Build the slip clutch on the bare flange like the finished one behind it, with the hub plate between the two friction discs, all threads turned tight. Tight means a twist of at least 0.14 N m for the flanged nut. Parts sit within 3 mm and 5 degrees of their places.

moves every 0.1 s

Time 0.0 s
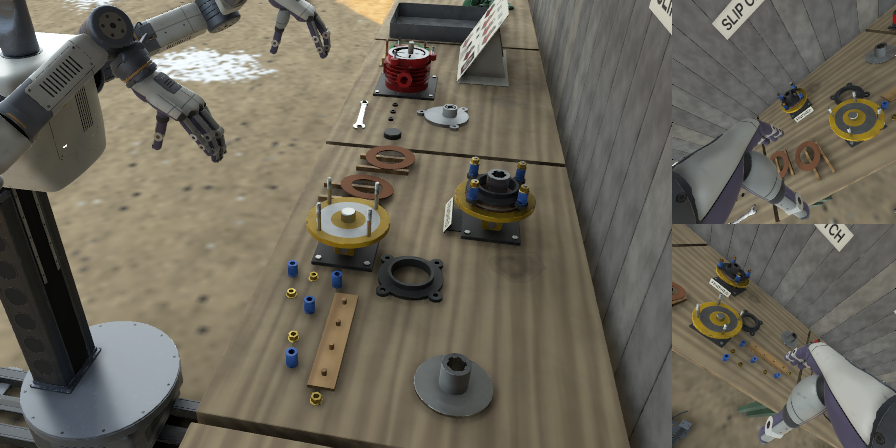C535 R436622485500600500598500482096t515488623i521606624m504606625r487607622l472604602e371605423 L477614590500600500402500518096t515512623i521394624m504394625r487393622l472396602e420609657

hold
B505500504
B516500515
B531500530
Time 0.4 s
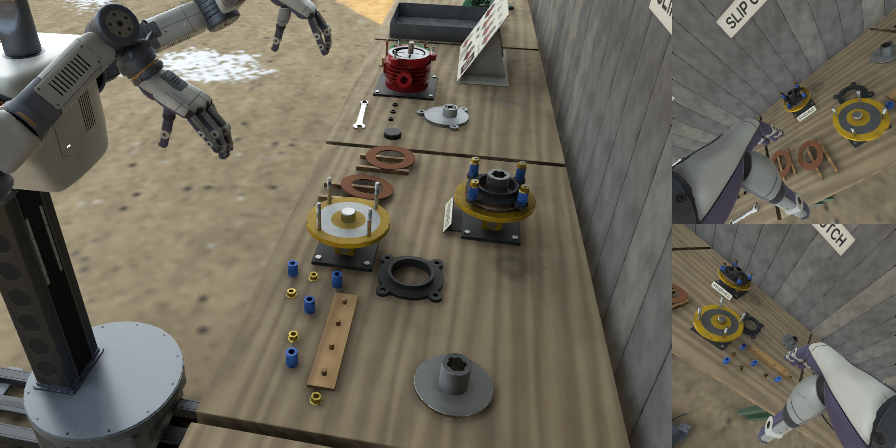C535 R441621487501600500599499485096t515488623i521606624m504606625r487607622l472604602e376605424 L479613594500600500401500515096t515512623i521394624m504394625r487393622l472396602e420609658

B545499542
B554497550
B557495552
B553493550
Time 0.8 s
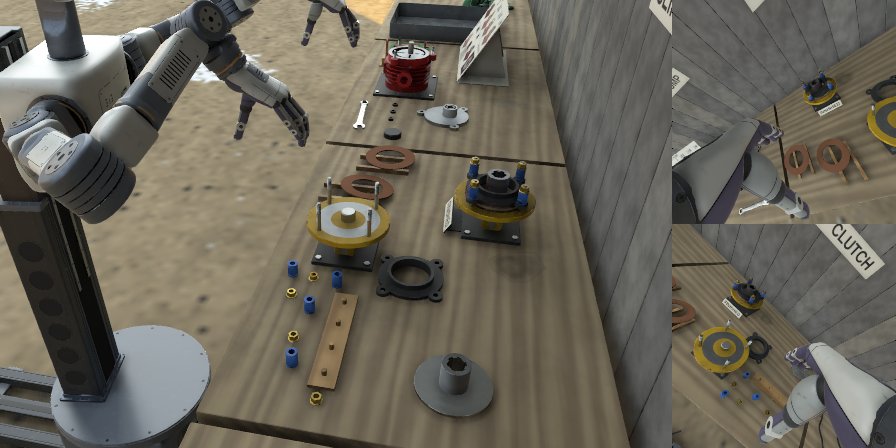C535 R474622500500600500600500500096t515488623i521606624m504606625r487607622l472604602e415605428 L497615611499600500400499500096t515512623i521394624m504394625r487393622l472396602e426609666

B546492544
B534493533
B519496519
hold
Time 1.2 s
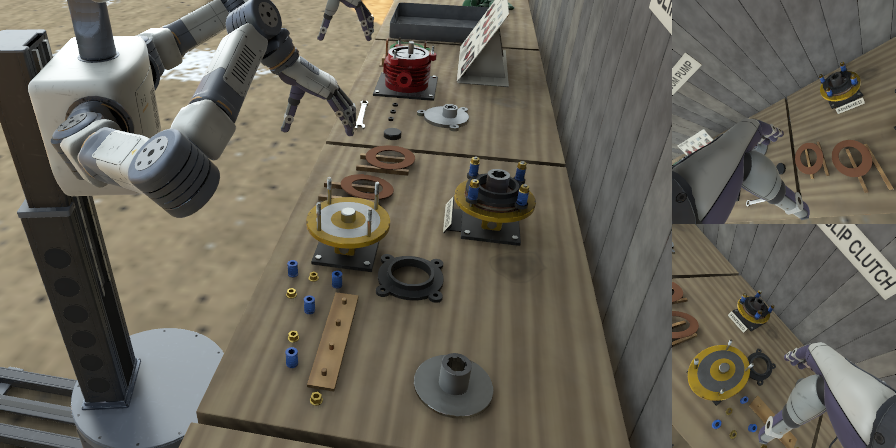C535 R492622509499600500600501508096t515488623i521606624m504606625r487607622l472604602e443605432 L504615621499600500400499492096t515512623i521394624m504394625r487393622l472396602e430609670

hold
hold
hold
hold
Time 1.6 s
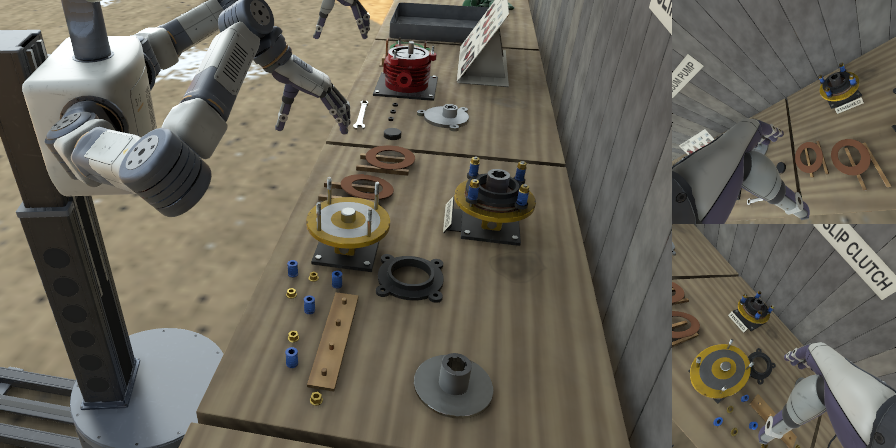C535 R489622508500600500600500508096t515488623i521606624m504606625r487607622l472604602e443605432 L502614621500600500400500492096t515512623i521394624m504394625r487393622l472396602e429609670

hold
hold
hold
hold
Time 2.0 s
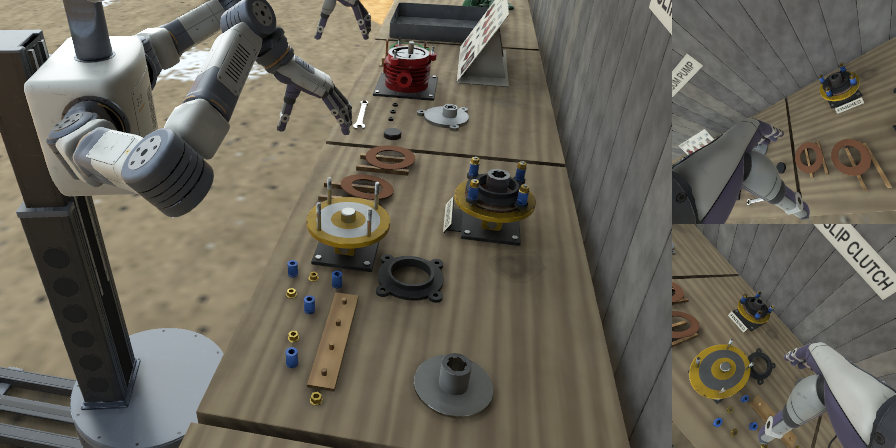C535 R489622508500600500600500508096t515488623i521606624m504606625r487607622l472604602e443605432 L502614621500600500400500492096t515512623i521394624m504394625r487393622l472396602e429609670

hold
hold
Li499500500m500505500r500501500
Li497500500m500529496r500518501l500505503
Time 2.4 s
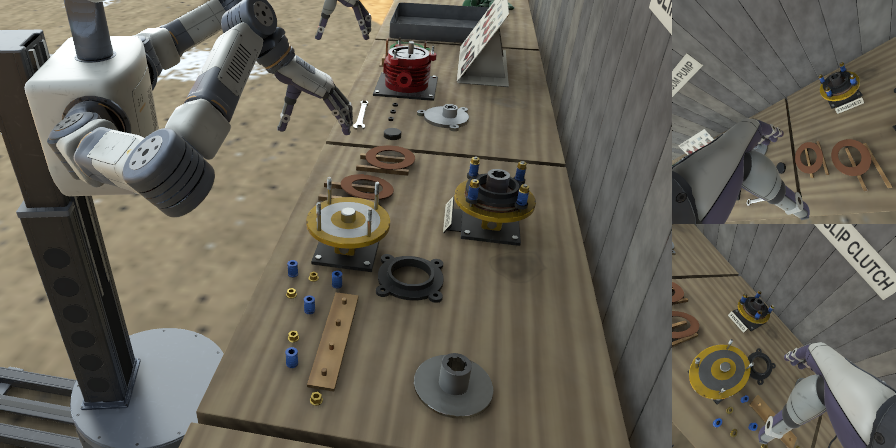C535 R490622508500600500600500508096t515488623i521606624m504606625r487607622l472604602e443605432 L502614621500600500400500492096t515512623i520394624m504398625r488394622l472396602e429609670

Li496500500m501553477r500547490l503533506
Li496500500m502552460r502562461l507560489
Li497500500m502530456r503543450l507556460
Lm501510472r502517459l502528455
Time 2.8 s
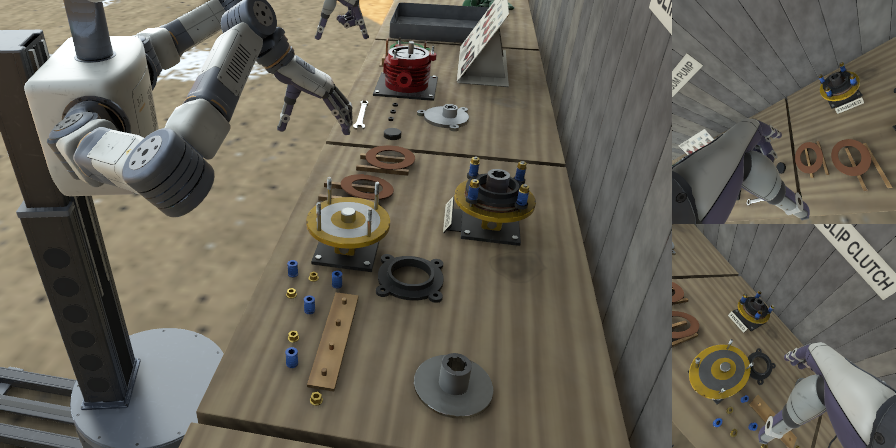C535 R490622508500600500600500508096t515488623i521606624m504606625r487607622l472604602e443605432 L502614621500600500400500492072t515512623i516395624m506456581r490459578l478462579e429609670

Lm500501489l501504471
Lm500500497r500500494l500499492
R501500499 L501501501t500496501i500505501r500500497l501500496
R506504490 L505511504500497500500t500488501i500512501
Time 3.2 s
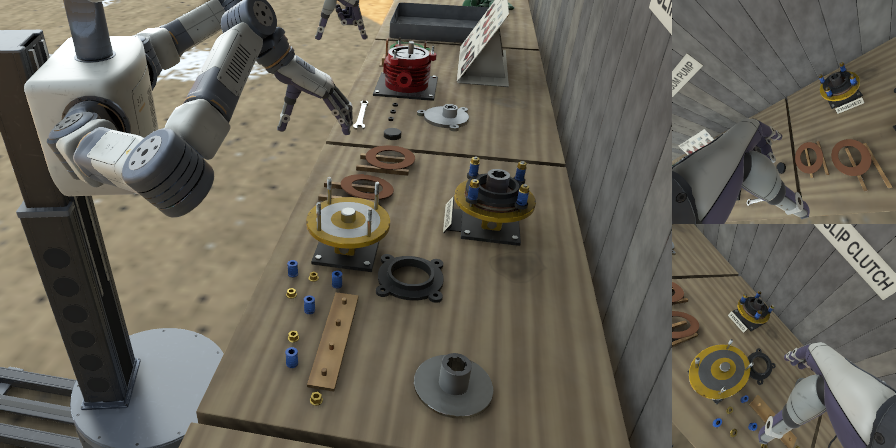C535 R490622508500600500600500508096t515488623i521606624m504606625r487607622l472604602e443605432 L503614621500600500400500491067t515510624i515400626m506456575r490460567l479461561e429609670

R512508478 L511523508500493499500t500487501i500512500
R518512466 L517534512500489499500t500487500i500508499
R523514459 L521541515500487499500t500488500i500509499
R525515455 L523545516500486499500t500487500i500513500
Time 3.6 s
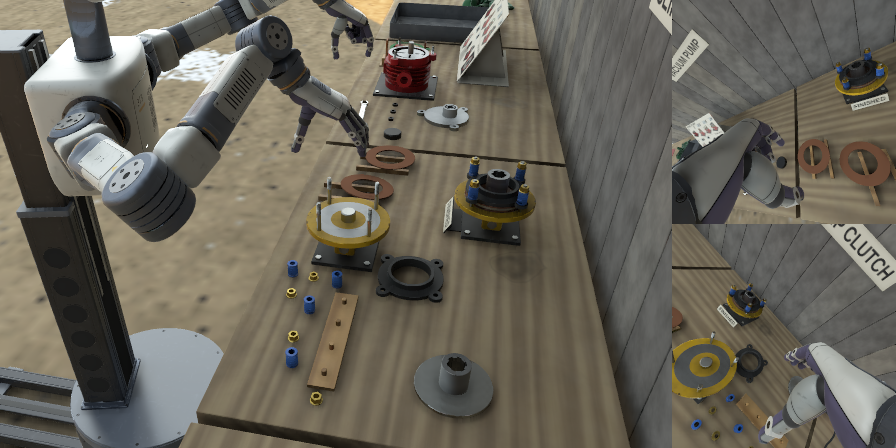C535 R498627493500600500600500508096t515488623i521606624m504606625r487607622l472604602e437611425 L510630627501600500403501475042t515492624i515415625m506456574r490460566l479461560e429615672

R524515455 L523545516500486499500t500492500i500508500
R524515456 L523545516501486498500t500491500i500508500m500500499r500499499l500500499e503514499
R524516456 L523545517501486498500t500499500i500503500m500501500r500499500
R524515456 L523545516500485498500t500498500i500503500
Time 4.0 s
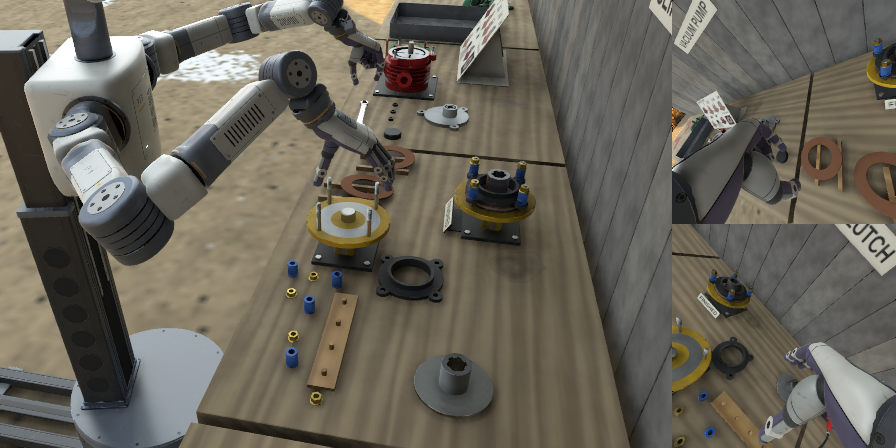C535 R509634474499600500600501508096t515488623i521606624m504606625r487607622l472604602e430617420 L520649634503600501410503456030t515485624i515424625m506457574r490460565l479461559e431622671

R523515458 L523545516500485499500t500495499i500506499
R518515467 L523546517501486499500t501482497i502518497m500500497r500500498l500499498
R512514478 L523545516501486498500t500497500i500503500m500499500r500501500l500500501
R506509489 L522545517501486498500t500504501i499493501e513515487
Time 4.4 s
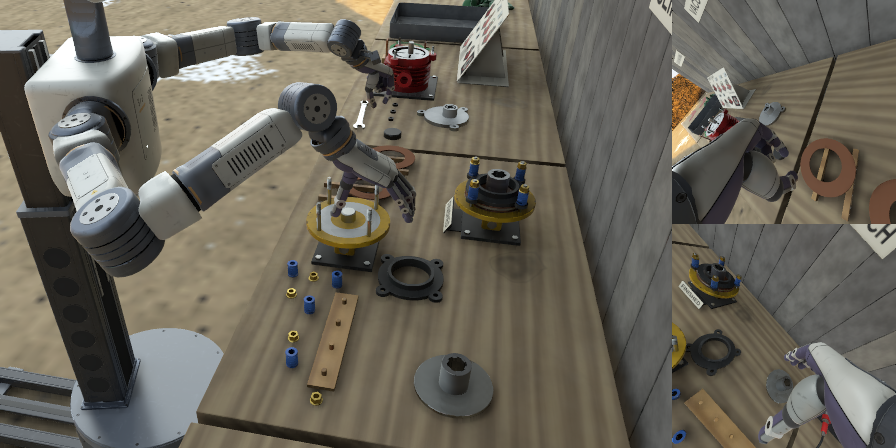C535 R516640462500600500600500508096t515488623i521606624m504606625r487607622l472604602e427620418 L530668641504600502422505437016t516476623i516433624m506457573r490460565l478461559e435630667

L522545517501486499500e515513484
R500500500 L523544516501486499500r500500501
L523544515501486498500
L522545515501486498500
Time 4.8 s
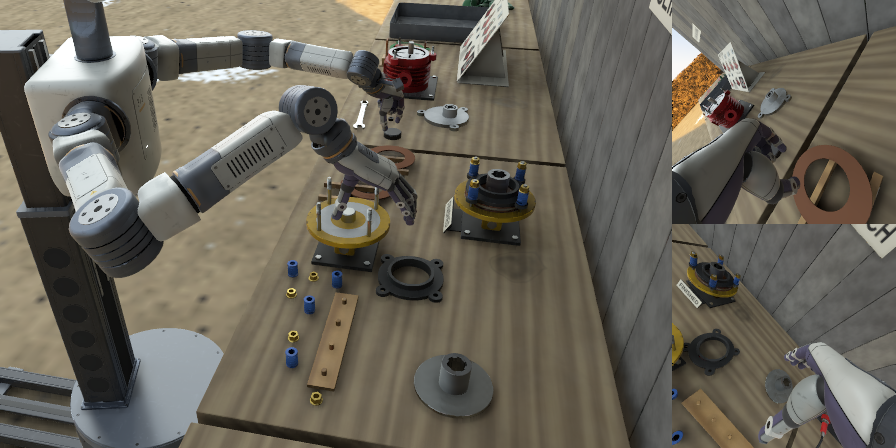C535 R516640462500600500600500508096t515488623i521606624m504606625r487607622l472604602e426620417 L539688648505600504437506423027t515482624i515424625m506456574r490460566l478461560e442637659

L521543515501486499500
L516535512501489499500
L511527507501492499500
L505514503501495499500
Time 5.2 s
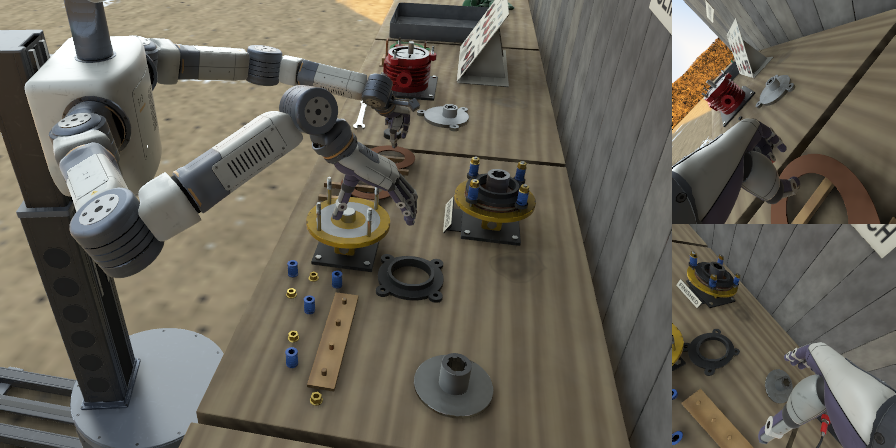C535 R516640462500600500600500508096t515488623i521606624m504606625r487607622l472604602e426620417 L545702653505600506449508414027t515482624i515424625m506456574r490460566l478461560e449644648

L502505501
hold
hold
L499506498501500500500
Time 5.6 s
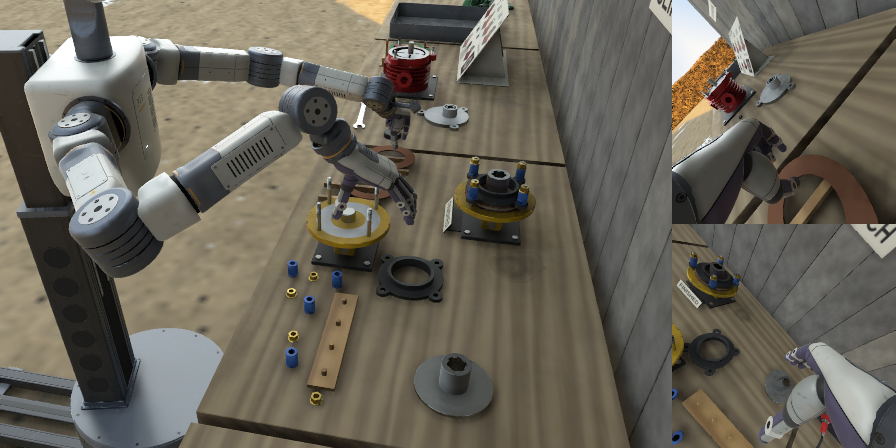C535 R516640462500600500600500508096t515488623i521606624m504606625r487607622l472604602e426620417 L546702653505600507450508414027t515482624i515424625m506456574r490460566l478461560e449644647

L499512497502500500500
L500513497
L500510500
L500506500
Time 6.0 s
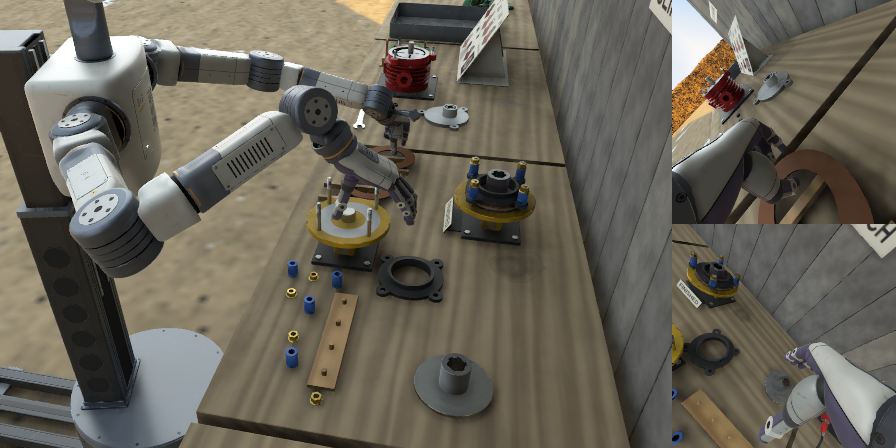C535 R516640462500600500600500508096t515488623i521606624m504606625r487607622l472604602e426620417 L545707653505600508450510414027t515482624i515424625m506456574r490460566l478461560e450647645

hold
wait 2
Lt500494500i500505500
hold
Lt500494500
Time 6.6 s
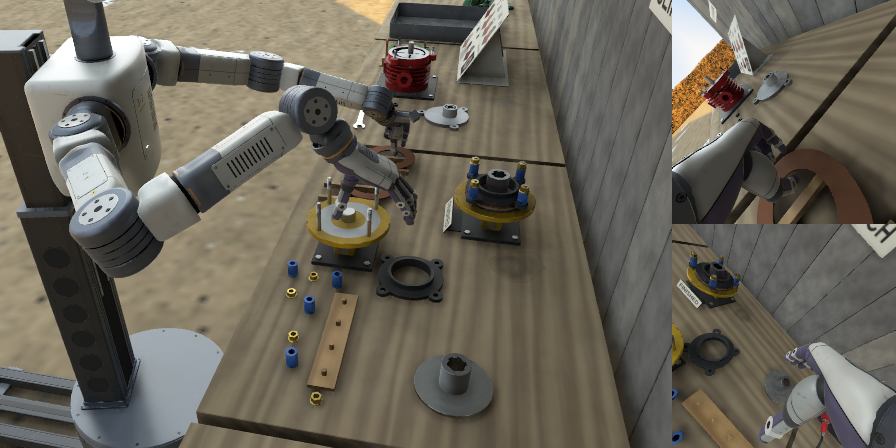C535 R516640462500600500600500508096t515488623i521606624m504606625r487607622l472604602e426620417 L545707652505600508450510414021t515478625i515428625m506456574r490460566l478461560e450647645

L500500500500501500500t500495500i500504500
Li500504500
L500500501500500500500t500496500i500504500
Lt500495500i500505500
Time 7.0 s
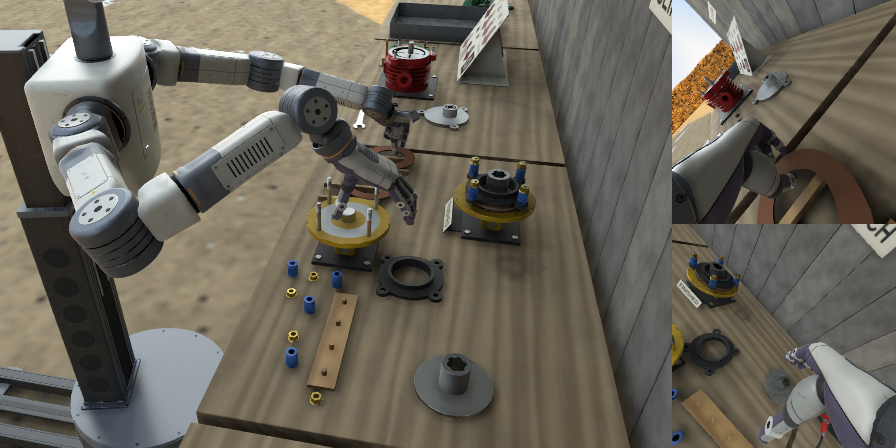C535 R516640462500600500600500508096t515488623i521606624m504606625r487607622l472604602e426620417 L545707653505600508449510414015t516473625i515431625m506456574r490460566l478461560e449647645

L500500500t500497499i500503499
Lt500493498i501508498m500500498r500499498l501499498
Lt501487496i502513496m500500497r500500497l501500497
Lt501486496m500500497r500500497l501500497
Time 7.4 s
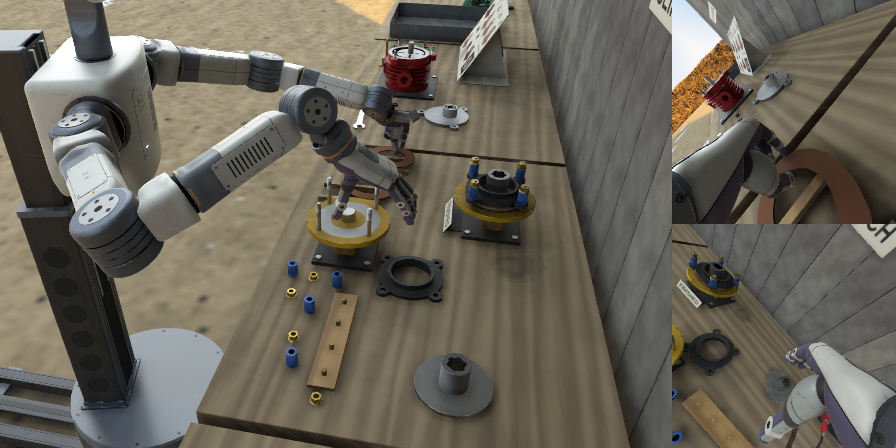C535 R516640462500600500600500508096t515488623i521606624m504606625r487607622l472604602e426620417 L545707653505600508449510414006t516468623i516438624m506456573r490460564l479461558e449647645

Lt501490497i501509498m500500497r500500497l501500497
Lt500495499m500500497r500500497
Lt498506504i498494504m500500504r500500503l500500503
L500498500i498495503
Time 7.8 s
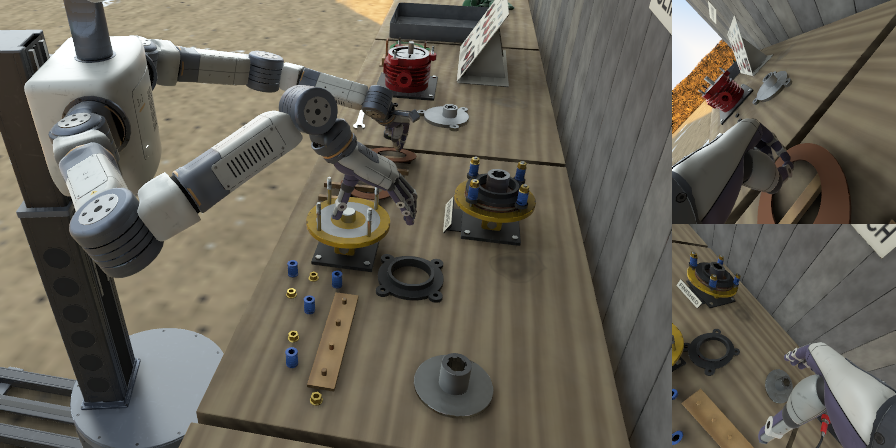C535 R516640462500600500600500508096t515488623i521606624m504606625r487607622l472604602e426620417 L545707653505600508449510414000t516460622i517444623m506456570r490460562l479461556e449647645

L500496500t499502502i499498502m500500504
Lt500496500i501504500l500500501
Lt500494500i501505500r500500501
Li501505500
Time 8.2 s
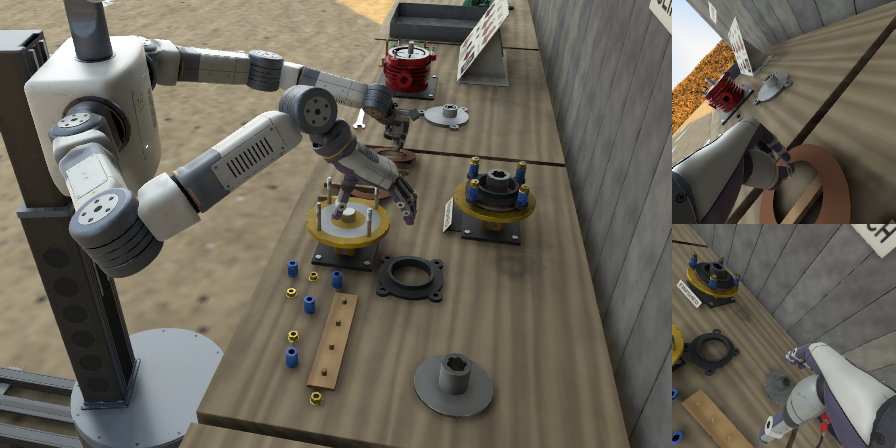C535 R516640462500600500600500508096t515488623i521606624m504606625r487607622l472604602e426620417 L545706653505600508449510414000t515460624i516444625m506456574r490460566l479461559e449647646

Lt500512500i499490500
L499502500t500526500i498477500
L499503500t500531500i499471500
L500502501
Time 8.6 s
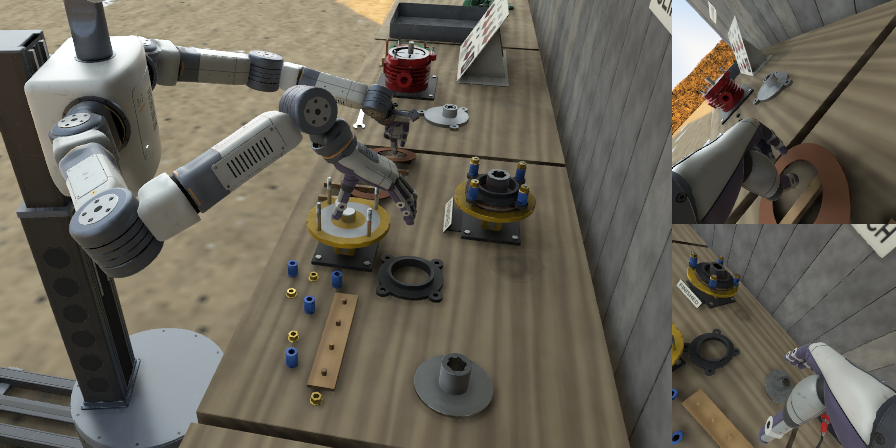C535 R516640462500600500600500508096t515488623i521606624m504606625r487607622l472604602e426620417 L545707653505600508449510414027t515482625i515424626m506456574r490460566l479461560e449647646

hold
L501500501
L501500501
L501500501t500502500
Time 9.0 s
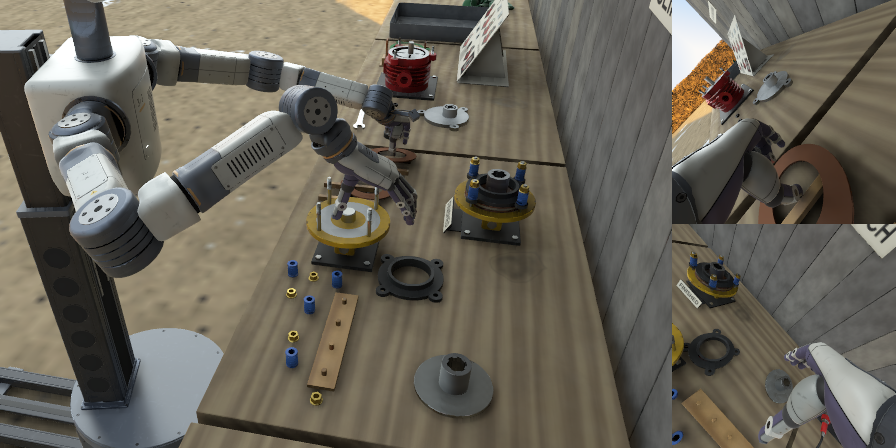C535 R516640462500600500600500508096t515488623i521606624m504606625r487607622l472604602e426620417 L546707653505600508449510414041t515492625i515415626m506456574r490460566l479461560e449647646

L501500501
L501500501
L501500501
L501500501t500499500
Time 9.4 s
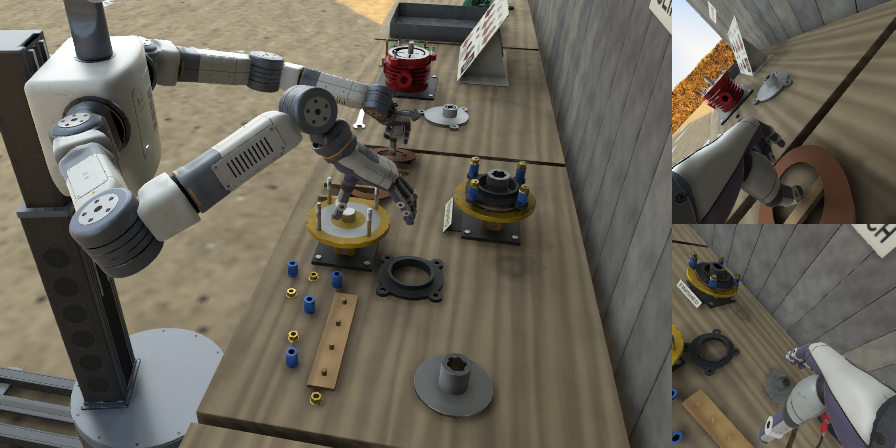C535 R516640462500600500600500508096t515488623i521606624m504606625r487607622l472604602e426620417 L546707654505600508449510414043t515493625i515415626m506456574r490460566l479461560e450647645

L501500501
hold
L501500501
L501500502
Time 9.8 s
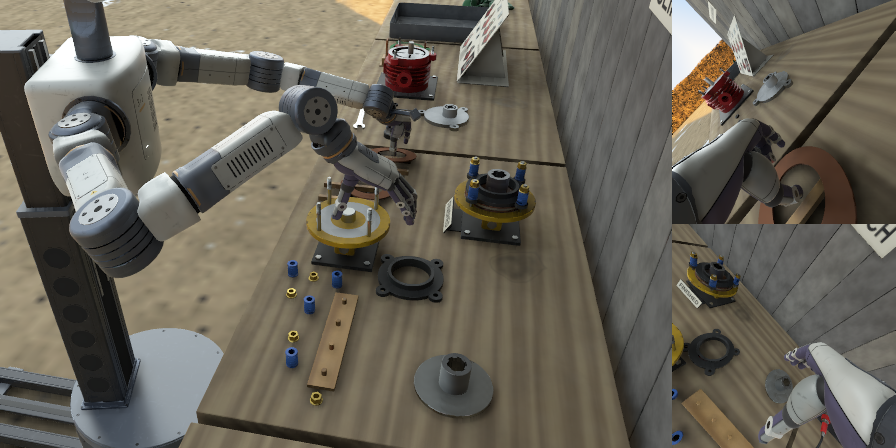C535 R516640462500600500600500508096t515488623i521606624m504606625r487607622l472604602e426620417 L546707654505600508449510414042t515492625i515415626m506456574r490460566l479461560e450647645

hold
L500500501
L500497501
L500491500
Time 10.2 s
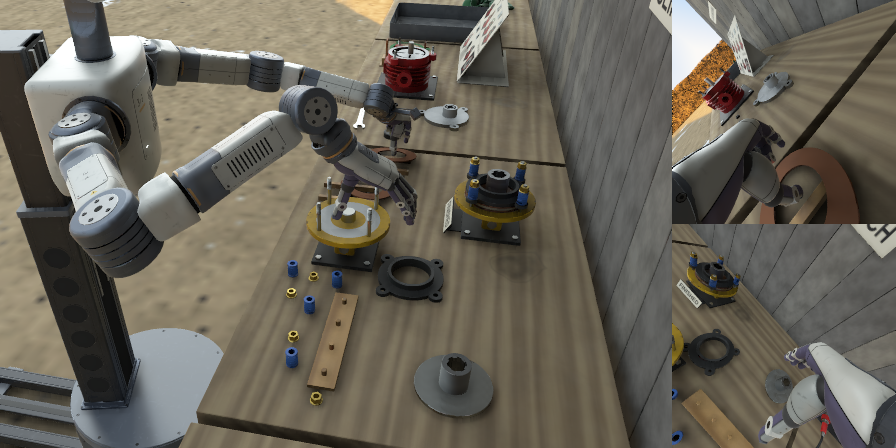C535 R516640462500600500600500508096t515488623i521606624m504606625r487607622l472604602e426620417 L546706655505600508449510414042t515492625i515415626m506456574r490460566l479461560e450647645

L499484499
L499479498
L499480499
L499488500
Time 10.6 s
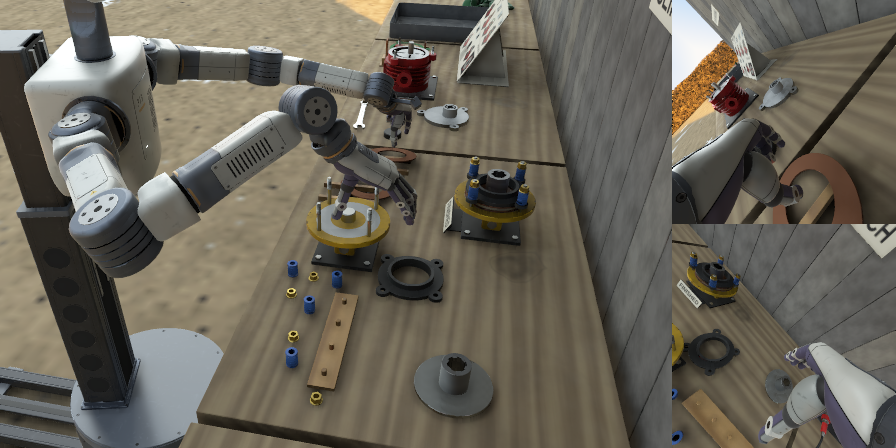C535 R516640462500600500600500508096t515488623i521606624m504606625r487607622l472604602e426620417 L546698654505600508449510414042t515492625i515415626m506456574r490460566l479461560e449644647

L499497500
hold
hold
L503498499498507499500t500492500i499508500
L505496498496515498500t500497500i500503500
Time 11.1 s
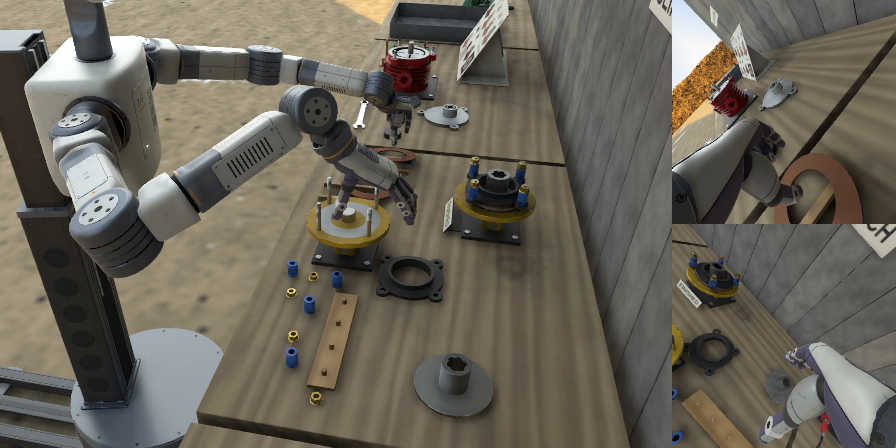C535 R516640462500600500600500508096t515488623i521606624m504606625r487607622l472604602e426620417 L547698654506600507446509416039t515491625i515416626m506456574r490460566l479461560e449643648

L506498499495519498500t501485499i501515499m500500498r500499498l500500498
L507503498495519498500t500497500i500505500m500501500r499500500l501500500
L508506498495519498500t500497500m500500501l500500501
L509507498495518499500m500500501r500500501l500500501e496501505
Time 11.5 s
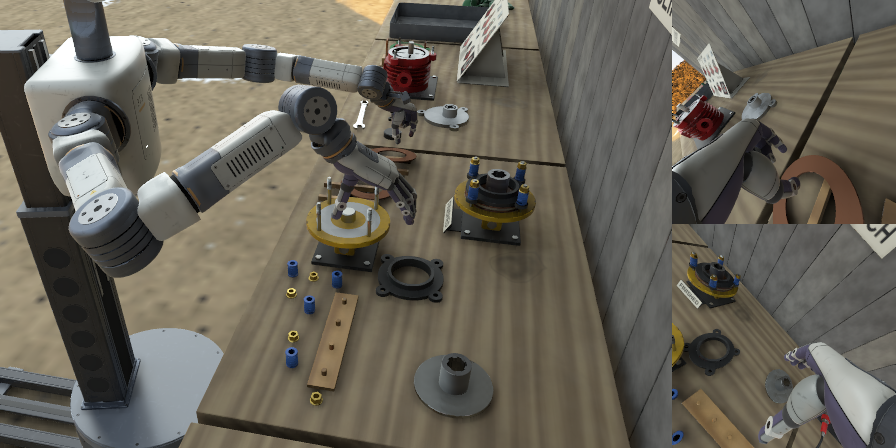C535 R516640462500600500600500508096t515488623i521606624m504606625r487607622l472604602e426620417 L550698652509600498425506434027t515483625i515425626m506457574r490460566l479461559e445645654

L508508498495518500500e498501502
L507508498494519500500e499503500
L506509499494519500500
L505509500495517500500
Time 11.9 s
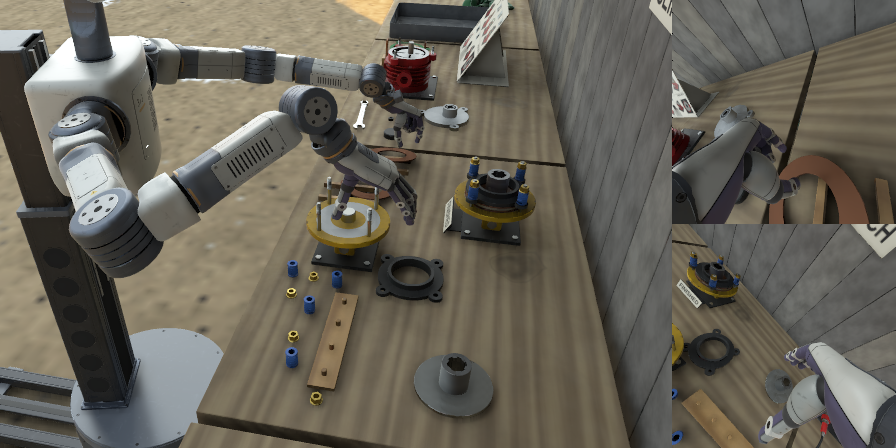C535 R516640462500600500600500508096t515488623i521606624m504606625r487607622l472604602e426620417 L553702652507599487410501457027t515482625i515424626m506456574r490460566l479461560e444646654

L503506500498511500500
L501502500
hold
hold
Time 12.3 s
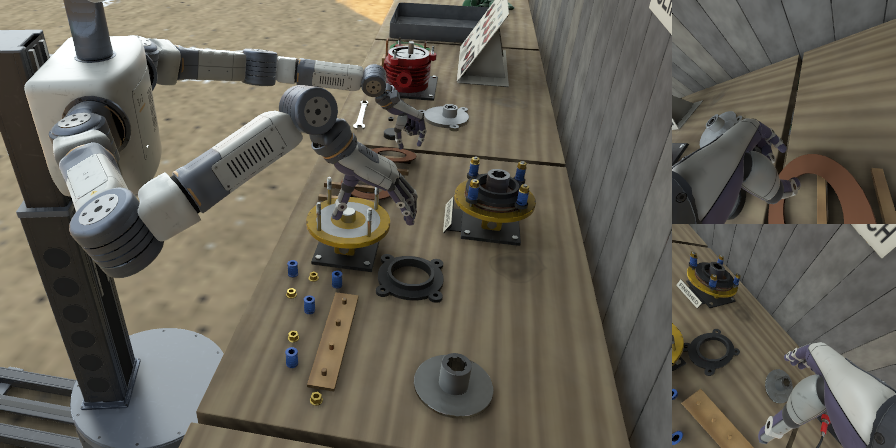C535 R516640462500600500600500508096t515488623i521606624m504606625r487607622l472604602e426620417 L553703651506599484406500466027t515482625i515424626m506456574r490460566l479461560e445647652

L499508499499500500500
L499515498497500500500
L500516498
L501511498
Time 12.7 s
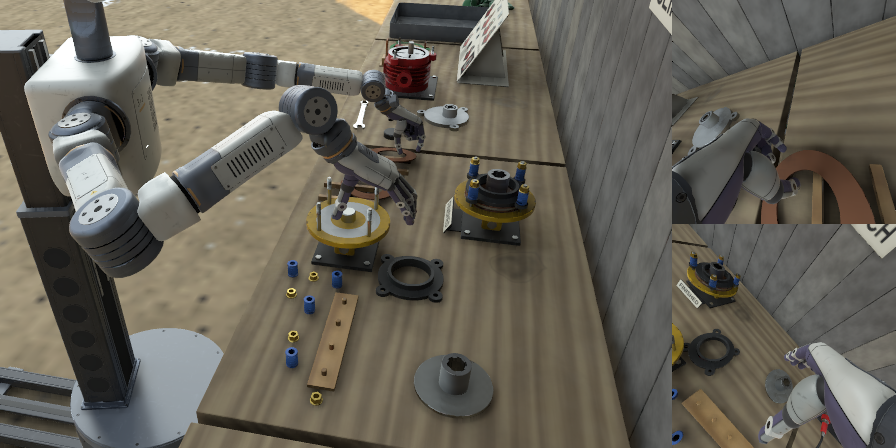C535 R516640462500600500600500508096t515488623i521606624m504606625r487607622l472604602e426620417 L553708651506598482406499466027t515482625i515424626m506456574r490460566l479461560e445649651

hold
L500502500
hold
hold
L500500500t500494500i500506500
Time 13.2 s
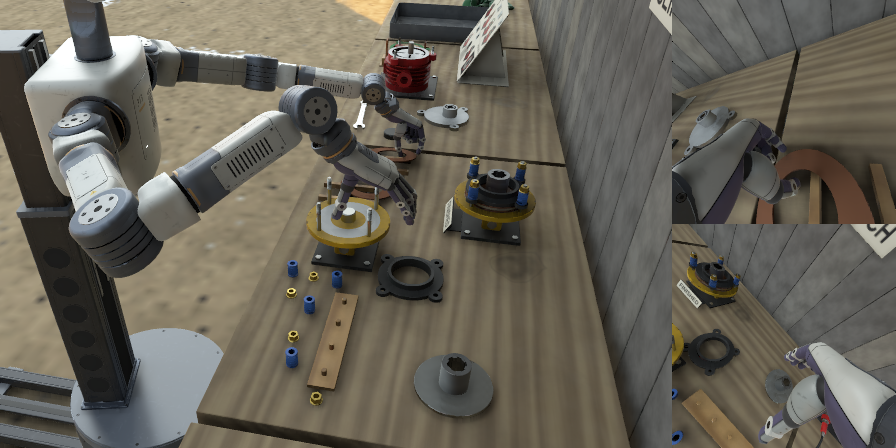C535 R516640462500600500600500508096t515488623i521606624m504606625r487607622l472604602e426620417 L553709650506598482406499466027t515483625i515424626m506456574r490460566l479461560e446650650

hold
Lt500494500i500507500
Lt500495500i500507500
Lt500495500i500507500
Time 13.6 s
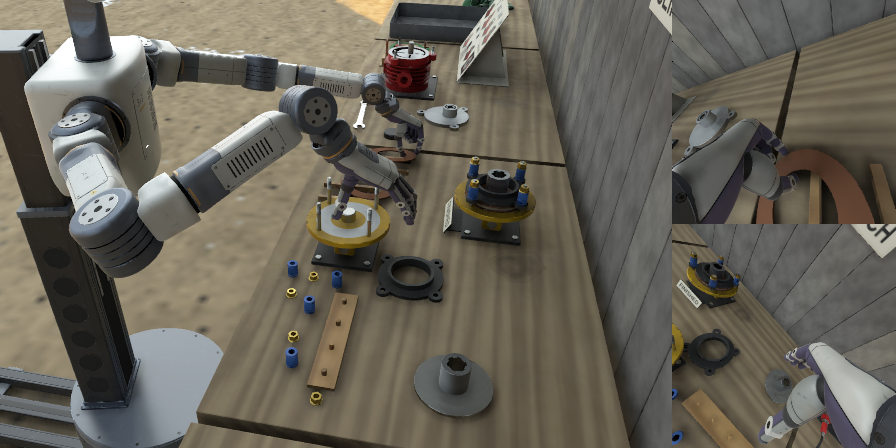C535 R516640462500600500600500508096t515488623i521606624m504606625r487607622l472604602e426620417 L553709650506598482406499466017t515476625i515432626m506457574r490460566l479461560e446650650

Lt500495500i501507500
Lt500497499i500505499
Lt500492498i501510497m500500498r500500498l500500499
Lt501486496i502515495m500500497r500500497l501500497
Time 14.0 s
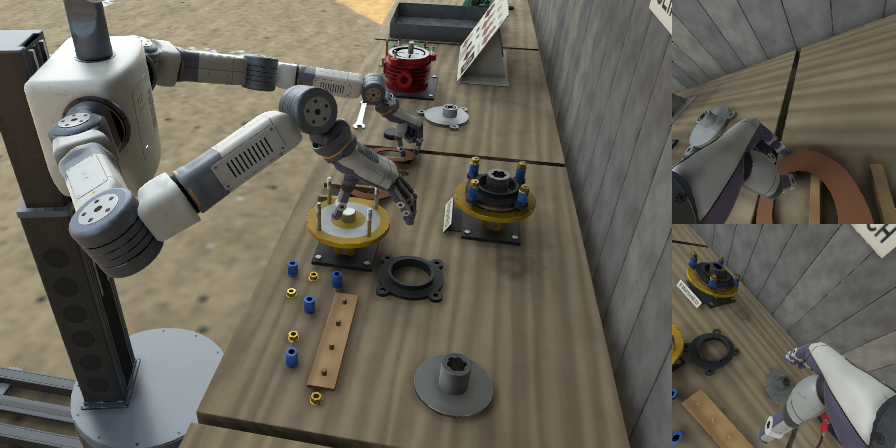C535 R516640462500600500600500508096t515488623i521606624m504606625r487607622l472604602e426620417 L553709650506598482406499466014t515475625i515435626m506456574r490460566l479461559e446650650

Lt501484496i502515495m500500497r500500497
Lm500500497r500500497l501499497
Lm500500497r500500497
Lm500500497r500500497l500500498
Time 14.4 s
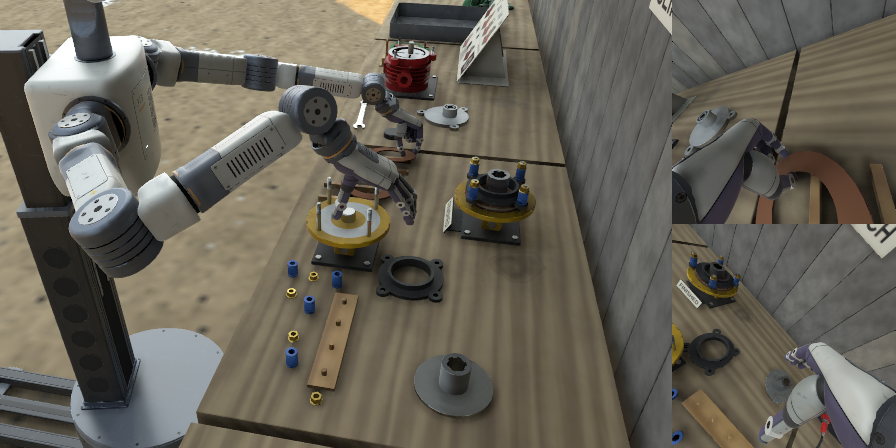C535 R516640462500600500600500508096t515488623i521606624m504606625r487607622l472604602e426620417 L553709650506598482406499466013t515474625i515436625m507456570r490460562l479460556e446650650

L500500500t502485496i502513496m500500497r500500497l500500498
L500498500
L500495500m500500497r500499497l500499498
L500492499
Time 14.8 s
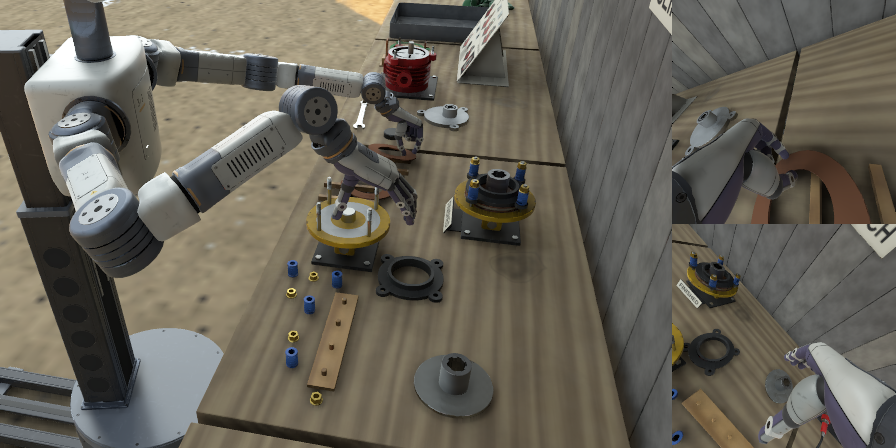C535 R516640462500600500600500508096t515488623i521606624m504606625r487607622l472604602e426620417 L553708650506598482406499466009t516471624i515438625m507456566r490460559l479460553e445649651

L499491498500501500500t500488497i502513496m500500497l500499498
Lm500499498r499499499
L500497500
hold
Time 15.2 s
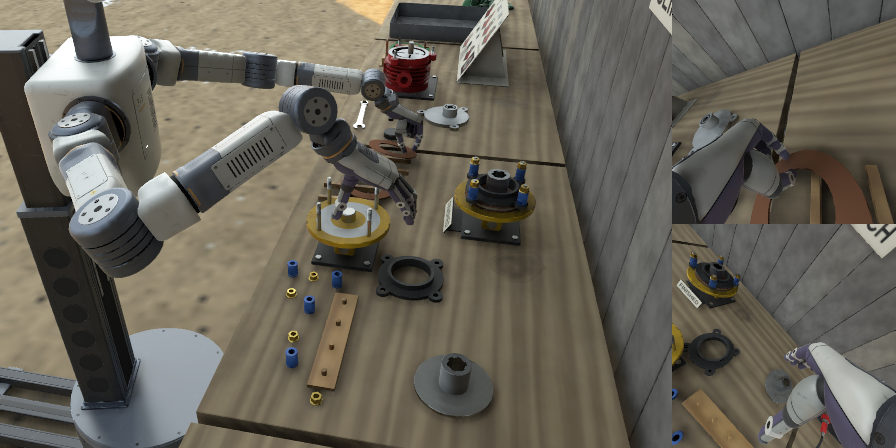C535 R516640462500600500600500508096t515488623i521606624m504606625r487607622l472604602e426620417 L553706650506598482406499467009t516471624i515438625m507455563r490458557l478459552e445648652

Li502514496m500500499r500499499l500499499
L500500500t500491498i502510497
L500503500t500497499i501503499l501500500
L500506501500499500500t500501500i500499500m500500501r500501501l500501501
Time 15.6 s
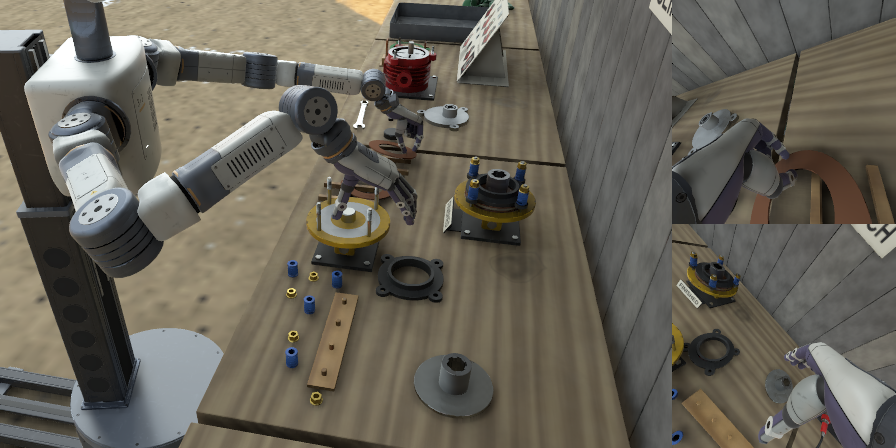C535 R516640462500600500600500508096t515488623i521606624m504606625r487607622l472604602e426620417 L553707650506598482406499466010t516471624i516438625m507455563r490458556l478458551e445649652

L500508501t500503500i499496500
L500508501t500505500i499494500
L501505501t500516500i500482500m500499503r500500503l501501503
L501504501t500519500i500473500m500500504r500501504
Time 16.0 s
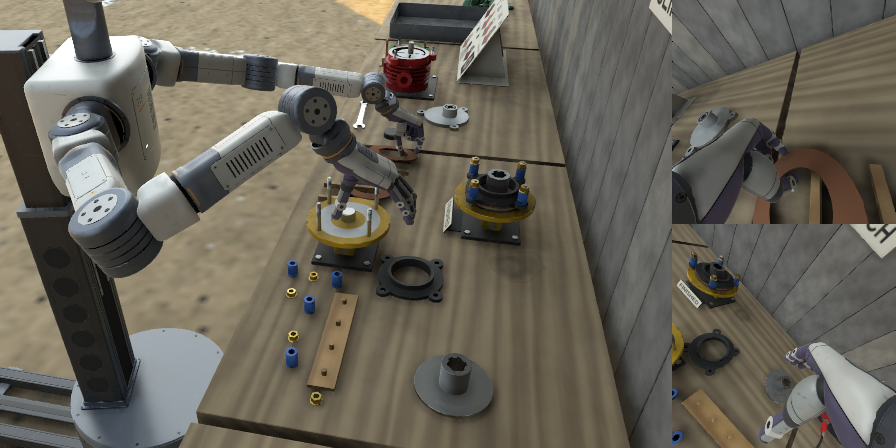C535 R516640462500600500600500508096t515488623i521606624m504606625r487607622l472604602e426620417 L553709650506598482406500466026t516481624i515426625m507455565r490459559l478460553e446650650

Li500474499m499500506
L502501500i500491499m499500506r500501505l501502503
Li500502500m500501505l501502503
L501499500m500501504r500499503
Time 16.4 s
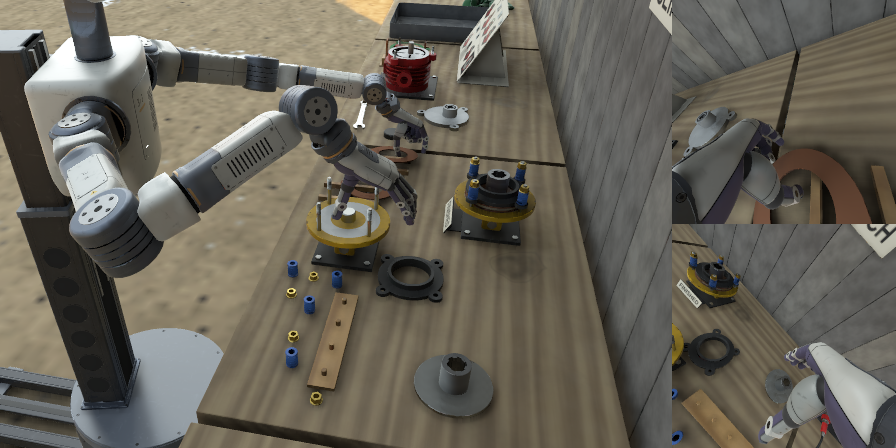C535 R516640462500600500600500508096t515488623i521606624m504606625r487607622l472604602e426620417 L554709650506598482406499466044t516492624i515412625m506456572r490460564l479462557e446650649

L501500501i500503501r500500502l500500502
L502500501r500500502
hold
L501500501l500499501
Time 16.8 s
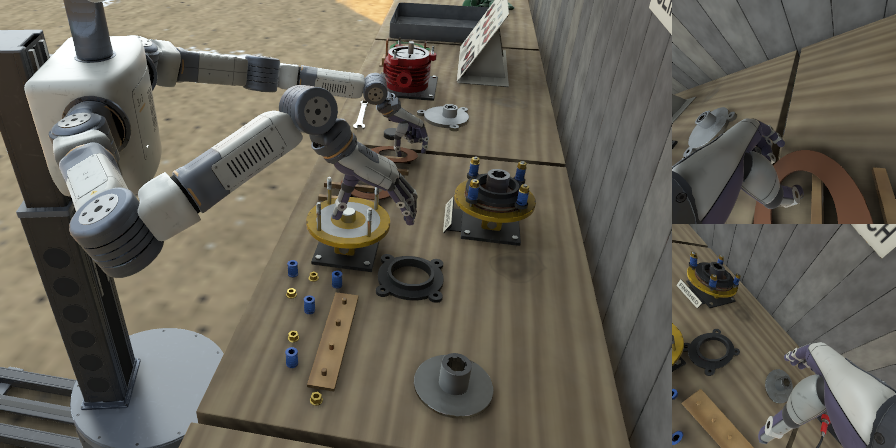C535 R516640462500600500600500508096t515488623i521606624m504606625r487607622l472604602e426620417 L555709651506598482406499466043t516493624i515414626m506456574r490460566l479462559e447650648

L501500501
hold
L502500500
hold
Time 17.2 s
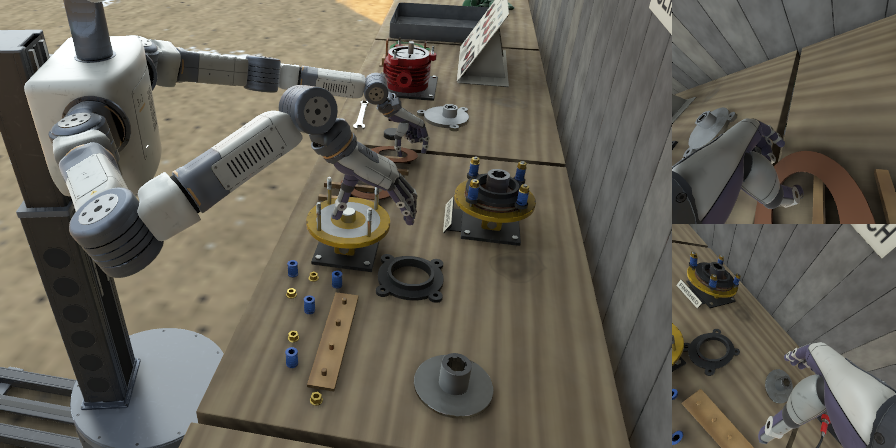C535 R516640462500600500600500508096t515488623i521606624m504606625r487607622l472604602e426620417 L555709651506598482406499466043t515493624i515414626m506456574r490460566l479461559e448649647

L502500500
L501499501
L501493502
L500486503
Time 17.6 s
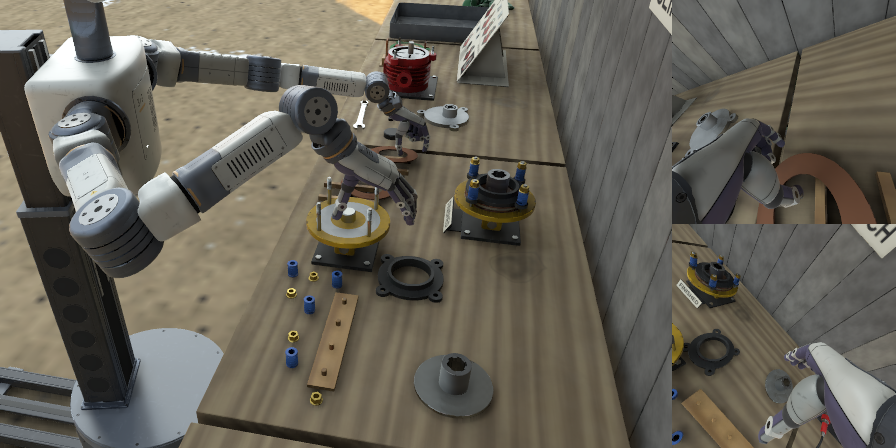C535 R516640462500600500600500508096t515488623i521606624m504606625r487607622l472604602e426620417 L556708652506598482406499466043t515493624i515414626m506456574r490460566l479461559e448649647

L499479504
L498478504
L498486503
L500495501
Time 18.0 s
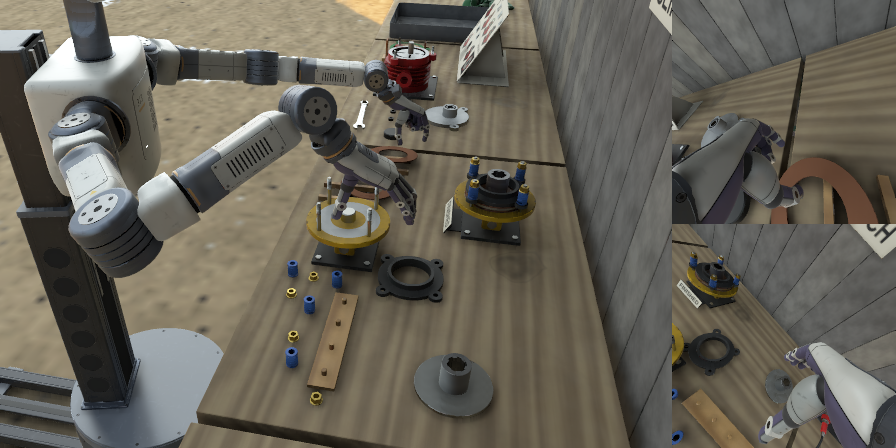C535 R516640462500600500600500508096t515488623i521606624m504606625r487607622l472604602e426620417 L555701653506598482406500466043t515493624i515414626m506456574r490460566l479461559e447646650

hold
hold
L497499501502495501500t500495501i500505500
L495500502503490501500i500511500
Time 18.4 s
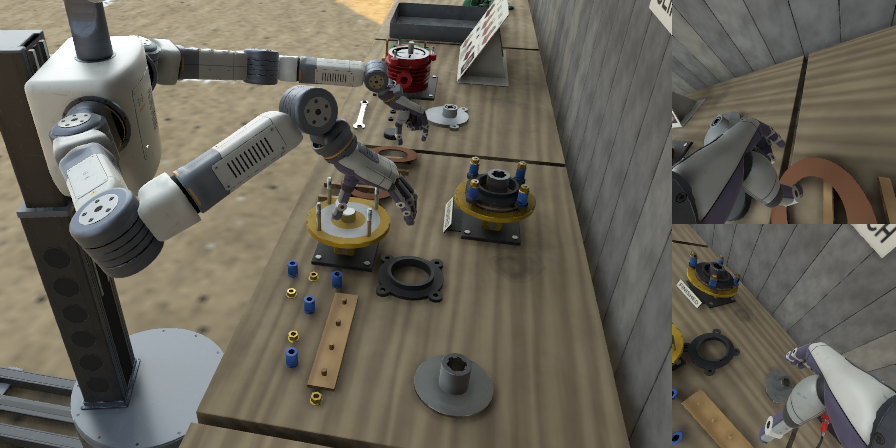C535 R516640462500600500600500508096t515488623i521606624m504606625r487607622l472604602e426620417 L554700653506599484408499461039t516490625i515417626m506456574r490460566l479461559e446646651

L495505503503488501500t500495500e498496505
L496511502503489502500i500505500
L498508501t500498500
Lt500497500
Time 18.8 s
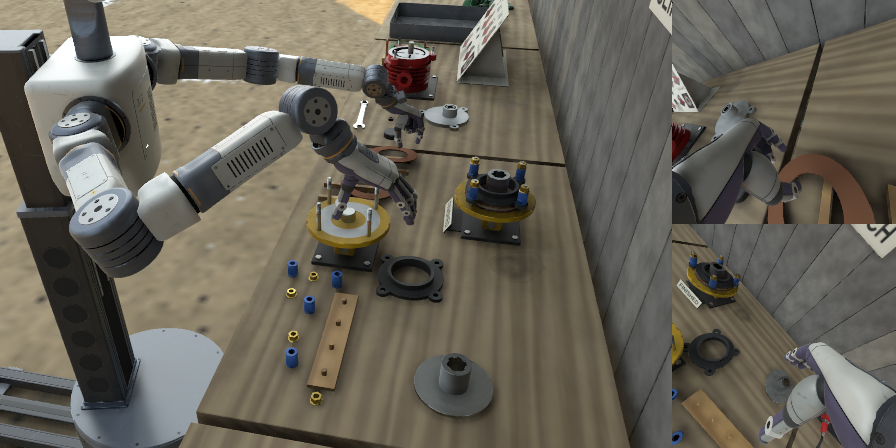C535 R516640462500600500600500508096t515488623i521606624m504606625r487607622l472604602e426620417 L553703654506599488413499450031t515486625i515424626m506456574r490460566l479461559e446645652

Lt500496500
L500500500i500504499
L500502500500499500500i500501500
L500508499
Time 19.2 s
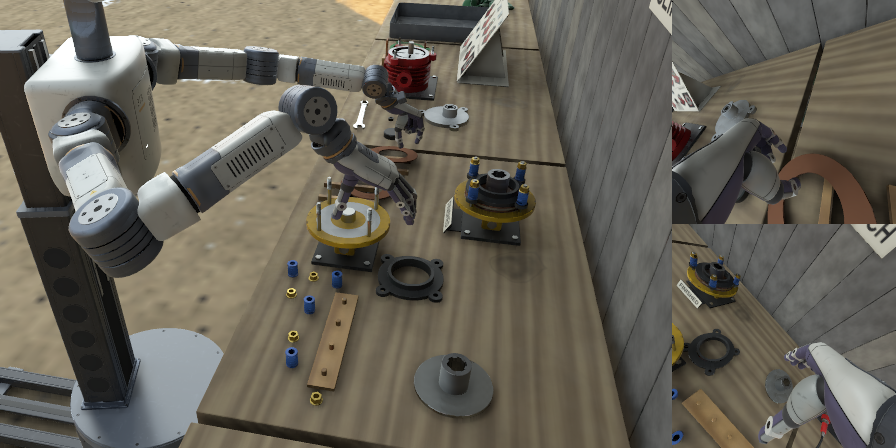C535 R516640462500600500600500508096t515488623i521606624m504606625r487607622l472604602e426620417 L553704654506599488414499450027t516483624i515425625m506456574r490460566l479461559e446645651

L500514498500500500500
L500514498
L501511499
L501506499
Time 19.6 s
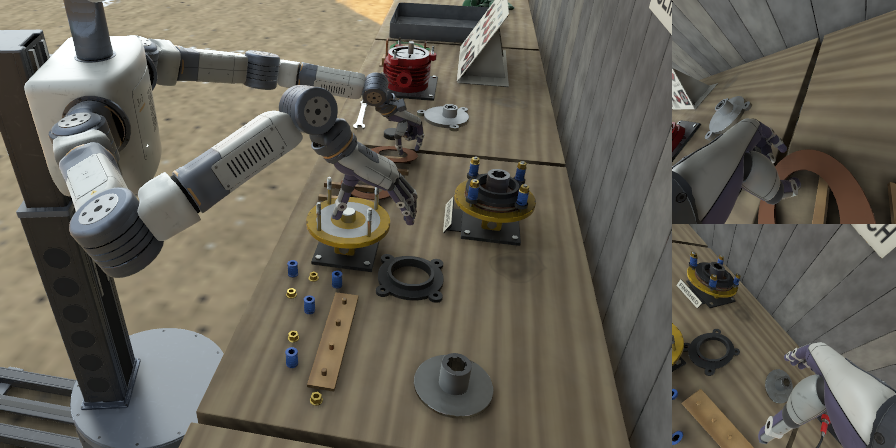C535 R516640462500600500600500508096t515488623i521606624m504606625r487607622l472604602e426620417 L553709653506599488413499450027t516483624i515425626m506456574r490460566l479461559e447648650

hold
hold
Lt500495500i500505500
hold
Li500506500
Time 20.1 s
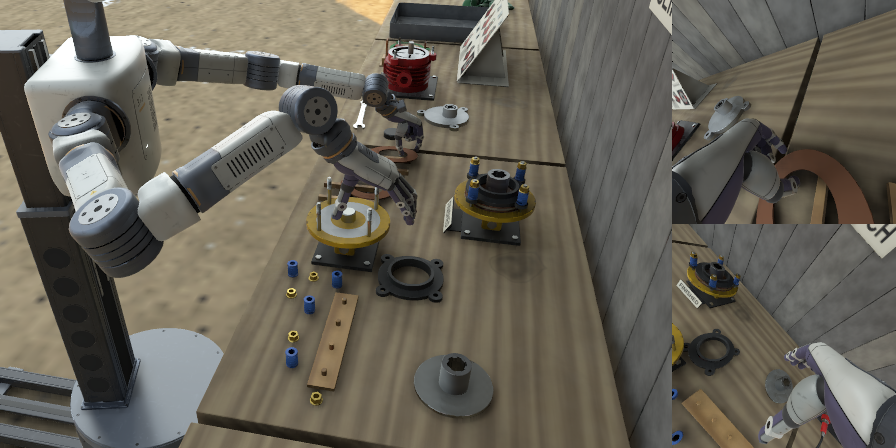C535 R516640462500600500600500508096t515488623i521606624m504606625r487607622l472604602e426620417 L553709653506599488413499450022t516479624i515428626m506456574r490460566l479461559e447648649

Lt499496500i499506500
Lt499496500i499506500
Lt500496500i500506500
Lt500495500i501507500
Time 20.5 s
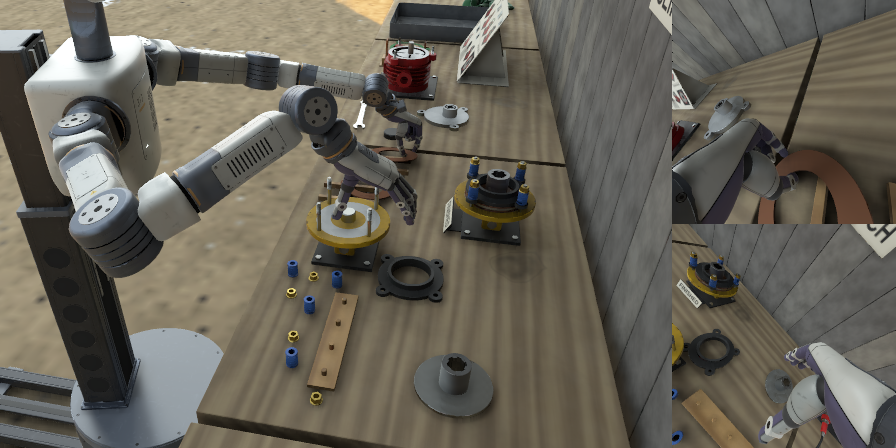C535 R516640462500600500600500508096t515488623i521606624m504606625r487607622l472604602e426620417 L553709653506599488413499450015t515475625i515434626m506456574r490460566l479461559e447648649

L500500500500501500500t500498500i500502500
Lt501495499i501507498r500500499
L500501500500500500500t501492498i501509497m500500497r500500497l500500498
hold
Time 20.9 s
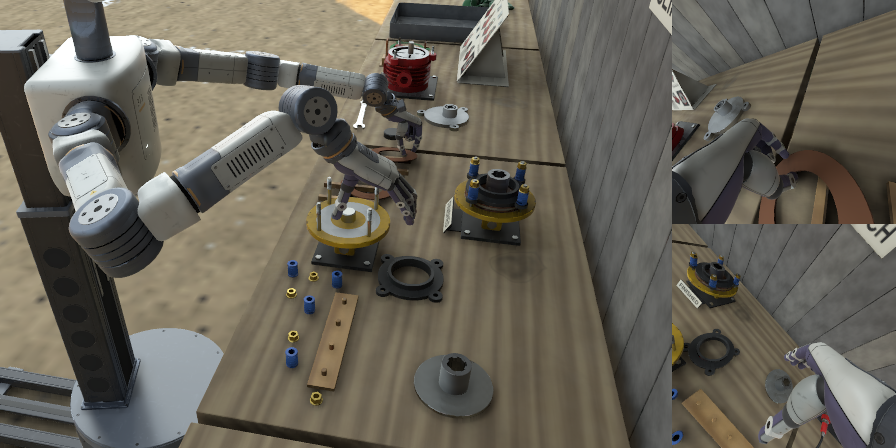C535 R516640462500600500600500508096t515488623i521606624m504606625r487607622l472604602e426620417 L553709653506599488413499450012t515474625i515438625m506456573r490460565l479461559e447648649

Lt500491498i501508498m500500497r500500497l501500497
Li501508498m500500497r500500497
L500501500t500490498i501509498m500500497l501499498
L500499500t501489497i502510497m500500497r500499498l500499498
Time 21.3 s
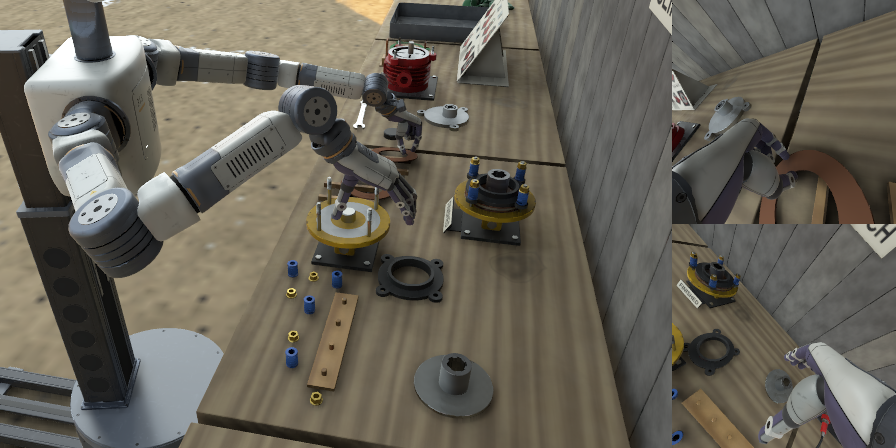C535 R516640462500600500600500508096t515488623i521606624m504606625r487607622l472604602e426620417 L553709653506599488413500450010t515473624i516440625m506456569r490460561l479460556e447648649

L500496500t501487497i502512496m500500497r500499498l500500498
L500493499t501486497i502514496m500500497r500499497l500500498
L499492497t501492498i501508498m500500497l500499498
L499493498500501500500t500495499i500504499m500499498
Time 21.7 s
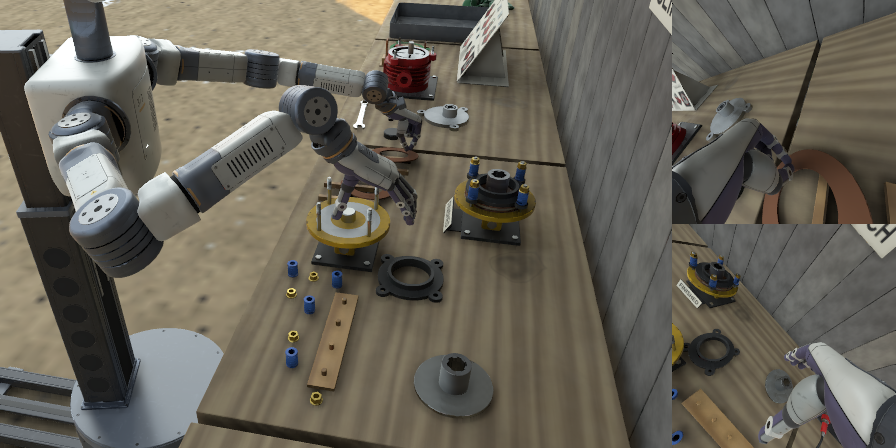C535 R516640462500600500600500508096t515488623i521606624m504606625r487607622l472604602e426620417 L553707653506599488413499450000t516462622i517450623m506456565r490459559l479460553e446647650

L500497500t499503502i499496503m500501509r500501508l500501506
Lt499502502
Lt500500502i500499502
Lt500497501i500503500
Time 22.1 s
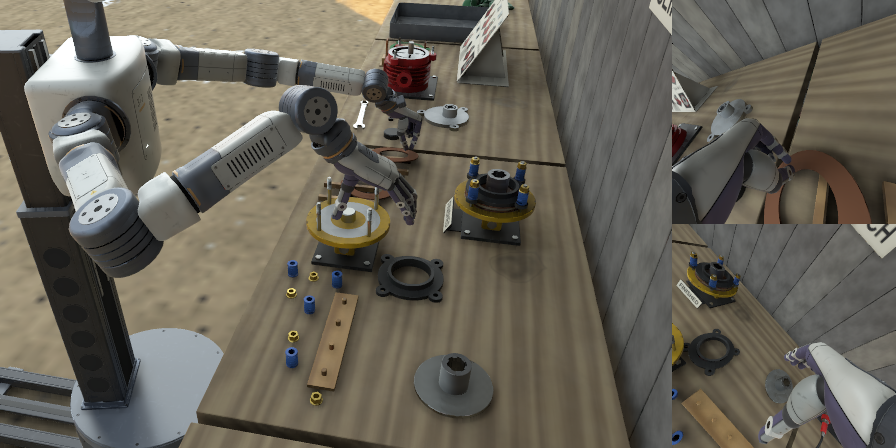C535 R516640462500600500600500508096t515488623i521606624m504606625r487607622l472604602e426620417 L553706653506599488413499451000t515464624i516446626m506457574r491460566l479461559e446647651

Li500502500
L500502500t500512500i498483500
L500505501t500524500i498473500
L500508501500499500500t500528499i499471499
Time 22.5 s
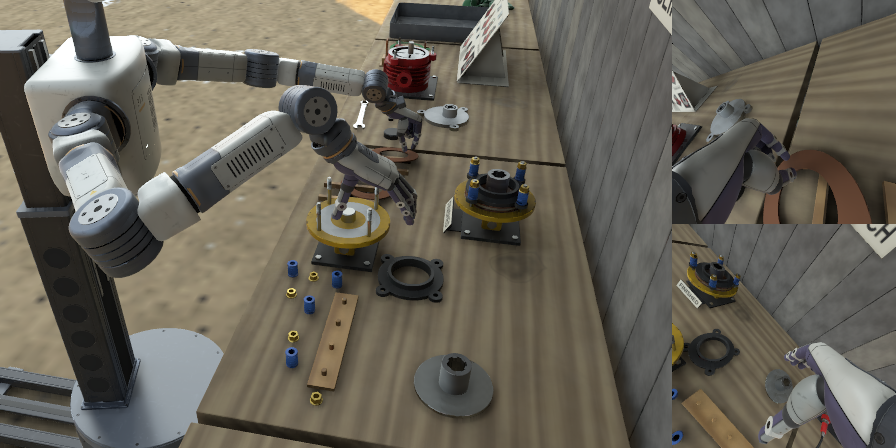C535 R516640462500600500600500508096t515488623i521606624m504606625r487607622l472604602e426620417 L553707653506599488413499451013t515473625i515434626m506457574r490460566l479461559e446647650

L500509501i500480499
L500507501
L501503501t500504500
hold
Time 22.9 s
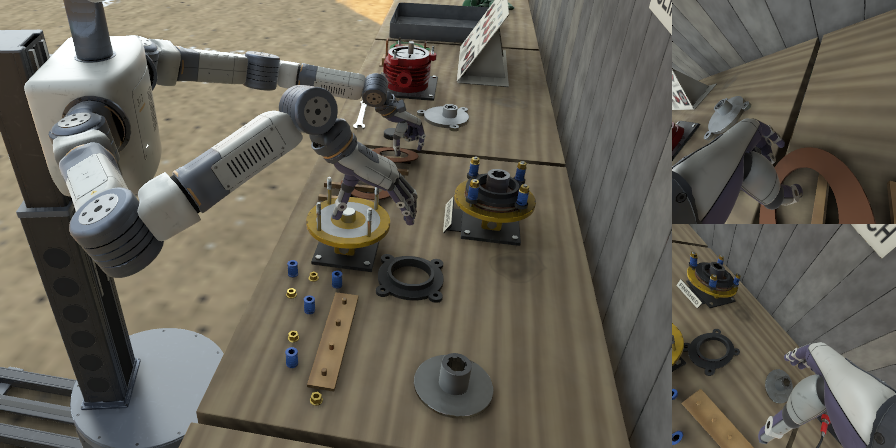C535 R516640462500600500600500508096t515488623i521606624m504606625r487607622l472604602e426620417 L553709653506599488413499450041t515492624i515414625m506457574r490460566l479461559e447648649

L501500501
L501500501
hold
L502499501
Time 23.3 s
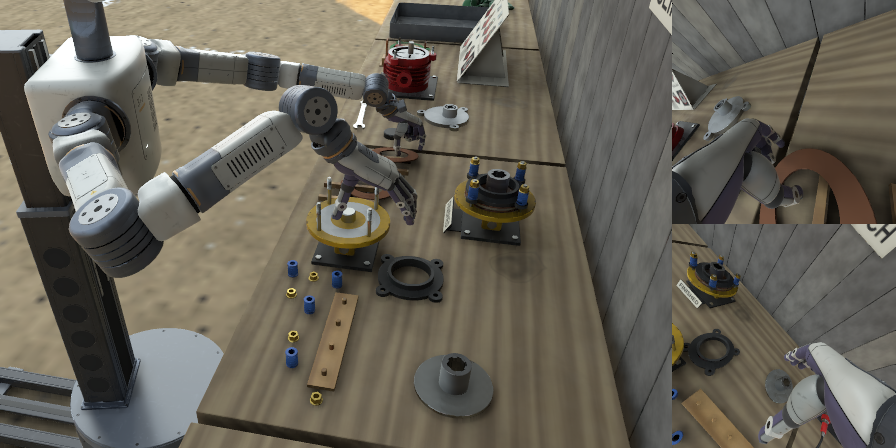C535 R516640462500600500600500508096t515488623i521606624m504606625r487607622l472604602e426620417 L554709654506599488413499450042t515493624i515414625m506457574r490460566l479461559e447648649

hold
L501500501
L501501501
hold
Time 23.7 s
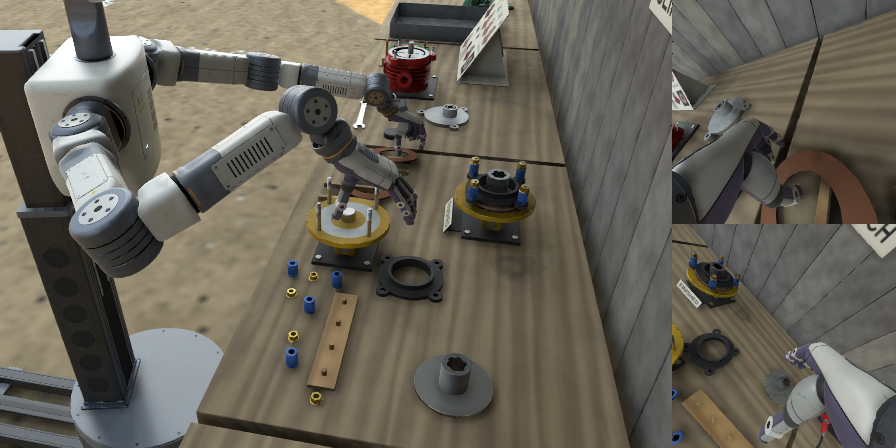C535 R516640462500600500600500508096t515488623i521606624m504606625r487607622l472604602e426620417 L554709654506599488413499450042t515493624i515414625m506457574r490460566l479461559e448648648

L502500500
hold
L502499500
L501500501
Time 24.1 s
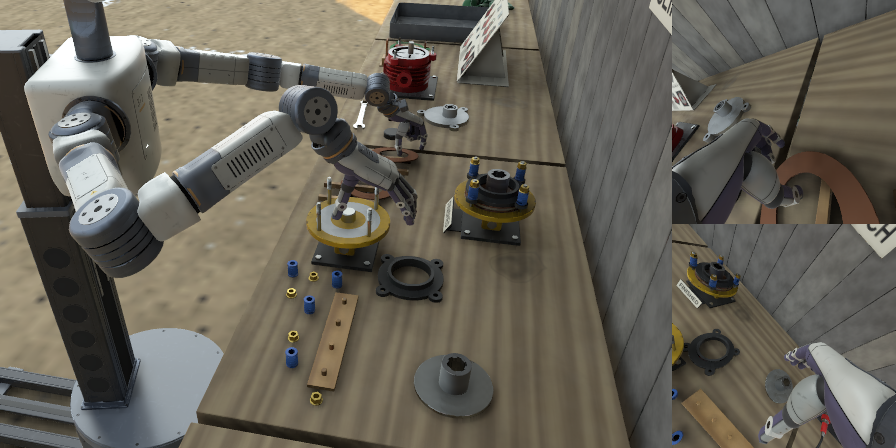C535 R516640462500600500600500508096t515488623i521606624m504606625r487607622l472604602e426620417 L555709654506599488413499450042t515493624i515414625m506457574r490460566l479461559e448648647

L501500501
L501496502
L500489502
L499482502
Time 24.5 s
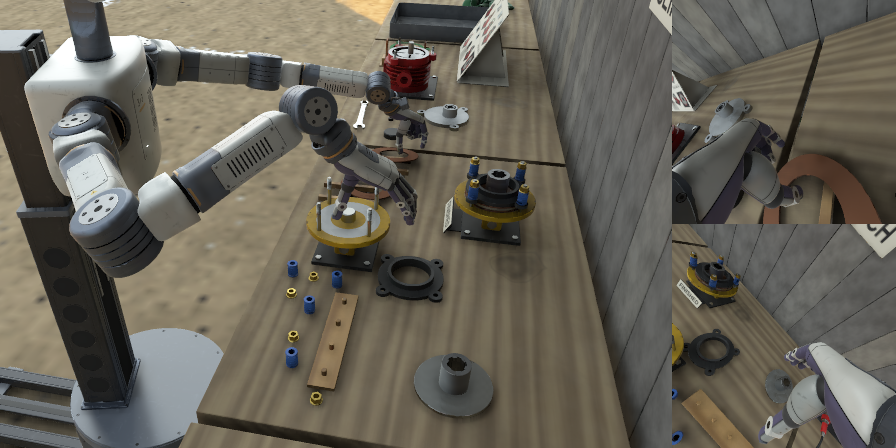C535 R516640462500600500600500508096t515488623i521606624m504606625r487607622l472604602e426620417 L555707655506599488413499450042t515493624i515414625m506457574r490460566l479461559e449647647

L498477503
L499481502
hold
L500499499
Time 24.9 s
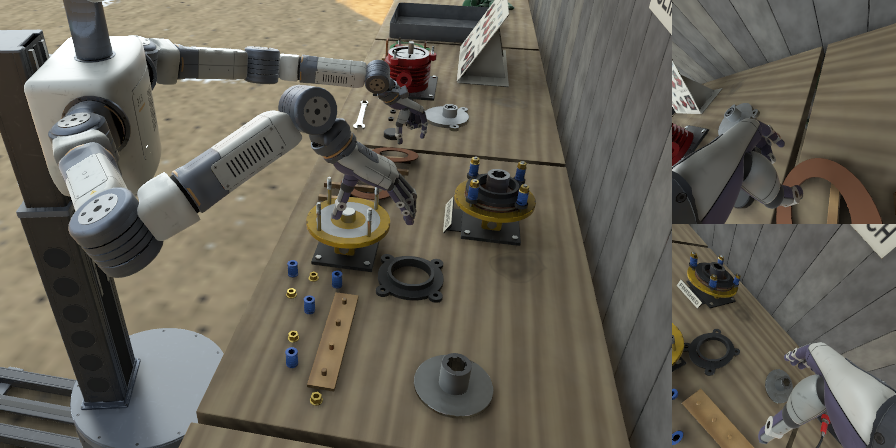C535 R516640462500600500600500508096t515488623i521606624m504606625r487607622l472604602e426620417 L555700656506599488413499450042t515493624i515414625m506457574r490460566l479461559e448644650

hold
Lt500498500i500502500
L501498498504502502500t500494500i500505500
L502494494509506504500i500505500
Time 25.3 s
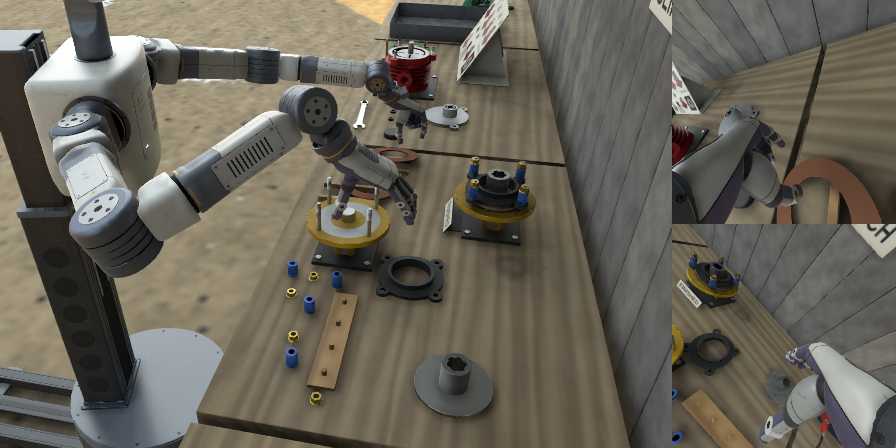C535 R516640462500600500600500508096t515488623i521606624m504606625r487607622l472604602e426620417 L555700656505599490413499451039t515491624i515416625m506457574r490460566l479461559e448644649

L502494488512510505500t500495500i500505500
L502498485514510506500t500497500i500505500
L502502484514510505500t500497500i500505500
L502504485514510504500t500497500
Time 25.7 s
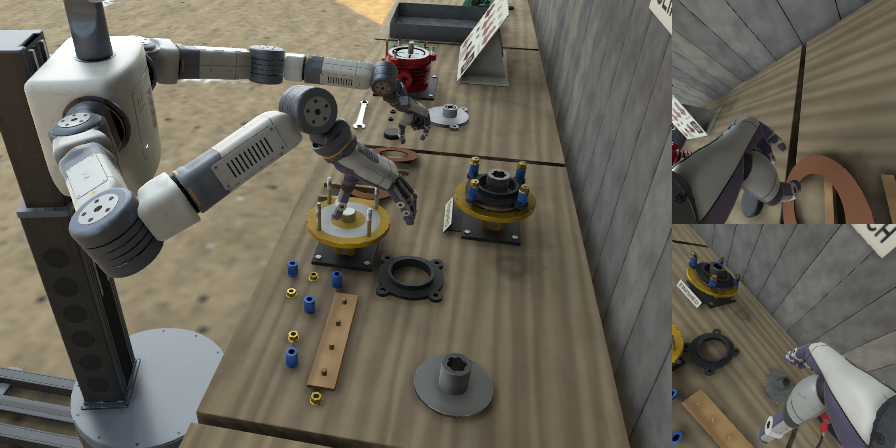C535 R516640462500600500600500508096t515488623i521606624m504606625r487607622l472604602e426620417 L555699650497600509407500464031t515485624i515423625m506457574r490460566l479461559e452642644

L501506486515510504500t500499500
L502506485515510504500t501492499i501508499m500500498r500500498l500500499
L502507486514510503500t501500500i500501500m500499500r499500500l500500501
L501509488514510502500t501493499i501506499m500500499r500500499l501500500
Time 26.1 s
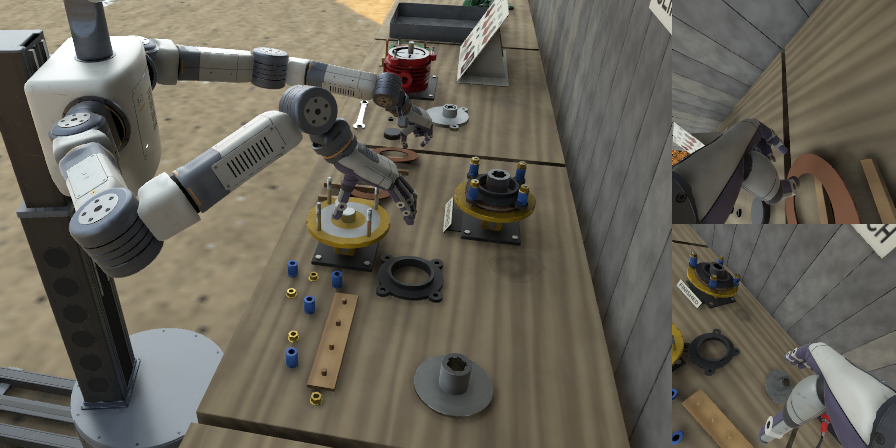C535 R516640462500600500600500508096t515488623i521606624m504606625r487607622l472604602e426620417 L556701645494595531402501479023t515480624i516428625m506457573r490460565l478461559e454642639

L500509492511508501500t500502501i500496501m500500501r500500501l500500501e502500496
Li499496500
hold
Lt500501500
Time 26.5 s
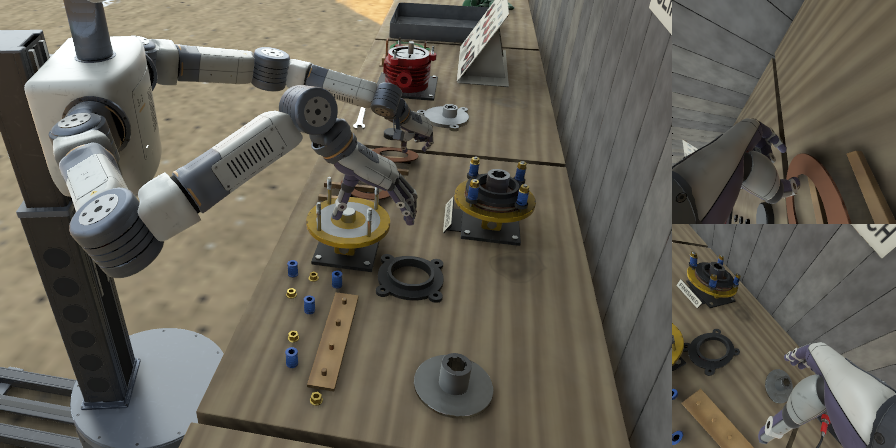C535 R516640462500600500600500508096t515488623i521606624m504606625r487607622l472604602e426620417 L556703644496591540401502486027t515482625i515424625m506457574r490460566l478461560e454642638

hold
L499504502
L499511504
L499515506
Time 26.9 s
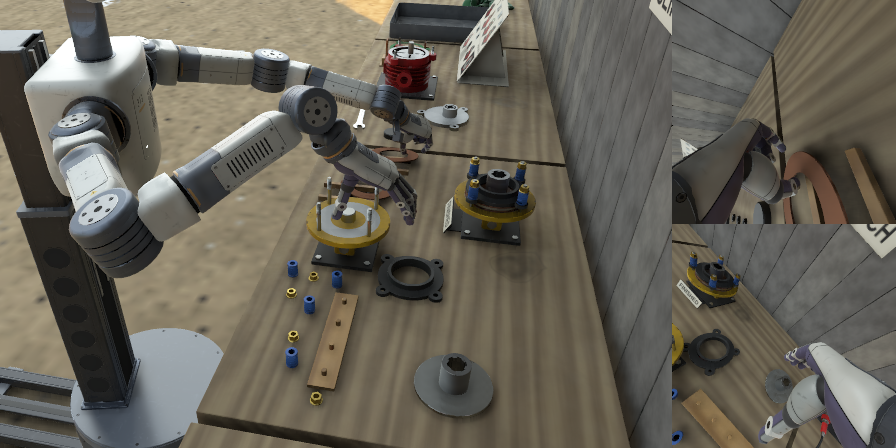C535 R516640462500600500600500508096t515488623i521606624m504606625r487607622l472604602e426620417 L556706645496592540401502486027t515482625i515424625m506457574r490460566l478461560e454644638

L500513505499500500500
L500507503
hold
hold
hold
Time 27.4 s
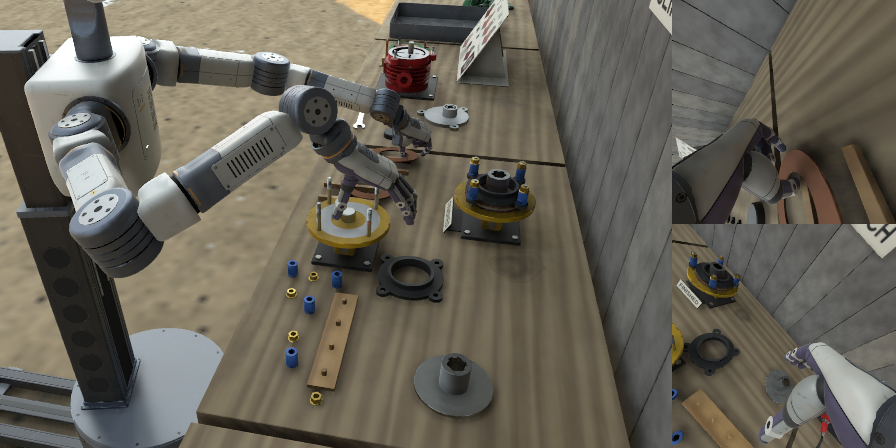C535 R516640462500600500600500508096t515488623i521606624m504606625r487607622l472604602e426620417 L556709646496592539401502486027t515482625i515424625m506457574r490460566l478461560e454645637

Lt500494500i500506501
Li500510501
Li500505500
Lt500495500i500505500
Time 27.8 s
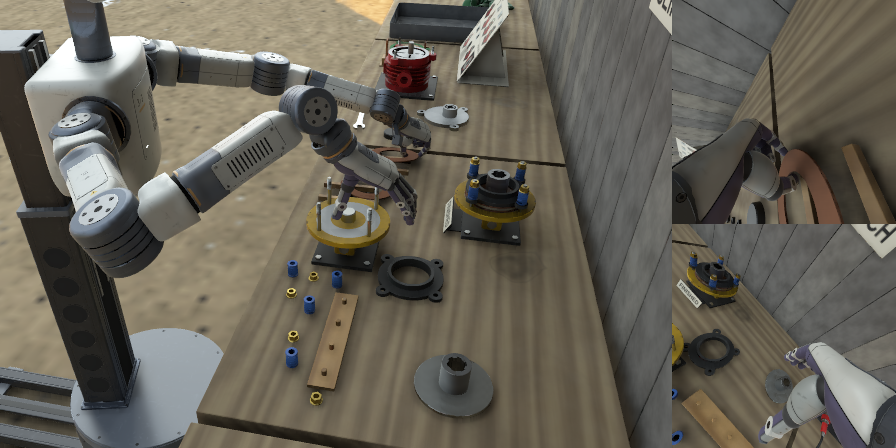C535 R516640462500600500600500508096t515488623i521606624m504606625r487607622l472604602e426620417 L556709646496592539401502486018t515477625i515431626m506457574r490460566l478461560e454645637

Lt500499500
Lt500497499i501507499m500500499r500500499l501500499
Lt500492498i501512497m500500497r500500497l501500497
Lt500492498i501510497
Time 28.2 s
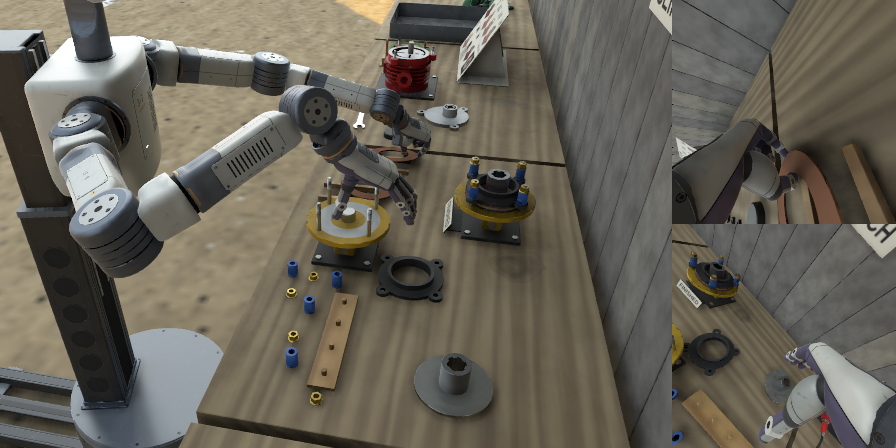C535 R516640462500600500600500508096t515488623i521606624m504606625r487607622l472604602e426620417 L556709646496592539401502486014t515475624i515435625m506457572r490460564l479461558e454645637

Lt501491498i501508498m500500497r500500497l501500497
Lm500500497r500500497l501500498
Lt501489498i501509498m500500497r500500497l500500498
Lt501486497i502513496m500500497r500500497l500500498
Li502514496m500500497r500500497l500500498
L500498500t501486497i502515496m500500497l500499498
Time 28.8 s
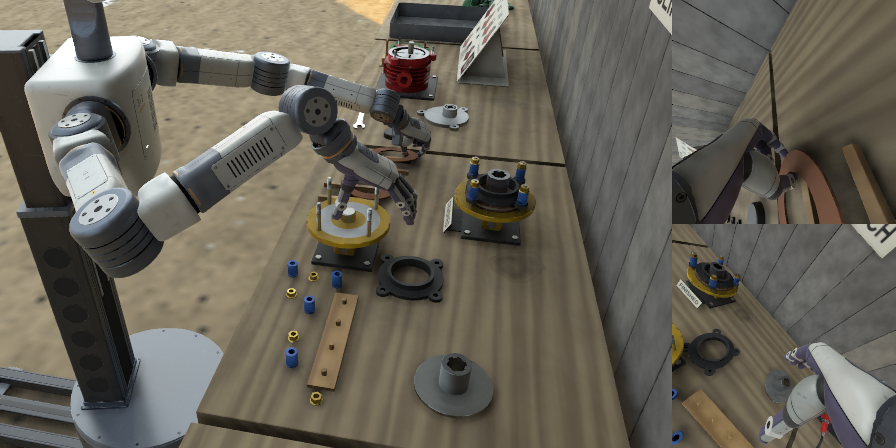C535 R516640462500600500600500508096t515488623i521606624m504606625r487607622l472604602e426620417 L556709646496592539401501486013t515474624i515435625m507456567r491460559l479460554e454645637

L500495500m500500497r500499498l500499498
L500491499m500500497
L499489497501501500500t501485496m500499498r499499498l500499499
L497488492
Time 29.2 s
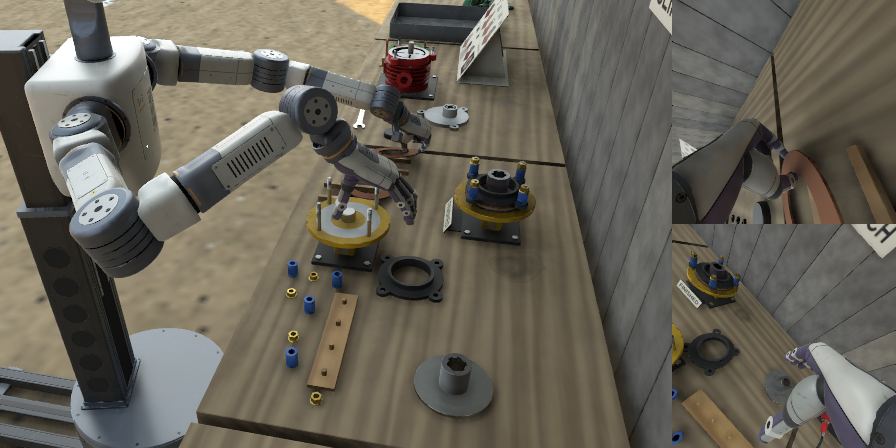C535 R516640462500600500600500508096t515488623i521606624m504606625r487607622l472604602e426620417 L556705645496592540401502486014t515474624i515436625m507456563r490459557l478459552e454644638

L495487486501502500500
L493486478501502500500t501485496r500498499l500499499
L491486470501503500500
L488483461502504500500
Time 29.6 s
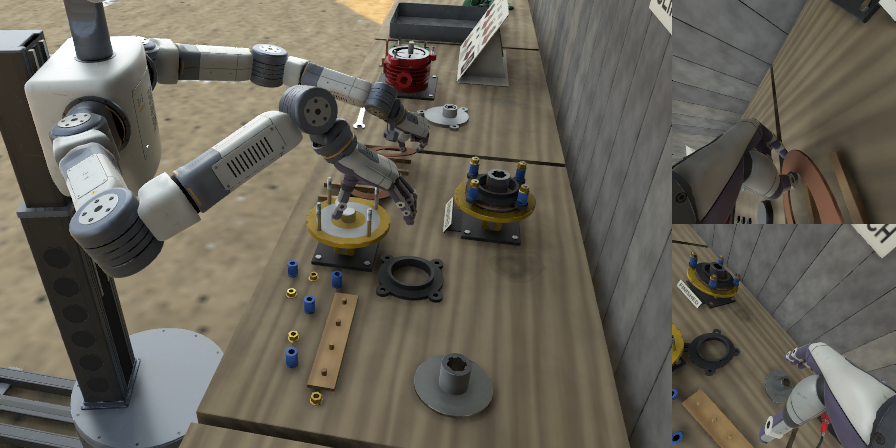C535 R516640462500600500600500508096t515488623i521606624m504606625r487607622l472604602e426620417 L552699634498591542400502490014t516474624i515436626m507456563r490458556l478458551e453642642

L486480455502504500500e501489501
L485480452502504500500e504488496
L485480450502504500500e505489492
L485480451502504500500
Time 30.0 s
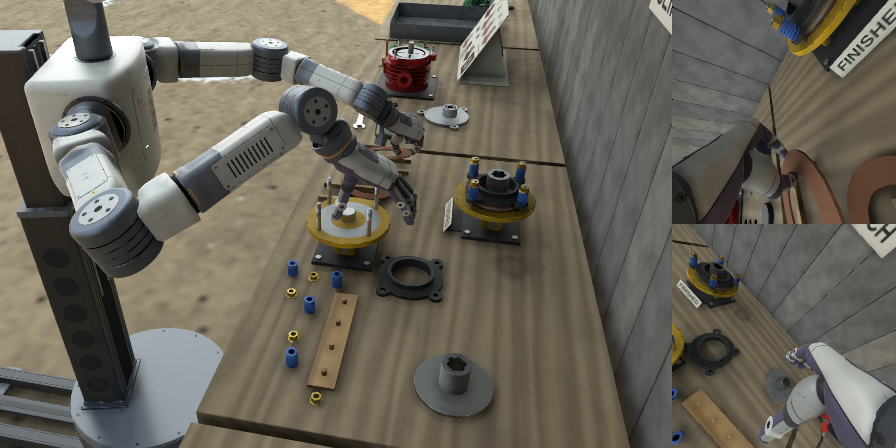C535 R516640462500600500600500508096t515488623i521606624m504606625r487607622l472604602e426620417 L546691614502589545400504496014t516474624i515436626m507456563r490458556l478458551e454637641

L485480451502504500500
L484479450502505500500
L484479451503505500500
L485480451503504499500e508489478
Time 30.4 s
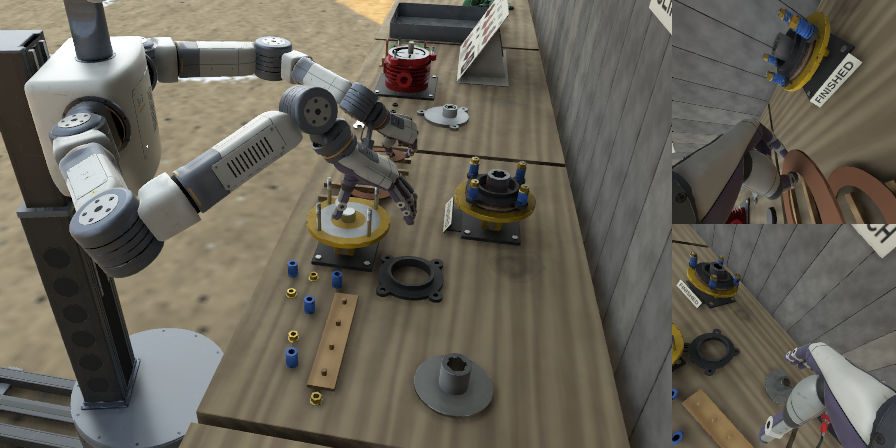C535 R516640462500600500600500508096t515488623i521606624m504606625r487607622l472604602e426620418 L540682593506588548400505504014t516474624i515436626m507456563r490458556l478458551e457634634

L485480451502504499500e509487475
L484480451502504500500
L484479451502504500500
L485480451502505500500
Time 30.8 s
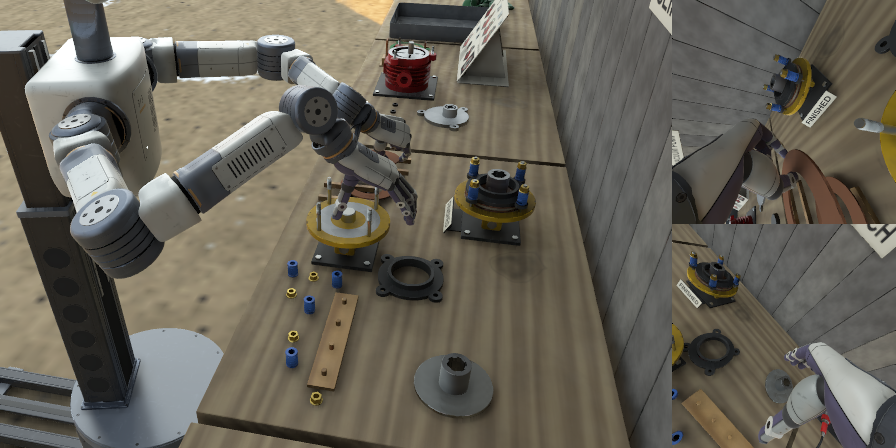C535 R516640462500600500600500508096t515488623i521606624m504606625r487607622l472604602e427621418 L534673572510586550401506510014t516474624i515436626m507456563r490458556l478458551e461629623

L485480451502505499500
L485480452502504499500e505488465
L484480451502504499500e502487464
L484481451502504499500e501487460
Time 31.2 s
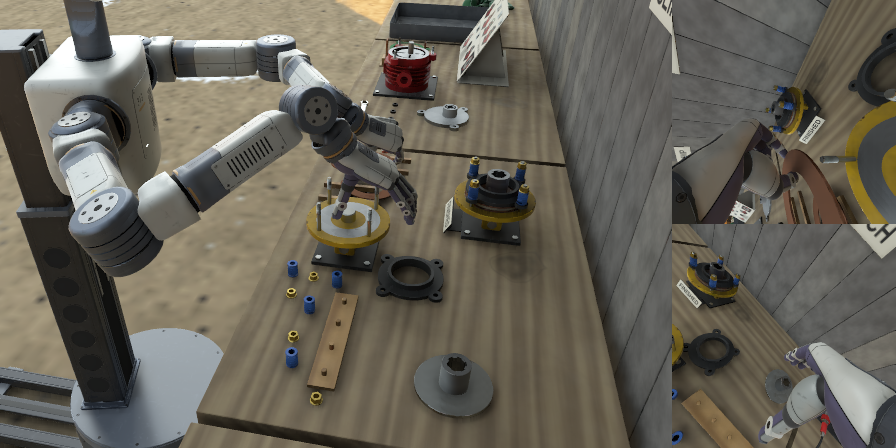C535 R516640462500600500600500508096t515488623i521606624m504606625r487607622l472604602e426620417 L528665551514584552402507517014t516474624i515436626m507456563r490458556l478458551e463625608

L484486450502505499500e499491459
L485495451502505499500e497496458
L485506455502504499500e495502461
L490516470502503499500
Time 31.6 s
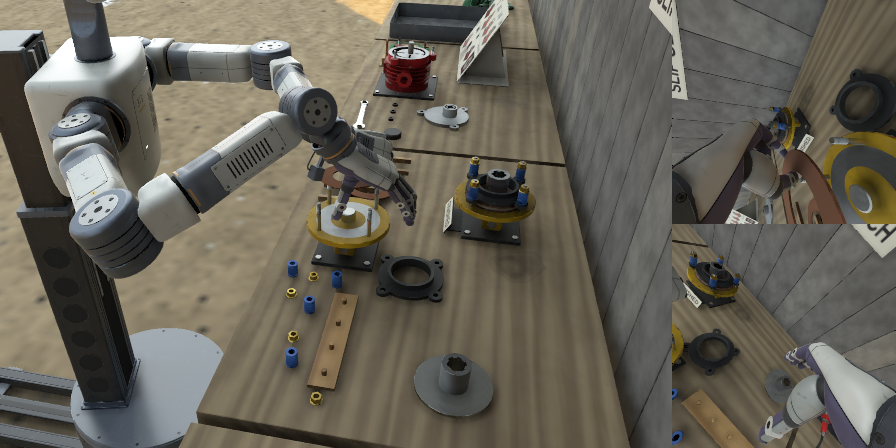C535 R516640462500600500600500508096t515488623i521606624m504606625r487607622l472604602e426621417 L522664531519582553403508523014t516474624i515436626m507456563r490458556l478458551e462623591

L495521485501503499500
L499516496
hold
Lt499485496
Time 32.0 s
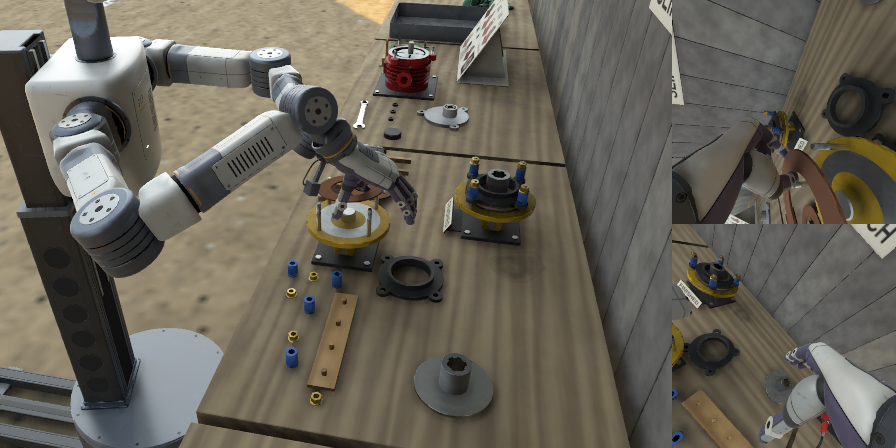C535 R516640462500600500600500508096t515488623i521606624m504606625r487607622l472604602e426621418 L522669529521582553403508525014t516474624i515436626m507456563r490458556l478458551e461626588

hold
L499500500501500500500
L498500500506500500500
L497500499510499499500
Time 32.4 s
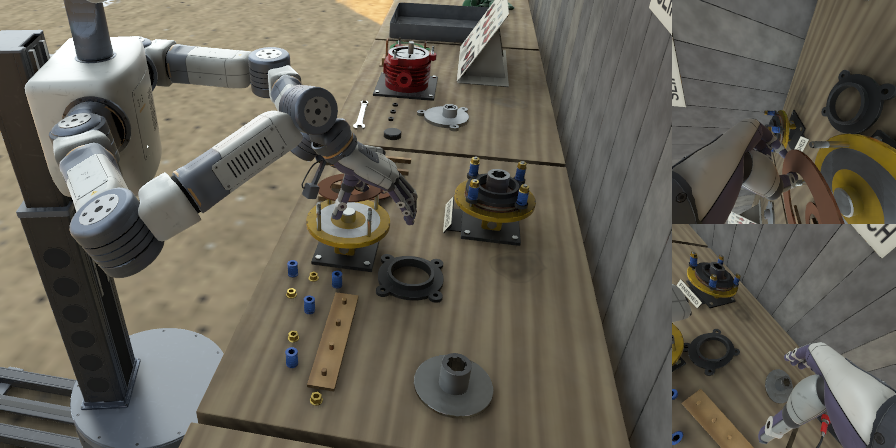C535 R516640462500600500600500508096t515488623i521606624m504606625r487607622l472604602e426621417 L521669529521579558403507525014t516474624i515436626m507456563r490458556l478458551e461626587

L497503499508499499500
L498508499
L500512501
L501514501
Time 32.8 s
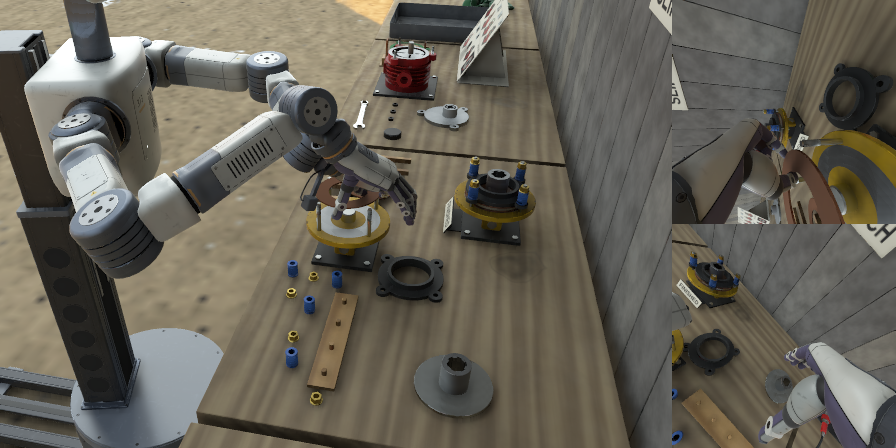C535 R516640462500600500600500508096t515488623i521606624m504606625r487607622l472604602e426621418 L520673529521576562403506525014t516474624i515436626m507456563r490458556l478458551e460627584

L500517500e499518500
L499521499e498521501
L500523500e498521499
L500522500e497522500
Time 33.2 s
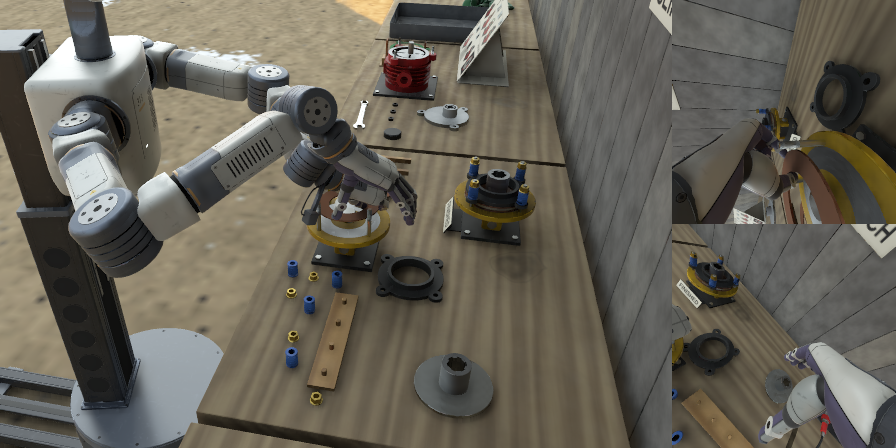C535 R516640462500600500600500508096t515488623i521606624m504606625r487607622l472604602e426620417 L521681529521576562403506525013t516474624i515436626m507456563r490458556l478458551e460635584

L500520500
L500515500
L500511500
L499508499
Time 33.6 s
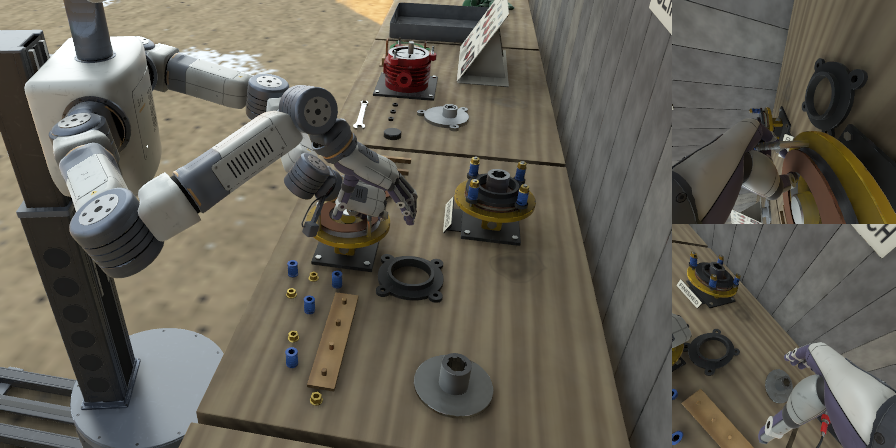C535 R516640462500600500600500508096t515488623i521606624m504606625r487607622l472604602e426620417 L521688529521576562403506525013t516474624i515436626m507456563r490458556l478458551e459641583

hold
L500501500
hold
hold
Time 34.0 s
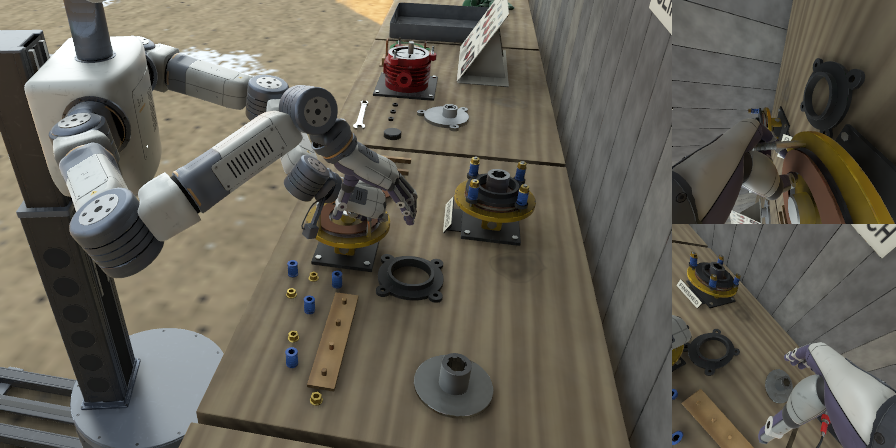C535 R516640462500600500600500508096t515488623i521606624m504606625r487607622l472604602e426620417 L520688529521576562403506525013t516474624i515436626m507456563r490458556l478458551e459641583

hold
Rr500499500
Ri501500500m501500500r500480501l501492504
Ri502500500m502500500r501448487l503463506
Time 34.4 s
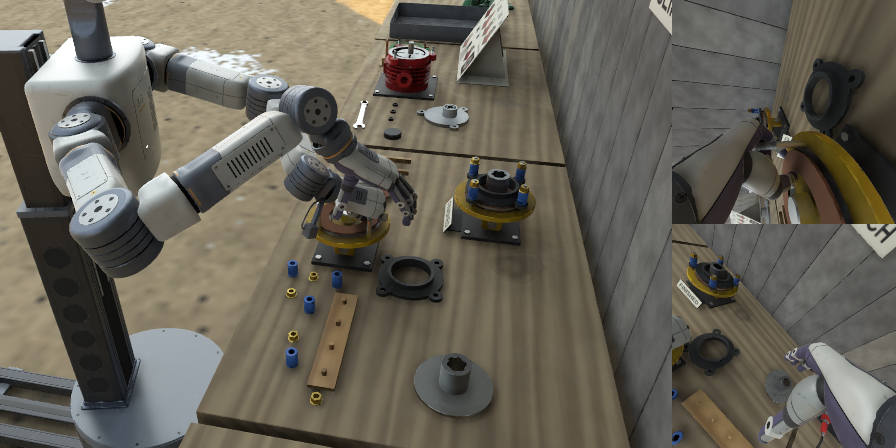C535 R516640462500600500600500508096t515488623i522605624m505606625r488593623l473599605e426620417 L520688529521576562403506525013t516474624i515436626m507456563r490458556l478458551e459641583

Ri502500500r502438457l507439486
Rr502460447l506448460
Rl504475456
Rr501499488l500497475
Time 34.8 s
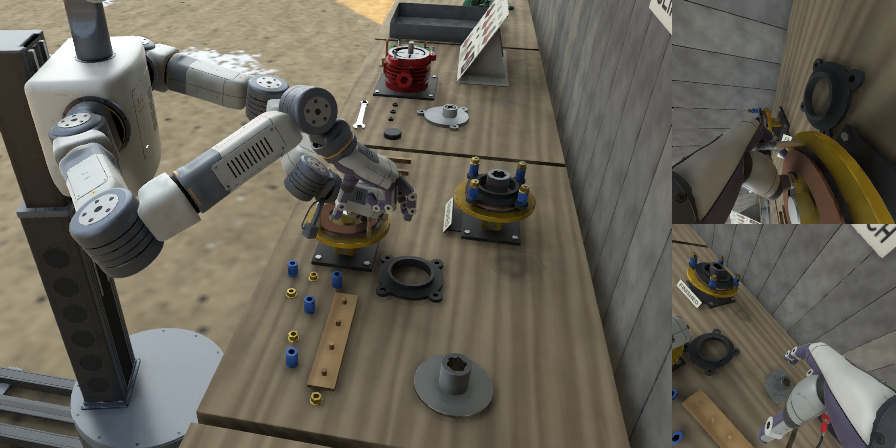C535 R516640462500600500600500508096t515488623i523606624m506606625r490540569l479538567e426620417 L520688529521576562403506525013t516474624i515436626m507456563r490458556l478458551e459641583

Rr500500498l500500492
R501502499t500505501i500493501m500494500r500500497l500500495 Lt499489497i502511497
R508510494500503500500t500512501i500486501m500488500 Lt500496499i501504499
R516521487500506500500t500508501i501493501m500488500 Lt500501500i500499500
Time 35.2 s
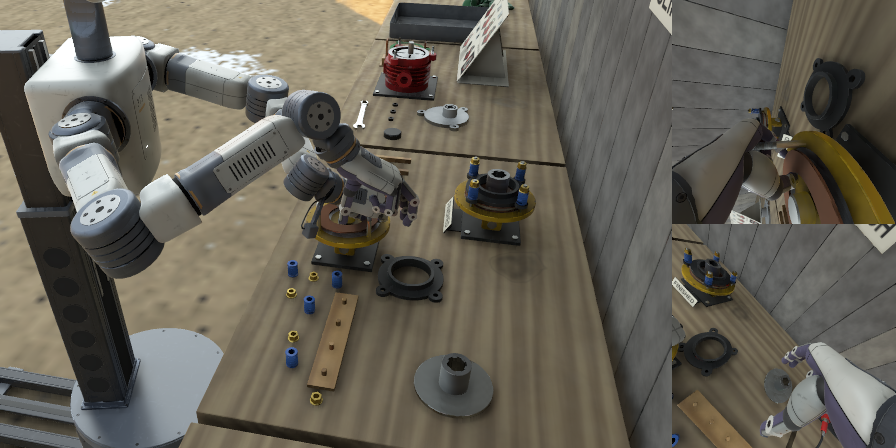C535 R518643460500600500600500505085t515496624i523595626m506597625r490540567l478539560e427621418 L520688529521576562403506525015t516475624i515435626m507456563r490458556l478458551e459641583

R523531482500509500500t500506500i501496500m500495500 Lt500503500i500497500
R528537477500511500500t500502500 L500501500500501501500t500505500i500495500
R530539476500511500500t500510501i499494500m500497500r500500499l501500499 Lt500505500i500493500m500501505r500500503l500502503
R530540477500512500500t500503500i500498500m500497500r500500499l501500500 L500498500500500500500t500501500i500495500m500500506r500501504l500501503
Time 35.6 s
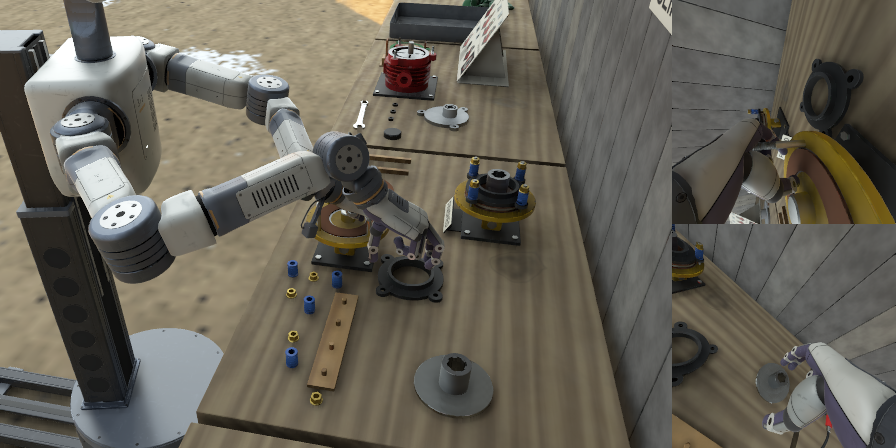C535 R530658451499600500599501490074t515503625i524591626m506593625r490540566l479539559e431625420 L520688529521576562403506526023t516480624i515429626m507456566r490458558l478459552e459641583

R530540477500512499500t500510501i500496501m500495500r500500499l501501499 L500489500t499499500m500500506r500502507l501502506
R530539476499512499500t500498500i500501500m501500500r500500501l500501500 L500477500m499500506r500500504l500501504
R530540476499512499500 L500463500r500500503l500500503
R530539477500511499500t500495499l500500501 L500455504499499500500r500500502l500500502
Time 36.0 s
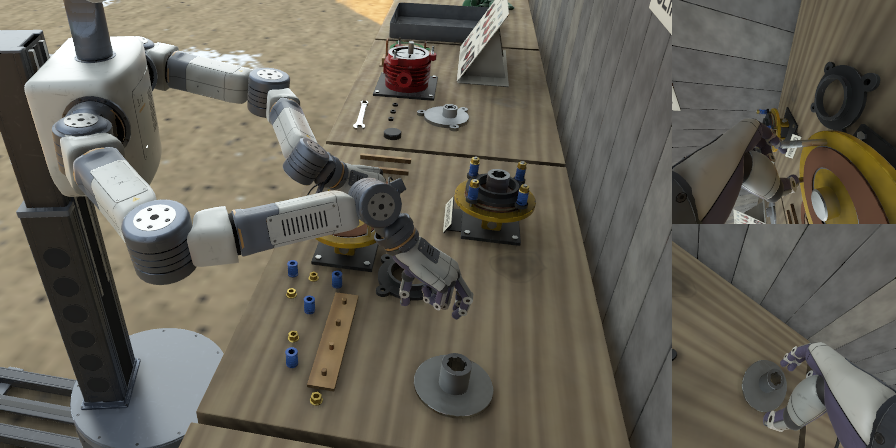C535 R543675441500600500596500472073t515503625i524591626m507592625r490540566l479540559e438629425 L520677529521576562403506525022t515478624i515427626m506456573r490459563l478460557e459637584

R529539477500511500500 L498459521496498501500i500501500m500500502r500500502e508480526
R527537479499511500500 L496471540494497502500r500500502e510478547
R522532485499509499500 L495480552493496503500l501500501e508479557
R515524490499507499500 L494485555492496503500r500501501e504488558
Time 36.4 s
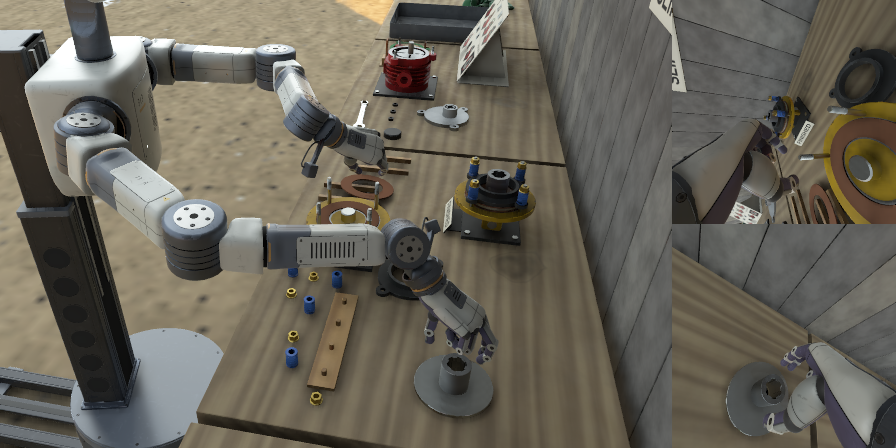C535 R554690433499600500591501459075t515502624i524592626m507592625r490540567l479539560e448635434 L518665545516582555402506521021t515478624i515428626m506457574r490459565l479460559e463628601

R507512495e509503509 L492487553492496503500r500501501e499497558
R502504498 L492487553492496503500l500501501e495499557
L493486554492496503500
L493487554492496503500
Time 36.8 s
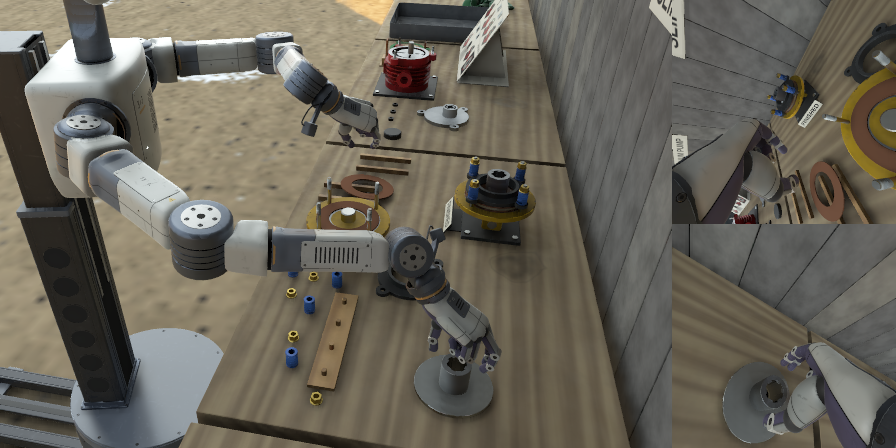C535 R555692432500600500590500457075t515502624i524592626m507592625r490540567l479539560e450637436 L514659568511589545401505515021t515478624i515428626m506457574r490460566l479461560e460627625

L494486554492496502500
L493487554492496502500
L493487553492496502500e477497548
L493487553493496502500
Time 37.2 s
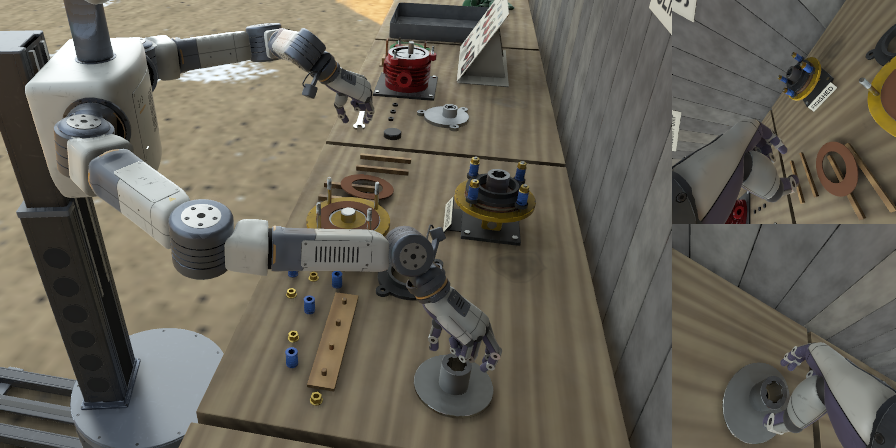C535 R555692432500600500590500457075t515502624i524592626m507592625r490540567l479539560e450636436 L511654590507594535400504509021t515478624i515428626m506457574r490460566l479461560e451628647

L493486554493496502500
L493488553492496502500
L493487554492496502500
L493487553492496502500
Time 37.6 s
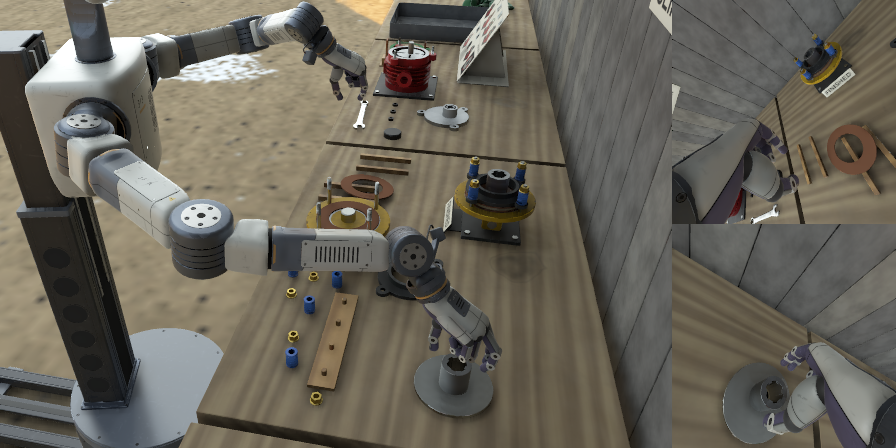C535 R555692432500600500590500457075t515502624i524592626m507592625r490540567l479539560e450636436 L507648613503597524400502503021t515478624i515428626m506457574r490460566l479461560e438628665

L493486554492496501500e464496533
Re499500500 L493487553492496501500e464498529
L493487553492497501500e466503524
L493487553492497501500
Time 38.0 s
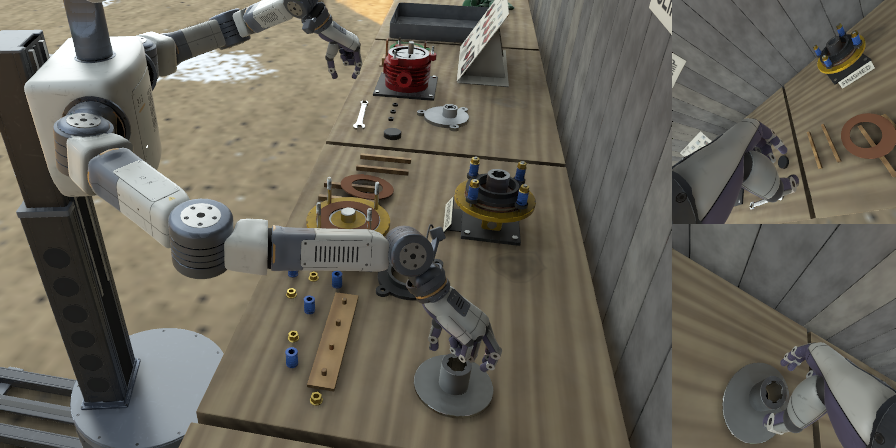C535 R555692432500600500590500457075t515502624i524592626m507592625r490540567l479539560e450636436 L504643635500599512400501497021t515478624i515428626m506457574r490460566l479461560e423628677

L493488553492496501500
L493489550492496501500
L495494540494497500500
L496499528496498500500
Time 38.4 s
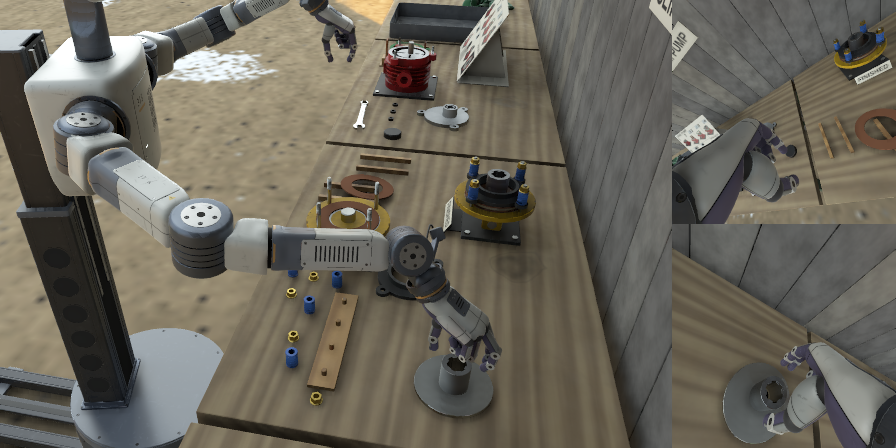C535 R555692432500600500590500457075t515502624i524592626m507592625r490540567l479539560e450636436 L501639654500600501400500492021t515478624i515428626m506457574r490460566l479461560e411628683

L498502515498499500500
hold
hold
hold
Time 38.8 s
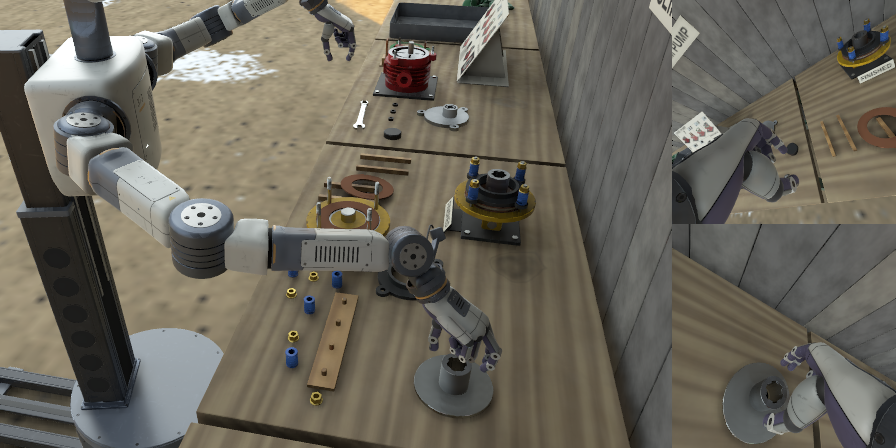C535 R555692432500600500590500457075t515502624i524592626m507592625r490540567l479539560e450636436 L500640656500600500400500492021t515478624i515428626m506457574r490460566l479461560e408628684

hold
R499508500
R498517499
R499521499
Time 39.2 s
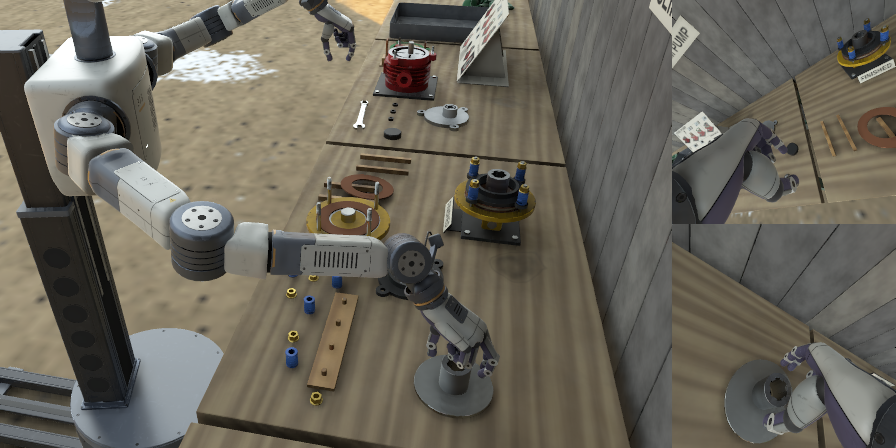C535 R554697432500600500590500457075t515502624i524592626m507592625r490540567l479539560e450637436 L500640656500600500400500492021t515478624i515428626m506457574r490460566l479461560e409628684

R500519499
R500516500
R500511500
R500506500
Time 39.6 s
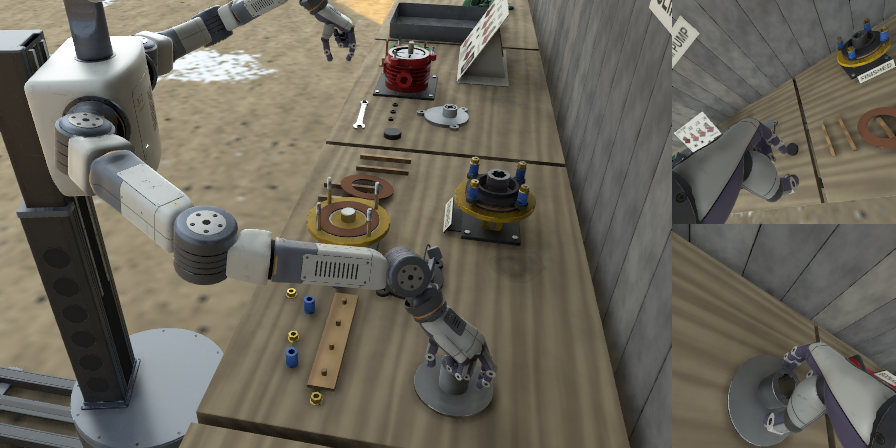C535 R554703432500600500590500457075t515502624i524592626m507592625r490540567l479539560e450640438 L500640656500600500400500492021t515478624i515428626m506457574r490460566l479461560e409628684

hold
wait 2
Rt500506500i500496500m500495500
hold
R500500500500501500500t500506500i500496500m500495500
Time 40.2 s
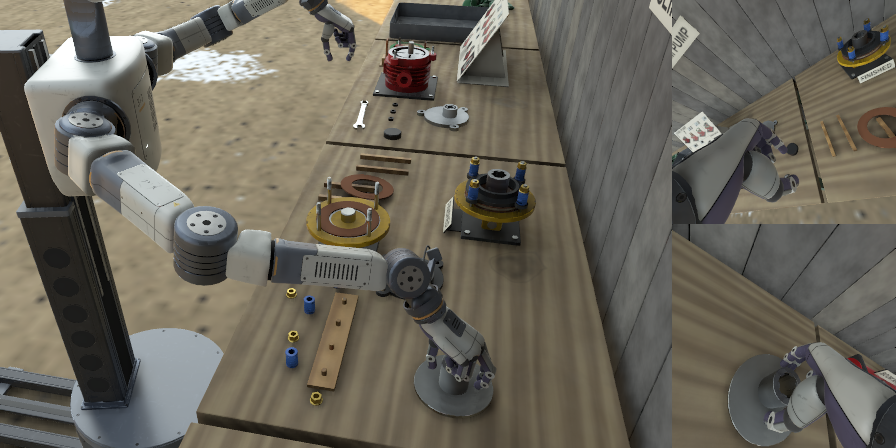C535 R554703431500600500590500457067t515506624i523589626m507588625r490540567l479539560e450641438 L500640656500600500400500492021t515478624i515428626m506457574r490460566l479461560e409628684

Rt500505500i500496500m500495500
Rt500505500i500496500m500495500
Rt500505500i500496500m500495500
Rt500504500i500496500m500495500
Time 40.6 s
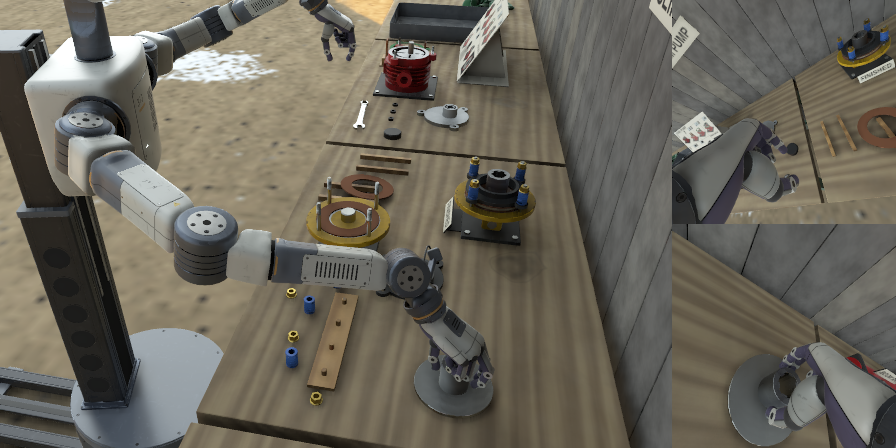C535 R554703431500600500590500457056t515512624i523584626m507583625r490540567l479539560e450640438 L500640656500600500400500492021t515478624i515428626m506457574r490460566l479461560e409628684

Rt500504500i500496500m500495500
Rt500504500i500496500m500495500
Rt500499500i500495500m500495500
Ri500495500m500495500
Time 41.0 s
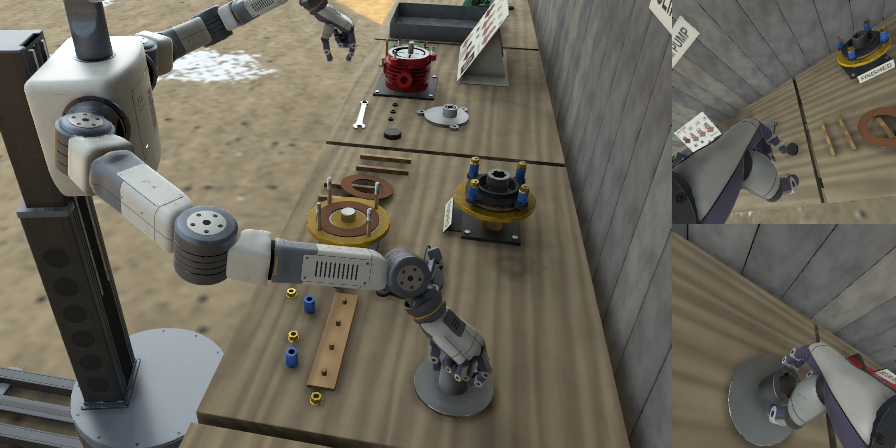C535 R554703431500600500590500457049t515514624i523579626m507577626r490540567l479539560e450640438 L500640656500600500400500492021t515478624i515428626m506457574r490460566l479461560e409628684

Ri500495500m499500500
Ri500494500
Rt500507500i500496500m500496499r500500499l500500499
Rt501522497i499490498m500488497r500500497l500500498
Rt502534492i498483496m500483495l501500497
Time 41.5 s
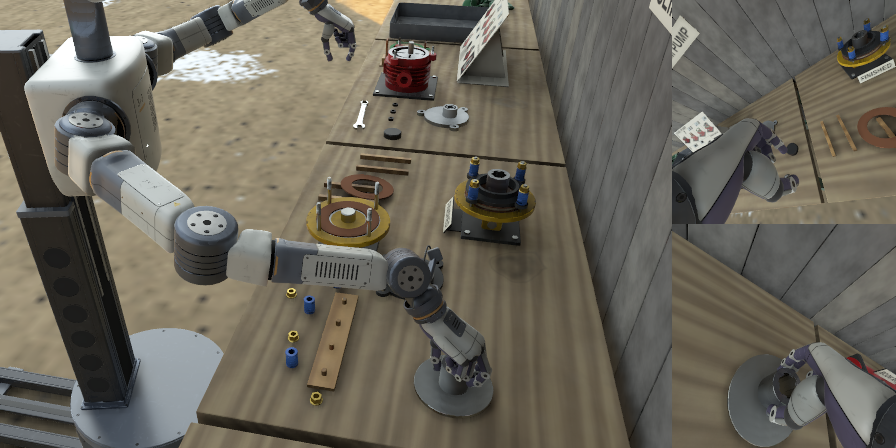C535 R554703431500600500590500457045t515515624i524575626m506575625r490540565l478539559e450640438 L500640656500600500400500492021t515478624i515428626m506457574r490460566l479461560e409628684

R500496501t503537490i498481495m499482494r500500497
R500491501t504538488i498479494m499480493r500500497l501501497
R500484501r500500497
R499476503r500500497l500500498 L499499501
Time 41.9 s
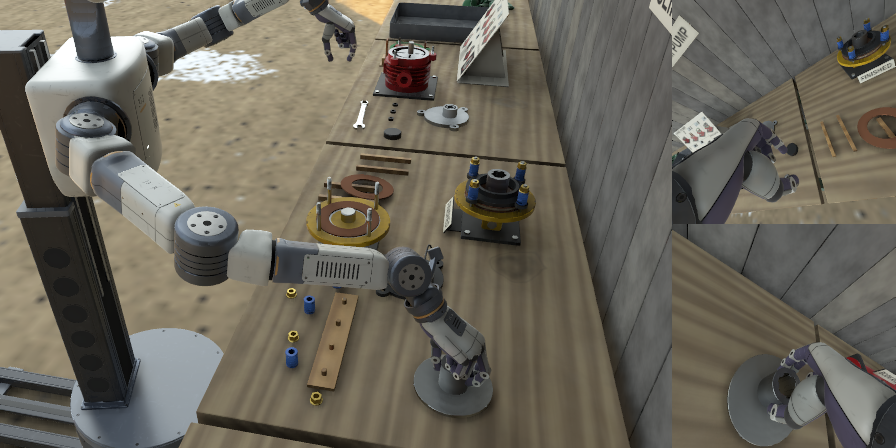C535 R554702431499600500590501457043t515516624i524574626m505574625r490540562l479540555e450640437 L501640656499600500400499492021t515478624i515428626m506457574r490460566l479461560e409628684

R496466510r500500497l500500498
R492458518500501499500
R487457528500502499500r500501497l500501498
R484461536500502500500
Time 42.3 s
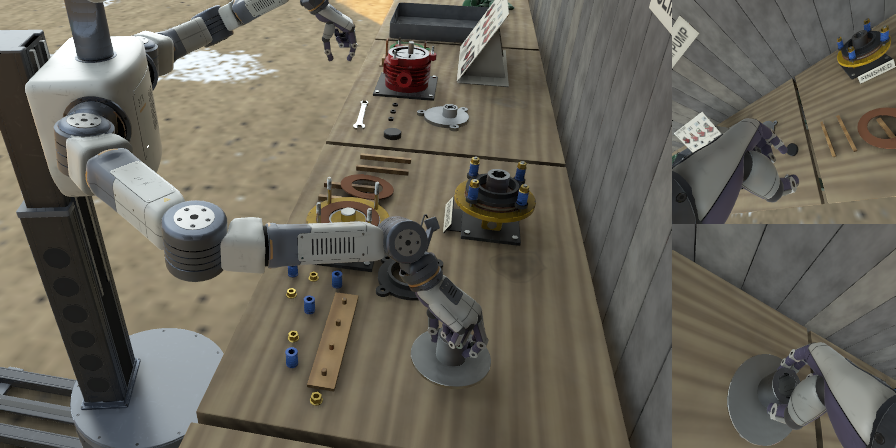C535 R551688438500600500589500455043t515516624i524574626m505574625r490540558l478541553e447634433 L501639656499600500400500492021t515478624i515428626m506457574r490460566l479461560e409628684

R481467542500502500500
R480471545501503500500r500501499l500501498
R479474547
R479476548500502500500
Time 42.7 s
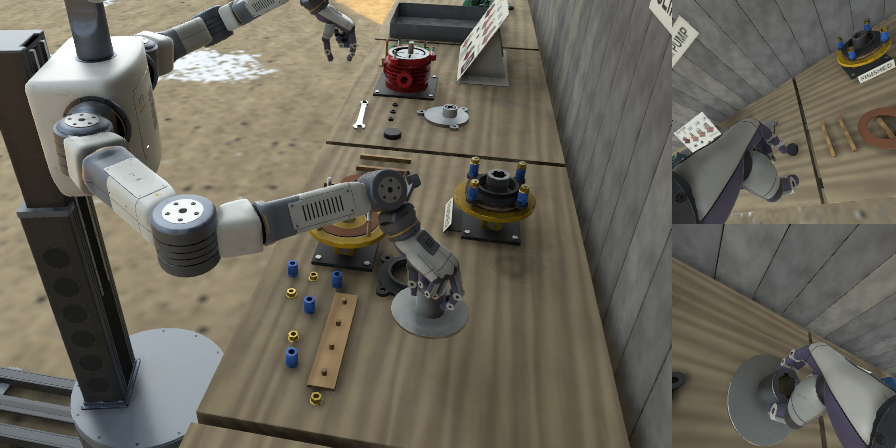C535 R543678456500600500588500452043t516516624i524574626m505574625r490541557l478542551e445630431 L501640656499600500400499492021t515478624i515428626m506457574r490460566l479461560e409628684

R479477548500502500500t502538488r499501499
R479477548500502501500
R479476548500502501500
R478477548500502500500
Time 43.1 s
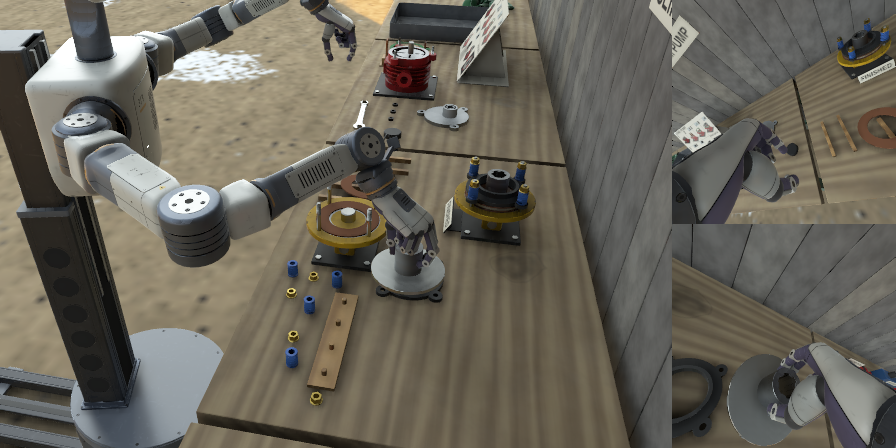C535 R534670476500600500586500449043t515516624i524574626m505574625r490542556l478542551e449628434 L501640656499600500400499492021t515478624i515428626m506457574r490460566l479461560e409628684

R478477548500502500500e513490515
R479477548500502501500e517488520
R479477548500502501500e517490521
R479478548500502500500e517490523
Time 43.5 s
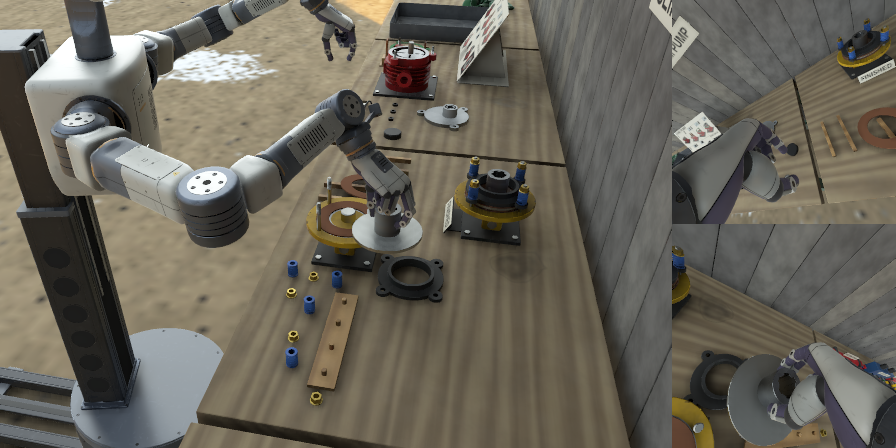C535 R525662496500600499585500447043t515516624i524574626m505574625r490542556l478542551e455624442 L501639656500600500400500492021t515478624i515428626m506457574r490460566l479461560e409628684

R478478547500503500500e518489527
R478477547e517482529
R478479548501502501500e514469530
R478484548500502501500e512463533
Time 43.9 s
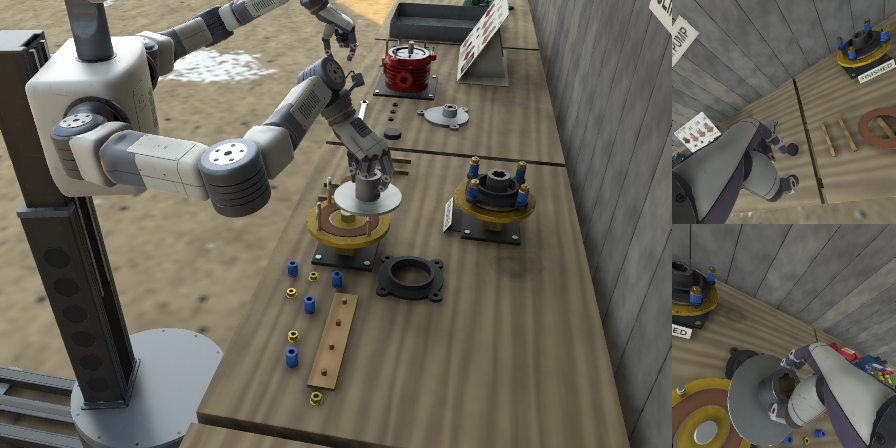C535 R516655516500600500583500444043t515516624i524574626m505574625r490542556l478542551e462616454 L501640656499600500400499492021t515478624i515428626m506457574r490460566l479461560e409628684

R479494546500502500500e509464534
R481505542500502500500e507469535
R487514528500502500500e504479526
R494517512e503494513
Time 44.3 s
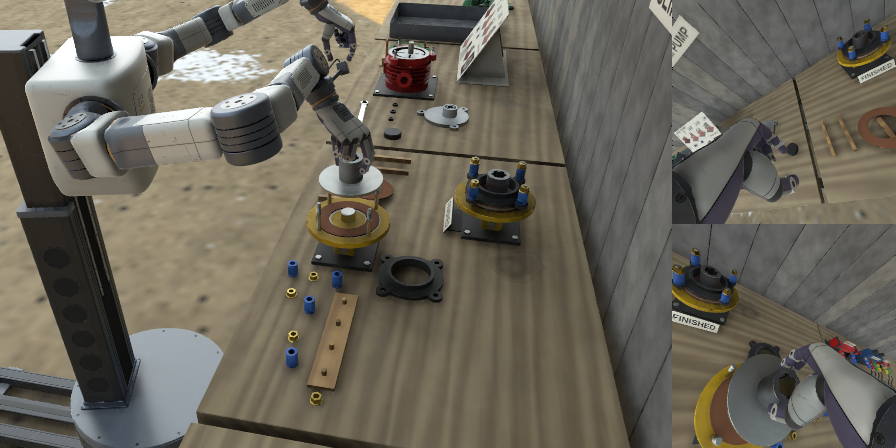C535 R508657533500600499581499441043t515516624i524574626m505574625r490542556l478542551e465604468 L501640656500600500400500492021t515478624i515428626m506457574r490460566l479461560e409628684

R497511502e502502504
R499502500e500500500
hold
hold
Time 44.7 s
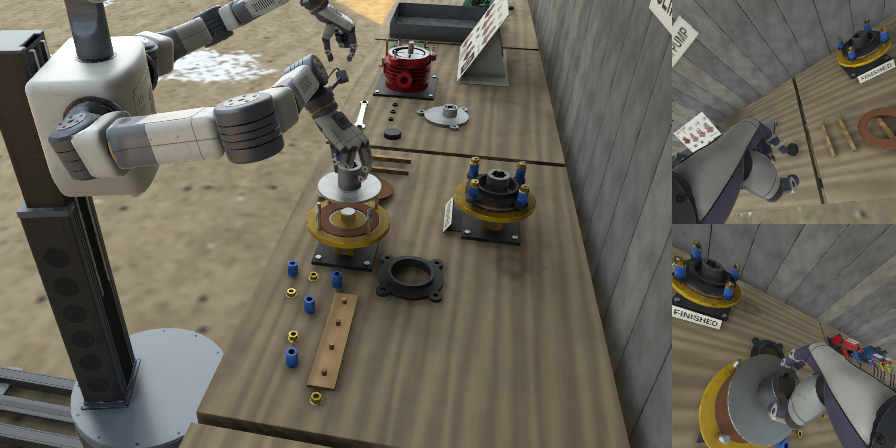C535 R508661534500600500581500441043t515516624i524574626m505574625r490542556l478542551e466604469 L501640656499600500400499492021t515478624i515428626m506457574r490460566l479461560e409628684

hold
hold
R499495499
R498494499
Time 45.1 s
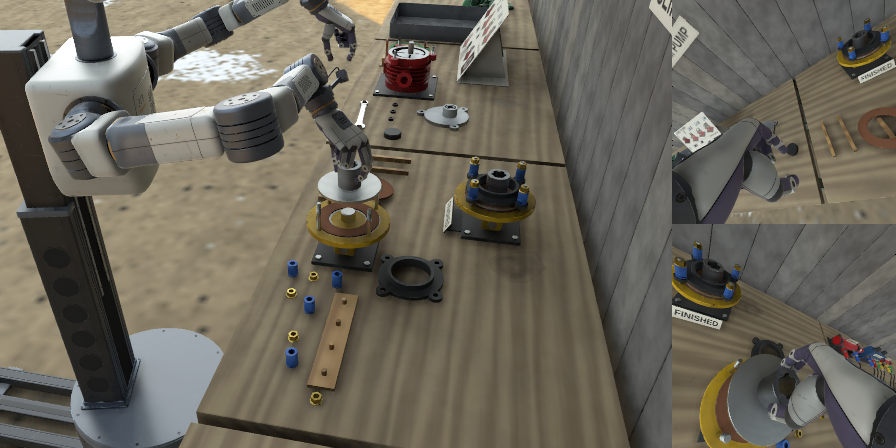C535 R507661534500600500581500441043t515516624i524574626m505574625r490542556l478542551e466604469 L501640656500600500400500492021t515478624i515428626m506457574r490460566l479461560e409628684

hold
hold
hold
hold
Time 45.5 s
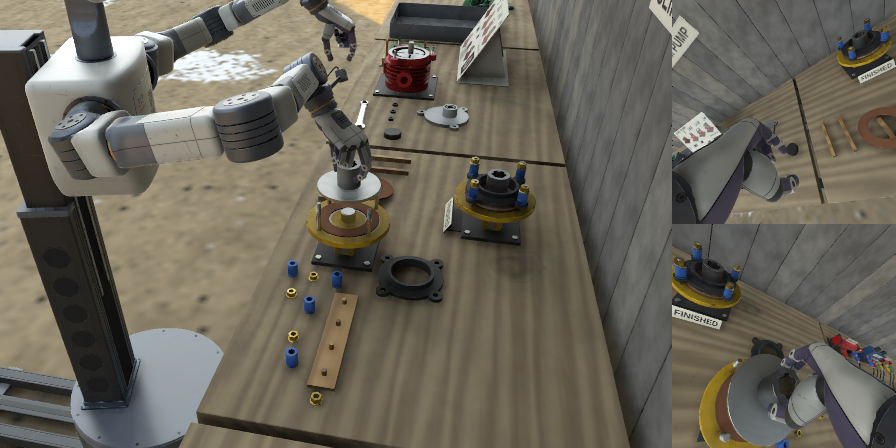C535 R507661534500600499581500441043t515516624i524574626m505574625r490542556l478542551e466604469 L501640656500600500400500492021t515478624i515428626m506457574r490460566l479461560e409628684

R500497500501500501500
R500499500
R500502499501500501500
R500505500
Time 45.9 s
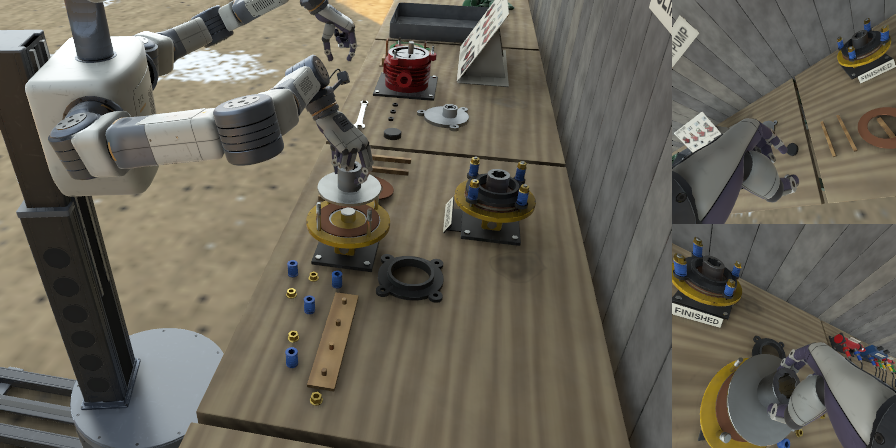C535 R508663534498600501581502441043t515516624i524574626m505574625r490542556l478542551e466605469 L501640656500600500400500492021t515478624i515428626m506457574r490460566l479461560e409628684

R499507500
R499509500
R498513500
R499518500
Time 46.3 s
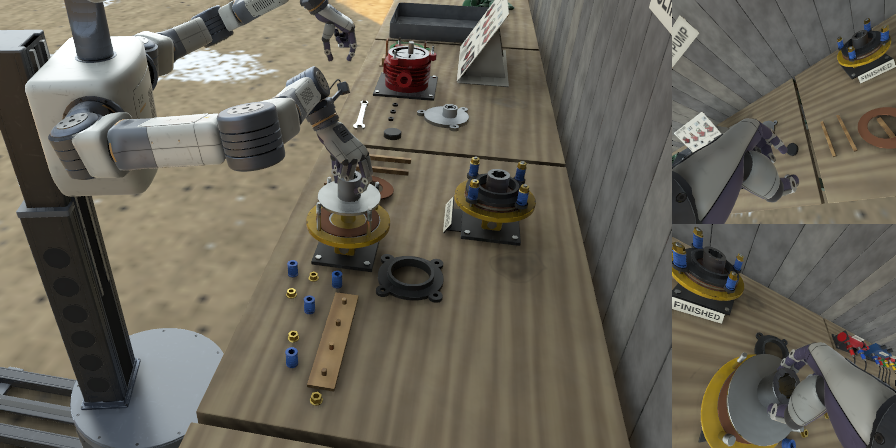C535 R507669534498600501581502441043t515516624i524574626m505574625r490542556l478542551e466608469 L501640656500600500400500492021t515478624i515428626m506457574r490460566l479461560e409628684

R499520500
R499520500
R499516500
R499511501
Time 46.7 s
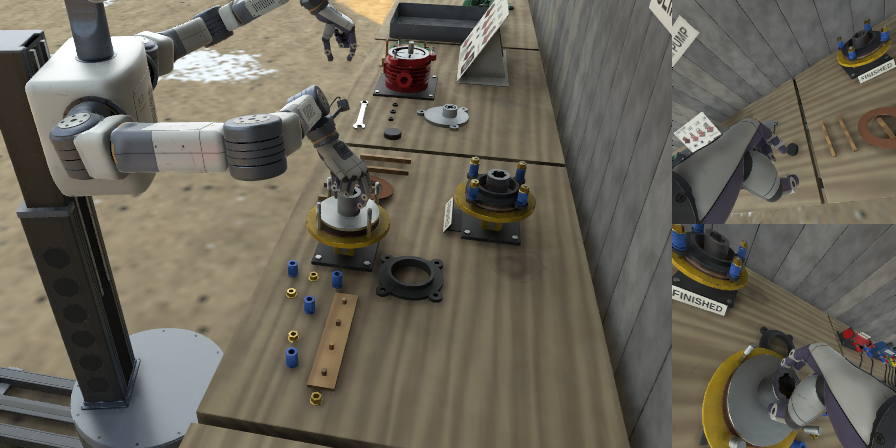C535 R508679534498600501581502441043t515516624i524574626m505574625r490542556l478542551e468613469 L501640656500600500400500492021t515478624i515428626m506457574r490460566l479461560e409628684

R499507500
R499504500
hold
hold
R499497500
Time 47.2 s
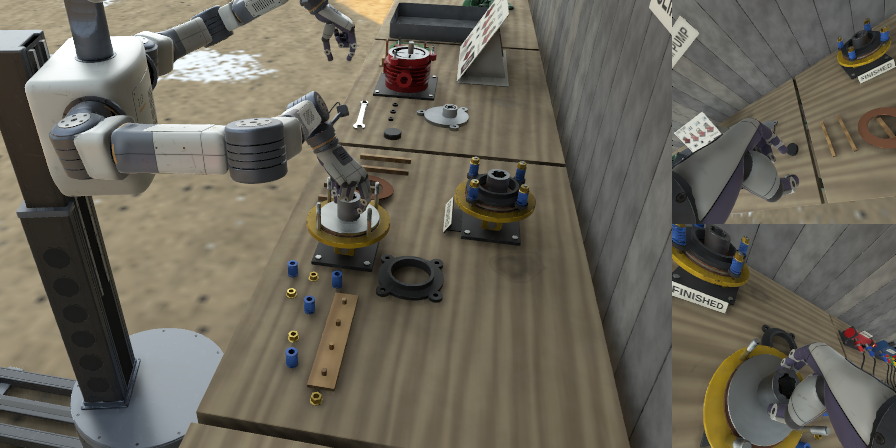C535 R507681534498600501581502441043t515516625i524574625m505574625r490542556l478542551e468615470 L501640656500600500400500492021t515478624i515428626m506457574r490460566l479461560e409628684

hold
R499500500t501529493i498485497m501486496r500501500 L499501498t500504500i500497500
Rt500510499i499495499m500495499 L503509489502504500500
Rt500499500i500501500m500501500r500499500 L507519478504509499500
Rt500497500i500503500m499503500r500499500 L511529467506513499500
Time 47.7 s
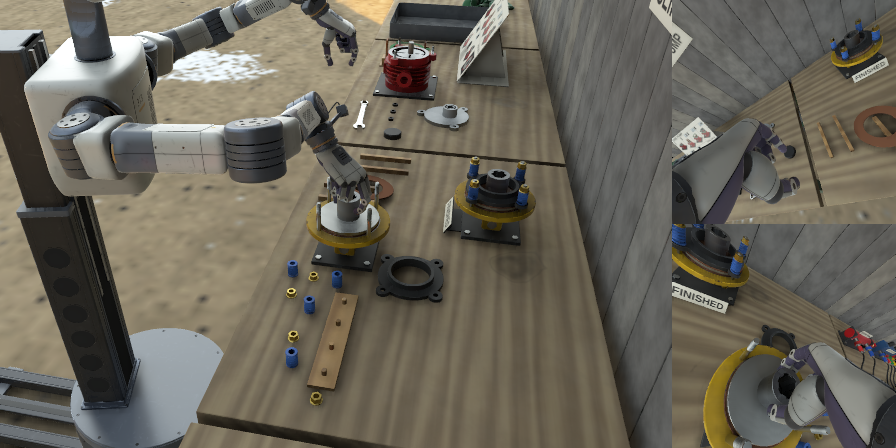C535 R507681534499600501581501441046t515514625i524575626m505575626r490542556l478542551e468615470 L502643652500600503400500498026t515482624i515425626m506456574r490460566l479461560e410630683

Rt500496500i500505500m500505500 L513534460507515498500
Rt500488499i500515499m500515499r500499504l500498504 L513536458507516497500e516511491
R500498500t500491500i500511500m501512500l500499503 L513536458507516497500e517510490
R500486500t500496500i500506500m501507500r500499507l501498505 L513535458507516497500
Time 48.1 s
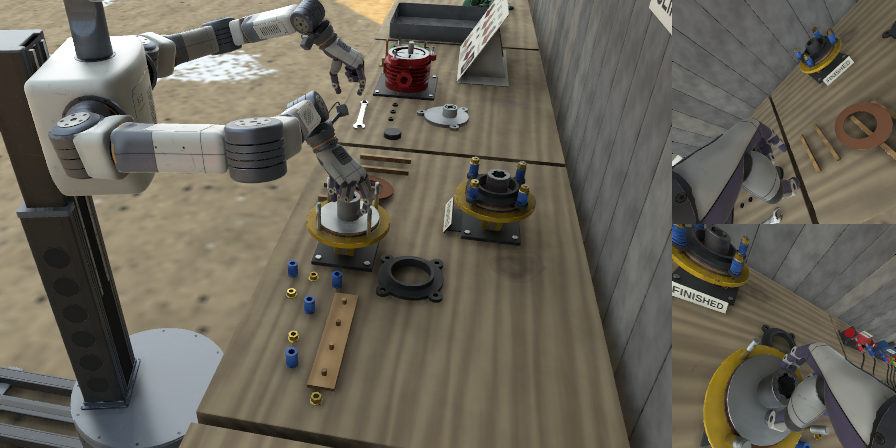C535 R507681534498600501581502441068t515504624i524588625m505587625r490541559l478540553e468615469 L508658635505599513402502521027t515482624i515425626m506456574r490460566l479461560e417634680

R500472498500499500500l501499503 L513536458507516496500
R501465487500495500500r500500504 L513536459506516495500
R503464473500491500500t500501500r500500502l500500502 L512536458506516495500
R504470461500489500500r500500502 L512535458506516495500
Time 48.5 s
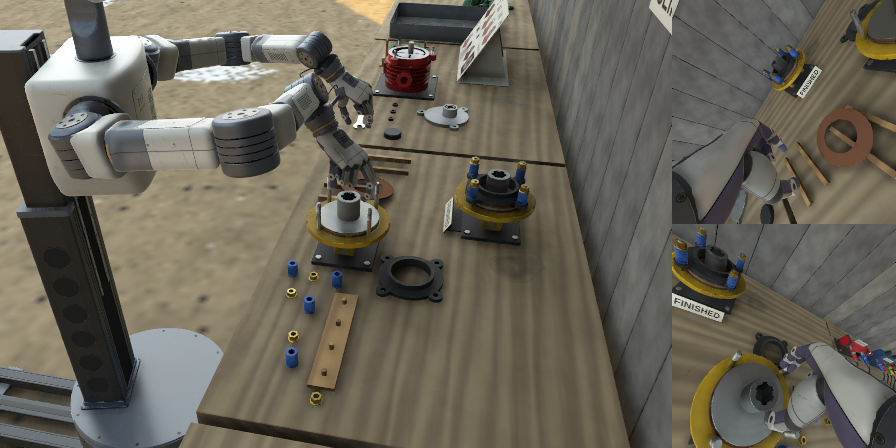C535 R508668529499600500585501447068t515505625i524588626m506589626r490540564l478539557e464608462 L514674618515597521410504544027t515482624i515425626m506456574r490460566l479461560e426642673

R505476454500488500500l500500502 L513535458506516495500
R505479452500487500500 L513537459506516494500
R505479452500487500500l501500501 L513536459505516493500
R504479453500487499500l501500501 L512535460504515494500e515516479
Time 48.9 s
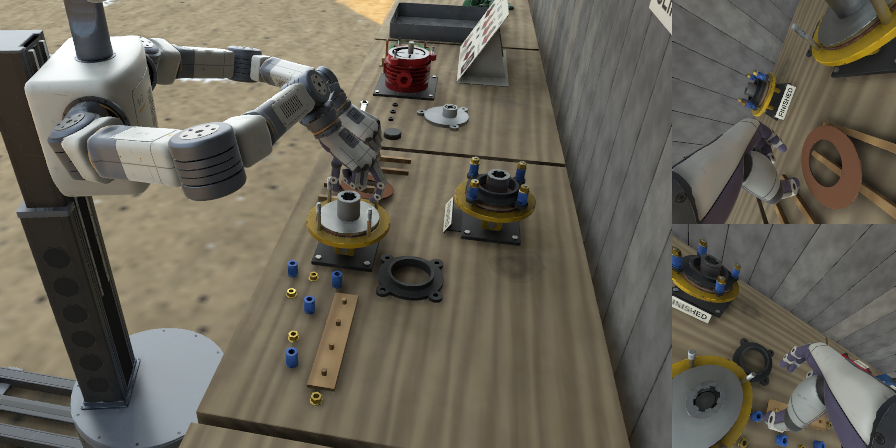C535 R511658509499600500593501463068t515505624i524588626m506589626r490540566l478539559e452607442 L521689600528593524423507564027t515482624i515425626m506456574r490460566l479461560e433650665

R504479453500486499500 L511535462504515494500e514514479
R505479452500487500500 L509530471503512494500
R506480452500487500500 L505524481502509496500
R505479453500487500500 L502513491501505498500
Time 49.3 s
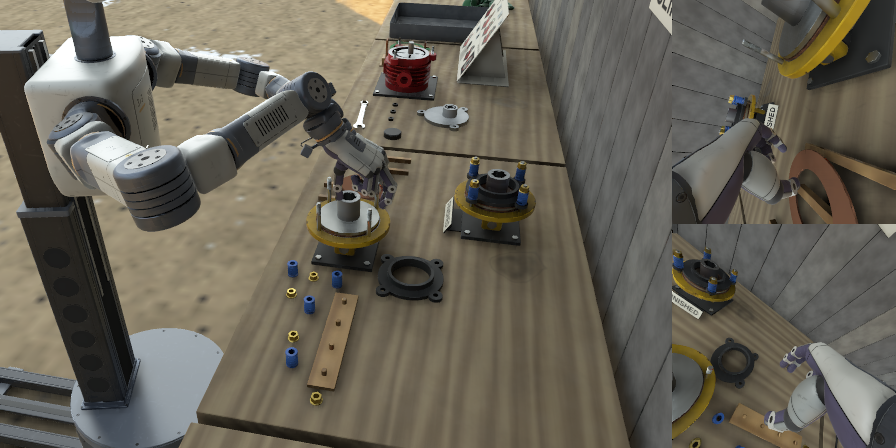C535 R513649488499600500598501482068t515505624i524588626m506589625r490540566l479539559e438609427 L525702587539589523437508577027t515482624i515425626m506456574r490460566l479461560e438656657

R504479453500487500500 L501504498
R504480453500487499500e473504483
R505482455500488499500
R504488464499490499500
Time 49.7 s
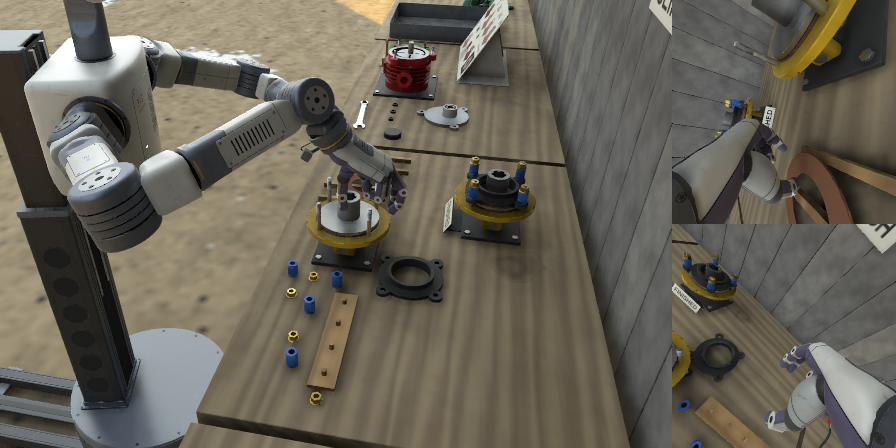C535 R515641468500600501600500501068t515505624i524588626m506589626r490540566l479539559e426611419 L525703586540589522438508578027t515482624i515425626m506456574r490460566l479461560e438657657

R503495475499492500500
R502500487
R501500496500499500500
R500500500
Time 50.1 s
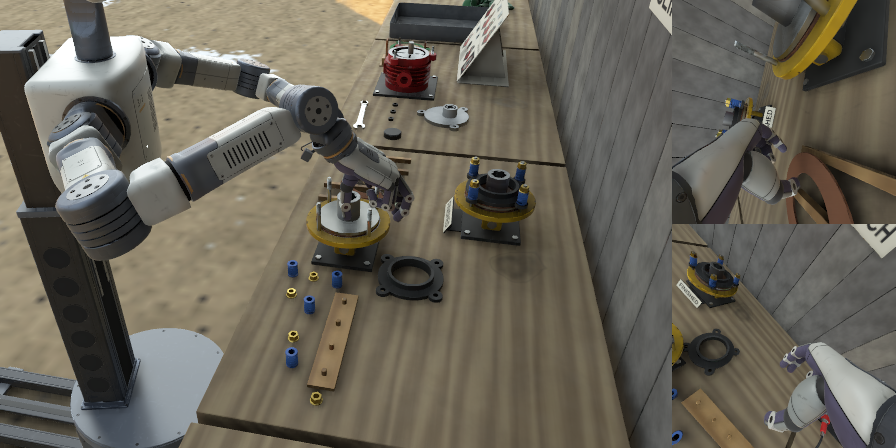C535 R516640461500600500600500508068t515505624i524588626m506589626r490540566l479539559e424613417 L526703586540589522438508578027t515482624i515425626m506456574r490460566l479461560e438657657

hold
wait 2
R500501501
R501501501
hold
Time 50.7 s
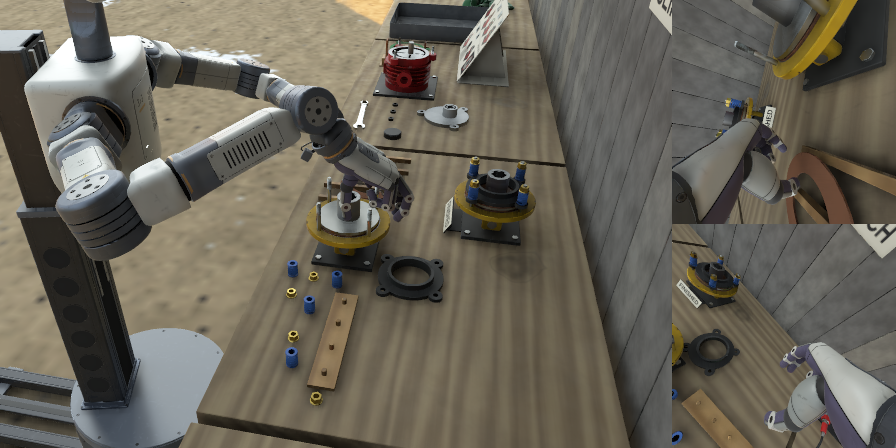C535 R516640462500600500600500508068t515505624i524588626m506589626r490540566l479539559e424613417 L525703587540589522438508578027t515482624i515425626m506456574r490460566l479461560e438656657

hold
hold
L502507500
L505514501
L505515502
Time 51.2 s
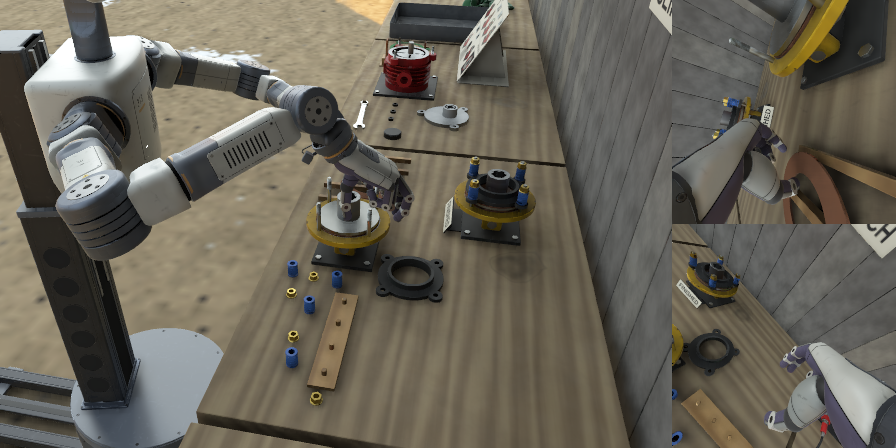C535 R516640462500600500600500508068t515505624i524588626m506589626r490540566l479539559e424613417 L526706587540589522438508578027t515482624i515425626m506456574r490460566l479461560e438658656

L504510502
L503505501
hold
hold
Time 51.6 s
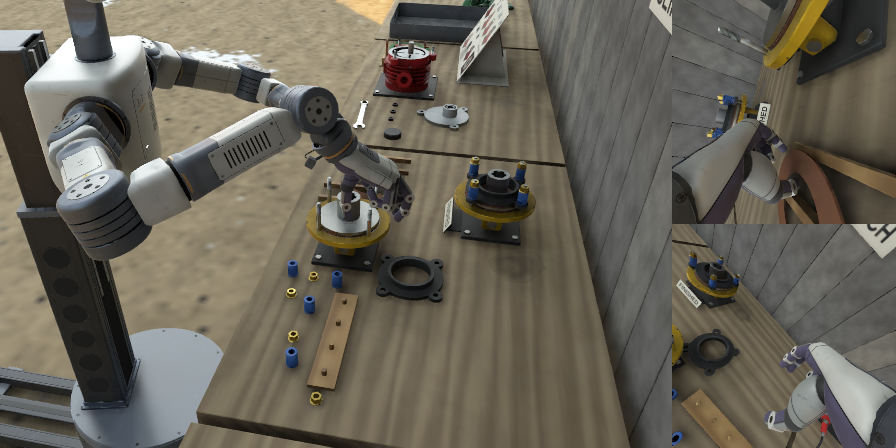C535 R516640462500600500600500508068t515505624i524588626m506589626r490540566l479539559e424613417 L528709587540589522438508578027t515482624i515425626m506456574r490460566l479461560e438659655

hold
L500500501t500494500i499506500
hold
L500500500501501500500t500494500i500506500
Lt500495500i500505500
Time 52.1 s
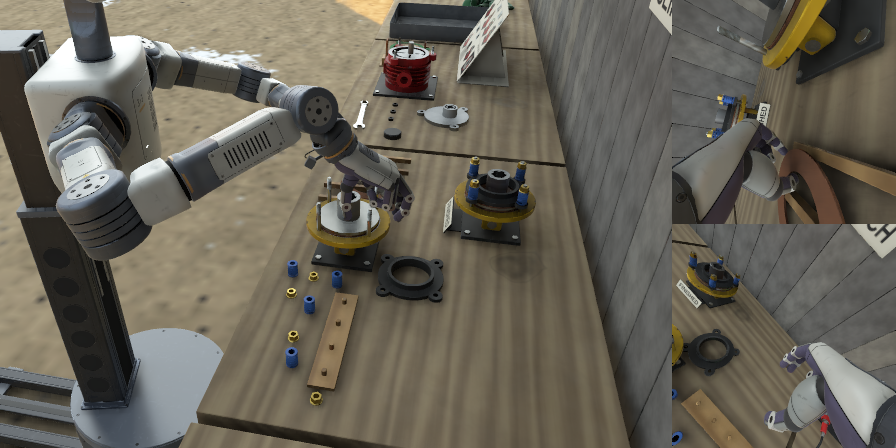C535 R516640462500600500600500508068t515505624i524588626m506589626r490540566l479539559e424613417 L528709587540589523439508579018t515476624i515431626m506457574r490460566l479461560e438659655

Lt500500499i500503500
Lt501495499i501507498m500500499r500500499l500499499
Lt501491498i502511497m500500497r500500497l501500497
Li501510498l501500497
Li501508498m500500497r500500497l501499497
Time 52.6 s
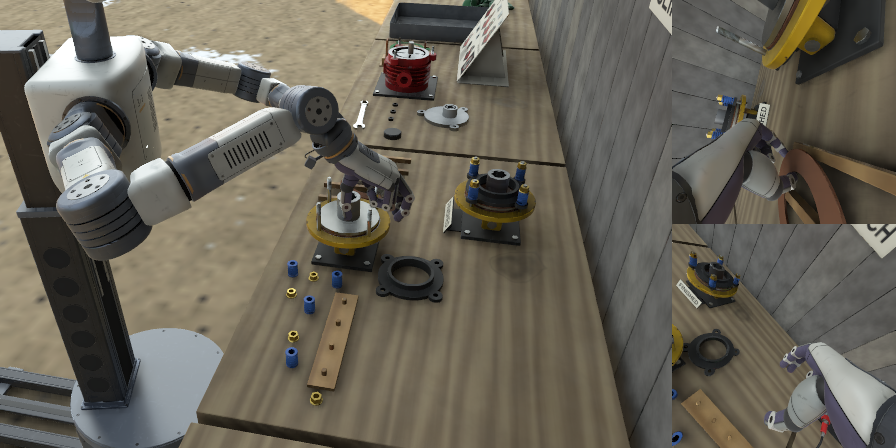C535 R516640462500600500600500508068t515505624i524588626m506589626r490540566l479539559e424613417 L528709587540589523439507579014t515474624i516435625m506456572r490460564l479461557e438659655

Lm500500497r500500497l501500497
Lt501490498i501509498m500500497r500500497l500500498
Lt501486497i501512497m500500497r500500497l500500498
Li501513496m500500497r500500497l500500498
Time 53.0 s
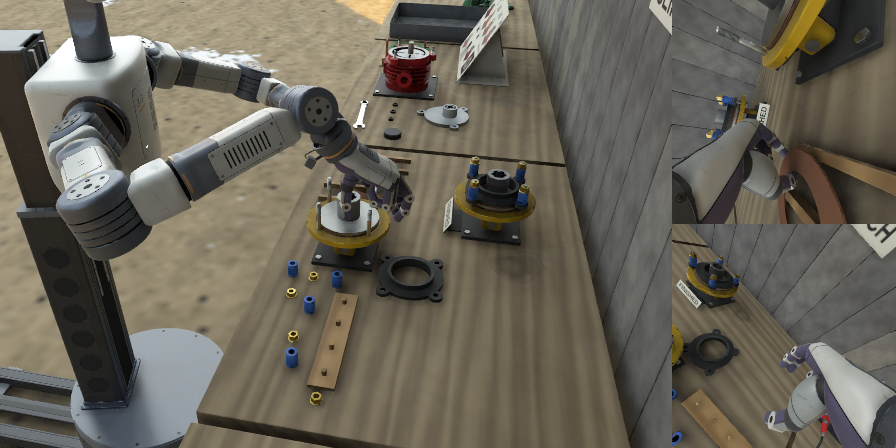C535 R516640462500600500600500508068t515505624i524588626m506589626r490540566l479539559e424613417 L528709587540589523439507579013t515474624i515435625m506456568r490460560l479461555e438659655

L500498500t502485497i502514496m500500497l500499498
L500495500m500500497r500499498l500499498
L500492500m500500497
L499489500500501499500t501485496m500499498l500499499
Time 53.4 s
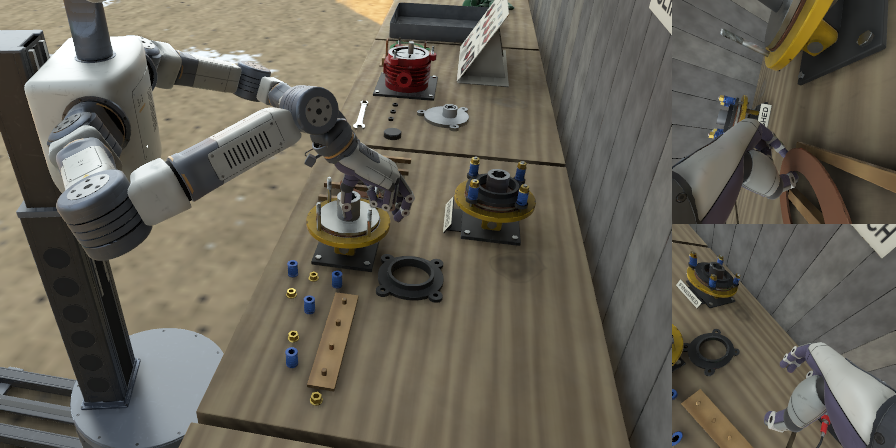C535 R516640462500600500600500508068t515505624i524588626m506589626r490540566l479539559e424613417 L528707587540589523439507579013t516474625i516435625m506456564r490459558l479460552e438658655

L499486499500503499500r499499499l500499499
L499482499500505500500
L499476497500507500500
L498470494501508499500t499486496r500499499
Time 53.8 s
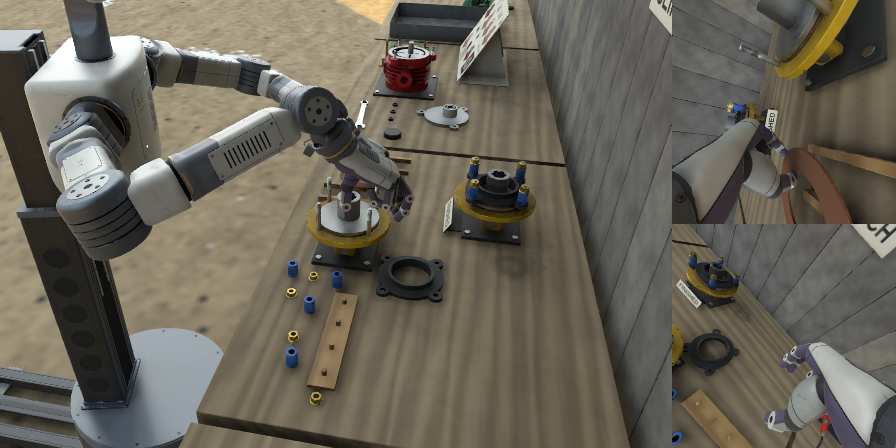C535 R516640462500600500600500508068t515505624i524588626m506589626r490540566l479539559e424613417 L527699587542589520444508583013t516473625i516435625m506455563r490459557l478459551e439654657

L495463488501511498500
L492458481501513498500
L488458473501514499500e509477498
L486463467501514499500
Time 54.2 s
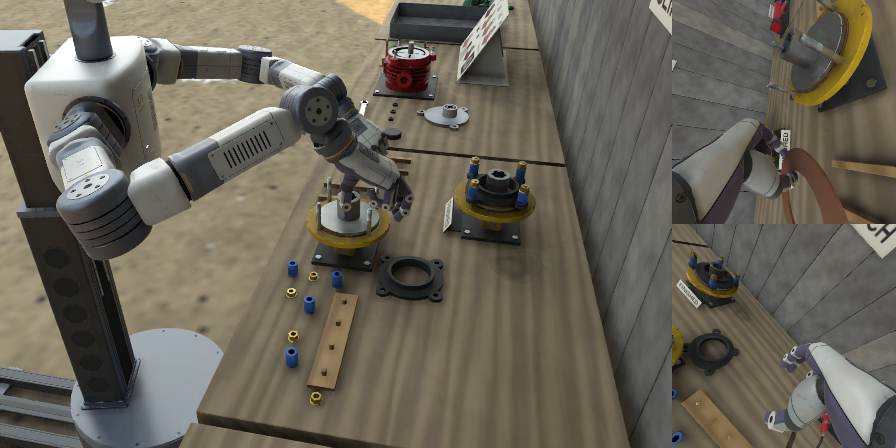C535 R516640462500600500600500508068t515505624i524588626m506589626r490540566l479539559e424613417 L524683579547587513460508591013t516474624i516435625m506455563r490458556l478459551e441645658

L484469462501514498500
L483475459501514498500
L482479456500514498500
L481484455500514498500
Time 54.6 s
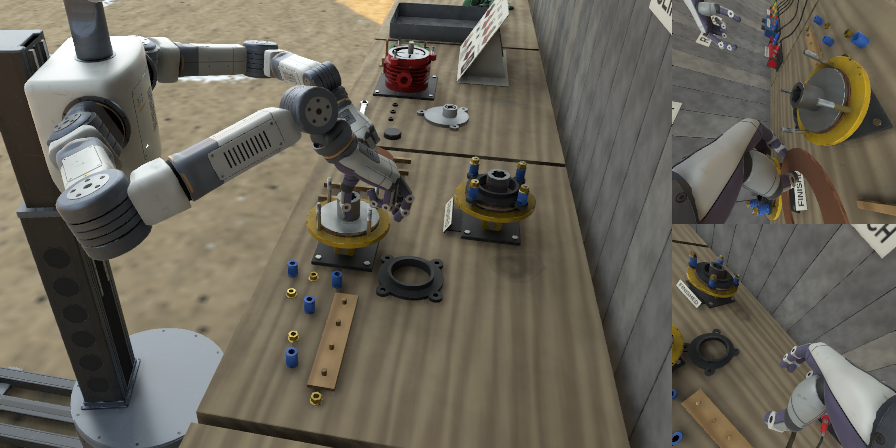C535 R516640462500600500600500508068t515505624i524588626m506589626r490540566l479539559e424613417 L518671561552585504480508598013t516474624i516435625m506455563r490458556l478459551e447641652

L480487453500515498500
L480489453500515498500e515494475
L481489453500514498500e514493475
L482490454500514498500e514496471
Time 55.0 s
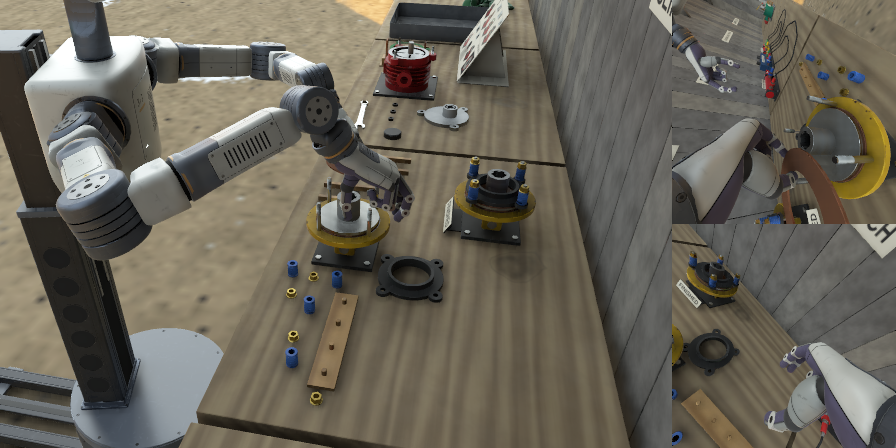C535 R516640462500600500600500508068t515505624i524588626m506589626r490540566l479539559e424612417 L510666541554584493501508600013t516474624i516435625m506455563r490458556l478459551e453639642

L481494454500514498500e512498472
L483500458499513498500
L487509469499511499500
L493515483500508499500
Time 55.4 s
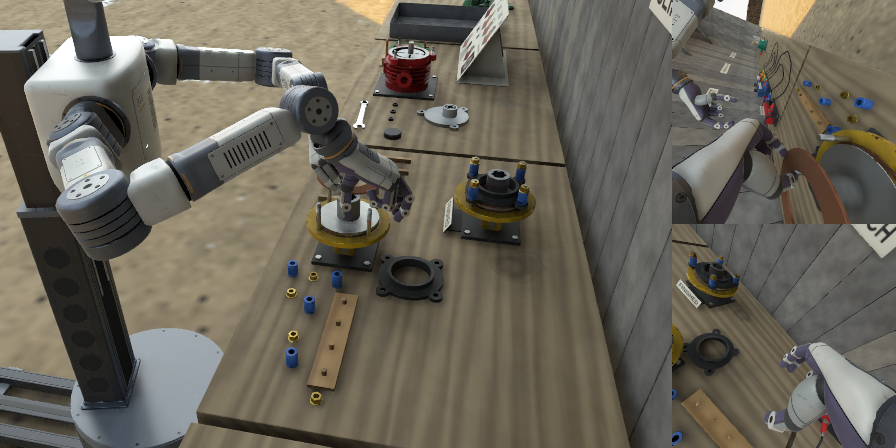C535 R516640462500600500600500508068t515505624i524588626m506589626r490540566l479539559e424612417 L503666522554582482521508598013t516474624i516435625m506455563r490458556l478459551e458639631

L497511494500504499500
hold
hold
L500500500
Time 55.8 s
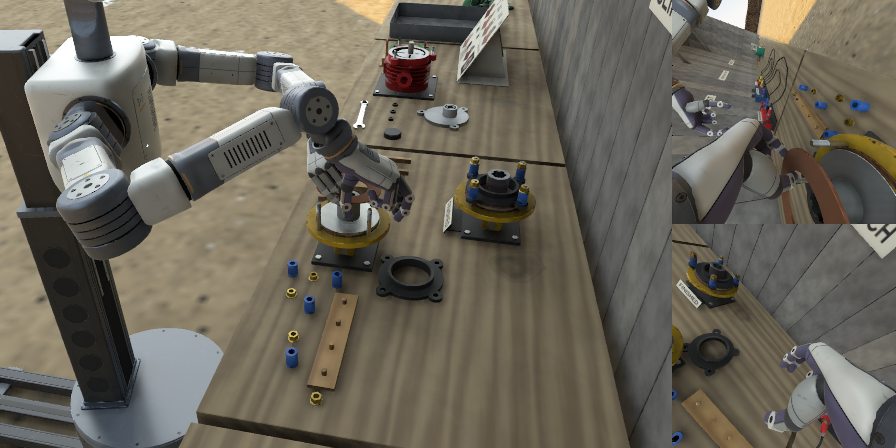C535 R516640462500600500600500508068t515505624i524588626m506589626r490540566l479539559e424613417 L502669521554582480524508597013t516474624i516435625m506455563r490458556l478459551e458641630

L500501500501500499500
L500504499505500494500
L499506498509500490500
L499508498507500492500
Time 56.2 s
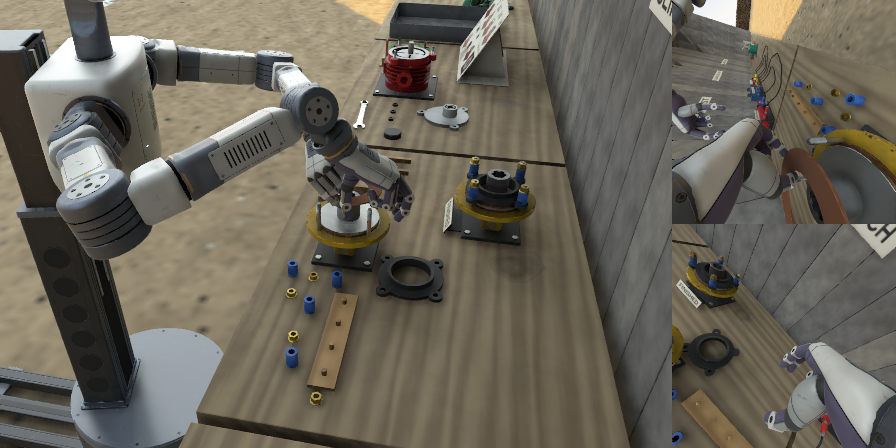C535 R516640462500600500600500508068t515505624i524588626m506589626r490540566l479539559e424613417 L502670521560579485525500597013t516474624i516435625m506455563r490458556l478459551e458640628

L499509499
L500511501
L500514501
L500518500
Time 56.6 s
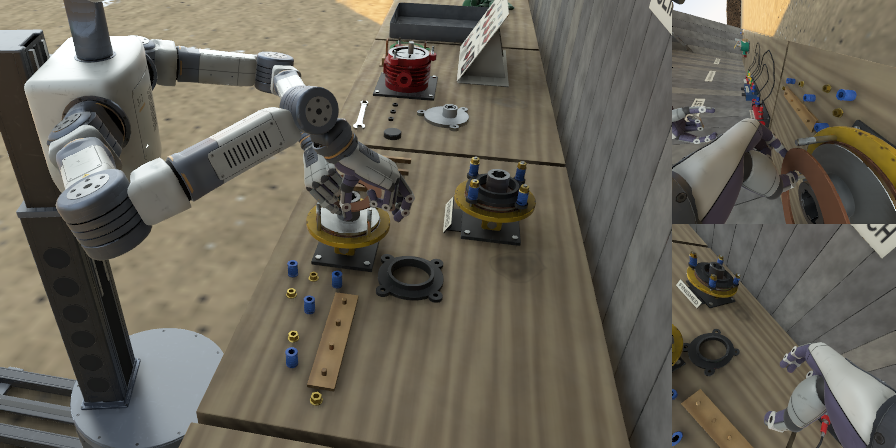C535 R516640462500600500600500508068t515505624i524588626m506589626r490540566l479539559e424613417 L502675521562577487524497597013t516474624i516435625m506455563r490458556l478459551e458642628

L500521500
L500521500
L501519501
L502515501
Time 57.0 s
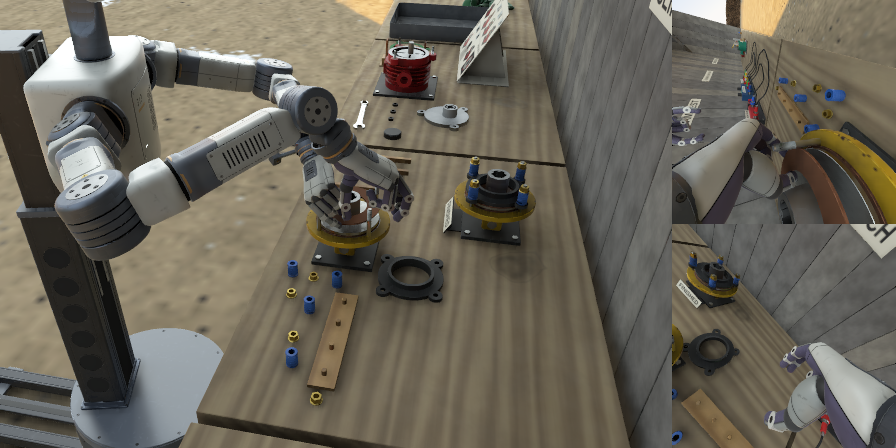C535 R516640461500600500600500508068t515505624i524588626m506589626r490540566l479539559e424613417 L502683520562577487524497597013t516473624i515435626m506455563r490458556l478459551e457647628

L501511501
L501506501
hold
hold
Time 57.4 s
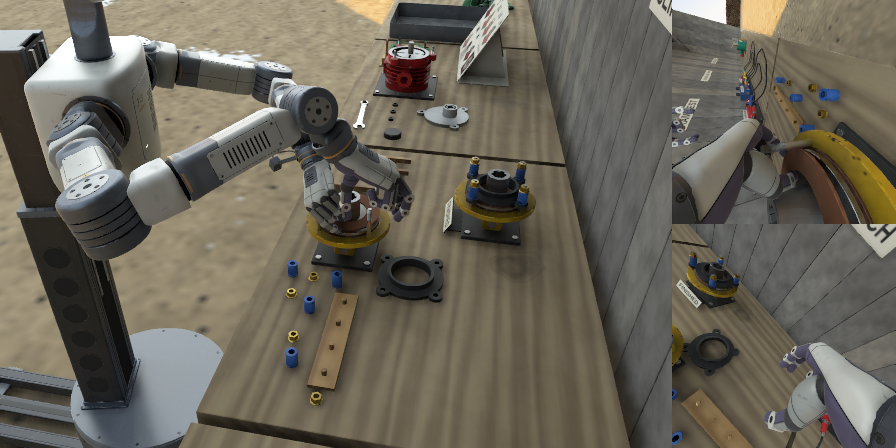C535 R516640462500600500600500508068t515505624i524588626m506589626r490540566l479539559e424613417 L502686520562577487524497597013t516473624i515435626m506455563r490458556l478459551e457648627

L502500502
L503500503
hold
hold
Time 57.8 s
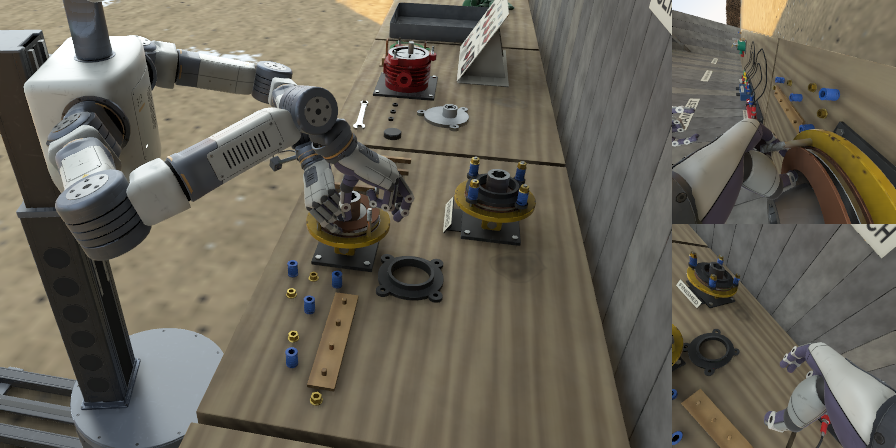C535 R516640462500600500600500508068t515505624i524588626m506589626r490540566l479539559e424613417 L502686520562577487524497597013t516473624i515434626m506455563r490458556l478459551e457648628

Lt499490497i501511497r500499500
Lt499497499i500504499
Lt500501500i500499500r500501500
Lt500504500i501498500r500501500
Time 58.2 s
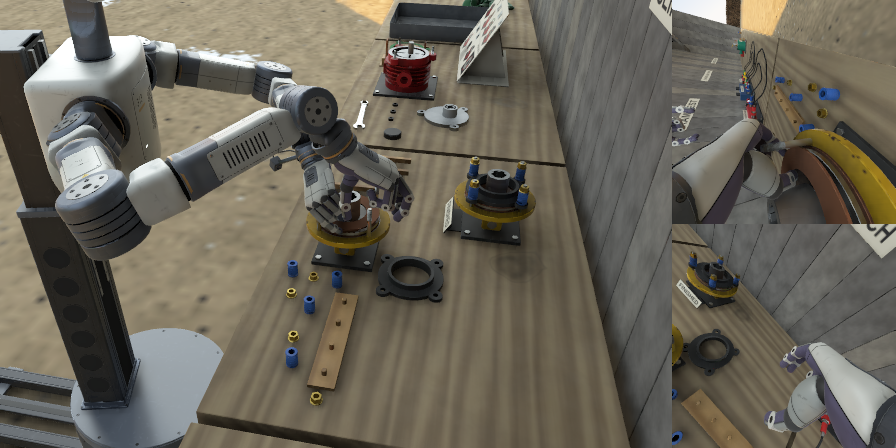C535 R516640462500600500600500508068t515505624i524588626m506589626r490540566l479539559e424613417 L502686520562577487524497597014t516472624i515432626m506455563r490458556l478459551e457648628

Lt500506500i501496500
Lt499508500i501496499m500501505r500500503l500500503
L502496503t498510501i500497500m500500506r500501504l500501503
L502492503t497511501m500500506r500501507l501502506
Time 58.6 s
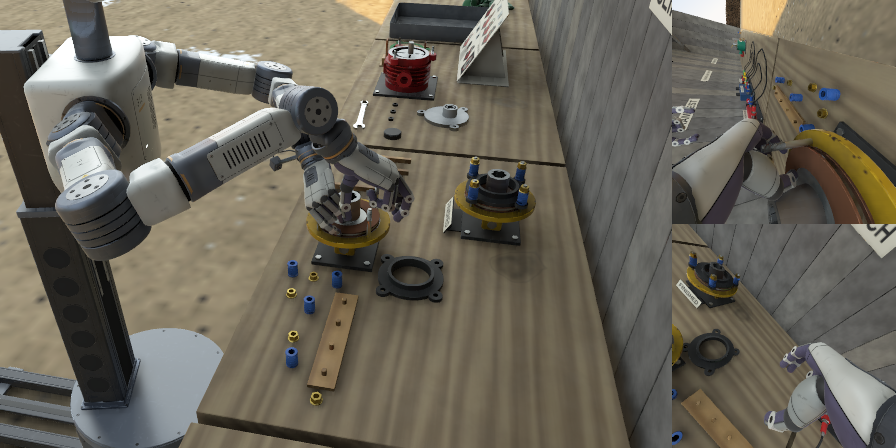C535 R516640461500600500600500508068t515505624i524588626m506589626r490540566l479539559e424613417 L502686520562577487524497597016t518473623i516428625m506456567r490459559l478459553e457648628

L502486501t496512501i499500500m500500506
L502481499t495512501r500500504l500500503e504485499
L502473499t495511501l500500502
L503467501t494510500m500500502r500500502
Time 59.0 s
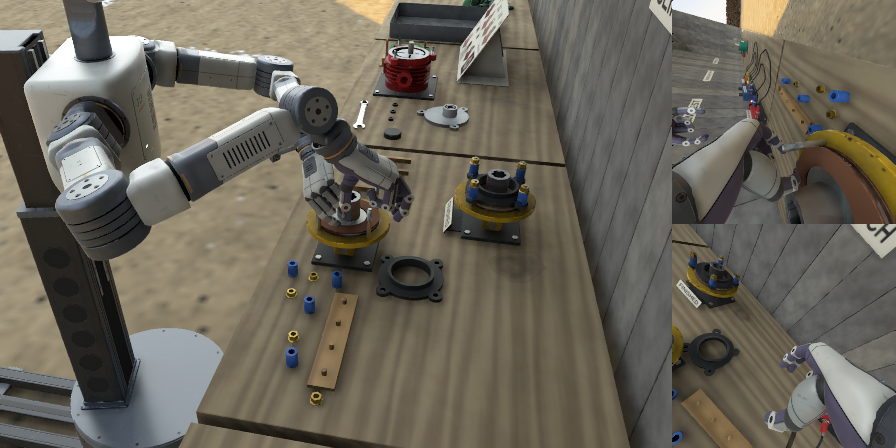C535 R516640462500600500600500508068t515505624i524588626m506589626r490540566l479539559e424613417 L502678520562577487524497597023t517480625i515427625m506456573r490459564l478460558e458643627

L503462503
L501461503t498501500l500500501
L500469502t502494500
L500480502t503493500
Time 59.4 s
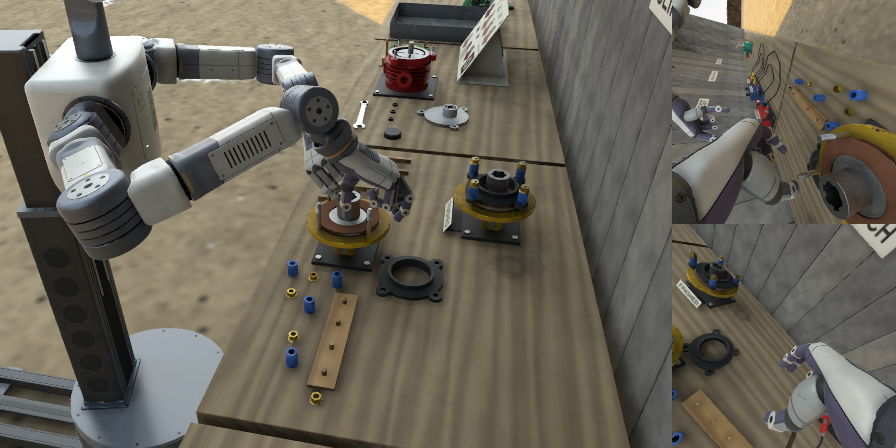C535 R516640462500600500600500508068t515505624i524588626m506589626r490540566l479539559e424613417 L503663521562577487524497597027t513484625i515427625m506456574r490459566l478461559e459635628

L501491501
Lt501497500
hold
hold
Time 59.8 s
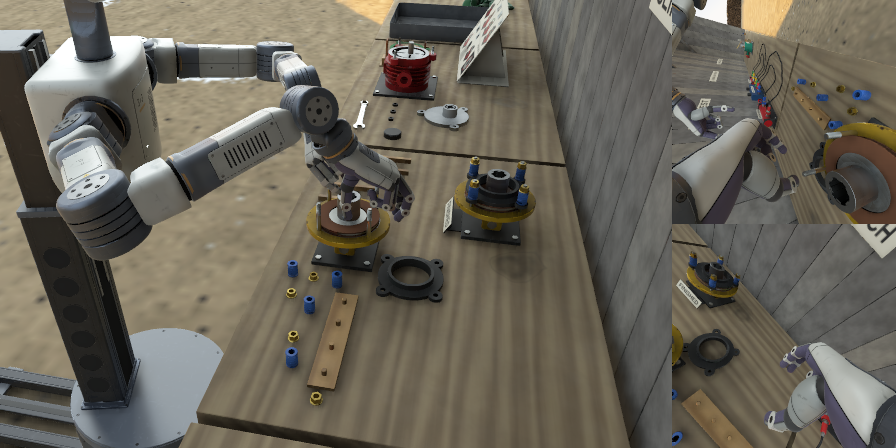C535 R516640462500600500600500508068t515505624i524588626m506589626r490540566l479539559e424613417 L503661521562577487524497597022t515479625i515427625m506456574r490459566l478461559e459634628

L499502498501492503500t500494500i500506500
L499504496501485505500t500488500i500512500
L499505494500482506500t500488500i501512500
L499506495500481506500t500494500
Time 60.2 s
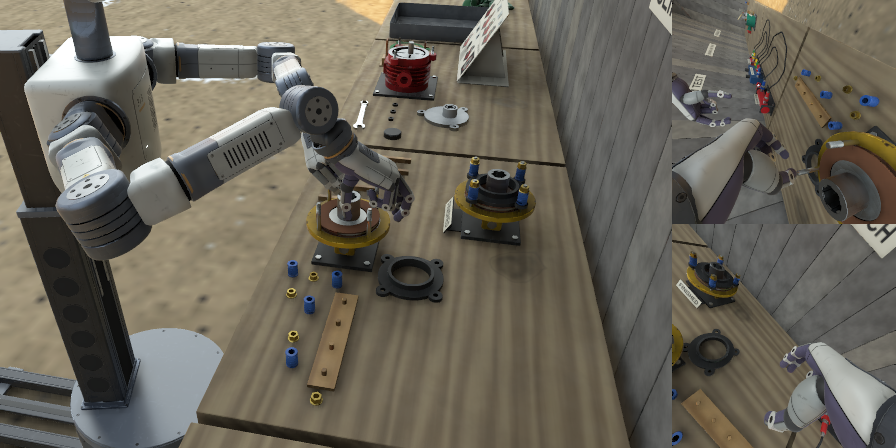C535 R516640462500600500600500508068t515505624i524588626m506589626r490540566l479539559e424613417 L502663520557582500504497600005t515468625i516439626m506456574r490459566l478461560e460633624

L500506496500481506500t501490497i502510497m500500499r500500499l501500499
L500506496500482506500t500496500i500504500m499500500r500501500l501500500
L500506496499482506500t501491497i501508497m500500499r500500499l500500499
L499506496498482506500t502481492i503518492m500500497r500500497l500500498
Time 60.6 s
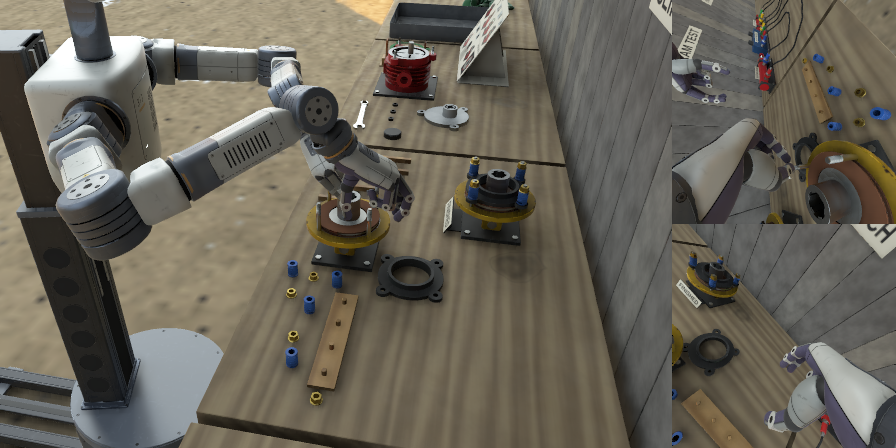C535 R516640462500600500600500508068t515505624i524588626m506589626r490540566l479539559e424613417 L502666519548587514477497597000t516460623i517447623m506456573r490460565l479461559e462633617

L499505496498482506500t500497499i500502499m501500500r500500501l500501500e502498484
L500505496498482506500t500497499i501503499m500500497r500500497l500500498
L500505496498482505500t500503501i500498501m500500497l501500498
L500507496497482505500t499504501i499495501m500500502r500500502l500500501
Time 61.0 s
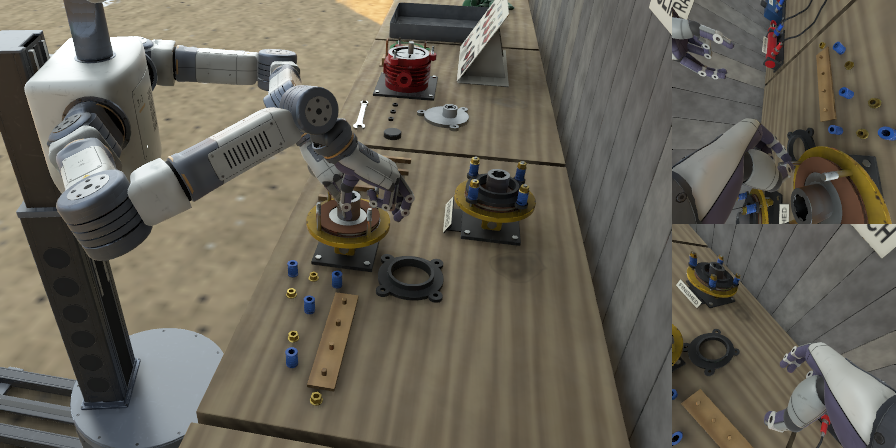C535 R516640462500600500600500508068t515505624i524588626m506589626r490540566l479539559e424613417 L501668518535591522452498588000t516460623i517446624m506456570r490460562l479461556e462633610

L500506497497482505500t499501501i499498501m500500502r500500502l500500501
L500506497496482505500t501491497i501507497m500500499r500499500l500499500
L500506497496482504500t502481493i503517493r500500497l501500497e500498488
L499506496496482504500t500503501i500497501m500500502r500500502l500500502e501487488
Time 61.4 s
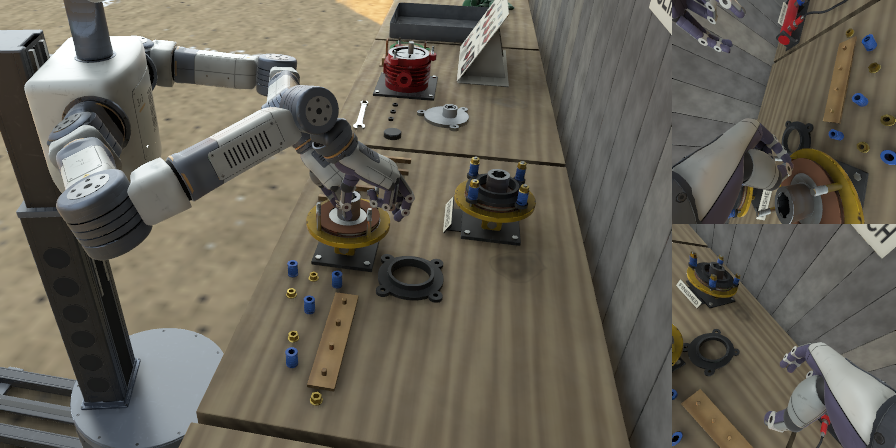C535 R516640462500600500600500508068t515505624i524588626m506589626r490540566l479539559e424613417 L501671516522594524430498572000t515457622i517447623m507456570r490460563l479461556e462635605

L500505497496482504500t500502501i499497501m500500502r500500502l500500502e501482490
L500506497495482504500m499500500r500499500l500500501e500488492
L501506498495482503500t500497499i500503499m500500497r500500497l500500498e500496491
Re500501500 L499506498495482503500t501490496i502509496m500500497
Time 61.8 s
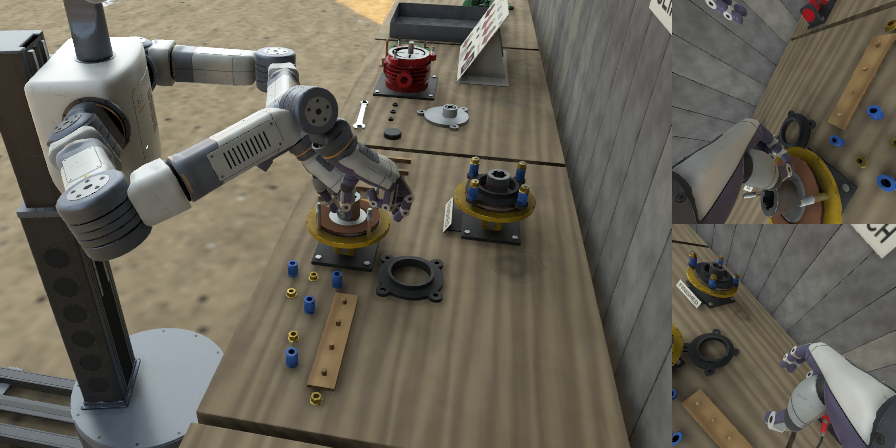C535 R516640462500600500600500508068t515505624i524588626m506589626r490540566l479539559e424613417 L500674515511597522414498551000t515459623i517446624m506456571r490459563l479461557e463630601

L500506498495482503500t501487495i502512495m500500497r500500497l501499498
L500505498494482502500t501492497i501507498m500500497r500500497l501499498
L499508498494482502500t500502500i499497501m500500497l501499498
L499506498494482501500m500500497r499500497l500500498
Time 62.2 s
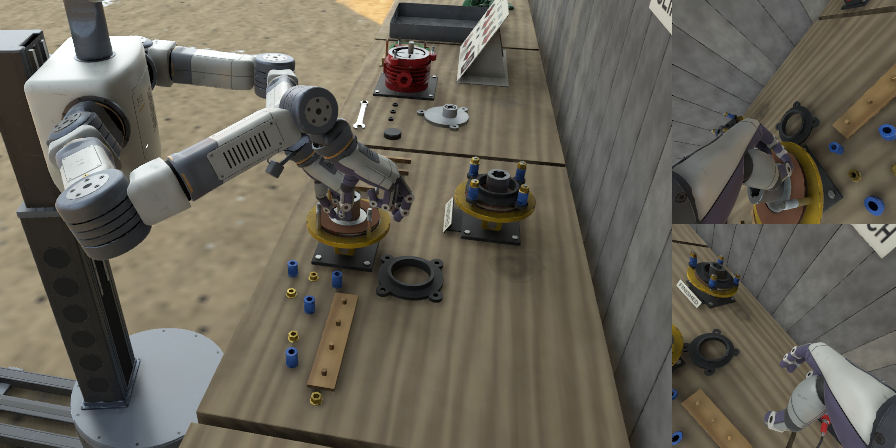C535 R516640462500600500600500508068t515505624i524588626m506589626r490540566l479539559e424613417 L500676514503599515403499526000t515459623i516446624m506456567r491459560l479460555e462632597

L499506498494482501500t500506502i499494502m500500507r499500506l500501505e499499493
L499506499494482501500t500499500i500501500m500501507r500500506l500501505e499496493
L500506499495482500500t501491497i502509497m500500503r500500503l500500502e499499491
L499507499494482500500t502482493i503517493m500500497r500500497l500500497
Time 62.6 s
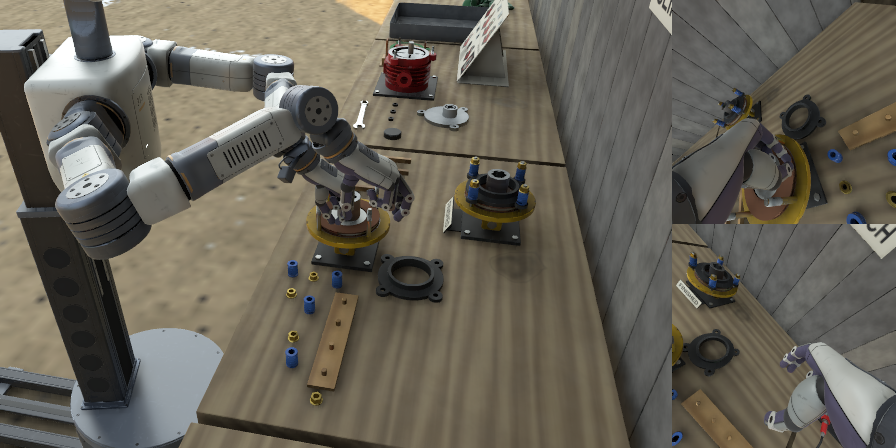C535 R516640462500600500600500508068t515505624i524588626m506589626r490540566l479539559e424612417 L499679513499600506400500499000t515458622i517447624m506456572r490460564l479460558e462632593

L499507499494482500500t501487495i502512495r500500497l501500497
L500506500495483499500t501496499i501503499m500500497r500500497l501499498
L500512500497489499500t500503501i500497501m500500497r500500497l501499498
L499515500m500500497l500500498
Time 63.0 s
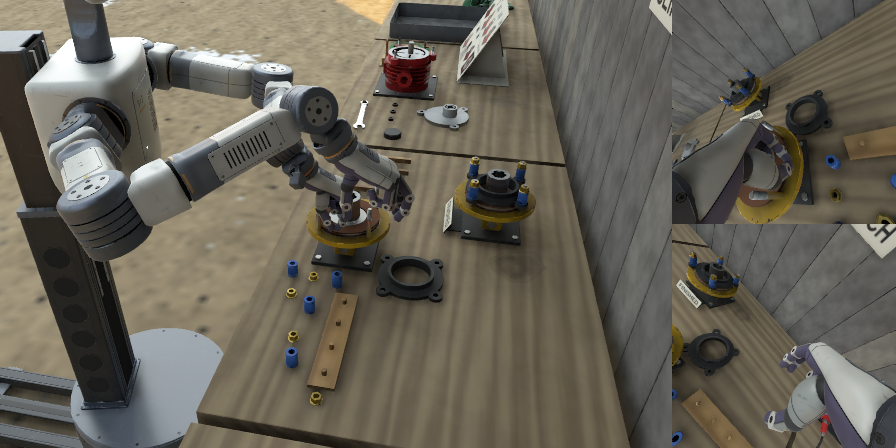C535 R516640462500600500600500508068t515505624i524588626m506589626r490540566l479539559e424613417 L499683513500600500402500479000t515459623i517445625m506456568r490460560l479460555e461636590

L500515500t500502500r500499499l500500498
L500512500t501496499i500503499l500500499
L501507501t501492497i501508497m500499499r500499499l500499499
L501502502t501490496i501509496m500499498r500499498l500499499
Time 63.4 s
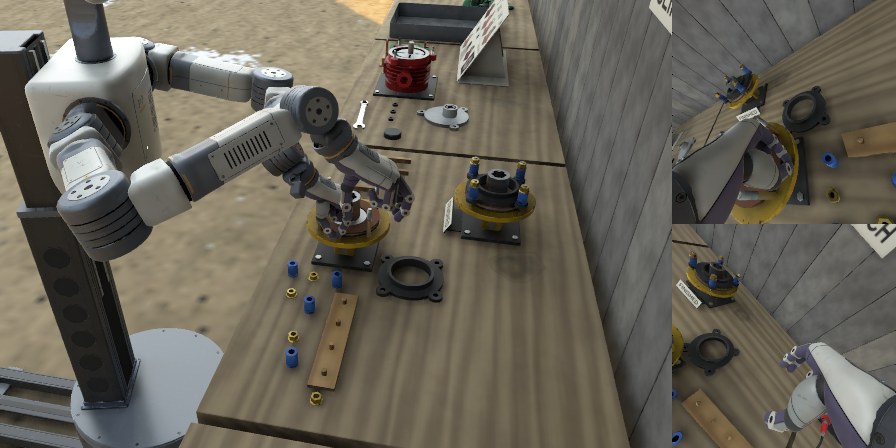C535 R516640462500600500600500508068t515505624i524588626m506589626r490540566l479539559e424613417 L500687513500600500402500480000t515457622i517446624m506456566r490459559l479459553e461639590

L501500503t501495498i501504498m500500497r500499497l500499498
L501500503t500503501i500497501m500500497
L501500503m499500500r499499500l501500500
L501500503m500500502r499500502l501501502
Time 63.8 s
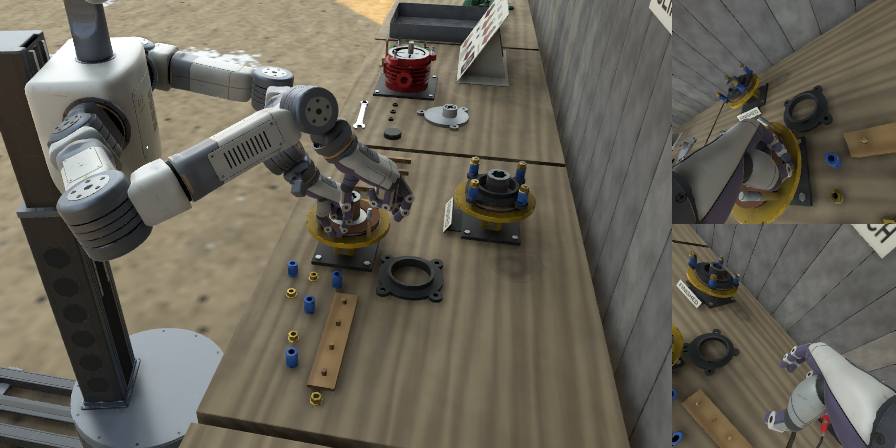C535 R516640462500600500600500508068t515505624i524588626m506589626r490540566l479539559e424613417 L500687514500600500402500480000t515459623i517444625m506456564r490458557l479459552e461639592

Lt501494498i501505498m500500504r500500503
Lt502487495i502512495m500500501r500500501l500500501
L499500498m500500499r500499499l500499499
L498499495t500497499i500503499m500500497r500499497l500499498
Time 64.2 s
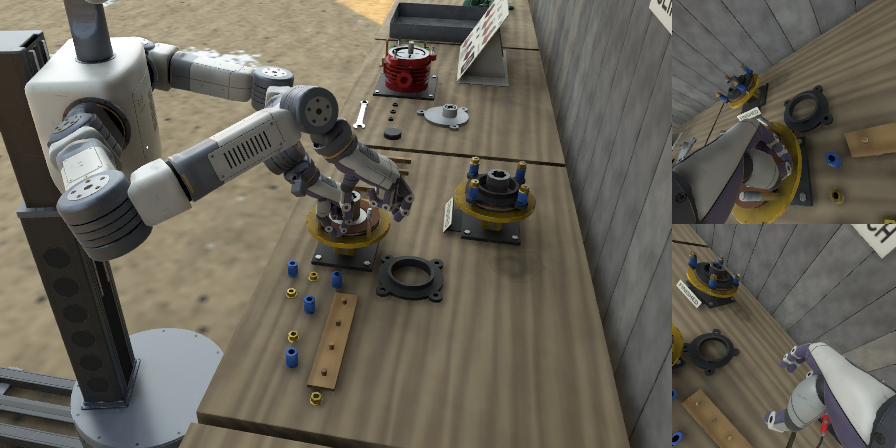C535 R516640462500600500600500508068t515505624i524588626m506589626r490540566l479539559e424613417 L500687514500600500402500480000t516456622i518446624m506456565r490457558l478459553e461639592

L498493494t500504501i499497501m500500497
L498485495i499497501m500499500r500501500l500501500
L498475496m500500502r500501502l501501502e501481498
L499468497t501494498i501505498m500501503r500501503e502468498
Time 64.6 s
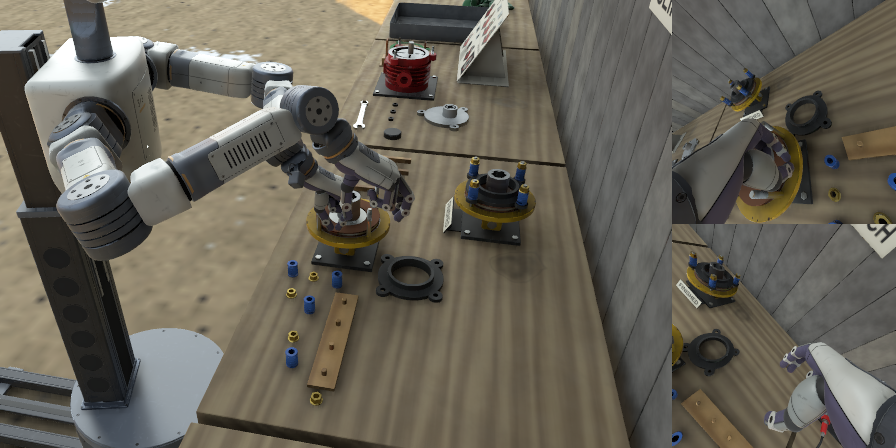C535 R516640462500600500600500508068t515505624i524588626m506589626r490540566l479539559e424613417 L499679512500600500402500480000t516460623i517443625m506455565r490458558l479459553e461635590

L500462499t501486495i502512495m500501502r500500501e502463499
L500462500t502483493i503515493m500500499r500499499l500499499e500463501
L501462500t501489495i501511495m500500497r500499497l500500498e499468499
L501468500t500498499i499502499l500499498e498474498
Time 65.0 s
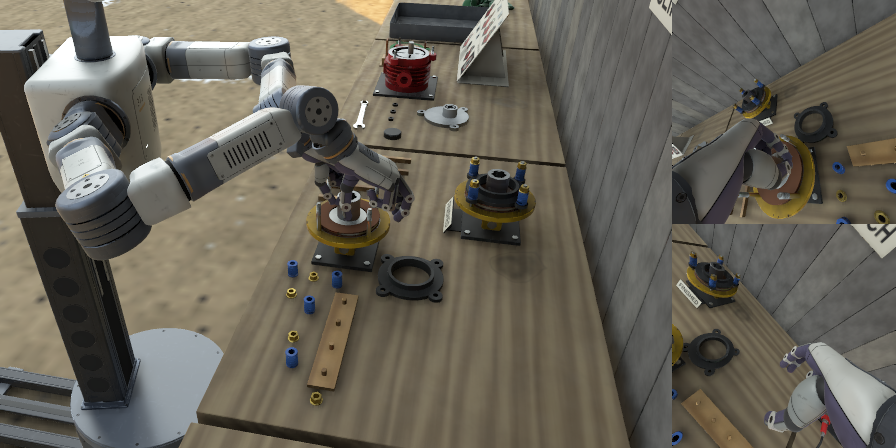C535 R516640462500600500600500508068t515505624i524588626m506589626r490540566l479539559e424612417 L499664512500600500402500480000t516455622i518446624m506456564r490458557l479459552e461620590

L500481500t499505501i497496501m500499497r499499498l500499498e498482500
L499493500i499496502m500499500r499500500l500499500
L500499500m500500503r500501502l500501502
Lt501493497i501508497m500501504r500501503l501502503
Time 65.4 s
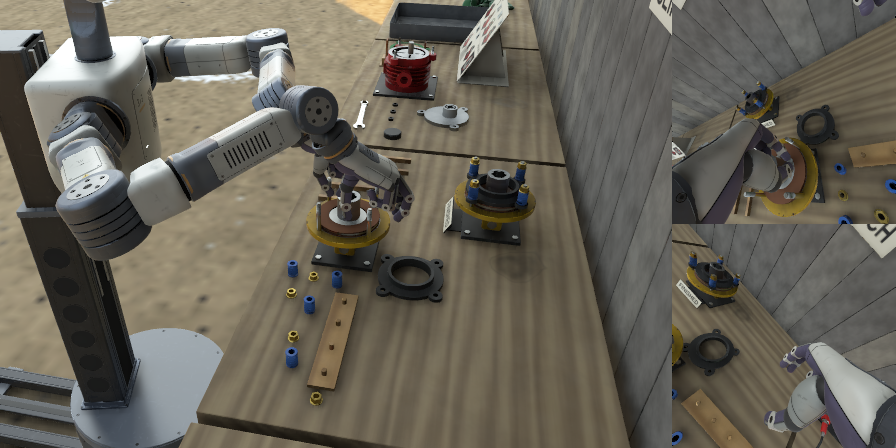C535 R516640462500600500600500508068t515505624i524588626m506589626r490540566l479539559e424613417 L499660512500600500402500480000t515459622i517442625m506456565r490458558l478459552e461615589

Lt502483493i503518492l501501502 B500500499
Lt502482492i503517491m500500499r500499499l500500499 B501500492
Lt501492497i501508497m500500497r500499497l500499498 B502500478
Lt500501501i498499501 B503499463
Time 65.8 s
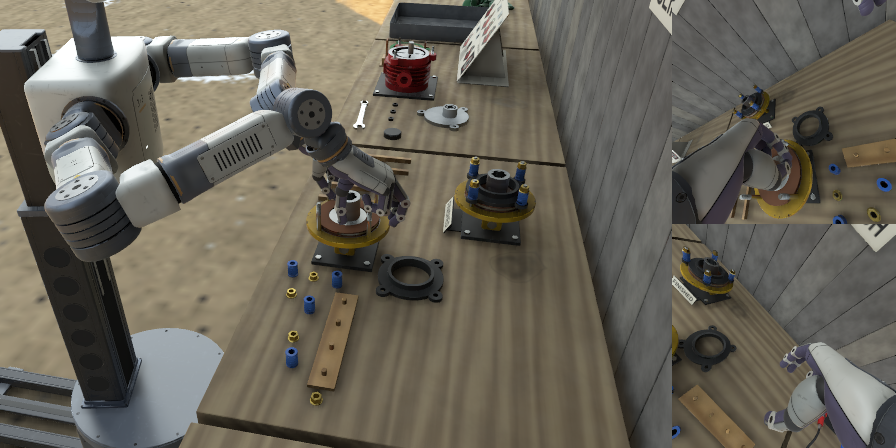C535 R513640456500600500600500504068t515505624i524588626m506589626r490540566l479539559e421613416 L498660507500600500401500484000t515455621i519446624m506456564r490457557l478459552e462615587

Lt500506502i497494502m500499498r500499498l500499498 B504499449
Lm500499501r500500501l501500500 B505499438
Lt501499499i500501499m500500503r500501503l501501502 B506499432
Lt502488495i502512495 B507499429
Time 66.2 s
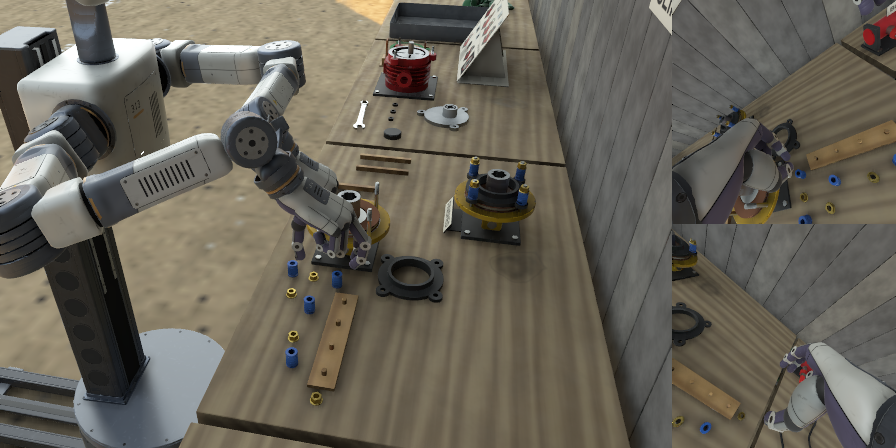C535 R495640428500600500599500485068t515505624i524588626m506589626r490540566l479539559e398613407 L490660481500600500400500503000t515458622i517443624m506456565r490458558l479459552e470615568

Lt503480491i504520490m500500501r500500501l500500501 B506499431
Lt503478489i504520488m500500499r500499498l500499499 B505500437
Lt501487494i497511494m500500497l500499498 B505501445
Lt501503502i494495503m500500497r500499498 B504500456
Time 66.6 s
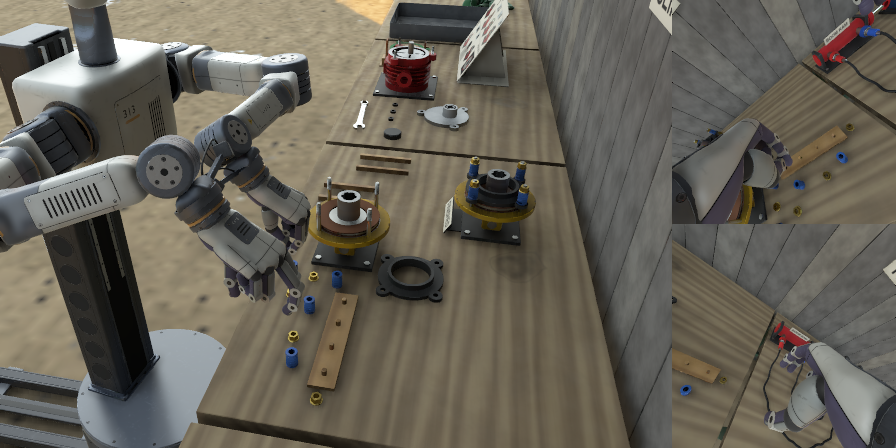C535 R474640406500600500594500467068t515505624i524588626m506589626r490540566l479539559e373613404 L478660459500600501402500521000t510446617i520453620m506456564r490457557l478458552e474615548

Lt504513505i498488506r500499498l500499498 B503500471
Lt504514505i498487506m500499499 B501501487
Lm500500502r500501501l501501501
Lm500500503r500502503l501501503
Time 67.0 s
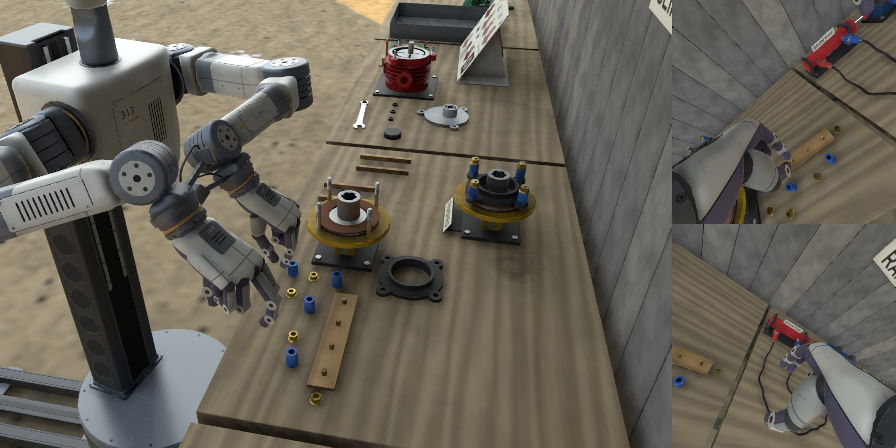C535 R469640403500600500593500463068t515505624i524588626m506589626r490540566l479539559e366613403 L476660456500600500403500525000t513459622i518440626m506455564r490457556l478459551e475615542

Lt502495498i501507497m500501504r500502504l501501504
Lt502483493i503520491r500500502l500501502
Lt503477489i504525487m500500499r499499499l500500499
Lm500500497r499499497
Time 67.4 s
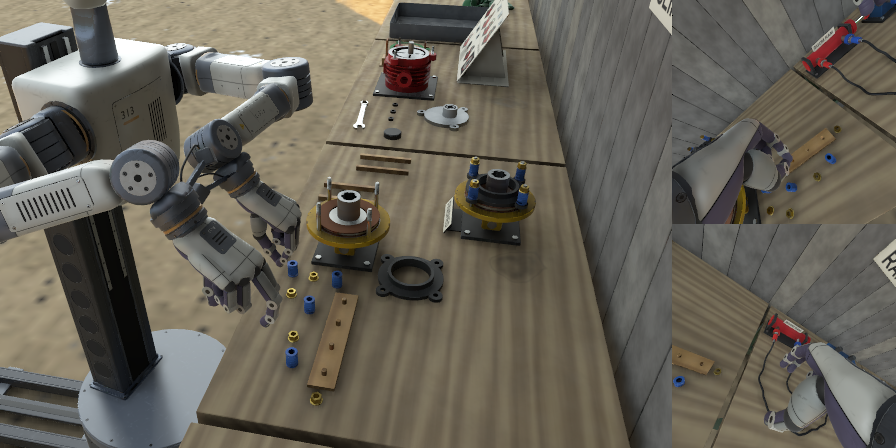C535 R469640403500600500593500463068t515505624i524588626m506589626r490540566l479539559e367613403 L476660455500600500403500525000t511453619i517447623m506456566r490458558l478459553e475615542

Lt503491496i501511495l500499498
Lt504500500i502503500m500500497r500499498l500499498
Lt503508503i500494503r500499498l500499498
Lt501509503m500499499r500499499l500500499
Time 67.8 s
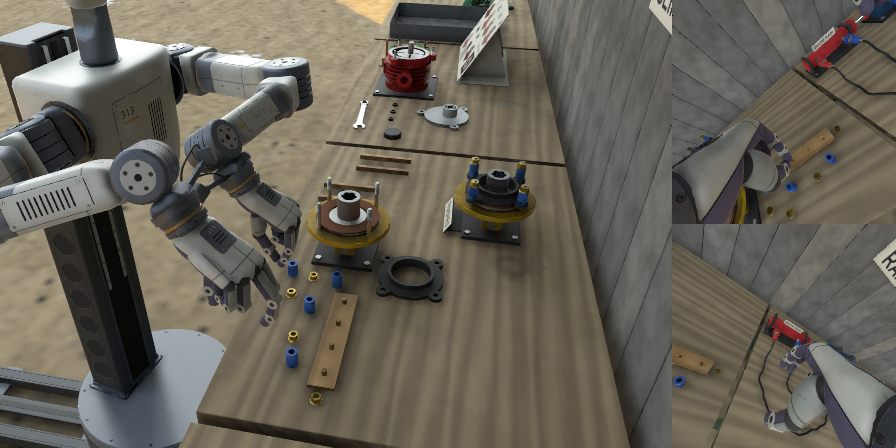C535 R469640403500600500593500463068t515505624i524588626m506589626r490540566l479539559e367613403 L476660456500600500403500525000t513457621i518444625m506456562r490457556l478458550e475615542

Rm500499500 Lt501506502m500500502r500501502l501501502
Rt500497500i498504500m499489497 Lt501502501i500499500m500500504r500501503l501501503
Rt500491500i495510500m499473486 Li500501499m500501504r500501503l501501503
Rt501486499i494515499m499459463 Lt501499500i500502499m500500503r500501502
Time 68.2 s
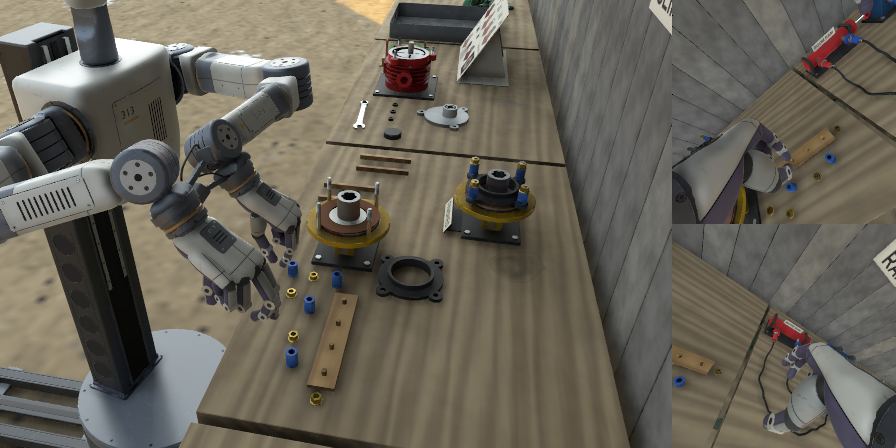C535 R469640403500600500593500463068t515499625i520596626m505567616r490540566l479539559e367613403 L476660456500600500403500525000t514461622i518442625m506456566r490458559l479459553e475615542

Rt501487498i494513498m501469457 Lm500500502r500501502
Rm501485470 Lt501499500i499502500l500500501
Rt500496499m501497485
Ri499500500 Lt500499501
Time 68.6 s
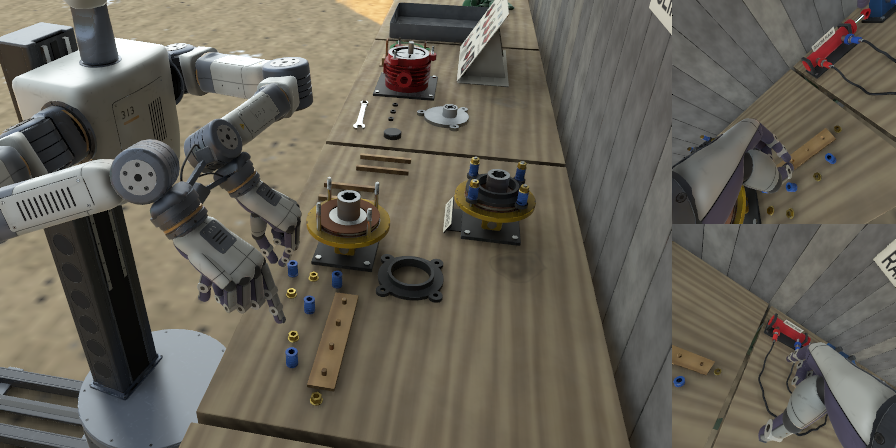C535 R469640403500600500593500463071t515488623i516606624m506543577r490540566l479539559e367613403 L476660456500600500403500525000t515460622i517444625m506456568r490459560l478460554e475615542

Rm500500496
Lt501496499i500504498m500500501
Lt502485494i502514494m500500501
Lt500504501i499497501m500500506r500501505l501501505
R501501502t500513502i500494502 L502501502t500514502i498487502
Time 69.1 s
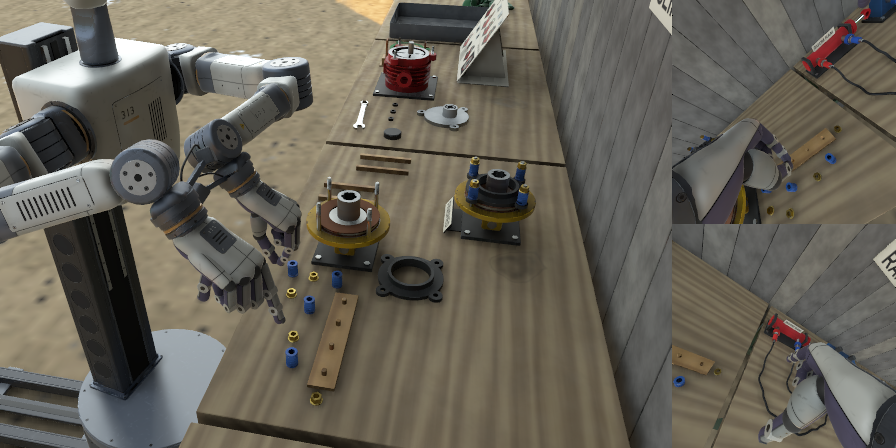C535 R469640403500600500593500463072t515488623i515605624m506543574r490540566l479539559e367613403 L476660456500600500403500525000t515458622i517446624m506456570r490459562l478460556e475615542

R507507511501502500500t500518502i500489502 L511505508499503500500t500525502i498477502m500501504r500501504
R514515522501503499500t500516501i500488501 L522511516498506500500m500500502r500500502
R521521532501505499500t500512500i500489500 L532516524498508501500
R525525537502506499500t500512500i500491500 L537518528498509501500
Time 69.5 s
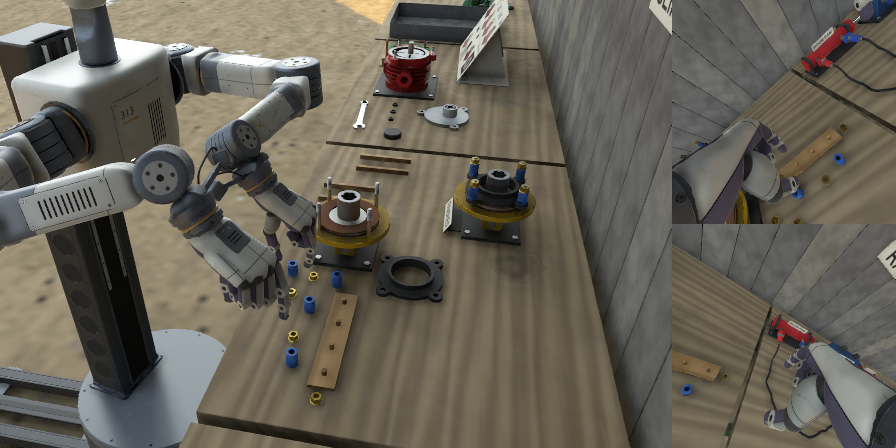C535 R474645411501600501591500459045t515507625i515591626m506543574r490540566l479539559e371613404 L484664462500600498405500532026t515481624i515424626m507456574r490460566l479461559e482619552

R525526538502506499500t500508500i500489500 L539519530497509501500t500501500e523513547
R524526539502506498500t500506500i500490500 L539519530497510501500e520513549
R524525538502506498500i500491500 L538518529497510501500
R525526539502505498500t500502500 L538519529497510501500
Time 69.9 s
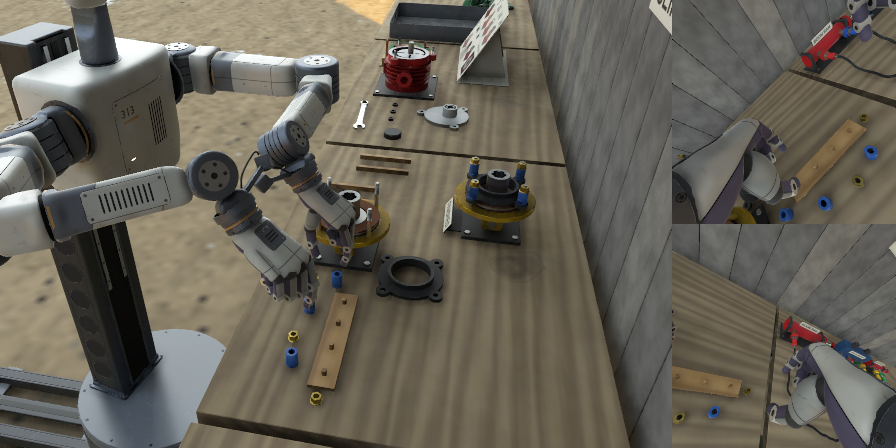C535 R485656428503600504587499451030t515516625i515579626m506543574r490540566l479539559e384613405 L500672474498600494411500545028t515482624i515423626m507456575r490460566l479461560e490625572

R525527539502506498500t500502500e537500510 L540519529497510500500i500501499e508513544
R525526539502506498500t500503499i500495499 L540519529497510501500e505512541
R525525539502506498500t501509499i501490498m500500498r500500498l500500498e540504514 L540519530497510501500e504512539
R525526539502506498500t500501500i500501500m500500501r500500501l500500501 L539519530497510501500
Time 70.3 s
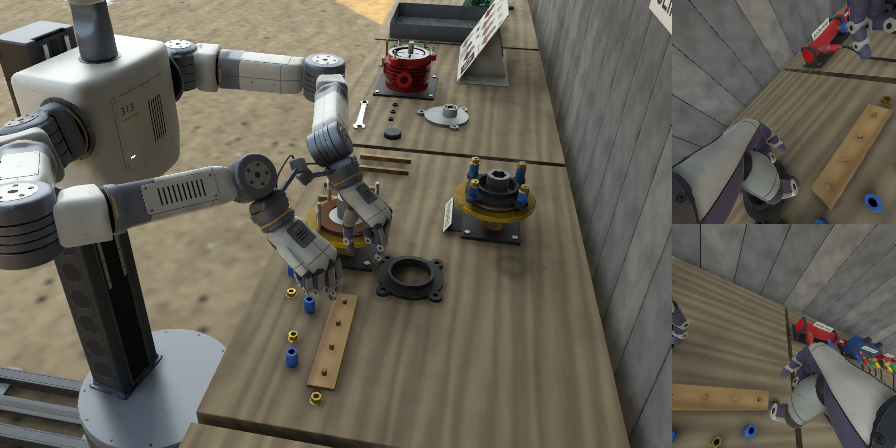C535 R495667445507600507583498444022t515520624i516572625m506543573r490540565l479539559e401613411 L517680487495599491419502558027t515482624i515425625m507456575r490460566l479461560e492630589

R524528538502506498500m500500501r500500501l500500501 L539520530498509501500
R525524538502506498500t499496501r500500501 L539517528497509501500
R524525538502506498500 L538519529497510502500
R525526539502506498500t500499500 L540519529498510502500
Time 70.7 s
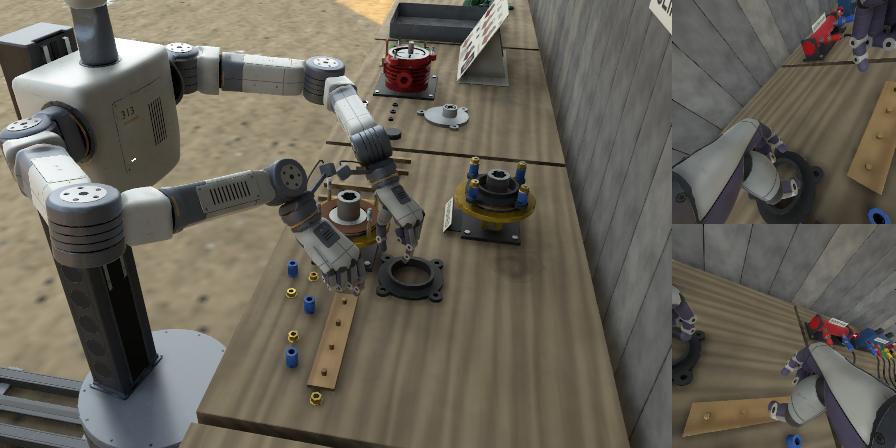C535 R506679462510599509577498437026t515518625i515576626m506543574r490540566l479539560e418619420 L533689500491599488428502569027t515482624i515424625m507456575r490460566l479461560e491636601

R524526538501506498500 L540519529498510501500
R524526538501506498500 L538519528498510501500
R524526538501506497500 L538518528498510501500
R525526539502505497500 L536518526498509501500
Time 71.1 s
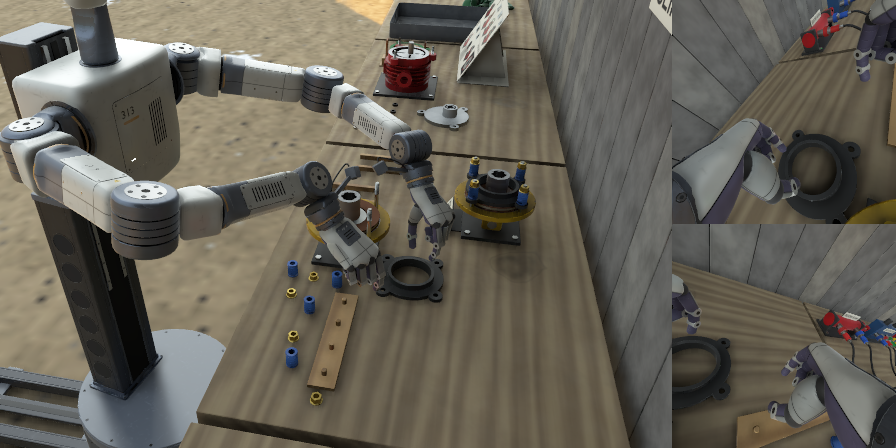C535 R516690478514599510571497430026t515518624i515576626m506543574r490540566l479539560e433626434 L549697512487598486438503579027t515482624i515424625m507456575r490460566l479461560e490643602

R524526538502505498500 L527518520498508501500
R522525535501506498500 L517516513499506501500
R516522527501505498500 L508509506
R511517517501503498500
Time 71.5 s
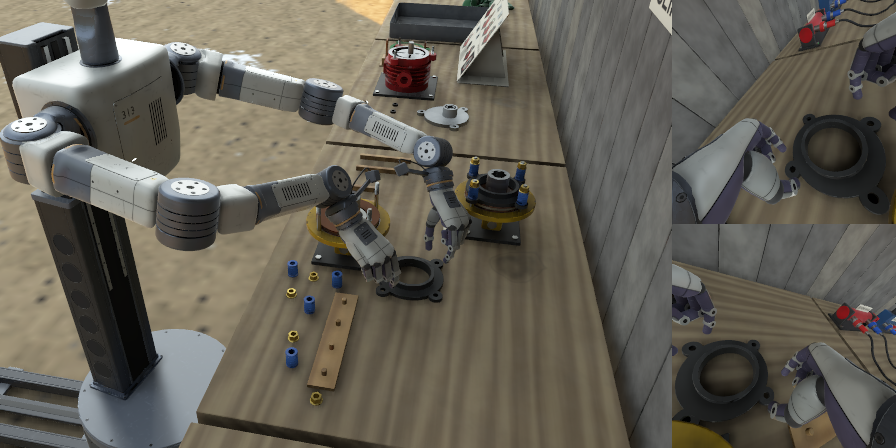C535 R525700493517598511566497425026t515518624i515576626m506543574r490540566l479539560e442634450 L558703518484598485445503583027t515482624i515424625m507456575r490460566l479461560e490648596

R505509508
hold
L500500500
hold
hold
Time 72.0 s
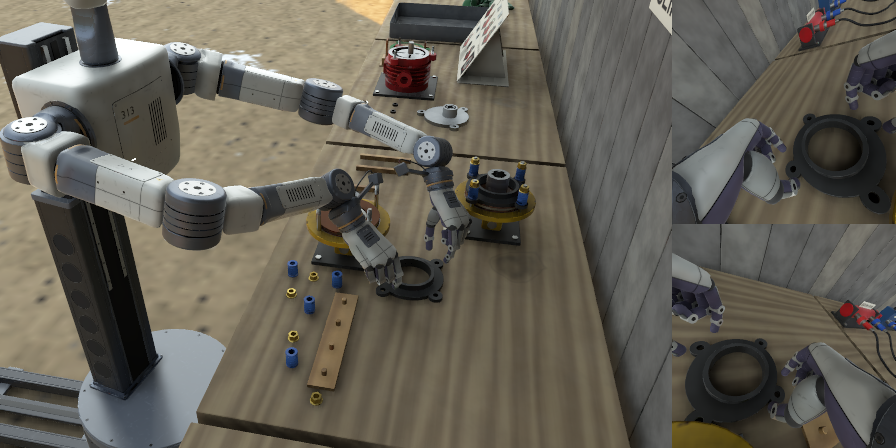C535 R527703495518598511565497424026t515518624i515576626m506543574r490540566l479539560e443636453 L557703518484598486445503583027t515482624i515424625m507456575r490460566l479461560e490648596

hold
R500500499
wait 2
L500501500
R499506499 L499507499
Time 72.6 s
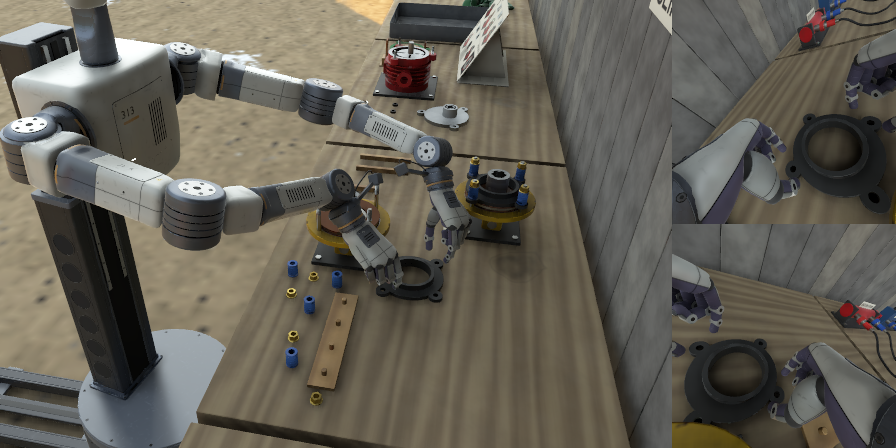C535 R527703495518598511565497424026t515518624i515576626m506543574r490540566l479539560e443636453 L557703518484598486445503583027t515482624i515424625m507456575r490460566l479461560e489648596

R498513498 L499513498
R499515498 L499515499
R500512499 L500513500
R500509501 L500509500
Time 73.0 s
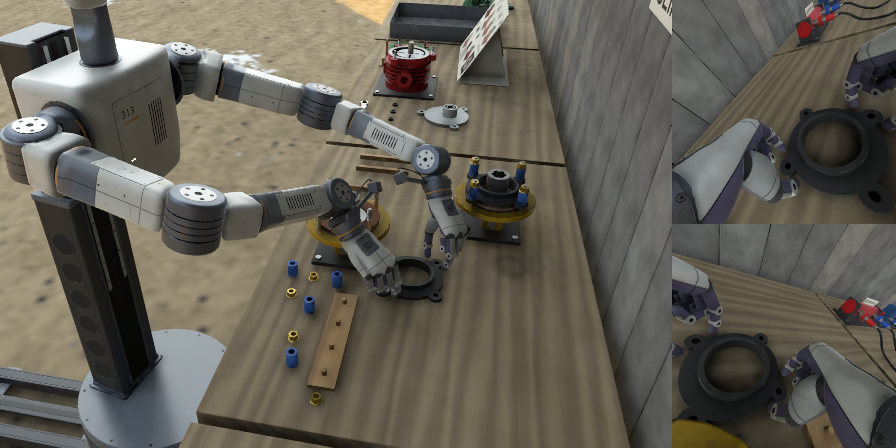C535 R526708494518598511565497424026t515518624i515576626m506543574r490540566l479539560e443638453 L557709518484598486445503583027t515482624i515424625m507456575r490460566l479461560e489650595

R499507501 L500506499e500499498
hold
L500504500
hold
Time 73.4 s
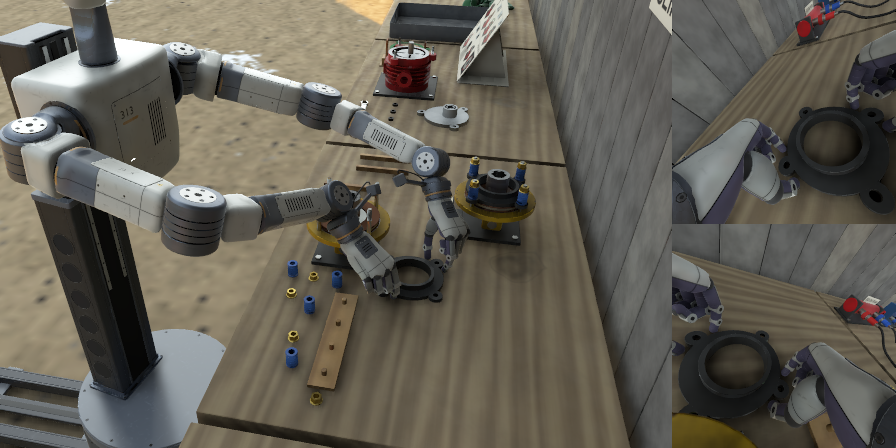C535 R526709495518598511565497424026t516519624i515576626m506543574r490540566l479539560e443639453 L557709518484598486445503583027t515483624i515424625m507456575r490460566l479461560e489650594

Lt501499500
Rt499504500i500495500 Lt500495500i500504500
hold
Rt499504500i499494500 Li500505500
Rt499505500i499494500 Lt500495500i500504500
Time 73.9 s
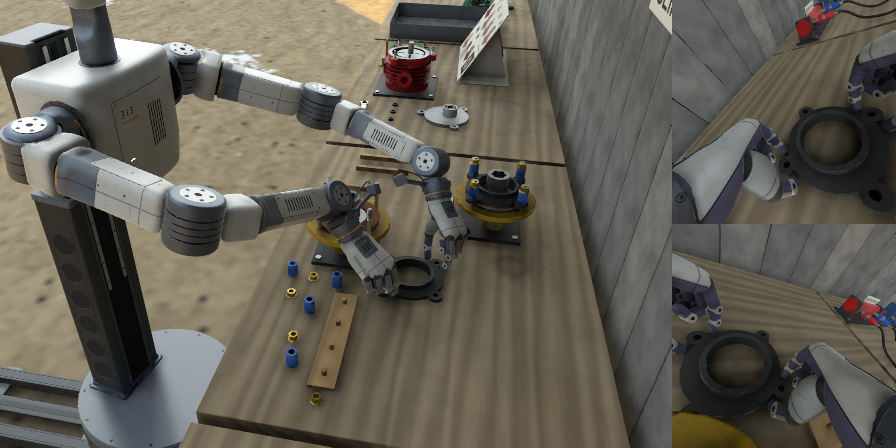C535 R526709495518598512565497424022t516520624i515571626m506543574r490540566l479539560e443639453 L557709518484598486445503583024t515481625i515428625m507456575r490460566l479461560e489650594

Ri500494500 Lt500495500i500504500
Rt499505500i500493500 Lt500494500i500504500
Rt499506500i500498500 Lt500494500i500504500
Ri500499499 Lt500493499i500505500
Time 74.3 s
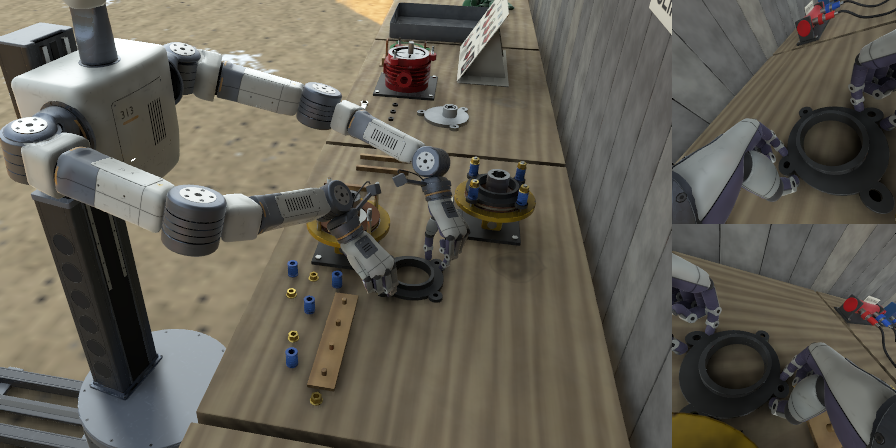C535 R526709495518598512565497424017t515523625i515567626m506543574r490540566l479539560e443639453 L557709518484598486445503583019t515479625i515433625m507456575r490460566l479461560e489650594

Rt499506499 Lt500493499i500505500
R501503499t500507499 Lt500494500i500499500
Lt500499500i500502500
Rt501514497i502487497m500500499r500500499l500500499 Lt501486496i502515495m500500498r500500498l500500499
Rt502526491i504474491m500500497r500500497l500500497 Lt502474491i505529489m500500497r500500497l500500497
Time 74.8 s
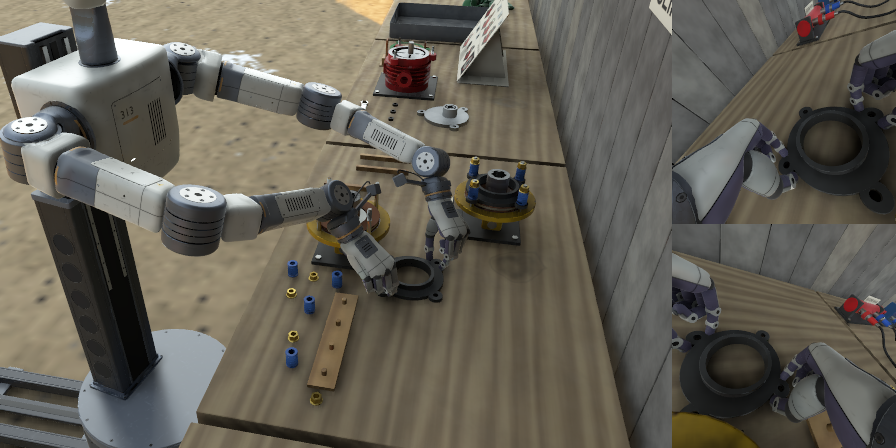C535 R526709495518598512565497424013t515527625i515567625m506543574r490540566l479539559e443639453 L557709518484598486445503583014t515474624i515435626m507456574r490460566l479461559e489650594

Rt504536485i507465484l501500497 Lt503465485i507536482m500500497r500500497
R501502499i506466484m500500497r500500497 L500502500t503466486i507534484m500500497r500500497l501500497
R500497499t502535485m500500497r500500497l501501498 L500498501t502466486m500500497r500500497
R500494498t502530486i506471486m500500497l500500498 L501495501t502471487m500500497r500500497l501499498
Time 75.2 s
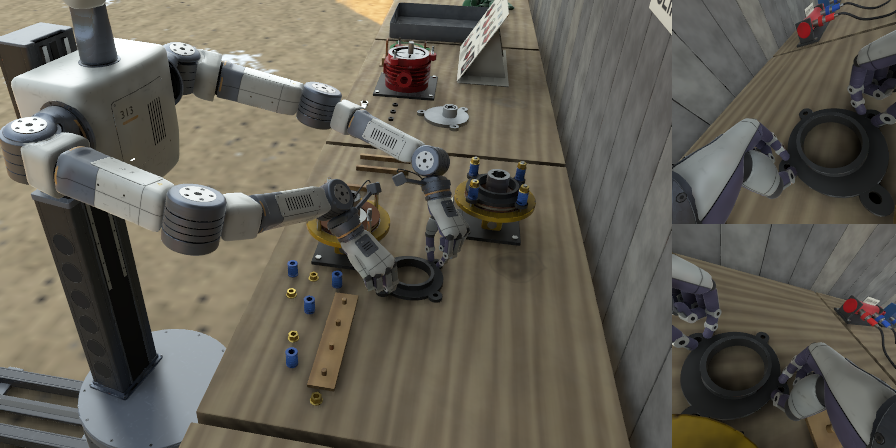C535 R526708495518598511565497424003t518534623i516561624m506544570r490540562l479540556e443639453 L557708518485598485445504583005t517468623i516441624m507456570r490460562l479460556e489650594

R503485497m500500497r500500497l500500498 L504486499t502471487m500500497r500500497l500500498
R505475495499501500500i505471485m500500497r500500497l500500498 L507475497
R507465492 L509464494500501499500t502470486m500500497r500499497l500500498
R509460490t502530485m500500497r500501497l500501498 L511459492
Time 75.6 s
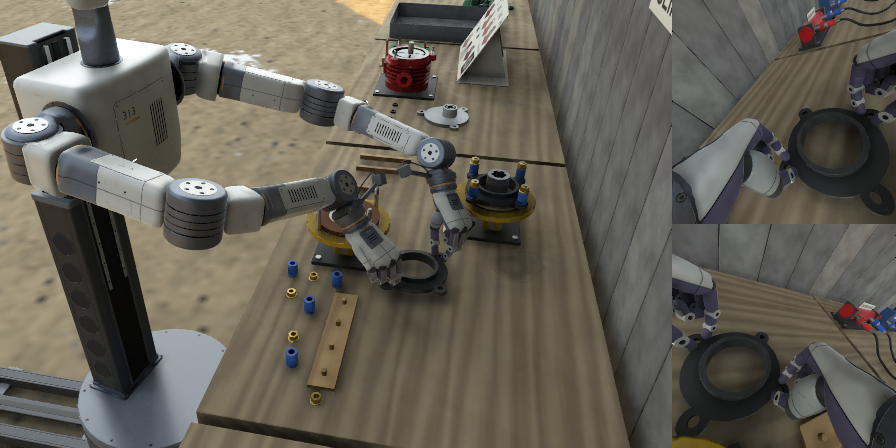C535 R528701493518598511565497424003t518533623i516560624m506544567r490540559l479540553e443634452 L559701516484598486446503584005t518469623i516442624m507456567r490460559l479460553e490646592

R509457490500501500500 L511456491m500500497l500499498
R507457492 L509456493
R503455496500501499500m500501498r500501499l500501499 L505455497m500499498r500499499l500499499
R498455501 L501454501500501499500
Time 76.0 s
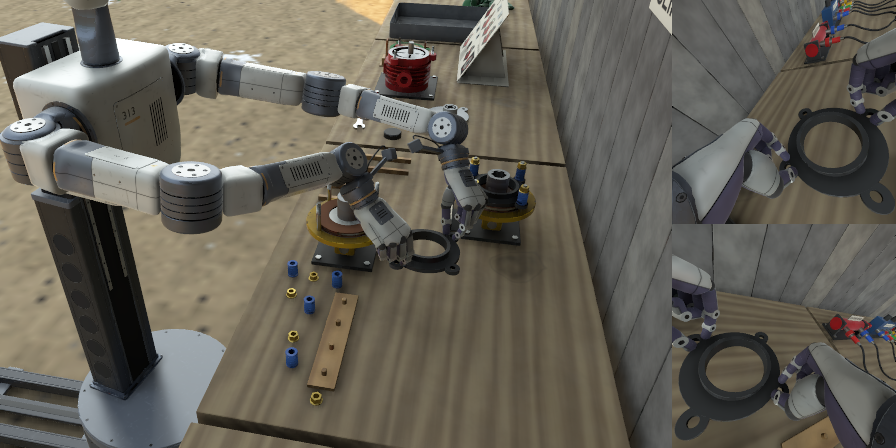C535 R532684490518598511564497423003t518534623i517560624m506544564r490541557l478541552e443625451 L563684513484598486446503584005t518468623i516442624m507455564r490459557l478459552e491637587

R491457507500501500500 L493456507e503477518
R484462512r499501499 L486461513r499499499
R477470519 L479470520499500500500
R472479523 L474477524
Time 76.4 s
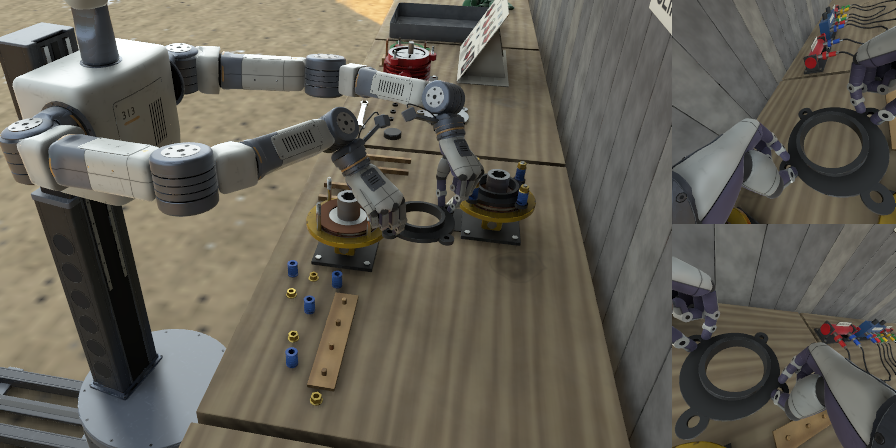C535 R526669495518598511563497422004t518534623i517560624m506545563r490542556l478542551e442617450 L557669517484598486447503585005t518468623i516442624m507455563r490458556l478459551e492630598

R468486526500501500500 L470485527500501500500
R466491527 L468490528
R466495527 L467494528
R467496527 L468494528e487497543
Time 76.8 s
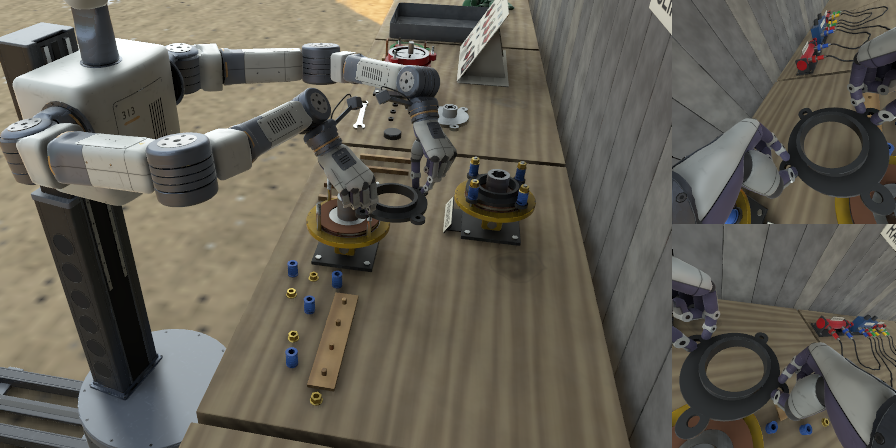C535 R513665506519598511562496422004t518534623i517560624m506545563r489542556l478542551e442613451 L544665528484598487448503585005t518468623i516442624m507455563r490458556l478459551e488630618

R467497527500501501500 L468495528e485497541
R466497527 L467496528500501500500e483496540
R466497527 L467497528
R468497525500500500500e504490514 L470496526
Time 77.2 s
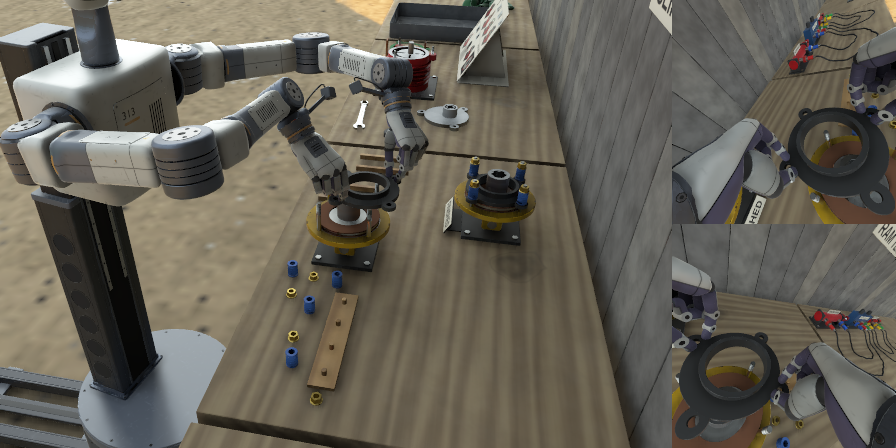C535 R499664517519598510561497421004t518534623i517560624m506545563r489542556l478542551e444612455 L530665539484598487449503586005t518468623i516442624m507455563r490458556l478459551e481629634

R476501519e503485514 L477499520
R483504513e502489510 L484503514
R491503506500501501500 L492503507
hold
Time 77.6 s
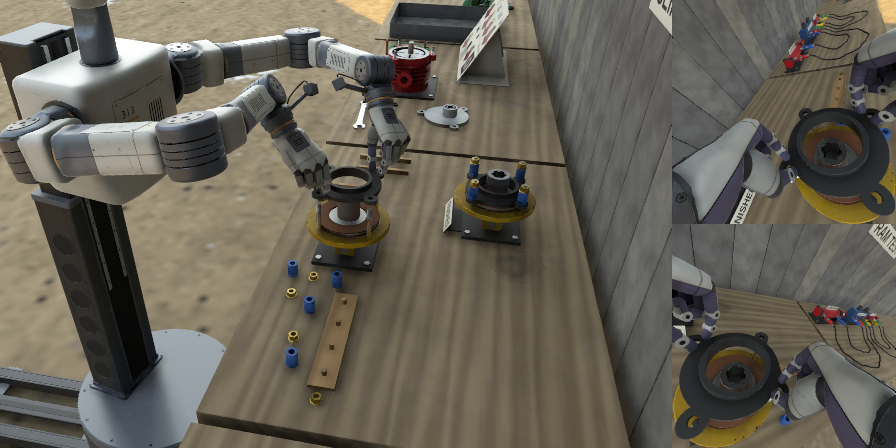C535 R491666524519598510561496421004t518534623i517560624m506545563r489542556l478542551e445609460 L523666545484598487449503586005t518468623i516442624m507455563r490458556l478459551e476629642

hold
hold
R499503499 L500500501500501499500
R499507499501500499500 L500504501
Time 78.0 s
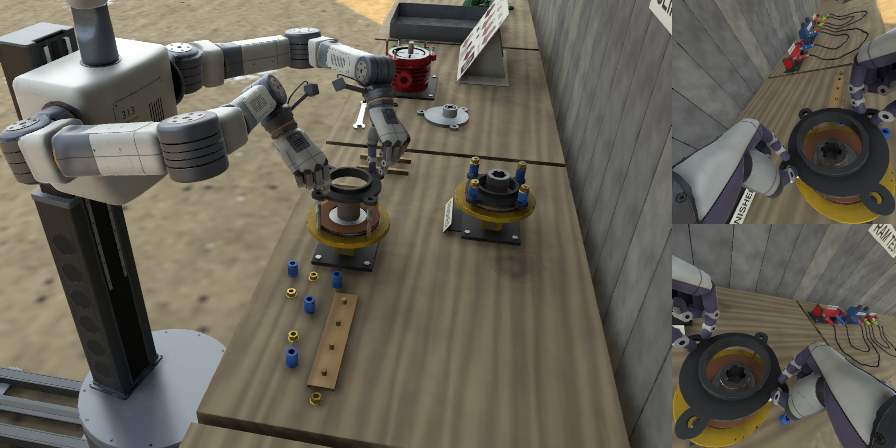C535 R491666523519598510561497421004t518534623i517560624m506545563r489542556l478542551e445609460 L523667545484598487450503586005t518468623i516442624m507455563r490458556l478459551e476629642

R499508499 L500506500
R499506499 L500505500
R499505500 L500504501
R499504500 L500503501
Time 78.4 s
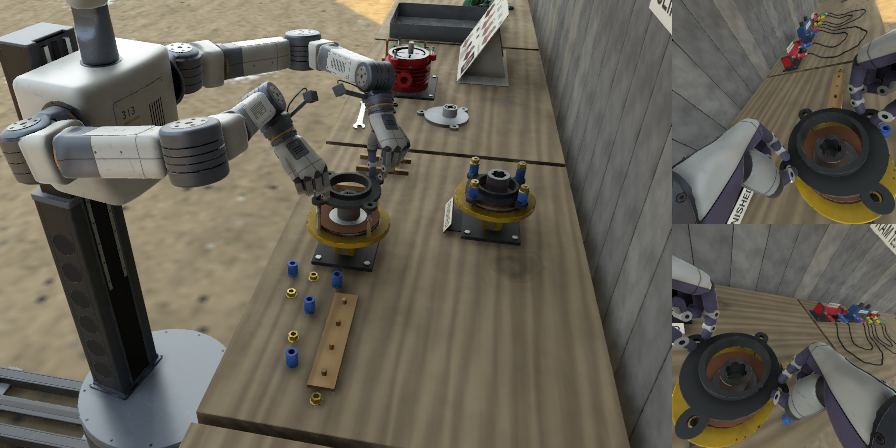C535 R491670523520597511561497421004t518534623i517560624m506545563r489542556l478542551e445611460 L523670545484598487450503587005t518468623i516442624m507455563r490458556l478459551e476631642

R499504500 L500503501
R500503499 L500502500
R500501499 L500501501
hold
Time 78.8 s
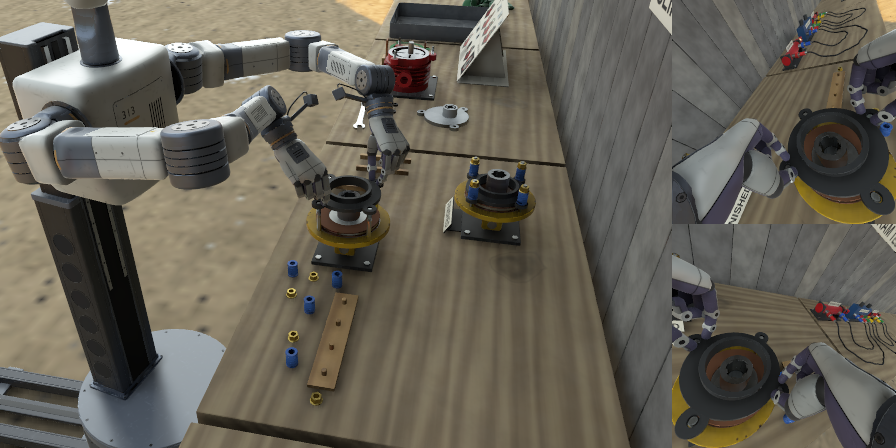C535 R491672523519597511561497421004t518534623i517560624m506545563r489542556l478542551e445612460 L523672545484598487450503586005t518468623i516442624m507455563r490458556l478459551e476631642

hold
hold
R499505499 L500504500
R499512499 L500511500
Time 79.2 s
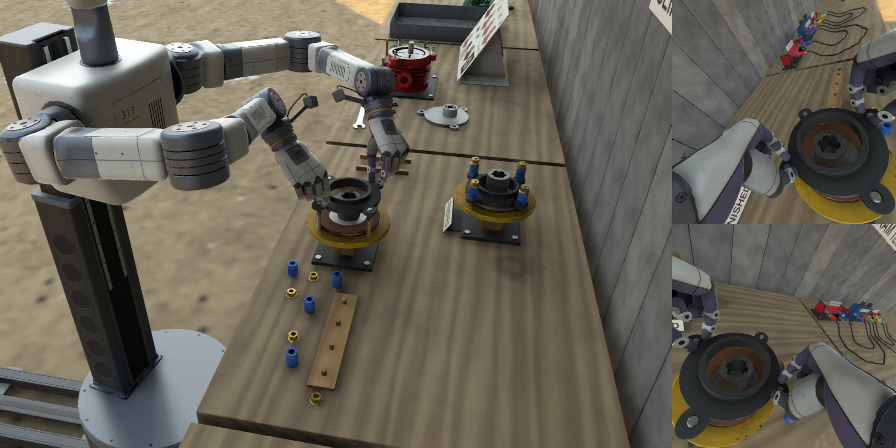C535 R491674523520597511561497421004t518534623i517560624m506545563r489542556l478542551e445612460 L523674545484598487450503586005t518468623i516442624m507455563r490458556l478459551e476632642

R499517500 L500516501
R499519500 L500517501
R499517500 L500516501
R499513499 L500513500
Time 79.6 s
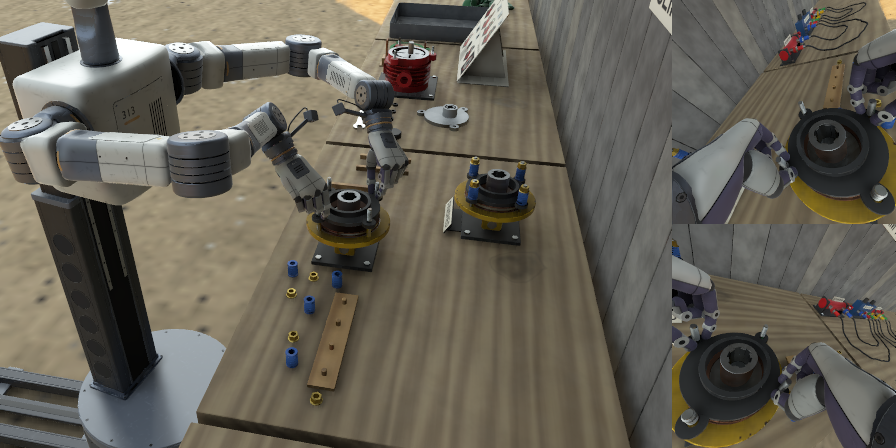C535 R491681523520597511561497421004t518534623i517560624m506545563r489542556l478542551e446616460 L523681545484598487450503586005t518468623i516442624m507455563r490458556l478459551e476635642

R499509499 L500508500
R499506499 L500505501
R499504500 L500503501
R500502500 L500501501
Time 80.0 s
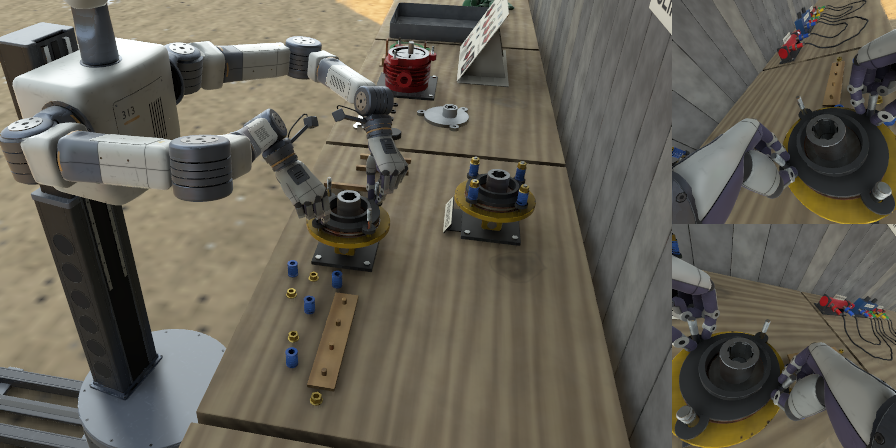C535 R491684523520597511561497420004t518534623i517561624m506545563r489542556l478542551e447618461 L523684545484598487450503586005t518468623i516442624m507455563r490458556l478459551e476636642

hold
hold
Rt501529487i505471485r500501500 Lt501471488r500499500
Rt500520492i503480491m500500502r500500501l501499501 Lt500480492i504519491m500500502r500500502l500500501
R499500499500501500500t498501499i500498498m500499504r500499506l501498505 Lt498498499i501500499m499500504r500502506l500501503
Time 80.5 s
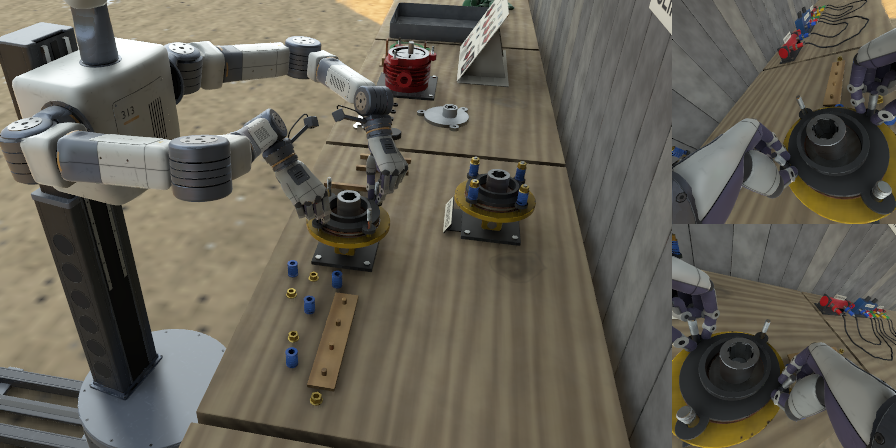C535 R491684523519597511561497420004t518534623i517560624m506544564r490542557l478541552e447619461 L523684545484598487450503586005t519468623i518441624m507455564r490458557l478459552e476636642

Rt497487501i498512501m500499509l500499505 Lt496512501i498486501m499501506l500501505
R500500500t497485501i498514501m500499505r500499507l500499504 Lt495514501i498483501m500502508r500501507
R500498500t497484501m500500503 L500498500t496516501i498485501m500503505
R500487500t499493500i500504500m500500502r500499503l500500502 L500486500t499507500i499495500m500501504r500500502l500500502
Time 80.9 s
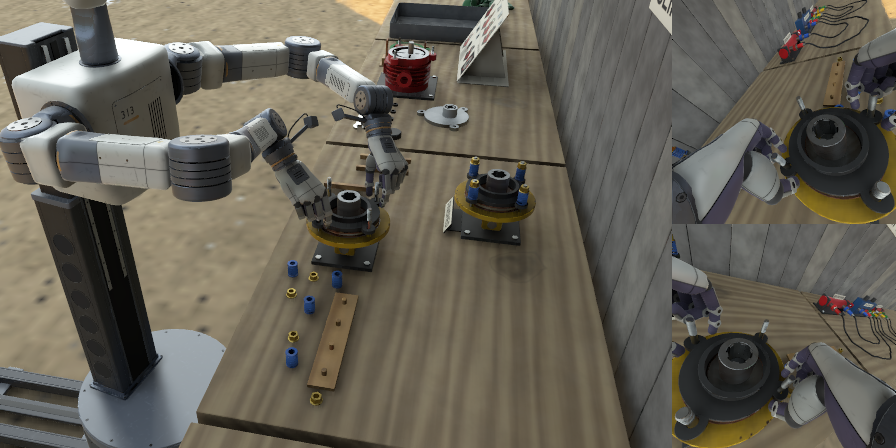C535 R491684523520597511560497420025t515519624i515574625m507543570r490541565l478540557e447618461 L523683545484598487450503586026t515482624i515424625m506458572r490460565l478460556e476636642

R499474499500499501500t500499500m500500504 L501471501501499499500t500501500m500499502r500500502
R495470492499496502500t500502500r500500501l501500502 L507463508501495498500
R493478484498492503500 L514463516502491498500l501500501
R501500476497488504500 L517465525503487498500
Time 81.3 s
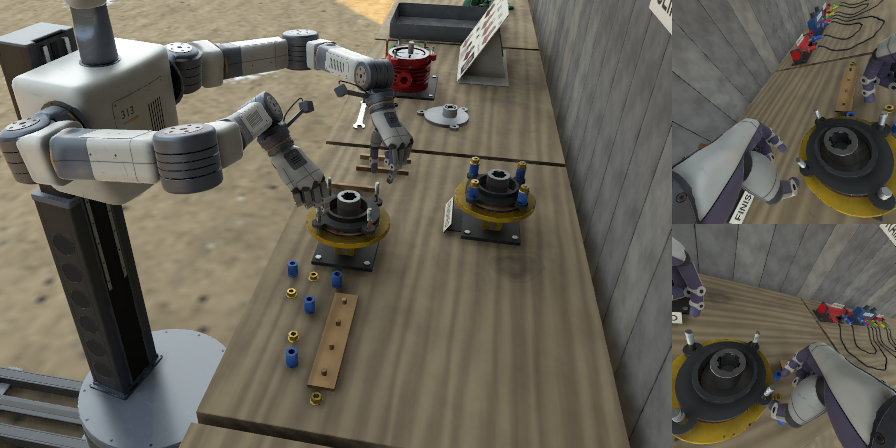C535 R489673519516598510566497425024t515520624i515574625m507543574r490540566l479540559e444612456 L527668550488599488442503581026t515482624i515425625m506456574r490460566l478460558e475631643

R510521471496486505500l500499501 L518468531504484497500t500499500e491484513
R517533472495485506500 L516470535504482497500l500501501e488485515
R520535474495484506500 L513469536504482497500e488486514
R520535476495484505500 L512468537505482497500
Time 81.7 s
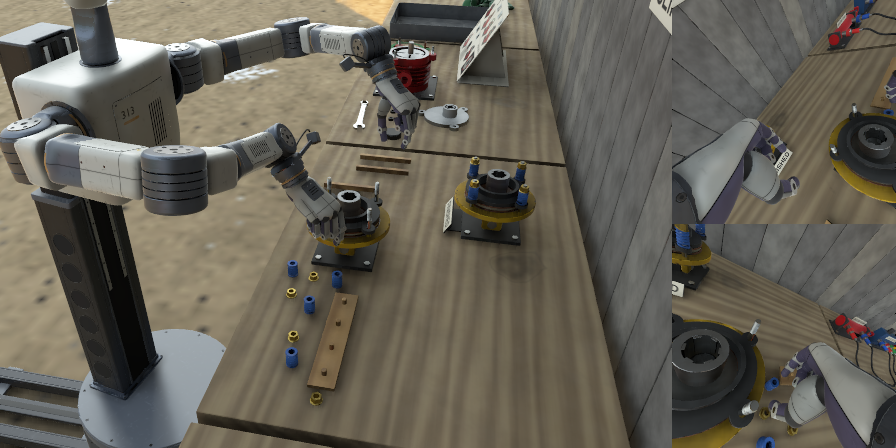C535 R496687507505600506582499443024t515520624i515574625m507543574r490540566l478539560e440616446 L534655565495600491423502564026t515481624i515425625m506456574r490460566l478461559e470625650

R518532478495485504500 L512468536505483497500l501500501
R514528482496488504500 L512469536505483498500
R510523488497491503500 L512471535505483498500
R504513495498495501500 L510479529504486499500
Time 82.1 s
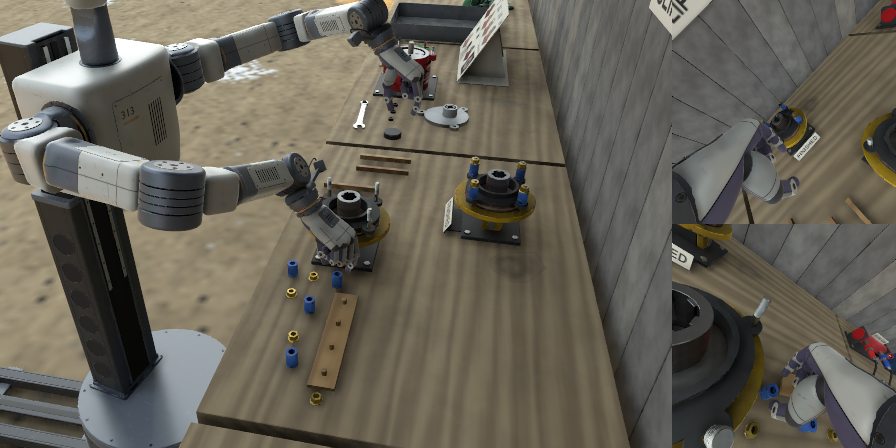C535 R501698500499600500590501457024t515520624i515574625m507543574r490540566l478539560e439621443 L539642580500600498410501543026t515481624i515425625m506456574r490460567l479461560e467621653

L507487521503490499500
L504494511
L501499504501499500500
hold
hold
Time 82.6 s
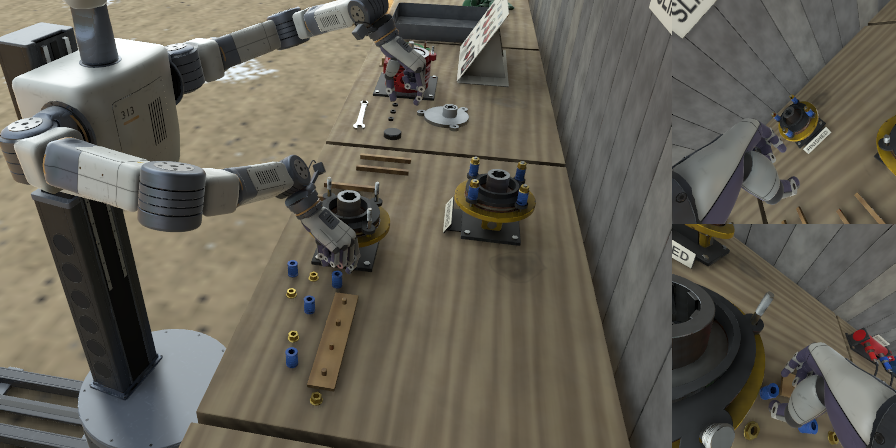C535 R501699500500600500590500457024t515520624i515574625m507543574r490540566l478539560e439621443 L540640585500600500407500537026t515481624i515425625m506456574r490460567l479461560e466620653

R500508500
R500517499 L500500499
R500518499
R500513500
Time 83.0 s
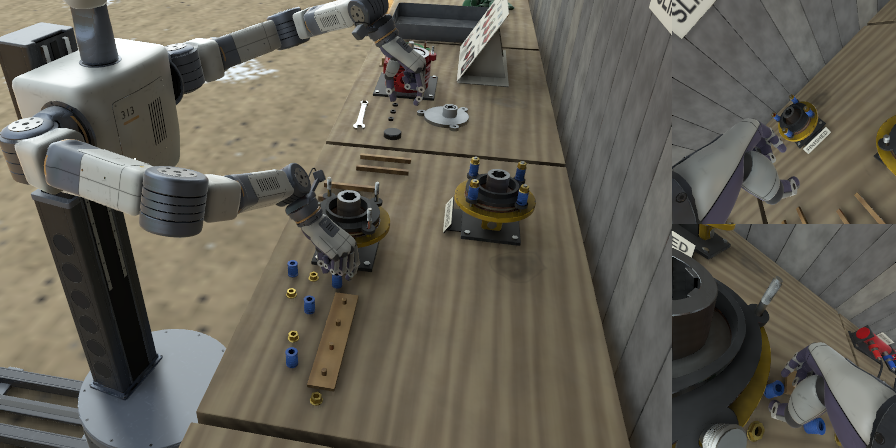C535 R501704500500600500590500457024t515520624i515574625m507543574r490540566l478539560e439624444 L540640585500600500407500537026t515481624i515425625m506456574r490460567l479461560e467620653

R500507500
hold
hold
hold
Rt500504500i500496500
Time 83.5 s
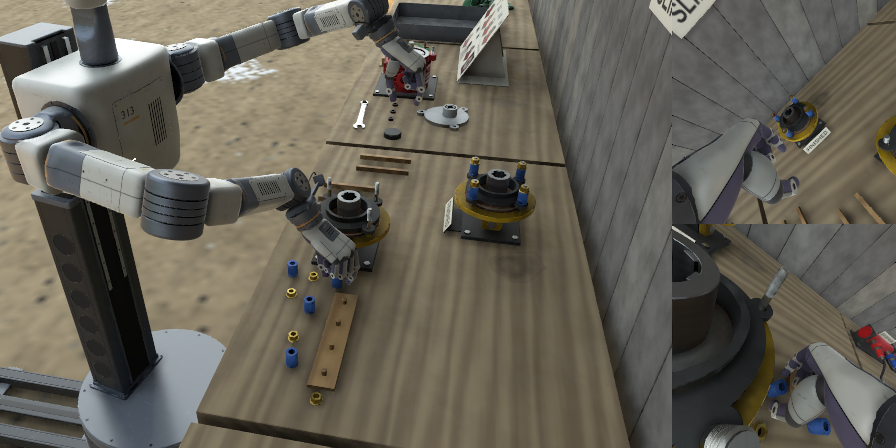C535 R501706500500600500590500457024t515520624i515574625m507543574r490540566l478539560e439625444 L540640584500600500407500537026t515481624i515425625m506456574r490460567l479461560e467620653

hold
Rt500504500i500496500
Rt500504500i500496500
Ri500496500
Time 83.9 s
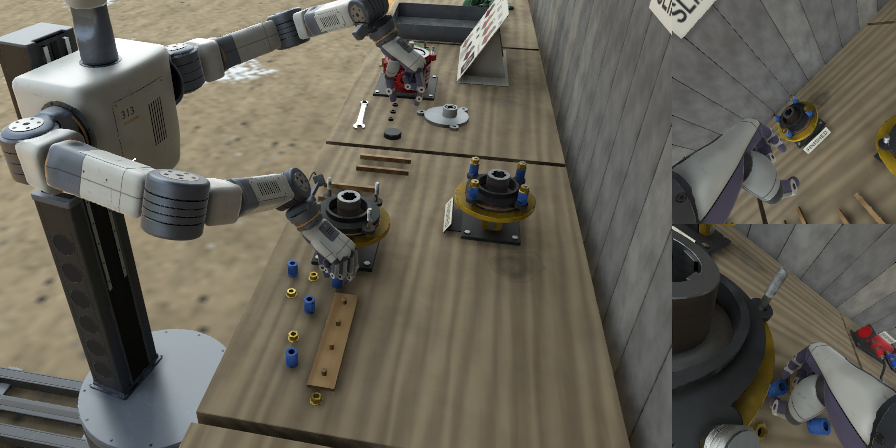C535 R501706500500600500590500457017t515524624i515569625m507543574r490540566l478539560e439625444 L540640585500600500407500537026t515481624i515425625m506456574r490460567l479461560e467620653

Rt500503500i500496500
Rt500504500i500496500
Ri500496500
Rt500504500i500496500
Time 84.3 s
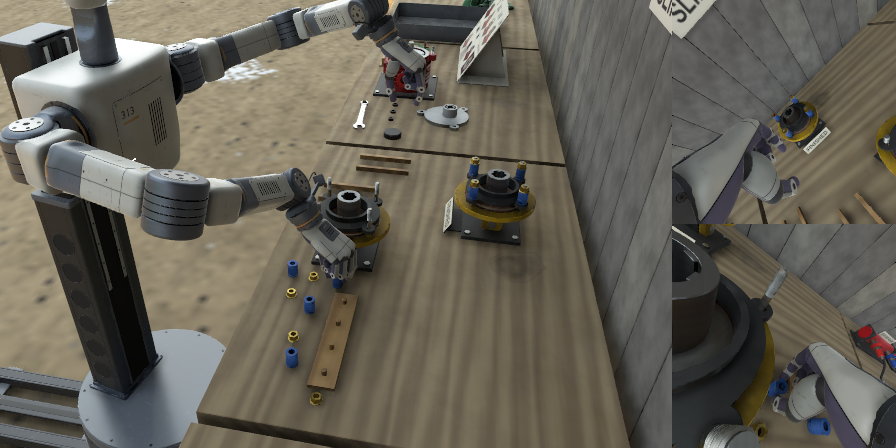C535 R501706500500600500590500457010t515528624i515564625m507543574r490540566l478539560e439625444 L540640585500600500407500537026t515481624i515425625m506456574r490460567l479461560e467620653

Rt500504500i500496500
Rt500502499i500497499
R500499500t501507498i501492498m500500498r500500498l501501498
R500496500t501512496i502488496m500500497r500500497
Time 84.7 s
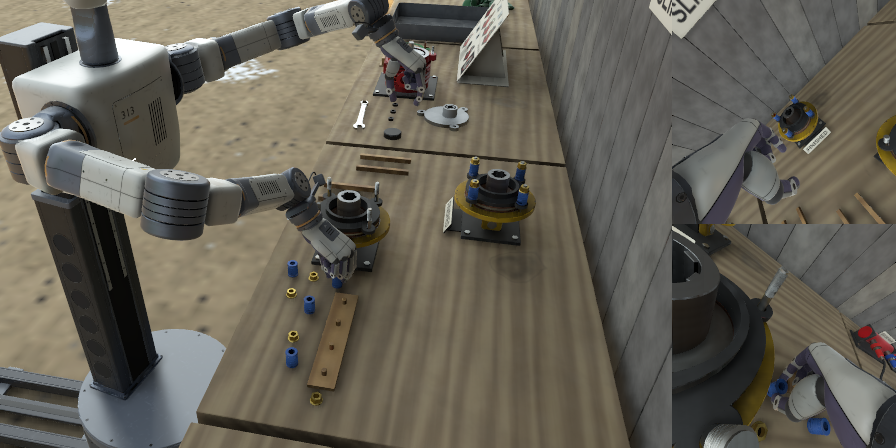C535 R501705500500600500590500457008t515530624i515562625m507543573r490540565l479539559e439625444 L540640585500600500407500537026t515481624i515425625m506456574r490460567l479461560e467620653

R500490501t501514496i502487496m500500497l501501497
R500483501500498500500t501514496i502487496m500500497r500500497
R501475501500496500500m500500497r500500497l501500498
R502465503500493500500m500500497r500500497l500500498
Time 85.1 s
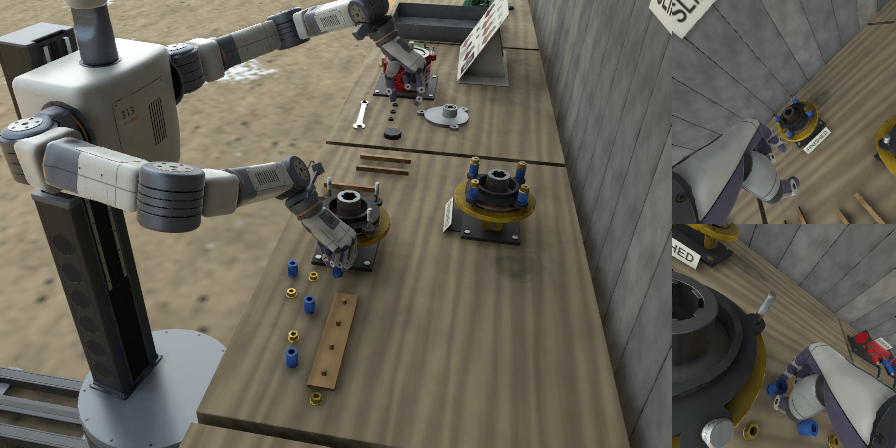C535 R502697500500600500592500461007t515530624i515562625m507544569r490540562l479540556e438621443 L540640585500600500407500537026t515481624i515425625m506456574r490460567l479461560e467620653

R504458507500491500500m500500497r500500497l500500498
R507455513500490500500
R509456519500490500500m500500497r500501497l500501498
R513461527500489500500
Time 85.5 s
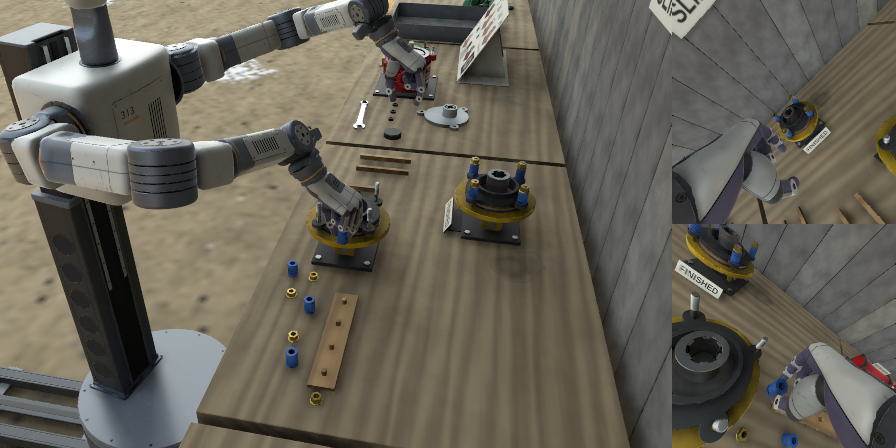C535 R505678507500600500597500475007t515530624i515562625m507544566r490541558l478541553e437611443 L540640584500600500407500537026t515481624i515425625m506456574r490460567l479461560e467620653

R517467532500489500500m500500497r500501498l500501498
R519474537500490500500
R521481540500490500500
R522486543500490500500m500501499r500501499l500501499
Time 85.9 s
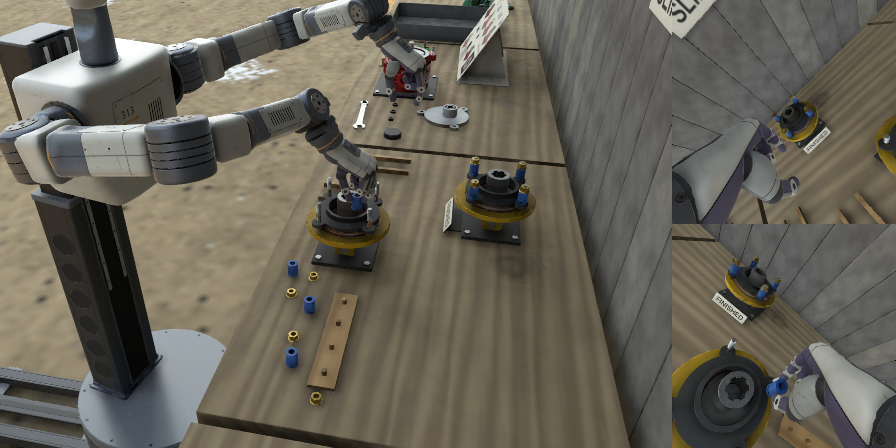C535 R513668523500600500600500490007t515530624i515562625m507544564r490541557l478541552e442607454 L540640584500600500407500537026t515481624i515425625m506456574r490460567l479461560e467620653

R522488544501490500500
R521490543501490500500e515516534
R521492540500490499500e515529533
R516498531500493499500e511524528
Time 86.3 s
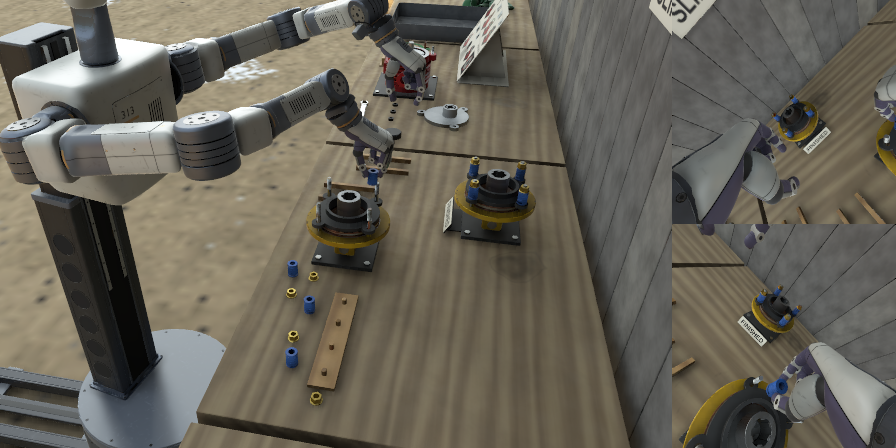C535 R521664541499600500600501505008t515530624i515562625m507545563r490542556l478542551e448613469 L540640585500600500407500537026t515481624i515425625m506456574r490460567l479461560e467620653

R511502521500495499500
R506502511
R501501503501499500500
hold
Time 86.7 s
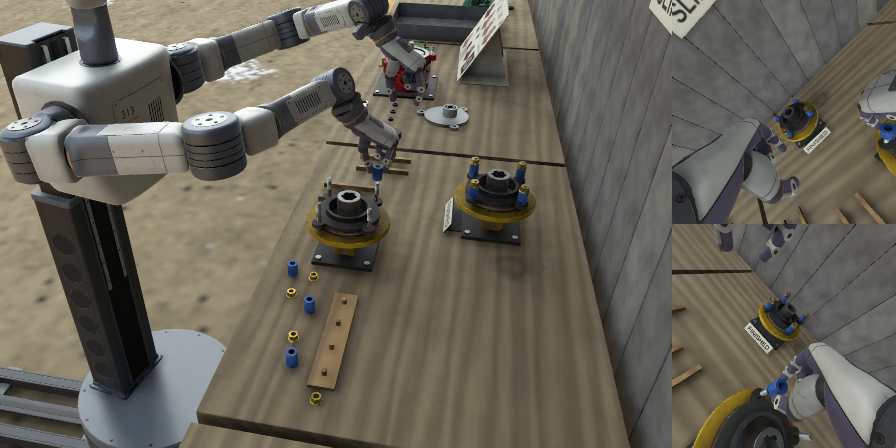C535 R523665545500600500600500508008t515530624i515562625m507545563r490542556l478542551e450616475 L540640585500600500407500537026t515481624i515425625m506456574r490460567l479461560e467620653

R500500499
hold
R500502501
R500504501
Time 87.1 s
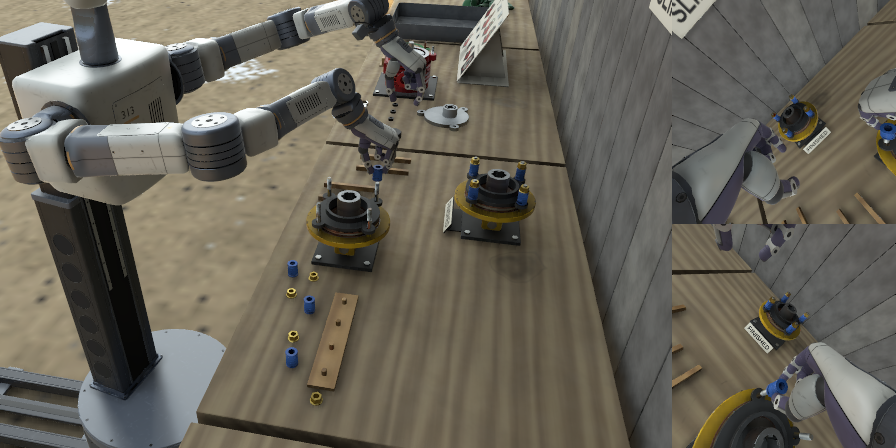C535 R523666545500600500600500508008t515530624i515562625m507545563r490542556l478542551e450616475 L540640585500600500407500537026t515481624i515425625m506456574r490460567l479461560e467620653

R500506500
R501509500
R500511500
R500513500
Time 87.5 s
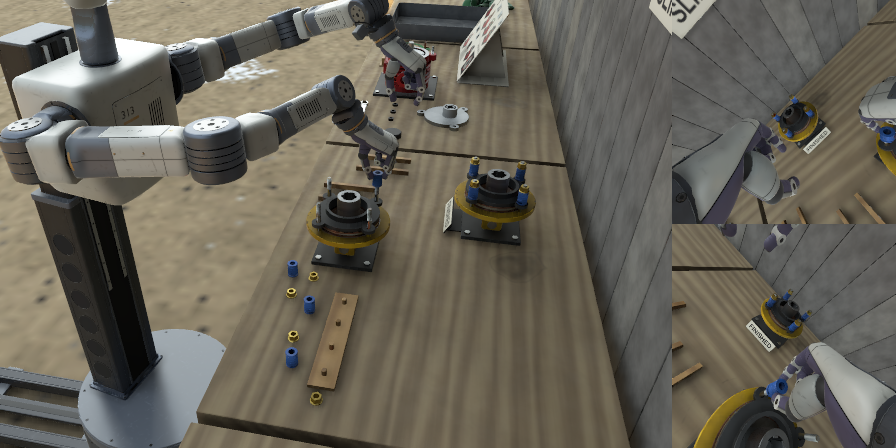C535 R524670545500600500600500508008t515530624i515562625m507545563r490542556l478542551e450618475 L540640585500600500407500537026t515481624i515425625m506456574r490460567l479461560e467620653

R500516500
R500518500e501514500
R500517500e501517500
R500515500e500517499 Le499499501
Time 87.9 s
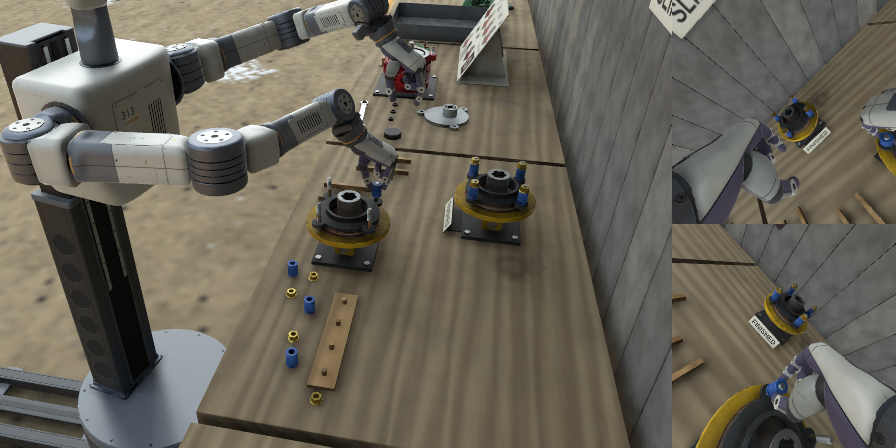C535 R524677545500600500600500508008t515530624i515562625m507545563r490542556l478542551e450624475 L540640585500600500407500537026t515481624i515425625m506456574r490460567l479461560e467620653

R500511500e500512500
R500507500
R500504500
hold
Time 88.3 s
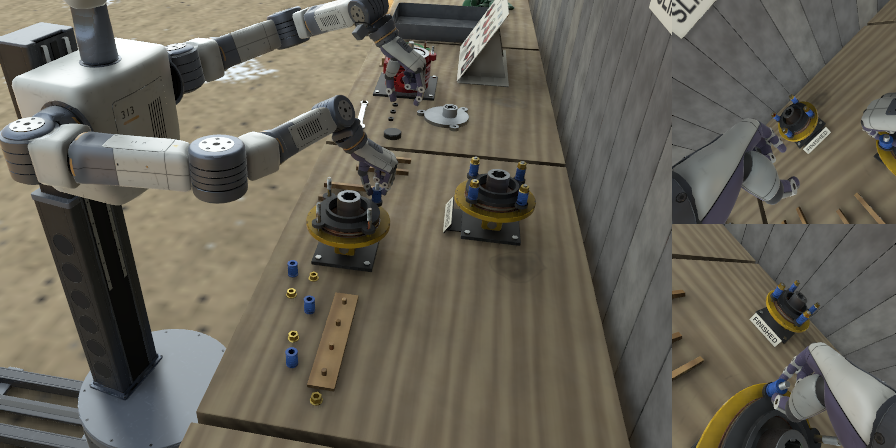C535 R524679545500600500600500508008t515530624i515562625m507545563r490542556l478542551e450627475 L540640585500600500407500537026t515481624i515425625m506456574r490460567l479461560e467620653

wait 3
R500501500
Rt503514497r500501499
hold
hold
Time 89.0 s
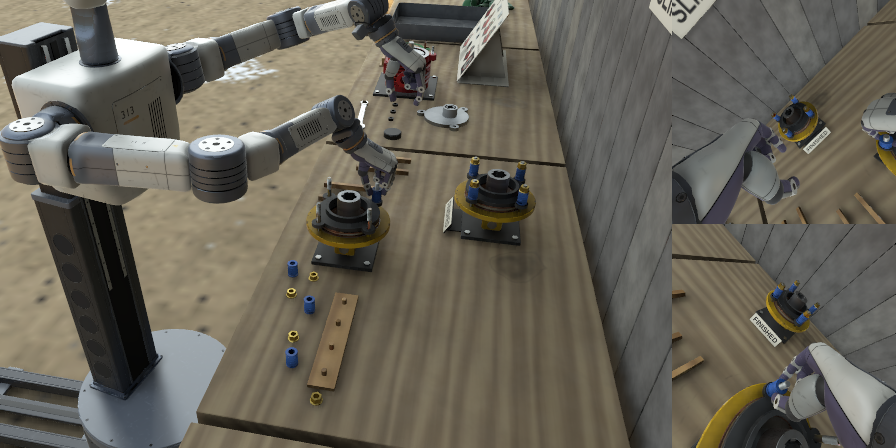C535 R524680545500600500600500508008t515530624i515562625m507545563r490543556l478542551e450627475 L540640584500600500407500537026t515481624i515425625m506456574r490460567l479461560e467620653

Rt501507498i501493498 L492504490500497500500t500498500i500503500r500500499
Rt500500499i500499500r500499500 L485507482500495500500t501492499i501508499m500500498r500500498l500500498
R500501500t500498500i500502500 L487506485t500497500i500503500m499500500r500500499l500500499
Rt500496500i500504500 Lt500502500i500498500m500500501l500501500
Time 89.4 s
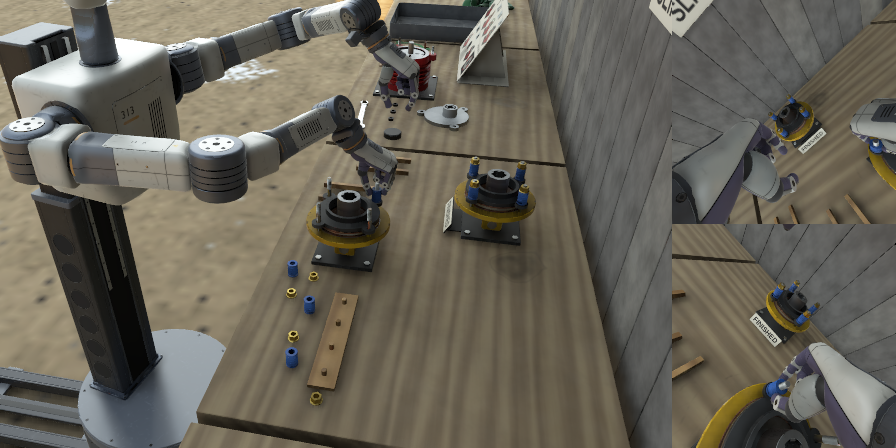C535 R524680545500600500600500508010t515529624i515563625m507545563r490542556l478542551e450627475 L536642579500600500405500533018t515476624i515430625m506456573r490460565l479461559e467620652

Rt500490500i500511500m500500502r500499502l500499501 Lr500500501l500500501
R500497501i500510500m500497504r500499503l501498505
R500484500t500495500m499500506r500499507l500499503
R499470496i500502500m499500506l501499505
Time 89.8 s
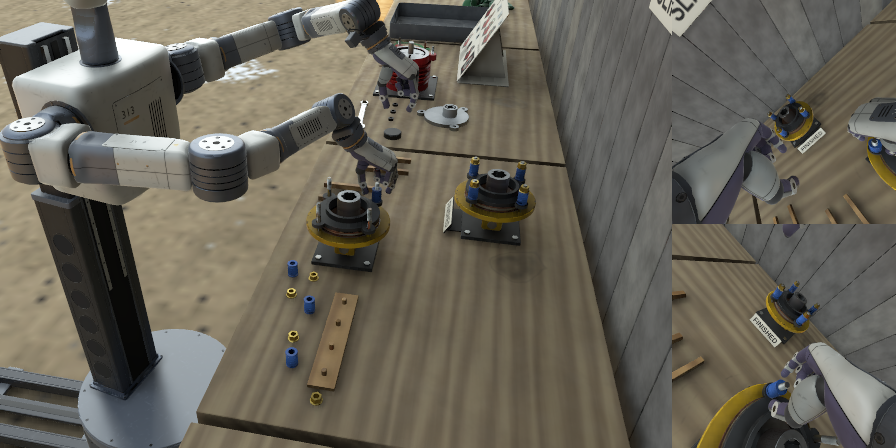C535 R524677545500600500600500508023t515520624i515574625m507543567r490541560l478540555e450626475 L536642579500600500406500533024t515480624i515426625m506456574r490460566l478461559e467620652

R492469481500502500500m500500506l501499504
R485475465500504500500m500500505r500500502
R482483453500505500500r500500502l500500502
R480487449500505500500l500500501 L497500496
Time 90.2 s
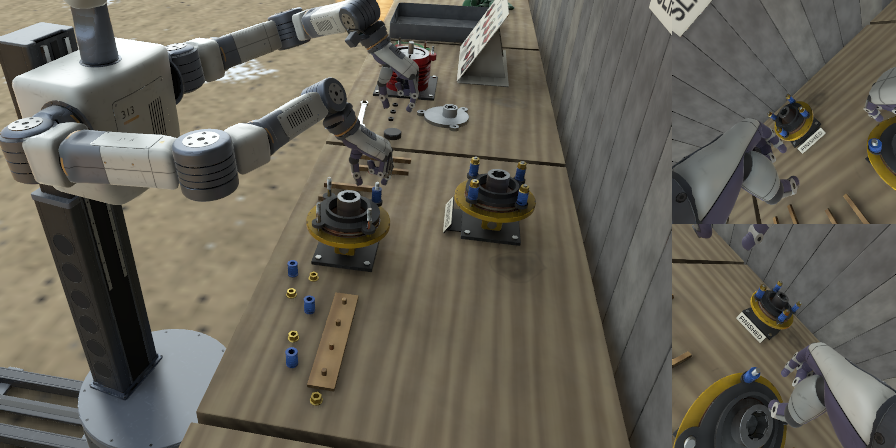C535 R519666533500600500600500503024t515520624i515574625m506543574r490541564l479539559e447619462 L535642579500600500406500533024t515480624i515426625m506456574r490460566l478461560e467620652

R480489450500504500500r500500502 L486505484500496500500
R480489451500504501500 L473511470500493500500
R480489450500504501500 L467514462500492500500e512496486
R480489449500505501500 L466514460500491500500
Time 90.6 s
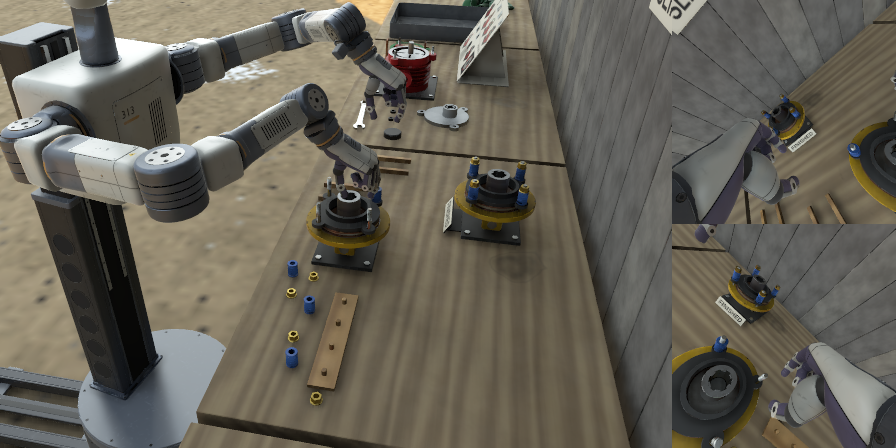C535 R510662511500600500600500497024t515520624i515574625m506544574r490541566l479539559e438616443 L526646569500600500403500525024t515480624i515426625m506456574r490460566l478461560e470620649

R480489450499505500500 L466513461500491500500
R480489451499505500500 L466515461500491500500
R480490451500504501500 L466514462500491501500
R480490450500504501500 L466514462500491501500
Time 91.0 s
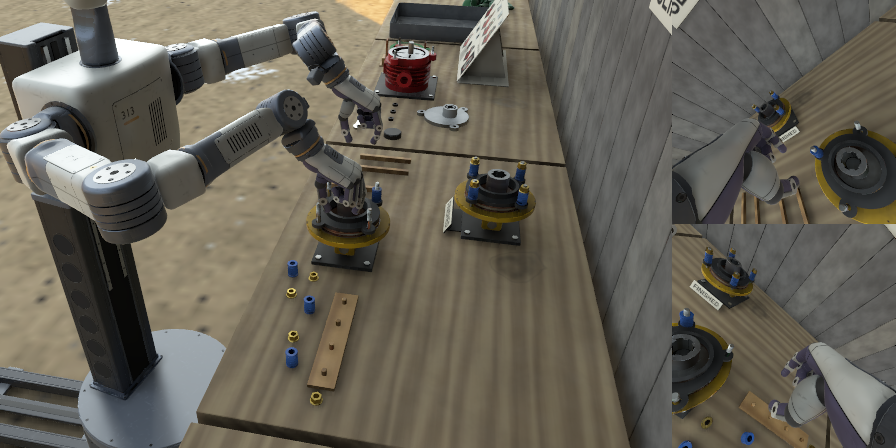C535 R502657490500600500599500490024t515520624i515574625m506544574r490541566l479539559e425615427 L512652552500600500401500512024t515480624i515426625m506456574r490460566l478461560e479619637

R480489450500504500500 L466515461500492501500e522496455
R480489451500505500500e464502474 L467515461500492500500e521496451
R480489451500505501500e464503477 L467515462500491500500e518492448
R480490450500504501500e462502479 L467518463500491501500e512480446
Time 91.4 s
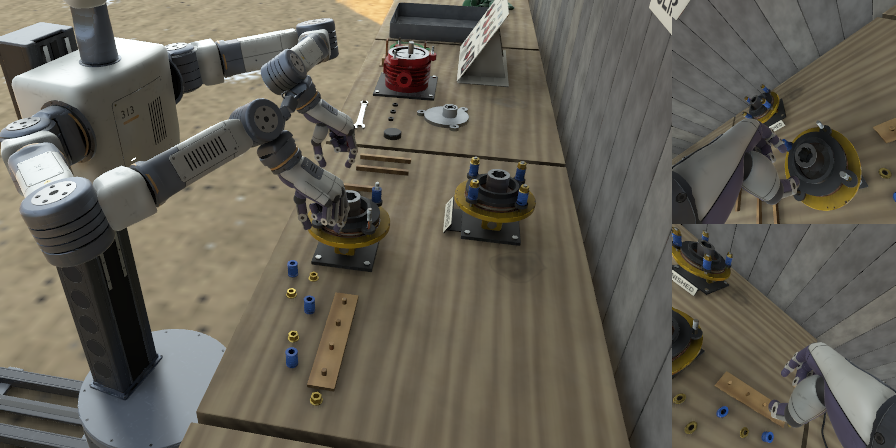C535 R494652468500600500599500483024t515520624i515574625m506544574r490541566l479539559e409615415 L498658535500600500400500499024t515480624i515426625m506456574r490460566l478461560e488617617

R480489450500504500500 L468520463500491501500e507472444
R480490451500504500500 L469523464500491500500e502472441
R480489451500505500500 L471527466500492500500e497474441
R480489451500505500500 L474532469500491500500e495486442
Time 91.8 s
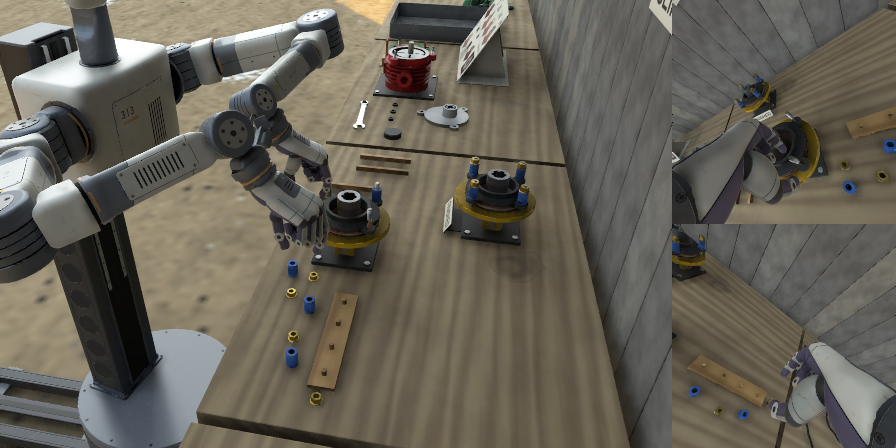C535 R485648447500600501597500477024t515520624i515574625m506544574r490541566l479539559e393616407 L485669520500600500401500487024t515480624i515426625m506456574r490460566l478461560e490605592

R481489451499504500500 L478536473500491500500e497507448
R481489451499504501500 L481542477500491501500e498522454
R481489451500505501500 L488547484500492501500
R480489451500505500500 L493547491499492500500
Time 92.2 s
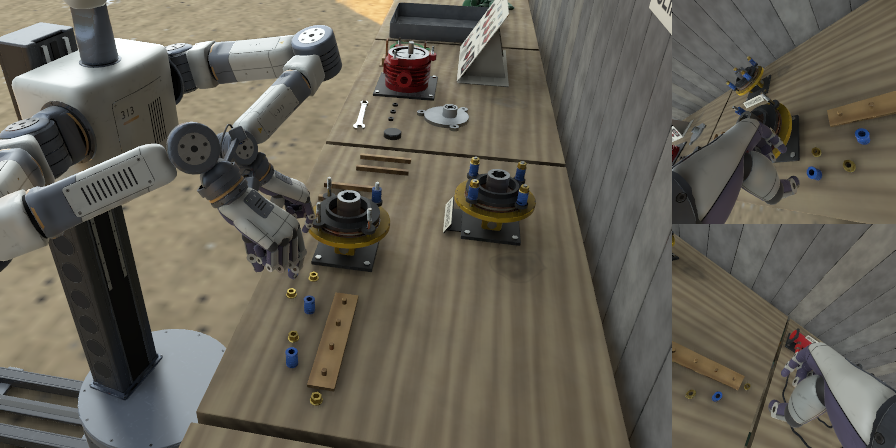C535 R477643426500600500596500470024t515520624i515574625m506544574r490541566l479539559e379616404 L477686510500600501404500474024t515480624i515426625m506456574r490460566l478461560e489612573

R480489451500505500500 L498539497499493500500
R481490454500504500500 L501529500500495500500
R485496464499503500500 L502515501
R489501474499503500500
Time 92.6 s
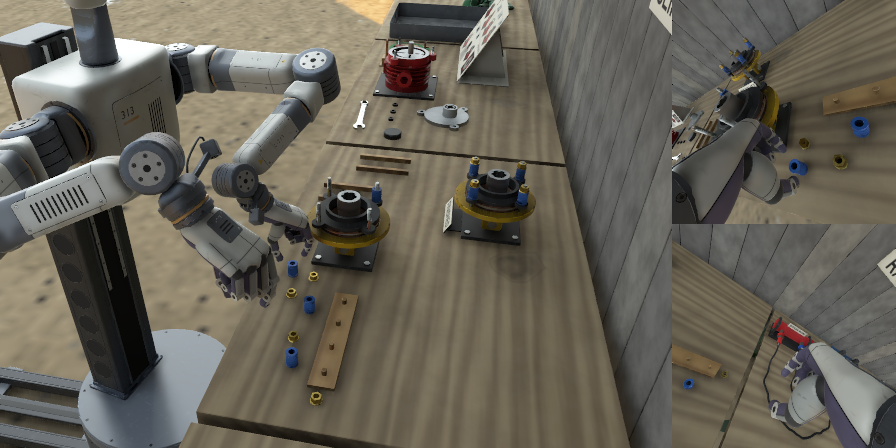C535 R470640407500600500594500465024t515520624i515574625m506544574r490541566l479539559e369618403 L477699509500600500406500467024t515480624i515426625m506456574r490460566l478461560e489621568

R494502486
hold
hold
L500500500
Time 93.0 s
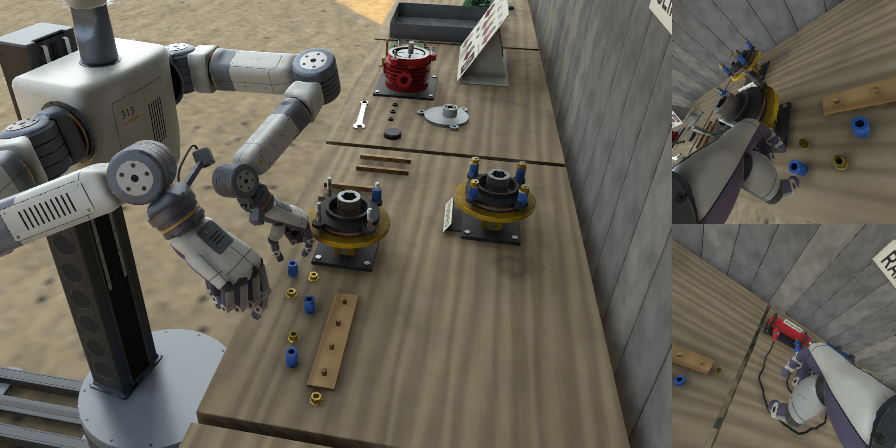C535 R468640403500600500593500463024t515520624i515574625m506544574r490541566l479539559e368619403 L477699509500600500406500467024t515480624i515426625m506456574r490460566l478461560e489621569

hold
hold
L499509500e499503497
Re500498500 L499517501e499507497
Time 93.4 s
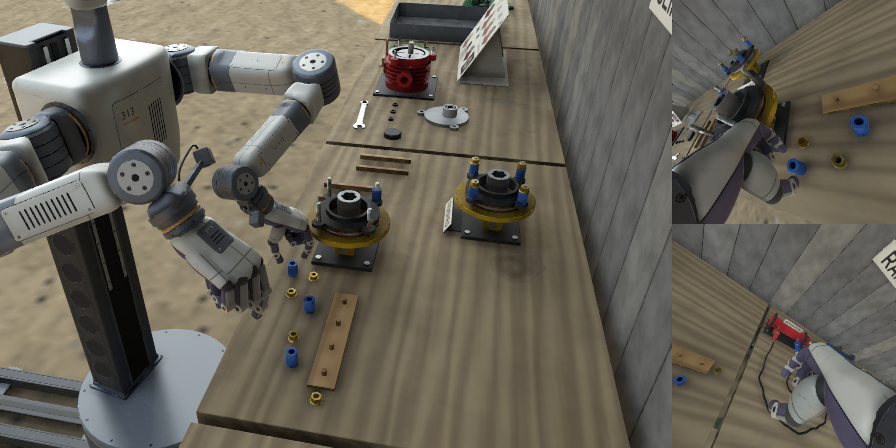C535 R468640403500600500593500463024t515520624i515574625m506544574r490541566l479539559e368619403 L477701509500600500406500467024t515480624i515426625m506456574r490460566l478461560e489622568

L499517501
L500513500
R500501500 L500508500
hold
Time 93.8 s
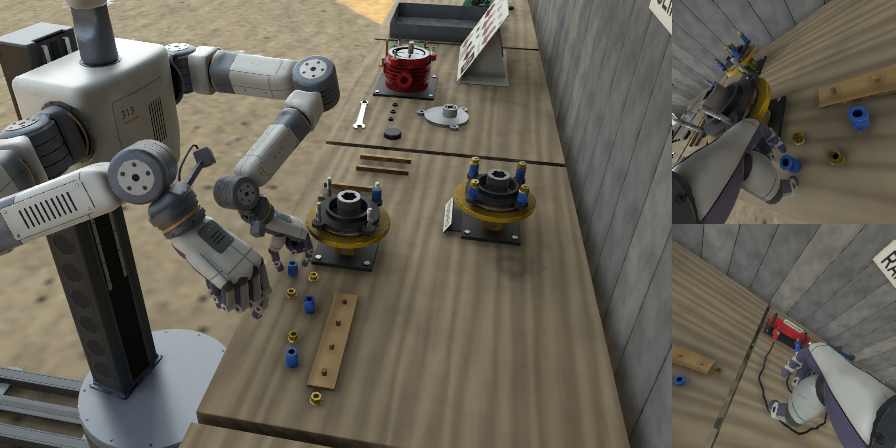C535 R468640403500600500593500463024t515520624i515574625m506544574r490541566l479539559e367618403 L477706509500600500406500467024t515480624i515426625m506456574r490460566l478461560e489625567

hold
Lt500495500i500504500
hold
Li500504500
Lt500497500i500504500
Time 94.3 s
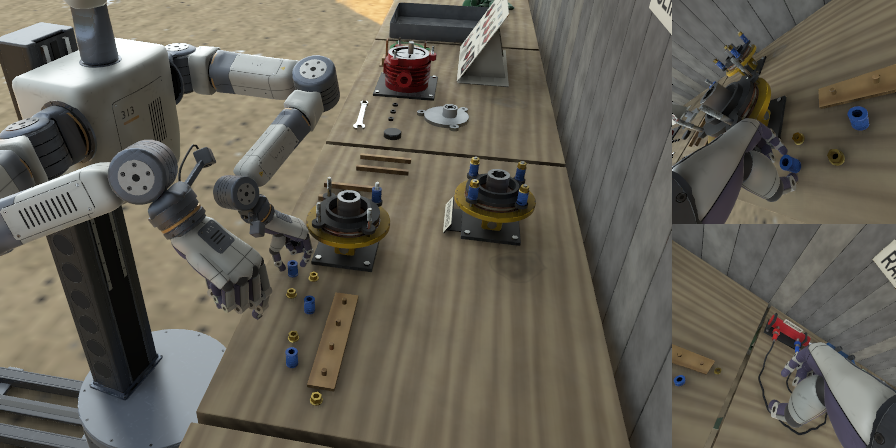C535 R469640403500600500593500463024t515520624i515574625m506544574r490541566l479539559e368618403 L477706509500600500406500467018t515476624i515430625m506456574r490460566l478461560e489625567

Lt500497500i500504500
Li500504500
Lt500497500i500504500
Lt500497500i500504500
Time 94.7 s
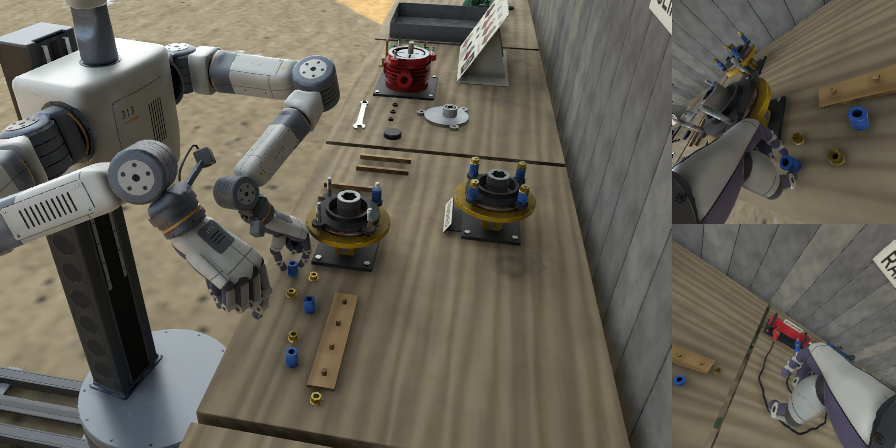C535 R469640403500600500593500463024t515520624i515574625m506544574r490541566l479539559e368618403 L477706509500600500406500467012t515473624i515435625m506456574r490460566l478461560e489625567

Lt500497500i500504500
Lt500497500i500504500
Lt500497500i499500500
L500499500t500497499i500504499m500500499
L500495500t501491498i502510497m500500497r500500497l501500498
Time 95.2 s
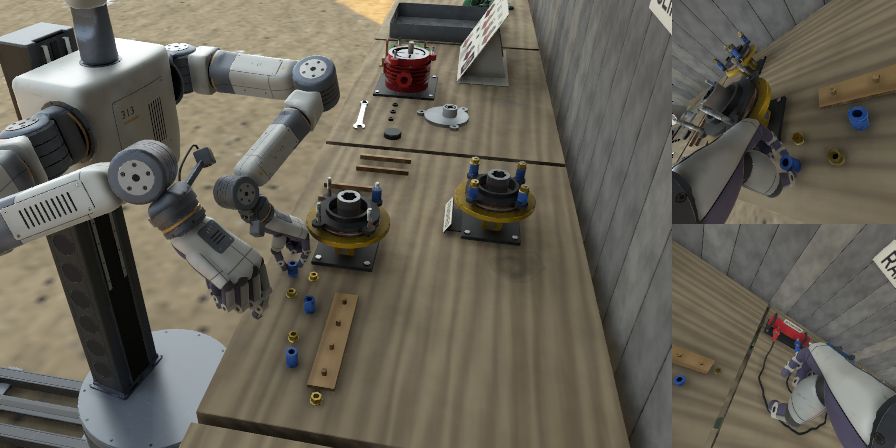C535 R468640403500600500593500463024t515520624i515574625m506544574r490541566l479539559e368618403 L477706509500600500406500467009t515470624i515436626m506456574r490460566l478461560e489625567

L499488500t501487496i503515495
L498479499m500500497r500500497l501500497
L497470499t501486496m500500497r500500497
L497458501i501513496m500500497r500500497l501500498e499473505
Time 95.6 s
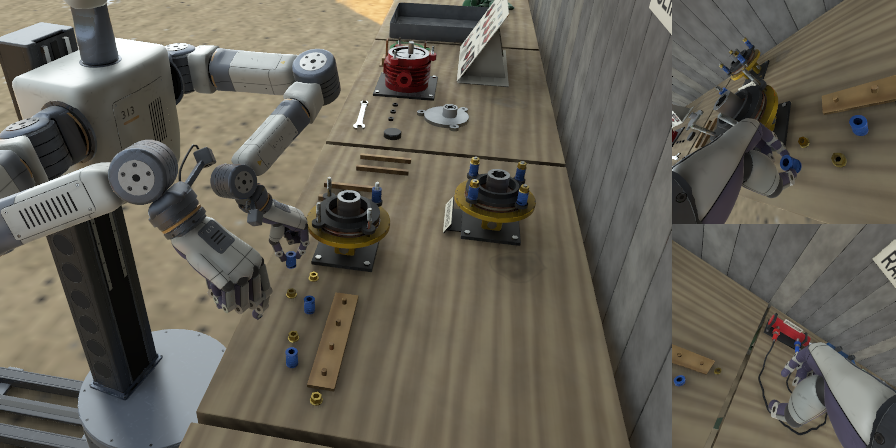C535 R469640403500600500593500463024t515520624i515574625m506544574r490541566l479539559e368618403 L476697509500600500406500467008t515470624i516439625m507456570r490460563l479461556e489621568

L499451506m500500497r500500497l500500498e500469512
L504449515e501465524
L510454524m500500497r500499497l500500498e497455531
L516463533e493449540
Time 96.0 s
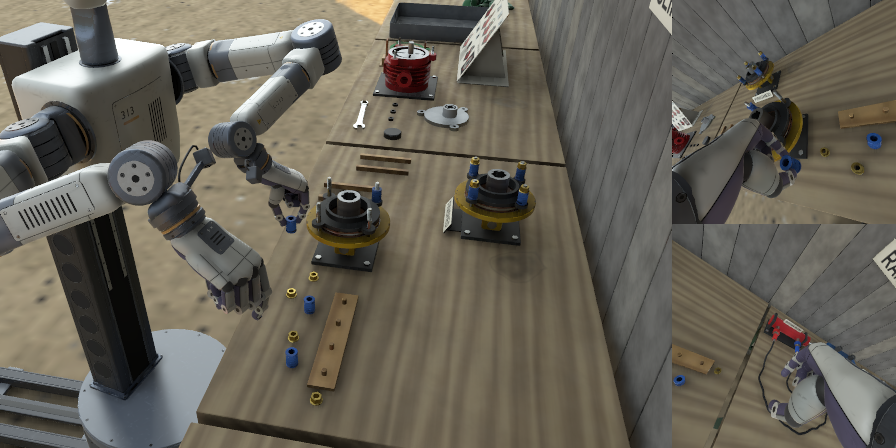C535 R468640403500600500593500463024t515520624i515574625m506544574r490541566l479539559e368618403 L477676515500600500406500467008t515470624i515439625m507456567r490460559l479461554e488604577

L520472540m500500497r500499497l500499498e494462550
L524480546e496481558
L526486547m500499498r500499498l500499498e496493561
L527489547
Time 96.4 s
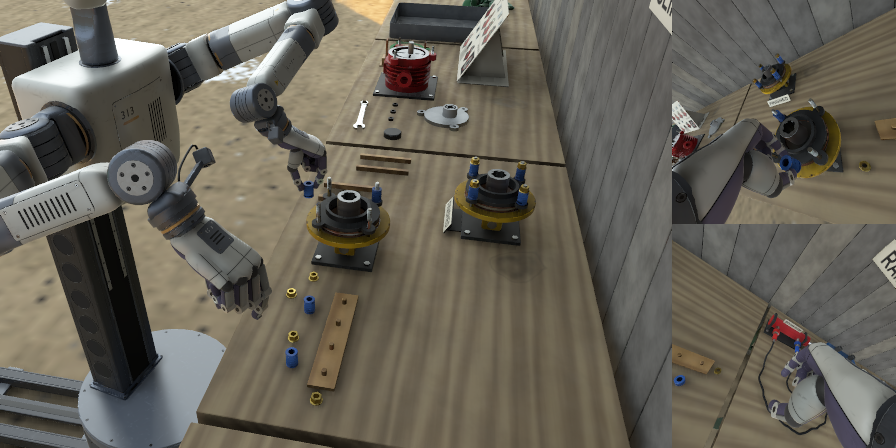C535 R468640403500600500593500463024t515520624i515574625m506544574r490541566l479539559e368618403 L487667534500600500406500467008t515470624i515439625m507456564r490459557l478459552e486594601

L526491545
L520496536m500500499r499498500l500499500
L514501526
L507502512
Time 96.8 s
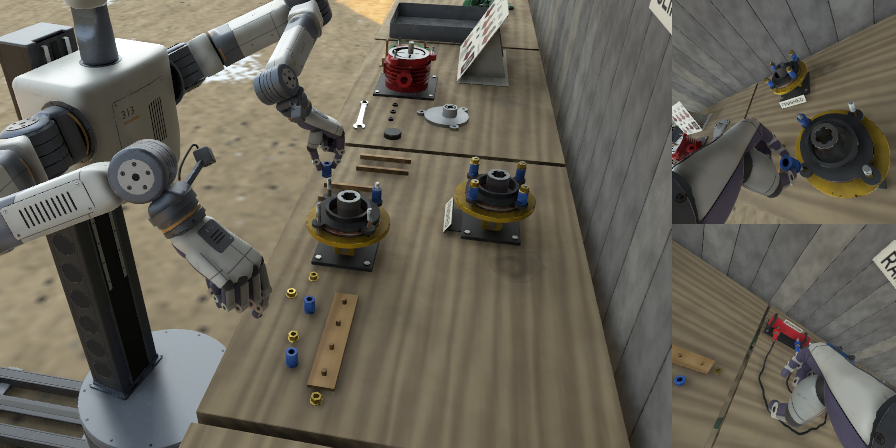C535 R468640403500600500593500463024t515520624i515574625m506544574r490541566l479539559e368618403 L495665550500600500406500467008t515470624i515439625m507455563r490457556l478458551e482597621

L502501503
hold
hold
L500501499
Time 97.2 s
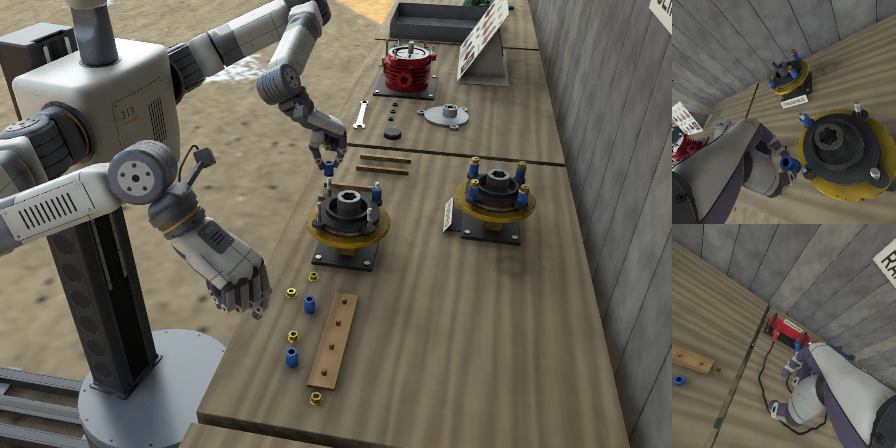C535 R468640403500600500593500463024t515520624i515574625m506544574r490541566l479539559e368618403 L496665551500600500406500467008t515470624i515439625m507455563r490457556l478458551e481597622

R500500500 L501503499
L501507499
L500509500
L499511500e502502497
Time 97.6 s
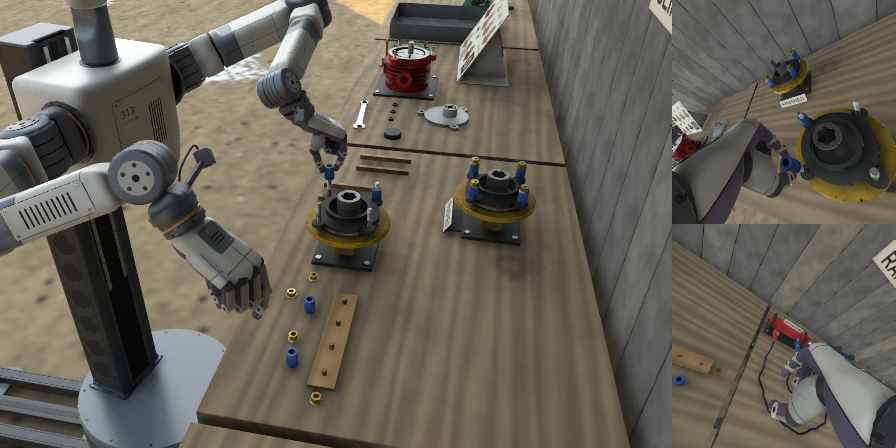C535 R469640403500600500593500463024t515520624i515574625m506544574r490541566l479539559e368618403 L496668550500600500406500467008t515470624i515439625m507455563r490457556l478458551e482598622

L500513500e502502496
L500516500
L500518500
L500517499
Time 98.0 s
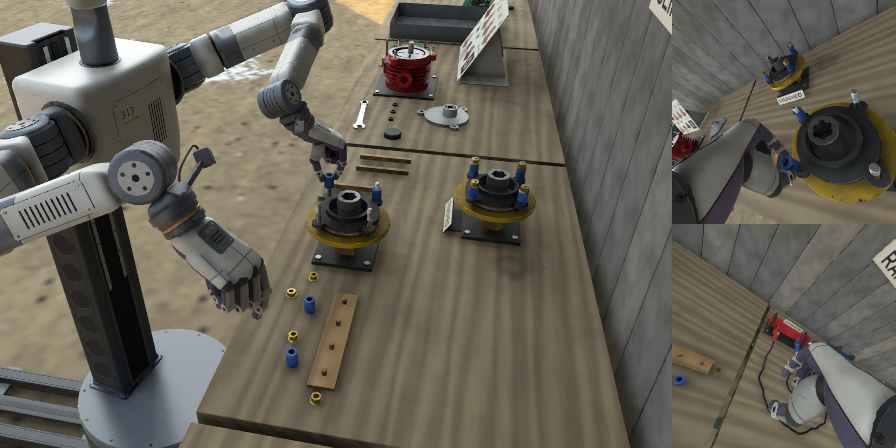C535 R468640403500600500593500463024t515520624i515574625m506544574r490541566l479539559e368618403 L496674551500600500406500467008t515470624i515438625m507455563r490457556l478458551e484601620

L500515499
L500511499
L500507499
L500504499
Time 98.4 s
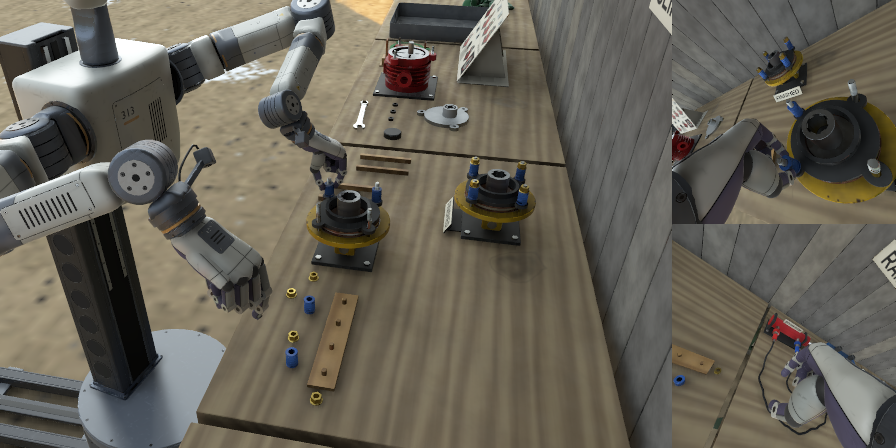C535 R468640403500600500593500463024t515520624i515574625m506544574r490541566l479539559e368618403 L496679550500600500406500467008t514469624i515438625m507455563r490457556l478458551e485603619

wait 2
Lt503490497i502510497
Lt501497499i501503499
Lt500501500i500499500
Lt500503500i500497500
Lt500505500i499495500
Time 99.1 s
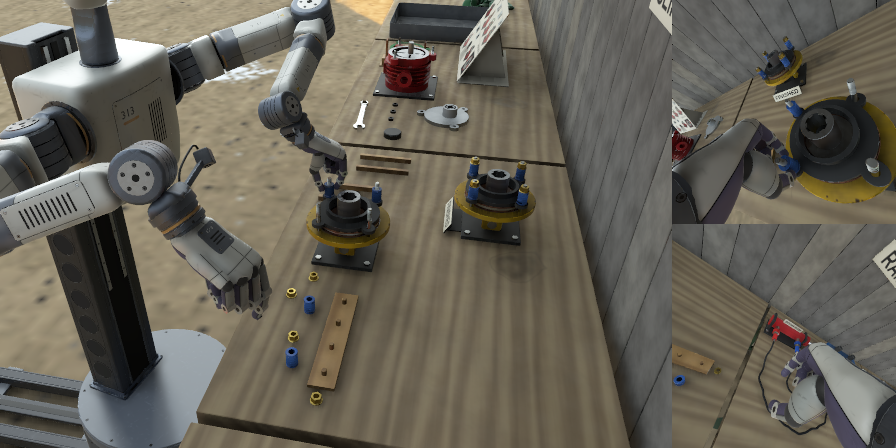C535 R468640403500600500593500463024t515520624i515574625m506544574r490541566l479539559e368618403 L496680550500600500406500467012t514472624i515435625m507455563r490457556l478458551e485604619

L500498500t501510500i500489500m500501505r500502503l501502502
L500484501t501507500i500491500m500501506r500501503l500501503
L499470498i500495500m499500507r500502506l501502506e494483504
L497468483m499500506r500501503e498480486
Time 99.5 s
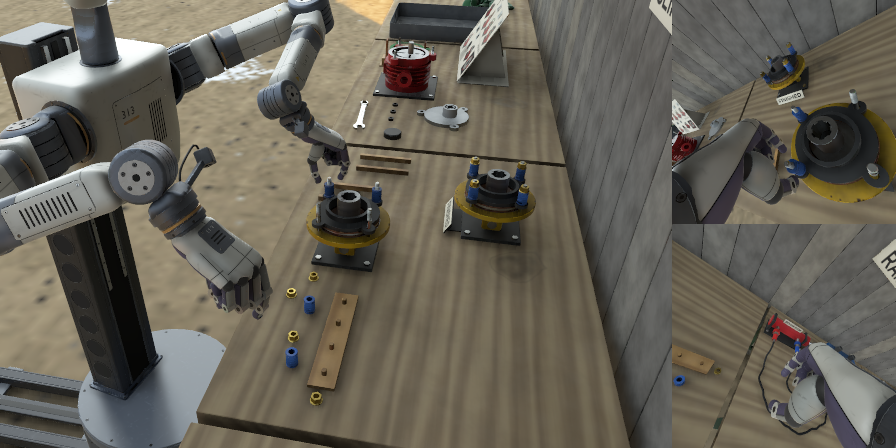C535 R469640403500600500593500463024t515520624i515574625m506544574r490541566l479539559e368618403 L496672549500600500406500467024t515479624i515426625m506456570r490459561l478461556e484600620

L495475465m500500505r500500502l500500503e504484466
L494490453t500501501r500500502l500500502e507490451
L494502447m500500502e508497443
L493509446r500500502e506502441
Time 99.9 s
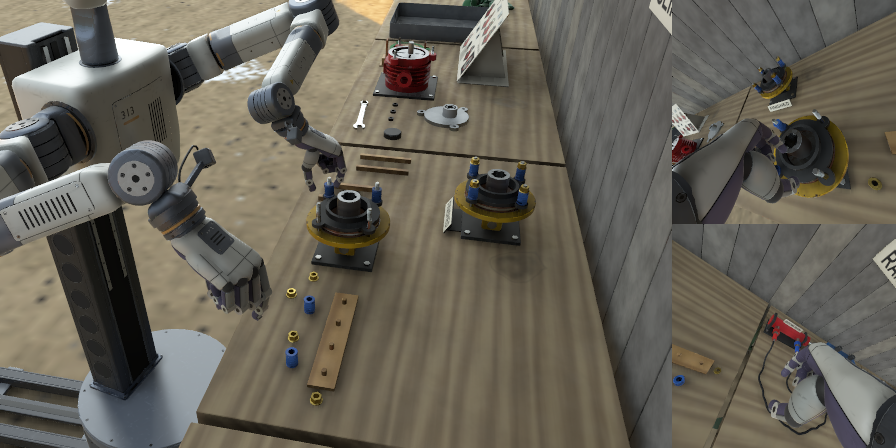C535 R469640403500600500593500463024t515520624i515574625m506544574r490541566l479539559e368618403 L494668529500600501406500467024t515481625i515426625m506456574r490459564l478461559e486596601

L493510447r500500502l501500501e502505442
L493510447
L493511447
L493515448r500501501
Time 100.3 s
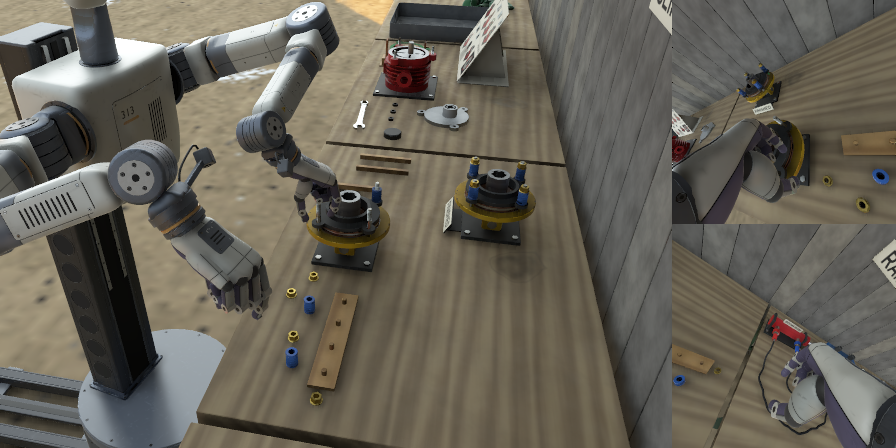C535 R468640403500600500593500463024t515520624i515574625m506544574r490541566l479539559e368618403 L491673506500600501406500466024t515481625i515426625m506456574r490459565l479461559e487599577

L493518449e490515450
L493523452e488517453
L494529455e490530459
L495536463e494547468
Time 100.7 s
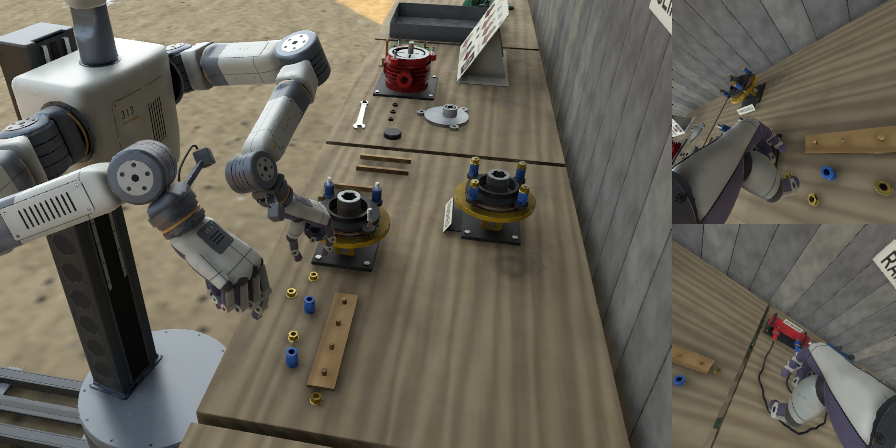C535 R468640403500600500593500463024t515520624i515574625m506544574r490541566l479539559e368618403 L488684486500600501406500467024t515481625i515426625m506456574r490460566l479461559e482608557

L496542472e496558477
L499538484e498549488
L500529494e499535498
L500515499e500521501
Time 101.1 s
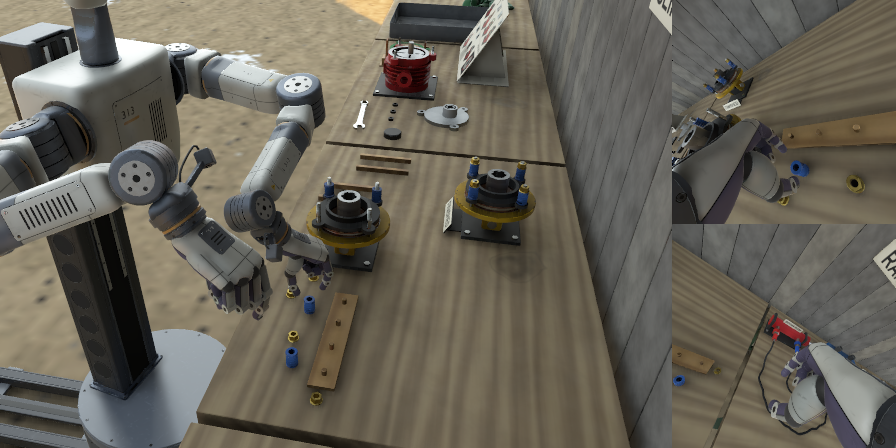C535 R469640403500600500593500463024t515520624i515574625m506544574r490541566l479539559e368618403 L488698480499600501406500467024t515481625i515426625m506456574r490460566l479461559e481628550

Le500507500
L500501500
hold
L500502500
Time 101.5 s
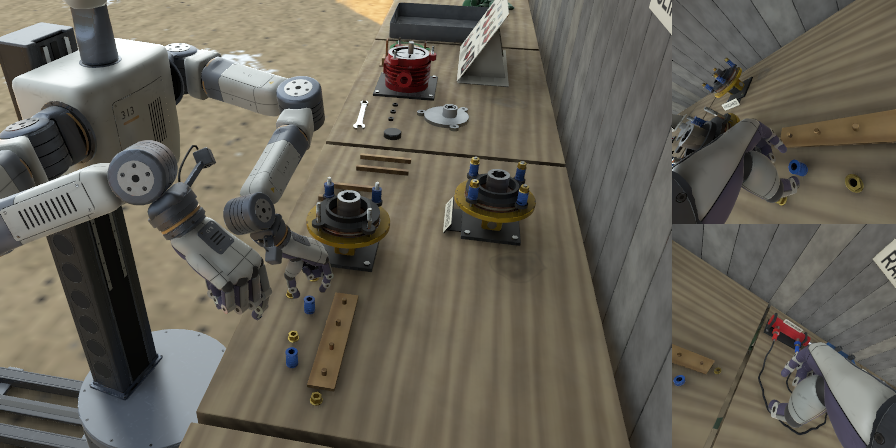C535 R468640403500600500593500463024t515520624i515574625m506544574r490541566l479539559e367618403 L488699480500600500406500467024t515481625i515426625m506456574r490460566l479461559e481630550

L500509501e500510501
L499516501e500521504
L499517501e499523503
L500513500e498518501
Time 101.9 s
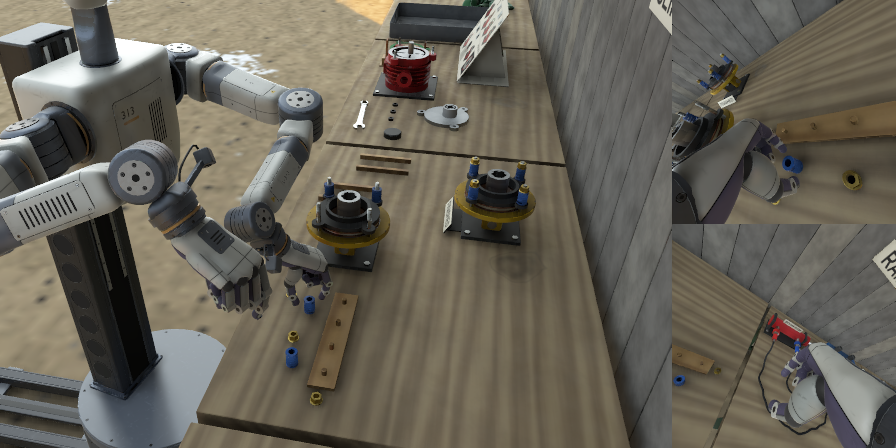C535 R469640403500600500593500463024t515520624i515574625m506544574r490541566l479539559e368618403 L487704480500600500406500467024t515481625i515426625m506456574r490460566l479461559e481637551

L501507500
L500503500
hold
hold
Lt500494500i500505500
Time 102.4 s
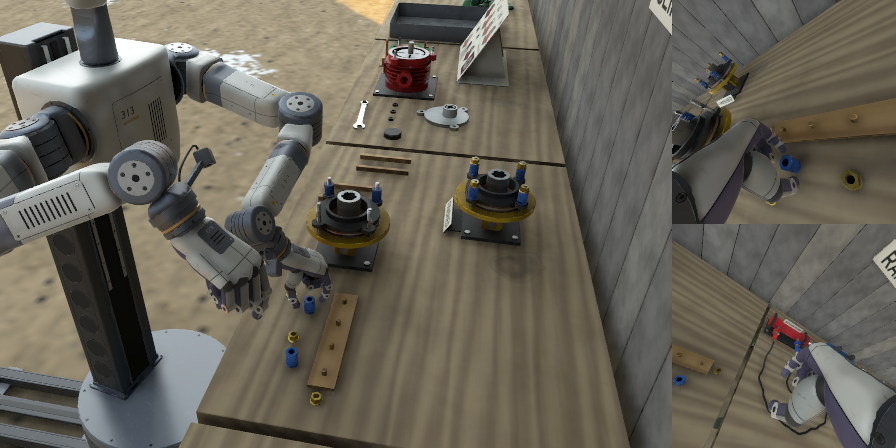C535 R468640403500600500593500463024t515520624i515574625m506544574r490541566l479539559e368618403 L487706480500600500406500467024t515480625i515426625m506456574r490460566l479461559e480639551

Le500506502
Lt500494500i500505500
Lt500494500i500505500e500508503
Lt500495500i500505500e499509502
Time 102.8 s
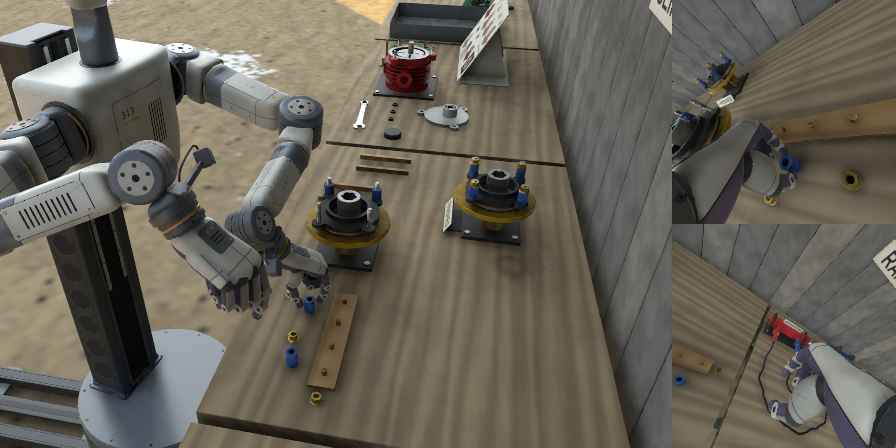C535 R468640403500600500593500463024t515520624i515574625m506544574r490541566l479539559e368618403 L487706480500600500406500467013t515472625i515433626m506456574r490460566l479461559e480642551

Lt500495500i500505500
Lt500495500i500506500e499508502
Lt500499500i500504500
Lt501494498i501506498m500500499r500500499
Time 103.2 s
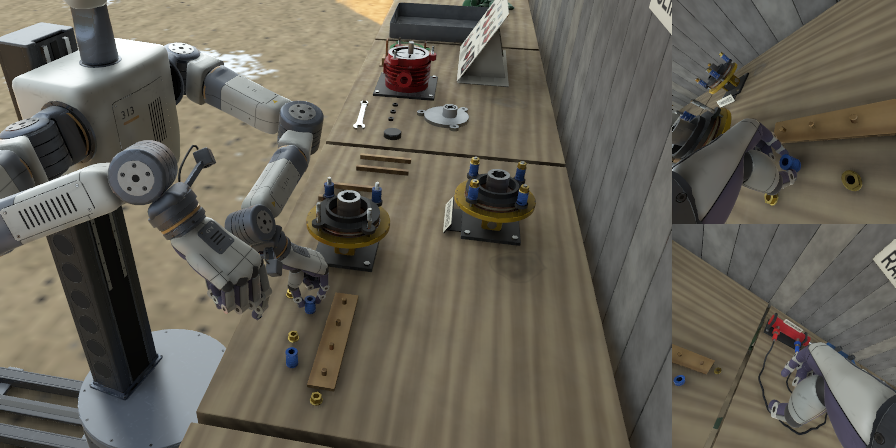C535 R468640403500600500593500463024t515520624i515574625m506544574r490541566l479539559e368618403 L487706480500600500406500467009t515470625i515436626m506456574r490460566l479461559e480645552

Lt501488496i501511496m500500497r500500497l500500498
Lt502484495i502514495
L500499500m500500497r500500497l501500497
L500495500m500500497r500500497
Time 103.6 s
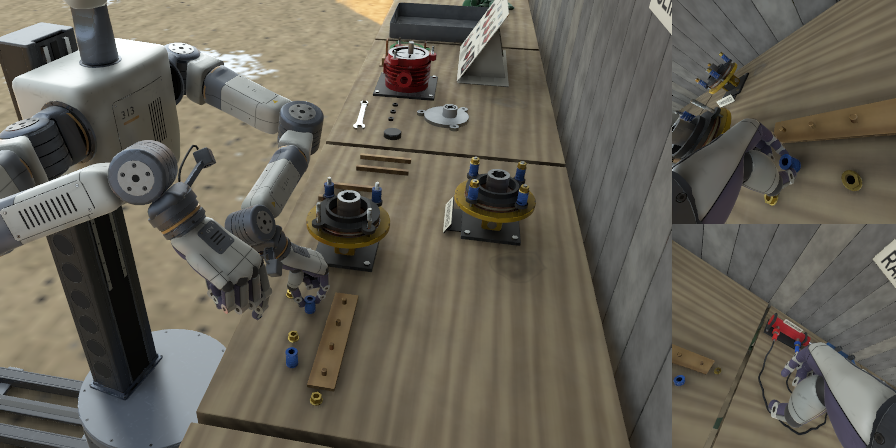C535 R468640403500600500593500463024t515520624i515574625m506544574r490541566l479539559e368618403 L487706480500600500406500467007t515469624i515437625m506456571r490460563l479461557e480645552

L500489500m500500497l501499498
L501482502m500500497r500500497l500500498
L504475504
L510466511m500500497r500499497l500500498e511471511
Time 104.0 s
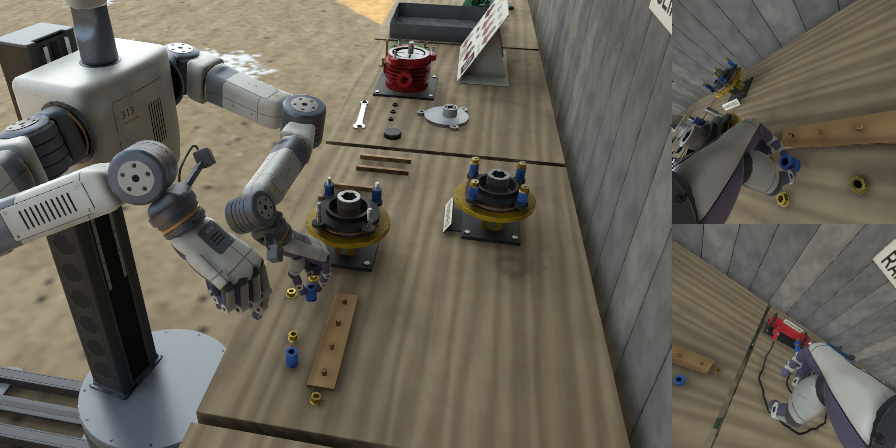C535 R468640403500600500593500463024t515520624i515574625m506544574r490541566l479539559e368618403 L488697481500600500406500467007t515469624i515437625m506456567r490460560l479461554e481641553

L515462518e515459519
L521462525m500500497r500499498l500499498e516460527
Re501500500 L524466529e514463531
L528469532m500499498r500499498l500499498e512464535
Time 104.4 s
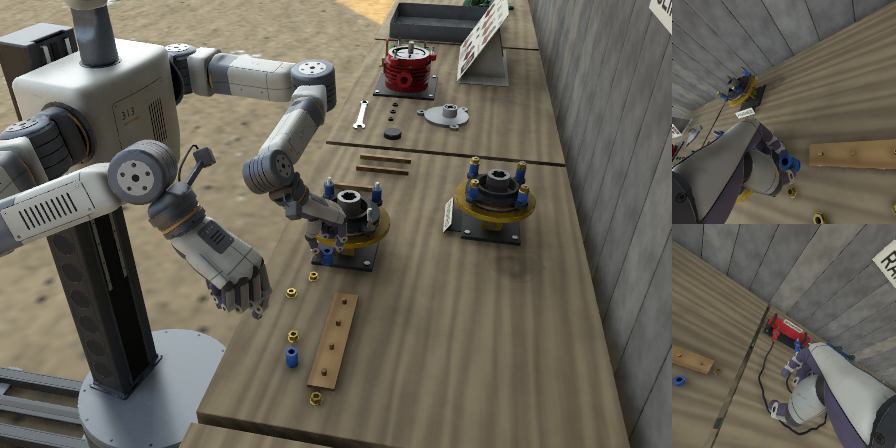C535 R469640403500600500593500463024t515520624i515574625m506544574r490541566l479539559e368619403 L498681493500600500406500467007t515469624i515437625m506456564r490459557l478460552e487625563

L529473534e510473536
L529475534e508482537
L529475534m500500499r499498499l500499500e507486540
L529476534e504486537
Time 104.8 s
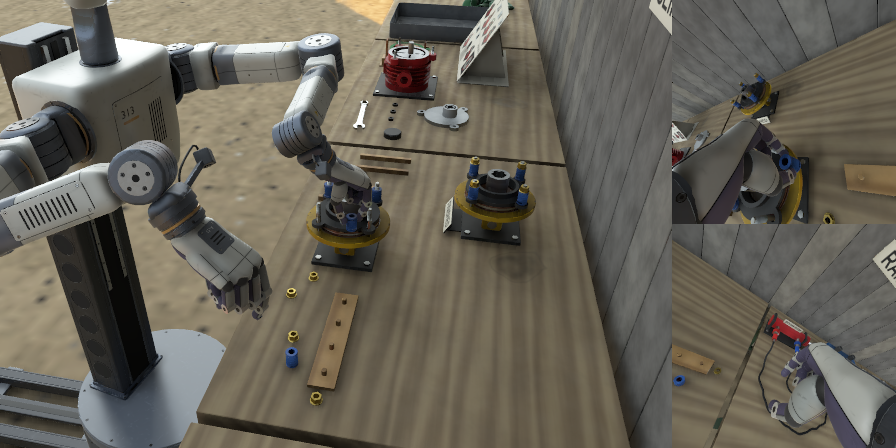C535 R469640403500600500593500463024t515520624i515574625m506544574r490541566l479539559e368618403 L510671507500600500406500467008t515469624i515437625m506455563r490457556l478458551e491616580

L528478533
L523485527
L516493519
L508499510
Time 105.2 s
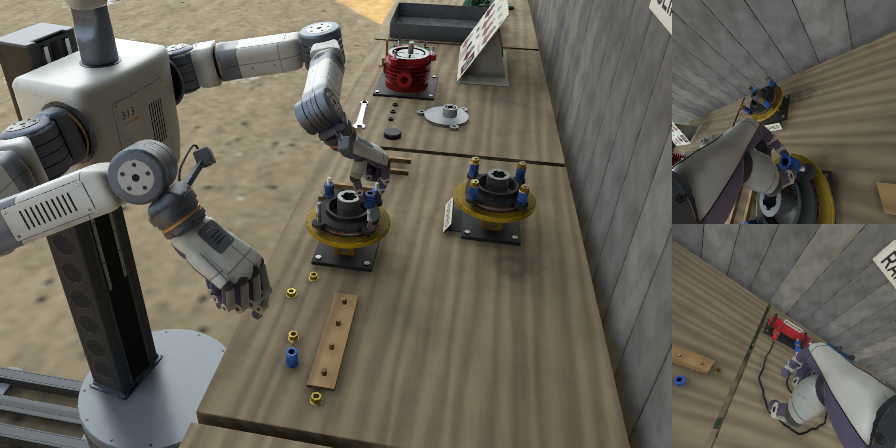C535 R469640403500600500593500463024t515520624i515574625m506544574r490541566l479539559e368619403 L518665518500600500406500467008t515469624i515437625m506455562r489457556l478458551e491613592

hold
hold
L500500499
hold
L499501500
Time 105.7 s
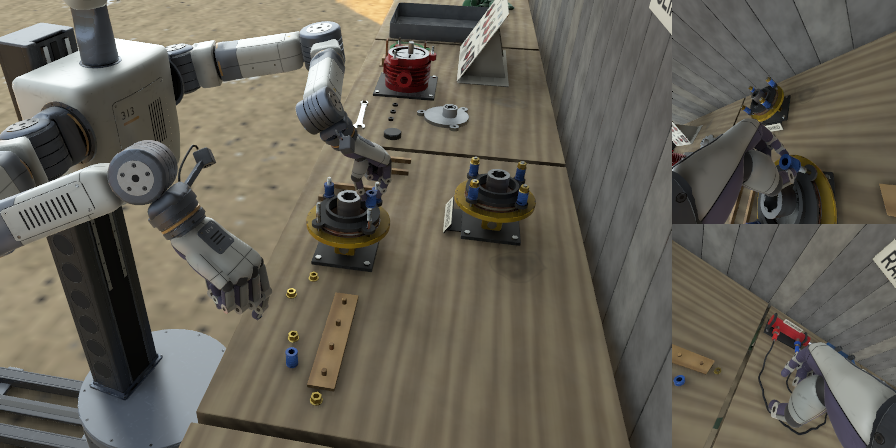C535 R468640403500600500593500463024t515520624i515574625m506544574r490541566l479539559e368619403 L518665518500600500406500467008t515469624i515437625m506455562r489457556l478458551e491613593

L498503500
L498507500
L499509500
L500511500
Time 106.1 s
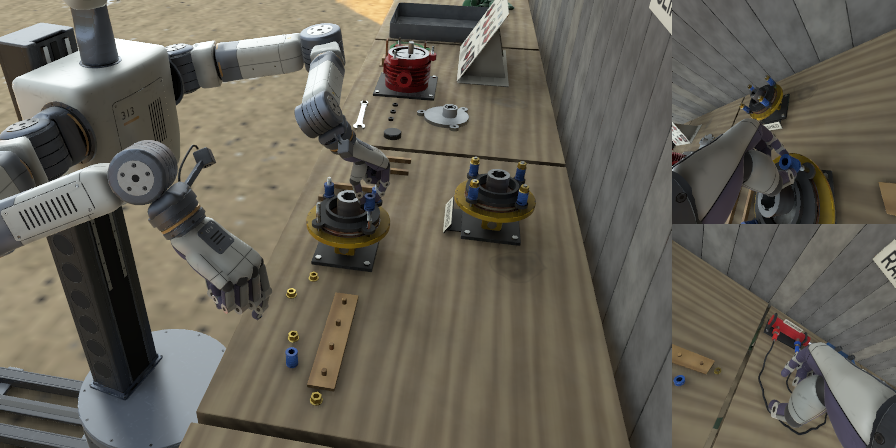C535 R468640403500600500593500463024t515520624i515574625m506544574r490541566l479539559e368619403 L518668518500600500406500467008t515469624i515437625m506455562r489457556l478458551e491614593

L500513500
L500517500
L500518500
L500517500e501507500
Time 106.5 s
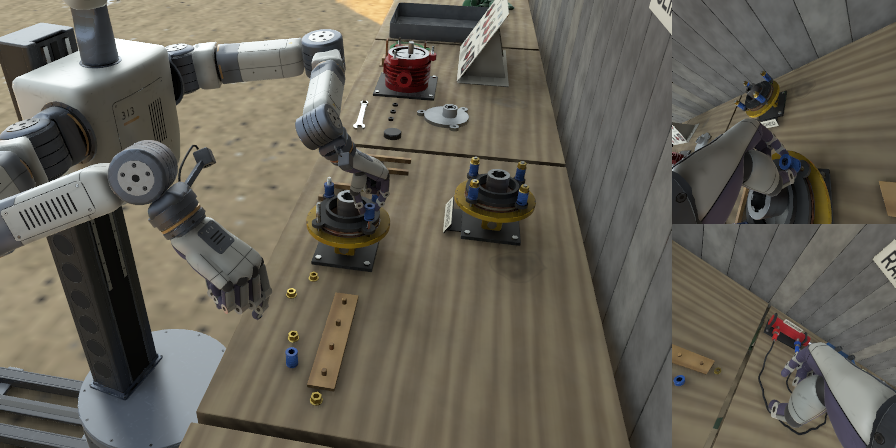C535 R468640403500600500593500463024t515520624i515574625m506544574r490541566l479539559e368619403 L518675518500600500406500467008t515469624i515437625m506455562r489457556l478458551e492618593

L500514500e500503499
Re500500500 L500511500
L500508500
L500503500
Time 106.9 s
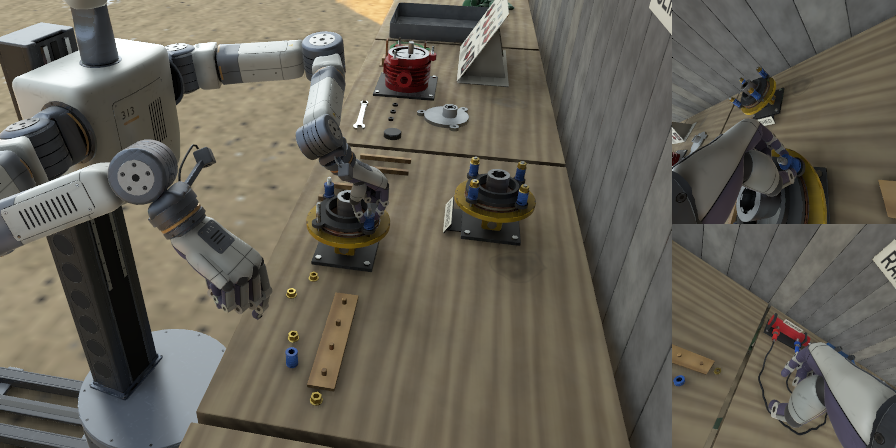C535 R469640403500600500593500463024t515520624i515574625m506544574r490541566l479539559e368618403 L518679518500600500406500467008t515469624i515437625m506455562r489457556l478458551e492619592

hold
hold
hold
Lt501489497i502511497
Lt500496499i500504499
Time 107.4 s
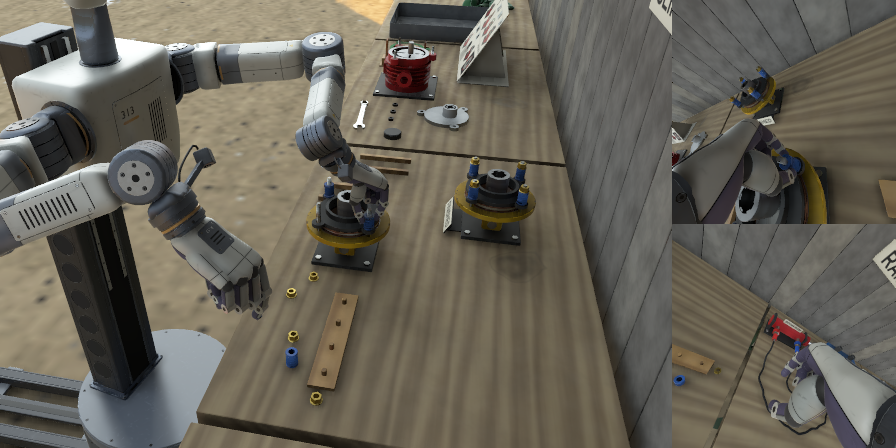C535 R468640403500600500593500463024t515520624i515574625m506544574r490541566l479539559e368618403 L518680518500600500406500467008t515469624i515437625m506455562r489457556l478458551e492619592

Lt500501500i500499500
Lt500503500i500497500
Lt500505500i500495500
L500498500t500511500i500489500m500501505r500502504l501502503
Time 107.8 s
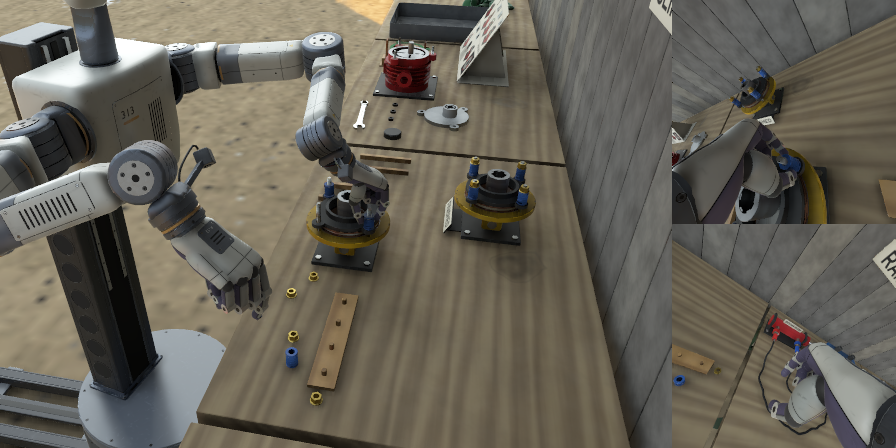C535 R468640403500600500593500463024t515520624i515574625m506544574r490541566l479539559e368618403 L518680518500600500406500467013t515472624i515434625m506455562r489457556l478458551e492619592

L500485500t501509500i500492500m500501506l500501503
L499473497500501500500t500505500i500496500m500500507r500502507l500501504
L493478485500507500500t500501500m500500506r500500504
L486491473500514500500m500500505r500500504
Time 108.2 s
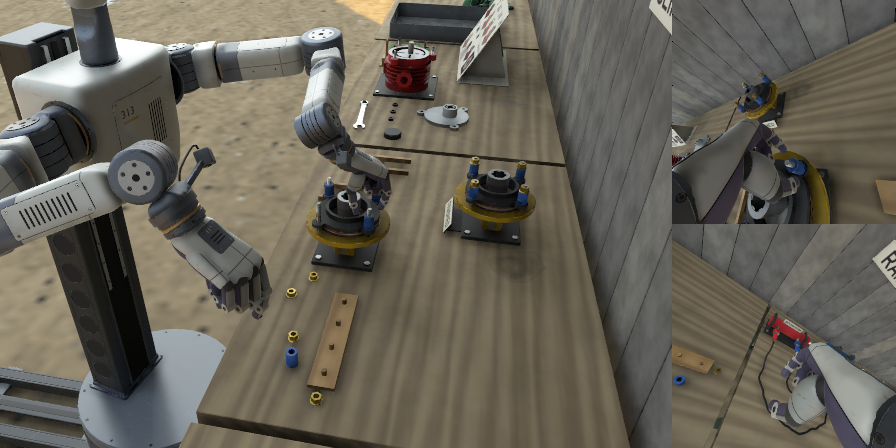C535 R468640403500600500593500463024t515520624i515574625m506544574r490541566l479539559e368618403 L517672516500600500404500471024t515480625i515426625m506456570r490459562l478460555e492616591

L482504465500518500500l501500502
L481511463500519500500m500500502r500500502
L481514463500519500500r500500502e498505477
L482514463499519500500l500500502e497504477
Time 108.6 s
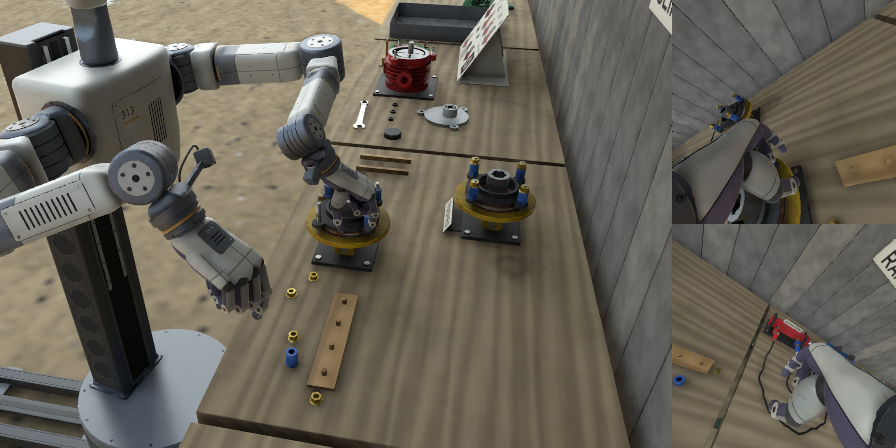C535 R469640403500600500593500463024t515520624i515574625m506544574r490541566l479539559e368618403 L509676500500600501400500497024t515480625i515426625m506456574r490459565l478460557e491618582

L482513464499518500500r500501501
L481514464499518500500
L481514464500518500500l501501501
L481514463500518500500
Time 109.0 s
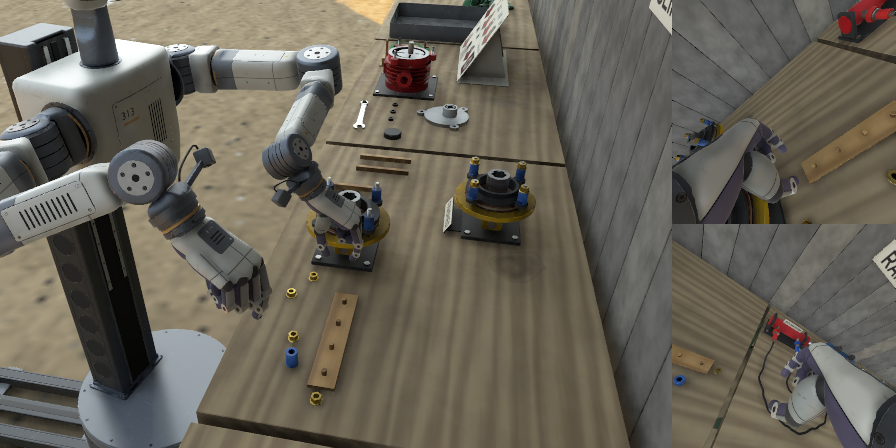C535 R469640403500600500593500463024t515520624i515574625m506544574r490541566l479539559e368619403 L501682485500600501403500524024t515480625i515426625m506456574r490460566l478460559e490621573

L482513463499518500500e494506478
L481514463499519500500
L482514464499519500500
L482514464500518500500
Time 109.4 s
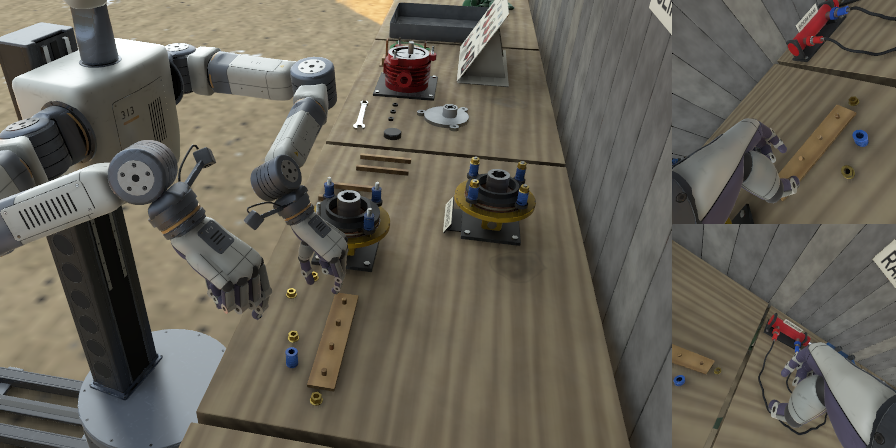C535 R468640403500600500593500463024t515520624i515574625m506544574r490541566l479539559e368618403 L494688469500600500413500550024t515480625i515426625m506456574r490460566l479461559e487625563

L482513464500518500500
L481513463499518500500
L481514464499518500500e487526478
L482514466499517500500e486533481
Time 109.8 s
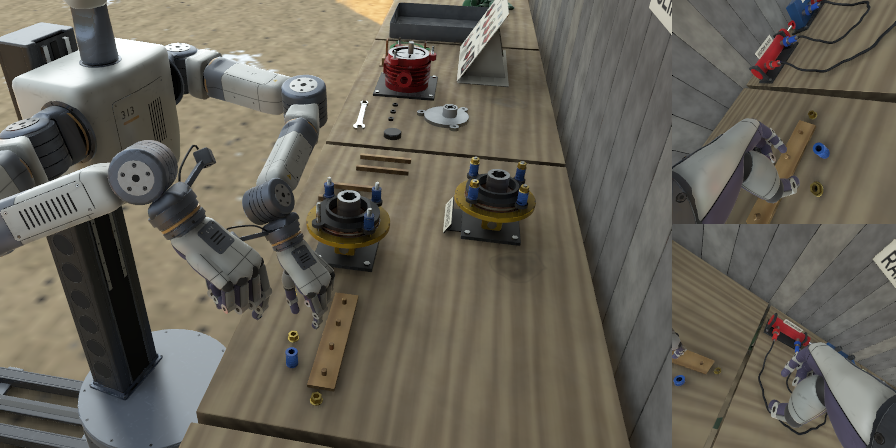C535 R468640403500600500593500463024t515520624i515574625m506544574r490541566l479539559e368618403 L486693453500600501430499571024t515480625i515426625m506456574r490460566l479461559e482632552

L486515473499515500500e487530485
L491514480499512499500e489525490
L496508490e493516494
L498503497500502500500
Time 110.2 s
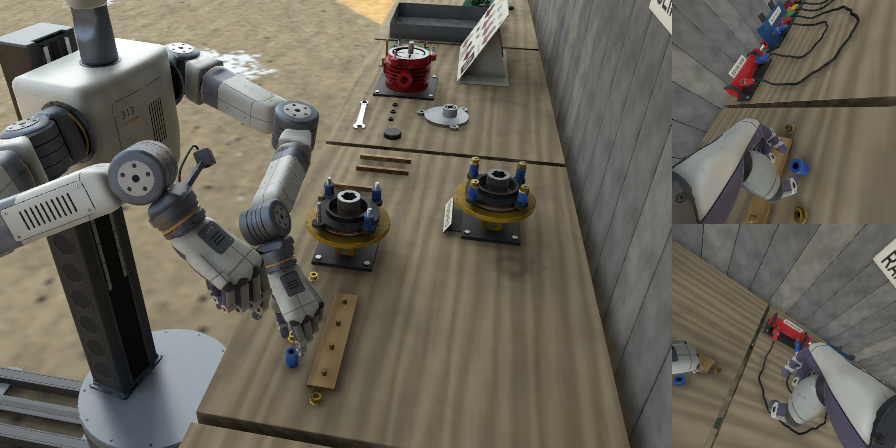C535 R469640403500600500593500463024t515520624i515574625m506544574r490541566l479539559e368618403 L482699444500600500443500582024t515480625i515426625m506456574r490460566l479461559e477643547

hold
hold
L500509501
L500517500
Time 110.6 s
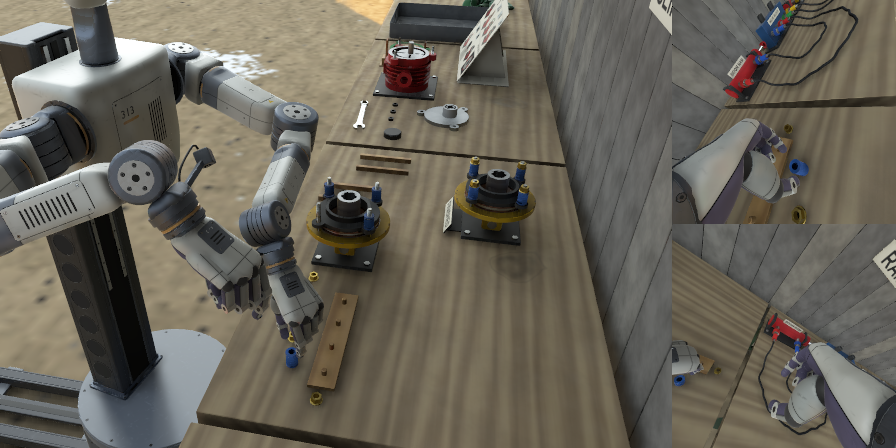C535 R468640403500600500593500463024t515520624i515574625m506544574r490541566l479539559e368618403 L481700444500600500444500583024t515480625i515426625m506456574r490460566l479461559e477644547

L499518500
L499513500
L500507500
hold
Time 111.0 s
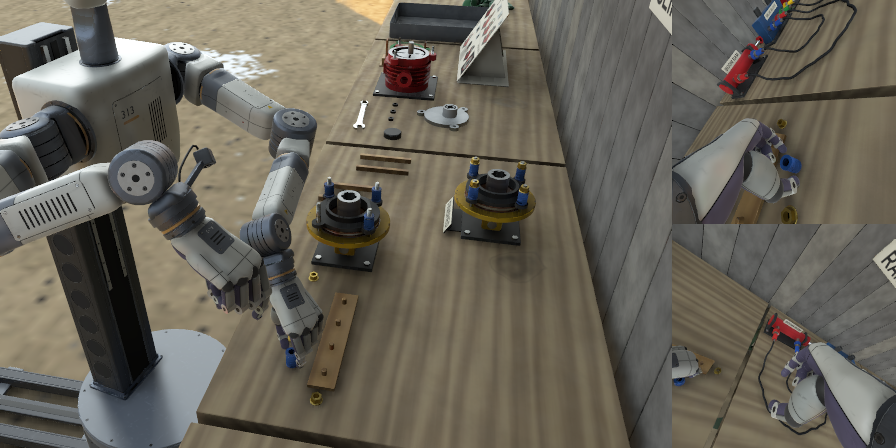C535 R468640403500600500593500463024t515520624i515574625m506544574r490541566l479539559e368618403 L481706444500600500443500582024t515480625i515426625m506456574r490460566l479461559e476647547

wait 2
Lt500494500i500505500
hold
Lt500495500i500505500
Lt500495500i500505500
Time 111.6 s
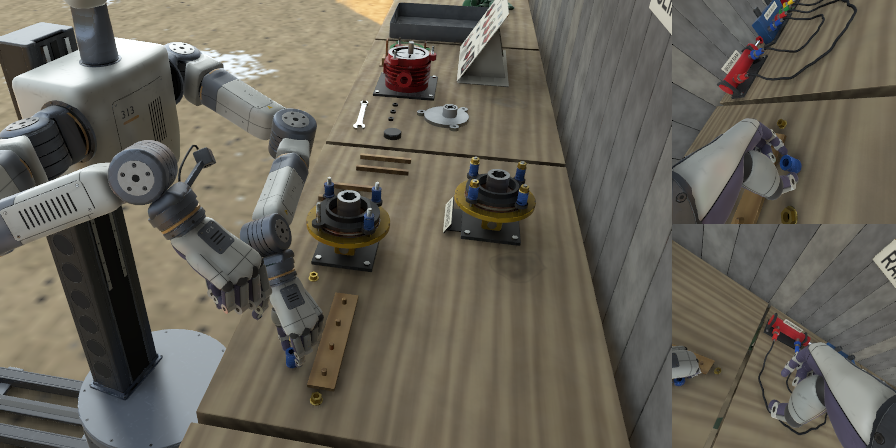C535 R468640403500600500593500463024t515520624i515574625m506544574r490541566l479539559e368618403 L481706444500600500443500582016t515475625i515431625m506456574r490460566l479461559e476647547

Lt500496500i500505500
Lt500495500i500505500
Lt500495500i500505500
Lt500495500i500506500
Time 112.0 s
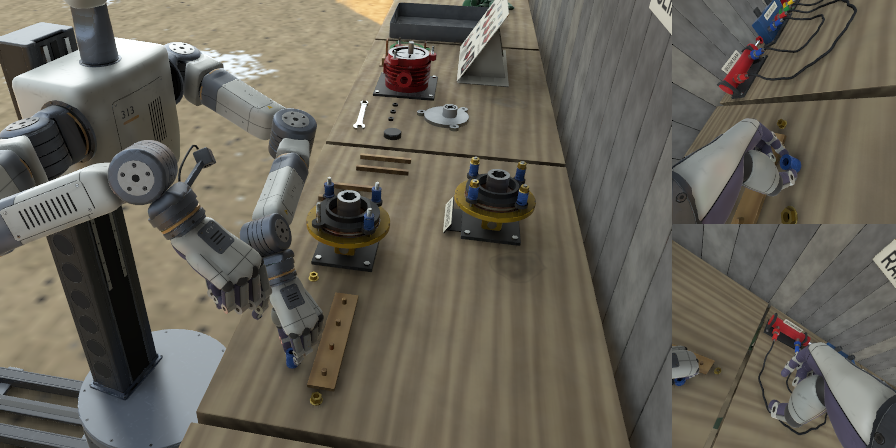C535 R468640403500600500593500463024t515520624i515574625m506544574r490541566l479539559e368618403 L481706444500600500443500582009t515470625i515436626m507456574r490460566l479461559e476647547

Lt500497499i500504499
Lt500492497i501509497m500500498r500499498l500500499
Lt501486495i502513495m500500497r500500497l500500497
L500499500t501485495i502513495m500500497l501500497
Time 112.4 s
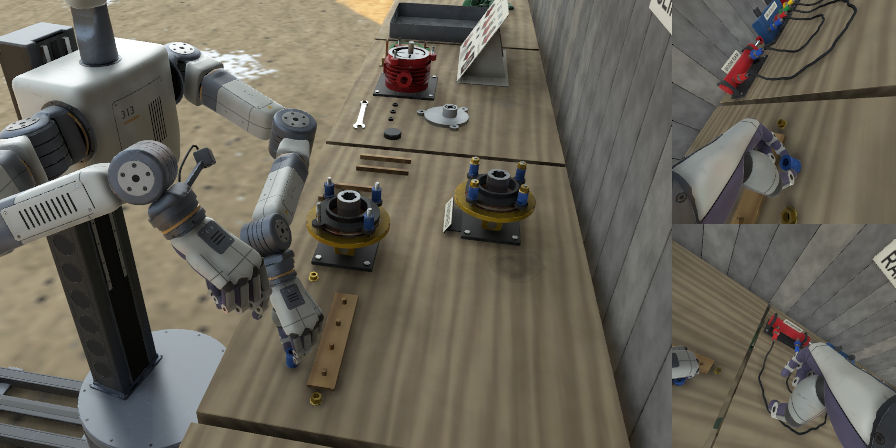C535 R469640403500600500593500463024t515520624i515574625m506544574r490541566l479539559e368618403 L481706444500600500443500582007t515469624i515438625m507456572r490460564l479461558e476647547

L500495500t502484496i502514496m500500497r500500497
L500489502t502485496m500500497r500500497l501499498
L501484508m500500497l500500498
L502481517m500500497r500500497l500500498e513489515
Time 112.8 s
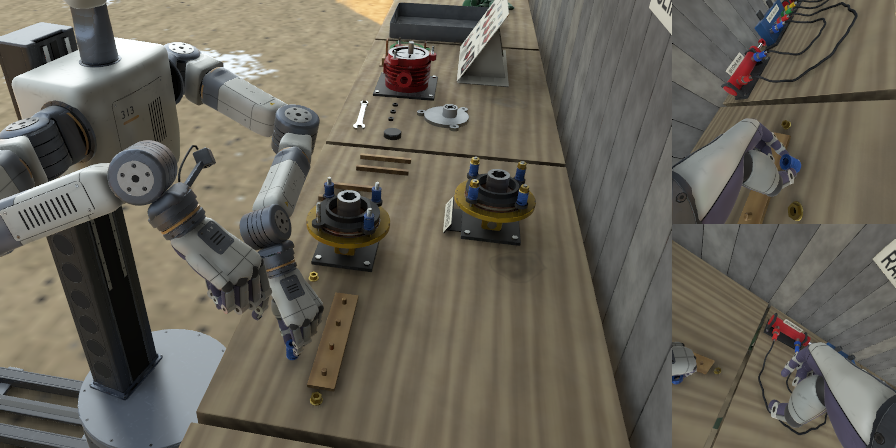C535 R468640403500600500593500463024t515520624i515574625m506544574r490541566l479539559e368618403 L481701446500600500443500582007t515469624i515437626m507456568r490460561l479460555e477645548

L504479530m500500497l500500498e520486529
L506478541e523486538
L507477546m500500497r500499498l500499498
L507477548
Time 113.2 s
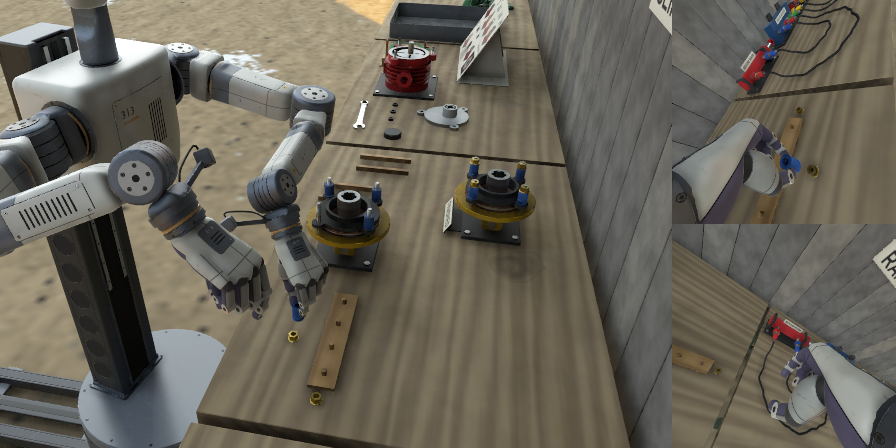C535 R469640403500600500593500463024t515520624i515574625m506544574r490541566l479539559e368618403 L484691463501600500443501582007t515469624i515437626m507456565r490460558l478460553e486640563

L506478547
L506478548m500499498r500499498l500499499e513486546
L507478548
L507477548
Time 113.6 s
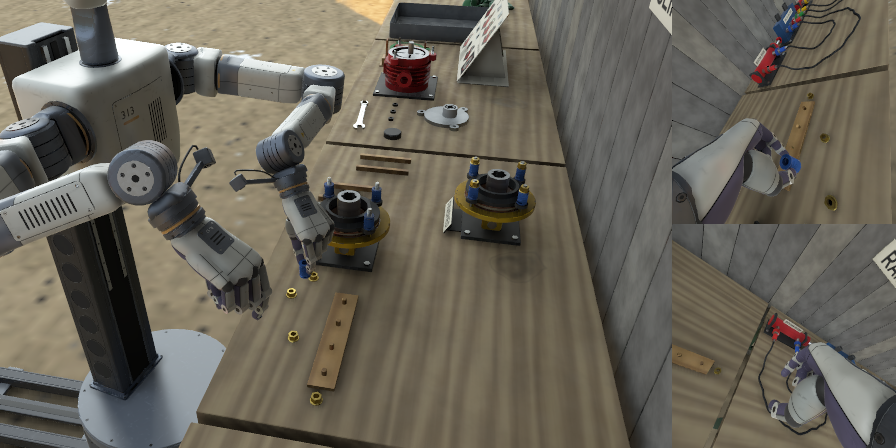C535 R468640403500600500593500463024t515520624i515574625m506544574r490541566l479539559e368618403 L486682483500600500443501582008t515469624i515437626m507455563r490459556l478458551e491635583

L507478548i503515495r500498499
L507478548
L506478548e497487548
L506478548e495485550
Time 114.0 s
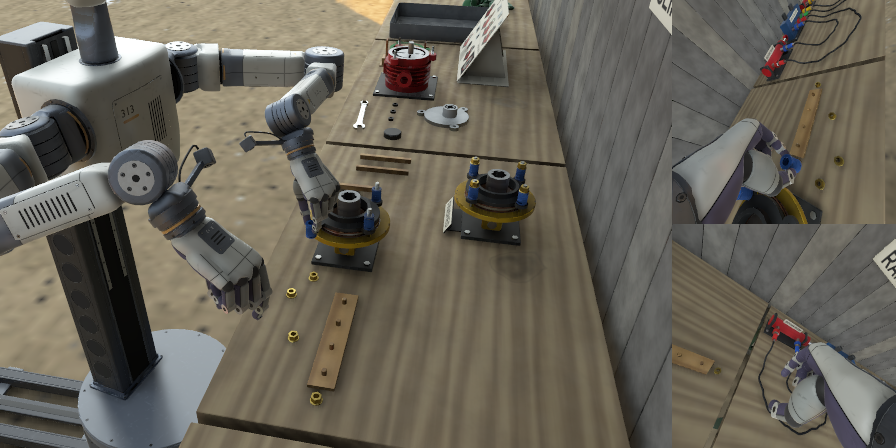C535 R469640403500600500593500463024t515520624i515574625m506544574r490541566l479539559e367618403 L488672504500600500443500582008t515469624i516438626m507455563r490457556l478458551e491630604

Re500501500 L507478547e492487549
L506481545e489491546
L506486536e487491537
L503495526e491499526
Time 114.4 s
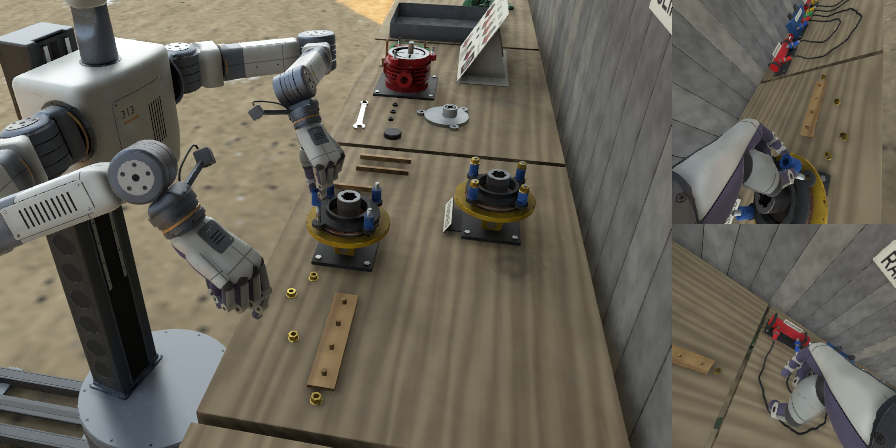C535 R468640403500600500593500463024t515520624i515574625m506544574r490541566l479539559e367618403 L490665521500600500443500582008t515469624i516438626m507455563r490457556l478458551e487625623

L502499513e495501514
Le498499504
hold
hold
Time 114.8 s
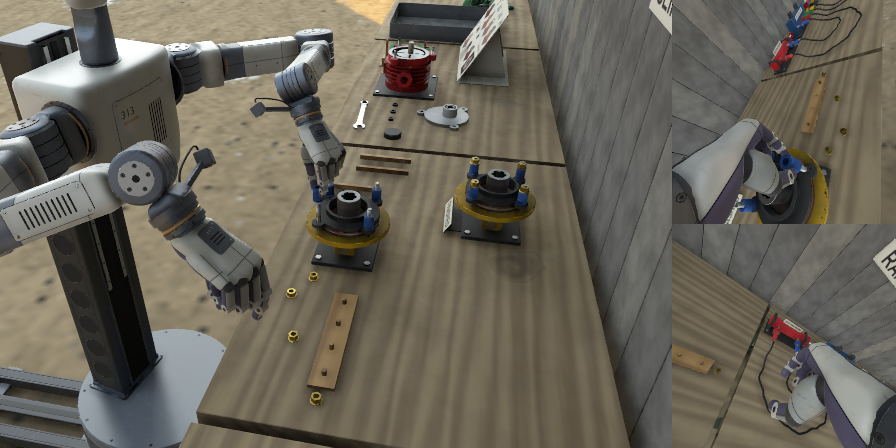C535 R469640403500600500593500463024t515520624i515574625m506544574r490541566l479539559e368618403 L491665523500600500443500583008t515469624i516438626m507455563r490457556l478458551e485625627

L501501500
L502503501
L501507501
L500509500
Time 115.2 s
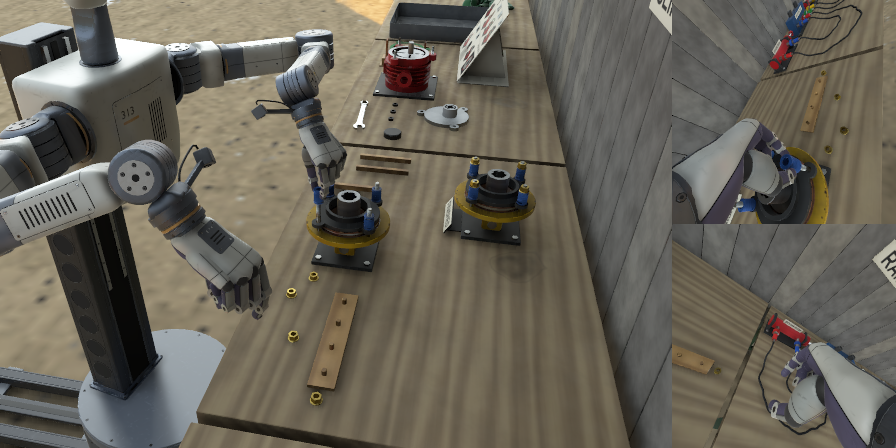C535 R468640403500600500593500463024t515520624i515574625m506544574r490541566l479539559e368618403 L491667524500600500443500582008t515469624i516438626m507455563r490457556l478458551e485626627

L500511500
L500513500
L500516500t503486496i501514495
L500518500
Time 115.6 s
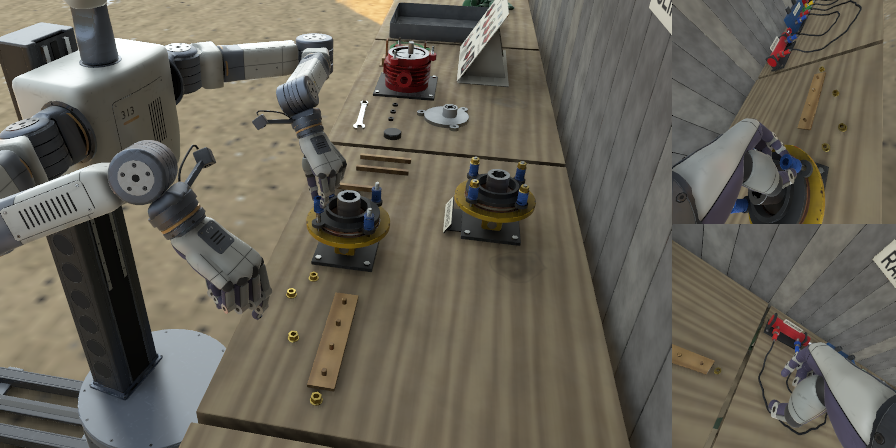C535 R468640403500600500593500463024t515520624i515574625m506544574r490541566l479539559e368618403 L491673524500600500444500583008t516469624i515438625m507455562r490457556l478458551e485629627

L500517500
L500514500
L500511500
L500508500
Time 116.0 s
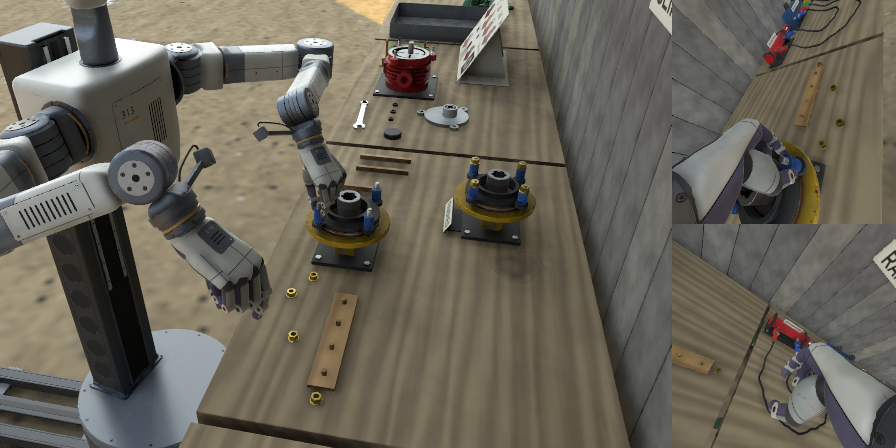C535 R469640403500600500593500463024t515520624i515574625m506544574r490541566l479539559e368618403 L491679524500600500443500582008t516469624i515438625m507455562r490457556l478458551e485632627

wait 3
L500501500t501489497i502511497
Lt500496499i500504499
Lt500501500i500499500
Lt500503500i500497500
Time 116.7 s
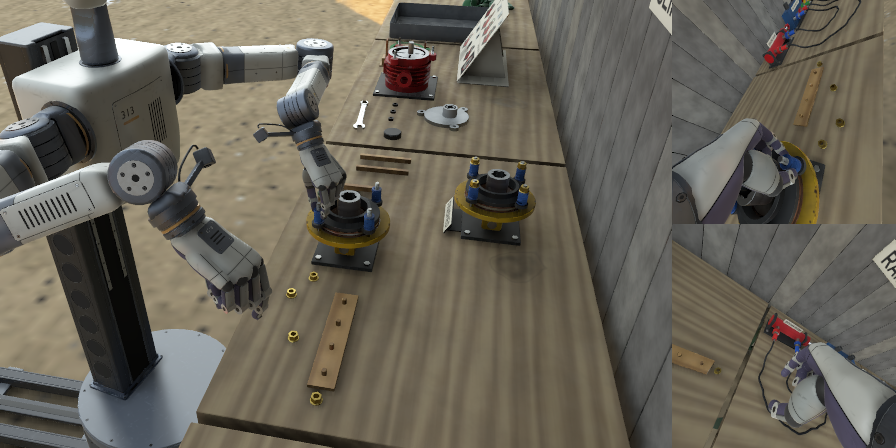C535 R468640403500600500593500463024t515520624i515574625m506544574r490541566l479539559e368618403 L491680524500600500443500582009t516470625i515437626m507455562r490457556l478458551e485633627

Lt500505500i500495500
L500498500t500509500i500492500m500501505r500502504l501502502
L500486500t500506500i500494500m500501506l501502503
L499475498500499500500t499503500i500497500m499500506r500502507l501502506
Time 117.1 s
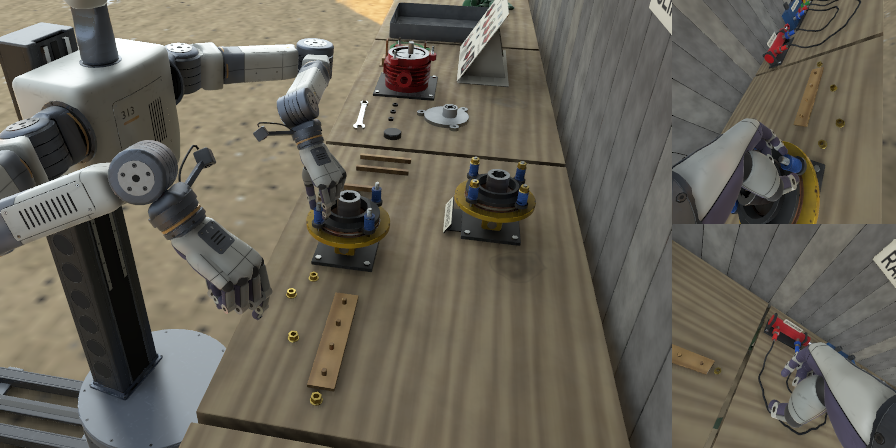C535 R469640403500600500593500463024t515520624i515574625m506544574r490541566l479539559e368618403 L491678524500600500444500583020t516478625i515429626m507456567r490459559l479460553e485632627

L492482490502494497500m499500506r500500504
L485497480505489494500m500501505r500500502e515491462
L487512476506486492500m500500502r500500502l500500502
L493522476507485492500m500500502
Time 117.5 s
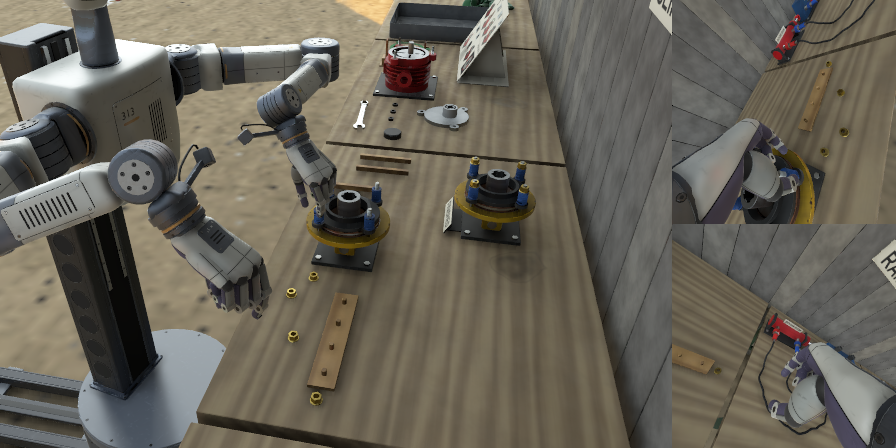C535 R468640403500600500593500463024t515520624i515574625m506544574r490541566l479539559e368619403 L487675517507600506433500574021t515478625i515428626m506457572r490459563l479461558e490629614

L497528478507486493500m500500502r500500502l500500502
L499530480507486493500r500500502
L500531482508485494500
L501531482509485494500
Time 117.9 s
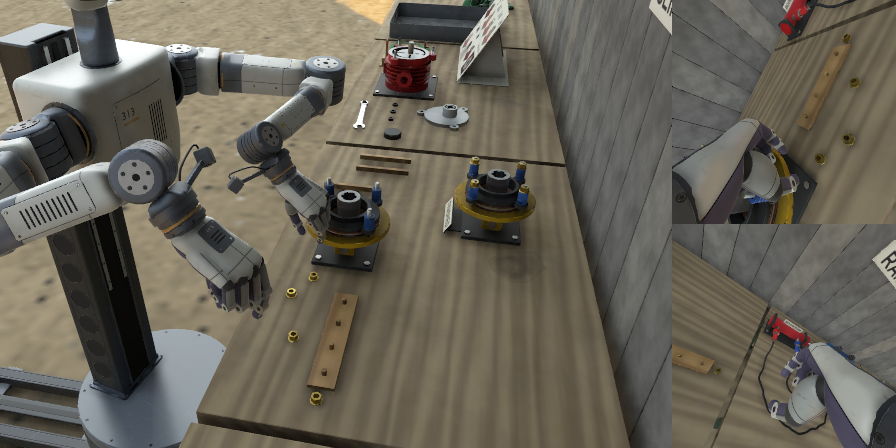C535 R469640403500600500593500463024t515520624i515574625m506544574r490541566l479539559e368619403 L487688509513597519418500558021t515478625i515428626m506457574r490459566l479461560e492634591

L501531484509486494500
L500532486508486495500e491514457
L500529490507487496500
L500524494506490497500
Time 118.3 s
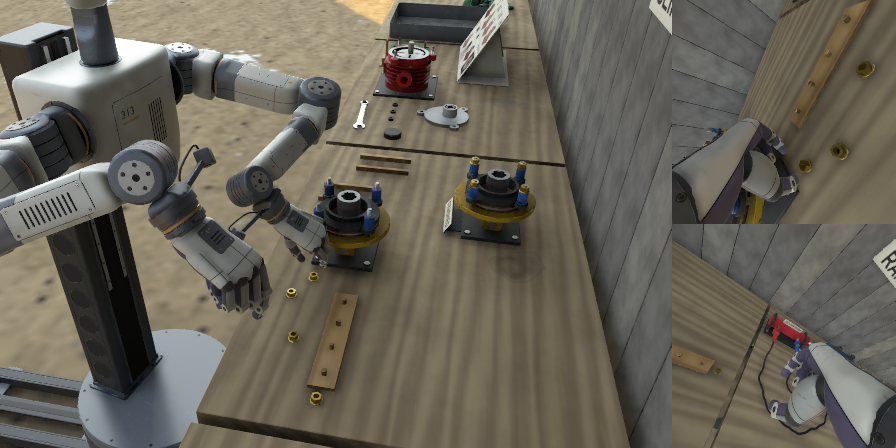C535 R469640403500600500593500463024t515520624i515574625m506544574r490541566l479539559e368618403 L487700504514593534408500539021t515478625i515428626m506457574r490459566l479461560e489641573

L500514498504495498500
hold
L500500500
L500500500
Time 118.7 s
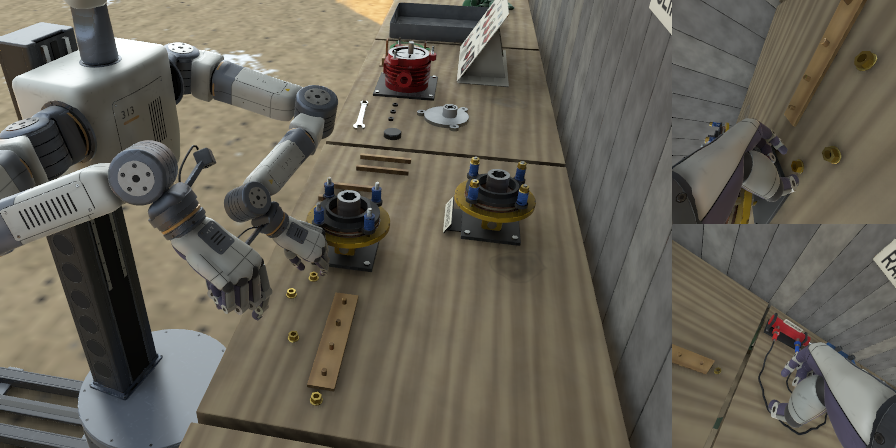C535 R468640403500600500593500463024t515520624i515574625m506544574r490541566l479539559e368618403 L487704503514591538406500535021t515478625i515428626m506457574r490459566l479461560e488643570

L500501500
L501507503
L502513506
L503513507
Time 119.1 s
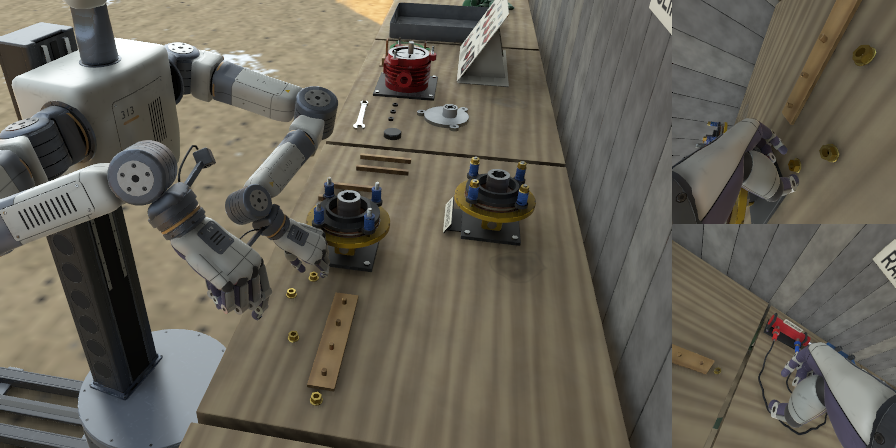C535 R468640403500600500593500463024t515520624i515574625m506544574r490541566l479539559e368618403 L488707504514591538406500535021t515478625i515428626m506457574r490459566l479461560e488644571

L502510505
L501506502
hold
hold
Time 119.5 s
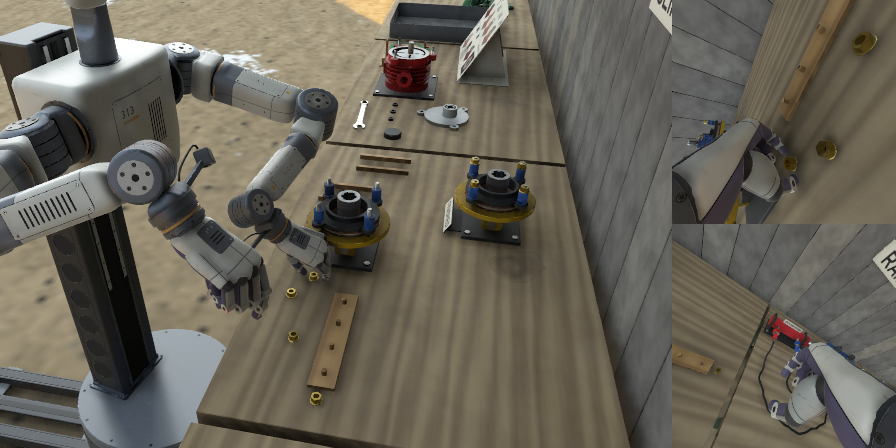C535 R468640403500600500593500463024t515520624i515574625m506544574r490541566l479539559e368618403 L488709506514591538406500535021t515478625i515428626m506457574r490459566l479461560e488646572

hold
Lt501494500i500505500
hold
Lt500494500i500506500
Lt500494500i500506500
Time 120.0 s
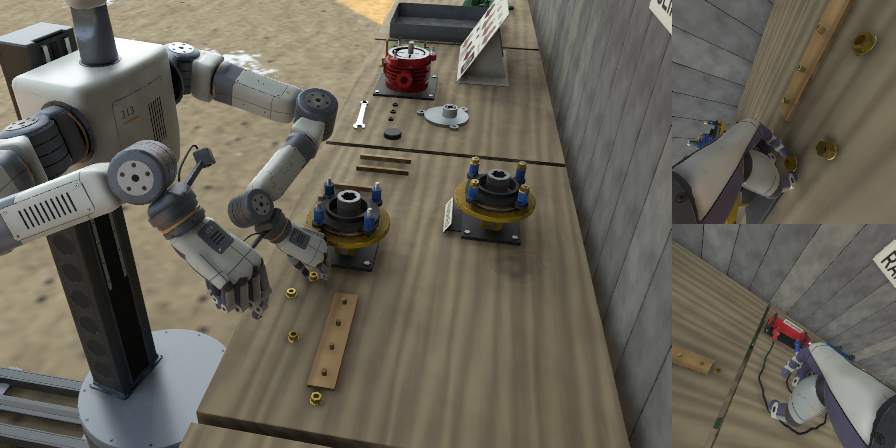C535 R468640403500600500593500463024t515520624i515574625m506544574r490541566l479539559e368618403 L488709506514591538406500535013t514473625i515433626m506457574r490459566l479461560e488646572

Lt500494500i500506500
Lt501495500i501507500
Lt501494500i501508500
Lt500494499i501508499
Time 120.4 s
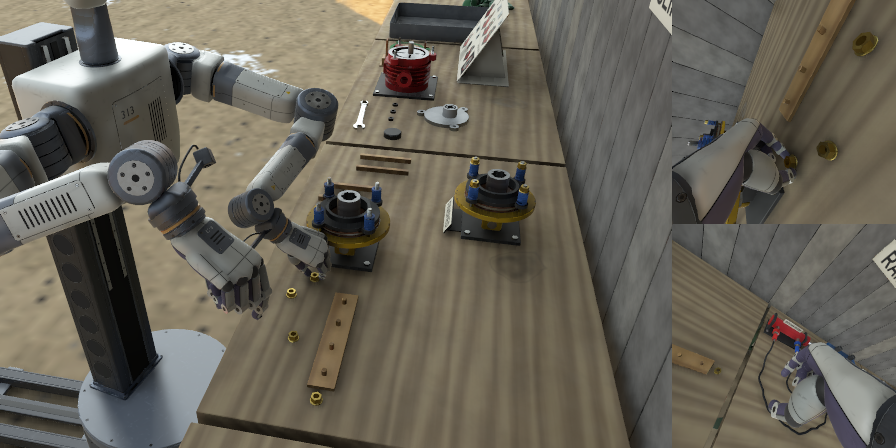C535 R468640403500600500593500463024t515520624i515574625m506544574r490541566l479539559e368618403 L489709505515591538406500535006t515468625i515437627m506457574r490459566l479461560e488646572

Lt500496499i501507498
Lt501491497i502512496m500500498r500500498l500500498
Lt502485495i503517494m500500497r500500497l501500497
L499500501t502483494i503517494m500500497
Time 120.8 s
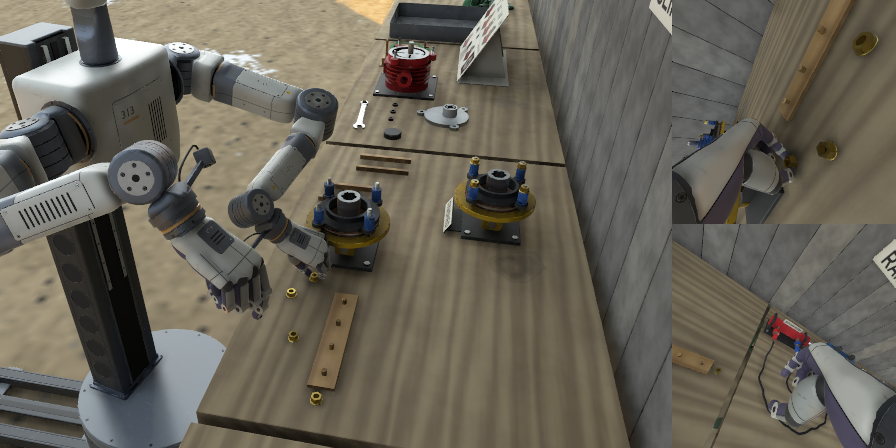C535 R468640403500600500593500463024t515520624i515574625m506544574r490541566l479539559e368618403 L489709506515591538406500535004t515466624i515439626m506456572r490459563l479461558e488646572

L499496501500499501500t502483494i503518493m500500497r500500497l501499497
L500489500500498500500t501489496m500500497r500500497
L502479500500494500500i502509497m500500497l500500498
L503470501500489500500t499503502i499497502m500500504r500501505l500501504e502484494
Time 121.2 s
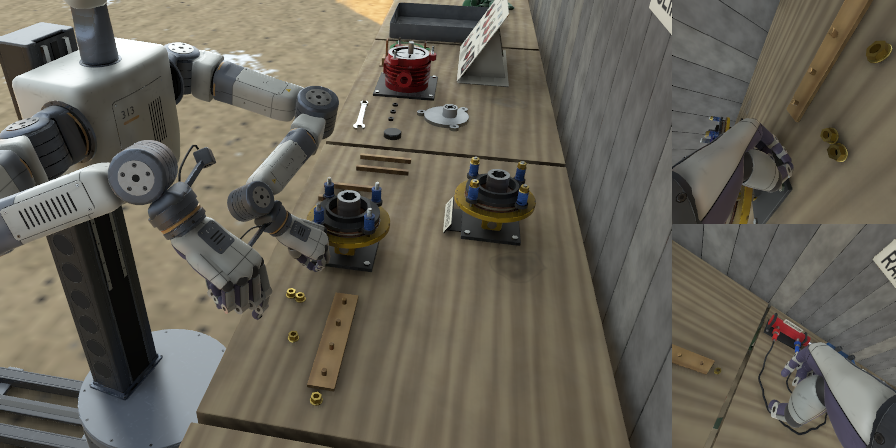C535 R468640403500600500593500463024t515520624i515574625m506544574r490541566l479539559e368618403 L489703506512592539404500529000t515459622i517448624m507456569r491459561l479461555e488644572

L506461505500485500500t499502502i499498502e504468494
L509454508500482500500t500500502i499500502e504454494
Re501500500 L514453513501481500500t500497501i500503501e503445499
L515460516501483500500t500498500e501450503
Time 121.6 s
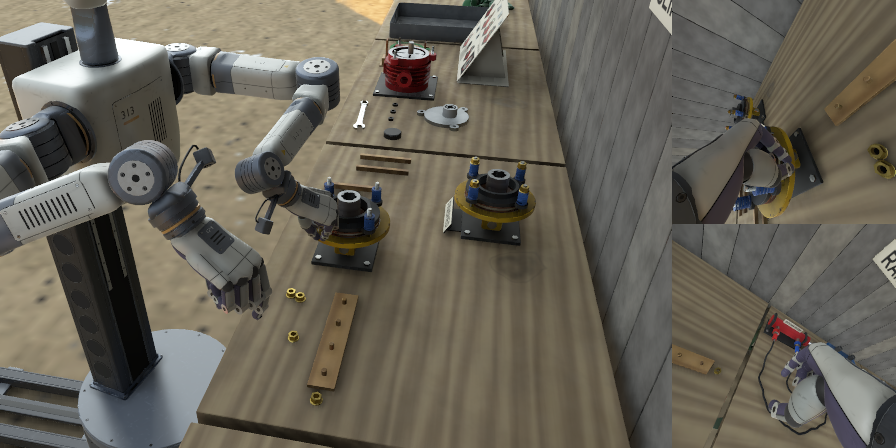C535 R468640403500600500593500463024t515520624i515574625m506544574r490541566l479539559e368618403 L493684510502591540400500504000t515460625i516447626m506456574r491460566l479461559e489626570

L510479510500490500500t501492497i502509497m500500499r499499499l500500499e500472504
L503495503t501492497m500500497r500500497l500500497
Lt501495498i501505498r500500497
Lm500500497r500500497l501500497
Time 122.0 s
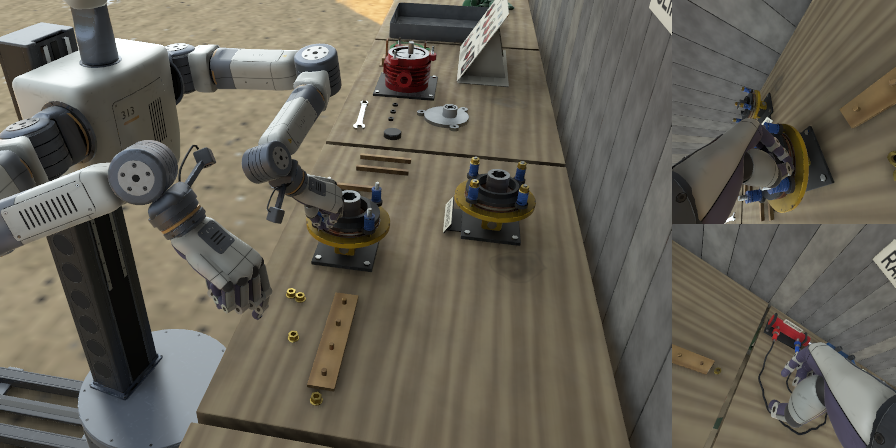C535 R469640403500600500593500463024t515520624i515574625m506544574r490541566l479539559e368618403 L494681512499592540400500498000t515459624i517448626m506456571r490460563l479461557e489619571

L499500498499496500500t501497499i500503499l501500499e499498497
L497499494496489500500t500506500i499494500m500500501r500500501l500500501e496493489
L495502490495484499500t500516501i498483501m500500504r500500502l500500503e494491484
L494506488495483499500t500518500i498482500r500499503e493494481
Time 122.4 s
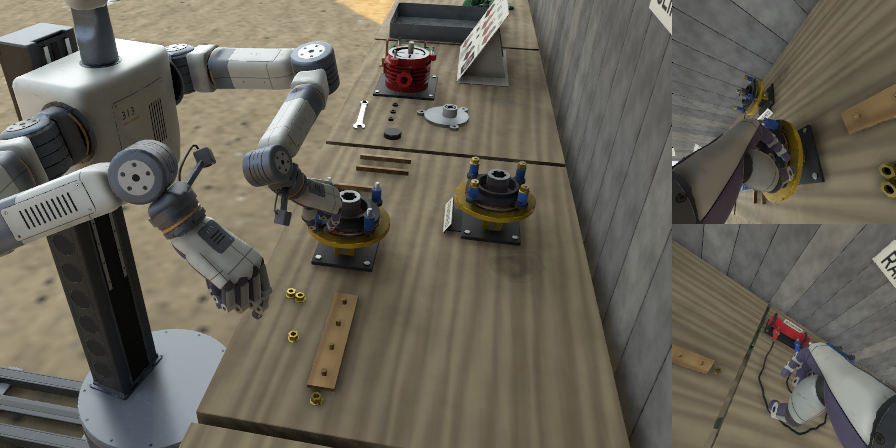C535 R468640403500600500593500463024t515520624i515574625m506544574r490541566l479539559e368619403 L492682509494594535402501481007t515469625i516438626m507456573r490460564l479461558e488617567

L495509488495483499500r500500502e494497484
L495511490494483499500r500500502l500500501e494497485
L494511490494482498500t500502500e493496484
L494511490495482498500i500499500e492496483
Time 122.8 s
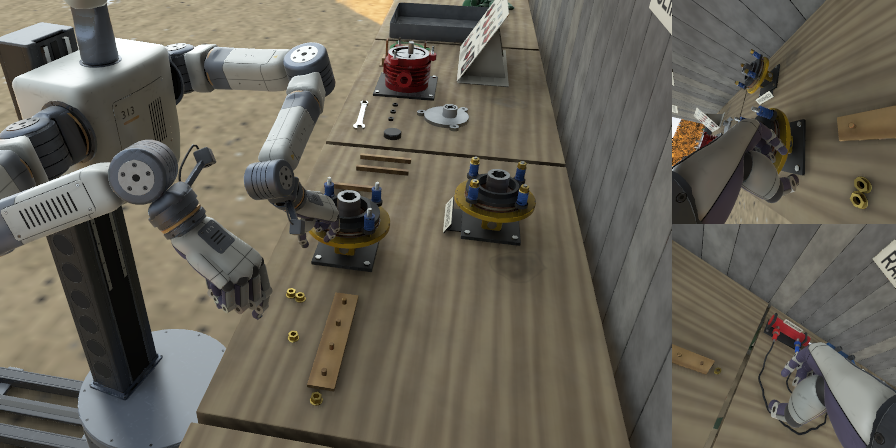C535 R469640403500600500593500463024t515520624i515574625m506544574r490541566l479539559e368618403 L490686504488596524410500456021t515478624i515429626m507456574r490460566l479461559e485616560

L494511489495483498500e493500485
L494511490495483497500e495509487
L494511490496483497500e497520490
L495511490496483497500e498528492
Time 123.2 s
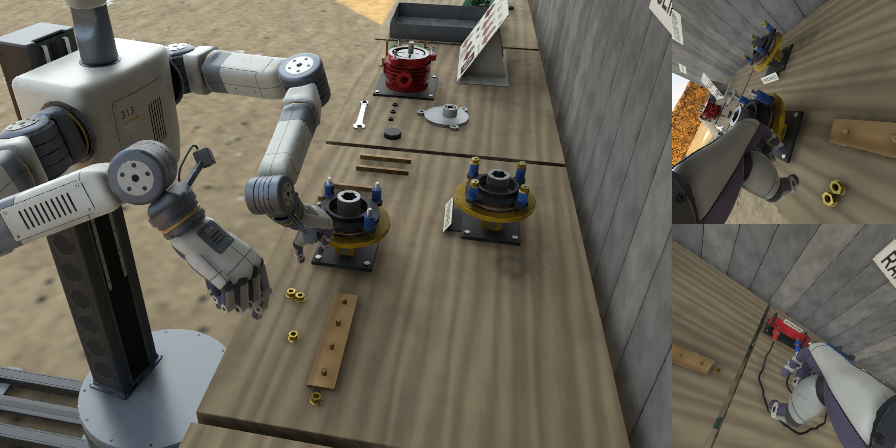C535 R468640403500600500593500463024t515520624i515574625m506544574r490541566l479539559e368618403 L487691499487598515424500435021t515478624i515429626m507456574r490460566l479461559e483619554

L494511490496483496500e498529492
L494512490496482496500e495528491
L494511489496483496500e494524491
L493511490496483495500e493517490
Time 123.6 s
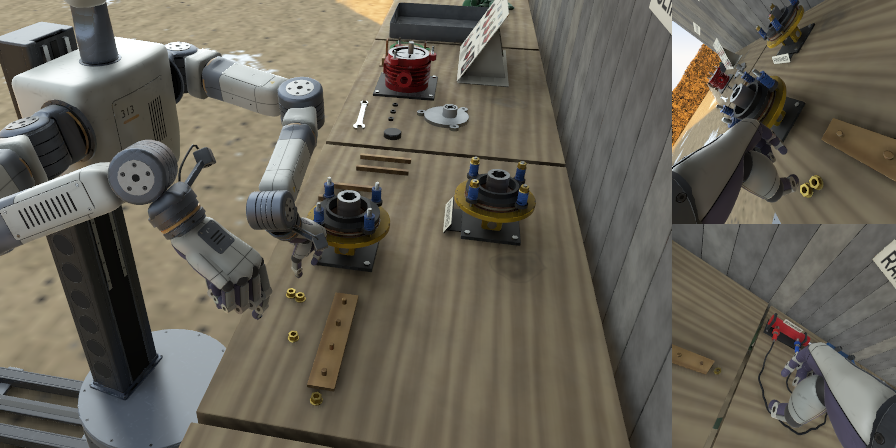C535 R468640403500600500593500463024t515520624i515574625m506544574r490541566l479539559e368618403 L485696494491599506443500418021t515478624i515429626m507456574r490460566l479461559e481631550

L493512490497483495500e491514486
L494512489498483495500e489510485
L494513491498483495500e490511487
L495514493497483495500e492512490
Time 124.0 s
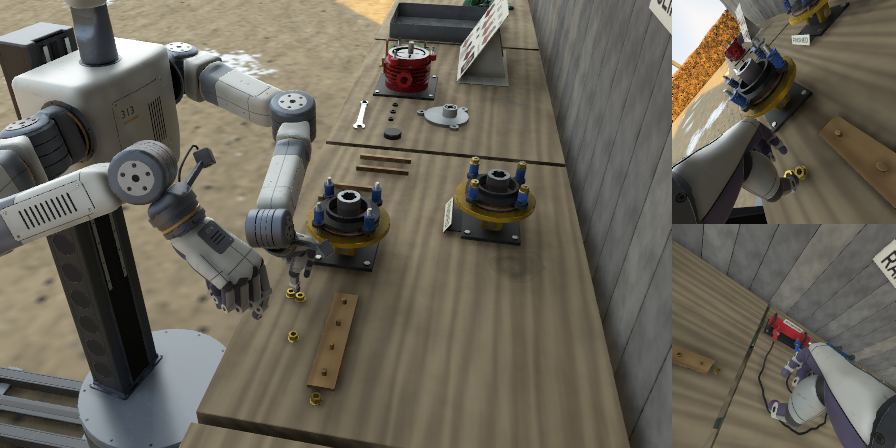C535 R468640403500600500593500463024t515520624i515574625m506544574r490541566l479539559e368618403 L483701490497600502466501406021t515478624i515429626m507456574r490460566l479461559e477636545

L496511495498486496500
L498505497
hold
hold
hold
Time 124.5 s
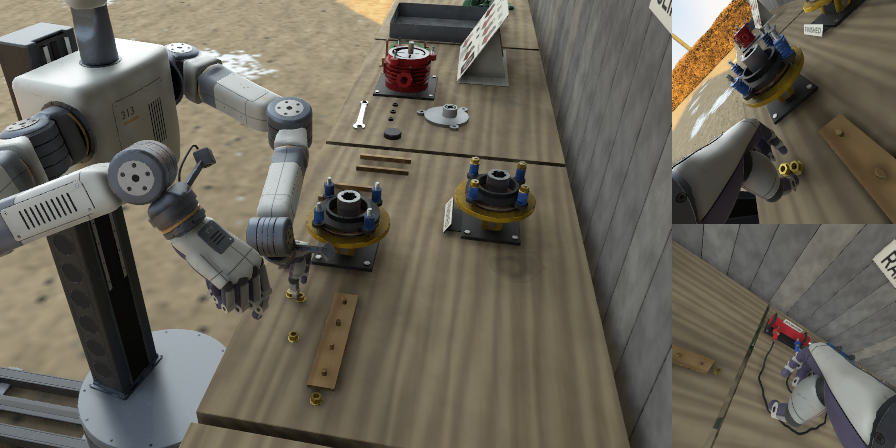C535 R468640403500600500593500463024t515520624i515574625m506544574r490541566l479539559e368618403 L482703489500600500475500403021t515478624i515429626m507456574r490460566l479461559e475639543

L500507500
L499514500500501500500
L498515500
L499511501
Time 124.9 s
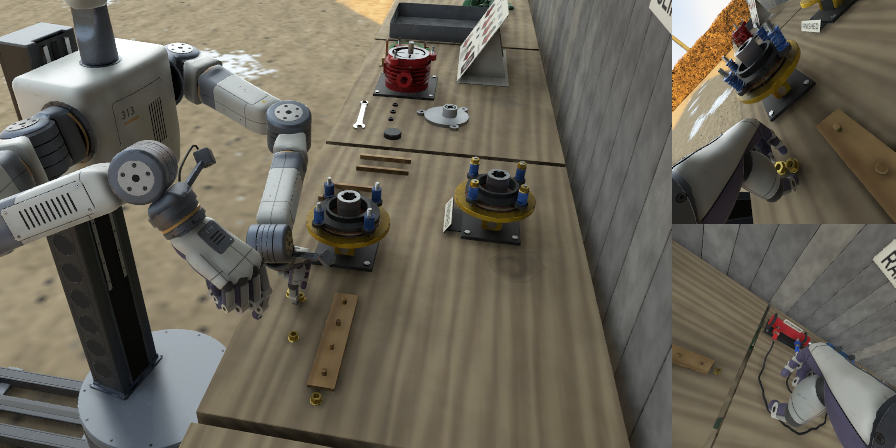C535 R469640403500600500593500463024t515520624i515574625m506544574r490541566l479539559e368618403 L482708489500600500474500403021t515478624i515429626m507456574r490460566l479461559e475641542

L500506500
hold
hold
hold
Lt500495500i500506500
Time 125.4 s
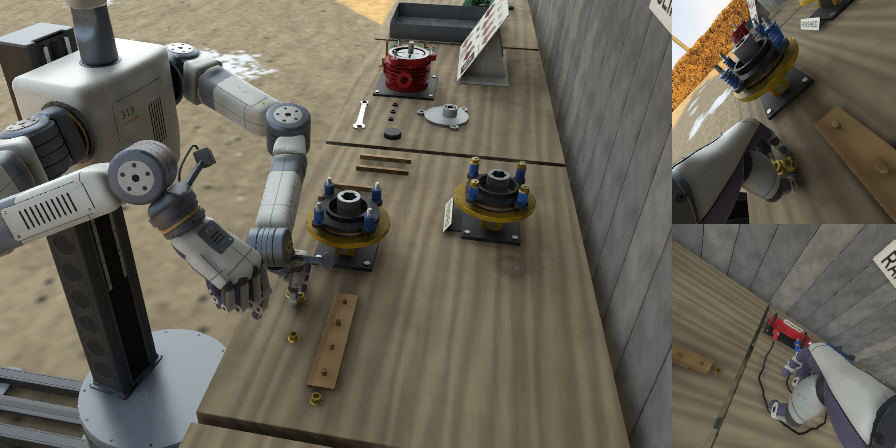C535 R468640403500600500593500463024t515520624i515574625m506544574r490541566l479539559e368618403 L482709489500600500474500403021t515478624i515429626m507456574r490460566l479461559e474642542

L500501500500501500500
Lt500495500i500507500
L500501500t500496500i501507500
Lt500496500i501507499
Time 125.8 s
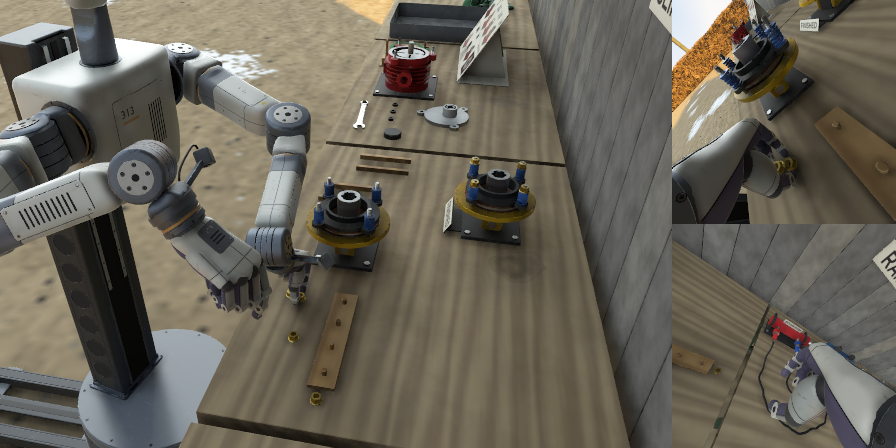C535 R468640403500600500593500463024t515520624i515574625m506544574r490541566l479539559e368618403 L482709489500600501473501404011t515472624i515435626m507456574r490460566l479461559e474642542

Lt500496500i501508499
Lt500496500i501507500
Lt500496500
Lt500497499i500503499
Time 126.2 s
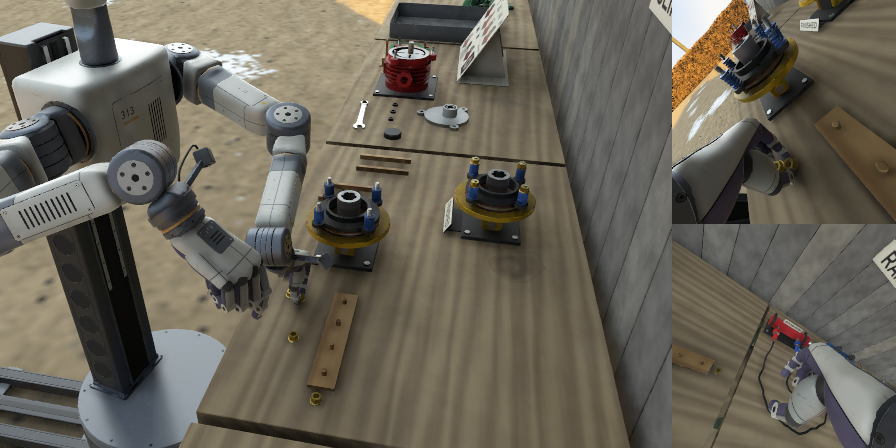C535 R468640403500600500593500463024t515520624i515574625m506544574r490541566l479539559e368618403 L482709489500600501473501404006t515470625i516441626m507456574r490460566l479461559e474642542

Lt501491497i501508496m500500498r500500498l500499498
Lt501485495i502514494m500500497r500500497l501500497
L500500500t501485495m500500497l501500497
L500495500t501485495i503515494m500500497r500500497l501499497
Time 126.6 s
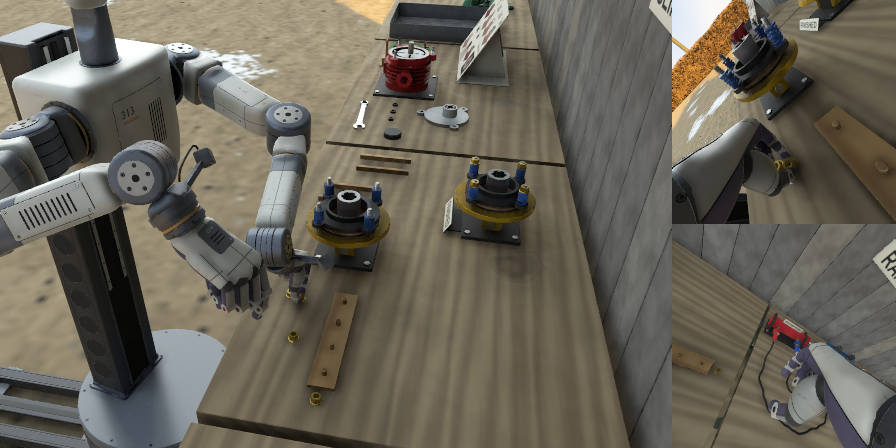C535 R468640403500600500593500463024t515520624i515574625m506544574r490541566l479539559e368618403 L482709489500600501473500404004t515468624i516441625m507456571r491460563l479461556e474642542

L500489500m500500497r500500497l500500498
L502480502m500500497r500500497l500500498
L505473506500499500500m500500497r500500497l500500498e509478508
L511465514e514468514
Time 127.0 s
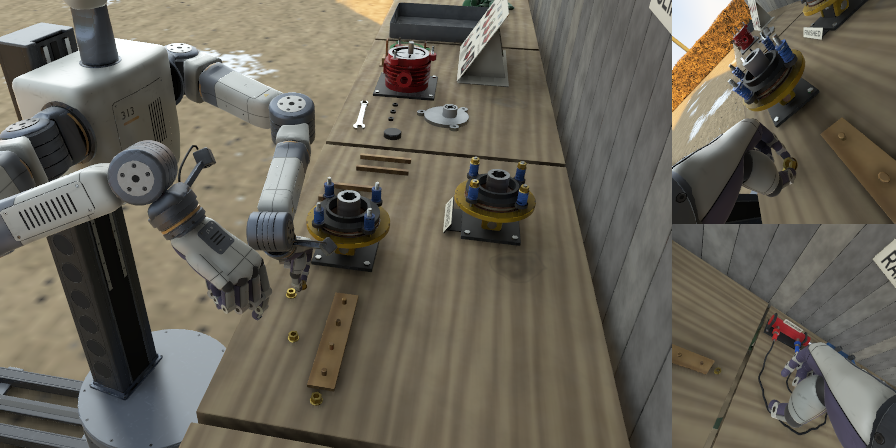C535 R468640403500600500593500463024t515520624i515574625m506544574r490541566l479539559e368619403 L483700491500600500474500403005t515468624i517442625m507456567r491460560l479460554e477637544

Re501499500 L517461522i502514495m500500497r499499497l500499498e518463522
Re500501500 L522462529e519462529
L525465533m500500497e516458532
L527469535t502485496m500499498r500499499l500499499e511452532
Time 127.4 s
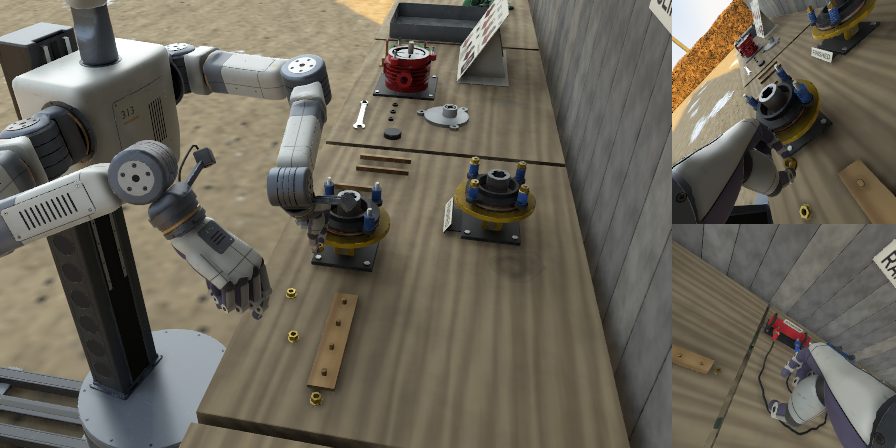C535 R469640403500600500593500463024t515520624i515574625m506544574r490541566l479539559e368619403 L492684503500600500474500403004t515468624i517441625m507456564r490459557l479459552e484620556

L528472536e506451531
L529473538e502453532
L529474538t503485495r500499499e502465534
L529474538e503475536
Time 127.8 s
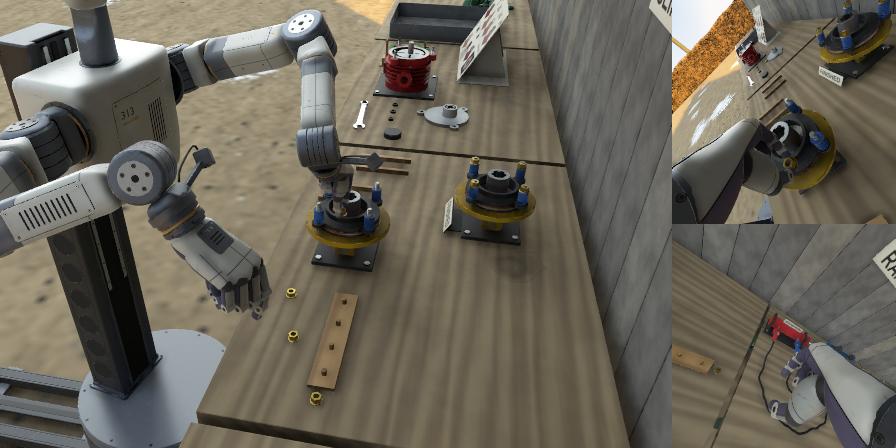C535 R468640403500600500593500463024t515520624i515574625m506544574r490541566l479539559e368619403 L504673520500600500474500403005t515468624i517441625m507455563r490458556l478459551e485602570

L529475538e499474533
L530476538e497476532
L530478538e499485534
L530488539e502495533
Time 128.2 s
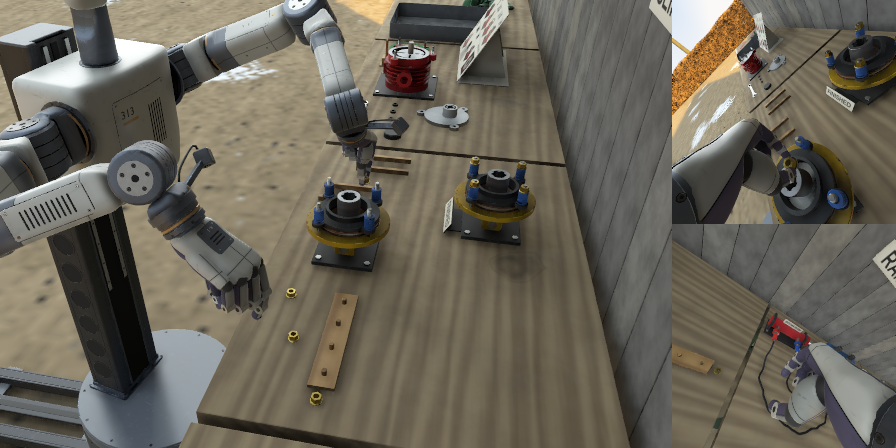C535 R468640403500600500593500463024t515520624i515574625m506544574r490541566l479539559e368619403 L517663536500600500474500403005t516467624i517441625m507455563r490458556l478459551e485593584

L529500538e503501528
L519513526e503506518
L509520511e504509507
L503515502
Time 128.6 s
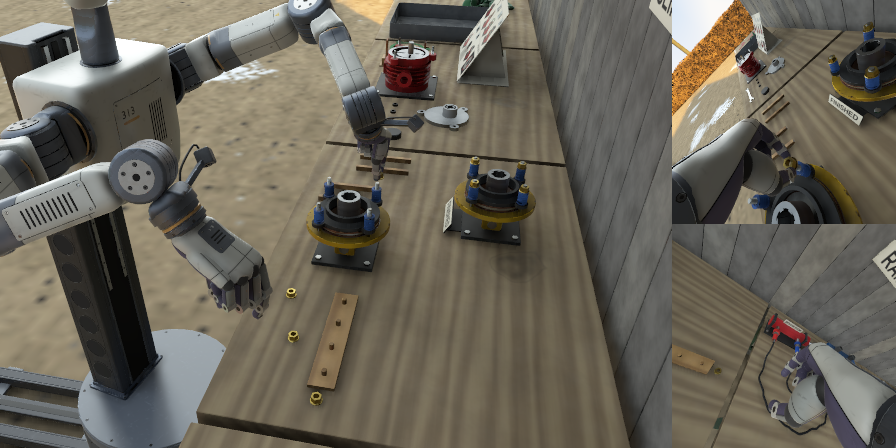C535 R469640403500600500593500463024t515520624i515574625m506544574r490541566l479539559e368619403 L524669546499600500474500403005t516467624i517441625m507455563r490458556l478459551e486595593

hold
hold
hold
L498501501
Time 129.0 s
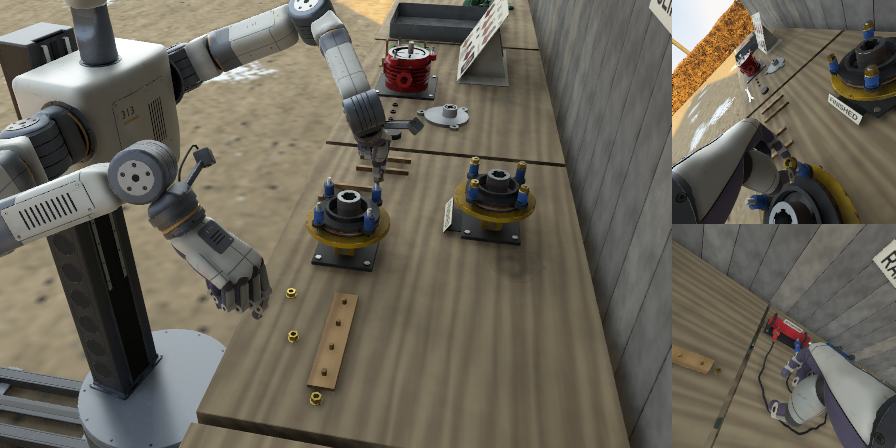C535 R468640403500600500593500463024t515520624i515574625m506544574r490541566l479539559e368619403 L524669546500600500474500403005t516467624i517441625m507455563r490458556l478459551e487595592

L497503501
L498505500
L499507500t503486495i501515494r500499499
L499509500
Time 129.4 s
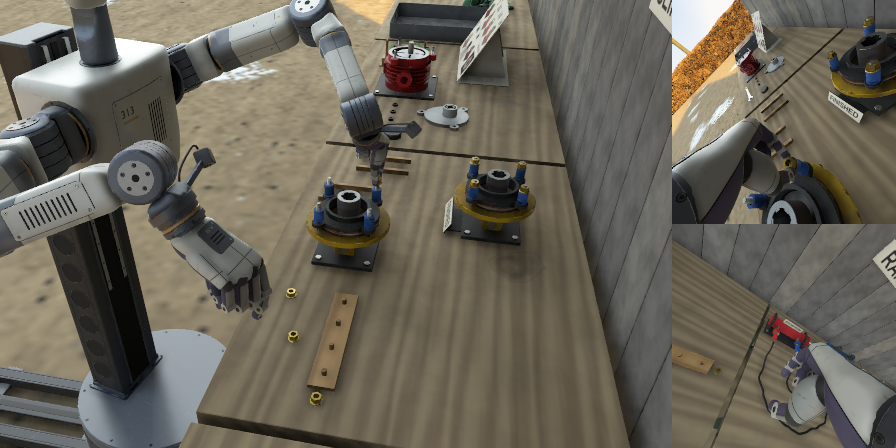C535 R468640403500600500593500463024t515520624i515574625m506544574r490541566l479539559e368619403 L523672546500600500474500403005t516468624i516441625m507455563r490457556l478459551e487596593

L500509500
L500507500
L500504500
hold
hold
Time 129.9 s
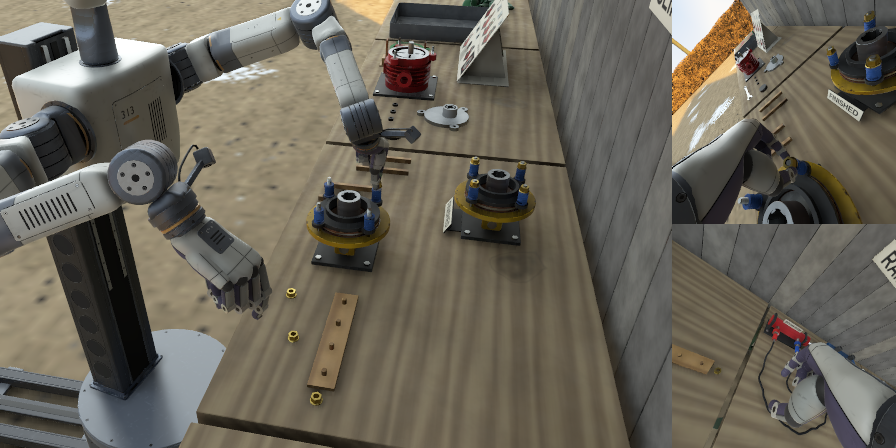C535 R468640403500600500593500463024t515520624i515574625m506544574r490541566l479539559e368619403 L523674546500600500474500403005t518468624i516441625m507455563r490457556l478459551e488598592

hold
L500501499500521500500t500483494i503518493
L500501499500543500500t501475491i505525489e495489526
L500501500499553500500t501475490i505527487
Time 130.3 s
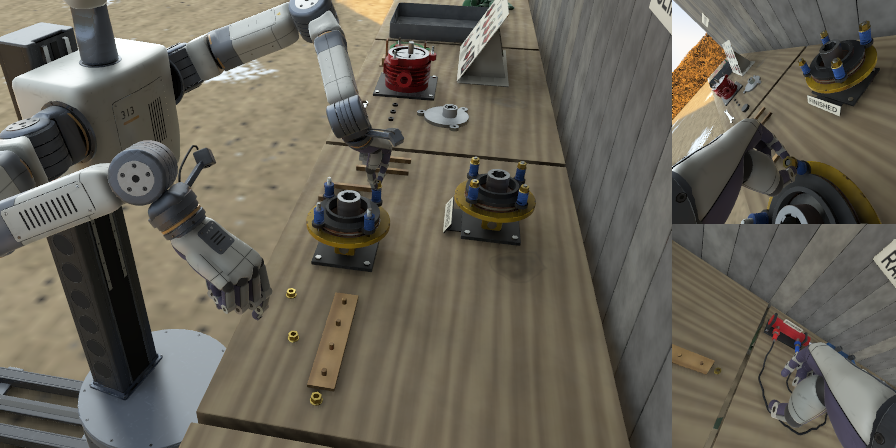C535 R468640403500600500593500463024t515520624i515574625m506544574r490541566l479539559e368619403 L523674546500600500439500421004t518466624i516441625m507455563r490457556l478459551e487596597

L500501500500554500500
L500501499500554500500e494507550
L499501499500553500500
L499501499499553501500
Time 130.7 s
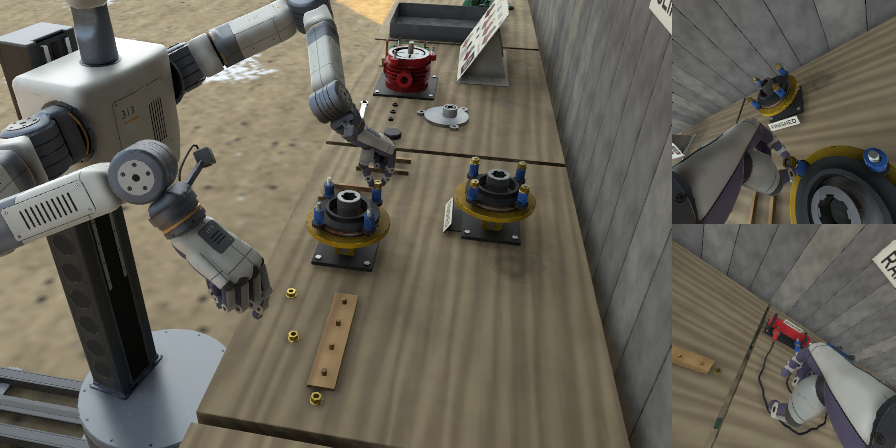C535 R469640403500600500593500463024t515520624i515574625m506544574r490541566l479539559e368619403 L523674546500600500401500486004t517466624i516440625m507455563r490457556l478459551e483597617

L498501498500553501500
L497501498500551500500e487522544
L497501499499549500500
L497500500499544500500
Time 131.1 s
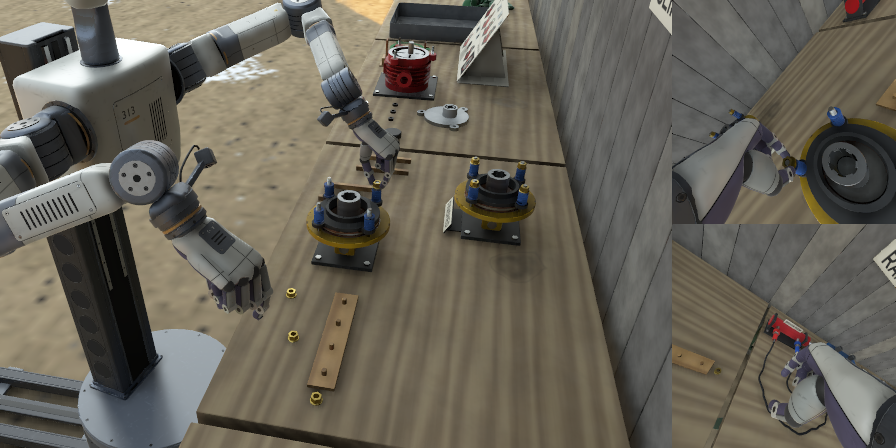C535 R469640403500600500593500463024t515520624i515574625m506544574r490541566l479539559e368619403 L523674546500600501417500555003t515466623i516440625m507455563r490457556l478459551e478605635

L497500500499538500500
L497501499500536501500
L498500499500536501500e501517505
L498500500500536501500e504528503
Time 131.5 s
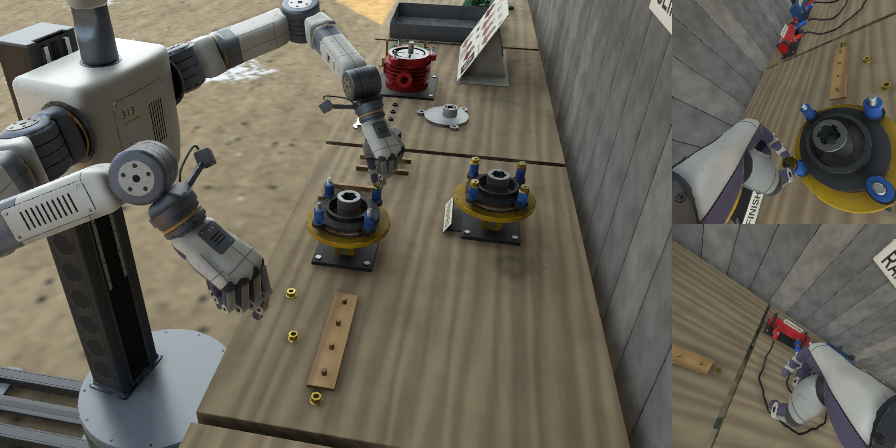C535 R469640403500600500593500463024t515520624i515574625m506544574r490541566l479539559e368619403 L524674546500600501456500590003t514466623i517440625m507455563r490457556l478459551e476610639

L498500500499537501500e506535500
L498500500500542501500e510536491
L497500501500547501500
L497501501500551501500
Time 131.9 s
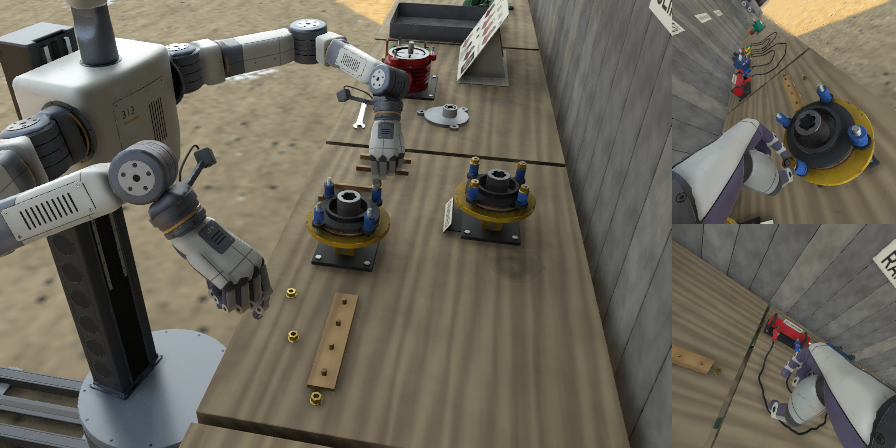C535 R469640403500600500593500463024t515520624i515574625m506544574r490541566l479539559e368619403 L523674546501600500518500598003t514466623i517440625m507455563r490457556l478459551e481623635

L498501501500553501500
L498500501501553501500e519506454
Re500500500 L498500501501554501500e517498449
L498500501501554501500t506476491i505528487
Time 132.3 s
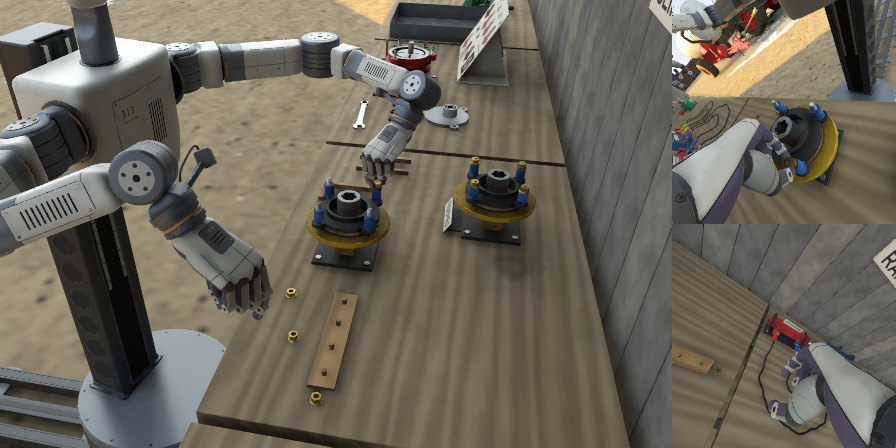C535 R469640403500600500593500463024t515520624i515574625m506544574r490541566l479539559e368618403 L523674545501600499582500558004t514466623i516441625m507455563r490457556l478459551e489625617

L498500501501553500500e510495450
L498500501501553500500
L499500502501553500500e503484457
L500500502501553500500t504473489i505526488e500474462
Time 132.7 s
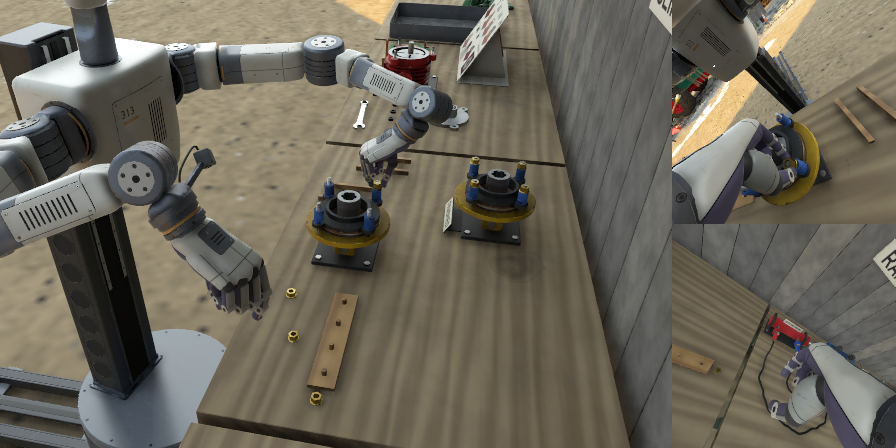C535 R469640403500600500593500463024t515520624i515574625m506544574r490541566l479539559e368619403 L523674545500600499599499484005t516468624i516442625m507455563r490457556l478459551e492622597

L500500501501552500500e497469468
L500500501501537501500
L500500502501517501500
L500500502500504500500e499495499
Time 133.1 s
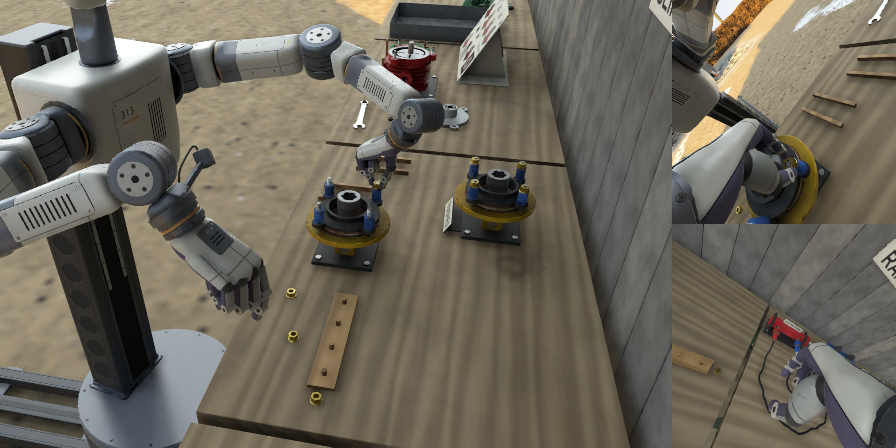C535 R468640403500600500593500463024t515520624i515574625m506544574r490541566l479539559e368619403 L523674545499600500582501443005t516468624i516442625m507455563r490457556l478459551e491614589

L500500501e500497499
Le500499500
hold
hold
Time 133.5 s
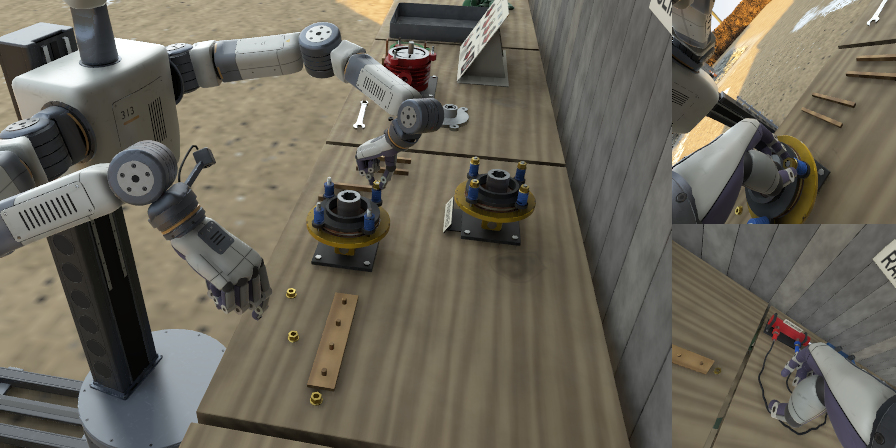C535 R469640403500600500593500463024t515520624i515574625m506544574r490541566l479539559e368619403 L523674545500600500582500443005t516468624i516442625m507455563r490457556l478459551e491613588

L500500501500492500500t503475490i504523489
L500500501500481500500t501489497i502511496
L500500501499466500500t500501500i499500500
L500500501499453500500t501503500i499497500e501504525
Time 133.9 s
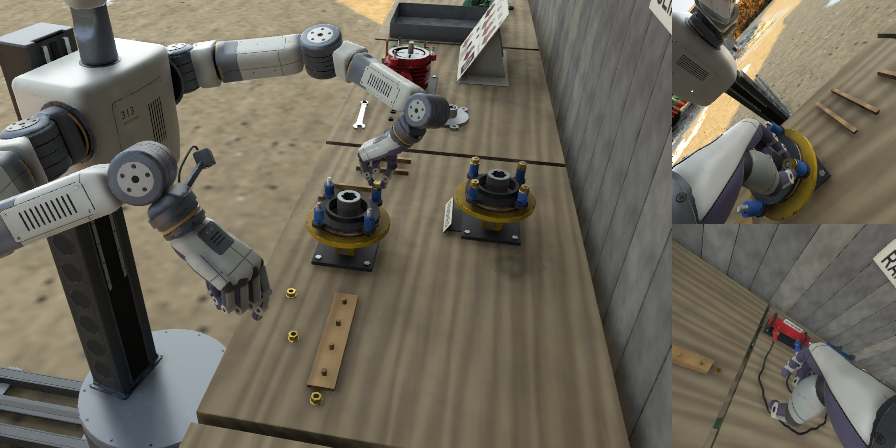C535 R468640403500600500593500463024t515520624i515574625m506544574r490541566l479539559e368619403 L523674546500600500597500475007t514470624i516441625m507455563r490457556l478459551e492615591

L501500501499446500500t502504500i499495500
L500500500500445500500t501505500i499492500m500500502r500501502l500501502e497500542
L499500500499444500500t500503500i499492500m500501506r500502506l500502505
L500499499499444500500t499501500i499495500m500501504r500501504l500501504e489496554
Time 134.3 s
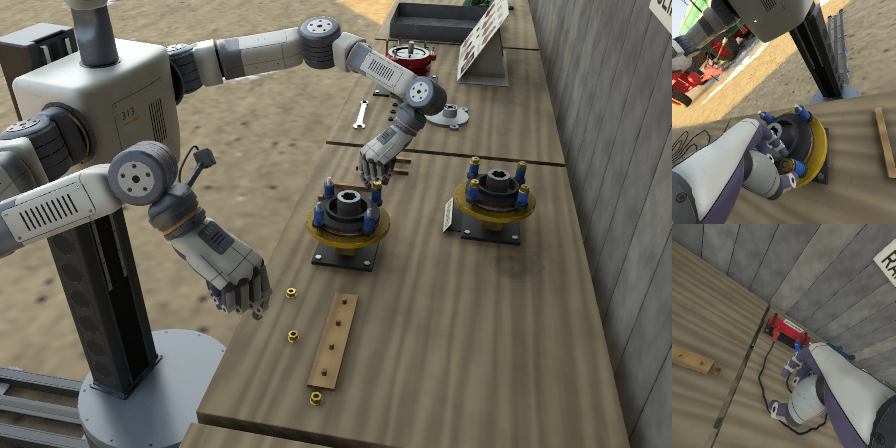C535 R469640403500600500593500463024t515520624i515574625m506544574r490541566l479539559e368619403 L523675546501600501586499551016t516475624i515432625m507456567r490459560l478460554e490615608

L500498499499445500500i500499500m499501507r500503504
L500498499499444500500r500501505l501500502e482491551
L500498500498444500500m500500505e479486547
L500498499498446500500r500499503l500500502
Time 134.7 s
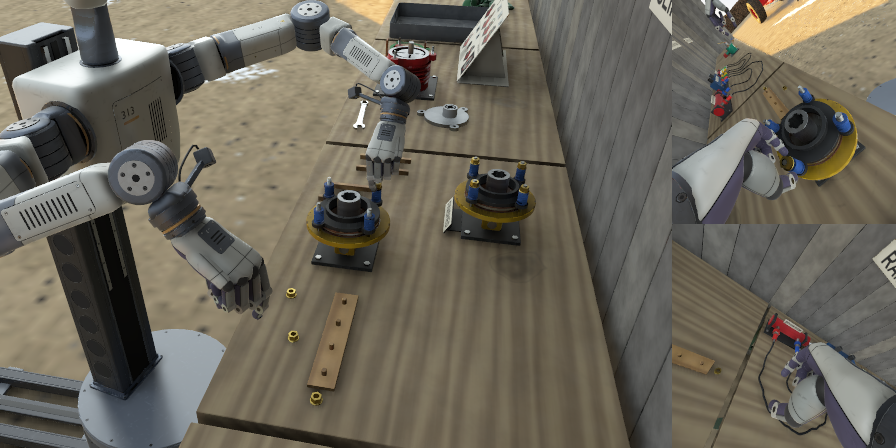C535 R469640403500600500593500463024t515520624i515574625m506544574r490541566l479539559e368619403 L523675546500600502524498597015t515474624i515432625m506456573r490460565l479460557e483611628

L499498499498451500500m500500502l500500502e481480528
L499498498498456500500r500500501
L499498499498460500500e486467505
L500499499499466500500l500500501
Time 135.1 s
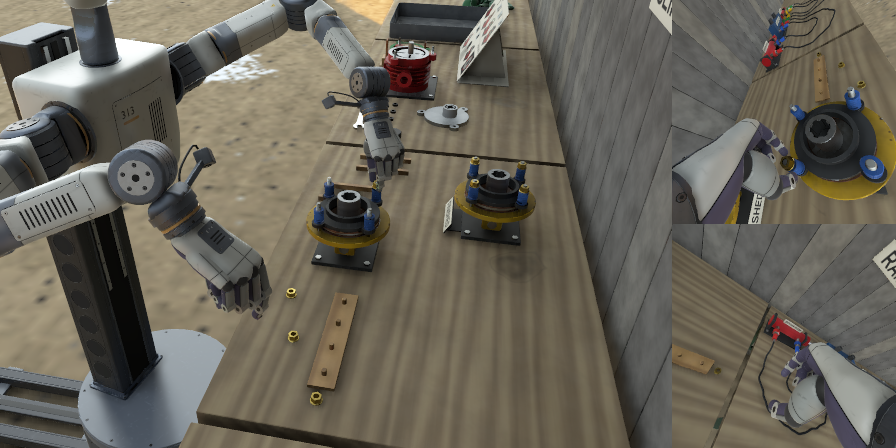C535 R468640403500600500593500463024t515520624i515574625m506544574r490541566l479539559e368619403 L523674546500600500462500593015t515474624i515432625m506457574r490460566l478460559e476600635

L500499499500471500500e493470490
L500500499500472500500l500501501e495478491
L499500500500471500500e498489494
L499500500500469500500e503503497
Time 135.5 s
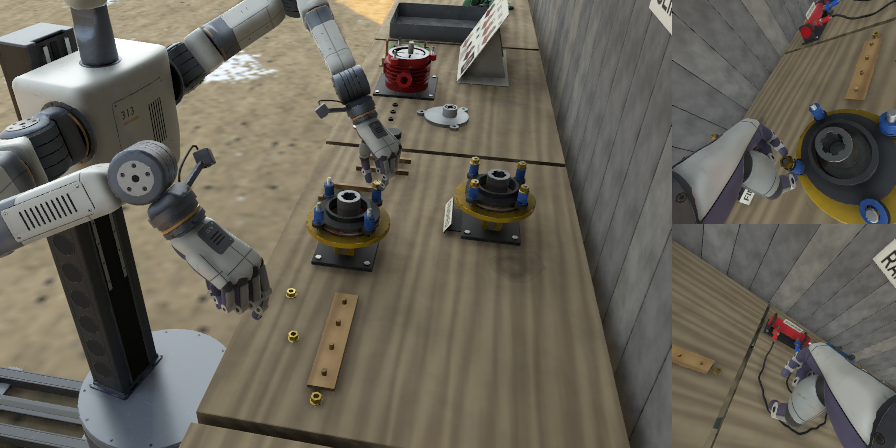C535 R468640403500600500593500463024t515520624i515574625m506544574r490541566l479539559e368619403 L522674546500600500428499570015t515474624i515432625m506457574r490460566l478461560e474591631

L501500499500467500500e508514498
L502500500500465500500e511520496
L501500500500458500500e516524488
L501500500500450499500
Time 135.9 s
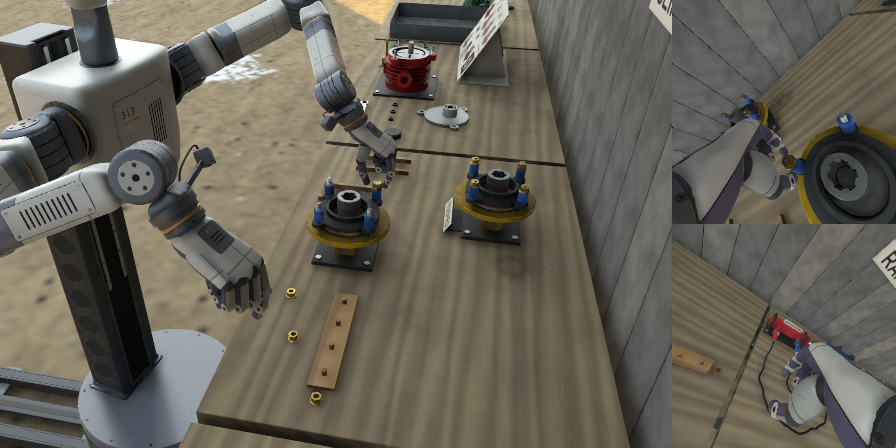C535 R468640403500600500593500463024t515520624i515574625m506544574r490541566l479539559e368619403 L523674546499600500402499519015t515474624i515432625m506457574r490460566l478461560e478598630

L500500499500446499500
L500500498500446500500
L500500499500445501500
L500500500501446501500e511501451
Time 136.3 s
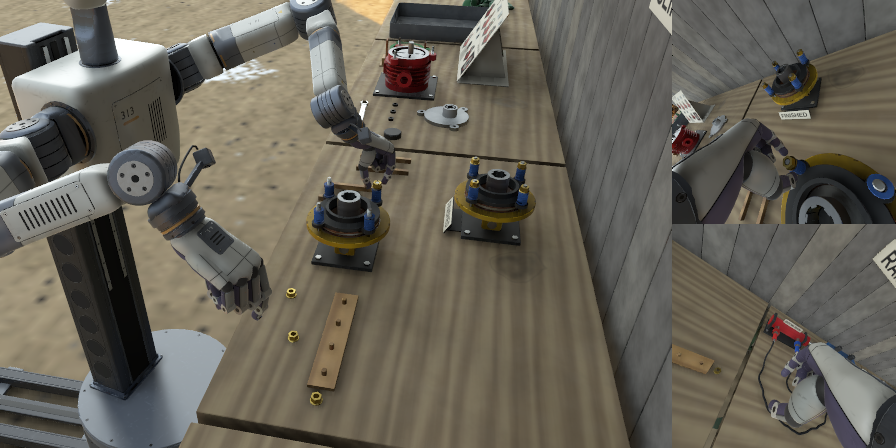C535 R468640403500600500593500463024t515520624i515574625m506544574r490541566l479539559e368619403 L523674546500600499418500443015t515474624i515432625m506457574r490460566l478461560e485599612

L500501500501446501500e507499452
L499501499501446500500
L499500499500446500500e504508464
L500500500500451501500
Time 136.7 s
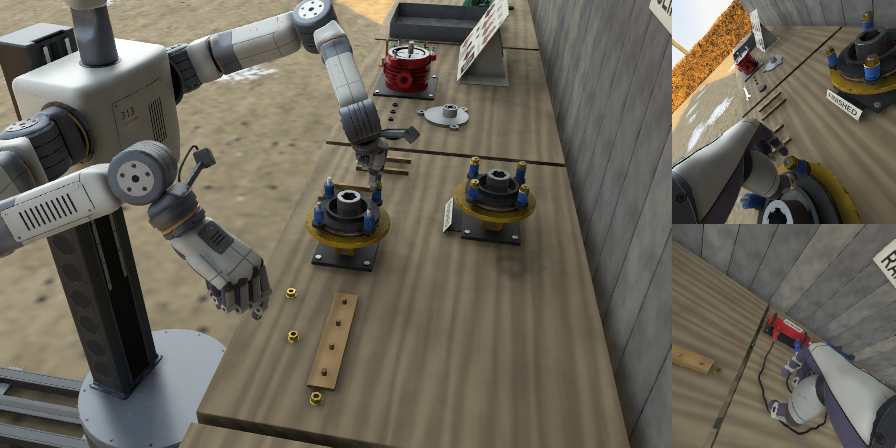C535 R468640403500600500593500463024t515520624i515574625m506544574r490541566l479539559e368619403 L523674546500600500483500402015t515474624i515432625m506457574r490460566l478461560e488601594

L501500500500471500500
L500501500500490500500
hold
hold
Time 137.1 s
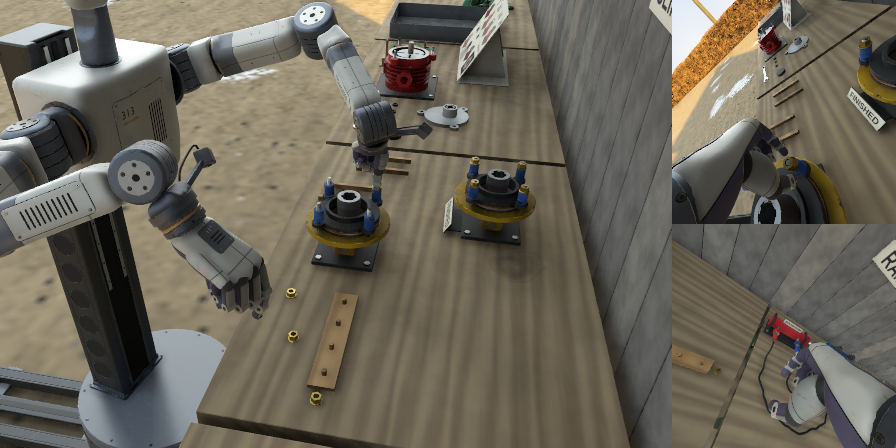C535 R468640403500600500593500463024t515520624i515574625m506544574r490541566l479539559e368619403 L523674546500600500500500400015t515474624i515432625m506457574r490460566l478461560e489603590

L500500499500496500500t500495500i500504500
L501500499500491500500e499497493
Lt500495500i500505500
Lt500496500i500505500e498493495
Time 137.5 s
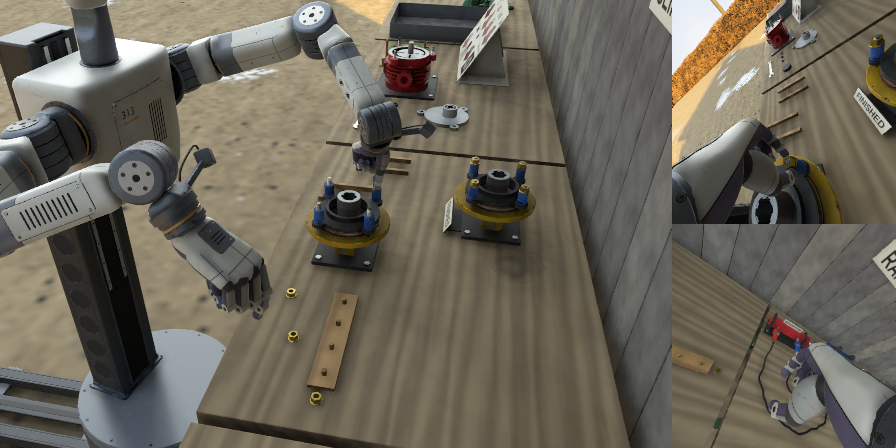C535 R469640403500600500593500463024t515520624i515574625m506544574r490541566l479539559e368619403 L523674545500600500508500400008t515469624i516437625m506457574r490460566l478461560e489602589

Lt500496500i500505500
L500499500500504500500t500496500i499500500
L500500500500521500500t501495498i501506498
L501500500500540500500t501485494i503516494m500500497r500499498l501499498
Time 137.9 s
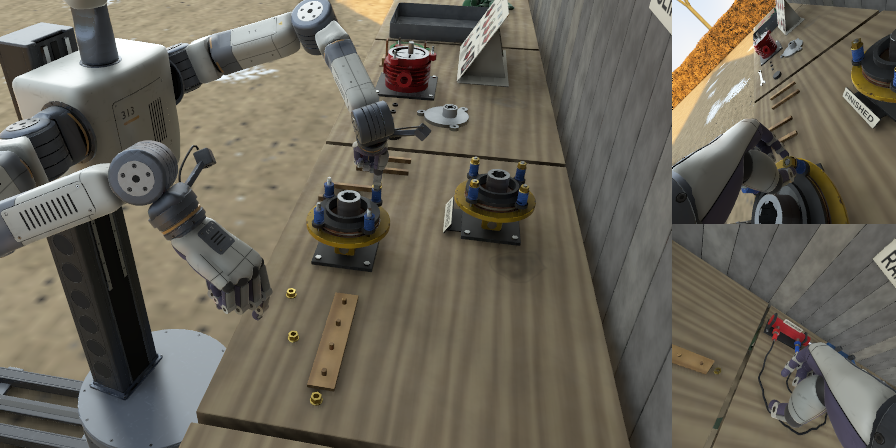C535 R469640403500600500593500463024t515520624i515574625m506544574r490541566l479539559e368619403 L523674545500600500487500401005t516467624i515438625m506456574r490460566l478461560e488600589

L500500501500550500500t502476490i505526489r500500497
L500500500500552500500t502474489i505527488m500500497l501499497
L500500500500552500500m500500497r500500497
L500500499500552500500m500500497r500500497l500500498e492494542
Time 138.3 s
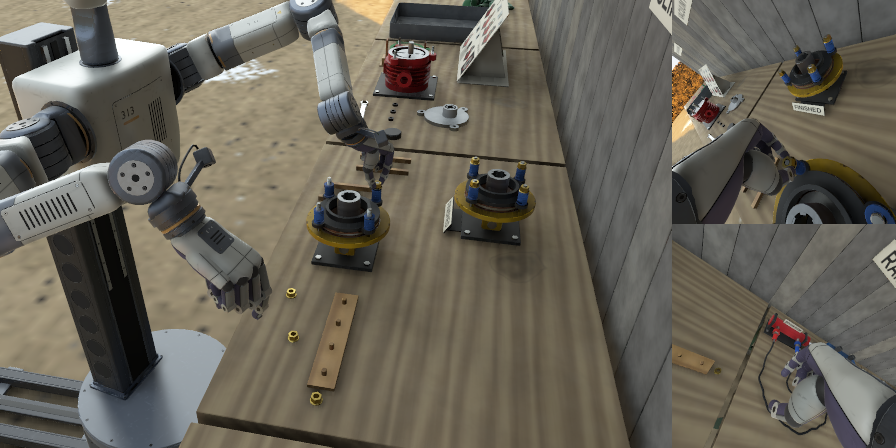C535 R469640403500600500593500463024t515520624i515574625m506544574r490541566l479539559e368619403 L523674546500600500421500438003t515466624i516440625m506456570r490460562l479460556e486596603

L500500499500552500500m500500497r500500497l500500498
L499500499500552500500m500500497r500500497l500500498
L499500499499551501500
L499500499499551501500m500500497r500499497l500499498
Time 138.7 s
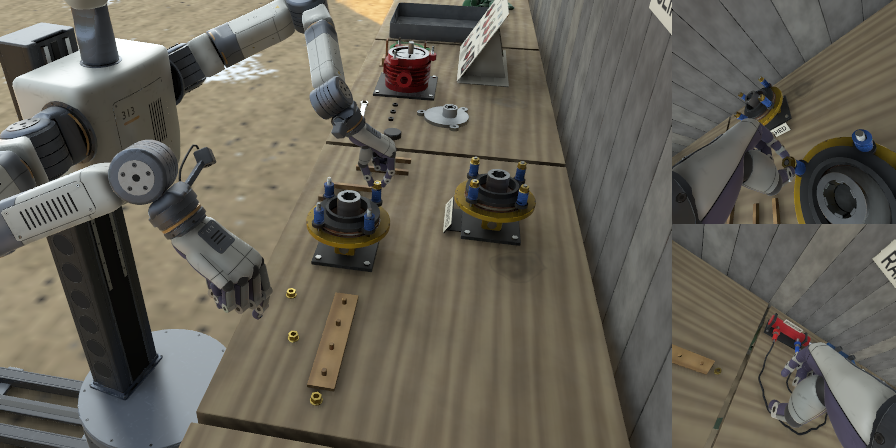C535 R469640403500600500593500463024t515520624i515574625m506544574r490541566l479539559e368619403 L523674546500600500400500510003t514465624i516440625m506456567r491460559l479460554e482598623

L499500499500549500500
L499500499500546500500m500500497r499499498l500499498e488509529
L499500499499542501500
L499500499499537501500
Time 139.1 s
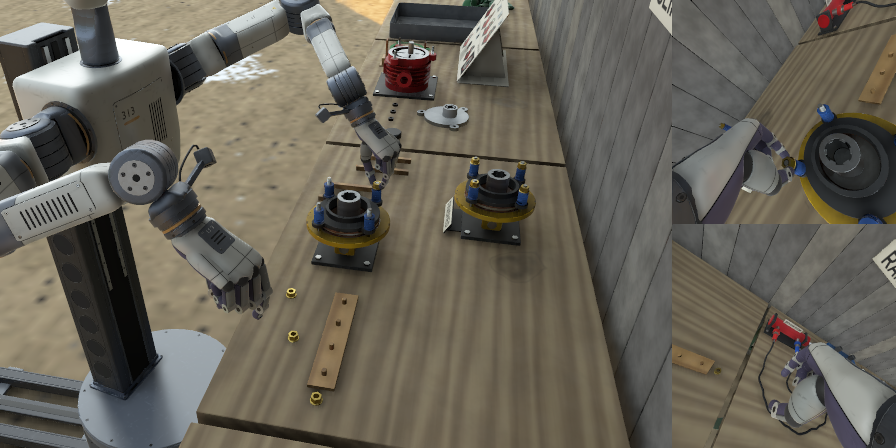C535 R469640403500600500593500463024t515520624i515574625m506544574r490541566l479539559e368619403 L523674546500600500427500568003t513465623i516440625m507456564r490459557l478459552e476603636

L499500499499535501500t506475489m500499499r500499499l500499499e499516510
L499500499500535501500e503527507
L499500499500535501500e505536505
L499500499500536501500e508539498
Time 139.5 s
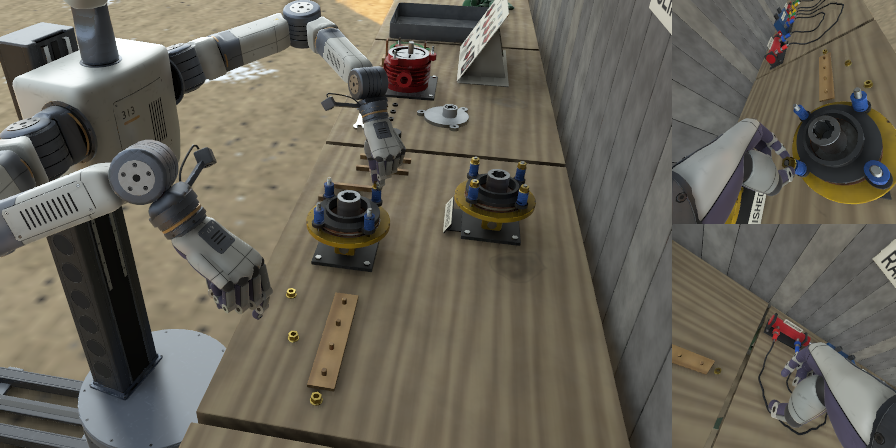C535 R469640403500600500593500463024t515520624i515574625m506544574r490541566l479539559e368619403 L523674546501600500470500595003t514466624i516440625m507455563r490458556l478458551e477613639

L498500499500541501500e512538488
L498500499500548501500
L498500500500552501500
L498500499501553500500
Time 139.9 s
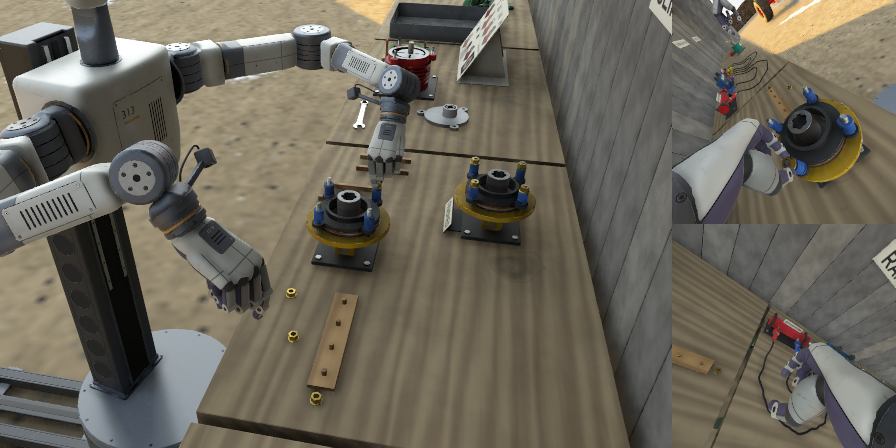C535 R469640403500600500593500463024t515520624i515574625m506544574r490541566l479539559e368619403 L523674545500600500538500592003t514466624i516440625m507455563r490458556l478458551e483625631

L498500499501553500500e519504454
L498500500501553500500e517498450
Re499500500 L499500500501553500500e513493448
L499500500501552500500
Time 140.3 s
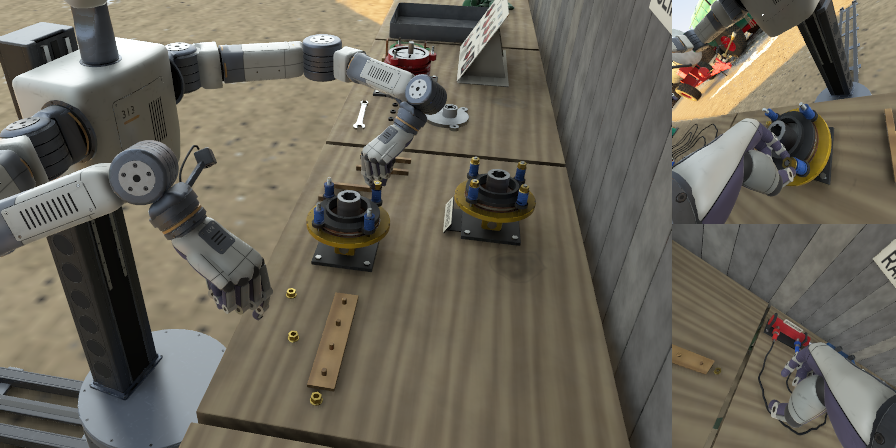C535 R469640403500600500593500463024t515520624i515574625m506544574r490541566l479539559e368618403 L523674545500600499592500539004t515467624i516441625m507455563r490458556l478458551e490625611

L499500500502553500500e505494452
L499500500502553500500e502487457
L499500501502553499500e500474462
L499500501501552499500e497466469
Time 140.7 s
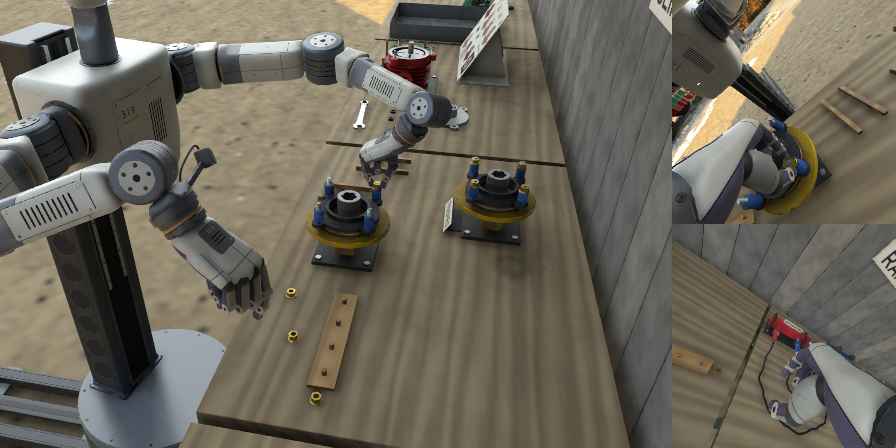C535 R469640403500600500593500463024t515520624i515574625m506544574r490541566l479539559e368618403 L523674545500600499593500464004t517467624i516441625m507455563r490458556l478458551e492620593

L500500501501537500500
L500500501501517500500
hold
hold
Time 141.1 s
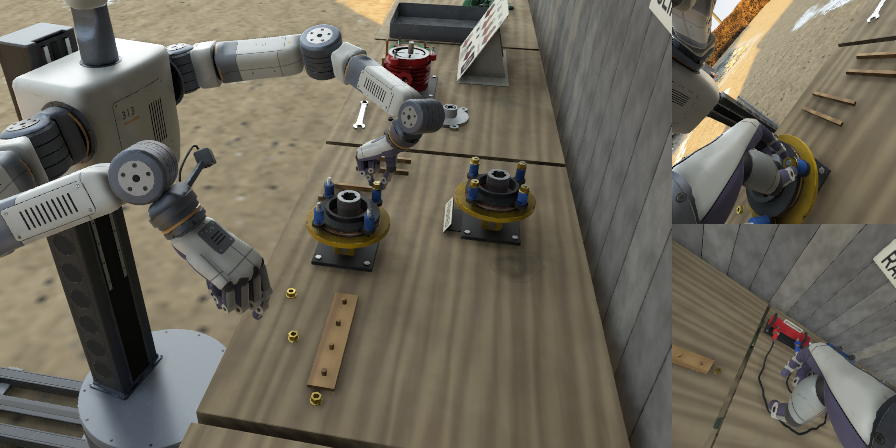C535 R469640403500600500593500463024t515520624i515574625m506544574r490541566l479539559e368619403 L523674545499600499582500443004t517467624i516441625m507455563r490458556l478458551e491614588

L500500501501492499500t501475490i504521491r500499500
L500500501501482499500t500488497i502510497e501501504
L501500501501466499500t500501500i499500500r500501500
L501500502500453500500t501502500i499497500r500501500e501502523
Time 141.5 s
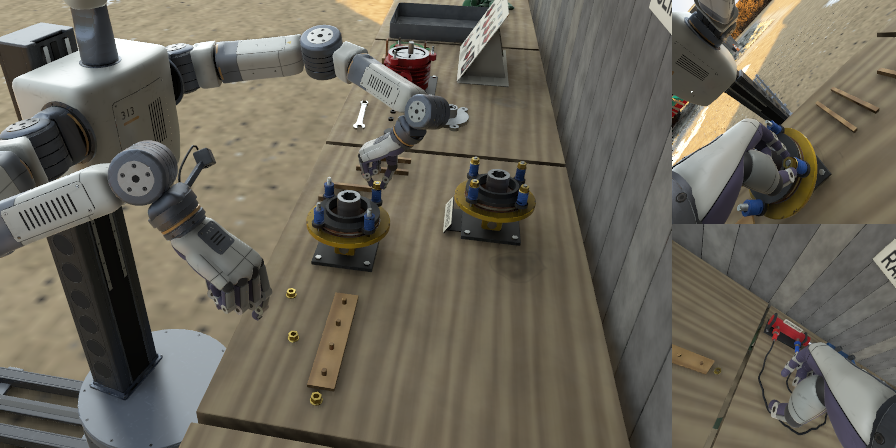C535 R468640403500600500593500463024t515520624i515574625m506544574r490541566l479539559e368619403 L523674545500600500597500475006t516469624i516440625m507455563r490458556l478458551e492615591

L500500502500447500500t502504500i499496500
L500500501500445500500t501505500i499494500m500500502r500501502l500501501e497500544
L500500501500445500500t499504500i499495500m500501507r500501506l501502505
L500499501500446500500m500501505r500501505l500501503e490493551
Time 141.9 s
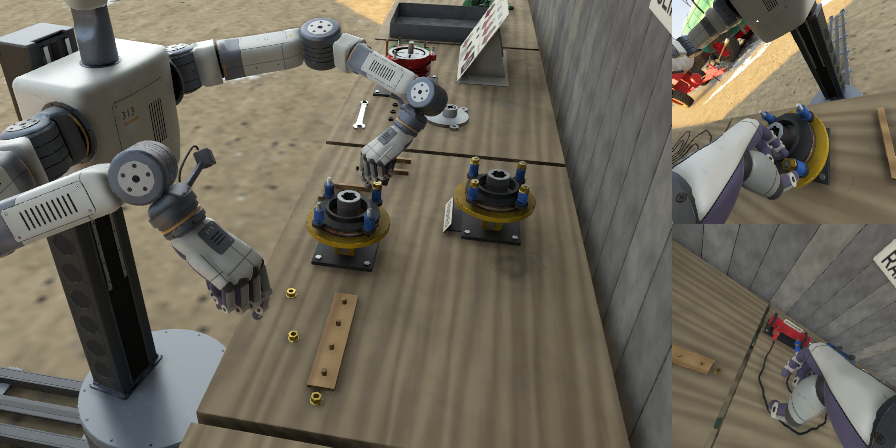C535 R469640403500600500593500463024t515520624i515574625m506544574r490541566l479539559e368619403 L523675545500600501586500551014t517474624i515434625m507456567r490459560l478460554e490616607

L500499501500446499500t499500500m500502505l501502505
L500499501500445499500t499500500m500502504r500500502l500501504
L500500501499445499500t499499500r500500502e480489547
L500500500499447499500m500500502r500500502l500500502
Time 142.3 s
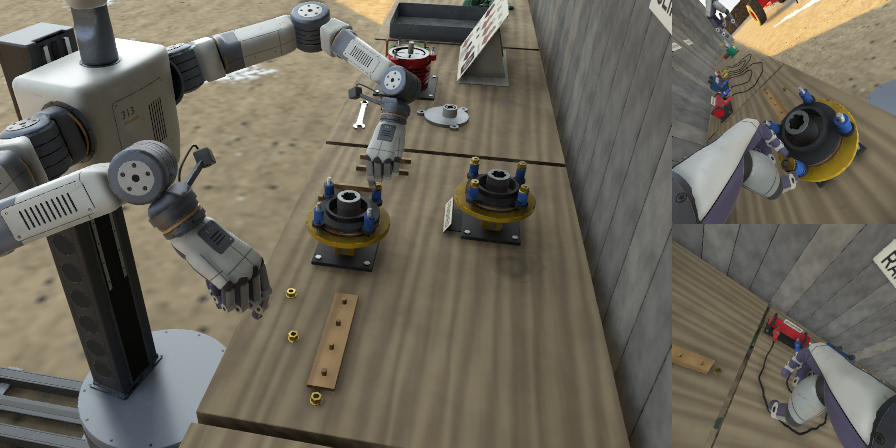C535 R469640403500600500593500463024t515520624i515574625m506544574r490541566l479539559e368619403 L523675546500600501524499597014t515474624i515433625m507458572r490460563l478461558e483612627

L500499500499451500500m500499502r500500502e481479528
L500499499499456500500r500500502
L500500500499461499500r500500502e487467504
L499500500499466499500m499499501
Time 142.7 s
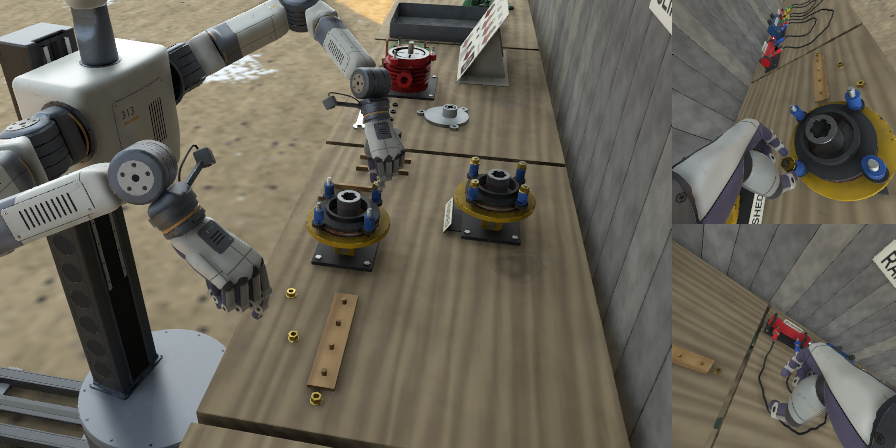C535 R468640403500600500593500463024t515520624i515574625m506544574r490541566l479539559e368619403 L523675546500600500463500593014t515474624i515433625m507457573r490460565l478461559e477601635

L499499500500470500500e492468490
L500500500500472500500m500499501e495478491
L500501500500471500500e499490493
L500500500500470500500e503502497
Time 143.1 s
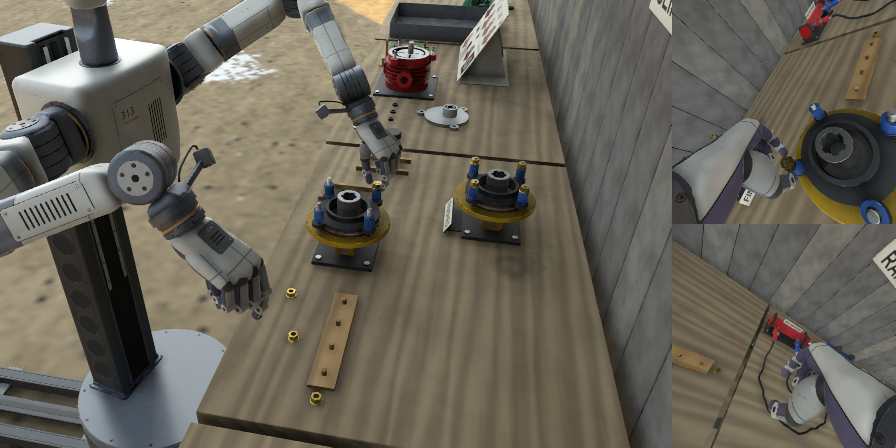C535 R468640403500600500593500463024t515520624i515574625m506544574r490541566l479539559e368619403 L523675546500600500429500570014t515474624i515433625m506456574r490460566l478461559e474591631

L501500499500468500500e507512498
L501500499500465500500e511519496
L501500500500457500500e516525488
L501499500500449500500
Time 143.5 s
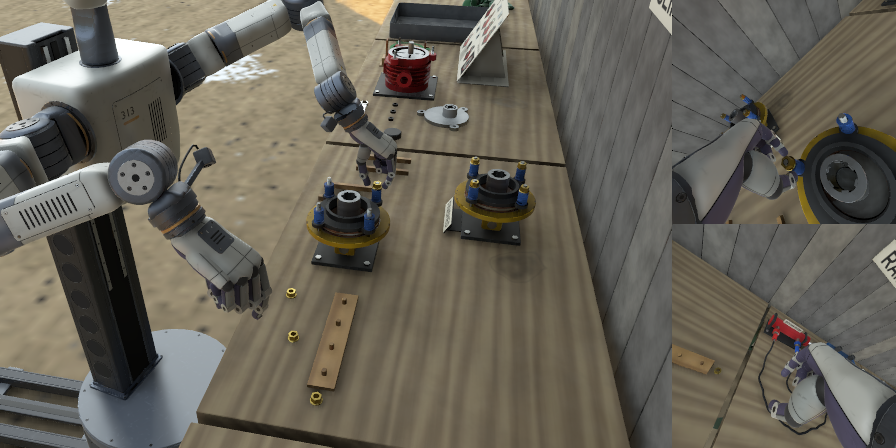C535 R468640403500600500593500463024t515520624i515574625m506544574r490541566l479539559e368619403 L523674546499600500402499519014t515474624i515433625m507456574r490460566l478461559e479599629

L500500499500446500500
L500500498500446500500
L500501499501446500500
L500500500501446500500e511501452
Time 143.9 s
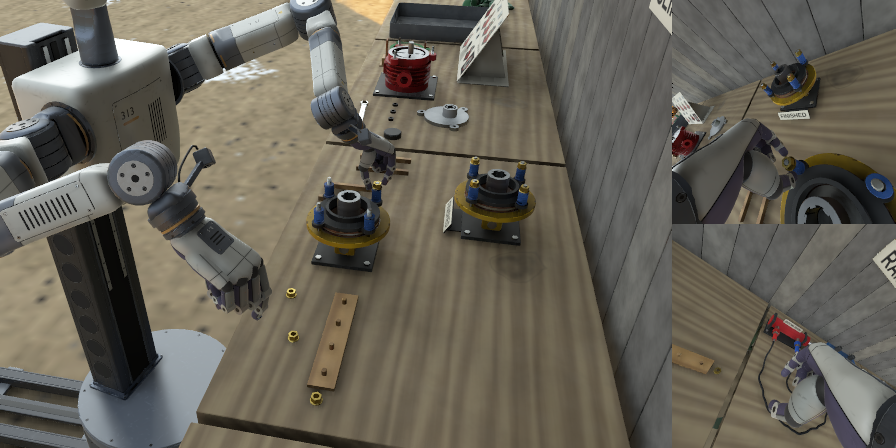C535 R468640403500600500593500463024t515520624i515574625m506544574r490541566l479539559e368619403 L523674545500600500417500444014t515474624i515433625m507456574r490460566l478461559e486599611

L500500500501445500500e507500453
L500501500500446501500e505503457
L500501499500446501500
L500500500500451500500
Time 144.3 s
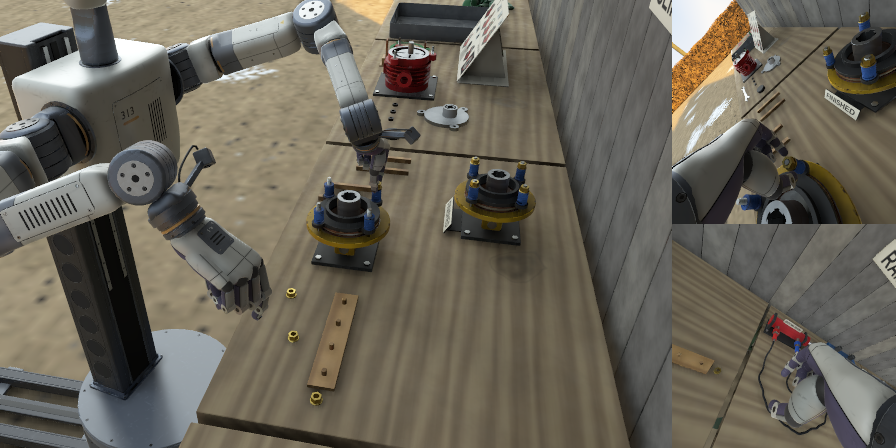C535 R468640403500600500593500463024t515520624i515574625m506544574r490541566l479539559e368619403 L523674545500600500481500402014t515474624i515433625m507456574r490460566l478461559e489601594

L499500500500470500500e502507484
L500500500500490500500
hold
hold
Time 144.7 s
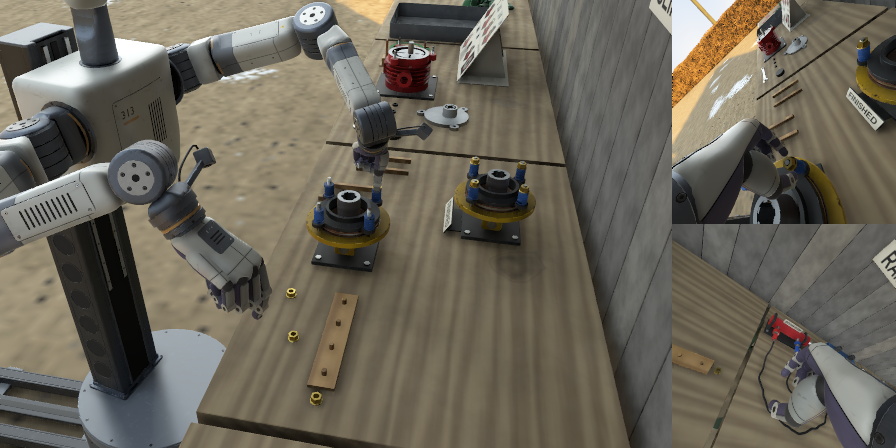C535 R468640403500600500593500463024t515520624i515574625m506544574r490541566l479539559e368619403 L523674545500600500499500400014t515474624i515433625m507456574r490460566l478461559e489603590

L500500500500494501500t500495500i500504500
L500500500500487501500e499499493
L500501500500485500500t500495500i500504500e498495490
L500500500500486499500t500496500i500504500
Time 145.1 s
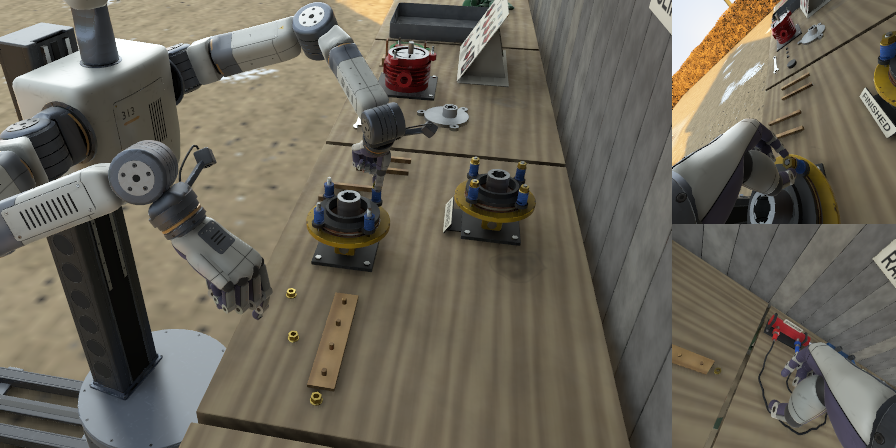C535 R469640403500600500593500463024t515520624i515574625m506544574r490541566l479539559e368619403 L523675545500600500516500401007t515469624i515437625m507456574r490460566l478461559e489602588

L500499500500491500500t500496500i500504500
L500500500500500500500t500501500i501504500
L500500500500522500500t500495498i501505498
L500500500500542500500t501484494i502515494m500500497r500500498l501500498e496485515
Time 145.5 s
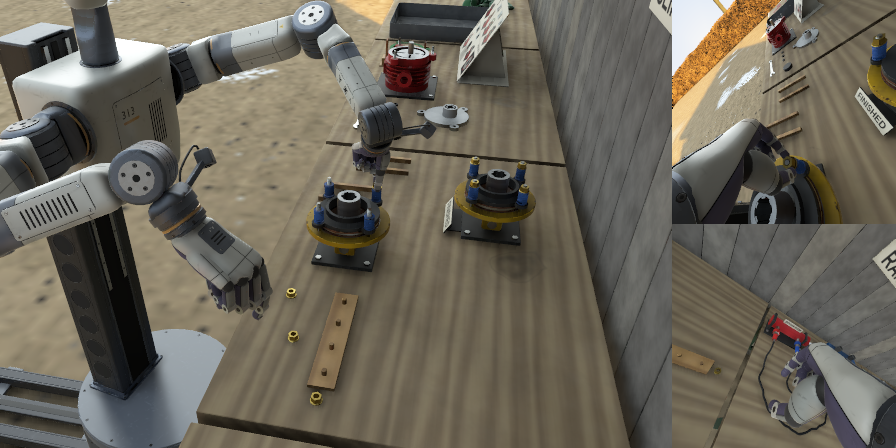C535 R469640403500600500593500463024t515520624i515574625m506544574r490541566l479539559e368619403 L523674545500600500500500400005t516467624i516439625m507456574r490460566l478461559e489602588

L500500500500552500500t503474490i504524490r500500497
L500499500500553500500t503473489i505526489m500500497l501500497
L500499500500554500500m500500497r500500497
L501500500500554500500i504526488m500500497r500500497l500500498
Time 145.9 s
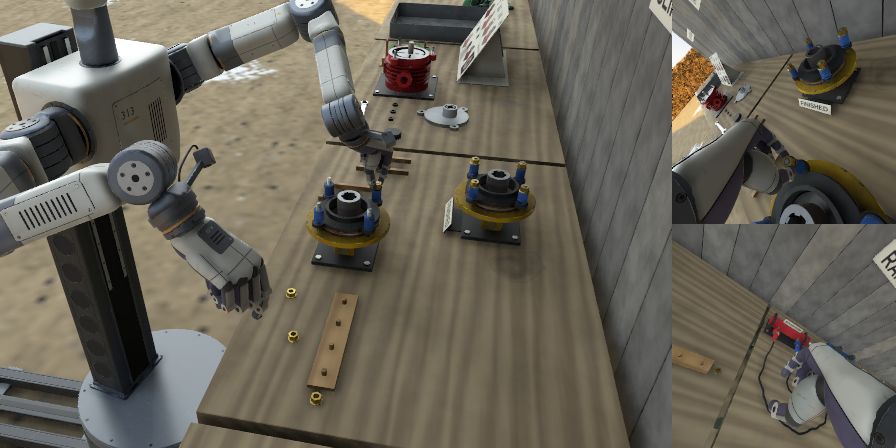C535 R469640403500600500593500463024t515520624i515574625m506544574r490541566l479539559e368619403 L523675546500600500429500429003t516465624i515439625m507456570r490460562l479461556e486596600

L500499500500553500500m500500497r500500497l500500498
L500499499500553500500m500500497r500500497l500499498e490501548
L500500499499553500500
L499499499499553500500m500500497r500499497l500499498
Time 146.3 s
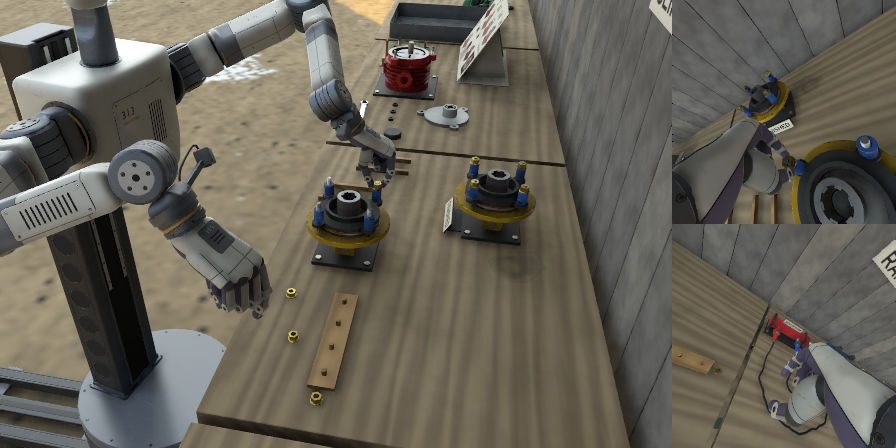C535 R469640403500600500593500463024t515520624i515574625m506544574r490541566l479539559e368619403 L523675546500600500400500500003t515465624i516439625m507456567r491460559l479460554e482597620

L499499499500552500500
L499500498500550500500t504475490m500500497l500499498
L499500498499545501500m500499498r499499499e490509524
L499500499499539501500
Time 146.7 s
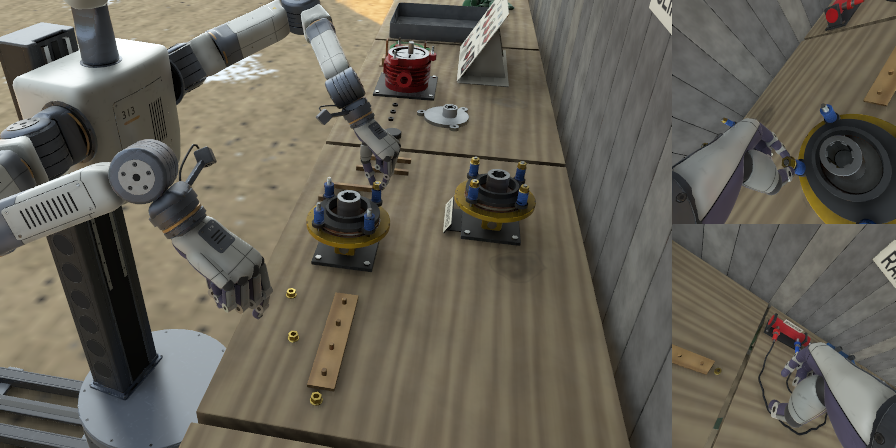C535 R469640403500600500593500463024t515520624i515574625m506544574r490541566l479539559e368619403 L523675546500600501423499564003t514465624i516439625m507455563r490459557l478459551e477603635

L499499499499535500500
L499499498499534500500t506475489r500498499e501523509
L499499498500534500500e504534507
L498499499500535501500e506536502
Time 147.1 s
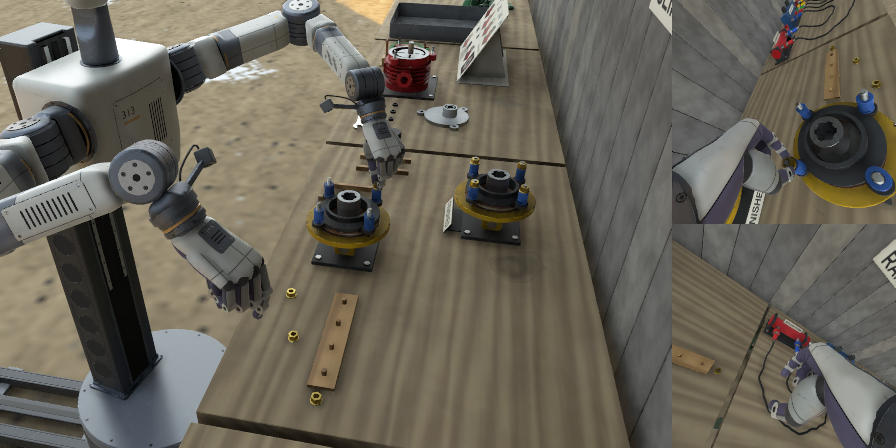C535 R469640403500600500593500463024t515520624i515574625m506544574r490541566l479539559e368619403 L524675546501600500463500593003t515465624i516440625m507455563r490457556l478459551e477611639

L498500498500539501500e509537494
L498500499500544501500e513533484
L498500499500549501500
L498500499501552501500
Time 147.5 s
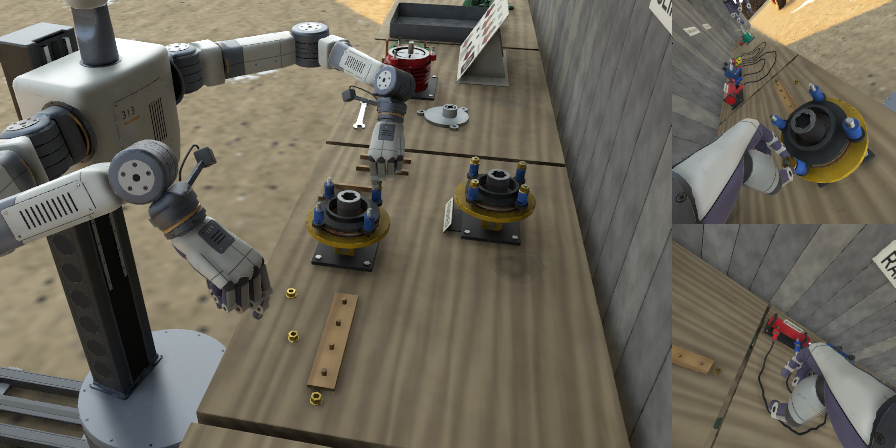C535 R469640403500600500593500463024t515520624i515574625m506544574r490541566l479539559e368619403 L524675546500600500528500596003t515466624i516440625m507455563r490457556l478459551e482624633

L498500499501554500500
L498500499500555500500e519503451
Re501500500 L497500500500554501500e516495447
L498499500501554501500
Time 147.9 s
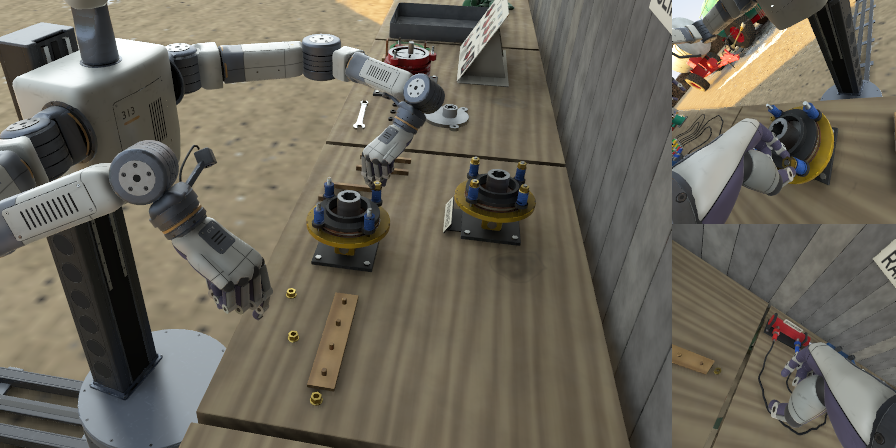C535 R469640403500600500593500463024t515520624i515574625m506544574r490541566l479539559e368619403 L523675545500600499588500548004t515466624i516440625m507455563r490457556l478459551e490626614

L498500500502554500500e509494447
L498500500502555499500e505488452
L498499501502555499500t505473489i504524489e501478459
L499499501501554500500e498470465
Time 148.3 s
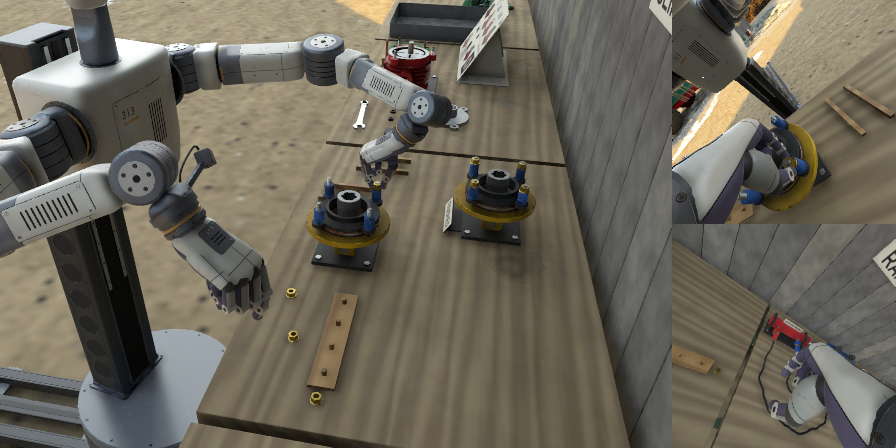C535 R469640403500600500593500463024t515520624i515574625m506544574r490541566l479539559e368619403 L523675545500600499596499470004t517467624i516441625m507455563r490457556l478459551e492621594

L499499501501544500500e497473476
L499499502502523500500
L500499502
hold
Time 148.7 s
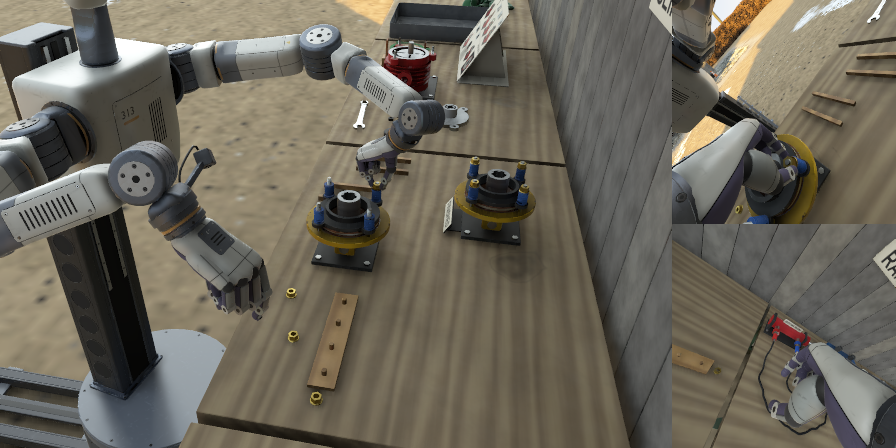C535 R469640403500600500593500463024t515520624i515574625m506544574r490541566l479539559e368619403 L523675545499600500582501443004t518466624i516441625m507455563r490457556l478459551e491614588

Lt501473489
L500499501500496499500t500485495i502513495
L500499501500489499500t500498500i500501500
L500500502500477500500t501502500i500498500
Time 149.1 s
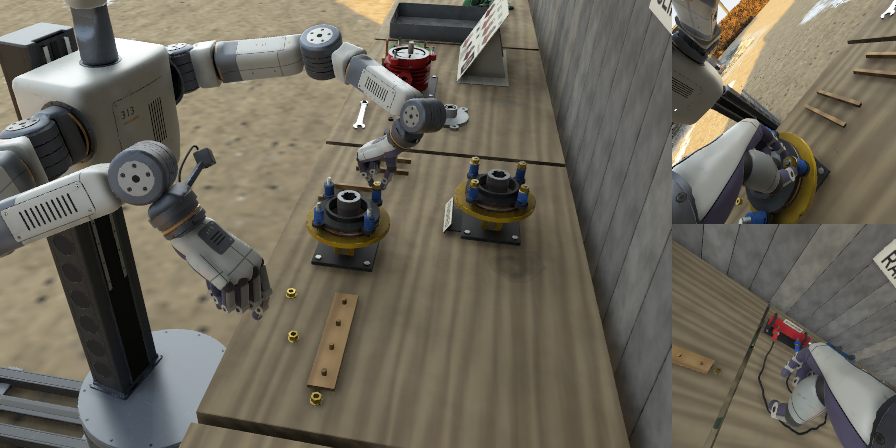C535 R469640403500600500593500463024t515520624i515574625m506544574r490541566l479539559e368619403 L523675545500600500588500452006t517468625i516440625m507455563r490457556l478459551e491614589

L500500501500461500500t501503500i500496500e502504515
L500500501500450500500t501506499i500494500m500500502r500501502l500501502
L500499501500446500500t499505499m500502504r500502504e499500538
L500500501500446500500t498503500m500503505r500503505l500502505
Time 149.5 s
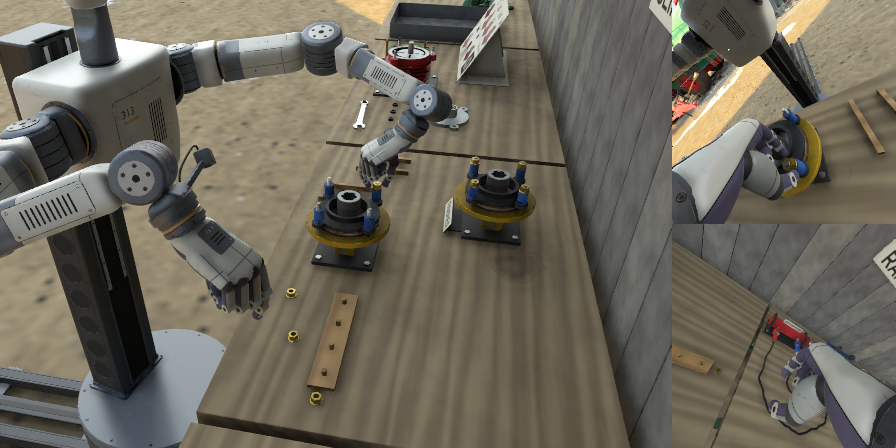C535 R469640403500600500593500463024t515520624i515574625m506544574r490541566l479539559e368619403 L523675545500600500598500521014t517474624i516434625m507456566r490459559l478460553e491616599

L500500501500445500500m500501507r500501506e492497551
L500500500499445500500t498500500m499500506
L500499500499445500500t499499500m500500502r500500504l501500502e484492553
L500499500499445500500m500500502
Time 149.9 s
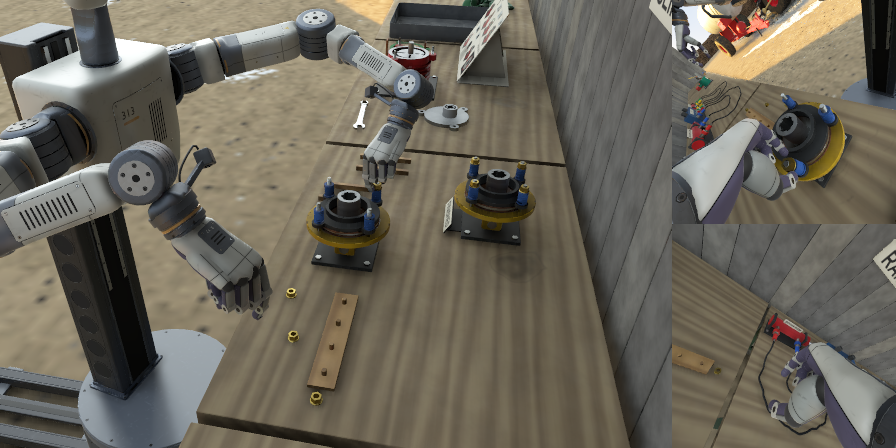C535 R469640403500600500593500463024t515520624i515574625m506544574r490541566l479539559e368619403 L523675545500600501553499585014t515474624i516433625m506457572r490460565l479461557e487614620

L500499500499445499500i499500500l501500502e479485544
L500499500499449499500r500500501l500500502
L499499500499455500500m500499501e483478522
L499500499499459500500
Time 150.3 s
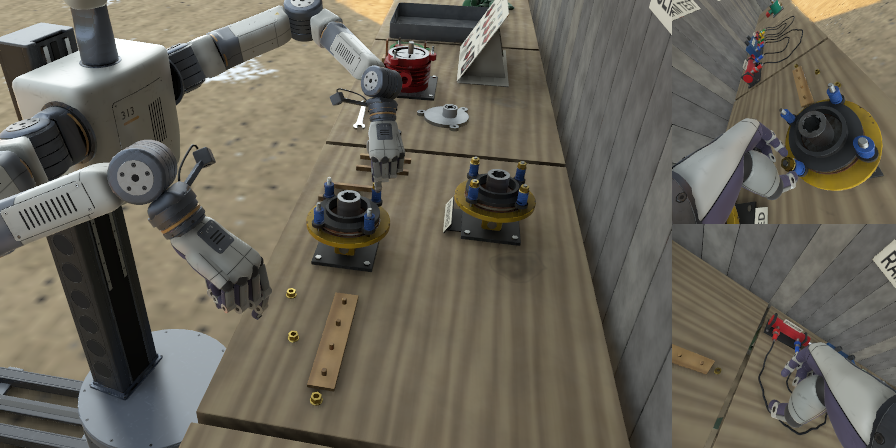C535 R468640403500600500593500463024t515520624i515574625m506544574r490541566l479539559e368619403 L523675546499600501484499599014t515474624i515433625m507457573r490460566l479461559e479607634

L500499499499464499500
L499499499499469499500e490463493
L499500500500472500500e493464486
L500500500500473501500e495474486
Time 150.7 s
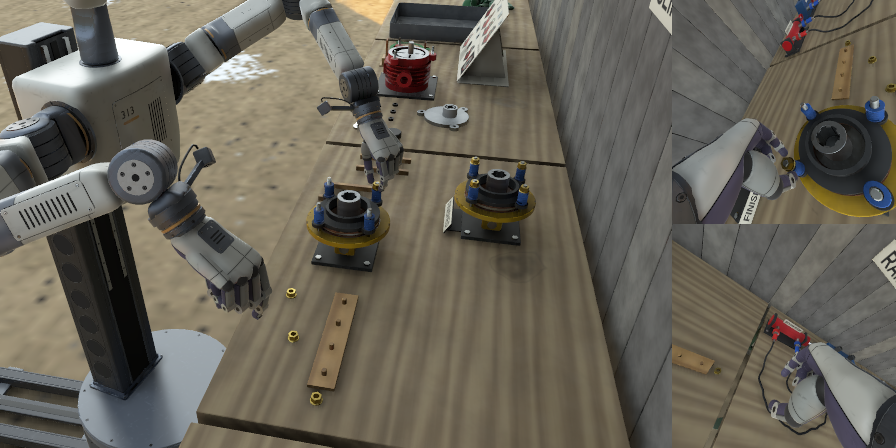C535 R468640403500600500593500463024t515520624i515574625m506544574r490541566l479539559e368619403 L523675546500600500443500582014t515474624i515433625m507457574r490460566l478461559e475593632

L500501500500472501500e499489491
L500501500500470500500e503503497
L501499500500468499500e507513500
L501499500500464500500e512522497
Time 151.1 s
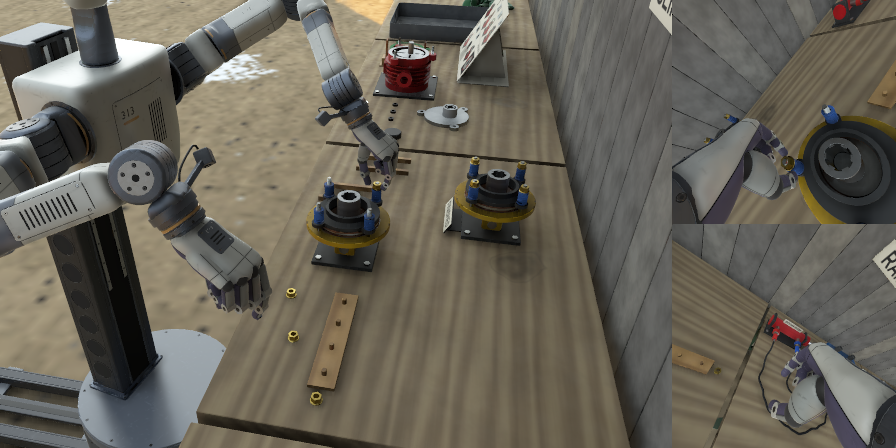C535 R468640403500600500593500463024t515520624i515574625m506544574r490541566l479539559e368619403 L523675546500600500413500549014t515474624i515433625m507457574r490460566l478461559e476592630

L501500499500457500500e517526488
L501501499500450500500e520521474
L500500499500446500500
L500500499500445500500e515496451
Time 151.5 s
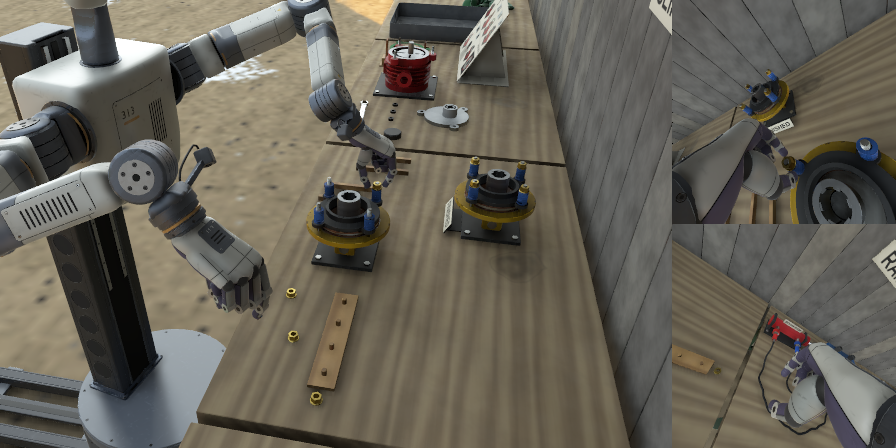C535 R469640403500600500593500463024t515520624i515574625m506544574r490541566l479539559e368619403 L523675545500600499402500478014t515474624i515433625m507457574r490460566l478461559e483600621

L500500500501445500500
L500500500501446500500e510500452
L500500500501446501500e506498454
L500501500500446501500
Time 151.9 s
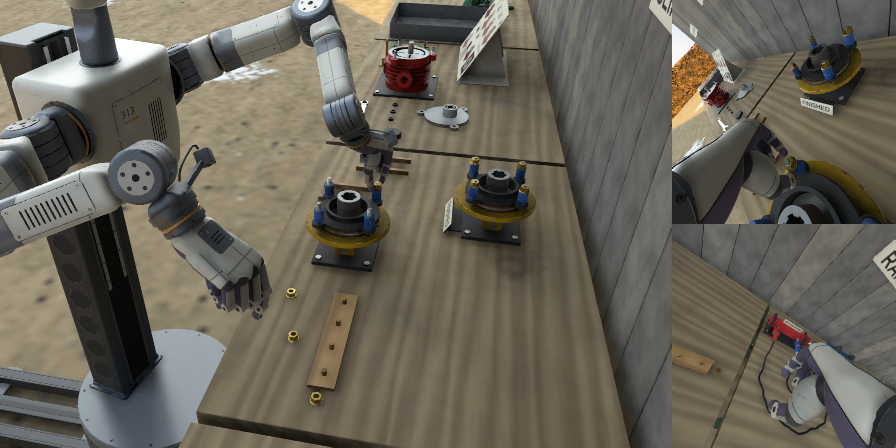C535 R469640403500600500593500463024t515520624i515574625m506544574r490541566l479539559e368619403 L523675546500600500448500415014t515474624i515433625m507457574r490460566l478461559e487599601

L500500499500446500500
L499501499500453500500e504512474
L500500500500473501500
hold
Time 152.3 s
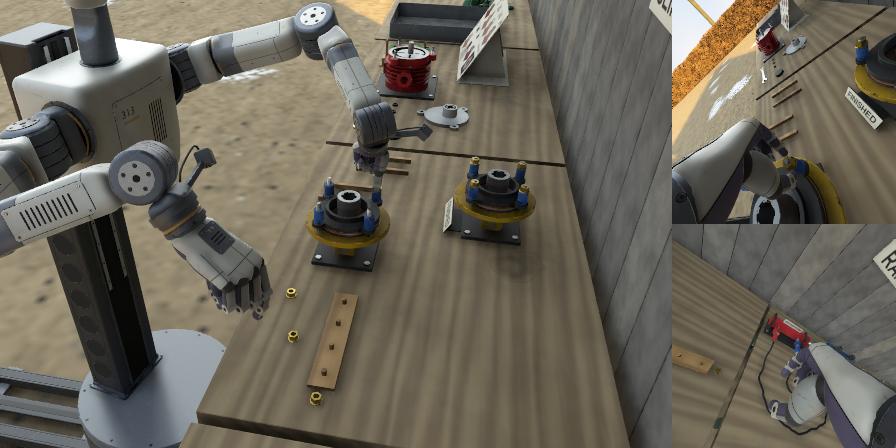C535 R469640403500600500593500463024t515520624i515574625m506544574r490541566l479539559e368619403 L523675545500600500499500400014t515474624i515433625m507457574r490460566l478461559e489603590

L500500501500499500500
L499500500
hold
L500500499500498500500t499496500i500504500
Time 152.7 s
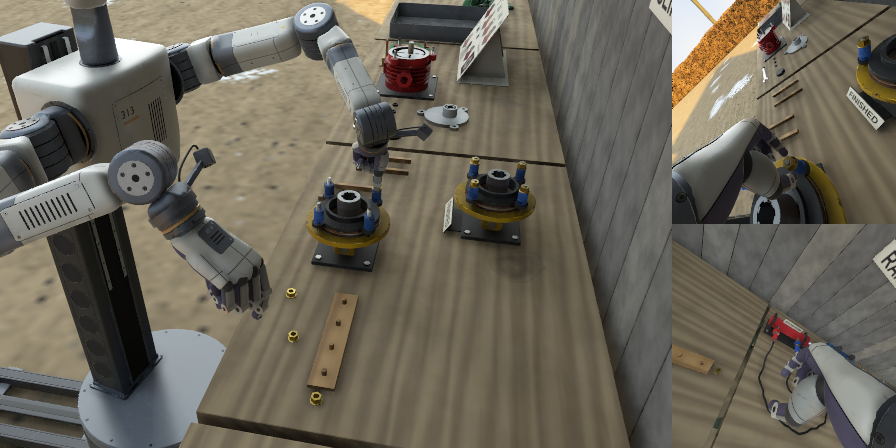C535 R468640403500600500593500463024t515520624i515574625m506544574r490541566l479539559e368619403 L523675545500600500500500400014t515473624i515433625m507457574r490460566l478461559e489603590

L501500500500491500500e498495493
L501500500500487500500t500496500i501504500
Lt500496500i500504500e498495493
Lt500496500i500504500
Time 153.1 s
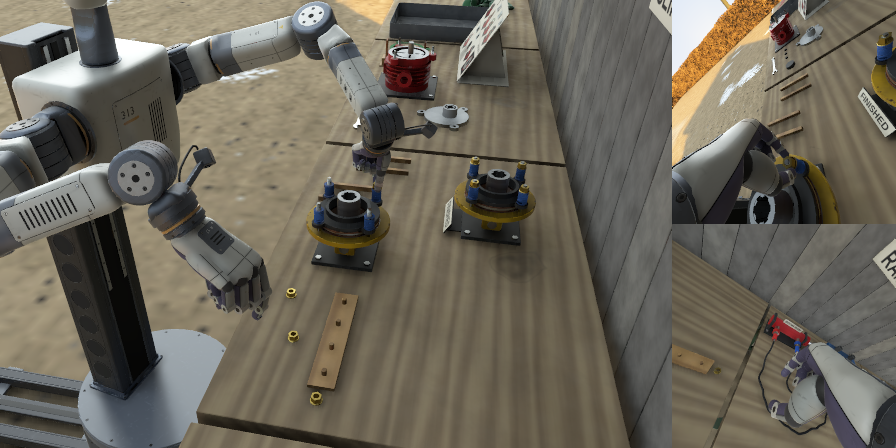C535 R469640403500600500593500463024t515520624i515574625m506544574r490541566l479539559e368619403 L523675545500600500512500401006t515468624i515438625m507457574r490460566l478461559e489602588

L500500500500500500500t500496500i500502500
L500500500500506500500t500498499i500503499
L500500500500526500500t501488496i502513496m500500499r500500498l500500499
L500500500500544500500t502478492i504523491m500500497r500500497l501500497
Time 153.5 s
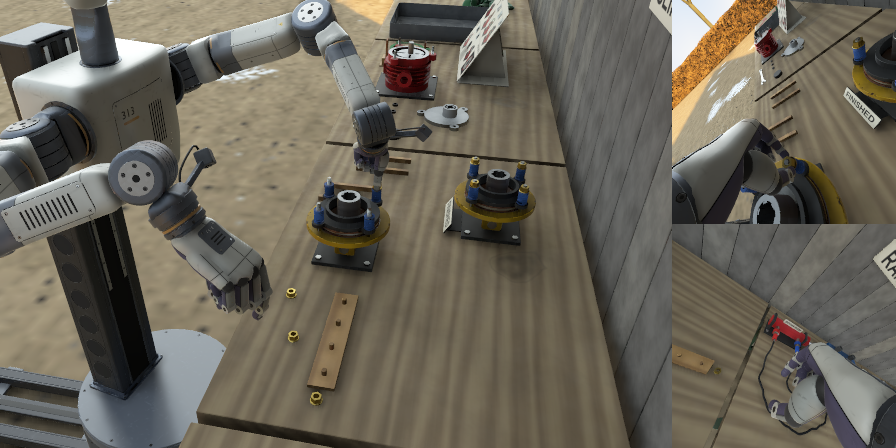C535 R469640403500600500593500463024t515520624i515574625m506544574r490541566l479539559e368619403 L523675545500600500487500401004t515466624i515439625m507456573r490460565l478461559e488600589

L499500500500552500500t503474489i505527488
L500500500500552500500m500500497r500500497l501499497
L500500500500552500500t503474489i505527488m500500497r500500497
L500500499500553500500m500500497r500500497l500500498
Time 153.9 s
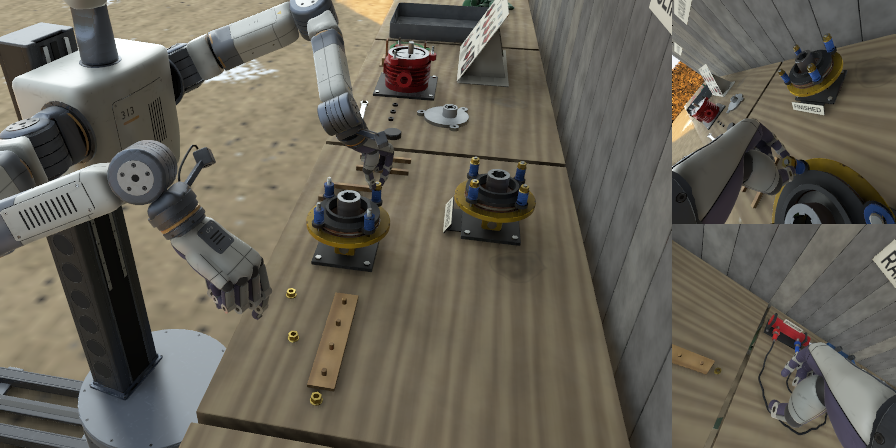C535 R468640403500600500593500463024t515520624i515574625m506544574r490541566l479539559e368619403 L523675546500600500422500438002t515465624i516439625m507456569r490460561l479460555e486596603

L500500499500553500500m500500497r500500497l500500498e491499545
L500500499499553500500
L499500499499552500500m500500497r500499497l500499498
L499500499500551500500
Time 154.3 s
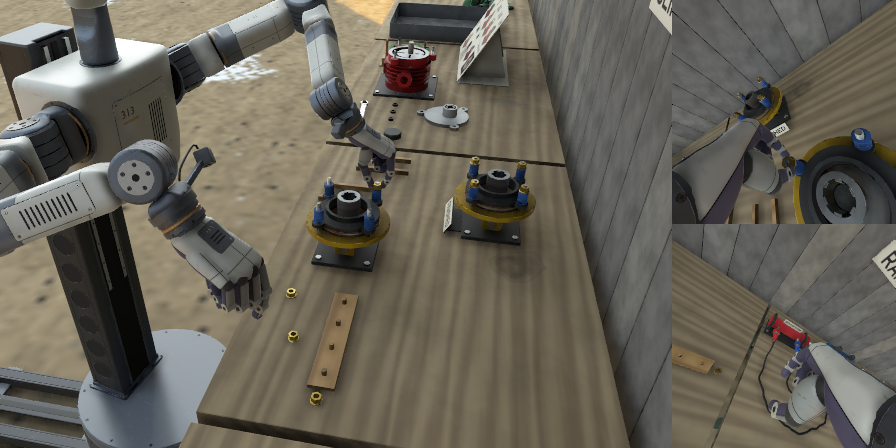C535 R469640403500600500593500463024t515520624i515574625m506544574r490541566l479539559e368619403 L523675546500600500401500510002t514465624i516439625m507456566r490459558l479460553e482598623

L499500499500549500500m500500497l500499498
L499500499500547501500m500499498r499499499
L499500499500543501500e491507520
L499500499499537500500
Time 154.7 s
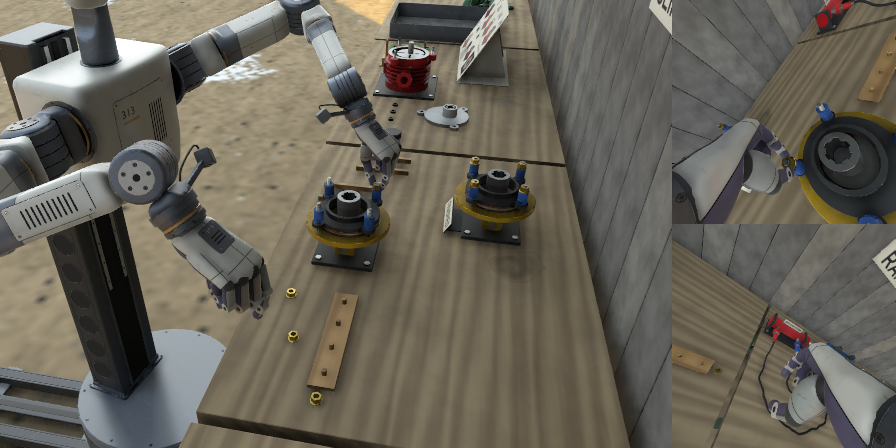C535 R469640403500600500593500463024t515520624i515574625m506544574r490541566l479539559e368619403 L523675546500600501428499569003t513465624i516440625m507455563r490458557l478459551e477603636

L499500499499534500500t506475490r500499499l500499499e498516511
L499500499500534500500e503531508
L499500499500535501500e506536503
L499500499500536501500e508536497
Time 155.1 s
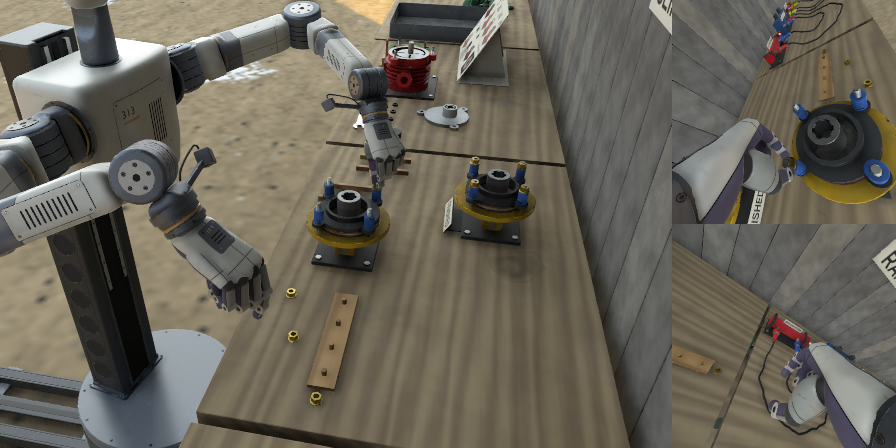C535 R469640403500600500593500463024t515520624i515574625m506544574r490541566l479539559e368619403 L523675546500600500470500595003t515466624i516440625m507455563r490458556l478458551e477614639

L499500499500540501500e512535487
L498500499500546501500
L498500499500551500500
L498500499500552500500
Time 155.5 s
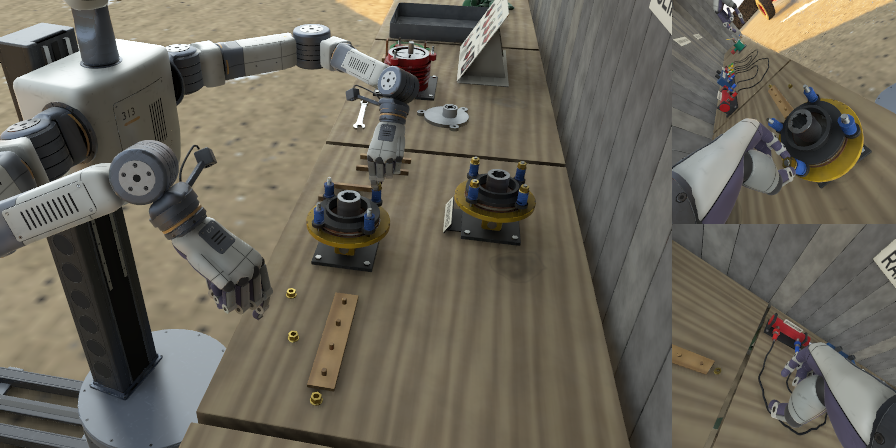C535 R469640403500600500593500463024t515520624i515574625m506544574r490541566l479539559e368619403 L523675545500600500537500593004t515466624i516441625m507455563r490457556l478458551e483625631

L498500500501553500500t505473488i504525488m500500499r500499500e519504453
L498501500501554500500e518499448
Re498498500 L498501500501554500500e514494446
L498500500501554500500
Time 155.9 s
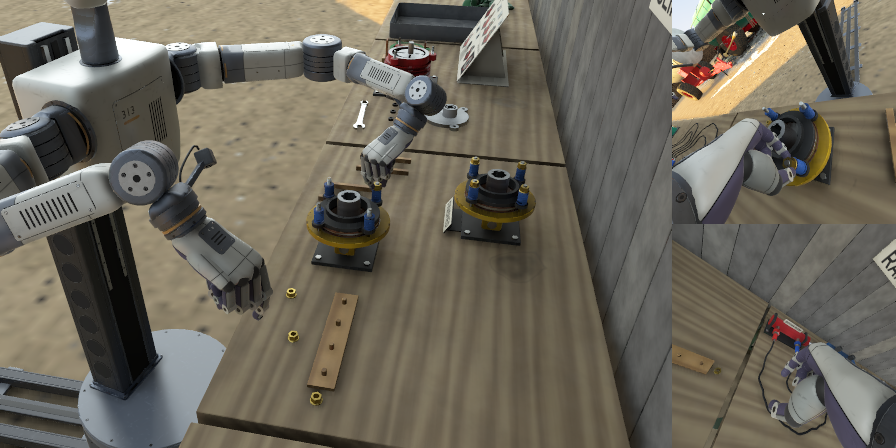C535 R469640403500600500593500463024t515520624i515574625m506544574r490541566l479539559e368618403 L523675545500600499591500541004t515467624i517441625m507455562r490457556l478458550e490625611

L499500500502553500500e506495450
L499500500502553500500e503484454
L499500501502553499500e500474462
L499500501502553499500e497469468
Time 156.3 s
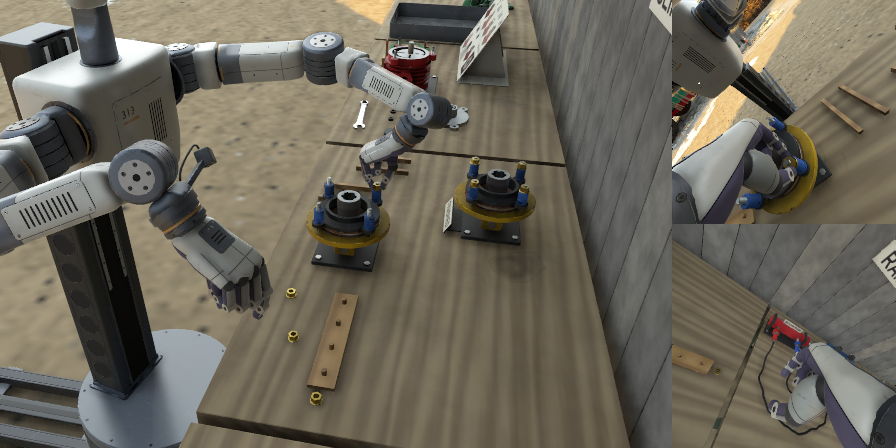C535 R469640403500600500593500463024t515520624i515574625m506544574r490541566l479539559e368618403 L523675545500600499594500465004t516467624i518441625m507455562r490457556l478458550e492619593

L500499501502538499500
L501499501502518500500
hold
hold
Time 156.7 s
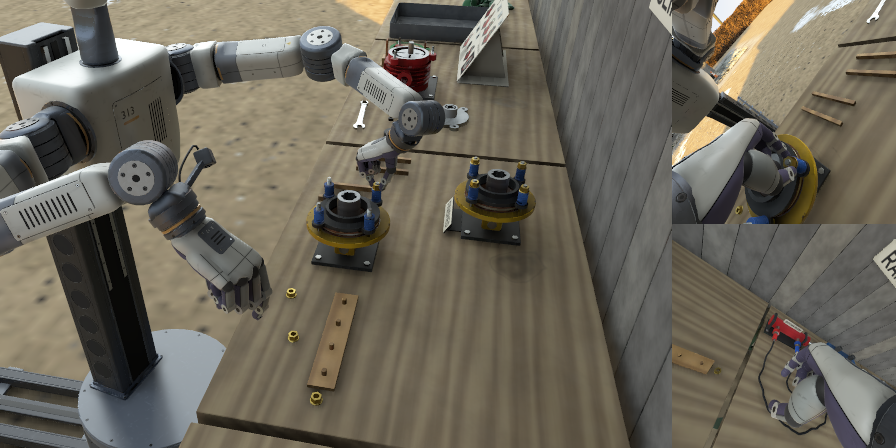C535 R469640403500600500593500463024t515520624i515574625m506544574r490541566l479539559e367618403 L523675545499600500582501443004t516466624i518441625m507455562r490457556l478458550e492615588

L500500501
L500500501500500499500
L500500501500497499500t503482494i502517494
L500500501500490500500t501496499i500504499e500499502
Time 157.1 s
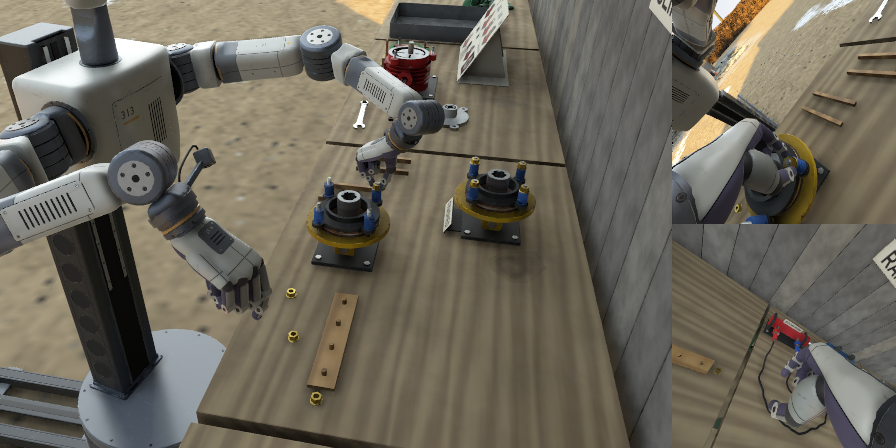C535 R468640403500600500593500463024t515520624i515574625m506544574r490541566l479539559e367618403 L523675545500600500584500446004t516467624i518441625m507455562r490457556l478458550e492615588

L500500501500480500500t500501500i500499500
L500500501500465500500t500503500i499497500
L500500501500452500500t501506500i500494500m500500501r500501501l500501501e501505526
L501500501500446500500t500505500i498493500m500501506r500502503l500502504
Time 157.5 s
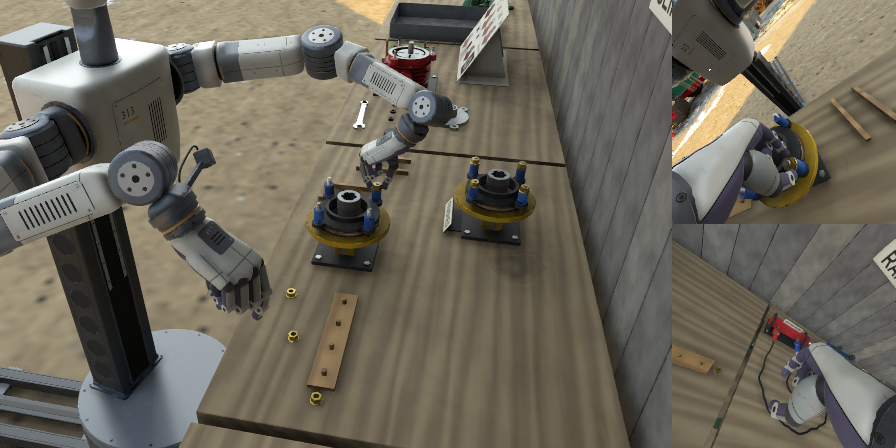C535 R469640403500600500593500463024t515520624i515574625m506544574r490541566l479539559e367618403 L523675545500600501600500498012t516472624i518436625m507455563r490457557l478458551e492616594

L500500501500446500500t500504500i498496500m499500507r500503505l501503504e497498543
L500500501499445500500t499501500m499500506r500501506l501501505
L500499500499445499500i499500500m500500506e489494554
L500499500499445499500m500501504r500500502l500500502
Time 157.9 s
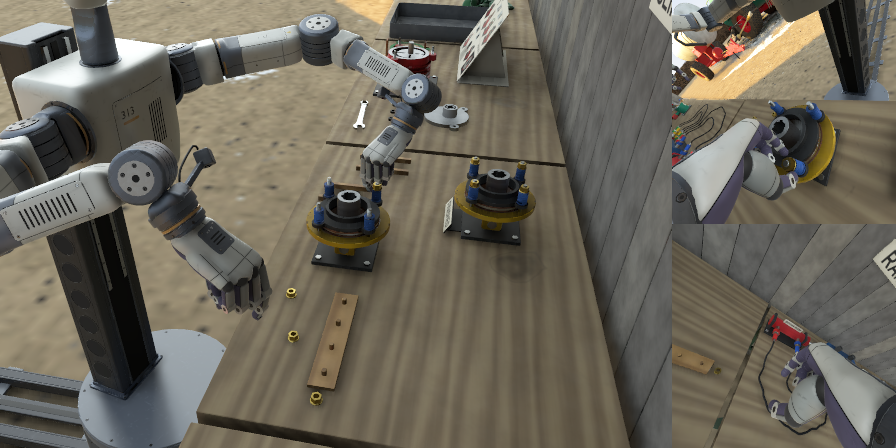C535 R469640403500600500593500463024t515520624i515574625m506544574r490541566l479539559e367618403 L523675545500600501571499570015t515474624i516433625m506456572r490459563l478460557e489615614

L500499500499445500500m500501503r500500502l500500502e482490550
L500499500499446500500m500500502r500500502
L500499500499448499500r500500502l500500502e480482536
L499500500499453499500
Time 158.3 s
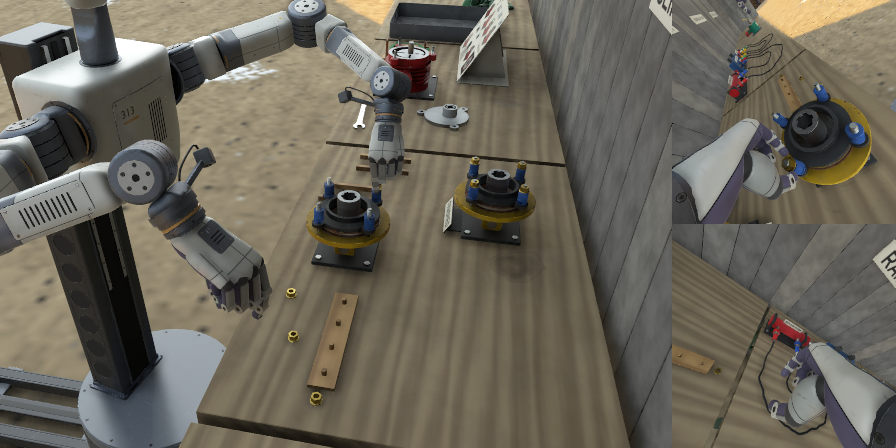C535 R468640403500600500593500463024t515520624i515574625m506544574r490541566l479539559e367618403 L523675546500600501502499600015t515474624i515433625m506457574r490459565l478461559e481610632

L499499499499458500500r500501501l501500501e485473514
L499499499499463500500
L500499500499468500500
L500500500500472500500e493472492
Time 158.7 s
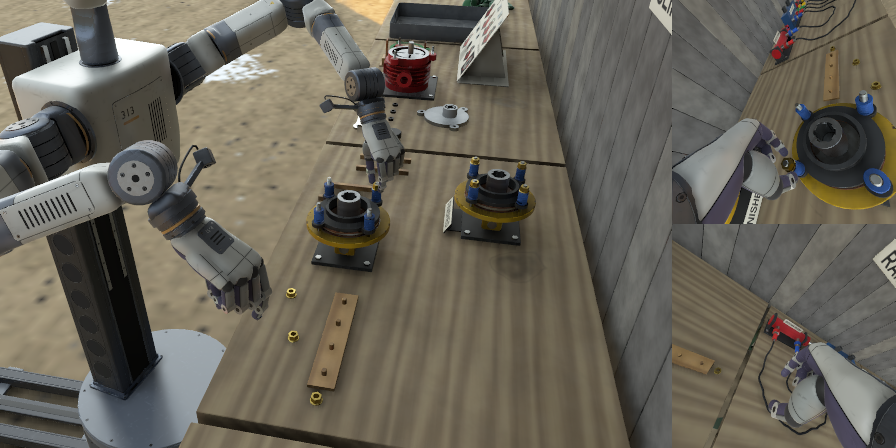C535 R468640403500600500593500463024t515520624i515574625m506544574r490541566l479539559e367618403 L523675545500600500453500588015t515474624i515433625m507457574r490460566l479460559e476598634

L500500500500472500500e496480491
L499501499500471500500e500492494
L500501499500468500500e504506498
L501500500500466500500e508515498
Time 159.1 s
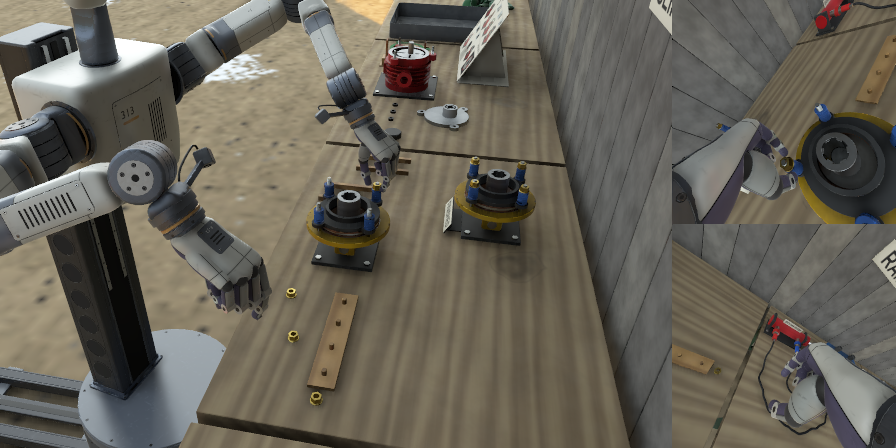C535 R468640403500600500593500463024t515520624i515574625m506544574r490541566l479539559e368618403 L523675545500600500420500560015t515474624i515433625m507457574r490460566l479460559e476594632

L501499500500463500500e511520495
L501499500500455500500e515514481
L501500500500448500500
L500500498500446500500
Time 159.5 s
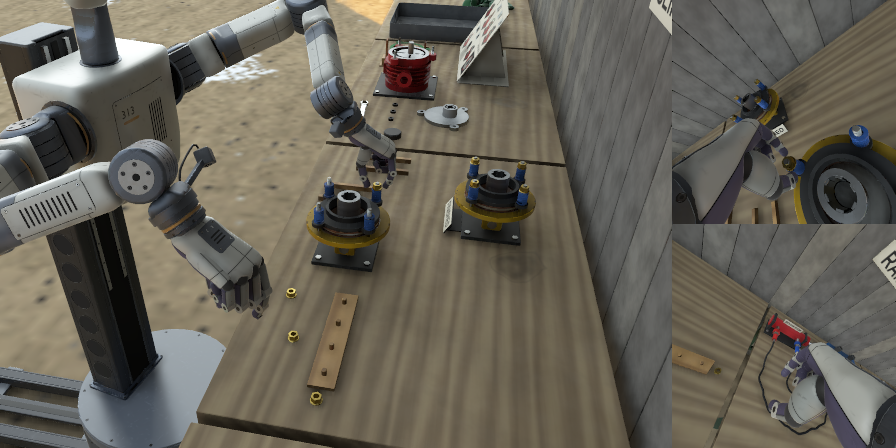C535 R469640403500600500593500463024t515520624i515574625m506544574r490541566l479539559e368618403 L523675546500600499400500496015t515474624i515433625m507457574r490460566l479460559e481599625

L500500498501446500500e514493449
L500500500501446500500
L500500500501446500500e509500452
L500501500500446501500e507502454
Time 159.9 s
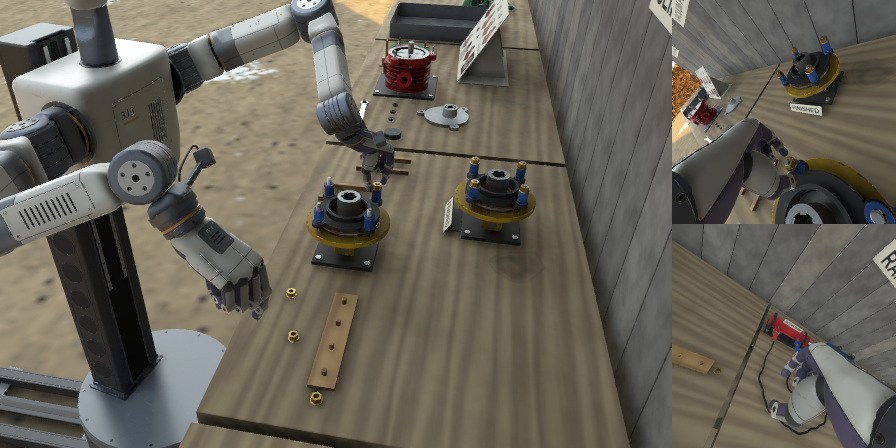C535 R468640403500600500593500463024t515520624i515574625m506544574r490541566l479539559e368618403 L523675545501600500433500426015t515474624i515433625m507457574r490460566l479460559e487598605

L500501499500446501500e504503459
L500500500500446501500
L500500500501454500500
L500500500501475500500
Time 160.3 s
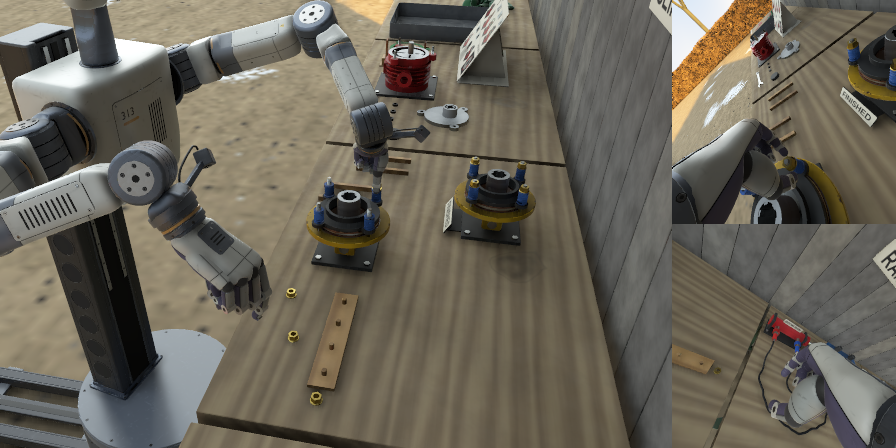C535 R469640403500600500593500463024t515520624i515574625m506544574r490541566l479539559e368618403 L523675545500600500497500400015t515474624i515433625m507457574r490460566l479460559e489602591

L500501500500493500500
L499500500
hold
L500500500500500500500t500495500i500505500
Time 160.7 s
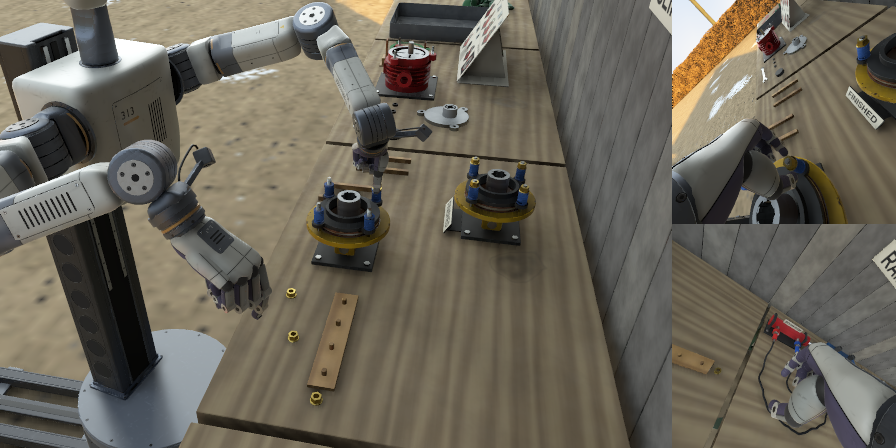C535 R468640403500600500593500463024t515520624i515574625m506544574r490541566l479539559e368618403 L523675545500600500499500400015t515474624i515433625m507457574r490460566l479460559e489603590

L501500500500498500500
Lt500495500i500505500
L500500500500499500500t500496500i500505500
Lt500496500i500503500
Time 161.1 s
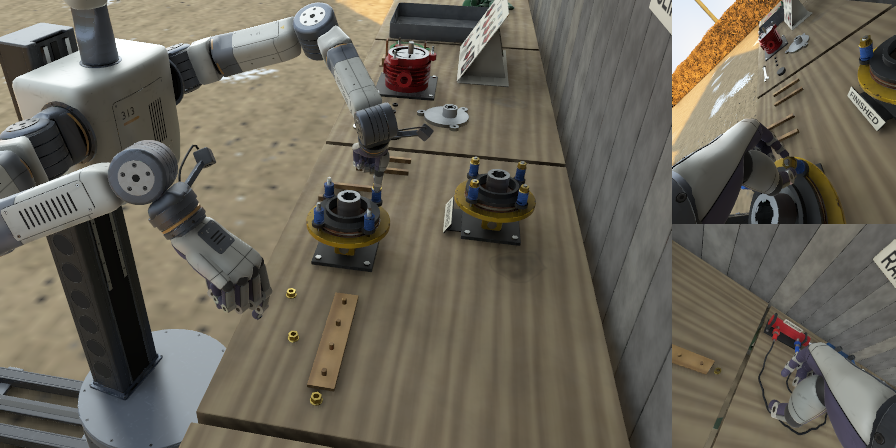C535 R468640403500600500593500463024t515520624i515574625m506544574r490541566l479539559e368618403 L523675545500600500501500400006t515468624i515438626m507457574r490460566l479460559e489603590

Lt500496500i500500499
L500500500500509500500t500493498i501509497m500500499
L500500500500530500500t501483494i503520493m500500497r500500498l500500498e497488512
L500500500500547500500t502475489i505529488r500500497
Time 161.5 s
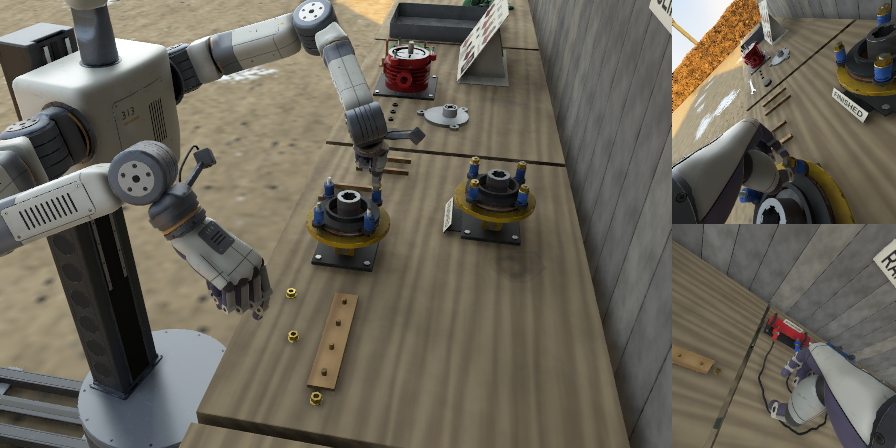C535 R469640403500600500593500463024t515520624i515574625m506544574r490541566l479539559e368618403 L523675545500600500473500404003t515466624i515439625m507456572r490460565l479460558e488601592

L500500500500554500500t503475489m500500497r500500497l500500497
L500500500500555500500t503474489i506528487m500500497r500500497e493489538
L500500499500555500500i504528487m500500497r500500497l501499498
L500500499500556500500m500500497r500500497l501499498e490497548
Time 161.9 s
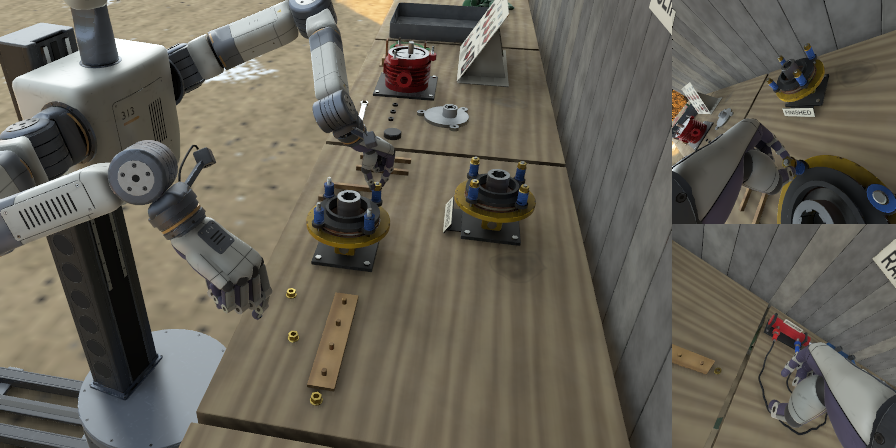C535 R469640403500600500593500463024t515520624i515574625m506544574r490541566l479539559e368618403 L523675546500600501411500454003t515465624i516440625m507456569r490460561l479460555e486597607

L499500499499556501500m500500497r500500497l500499498e489508554
L499500499499555501500e488519555
L499500499500554500500m500500497r500499498l500500498
L499500499500551500500
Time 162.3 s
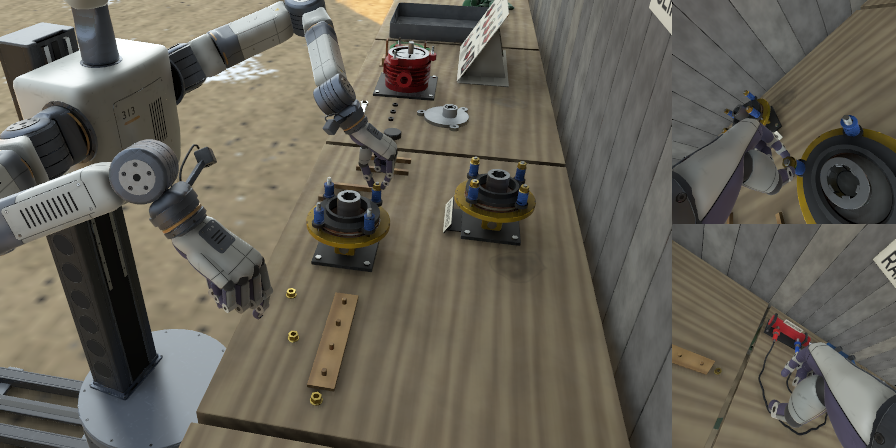C535 R469640403500600500593500463024t515520624i515574625m506544574r490541566l479539559e368618403 L523675546500600501405500532003t514465624i517440625m507456565r491460558l479459553e480602629

L499500499499545501500m500500497r500499498l500499498
L498500499499540501500e492507517
L498500499499537501500
L499500499500535501500t506475489m500499499r499499499l500500499e499514508
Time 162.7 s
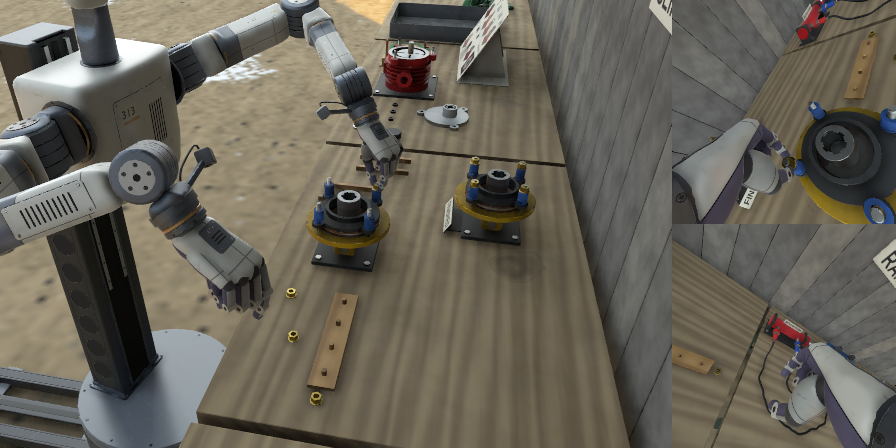C535 R469640403500600500593500463024t515520624i515574625m506544574r490541566l479539559e368618403 L523675546501600501439500579003t513465624i517440625m507456563r491459557l478458552e476606638

L499500499500534501500e503527506
L499500499500535501500e505534503
L499500499500538501500t506474489r500498500e508537496
L498500499500543501500e513537485
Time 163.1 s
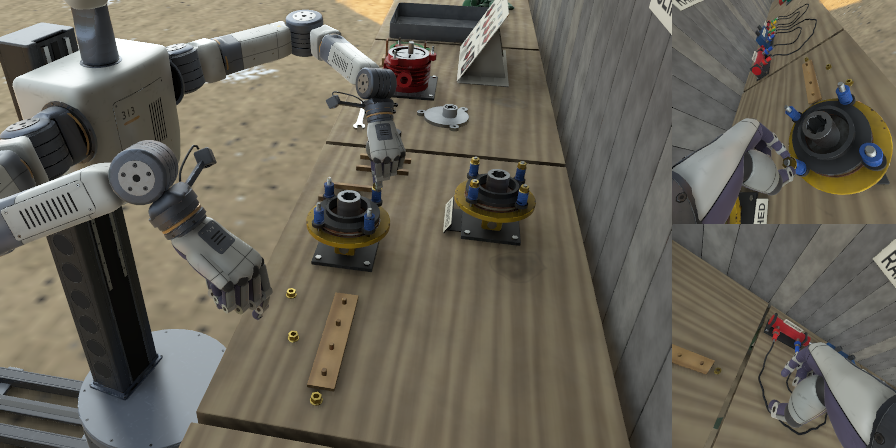C535 R469640403500600500593500463024t515520624i515574625m506544574r490541566l479539559e368618403 L524675546501600501489500599003t515466624i517440625m507455563r490457556l478458551e478619639

L498500499500547501500
L498500500500552501500
L498500500501555501500
L498500500501556501500
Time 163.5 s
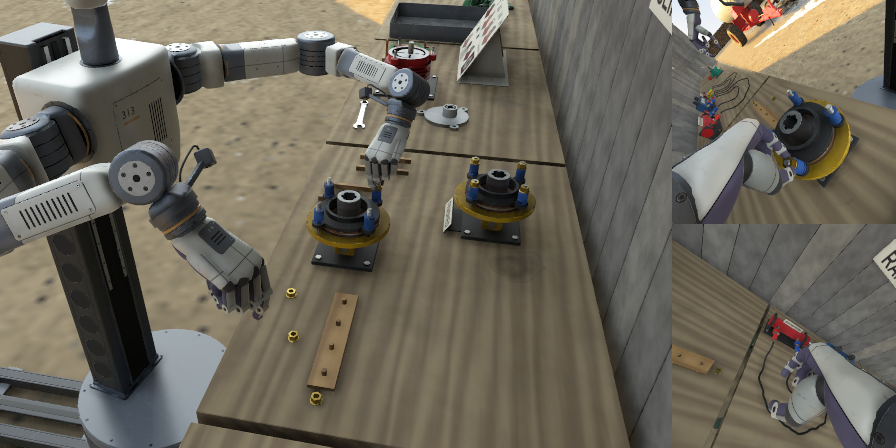C535 R469640403500600500593500463024t515520624i515574625m506544574r490541566l479539559e367618403 L524675545501600500561500580003t515466624i517441625m507455563r490457556l478458551e486627625

L498501500501556501500e517497445
L498500500501556500500
Re499500500 L499500501501556500500e509492447
L499500501502556500500t505473488i504526488e505485450
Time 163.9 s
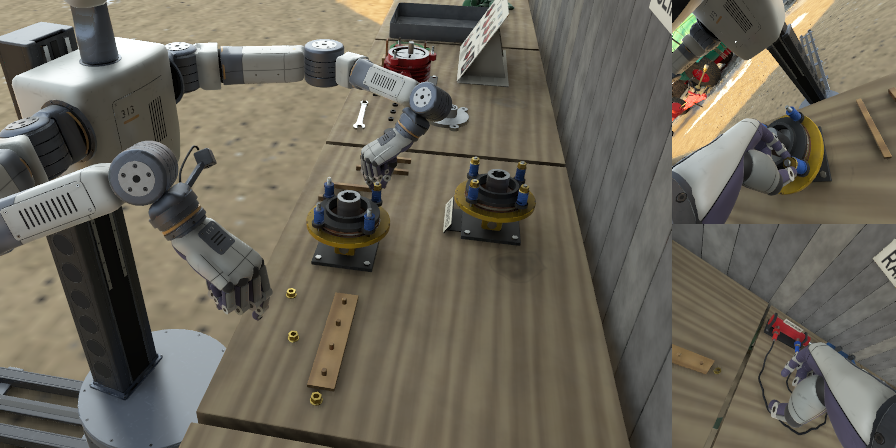C535 R469640403500600500593500463024t515520624i515574625m506544574r490541566l479539559e367618403 L523675545500600498600500510004t517467624i517441625m507455562r490457556l478458551e492626603

L499500501502556499500e501475458
L499500501501556499500e499469464
L500500502501544500500t499472488e497474476
L501500503502521500500
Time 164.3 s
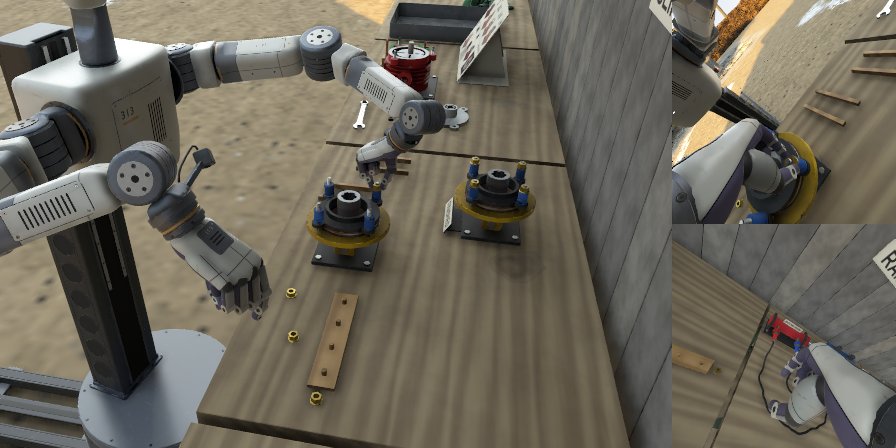C535 R468640403500600500593500463024t515520624i515574625m506544574r490541566l479539559e367618403 L523675545499600499583500444003t522466624i516441625m507455562r490457556l478458551e492615589

Lt496473489
hold
hold
L501500502500492499500t498486495i503514495
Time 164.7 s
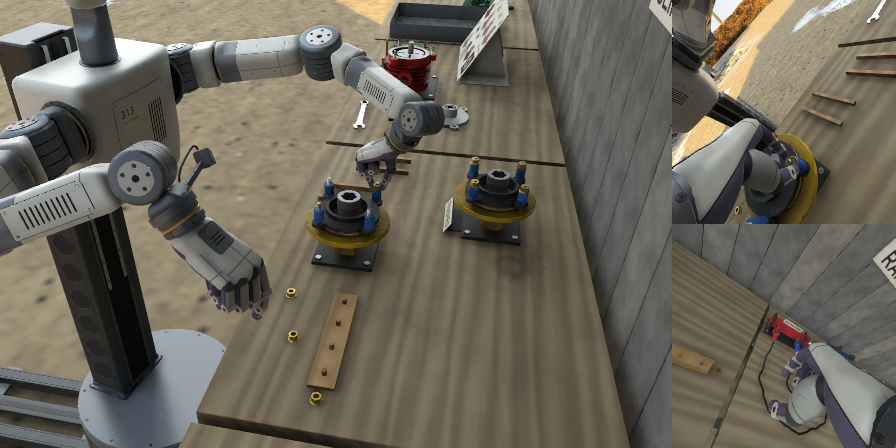C535 R468640403500600500593500463024t515520624i515574625m506544574r490541566l479539559e367618403 L523675545499600500583501444004t521466624i516441625m507455562r490457556l478458551e491614588

L501500502500482499500t501500500i500501500
L501500502500466499500t501502500i500498500e501503514
L501500502500452500500t502503500i499496500
L501500501499445500500t499505500i499493500m500500502r500501502l500501501e500503536
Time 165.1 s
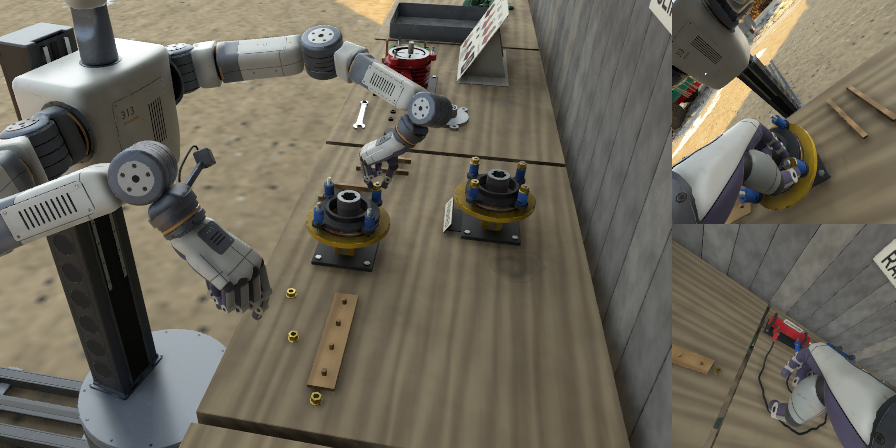C535 R469640403500600500593500463024t515520624i515574625m506544574r490541566l479539559e368618403 L523675545500600500600500493009t521471624i515438625m507455563r490457556l478458551e492616593

L501500501499443500500t496505500i499494500m500503504r500502505l501503503
L501499501500443500500t495503500m500500505r500501504l501502505e494497550
L500499500500443500500t496501500m500500504r500503504
L500498500499443500500m499500507r500502504l500500502e485492555
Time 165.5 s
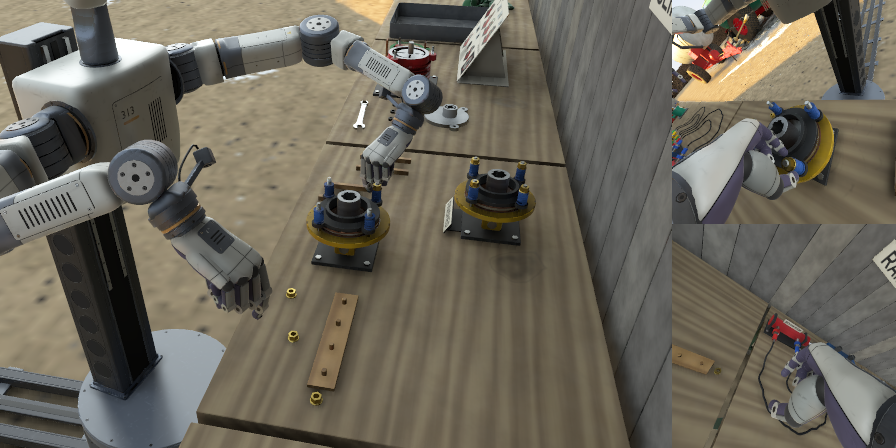C535 R468640403500600500593500463024t515520624i515574625m506544574r490541566l479539559e367618403 L523676545500600501574499568015t516474624i515432625m507456568r490460562l479461556e489615613

L500498500499443500500l500500502
L501499500499443500500m500500505r500500502e479489548
L500499499498447500500r500500502l500500502
L500498499498467500500t499500500e487487521
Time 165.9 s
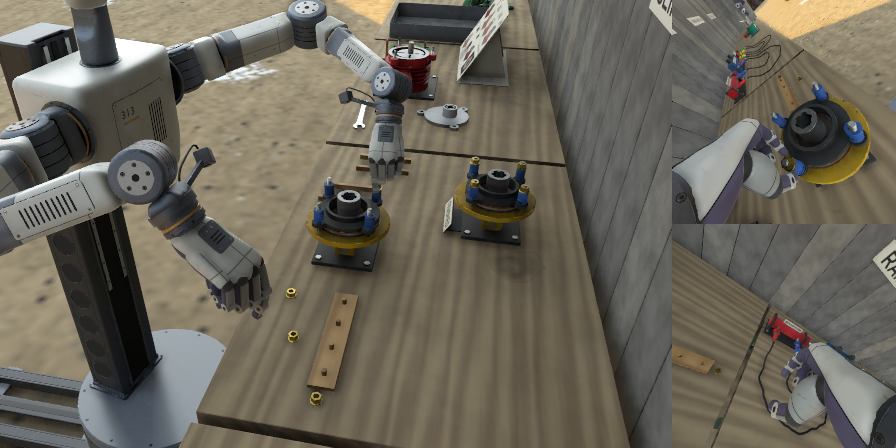C535 R468640403500600500593500463024t515520624i515574625m506544574r490541566l479539559e368618403 L523675546500600501506499600015t516474624i515432625m507457574r490460565l478461558e481611632

L500498499498487500500r500499501l501500502
Lr500499501
hold
hold
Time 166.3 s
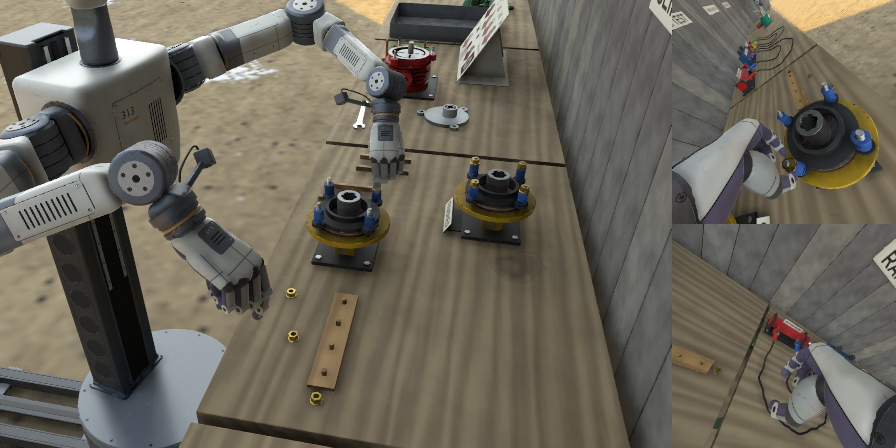C535 R469640403500600500593500463024t515520624i515574625m506544574r490541566l479539559e367618403 L523675545500600500501500600015t515474624i515432625m507457574r490460566l479461559e480609633

hold
L500500500499495500500t500495500i500505500
L500500501498490499500
L500500501497487499500t500495500i501506500
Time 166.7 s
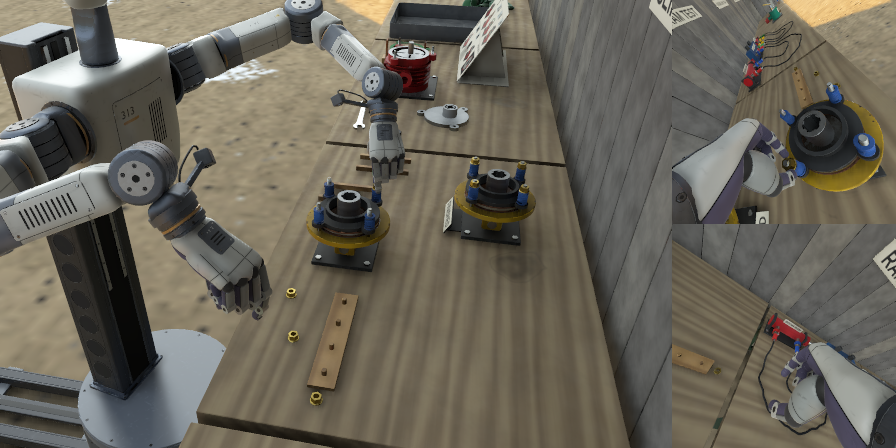C535 R469640403500600500593500463024t515520624i515574625m506544574r490541566l479539559e367618403 L523675545501600498492502600009t515470625i515436626m507457574r490460566l479461559e479608635

L500500501497487500500t500495500i501506500
L499501501497487500500t500495500i501506500
L499501501497488500500t500499500i500502500e495503509
L500501500498493500500t501487496i502514495m500500499r500500499l500500499
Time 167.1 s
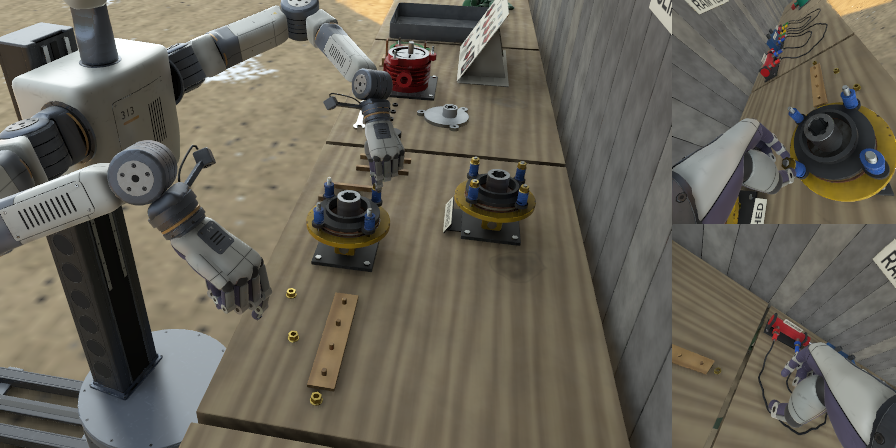C535 R468640403500600500593500463024t515520624i515574625m506544574r490541566l479539559e367618403 L523675545501600494474507596005t514468625i516439626m507457574r490460566l479461559e476608639

L500501500499499500500t504474489i505527488m500500497r500500497l500500497
L500501500500508500500t505465483i507535481
L500501501500515500500i507534481m500500497r500500497l501500497
L500501500500516500500t504466483i507535481m500500497r500500497l501499498
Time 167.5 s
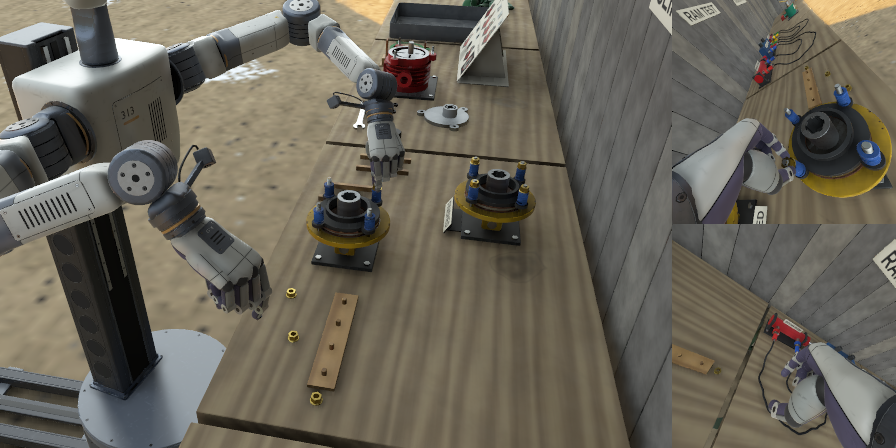C535 R468640403500600500593500463024t515520624i515574625m506544574r490541566l479539559e367618403 L523676546501600493487507599002t516465624i516440626m507456571r490460563l479461556e477611639

L500501500500514500500m500500497r500500497l501499498
L500501500500512500500m500500497r500500497l500500498
L500501500500512500500
L500501500500512500500m500500497r500500497l500500498
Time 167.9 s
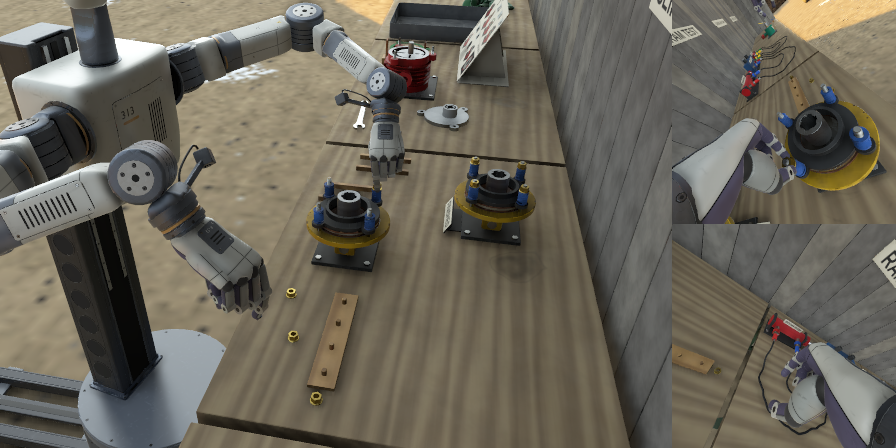C535 R468640403500600500593500463024t515520624i515574625m506544574r490541566l479539559e367618403 L523676546500600493505507600002t517465624i516440626m507456567r491460559l479460553e479615637

L500501500500512500500
L500501500500512500500m500500497r499499498e505500491
L500501500500512500500m500500497l500499499
L499501500501512500500
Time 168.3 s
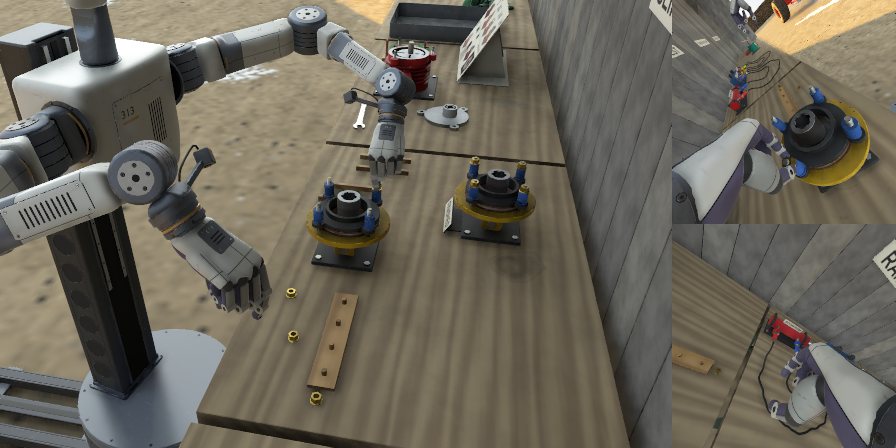C535 R468640403500600500593500463024t515520624i515574625m506544574r490541566l479539559e367618403 L524676546499600493523507597002t518465624i516440626m507456564r490459557l479460552e481615633

L499501500501512500500t500467484m500499499r500499499l500499499
L499501500500512500500
L499501500500512501500
L499501500500512501500t498467484i507536480r500498499l500499500
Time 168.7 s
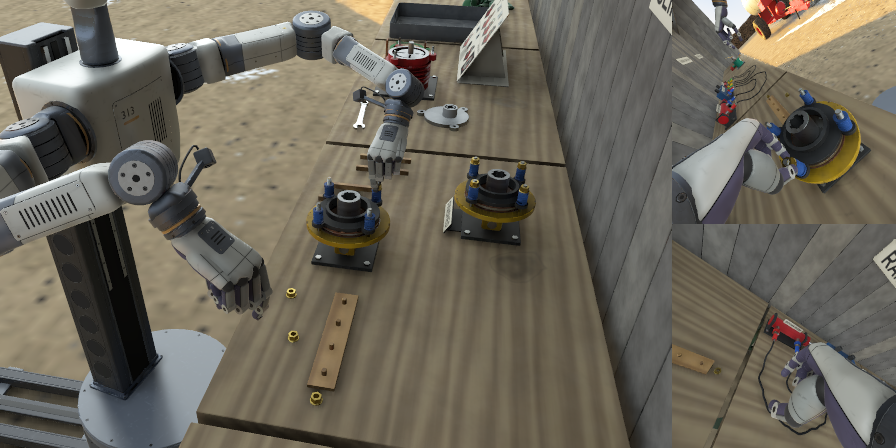C535 R469640403500600500593500463024t515520624i515574625m506544574r490541566l479539559e367618403 L524676545497600493539507592003t519465624i516440626m507455563r490458556l478459551e483617629

L499501500500512500500
L499501501501512500500
L499501501501513500500
L499501501500513500500
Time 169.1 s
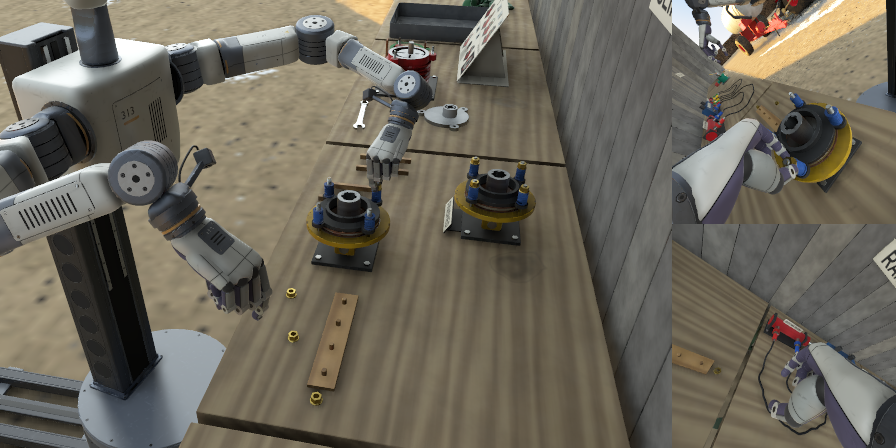C535 R469640403500600500593500463024t515520624i515574625m506544574r490541566l479539559e367618403 L524676545496600494554507584003t520465624i516440626m507455563r490457556l478458551e486619625

L499501501500512500500
L499501501501512500500t494467484e504498487
L498501501501512500500
L499501501501513500500
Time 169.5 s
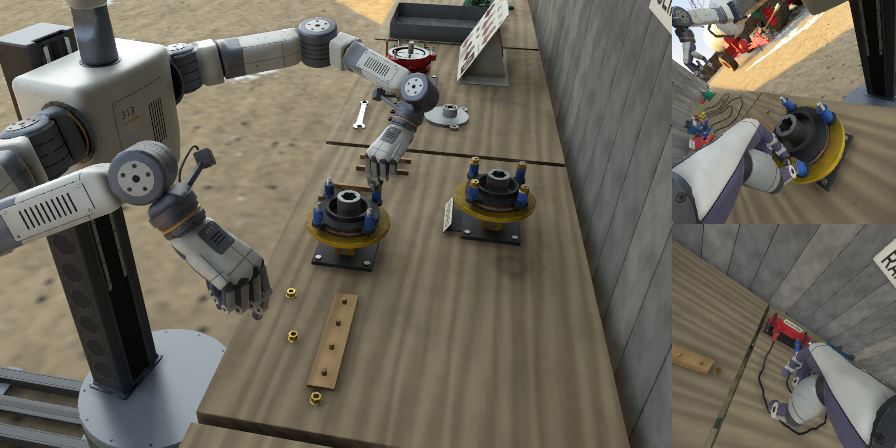C535 R469640403500600500593500463024t515520624i515574625m506544574r490541566l479539559e367618403 L524676545496600495568507573003t521465624i516440626m507455563r490457556l478458551e488619619

L499501501500512500500
L499501502500508500500
L499501502501504500500t492467484
hold
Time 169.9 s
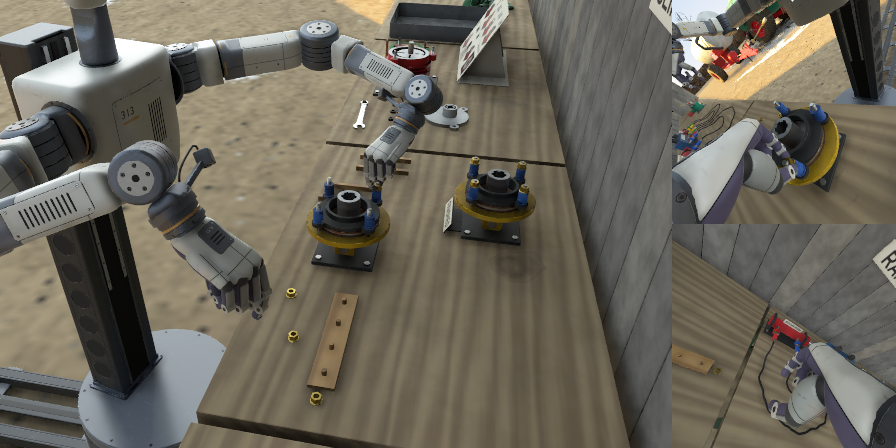C535 R468640403500600500593500463024t515520624i515574625m506544574r490541566l479539559e368618403 L523676546494600496575507566001t517465624i517443625m507455563r490457556l478458551e489619616

Li507537479
Lt499468484i506532481
hold
Lt500476489i504525487
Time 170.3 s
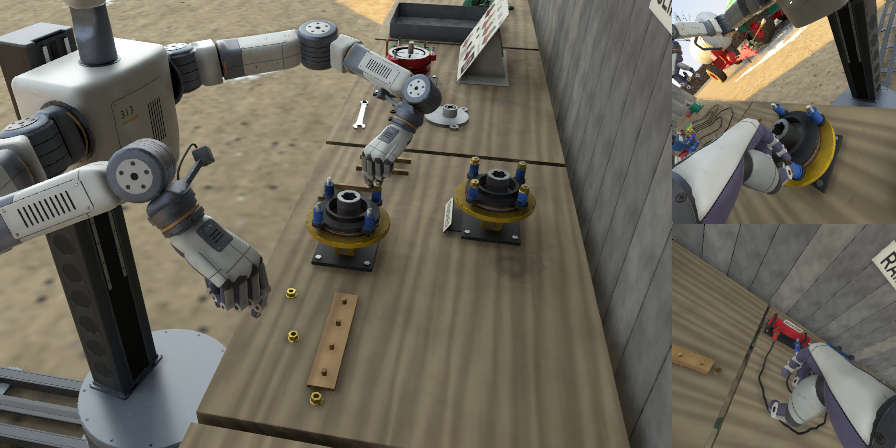C535 R468640403500600500593500463024t515520624i515574625m506544574r490541566l479539559e368618403 L522676547494600496575507566000t514464623i517444625m507455563r490457556l478458551e489619616

Lt499491497i501509497
Lt500501500i500499500
Lt500503500i500497500
Lt499504500i500496500
L502499497501495498500t498511500i499489500m500501505r500502503l501502503
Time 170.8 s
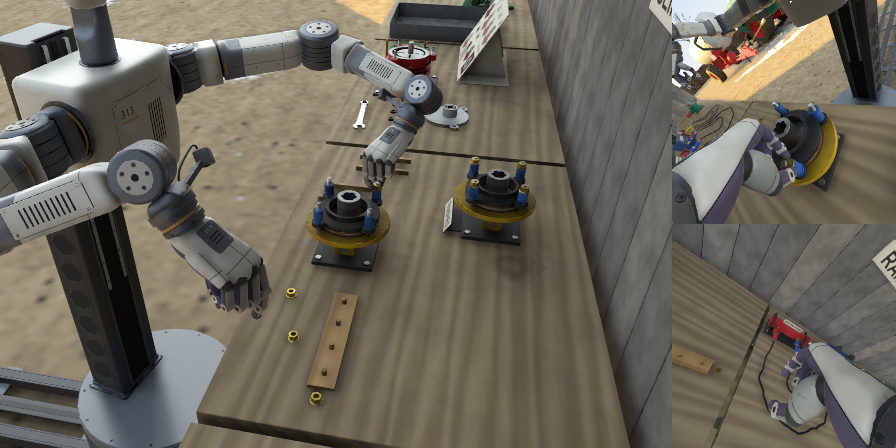C535 R468640403500600500593500463024t515520624i515574625m506544574r490541566l479539559e367618403 L523676546494600496575507566006t516468624i517439625m507455563r490457556l478458551e489619616

L501498498502490497500t497511500i498488500m500502507l500501503
L500497499503488497500t498509500m499501507r500502507l500502505
L499497499503488497500t500502500i499498500m499500506r500500504l500501503
L500498500502492498500t501499500r500500503
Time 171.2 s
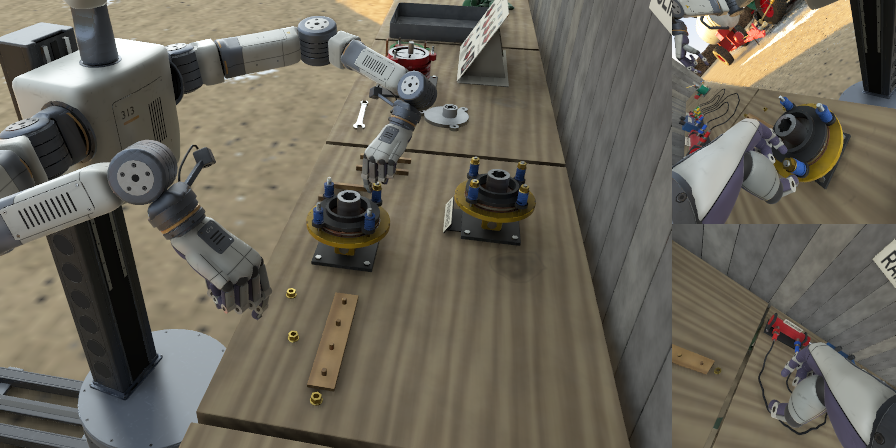C535 R468640403500600500593500463024t515520624i515574625m506544574r490541566l479539559e367618403 L523675545499600499564501577021t514479624i515428625m506457571r490459562l478460556e487617620

Li500502500r500500502l501500502e499493501
Lm500500501
Lm500500501r500500502
Lr500500502l500500502
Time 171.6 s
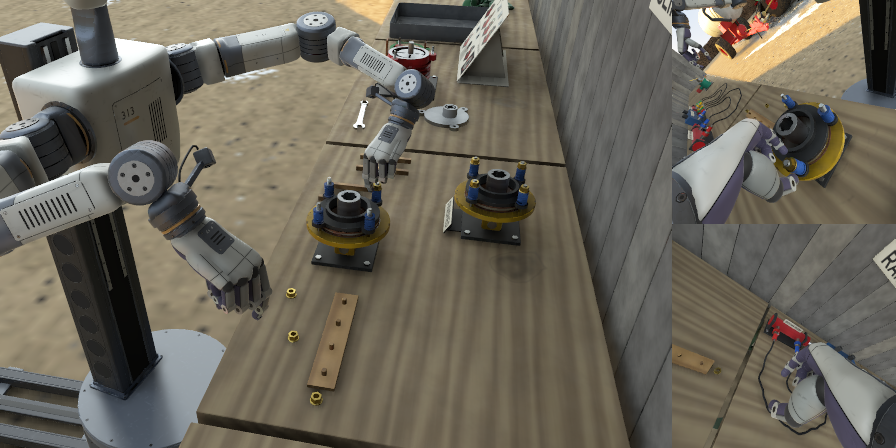C535 R468640403500600500593500463024t515520624i515574625m506544574r490541566l479539559e368618403 L523675546500600500562500579019t515477624i515429625m506457573r490459564l479460558e487616620

Le500511503
Lr500501501e501519503
Le501523503
Le501523502
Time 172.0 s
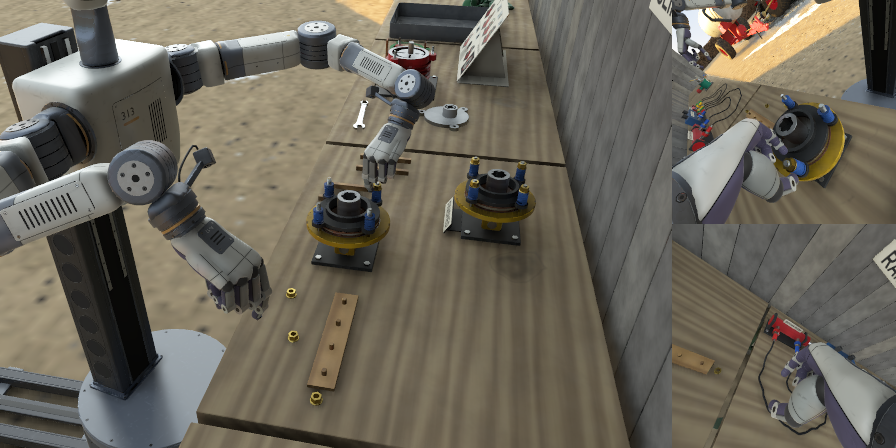C535 R468640403500600500593500463024t515520624i515574625m506544574r490541566l479539559e368618403 L523675545500600500562500578019t515477624i515429625m506457574r490460566l478460559e487622621

Re499499500 L500500500e500521501
Le500521499
Le500521498
Le500523496
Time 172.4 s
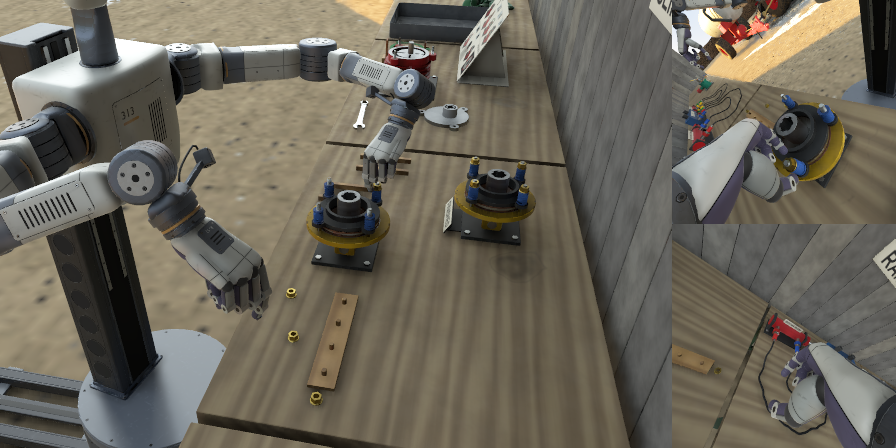C535 R468640403500600500593500463024t515520624i515574625m506544574r490541566l479539559e367618403 L523675546499600500562500579019t515477624i515429625m506457574r490460566l479460559e487631621

Le499523496
Le499522495
L499497499t500501500i500499500e499517495
L496484495500496499500e500506498
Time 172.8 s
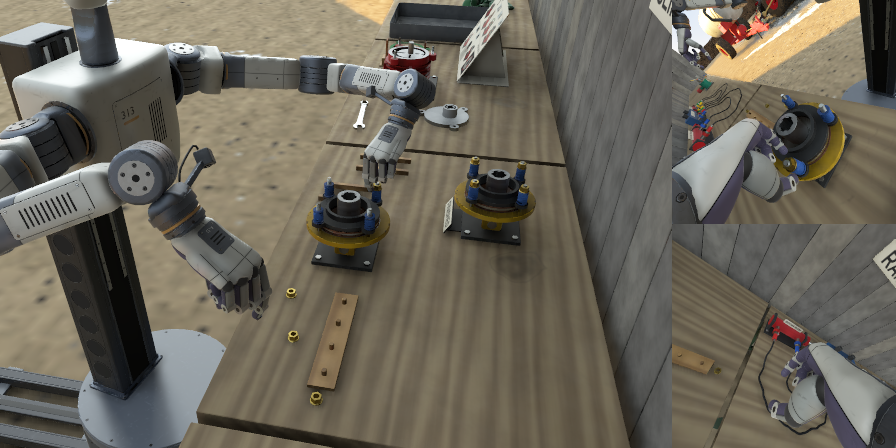C535 R468640403500600500593500463024t515520624i515574625m506544574r490541566l479539559e367618403 L523674545499600500562501579019t515477624i515429625m506457574r490460566l479460559e487640620

L490475489500492499500e501498500
L479479477500487500500e500500501
L469490465500484500500
L464500459500483500500
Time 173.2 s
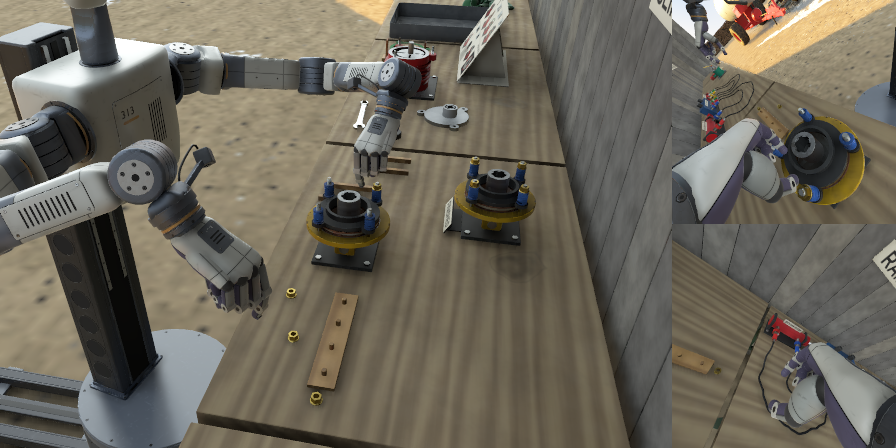C535 R468640403500600500593500463024t515520624i515574625m506544574r490541566l479539559e367618403 L515667536500600500547500588021t515478624i515428625m506457574r490460566l479460559e486641620

L463505458500482500500
L463507459500482501500
L463508459499482501500
L464510460499482500500
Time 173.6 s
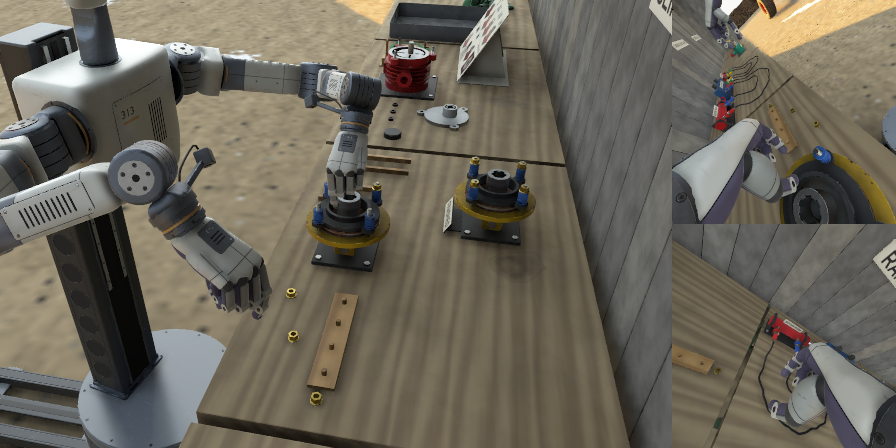C535 R468640403500600500593500463024t515520624i515574625m506544574r490541566l479539559e367618403 L500669518500600500523500597021t515478624i515428625m506457574r490460566l479460559e487643616

L465513461500482500500e504504481
L466519461500482500500e504506476
L468525463499482500500e503509473
L472533469499482500500e499518475
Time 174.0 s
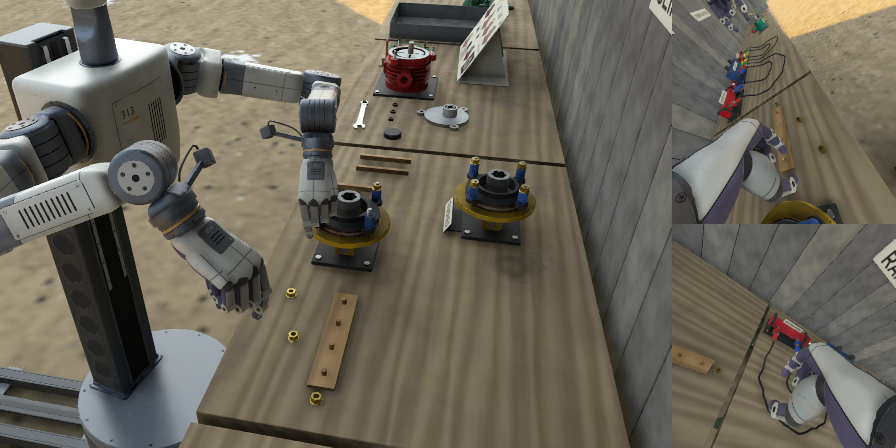C535 R468640403500600500593500463024t515520624i515574625m506544574r490541566l479539559e367618403 L486677501500600501497499600021t515478624i515428625m506457574r490460566l479460559e489646606

L477539474499482500500e496523476
L482546481500482500500e493527481
L488547487500483500500e491529486
L494541493500486500500e491526492
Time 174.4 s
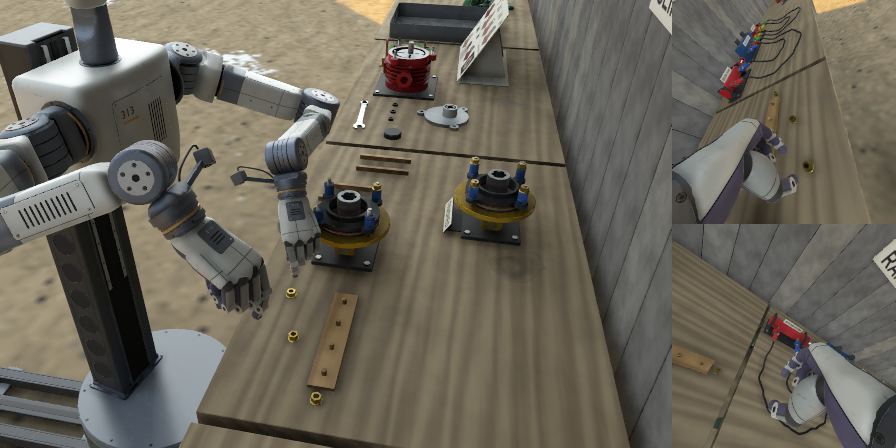C535 R468640403500600500593500463024t515520624i515574625m506544574r490541566l479539559e367618403 L478696493500600501471499596021t515478624i515428625m506457574r490460566l479460559e486657597

L498529497499490500500e493518497
L500515500e496509500
hold
hold
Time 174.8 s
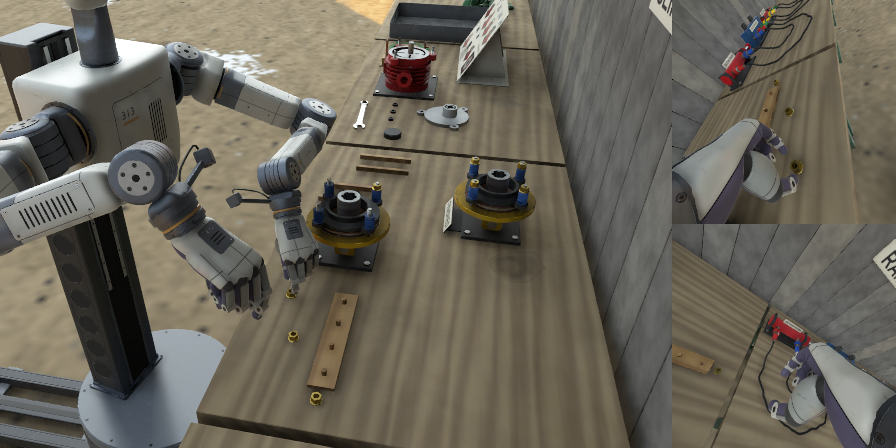C535 R468640403500600500593500463024t515520624i515574625m506544574r490541566l479539559e367618403 L477704492500600500463500593021t515478624i515428625m506457574r490460566l479460559e485662596

hold
L501507499500498500500
L501514499500497500500
L500515500
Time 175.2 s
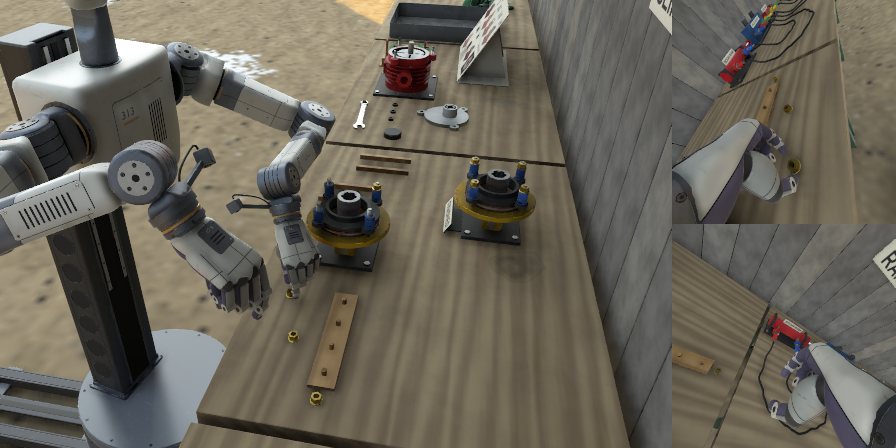C535 R468640403500600500593500463024t515520624i515574625m506544574r490541566l479539559e367618403 L477707492500600500461500592021t515478624i515428625m506457574r490460566l479460559e484663596

L500511500500499500500
L500506500
L500502500
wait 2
Lt500496500i499505500
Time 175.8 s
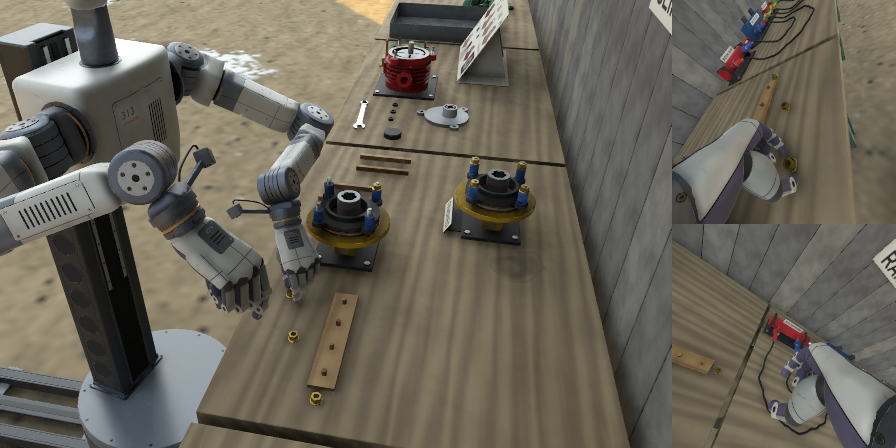C535 R468640403500600500593500463024t515520624i515574625m506544574r490541566l479539559e367618403 L477709492500600500460500592021t515478624i515428625m506457574r490460566l479460559e483665596

hold
Li500505500
Lt500497501i500506500
Li501506500
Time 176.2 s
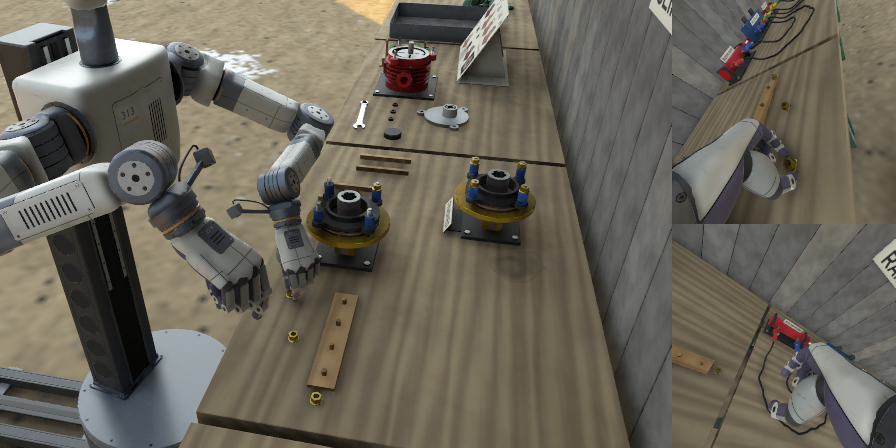C535 R468640403500600500593500463024t515520624i515574625m506544574r490541566l479539559e367618403 L477709492500600500460500592014t515474624i515434626m506457574r490460566l479460559e483665596

Lt500496500i501506500
Lt500494500i501506500
Li500506500
Lt500495500i500507500
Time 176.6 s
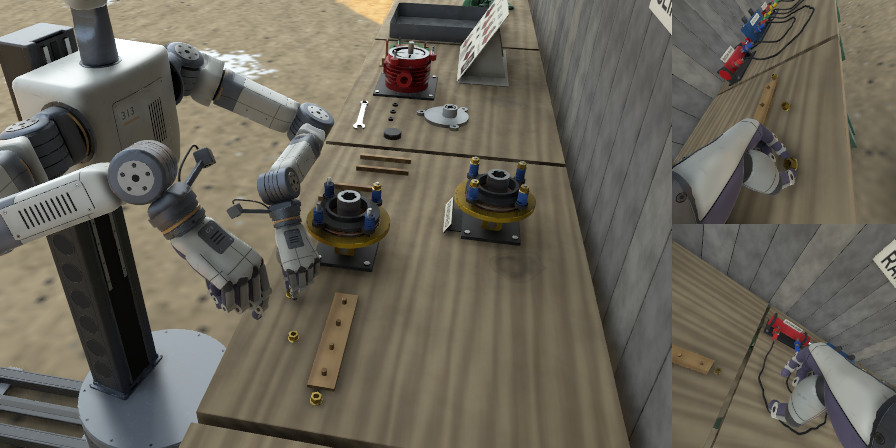C535 R468640403500600500593500463024t515520624i515574625m506544574r490541566l479539559e367618403 L477709492500600500460500592006t515469625i516440626m506457574r490460566l479460559e483665596

Lt500496499i500505498
Lt501490497i502510496m500500498r500499498l500500498
Lt502484494i503515493m500500497r500500497
L500496500t502483494i503515494m500500497r500500497l501500497
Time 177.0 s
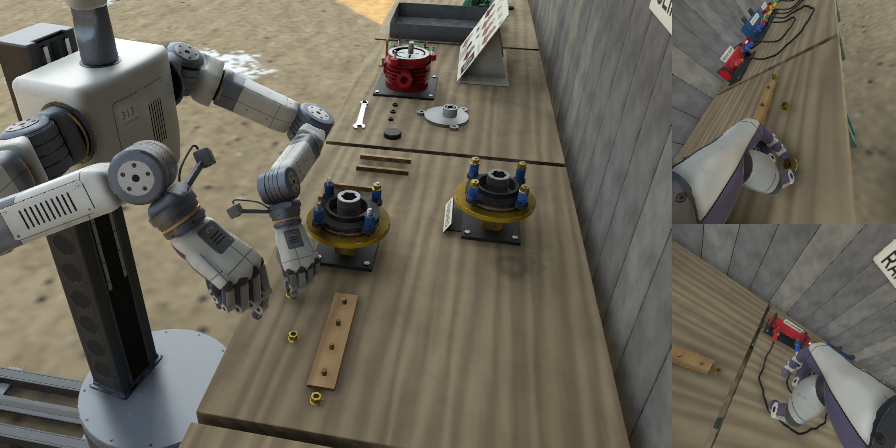C535 R468640403500600500593500463024t515520624i515574625m506544574r490541566l479539559e367618403 L477709492500600500460500592005t515469625i516442625m506457572r490460564l478460558e483665596

L500489500500499500500t501483494i502516494m500500497r500500497
L501480501500496500500m500500497r500500497l501499498
L501473502500493500500t501484495m500500497r500500497l500500498
L502463506500490500500i503517494m500500497r500500497l500500498
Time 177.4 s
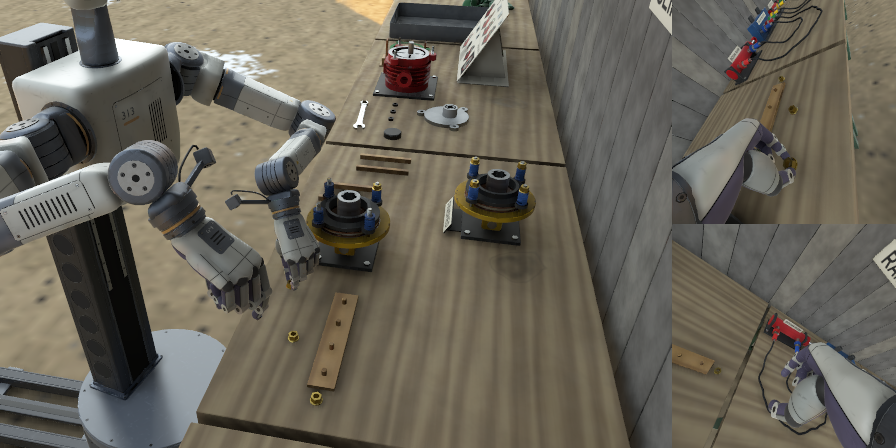C535 R469640403500600500593500463024t515520624i515574625m506544574r490541566l479539559e367618403 L478702492500600500455500589004t515468624i516441625m506456569r490460561l479460555e484663596

L505456512501488500500
L509454520501487500500t502484495m500500497r500499497l500499498e509477506
L512457526500486500500e508476514
L515463533500485500500m500500497l500499498
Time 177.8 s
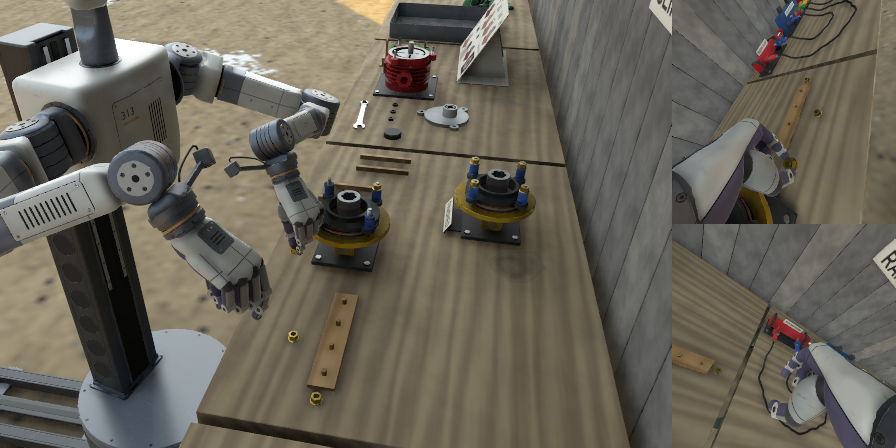C535 R468640403500600500593500463024t515520624i515574625m506544574r490541566l479539559e367618403 L481683500500600500439500579004t515468624i516441626m506456565r490459557l479459553e488654599

L517469538501486500500m500499498r499499499
L518473540501486500500
L517476539500487500500
L514484532500489500500m500500499r500498499l500499499
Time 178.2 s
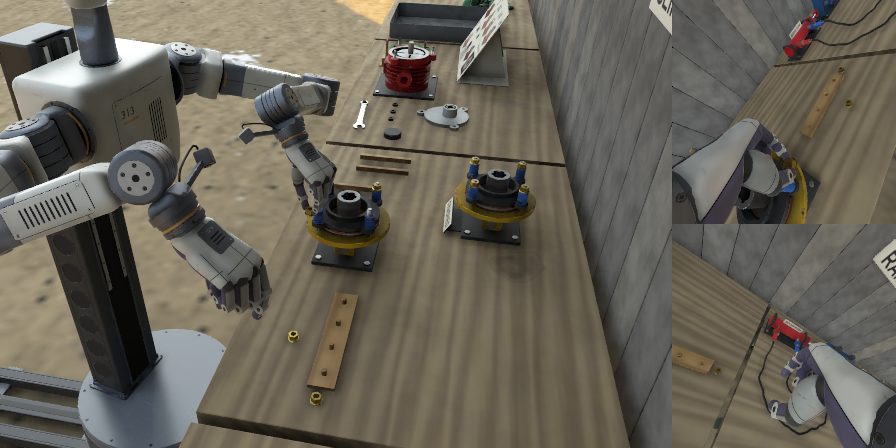C535 R469640403500600500593500463024t515520624i515574625m506544574r490541566l479539559e367618403 L488671517500600499424500565005t515468624i516441626m506455564r490458557l478459552e487648611

L510493523501493500500
L506498512501496500500
hold
hold
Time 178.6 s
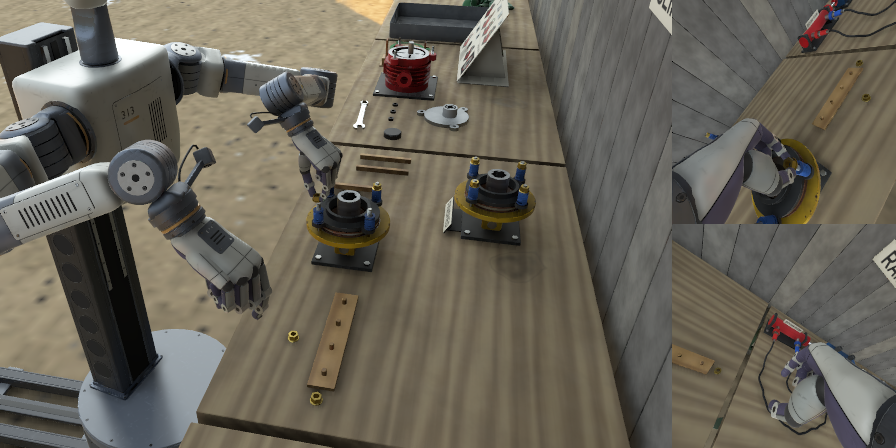C535 R468640403500600500593500463024t515520624i515574625m506544574r490541566l479539559e367618403 L491669523500600500419500559005t515468624i516441626m506455563r490457556l478458551e486646616

hold
L501502501
L503504502
L503506501
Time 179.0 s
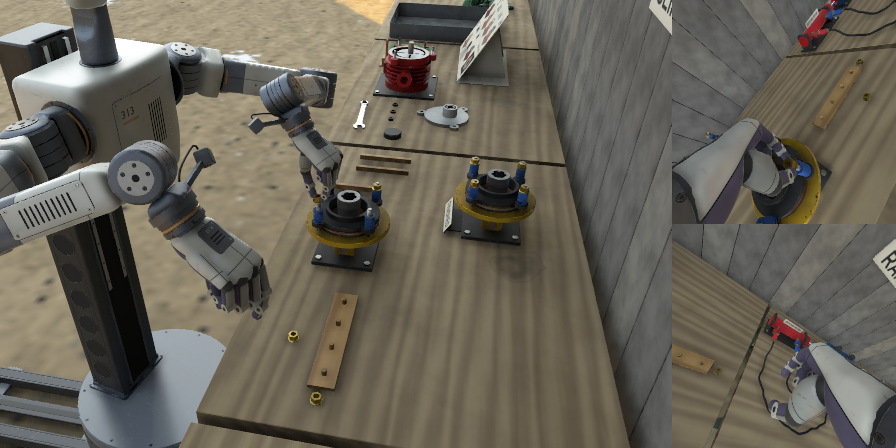C535 R468640403500600500593500463024t515520624i515574625m506544574r490541566l479539559e367618403 L491670523500600500419500559005t515468624i516441626m506455563r490457556l478458551e486647616

L501507500
L500509500
L500509500
L500507500
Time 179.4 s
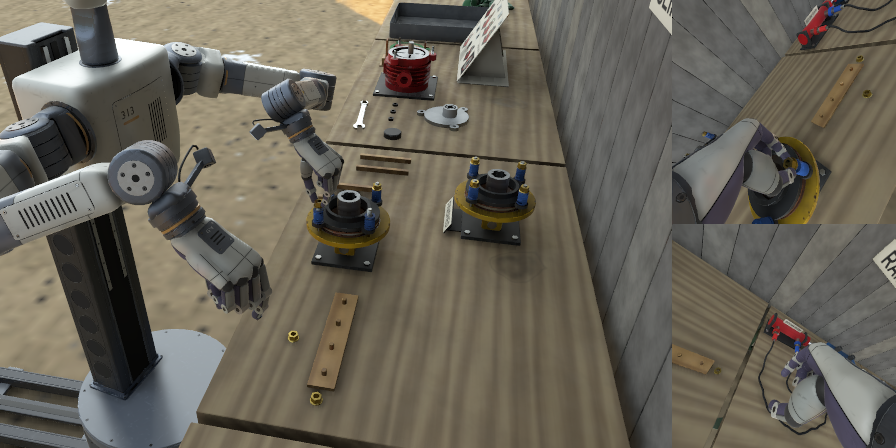C535 R468640403500600500593500463024t515520624i515574625m506544574r490541566l479539559e367618403 L491673523500600500420500559005t515468624i516442626m506455563r490457556l478458551e486649617

L500504500
hold
hold
L500502500500522501500t503476491i504523490
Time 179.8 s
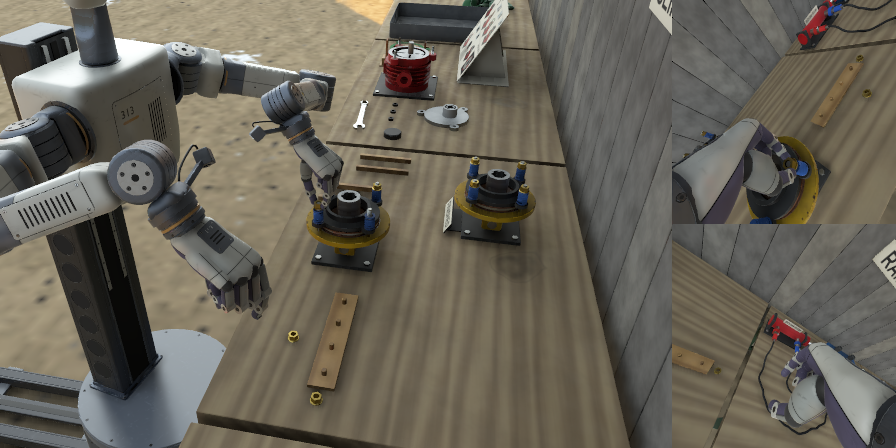C535 R468640403500600500593500463024t515520624i515574625m506544574r490541566l479539559e367618403 L491674523500600500422500562005t515468624i516442626m506455563r490457556l478458551e485649617

L500502500500545501500t504472488i505527487e492491530
L500502501500552500500t504471488
L500501501500551500500e496491515
L501501500500551500500t503473489i505528486
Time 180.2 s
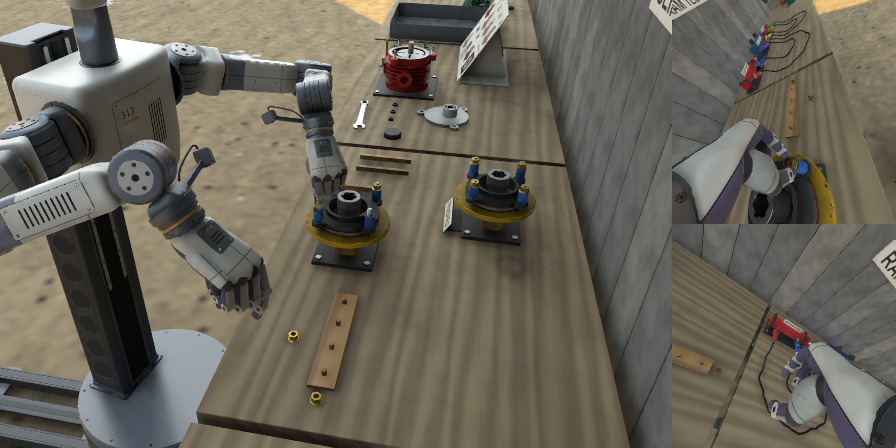C535 R468640403500600500593500463024t515520624i515574625m506544574r490541566l479539559e367618403 L491674523500600501484499599004t516467624i516441626m506455563r490457556l478458551e483645626

L501501501500551501500
L501501501500551501500
L501501501500554501500
L501501501500556500500
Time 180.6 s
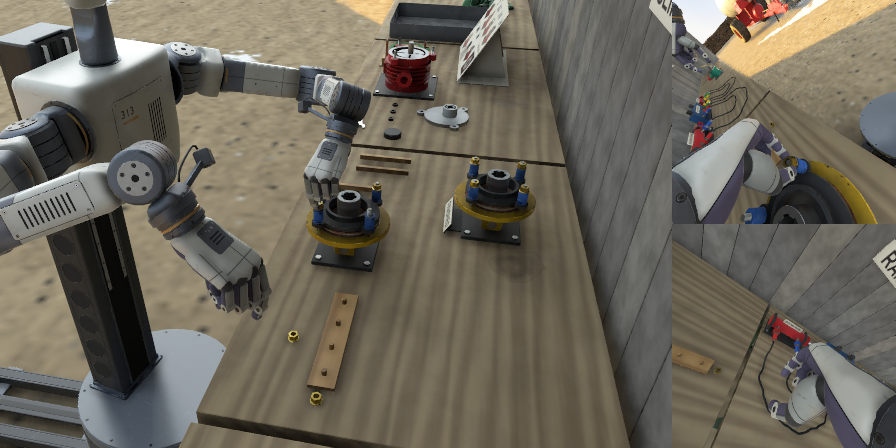C535 R468640403500600500593500463024t515520624i515574625m506544574r490541566l479539559e367618403 L491674523500600500557499582003t517466624i516440626m506455563r490457556l478458551e486646618

L501501502500556500500t501474489e512494458
L501501502500555500500
L501501502501555500500e509484454
L502501502501556500500t501475490i506530486e509468455
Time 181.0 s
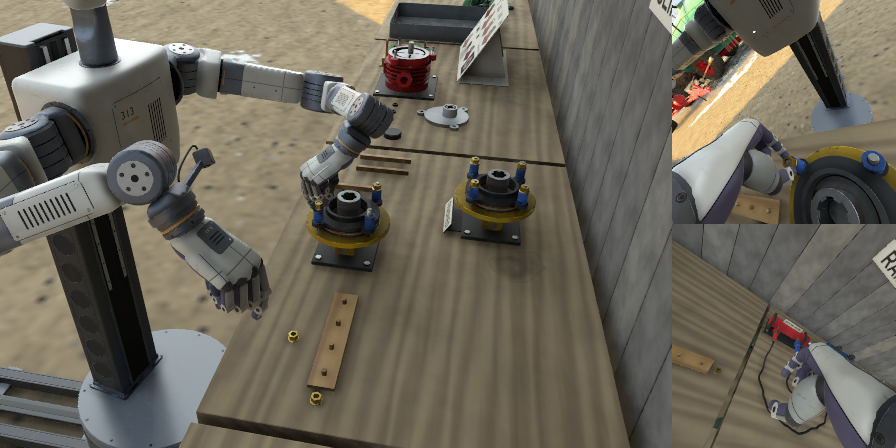C535 R468640403500600500593500463024t515520624i515574625m506544574r490541566l479539559e367618403 L491674523500600500599500516003t516466624i515440626m506455563r490457556l478458551e490643600

L502500501501556500500e506456461
L502500501501556500500e503450463
L503500501501556500500e498448463
L503500501501555500500e493447467
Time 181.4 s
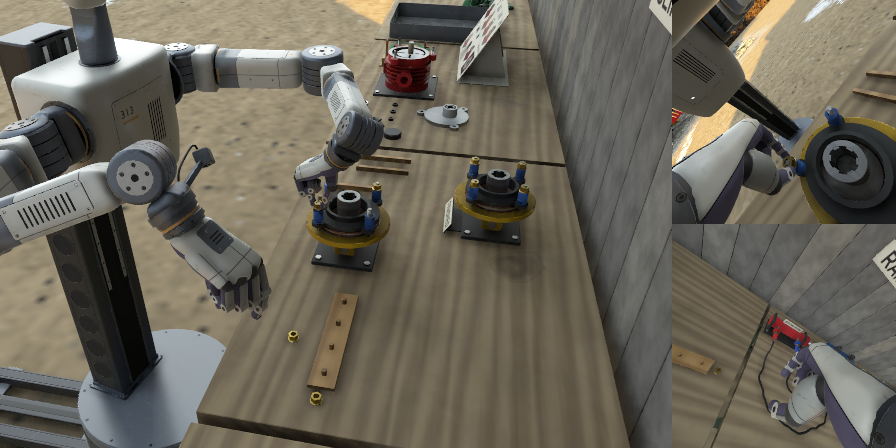C535 R468640403500600500593500463024t515520624i515574625m506544574r490541566l479539559e367618403 L491674523500600500580500440003t515466624i515440626m506455563r490457556l478458551e492623584

L503500501500555500500e489446471
L503500501500542500500e489458480
L503500501501520499500
hold
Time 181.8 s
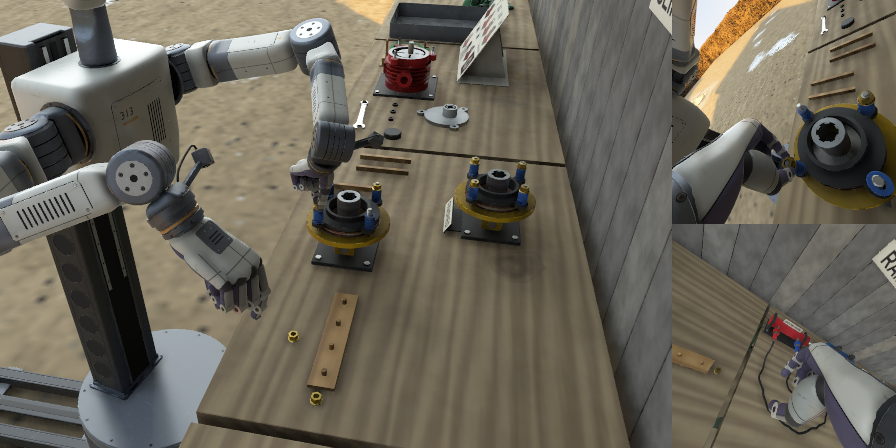C535 R468640403500600500593500463024t515520624i515574625m506544574r490541566l479539559e368618403 L491674523500600500543500410003t513466624i516441626m506455563r490457556l478458551e488607575

hold
L503500500500499500500t505476490
L503500500500492500500t503488496i503515495
L503500500499483500500t501500500i500499500
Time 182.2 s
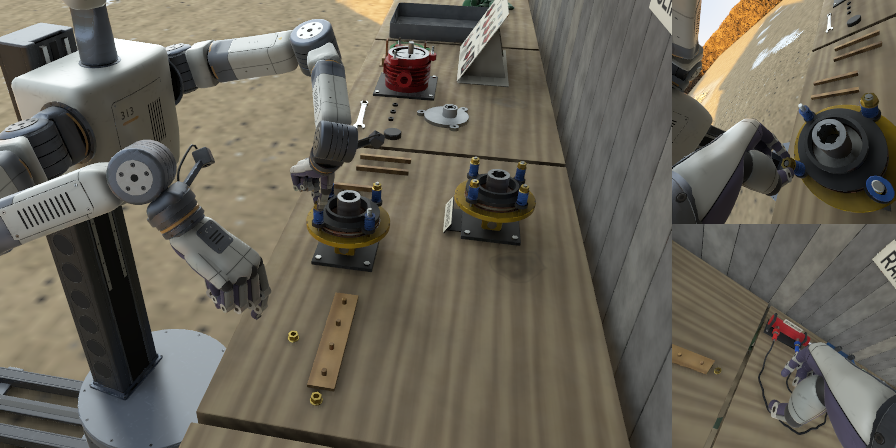C535 R468640403500600500593500463024t515520624i515574625m506544574r490541566l479539559e368618403 L491674523500600501550501413004t512466624i516440626m506455563r490457556l478458551e489608576

L503500500499467500500t501502500i499498500e503502512
L502500500500453500500t502504500i499496499
L501500500500447500500t502508500i499494499m500501503r500502502l500501502e505504528
L500500500500446500500t502506500i500495499m500500504r500501504l500501503
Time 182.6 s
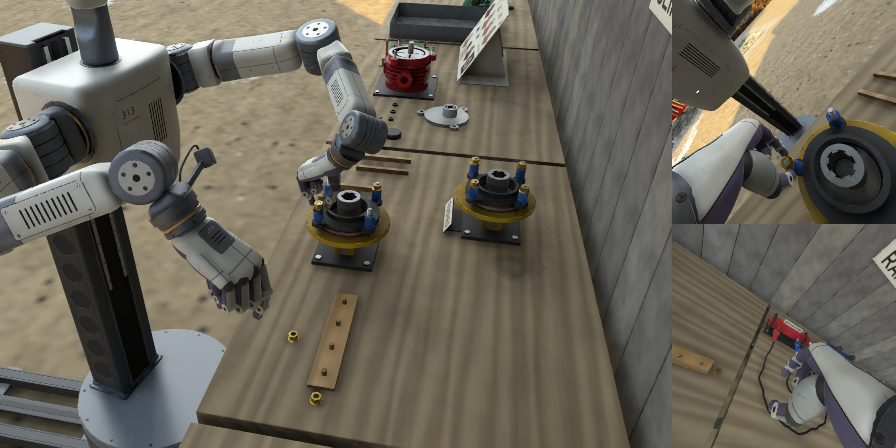C535 R469640403500600500593500463024t515520624i515574625m506544574r490541566l479539559e367618403 L492674523500600500593500464013t513472624i515433625m506456564r490458557l478458552e490609583

L500500500500446500500i500496499m500502506r500502507l500501504e502499541
L499500500499447500500i500499500m500500507l501502505
L500499501499446500500i500501500m500500504r500500504l501502504e497495549
L500499501499446500500m500499504r500500502l500500502e493490548
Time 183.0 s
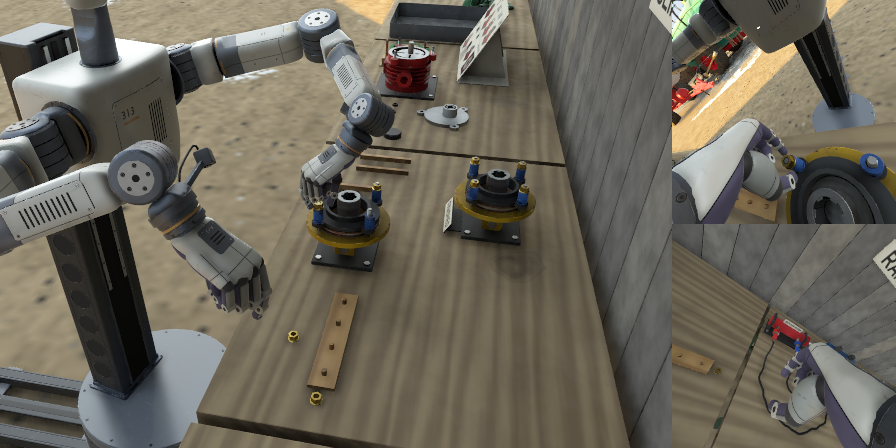C535 R469640403500600500593500463024t515520624i515574625m506544574r490541566l479539559e367618403 L492674523500600501591500540016t514474624i515431625m506457571r490459564l478461557e490609601

L500500501499445500500i500502500r500500502l500500502
L499499500499446500500e488493545
L499499500499449500500m500500502
L499499500499451500500r500501501l501500501e484472523
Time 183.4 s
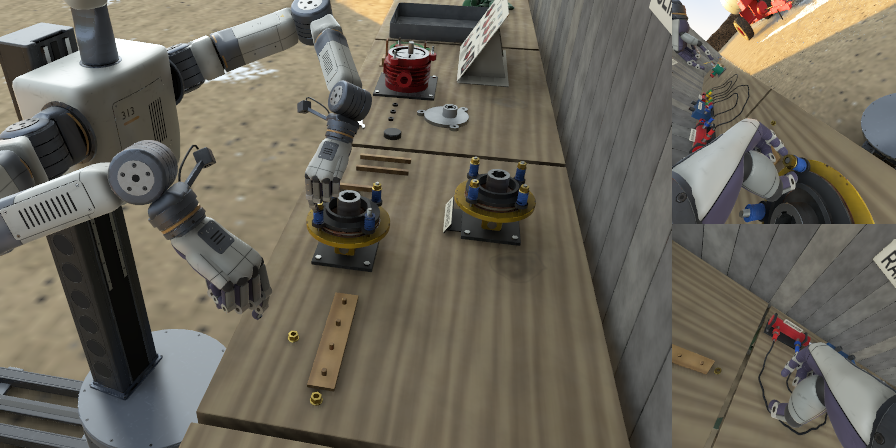C535 R469640403500600500593500463024t515520624i515574625m506544574r490541566l479539559e367618403 L492674524500600500537500593015t514474624i515432625m507456574r490459565l478461559e485604619

L499499500500459500500
L499499499500469500500
L499500499500474500500e484456485
L500500499500475499500e480449473
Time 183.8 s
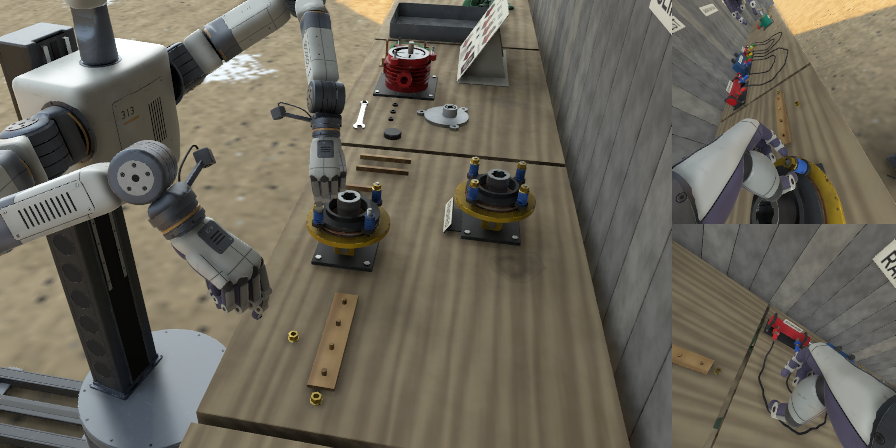C535 R469640403500600500593500463024t515520624i515574625m506544574r490541566l479539559e367618403 L492674523500600500491500600015t514474624i515432625m507457574r490460566l479461559e479588618

L500500500500477499500e481457473
L499500500500480500500e488475483
L500500500500482501500e495490493
L501500501500483501500e500501500
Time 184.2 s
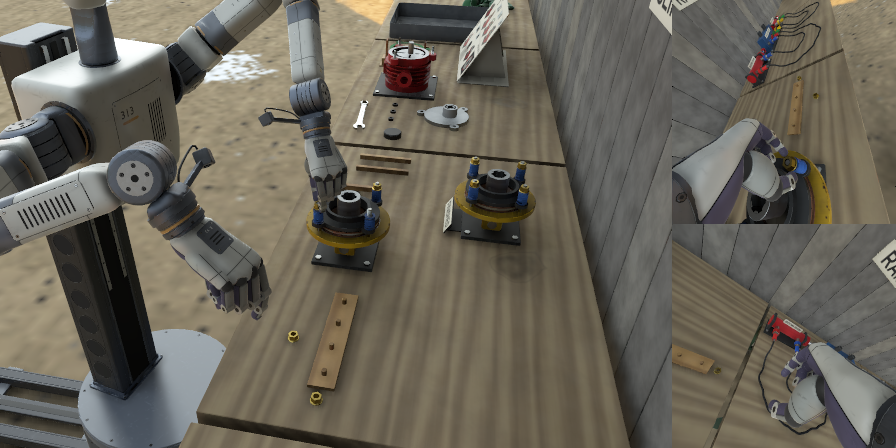C535 R468640403500600500593500463024t515520624i515574625m506544574r490541566l479539559e367618403 L491674524500600501463499593015t514474624i515432625m507457574r490460566l479461559e473576611

L501500500500483500500e505510507
L500500499500483500500e509517510
L500500499500482500500e512521509
L501500500500471500500e515525503
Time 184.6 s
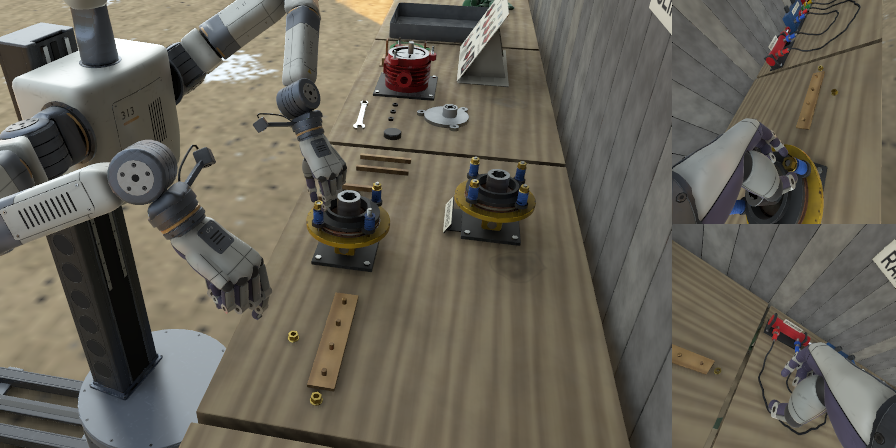C535 R468640403500600500593500463024t515520624i515574625m506544574r490541566l479539559e367618403 L491674523500600501440499580015t514474624i515432625m507457574r490460566l479461559e476582614

L501500500500457500500e518526490
L500500500500449499500
L500500499500447499500
L499500499500446500500e502492446
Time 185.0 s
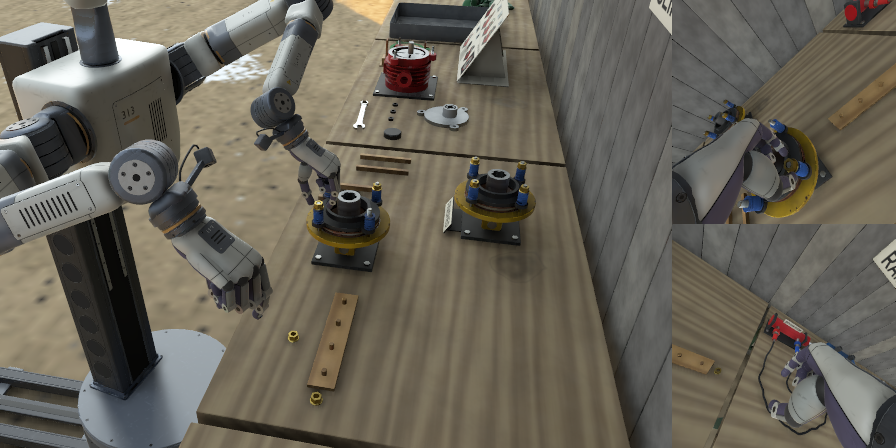C535 R469640403500600500593500463024t515520624i515574625m506544574r490541566l479539559e367618403 L492674523500600499402500518015t514474624i515432625m507457574r490460566l479461559e482588604

L499500500501446500500
L500500500501446500500e498498448
L500501500501445501500
L500501500501445501500
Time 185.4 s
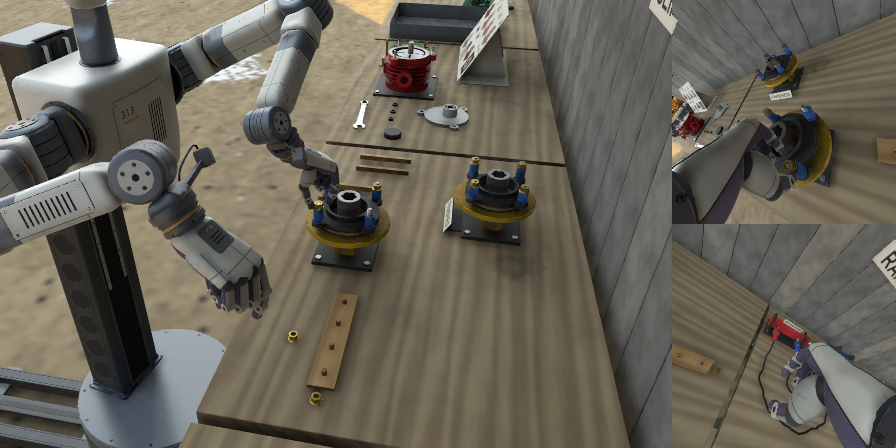C535 R468640403500600500593500463024t515520624i515574625m506544574r490541566l479539559e367618403 L492674524500600500419500442015t514474624i515432625m507457574r490460566l479461559e483588583

L499501500501448500500e499510469
L499500499500465500500
L499500499500485500500
hold
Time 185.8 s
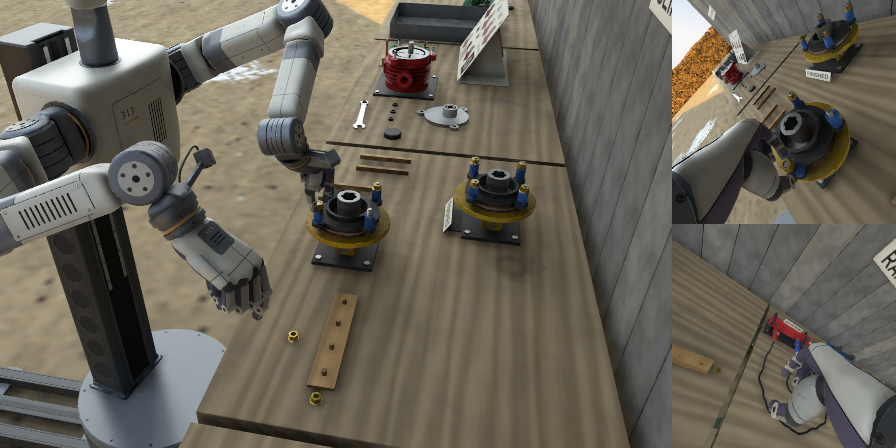C535 R469640403500600500593500463024t515520624i515574625m506544574r490541566l479539559e367618403 L491674523500600500450500414015t514474624i515432625m507457574r490460566l479461559e483591575

L500500501
hold
hold
L500500500500506500500t500497500i500504500
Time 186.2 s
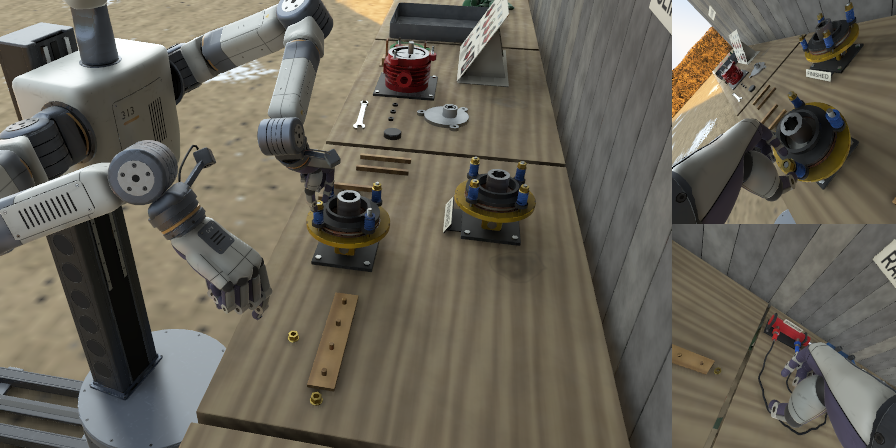C535 R469640403500600500593500463024t515520624i515574625m506544574r490541566l479539559e367618403 L491674523500600500449500414015t515474624i515433625m507457574r490460566l479461559e483591575

L499500500500512500500
L499500500500514500500i500504500
L499500500500513500500t500497500i500504500
L499500500500509500500i500504500
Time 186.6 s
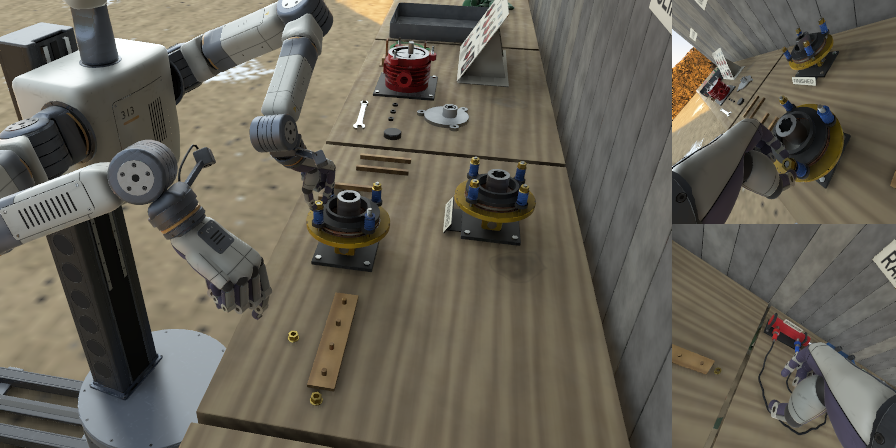C535 R468640403500600500593500463024t515520624i515574625m506544574r490541566l479539559e367618403 L491674523500600500433500425009t515471624i515438625m507456574r490460566l479461559e483590577

L500500499500507500500t500497501i500505500
L500500500500522500500t500497501i500505500e499493512
L500500500500541500500t500496500i500500499
L499500500500551500500t501495498i501506498e501492537
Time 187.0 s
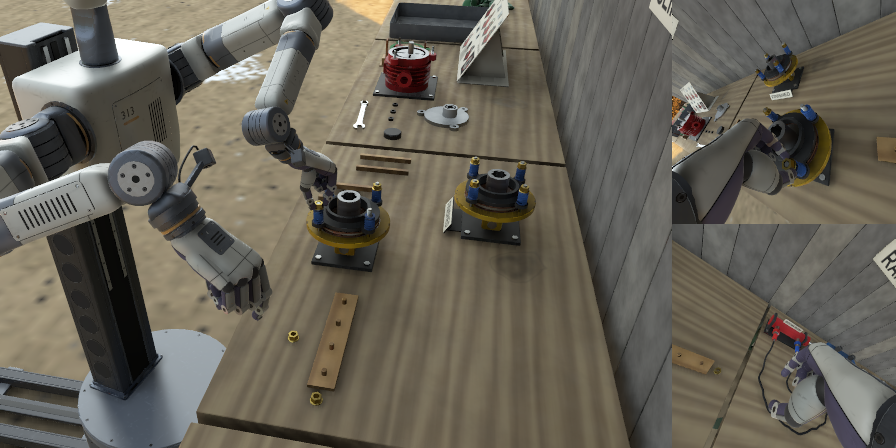C535 R468640403500600500593500463024t515520624i515574625m506544574r490541566l479539559e367618403 L491674523500600500409500459006t515469625i515439626m507456575r490460566l479461559e482588582

L500500501500554500500t501485495i503517494m500500497r500499498l500500498
L500500501500553500500t502476491i505527489r500500497e501500550
L500500500500552500500t502472489i506529487m500500497r500500497l500500497
L499500500500553500500i505527487m500500497r500500497e497508554
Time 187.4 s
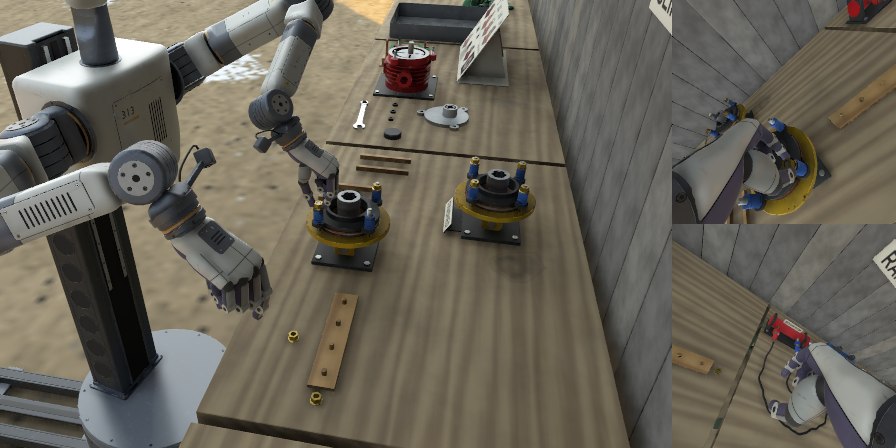C535 R469640403500600500593500463024t515520624i515574625m506544574r490541566l479539559e367618403 L491674523500600501406500535004t516467624i516441625m507456571r490460563l479460557e483588602

L499500501499553501500m500500497r500500497l501499498
L500500501499547501500m500500497r500500497l501499498e493507540
L500500501500540501500m500500497r500500497l500499498e492497523
L499500501500536500500e491490511
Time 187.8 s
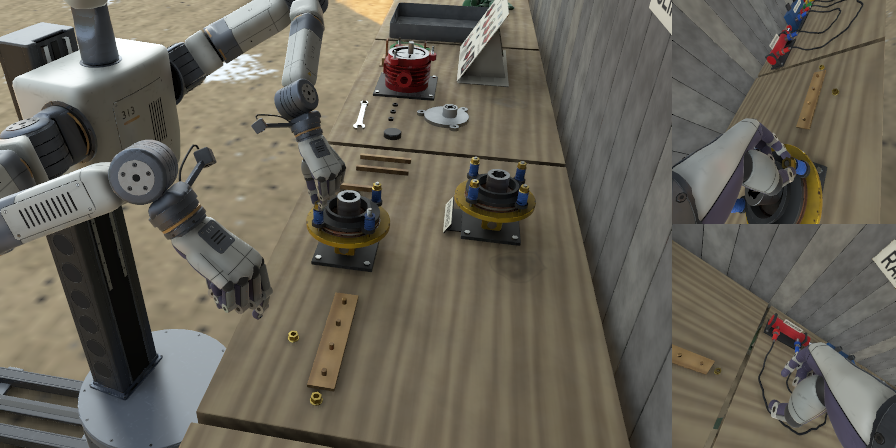C535 R469640403500600500593500463024t515520624i515574625m506544574r490541566l479539559e367618403 L491674523500600501448499585003t515467624i517441625m507456567r490460559l479459554e480589618

L500500501499532500500t502474489m500500497r500499497l500500498e496499510
L501500501499529501500e504519514
L501500501500527501500t504474489m500500497l500499498e510537517
L501500501500529501500e512548516
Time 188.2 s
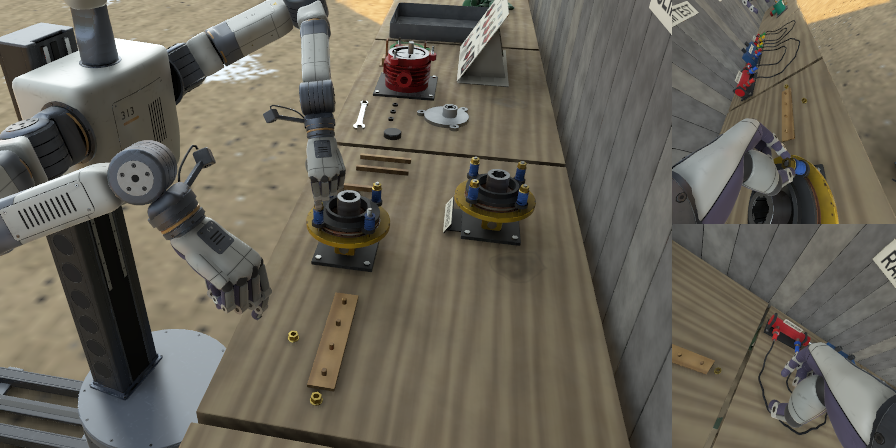C535 R468640403500600500593500463024t515520624i515574625m506544574r490541566l479539559e367618403 L491674523500600500489500599003t514466624i517441625m507456564r490459557l478459552e480596623

L501500500500534500500t505474489m500499498r499499499l500499499e513553510
L501500500500537500500e513554501
L501500501500541501500e512544490
L501500501501547501500r500498499
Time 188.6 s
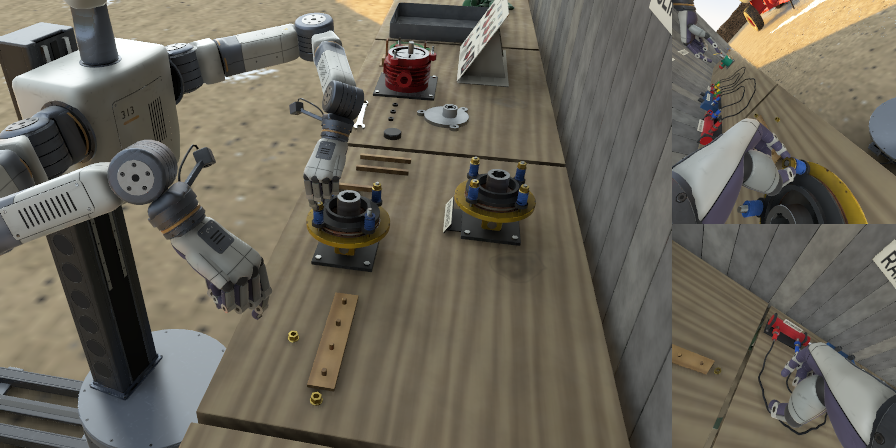C535 R468640403500600500593500463024t515520624i515574625m506544574r490541566l479539559e367618403 L491674523501600500544500590004t515466624i517441626m507455563r490458556l478458551e486617624

L501500500501552501500
L501500500501554501500
L501500501500553501500e510505453
L501500500501553500500
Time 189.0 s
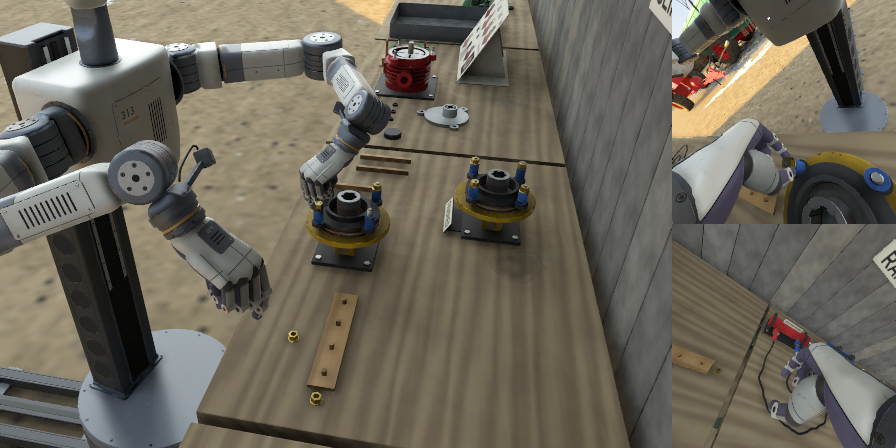C535 R468640403500600500593500463024t515520624i515574625m506544574r490541566l479539559e367618403 L491674523500600499595500533004t515466624i517440626m507455563r490457556l478458551e491623607

L501500500501553500500e504494450
L501500500501553500500
L501500500501554499500e498488456
L501500499501554499500e494472459
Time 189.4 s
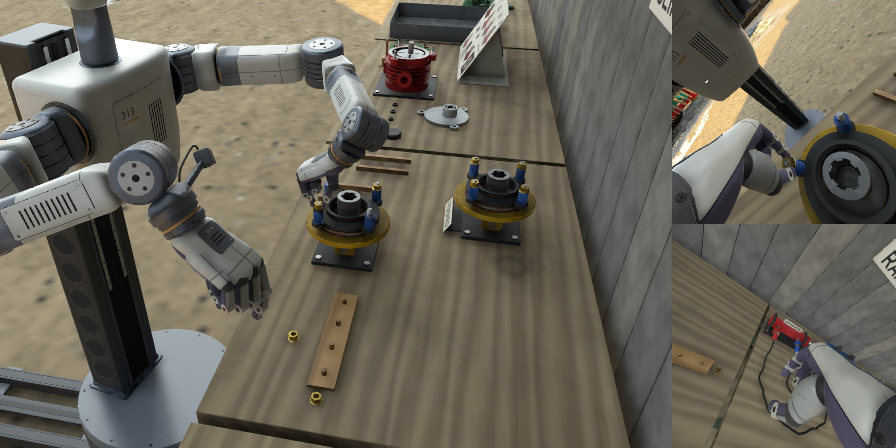C535 R468640403500600500593500463024t515520624i515574625m506544574r490541566l479539559e368618403 L491674523500600499590500456004t515466624i517441625m507455563r490457556l478458551e492620588

L501500499501554499500e491463462
L501500500501553499500e491470470
L501500500502542499500e492479480
L501499500502521500500
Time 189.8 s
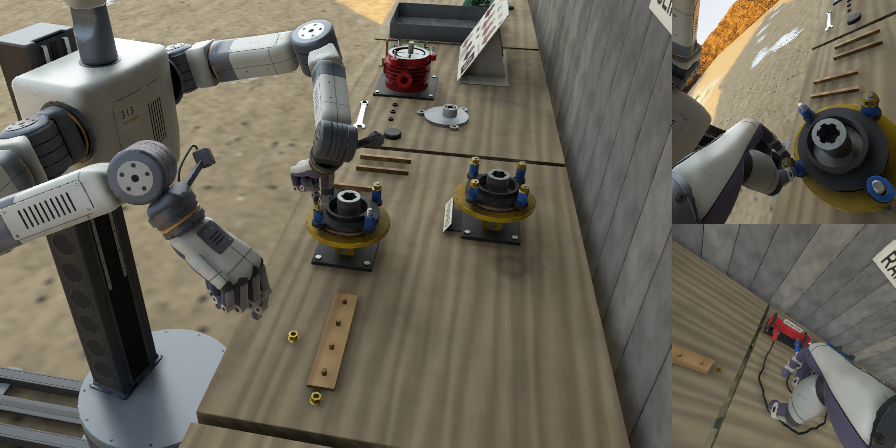C535 R468640403500600500593500463024t515520624i515574625m506544574r490541566l479539559e367618403 L491674523500600500544500410004t515466624i517441625m507455563r490457556l478458551e489608576

hold
hold
L500500500500500499500
hold
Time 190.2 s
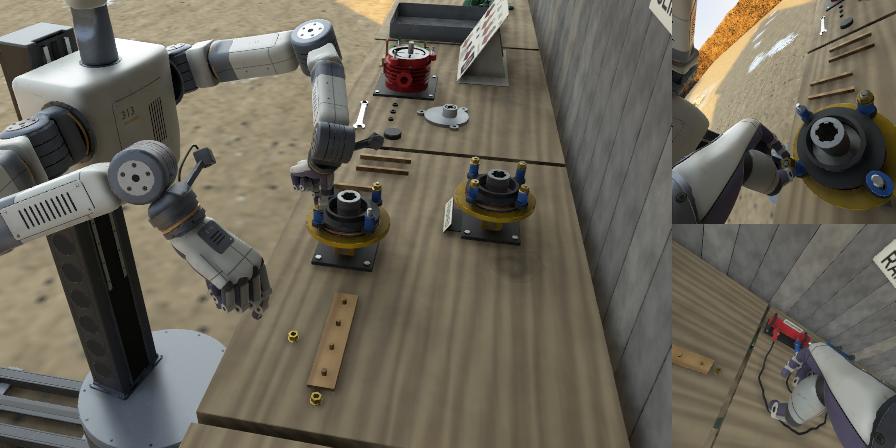C535 R468640403500600500593500463024t515520624i515574625m506544574r490541566l479539559e367618403 L491674523500600500543500410004t515466624i517441625m507455563r490457556l478458551e489608575

hold
L501500500500492500500t503486496i502515495
L501500500500482500500t499500500i500501500
L500500500499467500500t501502500i500498500e503503511
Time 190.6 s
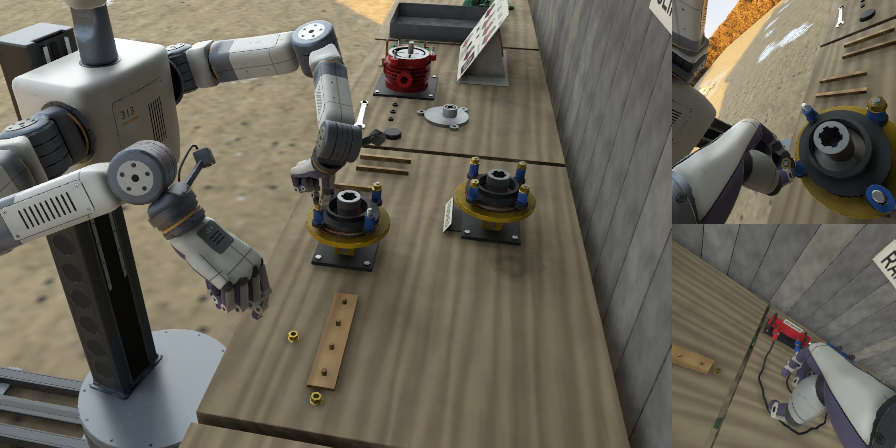C535 R468640403500600500593500463024t515520624i515574625m506544574r490541566l479539559e367618403 L491674523500600500559500419006t513468624i517440626m507455563r490457556l478458551e489609576

L500500500499454500500t501504500i499496500
L501500500500448500500t501506500i499493500m500500502r500501502l500501501e505504527
L500500500500446500500t501506500i499494499m500503504r500504504l501502505
L500500500500447500500t501503500i499496499m500500505r500501505l500501503e502499540
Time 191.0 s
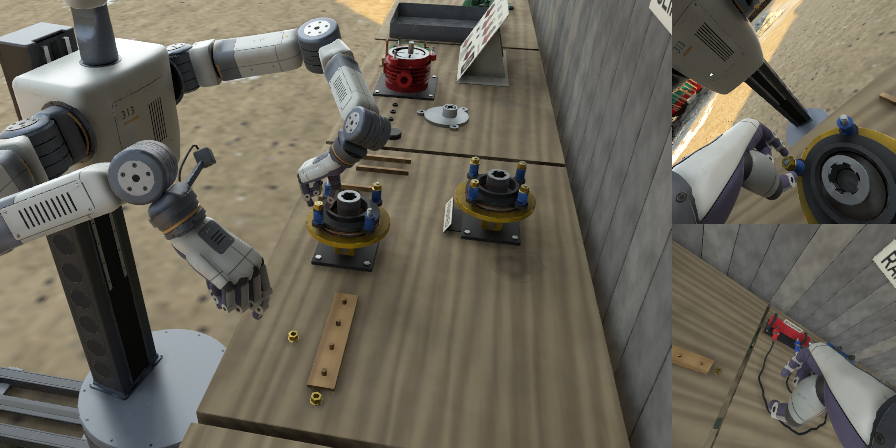C535 R469640403500600500593500463024t515520624i515574625m506544574r490541566l479539559e367618403 L491674523500600501598500482015t515474624i516433625m507457566r490459559l478460554e491610587

L500500501499446500500i499499500m500500506r500501503l501502503
L500500501499446500500m499500506r500499504l501502503e497495548
L499499501499446500500i500501500m500500502e493490548
L499499500499446500500m500500502r500499503l500500502
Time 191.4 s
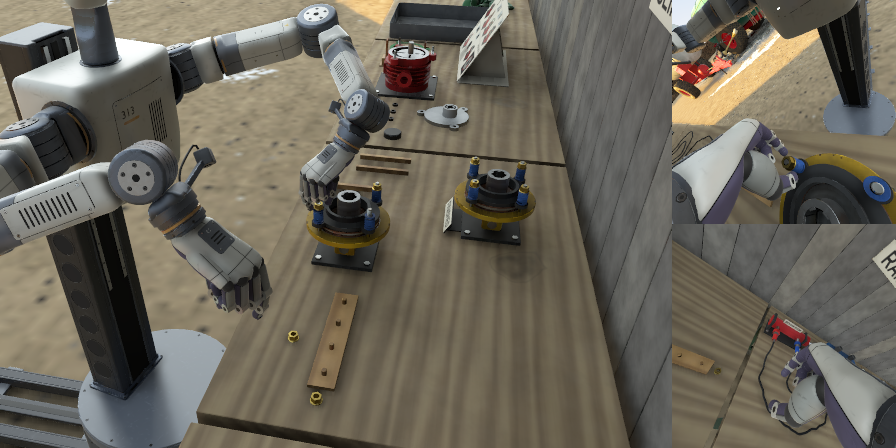C535 R469640403500600500593500463024t515520624i515574625m506544574r490541566l479539559e367618403 L491674523500600501581499558015t515474624i515432625m506456571r490459563l479462558e489608606

L500500500499447500500m500500502r500500502l500500501
L500500500499448500500l500500501
L499500500499451500500m500500502r500501501l500500501
L498499500499460500500r500501501
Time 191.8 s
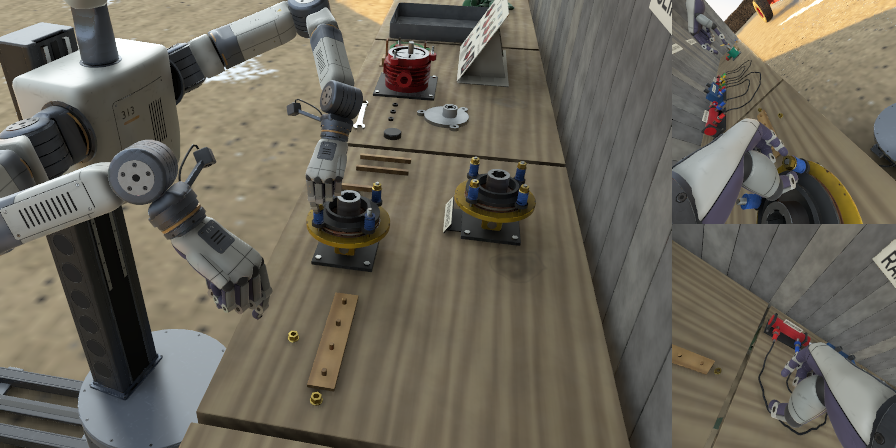C535 R469640403500600500593500463024t515520624i515574625m506544574r490541566l479539559e367618403 L491675523500600500521500598015t515474624i515432625m507457573r490459565l478462559e483600621

L499499500500470500500
L500500499500476500500e485459486
L500500499500477500500r500500501
L500499500500478499500e481456473
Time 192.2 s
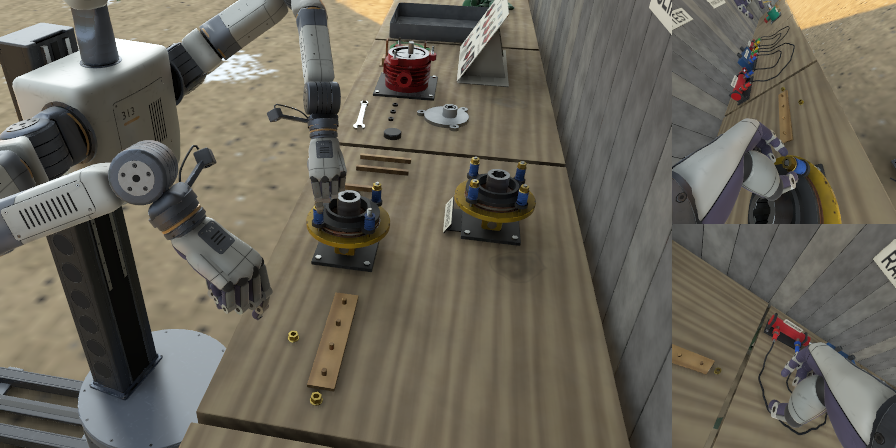C535 R469640403500600500593500463024t515520624i515574625m506544574r490541566l479539559e367618403 L491674523500600500485500599015t515474624i515432625m507457574r490460566l478461559e477583616

L499499500501480500500e487472481
L499500500500482501500e494488491
L500501501500483500500e500500499
L501500500500483500500
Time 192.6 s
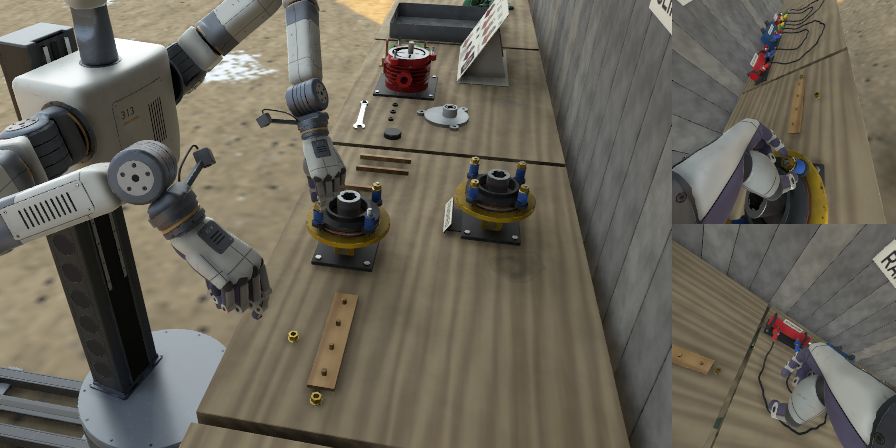C535 R469640403500600500593500463024t515520624i515574625m506544574r490541566l479539559e367618403 L491674524500600500460500592015t515474624i515432625m507457574r490460566l478461559e473576611

L501500499500483500500e509517510
L500500499500483500500e512523511
L500500500500474500500e515527507
L501500500500461500500e517527494
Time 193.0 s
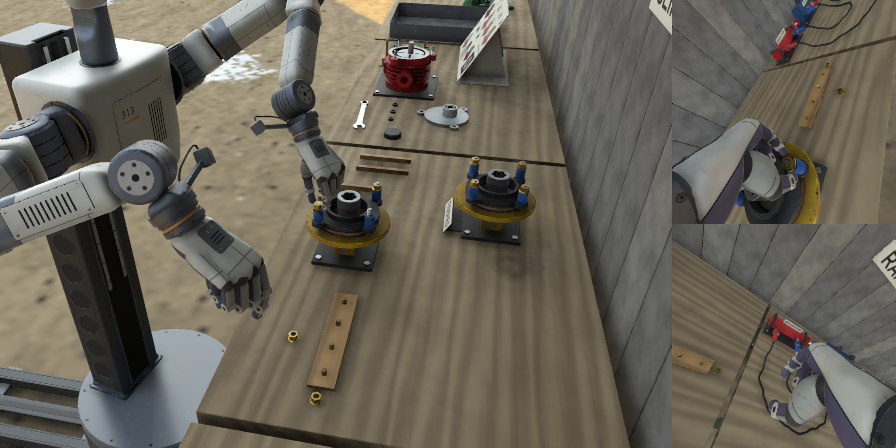C535 R468640403500600500593500463024t515520624i515574625m506544574r490541566l479539559e367618403 L491674523499600500432499573015t515474624i515432625m507457574r490460566l478461559e478585615

L501500500500451500500
L500500499500447500500
L500500498500446499500
L500501499501446500500e502495445
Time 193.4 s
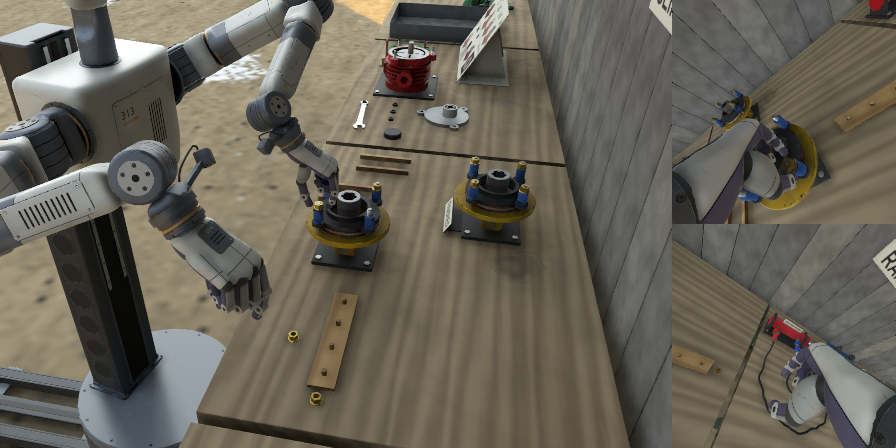C535 R468640403500600500593500463024t515520624i515574625m506544574r490541566l479539559e368618403 L491674523500600499400500505015t515474624i515432625m507457574r490460566l478461559e483588600

L500500500501446500500
L499500501501446500500e498502452
L499501501501446501500
L499501500501445501500e498509465
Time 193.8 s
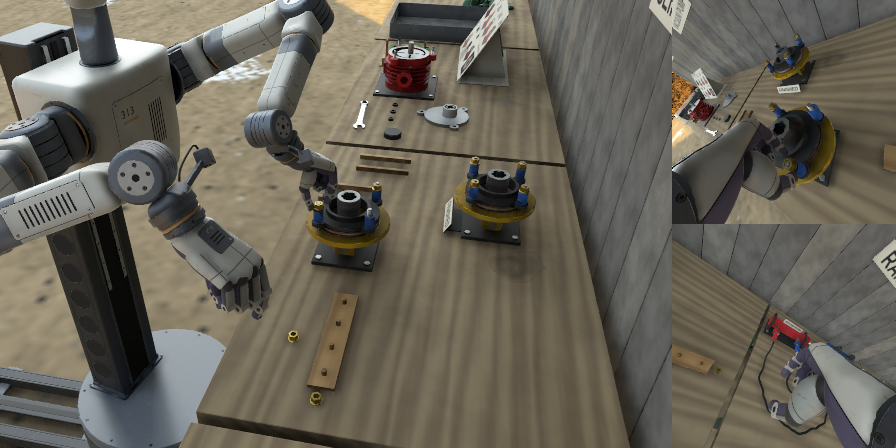C535 R468640403500600500593500463024t515520624i515574625m506544574r490541566l479539559e367618403 L491674523500600499427500432015t515474624i515432625m507457574r490460566l478461559e483589581

L500500499501458500500
L500500499501479500500
hold
hold
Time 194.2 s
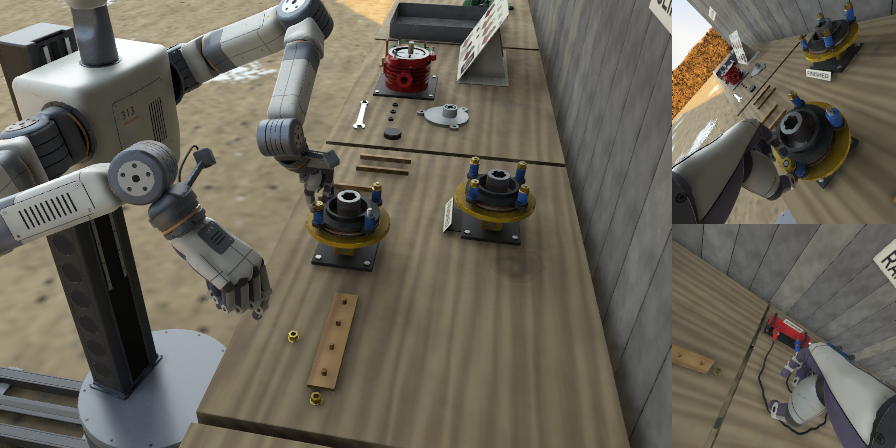C535 R468640403500600500593500463024t515520624i515574625m506544574r490541566l479539559e367618403 L491674523500600500449500414015t515474624i515432625m507457574r490460566l478461559e483591574

hold
L500500500500498500500t500496500i500504500
L500500500500496500500
L499500501500497500500t500496500i500504500
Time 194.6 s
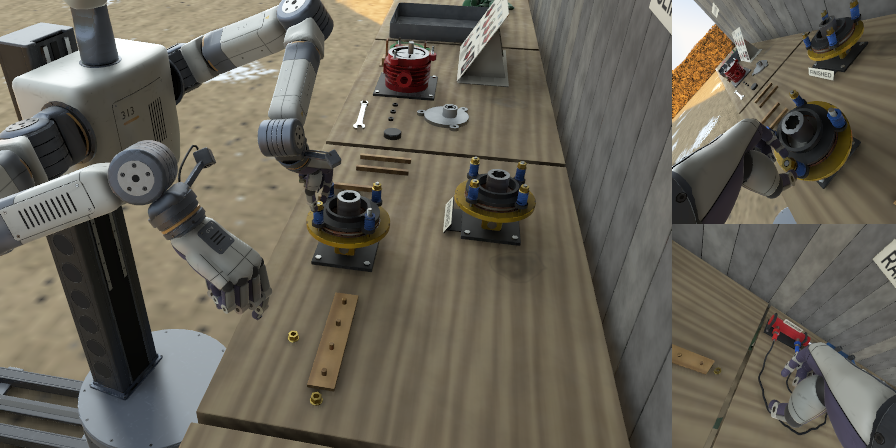C535 R469640403500600500593500463024t515520624i515574625m506544574r490541566l479539559e367618403 L491674523500600501452500412010t515471624i515435625m507457574r490460566l478461559e483591574

Lt499496500i500505500
L500500500
L501500500500504500500t500496500i501505500
L501501500500523500500t500501500
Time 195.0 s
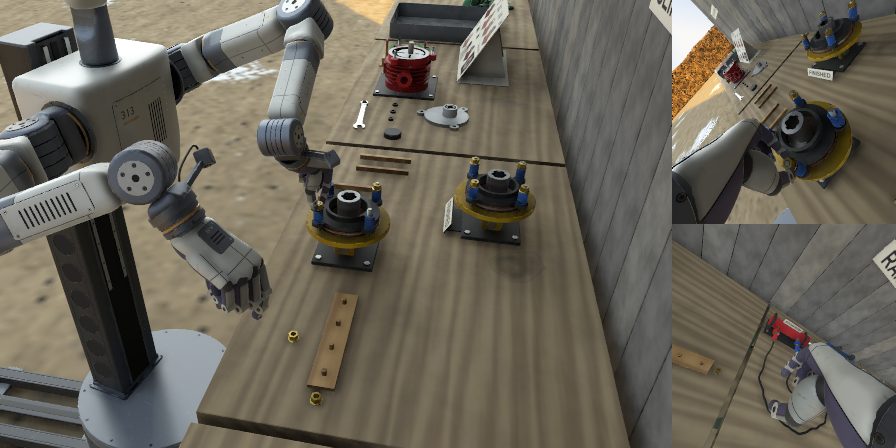C535 R468640403500600500593500463024t515520624i515574625m506544574r490541566l479539559e367618403 L491674523500600500448500415006t515469625i516439626m507457574r490460566l478461559e483591574

L500501500499543500500t501491497i501510497m500500499r500500499
L499500500499554500500t502480493i503519492m500500497r500500497l501499498e500489531
L499500500500556500500t503472488i505527487l501499497
L499499500500556500500t502473489m500500497r500500497e501495545
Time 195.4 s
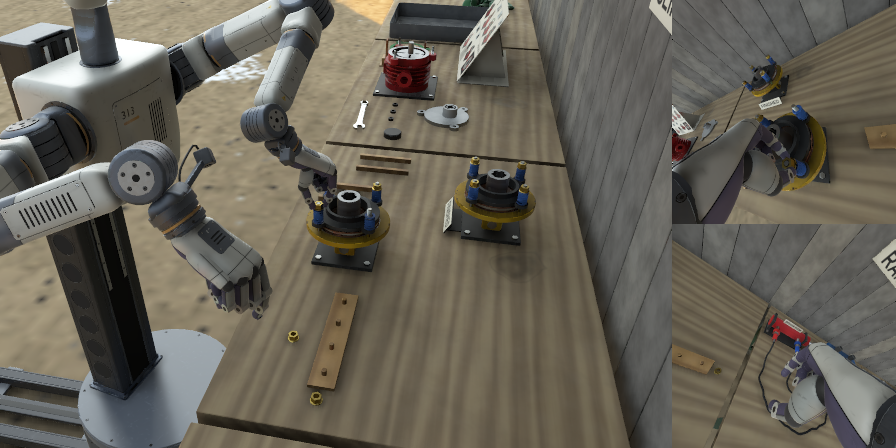C535 R469640403500600500593500463024t515520624i515574625m506544574r490541566l479539559e367618403 L491675523500600500403500477003t516467624i516441625m507457571r490460564l479461557e483588586

L499499500500555500500t502473489m500500497r500500497l501500498
L499499500500555500500m500500497r500500497l500500498e499505556
L499499501500555500500m500500497r500500497l500500498e496508557
L499499501499554500500
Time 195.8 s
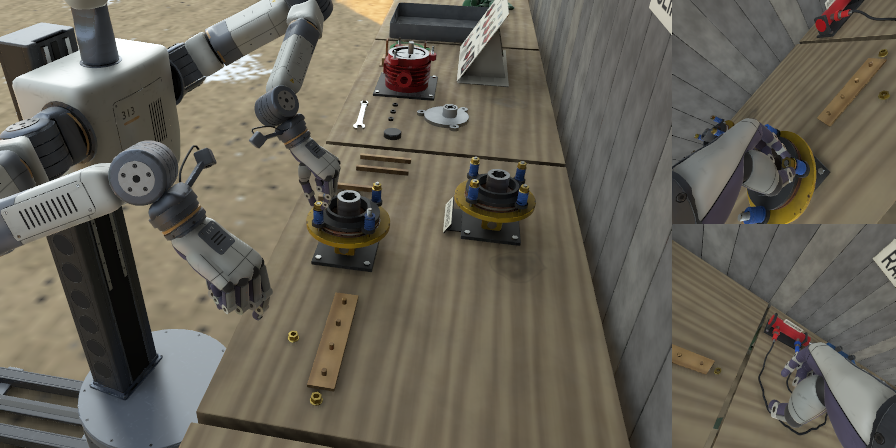C535 R469640403500600500593500463024t515520624i515574625m506544574r490541566l479539559e367618403 L491675523500600501416500555003t514466624i517440625m507456568r490460560l479460554e482590608

L499500501499552501500t504474489m500500497r500499497l500499498e490502540
L500500501499543501500e489492521
L500499501500533500500m500500497r500499498l500499498
L500499501500529500500
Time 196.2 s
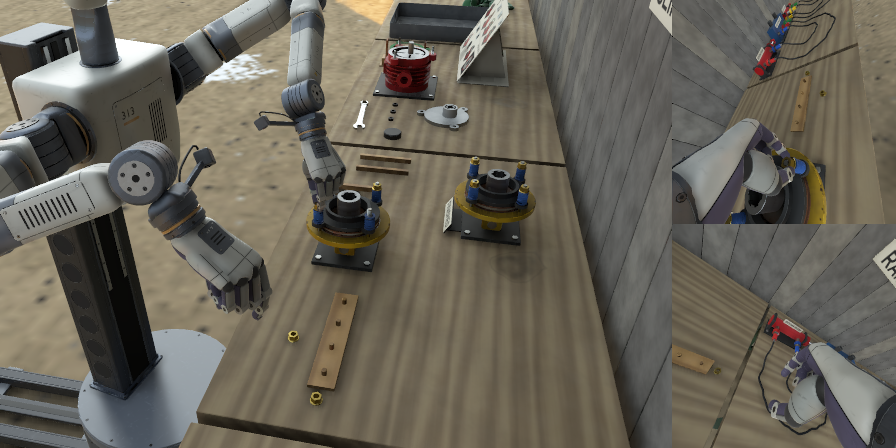C535 R469640403500600500593500463024t515520624i515574625m506544574r490541566l479539559e367618403 L491675523501600501461499592003t514466623i517440625m507456564r490459558l478459552e479588619

L500499500500527501500m500499498r499499498l500499499e504516511
L501499500499527501500e510536517
L501500501499529501500e513550517
L500499501500531500500e512550510
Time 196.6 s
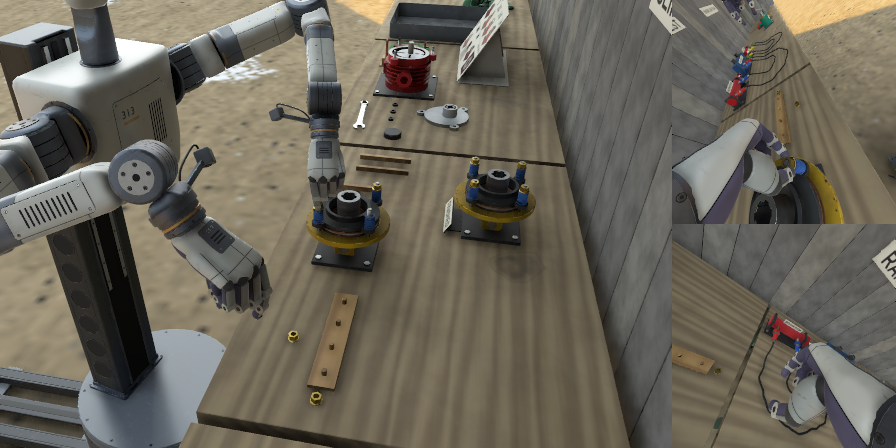C535 R469640403500600500593500463024t515520624i515574625m506544574r490541566l479539559e367618403 L491675523500600500501500600003t515466624i517440625m507455563r490458556l478458551e482601625

L500499500500534500500e512549501
L500500500500543500500e513548489
L500500501500552500500
L500499501500555500500t505475490i504527487r500499500
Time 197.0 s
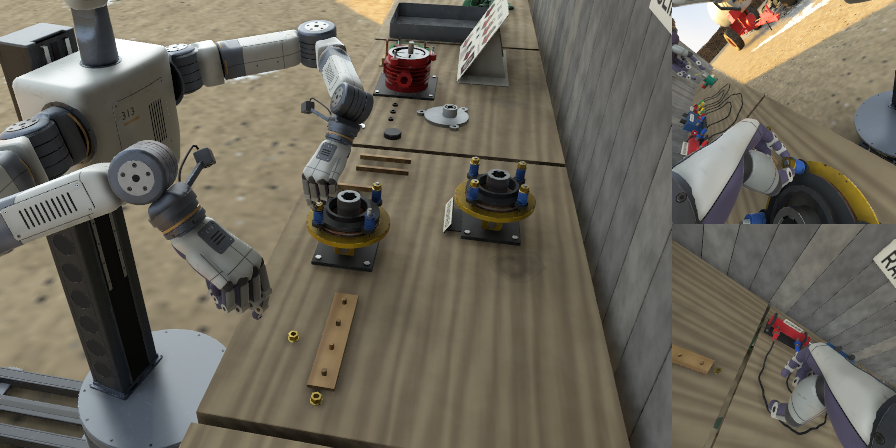C535 R469640403500600500593500463024t515520624i515574625m506544574r490541566l479539559e367618403 L491675523500600500562500578003t514466623i517440625m507455563r490458556l478458551e487620621

L500500500500557500500
L500500500501556500500e510507450
L500499501501557499500e507497447
L500500501500557499500e503491450
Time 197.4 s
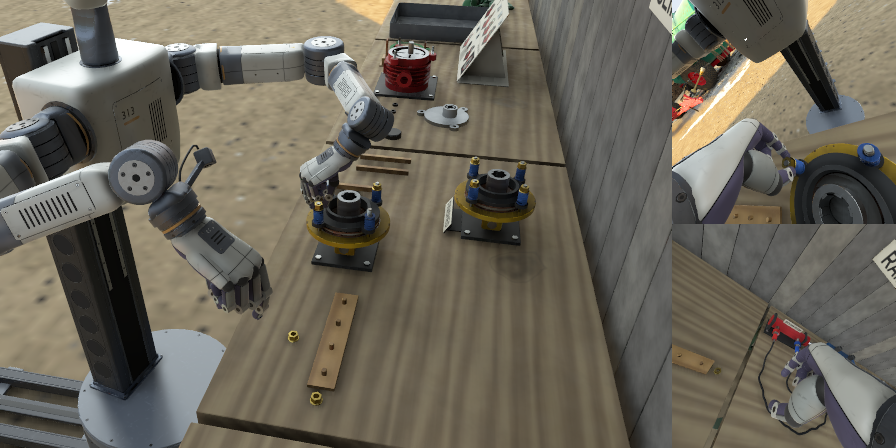C535 R469640403500600500593500463024t515520624i515574625m506544574r490541566l479539559e367618403 L491675523500600499600500507004t515466624i517440625m507455563r490457556l478458551e492623600

L500500501501556500500
L500499501501555500500e497482456
L500500500500555500500e492462461
L500499501500555499500e491464467
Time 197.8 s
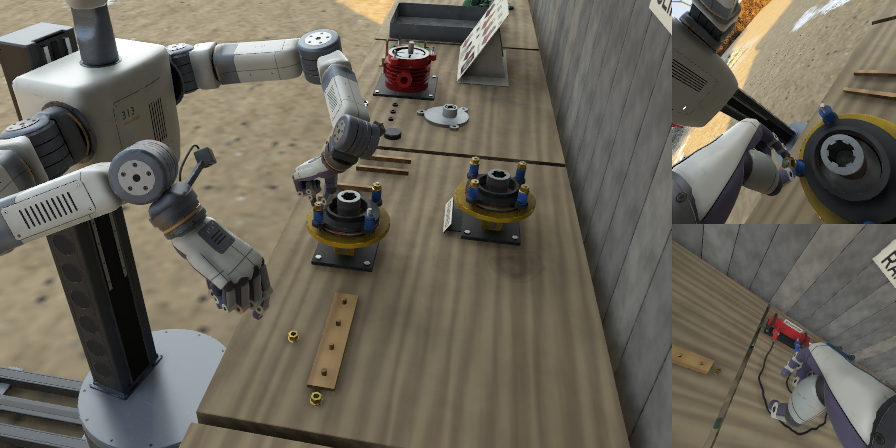C535 R469640403500600500593500463024t515520624i515574625m506544574r490541566l479539559e368618403 L491675523500600499573500432004t515467624i517441625m507455563r490457556l478458551e491615582

L500499501500551499500e490470475
L501499500501531500500
hold
L501499501500501500500
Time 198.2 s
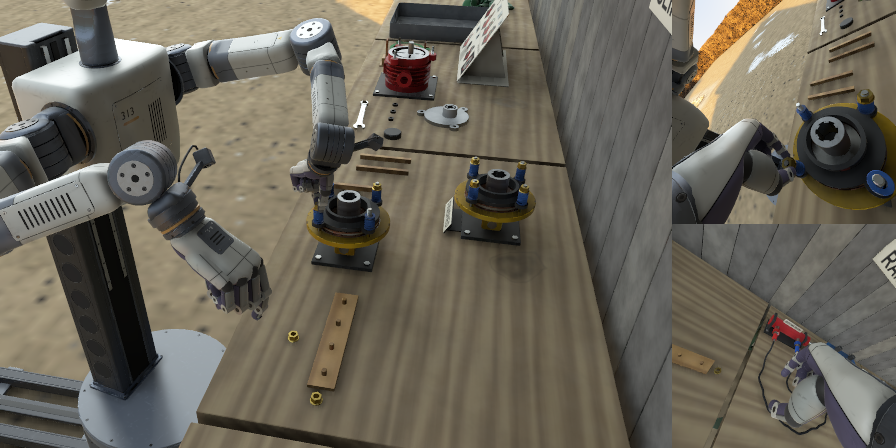C535 R468640403500600500593500463024t515520624i515574625m506544574r490541566l479539559e367618403 L491675523500600500543501410004t515467624i517441625m507455563r490457556l478458551e488607575

Lt505474489
L500499500500498500500t504481493i502519492
L500499500500491500500t501494498i500506498
L500499500499481500500t500501500i501499500e501499505
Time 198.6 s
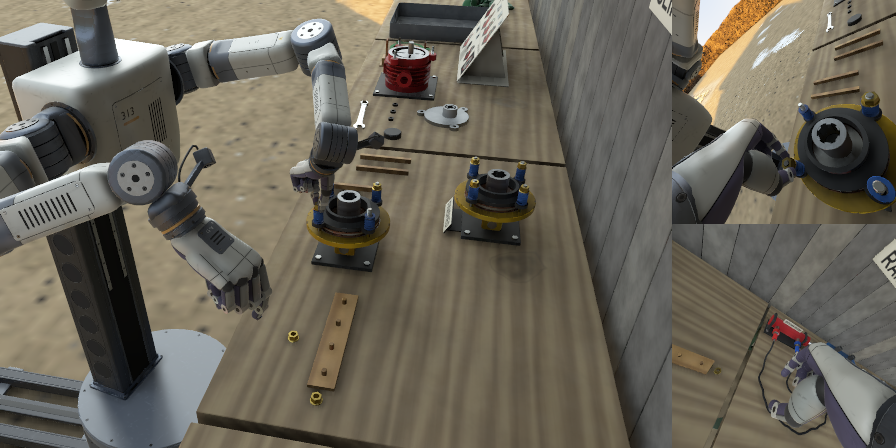C535 R469640403500600500593500463024t515520624i515574625m506544574r490541566l479539559e368618403 L491675523500600500550501414005t515468624i516440625m507455563r490457556l478458551e489608576

L500500500499466500500t500503500i501497500
L500500500500453500500t501505500i501495500m500500501e505505520
L500500501500447500500t500506500i499494500m500501505r500502504l500502504
L501500501500446500500m500500506r500501504l500501503e504501535
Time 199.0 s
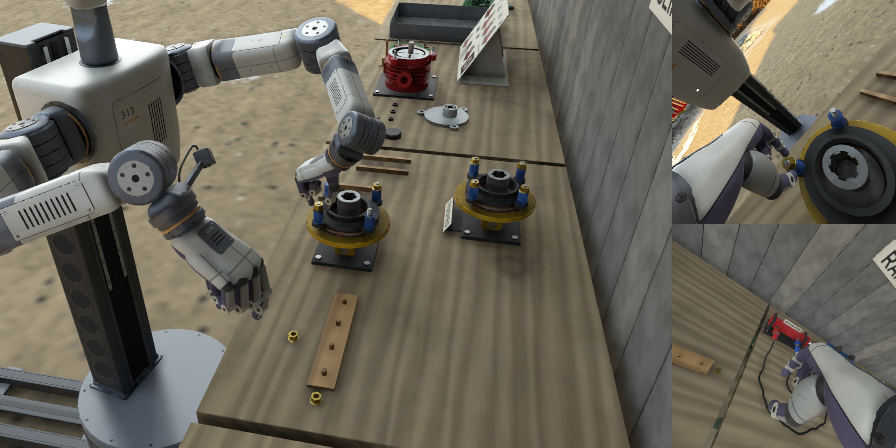C535 R469640403500600500593500463024t515520624i515574625m506544574r490541566l479539559e367618403 L491675523500600500593500464013t515473624i516434625m507456566r490459559l478460553e490609583

L500500501500446500500t500502500i499498500m499500506r500503504l501502504
L500500500499446500500i499500500m499500506r500501505l501501504e500497545
L499500500499446500500m500501504l501501504
L500500501499445500500m500500503r500499503l500500503e495501551
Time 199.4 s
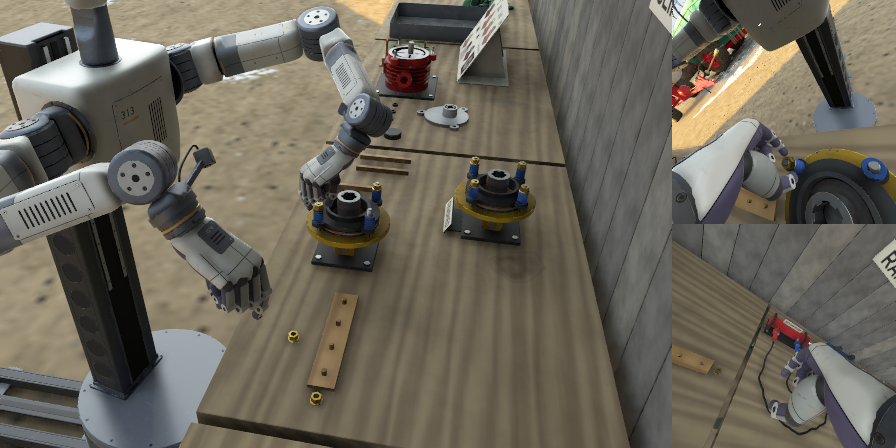C535 R468640403500600500593500463024t515520624i515574625m506544574r490541566l479539559e367618403 L491675523500600501591499542015t515474624i515432625m506457573r490460564l479461558e490608601

L500500501499446500500m500500502r500500502
L500499500499447500500e487486542
L499499500499447500500
L499499500499450499500e482464520
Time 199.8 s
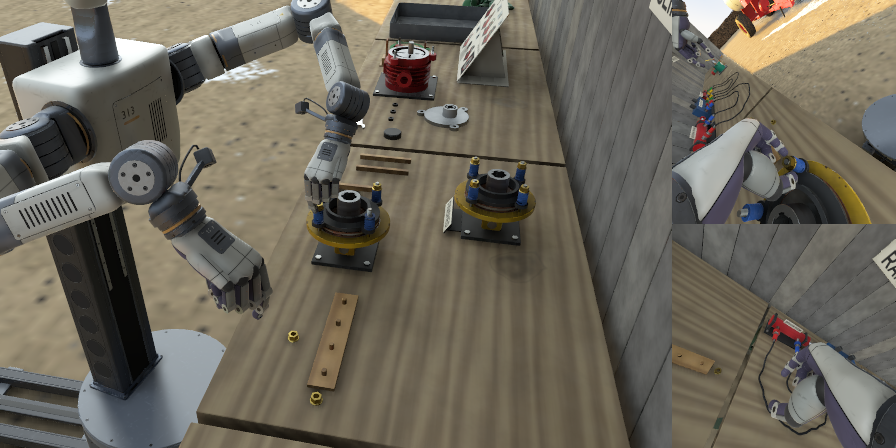C535 R469640403500600500593500463024t515520624i515574625m506544574r490541566l479539559e367618403 L491675524500600501535499594015t515474624i515433625m506457574r490460566l478461559e485603619

L498499500499463500500
L499499500499475500500
L500501499500480500500e488467488
L500501499500481500500
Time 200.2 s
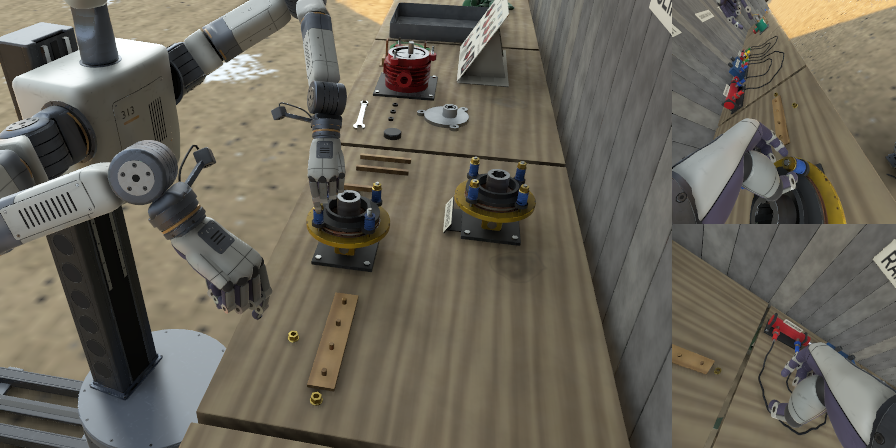C535 R469640403500600500593500463024t515520624i515574625m506544574r490541566l479539559e367618403 L491675523500600500497500600015t515474624i515433625m506457574r490460566l478461559e479588619

L500500500500482500500
L499500501501482500500e486471481
L499500501501483500500e492484489
L500500500500484500500e496493495
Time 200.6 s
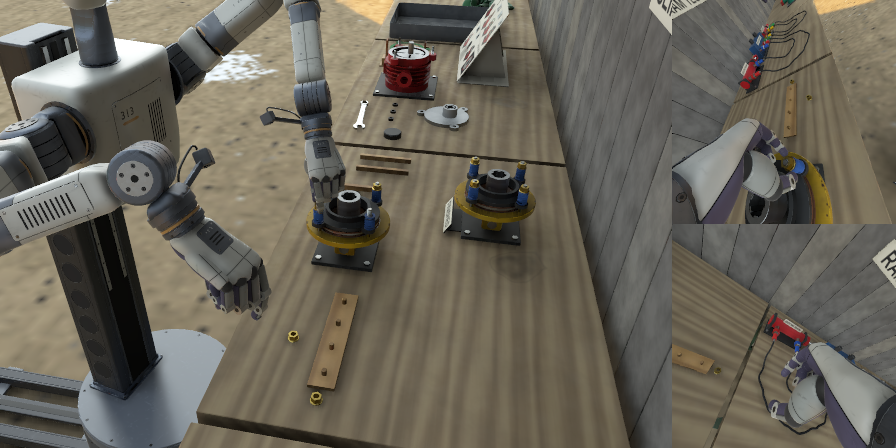C535 R468640403500600500593500463024t515520624i515574625m506544574r490541566l479539559e367618403 L490675524500600501472499596015t515474624i515433625m506457574r490460566l478461559e474577611

L501500500500483500500e500500500
L500500499500483500500e506511507
L500500499500483500500e510518511
L501500500500483500500e511521510
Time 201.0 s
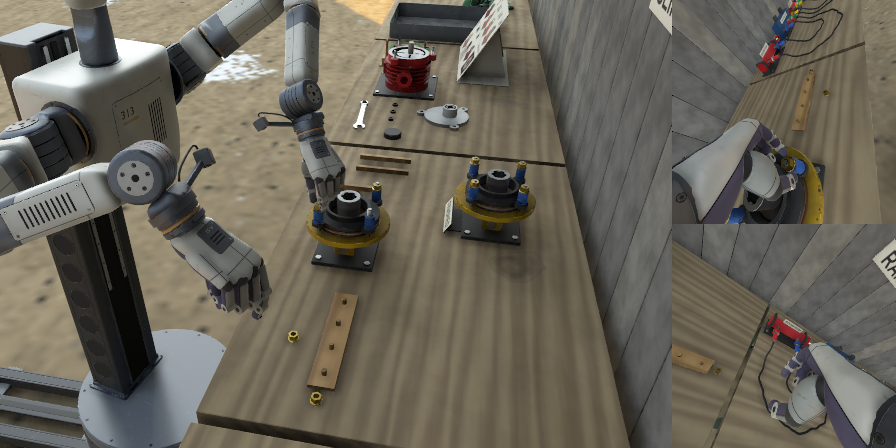C535 R468640403500600500593500463024t515520624i515574625m506544574r490541566l479539559e367618403 L490675523500600501449499586015t515474624i515433625m506457574r490460566l478461559e476580613

L501500500500474500500e514525506
L500500500500461500500e517528494
L500500500500451500500
L500500499500447500500
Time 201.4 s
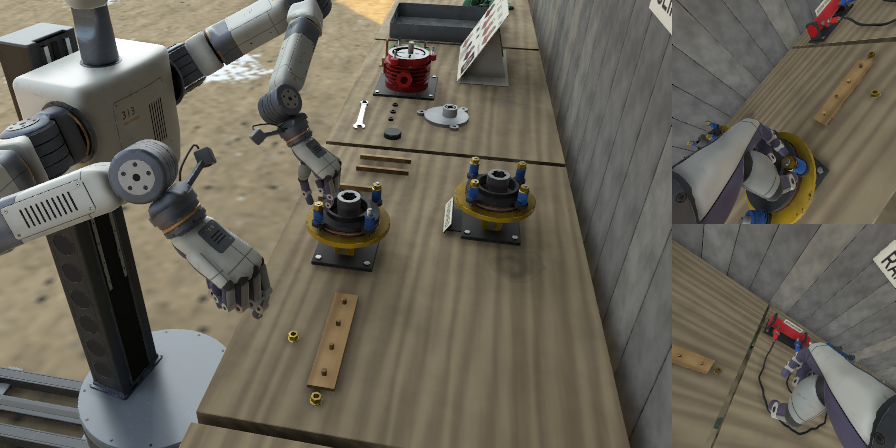C535 R469640403500600500593500463024t515520624i515574625m506544574r490541566l479539559e367618403 L491675524499600500410499543015t515474624i515433625m506457574r490460566l478461559e482589611

L500500499500446499500
L500500499501446499500e502495445
L500501500501446500500
L500500500501446501500e498502453
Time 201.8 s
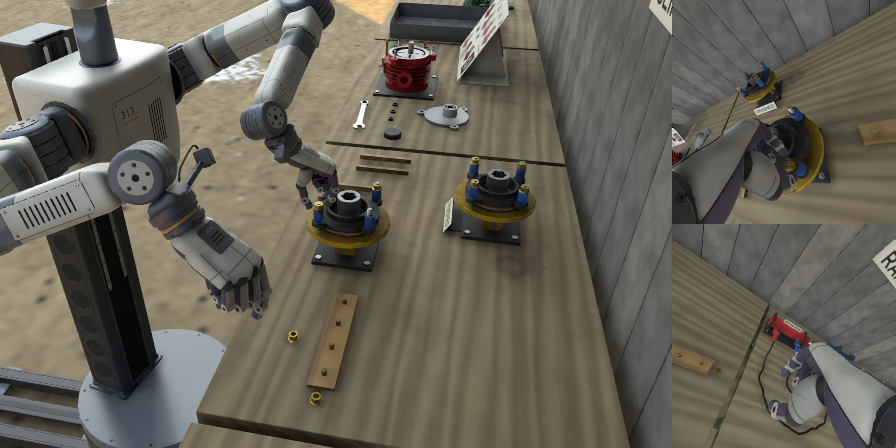C535 R468640403500600500593500463024t515520624i515574625m506544574r490541566l479539559e367618403 L491675523500600499406500466015t515474624i515433625m506457574r490460566l478461559e484589589

L500501500501446501500
L499500500501445500500e498508465
L499500500501458500500
L500500500500479500500
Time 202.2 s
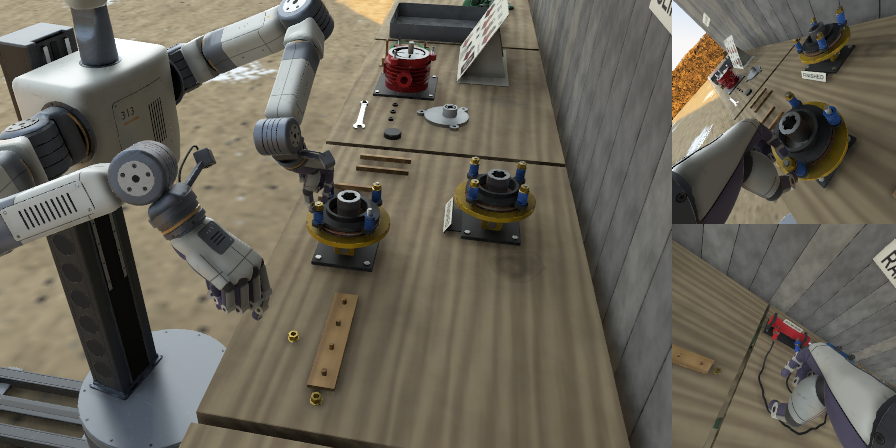C535 R469640403500600500593500463024t515520624i515574625m506544574r490541566l479539559e367618403 L491674523500600500447500415015t515474624i515433625m506457574r490460566l478461559e483592576

hold
hold
hold
L500500499500495500500t500496500i500505500
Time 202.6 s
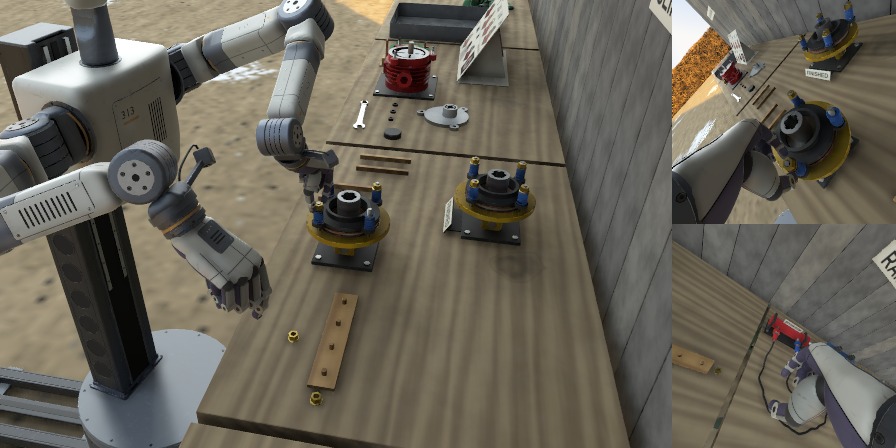C535 R468640403500600500593500463024t515520624i515574625m506544574r490541566l479539559e367618403 L491674524500600500449500414015t515474624i515433625m506457574r490460566l478461559e483592575

L500500499500491500500
Li500505500
Lt500497500i501505500
Lt500497500i501505500
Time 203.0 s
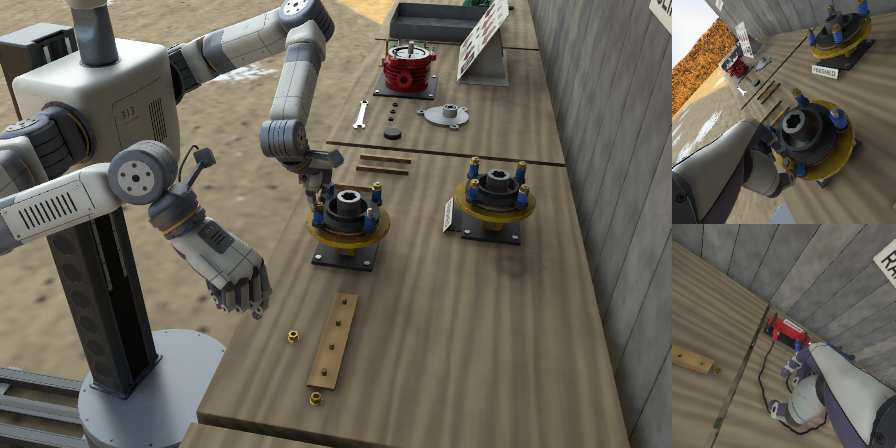C535 R469640403500600500593500463024t515520624i515574625m506544574r490541566l479539559e367618403 L491675523500600500456500410007t515470624i516439626m506457574r490460566l478461559e483593574

L500500500500504500500i500501500
L500500500500521500500t500497500
L500500500500540500500t500496499i501508498e499490517
L500500500500550500500t501486495i503519493m500500497r500500498l501500498
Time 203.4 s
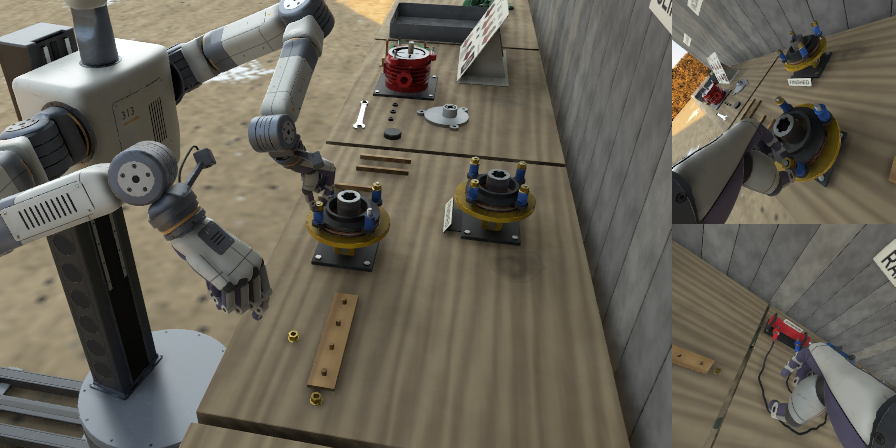C535 R469640403500600500593500463024t515520624i515574625m506544574r490541566l479539559e367618403 L491675523500600500424500435005t516468624i516439626m506456574r490460565l478461559e483591578

L500500500500552500500t502476491i505528488r500500497
L499500500500552500500t502474490i505529487m500500497r500500497l501499497e501494539
L499500500500552500500m500500497r500500497
L499500500500552500500m500500497r500500497l501500498e500501552
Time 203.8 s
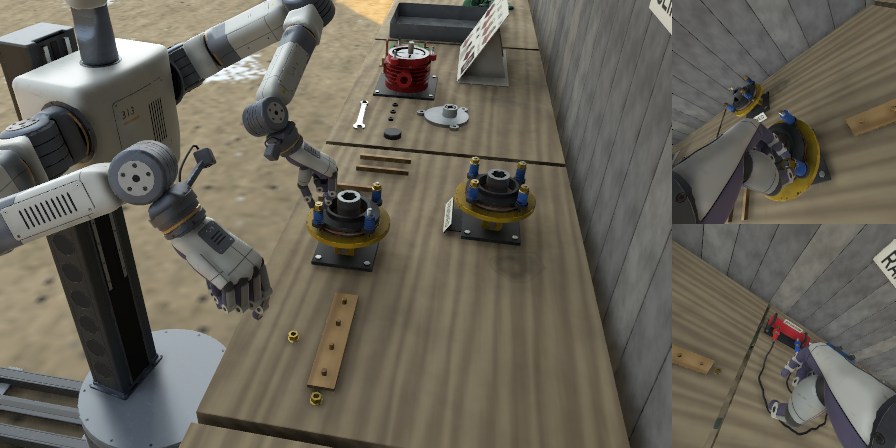C535 R469640403500600500593500463024t515520624i515574625m506544574r490541566l479539559e367618403 L491675523500600501400500505003t514467624i517441626m506456570r490460562l479460556e484588594

L499500500500552500500t504474489m500500497r500500497l500500498
L499500501499552501500m500500497r500500497l500500498e495508553
L499500501499550501500
L499500501499544500500m500500497r500499498l500499498e492503533
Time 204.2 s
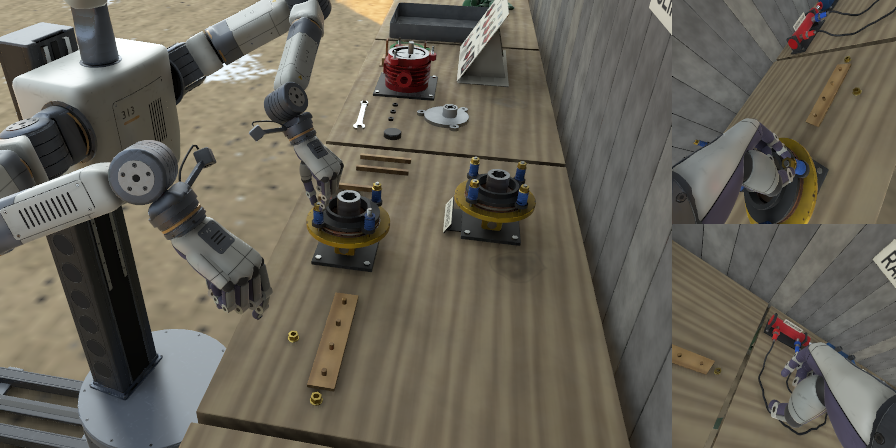C535 R469640403500600500593500463024t515520624i515574625m506544574r490541566l479539559e367618403 L491675523500600500431500572003t514466624i517441626m506456566r490460559l479460553e482591615

L499500501500537500500e491494518
L499501501500533501500t505476490i504528486m500500497r500499498l500499498
L500500501500530501500
L501500501500527501500e504515510
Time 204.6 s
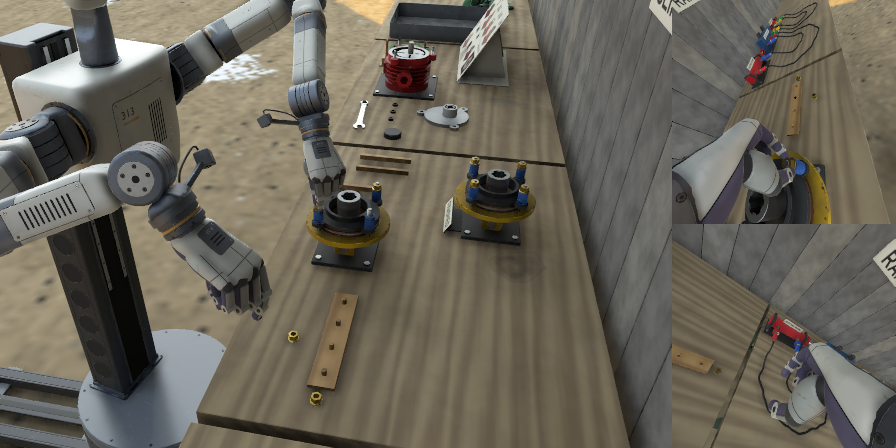C535 R468640403500600500593500463024t515520624i515574625m506544574r490541566l479539559e367618403 L491675523501600500472500596003t515467624i516441626m506456563r490459557l478459551e479589620

L501500501500526501500m500499499r499498499l500499499e510535515
L500500501500527501500e512547515
L500500501500532501500e512552510
L500500501500538501500e513554499
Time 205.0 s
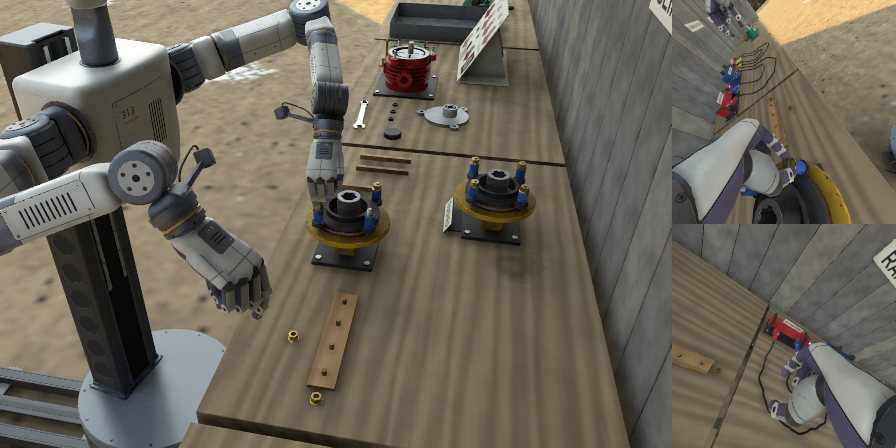C535 R469640403500600500593500463024t515520624i515574625m506544574r490541566l479539559e367618403 L491675523501600500516500599004t516467624i516441626m506455563r490457556l478458551e483607625

L500500501500543501500
L500500501501548501500
L500500501501551501500e513516463
L501500501501553501500
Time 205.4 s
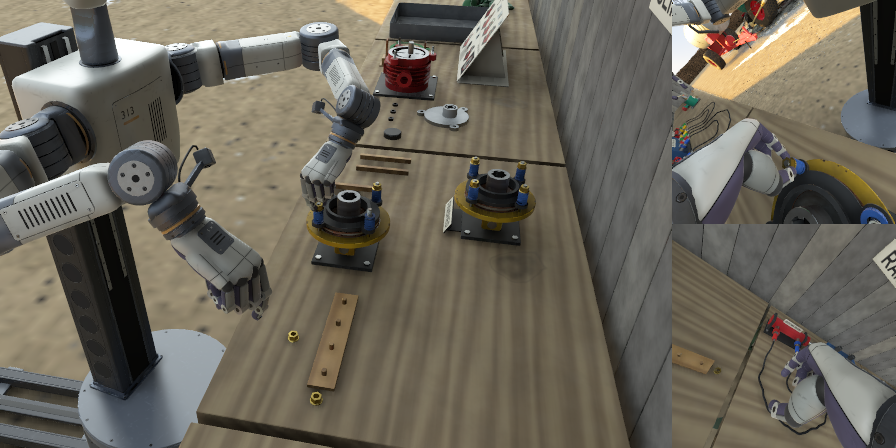C535 R468640403500600500593500463024t515520624i515574625m506544574r490541566l479539559e367618403 L491675523501600500576500564004t516467624i516441626m506455563r490457556l478458551e489620616

L501500501500552501500e510507453
L501500501500552500500
L500500501501553500500e504495450
L501500500501552500500e501491452
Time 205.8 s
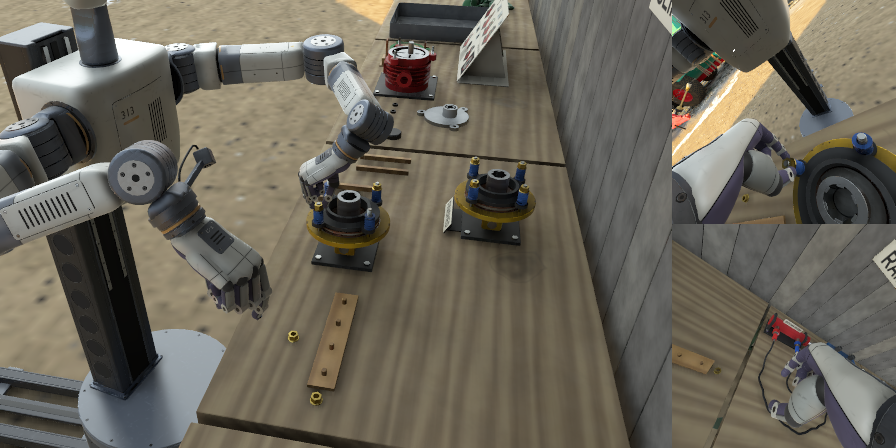C535 R468640403500600500593500463024t515520624i515574625m506544574r490541566l479539559e367618403 L491675523500600500600500493004t516467624i516441625m506455563r490457556l478458551e492621597

L501500500501552500500
L500500500500553499500e495481462
L501500500500553499500e492467464
L501500500501552500500t502475490e490466470
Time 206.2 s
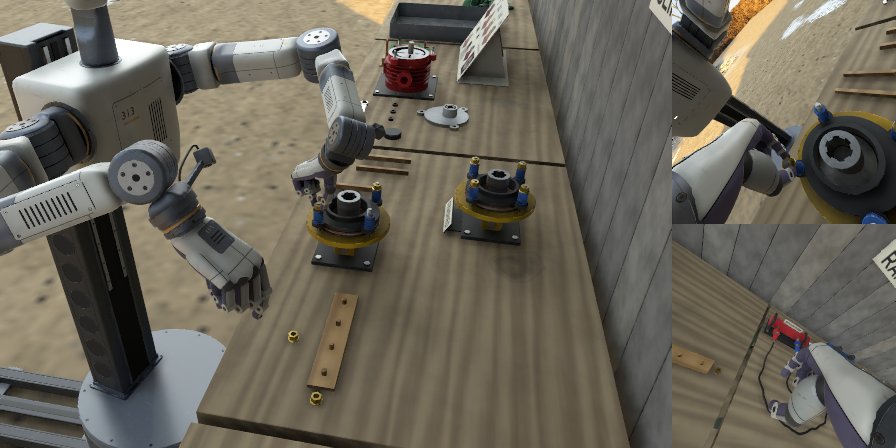C535 R468640403500600500593500463024t515520624i515574625m506544574r490541566l479539559e368618403 L491675523500600500567500426004t516467624i516441625m506455563r490457556l478458551e491613581

L501500500501542500500
L501500500500522500500e496490492
hold
hold
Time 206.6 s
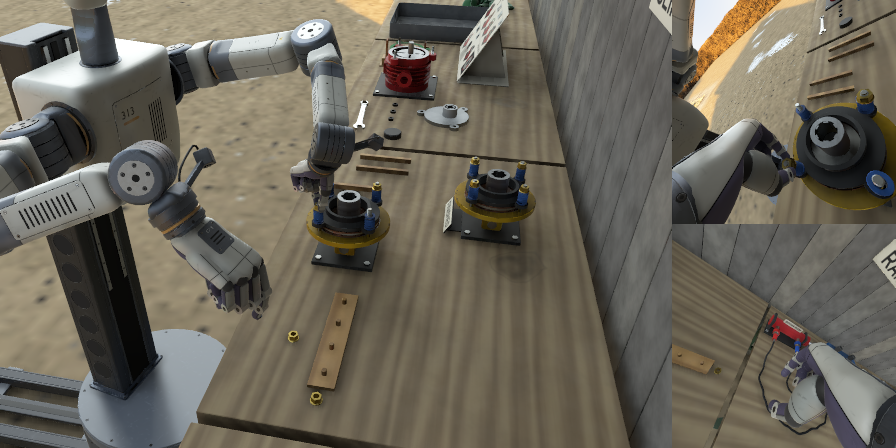C535 R468640403500600500593500463024t515520624i515574625m506544574r490541566l479539559e367618403 L491675524499600500543500410004t515467624i516441625m506455563r490457556l478458551e489608576

hold
L500500499500492499500t501485495i503516494
L500500499500482500500t500499500i500502500
L500500500500467500500t501502500i500498500
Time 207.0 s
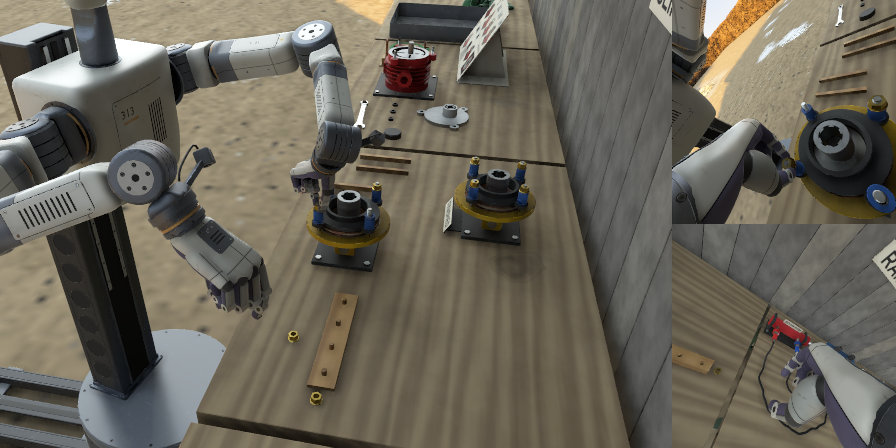C535 R468640403500600500593500463024t515520624i515574625m506544574r490541566l479539559e368618403 L491675523500600500558500419006t514468624i516440626m506455563r490457556l478458551e489609576

L500500500499454500500t501504500i499497500e505505520
L500500500499447500500t501507500i499493499m500500502r500501502l500501501
L500500500500447500500t500506500i499493499m500501505r500501504l500501503e504502534
L500500501500446500500t500503500i500495499m500501504l501503504e502498540
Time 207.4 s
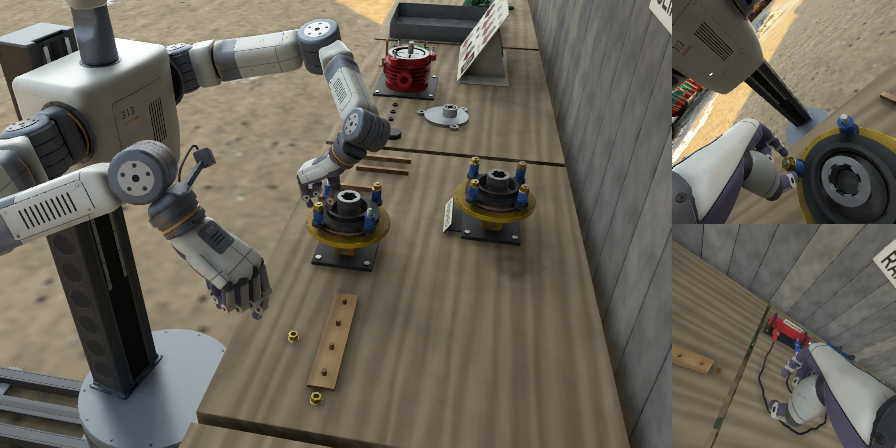C535 R469640403500600500593500463024t515520624i515574625m506544574r490541566l479539559e367618403 L491675523500600501598500482016t515475624i515432625m506456566r490458559l478459553e491611587

L500500500499446500500i500499500m500501507r500501506l501502505
L500500501499446500500t500499500m500500504l501500502e497495548
L500500501499446500500m500499504r500501505l500500502
L500499501499446500500m500500502l500500502e489486546
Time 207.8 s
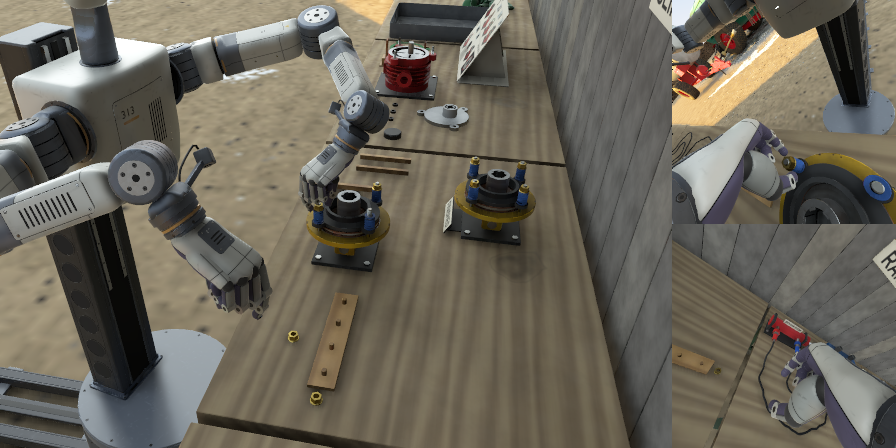C535 R469640403500600500593500463024t515520624i515574625m506544574r490541566l479539559e367618403 L491675523500600501582499558015t515474624i515432625m507456571r490460565l478460556e489608606

L499500501499447500500m500500502
L499500500499448500500m500500502l501500502e486485536
L499500500499450500500m500500502
L499499500499459500500
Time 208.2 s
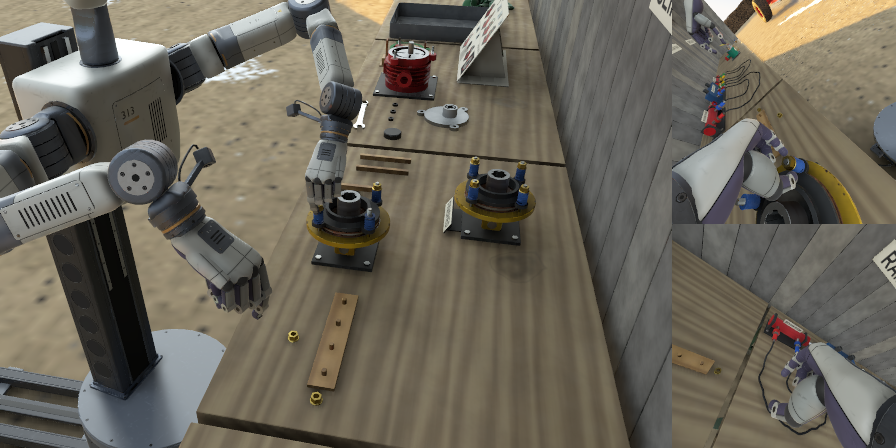C535 R469640403500600500593500463024t515520624i515574625m506544574r490541566l479539559e367618403 L491675524500600500521500598015t515474624i515432625m507457574r490460566l479461559e483601621

L499499499499470500500l500500501e486463497
L499500499500477500500
L500500499501478500500
L500500500500478500500e482456473
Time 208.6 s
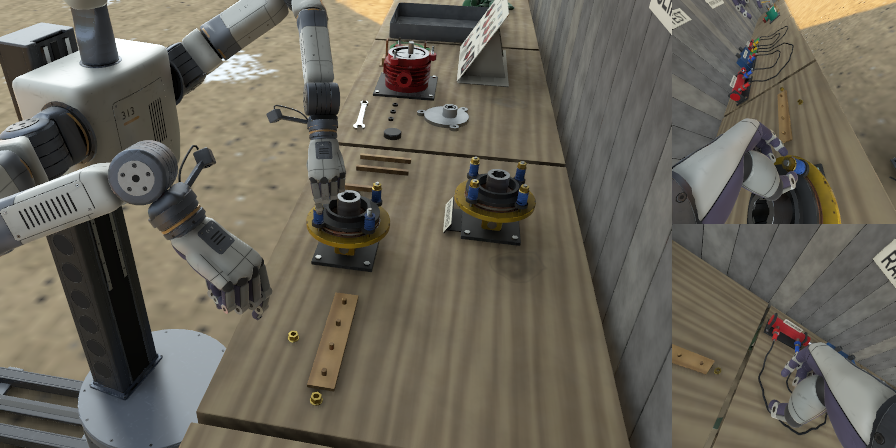C535 R469640403500600500593500463024t515520624i515574625m506544574r490541566l479539559e367618403 L491675523500600500486500599015t515474624i515432625m507457574r490460566l478461559e477584616

L500500501500480500500e486471480
L499500501500482500500e493486490
L500500500500483500500e500499499
L500500499500484500500e506510507
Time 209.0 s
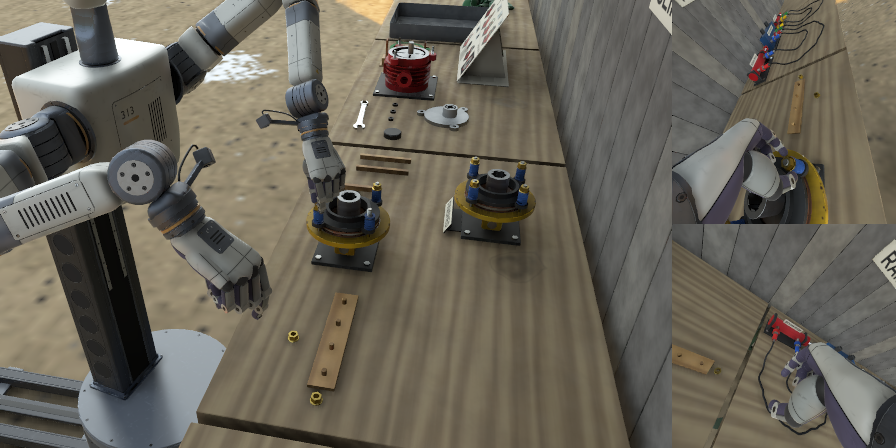C535 R468640403500600500593500463024t515520624i515574625m506544574r490541566l479539559e367618403 L491675523500600500461500592015t515474624i515432625m507457574r490460566l478461559e474576611

L501500500500484500500e509518511
L501500500500483500500e510520511
L500500500500477500500e513525507
L500500499500464500500e517528496
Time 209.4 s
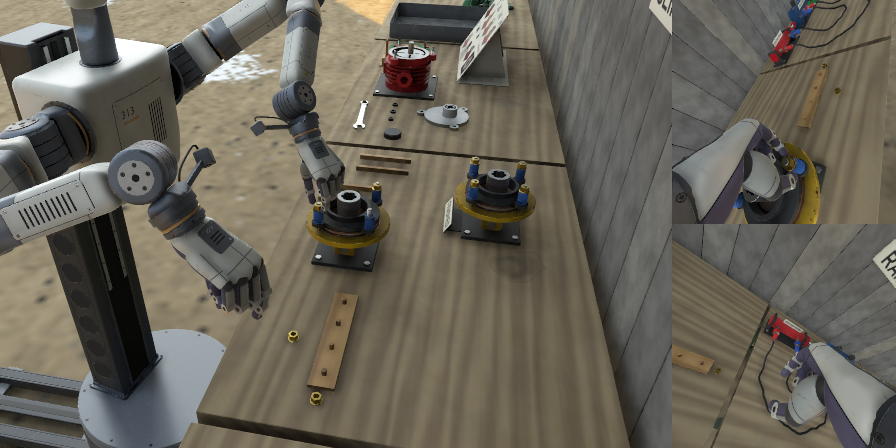C535 R468640403500600500593500463024t515520624i515574625m506544574r490541566l479539559e367618403 L491675524500600500434500576015t515474624i515432625m507457574r490460566l478461559e478585615

L501500499500453500500e516520478
L500500499500447500500
L500500499500446500500e505495447
L500500499501446500500
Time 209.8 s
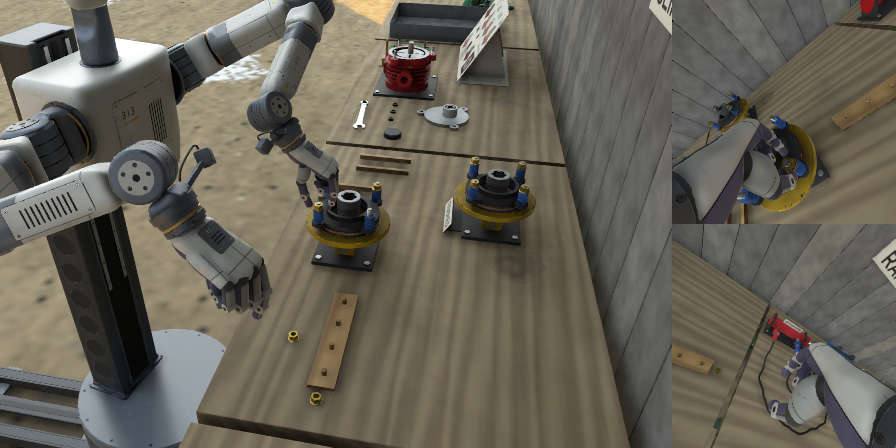C535 R469640403500600500593500463024t515520624i515574625m506544574r490541566l479539559e368618403 L491675523500600499400500509015t515474624i515432625m507457574r490460566l478461559e483589601

L499500500501446500500e499497445
L499501501501446500500
L500501501501445500500
L500501500501445501500e498508464
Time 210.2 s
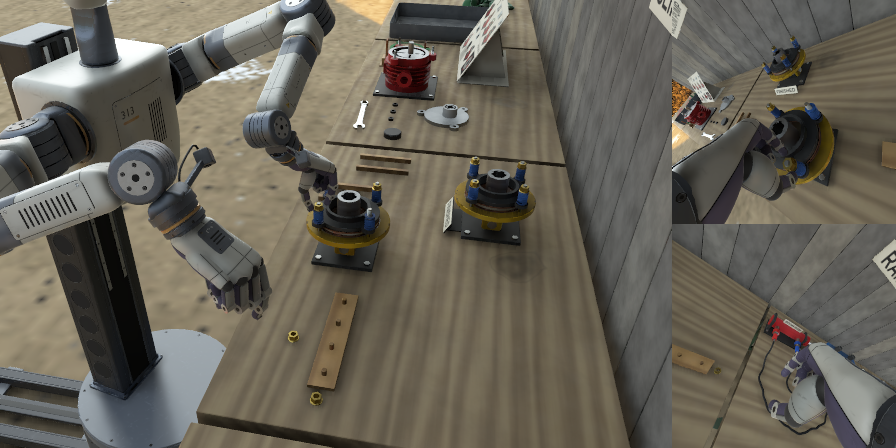C535 R468640403500600500593500463024t515520624i515574625m506544574r490541566l479539559e367618403 L491675524500600500424500435015t515474624i515432625m507457574r490460566l478461559e484591582

L500500499501454501500
L499500499500474500500
hold
L500500501
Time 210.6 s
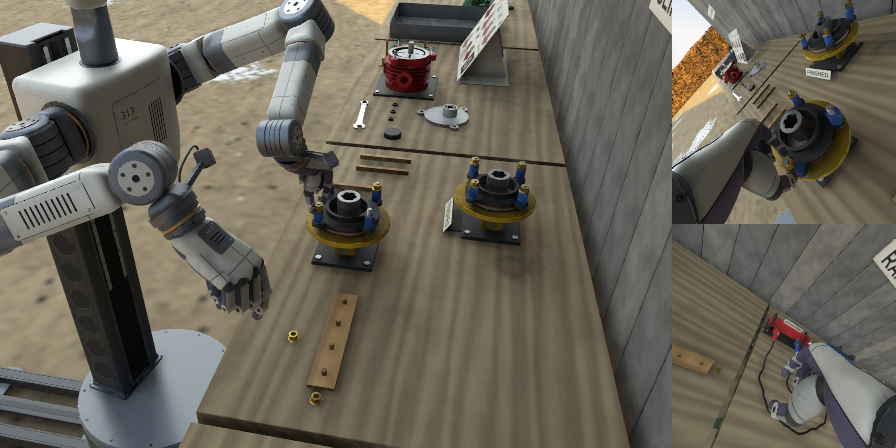C535 R469640403500600500593500463024t515520624i515574625m506544574r490541566l479539559e367618403 L491675523500600500449500414015t515474624i515432625m507457574r490460566l478461559e483592575

hold
L501500500500498500500t500496500i500504500
L501500499500491500500
L500500500500488500500i500505500
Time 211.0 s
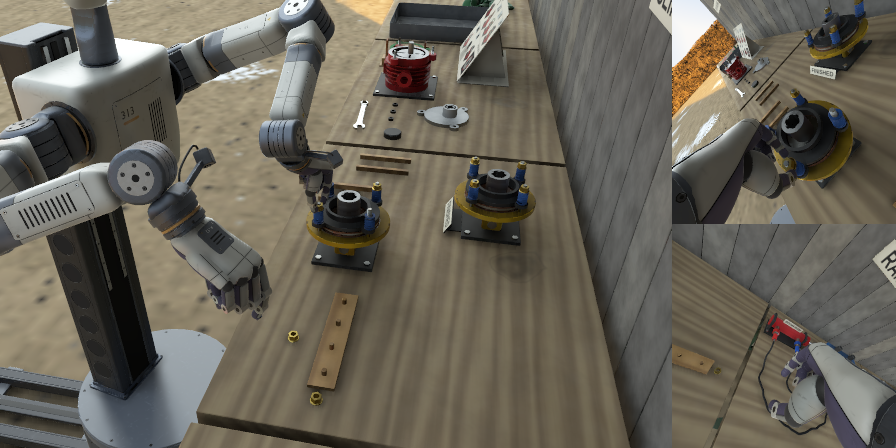C535 R468640403500600500593500463024t515520624i515574625m506544574r490541566l479539559e367618403 L491675523500600500456500410010t515471624i515435625m507457574r490460566l478461559e484593575

L500500500500492500500t500497500i500505500
Lt500497500i501505500
Li501505500
L500500500500509500500t500499500i500502499
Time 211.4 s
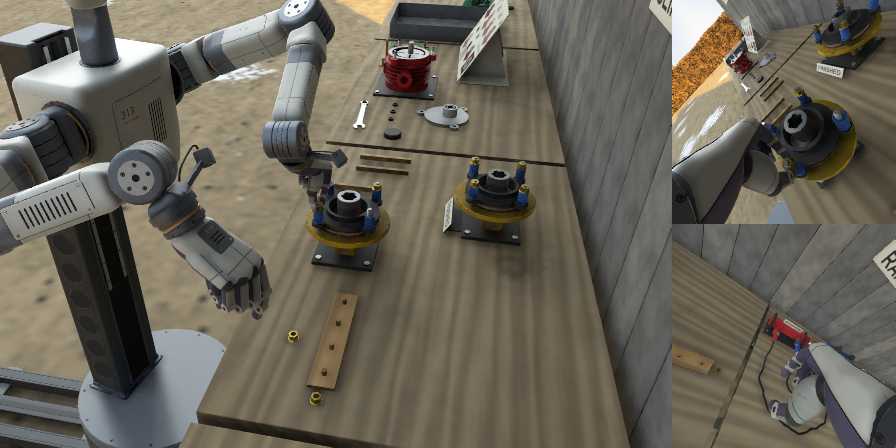C535 R468640403500600500593500463024t515520624i515574625m506544574r490541566l479539559e367618403 L491675523500600500459500409006t515469624i516439626m507457574r490460566l478461559e484594574

L500500500500528500500t501489497i502512496m500500498r500500499l501500499
L500500500500545500500t502479492i504522491m500500497r500500497l501500497
L500500500500552500500t503474489i505526488m500500497e500488527
L500500500500552500500m500500497r500500497l501500497
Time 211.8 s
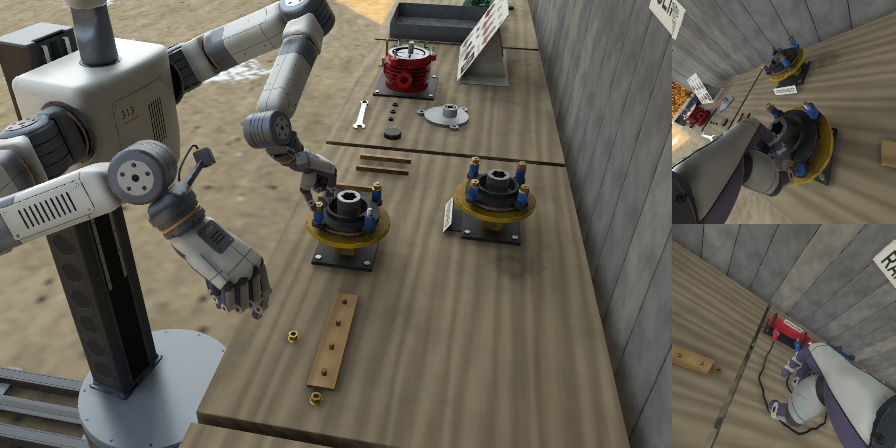C535 R468640403500600500593500463024t515520624i515574625m506544574r490541566l479539559e367618403 L491675523500600500412500452003t516467624i517441625m507456571r490460563l479461557e484590581

L500500500500552500500t503474490i504526488m500500497r500500497l501500498
L500500500500552500500i505526488m500500497l500500498e500498546
L499500500500553500500m500500497r500500497l500500498
L499500501500552500500e497506553
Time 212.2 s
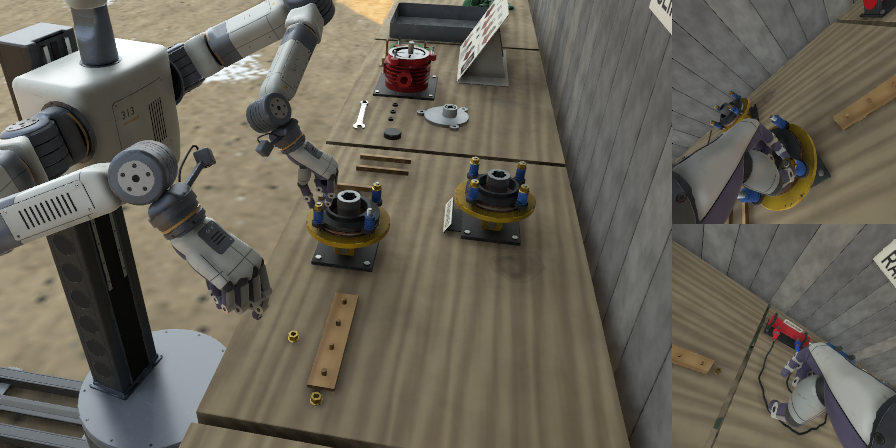C535 R469640403500600500593500463024t515520624i515574625m506544574r490541566l479539559e367618403 L491675523500600501404500527003t516466624i516441625m507456567r490460560l479460554e484589600

L500500501499552500500m500500497r500499497l500499498
L500500501499550500500e493508545
L500500501500543501500m500500497r500499498l500499498e491498529
L500500501500538501500e491492516
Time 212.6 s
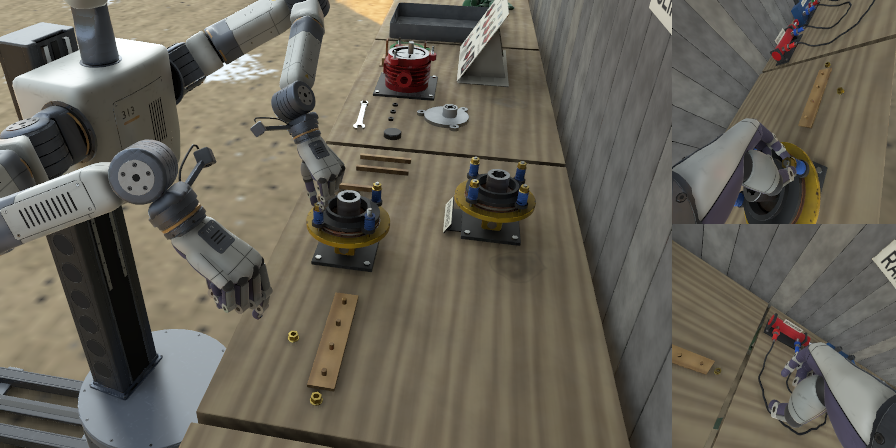C535 R469640403500600500593500463024t515520624i515574625m506544574r490541566l479539559e367618403 L491675523500600501443499582003t516466624i516440625m507456564r490459557l478459552e481591618

L500500501500534501500
L500500501500530500500t501475490m500499499r500499499l500499499e499505509
L500500500499527500500e506525514
L501500500499527501500e510540516
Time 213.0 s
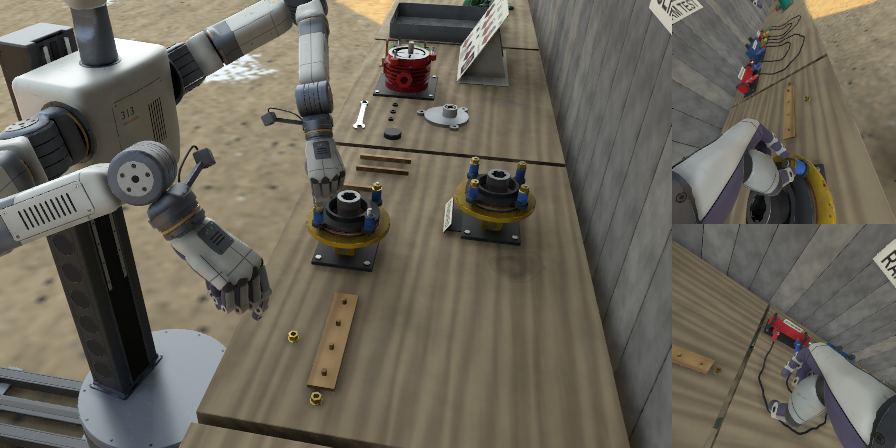C535 R468640403500600500593500463024t515520624i515574625m506544574r490541566l479539559e367618403 L491675523501600500484500599004t516466624i516441625m507455563r490458556l478458551e480594622

L501500500500530501500r499498499e512549513
L501500500501534500500e513555505
L501500500500538500500e512553497
L501500501500544501500
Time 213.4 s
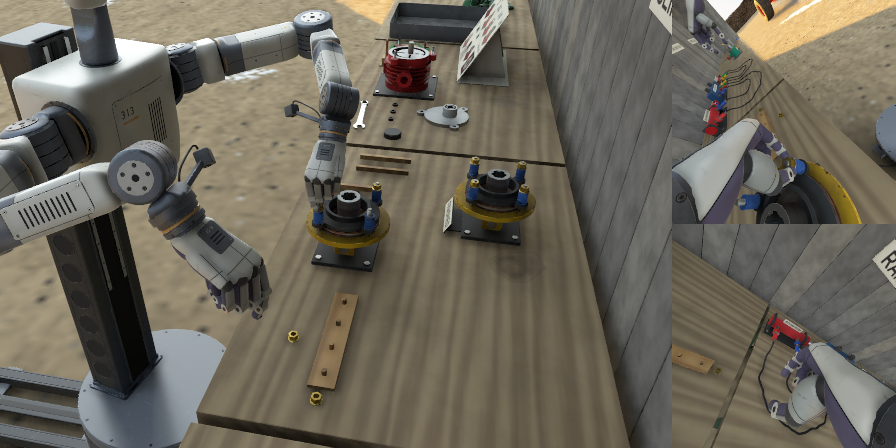C535 R468640403500600500593500463024t515520624i515574625m506544574r490541566l479539559e367618403 L491675523500600500535500594003t516466624i516440625m507455563r490457556l478458551e485615625

L501500501501549501500
L501500500501552500500
L501500500500553500500e511508456
L501500500500553500500
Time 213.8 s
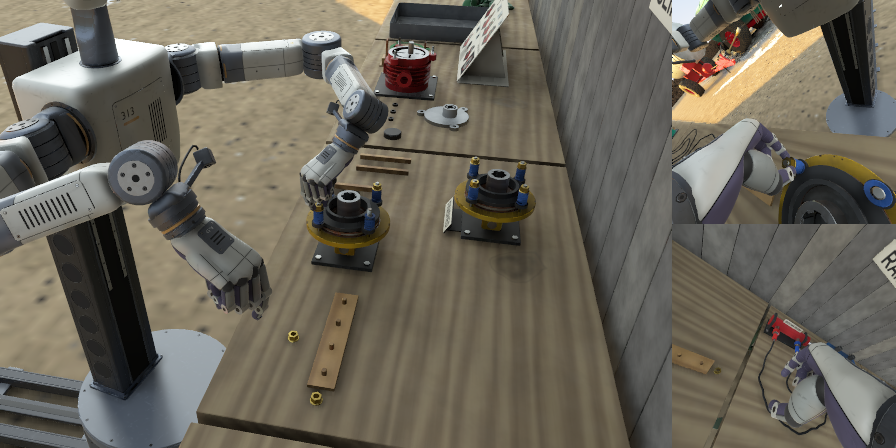C535 R468640403500600500593500463024t515520624i515574625m506544574r490541566l479539559e368618403 L491675523500600499590500544003t516466624i516440625m507455563r489457556l478458551e490623610

L500500500501553500500e506499451
L500500500501554499500e503492451
L501500500501553499500
L500500499501553499500e497485458
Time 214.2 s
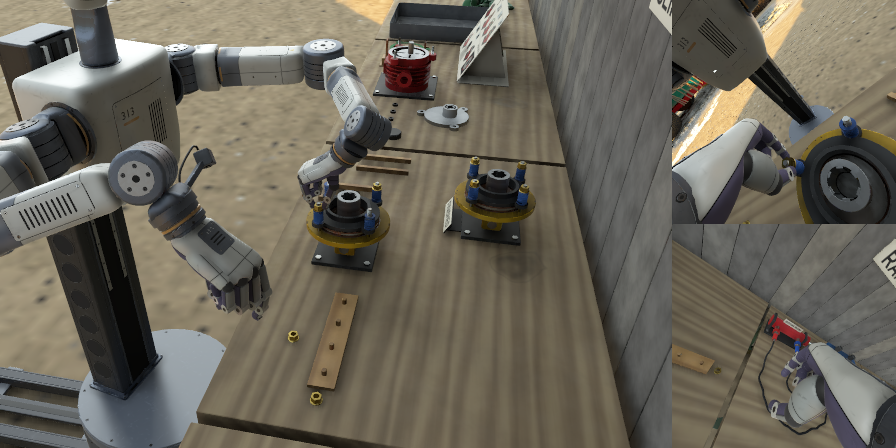C535 R468640403500600500593500463024t515520624i515574625m506544574r490541566l479539559e368618403 L491675523500600499595500468003t516466624i516440625m507455563r489457556l478458551e492622591

L500500499501553500500e493467460
L500500500501553499500e491463465
L500500500501551499500e491473474
L501500500501536500500
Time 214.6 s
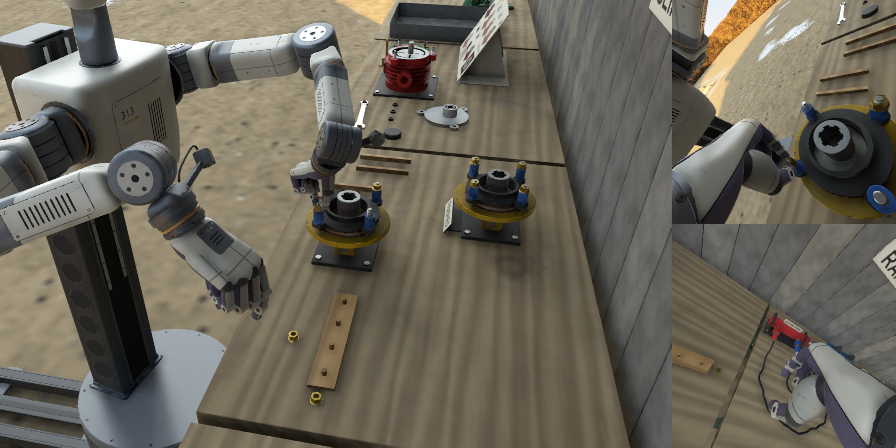C535 R468640403500600500593500463024t515520624i515574625m506544574r490541566l479539559e367618403 L491675523500600500548500412004t518466624i516440625m507455563r489457556l478458551e489610577

L501500500e497493493
L501500500500503500500
Lt498475489i505527487
Lt498479492i504524490
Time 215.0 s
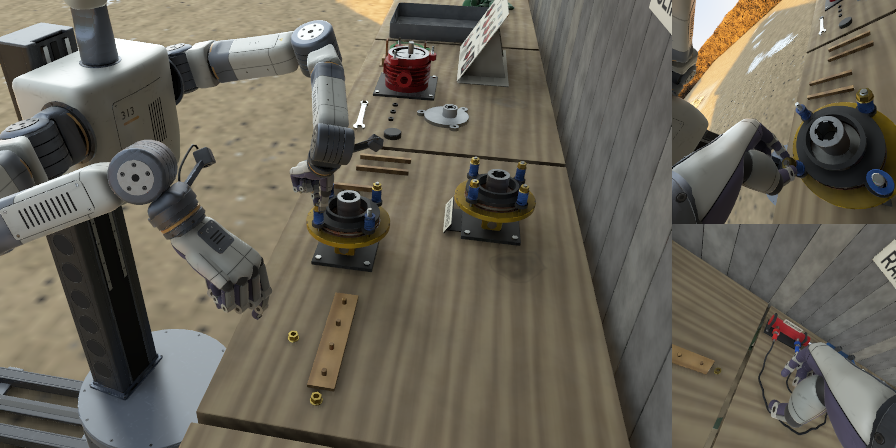C535 R468640403500600500593500463024t515520624i515574625m506544574r490541566l479539559e367618403 L491675523500600500542501409004t517466624i516440625m507455563r489457556l478458551e489608575

L501500500500493499500t499491497i502510497
L501500500500485499500t501501500i499499500
L501500501499470500500t501503500i497498499e503503511
L501500500499455500500t502504500i499496500
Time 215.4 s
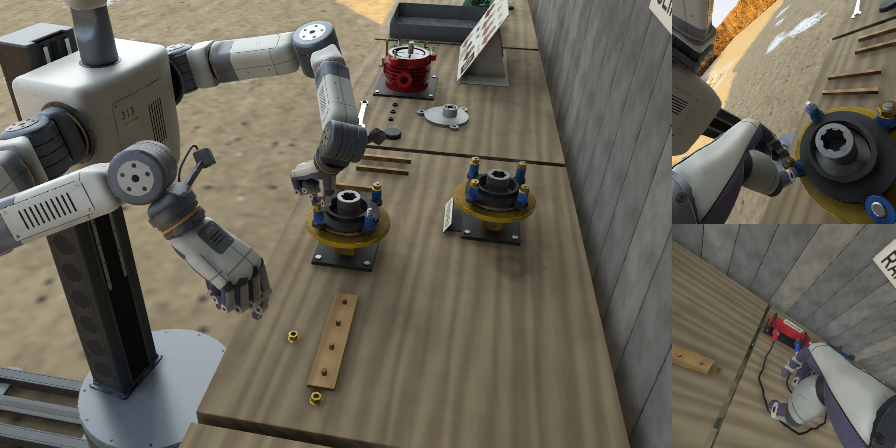C535 R468640403500600500593500463024t515520624i515574625m506544574r490541566l479539559e367618403 L491675523500600500569500427008t517469624i516438625m507455563r489457556l478458551e489609577

L501500500500447500500t500506500i498494500m500501504r500502504l500501503e505505527
L500501500500445501500i499494500
L500500500499445500500t498503500m499501508r500502507l501502506e503499540
L500500501499444500500i500499500r500500504l501501503
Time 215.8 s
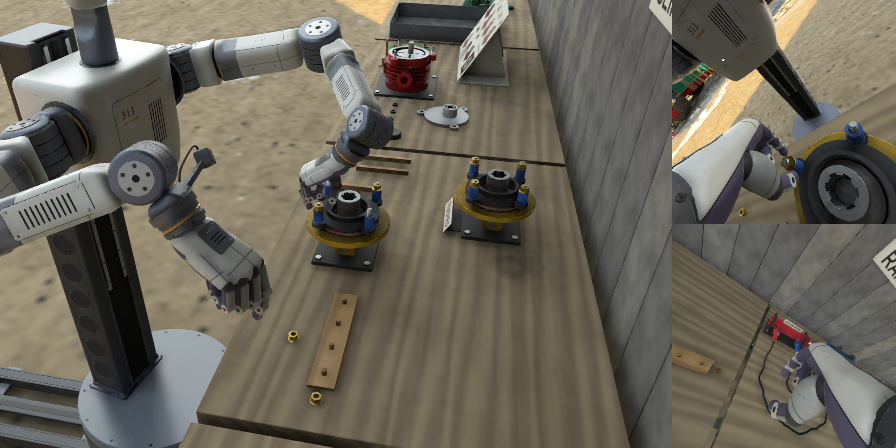C535 R469640403500600500593500463024t515520624i515574625m506544574r490541566l479539559e367618403 L491675523501600501600499499015t516474624i515431625m506457569r490459562l478460556e491611591

L500499501499445500500t499500500i500501500m500500505r500500504l500500503e497494549
L499500500499445500500m500500502l500500502
L500499500499445500500m500500502r500500502e490487546
L500499500499446500500m500500502r500500502l501500501
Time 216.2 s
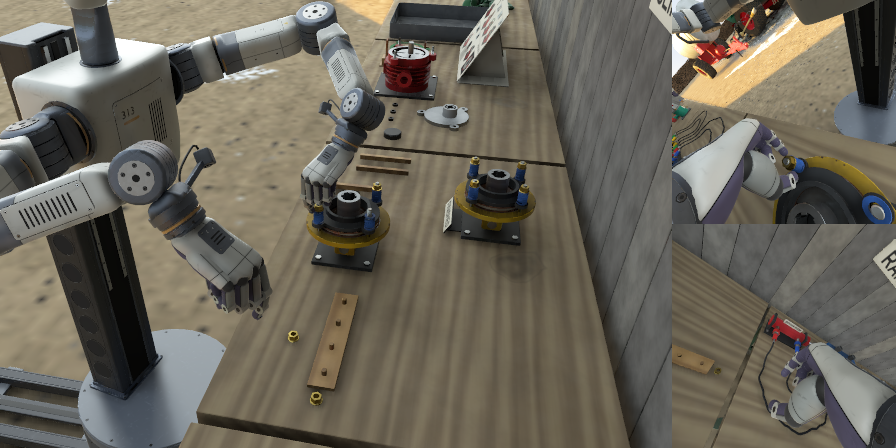C535 R469640403500600500593500463024t515520624i515574625m506544574r490541566l479539559e367618403 L491675523500600501569499572015t515474624i515432626m506457573r490459564l478460558e488607610

L499499500499464500500l501500501
L498500500499486500500r500501501e495492510
L500500499499497500500
Ll500501501
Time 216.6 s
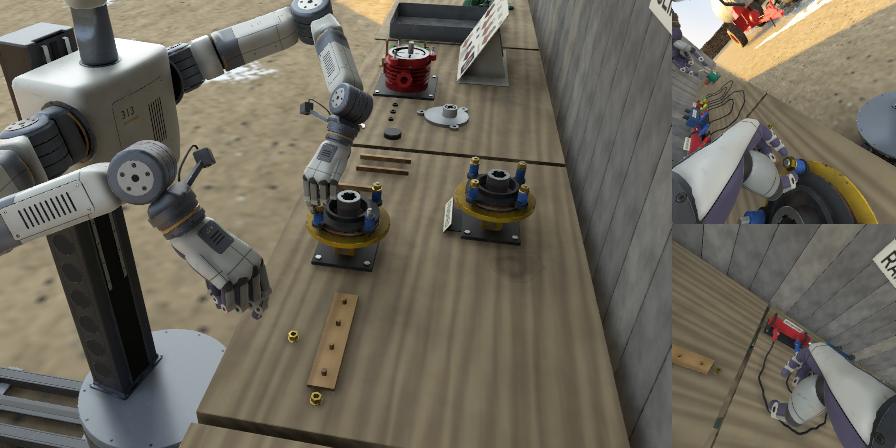C535 R468640403500600500593500463024t515520624i515574625m506544574r490541566l479539559e367618403 L491675523500600500551500586015t515474624i515432626m507457574r490460566l479460559e485603617

L500500500t500498500i500504500
Lt499496500i500505500
Li500506500
L500500500501501500500t500497500i501506500
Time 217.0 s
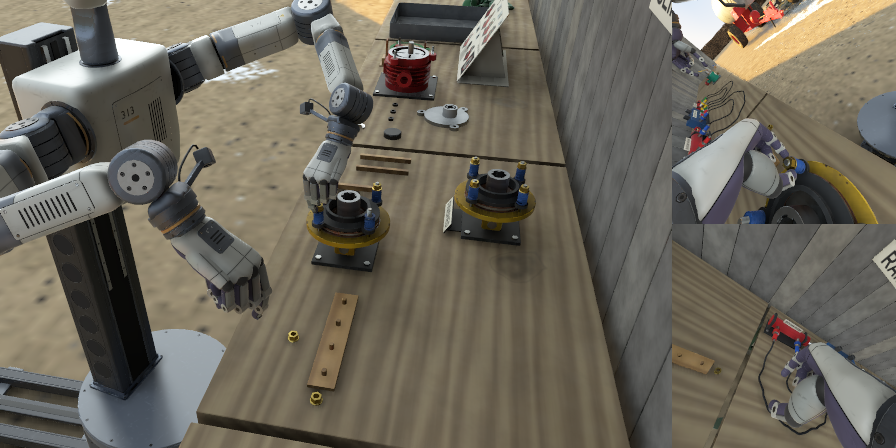C535 R468640403500600500593500463024t515520624i515574625m506544574r490541566l479539559e367618403 L491675523500600500551500586009t515470624i515437626m507457574r490460566l478461560e485603617

Lt500497500i501506500
Lt500497500i500501499
L500501500500502500500t500497500i500500499
L500501500500518500500t500498500i500506499
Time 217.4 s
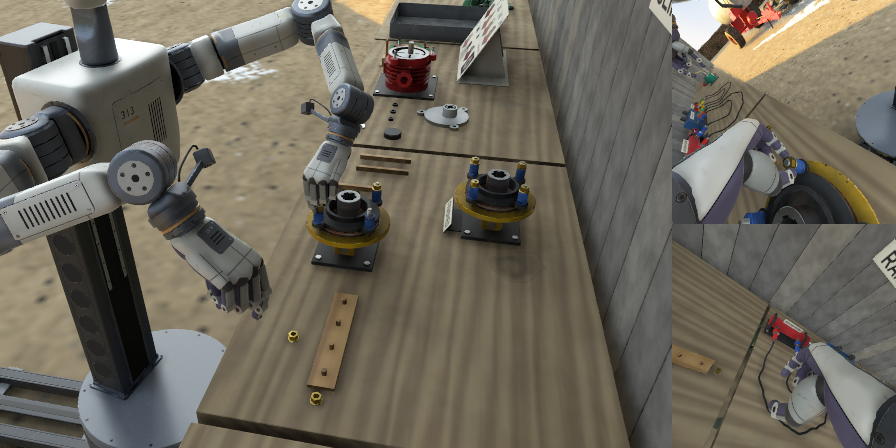C535 R468640403500600500593500463024t515520624i515574625m506544574r490541566l479539559e367618403 L491675523500600500555500584006t515468624i515438625m507457574r490460566l478461560e486603617

L500500500500537500500t501489496i502517495m500500498r500500498l501499498e510515475
L500501500500549500500t502479492i505527490m500500497r500500497
L500501500500552500500t502474489i506531485m500500497l501499497e509510457
L500500501500552500500t500475490i506530486m500500497r500500497
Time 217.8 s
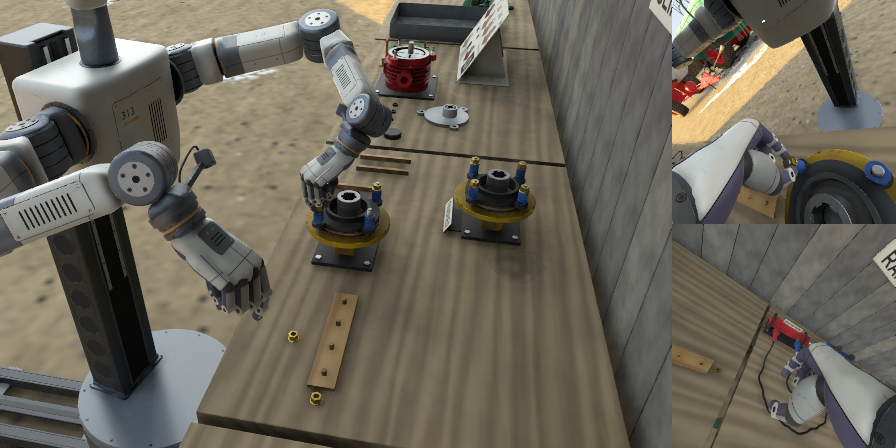C535 R469640403500600500593500463024t515520624i515574625m506544574r490541566l479539559e367618403 L491675523500600499596500528003t519467624i515440626m507457571r490460563l479460557e490609603

L500500501501551500500m500500497r500500497l500500498e503504454
L501500501501552500500t498476490m500500497r500500497l500500498
L501500501501551500500m500500497r500500497l500500498e497499462
L501500502501535500500
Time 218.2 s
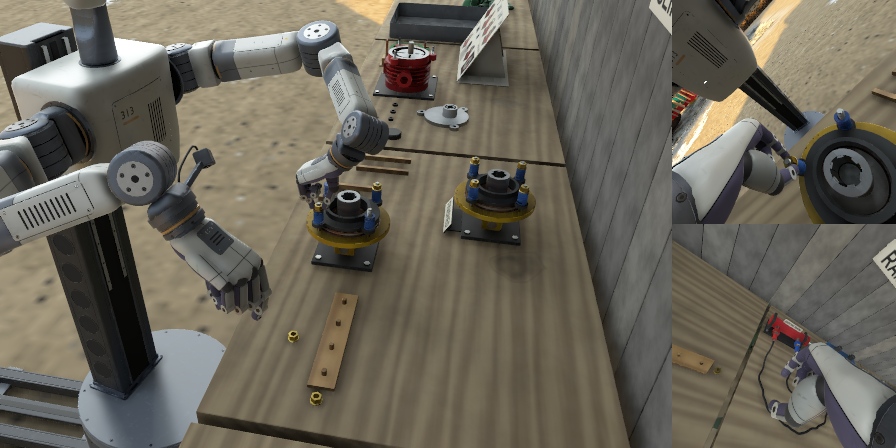C535 R468640403500600500593500463024t515520624i515574625m506544574r490541566l479539559e367618403 L490675522499600500591501458003t521466624i515440626m507456567r490460560l479460554e491611585

L502500502501515499500t494476490m500500497r500499497l500499498
hold
Lt493476490m500500497l500499498
hold
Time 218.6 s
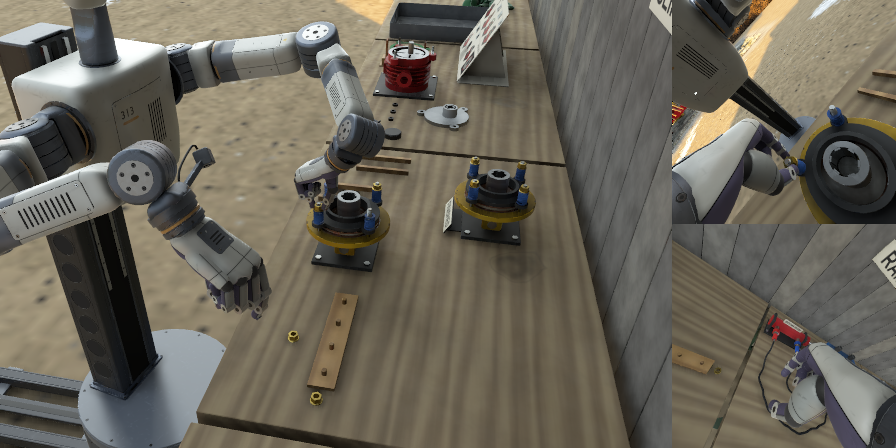C535 R468640403500600500593500463024t515520624i515574625m506544574r490541566l479539559e367618403 L490675523499600500588501452003t520466624i515440626m507456564r490459557l478459552e490611582

Lt493476490m500499498r500499499
L502500502500499499500t495480492i505526488
L502500502500493499500t497491497i502511496m500499500
L502500502500485500500t500501500i500499500m500501501r500501501
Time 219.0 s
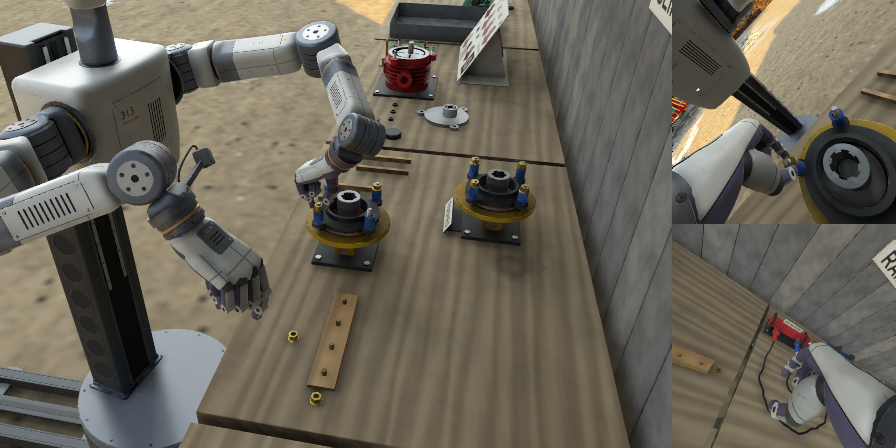C535 R468640403500600500593500463024t515520624i515574625m506544574r490541566l479539559e367618403 L491675523500600501591500458005t519467624i515439626m507455563r490458557l478459552e490611583

L502500502499474500500t501503500i500497500e502499519
L501500501499463499500t501505500i499496500
L500500501500456499500t499507500i500493499m500500502r500500502l500500502e501498535
L500500501500454500500t497504500m500500507r500502503l500501503e499496538
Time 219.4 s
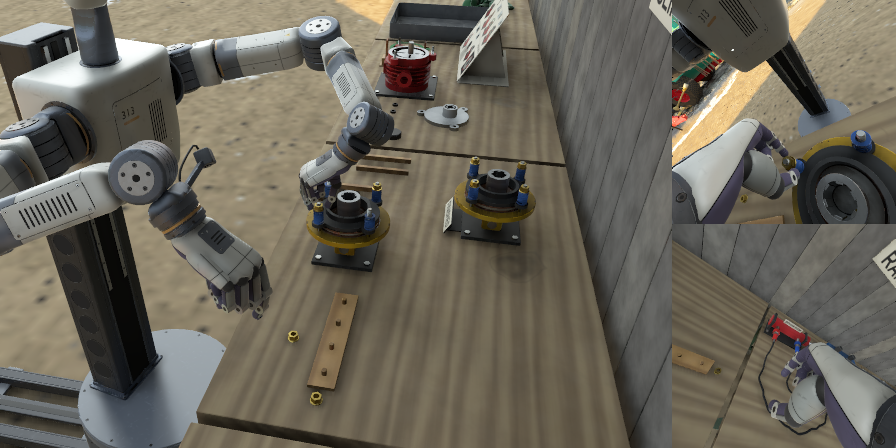C535 R469640403500600500593500463024t515520624i515574625m506544574r490541566l479539559e367618403 L491675523500600501599499510013t519473624i515433625m507456565r490460559l478459553e491611594

L500499500499455500500t496502501i500498500r500500506
L500499500499457500500m499500506r500500504l501502504e494492540
L500499500499470501500m499500502
L499500500499487501500t499500500m500500502r500500502l501501503
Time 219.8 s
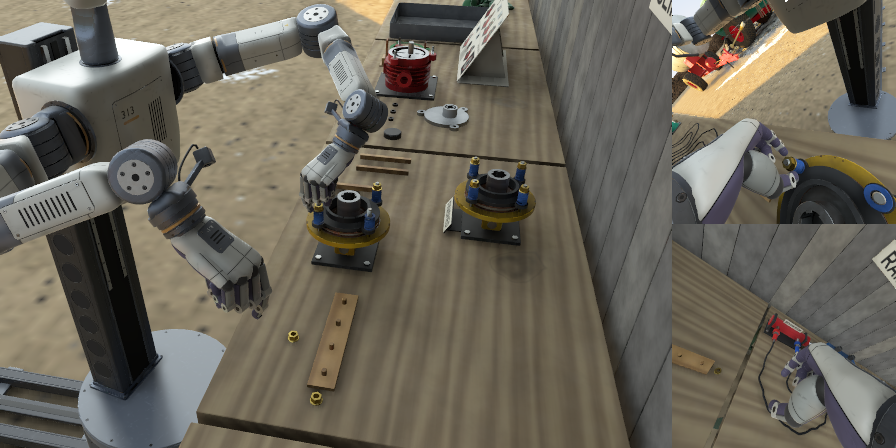C535 R468640403500600500593500463024t515520624i515574625m506544574r490541566l479539559e367618403 L491675523500600500582500557015t516474625i515432626m506457572r490460563l479461557e489608608

Lm500500502r500500502
Lr500500502l500500502
Lt499496500i500505500
L500500501499494500500t499495500i500507500r500500501
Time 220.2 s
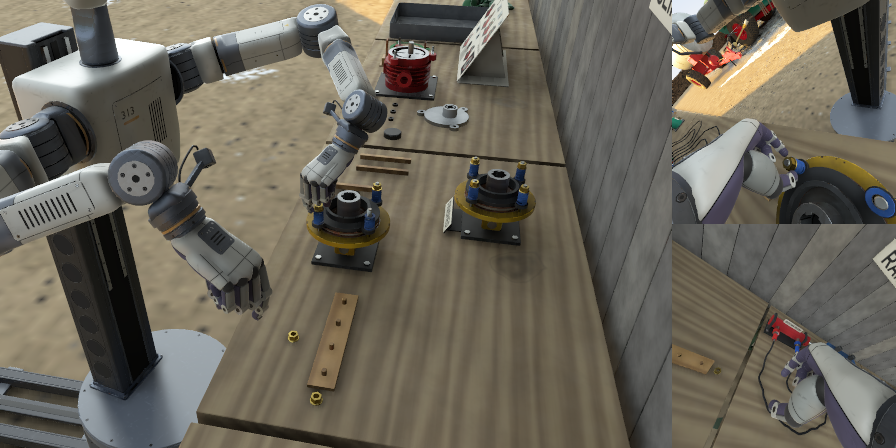C535 R468640403500600500593500463024t515520624i515574625m506544574r490541566l479539559e367618403 L491675523500600500581500559012t515472625i515434626m506457574r490460566l479461559e489608609

L501500501498487501500t500495500i501507500m500500501
L501500501498483502500t500495500i501507500
L500500501498482503500t500495500i500502500e495497517
L500501501498482502500t501490497i502512496m500500499r500500499
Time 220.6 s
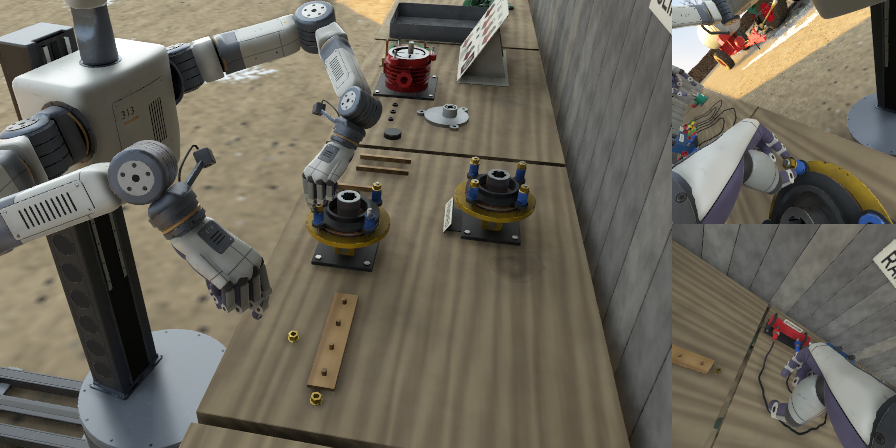C535 R468640403500600500593500463024t515520624i515574625m506544574r490541566l479539559e367618403 L491675523497600496564505577006t515468625i515439627m506457574r490460566l479461559e487608615

L500501501498483502500t503477491i504525489m500500497r500500497l501499498
L500500501498488502500t505466483i507535481
Li505535480m500500497r500500497l501500497
L499500501500505500500t505466484i503536480m500500497r500500497l500500498
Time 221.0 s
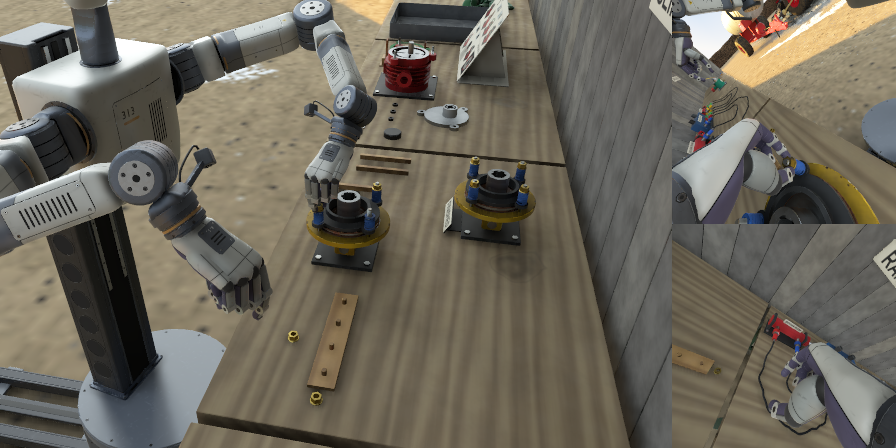C535 R469640403500600500593500463024t515520624i515574625m506544574r490541566l479539559e367618403 L491675523496600494553507585002t513466624i516440626m506457571r490460562l479461557e486608620

L500501500500511499500t506468485i506534482m500500497r500500497l500500498
L500501500500515500500m500500497r500500497l500500498e504504490
L500501500500515500500t506466483i507535481m500500497r500500497l500499498
L500501500500514500500m500500497l500499498
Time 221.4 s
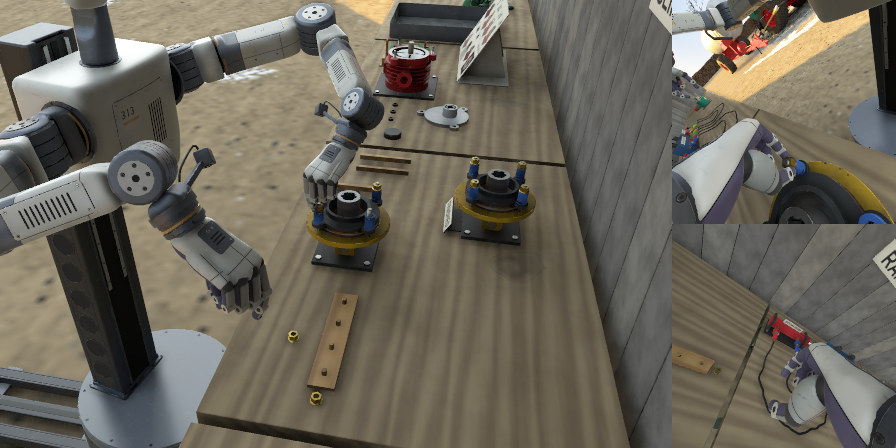C535 R469640403500600500593500463024t515520624i515574625m506544574r490541566l479539559e367618403 L491676523495600495569507572003t516466624i516440626m506457567r490460559l479460554e487609616

L500501501500513500500m500500497r500499498l500499498
L500501501500512500500
L500501501501512500500t503467484m500499498l500499498
L499501501501512500500m500499498r499499499e503501487
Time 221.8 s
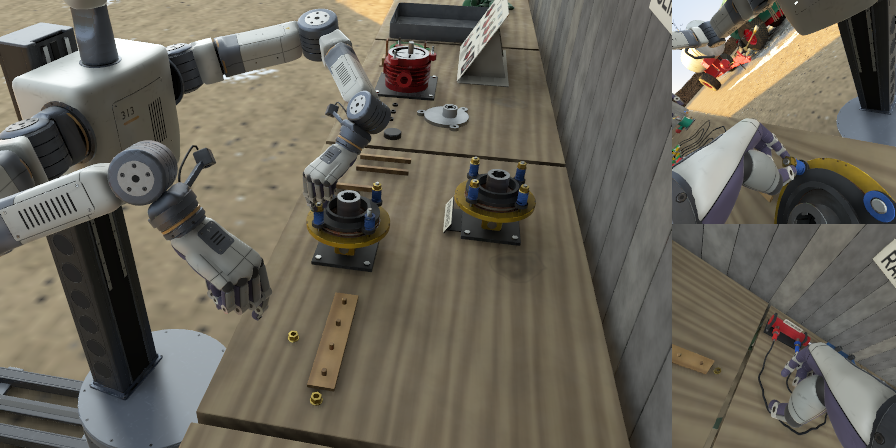C535 R468640403500600500593500463024t515520624i515574625m506544574r490541566l479539559e367618403 L491676523495600496580507559003t517466624i515440626m507456564r490459557l478459552e489612612

L499501501500512500500
L500501501500512500500
L500501501500512500500r500498499
L500501501501512500500
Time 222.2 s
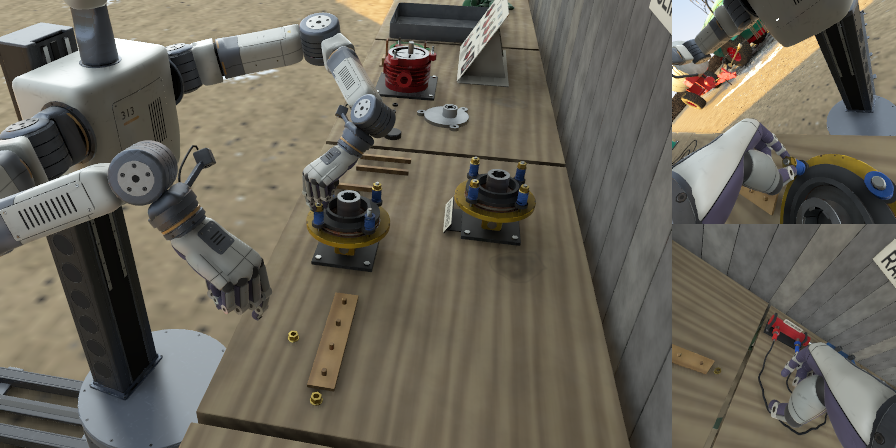C535 R468640403500600500593500463024t515520624i515574625m506544574r490541566l479539559e367618403 L491676523494600496589507544003t517466624i515440626m507455563r490458556l478458551e490613607

L500501501501512500500e502500486
L500501501500512500500
L500501502500513500500
L500501502500513500500t499467484
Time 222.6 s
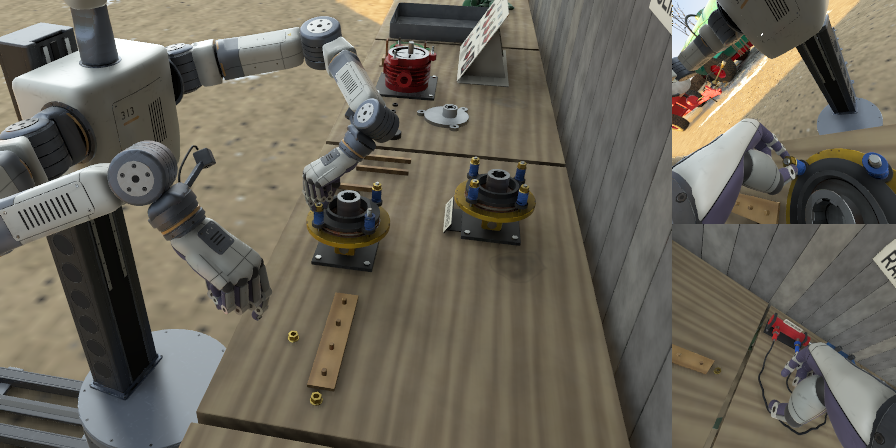C535 R468640403500600500593500463024t515520624i515574625m506544574r490541566l479539559e367618403 L491676523493600497596507528003t520466624i515440626m507455563r490457556l478458551e491613601

L500501502501512500500
L500501502501512500500e500498488
L500501502501512500500
L500501503500513500500t495467484i507537480
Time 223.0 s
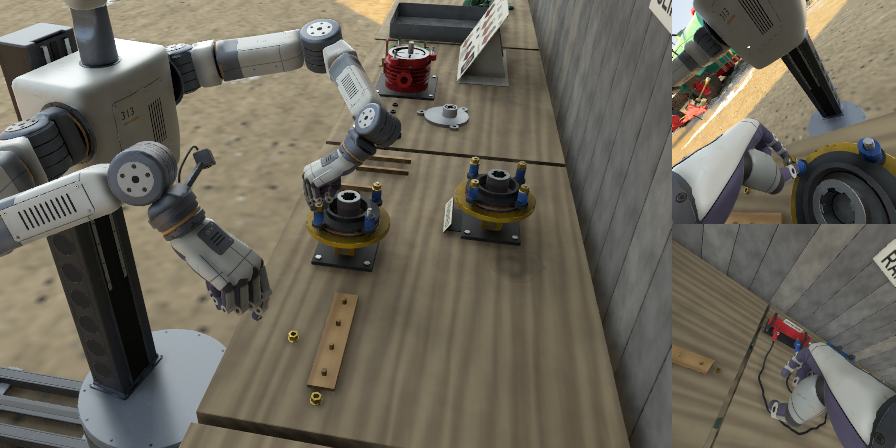C535 R468640403500600500593500463024t515520624i515574625m506544574r490541566l479539559e367618403 L491676522493600499599507511003t522465624i515440626m507455563r490457556l478458551e491613596

L500501503500513500500
L500501503501513500500
L500501503501513500500t492468484i508538479
L501500498499512499500t498471485i506534480e500499487
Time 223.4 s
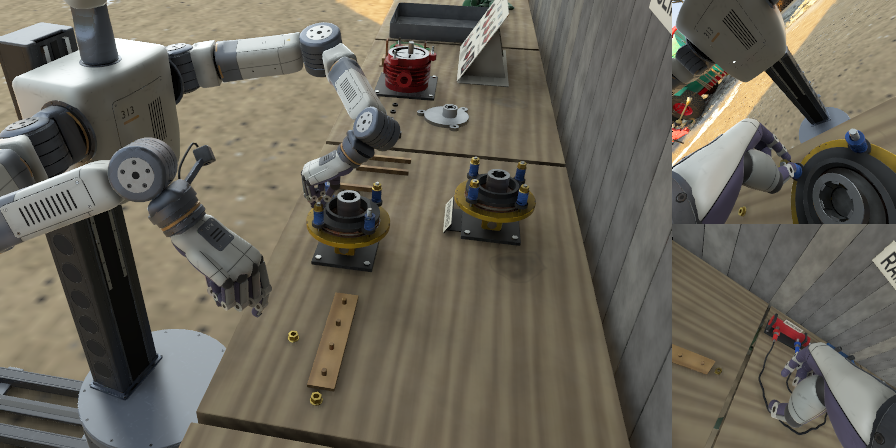C535 R468640404500600499593500463024t515520624i515574625m506544574r490541566l479539559e368618403 L491676525493600501600507493000t518462623i517444625m507456563r490457556l478458551e491614592

L501500495499511500500
L501500494500508500500t502471485i506532482
L502500495500504500500
L502500496
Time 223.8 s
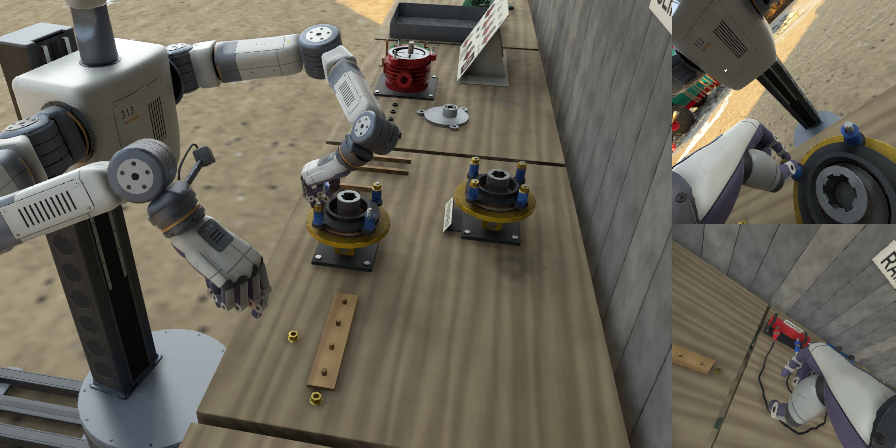C535 R468640403500600500593500463024t515520624i515574625m506544574r490541566l479539559e367618403 L490676524493600502598508484000t523460622i517444625m507456563r490457556l478458551e491614589

hold
hold
L502499495499500499500t497483493i503520491
Lt499497499i500504499
Lt499502500i499499500
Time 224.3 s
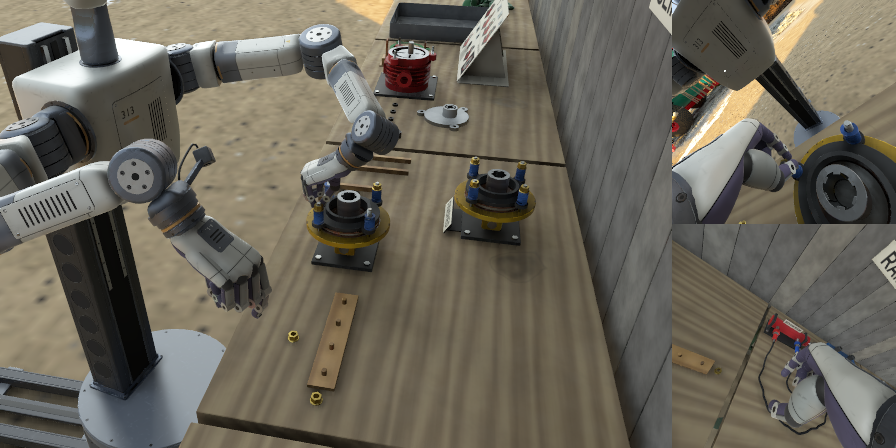C535 R468640403500600500593500463024t515520624i515574625m506544574r490541566l479539559e367618403 L491676524493600502598507483000t524460622i518442626m507455563r490457556l478458551e491614589

Lt499504500i498497499
L500499496499495498500t497509501i499494499m500500502r500501501l500501501
L500498498499490496500t493515501i498490499m500502504r500500503e500494510
L499497499499488495500t490516501i498489499m500501507r500501504l501502505
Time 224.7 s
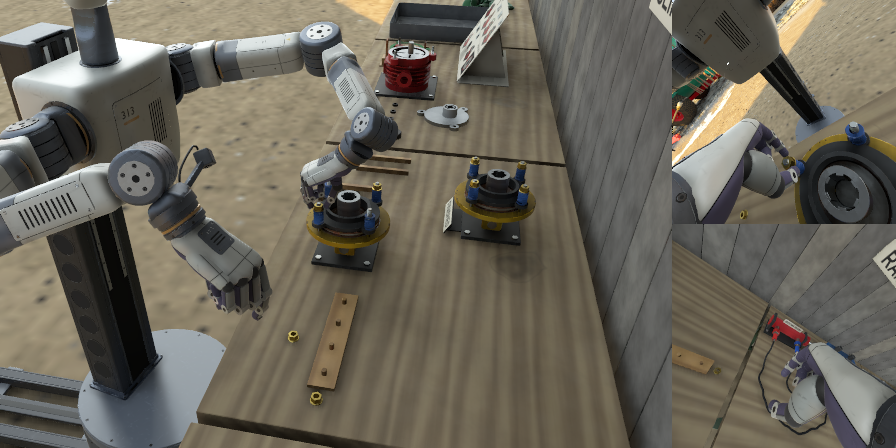C535 R469640403500600500593500463024t515520624i515574625m506544574r490541566l479539559e367618403 L491675523497600501600503492013t520472623i515433625m507457566r490458558l478459552e491613590

L499497500499488495500t492510501i499494500m500500506r500502507l501501504
L499499500500492497500t497502501i500499501m500499506l501502504
Lm500500504r500501504l500500504
L501500500500500500500r500500502
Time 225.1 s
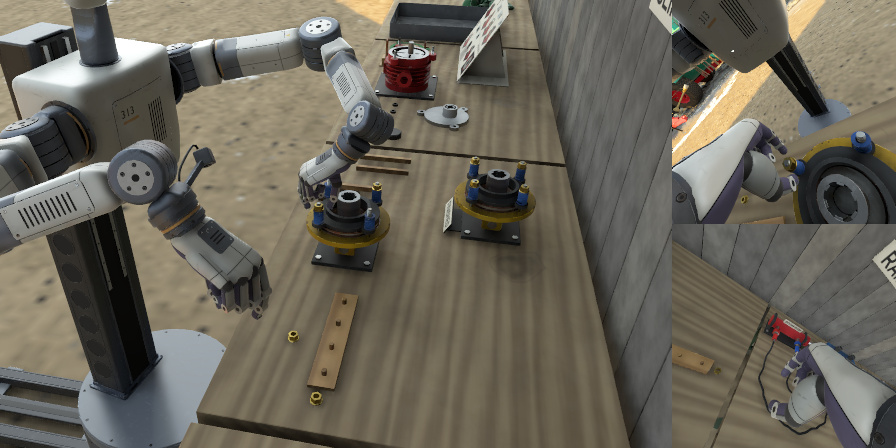C535 R468640403500600500593500463024t515520624i515574625m506544574r490541566l479539559e367618403 L491675523500600500600500501020t515477624i515429626m507457573r490460564l479461558e491611594

Li500501500m500500502r500500502l500500502
L500500500500497500500t500499500
L499500500500482500500e499497515
L500500500500465500500e497494530
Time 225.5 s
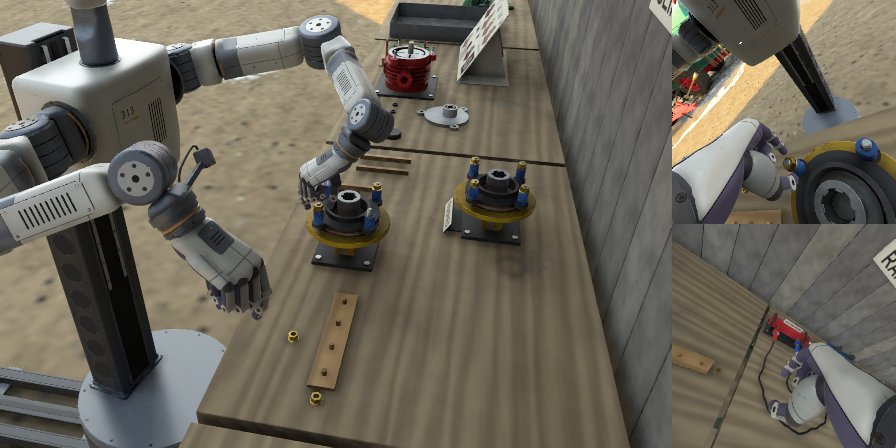C535 R468640403500600500593500463024t515520624i515574625m506544574r490541566l479539559e367618403 L491675523500600501598500519019t515476624i515429626m507457574r490460566l478461559e491611596

L501499501499457500500
L500500501499459500500e493492538
L500499500499474500500
L499500500500490501500
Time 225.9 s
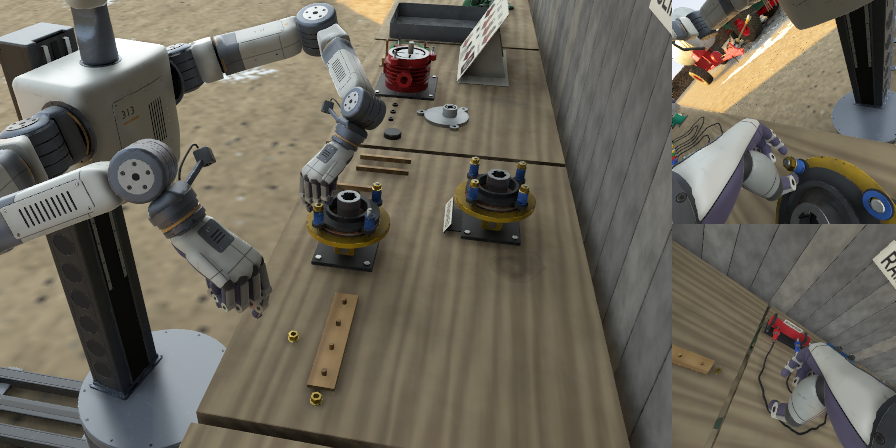C535 R468640403500600500593500463024t515520624i515574625m506544574r490541566l479539559e367618403 L491674523500600500579500562019t515476624i515429626m507457574r490460566l478461559e488608610

hold
L500501499500500500500
L501500500
L500500501499500500500t500495500i500506500
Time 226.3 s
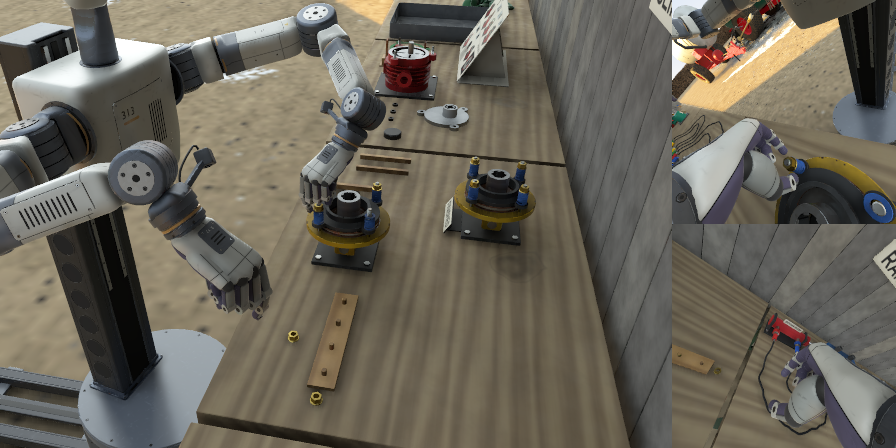C535 R469640403500600500593500463024t515520624i515574625m506544574r490541566l479539559e367618403 L491675523500600500578500562018t515476624i515430626m507457574r490460566l478461559e488608610

L501501501497500503500
L501503500496500505500t500495500i500506500
L502502500497500504500t500495500i500506500
L501501501499502502500t500496500i501506500
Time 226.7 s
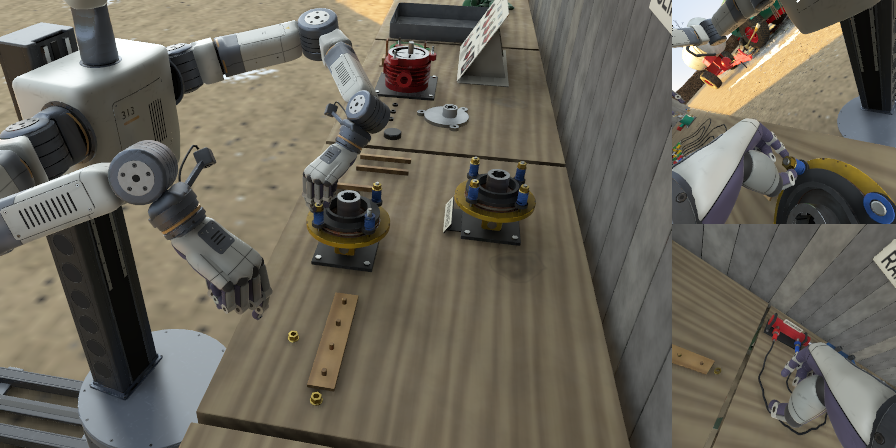C535 R469640403500600500593500463024t515520624i515574625m506544574r490541566l479539559e367618403 L491675523495600496578507562008t515469624i515437626m507457574r490460566l478461559e489611612

L500500500500508501500t500496500i501506500
L499501499500514500500t500495500i500502499
L500502499500515500500t500499500i500505499e503501484
L500502500500514500500t501486495i503517494m500500498r500500499l501499499
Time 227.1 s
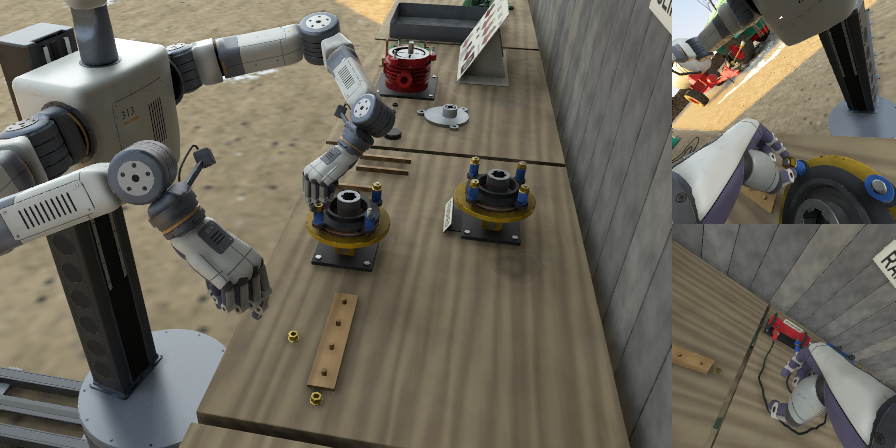C535 R469640403500600500593500463024t515520624i515574625m506544574r490541566l479539559e367618403 L491675523493600496588507547006t515468625i515439626m507456574r490460566l478461559e490612607

L500501500500512500500t502480493i504522492m500500497r500500497l501499498
L500501500501512500500t501480492m500500497l501500497
L500501501501512500500t500479492i504523491m500500497r500500497l500500498
L500501501500512500500t499478492i504524490m500500497r500500497l500500498
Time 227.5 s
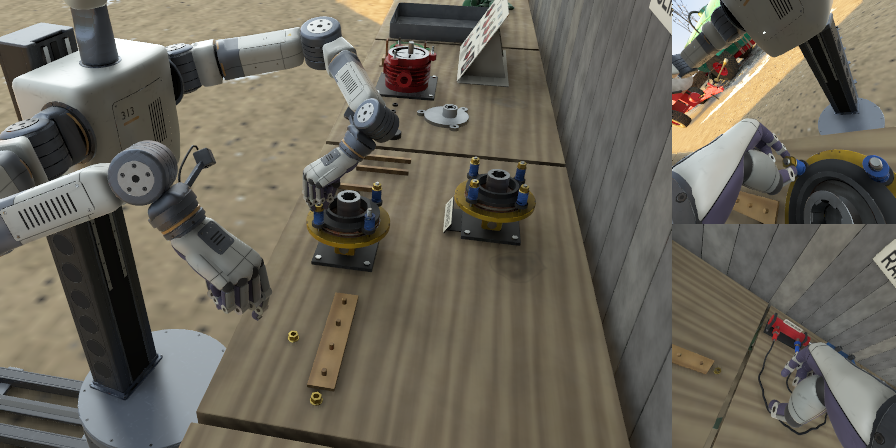C535 R468640403500600500593500463024t515520624i515574625m506544574r490541566l479539559e367618403 L491676523493600498595507530004t517466624i517439626m507456570r490460562l479461556e491613602

L500501501500512500500t499478491i504526489m500500497r500500497l500499498
L500500501500512500500t499477491m500500497l500499498e500498489
L500500501500512500500t499475490i505527488m500500497r500499498l500499498
L500501501501512500500i505529487
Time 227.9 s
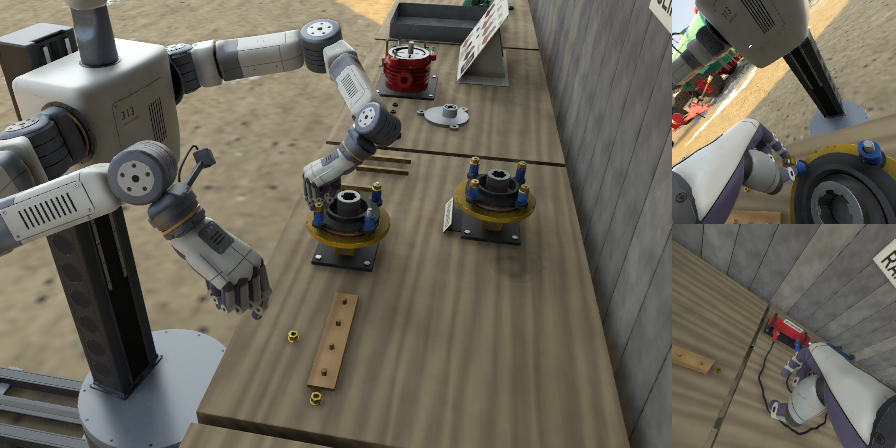C535 R468640403500600500593500463024t515520624i515574625m506544574r490541566l479539559e367618403 L491676523493600499599507514004t518466624i515440626m507456567r490459559l479459554e491614597

L500501501501512500500t499473489m500499498r500499498
L500500501500512499500t499473488i506531485l500500499
L500501501500512499500t498471488r499499499
L500501501500512500500t498471487i506532484m500500499r499499499
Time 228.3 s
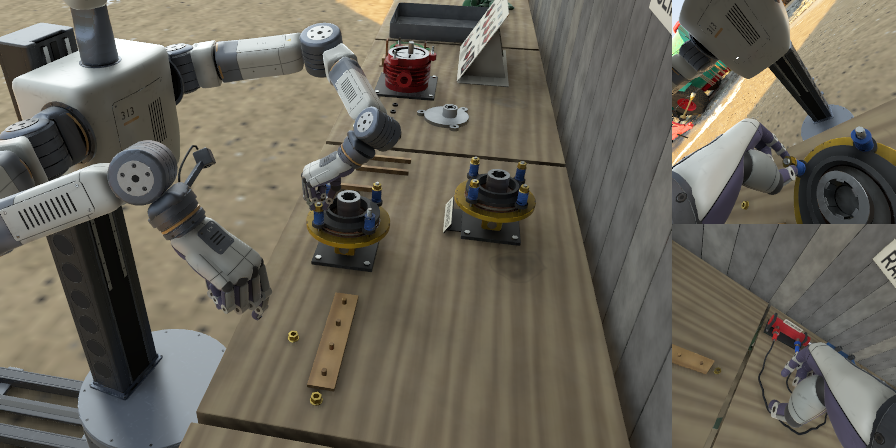C535 R468640403500600500593500463024t515520624i515574625m506544574r490541566l479539559e367618403 L491676523493600500600507497004t518466624i515440626m507455565r490458558l478459553e491614592

L500500501500512500500t498470486i507533483l500499499e499497490
L500501501500511500500t498469485i507534482r500499499
L500501502500508500500t498468485i507535482m500500499
L500500502t497467485i507536481
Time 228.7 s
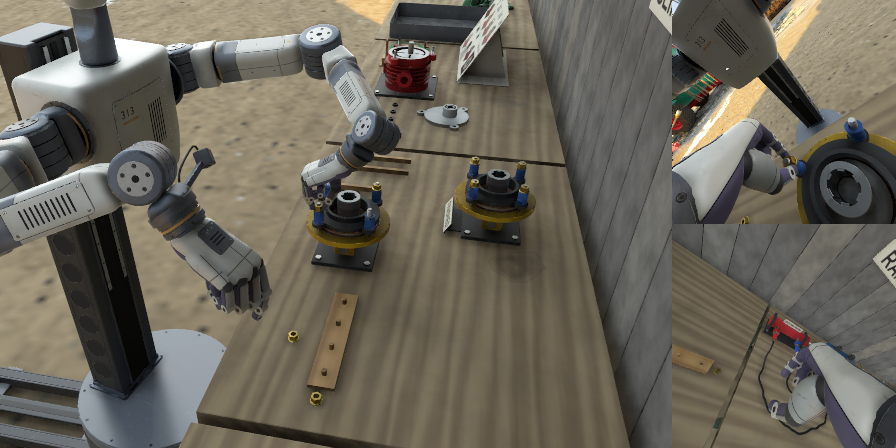C535 R468640403500600500593500463024t515520624i515574625m506544574r490541566l479539559e367618403 L491676523493600501598507484004t520466624i515440626m507455564r490457557l478458552e491614588

Lt497466484i508537480m500500499r500500499
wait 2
Lt497482493i504520492
Lt500501500i500501500
L500501502501501500500t500502500i500498500
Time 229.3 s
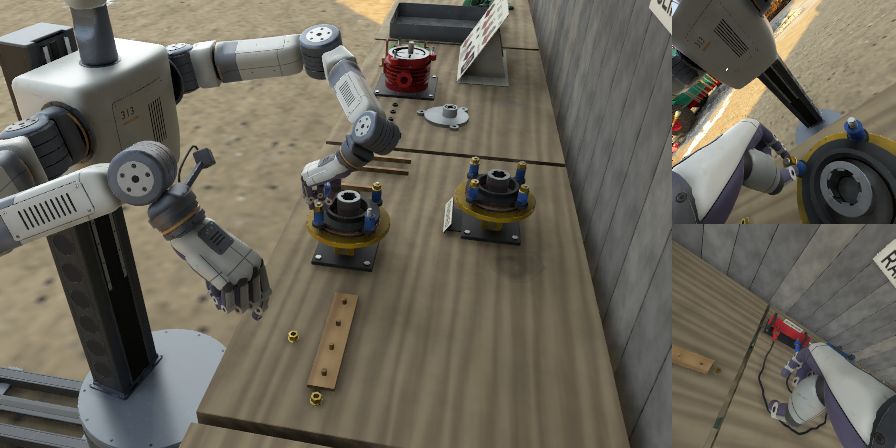C535 R468640403500600500593500463024t515520624i515574625m506544574r490541566l479539559e367618403 L491676523493600501598507484006t520468624i515438626m507455564r490458556l478458552e491614588

Lt500504500i499496500
L500499501500496498500t499509500i500491499m500500502r500501502l500500501
L500498501499490496500t497510500i500490499m500501505r500503503l500500503
L499497500499488495500t496506500i500495499m500501504r500501506l501502505
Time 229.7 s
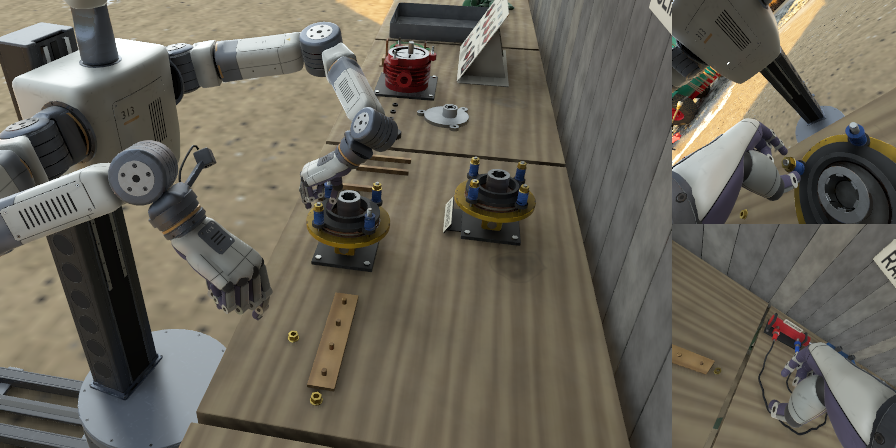C535 R469640403500600500593500463024t515520624i515574625m506544574r490541566l479539559e367618403 L491675523497600501600503492020t518477624i515429625m507456567r490460559l478459554e491613591

L499497501499489495500t497501500m499501507r500501504l500501503
L500498500500493497500m499500506l501502504
Lt499499500r500500502
Li500501500r500500502l501501503
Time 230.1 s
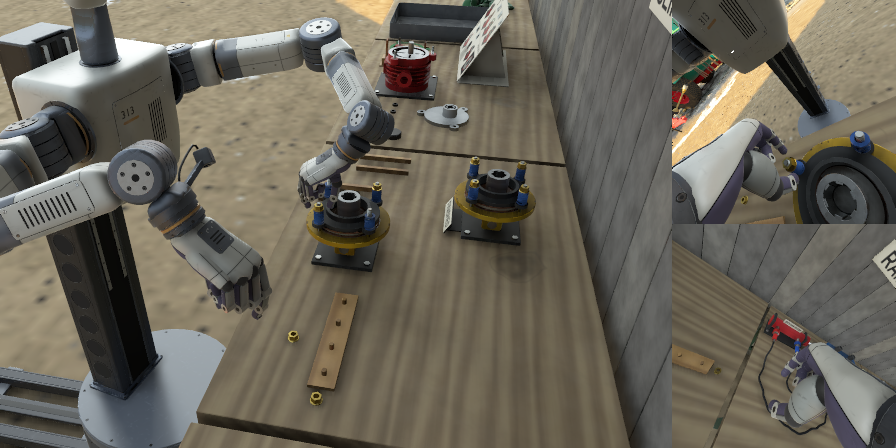C535 R468640403500600500593500463024t515520624i515574625m506544574r490541566l479539559e367618403 L491675523500600500600500501019t515477624i515429625m506456573r490460563l479461558e491612594

Lm500500501r500500502
L499499499499499500500t500501500i500499500r500500502
L498493495500496500500i500499500r500500502e499495499
L498488488500492500500e498491496
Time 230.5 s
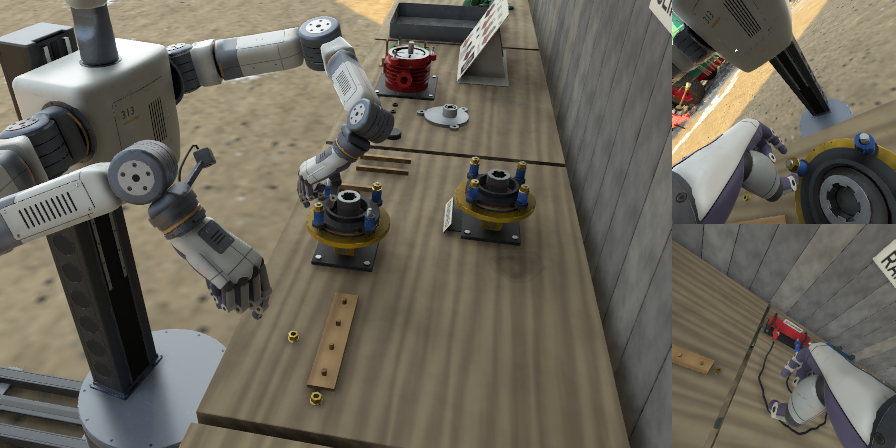C535 R469640403500600500593500463024t515520624i515574625m506544574r490541566l479539559e367618403 L491673522500600500600500505020t515477624i515428625m506457574r490460566l479461560e491611594

L497495479500487500500e499495492
L496507473500484500500e500502489
L495514471500482500500e501506487
L495515470500482500500e500506489
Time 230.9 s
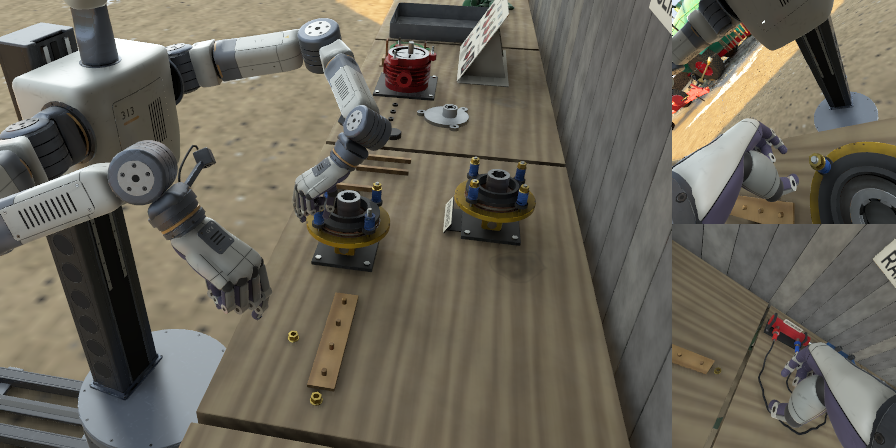C535 R469640403500600500593500463024t515520624i515574625m506544574r490541566l479539559e367618403 L489676510500600501596500528020t515477624i515428625m506457574r490460566l479461560e491611589

L495514471499482500500e500505490
L495515471499482500500
L495516471499481500500
L495515471500482500500
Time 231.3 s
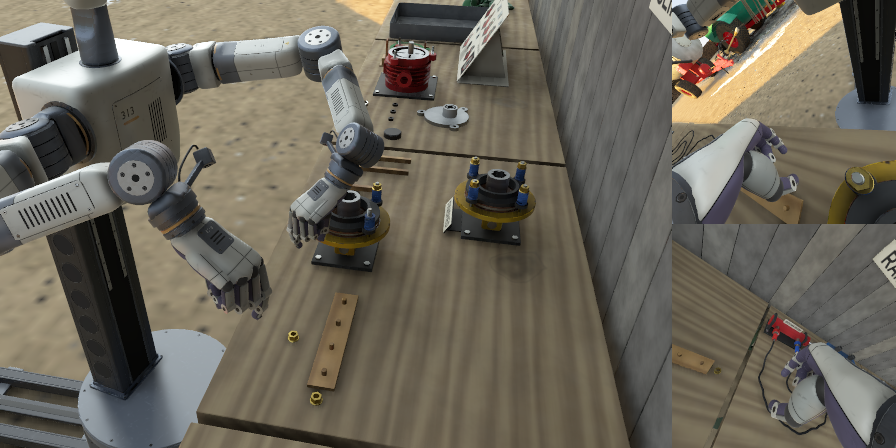C535 R468640403500600500593500463024t515520624i515574625m506544574r490541566l479539559e367618403 L487682498500600500585500553020t515477624i515428625m506457574r490460566l479461560e491614584

L495514471500482500500e498501486
L495515471499482499500e498501485
L495515471499482499500e499508487
L495515471499482500500e499512488
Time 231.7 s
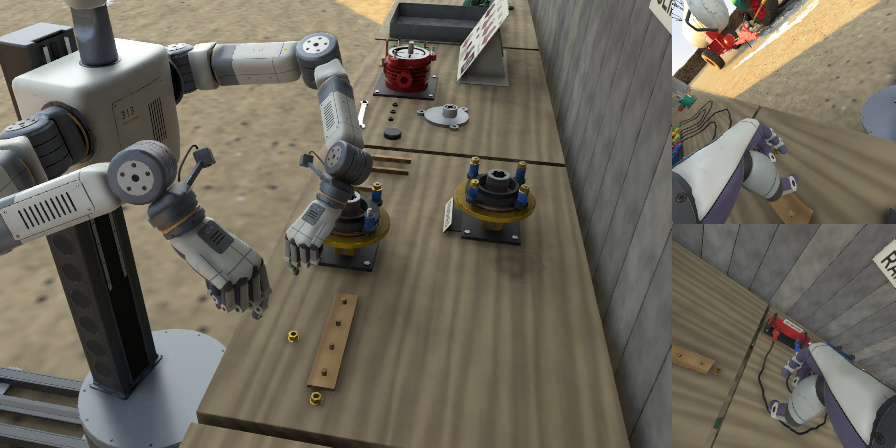C535 R468640403500600500593500463024t515520624i515574625m506544574r490541566l479539559e367618403 L485688485500600501568500574020t515477624i515428625m506457574r490460566l479461560e490616578

L495515470499481500500e498512487
L495515471500482500500e497510484
L494515470500482500500
L495515471499482499500
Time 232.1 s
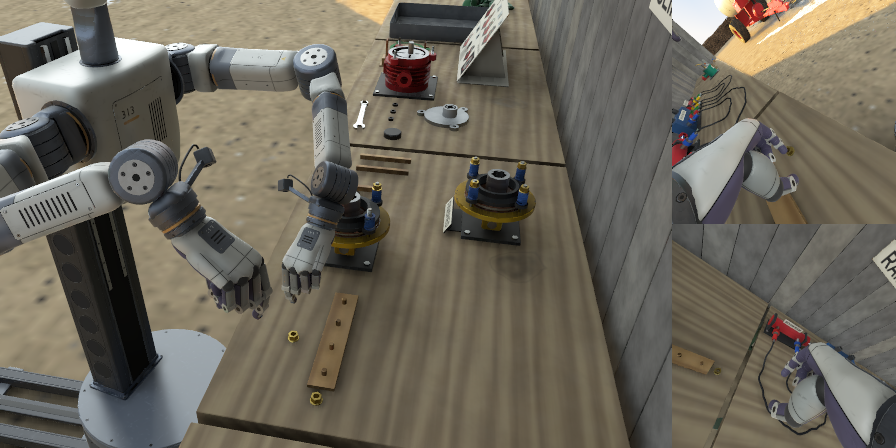C535 R469640403500600500593500463024t515520624i515574625m506544574r490541566l479539559e367618403 L483695472499600501545500589020t515477624i515428625m506457574r490460566l479461560e489620570

L495516471499482499500
L496515472500482499500
L496516476500483500500
L497515482499486500500
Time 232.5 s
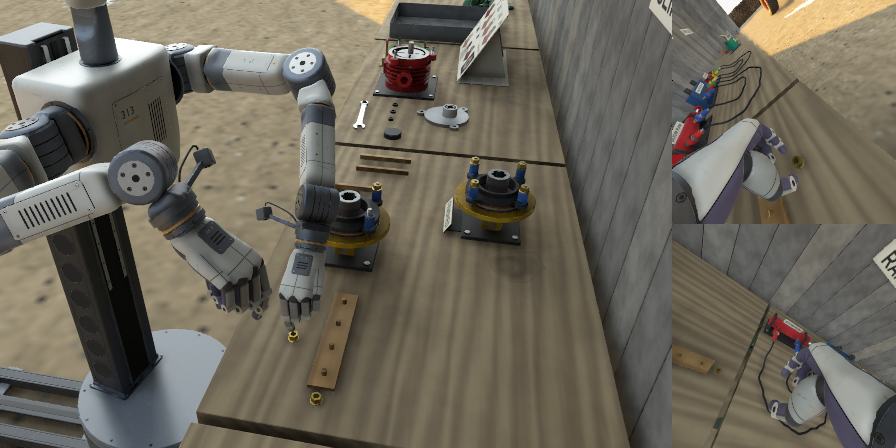C535 R468640403500600500593500463024t515520624i515574625m506544574r490541566l479539559e367618403 L481702461499600500522500598020t515477624i515428625m506457574r490460566l479461560e485618559

L498509491e496502490
L500503497500497499500
hold
L500500500500500500500
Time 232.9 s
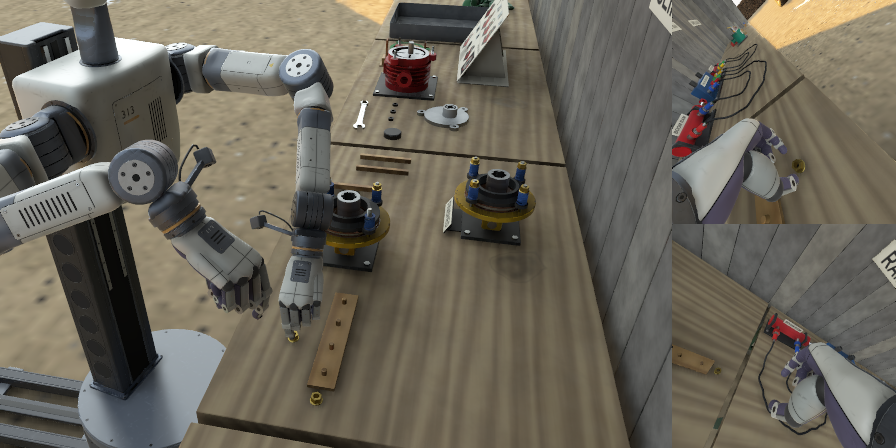C535 R469640403500600500593500463024t515520624i515574625m506544574r490541566l479539559e367618403 L481703460500600500517500599020t515477624i515428625m506457574r490460566l479461560e484618556

hold
hold
L499507501500498500500e500504499
L498514501500497500500e500509498
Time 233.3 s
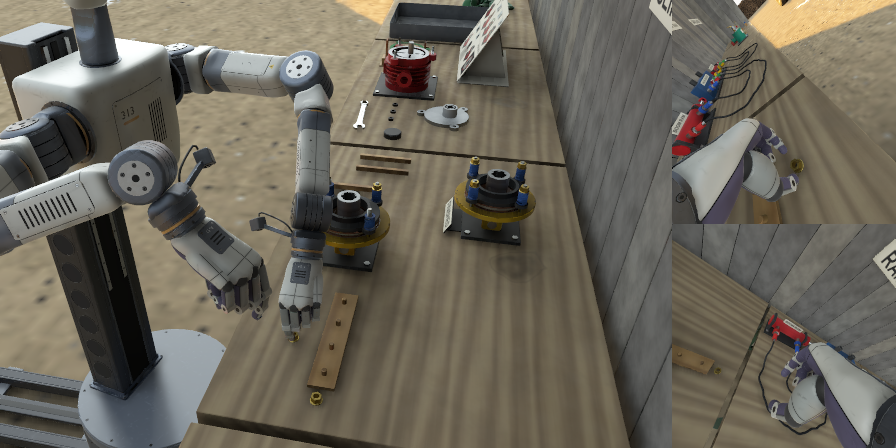C535 R468640403500600500593500463024t515520624i515574625m506544574r490541566l479539559e367618403 L481705460500600500515500599020t515477624i515428625m506457574r490460566l479461560e484619556

L498515500e501514499
L499511499e501512500
L500507500e500506500
Le500502500
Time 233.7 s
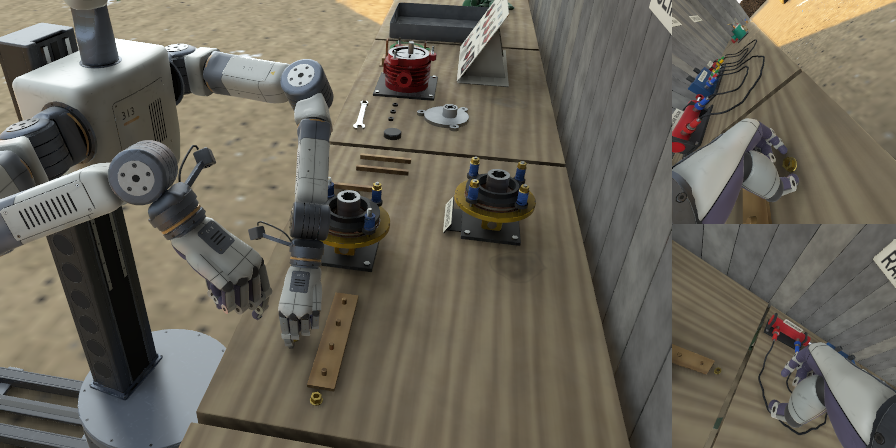C535 R468640403500600500593500463024t515520624i515574625m506544574r490541566l479539559e367618403 L481709460500600500515500599020t515477624i515428625m506457574r490460566l479461560e484623556

hold
hold
hold
hold
Lt500495500i500504500
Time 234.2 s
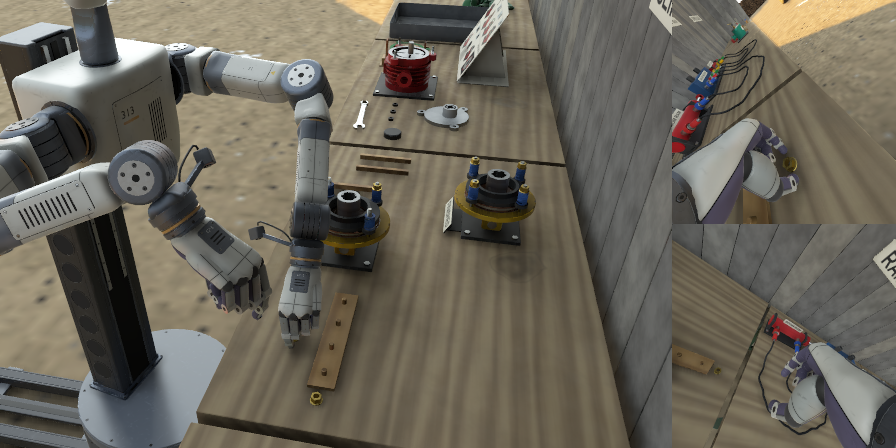C535 R468640403500600500593500463024t515520624i515574625m506544574r490541566l479539559e367618403 L481709460500600500515500599020t515477624i515428625m506457574r490460566l479461560e484623556

hold
Lt500495500i500504500
Lt500496500i500504500
Lt500496500e501504501
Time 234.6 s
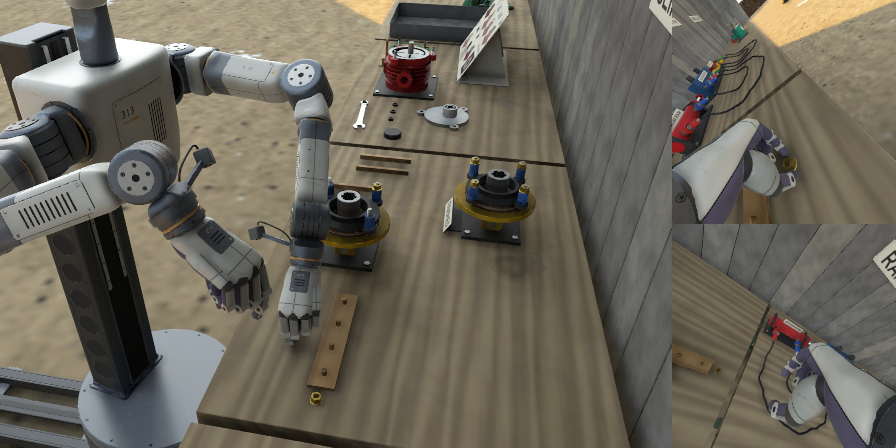C535 R468640403500600500593500463024t515520624i515574625m506544574r490541566l479539559e367618403 L481709460500600500515500599012t516472624i516433625m506457574r490460566l479461560e484623556

Lt500496500i500504500
Lt500496500i500504500e502506503
Re502501500 Lt500496500i500504500
Lt499496500i500504500
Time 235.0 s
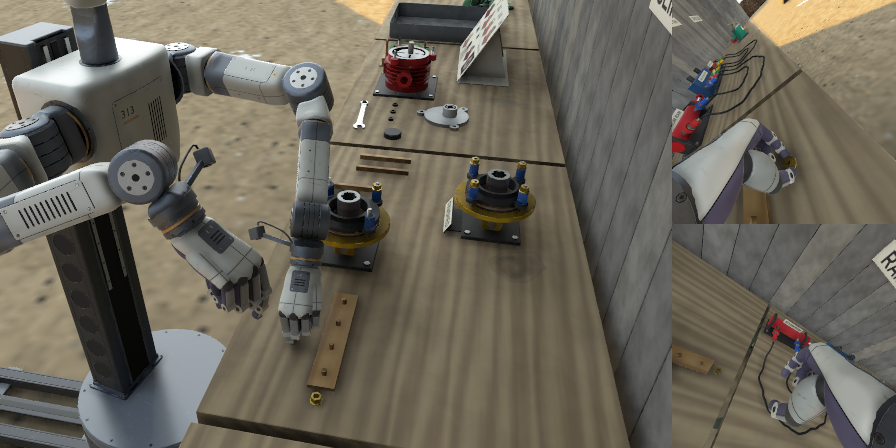C535 R468640403500600500593500463024t515520624i515574625m506544574r490541566l479539559e367618403 L481709460500600500515500599006t516467625i516437625m506457574r490460566l479461560e485626557

Lt499498500i499500500
Lt500495498i500505498r500500499
L500500500t501489496i501511496m500500497r500500497l500500498
L500495500t502485495i503515495l501500497
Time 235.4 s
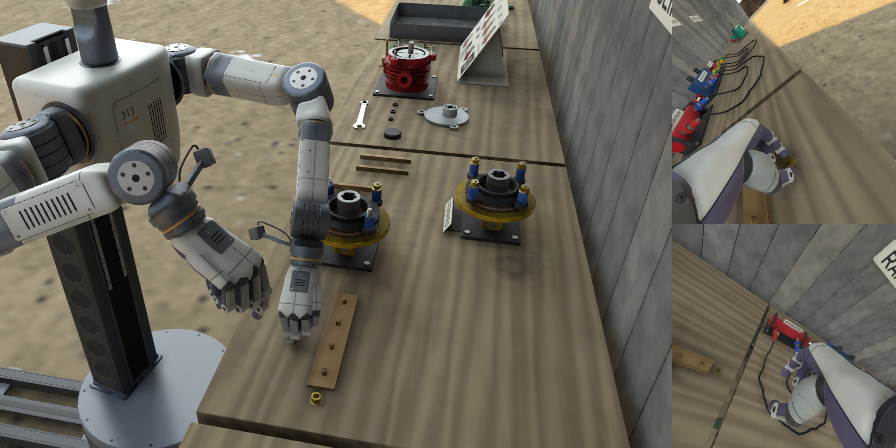C535 R469640403500600500593500463024t515520624i515574625m506544574r490541566l479539559e368618403 L481709460500600500515500599003t515466624i515438625m506456572r490460564l479461558e485626557

L500489502500499500500m500500497r500500497
L501484508500498500500m500500497r500500497l501499497
L503480516500497500500m500500497r500500497e506480518
L506476529500495500500m500500497r500500497l500500498e510478530
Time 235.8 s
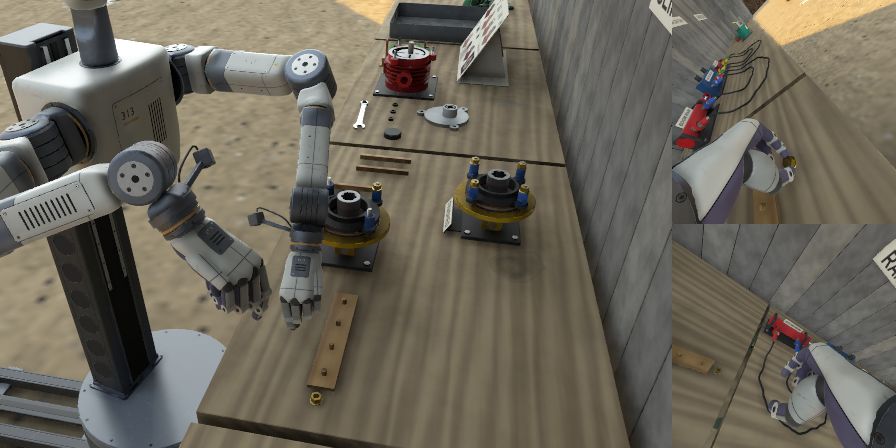C535 R468640403500600500593500463024t515520624i515574625m506544574r490541566l479539559e368619403 L481702465500600500511500599003t515465624i517439625m506456569r490460561l479460555e486620561

L508473539500493500500m500500497r500500497l500500498e512479542
L508471543500493500500e510478546
L508472545500493500500m500500497r500499498l500499498e505473545
L508471544500493500500e501471545
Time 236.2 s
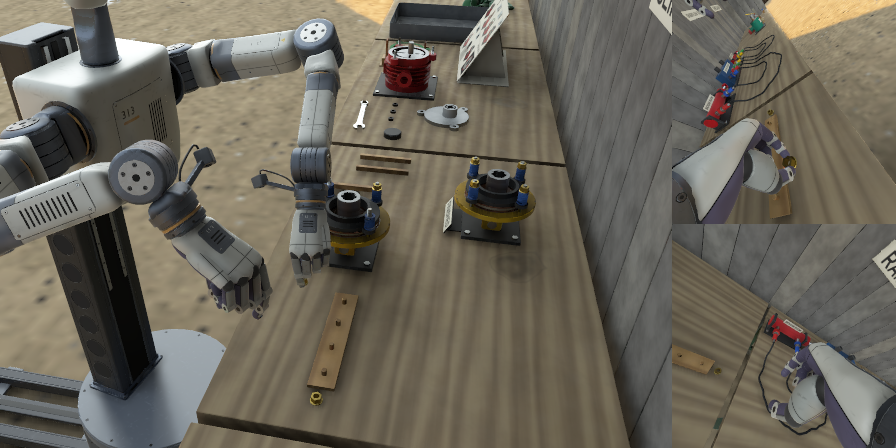C535 R469640403500600500593500463024t515520624i515574625m506544574r490541566l479539559e368618403 L485690483501600499500501600003t515465624i517439625m506456565r490460558l479460553e490609580

L508472545501493501500e498474546
L509472545501493501500t502486495m500499498r500499499l500499499e495477547
L509473545501493500500e493481549
L509473545501494500500e490484549
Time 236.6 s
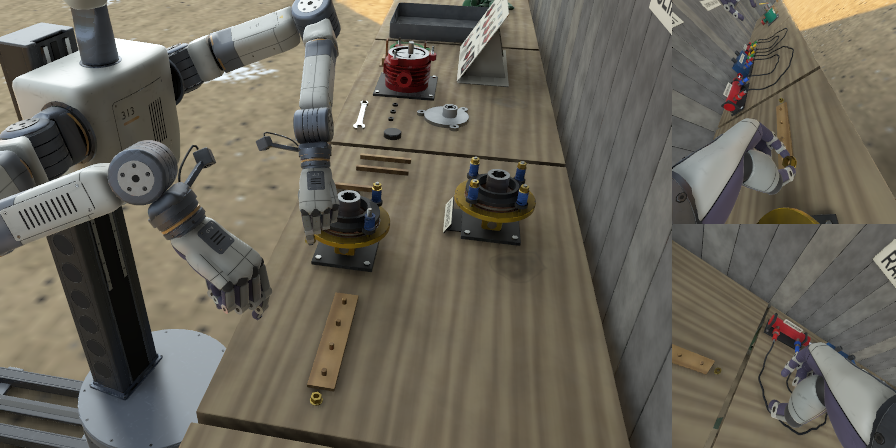C535 R469640403500600500593500463024t515520624i515574625m506544574r490541566l479539559e368618403 L488678502501600500490500599003t516465624i517439625m506455563r490459557l478459552e487599600

L509472544500494501500r499499499e487486549
L508472544500493501500e484489550
L508473544501493500500
L509474546501493500500
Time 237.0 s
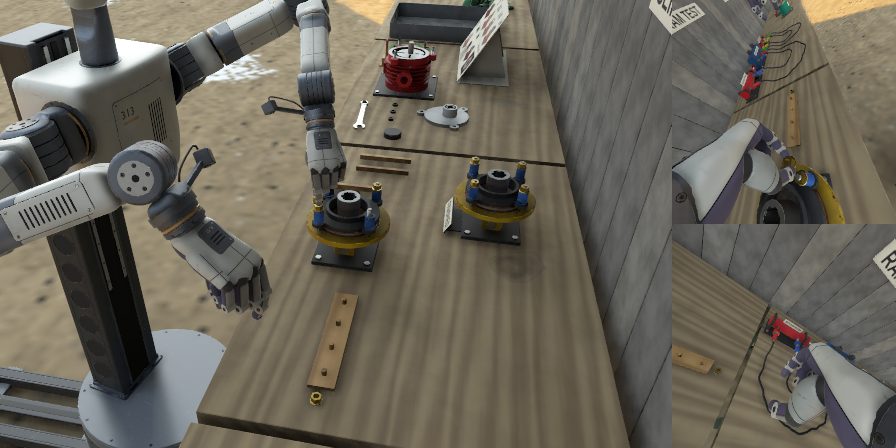C535 R468640403500600500593500463024t515520624i515574625m506544574r490541566l479539559e368618403 L491666522500600500480500598003t516465624i517439625m506455563r490458556l478459551e480594622

L509475546501493500500
L509480547501493500500e476507547
L510487548501493500500e475511545
L509503545500494501500e479524540
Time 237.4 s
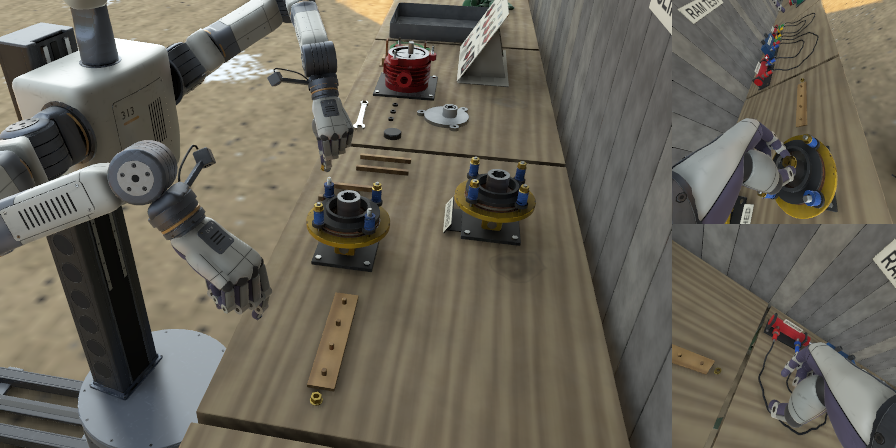C535 R468640403500600500593500463024t515520624i515574625m506544574r490541566l479539559e368618403 L495659542500600500470501595003t516465624i517439625m506455563r490458556l478459551e470598642

L508518538500494501500e484530533
L505526524501495500500e491524520
L503524510501496500500e498515507
L500514501e501508502
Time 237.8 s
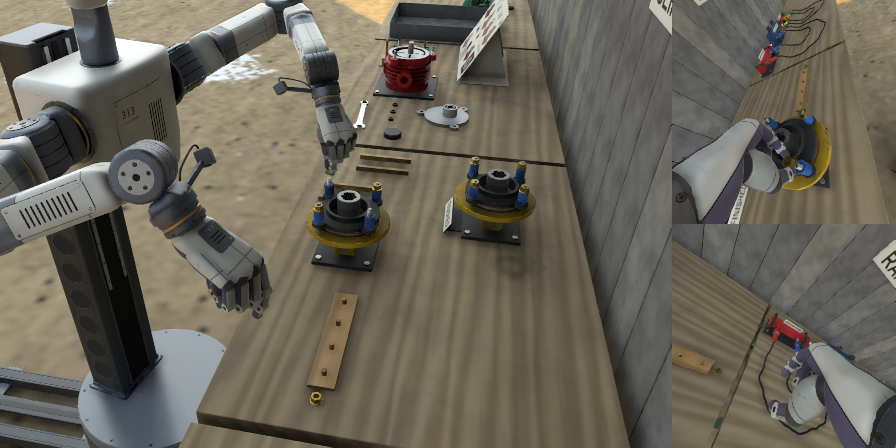C535 R469640403500600500593500463024t515520624i515574625m506544574r490541566l479539559e368618403 L497669551499600500463500593003t516465624i517439625m506455563r490458556l478459551e465608652

L500505499t503487495i501514495r500499499
L500500500
hold
hold
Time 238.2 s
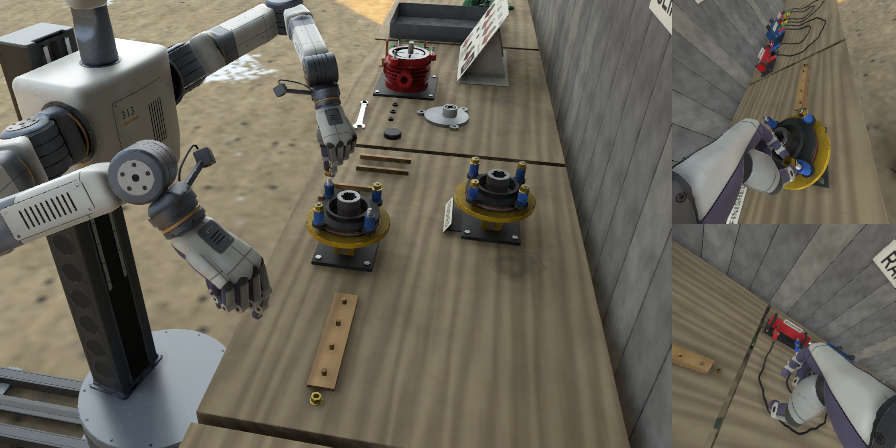C535 R468640403500600500593500463024t515520624i515574625m506544574r490541566l479539559e368618403 L496669551500600500463500593003t517465624i515439625m506455563r490457556l478459551e466609652

L500502500
L499504501
L499506501
L500507501t500487496
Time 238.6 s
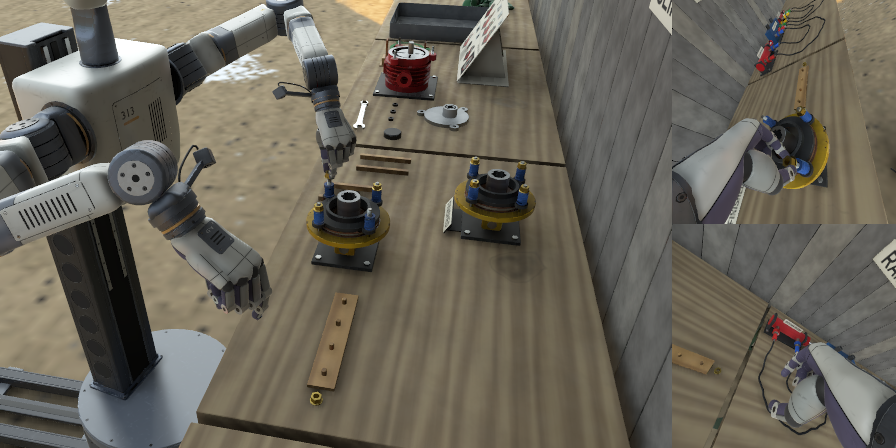C535 R468640403500600500593500463024t515520624i515574625m506544574r490541566l479539559e368618403 L496671551500600500463500593003t518465624i515439625m506455563r490457556l478459551e466609652

L500508500
L500508500
L500506500
L500504500
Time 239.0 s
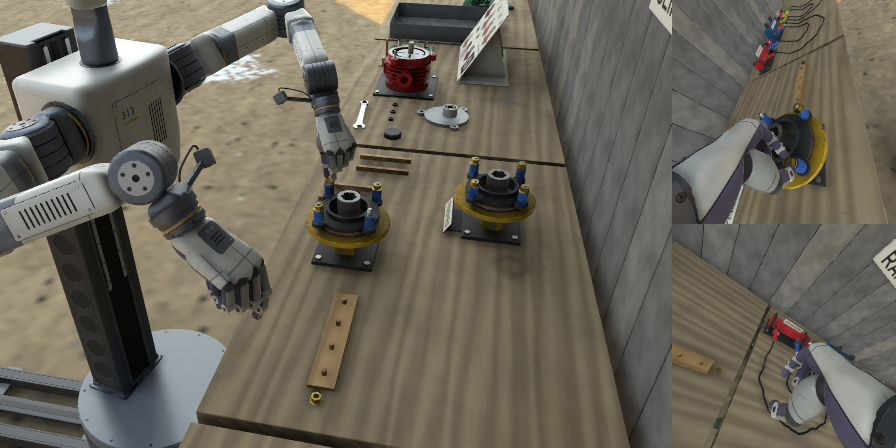C535 R469640403500600500593500463024t515520624i515574625m506544574r490541566l479539559e368618403 L496674551500600500463500593004t517466624i515439625m506455563r490457556l478459551e466610652

hold
hold
hold
L500501500500515500500t501479492i504521492e502510501
L500501500500530500500t501475490i504525490e506518498
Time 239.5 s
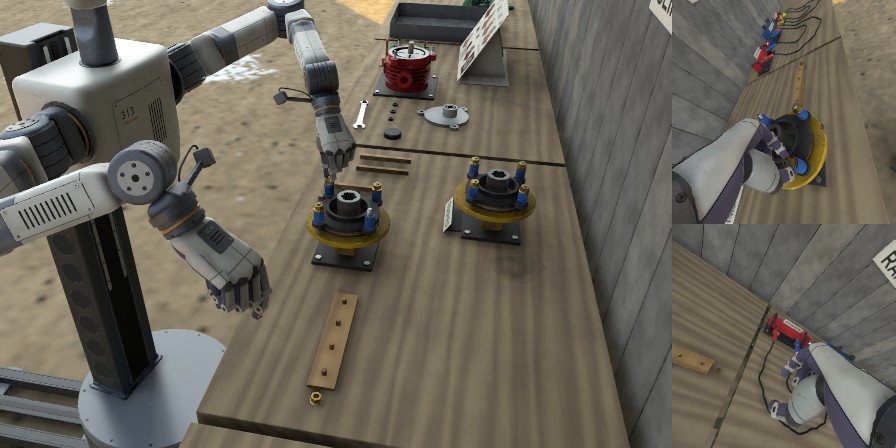C535 R468640403500600500593500463024t515520624i515574625m506544574r490541566l479539559e368618403 L496674551500600500471500596003t517465624i516439625m506455563r490457556l478459551e466612652

L501501500500538500500t501475489i504525489e511524493
L500501500500543500500e516523486
L499501501500548500500t505475489i499525488
L500501501500552500500t507476490
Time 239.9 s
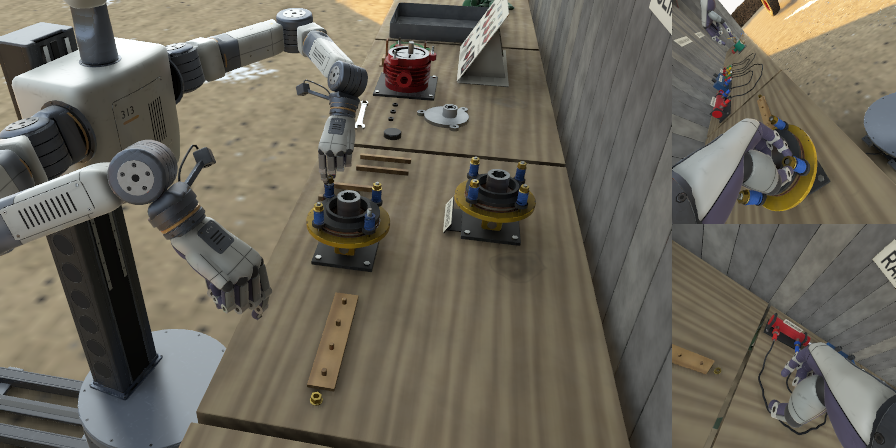C535 R468640403500600500593500463024t515520624i515574625m506544574r490541566l479539559e367618403 L496674551500600500532500595002t512464623i520439625m506455563r490457556l478459551e473620646

L501501500501553500500e526503463
L501501500501553500500
L500500501501552500500e523498457
L500500501501552500500e520493456
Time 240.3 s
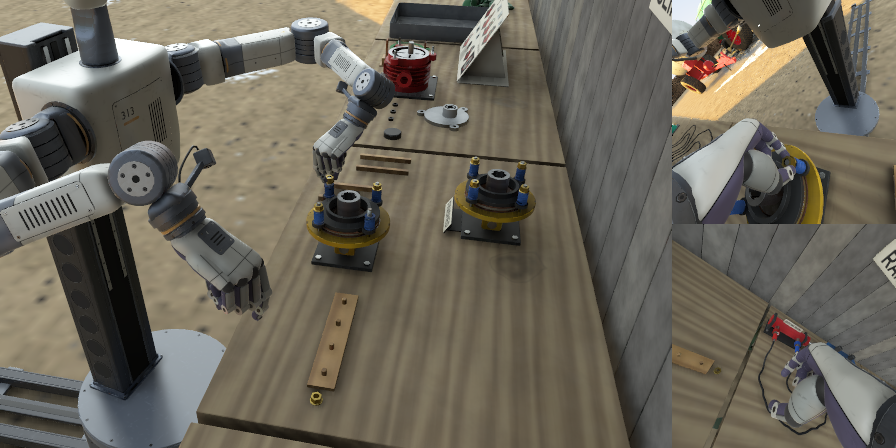C535 R469640403500600500593500463024t515520624i515574625m506544574r490541566l479539559e368618403 L496674551500600500589500546003t516465624i516439625m506455563r490457556l478459551e483621630

L500500501500553500500
L500500502500553500500e513496461
L500500502501552500500e510490462
L500500501501552499500e505474466
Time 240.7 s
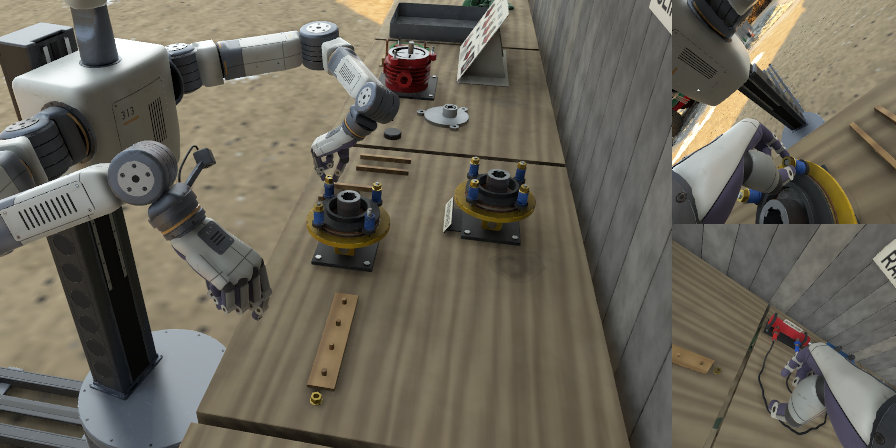C535 R469640403500600500593500463024t515520624i515574625m506544574r490541566l479539559e368618403 L496674551500600499596500471003t516465624i516439625m506455563r490457556l478459551e489618614

L500500502501552499500e501464468
L501500502501552500500e499471474
L501500502501547500500e498479482
L501500503500529500500
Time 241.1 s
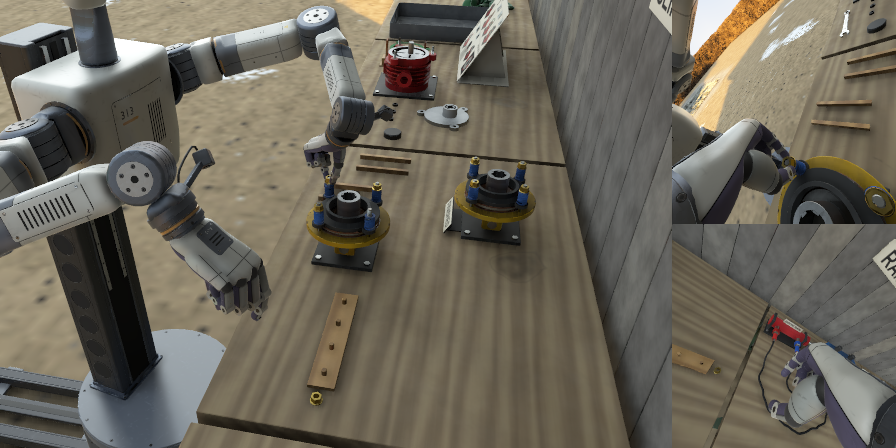C535 R468640403500600500593500463024t515520624i515574625m506544574r490541566l479539559e368618403 L496674550500600500551500414003t516465624i516439625m506455563r490457556l478459551e490607602

hold
hold
Lt505473489i504524490
L501500502500498499500t504481493i503517493
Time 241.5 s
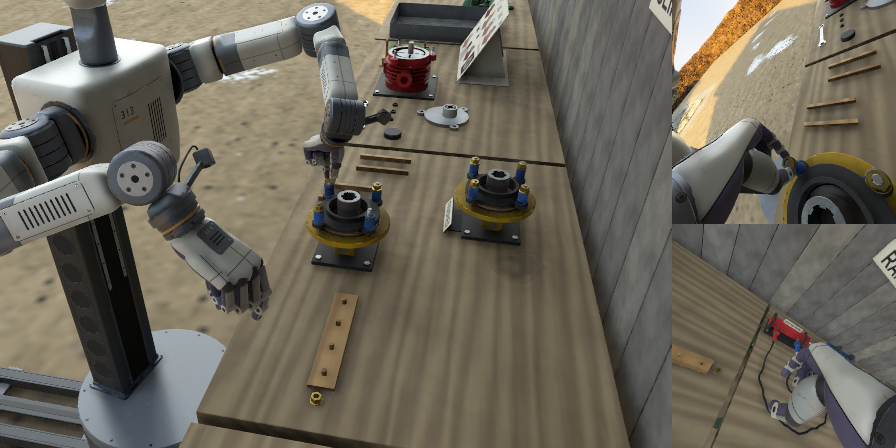C535 R468640403500600500593500463024t515520624i515574625m506544574r490541566l479539559e368618403 L496674551499600500543500410003t516466624i516440625m506455563r490457556l478459551e489606602

L501500502500491499500t501494498i500505498
L502500502500481500500t500501500i499499500
L502500502499465500500t501503500i500497500e499502511
L501500501499452499500t501505500i500495500m500500501r500500501
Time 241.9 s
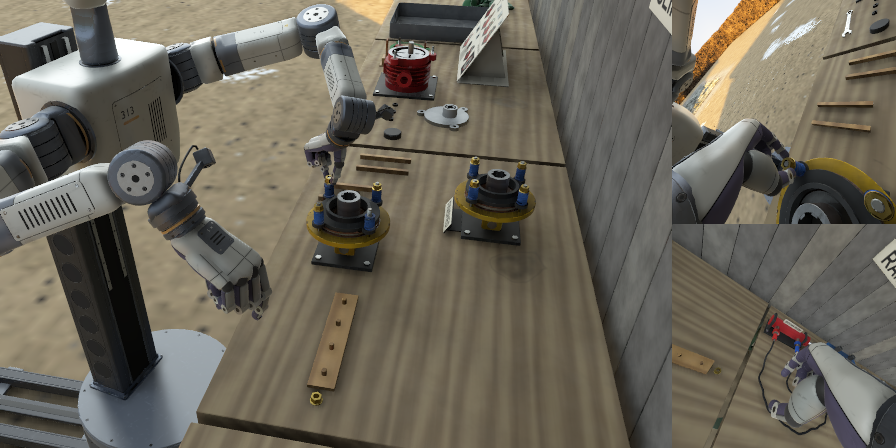C535 R469640403500600500593500463024t515520624i515574625m506544574r490541566l479539559e368618403 L496674551500600500566500425007t514469624i516438625m506455563r490457556l478459551e489607604

L500500501500446500500t501506500i500493500m500500502r500501502l500501504e497505525
L500500500500445500500t500504500m500502507r500502506l500501503
L500500500499445500500i499499500m500502508r500501504l501502506e492503536
L500500500499446500500m500501507l501501504
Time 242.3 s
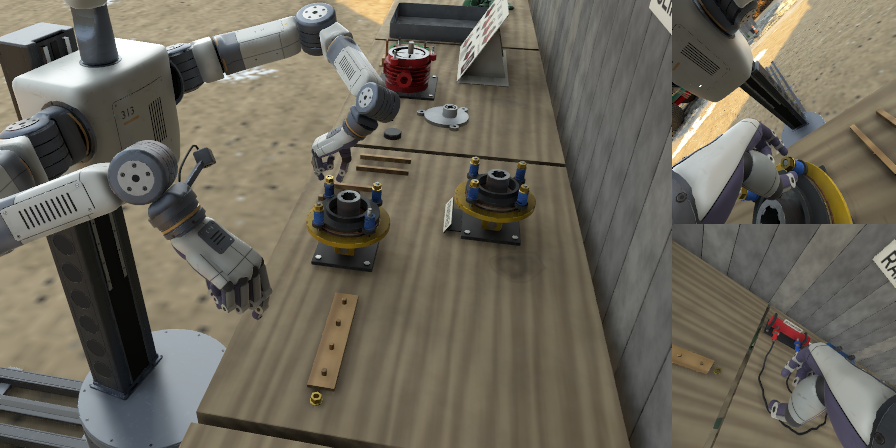C535 R469640403500600500593500463024t515520624i515574625m506544574r490541566l479539559e368618403 L496674551500600501600500493014t515474624i516432625m506457569r490459561l478460555e487609616

L500499501499445500500m500499505r500502503l501501504e485500543
L499499500499445500500m500500502r500502503
L499500500499446500500m500499502r500501503e478498544
L500500500499446499500r500500502
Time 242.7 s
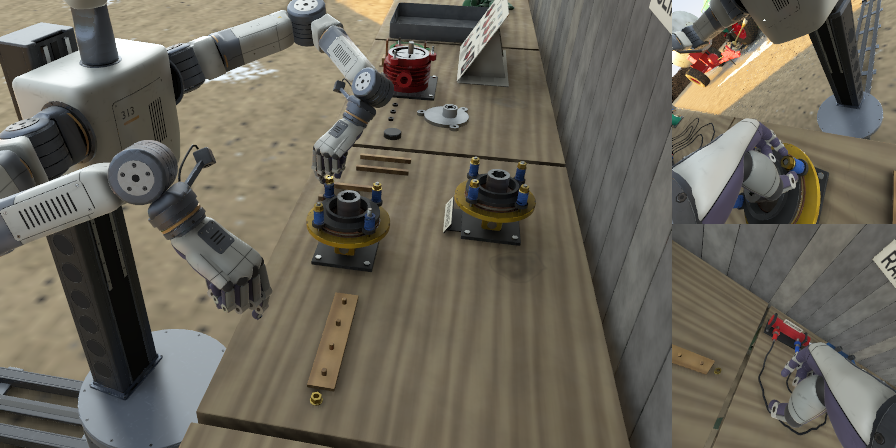C535 R469640403500600500593500463024t515520624i515574625m506544574r490541566l479539559e368618403 L496674551500600501574500567014t515474624i515433625m507457573r490461564l479461559e480609634

L500499500499445499500e474504541
L499499500499448500500r500499501
L499499500499453500500r500499501
L499499499499459500500
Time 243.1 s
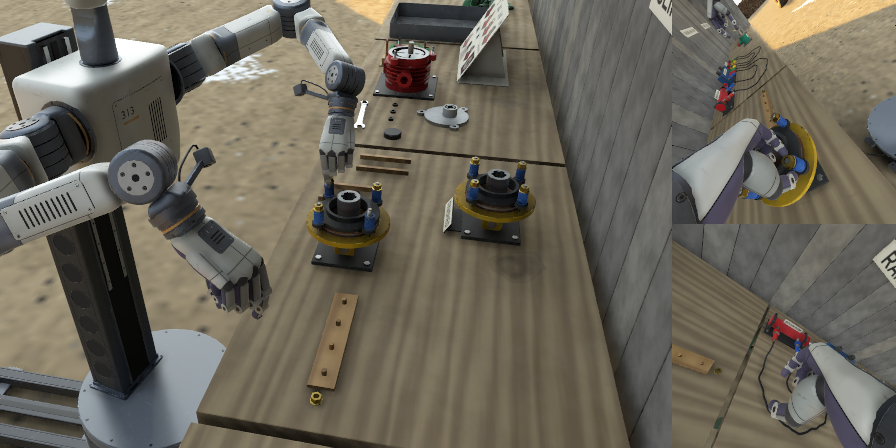C535 R468640403500600500593500463024t515520624i515574625m506544574r490541566l479539559e368618403 L496674552500600501508499600015t515474624i515433625m507456574r490460565l479461559e469609648

L499499499499463500500
L499500499500465500500e493496506
L500500500500466500500e498507503
L500501500500465500500e502513502
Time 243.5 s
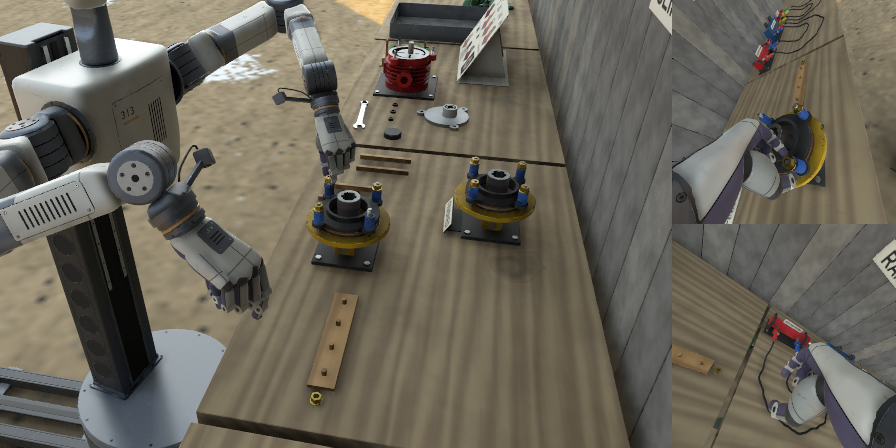C535 R468640403500600500593500463024t515520624i515574625m506544574r490541566l479539559e368618403 L496674551500600500458500591015t515474624i515433625m507456574r490460566l479461559e466608651

L501500500500462500500e508516495
L501499500500458500500
L501500499500454500500
L501500499500449499500
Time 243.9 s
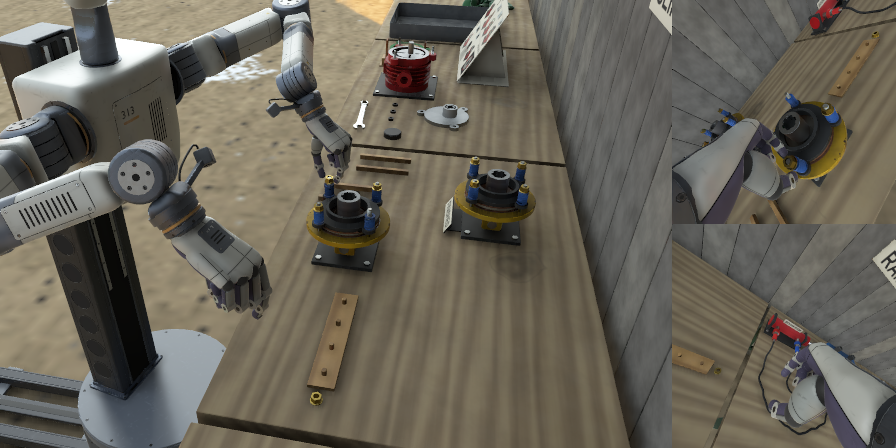C535 R468640403500600500593500463024t515520624i515574625m506544574r490541566l479539559e368618403 L496674551499600500414499551015t515474624i515433625m507456574r490460566l479461559e471611647

L501500499501446499500
L500500499501446500500e529484444
L500500500501445500500
L501500500501446500500e520492446
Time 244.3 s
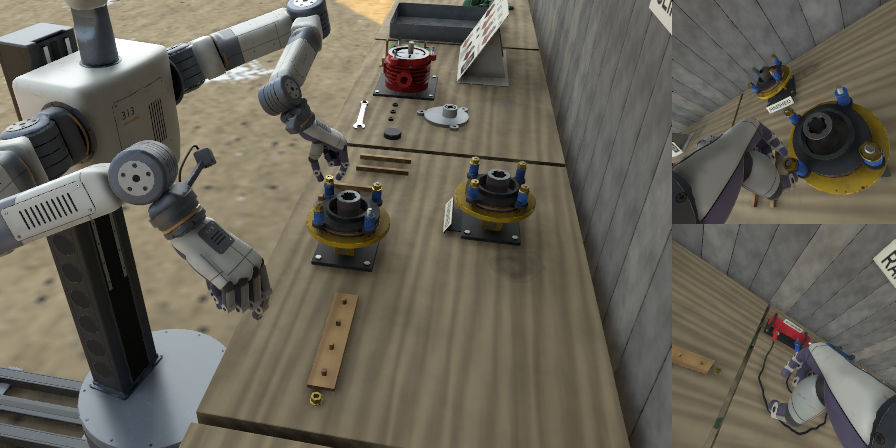C535 R469640403500600500593500463024t515520624i515574625m506544574r490541566l479539559e368618403 L496674551500600499403500475015t515474624i515433625m507456574r490460566l479461559e483606625

L500501500501446501500e513485448
L499501500501446501500e504471450
L500499500501457500500e498470462
L500498500501478500500
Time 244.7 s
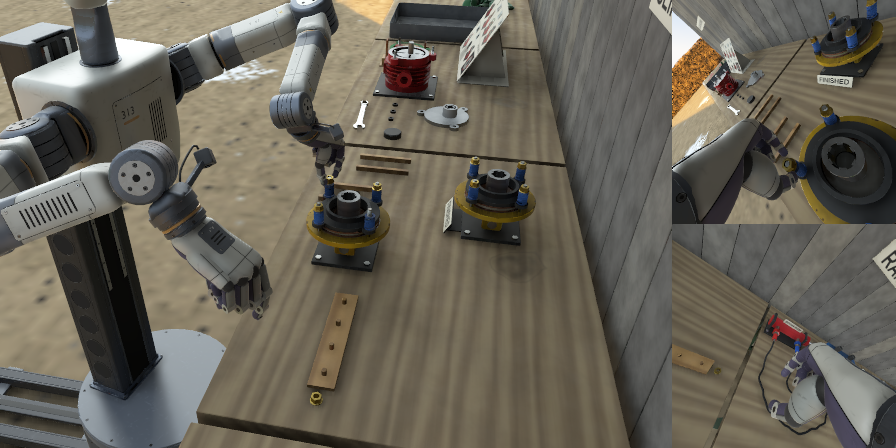C535 R469640403500600500593500463024t515520624i515574625m506544574r490541566l479539559e368618403 L496674551500600500445500417015t515474624i515433625m507456574r490460566l479461559e486597606

hold
hold
hold
hold
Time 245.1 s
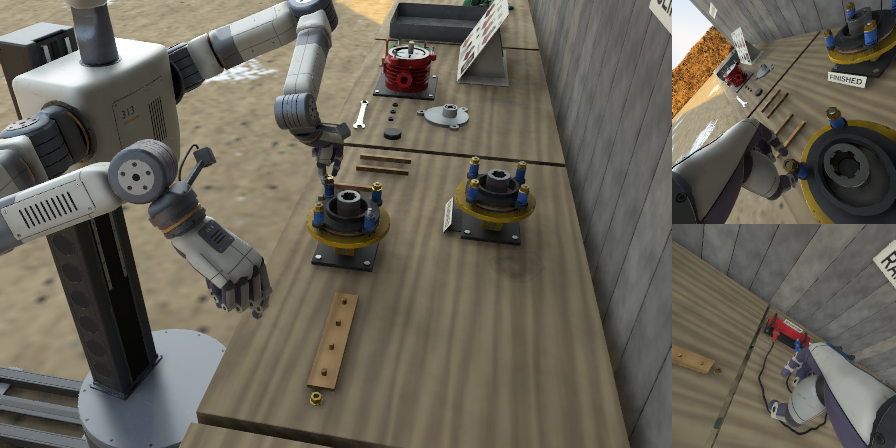C535 R469640403500600500593500463024t515520624i515574625m506544574r490541566l479539559e368618403 L496674551500600500450500414015t515474624i515433625m507456574r490460566l479461559e486596605

hold
L500501499
hold
hold
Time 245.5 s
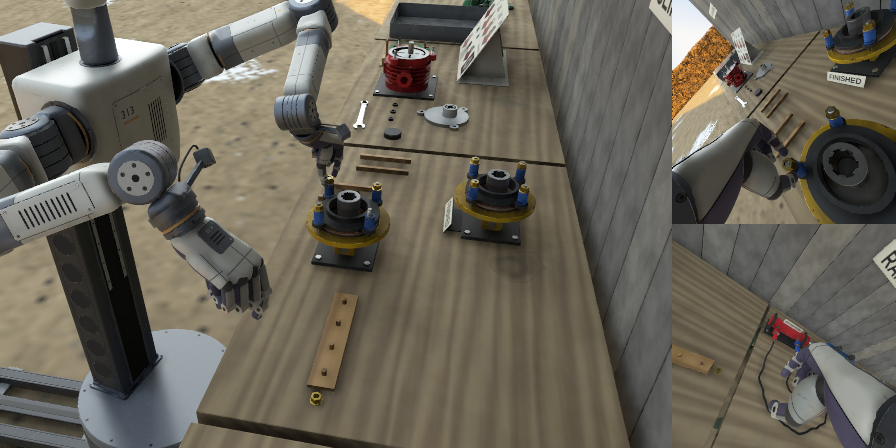C535 R468640403500600500593500463024t515520624i515574625m506544574r490541566l479539559e368618403 L496674551500600500450500414015t515474624i515433625m507456574r490460566l479461559e486596605

hold
L500499499500505500500t500496500i500503500
L499499498500508500500
L499500499500506500500t500496500
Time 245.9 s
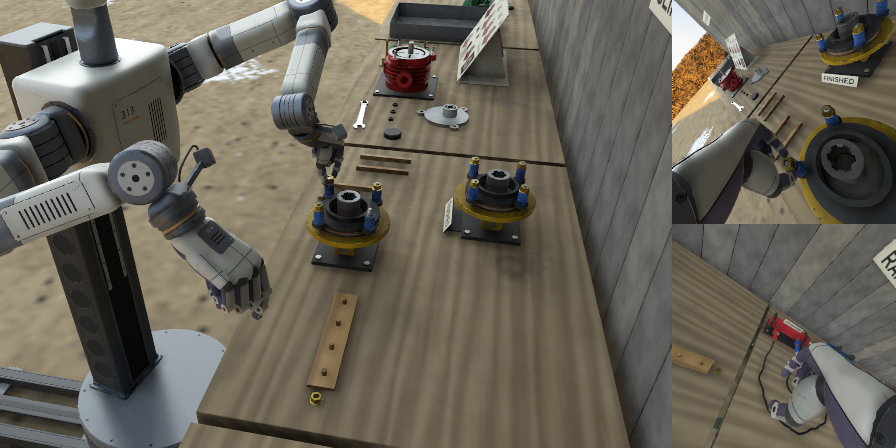C535 R468640403500600500593500463024t515520624i515574625m506544574r490541566l479539559e368618403 L496674550500600500444500417010t515471624i515435625m507456574r490460566l479461559e486596605

Lt500496500i500503500
L500500500500501500500
L500500500500504500500t499496500i500503500
L501500500500522500500t499496500i500503500e496496514
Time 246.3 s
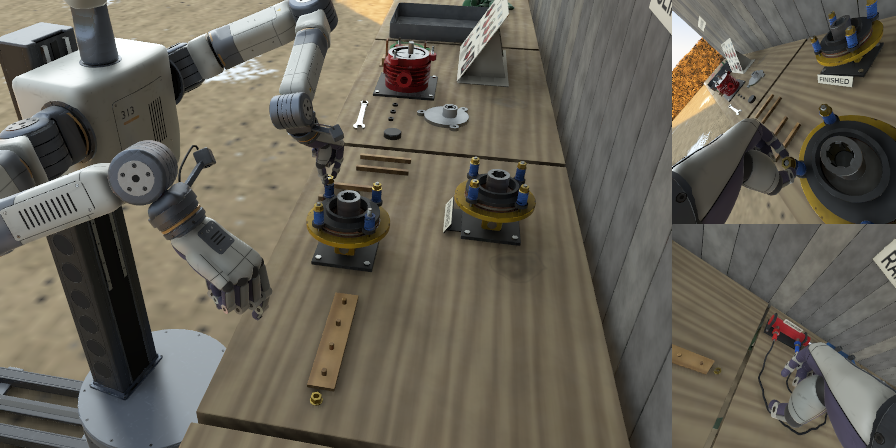C535 R469640403500600500593500463024t515520624i515574625m506544574r490541566l479539559e368618403 L496674550500600500438500422006t515467624i515437625m507456574r490460566l479461559e486596606

L501500501500542500500t500500499i500499500
L499500501500553500500t501490497i501509497m500500499r500500499l500500499e489499542
L499500501499555500500t502479492i504519493m500500497r500500497l500500498
L500500501499555500500t502473489i505526489l501500497e481509557
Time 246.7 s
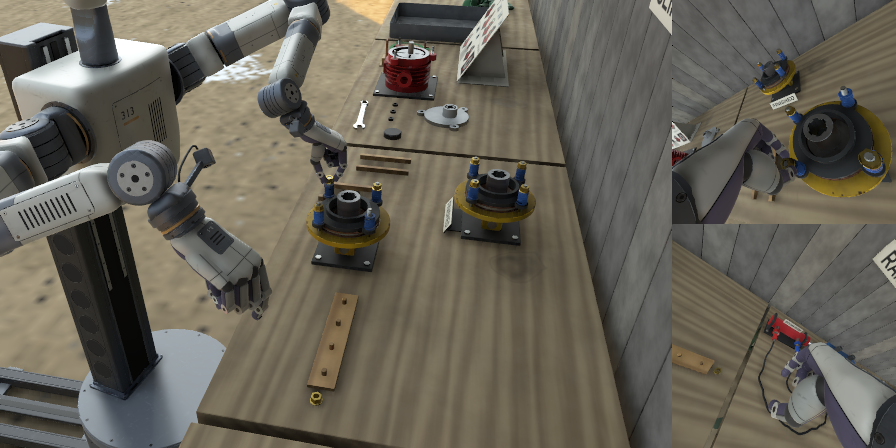C535 R468640403500600500593500463024t515520624i515574625m506544574r490541566l479539559e368618403 L496674550499600500401499486003t518466624i517440624m507456572r490460564l479461558e481596622

L500500502500554500500t500474489i504523490m500500497r500500497
L500500502500553500500m500500497r500500497l501499497
L500500503499550500500t496477490i504522490m500500497r500500497e474519547
L501500503499545499500m500500497r500500497l500500498
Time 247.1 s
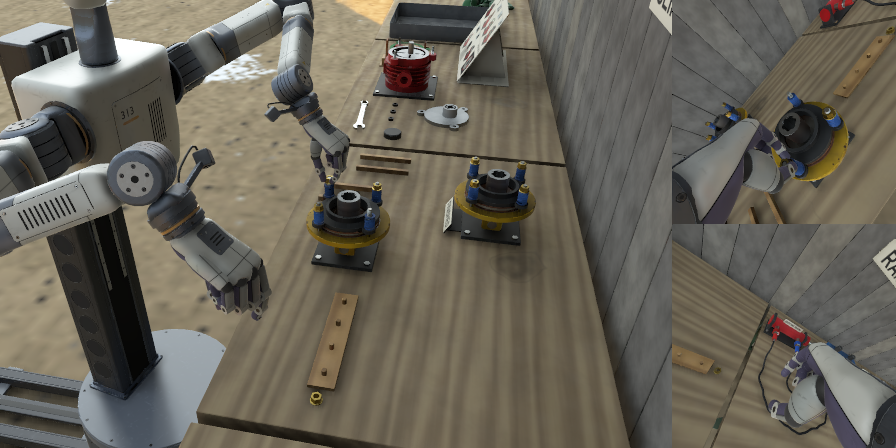C535 R468640403500600500593500463024t515520624i515574625m506544574r490541566l479539559e367618403 L495674550499600501419499558000t520462623i518441624m507456569r490460560l479460555e471602643

L502500503499540500500t495479491m500500497r500499497l500500498
L503500502500537500500
L504500501500536500500m500500497r500499498l500499498
L505500501499534500500e499518507
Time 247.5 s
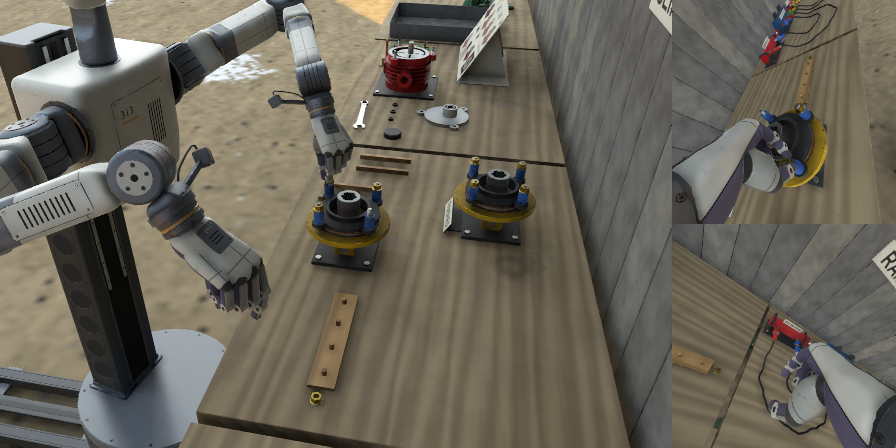C535 R468640403500600500593500463024t515520624i515574625m506544574r490541566l479539559e368618403 L495674550500600501461499592000t519463623i520442624m507456565r490459558l479460552e466606650

L505500501499534500500e504526503
L505500501499536500500t498477490m500499498r499499499l500499499e508527498
L505500500500540501500e514525490
L505500499500543501500e518520483
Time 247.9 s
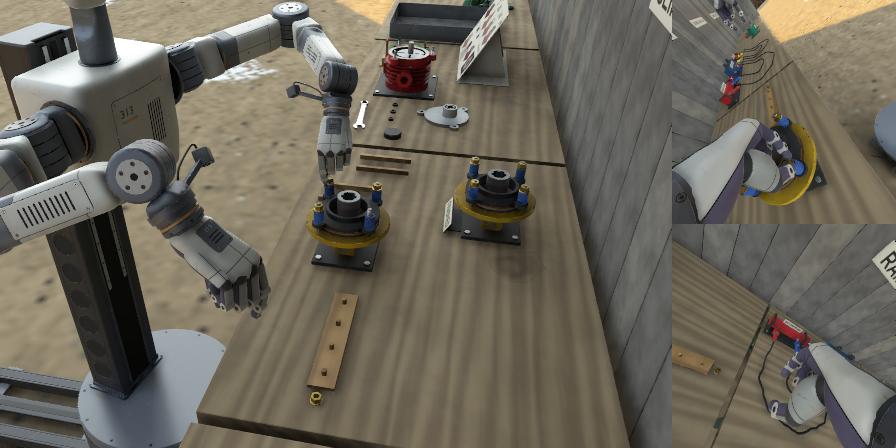C535 R468640403500600500593500463024t515520624i515574625m506544574r490541566l479539559e368618403 L495674551500600501515499599000t519463623i520442624m507455563r490458556l478459551e470617650

L505500499500548500500r500498499e523509472
L504500498500553500500e527504463
L504500497500555501500e528502457
L503500497500555501500e526503455
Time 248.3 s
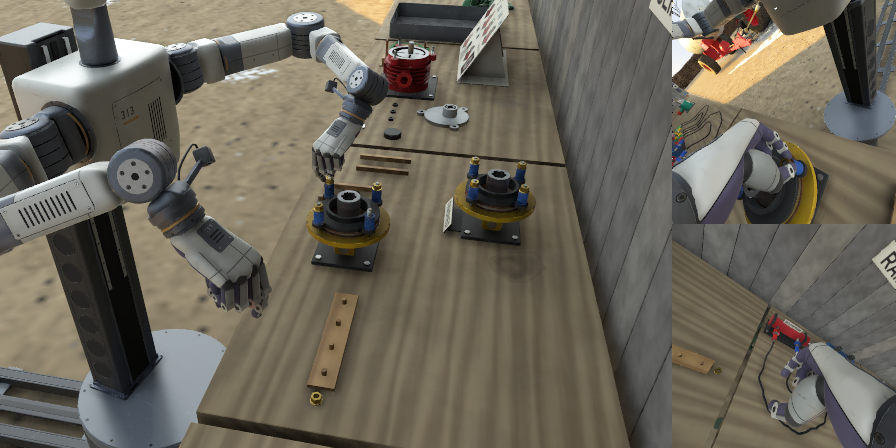C535 R468640403500600500593500463024t515520624i515574625m506544574r490541566l479539559e368618403 L496674552500600500579500561000t519462623i520442624m507455563r490457556l478459551e480620637

L502500496500555500500
L502500496500556500500e520493451
L501500496500555501500e516490453
L500500495501555500500e512492457
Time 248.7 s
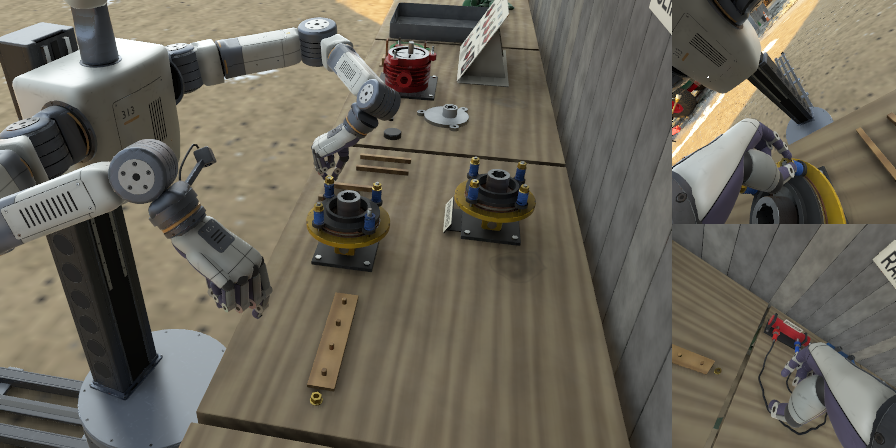C535 R469640403500600500593500463024t515520624i515574625m506544574r490541566l479539559e368618403 L496674552500600500599500485000t519462623i520442624m507455563r490457556l478459551e488618619

L499500495501555500500e508484459
L499500496500555500500e503470463
L498500496500556500500e499467469
L497500497501551500500e498477478
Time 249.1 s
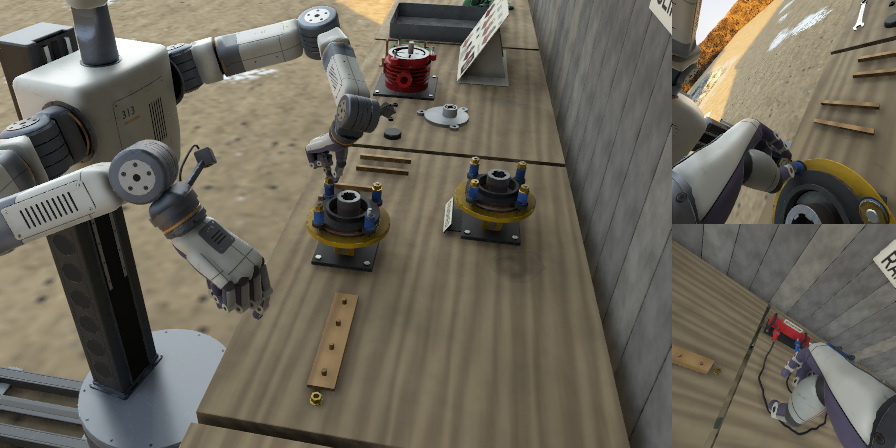C535 R469640403500600500593500463024t515520624i515574625m506544574r490541566l479539559e368618403 L497674551501600499558499419000t519462623i520442624m507455563r490457556l478459551e490608605

L497499497501531500500
L497499498501511501500
hold
hold
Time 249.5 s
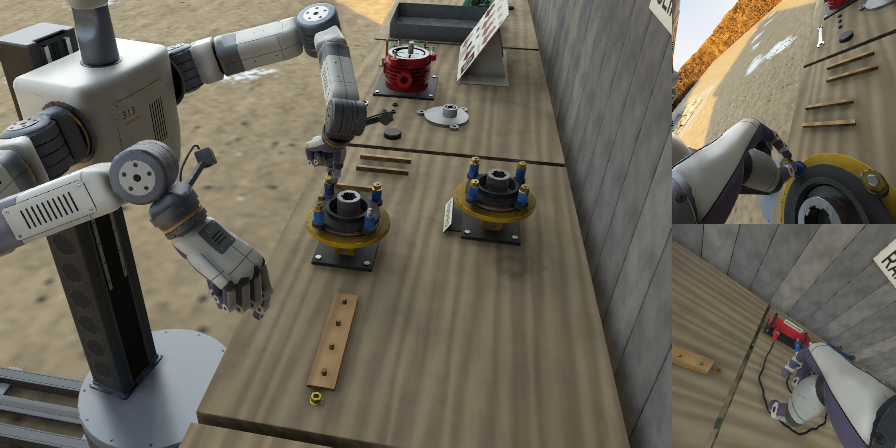C535 R469640403500600500593500463024t515520624i515574625m506544574r490541566l479539559e368618403 L497674551500600500543500410000t519462623i520442624m507455563r490457556l478459551e489606602

L496500499500492500500t498484494i499516493
L496500499500482500500t499495498i499505498
L496500498499467500500t500501500i501499500
L496500498499453500500t500503500i502497500e499505516
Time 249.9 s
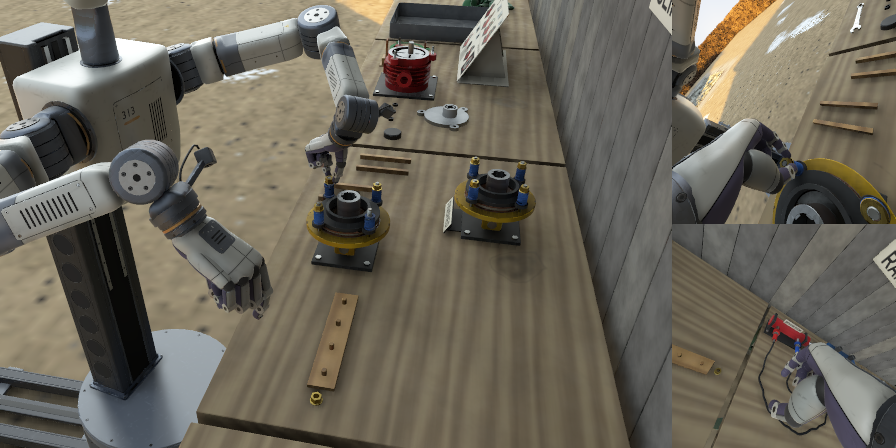C535 R469640403500600500593500463024t515520624i515574625m506544574r490541566l479539559e368618403 L497674551501600500571499429002t520465624i520440625m507455563r490457556l478459551e489607604

L497500498500447501500t499506500i501495500m500500501e497503522
L499499499500445501500t497508500i499493500m500501505r500500503l501502503
L500500500500446500500t496508500i498492501m500502507r500502506l500502505e493504534
L500500501500446500500t497505501i497497501m500501507r500503507l500501504
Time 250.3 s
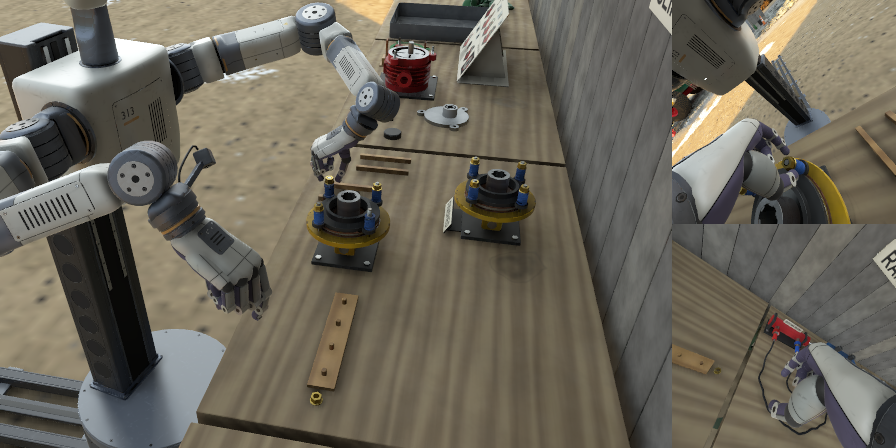C535 R469640403500600500593500463024t515520624i515574625m506544574r490541566l479539559e367618403 L496674551501600501600499502015t516474624i518431625m507457569r490458560l478460555e487609615

L500499500499446500500t498501501i497500501m500500506r500501504l500500502e485500544
L500499500499446500500i497502500r500500502l500500502
L500499500499446500500r500500502e478500546
L500500501499446500500m500500501e476498542
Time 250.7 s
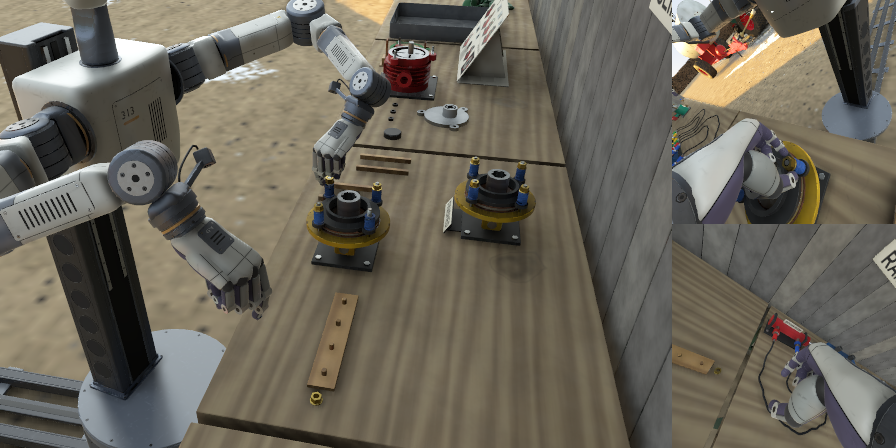C535 R468640403500600500593500463024t515520624i515574625m506544574r490541566l479539559e368618403 L496674551500600501569499572014t515474625i515432626m507456573r490459564l478460557e480609633

L500500500499446500500r500500502l501500502
L499500500499447500500r500500502e474493534
L499499500499453500500r500501501
L499499500500460500500l500500501e483484514
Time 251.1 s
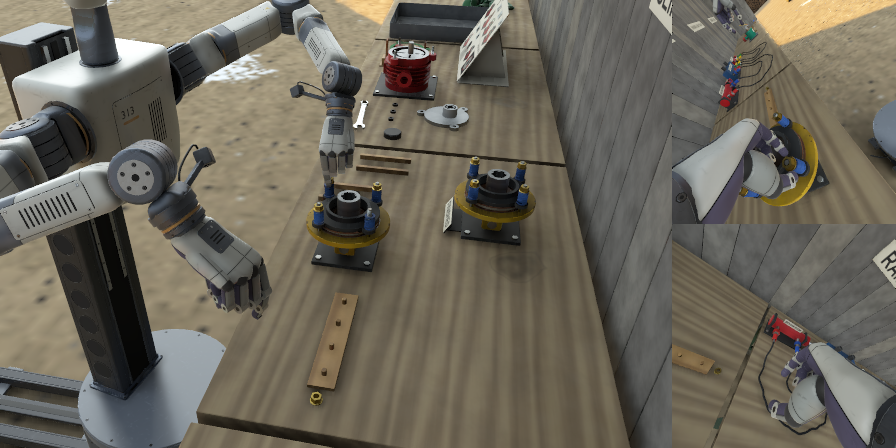C535 R468640403500600500593500463024t515520624i515574625m506544574r490541566l479539559e368618403 L496674551500600500503500600014t515474625i515433625m507457574r490460566l479461559e470606647

L500500499500463500500
L500500499500466500500e492489505
L499500500500468500500e496502506
L500500500500469500500e501511504
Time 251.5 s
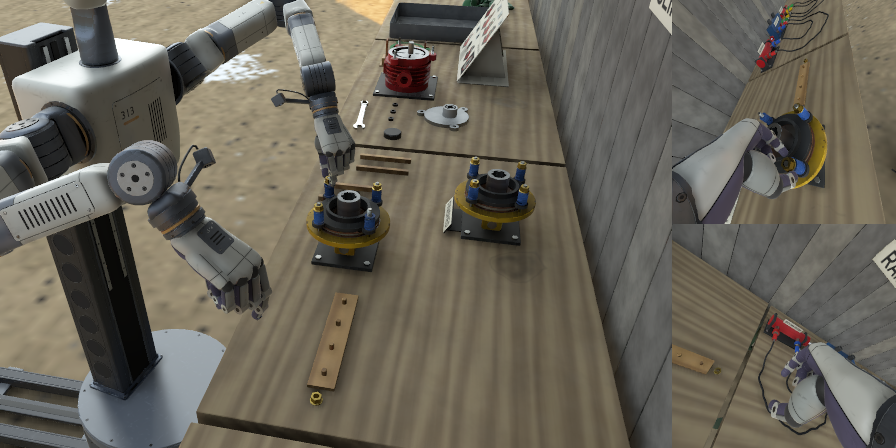C535 R468640403500600500593500463024t515520624i515574625m506544574r490541566l479539559e368618403 L496674551500600500456500590014t515474625i515433625m507457574r490460566l478461559e466602649

L501500500500466500500e506516499
L501500500500462500500e511519493
L501500500500458499500e517516486
L501500499500453500500
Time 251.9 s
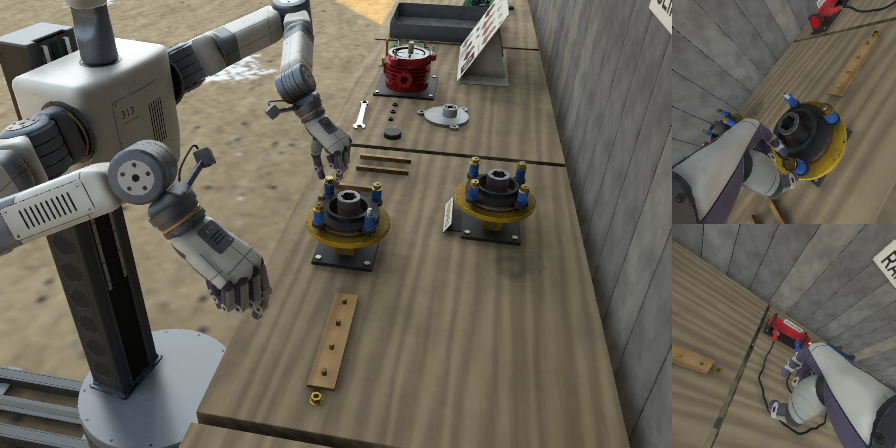C535 R468640403500600500593500463024t515520624i515574625m506544574r490541566l479539559e368618403 L496674551500600500414500551014t515474625i515433625m507457574r490460566l478461559e470609647

L501500499500449500500
L500500499500446500500
L500500499501446500500e526484441
L500500499501446500500e521483441
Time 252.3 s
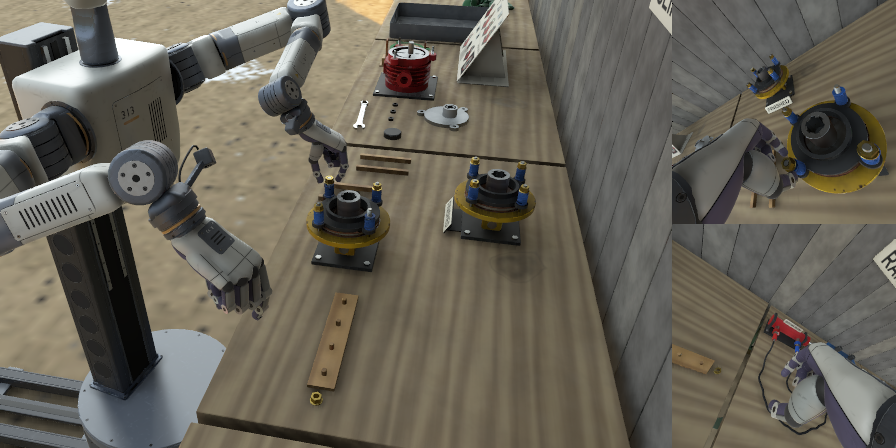C535 R469640403500600500593500463024t515520624i515574625m506544574r490541566l479539559e368618403 L496674551500600499403500476014t515474625i515433625m507457574r490460566l478461559e482606628

L500500500501445500500e516488445
L500500500501445501500e510487451
L500500500501449501500e502478456
L500500500501468500500
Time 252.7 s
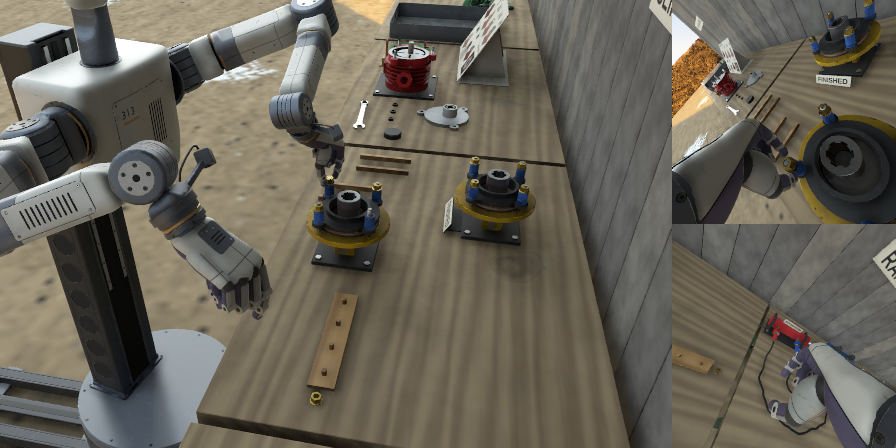C535 R469640403500600500593500463024t515520624i515574625m506544574r490541566l479539559e368618403 L496674550501600499445500417014t515474625i515433625m507457574r490460566l478461559e486599607

L500499500501488500500e499492489
hold
hold
hold
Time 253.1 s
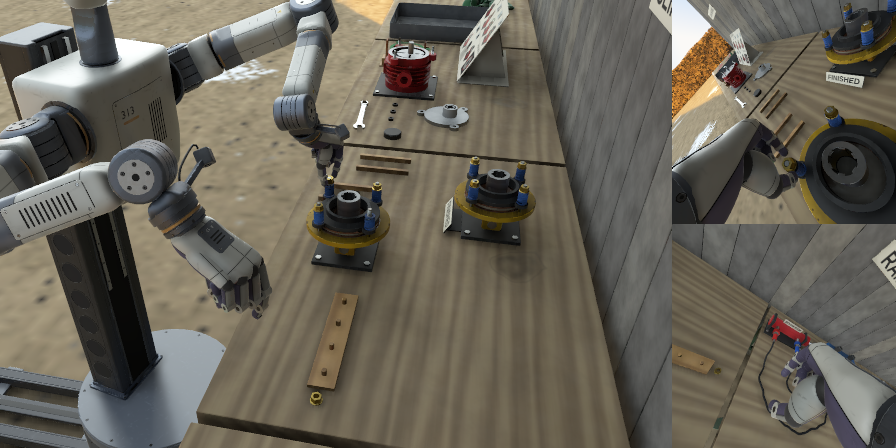C535 R468640403500600500593500463024t515520624i515574625m506544574r490541566l479539559e368618403 L496674551500600500449500414014t515474625i515433625m507457574r490460566l478461559e486597605

hold
L500500499500505500500t500494500i501505500
L500500500500511500500
L500500501500514500500t500494500i500506500
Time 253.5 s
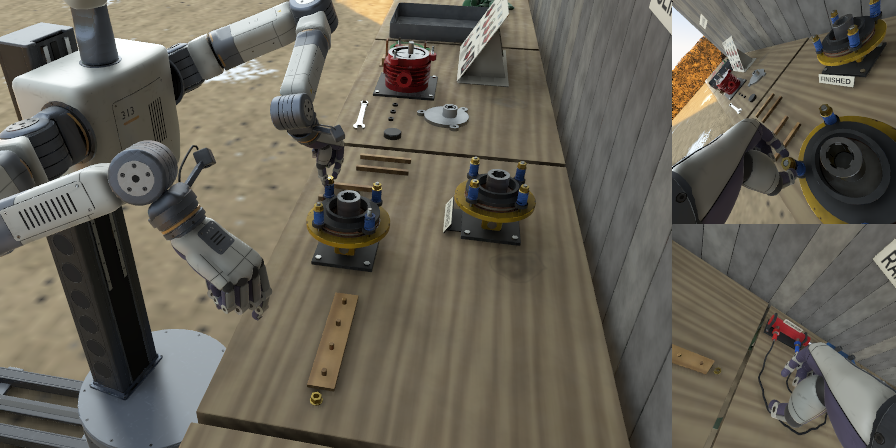C535 R468640403500600500593500463024t515520624i515574625m506544574r490541566l479539559e368618403 L496674550500600500440500420007t515469625i516437626m507457574r490460566l478461559e486597606

L499500501500514500500t500495500i500505500
L499500500500514500500t500500499i500505500
L500500500500513500500t500494498i501506498
L500501500500509500500t501484495i503516494m500500498r500499498l501500498
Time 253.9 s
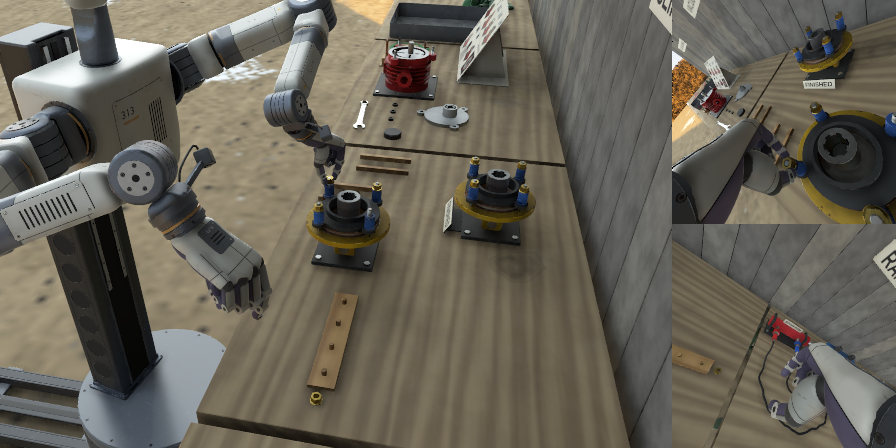C535 R469640403500600500593500463024t515520624i515574625m506544574r490541566l479539559e368618403 L496674551500600500426500433005t516468624i516440626m507456574r490460566l478461559e485597609

L500501500500507500500t502474490i504525489m500500497r500500497
L500500499500522500500t503472488i505527487m500500497r500500497l501500497e495496516
L501500499500540500500t503472488m500500497r500500497
L501500500500550500500t506473489m500500497r500500497l500500498e486503547
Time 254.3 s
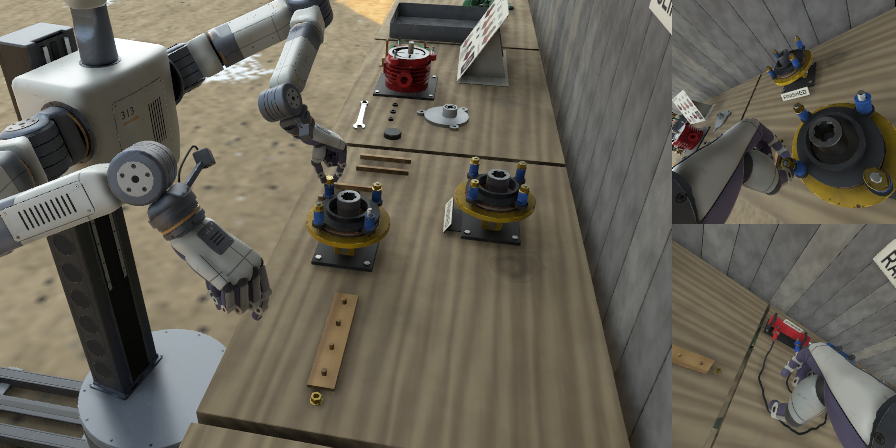C535 R468640403500600500593500463024t515520624i515574625m506544574r490541566l479539559e368618403 L496674550500600501405500468003t513466624i517441625m507456570r490460562l479460556e483596617

L500500501500552500500t507473489m500500497r500500497l500500498
L499500501500553500500t507472488i504526488m500500497r500500497l500500498e477514558
L499500501499552500500
L500500500499548501500t504472488m500500497r500499497l500499498
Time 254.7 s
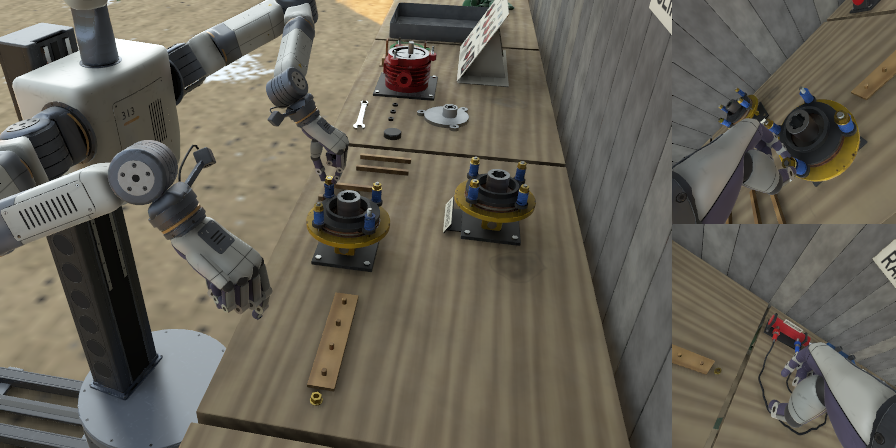C535 R469640403500600500593500463024t515520624i515574625m506544574r490541566l479539559e368618403 L496674551500600500409500542003t516466624i517440625m507456566r490460559l479460554e474602639

L500500500500545500500e479513534
L500500500500542500500
L499500499500538500500m500499498r499499499l500499499
L500500499499536500500
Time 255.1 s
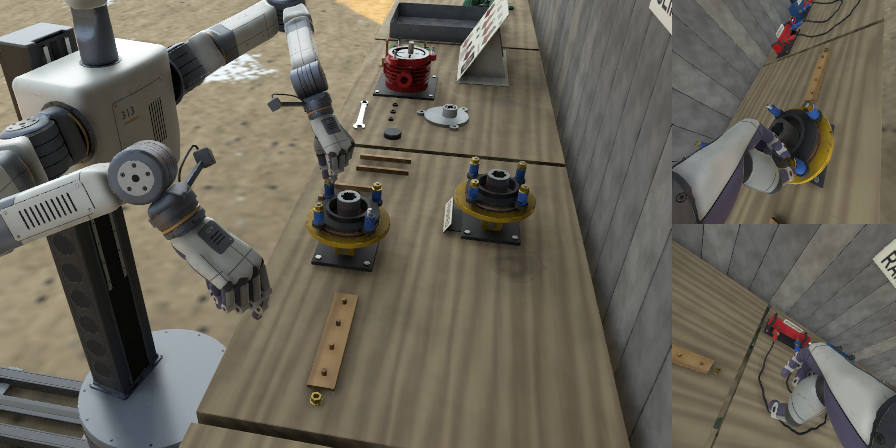C535 R469640403500600500593500463024t515520624i515574625m506544574r490541566l479539559e368618403 L496674551500600501448499586003t515466624i517440625m507456564r490459557l478459552e467606650

L500500500499535500500e500519505
L500500500500536500500r500498499l500499499e504526504
L500500500500536500500e508526498
L500500499500540500500e513525491
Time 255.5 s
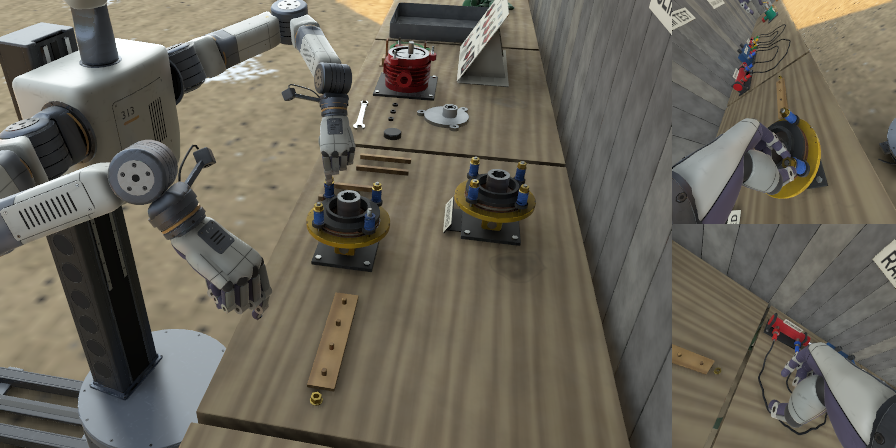C535 R469640403500600500593500463024t515520624i515574625m506544574r490541566l479539559e368618403 L496674551500600500498500600003t516466624i517440625m507455563r490457556l478458551e468615651

L500500500500546500500
L500500500500550500500
L500500499500552500500
L500500500500552500500e525501461
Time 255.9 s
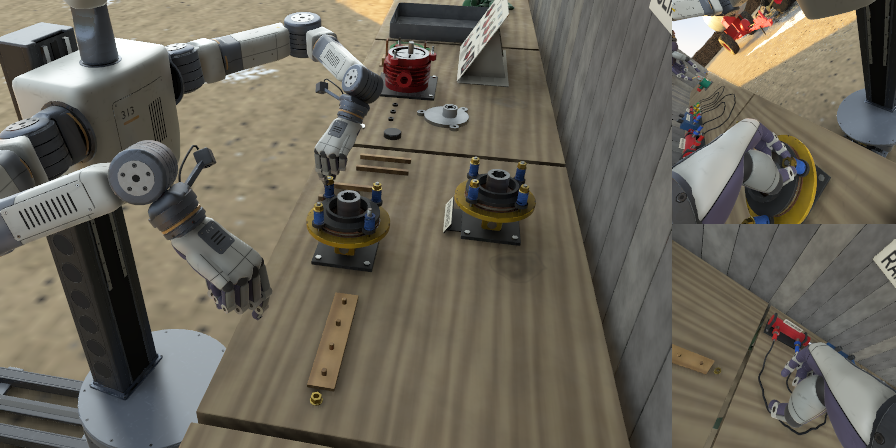C535 R469640403500600500593500463024t515520624i515574625m506544574r490541566l479539559e368618403 L496674551500600500565500576003t517466624i517440625m507455563r490457556l478458551e477620641

L500500500500553500500
L500500500500553500500
L500500500500552500500e518495457
L500500500501552499500e515490457
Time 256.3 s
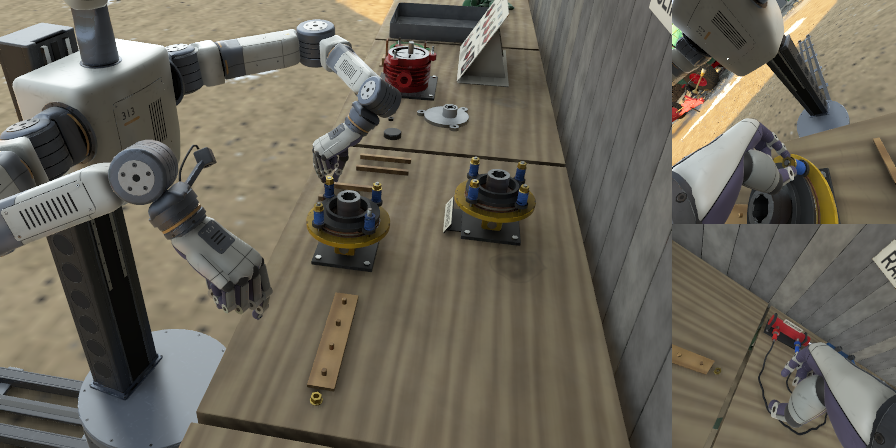C535 R469640403500600500593500463024t515520624i515574625m506544574r490541566l479539559e368618403 L496674551499600499600501509003t517466624i517440625m507455563r490457556l478458551e486620623

L500500500501552499500
L500500500501552499500e507483465
L500500500500552499500e503470467
L500500500500552499500e500468470
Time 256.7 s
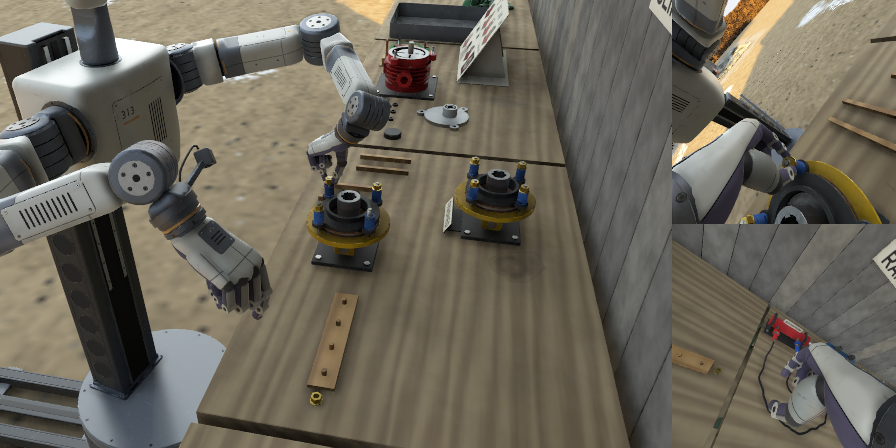C535 R469640403500600500593500463024t515520624i515574625m506544574r490541566l479539559e368618403 L496674551500600499578500438003t517466624i517440625m507455563r490457556l478458551e490613608

L500500500501552499500e498474477
L501500500501540499500
L501500500500519500500
hold
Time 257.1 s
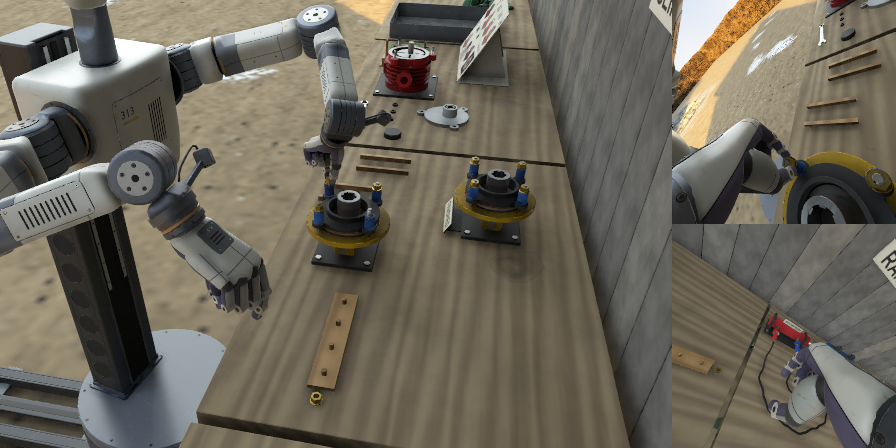C535 R468640403500600500593500463024t515520624i515574625m506544574r490541566l479539559e368618403 L496674551499600500543500410003t517466624i517440626m507455563r490457556l478458551e490607602

L501500500500500499500
L500500500t503474490
L500500500500495499500t501487496i501513495
L501500500500487500500t500501500i500499500
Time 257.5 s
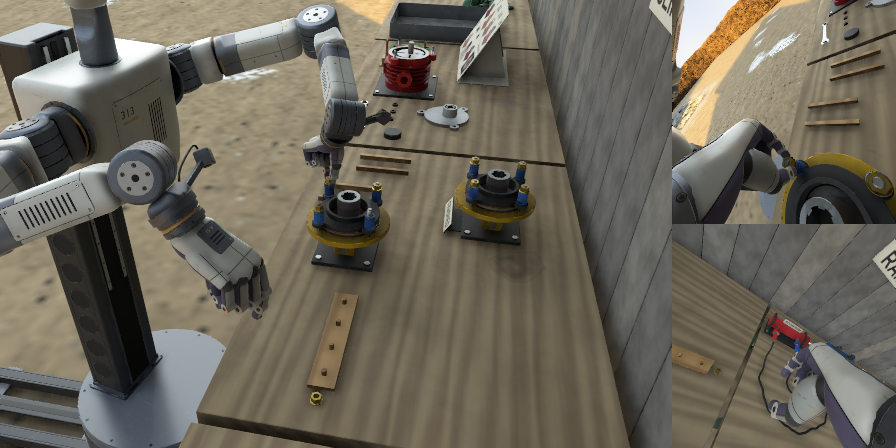C535 R468640403500600500593500463024t515520624i515574625m506544574r490541566l479539559e368618403 L496674551500600500547500412004t516466624i517440626m507455563r490457556l478458551e490607602

L501500500500474500500t500502500i500498500e500502506
L500500500500459500500t501504500i500496500
L500500500500449500500t500507500i499494500m500501503r500502502l500501502e498504520
L500501501499446500500t500507500i499494500m500501507r500501504
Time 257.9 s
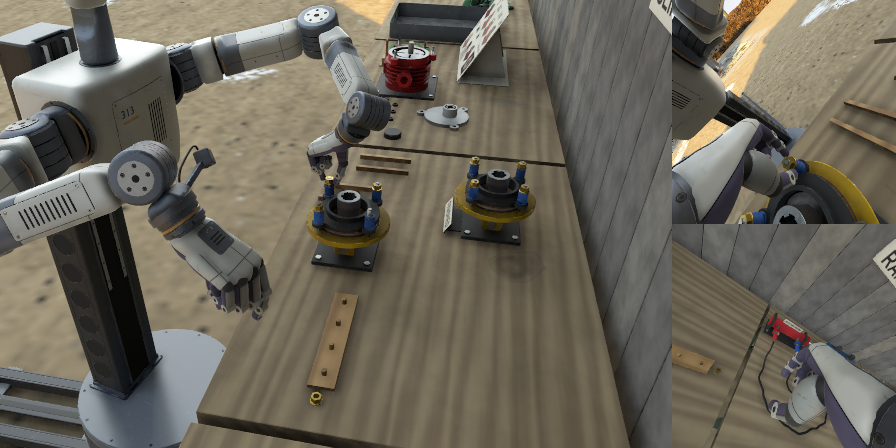C535 R468640403500600500593500463024t515520624i515574625m506544574r490541566l479539559e367618403 L496675550500600500590500456013t516472624i516434626m507456565r490458557l478458552e489609607

L500500501499446500500t499504500i499497500m500502507r500503504l501502505e493502534
L500500501500446500500t499500500i499500500m499500506r500501506l501503504
L500499500500446500500t499499500m499500505r500500504l501501505e487501541
L499500500499446500500m500500502r500500504l501501504
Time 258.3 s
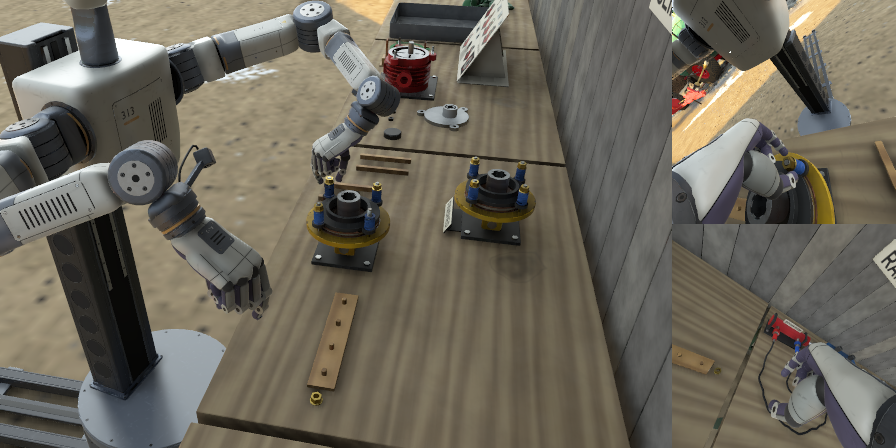C535 R469640403500600500593500463024t515520624i515574625m506544574r490541566l479539559e368618403 L496675550500600501594500533015t515474624i515432626m506457573r490459563l479461558e485610622

L500500501499446500500m500500502l500500502e479500547
L500500501499446500500r500500502l500500501
L499500500500446499500r500500501e474497542
L499500500500447499500r500500501e474492535
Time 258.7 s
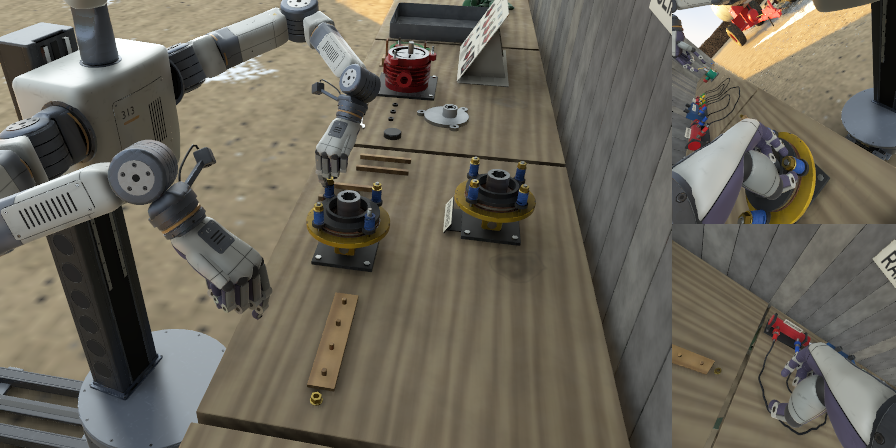C535 R469640403500600500593500463024t515520624i515574625m506544574r490541566l479539559e368618403 L496675551500600501542499591014t515474624i515432626m506457574r490460565l478461559e476609640

L499499500499451499500
L499499500499457500500
L499500499499462500500e486484510
L500500499500465500500e491487505
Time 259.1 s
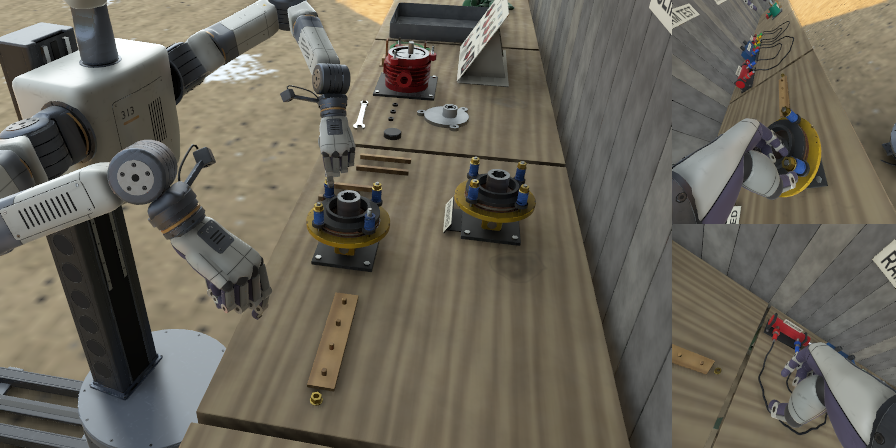C535 R468640403500600500593500463024t515520624i515574625m506544574r490541566l479539559e368618403 L496675551500600500481500598014t515474624i515432626m506457574r490460566l479461559e467604648

L499500499500467500500e495497505
L499500500500468500500e499508504
L500500501500466500500e503514502
L501500500500462500500e510518495
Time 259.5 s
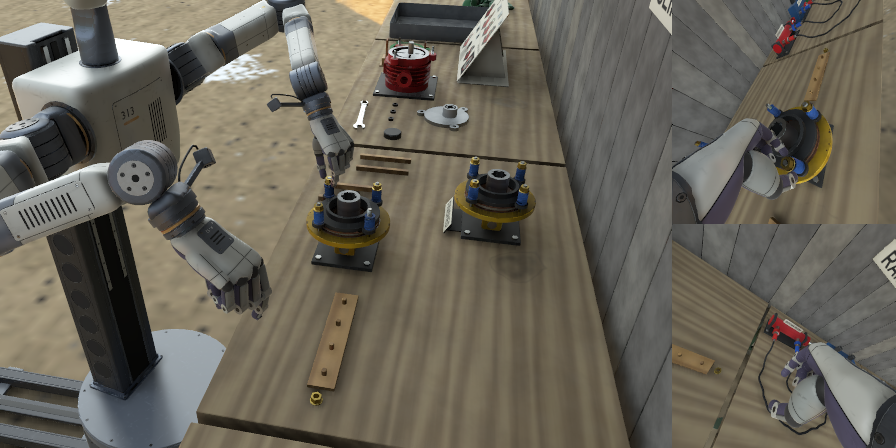C535 R468640403500600500593500463024t515520624i515574625m506544574r490541566l479539559e368618403 L496675551500600501437499578014t515474624i515432626m506457574r490460566l479461559e467606650

L502500499500457500500e517518487
L501500499500453500500
L501500499500449500500
L501499499500446499500
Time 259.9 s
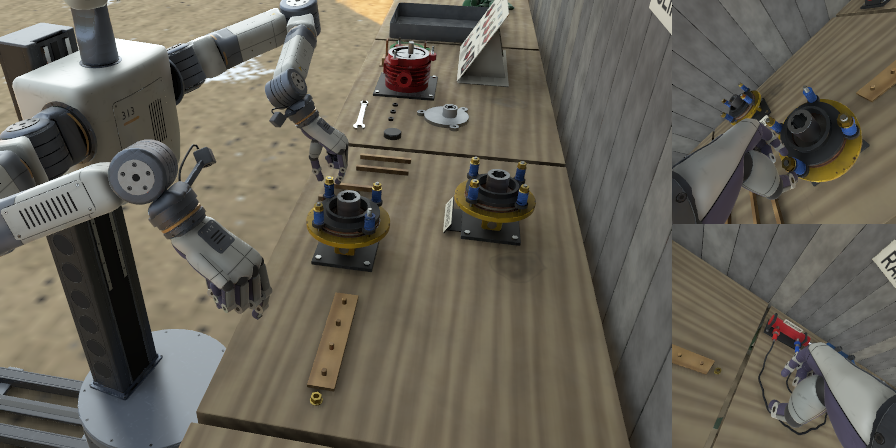C535 R468640403500600500593500463024t515520624i515574625m506544574r490541566l479539559e368618403 L496675551499600499402500519014t515474624i515432626m506457574r490460566l479461559e476609640

L500500499501446500500e528485443
L500501500501445500500e523484441
L500500500501445500500
L500500500501445501500e511487450
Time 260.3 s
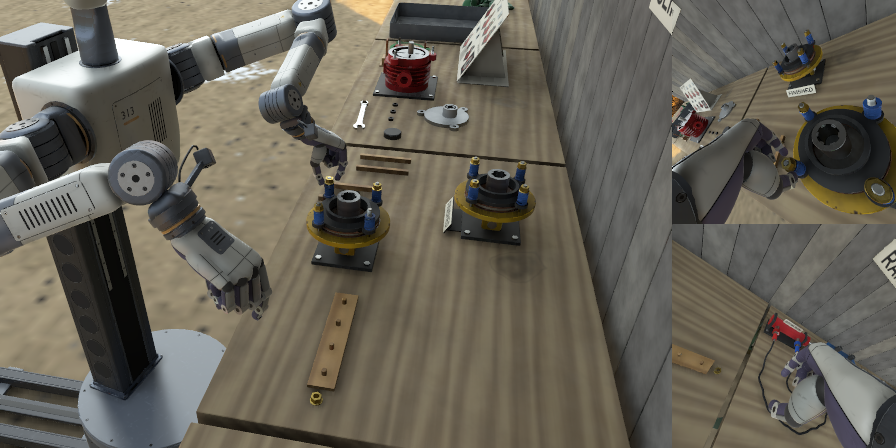C535 R468640403500600500593500463024t515520624i515574625m506544574r490541566l479539559e368618403 L496675550500600499418500443014t515474624i515432626m506457574r490460566l479461559e486605618

L500500500501448501500e502472453
L500500500501463500500e498474467
L499499500501484500500
hold
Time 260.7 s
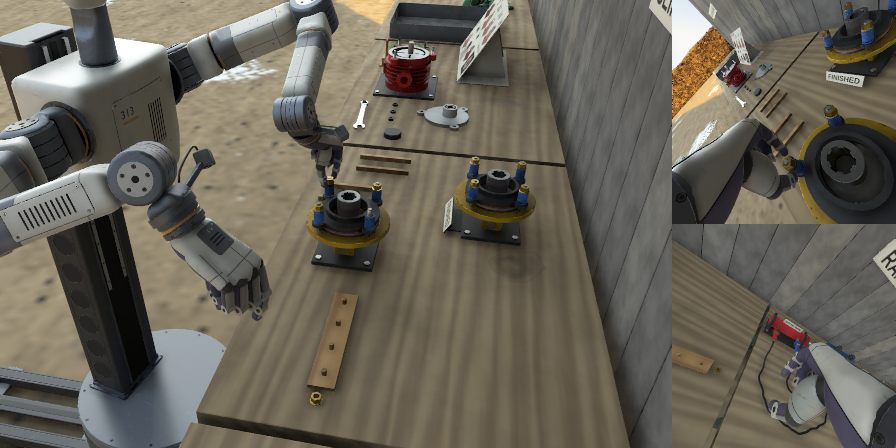C535 R468640403500600500593500463024t515520624i515574625m506544574r490541566l479539559e368618403 L496674550500600500449500414014t515474624i515432626m506457574r490460566l479461559e486597604

hold
L501500500
hold
Lt500495500i500506500
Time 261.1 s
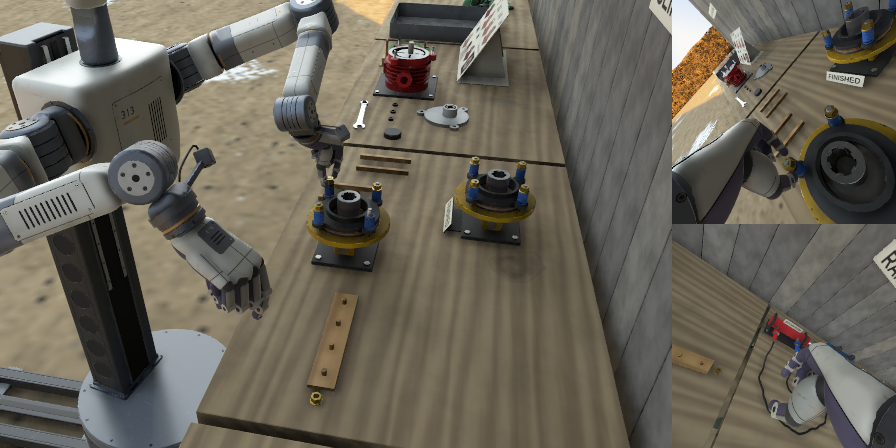C535 R468640403500600500593500463024t515520624i515574625m506544574r490541566l479539559e368618403 L496674550500600500449500414014t515474624i515432626m506457574r490460566l479461559e486597604

hold
Lt500495500i500507500
Lt500496500i501507500
Lt500496500i501503500
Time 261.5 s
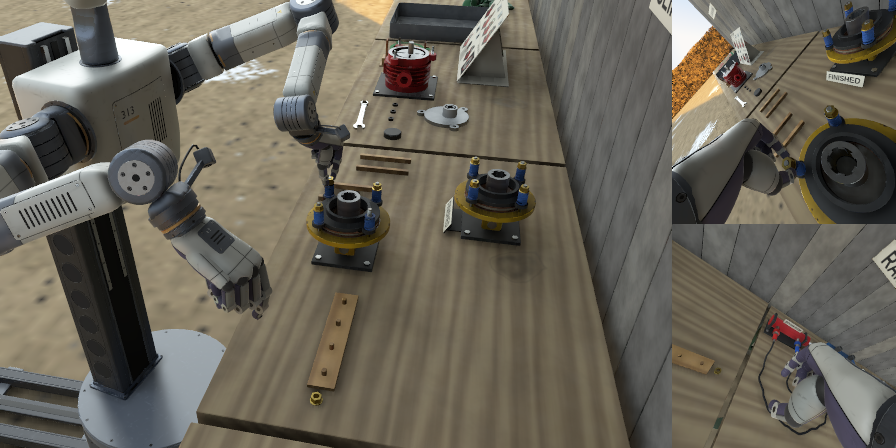C535 R469640403500600500593500463024t515520624i515574625m506544574r490541566l479539559e368618403 L496674551500600500449500414006t515468625i515439627m506457574r490460566l479461559e486597604

Lt500498499i501506498
Lt501488496i502516494m500500498r500500498l500500499
Lt502478491i504526489m500500497r500500497l501500497
Lt503473488i506530486m500500497
Lt503473489m500500497r500500497l501499497
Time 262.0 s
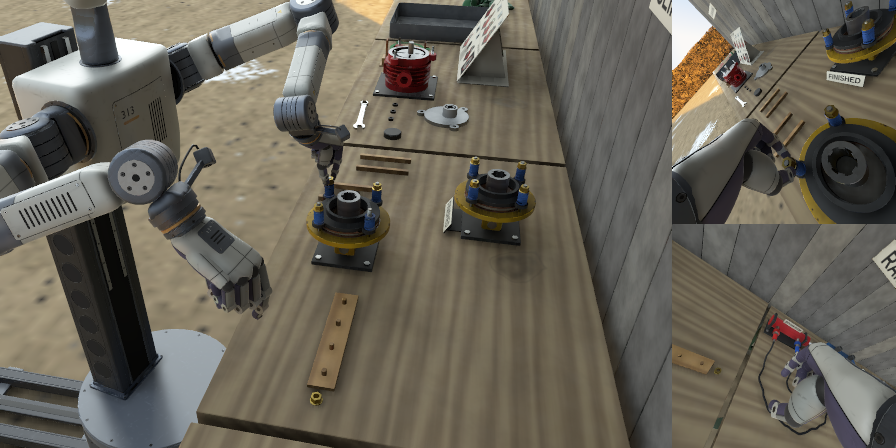C535 R468640403500600500593500463024t515520624i515574625m506544574r490541566l479539559e368618403 L496675551500600500449500414003t515466624i516441626m506457571r490460563l479461557e486597604

Lm500500497r500500497
L500500499500501500500m500500497l500500498
L500500499500509500500m500500497r500500497l500500498
L500500500500530500500
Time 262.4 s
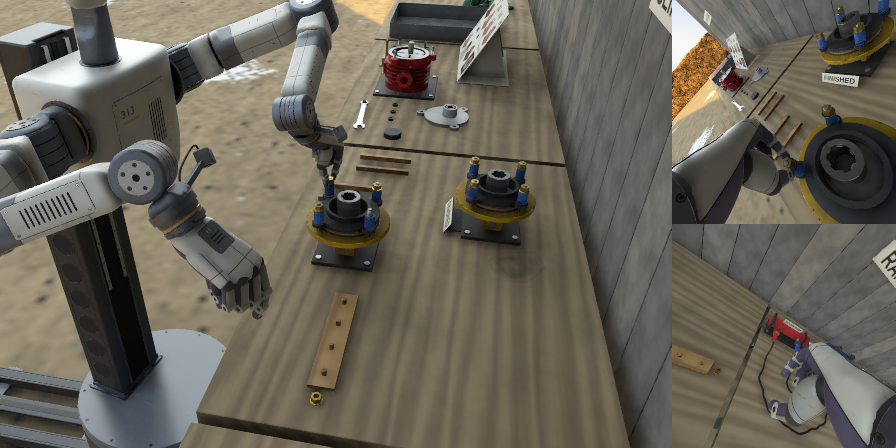C535 R469640403500600500593500463024t515520624i515574625m506544574r490541566l479539559e368618403 L496675551500600500440500420003t514466624i516441626m506456567r490460559l479460554e486597605

L500500500499547500500t504474489m500500497r500499497l500499498e491494532
L499500500500554500500
L499500500500555500500i505528487m500500497l500499498
L500500500500555500500m500499498r499499499e481509557
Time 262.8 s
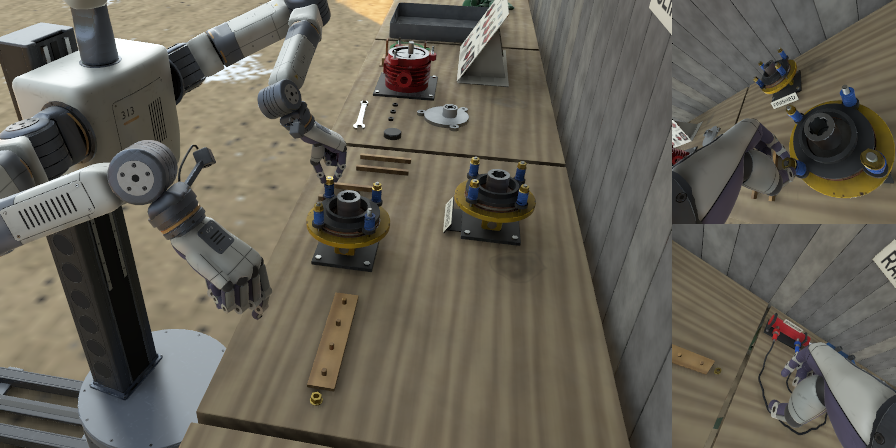C535 R469640403500600500593500463024t515520624i515574625m506544574r490541566l479539559e368618403 L496675551500600500401500486003t515467624i516441626m506456564r490459557l478459552e482597621

L500500500500555500500
L499500500500553500500
L499500500500550500500t504473489m500499499r500499499l500499500e475517546
L499500500499545501500
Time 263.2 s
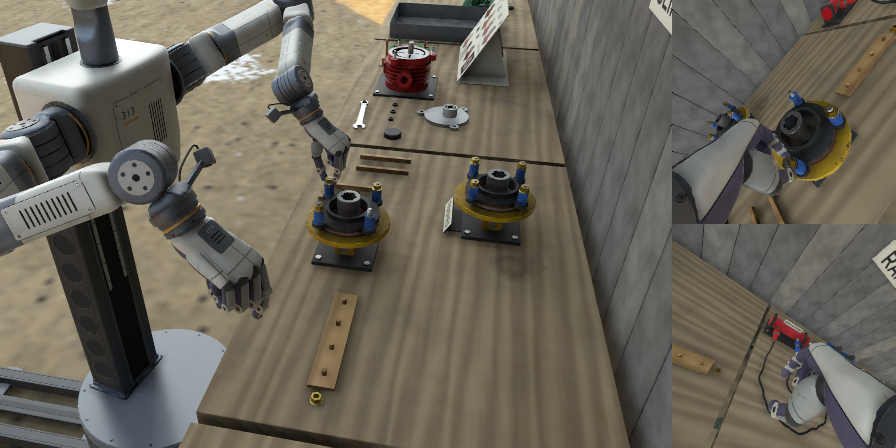C535 R469640403500600500593500463024t515520624i515574625m506544574r490541566l479539559e368618403 L496675551500600501418500558004t515466624i517441626m506455563r490458556l478458551e471603643

L499500500500541501500
L499501500500538501500
L500501500500536500500
L500500500499535500500e500516505
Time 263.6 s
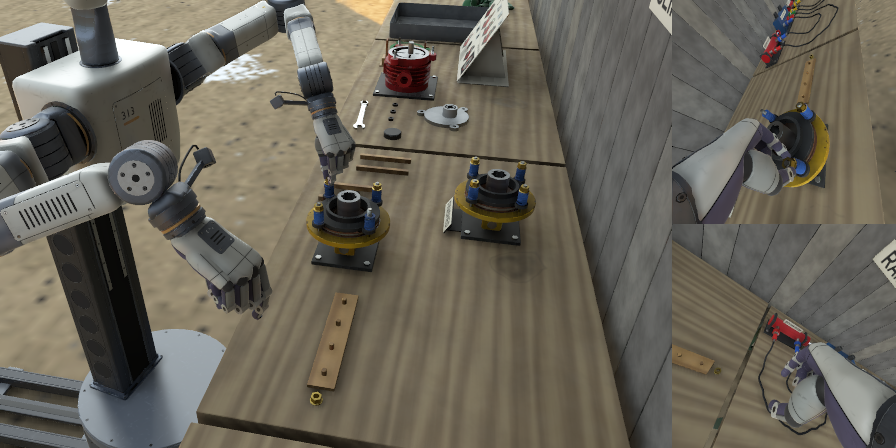C535 R468640403500600500593500463024t515520624i515574625m506544574r490541566l479539559e368618403 L496675551500600501461500592004t516467624i517441626m506455563r490458556l478458551e466606650

L500500500500535500500e505524502
L500500500500537500500e509527497
L500500500500540500500e513527491
L500500500500544500500
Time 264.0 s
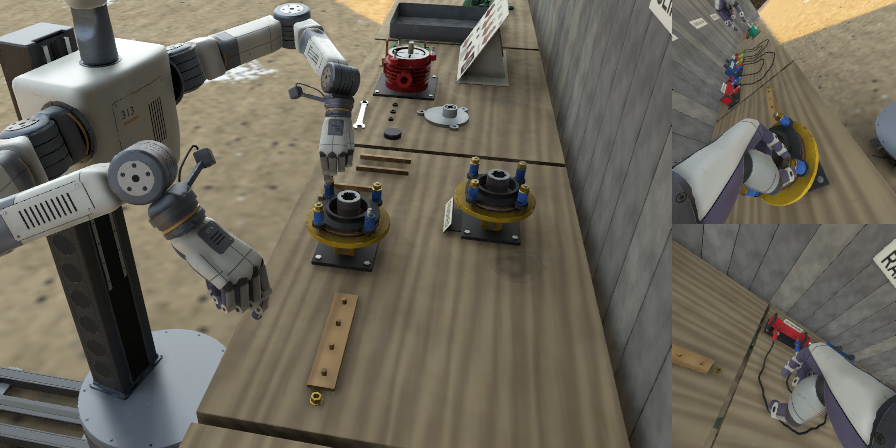C535 R468640403500600500593500463024t515520624i515574625m506544574r490541566l479539559e368618403 L496675551500600500515500599004t516467624i517441626m506455563r490457556l478458551e470617649

L500501500500549500500
L500501500500554500500
L500500500500555500500e526503460
L500500500501556500500
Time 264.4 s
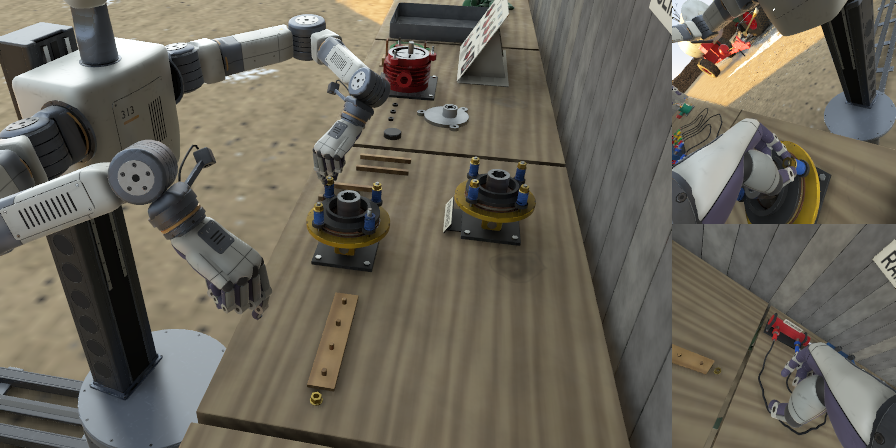C535 R469640403500600500593500463024t515520624i515574625m506544574r490541566l479539559e367618403 L496675550500600499581500559004t516467624i517441626m506455563r490457556l478458551e480621636

L500501500501555500500e522499454
L500501500501556500500e518492454
L501500500501556499500
L501500500501556499500e510491461
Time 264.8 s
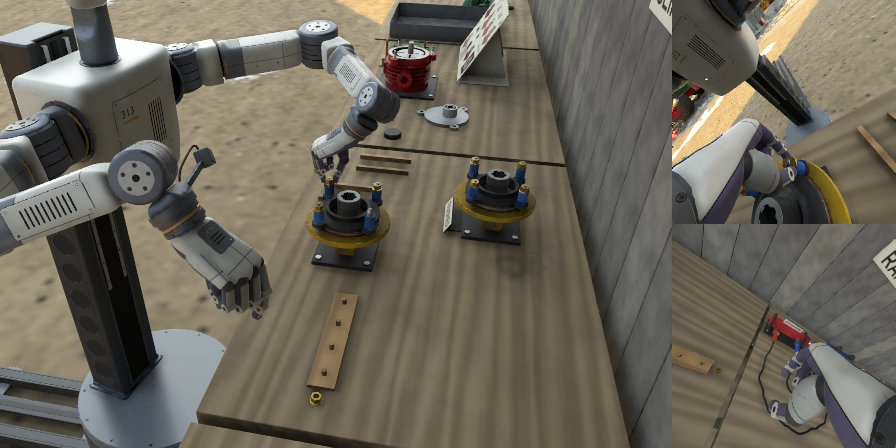C535 R468640403500600500593500463024t515520624i515574625m506544574r490541566l479539559e368618403 L496675550500600500598500481004t517467624i517441626m506455563r490457556l478458551e488619617

L501500500500555499500e506477462
L501500500500555499500e502469466
L501500500501555499500e499469471
L501500500501547499500e498478481
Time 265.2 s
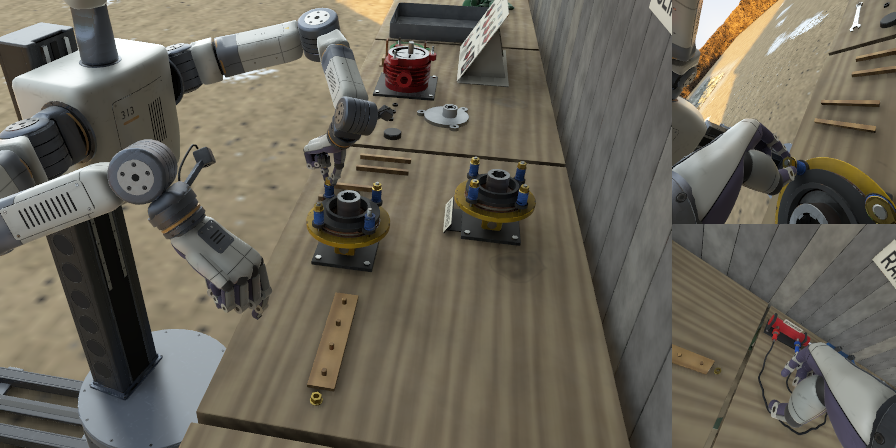C535 R468640403500600500593500463024t515520624i515574625m506544574r490541566l479539559e368618403 L496675551499600500555501417004t517466624i517441626m506455563r490457556l478458551e490609604

L501500500500527499500
hold
hold
hold
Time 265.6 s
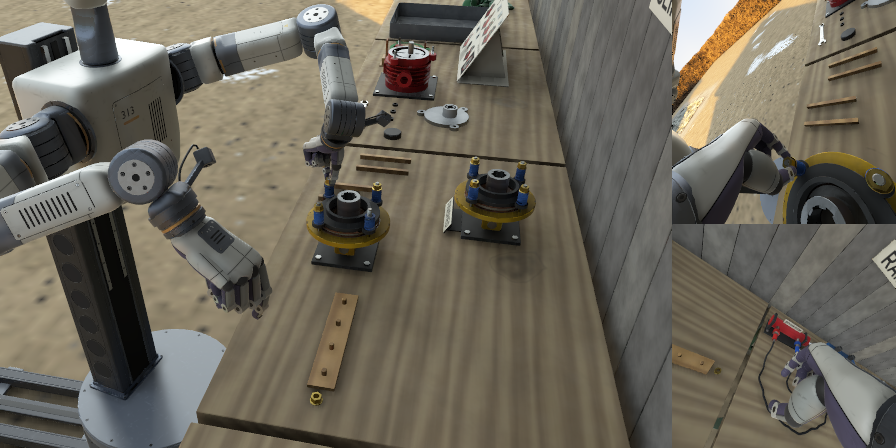C535 R468640403500600500593500463024t515520624i515574625m506544574r490541566l479539559e368618403 L496675551499600500543501410004t517466624i517441626m506455563r490457556l478458551e490607602

L501500500500493499500t502484494i502518493
L501500500500483499500t500497499i500503499
L501500500500467499500t500502500i500498500e500503508
L501500500500453499500t500504500i500497500
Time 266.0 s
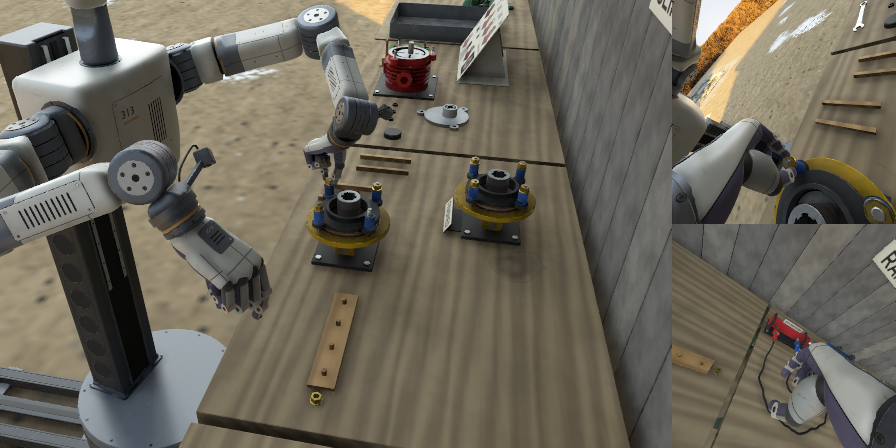C535 R468640403500600500593500463024t515520624i515574625m506544574r490541566l479539559e368618403 L496675551500600501572500430007t516468624i517438626m506455563r490457556l478458551e490608603

L501500500500448500500t501507500i500493499m500500502r500501501l500501501e497504523
L500501500499447500500t500507500i499493499m500499504r500503503l500500503
L500500500499446500500t499503500m500501506r500502506l500501504e492502536
L500500501500446500500i499499500m500500506l501502506
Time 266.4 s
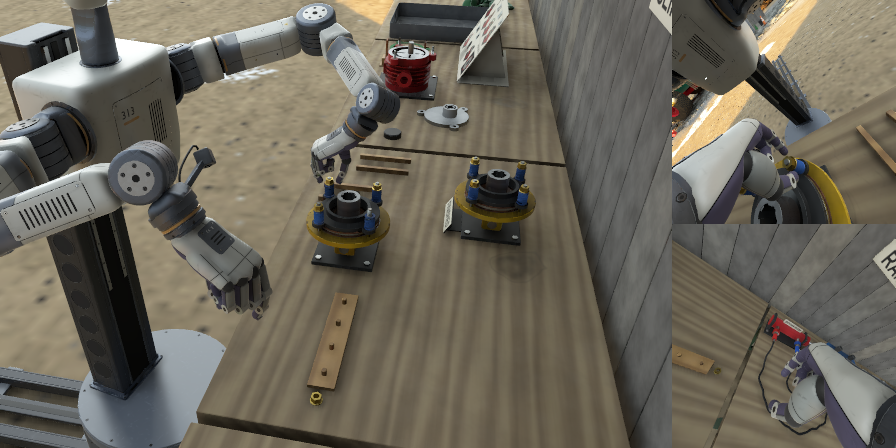C535 R469640403500600500593500463024t515520624i515574625m506544574r490541566l479539559e368618403 L496675550500600500600500502017t516475624i516431625m506455568r490460561l478459555e488609615

L500499501500446500500m500501505r500500503e486502543
L499500501499447500500r500500502l500500502e482500544
L500500501499446500500m500500502r500500502l500500502
L499500501499446500500m500500502r500500502e476499543
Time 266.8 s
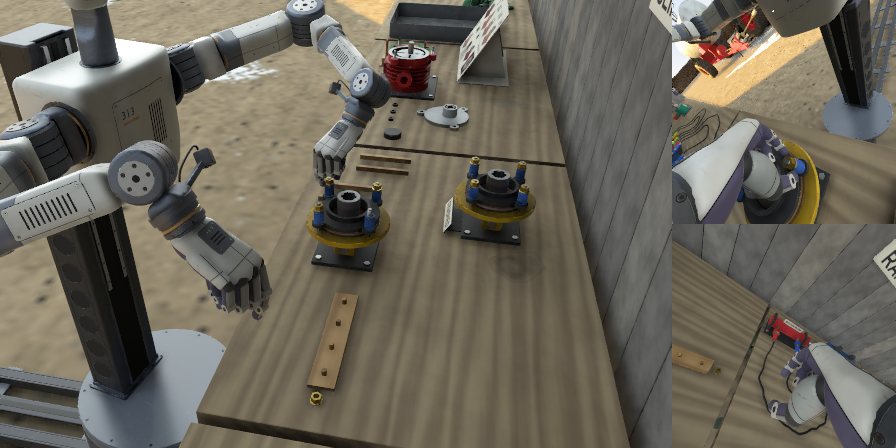C535 R469640403500600500593500463024t515520624i515574625m506544574r490541566l479539559e368619403 L496675551499600500568500573016t516474624i515432625m506455572r490460564l478460559e480610633

L499500500500447499500r500500502
L499500500500448499500r500500502l501501501e475491532
L499500500499455499500m500501501
L499499500499462500500
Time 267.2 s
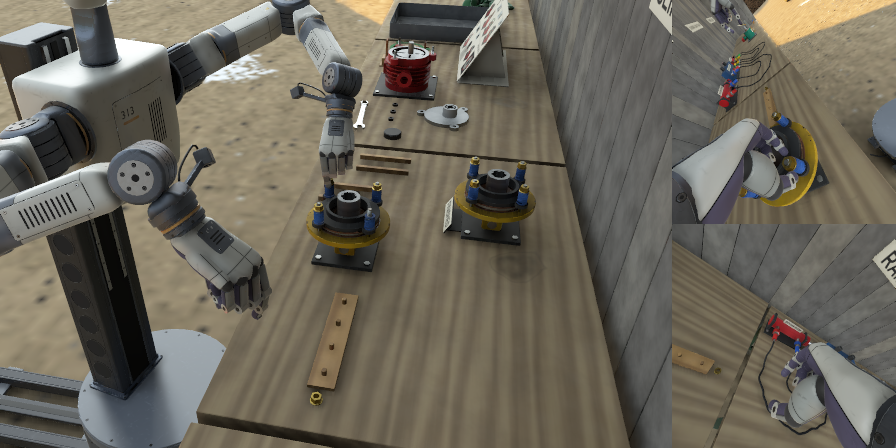C535 R468640403500600500593500463024t515520624i515574625m506544574r490541566l479539559e368618403 L496675551500600500504500600015t516474624i515432625m507456573r490460566l479461560e470607646

L499500499500464500500m500501501
L499500500500466500500e492492505
L499500500500468500500e496503505
L500500500500469500500e500512505
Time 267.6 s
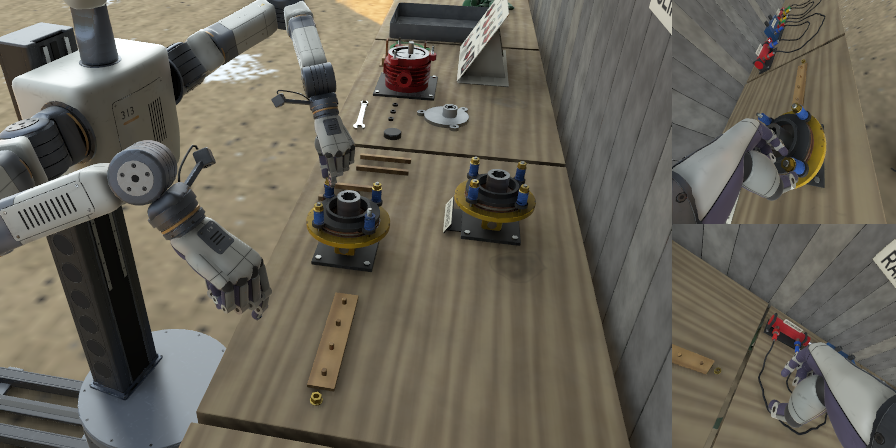C535 R468640403500600500593500463024t515520624i515574625m506544574r490541566l479539559e368618403 L496675551500600501457499590015t516474624i515432625m507457574r490460566l479461560e466604650

L501500500500465500500e505517500
L501500500500460500500e511518494
L501500499500457500500
L501500499500452500500
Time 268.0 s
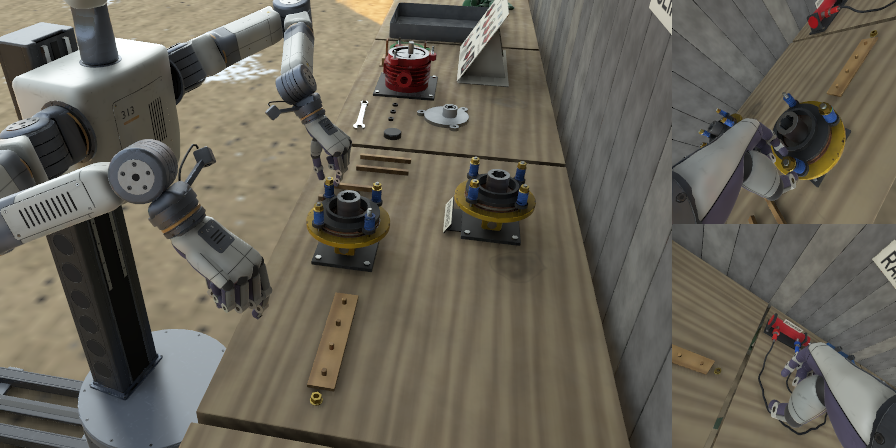C535 R469640403500600500593500463024t515520624i515574625m506544574r490541566l479539559e368618403 L496675551499600500414499551015t516474624i515432625m507457574r490460566l479461560e470610647

L501500499500448499500
L501500499500446499500
L500500499501445500500e527486441
L500500500501446501500
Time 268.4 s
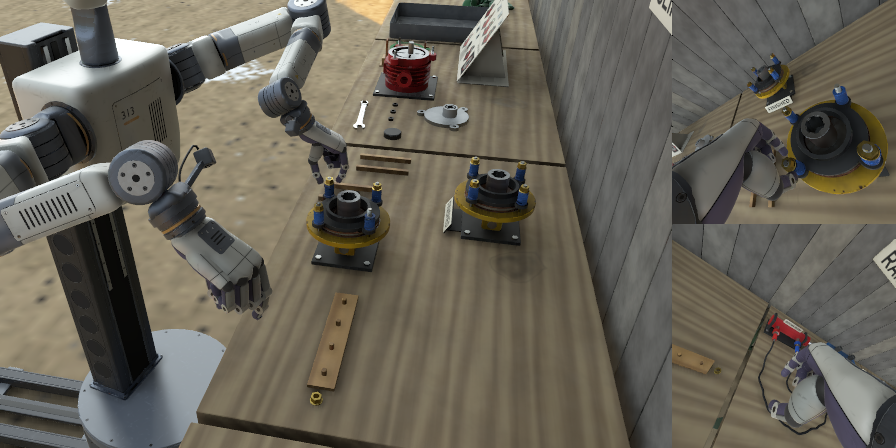C535 R469640403500600500593500463024t515520624i515574625m506544574r490541566l479539559e368618403 L496675550500600499403500476015t516474624i515432625m507457574r490460566l479461560e482606627

L500500500501446500500e516491447
L500501500501445501500e509482449
L500500500501449501500e503478456
L500499500501467500500
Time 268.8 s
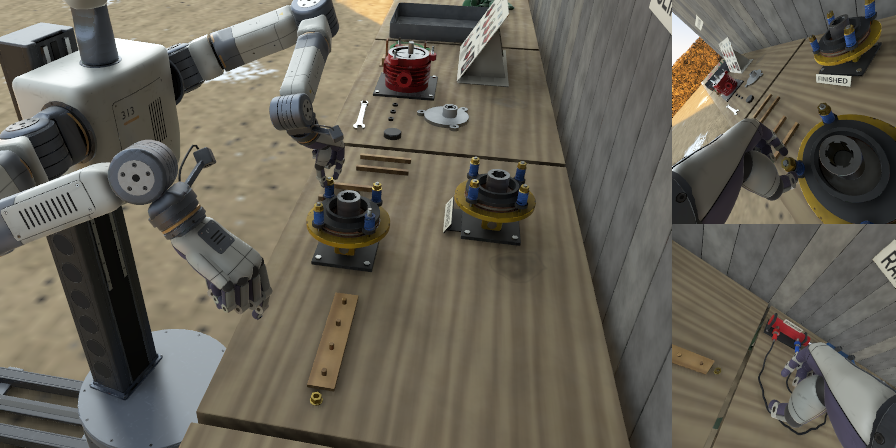C535 R469640403500600500593500463024t515520624i515574625m506544574r490541566l479539559e368618403 L496675550500600499445500416015t516474624i515432625m507457574r490460566l479461560e487599607

L500499500501488500500
hold
L500500501
hold
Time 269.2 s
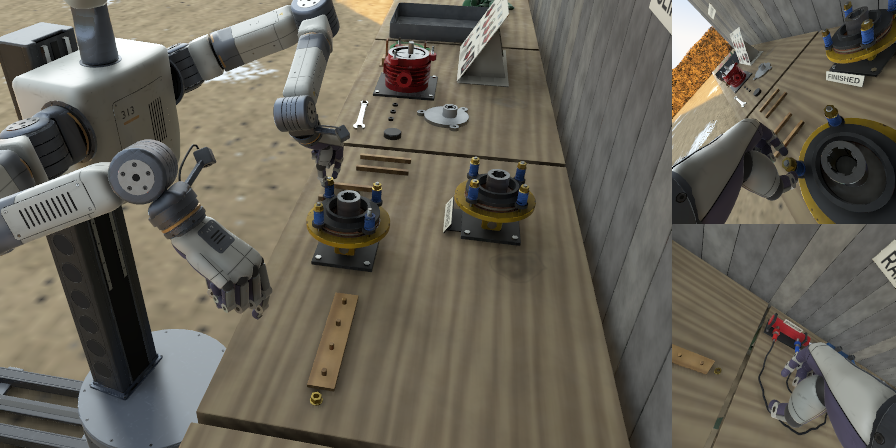C535 R469640403500600500593500463024t515520624i515574625m506544574r490541566l479539559e368618403 L496675551500600500449500414015t516474624i515432625m507457574r490460566l479461560e487599605

hold
L500500500500493500500t500496500i500505500e498492494
L500500500500487500500e497488490
L500500500500490500500t499496500i500505500
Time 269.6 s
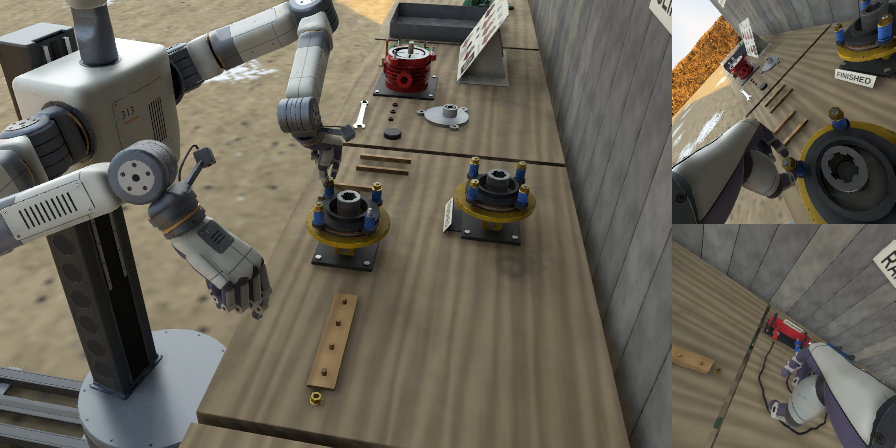C535 R468640403500600500593500463024t515520624i515574625m506544574r490541566l479539559e368618403 L496675551500600500459500409010t516471624i515436625m507457574r490460566l479461560e486596603

Lt499497500i500505500
Lt499497500i500505500
L500500500500504500500t500497500i500501500
L499500500500522500500t500499500e497494509
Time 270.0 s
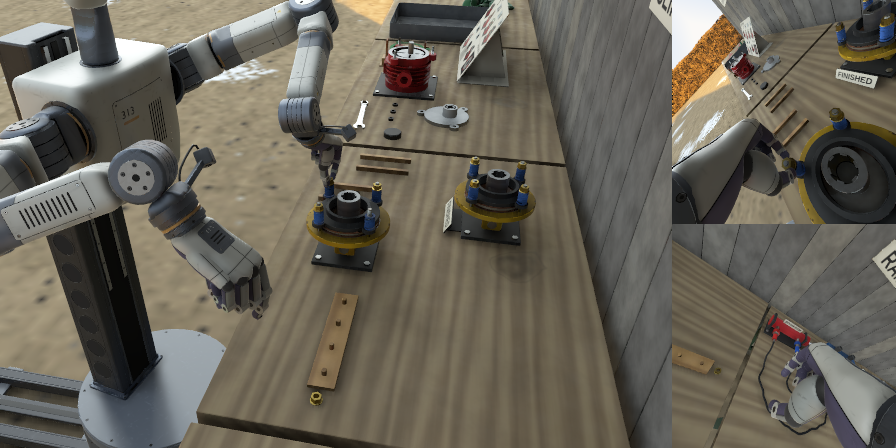C535 R469640403500600500593500463024t515520624i515574625m506544574r490541566l479539559e368618403 L496675551500600500455500411006t515468624i515438626m507457574r490460566l479461560e486596602

L499500500500542501500t501491497i502512496m500500499r500500499l500500499
L500500500500551500500t502482493i504523491m500500497r500500497l500500497
L500500500500552500500t503474489i506530486l501500497
L500500500500552500500i505528487m500500497r500500497
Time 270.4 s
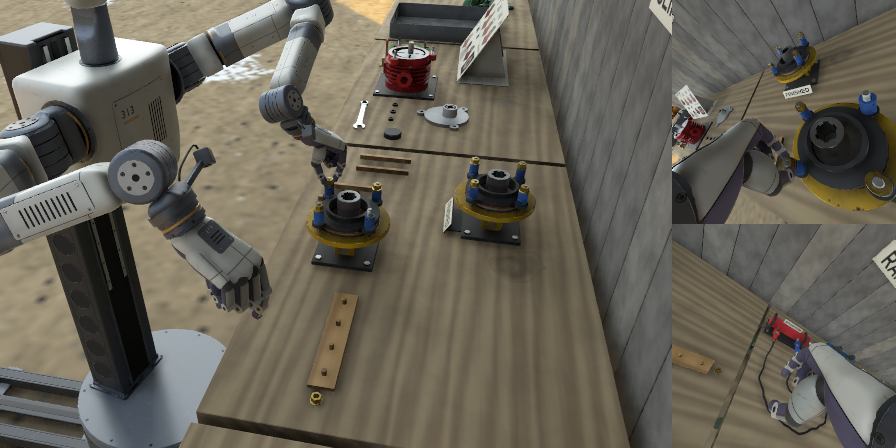C535 R469640403500600500593500463024t515520624i515574625m506544574r490541566l479539559e367618403 L496675551500600500407500464003t515466623i516440625m507457572r490460563l479461557e483595615

L500500499500553500500m500500497r500500497l501499497
L499500500499552500500m500500497
L499500500499552500500m500500497r500500497l500500498
L499500500500550500500m500500497r500499497l500500498
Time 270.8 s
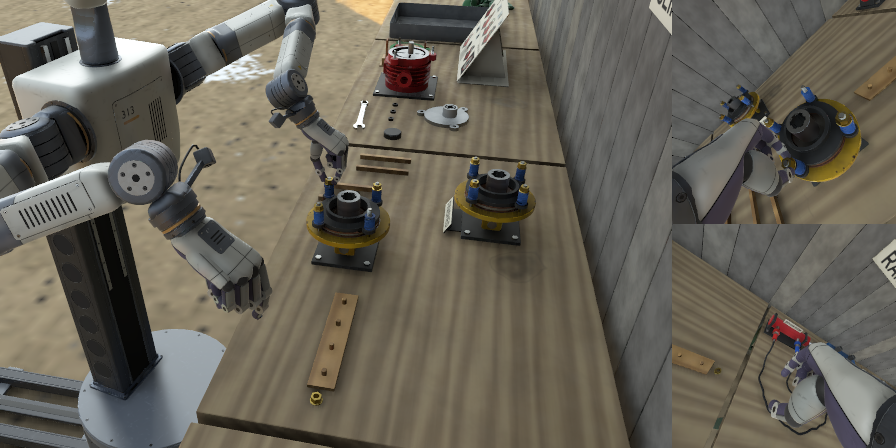C535 R469640403500600500593500463024t515520624i515574625m506544574r490541566l479539559e367618403 L496675551500600500408500539003t514466623i517441625m507456568r490460560l479461555e475602638

L499500500500547500500
L500500500500543500500t505475490m500500497r500499498l500499498
L500500500500539501500e488506516
L500500500500536501500
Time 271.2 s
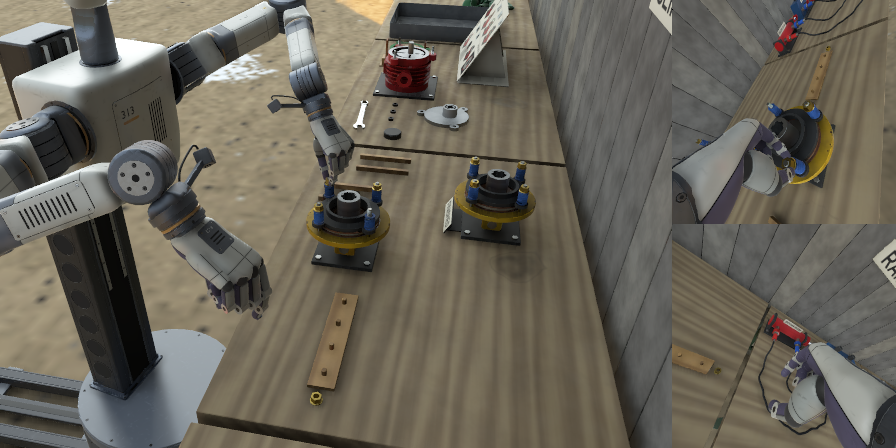C535 R468640403500600500593500463024t515520624i515574625m506544574r490541566l479539559e367618403 L496675551500600501447499585003t514466624i517441625m507456564r490459558l479460552e467607650

L500500500499535500500m500499498r500499499l500499499e498513506
L500500500499535500500e503523503
L500500500500536500500e507524499
L500500500500540500500t506474490r499499499l500499499e512526492
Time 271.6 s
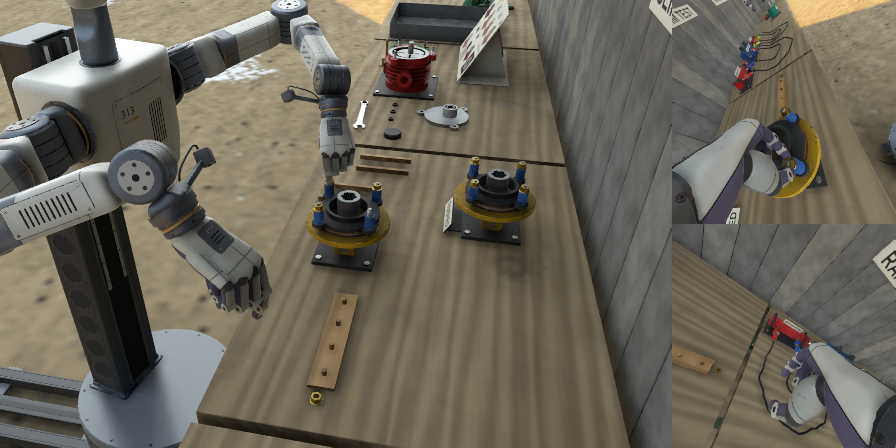C535 R468640403500600500593500463024t515520624i515574625m506544574r490541566l479539559e368618403 L496675551500600500496500600004t514467624i517441625m507455563r490458557l478459552e468614651

L500500500500544500500
L500500500500549500500
L500500500500552500500
L500500500500553500500
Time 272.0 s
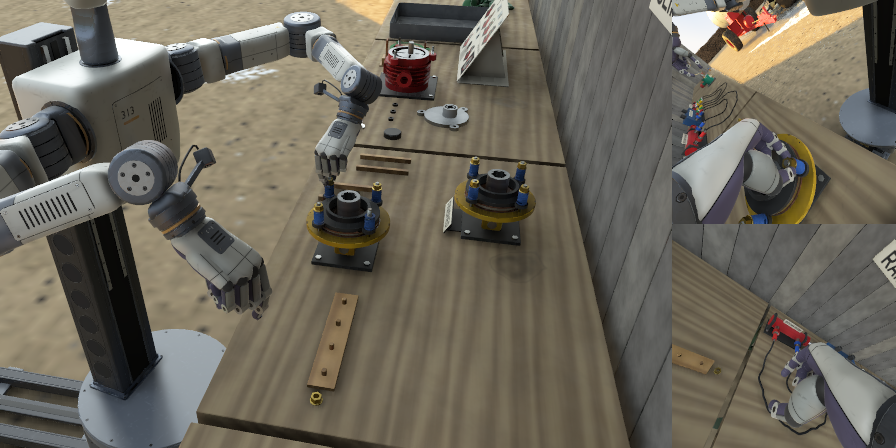C535 R468640403500600500593500463024t515520624i515574625m506544574r490541566l479539559e368618403 L496675550500600500562500578004t516467624i517441625m507455563r490458556l478458551e477620641

L500500500500553500500
L500500500500553500500e522501457
L500500500500553500500e518492457
L500500500500552499500
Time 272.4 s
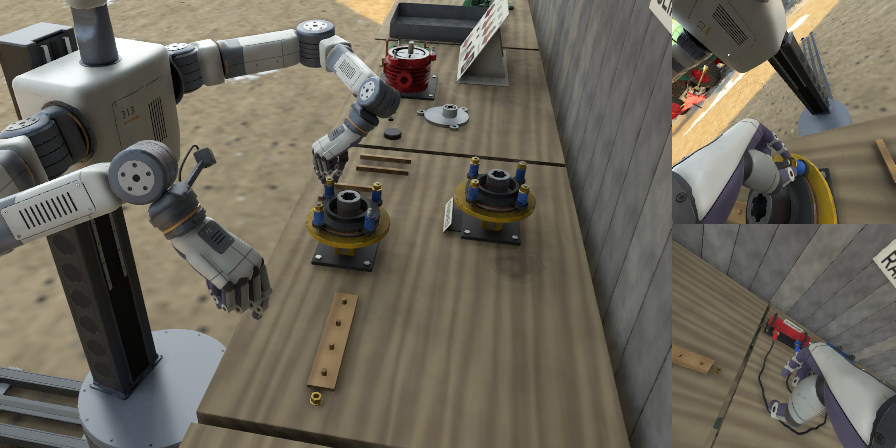C535 R469640403500600500593500463024t515520624i515574625m506544574r490541566l479539559e368618403 L496675550500600499599501511004t517467624i517441625m507455563r490458556l478458551e486621624

L500500501501552499500e512493460
L500500500501553499500e508484464
L501500500501553499500e504471465
L501500500501552499500e500466469
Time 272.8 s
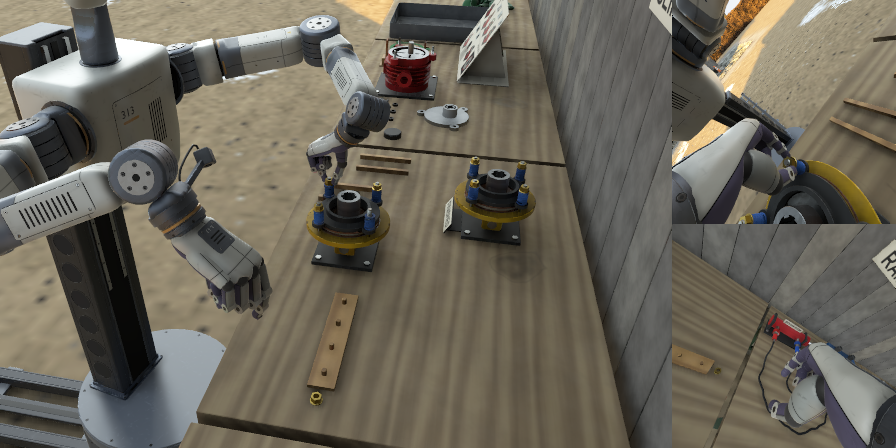C535 R468640403500600500593500463024t515520624i515574625m506544574r490541566l479539559e368618403 L496675550500600500579500439004t517466624i517441625m507455563r490458556l478458551e490614608

L501500500501552499500e499476476
L501500500500542500500
L501500500500521500500
hold
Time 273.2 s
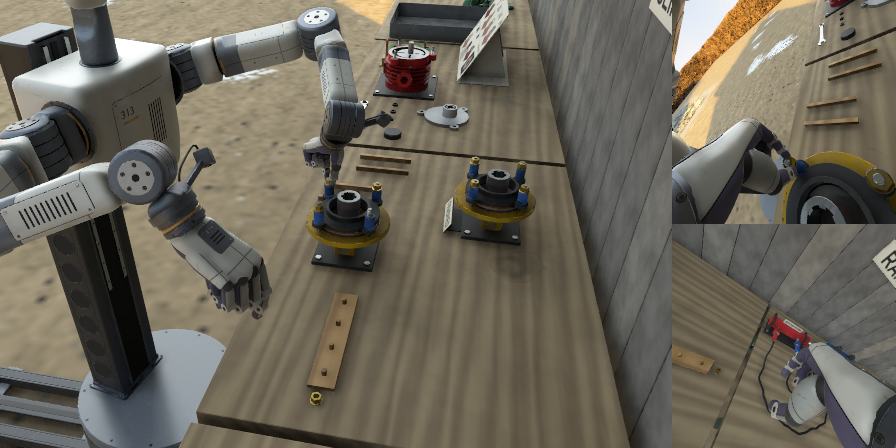C535 R468640403500600500593500463024t515520624i515574625m506544574r490541566l479539559e368618403 L496675551499600500543500409004t517466624i517441625m507455563r490458556l478458551e490608602

hold
hold
L501500500500492499500t501487496i501514495
L501500500500482499500t500501500i500501500e499498504
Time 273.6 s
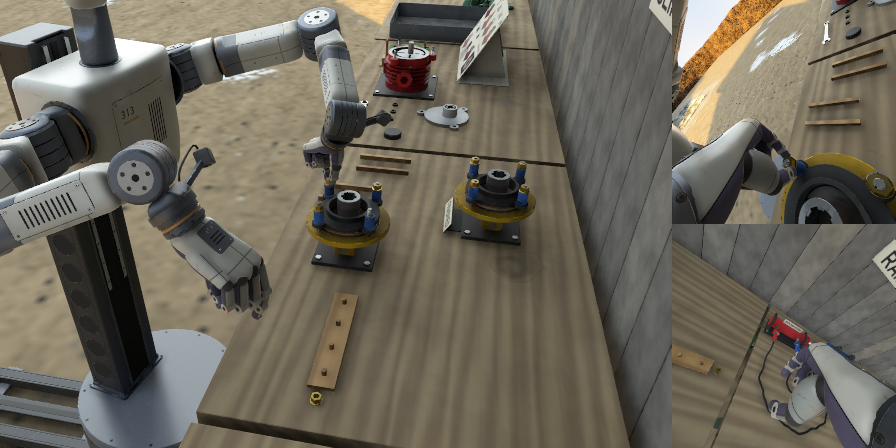C535 R468640403500600500593500463024t515520624i515574625m506544574r490541566l479539559e368618403 L496675551500600500549500413004t516467624i517440626m507455563r490458556l478458551e490608602

L501500500499468500500t500502500i500498500
L501500500499455500500t501504500i500496500e499504515
L501501500500449500500t501506500i500494499m500501503r500501502l500501501
L500500500500448500500t500505500i499494499m500501506r501503503l501502505e496504527
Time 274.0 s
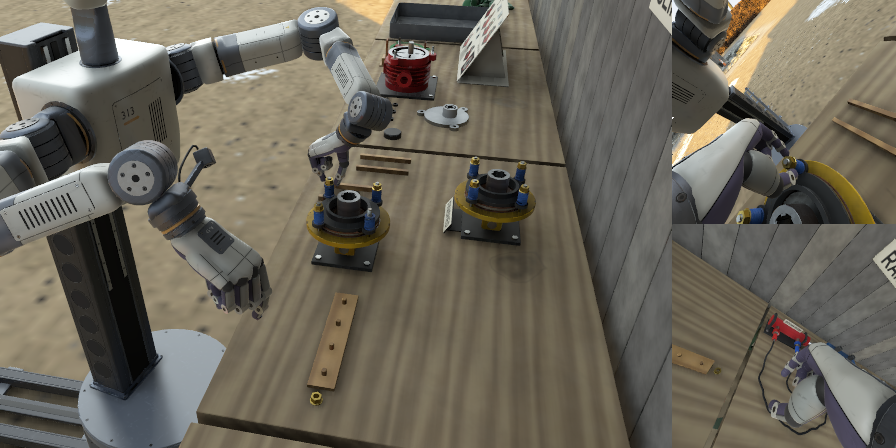C535 R469640403500600500593500463024t515520624i515574625m506544574r490541566l479539559e368618403 L496675550500600500592500461012t517472624i517434625m507456565r490459557l478459552e489610608

L500500501500448500500t499503500m500500506r500501506l500501503
L500500501500448500500i499499500m500500506r500501504l501502505e490502538
L500500501499448500500t499500500m500500505r500500503l501501504
L500500500499449500500m499500504r500500502e483499543
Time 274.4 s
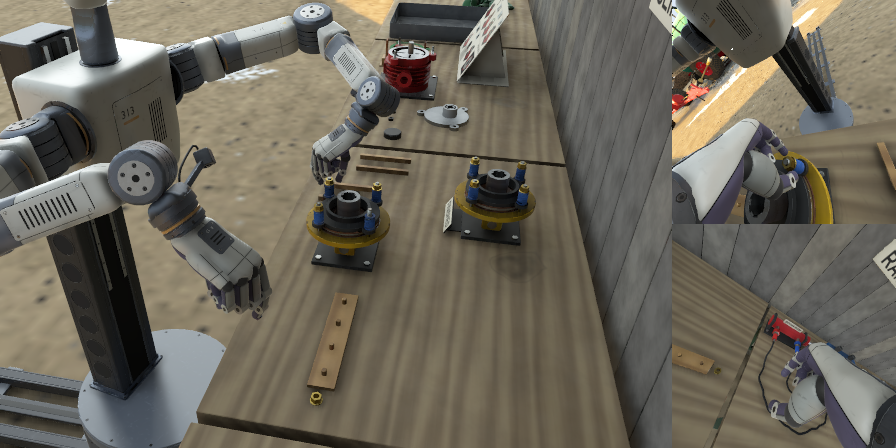C535 R469640403500600500593500463024t515520624i515574625m506544574r490541566l479539559e367618403 L496675551500600500593500536015t516474624i516432625m507457572r490460562l479461558e485611623

L500500500499448500500r500500502
L499500500500448500500i499501500r500500502l500500502e477497542
L499499501500448499500m500500501r500500502
L500499501500449499500r500500502
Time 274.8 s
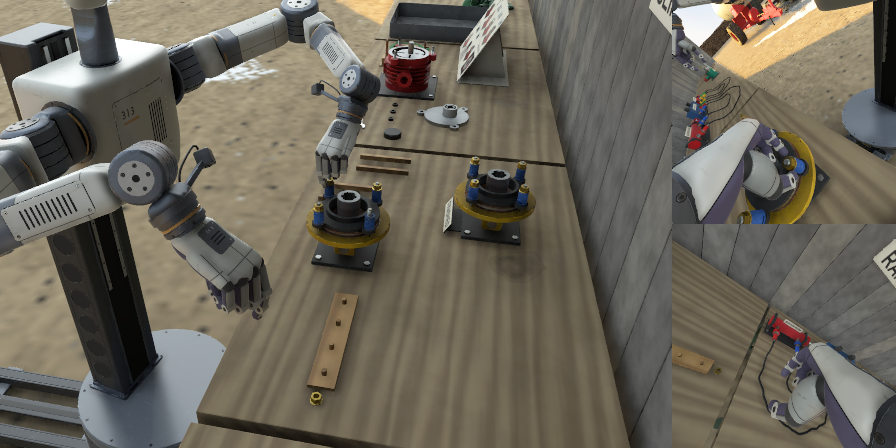C535 R469640403500600500593500463024t515520624i515574625m506544574r490541566l479539559e368618403 L496675551500600501542499591014t516474624i515432625m506457574r490460565l479461560e476610640

L499499500499454500500e478492526
L499500499499459500500
L500500499499463500500
L500500500500466500500
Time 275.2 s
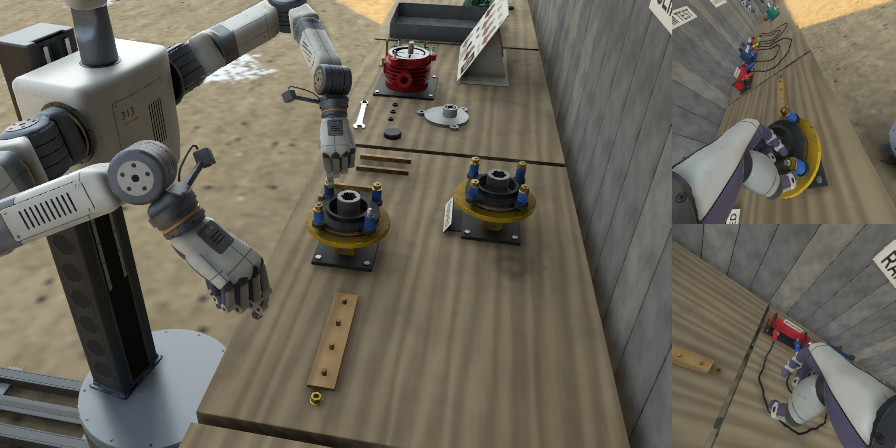C535 R468640403500600500593500463024t515520624i515574625m506544574r490541566l479539559e368618403 L496675551500600500484500599014t516474624i515432625m506457574r490460566l479461560e468606648

L499500500500468500500e494493504
L499500500500470500500e498504504
L501500500500481500500
L502500500500492500500
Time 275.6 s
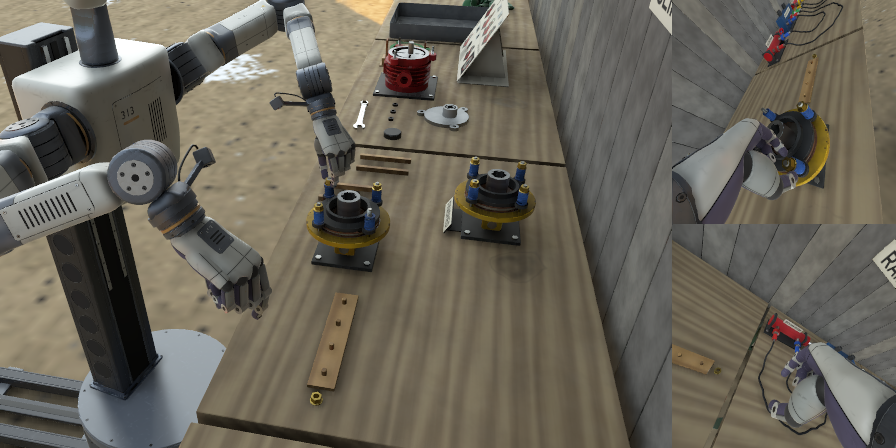C535 R468640403500600500593500463024t515520624i515574625m506544574r490541566l479539559e368618403 L496675551500600500452500587014t516474624i515432625m506457574r490460566l479461560e466606650

hold
hold
L499500500500495500500t499496500i500504500e501506501
L500499500500490500500e502510501
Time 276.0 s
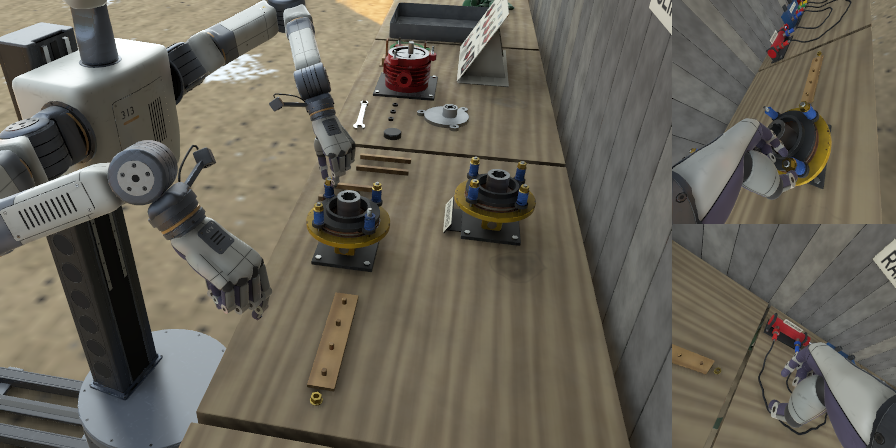C535 R468640403500600500593500463024t515520624i515574625m506544574r490541566l479539559e368618403 L496675550500600500447500585012t515472624i515434625m506457574r490460566l479461560e467606650

L500500501t499496500i500504500
Lt500496500i500504500e500506501
L500500500i500504500
L500500500500502500500t500496500i500504500e500507502
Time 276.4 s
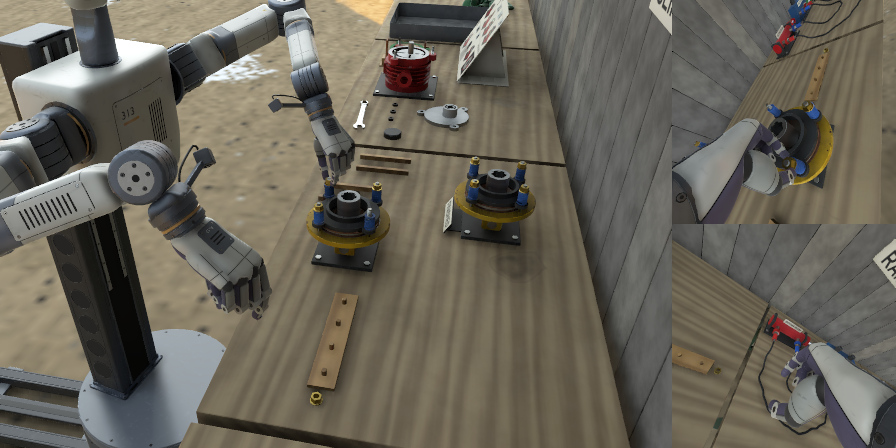C535 R468640403500600500593500463024t515520624i515574625m506544574r490541566l479539559e368618403 L496675551500600500444500583006t515469624i515438625m506457574r490460566l479461560e467609651

L500500500500515500500t500501500
L500500500500529500500t501490497i501509497m500500499r500500499l500500499
L501500500500536500500t502480493i503520492m500500497r500500497l501500497e503515501
L501500500500538500500t503473489i505527488e508523496
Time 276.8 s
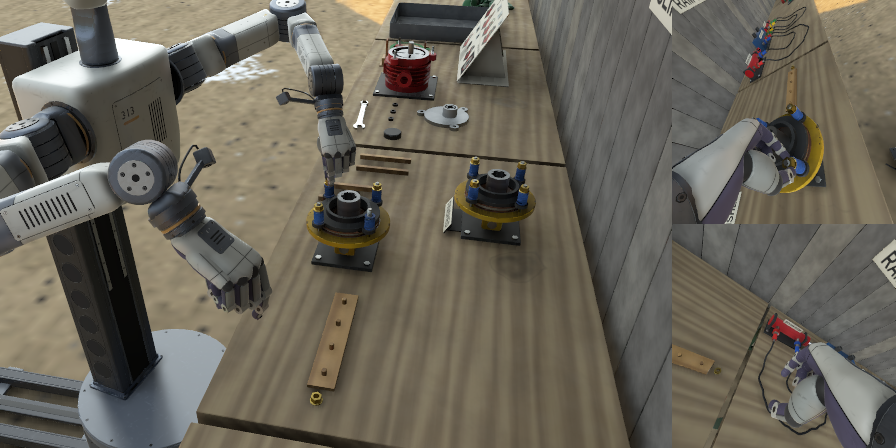C535 R469640403500600500593500463024t515520624i515574625m506544574r490541566l479539559e368618403 L496675551500600501481499598004t515467624i516440625m506456572r490460564l479461558e467613651

L500500500500539500500m500500497r500500497l501500497e511526493
L500500500500543500500t502473489i505526488m500500497r500500497l501500497
L500500500500547500500m500500497
L500500500500549500500t503474489m500500497r500500497l500500498
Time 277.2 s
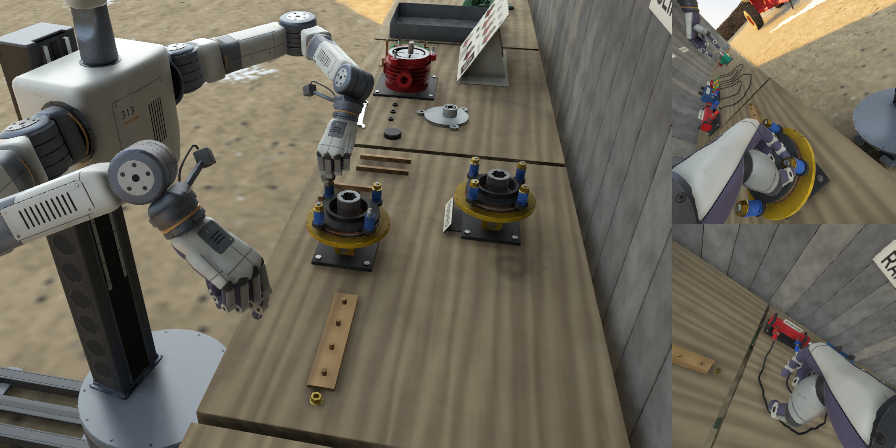C535 R468640403500600500593500463024t515520624i515574625m506544574r490541566l479539559e368618403 L496675551500600501544500590003t515466624i516440625m506456569r490460561l479461555e474621645

L500500500500550500500
L500500500500550500500m500500497r500499497l500500498e523502462
L500500500500549500500
L500500500500549500500m500500497l500499498e518495460
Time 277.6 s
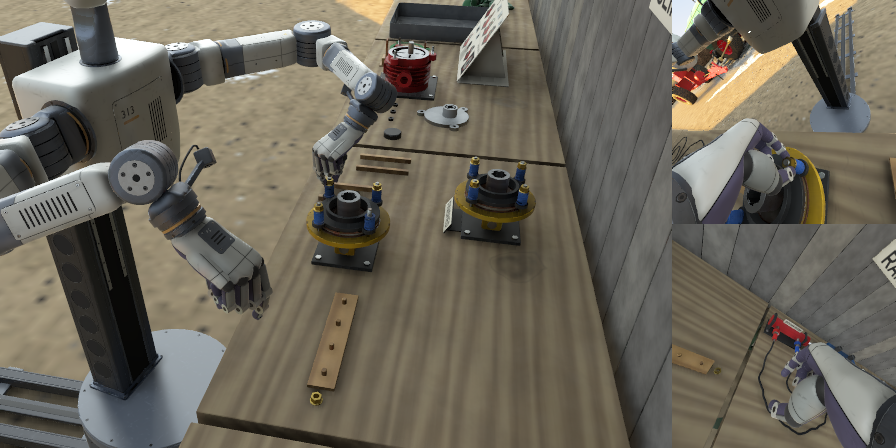C535 R469640403500600500593500463024t515520624i515574625m506544574r490541566l479539559e368618403 L496675551500600500593500538003t515466624i516440625m506456566r490460558l479460553e483623630

L500500500500549500500e515491461
L500500500501533500500m500499498r499499499l500499499
L500500500501513500500
hold
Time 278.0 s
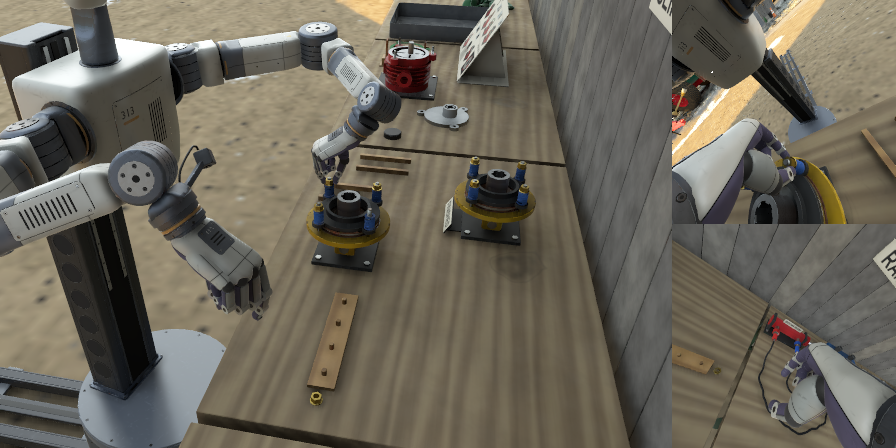C535 R469640403500600500593500463024t515520624i515574625m506544574r490541566l479539559e368618403 L496675550499600500600501500003t515466624i516440625m506455563r490459557l478459552e488621619

Lm500500499r500498499l500499499
hold
hold
hold
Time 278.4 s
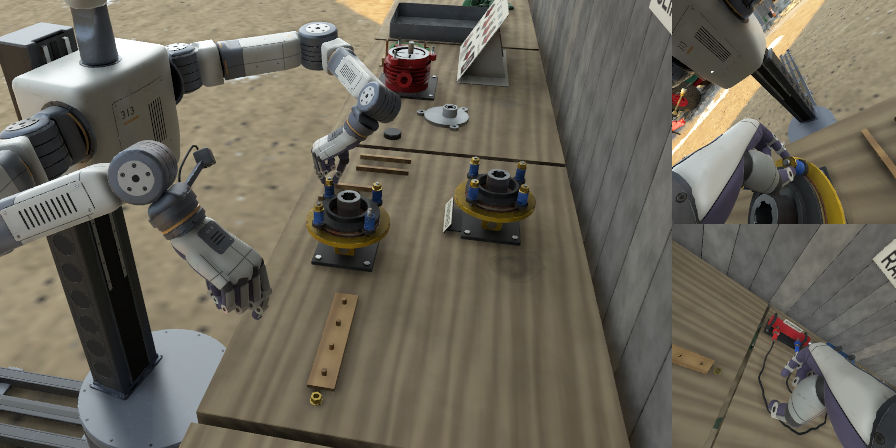C535 R468640403500600500593500463024t515520624i515574625m506544574r490541566l479539559e368618403 L496675551499600500600501500003t515466624i516440625m506455563r490457556l478458551e488621619

L501499501
hold
L500500501
hold
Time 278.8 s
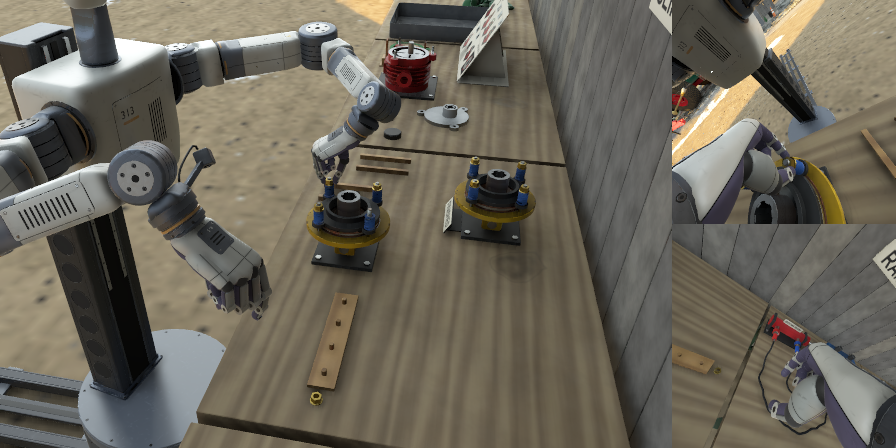C535 R468640403500600500593500463024t515520624i515574625m506544574r490541566l479539559e368618403 L496675551500600500600500500003t515466624i516440625m506455563r490457556l478458551e488621619

hold
L500499501500493500500t502484495i503517494
L500499501500483500500t500497499i500503499
L500500501500471499500t501502500i500498500
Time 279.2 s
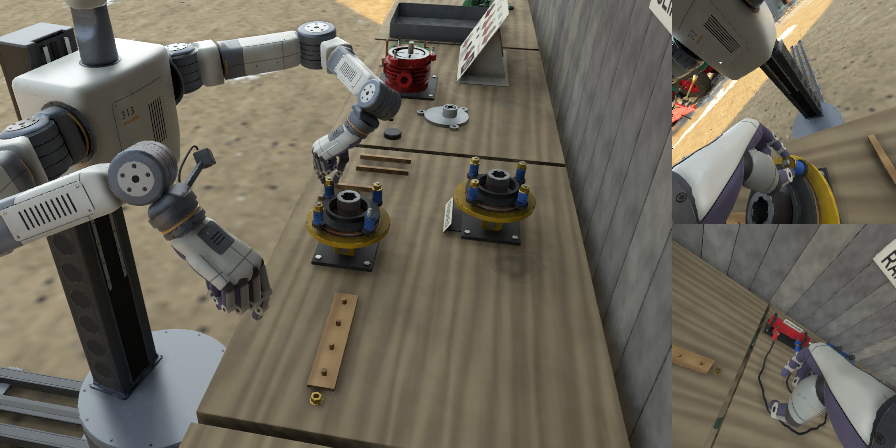C535 R469640403500600500593500463024t515520624i515574625m506544574r490541566l479539559e368618403 L496675551500600501599500517005t513467624i516439625m506455563r490457556l478458551e487621621

L501500501499461499500t501504500i499496500e487499532
L500500500499457500500t502507500i500495500m500500502r500501501l500501501
L500500500499456500500i500495500r500501502
L500500500500456500500i500496500m500501507r500502506l501502505e480498534
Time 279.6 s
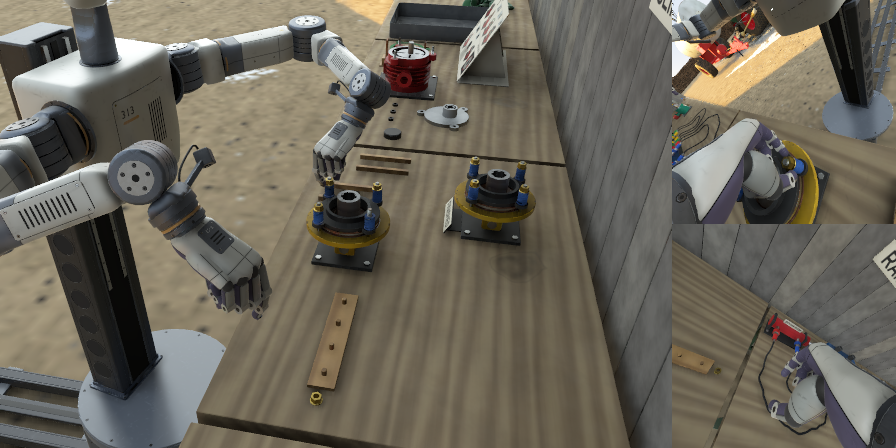C535 R469640403500600500593500463024t515520624i515574625m506544574r490541566l479539559e367618403 L496675551500600500570500572014t515473624i516433625m506455564r490458557l478459552e480621636

L500499500500459500500i499499500m500500506r500501504l501501504
L499499499499474500500m500500506r500502504
Lm500500502r500502503l501501503
Li500501500m500500502r500501503
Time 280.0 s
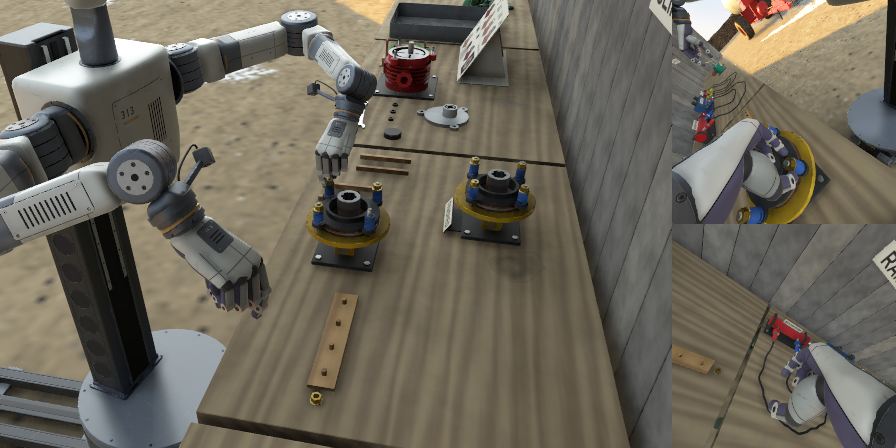C535 R468640403500600500593500463024t515520624i515574625m506544574r490541566l479539559e368618403 L496675551500600500544500590015t515474624i515432625m506456571r490461563l479461557e475620644

L501501500500500500500m500500502l501501503
L501500500499499501500t500497501i500505500m500500503r500499503l500500502
L500500501497495502500i500505500r500499502
L500501502494491503500t500496500i501506500
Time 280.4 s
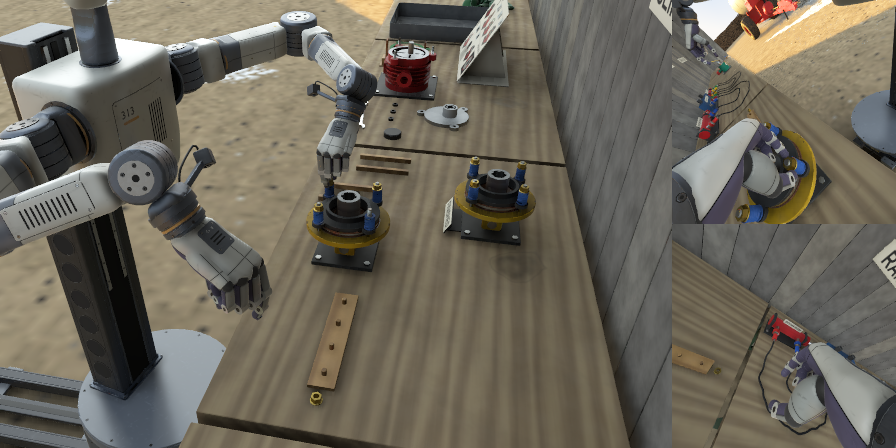C535 R468640403500600500593500463024t515520624i515574625m506544574r490541566l479539559e368618403 L496675551498600497540504592011t515472625i515436626m507456574r490460566l479461559e474621645

L500501502495493502500t500495500i501506500
L500501501498499501500t500495500i501506500
L500501500500508500500t500495500i500501500
L500501500500514500500t500499500i500504499
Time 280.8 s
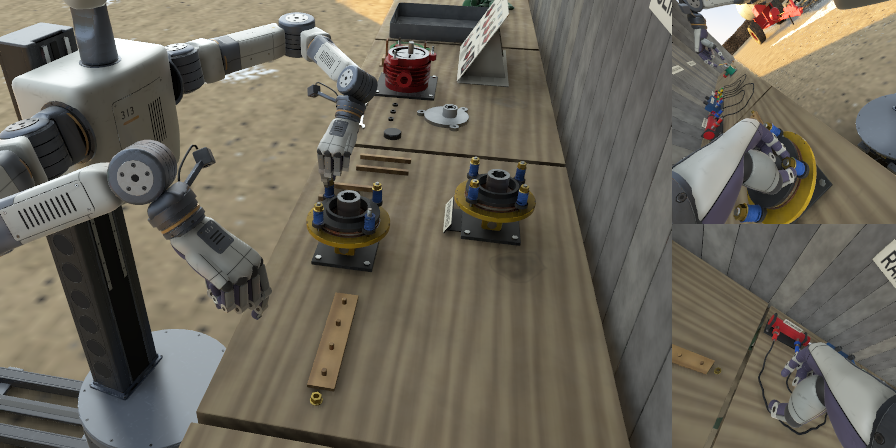C535 R468640403500600500593500463024t515520624i515574625m506544574r490541566l479539559e368618403 L496675551497600494543507590006t515468625i516438626m507456574r490460566l479461559e473622646

L500501500500515500500t501487495i503517494m500500499r500500499l500499499
L500502500500513500500t502474489i505529487m500500497r500500497l501499498e508499489
L501501500500511500500t503465483i507537480l501500497
L500501500500511500500m500500497r500500497l501500497
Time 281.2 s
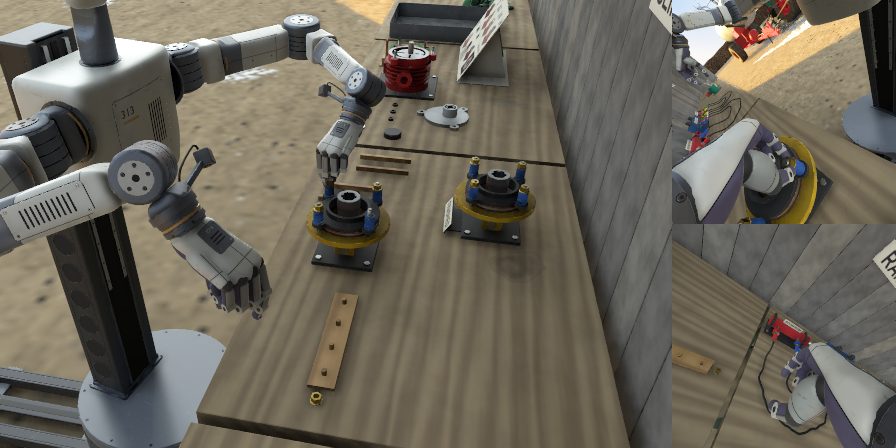C535 R468640403500600500593500463024t515520624i515574625m506544574r490541566l479539559e368618403 L496676551496600494559507581003t515466624i516440626m507456571r490460563l479461557e476622642

L500501500500511500500t504467484m500500497r500500497
L501501500501511500500m500500497r500500497l500500498
L501501500501511500500m500500497r500500497l500500498
L501501500500511500500
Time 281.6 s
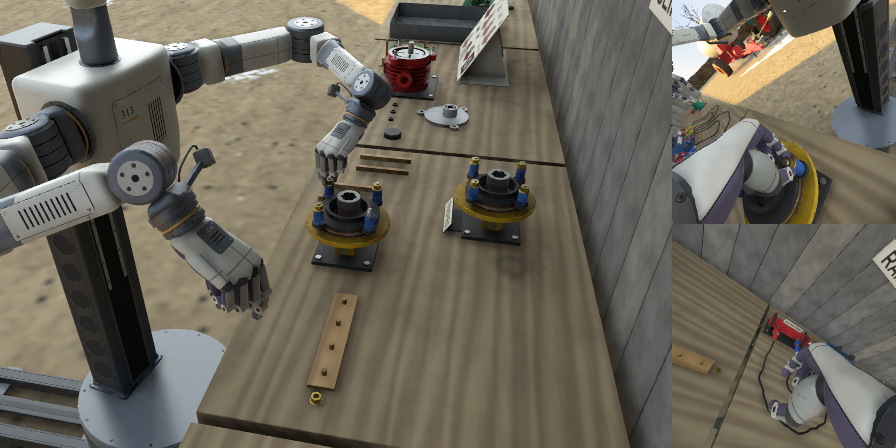C535 R468640403500600500593500463024t515520624i515574625m506544574r490541566l479539559e367618403 L496676551495600495571507570003t515466624i516441626m507456567r490460560l479461554e479623638

L500501500500511500500m500500497r500499497l500499498
L501501500500511500500
L501501500500511500500m500500497l500499498e506498489
L500501500500511500500r499499499
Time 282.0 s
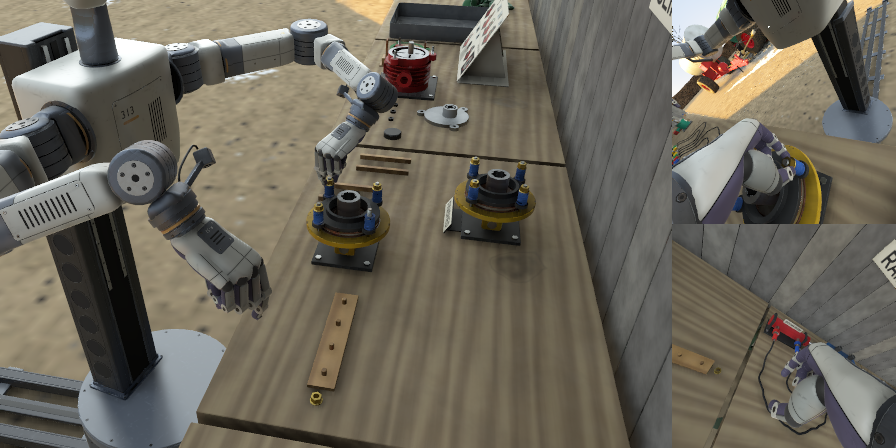C535 R468640403500600500593500463024t515520624i515574625m506544574r490541566l479539559e368618403 L496676551494600496582507557003t515466624i516440626m507456564r490459557l479459552e481623634

L500501500500511500500
L501501500500511500500
L500501500500511500500t505467484m500499499r500499499l500499499
L500501500501511500500
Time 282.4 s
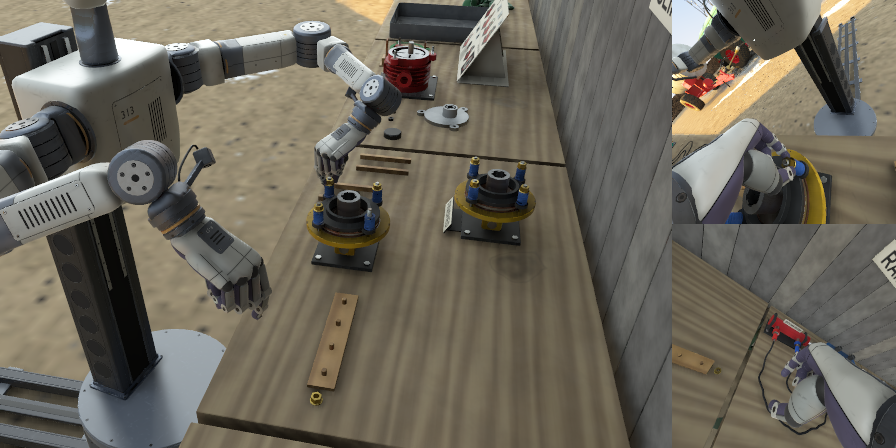C535 R468640403500600500593500463024t515520624i515574625m506544574r490541566l479539559e368618403 L496676551494600497590507544003t515466624i516441626m507455563r490458556l478459551e484623630

L501501500501511500500
L501501500500510500500
L500501501500506500500e503497493
L500501501500503500500
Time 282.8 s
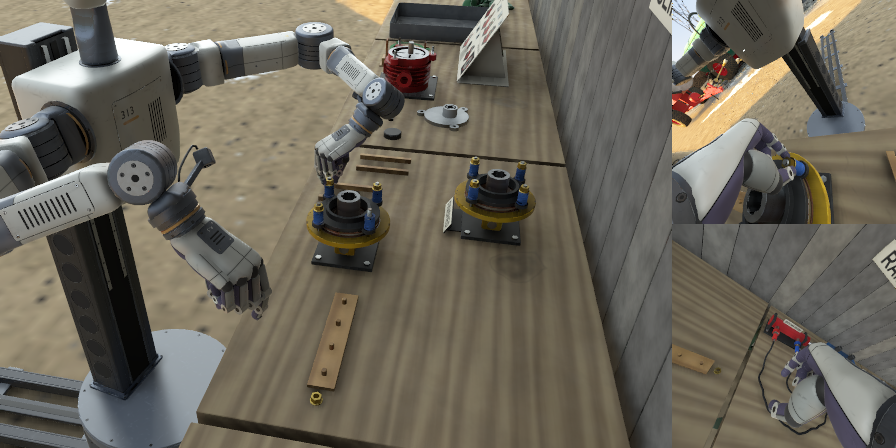C535 R468640403500600500593500463024t515520624i515574625m506544574r490541566l479539559e368618403 L496676551493600498594507533003t516466624i516441626m507455563r490458556l478458551e485623626

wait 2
Lt503474489i505528487r500499500
Lt501491497i502510497
Lt500501500i500499500r500501500
Lt500503500i500497500r500501500
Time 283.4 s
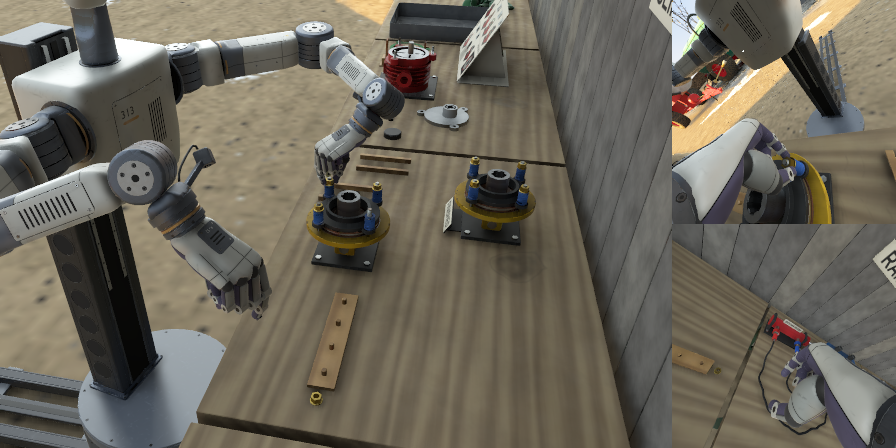C535 R468640403500600500593500463024t515520624i515574625m506544574r490541566l479539559e368618403 L496676551493600498594507532005t516467624i516439626m507455563r490457556l478458551e485622626

L500500500501495498500t500505500i499496500
L500498500502490496500t500510500i499490499m500502503r500501504l501502502
L499497500502488495500t499510500i499490499m500501503r500501503l501502505
L499497500501489496500t500505500i500495499m500501507r500501507l500501504
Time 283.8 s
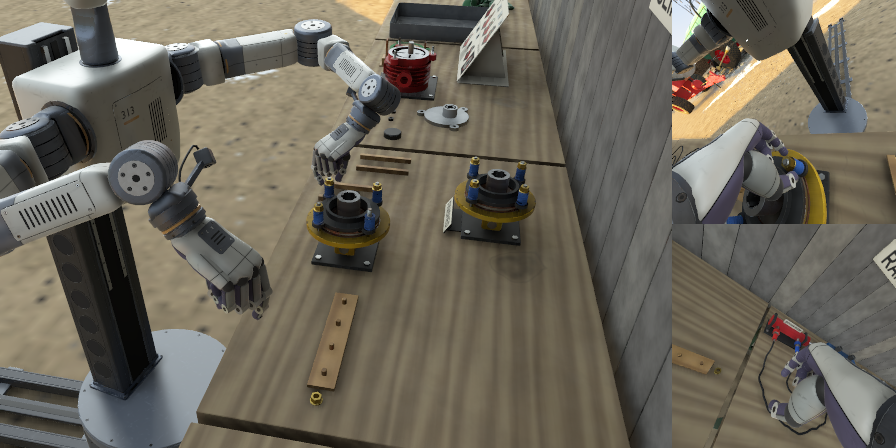C535 R469640403500600500593500463024t515520624i515574625m506544574r490541566l479539559e368618403 L496675551498600500590502543018t515476624i515430625m507456565r490459559l479460553e484621629

L499498499500493498500t500501500m500500506l500501503
Lt500499500i500502500m499500506r500500504l500500503
Lm499500505r500500502l500500503
Lm500500502r500500502l500500503
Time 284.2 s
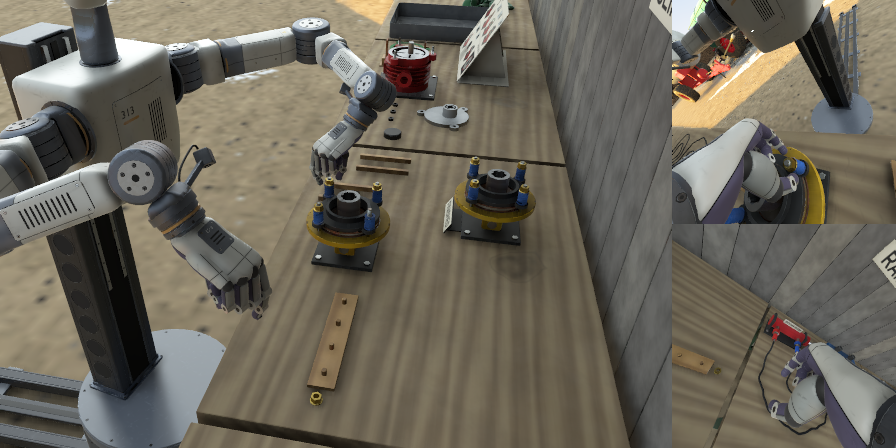C535 R469640403500600500593500463024t515520624i515574625m506544574r490541566l479539559e368618403 L496675551500600500588500548019t515477624i515429625m506457572r490460564l478460557e483621631

L500500501500501500500t500496500i500504500m500500502
L501501501500504501500
L501502500499508503500t500496500i500504500l501500501
L501502499498510504500t500497500i500504500
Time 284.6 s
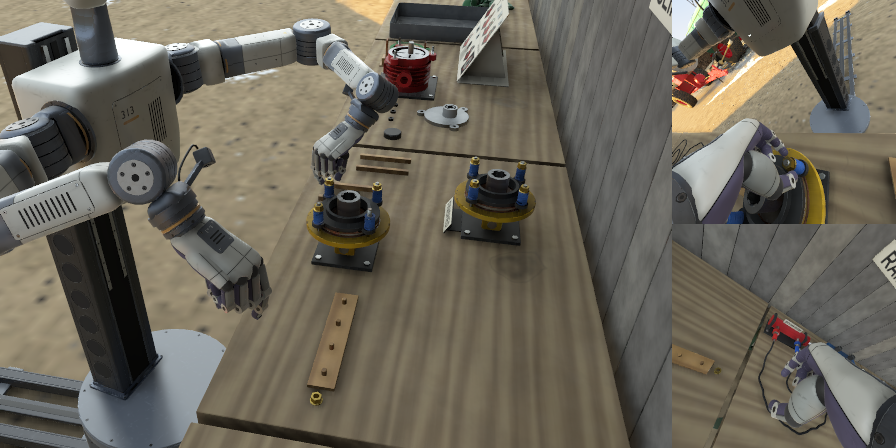C535 R468640403500600500593500463024t515520624i515574625m506544574r490541566l479539559e368618403 L496675551498600499590502543013t516473624i515433625m506457574r490460566l478461559e484622629

L501502499498509504500t500497500i500504500
L500501500499505503500t500497500i500504500
L500500500500503501500t499497500i500504500
L500500500500508500500t499497500i500504500e503497492
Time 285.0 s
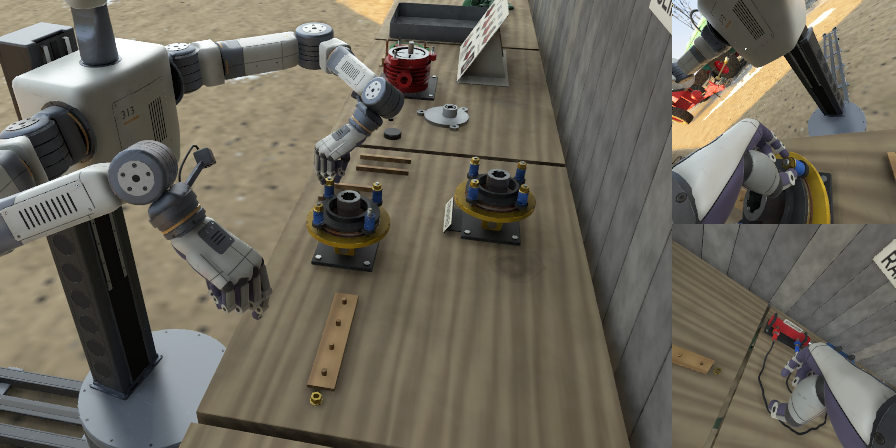C535 R469640403500600500593500463024t515520624i515574625m506544574r490541566l479539559e368618403 L496675551493600498594507534008t515469624i515437625m506457574r490460566l479461560e485623627

L500501500500515500500t500497500i500502500
L500501499500516500500t501496499i501506498
L500501499500513500500t502483494i504519493m500500497r500500498l500500498
L500501500500511500500t502471487i506530486r500500497
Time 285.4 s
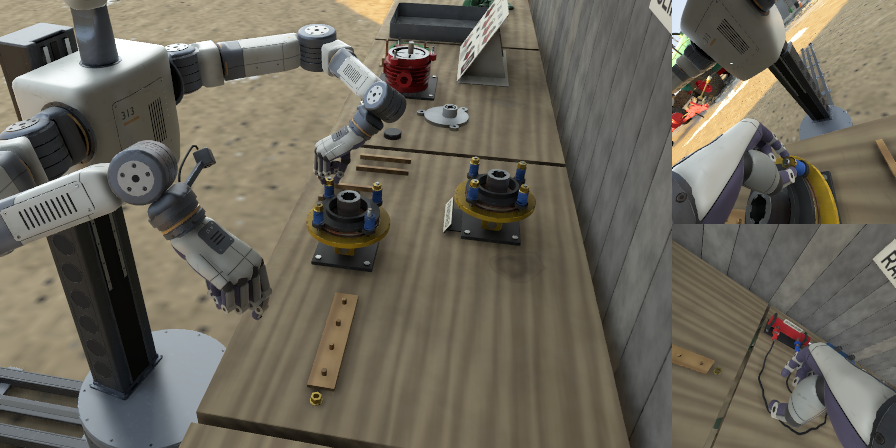C535 R469640403500600500593500463024t515520624i515574625m506544574r490541566l479539559e368618403 L496676550493600499599507515004t517467624i516439625m506457574r490460565l479461559e487623621

L500501501501511500500t502468485i506533483m500500497l501500497
L500500501501511500500t502468485i506533482m500500497r500500497
L500500500500512500500m500500497r500500497l501500498e503498490
L500500500500512500500m500500497r500500497l500500498
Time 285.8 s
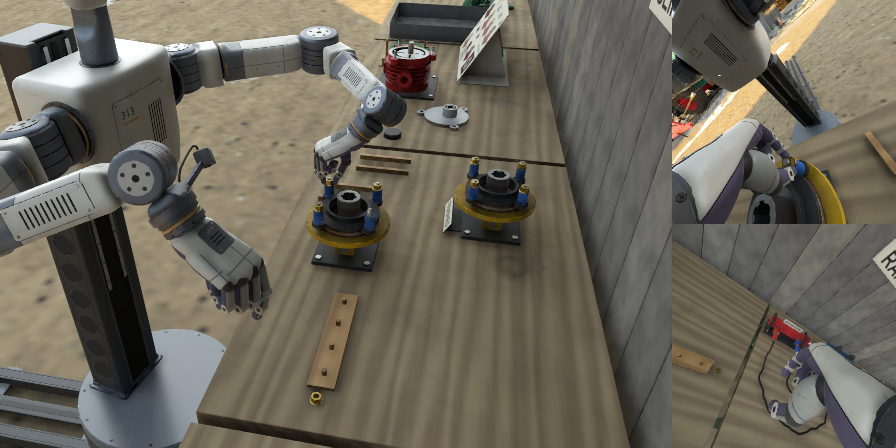C535 R469640403500600500593500463024t515520624i515574625m506544574r490541566l479539559e368618403 L496676550493600500600507498003t517466623i516440625m506456570r490460562l480461556e489623617

L500500500500512500500m500500497r500500497l500500498
L500500500500511500500
L500501500500511500500m500500497r500499497l500499498
L500500501500512500500
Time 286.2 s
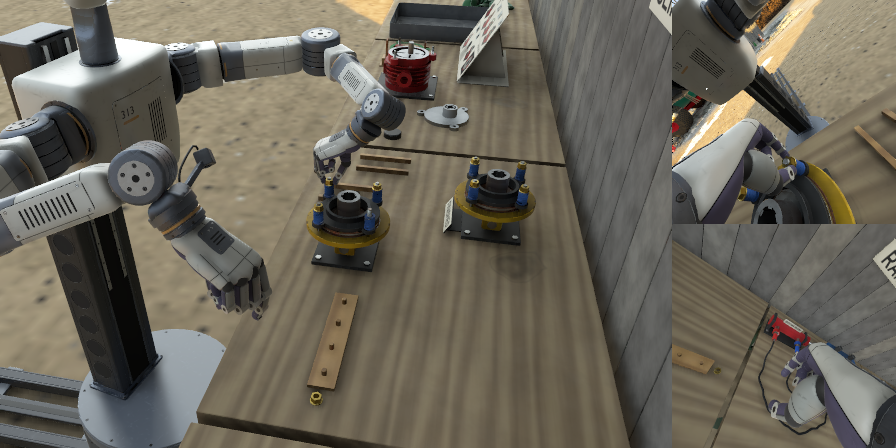C535 R468640403500600500593500463024t515520624i515574625m506544574r490541566l479539559e368618403 L496676550493600501598507481003t517466623i516440625m506456566r491460559l479460554e490623613

L500500501500512500500t501469485m500500497l500499498e502494490
L500501500501511500500e501490491
L500500500501511500500m500499498r499499499l500499499e501488490
L500500501500512500500e501487490
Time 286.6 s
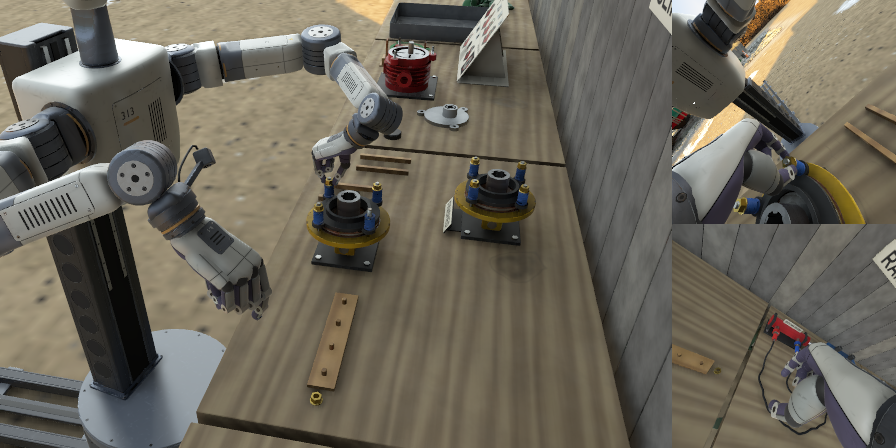C535 R468640403500600500593500463024t515520624i515574625m506544574r490541566l479539559e368618403 L496676550494600503594507465003t518466623i516440625m506456563r490459557l479459552e490619609

L500500501500512500500e500486491
L500501501500512500500t499469485r500498499
L500500501500511500500e500489491
L500500501500511500500e499486492
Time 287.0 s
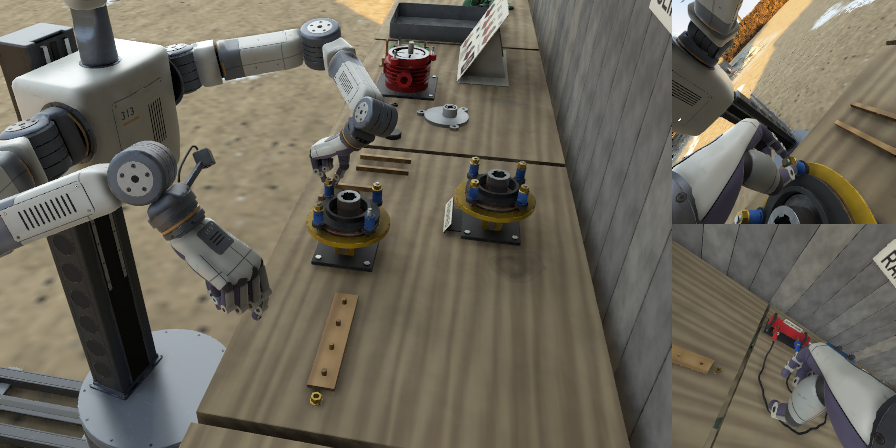C535 R468640403500600500593500463024t515520624i515574625m506544574r490541566l479539559e368618403 L496676550494600503586507450003t518466623i516440625m506455563r490457556l478459551e490614606

L500500501500512500500
L500500501500512500500t498469485i507534482e500495493
L501501501500511500500e500492491
L501501501500508500500
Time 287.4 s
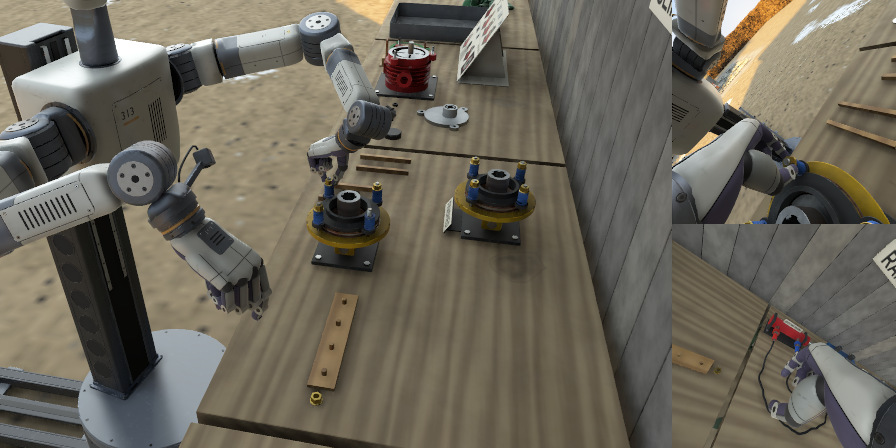C535 R468640403500600500593500463024t515520624i515574625m506544574r490541566l479539559e368618403 L496676550495600504577507437003t520465623i516440625m506455563r490457556l478459551e490611603

Lt495469485e499492496
hold
hold
hold
Lt497484494i504519493
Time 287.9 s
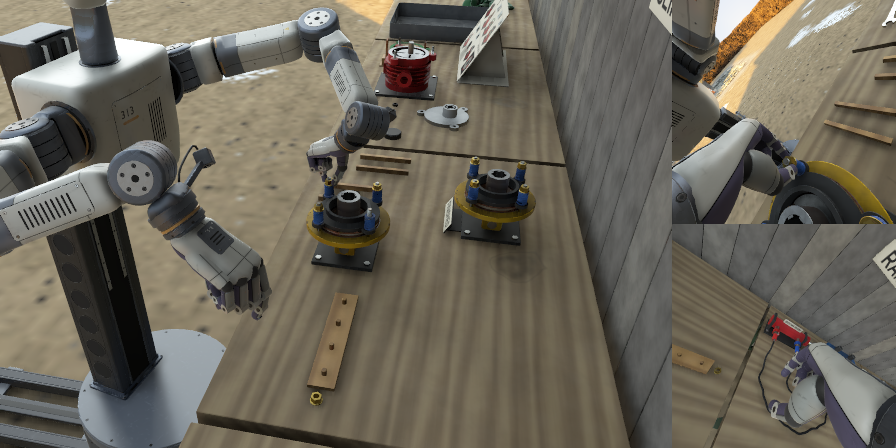C535 R468640403500600500593500463024t515520624i515574625m506544574r490541566l479539559e368618403 L496676550495600504575507434003t519465623i516440625m506455563r490457556l478459551e490609601

Lt500501500i500501500
Lt500502500i500498500
Lt500504500i499496500
L500499501499496499500t498508500i499492499m500500502r500501502l500501502
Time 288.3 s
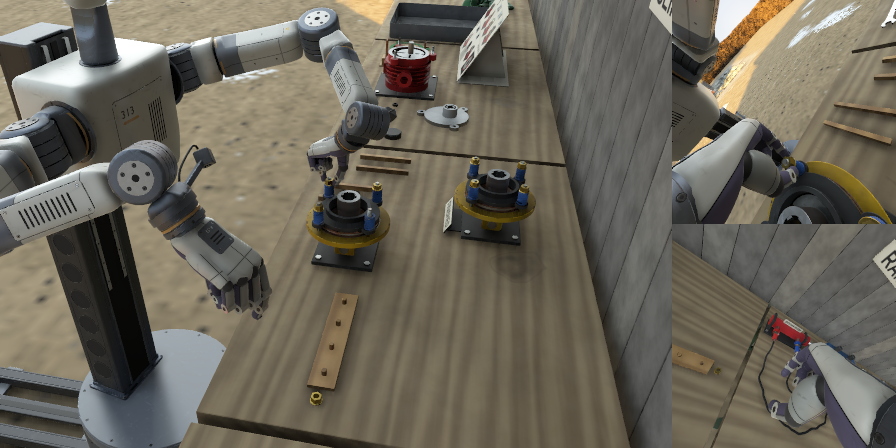C535 R469640403500600500593500463024t515520624i515574625m506544574r490541566l479539559e368618403 L496676551495600504576507435009t519469623i515436626m506455563r490457556l478459551e490609602

L500498501498490497500t497510501i500492500m500503504r500504503l500501504
L499497501497488496500t497507501i500496500m500500505r500501505l500501503
L499497501497489496500t498502500m500500506r500501503l501501505
L500498500498493498500m500500506r500499505
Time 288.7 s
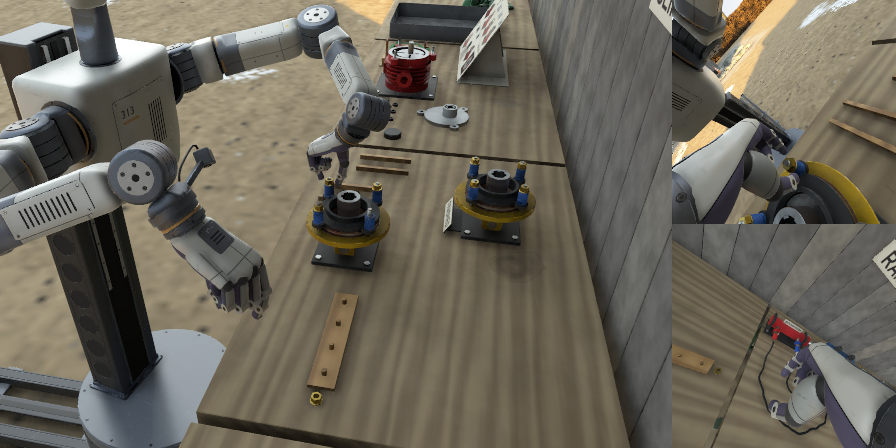C535 R468640403500600500593500463024t515520624i515574625m506544574r490541566l479539559e368618403 L496675551500600500585500447019t516477624i515430625m506456569r490459561l479460557e489608607

Lt499499500m500500505l501501504
Lm500500503l500500502
Lm500500502r500500502l500500501
L500500500500497500500
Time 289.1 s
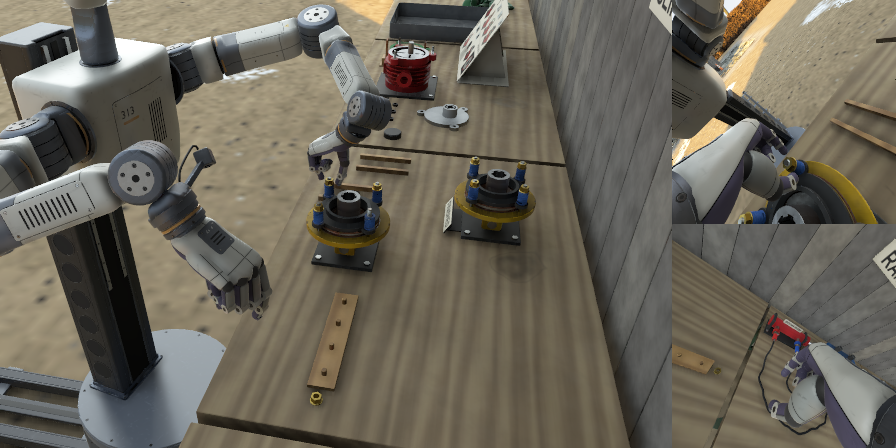C535 R468640403500600500593500463024t515520624i515574625m506544574r490541566l479539559e368618403 L496675551500600500586500449018t515476624i515430625m506457574r490459565l479461559e489608607

L500500501500482500500r500501501e498498509
L500500501500467500500r500501501
L500500501500459500500e494501526
L500501500500456500500
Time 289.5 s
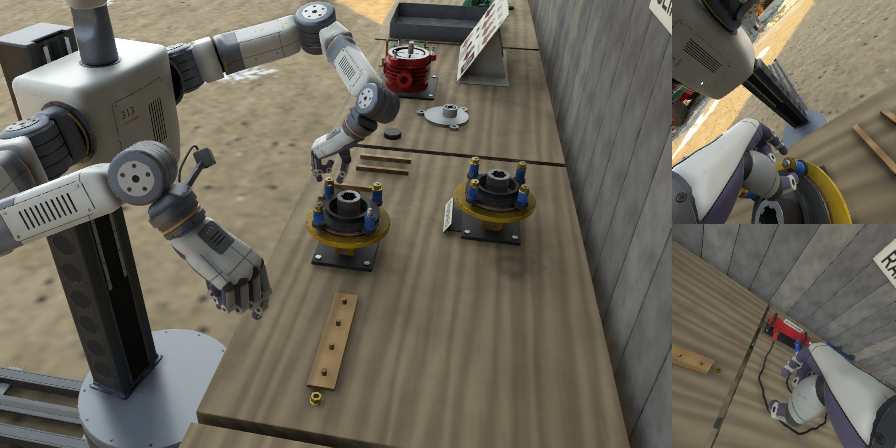C535 R469640403500600500593500463024t515520624i515574625m506544574r490541566l479539559e368618403 L496675551500600501600500494018t515476624i515430625m506457574r490460566l479461559e488608614

L500500500500457500500e490501533
L500500500499457500500
L500500500499457500500e485499536
L499500501499459500500
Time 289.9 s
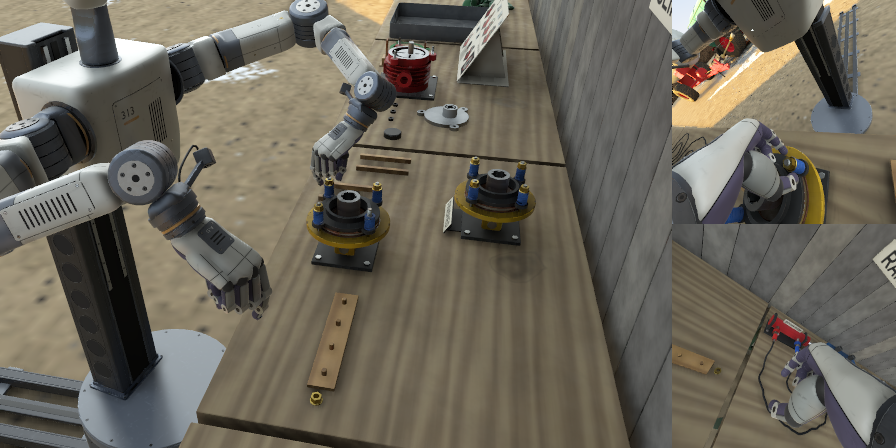C535 R469640403500600500593500463024t515520624i515574625m506544574r490541566l479539559e368618403 L496675551500600500583500555018t515476624i515430625m506457574r490460566l479461559e482609628

L500499501500474500500
hold
hold
hold
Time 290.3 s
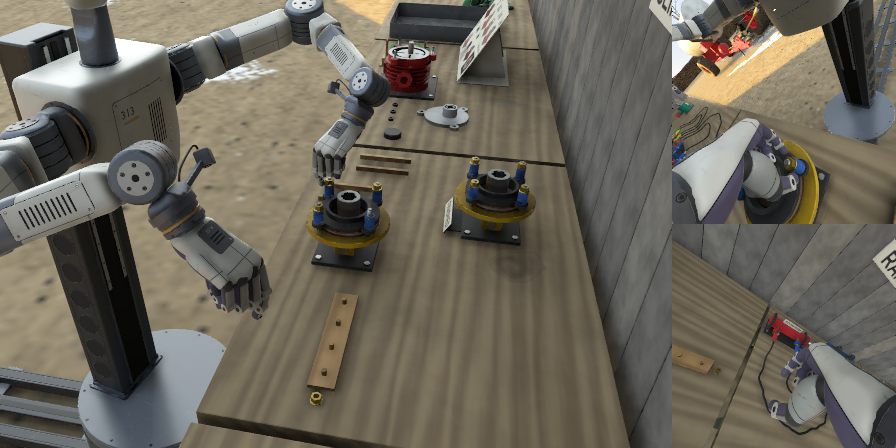C535 R469640403500600500593500463024t515520624i515574625m506544574r490541566l479539559e368618403 L496675551500600500574500567018t515476624i515430625m507457574r490460566l479461559e480609634

L500502500497500503500t500496500i500505500
L501503501495500505500
L502503501496500504500t500496500i500505500
L501501500499501501500t500496500i500505500
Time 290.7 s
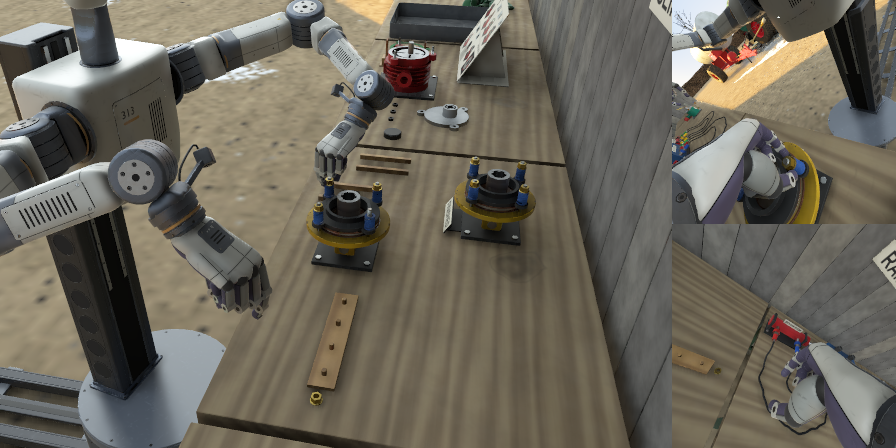C535 R469640403500600500593500463024t515520624i515574625m506544574r490541566l479539559e368618403 L496675551495600495574507567011t515472624i515435625m507457574r490460566l479461559e480611634

L500501499500508500500t500496500i500505500
L499501499500515500500t499496500i500505500e507498486
L500501500500516500500t500496500i500502500
L500500500500513500500t500495499i501507498
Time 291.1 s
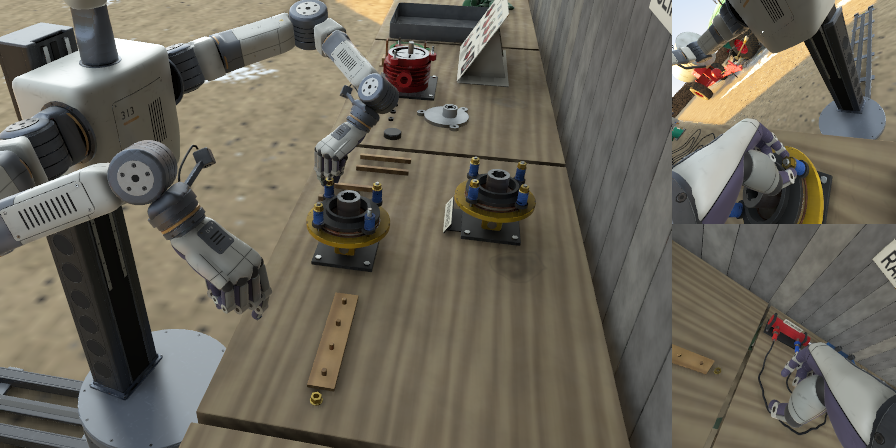C535 R468640403500600500593500463024t515520624i515574625m506544574r490541566l479539559e368618403 L496676551494600496585507552006t515468625i515438626m507457574r490460566l479461559e482611630

L500500500500512500500t502482494i504520493m500500498r500500498l500500498
L500500500500512500500t503471487i506531485m500500497r500500497
L500500500501512500500t503467484i507535481m500500497l501500497
L500500501501511500500t501467484i506536481m500500497r500500497
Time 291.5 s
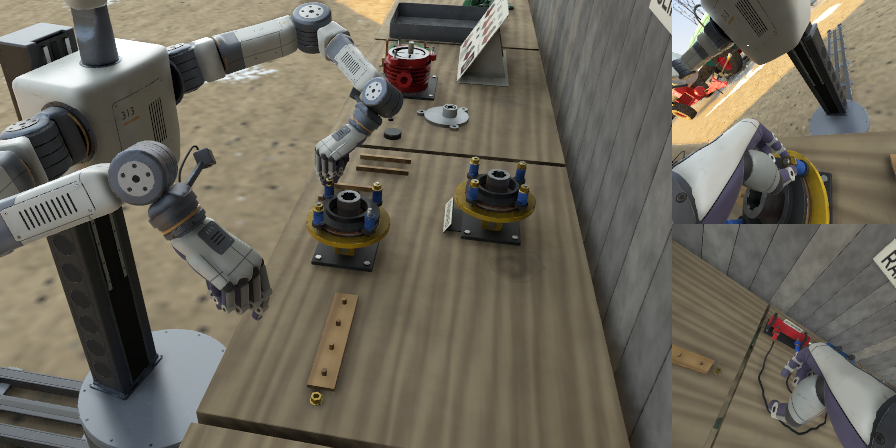C535 R469640403500600500593500463024t515520624i515574625m506544574r490541566l479539559e368618403 L496676550494600498593507536003t518466624i515440625m507457571r490460563l479461557e484611625

L500500501500512500500m500500497r500500497l501499498e504497488
L499500501500512500500m500500497r500500497l500500498
L499500501500512500500m500500497r500500497l500500498
L500500501500512500500
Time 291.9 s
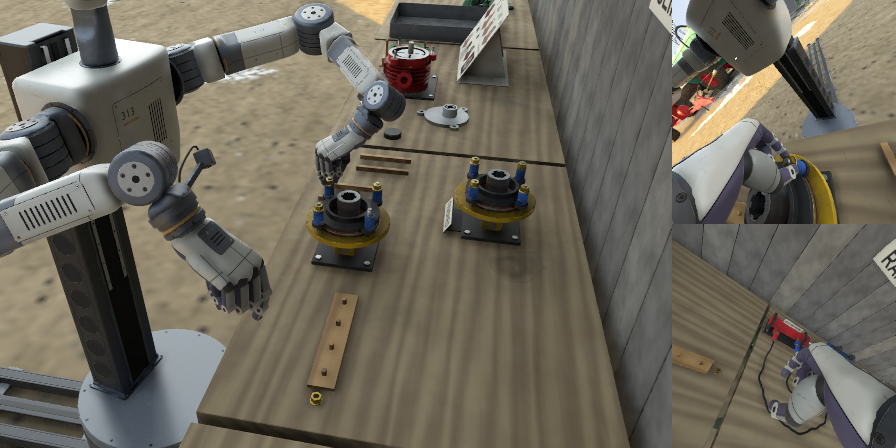C535 R469640403500600500593500463024t515520624i515574625m506544574r490541566l479539559e368618403 L496676550493600498598507521003t521465624i515440626m507456567r491460559l479460554e486611621

L500500502501513500500t497468484i507535481m500500497r500499497l500499498
L499500502501512500500
L500500502500508500500t495469485m500500497l500499498
Lm500499498r499499499
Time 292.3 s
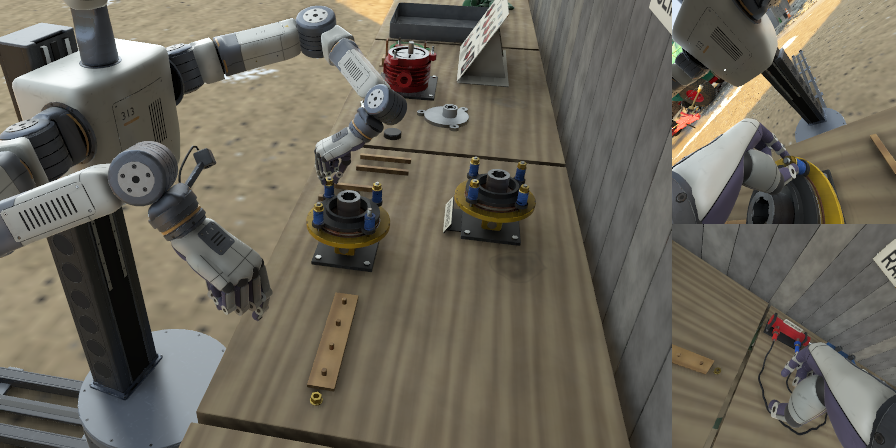C535 R469640403500600500593500463024t515520624i515574625m506544574r490541566l479539559e368618403 L496676550493600499599507507002t521465624i515440626m507456564r491459557l478459552e487611617

hold
hold
Lt494469485i507536480m500499499r500498499l500499499
hold
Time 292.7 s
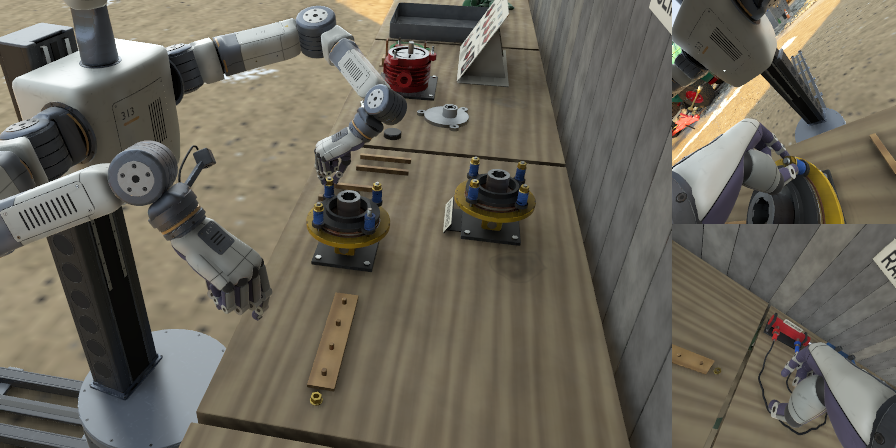C535 R469640403500600500593500463024t515520624i515574625m506544574r490541566l479539559e368618403 L496676550493600499600507507003t520465624i515440626m507455563r490457556l478458551e487611617

Lt497476490i505528487r500499500
Lt498491497i502510497m500501500r500501500l500501501
Lt500501500i500499500m500501501
Lt500503500i499497500r500501500
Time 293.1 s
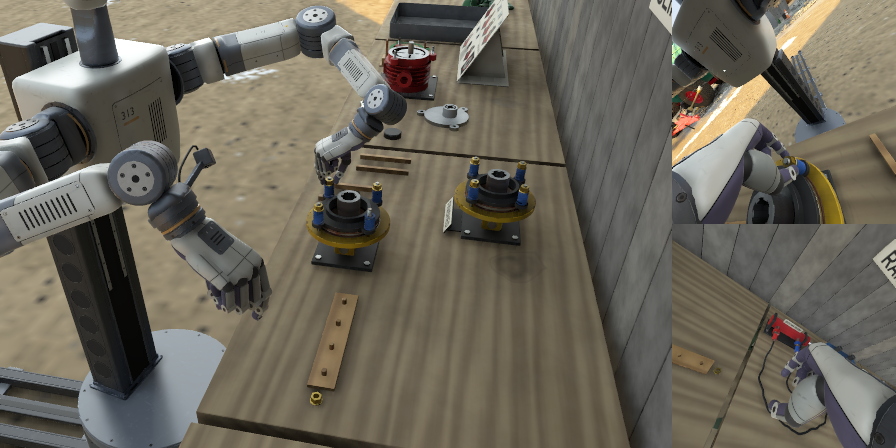C535 R468640403500600500593500463024t515520624i515574625m506544574r490541566l479539559e368618403 L496676550493600499600507507006t520467624i515437626m507455563r490458556l478459551e487611617

Lt500504500i499496500
L499499501501495498500t498510500i500491499m500499503r500501504l501500502
L499498500501490496500t496508500m500501504l501501505e496493509
L499497500500489496500i500496499m500503506r500501507
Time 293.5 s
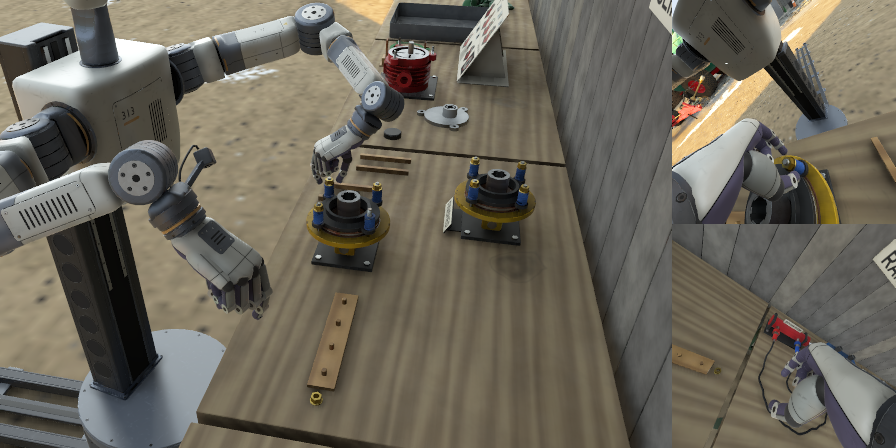C535 R469640403500600500593500463024t515520624i515574625m506544574r490541566l479539559e368618403 L496675551497600500599503516019t518476624i515429625m507456567r490459560l478460555e486610619

L499497501500489496500t497501500m499501507
L499499501500493497500i500501500m499500506r500500504l500500502
Lm500500502r500500502l500500502
Lm500499502r500500502
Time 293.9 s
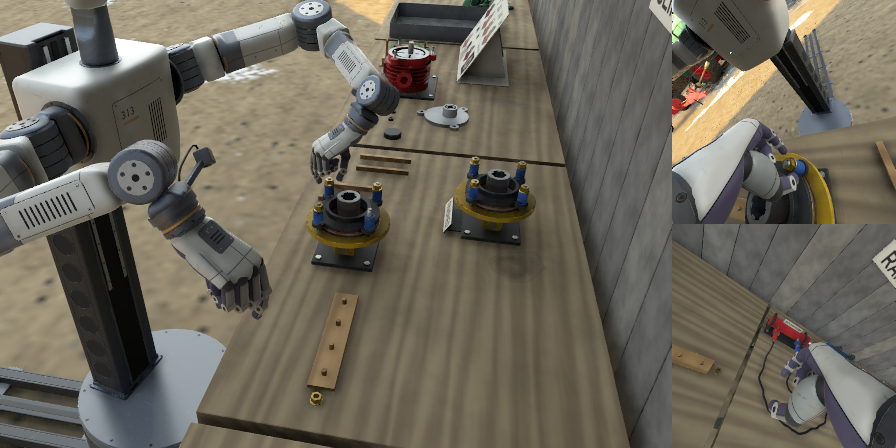C535 R468640403500600500593500463024t515520624i515574625m506544574r490541566l479539559e368618403 L496675551500600500597500524018t516476624i515429625m506457573r490460565l478460558e485609622

Ll500500501
L500498500t500502500i500499500l500500501
L500491500
L500482500
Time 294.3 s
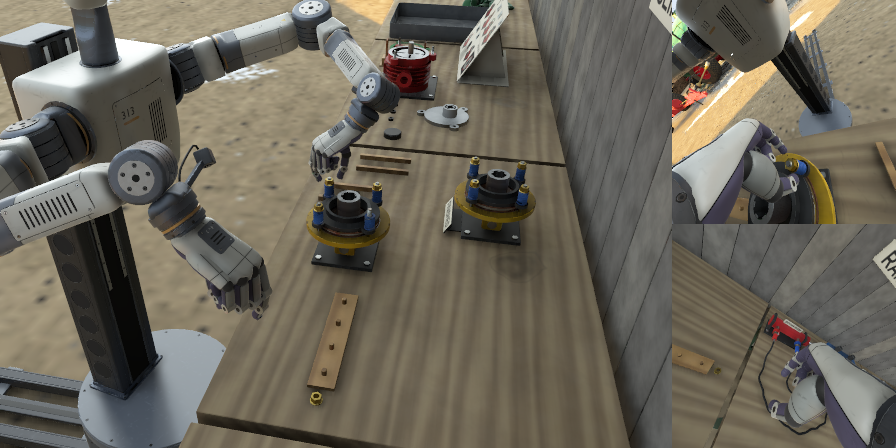C535 R469640403500600500593500463024t515520624i515574625m506544574r490541566l479539559e368618403 L496672551500600500597500524021t515478624i515428625m506456574r490460566l478460559e485608622

L500475500l501501501e497488501
L500473500
L500478500
L500486500
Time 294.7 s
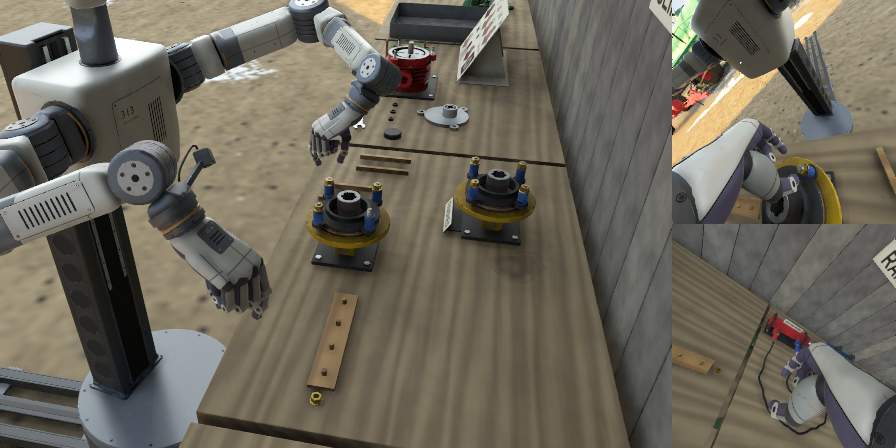C535 R468640403500600500593500463024t515520624i515574625m506544574r490541566l479539559e368618403 L496662551500600500597500524021t515478624i515428625m506456574r490460566l479461560e484604623

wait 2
L500500500
hold
B500500499
B500500491
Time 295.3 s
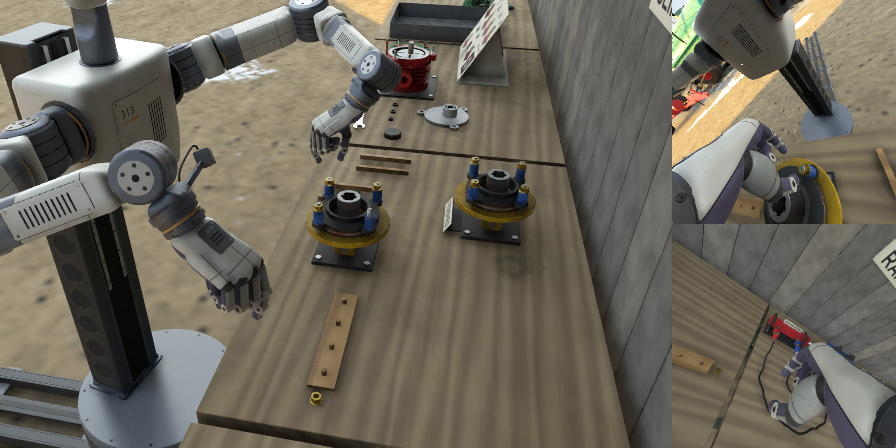C535 R468640403500600500593500463024t515520624i515574625m506544574r490541566l479539559e367618403 L496661551500600500597500524021t515478624i515428625m506456574r490460566l479461560e484604623

B500500476
B500500460
B500500446
B500500437
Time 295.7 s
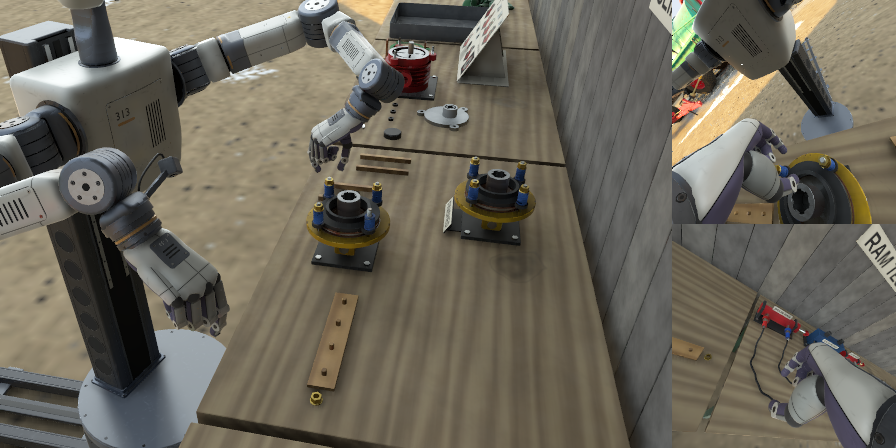C535 R452640393500600500588500453024t515520624i515574625m506544574r490541566l479539559e352618404 L496661537500600500599500513021t515478624i515428625m506456574r490460566l479461560e491604610

B500500433
B500500432
B500500437
B500499448
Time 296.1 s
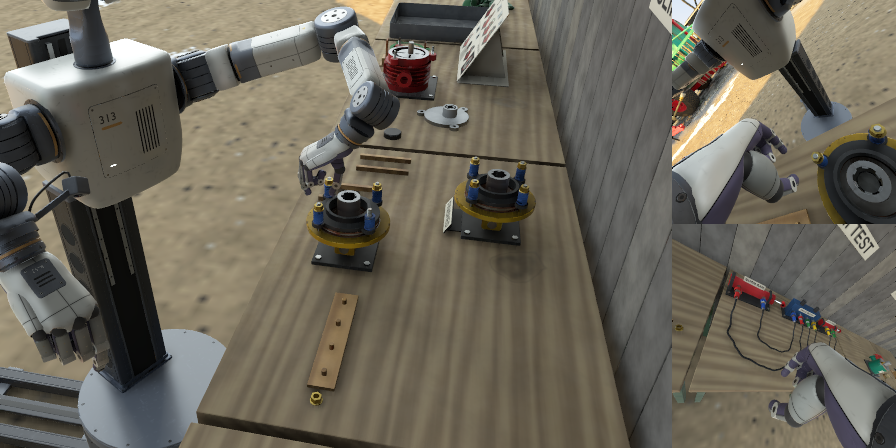C535 R420640380500600500577500436024t515520624i515574625m506544574r490541566l479539559e324618411 L491661512500600500600500493021t515478624i515428625m506456574r490460566l479461560e502604585

B500499462
B500500477
hold
hold
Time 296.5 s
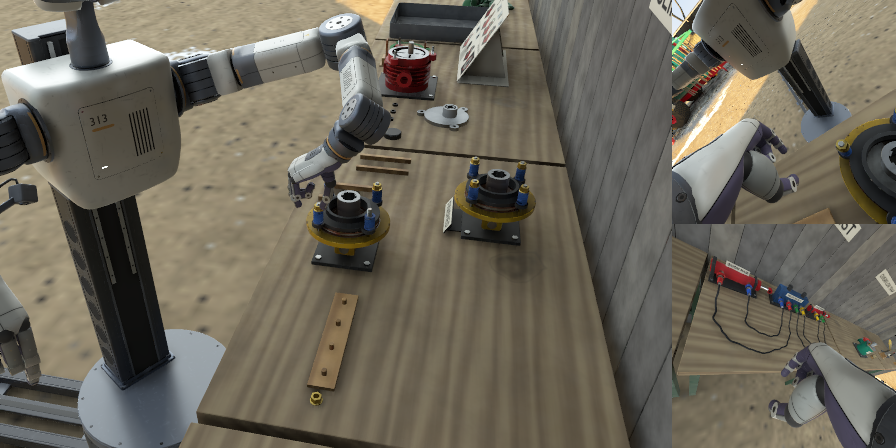C535 R406640376500600500572500431024t515520624i515574625m506544574r490541566l479539559e313618415 L488661502500600500599500485021t515478624i515428625m506456574r490460566l479461560e504604574

hold
hold
hold
hold
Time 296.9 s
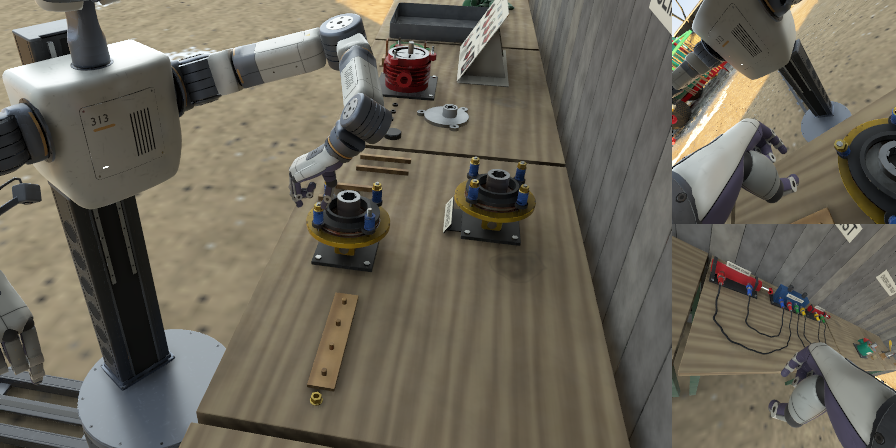C535 R407640376500600500572500431024t515520624i515574625m506544574r490541566l479539559e313618414 L488661502500600500599500485021t515478624i515428625m506456574r490460566l479461560e504604574

hold
hold
L500504493500492500500
L501507485500484500500
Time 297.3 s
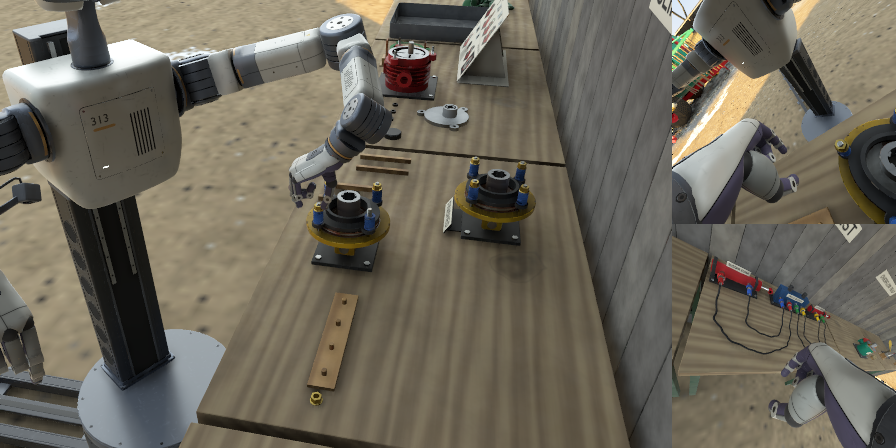C535 R407640376500600500572500431024t515520624i515574625m506544574r490541566l479539559e313618414 L488662502500600500599500489021t515478624i515428625m506456574r490460566l479461560e504604574

L501509482500480500500
L501508483500481500500e500501500
L501508484500481500500e500500500
L501508483499481500500
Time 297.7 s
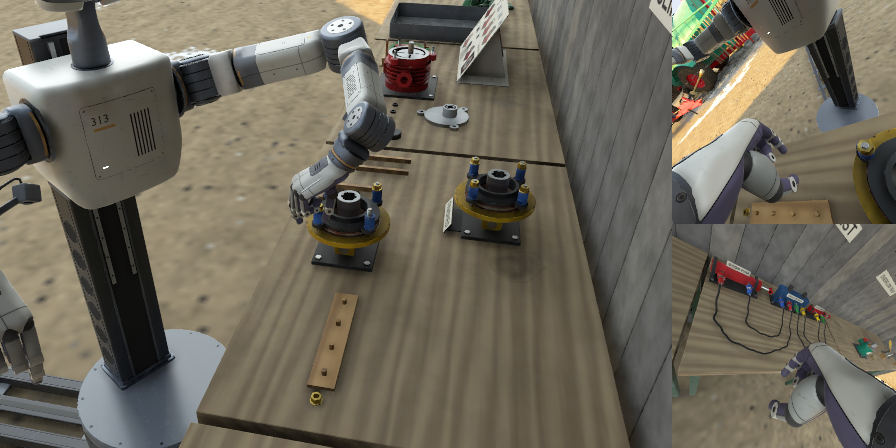C535 R407640376500600500572500431024t515520624i515574625m506544574r490541566l479539559e313618414 L489665494500600500598500518021t515478624i515428625m506456574r490460566l479461560e504605573

L501509483499481500500
L501509483500480500500e500500500
L501509483500480500500
L500508483499481500500e501505501
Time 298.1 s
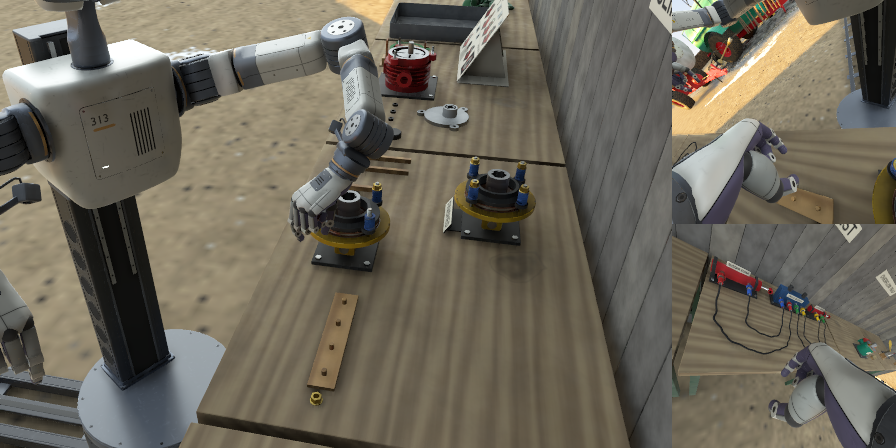C535 R407640376500600500572500431024t515520624i515574625m506544574r490541566l479539559e313618414 L489669487500600500589500545021t515478624i515428625m506456574r490460566l479461560e504606573

L500509483499481500500e502508501
L501509483500481500500
L501508483500481500500
L501508483500481499500
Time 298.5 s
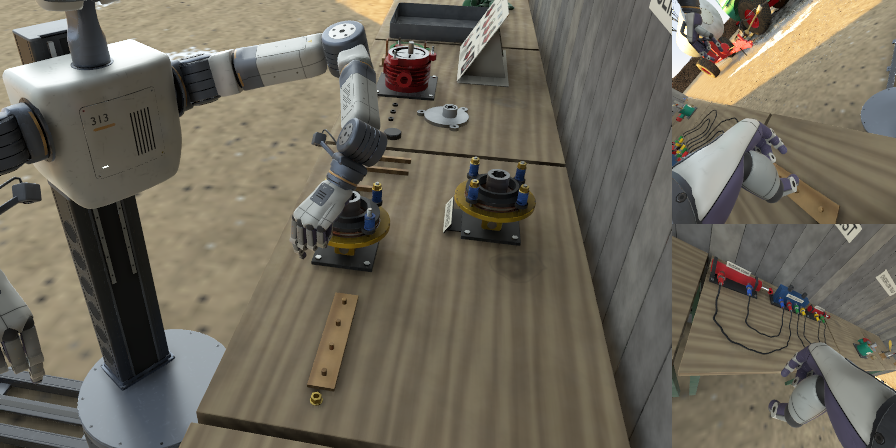C535 R407640376500600500572500431024t515520624i515574625m506544574r490541566l479539559e313618414 L490673479500600500573500569021t515478624i515428625m506456574r490460566l479461560e505607572

L501508483499481499500
L500508483499481500500e497491493
L501509483500480500500e496488490
L501509483500480500500e497491489
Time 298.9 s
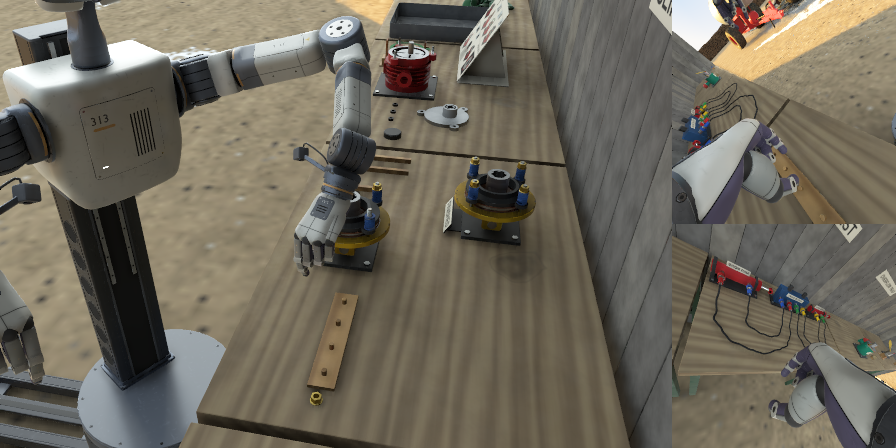C535 R407640376500600500572500431024t515520624i515574625m506544574r490541566l479539559e313618414 L490677472500600500550500587021t515478624i515428625m506456574r490460566l479461560e504604569

L500508483499481500500e497493489
L501509484500481500500e497495487
L501508484500481500500e496494485
L501508483500481500500e495493483
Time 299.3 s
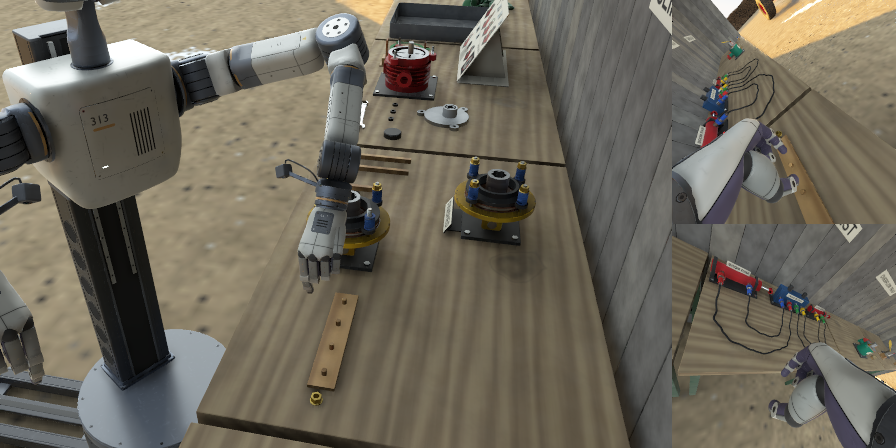C535 R407640376500600500572500431024t515520624i515574625m506544574r490541566l479539559e313618414 L491680465500600500524500597021t515478624i515428625m506456574r490460566l479461560e503601563

L501509482500481499500e494493481
L501509482500480500500e494495480
L500508483500480500500e495499481
L500508483499480500500e498507483
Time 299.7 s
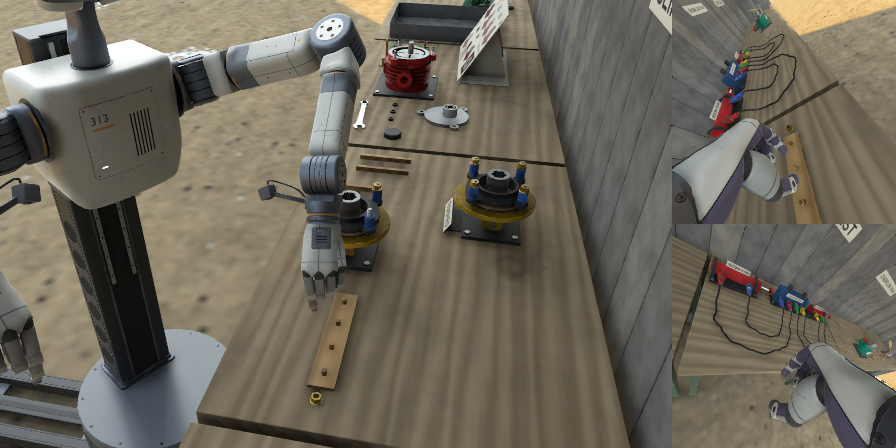C535 R407640376500600500572500431024t515520624i515574625m506544574r490541566l479539559e313618414 L491684457500600501496499600021t515478624i515428625m506456574r490460566l479461560e500600555

L501508482499480500500e500514484
L502509483500480500500e499515482
L502509483500480500500
L501509483500481500500
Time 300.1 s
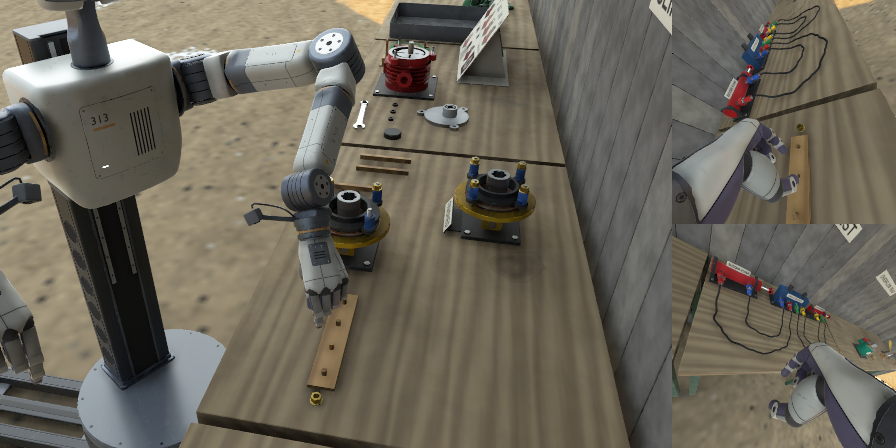C535 R407640376500600500572500431024t515520624i515574625m506544574r490541566l479539559e313618414 L492688450500600500467499594021t515478624i515428625m506456574r490460566l479461560e500605547

L500508482500481499500
L500508483500481499500
L501509483500480500500
L501509483500480500500e486506472
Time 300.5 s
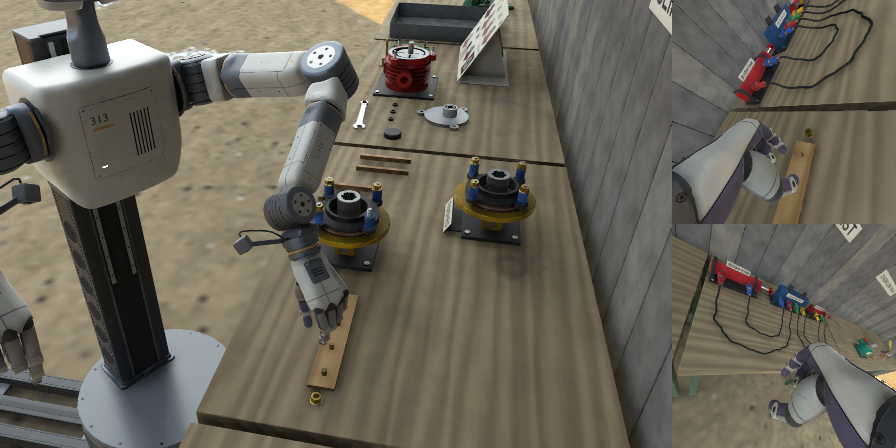C535 R407640376500600500572500431024t515520624i515574625m506544574r490541566l479539559e313618414 L492691443500600501442499581021t515478624i515428625m506456574r490460566l479461560e496609537

L501509483500480500500
L501508483499481500500e488515476
L500509483500481500500e488522476
L501509483500481499500
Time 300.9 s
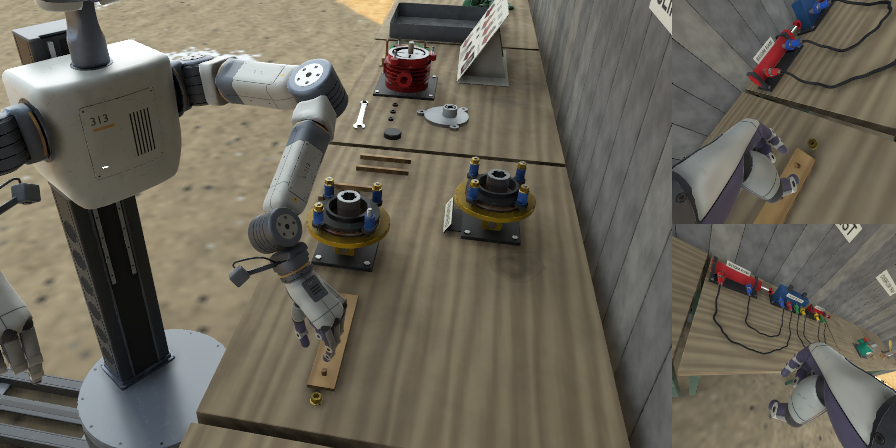C535 R407640376500600500572500431024t515520624i515574625m506544574r490541566l479539559e313618414 L493695435499600500421499561021t515478624i515428625m506456574r490460566l479461560e491614526

L501509483500481499500
L501509482500481500500
L500509483500481500500
L500509484500481499500
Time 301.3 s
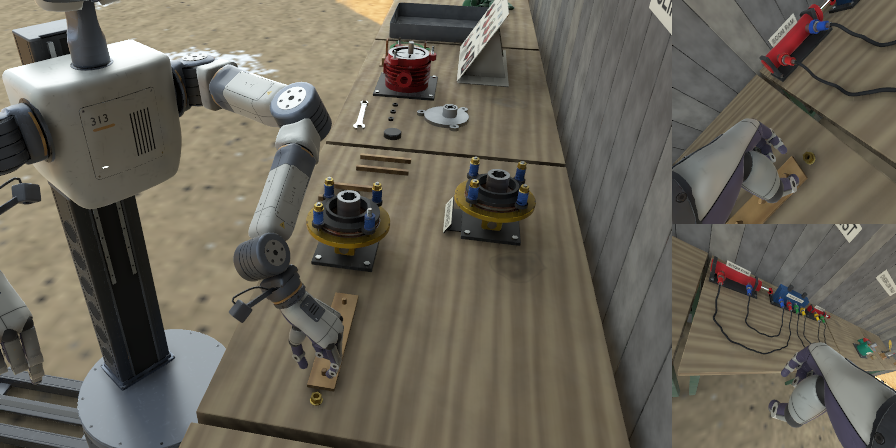C535 R407640376500600500572500431024t515520624i515574625m506544574r490541566l479539559e313618414 L493699428499600500407499537021t515478624i515428625m506456574r490460566l479461560e482621515

Re500500500 L500511485500481499500e475528478
L501512487500482500500e476533482
L501509493500489500500e484521489
Le494507497
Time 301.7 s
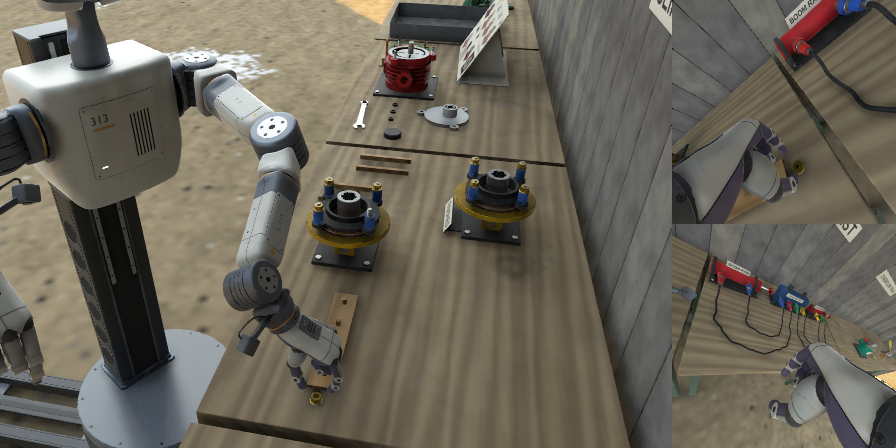C535 R407640376500600500572500431024t515520624i515574625m506544574r490541566l479539559e313618414 L493704423499600501401499513021t515478624i515428625m506456574r490460566l479461560e473632507

hold
L501500501
L501502500
L499508500500504500500e504506505
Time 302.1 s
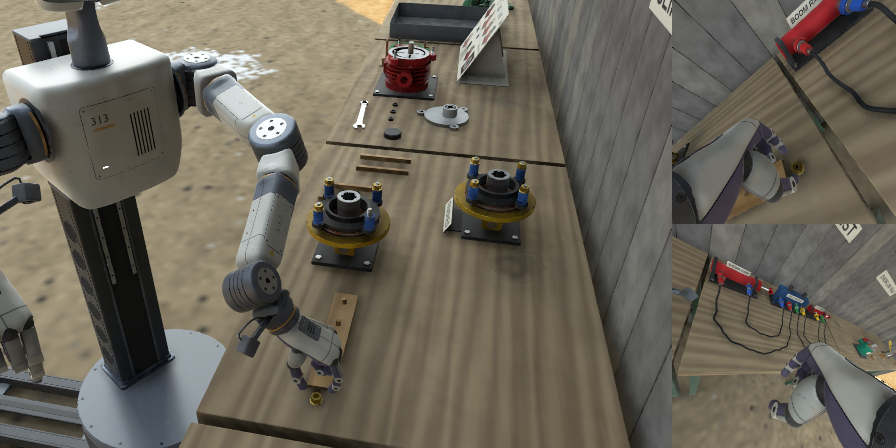C535 R407640376500600500572500431024t515520624i515574625m506544574r490541566l479539559e313618414 L494704423500600500401500513021t515478624i515428625m506456574r490460566l479461560e473633507

L498513500500507500500e506512507
L499514500500506500500e504514506
L499512500e501513504
L500506500
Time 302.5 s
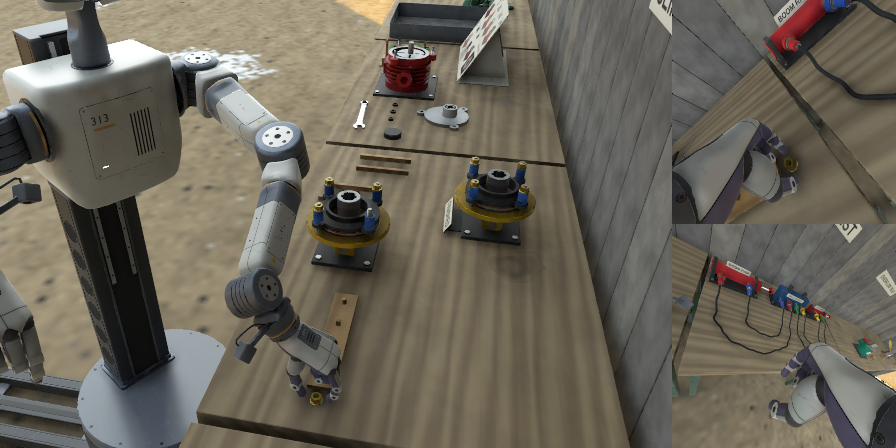C535 R407640376500600500572500431024t515520624i515574625m506544574r490541566l479539559e313618414 L493709423500600500402500521021t515478624i515428625m506456574r490460566l479461560e474638509

hold
hold
hold
Lt500496500i500504500
hold
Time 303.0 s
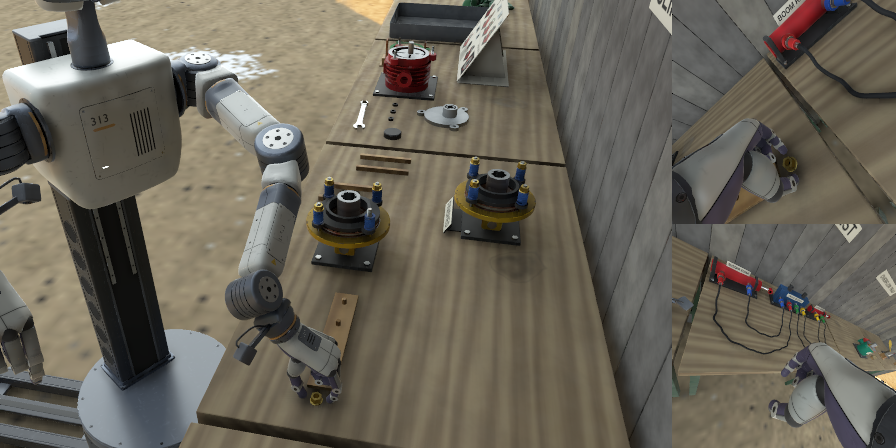C535 R407640376500600500572500431024t515520624i515574625m506544574r490541566l479539559e313618414 L493709423500600500402500521019t516476624i515429625m506456574r490460566l479461560e474639509

Le501506503
Lt500497500i500504500
Li500504500
Lt500497500i500504500
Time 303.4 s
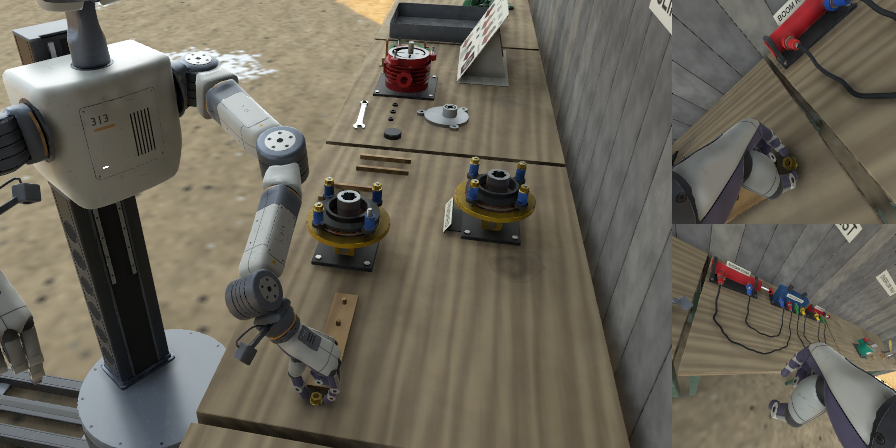C535 R407640376500600500572500431024t515520624i515574625m506544574r490541566l479539559e313618414 L493709423500600500402500521013t516473624i515434625m506456574r490460566l479461560e474640509

Lt499497500i500504500
Lt499497500i500504500
Lt499497500i500504500
Lt500497500i500505500
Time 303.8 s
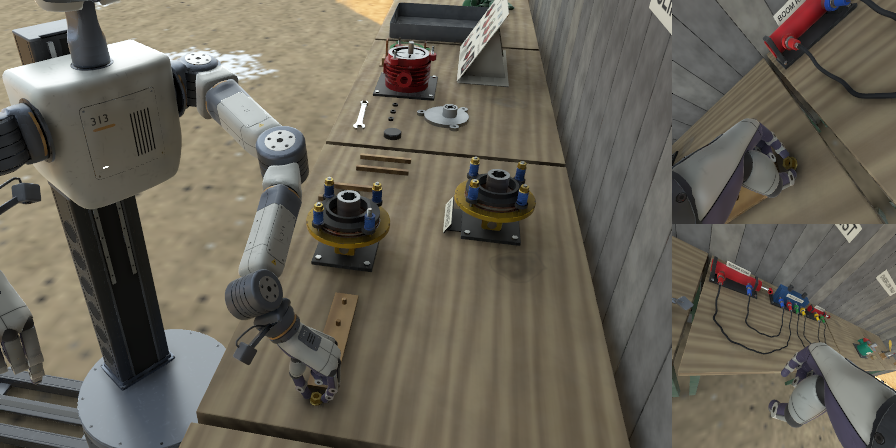C535 R407640376500600500572500431024t515520624i515574625m506544574r490541566l479539559e313618414 L493709423500600500402500521007t515469624i515438626m506456574r490460566l479461560e474640509

Lt500497500i500505500
L500500500t500496500i500506500
L500496500t501496499i501506498r500500499l500500499
L501490502500499500500t501490497i502511496m500500497r500500497l500500498
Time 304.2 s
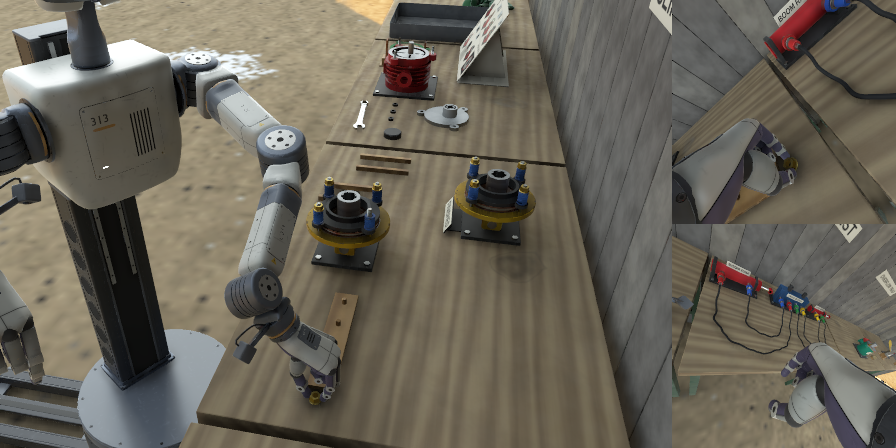C535 R407640376500600500572500431024t515520624i515574625m506544574r490541566l479539559e313618414 L493708423500600500402500521006t515469624i516441626m506456574r490460566l479461559e475640509

L503484510500497500500t502484495i503515494l501500497
L506482521500496500500i502513495m500500497r500500497e521484515
L510480534500495500500t501483495i502515495m500500497r500500497l501499497e531481527
L513480544500493500500m500500497r500500497e535483535
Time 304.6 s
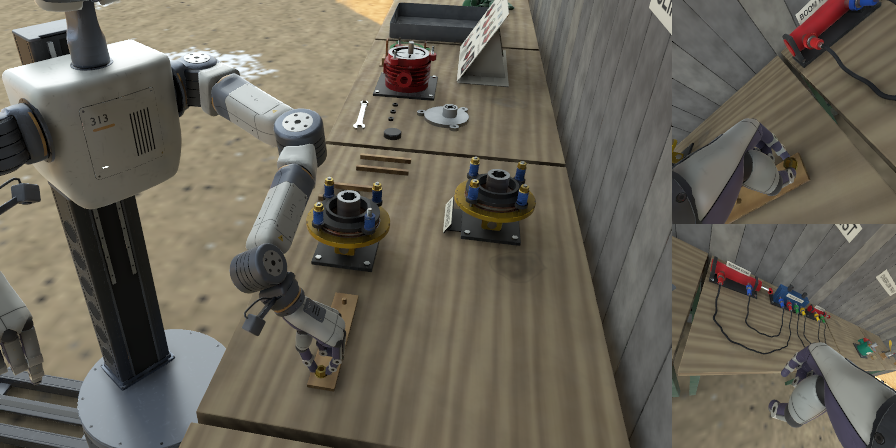C535 R407640376500600500572500431024t515520624i515574625m506544574r490541566l479539559e313618414 L496700434500600500401500514004t515467624i516441626m506456570r490460562l479461556e483634516

L514480549500492501500t502484495m500500497r500500497l500500498e534484538
L514480550500492501500i503516494m500500497r500500497l500500498e530483538
L514481550501492500500
L514481550501492500500m500500497r500499498l500499498
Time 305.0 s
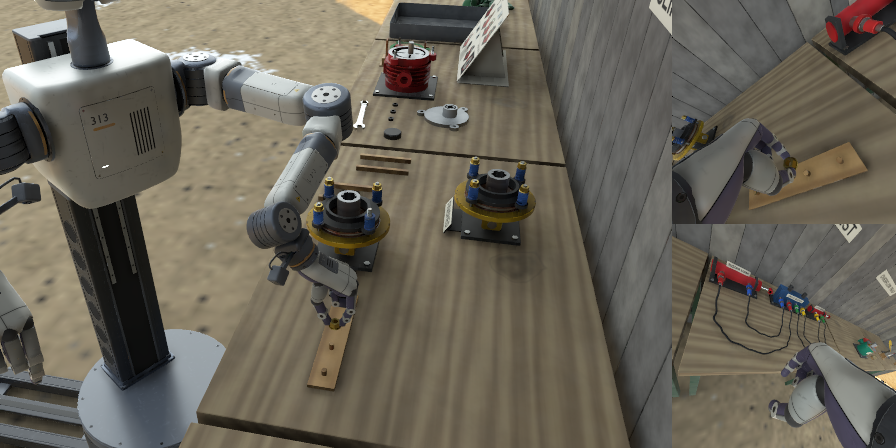C535 R407640376500600500572500431024t515520624i515574625m506544574r490541566l479539559e313618414 L502692455500600500400500502004t515467624i516441626m506456567r491460559l479460553e496627533

L514481549501492500500
L515480550501492501500m500500497r499499498l500499498
L514480550500492501500e515487543
L514481550500492500500e512487543
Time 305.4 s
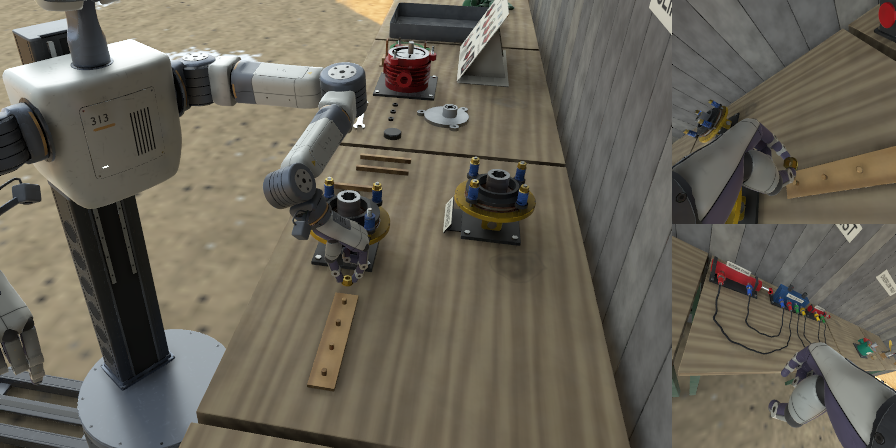C535 R407640376500600500572500431024t515520624i515574625m506544574r490541566l479539559e313618414 L507684476500600499400500491004t515467624i516441626m506456563r490459557l479459551e504622551

L514481550501492500500i502515494m500499499r500498499l500499499e510490545
L515480550501493500500e507490546
L514480549501493500500
L514481550501492501500
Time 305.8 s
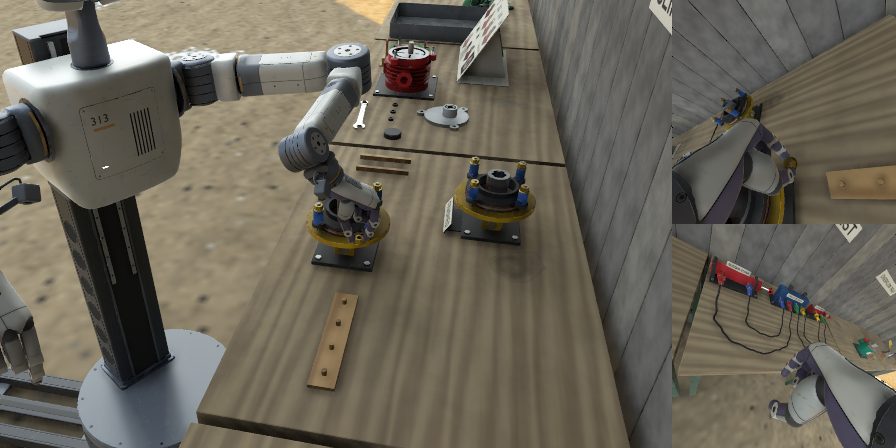C535 R407640376500600500572500431024t515520624i515574625m506544574r490541566l479539559e313618414 L513675498500600500402500480005t515467624i516441625m507455563r490457556l478458550e507618571

L514481548500492501500
L513483546500493500500
L511489539501494500500
L508496528501495500500
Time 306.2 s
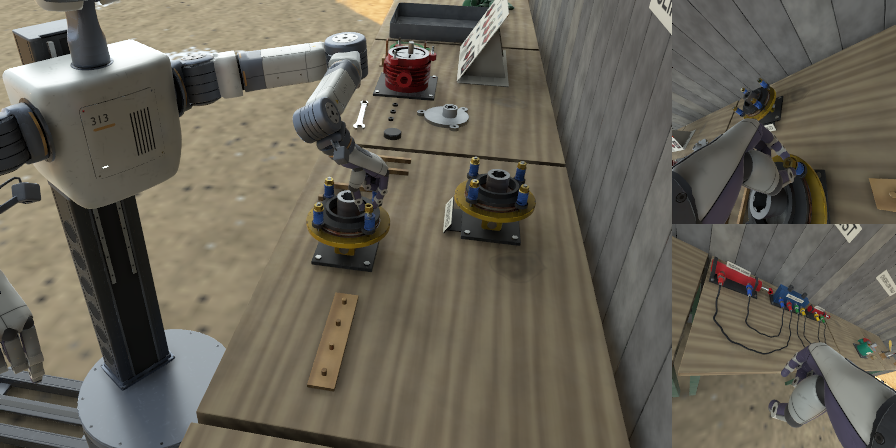C535 R407640376500600500572500431024t515520624i515574625m506544574r490541566l479539559e313618414 L518669516500600500405500470005t515467624i516441625m507455563r490457556l478458550e505618590

L504499514e498498514
Le499496503
hold
hold
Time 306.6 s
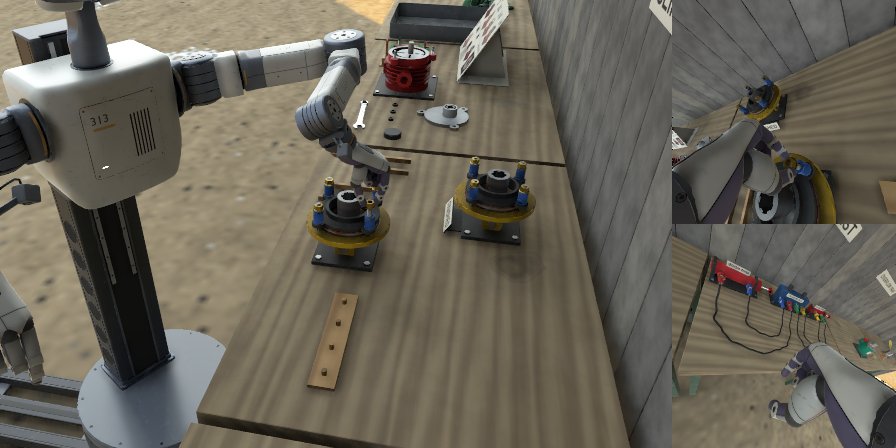C535 R407640376500600500572500431024t515520624i515574625m506544574r490541566l479539559e313618414 L518669518500600500405500469005t515467624i516441625m507455563r490457556l478458550e504617593

hold
hold
L501502501
L500503501
L500505501
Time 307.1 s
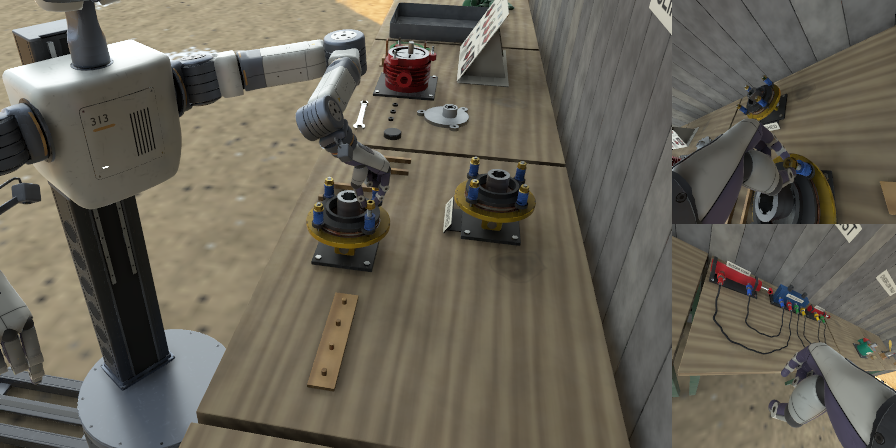C535 R407640376500600500572500431024t515520624i515574625m506544574r490541566l479539559e313618414 L518670519500600500405500469005t515467624i516441625m507455563r490457556l478458550e504617593

L500507500
L500509500
L500509500
L500507500
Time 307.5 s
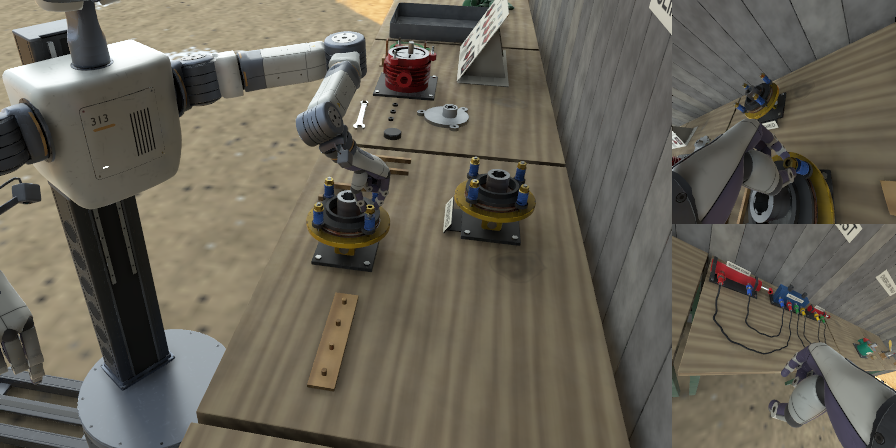C535 R407640376500600500572500431024t515520624i515574625m506544574r490541566l479539559e313618414 L518673519500600500405500469005t515467624i516441625m507455563r490457556l478458550e505619593

L500504500
hold
hold
L500502500500522500500t503481493i503518493
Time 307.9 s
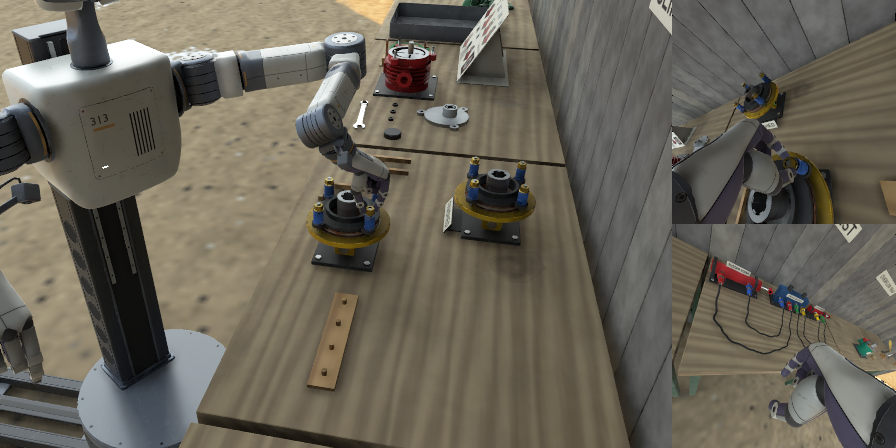C535 R407640376500600500572500431024t515520624i515574625m506544574r490541566l479539559e313618414 L518674519500600500405500469005t515467624i516441625m507455563r490457556l478458550e505619593

L500502500500544500500t504473489i505525489l500500501
L500502501500554500500i505526488
L500502501500555500500i505527488e480506550
L500502500500553500500t502473489
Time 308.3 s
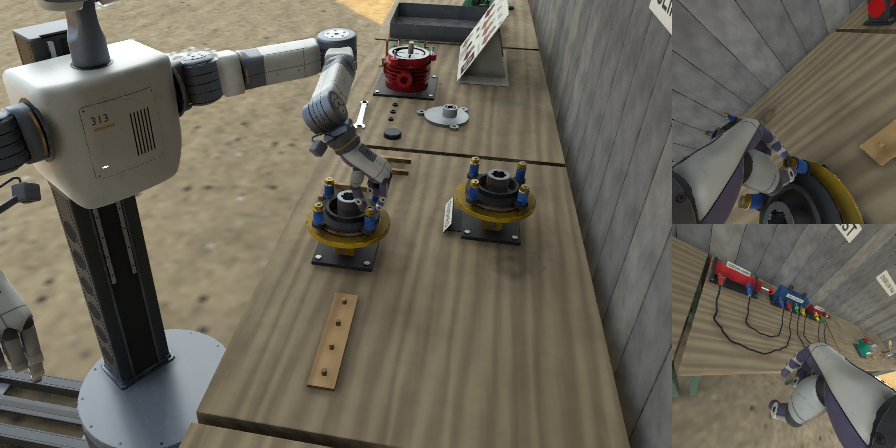C535 R407640376500600500572500431024t515520624i515574625m506544574r490541566l479539559e313618414 L519674519500600501407500537004t517466624i516441625m507455563r490457556l478458551e499621611

L499502500500551501500
L499502500499548501500
L499502501499545500500
L499502501499542500500
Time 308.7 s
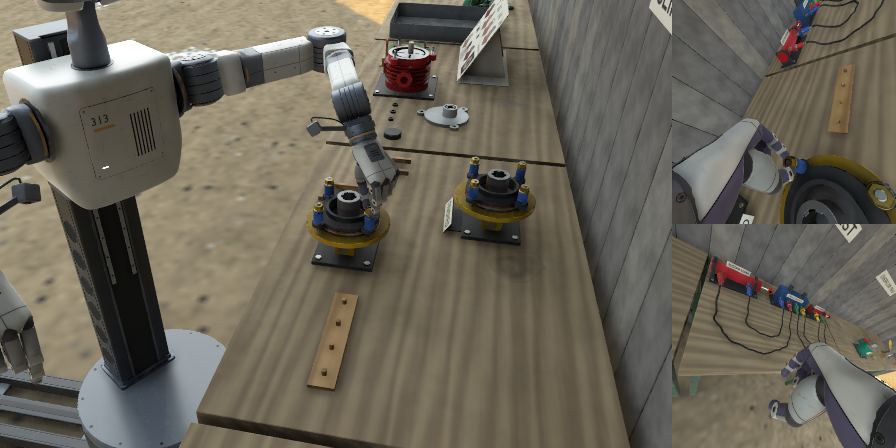C535 R407640376500600500572500431024t515520624i515574625m506544574r490541566l479539559e313618414 L519674518500600501452500588003t516465624i516440626m507455563r490457556l478458551e493624621

L499502501500542500500
L499502501500542501500
L499502501500544501500e509498484
L499502501500547501500
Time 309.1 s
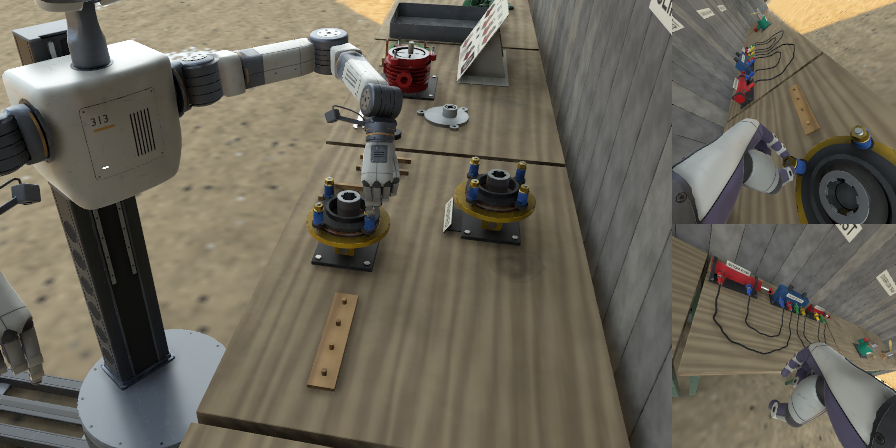C535 R407640376500600500572500431024t515520624i515574625m506544574r490541566l479539559e313618414 L519674518500600500512500599003t515465624i516440626m507455563r490457556l478458551e495624618

L499502502500550500500
L499502502501552500500e517497461
L499502502501555500500
L500501502501555501500
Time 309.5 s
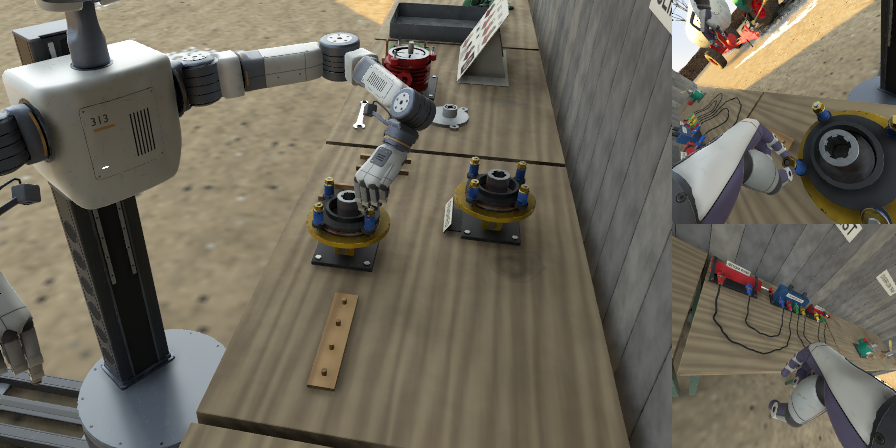C535 R407640376500600500572500431024t515520624i515574625m506544574r490541566l479539559e313618414 L518674518501600500577499564003t514465624i516439626m507455563r490457556l478458551e502623603

L500501502501554501500t505475490i505529487l501500500
L500501502501554500500e509496452
L500501502501555500500
L500501502501555500500e503492459
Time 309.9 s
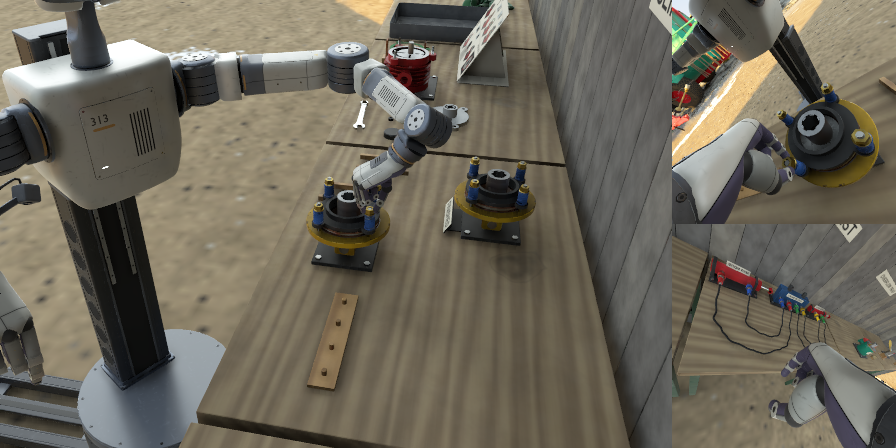C535 R407640376500600500572500431024t515520624i515574625m506544574r490541566l479539559e313618414 L518674518500600499600500490003t514466624i516440626m507455563r490457556l478458551e506622583

L500501502501554500500e500482465
L501501502501554499500t506474489e497473472
L501501502501544500500e496476480
L501500502501524500500
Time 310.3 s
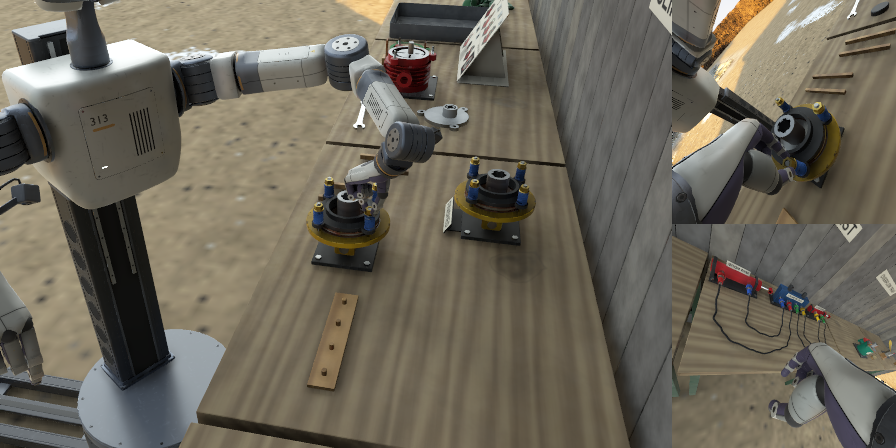C535 R406640376500600500572500431024t515520624i515574625m506544574r490541566l479539559e313618414 L518674518500600500567500426004t514466624i516441626m507455563r490457556l478458551e506613571

hold
hold
hold
L501501502500492500500t503484495i503515495
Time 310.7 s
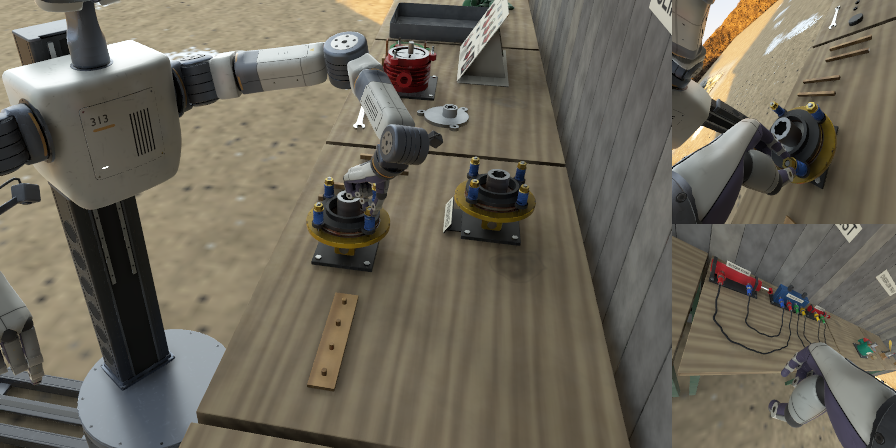C535 R407640376500600500572500431024t515520624i515574625m506544574r490541566l479539559e313618414 L518674518500600500562500421004t514467624i516441626m507455563r490457556l478458551e506613570

L502501502500482500500t500498500i500501500
L502501502500466500500t500502500i499498500
L501501502500453499500t502504500i499496500e501503522
L501501501500446500500t502507499i499493499m500500502r500501502l500501501
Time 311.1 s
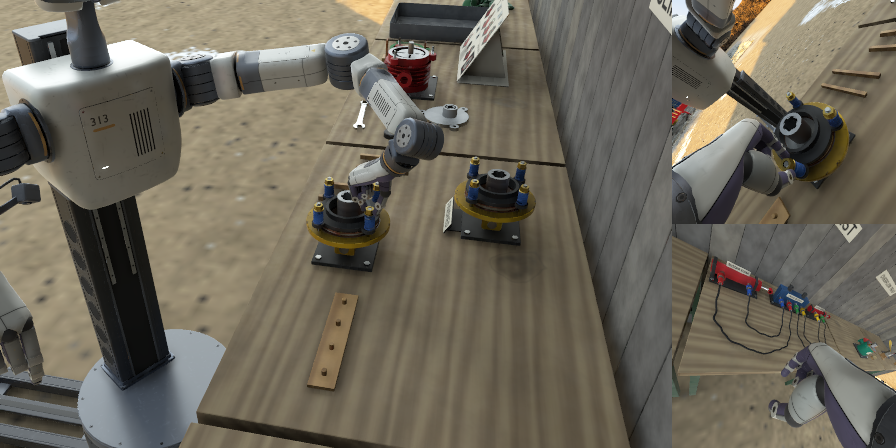C535 R407640376500600500572500431024t515520624i515574625m506544574r490541566l479539559e313618414 L518674519500600501590500455009t513470625i515438626m507455563r490457556l478458551e506614575

L500500500499444500500t502506499i500492499m500502504r500502504l500502503
L499500500499445500500t501503500i500495499m500502508r500501503l501503504e496503545
L499499500499445500500i500499500m500501504r500501506l501501505
L500499500499445500500t500499500m500500503
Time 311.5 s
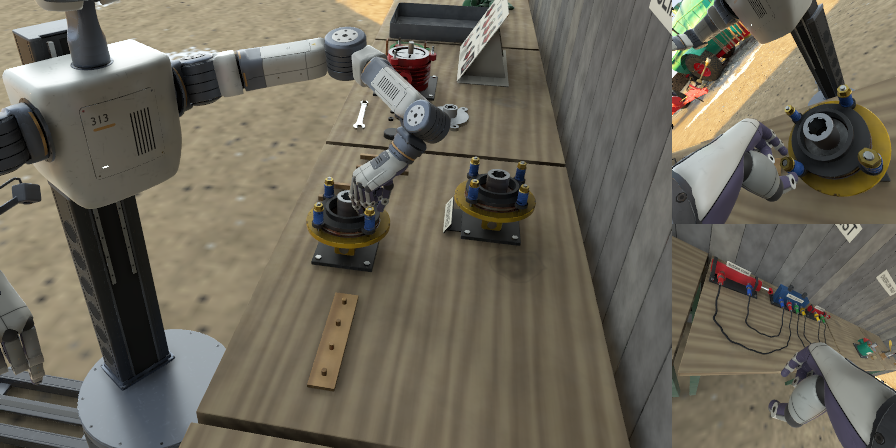C535 R407640376500600500572500431024t515520624i515574625m506544574r490541566l479539559e313618414 L518674519501600501594499533016t515475624i515431625m507457569r490459561l479461555e504616592

L500499500499444500500t500499500m500500502r500501505l500500503e486503551
L500498500499445500500r500500502
L499499500499446500500i500501500m500500502r500500502l500500502
L499499499499450500500m500500502
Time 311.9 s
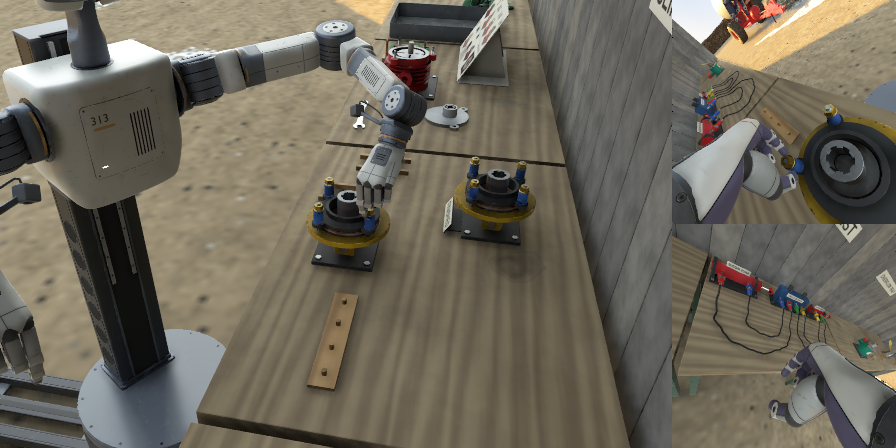C535 R407640376500600500572500431024t515520624i515574625m506544574r490541566l479539559e313618414 L518674519500600502542499591015t515474624i515432625m507457571r490460565l479461559e498618612

L499499499498454500500m500500502e485501528
L500499499499458500500m500500502
L500499499499459500500
L499500500500460500500
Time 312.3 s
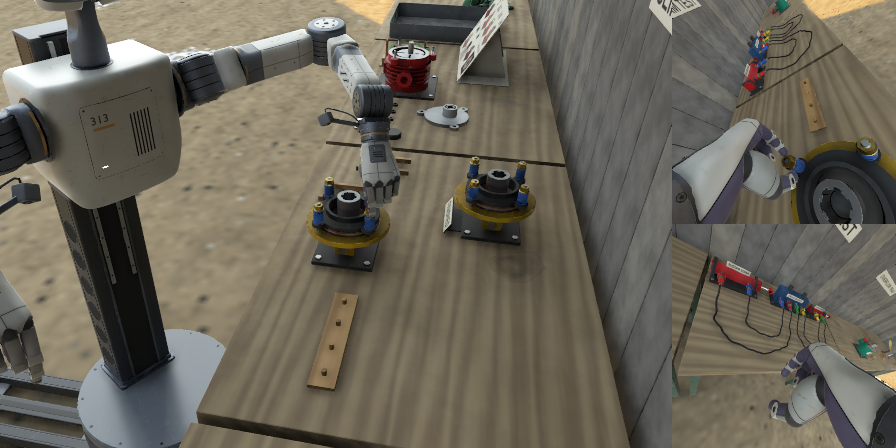C535 R407640376500600500572500431024t515520624i515574625m506544574r490541566l479539559e313618414 L518674519500600501480499598015t515474624i515432625m507457573r490460566l479461559e493618621

L500499500500459500500e500504501
L500500500500459500500
L500500499500457500500
L501500499500453499500
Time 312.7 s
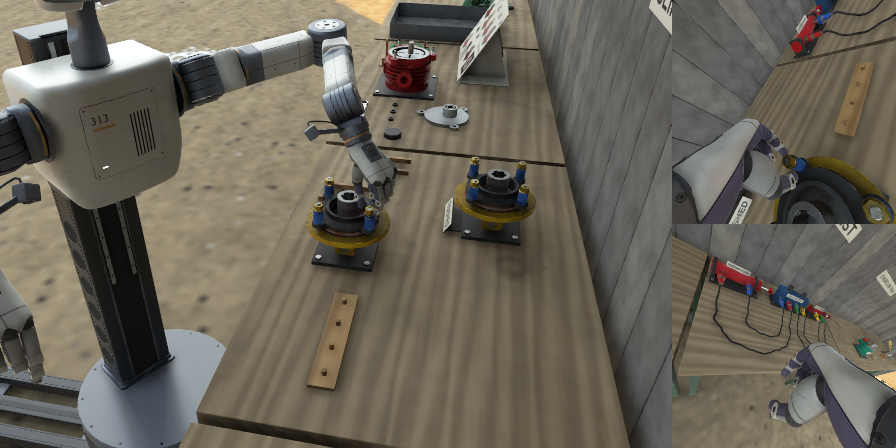C535 R407640376500600500572500431024t515520624i515574625m506544574r490541566l479539559e313618414 L518674519499600500427499569015t515474624i515432625m507457573r490460566l479461559e494618619

L501500499500449499500
L501500499500447500500
L500500499500446500500e517482446
L500500500501446500500
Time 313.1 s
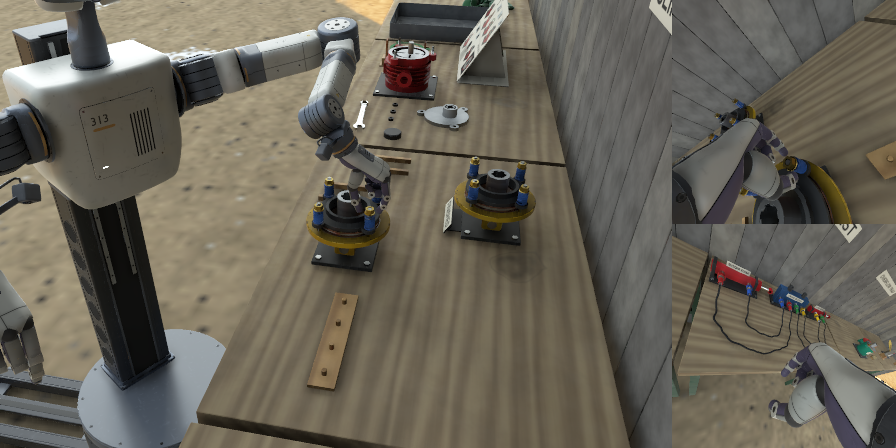C535 R407640376500600500572500431024t515520624i515574625m506544574r490541566l479539559e313618414 L518674519500600499400500500015t515474624i515432625m507457573r490460566l479461559e502613601

L501500500501445500500
L500501500501445501500e507492450
L500501500501446501500e502485454
L500500500501446501500e497478458
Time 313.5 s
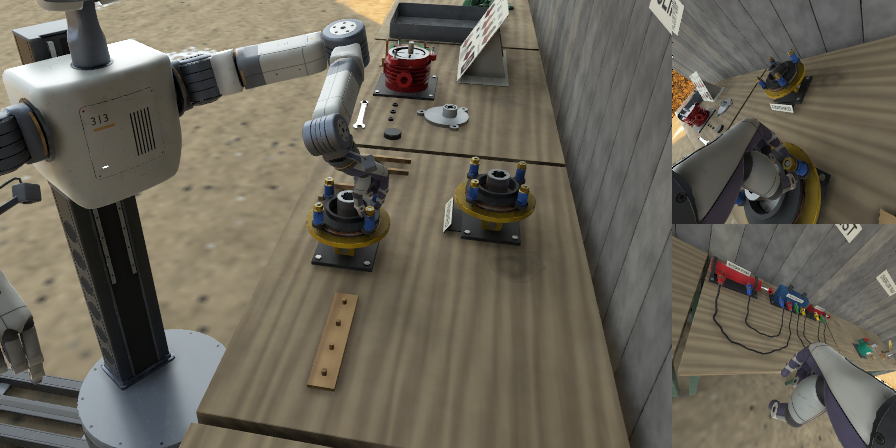C535 R407640376500600500572500431024t515520624i515574625m506544574r490541566l479539559e313618414 L518674519500600499430500428015t515474624i515432625m507457573r490460566l479461559e505608581

L500499500501451501500e496482466
L500498500501470500500
L500500500
hold
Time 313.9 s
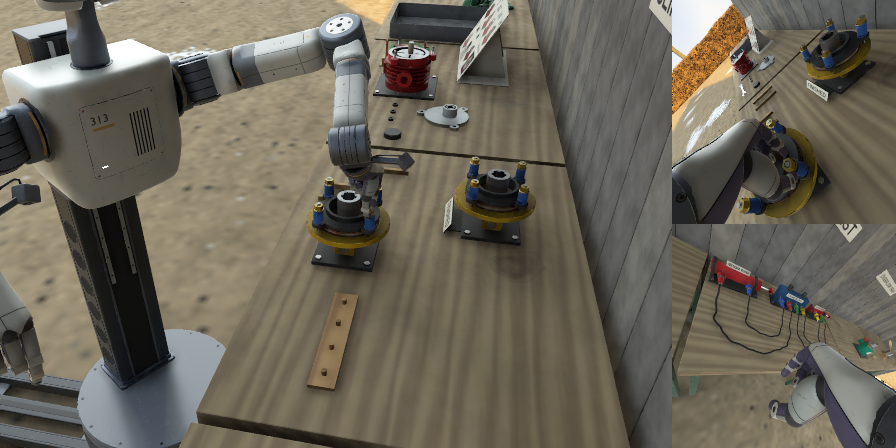C535 R407640376500600500572500431024t515520624i515574625m506544574r490541566l479539559e313618414 L518674519500600500470500405015t515474624i515432625m507457573r490460566l479461560e504604572

hold
L499500499500504500500t500496500i500504500
L499500499500508500500
L499500499t500496500i500504500
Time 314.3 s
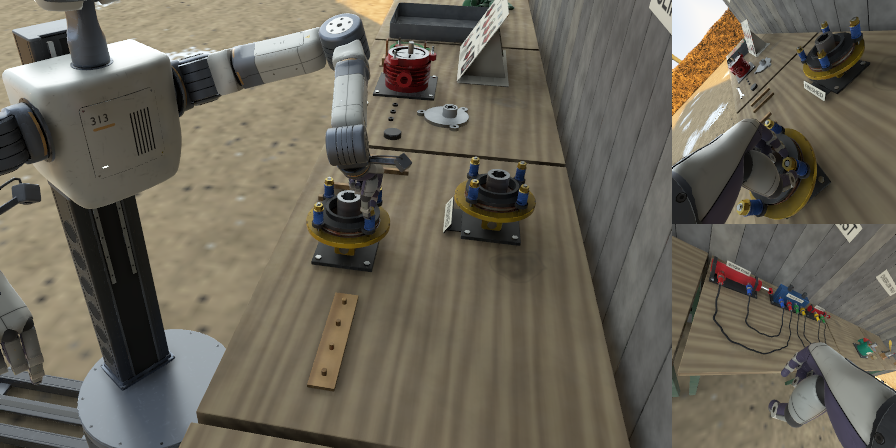C535 R407640376500600500572500431024t515520624i515574625m506544574r490541566l479539559e313618414 L518674518500600500465500406010t515471624i515435625m507457573r490460566l479461560e504604572

L500500500500503500500t499496500i500505500m499499501
hold
L500500500500504500500t500497500i501505500
L500500500500522500500t501500500i500501500e498493510
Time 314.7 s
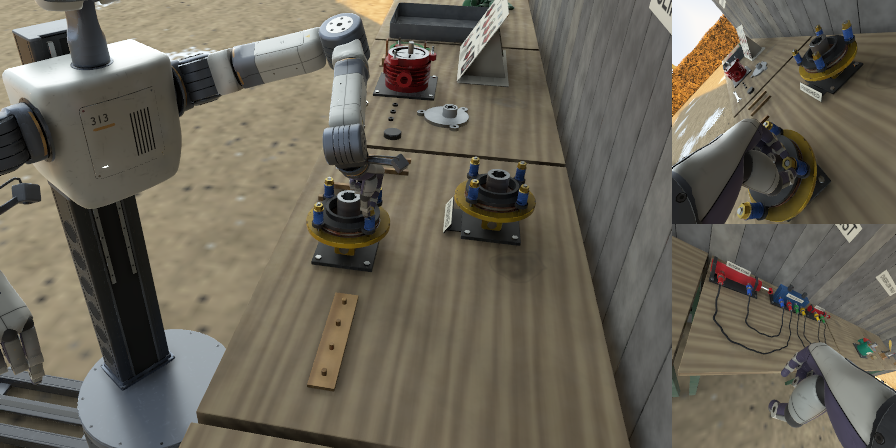C535 R407640376500600500572500431024t515520624i515574625m506544574r490541566l479539559e313618414 L518674518500600500461500408006t515469624i515439626m506456574r490460566l479461560e504604573

L500500500500542500500t501490497i502511496m500500498r500500499l500500499
L499500501500552500500t502480493i504521492m500500497r500500497l500500497
L499500500500555501500t502473489i505527487m500500497l501500497e497501543
L499500500499555501500m500500497r500500497e496512552
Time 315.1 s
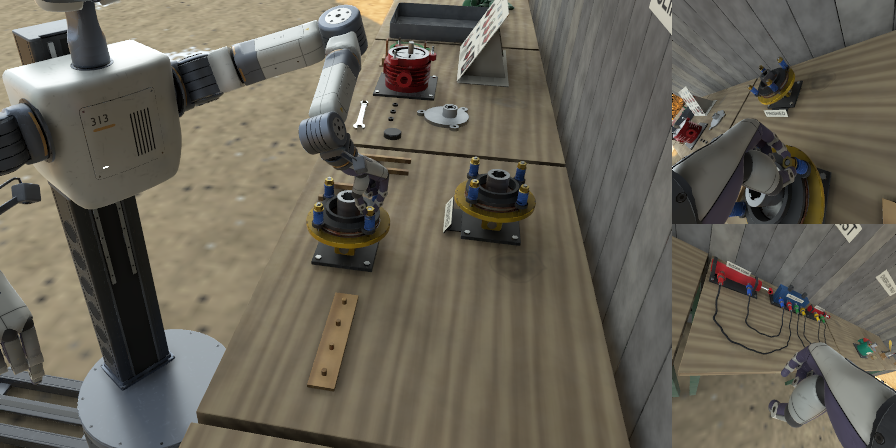C535 R407640376500600500572500431024t515520624i515574625m506544574r490541566l479539559e313618414 L518674518500600501411500455004t516466624i518440625m506456572r490460564l479461557e503602586

L499500500499554500500i503527487m500500497r500500497l501499498
L499500500499555500500m500500497l500500498
L499500500500554500500m500500497r500500497l500500498
L499500500500552500500m500500497l500500498
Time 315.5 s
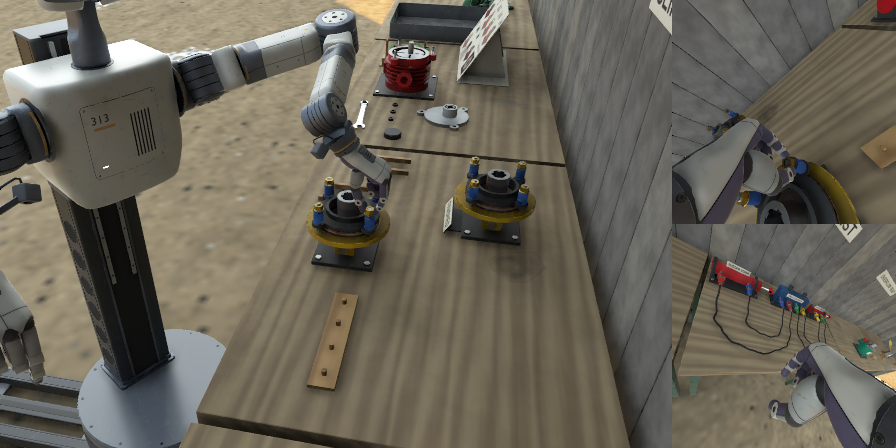C535 R407640376500600500572500431024t515520624i515574625m506544574r490541566l479539559e313618414 L518674518500600501405499532003t515466624i516440625m506456568r490460560l479460555e498611609

L498500500499549500500m500500497r500499497l500499498
L498500501499546501500
L499500501499542501500m500500497r500499498l500499498
L499500501499539501500
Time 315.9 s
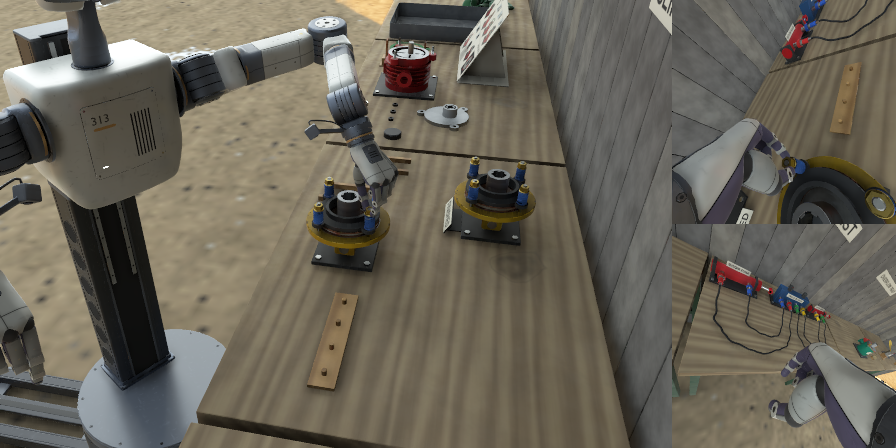C535 R407640376500600500572500431024t515520624i515574625m506544574r490541566l479539559e313618414 L518674518500600501447500585003t514466624i516440625m506456565r490459558l478459552e493618620

L499500501499538501500
L499500501500539501500m500499499r499499499l500499499
L499500501500540501500e507503489
L500500501500543501500e511509483
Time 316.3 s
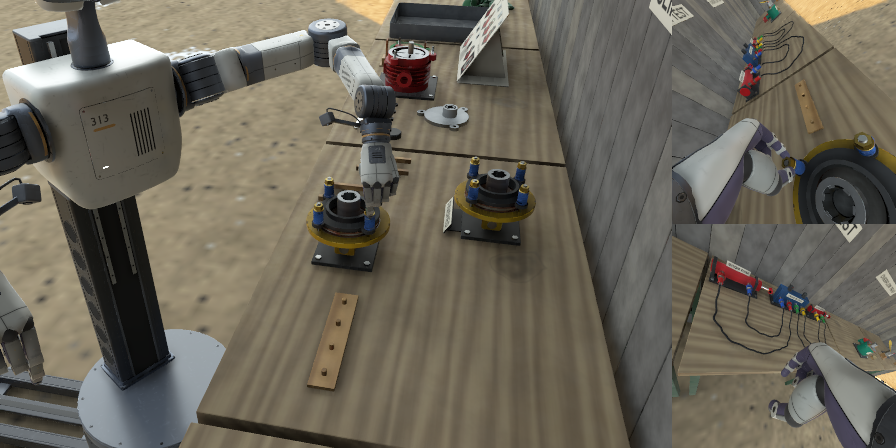C535 R407640376500600500572500431024t515520624i515574625m506544574r490541566l479539559e313618414 L518674518501600500502500600004t514466624i516440625m506455563r490458556l478458551e494619619

L500500501500546501500
L499500501501549501500
L499500501501552501500
L500500501501555501500t506475490r500499499
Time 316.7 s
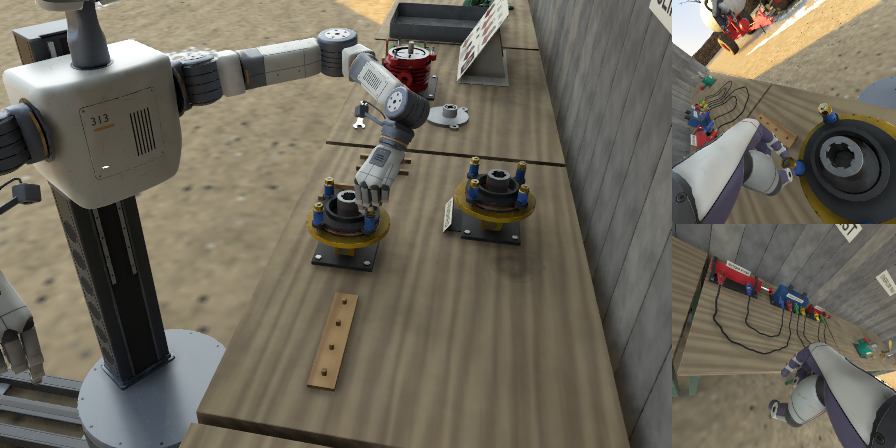C535 R407640376500600500572500431024t515520624i515574625m506544574r490541566l479539559e313618414 L518674518501600500567499574004t513466624i516440625m506455563r490458556l478458551e501621606

L500500501500555501500
L499500501500555500500e511495451
L499500501501554500500
L499500501501555500500e504492456
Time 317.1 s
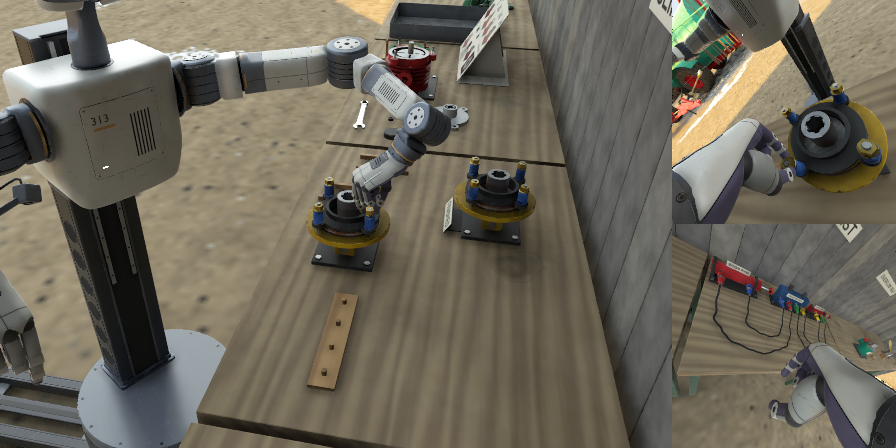C535 R407640376500600500572500431024t515520624i515574625m506544574r490541566l479539559e313618414 L518674518500600499600500503004t515466624i516441625m506455563r490457556l478458551e506620586

L499500501501555500500
L500500501501555499500e499487468
L500500501500553500500e497478474
L500499501500537500500
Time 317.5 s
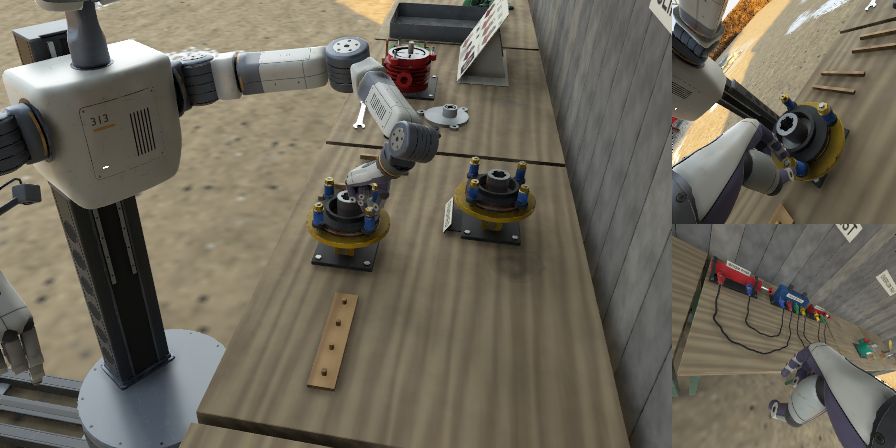C535 R407640376500600500572500431024t515520624i515574625m506544574r490541566l479539559e313618414 L518674518500600500572500430004t516467624i516441625m506455563r490457556l478458551e506614572

L500499501501515500500e498491494
hold
hold
L500500501500492500500t503477491i504522490
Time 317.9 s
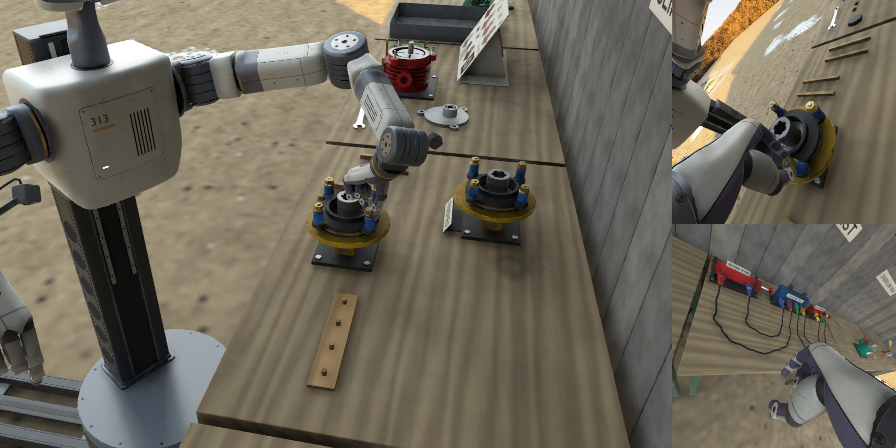C535 R407640376500600500572500431024t515520624i515574625m506544574r490541566l479539559e313618414 L518674518500600501561501421004t516467624i516441625m506455563r490457556l478458551e506612570

L500500501500482500500t501490497i501510497
L500500501499466500500t500501500i500499500e501503514
L500500501499452500500t501503500i500497500
L500500501499446500500t501504500i500495500e501505531
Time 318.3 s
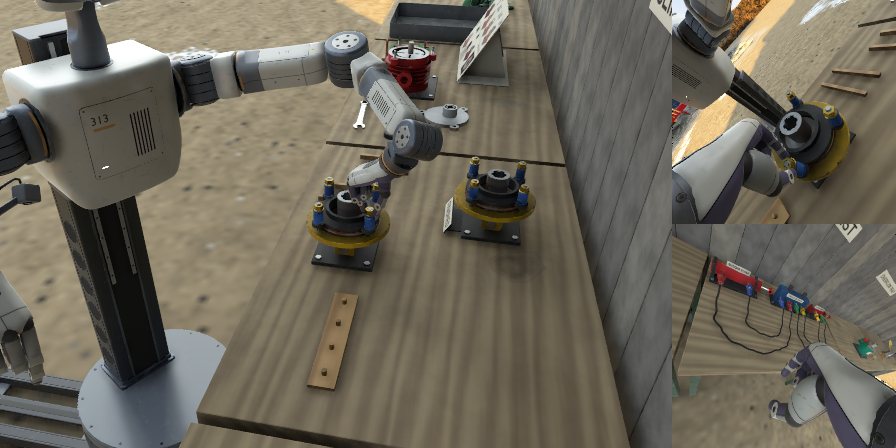C535 R407640376500600500572500431024t515520624i515574625m506544574r490541566l479539559e313618414 L518674518500600500590500456008t515470624i516439625m506455563r490457556l478458551e506614575

L500500500500445500500t501505500i500493500m500502503r500501504l500502503
L500499500500445500500t500504500i499495500m500501503l500501503e496502543
L500499500499445500500t499502500m500501507r500502507l501502506
L500499500499444500500m500499505l501500504e489501552
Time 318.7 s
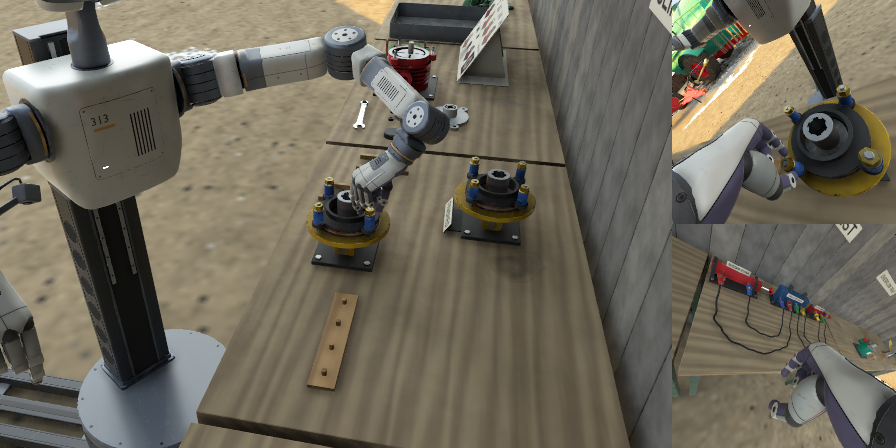C535 R407640376500600500572500431024t515520624i515574625m506544574r490541566l479539559e313618414 L518675518501600501595499532015t516474624i515433625m506456567r490459560l478460554e504615592

L500499500499444500500m500500503r500499503l500500503
L500498499498444500500t500499500m500500502r500500502l500500502
L500499499498445500500m500500502r500500502
L499498499498450501500m500500502e483503537
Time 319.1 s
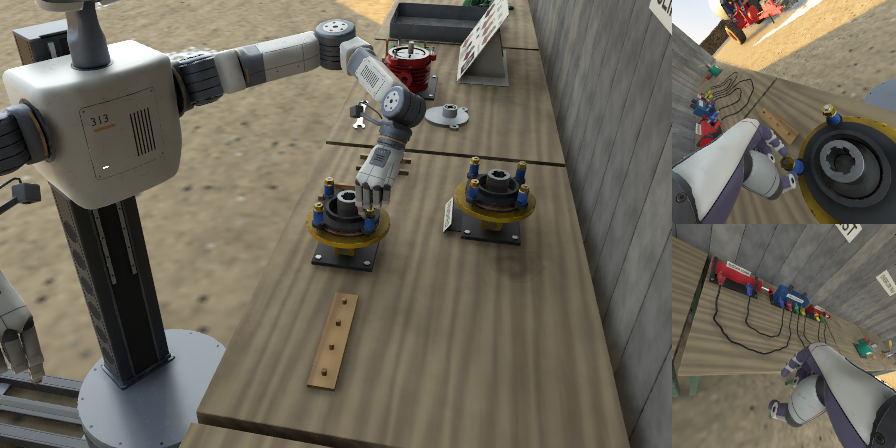C535 R407640376500600500572500431024t515520624i515574625m506544574r490541566l479539559e313618414 L518675519501600502543498590015t515474624i515433625m506456571r490459564l478460558e498617612

L499498499498455501500m500500502r500501501l500500501
L500499499499458500500m500500502r500501501
L500500500499460500500m500500502l501501501
L500499500499461500500m500500502
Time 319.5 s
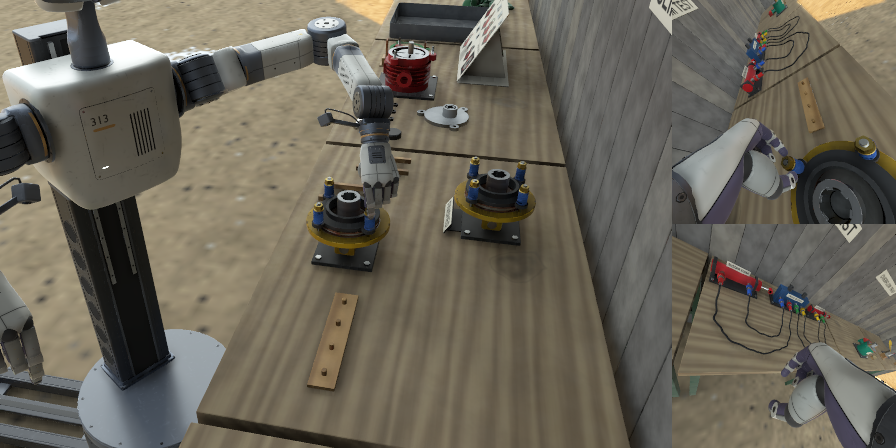C535 R407640376500600500572500431024t515520624i515574625m506544574r490541566l479539559e313618414 L518675518500600501482499598014t515474624i515433625m506457573r490460566l478460559e493618621

L500500500500460500500e500505501
L500499499500459500500
L500500499500458500500
L501500499500454499500
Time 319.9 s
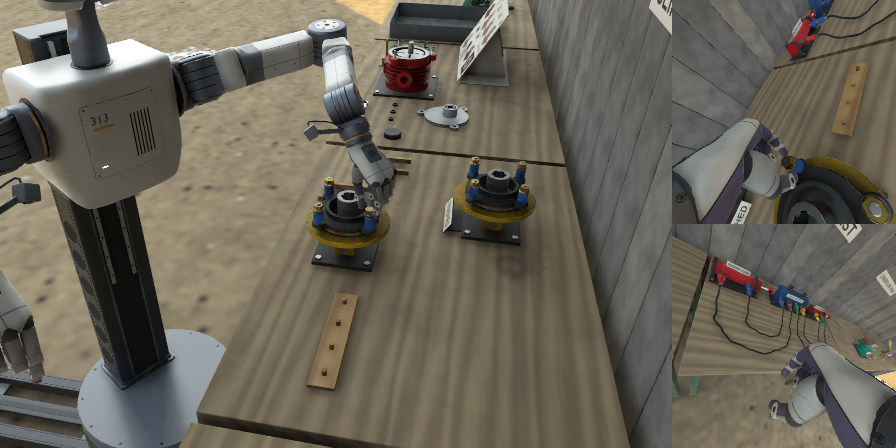C535 R407640376500600500572500431024t515520624i515574625m506544574r490541566l479539559e313618414 L518674519499600500430499572014t515474624i515433625m506457574r490460566l479461559e494619619

L501500499500450500500
L501500499500448500500
L500500500501446500500
L500500500501445500500
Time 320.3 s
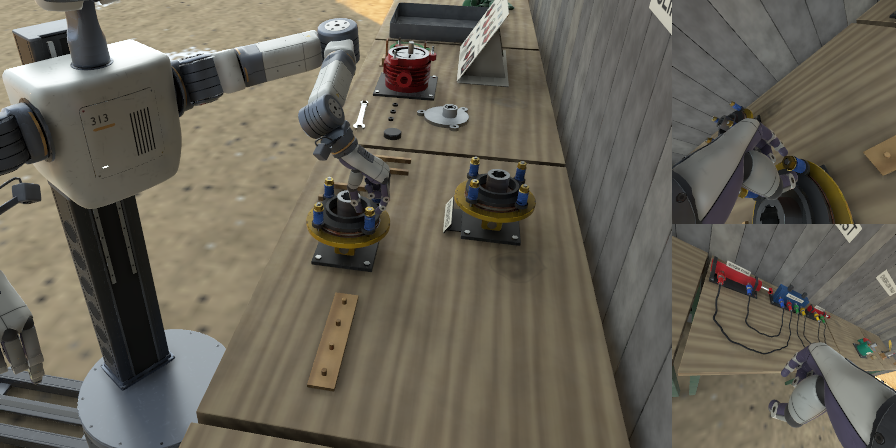C535 R407640376500600500572500431024t515520624i515574625m506544574r490541566l479539559e313618414 L518674518500600499400500504014t515474624i515433625m506457574r490460566l479461559e501614602

L500500499501446500500e511489445
L500501499501446500500e507488448
L500501500501446501500e502483453
L500500501501445501500e498479456
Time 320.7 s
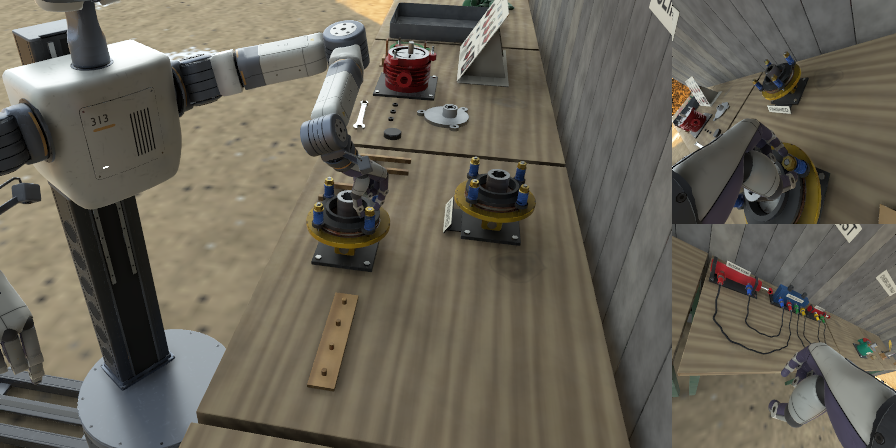C535 R407640376500600500572500431024t515520624i515574625m506544574r490541566l479539559e313618414 L518675518500600499427500432014t515474624i515433625m506457574r490460566l479461559e505609581

L500499500501448500500e496481465
L500499500501465500500e496487477
hold
hold
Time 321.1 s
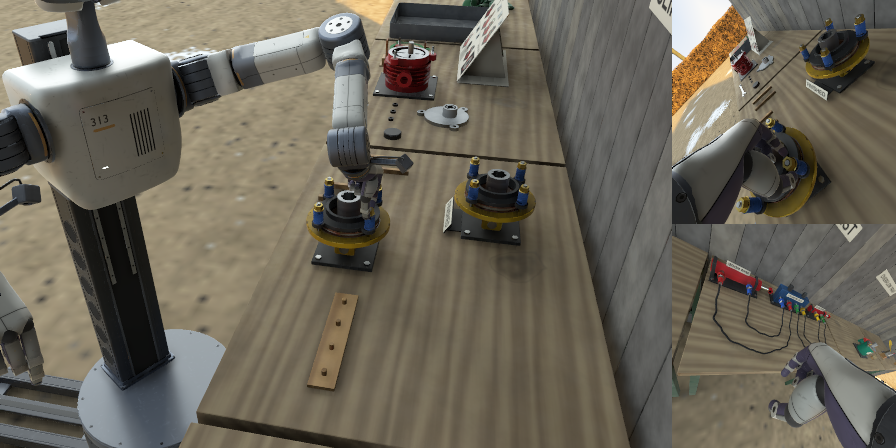C535 R407640376500600500572500431024t515520624i515574625m506544574r490541566l479539559e313618414 L518674518500600501470501405014t515474624i515433625m506457574r490460566l479461559e504603571

hold
L500500499499496500500t500496500i500504500
L500500499500492500500
L501500499500490500500t500496500i500504500
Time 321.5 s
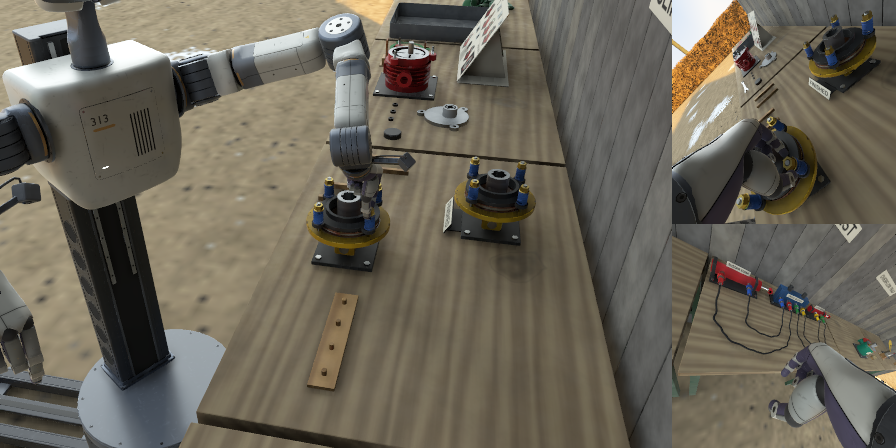C535 R407640376500600500572500431024t515520624i515574625m506544574r490541566l479539559e313618414 L518674518500600500475500403010t515471624i515435625m506457574r490460566l479461559e504604571

L501500500500491500500t500496500i501504500
L500500500500494500500t500496500i501504500
L500500500500502500500t500499500i501504500
L500500500500522500500i500501500
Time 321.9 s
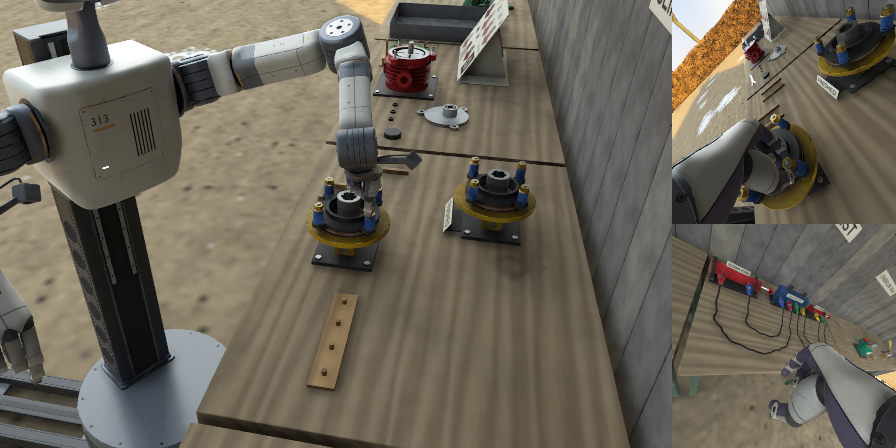C535 R407640376500600500572500431024t515520624i515574625m506544574r490541566l479539559e313618414 L518674518500600500482500402006t515468625i516439626m506457574r490460566l479461559e504604570

L500501500500541500500t501490497i501510497m500500499r500500499l500500499e499492517
L500500501500551500500t502479493i503520492m500500497r500500497l500500497
L500500500500552500500t503472489i505527488
L500500500500553500500t502473489m500500497r500500497l501500497e497499539
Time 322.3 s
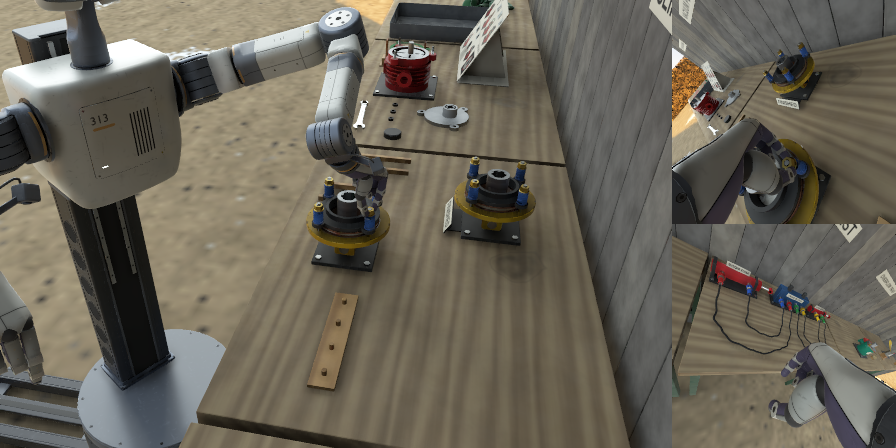C535 R407640376500600500572500431024t515520624i515574625m506544574r490541566l479539559e313618414 L518675518500600500424500434003t516467624i516440625m506457572r490460563l479461557e503602580

L499500500500553500500t502473489m500500497r500500497
L499500500500552500500i505526488m500500497l501499498e495517552
L500500500500553500500m500500497r500500497l500499498
L499500500499553500500
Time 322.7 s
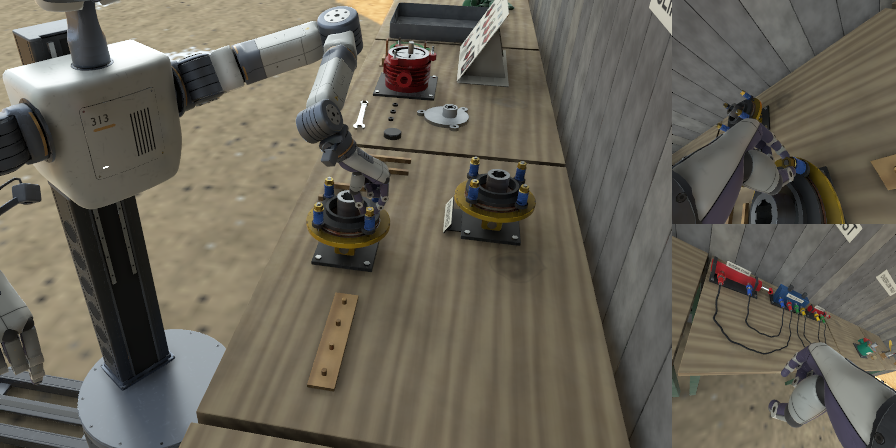C535 R407640376500600500572500431024t515520624i515574625m506544574r490541566l479539559e313618414 L518675518500600501400500507003t515466624i516440625m507456568r490460560l479460554e501608601

L499500500499552500500m500500497r500499497l500500498
L499500501500550501500
L500500501500547501500m500500497l500499498
L500500500499544501500
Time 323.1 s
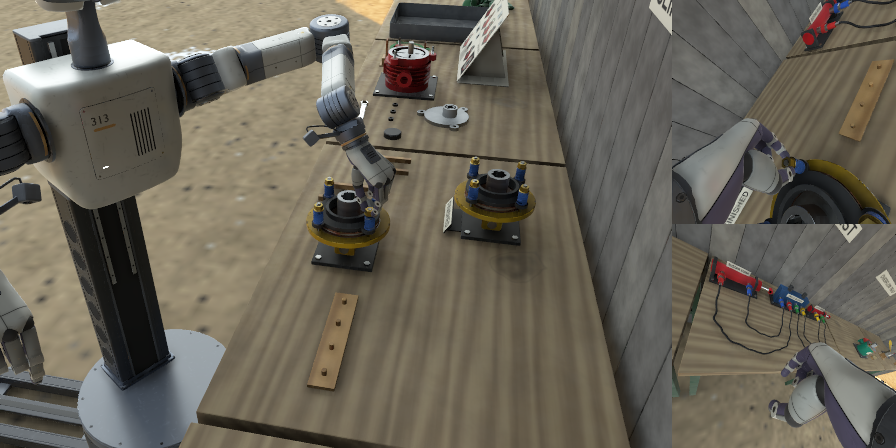C535 R407640376500600500572500431024t515520624i515574625m506544574r490541566l479539559e313618414 L518675518500600501431499572003t514466624i516440625m507456565r490459558l479460552e494616618

L500500501499541500500m500499498r500499499
L500500501499539500500
L500500500500539501500
L500500500500539501500t505474489r499499499l500499499
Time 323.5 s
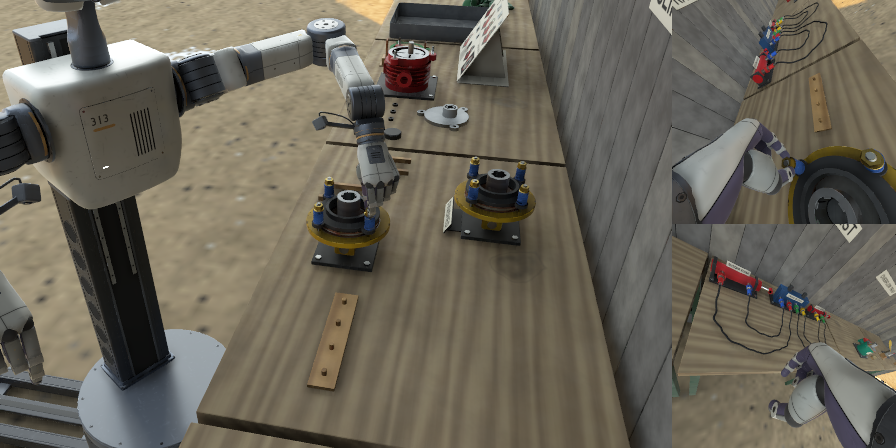C535 R407640376500600500572500431024t515520624i515574625m506544574r490541566l479539559e313618414 L518675518500600500483500598003t514466624i516440625m507455563r490459557l478459551e493619621

L500500500500541500500e509504486
L500500501500546500500
L500500501500550500500
L500500500500552500500
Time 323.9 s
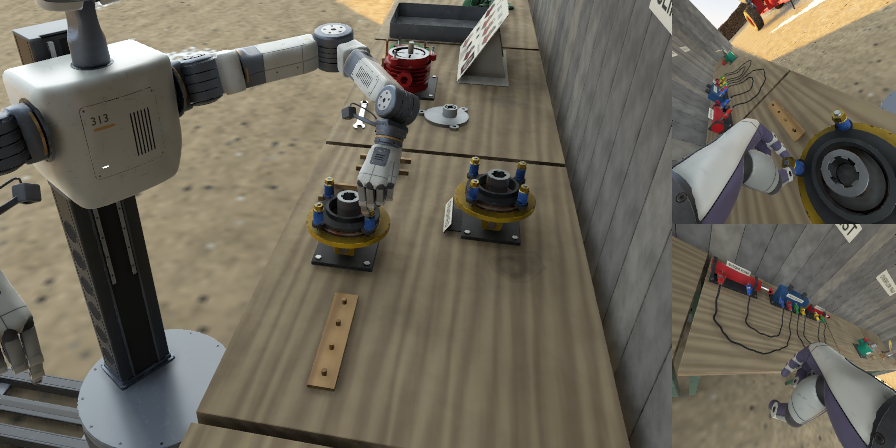C535 R407640376500600500572500431024t515520624i515574625m506544574r490541566l479539559e313618414 L518675518500600500546500589003t515466624i516440625m507455563r490458556l478458551e498620611

L500500500500553500500
L500500500500553500500
L499500500501553500500e512495450
L499500500501553500500
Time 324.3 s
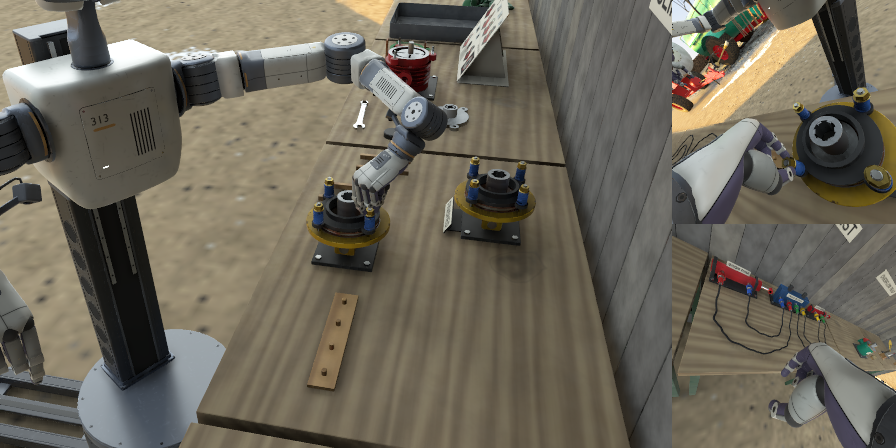C535 R407640376500600500572500431024t515520624i515574625m506544574r490541566l479539559e313618414 L518675518500600500595500531003t515466624i516440625m507455563r490458556l478458551e505619592

L499500500501553500500e504492457
L499500501500554499500
L500500501500553499500e501493465
L500500500501553499500e498489472
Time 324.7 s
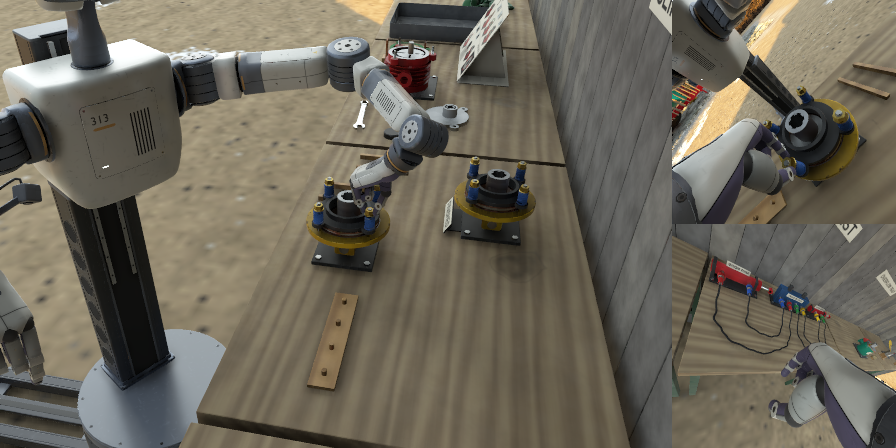C535 R407640376500600500572500431024t515520624i515574625m506544574r490541566l479539559e313618414 L518675518499600499589500455004t515466624i516440625m507455563r490458556l478458551e506617576

L500500500501546499500e497485479
L500500501501527499500
L500500501501509499500
hold
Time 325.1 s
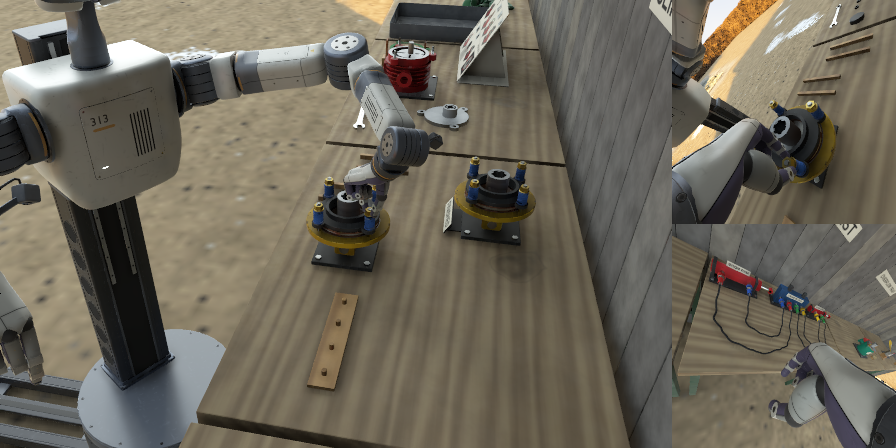C535 R407640376500600500572500431024t515520624i515574625m506544574r490541566l479539559e313618414 L518675518500600500562500422004t516466624i516440625m507455563r490458556l478458551e506613570

L500500501500500500500
hold
L500500501500498500500t502482493i503517493r500499500
L500500501500491500500t500496499i500504499r500499500
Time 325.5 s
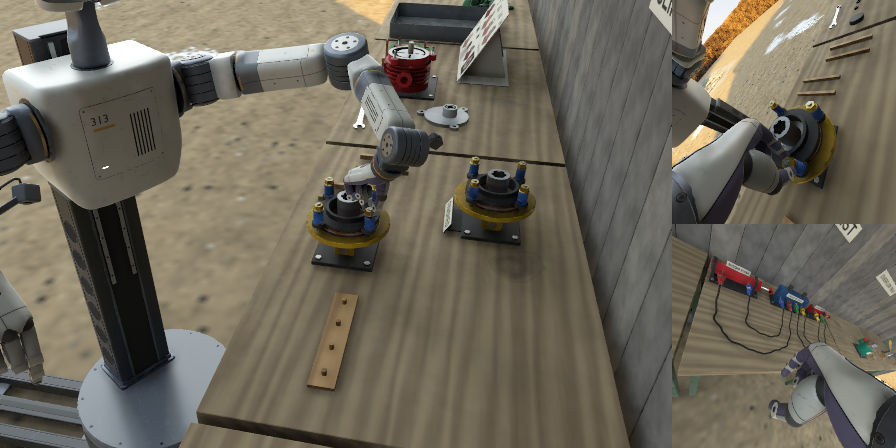C535 R407640376500600500572500431024t515520624i515574625m506544574r490541566l479539559e313618414 L518675518500600500563500422004t516467624i516440625m507455563r490458556l478458551e506613570

L500500501500480500500t500501500i500498500r500501500
L500500500500464500500t501503500i500496500r500501500e501503513
L500500500500452500500t502506500i500494500m500500501r500501501l500500501
L500500501499447500500t501506500i499493500m500500502r500501504l500502504e501503531
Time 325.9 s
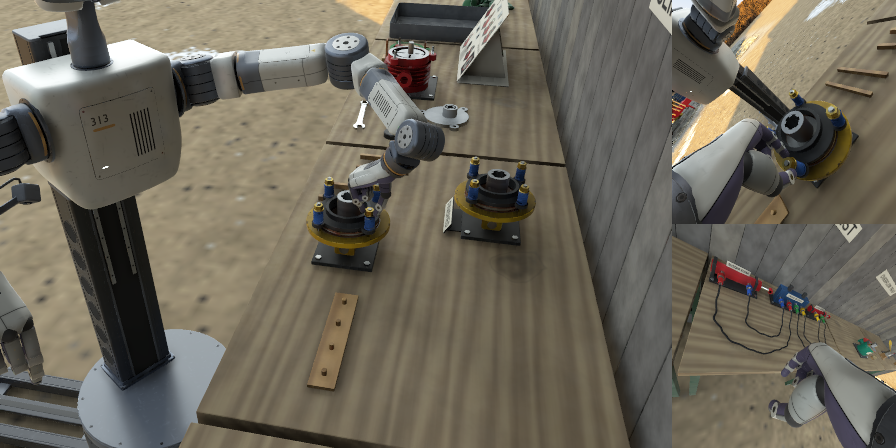C535 R407640376500600500572500431024t515520624i515574625m506544574r490541566l479539559e313618414 L518675518500600501592500460010t516471624i516436625m507455563r490459556l478458551e506615575

L500500501499446500500t500504500i499497500m500502507l501503504
L500499500500445499500t499501500m500502508r500501506l501501503e496503544
L500499500500445500500m500500507l500500502
L500499500499446500500r500500504l500500502e489501550
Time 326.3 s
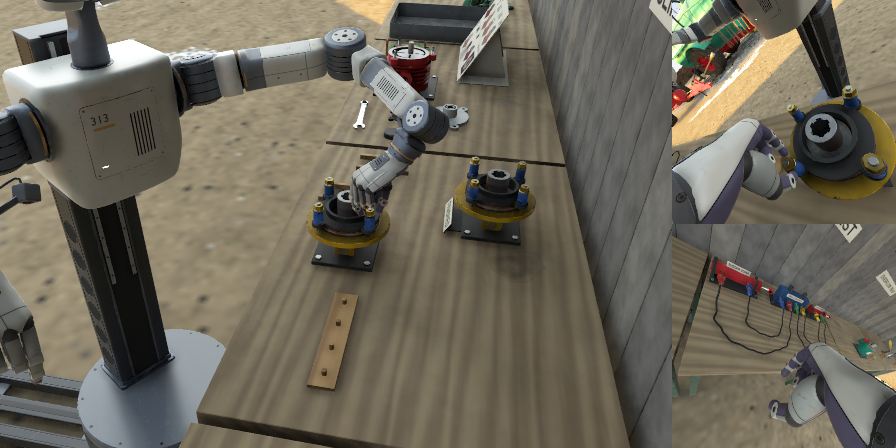C535 R407640376500600500572500431024t515520624i515574625m506544574r490541566l479539559e313618414 L518675518500600501593499537015t515474624i515433625m507457572r490460563l478460555e504616593

L500499500499446500500m499500502r500500502
L500500500499445499500m499500502r500500502l501500502
L500500500499447499500r500500502
L499499500499452499500l500500502e483502536
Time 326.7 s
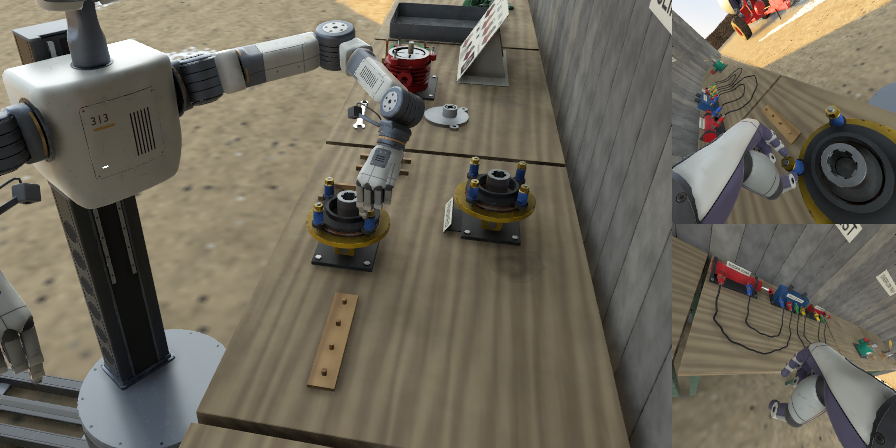C535 R407640376500600500572500431024t515520624i515574625m506544574r490541566l479539559e313618414 L518675518500600501538499592015t515474624i515433625m506457574r490460565l479460558e498618612

L499499500499457500500
L499499499499459500500
L500500499499460500500l501500501
L500500499499461500500
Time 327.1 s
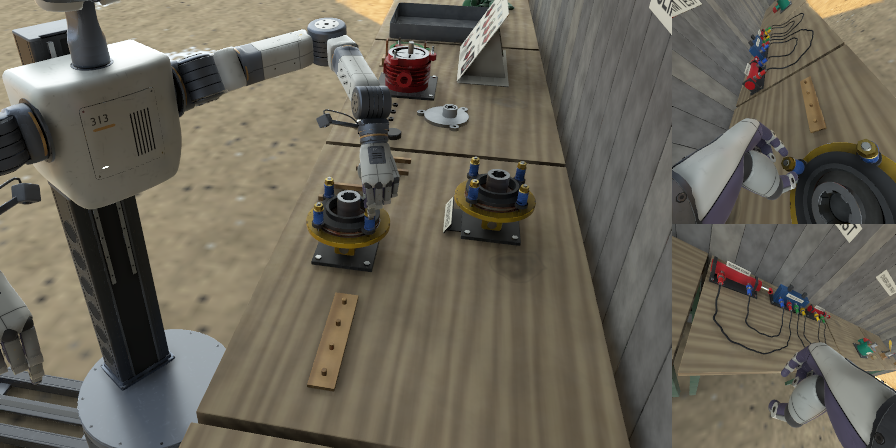C535 R407640376500600500572500431024t515520624i515574625m506544574r490541566l479539559e313618414 L518675518500600500479500598015t515474624i515433625m506457574r490460566l478460559e493619621

L500500500500460500500
L500499500500459500500e504502494
L500499499500457499500e509503487
L501501500500453500500
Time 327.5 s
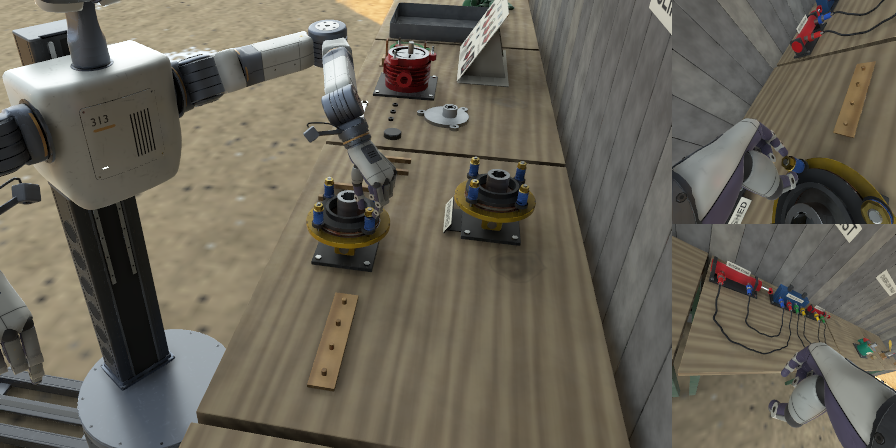C535 R407640376500600500572500431024t515520624i515574625m506544574r490541566l479539559e313618414 L518675518500600500427500568015t515474624i515433625m506457574r490460566l479460559e494619618

L501500499500450500500
L501500499501448500500
L500500499501446500500e518485446
L500501499501445500500
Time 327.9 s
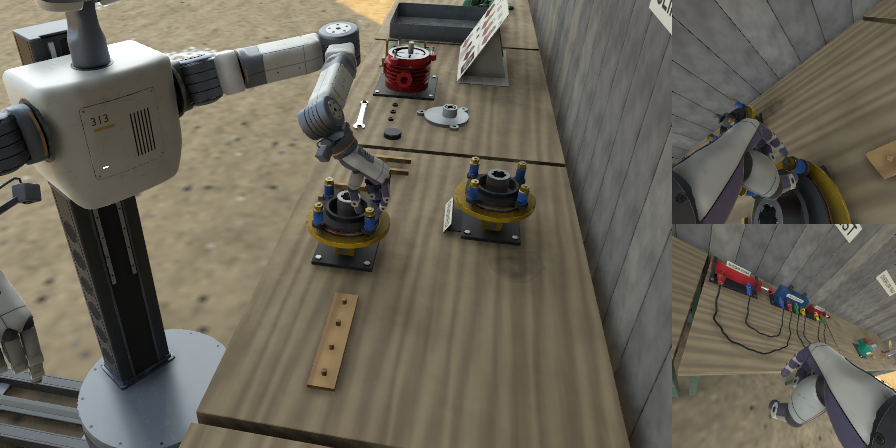C535 R407640376500600500572500431024t515520624i515574625m506544574r490541566l479539559e313618414 L518675518499600499400499500015t515474624i515433625m506457574r490460566l479460559e502615601

L500500500501445500500e511490447
L500501500501446501500e506487451
L500500500501446501500e500476451
L500500500501446501500e496472457
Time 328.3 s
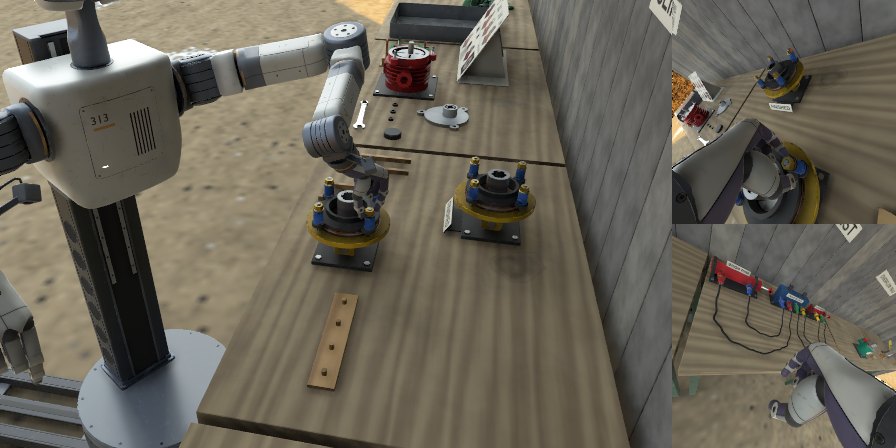C535 R407640376500600500572500431024t515520624i515574625m506544574r490541566l479539559e313618414 L518675518500600499430499429015t515474624i515433625m506457574r490460566l479460559e505609580

L500498500501450500500e496482467
L500499500501470500500
L500500500501490500500
hold
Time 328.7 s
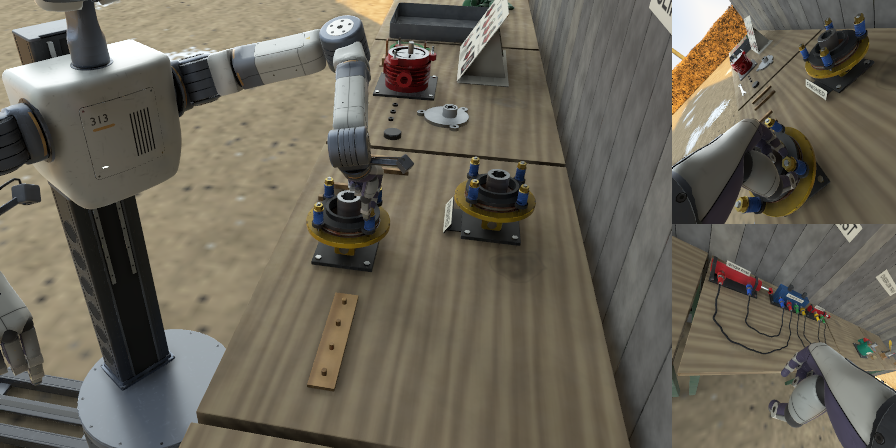C535 R407640376500600500572500431024t515520624i515574625m506544574r490541566l479539559e313618414 L518675518500600500470500405015t515474624i515433625m506457574r490460566l479460559e504605571

hold
L500500500499497500500t500495500i500504500
L500500500499495500500
L500500501500496500500t500495500i500504500
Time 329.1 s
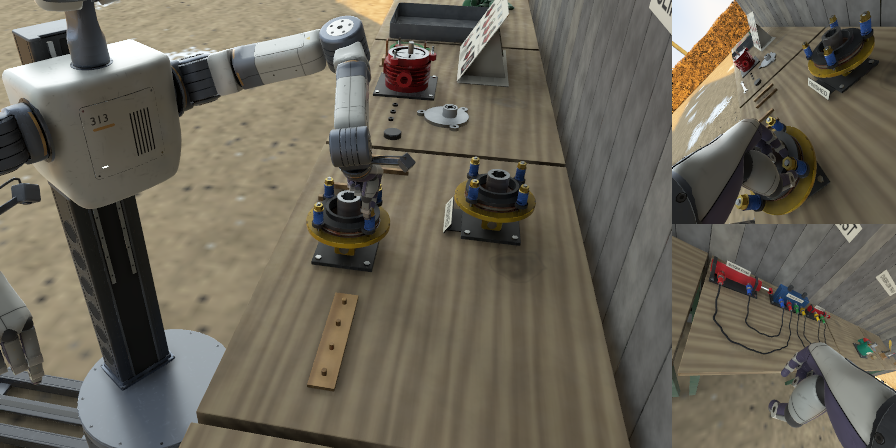C535 R407640376500600500572500431024t515520624i515574625m506544574r490541566l479539559e313618414 L518675518500600500473500404010t515471624i515436625m506457574r490460566l479460559e504605571

Lt500496500i500504500
Lt500496500i500504500
L500500500500504500500t500501500i500504500
L500501500500523500500e499495509
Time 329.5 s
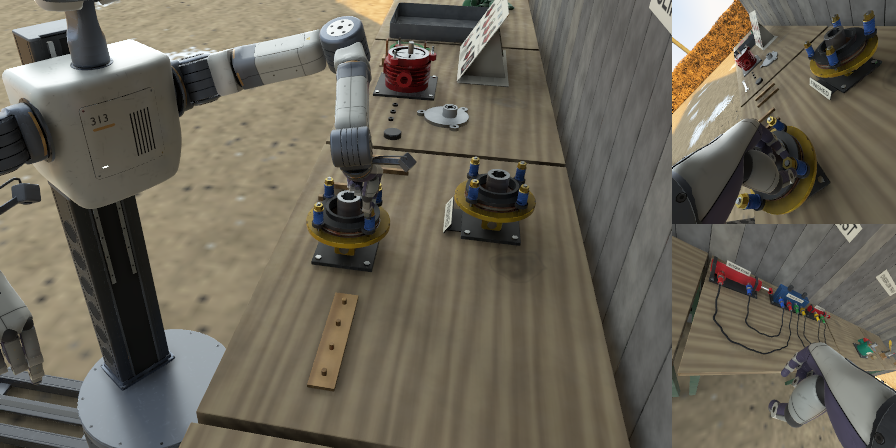C535 R407640376500600500572500431024t515520624i515574625m506544574r490541566l479539559e313618414 L518674518500600500473500404006t515469625i515439626m506457574r490460566l479460559e504605571

L500501500500544500500t501489497i502509497m500500499r500500499l500500499
L500500500500554500500t502477492i504519492m500500497r500500497l500500497e498494531
L500500500500556500500t503470488i505527487
L500499500500556500500i504526488m500500497r500500497l501500497
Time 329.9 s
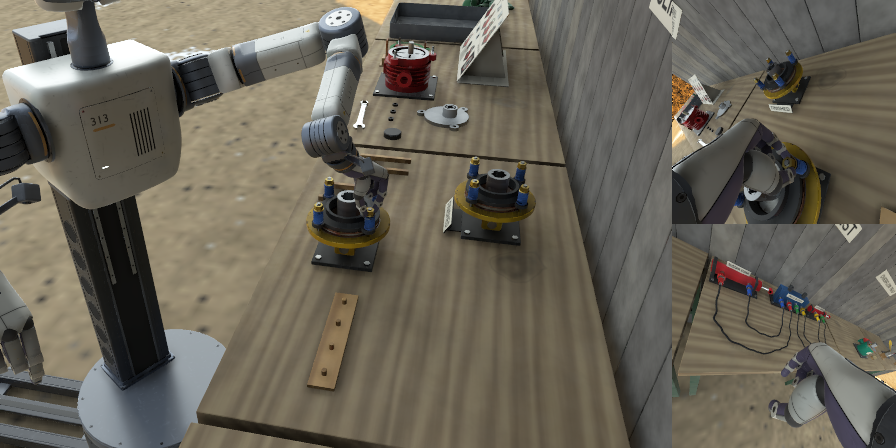C535 R407640376500600500572500431024t515520624i515574625m506544574r490541566l479539559e313618414 L518675518500600500416500446003t515467624i517441625m506456572r490460564l479460557e503603583

L499499499500556501500m500500497r500500497
L499499500500556500500t504473489m500500497r500500497l501499498
L499499500499555500500m500500497r500500497l500500498
L499500500499554500500
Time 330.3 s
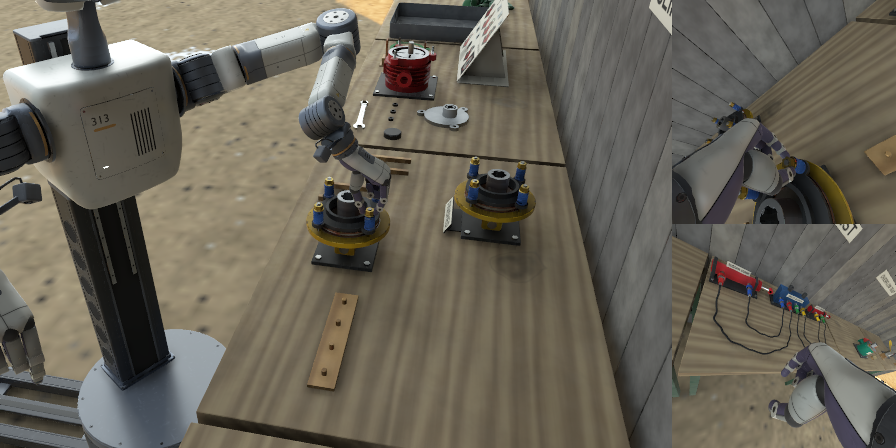C535 R407640376500600500572500431024t515520624i515574625m506544574r490541566l479539559e313618414 L518675518500600501403500525003t515466624i516440625m506456569r490460560l479460554e499610606

L499500500499551500500m500500497r500499497l500500498
L499499500500547500500
L499500500500543501500m500500497r500499498l500499498
L499500501500541501500
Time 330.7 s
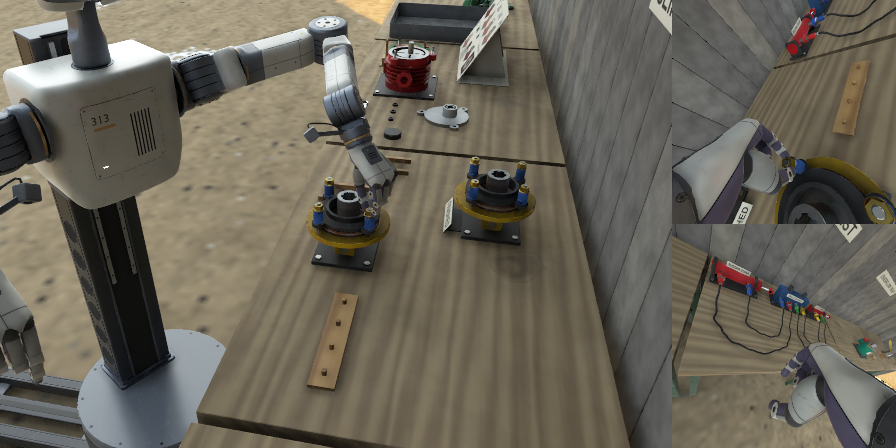C535 R407640376500600500572500431024t515520624i515574625m506544574r490541566l479539559e313618414 L518675518501600501442499582003t514466624i516440625m506456565r490459558l479460552e493618620

L499499501499539501500m500499498r500499499l500499499
L499499500499538501500
L499499500500539501500
L499500501500541501500t505474489m500500499r499499499e509504486
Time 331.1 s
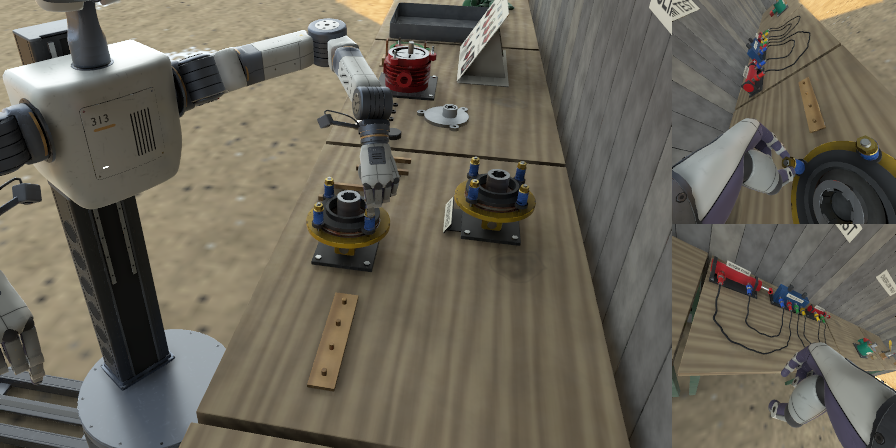C535 R407640376500600500572500431024t515520624i515574625m506544574r490541566l479539559e313618414 L518675518501600500496500600003t514466624i516440625m506455564r490458557l478459551e494619620

L499500501500543501500
L499500501501548501500
L499500501501553501500
L499500501500556501500
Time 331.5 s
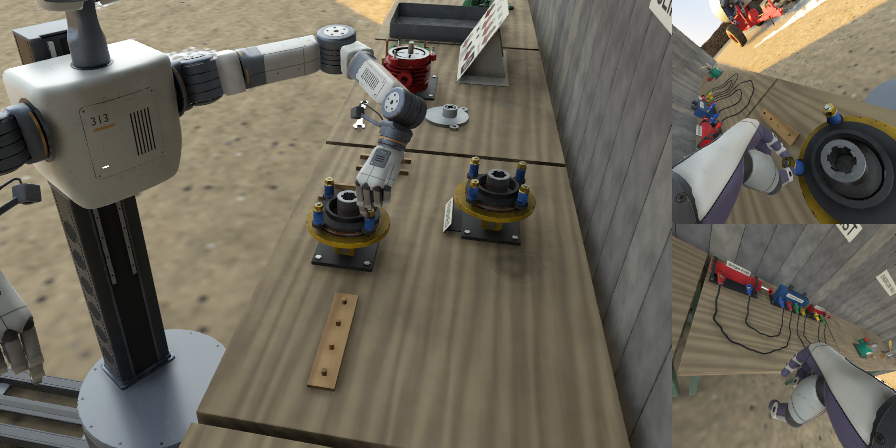C535 R407640376500600500572500431024t515520624i515574625m506544574r490541566l479539559e313618414 L518675518500600500561499579003t514466624i516440625m506455563r490458556l478459551e500620607

L499500501500556500500
L499500501501557500500
L499500501501556500500e509493449
L499500501501555500500
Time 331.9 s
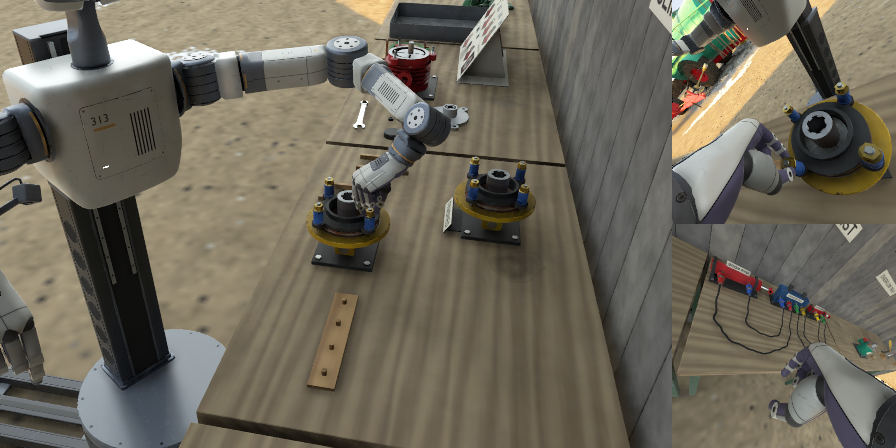C535 R407640376500600500572500431024t515520624i515574625m506544574r490541566l479539559e313618414 L518675518500600499600500509004t514466624i516440625m506455563r490458556l478459551e506619587

L499499501501556500500e502493459
L500499501501556500500
L500499501500555499500e498485473
L500499501500542499500
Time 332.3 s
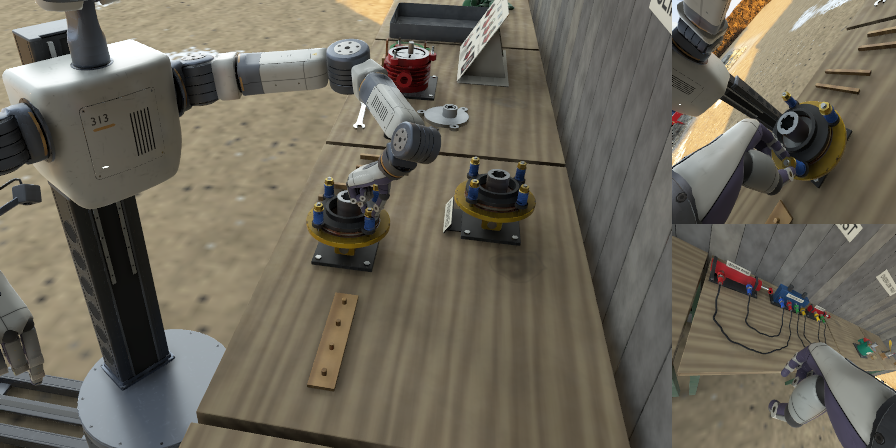C535 R407640376500600500572500431024t515520624i515574625m506544574r490541566l479539559e313618414 L518675518500600499574500433004t515467624i516441625m506455563r490458556l478459551e506616572

L500499501501519500500
hold
hold
L500499501500498499500t504474489i504524489r500499500
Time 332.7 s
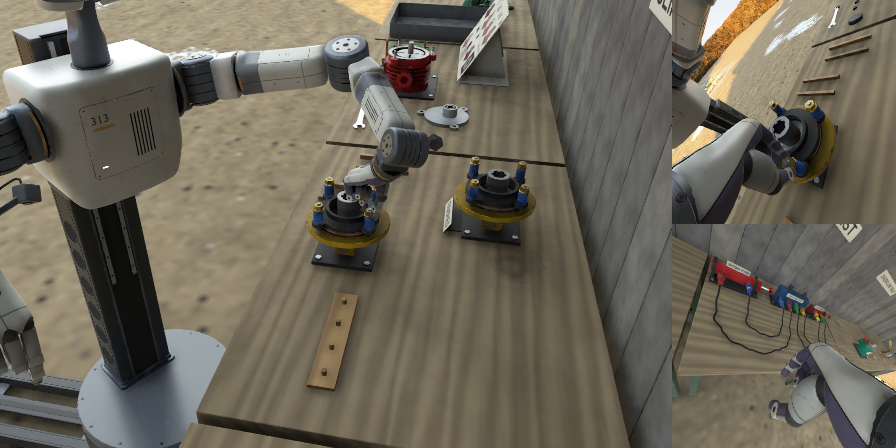C535 R407640376500600500572500431024t515520624i515574625m506544574r490541566l479539559e313618414 L518675518499600500562501421004t515467624i516441625m506455563r490458556l478459551e506614570

L500499501500492499500t502487496i502512496e500497501
L500499501500483500500t501500500i499500500r500501500
L501500501499467500500t501502500i498498500r500501500
L500500501499453500500t502504500i499496500e501504523
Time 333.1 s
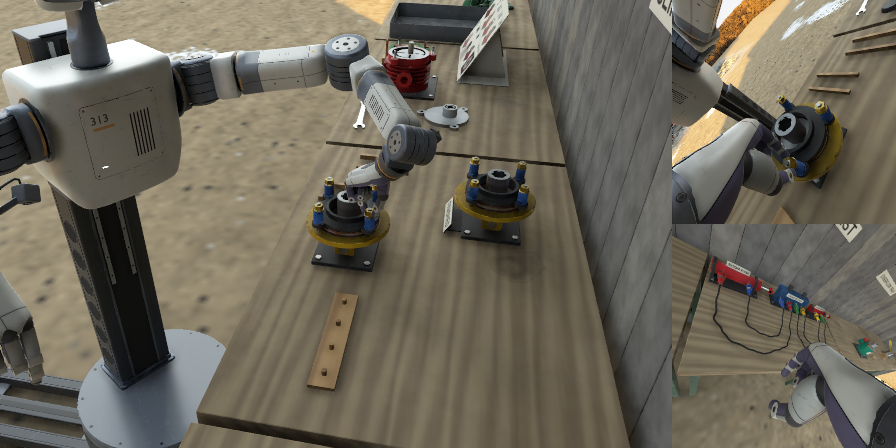C535 R407640376500600500572500431024t515520624i515574625m506544574r490541566l479539559e313618414 L518675518500600500580500440007t515469624i516439625m506455563r490458556l478459551e506615573

L500500501500447500500t501506500i499493500m500501503r500501502l500501501
L500500501500445500500t500506500i499493500m500500504r500501504l501503503e499503537
L500500500499446500500t499503500i499497500m500503506l501502505
L500499500499445500500t499500500m500501507r500501506e493502548
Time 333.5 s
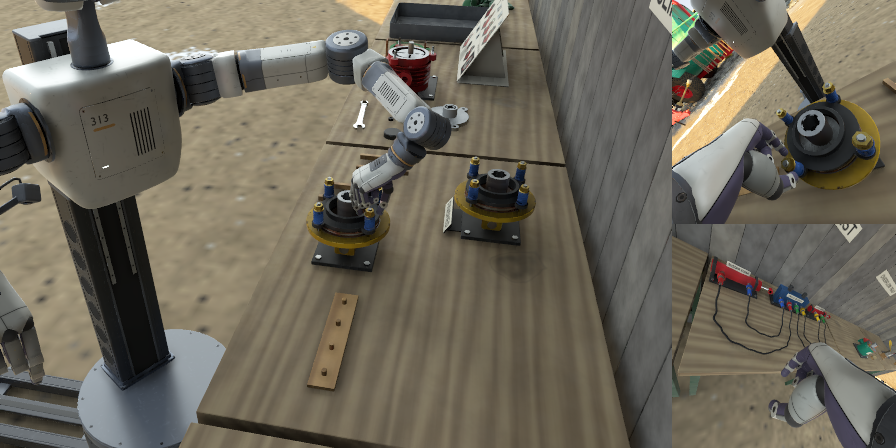C535 R407640376500600500572500431024t515520624i515574625m506544574r490541566l479539559e313618414 L518675518500600501599500514016t515475624i515432625m506457567r490459560l479461554e505616587

L500499500499445500500t500499500m500500504
L500499500499446500500m500499504r500500504l500500502
L500500500499446500500r500500502e484504548
L500500500499446500500r500500502l500500502
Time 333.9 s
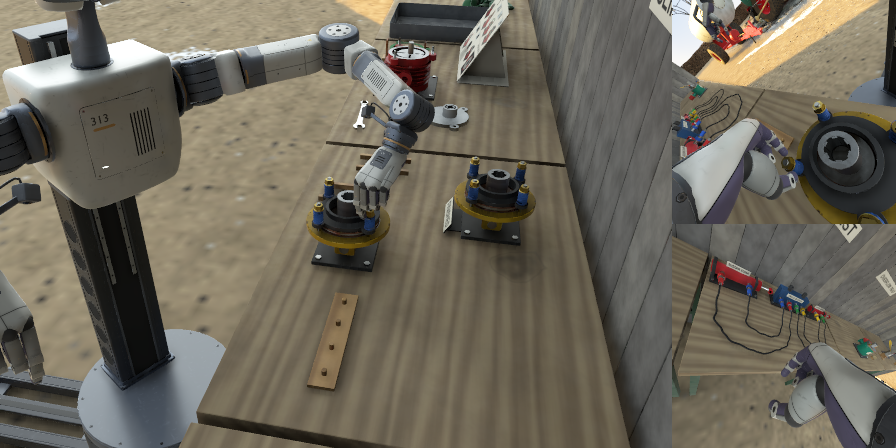C535 R407640376500600500572500431024t515520624i515574625m506544574r490541566l479539559e313618414 L518675518500600501559499581015t515474624i515432625m506457573r490460565l478461557e500617607

L499499500499451500500m500499502
L499499500499455499500l500500502
L499500499499457499500e488501521
L499500499499459500500
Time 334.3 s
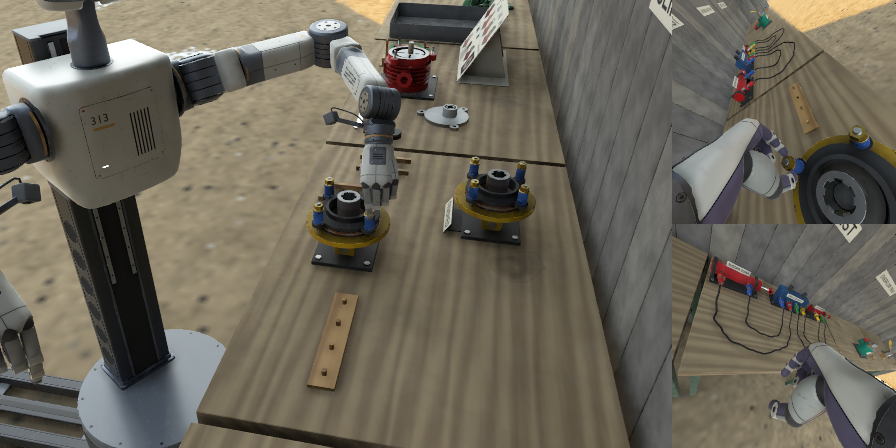C535 R407640376500600500572500431024t515520624i515574625m506544574r490541566l479539559e313618414 L518675519500600501495499600015t515474624i515432625m506456574r490460566l478461559e494619620

L499499499499461500500
L500500500500460500500
L501500500500459500500e504500494
L501500499500457500500
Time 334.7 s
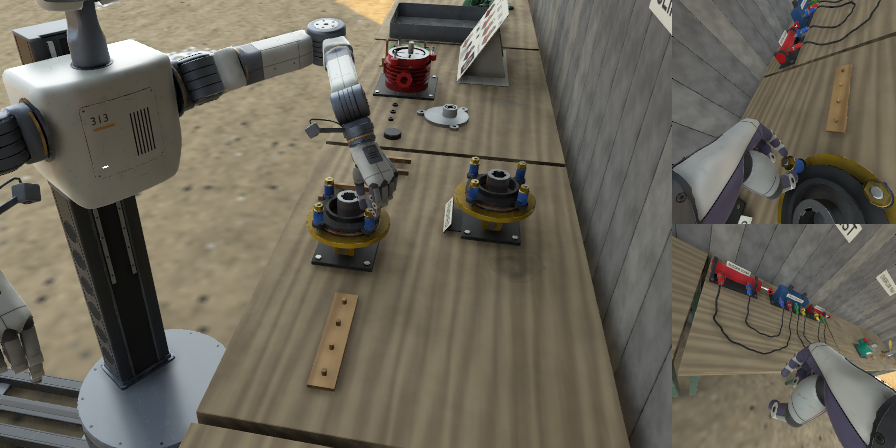C535 R407640376500600500572500431024t515520624i515574625m506544574r490541566l479539559e313618414 L518675518500600500441500580015t515474624i515432625m506456574r490460566l478461560e493619620

L501500499500454500500
L500500499500450500500
L500500500500447500500
L501500499501446500500e518485448
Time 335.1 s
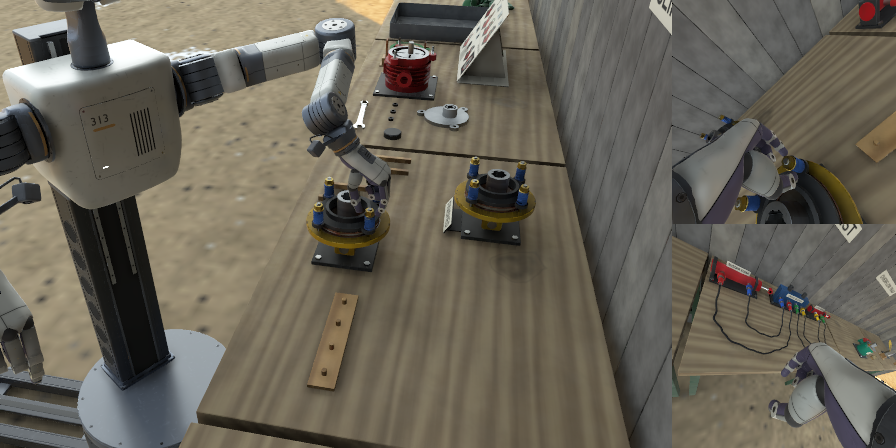C535 R407640376500600500572500431024t515520624i515574625m506544574r490541566l479539559e313618414 L518675518500600499402500522015t515474624i515432625m506456574r490460566l478461560e500615607

L501500499501445500500
L500500499501445500500e511489445
L500501500501445501500e507492449
L500500500501445501500e502486453
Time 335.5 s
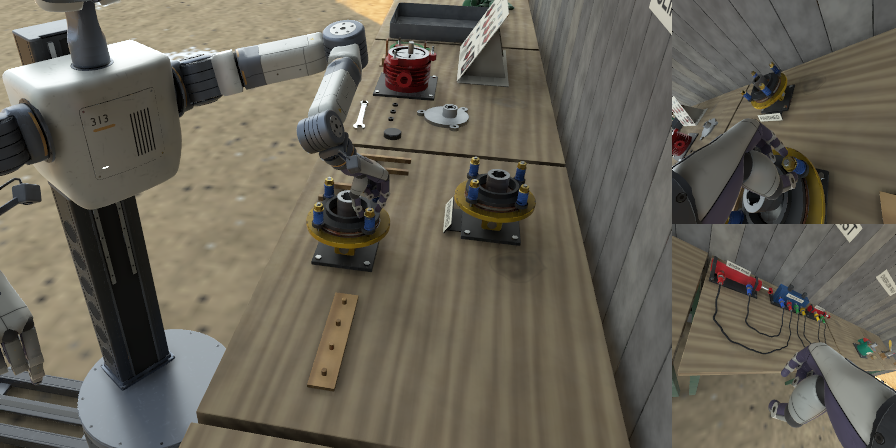C535 R407640376500600500572500431024t515520624i515574625m506544574r490541566l479539559e313618414 L518675518500600499416500446015t515474624i515432625m506456574r490460566l478461560e505611586

L499500500501446501500e498480457
L500499500501450500500e496481465
L500499500501468500500
hold
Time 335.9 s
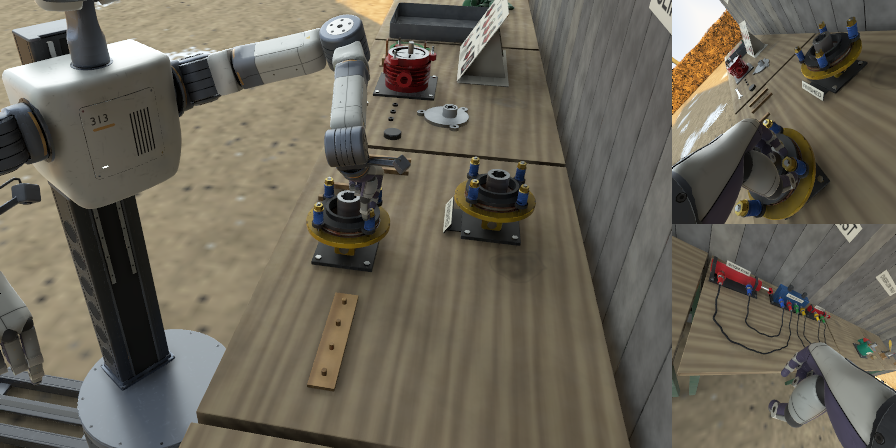C535 R407640376500600500572500431024t515520624i515574625m506544574r490541566l479539559e313618414 L518675518500600500468500405015t515474624i515432625m506456574r490460566l478461560e504604572

hold
L500500501500500500500
L500500500
Lt500495500i500505500
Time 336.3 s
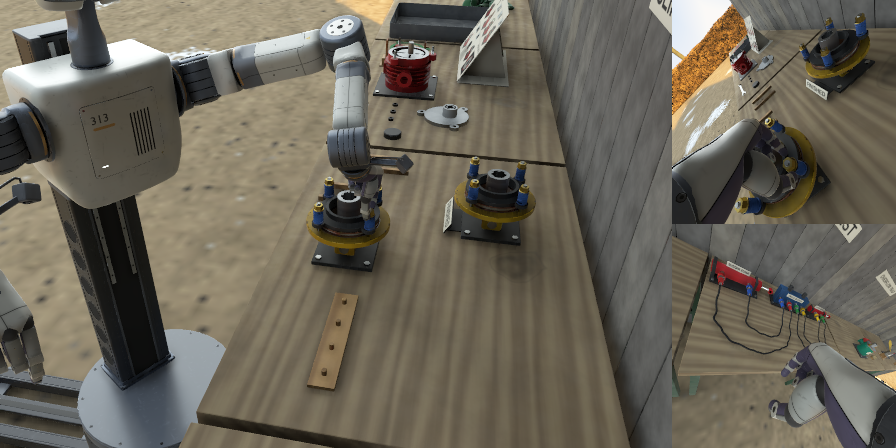C535 R407640376500600500572500431024t515520624i515574625m506544574r490541566l479539559e313618414 L518675518500600500470500405015t515474624i515432625m506456574r490460566l478461560e504605572

L500500500500498500500
L500500500500496500500t500495500i501506500
Lt500496500i501506500
Lt500495500i501506500
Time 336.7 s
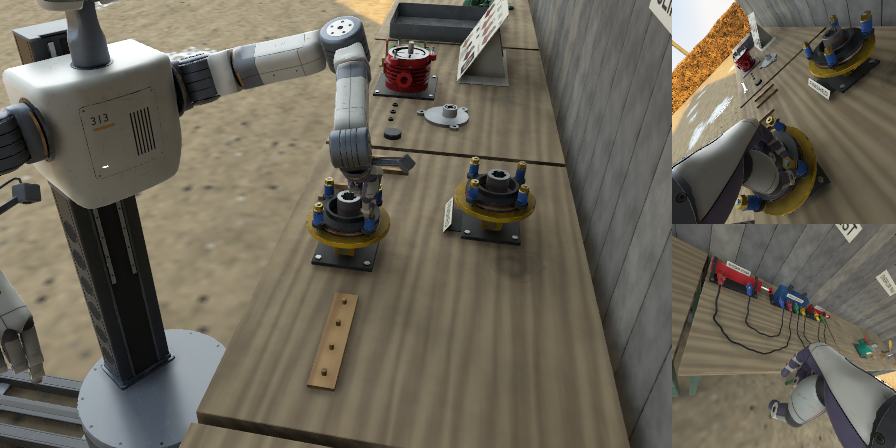C535 R407640376500600500572500431024t515520624i515574625m506544574r490541566l479539559e313618414 L518675518500600500473501404007t515469625i516439626m506456574r490460566l478461560e504605571

Lt500499500i500502500
L500500500500504500500t501489497i502511496m500500498r500499499l501500499
L500501500500523501500t502479492i504521491m500500497r500500497l501500497e499494510
L500500500499544501500t503472488i505527487m500500497
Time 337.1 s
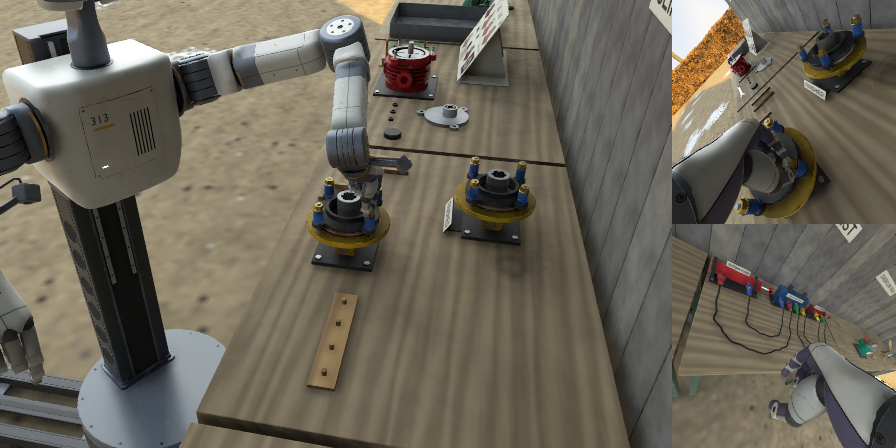C535 R407640376500600500572500431024t515520624i515574625m506544574r490541566l479539559e313618414 L518675518500600500460500408004t515467624i517441626m506456573r490460565l479461559e504604573

L500500500499554500500m500500497r500500497l501500497e498494532
L500500500500556499500t504473489i503528487m500500497r500500497l501499497
L500500500500556500500m500500497r500500497
L499500500500556500500m500500497r500500497l500500498
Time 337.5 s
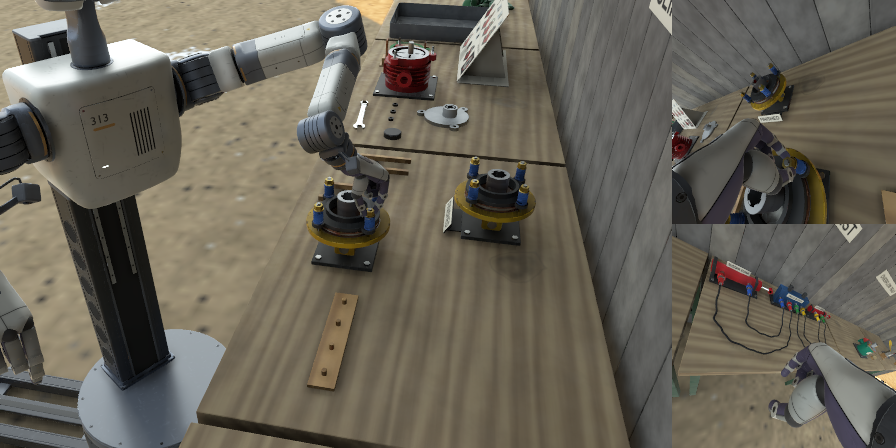C535 R407640376500600500572500431024t515520624i515574625m506544574r490541566l479539559e313618414 L518675518500600500406500466003t515466624i516441626m506456569r490460561l479460555e503604589

L499500500500555500500m500500497r500500497l500500498
L499500500500555500500
L499500500500553500500m500500497r500499498l500499498
L499500500499550501500
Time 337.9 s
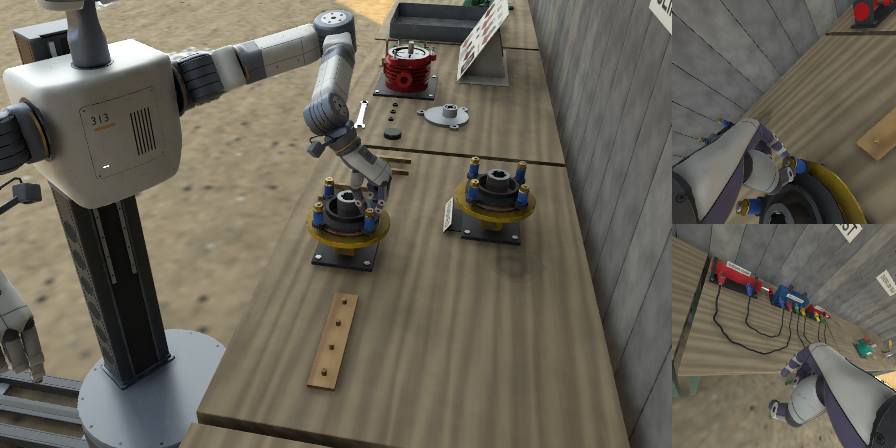C535 R407640376500600500572500431024t515520624i515574625m506544574r490541566l479539559e313618414 L518675518500600501410500543003t515466624i516440626m506456566r490460558l479460552e497612611

L499500500499546501500
L498500500499543501500m500499498r499499499l500499499
L498500500500541501500
L499500501500539501500
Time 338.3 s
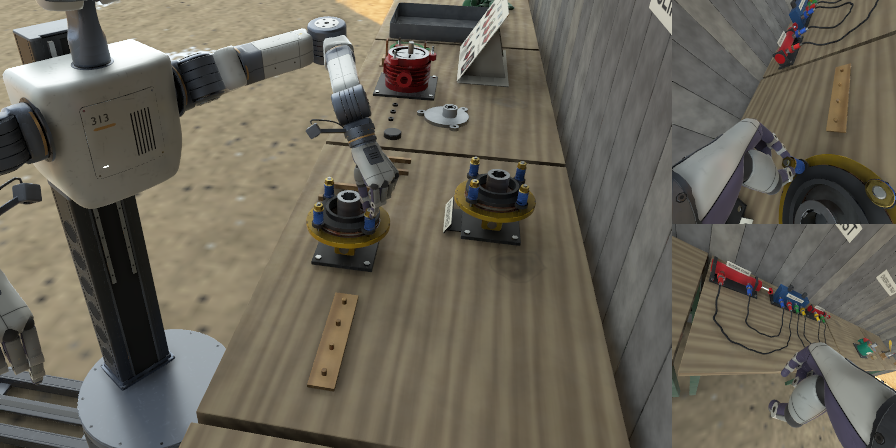C535 R407640376500600500572500431024t515520624i515574625m506544574r490541566l479539559e313618414 L518675518501600501454500589003t514466624i516440626m507455563r490459557l478459551e493618621

L499500501500538501500t506474489r500499499
L499500501500538501500e505505493
L499500501500541501500
L499500501500543502500e512507480
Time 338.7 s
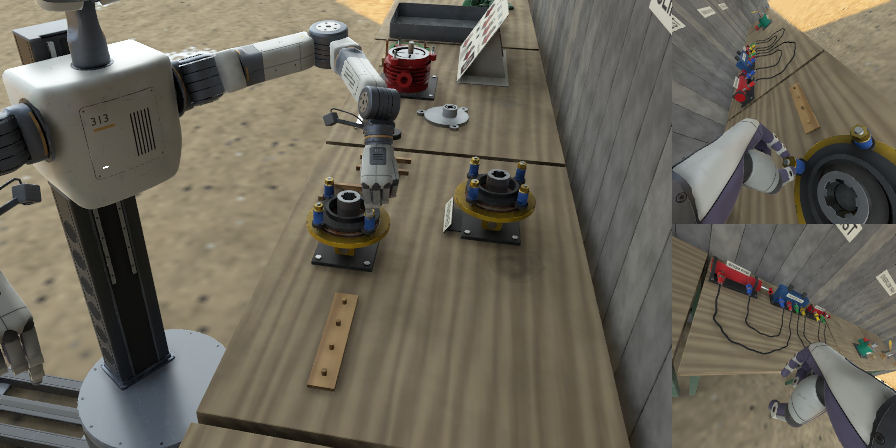C535 R407640376500600500572500431024t515520624i515574625m506544574r490541566l479539559e313618414 L519675518501600500510500599003t516465624i516440626m507455563r490458556l478459551e495620618

L498500500501547502500
L498500501501552501500
L498500501501555501500
L498500501501556501500
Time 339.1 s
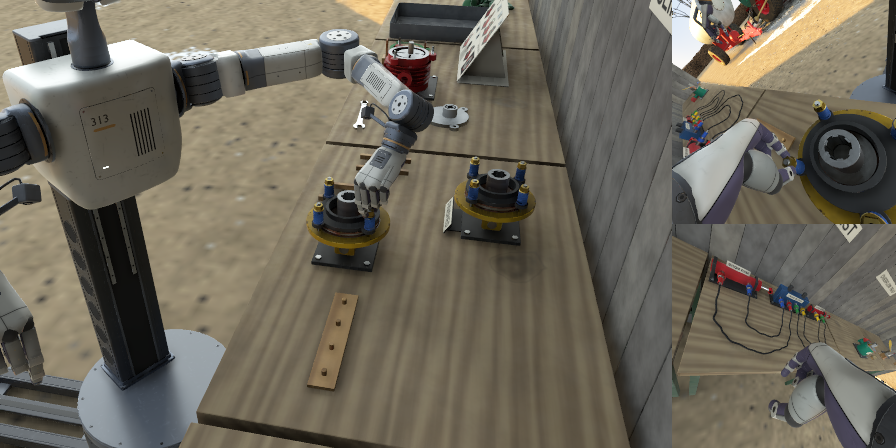C535 R407640376500600500572500431024t515520624i515574625m506544574r490541566l479539559e313618414 L518675518501600499575499567003t516466624i516440626m507455563r490458556l478459551e502621604

L499500501501556501500e513498449
L499500501501557501500e510494447
L499500502502556500500
L499500502501556500500e503495458
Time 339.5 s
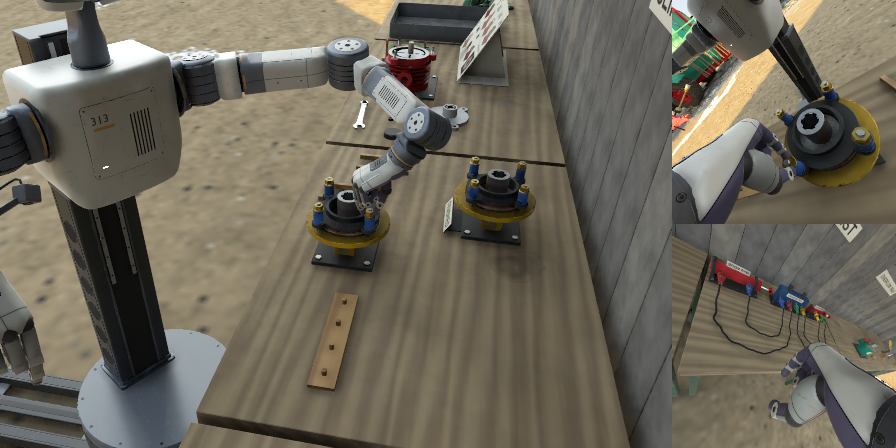C535 R407640376500600500572500431024t515520624i515574625m506544574r490541566l479539559e313618414 L518675518500600499600500490004t516466624i516440626m507455563r490458556l478459551e506620583

L499500501501555500500e500490465
L500500501501555500500e497481472
L500500501501543500500e496478480
L500500501501522500500
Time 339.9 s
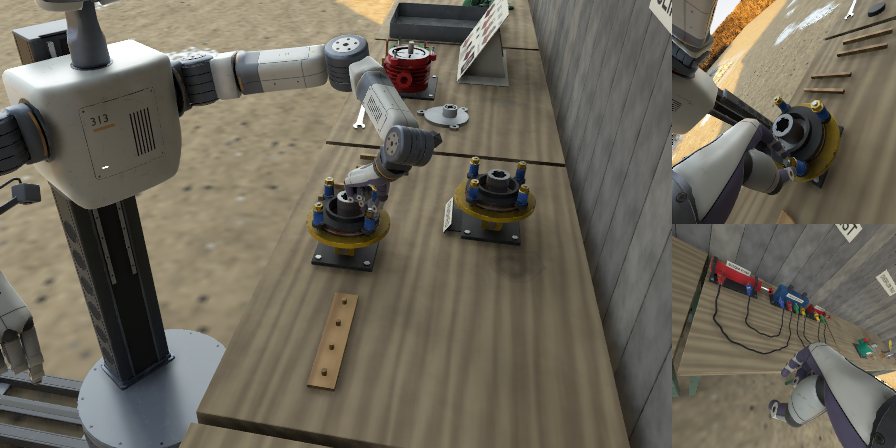C535 R407640376500600500572500431024t515520624i515574625m506544574r490541566l479539559e313618414 L518675518500600500566500425004t516467624i516441626m507455563r490458556l478459551e506613570

L501500501500506500500
L501500502
hold
L501500501499495500500t501485496i502515495
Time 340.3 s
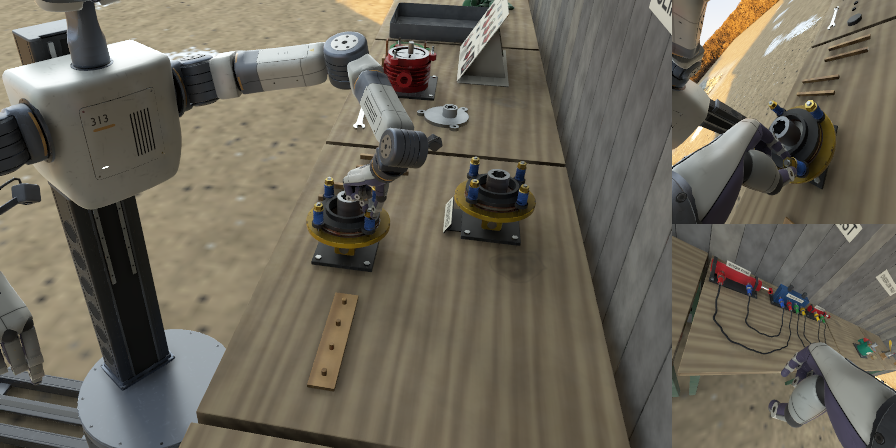C535 R407640376500600500572500431024t515520624i515574625m506544574r490541566l479539559e313618414 L518675518500600501561501421004t517467624i516441626m507455563r490458556l478459551e506612570

L501500501499488500500t500499500i500499500
L501500501500476499500t501502500i500498500
L500500501500464500500t502503500i500496500e501503514
L500501500499457500500t501506499i499492499m500500502r500501502l500501501
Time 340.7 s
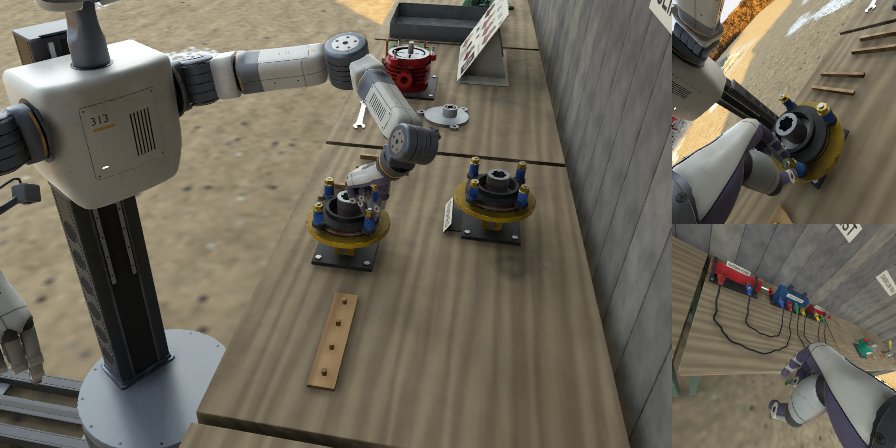C535 R407640376500600500572500431024t515520624i515574625m506544574r490541566l479539559e313618414 L518675518500600501582500443009t516470625i516439626m507455563r490458556l478459551e506614573

L500500500499455500500t500506499m500503504r500503503l501503503
L500500499499454500500t499503500i499496500m500500505r500501506l500502505e500503529
L500500499499455500500t499500500m500500506r500500504
L500499500499465500500m500500503r500501503l500500502
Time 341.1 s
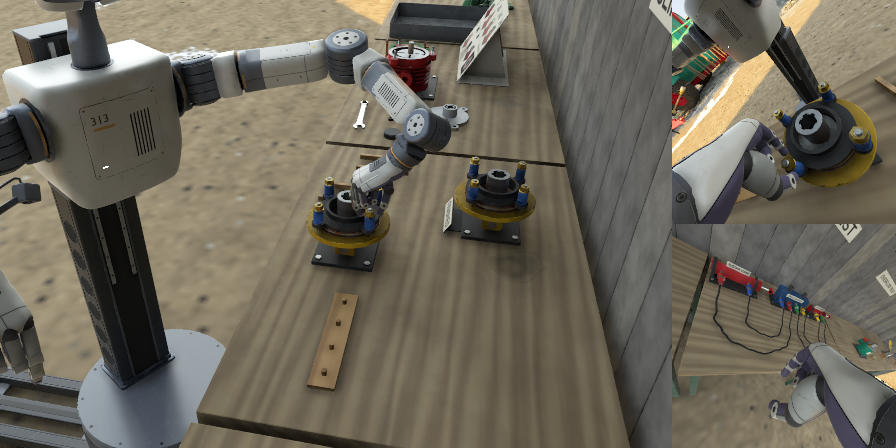C535 R407640376500600500572500431024t515520624i515574625m506544574r490541566l479539559e313618414 L518676518500600501600499506016t516475624i515432625m507456568r490460562l478461555e506615585

L500499500499482501500i500501500m500500502r500500502l501500502
Lm500500502r500500502
Lr500500502l501500502
Lm500500502r500500502l500500502
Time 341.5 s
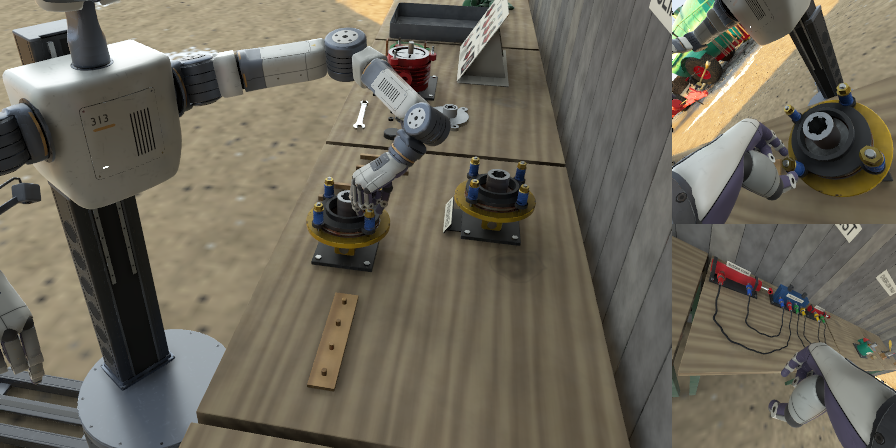C535 R407640376500600500572500431024t515520624i515574625m506544574r490541566l479539559e313618414 L518675518500600500598500521015t516474624i515432626m507456571r490460564l479461558e505616589

L500500500500499500500t499496500i500505500m500500503r500500502l500500502
L501500500500496500500
L501500499500496500500t500496500i500506500
Lt500496500i500506500
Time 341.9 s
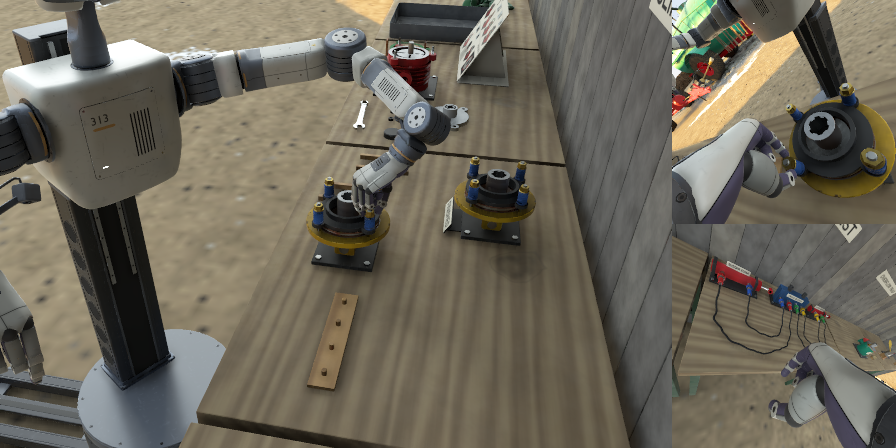C535 R407640376500600500572500431024t515520624i515574625m506544574r490541566l479539559e313618414 L518675518500600500597500525009t515470624i515437626m507456574r490460566l479461559e505616590

Li500506500
Lt500497500i500501499
L500500500500508499500t500496499i501507498
L501500500500524499500t501485495i503517494m500500498r500499498l500500498e502496480
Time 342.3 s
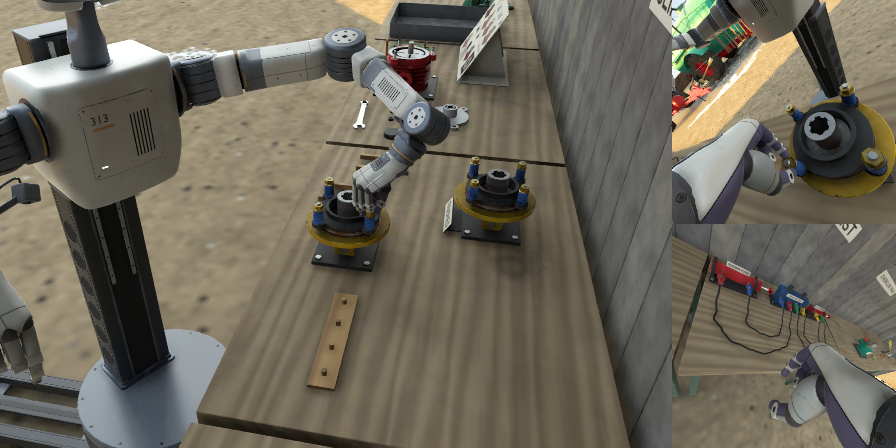C535 R407640376500600500572500431024t515520624i515574625m506544574r490541566l479539559e313618414 L518675518500600500598500521006t515468624i515439626m507456574r490460566l479461559e505616589

L500500500500535500500t503477491i505527489m500500497r500500497l501500497
L500500500501539500500t503474489i506530486m500500497r500500497
L500500500501538500500m500500497r500500497l501499497e501497471
L501500500500539500500t501475489m500500497r500500497
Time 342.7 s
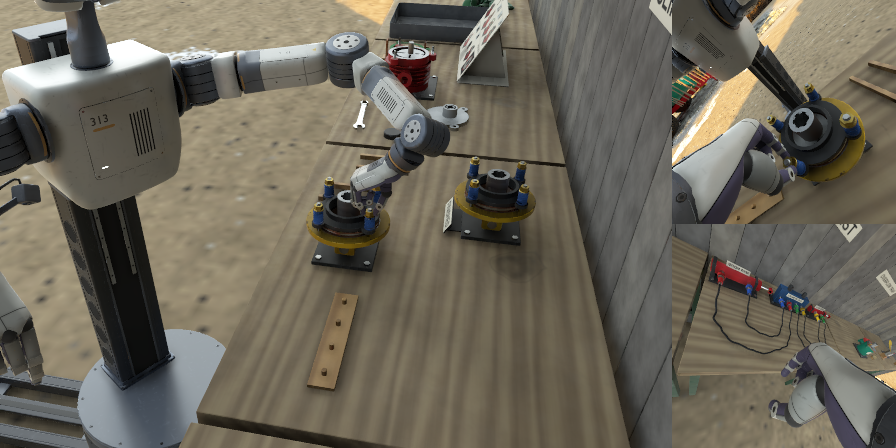C535 R407640376500600500572500431024t515520624i515574625m506544574r490541566l479539559e313618414 L518675518500600500595500468003t518466624i516440626m507456571r490460562l479461556e506615577

L501500501500530500500t500475490m500500497r500500497l500500498
L501500501501515500500t499476490m500500497r500500497l500500498
hold
Lt497475489m500500497r500499497l500499498
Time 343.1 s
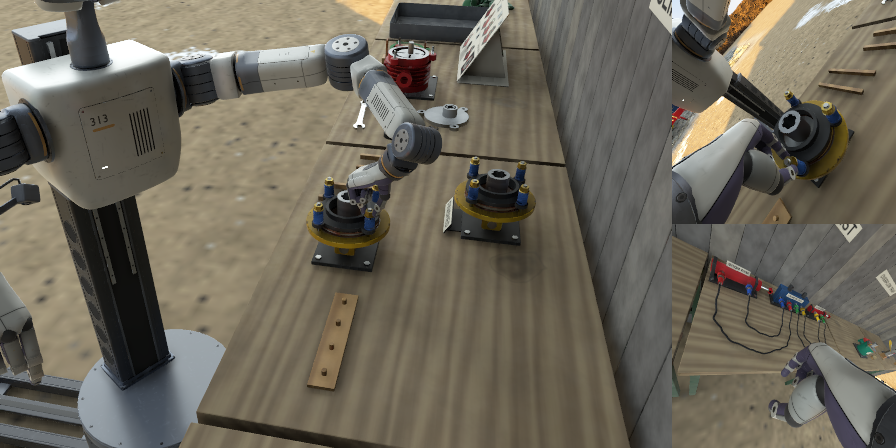C535 R407640376500600500572500431024t515520624i515574625m506544574r490541566l479539559e313618414 L518675518500600500583501443003t519466624i516440626m507456567r490460559l479460553e506614572

hold
L502500501500496500500t498487496i503515495m500500499r500500499
L501500501500488500500t501500500i500501500m500500502r500501501l500501501e500497505
L501500501499475499500t500502500i500498500m500500502
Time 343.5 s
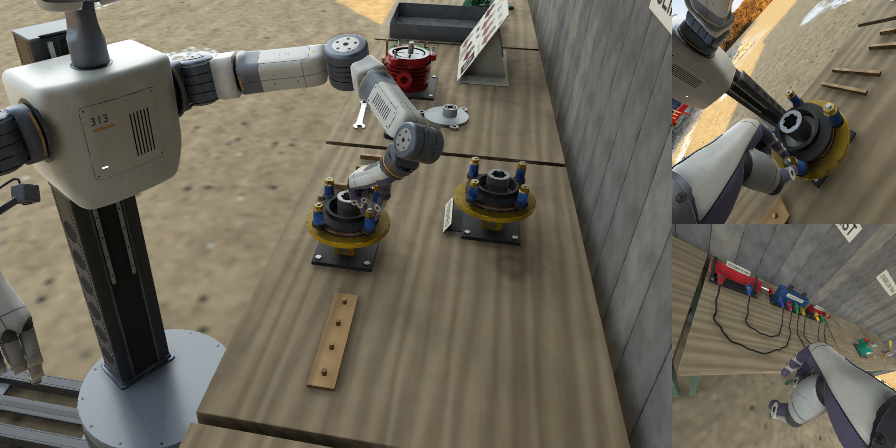C535 R407640376500600500572500431024t515520624i515574625m506544574r490541566l479539559e313618414 L518675518499600501586501449004t519467624i516439626m507456566r491460558l478460552e506614573

L501500501499459499500t500504500i499496500r500500501
L501501501500448500500t499507500i499493499m500500502r500500502l500500502e499504536
L501500501500444500500t498507500r500500503l500500503
L500499500499443500500t497503500i500496499m499499503r500501503l500500503e493502550
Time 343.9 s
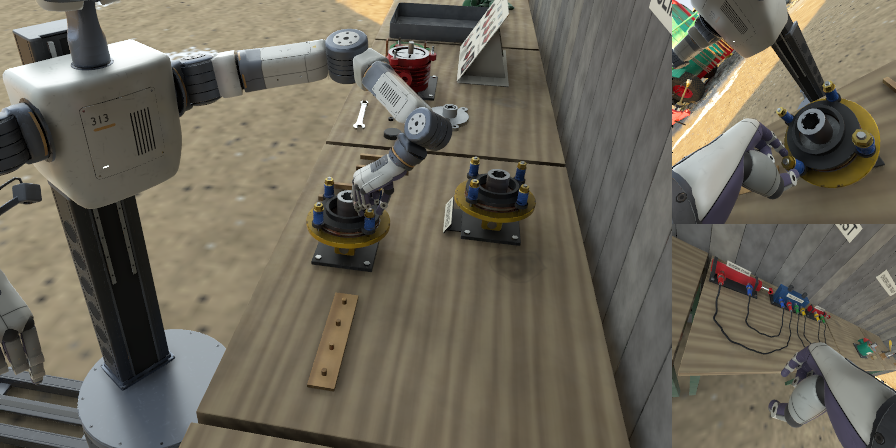C535 R407640376500600500572500431024t515520624i515574625m506544574r490541566l479539559e313618414 L519676518501600501599499514014t518473624i515433625m507456568r491460560l478461555e505615586

L499499500499443500500i500499500m499499503r500500502l500500503
L499499500499444500500i500501500m500500502r500500502l500500503e486503552
L500499500499444500500t499500500m500500502r500500502
L500499500498446501500m500500502r500500502l501500502
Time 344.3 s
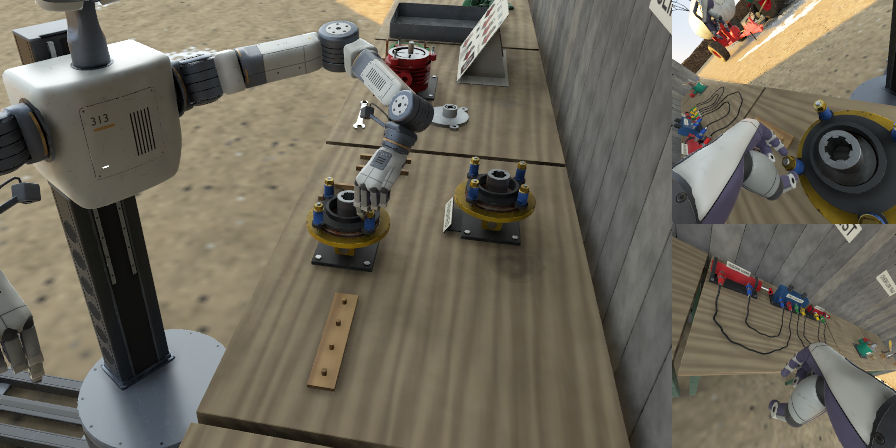C535 R407640376500600500572500431024t515520624i515574625m506544574r490541566l479539559e313618414 L519675518501600502558498582015t516474624i515432625m507456571r491461563l478461558e500616607

L499500500498450501500r500500502e483503537
L499499499498457500500m500500502
L499498498499474500500r499499501
L499499499499490500500m500501501r499499501
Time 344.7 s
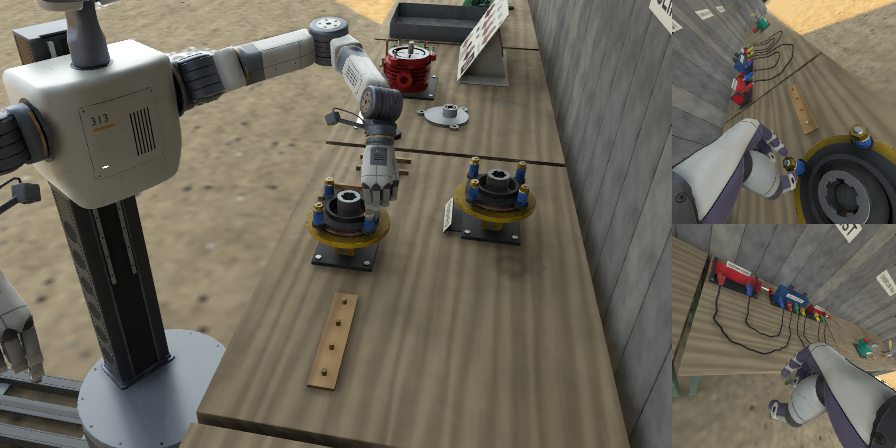C535 R407640376500600500572500431024t515520624i515574625m506544574r490541566l479539559e313618414 L518675518500600500502500600015t515474624i515432625m506456573r490460565l479461559e494617618

Lm500501501
Lr500500501
L500501501500499500500t499496500i500504500
L500501501499493500500
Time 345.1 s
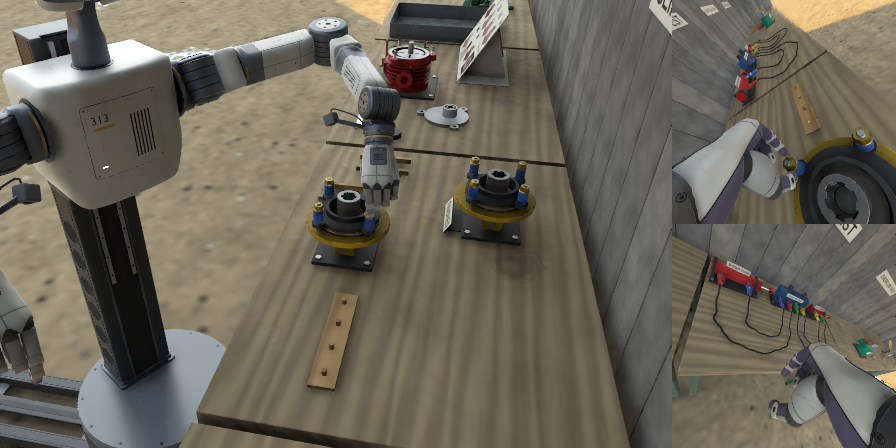C535 R407640376500600500572500431024t515520624i515574625m506544574r490541566l479539559e313618414 L518675518500600500500500600013t515473624i515433625m507457574r490460566l479461560e494618619

L499501501497486500500t500496500i500505500
L499501501495482500500t500496500i500505500
L499501502495483499500i500505500
L499500501497490499500t500499500i500505500
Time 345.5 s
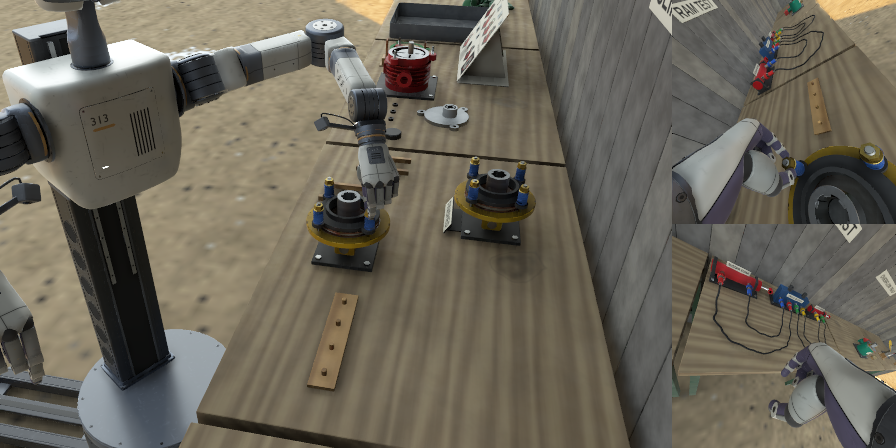C535 R407640376500600500572500431024t515520624i515574625m506544574r490541566l479539559e313618414 L518676518502600494477506597006t515469624i515438626m507457574r490460566l479461560e491620623

L500500500499498500500t501495499i501507498
L500501500500507501500t503482494i504520492m500500497r500500498l500500498
L500502501501514500500t504469486i506531484r500500497
L500501501500515500500t504467484i506533482m500500497r500500497l501500497
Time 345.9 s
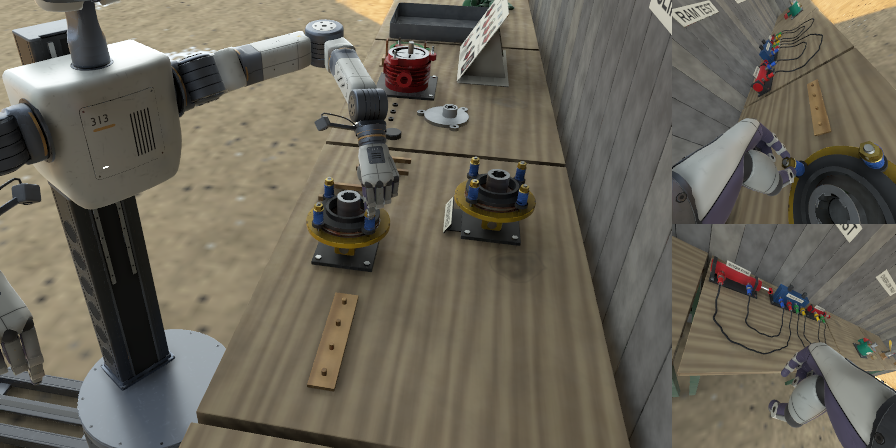C535 R407640376500600500572500431024t515520624i515574625m506544574r490541566l479539559e313618414 L518676518501600493485507599003t516466624i516440625m507457572r490460564l479461558e492620623

L499501500500513500500t503467485i506534482m500500497r500500497
L499501500500512500500t502468485m500500497r500500497l501499498
L500501500500512500500m500500497r500500497l500500498
L500501500500512500500m500500497r500500497l500500498
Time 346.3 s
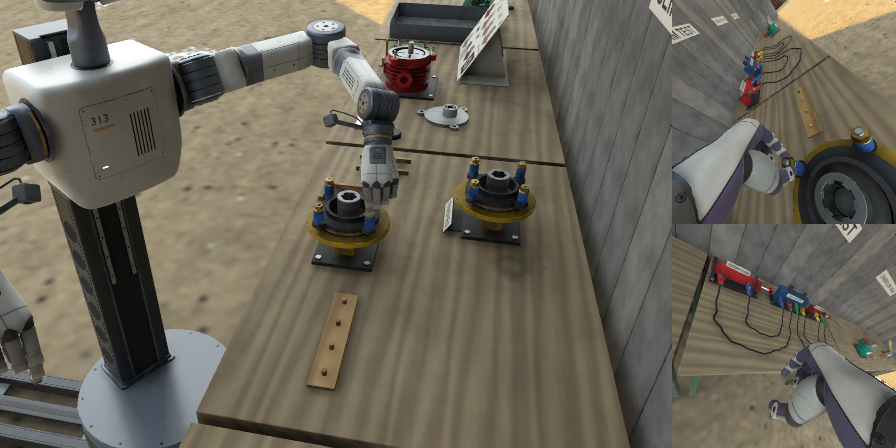C535 R407640376500600500572500431024t515520624i515574625m506544574r490541566l479539559e313618414 L518676518500600493503507600003t517466624i516440625m507456569r490460561l479460555e493620621

L499501500500511500500
L500501500500511500500i507534481m500500497r500499497l500499498
L500501501500512500500
L499501500500512501500m500500497l500499498
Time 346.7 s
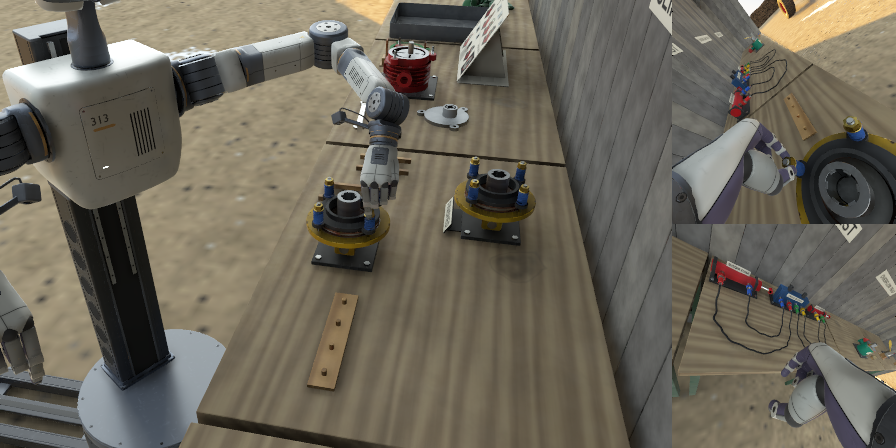C535 R407640376500600500572500431024t515520624i515574625m506544574r490541566l479539559e313618414 L518676518499600493519507598003t518466624i516440625m507456565r490460558l478459553e494620619

L499501500501511501500
L499501501501511500500t499468484m500499498r500499499
L499501501500512500500
L499501501500512500500
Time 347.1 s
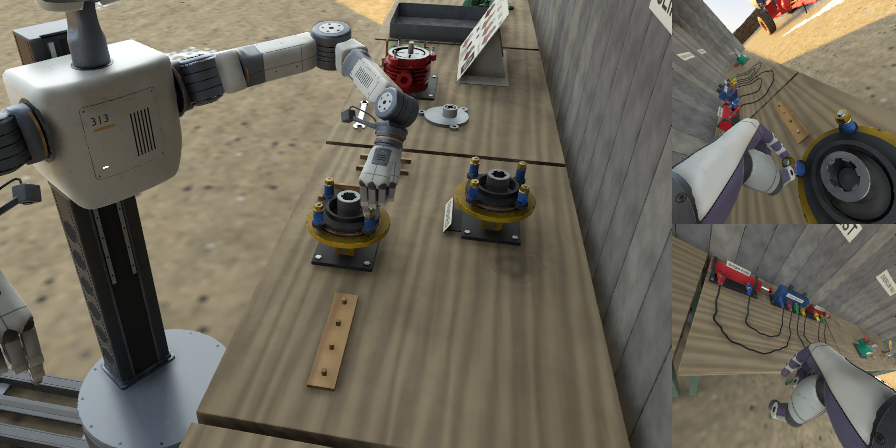C535 R407640376500600500572500431024t515520624i515574625m506544574r490541566l479539559e313618414 L518676518498600493535507594003t518466623i516440625m507455563r490459557l478459552e496619616

L499501501500511500500t498469485r499498499l500499499
L499501501500511500500
L499501501501512500500
L499501501501512500500
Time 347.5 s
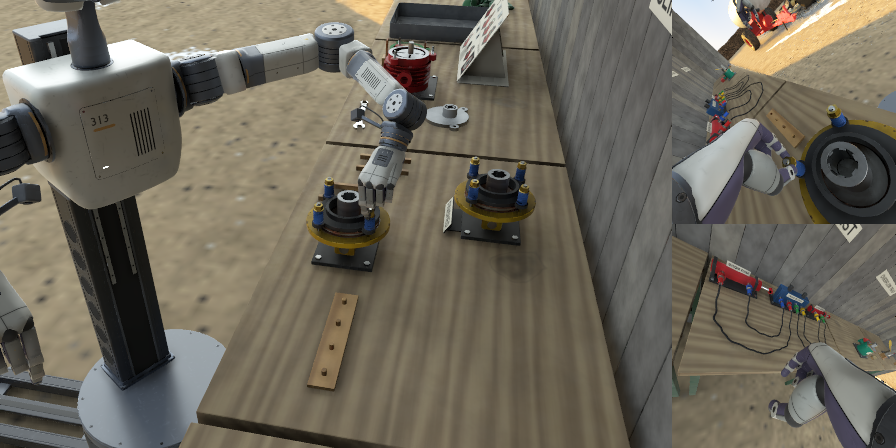C535 R407640376500600500572500431024t515520624i515574625m506544574r490541566l479539559e313618414 L518676518497600494549507587003t519465623i516440625m507455563r490457556l478458551e498619612

L499501501500512500500
L499501501500512500500
L499501501501512500500
L499501501501512500500t496469485i507535481
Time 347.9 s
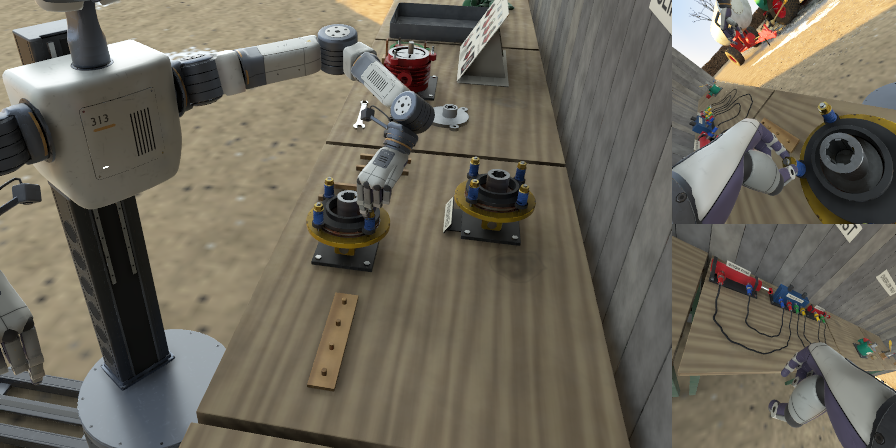C535 R407640376500600500572500431024t515520624i515574625m506544574r490541566l479539559e313618414 L519676518496600494563507577003t520465623i516440625m507455563r490457556l478458551e500619608

L499501501501511501500e504495488
L499501502500507500500
L499501502500503500500t494469485
hold
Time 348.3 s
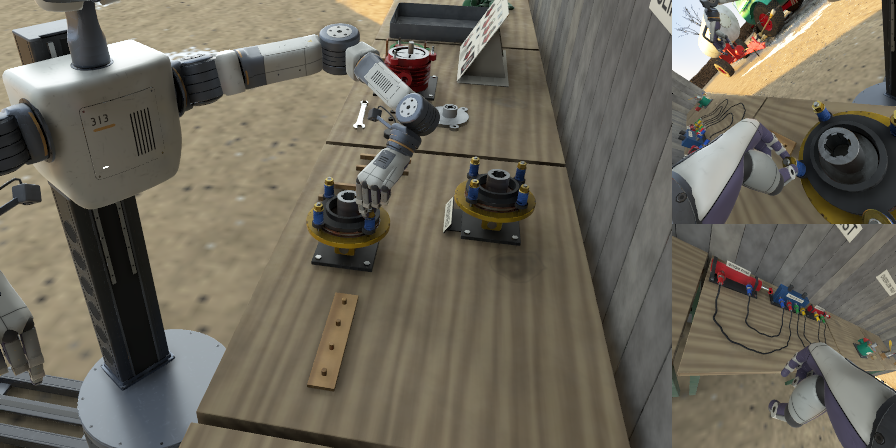C535 R407640376500600500572500431024t515520624i515574625m506544574r490541566l479539559e313618414 L519676518495600494570507571003t520466623i516440625m507455563r490457556l478458551e501618605

L499501502501501500500
hold
L499501501
Lt497477491i505528487
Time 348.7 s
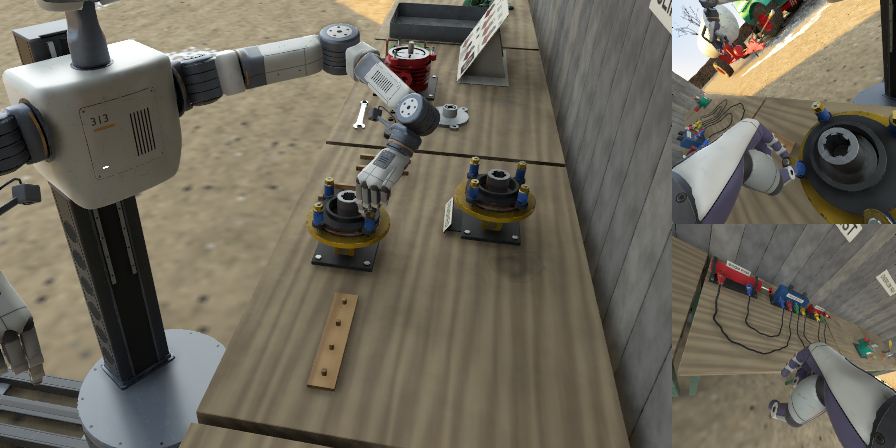C535 R407640376500600500572500431024t515520624i515574625m506544574r490541566l479539559e313618414 L518676518495600495571507570003t519466624i516440625m507455563r490457556l478458551e501618604

Lt498492498i502510497
Lt500501500i500499500
Lt500503500i499497500
Lt500504500i499495500
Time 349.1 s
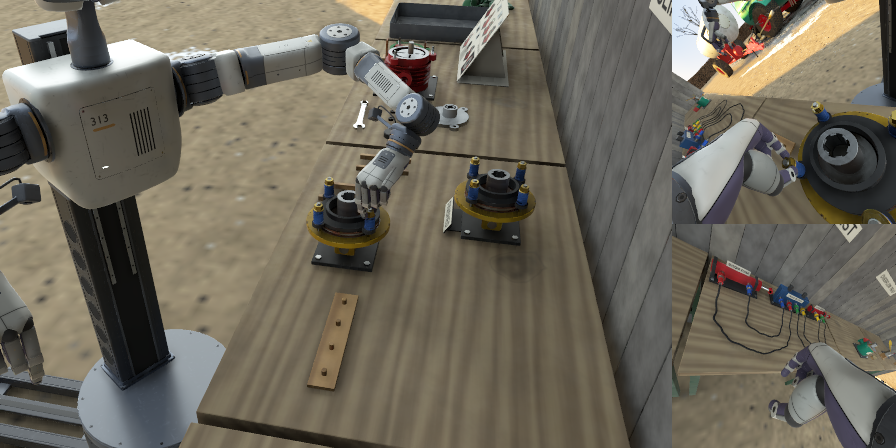C535 R407640376500600500572500431024t515520624i515574625m506544574r490541566l479539559e313618414 L518676518495600495571507570007t519468624i515438626m507455563r490457556l478458551e501618604

L500500500502496499500t498509500i500491499m500501505r500502504l501502503
L500498499503490497500t497510500m500501504r500501504l500501503
L500497499503488497500t497505500i500496500m499501508r500502507l501502505
L499497500503489497500m499500506l500501503
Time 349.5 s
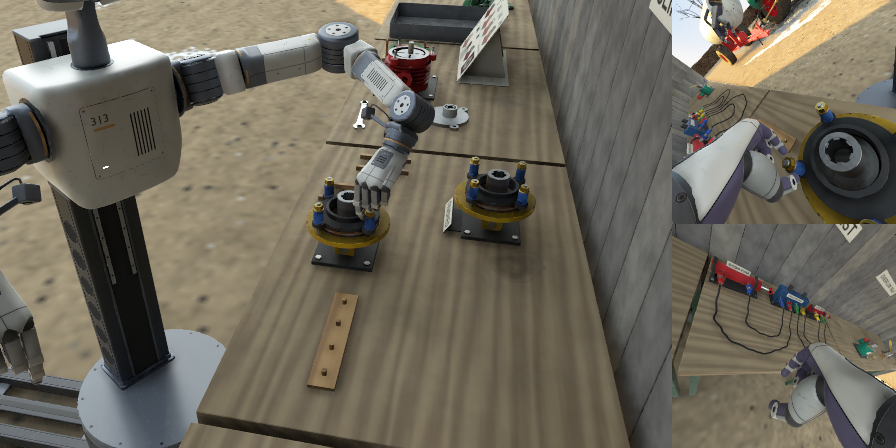C535 R407640376500600500572500431024t515520624i515574625m506544574r490541566l479539559e313618414 L518675518498600498563502578020t516477624i515429625m507457568r490459560l478460554e500617607

L499498500502493498500m500500506r500500504
L500499500m500500502r500500502l500500502
Lm500500502r500500502
hold
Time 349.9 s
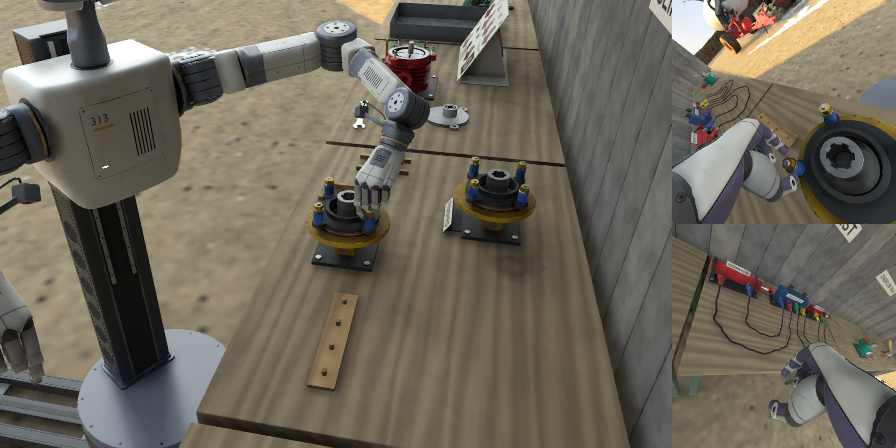C535 R407640376500600500572500431024t515520624i515574625m506544574r490541566l479539559e313618414 L518675518500600500558500581019t516477624i515429625m506457573r490460565l478460557e500617608

L500498501500499500500r500500501l501500502
L501486504500497500500r500500501
L502476510500494500500
L505479525500490500500
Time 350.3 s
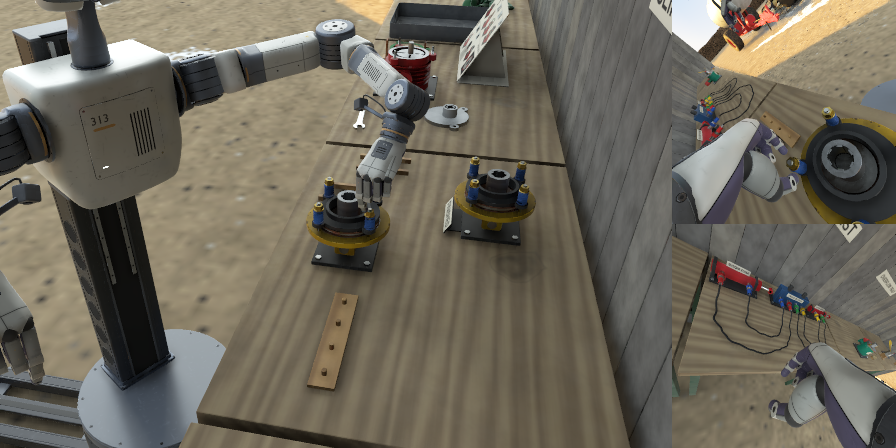C535 R407640376500600500572500431024t515520624i515574625m506544574r490541566l479539559e313618414 L519669520500600500554500584019t516477624i515429625m506457574r490460566l479460559e498616611

L508489541500487500500
L510499549500486500500
L510506548500486500500
L508510536500488500500
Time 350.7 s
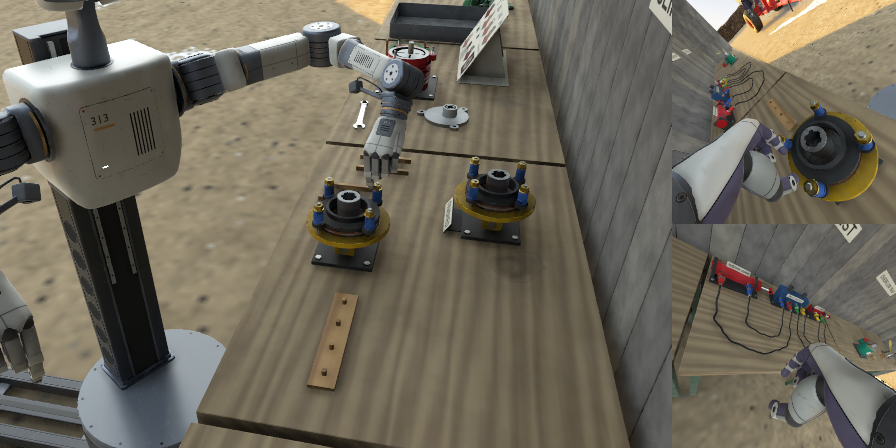C535 R407640376500600500572500431024t515520624i515574625m506544574r490541566l479539559e313618414 L522668539500600500536500593019t516477624i515429625m506457574r490460566l479460559e489623627

L505511523500492500500
L502512511501496500500
L501513504
L500510501
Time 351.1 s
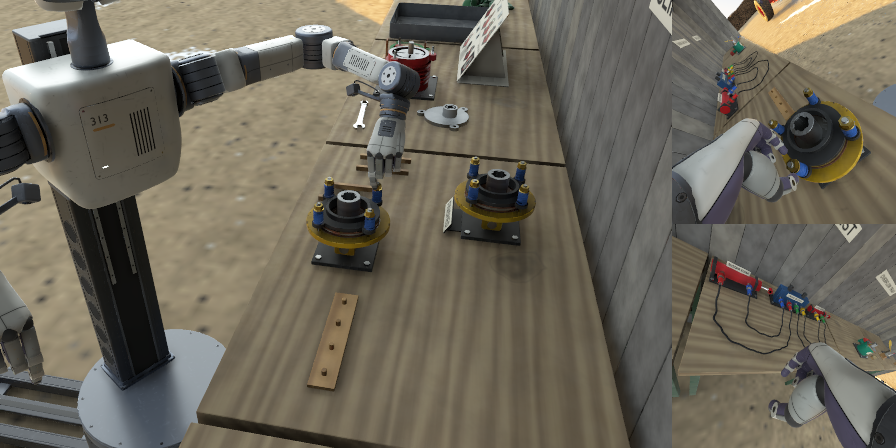C535 R407640376500600500572500431024t515520624i515574625m506544574r490541566l479539559e313618414 L523673545500600500529500596019t516477624i515429625m506457574r490460566l479460559e485626632

L500507500
hold
hold
L500500500
hold
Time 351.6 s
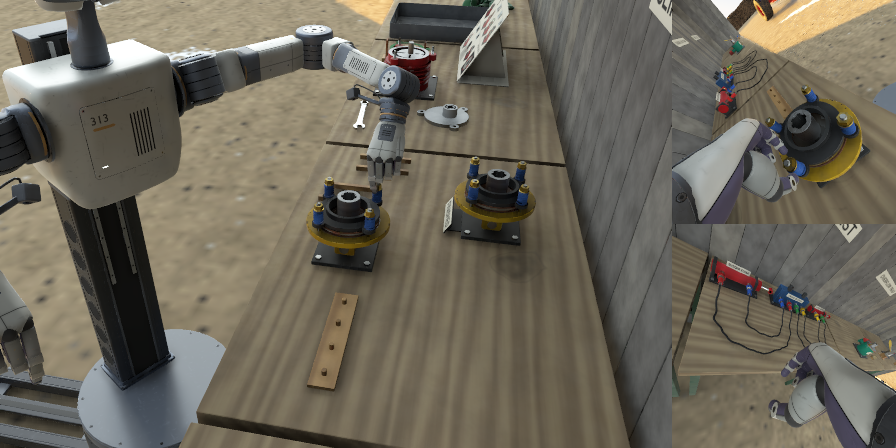C535 R407640376500600500572500431024t515520624i515574625m506544574r490541566l479539559e313618414 L523675546500600500529500596019t516477624i515429625m506457574r490460566l479460559e485626632

L500501500499499500500t500496500i500505500
L501502500496493501500
L501503501493488502500i500506500
L500502501495491501500t499497501i500506500
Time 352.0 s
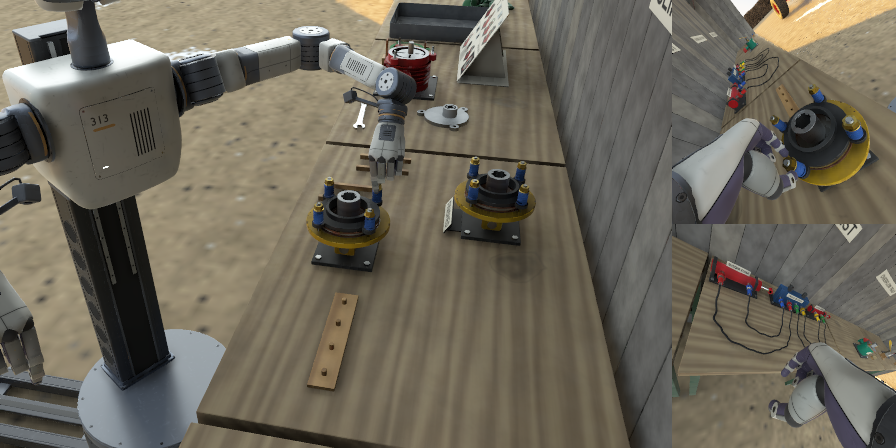C535 R407640376500600500572500431024t515520624i515574625m506544574r490541566l479539559e313618414 L524676546499600494518506598012t516473624i515435626m506457574r490460566l479460559e482627635

L500501501498498501500i500506500
L500500500499507500500t500496500i501506500
L500501499500514500500t500494500i501506500
L501501500500515500500t500494500i500501500
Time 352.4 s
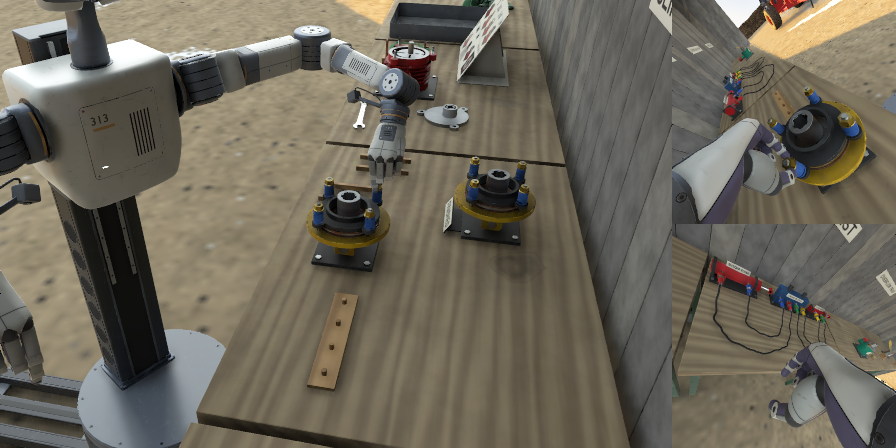C535 R407640376500600500572500431024t515520624i515574625m506544574r490541566l479539559e313618414 L524676545498600493530507595006t515470625i516440626m506457574r490460566l479460559e483627634

L501501500500513500500t500494498i501508497
L500501500500512500500t501490496i502513495m500500498r500500498l500500499
L500501500501511500500t500489496i502516495m500500497r500500497l500500498
L500501500501511500500t500488496i503516495m500500497l500500497
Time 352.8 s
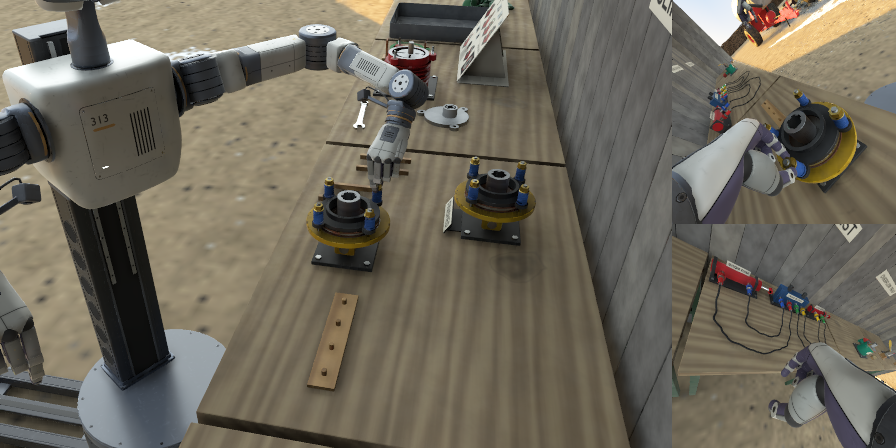C535 R407640376500600500572500431024t515520624i515574625m506544574r490541566l479539559e313618414 L524676545497600494546507589005t517468624i515440626m506456572r490460564l478460558e487625630

L500501500500511500500t499487496i503516495m500500497r500500497
L500501501500511500500t498485496i503517494r500499498l501500498
L500501501500512500500t498484495i503518493m500500498r500499498e507493490
L500501500500512500500t497483495i503520493
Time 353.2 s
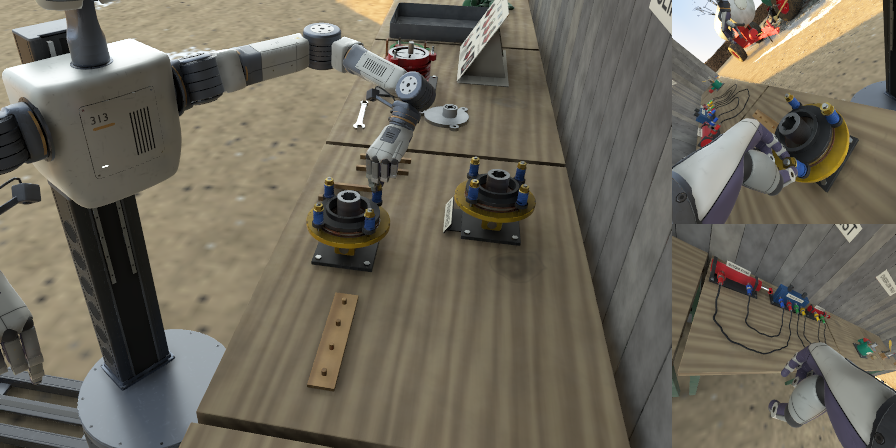C535 R407640376500600500572500431024t515520624i515574625m506544574r490541566l479539559e313618414 L524676545496600494560507580005t518468624i515440626m506456569r490459561l479460555e490623626

L500501500500511500500t497483494i504521492m500500498r500500499l500499499
L500501501500511500500t496481494i504522492r500500499
L500501501500512501500t496480493i504523490
L499501501501512501500i504525490m500500499r500499499l500500499
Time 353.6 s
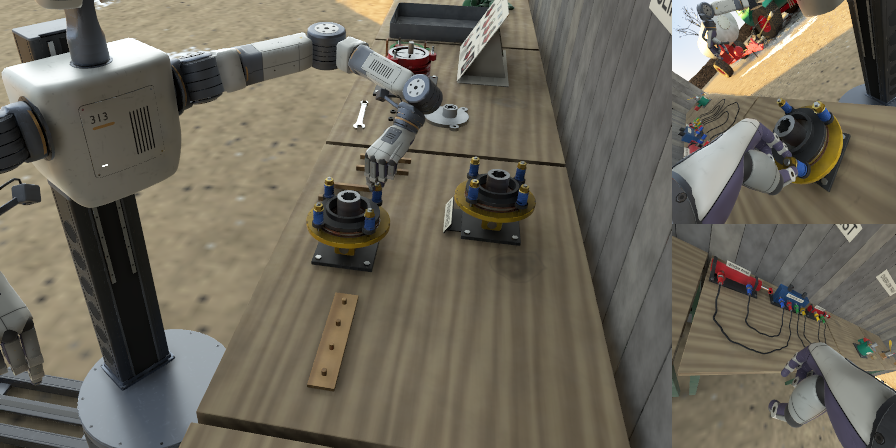C535 R407640376500600500572500431024t515520624i515574625m506544574r490541566l479539559e313617414 L523676545494600495572508569003t517467624i521442626m506456568r490459561l478459555e493621622

L499501501501512500500t497479492i502526489r500499499
L501501498500511499500t500477491m500500499e506494488
L504501496499510499500t502476491i504525489r500500499
L504500496500507500500t502475490i505525488m500500499
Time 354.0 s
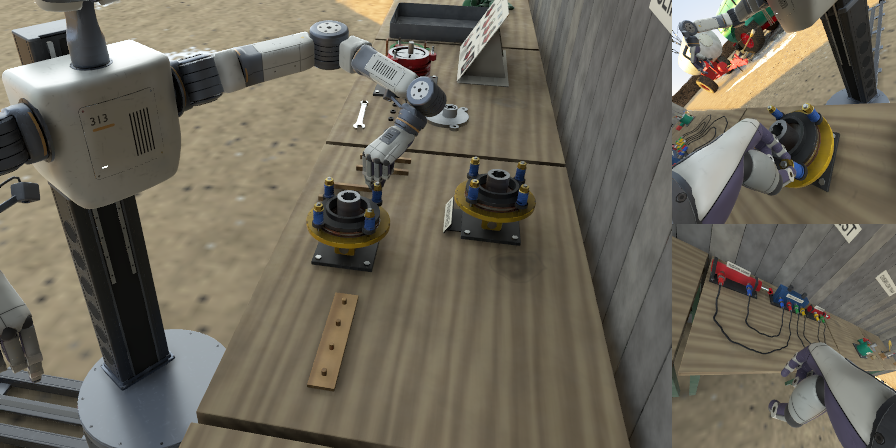C535 R406640376500600500572500431024t515520624i515574625m506544574r490541566l479539559e313618414 L523676546494600496582507557002t516467624i517443626m506456567r490458559l478460554e495620618

Lt501475490i505527487r500500499l500500499
Lt500474489i504528486
hold
Lt500473489i505530485m500499499r500499499l501499499
Lt499472488i505531484m500499498
Lt499478492i504524489m500500499
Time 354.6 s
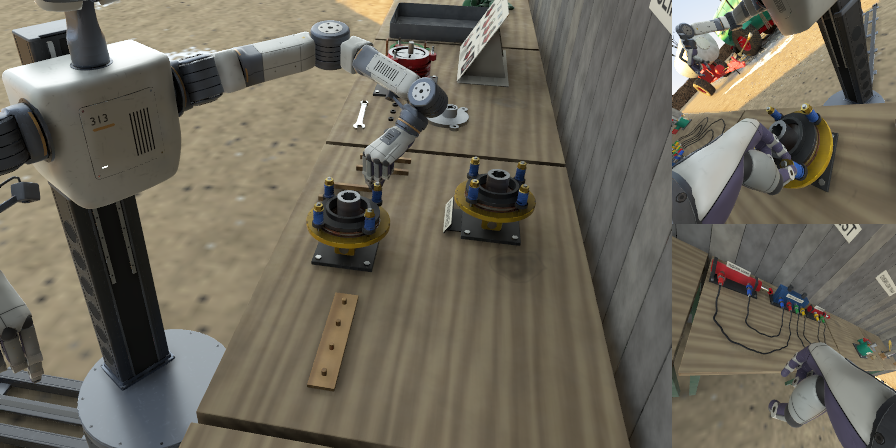C535 R406640376500600500572500431024t515520624i515574625m506544574r490541566l479539559e313618414 L523676546493600497583507556001t518465624i517443626m506455565r490457558l479459552e496619617

L503501497499500499500t499493498i501508497m500501500r500501500
Lt500501500i500499500m500501501r500501501l500501501
Lt500503500i501497500
L503501497500499499500t499505500i500496500
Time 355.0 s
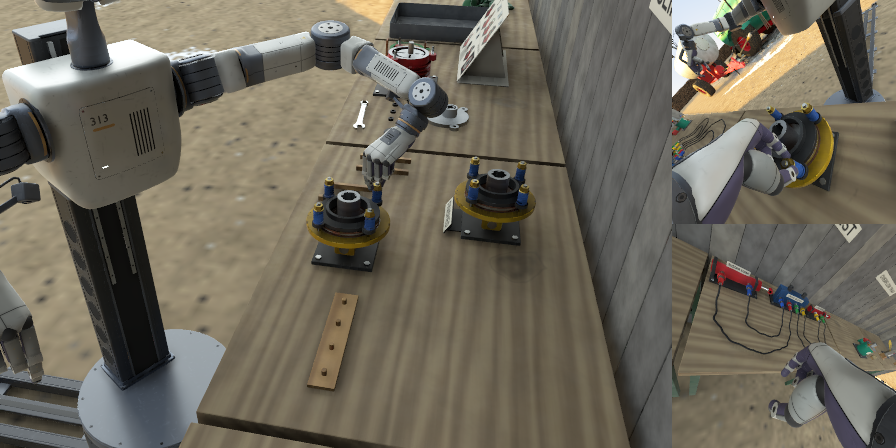C535 R406640376500600500572500431024t515520624i515574625m506544574r490541566l479539559e313618414 L523676546494600496583507555006t519468624i517439626m506456566r490458559l479460553e496619617

L502499498501495498500t497512500i499488499m500499503r500500502l500501502
L500498498502490497500t496513500i498488499m500500504r500500503l500501504
L499497500503488496500t497507500i498492499m500500504r500500504
L499497500502488496500t498500500i499499500m500501505l500500504
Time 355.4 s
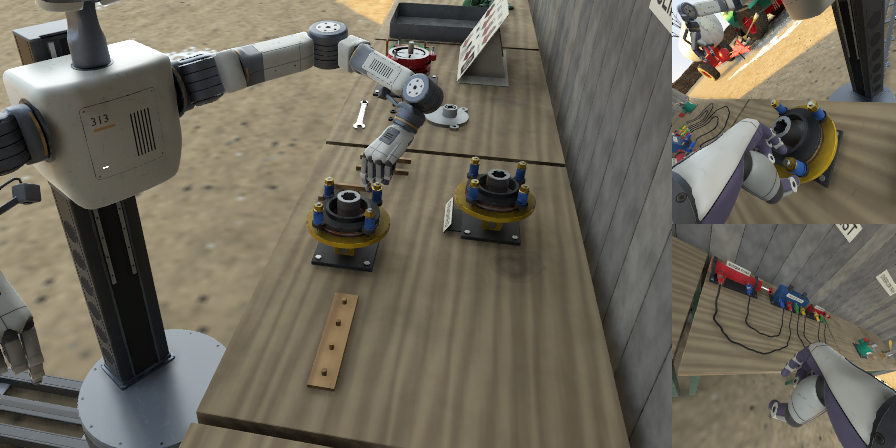C535 R407640376500600500572500431024t515520624i515574625m506544574r490541566l479539559e313618414 L523675545499600499575501566023t515480624i515428625m506456570r490458563l478461557e494620620

L499498500501492498500t499497500i500502500m500500505r500500502l500500502
Lt500497500m500500502r500500502l500500502
Lm500500502l501500501
Lr500501501
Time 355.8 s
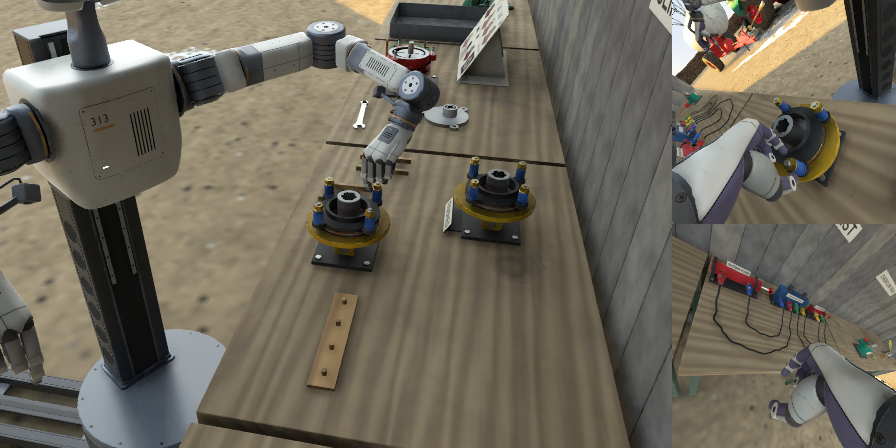C535 R407640376500600500572500431024t515520624i515574625m506544574r490541566l479539559e313618414 L523675545500600500572500570019t515476624i515429625m507457574r490459565l479461559e493621622

L500498500500501500500r500501501
L496487498500503500500
L491476493500505500500
L477478484500508500500
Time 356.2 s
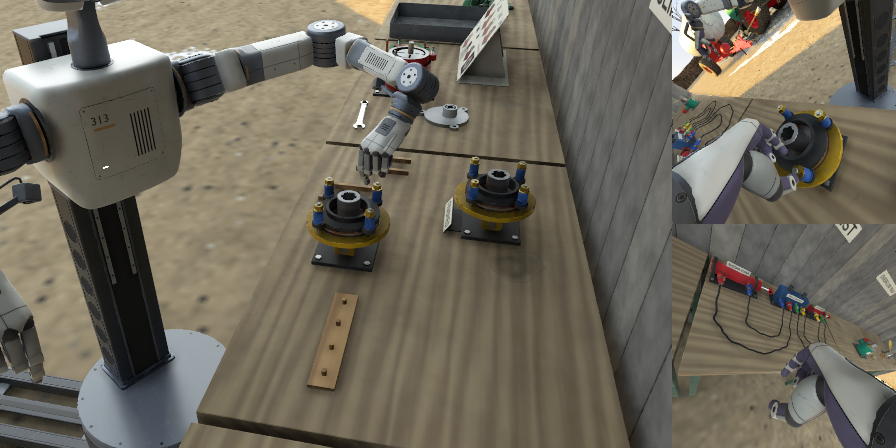C535 R407640376500600500572500431024t515520624i515574625m506544574r490541566l479539559e313618414 L521668543500600500575500566019t515476624i515429625m507457574r490459566l479461559e493620621

L464487476500510500500
L458496472500511500500e505491490
L457503472500511500500
L457506472500512500500
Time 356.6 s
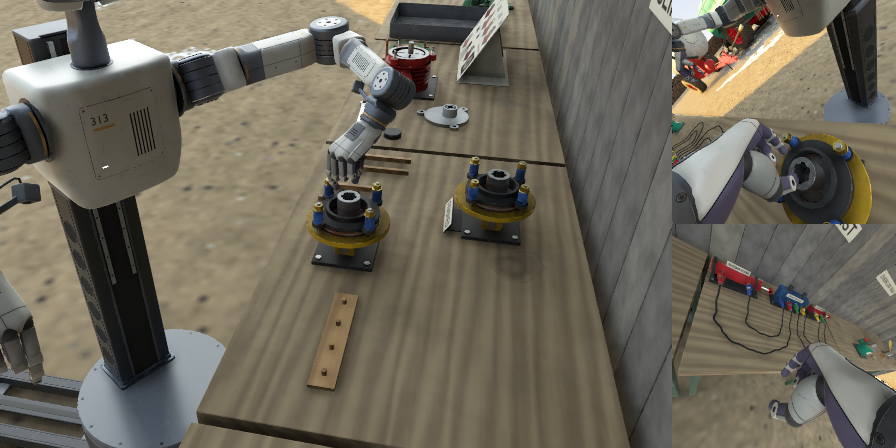C535 R407640376500600500572500431024t515520624i515574625m506544574r490541566l479539559e313618414 L503667531501600500585499552019t515476624i515429625m507457574r490459566l479461559e495616617

L460507474500511501500
L469508480500509501500
L479510486500506500500
L489512493499503500500e503497492
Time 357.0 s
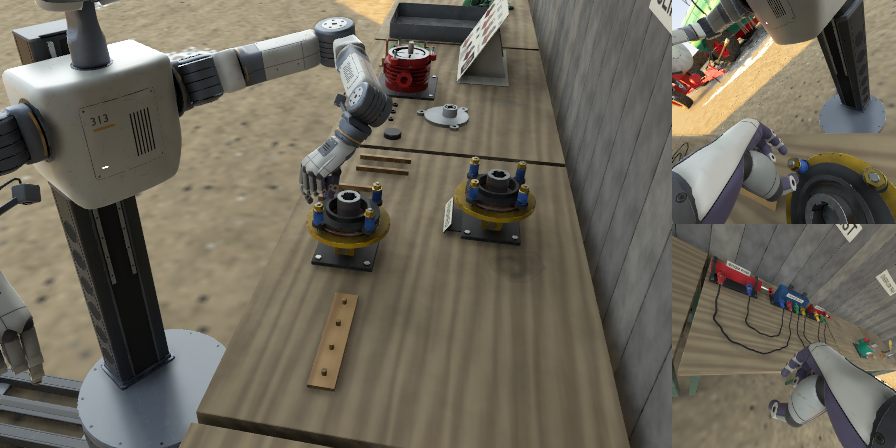C535 R407640376500600500572500431024t515520624i515574625m506544574r490541566l479539559e313618414 L491671523501600501591499542019t515476624i515429625m507457574r490459566l479461559e499615609

L497512498
L500509500
L500507501
hold
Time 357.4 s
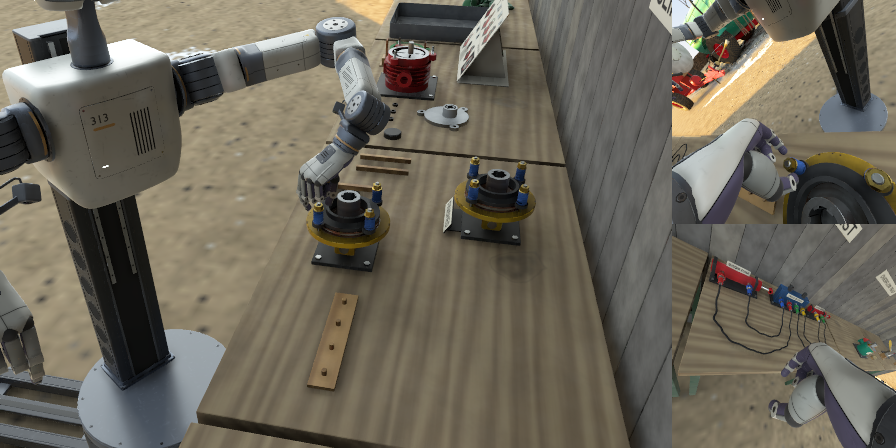C535 R407640376500600500572500431024t515520624i515574625m506544574r490541566l479539559e313618414 L491675523500600500591500542019t515476624i515429625m507457574r490459566l479461559e499615609

hold
hold
L502502500499500504500t500496500i500504500
L503503499498499507500
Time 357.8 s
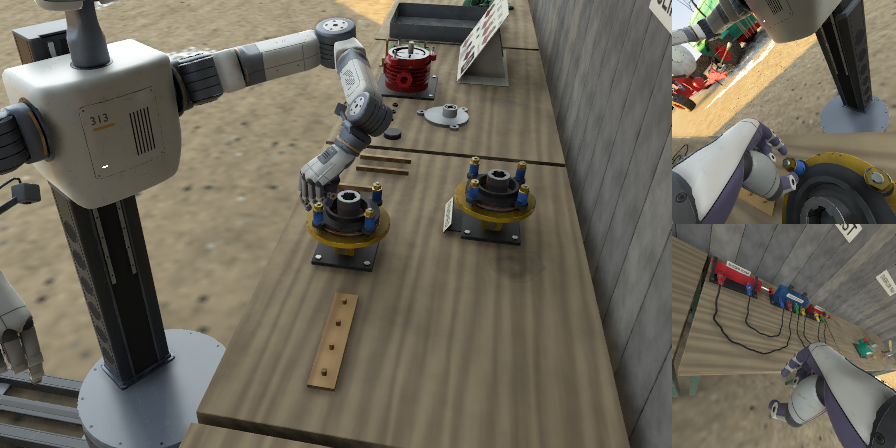C535 R407640376500600500572500431024t515520624i515574625m506544574r490541566l479539559e313618414 L491675523496600499591504542016t515474624i515431625m507457574r490459566l479461559e499615609

L502503499498499505500t500496500i500504500
Lt500496500i500504500
L499500500500507500500i500504500
L499500500500515500500t500497500i500504500
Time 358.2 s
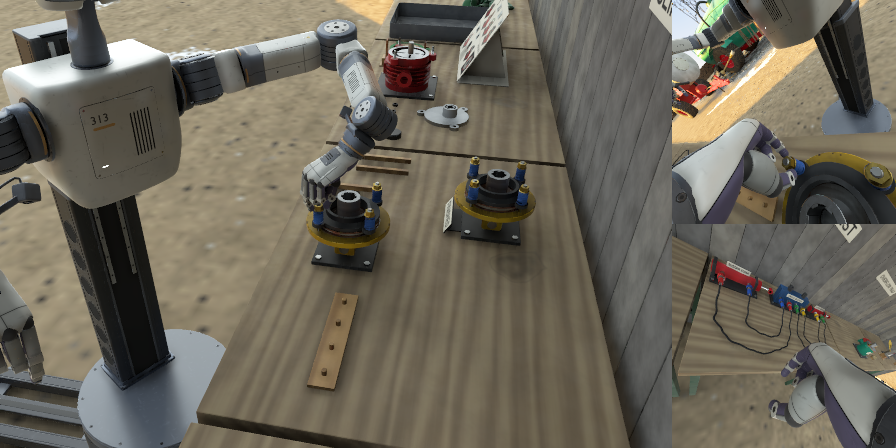C535 R407640376500600500572500431024t515520624i515574625m506544574r490541566l479539559e313618414 L491676523494600498593507536009t515470624i515436625m507457574r490459566l479461559e500616608

L500501500500516500500t500497500i500504500
L500501500500513500500t500496500i501504500
L500500500500511500500t500501500i500501500
L500500500500511500500t500494498i501507498m500500499r500500499l500500499
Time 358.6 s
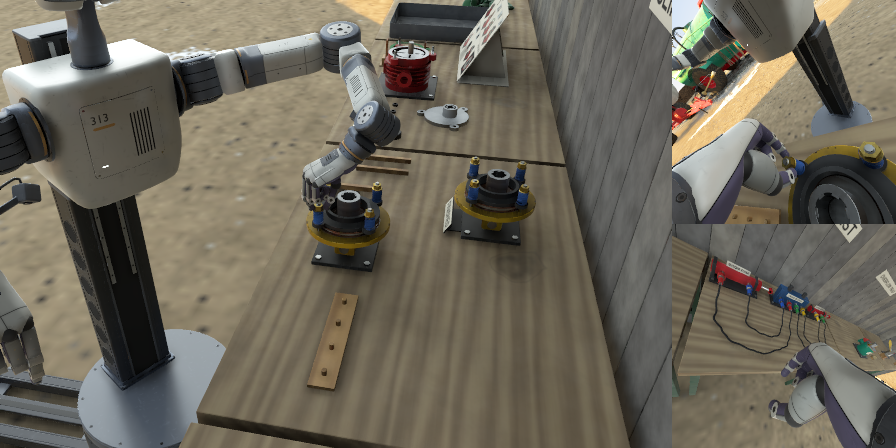C535 R407640376500600500572500431024t515520624i515574625m506544574r490541566l479539559e313618414 L491676523493600499598507518007t515469624i515438626m507457574r490459566l479461559e502616602

L500501500500511500500t500493498m500500498
L500501500500511500500t500491498i501510497m500500497r500500498l500500498e503496487
L500500500501511500500t500490498i502510497m500500497r500500498l500500498
L500500500500511500500t500489497i502512496m500500497r500500498
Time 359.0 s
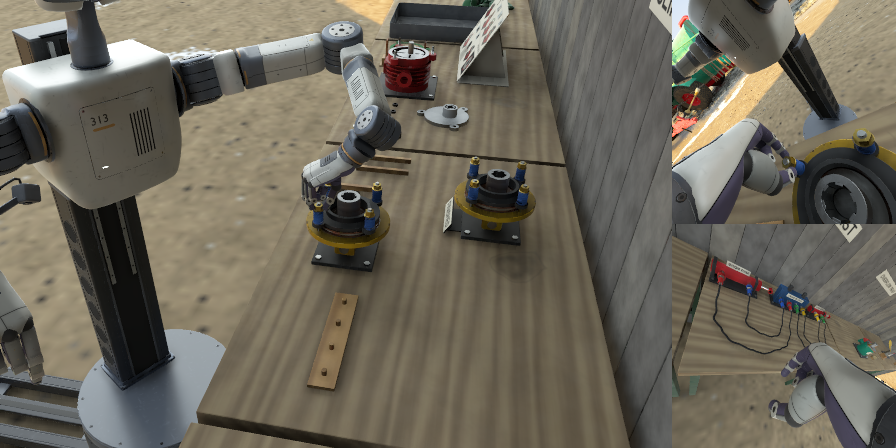C535 R407640376500600500572500431024t515520624i515574625m506544574r490541566l479539559e313618414 L491676523493600500600507501005t517468624i515439625m507457571r490460563l479461557e503614597

L500500500500511500500t499488496i502513496r500499498l500500498
L500500501500512500500t499487496i502514496m500500498
L500500500500512500500t499486496i503515495l500499499
L500500500500511500500t499486495i503517494r499500499
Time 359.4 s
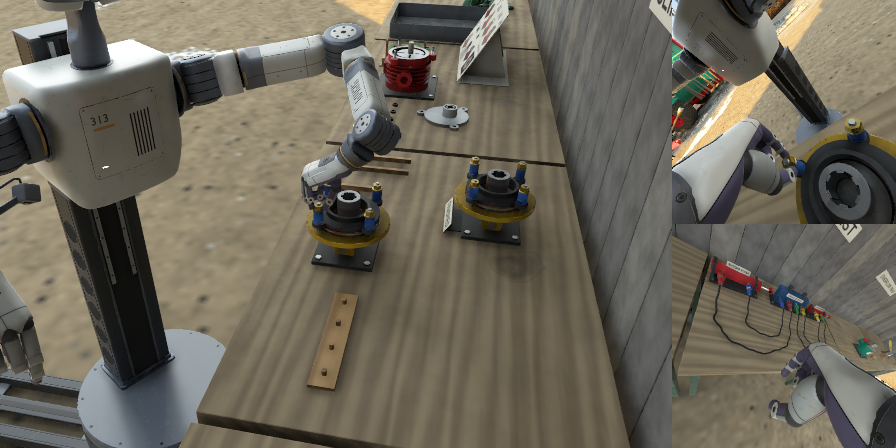C535 R407640376500600500572500431024t515520624i515574625m506544574r490541566l479539559e313618414 L491676523493600501599507485005t517467624i515438626m507456569r490459562l478460556e504614593

L500500501500511500500t498484495i503518494m500500499l500499499
L500500501500511500500t498483494i503519493r500500499e501495490
L500500500500511500500
L500500499500511500500t499481493i504520492m500500499r500500499
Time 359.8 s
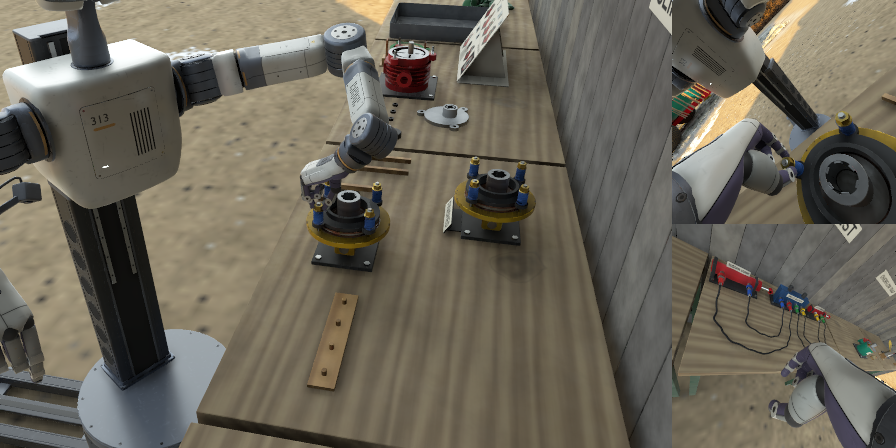C535 R407640376500600500572500431024t515520624i515574625m506544574r490541566l479539559e313618414 L491676523493600502595507469004t517467624i516439625m507456568r490459561l478459555e505613589

L499500498500507500500
Lt499479492i504522491m500500498r500500499l501500499
hold
Lt499477491i501523490r500499499
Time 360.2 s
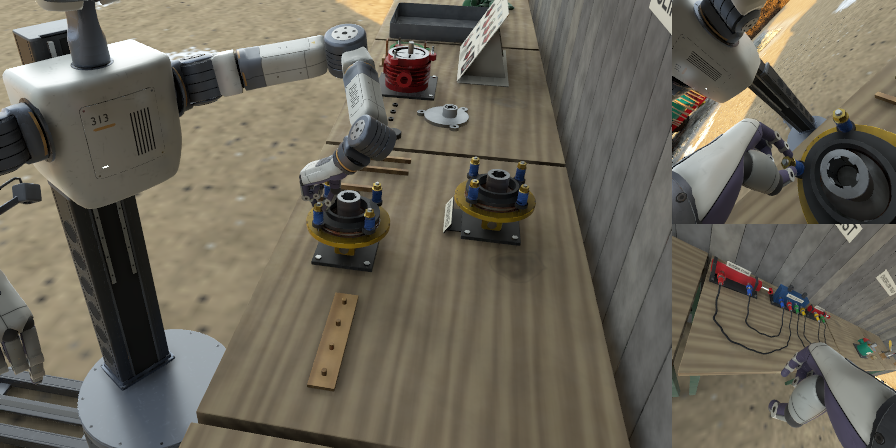C535 R407640376500600500572500431024t515520624i515574625m506544574r490541566l479539559e313618414 L491676523493600502593507465003t517467624i522441625m507456566r490459560l479459554e505613587

Lt500476490i498523489r500499499l500500499
hold
L499500497500500500500t502473489i504524489m500499499r500500499
Li504525488
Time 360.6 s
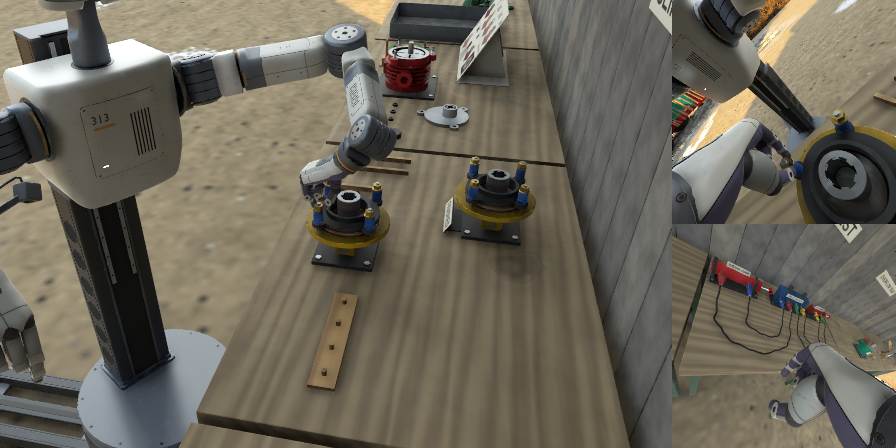C535 R407640376500600500572500431024t515520624i515574625m506544574r490541566l479539559e313618414 L491676524493600503593507465003t516466624i518441625m507456566r490458559l478459553e505613587

Lt502472488i503527487m500499499r500500499l500499499
Lt501481493i501518492
L499500497t500495499i501504499l500500501
Lt500501500i501498500m500501501r500500501l500501501
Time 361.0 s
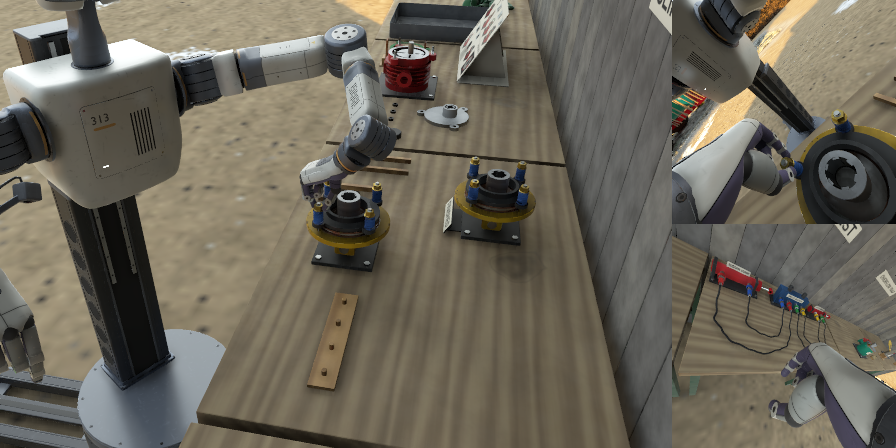C535 R407640376500600500572500431024t515520624i515574625m506544574r490541566l479539559e313618414 L491676524493600503593507465005t516467624i518440625m507455565r490458558l478459553e505613587

L499500497500501500500t500503500i501497500
L499500498500499499500t499507500i500494500m500501501
L499499500499494498500t499509500i499491500m500500504r500502503l500500502
L499498501498489496500i497493500m500500506r500501505
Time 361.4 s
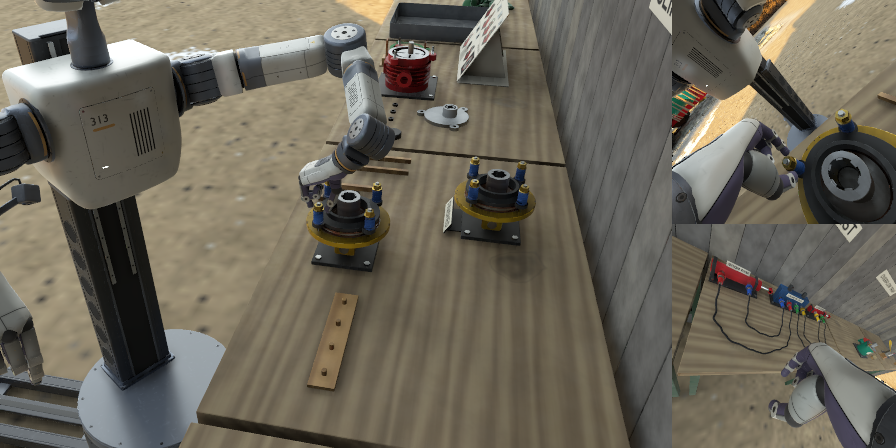C535 R407640376500600500572500431024t515520624i515574625m506544574r490541566l479539559e313618414 L491675523495600502595505469017t515475624i518432625m507456568r490459561l478460554e505613588

L500497502498488496500t500503500m499500506
L500498501499490496500i498500500m499500504r500500504l500500502
L500499500500494498500
hold
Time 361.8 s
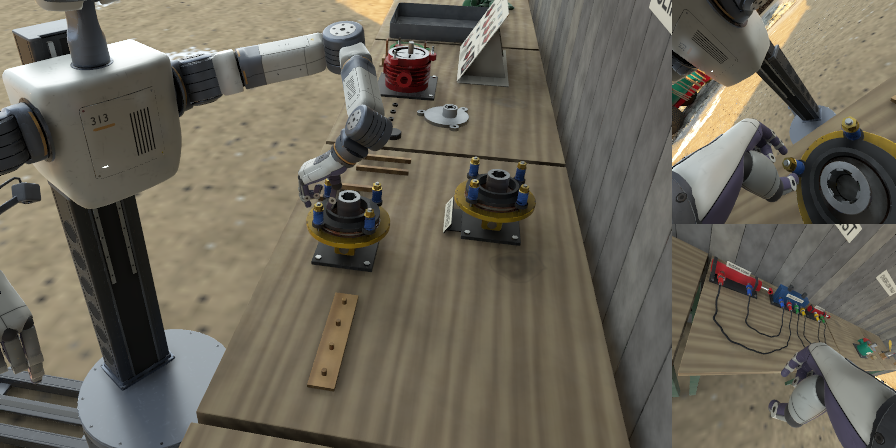C535 R407640376500600500572500431024t515520624i515574625m506544574r490541566l479539559e313618414 L491675523500600500598500481019t515477624i515430625m506457573r490460565l478460557e504613592

Lm500500501l501501503
hold
L500500500500495500500r500500501
L500500500500480500500e496500517
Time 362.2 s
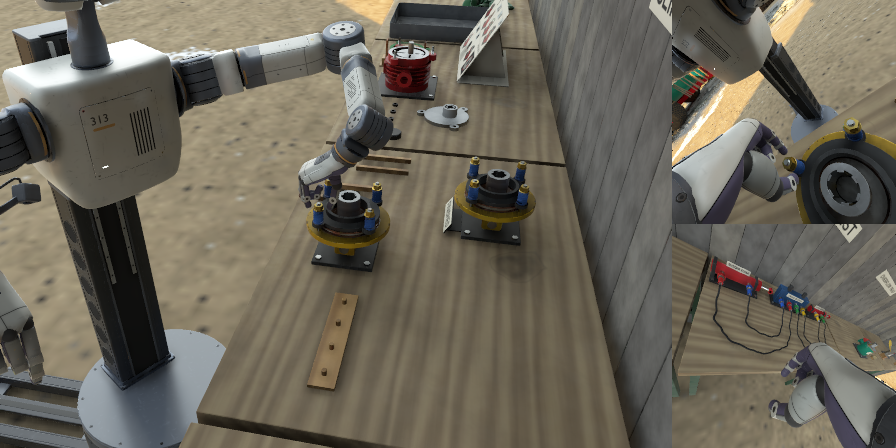C535 R407640376500600500572500431024t515520624i515574625m506544574r490541566l479539559e313618414 L491675523500600501599500487019t515477624i515430625m506457574r490460566l479461559e504613593

L500500501500467500500
L500499501499461500500
L500499501499465500500
L500500500500480500500
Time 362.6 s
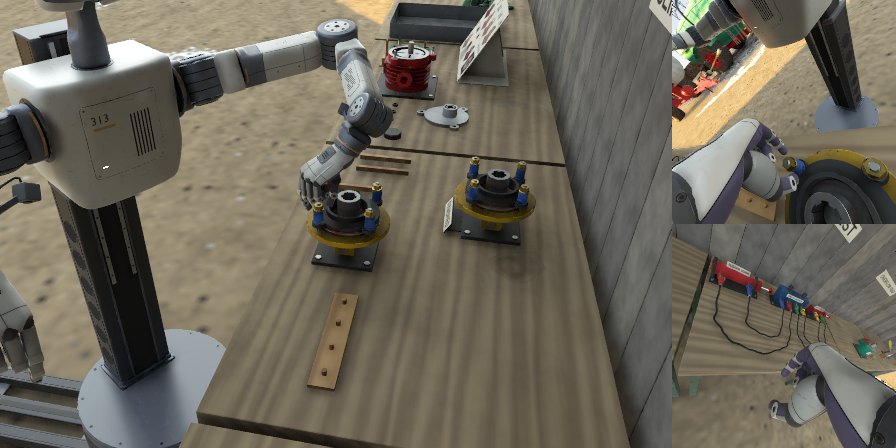C535 R407640377500600500572500431024t515520624i515574625m506544574r490541566l479539559e313618414 L491675524500600500593500537019t515477624i515430625m506457574r490460566l479461559e500615606

L500500499500494500500
hold
hold
L500502501498500503500t500495500i500505500
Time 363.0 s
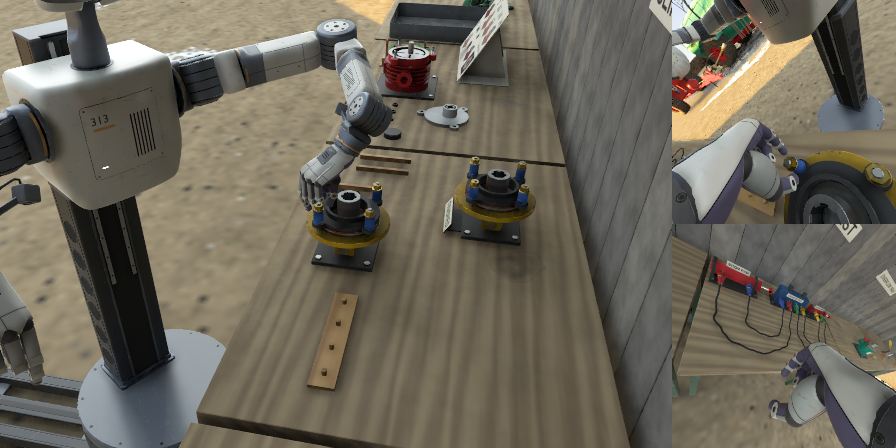C535 R407640376500600500572500431024t515520624i515574625m506544574r490541566l479539559e313618414 L491675523499600500592501539019t515477624i515430625m506457574r490460566l479461559e500616608

L501503502497500506500
L501503501498500505500i500505500
L501501500499501502500t499496500i500505500e500497499
L500500500500508501500i500505500
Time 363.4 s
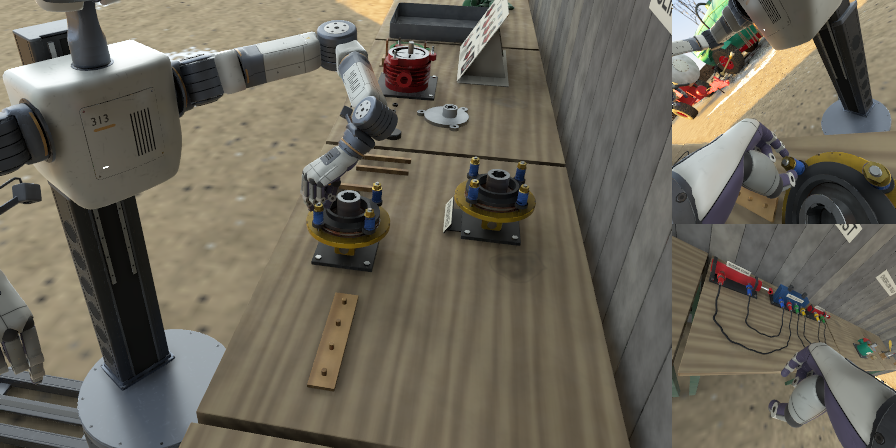C535 R407640376500600500572500431024t515520624i515574625m506544574r490541566l479539559e313618414 L491676523493600497592507537010t515471624i515436626m506457574r490460566l479461559e500617608

L500500500500515500500t500496500i501506500
L500501499501515500500t500496500i500501500
L500501500501513500500t500496500
L500501501500511500500t501489496i502515495m500500499r500500499l500500499
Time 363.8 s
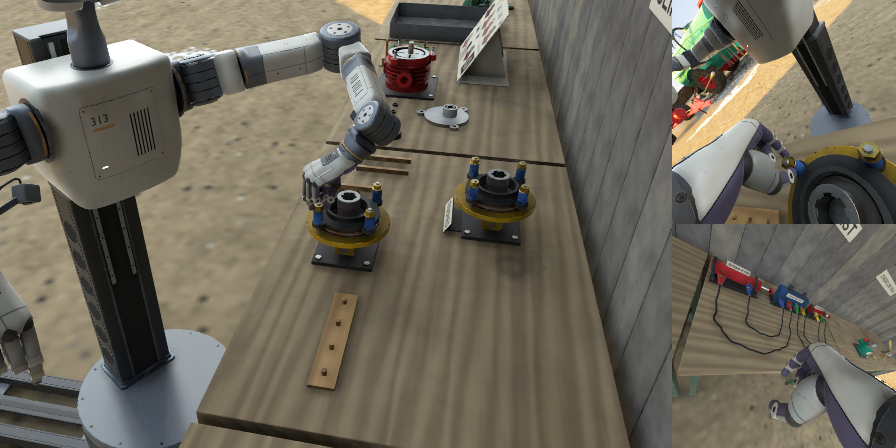C535 R407640376500600500572500431024t515520624i515574625m506544574r490541566l479539559e313618414 L491676523493600499598507517006t515468625i515437626m506456574r490460566l479461559e502615602

L500501500500511500500t503477491i505528488m500500497r500500497l500500497
L500501500500511500500t504467484i508537480l501500497
L500500500500511500500t503468485i507536481m500500497r500500497
L500500501500512500500m500500497r500500497l501499498
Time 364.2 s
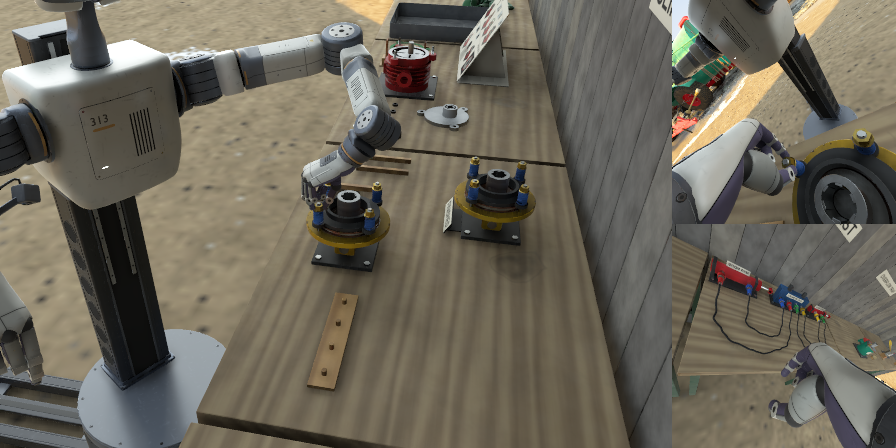C535 R407640376500600500572500431024t515520624i515574625m506544574r490541566l479539559e313618414 L491676523493600500600507501003t518466624i516440625m506456571r491460563l479461556e503615598

L500500501500512500500m500500497l500500498e502494489
L500500501500512500500t500468485m500500497r500500497l500500498
L500500501501511500500m500500497l500500498
L501501501501511500500t499468485m500500497r499500497l500499498
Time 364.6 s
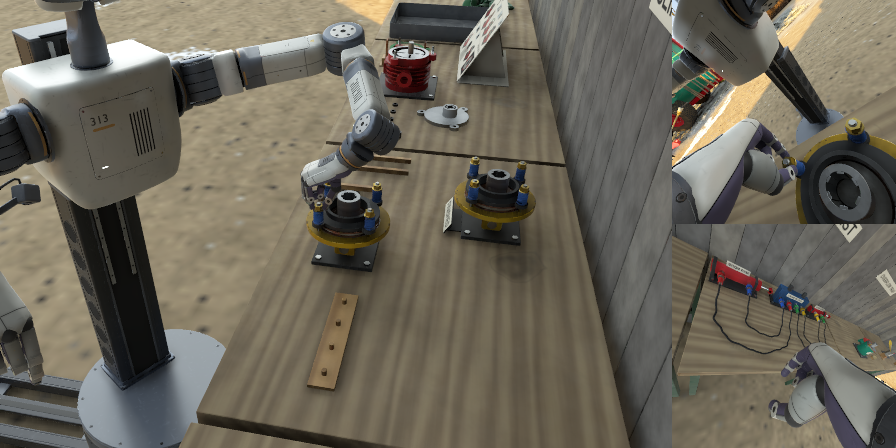C535 R407640376500600500572500431024t515520624i515574625m506544574r490541566l479539559e313618414 L491676523493600501599507485003t519466624i516440625m506456567r491460560l479460554e504614593

L501501502500512500500
L501500502500512500500m500500497r500499498l500499498
L501500501500512500500
L501501501500511500500
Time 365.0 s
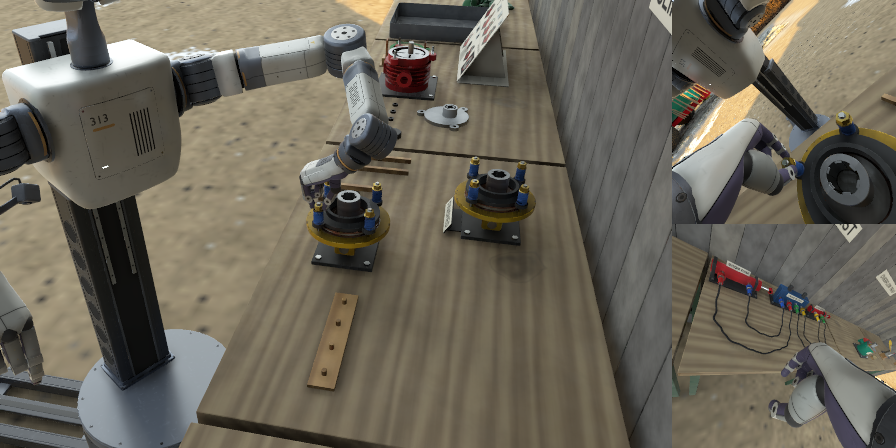C535 R407640376500600500572500431024t515520624i515574625m506544574r490541566l479539559e313618414 L491676524493600503594507468002t518465624i517442625m506456564r490459557l478459551e505614589

L500501500500511500500t498469485i507536480m500499499r500499499l500499499
L499501496500507500500i505532482
L499501495500503500500
Lr499499499
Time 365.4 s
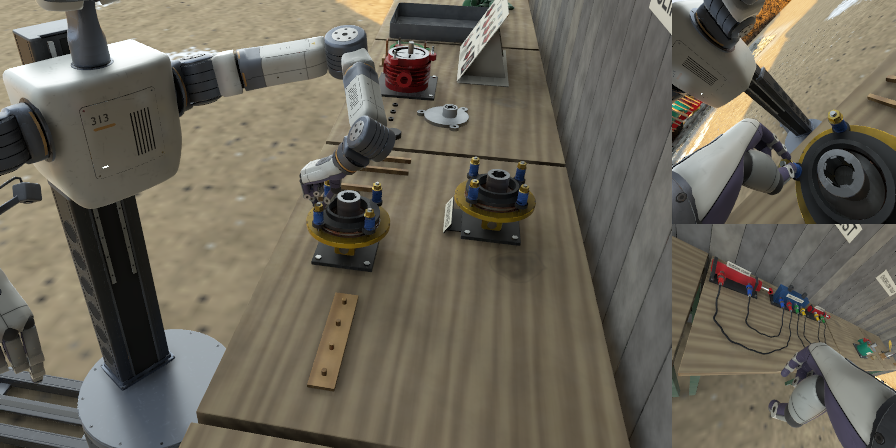C535 R407640376500600500572500431024t515520624i515574625m506544574r490541566l479539559e313618414 L491676524493600503591508460000t519463623i517443625m506455563r490458556l478458551e505614586

hold
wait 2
Lt497479491i503524488
L498500495t499493498i501509497
Lt500501500i500499500
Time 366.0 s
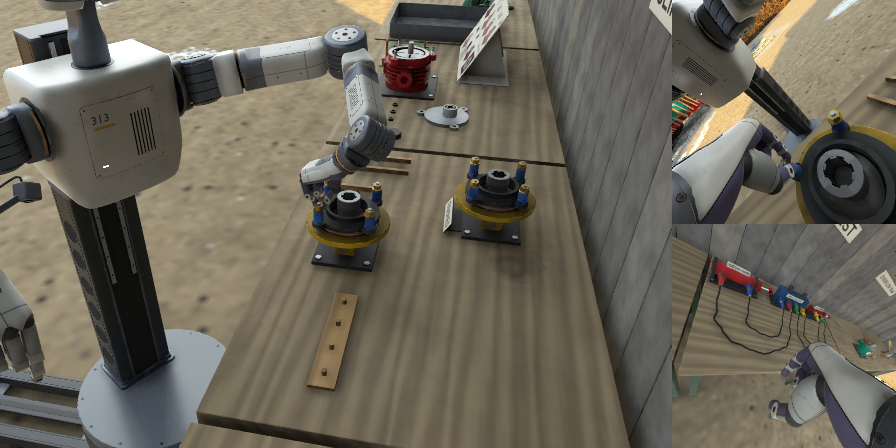C535 R407640377500600500572500431024t515520624i515574625m506544574r490541566l479539559e313618414 L491676525493600503591508460000t520463623i518443625m506455563r490458556l478458551e505614586

Lt500503500i500497500
L499499496499495498500t498505500i499496500
L498498497498490496500t495512501i498489500m500501505r500500503l500502504
L498498499498488495500t494513501i497488499m500500506r500501504l500501503e497494514
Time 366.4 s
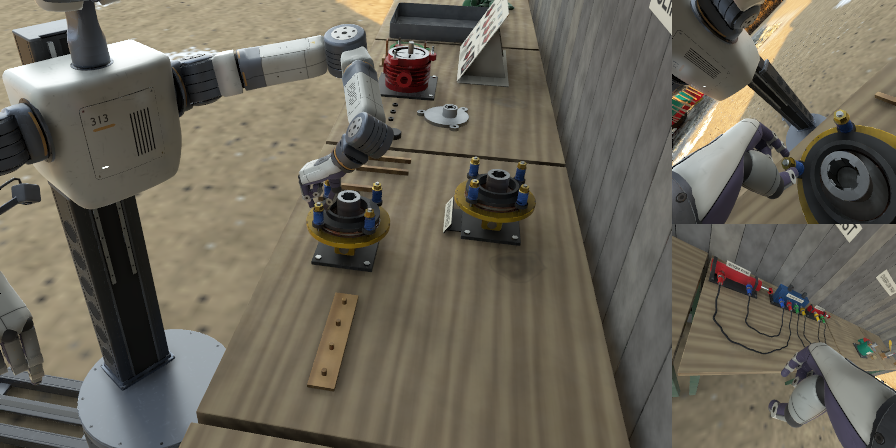C535 R407640376500600500572500431024t515520624i515574625m506544574r490541566l479539559e313618414 L491675523497600501595503468012t517472624i516434625m506456566r490458558l478459553e505613588

L499497500498489496500t496509501m500500506r500502507l501502506
L500498500499493498500t498502501i499498500m500500506r500500504l500500503
Lm500501504r500500503l500500503
L500500500500499500500i500502501m500501504r500500502l500500502
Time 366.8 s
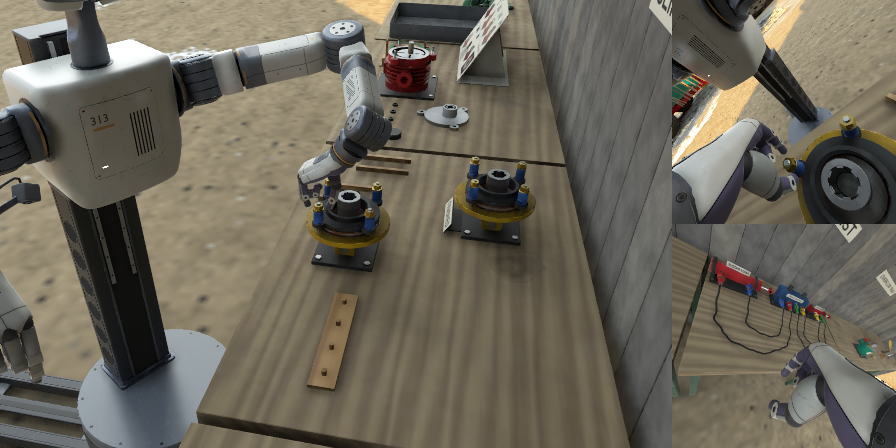C535 R407640376500600500572500431024t515520624i515574625m506544574r490541566l479539559e313618414 L491675523500600500597500476020t515477625i515429625m506456572r490459563l478460557e504612592

L500500500t500499500m500500502r500500502
Lr500500502
L500499500t500501500i500499500l501500501
L500491500i500499500r500501501
L500482500
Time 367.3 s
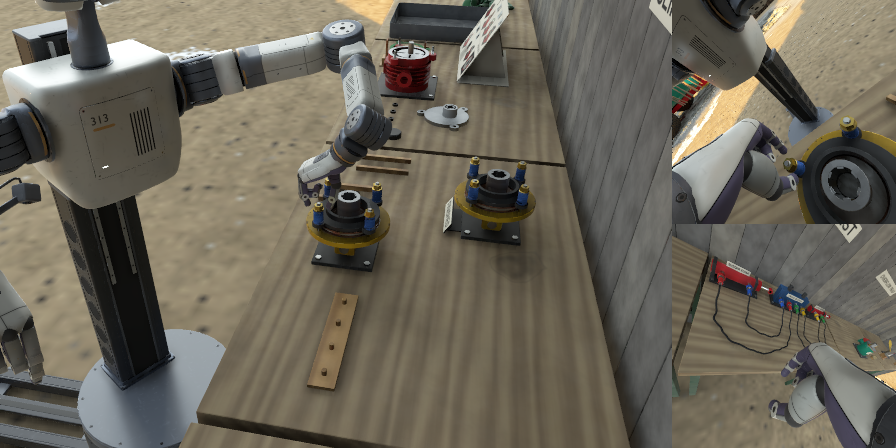C535 R407640376500600500572500431024t515520624i515574625m506544574r490541566l479539559e313618414 L491673523500600500597500477020t515477625i515428626m506456574r490459565l479460559e504612592

L500475500l500501501
L500473500
L500478500
L500486500
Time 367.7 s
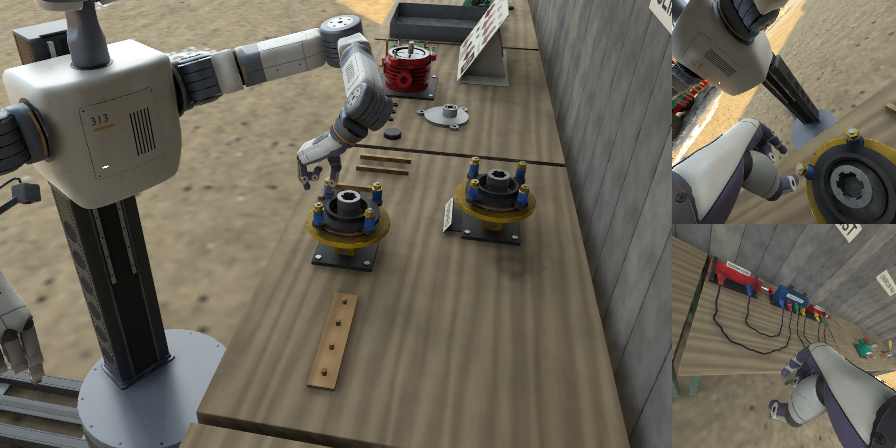C535 R407640376500600500572500431024t515520624i515574625m506544574r490541566l479539559e313618414 L491663523500600500597500477020t515477625i515428626m506456574r490460566l478461560e503609593

L500494500
L500498500
hold
hold
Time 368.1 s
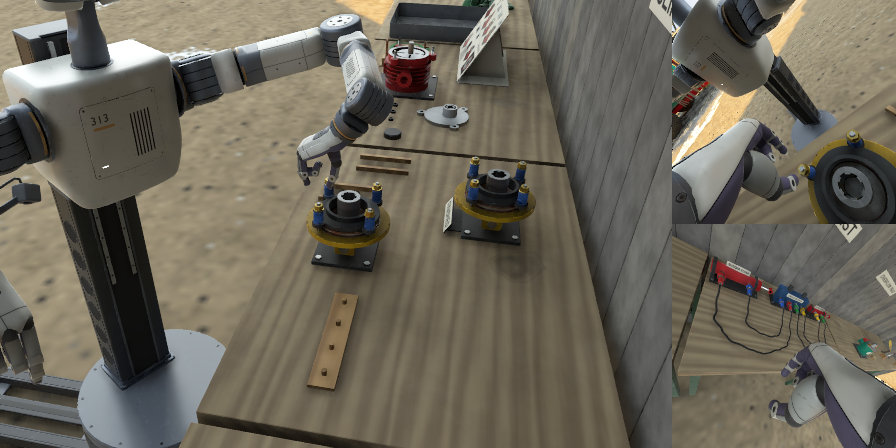C535 R407640376500600500572500431024t515520624i515574625m506544574r490541566l479539559e313618414 L491661523500600500597500477020t515477625i515428626m506456574r490460566l478461560e503609593

hold
hold
hold
hold
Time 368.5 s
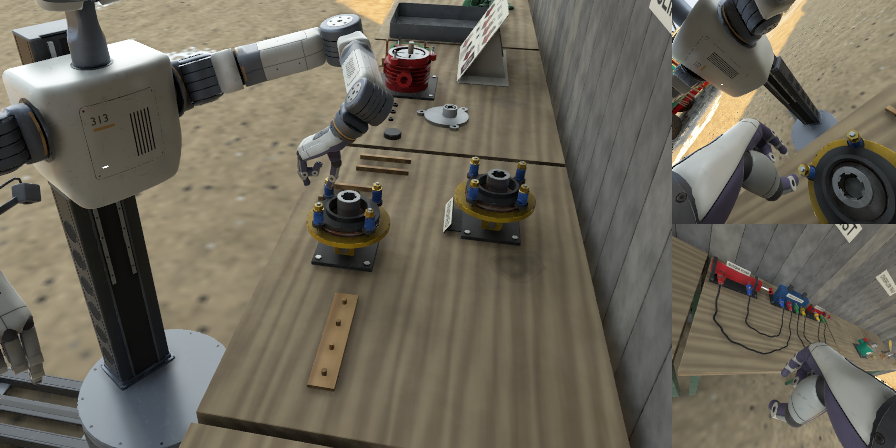C535 R407640376500600500572500431024t515520624i515574625m506544574r490541566l479539559e313618414 L491661523500600500597500477020t515477625i515428626m506456574r490460566l478461560e503609593

hold
hold
hold
hold
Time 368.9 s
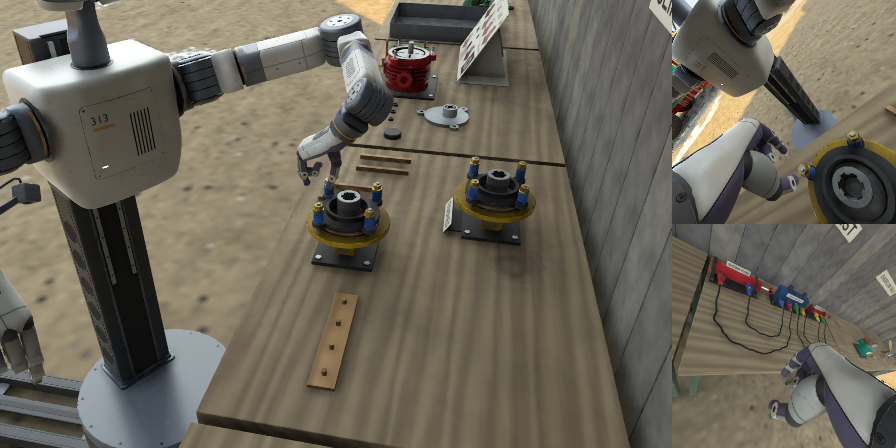C535 R407640376500600500572500431024t515520624i515574625m506544574r490541566l479539559e313618414 L491661523500600500597500477020t515477625i515428626m506456574r490460566l478461560e503609593

done
